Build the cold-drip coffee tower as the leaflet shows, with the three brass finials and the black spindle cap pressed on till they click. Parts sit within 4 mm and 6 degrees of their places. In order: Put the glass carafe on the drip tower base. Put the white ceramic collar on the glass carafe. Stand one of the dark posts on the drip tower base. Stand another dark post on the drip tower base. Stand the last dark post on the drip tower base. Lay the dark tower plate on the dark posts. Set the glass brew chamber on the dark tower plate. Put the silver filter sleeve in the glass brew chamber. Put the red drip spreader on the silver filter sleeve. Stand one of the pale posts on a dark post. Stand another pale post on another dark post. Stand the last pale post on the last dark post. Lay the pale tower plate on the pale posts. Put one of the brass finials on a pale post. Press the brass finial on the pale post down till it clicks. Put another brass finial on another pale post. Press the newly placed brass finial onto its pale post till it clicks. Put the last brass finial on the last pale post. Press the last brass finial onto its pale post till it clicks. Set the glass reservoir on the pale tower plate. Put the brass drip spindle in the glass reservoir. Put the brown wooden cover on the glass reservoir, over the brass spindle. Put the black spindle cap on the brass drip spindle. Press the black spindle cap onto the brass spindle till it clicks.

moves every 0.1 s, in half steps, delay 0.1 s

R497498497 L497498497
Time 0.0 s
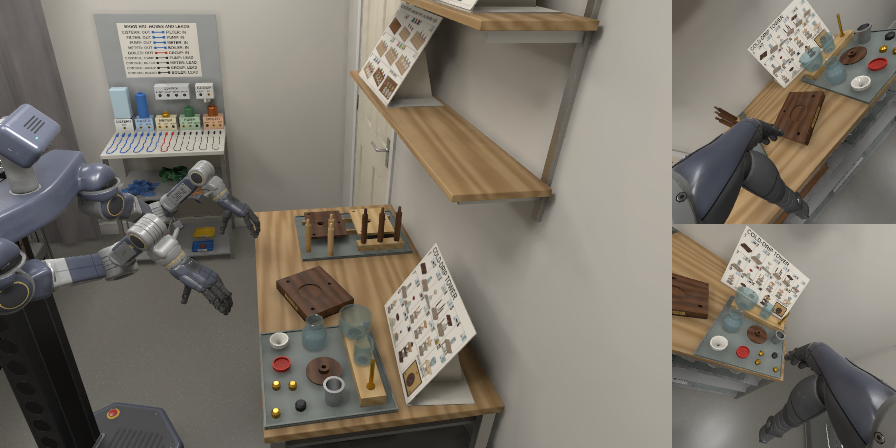C530 R426701492500600500599500488096t515488623i521606624m504606625r487607622l472604602e355698530 L426717605500600500401500512096t515512623i521394624m504394625r487393622l472396602e348719631

R499498498
R502492499502500496500
R507480499503500492500e510500494
R514466501505500488500e519504486
R520454501507500483500e524502485
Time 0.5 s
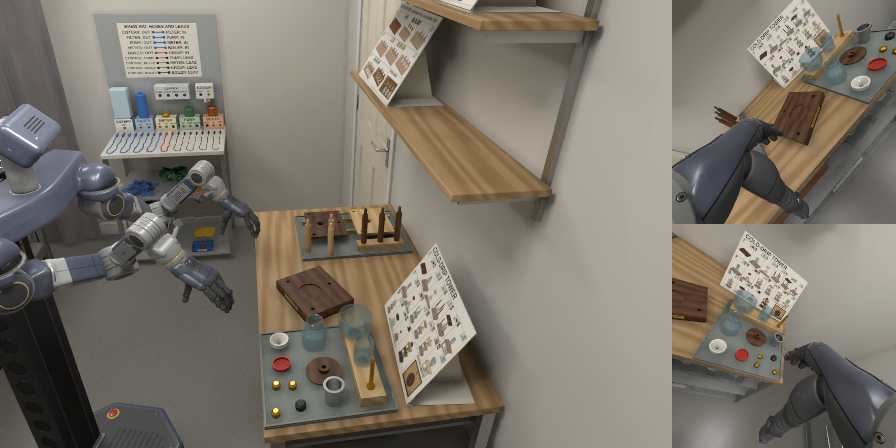C530 R427698493503600501599497488096t515488623i521606624m504606625r487607622l472604602e356698530 L426717605500600500401500512096t515512623i521394624m504394625r487393622l472396602e349719631

R524444503508500479500e528498481
R524432506509498476500e533498477
R524422509509496474500e537500470 L497498500
R522414510508496472500e542500463
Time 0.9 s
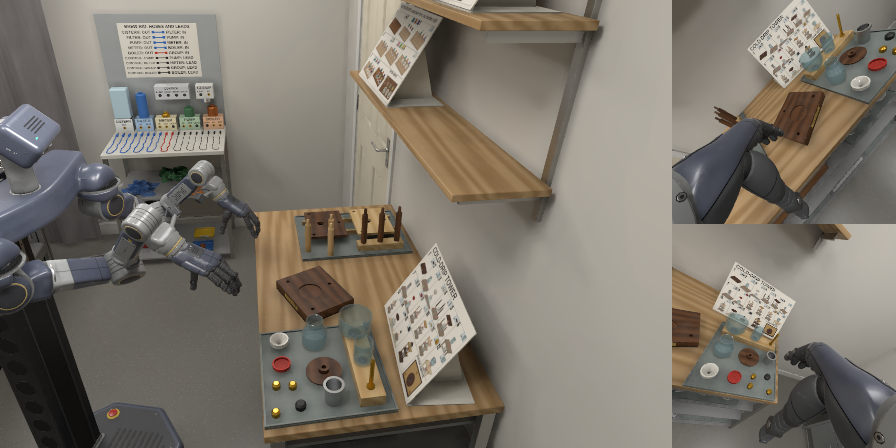C530 R434686494518598506598483488096t515488623i521606624m504606625r487607622l472604602e362698526 L426717605500600500401500512096t515512623i521394624m504394625r487393622l472396602e349719631

R517410514506494471500e546500455
R511410519506490471500e547500451
R505414524503486473500e548500445
R501420531499484474500e545496442
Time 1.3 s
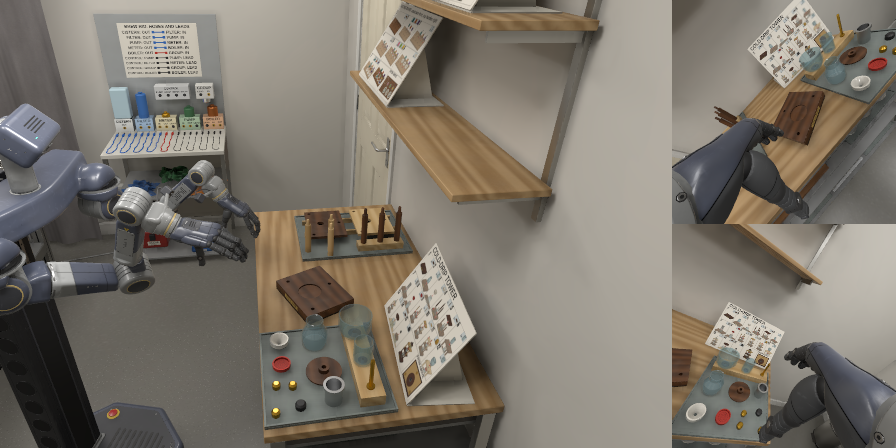C530 R439666498538592512592463492096t515488623i521606624m504606625r487607622l472604602e372697516 L426717605500600500401500512096t515512623i521394624m504394625r487393622l472396602e348719631

R495434536497482479500e543498436
R490450540494482484500e543500425
R486468542489482491500e541494422
R486486539488482495500e535494419
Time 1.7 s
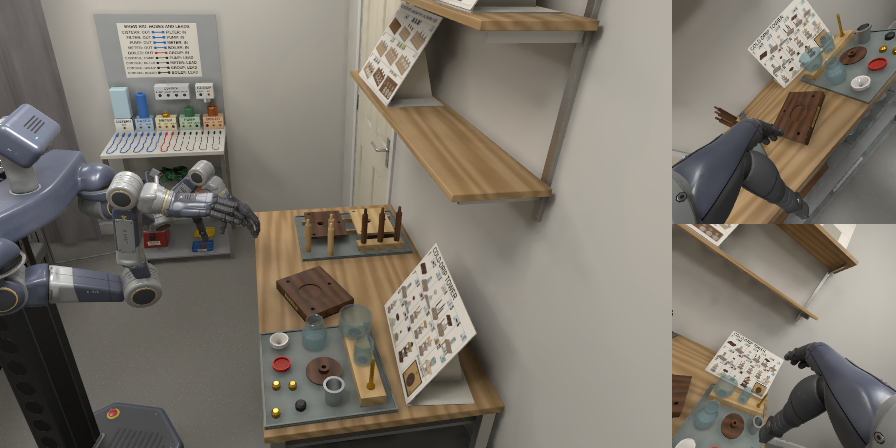C530 R439651507551585514585448505096t515488623i521606624m504606625r487607622l472604602e382696501 L426717605500600500401500512096t515512623i521394624m504394625r487393622l472396602e348719631

R486498533490486498500e531490411
R484504524494490502500e529482403
R485510513498494504500e524476397
R484520503499498508500e516472396
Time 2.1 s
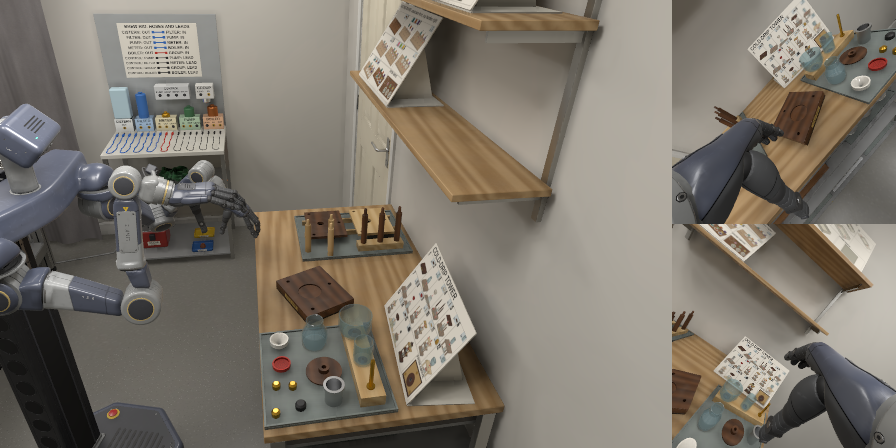C530 R437650515550586512584448518096t515488623i521606624m504606625r487607622l472604602e390693482 L426717605500600500401500512096t515512623i521394624m504394625r487393622l472396602e348719631

R486536496499500514500e507470398
R488552486499504520500e498470398
R490566477498510523500e491470404
R492572467498514525500e485472413
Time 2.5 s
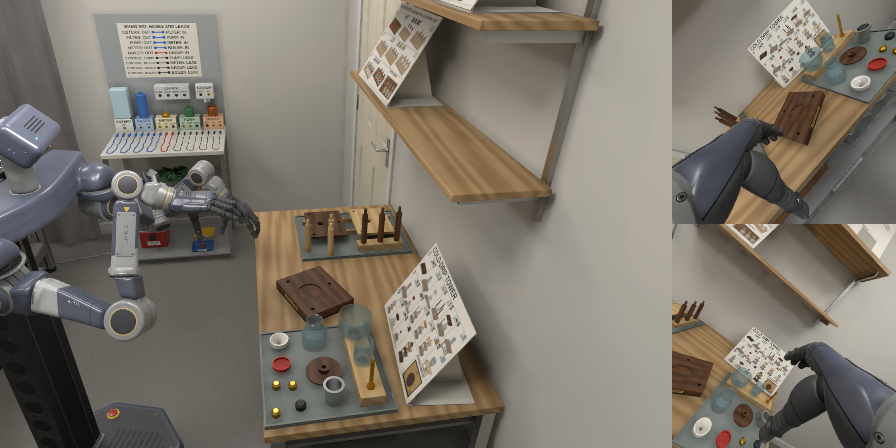C530 R434659514541591510589458518096t515488623i521606624m504606625r487607622l472604602e391687459 L426717605500600500401500512096t515512623i521394624m504394625r487393622l472396602e348719631

R491576460498516528500e480472419
R487576455497518530500e478470429
R486572451498520528500e476476436
R485564449498520525500e475480444
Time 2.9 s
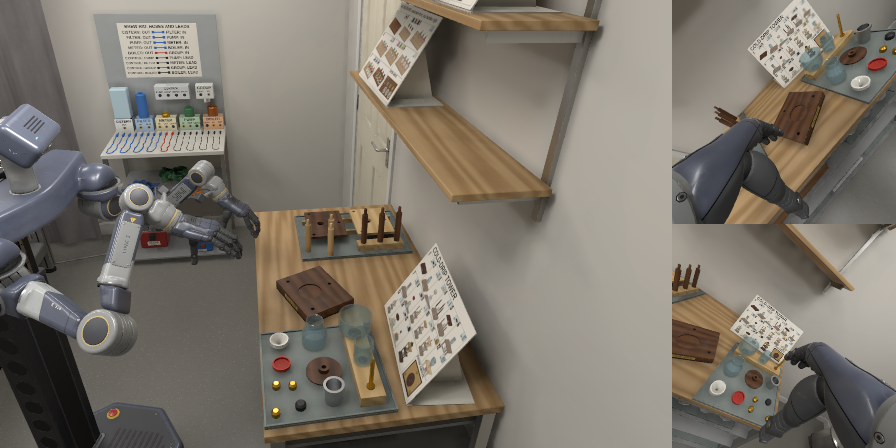C530 R432676506522597504597478507096t515488623i521606624m504606625r487607622l472604602e387680440 L426717605500600500401500512096t515512623i521394624m504394625r487393622l472396602e348719631

R483556454498518523500e477484456
R484546461499516520500e481486466
R488534468499514514500e483486472
R490524477498510510500e489488481
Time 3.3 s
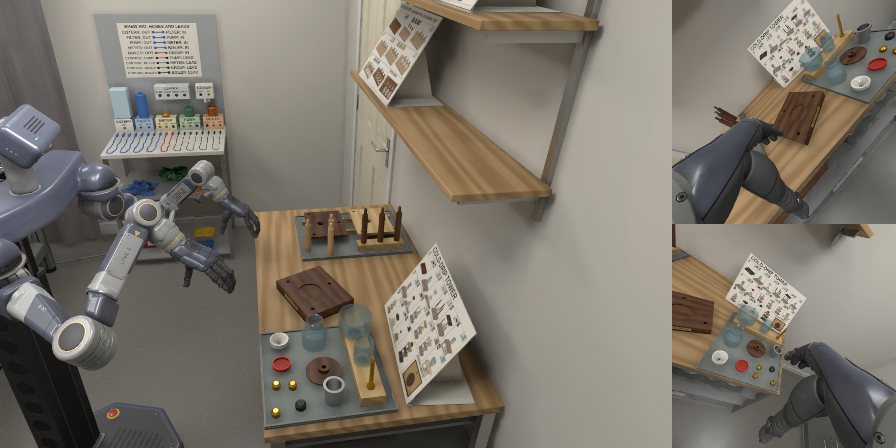C530 R428690496505600501600495493096t515488623i521606624m504606625r487607622l472604602e382677430 L426717605500600500401500512096t515512623i521394624m504394625r487393622l472396602e348719631

R494512487500504506500e494498490
R496504495500502503500e500502500
hold
hold
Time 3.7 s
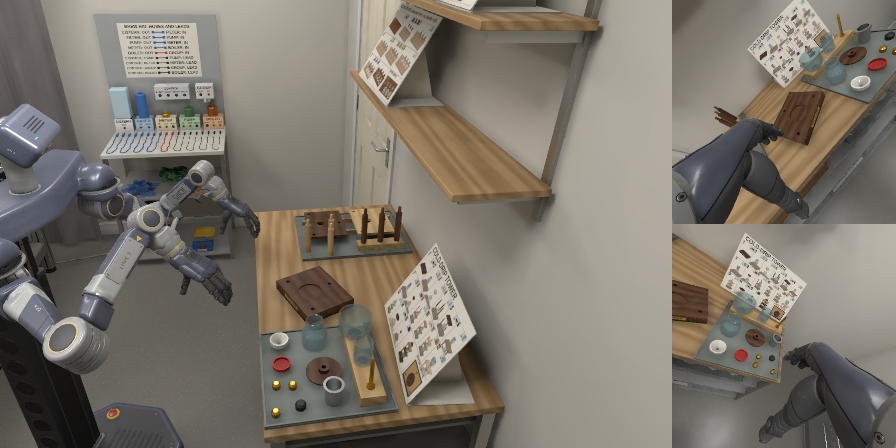C530 R427693493500600500599500488096t515488623i521606624m504606625r487607622l472604602e380675427 L426717605500600500401500512096t515512623i521394624m504394625r487393622l472396602e348719631

hold
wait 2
R495496497
hold
hold
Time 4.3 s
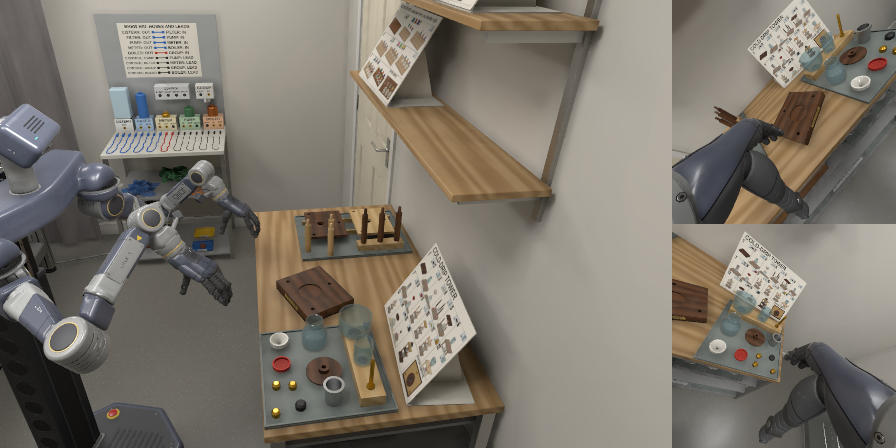C530 R426693493500600500599500488096t515488623i521606624m504606625r487607622l472604602e380675427 L426717605500600500401500512096t515512623i521394624m504394625r487393622l472396602e348719631

hold
L502488517500506500500
L507476539500514500500
L510466560500522500500
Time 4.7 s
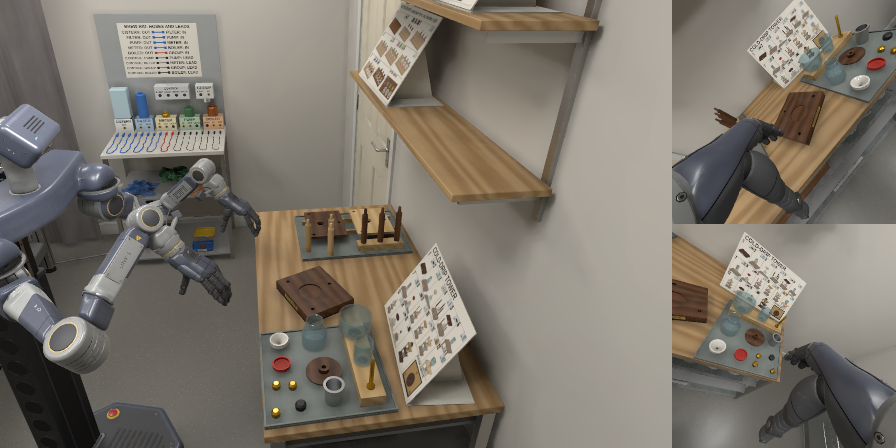C530 R426693492500600500599500488096t515488623i521606624m504606625r487607622l472604602e380675427 L426716608500600500401500515096t515512623i521394624m504394625r487393622l472396602e348718632

L513458573502526499500
L514454580502528499500
L514454580500528500500
L513454576500528500500e518440524
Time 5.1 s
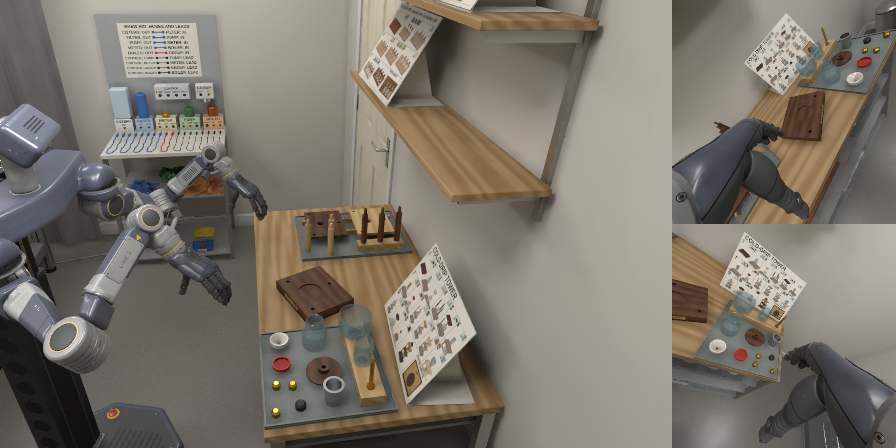C530 R426693493500600500599500488096t515488623i521606624m504606625r487607622l472604602e380675427 L430707624500600500406500535096t515512623i521394624m504394625r487393622l472396602e350709637

L512458569502526499500e520440520
L509466553500520497500e519452513
L505478536500514500500
L503488519
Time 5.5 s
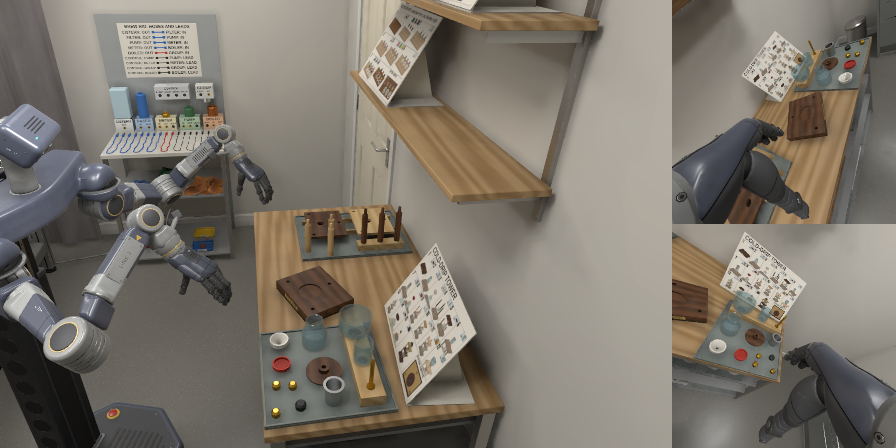C530 R426693493500600500599500488096t515488623i521606624m504606625r487607622l472604602e380675427 L433699638500600500414500551096t515512623i521394624m504394625r487393622l472396602e354697641

L500494503
hold
hold
hold
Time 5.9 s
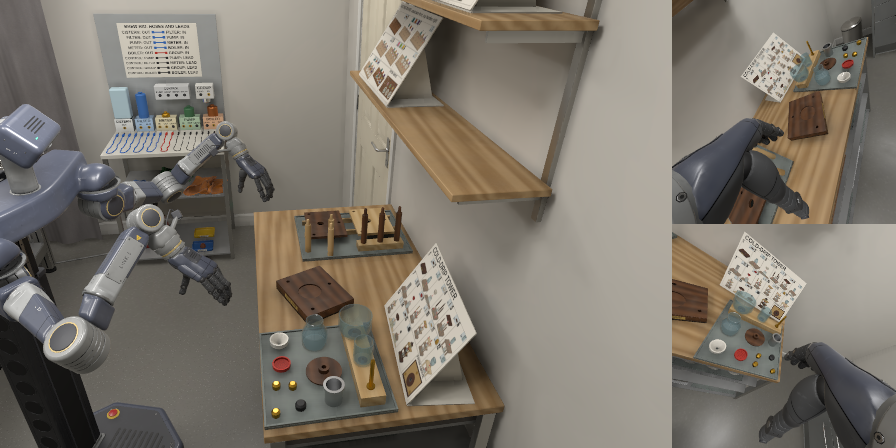C530 R426693492500600500599500488096t515488623i521606624m504606625r487607622l472604602e380675427 L433698640500600500415500552096t515512623i521394624m504394625r487393622l472396602e356694642

hold
L496498498
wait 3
L497498497 B500502499
B501506496
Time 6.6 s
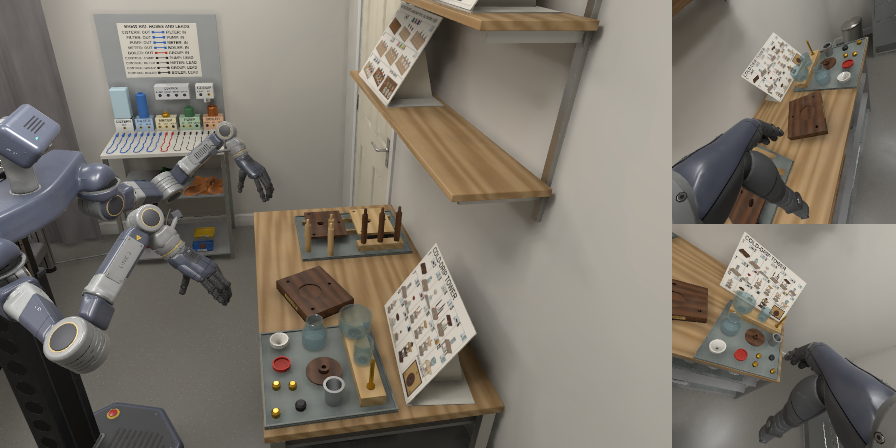C530 R426693493500600500599500488096t515488623i521606624m504606625r487607622l472604602e380675427 L433698640500600500415500552096t515512623i521394624m504394625r487393622l472396602e355695642

B501513491
L498500501 B502521487
B502528482
B503534478
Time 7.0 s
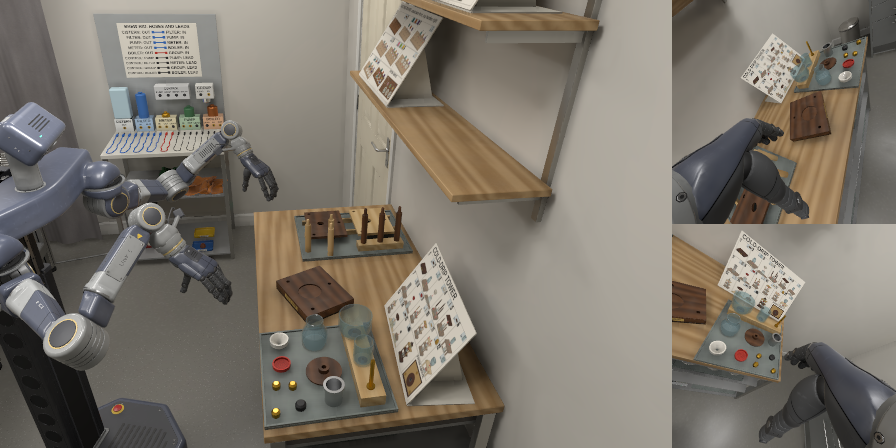C530 R426693495500600500599500485096t515488623i521606624m504606625r487607622l472604602e379675431 L438697642500600500417500555096t515512623i521394624m504394625r487393622l472396602e360695646

B504539475
B505544472
B505549468
B506553465
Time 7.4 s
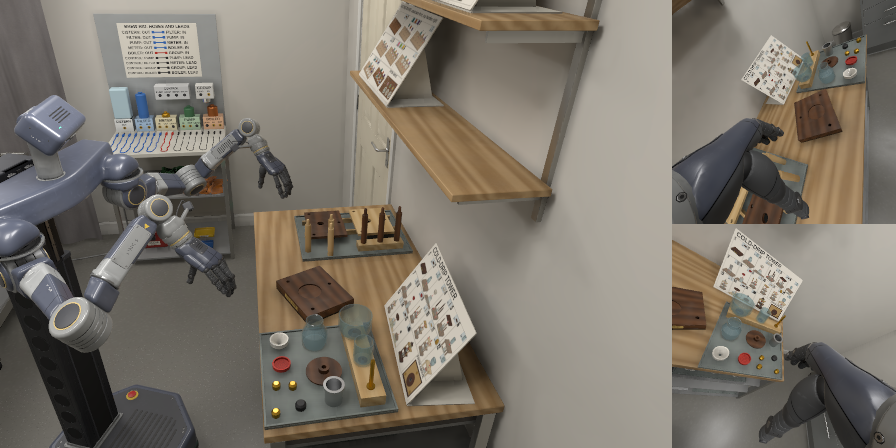C530 R428693503500600500597500476096t515488623i521606624m504606625r487607622l472604602e375675442 L452698649500600500421500562096t515512623i521394624m504394625r487393622l472396602e373695658

B507557463
B507559462
B507561461
B507562460
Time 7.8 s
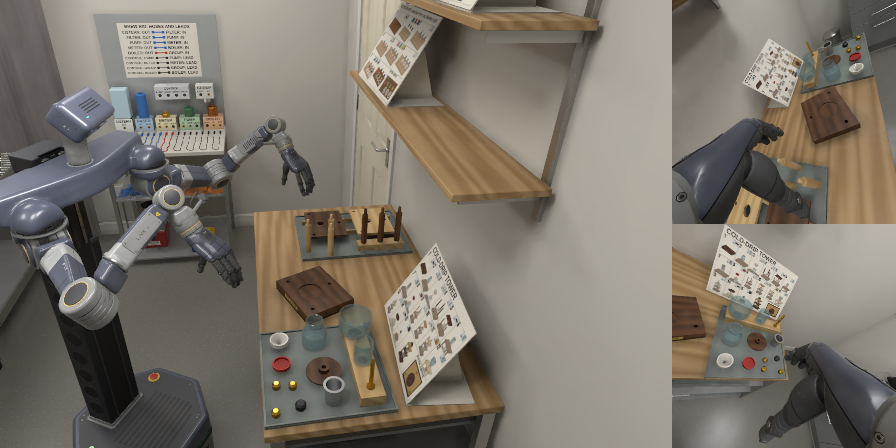C530 R432693514500600500594500465096t515488623i521606624m504606625r487607622l472604602e372675459 L472698656500600500429500571096t515512623i521394624m504394625r487393622l472396602e394695674

B507562460
B507561461
B507559462
B506557463
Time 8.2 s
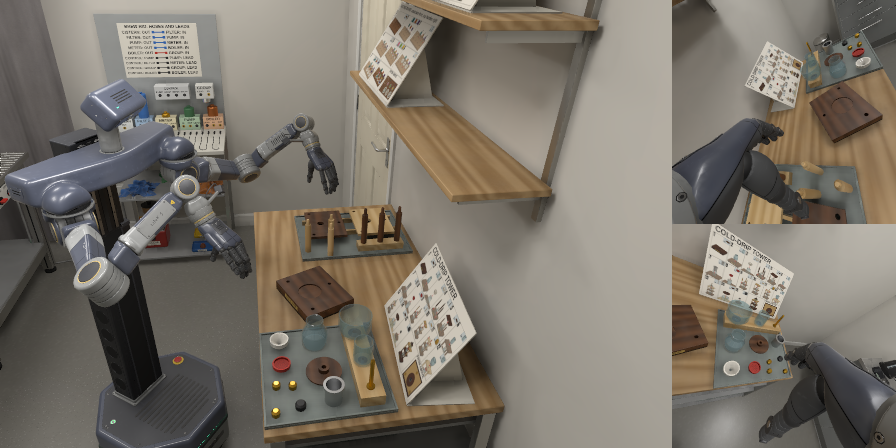C530 R437693526500600500589500454096t515488623i521606624m504606625r487607622l472604602e371675478 L495698661500600500438500579096t515512623i521394624m504394625r487393622l472396602e419695689

B506554464
B505550467
B505546470
B504541474
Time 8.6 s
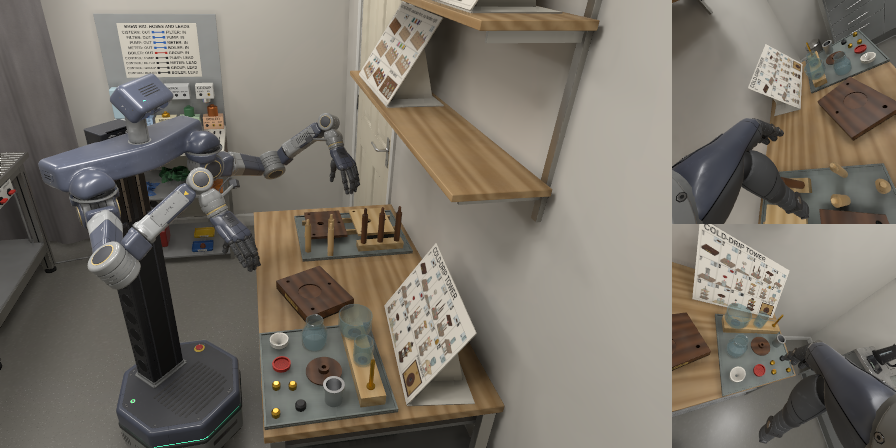C530 R442693535500600500583500445096t515488623i521606624m504606625r487607622l472604602e371675495 L514698663500600500447500585096t515512623i521394624m504394625r487393622l472396602e443695699

B504535477
B503529481
B502523485
B501516490
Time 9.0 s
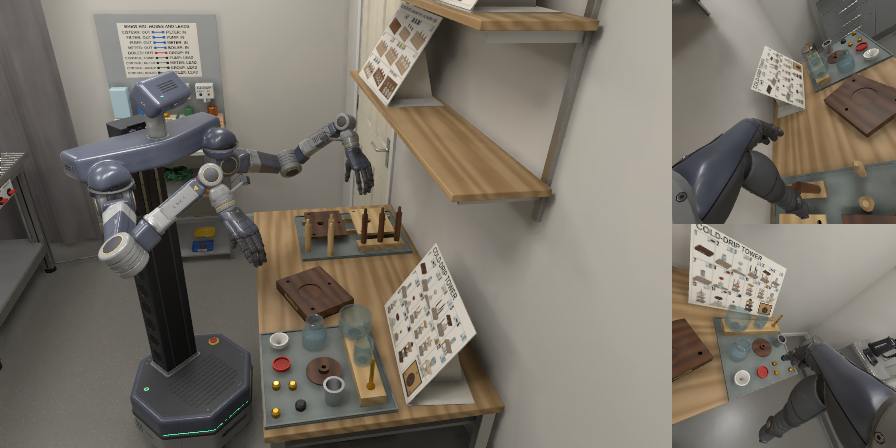C530 R446693540499600500579500439096t515488623i521606624m504606625r487607622l472604602e372675506 L527698663500600500453500588096t515512623i521394624m504394625r487393622l472396602e459695704

B501509494
hold
hold
hold
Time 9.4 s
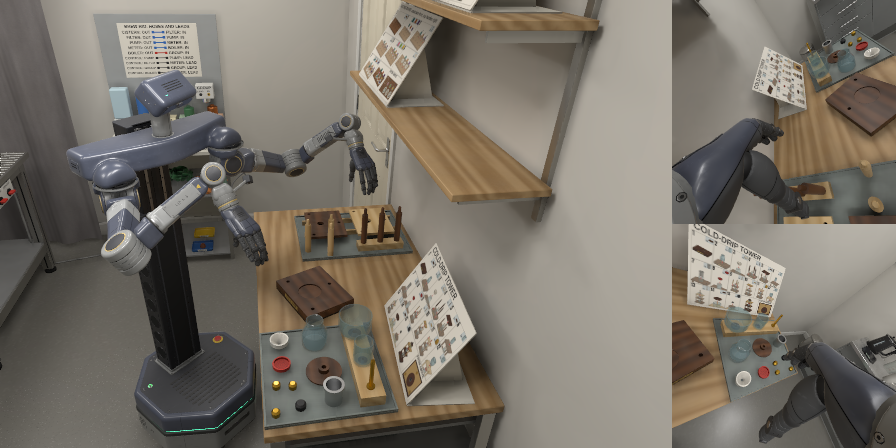C530 R447693541500600500578500438096t515488623i521606624m504606625r487607622l472604602e373675509 L529698663500600500454500589096t515512623i521394624m504394625r487393622l472396602e464695705

hold
hold
hold
hold
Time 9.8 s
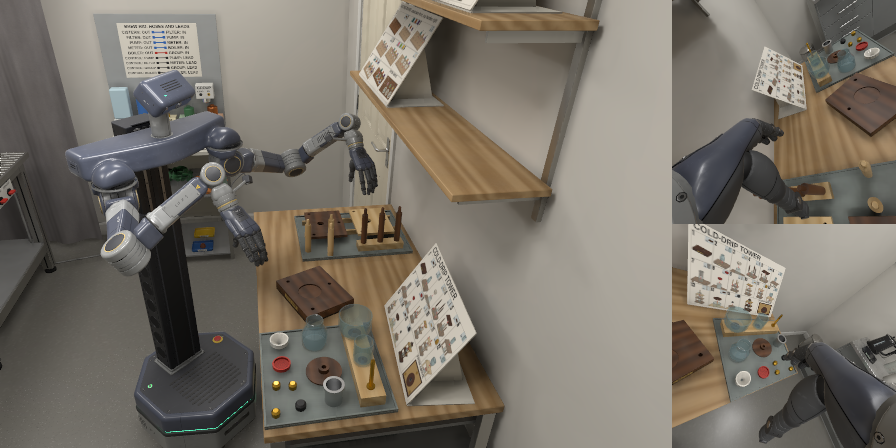C530 R447693541500600500578500438096t515488623i521606624m504606625r487607622l472604602e373675509 L529698663500600500454500589096t515512623i521394624m504394625r487393622l472396602e464695705

hold
hold
hold
Ri501500500m501500500r500484501l500495502
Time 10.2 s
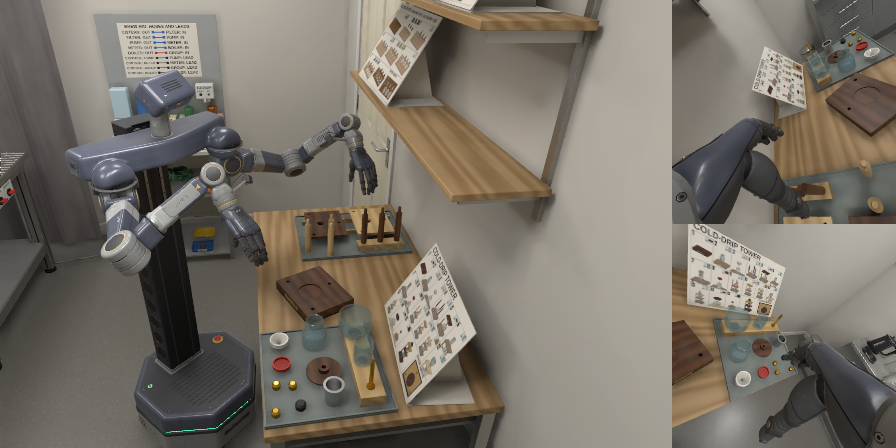C530 R446693541500600500578500438096t515488623i521606624m504606625r487607622l472604602e373675509 L529698663500600500454500589096t515512623i521394624m504394625r487393622l472396602e464695705

Ri502500500r500456492l502471507
Ri502500500m502500500r502438465l506442491
Rr503452448l507442463
Rr502478458l505467455
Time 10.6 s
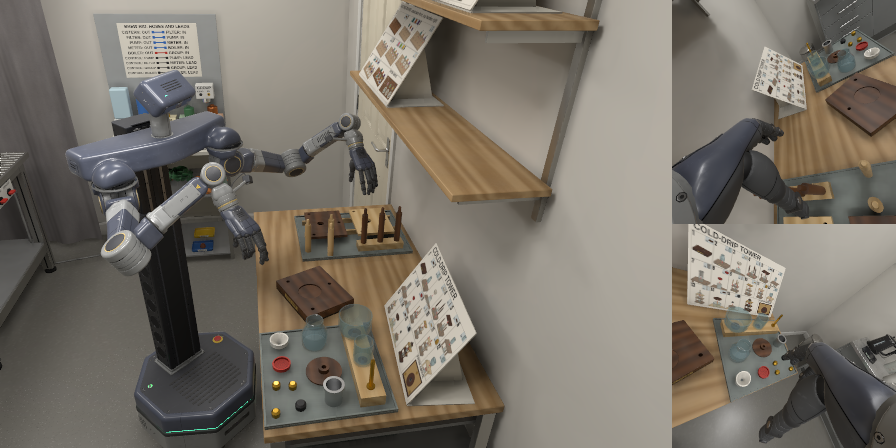C530 R447693541500600500578500438096t515488623i523605624m506606625r488550601l475558603e373675509 L529698663500600500454500589096t515512623i521394624m504394625r487393622l472396602e464695705

Rr501497480l501493467
Rr500500495l500500489
Rt500502501i501496501m500498500r500501496l500500495
R511498498t500511501i501486501m500489500e506488500
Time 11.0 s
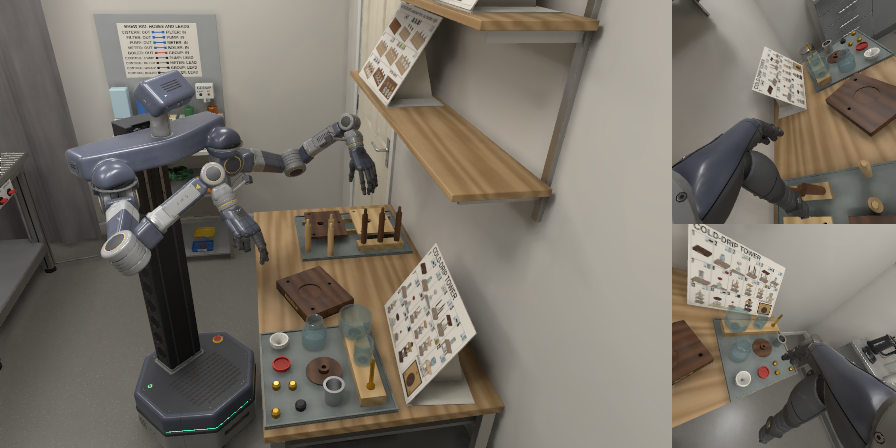C530 R447693541500600500578500438096t515488623i523605624m506606625r490540569l479538562e373675509 L529698663500600500454500589096t515512623i521394624m504394625r487393622l472396602e464695705

R527498495t500511501m500488500e505470503
R549516492t500507501i500496500m500488500r500500499e519484510
R567538489500502500500t500505500i500498500m500495500e533508516
R579550487m500499500e541516520
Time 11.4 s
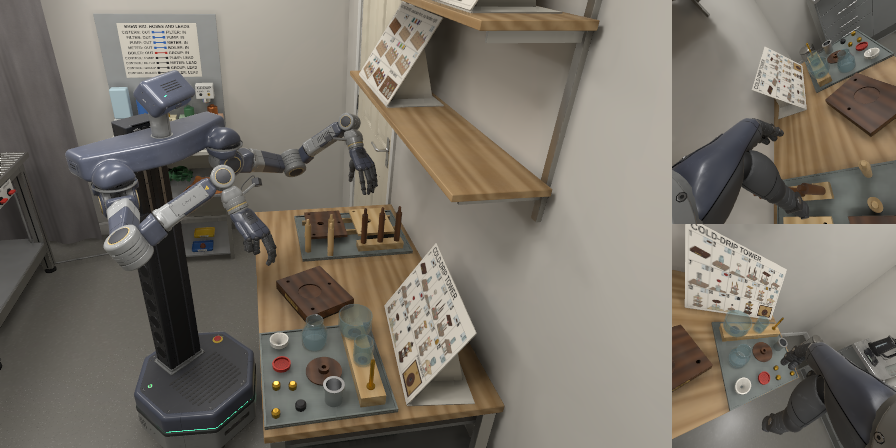C530 R455696539499600500578501438080t515498625i524594626m506593625r490540567l478539560e375672510 L529698663500600500454500589096t515512623i521394624m504394625r487393622l472396602e464695705

R582552487500502497500t500513501i499492500m500497500r500500498l501501498
R582552487t500501500i499500500m500499500r500500499l501500500e545532530
R579554487i500501500e546534534
R576560487499502498500r500500501l500500501e547530539
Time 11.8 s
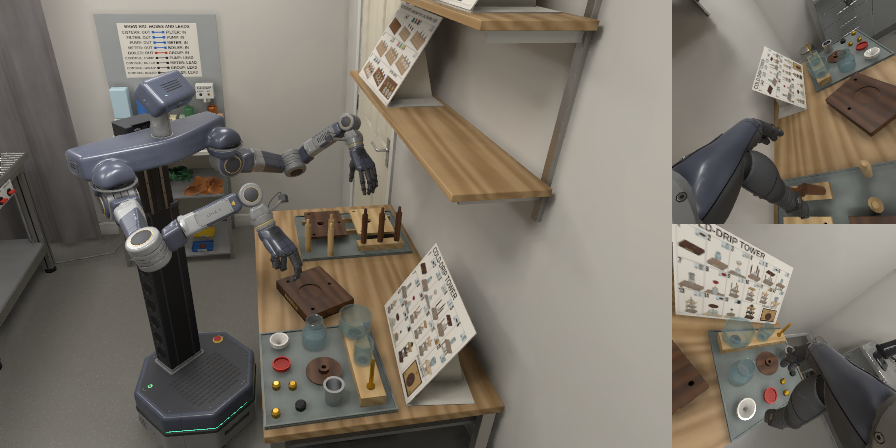C530 R474707536499600501577501437070t515506625i523590626m506591625r490540565l479539559e385676516 L529698663500600500454500589096t515512623i521394624m504394625r487393622l472396602e464695705

R572568488e541526538
R560576490e533530535
R549584492e526538533
R532588494e518540527
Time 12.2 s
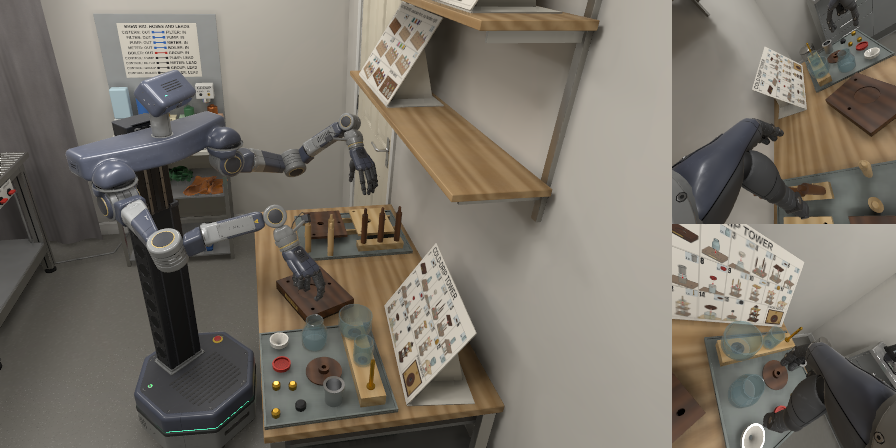C530 R490723534499600500577501436074t515502625i524591626m506591625r490540566l479539560e394682524 L529698663500600500454500589096t515512623i521394624m504394625r487393622l472396602e464695705

R516588497e509540519
R504572499e503534513
R500552500e499524508
R498528501
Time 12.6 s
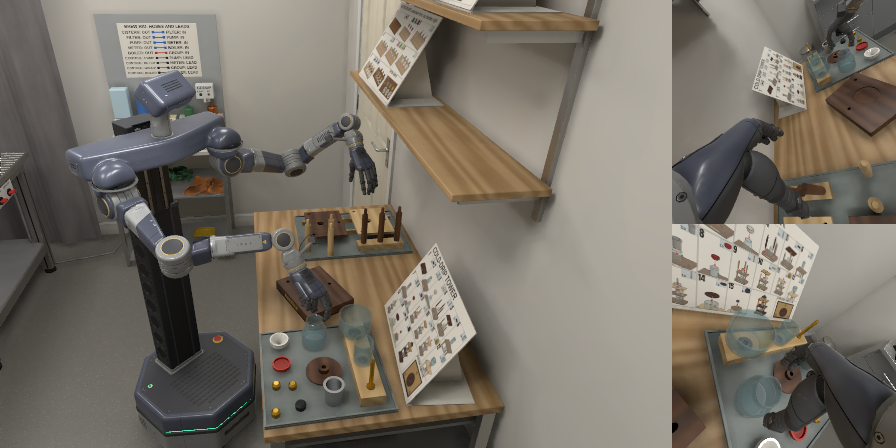C530 R494741533499600500577501436074t515502625i524591626m506591625r490540566l479539560e396690528 L529698663500600500454500589096t515512623i521394624m504394625r487393622l472396602e464695705

R496510501
hold
hold
L497498500
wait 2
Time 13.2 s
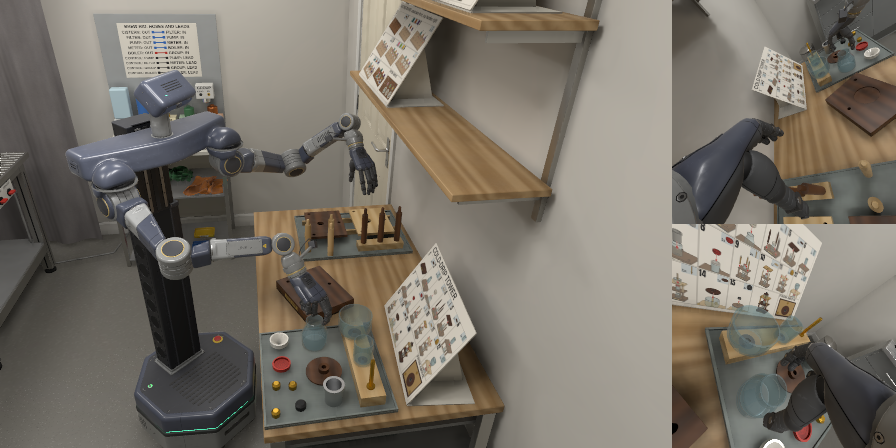C530 R494743533500600500577500436074t515502625i524591626m506591625r490540566l479539560e396692528 L529698663500600500454500589096t515512623i521394624m504394625r487393622l472396602e464695705

R496514498500502500500t500504500i500496500m500495500
R496530495
R496534498t500504500i500496500
R497528500t500504500
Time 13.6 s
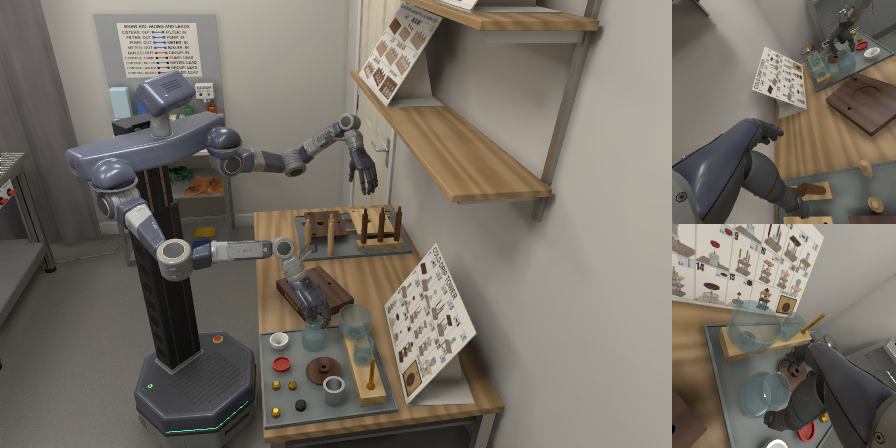C530 R493748533499600500576500435067t515505625i524588626m506587625r490540566l479539560e396694529 L529698663500600500454500589096t515512623i521394624m504394625r487393622l472396602e464695705

R497516500t500513500i500494500m500494499r500500497l500500498
Rt500503500i500499500m500498500r500500499l501500500
Rt500498500i500501500m500501500r500500501l500500501
Rl500500501
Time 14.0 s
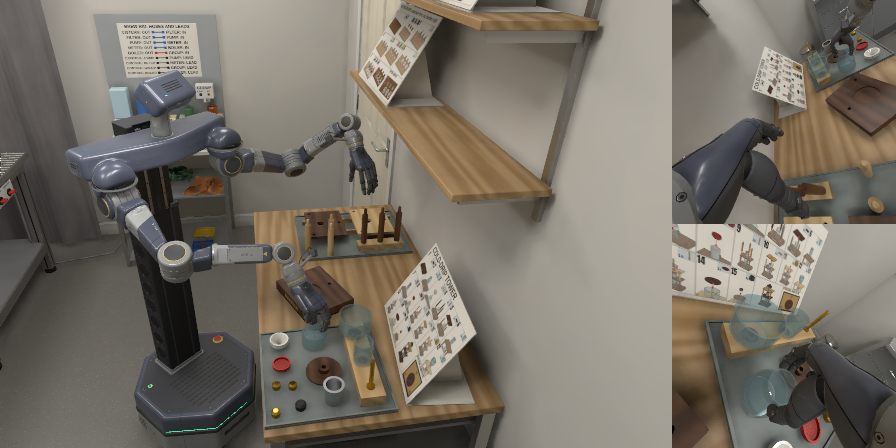C530 R493751533500600500576500435056t515513625i524584626m506583625r490540565l479539559e396696530 L529698663500600500454500589096t515512623i521394624m504394625r487393622l472396602e464695705

Rt500503500i500496500m500495500r500500501
Rt500504500i500496500m500495500
Ri500496500m500495500
Rt500504500i500495500m500495500
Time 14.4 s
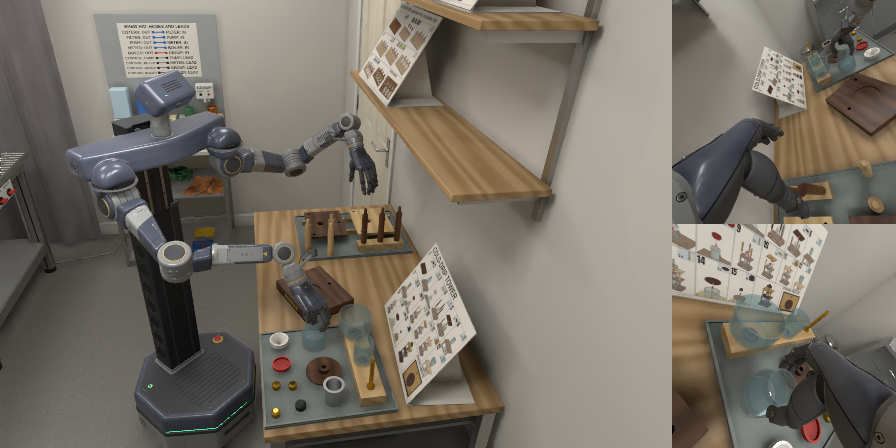C530 R493751533500600500576500435053t515513625i524582626m506580625r490540566l478539560e396696530 L529698663500600500454500589096t515512623i521394624m504394625r487393622l472396602e464695705

Rm500495500
Rt500504500i500495500m501500500
Rt500502500i500498500m500499500
Rt500510499i499495500m500495499r500500498l501500498
Rt501518497i499492499m500490498r500500497
Rt501520496i499490498m500490497r500500497l501500497
Rt501521496i499488498m500488497r500500497
R497492500r500500497l501500497
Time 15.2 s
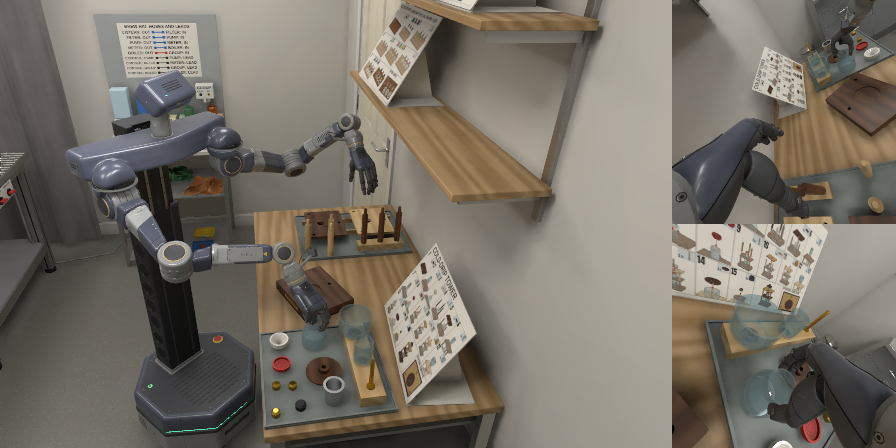C530 R493751533500600500576500435047t515516624i524578625m506578625r490540563l479539557e396696530 L529698663500600500454500589096t515512623i521394624m504394625r487393622l472396602e464695705

R497482500r500500497
R497464505r500500497l500500498
R495452518r500500497l500500498
R491452550e510480505
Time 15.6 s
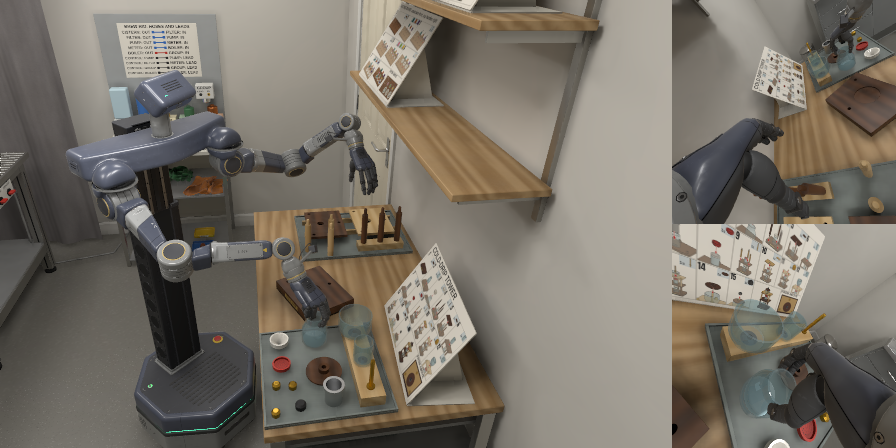C530 R493746534500600500576500435047t515516625i524578625m506577625r490540560l479539554e396695529 L529698663500600500454500589096t515512623i521394624m504394625r487393622l472396602e464695705

R487458583t502521496r500501498l500501498e517480514
R486466600e524484524
R486474605500500500500e529488533
R486478605r499501499l500501499
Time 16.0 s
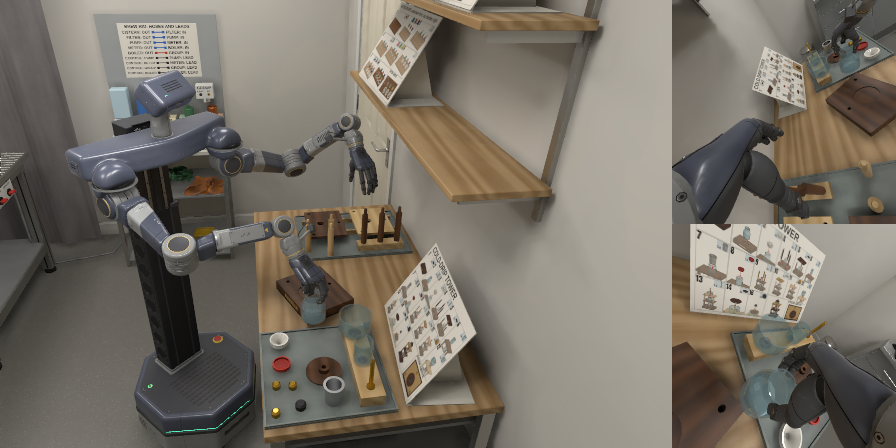C530 R491738552500600500576500435047t516516625i524577625m506577625r490540558l479540552e399691532 L529698663500600500454500589096t515512623i521394624m504394625r487393622l472396602e464695705

R484478604
R484476604
R484482604r500501499l500501499
R487502594e529498557
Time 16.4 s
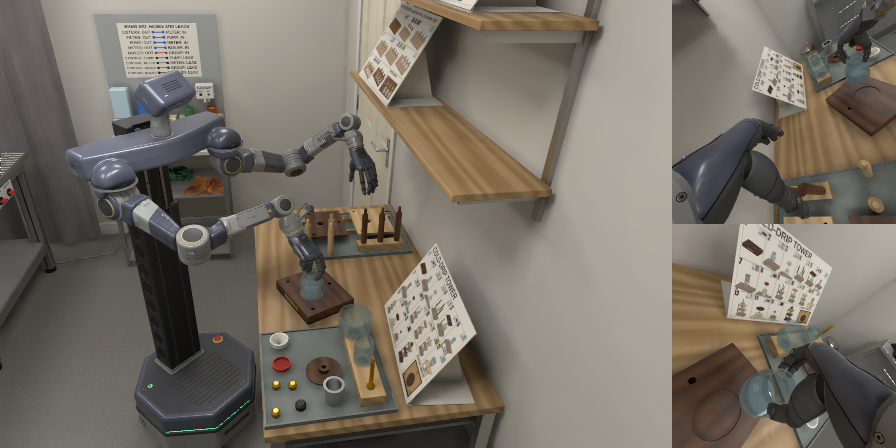C530 R489733576500600500576500435047t516516625i524577625m506577625r490541557l478541551e406689541 L529698663500600500454500589096t515512623i521394624m504394625r487393622l472396602e464695705

R488522577e522502550
R491538545
R496542514
R496524498
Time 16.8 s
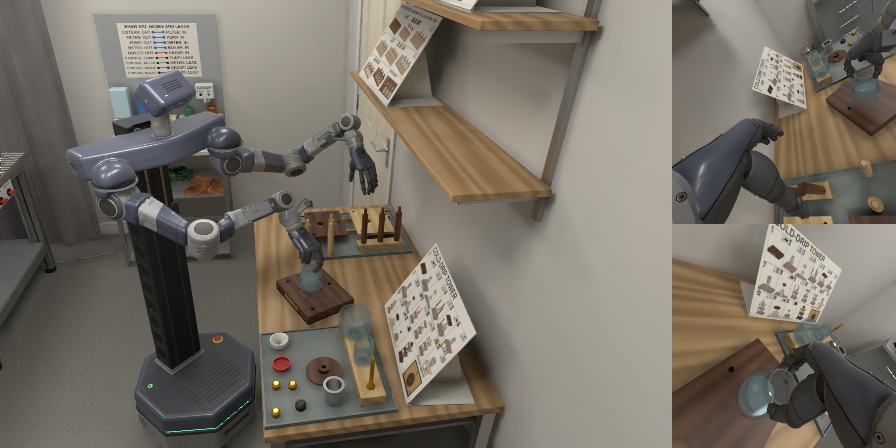C530 R487740590500600500576500435047t516516625i524577625m506577625r490542556l478542551e411690551 L529698663500600500454500589096t515512623i521394624m504394625r487393622l472396602e464695705

R496506498
hold
hold
hold
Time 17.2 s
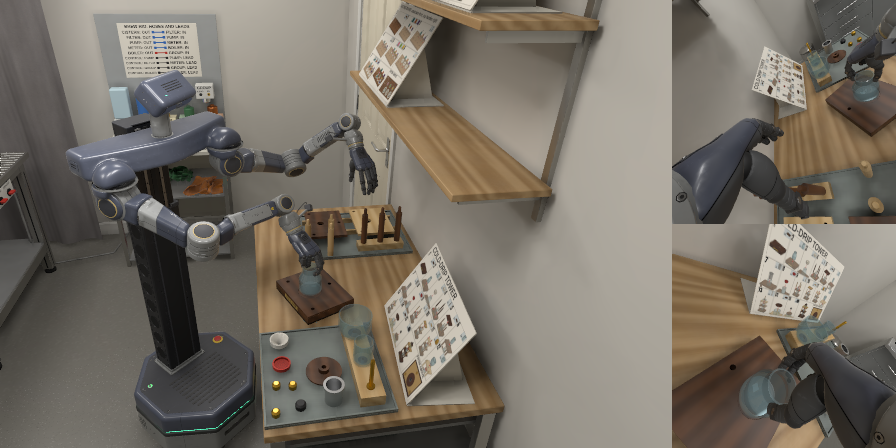C530 R487742590500600500576500435047t516516625i524577625m506577625r490542556l478542551e410692551 L529698663500600500455500589096t515512623i521394624m504394625r487393622l472396602e464695705

hold
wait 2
R495500497
R493504495
R495506497
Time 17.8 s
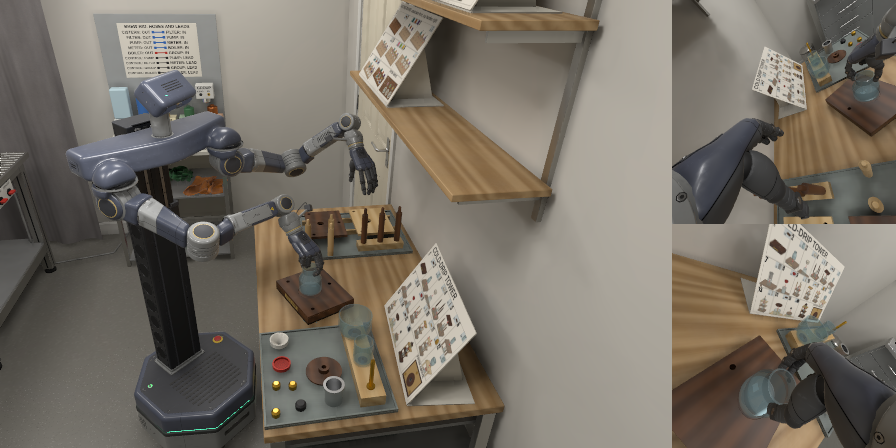C530 R487742590500600500576500435047t516516625i524577625m506577625r490542556l478542551e410692551 L529698663500600500454500589096t515512623i521394624m504394625r487393622l472396602e464695705

R496504498
R497504500
R497504500
R497504500
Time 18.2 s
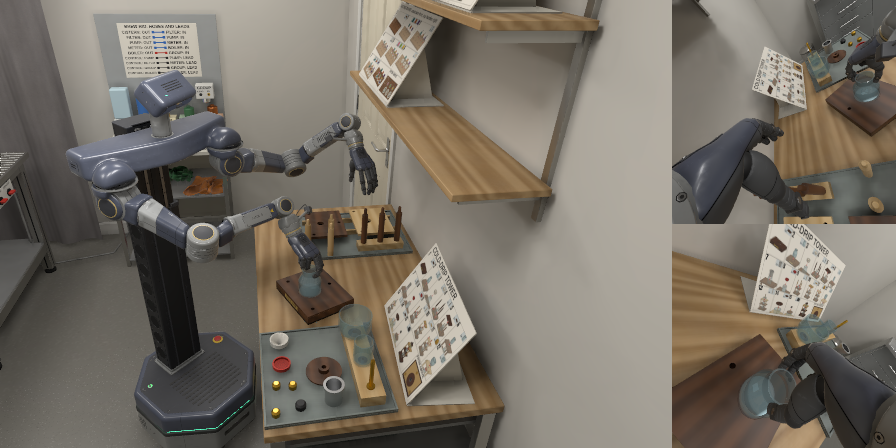C530 R487744589500600500576500435047t516516625i524577625m506577625r490542556l478542551e410693551 L529698663500600500454500589096t515512623i521394624m504394625r487393622l472396602e464695705

R497504500
hold
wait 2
R497500500
R497504500
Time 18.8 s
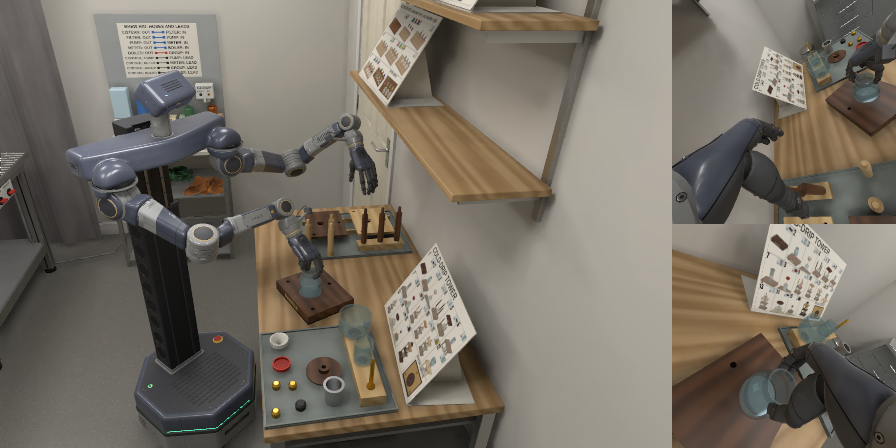C530 R487745589500600500576500435047t516516625i524577625m506577625r490542556l478542551e410694551 L529698663500600500454500589096t515512623i521394624m504394625r487393622l472396602e464695705

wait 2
Rt500516497i499492499m500492498r500501500
Rt500505500i500497500m500497500
R497498500t500499500i500501500m500501500r500499500
Rt500498500i500502500m500502500r500499500
Rt500497500i500503500m500503500
R497496500t500496500i500504500m500504500
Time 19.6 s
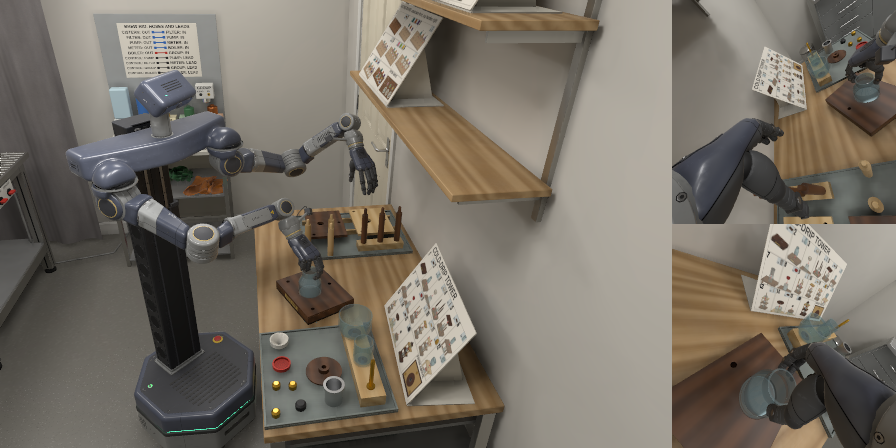C530 R487745589500600500576500435051t516513625i524580626m506579625r490541556l478542551e410694551 L529698663500600500454500589096t515512623i521394624m504394625r487393622l472396602e464695705

R496474498t500489500i500511500m500512500r500499502l500498504
R495456491500500500500t499488500i499512500m500513500r500499506l500499503
R484468461500498500500r500499505l501498506e490484464
R474490430500494500500l501499502
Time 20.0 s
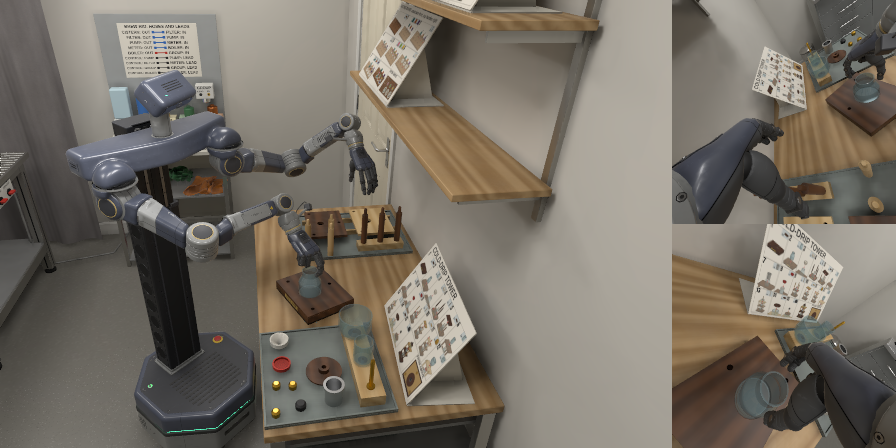C530 R486740588500600500577500436074t515502625i524591626m506591625r490540560l478541554e410692550 L529698663500600500454500589096t515512623i521394624m504394625r487393622l472396602e464695705

R466508413500492500500t500499500m500501500r500500502l500500502
R464518407500492500500r500500502l500500502
R462522405500492500500r500500502e440514428
R464522407500492500500r500500502e436510433
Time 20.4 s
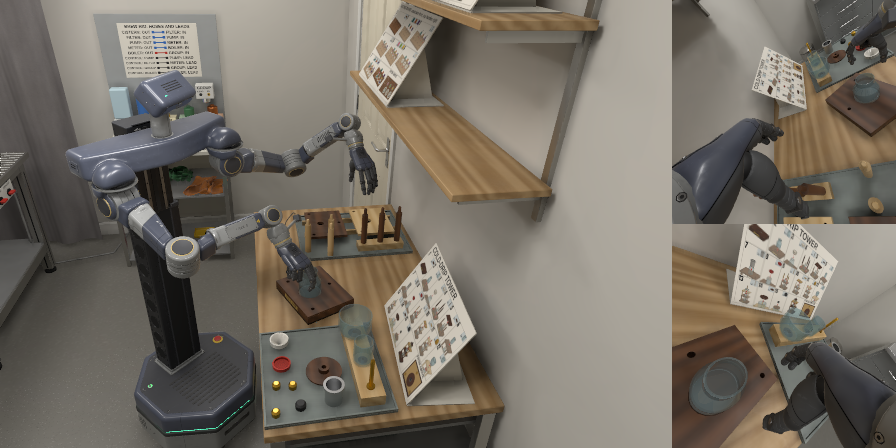C530 R479742568500600500580500440078t515500625i523593626m506593625r490540563l478540557e400695534 L529698663500600500455500589096t515512623i521394624m504394625r487393622l472396602e464695705

R464522407500492500500r500500502l500500502e432516440
R464522407500492500500r500500502e429516446
R465520406500492500500e429510453
R465524408500492500500e432510461
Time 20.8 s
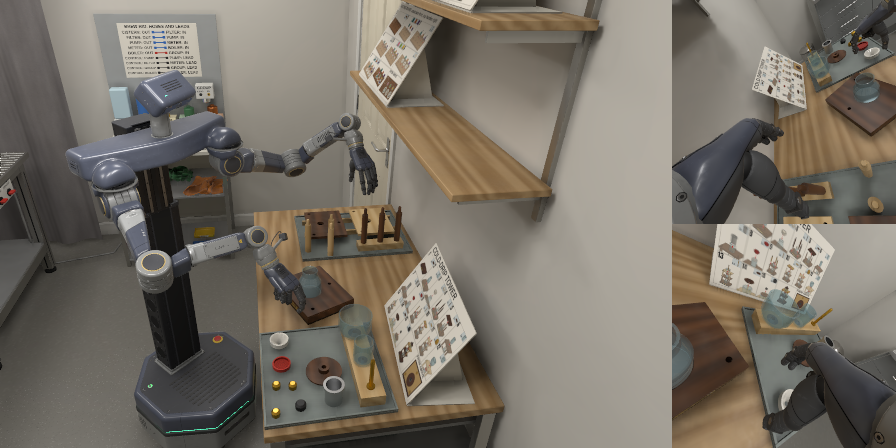C530 R472747547500600500584500445078t515500625i523593626m506593625r490540565l478540559e384698520 L529698663500600500454500589096t515512623i521394624m504394625r487393622l472396602e464695705

R468536421500492500500e438516472
R476548439500494500500
R485550465l501499500
R494540487
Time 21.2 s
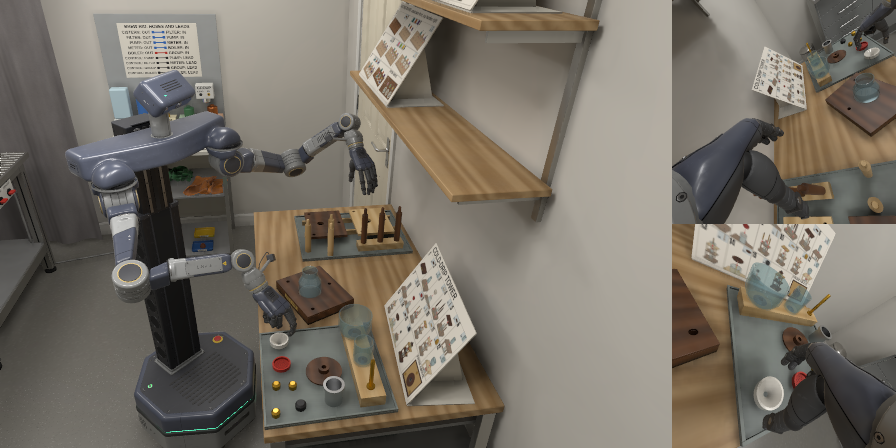C530 R466756531500600500586500450078t515500625i523593626m506593625r490540566l478540559e371701513 L529698663500600500454500589096t515512623i521394624m504394625r487393622l472396602e464695705

R497522497
R497506500
R497500500
hold
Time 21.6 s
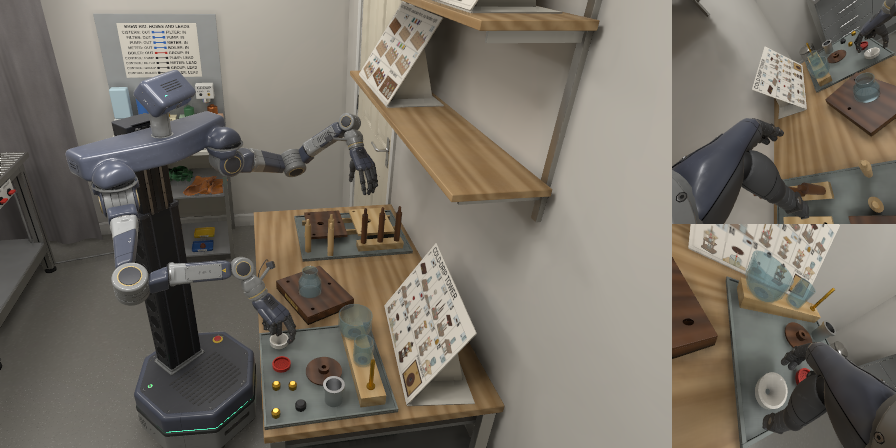C530 R466761531500600500586500450078t515500625i523593626m506593625r490540566l479539559e369704514 L529698663500600500454500589096t515512623i521394624m504394625r487393622l472396602e464695705

hold
hold
R497514500t500504500i500496500m500495500
R496528498
R499530498e502510506
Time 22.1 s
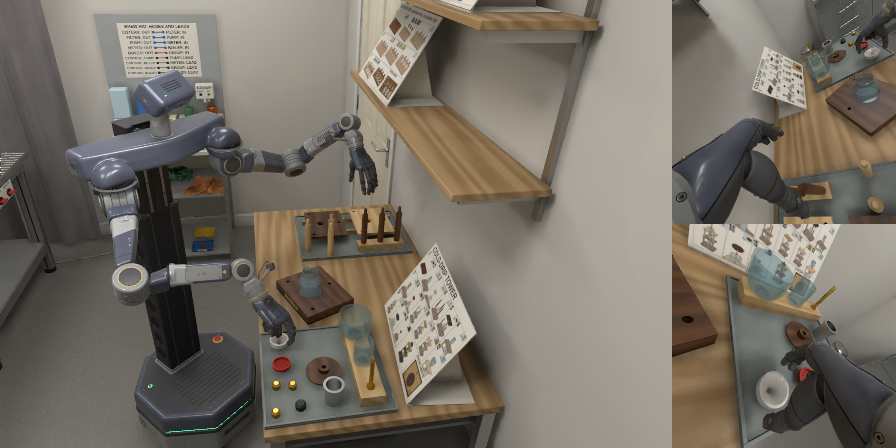C530 R466763530500600500586500449074t515502625i523591626m506591625r490540566l479539559e369705514 L529698663500600500454500589096t515512623i521394624m504394625r487393622l472396602e464695705

R499526498t500501500i501500500m500499500e501506504
R497514500t500508500i500497500m500496500r500500499l500501499
Rt500502500i500499500m500498500r499500500l500501500
Rt500509500i499495500m500495499r500500499l500500499
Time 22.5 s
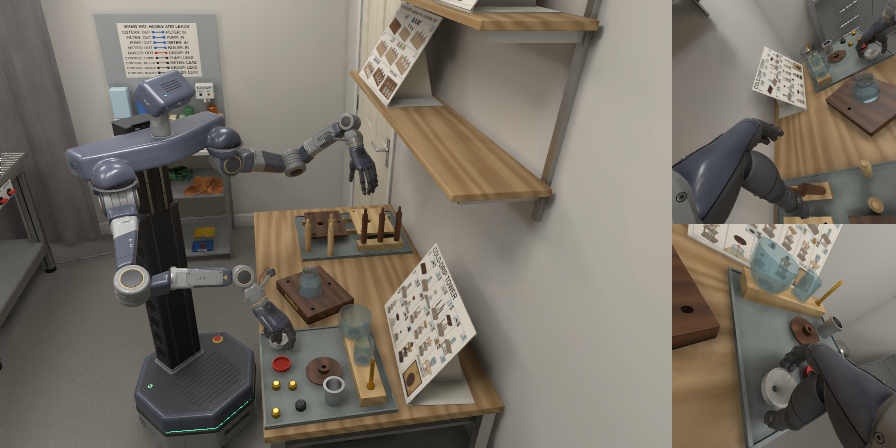C530 R466768530500600500586500450065t515507625i524588626m506587625r490540565l479539559e369707515 L529698663500600500454500589096t515512623i521394624m504394625r487393622l472396602e464695705

Rt500497500i500501500m500502500r500500501l500500501
R497500500t500502500i500498500m500496500
Rt500503500i500496500m500495501
Rt500503500i500497500m500495500
R497498500t500503500i500496500m500495500
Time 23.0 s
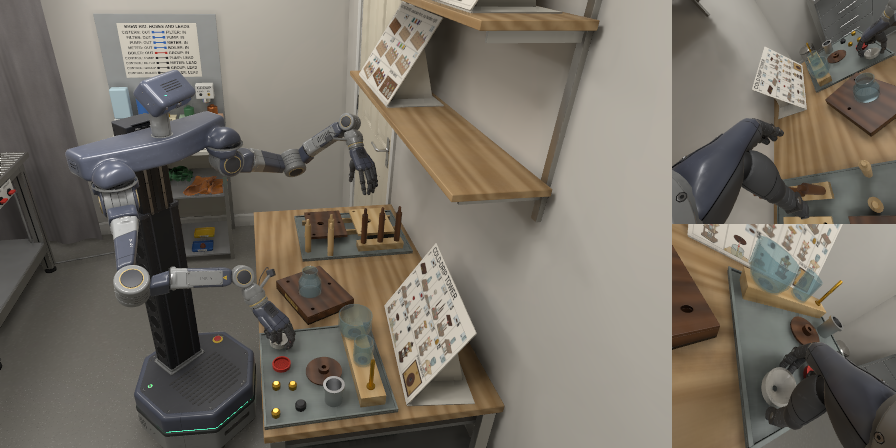C530 R466768530500600500586500450057t515511625i523584626m506582626r490540566l479539560e369707516 L529698663500600500454500589096t515512623i521394624m504394625r487393622l472396602e464695705

Rt500503500i500496500m500495500
Ri500496500m500499500
Rt500499500i500495500m500501500
Rt500502499i500499499m500498499
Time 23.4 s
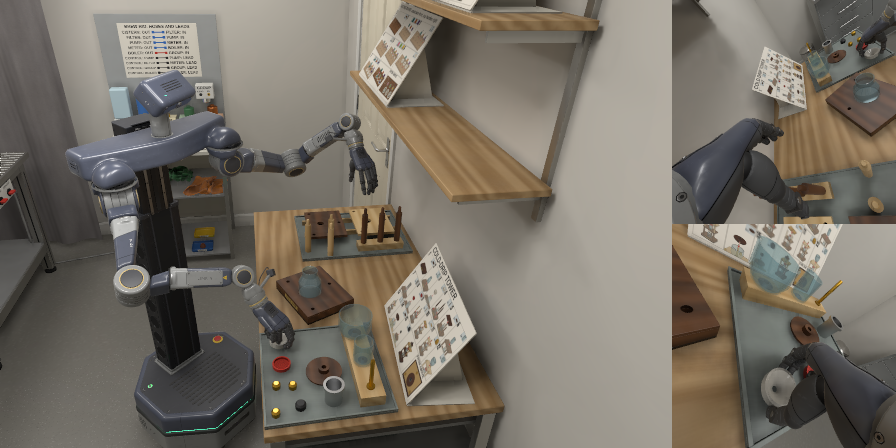C530 R466768530500600500586500449054t515511625i523581626m506580626r490540566l479539560e369707515 L529698663500600500454500589096t515512623i521394624m504394625r487393622l472396602e464695705

Rt500509499i500496500m500494499r500500498l500500498
Rt501517498i500494499m500491498r500500497
Rt501518498i499492499m500491498l501500497
R497492500t501519498i499491499m500490498r500500497
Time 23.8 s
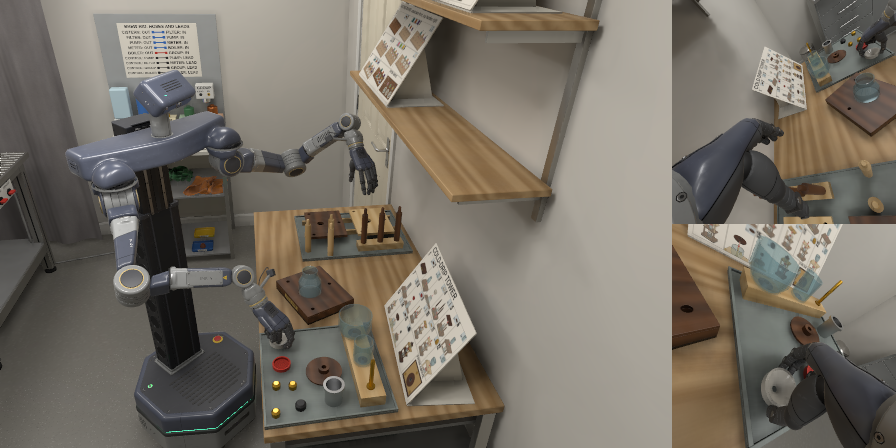C530 R466768530500600500586500449051t515513624i524580625m506579625r490540564l478539558e369707515 L529698663500600500454500589096t515512623i521394624m504394625r487393622l472396602e464695705

R497486500i499491499r500500497l501501498
R498472501m500490498r500500497l501500498
R502460509r500500497l500500498
R507448529
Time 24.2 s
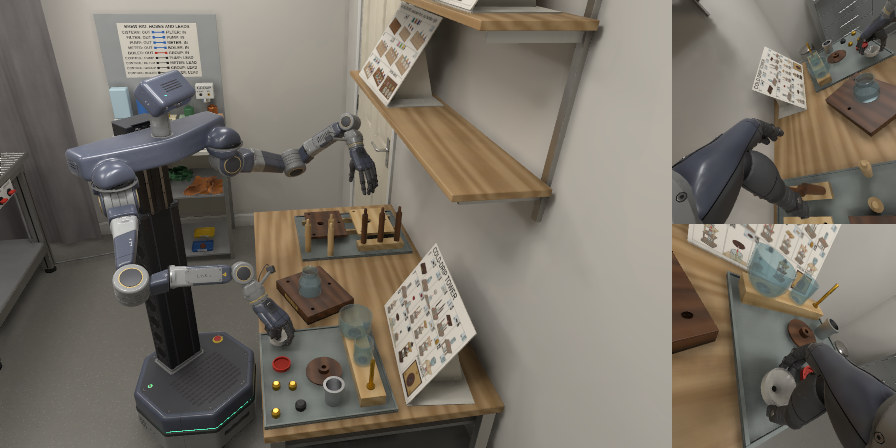C530 R466763531500600500586500449051t516513625i524579625m506578625r490540561l479540555e369706515 L529698663500600500454500589096t515512623i521394624m504394625r487393622l472396602e464695705

R514442549r500501497l500500498e535472504
R521444567e550470512
R526448578l500501498e559476522
R527452583e562480531
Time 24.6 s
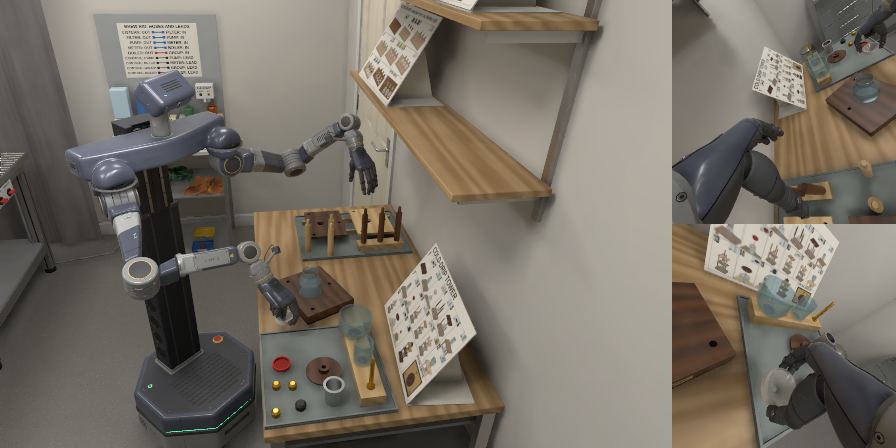C530 R470752543500600500586500450051t516513625i524579625m506578625r490541558l479540553e376701516 L529698663500600500454500589096t515512623i521394624m504394625r487393622l472396602e464695705

R526452581r499501499e561480537
R526452581e561474540
R524452582l500501499e558474542
R526452581r500501499e559472549
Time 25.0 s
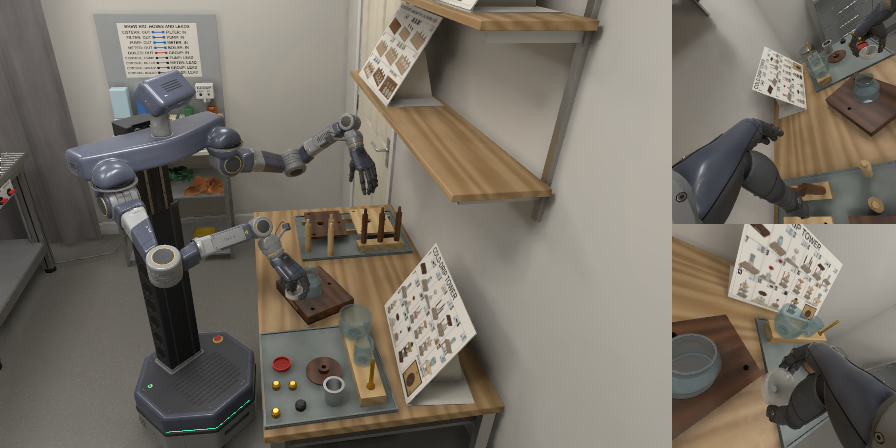C530 R477741561500600500586500450051t516513625i524579625m506578625r490541557l478541552e390696524 L529698663500600500454500589096t515512623i521394624m504394625r487393622l472396602e464695705

R526452581e556474555
R526452581e554468559
R524458580
R522482571
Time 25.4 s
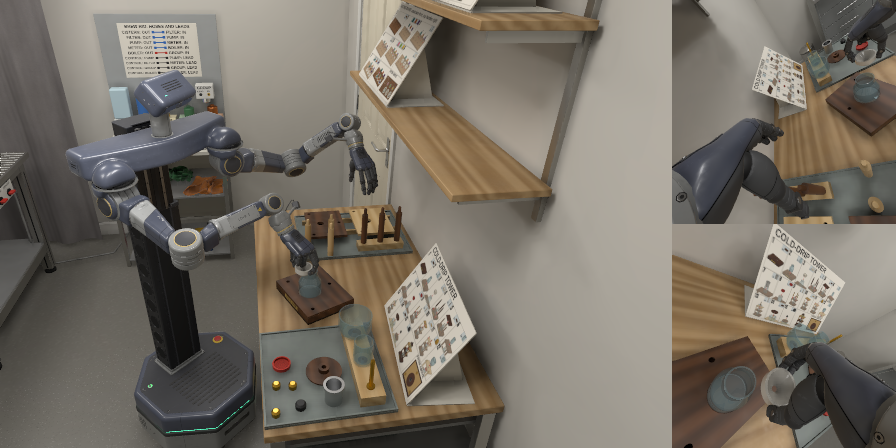C530 R483731579500600500586500449051t516513625i524579625m506578625r490542556l478542551e403689536 L529698663500600500454500589096t515512623i521394624m504394625r487393622l472396602e464695705

R517510556
R508530530
R499534508
R497522500
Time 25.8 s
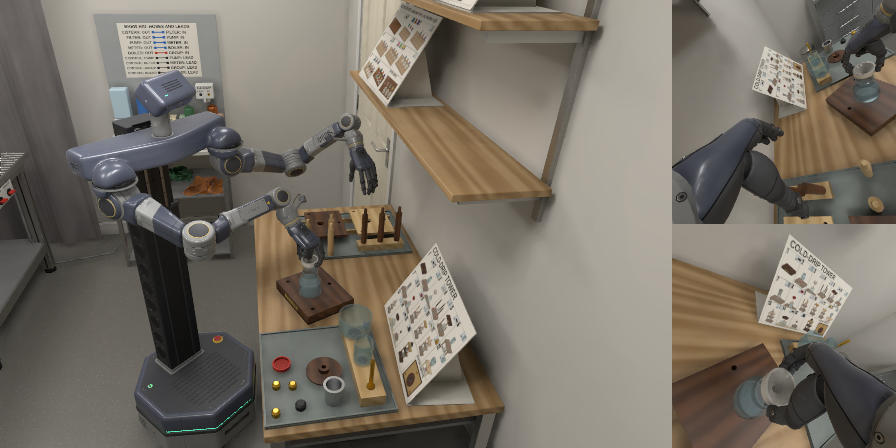C530 R487734590500600500586500449051t516513625i524579625m506578625r490542556l478542551e409689546 L529698663500600500454500589096t515512623i521394624m504394625r487393622l472396602e464695705

hold
hold
hold
hold
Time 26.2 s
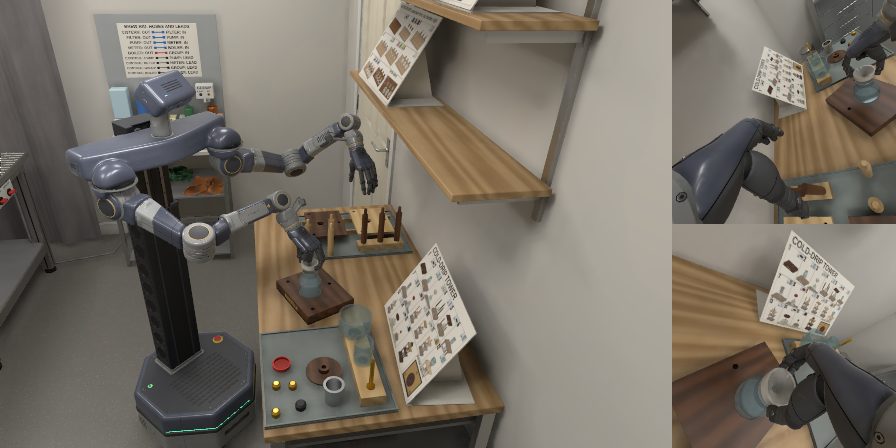C530 R487736590500600500586500449051t516513625i524579625m506578625r490542556l478542551e409690546 L529698663500600500454500589096t515512623i521394624m504394625r487393622l472396602e464695705

hold
hold
R497502497
R497506497497500500500
R497508497
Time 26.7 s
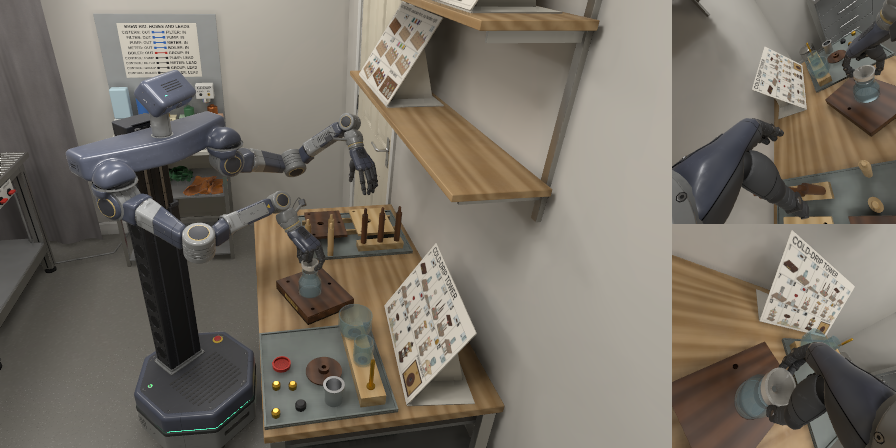C530 R487737589500600500586500449051t516513625i524579625m506578625r490542556l478542551e408691546 L529698663500600500454500589096t515512623i521394624m504394625r487393622l472396602e464695705

R496506498
R496504498
R497504500
R497504500
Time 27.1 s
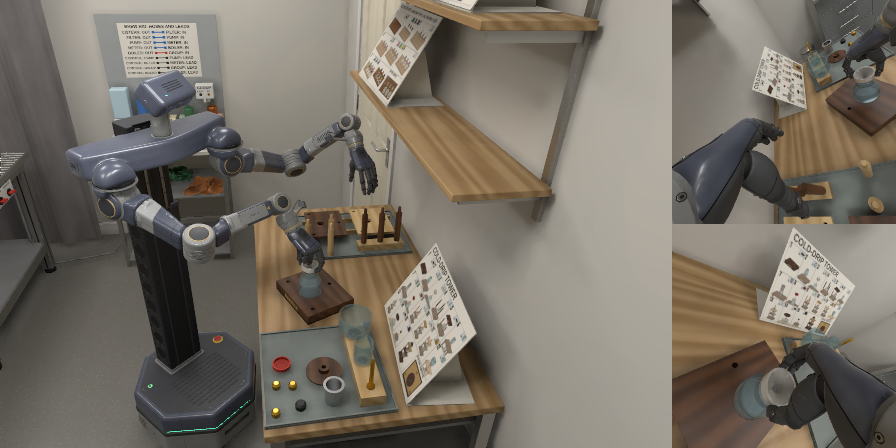C530 R487738589500600499586499450051t516513625i524579625m506578625r490542556l478542551e408691546 L529698663500600500454500589096t515512623i521394624m504394625r487393622l472396602e464695705

R497504500
Re501496502
hold
hold
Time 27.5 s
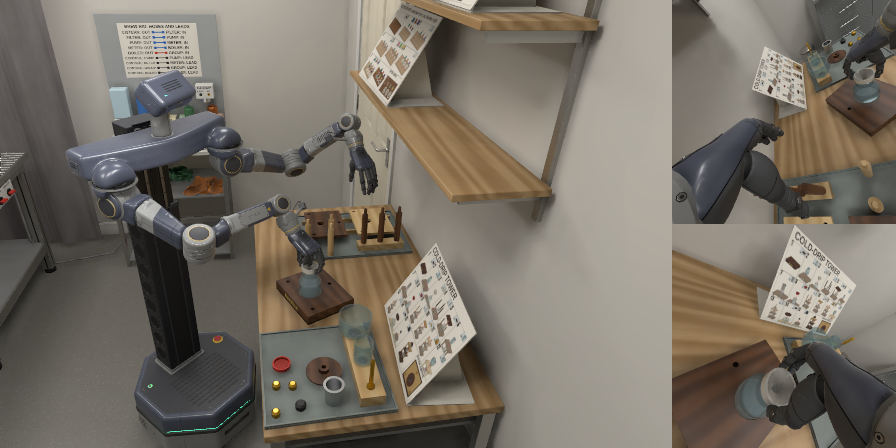C530 R487740589500600499586499450051t516513625i524579625m506578625r490542556l478542551e408692546 L529698663500600500454500589096t515512623i521394624m504394625r487393622l472396602e464695705

hold
R497506500
R497512500
R496508501
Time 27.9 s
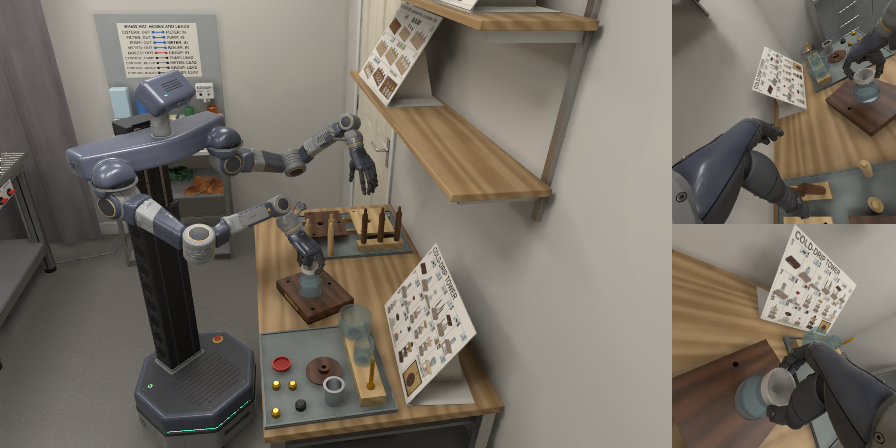C530 R487741589500600499586500449051t516513625i524579625m506578625r490542556l478542551e408692546 L529698663500600500454500589096t515512623i521394624m504394625r487393622l472396602e464695705

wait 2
R497500500
Lr500502500
Li501500500m501500500r500520501l501508504
Li502500500r501552487l503537506
Li502500500m502500500r502562457l507561486
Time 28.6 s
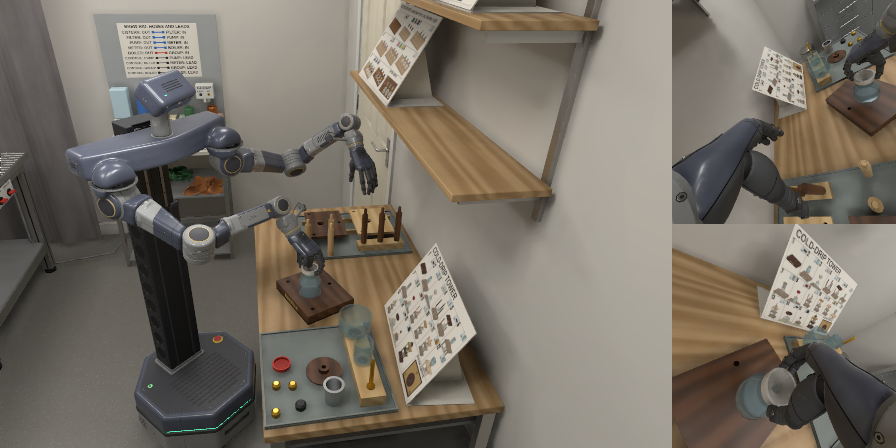C530 R487741589500600499586500450051t515513625i524579625m506578625r490542556l478542551e408692547 L529698663500600500454500589096t515512623i521394624m504394625r488399622l472397603e464695705

Lr502542447l506554460
Lr502514461l505527456
Lr501501487l501504474
Lr500500498l500500491
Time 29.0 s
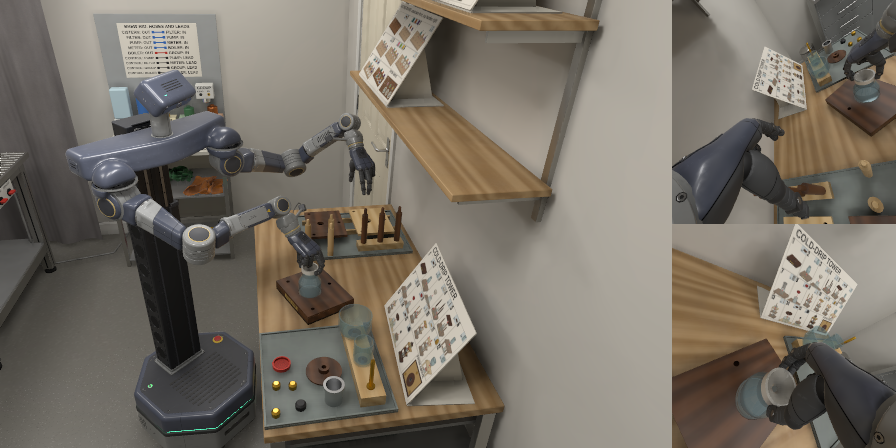C530 R487741589500600499586500450051t515513625i524579625m506578625r490542556l478542551e408692547 L529698663500600500454500589096t515512623i523394624m506394625r490460571l479462572e464695705

Rt500514498i499493499m500492498r500501500 L498498501t500496501i501507501m500504500r500500497l500499494
Rt500505500i500498500m500497500 L505502506500504500500t500488501i501515501m500512500
R497498500t500499500i500501500m500501500r500499500 L513510515500508500500i500514501m500512500
Rt500498500i500502500m500502500r500499500 L525534526500512500500t500487500i500511500m500512500
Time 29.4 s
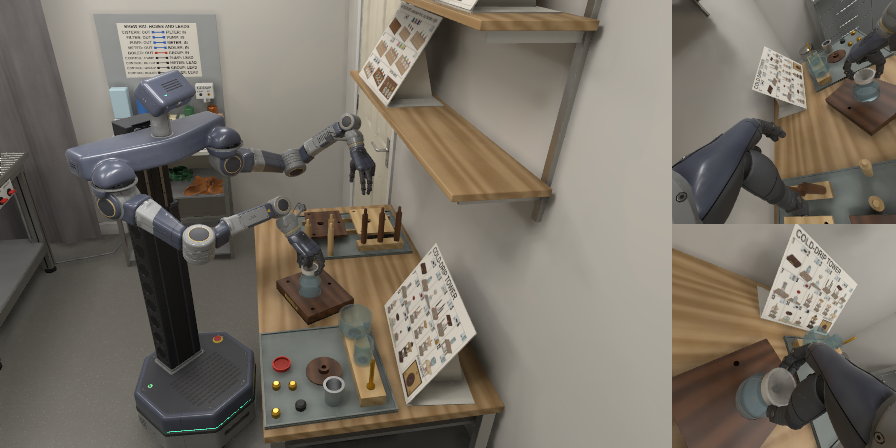C530 R487741589500600499586500450051t515512625i523579625m506578625r490543556l478542551e408692547 L530698664500600500456500590092t515507624i524402626m506399625r490460567l479461560e464694705

Rt500497500i500503500m500503500 L533560532500514500500t500488500i500511500m500512500
Rt500496500i500504500m500504500 L528574526500512500500t500486500i500511500m500512500
R497494500t500489500i500511500m500512500r500500503l501498502 L519572518500508497500t500487500i500510500m500512500
R496472498t500491500i500510500m500512500r500499504l501497503 L508558509500504497500t500495500i500505500m500505500
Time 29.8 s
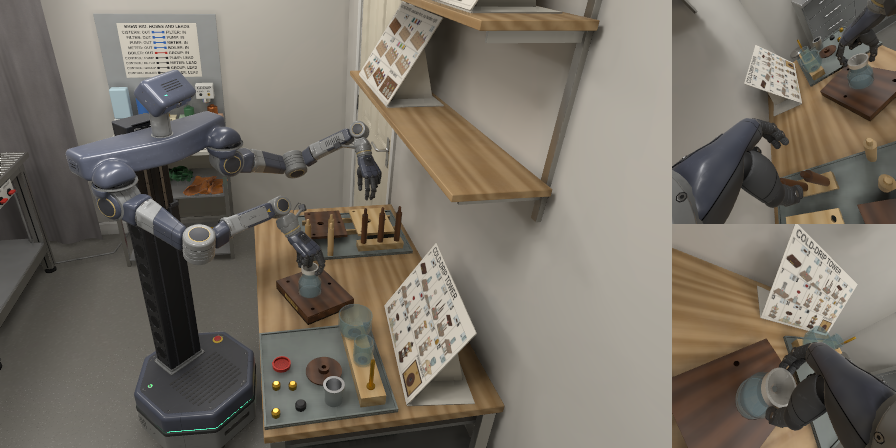C530 R487741589500600499586500450058t515509625i524583625m506582625r490542556l478542551e408692547 L537710670499600500464500593060t515491624i524418626m506415625r490460566l479461559e465696703

R493448492r500499508l500498505 L500540503t500497500i500503500m500505500
R483442465500504500500r500499506e492470470 L494520500i500502500m500502500
R470448436500508500500i500501500l500500503 Lt500489499i499507499m500506499r500500498l500500499
R460464415500510500500r500500502 Lt500498500i500502500m500502500r500500499l501500500
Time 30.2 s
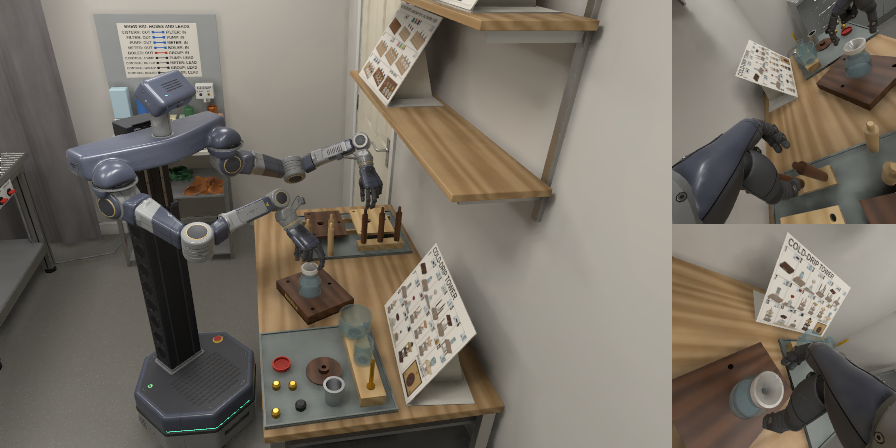C530 R486732586500600499586499448078t515500625i524593625m506593626r490540564l478539556e408688543 L538720671500600500466500594047t515485624i524424626m506422625r490460566l479461559e463701702

R455482406501512502500l501500502 Li500498500r500500501
R454490402501512502500r500500501e449504436 Lm500498500r500500501l500500501
R455490403500512500500l500500502e446498438 Lm500499500
R454490402500512500500e443500444
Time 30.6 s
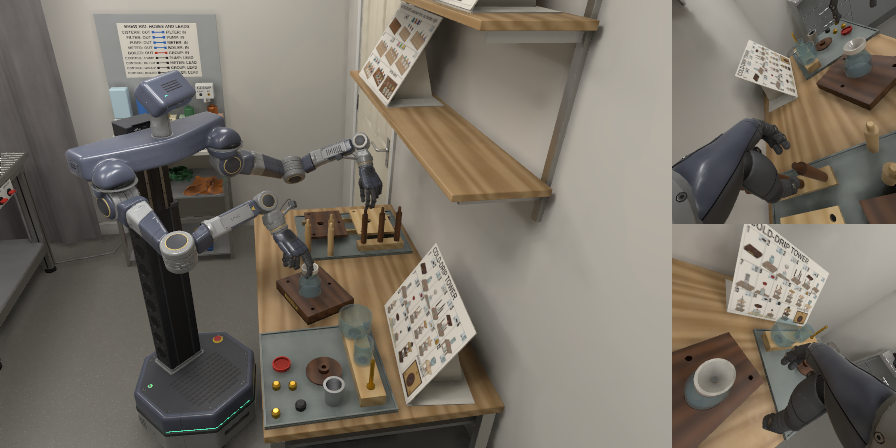C530 R477727566500600499581500441078t515500625i524593625m506593625r490540565l479539558e397688528 L538720671500600500466500594042t515482624i524424625m506424625r490460566l479461559e463701702

R454490402500514500500l500500501e442500449
R454490402500514500500
R454490402498512501500
R455490403501512502500e439500463
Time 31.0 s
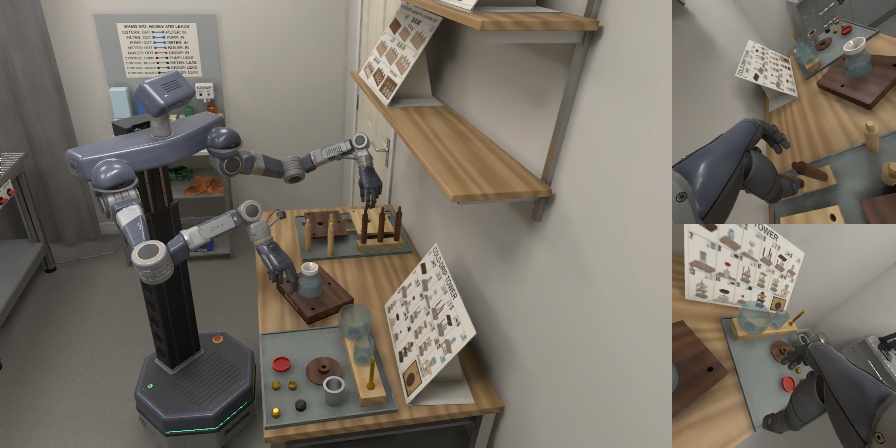C530 R467725544500600499575499433078t515500625i524593625m506593625r490540566l479539559e383688516 L538720671500600500466500594044t515482624i524423625m506424625r490460566l478461560e463701702

R454490405501512502500e437500467
R454488402500512500500e438498472
R454490402500512500500e439498476
R454490402500512500500e443498481
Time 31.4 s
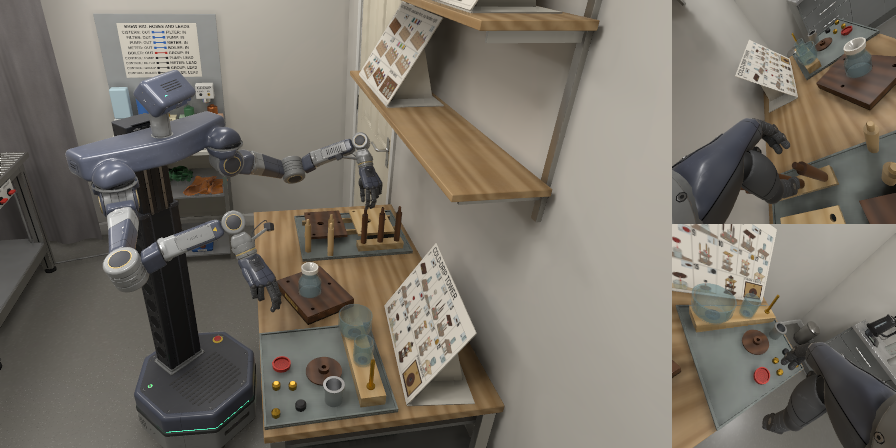C530 R457723522499600500568500427078t515500625i524593625m506593625r490540566l479539559e369689509 L538720671500600500466500594044t515482624i524423625m506424625r490460566l478461560e463701702

R454490402500514500500e447500485
R454490402499514498500e450498488
R455490403499512498500e451494490
R454488402500512500500
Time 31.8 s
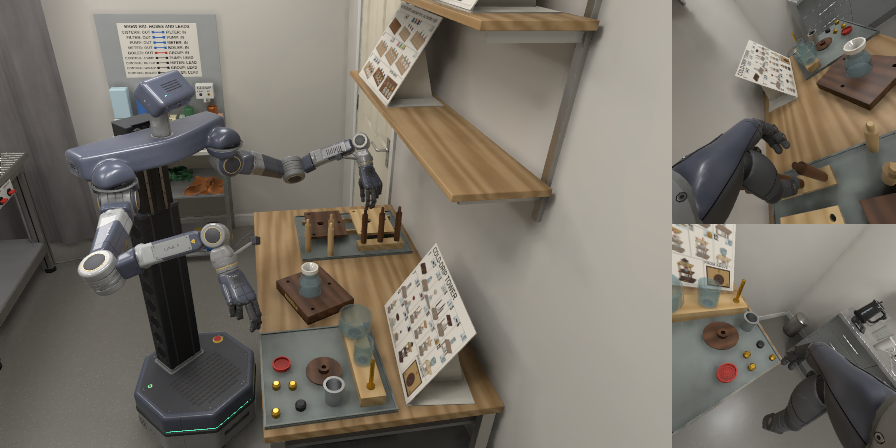C530 R447721500500600500560500420078t515500625i524593625m506593625r490540566l479539559e356688505 L538720671500600500466500594044t515482624i524423625m506424625r490460566l478461560e463701702

R454488402500512500500
R454490402500512500500
R454492402500512500500e473492497
R454490402499514498500e476488497
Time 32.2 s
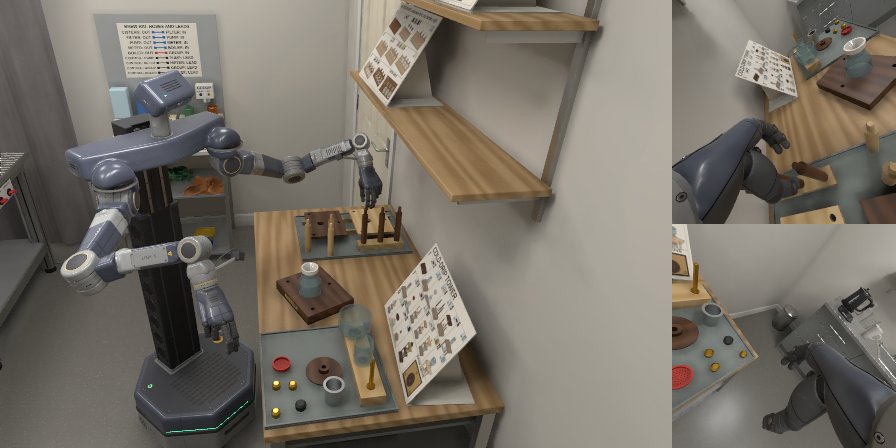C530 R437719478500600500553501415078t515500625i524593625m506593625r490540566l479539559e347688504 L538720671500600500466500594044t515482624i524423625m506424625r490460566l478461560e463701702

R454490405499514498500e485490498
R454490405500512500500e493490498
R455490403500512500500e499486498
R457498408497512500500e503486497
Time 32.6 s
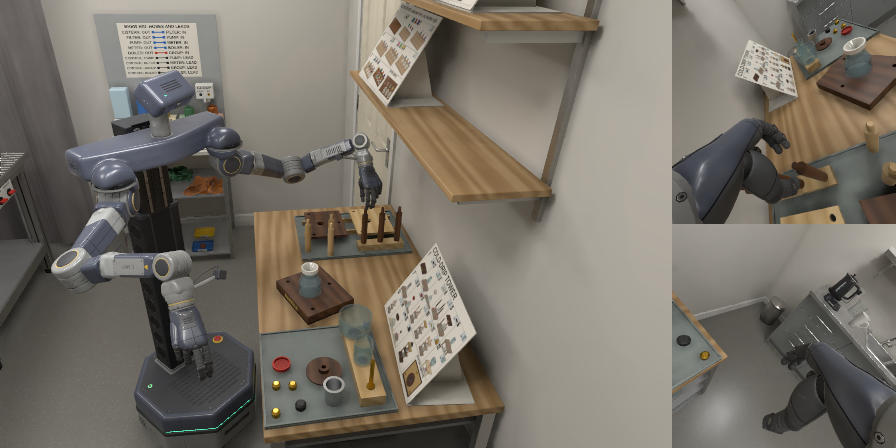C530 R428717456500600501544501410078t515500625i524593625m506593625r490540566l479539559e343685503 L538720671500600500466500594044t515482624i524423625m506424625r490460566l478461560e463701702

R461510419497510500500
R475526450499508498500
R490536479
R496526495
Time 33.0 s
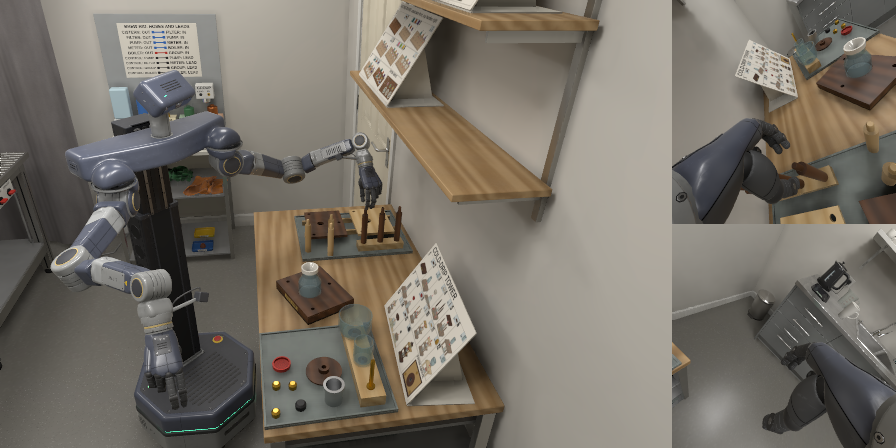C530 R420719439500600501537501407078t515500625i524593625m506594625r490540566l479539560e343684503 L538720671500600500466500594044t515482624i524423625m506424625r490460566l478461560e463701702

hold
hold
hold
L499518498t500496500i500504500m500504500e498502501
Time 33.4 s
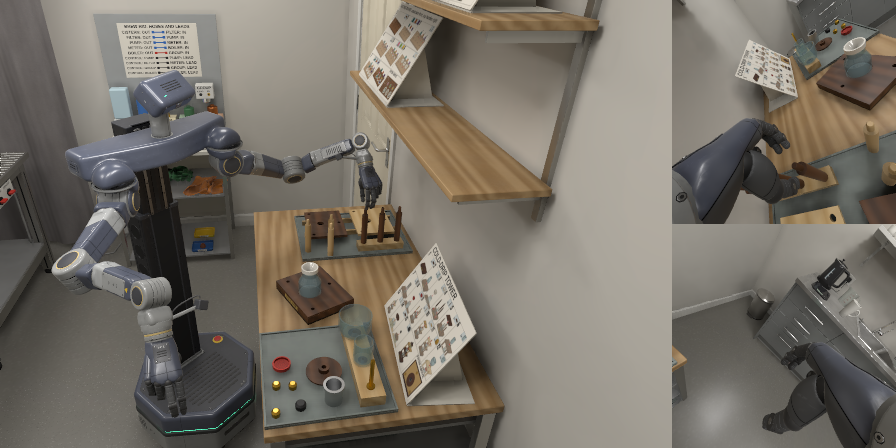C530 R420723439500600500537500407078t515500625i524593625m506594625r490540566l479539560e343686503 L538720671500600500466500594044t515482624i524423625m506424625r490460566l478461560e463701702

L499538498t500495500i500505500m500505500
L498546501t500499500i500501500m501500500
L498546501500500500500t500490498i500504499m500504499r500500499l500500499
L498544501t500499500i500502500m500502500r499500500l501500500
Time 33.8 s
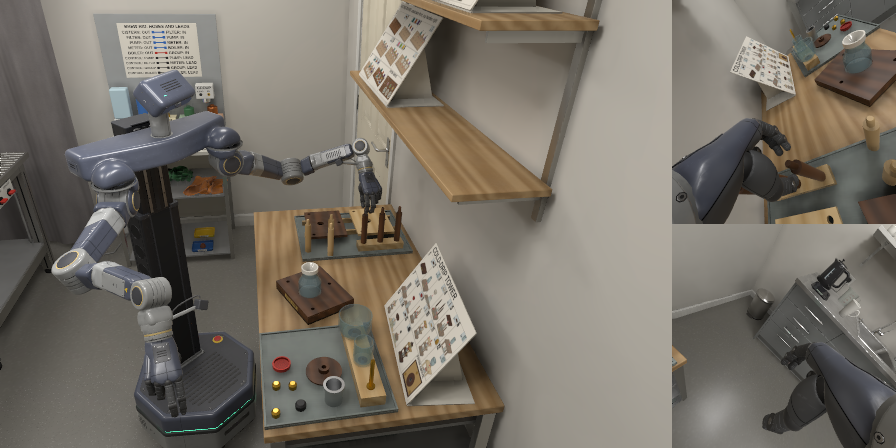C530 R420723439500600500537500407078t515500625i524593625m506594625r490540566l479539560e343686503 L538727671500600500466500594036t515479624i524427625m506427625r490460566l478461560e462704702

L497538500t500493499i500505499m500505499r500500499l501500499
L497520500t500503501i500499501m500499501r500500501l501500500
Li500499500m500499500
Ll500500501
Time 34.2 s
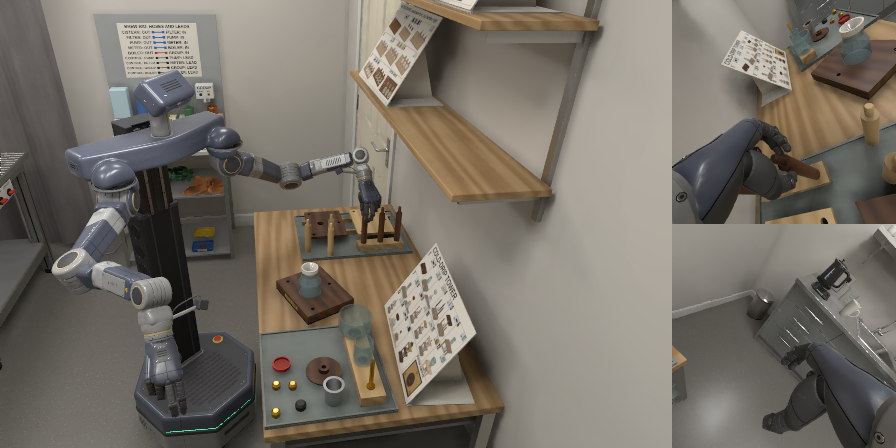C530 R420723439500600500537500407078t515500625i524593625m506594625r490540566l479539560e343686503 L538735671500600500466500594028t515474624i524430625m506430625r490460566l479461559e460707701

hold
Lt500501500
hold
Lt500495500i500504500m500504500
hold
Lt500495500i500504500m500504500
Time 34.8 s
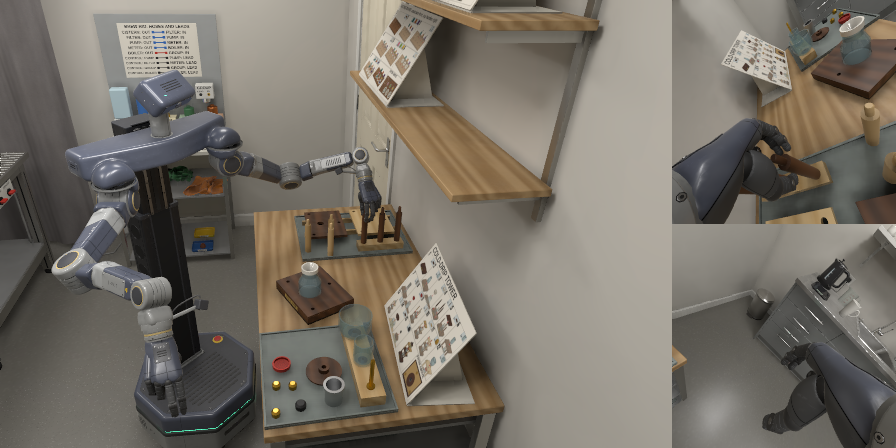C530 R420723439500600500537500407078t515500625i524593625m506594625r490540566l479539560e343686503 L538735671500600500466500594032t515477624i524430625m506429625r490460567l479461560e460707701

Lt500496500i500504500m500504500
Lt500496500i500504500m500504500
Lt500496500i500504500m500504500
Lt500498500i500504500m500504500
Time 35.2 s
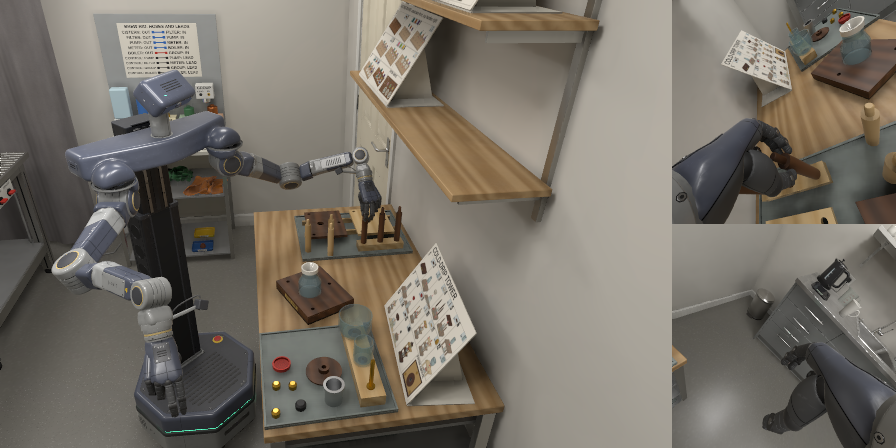C530 R420723439500600500537500407078t515500625i524593625m506594625r490540566l479539560e343686503 L538735671500600500466500594020t515471624i524435625m506435625r490460567l479461560e460707701

Li500501500m500499500
Lt500492498i499502499m500502499r500500498l500500499
Lt501485495i499505498m500505498r500500497l500500497
Lt502482494i499508497m500508497l501500497
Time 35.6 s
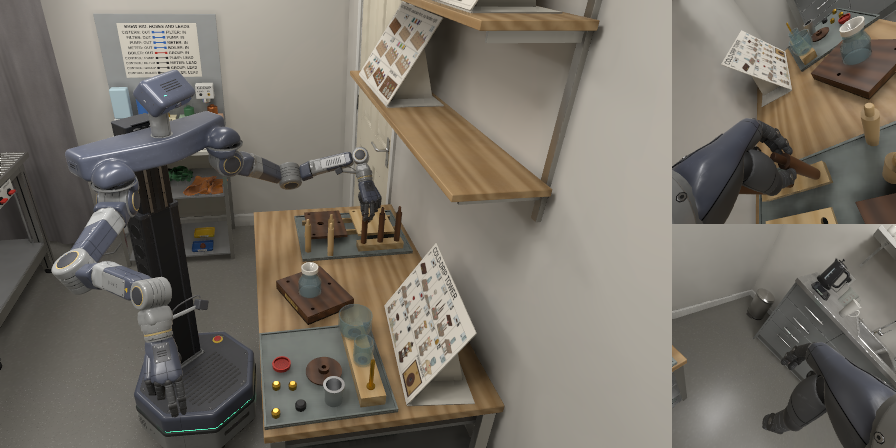C530 R420723439500600500537500407078t515500625i524593625m506594625r490540566l479539560e343686503 L538735671500600500466500594018t515469625i523436625m506436625r490460566l479461559e460707701

Lt502484495r500500497
L496496501i499509498m499508497r500500497l501499497
L496490501r500500497
L498476501r500500497l500500498
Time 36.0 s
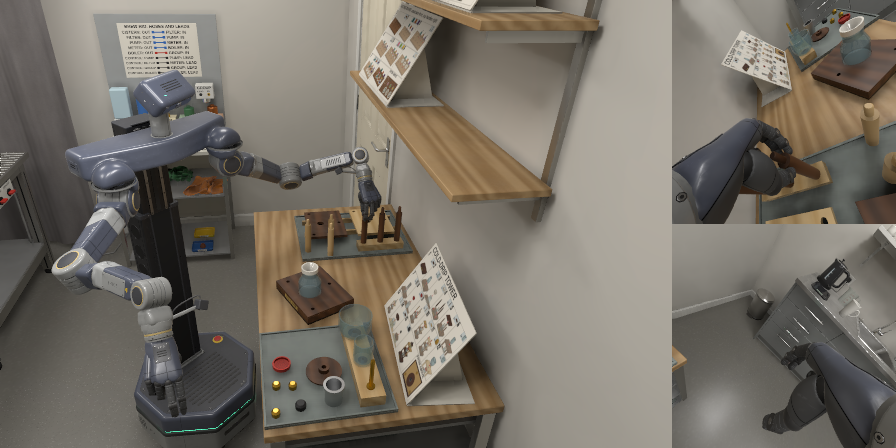C530 R420723439500600500537500407078t515500625i524593625m506594625r490540566l479539560e343686503 L538735671500600500466500594016t515468624i524437625m506436625r490460562l479460556e460707701

L500460500r500500497l500500498
L495444491
L486426475r500499497l500499498
L475430453e511480501
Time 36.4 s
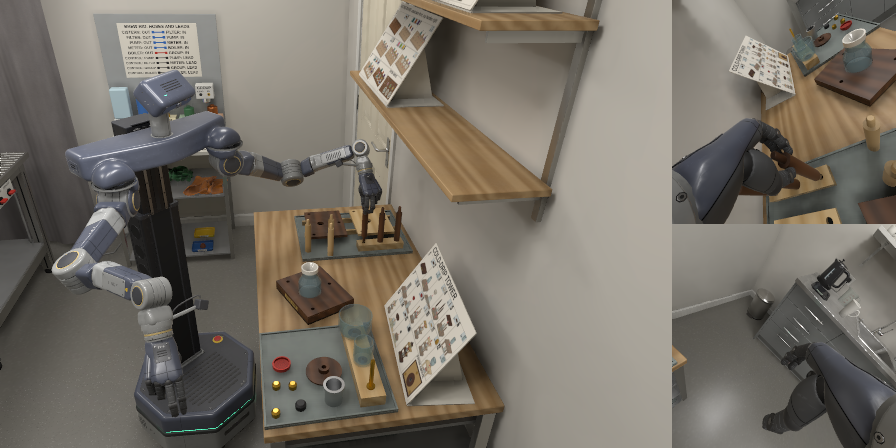C530 R420723439500600500537500407078t515500625i524593625m506594625r490540566l479539560e343686503 L538725669500600500466500594016t515468624i524437625m506437625r490460559l479460553e462704702

L465450427e506498495
L458468412i498509497r499499499l500499499e505512485
L455476406e507514481
L455476406
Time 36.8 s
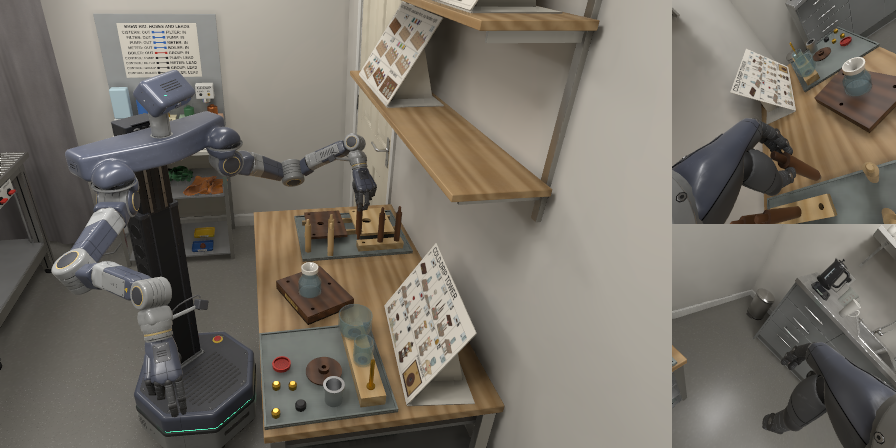C530 R420722439500600500537500407078t515500625i524593625m506594625r490540566l479539560e343686503 L530715653500600500466500594016t515468624i524437625m506437625r490459557l478459552e463704700

L457476408r500498499
L455476409
L455474409
L457474408e525488468
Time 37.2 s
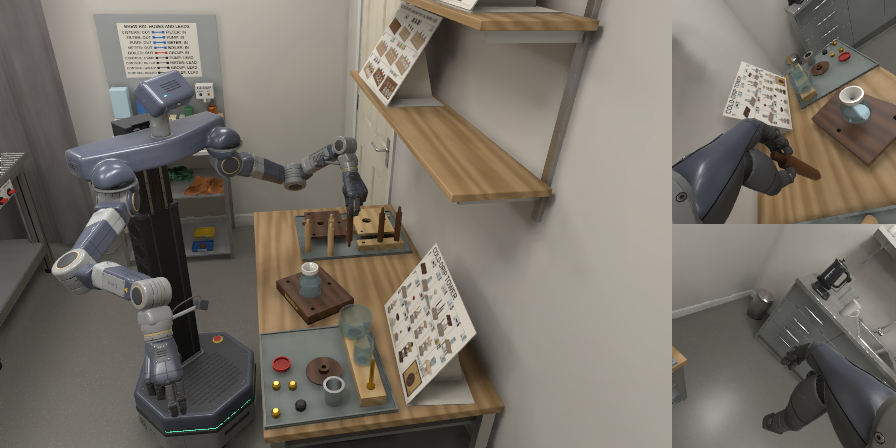C530 R420723439500600500537500407078t515500625i524593625m506594625r490540566l479539560e343686503 L520710632500600500466500594016t515468624i524437625m505437625r490457556l478458551e466705695

L457474408e527482464
L457474408e527484455
L457476408e529480451
L457476408
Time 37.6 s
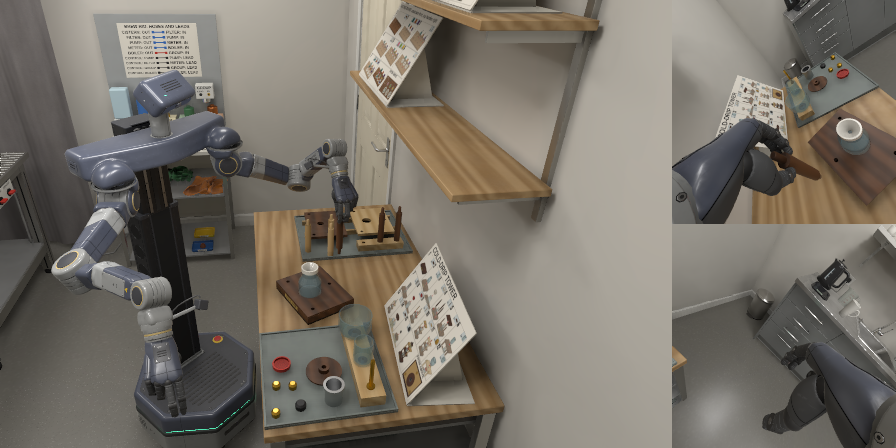C530 R420723439500600500537500407078t515500625i524593625m506594625r490540566l479539560e343686503 L511704611500600500466500594016t515468624i524437625m505437625r490457556l478458551e471702686

L458474409
L457476408
L455480409
L455494409e516478436
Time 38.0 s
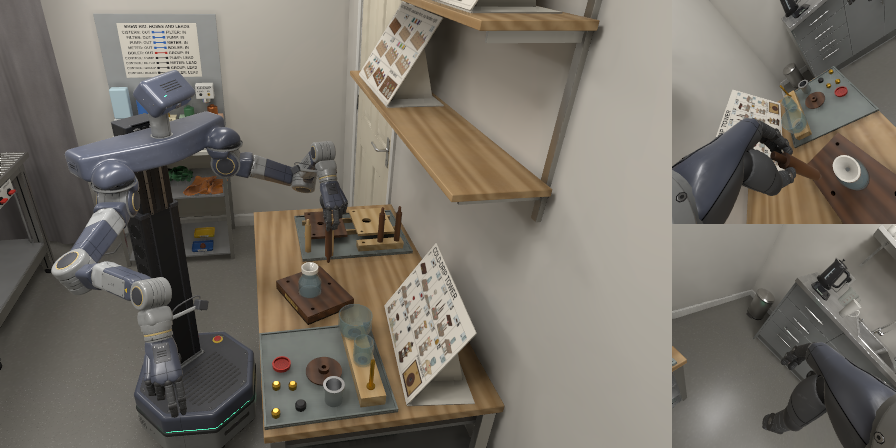C530 R420723438500600500537500407078t515500625i524593625m506594625r490540566l479539560e343686503 L501699589500600500466500594016t515468624i524437625m505437625r490457556l478458551e477697674

L458510409e510486441
L463536421
L469562437
L477582459
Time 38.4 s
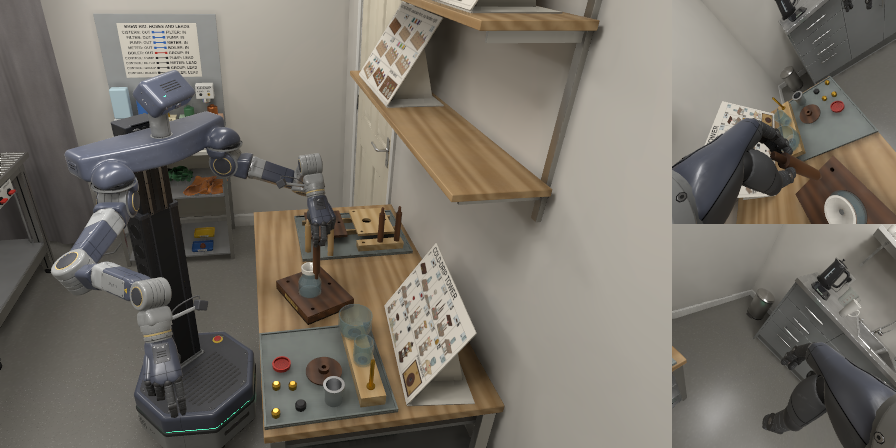C530 R419723438500600500537500407078t515500625i524593625m506594625r490540566l479539560e343686503 L493704570500600501466499594016t515468624i524437625m505437625r490457556l478458551e479695660

L489590481
L496580495
L498560501e485532513
L498538504
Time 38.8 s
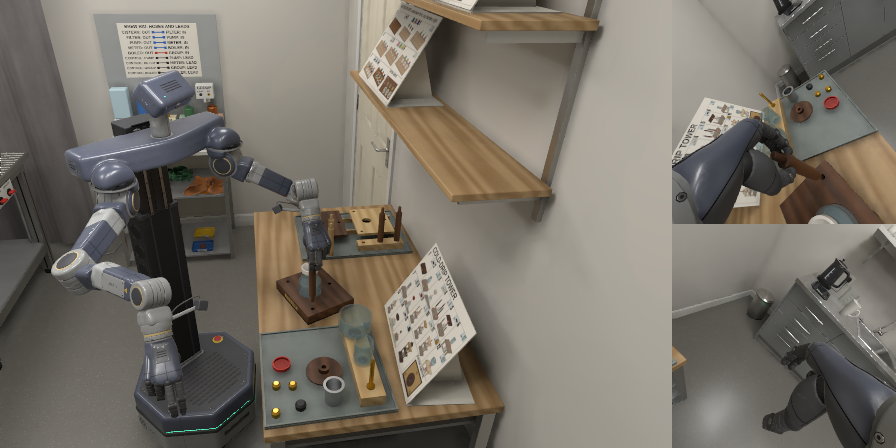C530 R420723438500600500537500407078t515500625i524593625m506594625r490540566l479539560e343686503 L490723566500600500466500594016t515468624i524437625m505437625r490457556l478458551e475706659

hold
hold
hold
hold
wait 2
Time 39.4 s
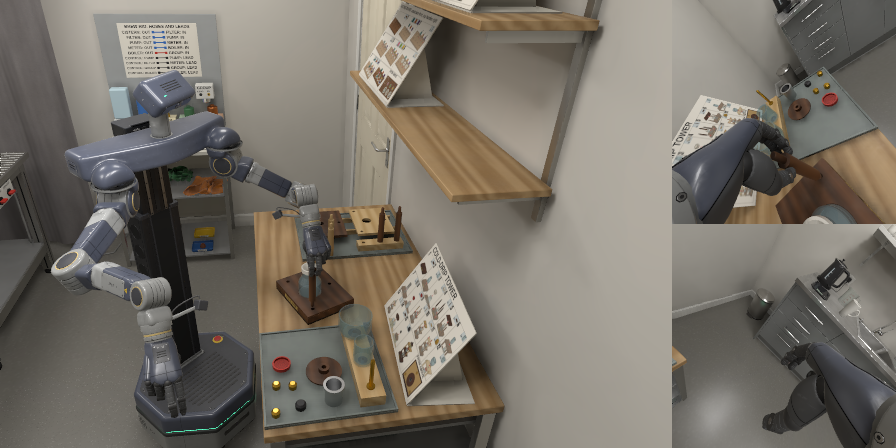C530 R420723438500600500537500407078t515500625i524593625m506594625r490540566l479539560e343686503 L490726566500600500466500594016t515468624i524437625m505437625r490457556l478458551e474709660

hold
hold
hold
L501500504
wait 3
L500500503497500500500
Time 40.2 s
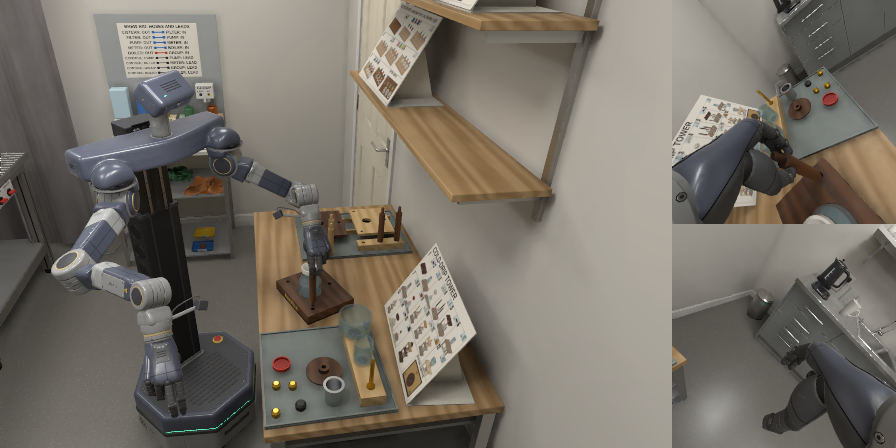C530 R420723438500600500537500407078t515500625i524593625m506594625r490540566l479539560e343686503 L491726566500600500466500594016t515468624i524437625m505437625r490457556l478458551e474709661

L498502504
L500504506496500501500
L500504506496500501500
L500502503497500500500
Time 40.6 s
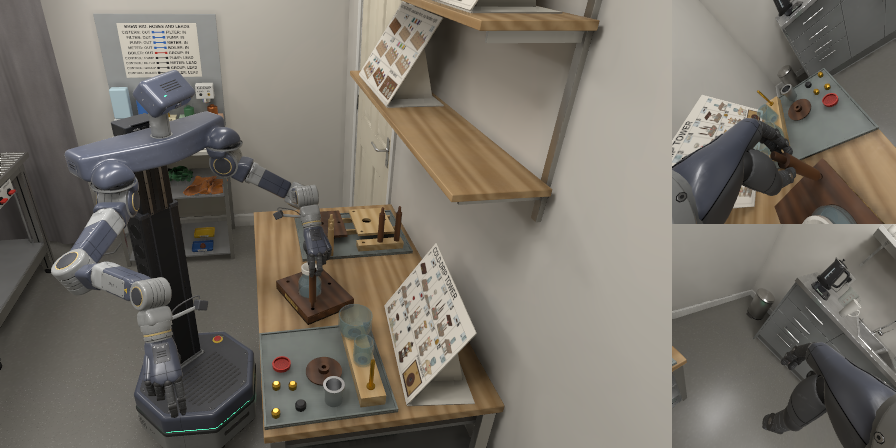C530 R420723438500600500537500407078t515500625i524593625m506594625r490540566l479539560e343686503 L491727566499600498466502594016t515468624i524437625m505437625r490457556l478458551e473710662

hold
hold
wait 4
L500500503
L500502503
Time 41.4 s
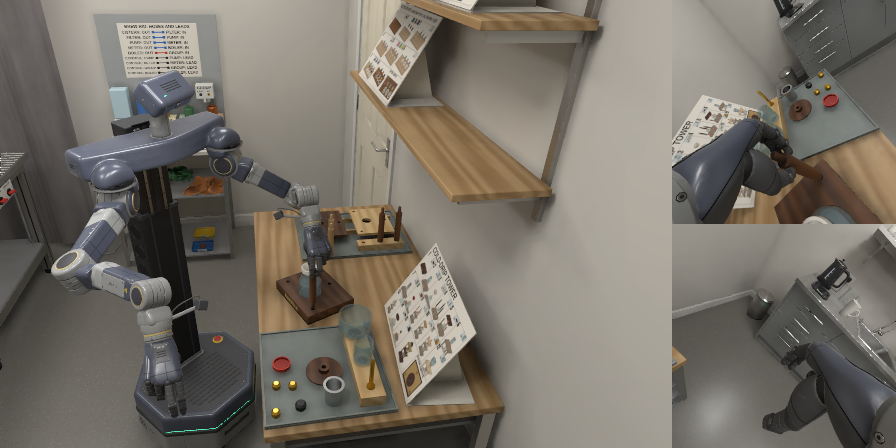C530 R420723438500600500537500407078t515500625i524593625m506594625r490540566l479539560e343686503 L491727566500600497466503594016t515468624i524437625m505437625r490457556l478458551e473711662

hold
L497502503
L497504503t501485495i498510496m501507497
L500504503
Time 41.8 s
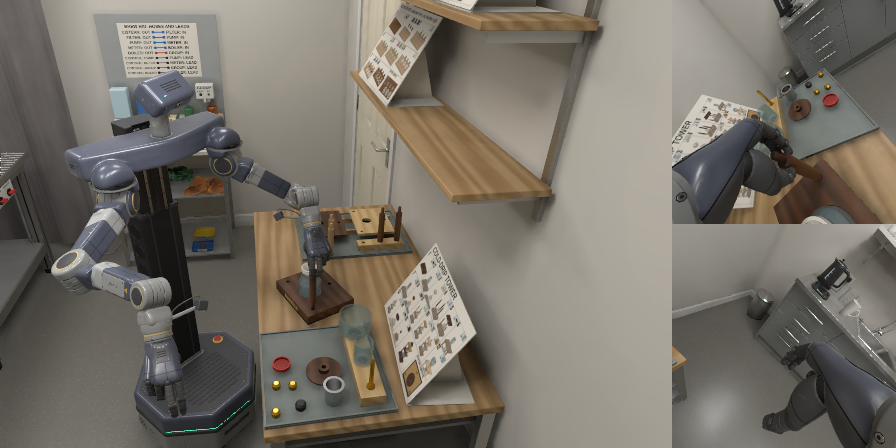C530 R420723438500600500537500407078t515500625i524593625m506594625r490540566l479539560e343686503 L491728566500600497466503594016t515468624i524437625m505437625r490457556l478458551e472711662

L500506503
L498506501
hold
Li499508498m500506498
hold
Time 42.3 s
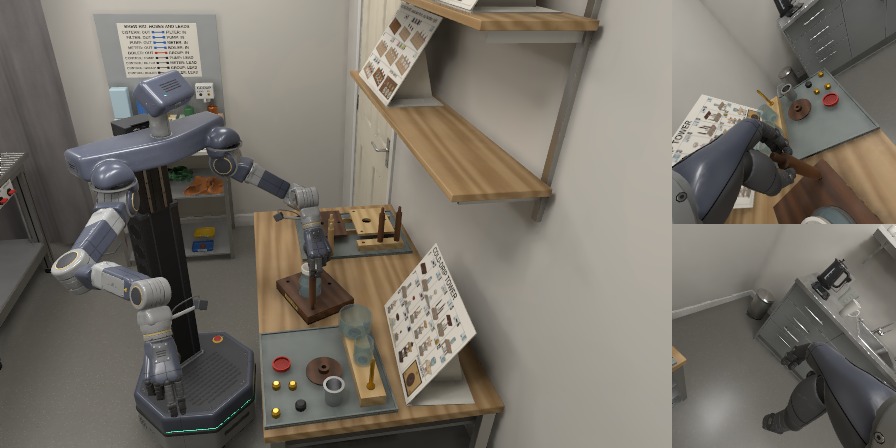C530 R419723438500600500537500407078t515500625i524593625m506594625r490540566l479539560e343686503 L491729566500600497466503594016t515469624i523438624m507438624r490457556l478458551e472712662

hold
L498500504
L498496504
L498492501
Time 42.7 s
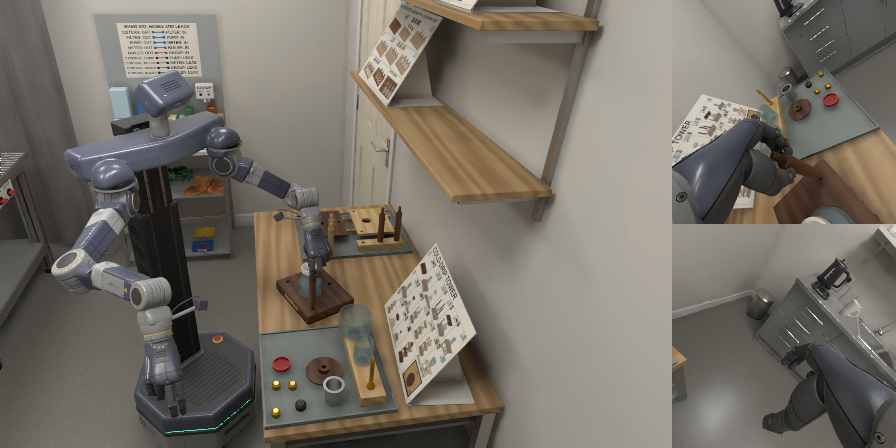C530 R419723438500600500537500407078t515500625i524593625m506594625r490540566l479539560e343686503 L491729566500600497466503594016t515468624i524437625m507437625r490457556l478458551e472712662

L498488501
hold
hold
hold
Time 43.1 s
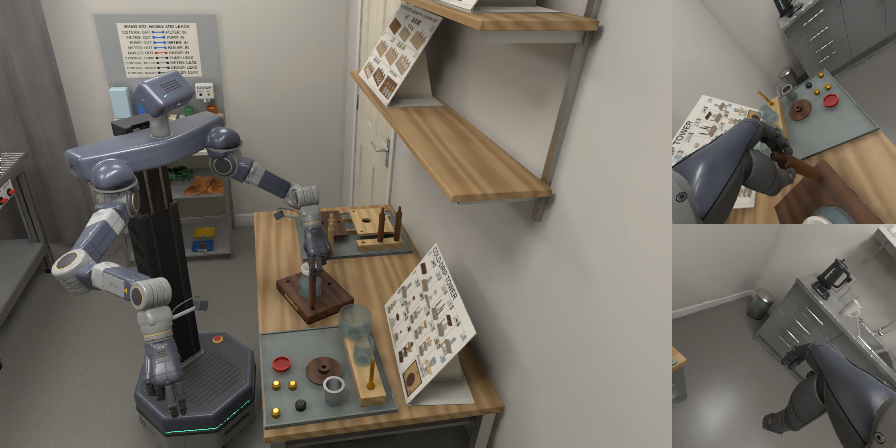C530 R420723438500600500537500407078t515500625i524593625m506594625r490540566l479539560e343686503 L491727566500600497466503594016t515468624i524437625m507437625r490457556l478458551e473711662

hold
hold
Lt502484495i498509497
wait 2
L501500504
L503500503
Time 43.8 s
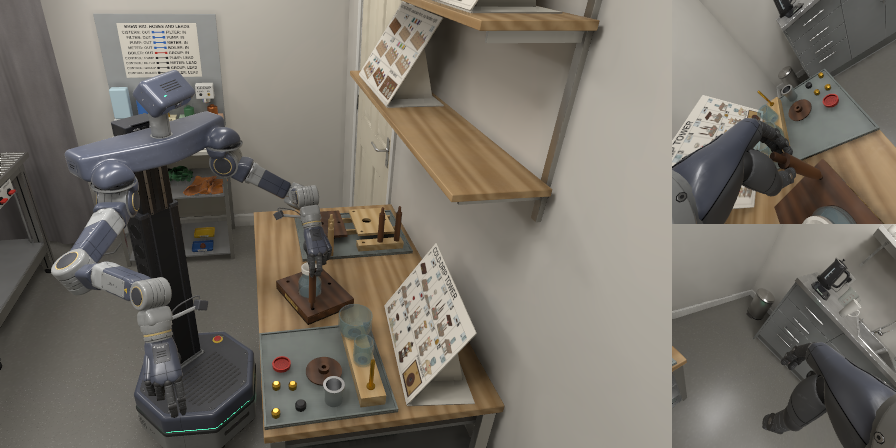C530 R420723438500600500537500407078t515500625i524593625m506594625r490540566l479539560e343686503 L491727566500600497466503594016t515468624i524437625m507437625r490457556l478458551e473711662

L503502503
L500504503
L498506504
L497504503
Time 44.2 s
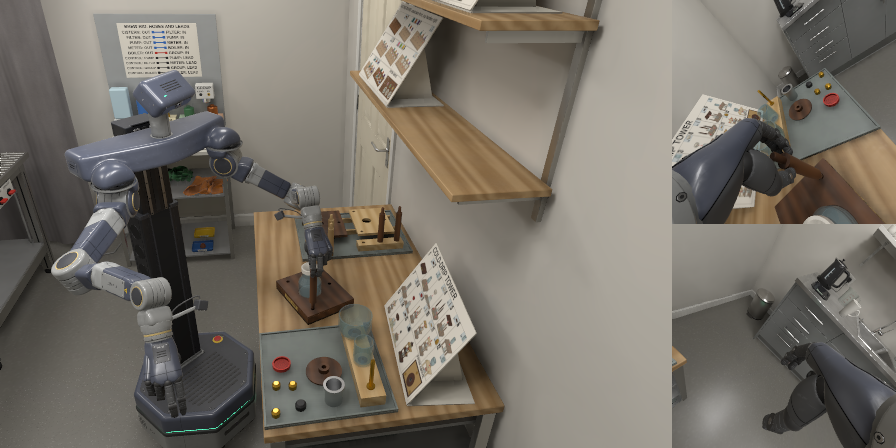C530 R420723438500600500537500407078t515500625i524593625m506594625r490540566l479539560e343686503 L491728566500600497466503594016t515468624i524437625m507437625r490457556l478458551e472711662

L498504501t503484495
L498506501
hold
hold
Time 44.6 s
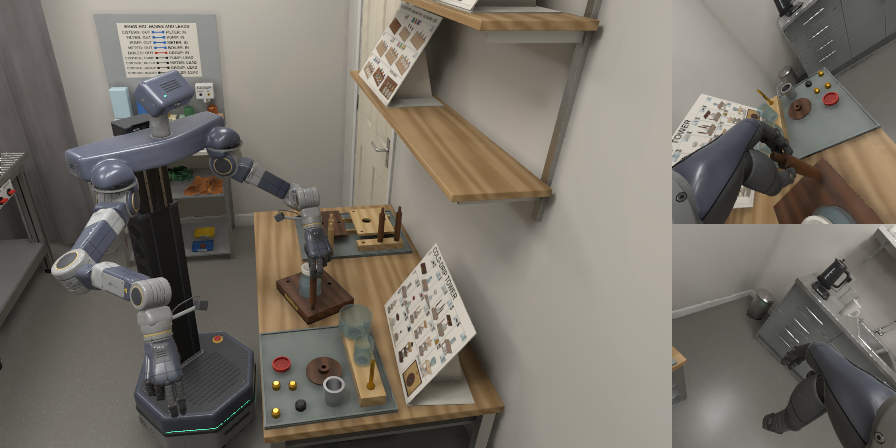C530 R420723438500600500537500407078t515500625i524593625m506594625r490540566l479539560e343686503 L491729566500600497466503594016t515468624i524437625m507437625r490457556l478458551e472712662

hold
L497510503
L496524501500500497500
L496528501
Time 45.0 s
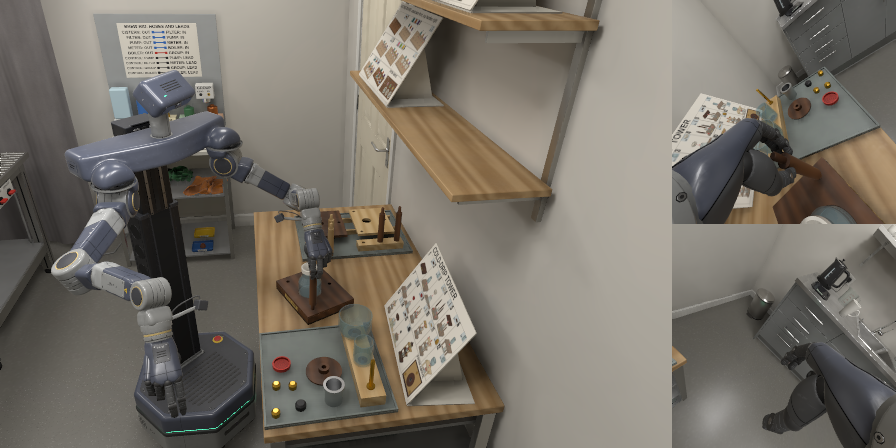C530 R420723438500600500537500407078t515500625i524593625m506594625r490540566l479539560e343686503 L491731566500600497466503594016t516468624i524437625m507437625r490457556l478458551e471713663

L496524501
L497514503
L500504503
hold
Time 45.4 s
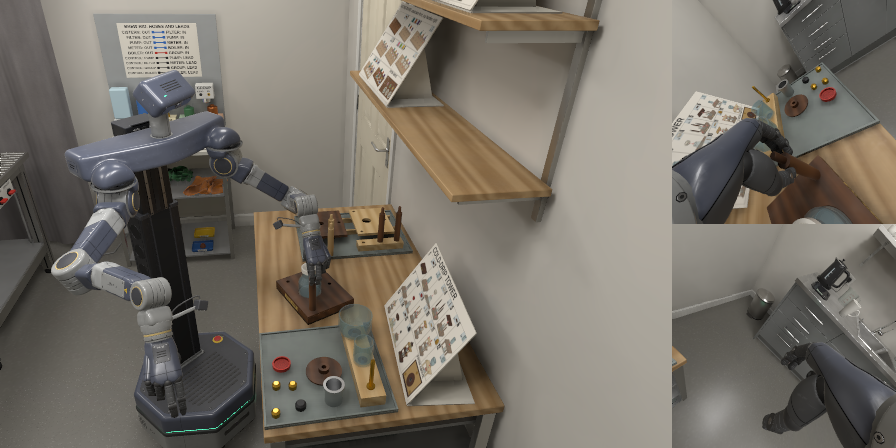C530 R420723438500600500537500407078t515500625i524593625m506594625r490540566l479539560e343686503 L491735566501600497466503594016t516468624i524437625m507437625r490457556l478458551e470716663

hold
R500498503 Lt501492498i499505499m500503499
L500500503t501500500i500501500m500501500
Lt500502500i500498500m500498500
Lt500503500i500497500m500497500
Lt500503500i500496500m500496500
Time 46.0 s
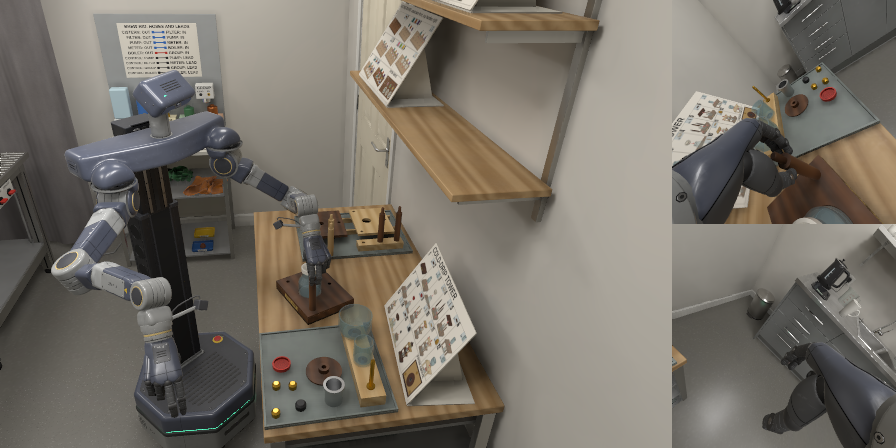C530 R420723438500600500537500407078t515500625i524593625m506594625r490540566l479539560e343686503 L491736566501600497466503594020t516471624i524436625m507436625r490457556l478458551e470716663

L498494501t500508500i500492500m500492500r500501502l500501501
L498472501t500511500i500490500m500490500r500503503l500500503e513480497
L500448503r500502506l500501504
L501424507r500501504
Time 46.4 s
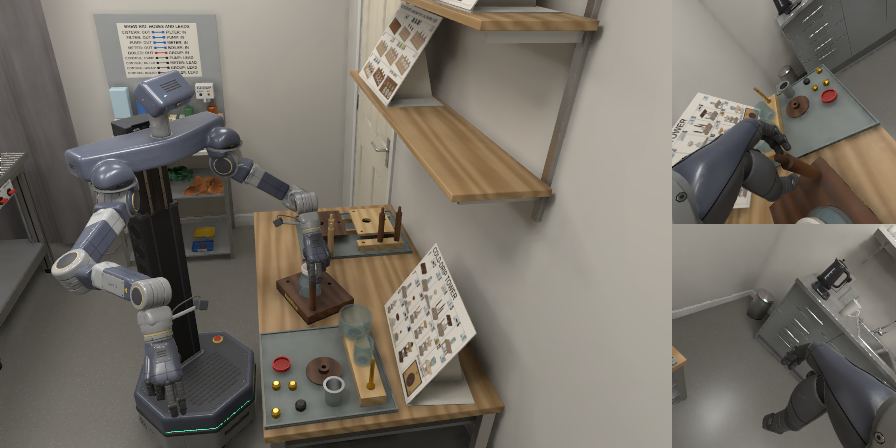C530 R420723438500600500537500407078t515500625i524593625m506594625r490540566l479539560e343686503 L491732566501600497466503594038t516480624i524426625m507427625r490459558l478459553e471714663

L505412514500498500500l501503504
L521432543502492499500r500500502l501502503
L539460572500486500500r500500502l501501503e506482543
L551480588500484500500r500500502
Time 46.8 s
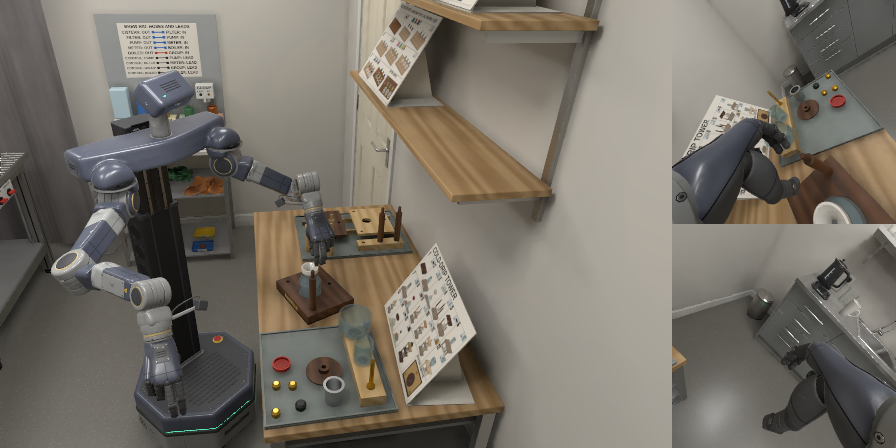C530 R419723438500600500537500407078t515500625i524593625m506594625r490540566l479539560e343686503 L494716573502600498462503592044t516483624i524424625m507424625r490460563l479461558e475706663

L553492591501484502500r500500502
L551496591501484502500r500500502l500500501
L552496590500484500500r500500502e484504554
L552496590501484502500
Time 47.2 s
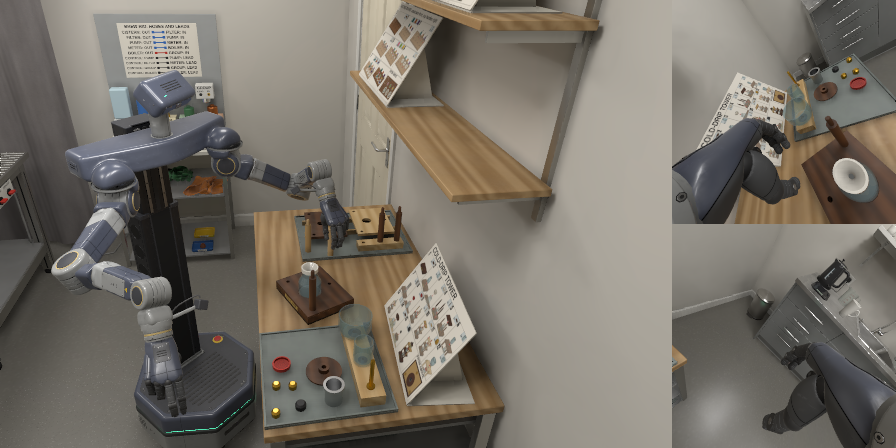C530 R420722439500600500537500407078t515500625i524593625m506594625r490540566l479539560e343686503 L506714593501600498450503587044t516483624i524424625m507424625r490460565l479461559e473707676

L552496590501484502500
L551496591502484499500
L551494591502484499500e486494539
L552494590501482502500e488490537
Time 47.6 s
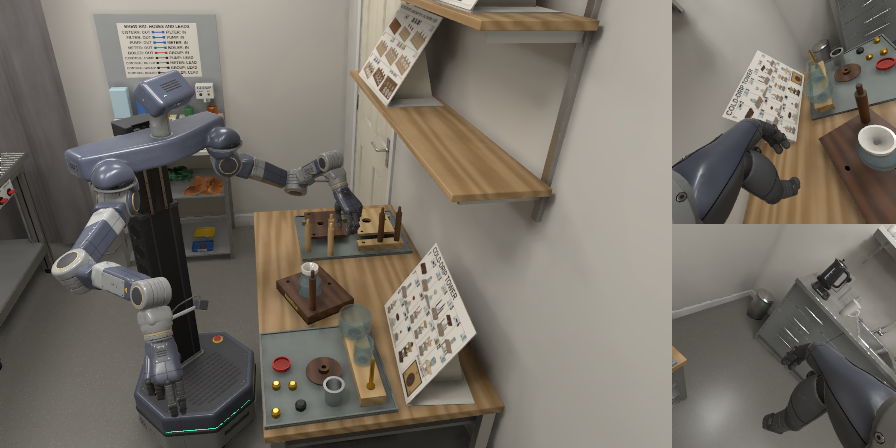C530 R420723439500600500537500407078t515500625i524593625m506594625r490540566l479539560e343686503 L518714613501600499440502580044t516483624i524424625m507424625r490460566l479461560e469708687

L552494590501482502500e489490530
L552496590500484500500e490492528
L551496588500484500500e491488526
L549494590502484499500
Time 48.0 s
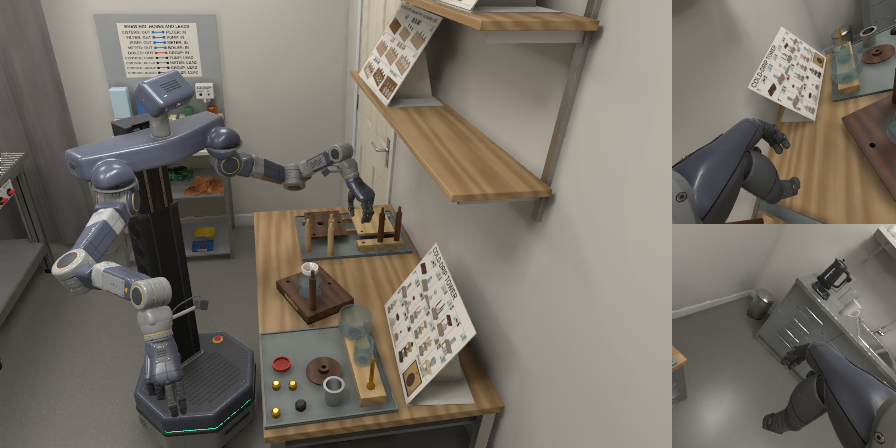C530 R420723439500600500537500407078t515500625i524593625m506594625r490540566l479539560e343686503 L531713633500600499430501571044t516483624i524424625m507424625r490460566l479461560e466706694

L551494591502484499500
L552494590500482500500
L551494588500482500500
L549494590503484500500e503472513
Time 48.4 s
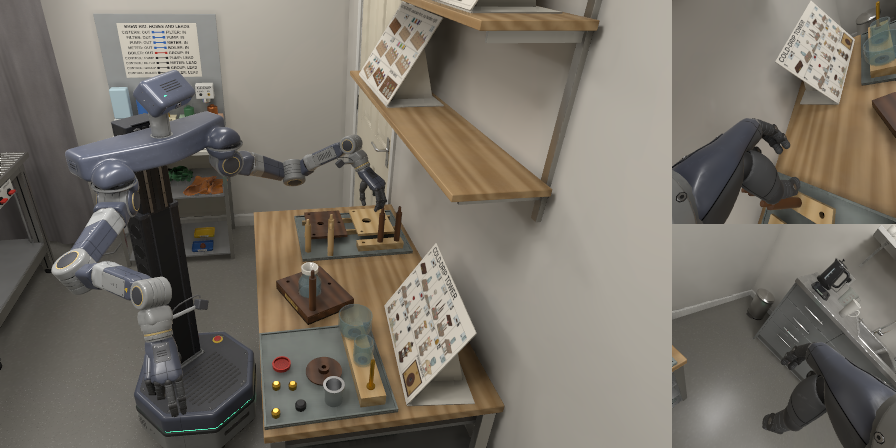C530 R420722439500600500537500407078t515500625i524593625m506594625r490540566l479539560e343686503 L543712653500600499421501562044t516483624i524424625m507424625r490460566l479461560e465703699

L549498587503484500500e505468512
L544512578500486500500
L535530565500488500500
L520538538502492499500
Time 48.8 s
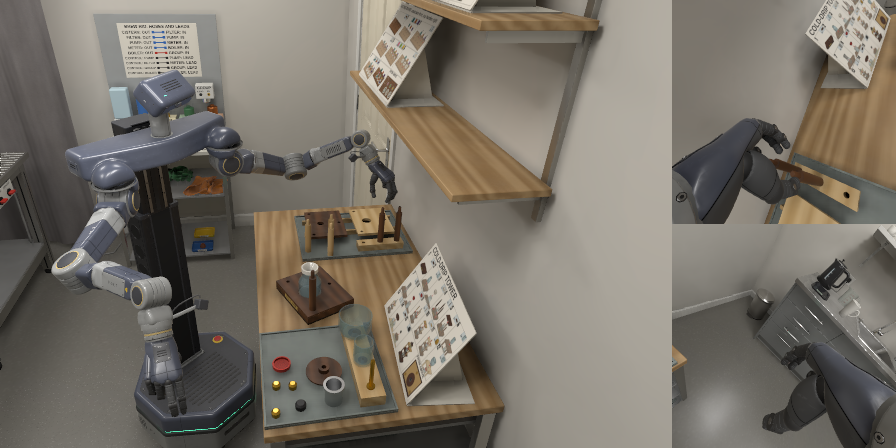C530 R420722439500600500537500407078t515500625i524593625m506594625r490540566l479539560e343686503 L553714671499600499415500552044t516483624i524424625m507424625r490460566l479461560e465697701

L506538513
L498524501
hold
hold
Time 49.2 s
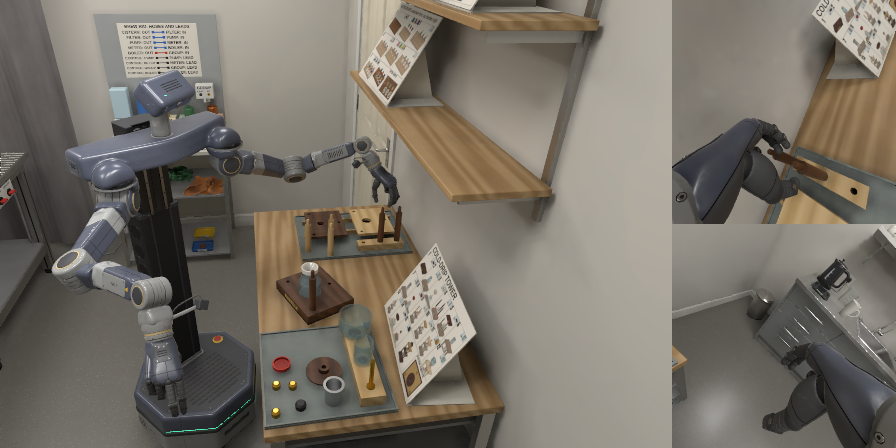C530 R420723439500600500537500407078t515500625i524593625m506594625r490540566l479539560e343686503 L555720674500600500414500550044t516483624i524424625m507424625r490460566l479461560e465700701

hold
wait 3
L496498498
hold
hold
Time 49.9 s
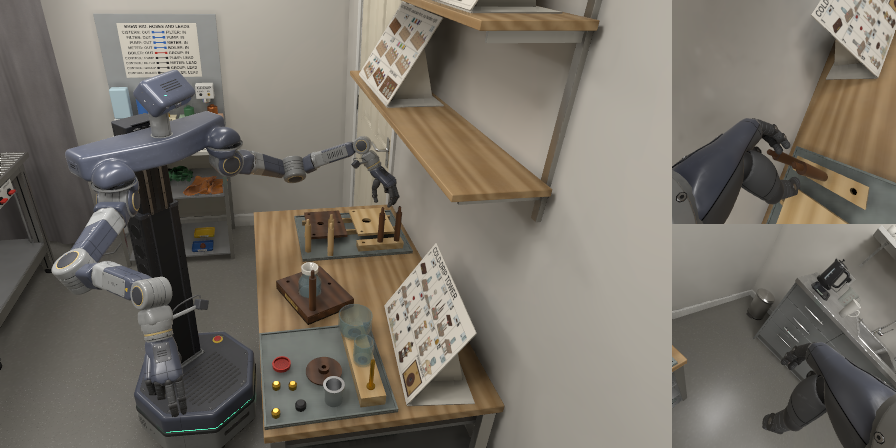C530 R420722439500600500537500407078t515500625i524593625m506594625r490540566l479539560e343686503 L555720674500600500414500550044t516483624i524424625m507424625r490460566l479461560e464700701

hold
L497518500t499495500i500505500m499504500
L496538498
L497546500t500498500i500501500m499500500
L498546501t501493499i499503499m500503499r500500499l500500499
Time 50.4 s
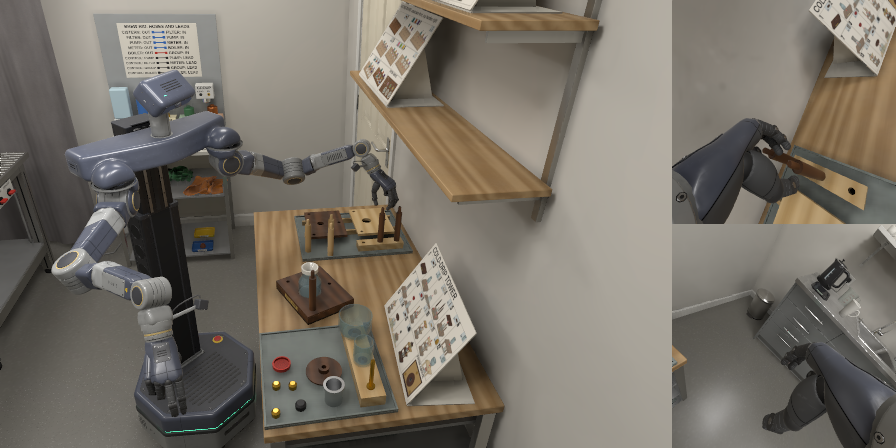C530 R420722439500600500537500407078t515500625i524593625m506594625r490540566l479539560e343686503 L555725674499600500414500550037t515480624i524427625m506427625r490460566l479461560e463703701

L497544500t500499500i500501500m500501500r499500500l501500500e490520498
L497536500t500493499i499505500m500504500r500500499l500500499e492516499
L498518501t500502501i500500501m500500501r500500501l500500501e496508498
L498504501
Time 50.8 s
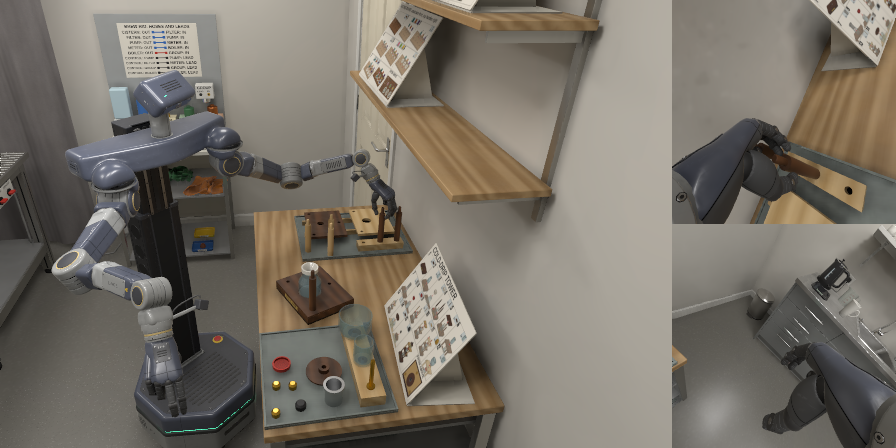C530 R420723439500600500537500407078t515500625i524593625m506594625r490540566l479539560e343686503 L555734674500600500414500550031t515476624i524430625m506429625r490460565l479461559e461707700

hold
L497498500
Lt500495500i500505500m500504500
Lt500494500i500506500m500505500
Lt500494500i500506500m500505500
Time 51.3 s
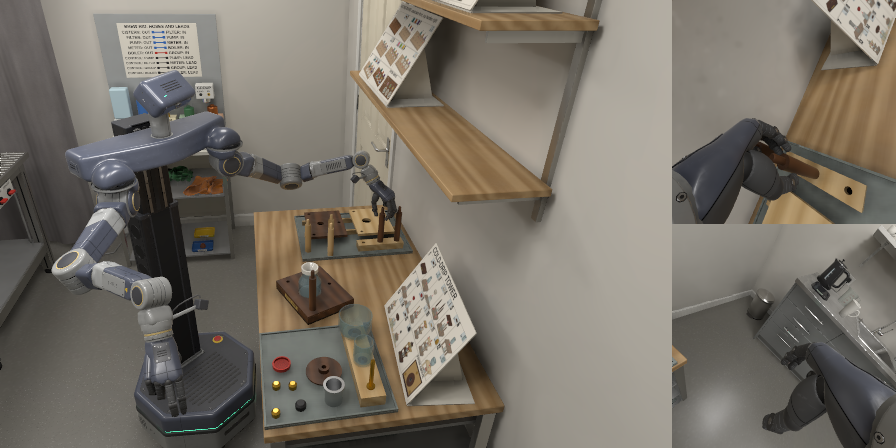C530 R420722439500600500537500407078t515500625i524593625m506594625r490540566l479539560e343686503 L555735674500600500414500550032t515477625i523430626m506429625r490460566l478461560e461707700

Lt500494500i500507500m500505500
Lt500495500i500506500m500505500
Lt500495500i500507500m500505500
Lt500496499i500503499m500501499
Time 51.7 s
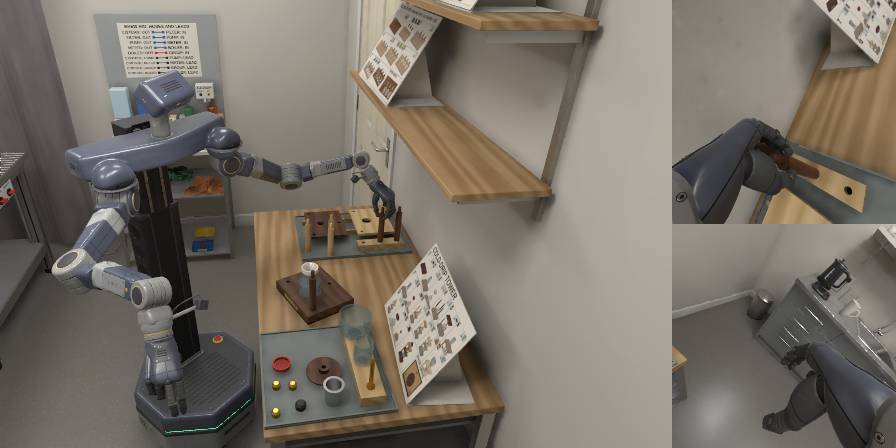C530 R420722439500600500537500407078t515500625i524593625m506594625r490540566l479539560e343686503 L555735674500600500414500550019t515470625i524438626m506436626r490460566l478461560e461707700

Lt501489496i499505498m500504498r500500498l501499498
Lt501482494i498507497m500506497r500500497
Lt502481494i498509497m500508497l501500497
Li498510496r500500497l501500497
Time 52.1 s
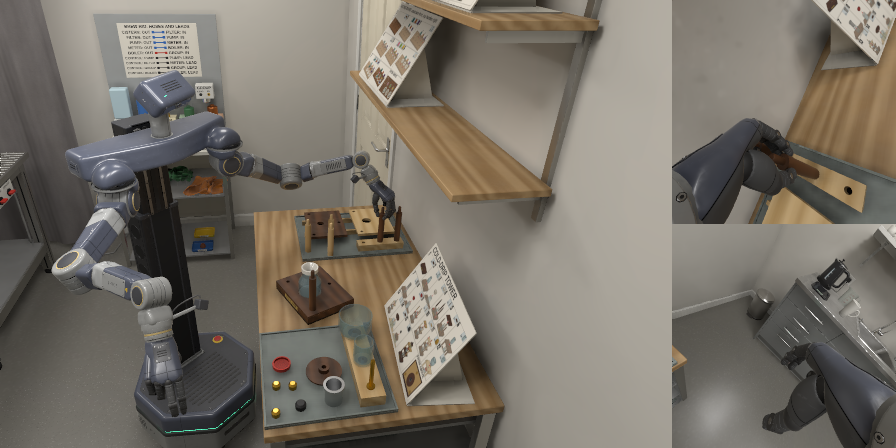C530 R420722439500600500537500407078t515500625i524593625m506594625r490540566l479539560e343686503 L555735674500600500414500550016t515469624i524439626m506436625r490460565l479460559e461707700

L497492500r500500497
L497484500m500509497r500500497l500500498
L498470501i499510497r500500497l500500498
L496458498
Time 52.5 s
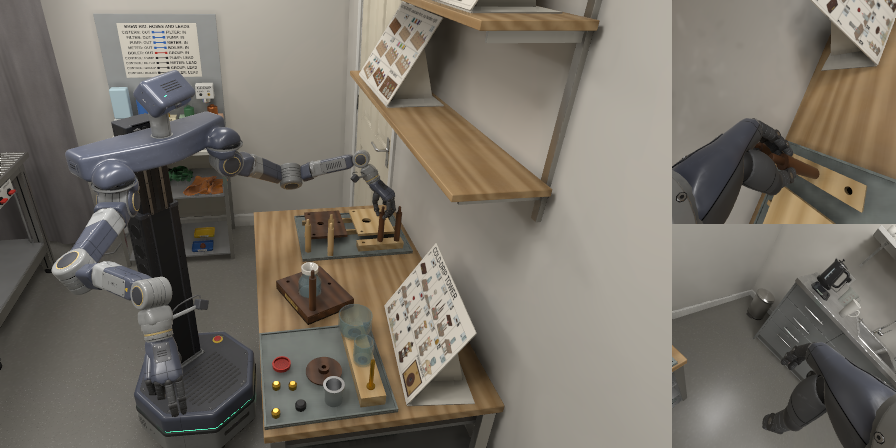C530 R420722439500600500537500407078t515500625i524593625m506594625r490540566l479539560e343686503 L555734674500600500414500550015t515468624i524439625m506437625r490460561l479460555e462707700

L489440488r500499497l500499498
L479430476
L462448451e498494504
L448474428r500499498l500499498e490514501
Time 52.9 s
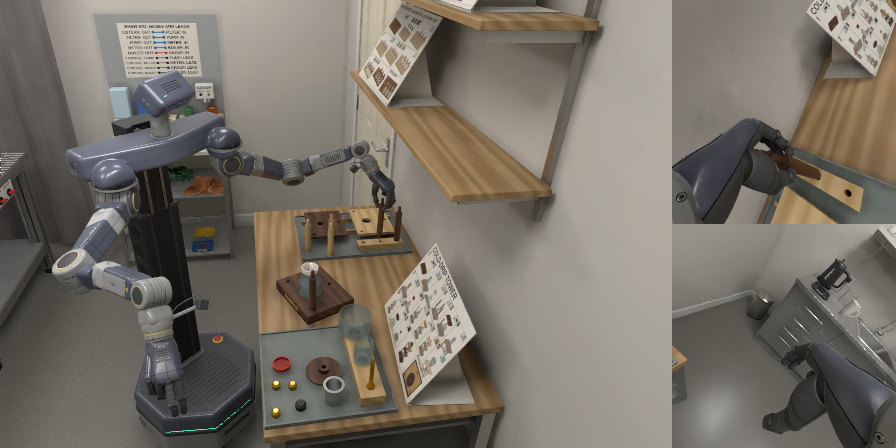C530 R420722439500600500537500407078t515500625i524593625m506594625r490540566l479539560e343686503 L553722671500600500414500550015t515468624i525440626m506437625r490459558l478460553e463703701

L442490421e490524495
L442494418e494524490
L440496417r499499499e498520486
L442494418e501516483
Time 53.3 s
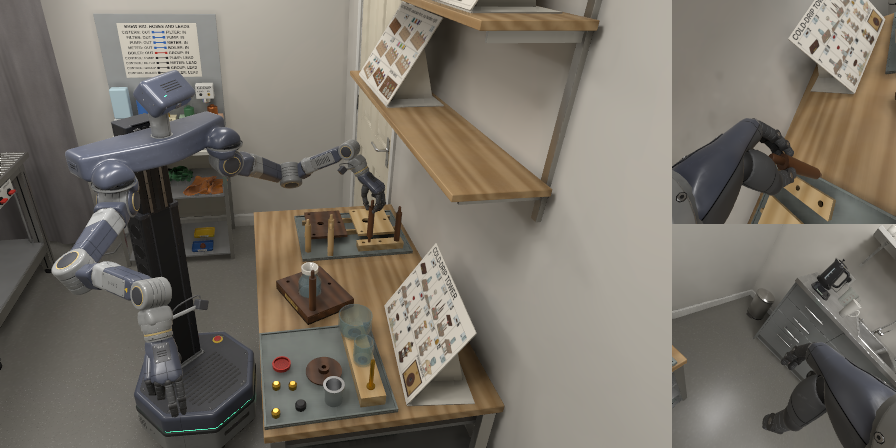C530 R420723439500600500537500407078t515500625i524593625m506594625r490540566l479539560e343686503 L541718654500600500413500550015t515468624i525440626m506437625r490458556l478459551e461707700

L442494421e507512481
L440494419e511508477
L442494418e515506474
L442494418e518502469
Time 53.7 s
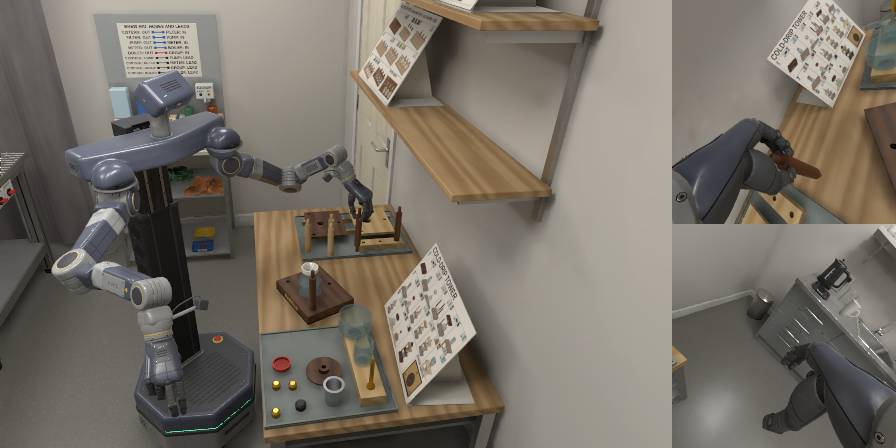C530 R420723439500600500537500407078t515500625i524593625m506594625r490540566l479539560e343686503 L528717635500600500413500550015t515468624i525440626m506437625r490458556l478459551e462710696

L442494418e521500463
L442494418e524498461
L440494419e526494456
L443498422e524494452
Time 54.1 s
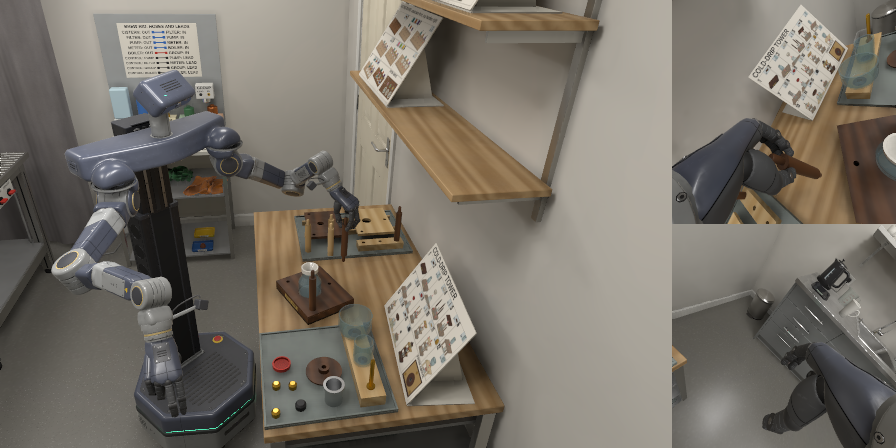C530 R420723439500600500537500407078t515500625i524593625m506594625r490540566l479539560e343686503 L515716617500600500413500550015t515468624i525440626m506437625r490458556l478459551e466710689

L453518434e511508458
L464540449e498522470
L479546473t503482494m500509496r500499500e489526488
L493540495
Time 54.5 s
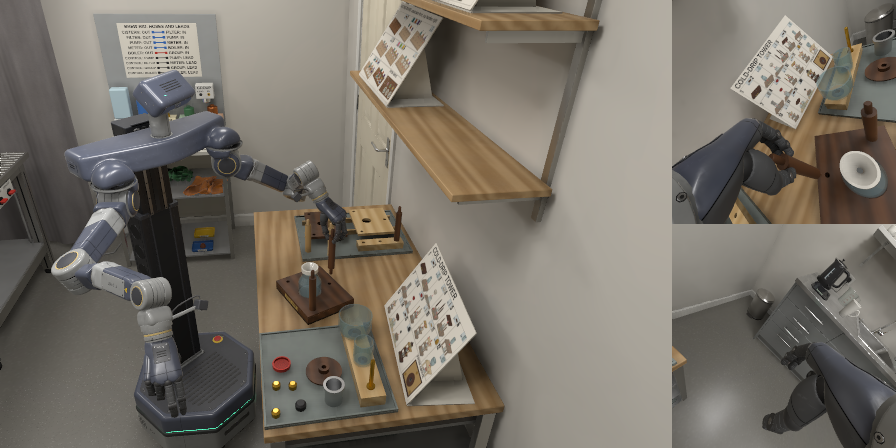C530 R420723438500600500537500407078t515500625i524593625m506594625r490540566l479539560e343686503 L505721602500600500414500550015t515468624i525440626m506437625r490458556l478459551e469712680

L500522503
hold
hold
L498498501
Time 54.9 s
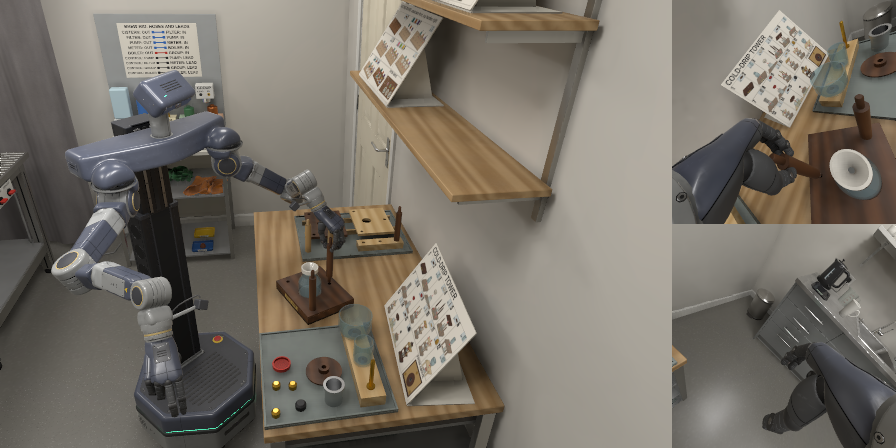C530 R420723439500600500537500407078t515500625i524593625m506594625r490540566l479539560e343686503 L504726601500600500414500550015t516469624i525440626m507437625r490457556l478459551e467715680

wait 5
L500500503
L501500504
hold
hold
hold
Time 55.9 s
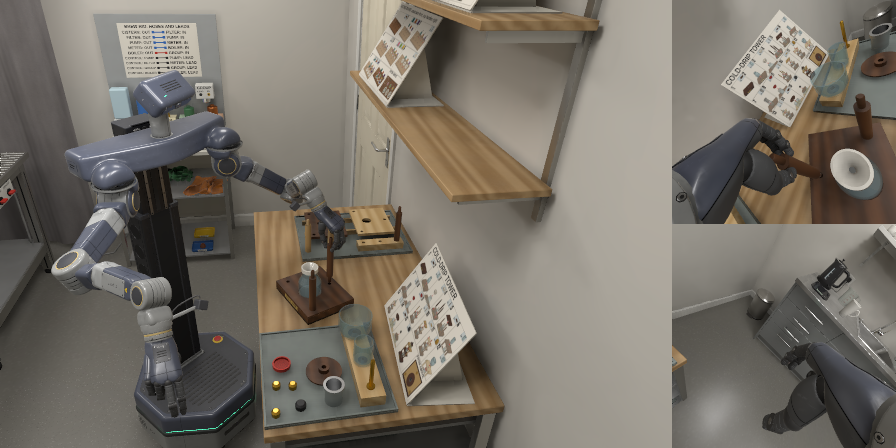C530 R420723439500600500537500407078t515500625i524593625m506594625r490540566l479539560e343686503 L504726601500600500414500550015t516469624i525440626m507437625r490457556l478459551e467715681

L500502503
L500508503
L500508503
L500506503
L498506504
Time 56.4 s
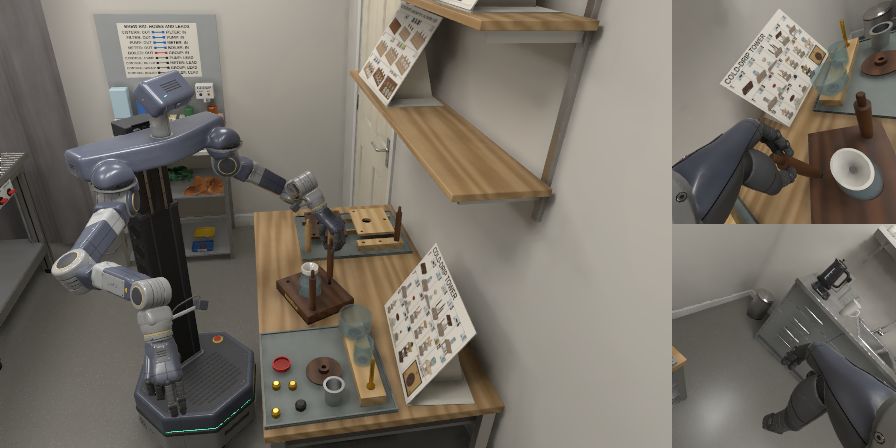C530 R420723439500600500537500407078t515500625i524593625m506594625r490540566l479539560e343686503 L504728601500600500414500550015t516469624i525440626m507437625r490457556l478459551e466716681

L497506503
L498504501
L498504501
hold
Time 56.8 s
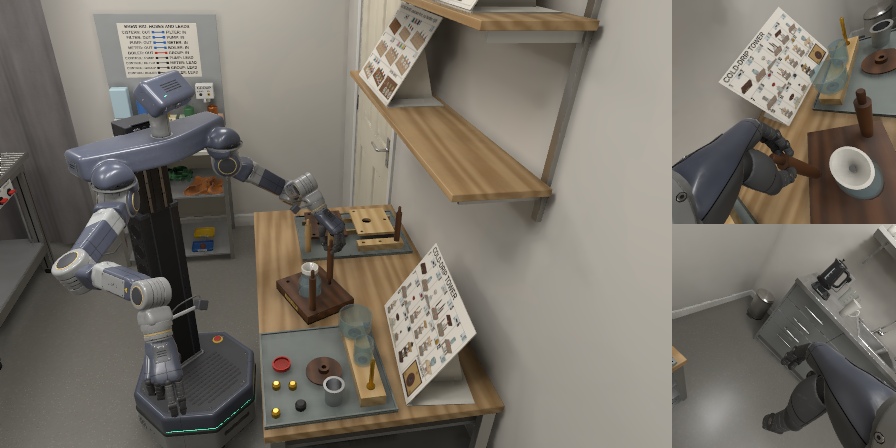C530 R420723439500600500537500407078t515500625i524593625m506594625r490540566l479539560e343686503 L504729601500600500414500550015t516469624i525440626m507437625r490457556l478459551e465717681

hold
hold
L497512500500500497500
L497524500
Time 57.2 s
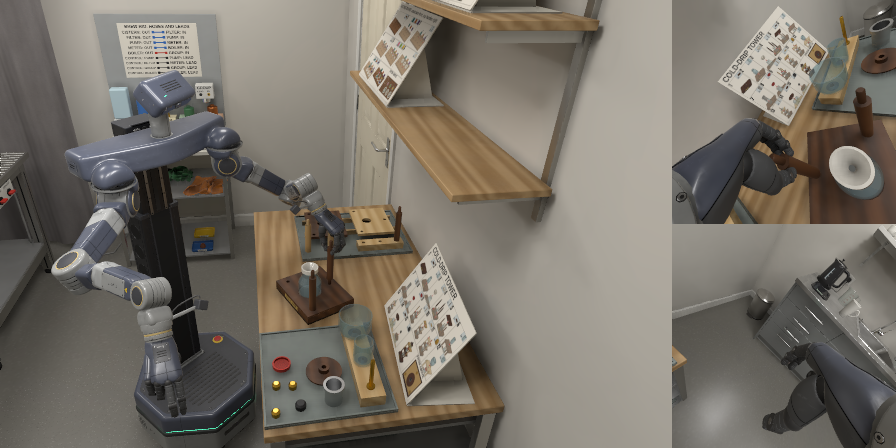C530 R420723439500600500537500407078t515500625i524593625m506594625r490540566l479539560e343686503 L504730601500600500414500550015t516469624i525440626m507437625r490457556l478459551e465717681

L497528500502500499500
L497524500
L497514500
hold
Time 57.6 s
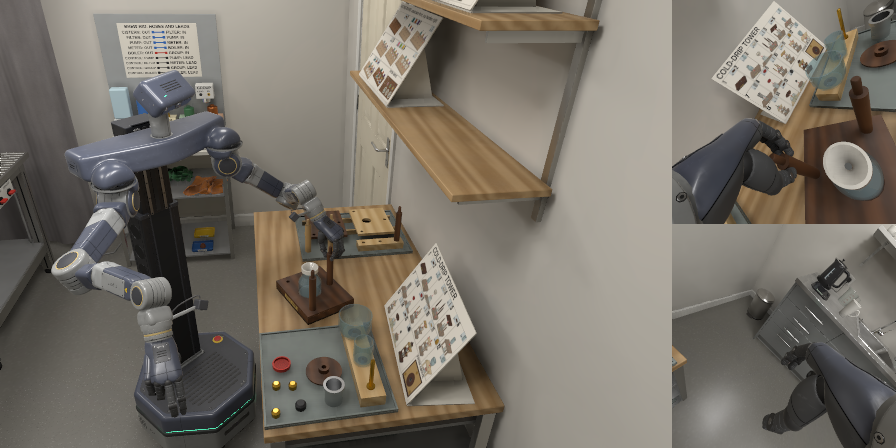C530 R420723439500600500537500407078t515500625i524593625m506594625r490540566l479539560e343686503 L504736601501600501414501550015t516469624i525440626m507437625r490457556l478459551e462720681

hold
Lt502491497i499505498m499504498
L500500503t500501500i500501500m500501500
Lt500501500i500498500m500499500
Lt500502500i500497500m501497500
Lt500503500i500496500m500496500
L497496503t500507500i500490500m500492500r500501502l500501501
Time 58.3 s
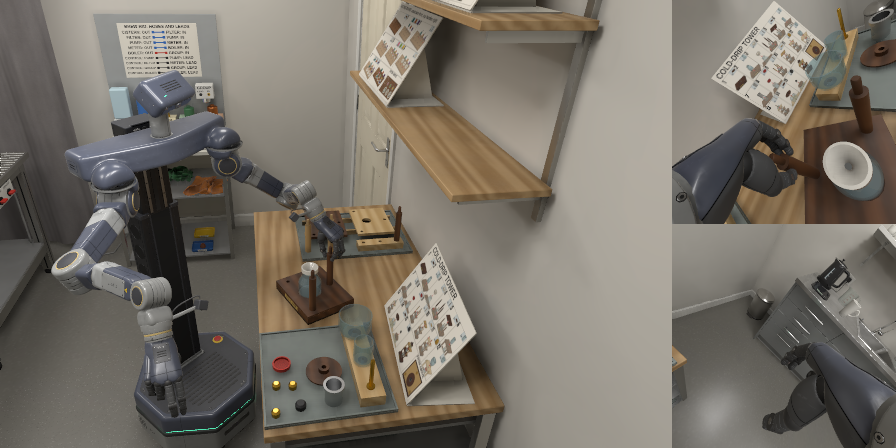C530 R420723439500600500537500407078t515500625i524593625m506594625r490540566l479539560e343686503 L504736601501600501414500550020t516471625i525437626m507435625r490457556l478459551e462721681

L498474501t499512500i499487500m500488500r500500504l501503503e514482498
L500448503t499509500m500492500r500501503l501502505e527466495
L501424504r500502506e536456490
L506412510500498500500e538450488
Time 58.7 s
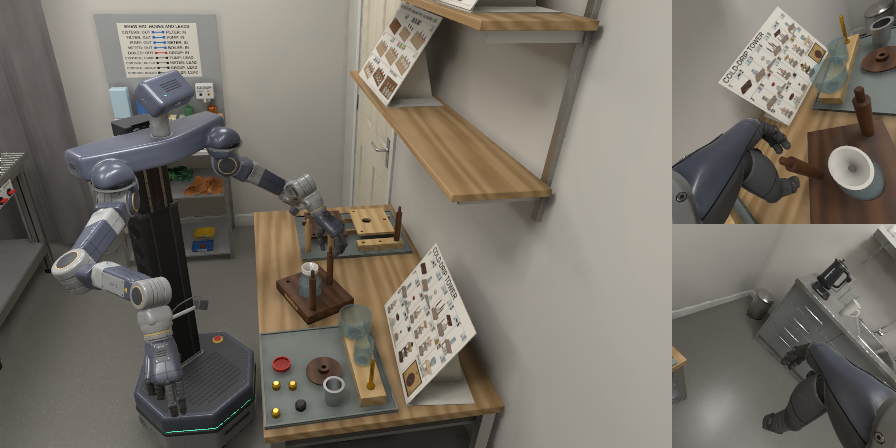C530 R420723439500600500537500407078t515500625i524593625m506594625r490540566l479539560e343686503 L504728601501600501414500550043t515482625i524424626m507424625r490458560l479461555e465717681

L529430536r500500503l500500502e522460507
L551458562500496500500r500500502e504476529
L564480577500494500500r500500502l500500502e493488538
L568490581e488494537
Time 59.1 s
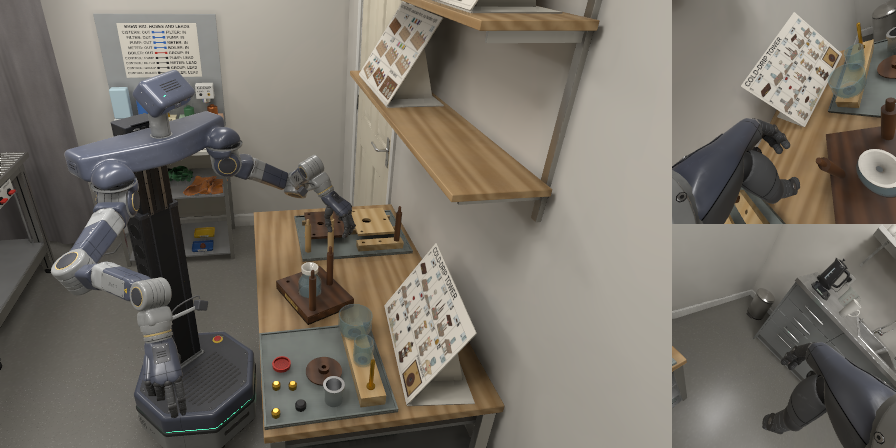C530 R420723438500600500537500407078t515500625i524593625m506594625r490540566l479539560e343686503 L512715610501600501412501548044t515483625i524424626m507424625r490459564l478461557e470709683

L568494581498496501500r500500502l501500502e488496535
L567494580498494501500r500500501e491492529
L568494578499494498500e493488525
L568494578500494497500e496486520
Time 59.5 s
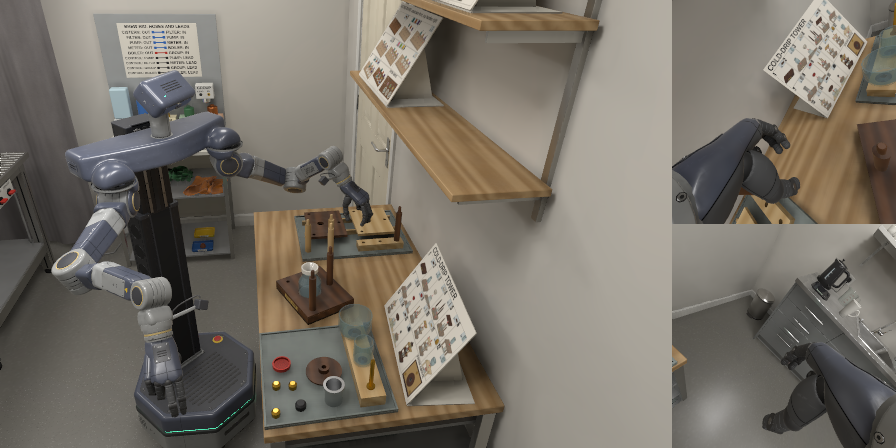C530 R420723439500600500537500407078t515500625i524593625m506594625r490540566l479539560e343686503 L528714628500600500411500545044t515483625i524424626m507424625r490460566l479461559e467707691

L566494578500494500500e500482516
L566494578500494500500e503478513
L567492580e506474510
L567494580500496497500
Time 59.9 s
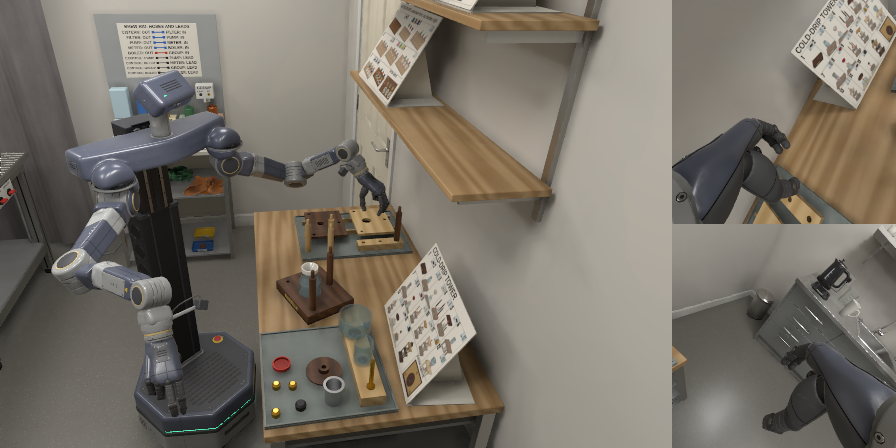C530 R420722439500600500537500407078t515500625i524593625m506594625r490540566l479539560e343686503 L544713645500600500409500541044t515483625i524424626m507424625r490460566l479461559e467703695

L566494578499494498500
L566492578500494500500
L567492577502494499500
L564496574500494497500
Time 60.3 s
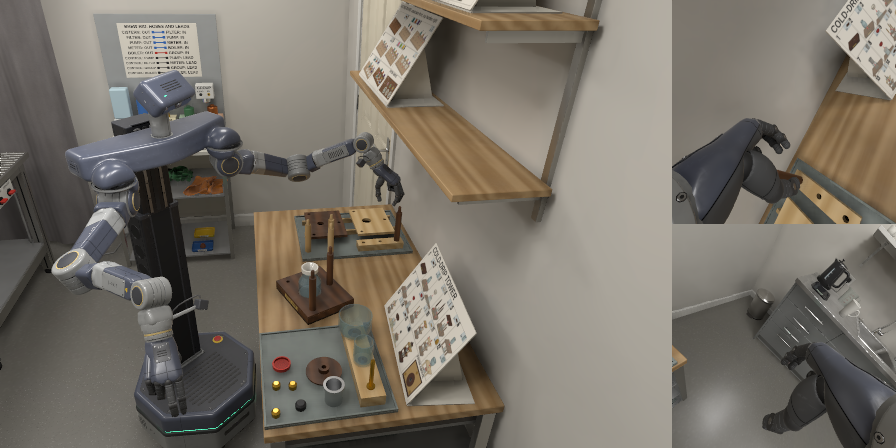C530 R420722439500600500537500407078t515500625i524593625m506594625r490540566l479539560e343686503 L559711663500600500407500538044t515483625i524424626m507424625r490460566l479461559e470696696

L559512568
L549528556502496499500
L529538533
L509538511
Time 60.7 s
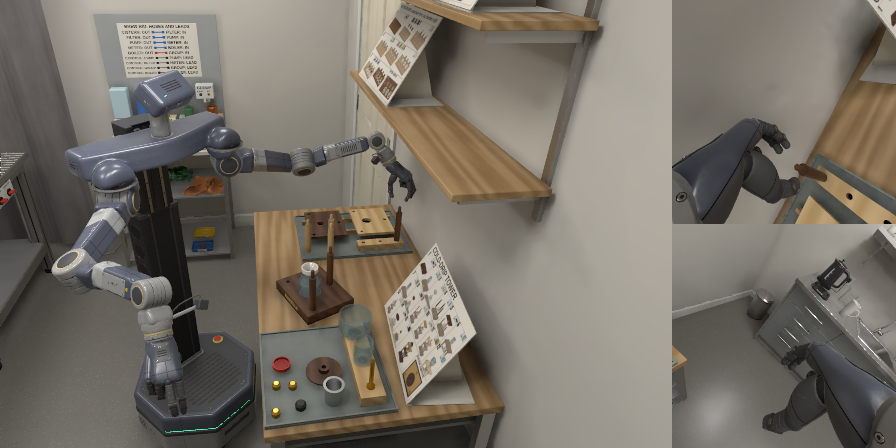C530 R420722439500600500537500407078t515500625i524593625m506594625r490540566l479539560e343686503 L572716677500600500406500534044t515483625i524424626m507424625r490460566l479461559e474688691

L498524501
hold
hold
hold
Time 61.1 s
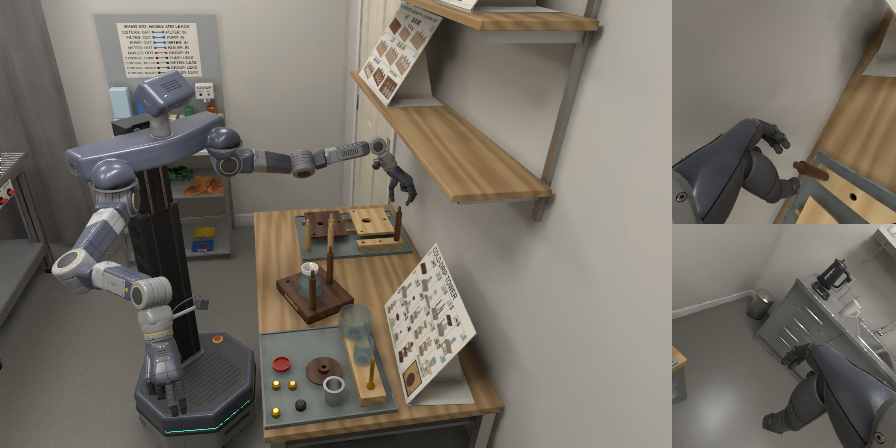C530 R420722439500600500537500407078t515500625i524593625m506594625r490540566l479539560e343686503 L573720677500600500406500534044t515483625i524424626m507424625r490460566l479461559e474689690

hold
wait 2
L495498497
hold
hold
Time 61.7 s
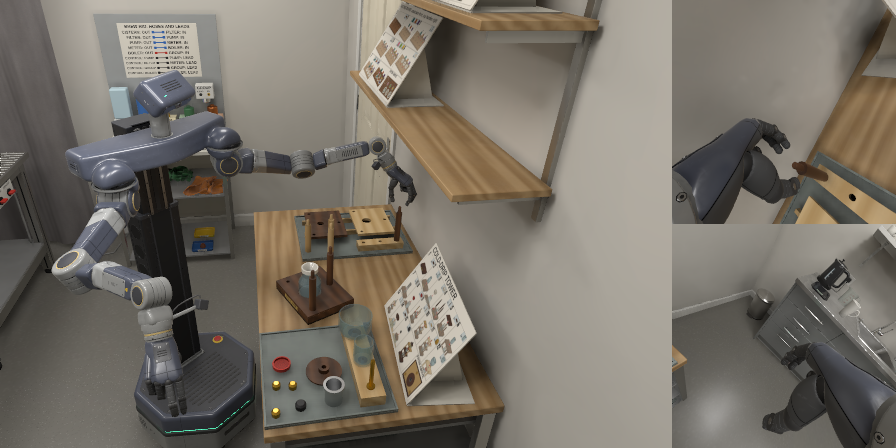C530 R420722439500600500537500407078t515500625i524593625m506594625r490540566l479539560e343686503 L572720677500600500406500534044t515483625i524424626m507424625r490460566l479461559e474690691

hold
L497518500t500498500i500501500e498504501
L496538498498500501500t500493499i500504499m500503499r500500499l500500499
L497546500t500496500i500504500m500503500r500501500l500500501
L497546500t500496500r500500499l500499500
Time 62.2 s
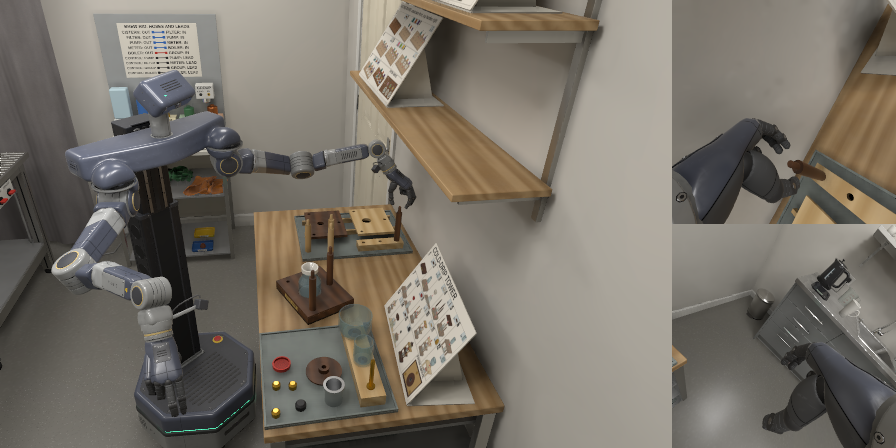C530 R420722439500600500537500407078t515500625i524593625m506594625r490540566l479539560e343686503 L572724677500600500406500534041t515481624i524425625m507424625r490460566l479461559e473691691

L497544500t501491498i499505499m499504499r500500498l500499498
L497536500t500498500i500501500m500501500r500499500l501500500
L497518500t500493498i500504499m500504499r500500499l500500499
Lt499505501i500499501m500500501r500500502l500500501
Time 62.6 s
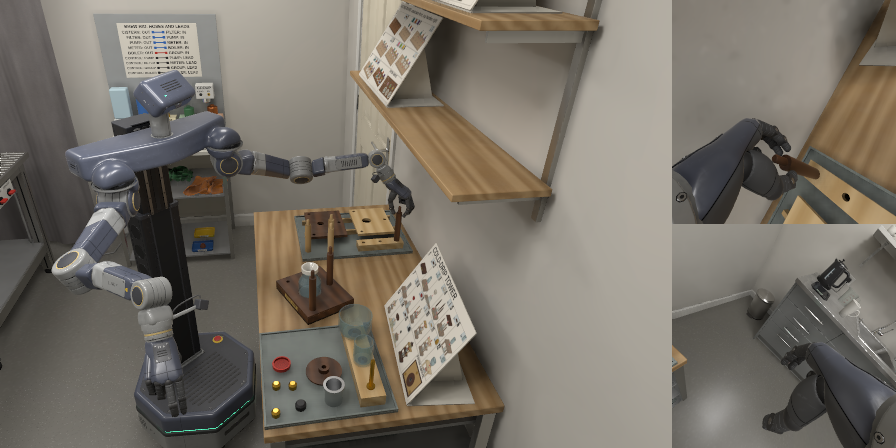C530 R420722439500600500537500407078t515500625i524593625m506594625r490540566l479539560e343686503 L572734676500600500406500534028t516473623i523430625m506429624r490460565l479460558e472696690

L497498500l500500501
Lr500500501
Lt500497500i500504500m500504500
Li500506500m500505500
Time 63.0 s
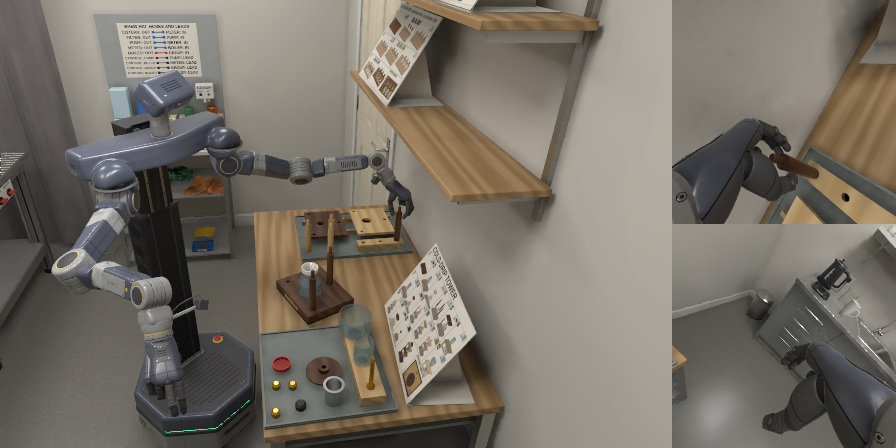C530 R420722439500600500537500407078t515500625i524593625m506594625r490540566l479539560e343686503 L572735676500600500406500534033t515477624i523429626m506429625r490460566l479461560e472696690

Lt500495500i500506500m500505500
Lt500496500i500506500m500505500
Lt500497500i500506500m500505500
Lt500496500i500506500m500505500
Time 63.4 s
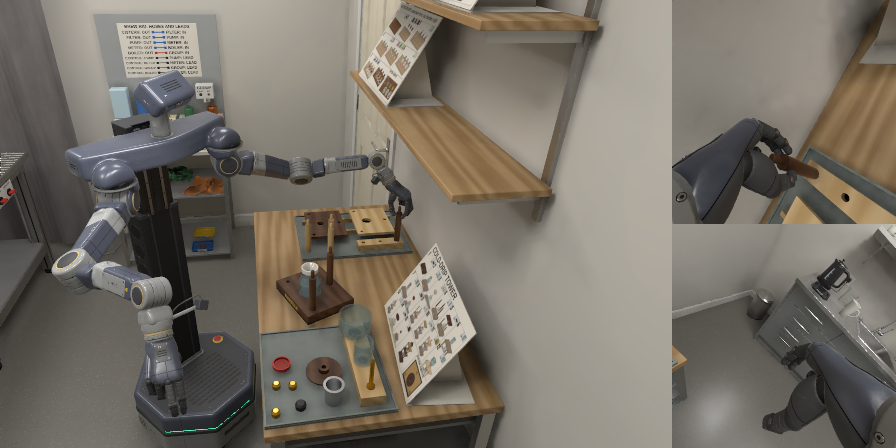C530 R420722439500600500537500407078t515500625i524593625m506594625r490540566l479539560e343686503 L572735676500600500406500534022t515472624i523436626m506435625r490460566l479461560e472696690

Lt500501500i500506500m500500499
Lt500496499i500503499m500502499
Lt501489497i499504498m500505498r500500498l500500498
Lt502486496i499504498m500506498r500500497l501500497
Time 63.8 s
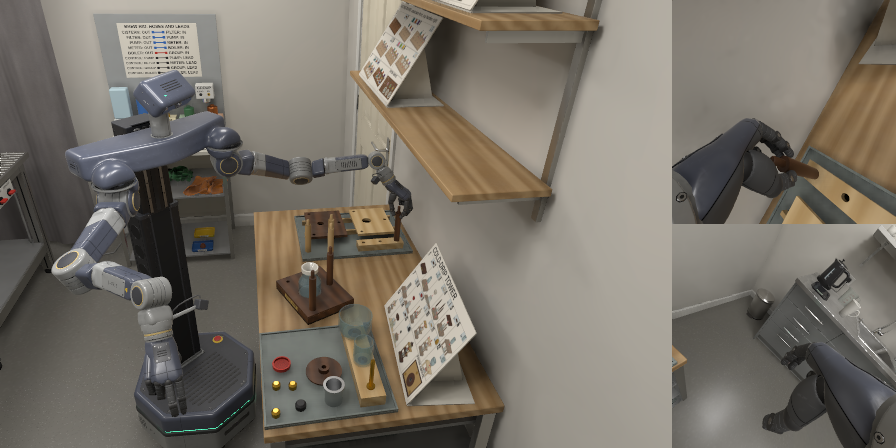C530 R420722439500600500537500407078t515500625i524593625m506594625r490540566l479539560e343686503 L572735676500600500406500534019t515473625i524441626m506437625r490460566l479461560e472696690

Lr500500497
L497492500t501488497i499505498m500507498r500500497l501499497
L497484500i499506498r500500497
L496468501r500500497l500500498
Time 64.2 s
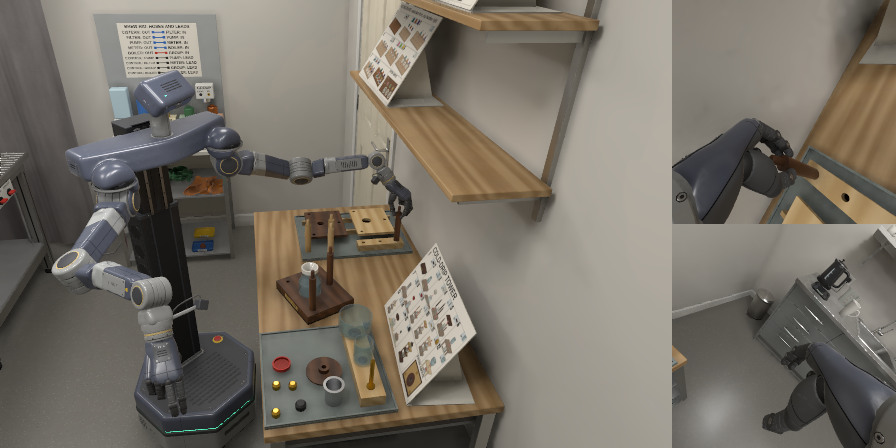C530 R420722439500600500537500407078t515500625i524593625m506594625r490540566l479539560e343686503 L572735676500600500406500534016t515470624i524441625m506437625r490460563l479460556e472696690

L494452500r500500497l500500498
L482436489
L465430478i499505499r500499497l500499498e489494523
L440452462500502500500t501487496l500499498e477520531
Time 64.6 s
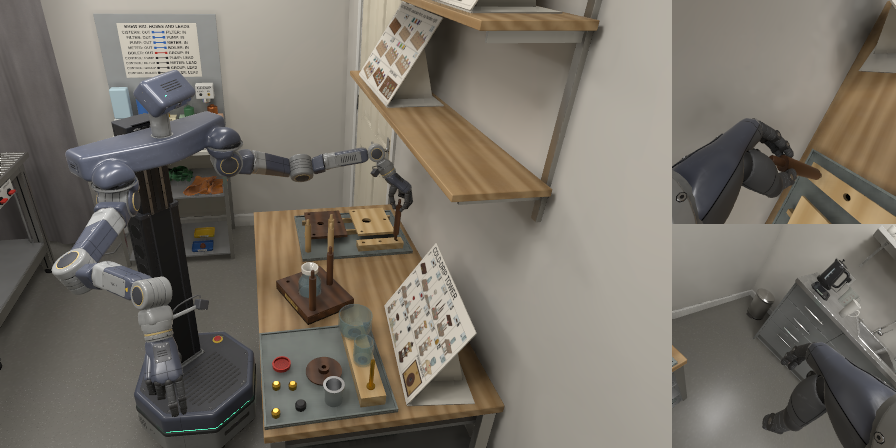C530 R420722439500600500537500407078t515500625i524593625m506594625r490540566l479539560e343686503 L571725675500600500406500534016t515470624i524441625m507437625r490460559l479460554e472694692

L421480447500504500500t501485496i499506498m499508497e467544529
L413494440498504501500t501484495i499507497m499509496r499499499l500499498e466548522
L412496439498504501500t501483495e469544514
L413496440498506501500r500499499e474538510
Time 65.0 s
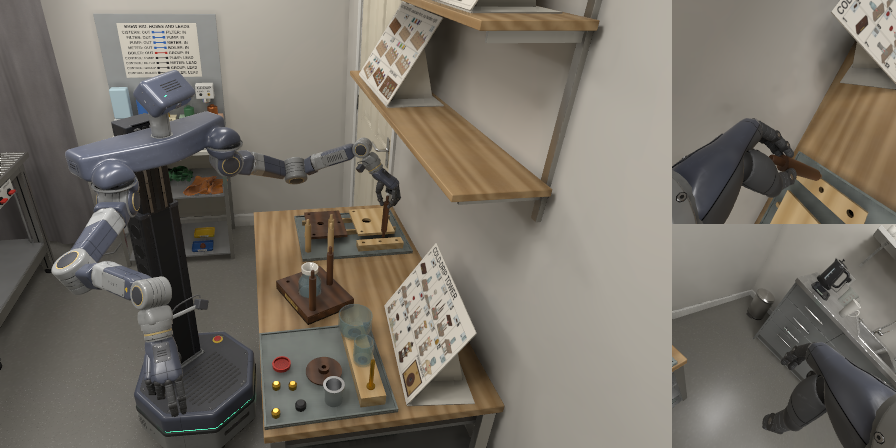C530 R420722439500600500537500407078t515500625i524593625m506594625r490540566l479539560e343686503 L555718665501600500407501536015t515470624i524441625m506437626r490459557l478459552e465701699

L413498440r500499499e479534503
L412498439500504503500e482530500
L412496439501506502500e485524498
L413496440e489522494
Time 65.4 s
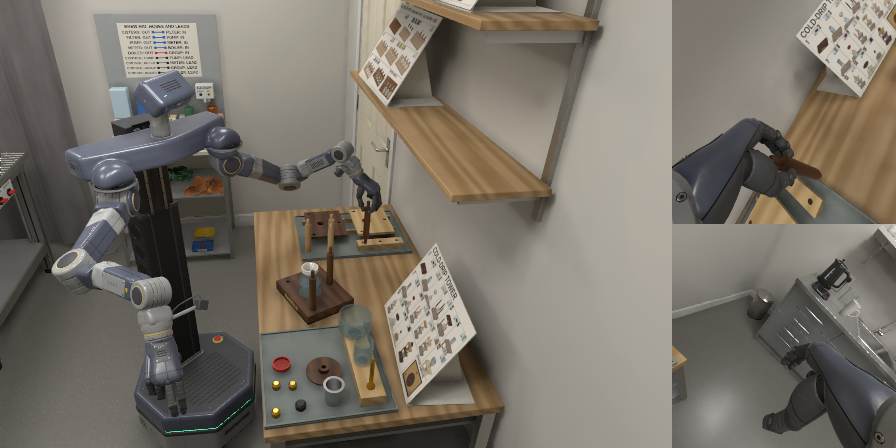C530 R420723439500600500537500407078t515500625i524593625m506594625r490540566l479539560e343686503 L536718651501600500408501539015t515470624i524442625m506438625r490458556l478458551e459710700

L413496440498504501500e494520490
L413496440500506503500e498516489
L413496440e502512485
L415496439498504501500e506510479
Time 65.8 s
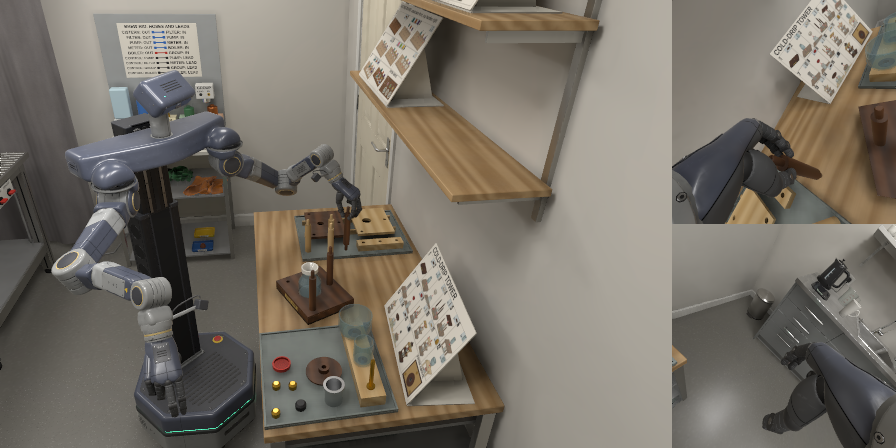C530 R420723439500600500537500407078t515500625i524593625m506594625r490540566l479539560e343686503 L517717638501600500409501542015t515470624i524442625m506438625r490458556l478458551e457714699

L415496439498506501500e511508477
L413496440e519502470
L413496440501504502500e528486478
L413496440500506500500e538458488
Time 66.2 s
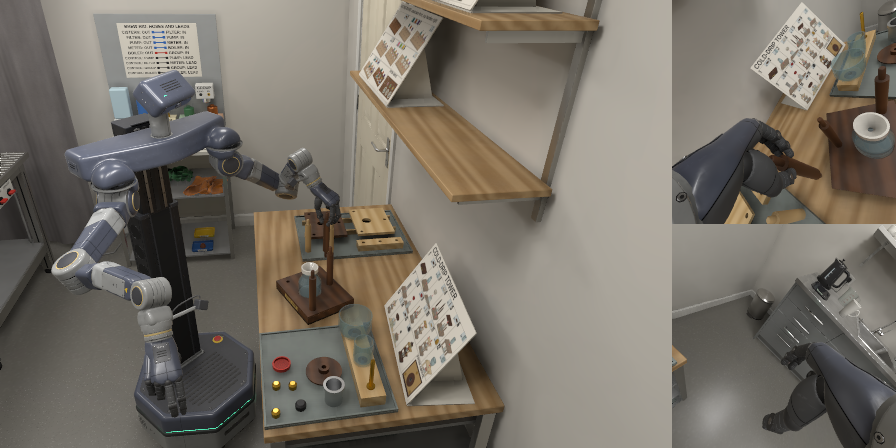C530 R420723439500600500537500407078t515500625i524593625m506594625r490540566l479539560e343686503 L498716624501600500411501545015t515470624i524442625m506438625r490458556l478458551e459716694

L415494442e547436490
L415494442500504503500e555422478
L416500443500504503500i498506498m500510495r500499500e556418464
L427520450498504501500e545424466
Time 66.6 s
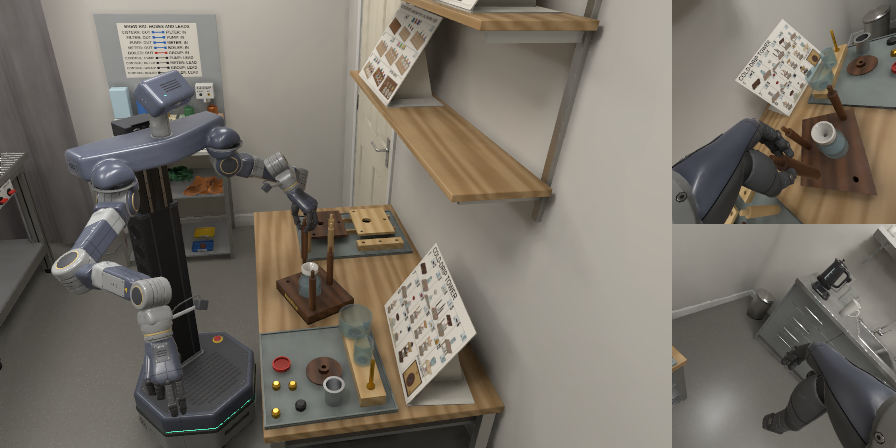C530 R420722439500600500537500407078t515500625i524593625m506594625r490540566l479539560e343686503 L479715611501600500412501548015t515470624i524442625m506438625r490458556l478458551e469703691

L445540461e527452471
L469546479498502501500e507494483
L488540495e494516502
L497524503t500486496i499505498m500509496
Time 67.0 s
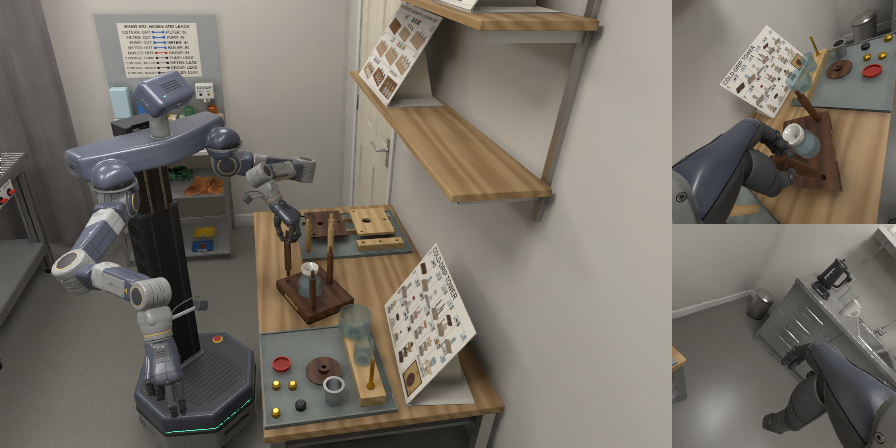C530 R420723438500600500537500407078t515500625i524593625m506594625r490540566l479539560e343686503 L466723602501600500413500550015t515470624i524441625m506438625r490457556l478458551e476693684

Lt500489497i499504499m500507497
hold
Lt500489497
Lm500508497
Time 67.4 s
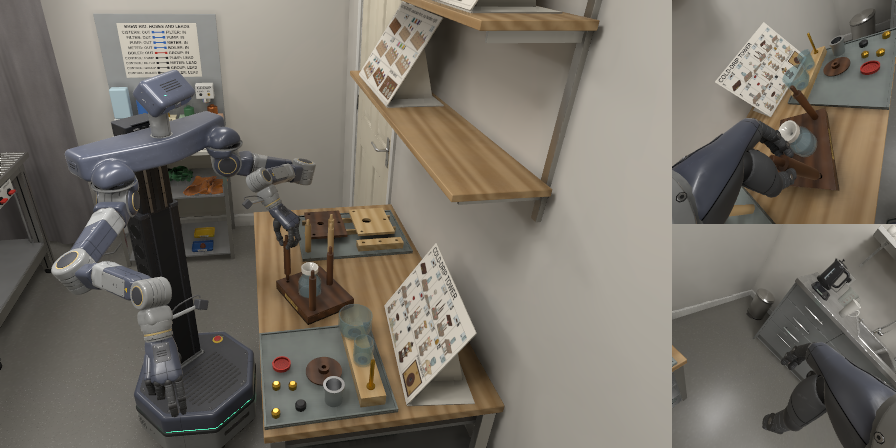C530 R420722439500600500537500407078t515500625i524593625m506594625r490540566l479539560e343686503 L466726602500600500413500550016t515470624i524441625m506437625r490457556l478458551e475695685

hold
hold
hold
L500500503
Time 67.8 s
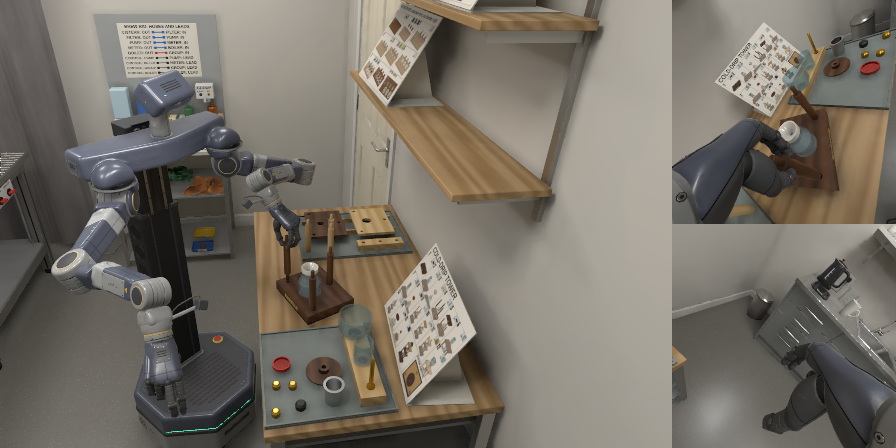C530 R420723439500600500537500407078t515500625i524593625m506594625r490540566l479539560e343686503 L466726602500600499413500550016t515470624i524441625m506437625r490457556l478458551e475695685

L501500504
hold
hold
hold
L501504502
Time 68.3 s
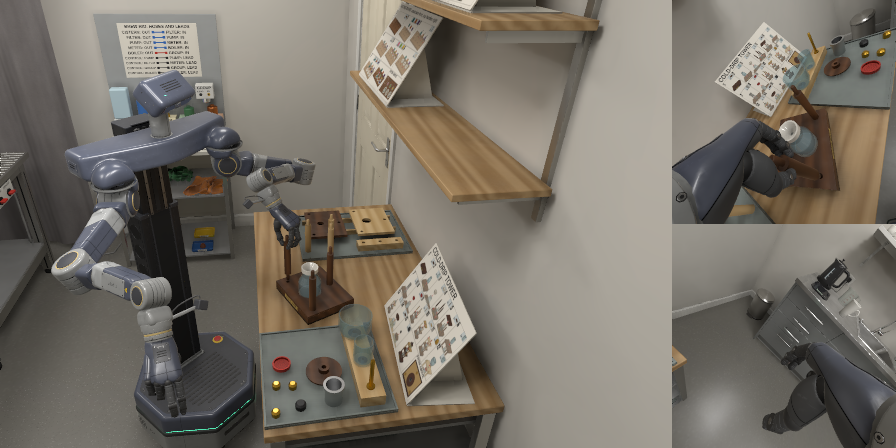C530 R420723439500600500537500407078t515500625i524593625m506594625r490540566l479539560e343686503 L466726602500600499413500550016t515470624i524441625m506437625r490457556l478458551e474695686

L501508502
L500508500
L498506501
L498506501
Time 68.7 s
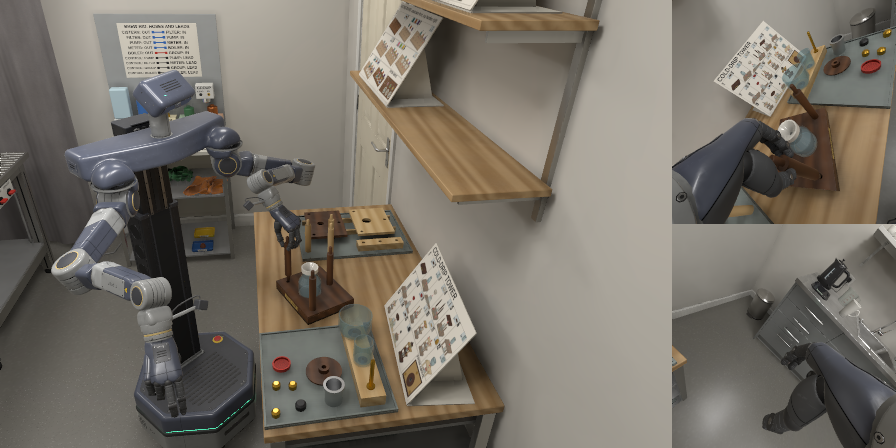C530 R420723439500600500537500407078t515500625i524593625m506594625r490540566l479539560e343686503 L467728602500600499413500550016t515470624i524441625m506437625r490457556l478458551e474696686

L498504501
L500504503
L500504503
L498502501
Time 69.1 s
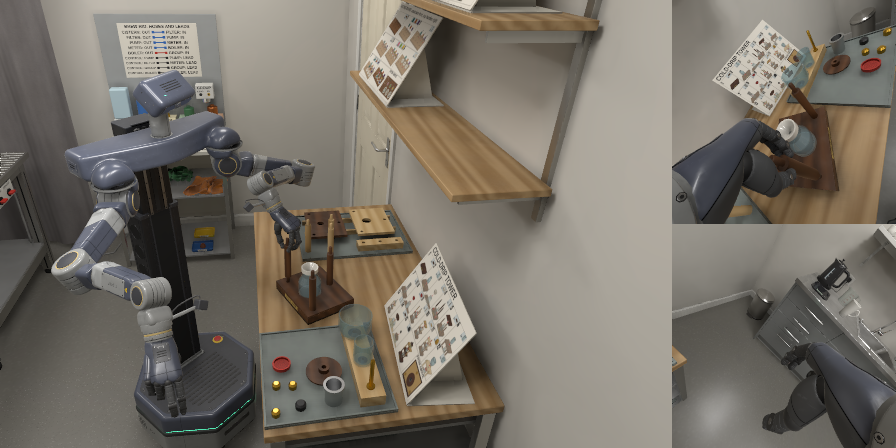C530 R420723438500600500537500407078t515500625i524593625m506594625r490540566l479539560e343686503 L467729602500600500413500550016t515470624i524441625m506437625r490457556l478458551e474697687

hold
hold
L497512503
L496526501502500499500
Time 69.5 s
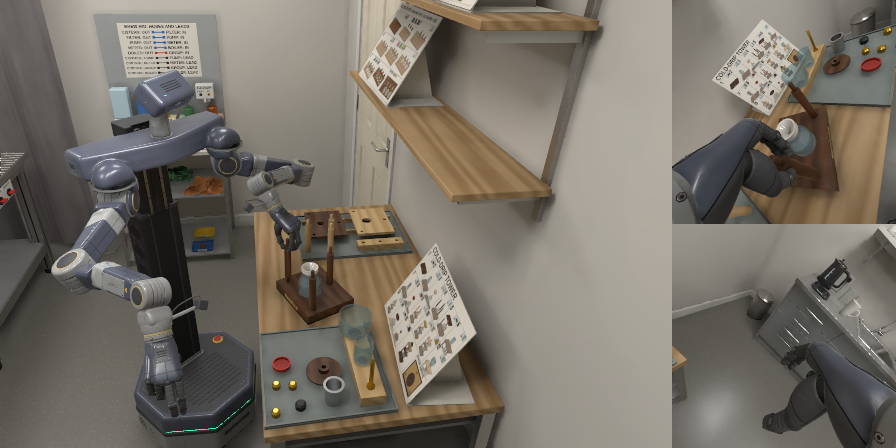C530 R420723438500600500537500407078t515500625i524593625m506594625r490540566l479539560e343686503 L467730602500600499413500550016t515470624i524441625m506437625r490457556l478458551e474697687

L497528500
L497524500
L498514501
hold
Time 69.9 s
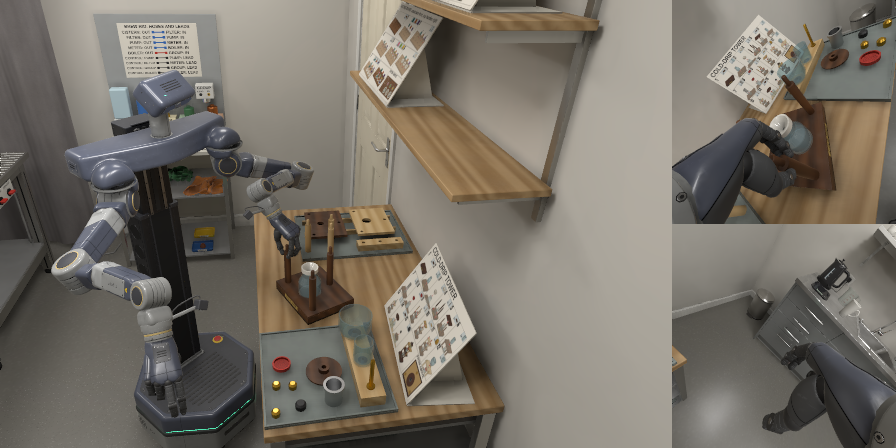C530 R420723439500600500537500407078t515500625i524593625m506594625r490540566l479539560e343686503 L466736602501600500413501550015t515470624i524441625m506437625r490457556l478458551e472700687

Lt500487497m500509496
Lt500485496m500510496
Lt500488497m500508497
Lt500496499i500501500m500503499
Lt500501500i500499500m500499500
L500500503t500502500i500498500m500498500
Lt500503500i500496500m500497500
Lt500504500i500495500m500496500
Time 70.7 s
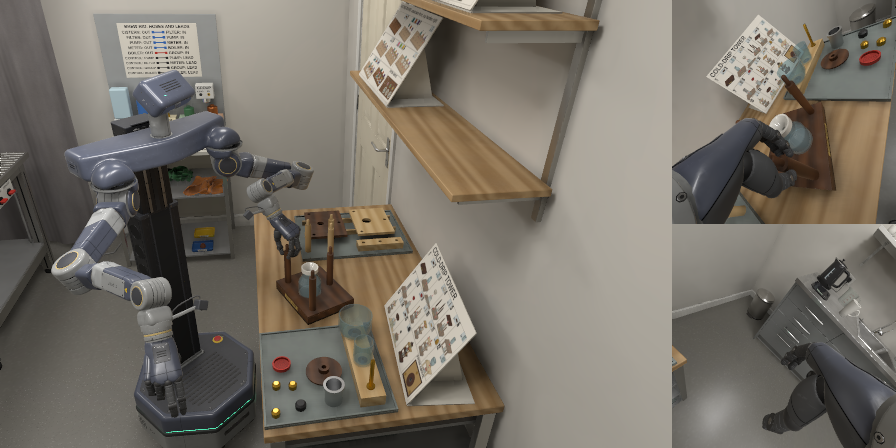C530 R420723438500600500537500407078t515500625i524593625m506594625r490540566l479539560e343686503 L466736602501600500413500550019t515472624i524440625m506435625r490457556l478458551e472700687

L497496503t500512500i500485500m500488500r500502503l500502504
L497478503t500509500m500490500r500501503l500501503e509482492
L498456501i500490500r500502507l501502506
L500436503r500500504l501501503
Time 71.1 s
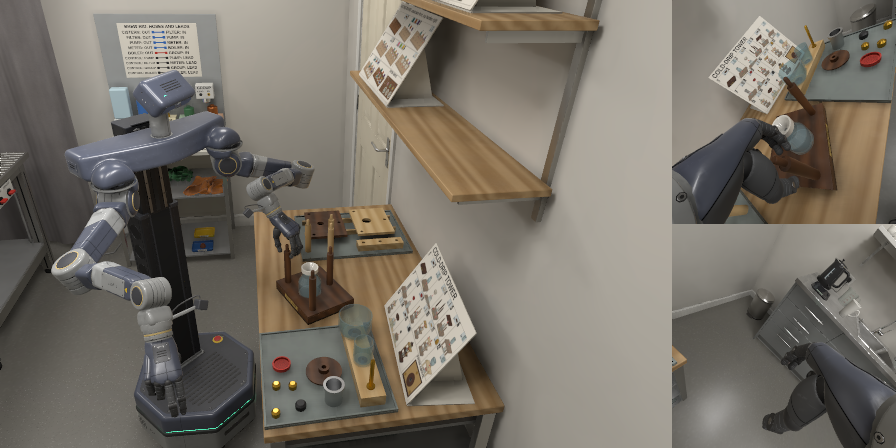C530 R420723439500600500537500407078t515500625i524593625m506594625r490540566l479539560e343686503 L466732602501600500413501550042t515482624i524426625m506425625r490458559l478460554e473698687

L502430511500502500500r500500504l500500502
L512470538500506500500r500500502l500500502
L520522559500508500500r500500502
L518556554498506501500r500500502e436534591
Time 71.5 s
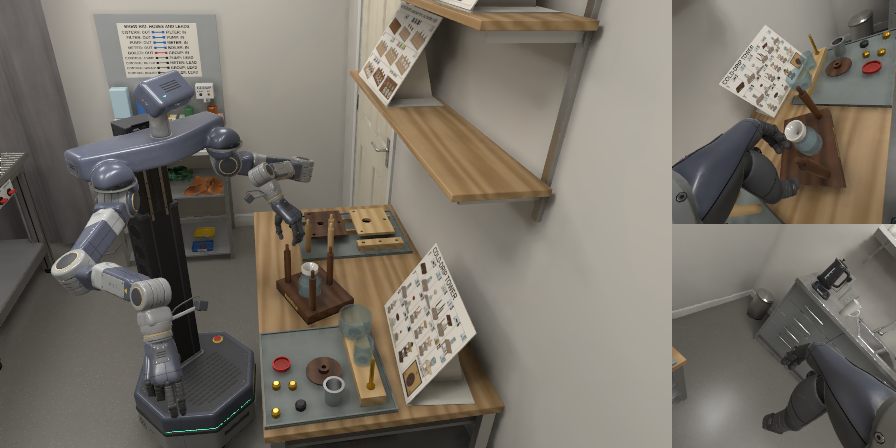C530 R420723438500600500537500407078t515500625i524593625m506594625r490540566l479539560e343686503 L468724607501600500415500552044t515483624i524424625m506424625r490459564l478460557e473694689

L511566533498504501500r500501501l500500502
L503558513r500501501
L500540503r500501501
L500520500
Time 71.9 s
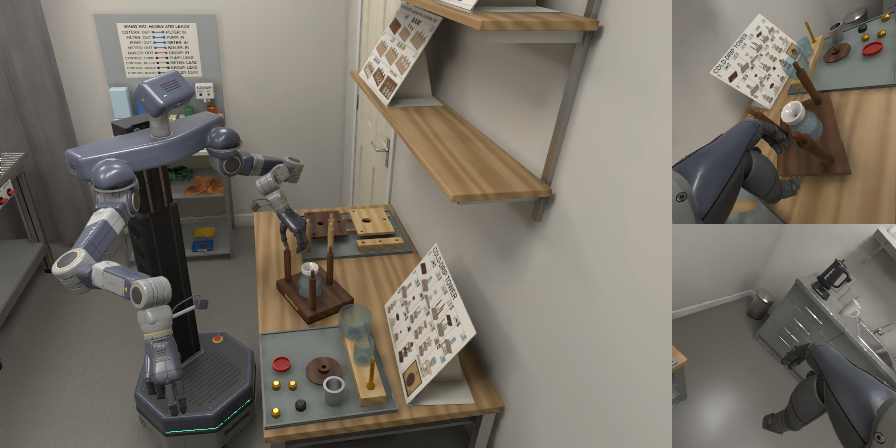C530 R420722439500600500537500407078t515500625i524593625m506594625r490540566l479539560e343686503 L471737613500600500416500555044t515483624i524424625m506424625r490460565l478461559e461702704

L498506501l501500500
hold
hold
hold
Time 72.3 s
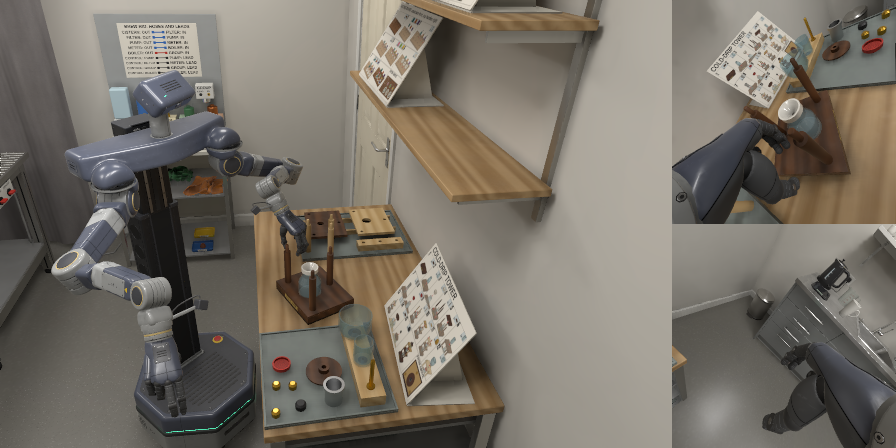C530 R420722439500600500537500407078t515500625i524593625m506594625r490540566l479539560e343686503 L471738613500600500416500555044t515483624i524424625m506424625r490460566l479461560e460703705

B500498506
B500495515
B500491526
B499487535
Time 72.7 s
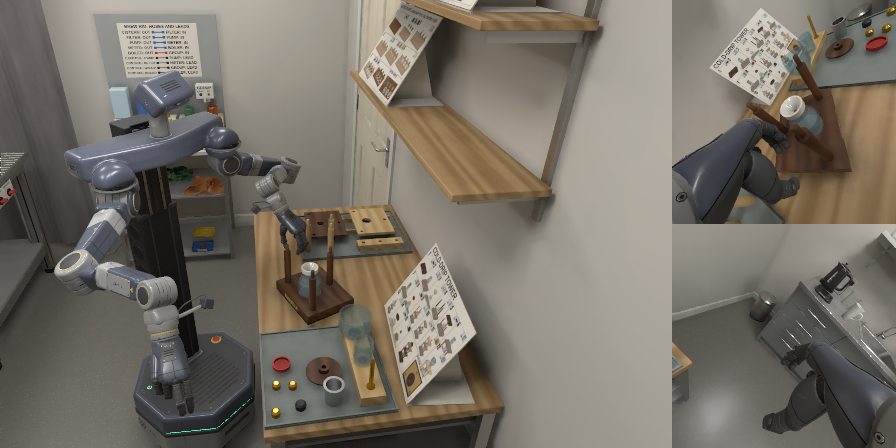C530 R425722440500600500540500408078t515500625i524593625m506594625r490540566l479539560e345686502 L470738615500600500415500552044t515483624i524424625m506424625r490460566l479461560e458703706

B499484545
B500481553
B500478560
B500477566
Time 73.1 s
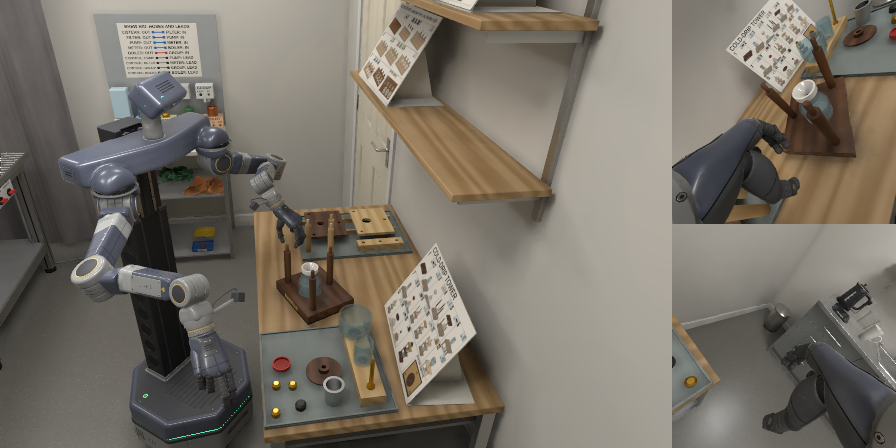C530 R448722445500600500553500415078t515500625i524593625m506594625r490540566l479539560e358686496 L466738626500600500408500539044t515483624i524424625m506424625r490460566l479461560e443703713

B500475572
B500474575
B500473576
B500473577
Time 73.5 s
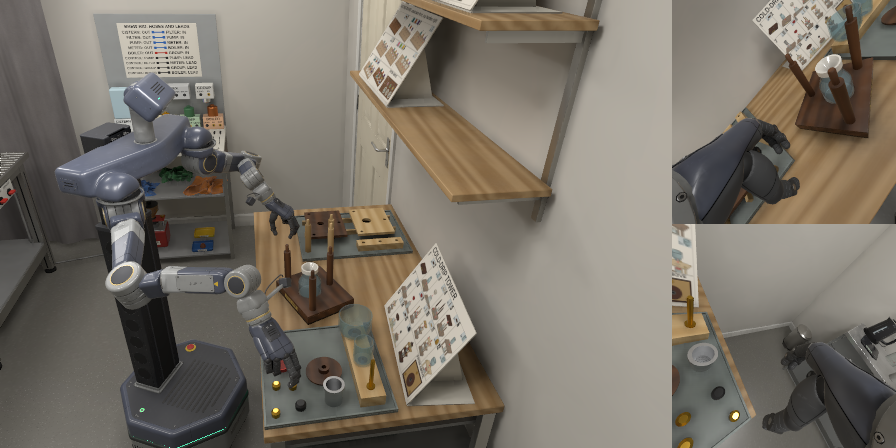C530 R481723461500600500571500429078t515500625i524593625m506594625r490540566l479539560e381686490 L458738641500600500401500517044t515483624i524424625m506424625r490460566l479461560e416703720

B500473576
B501474573
B501475569
B500477564
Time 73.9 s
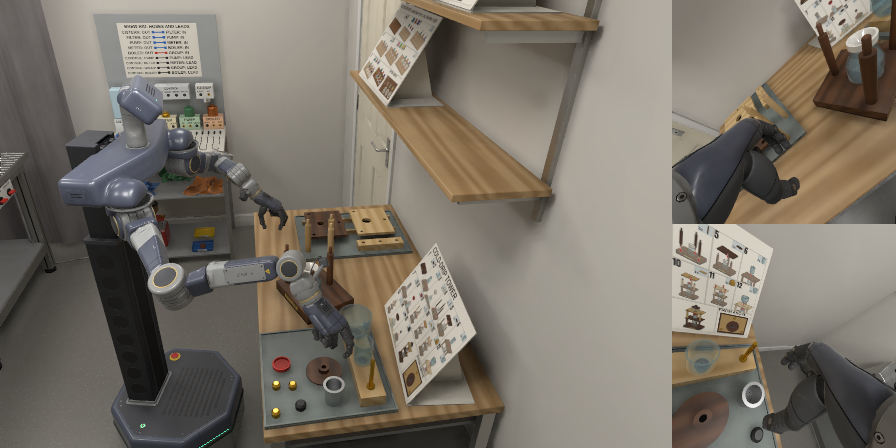C530 R510722484500600500585500447078t515500625i524593625m506594625r490540566l479539560e407686490 L447738654500600500400500494044t515483624i524424625m506424625r490460566l479461560e387703721

B499480557
B500483550
B500486541
B499489531
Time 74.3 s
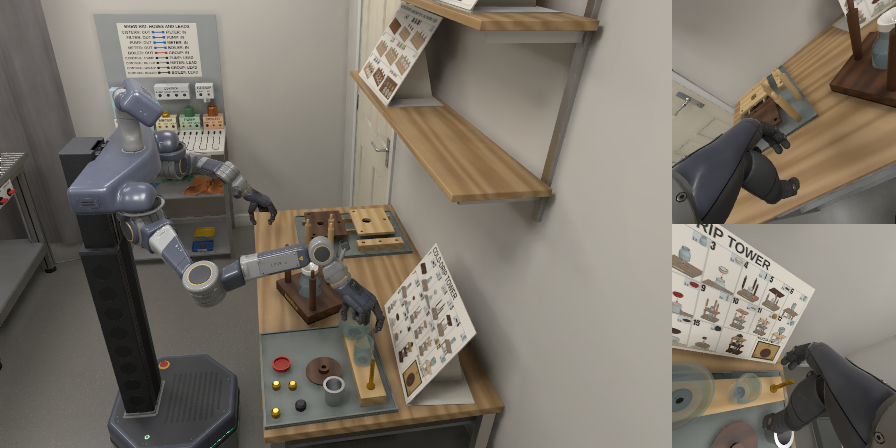C530 R528722504500600500593500463078t515500625i524593625m506594625r490540566l479539560e426686493 L436738661500600500403500477044t515483624i524424625m506424625r490460566l479461560e365703718

B499493521
B500496511
hold
hold
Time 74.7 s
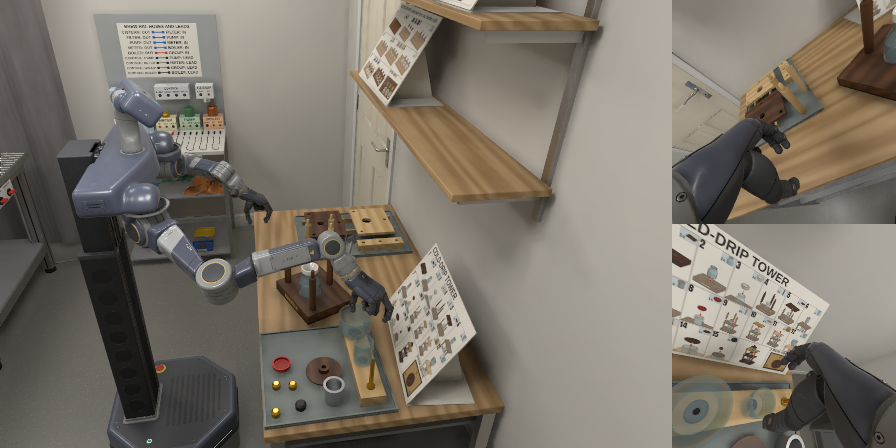C530 R533723512500600500595500468078t515500625i524593625m506594625r490540566l479539560e434686495 L433738663500600500404500472044t515483624i524424625m506424625r490460566l479461560e356703715

hold
hold
L498496501t500501500i500499500m500499500
L504478505t500509500i500491500m500491500
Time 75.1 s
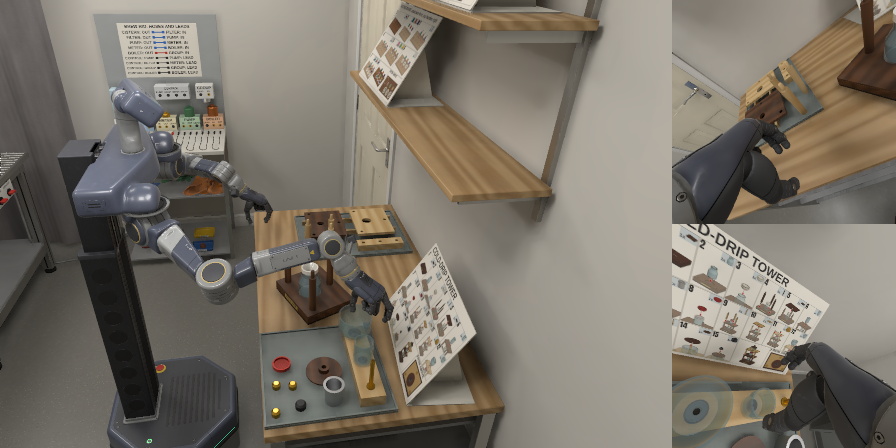C530 R532723512500600500595500468078t515500625i524593625m506594625r490540566l479539560e434686495 L433738664500600500404500472044t515483624i524424625m506424625r490460566l479461560e356703715

L516462510t500517500i500483500m500482500
L544474526500502500500t500524500i500476500m500476500
L568496541500504500500t501520499i500481499m500480500
L579512551500504500500e525490502
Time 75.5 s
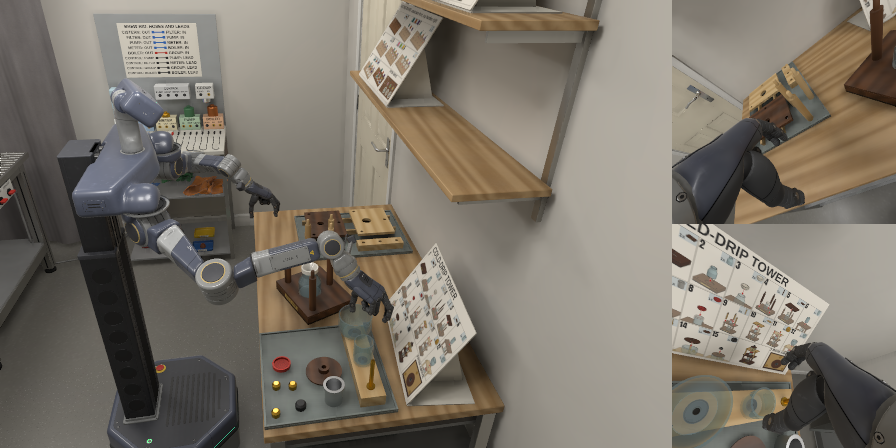C530 R532723512500600500595500468078t515500625i524593625m506594625r490540566l479539560e433686495 L440733668500600500404500473086t514503625i524401626m507403626r490460566l479461560e360701716

L583518552500504500500i500497499e528492502
L583520552500504497500e534496497
L582520551500504497500i500497499e537498494
L582518551502504499500e542500493
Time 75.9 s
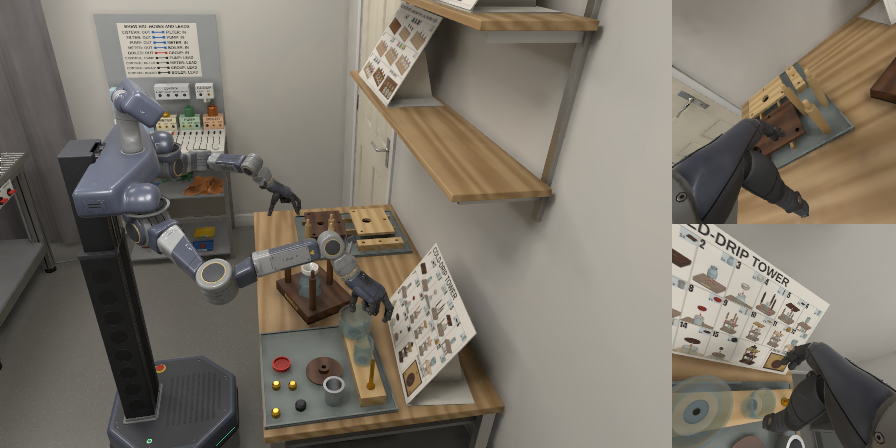C530 R533723512500600500595500468078t515500625i524593625m506594625r490540566l479539560e433686495 L459737679500600500403499476096t515511624i524397625m507395625r490460566l479461560e367699716

L583518552502504499500e547496490
L582522551500504497500e549494489
L583520550500504497500e553494485
L584520551e559496480
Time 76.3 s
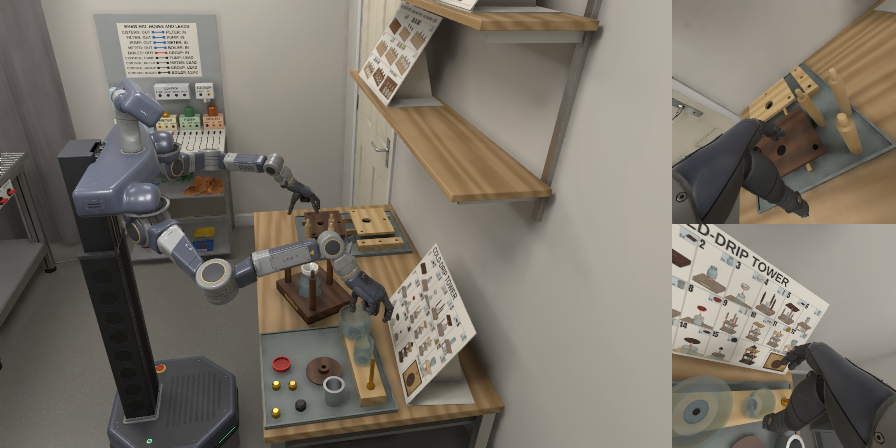C530 R533723512500600500595500468078t515500625i524593625m506594625r490540566l479539560e433686495 L478742690499600500402499479096t515511623i524397625m507395625r490460566l479461560e377698714

L583520552502504499500e565494475
L582520551e570494468
L580522549500504497500e572494461
L569536543
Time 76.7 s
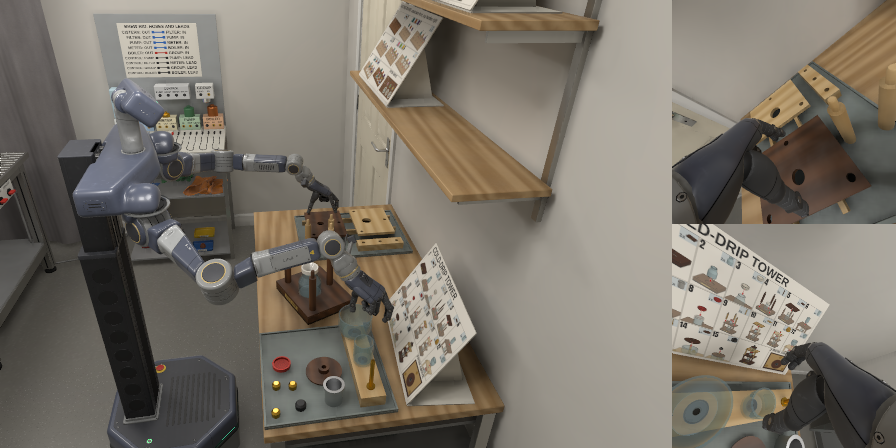C530 R533722512500600500595500468078t515500625i524593625m506594625r490540566l479539560e433686495 L497746701499600499402499482096t515511623i524397625m507395625r490460566l479461560e391696708

L554548535503502497500
L528550520
L507542508
L497524503
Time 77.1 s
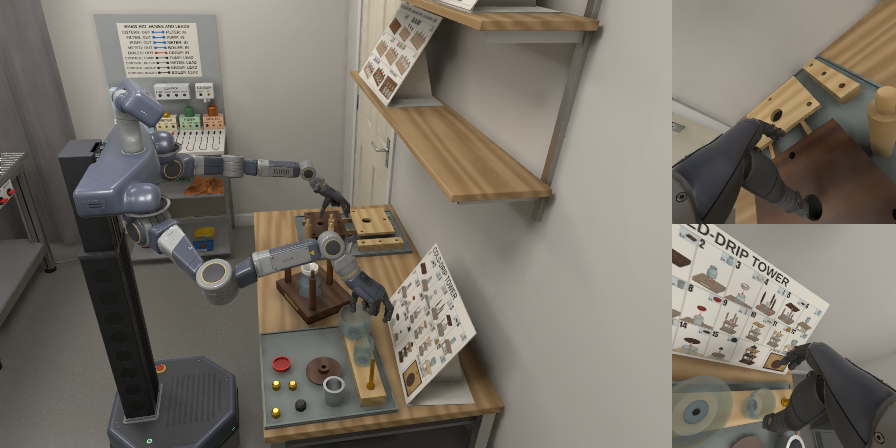C530 R533723512500600500595500468078t515500625i524593625m506594625r490540566l479539560e433686495 L507756708500600500401500483096t515511623i524397625m507395625r490460566l479461560e403697699

L497508500
L497500500500500500500
hold
hold
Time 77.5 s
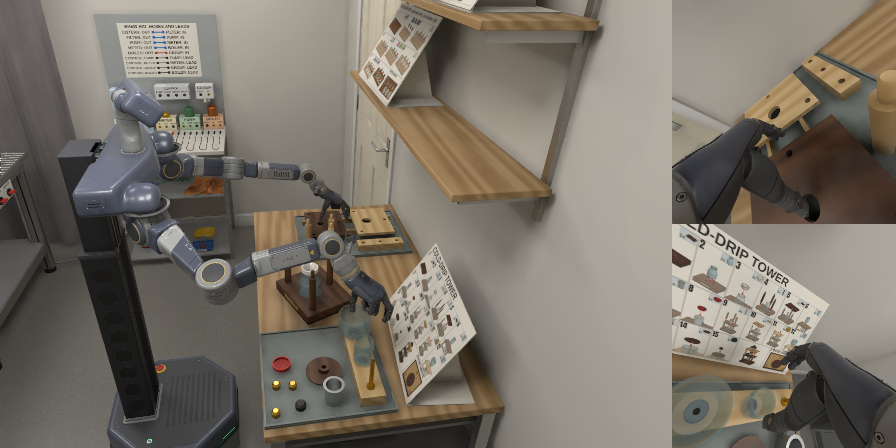C530 R532723512500600500595500468078t515500625i524593625m506594625r490540566l479539560e433686495 L507758708500600500401500483096t515511624i524397625m507395625r490460566l479461560e403699698

hold
hold
hold
L496498498
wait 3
L496512501
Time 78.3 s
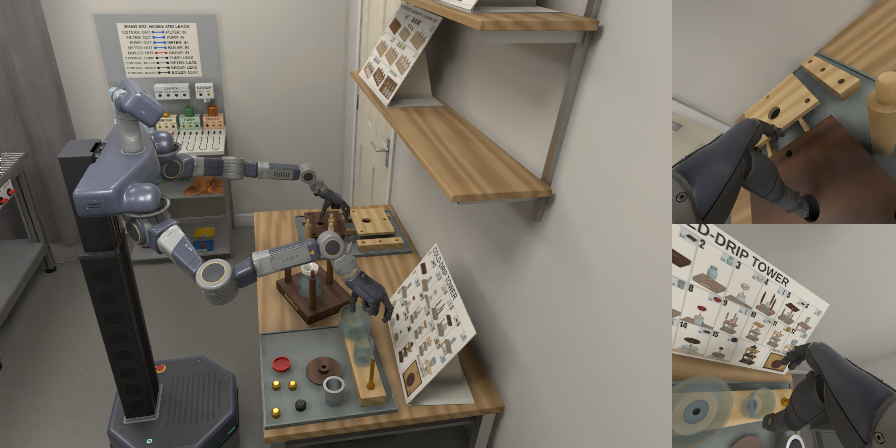C530 R532723512500600500595500468078t515500625i524593625m506594625r490540566l479539560e433686495 L507758708500600500401500483096t515511623i524397625m507395625r490460566l479461560e403699698

L494528500
L494530500
L497526500
L497514500
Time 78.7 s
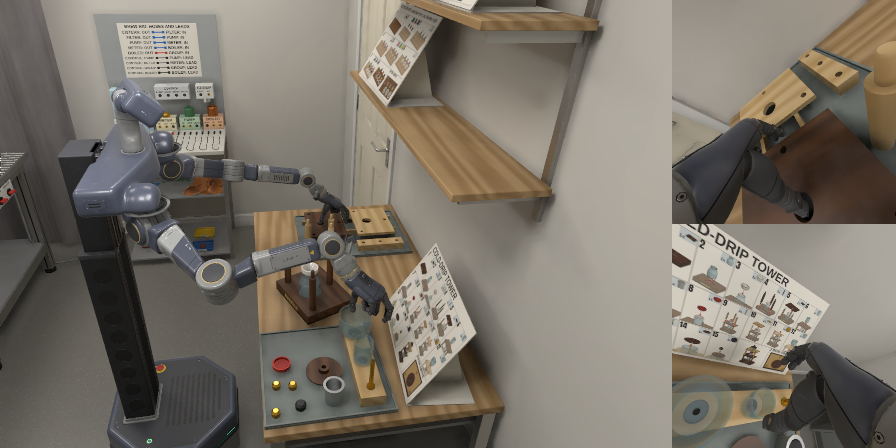C530 R533723512500600500595500468078t515500625i524593625m506594625r490540566l479539560e433686495 L507764708500600500401500483096t515511624i524397625m507395625r490460566l479461560e403701697

hold
hold
hold
Lt500492501i500504500m500505500
Li500504500
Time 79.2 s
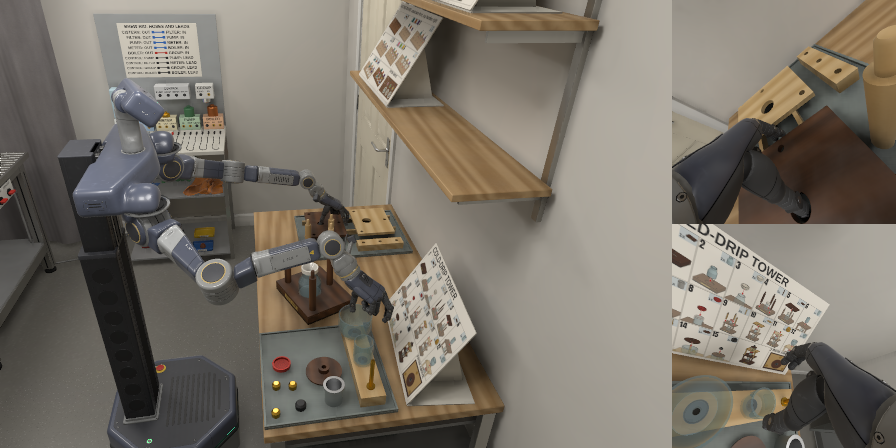C530 R532723512500600500595500468078t515500625i524593625m506594625r490540566l479539560e433686495 L507765708500600500401500483096t515510624i524397625m507395625r490460566l479461560e404702697

Li500502500m500505500
Lt499496500i500494498m500505500
Lt500501500m500505500
Lm500505500
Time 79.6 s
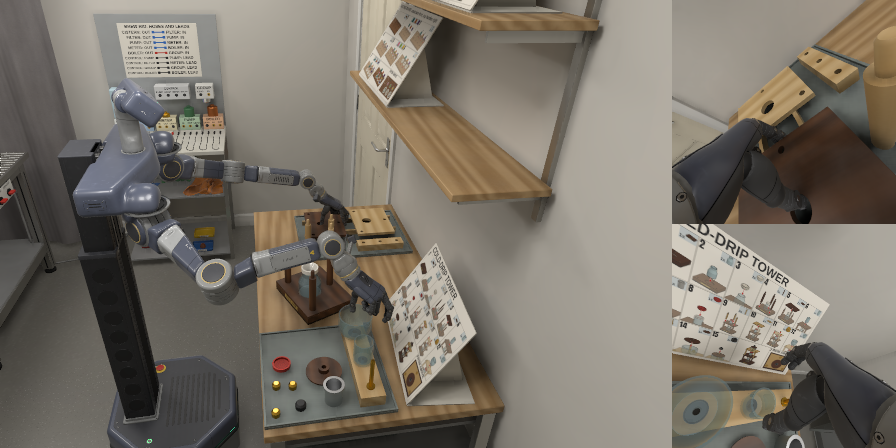C530 R533723512500600500595500468078t515500625i524593625m506594625r490540566l479539560e433686495 L507765708500600500401500483086t515503624i523401626m506402625r490460566l479461560e404702697

Lm500505500
Lt500499500m500501500
Lt500485502i500503501m500506500r500500499l500500499
Lt501470501i500510502m500513499r500500497l500500497
Lt501461498i499516503m499519498
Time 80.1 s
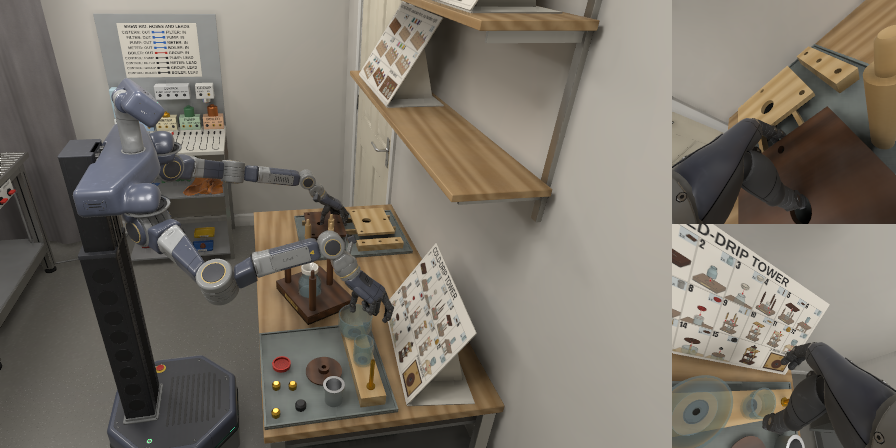C530 R533723512500600500595500468078t515500625i524593625m506594625r490540566l479539560e433686495 L507765708500600500401500483083t515502625i523401627m506405625r490460566l479461559e404702697

Lm499520498r500500497
L497496500m499521498r500500497l501499498
L497490500l501499498
L497476500i500514502r500500497l501499498
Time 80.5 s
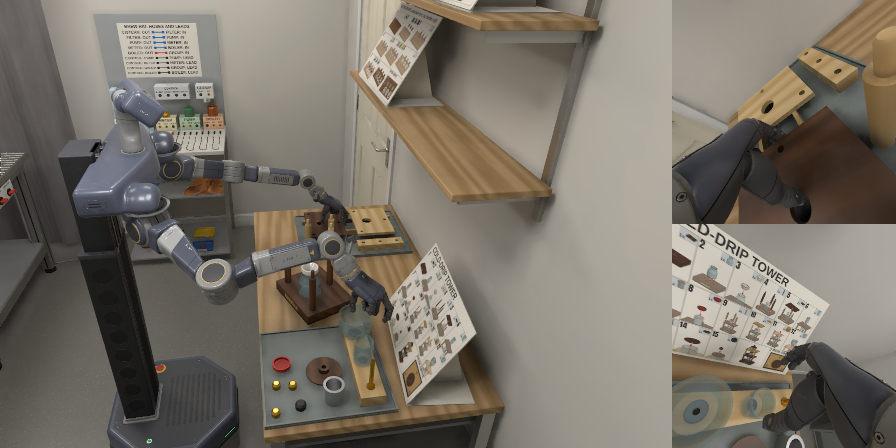C530 R533723512500600500595500468078t515500625i524593625m506594625r490540566l479539560e433686495 L507765708500600500401500483080t515499625i523403627m506405625r490460562l479460556e403702697

L497458500r500500497l500500498
L497436500e502468514
L499414498m500521498r500499497l500500498e502458517
L497400500e503454516
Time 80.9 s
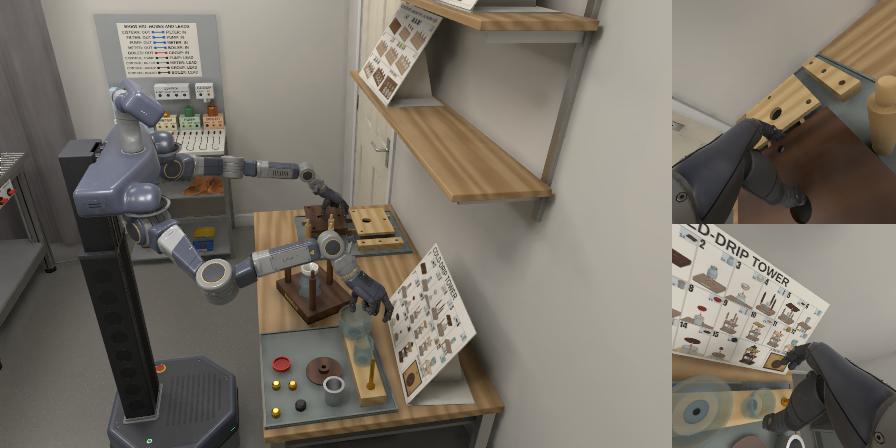C530 R533723512500600500595500468078t515500625i524593625m506594625r490540566l479539560e433686495 L507755708500600500401500483080t515499625i523404627m506405625r491460559l479460553e402698699

L496394498e503450513
L496392493r499499499l500499499
L495394483498498501500
L495402467498496501500
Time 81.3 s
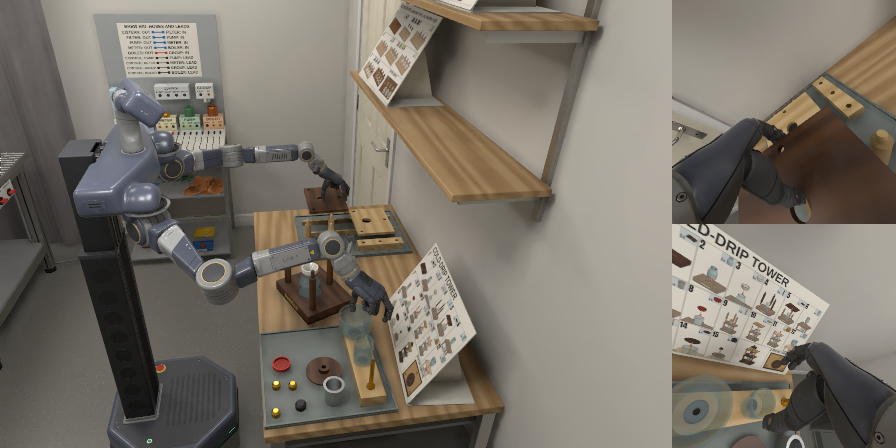C530 R533722512500600500595500468078t515500625i524593625m506594625r490540566l479539560e433686495 L507732707500600500401500483080t515499625i523404627m506405625r490459557l479459552e402688704

L495410449500494500500r500498499e511452498
L492426427500492500500e512458495
L492448412501492502500e518468487
L491470402501490502500e525476480
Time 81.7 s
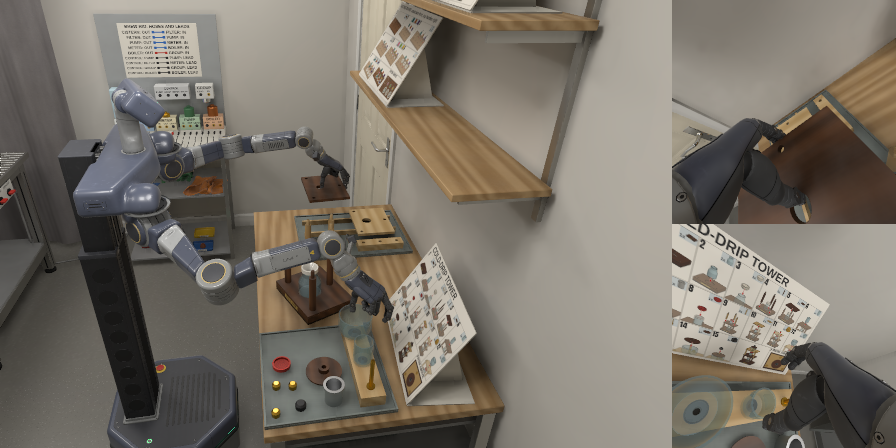C530 R532723512500600500595500468078t515500625i524593625m506594625r490540566l479539560e433686495 L506714694501600500403501478080t515499625i523404627m506405625r490457556l478458551e403678704

L491486399498490501500e527488476
L491496396498490501500e530492471
L491498396498490501500e536490466
L490498397500488500500e540492460
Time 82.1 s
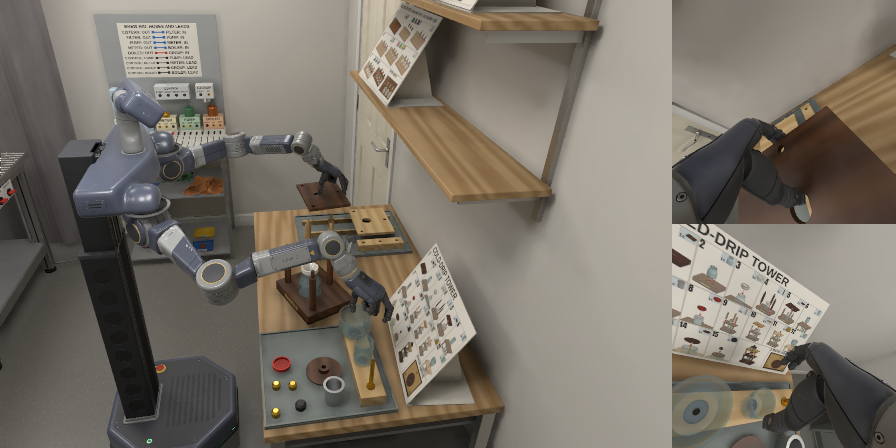C530 R533723512500600500595500468078t515500625i524593625m506594625r490540566l479539560e433686495 L504712671500600500405500470080t515499625i523404627m506405625r490457556l478458551e408675700

L490498397500488500500e543494452
L491500396500490503500e543492446
L491500396500490503500e544490438
L490500397498490501500e543492433
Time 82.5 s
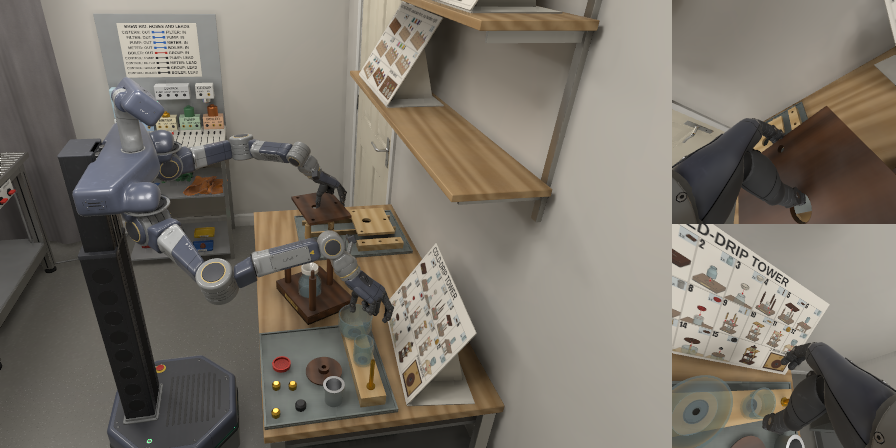C530 R533722512500600500595500468078t515500625i524593625m506594625r490540566l479539560e433686495 L503712647500600500407500462080t515499625i523404627m506405625r490457556l478458551e417673690

L490500397500490500500e540492428
L490498397500490500500e538490422
L490498397500490500500e536496413
L490500397500488500500e529498411
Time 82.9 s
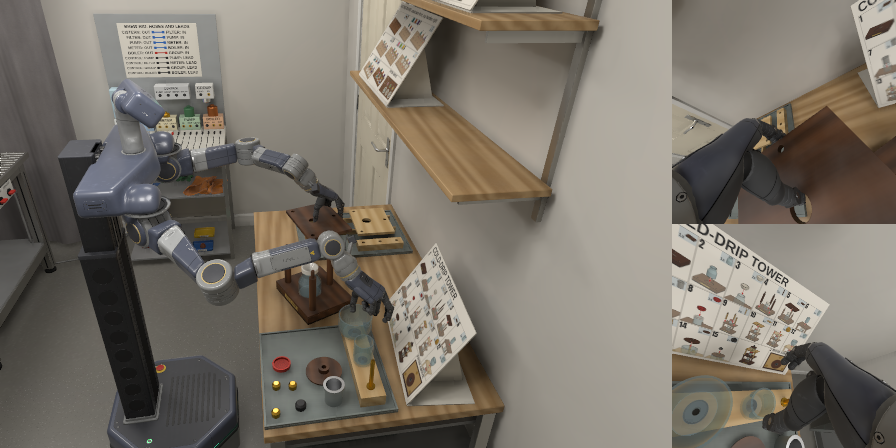C530 R533723512500600500595500468078t515500625i524593625m506594625r490540566l479539560e433686495 L501712624500600500411500455080t515499625i523404627m506405625r490457556l478458551e425671675

L490500397498488501500e523498405
L491508407498490501500e516500409
L491522423500492500500t499465497i499513502m500521498
L494530447
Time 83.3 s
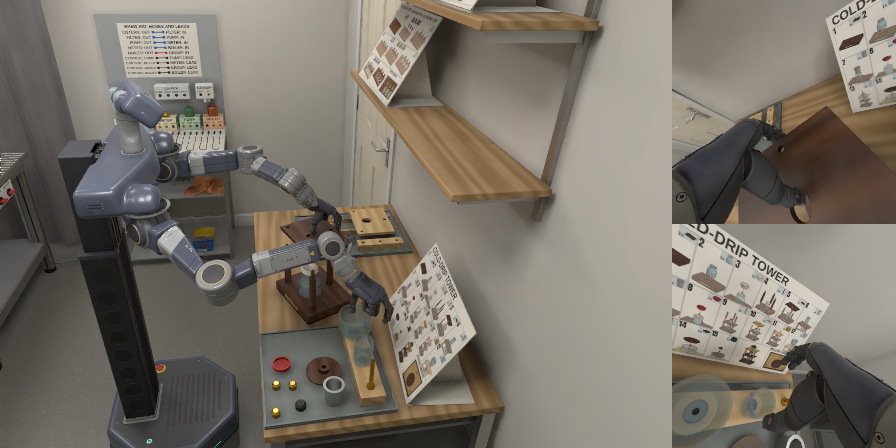C530 R532723511500600500595500468078t515500625i524593625m506594625r490540566l479539560e433687495 L499715602500600500415500447080t515499625i523404627m506405625r490457556l478458551e430670654

L494538478
L497532500
L497514505
hold
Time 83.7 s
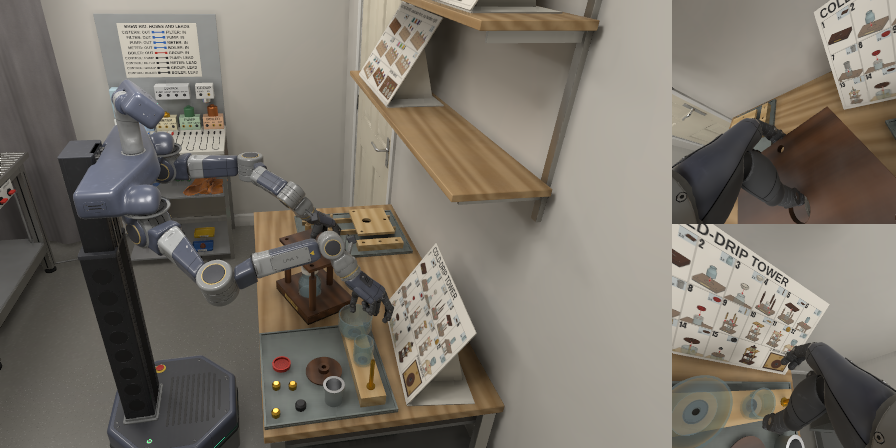C530 R533723512500600500595500468078t515500625i524593625m506594625r490540566l479539560e433687495 L499722597500600500416500446080t514499625i523403627m506405625r490457556l478458551e431675648

hold
Lt502465498
hold
L497496503500498500500
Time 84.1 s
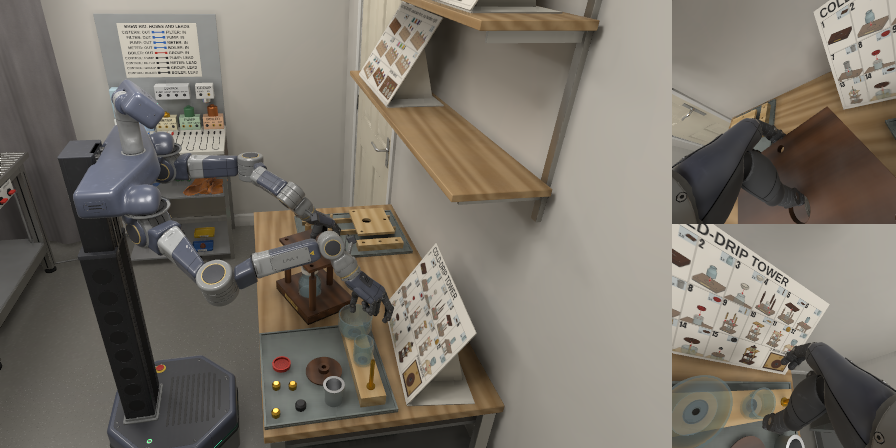C530 R533723511500600500595500468078t515500625i524593625m506594625r490540566l479539560e433687495 L499722597500600500416500446080t514499625i523403627m506405625r490457556l478458551e431675648

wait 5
L497498503
hold
hold
hold
L496500501497500500500
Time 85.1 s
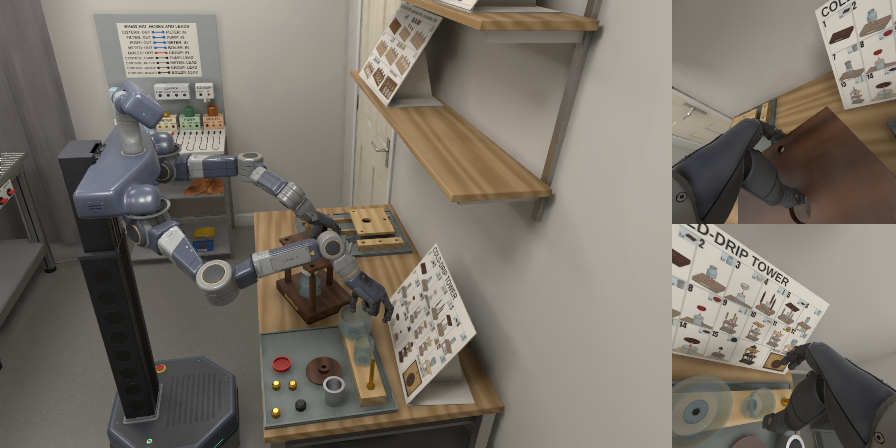C530 R533723512500600500595500468078t515500625i524593625m506594625r490540566l479539560e433687495 L499722597500600500416500446080t514499625i523404627m506405625r490457556l478458551e431675648

L497502503496500501500
L497504503
L497504503
L496502501
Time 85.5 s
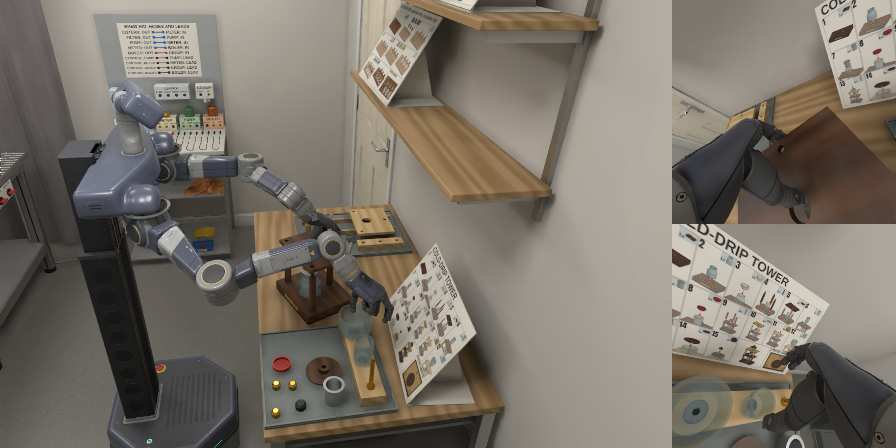C530 R533723512500600500595500468078t515500625i524593625m506594625r490540566l479539560e433687495 L499724597500600499416499446080t514499625i523404627m506405625r490457556l478458551e431676648

L497502503t503465498
L497502503
L497502503
hold
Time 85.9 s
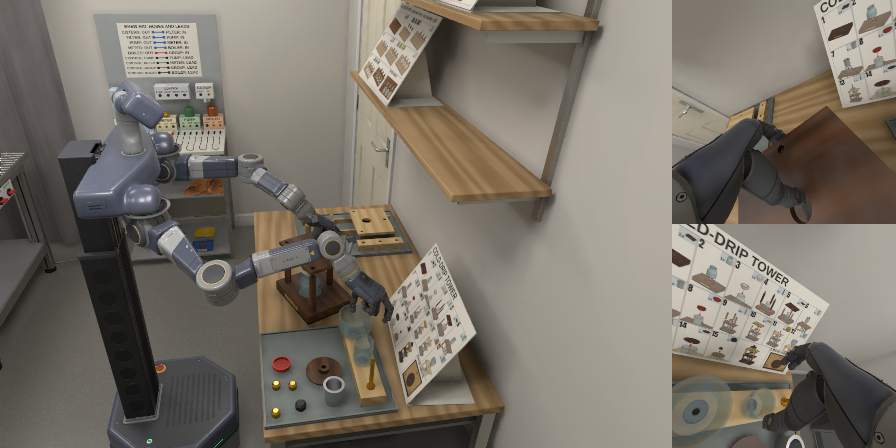C530 R533723512500600500595500468078t515500625i524593625m506594625r490540566l479539560e433687495 L499725597500600499416499446080t516499625i523403627m506405625r490457556l478458551e431676648

hold
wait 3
L497510503
L497522503
L497528503t500465497
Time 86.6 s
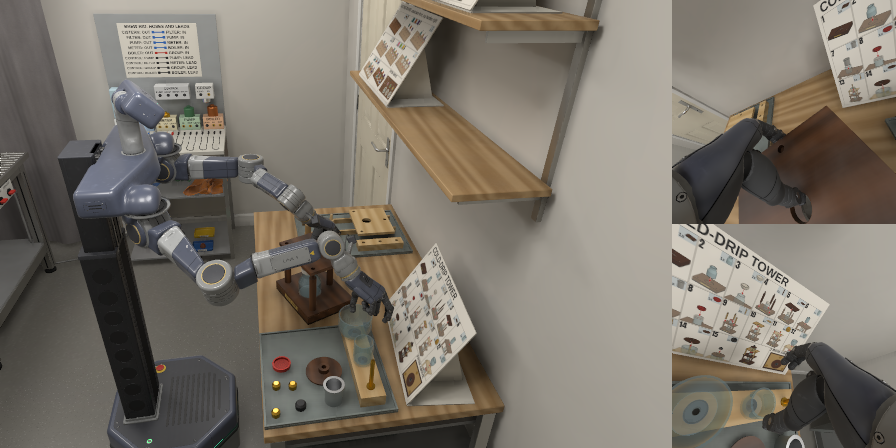C530 R533723512500600500595500468078t515500625i524593625m506594625r490540566l479539560e433687495 L499726597500600499416499446080t516499625i523403627m506405625r490457556l478458551e431677648

L496524501499500498500e498508501
L496512501
hold
hold
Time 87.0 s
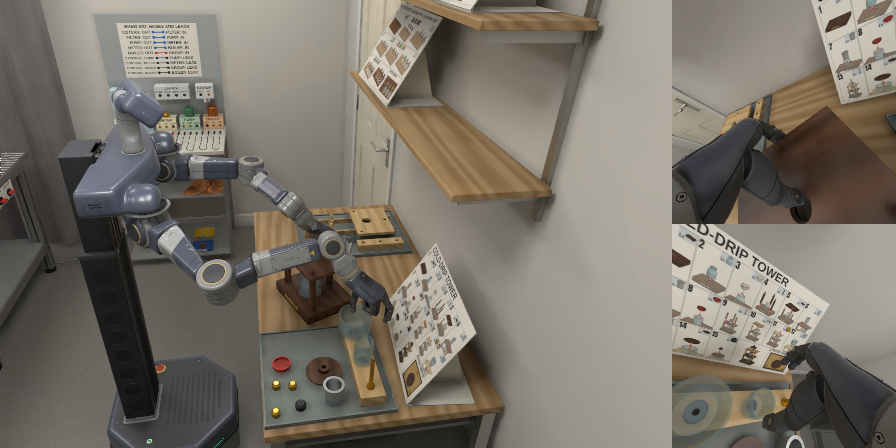C530 R533723512500600500595500468078t515500625i524593625m506594625r490540566l479539560e433686495 L499731597500600499416500446080t515499625i523403627m506405625r490457556l478458551e431679649

hold
hold
R493502495500492500500 Lt500474499i500510501m500516499
R487514488500486500500 Lt500491501i500503501m500506500
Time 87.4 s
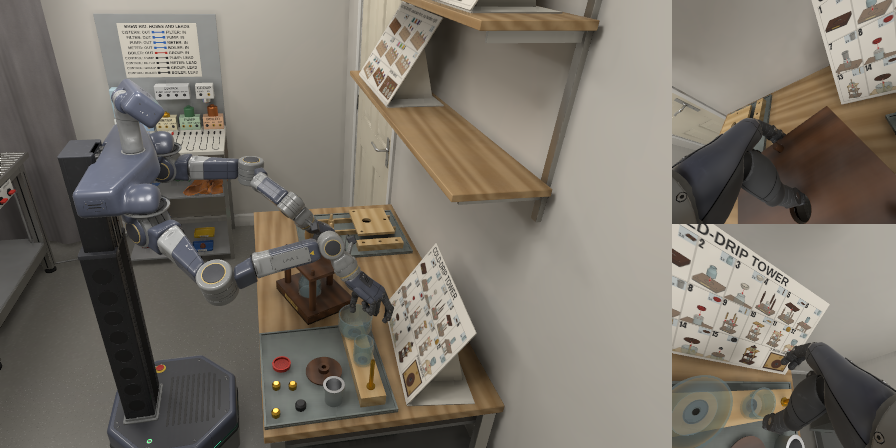C530 R532723512500600500595500469078t515500625i524593625m506594625r490540566l479539560e433686495 L499731597500600499416500446080t515499625i523403627m506405625r490457556l478458551e431679649

R484546482500482500500 Lt500501500i500499500m500499500
R486572483500480500500 Lt500502500i500498499m500498500
R488570489499488498500 Lt500502500m500497500
R493550498499496498500e493522501 L498494501t500503500i500499500m500496500
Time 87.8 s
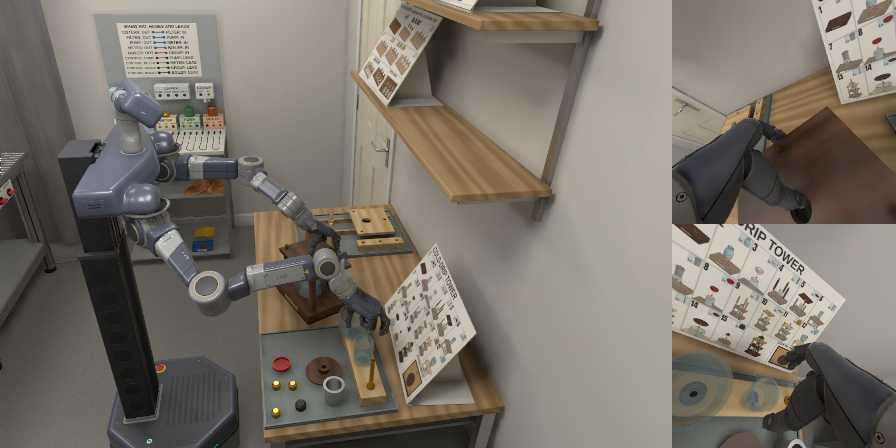C530 R530735507499600500598501481078t515500625i524593625m506594625r490540566l479539560e429693492 L499731597500600499416500446085t515503625i523402627m506403625r490457556l478458551e431679649

R497524503 L497474503t500507499i500495499m500492500r500502504l500501502
L494454508500502500500t500508498i501491497r500501504l501502506
L488450535500512500500t500505499r500502507
L482458561500522500500i500496499l500501502
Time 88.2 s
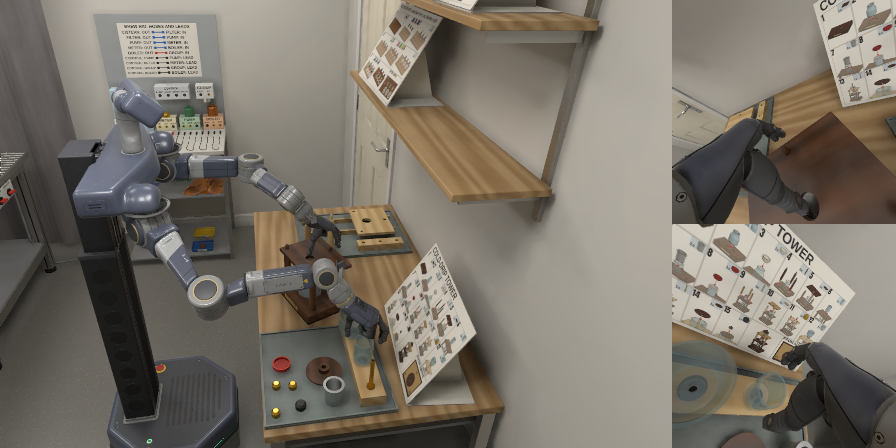C530 R530740507500600500598500482078t515500625i524593625m506594625r490540566l479539560e427696492 L499725598500600499415499447096t515510623i524397625m506396625r490458560l479460555e431677650

L478474581500530500500i500499500r500500503l500500502e480490605
L476486588500534500500i500501501r500500502l500500502e468496610
R497498503 L473490590500534500500r500500502e459506608
L473490587500534500500l500500502e451506602
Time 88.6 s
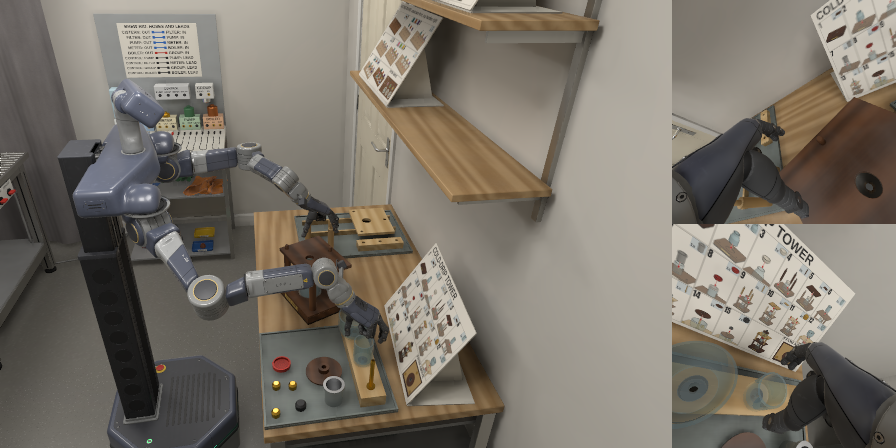C530 R530739508500600500598500482078t515500625i524593625m506594625r490540566l479539560e427696492 L494719616500600499405500469096t515511623i524395625m506395625r490459564l479461558e426675672

L474490589500534500500r500500502e443508595
L474490589500534500500
L474492589500534500500
L474490589500536500500
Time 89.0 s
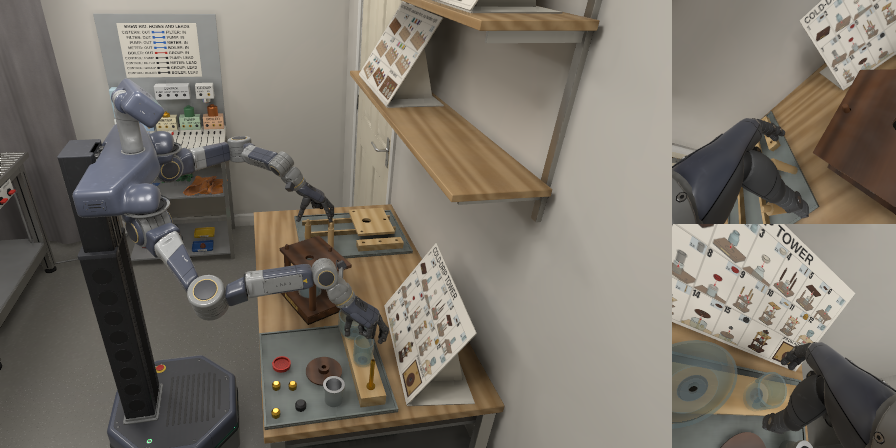C530 R530740507500600500598500482078t515500625i524593625m506594625r490540566l479539560e427696492 L489718636500600499400500495096t515511623i524395625m506395625r490459566l478461560e414677694

L473490590501536502500e432510559
L474492589501534502500
L477502584500532500500
L478514572500528500500
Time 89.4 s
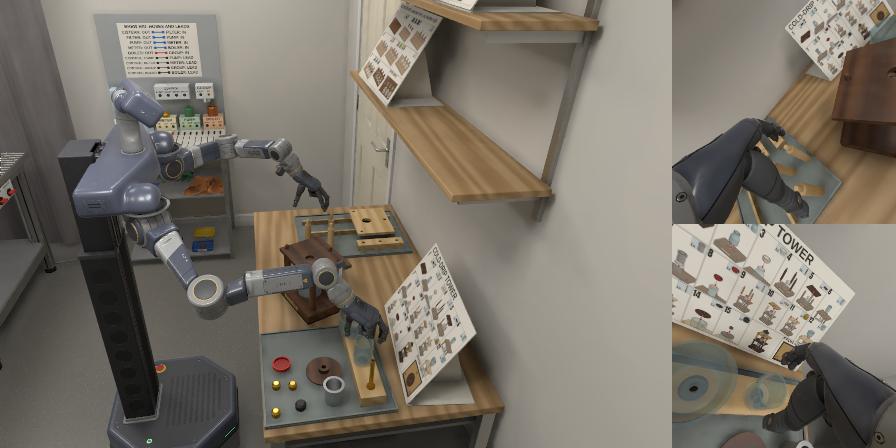C530 R530740507500600500598500482078t515500625i524593625m506594625r490540566l479539560e427696492 L484716656500600500402500521096t515511623i524395625m506395625r490459566l478461560e398680708

L486526544500518500500
L495534518e486518505
L497524503
hold
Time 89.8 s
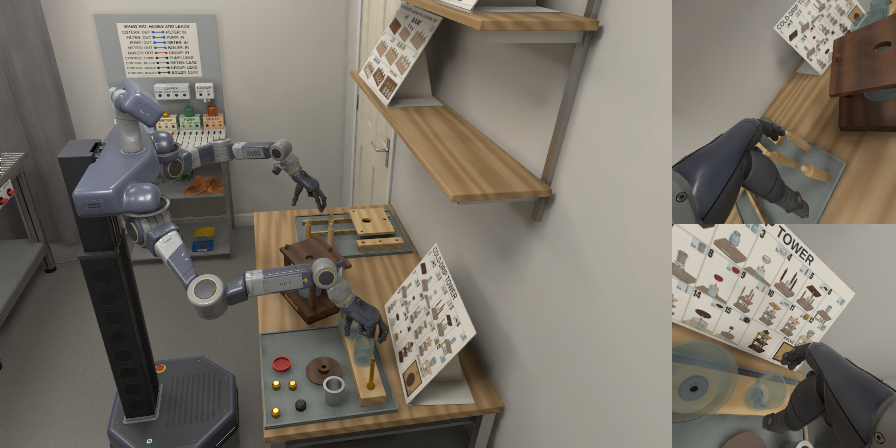C530 R530740508500600500598500482078t515500625i524593625m506594625r490540566l479539560e427696492 L481722664500600499405500532096t515511623i524395625m506395625r490459566l478461560e390686711

hold
L497500500
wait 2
R498498501
R498498504 L500500500
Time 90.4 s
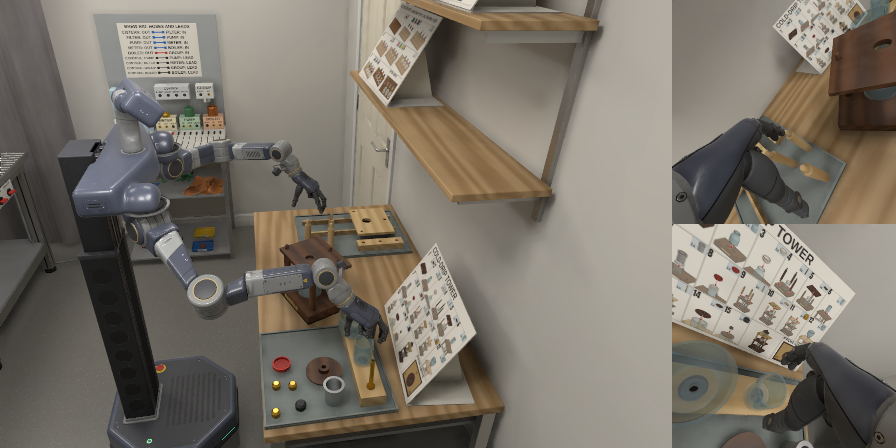C530 R530740507500600500598500482078t515500625i524593625m506594625r490540566l479539560e427696492 L481723664500600500405500532096t515511623i524395625m506395625r490459566l478461560e390686711

hold
hold
hold
R497514500t500504500i500495500m500495500
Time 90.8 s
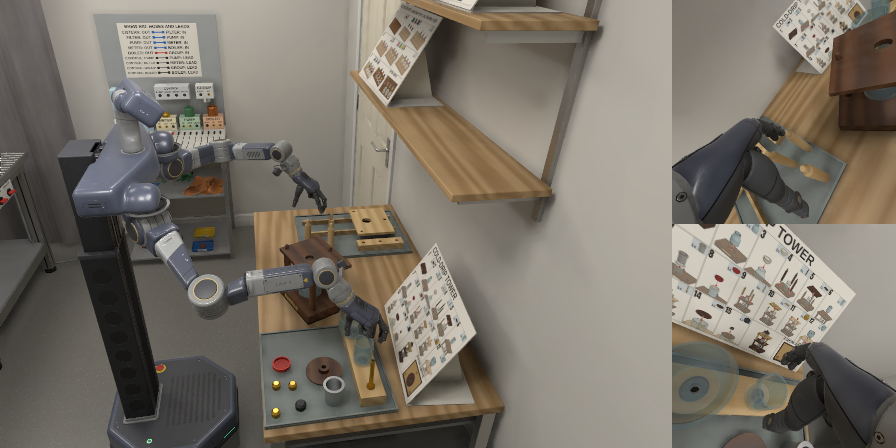C530 R530740508500600500598500482078t515500625i524593625m506594625r490540566l479539560e428696492 L482723664500600500405500532096t515511623i524395625m506395625r490459566l478461560e391686711

R497532500502498499500
R498536501t500504500
R497530500500500500500
R496518501t500508500i500496500m500496499r500500499l500500499 L497498500
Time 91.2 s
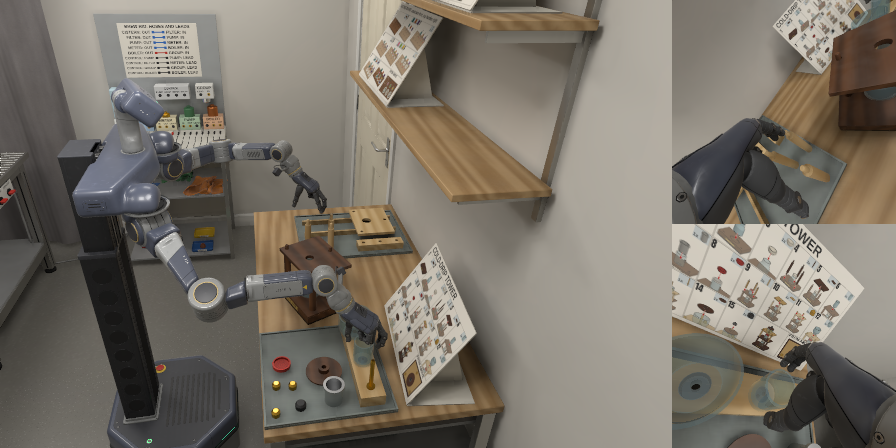C530 R530746508500600500599500483070t515504625i524588625m506589626r490540566l479539560e427699493 L482723664500600500405500532096t515511623i524395625m506395625r490459566l478461560e391686711

R497504500t500502500i500499500m500499500r500500501l501500500
Rt499500500i500501500m500501500
Rr500500501l500500501
Rt500503500i500496500m500495500
Rm500495500
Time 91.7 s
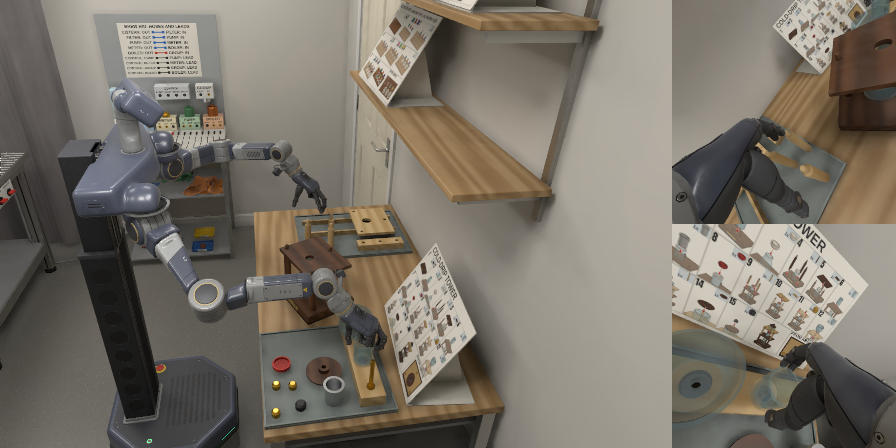C530 R530748508500600500599500483067t515506625i524588625m506588625r490540566l479539560e427700494 L482723664500600500405500532096t515511623i524395625m506395625r490459566l478461560e391686711

Rm500495500
Rt500503500i500495500m500495500
Rt500504500i500495500m500495500
Ri500495500m500499500
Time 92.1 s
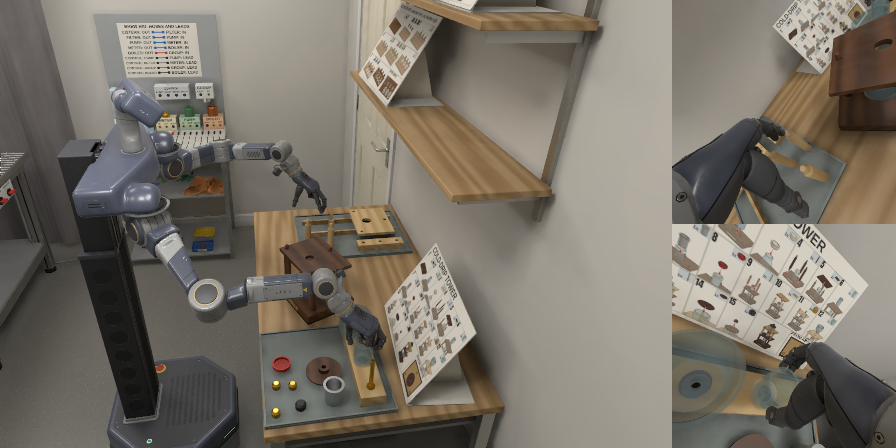C530 R530748508500600500599500483056t515511625i524582625m506582625r490540566l478539560e427700494 L482723664500600500405500532096t515511623i524395625m506395625r490459566l478461560e391686711

Rt500499500i500499500
Rt500506499i500497499m500497499r500500499l500500499
Rt500513499i499494500m500493499r500500497l501500497
Rt501518498i499492499m500491498
Ri499492499r500500497l501501497
R498492501t501518497i499490498m500490498r500500497l501501497
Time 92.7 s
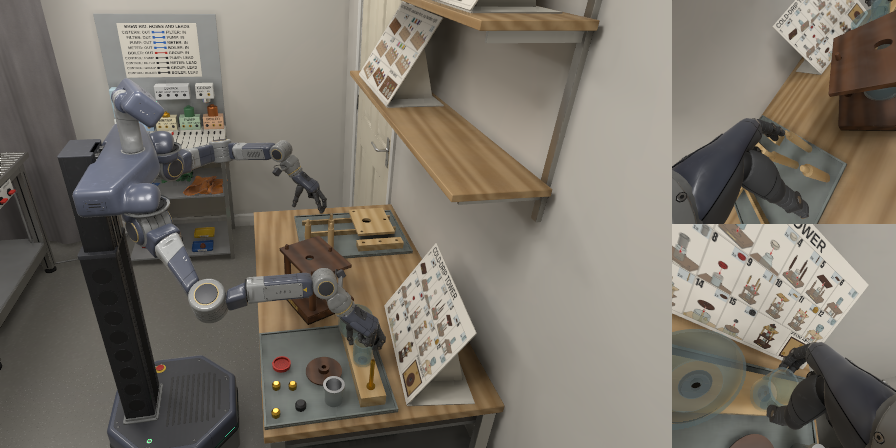C530 R530748508500600500599500483052t515513624i524579625m506580625r490540564l479539557e427700494 L482723664500600500405500532096t515511623i524395625m506395625r490459566l478461560e391686711

R498484501i499490499r500500497
R497468500r500500497l500500498
R496450501r500500497l500500498
R494426505e509464492
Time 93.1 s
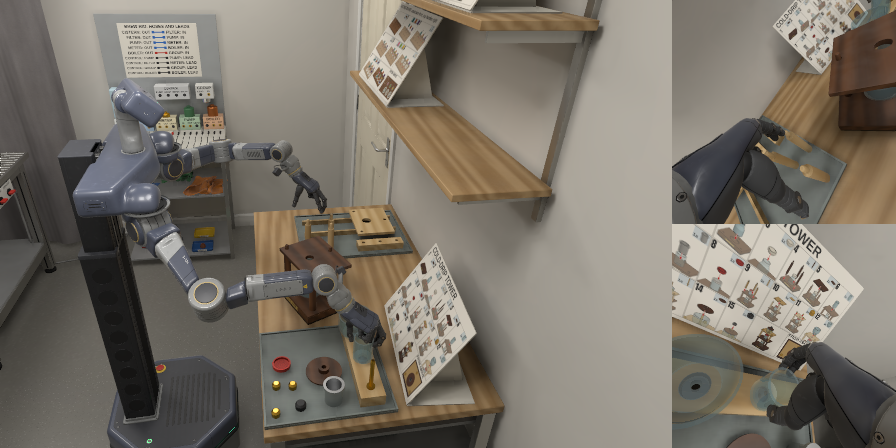C530 R530743508500600500599500483051t515513624i524579625m506579625r490540560l479540554e427699493 L482723664500600500405500532096t515511623i524395625m506395625r490459566l478461560e391686711

R492408512t501518498r500501497l500501498e512454492
R484404524500498500500e510456494
R476408539500494500500e506462495
R468420557500492500500r499501499l500501499e506470498
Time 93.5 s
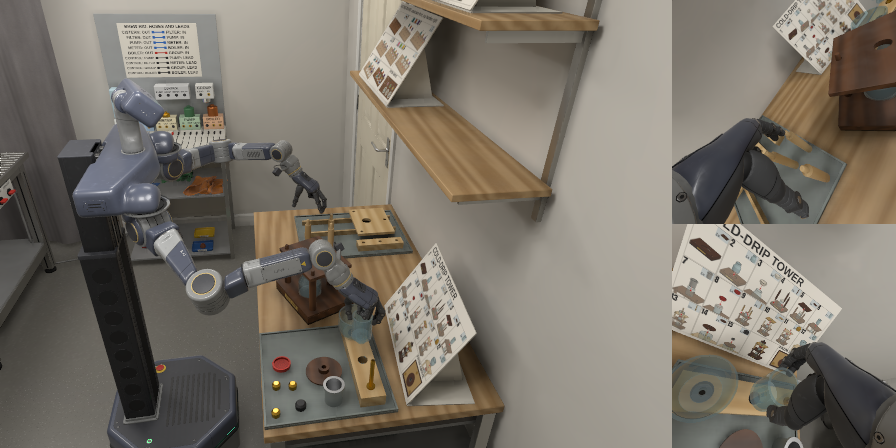C530 R527724512500600500599500484051t515513624i524579625m506579625r491541557l479541552e428691491 L482723664500600500405500532096t515511623i524395625m506395625r490459566l478461560e391686711

R460436570500492500500e508474501
R453452580501490502500e508482503
R453464586501490502500r500501499e509488508
R451472590500490500500e513492512
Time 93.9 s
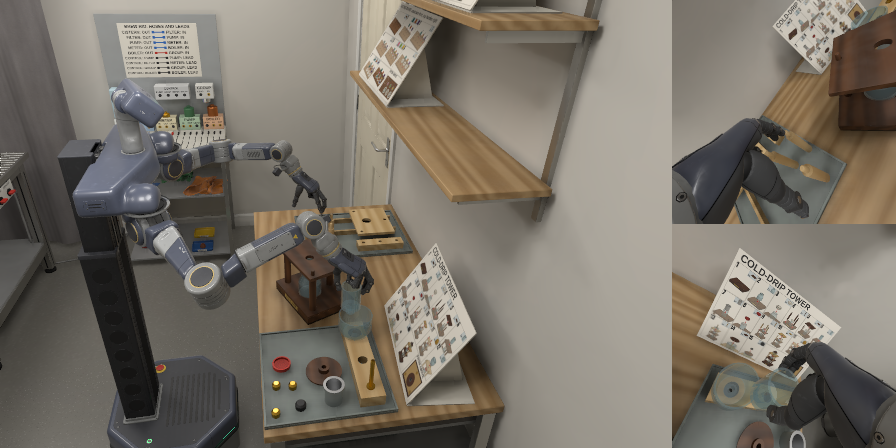C530 R519711528500600500600500491051t515513624i524579625m506579625r490542557l478542551e428685490 L482723664500600500405500532096t515511623i524395625m506395625r490459566l478461560e391686711

R450474589500488500500e515492514
R450476589501488502500e520490520
R450474589501488502500e525486526
R450476589500488500500e525482526
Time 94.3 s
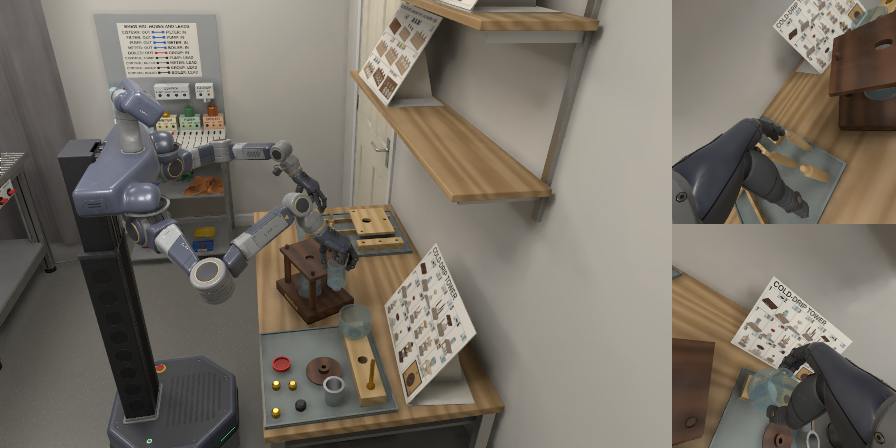C530 R508706548500600500600500500051t515512624i524579625m506579625r490542556l478542551e431683492 L482723664500600500405500532096t515511623i524395625m506395625r490459566l478461560e391686711

R450476589500490500500
R450474589500490503500
R450474589501488502500
R450476589500488500500e532476549
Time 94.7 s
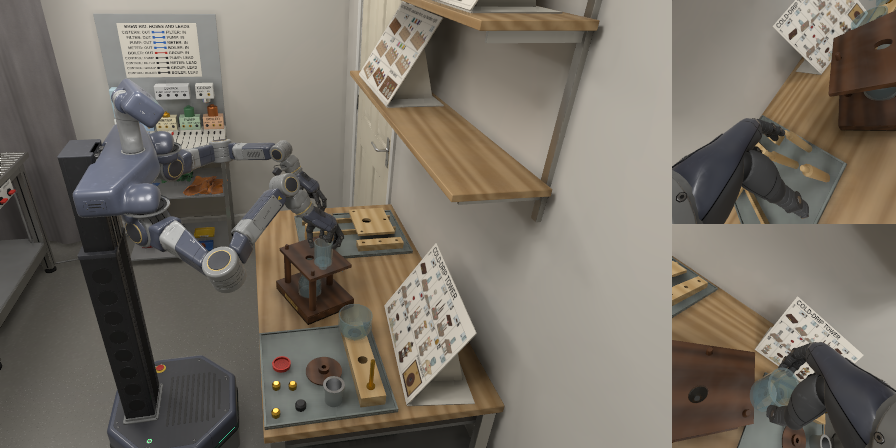C530 R498701568500600500600500508051t515512624i524579625m506579625r490542556l478542551e437680499 L482723664500600500405500532096t515511623i524395625m506395625r490459566l478461560e391686711

R452480587500490500500e531476550
R455500576500490500500e524492543
R463526561500492500500e517512535
R481538533e509522519
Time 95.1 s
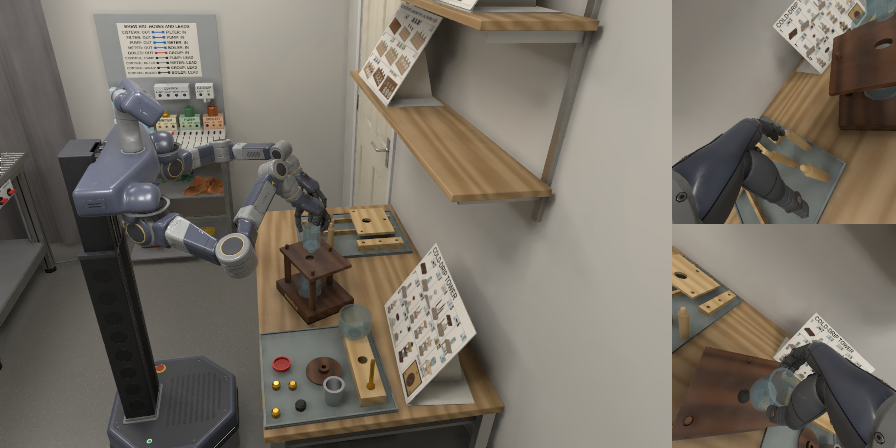C530 R488700587500600500599500516051t515512624i524579625m506579625r490542556l478542551e444676509 L482723664500600499405500532096t515511623i524395625m506395625r490459566l478461560e391686711

R494538508501498502500e500522503
R496524498e497514497
R497506497
hold
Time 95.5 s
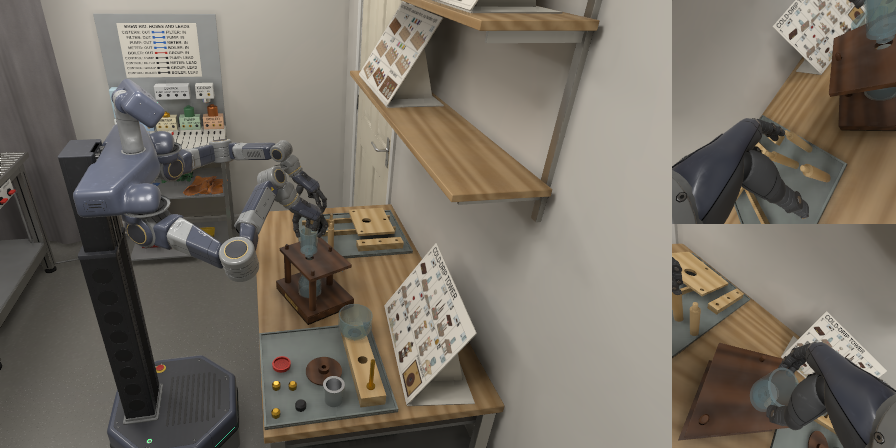C530 R486707589500600500598500517051t515512624i524579625m506579625r490542556l478542551e444680511 L482723664500600500405500532096t515511623i524395625m506395625r490459566l478461560e391686711

hold
hold
hold
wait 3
R497498497
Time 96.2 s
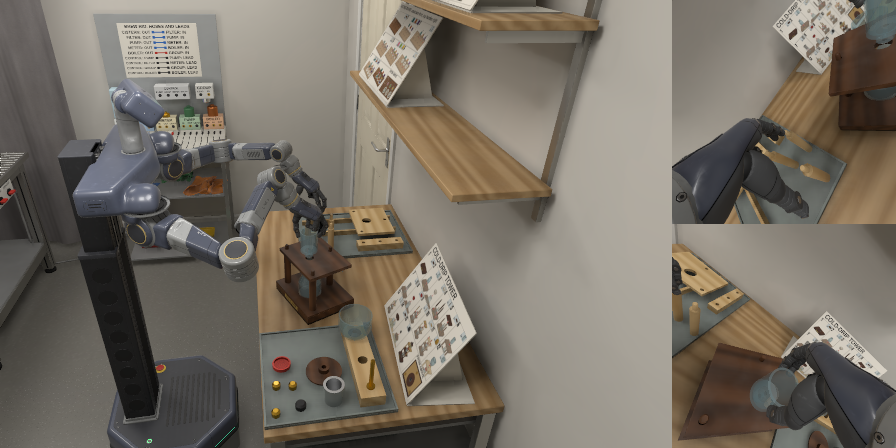C530 R486707589500600500598500517051t515512624i524579625m506579625r490542556l478542551e444680511 L482723664500600499405500532096t515511623i524395625m506395625r490459566l478461560e391686711

hold
hold
R499498498
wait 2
R500500500
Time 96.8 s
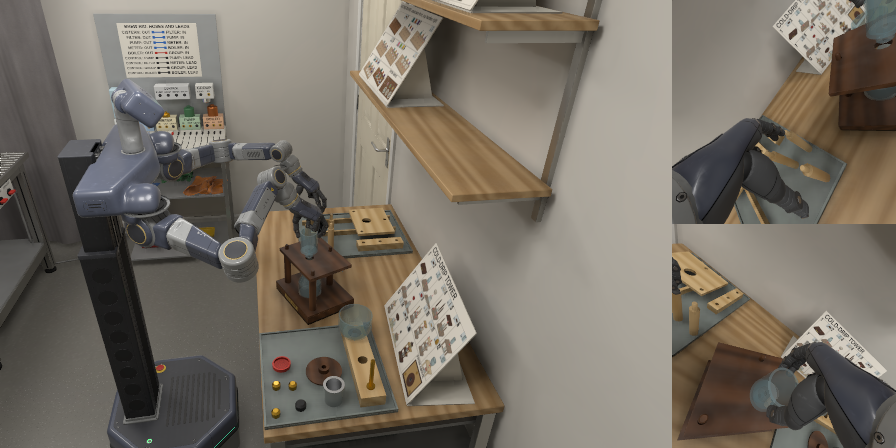C530 R487707589500600500598500517051t515512624i524579625m506579625r490542556l478542551e444680511 L482723664500600499405500532096t515511623i524395625m506395625r490459566l478461560e391686711

R501504502
R498506501
R497504500
R497504500
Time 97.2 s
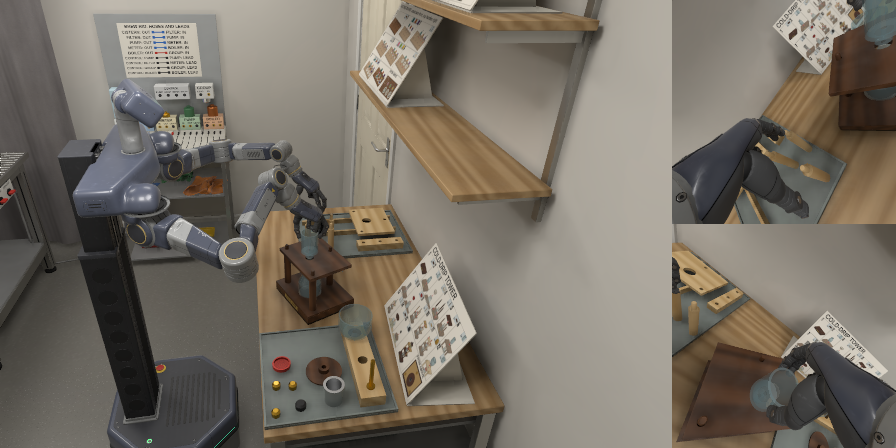C530 R487708589500600500598500517051t515512624i524579625m506579625r490542556l478542551e444681511 L482723664500600499405500532096t515511623i524395625m506395625r490459566l478461560e391686711

R499504498
R499504498
R499502498
R497500500
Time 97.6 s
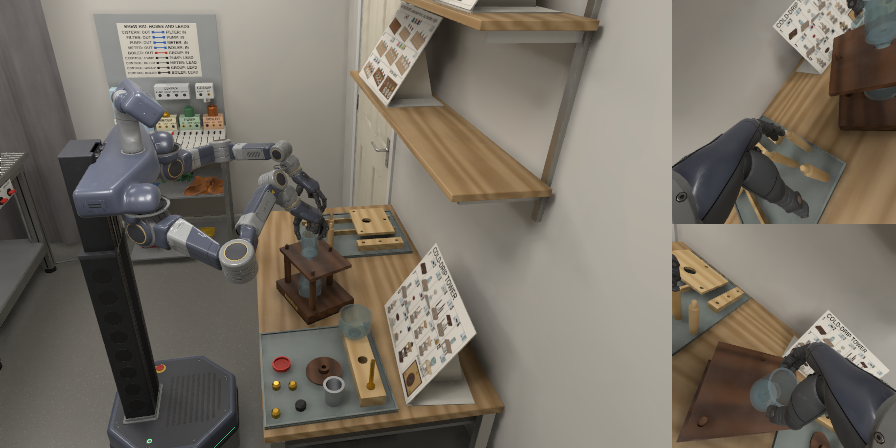C530 R487709589499600500598500517051t515512624i524579625m506579625r490542556l478542551e444682511 L482723664500600499405500532096t515511623i524395625m506395625r490459566l478461560e391686711

hold
hold
hold
R497508497
R497518497
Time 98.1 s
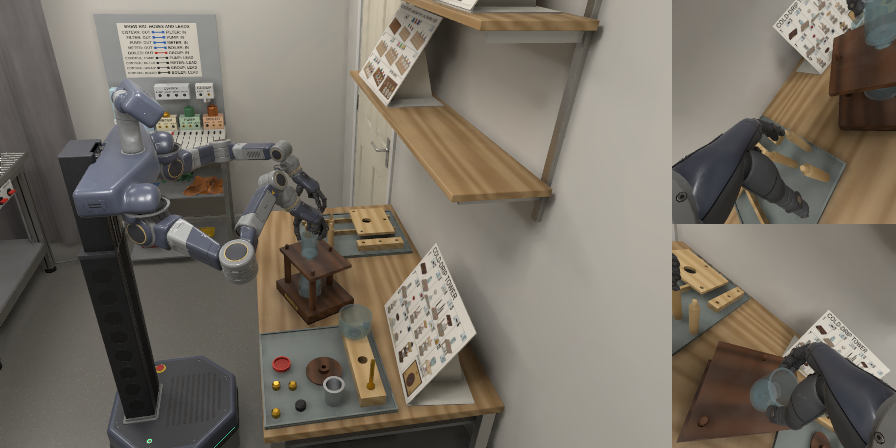C530 R487710590500600500598500517051t515512624i524579625m506579625r490542556l478542551e444682511 L482723664500600499405500532096t515511623i524395625m506395625r490459566l478461560e391686711

R496520498
R496518498
R499510498
hold
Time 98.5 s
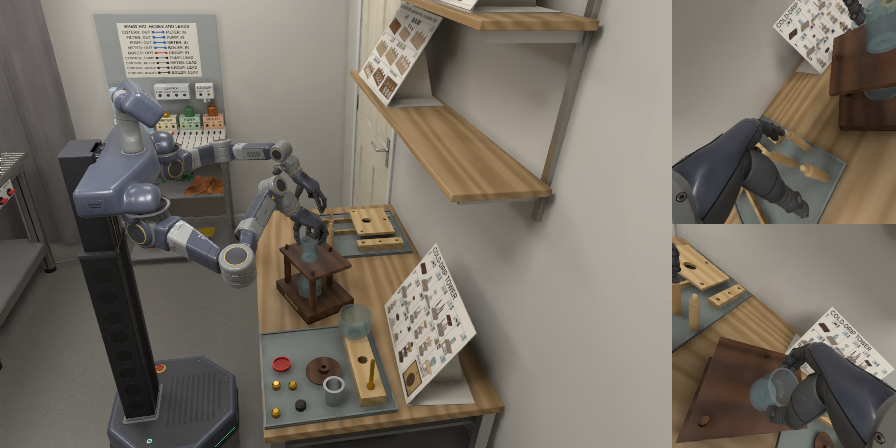C530 R487714589500600500598500517051t515513624i524579625m506579625r490542556l478542551e443685510 L482723664500600499405500532096t515511623i524395625m506395625r490459566l478461560e391686711

hold
Rt500514498i500493499m500493499
Rt500505500i500498500m500498500
Rt500499500i500501500m500501500
Rt500498500i500502500m500502500
Rt500497500i500503500m500503500
R497494500t500496500i500504500m500504500
R497474500t500489500i500512500m500511500r500500503l500499501
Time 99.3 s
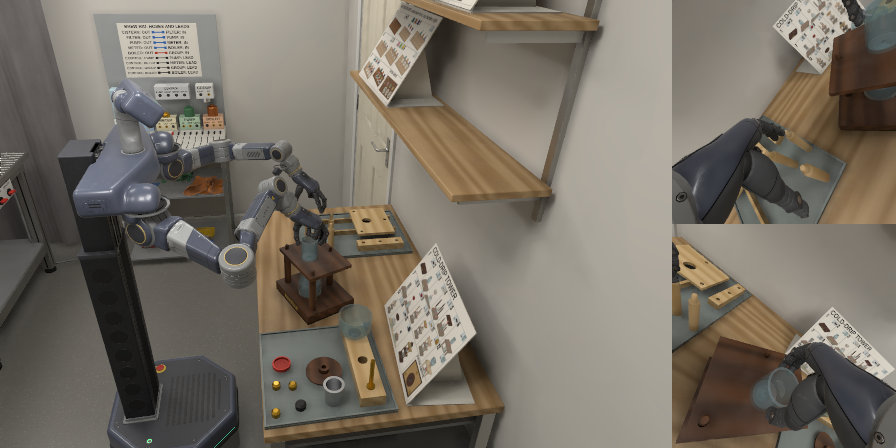C530 R487714589500600500598500517057t515509624i524582625m506582625r490542556l478542551e443685510 L482723664500600499405500532096t515511623i524395625m506395625r490459566l478461560e391686711

R499456493t500491500m500511500r500499504l501498505e503476500
R504470462r500500505l500499504e488484471
R512494429502498499500r500499504l500499503e468506443
R516514412502496499500r500500504l500500502e455522430
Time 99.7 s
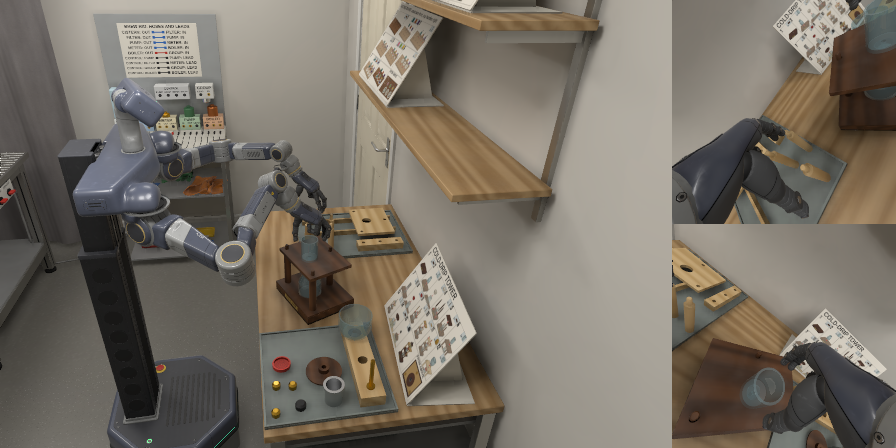C530 R488708584500600500598500518078t515500625i524593625m506593625r490542561l478540555e443681508 L482723664500600499405500532096t515511623i524395625m506395625r490459566l478461560e391686711

R518524405500496500500r500500502
R516530403500496500500r500500502l500500502
R516530406500494500500t500501500r500500502
R516528406l500500502e445530455
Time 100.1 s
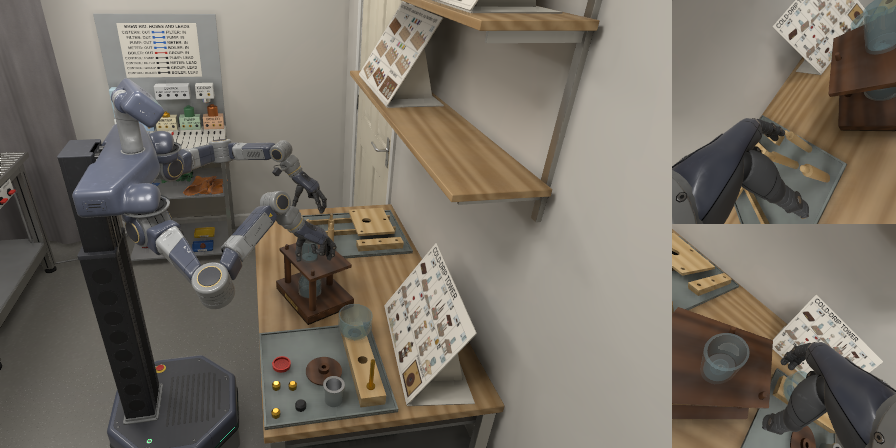C530 R492714563500600501598500521078t515500624i524593625m506593625r490541564l478540557e431688493 L482723664500600500405500532096t515511623i524395625m506395625r490459566l478461560e391686711

R516528406499496498500r500499501e446522460
R516530406499496498500r500499501e450520467
R516530406500496500500e454520474
R516528406500496500500e455520479
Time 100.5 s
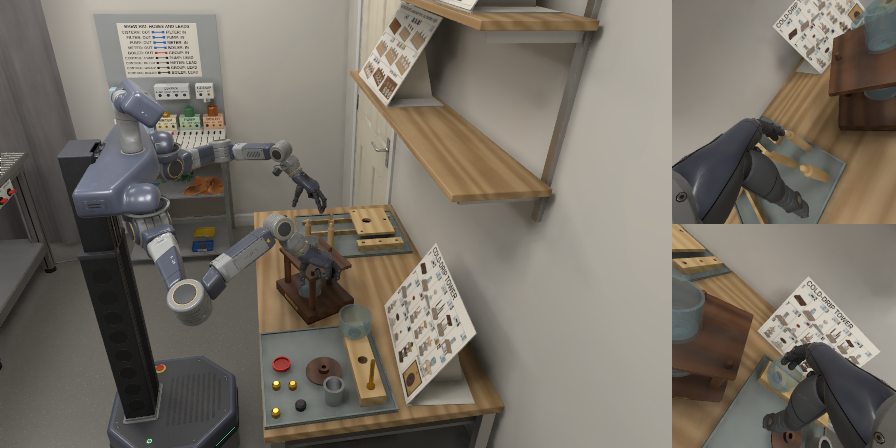C530 R496721542500600500597500524078t515501624i524593625m506593625r490541566l478540559e418694484 L482723664500600499405500532096t515511623i524395625m506395625r490459566l478461560e391686711

R516528406500496500500l501499501e461518483
R516528406500496500500e468516488
R516528406499496498500e475516493
R518528408499496498500e479512494
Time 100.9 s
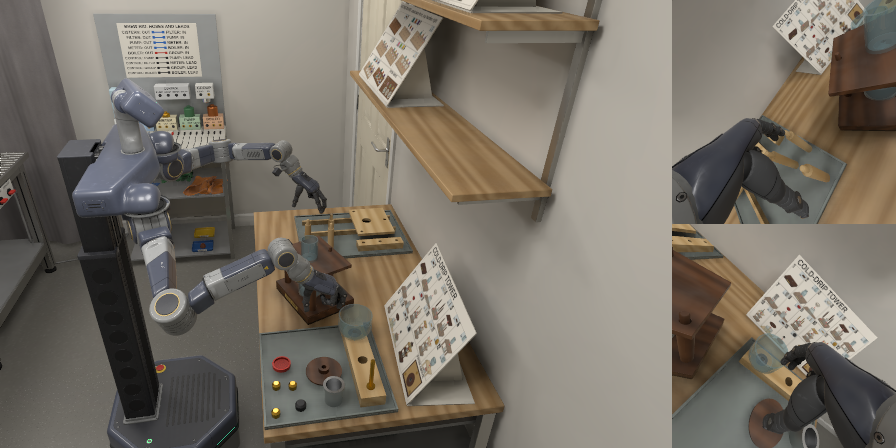C530 R500727521500600501596500528078t515501624i524593625m506593625r490540566l479539560e409698479 L482723664500600500405500532096t515511623i524395625m506395625r490459566l478461560e391686711

R516528406500496500500e487508498
R516528406500496500500e494506500
R516528406499496498500e501504502
R518528408499496498500e508500503
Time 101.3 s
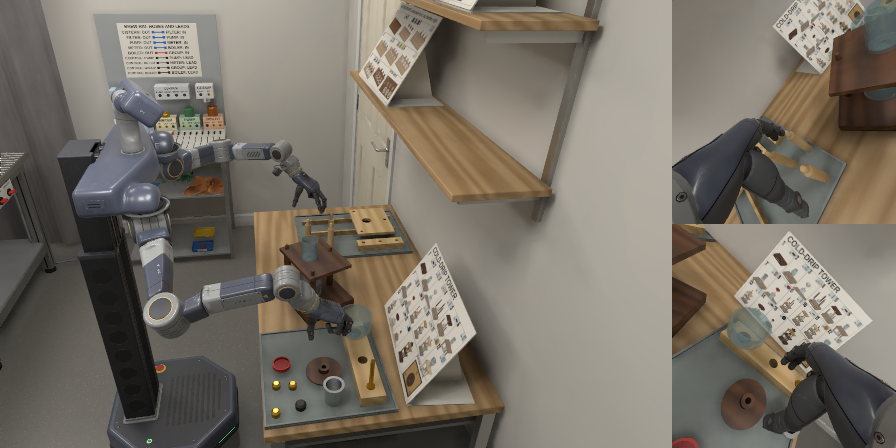C530 R504734499500600501595500531078t515501624i524593625m506593625r490540566l479539560e405700478 L482723664500600500405500532096t515511623i524395625m506395625r490459566l478461560e391686711

R517530410499496498500e517498507
R514542422499496498500e518504511
R510552441
R504550468
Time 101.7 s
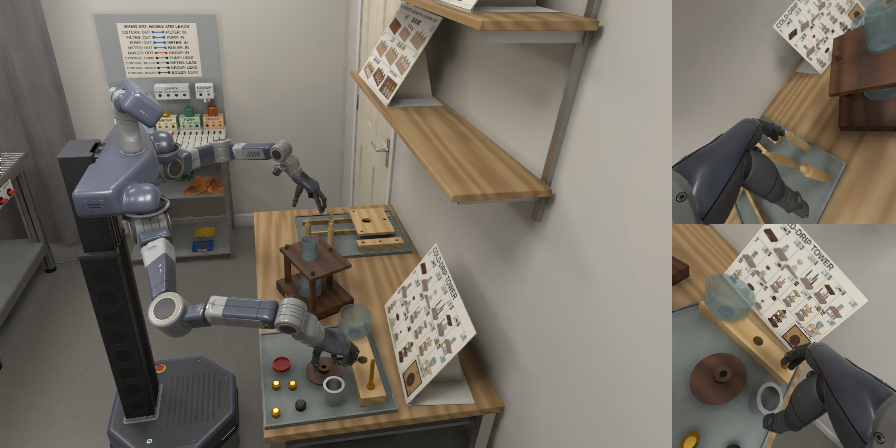C530 R508743480500600501594500534078t515501624i524593625m506593625r490540566l479539560e408700480 L482723664500600500405500532096t515511623i524395625m506395625r490459566l478461560e391686711

R499540490
R497522500
hold
hold
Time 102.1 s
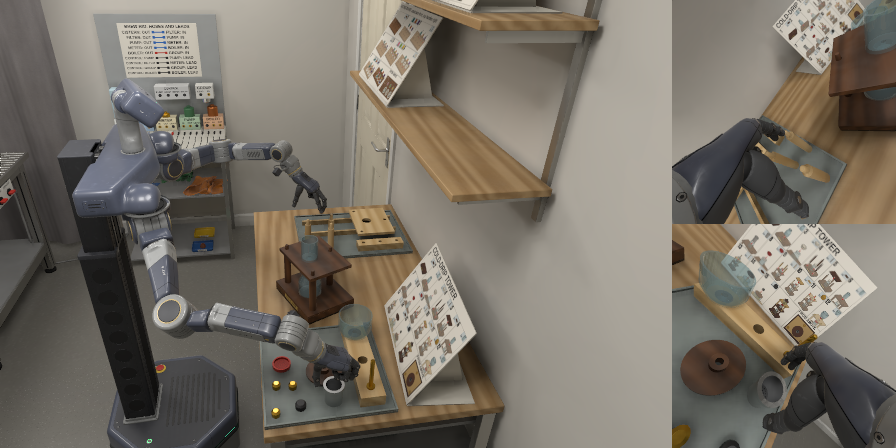C530 R509751478501600500594499534078t515501624i524593625m506593625r490540566l479539560e409704482 L482723664500600500405500532096t515511623i524395625m506395625r490459566l478461560e391686711

hold
R498498501
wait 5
R497498503
hold
R497498503
hold
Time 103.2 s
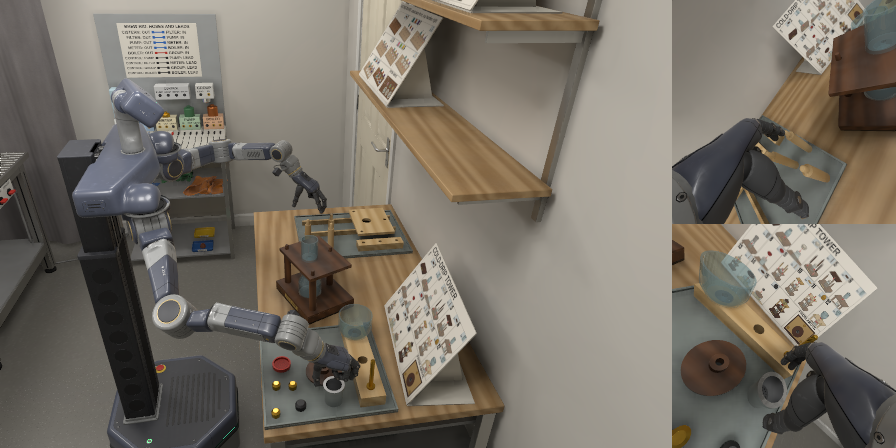C530 R509751478501600500594499533078t515501624i524593625m506593625r490540566l479539560e409704482 L482723664500600500405500532096t515511623i524395625m506395625r490459566l478461560e391686711

hold
R498512501t500504500i500496500m500496500
R500524503500498500500i500498500m500498500
R500528503t500509501i499496501m500495500r500500498l500501498
R498522501t500501500i500499500m500499500r499500500l500501500
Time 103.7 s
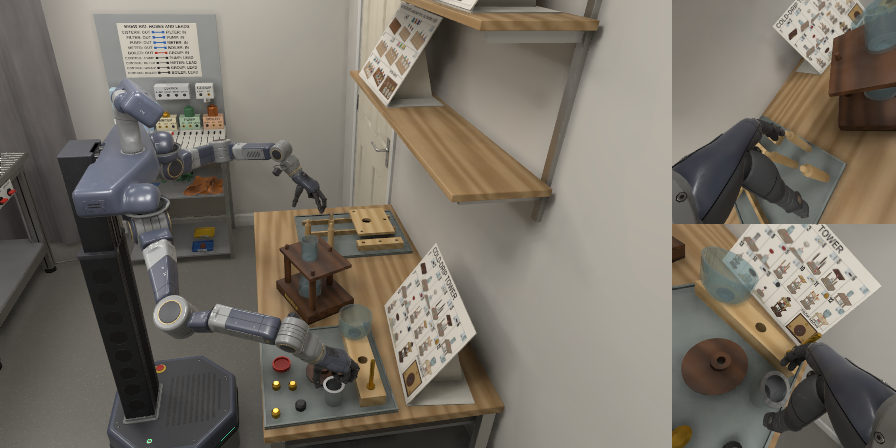C530 R509754478500600500594500534072t515503624i524590625m506591625r490540566l479539560e409705483 L482723664500600500405500532096t515511623i524395625m506395625r490459566l478461560e391686711

R497512503t500507500i500496500m500496500r500500499l500500499
Rt499498499i500500499m500499500r500500501l500500501
Rt500503500i500499500m500497500
R497498500t500496500i500501500m500501500
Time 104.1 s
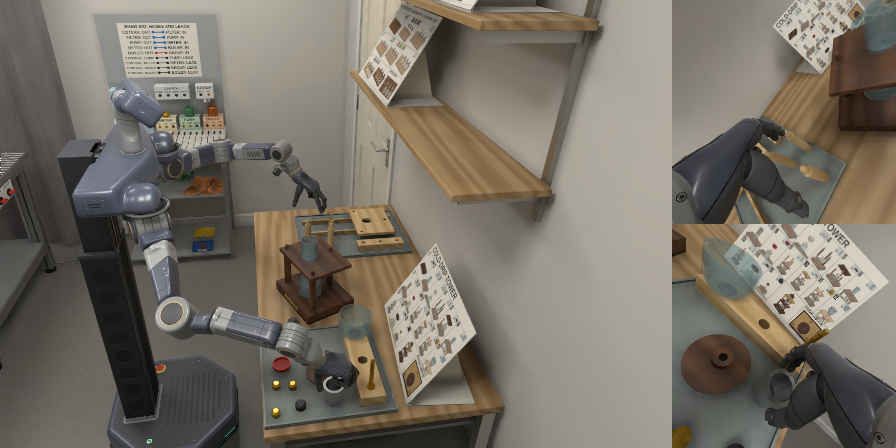C530 R509757478500600500594500534065t515508624i524588625m506588625r490540565l479539559e410707484 L482723664500600500405500532096t515511623i524395625m506395625r490459566l478461560e391686711

Rt500504500i500495500m500496500
Rm500495500
Rt500504500i500495500
Rt500504500i500495500m500495500
Rt500504500i500495500m500495500
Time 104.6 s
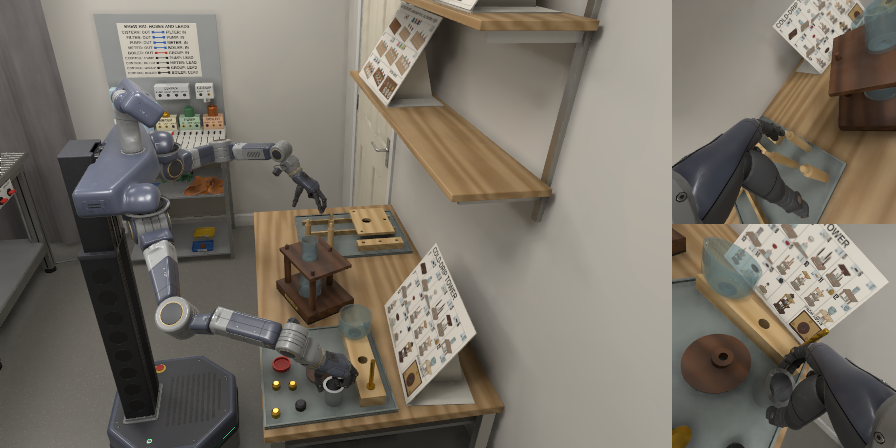C530 R509757478500600500594500534057t515511625i524583625m506583625r490540566l478539559e410707484 L482723664500600500405500532096t515511623i524395625m506395625r490459566l478461560e391686711

Ri500495500m500495500
Rt500502500i500499500m500499500
Rt500509499i500497500m500497499r500500499l501500499
Rt501516498i499494499m500494498r500500497l501500497
Rt501518498i499492499m500492498
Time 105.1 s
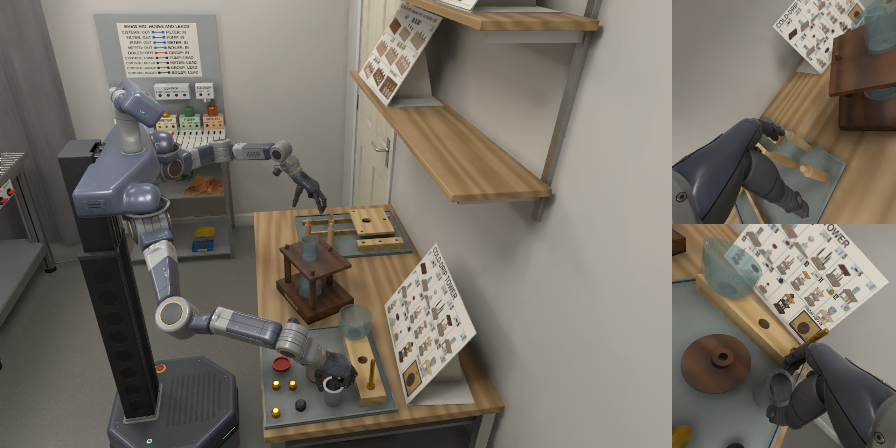C530 R509757478500600500594500534053t515513624i524580626m506581625r490540565l479539559e410707484 L482723664500600500405500532096t515511623i524395625m506395625r490459566l478461560e391686711

R498496501t501518497i499490499m500490498r500500497
R498492501r500500497l500500498
R498484501l500500498
R497468503r500500497l500500498
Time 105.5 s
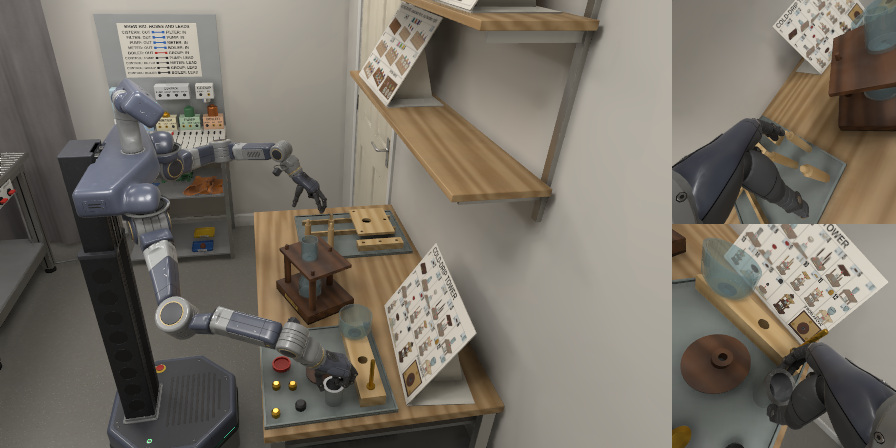C530 R509756478500600500594500534051t515514624i524579625m506580625r490540561l479540556e410706484 L482723663500600500405500532096t515511623i524395625m506395625r490459566l478461560e391686711

R495454507r500500497l501501498e499476487
R494434521
R490420538500498500500r500501498l500501498
R485424559
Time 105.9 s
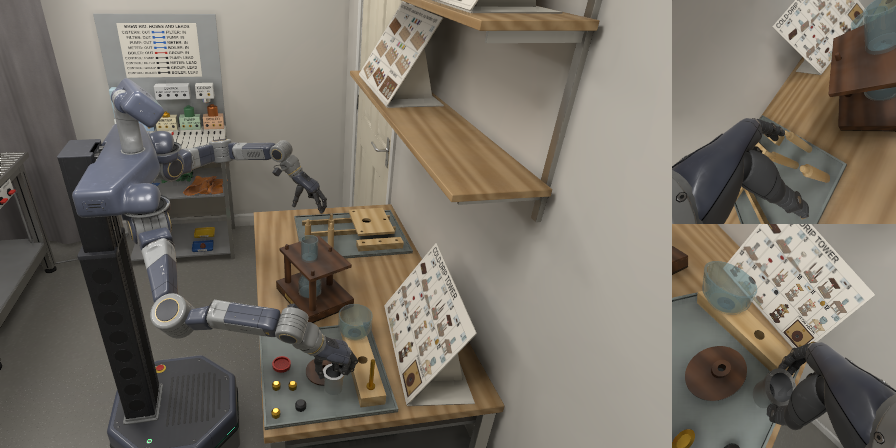C530 R508745481500600500594500535051t515514624i524579625m506580625r490540559l479540553e408702481 L482723663500600500405500532096t515511623i524395625m506395625r490459566l478461560e391686711

R482436574500498500500
R480444584500496500500r499501498l500501499e499486493
R480448589501494502500e503482495
R480452589e509482498
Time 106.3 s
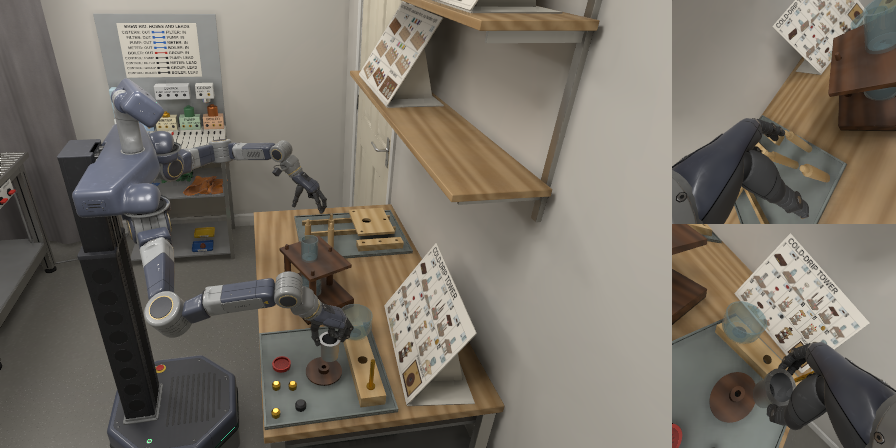C530 R505731498501600500593500537051t515514624i524579625m506580625r490541557l478541552e406699479 L482723664500600500405500532096t515511623i524395625m506395625r490459566l478461560e391686711

R480452589500496500500r500502499l500500499e514482501
R480450589500496500500e521478503
R481450591500496500500e527478506
R480452589500496500500e532476509
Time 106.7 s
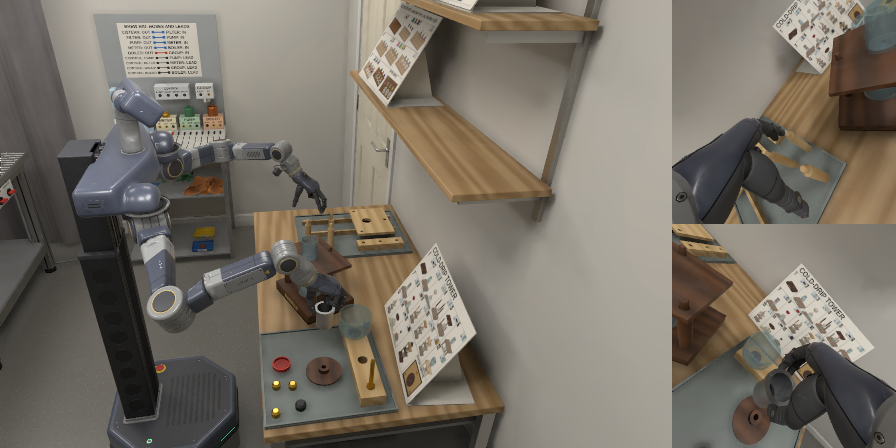C530 R501721518500600499592500540051t515514624i524579625m506580625r490543556l478542551e409695478 L482723664500600500405500532096t515511623i524395625m506395625r490459566l478461560e391686711

R480452589501496502500e535472512
R480450589501496502500e537472515
R480450589502494499500e540468518
R481452588e544466523
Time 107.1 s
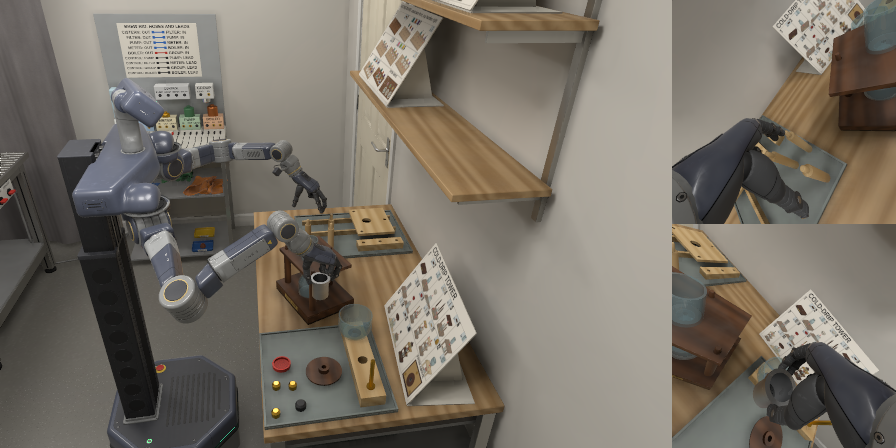C530 R497710538500600500591500542051t515514624i524579625m506580625r490543556l478542551e416689481 L482723664500600500405500532096t515511623i524395625m506395625r490459566l478461560e391686711

R481452588500496500500e546466529
R478452588500496500500e550462536
R480450589500496500500e549460537
R480450589500496500500e549460544
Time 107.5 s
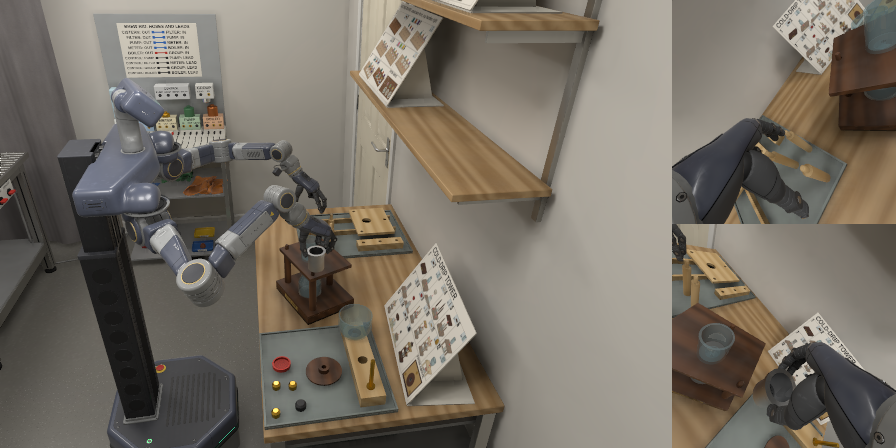C530 R493700558500600500589500545051t515514624i524579625m506580625r490543556l478542551e426681486 L482723664500600500405500532096t515511623i524395625m506395625r490459566l478461560e391686711

R480450589501496502500e546454550
R478452588501496502500
R479458585500496500500
R482480577502496499500
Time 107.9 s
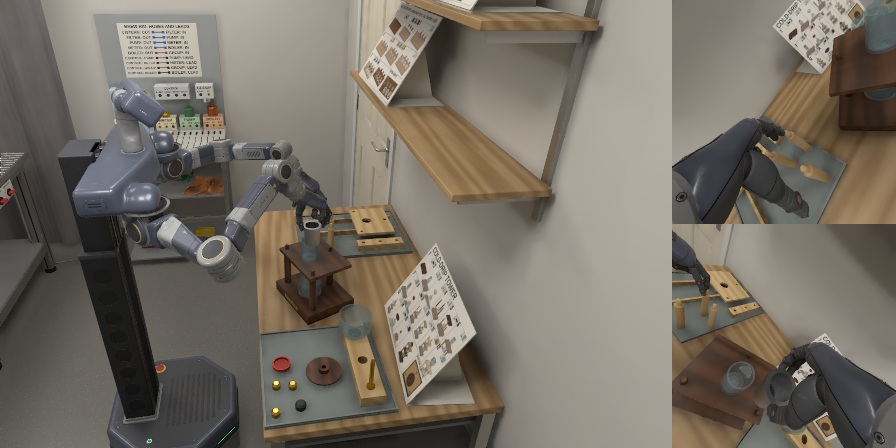C530 R489689578500600500588500548051t515514624i524579625m506580625r490543556l478542551e436670497 L482723664500600500405500532096t515511623i524395625m506395625r490459566l478461560e391686711

R484506564502496499500
R490528538
R495536510e501512502
R497524497e498510494
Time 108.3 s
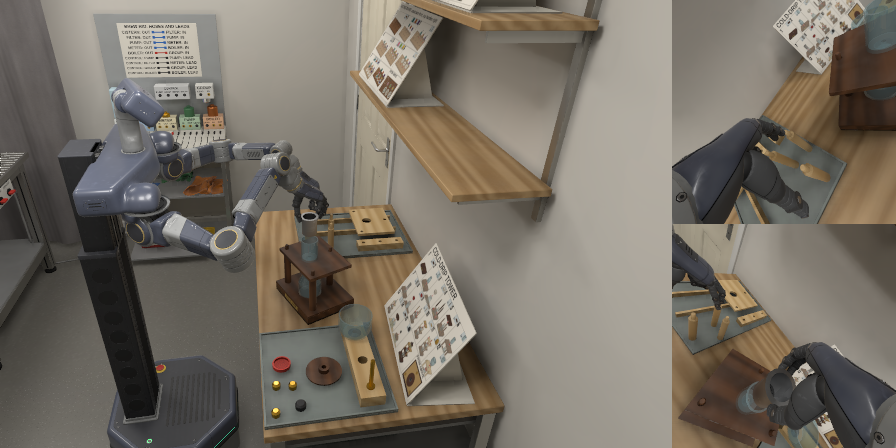C530 R487692590500600500587500550051t515514624i524579625m506580625r490543556l478542551e442669506 L482723664500600499405500532096t515511623i524395625m506395625r490459566l478461560e391686711

hold
hold
hold
hold
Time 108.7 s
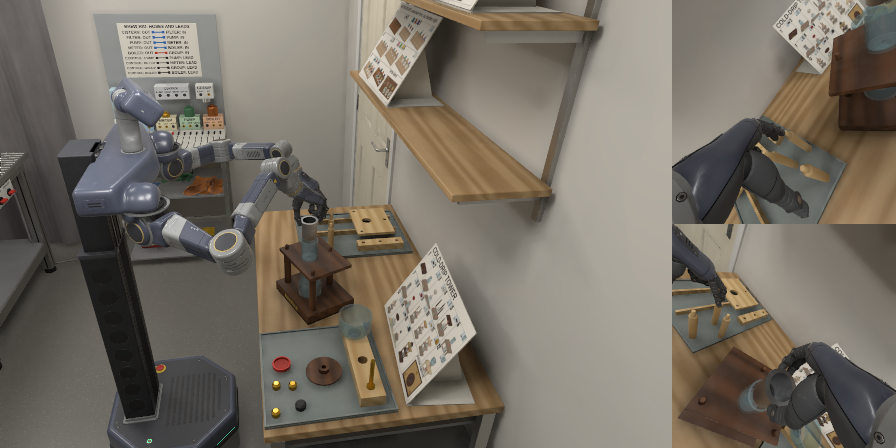C530 R487694589500600500587499550051t515514624i524579625m506580625r490543556l478542551e442670505 L482723664500600500405500532096t515511623i524395625m506395625r490459566l478461560e391686711

R499498498
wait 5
R497500497
hold
hold
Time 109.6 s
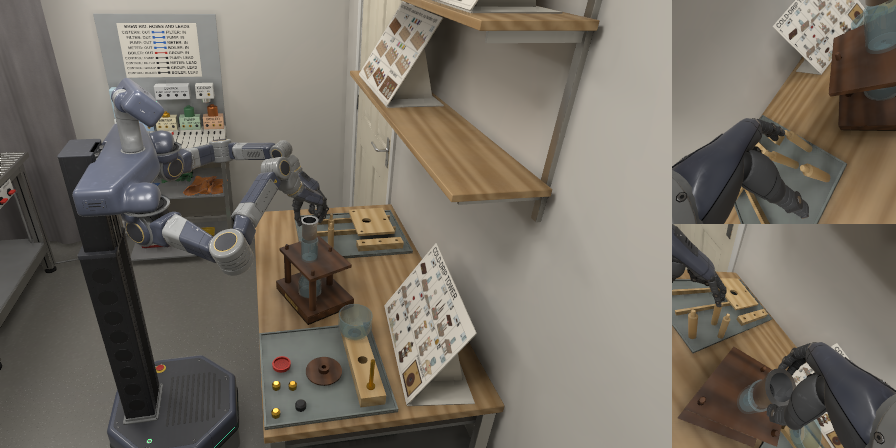C530 R487694589500600500587499550051t515514624i524579625m506580625r490543556l478542551e441671505 L482723664500600499405500532096t515511623i524395625m506395625r490459566l478461560e391686711

hold
R499502498
R497506497
R497508497498500501500
R497506500
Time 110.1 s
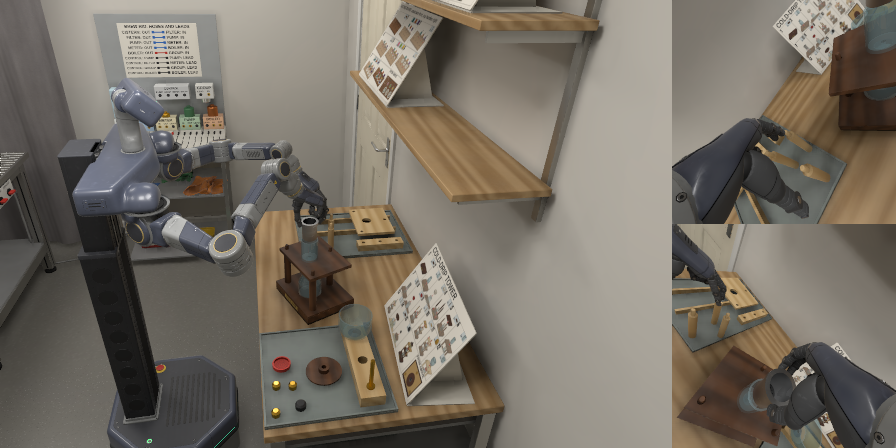C530 R487695589500600500587500550051t515514624i524579625m506580625r490543556l478542551e441671505 L482723664500600499405500532096t515511623i524395625m506395625r490459566l478461560e391686711

R497504500
R497504500
R499504498
R497504500
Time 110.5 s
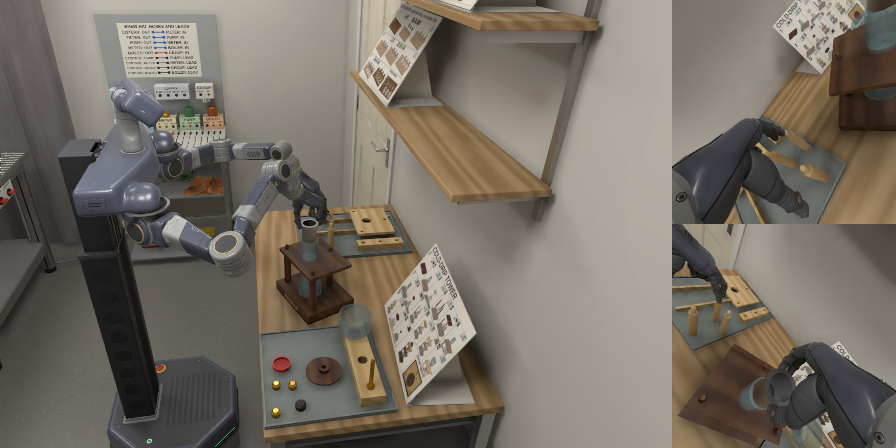C530 R487697589500600500587500550051t515514624i524579625m506580625r490543556l478542551e441672505 L482723664500600499405500532096t515511623i524395625m506395625r490459566l478461560e391686711

hold
hold
hold
R497510497
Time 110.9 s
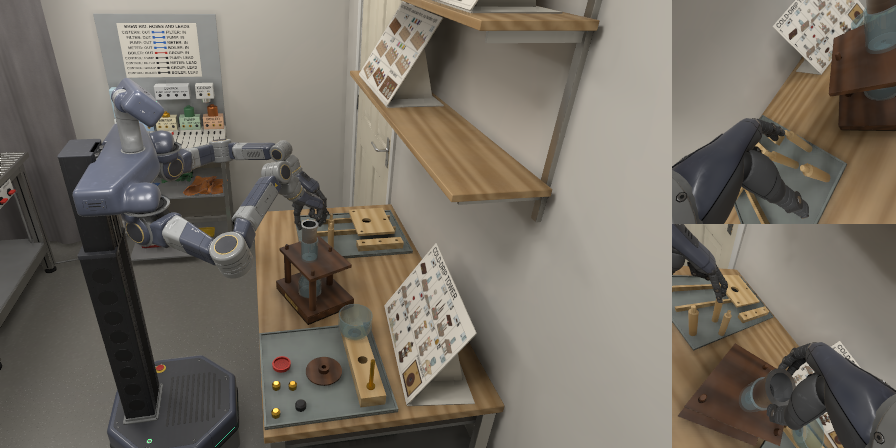C530 R487698589500600500587500550051t515514624i524579625m506580625r490543556l478542551e441672505 L482723664500600499405500532096t515511623i524395625m506395625r490459566l478461560e391686711

R497524497
R499530498
R499528498
R497528500e496512493
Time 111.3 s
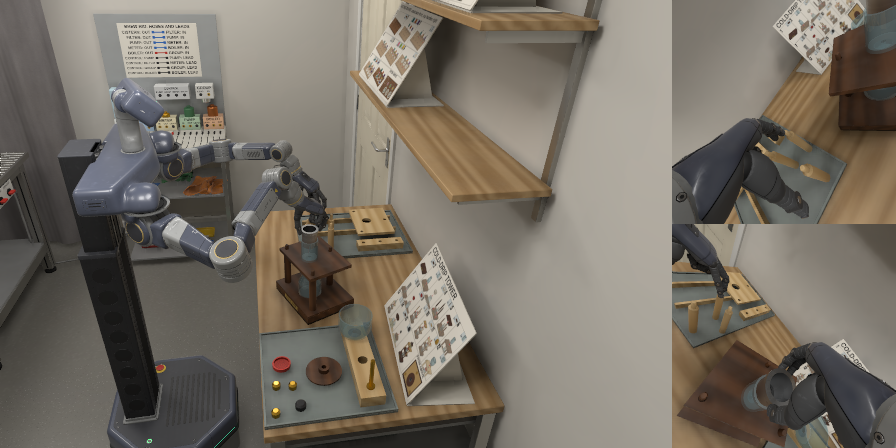C530 R487703589500600500587500550051t515514624i524579625m506580625r490543556l478542551e441675504 L482723664500600499405500532096t515511623i524395625m506395625r490459566l478461560e391686711

R497528500
R497526497
R496524498
R497514500
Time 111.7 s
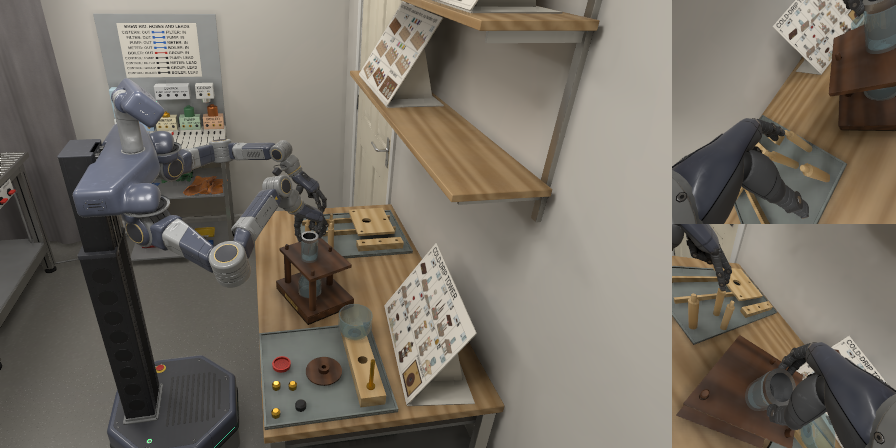C530 R487710589500600500587500550051t515514624i524579625m506580625r490543556l478542551e440678503 L482723664500600499405500532096t515511623i524395625m506395625r490459566l478461560e391686711

hold
R499502498500500500500
hold
Rt500513499i499493499m500493499
Rt500505500i500498500m500498500
R499500498t500499500i500501500m500501500
Rt500498500i500502500m500502500
Rt500497500i500503500m500503500
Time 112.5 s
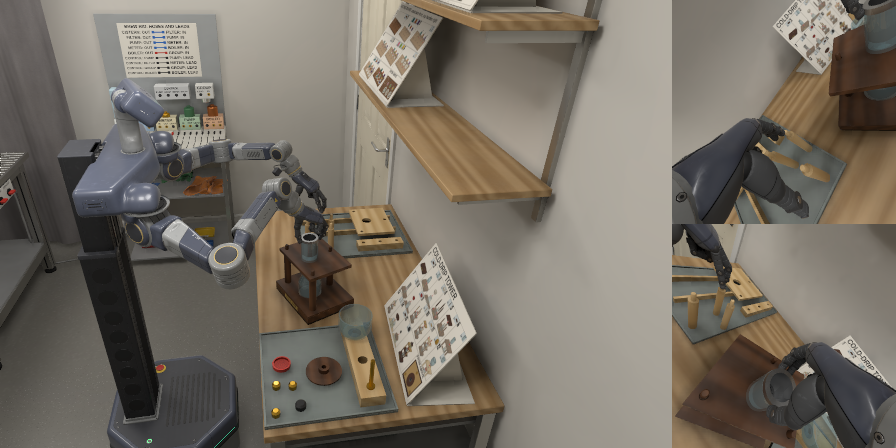C530 R487710589500600500587500550054t515512624i524580625m506581625r490543556l478542551e440680503 L482723664500600499405500532096t515511623i524395625m506395625r490459566l478461560e391686711

Rt500496500i500504500m500504500
R496494498t500489500i500512500m500511500r500498504l501499504
R496472498l500499503
R496452493r500498507l501498506
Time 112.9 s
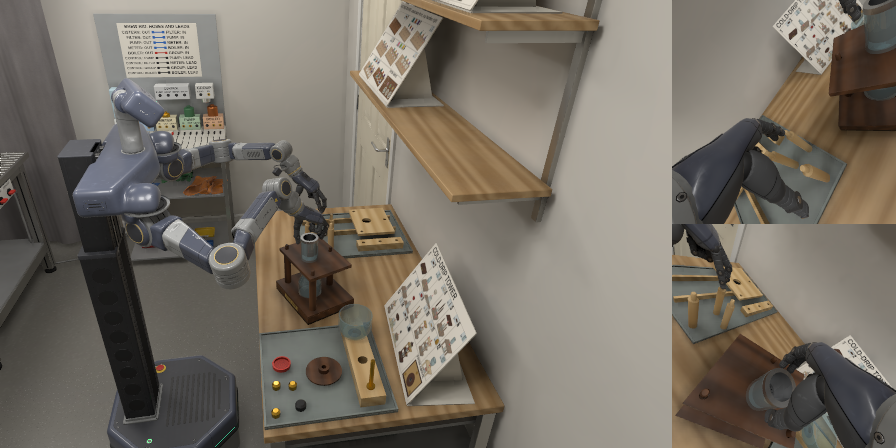C530 R487710589500600500587500550070t515504625i524589626m506589625r490542558l478541553e440679503 L482723664500600499405500532096t515511623i524395625m506395625r490459566l478461560e391686711

R490456464500498500500t500498500r500500504l500499503
R485472431500496500500r500500504l500500503e464496447
R482494409500494500500r500500502l500500502e449512436
R478514402500494500500r500500502e438532432
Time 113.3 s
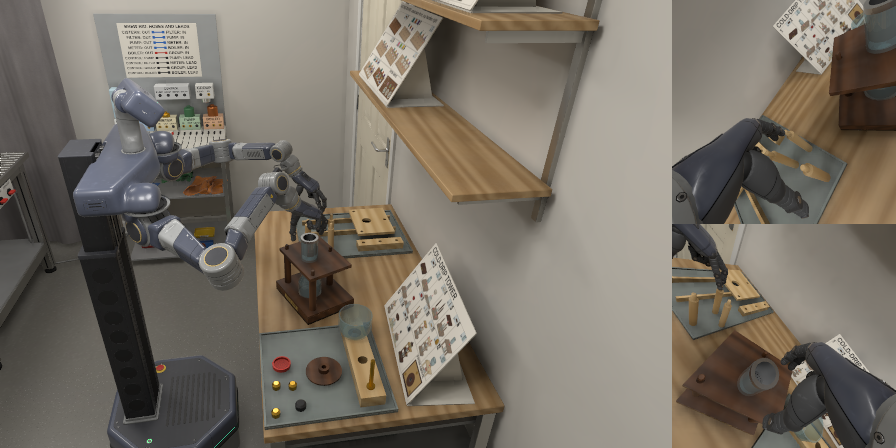C530 R485702579500600500586500552078t515500624i524593625m506593625r490541563l478540557e436677497 L482723664500600499405500532096t515511623i524395625m506395625r490459566l478461560e391686711

R478526399500494500500r500500502e428540433
R480526401500494500500l501500501
R478522402500494500500r500499501
R478524402498494501500r500499501
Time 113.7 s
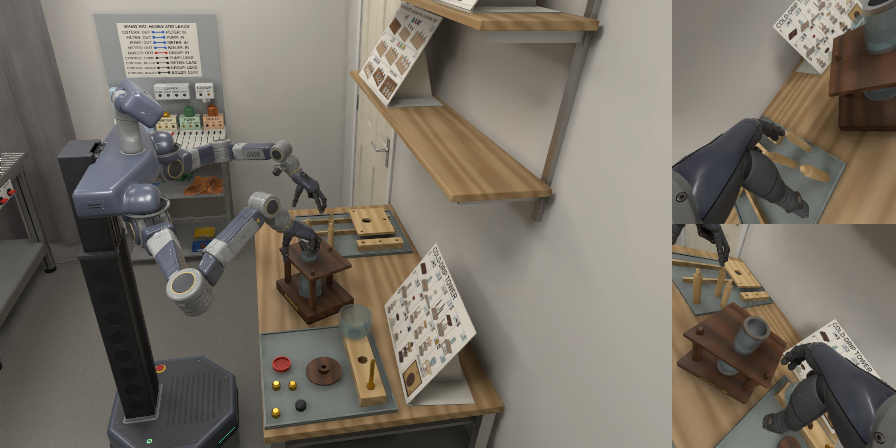C530 R480707556501600500583499556078t515500624i524593625m506593625r490541565l479540559e420685483 L482723664500600499405500532096t515511623i524395625m506395625r490459566l478461560e391686711

R478526402498494501500e424532468
R480530404498494501500l500499501e424532474
R479536406500494500500e427536484
R479544409500494500500e431538491
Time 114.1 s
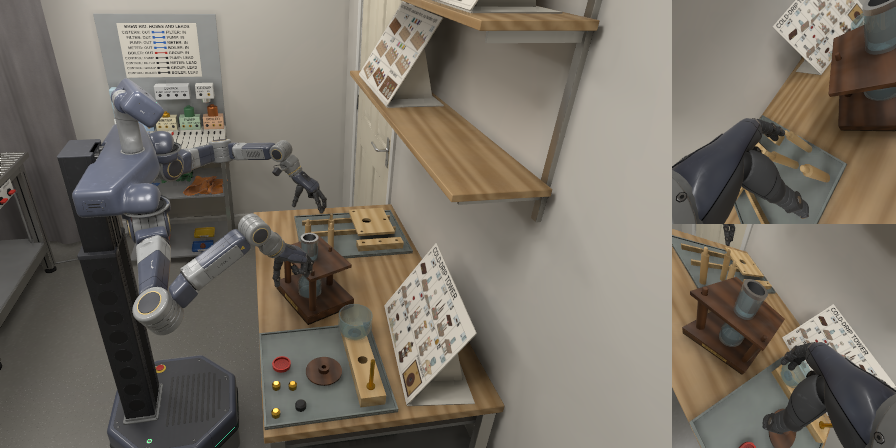C530 R476714534500600500580500559078t515500624i524593625m506593625r490540566l479539559e402694475 L482723664500600500405500532096t515511623i524395625m506395625r490459566l478461560e391686711

R482554415498494501500e436540497
R483562422498496501500e446540505
R486572432500496500500e451542511
R487582442500496500500e457542514
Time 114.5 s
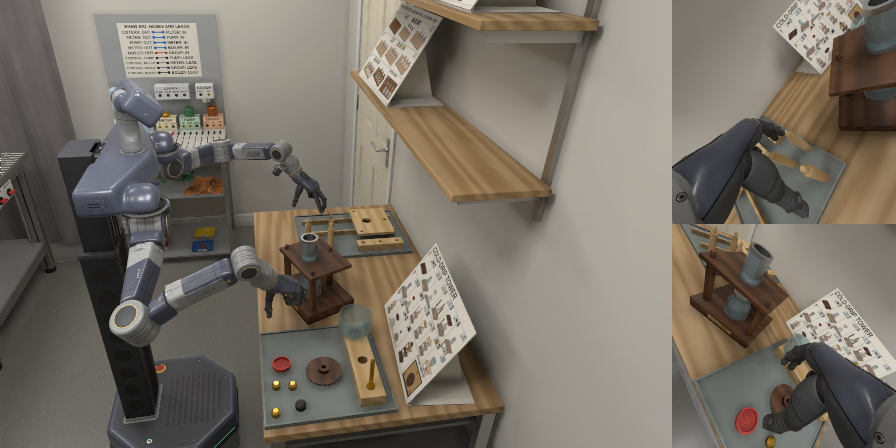C530 R472727516500600500578500562078t515500624i524593625m506593625r490540566l479539560e387703474 L482723664500600500405500532096t515511623i524395625m506395625r490459566l478461560e391686711

R489590457
R493594471497498500500
R495594486
R496588493e486536523
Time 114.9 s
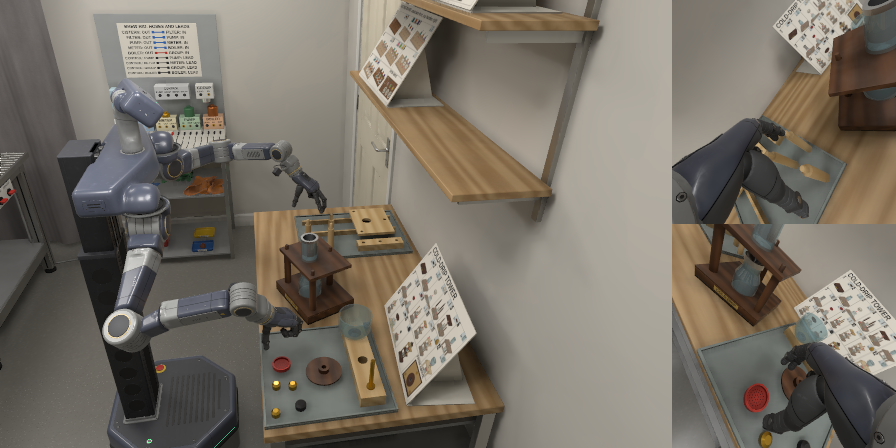C530 R470748507500600500577500564078t515500624i524593625m506593625r490540566l479539560e379713479 L482723664500600500405500532096t515511623i524395625m506395625r490459566l478461560e391686711

R497570497e490524516
R497548500
R497524500
hold
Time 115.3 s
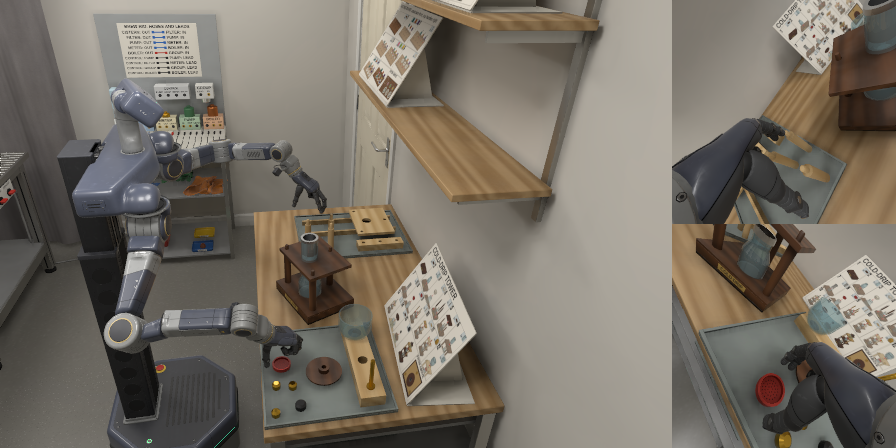C530 R470762507500600500577500564078t515500624i524593625m506593625r490540566l479539560e376720483 L482723664500600500405500532096t515511623i524395625m506395625r490459566l478461560e391686711

R498498501
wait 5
R498498501
hold
hold
R497512503t500504500i500496500m500496500
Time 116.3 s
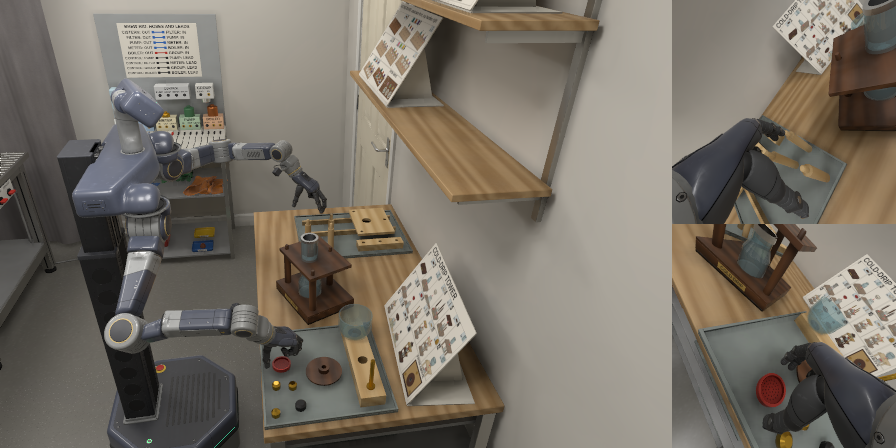C530 R470762507500600499577500564078t515500624i524593625m506593625r490540566l479539560e376720483 L482723664500600500405500532096t515511623i524395625m506395625r490459566l478461560e391686711

R497526503502500499500t500505500i500495500m500495500
R498530501i500495500m500495500
R498524501t500501500i500499500m501500500
R497514500t500505500i500497500m500498500r500500499l500501499
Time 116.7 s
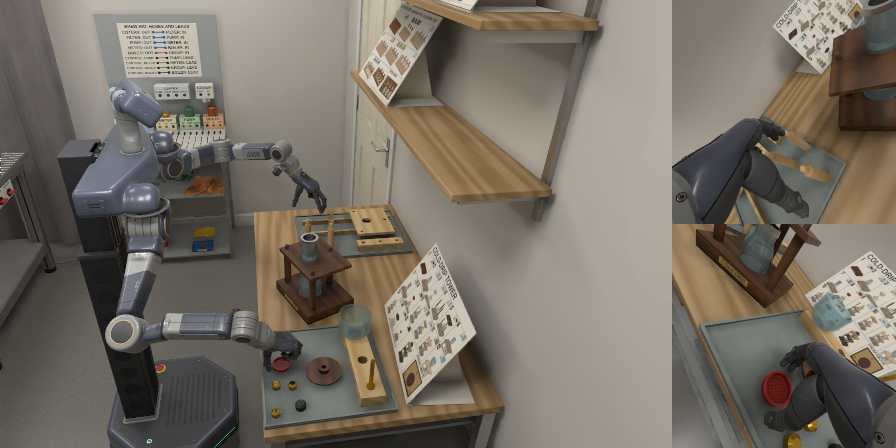C530 R470767507500600500577500564069t515505624i524588625m506588625r490540566l479539560e375722485 L482723664500600500405500532096t515511623i524395625m506395625r490459566l478461560e391686711

Rt500503500i500498500r500501500l500501500
Rt500505500i500497500m500497500r500500499l500500499
Rt499500500i500499500m500499500r500500501l501500500
R498498501t500503500i500496500m500496500
Rt500504500i500495500m500495500l500500501
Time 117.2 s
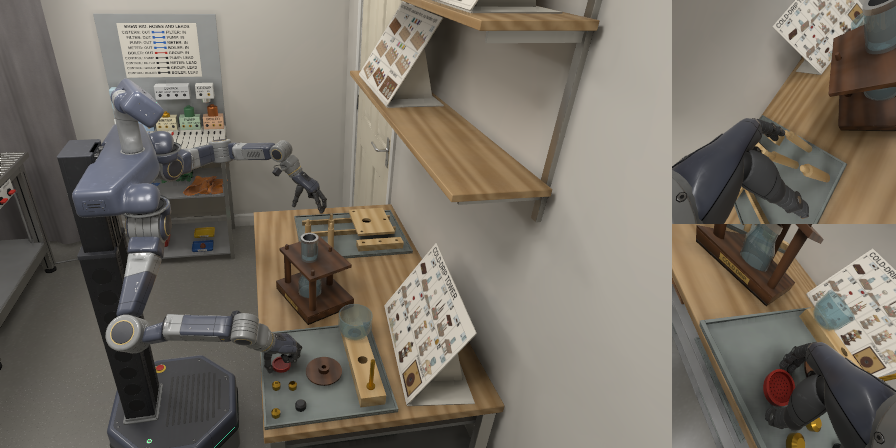C530 R470768507500600500577500564062t515508625i524586625m506586625r490540566l479539559e375723486 L482723664500600500405500532096t515511623i524395625m506395625r490459566l478461560e391686711

Ri500495500m500495500
Rt500504500i500495500m500495500
Rt500504500i500495500m500495500r500500499
Rt500504500i500495500m500495500
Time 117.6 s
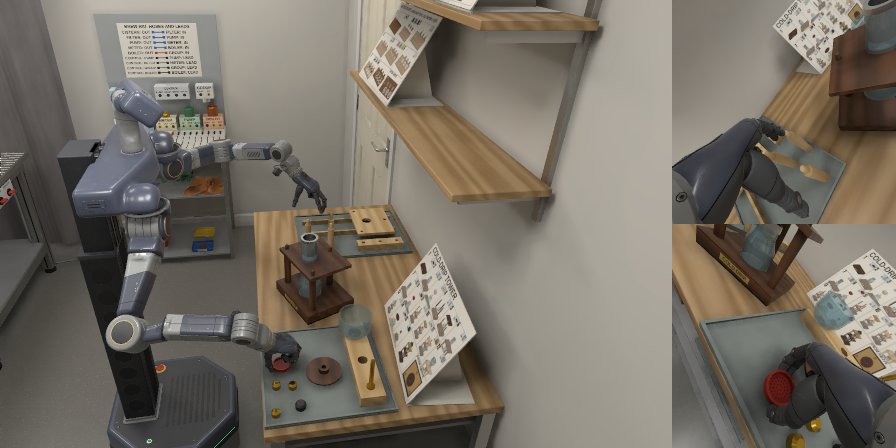C530 R470768507500600500577500564052t515513625i524579625m506580625r490540567l478539560e375723486 L482723664500600500405500532096t515511623i524395625m506395625r490459566l478461560e391686711

Rt500499500i499500500m500495500
Rt500504500i500499500m500499500
Rt500511499i499496500m500497499r500500498l501500498
Rt501519497i500492499m500494498r500500497
Ri499491499m500492498r500500497l501500497
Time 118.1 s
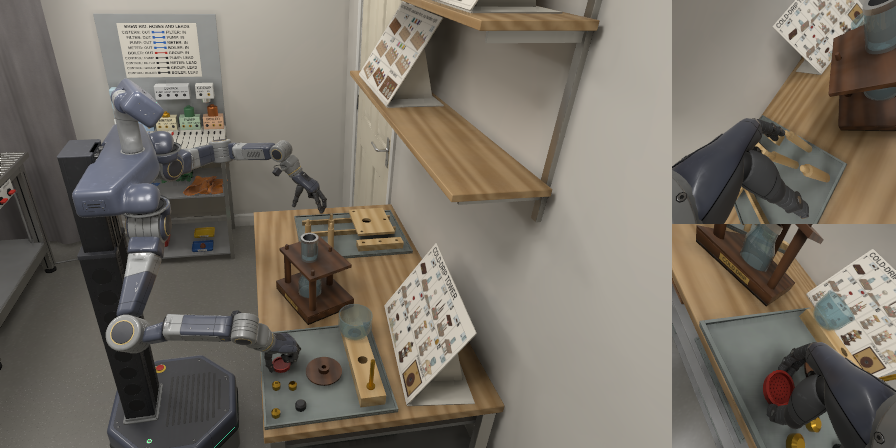C530 R470768507500600500577500564048t515514625i524578626m506577625r490540565l479539559e375723486 L482723664500600500405500532096t515511623i524395625m506395625r490459566l478461560e391686711

R497492500t501518497i499489498m500490497r500500497l501500497
R498484501r500500497
R498470501r500500497l500500498
R498456504m500491498r500500497l500500498
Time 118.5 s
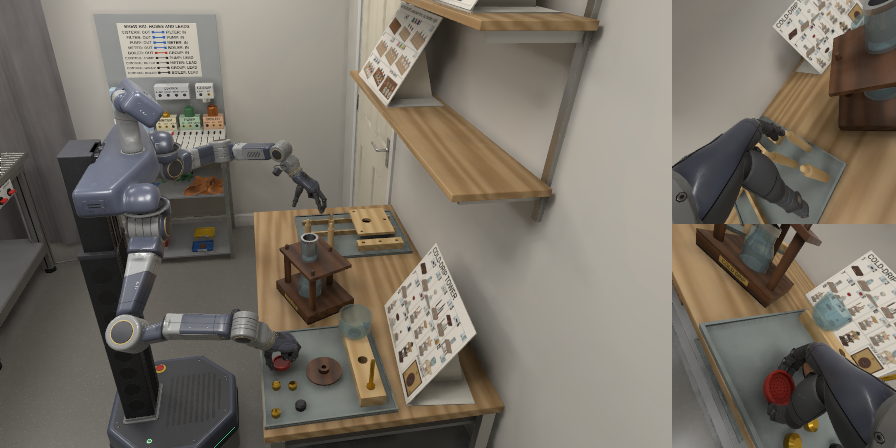C530 R470766507500600500577500564047t515515624i524577625m506577625r490540561l479539556e375723486 L482723664500600500405500532096t515511623i524395625m506395625r490459566l478461560e391686711

R499434511e513470478
R503414521r500501497l500501498e520462472
R506410537e530462474
R508414549
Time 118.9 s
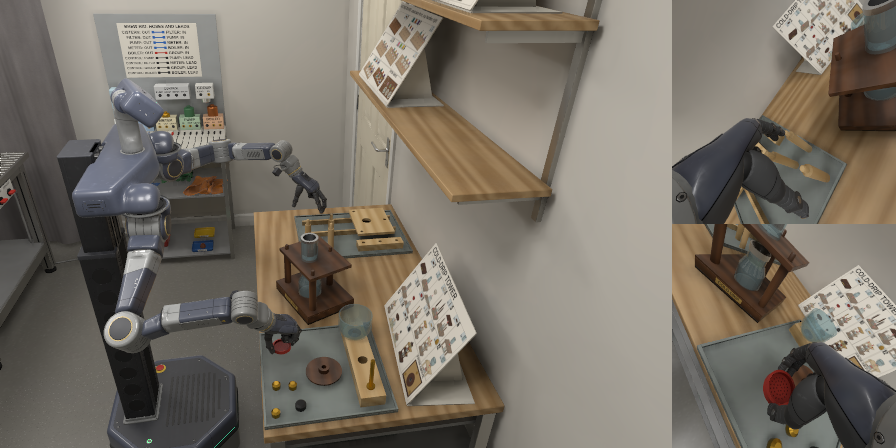C530 R471750511501600500577500564047t515515624i524577625m506577625r490540558l479540553e377717481 L482723664500600500405500532096t515511623i524395625m506395625r490459566l478461560e391686711

R510422563r499501499l500501498
R512430575
R514436580
R514442583r500502499l500501499e570460498
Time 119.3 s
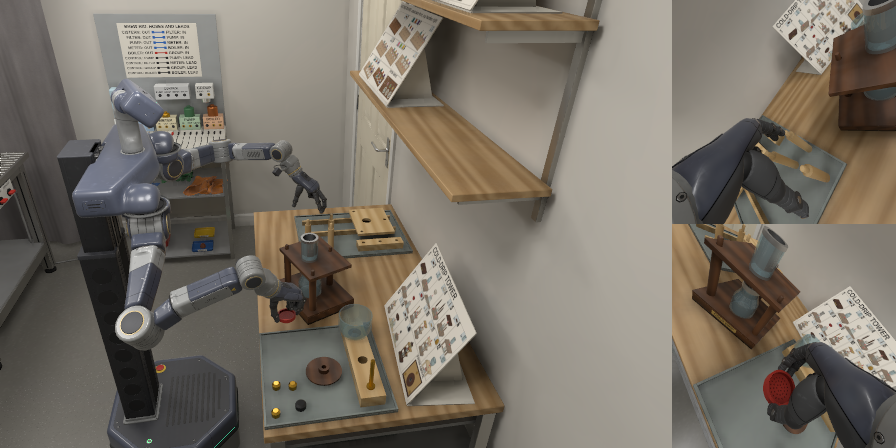C530 R474734525500600500577500564047t515515624i524577625m506577625r490541557l478541551e387710478 L482723664500600500405500532096t515511623i524395625m506395625r490459566l478461560e391686711

R513444584
R513444584
R513444584
R516444585e581452522
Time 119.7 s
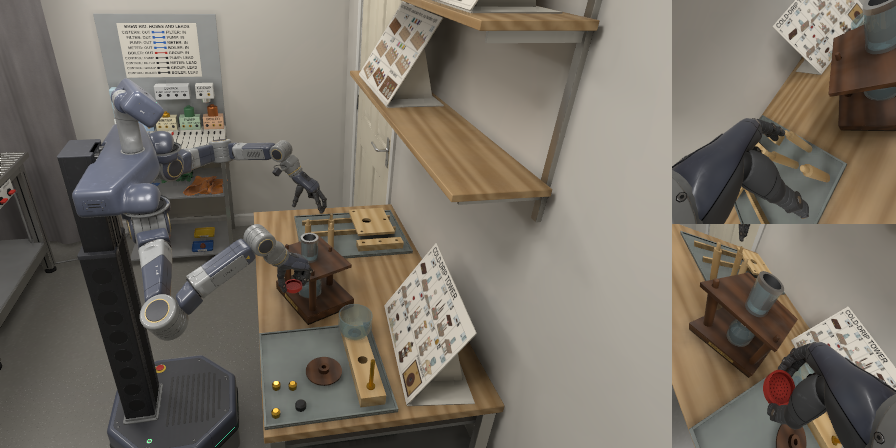C530 R478721544500600500577500564047t515515624i524577625m506577625r490543556l478542550e403701478 L482723664500600500405500532096t515511623i524395625m506395625r490459566l478461560e391686711

R516444585e582446530
R513444584
R513444584
R514442583
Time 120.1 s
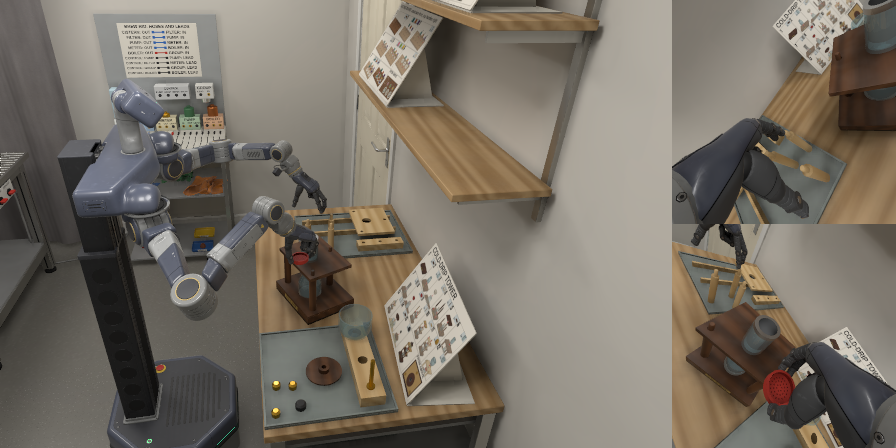C530 R482709563500600500577500564047t515515624i524577625m506577625r490543556l478542550e421690485 L482723664500600500405500532096t515511623i524395625m506395625r490459566l478461560e391686711

R514442583e566444557
R514448583
R512474577
R511500565
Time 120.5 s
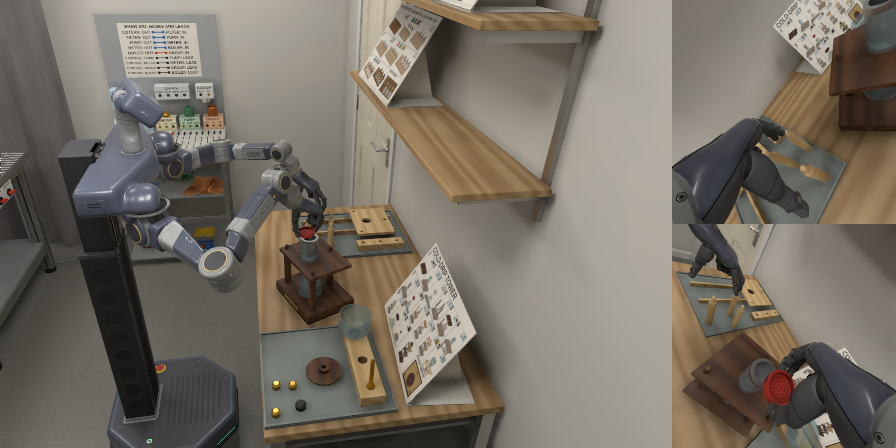C530 R485697582500600500577500564047t515515624i524577625m506577625r490543556l478542550e436678497 L482723664500600500405500532096t515511623i524395625m506395625r490459566l478461560e391686711

R505522536
R499534508
R497524497
hold
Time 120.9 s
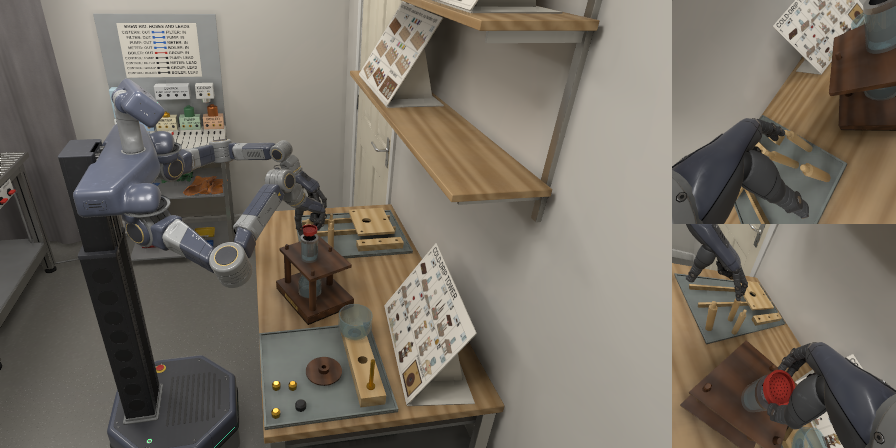C530 R487703589500600500577500564047t515515624i524577625m506577625r490543556l478542550e441679504 L482723664500600499405500532096t515511623i524395625m506395625r490459566l478461560e391686711

hold
hold
hold
hold
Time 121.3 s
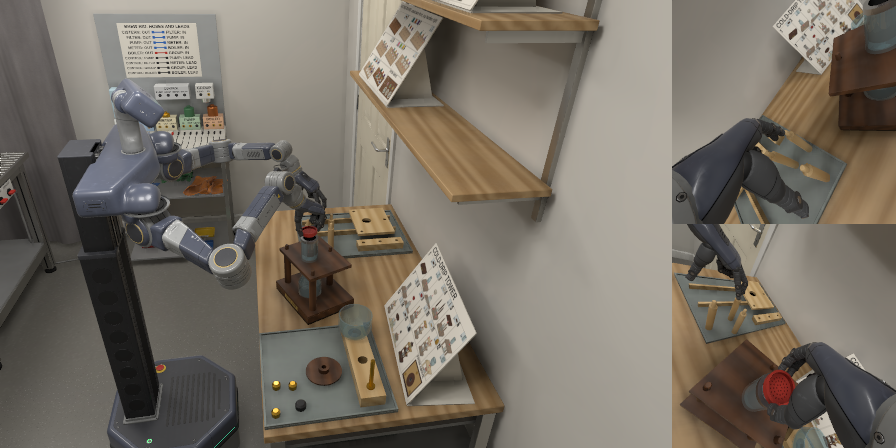C530 R487703589500600500577500564047t515515624i524577625m506577625r490543556l478542550e440680503 L482723664500600499405500532096t515511623i524395625m506395625r490459566l478461560e391686711

hold
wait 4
R499506498501500502500
R500510500e499504498
R500508500501500502500t502518497e499504498
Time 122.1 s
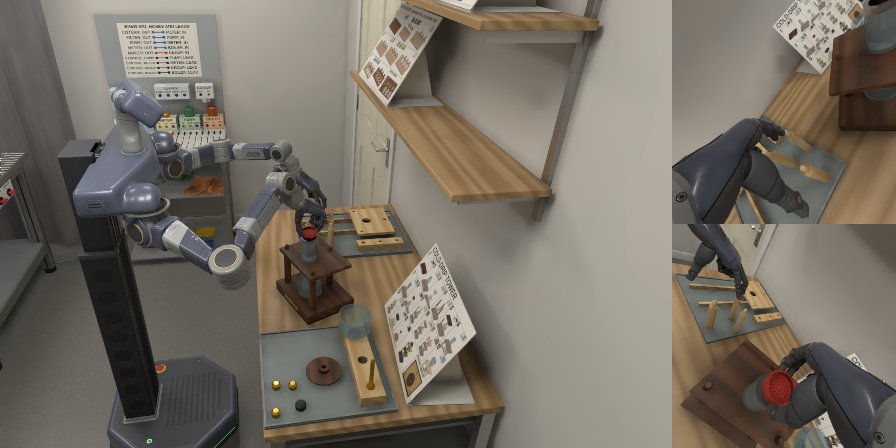C530 R487704589500600500577500564047t515515624i524577625m506577625r490543556l478542550e440681503 L482723664500600499405500532096t515511623i524395625m506395625r490459566l478461560e391686711

R499506498e499506498
R499506498e500502500
R497504500
R497504500
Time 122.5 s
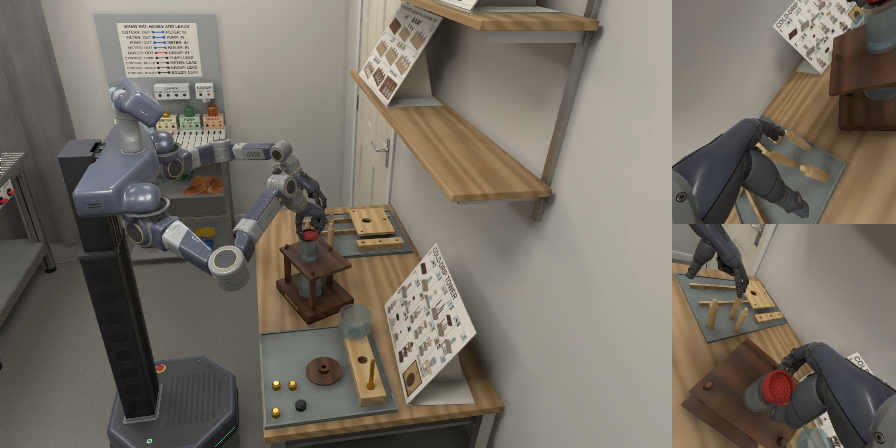C530 R487706589499600501577500564047t516515624i524577625m506576625r490543556l478542550e440681503 L482723664500600500405500532096t515511623i524395625m506395625r490459566l478461560e391686711

R497504500
hold
R499500498
hold
hold
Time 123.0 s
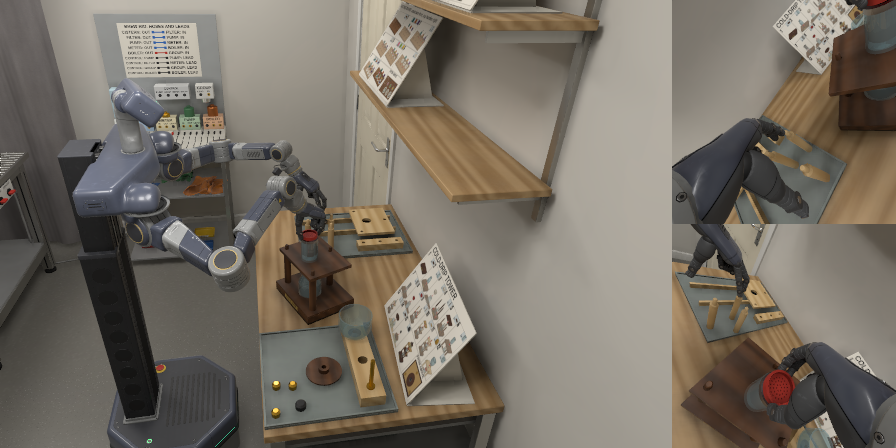C530 R487707589499600501577500564047t516515624i524577625m506576625r490543556l478542550e440682503 L482723664500600500405500532096t515511623i524395625m506395625r490459566l478461560e391686711

R497504500
R497508500
hold
R496506498
hold
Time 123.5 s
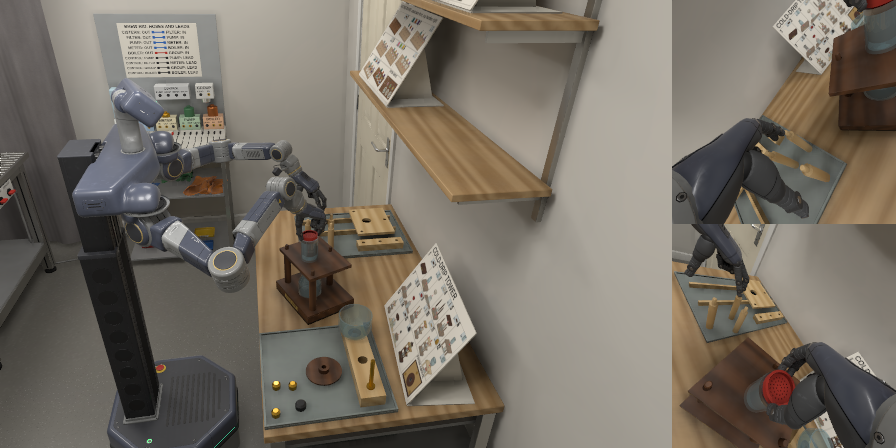C530 R487707589500600501577499564047t516515624i524577625m506576624r490543556l478542550e440682503 L482723664500600500405500532096t515511623i524395625m506395625r490459566l478461560e391686711

hold
Rt500510499i499495500m500496500 L497506497500504500500t500492501i500510501m500508500
R496504498t500501500i500500501m500499500 L495516497502506499500t500489501i500514501m500512500
Rt500499500i500501500m500501500 L496530498t500487501i500513500m500512500
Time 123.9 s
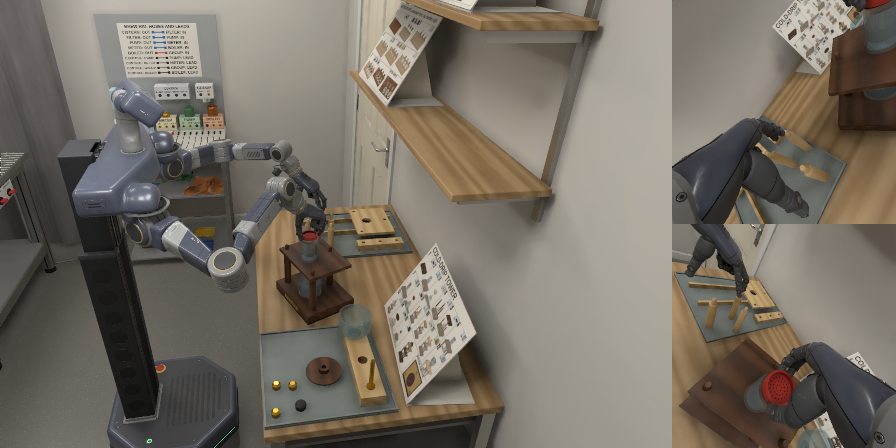C530 R487707589500600501577499564047t516514624i524577625m506576624r490543556l478542550e439683503 L482723664500600499406500533096t515509624i524398625m506397625r490459566l478461560e391687711

Rt500498500i500503499m500503500 L497536500t500489500i500510500m500512500
Rt500497500i500504499m500504500 L499524498t500489500i500511500m500512500
R497498500t500493500i500509500m500510501r500499502l500499501 L499508498t500489500i500511500m500512500
R497476500t499490500i500511500m500513501r500497503l501498505 Lt500489500i500509500m500510500
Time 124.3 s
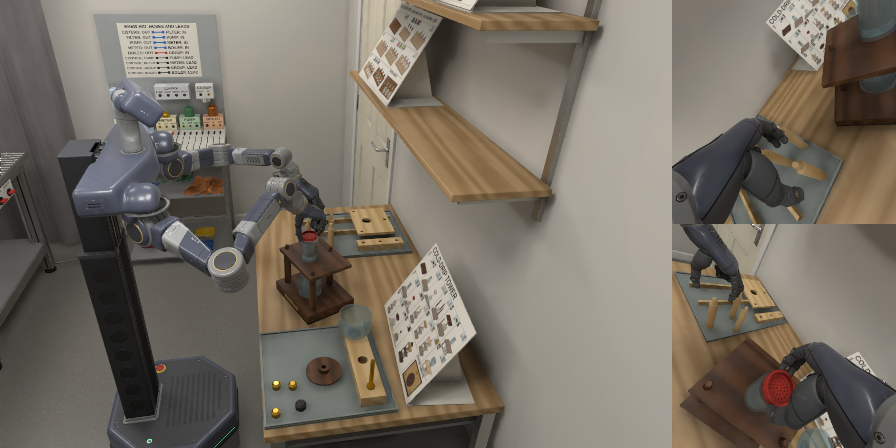C530 R487708589500600501577500564053t516512624i524580625m506579624r490543556l478542550e439683503 L481730664500600500406500534065t515494625i524415626m506413625r490459566l478461560e389691711

R496452495t499492500r500499505l500499504 Li500502499m500504499r500500499l501500499
R493438480500506500500t499496500m500505500r500499503l501498504 Lt500500499i500502500m500503500r500501500l501500500
R490438461500512500500r500500502l501499504e490464479 Lt500499500i500503500m500502500e503502497
R484474437500518500500r500500502l501499504 Lt501486498i499509499m500508499r500500498l500500499
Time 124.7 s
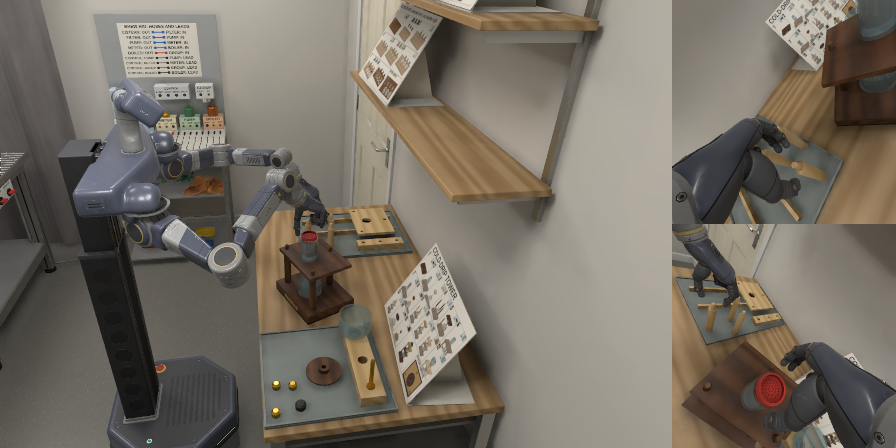C530 R487699587499600501578500563073t515502625i524590625m506591625r490541560l478540555e440678503 L481730663500600500406500534047t515484625i524422625m506422625r490460566l479461559e389691711

R481518418500524500500r500500502l500500503 Lt500498500i500501500m500501500r499500500l500501500
R482542412500526500500r500500502l500500502 Li500498500
R482548412500526500500r500500502e442532442 Lt499506501r500500501l500500501
R480548416497526500500r500500502 Li500498500
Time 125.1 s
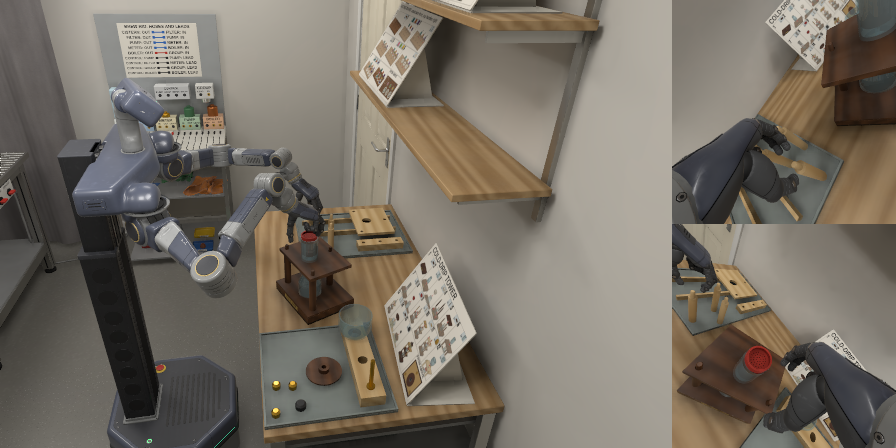C530 R483700571500600501587500549074t515502625i524591625m506591625r490541563l478539559e431680491 L481730663500600500406500534040t515480624i523426625m506425625r490460566l479461559e389691711

R480550419497526500500r500500502 Lm500499500
R481556424500524500500
R482562425500522500500r500499501
R485570434498520501500e435542474
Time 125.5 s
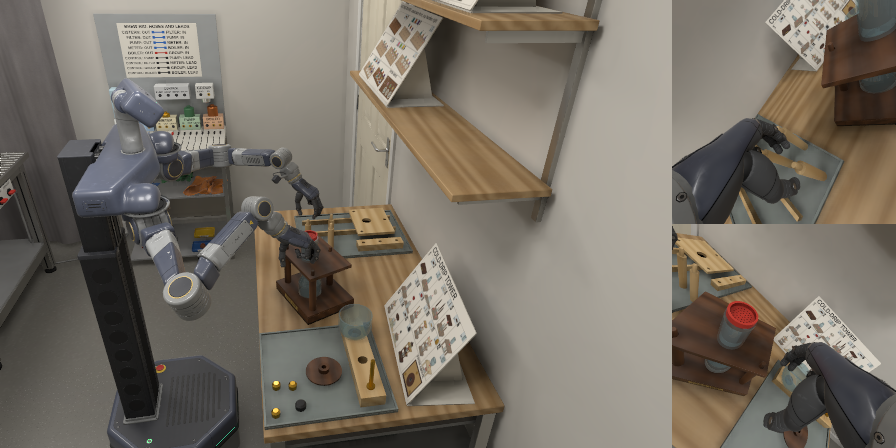C530 R479712553500600501595499530074t515502625i524591625m506591625r490541565l479539559e416689481 L481730663500600500406500534044t515483625i523424625m506424625r490460566l479461560e390691711

R486576441498518501500e437540483
R488582452497514500500e441548490
R490586461499512498500e445554501
R493590471500510500500e451552505
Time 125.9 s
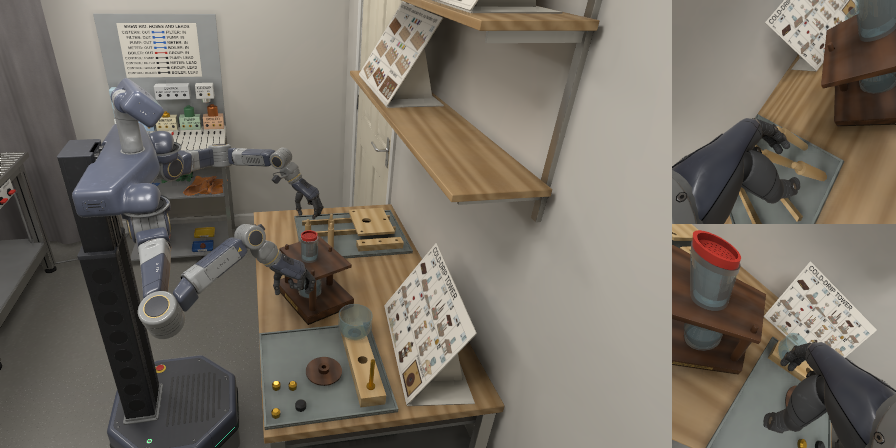C530 R476729539500600500599500517074t515502625i524591625m506591625r490540566l479539559e401700477 L481730663500600500406500534044t515483625i523424625m506423625r490460566l479461560e390691711

R493594480500506500500e458546510
R494592490 Le503492500
R496584495
R499564498
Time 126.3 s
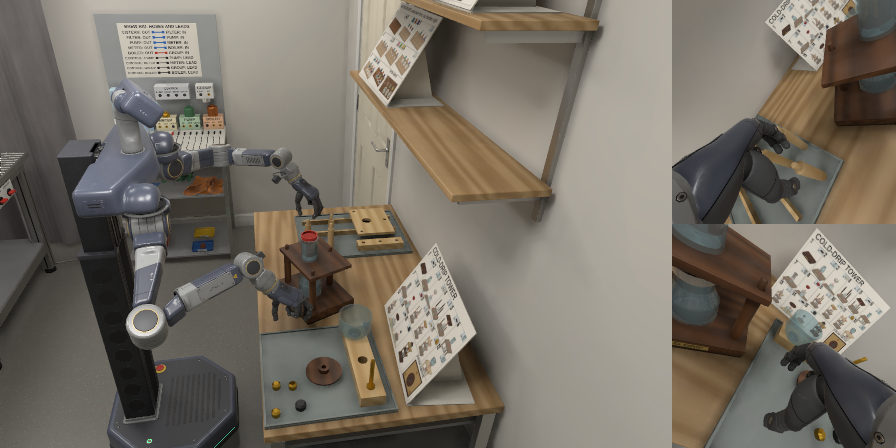C530 R475750534500600500599500512074t515502625i524591625m506591625r490540566l479539559e391710479 L481730663500600500406500534044t515483625i523424625m506423625r490460566l479461560e390690711

R497544500
R497522500
hold
R498500501500502500500
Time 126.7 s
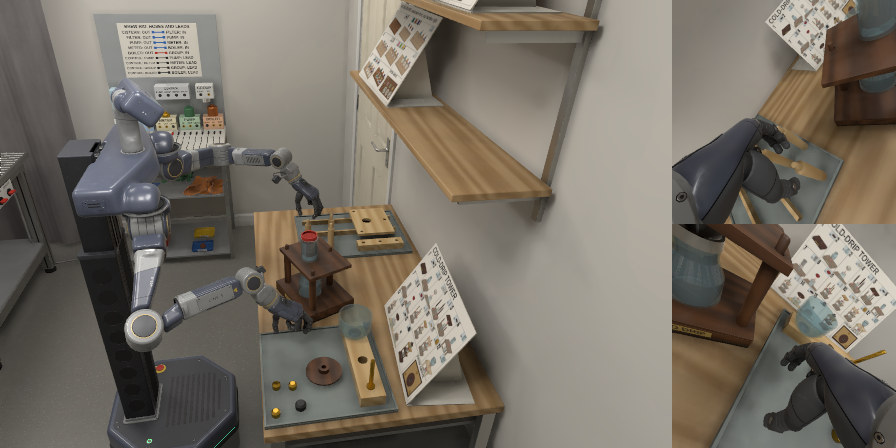C530 R475761534500600500599500512074t515502625i524591625m506591625r490540566l479539559e388715481 L481730663500600500406500534044t515483625i523424625m506423625r490460566l479461560e390690711

hold
hold
L497516500t500495500i500504500m500504500
L497534500i500505500m500505500
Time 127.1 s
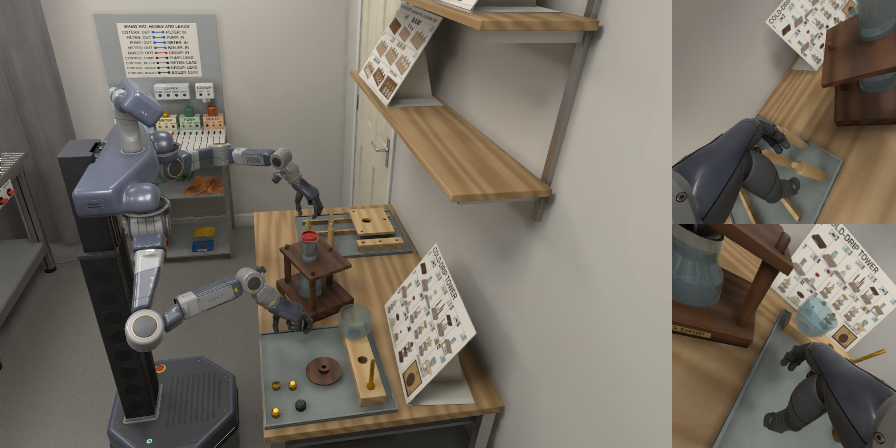C530 R475761534500600500599500511074t515502625i524591625m506591625r490540566l479539559e388716481 L481730663500600500406500534044t515483625i523424625m506423625r490460566l479461560e390690711

L498544501498500501500t500499500i500501500m500502500
L498544501t500491498i500503499m500503499r500500499l500500499
L497540500t500499499i501500500m500501500r500499500l501500500
L497532500t500492498i500504499m500504499r500500499l500500499
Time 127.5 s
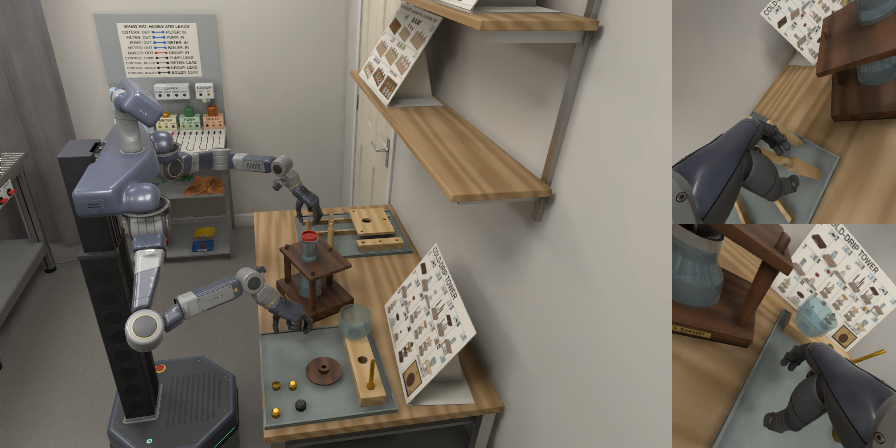C530 R475761534500600500599500511074t515502625i524591625m506591625r490540566l479539559e388716481 L481739663500600499406500534036t515478624i523427625m506427625r490460566l479461560e389695710

L497518500t501488497i499507499m500506498r500500497l500500497
Lt501485497i499508499m500507498l501500497
Lt500507502i500498501m500497501r500500501l500500501
Lt499512503i501495501m500495502r500500502l500500502
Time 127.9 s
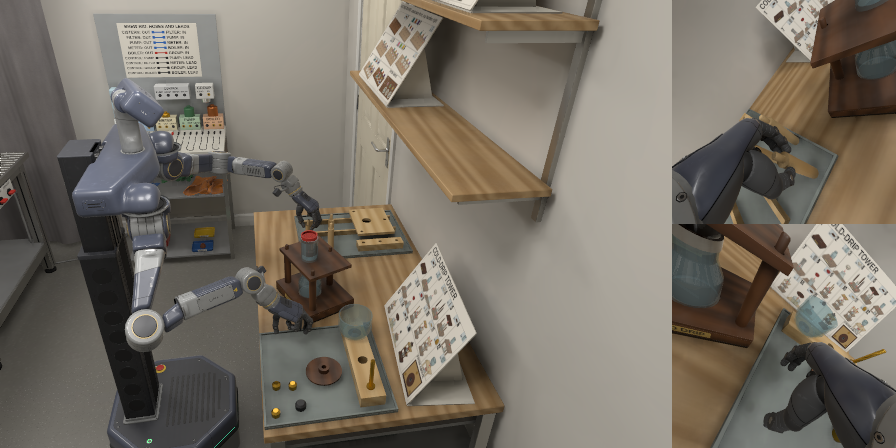C530 R475761534500600500599500511074t515502625i524591625m506591625r490540566l479539559e388716481 L481744663500600499406500534019t516467622i523434624m506433623r490460563l479461557e388698709

Lt499513502i501494501m500495502
Lt500505501i500498501m500499501r500500501l500500501
R497498500 Lt500501500
Lt500498500i500501500
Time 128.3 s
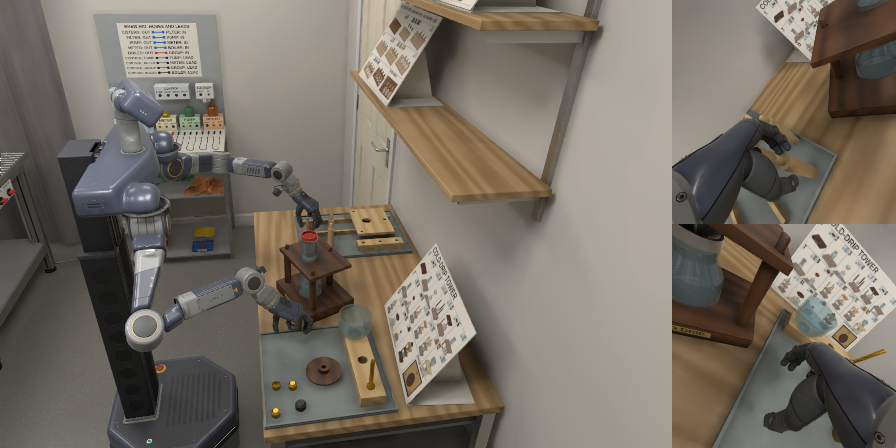C530 R475761534500600500599500511074t515502625i524591625m506591625r490540566l479539559e388716481 L481744663500600499406500534036t515479625i524428626m506428626r490460565l478461559e388698709

hold
hold
Lt500494500i500506500m500506500
hold
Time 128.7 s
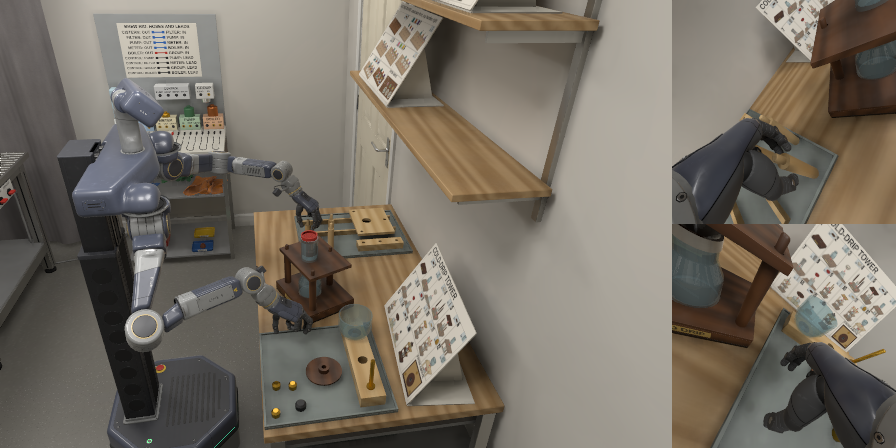C530 R475761534500600500599500511074t515502625i524591625m506591625r490540566l479539559e388716481 L481743663500600500406500534034t515478625i524429626m506429626r490460566l478461559e388698709

Lt500494500i500506500m500506500
Lt500495500i500506500m500506500
Lt500495500i500506500m500506500
Lt500500499i500506500m500501500
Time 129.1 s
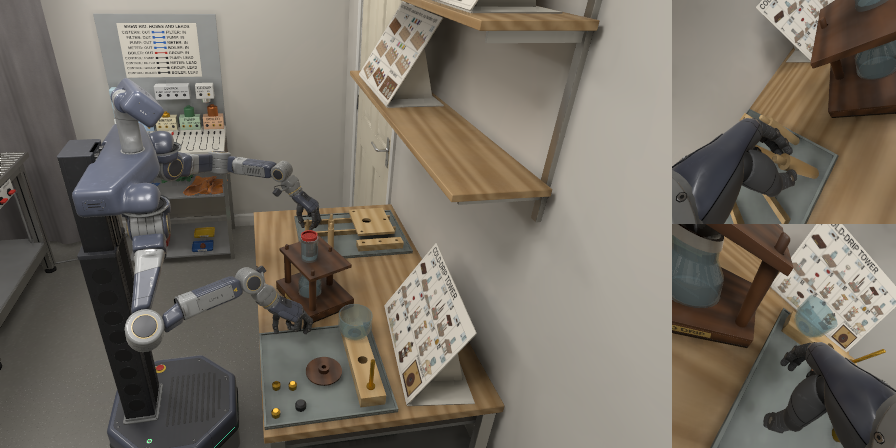C530 R475761534500600500599500511074t515502625i524591625m506591625r490540566l479539559e388716481 L481743663500600500406500534020t515471625i524436626m506436626r490460566l478461559e388698709

Lt500495498i499502499m500503498
Lt501488496i499504498m500505497r500500498l501500498
Lt502484496i499505498m500506497r500500497
Lt501486497l501499497
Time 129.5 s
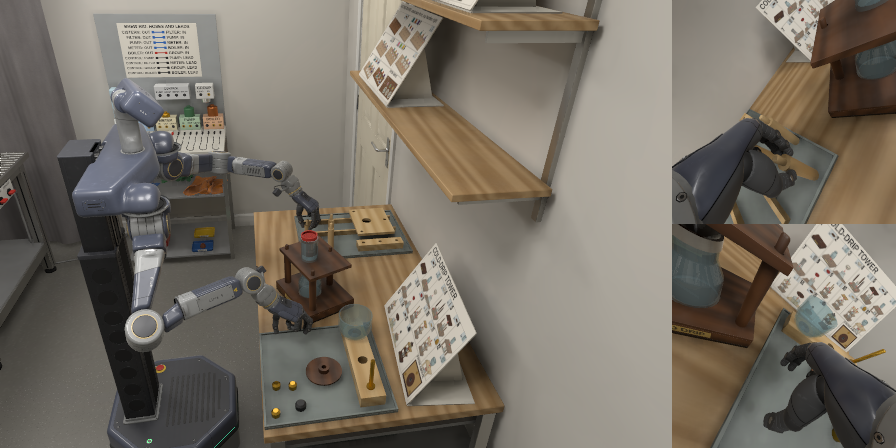C530 R475761534500600500599500511074t515502625i524591625m506591625r490540566l479539559e388716481 L481743663500600500406500534018t515471624i524439626m506438625r490460566l479461559e388698709

L498496501i499506498r500500497
L498490501t501488497m499507498r500500497l501500498e503488503
L497478500r500500497l500500498
L497464497
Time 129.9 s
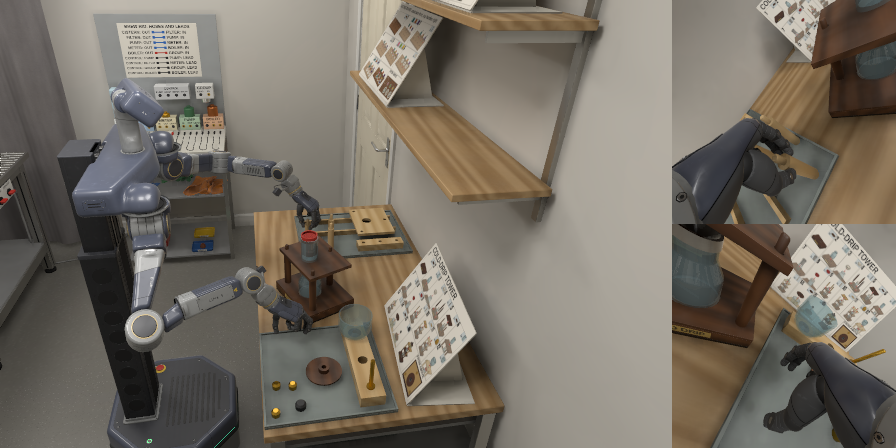C530 R475761534500600500599500511074t515502625i524591625m506591625r490540566l479539559e388716481 L481743664500600500406500534017t515470624i524439625m507437625r490460562l479460556e388697710

L499442496r500500497l500500498
L499420493
L500406484r500499497l500499498e523448502
L500400476e526440499
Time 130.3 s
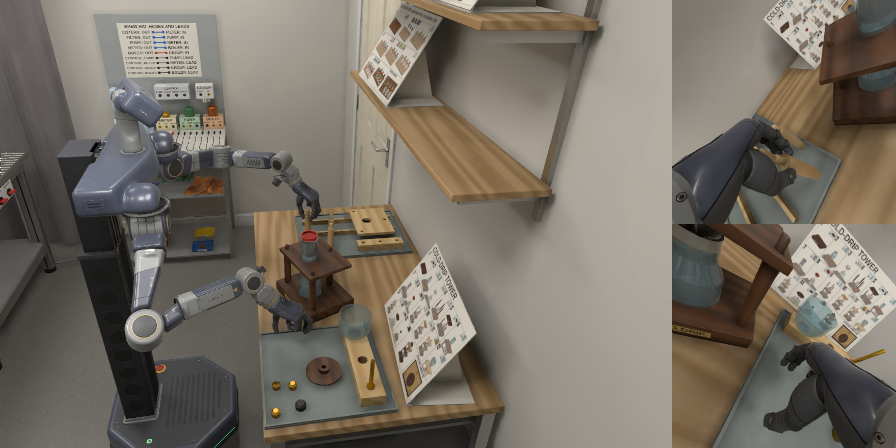C530 R475761534500600500599500511074t515502625i524591625m506591625r490540566l479539559e388716481 L481730663500600500406500534016t515470624i524439625m506438626r491460559l479460554e390691711

L502400469e530442492
L503404460r499499499l500499499e535442485
L502410451
L502416442
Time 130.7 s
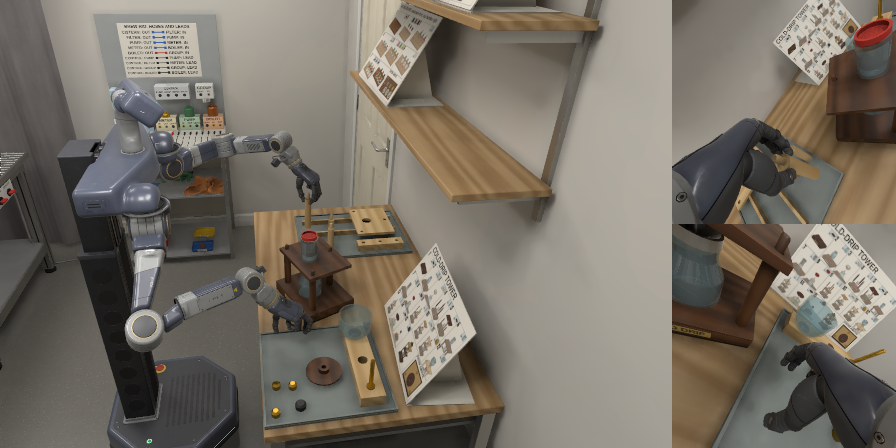C530 R475761534500600500599500511074t515502625i524591625m506591625r490540566l479539559e388716481 L482709656500600500406500534016t515470624i524439625m506438626r490459557l478459552e396678709

L504422435r500498499
L505428427e544446459
L504436419e544448453
L504444414e546456446
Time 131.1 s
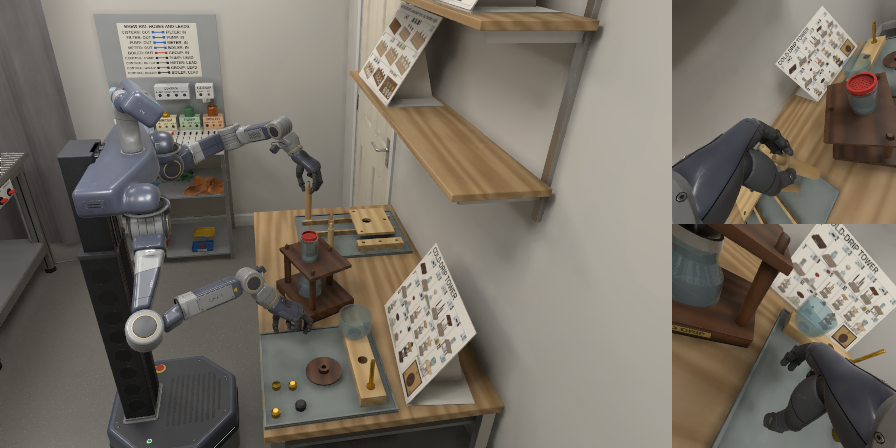C530 R475761534500600500599500511074t515502625i524591625m506591625r490540566l479539559e388716481 L483691641500600500406500534016t515470624i524439625m506438626r490457556l478458551e405666702

L507452411e547458438
L508458408
L506462407
L505466405
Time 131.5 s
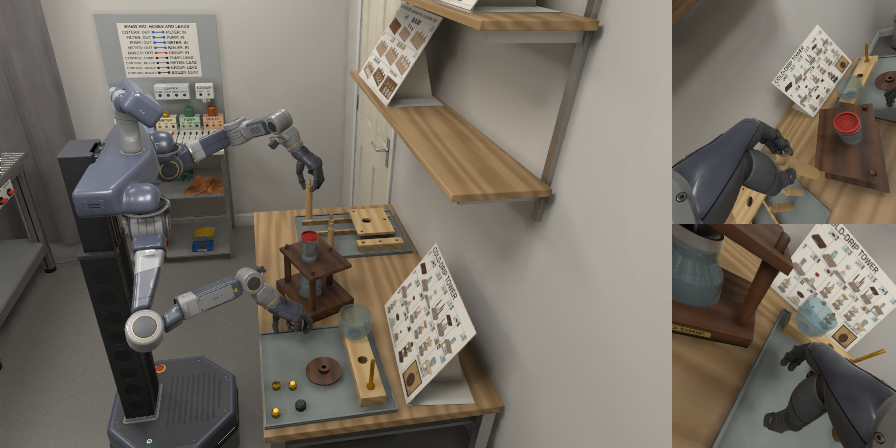C530 R475761534500600500599500511074t515502625i524591625m506591625r490540566l479539559e388716481 L485680621499600500406499534016t515470624i524439625m506438626r490457556l478458551e415657688

L505466405e532468421
L506466404e527468415
L506468404e525476410
L505472403t501487496i498507498l500500499e518482408
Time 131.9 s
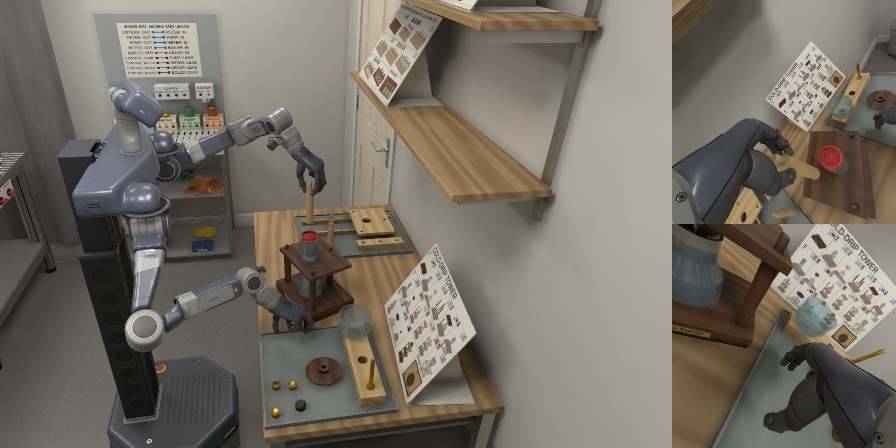C530 R475761534500600500599500511074t515502625i524591625m506591625r490540566l479539559e388716481 L487673599499600500406499534016t515470624i524439625m506438626r490457556l478458551e423650670

L505482403i498506498e514486403
L506500404t501486496i498507498m500507497e511498406
L506528415t501487496i499507498e509512423
L503560434t501485496i499508498e511528448
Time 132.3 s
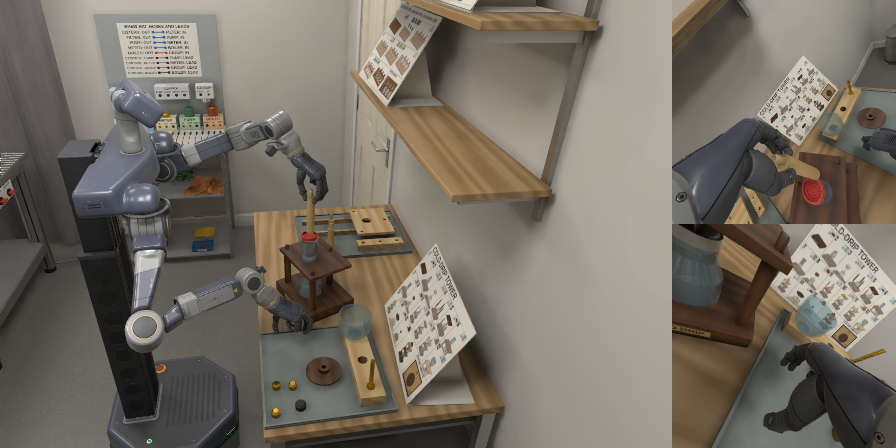C530 R475761534500600500599500511074t515502625i524591625m506591625r490540566l479539559e388716481 L489670577499600500406499534016t515469624i523438625m506438626r490457556l478458551e426647649

L502580456t502484495i499509497m500508496e511540477
L500588479t502483495m500509496e513544499
L498578494t501484495i499508497m500508497e511538509
L496558501t501488497i499506498m500506498
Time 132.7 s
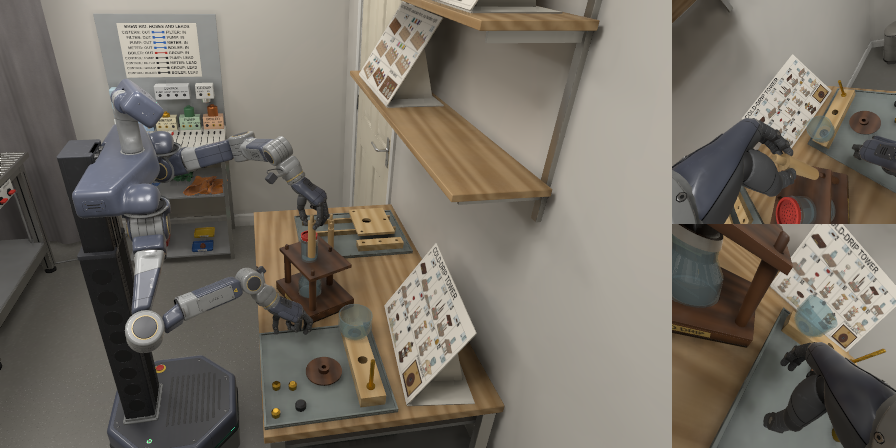C530 R475761534500600500599500511074t515502625i524591625m506591625r490540566l479539559e388716481 L490686565499600500406500534016t515470624i524439625m506438625r490457556l478458551e428654642

L496534501
L496512501
L497502503
hold
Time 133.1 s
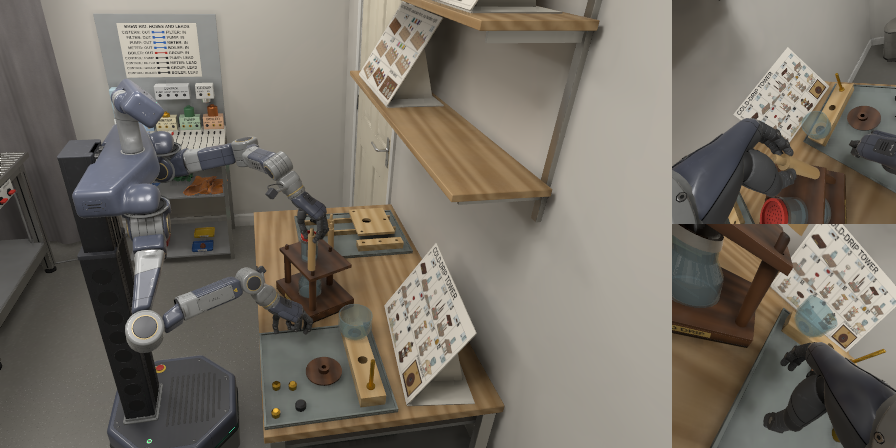C530 R475761534500600500599500511074t515502625i524591625m506591625r490540566l479539559e388716481 L490695565500600500406500534016t515470624i524439625m506438626r490457556l478458551e429659644

hold
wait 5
L497496503
hold
hold
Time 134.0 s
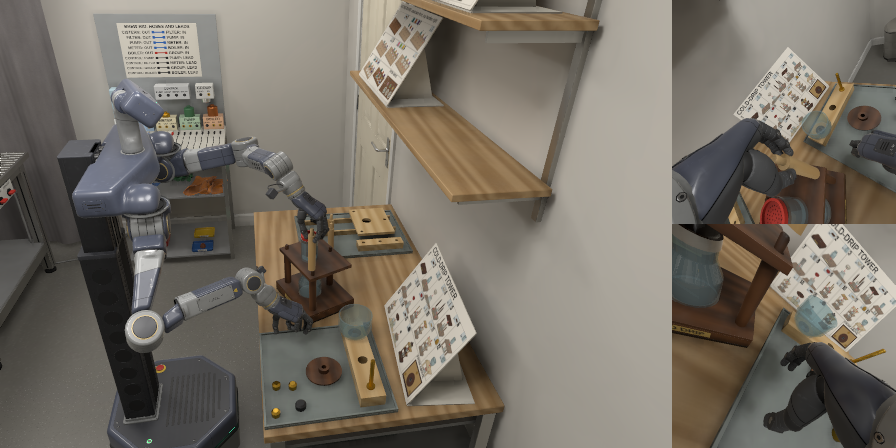C530 R475761534500600500599500511074t515502625i524591625m506591625r490540566l479539559e388716481 L490695565500600500406500534016t515470624i524439625m506438626r490457556l478458551e429659644

hold
L500502506
L502508506
L501508504
L500506503
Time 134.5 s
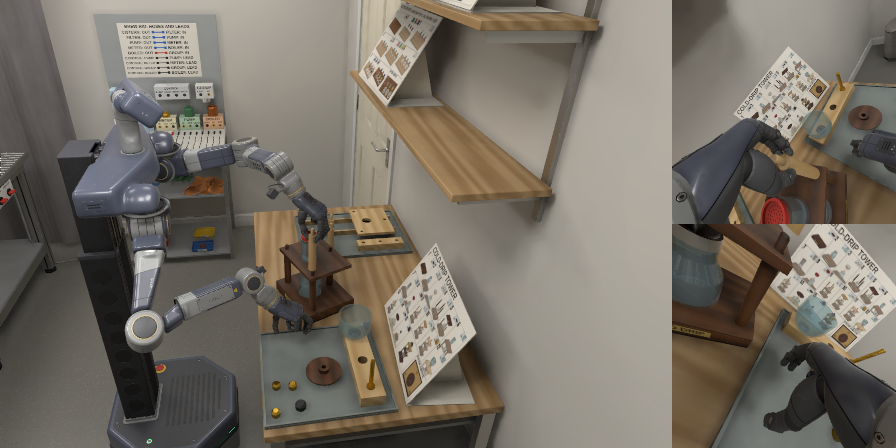C530 R475761534500600500599500511074t515502625i524591625m506591625r490540566l479539559e388716481 L491696566500600500406500534016t515470624i524439625m506438626r490457556l478458551e430659644

L497504503
L496504501
L496504501
L496504501t502487496
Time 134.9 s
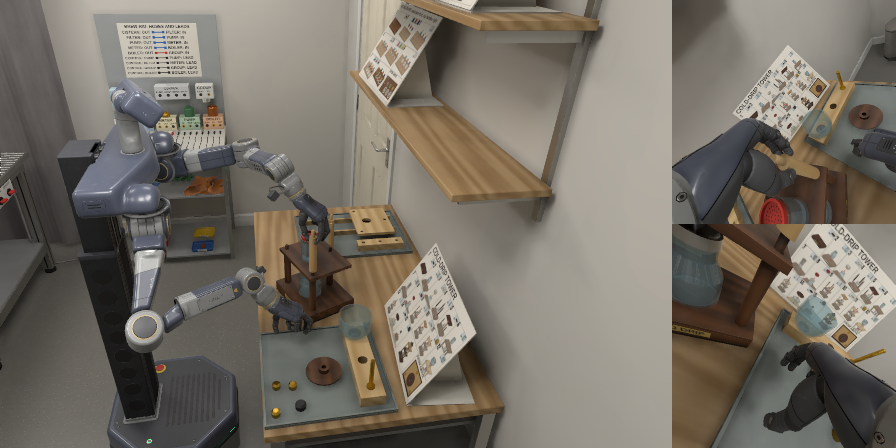C530 R475761534500600500599500511074t515502625i524591625m506591625r490540566l479539559e388716481 L491697566500600500406500534016t515470624i524439625m506438626r490457556l478458551e430660645

hold
hold
hold
L496512501502500499500
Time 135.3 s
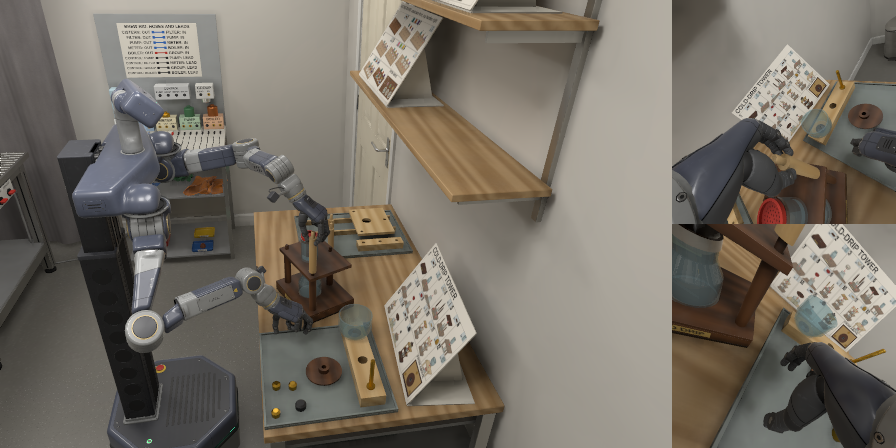C530 R475761534500600500599500511074t515502625i524591625m506591625r490540566l479539559e388716481 L491698566500600500406500534016t515470624i524439625m506438626r490457556l478458551e430661645

L496522498
L496516498502500499500
L496504501
Lt502487496
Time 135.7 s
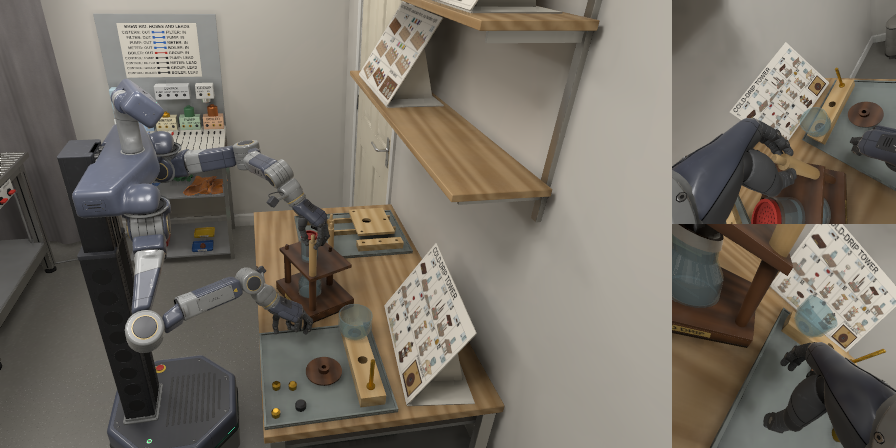C530 R475761534500600500599500511074t515502625i524591625m506591625r490540566l479539559e388716481 L491701566500600500406500534016t515470624i524439625m506438626r490457556l478458551e430662645

Lt502485496i498507498m500507497
Lt501491498i499505499m500505498
Lt500497499i500502499m500502499
L497498503t500501500i500499500m500499500
Lt500502500i500498500m500498500
Lt500503500i500496500m500496500
Lt500504500i500496500m500496500
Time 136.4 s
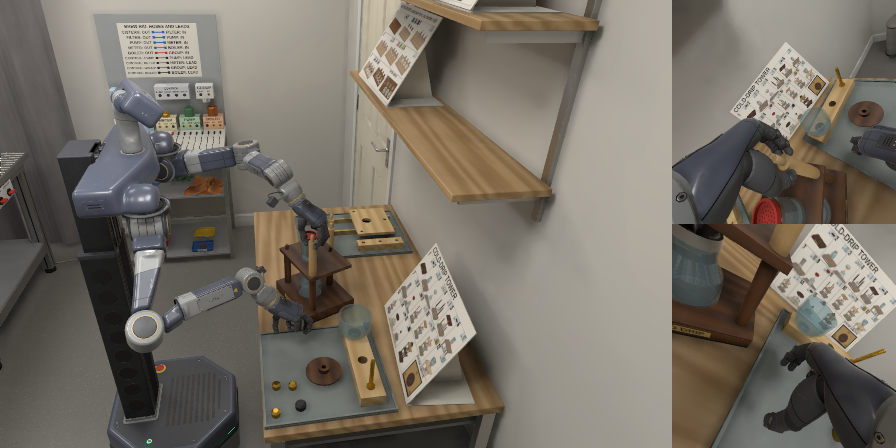C530 R475761534500600500599500511074t515502625i524591625m506591625r490540566l479539559e388716481 L490701566500600501406500534020t515472624i524437625m506436626r490457556l478458551e430662645

L497494500t500511500i500487500m500488500r500502504l501501504
L497472500t500509500r500501504l500501503
L497448505i499492500r500502507l501502506e495472494
L498442523r500501504l500501503
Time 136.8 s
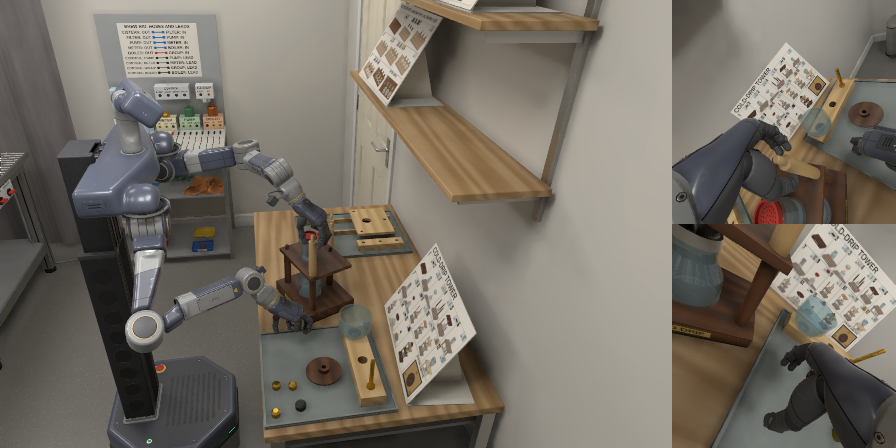C530 R475761534500600500599500511074t515502625i524591625m506591625r490540566l479539559e388716481 L491699566500600501406500534039t515480624i524426626m507426626r490458559l478459553e430661644

L503452546r500500503
L509484572r500500502l500500502
L512518593r500500502e496514578
L512536601r500500502e491524587
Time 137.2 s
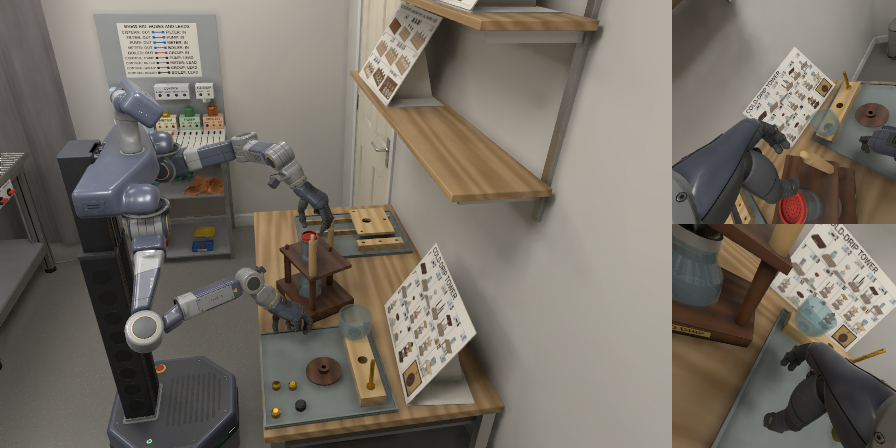C530 R475761534500600500599500511074t515502625i524591625m506591625r490540566l479539559e388716481 L492690575501600501406500534044t515483624i523424626m507423625r490459563l478460557e429657651

L512536601r500500502l501500502e486528584
L512536601e482524577
L510534600r500501501
L510534600
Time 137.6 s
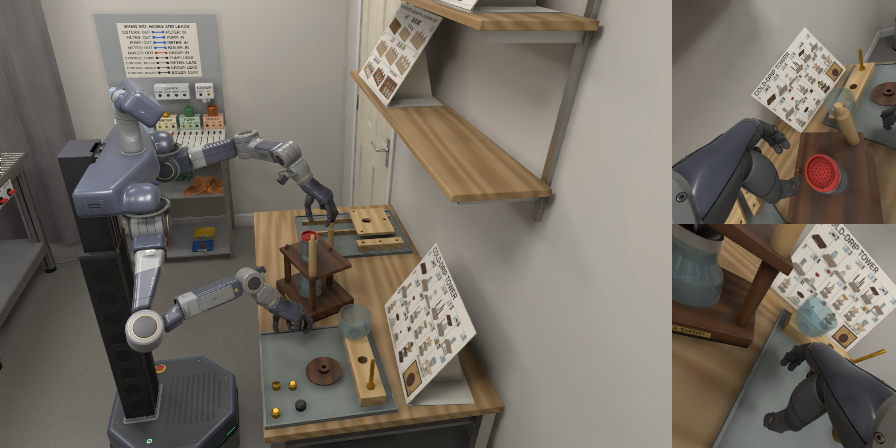C530 R475761534500600500599500511074t515502625i524591625m506591625r490540566l479539559e388716481 L495698597501600501406500534044t515483624i523424626m507423625r490459566l479461559e426662670

L512536601
L513536600498500501500e472528556
L513536600e470524550
Re504496499 L512534601e470528548
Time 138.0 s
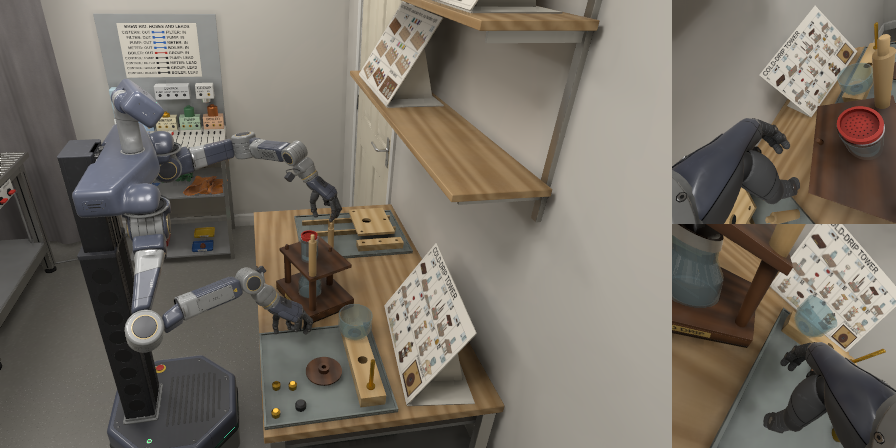C530 R475761534500600500599500511074t515502625i524591625m506591625r490540566l479539559e388716481 L499706619500600500406500534044t515483624i523424626m507423625r490460566l479461560e420669685

L512534601e470532542
L512534599e474530534
L510540597e473534529
L510546587e477532523
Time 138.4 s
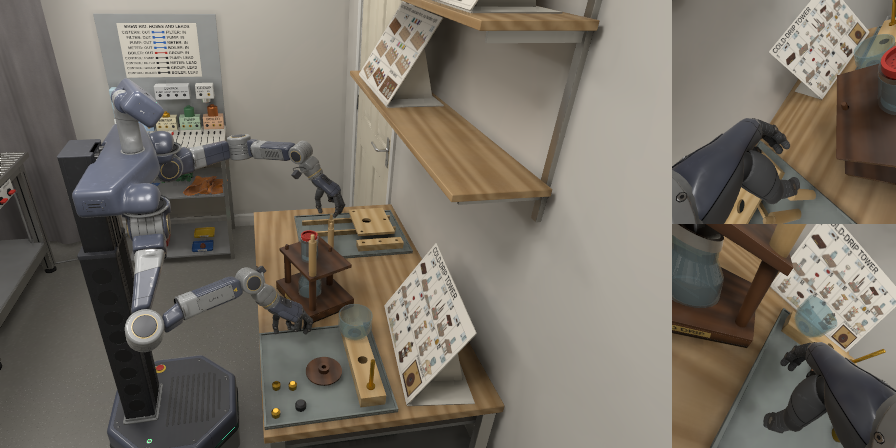C530 R475761534500600500599500511074t515502625i524591625m506591625r490540566l479539559e388715481 L502715642500600500406500534044t515483624i523424626m507423625r490460566l479461560e413675694

L508558570e485534513
L503556540
L499544514
L498524501
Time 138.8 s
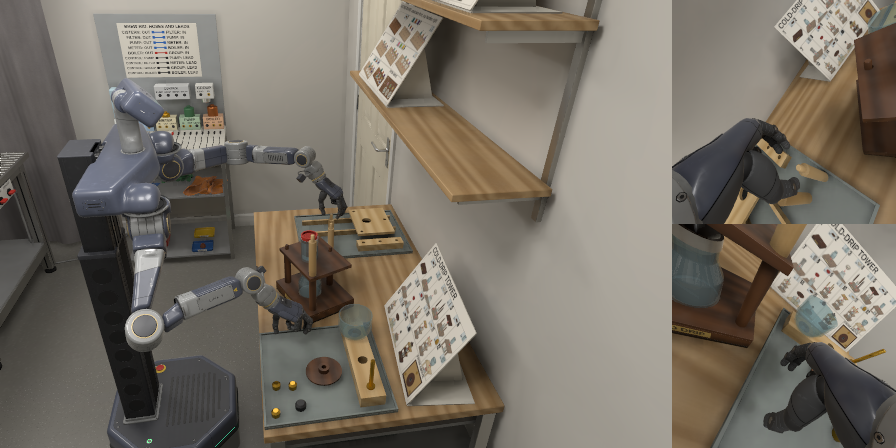C530 R475761534500600500599500511074t515502625i524591625m506591625r490540566l479539559e388715481 L504726657500600500406500534044t515483624i523424626m507423625r490460566l479461560e409683698

hold
hold
hold
L497498500
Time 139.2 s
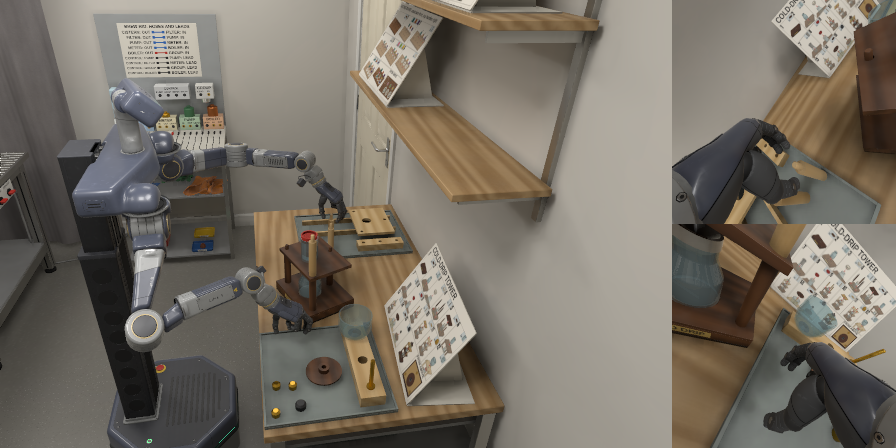C530 R475761534500600500599500511074t515502625i524591625m506591625r490540566l479539559e388715481 L504730657500600500406500534044t515483624i523424626m507423625r490460566l479461560e409685698

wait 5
L499500498
hold
L497498500
hold
L497500500t500496500i500505500m500505500
L497516500i500502500m500502500
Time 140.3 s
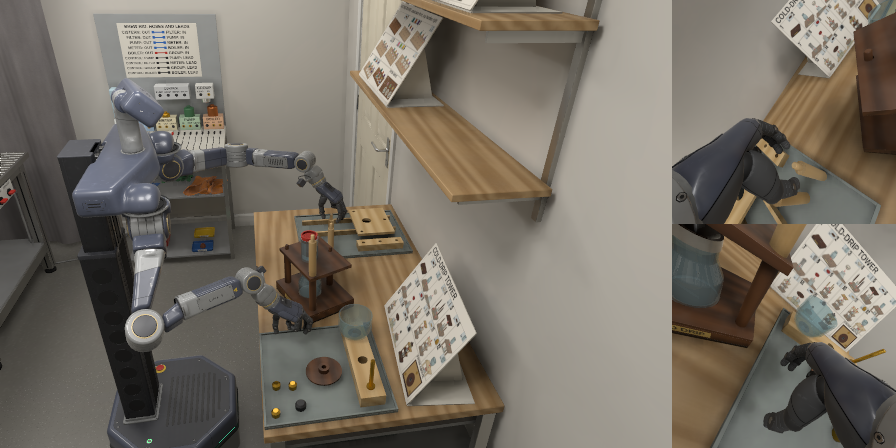C530 R475761534500600500599500511074t515502625i524591625m506591625r490540566l479539559e388715481 L504730657500600500406500534044t515483624i523424626m507424625r490460566l479461560e409685698

L497534500t501491499i500505499m500505499r500500498l500500498
L497544500t500499500i500501500m500501500r499500500l500501500
L497546500t500494499i500505499m500505499r500500499l500500499
L497540500t500502500i500499500m500499500r500500501l500500501e499518496
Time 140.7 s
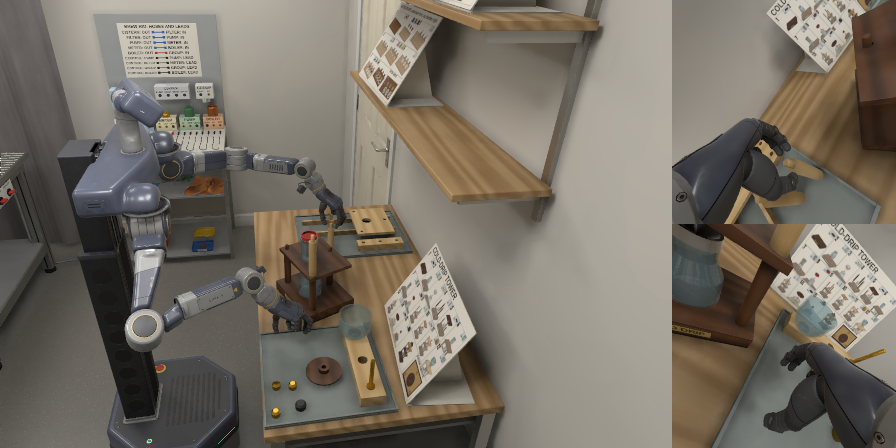C530 R475761534500600500599500511074t515502625i524591625m506591625r490540566l479539559e388715481 L504738657500600500406500534033t515477624i523429625m506428625r490460565l479461559e408688698

L497532500t500501500i500499500m500501500e503512495
L498518501i500498501m500499501e502508496
Le503500497
hold
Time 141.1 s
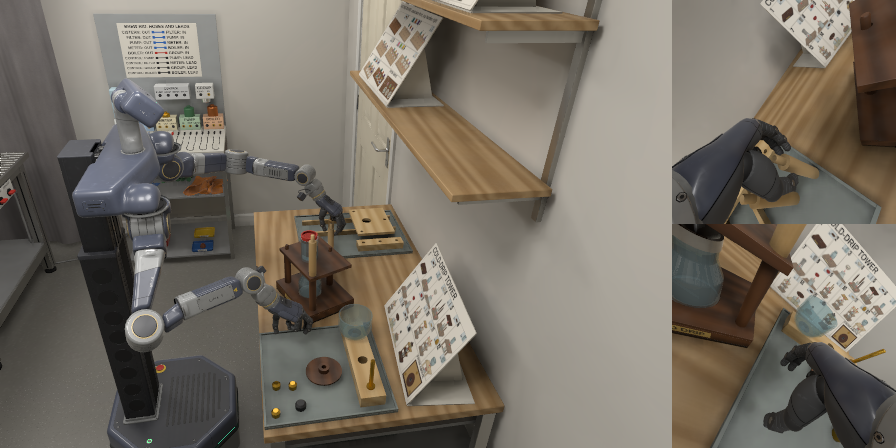C530 R475761534500600500599500511074t515502625i524591625m506591625r490540566l479539559e388715481 L504744657500600500406500534034t515477624i523428625m506429625r490460566l479461559e408691697

hold
Lt500497501i500505500m500505500
Lt500496501i500506500m500506500
Lt500495500i500506499m500506499
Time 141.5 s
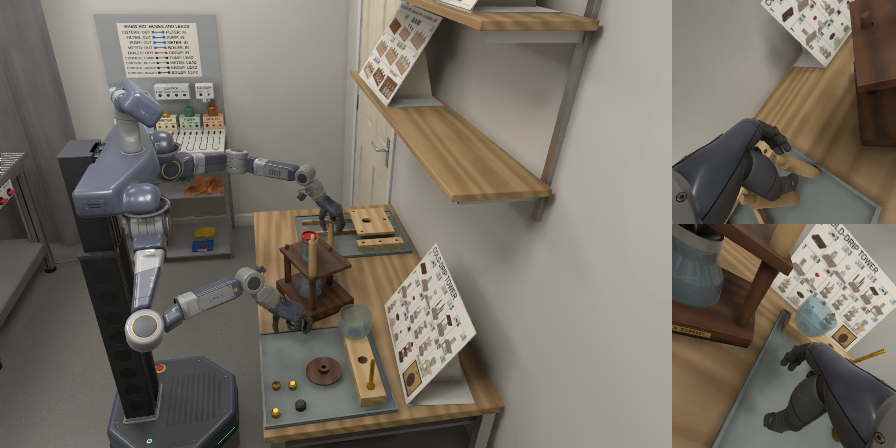C530 R475761534500600500599500511074t515502625i524591625m506591625r490540566l479539559e388715481 L504744657500600500406500534030t515476625i523431626m506431626r490460566l479461559e408691697

Lt500494500i500506500m500506500
Lt500494500i500506500m500506500
Lt500495500m500505500
Lt500498499i500501499m500502499
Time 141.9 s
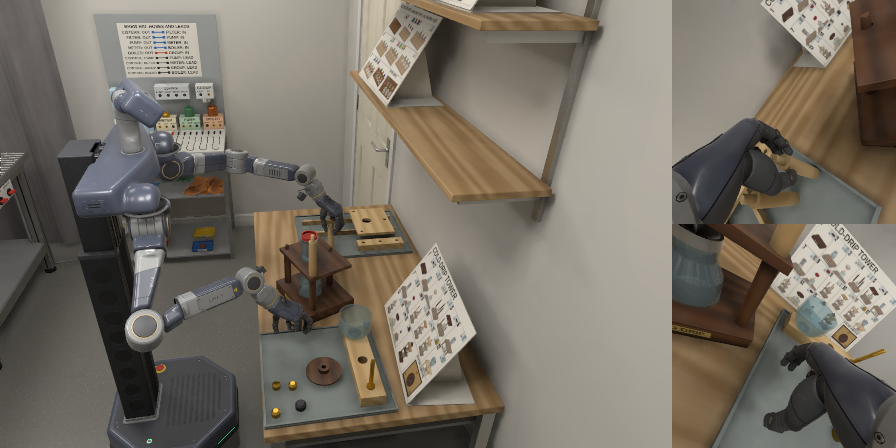C530 R475761534500600500599500511074t515502625i524591625m506591625r490540566l479539559e388715481 L504744657500600500406500534019t515471625i524438626m507437626r490460566l479461559e408691697

L497500500t500491497i500503499m500504498r500500499l500500499
Lt501484495i499506498m499506497r500500497l501500497
Lt501481494i499509497m499509496
L497498500r500500497
L497492500r500500497l501500498
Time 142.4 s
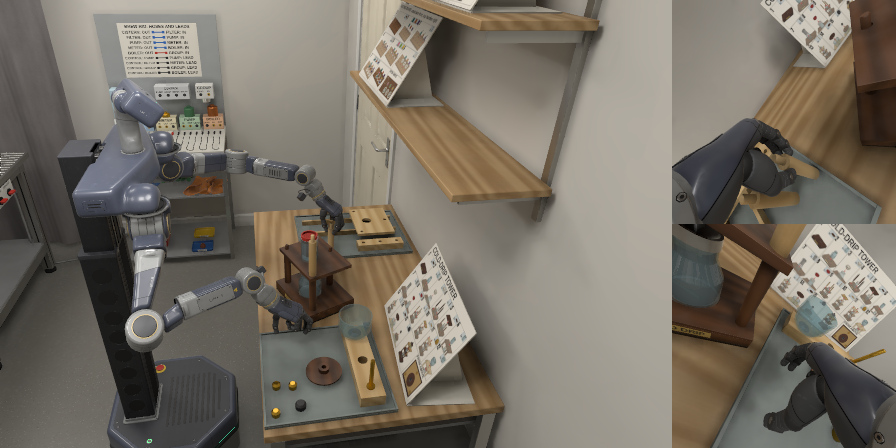C530 R475761534500600500599500511074t515502625i524591625m506591625r490540566l479539559e388715481 L504744657500600500406500534016t515469624i524439625m506438625r490460563l479461557e408691697

L497484500l501500498
L497470500t502483495r500500497l500500498
L499454498r500500497l500500498
L498430491
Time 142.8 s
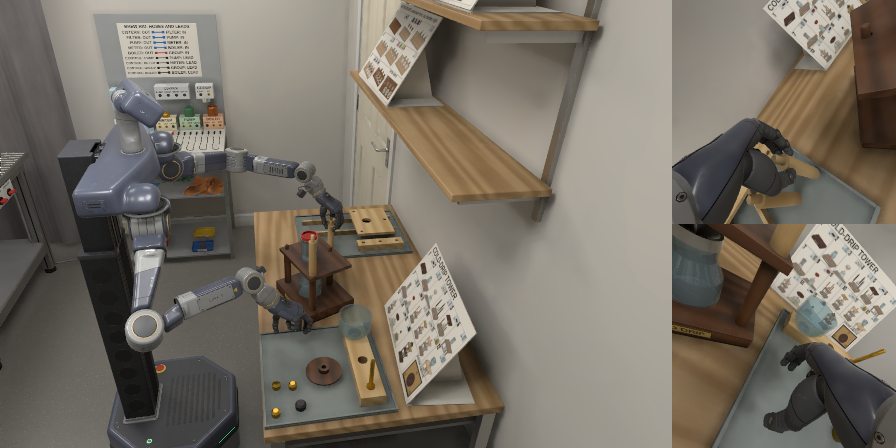C530 R475761534500600500599500511074t515502625i524591625m506591625r490540566l479539559e388715481 L504739657500600500406500534016t515469624i524439625m506438625r490460560l479461554e408690697

L497412481r500499498l500499498
L498406470e515448492
L499408459e521444484
L497414444r500499499l500499499e523452477
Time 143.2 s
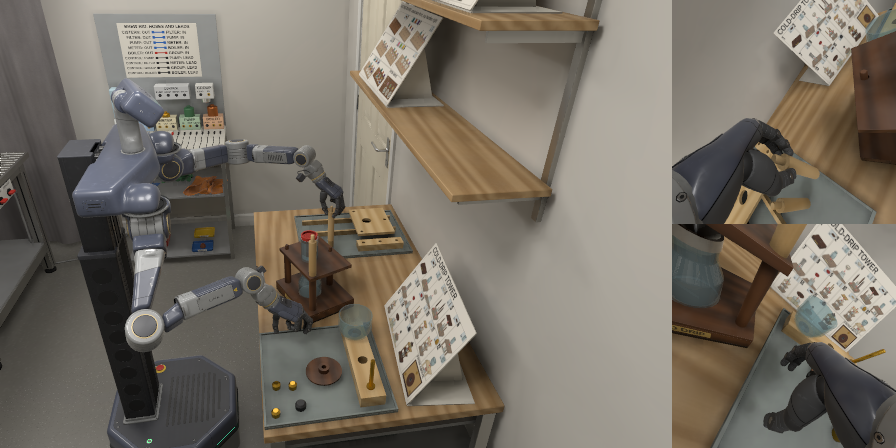C530 R475761534500600500599500511074t515502625i524591625m506591625r490540566l479539559e388715481 L504720651500600500406500534016t515469624i524439625m506438625r490460558l479460552e410681697

L497422433e529458467
L498432422e533458458
L497442415i498508498r499499499l500499499e531460454
L496450410e532468448
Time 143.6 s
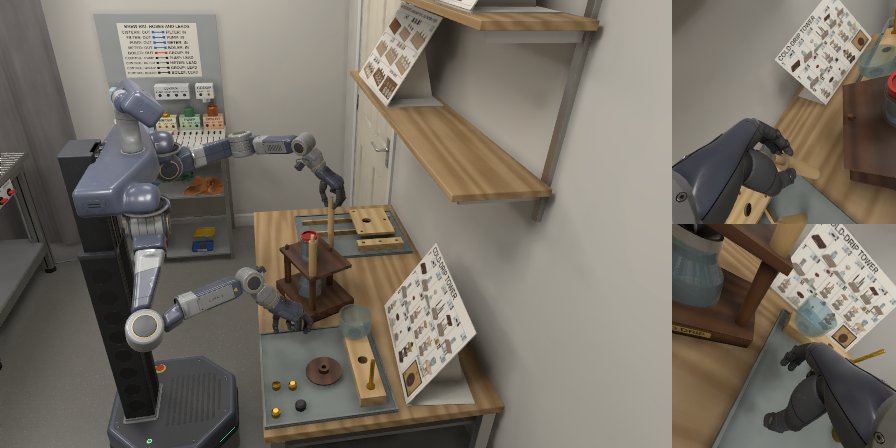C530 R475761534500600500599500511074t515502625i524591625m506591625r490540566l479539559e388715481 L504704635500600500406500534016t515469624i524439625m506438625r490459557l478459552e416670690

L498456409e531468441
L498458406r500499499e528472438
L496458408e527474434
L497464412e523474432
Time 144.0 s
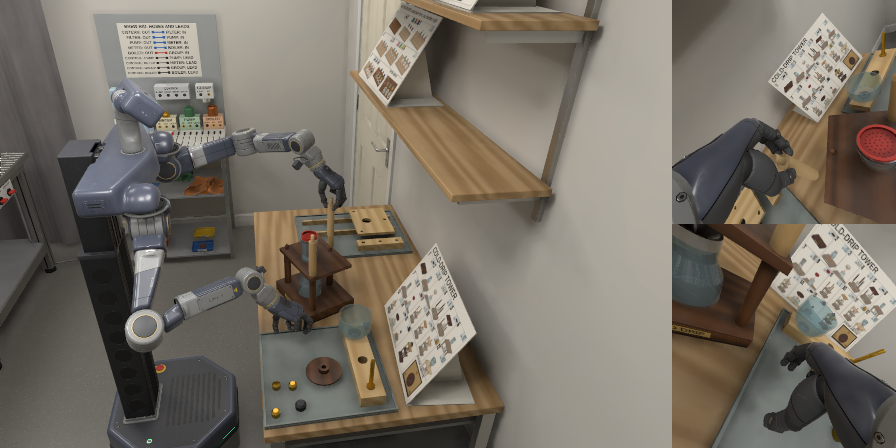C530 R475761534500600500599500511074t515502625i524591625m506591625r490540566l479539559e388715481 L504694614500600500406500534016t515469624i524439625m506438625r490458556l478458551e423663678

L497478423e520482435
L496504453
L498528486
L497524503
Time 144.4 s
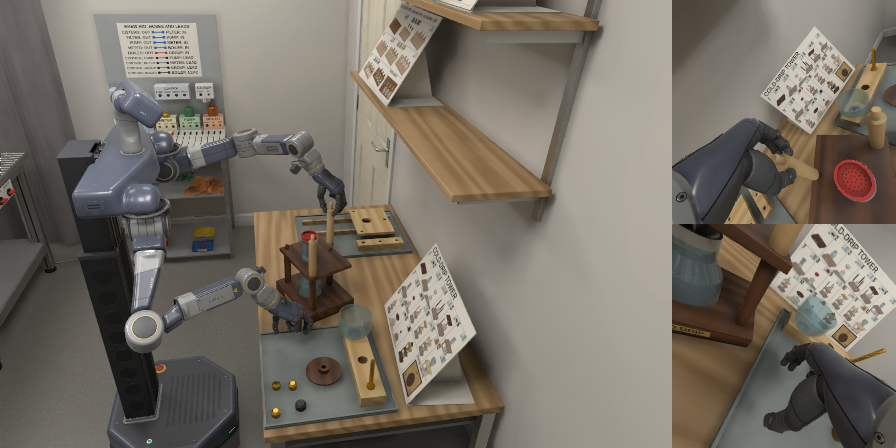C530 R475761534500600500599500511074t515502625i524591625m506591625r490540566l479539559e388715481 L504692600500600501406500534016t515469624i524439625m506438625r490457556l478458551e427659666

hold
hold
hold
hold
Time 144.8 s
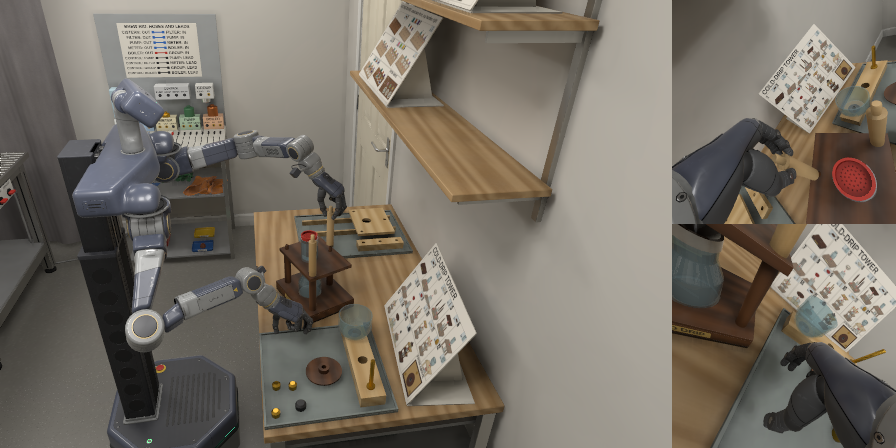C530 R475761534500600500599500511074t515502625i524591625m506591625r490540566l479539559e388715481 L504695601500600500406500534016t515469624i524439625m506438625r490457556l478458551e427661666

hold
hold
hold
hold
hold
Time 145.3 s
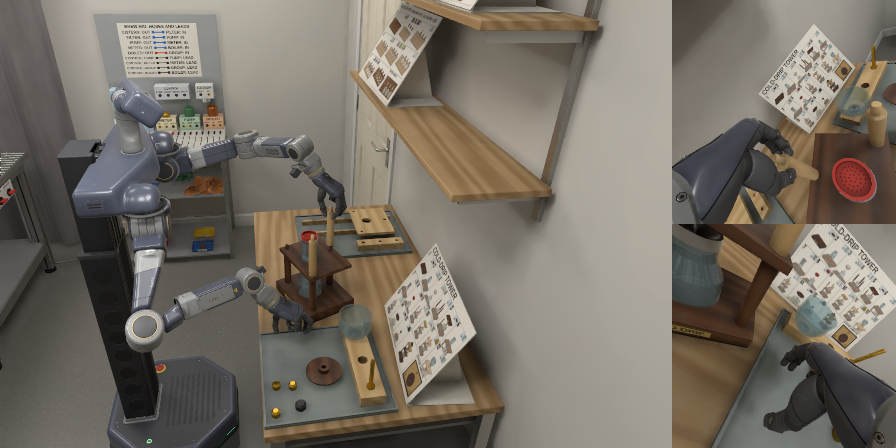C530 R475761534500600500599500511074t515502625i524591625m506591625r490540566l479539559e388715481 L504695601500600500406500534016t515469624i524439625m506438625r490457556l478458551e427661666

L497500503
hold
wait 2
L499504498
L500508497
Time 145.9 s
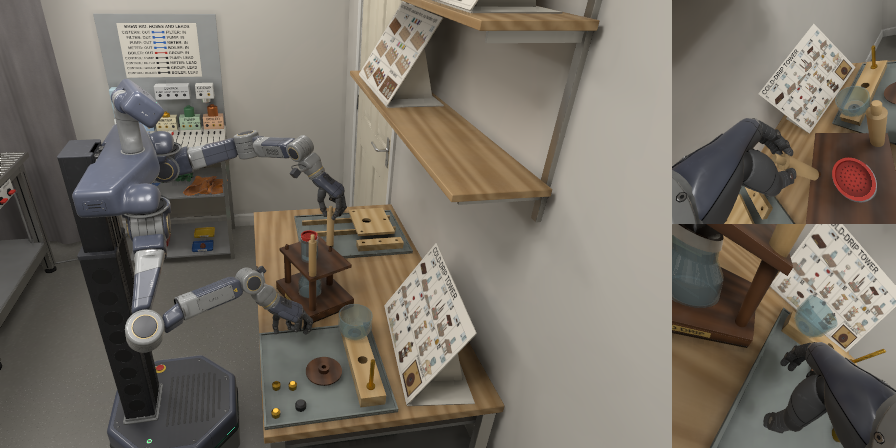C530 R475761534500600500599500511074t515502625i524591625m506591625r490540566l479539559e388715481 L504695601500600500406500534016t515469624i524439625m506438625r490457556l478458551e427661666

L499508498
L497506500
L497504503
L497504503
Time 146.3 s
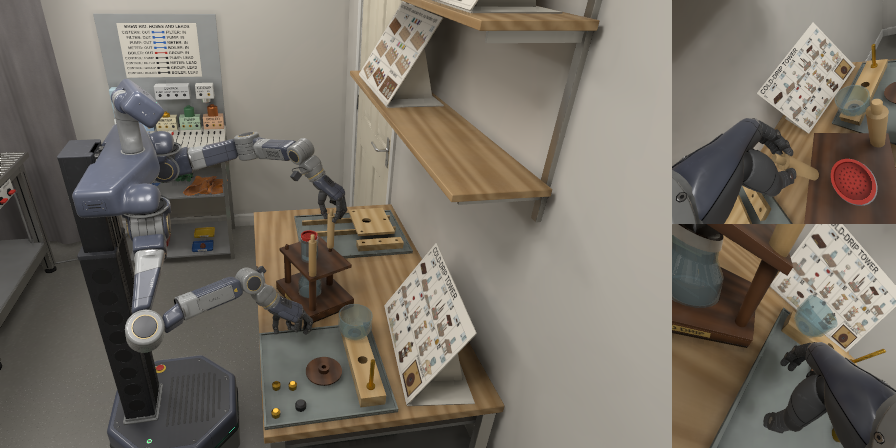C530 R475761534500600500599500511074t515502625i524591625m506591625r490540566l479539559e388715481 L504697600500600500406500534016t515469624i524439625m506438625r490457556l478458551e427662666

L496504501
L497504500
L498502501
L497500503
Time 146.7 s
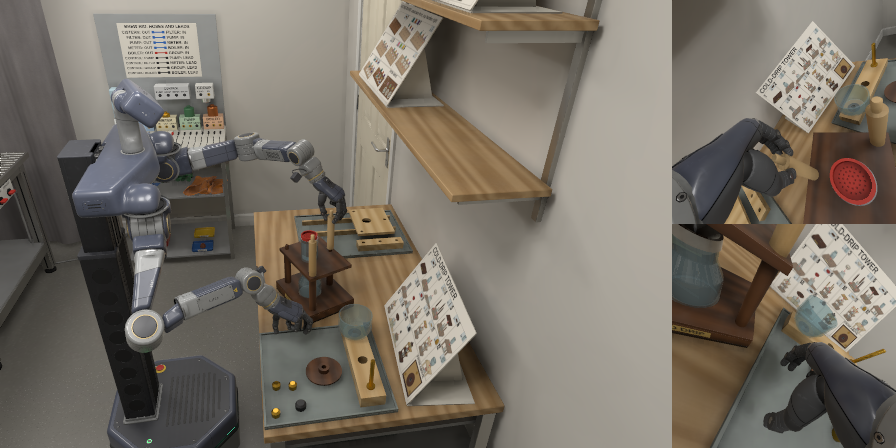C530 R475761534500600500599500511074t515502625i524591625m506591625r490540566l479539559e388715481 L504698600500600500406500534016t515469624i524439625m506438625r490457556l478458551e427663666

hold
Li498509497r500499500
L497500503
L495512504497500500500
L495522507496500498500
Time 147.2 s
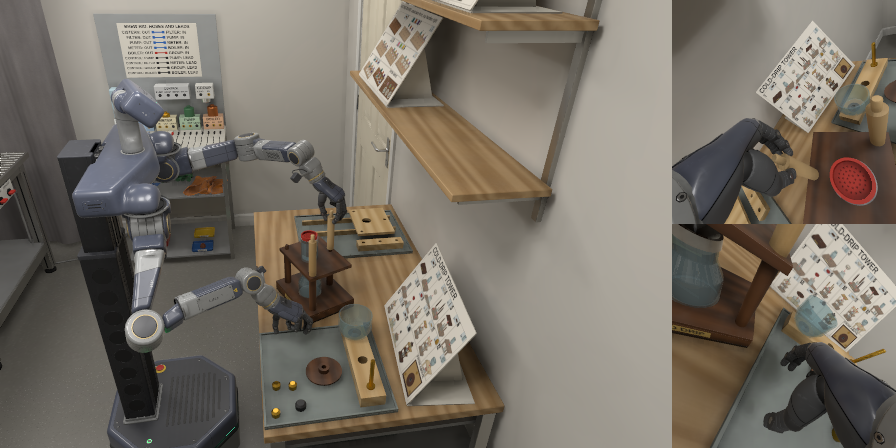C530 R475761534500600500599500511074t515502625i524591625m506591625r490540566l479539559e388715481 L504699600500600500406500534016t515469624i524439625m506438625r490457556l478458551e427663666

L495514507496500498500
hold
hold
hold
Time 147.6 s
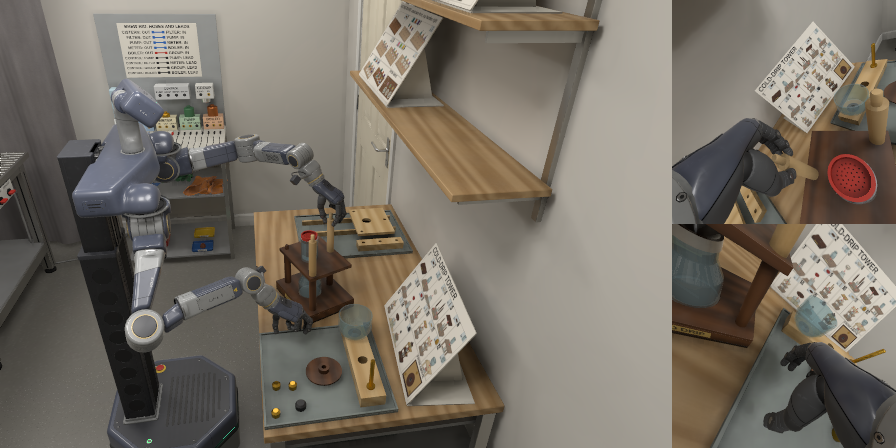C530 R475761534500600500599500511074t515502625i524591625m506591625r490540566l479539559e388715481 L504701601501600498406501534016t515469624i524439625m506438625r490457556l478458551e427666669

L498500501t501487497i499507498m500507498
Lt500496499i500502499m500502499
Lt500501500i500499500m500499500
Lt500502500i500498500m500498500
Lt500503500i500497500m500497500
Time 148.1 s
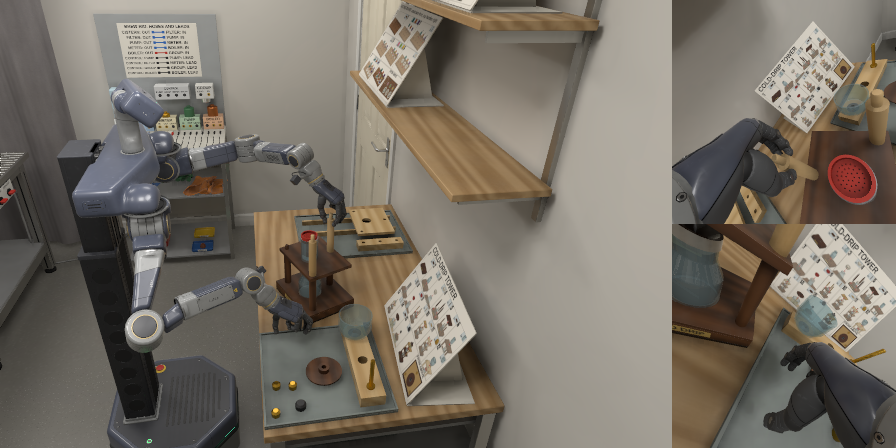C530 R475761534500600500599500511074t515502625i524591625m506591625r490540566l479539559e388715481 L504701601500600498406501534018t515471625i524438625m506437625r490457556l478458551e427666669

L497494503t500504500i500496500m500496500
L497472503t500511500i500487500m500488500r500502503l500502504
L497446503r500501503l500501503e499470490
L496426511500502500500r500502506l501502506e496456490
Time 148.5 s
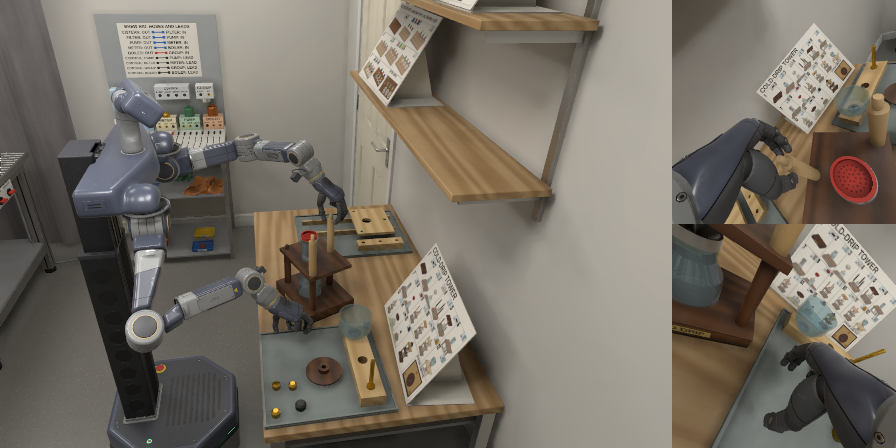C530 R475761534500600500599500511074t515502625i524591625m506591625r490540566l479539559e388715481 L504698601500600498406501534035t515478625i524429626m506428626r490458557l478459553e427665668

L497422527r500501504l501500503
L496464559500504500500l500500503
L497516588500506500500r500500502l500500502
L499544599500506500500r500500502
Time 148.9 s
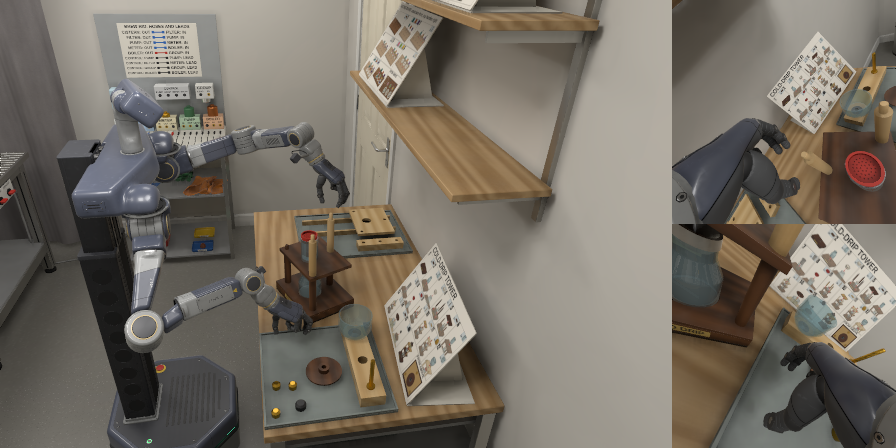C530 R475761534500600500599500511074t515502625i524591625m506591625r490540566l479539559e388715481 L504687610500600498407501537044t515483625i524424625m506424626r490459562l478460557e425658671

L498548598500506500500r500500502e475534562
L496548596500506500500r500500502l500500501e473532558
L497548593503506500500e472538551
L497546593502508499500r500500502e473538545
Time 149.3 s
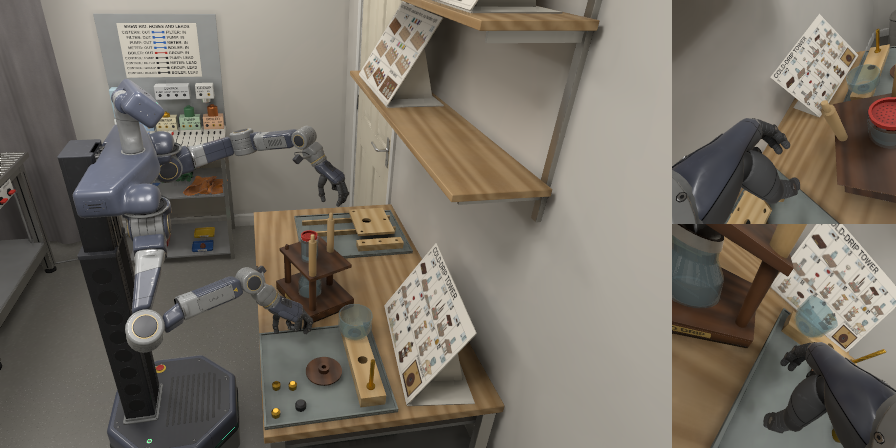C530 R475761534500600500599500511074t515502625i524591625m506591625r490540566l479539559e388716481 L504698632500600498409501541044t515483625i524424625m506424626r490459565l478460559e419666685

L498548595500508500500r500501501l501501501e475538538
L498548598501506502500e475534532
L498548595500506500500e474536528
L498548595500506500500e477534523
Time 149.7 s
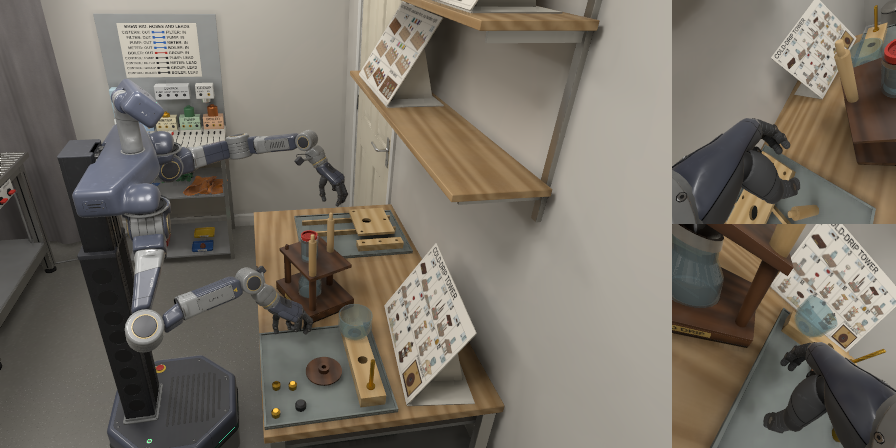C530 R475761534500600500599500511074t515502625i524591625m506591625r490540566l479539559e388715481 L504709653500600499411500546044t515483625i524424625m506424626r490460566l479461560e413674695

L497548590501506502500
L496558581503506500500
L497564561502504499500
L496560535
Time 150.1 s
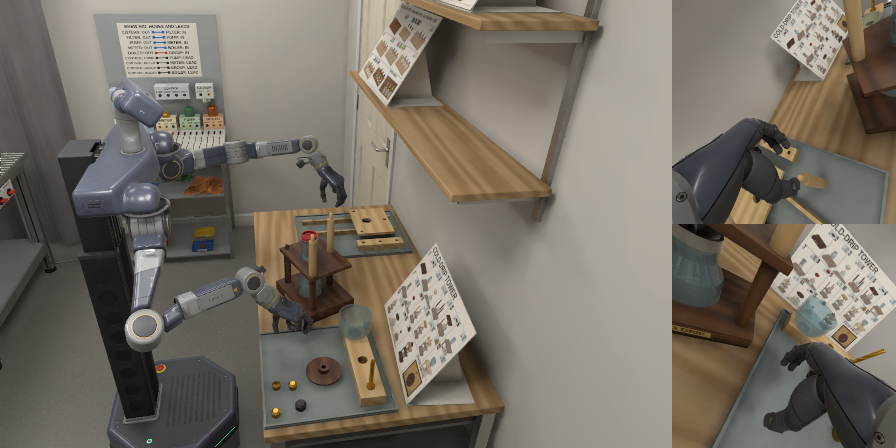C530 R475761534500600500599500511074t515502625i524591625m506591625r490540566l479539559e388715481 L504721672500600500413500550044t515483625i524424625m506424626r490460566l479461560e408682699

L498544513
L498524501
hold
hold
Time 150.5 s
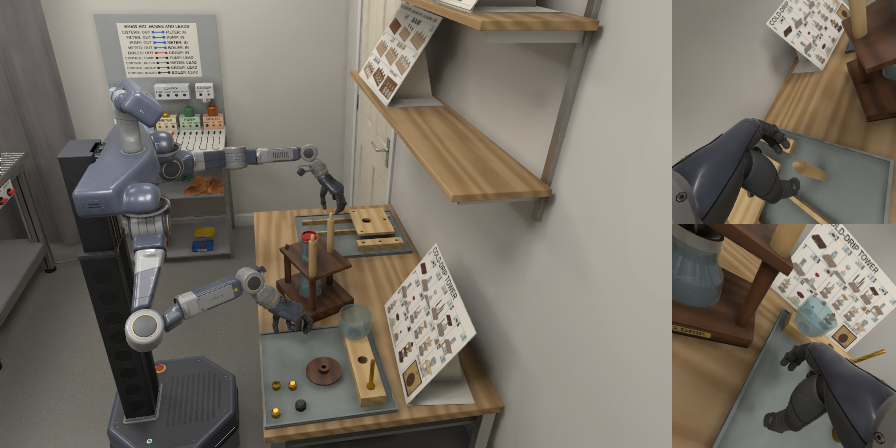C530 R475761534500600500599500511074t515502625i524591625m506591625r490540566l479539559e388715481 L504730675500600500413500550044t515483625i524424625m506424626r490460566l479461560e407688699

hold
hold
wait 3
L497498497
hold
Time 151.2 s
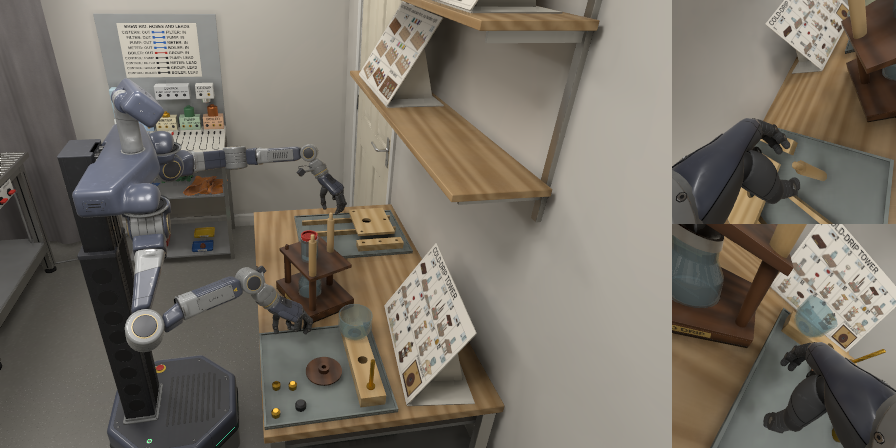C530 R475761534500600500599500511074t515502625i524591625m506591625r490540566l479539559e388715481 L504730675500600500413500550044t515483625i524424625m506424626r490460566l479461560e407688699

hold
hold
L497516500t500498500i500501500m500501500e502502499
L497534500t500493499i499503499m500503499r500500499l500500499
L497542500t500496500i500504500m501504500r500499500l500499500
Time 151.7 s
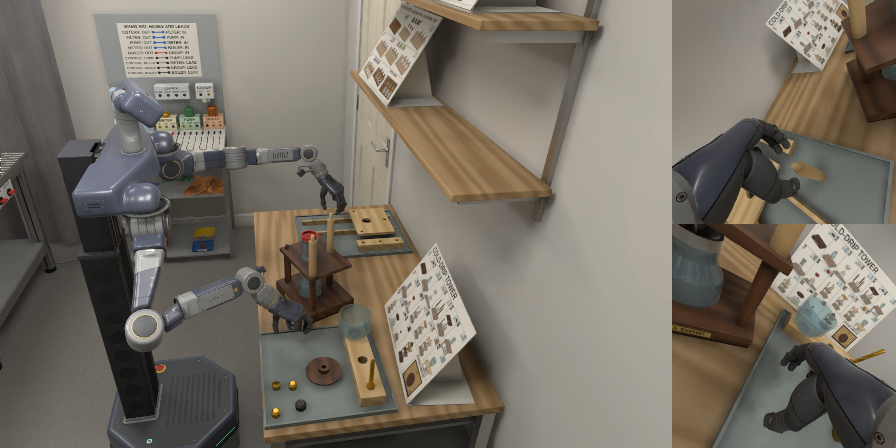C530 R475761534500600500599500511074t515502625i524591625m506591625r490540566l479539559e388715481 L504731674500600500414500550044t515483625i524424625m506424626r490460566l479461560e407688699

L497544500t500496500i500502500m500502500l500499500
L497540500t501491499i500505500m500505499r500499498l500500498
L497532500t500498500i500501500m500501500r500501500l500501500
L497518500t500493498i500504499m500505499r500500499l500500499
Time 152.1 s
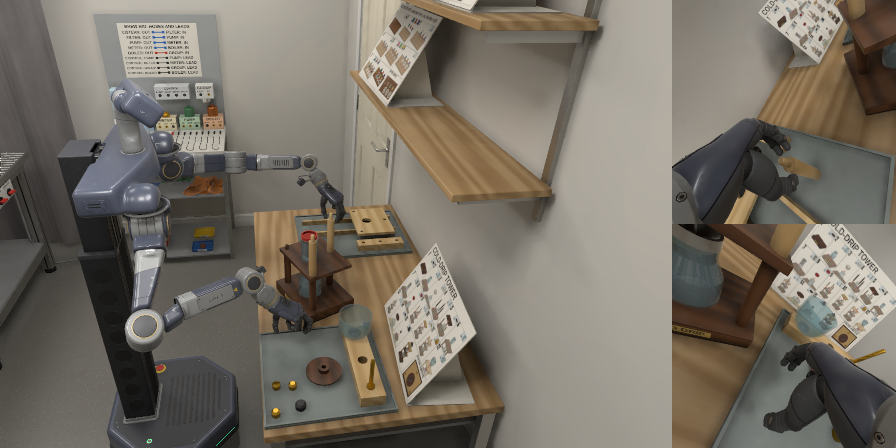C530 R475761534500600500599500511074t515502625i524591625m506591625r490540566l479539559e388715481 L504741674500600500413500550033t515476624i524428625m506428625r490459566l479460559e406693698

Lt499504500i500499500m500499500r500500501l500500501
Lm500499500
Lt500505501m500498501
Lt500498501i500503501m500503501
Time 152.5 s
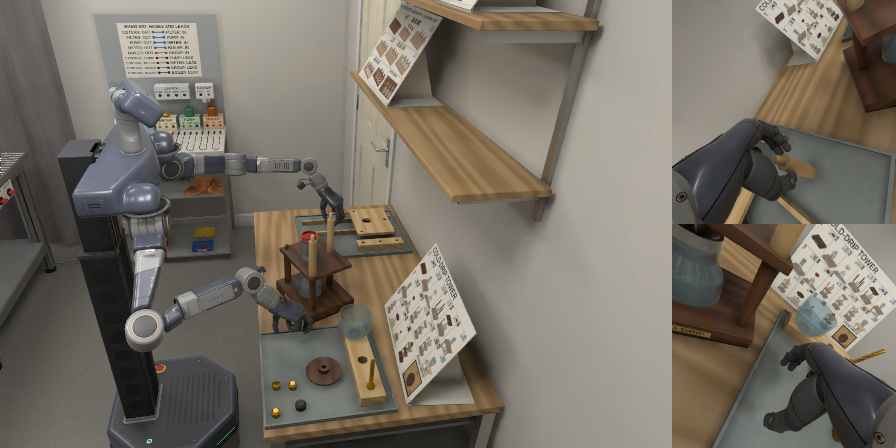C530 R475761534500600500599500511074t515502625i524591625m506591625r490540566l479539559e388715481 L504743674500600500413500550031t515475624i524429625m506429625r490459565l478461559e406695698

Li500504500m500504500
Lt500495500i500505500m500505500
Lt500495500i500506500m500505500
Lt500495500m500505500
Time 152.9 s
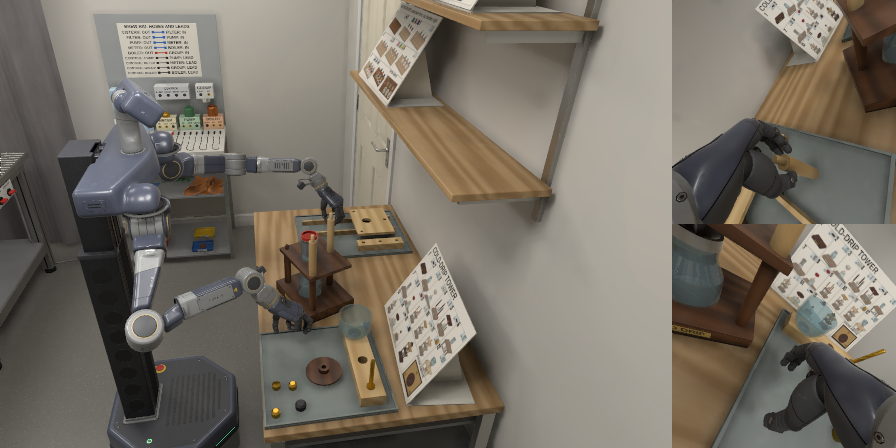C530 R475761534500600500599500511074t515502625i524591625m506591625r490540566l479539559e388715481 L504743674500600500413500550024t515473624i524433625m506433625r490459566l478461559e406694698

Lt500496500i500505500m500505500
Lt500501500i500506500m500501500
Lt500499500i500502500m500501500
Lt501491498i499503499m500503499
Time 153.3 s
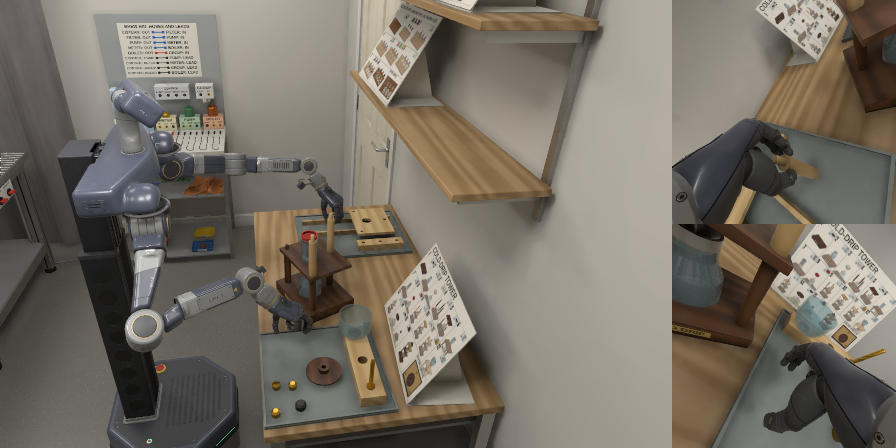C530 R475761534500600500599500511074t515502625i524591625m506591625r490540566l479539559e388715481 L504743674500600500413500550019t515472625i524439626m506437626r490459566l478461559e406694698

Lt501484496i499504498m500506498r500500497l501500497
Lt501486496i499505498m500506497
L497494500t501487496i499507498m500508497
L497486500r500500497l501500498
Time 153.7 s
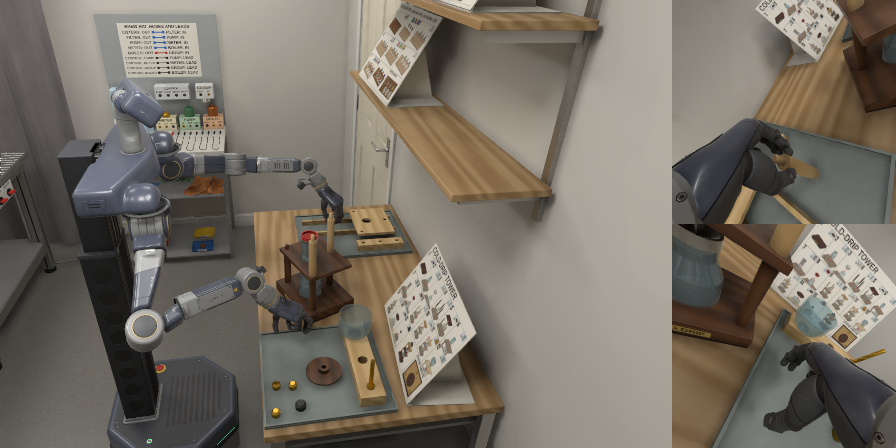C530 R475761534500600500599500511074t515502625i524591625m506591625r490540566l479539559e388715481 L504743674500600500413500550016t515469624i524438626m506437626r490460563l479461557e406694698

L497470500l500500498
L496456495t501486496r500500497l500500498
L492436488r500500497l500500498e502464509
L487420479i499507498l500499498e502454511
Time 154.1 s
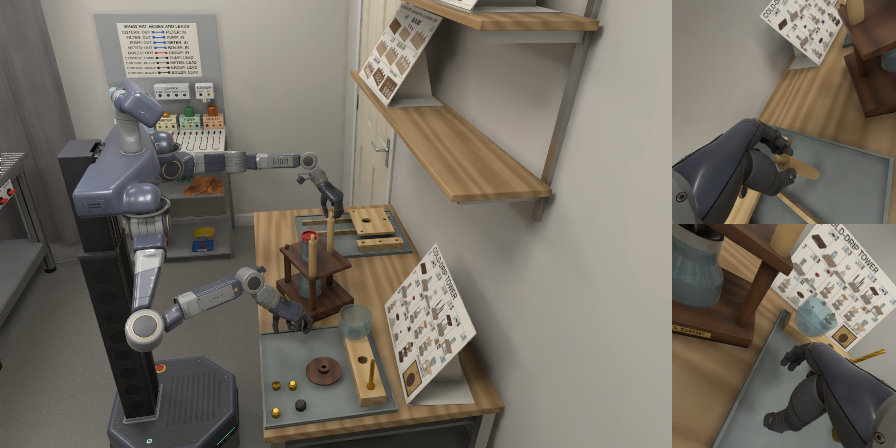C530 R475761534500600500599500511074t515502625i524591625m506591625r490540566l479539559e388715481 L504736673500600500413500550016t515469624i524439626m506437626r491460560l479461554e406692699

L478416466t501485496r499499497l500499498
L471420451
L464432438t501484495i499508497m499509496l500499499
L461444428t501482494i498509497m499510496r500499499l500499499
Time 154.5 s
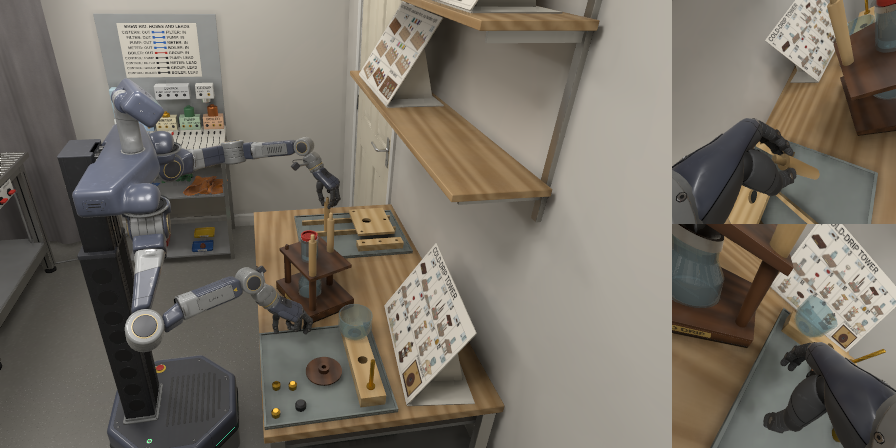C530 R475761534500600500599500511074t515502625i524591625m506591625r490540566l479539559e388715481 L499718664500600500413500550016t515469624i524439626m506437626r490459557l479460552e405683702

L458454422e500472503
L456458419r500498499l500499499e504470499
L453460419e507472496
L455462418e513476491
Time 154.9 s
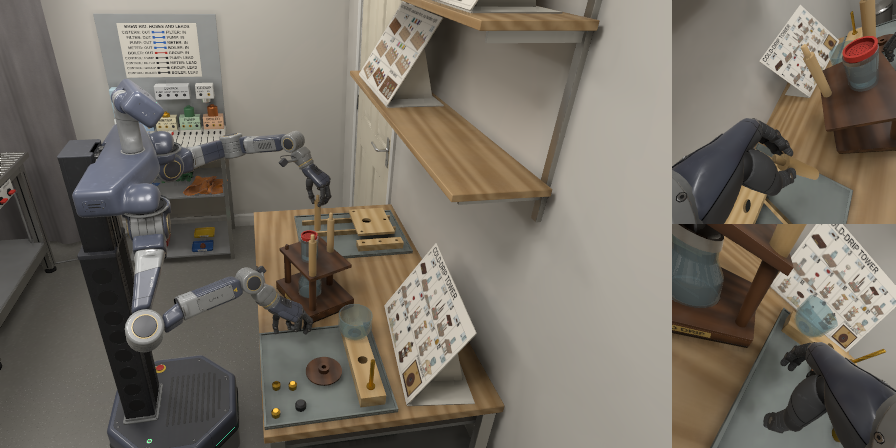C530 R475761534500600500599500511074t515502625i524591625m506591625r490540566l479539559e388715481 L490708647500600500413500550015t515469624i524439625m506437625r490457556l478458551e405677703

L455462418e515474487
L455462418e520466480
L455464418e523466475
L456462419e526466469
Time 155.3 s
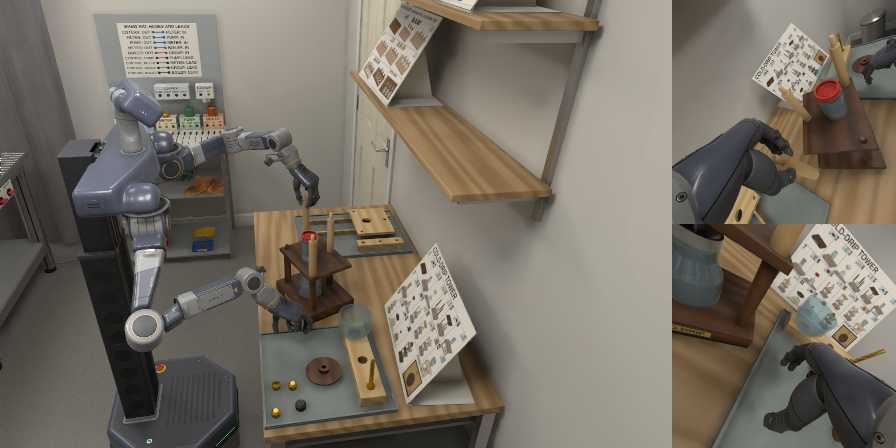C530 R475761534500600500599500511074t515502625i524591625m506591625r490540566l479539559e388715481 L480700628500600500413500550015t515469624i524439625m506437625r490457556l478458551e408670700

L456458419e525466470
L454462420e527466464
L455470425e525470462
L462482432e524478463
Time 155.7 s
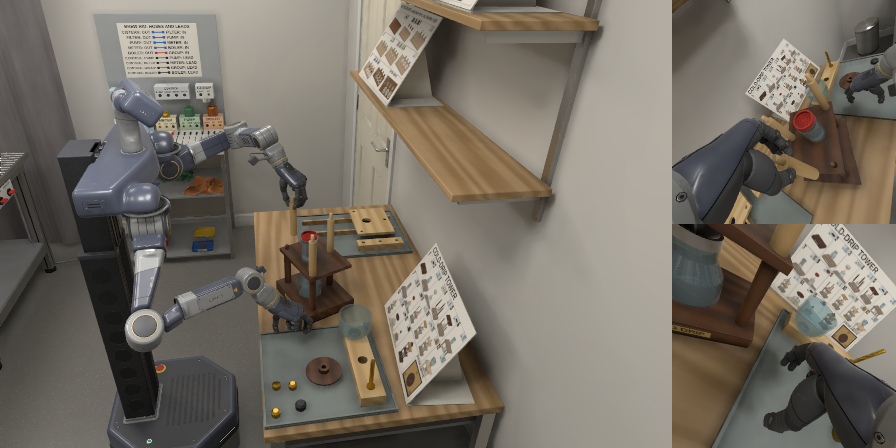C530 R475761534500600500599500511074t515502625i524591625m506591625r490540566l479539559e388715481 L470692610500600500413500550015t515469624i524439625m506437625r490457556l478458551e413662693

L476508460e514496480
L491528489e506512495
L497522503e501512502
L498506504
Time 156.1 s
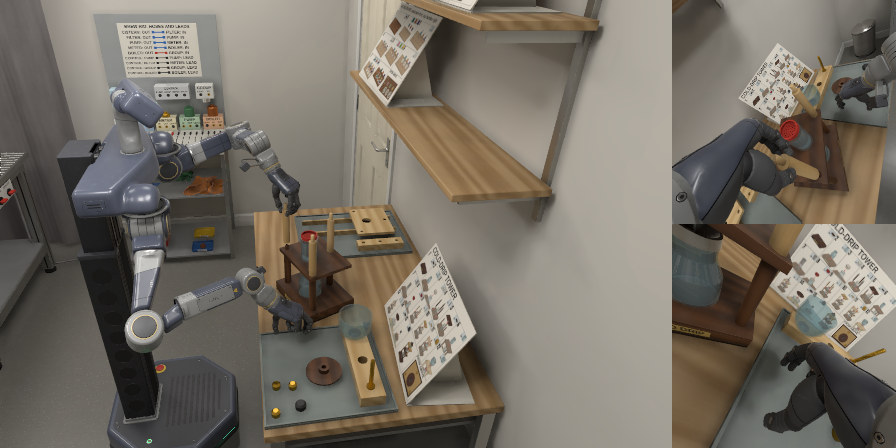C530 R475761534500600500599500511074t515502625i524591625m506591625r490540566l479539559e388715481 L466694603500600500413500550015t515469624i524439625m506437625r490457556l478458551e416660688

hold
hold
hold
hold
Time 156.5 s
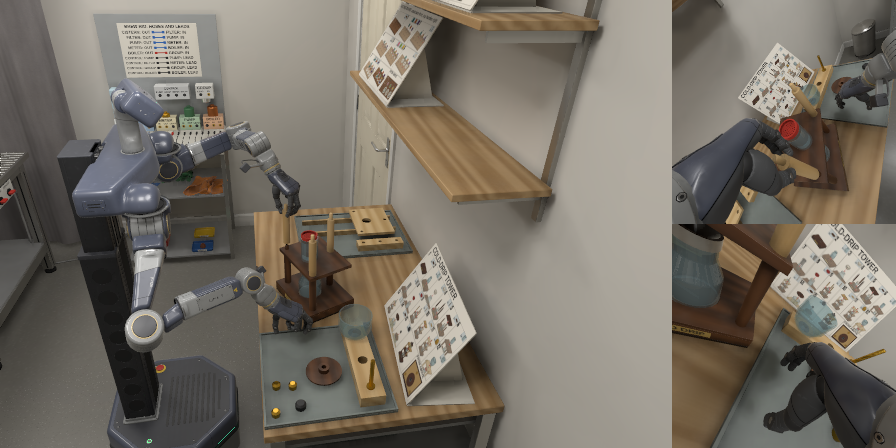C530 R475761534500600500599500511074t515502625i524591625m506591625r490540566l479539559e388715481 L466694603500600500413500550015t515469624i524439625m506437625r490457556l478458551e416661688

hold
hold
hold
L497500503
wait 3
L498504501
L499508498
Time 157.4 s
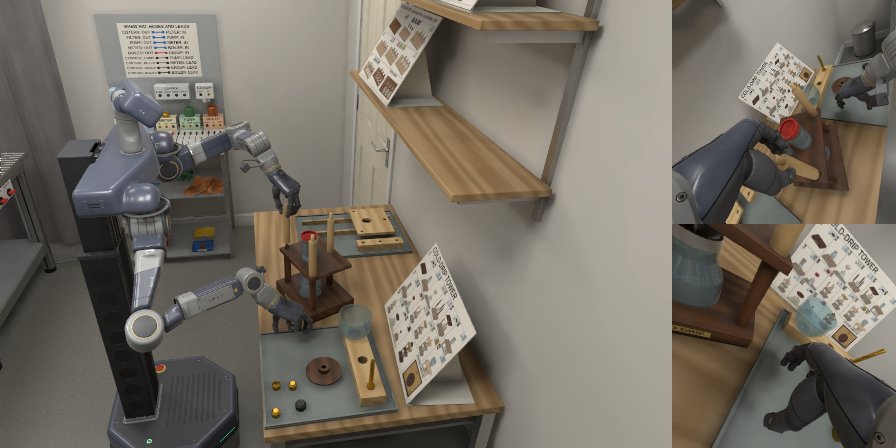C530 R475761534500600500599500511074t515502625i524591625m506591625r490540566l479539559e388715481 L467695603500600500413500550015t515469624i524439625m506437625r490457556l478458551e416661688

L499508498
L499506498
L498504501
L497504503
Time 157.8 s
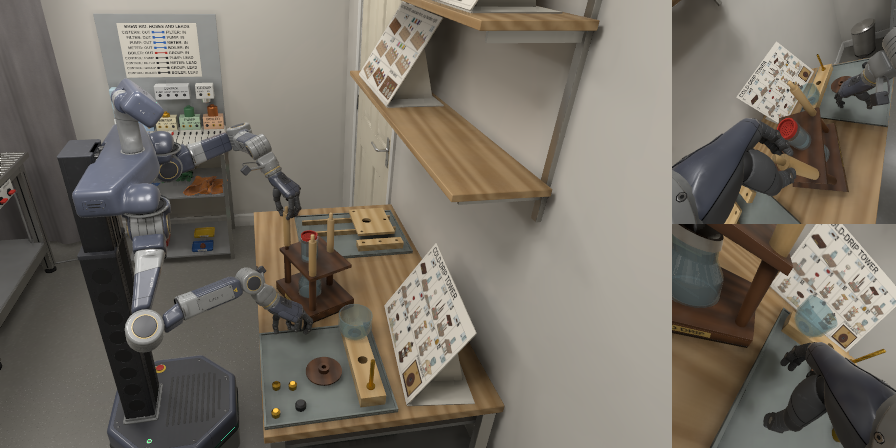C530 R475761534500600500599500511074t515502625i524591625m506591625r490540566l479539559e388715481 L467697602500600500414500550015t515469624i524439625m506437625r490457556l478458551e417662688

L497506503
hold
L497502503
hold
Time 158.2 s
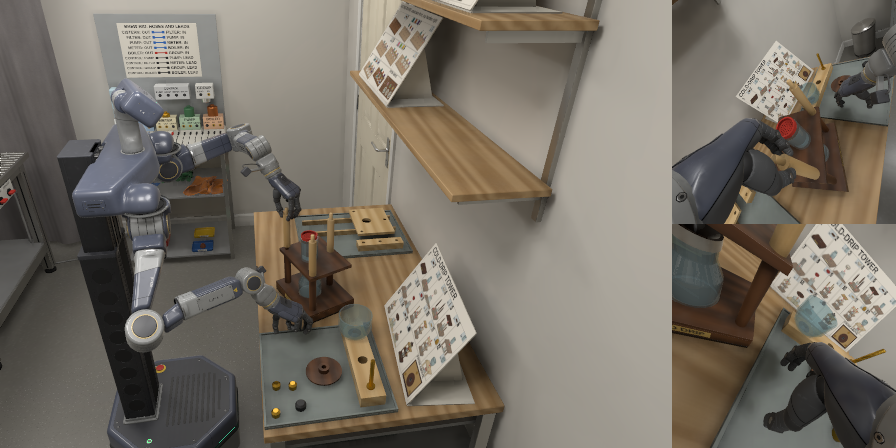C530 R475761534500600500599500511074t515502625i524591625m506591625r490540566l479539559e388715481 L467698603500600500414500550015t515469624i524439625m506437625r490457556l478458551e417663688

hold
L497498500
L497500500
L496512501499500498500
L494522502
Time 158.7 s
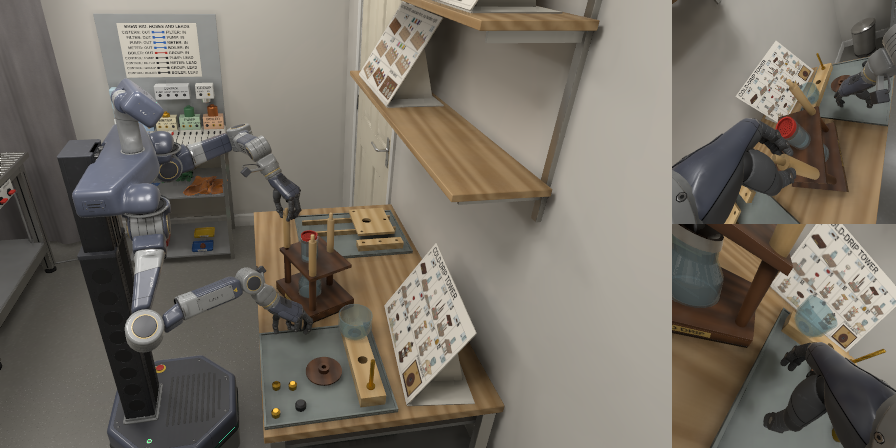C530 R475761534500600500599500511074t515502625i524591625m506591625r490540566l479539559e388715481 L467699602500600500414500550015t515469624i524439625m506437625r490457556l478458551e417663688

L495516504
hold
hold
hold
L498502501t500491498i499504499m500505498
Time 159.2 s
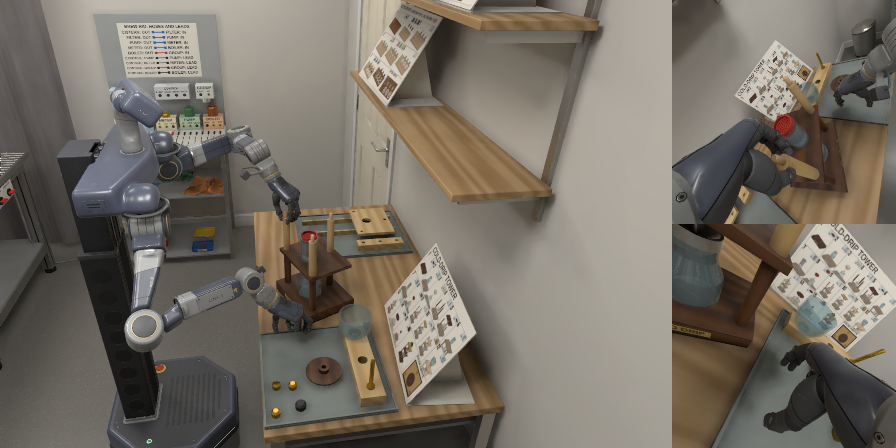C530 R475761534500600500599500511074t515502625i524591625m506591625r490540566l479539559e388715481 L466701603501600499414501550015t515469624i524439625m506437625r490457556l478458551e416665689

Lt500501500i500501500m500501500
Lt500501500i500498500m500498500
Lt500502500i500497500m500497500
L497500503t500503500i500496500m500496500
L497494503t500507500i500491500m500492500r500501502l500501501
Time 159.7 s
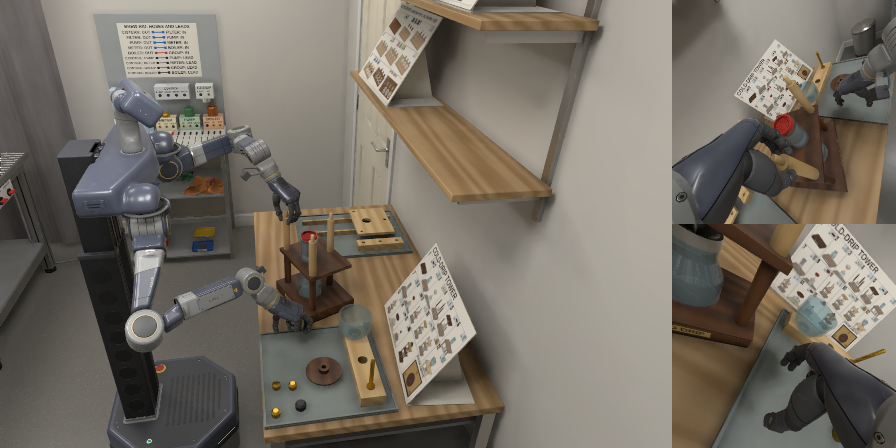C530 R475761534500600500599500511074t515502625i524591625m506591625r490540566l479539559e388715481 L467701603500600499413501550021t515471625i524437626m506435626r490457556l478458551e417665689

L497472503t500511500i500487500m500489500r500500504l501503503
L497448503i500490500r500501504l500501504e499470493
L497426508r500502506l500501503e495460497
L494420521500496500500m501499500r500502505l501501505e490462501
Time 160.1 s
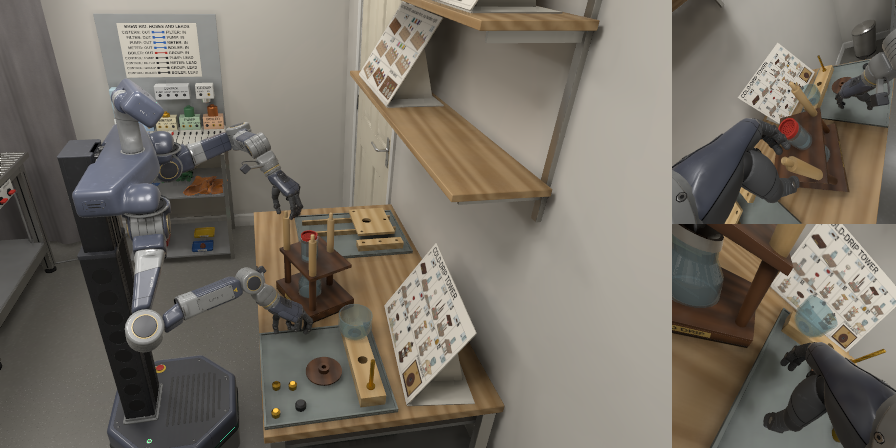C530 R475761534500600500599500511074t515502625i524591625m506591625r490540566l479539559e388715481 L467694603501600500413501550042t515482625i524424626m506424626r490458560l478460554e416662689

L494460553500490500500r500501504e474484528
L491506584500484500500l501500504e458508552
L491530599500480500500r500500502l500500502e449526563
L491538599500480500500e445530561
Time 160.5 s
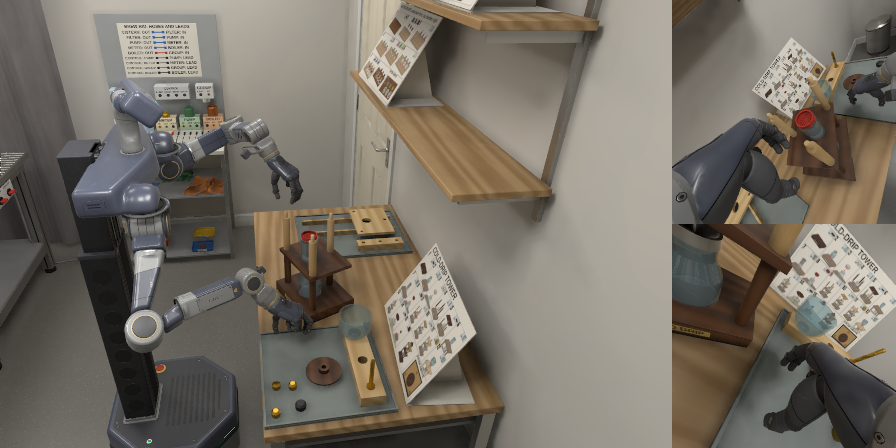C530 R475761534500600500599500511074t515502625i524591625m506591625r490540566l479539559e388715481 L466688617501600500409501542044t515483625i524424626m507424626r490459565l479461559e410658695

L491540596500482500500e442532556
L489538594500482500500e440532550
L489538594500482500500e438530544
L491538593501482502500e438528538
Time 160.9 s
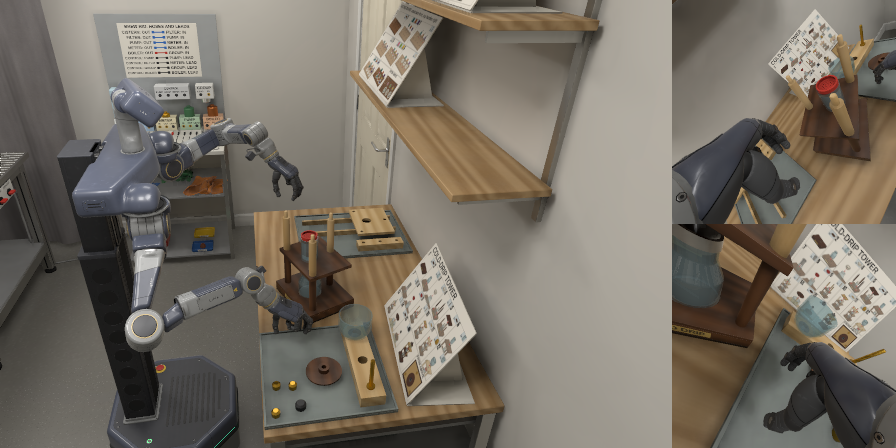C530 R475761534500600500599500511074t515502625i524591625m506591625r490540566l479539559e388715481 L464697638501600499404501528044t515483625i524424626m507424626r490460566l479461560e397665708

L492540594501480502500e437528534
L492538594500480500500
L489538594500482500500
L489538594501482502500
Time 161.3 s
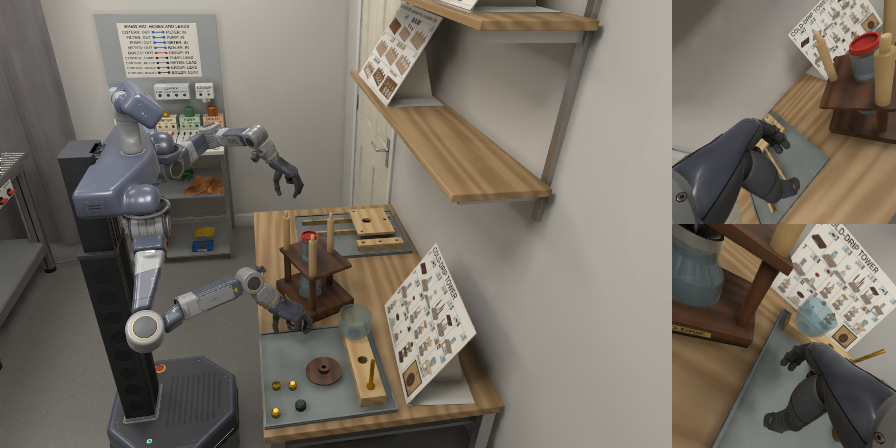C530 R475761534500600500599500511074t515502625i524591625m506591625r490540566l479539559e388716481 L463706659501600499401501514044t515483625i524424626m507424626r490460566l479461560e383672716

L491538593501480502500e442524516
L492538594502480499500e445522510
L491540596502482499500e450524507
L491540593500482500500e456524504
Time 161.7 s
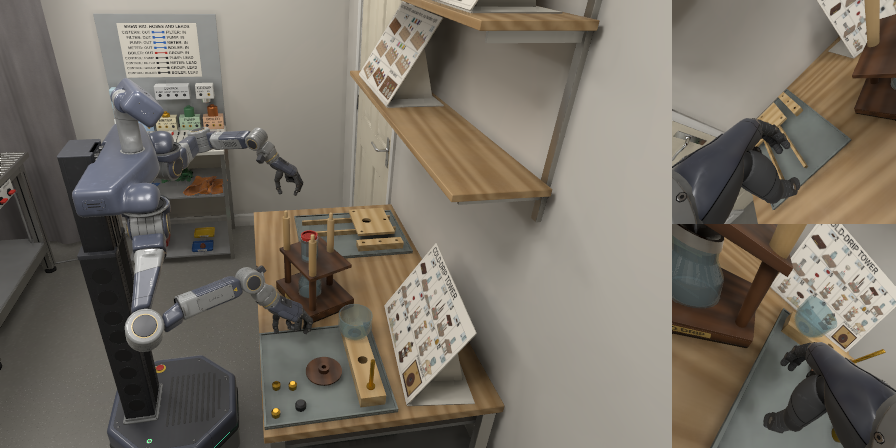C530 R475761534500600500599500511074t515502625i524591625m506591625r490540566l479539559e388715481 L461715681500600500400500499044t515483625i524424626m507424626r490460566l479461560e369678720

L491538593500480500500
L491538593500480500500
L491538593500482500500e472520498
L491538593501482502500e475516498
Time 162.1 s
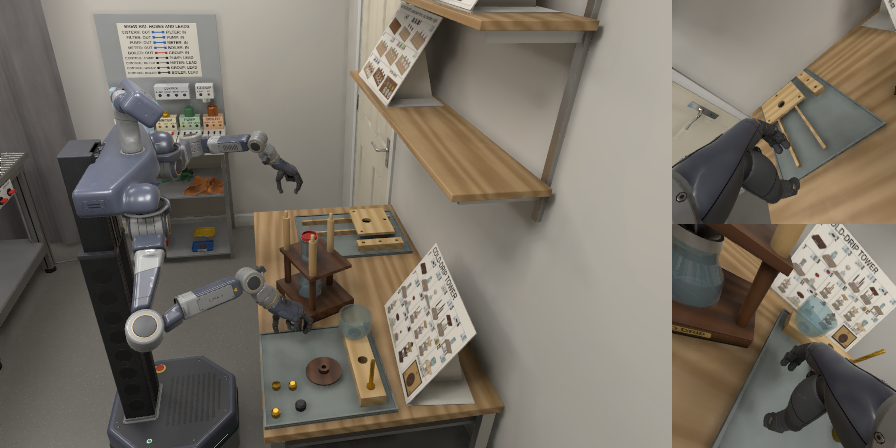C530 R475761534500600500599500511074t515502625i524591625m506591625r490540566l479539559e388715481 L460724702500600499401500484044t515483625i524424626m507424626r490460566l479461560e360685720

L491544584503482500500e483522496
R499500498 L494550569502486499500e488526495
L495548539500492500500
L496540514
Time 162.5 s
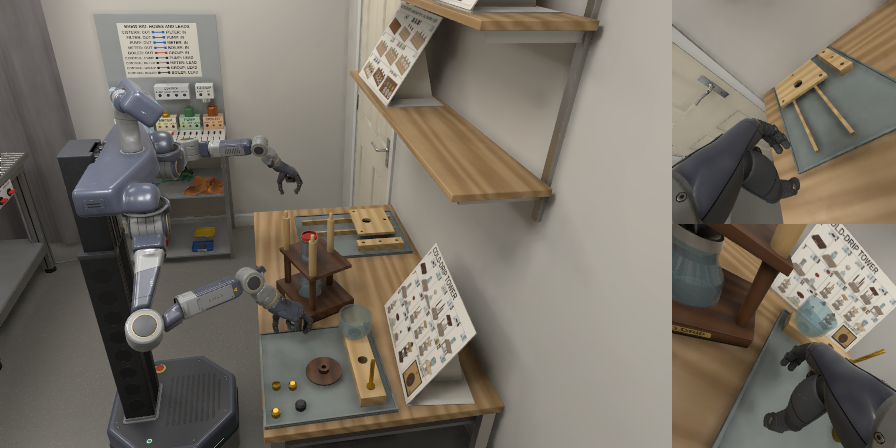C530 R475761534500600500599500511074t515502625i524591625m506591625r490540566l479539559e388715481 L458734719500600499404499473044t515483625i524424626m507424626r490460566l479461560e355689719

L498522501502498499500
hold
hold
hold
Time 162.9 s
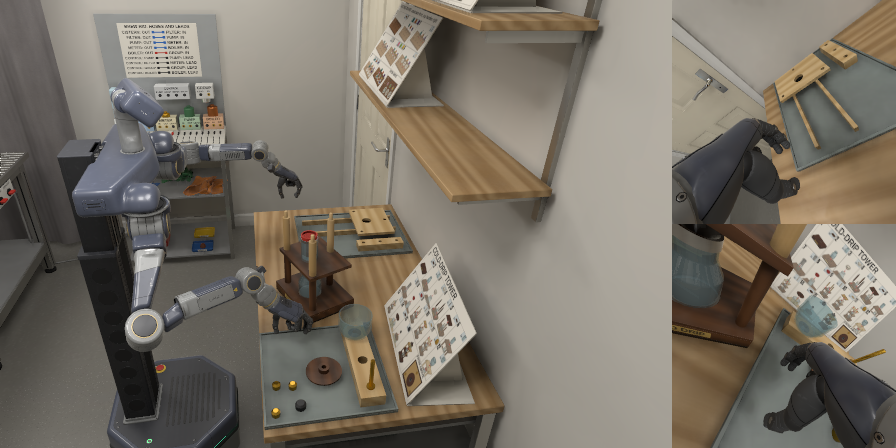C530 R475761534500600500599500511074t515502625i524591625m506591625r490540566l479539559e388715481 L458739720500600500404500472044t515483625i524424626m507424626r490460566l479461560e355693719

hold
hold
L499498496
hold
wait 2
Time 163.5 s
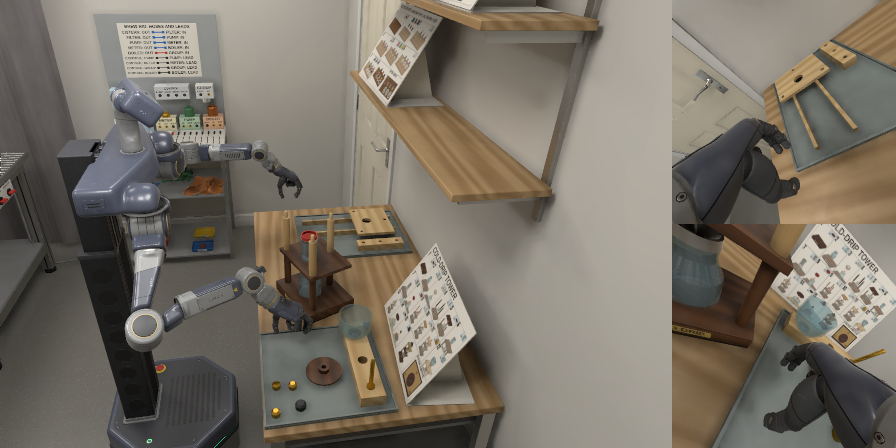C530 R475761534500600500599500511074t515502625i524591625m506591625r490540566l479539559e388715481 L458739720500600500404500472044t515483625i524424626m507424626r490460566l479461560e355692719

B500502497
B500508489
B500517476
B500526464
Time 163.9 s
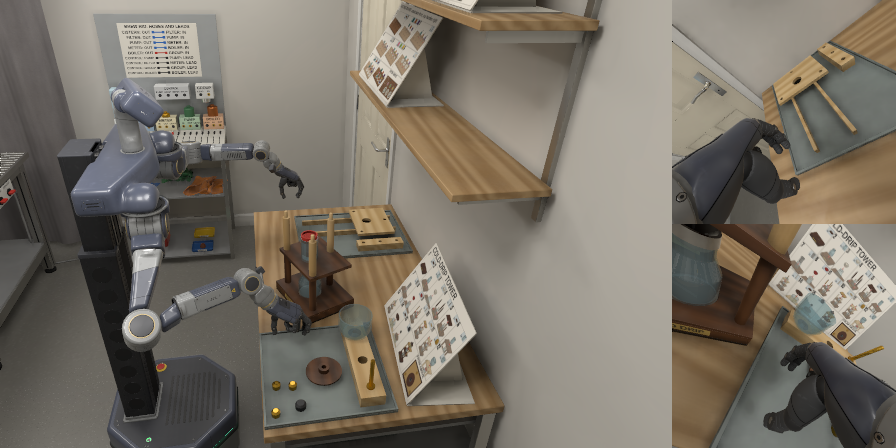C530 R473761533500600500600500509074t515502625i524591625m506591625r490540566l479539559e386715482 L461738718500600500403500474044t515483625i524424626m507424626r490460566l479461560e356692720

B501534453
B501540444
B501545436
B502549431
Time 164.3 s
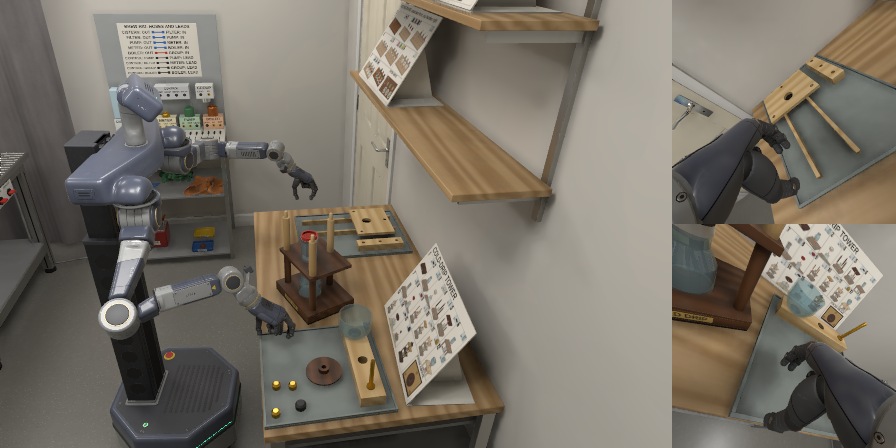C530 R461761530500600500600500493074t515502625i524591625m506591625r490540566l479539559e368715492 L477739715500600500401500489044t515483625i524424626m507424626r490460566l479461560e372693731

B503551427
B503551426
B502551427
B502549431
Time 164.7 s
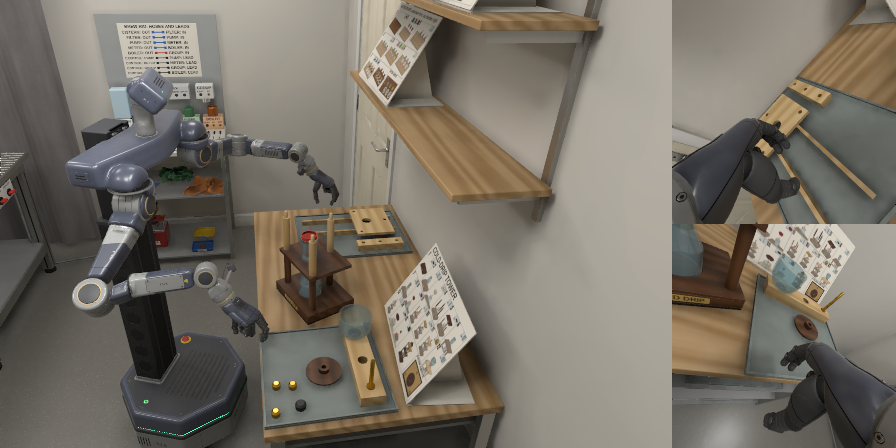C530 R442761529500600500596500471074t515502625i524591625m506591625r490540566l479539559e343715512 L500739706500600500401500512044t515483625i524424626m507424626r490460566l479461560e401692744

B502545436
B502540443
B501533452
B500525463
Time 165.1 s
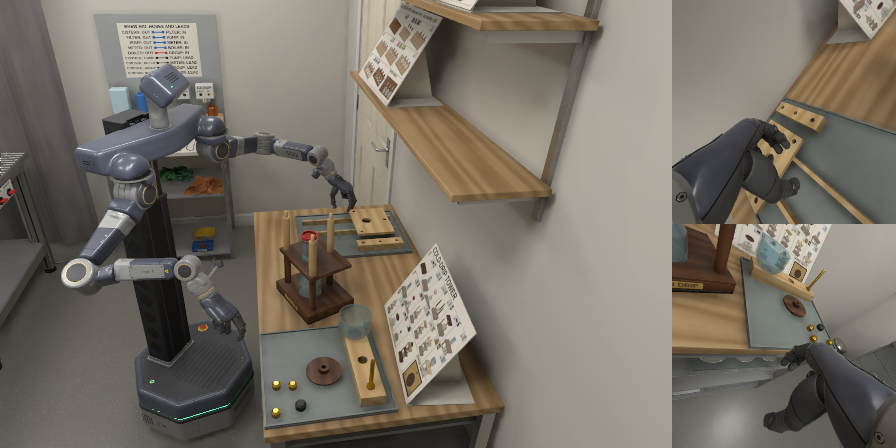C530 R426761531500600500588500453074t515502625i524591625m506591625r490540566l479539559e325715534 L517739694500600500405500531044t515483625i524424626m507424626r490460566l479461560e428692751

B500517475
B500509488
hold
hold
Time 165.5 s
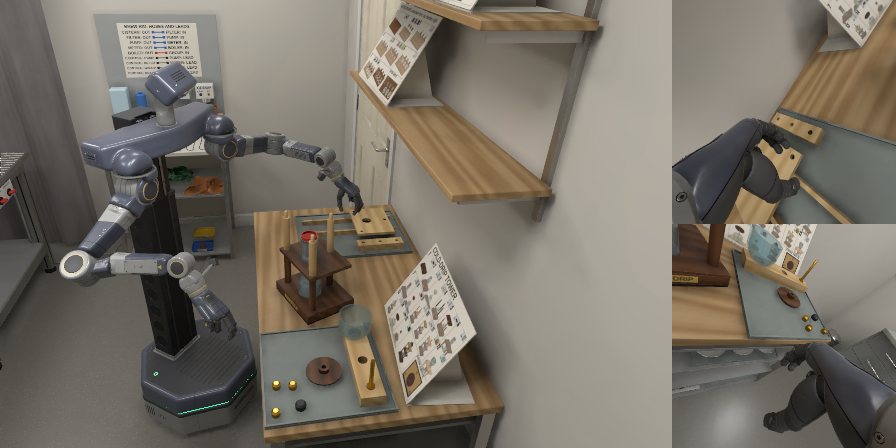C530 R421761533500600500585500447074t515502625i524591625m506591625r490540566l479539559e319715544 L522739689500600500407500537044t515483625i524424626m507424626r490460566l479461560e440692752

hold
hold
hold
L513492512500494500500t500504500i500495500m500496500
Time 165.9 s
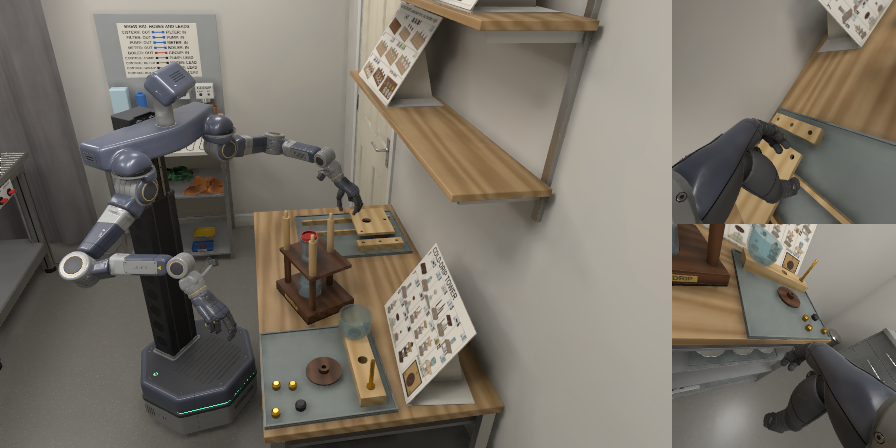C530 R421761532500600500585500448074t515502625i524591625m506591625r490540566l479539559e319715544 L522738689500600500407500537044t515483625i524424626m507424626r490460566l479461560e439692752

L530488525500486500500t500513500i500487500m500487500
L551502540500478500500t500520500i500480500m500479500
L569520554500470500500t500521500i500482500m500479500e524502479
L575528562500466500500e530500474
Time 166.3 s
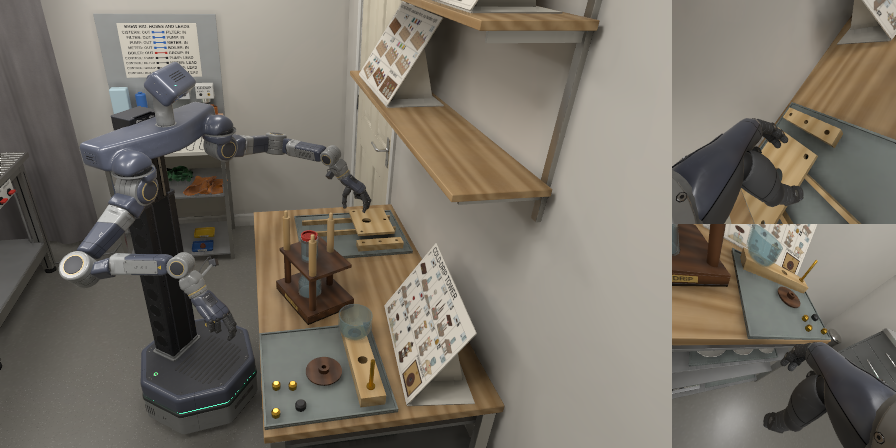C530 R421761532500600500585500448074t515502625i524591625m506591625r490540566l479539559e319715544 L531739695499600500403500524076t515498625i524407626m507407626r490460566l479461560e442692750

L578528562502466499500i500494499e535500467
L579528563502466499500e540500460
L577530560500466497500i500498500e540502454
L566540554500470497500e543506449
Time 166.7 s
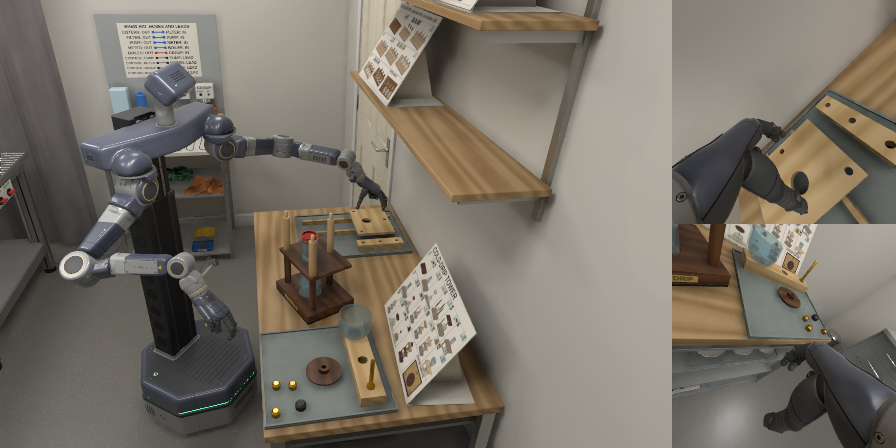C530 R421761532500600500585500448074t515502625i524591625m506591625r490540566l479539559e319715544 L548746709499600500400499498095t515508624i524399625m507398626r490460566l479461560e449692743

L552550542502476499500
L530552525502484499500
L509544508
L500524503
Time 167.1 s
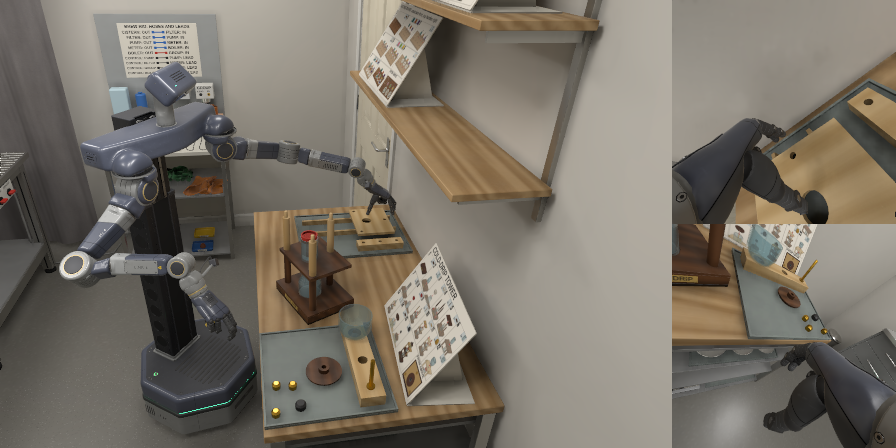C530 R421761532500600500585500448074t515502625i524591625m506591625r490540566l479539559e319715544 L558757717499600499401499483095t515508624i524398626m507398626r490460566l479461560e456694732

hold
hold
hold
hold
L496514498
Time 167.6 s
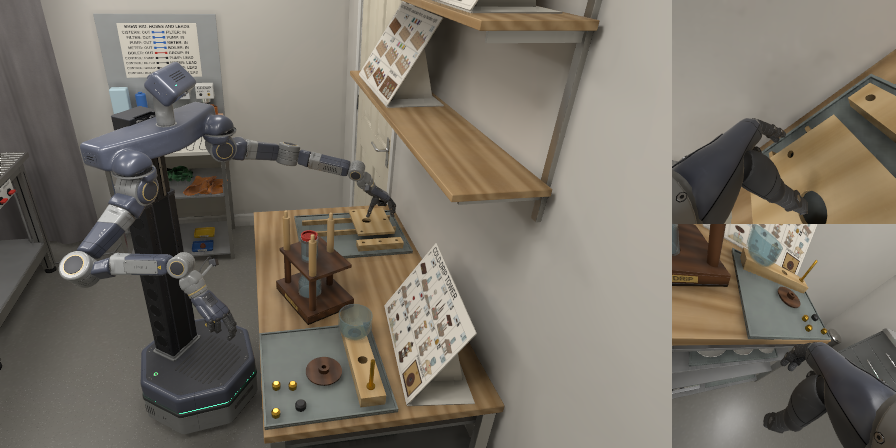C530 R421761532500600500585500448074t515502625i524591625m506591625r490540566l479539559e319715544 L558758717500600500401500483095t515508624i524398626m507398626r490460566l479461560e457696731

L496528498502500499500
L497530500
L498526501
L497514500
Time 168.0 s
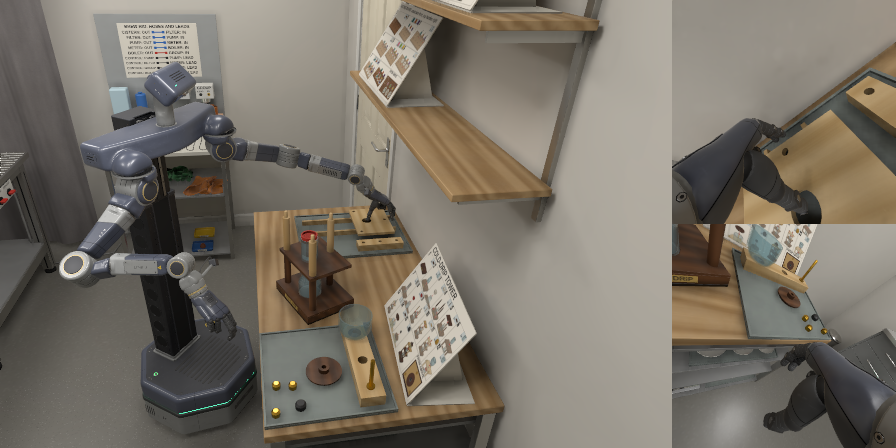C530 R421761532500600500585500448074t515502625i524591625m506591625r490540566l479539559e319715544 L558764717500600500401500483095t515508624i524398626m507398626r490460566l479461560e456698730

L497502500
hold
hold
Lt500496500i500502500m500503500
Lt500495500i500503500m500504500
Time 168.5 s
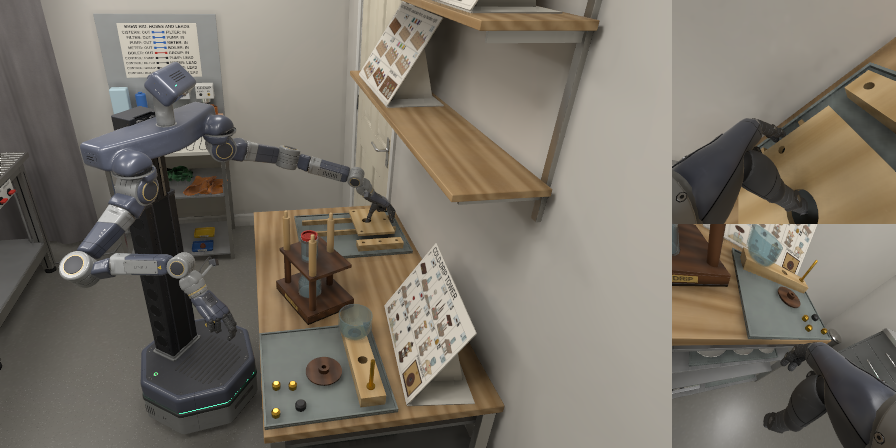C530 R421761532500600500585500448074t515502625i524591625m506591625r490540566l479539559e319715544 L558766717500600500401500483095t515508624i524398626m507398626r490460566l479461560e456699729

Lt500495500
Lt500496500i500503500m500504500
Lt500495500i500504500m500504500
Lt500495500m500504500
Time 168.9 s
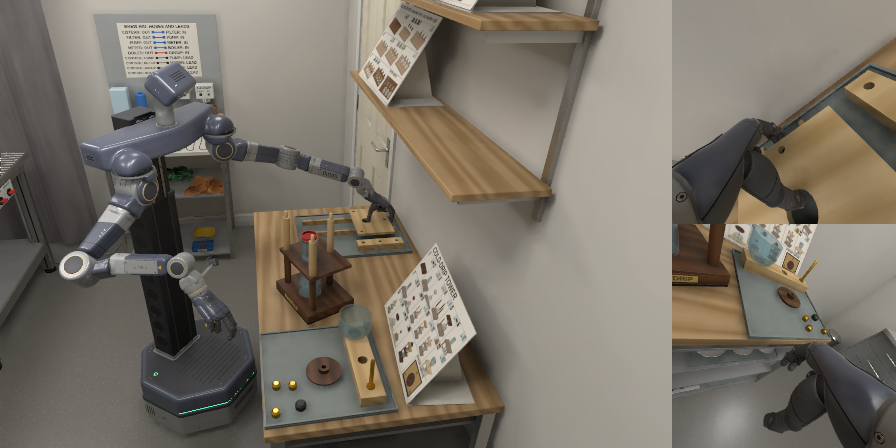C530 R421761532500600500585500448074t515502625i524591625m506591625r490540566l479539559e319715544 L558766717500600500401500483085t515502624i524402626m507402626r490460566l479461560e456699729

Lt500495500i500503500m500504500
Lt500501500i500503500m500504500
Lt500501500m500504500
Li500503500m500499500
Lt500485500i500503500m500505499r500500499l500500499
Lt501471499i499510501m500512499r500500497l501500497
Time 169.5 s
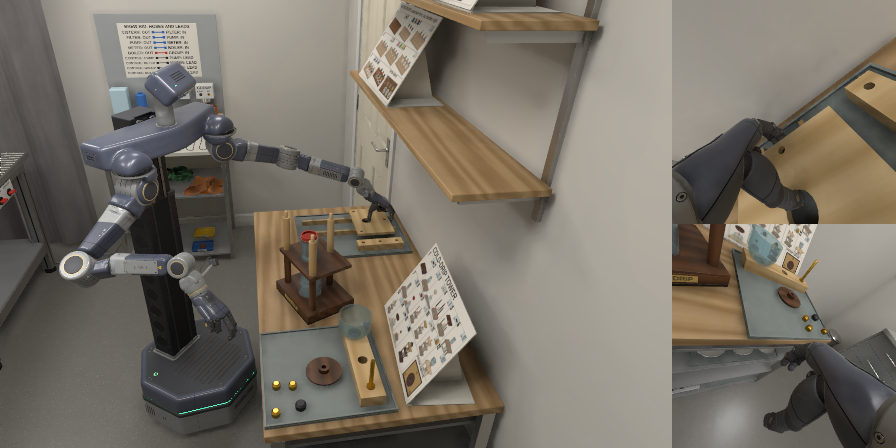C530 R421761532500600500585500448074t515502625i524591625m506591625r490540566l479539559e319715544 L558766717500600500401500483078t515500624i524408626m507407626r490460566l479461560e456699729

Lt502460495i499516500m499518497
L497492500i499517500r500500497l501499497
L499484498i499519500m499520498r500500497l501499497
L500474500m500520497
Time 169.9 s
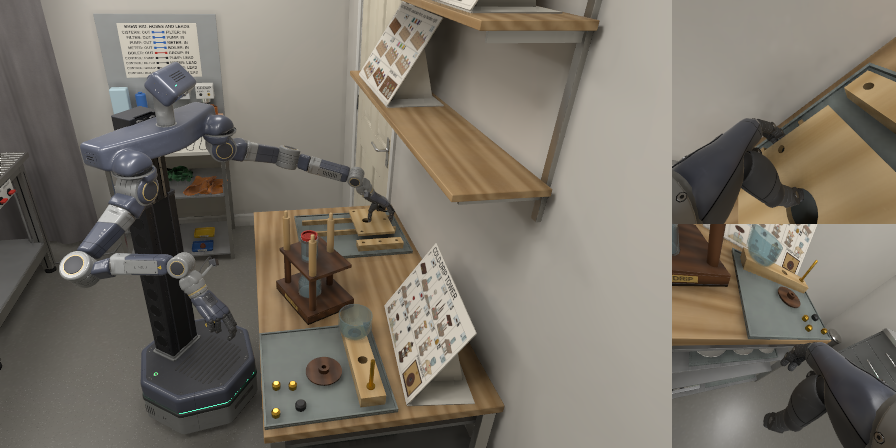C530 R421761532500600500585500448074t515502625i524591625m506591625r490540566l479539559e319715544 L558765717500600500401500483073t515496625i524408626m506408625r490460562l479461556e456699730

L498468501r500500497l500500498
L496476501
Lr500499497l500500498
L497496500
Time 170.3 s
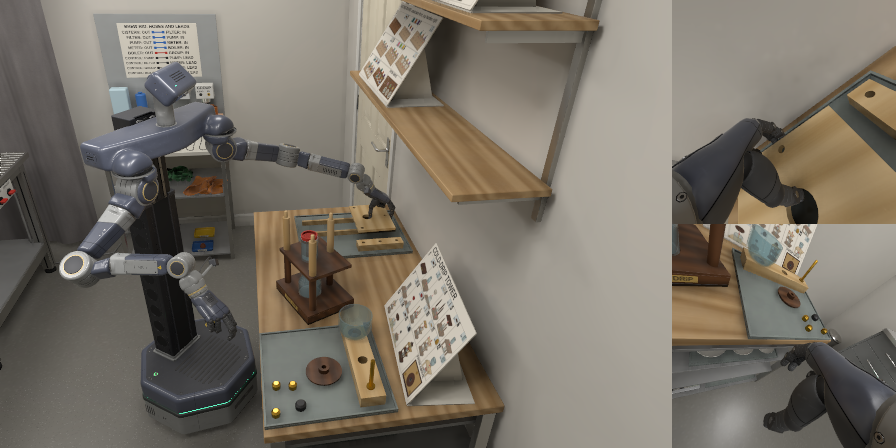C530 R421761532500600500585500448074t515502625i524591625m506591625r490540566l479539559e319715544 L558761717500600500401501483073t515496625i524408626m507408625r490460559l479460554e456697731

hold
Lr500499498l500499499
hold
hold
L496496498r499499499l500499499
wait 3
R497496500 L497492500e503492497
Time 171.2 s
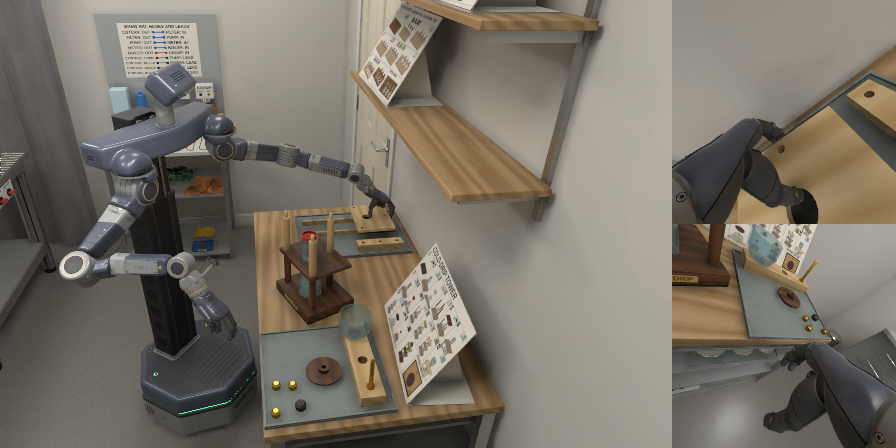C530 R421761532500600500585500448074t515502625i524591625m506591625r490540566l479539559e319715544 L558761717500600500401500483073t515496625i524408626m507408625r490458556l478458551e456697731

R497488500e502490499 L497484500e503482500
R497478500e502478499 L497474500e502474499
R497468500e503468500 L497464500e502466496
R497458500e504460499 L497454500e503460497
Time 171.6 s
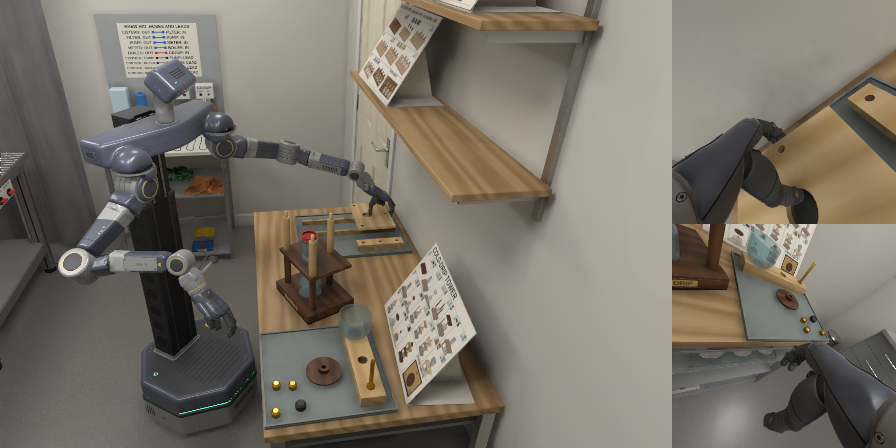C530 R421757532500600500585500448074t515502625i524591625m506591625r490540566l479539559e319713544 L558757717500600500401500483073t515496625i524408626m507408625r490458556l478458551e456694732

R497450500e505458496 L497446500e502456499
R498450501e505458496 L497448500e502456499
R497458500e503458497 L497454500e503458497
R499460498e502460499 L497458500e503460497
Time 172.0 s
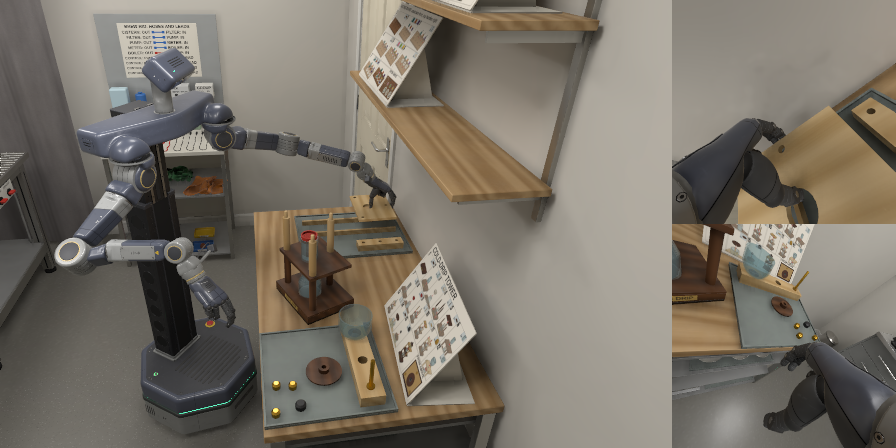C530 R421747533500600500585500448074t515502625i524591625m506591625r490540566l479539559e319704544 L558747717501600500401501483073t515496625i524408626m507408625r490458556l478458551e456685732

R499462498e503462500 L497460500e502462496
R497462500e503462500 L497458500e502460496
R497460500e502460499 L496456498e502460499
R497460500e502462499 L497456500e502460499
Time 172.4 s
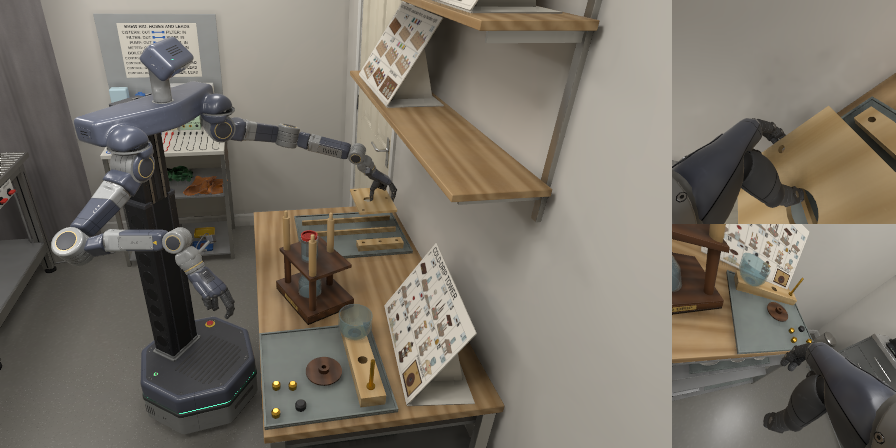C530 R421738532500600500585500448074t515502625i524591625m506591625r490540566l479539559e319695544 L558738717500600500401501483073t515496625i524408626m507408625r490457556l478458551e456676732

R497464500e503464500 L496460501e502462496
R497462500e503462500 L497460500e502462496
R497460500e502460499 L497458500e502460496
R497460500e502460499 L497456500e503460497
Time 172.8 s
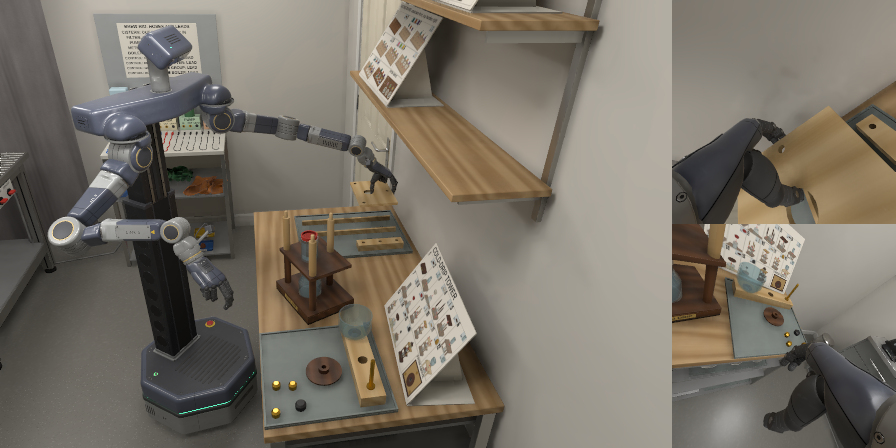C530 R421729532500600500585500448074t515502625i524591625m506591625r490540566l479539559e319686544 L558729717500600500401501483073t515496625i524408626m507408625r490458556l478458551e456667732

R497462500e503462500 L497458500e502462496
R497460500e504460499 L497456500e503460497
R497460500e503460497 L496458498e503460497
R497462500e503462500 L496460498e503462497
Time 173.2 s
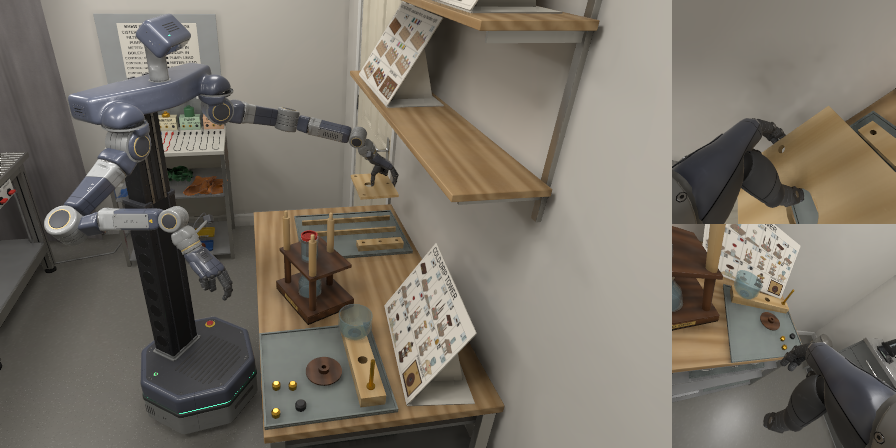C530 R421721532500600500585500448074t515502625i524591625m506591625r490540566l479539559e319677544 L558720717501600500401501483073t515496625i524408626m507408625r490458556l478458551e456659732

R497464500e503464500 L496462501e502462496
R497470500e501466502 L497466500e503464495
R497480500e503474503 L497476500e502474493
Re503488500 Le502488493
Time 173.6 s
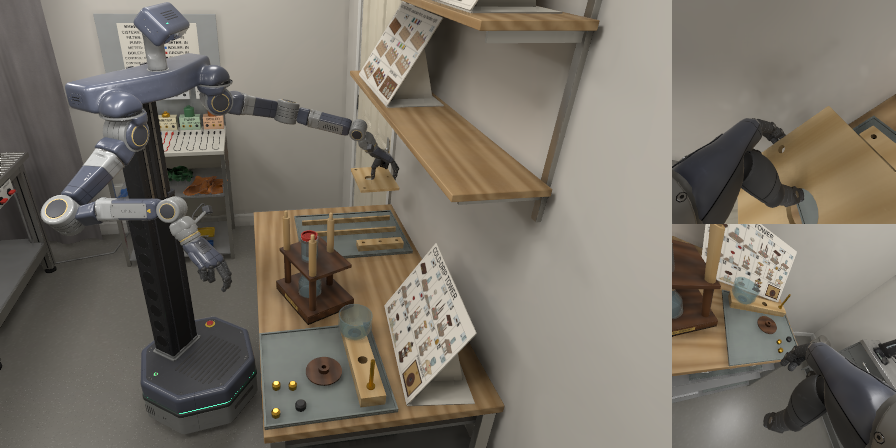C530 R421713532500600500585500448074t515502625i524591625m506591625r490540566l479539559e319669544 L558713717500600500401500483073t515496625i524408626m507408625r490458556l478458551e456650732

hold
hold
L497492500
hold
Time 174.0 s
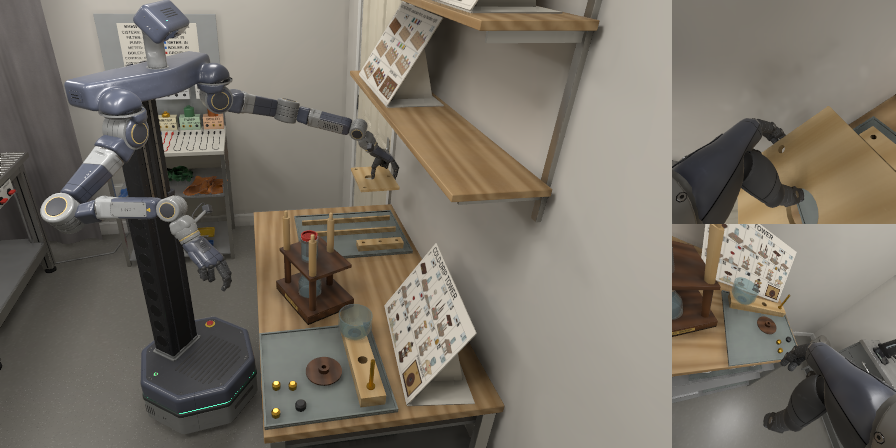C530 R421713532500600500585500448074t515502625i524591625m506591625r490540566l479539559e319668544 L558713717500600500401500483073t515496625i524408626m507408625r490458556l478458551e456649731

L496492498
L495472497
L492448491
L482432473500498500500
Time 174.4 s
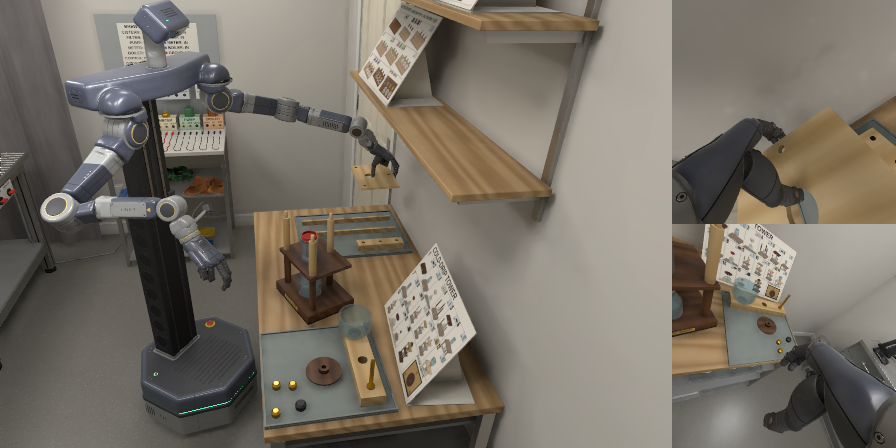C530 R421713532500600500585500448074t515502625i524591625m506591625r490540566l479539559e319668544 L558709716501600500401501483073t515496625i524408626m507408625r490458556l478458551e456648732

L469430450498494501500
L461444428498492501500e505470506
L455464412501492502500e507478496
L452476406501492502500e514486485
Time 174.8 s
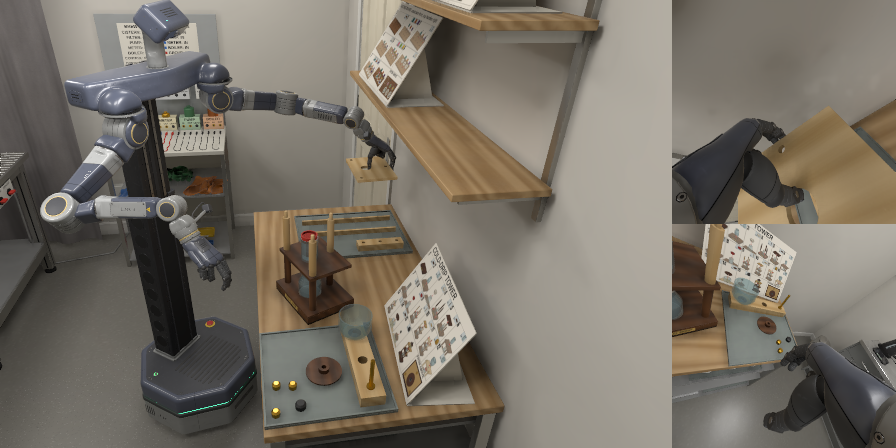C530 R421713532500600500585500448074t515502625i524591625m506591625r490540566l479539559e319667544 L552697704501600500402501478073t515496625i524408626m507408625r490457556l478458551e455643736

L451480405498492501500e517494477
L452480406498490501500e519492473
L452480406500490503500e525492462
L451480407501492502500e529492454
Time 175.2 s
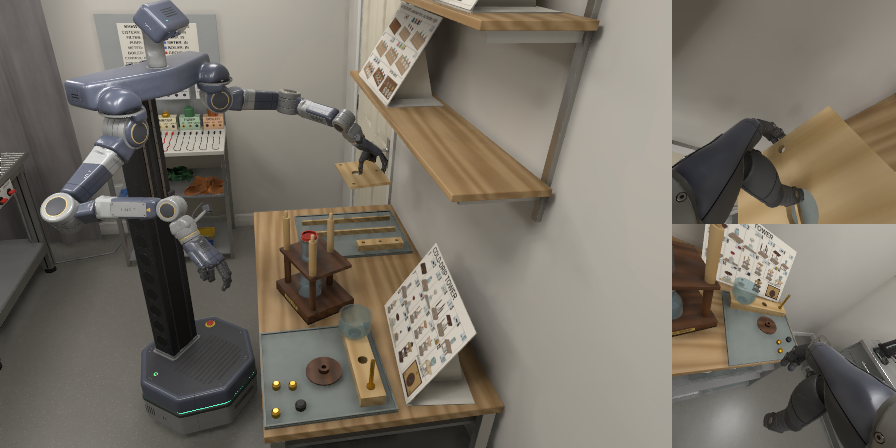C530 R421713532500600500585500448074t515502625i524591625m506591625r490540566l479539559e319667544 L541693683501600500404501471073t515496625i524408626m507408625r490457556l478458551e458640733

L451480407500492500500e528494449
L451480407498492501500e528492444
L452480406500492503500e528490435
L454480408500490503500e528490428
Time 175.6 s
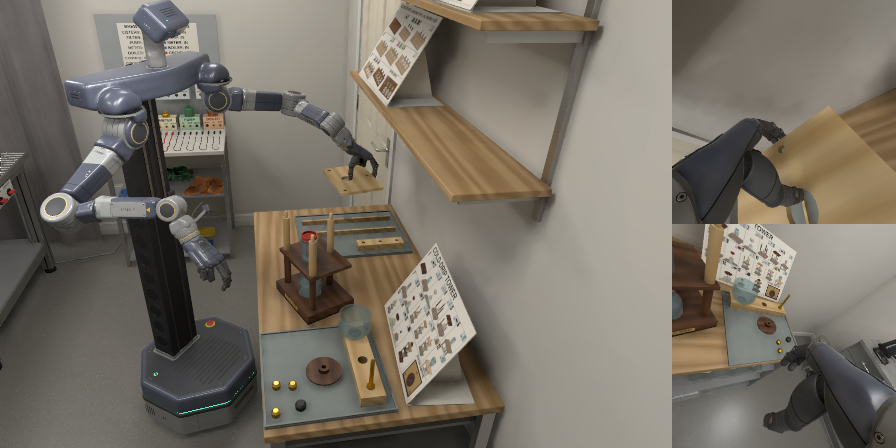C530 R421713532500600500585500448074t515502625i524591625m506591625r490540566l479539559e319667544 L531689662501600500406501465073t515496625i524408626m507408625r490457556l478458551e464639722

L452480409498490501500e523492426
L451480407500492500500e519490422
L451480407501492502500e516488415
L452480409500492503500e510492411
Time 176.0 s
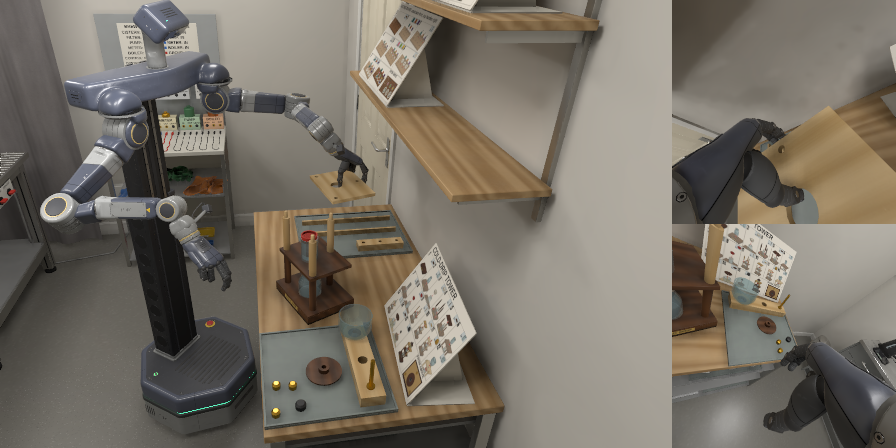C530 R421713532500600500585500448074t515502625i524591625m506591625r490540566l479539559e319668544 L520685641501600500409501459073t515496625i524408626m507408625r490457556l478458551e469637706

L454480410498492501500e505492408
L454482410500492500500e498490409
L452482409500492500500e491490402
L452480409498490501500e484486400
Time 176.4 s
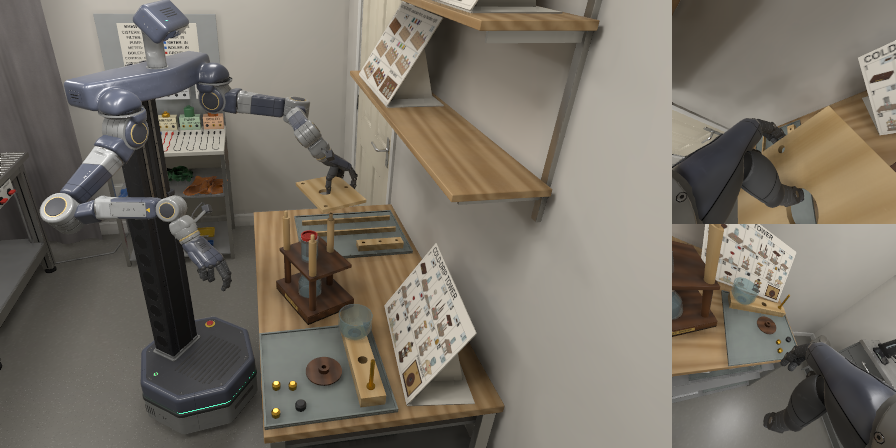C530 R421713532500600500585500448074t515502625i524591625m506591625r490540566l479539559e319667544 L510682620500600501412500453073t515496625i524408626m507408625r490457556l478458551e470635686

L452482412498490501500
L458502422500492500500
L466526437500494500500
L481540466
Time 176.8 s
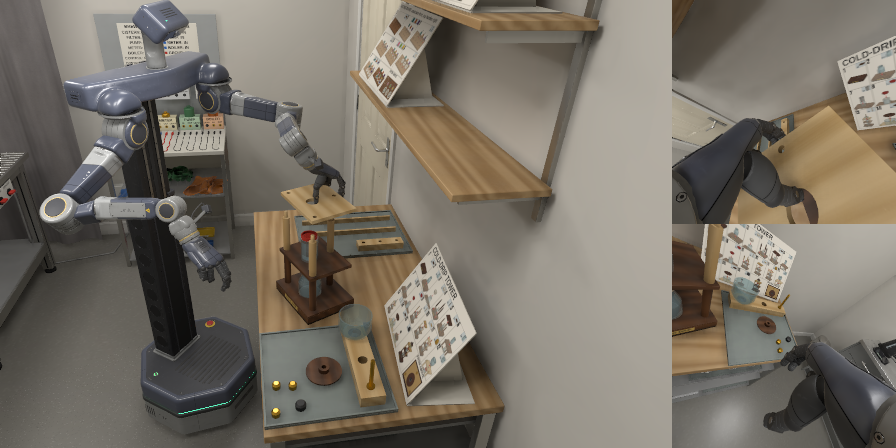C530 R421713532500600500585500448074t515502625i524591625m506591625r490540566l479539559e319668544 L501681600500600501416500446073t515496625i524408626m507408625r490457556l478458551e465633665

L493542492497500500500
L500524506
L500506506
Lt503463494m499520498r500499500
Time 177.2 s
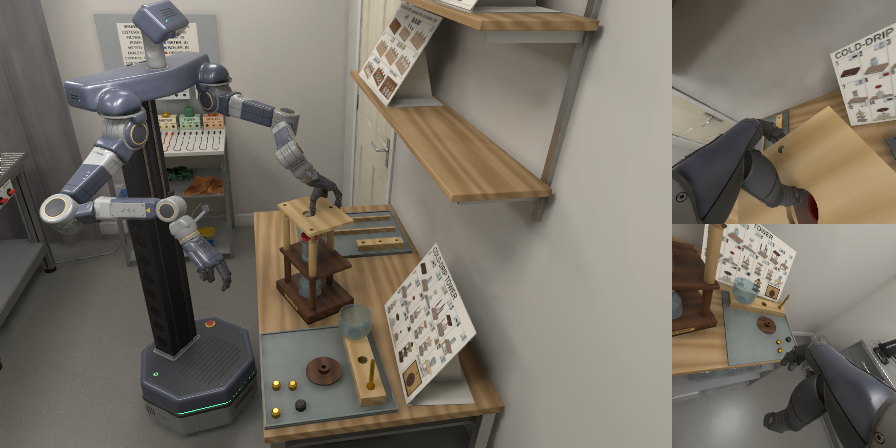C530 R421713532500600500585500448074t515502625i524591625m506591625r490540566l479539559e319668544 L499689597500600500416500446073t515496625i524408626m507408625r490457556l478458551e462638660

hold
hold
hold
hold
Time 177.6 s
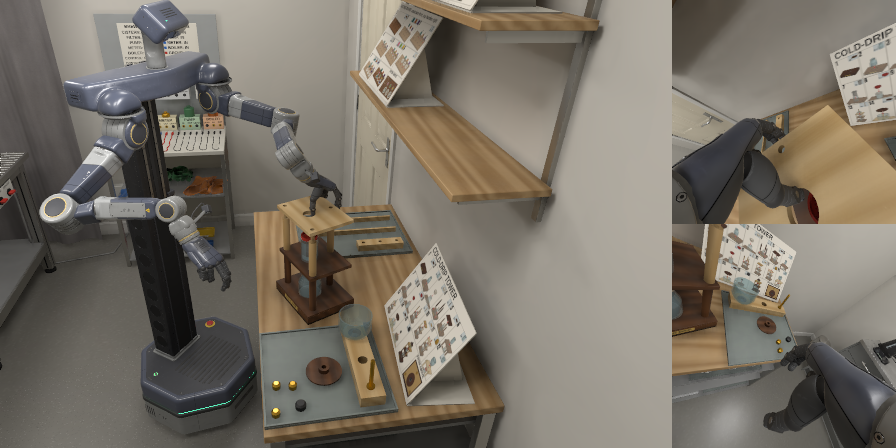C530 R421713532500600500585500448074t515502625i524591625m506591625r490540566l479539559e319668544 L499689597500600500416500446073t516496625i524408626m506408625r490457556l478458551e462638660

hold
hold
hold
L498496507
L499498508
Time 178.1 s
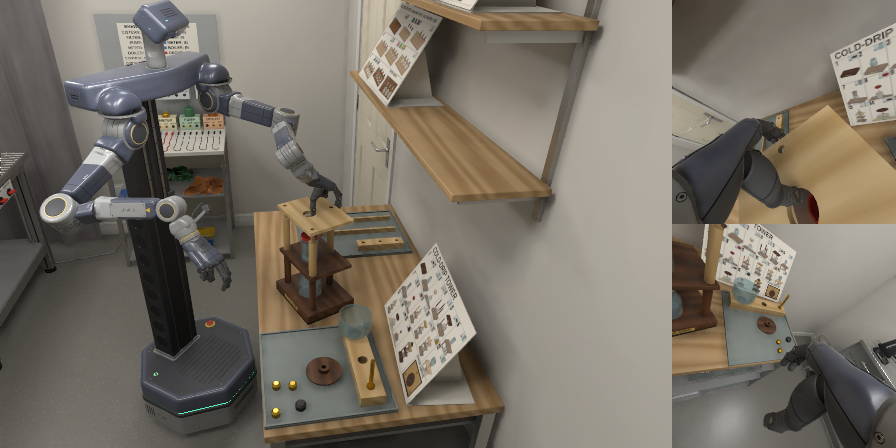C530 R421713532500600500585500448074t515502625i524591625m506591625r490540566l479539559e319668544 L499689597500600500416500446073t516496625i524408626m506408625r490457556l478458551e462638660

hold
hold
L497502503
L497508503498502501500
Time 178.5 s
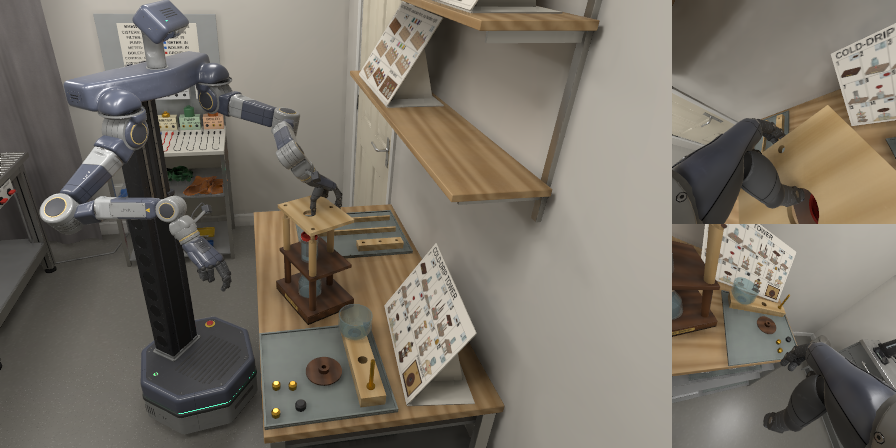C530 R421713532500600500585500448074t515502625i524591625m506591625r490540566l479539559e319668544 L499689598500600500416500446073t516496625i524408626m506408625r490457556l478458551e462638661

L498508504t501463495
L498504504
L498504504e499498496
L498504504e500494497
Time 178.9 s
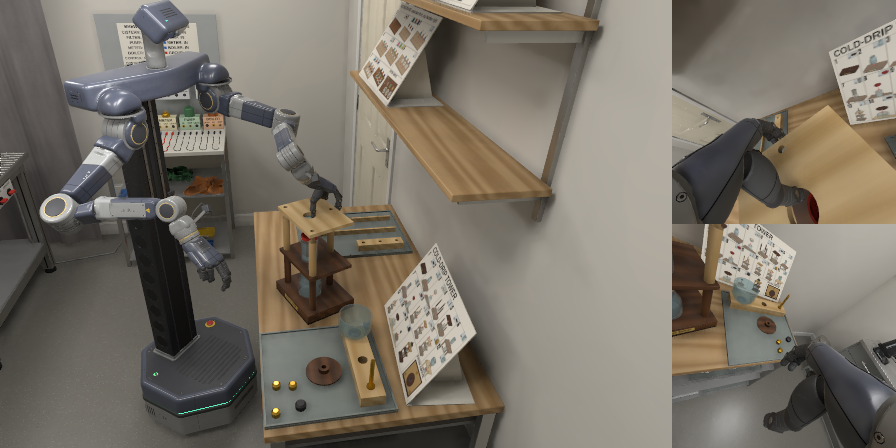C530 R421713532500600500585500448074t515502625i524591625m506591625r490540566l479539559e319668544 L499691598500600500415499447073t516496625i524408626m506408625r490457556l478458551e462639661

L498502504
L498500504
L497500503
hold
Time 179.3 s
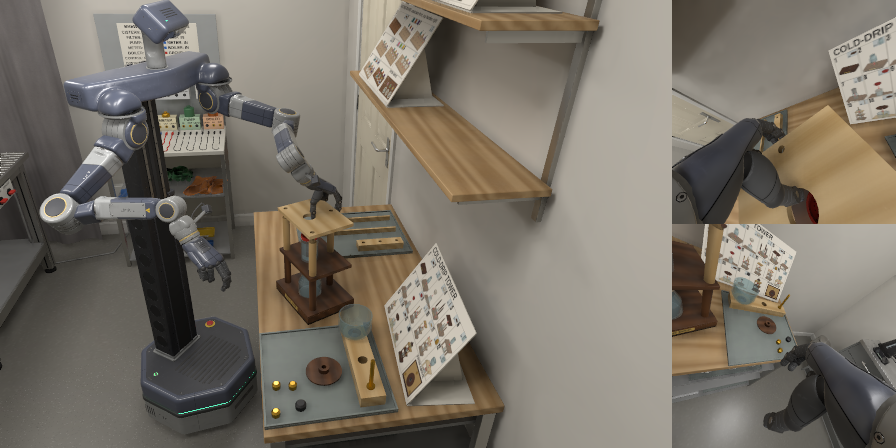C530 R421713532500600500585500448074t515502625i524591625m506591625r490540566l479539559e319668544 L499692598500600500415499447073t516496625i524408626m506408625r490457556l478458551e462638661

hold
hold
hold
L498508504
L498518504t500463494
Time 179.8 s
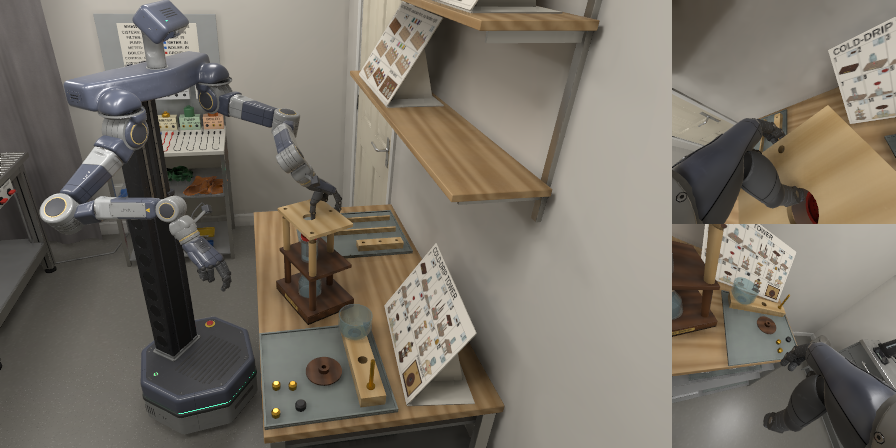C530 R421713532500600500585500448074t515502625i524591625m506591625r490540566l479539559e319668544 L499692598500600500415499447073t515496625i524408626m506408625r490457556l478458551e462639661

L498520504
L500518503
L498510504
hold
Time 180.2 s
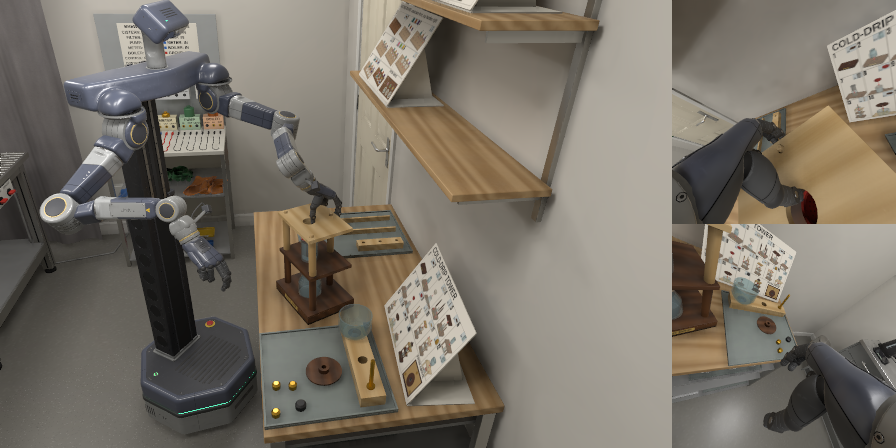C530 R421713532500600500585500448074t515502625i524591625m506591625r490540566l479539559e319668544 L499697598500600500416499447073t514496624i524408626m506408625r490457556l478458551e461641661

L498498504
hold
Lt501472497i499514500m500515499
Lt500491500i500505500m500505500
Lt500501500i500499500m500499500
Lt500502500i500498500m500498500
Lt500502500i500496500m500497500
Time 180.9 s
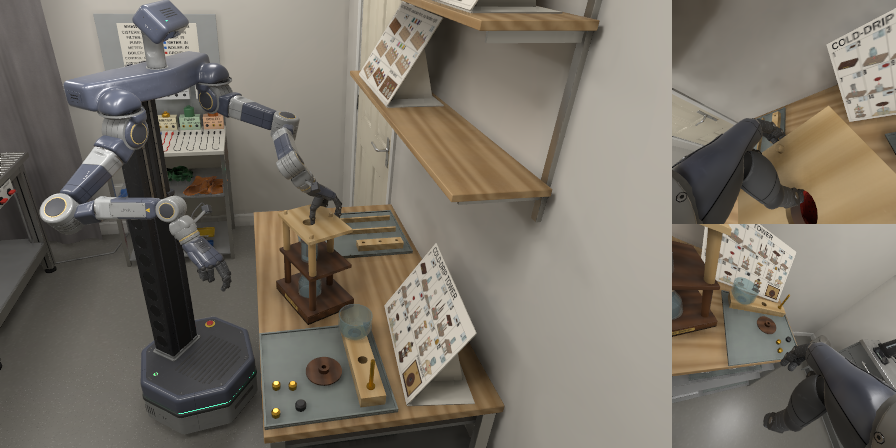C530 R421713532500600500585500448074t515502625i524591625m506591625r490540566l479539559e319668544 L499697598499600500416499447075t514498624i524407625m506407625r490457556l478458551e461641661

Lt500503500i500496500m500496500
L498494504t500511500i500491500m500490500r500502503l500501504
L498474504t501509500i500494500m500493500r500501503l500501503
L498452507500502500500t501505500i500498500m500497500r500502506l501502506
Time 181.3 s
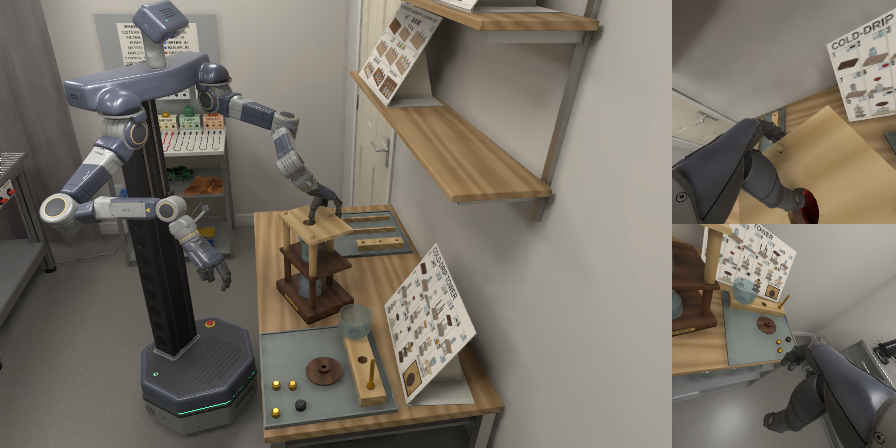C530 R421713532500600500585500448074t515502625i524591625m506591625r490540566l479539559e319668544 L499697598499600499415499447087t514503624i524401625m506401626r490457557l478459552e461641661

L493436522500506500500r500501504l500500503
L489428542500512500500l500500503e525470550
L483440568500520500500r500500502l500500502e531474581
L477454586500526500500r500500502
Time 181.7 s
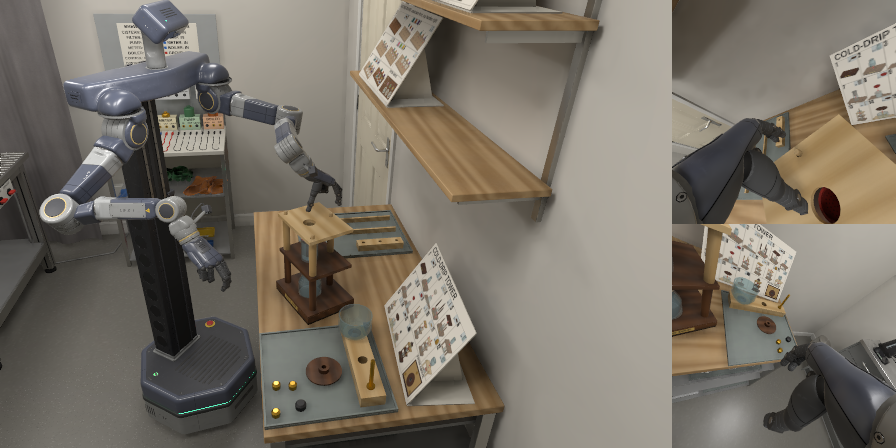C530 R421713532500600500585500448074t515502625i524591625m506591625r490540566l479539559e319668544 L498684602500600500413499451095t515508624i524399625m506398626r490459562l478460557e465636668

L475460593500526500500r500500502
L475460590500528500500r500500502l501500501e513476609
L474462589501528502500e505454612
Re504504499 L475462590501528502500e494440612
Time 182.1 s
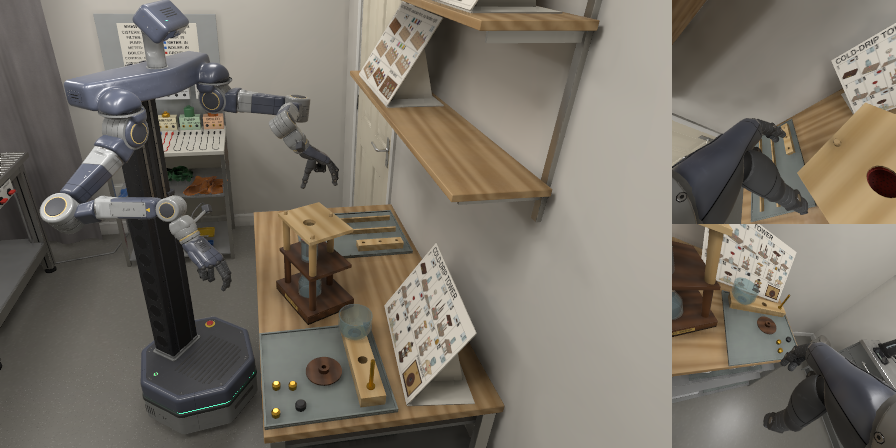C530 R421713532500600500585500448074t515502625i524591625m506591625r490540566l479539559e319667544 L493674621500600499405500470095t515508624i524399625m506398626r490459565l478460558e470632692

L475460590501528502500r500501501l500501501e481450612
L474460589501528502500e471472610
L474462589501528502500e461488611
L475462590500526500500
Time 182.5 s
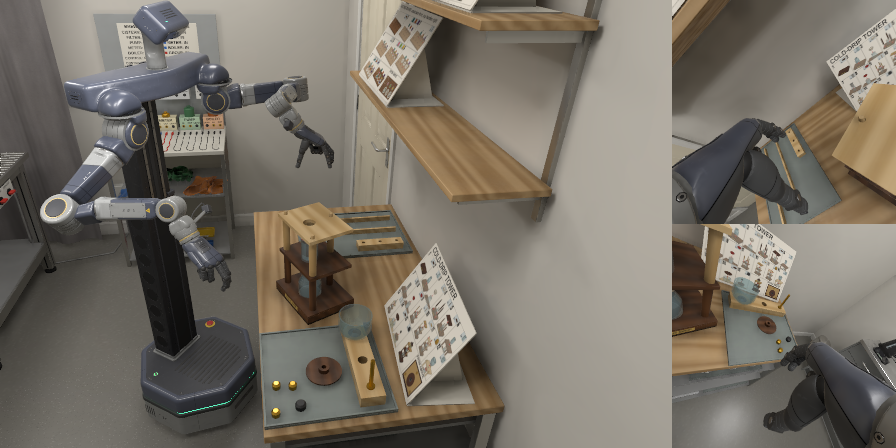C530 R421713532500600500585500448074t515502625i524591625m506591625r490540566l479539559e319668544 L488666641500600500400500491095t515508624i524399625m506398626r490460566l478461560e467622717

L475460590500526500500
L474460589500528503500
L474462589501528502500
L476462588500528500500e409520587
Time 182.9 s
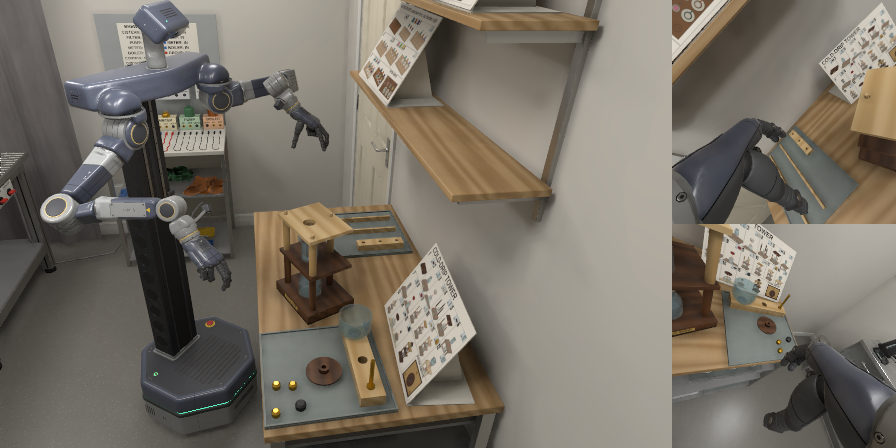C530 R421713532500600500585500448074t515502625i524591625m506591625r490540566l479539559e319668544 L482657661500600500401500513095t515508624i524399625m506398626r490460566l478461560e453623742

L476464585500526500500
L478468578500524500500
L484488554500518500500
L491506532501510502500e471538515
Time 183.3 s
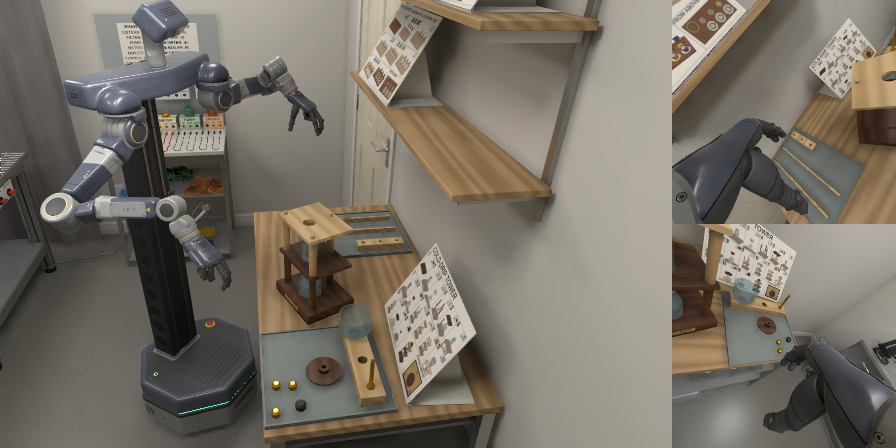C530 R421713532500600500585500448074t515502625i524591625m506591625r490540566l479539559e319668544 L478649680501600500405501532095t515508624i524399625m506398626r490460566l478461560e433629759

L495508512501504502500e494526500
hold
hold
L497500503
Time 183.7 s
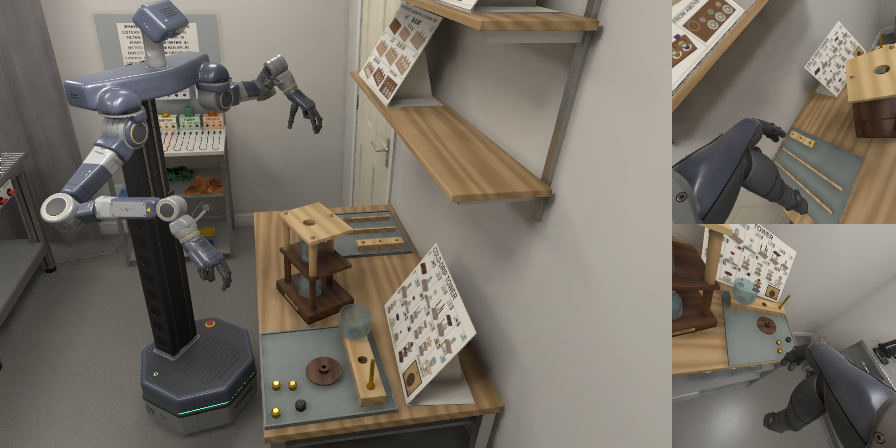C530 R421713532500600500585500448074t515502625i524591625m506591625r490540566l479539559e320668544 L477650684500600500407500537095t515508624i524399625m506398626r490460566l478461560e429634760

hold
hold
B501496503
B502489508
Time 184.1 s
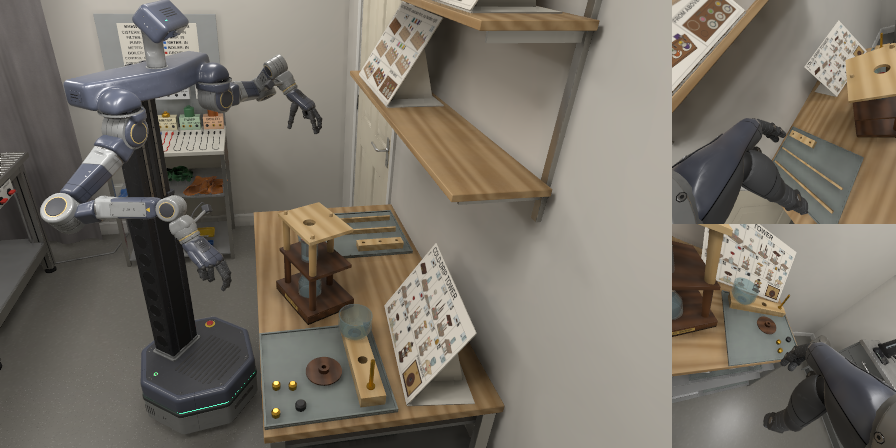C530 R421713532500600500585500448074t515502625i524591625m506591625r490540566l479539559e319668544 L476650684500600500407500537095t515508624i524399625m506398626r490460566l478461560e429635760

B503481515
B505473521
B506466526
B507460530
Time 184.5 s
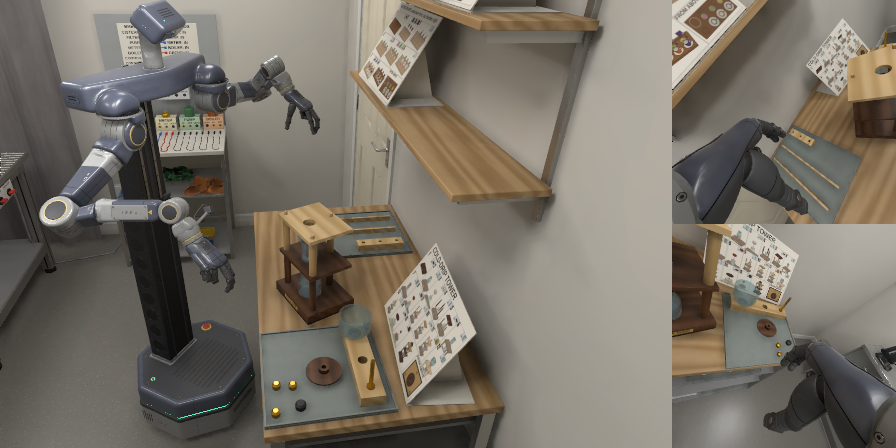C530 R424713528500600500587500451074t515502625i524591625m506591625r490540566l479539559e322668535 L473651683500600500405500532095t515508624i524399625m506398626r490460566l478461560e423634756

B509454535
B511449540
B511445543
B512442545
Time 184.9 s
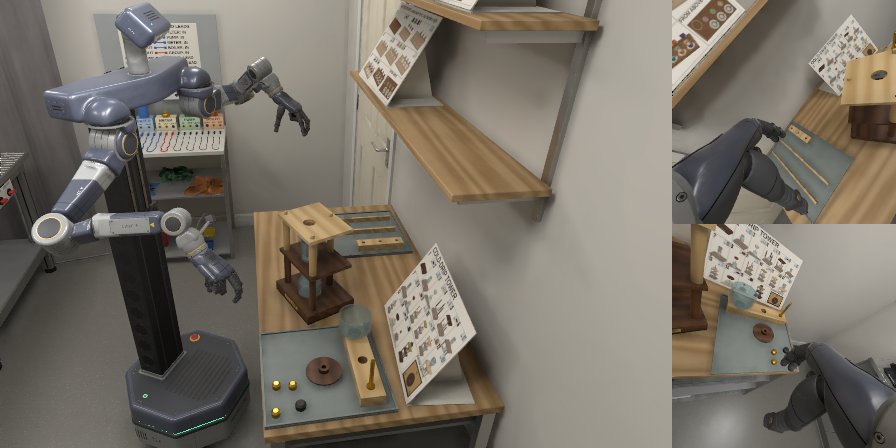C530 R432713516500600500592500461074t515502625i524591625m506591625r490540566l479539559e330668513 L464650675500600500402500522095t515508624i524399625m506398626r490460566l478461560e406634743

B513439548
B513437549
B513436550
B513437549
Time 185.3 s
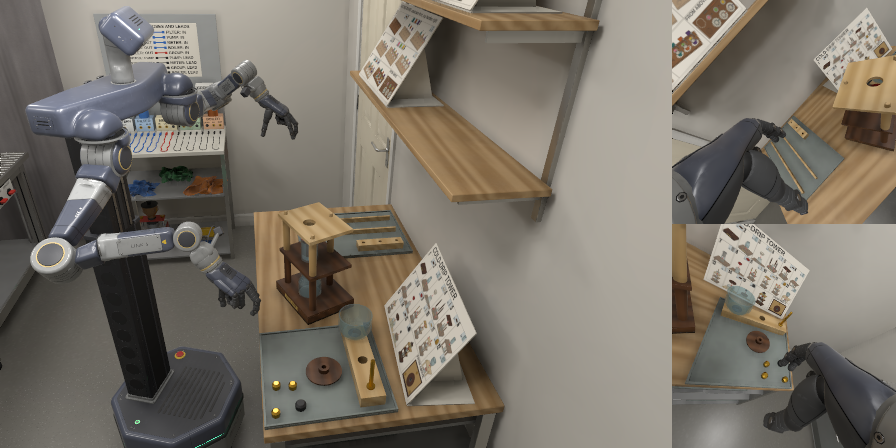C530 R446713502500600500597500475074t515502625i524591625m506591625r490540566l479539559e345668484 L454650664500600500400500507095t515508624i524399625m506398626r490460566l478461560e387635722

B513438549
B513440547
B512442545
B511446541
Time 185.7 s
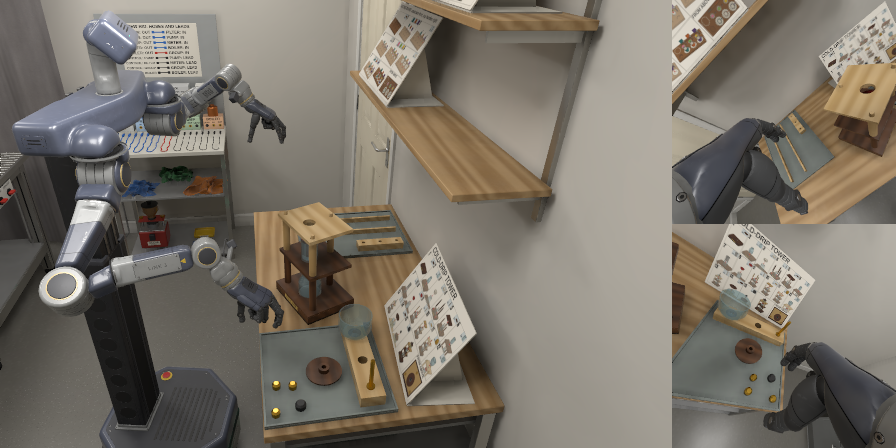C530 R461713490500600500599500490074t515502625i524591625m506591625r490540566l479539559e365668457 L445650650500600500400500492095t515508624i524399625m506398626r490460566l478461560e370635699

B510451538
B508457534
B507463529
B506469524
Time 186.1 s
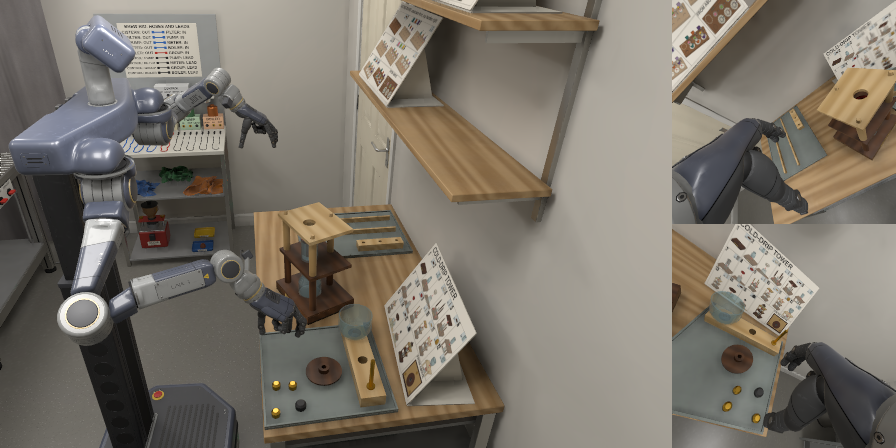C530 R475713481500600500600500502074t515502625i524591625m506591625r490540566l479539559e383668437 L440650639500600500402500480095t515508624i524399625m506398626r490460566l478461560e359635678

L497500505 B504476519
B502484513
B501492506
hold
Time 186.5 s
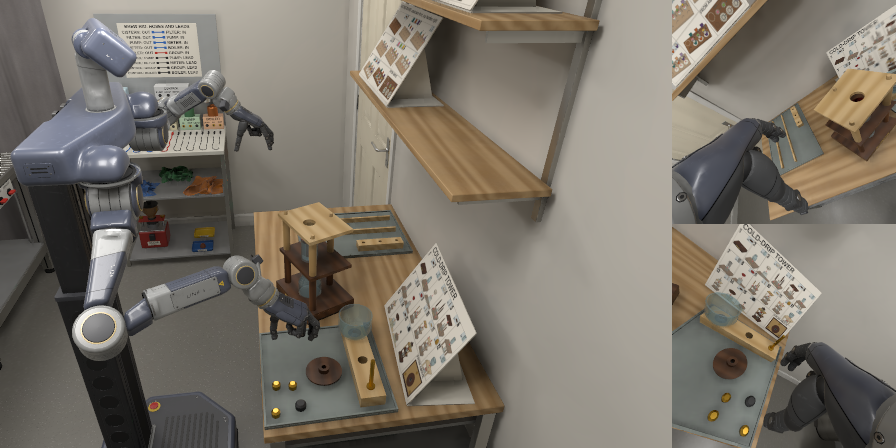C530 R483713478500600500600500508074t515502625i524591625m506591625r490540566l479539559e393668429 L438650633500600500403500474095t515508624i524399625m506398626r490460566l478461560e354635668

hold
hold
hold
hold
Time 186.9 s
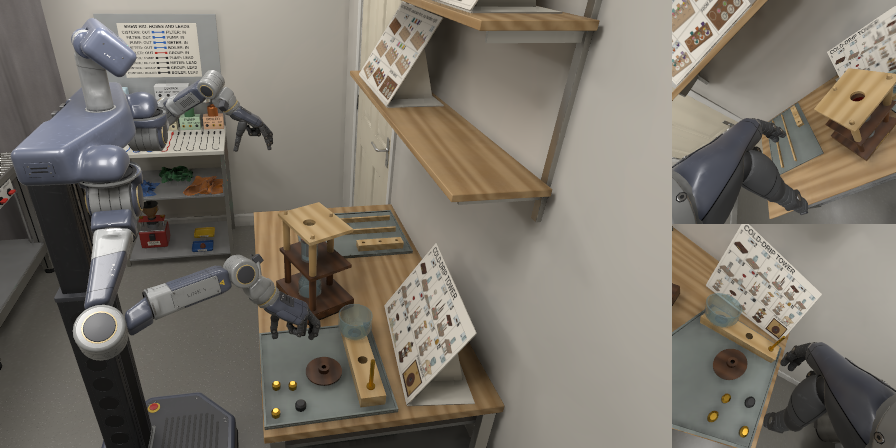C530 R482713479500600500600500508074t515502625i524591625m506591625r490540566l479539559e394668428 L437650634500600500403500474095t515508624i524399625m506398626r490460566l478461560e354634667

hold
R496480498500496500500t500508500i500490500m500491500
R493464504500488500500t500511500i500487500m500488500
R488490508500478500500t500511500i500488500m500488500
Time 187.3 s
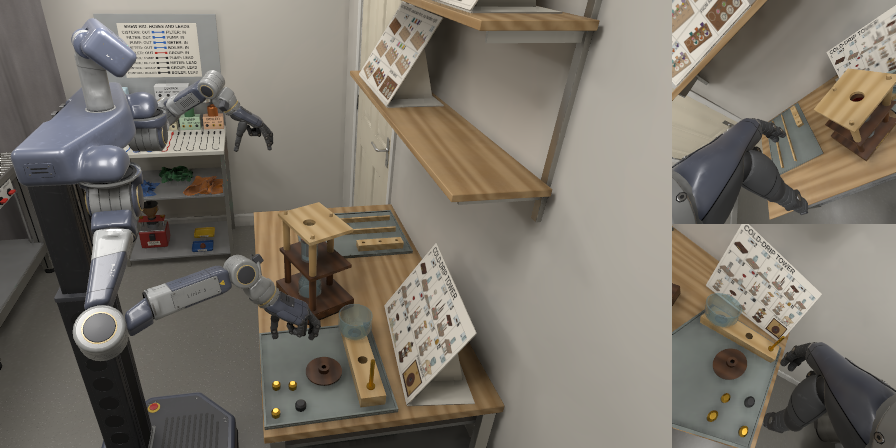C530 R482712478500600500600500509070t515504625i524589625m506589625r490540566l479539559e394667428 L438650633500600500403500474095t515508624i524399625m506398626r490460566l478461560e354634667

R484528509500470500500t500509500i500495500m500495500
R482546507500466500500t500503500i500497500m500496500
R482550507502464499500t500503500i500499500
R482552507502464499500t500501500i500499500
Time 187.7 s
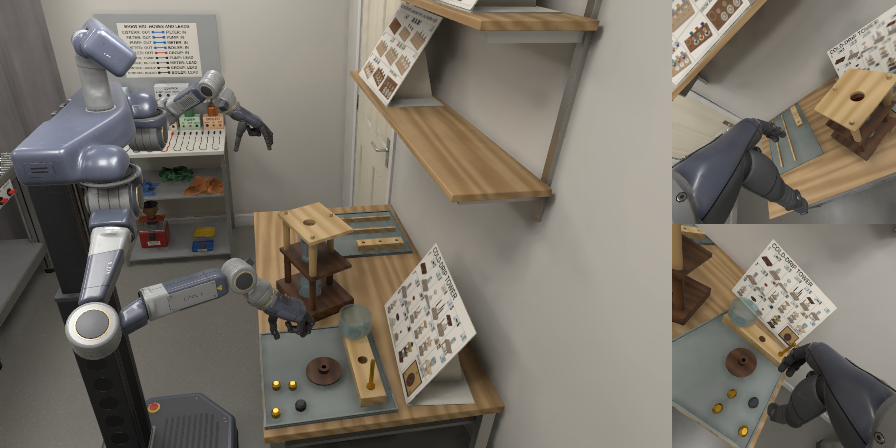C530 R480715480500600500595501530047t515515625i524577625m506578625r490540566l479539559e392664426 L437650634500600500403500474095t515508624i524399625m506398626r490460566l478461560e354634667

R482552507500464500500t500507499i500496500m500496499r500501499l500500499e506480489
R482550510500464500500t500503500i500499500m500499500r500501500l501500500
R482550510500464500500t500499500i500501500m500501500r500500501
R482550510500464500500t500497500l500500501
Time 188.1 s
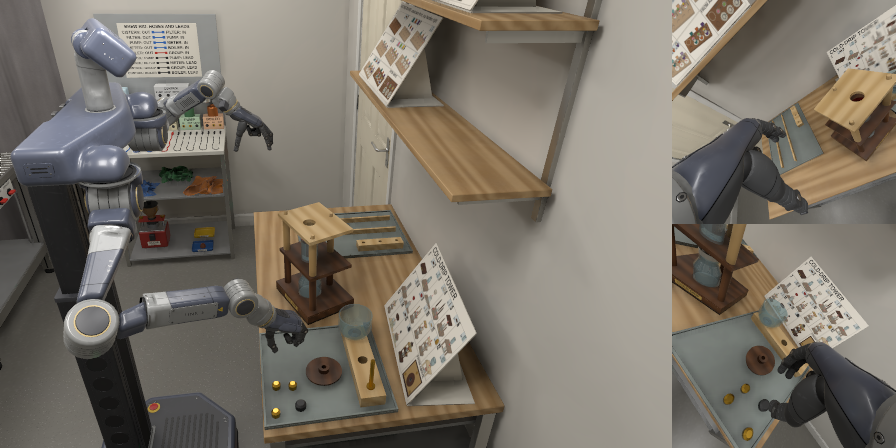C530 R476727482500600500583500556039t515520624i524574625m506574625r490541565l479539559e392661424 L437650634500600500403500474095t515508624i524399625m506398626r490460566l478461560e354634667

R482550510502462499500t500498500
R482552510502462499500
R482552510500464500500
R481550509500464500500
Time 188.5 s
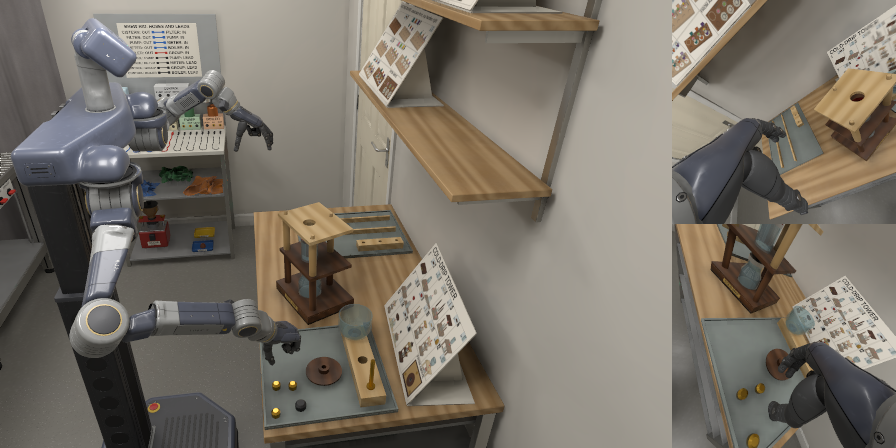C530 R473739485500600500564500577044t515517624i524577625m506576625r490540566l478539560e396662425 L437650634500600500403500474095t515508624i524399625m506398626r490460566l478461560e354634667

R482552510500464500500
R485560508499468498500
R487568506499472498500
R490562504500484500500e514532528
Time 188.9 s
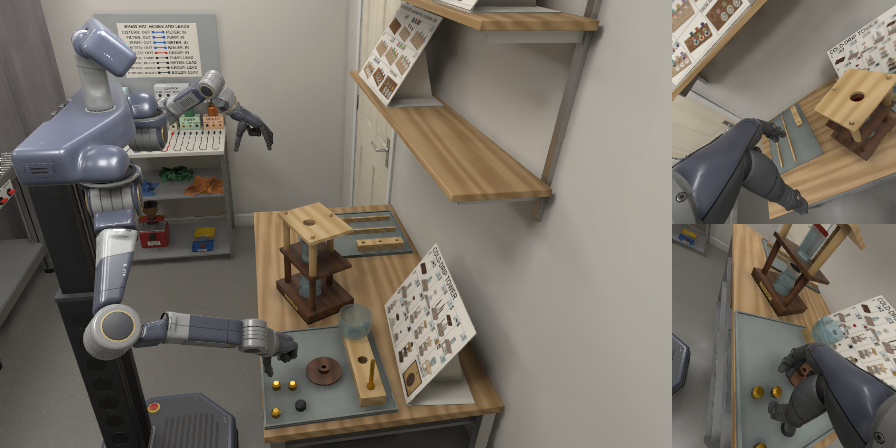C530 R469751487500600500541500591044t515517624i524577625m506576625r490540566l478539560e399669430 L437650634500600500403500474095t515508624i524399625m506398626r490460566l478461560e354634667

R496548501500494500500e510522521
R499526498e503512513
Re501504504
hold
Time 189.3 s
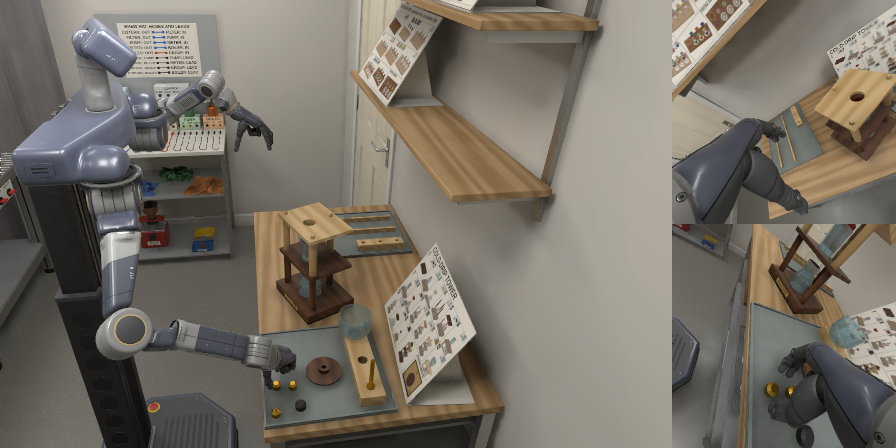C530 R468762488500600500534500594044t515517624i524577625m506576625r490540566l478539560e401674435 L438650634500600500403500474095t515508624i524399625m506398626r490460566l478461560e354634667

hold
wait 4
R498500501
hold
R500498500
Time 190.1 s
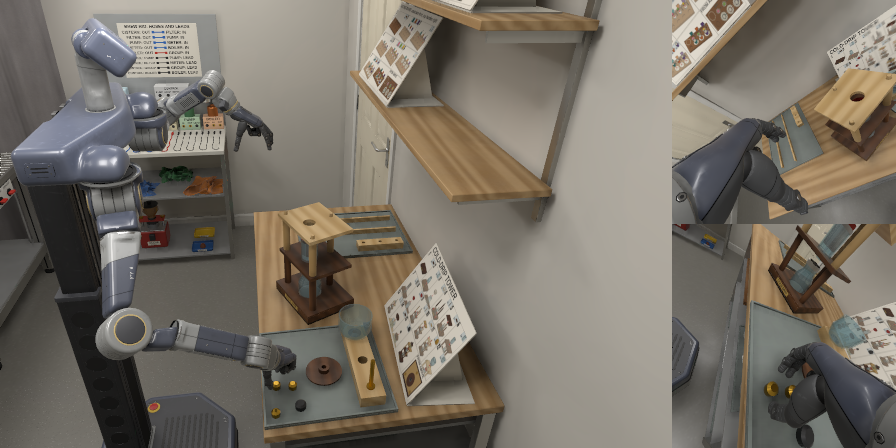C530 R468762488500600500534500594044t515517624i524577625m506576625r490540566l478539560e401674435 L437650634500600500403500474095t515508624i524399625m506398626r490460566l478461560e354634667

hold
hold
R498516501502500499500t500505500i500496500m500496500
R498530501
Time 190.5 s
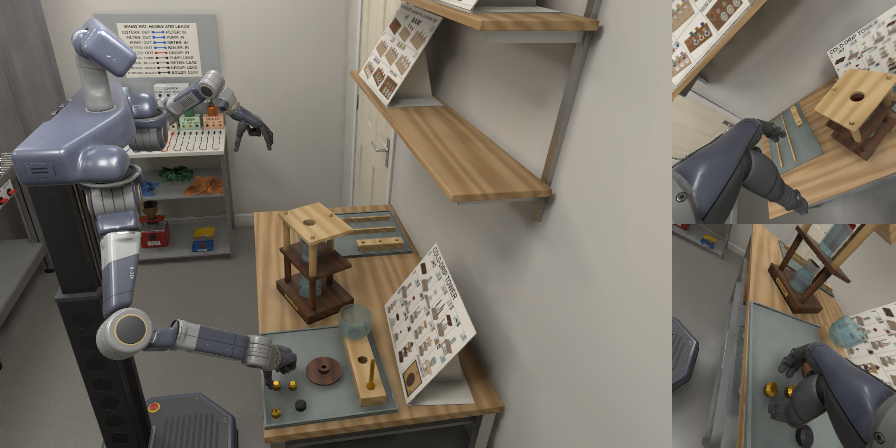C530 R469762488500600500534500594044t515517624i524577625m506576625r490540566l478539560e401674435 L437650634500600500403500474095t515508624i524399625m506398626r490460566l478461560e354634667

R498532501i500495500m500496500
R500528500499500498500t500504499i500499500m500499500r500500499l501500499
R499516498t500501500i500499500m500499500l501500500
Rt500505499i500498500m500498500l500500499
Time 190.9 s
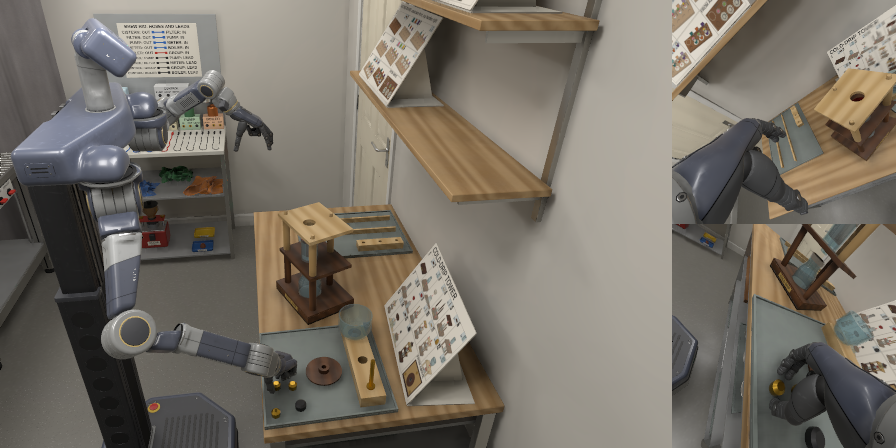C530 R469769488500600500534500594035t515522624i524572625m506572625r490540566l479539560e401678439 L437650634500600500403500474095t515508624i524399625m506398626r490460566l478461560e354634667

Rt500499500i500501500m500501500l500500501
Rt500505500i500498500m500498500l500500499
Rt500502500i500497500m500497500l501500500
Ri500496500m500496500
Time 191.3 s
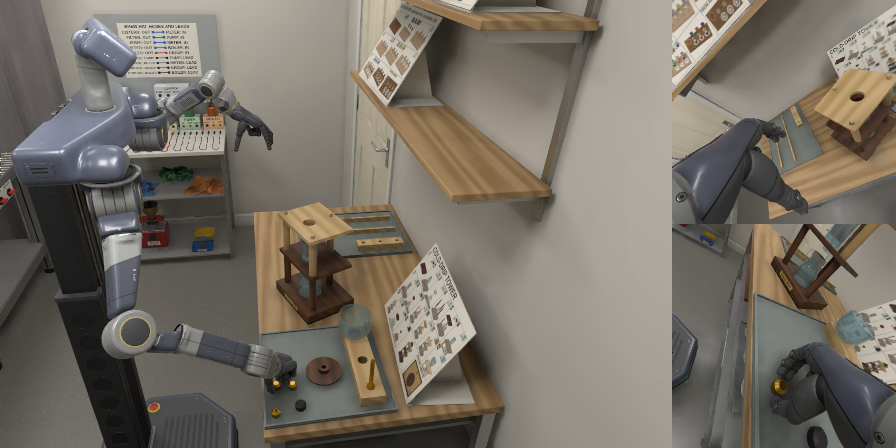C530 R469769488501600500535500594030t515526624i524571625m506571625r490540566l479539559e401679439 L437650634500600500403500474095t515508624i524399625m506398626r490460566l478461560e354634667

Rt500503500i500496500m500496500r500500501
Ri500496500m500496500
Ri500496500m500496500
Rt500503500i500496500m500496500
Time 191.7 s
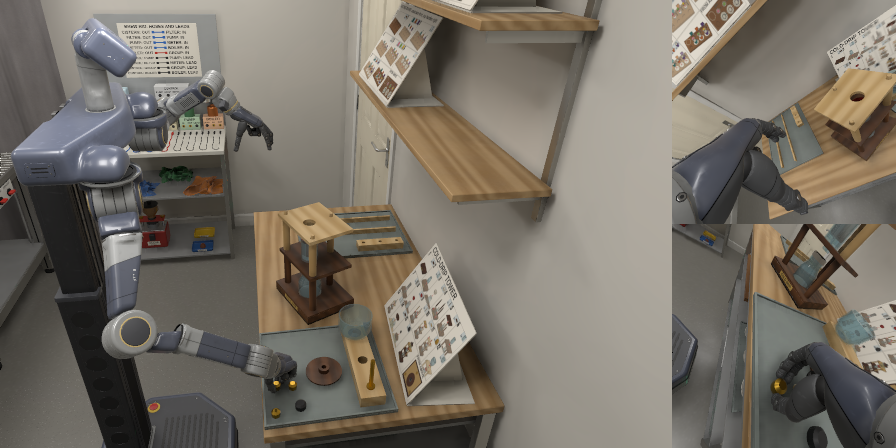C530 R469769488501600500535500594022t515529624i524566625m506566625r490540566l479539559e401679439 L437650634500600500403500474095t515508624i524399625m506398626r490460566l478461560e354634667

Ri500496500m500496500
Rt500498500i500501500m500496500
Rt499500500i500499500m501500500
Rt500505499i499497499m500499499r500500499
Rt501509498i499495499m500498499r500500497l500500498
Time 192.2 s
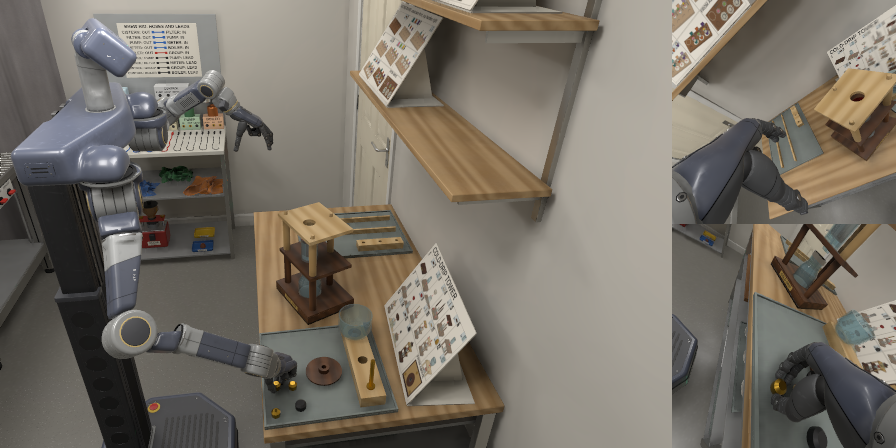C530 R469769488501600500535500594020t515528624i524564625m506562625r490540566l479539559e401679439 L437650634500600500403500474095t515508624i524399625m506398626r490460566l478461560e354634667

Rt501507499i499496499l500500497
Rt501507498m500497499r500500497
Rr500500497l501500497
Rr500500497
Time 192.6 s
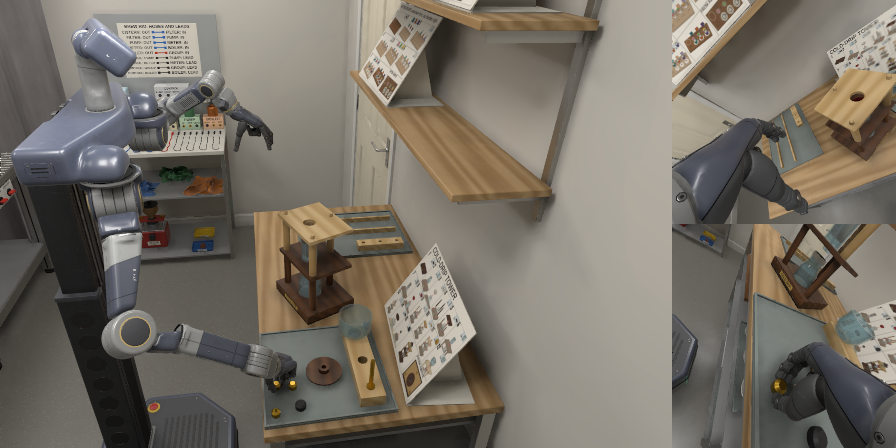C530 R469769488501600500535500594018t515530624i524563625m506562625r490540563l479539557e401679439 L437650634500600500403500474095t515508624i524399625m506398626r490460566l478461560e354634667

Rr500500497l500500498
Rr500500497l500500498
hold
R497494500
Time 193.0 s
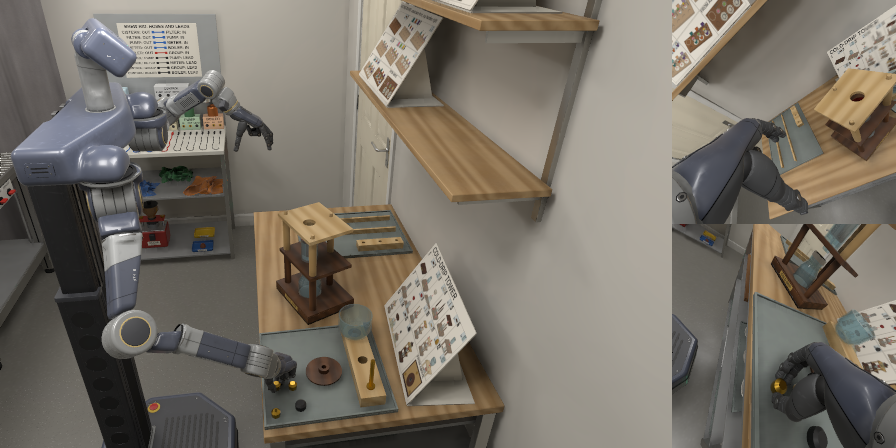C530 R469769488501600500535500594018t515530624i524563625m506562625r491540560l479539554e401679439 L437650634500600500403500474095t515508624i524399625m506398626r490460566l478461560e354634667

R497484500t500506499r499501499l500501499
R499468498e503480482
R498450501e502472475
R498428507r500501499l500501499e501462467
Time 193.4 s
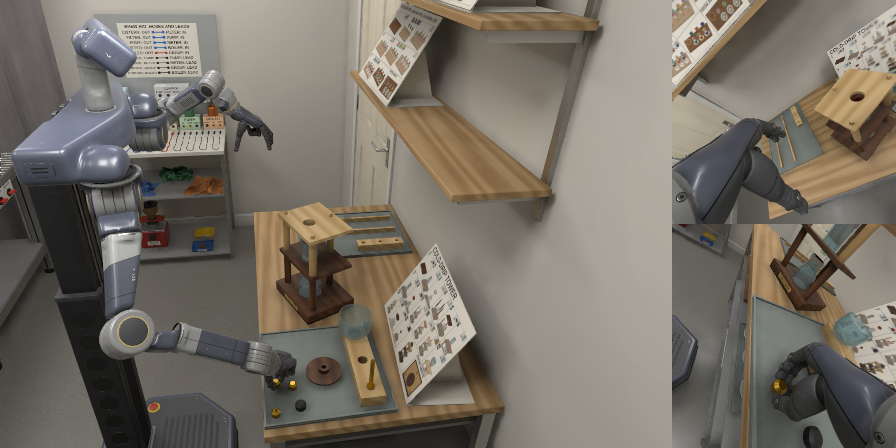C530 R469766488501600500535500594018t515530624i524563625m506562625r490540558l479540553e401676437 L437650634500600500403500474095t515508624i524399625m506398626r490460566l478461560e354634667

R498410513t501507498i500495499e502454463
R497402521t501508498m500496499r500501499l500501499e509450465
R496400532t501509497i499494498m500496498r500501499l500501499e515450471
R496404544t501510497e524452479
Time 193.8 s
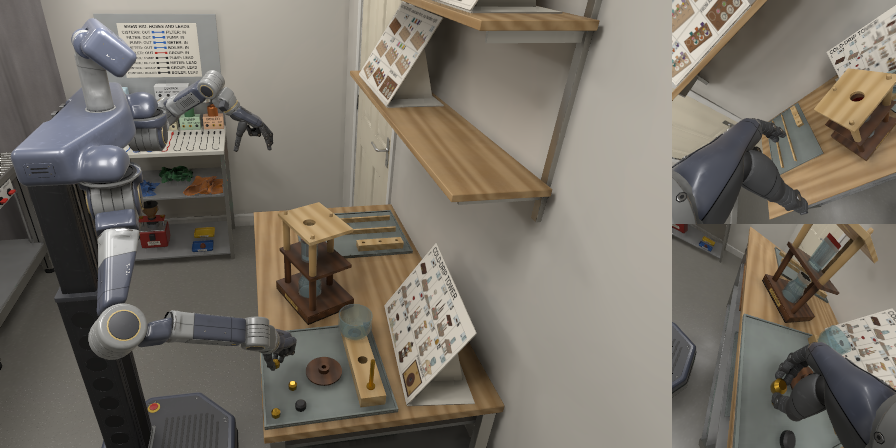C530 R469747491501600500535500594017t515530624i524563626m506562625r490541557l478541552e401667429 L437650634500600500403500474095t515508624i524399625m506398626r490460566l478461560e354635667

R496408554t501511497i499493498m500495498r500501499e533456487
R497416564r500501499e541462496
R497422572e551466503
R496430581e559472512
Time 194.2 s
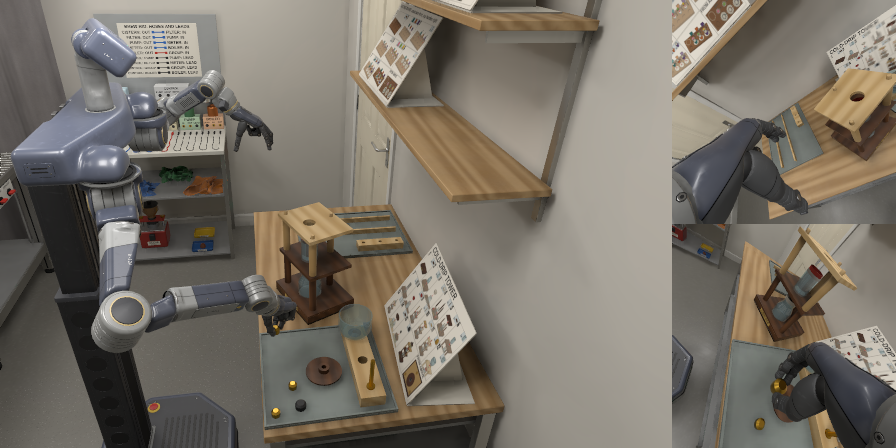C530 R468727503501600500534500594017t515530624i524563625m507562625r490542556l478542551e408656425 L437650634500600500403500474095t515508624i524399625m506398626r490460566l478461560e354634667

R496438586e565480523
R495446589e570484534
R495452592e572488543
R497454593e574488552
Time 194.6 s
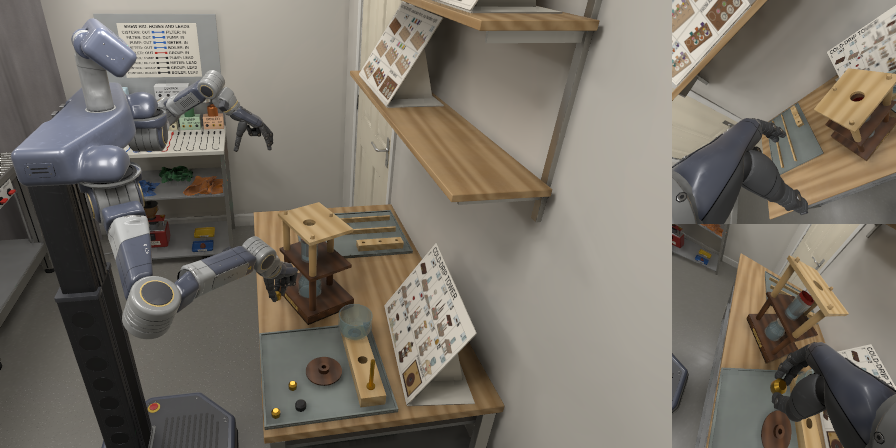C530 R468713522500600500534500594017t515530624i525562625m507561625r490542556l478542551e422651430 L437650634500600500403500474095t515508624i524399625m506398626r490460566l478461560e354634667

R495456595t501507499i499495499m499497500
R495456597
R495456595m500497499
R495454595t501508498e563480578
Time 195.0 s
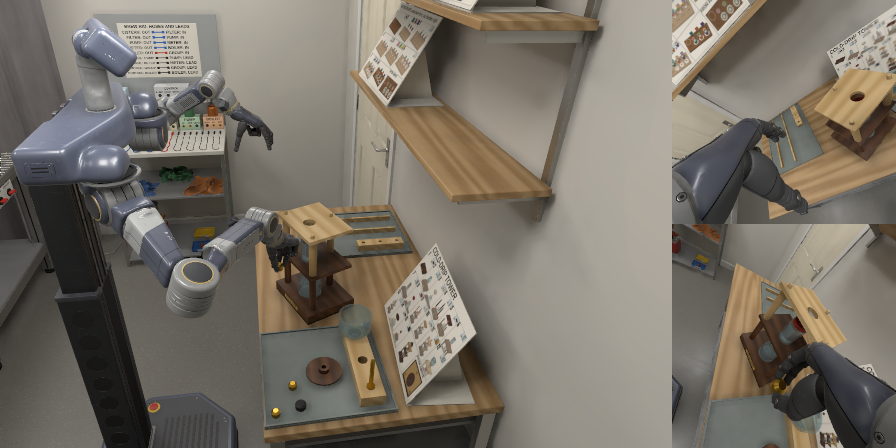C530 R468703543500600500534500594017t515530624i525562626m506561625r490542556l478542551e439649444 L438650634500600500403500474095t515508624i524399625m506398626r490460566l478461560e354634667

R495454595e558474585
R495456595t501510497i498495498e549476587
R497456593t501508498e542476591
R497454593e535472592
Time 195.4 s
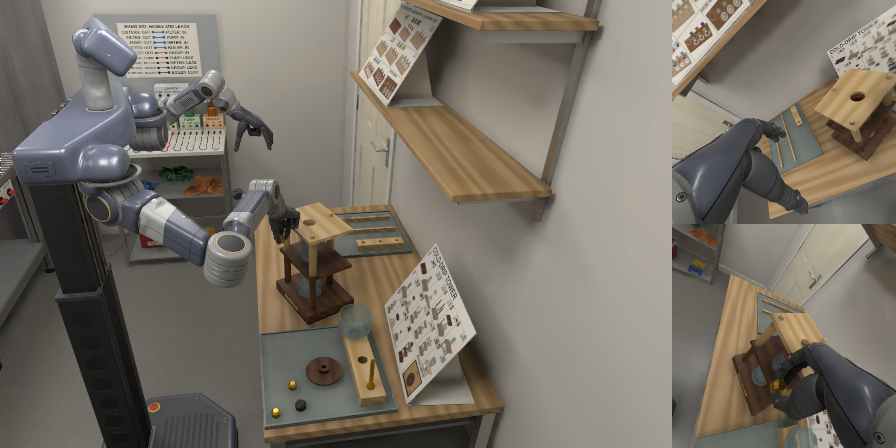C530 R467693565500600500534500594017t515530624i524563626m506562625r490542556l478542551e452644462 L437650634500600500403500474095t515508624i524399625m506398626r490460566l478461560e354634667

R495454595503500500500e526472594
R494456593e518476593
R494460590e511476594
R496482583t500510498e503486585
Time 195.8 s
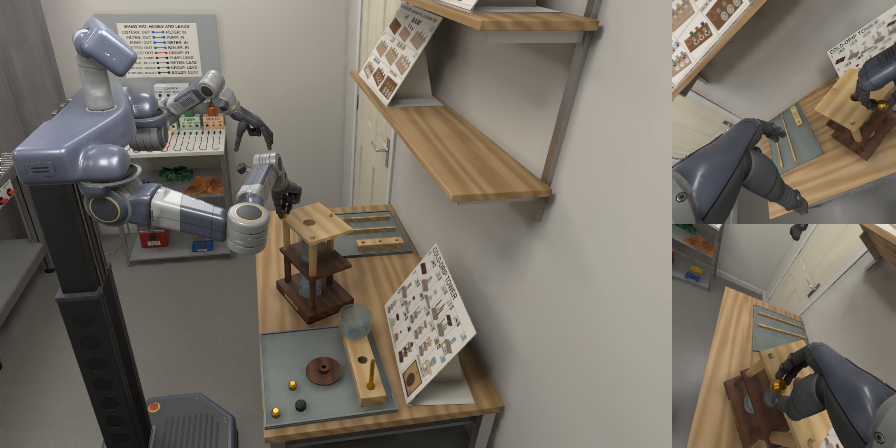C530 R467683587500600500534500594017t515530624i523563625m506561625r490542556l478542551e458638484 L437650634500600500403500474095t515508624i524399625m506398626r490460566l478461560e354634667

R497506569t500508498e497498572
R499528538t500510498
R499538508t501511497i499494498m500496498
R499526496t501510497
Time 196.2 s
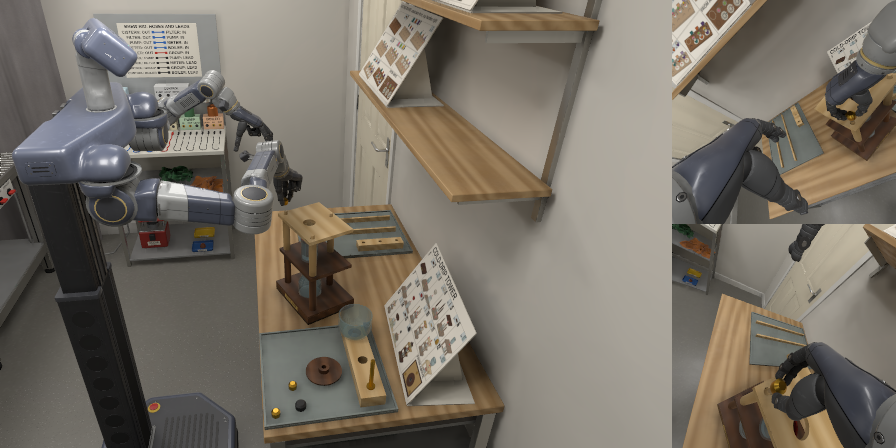C530 R466684603500600500534500594017t515530624i523563625m506562625r490542556l478542551e458637499 L437651634500600500403500474095t515508624i524399625m506398626r490460566l478461560e354634667

Rt501508498i500495499m500497499
hold
hold
hold
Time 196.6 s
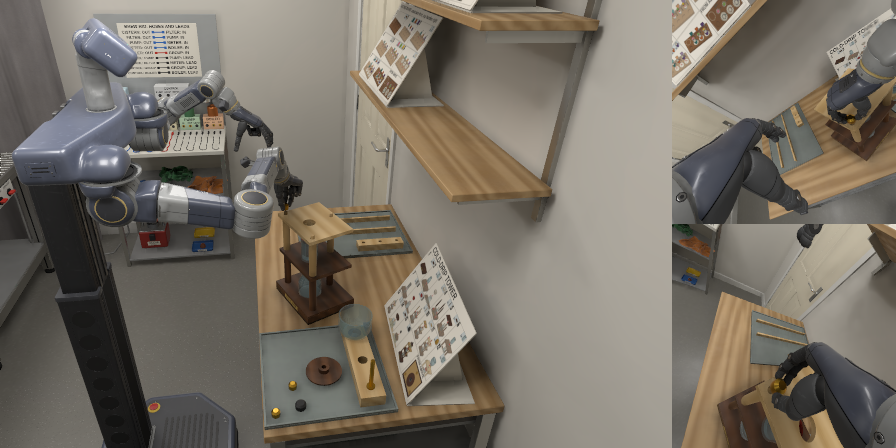C530 R466687602500600501534499594017t515530624i524563626m507562625r490542556l478542551e458639499 L437650634500600500403500474095t515508624i524399625m506398626r490460566l478461560e354634667

hold
hold
hold
hold
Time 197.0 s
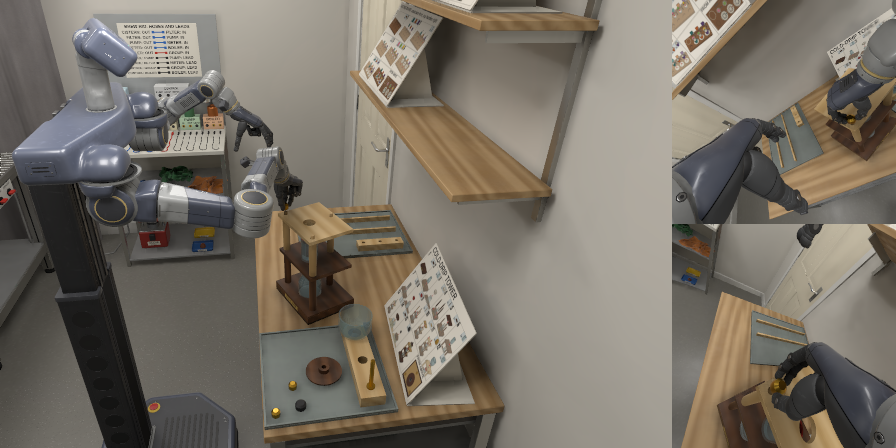C530 R466687603500600501534499594017t515530624i524563626m507562625r490542556l478542551e458639499 L437650634500600500403500474095t515508624i524399625m506398626r490460566l478461560e354634667

hold
R498498494
hold
hold
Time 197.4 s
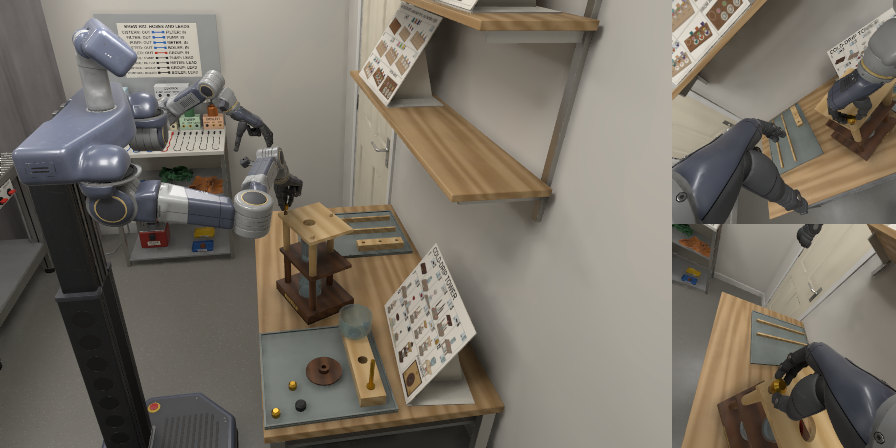C530 R466687602500600501534499594017t515530624i524563626m507562625r490542556l478542551e458639498 L437650634500600500403500474095t515508624i524399625m506398626r490460566l478461560e354634667

hold
R499502496
R502504496500500503500
R502506496
R497504497
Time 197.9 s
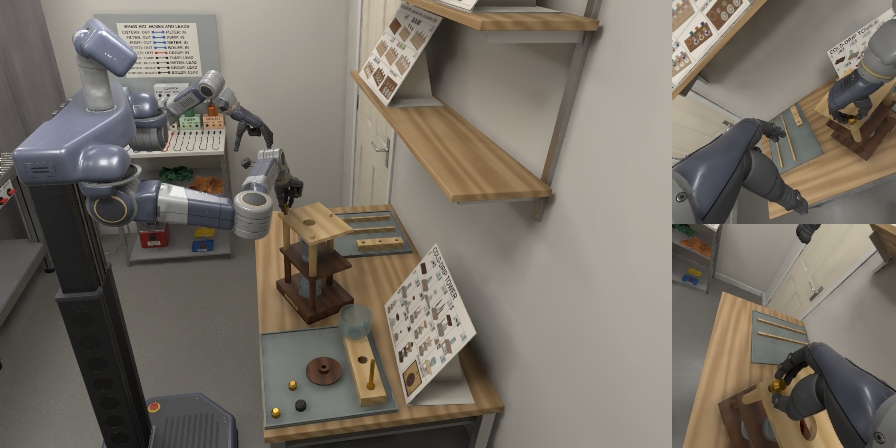C530 R467688602499600500534500594017t515530624i524563626m507562625r490542556l478542551e458639498 L437650634500600500403500474095t515508624i524399625m506398626r490460566l478461560e354634667

R497504497
R497504497
R497504497
R497504497
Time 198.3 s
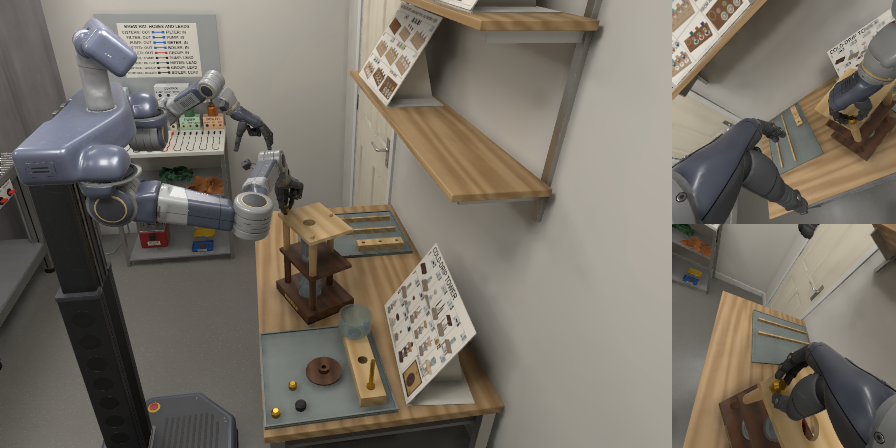C530 R467690602499600500534500594017t515530624i524563626m507562625r490542556l478542551e457640498 L437650634500600500403500474095t515508624i524399625m506398626r490460566l478461560e354634667

hold
hold
hold
R497504497
R497510497
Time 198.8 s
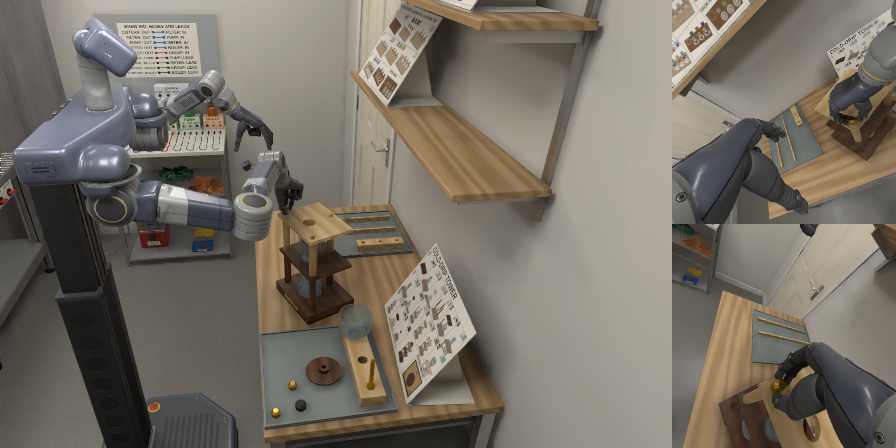C530 R467690602499600500534500594017t515530624i524563626m507562625r490542556l478542551e457641498 L437650634500600500403500474095t515508624i524399625m506398626r490460566l478461560e354634667

R497508497
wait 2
Rt501504499i499497499m500499499
R497498497t501500500i500499500m500499500
Rt500498500i500502500m500502500
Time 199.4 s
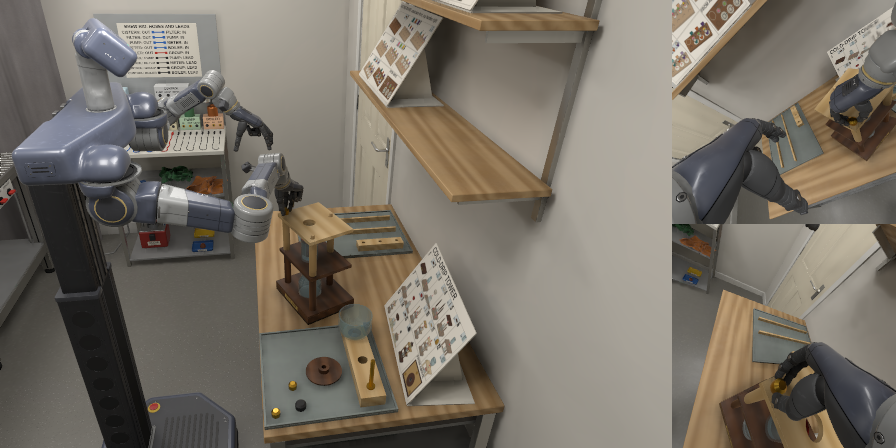C530 R467692602499600500534500594018t515530624i524563626m507562625r490542556l478542551e457642498 L437650634500600500403500474095t515508624i524399625m506398626r490460566l478461560e354634667

R499494498t500497500i500503500m500503500
R500474503499500498500t500497500i500504500m500504500
R499458511t500494500i500507500m500508500r500499502l500499501e503470519
R504476523499500498500r500497503l500500503
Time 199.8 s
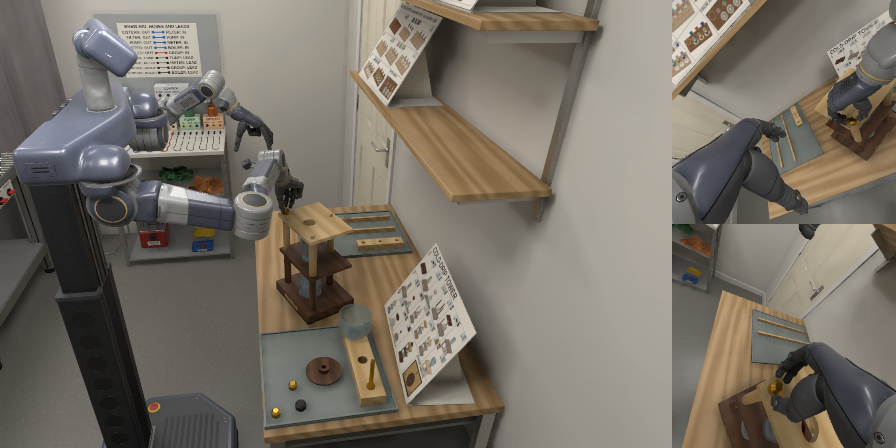C530 R467688603499600500534500594025t515526625i524567626m507566625r490542556l478542551e457640499 L438650634500600500403500474095t515508624i524399625m506398626r490460566l478461560e354634667

R509504532t500497500r500498506l500499503
R506518522i499501500r500499504l501498506
R501522504r500500503
R499526493r500500502l500500503
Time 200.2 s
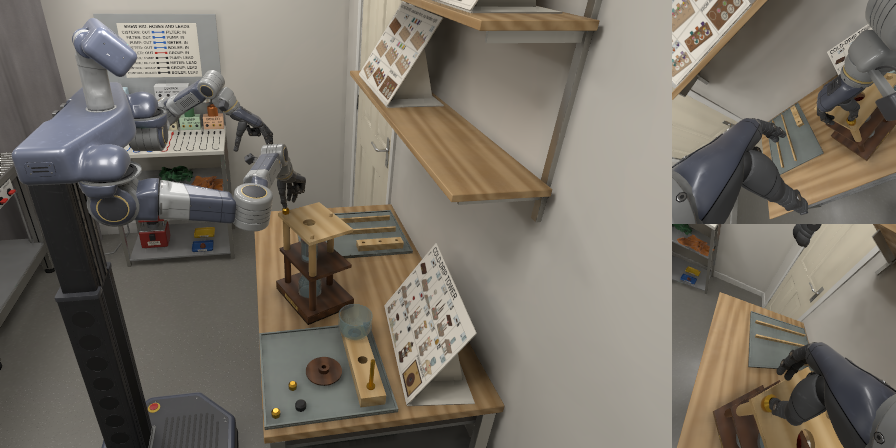C530 R468688609500600499534501594035t515522624i524572626m507572625r490540562l478540556e457638505 L437650634500600500403500474095t515508624i524399625m506398626r490460566l478461560e354634667

R499532493r500500502l500500502
R500534494r500500502
R502536496t501502500r500500502
Rr500500502l501500501
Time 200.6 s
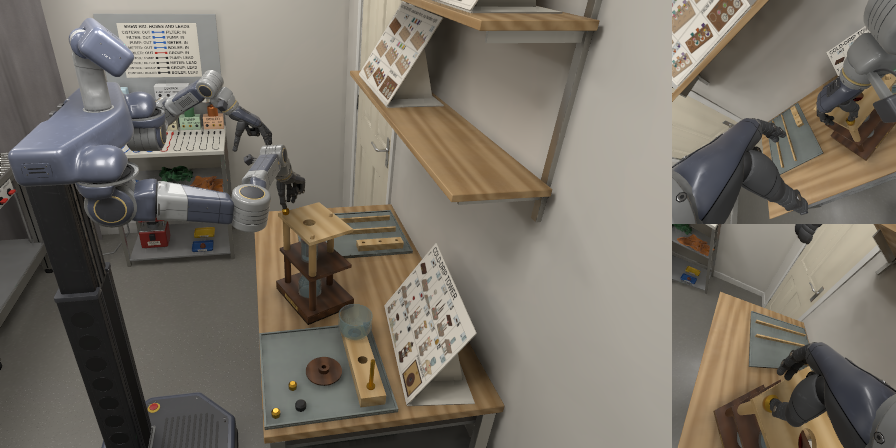C530 R468688608500600499534501594035t514521624i524572626m507572625r490540564l478539559e456639506 L437650633500600500403500474095t515508624i524399625m506398626r490460566l478461560e354634667

R503532495t502503501
R503520495
R502506493t503503501
R499492487
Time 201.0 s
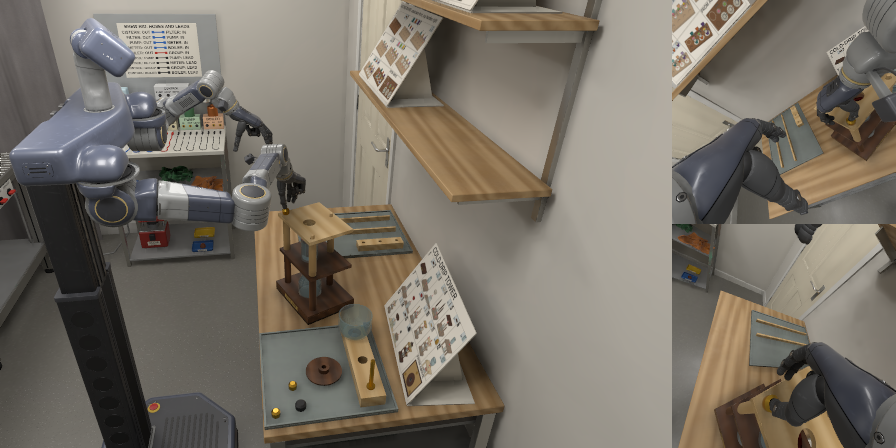C530 R468688608499600498534502594035t514521624i524572626m507572625r490540566l479539560e456639506 L437650634500600500403500474095t515508624i524399625m506398626r490460566l478461560e354635667

R494484478t502503500e507488475
R486492469t500501500e506496468
R483508465t499499500e504508465
R488522474
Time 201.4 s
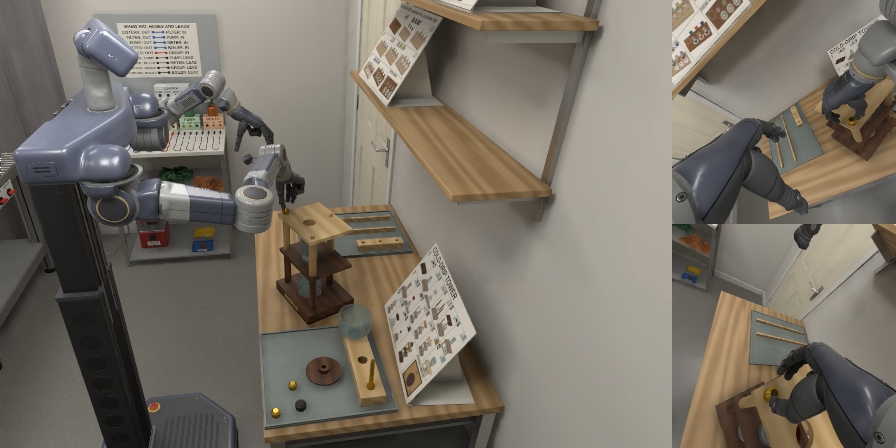C530 R467687604500600499534501594032t516524625i524572626m507572625r490540566l479539560e457637502 L438650634500600500403500474095t515508624i524399625m506398626r490460566l478461560e354634667

R496528490
R499520498
R500508500
hold
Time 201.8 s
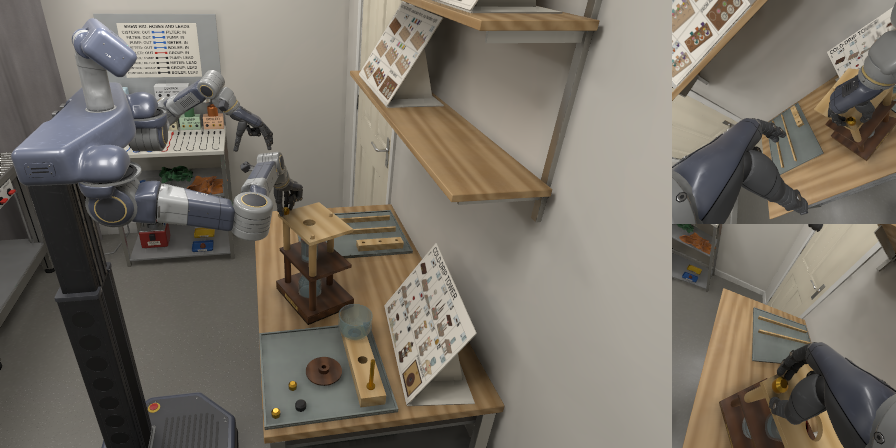C530 R466692602500600499534501594034t516523625i524571626m507572625r490540566l479539560e457640499 L437650634500600500403500474095t515508624i524399625m506398626r490460566l478461560e354634667

hold
Rt499505500i500495500m500496500
Ri500494500m500495500
Rt500505500i500494500m500495500
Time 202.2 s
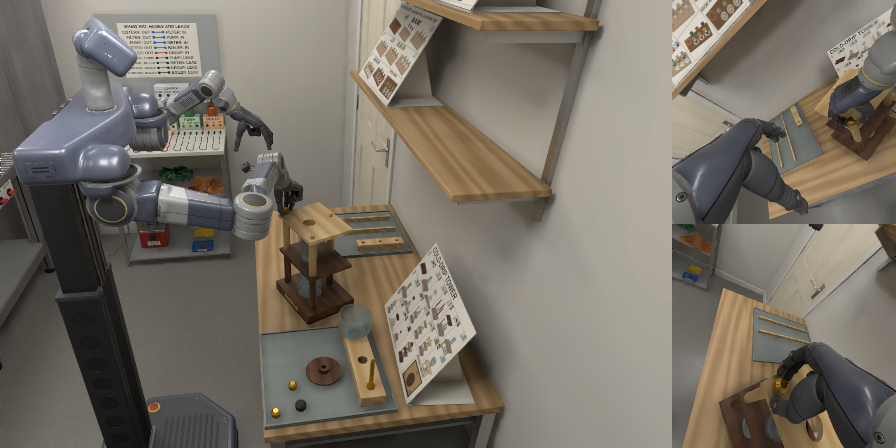C530 R466692602500600499534501594029t515525625i524569626m507570625r490540566l479539560e457641499 L437650634500600500403500474095t515508624i524399625m506398626r490460566l478461560e354634667

Rt500505500i500494500m500495500
Rt500505500i500494500m500495500
Rt500505500i500493500m500495500
Rt500502499i500497499m500499499
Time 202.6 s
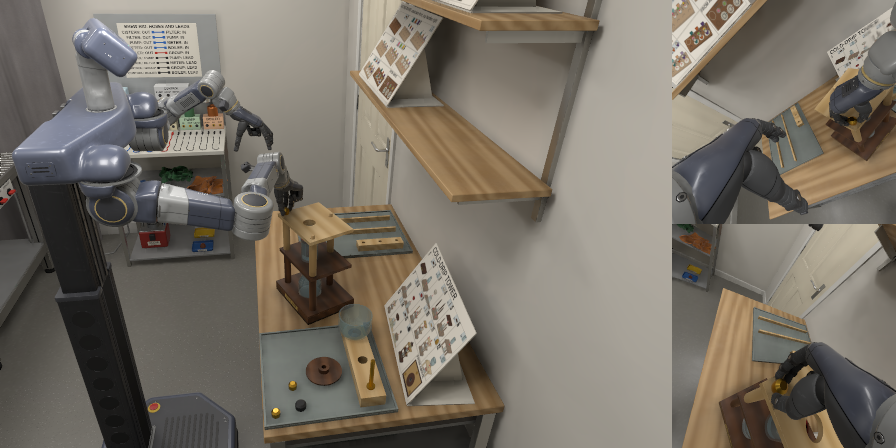C530 R466692602500600499534501594019t515529625i524563626m507564626r490540566l479539560e457641499 L437650634500600500403500474095t515508624i524399625m506398626r490460566l478461560e354634667

Rt501507498i499497499m500498499r500500499l500500499
Rt501512496i499496498m499497498r500500497l500500497
Rt501513496i499494498m499495498
Ri499493498m500494498r500500497
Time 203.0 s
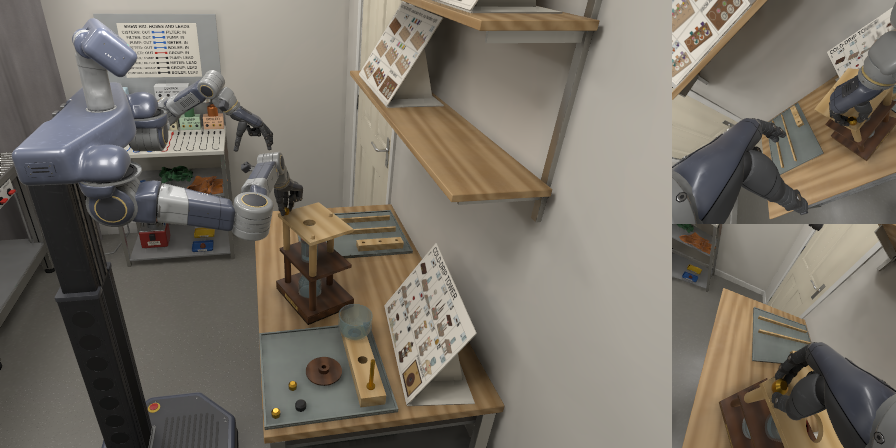C530 R466692602500600499534501594017t515531624i524562626m506564625r490540564l479539558e457641499 L437650634500600500403500474095t515508624i524399625m506398626r490460566l478461560e354634667

Rm500494498r500500497l501501498
Rl501501498
Rr500500497l501501498
Ri499493498r500500497l500500498
R497496497
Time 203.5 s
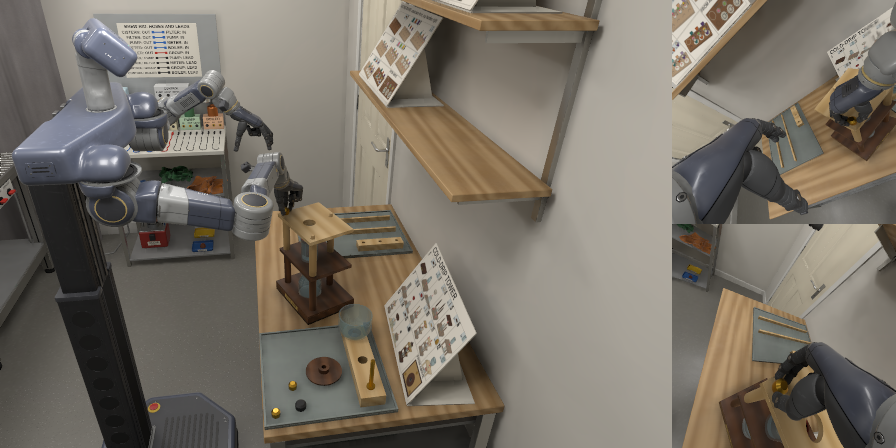C530 R466692602500600499534501594017t515531624i524562626m506564625r490540560l479540555e457641499 L437650634500600500403500474095t515508624i524399625m506398626r490460566l478461560e354634667

R497494497r500501498l500500498
R497494497
R497494497
Rt502511497r499501499l500501499
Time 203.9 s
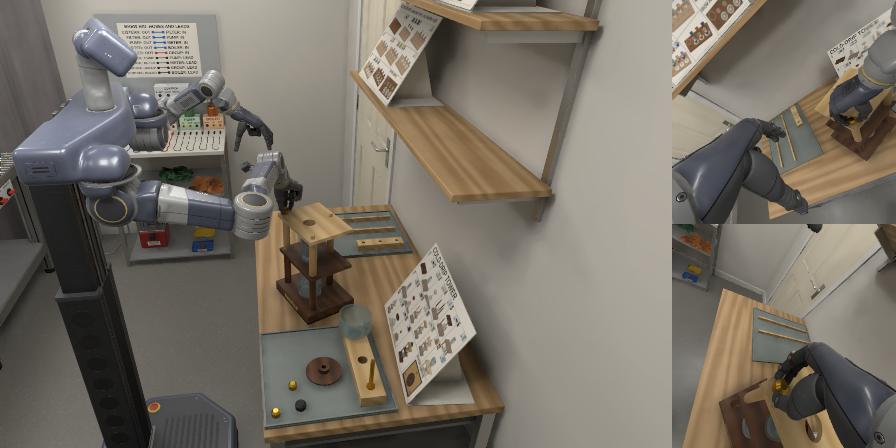C530 R466691602500600499534501594016t515531624i524562626m506564625r491541558l479540553e457640499 L437650634500600500403500474095t515508624i524399625m506398626r490460566l478461560e354634667

hold
hold
R497492497r500501499l500501499
R497486497
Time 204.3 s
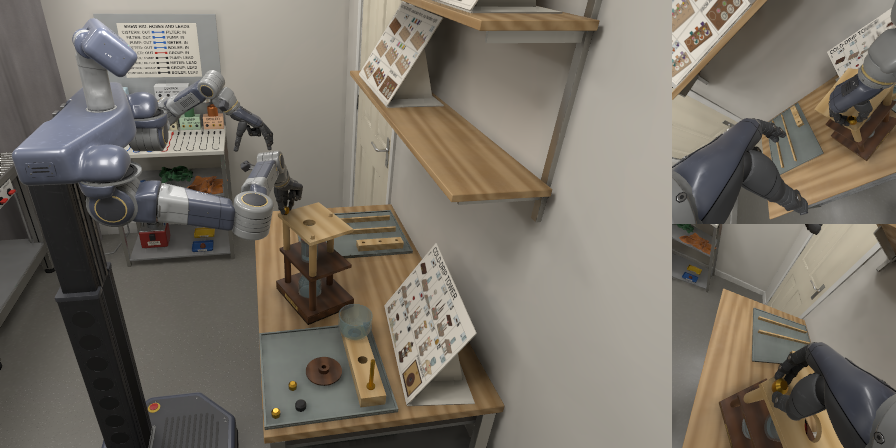C530 R466691602500600499534501594016t515531624i524562626m506564625r490541557l478541552e457640499 L437650634500600500403500474095t515508624i524399625m506398626r490460566l478461560e354634667

R499484496
R500486497
R499490498
hold
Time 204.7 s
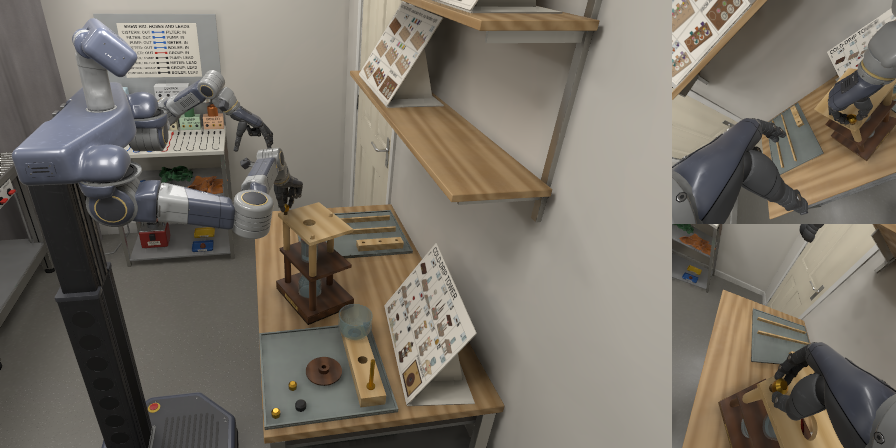C530 R466688602500600499534501594016t515531624i524562626m506563625r490542556l478542551e458639499 L437650634500600500403500474095t515508624i524399625m506398626r490460566l478461560e354634667

hold
hold
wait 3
R497502497504500499500
R499506498507500499500
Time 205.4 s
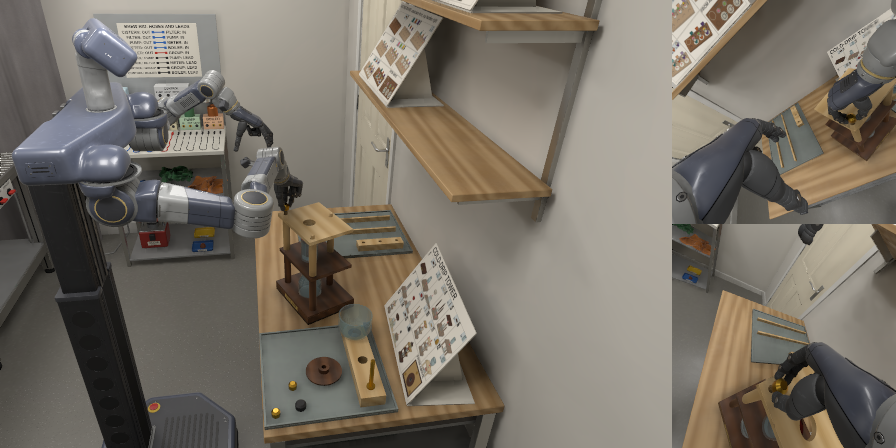C530 R466688602500600500534500594016t515531624i524562626m506563625r490542556l478542551e458639499 L437650634500600500403500474095t515508624i524399625m506398626r490460566l478461560e354634667

R499506498504500502500t501511497i498492497r500501500
R497504497
R496504498
R497506497
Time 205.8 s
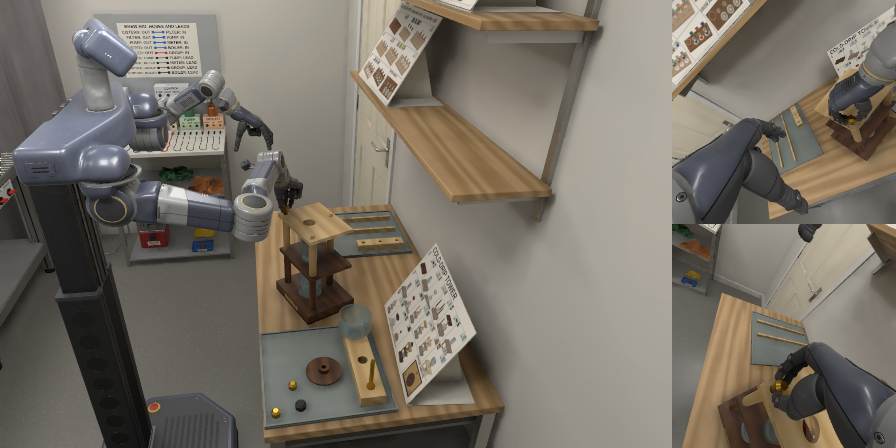C530 R466689602499600502534498594016t515531624i524561625m506563625r490543556l478542551e457641498 L437650634500600500403500474095t515508624i524399625m506398626r490460566l478461560e354634667

R497504497
R497504497
hold
hold
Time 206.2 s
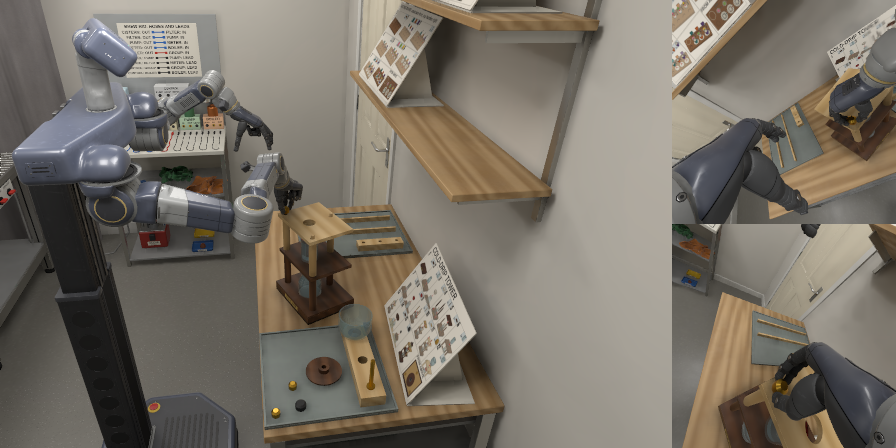C530 R466691602499600502534498594016t515531624i524561625m506563625r490543556l478542551e457642497 L437650634500600500403500474095t515508624i524399625m506398626r490460566l478461560e354634667

hold
R499504498
R500510497
hold
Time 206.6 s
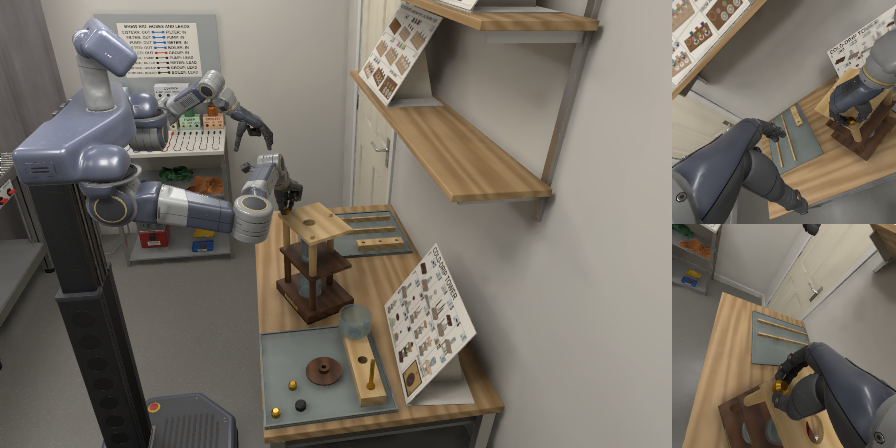C530 R466692602499600502534498594016t515531624i524561625m506563625r490543556l478542551e457642498 L437650634500600500403500474095t515508624i524399625m506398626r490460566l478461560e354634667

hold
Rt501509498i499495499m500496499
R497500497t500503500i500498500m500499500
Rt500499500i500501500m500501500
R497496497t500498500i500502500m500502500
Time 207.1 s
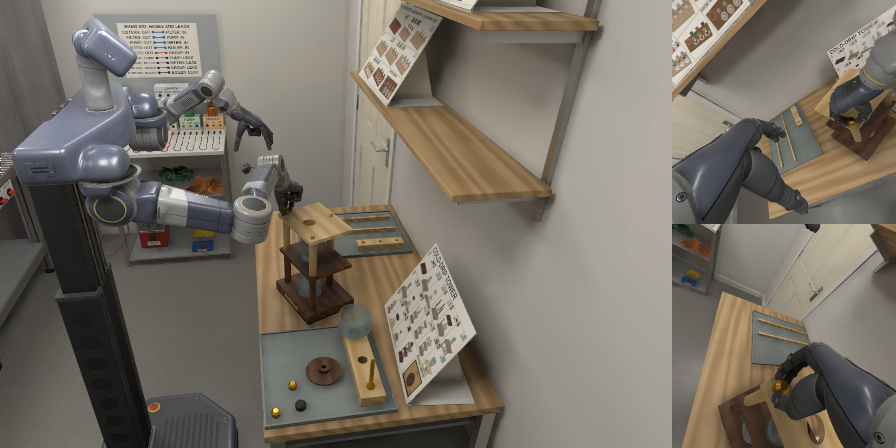C530 R466692602499600502534498594017t515530624i524562626m506563625r490543556l478542551e457642498 L437650634500600500403500474095t515508624i524399625m506398626r490460566l478461560e354634667

R498474501499500498500t500497500i500503500m500503500e504478510
R502456509496500498500t500496500i500504500m500504500
R507472523t500494500i500507500m500505500r500498504l501498502
R509500532m500504500r500499504l500499503
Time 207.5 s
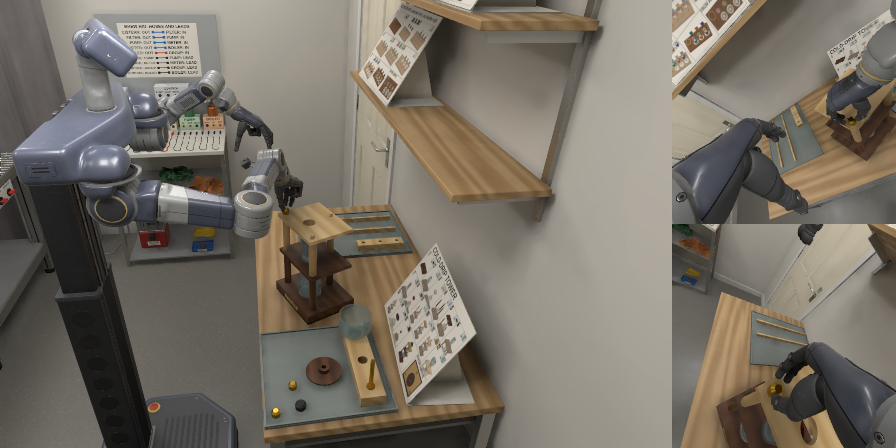C530 R467687603500600501535499594024t515527625i524565626m506567625r490543556l478542551e458638500 L438650634500600500403500474095t515508624i524399625m506398626r490460566l478461560e354634667

R506518522m500503500r500498507l500499504
R501524504l500499503
R499530496r500500504l501497504
R500536494t501501500r500500502l501498503
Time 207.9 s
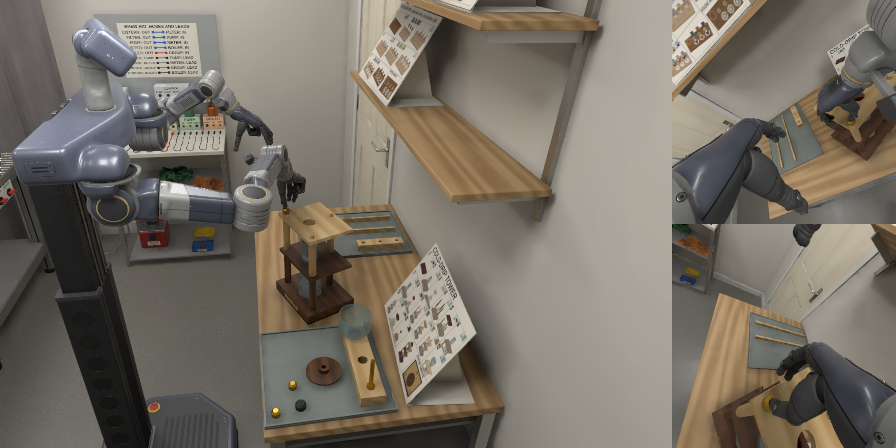C530 R468688609500600500534500594035t514521624i524571626m506571625r490540563l478541555e457639505 L437650634500600500403500474095t515508624i524399625m506398626r490460566l478461560e354634667

R502538496r500500502
R502540496t502502501l500500501
Rr500500501l500500501
R503538495t503503501
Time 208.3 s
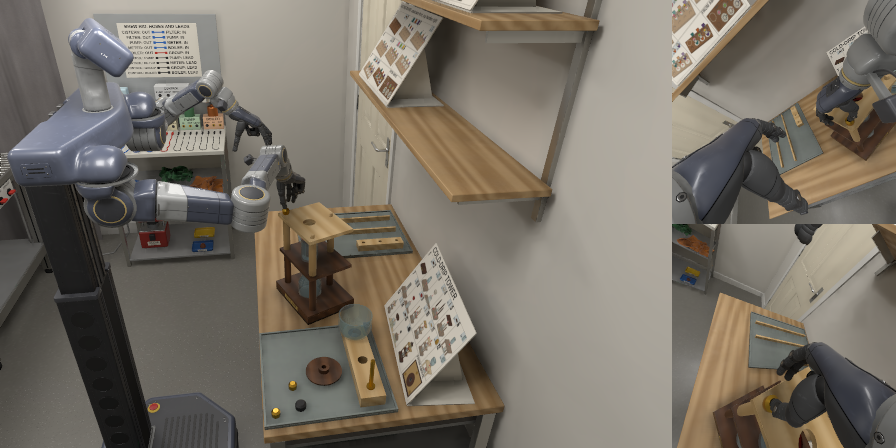C530 R468688609500600500534500594035t513521624i524571626m506571625r490540565l479538558e456639506 L437650633500600500403500474095t515508624i524399625m506398626r490460566l478461560e354634667

R503524495l500501501
R502510493e502500490
R501494489t503502501
R496484480
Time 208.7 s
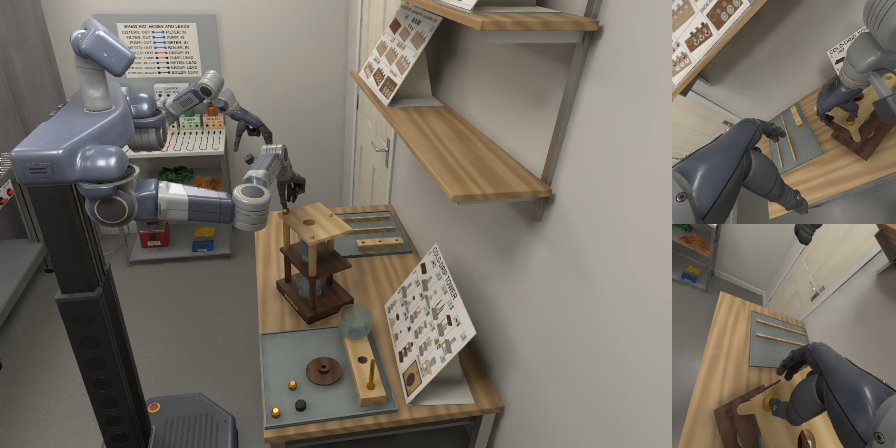C530 R468688608500600499534501594034t515522624i524571626m506571625r490541566l479539559e456638506 L437650634500600500403500474095t515508624i524399625m506398626r490460566l478461560e354635667

R486494469
R483508465t499499500
R488522474
R495528488
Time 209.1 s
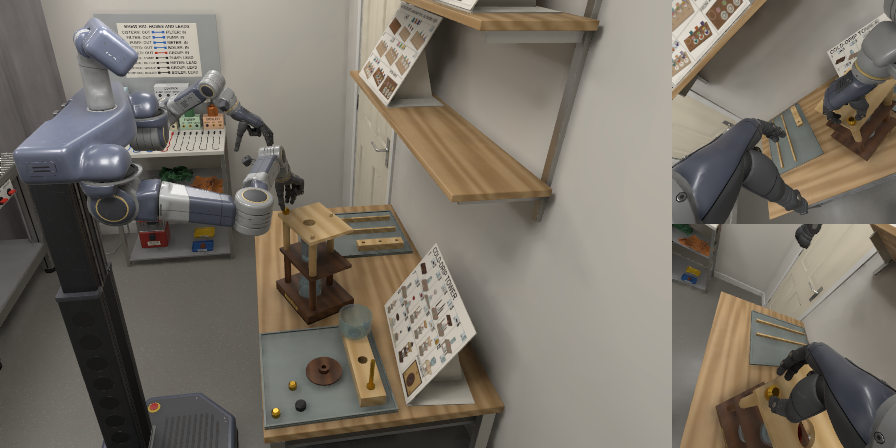C530 R467688603500600500534500594032t517524625i524571626m506571625r490541566l479539559e458639500 L438650634500600500403500474095t515508624i524399625m506398626r490460566l478461560e354634667

R499520498
hold
hold
hold
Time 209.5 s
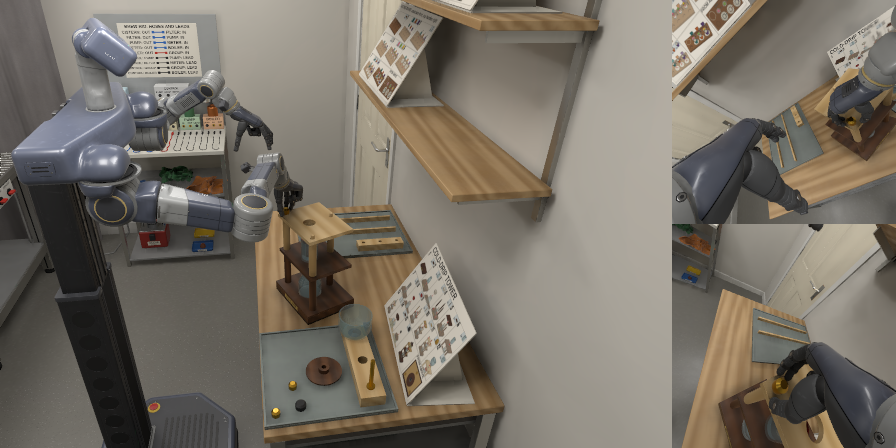C530 R466692602500600500534500594033t516523625i524571626m506571625r490541566l479539559e457641499 L437650634500600500403500474095t515508624i524399625m506398626r490460566l478461560e354634667

hold
hold
Rt499507500i500493500m500495500
hold
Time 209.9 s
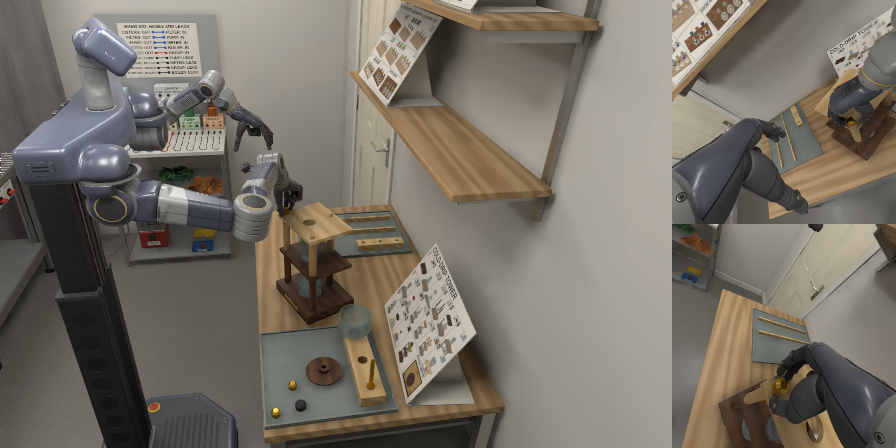C530 R466692602500600500534500594033t516523625i524571626m506571625r490541566l479539559e457641499 L437650634500600500403500474095t515508624i524399625m506398626r490460566l478461560e354634667

Rt499507499i500493499m500495500
Rt500506499i500493499m500495500
Rt500505500i500494500m500495500
Rt500499500i499500500m500495500
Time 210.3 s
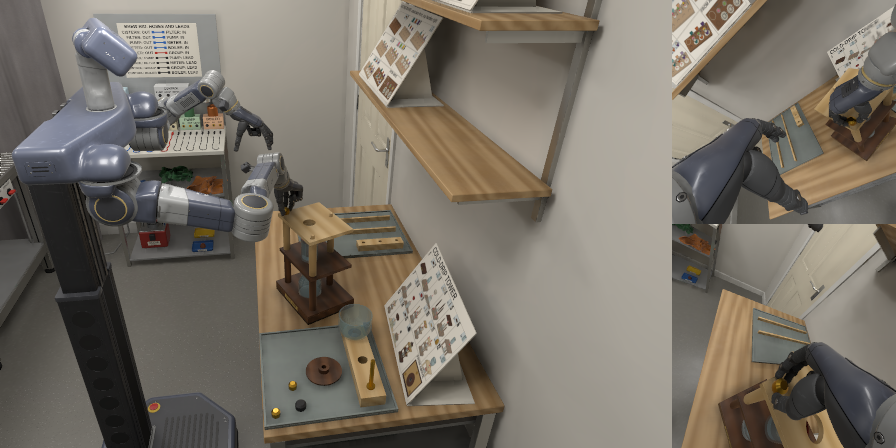C530 R466692602500600500534500594019t515530624i524563625m506565625r490541566l479539559e457641499 L437650634500600500403500474095t515508624i524399625m506398626r490460566l478461560e354634667

Rt501503499i499499499m500499499
R499500496t501509497i499497498m500498498r500500498l500500498
Rr500500497l501500497
Rm500497499
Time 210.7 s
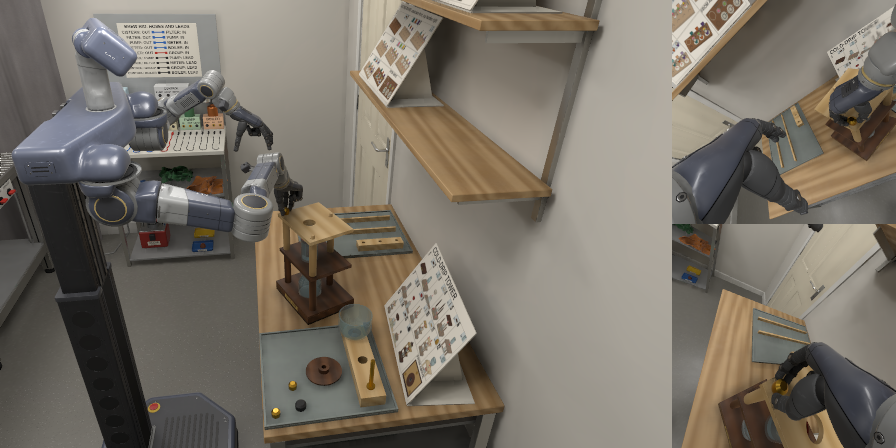C530 R466692602500600500534500594018t515530624i524562625m506564625r490541565l478539559e457641499 L437650634500600500403500474095t515508624i524399625m506398626r490460566l478461560e354634667

Ri499495499m500496499r500500497l501501498
Rr500500497l500500498
Rl500500498
Rr500500497l500500498
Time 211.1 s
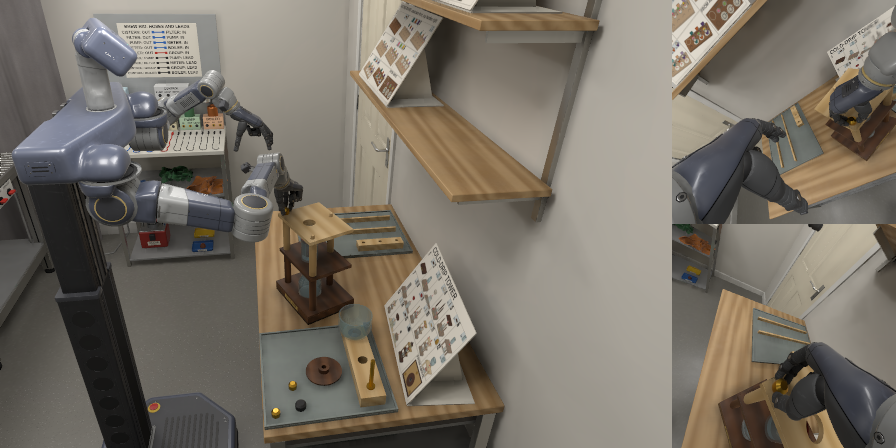C530 R466692602500600500534500594017t515531624i524562625m506564625r491540561l479540555e457641498 L437650634500600500403500474095t515508624i524399625m506398626r490460566l478461560e354634667

R497498497
R497496497r499501497l500501498
R497494497
R497492497
R497492497r500501499l500501499
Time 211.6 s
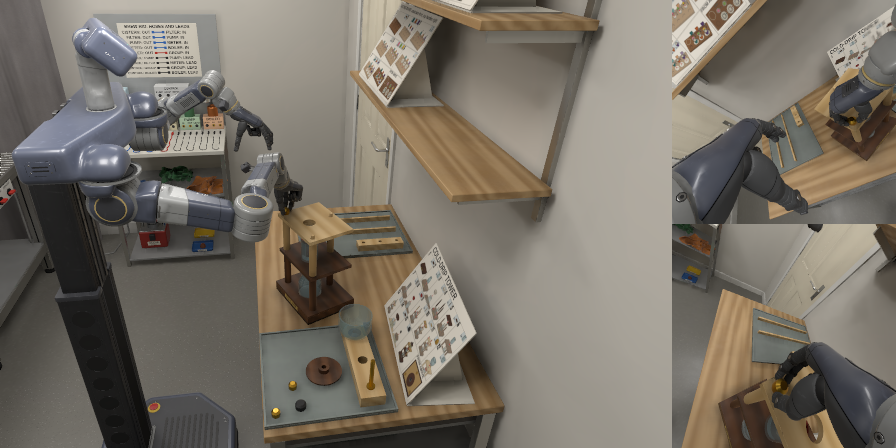C530 R466692602500600500534500594017t515531624i524562625m506564625r490541558l479541553e457641498 L437650634500600500403500474095t515508624i524399625m506398626r490460566l478461560e354634667

hold
hold
hold
R499502498
R499506498
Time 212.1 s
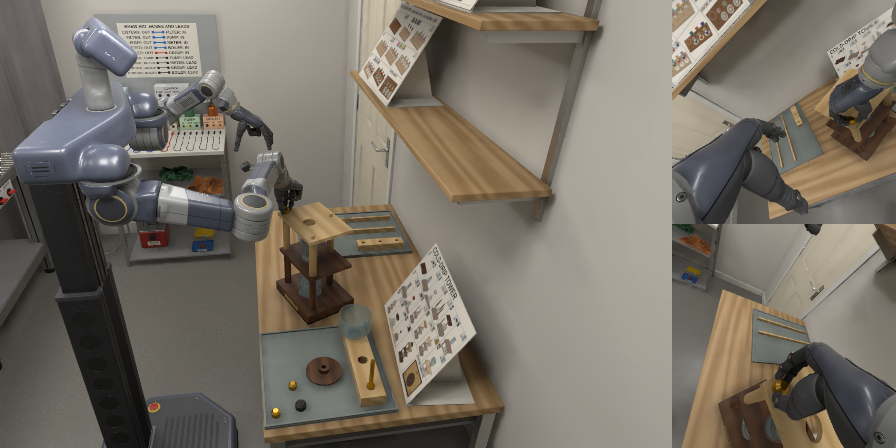C530 R466691602500600500534500594017t515531624i524562625m506564625r490542557l478542552e457641498 L437650634500600500403500474095t515508624i524399625m506398626r490460566l478461560e354634667

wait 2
Rt500505499i500497499m500497499r500501500
Rt500502500i500499500m500499500
Rt500499500i500501500m500501500r500499500
Rt500498500i500502500m500502500r500499500
Rt500497500i500504500m500504500
Rt500496500i500505500m500505500
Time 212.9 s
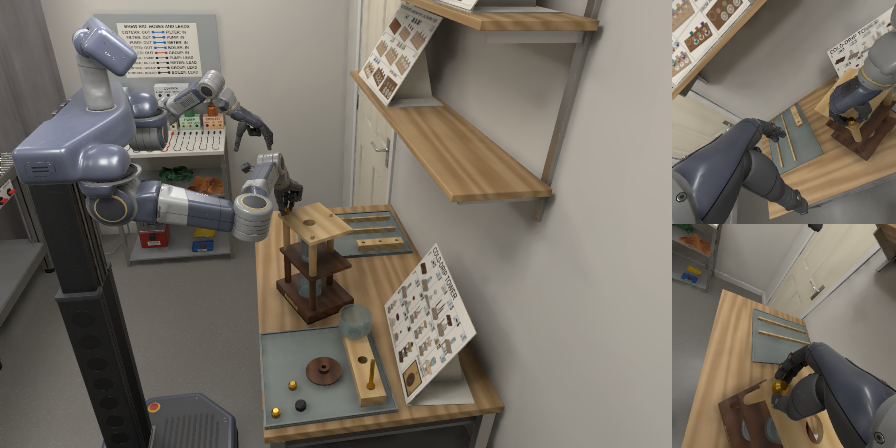C530 R467692602500600500534500594020t515529624i524564626m506565625r490541557l478542552e457642499 L437650634500600500403500474095t515508624i524399625m506398626r490460566l478461560e354634667

Rt500489500i500512500m500511500r500499502l500500502
Rm500508500r500499506l500500503
Rl501498505
Rl500499503
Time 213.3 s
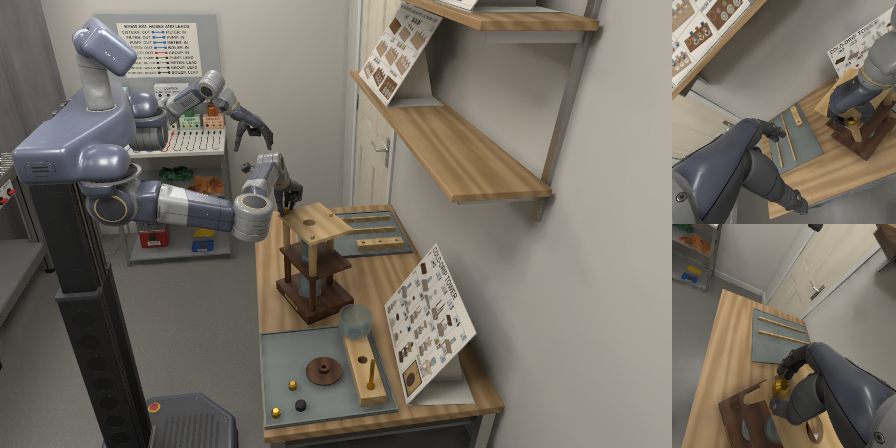C530 R467692602500600500534500594039t515520625i524574626m506575625r490540559l478541553e457642499 L437650634500600500403500474095t515508624i524399625m506398626r490460566l478461560e354634667

Rm500501500r500500502l500500502
Rr500500502l501499503
Rr500500502l501499503
Rr500500502
hold
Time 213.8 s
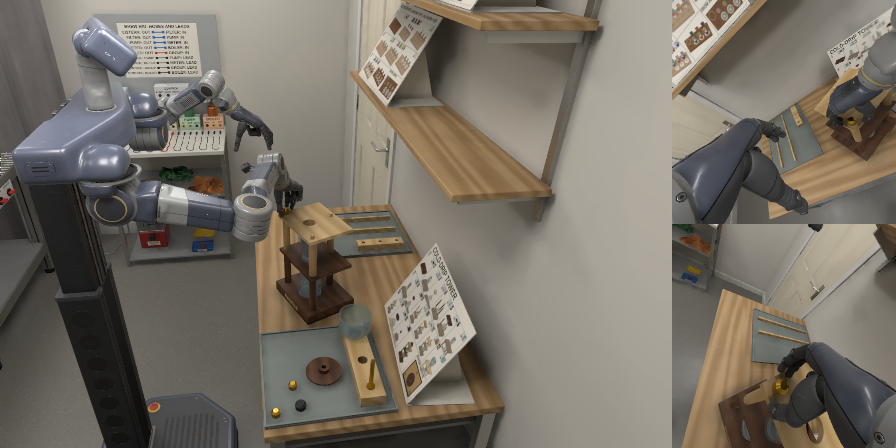C530 R466692602500600500534500594044t515517624i524576626m506577626r490540565l479539559e457642499 L437650634500600500403500474095t515508624i524399625m506398626r490460566l478461560e354634667

hold
R497494497e503488503
R499472496
R501452489
R501456459
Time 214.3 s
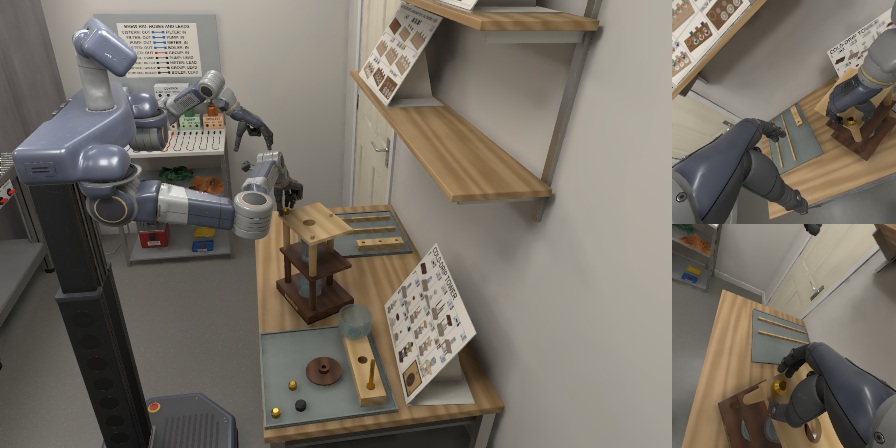C530 R467689602500600500534500594044t515517624i524576626m506577626r490540566l479539559e458639498 L437650634500600500403500474095t515508624i524399625m506398626r490460566l478461560e354634667

R506474425
R509498404e499506413
R510520396e491514404
R510530396e482522407
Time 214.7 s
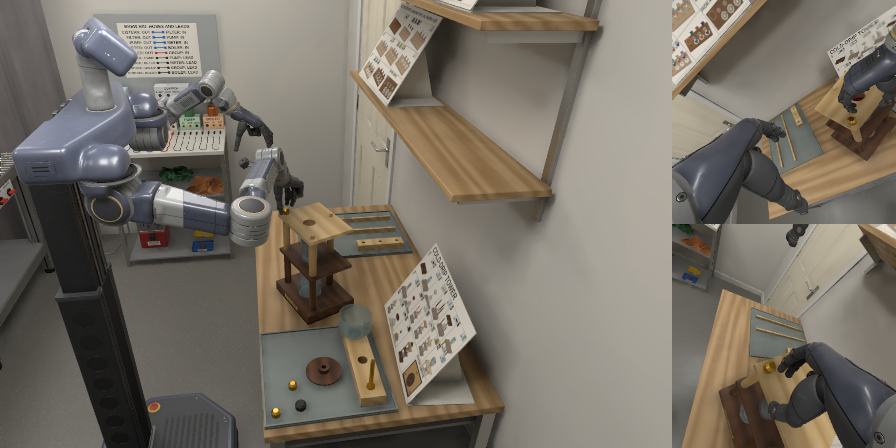C530 R468684589501600500535499594044t515517624i524576626m506577626r490540566l479539559e458638485 L437650634500600500403500474095t515508624i524399625m506398626r490460566l478461560e354634667

R510530399e474524406
R510528399e466522410
R510528399e459520411
R510528396e453518416
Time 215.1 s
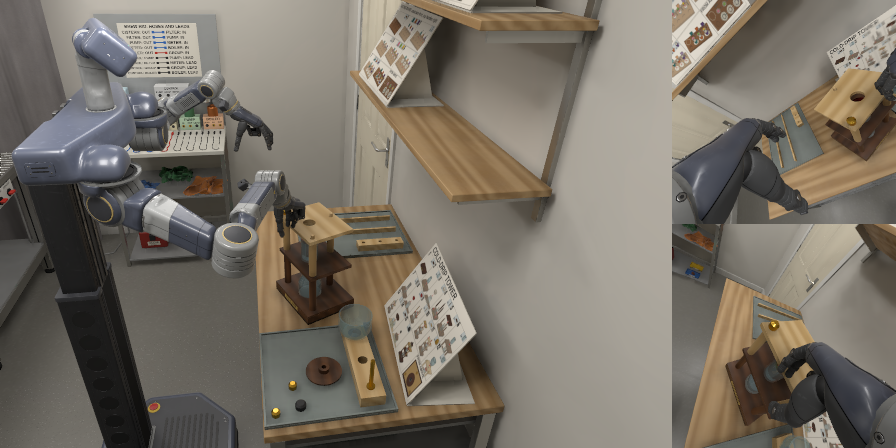C530 R471690566500600501534499594044t515517624i524576626m506577626r490540566l479539559e452643463 L437650634500600500403500474095t515508624i524399625m506398626r490460566l478461560e354634667

R511528397e449518423
R511530397e443516425
R511528397
R511530397
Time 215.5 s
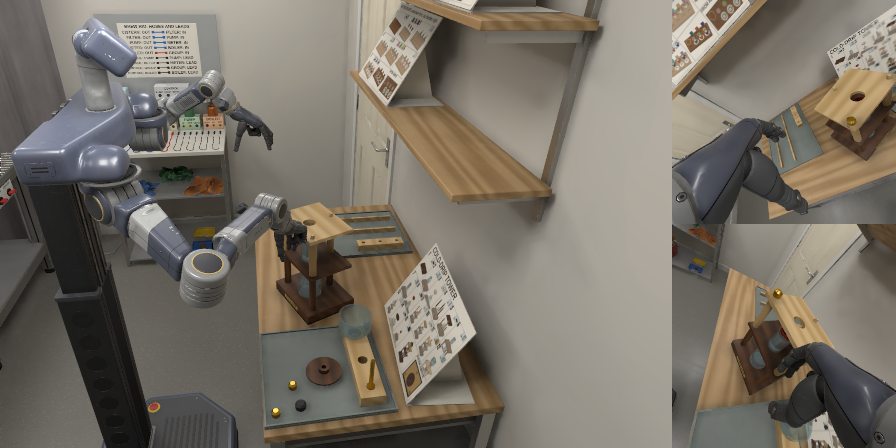C530 R473697543500600501534499594044t515517624i524576626m506577626r490540566l479539559e440647444 L437650634500600500403500474095t515508624i524399625m506398626r490460566l478461560e354635667

R510532399
R509538401e438512456
R511544403
R510552409
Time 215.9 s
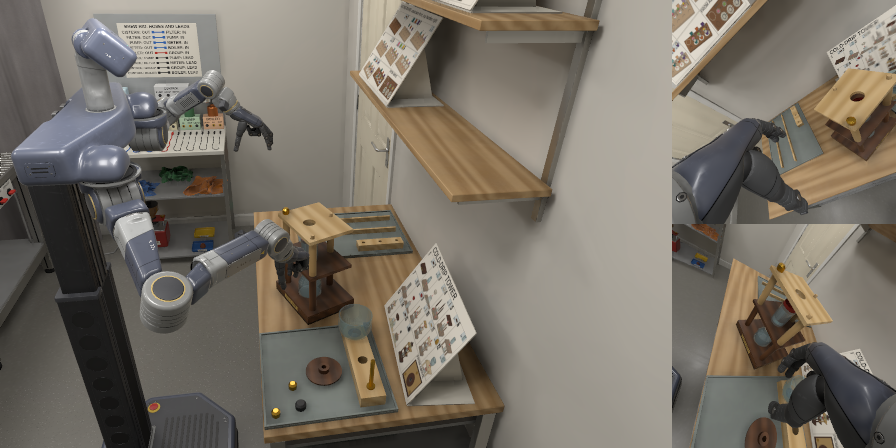C530 R476705520500600501534499594044t515517624i524576626m506577626r490540566l479539559e424651432 L437650634500600500403500474095t515508624i524399625m506398626r490460566l478461560e354635667

R509558413
R508568421
R506576428e469530501
R506586439e477530507
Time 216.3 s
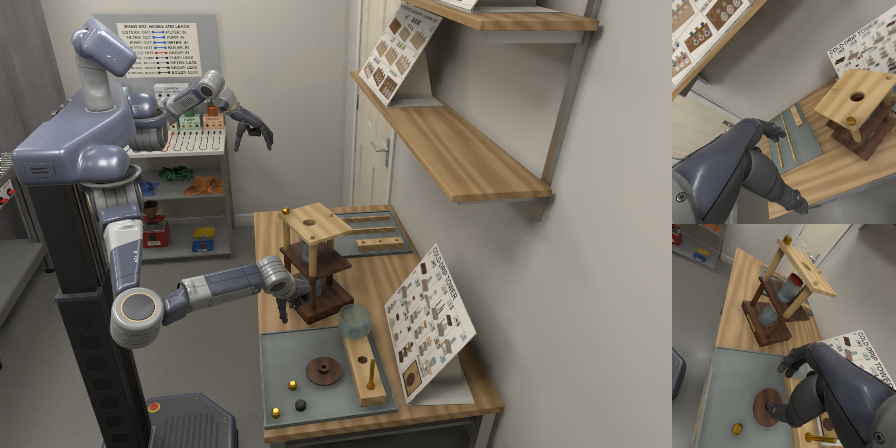C530 R478718501500600501535499594044t515517624i524576626m506577626r490540566l479539559e411658428 L437650634500600500403500474095t515508624i524399625m506398626r490460566l478461560e354634667

R505592451
R504596465
R502598477
R499598487e505540533
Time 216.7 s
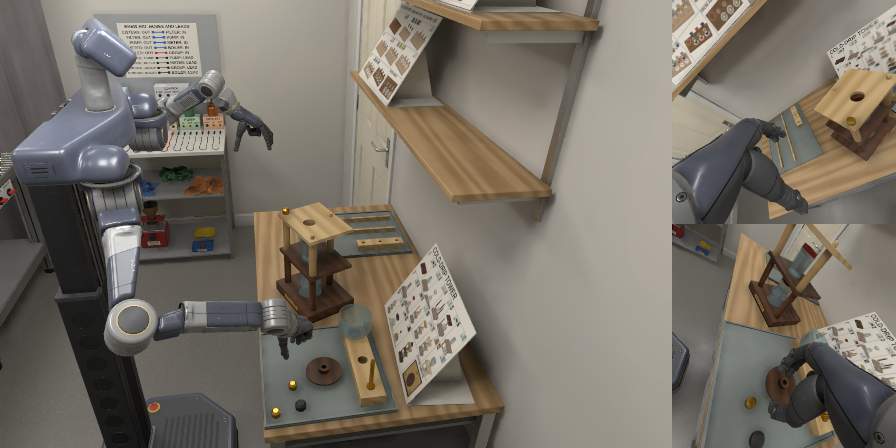C530 R480739490500600501535499594044t515517624i524576626m506577626r490540566l479539559e407667431 L437650634500600500403500474095t515508624i524399625m506398626r490460566l478461560e354634667

R498590494
R497572497
R497550500
R497524500
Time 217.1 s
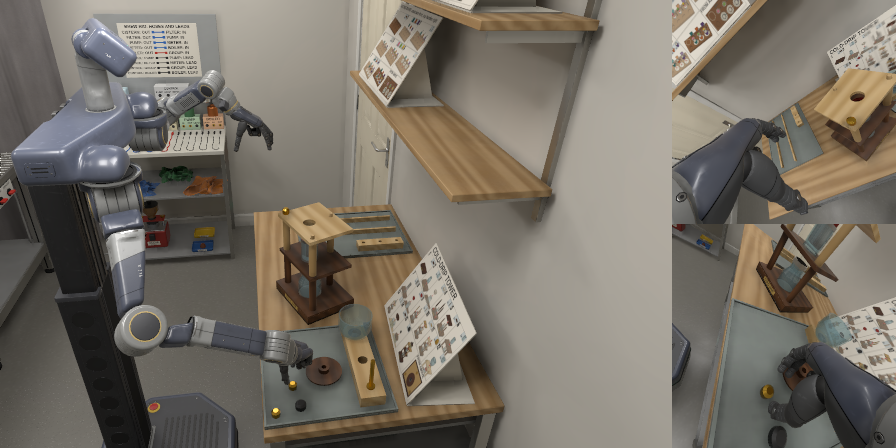C530 R480759488500600501534499594044t515517624i524576626m506577626r490540566l479539559e408676439 L438650634500600500403500474095t515508624i524399625m506398626r490460566l478461560e354634667

hold
hold
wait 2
R500500500
R500502500t500504500i499495500m500495500
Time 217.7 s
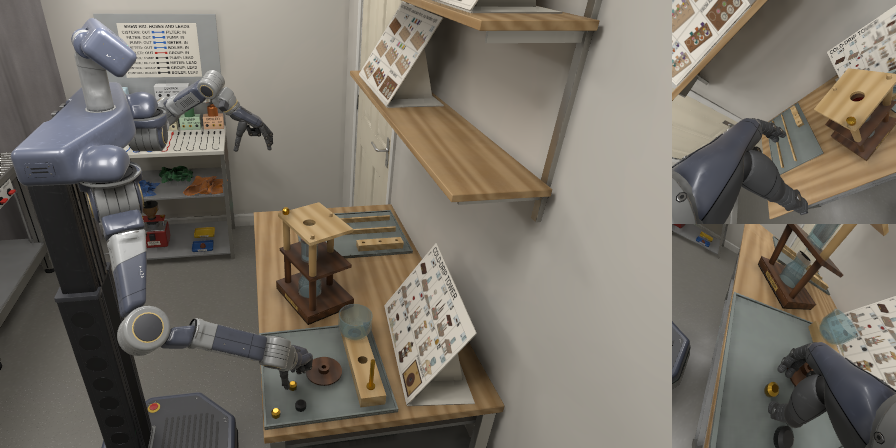C530 R479762488500600500534500594044t515517624i524576626m506577626r490540566l479539559e408678441 L437650634500600500403500474095t515508624i524399625m506398626r490460566l478461560e354634667

R500514500i499498500m500498500
R500528500t501508499i499496499m500496499r500500498l500500498
R498532501t500501500i500499500m500499500r500500501l500499500
R498528501t500504499i500497499m500497499r499500500l500500499
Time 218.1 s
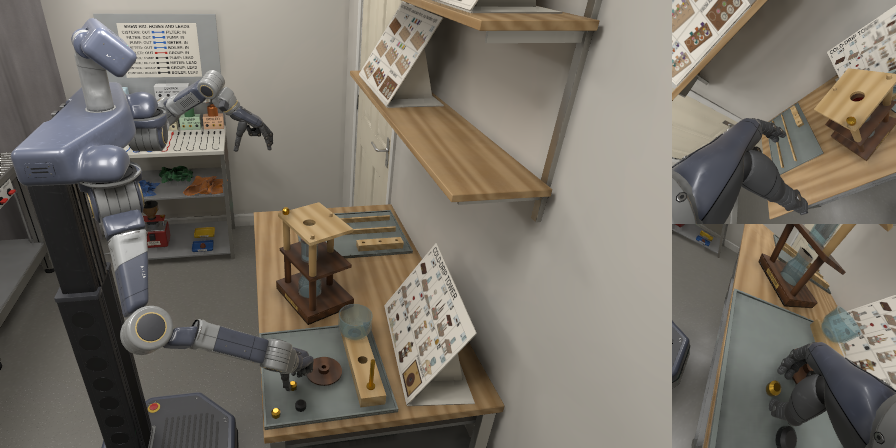C530 R480765488500600500534500594037t515522624i523573625m506574625r490540565l479539559e409679443 L437650634500600500403500474095t515508624i524399625m506398626r490460566l478461560e354634667

R499516498499500498500t500499500i500499500m500499500r500500501l500500501
Rt500503500m500499500
Rt500498501
Rt500502500m500499500
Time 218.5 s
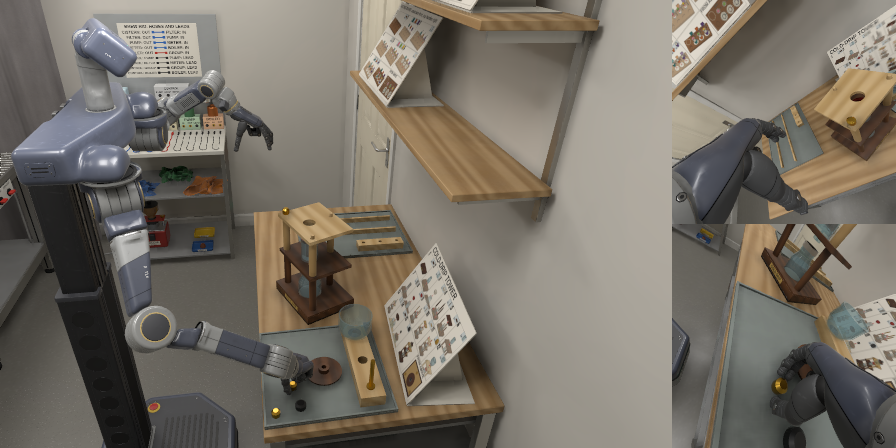C530 R480769488500600500534500594032t515524624i523571625m506571625r490540566l479539559e409681445 L437650634500600500403500474095t515508624i524399625m506398626r490460566l478461560e354634667

Rt500498500m500500501
Rm500500501
R498498501
R500500503m500500499
Rm500500499
hold
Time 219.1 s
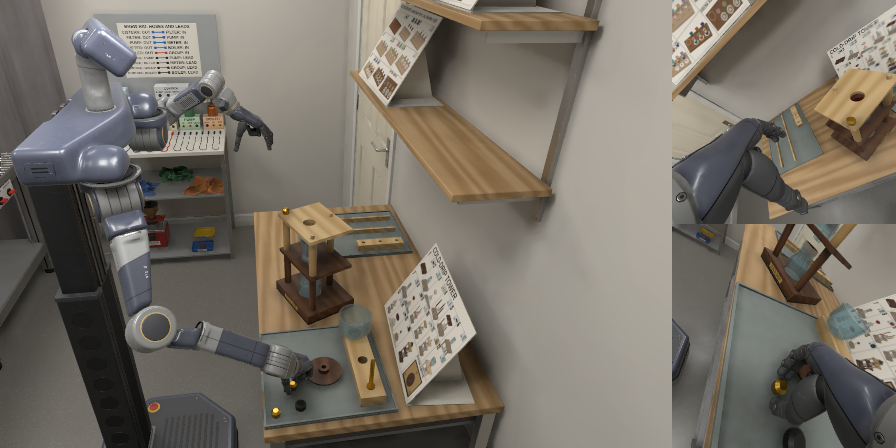C530 R480770488500600500534500594034t515522624i523571625m506571625r490540566l479539559e410681445 L437650634500600500403500474095t515508624i524399625m506398626r490460566l478461560e354634667

hold
Rt500504500i500496500m500496500
hold
Rt500504500m500496500
Rt500504500i500497500m500495500
Ri500497500
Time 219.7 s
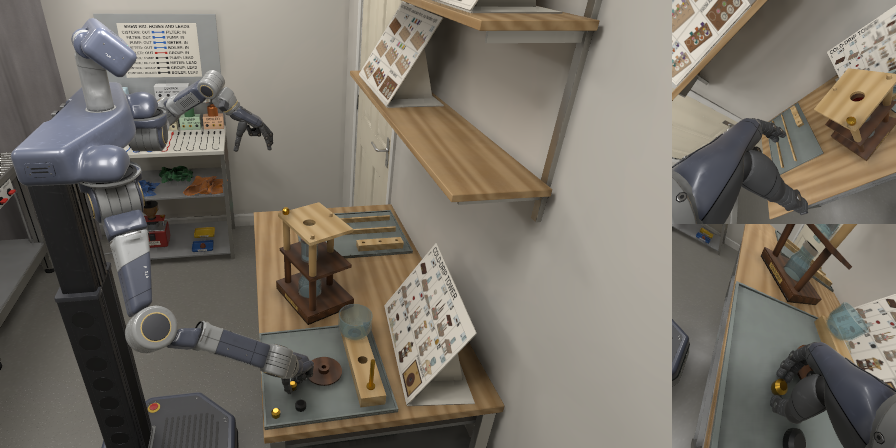C530 R480770488501600500534500594027t515526624i523568625m506567625r490540566l479539559e410681445 L437650634500600500403500474095t515508624i524399625m506398626r490460566l478461560e354634667

Rt500504500i500497500m500495500
Rt500504500i500496500m500495500
Rt500499500m500498500
R497498500i500496500m500501500
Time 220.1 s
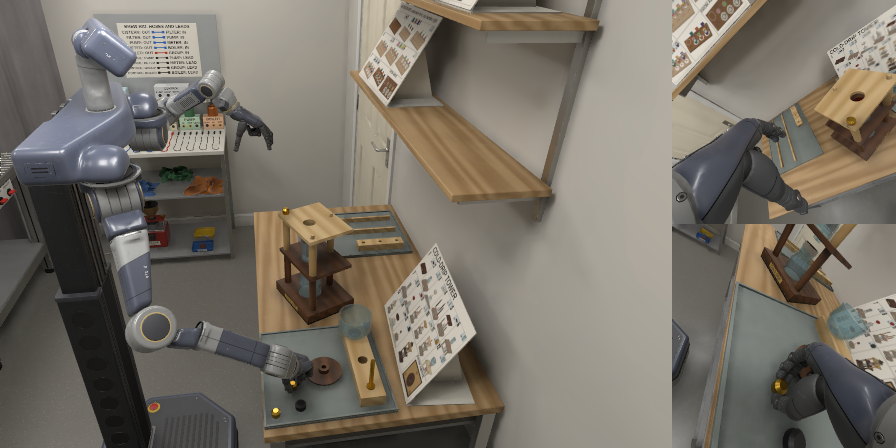C530 R480770488501600500534500594019t515529625i523564625m506562626r490540566l479539559e410681445 L437650634500600500403500474095t515508624i524399625m506398626r490460566l478461560e354634667

Rt500504499i500500499m500498499
Rt501511497i500499499m500496498r500500498l500500499
Rm500495498r500500497l501500497
Rt500507499m500496499
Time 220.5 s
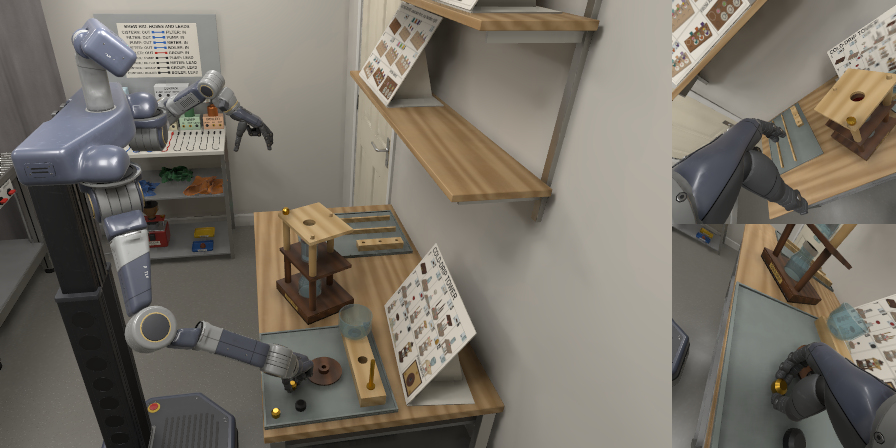C530 R480769488501600500534500594018t516530624i524564625m506562625r490540565l478539559e409681445 L437650634500600500403500474095t515508624i524399625m506398626r490460566l478461560e354634667

Rt500507499i499497500r500500497l501501497
Rm500495498r500500497
Rt500508498i499496499l500500498
Rr500500497l500500498
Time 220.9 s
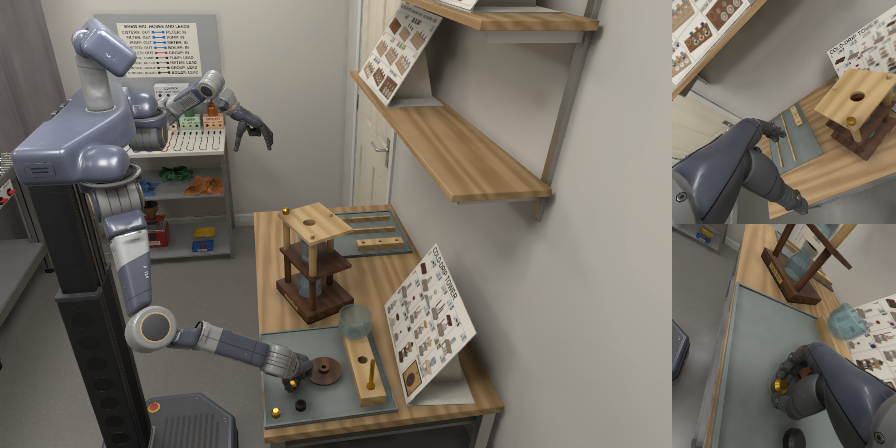C530 R480769488501600500534500594018t515530624i523564625m507562625r490540561l479540555e409681445 L437650634500600500403500474095t515508624i524399625m506398626r490460566l478461560e354634667

R499496498t500509498l500500498e506492495
R499490498r500501497l500501498
R498476501l500501498
R498460501
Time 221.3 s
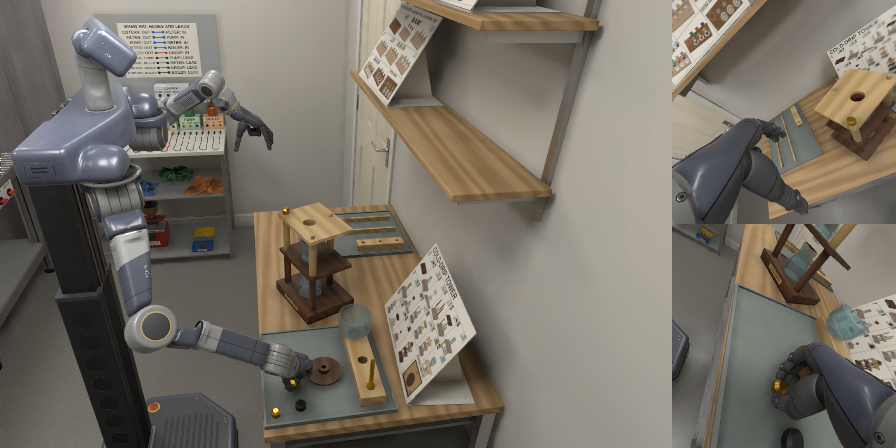C530 R480768488501600500534500594018t515530625i523563625m507562625r491541558l479540553e410680444 L438650634500600500403500474095t515508624i524399625m506398626r490460566l478461560e354634667

R498440501r499501499l500501499
R500416506e497464463
R501402510t501510497m499495498r499501499l500501499e501454459
R500398518t501511497i500496499m499494498r500501499e507454465
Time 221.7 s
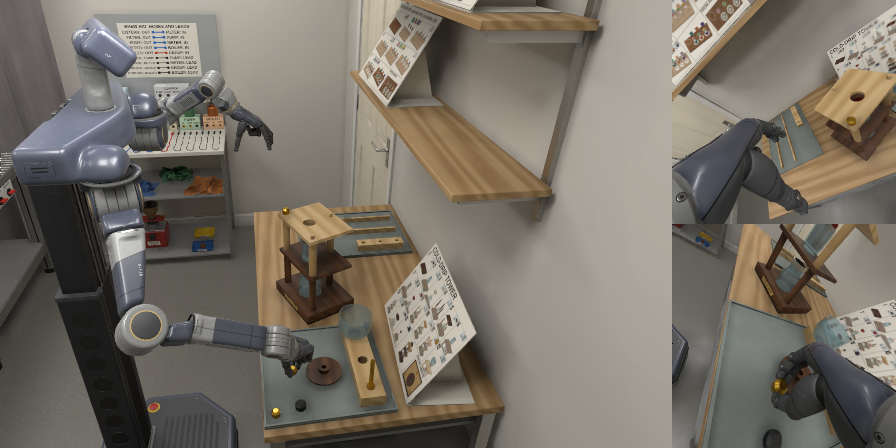C530 R481753490501600500534500594018t515530625i523563625m507562625r490542557l478542551e408674438 L437650634500600500403500474095t515508624i524399625m506398626r490460566l478461560e354634667

R502398527501502502500r500502499e515456471
R505400533i500495499e523454477
R507404542500502500500
R508406549500502500500
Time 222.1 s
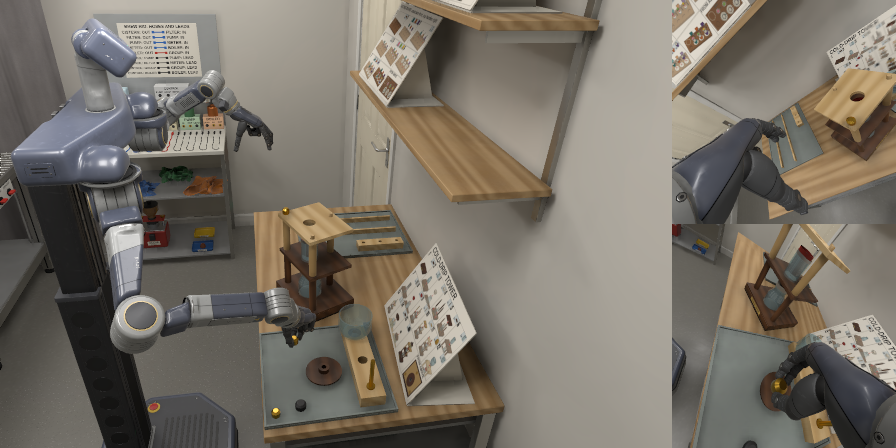C530 R482730496500600500535500594017t516530624i524563625m506562625r490543556l478542551e411664431 L437650634500600500403500474095t515508624i524399625m506398626r490460566l478461560e354635667

R509412556501502502500
R513416563500504500500e553458509
R514422570500504500500e560456517
R515430578e563462527
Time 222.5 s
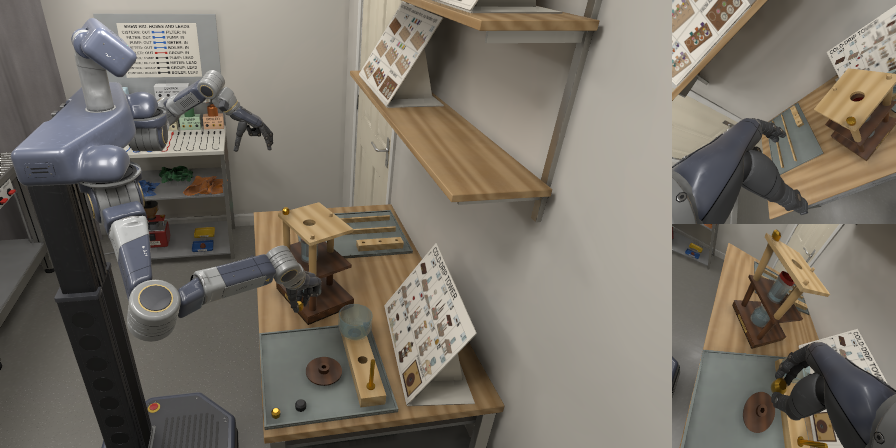C530 R485711509500600499538501593017t516530624i524563625m506562625r490543556l478542551e420655430 L437650634500600500403500474095t515508624i524399625m506398626r490460566l478461560e354634667

R516436582500504500500e566464536
R516442585e567462543
R517448589502504499500t500509497m500495498e564468553
R516454592502506499500t500507498i499497499m500496499e562472562
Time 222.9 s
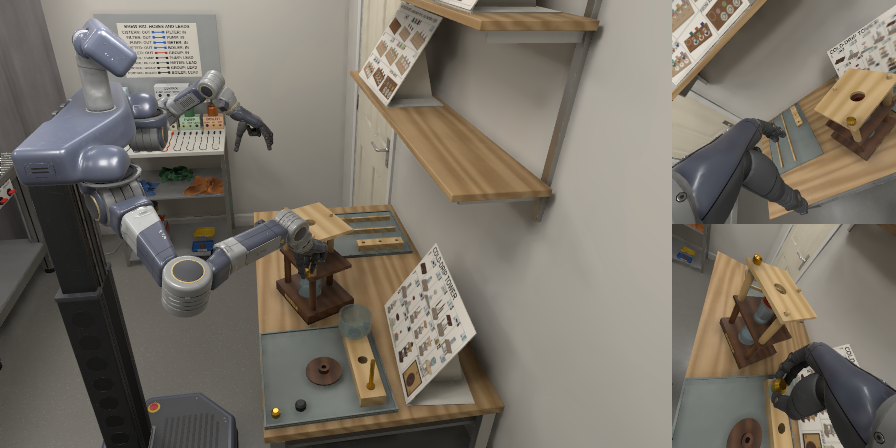C530 R489697528500600499540501592017t516530624i524563625m506562625r490543556l478542551e435646438 L438650634500600500403500474095t515508624i524399625m506398626r490460566l478461560e354634667

R516458595e561470569
R519462595500504500500
R519464598t500508498m500495498
R518464596502504499500
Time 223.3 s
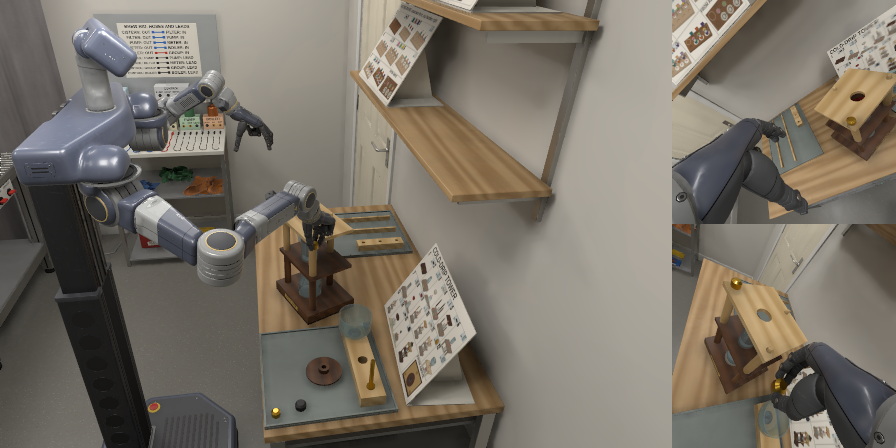C530 R493688550499600499543501590018t515530624i524563625m506562626r490543556l478542551e449639454 L437650634500600500403500474095t515508624i524399625m506398626r490460566l478461560e354634667

R518464593502506499500t500509498i499496499e537470588
R518464593502506499500t500510497e531470593
R518464596502504499500t501511497i499495498m500494497e522476595
R518464596502504499500e515476599
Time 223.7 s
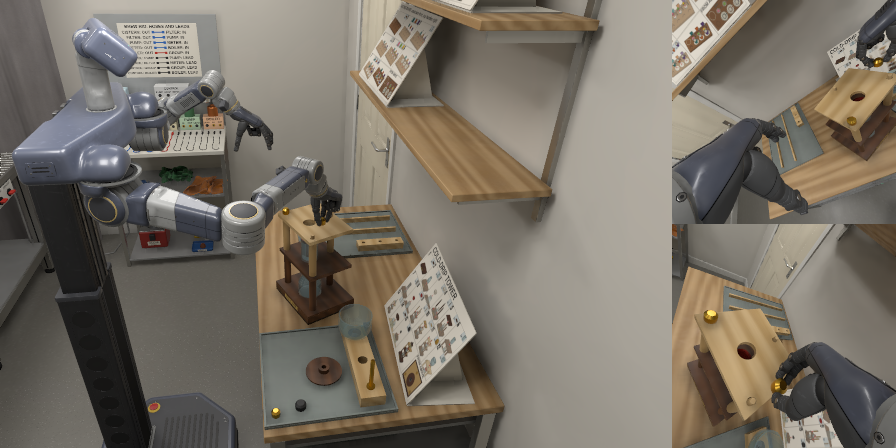C530 R498681572499600499546501589017t515530624i523563625m506562626r490543556l478542551e457633473 L437650634500600500403500474095t515508624i524399625m506398626r490460566l478461560e354634667

R519466595502504499500
R519474595502504499500t500511497
R517502583500504497500
R511542562500504497500
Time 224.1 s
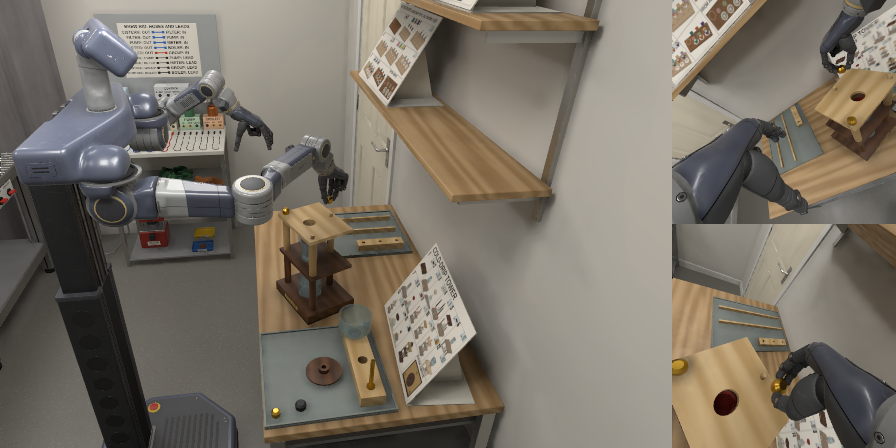C530 R503675594499600500549501587017t516530624i523563625m506561625r490543556l478542551e459629497 L437650634500600500403500474095t515508624i524399625m506398626r490460566l478461560e354634667

R506562534
R502556509e493524519
R500538494
R499516493
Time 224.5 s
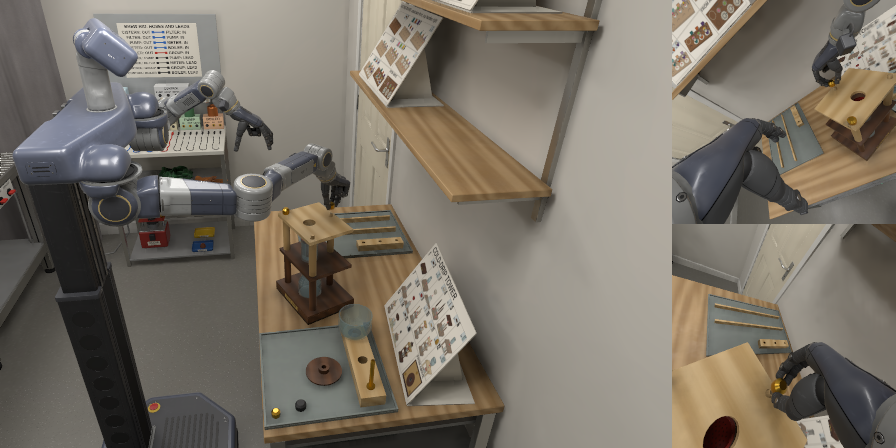C530 R504687601500600499550501587017t515530624i523563625m506561625r490543556l478542551e456633509 L437650634500600500403500474095t515508624i524399625m506398626r490460566l478461560e354634667

hold
hold
hold
hold
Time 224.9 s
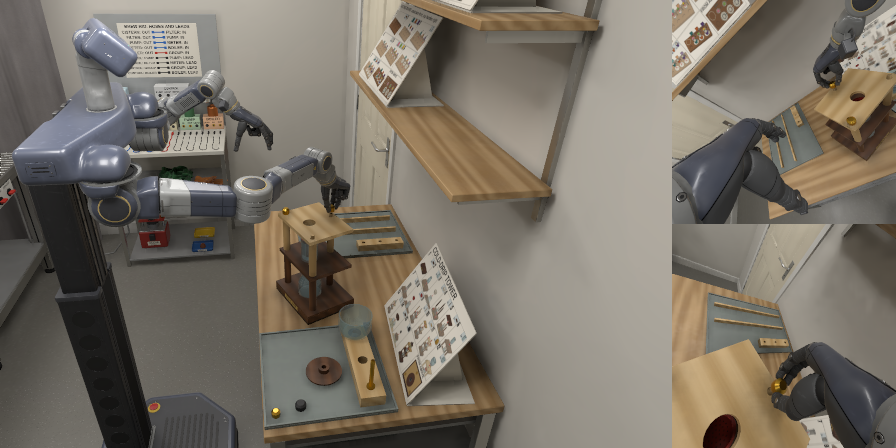C530 R504688601500600500550500587017t515530624i523563625m506561625r490543556l478542551e456635508 L437650634500600500403500474095t515508624i524399625m506398626r490460566l478461560e354634667

hold
hold
hold
R496498495
R495498494
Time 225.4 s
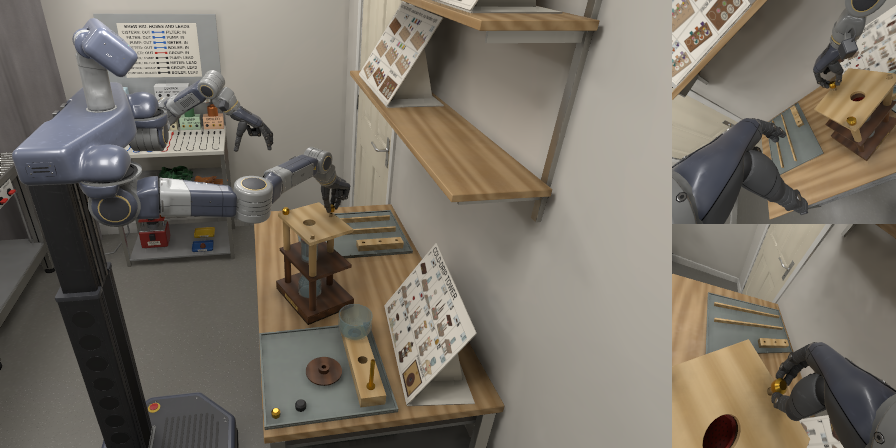C530 R505688601500600500550500587017t515530624i523563625m506561625r490543556l478542551e456635508 L437650634500600500403500474095t515508624i524399625m506398626r490460566l478461560e354634667

hold
hold
hold
R499498496498500501500
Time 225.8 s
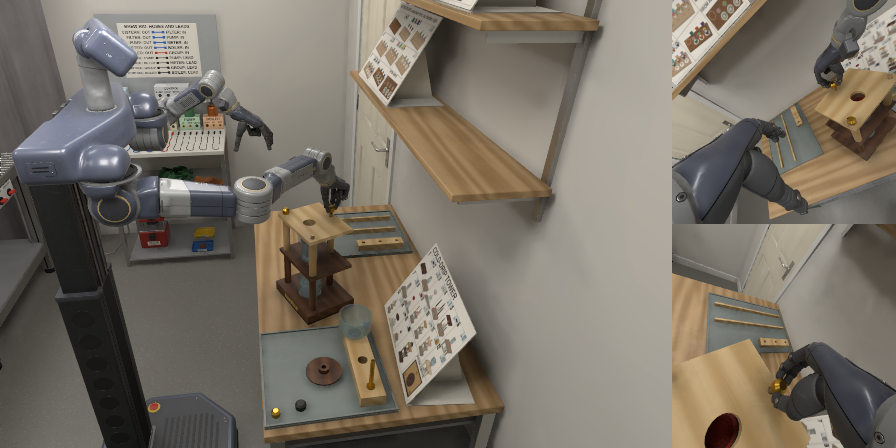C530 R504688601500600500550500587017t515530624i523563625m506561625r490543556l478542551e457635508 L437650634500600500403500474095t515508624i524399625m506398626r490460566l478461560e354634667

R498500494497500503500
R496502495496500501500
R496502495496500501500
R496502495
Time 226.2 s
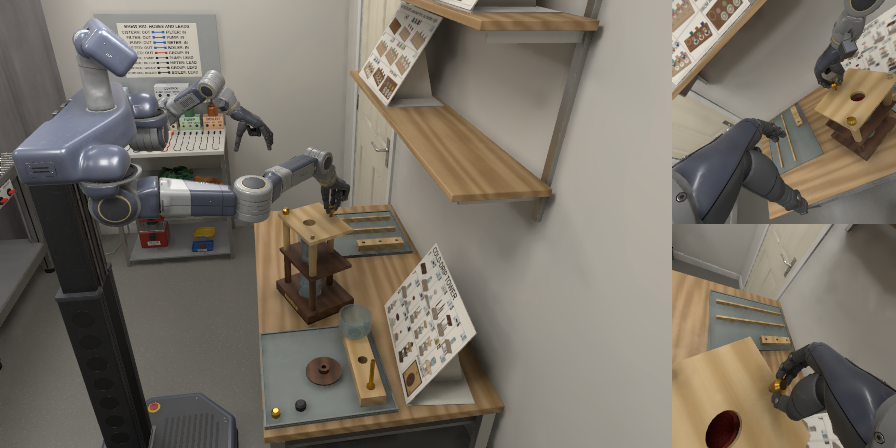C530 R504689600499600497550503587017t515530624i523563625m506561625r490543556l478542551e456634509 L437650634500600500403500474095t515508624i524399625m506398626r490460566l478461560e354634667

R497502497
R497504497
R497504497
R497504497
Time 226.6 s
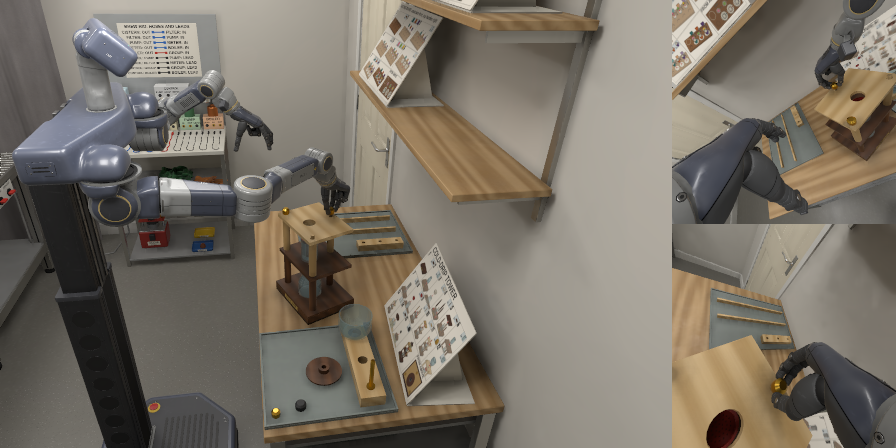C530 R504690600498600497550504587017t515530624i523563625m506561625r490543556l478542551e456635510 L437650634500600500403500474095t515508624i524399625m506398626r490460566l478461560e354634667

R497504497
hold
hold
hold
R496506495
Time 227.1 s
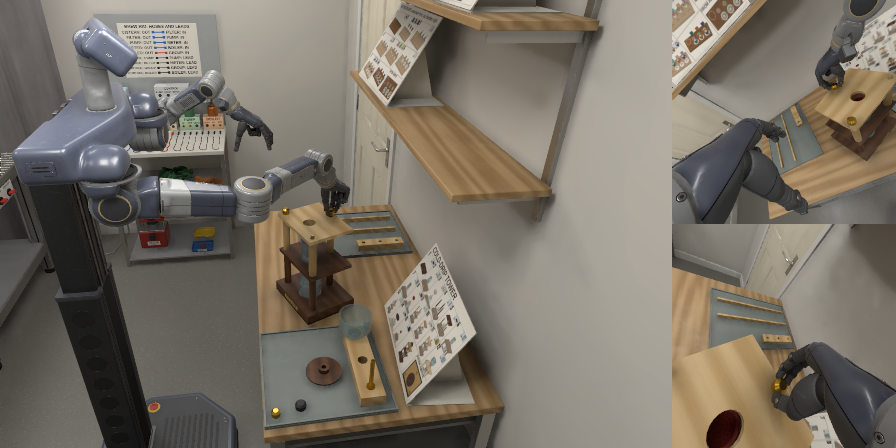C530 R504691600498600497550504587017t515530624i523563625m506561625r490543556l478542551e456635510 L437650634500600500403500474095t515508624i524399625m506398626r490460566l478461560e354634667

R496510495
hold
R497500497
hold
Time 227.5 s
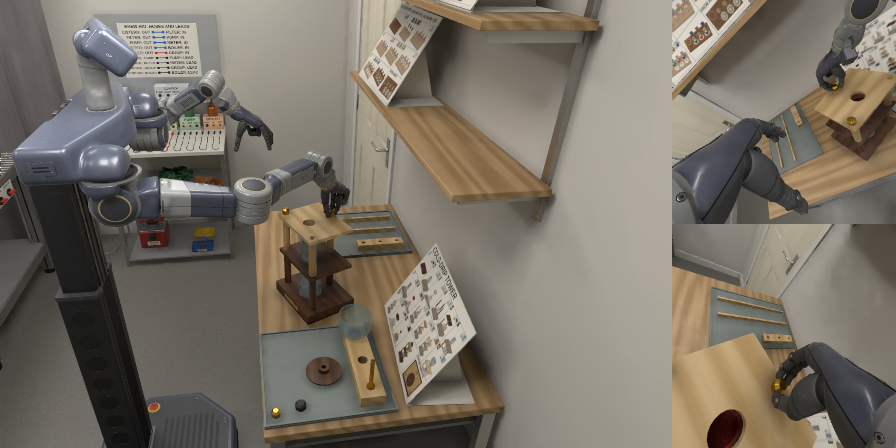C530 R504692600498600497550504587017t515530624i523563625m506561625r490543556l478542551e456636510 L437650634500600500403500474095t515508624i524399625m506398626r490460566l478461560e354634667

hold
Rt500505499i500498500m500497499
R499498496t501500500i500499500m500499500
Rt500498500i500501500m500502500
R497494497t500497500i500503500m500503500
R498474501504500499500t500497500i500504500m500504500
R502456509507500496500t500495500i500507500m500508500r500499502l500499501
R509472519i500504500r500496504l501497503
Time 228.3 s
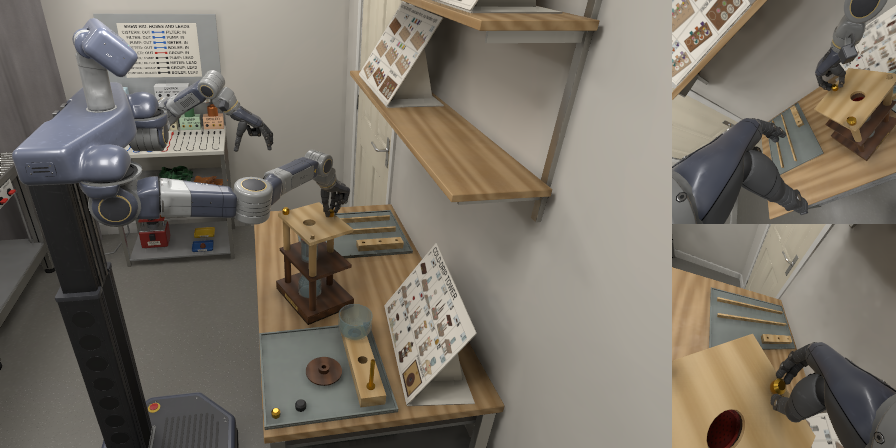C530 R504690601499600498550503587023t515527624i523566625m506565625r490543556l478542551e456635509 L437650634500600500403500474095t515508624i524399625m506398626r490460566l478461560e354634667

R514500528t500497500r500499505l500499504
R509518519i500501500r500499503l500499503
R500522506r500501505l501499505
R497528497
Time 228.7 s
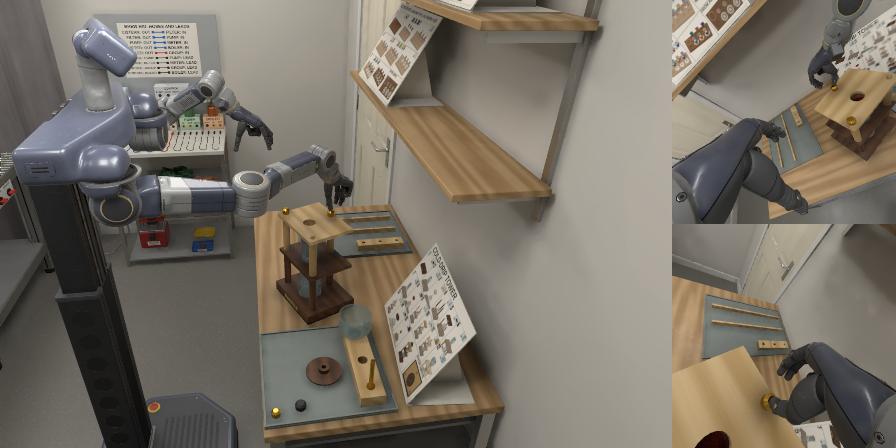C530 R507688606500600500550500587033t515523624i524570625m506571625r490541560l478540554e454635516 L437650634500600500403500474095t515508624i524399625m506398626r490460566l478461560e354634667

R499532493l501500504
R500534494r500500502l500500502
R502536496
Rr500499501
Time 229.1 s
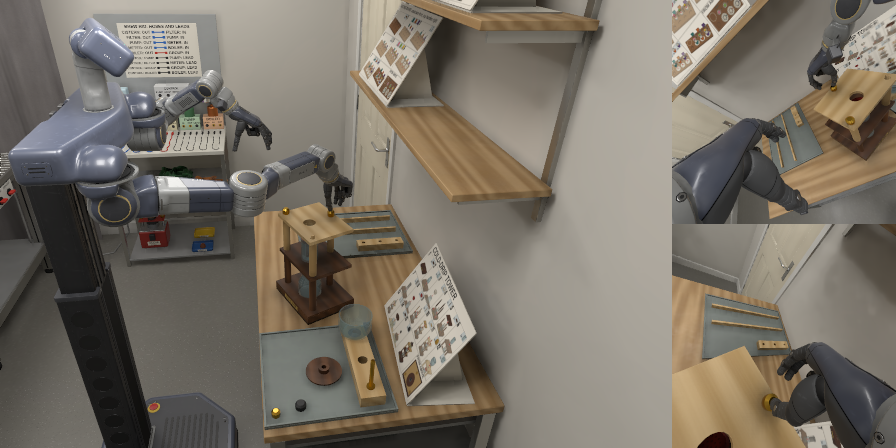C530 R507688606500600500550500587034t514522624i524571625m506571625r490541565l479539559e453635518 L437650633500600500403500474095t515508624i524399625m506398626r490460566l478461560e354634667

R502534496t502501501r500499501
R502522496
R500508494e505500485
R495494488t503502501e512494471
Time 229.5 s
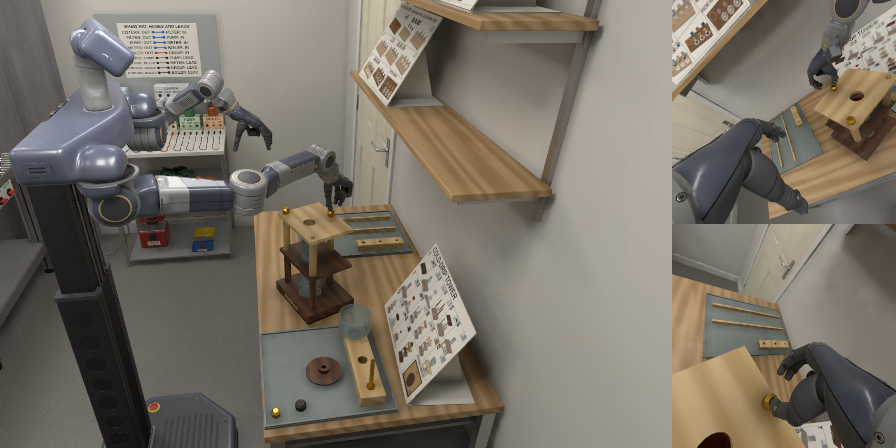C530 R507688606499600498550502587035t514522624i524571625m506571625r490540566l479539560e453635518 L437650634500600500403500474095t515508624i524399625m506398626r490460566l478461560e354635667

R491484481e514494461
R485494471e515500453
R478506466t499500499
R483522475t499499499
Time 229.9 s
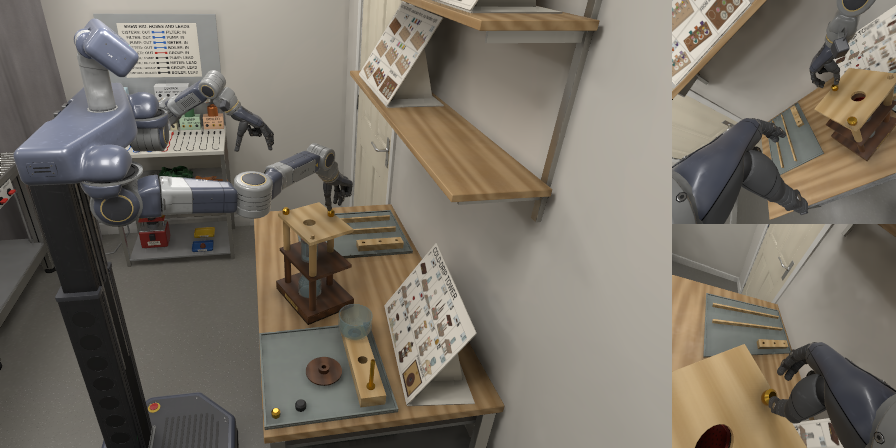C530 R506687603500600499550501587033t517523625i524571625m506571625r490540566l479539560e456634511 L438651634500600500403500474095t515508624i524399625m506398626r490460566l478461560e354634667

R492528491
R499520498t499499500
hold
hold
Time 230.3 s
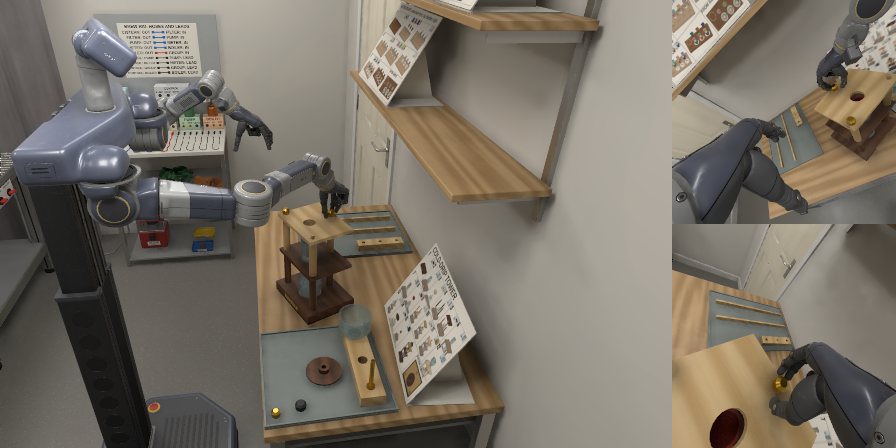C530 R504692600500600500550500587034t516523624i524571625m506571625r490540566l479539560e456637507 L437650634500600500403500474095t515508624i524399625m506398626r490460566l478461560e354634667

hold
hold
hold
Rt500505500i500496500m500495500
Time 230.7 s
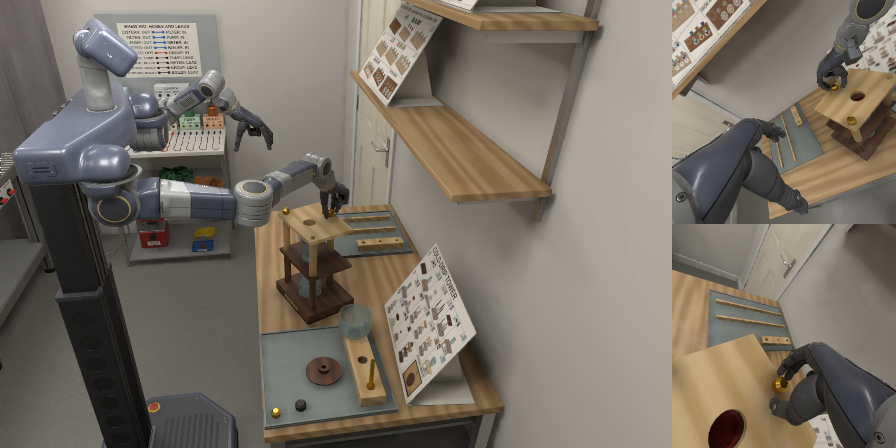C530 R504692600500600500550500587034t515522624i524571625m506571625r490540566l479539560e456637507 L437650634500600500403500474095t515508624i524399625m506398626r490460566l478461560e354634667

hold
Rm500495500
Rt500504500i500497500m500495500
Rt500504500i500497500m500495500
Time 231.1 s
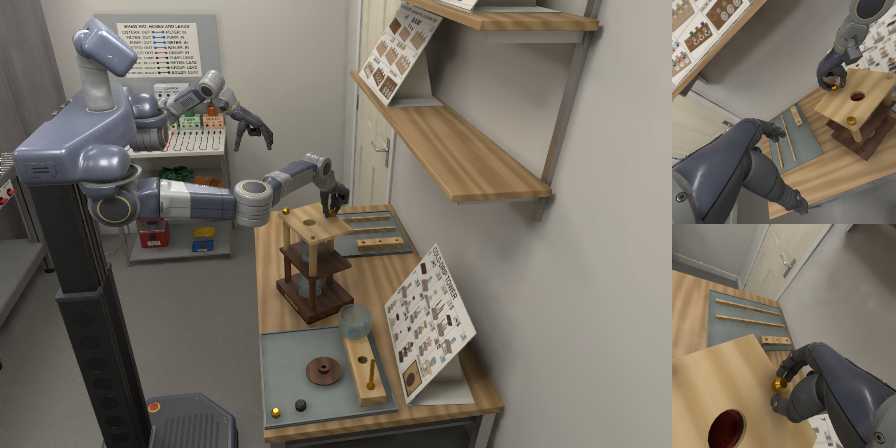C530 R504692600500600500550501587025t515527624i524568625m506567625r490540566l479539560e456637507 L437650634500600500403500474095t515508624i524399625m506398626r490460566l478461560e354634667

Rt500504500i500496500m500499500
Rt500504500i500496500m500501500
Rt500499500i500499500m500502500
Rt500503499m500496499
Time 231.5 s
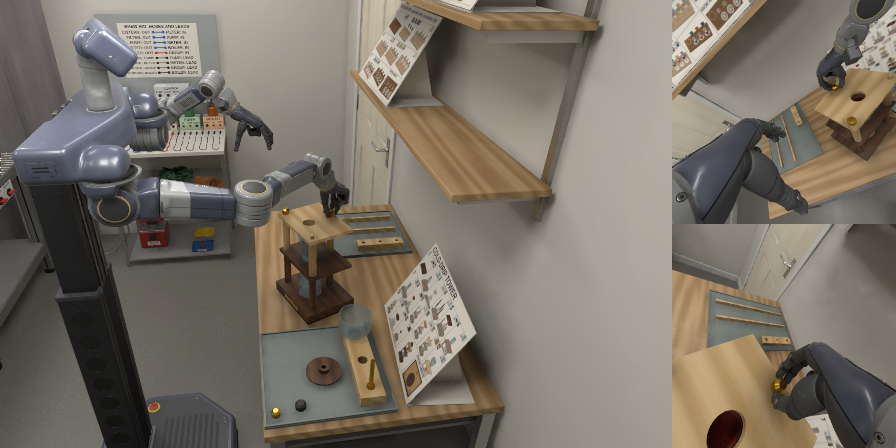C530 R504692600500600500550500587020t515530625i524565625m506565625r490540566l479539560e456637507 L437650634500600500403500474095t515508624i524399625m506398626r490460566l478461560e354634667

Rt501508498i499497499m500494498r500500497l500501498
Rt501508498l501500497
Rm500496499r500500497l501501497
Ri500496499r500500497l501501497
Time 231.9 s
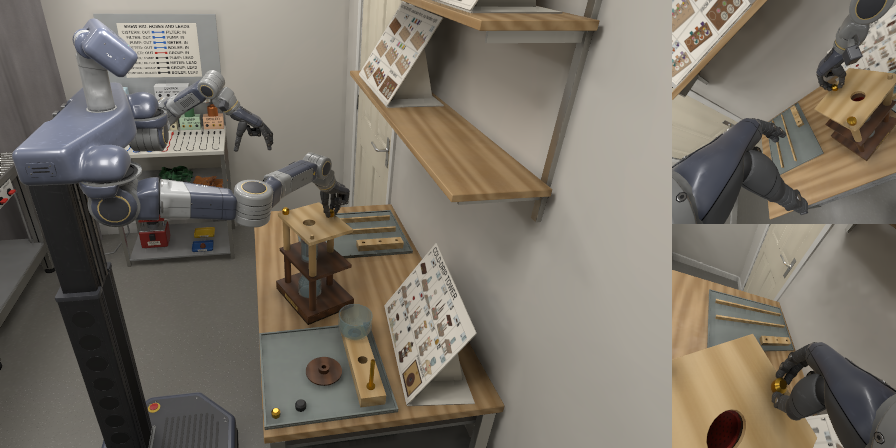C530 R504692600500600500550500587018t515531624i523565625m506563625r490540564l479539558e456637507 L437650634500600500403500474095t515508624i524399625m506398626r490460566l478461560e354634667

Rr500500497
Rr500500497l500500498
Rr500500497l500500498
hold
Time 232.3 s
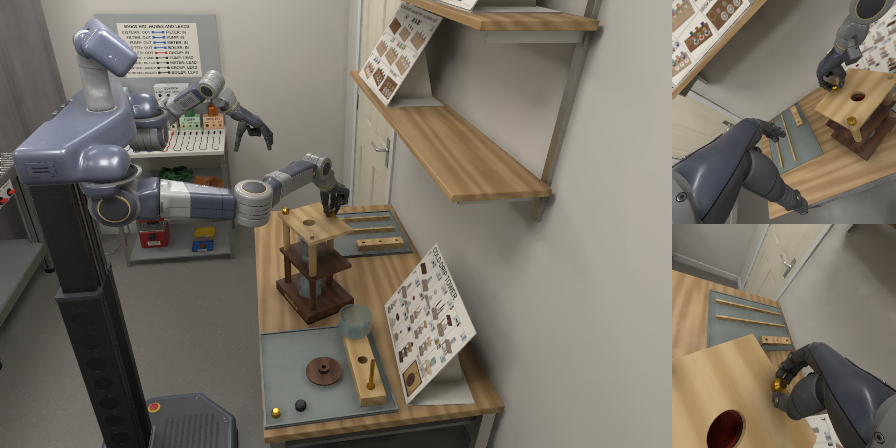C530 R504692600500600500550500587018t515531624i524564625m507563625r490540561l479540555e456637507 L437650634500600500403500474095t515508624i524399625m506398626r490460566l478461560e354634667

R497496497t500506498r500501498l500501498
R497494497
R497492497
Ri499497499r500501499l500501499
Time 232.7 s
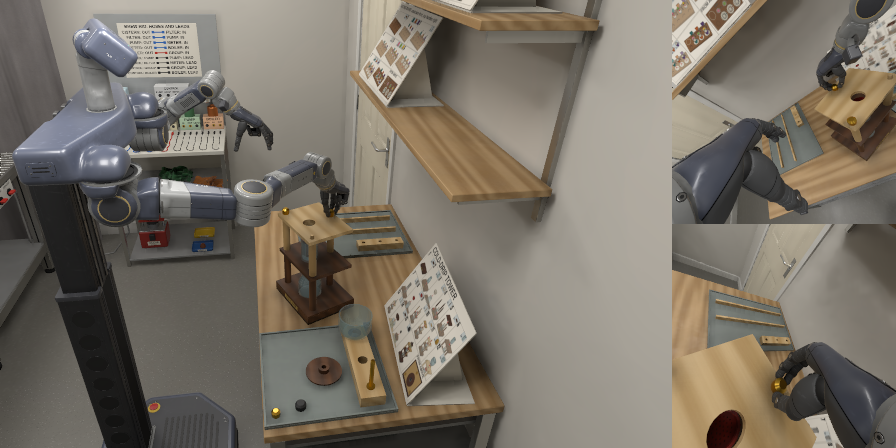C530 R504691600500600499550501587018t515531624i524564625m507563625r490541558l479541552e456636507 L437650634500600500403500474095t515508624i524399625m506398626r490460566l478461560e354634667

hold
hold
Rr499501499
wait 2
R497494497
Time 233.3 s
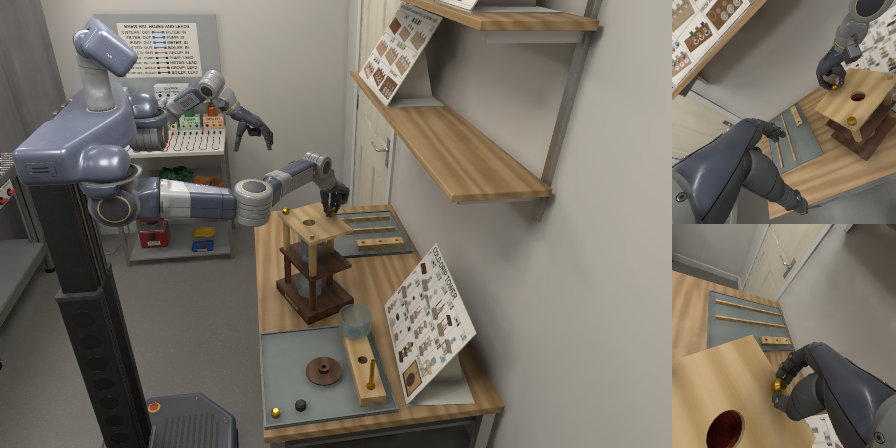C530 R504691600500600500550500587018t515531624i523564625m507563625r490542557l478542551e457636507 L437650634500600500403500474095t515508624i524399625m506398626r490460566l478461560e354634667

R497492497
hold
R496496495
Rt500508498i500496499m499495498
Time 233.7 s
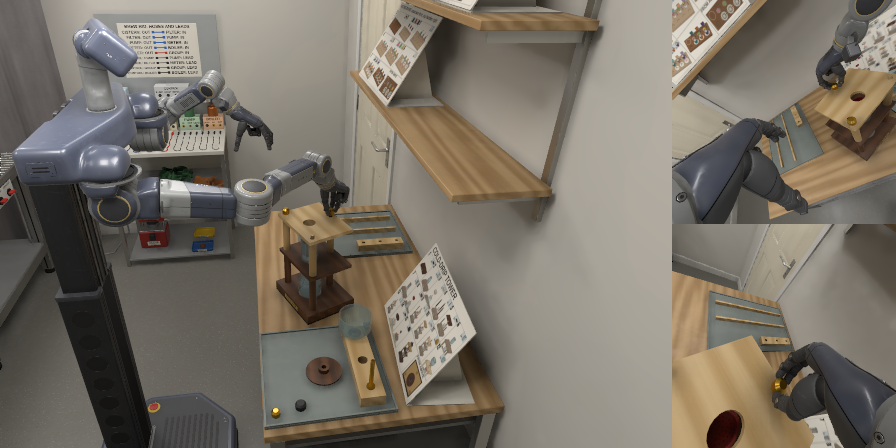C530 R504690600500600500550500587018t515531624i523564625m507563625r490543556l478542551e457636507 L437650634500600500403500474095t515508624i524399625m506398626r490460566l478461560e354634667

Rt501509498
Rt501510498i499495499m500494498
hold
Rr500501499
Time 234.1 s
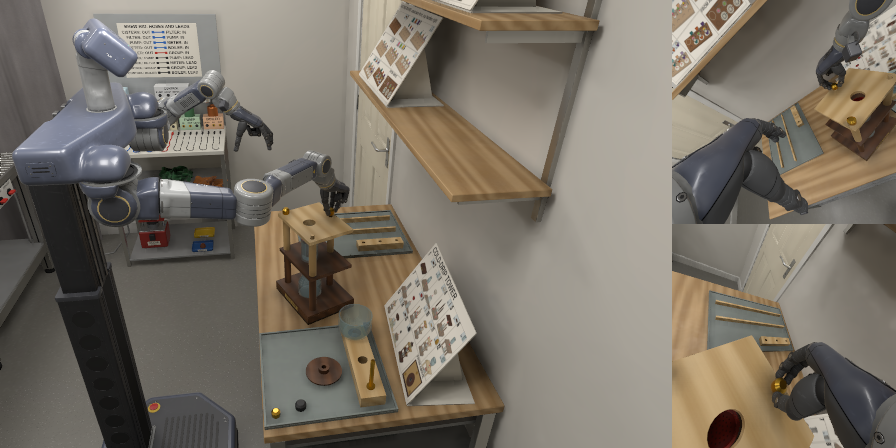C530 R504690600500600500550500587017t515531624i524564625m506563625r490543556l478542551e457636507 L437650634500600500403500474095t515508624i524399625m506398626r490460566l478461560e354634667

hold
R497496497
R497492497
R497488497
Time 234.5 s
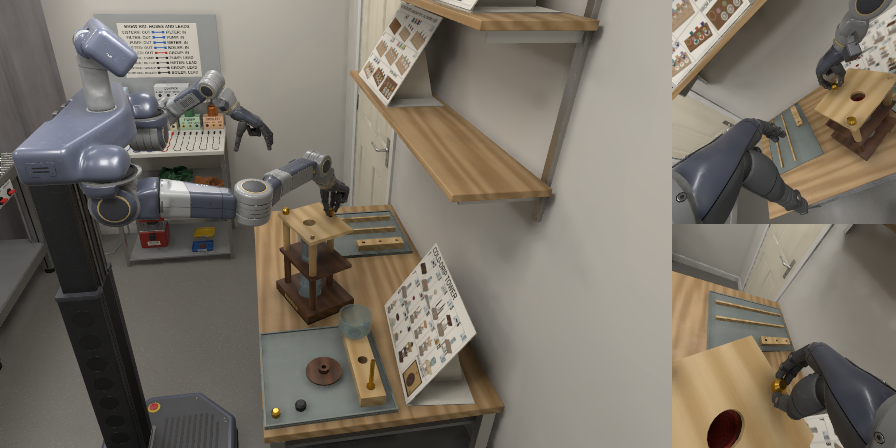C530 R504690600500600499550501587017t515531624i523564625m507563625r490543556l478542551e457636507 L437650634500600500403500474095t515508624i524399625m506398626r490460566l478461560e354634667

R497486497
R497488497
R497492497t500509498i500496499
Rt500507498i500497499m500496498
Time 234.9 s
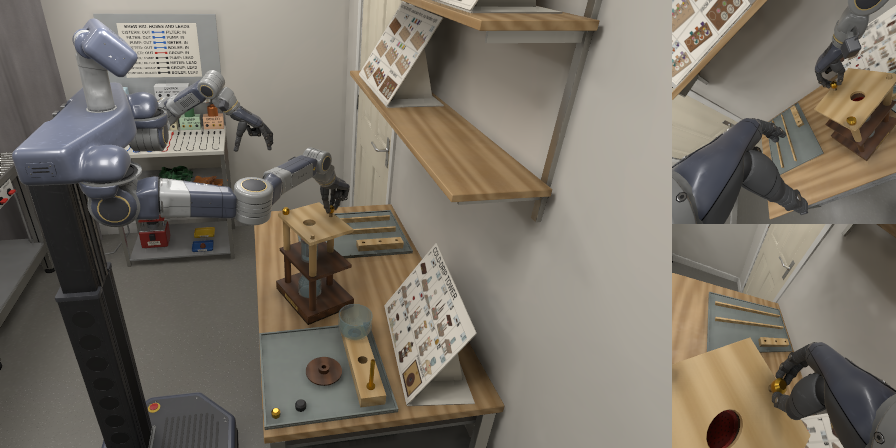C530 R504688600500600500550500587017t515531624i523564625m507563625r490543556l478542551e457635507 L437650634500600500403500474095t515508624i524399625m506398626r490460566l478461560e354634667

hold
hold
hold
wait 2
R497500497500500503500
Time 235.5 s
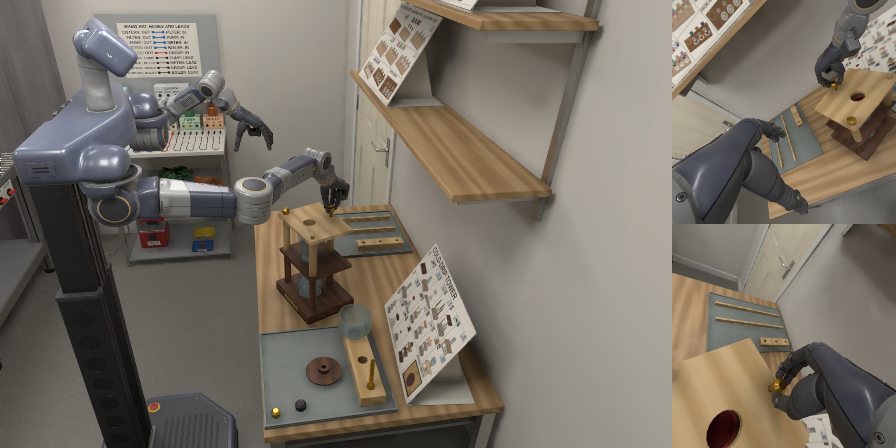C530 R504688600500600500550500587018t515531624i524564625m507563625r490543556l478542551e457635507 L437650634500600500403500474095t515508624i524399625m506398626r490460566l478461560e354634667

R499500498498500504500
R497500500497500503500
R497500500497500503500
R499502498
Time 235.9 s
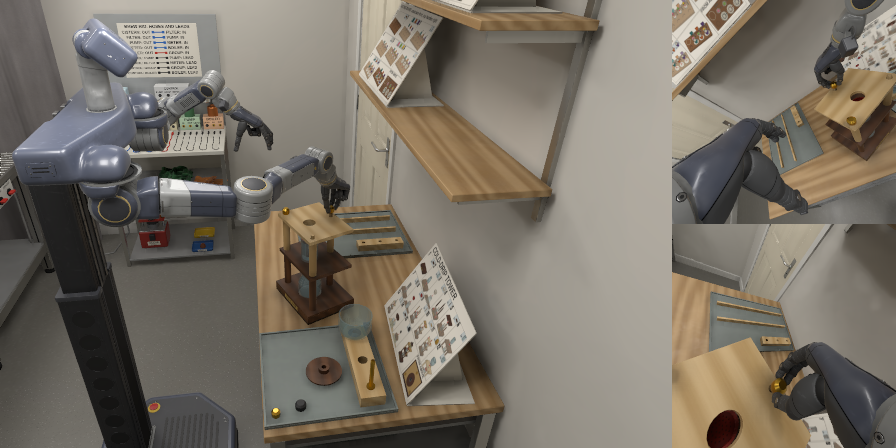C530 R504688600498600498550503587018t515531624i524564625m507563625r490543556l478542551e456635509 L437650634500600500403500474095t515508624i524399625m506398626r490460566l478461560e354634667

R497504497
R499504496
R499504496
R497504497
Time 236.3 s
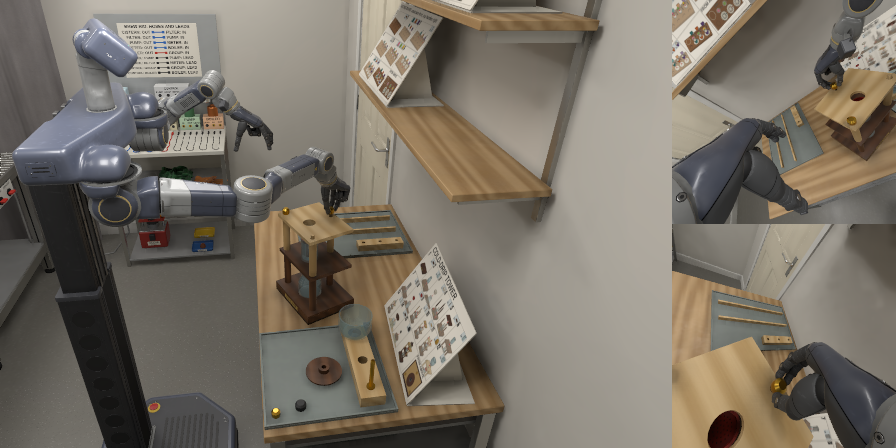C530 R504689600497600497550504587018t515531624i524564625m507563625r490543556l478542551e456635510 L437650634500600500403500474095t515508624i524399625m506398626r490460566l478461560e354634667

R497504497
hold
hold
hold
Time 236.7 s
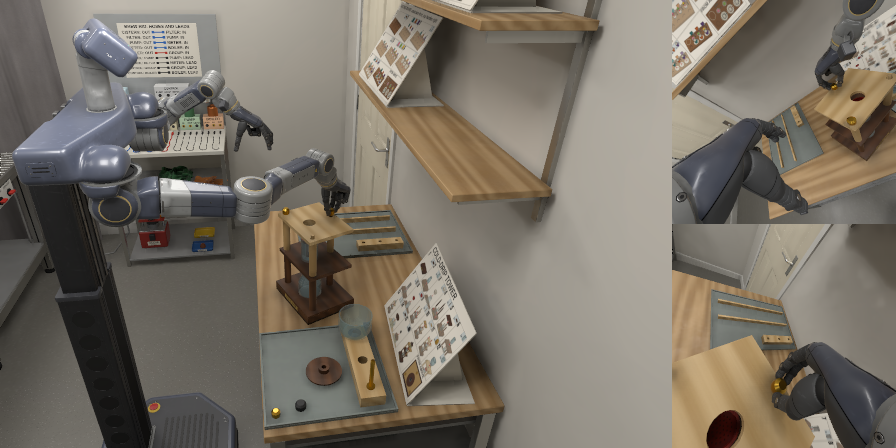C530 R504690600497600497550504587018t515531624i524564625m507563625r490543556l478542551e456636510 L437650634500600500403500474095t515508624i524399625m506398626r490460566l478461560e354634667

R496504495
R496510495
hold
hold
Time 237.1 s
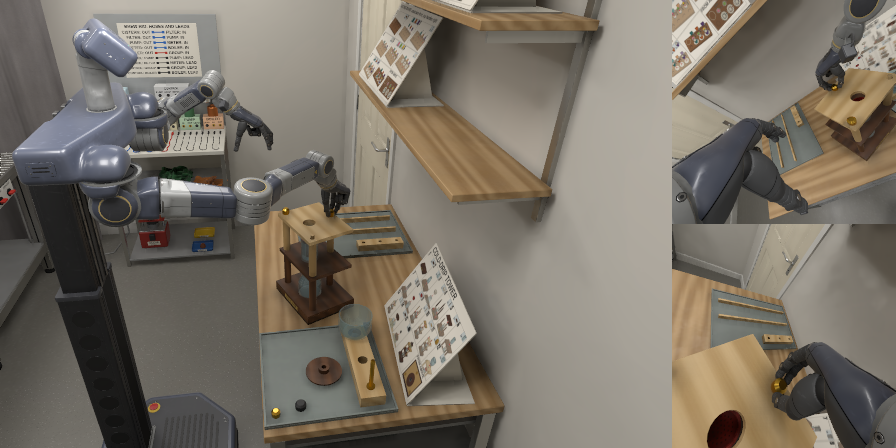C530 R504692600497600497550504587018t515531624i524564625m507563625r490543556l478542551e456636510 L437650634500600500403500474095t515508624i524399625m506398626r490460566l478461560e354634667

hold
Rt501504499i500499500m500498500
Rt500501500i500499500m500499500
R497496497t500498500i500502500m500501500
R499494498t500497500i500503500m500503500
R500474503503500497500t500496500i500504500m500504500
R501458510505500493500t500494500i500505500m500507500r500499502l500499501
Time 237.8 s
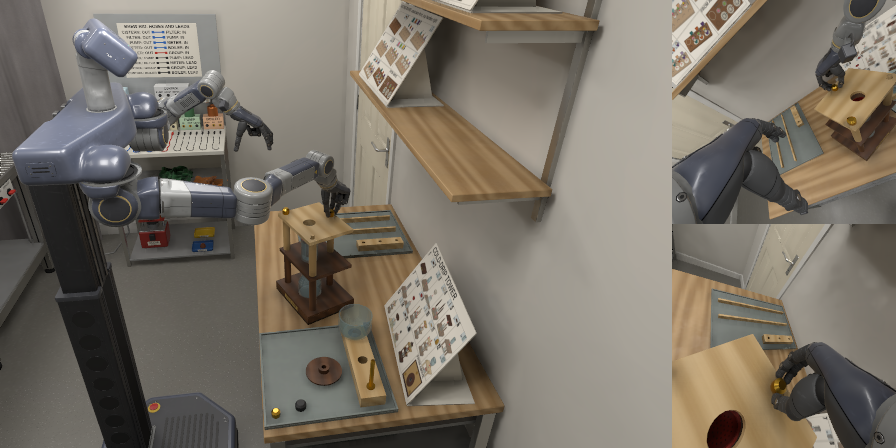C530 R504691600497600497550504587021t515529624i524566625m507564625r490543556l478542551e456636510 L437650634500600500403500474095t515508624i524399625m506398626r490460566l478461560e354634667

R509474519503500495500r500500504l501498505
R514502528r500499504l500499503
R509520519502500499500r500497504l501498504
R501524504r500498504l501498503
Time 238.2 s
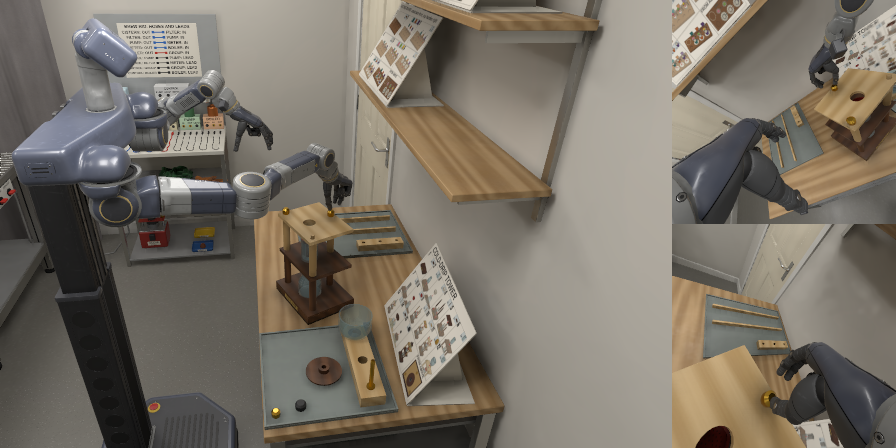C530 R507687605500600499550501587033t515523624i524570625m507571625r490543560l478540555e454635515 L437650634500600500403500474095t515508624i524399625m506398626r490460566l478461560e354634667

R498530494r500499504e498508504
R499536493r500501503l500500502
R502538493t502501500r500500502
R502540496r500500502l500500501
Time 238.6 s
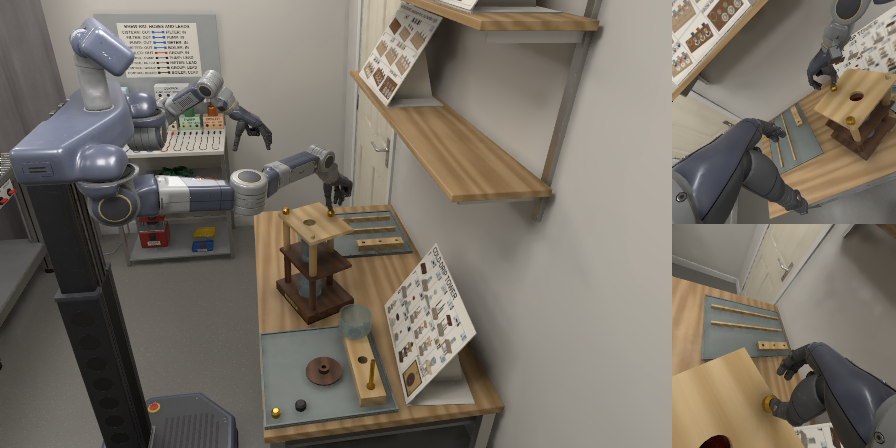C530 R507688606500600500550500587034t514522624i524571625m507571625r490541564l479538558e453634517 L436650633500600500403500474095t515508624i524399625m506398626r490460566l478461560e354634667

Rt502500501l500500501
R503536497
R502524496t502499502
R501508492t503499502
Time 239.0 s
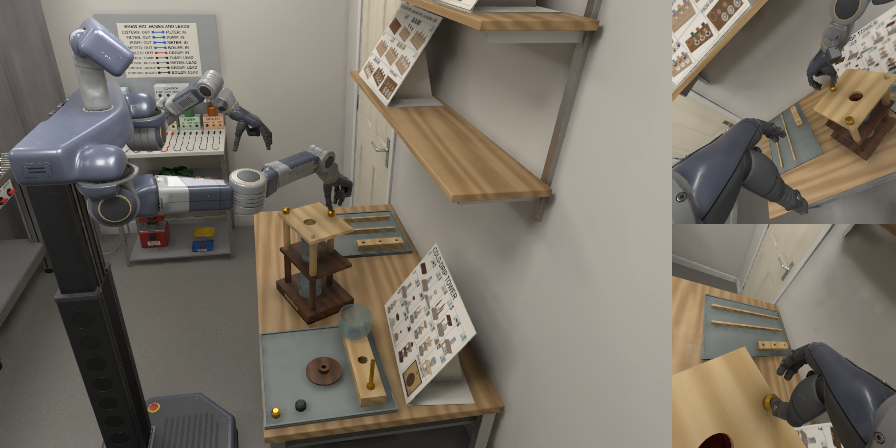C530 R507688606500600500550500587033t514523623i524571625m507571625r490540566l478539559e453634519 L437650634500600500403500474095t515508624i524399625m506398626r490460566l478461560e354635667

R498494486
R493484482
R483494472t501500500
R478508466t499501499
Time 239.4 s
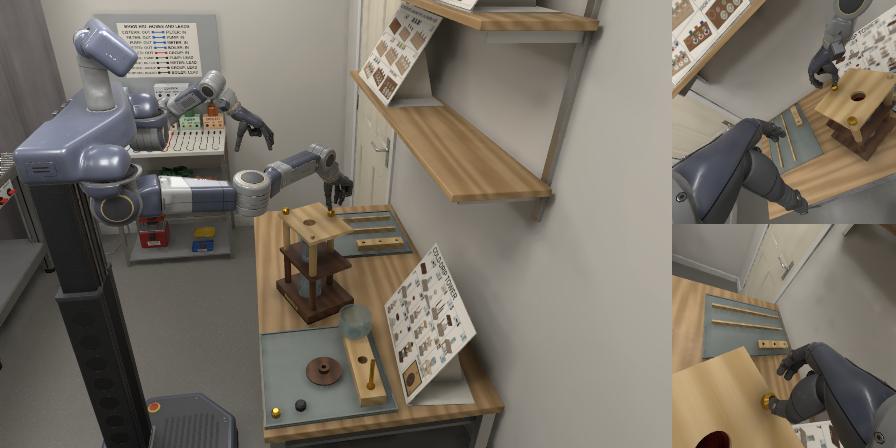C530 R507687605500600499550501587034t517522625i524571625m507571625r490541566l478539559e455634514 L438651634500600500403500474095t515508624i524399625m506398626r490460566l478461560e354634667

R483522475
R492526488
R497520497
hold
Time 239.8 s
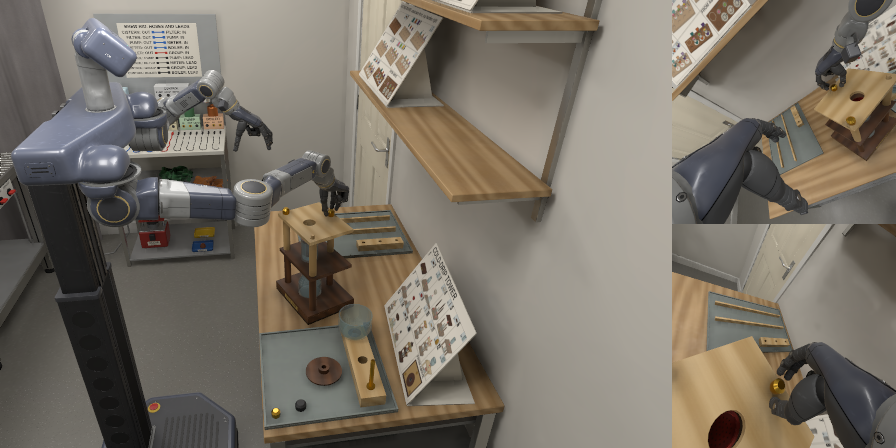C530 R504691600501600500550500587033t516523624i524571625m507571625r490541566l478539559e456637507 L437650634500600500403500474095t515508624i524399625m506398626r490460566l478461560e354634667

hold
hold
hold
hold
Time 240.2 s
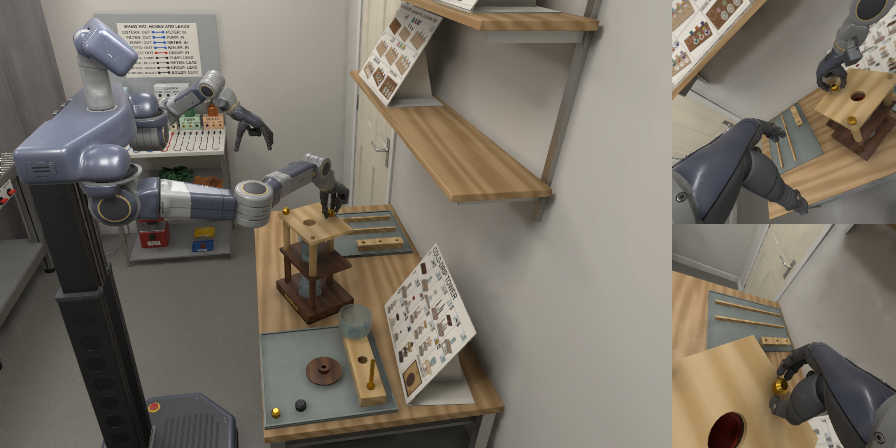C530 R504692601500600500550500587033t516523624i524571625m507571625r490541566l478539559e456637507 L438650634500600500403500474095t515508624i524399625m506398626r490460566l478461560e354634667

Rt499504500i500496500m500495500
hold
Rt499504500i500496500m500495500
Rt500504500i500495500m500495500
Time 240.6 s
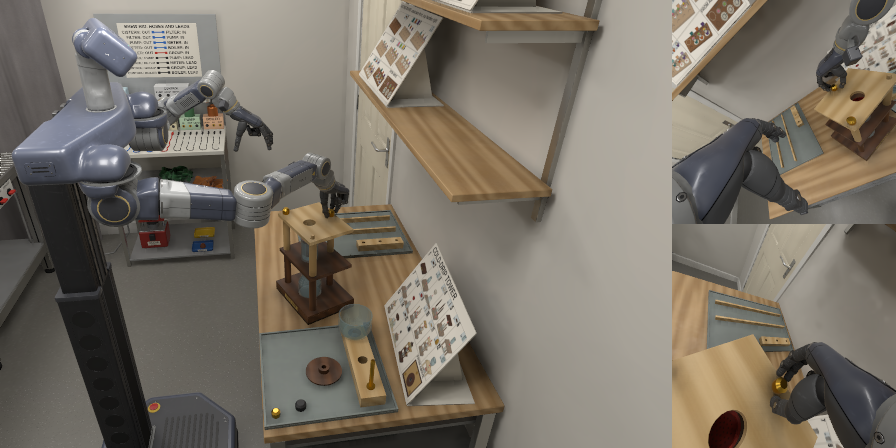C530 R504692600500600500550500587027t515526624i524568625m507568625r490541566l478539559e456637507 L437650634500600500403500474095t515508624i524399625m506398626r490460566l478461560e354634667

R497498497t500504500m500495500
Rt500504500i500495500m500494500
Rt500499500i500495500m500500499
Rt500501500i499499500m499498499
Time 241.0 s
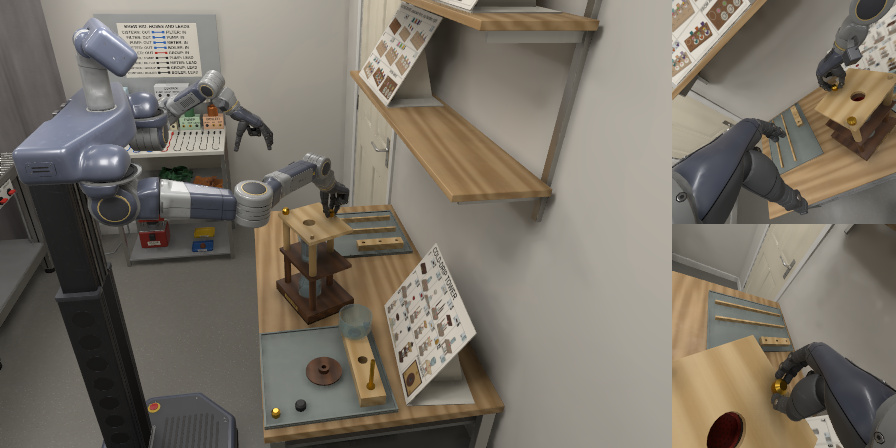C530 R504692601500600500550500587019t515529624i524563625m507563626r490541566l478539559e456637507 L437650634500600500403500474095t515508624i524399625m506398626r490460566l478461560e354634667

Rt500506499i499499500m499497499
Rt501510498i499498499m499495499r500500497l501501498
Rt501506498i500498499m500496499
Rt501506499r500500497l501501497
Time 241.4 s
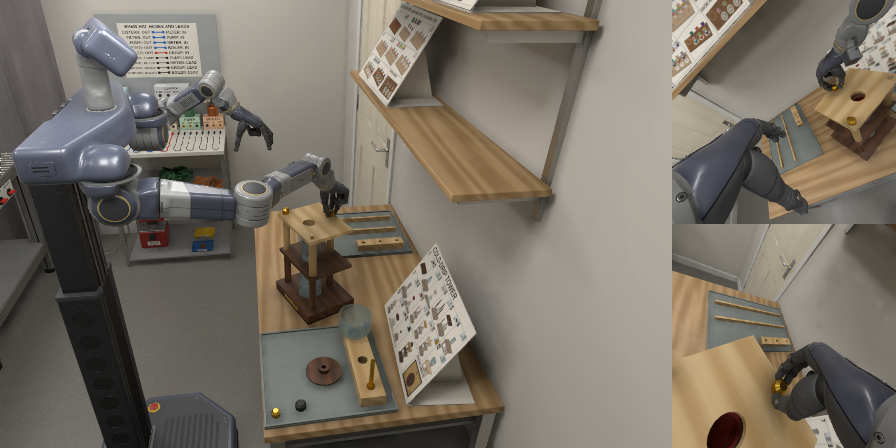C530 R504692601500600500550500587018t515530624i524563626m506563626r490541565l478539559e456637507 L437650634500600500403500474095t515508624i524399625m506398626r490460566l478461560e354634667

Rt501507498i499497499m500495498r500500497
Rl500500498
R497498497t500507498r500500497l500500498
R497496497i500496499l500500498
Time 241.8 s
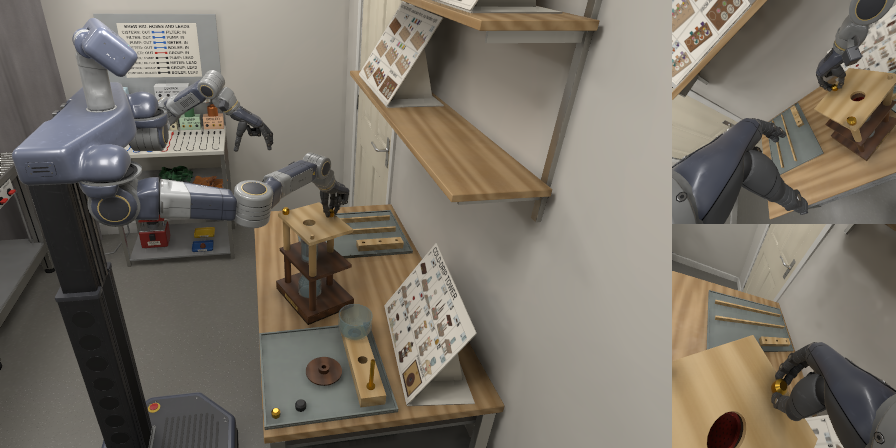C530 R504692601500600500550500587018t515530624i523563625m506562625r490541561l479540555e456637507 L437650634500600500403500474095t515508624i524399625m506398626r490460566l478461560e354634667

R497494497r500501497l500501498
R497492497
Ri499497499r500501498l500501498
hold
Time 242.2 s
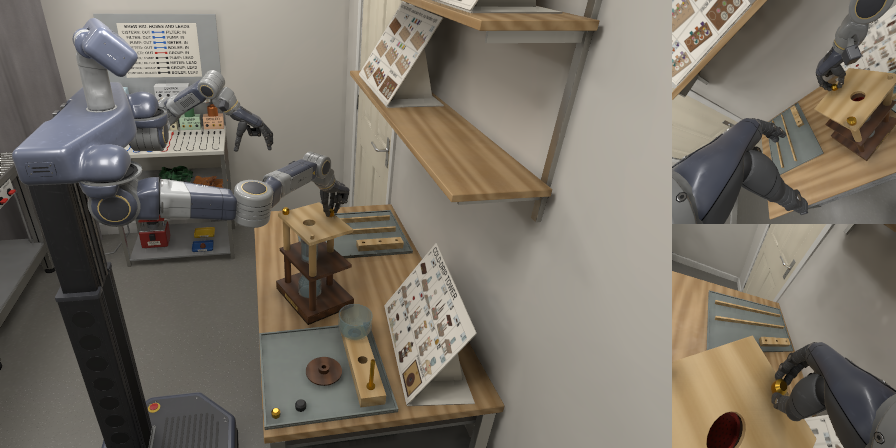C530 R504691601500600500550500587017t515530624i524562625m506562625r490541558l478541553e456637507 L437650634500600500403500474095t515508624i524399625m506398626r490460566l478461560e354634667

R497496497
Rr500501499
hold
hold
R497492497
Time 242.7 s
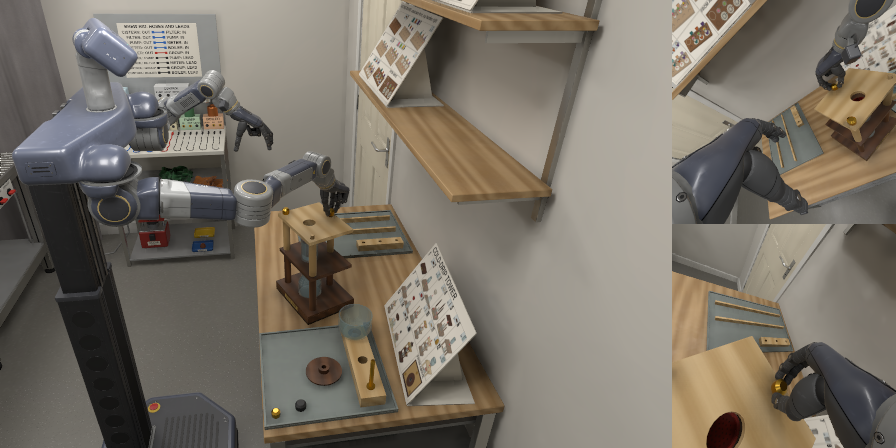C530 R504691601500600500550500587018t515530624i523562625m506562625r490542557l478541552e456637507 L437650634500600500403500474095t515508624i524399625m506398626r490460566l478461560e354634667

R497488497
R496486495
R496486495t499508498m500495498l500501499
R497490497t499509498i500496499m500494498r499501499
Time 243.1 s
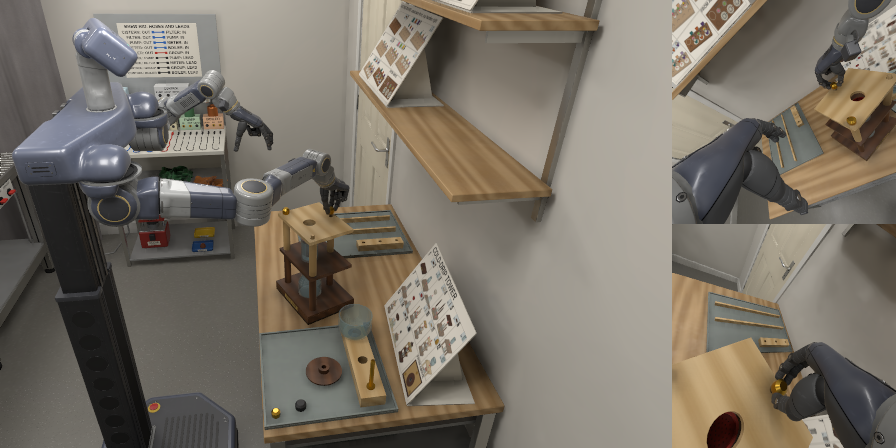C530 R504689600500600500550500587018t515530624i523562625m506562625r490542557l478541552e457636507 L437650634500600500403500474095t515508624i524399625m506398626r490460566l478461560e354634667

Rt500510498
Rt501511497
Ri499496499m500493497
hold
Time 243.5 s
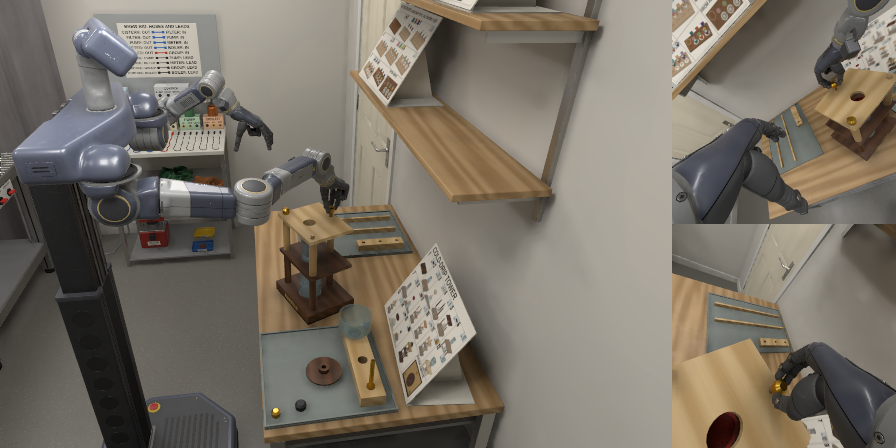C530 R504688601500600500550500587017t514530624i524562625m506562626r489543556l478542551e457635507 L437650634500600500403500474095t515508624i524399625m506398626r490460566l478461560e354634667

hold
hold
R497498497499500498500
R496498498497500497500
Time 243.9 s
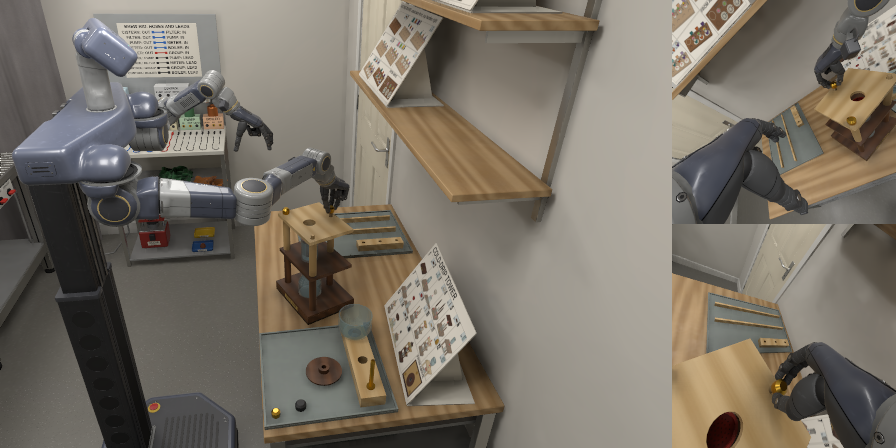C530 R504688601500600500550500587017t514530624i524562625m506562625r489543556l478542551e457635507 L437650634500600500403500474095t515508624i524399625m506398626r490460566l478461560e354634667

R496498498496500495500e498488504
R496500498
R497502497499500498500
R497504497
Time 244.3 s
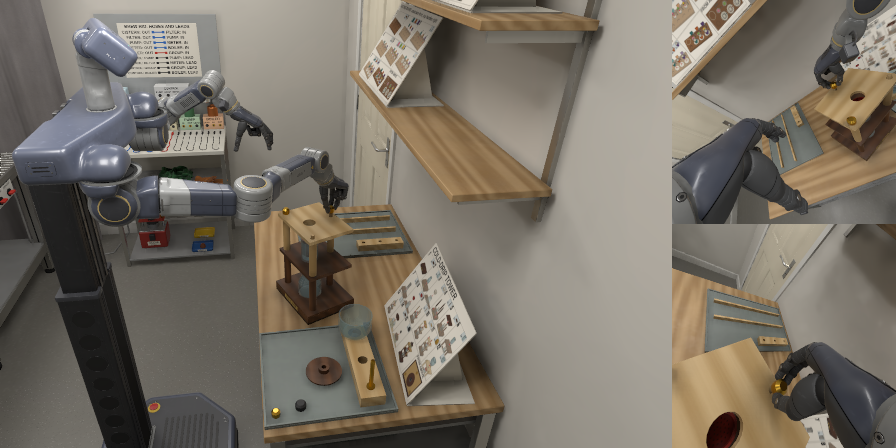C530 R504688601503600498550501587017t514530624i524562625m506562625r489543556l478542551e457634508 L437650634500600500403500474095t515508624i524399625m506398626r490460566l478461560e354634667

R497504497
R497504497
R497504497
R497504497
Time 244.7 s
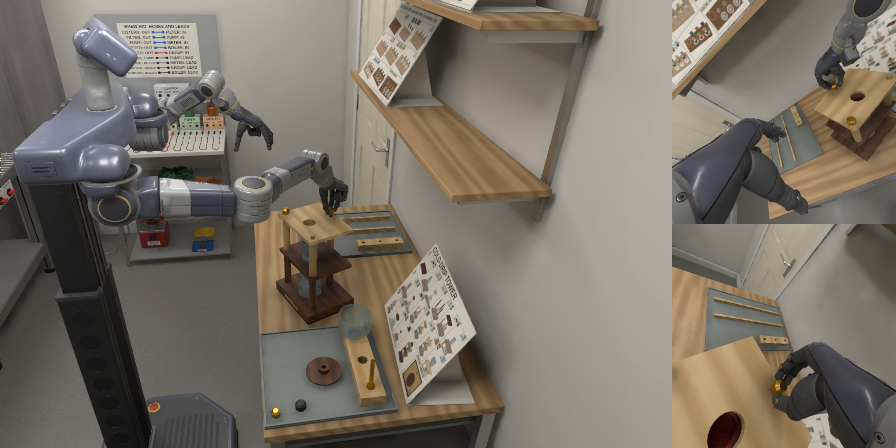C530 R504690601503600497550501587017t514530624i524562625m506562625r489543556l478542551e457634508 L437650634500600500403500474095t515508624i524399625m506398626r490460566l478461560e354634667

hold
hold
hold
R497504497
R497510497
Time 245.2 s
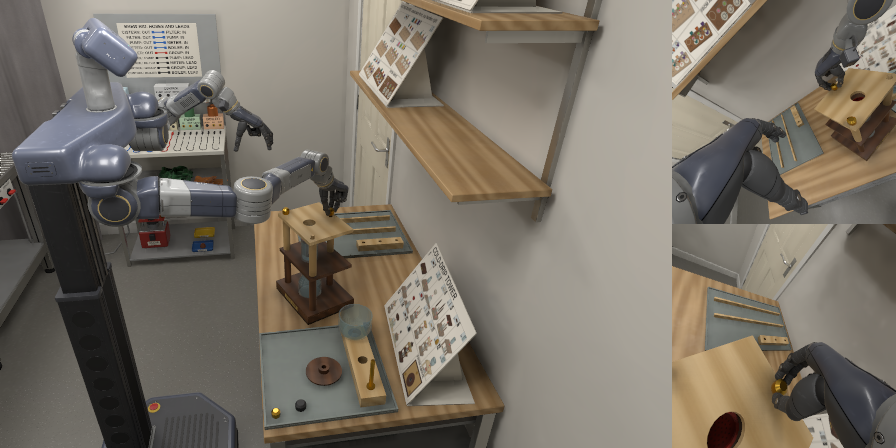C530 R504690601503600497550501587017t514530624i524562625m506562625r489543556l478542551e456635508 L437650634500600500403500474095t515508624i524399625m506398626r490460566l478461560e354634667

hold
hold
R496500495
hold
Rt501508498i499497499m500495498
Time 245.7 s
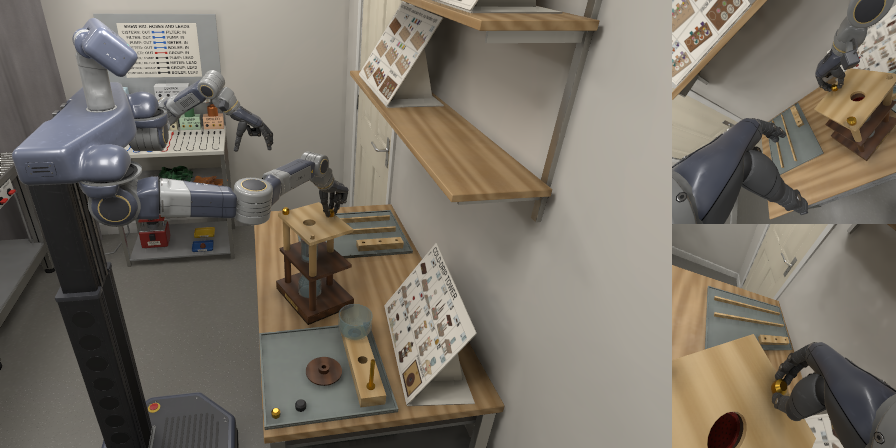C530 R504692601503600497550501587017t514530624i524562625m506562625r489543556l478542551e456636508 L437650634500600500403500474095t515508624i524399625m506398626r490460566l478461560e354634667

R497498497t500503500i500499500m500498500
Rt500499500i500501500m500501500
Rt500498500i500502500m500502500
R497494497t500497500i500504500m500503500
R503474500503500503500t500496500i500505500m500504500
R507458508505500506500t500495500i500507500m500507500r500498503l501498503
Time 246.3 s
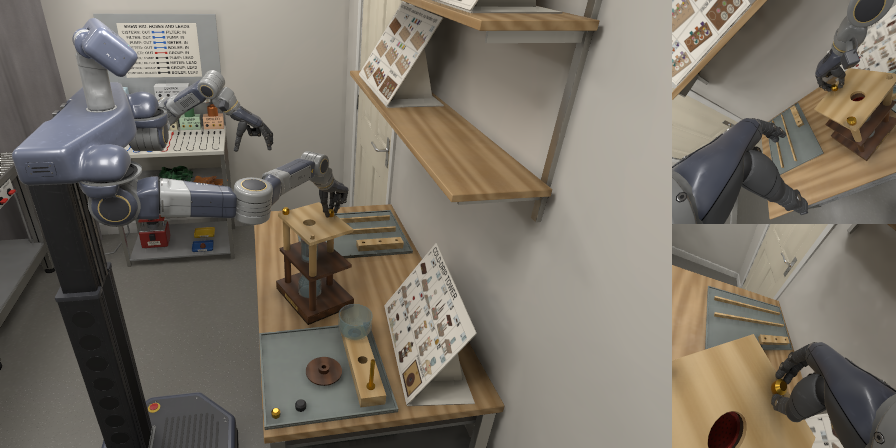C530 R504691601502600497550501587023t514527624i524565625m506565626r489543556l478542551e456635508 L437650634500600500403500474095t515508624i524399625m506398626r490460566l478461560e354634667

R511474519t501496500r500499503l500499503
R515502527r500498507l500499504
R509518519r500500504l500499502
R501524504r500500504l501498504
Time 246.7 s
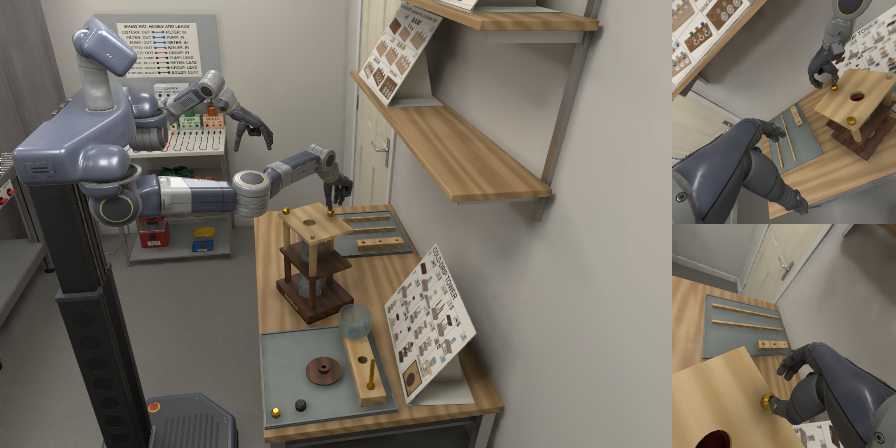C530 R507688606500600500550501587034t515523624i524571625m506571626r490541561l478541555e454634515 L437650634500600500403500474095t515508624i524399625m506398626r490460566l478461560e354634667

R498530494r500500502
R499536493r500500502l501499503
R500538494r500500502
R502540496r500500501l500500502
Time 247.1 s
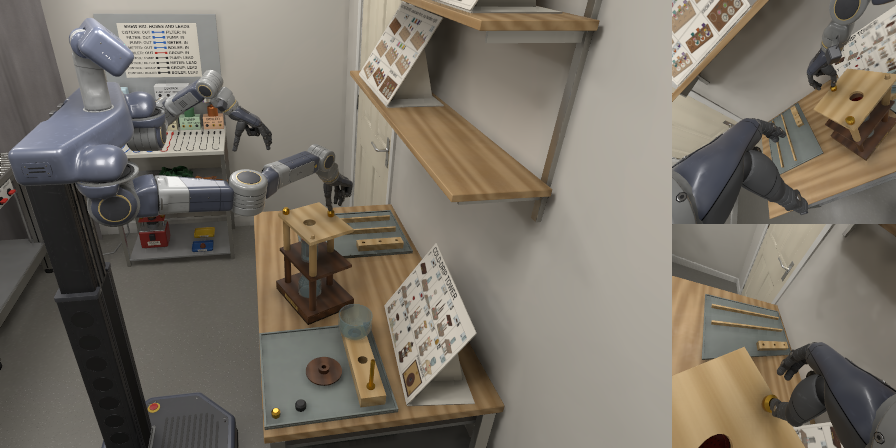C530 R507688606500600500550500587035t514522624i524571625m506572626r490541564l479539558e453635518 L436650633500600500403500474095t515508624i524399625m506398626r490460566l478461560e354634667

R503540497t502501501r500499501
R503538497
R502524496t503502501
R502508493
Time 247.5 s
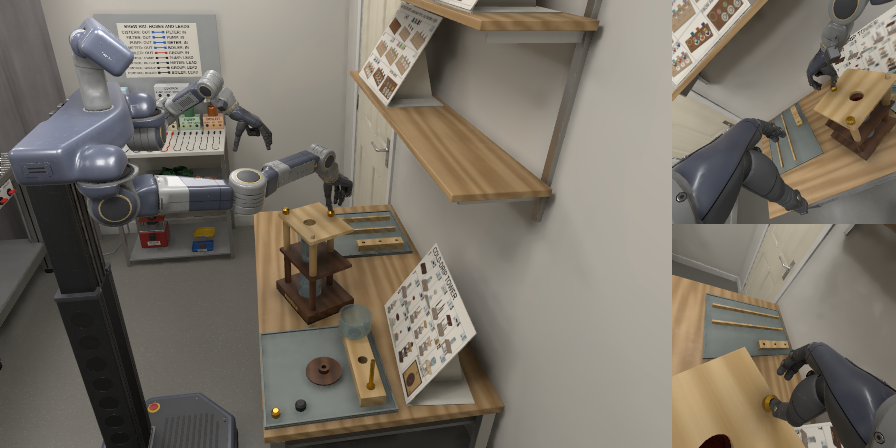C530 R506688606500600498550502587035t513521624i524571625m506572626r490540566l478539560e453635519 L437650634500600500403500474095t515508624i524399625m506398626r490460566l478461560e354635667

R499494487t504502501
R491484481t503502500e517490461
R483492472t502501500
R478506466t499500500
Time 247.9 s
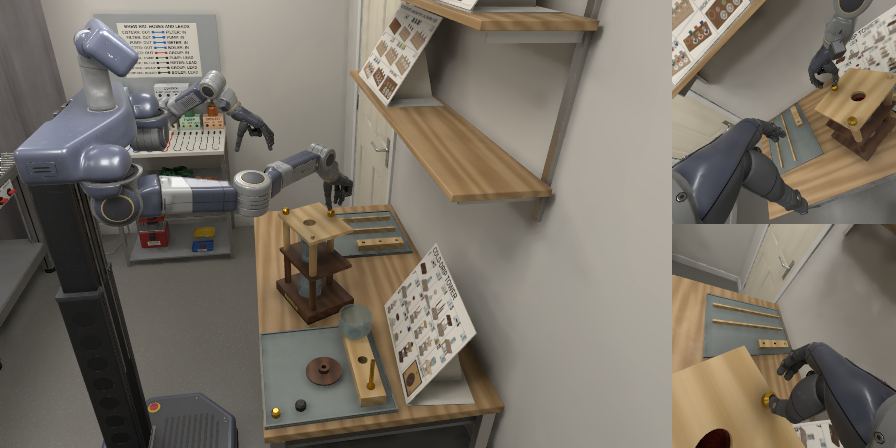C530 R506687604500600499550501587033t517524625i524571625m506572626r490540566l478539560e455634515 L438651634500600500403500474095t515508624i524399625m506398626r490460566l478461560e354634667

R483522475t498499500
R494530490
R499520498
hold
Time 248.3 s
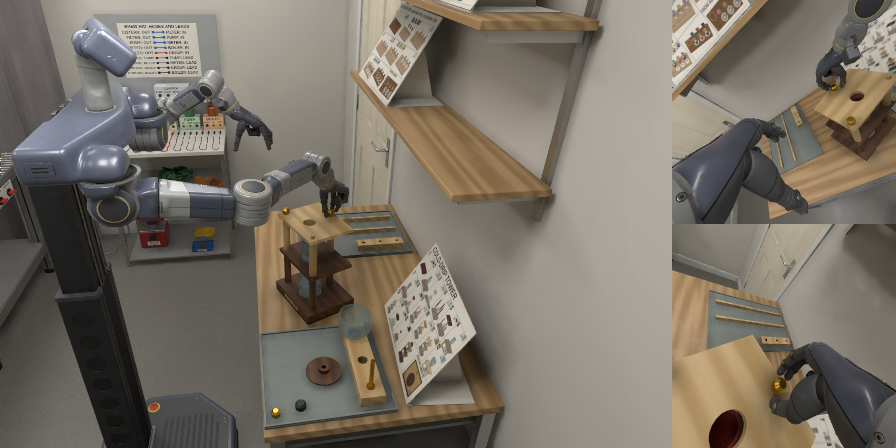C530 R504692600500600499550500587033t515523625i524571625m506572626r490540566l478539560e456636508 L437650634500600500403500474095t515508624i524399625m506398626r490460566l478461560e354634667

hold
hold
hold
hold
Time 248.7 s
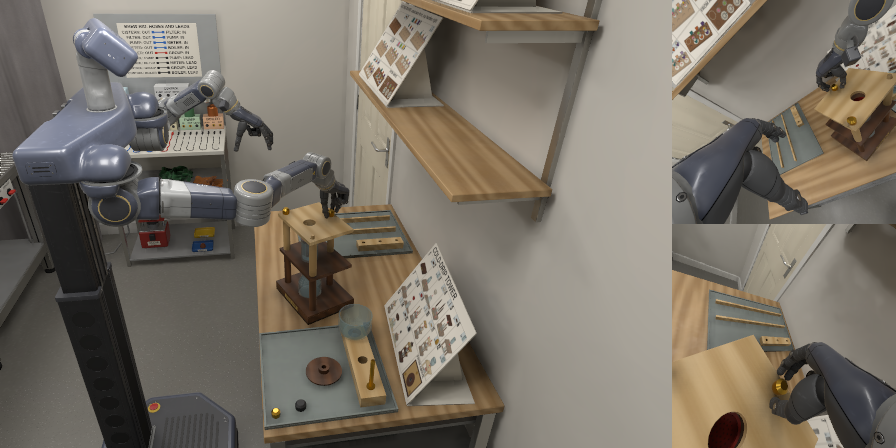C530 R504692601500600499550500587034t515523625i524571625m506572626r490540566l478539560e456637508 L437650634500600500403500474095t515508624i524399625m506398626r490460566l478461560e354634667

Rt500506500i500495500m500494500
hold
Rt500506500i500495500m500494500
Rt500505500i500495500m500494500
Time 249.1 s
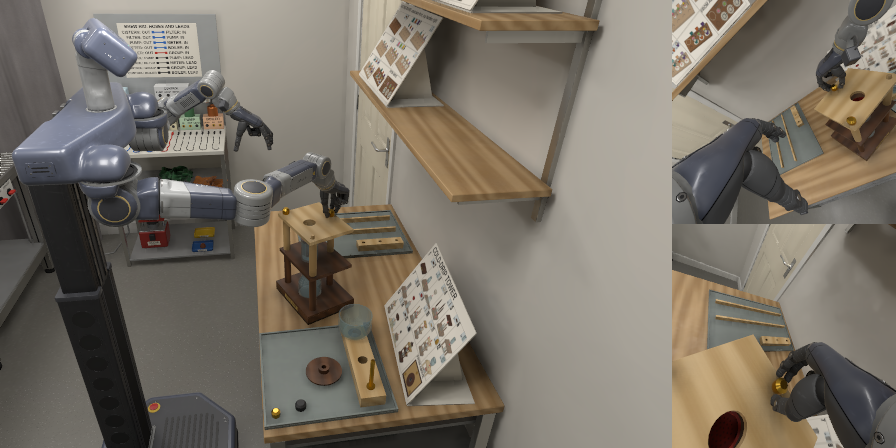C530 R504692601500600499550500587024t515528625i524567625m506566626r490540566l478539560e456637508 L437650634500600500403500474095t515508624i524399625m506398626r490460566l478461560e354634667

Rt500505500i500495500m500494500
Rt500502500i500495500m500499499
Rt500502499i500499500m500497499
Rt500507498i499498499m500495498l501501499
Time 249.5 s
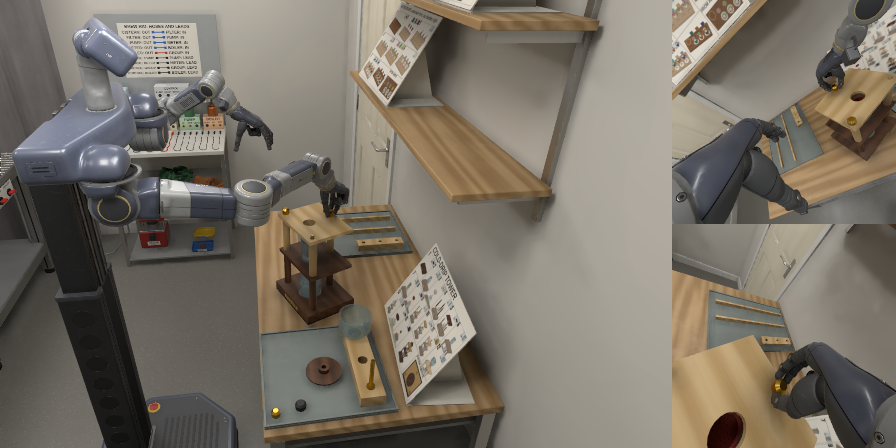C530 R504692601500600500550500587019t515529625i524563626m507564626r490540566l478539560e456637508 L437650634500600500403500474095t515508624i524399625m506398626r490460566l478461560e354634667

Rt501511497i499496499m500493498r500500497l501501497
Ri499496499
Rr500500497l501500497
Rr500500497l501500498
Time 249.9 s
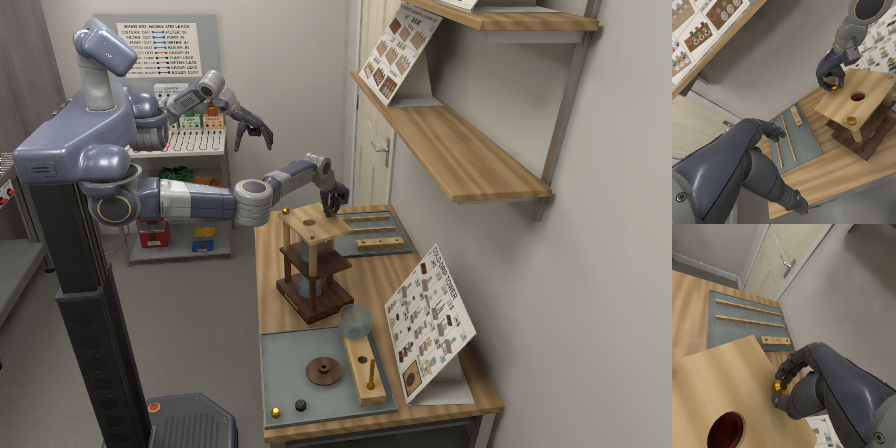C530 R504692601500600499550500587017t515531625i524563626m507563626r490540563l479540557e456637508 L437650634500600500403500474095t515508624i524399625m506398626r490460566l478461560e354634667

Rl501500498
Rr500500497l500500498
Rt500510497l500500498
R497496497t500511497i500495498r500501497l500500498
R497494497r500501497l500501498
R497492497t501511497m499493497l500501498
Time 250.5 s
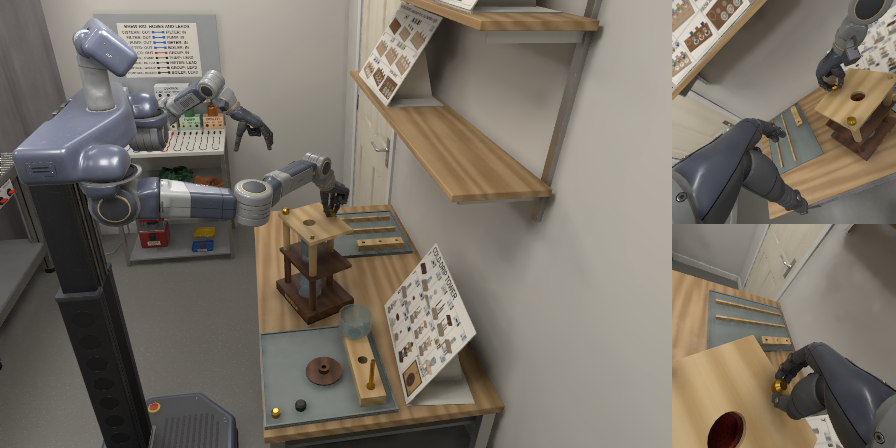C530 R504692601500600499550501587017t515531624i524563625m507563626r490540559l479540553e456637508 L437650634500600500403500474095t515508624i524399625m506398626r490460566l478461560e354634667

Ri499496499r500501498
Rl500501499
Rr500501499
hold
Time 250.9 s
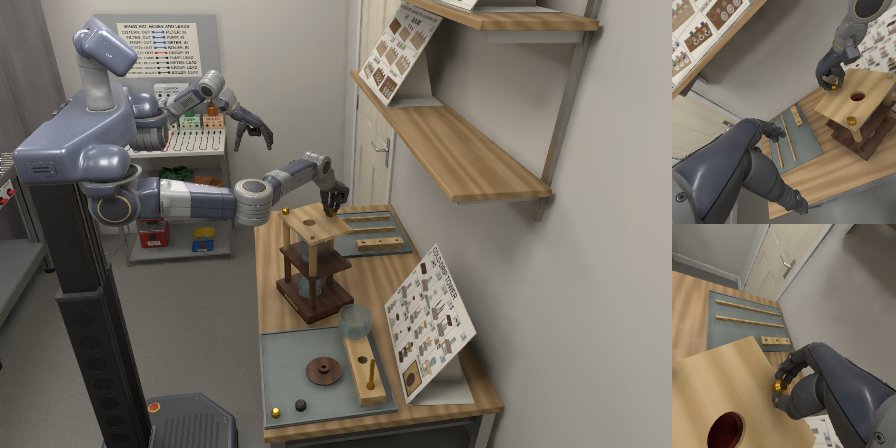C530 R504691601500600499550500587017t515531624i524563625m506563626r490541556l478541551e456636508 L437650634500600500403500474095t515508624i524399625m506398626r490460566l478461560e354634667

Rt501512497i499495499r500502499
hold
hold
R496490495i499494498
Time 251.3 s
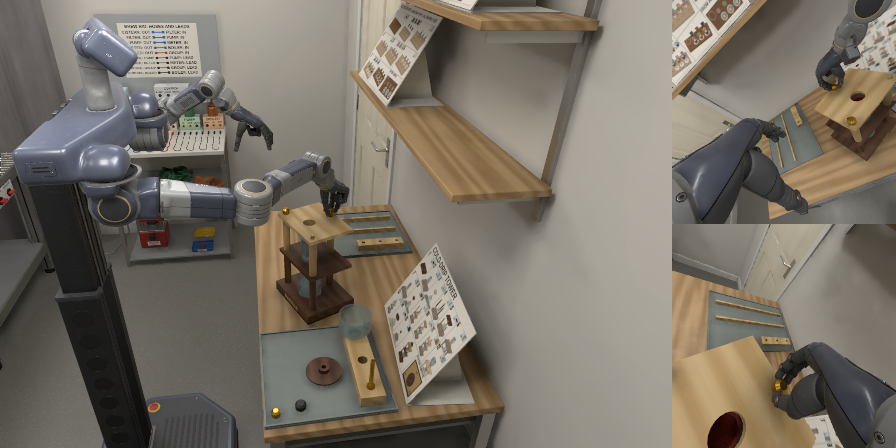C530 R504691601500600499550500587017t515531625i524563626m506563626r490543556l478541551e456636508 L437650634500600500403500474095t515508624i524399625m506398626r490460566l478461560e354634667

R496486495
R499484496
R497484497
hold
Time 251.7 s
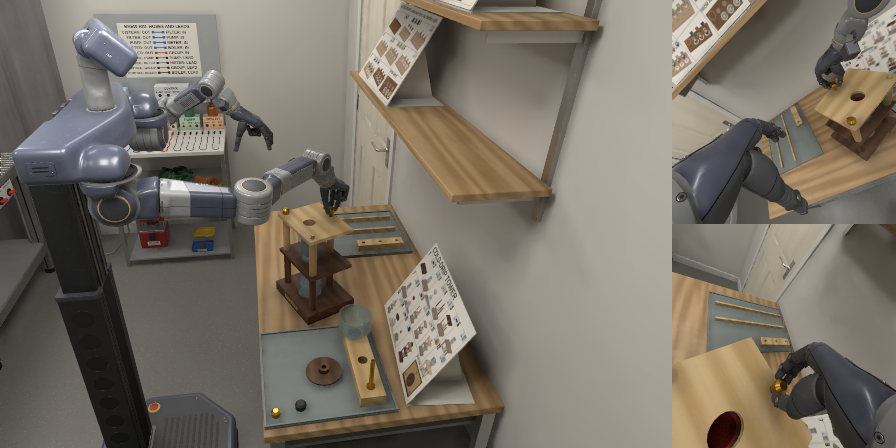C530 R504688600500600500550500587017t515531625i524562625m506563626r490543556l478541551e457635507 L437650634500600500403500474095t515508624i524399625m506398626r490460566l478461560e354634667

hold
hold
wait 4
R497500497501500502500
R497502497501500504500
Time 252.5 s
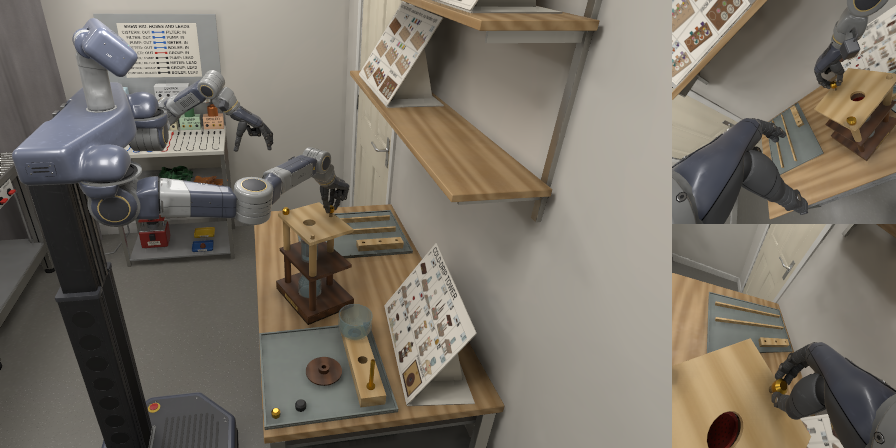C530 R504688601500600500550500587017t515531625i524562625m506563626r490543556l478541551e457635507 L437650634500600500403500474095t515508624i524399625m506398626r490460566l478461560e354634667

R499504496
R497504497
R497504497
R497504497
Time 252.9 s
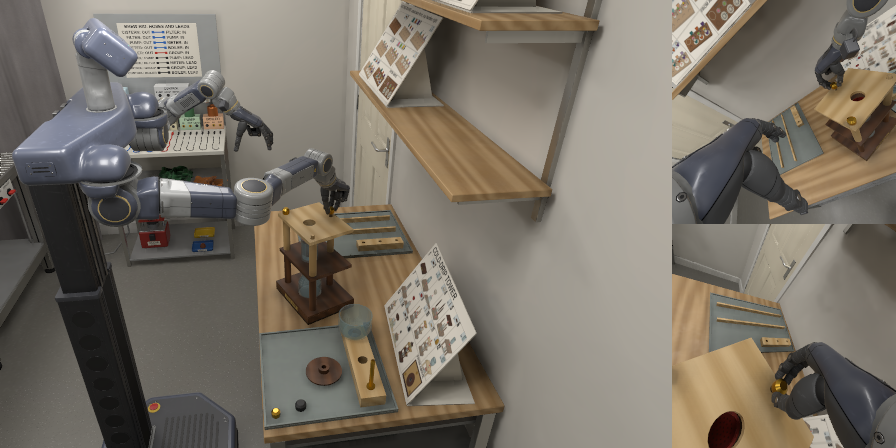C530 R504689601498600500550501587017t515531625i524562625m506563626r490543556l478541551e456636508 L437650634500600500403500474095t515508624i524399625m506398626r490460566l478461560e354634667

R497504497
R497504497
hold
Rt500511497i499495499m500494498
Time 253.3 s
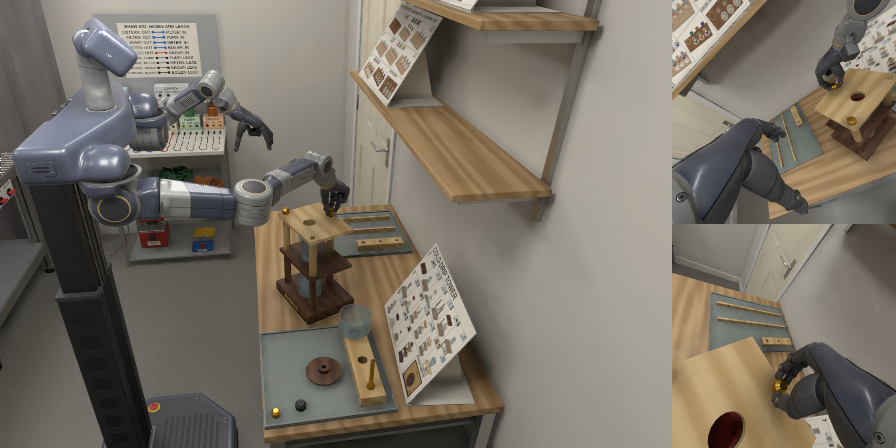C530 R504690601498600500550501587017t515531625i524562625m506563626r490543556l478541551e456636508 L437650634500600500403500474095t515508624i524399625m506398626r490460566l478461560e354634667

Rt500509498i499496499m500495499
hold
Rr499500500
R497504497
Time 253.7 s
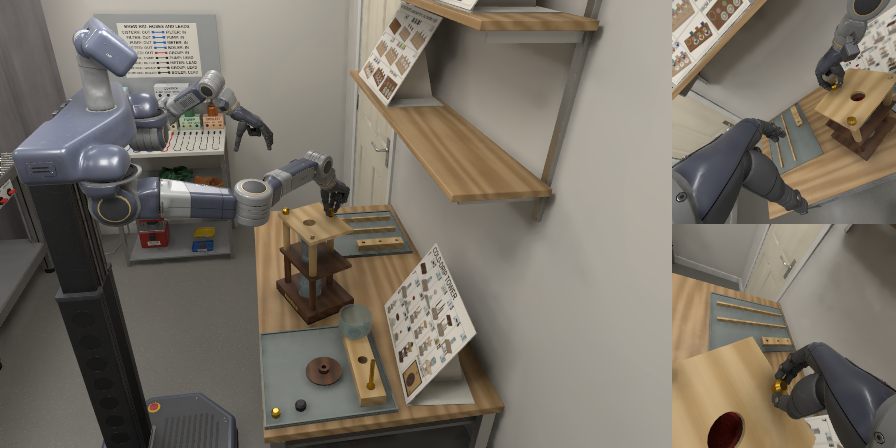C530 R504690601498600500550501587017t515531625i524562625m506563626r490543556l478541551e456637508 L437650634500600500403500474095t515508624i524399625m506398626r490460566l478461560e354634667

R497510497
hold
hold
hold
Rt501507498i499497499m500496498
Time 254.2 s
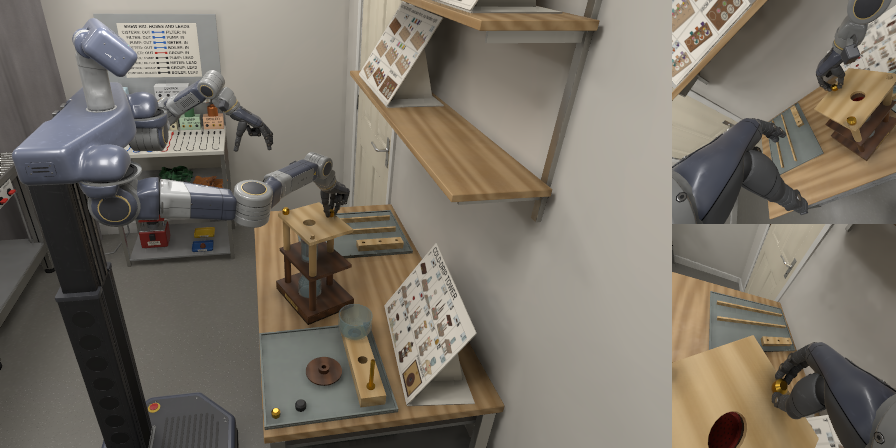C530 R504692601498600500550501587018t515530625i524563626m506563626r489543556l478541551e456637508 L437650634500600500403500474095t515508624i524399625m506398626r490460566l478461560e354634667

R497498497t500502500i500499500m500499500
Rt500499500i500501500m500501500
R497494497t500498500i500502500m500502500
R501474502500500497500t500497500i500503500m500503500e500482506
R505458509502500496500t500496500i500504500m500504500e500472516
R510474521t500493500i500507500m500507500r500498504l500499501
R514502528i500505500m500505499r500499503l501498505
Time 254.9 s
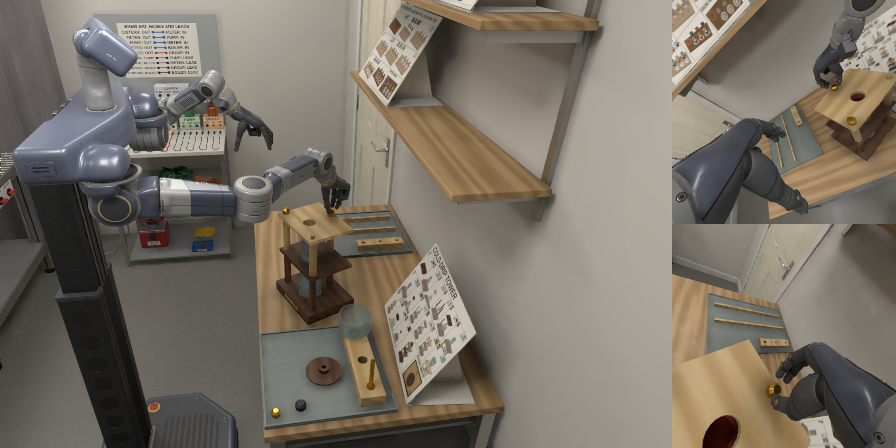C530 R505687602500600500550500587024t515527625i524566626m506567627r489543556l478541551e456634509 L438650634500600500403500474095t515508624i524399625m506398626r490460566l478461560e354634667

R509520519499500498500t500497499r500498507l501499504
R501524504r500500504l501499503
R498530494l500500502
R499534493t501503500r500500502
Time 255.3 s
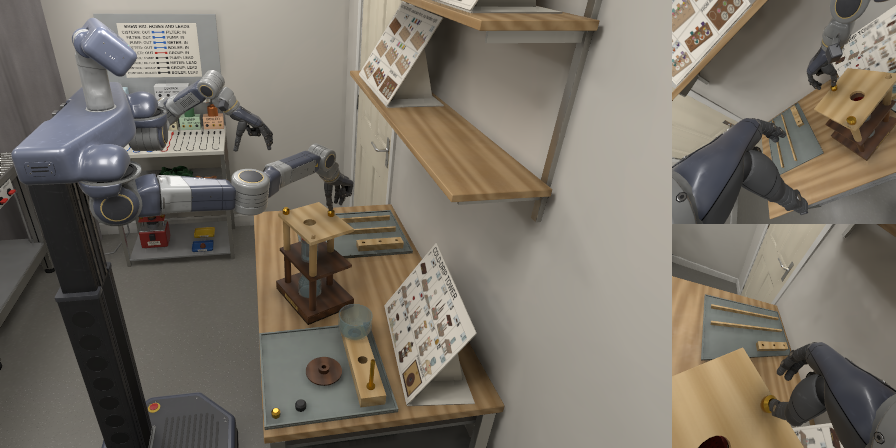C530 R507688607500600500550500587036t514520624i524571626m506572626r490541562l478540555e454634517 L437650634500600500403500474095t515508624i524399625m506398626r490460566l478461560e354634667

R500538494l500500502
R502540496t502504501r500500502
Rt503504501r500500502l501500502
R503536497
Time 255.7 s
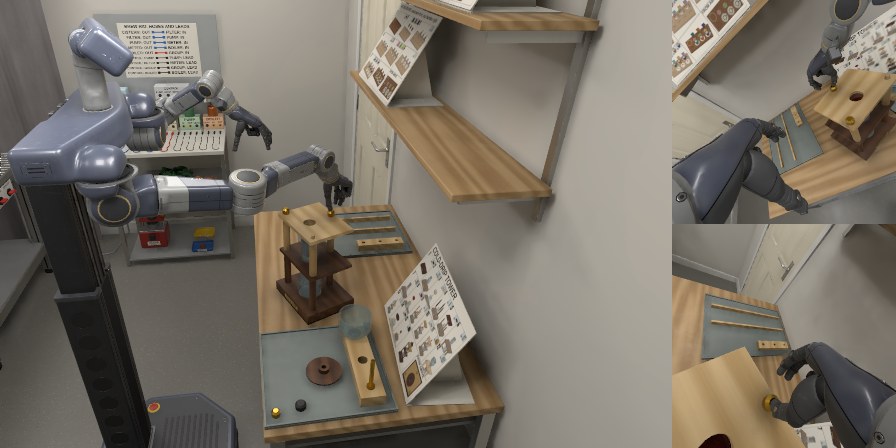C530 R506688606500600499550500587035t513521624i524571626m506572626r490541564l478539558e453635519 L437650633500600500403500474095t515508624i524399625m506398626r490460566l478461560e354634667

R502524496r500499501
R502508493t504503501l500500501
R499494487r500499501
R493484482
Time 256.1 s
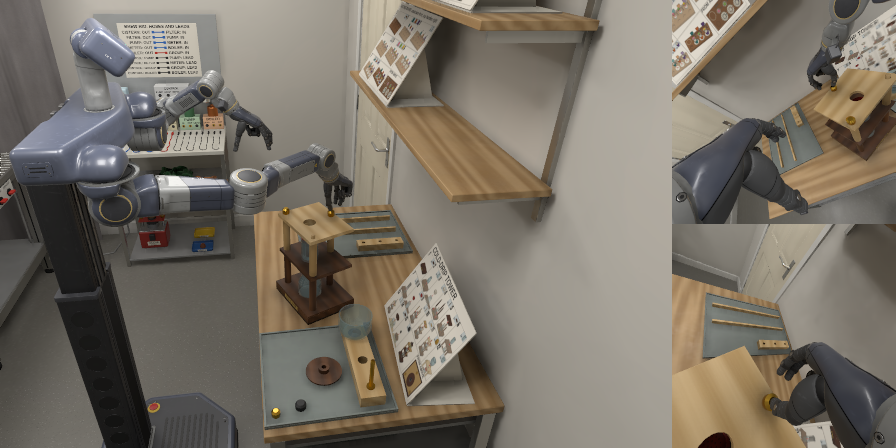C530 R507688606500600498550502587034t515522624i524571626m506572626r490540566l479539559e453634518 L437651634500600500403500474095t515508624i524399625m506398626r490460566l478461560e354635667

R483494472
R478506466t499498500
R483522475503500500500t498498500
R494528490
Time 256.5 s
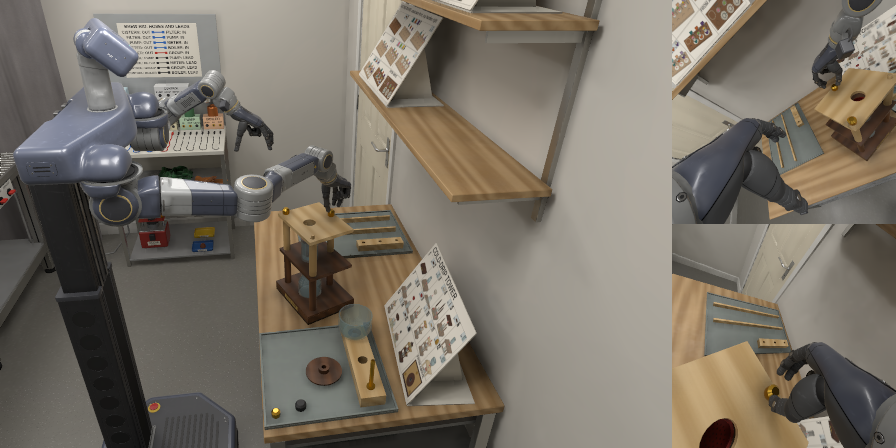C530 R505688601500600499550500587032t517525625i524571626m506572626r490540566l478539560e456635508 L438650634500600500403500474095t515508624i524399625m506398626r490460566l478461560e354634667

R499520498e499502508
Re498498504
hold
hold
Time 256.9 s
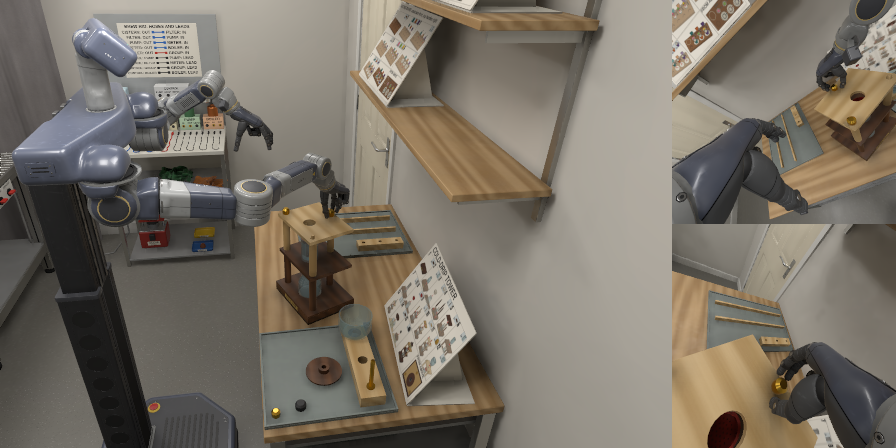C530 R504692601500600500550500587033t516523625i524571626m506572626r490540566l478539560e456636507 L438650634500600500403500474095t515508624i524399625m506398626r490460566l478461560e354634667

hold
hold
Rt499506500i500494500m500494500
hold
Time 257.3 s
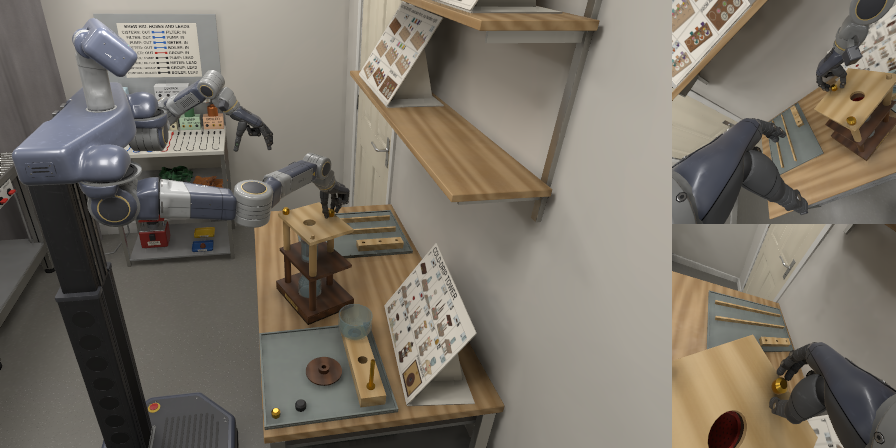C530 R504692600500600500550500587033t516523625i524571626m506572626r490540566l478539560e456637507 L437650634500600500403500474095t515508624i524399625m506398626r490460566l478461560e354634667

Rt500506500i500494500m500494500
Rt500506500i500494500m500494500
Rt500505500i500494500m500494500
Rt500501500i500498500m500497500
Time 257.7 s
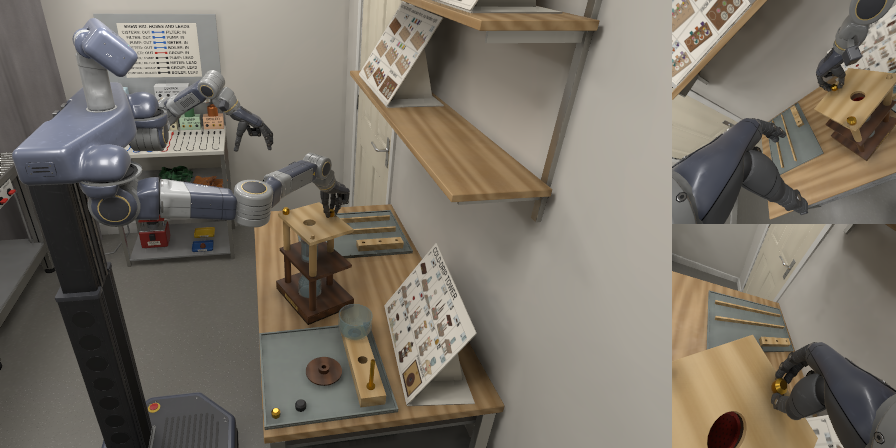C530 R504692601500600500550500587020t515530625i524564626m506565626r490540566l478539560e456637507 L437650634500600500403500474095t515508624i524399625m506398626r490460566l478461560e354634667

Rt501506498i499497499m500498499r500500499
Rt501511496i499496498m500497497r500500497l501500498
Rt501514496i499494498m500495497
Rr500500497l501500497
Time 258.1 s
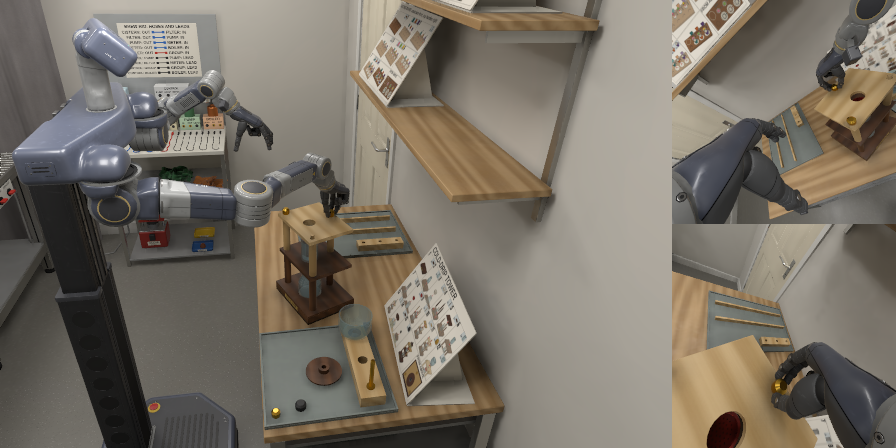C530 R504692600500600500550500587018t515531625i524563626m506563626r490540565l479539559e456637507 L437650634500600500403500474095t515508624i524399625m506398626r490460566l478461560e354634667

Rt501511497i499493498r500500497
Rl501500498
Rr500500497l500500498
hold
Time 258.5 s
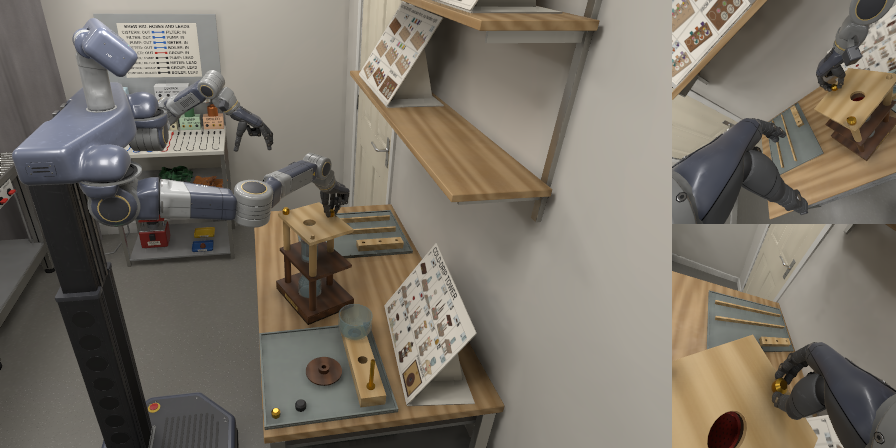C530 R504692601500600500550500587017t515531624i524563626m506564625r490540562l479539556e456637507 L437650634500600500403500474095t515508624i524399625m506398626r490460566l478461560e354634667

Rr500501497l500500498
R497496497
R497494497r500501497l500501498
R497492497
R497492497
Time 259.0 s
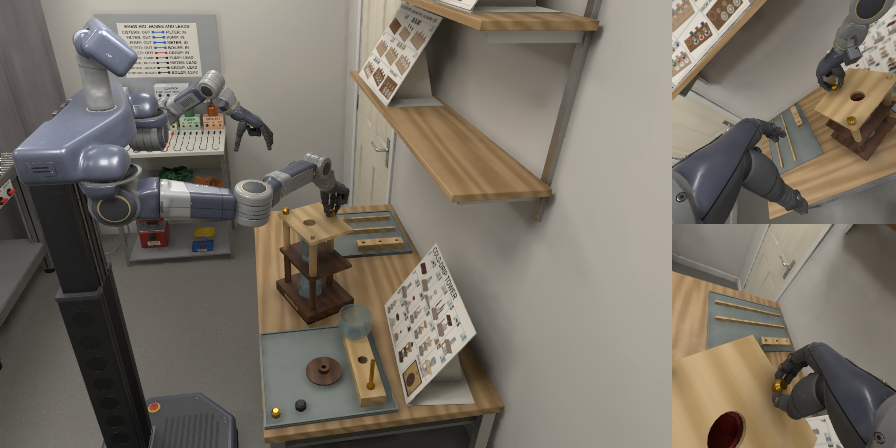C530 R504691601500600500550500587017t515531624i524563626m506564625r490541558l479540553e456636507 L437650634500600500403500474095t515508624i524399625m506398626r490460566l478461560e354634667

Rt502511497r500501499l500501499
hold
hold
R496494495r500502499l500501499
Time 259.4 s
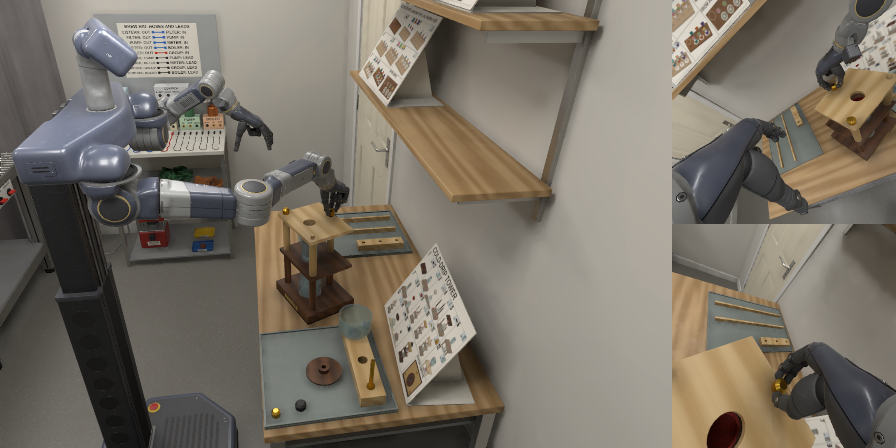C530 R504691601500600500550500587017t515531624i524563626m506563625r490541557l478541552e456636507 L437650634500600500403500474095t515508624i524399625m506398626r490460566l478461560e354634667

R496488495
R497486497
R497486497
R497490497
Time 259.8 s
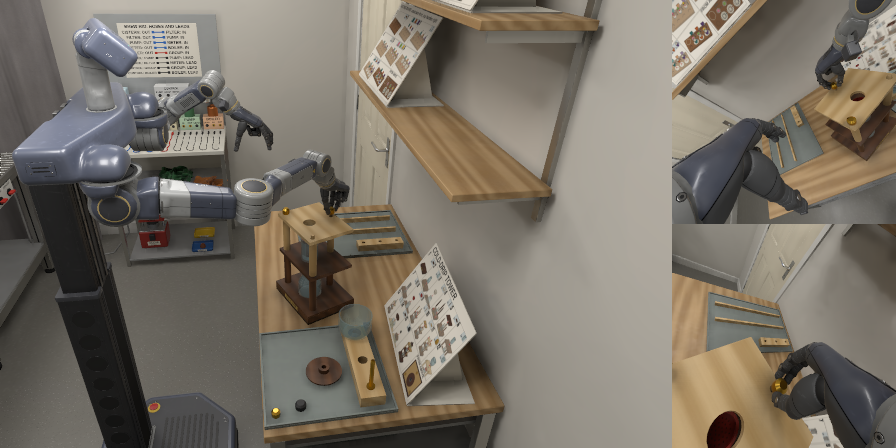C530 R504689600500600500550500587017t515531624i524563626m506563625r490543556l478542551e457635507 L437650634500600500403500474095t515508624i524399625m506398626r490460566l478461560e354634667

hold
hold
hold
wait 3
R497500497500500503500
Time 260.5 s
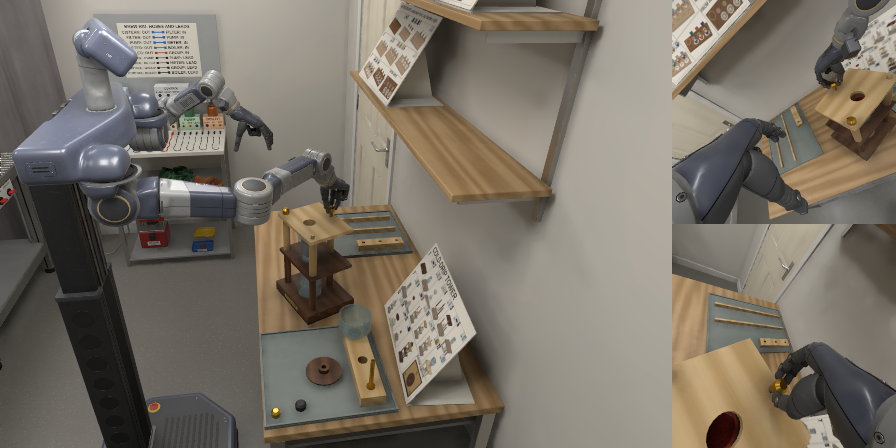C530 R504688600500600500550500587017t515531624i524563626m506563625r490543556l478542551e457635507 L437650634500600500403500474095t515508624i524399625m506398626r490460566l478461560e354634667

R497500497502500506500
R497502497
R497504497
R496504495
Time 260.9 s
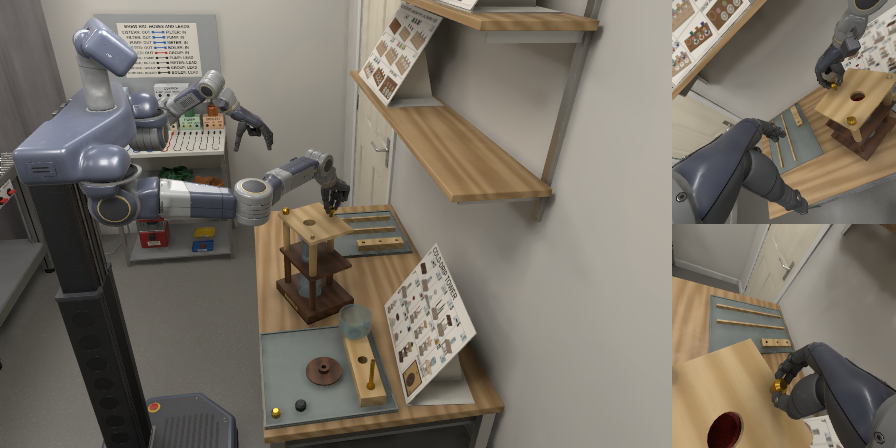C530 R504689600497600501550500587017t515531624i524563626m506563625r490543556l478542551e457636507 L437650634500600500403500474095t515508624i524399625m506398626r490460566l478461560e354634667

R496504495
R497504497
R497504497
R497502497
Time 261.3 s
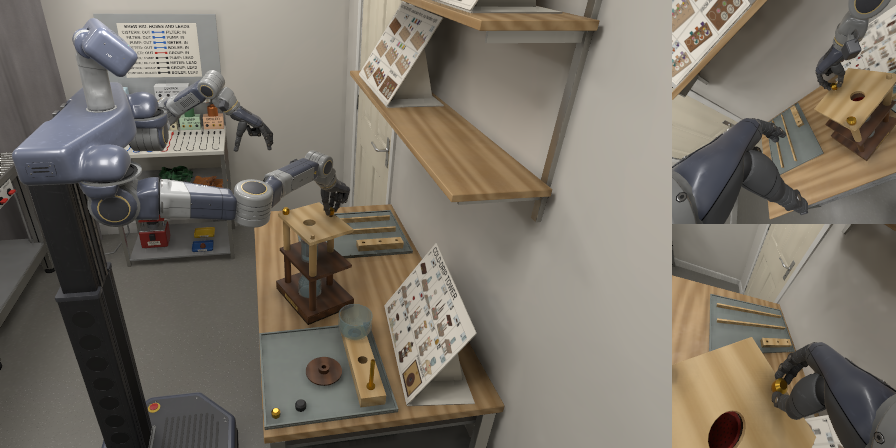C530 R504690600497600501550500587017t515531624i524563626m506563625r490543556l478542551e456636507 L437650634500600500403500474095t515508624i524399625m506398626r490460566l478461560e354634667

hold
hold
R497504497
R497510497
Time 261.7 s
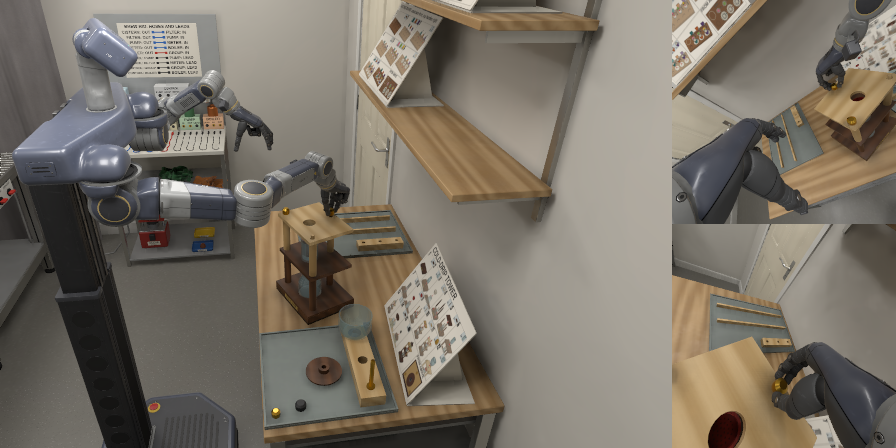C530 R504691600497600501550500587017t515531624i524563626m506563625r490543556l478542551e456637507 L437650634500600500403500474095t515508624i524399625m506398626r490460566l478461560e354634667

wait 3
Rt501506499i499496499m500497499
Rt501500500i500499500m500499500
Rt500499500i500502500m500502500
R497494497t500498500i500503500m500503500
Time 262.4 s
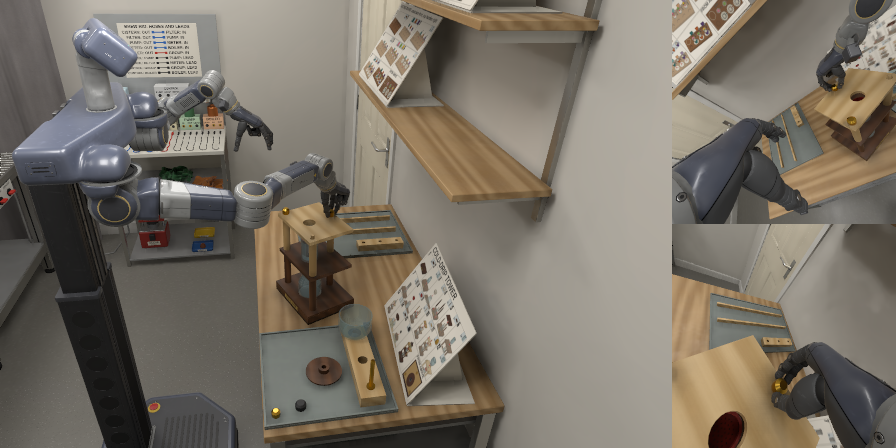C530 R504692600497600501550500587018t515530625i524563626m506563625r490543556l478542551e456638507 L437650634500600500403500474095t515508624i524399625m506398626r490460566l478461560e354634667

R500474503497500497500t500497500i500504500m500504500
R504456510498500494500t500493500i500507500m500507500r500499502l500499501
R511472522499500496500m500505500r500496504l501498505
R515502529i499504500r500499505l500499503
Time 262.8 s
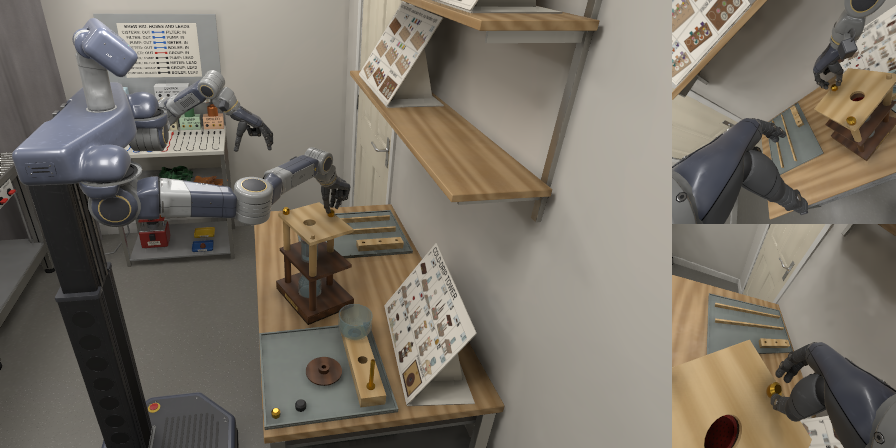C530 R505687602499600500550500587026t515527625i524568626m506568625r490543556l478542551e456635509 L438650634500600500403500474095t515508624i524399625m506398626r490460566l478461560e354634667

R509520519r500499503l501498505
R500524503r500501505l500500503
R499530493
R499536493t500501500l500500502e497512503
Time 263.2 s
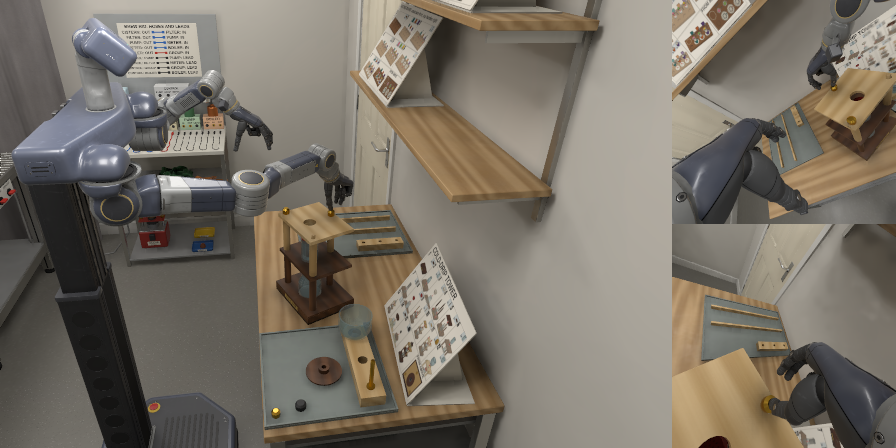C530 R507688607500600500550500587035t515521625i524572626m506571625r490541561l478540557e454635517 L437650634500600500403500474095t515508624i524399625m506398626r490460566l478461560e354634667

R500538494r500500502
R502540496t501501500
Rr500499501l501500501
R503538495t502501501r500499501
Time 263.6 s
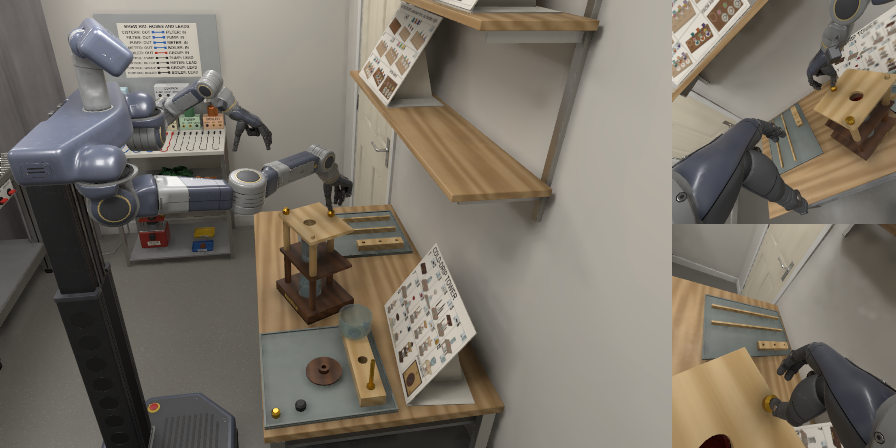C530 R506688606500600500550500587034t514522624i524572626m506571625r490541565l478540558e453634519 L437650633500600500403500474095t515508624i524399625m506398626r490460566l478461560e354634667

R503524495
R502508493l500499501
R498494489t502501501
R491484481
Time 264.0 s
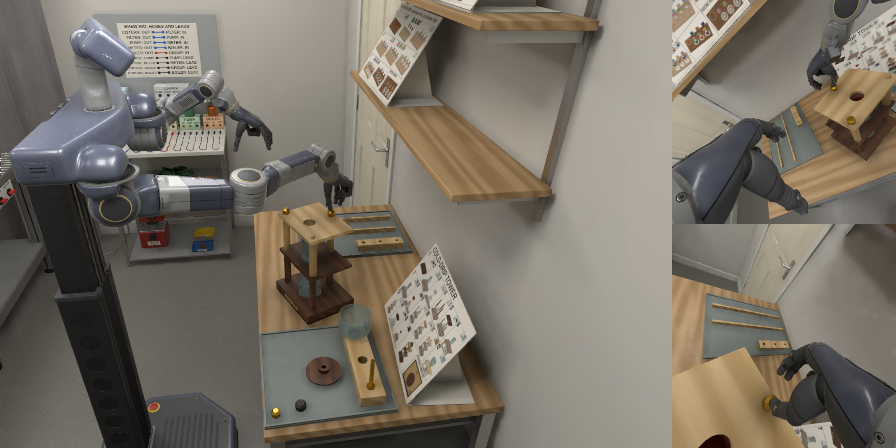C530 R507688606499600499550501587035t514522624i524572626m506571625r490540566l479539559e453634518 L437650634500600500403500474095t515508624i524399625m506398626r490460566l478461560e354635667

R482492470
R480506465
R483522475t499500500
R492528491
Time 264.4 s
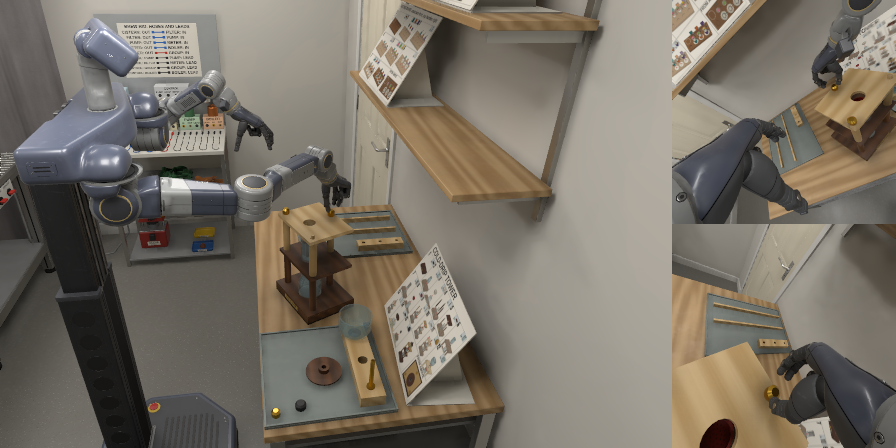C530 R505688601500600500550500587034t516523625i524572626m506571625r490540566l479539560e456635508 L438650634500600500403500474095t515508624i524399625m506398626r490460566l478461560e354634667

R499520498
R500508500
hold
hold
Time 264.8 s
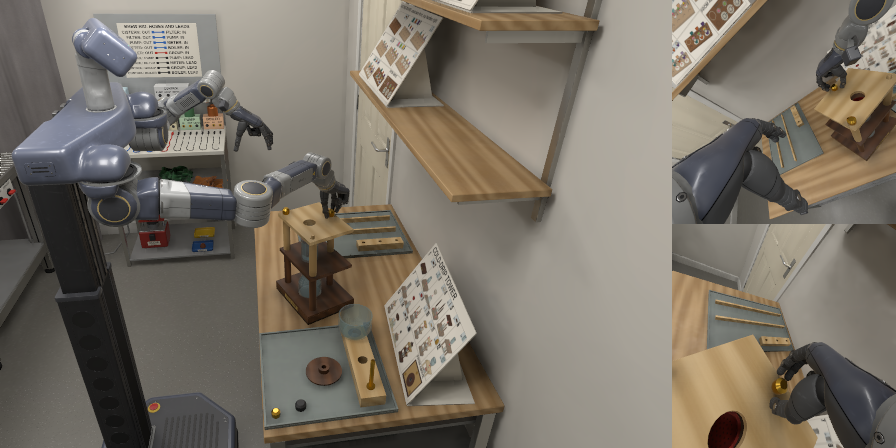C530 R504692601500600500550500587034t515523625i524572626m506571625r490540566l479539560e456637508 L437650634500600500403500474095t515508624i524399625m506398626r490460566l478461560e354634667

hold
hold
Rt500506500i500493500m500495500
hold
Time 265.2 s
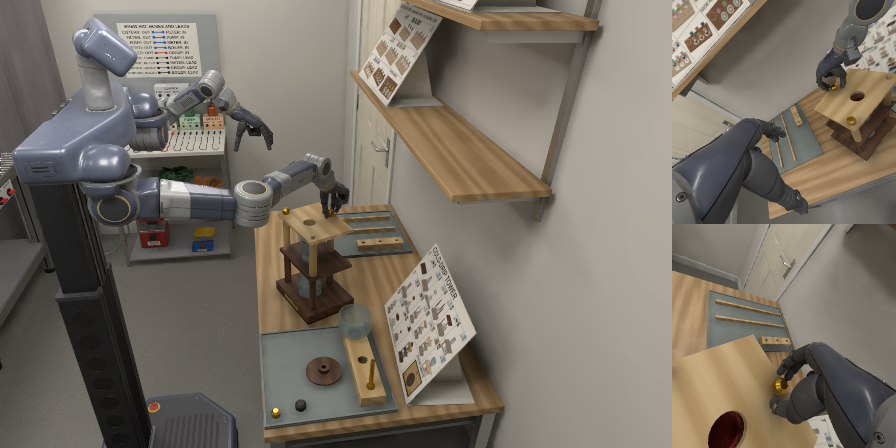C530 R504692600500600500550500587034t515523625i524572626m506571625r490540566l479539560e456637508 L437650634500600500403500474095t515508624i524399625m506398626r490460566l478461560e354634667

Rt500506500i500493500m500495500
Rt500505500i500493500m500495500
Rt500505500i500493500m500495500
Rt500501499i500498499m500495500
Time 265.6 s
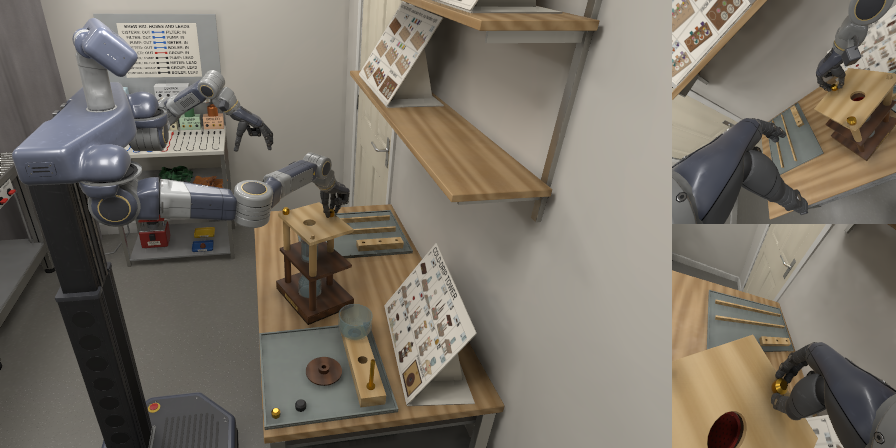C530 R504692601500600500550500587020t515529625i524564626m506565625r490540566l479539560e456637508 L437650634500600500403500474095t515508624i524399625m506398626r490460566l478461560e354634667

Rt500504499i500496499m500499500
Rt501509497i499495498m500498498r500500499l500501498
Rt501514497i499493498m500496498r500500497l501500497
Rt502514496i499492497l501500497
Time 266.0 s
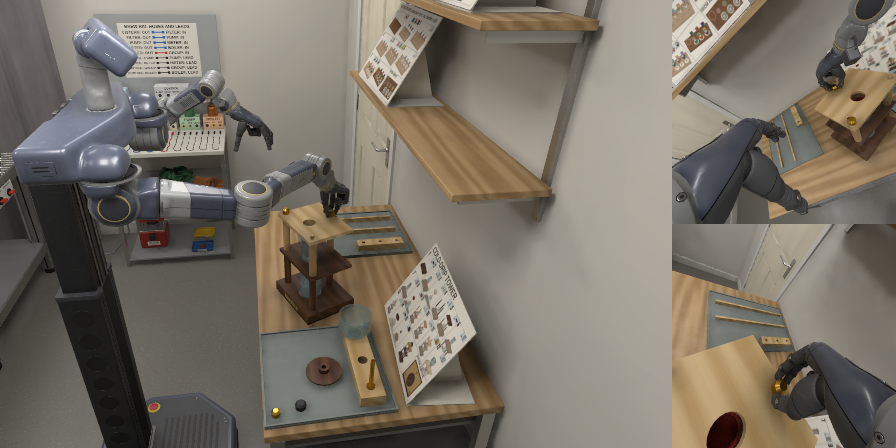C530 R504692601500600500550500587018t515530625i524562626m506563626r490540566l479539560e456637508 L437650634500600500403500474095t515508624i524399625m506398626r490460566l478461560e354634667

Rm500495498r500500497l501501497
Rr500500497l501500497
Rt502512497i498492498l500500498
Rr500500497l500500498
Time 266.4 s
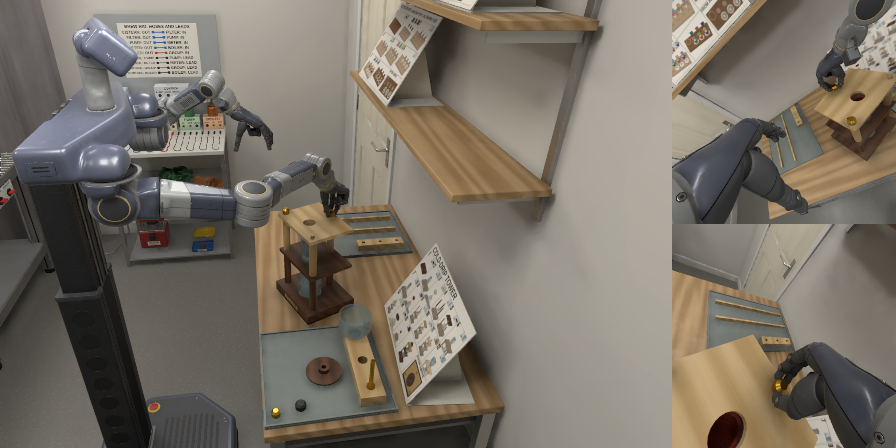C530 R504692601500600500550500587016t515531624i525562626m507563625r491540562l479540556e456637508 L437650634500600500403500474095t515508624i524399625m506398626r490460566l478461560e354634667

R497496497
R497494497r499500497l500501498
R497494497
R497492497
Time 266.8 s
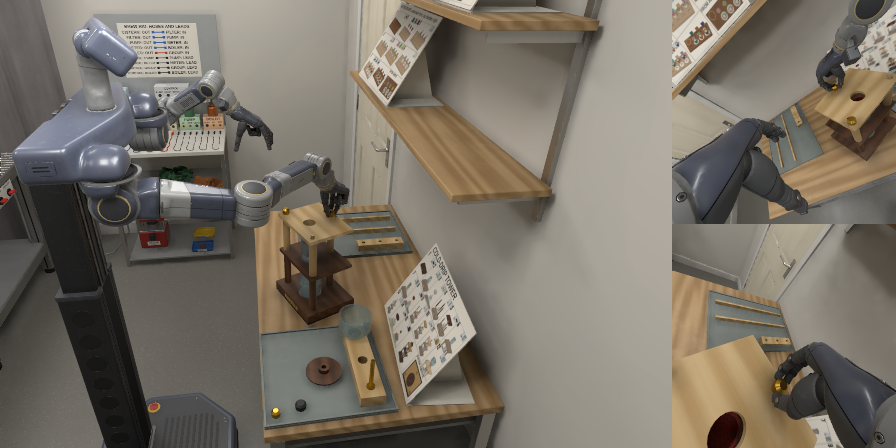C530 R504692601500600500550500587017t515531625i524562626m507563625r491540559l479540553e456637508 L437650634500600500403500474095t515508624i524399625m506398626r490460566l478461560e354634667

Rr500501499l500501499
hold
hold
Rr500501499l500501499
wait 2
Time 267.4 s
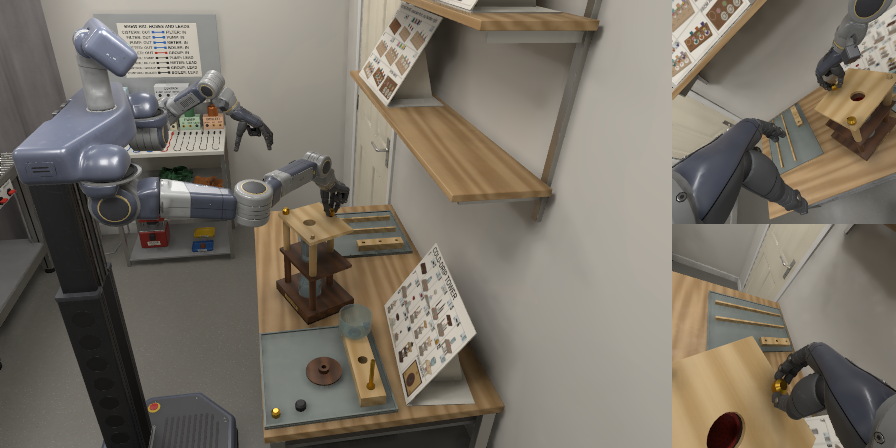C530 R504691601500600500550500587017t515531625i524562626m507563625r490541557l478542551e456637508 L437650634500600500403500474095t515508624i524399625m506398626r490460566l478461560e354634667

R496492495r500502499
R496486495e501490502
R497484497e501486504
R497486497
R497490497
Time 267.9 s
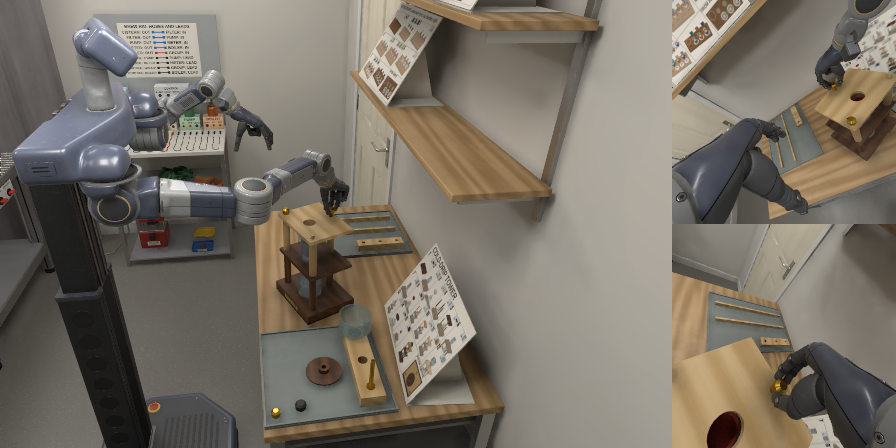C530 R504689600500600500550500587017t515531625i524562626m507563625r490543556l478542551e457635507 L437650634500600500403500474095t515508624i524399625m506398626r490460566l478461560e354634667

hold
hold
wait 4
R497500497501500502500
R497502497504500505500t503513496
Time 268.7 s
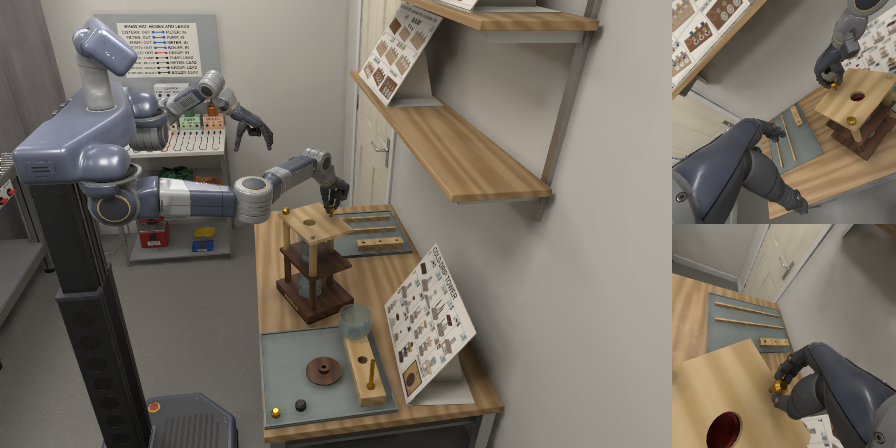C530 R504688601500600500550500587017t515531625i524562626m507563625r490543556l478542551e457634507 L437650634500600500403500474095t515508624i524399625m506398626r490460566l478461560e354634667

R497504497
R499504496
R497504497
R496504498
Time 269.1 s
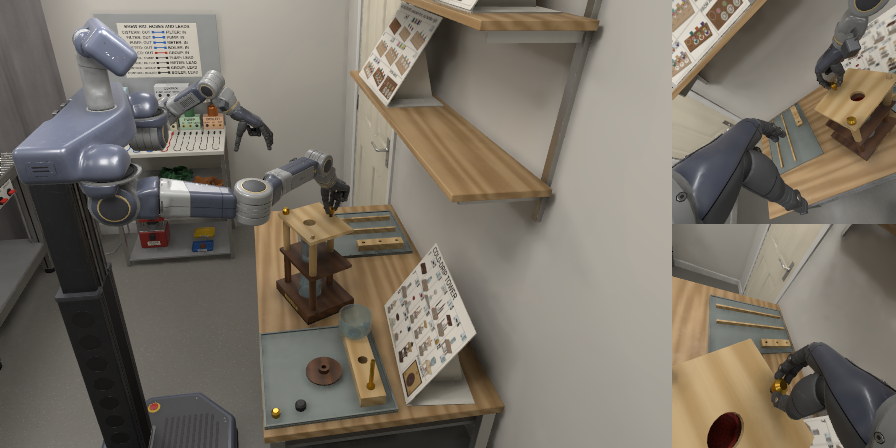C530 R504689601498600501550500587017t516531624i524562626m507563625r490543556l478542551e457635507 L437650634500600500403500474095t515508624i524399625m506398626r490460566l478461560e354634667

R496504498
R496504495
hold
R499500496
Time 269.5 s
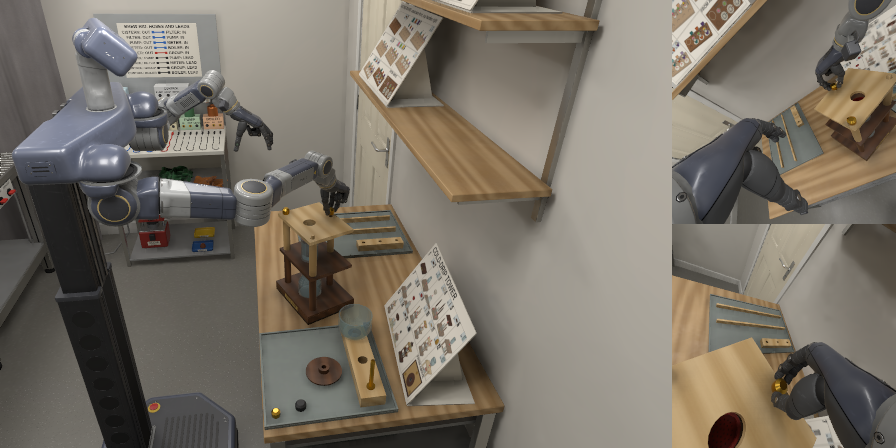C530 R504690601498600501550500587017t516531624i524562626m507563625r490543556l478542551e456636507 L437650634500600500403500474095t515508624i524399625m506398626r490460566l478461560e354634667

hold
hold
R496504498
R497508497
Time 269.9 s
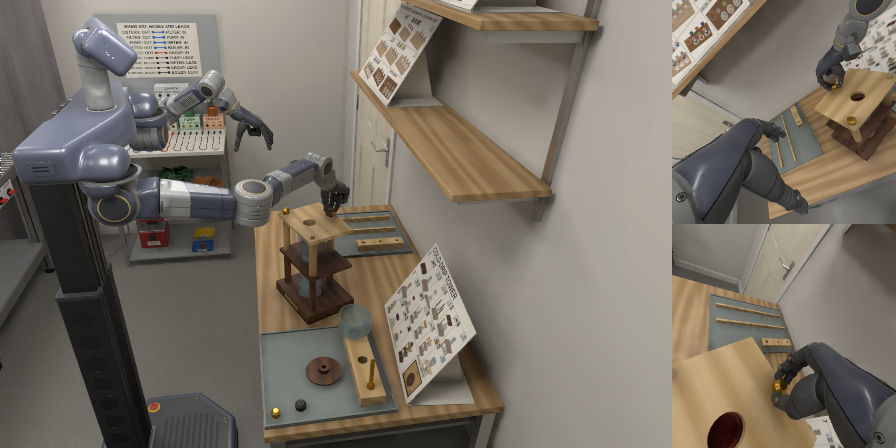C530 R504691601498600501550500587017t516531624i524562626m507563625r490543556l478542551e456636507 L437650634500600500403500474095t515508624i524399625m506398626r490460566l478461560e354634667

R497506497
hold
hold
Rt501509498i498493498m500497499
Rt500503499i499498499m500499499
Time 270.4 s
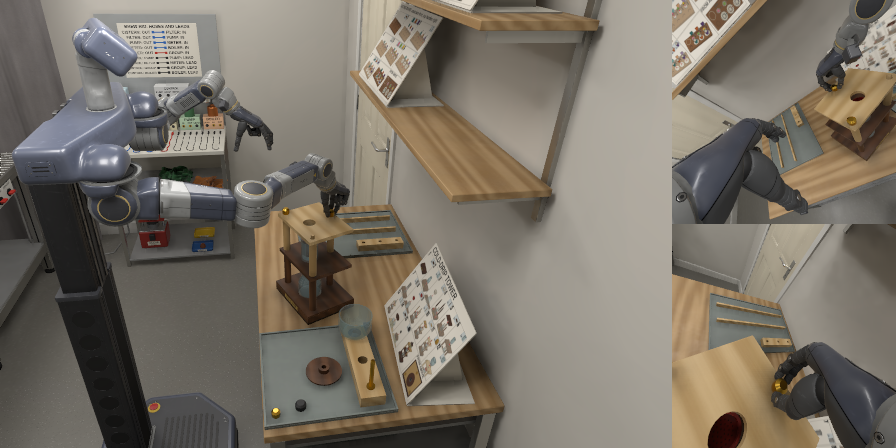C530 R504692601498600502550500587017t516531624i524562626m507563625r490543556l478542551e456637507 L437650634500600500403500474095t515508624i524399625m506398626r490460566l478461560e354634667

R497496497t500499500i500501500m500501500
R497492497t500498500i500502500m500502500
R500474503497500497500t500497500i500503500m500503500
R505458509498500494500t500496500i500504500m500504500
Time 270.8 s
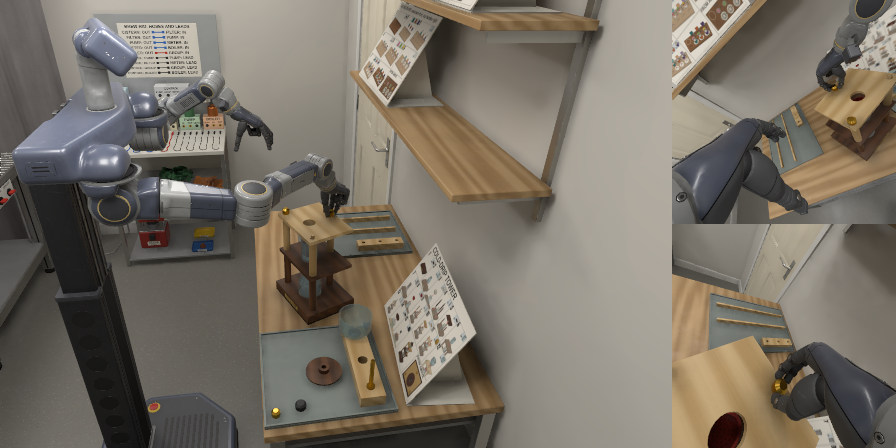C530 R504692601498600501550500587020t515529625i524564626m507565625r490543556l478542551e456637507 L437650634500600500403500474095t515508624i524399625m506398626r490460566l478461560e354634667

R510474521499500496500t500494499i500508499m500506500r500498504l501498502
R514502528t500495499r500499504l500499503
R509518519499498498500t500497500r500498507l501498506
R501524504i500501500l500499503
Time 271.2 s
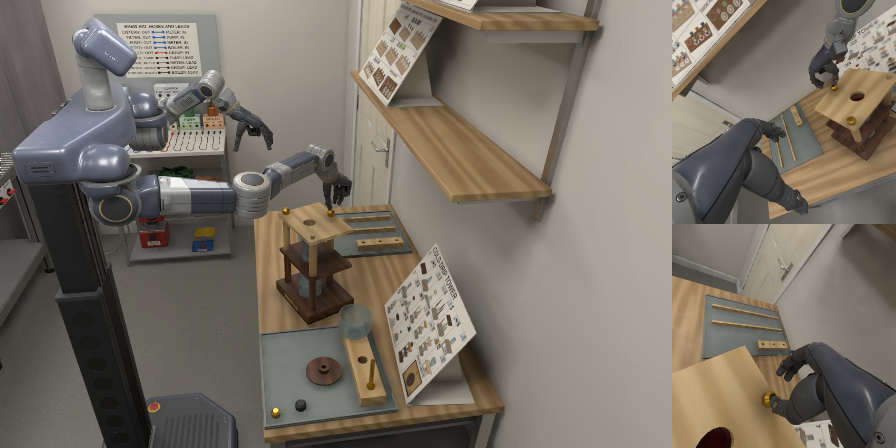C530 R507687605500600500550500587032t515523624i524571625m507570625r490541559l478541553e454634515 L437650634500600500403500474095t515508624i524399625m506398626r490460566l478461560e354634667

R499528493r500500503l501498503
R501536492r500500502l500499503
R500538494r500500502
R502540496t500502501
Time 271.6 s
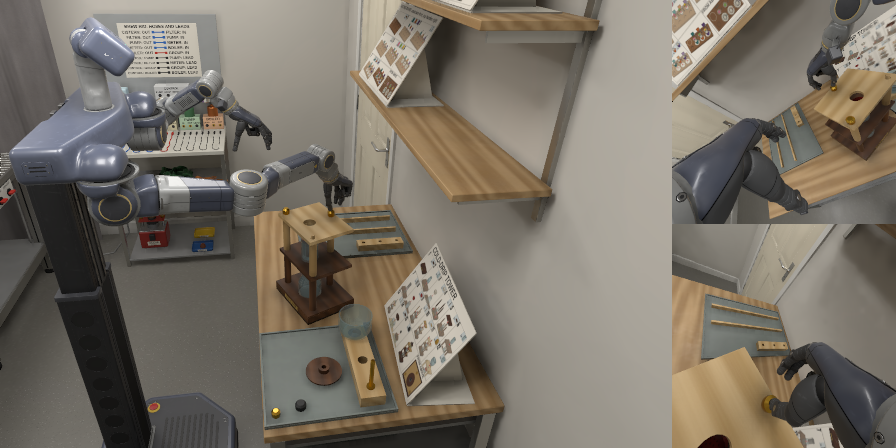C530 R507688606501600500549500587035t515521624i524572625m507571625r490541564l479539557e453635518 L436650633500600500403500474095t515508624i524399625m506398626r490460566l478461560e354634667

Rt501501501r500500502
R503538495
R505524493
R503508492
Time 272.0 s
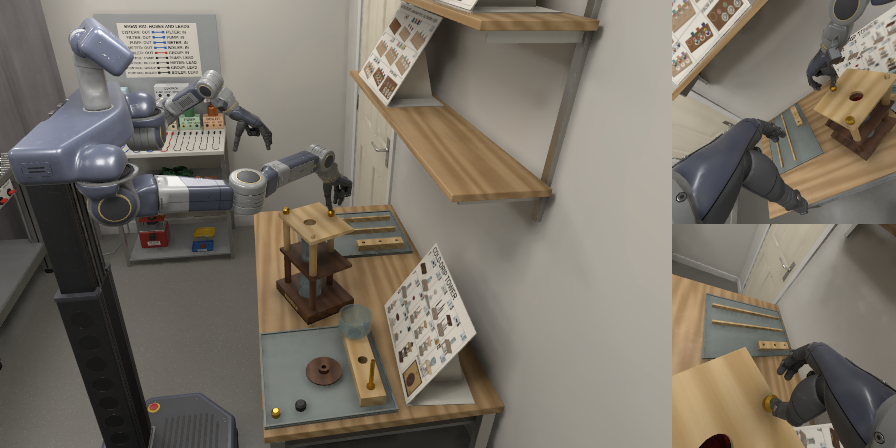C530 R506688607501600499549501587034t514522624i524572625m507571625r490541566l478539559e453635519 L437650634500600500403500474095t515508624i524399625m506398626r490460566l478461560e354634667

R499494487t502501501e512494471
R494484481
R485492471
R478506466503500500500
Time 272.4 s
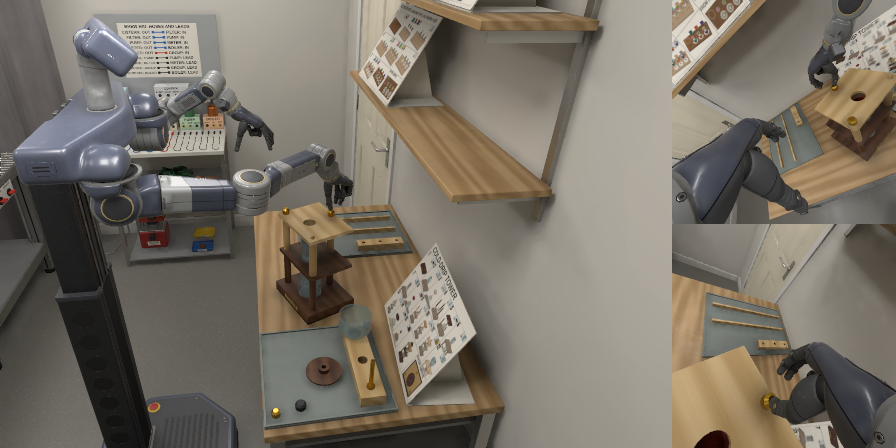C530 R507687605501600499549501587034t516523625i524572625m507571625r490541566l478539559e455633514 L438651634500600500403500474095t515508624i524399625m506398626r490460566l478461560e354634667

R483522475t499500499
R491530489
R499520498
R500506500t500499500
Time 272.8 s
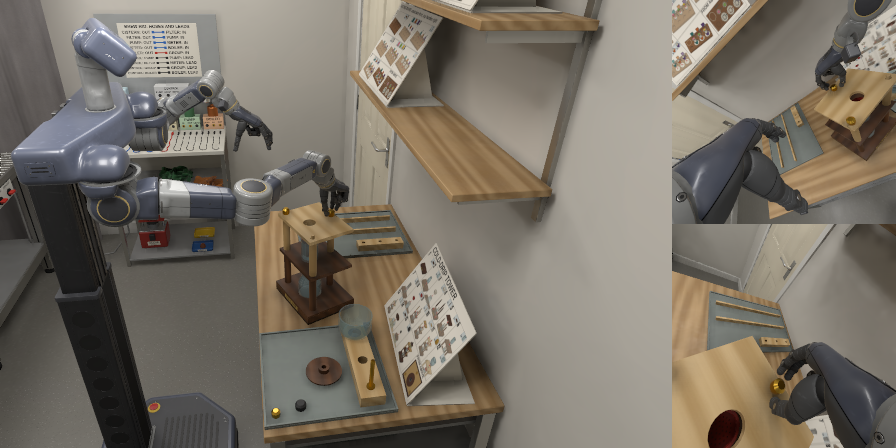C530 R504691600501600500549500587033t515523624i524572625m507571625r490541566l478539559e456636508 L437650634500600500403500474095t515508624i524399625m506398626r490460566l478461560e354634667

hold
R496498495
hold
hold
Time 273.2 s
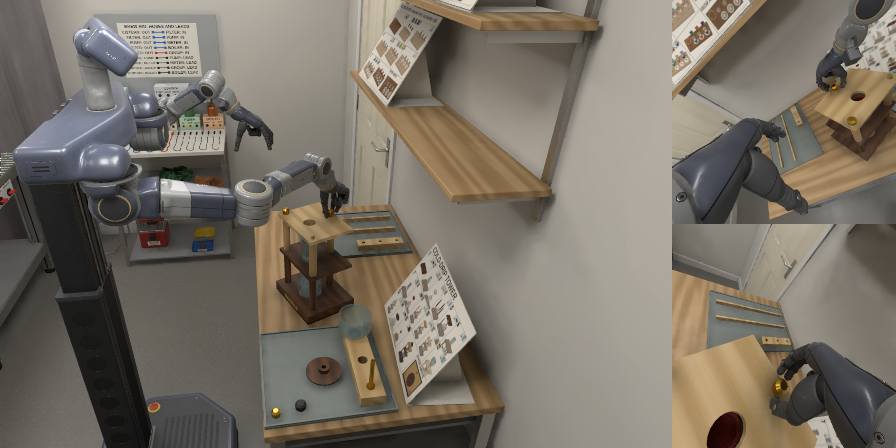C530 R504692601500600500549500587034t515522624i524572625m507571625r490541566l478539559e456637508 L438650634500600500403500474095t515508624i524399625m506398626r490460566l478461560e354634667

Rt500504500i500495500m500495500
hold
Rt500504500i500495500
Rt500504500i500495500m500495500
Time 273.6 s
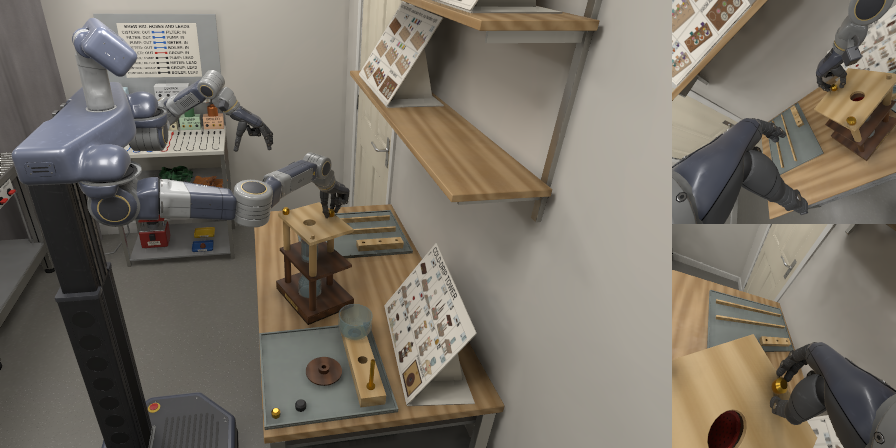C530 R504692600500600500549500587028t515525624i524568625m507568625r490541566l478539559e456637508 L437650634500600500403500474095t515508624i524399625m506398626r490460566l478461560e354634667

Ri500495500
Rt500503500i500495500m500495500
Rt500504500i500495500m500501500
Rt500499500i499499500m500499500
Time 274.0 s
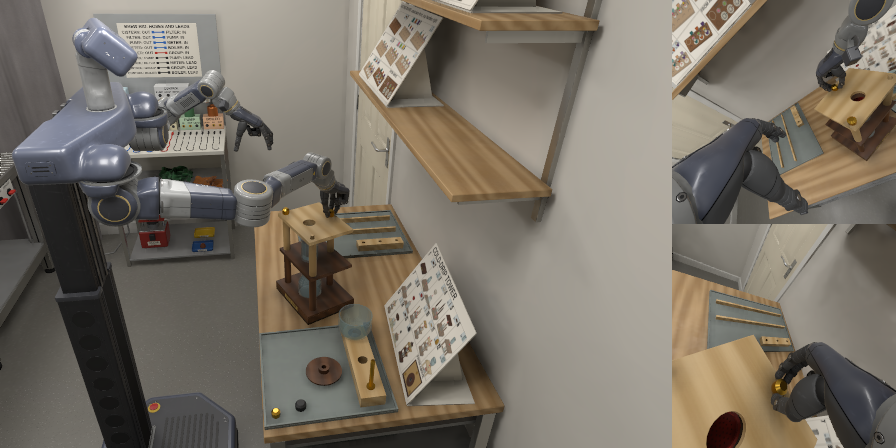C530 R504692601500600500549500587020t515528624i524563626m507563625r490541566l478539559e456637508 L437650634500600500403500474095t515508624i524399625m506398626r490460566l478461560e354634667

Rt500504499i499498499m499497499r500500499
Rt501507498i499496498m499494498r500500497l501501498
Ri500497499m500497499
Rt501508498m500497499r500500497l501501497
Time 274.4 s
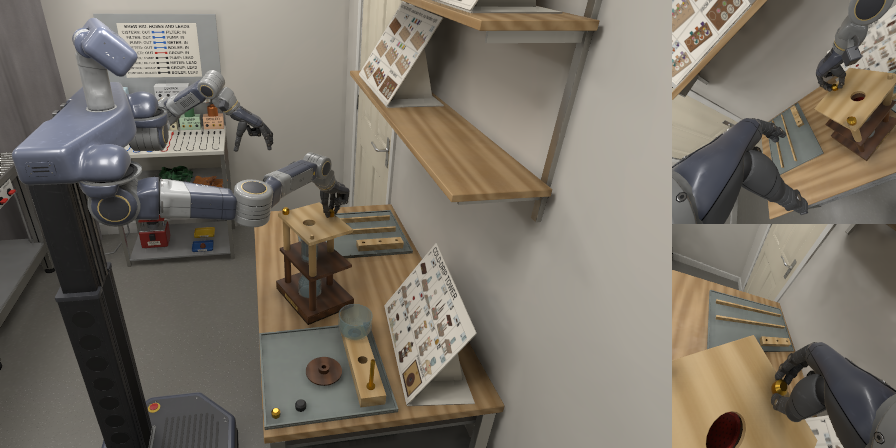C530 R504692601500600500549500587018t515529624i524562625m506562625r490541565l479539559e456637508 L437650634500600500403500474095t515508624i524399625m506398626r490460566l478461560e354634667

Ri499497499r500500497
Rl500500498
Rt500506499i499496499r499500497l500500498
R497496497
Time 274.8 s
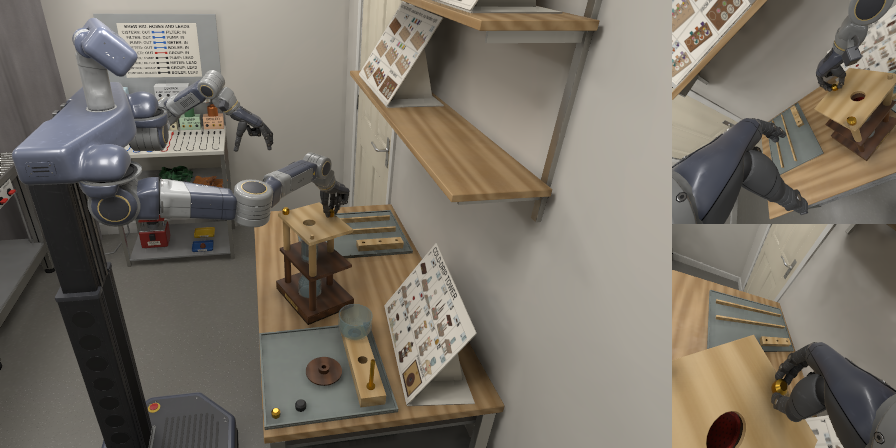C530 R504692601500600500549500587018t515530624i524562625m506563625r491541561l479540555e456637508 L437650634500600500403500474095t515508624i524399625m506398626r490460566l478461560e354634667

R497492497r500500497l500501498
R497492497
R497494497
Rr500501498l500501498
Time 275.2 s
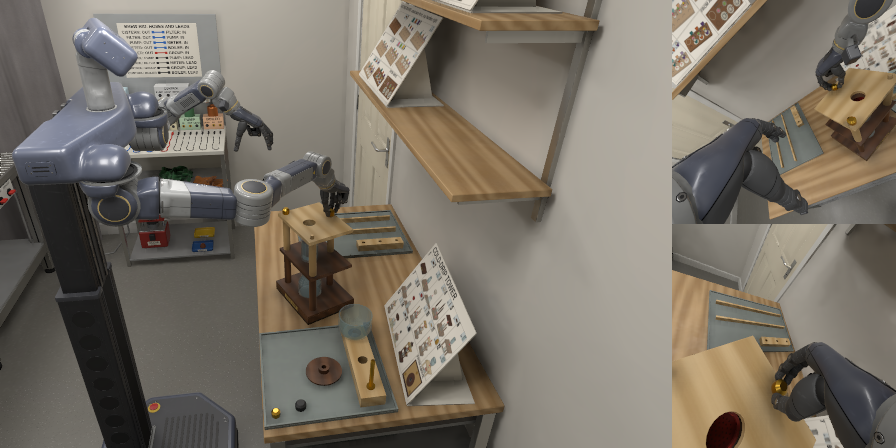C530 R504691601500600500549500587018t515529624i524562625m506563625r490541558l479541553e456636508 L437650634500600500403500474095t515508624i524399625m506398626r490460566l478461560e354634667

hold
hold
R497494497t500507498r499502499
R497492497
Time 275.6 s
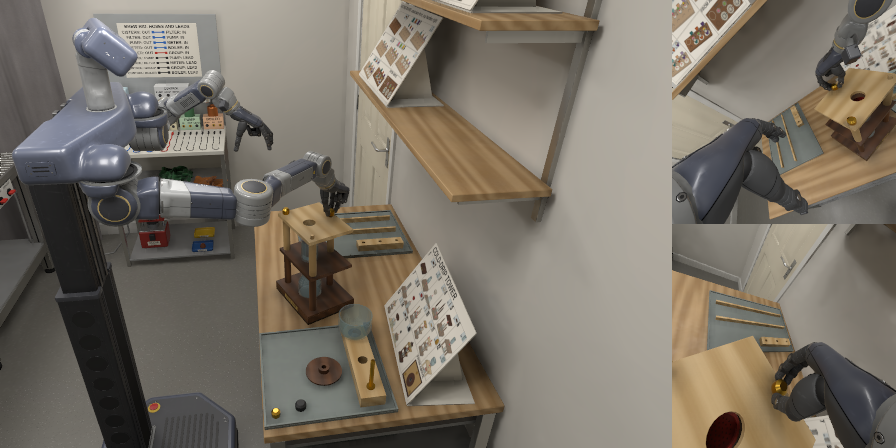C530 R504691601500600500549500587018t515529624i524562625m506563625r490542557l478542551e456636508 L437650634500600500403500474095t515508624i524399625m506398626r490460566l478461560e354634667

hold
hold
Rt501508498m500496498
Rt501509498i499495499m500495498
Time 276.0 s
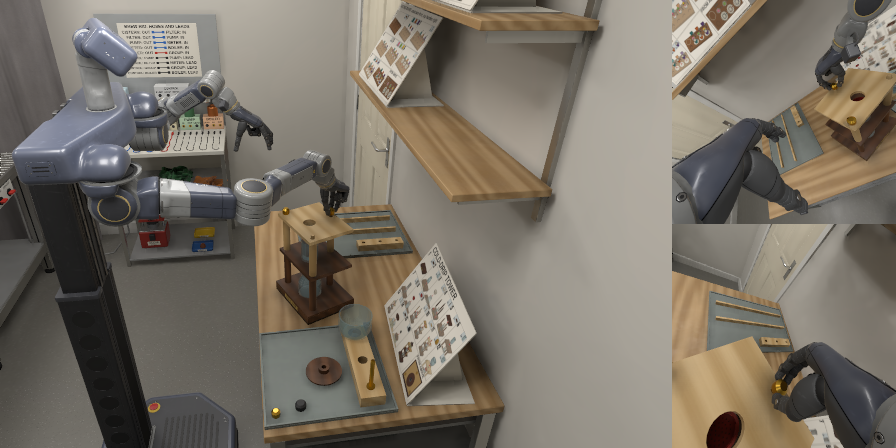C530 R504690601500600500549500587018t515529624i524562625m506563625r490543556l478542551e456636508 L437650634500600500403500474095t515508624i524399625m506398626r490460566l478461560e354634667

Rt501510497i499495498
hold
hold
R497490497
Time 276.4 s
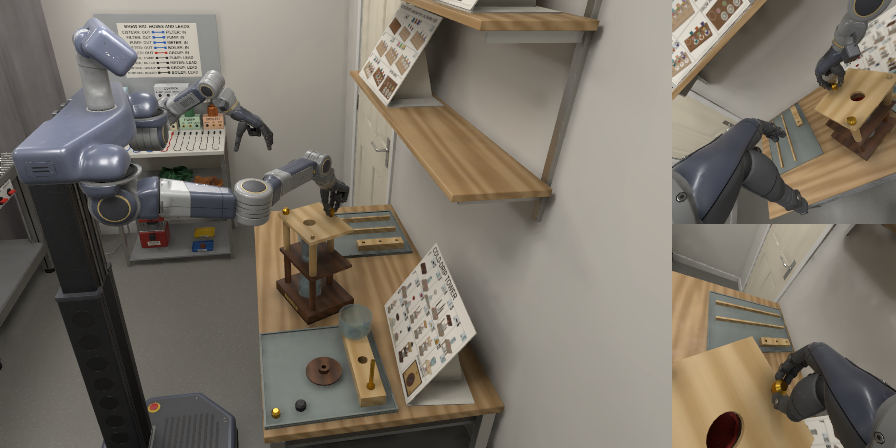C530 R504690601500600500549500587017t515530624i524561625m506562625r490543556l478542551e456636508 L437650634500600500403500474095t515508624i524399625m506398626r490460566l478461560e354634667

R497482497
R496480495
R496482495
R499480496
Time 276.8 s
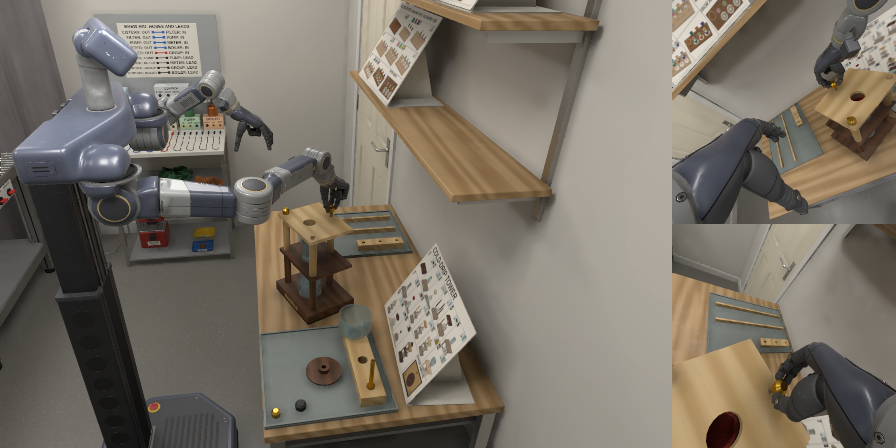C530 R504687601500600500549500587017t515530624i524561625m506562625r490543556l478542551e457635507 L437650634500600500403500474095t515508624i524399625m506398626r490460566l478461560e354634667

R497480497
R497482497
R497484497e501484504
R497488497e500488503
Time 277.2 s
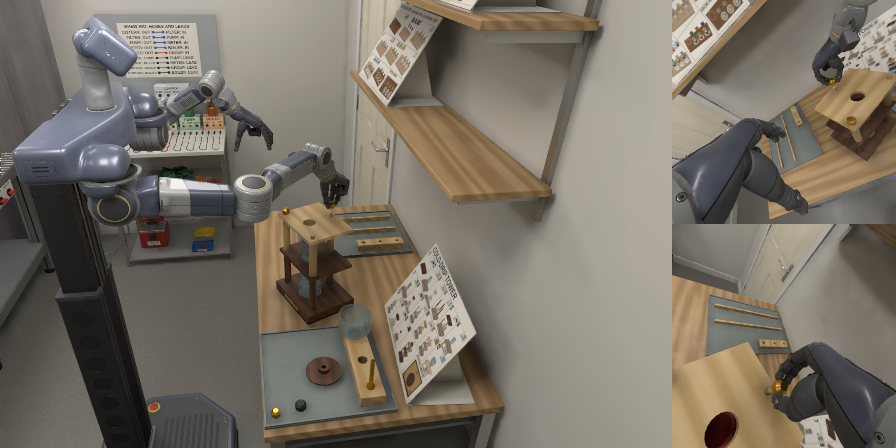C530 R504683601500600500549500587017t515530624i524562625m506562625r490543556l478542551e457633507 L437650634500600500403500474095t515508624i524399625m506398626r490460566l478461560e354634667

hold
hold
hold
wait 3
R496506498
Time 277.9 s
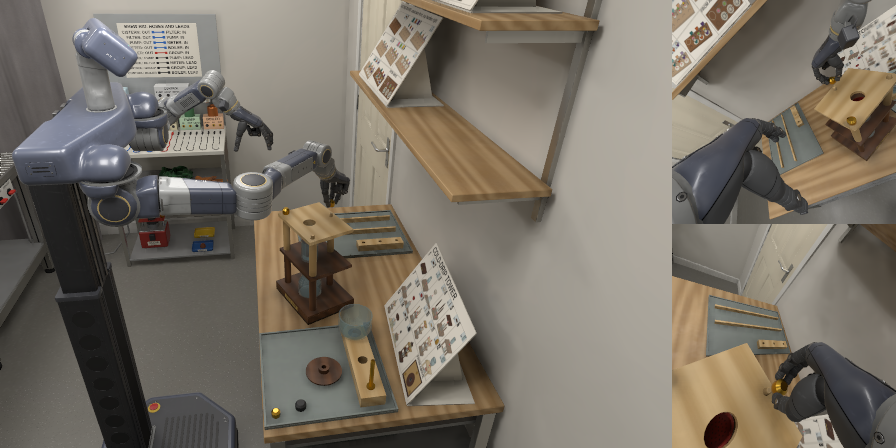C530 R504683600500600500549500587017t515530624i524562625m506562625r490543556l478542551e457632507 L437650634500600500403500474095t515508624i524399625m506398626r490460566l478461560e354634667

R496514498500500497500
R497516500
R499514498500500497500
R496514498499500496500
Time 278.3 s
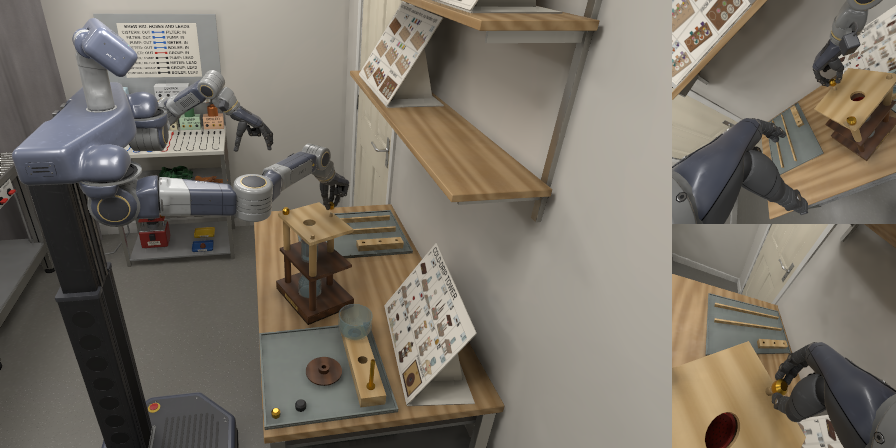C530 R504685601502600500549500587017t515530624i524561625m506562625r490543556l478542551e457633507 L437650634500600500403500474095t515508624i524399625m506398626r490460566l478461560e354634667

R496514498
R497512497
R497508497
R497504497
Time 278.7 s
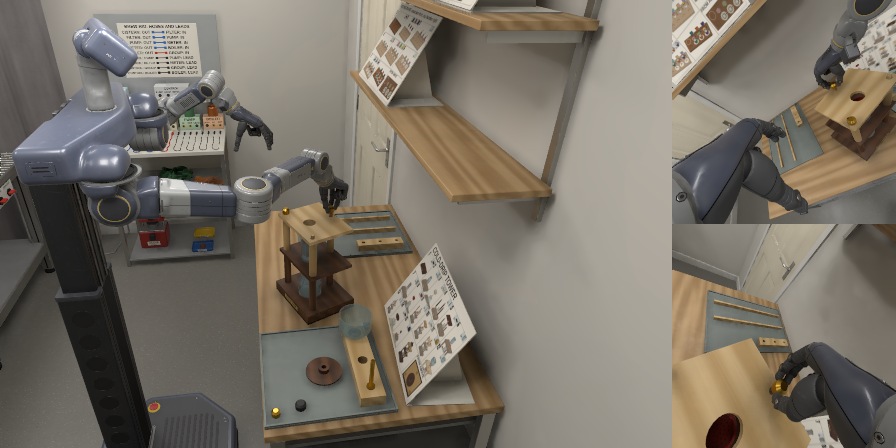C530 R504689601503600499549499587017t515530624i524562625m506562625r490543556l478542551e457635507 L437650634500600500403500474095t515508624i524399625m506398626r490460566l478461560e354634667

R497502497
R497504497
R497504497
hold
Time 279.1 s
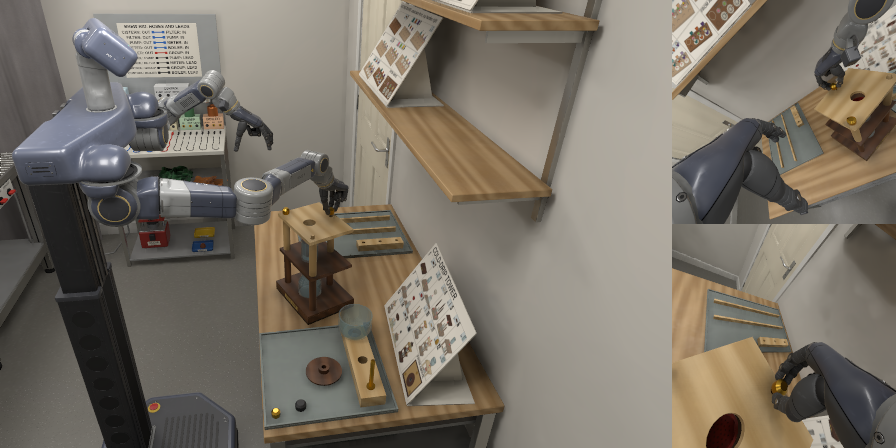C530 R504690601503600499549499587017t515530624i524562625m506562625r490543556l478542551e457635508 L437650634500600500403500474095t515508624i524399625m506398626r490460566l478461560e354634667

hold
R497504497
R497510497
hold
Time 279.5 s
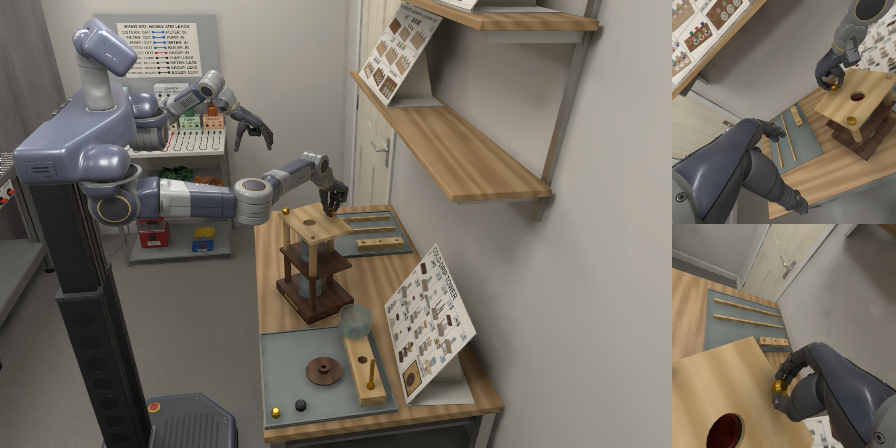C530 R504691601503600499549499587017t515530624i524561625m506562625r490543556l478542551e456636508 L437650634500600500403500474095t515508624i524399625m506398626r490460566l478461560e354634667

R497500497
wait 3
Rt500507498i500496499m500496498
R497498497t500502500i500499500m500499500
Rt500499500i500501500m500501500
R497494497t500498500i500502500m500502500
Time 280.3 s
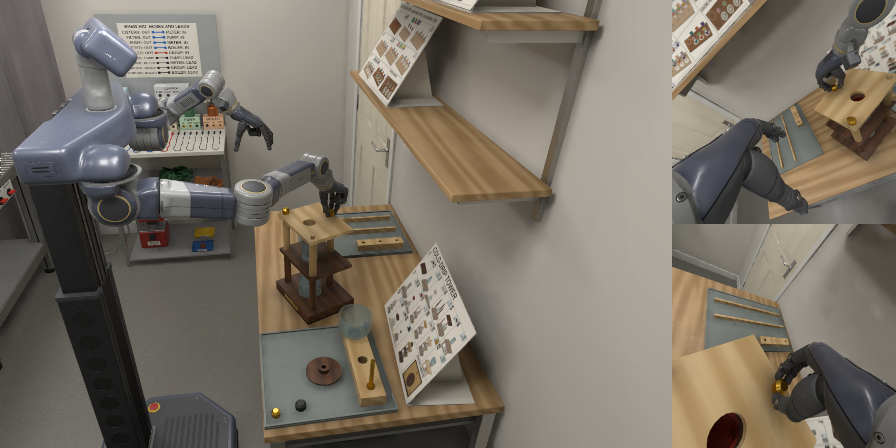C530 R504692601503600499549499587018t515529624i524562625m506563625r490543556l478542551e456636508 L437650634500600500403500474095t515508624i524399625m506398626r490460566l478461560e354634667

R501474502500500503500t500497500i500504500m500503500
R507456508502500506500t500496500i500505500m500504500
R511472519t500495500i500507500m500506500r500498503l501498502
R514502528500500500500m500505500r500499503l501497503
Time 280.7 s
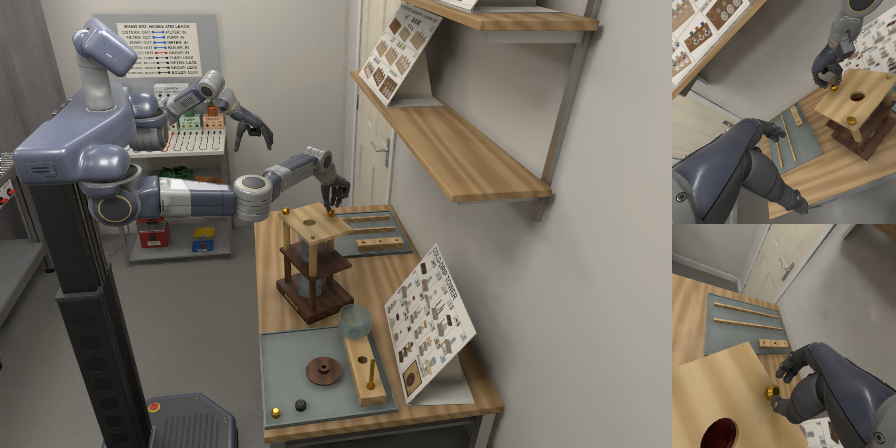C530 R505686603501600500549500587026t514525624i524566625m506567625r490543556l478542551e456634510 L437650634500600500403500474095t515508624i524399625m506398626r490460566l478461560e354634667

R509520519r500498507l500498505
R501524504
R499530493r500500504l500500502
R499536493t501501501r500500502l501500502
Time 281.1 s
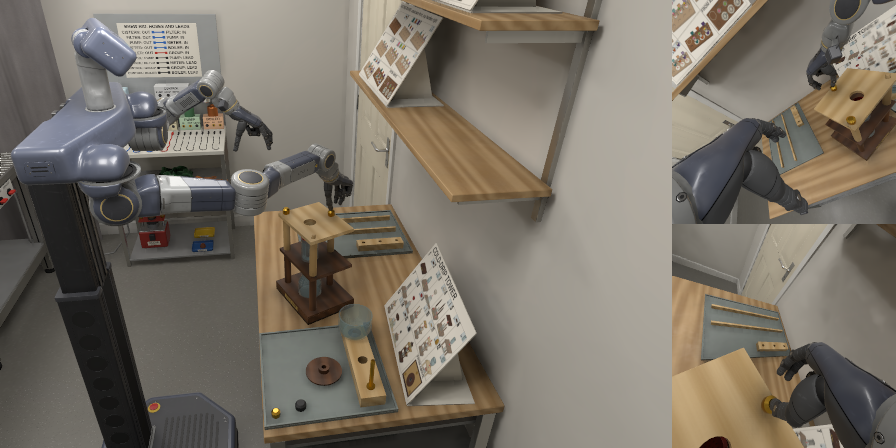C530 R507688607501600500549500587034t514521624i524571625m506571625r490541563l478539556e453635518 L437650634500600500403500474095t515508624i524399625m506398626r490460566l478461560e354634667

R500538494t502502501r500500502
R502540496l501500502
Rl500500502
Rt503501502r500500501
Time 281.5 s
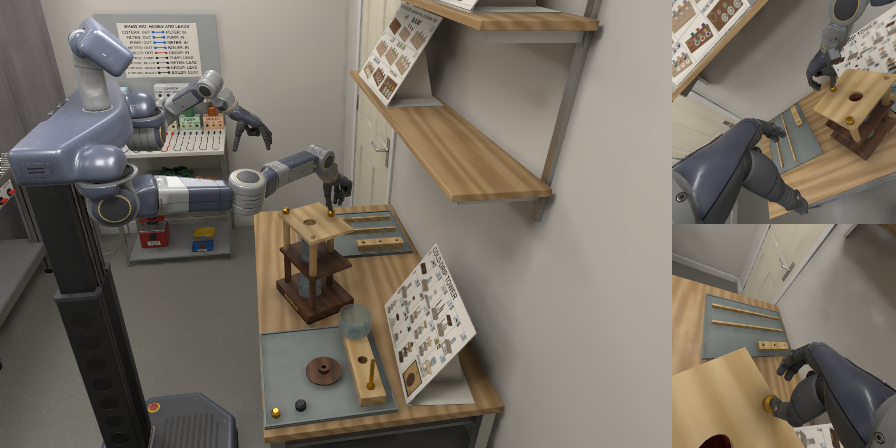C530 R506688607501600499549500587033t513522623i524571625m506571625r490541565l479539558e453635519 L437650633500600500403500474095t515508624i524399625m506398626r490460566l478461560e354634667

R503540495
Rt504501502
hold
hold
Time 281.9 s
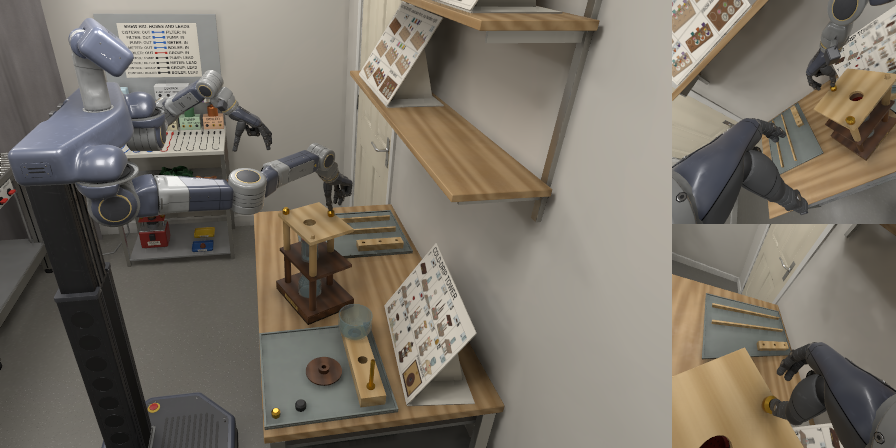C530 R507688607501600499549501587034t513522625i524571625m506571625r490541566l478539559e453635520 L437650634500600500403500474095t515508624i524399625m506398626r490460566l478461560e354635667

R503526495t505502501
R502512493e508500482
R499496490
R493486482t503502500
R482494470t502501499
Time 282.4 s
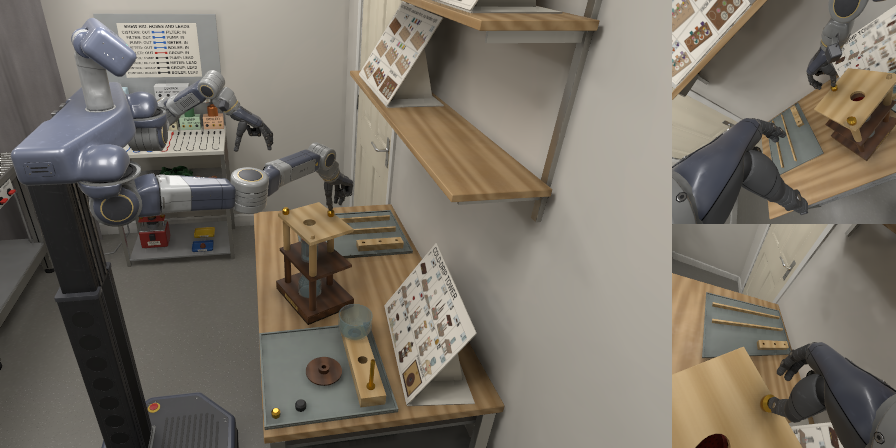C530 R507687606500600498549501587032t517523626i524571625m506571625r490541566l478539559e454633517 L438651634500600500403500474095t515508624i524399625m506398626r490460566l478461560e354634667

R477508464t498499499
R483524475503500500500t497498499
R494528490
R499518498
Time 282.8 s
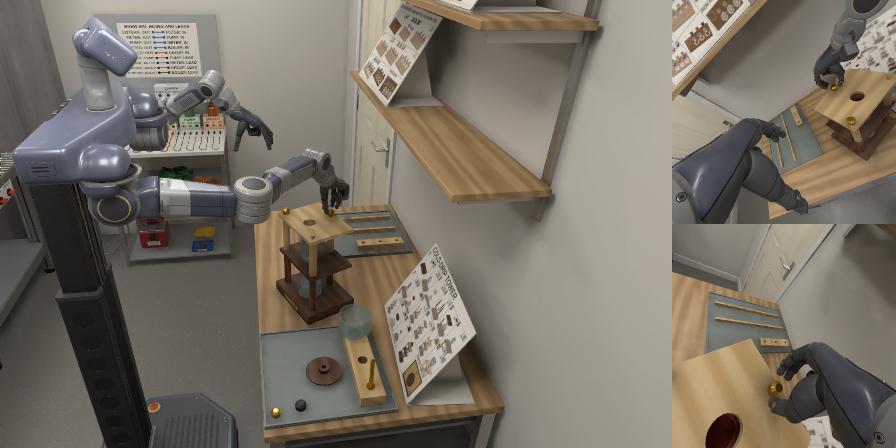C530 R504689601501600500549500587033t517523625i524571625m506571625r490541566l478539559e456635508 L437650634500600500403500474095t515508624i524399625m506398626r490460566l478461560e354634667

hold
R499500498
hold
Rt500505500i500497500m500496500
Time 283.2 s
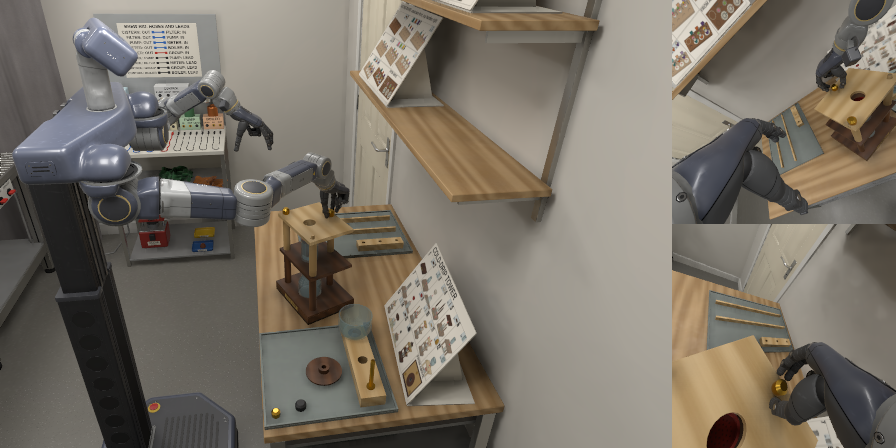C530 R504692601501600500549500587033t515522624i524571625m506571625r490541566l478539559e456637508 L438651634500600500403500474095t515508624i524399625m506398626r490460566l478461560e354634667

Ri500496500m500495500
Rt500505500i500496500m500495500
Rt500504500i500496500m500495500
Rt500504500i500496500m500495500
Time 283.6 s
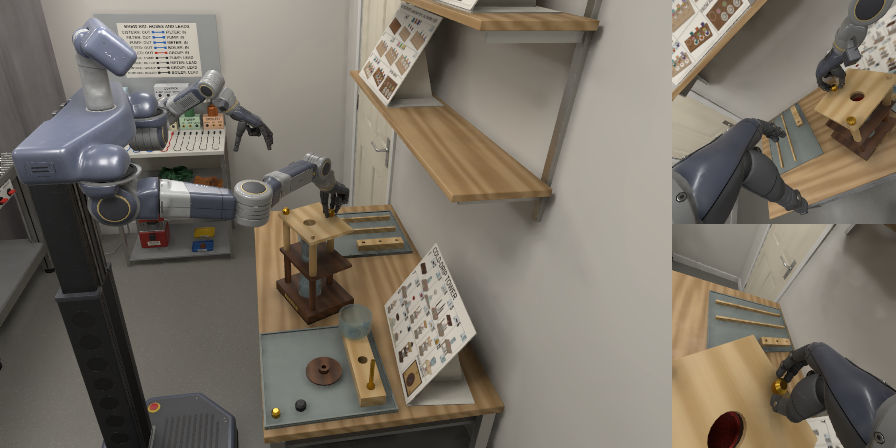C530 R504692601501600500549500587025t515527624i524567625m506566625r490541566l478539559e456637508 L437650634500600500403500474095t515508624i524399625m506398626r490460566l478461560e354634667

Rt500504500i500496500m500495500
Rt500499500i500496500m500500499
Ri500496500m500501499
Rt500503499i499500500m500498499
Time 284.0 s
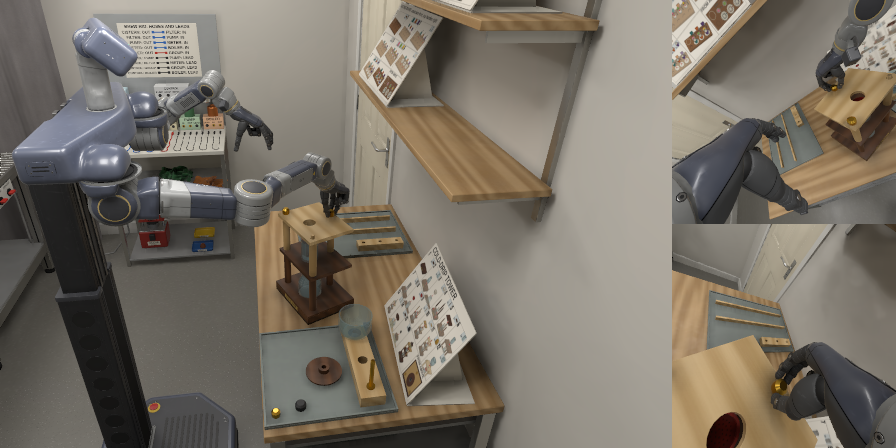C530 R504692601501600500549500587019t515529625i524563625m506563626r490541566l478539559e456637508 L437650634500600500403500474095t515508624i524399625m506398626r490460566l478461560e354634667

Rt500509498i499499499m500495499r500500499l501500499
Ri499498499r500500497l501500497
Rt500506499
Rt500506499r500500497l501500497
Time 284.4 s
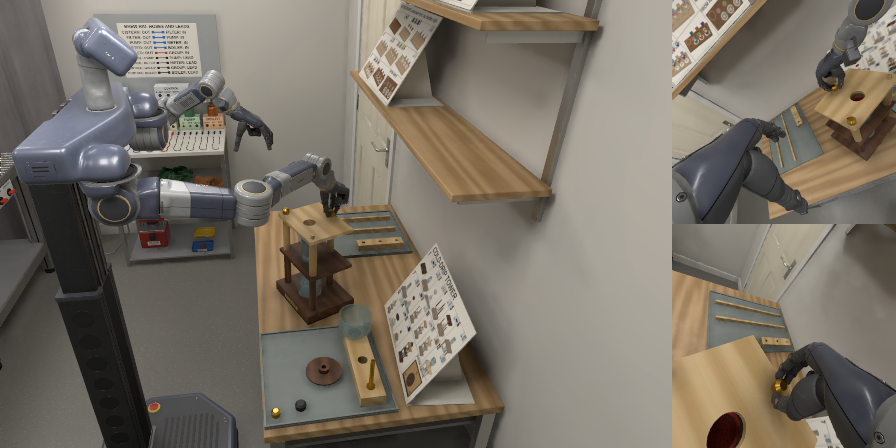C530 R504692601501600500549500587018t515530624i524563625m506563625r490541565l479539558e456637508 L437650634500600500403500474095t515508624i524399625m506398626r490460566l478461560e354634667

Rt500508498i500496499m500495498r500500497l501500498
Rl500501498
R497496497t500509498r500500497l500500498
R497494497l500501498
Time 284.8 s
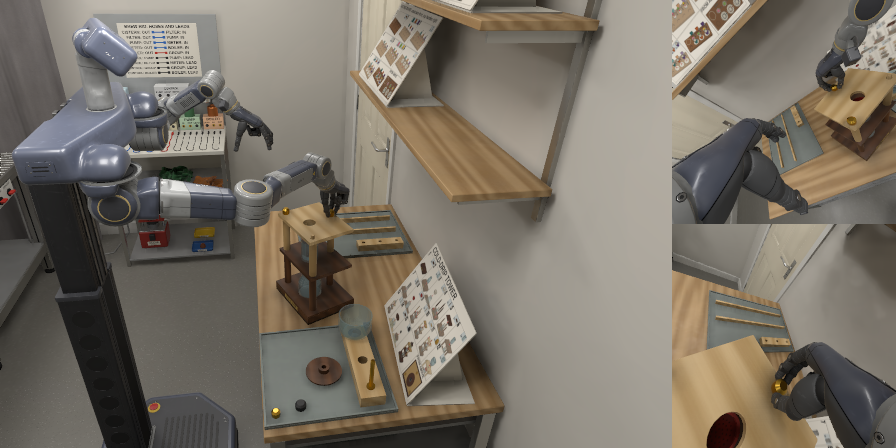C530 R504692601501600500549500587017t515530624i524562625m507562625r490541561l479539555e456637508 L437650634500600500403500474095t515508624i524399625m506398626r490460566l478461560e354634667

R497494497i499496499m499494498r500501497l500501498
R497494497l500501498
R497494497r500501498
Rt501510497r500501498l500501499
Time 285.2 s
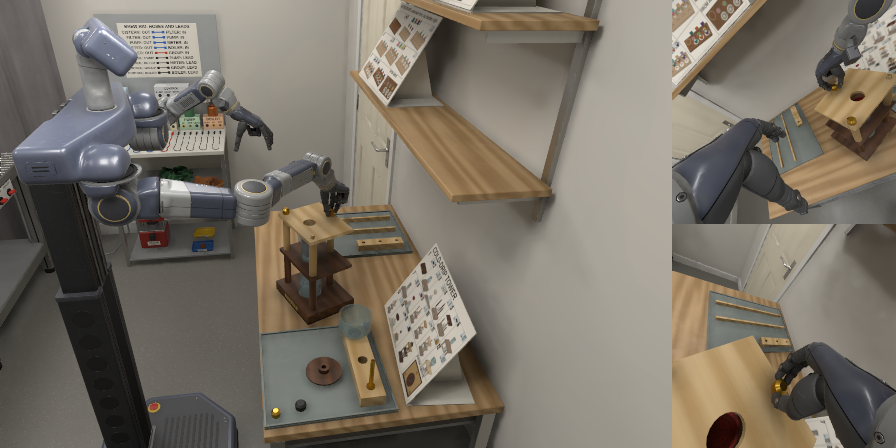C530 R504691601501600500549500587017t515530625i524562625m506562625r490541558l479540552e456636508 L437650634500600500403500474095t515508624i524399625m506398626r490460566l478461560e354634667

Rl500501499
Rr500501499
hold
hold
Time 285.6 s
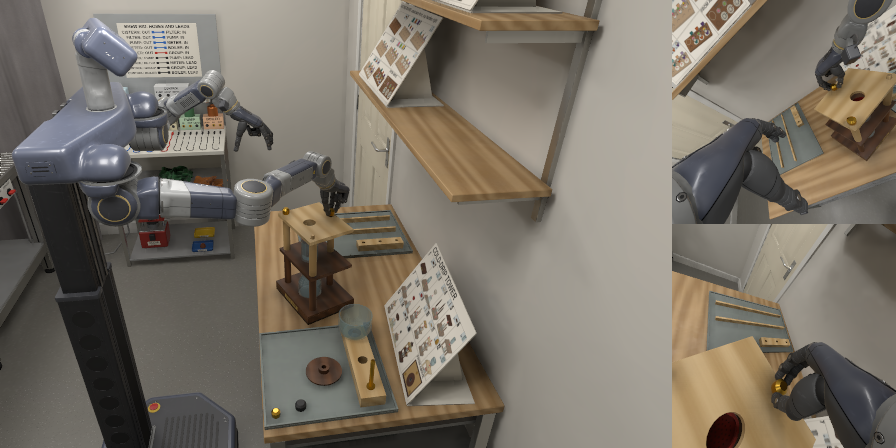C530 R504691601501600500549500587017t515530624i524562625m506562625r490542556l478541551e456636508 L437650634500600500403500474095t515508624i524399625m506398626r490460566l478461560e354634667

R497490497
R497482497
R497480497
R496480495
R496478495
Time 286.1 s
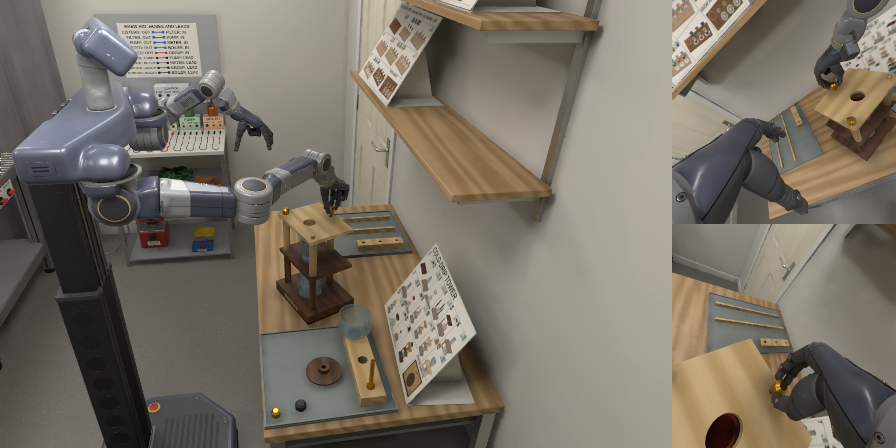C530 R504688601501600500549500587017t515530624i524562625m506562625r490542556l478541551e456635508 L437650634500600500403500474095t515508624i524399625m506398626r490460566l478461560e354634667

R497478497
R499480498
R497482497
R497488497t500509498
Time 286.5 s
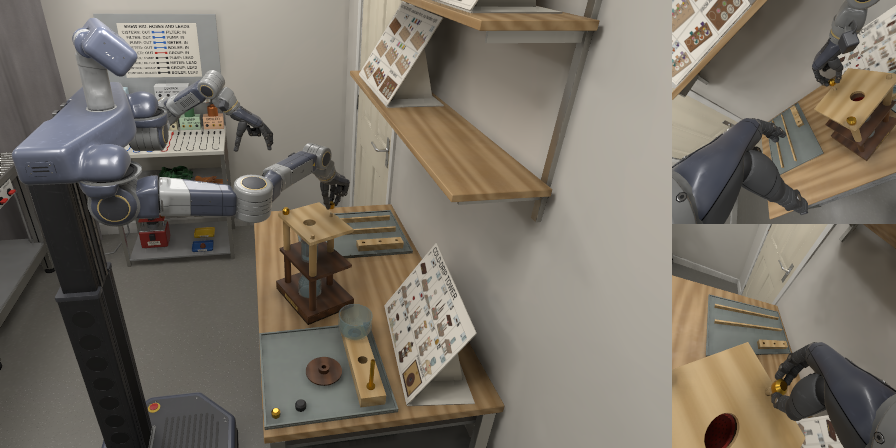C530 R504684601501600500549500587017t515530624i524562625m506562625r490542556l478541551e457633507 L437650634500600500403500474095t515508624i524399625m506398626r490460566l478461560e354634667

hold
hold
hold
hold
hold
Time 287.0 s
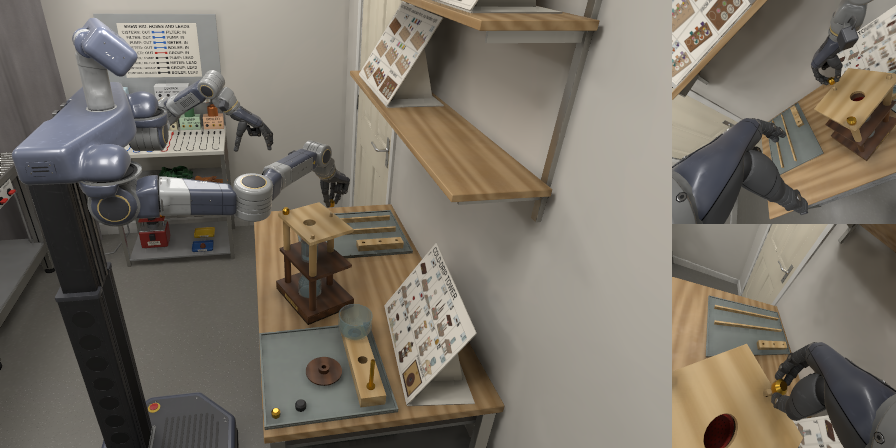C530 R504683601501600500549500587017t515530624i524562625m506562625r490542556l478541551e457633508 L437650634500600500403500474095t515508624i524399625m506398626r490460566l478461560e354634667

hold
R497506497e498496501
R497512497499500498500
R497514497
R496514498
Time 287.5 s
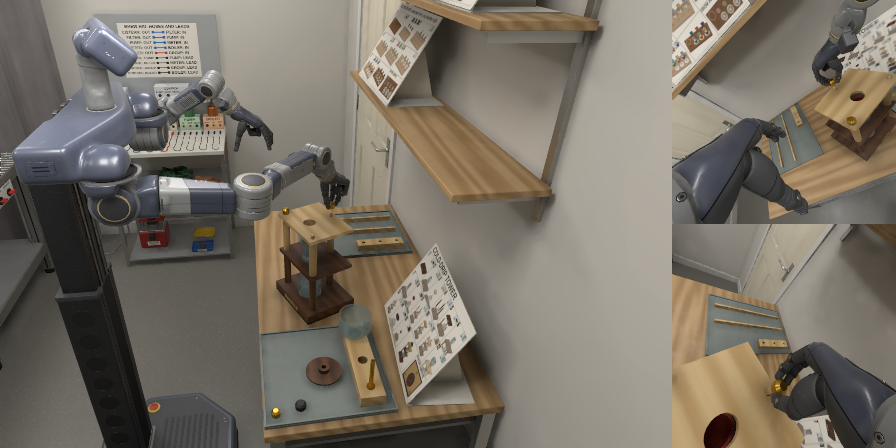C530 R504685601501600499549500587017t515530624i524562625m506562625r490542556l478541551e457632508 L437650634500600500403500474095t515508624i524399625m506398626r490460566l478461560e354634667

R496514498500500497500
R497514497
R496512495
R497506497
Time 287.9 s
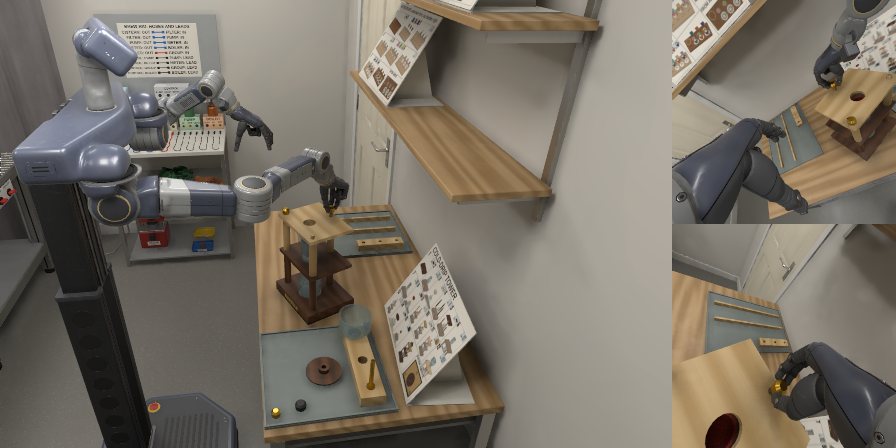C530 R504688601502600499549500587017t515530624i524562625m506562625r490542556l478541551e457634508 L437650634500600500403500474095t515508624i524399625m506398626r490460566l478461560e354634667

R497504497
R497504497
R497504497
R497502497
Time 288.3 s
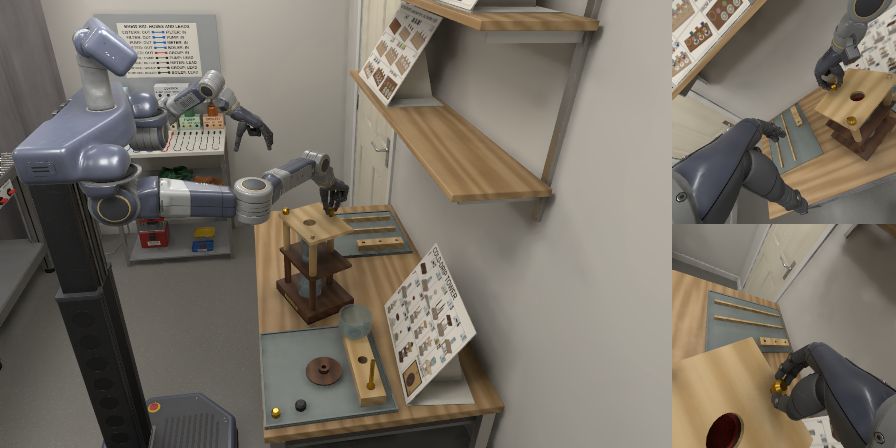C530 R504690601502600499549500587017t515530624i524562625m506562625r490542556l478541551e456635508 L437650634500600500403500474095t515508624i524399625m506398626r490460566l478461560e354634667

hold
R497500497
hold
hold
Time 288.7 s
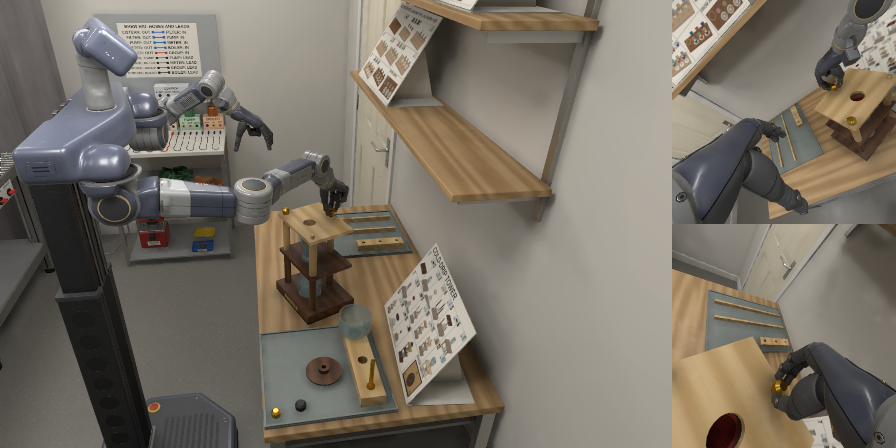C530 R504690601502600499549500587017t515530624i524562625m506562625r490542556l478541551e456635508 L437650634500600500403500474095t515508624i524399625m506398626r490460566l478461560e354634667

R496504495t499509497i499497499m500494497
R496508495
R497506497
hold
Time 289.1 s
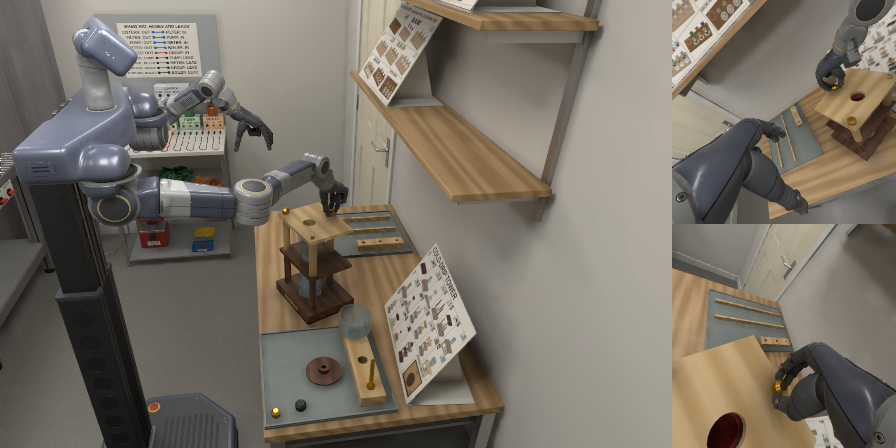C530 R504692601502600499549500587017t514530624i523562625m506562625r490542556l478541551e456636508 L437650634500600500403500474095t515508624i524399625m506398626r490460566l478461560e354634667

hold
Rt500508498i500498499m500495498
R497496497t500503500i500499500m500498500
Rt500499500i500501500m500501500
R497494497t500498500i500502500m500502500
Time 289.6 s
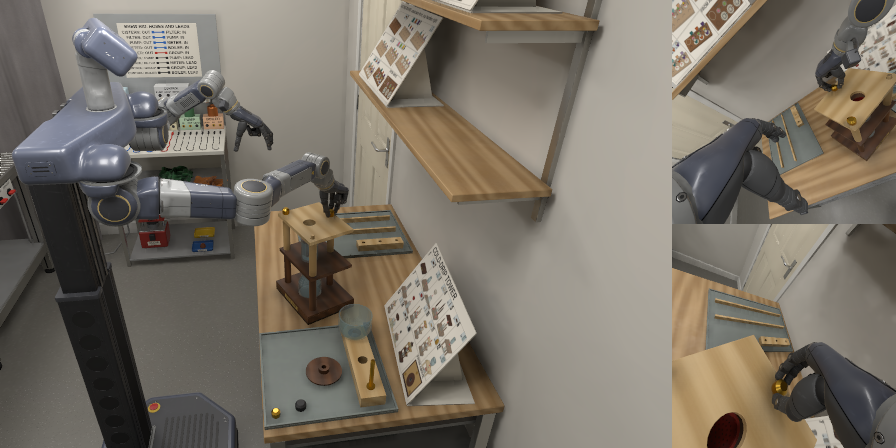C530 R504692601502600499549500587018t514529624i524562625m506562625r490542556l478541551e456636508 L437650634500600500403500474095t515508624i524399625m506398626r490460566l478461560e354634667

R501474502501500502500t500497500i500504500m500503500
R507456508t500496500i500505500m500504500
R511474519t501495500i500507500m500506500r500499502l500500503
R514504528m500505500r500498506l500499503
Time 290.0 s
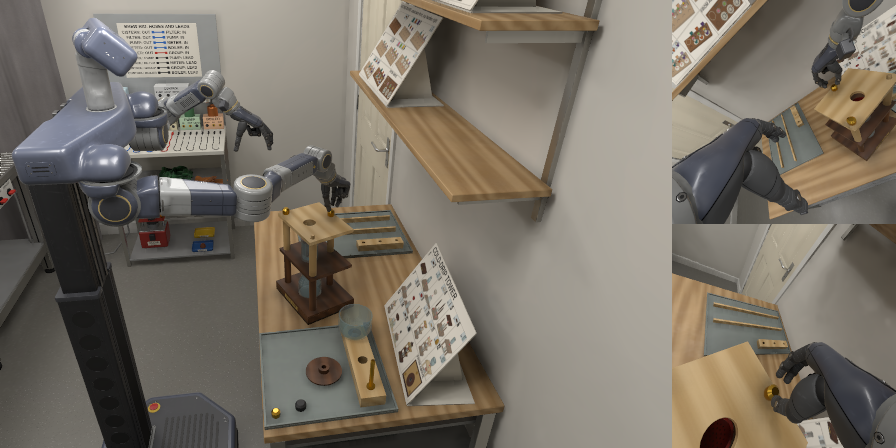C530 R505686603502600500549499587026t514525624i524567625m506566625r490542556l478541551e456634509 L437650634500600500403500474095t515508624i524399625m506398626r490460566l478461560e354634667

R507522518t501498500r500500505l501498506
R501526504500500500500m500502500r500499503l500499503
R498534494r500500502l500500503
R499542493r500500502l500500502
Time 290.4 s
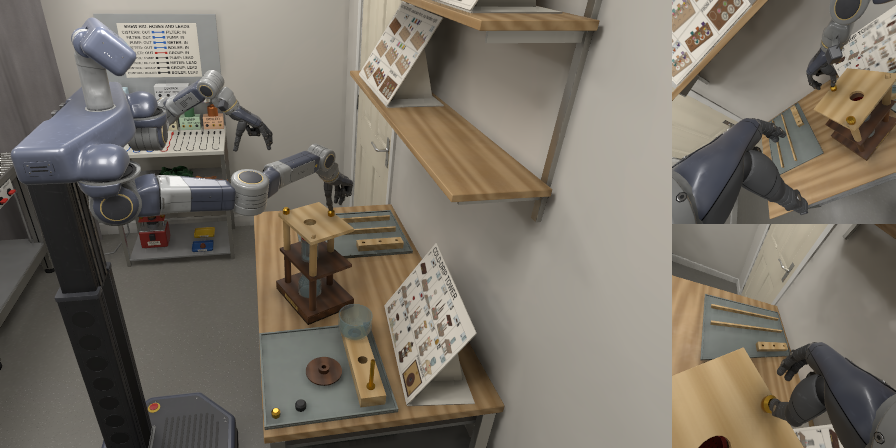C530 R507688607501600500549500587035t514521624i524571625m506571625r490541562l478540556e453635518 L437650634500600500403500474095t515508624i524399625m506398626r490460566l478461560e354634667

R500546494r500500502
R502548496t502502501r500500502
R505548496t503502501r500500502l501500501
Rr500500502
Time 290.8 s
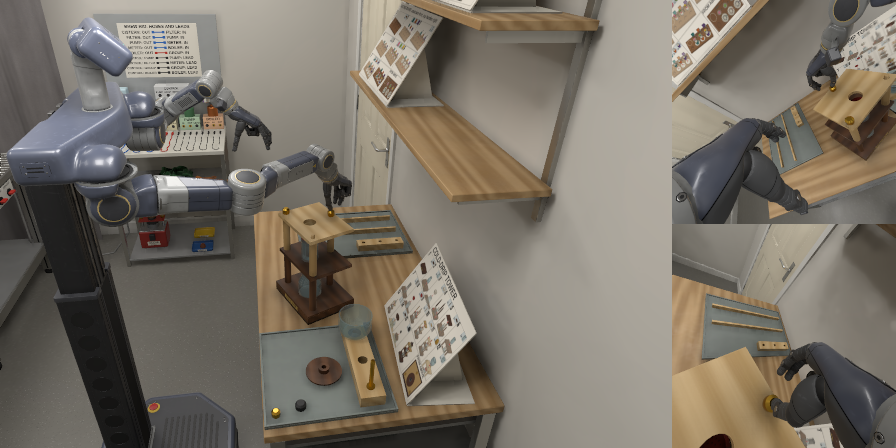C530 R506688607501600499549500587034t513522623i524571625m506571625r490541564l478540558e453635519 L436650633500600500403500474095t515508624i524399625m506398626r490460566l478461560e354634667

Rt504501501r500499501
Rt505501502l500499501
R503544495
R503530495
R503512495t505501502
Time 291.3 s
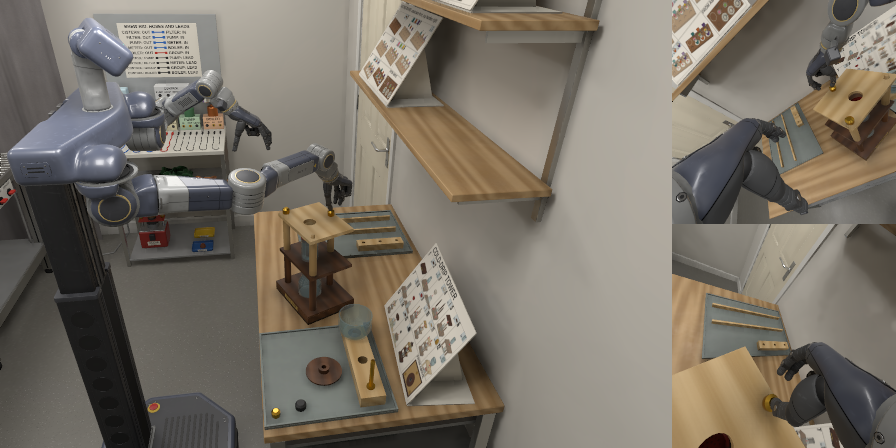C530 R506688607501600499549501587034t514523624i524571625m506571625r490540566l479539560e452635520 L436650633500600500403500474095t515508624i524399625m506398626r490460566l478461560e354634667

R501496492e513492475
R494486484e517490464
R483494472
R478506463503500500500t498500499
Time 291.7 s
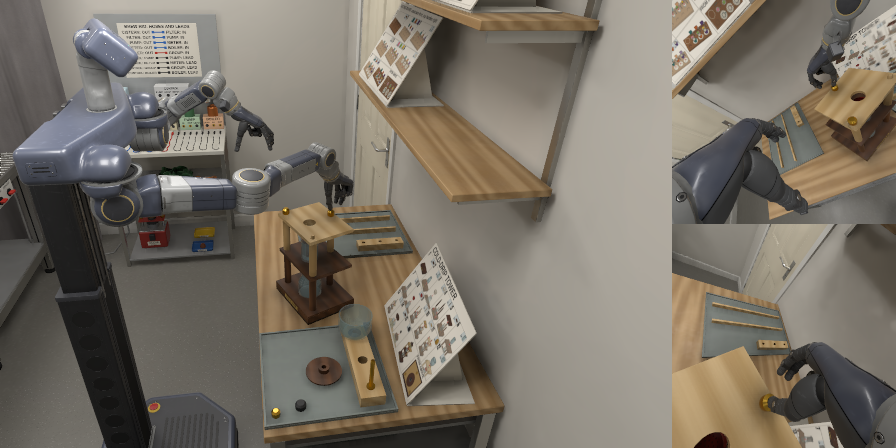C530 R507687606501600498549501587033t518523626i524571625m506571625r490540566l479539560e454633515 L438651635500600500403500474095t515508624i524399625m506398626r490460566l478461560e354635667

R482520473t497499498
R491528489t497499499
R499520498
R500508500
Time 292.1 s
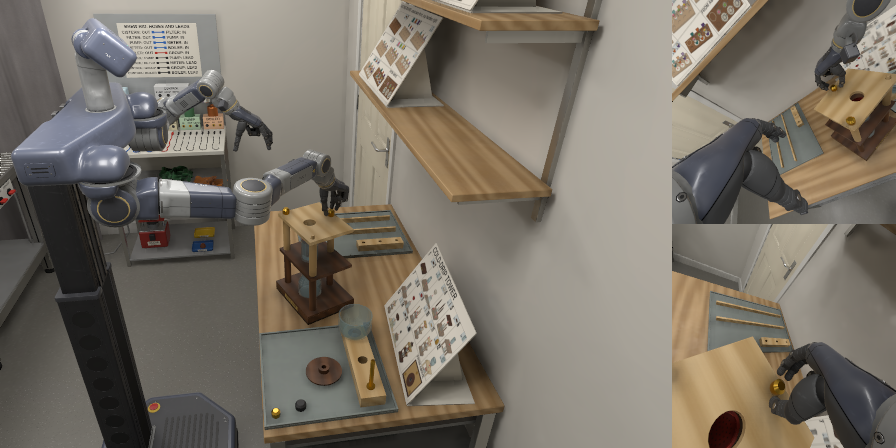C530 R504691601500600500549500587033t516523624i524571625m506571625r490540566l479539560e456636508 L437650633500600500403500474095t515508624i524399625m506398626r490460566l478461560e354634667

hold
hold
hold
hold
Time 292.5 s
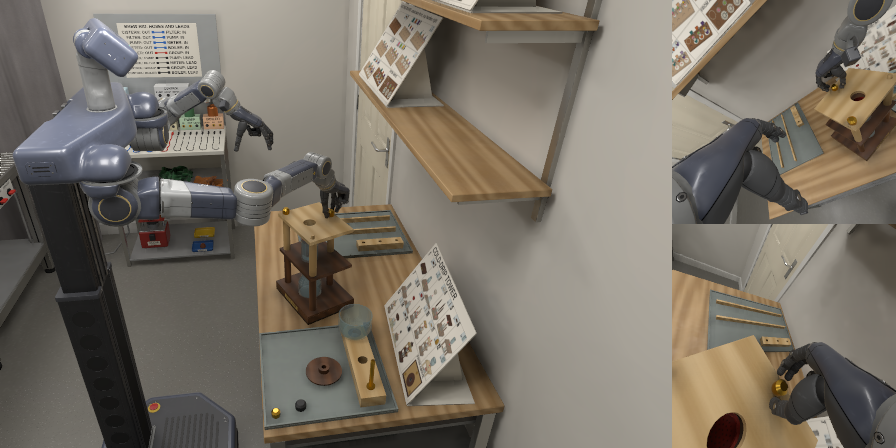C530 R504692601500600499549500587034t515523625i524571625m506571625r490540566l479539560e456637508 L438650634500600500403500474095t515508624i524399625m506398626r490460566l478461560e354634667

Rt500506500i500496500m500495500
hold
Rt500506499m500495500
Rt500505500i500496500m500495500
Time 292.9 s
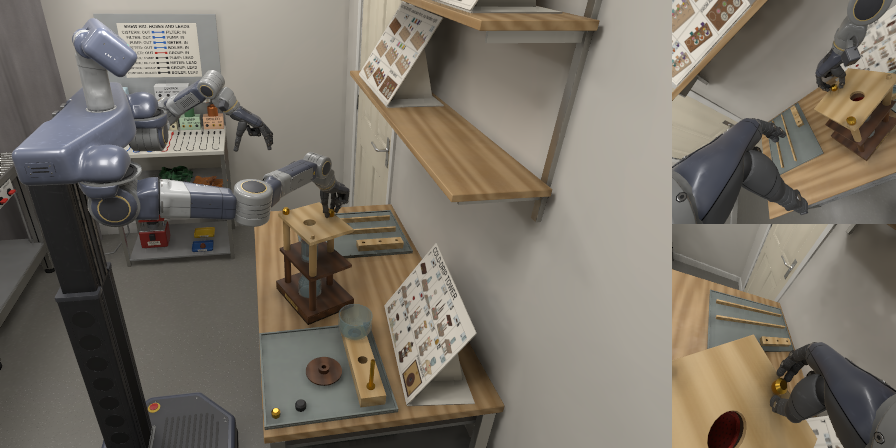C530 R504692601500600499549500587026t515527625i524568625m506568625r490540566l479539560e456637508 L437650634500600500403500474095t515508624i524399625m506398626r490460566l478461560e354634667

Rt500504500m500495500
Ri500496500m500495500
Rt500498500i500496501m501500500
Ri500496500m500501499
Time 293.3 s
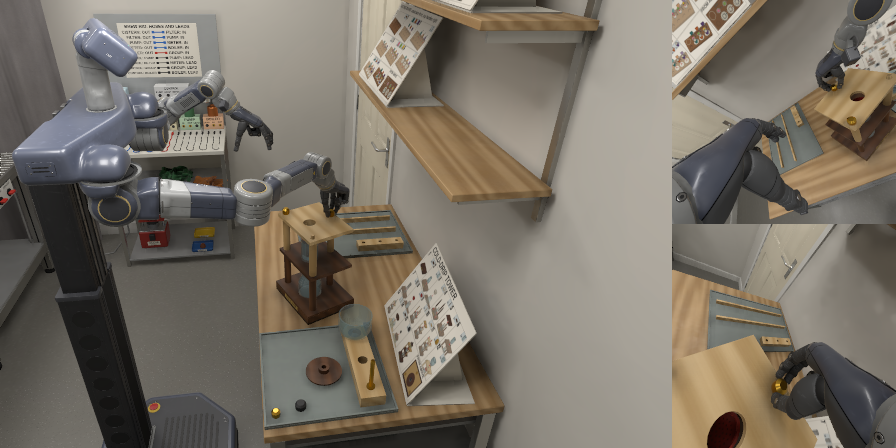C530 R504692601500600499549500587019t516530625i524564625m506564626r490540566l479539560e456637508 L437650634500600500403500474095t515508624i524399625m506398626r490460566l478461560e354634667

Rt500505499i500500499m500497499
Rt500510498i499499499m500495499r500500499l500501498
Rr500500497l501500497
Ri499496499m500495498l501500497
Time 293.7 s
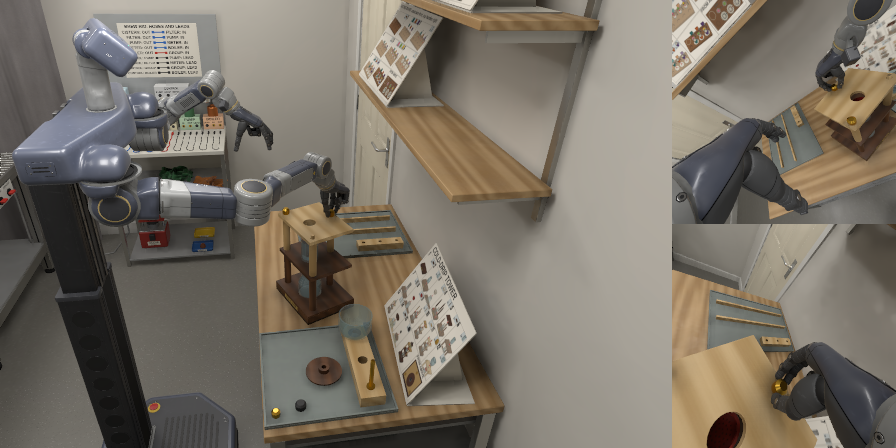C530 R504692601500600499549500587018t515530625i524563625m506563626r490540566l479539559e456637508 L437650634500600500403500474095t515508624i524399625m506398626r490460566l478461560e354634667

Rt500508498r500500497l501500497
Rm499494498r500500497
Rr500500497l500500498
Rr500500497l500500498
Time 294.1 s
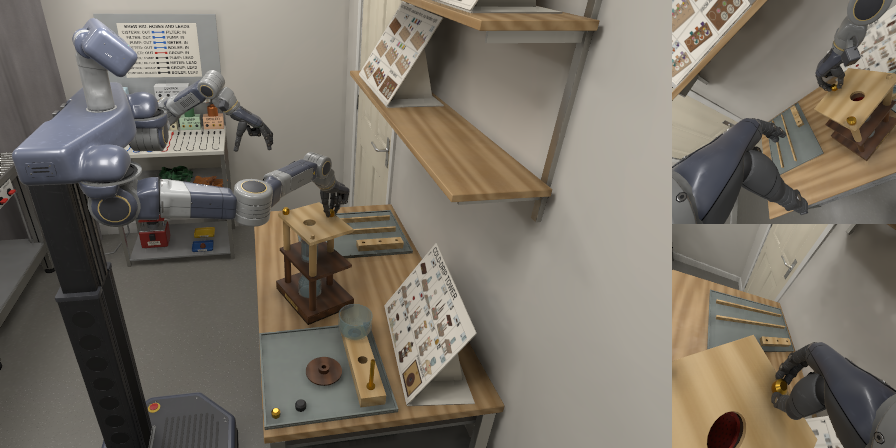C530 R504692601500600499549500587017t515530625i523563625m506563625r491540561l479539555e456637508 L437650634500600500403500474095t515508624i524399625m506398626r490460566l478461560e354634667

R497498497
R497496497i500497499r500501498l500501498
R497494497
hold
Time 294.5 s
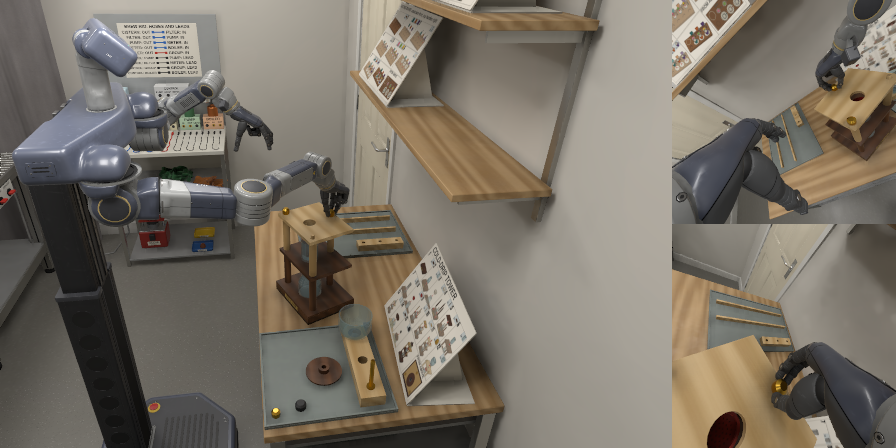C530 R504692601500600499549500587017t515530625i524563625m506563626r491540559l479540553e456636508 L437650634500600500403500474095t515508624i524399625m506398626r490460566l478461560e354634667

Rr499501499l500501499
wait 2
R497496497r500501499l500501499
R497494497
hold
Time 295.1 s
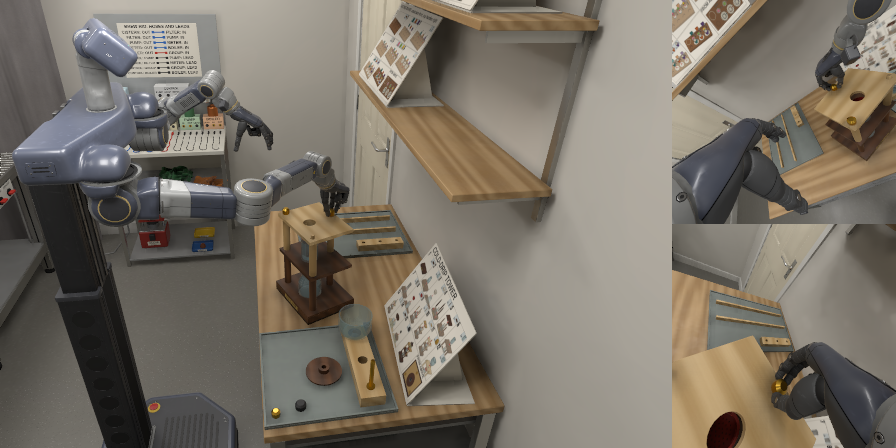C530 R504691601500600499549500587017t515530625i524563625m506563626r490542557l478542551e456636508 L437650634500600500403500474095t515508624i524399625m506398626r490460566l478461560e354634667

hold
hold
R497496497
R497494497
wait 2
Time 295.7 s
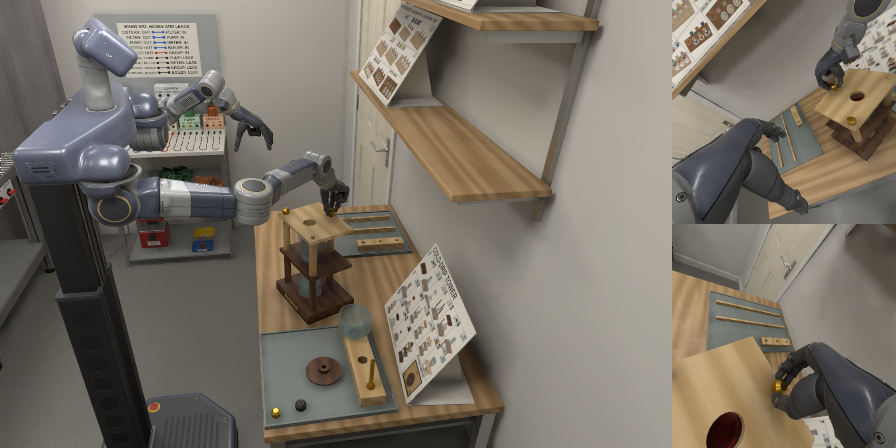C530 R504690601500600499549500587017t515530625i524563625m506563626r490542557l478542551e456636508 L437650634500600500403500474095t515508624i524399625m506398626r490460566l478461560e354634667

hold
Rt499510497m500494497r500501499
Rt499511497m500493497
Rt500512497i499496499
hold
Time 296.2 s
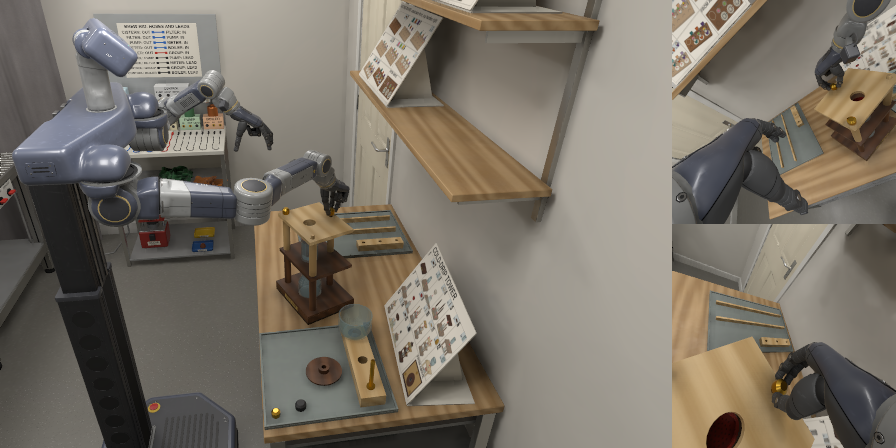C530 R504690601500600499549500587017t515531625i524563625m506563625r490543556l478542551e456636508 L437650634500600500403500474095t515508624i524399625m506398626r490460566l478461560e354634667

hold
R497490497
R497478497
R496464495
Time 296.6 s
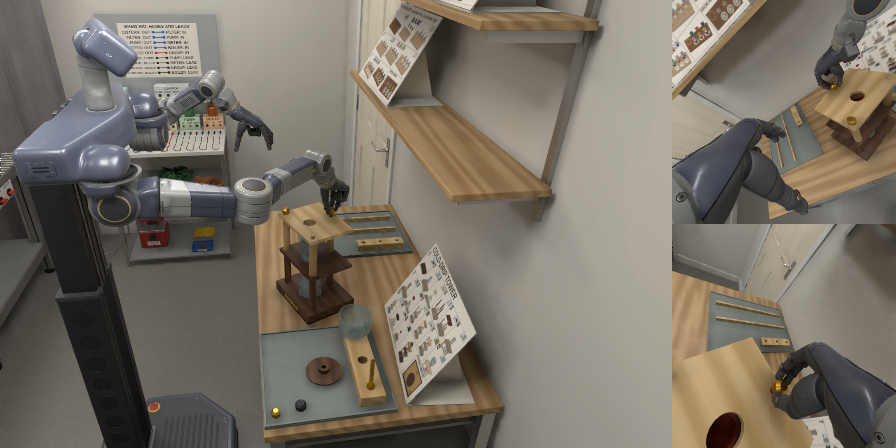C530 R504689601500600499549500587017t515531625i523563625m506563625r490543556l478542551e456636508 L437650634500600500403500474095t515508624i524399625m506398626r490460566l478461560e354634667

R496454495
R499452496e501470502
R497456497e500474503
R497472497
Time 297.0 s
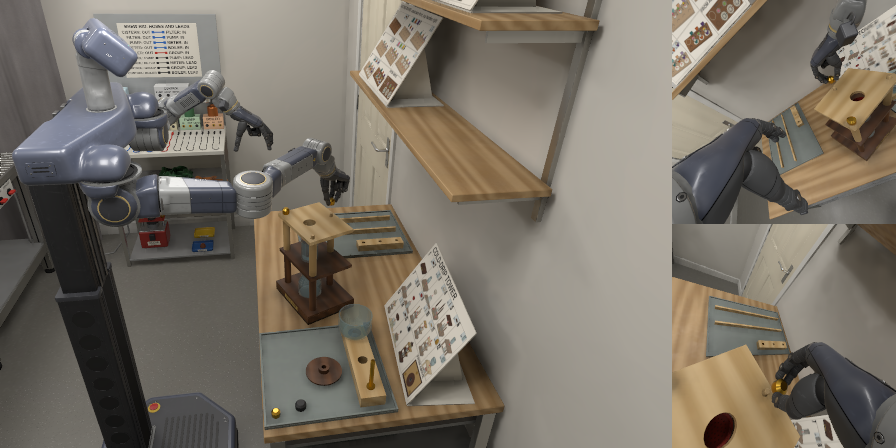C530 R504680601501600499549500587017t515531625i523563625m506563625r490543556l478542551e457631508 L437650634500600500403500474095t515508624i524399625m506398626r490460566l478461560e354634667

hold
hold
hold
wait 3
R497506497
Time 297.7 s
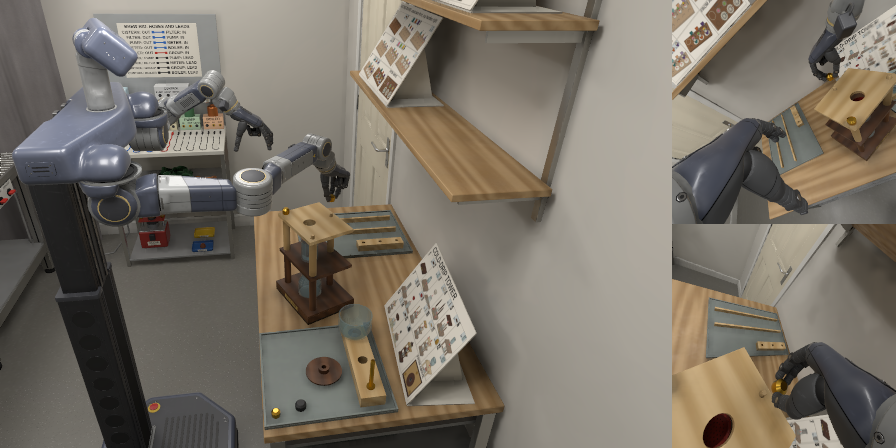C530 R504678601500600499549500587017t515531625i523563625m506563625r490543556l478542551e457629508 L437650634500600500403500474095t515508624i524399625m506398626r490460566l478461560e354634667

R497514497500500497500m500492496
R497518497499500496500
R496518498
R496516498499500498500
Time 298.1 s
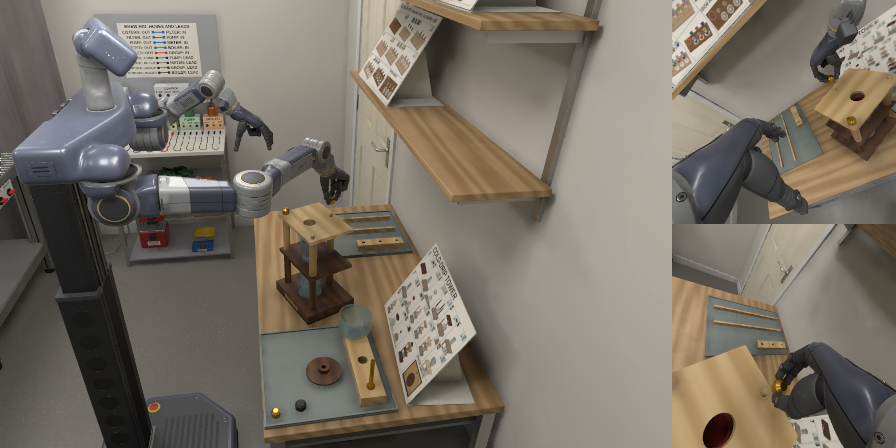C530 R504681601502600499549500587017t515531625i523562625m506562625r490543556l478542551e457631507 L437650634500600500403500474095t515508624i524399625m506398626r490460566l478461560e354634667

R496516498497500497500
R496518498
R496518498499500498500
R497516497497500497500
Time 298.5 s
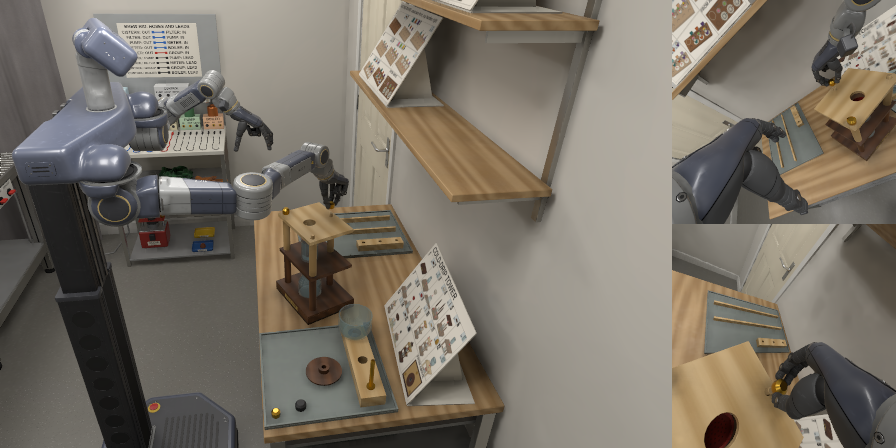C530 R504685601503600497549501587017t515531625i523562625m506562625r490543556l478542551e457632508 L437650634500600500403500474095t515508624i524399625m506398626r490460566l478461560e354634667

R497514497
R495510497
R496508495
R497504497
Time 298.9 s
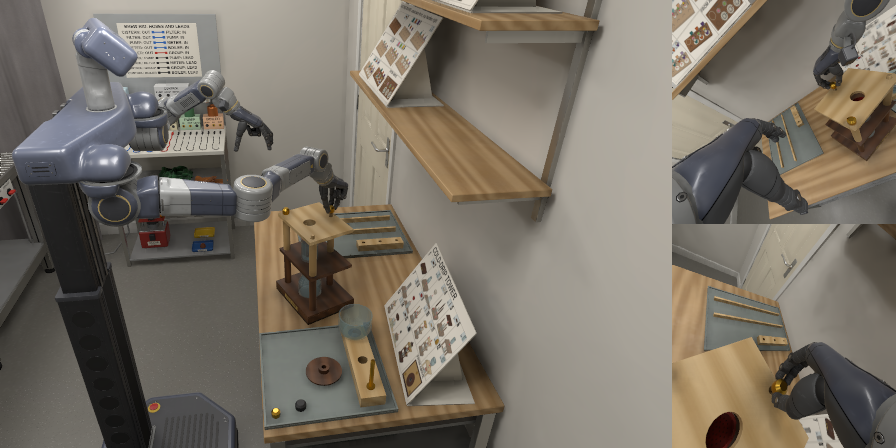C530 R504688601504600496549501587017t515531625i523562625m506562625r490543556l478542551e456634509 L437650634500600500403500474095t515508624i524399625m506398626r490460566l478461560e354634667

R497504497
R497504497
R497504497
hold
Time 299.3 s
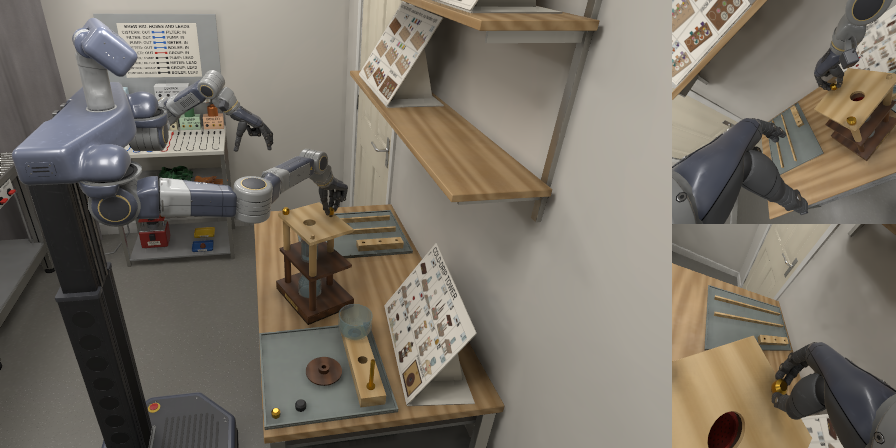C530 R504690601504600496549501587017t515531625i523562625m506562625r490543556l478542551e456635509 L437650634500600500403500474095t515508624i524399625m506398626r490460566l478461560e354634667

hold
Rt500512496i500497499m500493497
hold
hold
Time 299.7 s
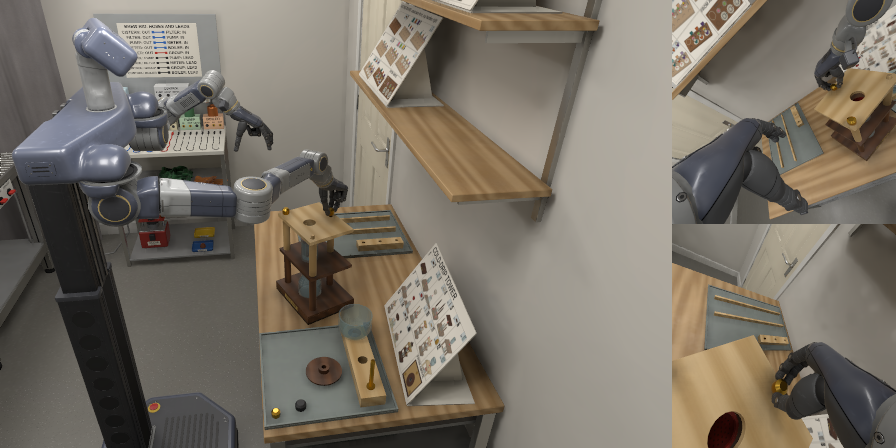C530 R504690601504600496549501587017t515531625i524562625m506562625r490543556l478542551e456635509 L437650634500600500403500474095t515508624i524399625m506398626r490460566l478461560e354634667

R497504497
R497508497
R497506497
hold
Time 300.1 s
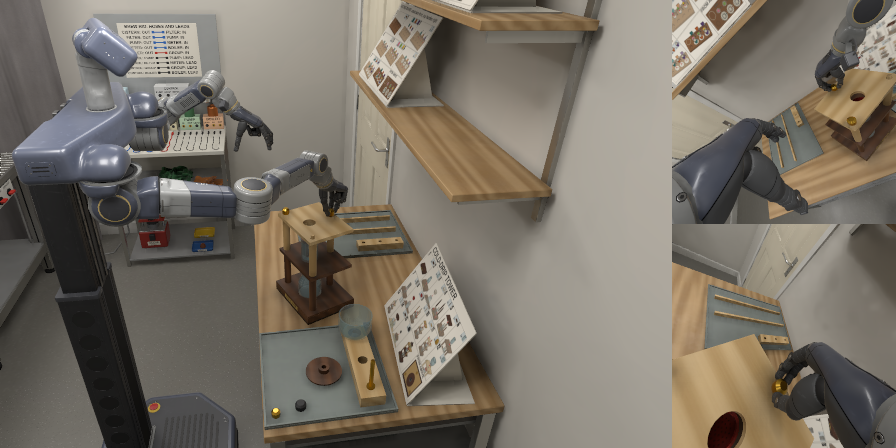C530 R504692601504600496549501587017t515531624i524562625m506563625r490543556l478542551e456636509 L437650634500600500403500474095t515508624i524399625m506398626r490460566l478461560e354634667

hold
Rt500509498i499498500m500494498
R497498497t500503499i500499500m500498499
Rt500499500i500501500m500501500
R497494497t500498500i500502500m500502500
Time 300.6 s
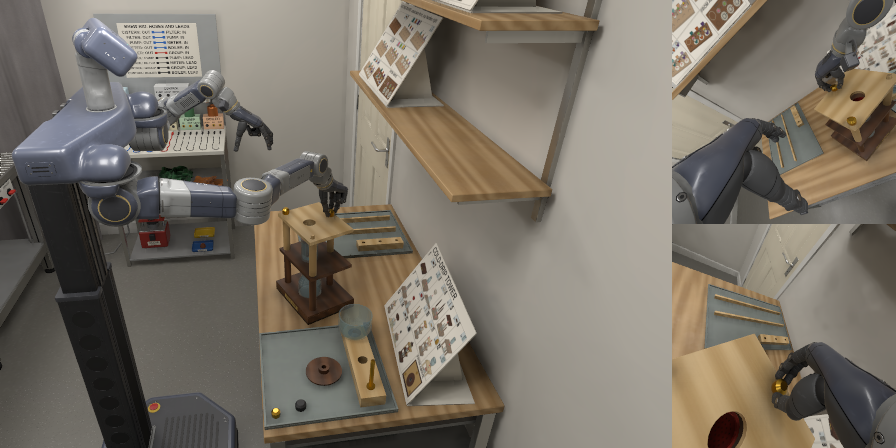C530 R504692601504600496549501587018t515530624i524563625m506563625r490543556l478542551e456636509 L437650634500600500403500474095t515508624i524399625m506398626r490460566l478461560e354634667

R503474500504500505500t500497500i500504500m500503500e500486506
R508458506508500506500t500496500i500504500m500504500
R514474519507500505500t500494500i500505500m500506500r500500503l501498502
R515500527i500504500r500499504l501497503
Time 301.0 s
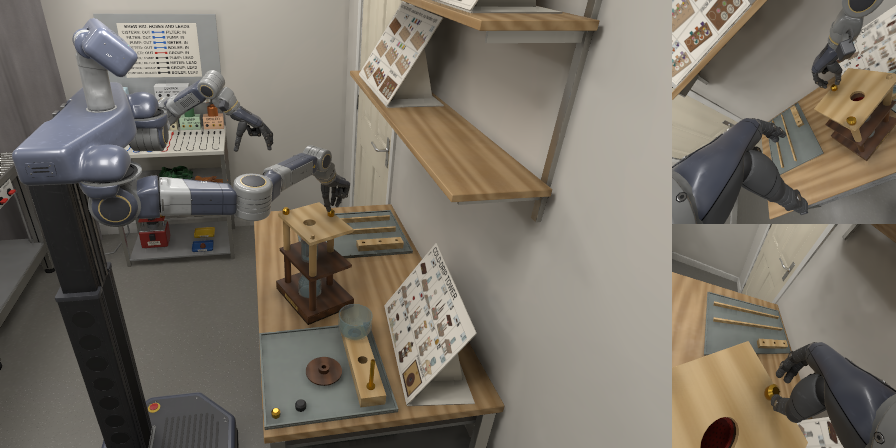C530 R505686603502600500549499587026t515526624i524567625m506567625r490543556l478542551e456634510 L437650634500600500403500474095t515508624i524399625m506398626r490460566l478461560e354634667

R507508518i500503500r500498507l501498506
Rr500499504l500499505
Rr499501503
Rr500500502l500500502
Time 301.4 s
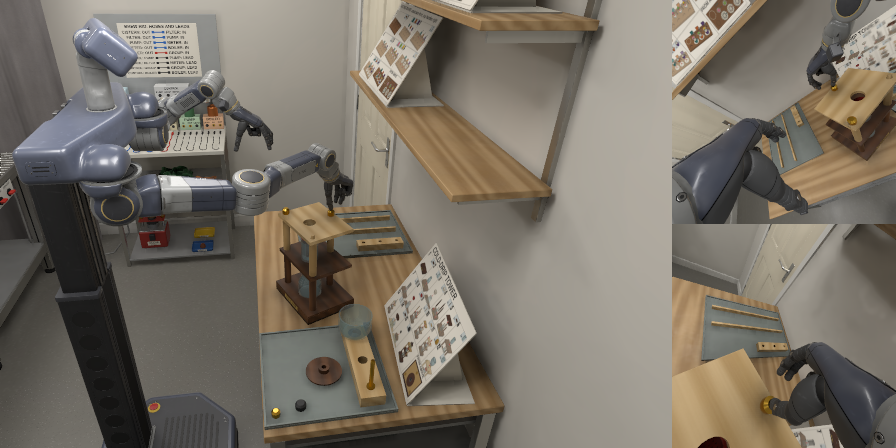C530 R507687607500600500549500587034t514522624i524571625m506571625r490541563l479539557e454634517 L437651634500600500403500474095t515508624i524399625m506398626r490460566l478461560e354634667

R499500496t501501500r500500502l500500502
hold
Rr500499501
Rr500499501
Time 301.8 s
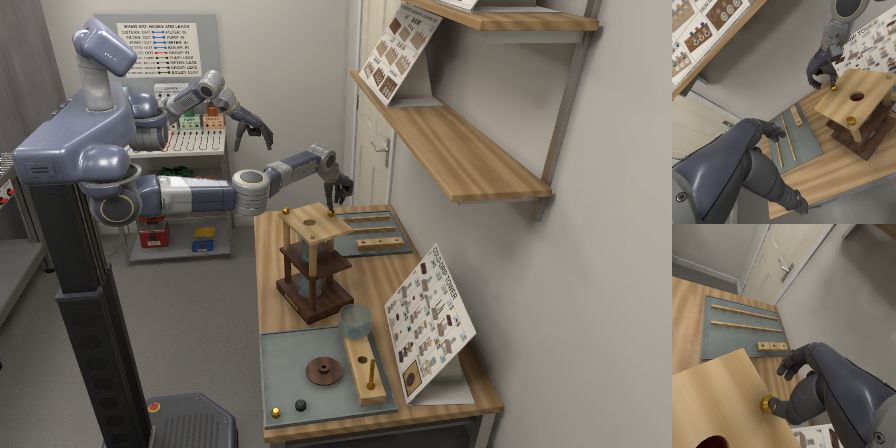C530 R507687606501600500549500587034t515522624i524571625m506571625r490541565l478539559e454634517 L437650634500600500403500474095t515508624i524399625m506398626r490460566l478461560e354634667

hold
Rr500500501
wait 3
R497504500
R499508498
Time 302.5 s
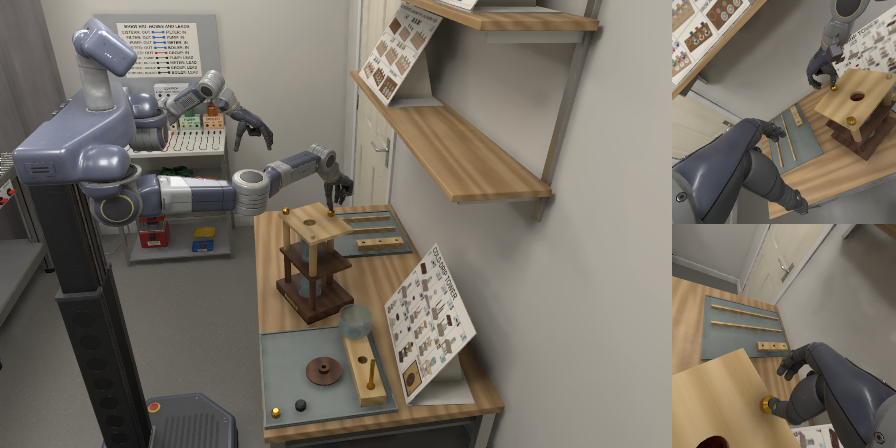C530 R507687606501600500549500587034t515522624i524571625m506571625r490541566l478539559e454634517 L437650634500600500403500474095t515508624i524399625m506398626r490460566l478461560e354634667

R497512497500498500500
R499516496
R500520497
R500522497
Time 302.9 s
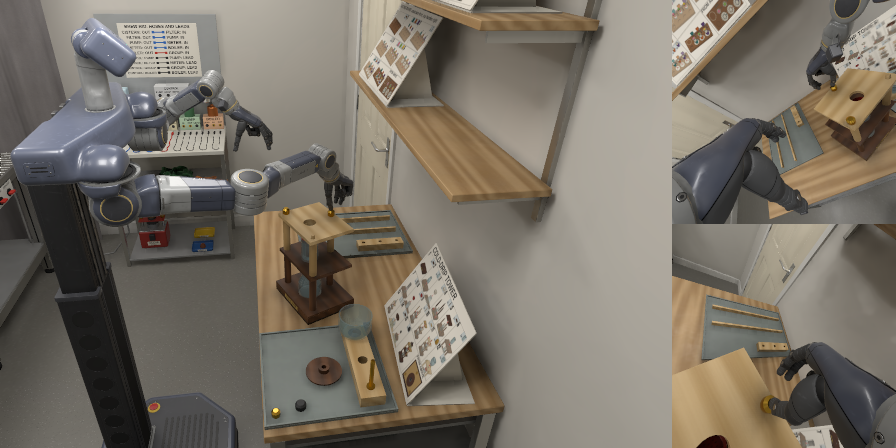C530 R507688606501600500548500587034t515522624i524571625m506571625r490541566l478539559e453634518 L437650634500600500403500474095t515508624i524399625m506398626r490460566l478461560e354634667

hold
hold
Rt500502500
hold
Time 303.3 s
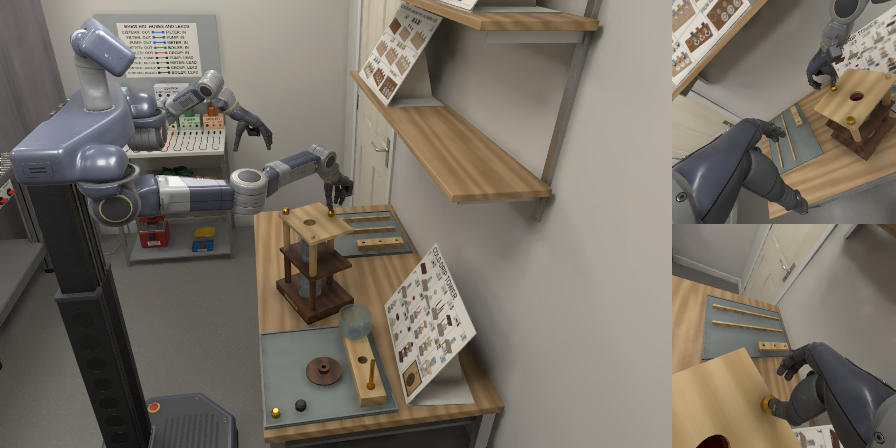C530 R507688607500600500548500587034t515522624i524571625m506571625r490541566l478539559e453635519 L437650634500600500403500474095t515508624i524399625m506398626r490460566l478461560e354634667

hold
hold
R502524496
R505528496t500502501
R505532496
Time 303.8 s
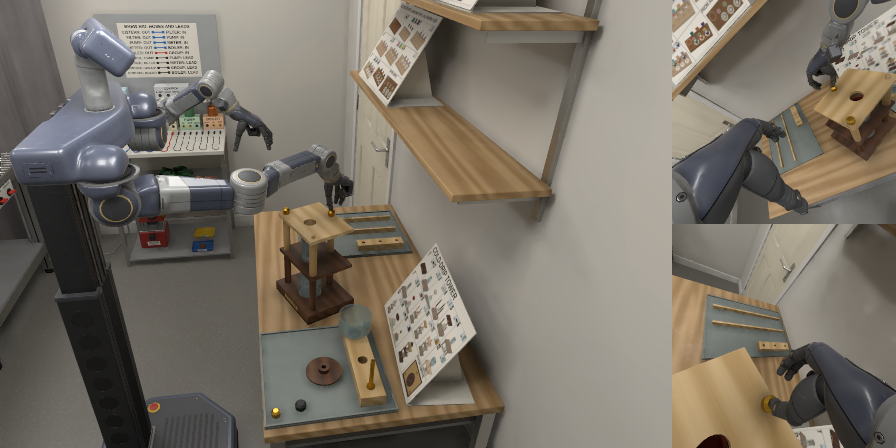C530 R507688607500600500548500587034t515522624i524571625m506571625r490541566l478539559e453635519 L437650634500600500403500474095t515508624i524399625m506398626r490460566l478461560e354634667

R503534497
hold
R505536496
hold
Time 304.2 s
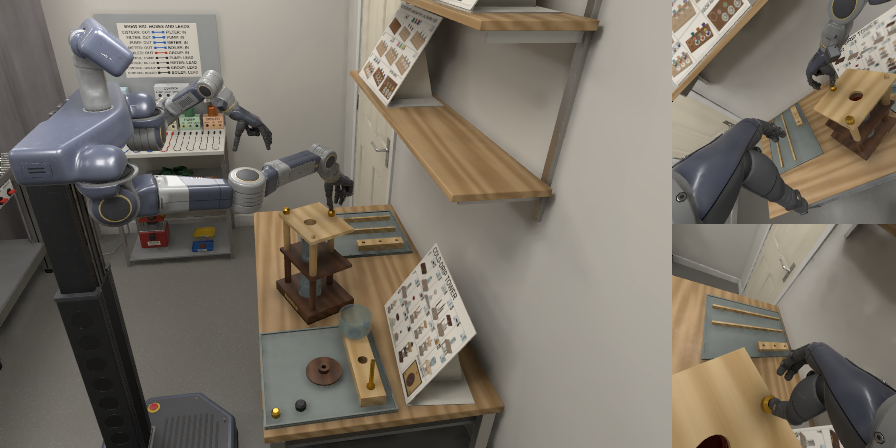C530 R507688607500600499549500587034t515522624i524571625m506571625r490541566l478539559e452635520 L436650634500600500403500474095t515508624i524399625m506398626r490460566l478461560e354634667

hold
hold
R503524495
R503512495t500503500
R500502497t500503500
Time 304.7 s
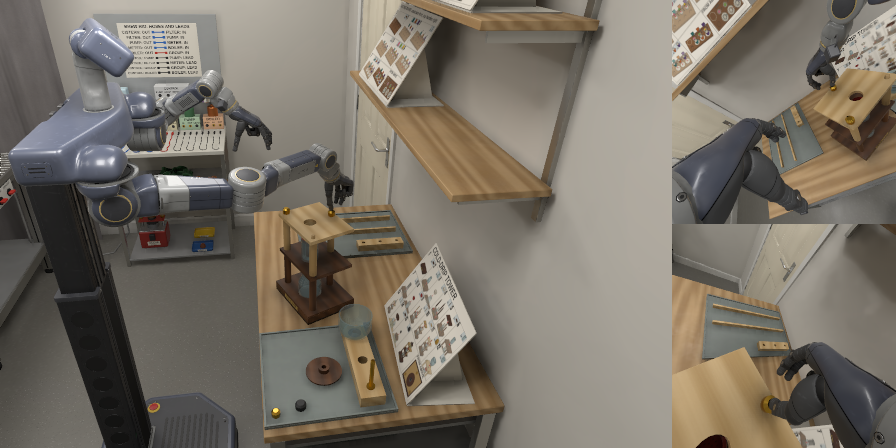C530 R507688607500600499548501587034t515522625i524571625m506571625r490541566l478539559e452634520 L437650634500600500403500474095t515508624i524399625m506398626r490460566l478461560e354635667

R496496498
R495494497
R497494497
R496496498t500499500
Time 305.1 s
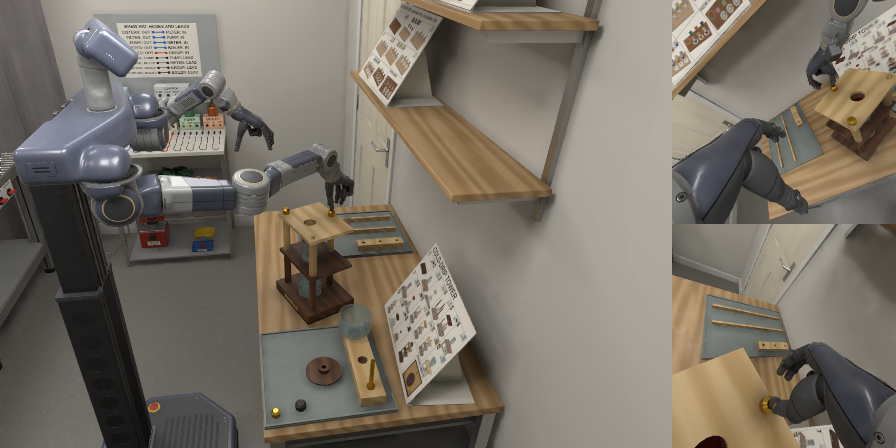C530 R508687607500600499549501587032t515524625i524571625m506571625r490541566l478539559e453634518 L438651634500600500403500474095t515508624i524399625m506398626r490460566l478461560e354634667

R496500498t500498500
R497508497
R499512496
R499516496
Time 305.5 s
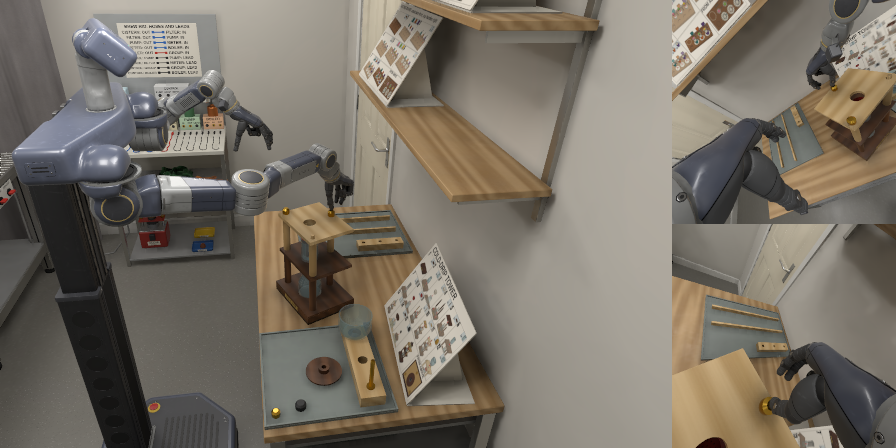C530 R508688607501600500548499587033t515523625i524571625m506571625r490541566l478539559e453635518 L437650634500600500403500474095t515508624i524399625m506398626r490460566l478461560e354634667

R500522494
R500526494
R500532494
Rt500498500
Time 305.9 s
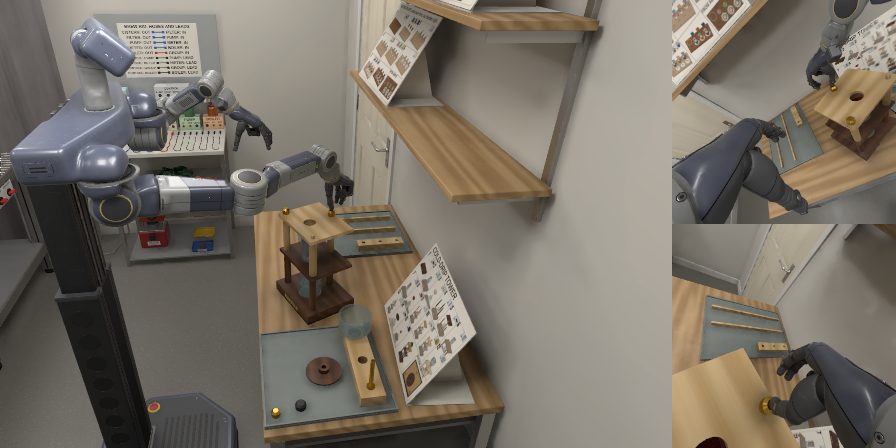C530 R508688607501600500548499587032t515523624i524571625m506571625r490541566l478539559e453635519 L437650634500600500403500474095t515508624i524399625m506398626r490460566l478461560e354634667

hold
hold
Rt500497501
Rt500498502
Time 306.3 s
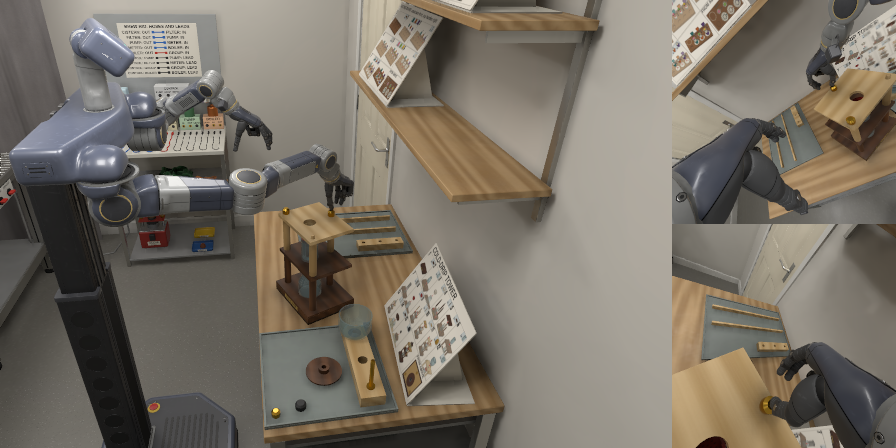C530 R508688607500600500548500587033t515523623i524571625m506571625r490541566l478539559e452635520 L437650634500600500403500474095t515508624i524399625m506398626r490460566l478461560e354634667

Rt500498502
Rt500497502
hold
R503530495
R503520495
R499506493
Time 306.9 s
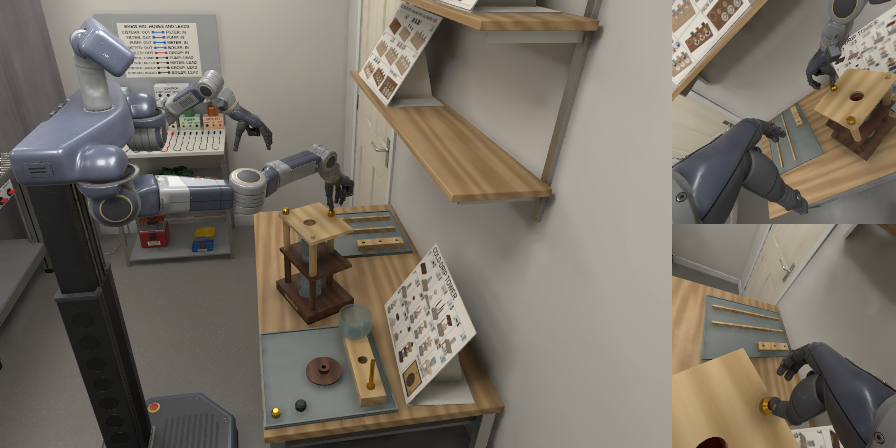C530 R508688607500600500548500587033t515523624i524571625m506571625r490541566l478539559e452635520 L437650634500600500403500474095t515508624i524399625m506398626r490460566l478461560e354634667

R494494487e513494470
R487486479t499497501
R479492470t500499500
R477508464t500501499
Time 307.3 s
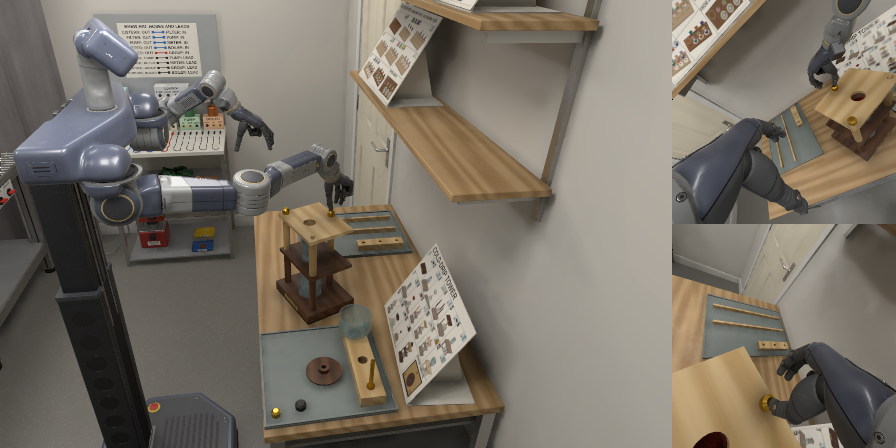C530 R507687605500600499548500587035t515520625i524571625m506571625r490541566l478539559e455634515 L438651634500600500403500474095t515508624i524399625m506398626r490460566l478461560e354634667

R485524476t500502499
R493528492
R497520500t500501500
hold
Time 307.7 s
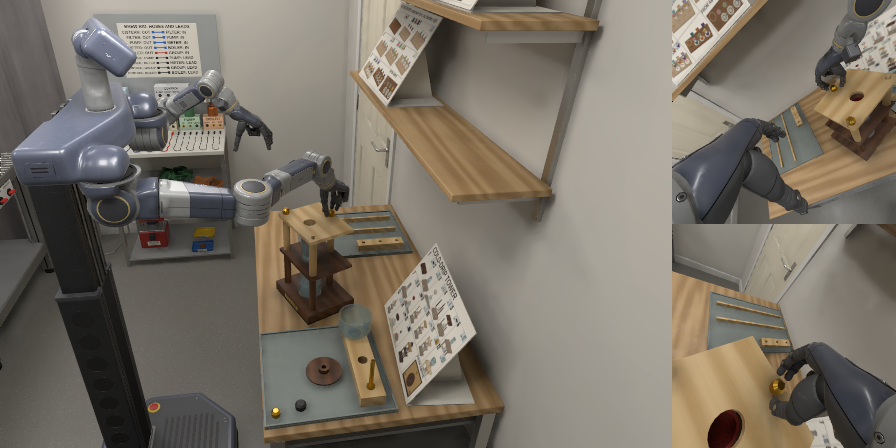C530 R504691601501600500548499587034t515522624i524571625m506571625r490541566l478539559e456636508 L437650634500600500403500474095t515508624i524399625m506398626r490460566l478461560e354634667

R497498497500502500500
R498496494
R498498494500500500500
hold
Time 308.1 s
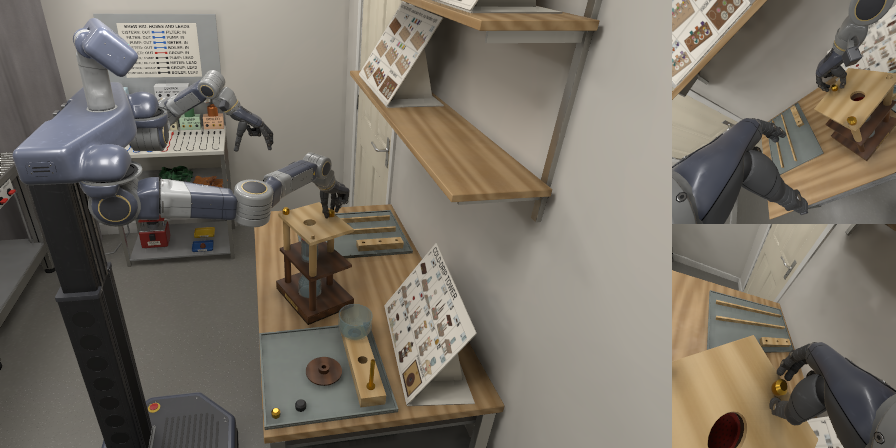C530 R504692601500600500549500587034t515522624i524571625m506571625r490541566l478539559e456637508 L437650634500600500403500474095t515508624i524399625m506398626r490460566l478461560e354634667

hold
hold
hold
hold
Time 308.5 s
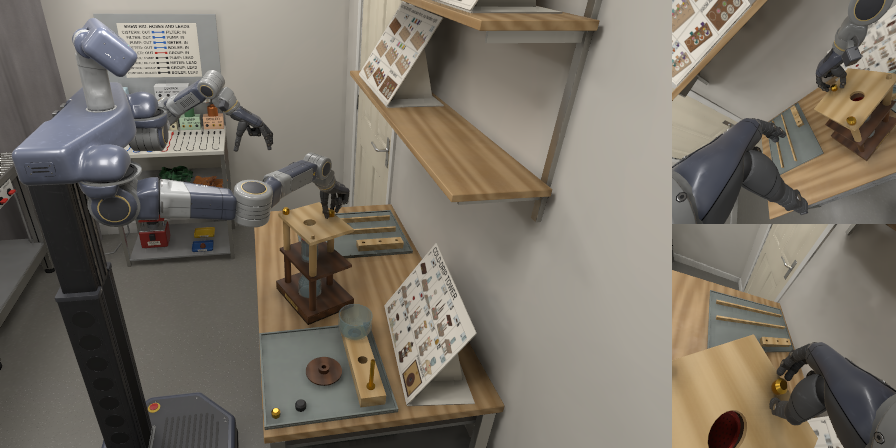C530 R504692601500600500549500587034t515522624i524571625m506571625r490541566l478539559e456637508 L437650634500600500403500474095t515508624i524399625m506398626r490460566l478461560e354634667

R497498497
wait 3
Rt500505500i500496500m500496500
hold
Rt500505500i500496500m500496500
Rt500505500i500496500m500496500
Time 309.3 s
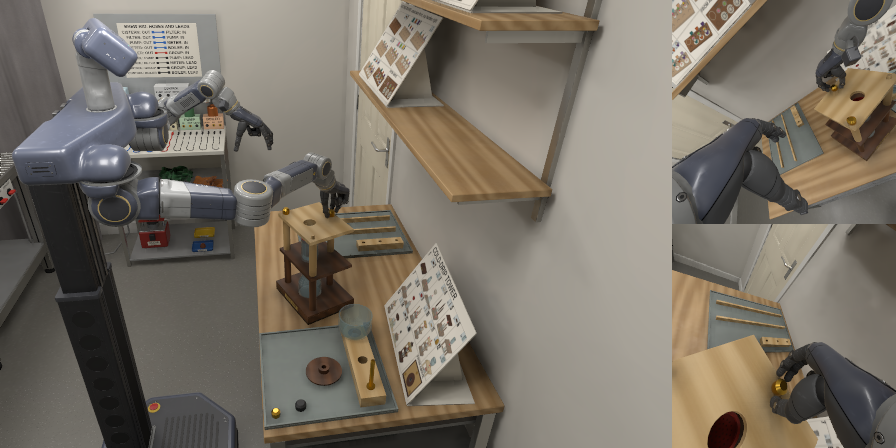C530 R504692601500600500549500587027t515526624i524568625m506568625r490541566l478539559e456637508 L437650634500600500403500474095t515508624i524399625m506398626r490460566l478461560e354634667

Rt500504500i500496500m500496500
Rt500504500i500496500m500496500
Rt500499500i500495500m500495500
Rt500501500i499500500m500499500
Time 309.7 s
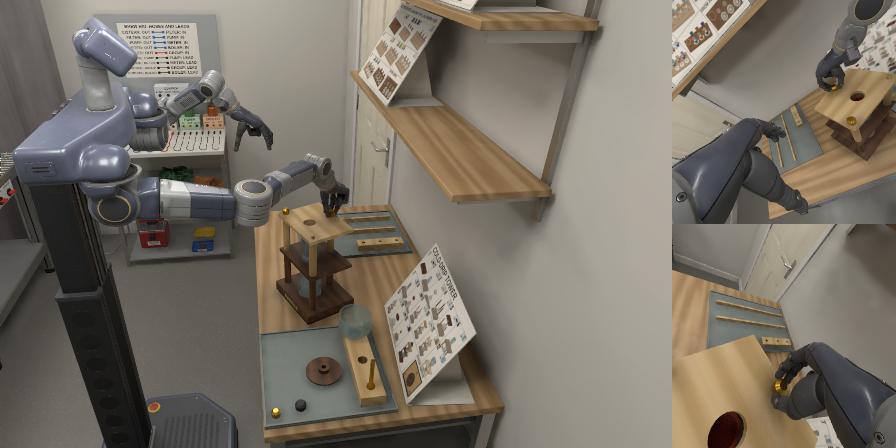C530 R504692601500600500549500587019t515530625i524563625m506564625r490541566l478539559e456637508 L437650634500600500403500474095t515508624i524399625m506398626r490460566l478461560e354634667

Rt500506498i499499499m500499499r500500499
R497500497t501512497i499498499m500498499r500500497l501501498
Rt501513496i499495499m500495498
Rr500500497l501501497
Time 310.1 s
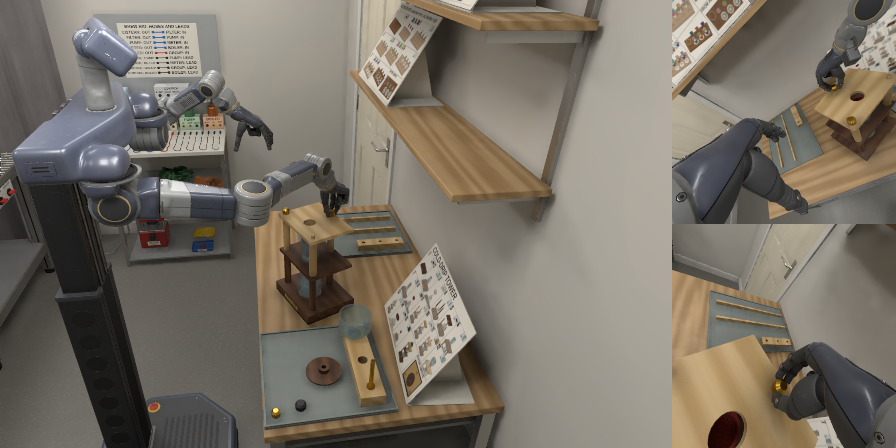C530 R504692601500600500549500587018t515531624i524563625m506564625r490541564l479540558e456637508 L437650634500600500403500474095t515508624i524399625m506398626r490460566l478461560e354634667

Ri499494498r500500497
Rl500500498
Rr500500497l500500498
hold
R497496497r500501497l500501498
hold
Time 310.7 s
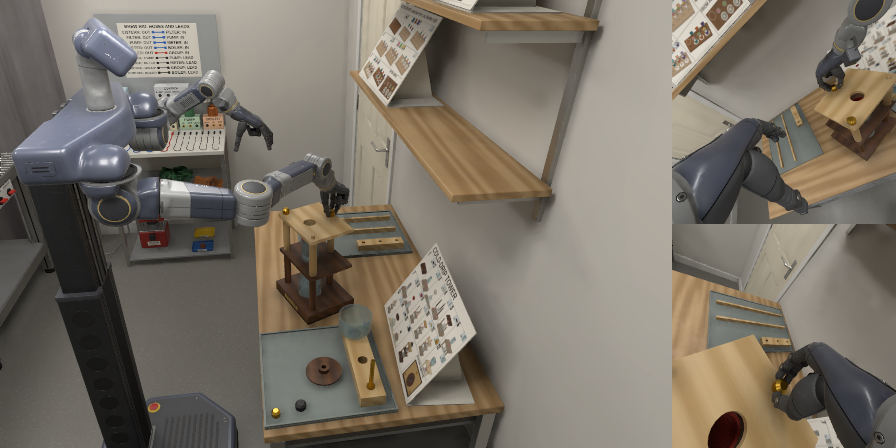C530 R504692601500600500549500587017t515531624i523563625m506564625r490541560l479540554e456637508 L437650634500600500403500474095t515508624i524399625m506398626r490460566l478461560e354634667

R497494497r500501497l500501498
R497492497
R497492497
Rr499501499l500501499
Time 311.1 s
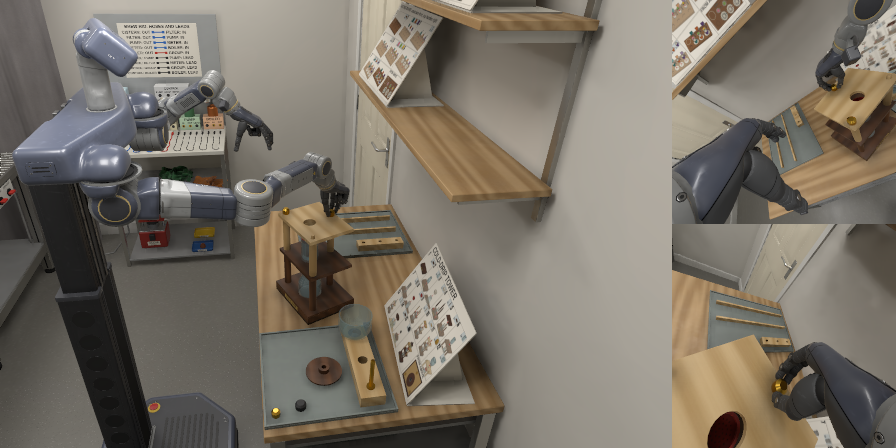C530 R504692601500600500549500587017t515531624i523563625m506564625r490542557l478541552e456637508 L438650634500600500403500474095t515508624i524399625m506398626r490460566l478461560e354634667

R497494497
hold
hold
hold
R497502497
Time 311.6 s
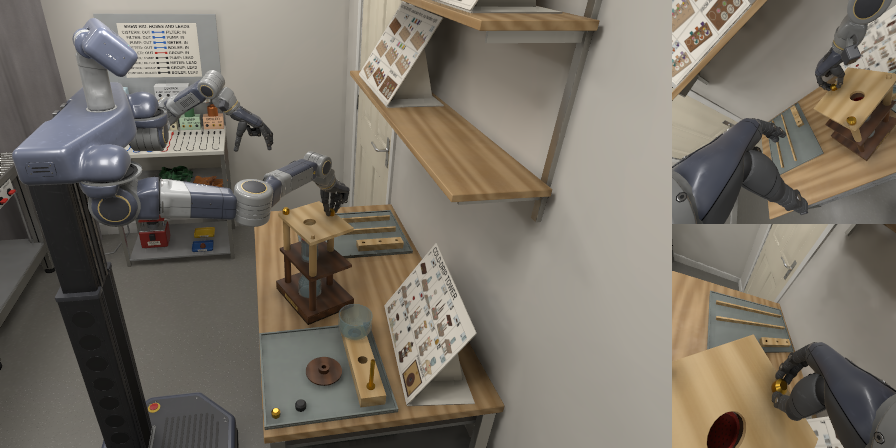C530 R504691601500600500549500587017t515531624i523563625m506564625r490542556l478542551e456637508 L437650634500600500403500474095t515508624i524399625m506398626r490460566l478461560e354634667

R497504497
R497502497
hold
Rt500510498i500495499m500494498r500501500
hold
Rt500508498i500496499m500496498
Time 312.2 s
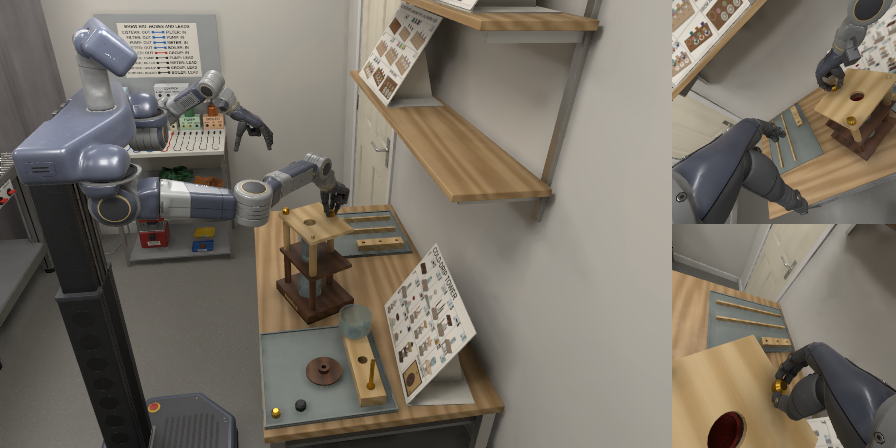C530 R504692601500600500549500587017t515531624i524563625m506563625r490543556l478542551e456637508 L437650634500600500403500474095t515508624i524399625m506398626r490460566l478461560e354634667

R497498497t500503499i499499500m500499500r500499500
Rt500500499i499501500m500501500
R497496497t500498500i499503500m500503500
R497492497t500497500i500504500m500504500
R495472497t500496500i500505500m500505500
R486454496500498500500t500495500i500505500m500505500r500500503l501498502e503476492
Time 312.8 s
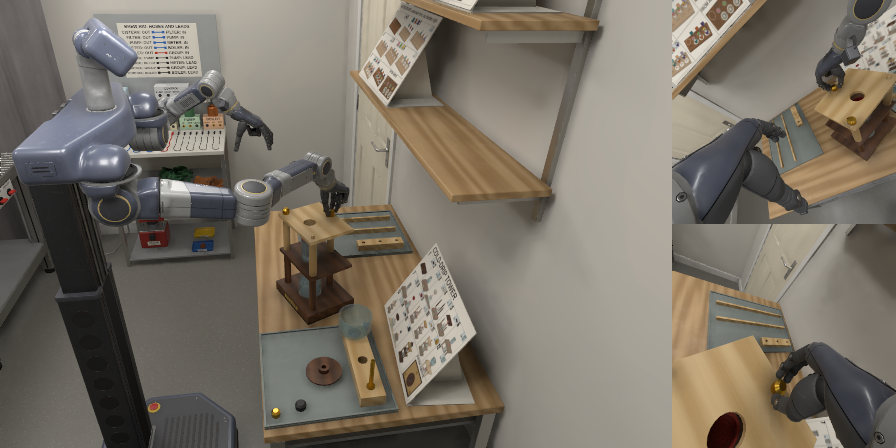C530 R504691601500600500549500587024t515528624i523566625m507567625r490542556l478542551e456637508 L437650634500600500403500474095t515508624i524399625m506398626r490460566l478461560e354634667

R456464498500494500500t500496500i500504500r500499504l500499503e506476479
R428484499500492500500t500497500r500499507l500499504e506486471
R415494500500490500500l500499502e505496472
R412496500500488500500r500499504l501497504e504498480
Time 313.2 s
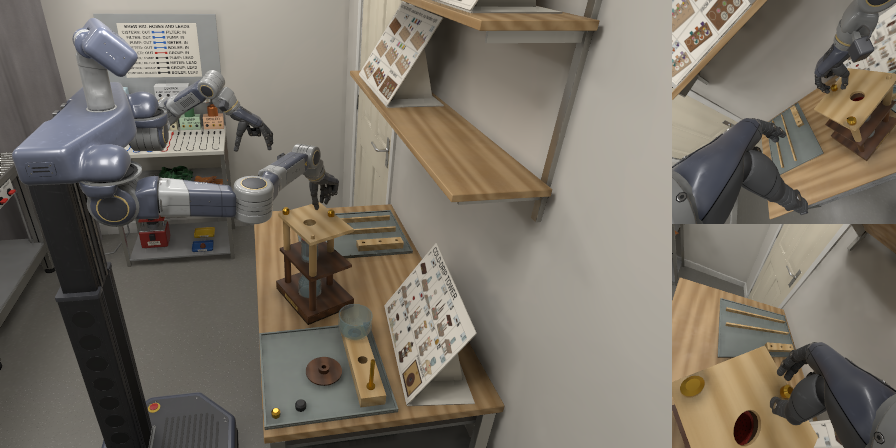C530 R493685602501600500545500589033t515523624i523571625m507571625r490541562l478541555e458632504 L437650634500600500403500474095t515508624i524399625m506398626r490460566l478461560e354634667

R413498501500488500500r500500502l501498503e502496485
R415500503500490500500r500500502l501499504e502494493
R421502510498490501500l500500502e498498501
R434504518498490501500r500500501e496502514
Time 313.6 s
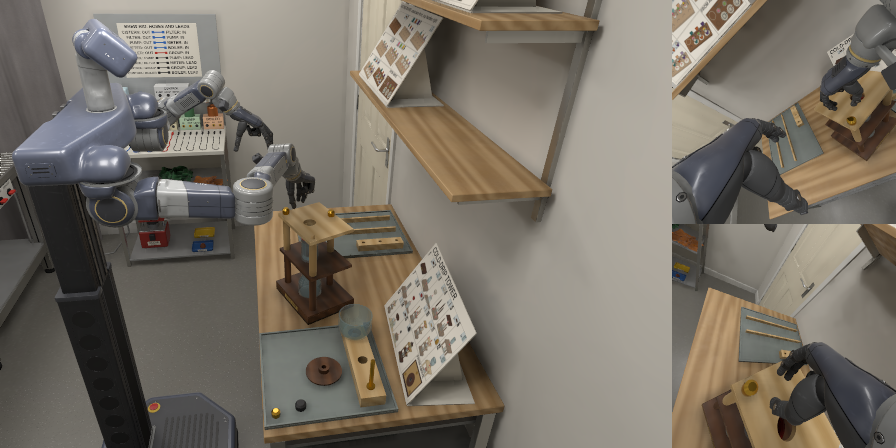C530 R474685603501600500537499593033t515523624i523571625m507571625r490540565l479538559e458631499 L437651634500600500403500474095t515508624i524399625m506398626r490460566l478461560e354635667

R464510526l500501500e495506531
R495518528500498500500e494512532
R505510517
hold
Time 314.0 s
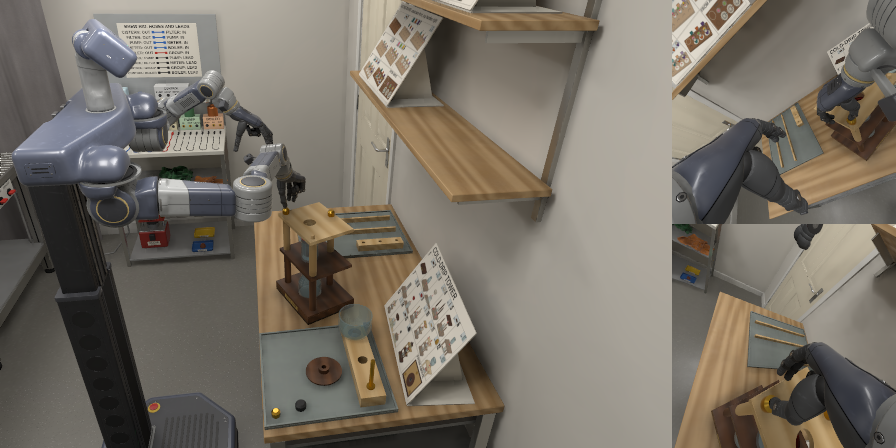C530 R469687609501600500534500594033t515523624i523571625m507571625r490540566l479539559e457632505 L437650634500600500403500474095t515508624i524399625m506398626r490460566l478461560e354635667

R499500496
hold
hold
hold
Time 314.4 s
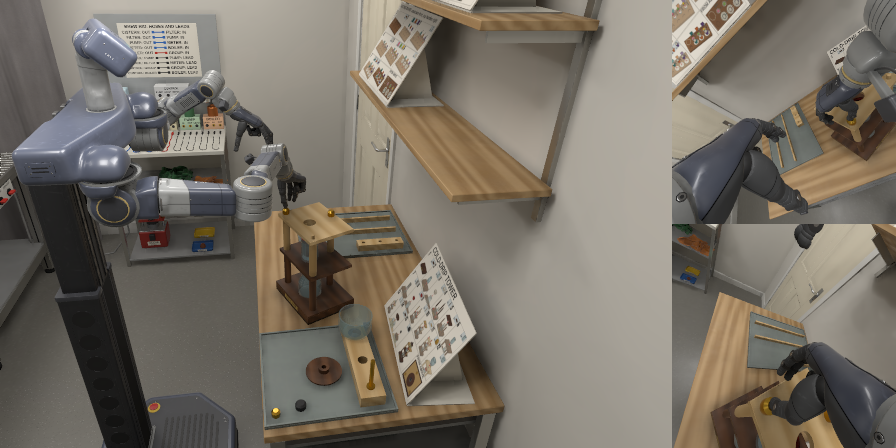C530 R469687609501600500534500594033t515523624i523571625m507571625r490540566l479539559e457632505 L437650634500600500403500474095t515508624i524399625m506398626r490460566l478461560e354634667

hold
R499500496t500499500
R499500493
R499506493
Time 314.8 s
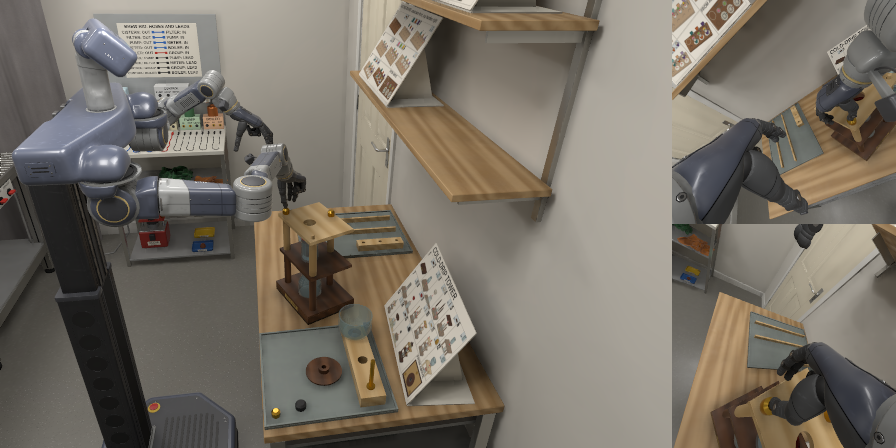C530 R469687609501600500534500594033t515523624i523571625m507571625r490540566l479539559e457632505 L437650634500600500403500474095t515508624i524399625m506398626r490460566l478461560e354634667

R499512496t499499501
R500518497
R500524497t499498501
R502530496
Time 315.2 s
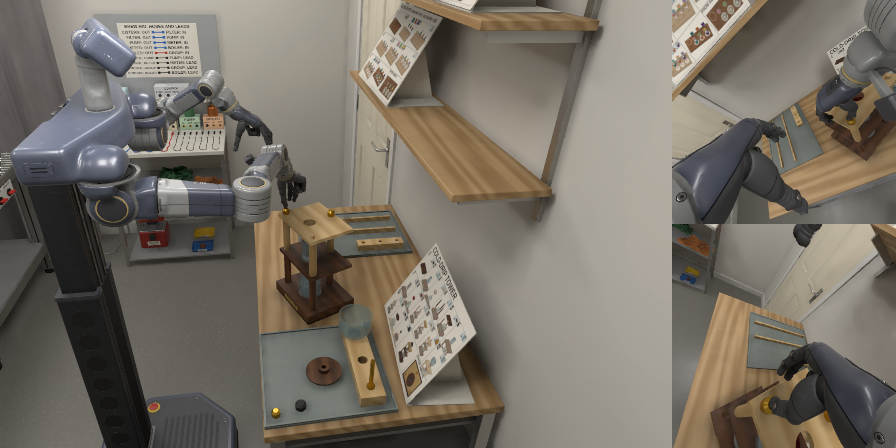C530 R469687609501600500534500594032t515524624i523571625m507571625r490540566l479539559e457633505 L437650634500600500403500474095t515508624i524399625m506398626r490460566l478461560e354634667

R503536495t499497501
hold
hold
hold
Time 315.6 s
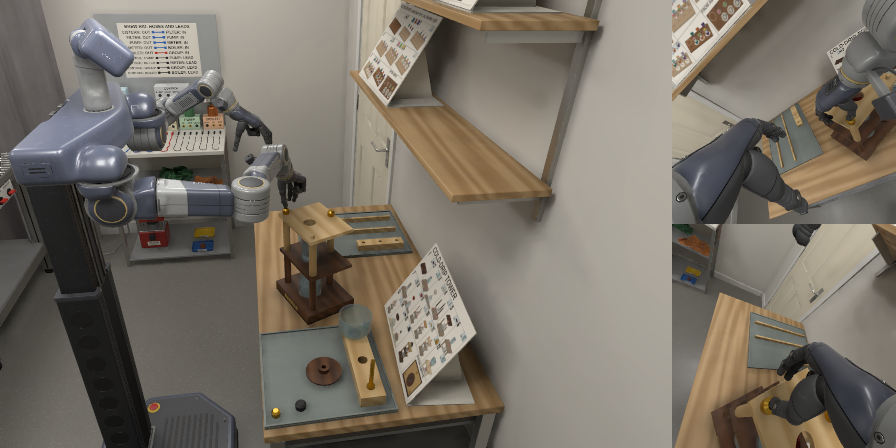C530 R469688609500600500534500594033t515523624i523571625m507571625r490540566l479539559e457633506 L437650634500600500403500474095t515508624i524399625m506398626r490460566l478461560e354635667

Rt499497501
hold
R502536493
Rt499497501
hold
R502534493
R499524490
R495514486t498496502
R495504486
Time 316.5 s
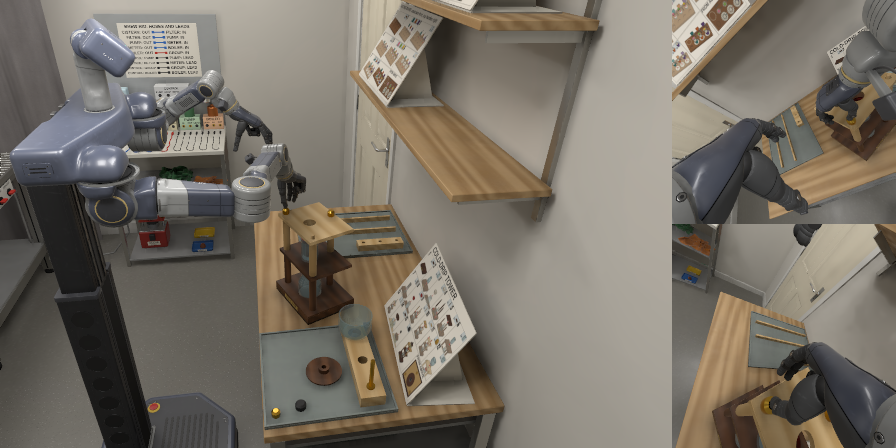C530 R468688608500600499534501594032t515524624i523571625m507571625r490540566l479539559e457633506 L437650634500600500403500474095t515508624i524399625m506398626r490460566l478461560e354635667

R494498487
hold
Rt500497500
R496506495t500499499e500498497
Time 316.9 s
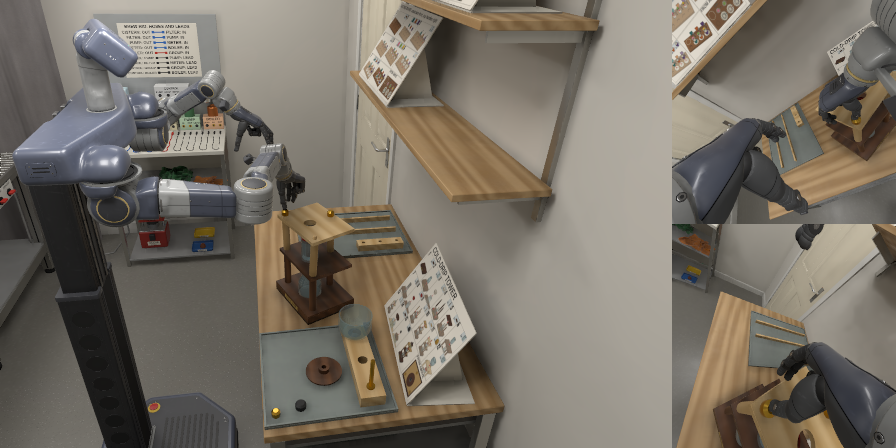C530 R468687607501600499534500594036t514520626i523571625m507571625r490540566l479539559e458633504 L438650634500600500403500474095t515508624i524399625m506398626r490460566l478461560e354634667

R499512496t501499499
R499516496t501500499
R500520494
R500524494t501500500
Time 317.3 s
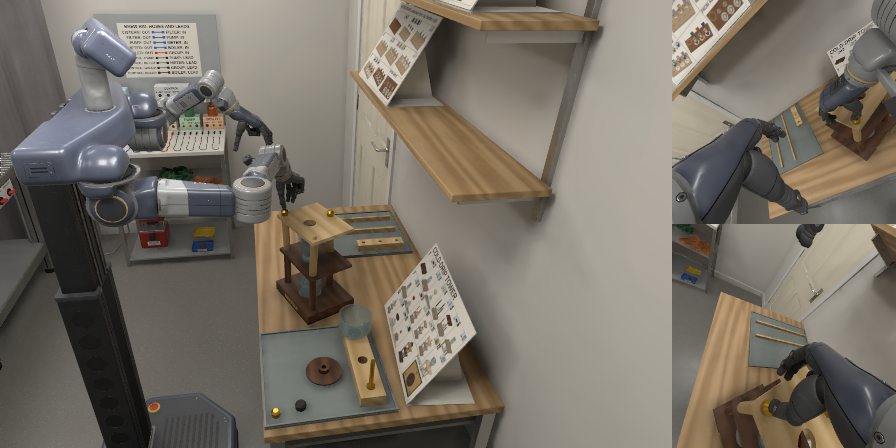C530 R468687607501600500534500594035t514521624i523571625m507571625r490540566l479539559e458632504 L437650634500600500403500474095t515508624i524399625m506398626r490460566l478461560e354634667

R502526493
hold
R500526494
hold
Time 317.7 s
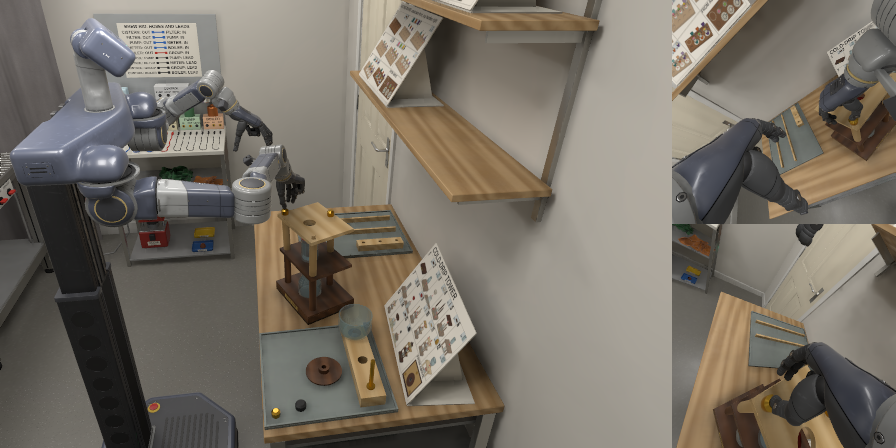C530 R468688607501600500534500594030t516525623i523571625m507571625r490540566l479539559e458633504 L437650634500600500403500474095t515508624i524399625m506398626r490460566l478461560e354634667

Rt499494502
Rt499492503
Rt499491503
Rt498490503
Rt498489502
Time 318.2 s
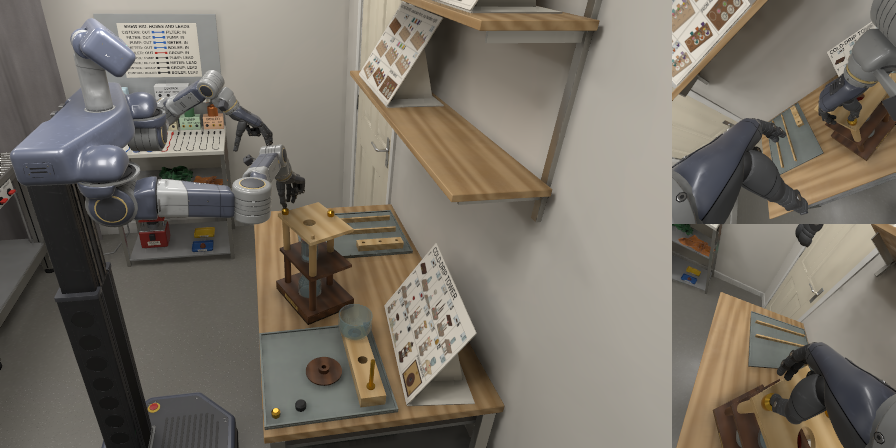C530 R468688607501600500534500594029t516527624i523571625m507571625r490540566l479539559e458633504 L437650634500600500403500474095t515508624i524399625m506398626r490460566l478461560e354634667

Rt498489502
hold
Rt498492501
hold
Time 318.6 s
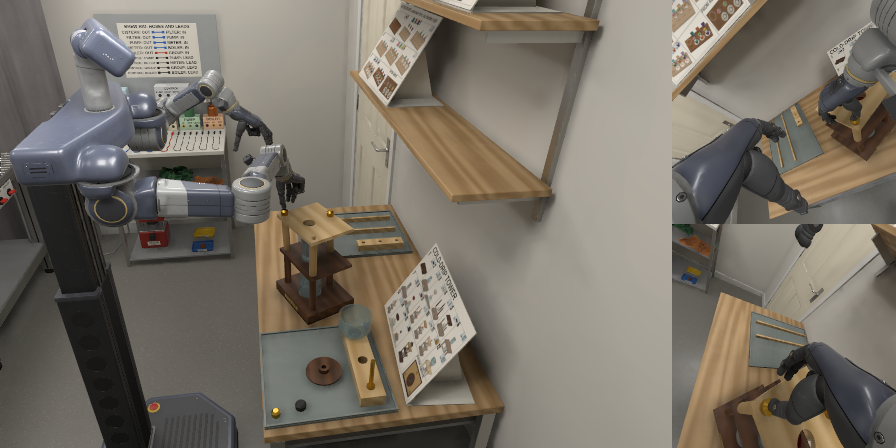C530 R468687607500600500534500594036t515520625i523571625m507571625r490540566l479539559e458633504 L437650634500600500403500474095t515508624i524399625m506398626r490460566l478461560e354634667

Rt499497500
Rt500499500
Rt500501500
Rt500503500
R500524494t500504501
R503520497t500504501
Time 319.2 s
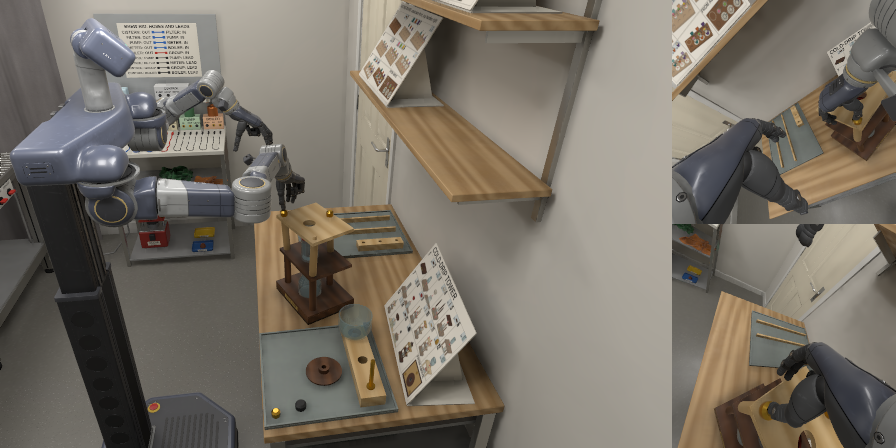C530 R468688607500600499534501594039t514517625i523571625m507571625r490540566l479539559e458633504 L437650634500600500403500474095t515508624i524399625m506398626r490460566l478461560e354634667

R503516500t500504500
R503512500t500504500
R503510500t500504500
R500506500
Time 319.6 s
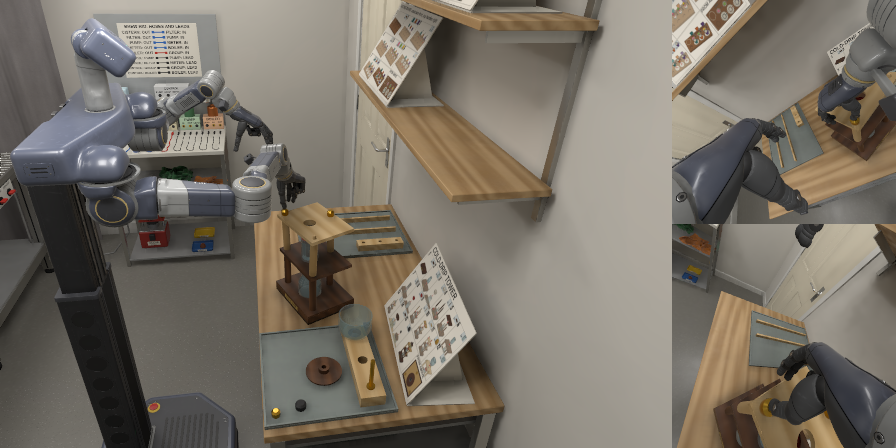C530 R468687608500600499534501594034t515522625i523571625m507571625r490540566l479539559e457633505 L437650634500600500403500474095t515508624i524399625m506398626r490460566l478461560e354635667

R497502497
R496498495
R499492496t499498500
R499486496t499498499
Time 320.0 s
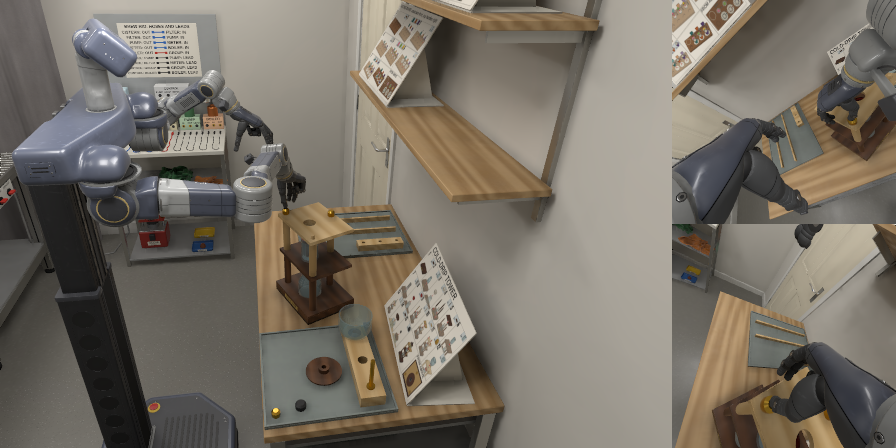C530 R468687608501600499534501594031t515525625i523571625m507571625r490540566l479539559e457633505 L437650634500600500403500474095t515508624i524399625m506398626r490460566l478461560e354634667

R497488497t500498499
hold
hold
hold
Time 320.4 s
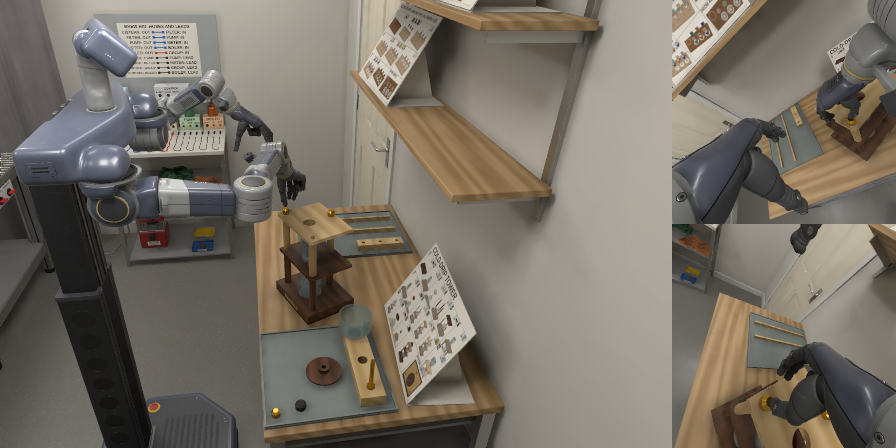C530 R469685608501600500534500594034t515522624i523571625m507571625r490540566l479539559e458632504 L437650634500600500403500474095t515508624i524399625m506398626r490460566l478461560e354634667

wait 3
Rt500495500i500506500m500505500
hold
Ri500504500
hold
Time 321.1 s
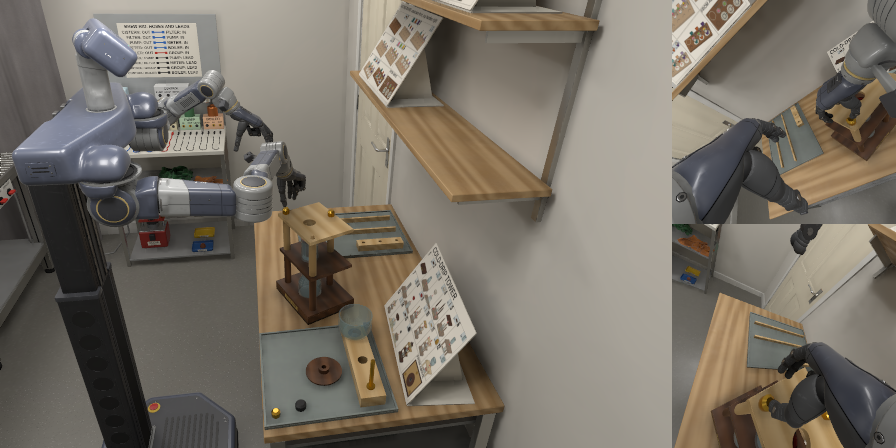C530 R469685608501600500534500594042t515518624i523576625m507575625r490540566l479539559e458632504 L437650634500600500403500474095t515508624i524399625m506398626r490460566l478461560e354634667

hold
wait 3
R498488494
R498466489e502482493
R499462469e506476476
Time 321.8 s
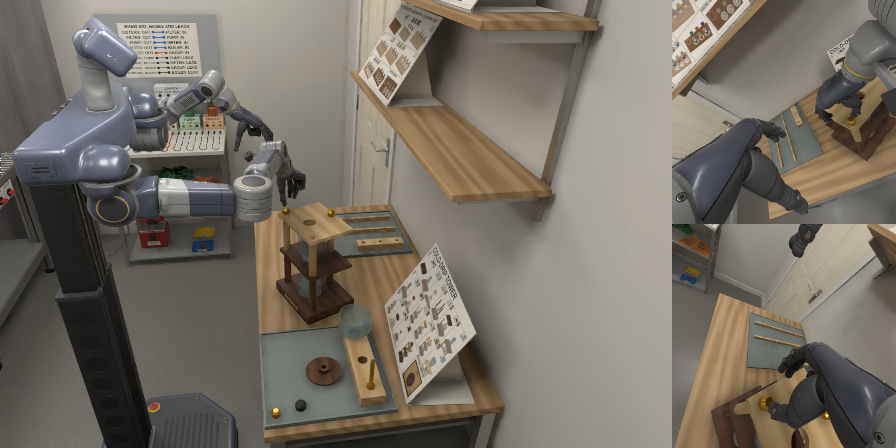C530 R469684607501600500534500594044t515517624i523576625m507576625r490540566l479539559e458632504 L437650634500600500403500474095t515508624i524399625m506398626r490460566l478461560e354634667

R499484432500502500500e509490437
R499506405501504502500e507504411
R500520397501504502500e501510401
R500528397500504500500e494516405
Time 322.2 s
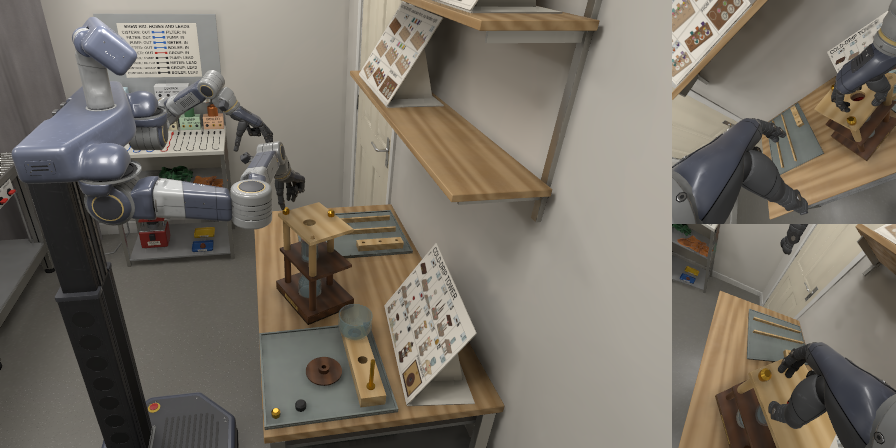C530 R469681592501600501535499594044t515517624i523576625m507576625r490540566l479539559e459629491 L437651634500600500403500474095t515508624i524399625m506398626r490460566l478461560e354634667

R501530398500504500500e486516408
R500530399498504501500e479518409
R500530399e472516410
R500530399498502501500e465516411
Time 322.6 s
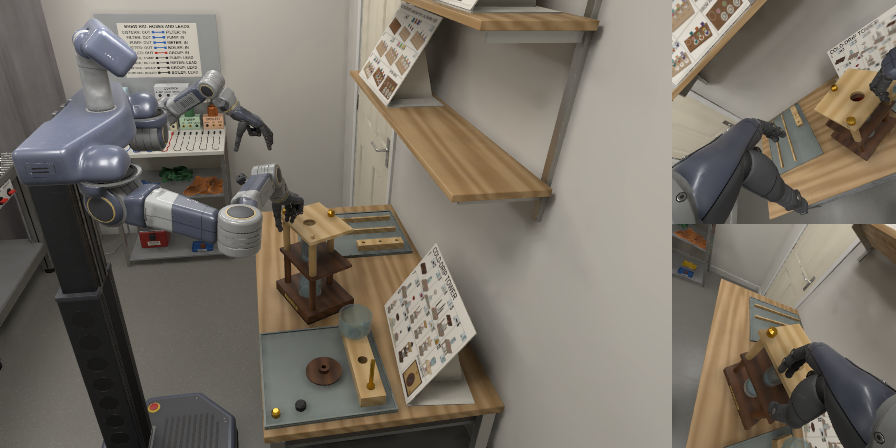C530 R469688569501600500538499592044t515517624i523576625m507576625r490540566l479539559e456632469 L437650634500600500403500474095t515508624i524399625m506398626r490460566l478461560e354635667

R498530398498504501500e456518411
R500528397500504500500e449514414
R501530398500504500500e442512415
R500530397498504501500e436508421
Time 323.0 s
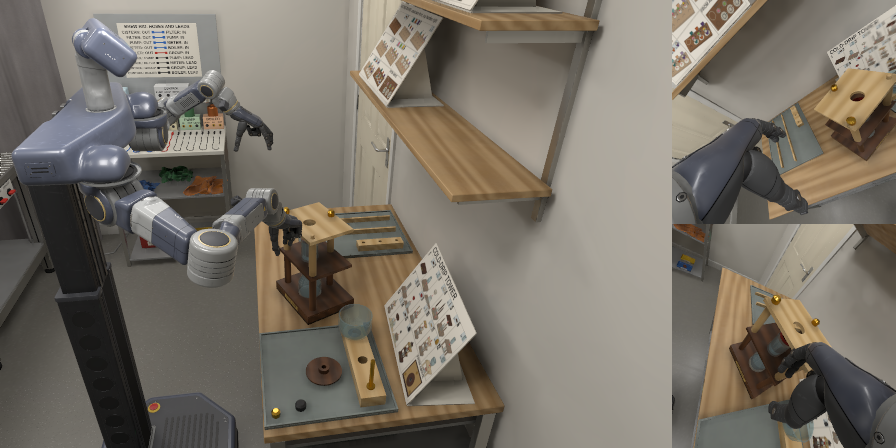C530 R469695547501600500541499591044t515517624i523576625m507576625r490540566l479539559e446636448 L437650634500600500403500474095t515508624i524399625m506398626r490460566l478461560e354635667

R500528399498504501500e431508427
R500530399e426510434
R500530399500504500500e423510442
R500528399500504500500e424504450
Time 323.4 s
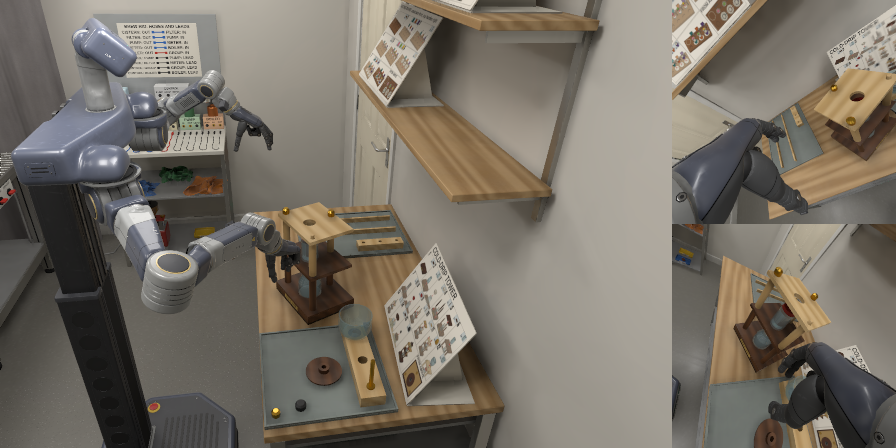C530 R470702524500600500543500590044t515517624i523576625m507576625r490540566l479539559e430638432 L437650634500600500403500474095t515508624i524399625m506398626r490460566l478461560e354635667

R500530399498504501500e426504458
R503530400e426514467
R501532401500502500500e427518474
R500538402500504500500e430522481
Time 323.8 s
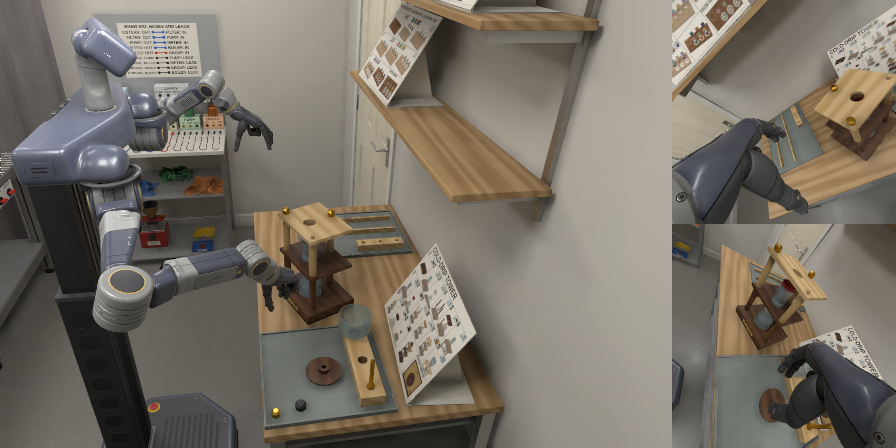C530 R470709502500600500546500589044t515517624i523576625m507576625r490540566l479539559e412640422 L437650634500600500403500474095t515508624i524399625m506398626r490460566l478461560e354634667

R499544405e440526489
R500550409498502501500e449532497
R501560416500504500500e457538503
R501570425e470542508
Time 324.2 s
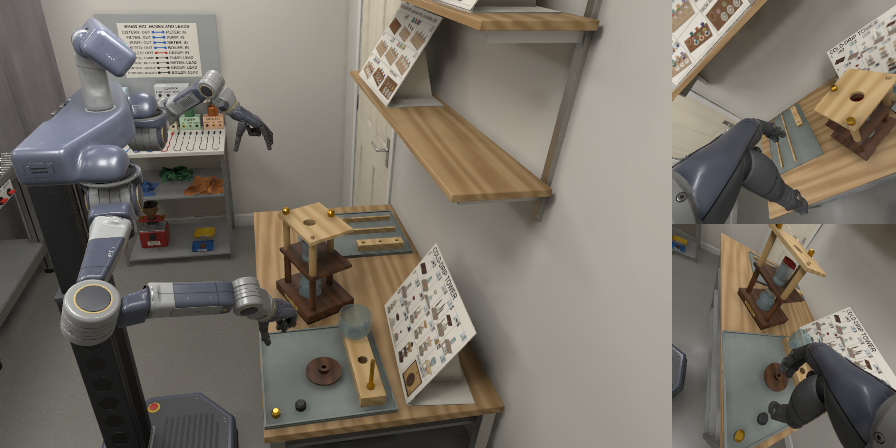C530 R470719481500600501548499588044t515517624i523576625m507576625r490540566l479539559e397646419 L437650634500600500403500474095t515508624i524399625m506398626r490460566l478461560e354634667

R500580436497502500500e481546514
R499588448e490550519
R498594462e498554525
R499596474e505556530
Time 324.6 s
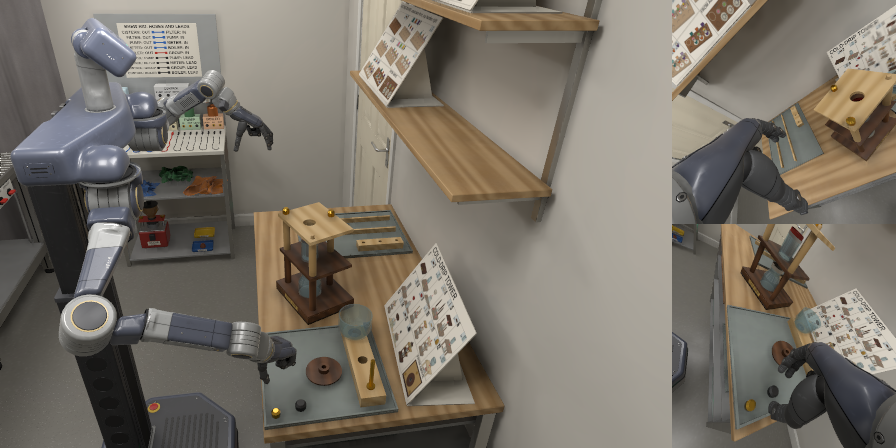C530 R470738468500600500550500587044t515517624i523576625m507576625r490540566l479539559e392657422 L437650634500600500403500474095t515508624i524399625m506398626r490460566l478461560e354634667

R499594487e511554533
R499584496e514546531
R499562498e511534525
R497538500e507522518
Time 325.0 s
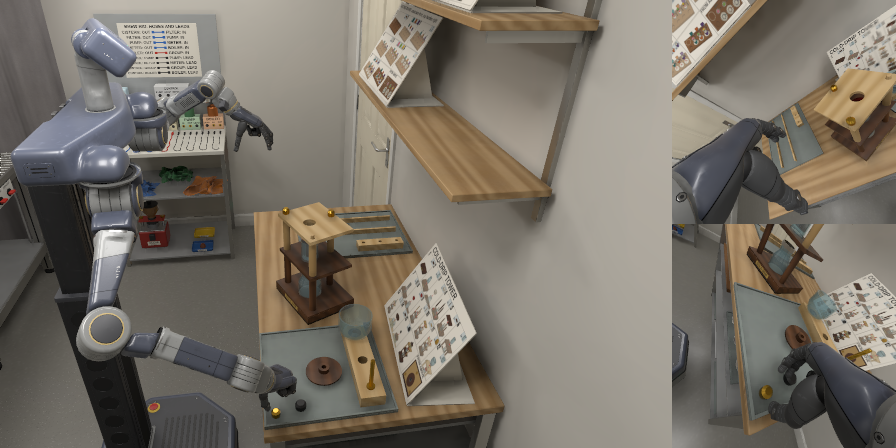C530 R470758465500600500550500587044t515517624i523576625m507576625r490540566l479539559e394669429 L438650634500600500403500474095t515508624i524399625m506398626r490460566l478461560e354635667

R497516500e504508507
hold
hold
hold
hold
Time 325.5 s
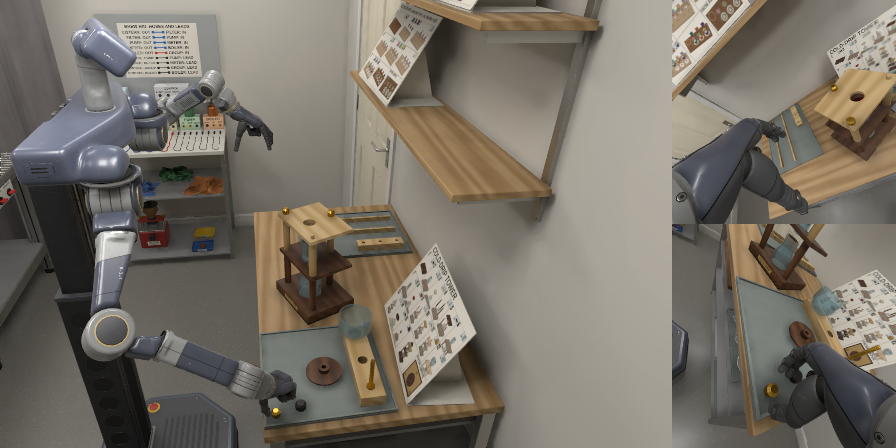C530 R470762465500600500550500587044t515517624i523576625m507576625r490540566l479539559e395672431 L437650634500600500403500474095t515508624i524399625m506398626r490460566l478461560e354634667

hold
hold
R500498500
R501498502
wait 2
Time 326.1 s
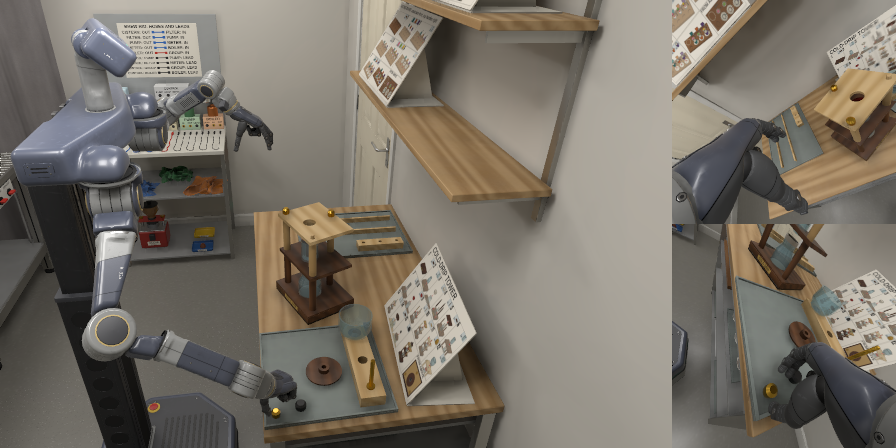C530 R471762465500600500550500587044t515517624i523576625m507576625r490540566l479539559e395672431 L437650634500600500403500474095t515508624i524399625m506398626r490460566l478461560e354634667

hold
R497514500t500501500
R497530500502502499500t501505500i500497500m500498500r500500499
R498534501t500503500m500497500r500500501
R500528500t500502500i500498500m500498500r500499500
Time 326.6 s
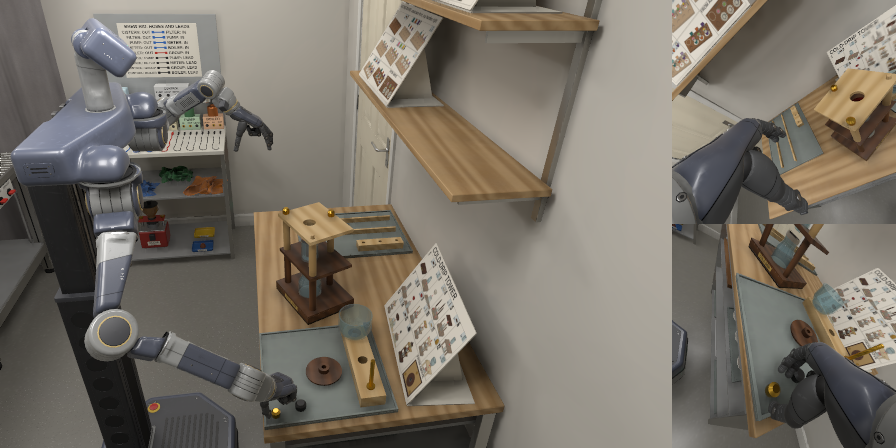C530 R471765465500600500550500586042t515519624i523576625m507576625r490540566l479539559e395674433 L437650634500600500403500474095t515508624i524399625m506398626r490460566l478461560e354634667

R497514500t500506499i500496499m500496499r500500499l500500499
R497504500t500501500i500499500m500499500r500500499l500500501
Rt500504500i500497500m500498500l501500500
Rt500499500i500501500r500500501
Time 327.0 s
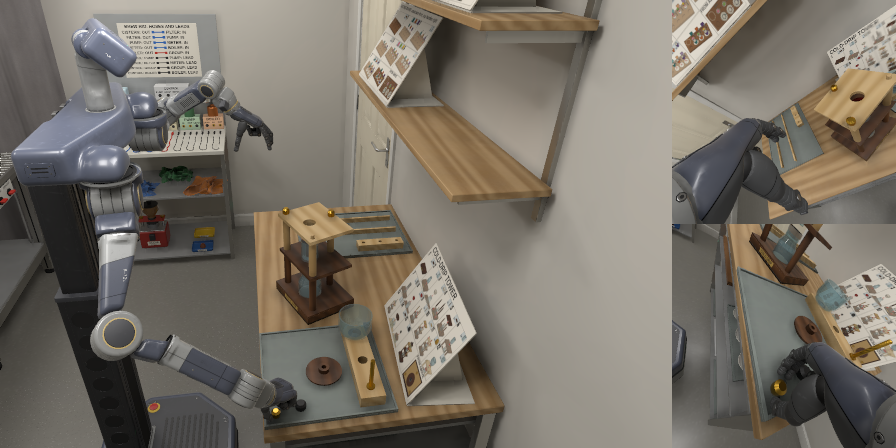C530 R471769465500600500550499586033t515524624i523571625m507572625r490540565l478539559e396676435 L438650634500600500403500474095t515508624i524399625m506398626r490460566l478461560e354634667

R499498498t500501500i500497500m500497500
Rt500503500i500496500m500496500
Rm500496500
Ri500496500m500496500
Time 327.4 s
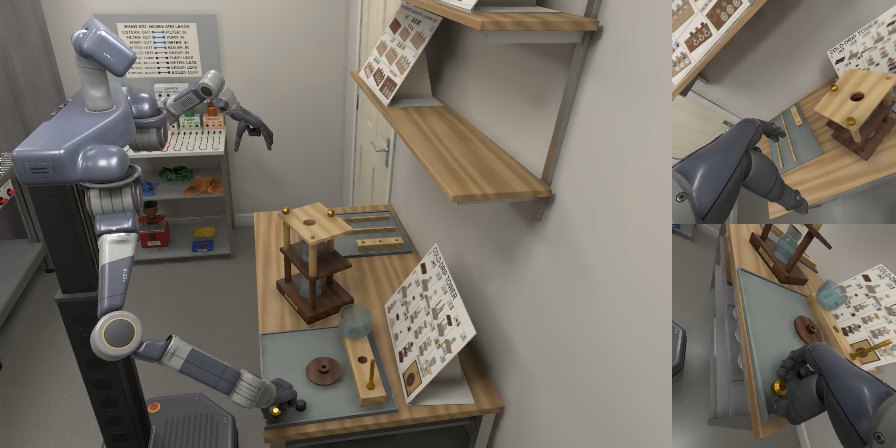C530 R471769465500600500551499586028t515525624i523568625m507569625r490540566l479539559e396676435 L437650634500600500403500474095t515508624i524399625m506398626r490460566l478461560e354634667

Rt500503500i500496500m500495500
Ri500496500
Rt500503500i500495500m500495500
Rt500503500i500495500m500495500
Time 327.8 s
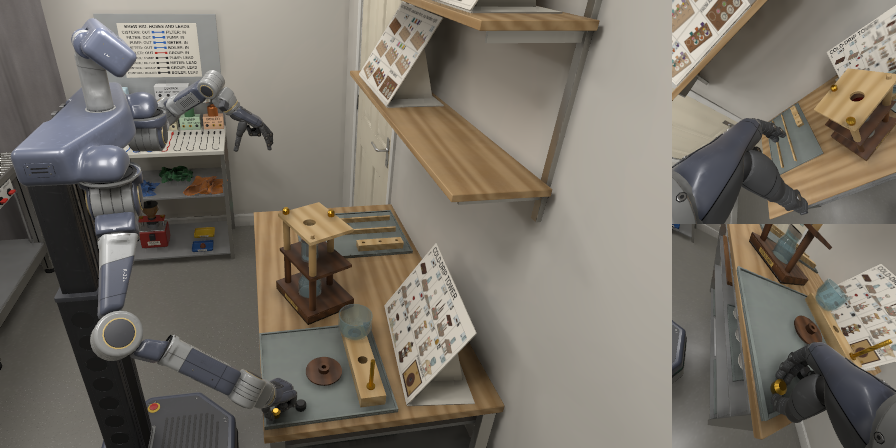C530 R471769465500600500551499586020t515528624i524563625m507563625r490540566l479539559e396676435 L437650634500600500403500474095t515508624i524399625m506398626r490460566l478461560e354634667

Rt500499500i500499500m499500500
Rt500504499i500499499m500499499
Rt500509498i499498499m500498498r500500497l500500498
Rt501512497i499496498m500495498
Rt501510497r500500497l500500497
Rt501510497i500494498m500494498r500500497
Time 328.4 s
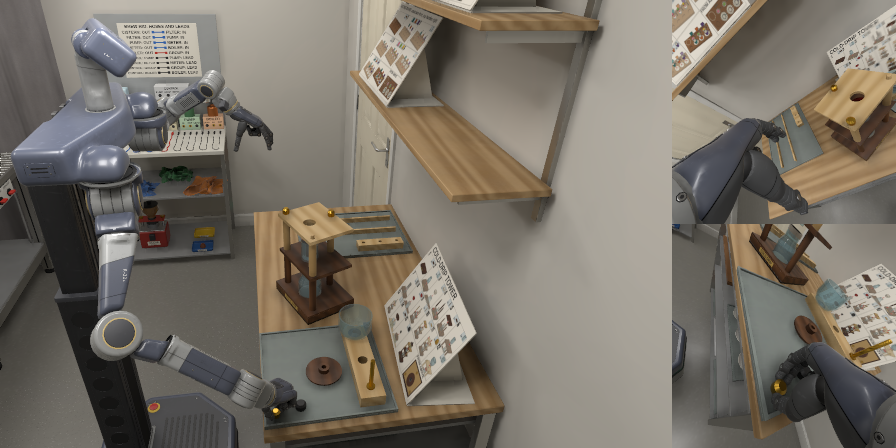C530 R471769465500600500551499586018t515530624i523562625m506562625r490540564l479539558e396676435 L437650634500600500403500474095t515508624i524399625m506398626r490460566l478461560e354634667

Rt501509498l501500498
Ri499494499r500500497l501501498
Rr500500497l500501498
hold
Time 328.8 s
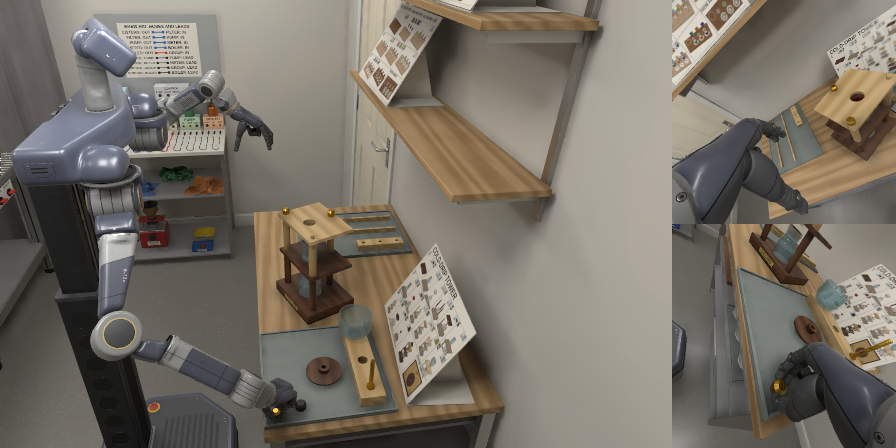C530 R471769465500600500551499586017t515529624i524562625m507561625r490540561l479540555e396676435 L437650634500600500403500474095t515508624i524399625m506398626r490460566l478461560e354634667

R497492500t501511497r500501497l500500498
R500484500
R500472500l500501498e501480483
R497456503
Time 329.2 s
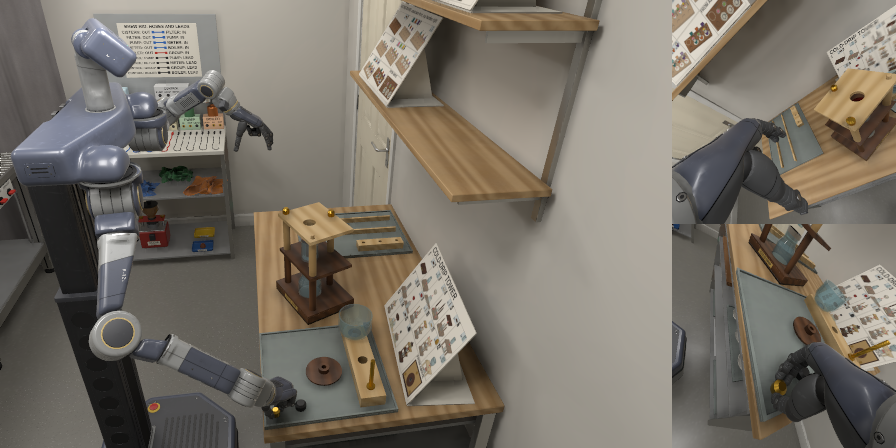C530 R471767465500600500551499586017t516529624i523562625m507561625r490541557l479540553e396676435 L437650634500600500403500474095t515508624i524399625m506398626r490460566l478461560e354634667

R498432507r499501499
R500414516
R504406526e501446465
R505406536m499496498r500502499e512444468
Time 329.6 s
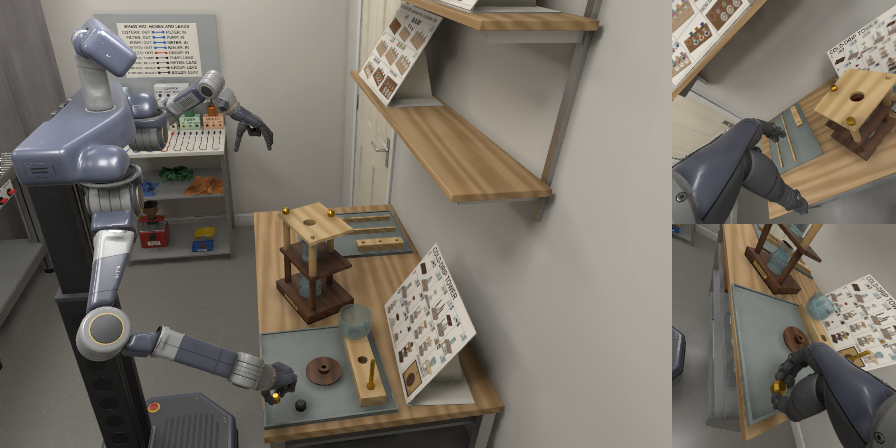C530 R471753467501600500551499586017t516529624i523562625m507561625r490542556l478541551e393668428 L437650634500600500403500474095t515508624i524399625m506398626r490460566l478461560e354634667

R508412549e521448476
R510418560e531452484
R511424570e542456490
R513432576e550460496
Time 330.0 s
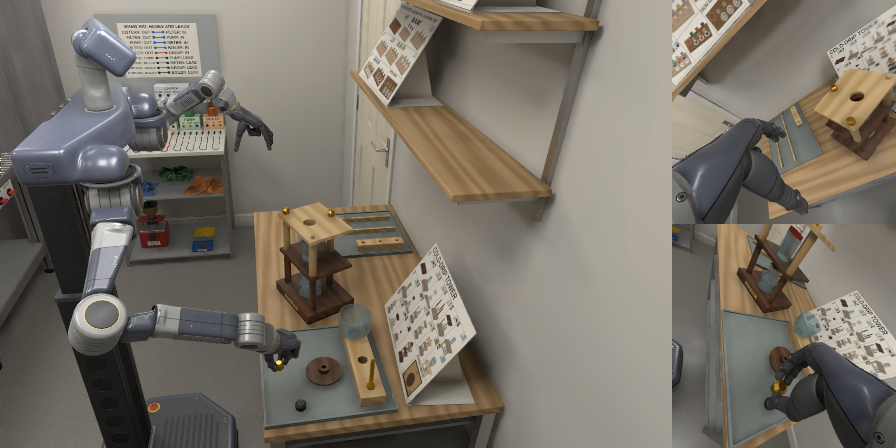C530 R473734478500600500550500586017t516530624i523562625m506561625r490543556l478542551e398655422 L437650634500600500403500474095t515508624i524399625m506398626r490460566l478461560e354634667

R513440582e556466504
R513446584e564470513
R515450587e570470519
R515450587e573470526
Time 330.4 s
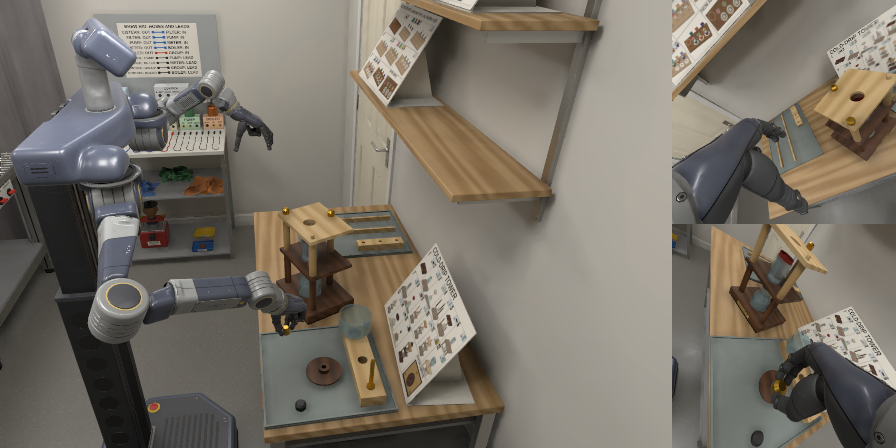C530 R477720496500600500550500586017t516530624i523562625m506561625r490543556l478542551e410647423 L437650634500600500403500474095t515508624i524399625m506398626r490460566l478461560e354634667

R514448586e571474533
R514448586e571474539
R513450587e571474544
R514450589e569478551
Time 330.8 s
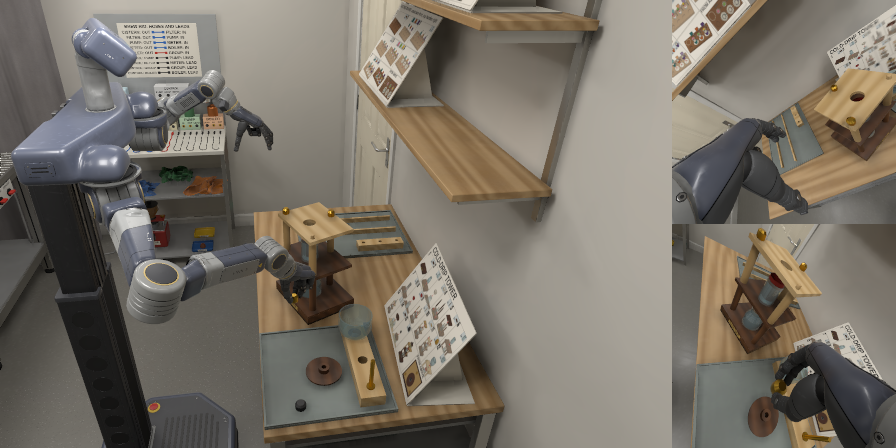C530 R481709515500600500550500586017t516530624i523562625m506561625r490543556l478542551e426640429 L438650634500600500403500474095t515508624i524399625m506398626r490460566l478461560e354634667

R515448587e564478555
R516448585e561474561
R514448586e558474566
R514450586e553474570
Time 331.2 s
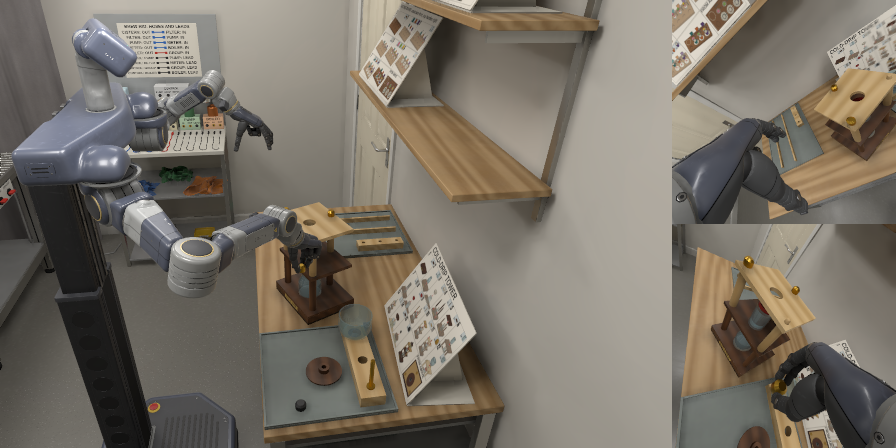C530 R485698535500600500550500586017t516530624i523562625m506561625r490543556l478542551e441635442 L438650634500600500403500474095t515508624i524399625m506398626r490460566l478461560e354634667

R514450586
R514450586
R513456582
R511468573e529484573
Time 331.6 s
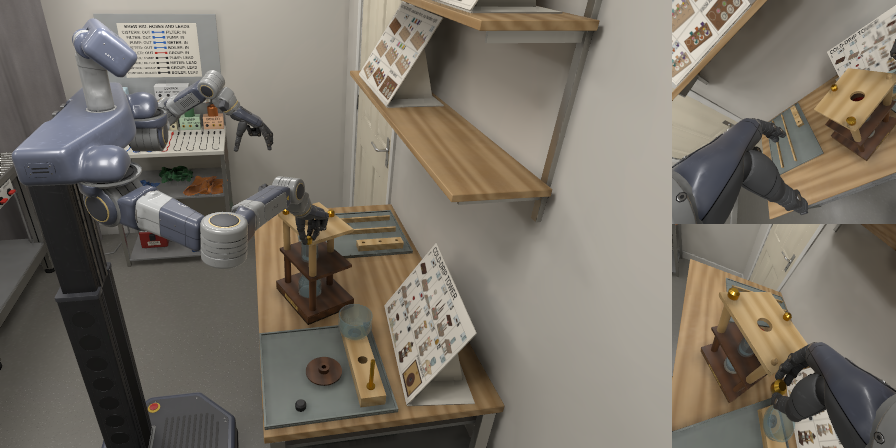C530 R489687555500600500550500586017t516530624i523562625m506561625r490543556l478542551e452629458 L437650634500600500403500474095t515508624i524399625m506398626r490460566l478461560e354635667

R506500543e517494546
R501526513
R499522496
hold
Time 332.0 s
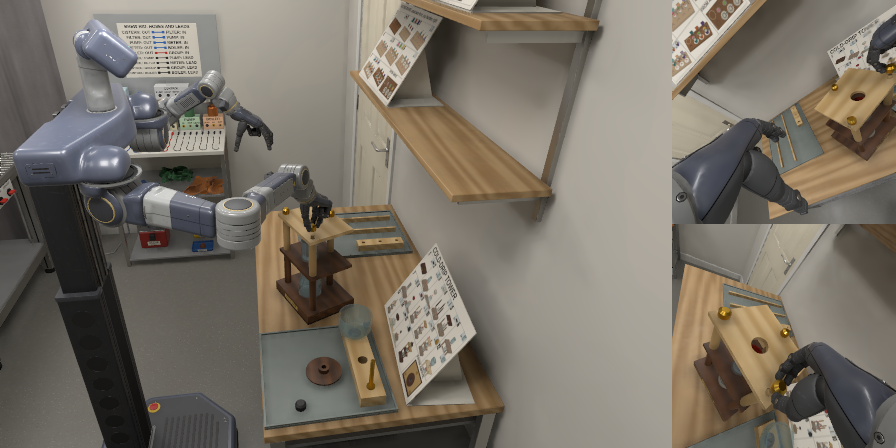C530 R490686566500600500550500586017t516530624i523562625m506561625r490543556l478542551e456628468 L437651634500600500403500474095t515508624i524399625m506398626r490460566l478461560e354635667

hold
Rt500510497m500497499
hold
hold
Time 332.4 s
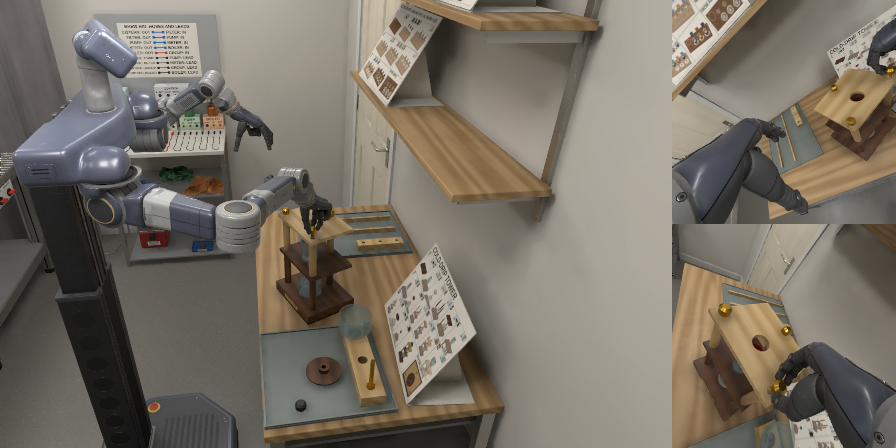C530 R491687566500600500550499586017t515530624i523562625m506561625r490543556l478542551e456629467 L437650634500600500403500474095t515508624i524399625m506398626r490460566l478461560e354635667

hold
hold
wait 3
R496498495
hold
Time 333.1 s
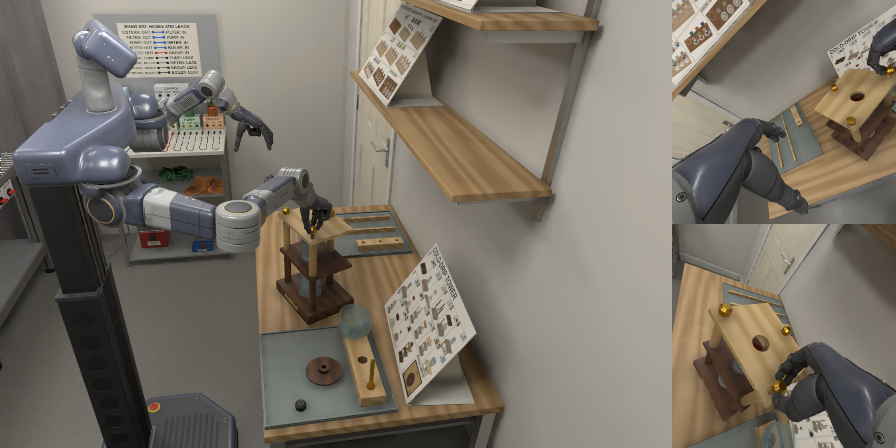C530 R491687566500600500550499586017t515530624i523562625m506562625r490543556l478542551e456629467 L437650634500600500403500474095t515508624i524399625m506398626r490460566l478461560e354635667

hold
hold
R499502498501500502500
R499504498503500503500
R499502498504500505500
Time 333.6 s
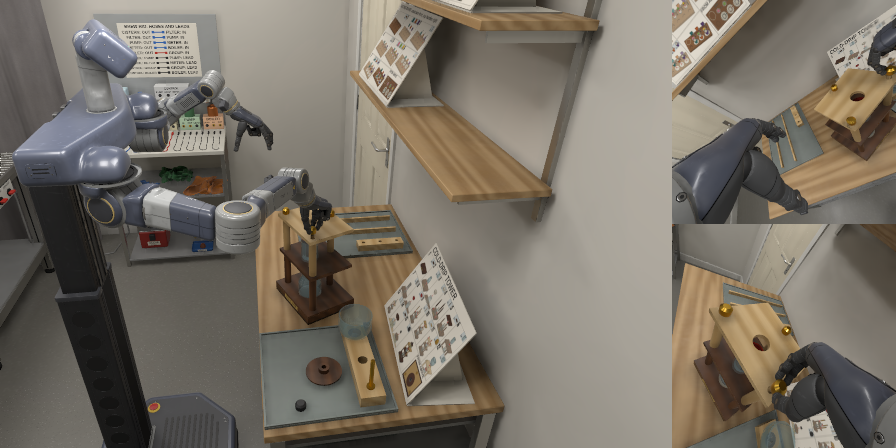C530 R490687565500600501551499586017t515530624i523562625m506562625r490543556l478542551e456629467 L437650634500600500403500474095t515508624i524399625m506398626r490460566l478461560e354635667

R499502496
R497504497503500500500
R497506497
R497504497
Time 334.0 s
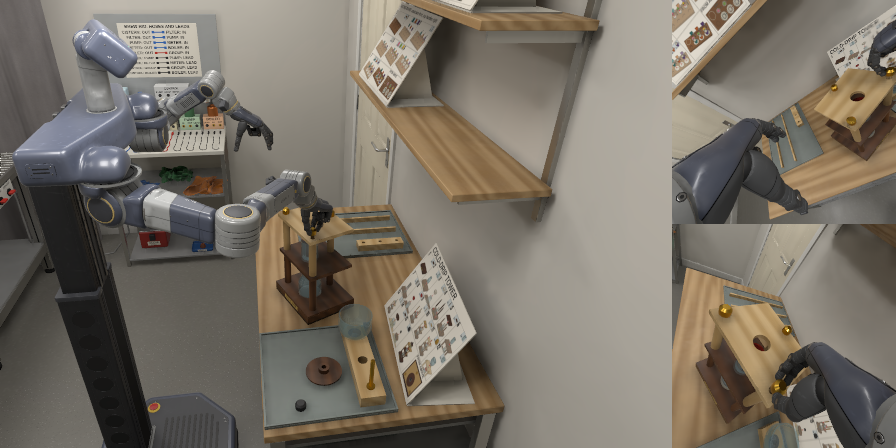C530 R491688566498600503550498586017t515530624i523562625m506562625r490543556l478542551e455631466 L437650634500600500403500474095t515508624i524399625m506398626r490460566l478461560e354635667

R497504497
R499504498t502510498m500496499
R499504498
hold
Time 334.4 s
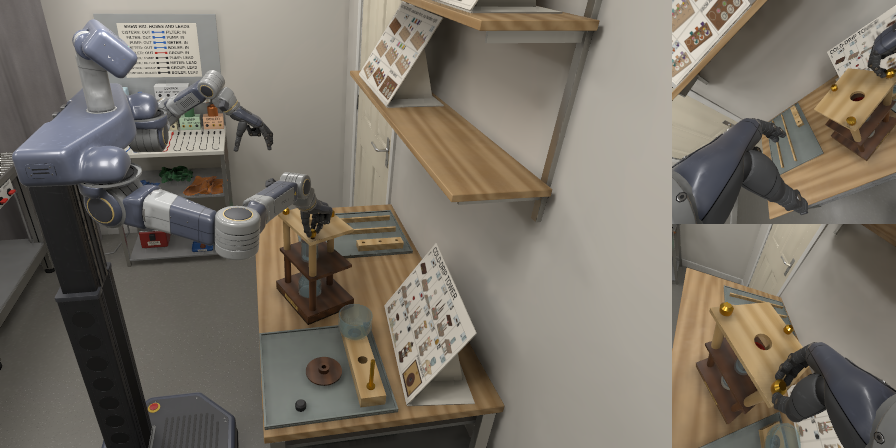C530 R490690566498600503551498586017t515530624i523562625m506562625r490543556l478542551e455632466 L437650634500600500403500474095t515508624i524399625m506398626r490460566l478461560e354635667

R497500497
hold
hold
R497504497
R497508497
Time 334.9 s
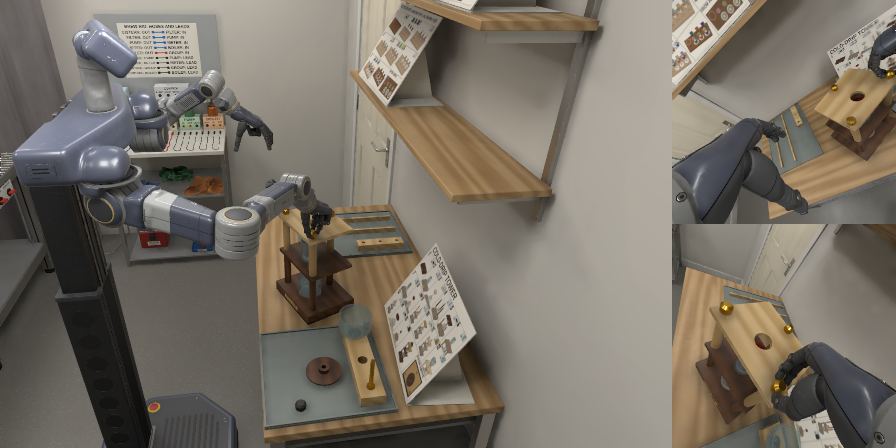C530 R490690566498600503550498586017t516530624i523562625m506562625r490543556l478542551e455632466 L437650634500600500403500474095t515508624i524399625m506398626r490460566l478461560e354635667

R499506498
hold
hold
Rt501508498i499495499m500497499
Rt500503500i500498500m500499500
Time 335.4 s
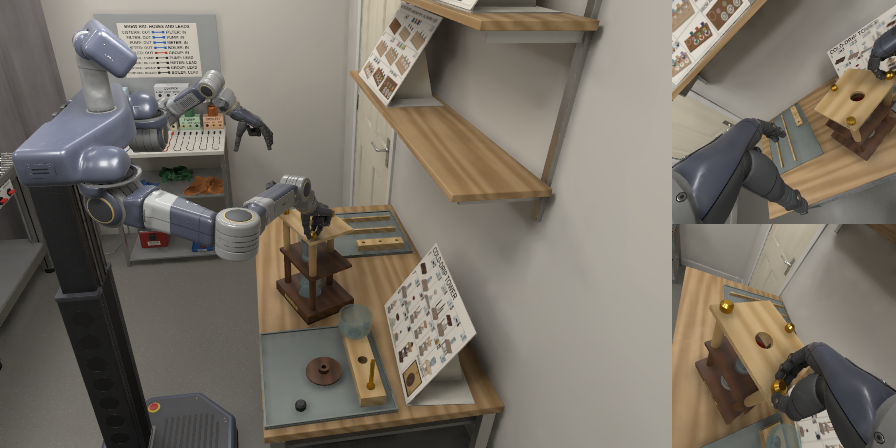C530 R491691566498600503550498586017t515530624i523562626m506562625r490543556l478542551e455633467 L437650634500600500403500474095t515508624i524399625m506398626r490460566l478461560e354635667

R497498497t500499500i500501500m500501500
R497494497t500498500i500502500m500502500
R500476503496500498500t500497500i500504500m500504500
R505458512492500497500t500496500i500504500m500504500
R511474525t500495500i500507500m500507500r500498504l500499502e512474538
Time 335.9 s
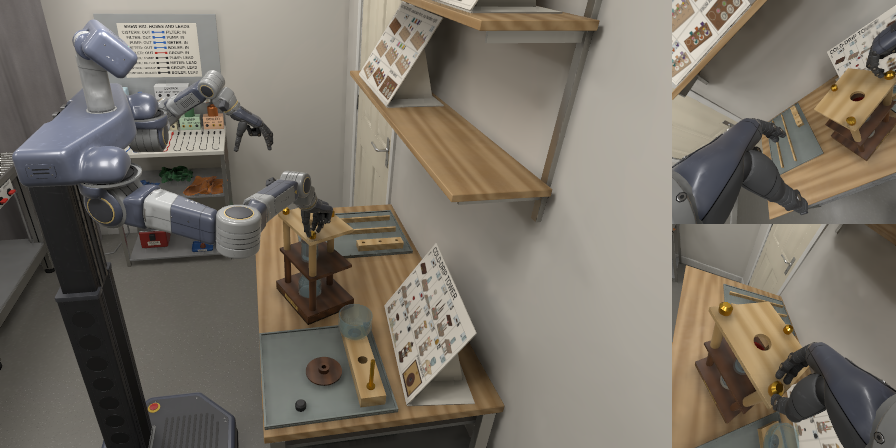C530 R491688566499600501550500586023t515527624i524565626m506565625r490543556l478542551e456632467 L438650634500600500403500474095t515508624i524399625m506398626r490460566l478461560e354635667

R516500531l500498505
R511506519r500498507l500499504
R503502503r500500504
Rr500500502l501500502
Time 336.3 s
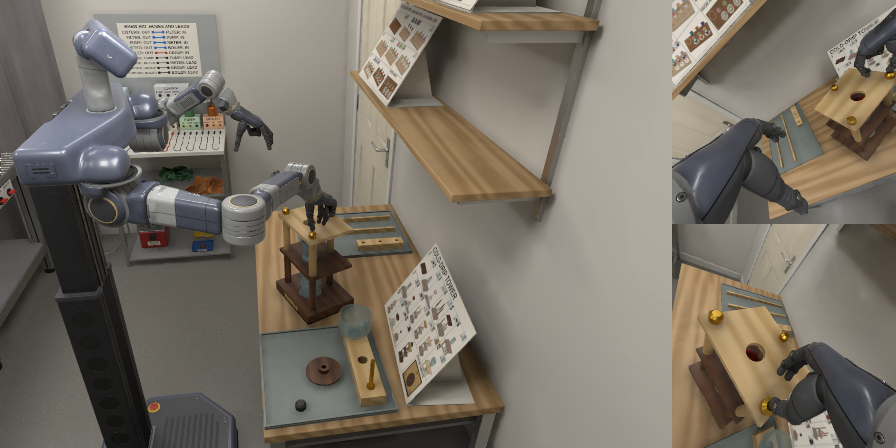C530 R494687572499600499550501586033t515523624i524571626m506571625r490541561l478540556e458629474 L437651634500600500403500474095t515508624i524399625m506398626r490460566l478461560e354635667

Rr500500502
Rr500500502
Rr500500502l500500502
Rr500500502
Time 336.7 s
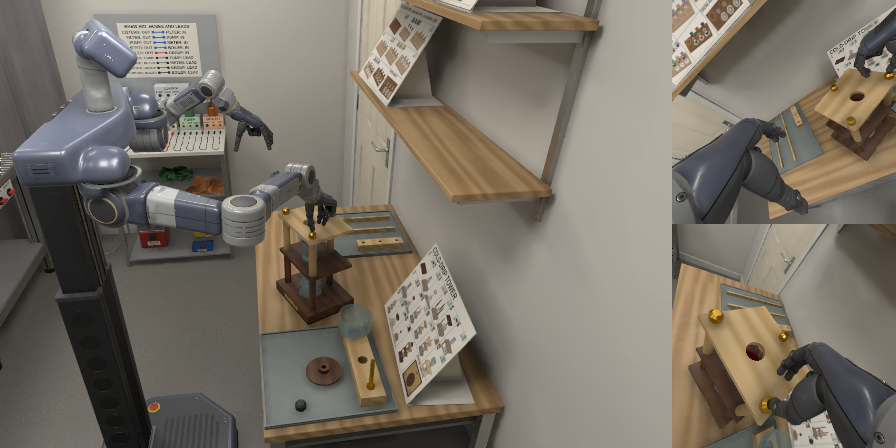C530 R494687571499600499551501586034t515523624i524571626m506571625r490541564l479540557e457629474 L437650634500600500403500474095t515508624i524399625m506398626r490460566l478461560e354635667

hold
Rr500499501
Rl501499501
hold
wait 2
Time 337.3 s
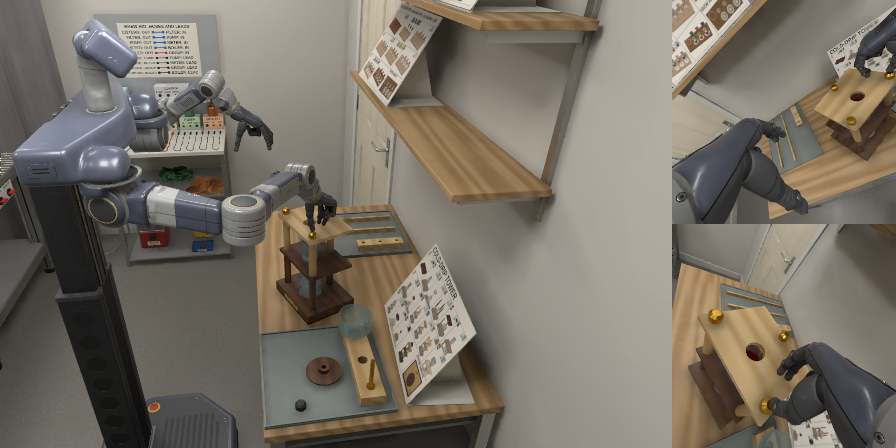C530 R494687571499600499550501586034t515523624i524571626m506571625r490540566l479539560e457629474 L437650634500600500403500474095t515508624i524399625m506398626r490460566l478461560e354635667

R497504497
R497508497
R497508497
R499508496
R500508497
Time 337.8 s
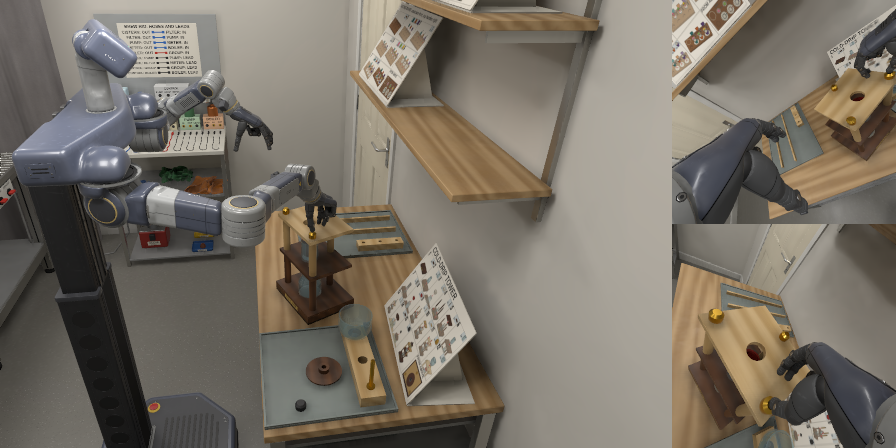C530 R494688571499600499551501586034t515523624i524571626m506571625r490540566l479539560e457630474 L437650634500600500403500474095t515508624i524399625m506398626r490460566l478461560e354635667

hold
hold
hold
hold
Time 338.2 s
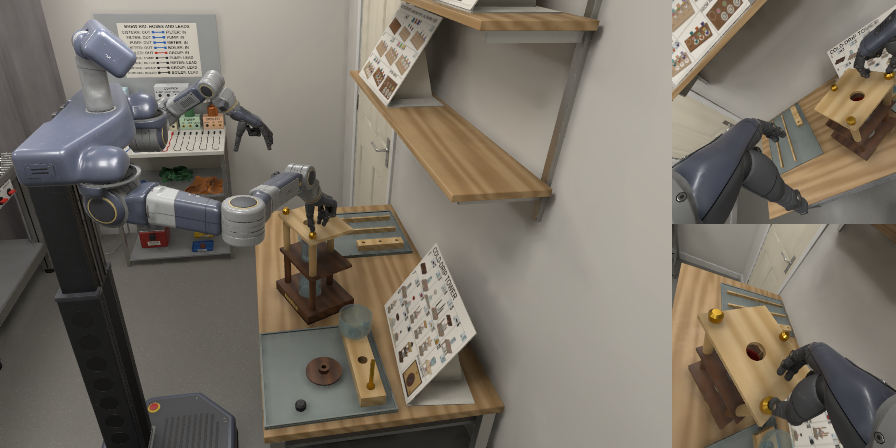C530 R494688571499600499551501586034t515522624i524571626m506571625r490540566l479539560e458630474 L437650634500600500403500474095t515508624i524399625m506398626r490460566l478461560e354635667

R497512497
R499514496
R499516496
R499518496t499500501
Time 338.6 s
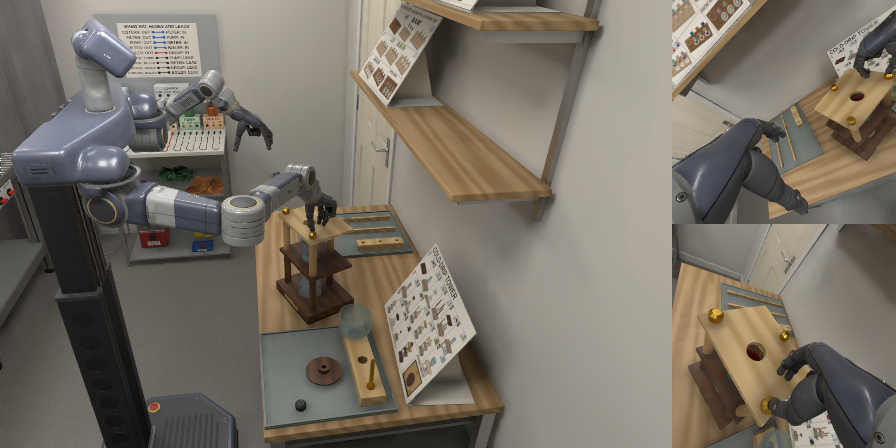C530 R494688571499600499551501586034t515522624i524571626m506571625r490540566l479539560e458630475 L437650634500600500403500474095t515508624i524399625m506398626r490460566l478461560e354635667

hold
R499518496
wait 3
R500522494
R500526494
R500528494
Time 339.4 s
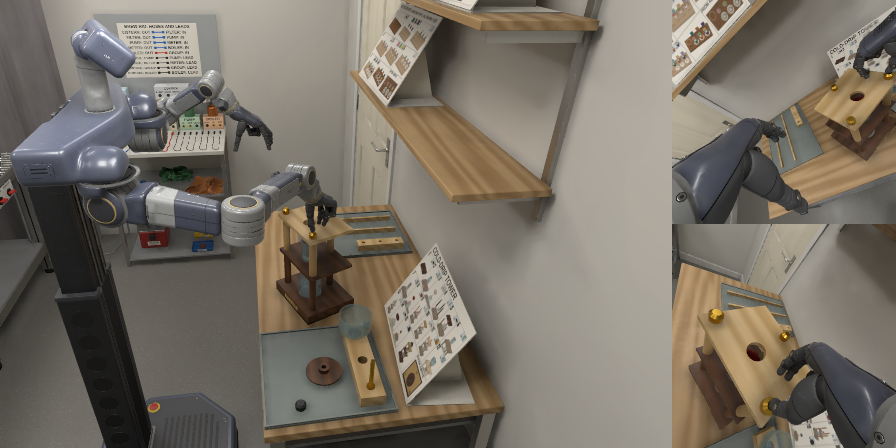C530 R494688572499600499550501586034t515522625i524571626m506571625r490540566l479539560e458630475 L437650634500600500403500474095t515508624i524399625m506398626r490460566l478461560e354635667

R500532494
Rt501501500
hold
hold
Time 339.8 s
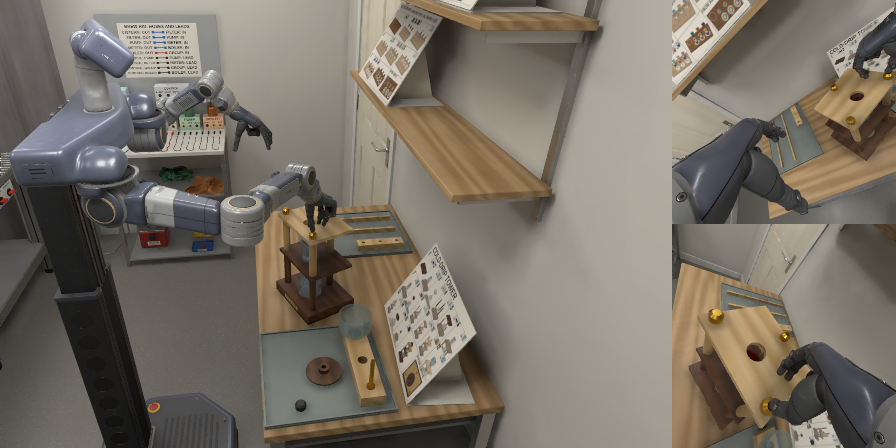C530 R494688572499600499550502586034t515522624i524571626m506571625r490540566l479539560e458630476 L437650634500600500403500474095t515508624i524399625m506398626r490460566l478461560e354635667

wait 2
R500520494
R499506493
R494494487
R487486479t500501500
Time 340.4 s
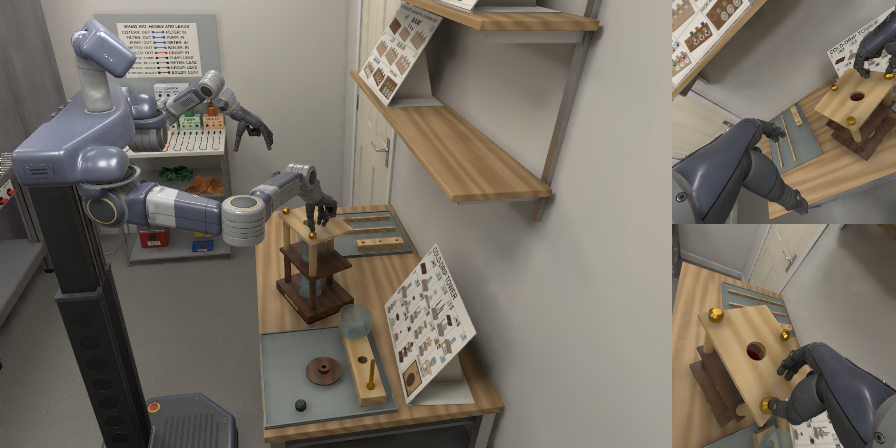C530 R494688571498600498550502586033t515523624i524571626m506571625r490540566l479539560e458630475 L438651634500600500403500474095t515508624i524399625m506398626r490460566l478461560e354635667

R479490470e492490467
R475506466t500499500
R483524478502500499500
R493530492
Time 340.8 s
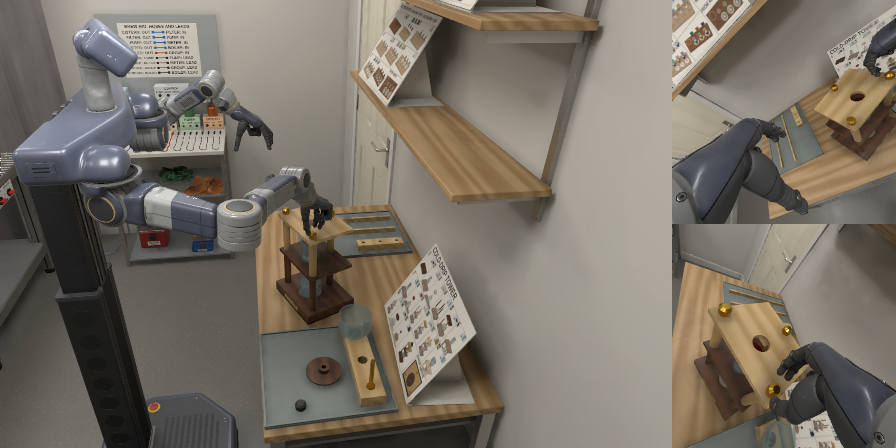C530 R490688566500600499551501586033t515523624i524571626m506571625r490540566l479539560e456629468 L437650634500600500403500474095t515508624i524399625m506398626r490460566l478461560e354634667

R499520498
hold
hold
hold
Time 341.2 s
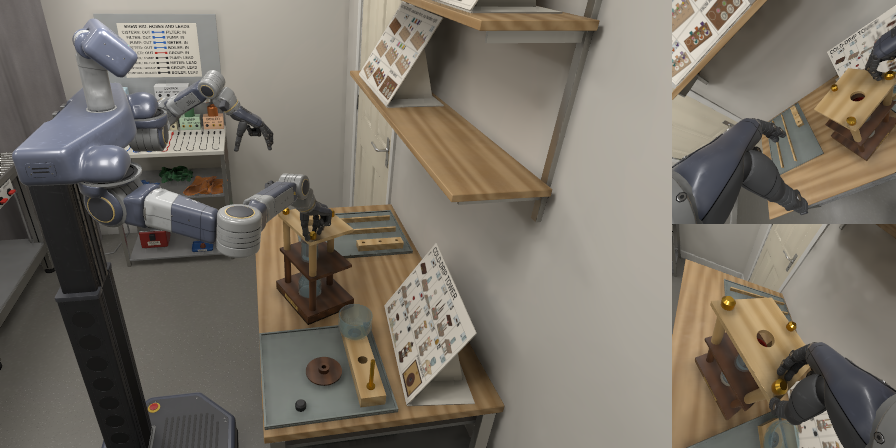C530 R490692566500600500551501586034t515522625i524571626m506571625r490540566l479539560e456632468 L438650634500600500403500474095t515508624i524399625m506398626r490460566l478461560e354635667

hold
hold
Rt500505500i500494500m500495500
hold
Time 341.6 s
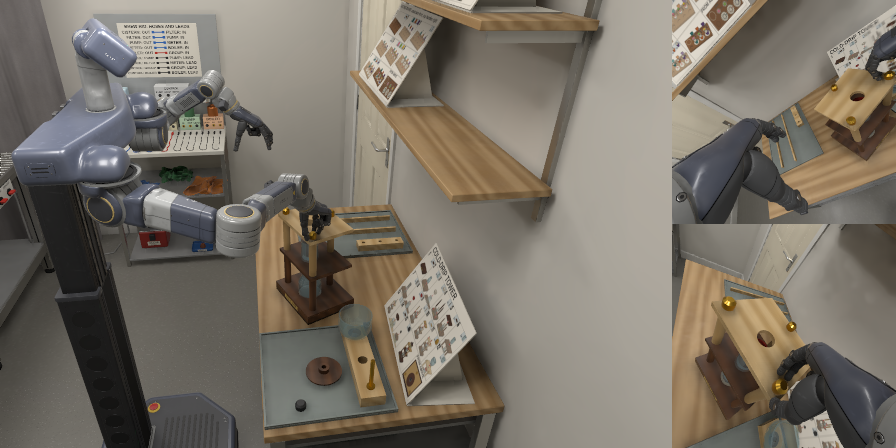C530 R490692565500600500550500586034t515522625i524571626m506571625r490540566l479539560e456632468 L437650634500600500403500474095t515508624i524399625m506398626r490460566l478461560e354635667

Rt500505500i500493500m500495500
Rt500505500i500493500m500495500
Rt500504500i500493500m500495500
Rt499504500m500495500
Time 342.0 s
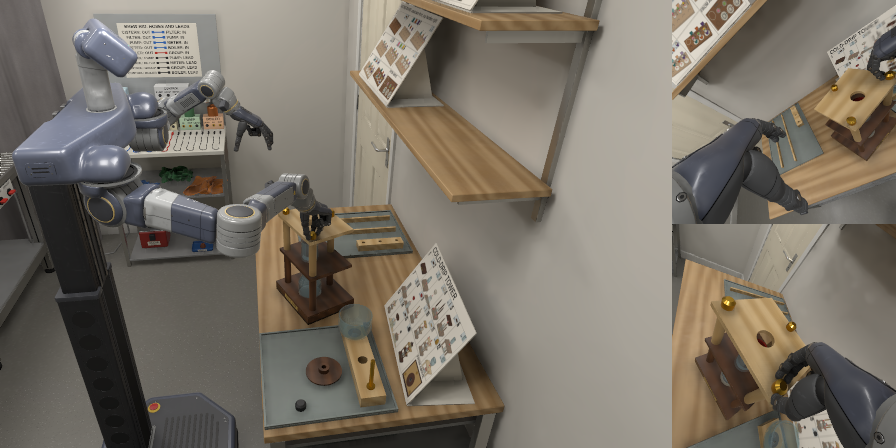C530 R490692566500600500550501586020t515529625i524563626m506564626r490540566l479539560e456632468 L438650634500600500403500474095t515508624i524399625m506398626r490460566l478461560e354635667

Rt500501499i500497499m500499499
Rt500506498i499496498m500498498l500500499
Rt501511497i499494498m500496498r500500497l500500498
Rt501513497i499493498m500495498l501500497
Rr500500497
Rr500500497l501501497
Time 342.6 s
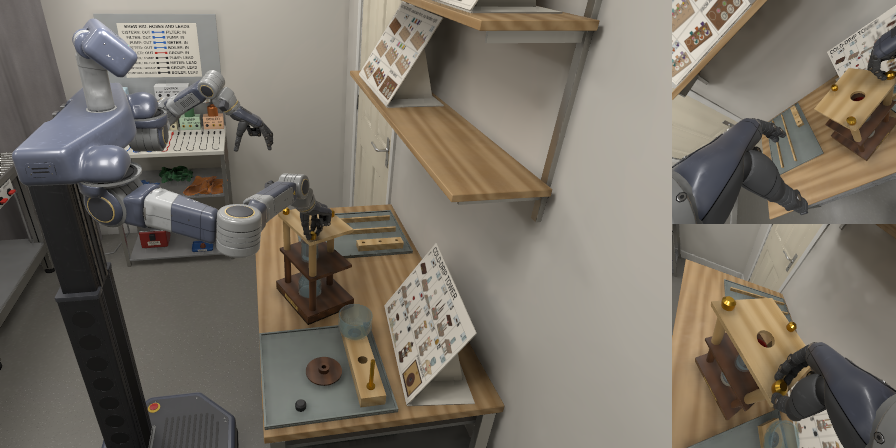C530 R490692566500600500550501586017t515530624i524561626m506563625r490540564l479539558e456632468 L437650634500600500403500474095t515508624i524399625m506398626r490460566l478461560e354635667

Rr500500497
Rr500500497l500500498
R499498498r500500497l500500498
R499496498
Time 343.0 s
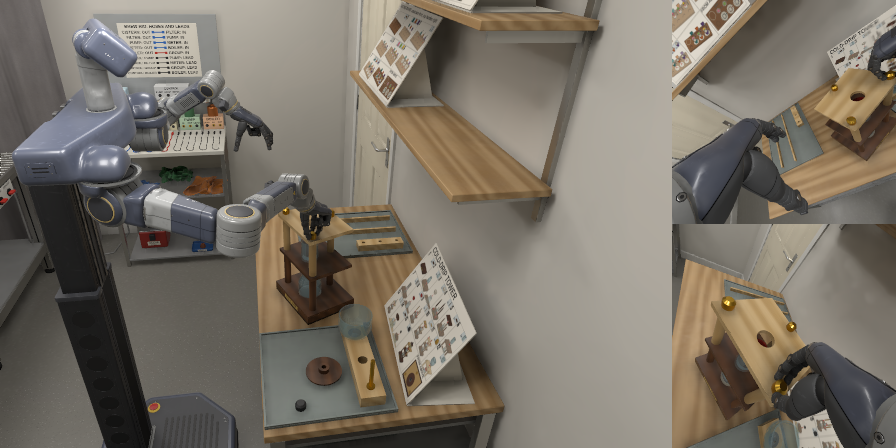C530 R490692565500600500550501586016t515530624i524561626m506563625r490540561l479540555e456632468 L437650634500600500403500474095t515508624i524399625m506398626r490460566l478461560e354635667

R497494497
R497492497r500501498l500501498
hold
hold
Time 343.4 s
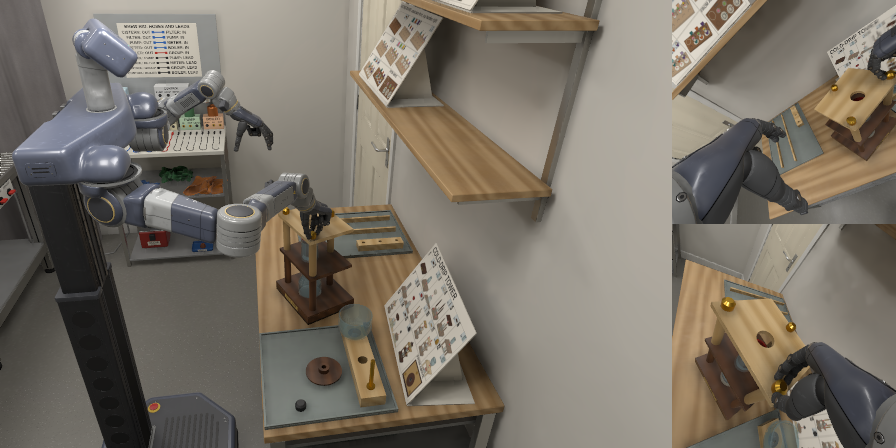C530 R490691566500600500550501586016t515530624i524561626m506563625r490540558l479540553e456631468 L438650634500600500403500474095t515508624i524399625m506398626r490460566l478461560e354635667

Rr499501499l500501499
hold
hold
Rt502511497r500502499
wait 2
R497500497
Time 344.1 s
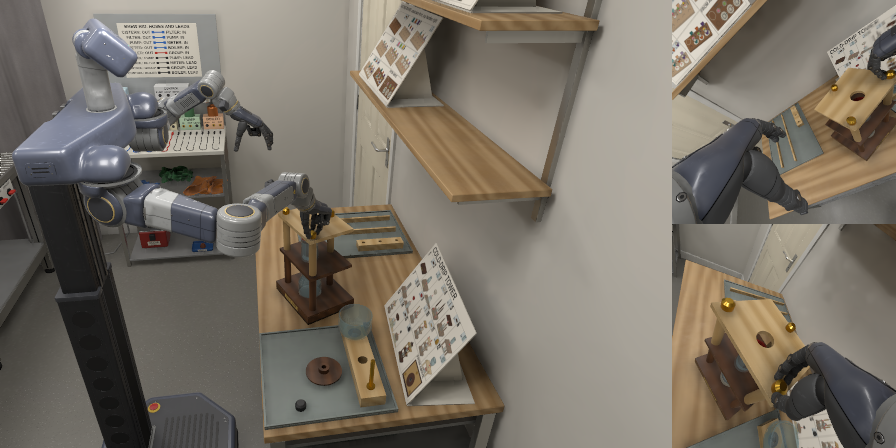C530 R490691566500600500550501586016t516530624i524561626m506563625r490542556l478541551e456631468 L437650634500600500403500474095t515508624i524399625m506398626r490460566l478461560e354635667

R497504497
hold
hold
hold
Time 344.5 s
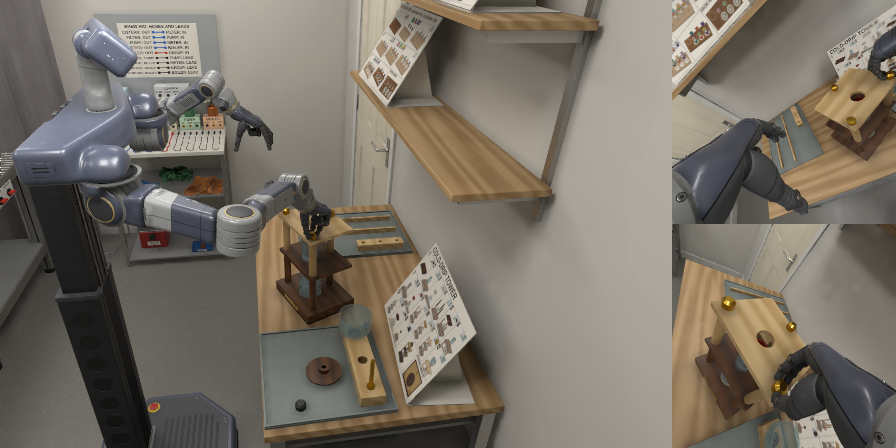C530 R490692566500600500550500586018t516529625i525561626m506563625r490543556l478541551e456632468 L437650634500600500403500474095t515508624i524399625m506398626r490460566l478461560e354635667

Rt500506499i499496499m500497499
Rt500501500i500499500m500499500
Rt500498500i500502500m500502500
Rt500497500i500503500m500503500
Rt500496500i500504500m500504500
Rt500493500i500510500m500507500r500499502l500499501
Rt500496500i499508500r500497503l500498505
Ri499505499r500498506l501498505
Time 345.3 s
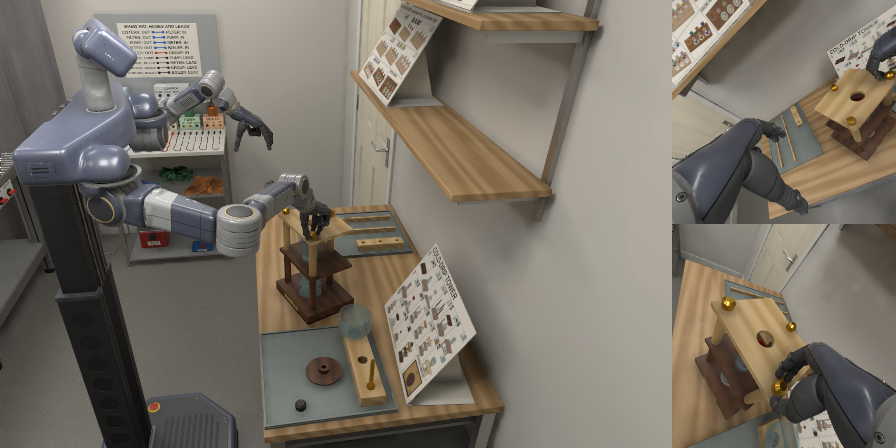C530 R490692566500600500550500586030t516523625i525569626m506569625r490542557l478541551e456632468 L437650634500600500403500474095t515508624i524399625m506398626r490460566l478461560e354635667

Rr500499504l501498504
Rt499500500l501500504
Rr500500502
Rr500500502l500500503
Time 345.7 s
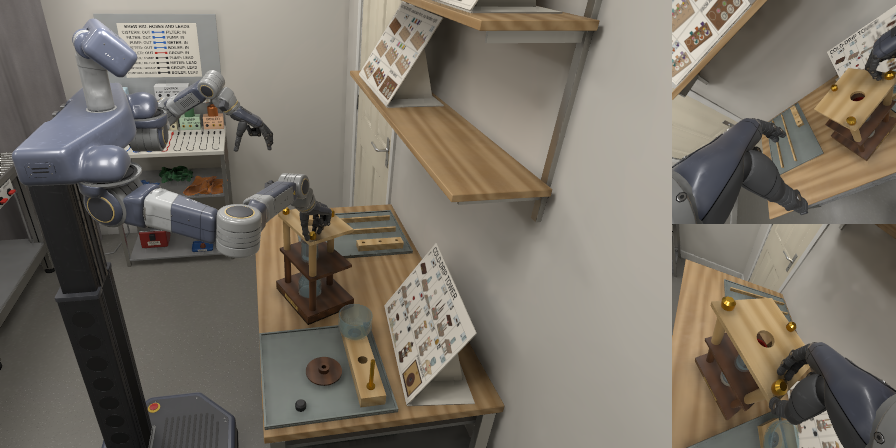C530 R490692566500600500550501586034t515523625i524571625m506571625r490540562l479539557e456632468 L437650634500600500403500474095t515508624i524399625m506398626r490460566l478461560e354635667

R499488498r500500502
R499464498r500500502l500500501e501480502
R488456513500498500500r500500502e505472512
R469468540500494500500r500500502e509482532
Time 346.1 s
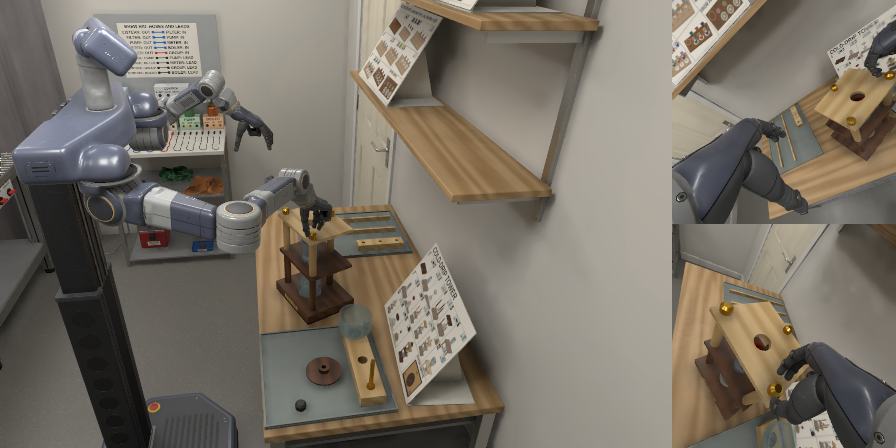C530 R490687566500600500550500586034t515523625i524571625m506571625r490540564l478539560e456630468 L438650634500600500403500474095t515508624i524399625m506398626r490460566l478461560e354634667

R455482564500492500500e514490552
R451492572500490500500e510492557
R450500573500488500500e508498564
R450500573500488500500
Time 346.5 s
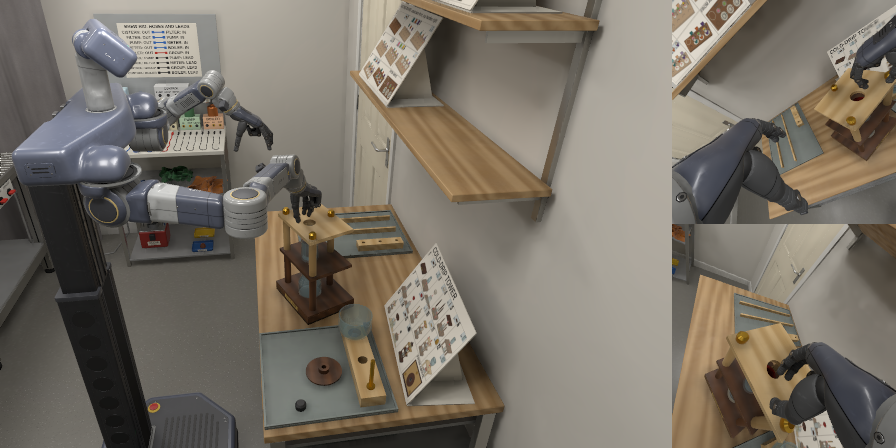C530 R481684580499600499544501590034t515523625i524571625m506571625r490540566l479539560e458626477 L437650634500600500403500474095t515508624i524399625m506398626r490460566l478461560e354635667

R448498572502490499500
R448498572502490499500
R453506562500490500500e497502561
R466520546500494500500
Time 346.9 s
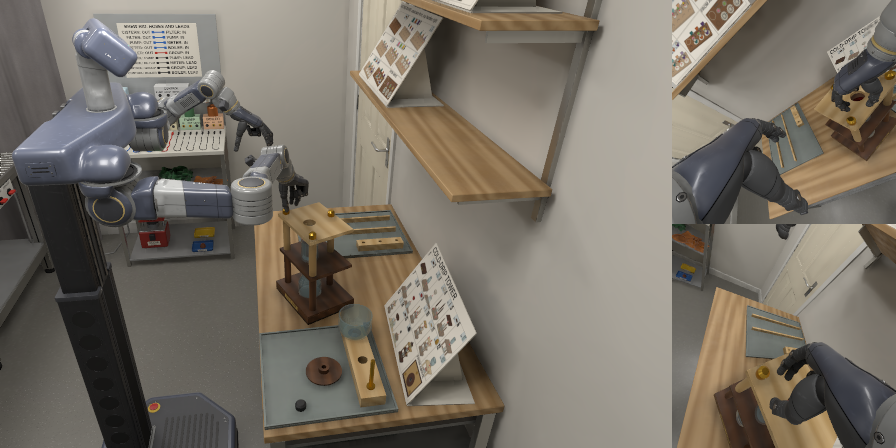C530 R470684597500600499536501593034t515523625i524571625m506571625r490540566l479539560e459627493 L437650634500600500403500474095t515508624i524399625m506398626r490460566l478461560e354634667

R480530526502496499500
R491536508
R497528497
hold
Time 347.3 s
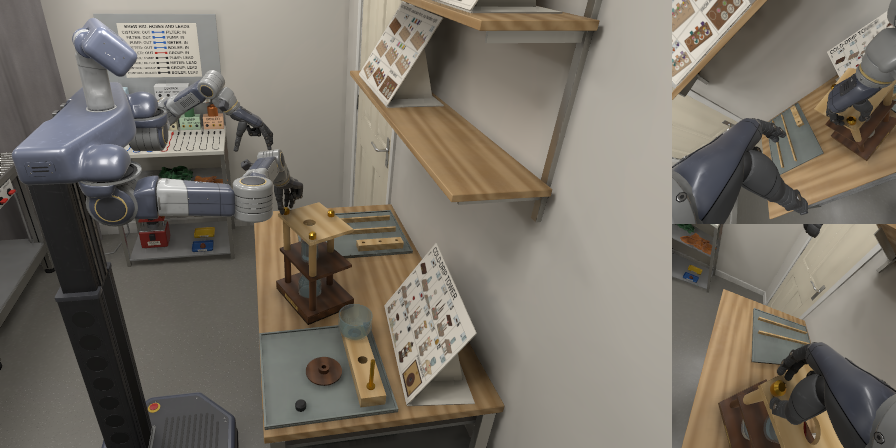C530 R467691603500600499534501594034t515523625i524571625m506571625r490540566l479539560e458630500 L437650634500600500403500474095t515508624i524399625m506398626r490460566l478461560e354634667

hold
hold
hold
hold
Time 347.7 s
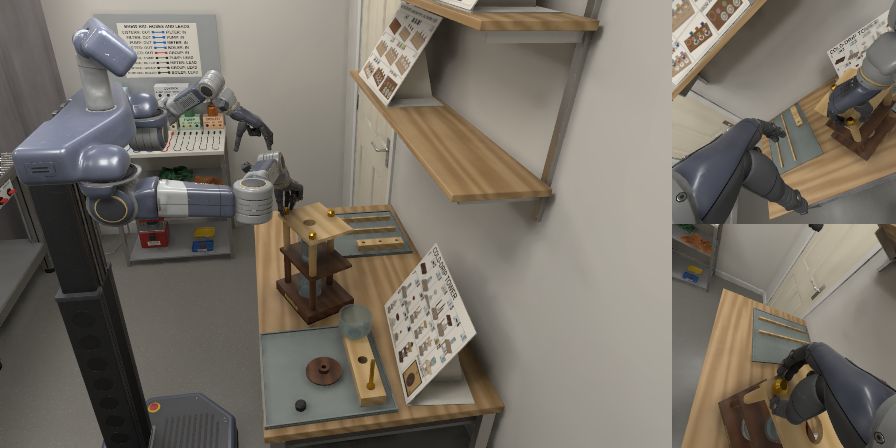C530 R467692603500600500534500594034t515523625i524571625m506571625r490540566l479539560e458631500 L437650634500600500403500474095t515508624i524399625m506398626r490460566l478461560e354634667

hold
hold
R499500496
hold
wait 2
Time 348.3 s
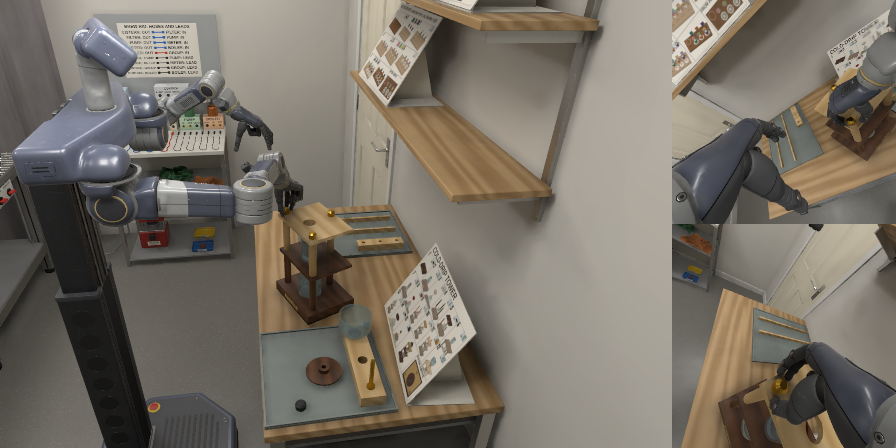C530 R467692602500600500534500594034t515523625i524571625m506571625r490540566l479539560e458631500 L437650634500600500403500474095t515508624i524399625m506398626r490460566l478461560e354634667

hold
R500498497t500506500i500496500m500495500
hold
Rt500506500i500496500m500495500
Rt500505500i500495500m500495500
Rt500505500m500495500
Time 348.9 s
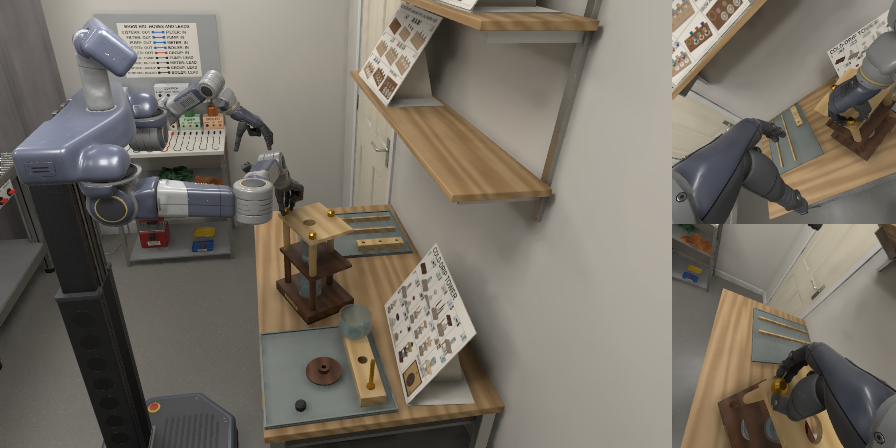C530 R467692602500600500534500594024t515528625i524568625m506567625r490540566l479539560e458631500 L437650634500600500403500474095t515508624i524399625m506398626r490460566l478461560e354634667

Rt500505500i500495500m500495500
Rt500502499i500499500m500499500
Rt501506498i499498499m500498499r500500499l500500499
Rt501511497i499496499m500496498r500500497l501500497
Rt501513496i499495498m500495497
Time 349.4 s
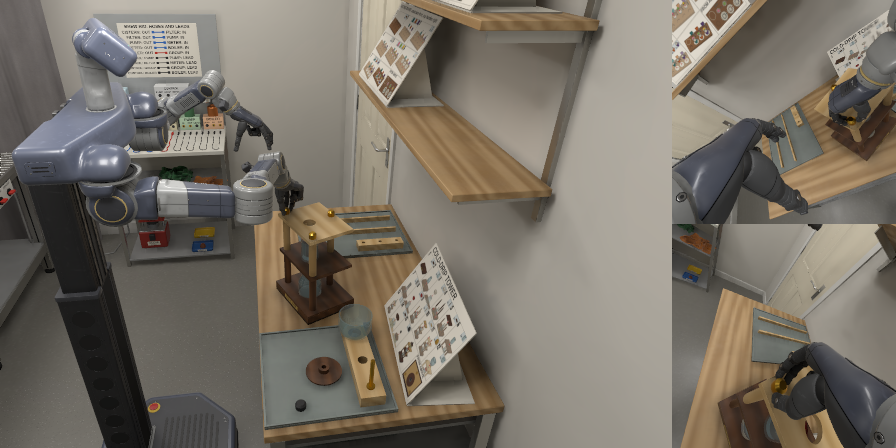C530 R467692602500600500534500594018t515531625i524564625m506563626r490540565l478539559e458631500 L437650634500600500403500474095t515508624i524399625m506398626r490460566l478461560e354634667

Rr500500497
Ri499494499m500494498r500500497l501500497
Ri499494499
R497496497r500500497
R497494497r500500497l500500498
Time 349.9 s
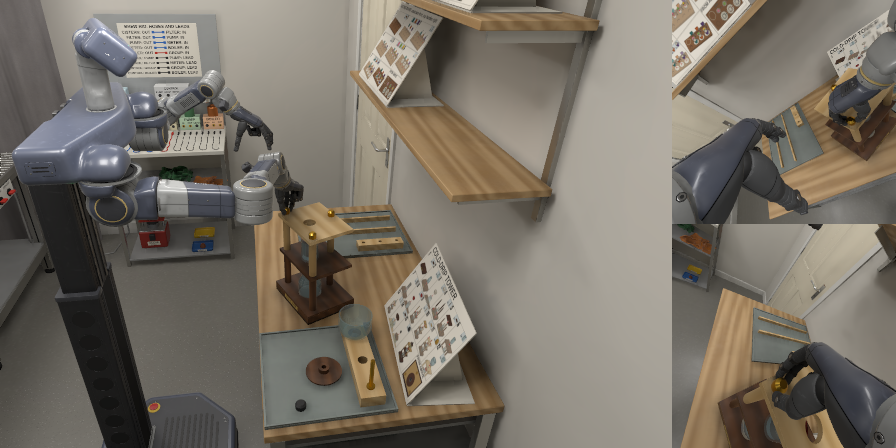C530 R467692602500600500534500594017t515532624i524564626m506563625r490540561l479539555e458631499 L437650634500600500403500474095t515508624i524399625m506398626r490460566l478461560e354634667

R497492497
R497492497
R497492497r500501498l500501499
hold
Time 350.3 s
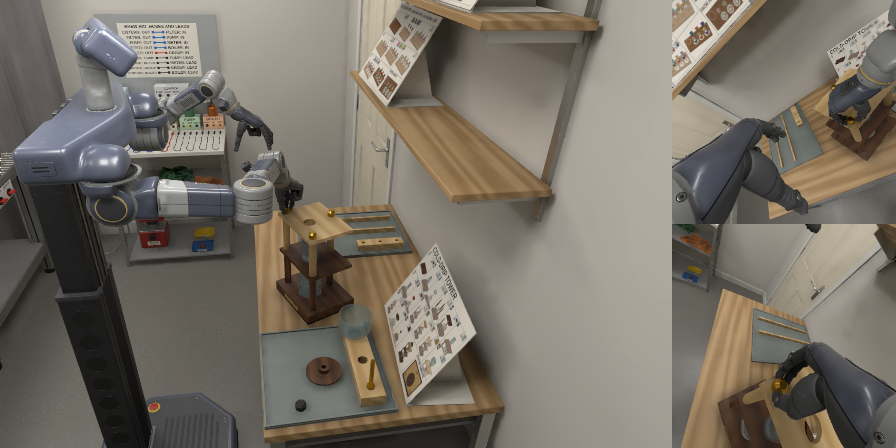C530 R467691602500600500534500594017t515532624i524564626m506563625r491540558l479539553e458631499 L437650634500600500403500474095t515508624i524399625m506398626r490460566l478461560e354634667

hold
Rr499501499l500501499
hold
hold
Rr500502499l500501499
R497496497
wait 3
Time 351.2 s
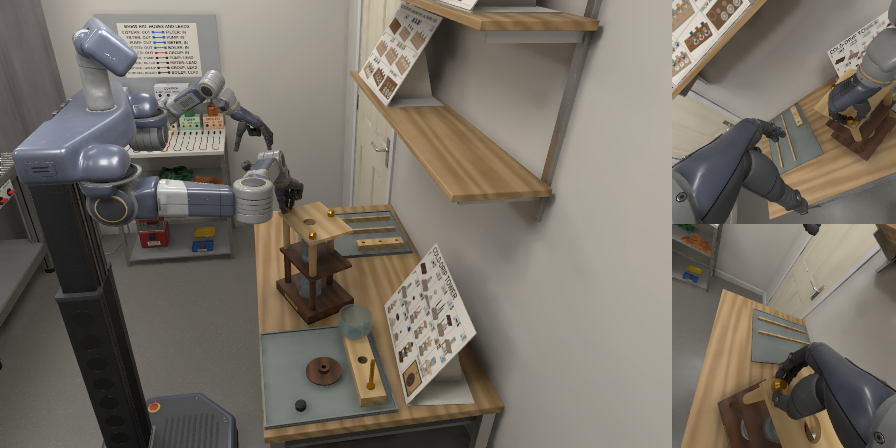C530 R467690602500600500534500594017t515532624i524564626m506563625r490543556l478542551e458630499 L437650634500600500403500474095t515508624i524399625m506398626r490460566l478461560e354634667

R497502497 L500480494496500498500t500492500i500508500m500508500
R497506497 L506470492489500496500t500488500i500512500m500511500
R497504497 L515508490479500494500t500489500i500511500m500511500
R497502497 L524552487471502494500t500490500i500510500m500512500
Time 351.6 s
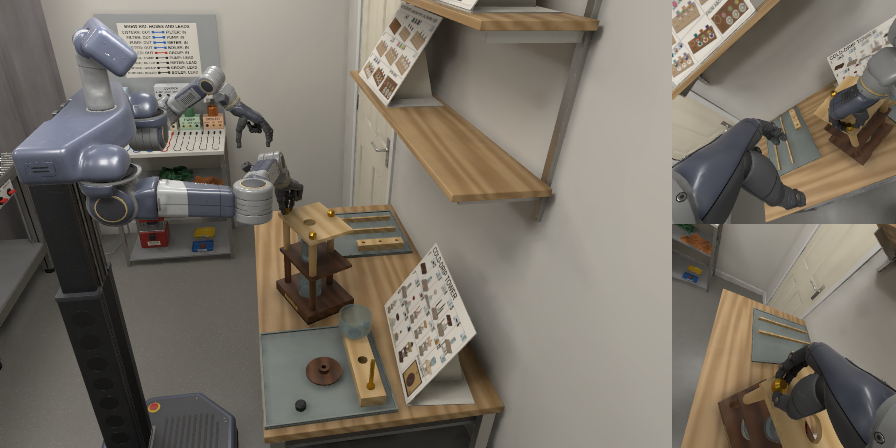C530 R467691602500600500534500594017t515532624i524564626m506563625r490543556l478542551e458631499 L439647633502600494403500474076t515499625i524409626m506407626r490460566l478461560e355634667

L525574486467502492500t500488500i500511500m500512500e486594475
L525578486467500489500t500495500i500501500m500501500e480598465
L527578485467500489500t501484499i499506500m500506499r500499498l501499498e482598458
L528578483465500491500t500497500i500503500m500503500r500499500l501500500e486594451
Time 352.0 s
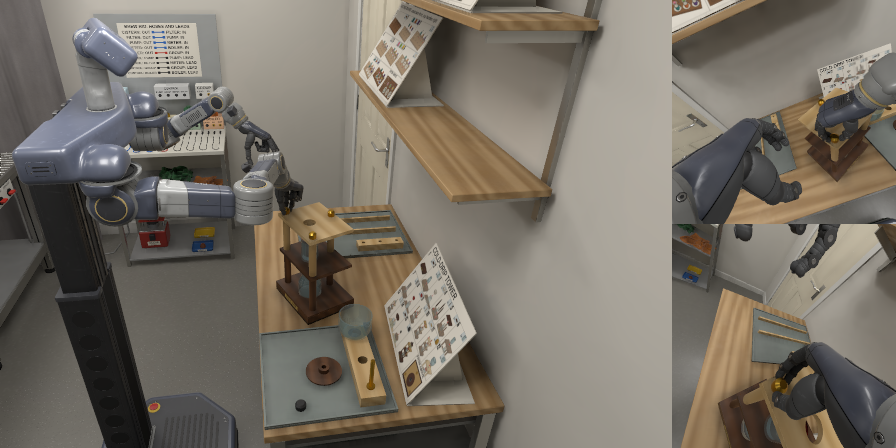C530 R467692603500600500534500594017t515532624i524564626m506563625r490543556l478542551e458631499 L445664630508595468403499475057t515488625i524417626m506416626r490460566l478461560e352653662

L528578483465502491500t500491499i500507499m500508499r500500499l500500499e488588444
L527578485467502489500t499504500i500501500m500501500r500500501l500500501e490582440
L525578483465500491500i500499500e496574437
Rt500511497 L527578485465500491500r500500501e501564438
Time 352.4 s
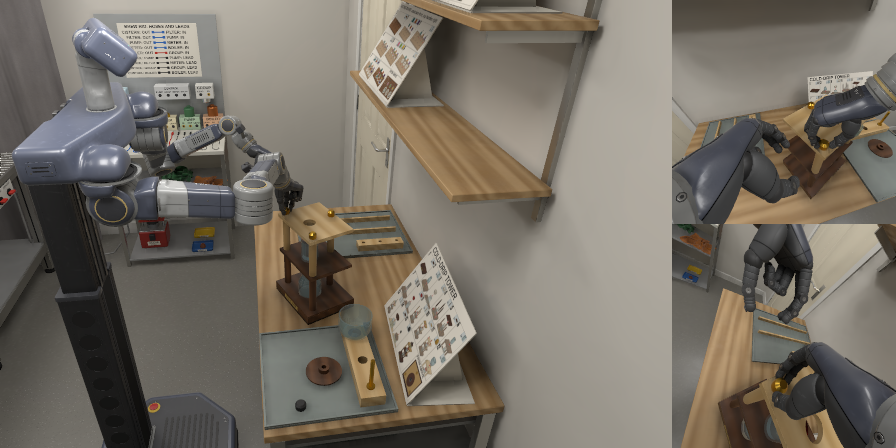C530 R467692602500600500534500594017t515532624i524564626m506563625r490543556l478542551e458631499 L452681626513582444403500477045t515482624i523422625m506422625r490460565l479461559e350673650

L527580485465500491500e507556441
L528580483467500492500
L528582481467500492500
L527580476469500492500
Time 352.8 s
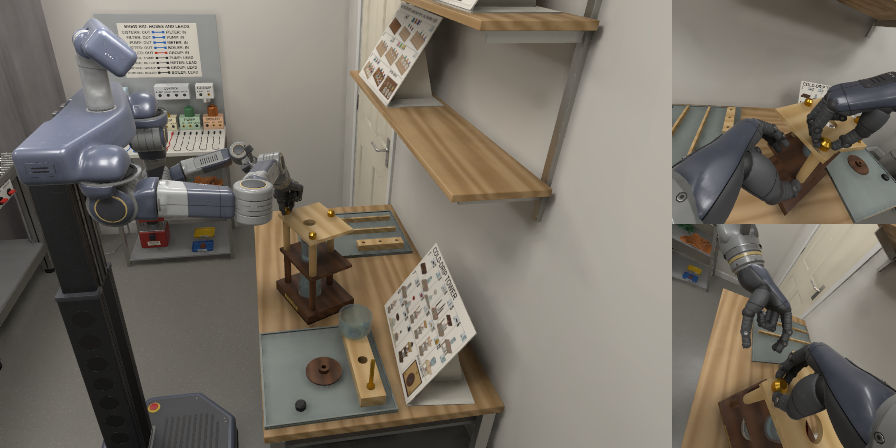C530 R467692602500600500534500594017t515532624i524564626m506563625r490543556l478542551e458631499 L459699621517562424403499477050t515485624i524420626m506421625r490460566l479461560e351686636

L524566461479500494500
L518552447489500496500e514520464
R497498497 L512538447e506514471
L508526451e505512475
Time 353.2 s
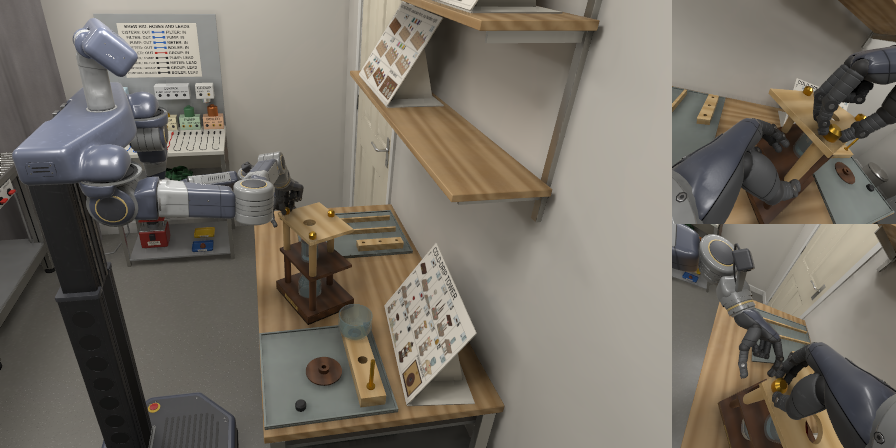C530 R467692602500600500534500594017t515532624i524564626m506563625r490543556l478542551e458631499 L465713612519550415403500478050t515485624i524420626m506421625r490460566l479461560e355693626

L507522457
L507518465
L503510479
L499502490
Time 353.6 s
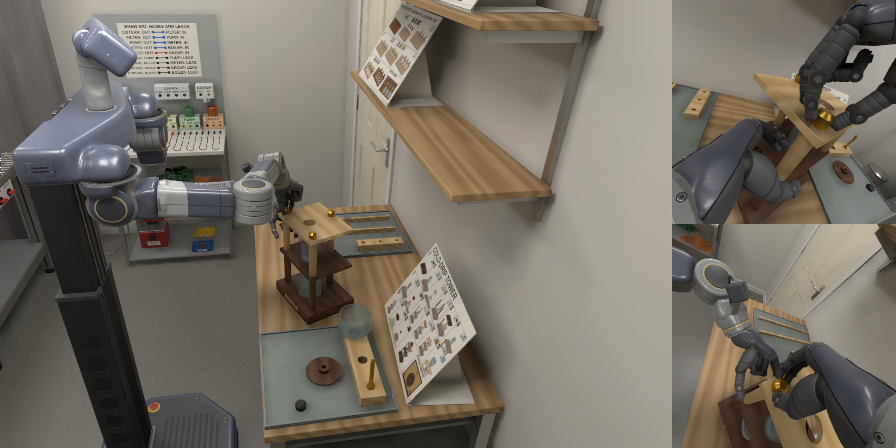C530 R467692602500600500534500594017t515532624i524564626m506563625r490543556l478542551e458631500 L466718604519550415403500478050t515485624i524420626m506421625r490460566l479461560e356695620

hold
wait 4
L499500496
hold
hold
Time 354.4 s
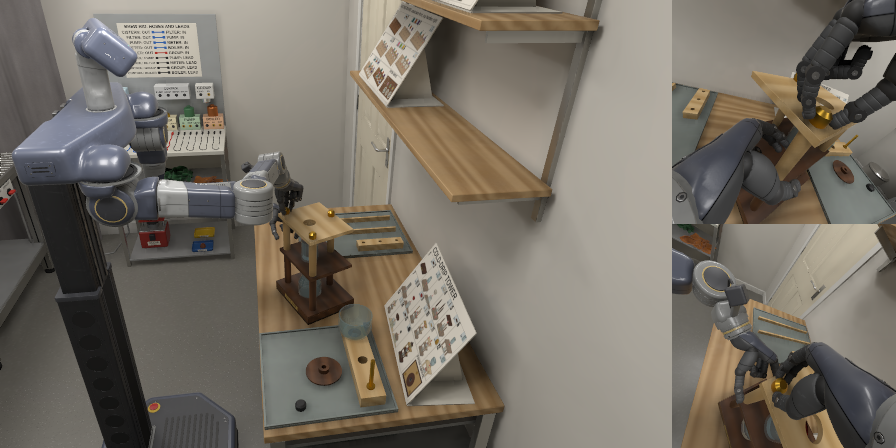C530 R467692602500600500534500594017t515532624i524564626m506563625r490543556l478542551e458631500 L467718603519550416403500477050t515485624i524420626m506421625r490460566l479461560e356696620

L497498497
hold
Lt500495500i500504500m500504500
Lt500494500i500505500m500505500
Li500505500m500505500
Lt500496500i500506500m500505500
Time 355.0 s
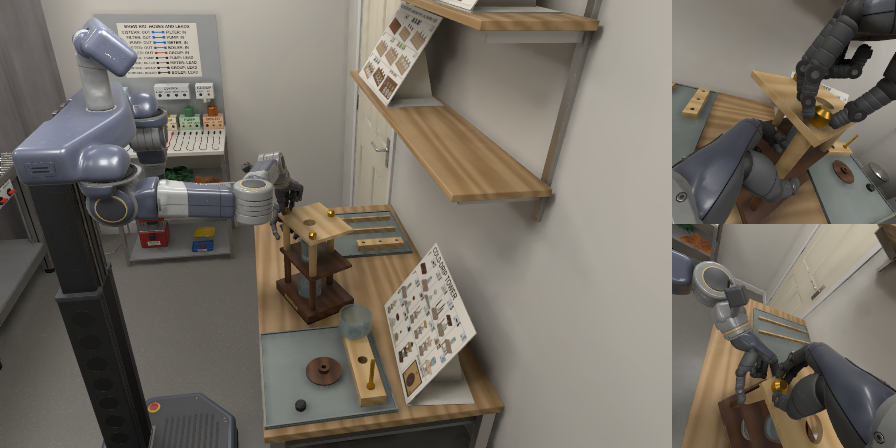C530 R467692602500600500534500594017t515532624i524564626m506563625r490543556l478542551e458631500 L467718603519550416403500477042t515481624i524424626m506425625r490460566l479461560e356696620

Lt500496500i500505500m500505500
Lt500496500i500506500m500505500
Lt500496500i500506500m500505500
Lt500496500i500506500m500505500
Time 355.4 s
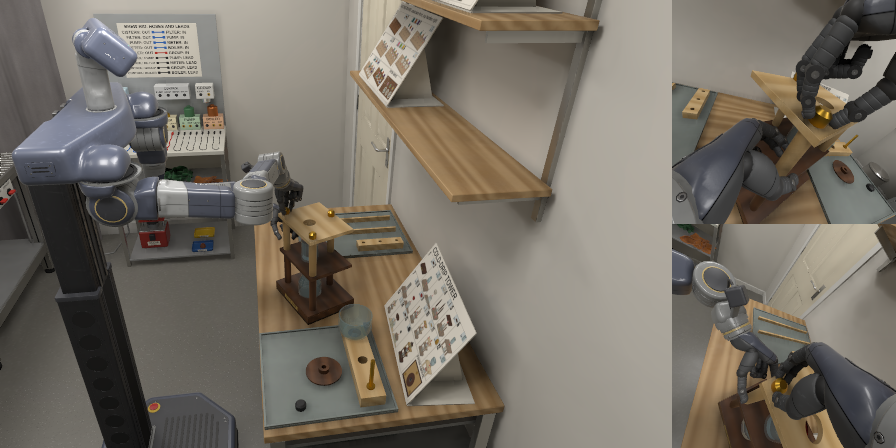C530 R467692602500600500534500594017t515532624i524564626m506563625r490543556l478542551e458631500 L467718603519550416403500477031t515477624i524431626m506430625r490460566l479461560e356696620

Lt500495500i500506500m500505500
Lt500495500i500506500m500505500
Rt501510497i500494498m499493497 Lt500495500i500506500m500505500
Lt500495500i500501500m500499500
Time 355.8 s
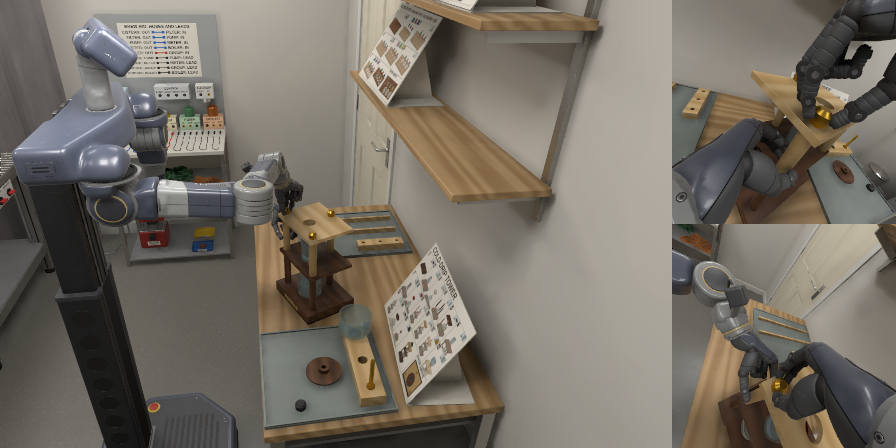C530 R467692602500600500534500594017t515531624i524564626m506563625r490543556l478542551e458631500 L467718603519550416403500477020t515472625i524437626m506435626r490460566l479461560e356696620

Lt501491497i499505498m500504498r500500499l500500499
Lt502482494i498510496m499509496r500500497l500500497
Lt502475490i498514494m499514494l501500497
Lt502476491i498513495m499513495r500500497
Li498513496r500500497l501499497
hold
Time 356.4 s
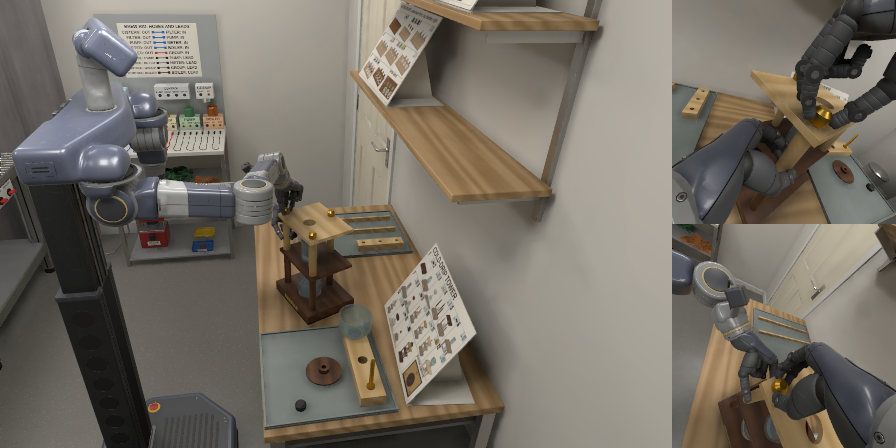C530 R467692602500600500534500594017t515531624i524563625m505562625r490543556l478542551e458631500 L467718603519550416403500478016t515469624i524439625m506437625r490460563l479461557e356696620

Lr500500497
Lr500500497l500500498
hold
Li498513495r500499497l500500498
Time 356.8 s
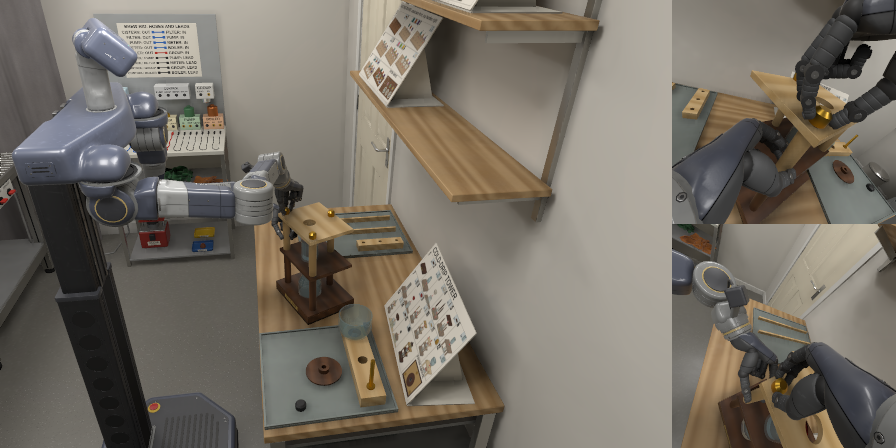C530 R467692602500600500534500594017t515531624i524563625m505562625r490543556l478542551e458631500 L467718603519550416403500477016t515469624i524440626m506437625r490460559l479460554e356696620

hold
Rt501513496i498494498
R497496497t502516496i498492498m500492497 Lr499499499l500499499
R497494497t502517495
hold
R497494497i499491497m500491496 Lr500498499l500499499
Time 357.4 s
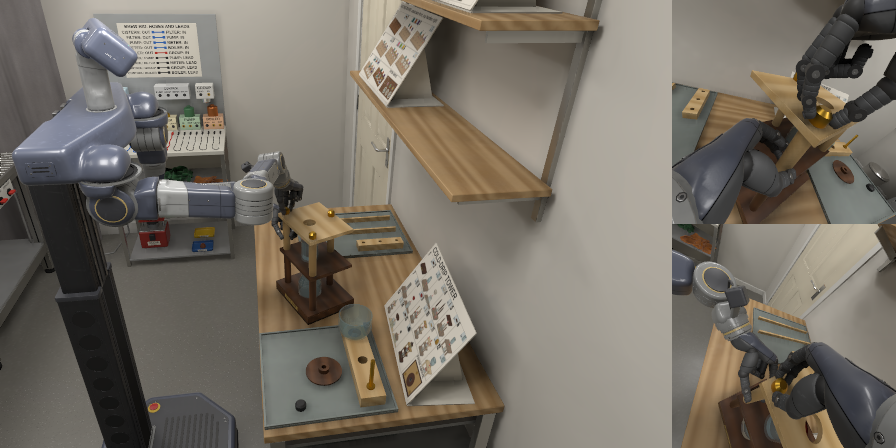C530 R467692602500600499534500594016t515532624i524563625m505563625r490543556l478542551e458631500 L467718603519550416403500477016t515469624i524440625m506437625r490458556l478459551e356696620

hold
R499494498
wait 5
R497494497
R497492497e500494497
R497490497e500492497
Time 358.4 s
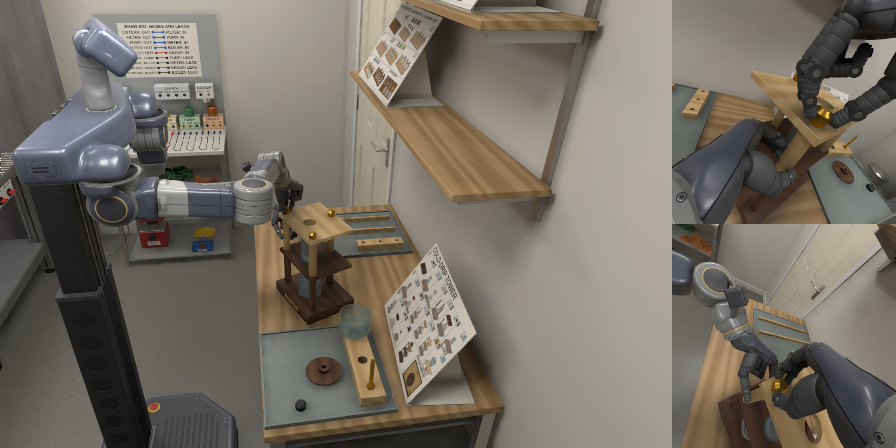C530 R467691603500600499534500594016t515532624i524563625m505562625r490543556l478542551e458631500 L467718603519550416403500477016t515469624i524440625m506437625r490457556l478458551e356696620

Re500496497
R497492497
hold
hold
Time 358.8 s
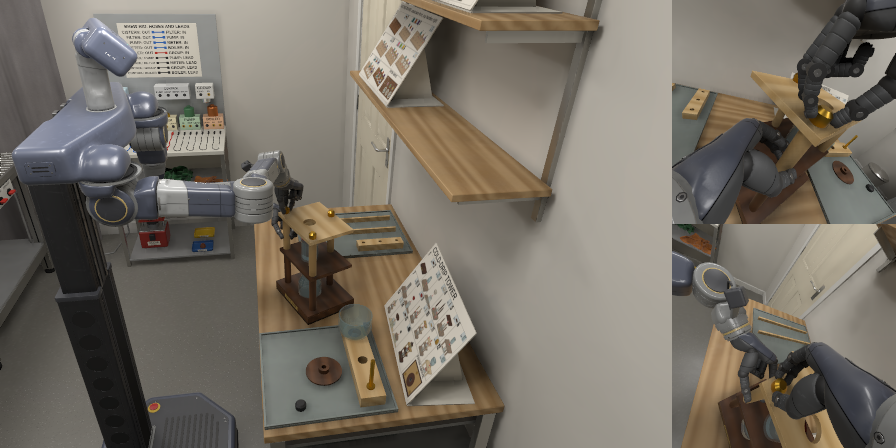C530 R467691602500600499534501594016t515532624i524563625m505563625r490543556l478542551e458630500 L467717603520550415403500477016t516469624i524440625m506437625r490457556l478458551e356696620

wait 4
Rt502521493i497489496m500489495 L497504497
Rt502523492i497488496m500488495 L497506497
L497508497
L497508497
L497508497
R499490498 Lt500477492m500511496
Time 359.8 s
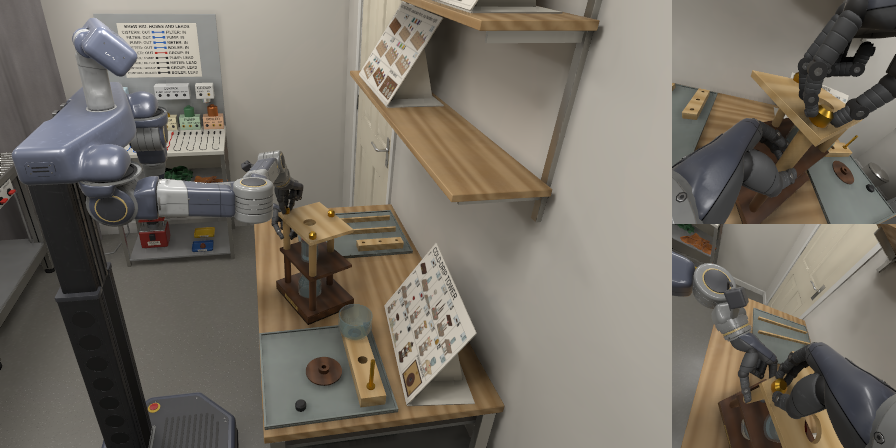C530 R467691602500600499534501594016t515532624i524563625m506563625r490543556l478542551e458630500 L467718603520550415403500477016t516469624i524440625m506437625r490457556l478458551e356696620

hold
R497490497
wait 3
L496508495
R497488497 L496510495
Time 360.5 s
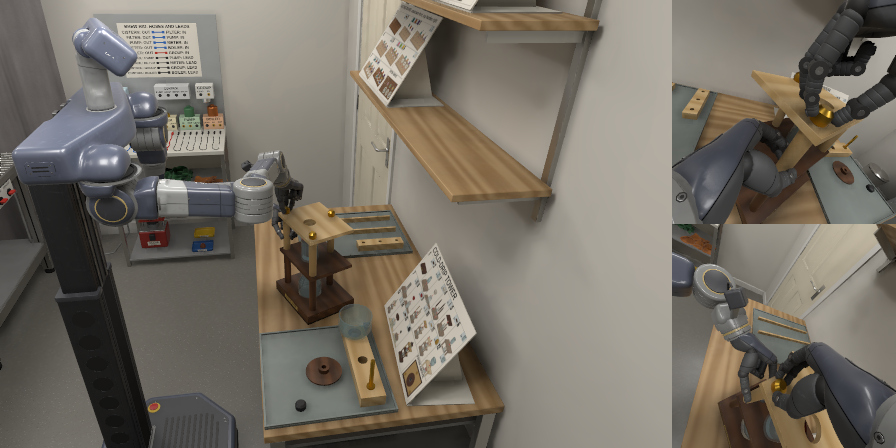C530 R467691602500600499534501594016t515532624i524563625m506563626r490543556l478542551e458630500 L467718603520550415403500477016t516469624i524440625m507437625r490457556l478458551e356696619

L497512497
R499488498m500487494
R499488498 L496510495
Rt501517494m500487494
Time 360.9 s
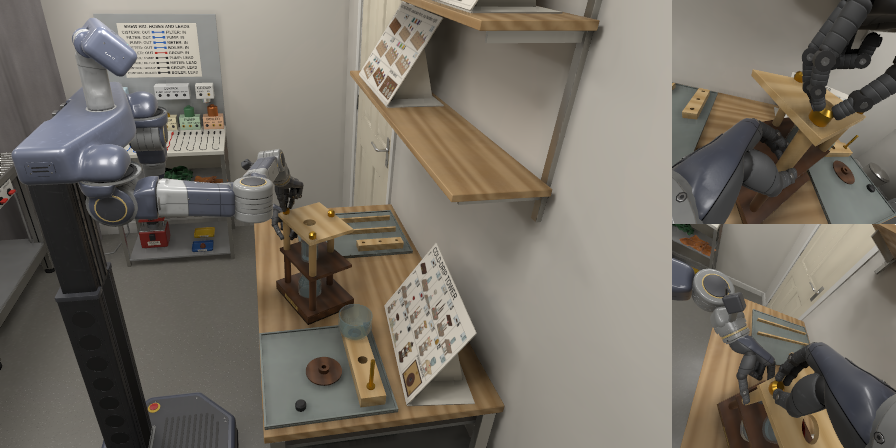C530 R467689603500600500534500594004t516539623i522557623m506560625r490543556l478542551e458630500 L467719603520550415403500477016t517469624i524440625m507437625r490457556l478458551e356696619

Rt501508497i500498500m500498500
Rt501502499i501500500m500502501r500500501l501500501
Rt500499501i501501501m500503502r500499502l501499502
Rt500500501i500499500m500501501r500499503l501499503
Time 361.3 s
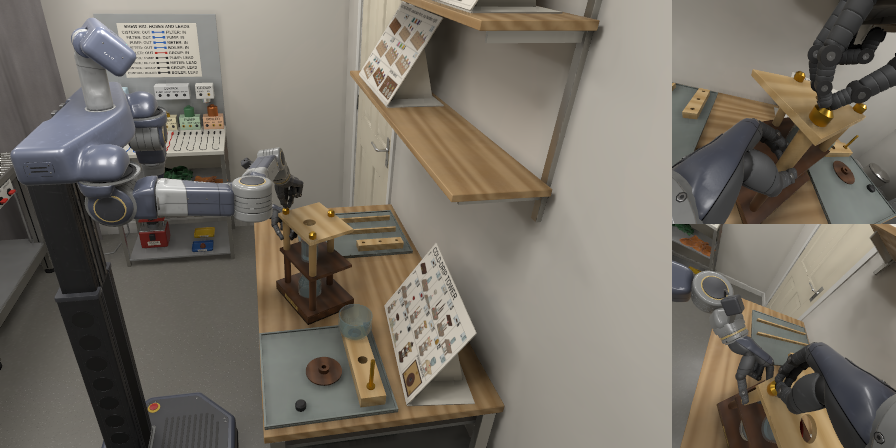C530 R467688603500600500534500594000t516546620i523556623m506554622r490543556l478542551e458629500 L467719603520550415403500477016t517469624i524440625m507437625r490457556l478458551e356696619

Rt500501500m500499501
Rt500503499i499497499m500498500 Lt498478492
Rt500505498i499496499m500497499
Rt500506498m500497499
R499506496 L497508497t498483495i498509497m499508497
R499498496t500499500i500501500m500502500r500499501l501500501 L497502497t499494498i499503499m500503499
R499488496t499486503i501509501m500511502r500500502l501499504 L497498497t500501500i500499500m500499500
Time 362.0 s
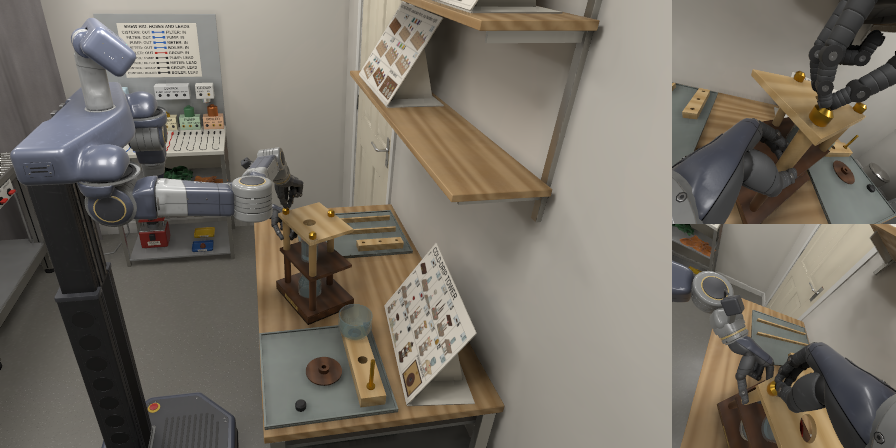C530 R467688602500600500534500594000t516547621i523556624m506553623r490542559l479541554e459629500 L467719603520550416403500477016t517470624i524440625m507436625r490457556l478458551e356696619

R497480497t499477503i501514501m500517502r500497504l500500503 L497496497t500502500i500498500m500498500
R496478498t499479503i501513501m500515502r500497504l499500503 L497494497t500503500i500497500m500497500
R495478497r500498503l500499502 Lt500504500i500496500m500496500
R496478495r500500502l500500502e501488502 L497494500t499512500i500486500m500489500r500502504l500502504
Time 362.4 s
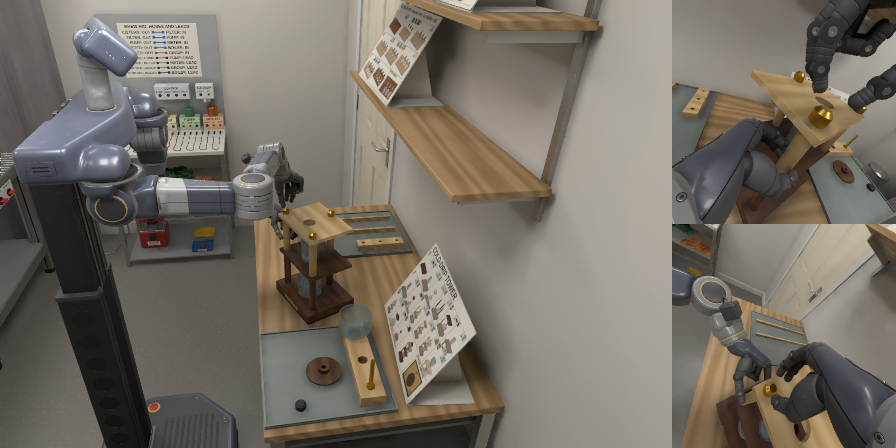C530 R467684603500600500534500594030t515525624i524570625m506570625r490539563l478540557e459628499 L467718603519550416403500477023t516473624i524437626m507434625r490457556l478458551e356696619

R499486496l500500501e502490499 L492486515t499515500i500482500m500485500r500501503l500501503
Rr500501501l500499501e498494501 L489476533i499486500r500502507l501502506
Rr500501501l500499501 L487472546m499494500r500501504l501501502
L485468550r500500504l500500502
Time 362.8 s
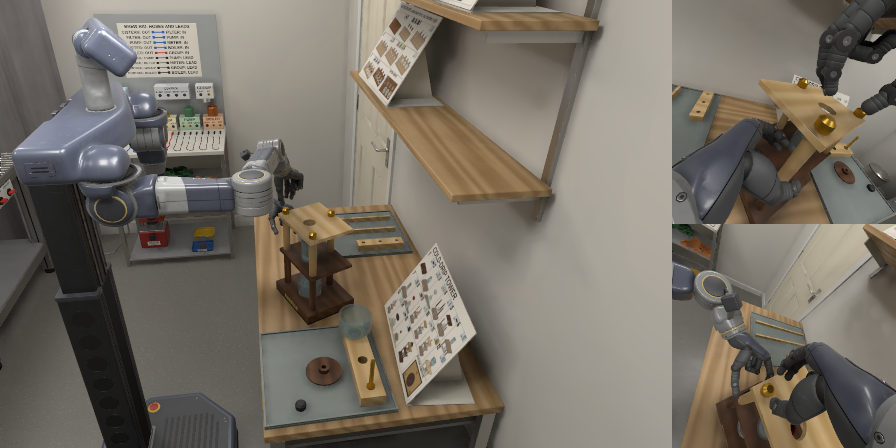C530 R467682602500600500534500594034t515522625i524571625m506571625r490539565l478539559e459625499 L465715609519550416403500477053t515487624i524419626m507419625r490459561l478460555e356695622

L481458551507500502500r500500502l500500502e492478542
L477450547517500504500r500500502e485472547
L474448534525500505500r500500502e482472543
L473448521529498506500r500500502l501500502e482470540
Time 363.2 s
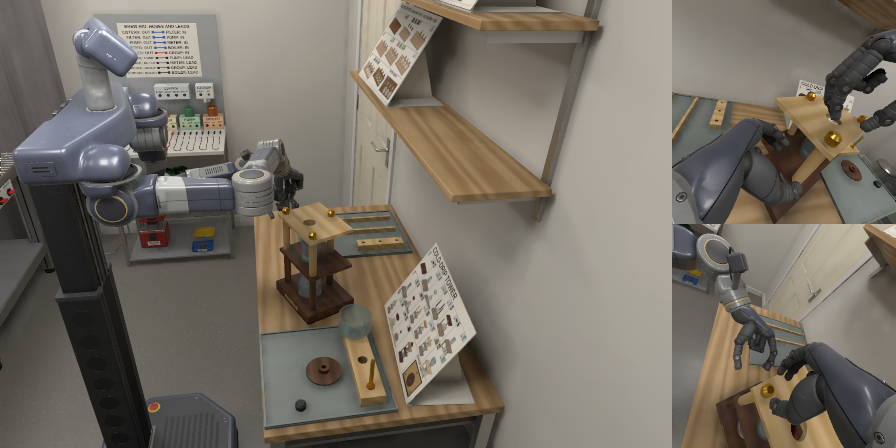C530 R467682603500600500534500594034t515522625i524571625m506571625r490540566l478539560e459625499 L461705620519558420403500477055t515488624i524419626m506418625r490459564l478461558e353690630

L475448514533498508500r500501501
L476450515533500508500r500501501
L476450515533500508500
L476450515533500508500
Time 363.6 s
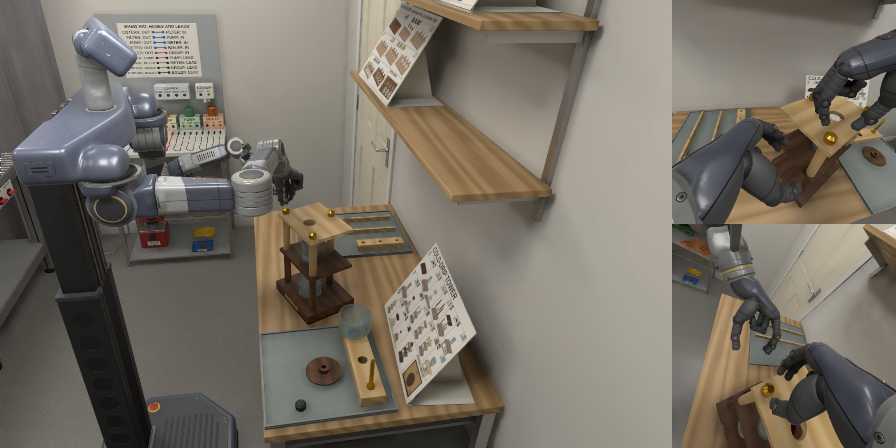C530 R467682602500600500534500594034t515522625i524571625m506571625r490540566l478539560e459625499 L456695625515577438403500476055t515489624i524419626m506418625r490460566l479461559e349683639

L475452514532500509500
L475452514532498509500
L476450513533498508500e504446547
L476452513533500508500e505442546
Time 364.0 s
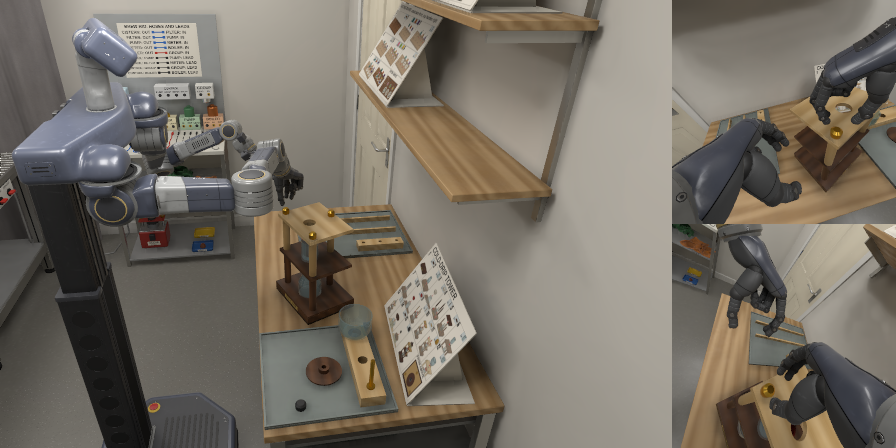C530 R467682603500600500534500594034t515522625i524571625m506571625r490540566l478539560e459625499 L450685630510591460403500475055t515488624i524419626m506418625r490460566l479461559e349674649

R497498497 L475452514533500508500e510442542
L475452514532500509500e513440539
L476456513532500509500e515440535
L478460511529500509500
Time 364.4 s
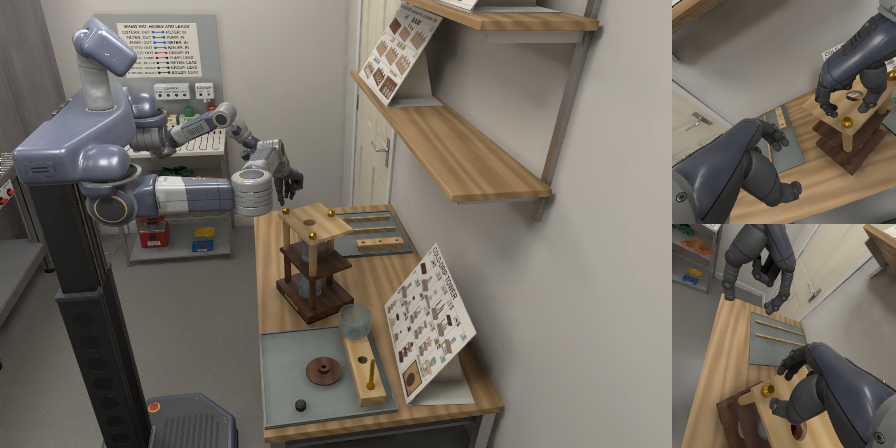C530 R467682602500600500534500594034t515522625i524571625m506571625r490540566l478539560e459625499 L445675635504599484403500474055t515488624i524419626m506418625r490460566l479461559e350661658

L482468507522498507500
L488476505515500502500
L493488501508500501500
hold
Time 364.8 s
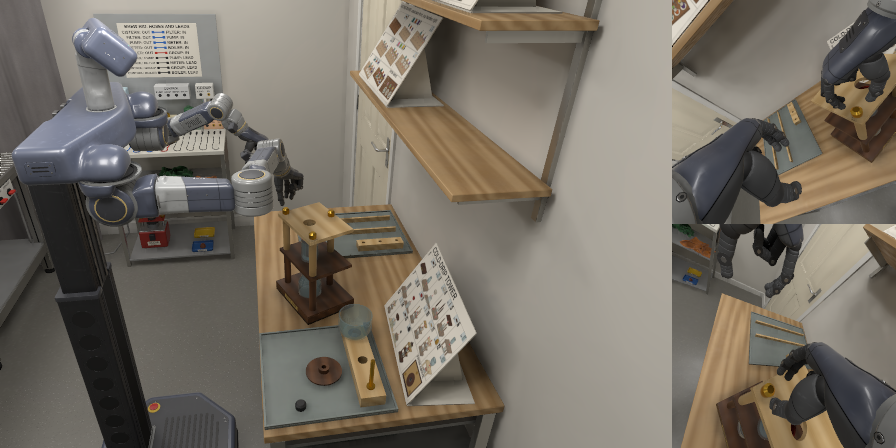C530 R467682602500600500534500594034t515522625i524571625m506571625r490540566l478539560e459625499 L442669638501600500403501474055t515488624i524419626m506418625r490460566l479461559e352651663

L497498497
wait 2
Rt500496500i500504500m500504500
Rt500495500i500505500m500505500
hold
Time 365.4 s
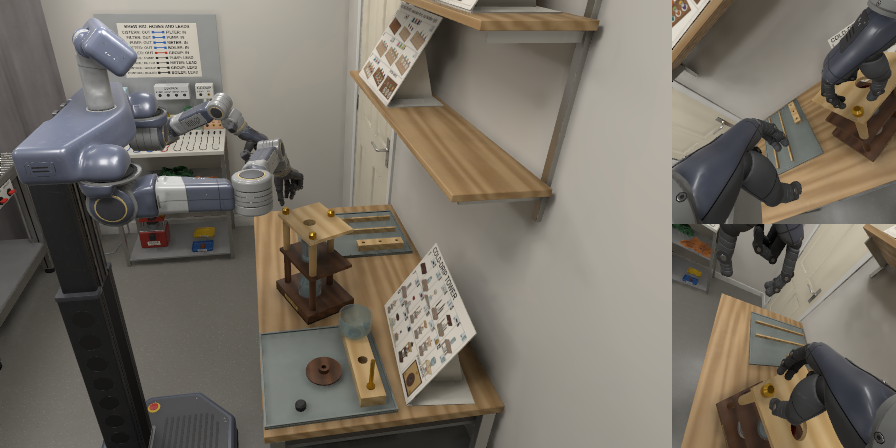C530 R467682602500600500534500594037t515521625i524573625m506573625r490540566l478539560e459625499 L442668638501600500404501474055t515488624i524419626m506418625r490460566l479461559e352651663

hold
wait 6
R497496497
R497482497
R497468497
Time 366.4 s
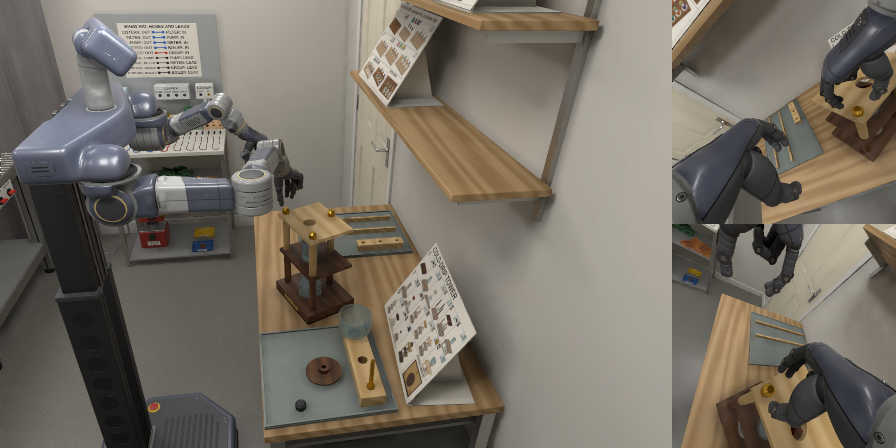C530 R467681602500600499534500594043t515518625i524576625m506576625r490540566l478539560e459625499 L442668638501600500404501474055t515488624i524419626m506418625r490460566l479461559e352651663

R497464497
R497470497
R499482496
R500492497
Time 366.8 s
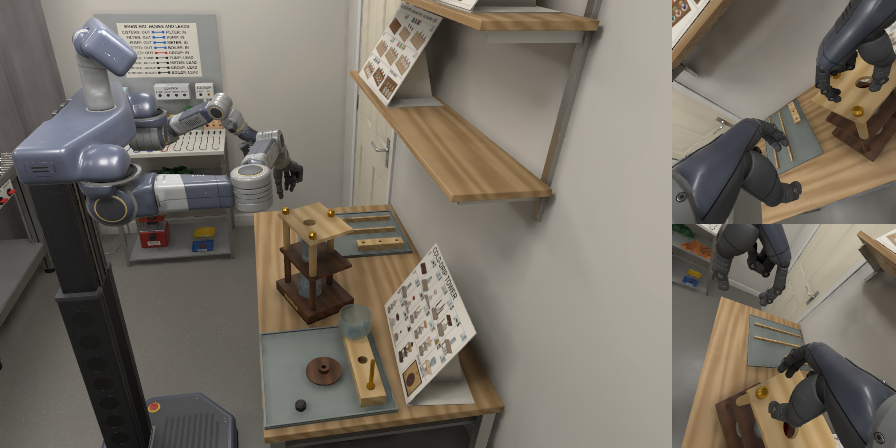C530 R467675602500600500534500594043t515518625i524576625m506576625r490540566l478539560e459622499 L442668638501600500404501474055t515488624i524419626m506418625r490460566l479461559e352651663

hold
hold
Ri500501500
Rt500493501i500509500m500504500r500500501
Rt499476500i500527496m500517499r499502516l501499504
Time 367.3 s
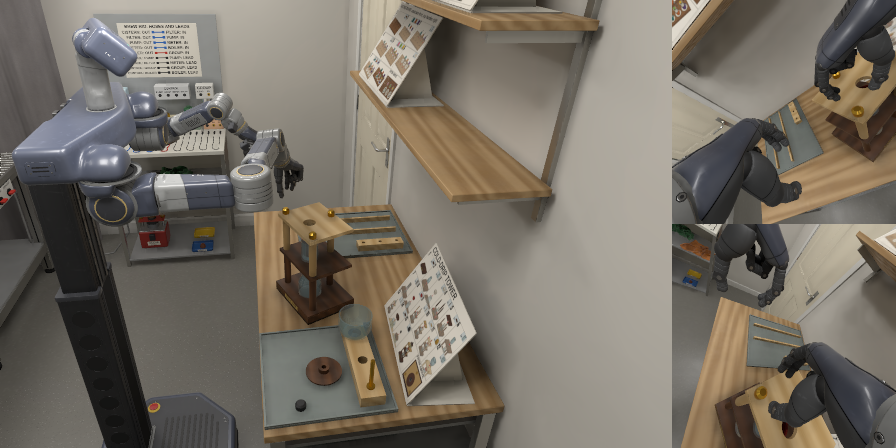C530 R467674602500600500534500594044t515517625i524577625m506576625r490540566l478539560e459622499 L442668638501600500404501474055t515488624i524419626m506418625r490460566l479461559e353651663

Rt499460492i498542488m499536493r497523541l499507529
Rt501459485i497540484m498543487r496565545l494541545
Rt500469482m498536484r496581524l489578525
Rt500484488i499513491r500567498l489575497
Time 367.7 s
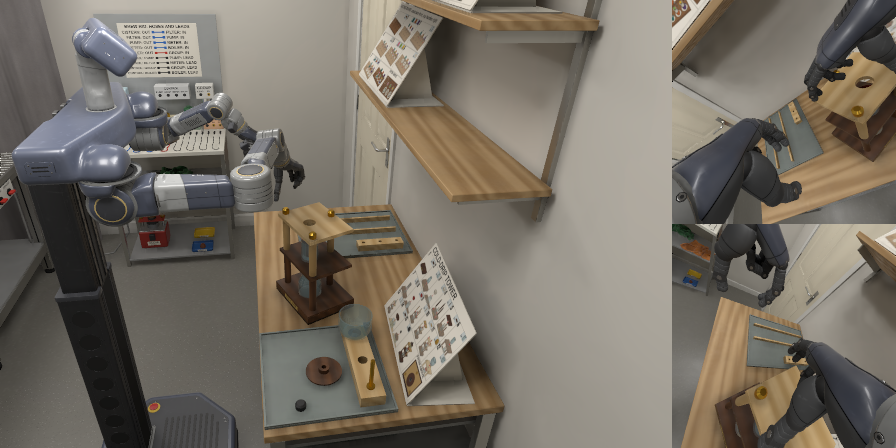C530 R467674602500600500534500594096t515475616i522621613m505617617r487580615l475559601e459622499 L442668638501600500404501474055t515488624i524419626m506418625r490460566l479461559e352651663

Rt500493493l496543483
Rr502513493l502514488
R499498496t501503503i500497503m500496504r501497503l504499501
R510492484501502502500t500512509i500489510m500488510r500489509l503495504
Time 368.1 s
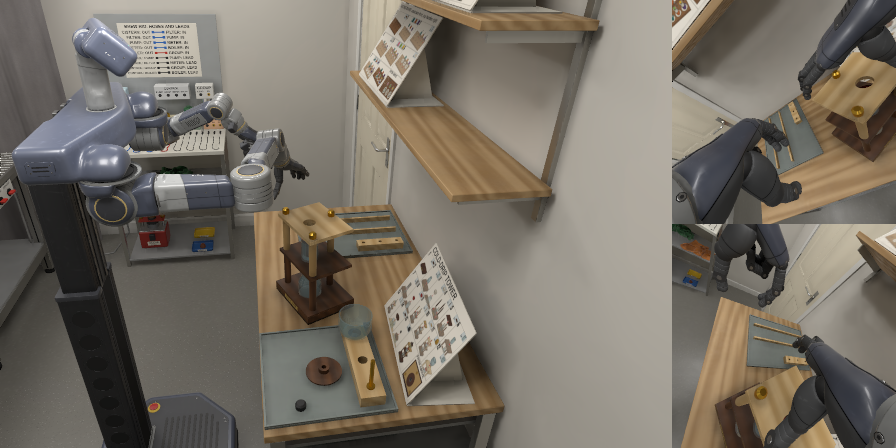C530 R467674602500600500534500594096t515464607i521629607m504630608r488630605l470621589e459622499 L442668638501600500404501474055t515488624i524419626m506418625r490460566l479461559e352651663

R522490467503506500500t500512509r500488510l501494505
R540504446502508499500t500511507i500489508r500495504l500497503e503502452
R554522431502510499500t500505504i500496503r500496503e502512442
R562530425503512500500t500499500i500497501m500499500e500518439
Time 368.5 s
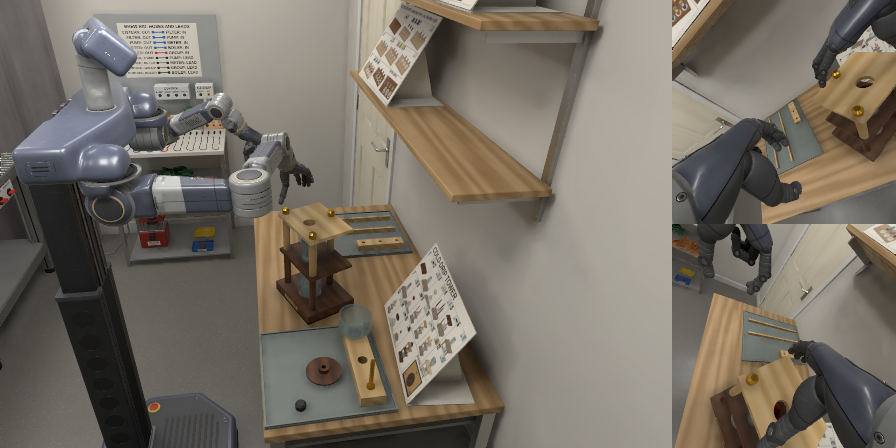C530 R474675594500600501538499592096t515477617i521617618m504618618r488618615l472612597e459622492 L442668638501600500404501474055t515488624i524419626m506418625r490460566l479461559e353651663

R563530423503512500500t500494496i500499501m500498502
R560530423502510499500t500499499m500498502
R560530423502510499500t500504502i500501500m500501500
R562530425500512500500t500510504i500495502m500498500e489522451
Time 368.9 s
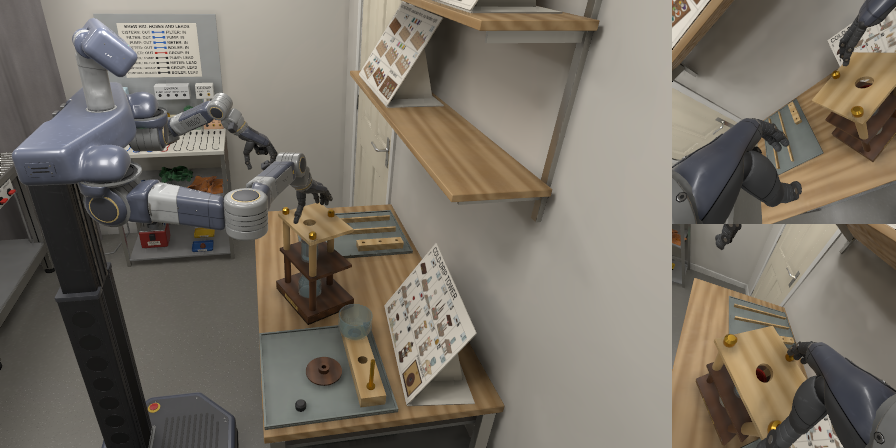C530 R488682577501600502546498589096t515475616i521616619m504616620r488616617l472613596e458627478 L442668638501600500404501474055t515488624i524419626m506418625r490460566l479461559e352651663

R563530423500512500500t500501500i500499500m500499500e489516457
R562530422502512499500t500501500i500499500e487520458
R560534423502512499500t500497499i500502499e486528462
R560538426502510499500t500499500e485528468
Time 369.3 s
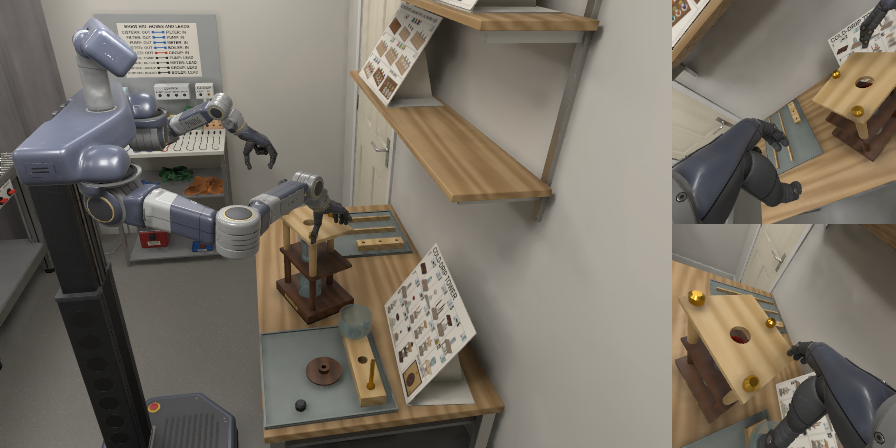C530 R503689561501600503554497584096t515480618i521614619m504616620r488616617l472613596e455632467 L442668638501600500404501474055t515488624i524419626m506418625r490460566l479461559e352651663

R556546430502510499500
R553556436502510499500
R549564441502510499500
R542574448500508497500
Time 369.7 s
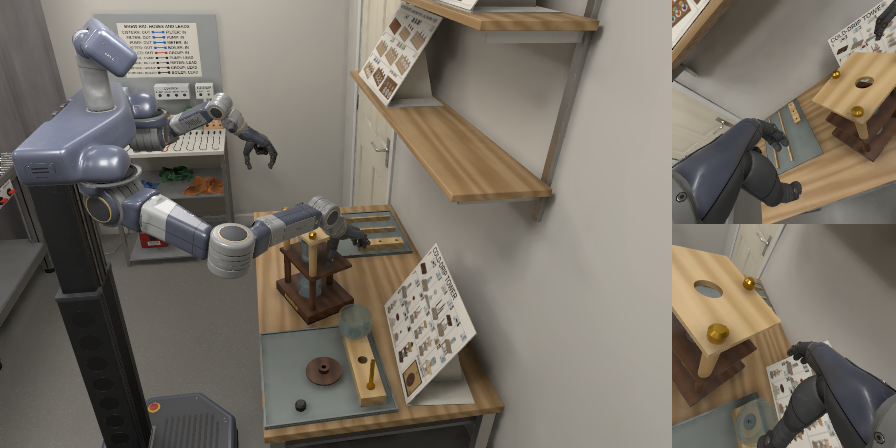C530 R516701546502600504560496580096t515479618i521615619m504616620r488616617l472613596e452640461 L442668638501600500404501474055t515488624i524419626m506418625r490460566l479461559e352651663

R534584457500506497500e491546511
R525592468502506499500
R516594478
R507594486499502498500
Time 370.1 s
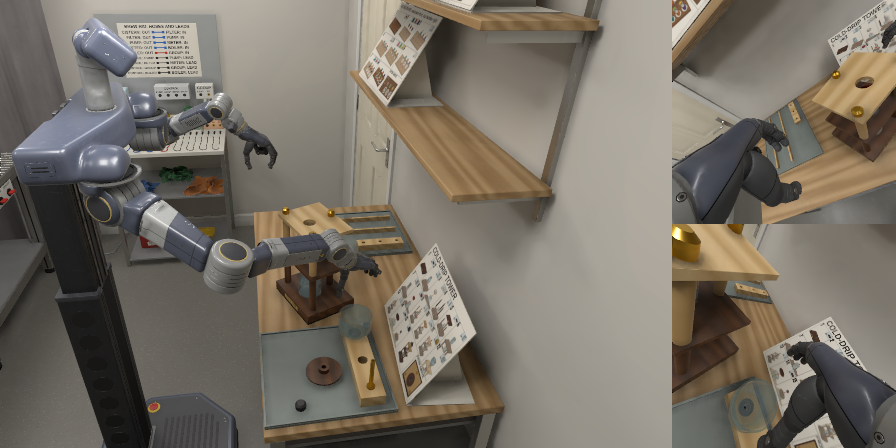C530 R523720537503600505564495577096t515479618i521615619m504616620r488616617l472613596e450651463 L442668638501600500404501474055t515488624i524419626m506418625r490460566l479461559e352651663

R502588493
R499570498e493534535
R497548500e497520527
R497522497
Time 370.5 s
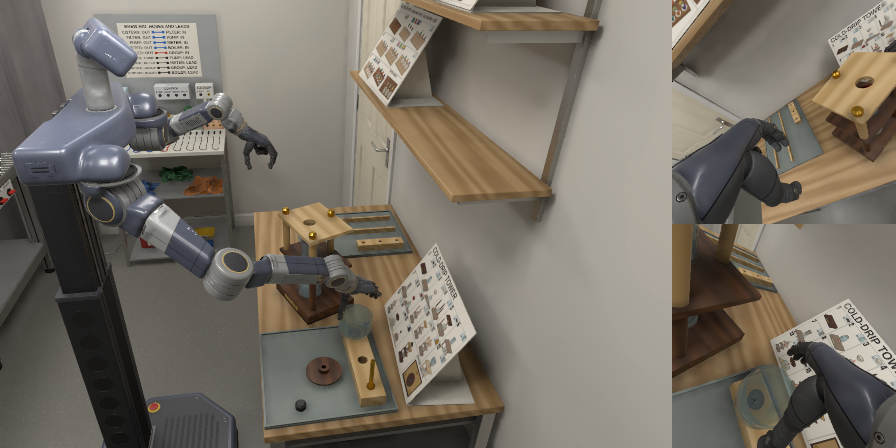C530 R524738536503600504564495576096t515479618i521615619m504616620r488616617l472613596e447662470 L442668638501600500404501474055t515488624i524419626m506418625r490460566l479461559e352651663

hold
R499498498
hold
hold
hold
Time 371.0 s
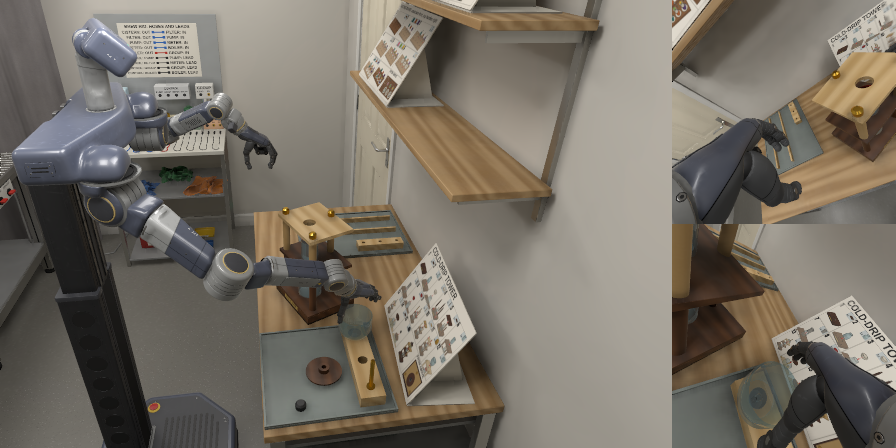C530 R524740536503600504565495576096t515479618i521615619m504616620r488616617l472613596e447663472 L442668638501600500404501474055t515488624i524419626m506418625r490460566l479461559e352651663

hold
hold
R497496500
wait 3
R499514498t500505503i500496503m500496503r500495503l500495503
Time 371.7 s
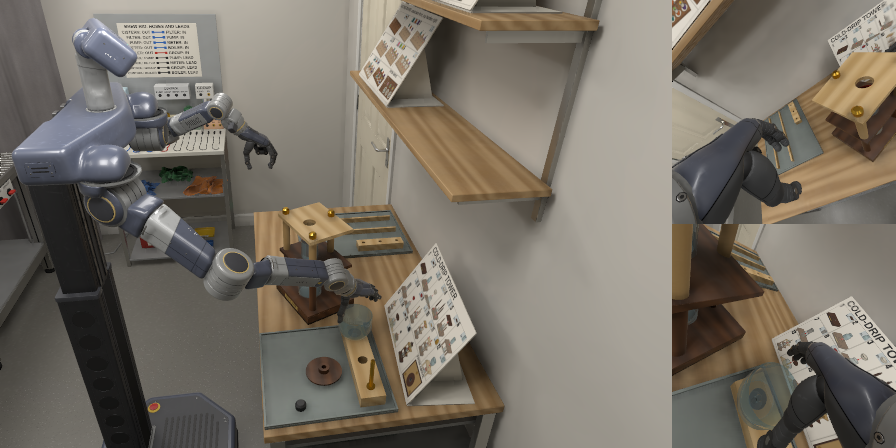C530 R524740536503600504565495576096t515479618i521615619m504616620r488616617l472613596e447663472 L442668638501600500404501474055t515488624i524419626m506418625r490460566l479461559e352651663

R500532500
R497536500t500502501i500499500m499500500r500496502l500497502
R496530498t500507502i500496501m500497500
R497516497t500501500i500499500m500499500
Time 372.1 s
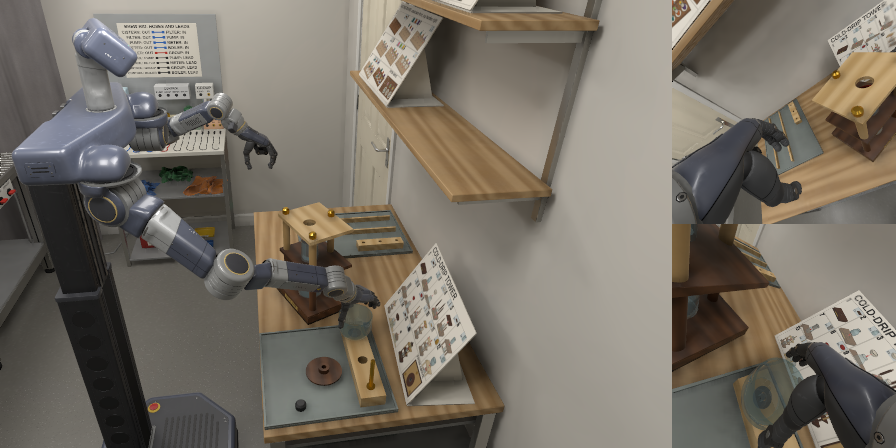C530 R524746536503600504565495576096t515483620i521612621m504613622r488611619l472609599e446666476 L442668638501600500404501474055t515488624i524419626m506418625r490460566l479461559e352651663

Rt500506501i500495502m500497501
Rt500512503i500492503m500496501
R497498500t501520504i500489504m500494502
Rr500497501l500498501
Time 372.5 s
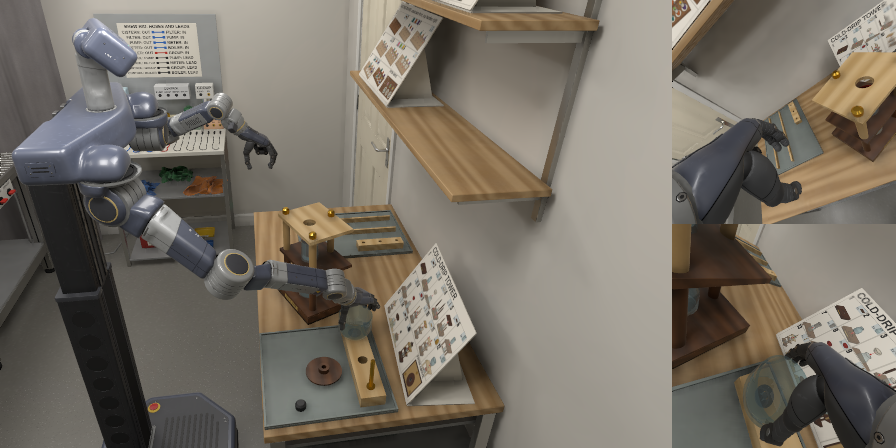C530 R524748536503600504565495576096t515491622i521605623m504609622r488611619l472609599e446667478 L442668638501600500404501474055t515488624i524419626m506418625r490460566l479461559e352651663

Rr500495502l500495503
Rt501527502i499485503m500495500l500496503
Rt501533501i499481503m500493500
Rt501536501i499478504m500490502r500498501l500498502
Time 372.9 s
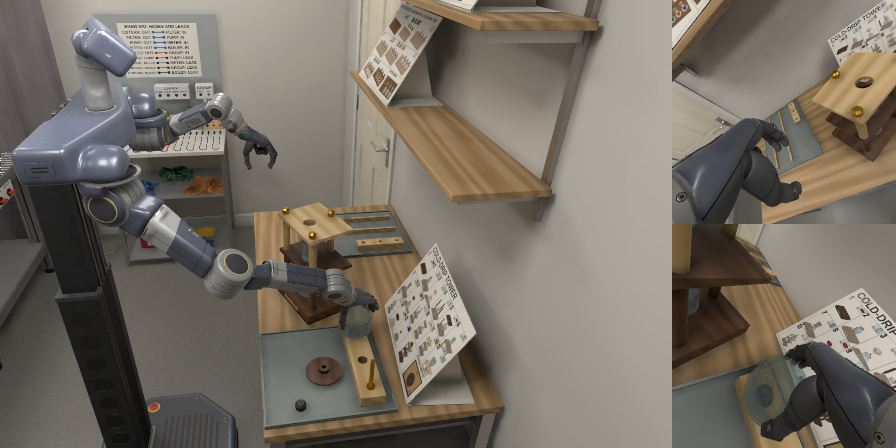C530 R524748536503600504565495576096t515493623i521605623m504605624r488606621l472605602e446667478 L442668638501600500404501474055t515488624i524419626m506418625r490460566l479461559e352651663

Rt501539502i499475506m500487503r500495500l500496502
R499496498t501542502i499475505r500493500l501494503
R497492497
R497490497t501541502m501489501
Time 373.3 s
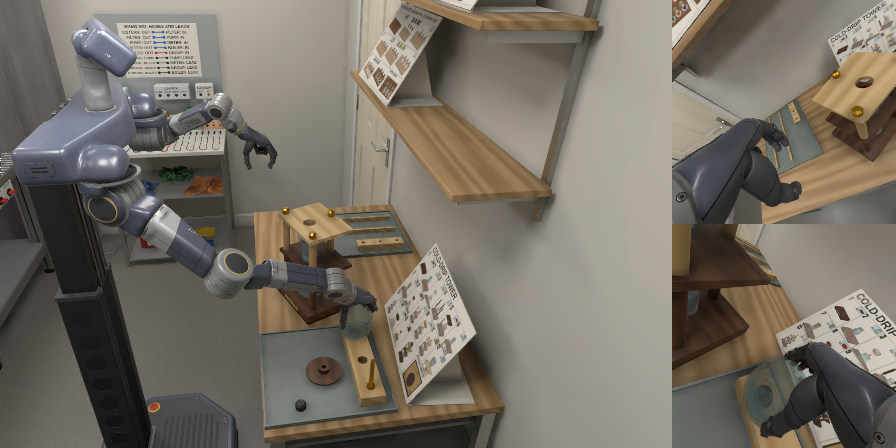C530 R524747536503600504565495576096t515493624i522605624m503604625r488601621l473597606e446667478 L442668638501600500404501474055t515488624i524419626m506418625r490460566l479461559e352651663

R499486498m501488501r500493501
R499474498t501542502
R497460500
R497438500e512468471
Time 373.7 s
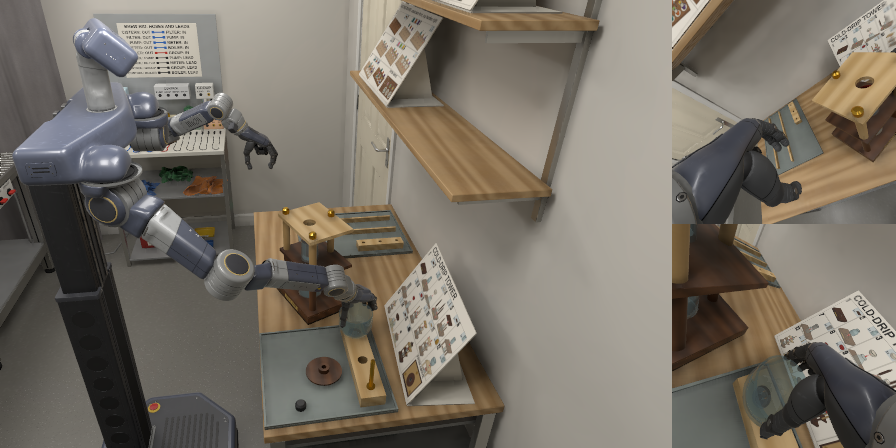C530 R524744536503600504565495576096t515491624i522605624m504604626r487600621l473595607e446666475 L442668638501600500404501474055t515488624i524419626m506418625r490460566l479461559e352651663

R498416501e515456463
R497402500e514450461
R493398501e514446464
R491396505e515440471
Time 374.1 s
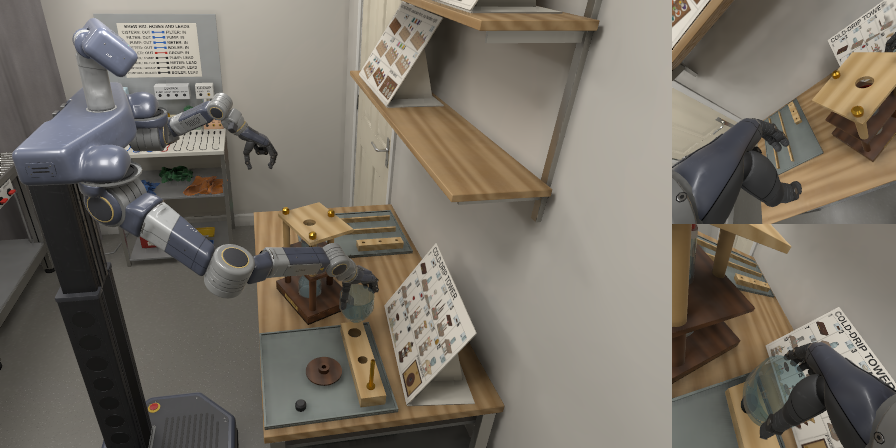C530 R524725537504600504565495576096t515491624i522605624m504604626r487600621l473596607e448657467 L442668638501600500404501474055t515488624i524419626m506418625r490460566l479461559e352651663

R489396509e510446478
R488394513e511444485
R485396516e511446491
R480398523e510444496
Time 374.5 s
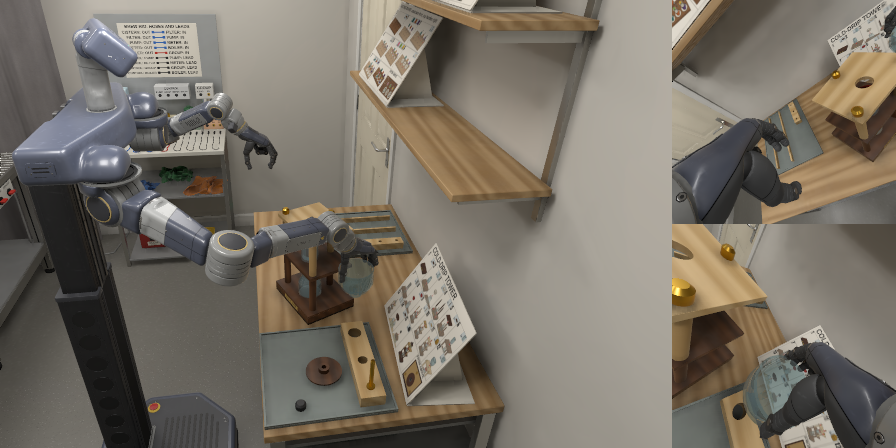C530 R522703539504600504565495576096t515491624i522605624m504604626r487600621l473596607e451644461 L442668638501600500404501474055t515488624i524419626m506418625r490460566l479461559e352651663

R478400527t500543502i497474505r501494501e511446504
R471406533e511448509
R465412542e510448515
R458420552e511448522 Le503498500
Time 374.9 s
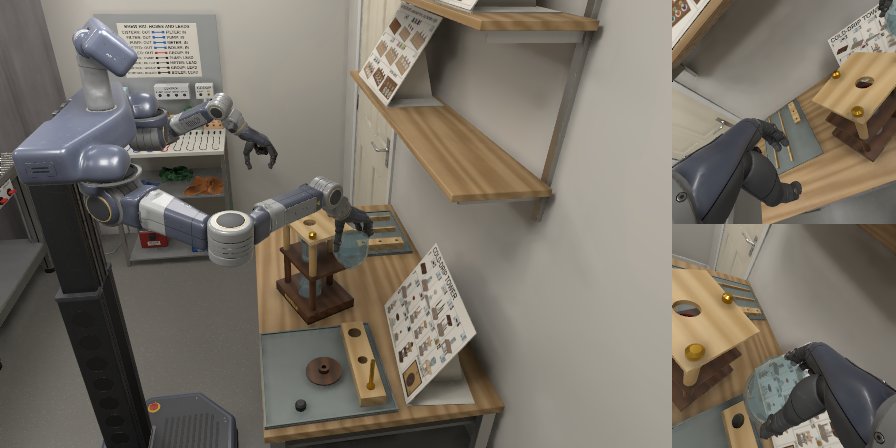C530 R517682546503600504565495576096t515491624i521606624m503604626r487600621l473596607e453632460 L442668638501600500404501474055t515488624i524419626m506418625r490460566l479461559e352651663

R453430562e512452532
R446448569e512460538
R441462575e513472545
R439472580e511472549
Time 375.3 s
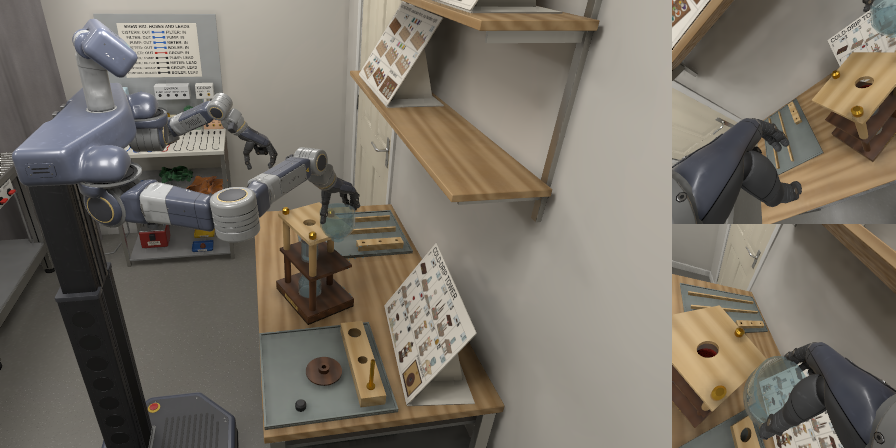C530 R506668561503600504565495576096t515491624i521606624m503604626r487600621l473596606e455621466 L442668638501600500404501474055t515488624i524419626m506418625r490460566l479461559e352651663

R439476580e510472557
R438478578e509476562
R440484577e507484563
R447504567e506498559
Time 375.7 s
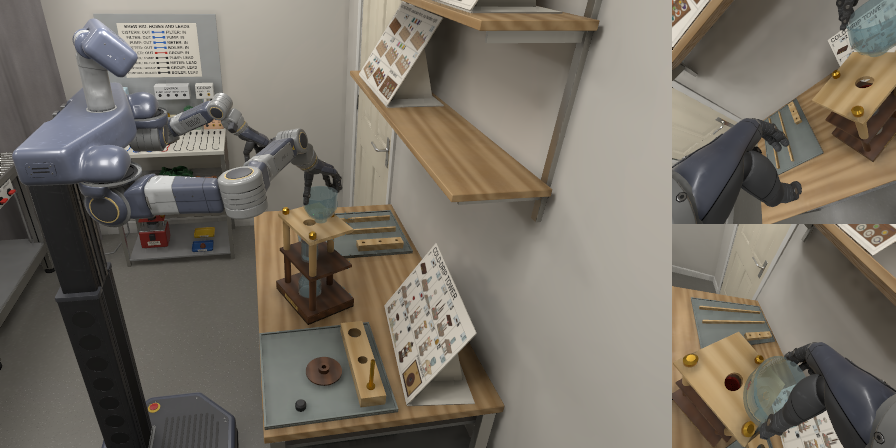C530 R493664580503600504565495576096t515491624i521606624m503604626r487600621l473596606e457615478 L442668638501600500404501474055t515488624i524419626m506418625r490460566l479461559e352651663

R457528551e504508547
R474540528e502514527
R490538506 L499498496
R499522496t499543502m502489500r502493501l499502499
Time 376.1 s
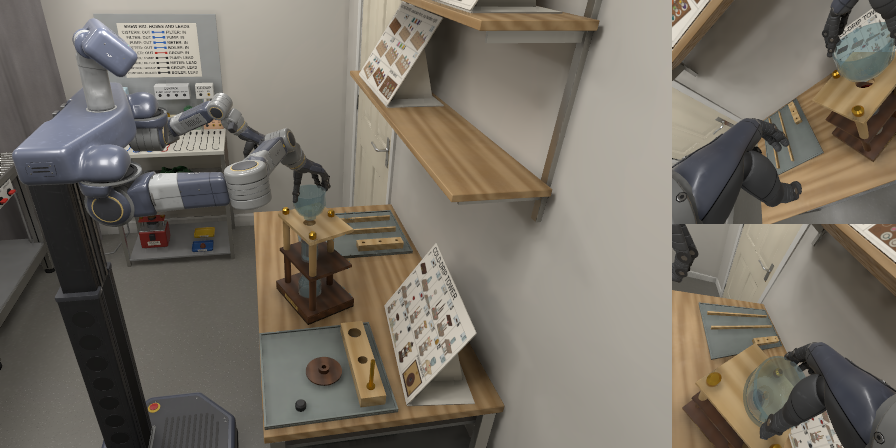C530 R486671590503600504565495576096t515491624i521606624m503604626r487600622l473597606e458615489 L442669638501600500404501474055t515488624i524419626m506418625r490460566l479461559e352651663

hold
hold
hold
hold
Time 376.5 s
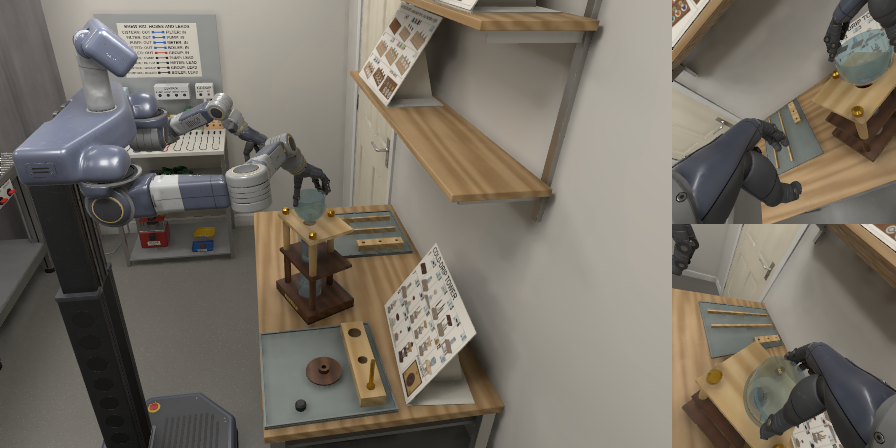C530 R486673590503600504565495576096t515491624i521606624m504604626r488600622l473596606e459617489 L442668638501600500404501474055t515488624i524419626m506418625r490460566l479461559e352651663

hold
hold
hold
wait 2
R496498495
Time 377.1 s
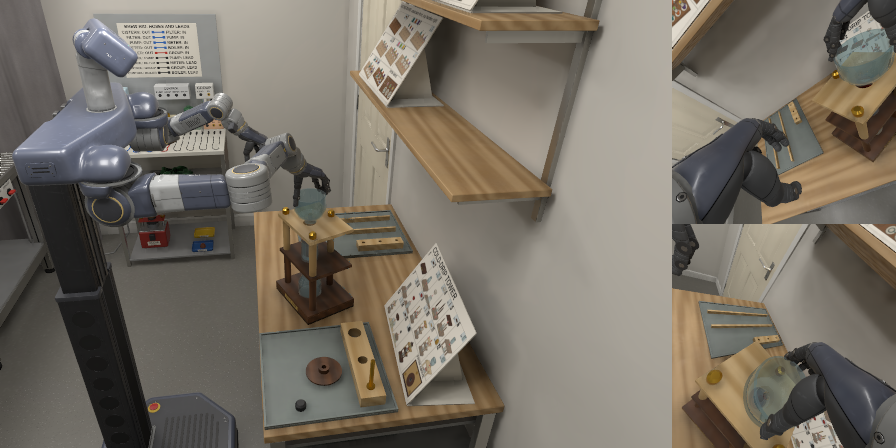C530 R486673590503600504565495576096t515491624i521606624m504604626r488600622l473596606e459617489 L442669638501600500404501474055t515488624i524419626m506418625r490460566l479461559e352651663

hold
hold
hold
R497496497501500502500
R497496497503500503500
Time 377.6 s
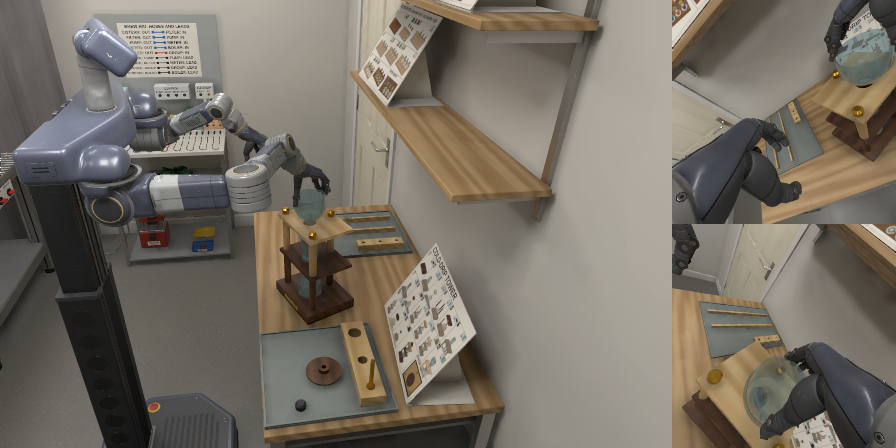C530 R486673590503600504565495576096t515491624i521606624m504604626r488600622l472597606e459617488 L442669638501600500404501474055t515488624i524419626m506418625r490460566l479461559e352651663

R499496498504500505500
R499496498504500505500t500542502i497473505m501490500
R497500497
R497502497
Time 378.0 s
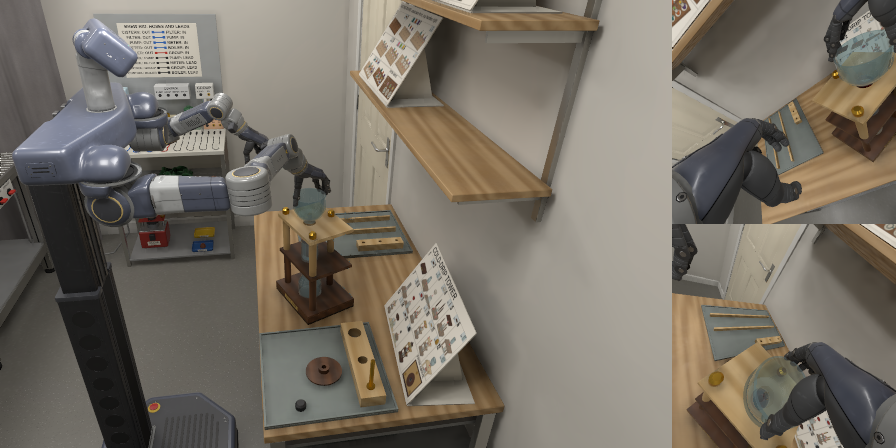C530 R486673590500600507565495576096t515491624i521605624m504604626r488599622l472597606e459618488 L442669638501600500404501474055t515488624i524419626m506418625r490460566l479461559e352651663

R497504497
R497504497
R496502495
R496502495
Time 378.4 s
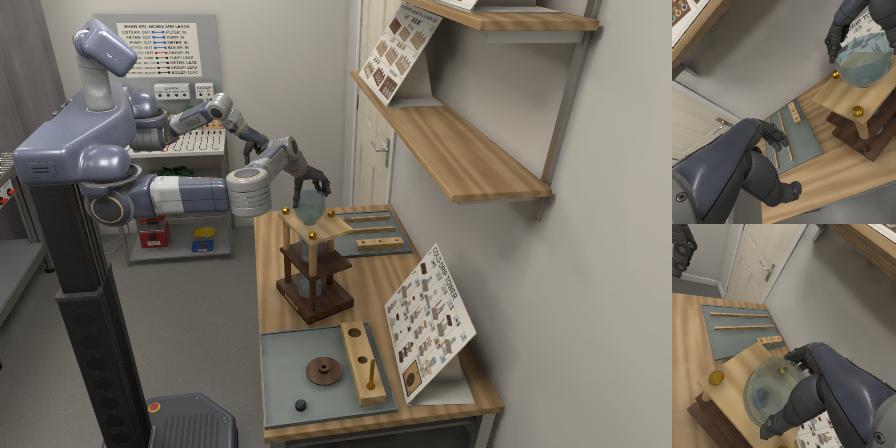C530 R486674590500600507565495576096t515491624i521605624m504604626r488599622l472597606e459619488 L442669638501600500404501474055t515488624i524419626m506418625r490460566l479461559e352651663

hold
hold
hold
R496506498
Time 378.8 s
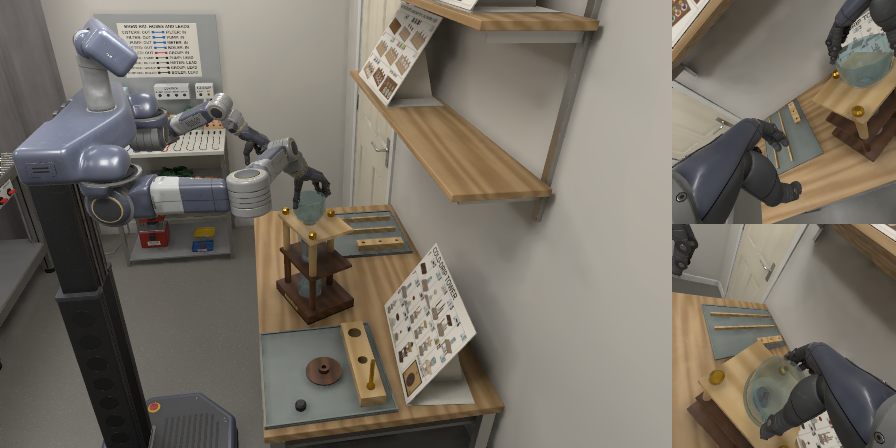C530 R486675590500600507565495576096t515491624i521605624m504604625r488599622l472597606e459620487 L442669638501600500404501474055t515488624i524419626m506418625r490460566l479461559e352651663

R496516498r501492502
R497520497
R497518497
Rr502494501
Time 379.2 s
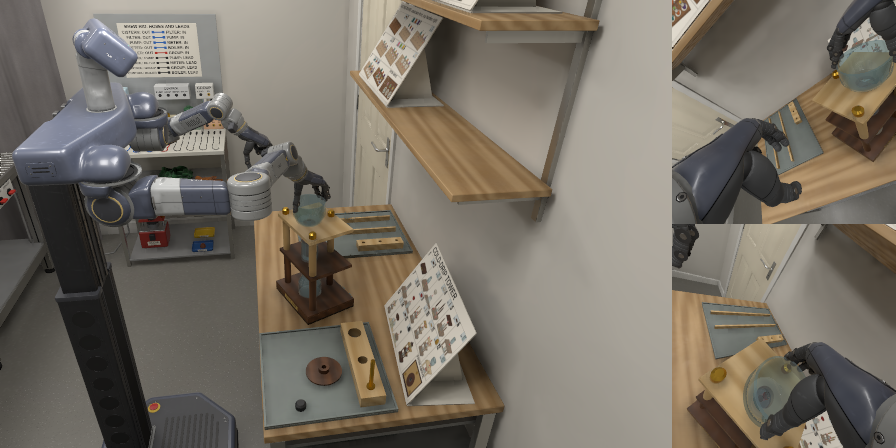C530 R486679590500600507565495576096t515491624i521605624m504604625r487599622l472597606e459622488 L442669638501600500404501474055t515488624i524419626m506418625r490460566l479461559e352651663

R497500497
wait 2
Rt500531503i497481504m501493500r501495501
Rt500510502i499494502m500498500r500498500l500501500
Rt500499500i500501500m500501500r500501500
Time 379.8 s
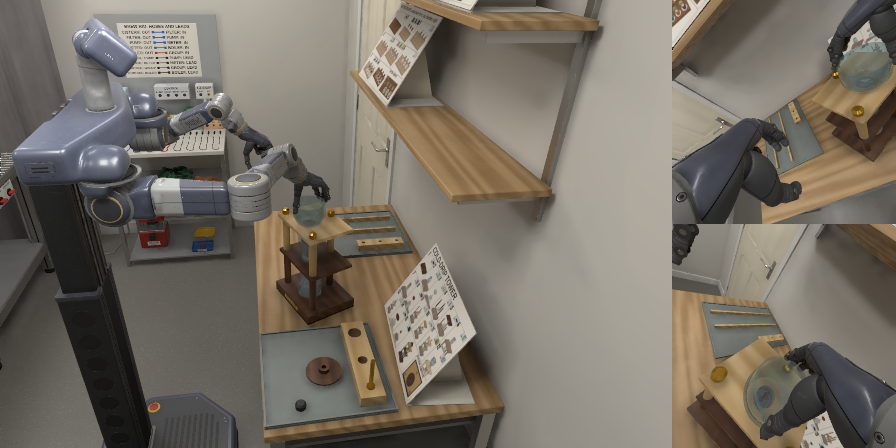C530 R486679590500600507565495576096t515491624i521605624m504604625r488600622l472597606e459622488 L442669638501600500404501474055t515488624i524419626m506418625r490460566l479461559e352651663

Rt500498499i500502499m500502500r500502500l500502499
Rt500498499i500503498m500503499r500503500l500503499
R499494496t500498499i500504497m500504498r500504500l500504498
R499474496t500491494i500511493m500510494r500513495l501510494e499482498
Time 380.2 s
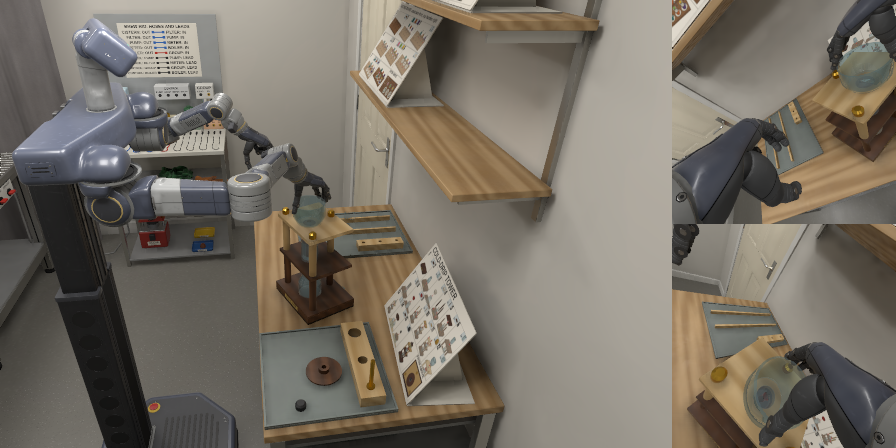C530 R486679590500600507565495576096t515486622i521607624m503607625r487602622l472600605e459622488 L442669638501600500404501474055t515488624i524419626m506418625r490460566l479461559e352651663

R499452496t501490493i500514491m500508496e498474501
R497446497t500494496i500509494r500509495e497472500
R496452498i500500499r500504498l499505497
R497472497t500502501i500496503l499504497
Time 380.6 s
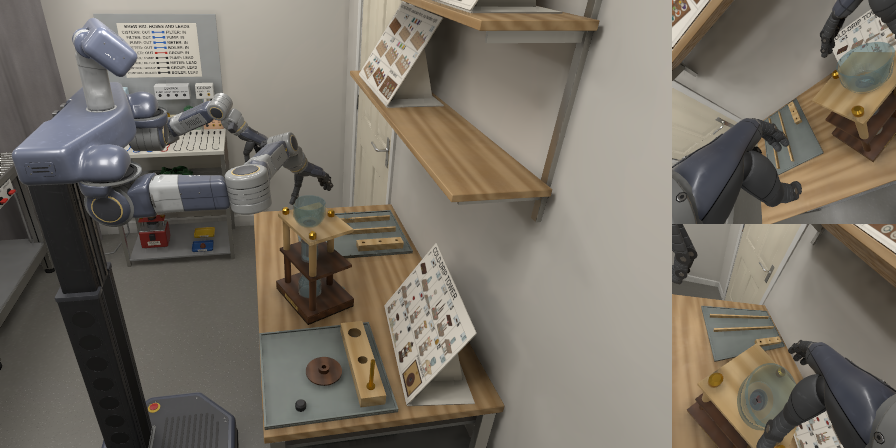C530 R486670590500600507565495576096t515477618i521619616m503615620r487615617l473609599e459617488 L442669638501600500404501474055t515488624i524419626m506418625r490460566l479461559e352651663

Rt501500499
Rm501500500
Rt500500499
R497498497t501500500
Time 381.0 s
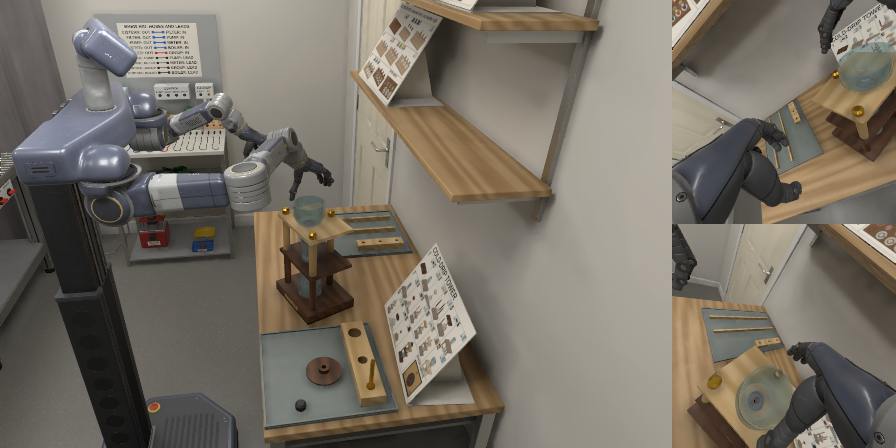C530 R486668590500600507565495576096t516478617i521615619m504615620r487616617l472612597e458616488 L442669638501600500404501474055t515488624i524419626m506418625r490460566l479461559e352651663

Rt500501501i500498501r500498500
Rt500503503i501496503m501498502r500477503l500493505
Rt500508505i502493504m501494503r501440490l502463510
Rt499508504i502492504m502492504r502432465l506433491
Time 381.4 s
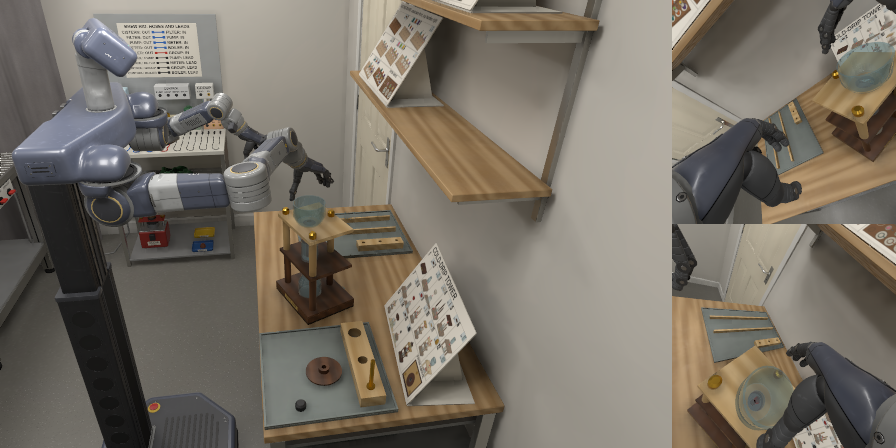C530 R486668590500600507565495576096t516480619i522613621m505614621r487601619l472608600e458616488 L442668638501600500404501474055t515488624i524419626m506418625r490460566l479461559e352651663

Rr502452450l506437462
Rr502482463l506467457
Rt500501501l502493473
hold
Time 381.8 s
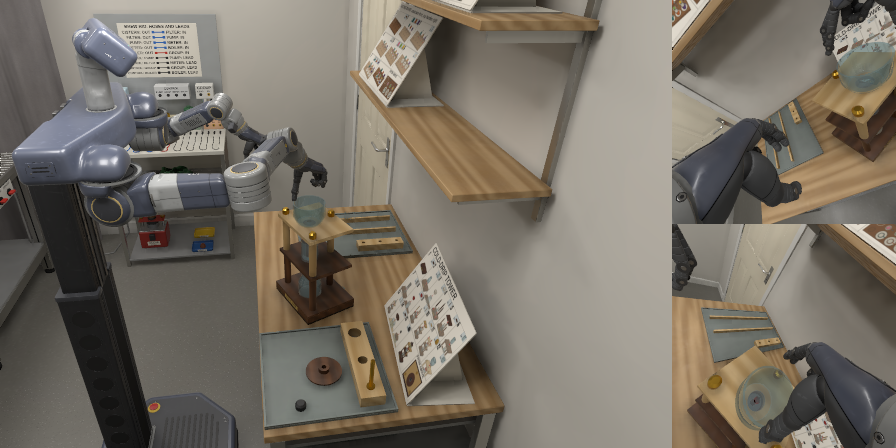C530 R486668590500600507565495576096t515487623i523606624m506607625r490540571l479538567e458616488 L442669638501600500404501474055t515488624i524419626m506418625r490460566l479461559e352651663

Rr500500498
Rr500500498l500500498
Rr500500498l500500498
Rr500500498l500500498
hold
hold
Rl500501499
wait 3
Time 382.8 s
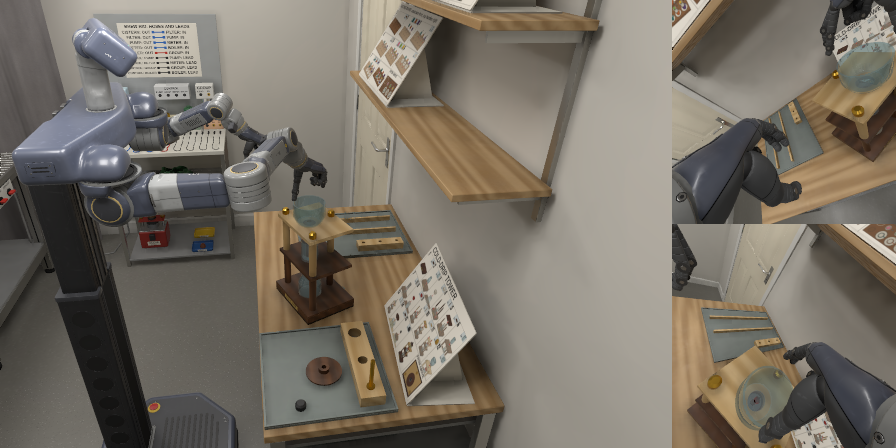C530 R486668590500600507565495576096t515488623i523606624m506607625r490540567l479539560e458616488 L442669638501600500404501474055t515488624i524419626m506418625r490460566l479461559e352651663

hold
R501478489t500513501i500489501m500490500
R507464475500502500500t500517501i500485501m500487500
R521486448498504501500t500515501i500487501m500487501
R531518426498506501500t500513500i500489500m500487501e496510447
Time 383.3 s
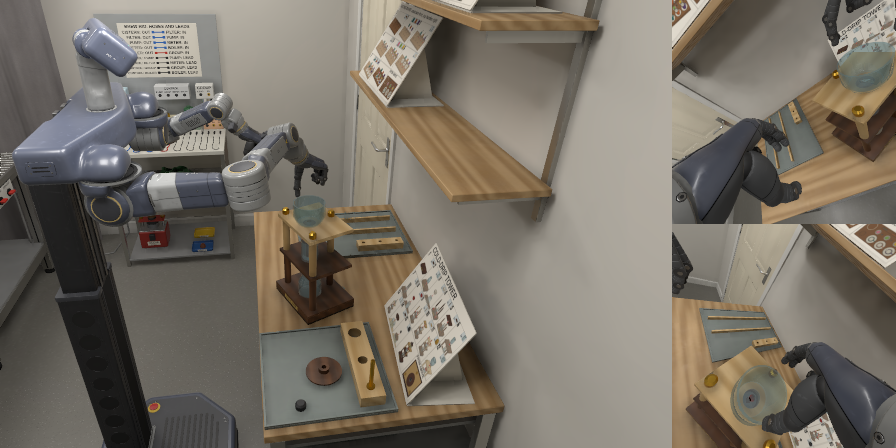C530 R487663586500600506565495576078t515501624i523593625m506596625r490540567l479539560e458614485 L442669638501600500404501474055t515488624i524419626m506418625r490460566l479461559e352651663

R537538415500508500500t500514500i500488500m500488500e493514437
R537542412499508498500t500513500i500490500m500488500
R536544413497508500500t500511500i500489500m500488500
R535544416498508501500t500508500i500489500m500488500e487528445
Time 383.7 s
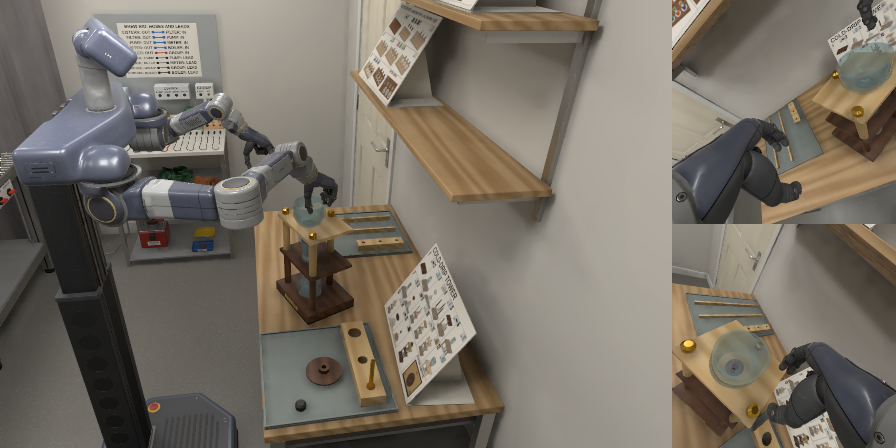C530 R496672568500600505570496571049t515516624i523580626m506582625r490540567l479539560e456617472 L442668638501600500404501474055t515488624i524419626m506418625r490460566l479461559e352651663

R534542417498508501500t500502500i500498500m500498500e484522448
R535542416499508498500t501515497i500492499m500493498r500501498l500500498e481526448
R535544416499508498500t499500500i500498500m500499500r500501500l501500500e480530453
R537542415498508501500t501512497i499490498m500491498r500500498l500500499e480524456
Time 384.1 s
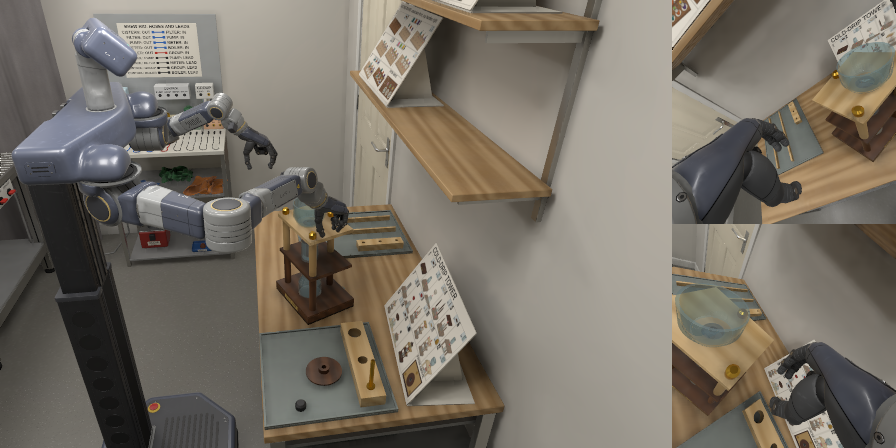C530 R504682549500600504574497567030t516527623i523571625m506572625r490540565l479539559e452623459 L442668638501600500404501474055t515488624i524419626m506418625r490460566l479461559e352651663

R536542413498508501500t499495501i501500500m500499501r500500501l500500501e477528459
R535542416499508498500i501501500e477526462
R535544416499508498500i501504501e478530469
R535544416497508500500e480530475
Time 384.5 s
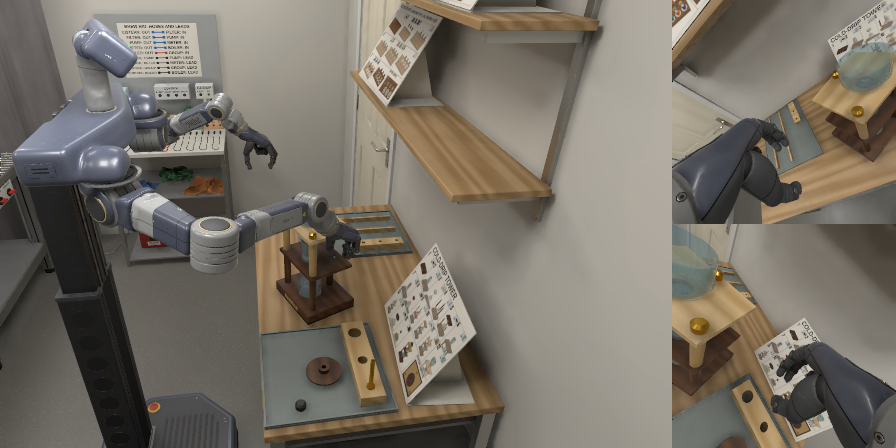C530 R513692530500600503578498562030t515525624i524569625m506570625r490540566l478539560e447629450 L442669638501600500404501474055t515488624i524419626m506418625r490460566l479461559e352651663

R535542416497508500500e482530479
R535544416498508501500e481534482
R537540417500508500500e488530489
R537542417499506498500e488530492
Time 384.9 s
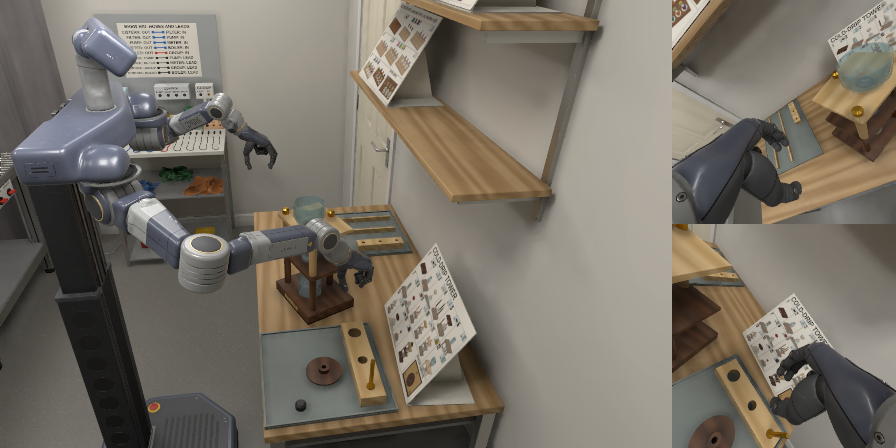C530 R521702511500600502582499558032t515524624i524570625m506570625r490540566l478539560e443636444 L442668638501600500404501474055t515488624i524419626m506418625r490460566l479461559e352651663

R535542416497508500500e490534498
R534544417497508500500e491534502
R532552421497506500500e499534511
R530560428500506500500
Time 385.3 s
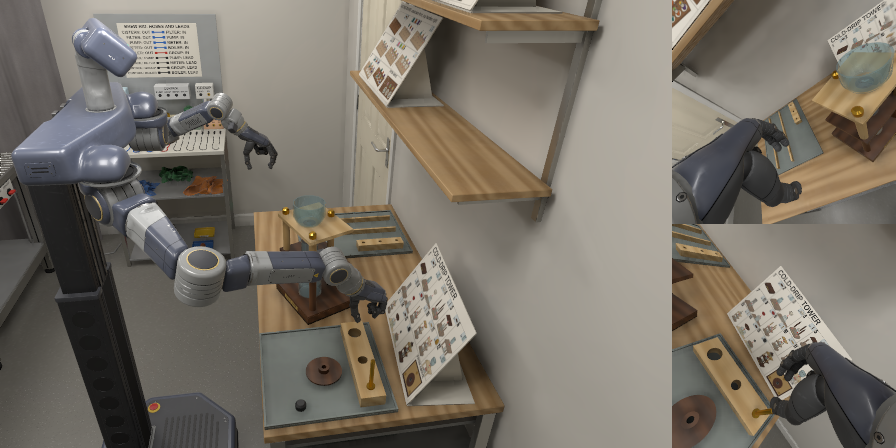C530 R529712493500600501585500553032t515524624i524570625m506570625r490540566l478539560e440643443 L442668638501600500404501474055t515488624i524419626m506418625r490460566l479461559e352651663

R522570449500506500500
R512576468
R504566486
R499546496
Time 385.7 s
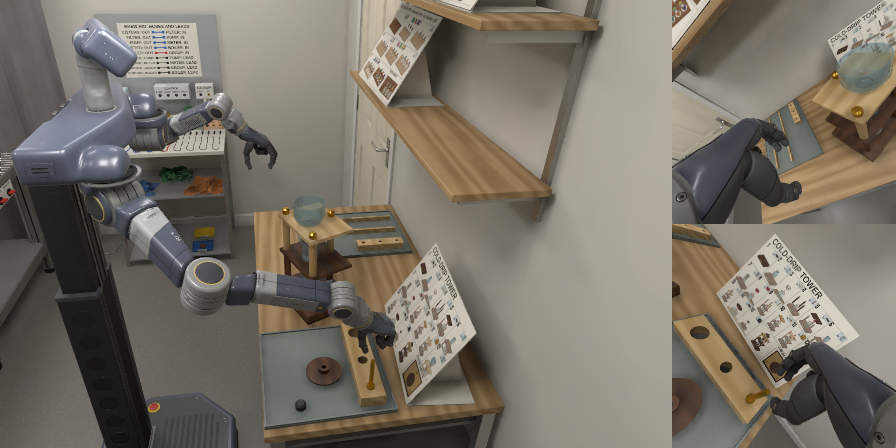C530 R534728483499600501586501550032t515523624i524570625m506570625r490540566l478539560e441653449 L442668637501600500404501474055t515488624i524419626m506418625r490460566l479461559e352651663

R497522500
hold
R497498500499500498500
hold
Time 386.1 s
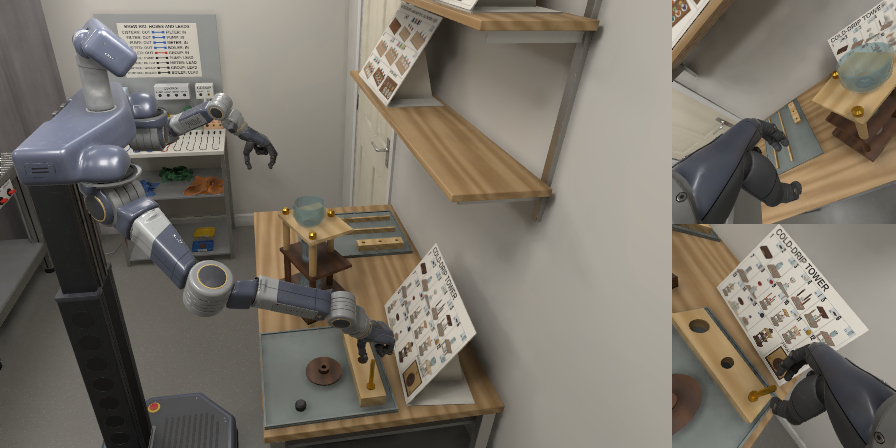C530 R534733483499600500586500550032t515523624i524570625m506570625r490540566l478539560e441657452 L442668638501600500404501474055t515488624i524419626m506418625r490460566l479461559e352651663

hold
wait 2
R498496501
R498496504
hold
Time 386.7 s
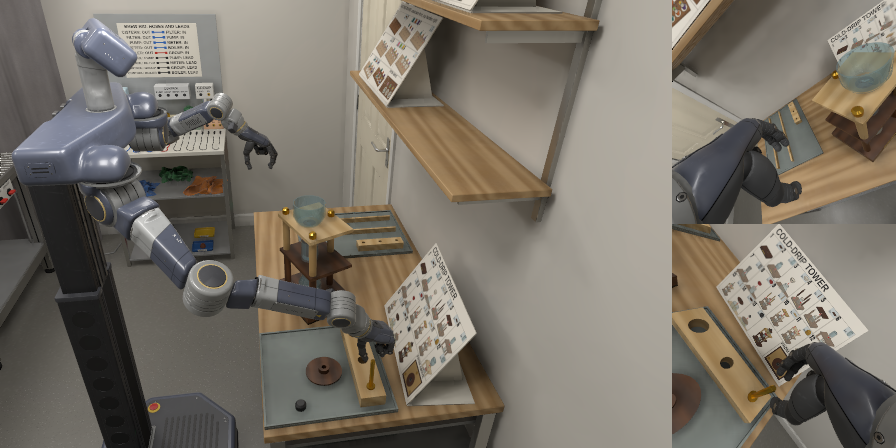C530 R534733483500600500586500550032t515523624i524570625m506570625r490540566l478539560e441657451 L442668638501600500404501474055t515488624i524419626m506418625r490460566l479461559e352651663

hold
hold
R497516500t500501500i500499500m500499500
R497534500t501511498i499494499m500495498r500500498l500500499
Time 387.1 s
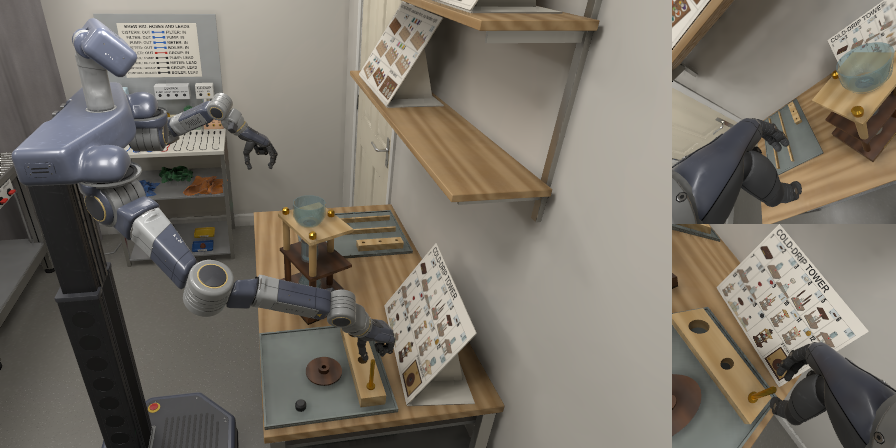C530 R534733483500600500586500550032t515524624i524570625m506570625r490540566l478539560e441657452 L442668638501600500404501474055t515488624i524419626m506418625r490460566l479461559e352651663

R496540501t500503500i500496500m500496500r500500499l501500500
R497534500t501509498i499495499m500495499l500500499
R497518500t502520494i499490497m499490497r500500498l500500498
R497504500t500501500i500498500m500499500r500500501l500499500
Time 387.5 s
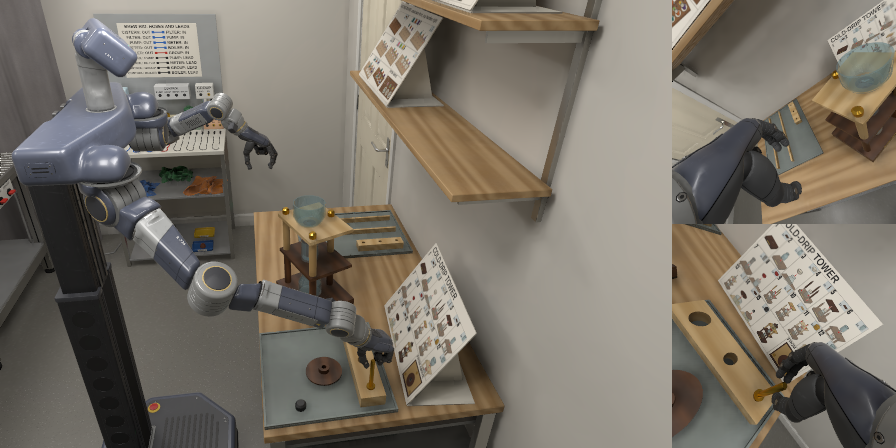C530 R534741483500600500586500550018t515532623i523565625m506565624r490540565l479539559e441661456 L442668638501600500404501474055t515488624i524419626m506418625r490460566l479461559e352651663

Rt501507498i500495499m500496499r500500499l501500499
Rt498487504i501506502m501505502r500500502l501500501
Ri500504501l500500501
Rt499491502m500504501
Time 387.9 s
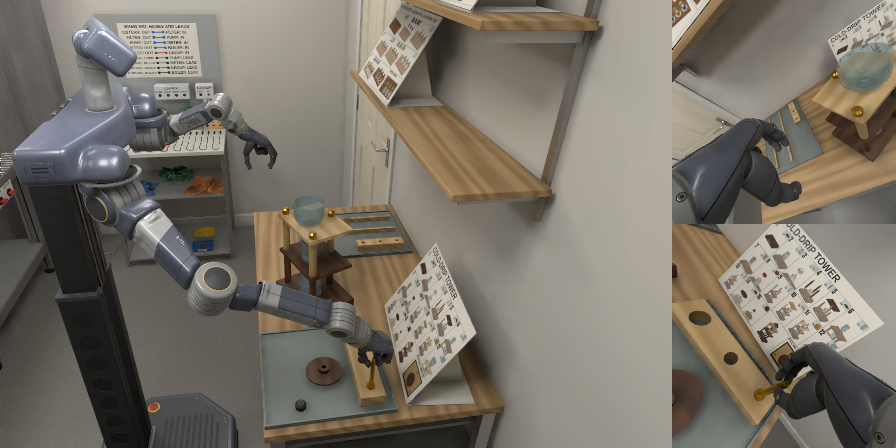C530 R534741483500600500586500550014t515534623i524562625m506563624r490540565l479539559e441662457 L442668638501600500404501474055t515488624i524419626m506418625r490460566l479461559e352651663

hold
Rt500506500i500497500m500496500
Ri500496500
Rt500505500i500496500m500496500
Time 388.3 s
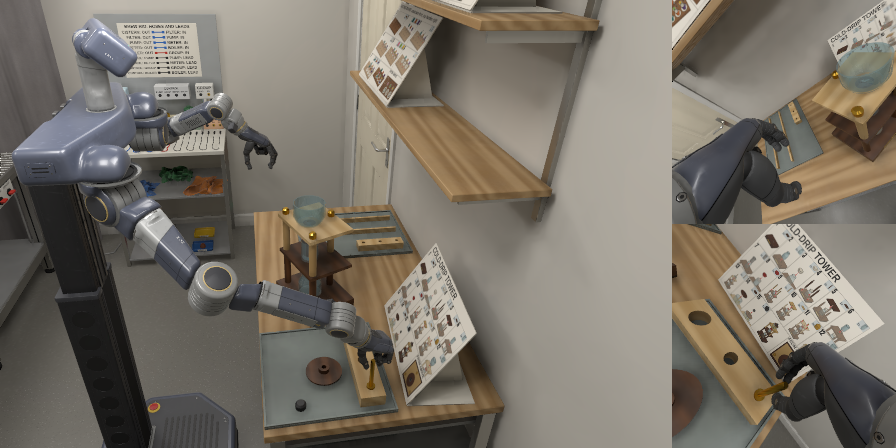C530 R534741483500600500586500550018t515531624i523564625m506564625r490540566l478539560e441662457 L442668638501600500404501474055t515488624i524419626m506418625r490460566l479461559e352651663

Rt500505500i500496500m500495500
Rt500505500i500496500
Ri500496500m500495500
Rt500500499i500495500m500495500
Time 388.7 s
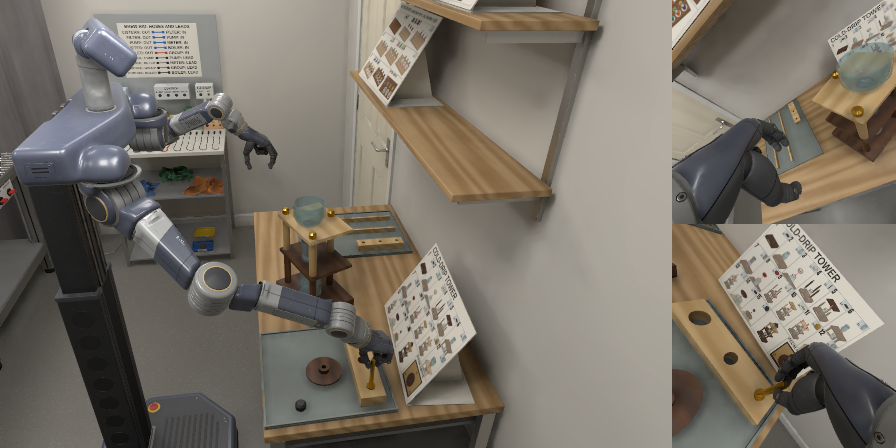C530 R534741483500600500586500550007t515536625i523558625m507559625r490540566l478539560e441662457 L442668638501600500404501474055t515488624i524419626m506418625r490460566l479461559e352651663

Rt500499500i500495500m499500500
Ri500495500m500501500
Rt500503499i500499499m500498499
Rt501508498i500499499m500495499r500500499l500500499
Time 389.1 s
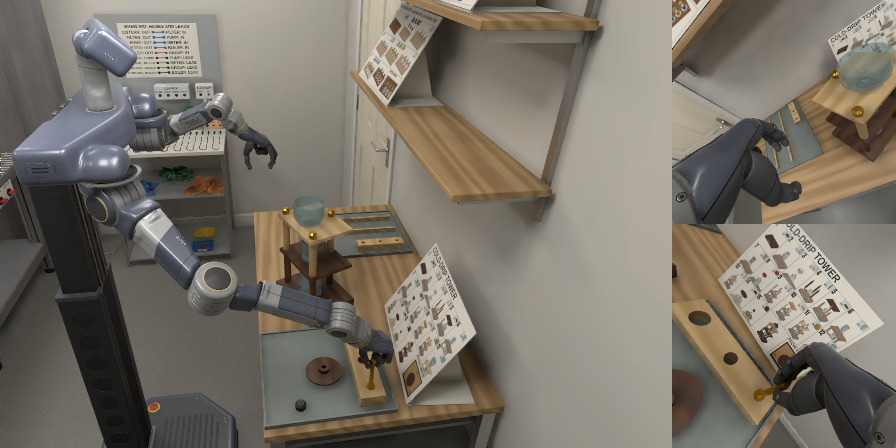C530 R534741483500600500586500550006t515535625i524554626m506558626r490540566l478539560e441662457 L442668638501600500404501474055t515488624i524419626m506418625r490460566l479461559e352651663

Rt501509497i499499499m500495498r500500497l501500497
R497496500t501509497i499497499m500495498
R497492500t501509497r500500497l501501497
R497482500i499496499m499494498r500500497l501501497e503486492
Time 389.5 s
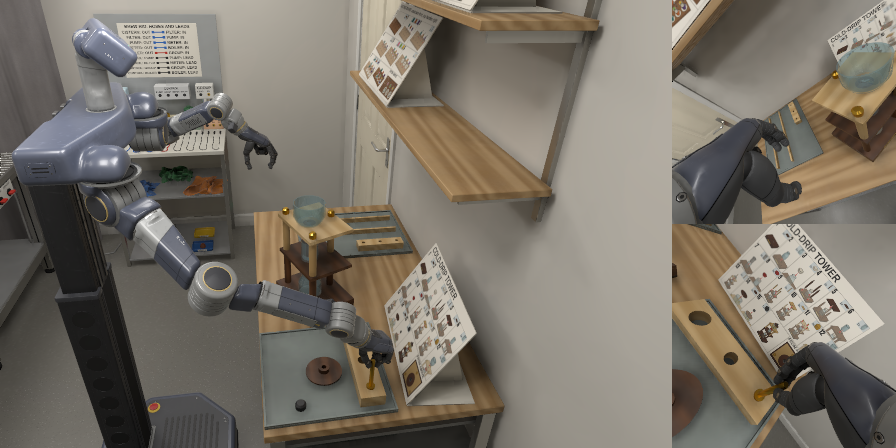C530 R534741483500600500586500550004t515537624i523555625m507557626r490540563l479539557e441662457 L442668638501600500404501474055t515488624i524419626m506418625r490460566l479461559e352651663

R497466500r500500497e503478482
R497450500r500500497l500500498e500472476
R497426500r500500497l500500498e498462467
R495406504e498450462
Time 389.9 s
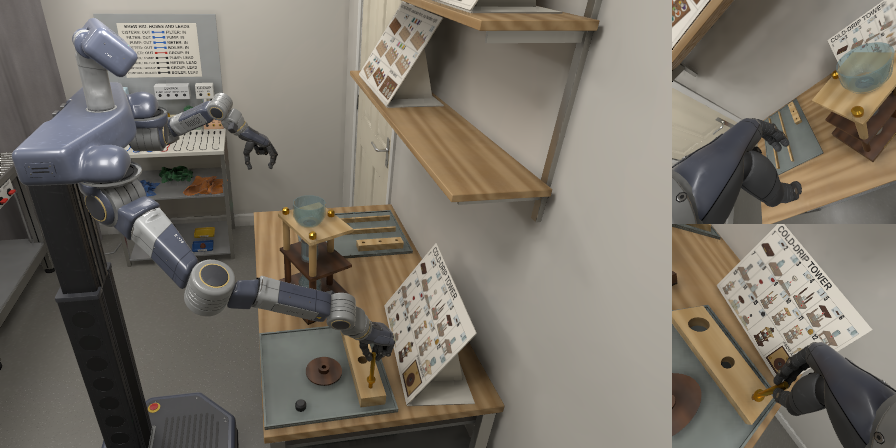C530 R534733483500600500586500550003t515537624i523554625m506556626r490540560l479540554e441658453 L442668638501600500404501474055t515488624i524419626m506418625r490460566l479461559e352651663

R494396508t500510497i499496498m500494497r500501498l500501498e501442465
R491394514t500511497i499495498e501440470
R489396520t500512496m500493496r499501498e502440477
R485398526r499501499l500501499e501442483
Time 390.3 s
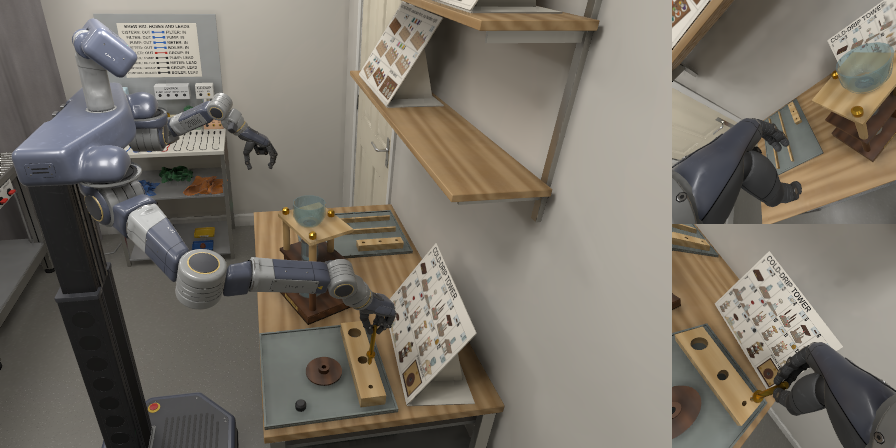C530 R533710486500600500587500550003t515537624i523554625m506556626r491541558l479541552e440645444 L442668637501600500404501474055t515488624i524419626m506418625r490460566l479461559e352651663

R482400534e499442487
R479404543r500502499e503444495
R475410551e506442500
R472414556
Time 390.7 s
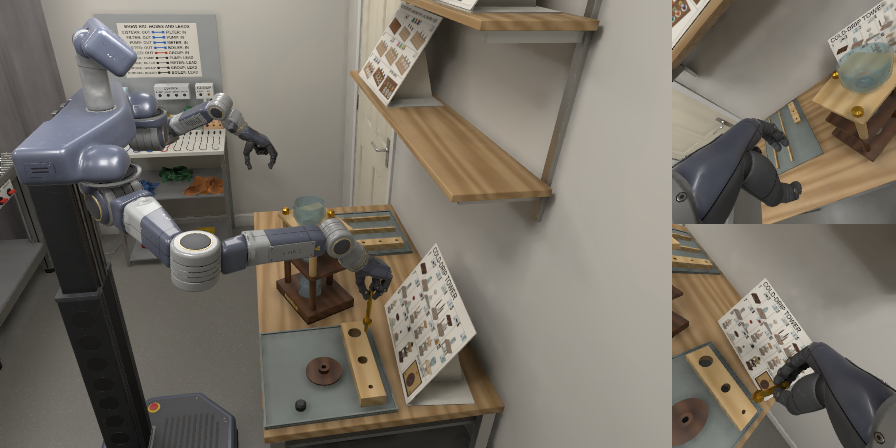C530 R529689494500600500587500550003t516537624i523554625m506556625r490542556l478542551e440632440 L442668637501600500404501474055t515488624i524419626m506418625r490460566l479461559e352651663

R469420565
R467426571
R464436577e513450524
R461442580
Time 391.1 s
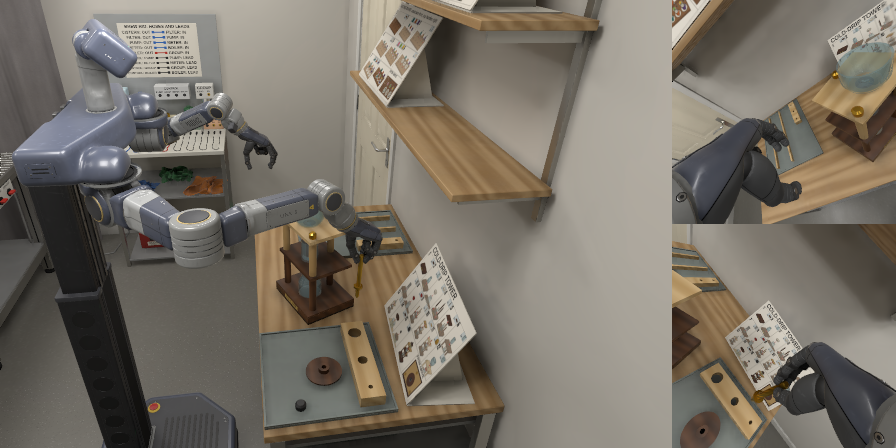C530 R523672509500600500587500550003t516537624i523554625m506556625r490543556l478542551e442620442 L442668638501600500404501474055t515488624i524419626m506418625r490460566l479461559e353651663

R459448584
R459454587e519460540
R457458588t499511496
R457460588
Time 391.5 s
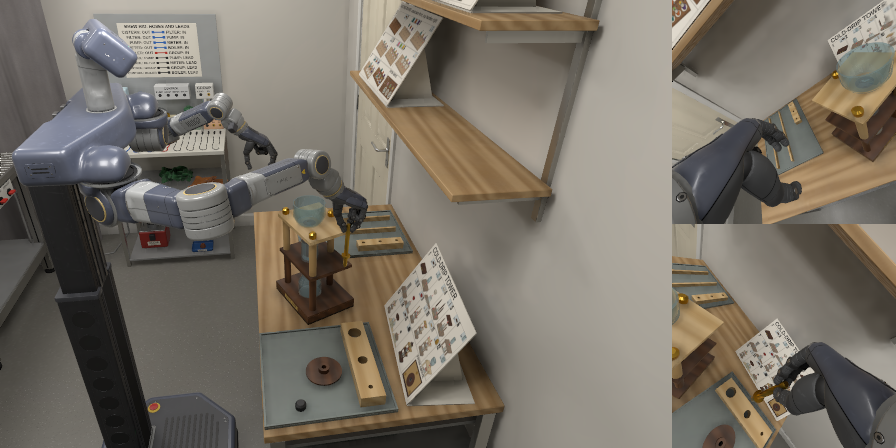C530 R514661528500600500586500550003t516538624i523554625m506556625r490543556l478542551e445610449 L442668638501600500404501474055t515488624i524419626m506418625r490460566l479461559e353651663

R457462588e520472554
R457462588e519468561
R457464588e517470565
R457462588e521490567
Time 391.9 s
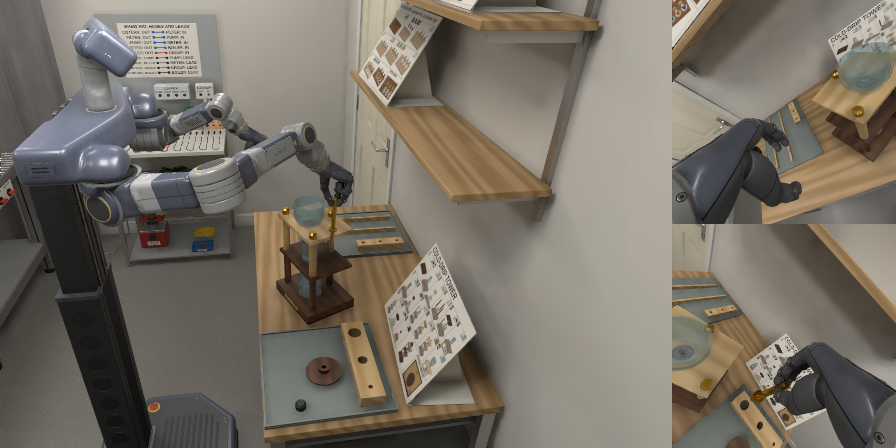C530 R505653549500600500586500550003t515537624i523554625m506556625r490543556l478542551e449603461 L442669638501600500404501474055t515488624i524419626m506418625r490460566l479461559e352651663

R457462588e522502571
R457464588e518498575
R457464588e516506582
R457472588
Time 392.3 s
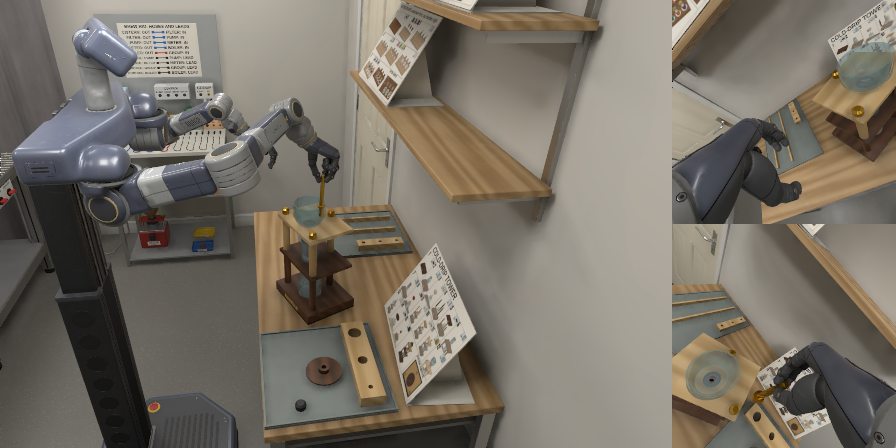C530 R496645569500600500586500550003t515537624i523554625m506556625r490543556l478542551e454601477 L442668638501600500404501474055t515488624i524419626m506418625r490460566l479461559e352651663

R457498585
R459524578
R471558552e505522549
R485576526e507528523
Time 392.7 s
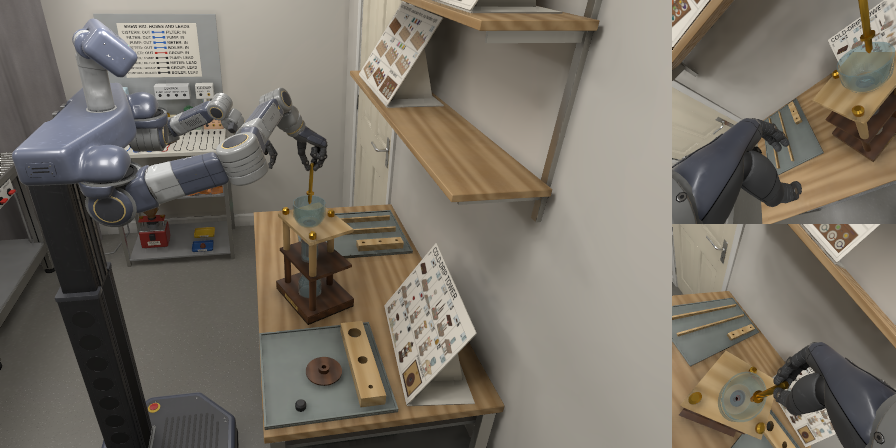C530 R488647588500600500586501550003t515537624i523554625m506556625r490543556l478542551e455603494 L442669638501600500404501474055t515488624i524419626m506418625r490460566l479461559e352651663

R494570505
R497550497
R498524494t498511496
hold
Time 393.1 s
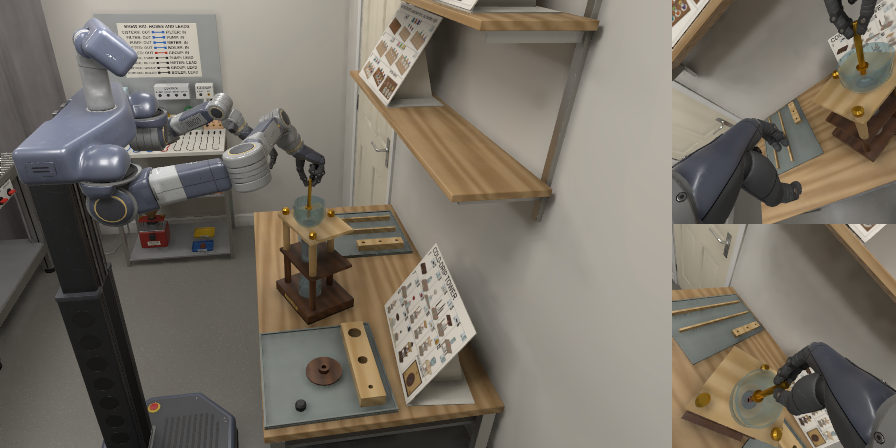C530 R487661590500600500586501550003t515537624i523554625m506556625r490543556l478542551e457609497 L442669638501600500404501474055t515488624i524419626m506418625r490460566l479461559e353651663

hold
hold
hold
hold
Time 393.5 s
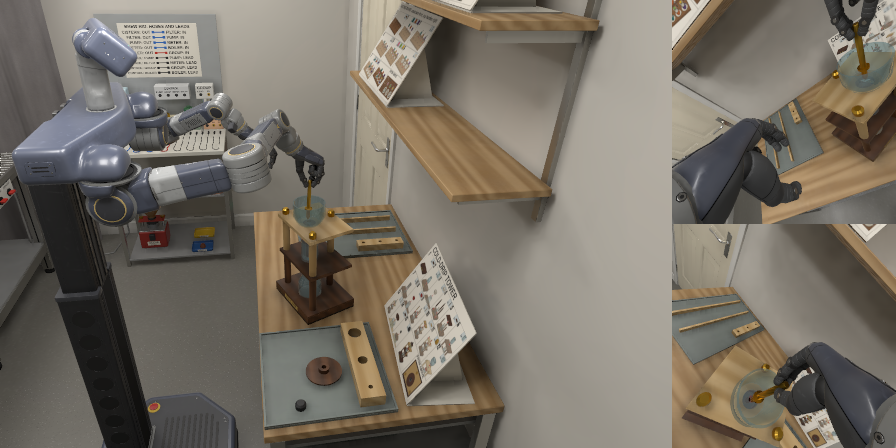C530 R487661590500600500586500550003t514537624i523553625m506557626r490543556l478542551e457609497 L442669638501600500404501474055t515488624i524419626m506418625r490460566l479461559e352651663

hold
hold
R497498497
R496498495
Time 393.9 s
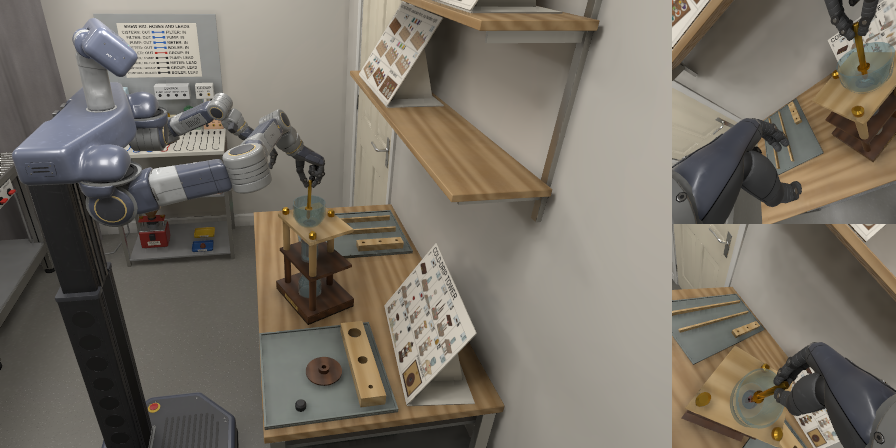C530 R487661590500600500586500550003t514537624i523553625m506557626r490543556l478542551e457609497 L442669638501600500404501474055t515488624i524419626m506418625r490460566l479461559e352651663

hold
R498498494
hold
hold
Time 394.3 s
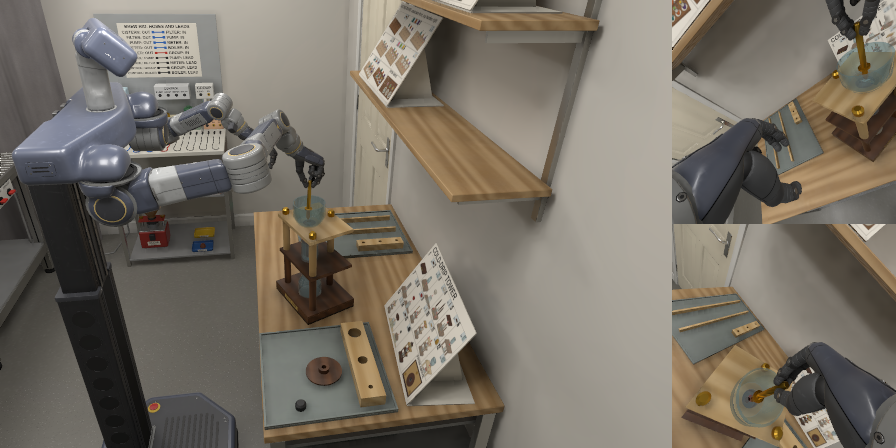C530 R487661590500600500586500550003t514537624i523553625m506557626r490543556l478542551e457609497 L442669638501600500404501474055t515488624i524419626m506418625r490460566l479461559e352651663

R497500497502500499500
R495500497502500496500
R495500497500500494500
R495500497502500496500t500511497i499497499m500491496
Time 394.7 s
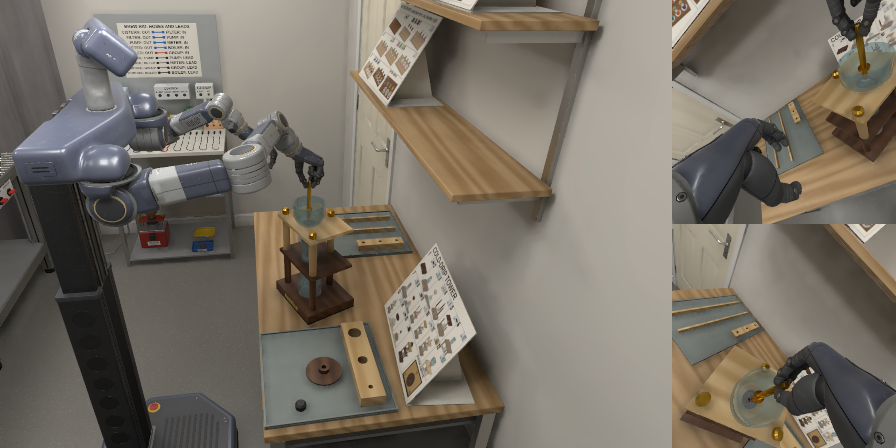C530 R486662590502600501586498550003t514537624i523553625m506557626r490543556l478542551e457609496 L442669638501600500404501474055t515488624i524419626m506418625r490460566l479461559e352651663

R495500497503500495500
R496500495
R496500495500500497500
hold
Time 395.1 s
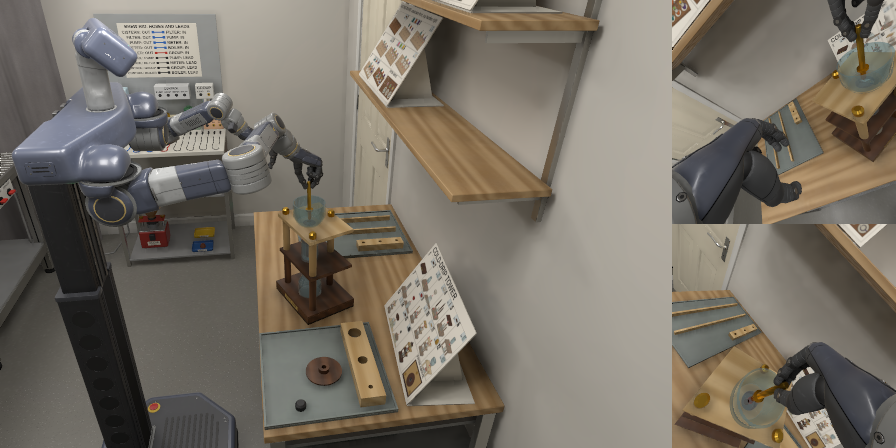C530 R486662590505600502586495550003t514537624i523553625m507557626r490543556l478542551e457609496 L442669638501600500404501474055t515488624i524419626m506418625r490460566l479461559e352651663

hold
hold
Rt501511496
hold
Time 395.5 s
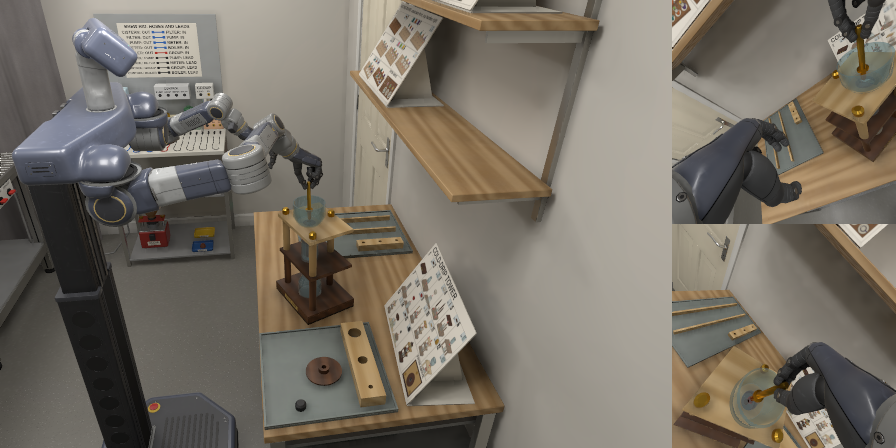C530 R486663590505600501586495550003t514537624i523553625m507557626r490543556l478542551e457609496 L442669638501600500404501474055t515488624i524419626m506418625r490460566l479461559e352651663

hold
hold
R499498496
R499500496
R497502497
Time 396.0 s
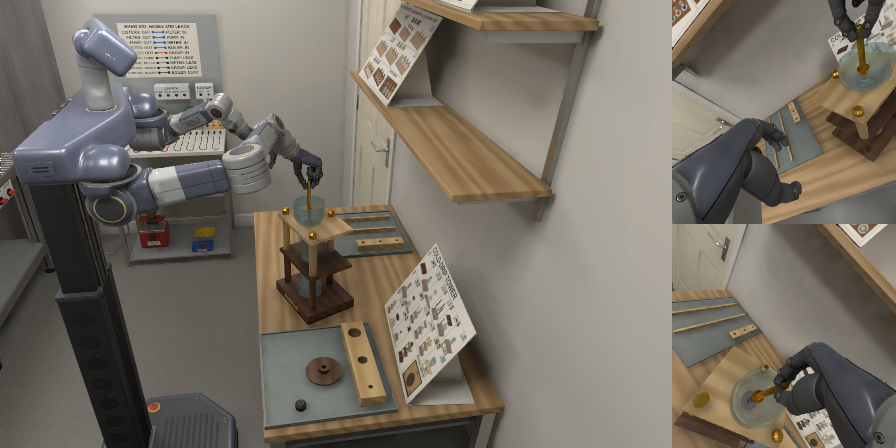C530 R486663590505600501586495550003t514537624i523553625m507557626r490543556l478542551e457609496 L442669638501600500404501474055t515488624i524419626m506418625r490460566l479461559e352651663

R497504497
R497504497
R497504497
R497504497
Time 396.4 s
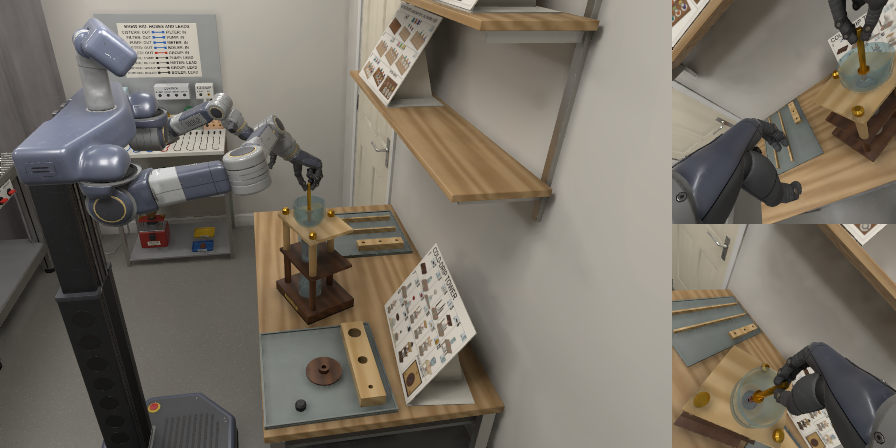C530 R486664590505600501586495550003t514537624i523553625m507557626r490543556l478542551e457610496 L442669638501600500404501474055t515488624i524419626m506418625r490460566l479461559e352651663

hold
hold
hold
R497512497
R499530498498500501500t502511496i500497499m499490495e501510507
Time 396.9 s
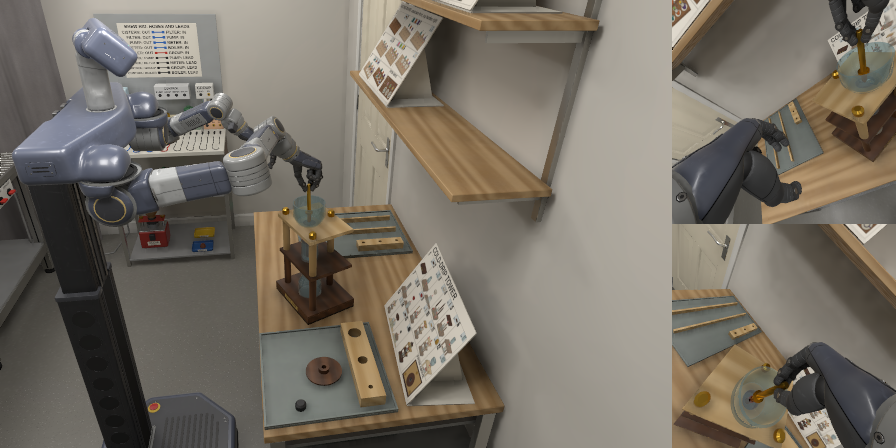C530 R486665590505600501586495550003t514537624i523553625m507557626r490543556l478542551e457610496 L442669638501600500404501474055t515488624i524419626m506418625r490460566l479461559e352651663

R500536500
R500530500
R499518498
R497504497500500500500
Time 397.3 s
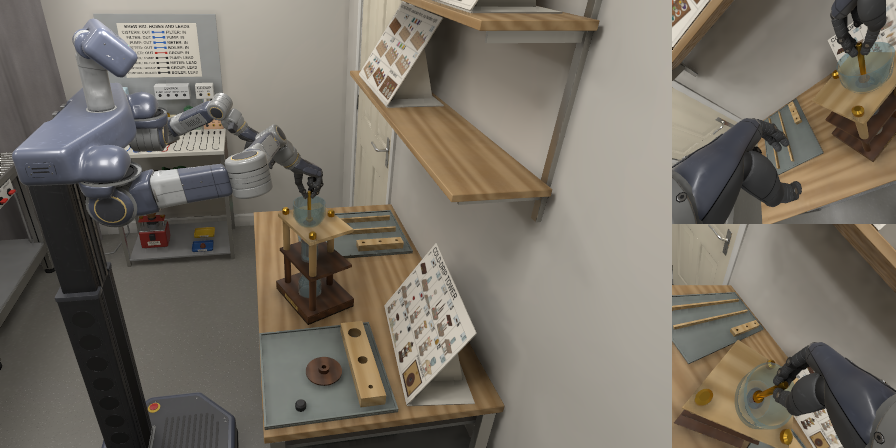C530 R486672590504600501586496550003t516537624i524553625m507556625r490543556l478542551e458613497 L442669638501600500404501474055t515488624i524419626m506418625r490460566l479461559e353651663

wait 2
Rt500509497i499498499m499493496
R497498497t500503499i500499500m500498499
Rt500499500i500501500m500501500
Rt500498500i500502500m500502500
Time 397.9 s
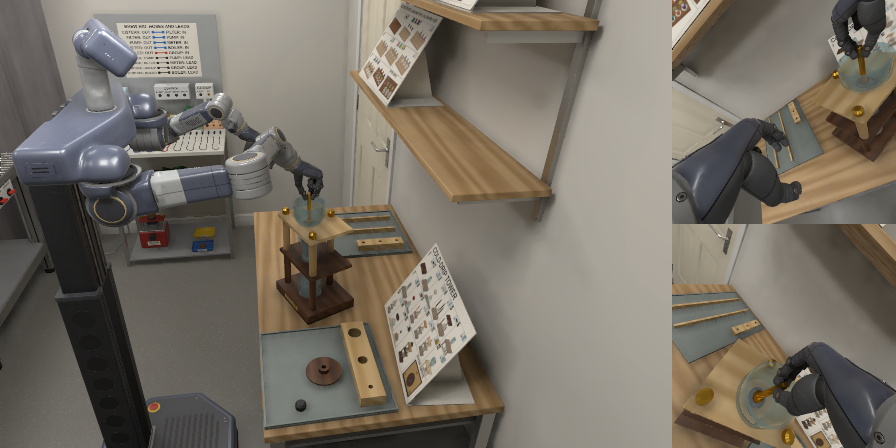C530 R486672590504600501586496550003t516536624i524554625m507556625r490543556l478542551e458614497 L442669638501600500404501474055t515488624i524419626m506418625r490460566l479461559e353651663

Rt500497500i500504500m500503500
R499494496t500496500i500505500m500504500
R499472498t500488500i500514500m500513500r500498503l500500503
R499450493t500481500i500519500m500519500r500498507l500499503
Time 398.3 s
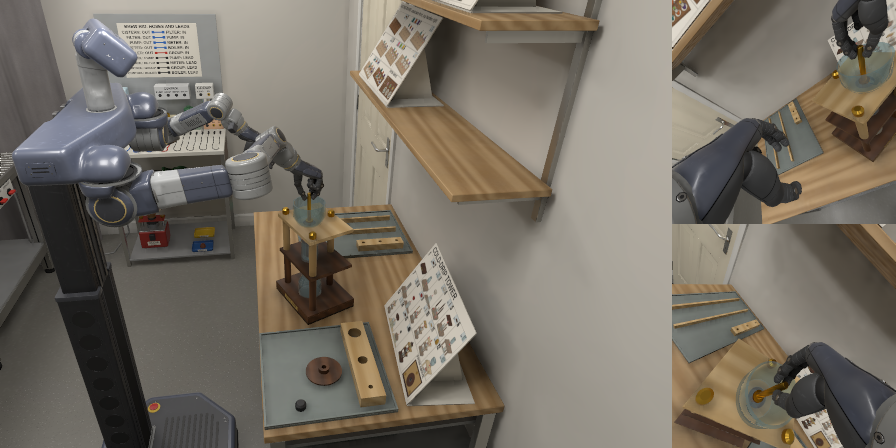C530 R486672590504600501586496550010t516533624i524557625m507560625r490543556l478542551e458613497 L442669638501600500404501474055t515488624i524419626m506418625r490460566l479461559e353651663

R502454466500498500500t500483500i500519500m500517500r500500505l501498506e498476470
R509474434498494501500i500512500r500500502l500499503e499482438
R513506414500490503500m499504500r500500502l500500503e500504418
R515536405501490502500l500500502e496520405
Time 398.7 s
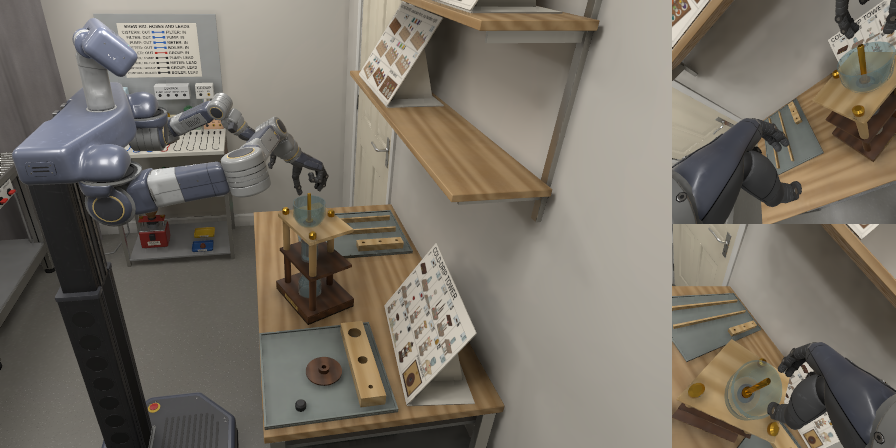C530 R487664583504600500585496552049t515515624i524578625m507579625r490542562l479540556e457609489 L442669638501600500404501474055t515488624i524419626m506418625r490460566l479461559e352651663

R516550403501490502500r500500502e491524407
R515552405500488503500r500500502
R513550406498488501500l500500501
R513550406500490500500e473534417
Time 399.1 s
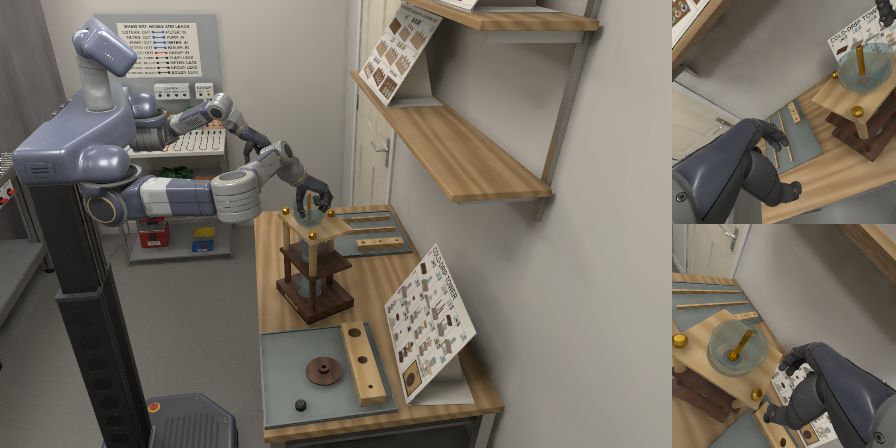C530 R491673562503600501580497559052t515513624i524580625m506580626r490541564l478540558e455614468 L442668637501600500404501474055t515488624i524419626m506418625r490460566l479461559e352651663

R515550405500490500500r500499501e466528418
R515552405500490503500l501499501e464528428
R513556406500490503500r500499501e462534435
R515560410500490500500e463540442
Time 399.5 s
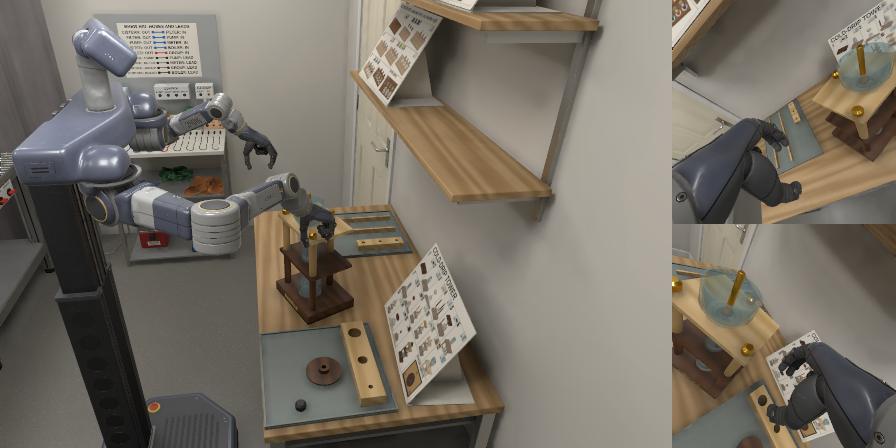C530 R495685541502600501575498566052t515513624i524580625m506580626r490540565l478540559e448621450 L442669638501600500404501474055t515488624i524419626m506418625r490460566l479461559e352651663

R514564416500492500500e462538451
R512570420498492501500
R509576426498492501500
R510582433500492500500
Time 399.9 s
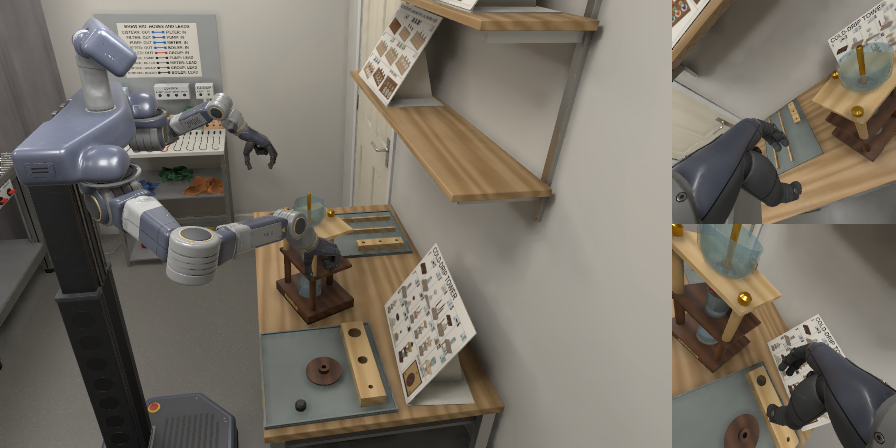C530 R498700522501600501571499571052t515513624i524580625m506580626r490540566l479539560e439630439 L442668638501600500404501474055t515488624i524419626m506418625r490460566l479461559e352651663

R508588440500492500500e475556487
R506592447498494501500
R507596457500496500500
R504600465500496500500e483572514
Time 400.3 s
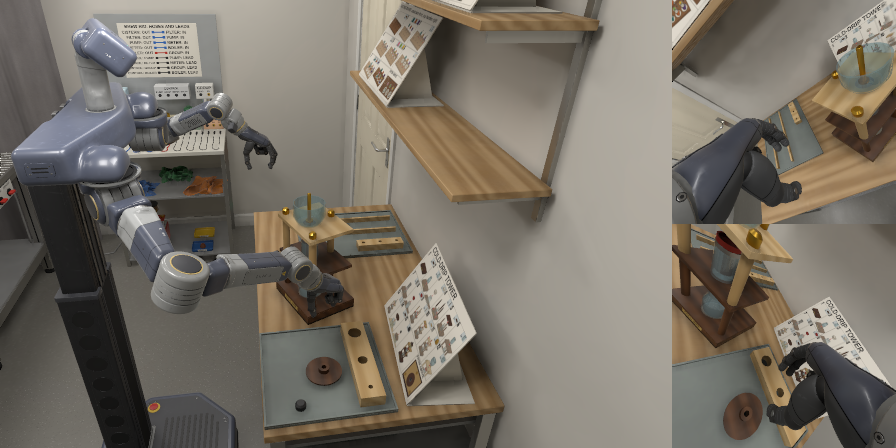C530 R500720509500600501567500574052t515513624i524580625m506580626r490540566l479539560e433643435 L442668637501600500404501474055t515488624i524419626m506418625r490460566l479461559e352651663

R503602473499496498500e489568523
R501602483e491570532
R499598493e490570538
R500590497e493562541
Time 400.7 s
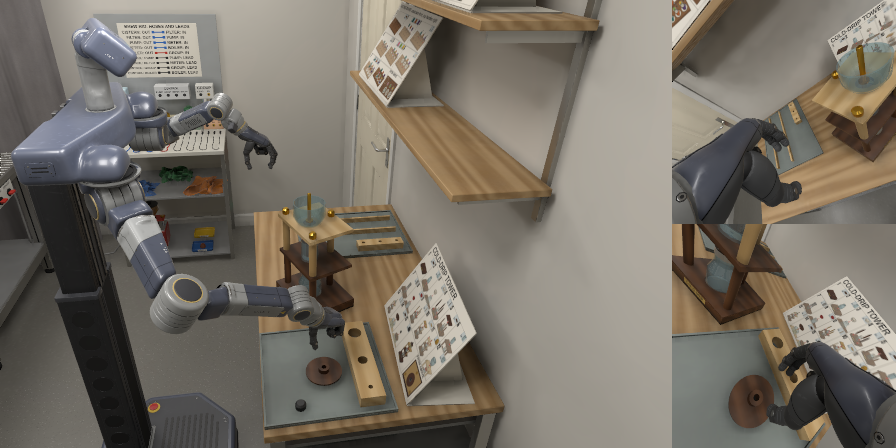C530 R501743503500600501565500576052t515513624i524580625m506580626r490540566l479539560e429659440 L442668638501600500404501474055t515488624i524419626m506418625r490460566l479461559e352651663

R499572498e496550538
R497550500e497534530
R497526500
hold
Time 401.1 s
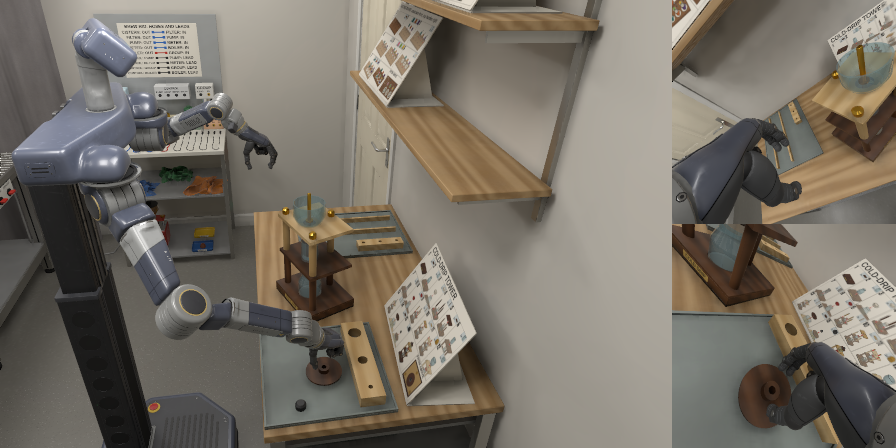C530 R501760502500600500565500576052t515513624i524580625m506580626r490540566l479539560e428670448 L442668638501600500404501474055t515488624i524419626m506418625r490460566l479461559e352651663

R499498498
hold
hold
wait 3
R497498503
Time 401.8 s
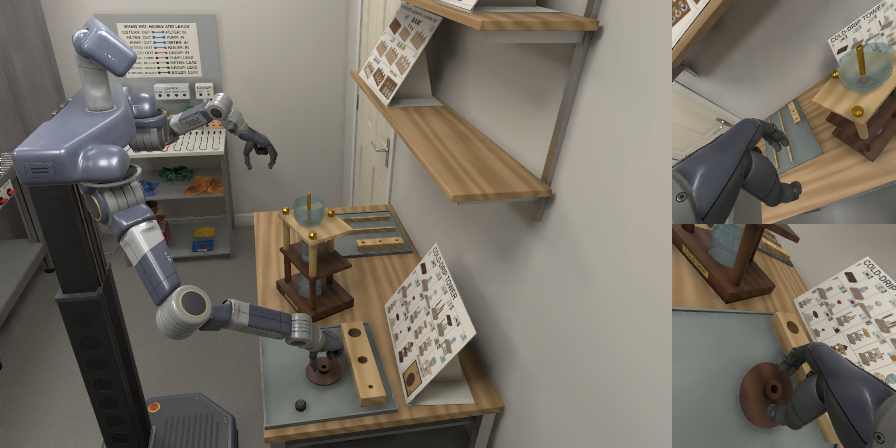C530 R501761502500600500565499576052t515513624i524580625m506580626r490540566l479539560e427671448 L442668638501600500404501474055t515488624i524419626m506418625r490460566l479461559e352651663

hold
hold
hold
R499512498t500502500i500499500m500499500
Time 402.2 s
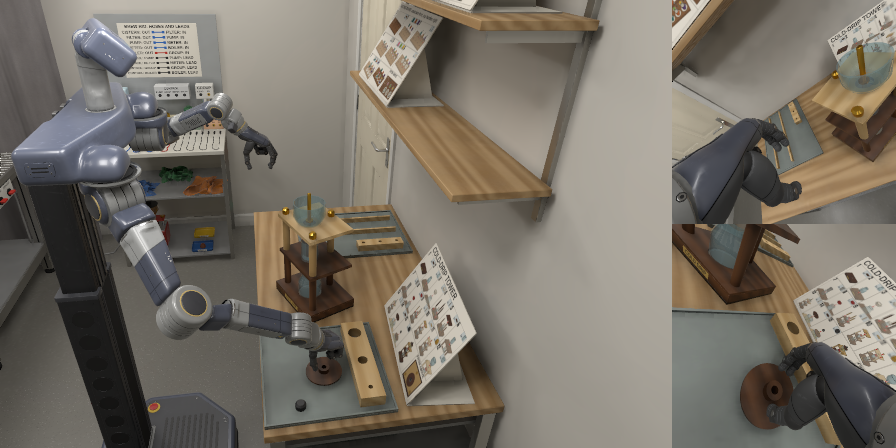C530 R501761503500600500565500576052t515513624i524580625m506580626r490540566l479539560e428671448 L442668638501600500404501474055t515488624i524419626m506418625r490460566l479461559e352651663

R499524498500498500500t500506500i500497500m500497499r500500499l500500499
R498528501t500503500m500496500r500501500l500501500
R498522501t500503500m500498500
R497512500t500507499i499496499m500496499r500500499l500500499
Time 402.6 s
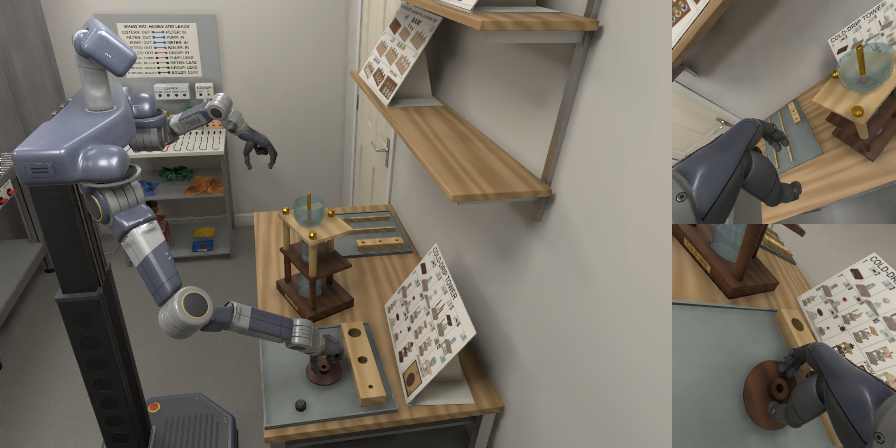C530 R501766503500600500564500577045t516517624i524577625m506577625r490540566l479539559e427674452 L442668638501600500404501474055t515488624i524419626m506418625r490460566l479461559e352651663

Rt500502500i500499500m500499500r500499500l500499500
Rt500506500i500497500m500497500r500500499l500500499
Rt499497501i500500501m500500501r500500501l500500501
Rt499502500i500497500m500497500
Rt499504500i500495500m500495500
Rt500505500
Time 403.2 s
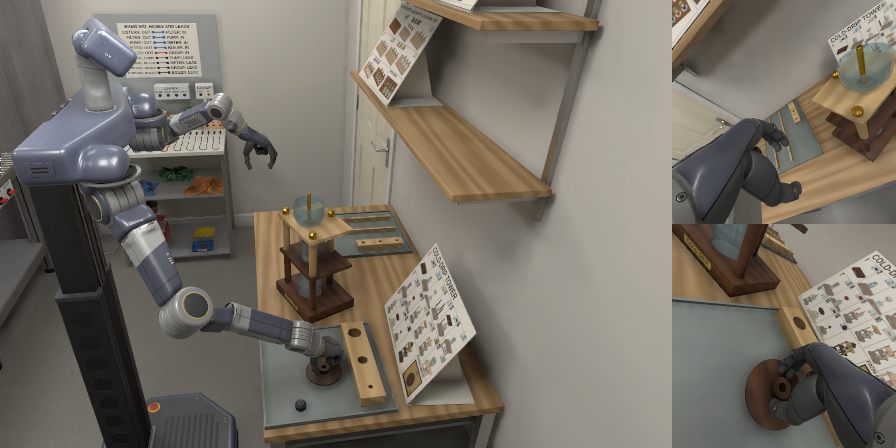C530 R501767503500600500564500577039t515521625i524574625m506574625r490540566l478539559e427675453 L442668638501600500404501474055t515488624i524419626m506418625r490460566l479461559e352651663

Rt500504500i500495500m500495500
Rt500504500i500495500m500495500
Rt500501500i500495500m500495500
Rt500499500i500495500m501500500
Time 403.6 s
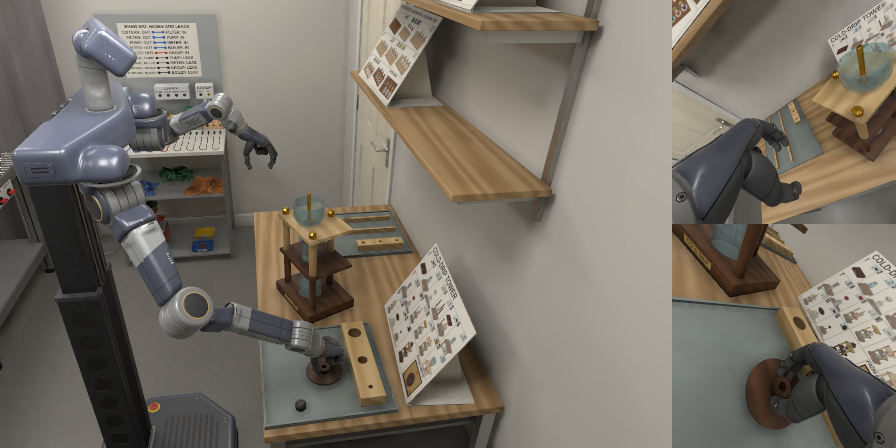C530 R501767503500600500564500577028t515525625i524568625m506569625r490540566l478539560e427675453 L442668638501600500404501474055t515488624i524419626m506418625r490460566l479461559e352651663

Rt501507499i500498500m500498499r500500499l500500499
Rt501515497i499497499m500495498r500500497l501500497
Rt502518495i499496498m500493497
Rt501512497m500494498r500500497l501501497
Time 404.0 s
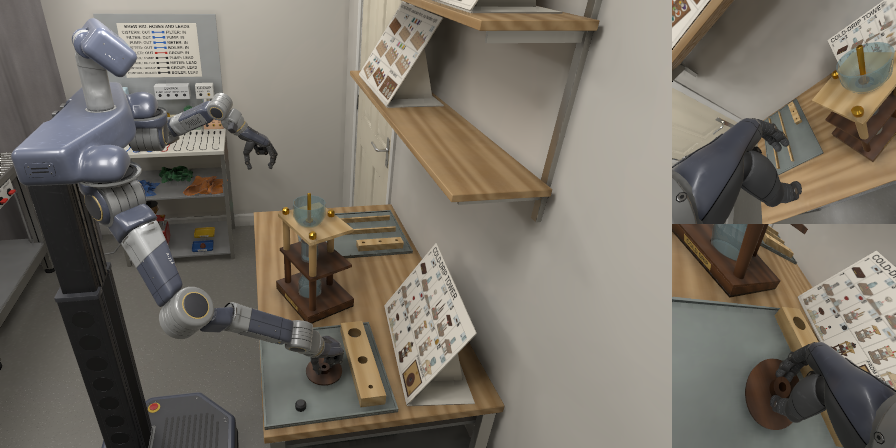C530 R501767503500600500564500577025t515527625i524566626m506568625r490540564l479539558e427675453 L442668638501600500404501474055t515488624i524419626m506418625r490460566l479461559e352651663

R499494498t501513497i499493498m500492498r500500497l501500497
R497484500l500500498
R497466500r500500497l500500498
R498448501t501514496r500500497l500500498e512464471
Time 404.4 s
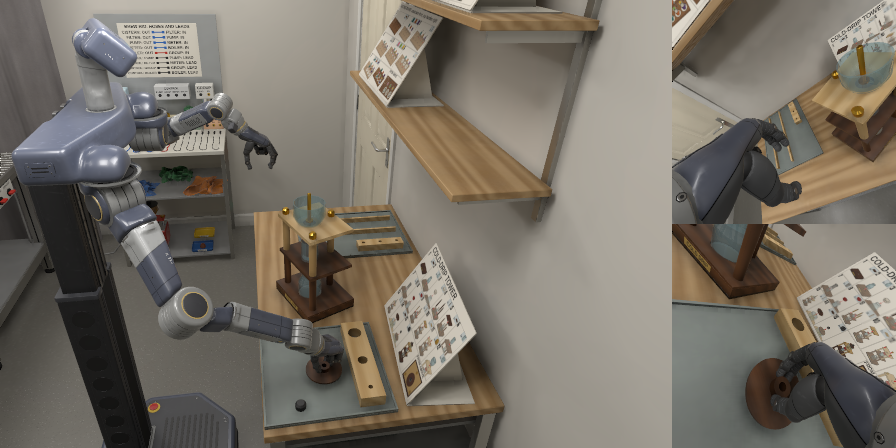C530 R501764503500600500564500577025t515527625i524566625m506567626r491540561l479539555e427675452 L442668638501600500404501474055t515488624i524419626m506418625r490460566l479461559e352651663

R500424503t501515496l500501498e517446461
R498406507t501516496i499493499m500492497r500501498l500501498e516436457
R495398512t501517495i499492498m499491496e517430461
R492396518t501518495i499491498m499490496r499501498l500501499e519430470
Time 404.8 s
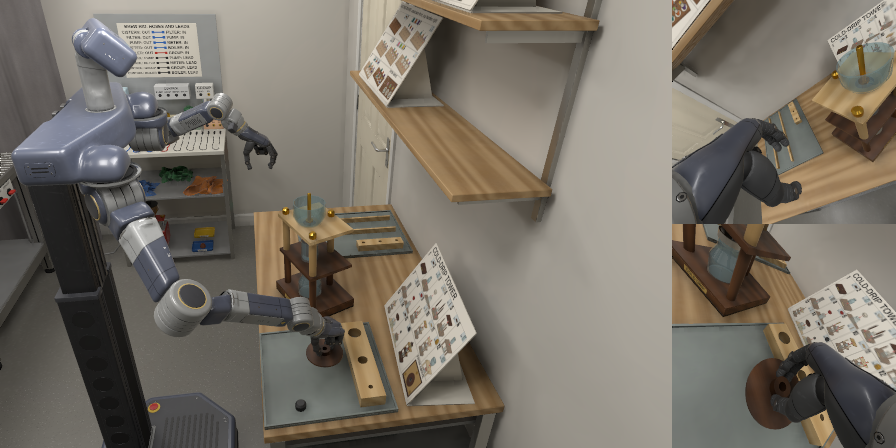C530 R501747504501600500564499577025t515527624i524566625m506567626r491540558l479540552e429663443 L442668638501600500404501474055t515488624i524419626m506418625r490460566l479461559e352651663

R493396525r499501499l500501499e520428477
R492398531m500491497e522428486
R490400538
R490402543r500502499
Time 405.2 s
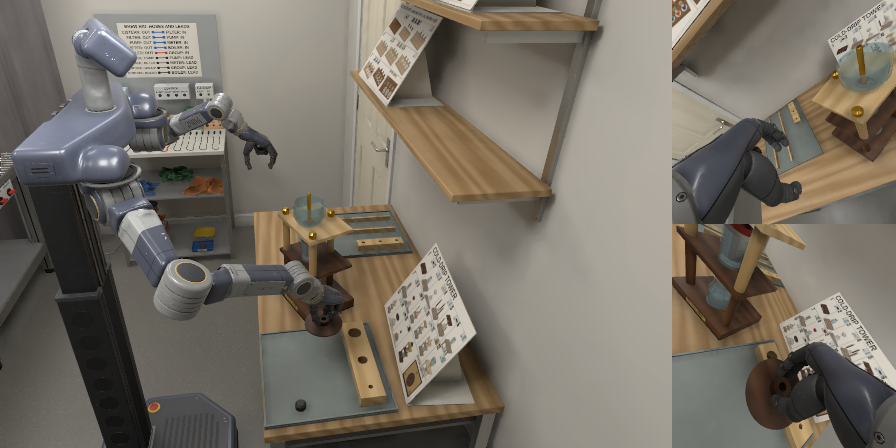C530 R500724510501600500564500577024t515527624i524565625m506567625r490541557l478541551e433647437 L442668638501600500404501474055t515488624i524419626m506418625r490460566l479461559e352651663

R490404549e525442510
R489408555e529438518
R489412560
R487416564
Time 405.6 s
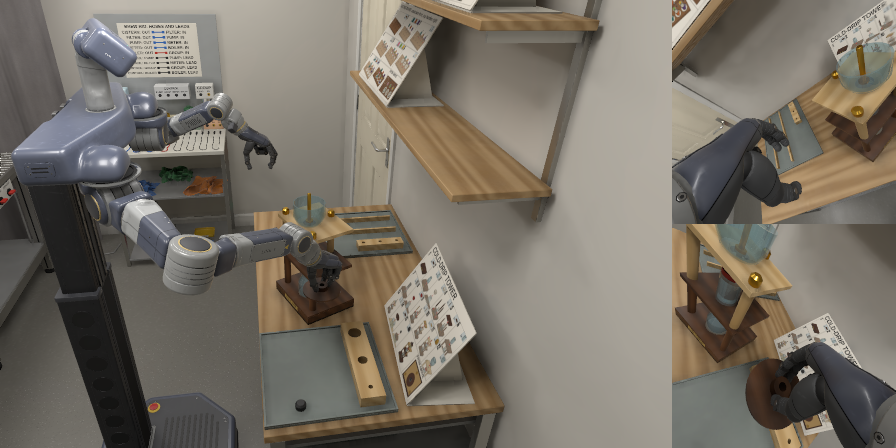C530 R498703522500600500564500577024t515527624i524565625m506567625r490543556l478542551e438633438 L442668638501600500404501474055t515488624i524419626m506418625r490460566l479461559e352651663

R485418568
R484422573e531454542
R485426577e533448553
R485430580
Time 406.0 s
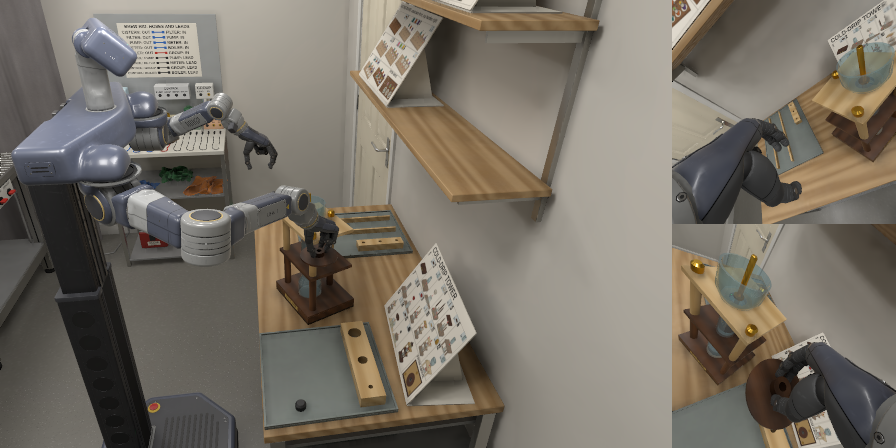C530 R496685538500600500564500577024t515527624i524565625m506567625r490543556l478542551e445622446 L442668638501600500404501474055t515488624i524419626m506418625r490460566l479461559e352651663

R483432581
R483432581e527466564
R485434580e522462568
R485434580e519466571
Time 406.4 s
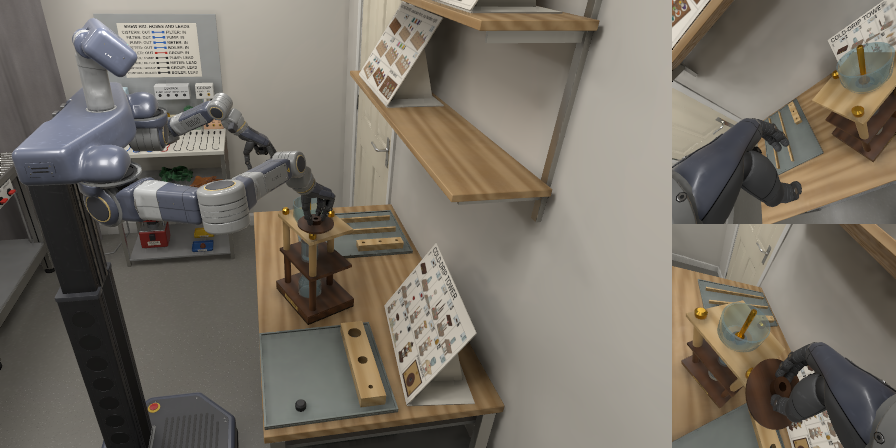C530 R493670556500600500564500577024t515527624i524565625m506567625r490543556l478542551e451613459 L442668638501600500404501474055t515488624i524419626m506418625r490460566l479461559e352651663

R483432581e515468572
R482434580e510468576
R483436581e507474578
R485444580e504482581
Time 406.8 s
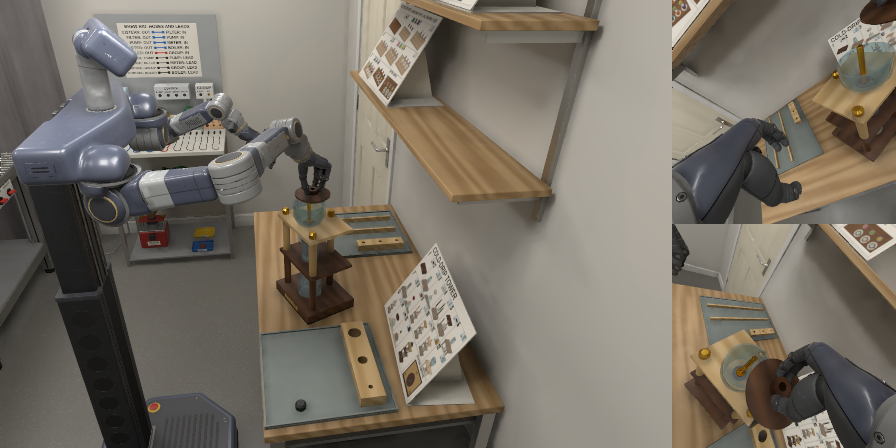C530 R489656575500600500564500577024t515527624i524565625m506567625r490543556l478542551e455605475 L442669638501600500404501474055t515488624i524419626m506418625r490460566l479461559e352651663

R485488568e505498570
R488534553e506516553
R492550528
R497544505
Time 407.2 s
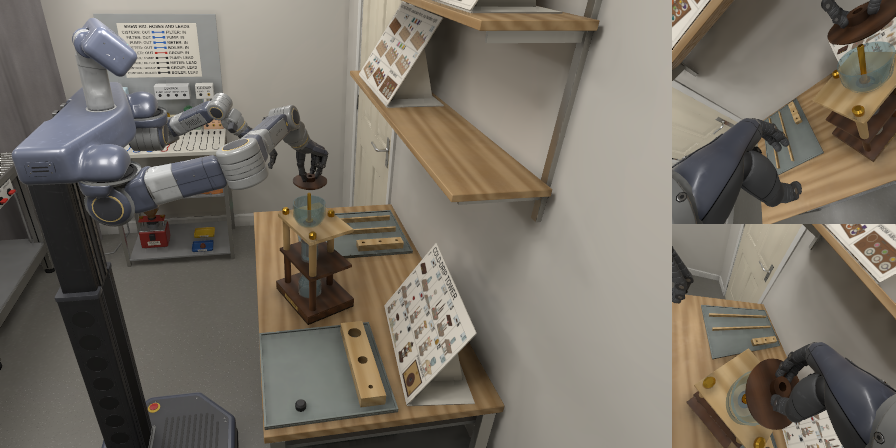C530 R487656590500600500564500577024t515527624i524565625m506567625r490543556l478542551e456604490 L442669638501600500404501474055t515488624i524419626m506418625r490460566l479461559e352651663

R498524494
R496506493
hold
hold
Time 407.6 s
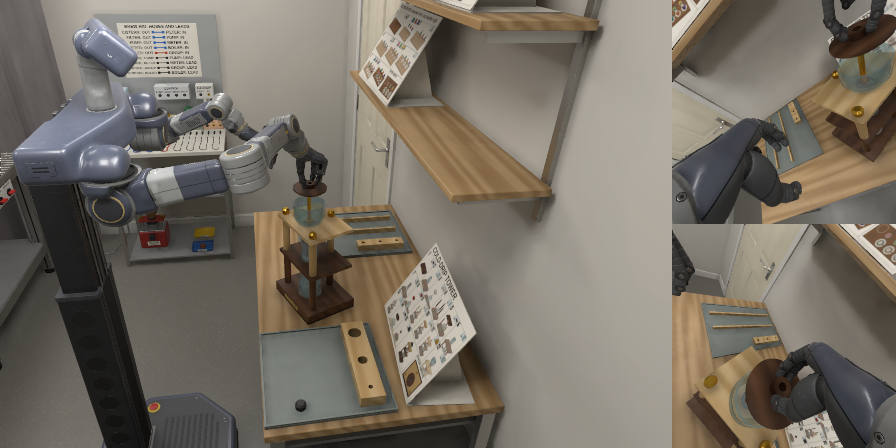C530 R487661590500600500564500577024t515527624i524565625m506567625r490543556l478542551e457607491 L442668638501600500404501474055t515488624i524419626m506418625r490460566l479461559e353651663

hold
hold
hold
hold
hold
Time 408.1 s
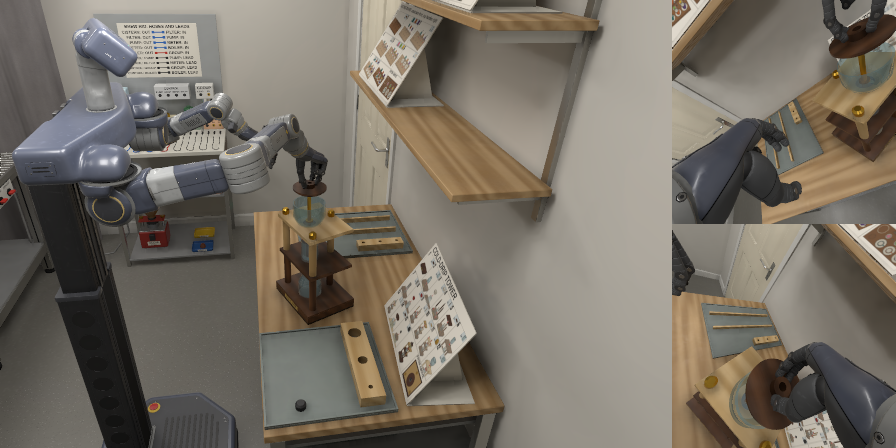C530 R487661590500600500564500577024t515527624i524565625m506567625r490543556l478542551e457607491 L442669638501600500404501474055t515488624i524419626m506418625r490460566l479461559e352651663

R497498497
hold
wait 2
R499500496
hold
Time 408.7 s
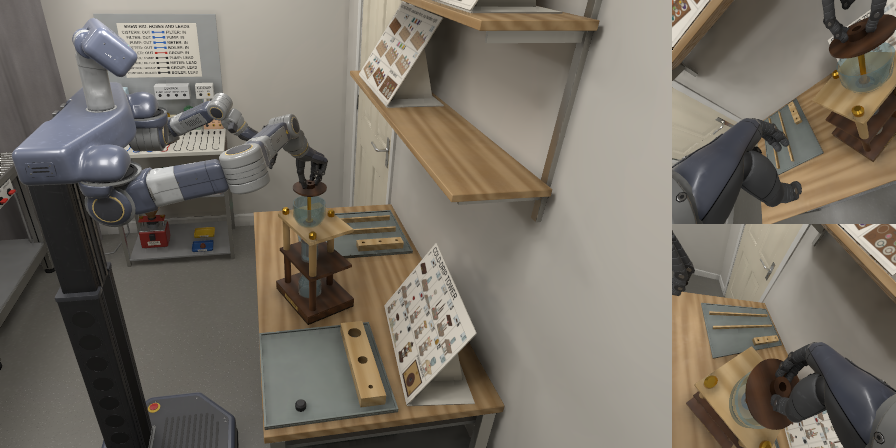C530 R487661590500600500564500577024t515527624i524565625m506567625r490543556l478542551e457607491 L442669638501600500404501474055t515488624i524419626m506418625r490460566l479461559e352651663

hold
hold
R495502497
R492504497
R493506495500500497500
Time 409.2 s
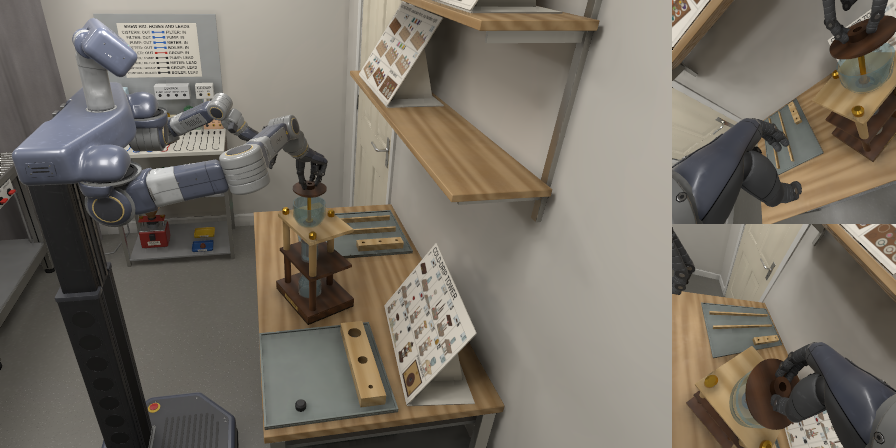C530 R487662590500600500564500577024t515527624i524565625m506567625r490543556l478542551e457607491 L442669638501600500404501474055t515488624i524419626m506418625r490460566l479461559e352651663

R496506495
R497504497500500500500
R499504498
R499504498
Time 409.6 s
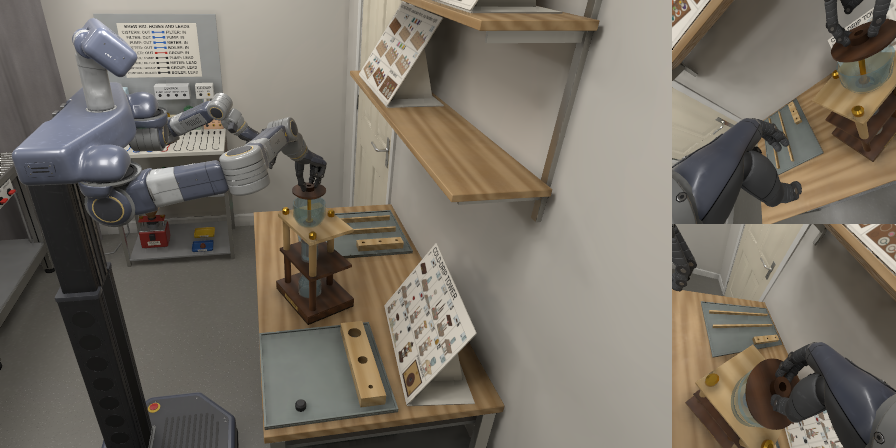C530 R486663590501600500564499577024t515527624i524565625m506567625r490543556l478542551e457608491 L442668638501600500404501474055t515488624i524419626m506418625r490460566l479461559e352651663

R497502497
R497500497
hold
hold
R497510497
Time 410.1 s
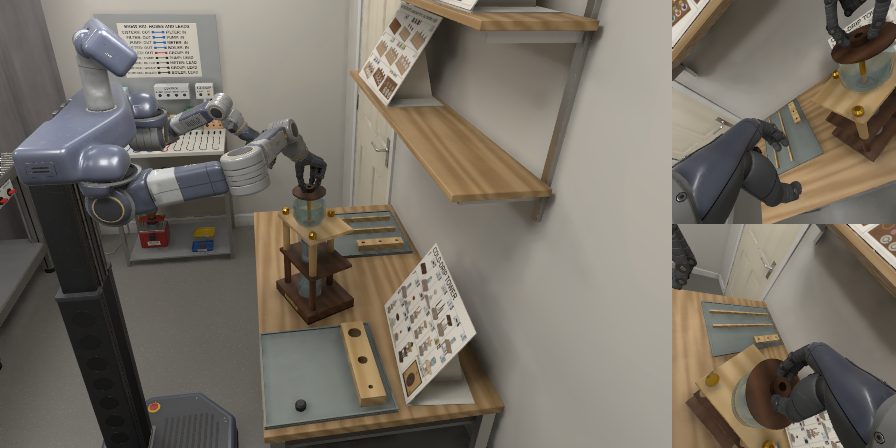C530 R486664590501600500564499577024t515527624i524565625m506567625r490543556l478542551e457608491 L442669638501600500404501474055t515488624i524419626m506418625r490460566l479461559e352651663

R497524497
R497528497e503510503
R497528497e501508502
R497526497i498491497m501491497e503512503
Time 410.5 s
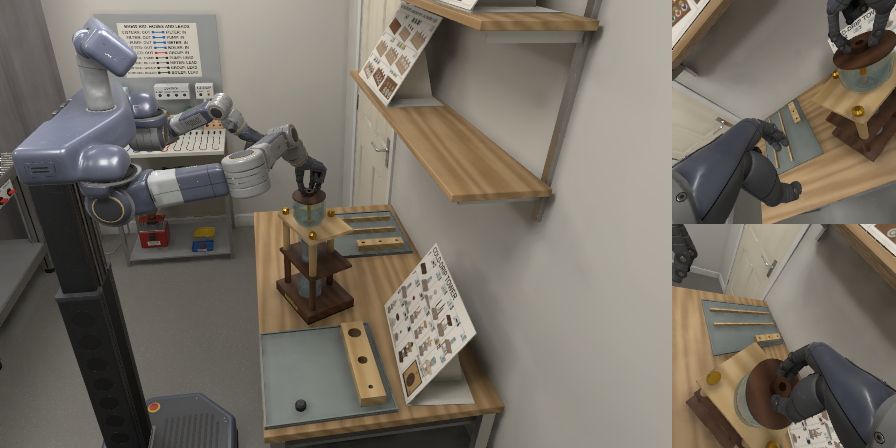C530 R486669590501600500564499577024t515527624i524565625m506567625r490543556l478542551e457610491 L442668638501600500404501474055t515488624i524419626m506418625r490460566l479461559e352651663

R497522497e503512503
R496512495
hold
R497500497
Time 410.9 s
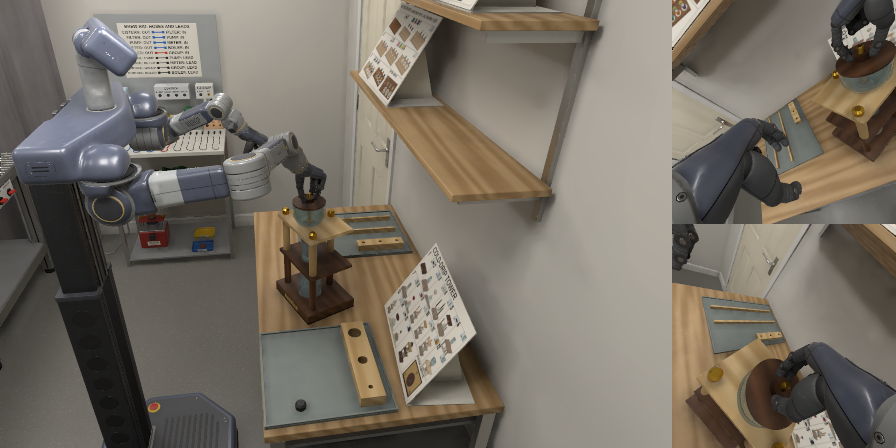C530 R486673590501600500564499577024t515527624i524565625m507567625r490543556l478542551e458612491 L442669638501600500404501474055t515488624i524419626m506418625r490460566l479461559e352651663

hold
Rt501514497i499494499m500493498
Rt500505499i500498499m500498499
R497498497t500499500i500501500m500501500
Rt500498500i500502500m500502500
Rt500497500i500503500m500503500
Rt500496500i500504500m500504500
R499494496t500488500i500512500m500511500r500498503l500499501
R499472496r500498506l500498505
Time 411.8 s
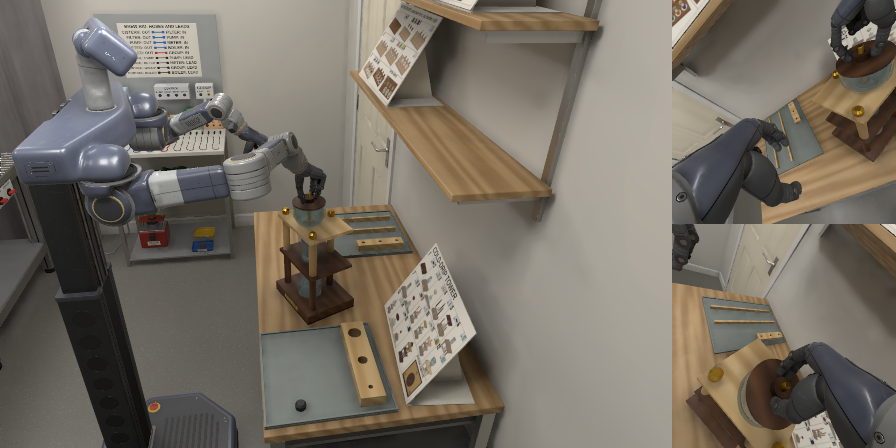C530 R486673590501600500564499577032t515523625i524569625m507571626r490543556l478542551e458612491 L442669638501600500404501474055t515488624i524419626m506418625r490460566l479461559e352651663

R498448491t500493500r500499504l500499504
R498442467i499503500m499502500r500500503l500499503
R497450439r500500502l501500502e491472444
R500488415e490486424
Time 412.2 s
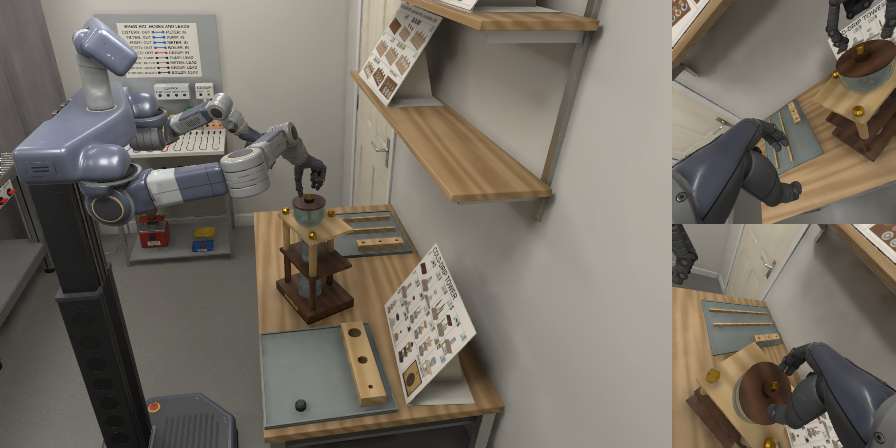C530 R486665587501600500564499577052t515513625i524579625m507581626r490541561l478540555e457608488 L442669638501600500404501474055t515488624i524419626m506418625r490460566l479461559e352651663

R501528404r500500502l501500502e489508414
R500548402r500500502l500500502e486518414
R498550403r500500502e481522418
R498550406r500500502l500500502e477526419
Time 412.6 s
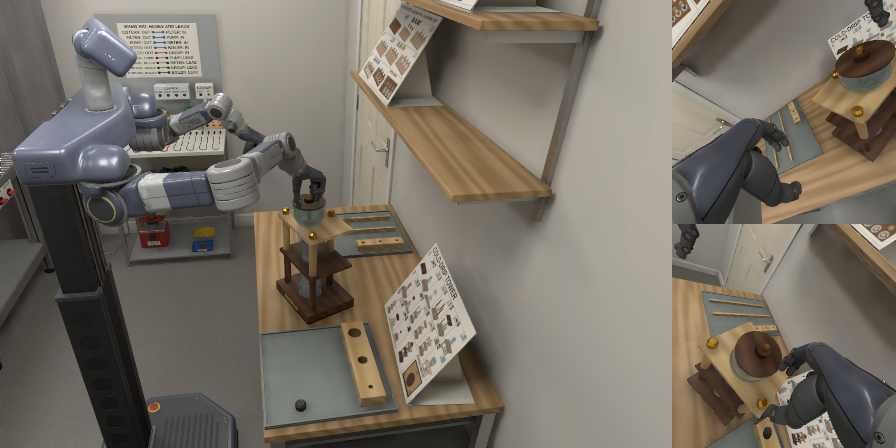C530 R486668567501600500564499577052t515513625i523580625m506581626r490541564l479540558e454607469 L442668638501600500404501474055t515488624i524419626m506418625r490460566l479461559e353651663

R498550406e471526422
R498550403r500499501e467528425
R498550403r500499501e462528429
R498550403e458526433
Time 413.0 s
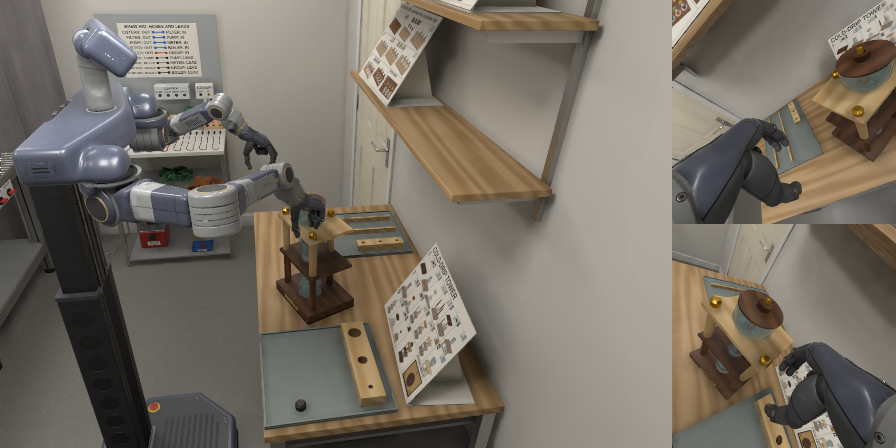C530 R486679546501600500564499577052t515513625i523580625m506581626r490541566l478539560e447613451 L442668638501600500404501474055t515488624i524419626m506418625r490460566l479461559e352651663

R498550403500500503500e452530433
R499550405e452532441
R499550405e448532447
R499550405e445534450
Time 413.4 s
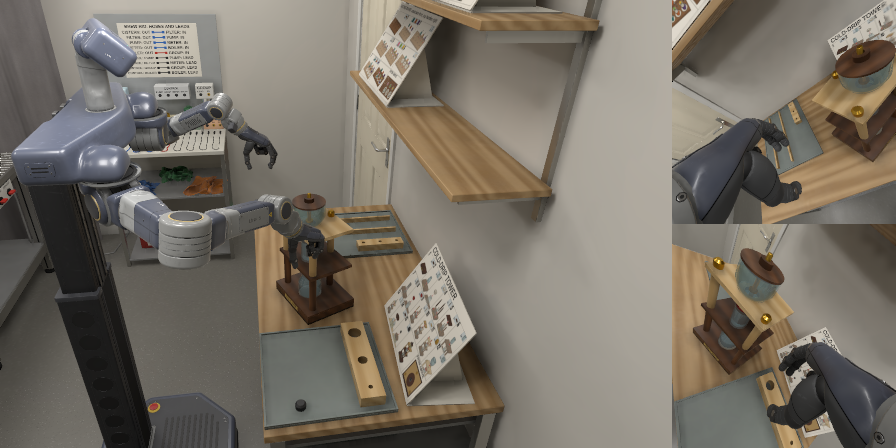C530 R486691525500600500564500577052t515513625i523580625m506581626r490540566l479540560e436619436 L442668638501600500404501474055t515488624i524419626m506418625r490460566l479461559e352651663

R498550406e444538454
R498552406e446538462
R499556408
R500560412
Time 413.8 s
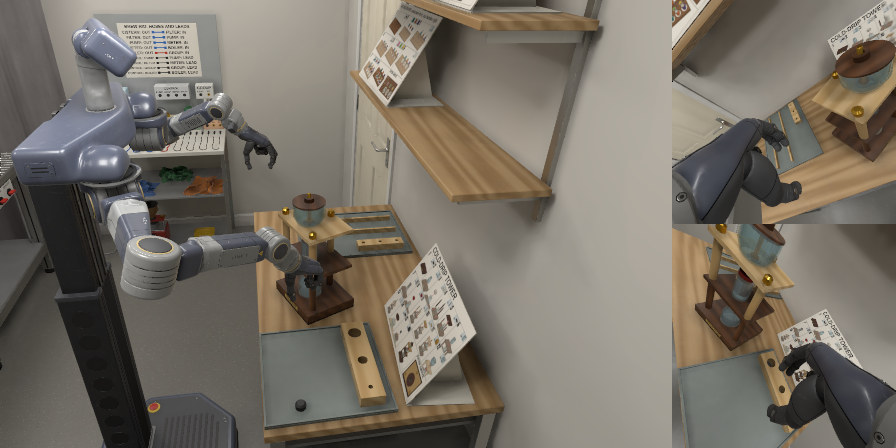C530 R486702504500600500564500577052t515513625i523580625m506581626r490540566l479540560e423627426 L442669638501600500404501474055t515488624i524419626m506418625r490460566l479461559e353651663

R499564416
R498572422e461554492
R498580430e469556501
R498586440e471564507
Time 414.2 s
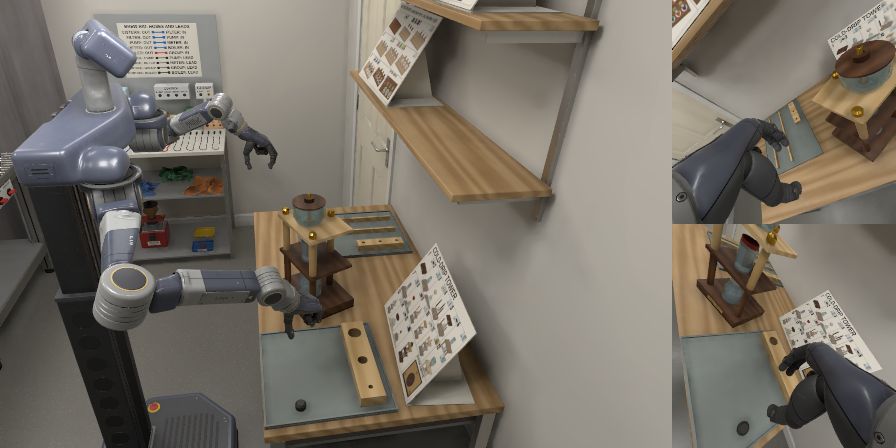C530 R486717485500600501564500577052t515513625i523580625m506581626r490540566l479540560e412640421 L442668637501600500404501474055t515488624i524419626m506418625r490460566l479461559e353651663

R498592449e481568514
R498596462e490568522
R499600472e494568529
R500600484e500566537
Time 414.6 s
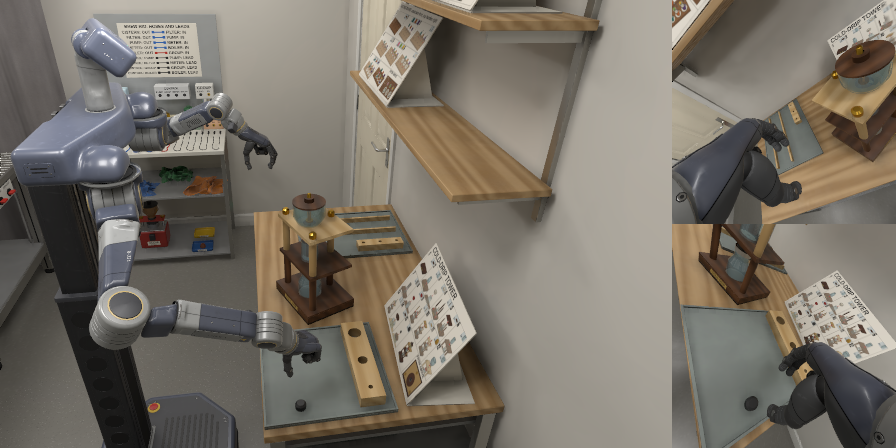C530 R486738474500600501564500577052t515513625i523580625m506581626r490540566l479540560e407655425 L442668637501600500404501474055t515488624i524419626m506418625r490460566l479461559e353651663

R499592493
R497572497
R497550500
R498524501
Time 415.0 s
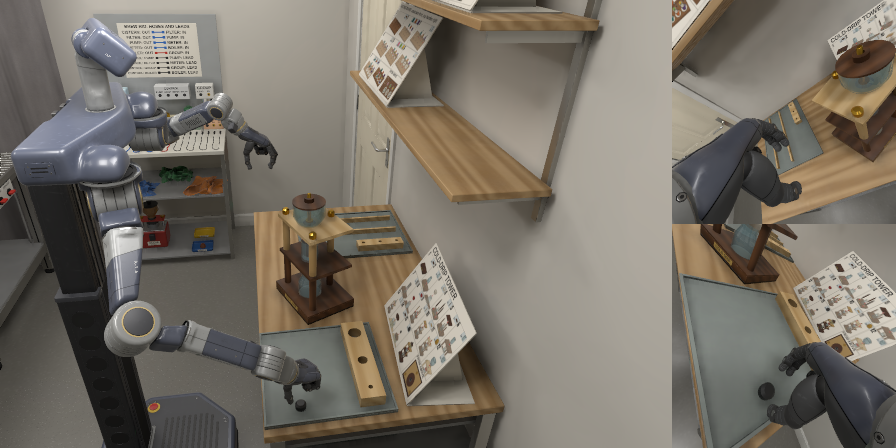C530 R486758471500600501564500577052t515513625i523580625m506581626r490540566l479540560e407669433 L442668637501600500404501474055t515488624i524419626m506418625r490460566l479461559e353651663

hold
R499498498
hold
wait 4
R497498503
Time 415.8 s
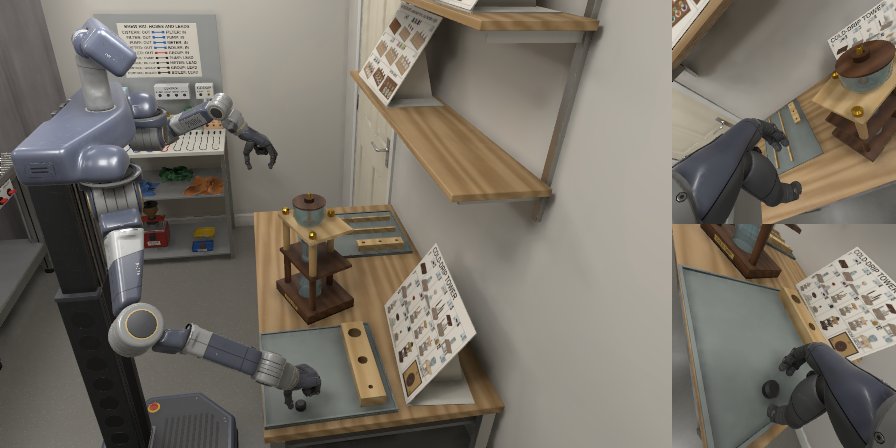C530 R486762471500600500564500577052t515513625i523580625m506581626r490540566l479540560e407671435 L442668637501600500404501474055t515488624i524419626m506418625r490460566l479461559e353651663

hold
hold
hold
R498516501t500505500i500495500m500494500
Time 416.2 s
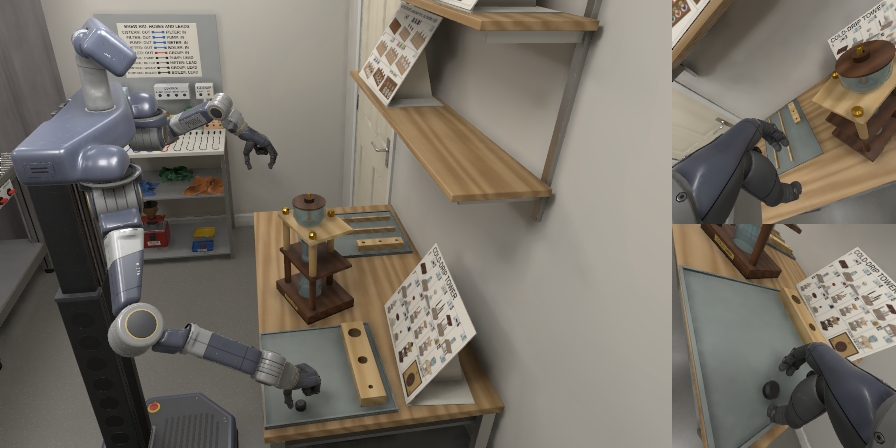C530 R486762472500600500564500577052t515513625i523580625m506581626r490540566l479540560e407671435 L442668638501600500404501474055t515488624i524419626m506418625r490460566l479461559e353651663

R500532503500502500500
R500534503t500505500i500495500
R497528500t501504499i500498500m500498499e508512515
R497516500t501509498i500496499m500495498r500500498l500500498
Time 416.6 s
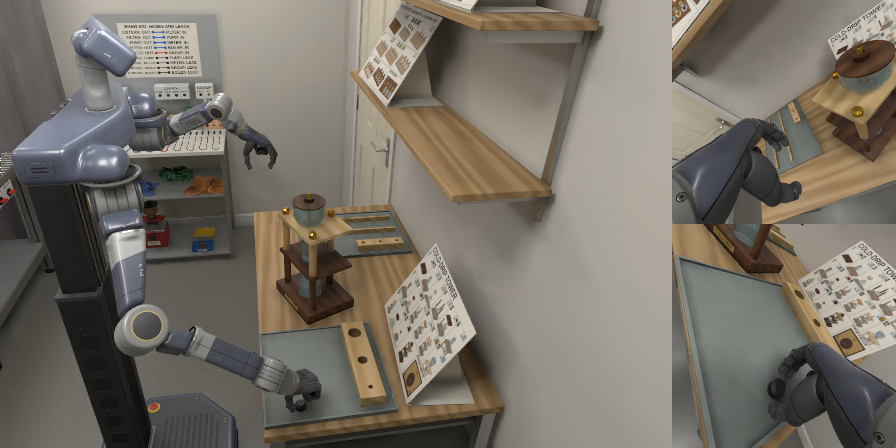C530 R487768472500600500565500576042t515518625i523575625m506575626r490540566l479540560e408675438 L442668638501600500404501474055t515488624i524419626m506418625r490460566l479461559e353651663

R499504498t500501500i501500500m501500500r499500500l500499500
Rr500500501
Rm500502501r500500501
Rt500503500i500496500m500496500
Rt500505500i500495500m500495500
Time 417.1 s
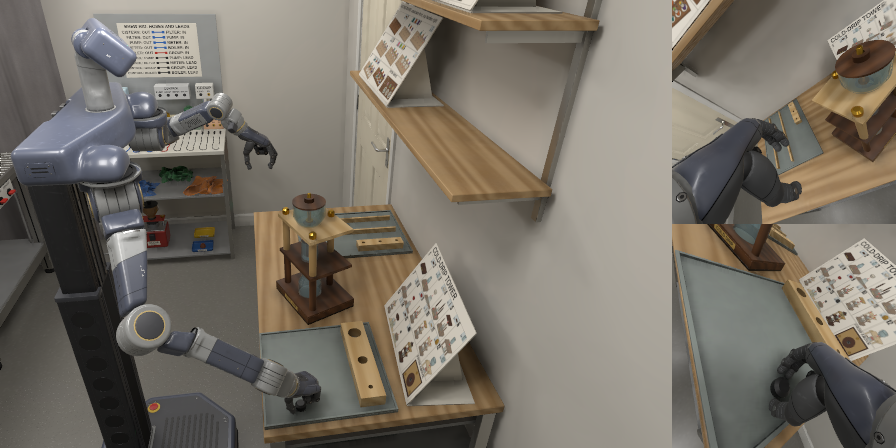C530 R486769472500600500565500576039t515520625i524574625m507574625r490540566l478539560e409676439 L442668637501600500404501474055t515488624i524419626m506418625r490460566l479461559e353651663

Rt500505500i500495500m500495500
Rt500505500i500495500m500495500
Rt500504500i500495500m500495500
Rt500504500i500495500m500495500
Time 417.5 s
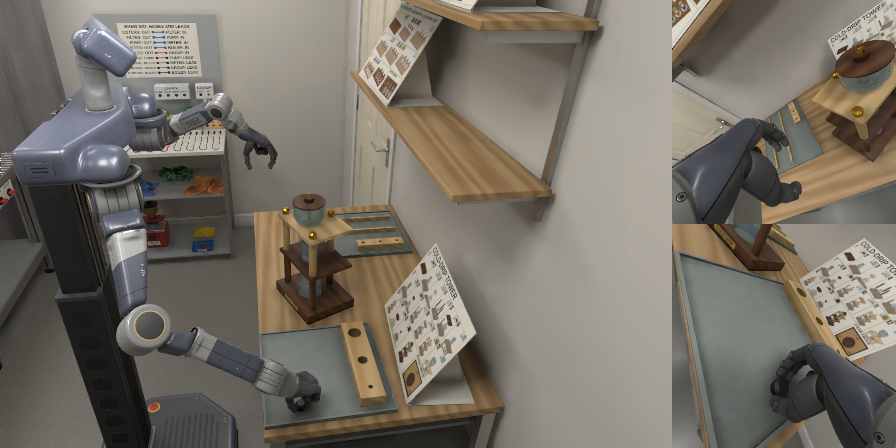C530 R486769472500600500565500576027t515526625i524567625m507568626r490540566l478539560e409676439 L442668638501600500404501474055t515488624i524419626m506418625r490460566l479461559e353651663

Rt500499500i500495500m500500499
Rt500502499i499499500m500498499
Rt500508498i499498499m499496498r500500499l501501499
Rt501514497i499497499m499494499r500500497l501501497
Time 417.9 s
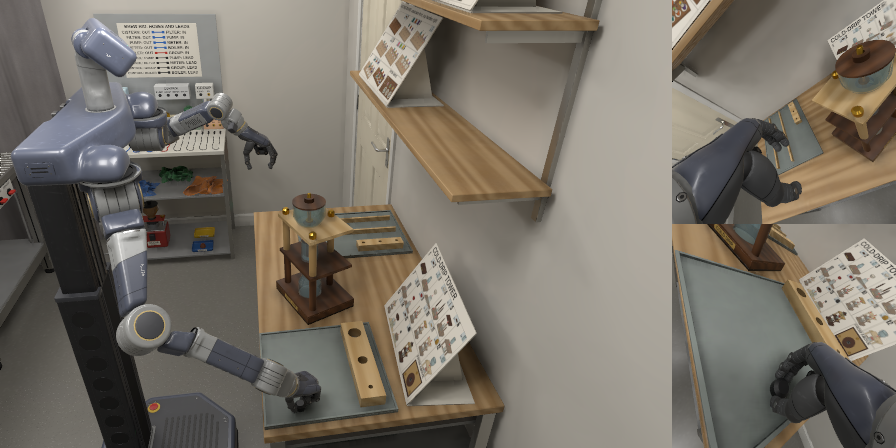C530 R486769472500600500565500576025t515525625i524565626m507567625r490540566l478539560e409675439 L442668638501600500404501474055t515488624i524419626m506418625r490460566l479461559e353651663

Rt501511498m500495499
Rr500500497l501500497
Ri499495499r500500497l501500498
Rt500509498m500494498l500500498
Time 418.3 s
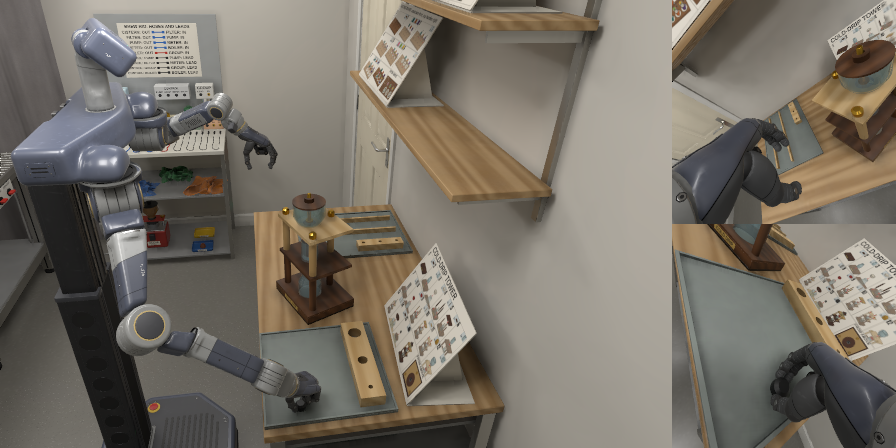C530 R486769472500600500565500576023t515527624i524565626m506567626r490540563l479539556e409675439 L442668638501600500404501474055t515488624i524419626m506418625r490460566l479461559e353651663

Rr500500497l500500498
R497498500
R497492500r500501497l500501498
R499484498
R500470500
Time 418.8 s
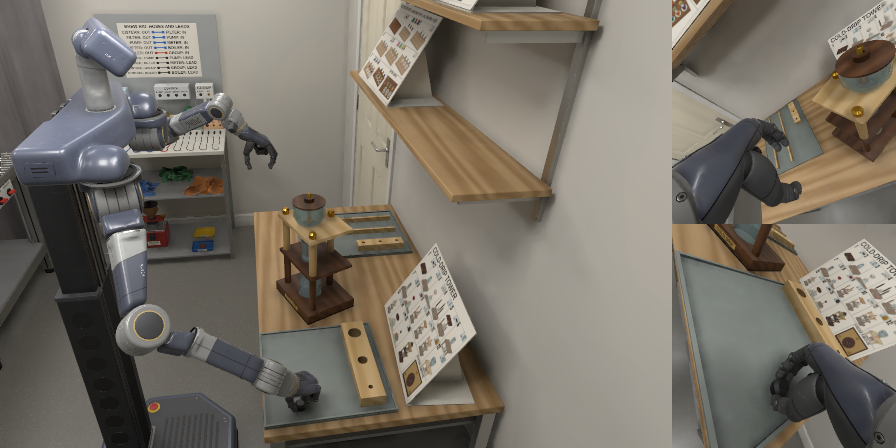C530 R486769472500600500565500576023t515527624i524565626m507566626r490540559l479540554e409675439 L442668638501600500404501474055t515488624i524419626m506418625r490460566l479461559e353651663

R498452501r500501498l500501498
R498428507e498454462
R498408513e502438456
R499400520t500510497r499501499e506432458
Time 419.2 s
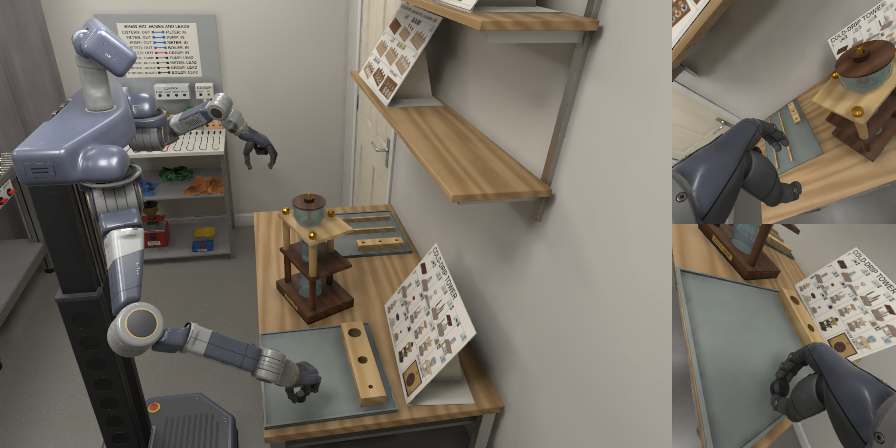C530 R487758473500600500565500576023t515527624i524565626m507566626r490541557l478541551e407669433 L442668637501600500404501474055t515488624i524419626m506418625r490460566l479461559e353651663

R498400528t500511497i499495498e512430465
R496404538t500513497i499494498m499493498r500502499e519428473
R497406548
R498410558t501511498i500495499m500494498
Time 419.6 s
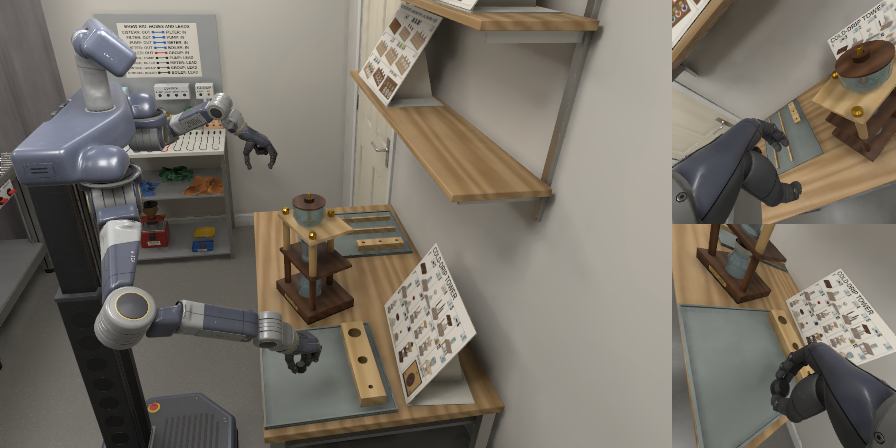C530 R487736479500600500565500576023t515527624i524564625m506566626r490542556l478541551e409652424 L442668637501600500404501474055t515488624i524419626m506418625r490460566l479461559e353651663

R498416565t501512497m500493498e540434500
R498422571t501513496m500493497e548434509
R498428576
R497436582i499494498
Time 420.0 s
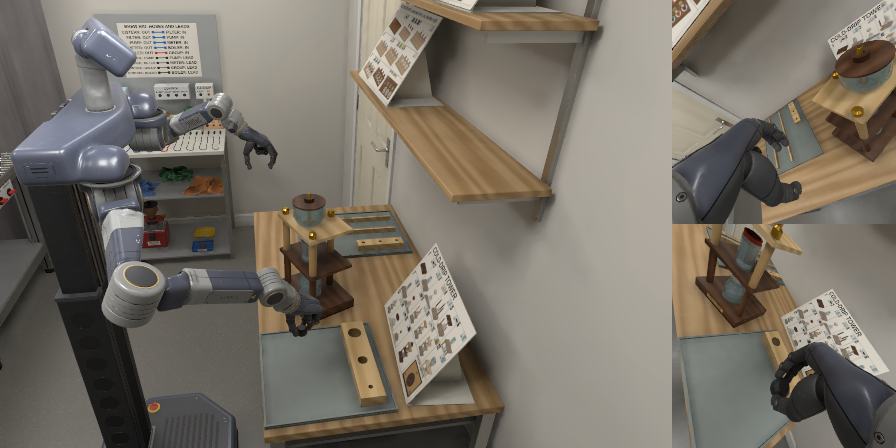C530 R486717493500600500565500576023t515528624i524564625m506566626r490543556l478541551e418637424 L442668637501600500404501474055t515488624i524419626m506418625r490460566l479461559e353651663

R497440588
R498442589e560456538
R498444589
R497446590
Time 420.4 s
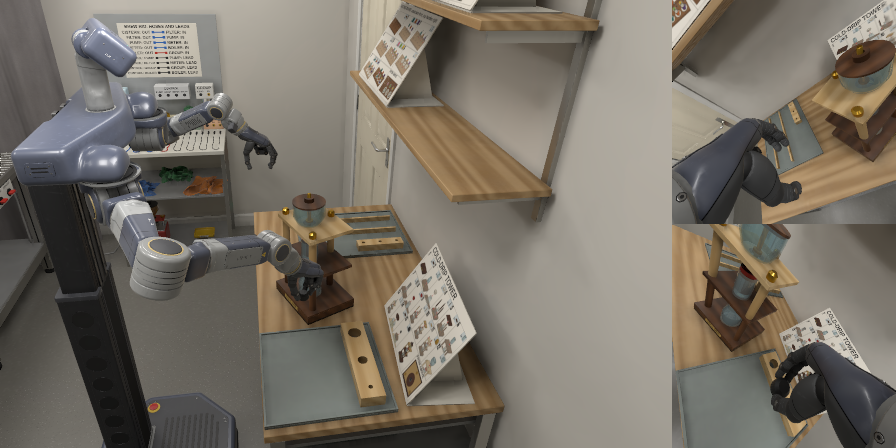C530 R487704512500600500565500576022t515527624i524564625m506566625r490543556l478541551e430627430 L442668638501600500404501474055t515488624i524419626m506418625r490460566l479461559e353651663

R497444590e554472556
R498444589e551468559
R497446588e549476566
R495446589e545478567
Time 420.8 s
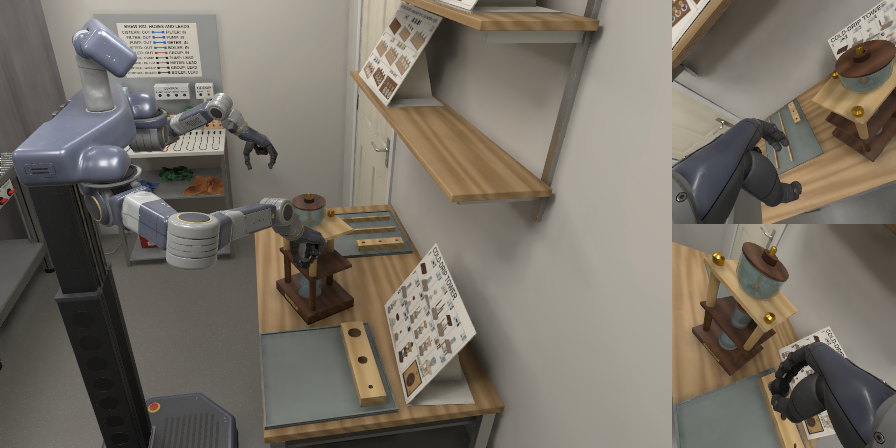C530 R487691533500600500565500576022t515527624i524564625m506566625r490543556l478541551e442620442 L442668638501600500404501474055t515488624i524419626m506418625r490460566l479461559e353651663

R498444589e541474571
R498444589e536474575
R497444588e530474574
R497444588e526474578
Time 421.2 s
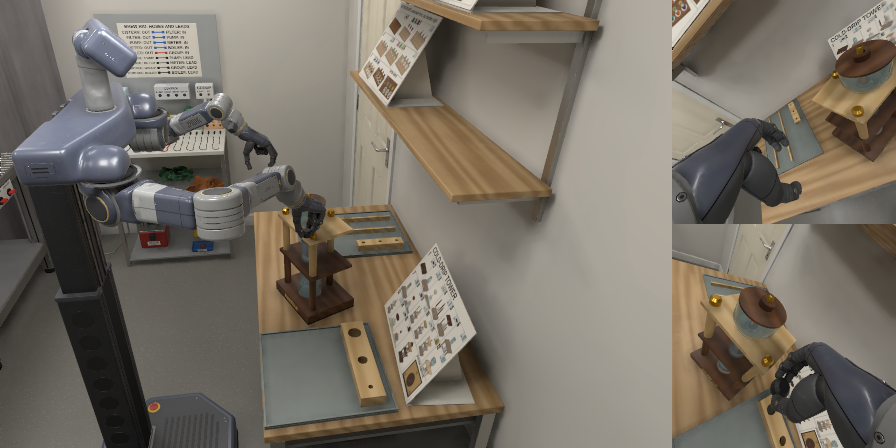C530 R487679553500600500565500576022t515527624i524564625m506566625r490543556l478541551e451614458 L442669638501600500404501474055t515488624i524419626m506418625r490460566l479461559e352651663

R497446588e522480579
R497446588e517484583
R498446586e511484583
R497452585e507488584
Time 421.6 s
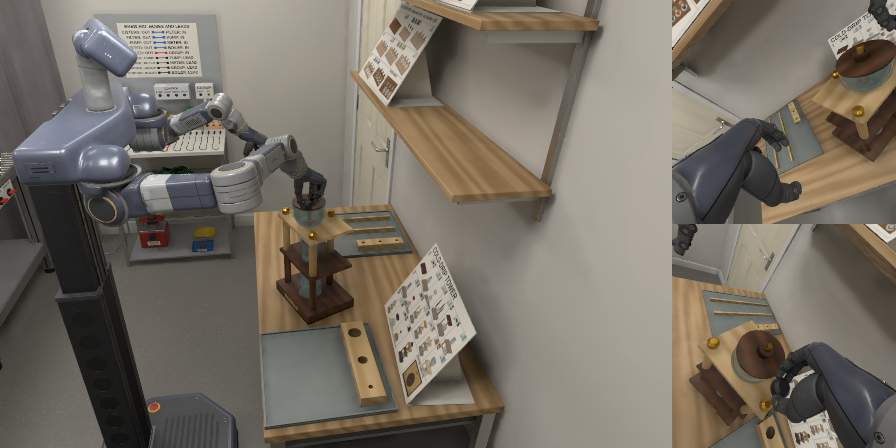C530 R487667574500600500565500576022t515527624i524564625m506566625r490543556l478541551e456609476 L442669638501600500404501474055t515488624i524419626m506418625r490460566l479461559e352651663

R498462576e502490578
R497496545
R498526513
R499522496
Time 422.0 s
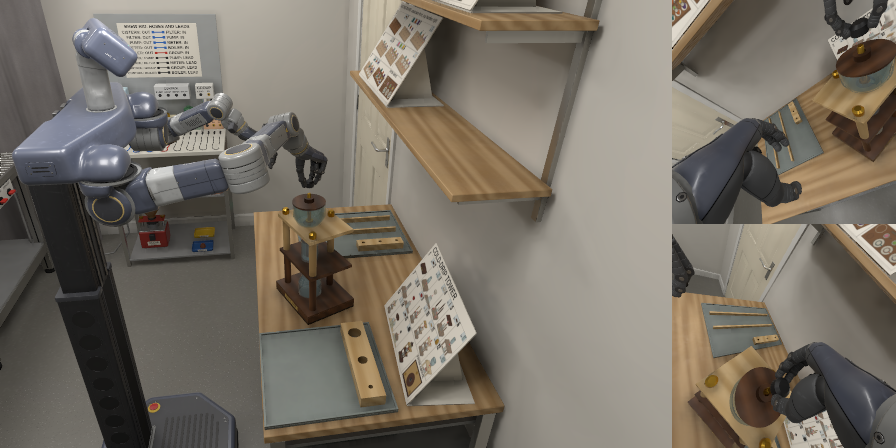C530 R486661590499600500565501576022t515527624i524564625m506566625r490543556l478541551e457607491 L442669638501600500404501474055t515488624i524419626m506418625r490460566l479461559e352651663

R499506493
hold
hold
hold
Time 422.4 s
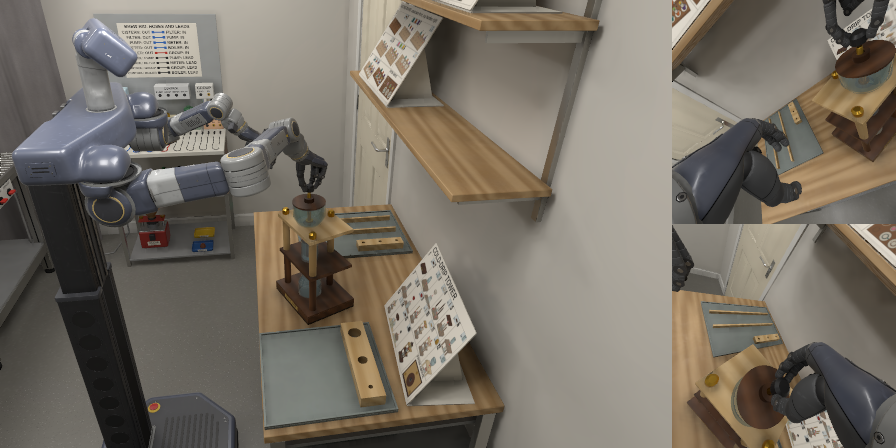C530 R487664590500600500565500576022t515527624i524564625m506566625r490543556l478541551e457609491 L442668637501600500404501474055t515488624i524419626m506418625r490460566l479461559e353651663

hold
hold
hold
hold
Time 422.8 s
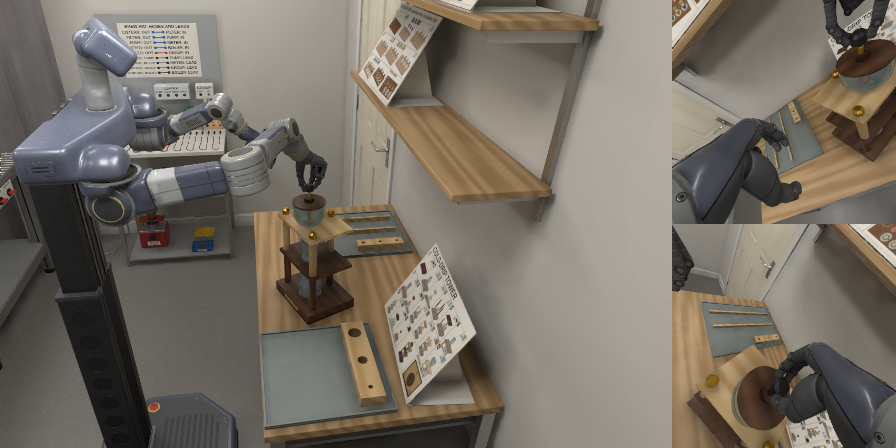C530 R487664590500600500565500576022t515527624i524564625m506566625r490543556l478541551e457609491 L442669638501600500404501474055t515488624i524419626m506418625r490460566l479461559e352651663

hold
R496500495
R498500494
hold
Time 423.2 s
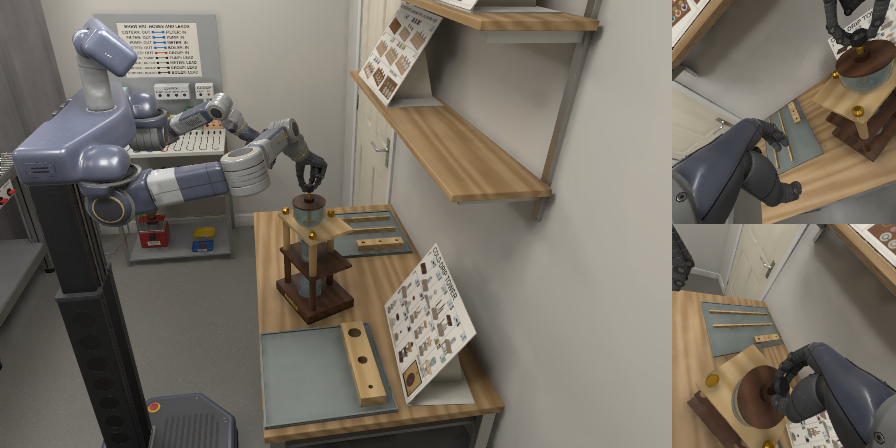C530 R487664590500600500565500576022t515527624i524564625m506566625r490543556l478541551e457609491 L442669638501600500404501474055t515488624i524419626m506418625r490460566l479461559e352651663

hold
R497498497
hold
R496500498
R494504500497500500500
R494506500496500498500
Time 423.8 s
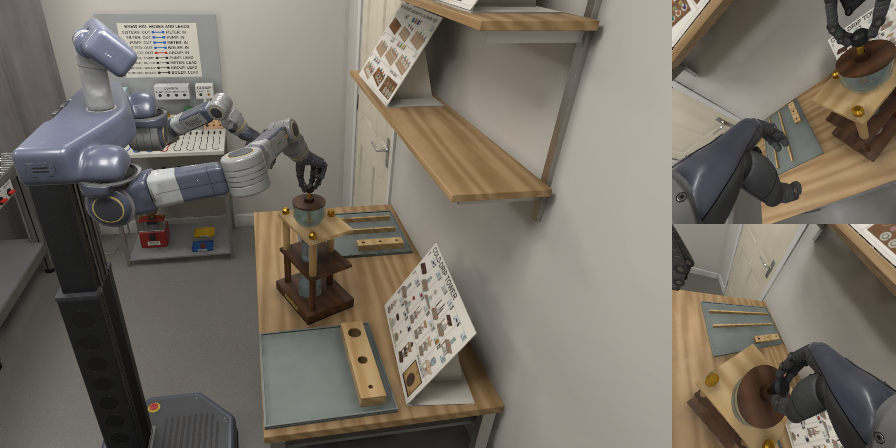C530 R486664590500600500565500576022t515527624i524564625m506566625r490543556l478541551e457609491 L442669638501600500404501474055t515488624i524419626m506418625r490460566l479461559e352651663

R497506500
R496504498
R497504497
R499504496
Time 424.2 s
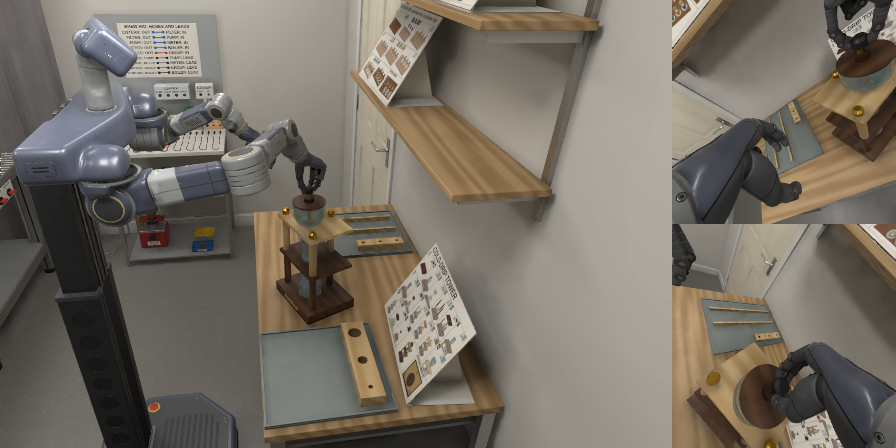C530 R486666590500600498565501576022t515527624i524564625m506566625r490543556l478541551e457609492 L442669638501600500404501474055t515488624i524419626m506418625r490460566l479461559e352651663

R497504497
R497504497
Rt502513497i498494498
hold
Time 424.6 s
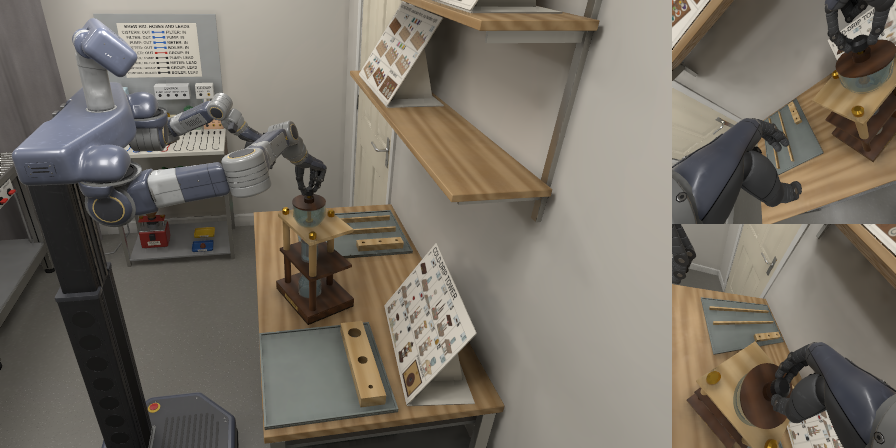C530 R486667590500600498565501576022t515527624i524564625m506566625r490543556l478541551e457610492 L442669638501600500404501474055t515488624i524419626m506418625r490460566l479461559e352651663

hold
R497506497t501511498i499495499m501495499
R497512497t500509498m501496499
hold
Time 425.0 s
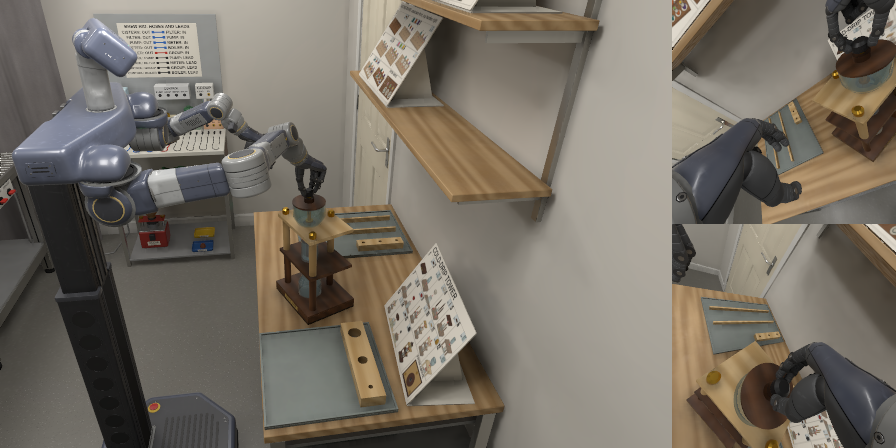C530 R486668590500600498565501576023t515527624i524564625m506566626r490543556l478541551e457610492 L442669638501600500404501474055t515488624i524419626m506418625r490460566l479461559e352651663

hold
Rt500508499i499496499m500496499
R497500497t500503500i500499500m500499500
Rt500499500i500501500m500501500
R499496496t500498500i500502500m500502500
R498482494501500502500t500497500i500504500m500503500
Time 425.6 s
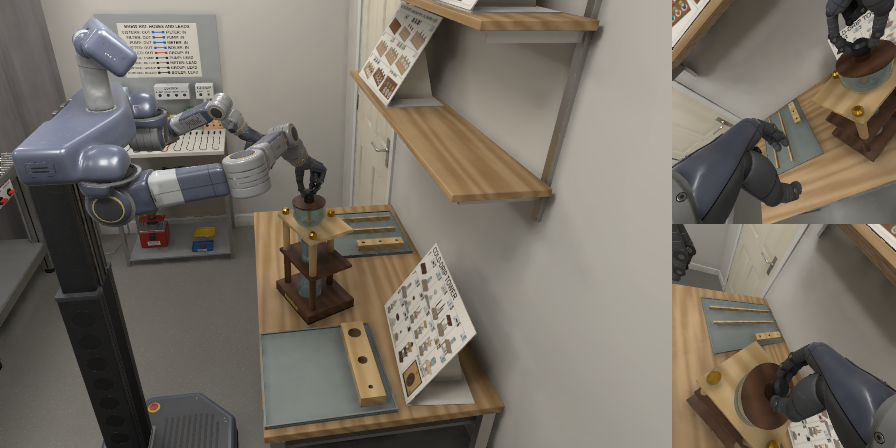C530 R486668590500600498565501576026t515526625i524565625m507567626r490543556l478541551e458610492 L442669638501600500404501474055t515488624i524419626m506418625r490460566l479461559e352651663

R502466496t500496500i500505500m500504500
R511466509503500500500t500494500i500507500m500506500r500498504l500500503e498490513
R520480520i500506500l500499503e498498528
R520496523t500498500r500498507l501498506
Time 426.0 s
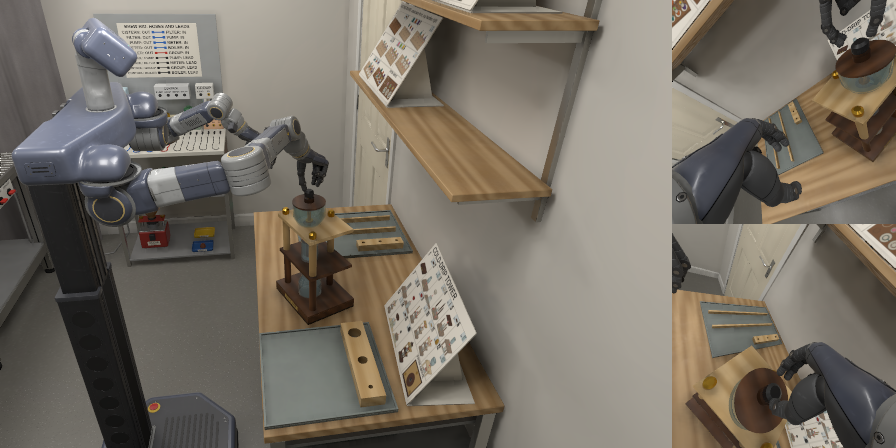C530 R488663592500600500565500576037t515521625i524572625m507573626r490542558l478541552e457609493 L442668638501600500404501474055t515488624i524419626m506418625r490460566l479461559e352651663

R516508518r500500504l500499503
R509510508r500500502
R502510499r500500502l500500502
R499510496
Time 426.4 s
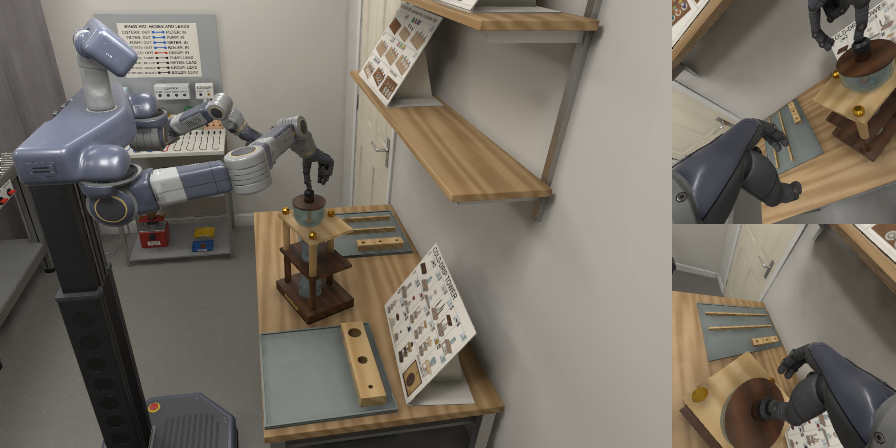C530 R492664595499600500565501576040t515519625i524574625m507574626r490541562l478540556e457611498 L442669638501600500404501474055t515488624i524419626m506418625r490460566l479461559e353651663

R499514496
R500518494r500500502l500500502
R502522496
R503526495l501500501
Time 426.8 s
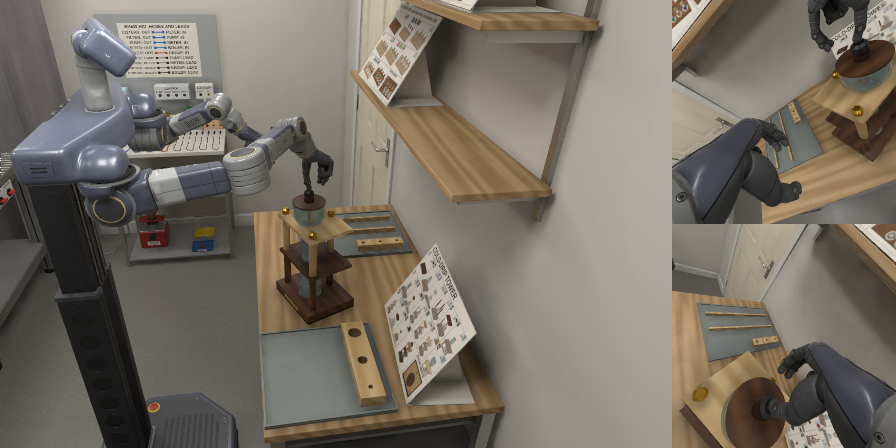C530 R491664595500600500565500576040t515520625i524574625m507574626r490541565l478539559e457611498 L442668638501600500404501474055t515488624i524419626m506418625r490460566l479461559e353651663

R502530493t500500499r500499501
hold
Rm499500499
Rt500500501
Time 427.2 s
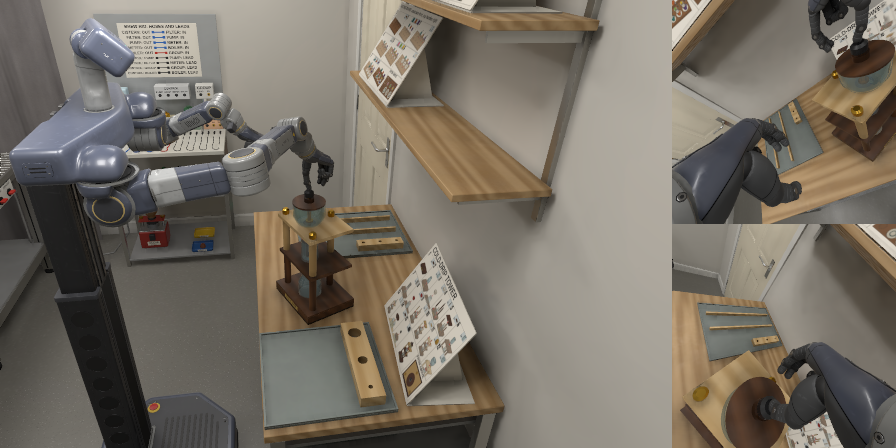C530 R491665595499600500565501576040t515519623i524574625m507574626r490540566l479540559e457612499 L441668638501600500404501474055t515488624i524419626m506418625r490460566l479461559e353651663

hold
hold
R500518494t499501502
R498508494
R494494490
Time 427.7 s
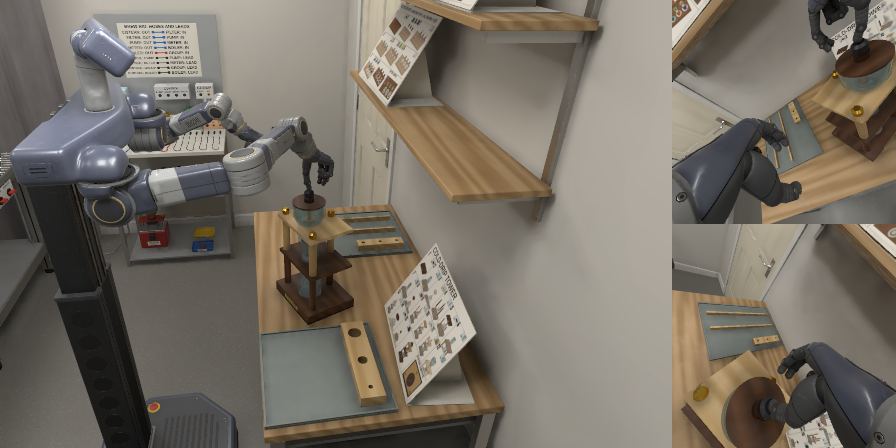C530 R491664595499600499565502576040t515520624i524574625m506574625r490540566l479540559e457612499 L442668638501600500404501474055t515488624i524419626m506418625r490460566l479461559e353651663

R486484481e499480477
R475490471
R467506465
R476524476
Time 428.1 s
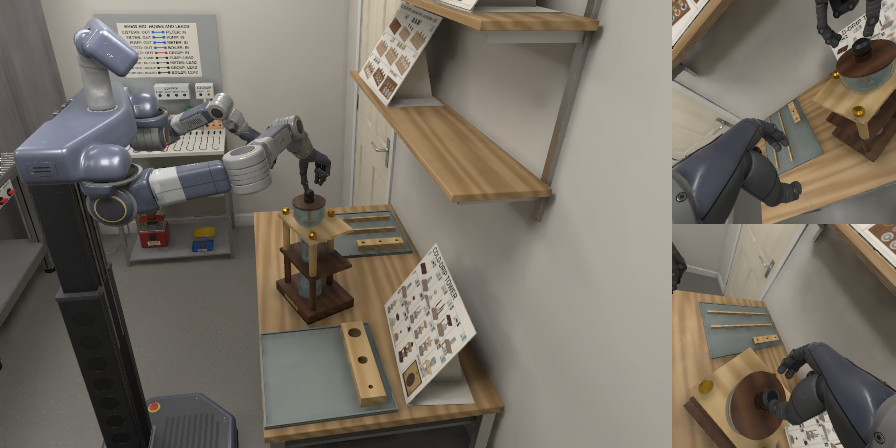C530 R488663591500600499565501576040t515520625i524574625m506574625r490540566l479540559e457609494 L442669638501600500404501474055t515488624i524419626m506418625r490460566l479461559e353651663

R492532491t500499499
R499524498
hold
hold
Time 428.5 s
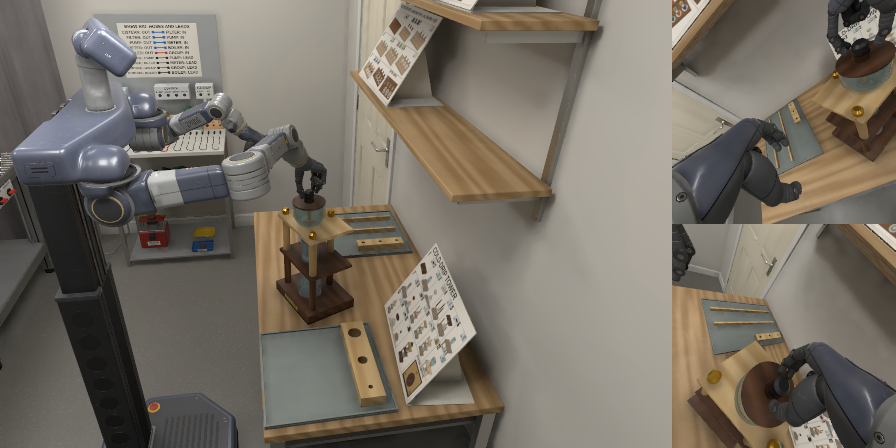C530 R486669590500600500565500576040t515519624i524574625m506574625r490540566l479540559e458611491 L442668638501600500404501474055t515488624i524419626m506418625r490460566l479461559e352651663

hold
hold
hold
Rt501504500i500496500m500497500
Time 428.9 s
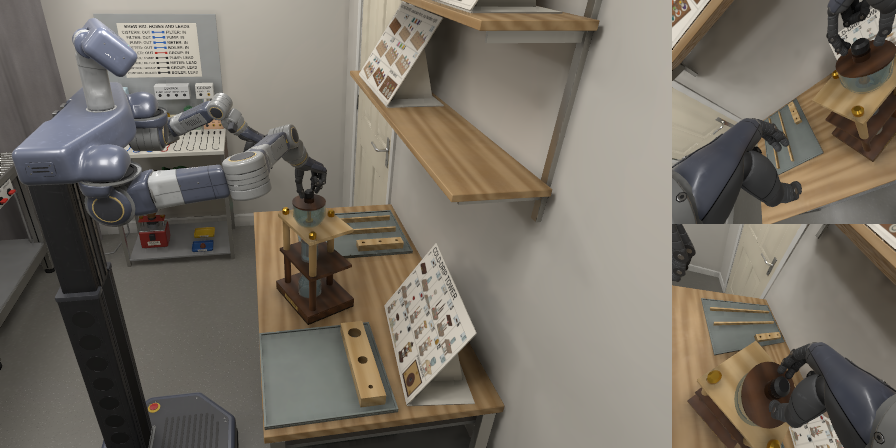C530 R486668589500600500565500576040t514519624i524574625m506574625r490540566l479540559e458611491 L442668638501600500404501474055t515488624i524419626m506418625r490460566l479461559e352651663

Ri500495500m500496500
Rt500504500i500495500m500496500
Rt500504500i500495500m500496500
Ri500495500m500496500
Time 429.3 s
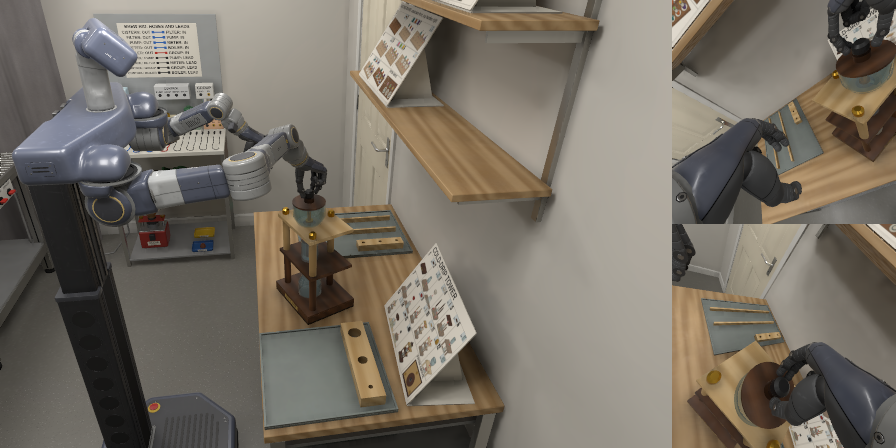C530 R486669590500600500565500576032t515523624i524569625m506570625r490540566l479540559e458611491 L442669638501600500404501474055t515488624i524419626m506418625r490460566l479461559e352651663

Rt500503500i500495500m500496500
Rt500504500i500494500m500496500
Rt500499500i500499500m500496500
Rt500501500i500498499m501500500
Rt500506499i499497499m500499499r500500499l500500499
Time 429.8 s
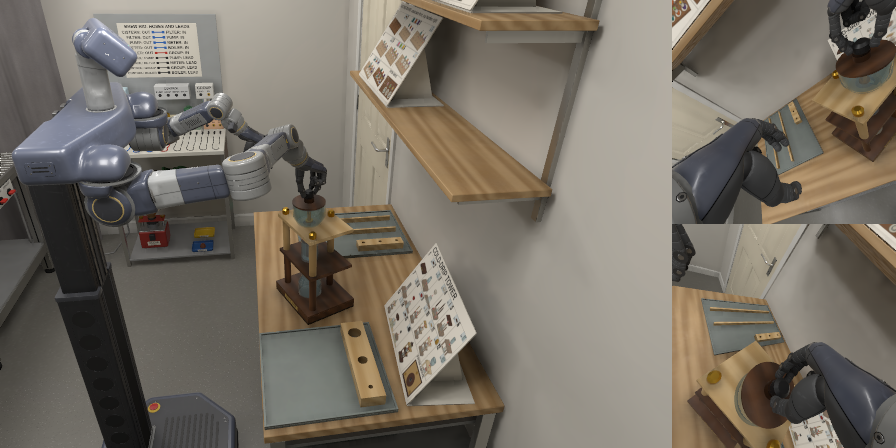C530 R486668590500600500565500576026t515524624i524564626m506565625r490540566l479540559e458611491 L442668638501600500404501474055t515488624i524419626m506418625r490460566l479461559e352651663

Rt501512497i499495498m500497498r500500497l500500497
Rt501512497
Ri499493498m500495498r500500497
Rr500500497l501500498
Rt501510498m500494499l501501498
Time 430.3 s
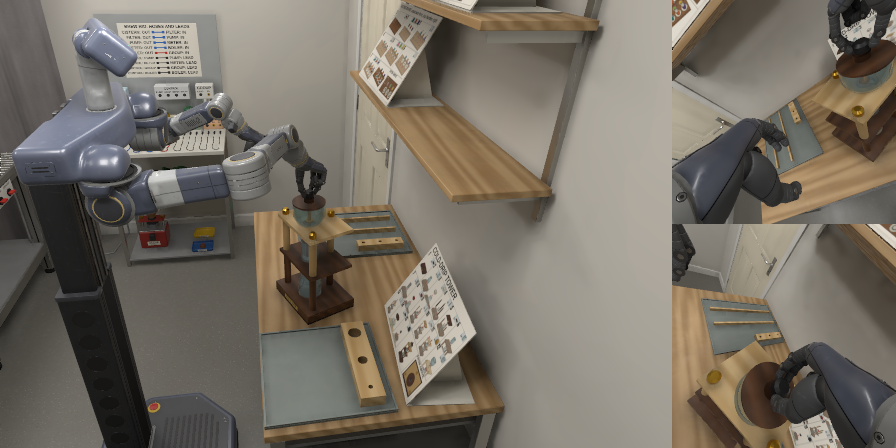C530 R486669590500600500565500576023t515527624i524564625m506566625r491540563l479540557e458611491 L442668638501600500404501474055t515488624i524419626m506418625r490460566l479461559e352651663

Rt501511498r500500497l500501498
Rr499500497l500500498
R499496496t501512497m500495498l500500498
R499494496r500501497l500500498
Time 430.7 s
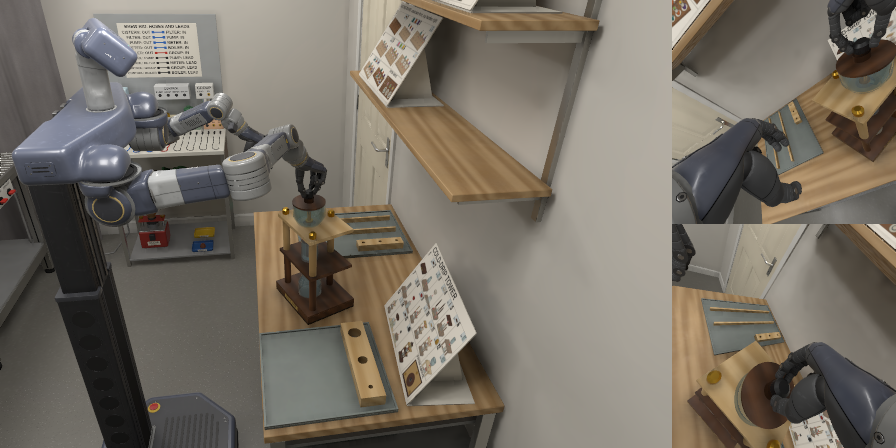C530 R486669590500600500565500576023t515526624i524563625m506565625r490540560l479540554e458611491 L442668638501600500404501474055t515488624i524419626m506418625r490460566l479461559e352651663

R497492497r500501498l500501498
R497492497
R497494497t501512497r500501499l500501499
hold
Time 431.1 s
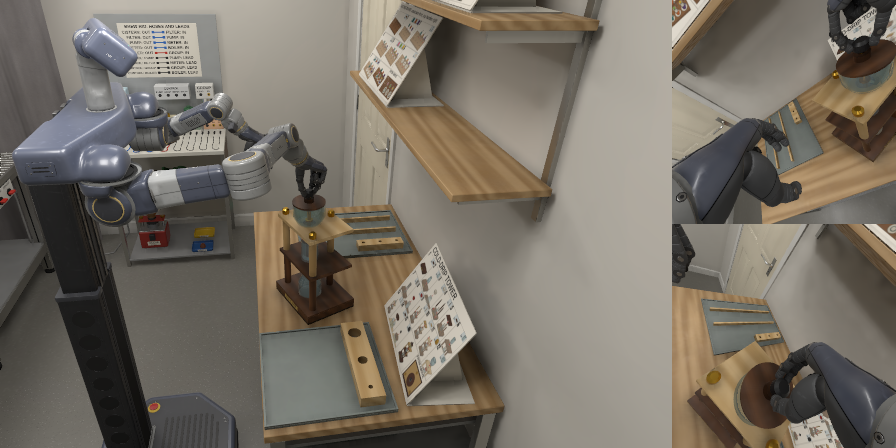C530 R486668589500600500565500576023t515527624i524563625m506566625r490541557l478541552e458611491 L442669638501600500404501474055t515488624i524419626m506418625r490460566l479461559e352651663

hold
Rr499502499
R497500497
R497504497
R497508497
R497506497e500498503
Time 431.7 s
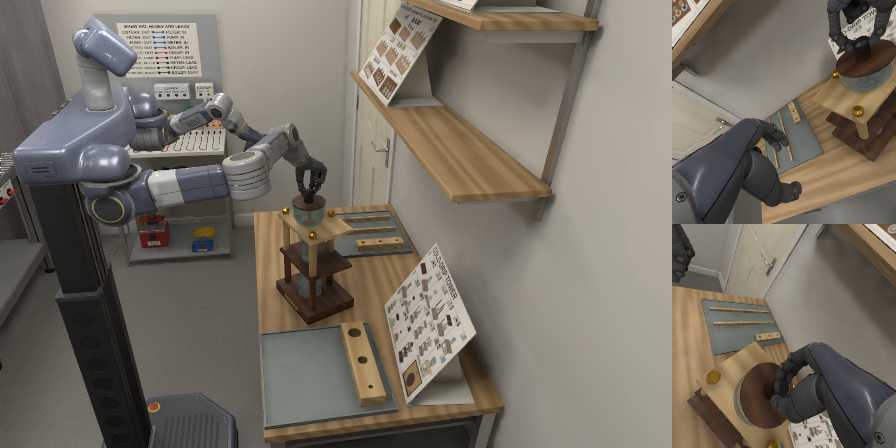C530 R487668589500600500565500576023t515527624i524563625m506566625r490543556l478542551e458611491 L442669638501600500404501474055t515488624i524419626m506418625r490460566l479461559e352651663

hold
R497502497
hold
hold
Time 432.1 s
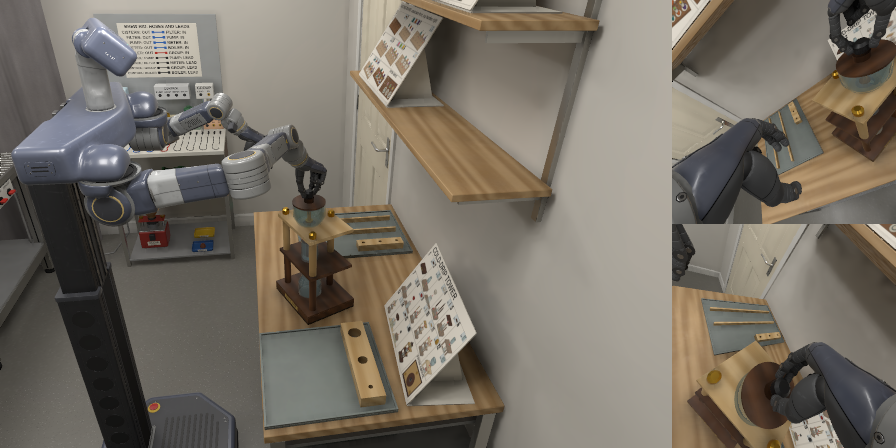C530 R486669590500600500565500576023t515527624i524563625m506566625r490543556l478542551e458610491 L442668638501600500404501474055t515488624i524419626m506418625r490460566l479461559e352651663

Rt501509498i500495499
R499500496t500503500i500498500m500498500
Rt500499500i500501500m500501500
Rt500498500i499502500m500502500
Rt500497500i499504500m500504500
R497496497t500496500i500504500m500504500
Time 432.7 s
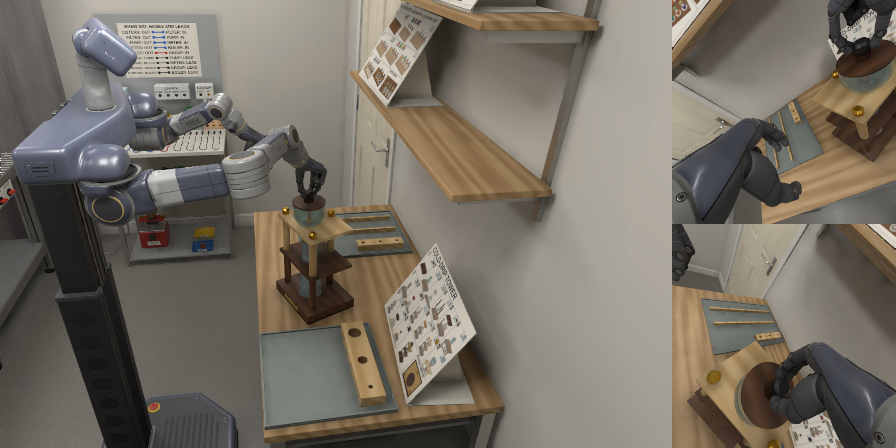C530 R486669590500600500565500576027t515524624i524565626m506567625r490543556l478542551e458610491 L442669638501600500404501474055t515488624i524419626m506418625r490460566l479461559e352651663

R497476497t500489500i500513500m500512500r500498504l501498502
R496454493t500482500i500520500m500519500r500499504l501497503
R492442475t500484500i500519500m500517500r500498507l500498505
R482444455e490468458
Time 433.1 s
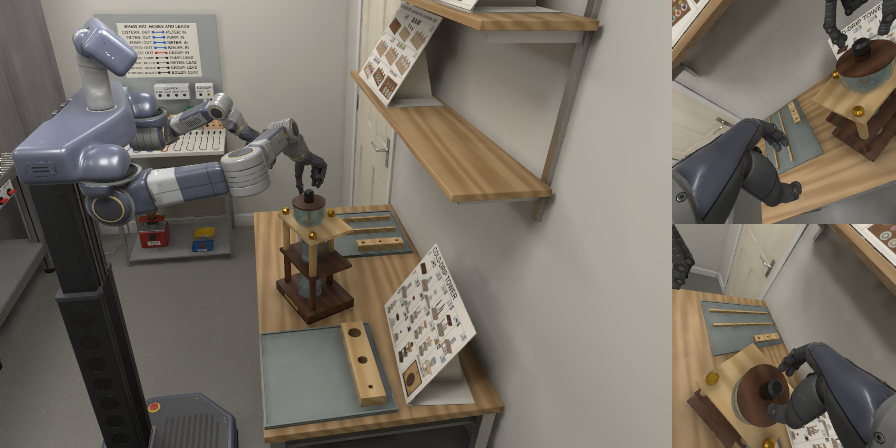C530 R486662589500600500565500576057t515511625i524582626m506583625r490541559l479539554e457609491 L442669638501600500404501474055t515488624i524419626m506418625r490460566l479461559e352651663

R476466430r500500504l500500503e487472437
R471490412r500500502e484484418
R468500406r500500502l501500502e480490414
R468504409
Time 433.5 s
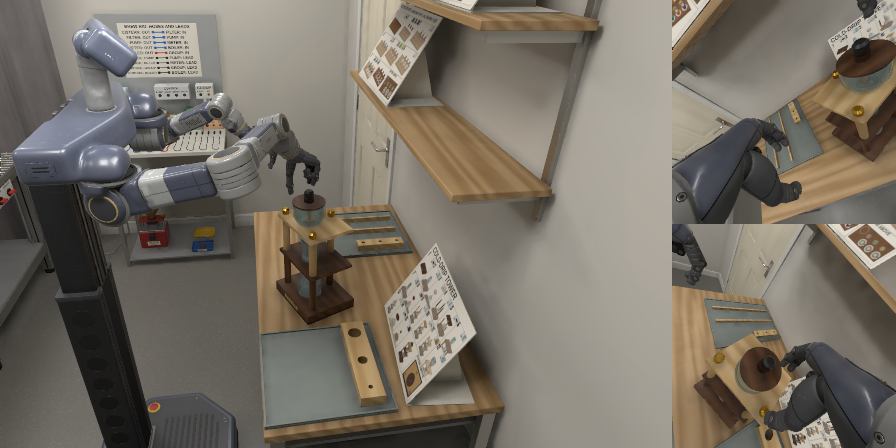C530 R481657573500600500565500576070t515504624i524589626m506589625r490541564l478539557e454603476 L442668638501600500404501474055t515488624i524419626m506418625r490460566l479461559e353651663

R469508416r500500502l501500502e480522419
R474514427l500500501e483536429
R483524454l500500501
R492530478
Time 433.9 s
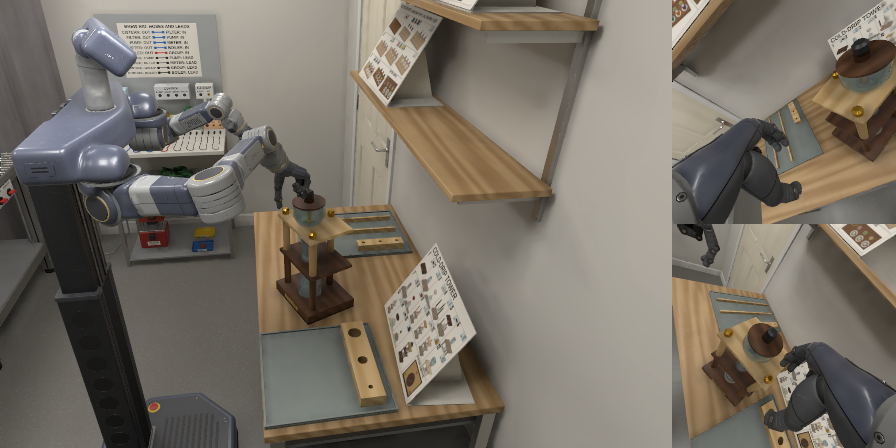C530 R475659556500600500565500576070t515504624i524589626m506589625r490540566l479539559e449606458 L442668638501600500404501474055t515488624i524419626m506418625r490460566l479461559e352651663

R496522493
hold
hold
hold
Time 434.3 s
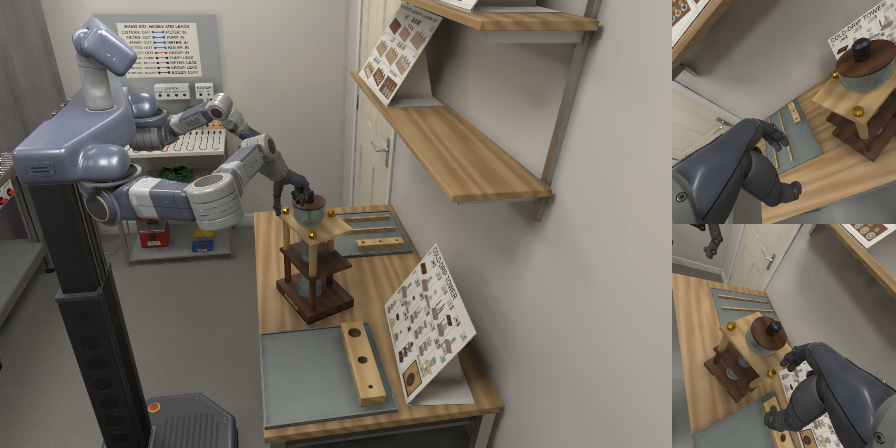C530 R475663554500600500565500576070t515504624i524589626m506589625r490541566l479539560e449608456 L442669638501600500404501474055t515488624i524419626m506418625r490460566l479461559e352651663

hold
hold
hold
hold
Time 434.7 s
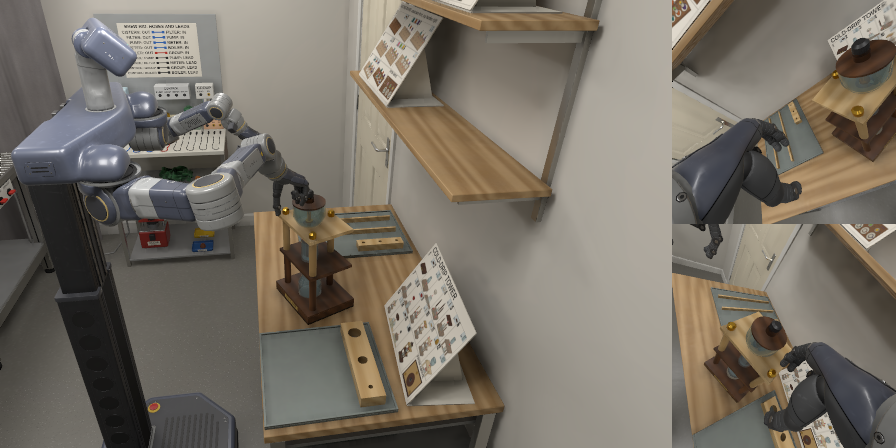C530 R475663554500600500565500576070t515504624i524589626m506589625r490541566l479539560e449608456 L442668638501600500404501474055t515488624i524419626m506418625r490460566l479461559e352651663

hold
hold
hold
hold
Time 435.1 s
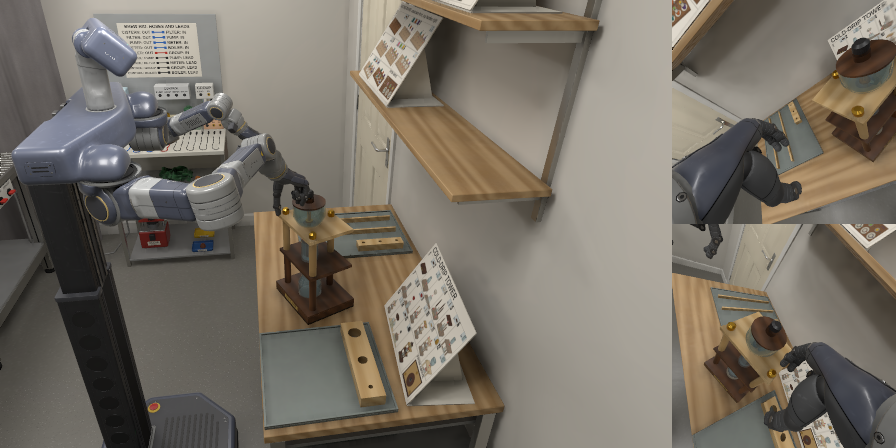C530 R475663554500600500565500576070t515504624i524589626m506589625r490541566l479539560e449608456 L442668638501600500404501474055t515488624i524419626m506418625r490460566l479461559e352651663

hold
hold
hold
hold
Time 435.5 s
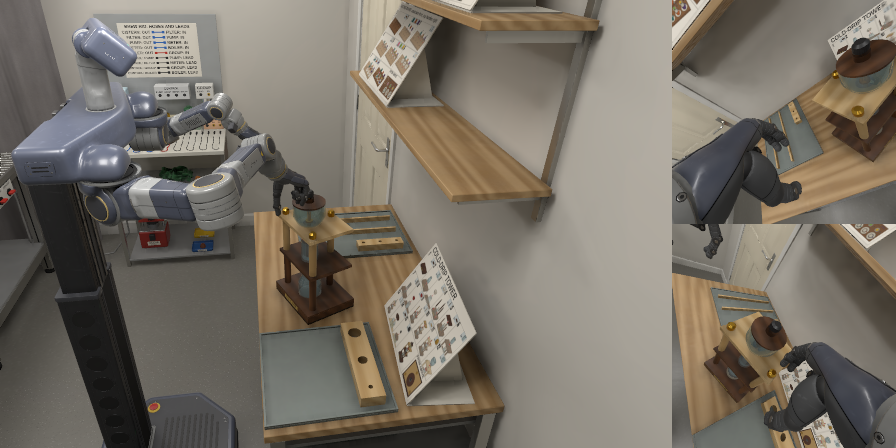C530 R475663554500600500565500576070t515504624i524589626m506589625r490541566l479539560e449608456 L442668638501600500404501474055t515488624i524419626m506418625r490460566l479461559e352651663

done
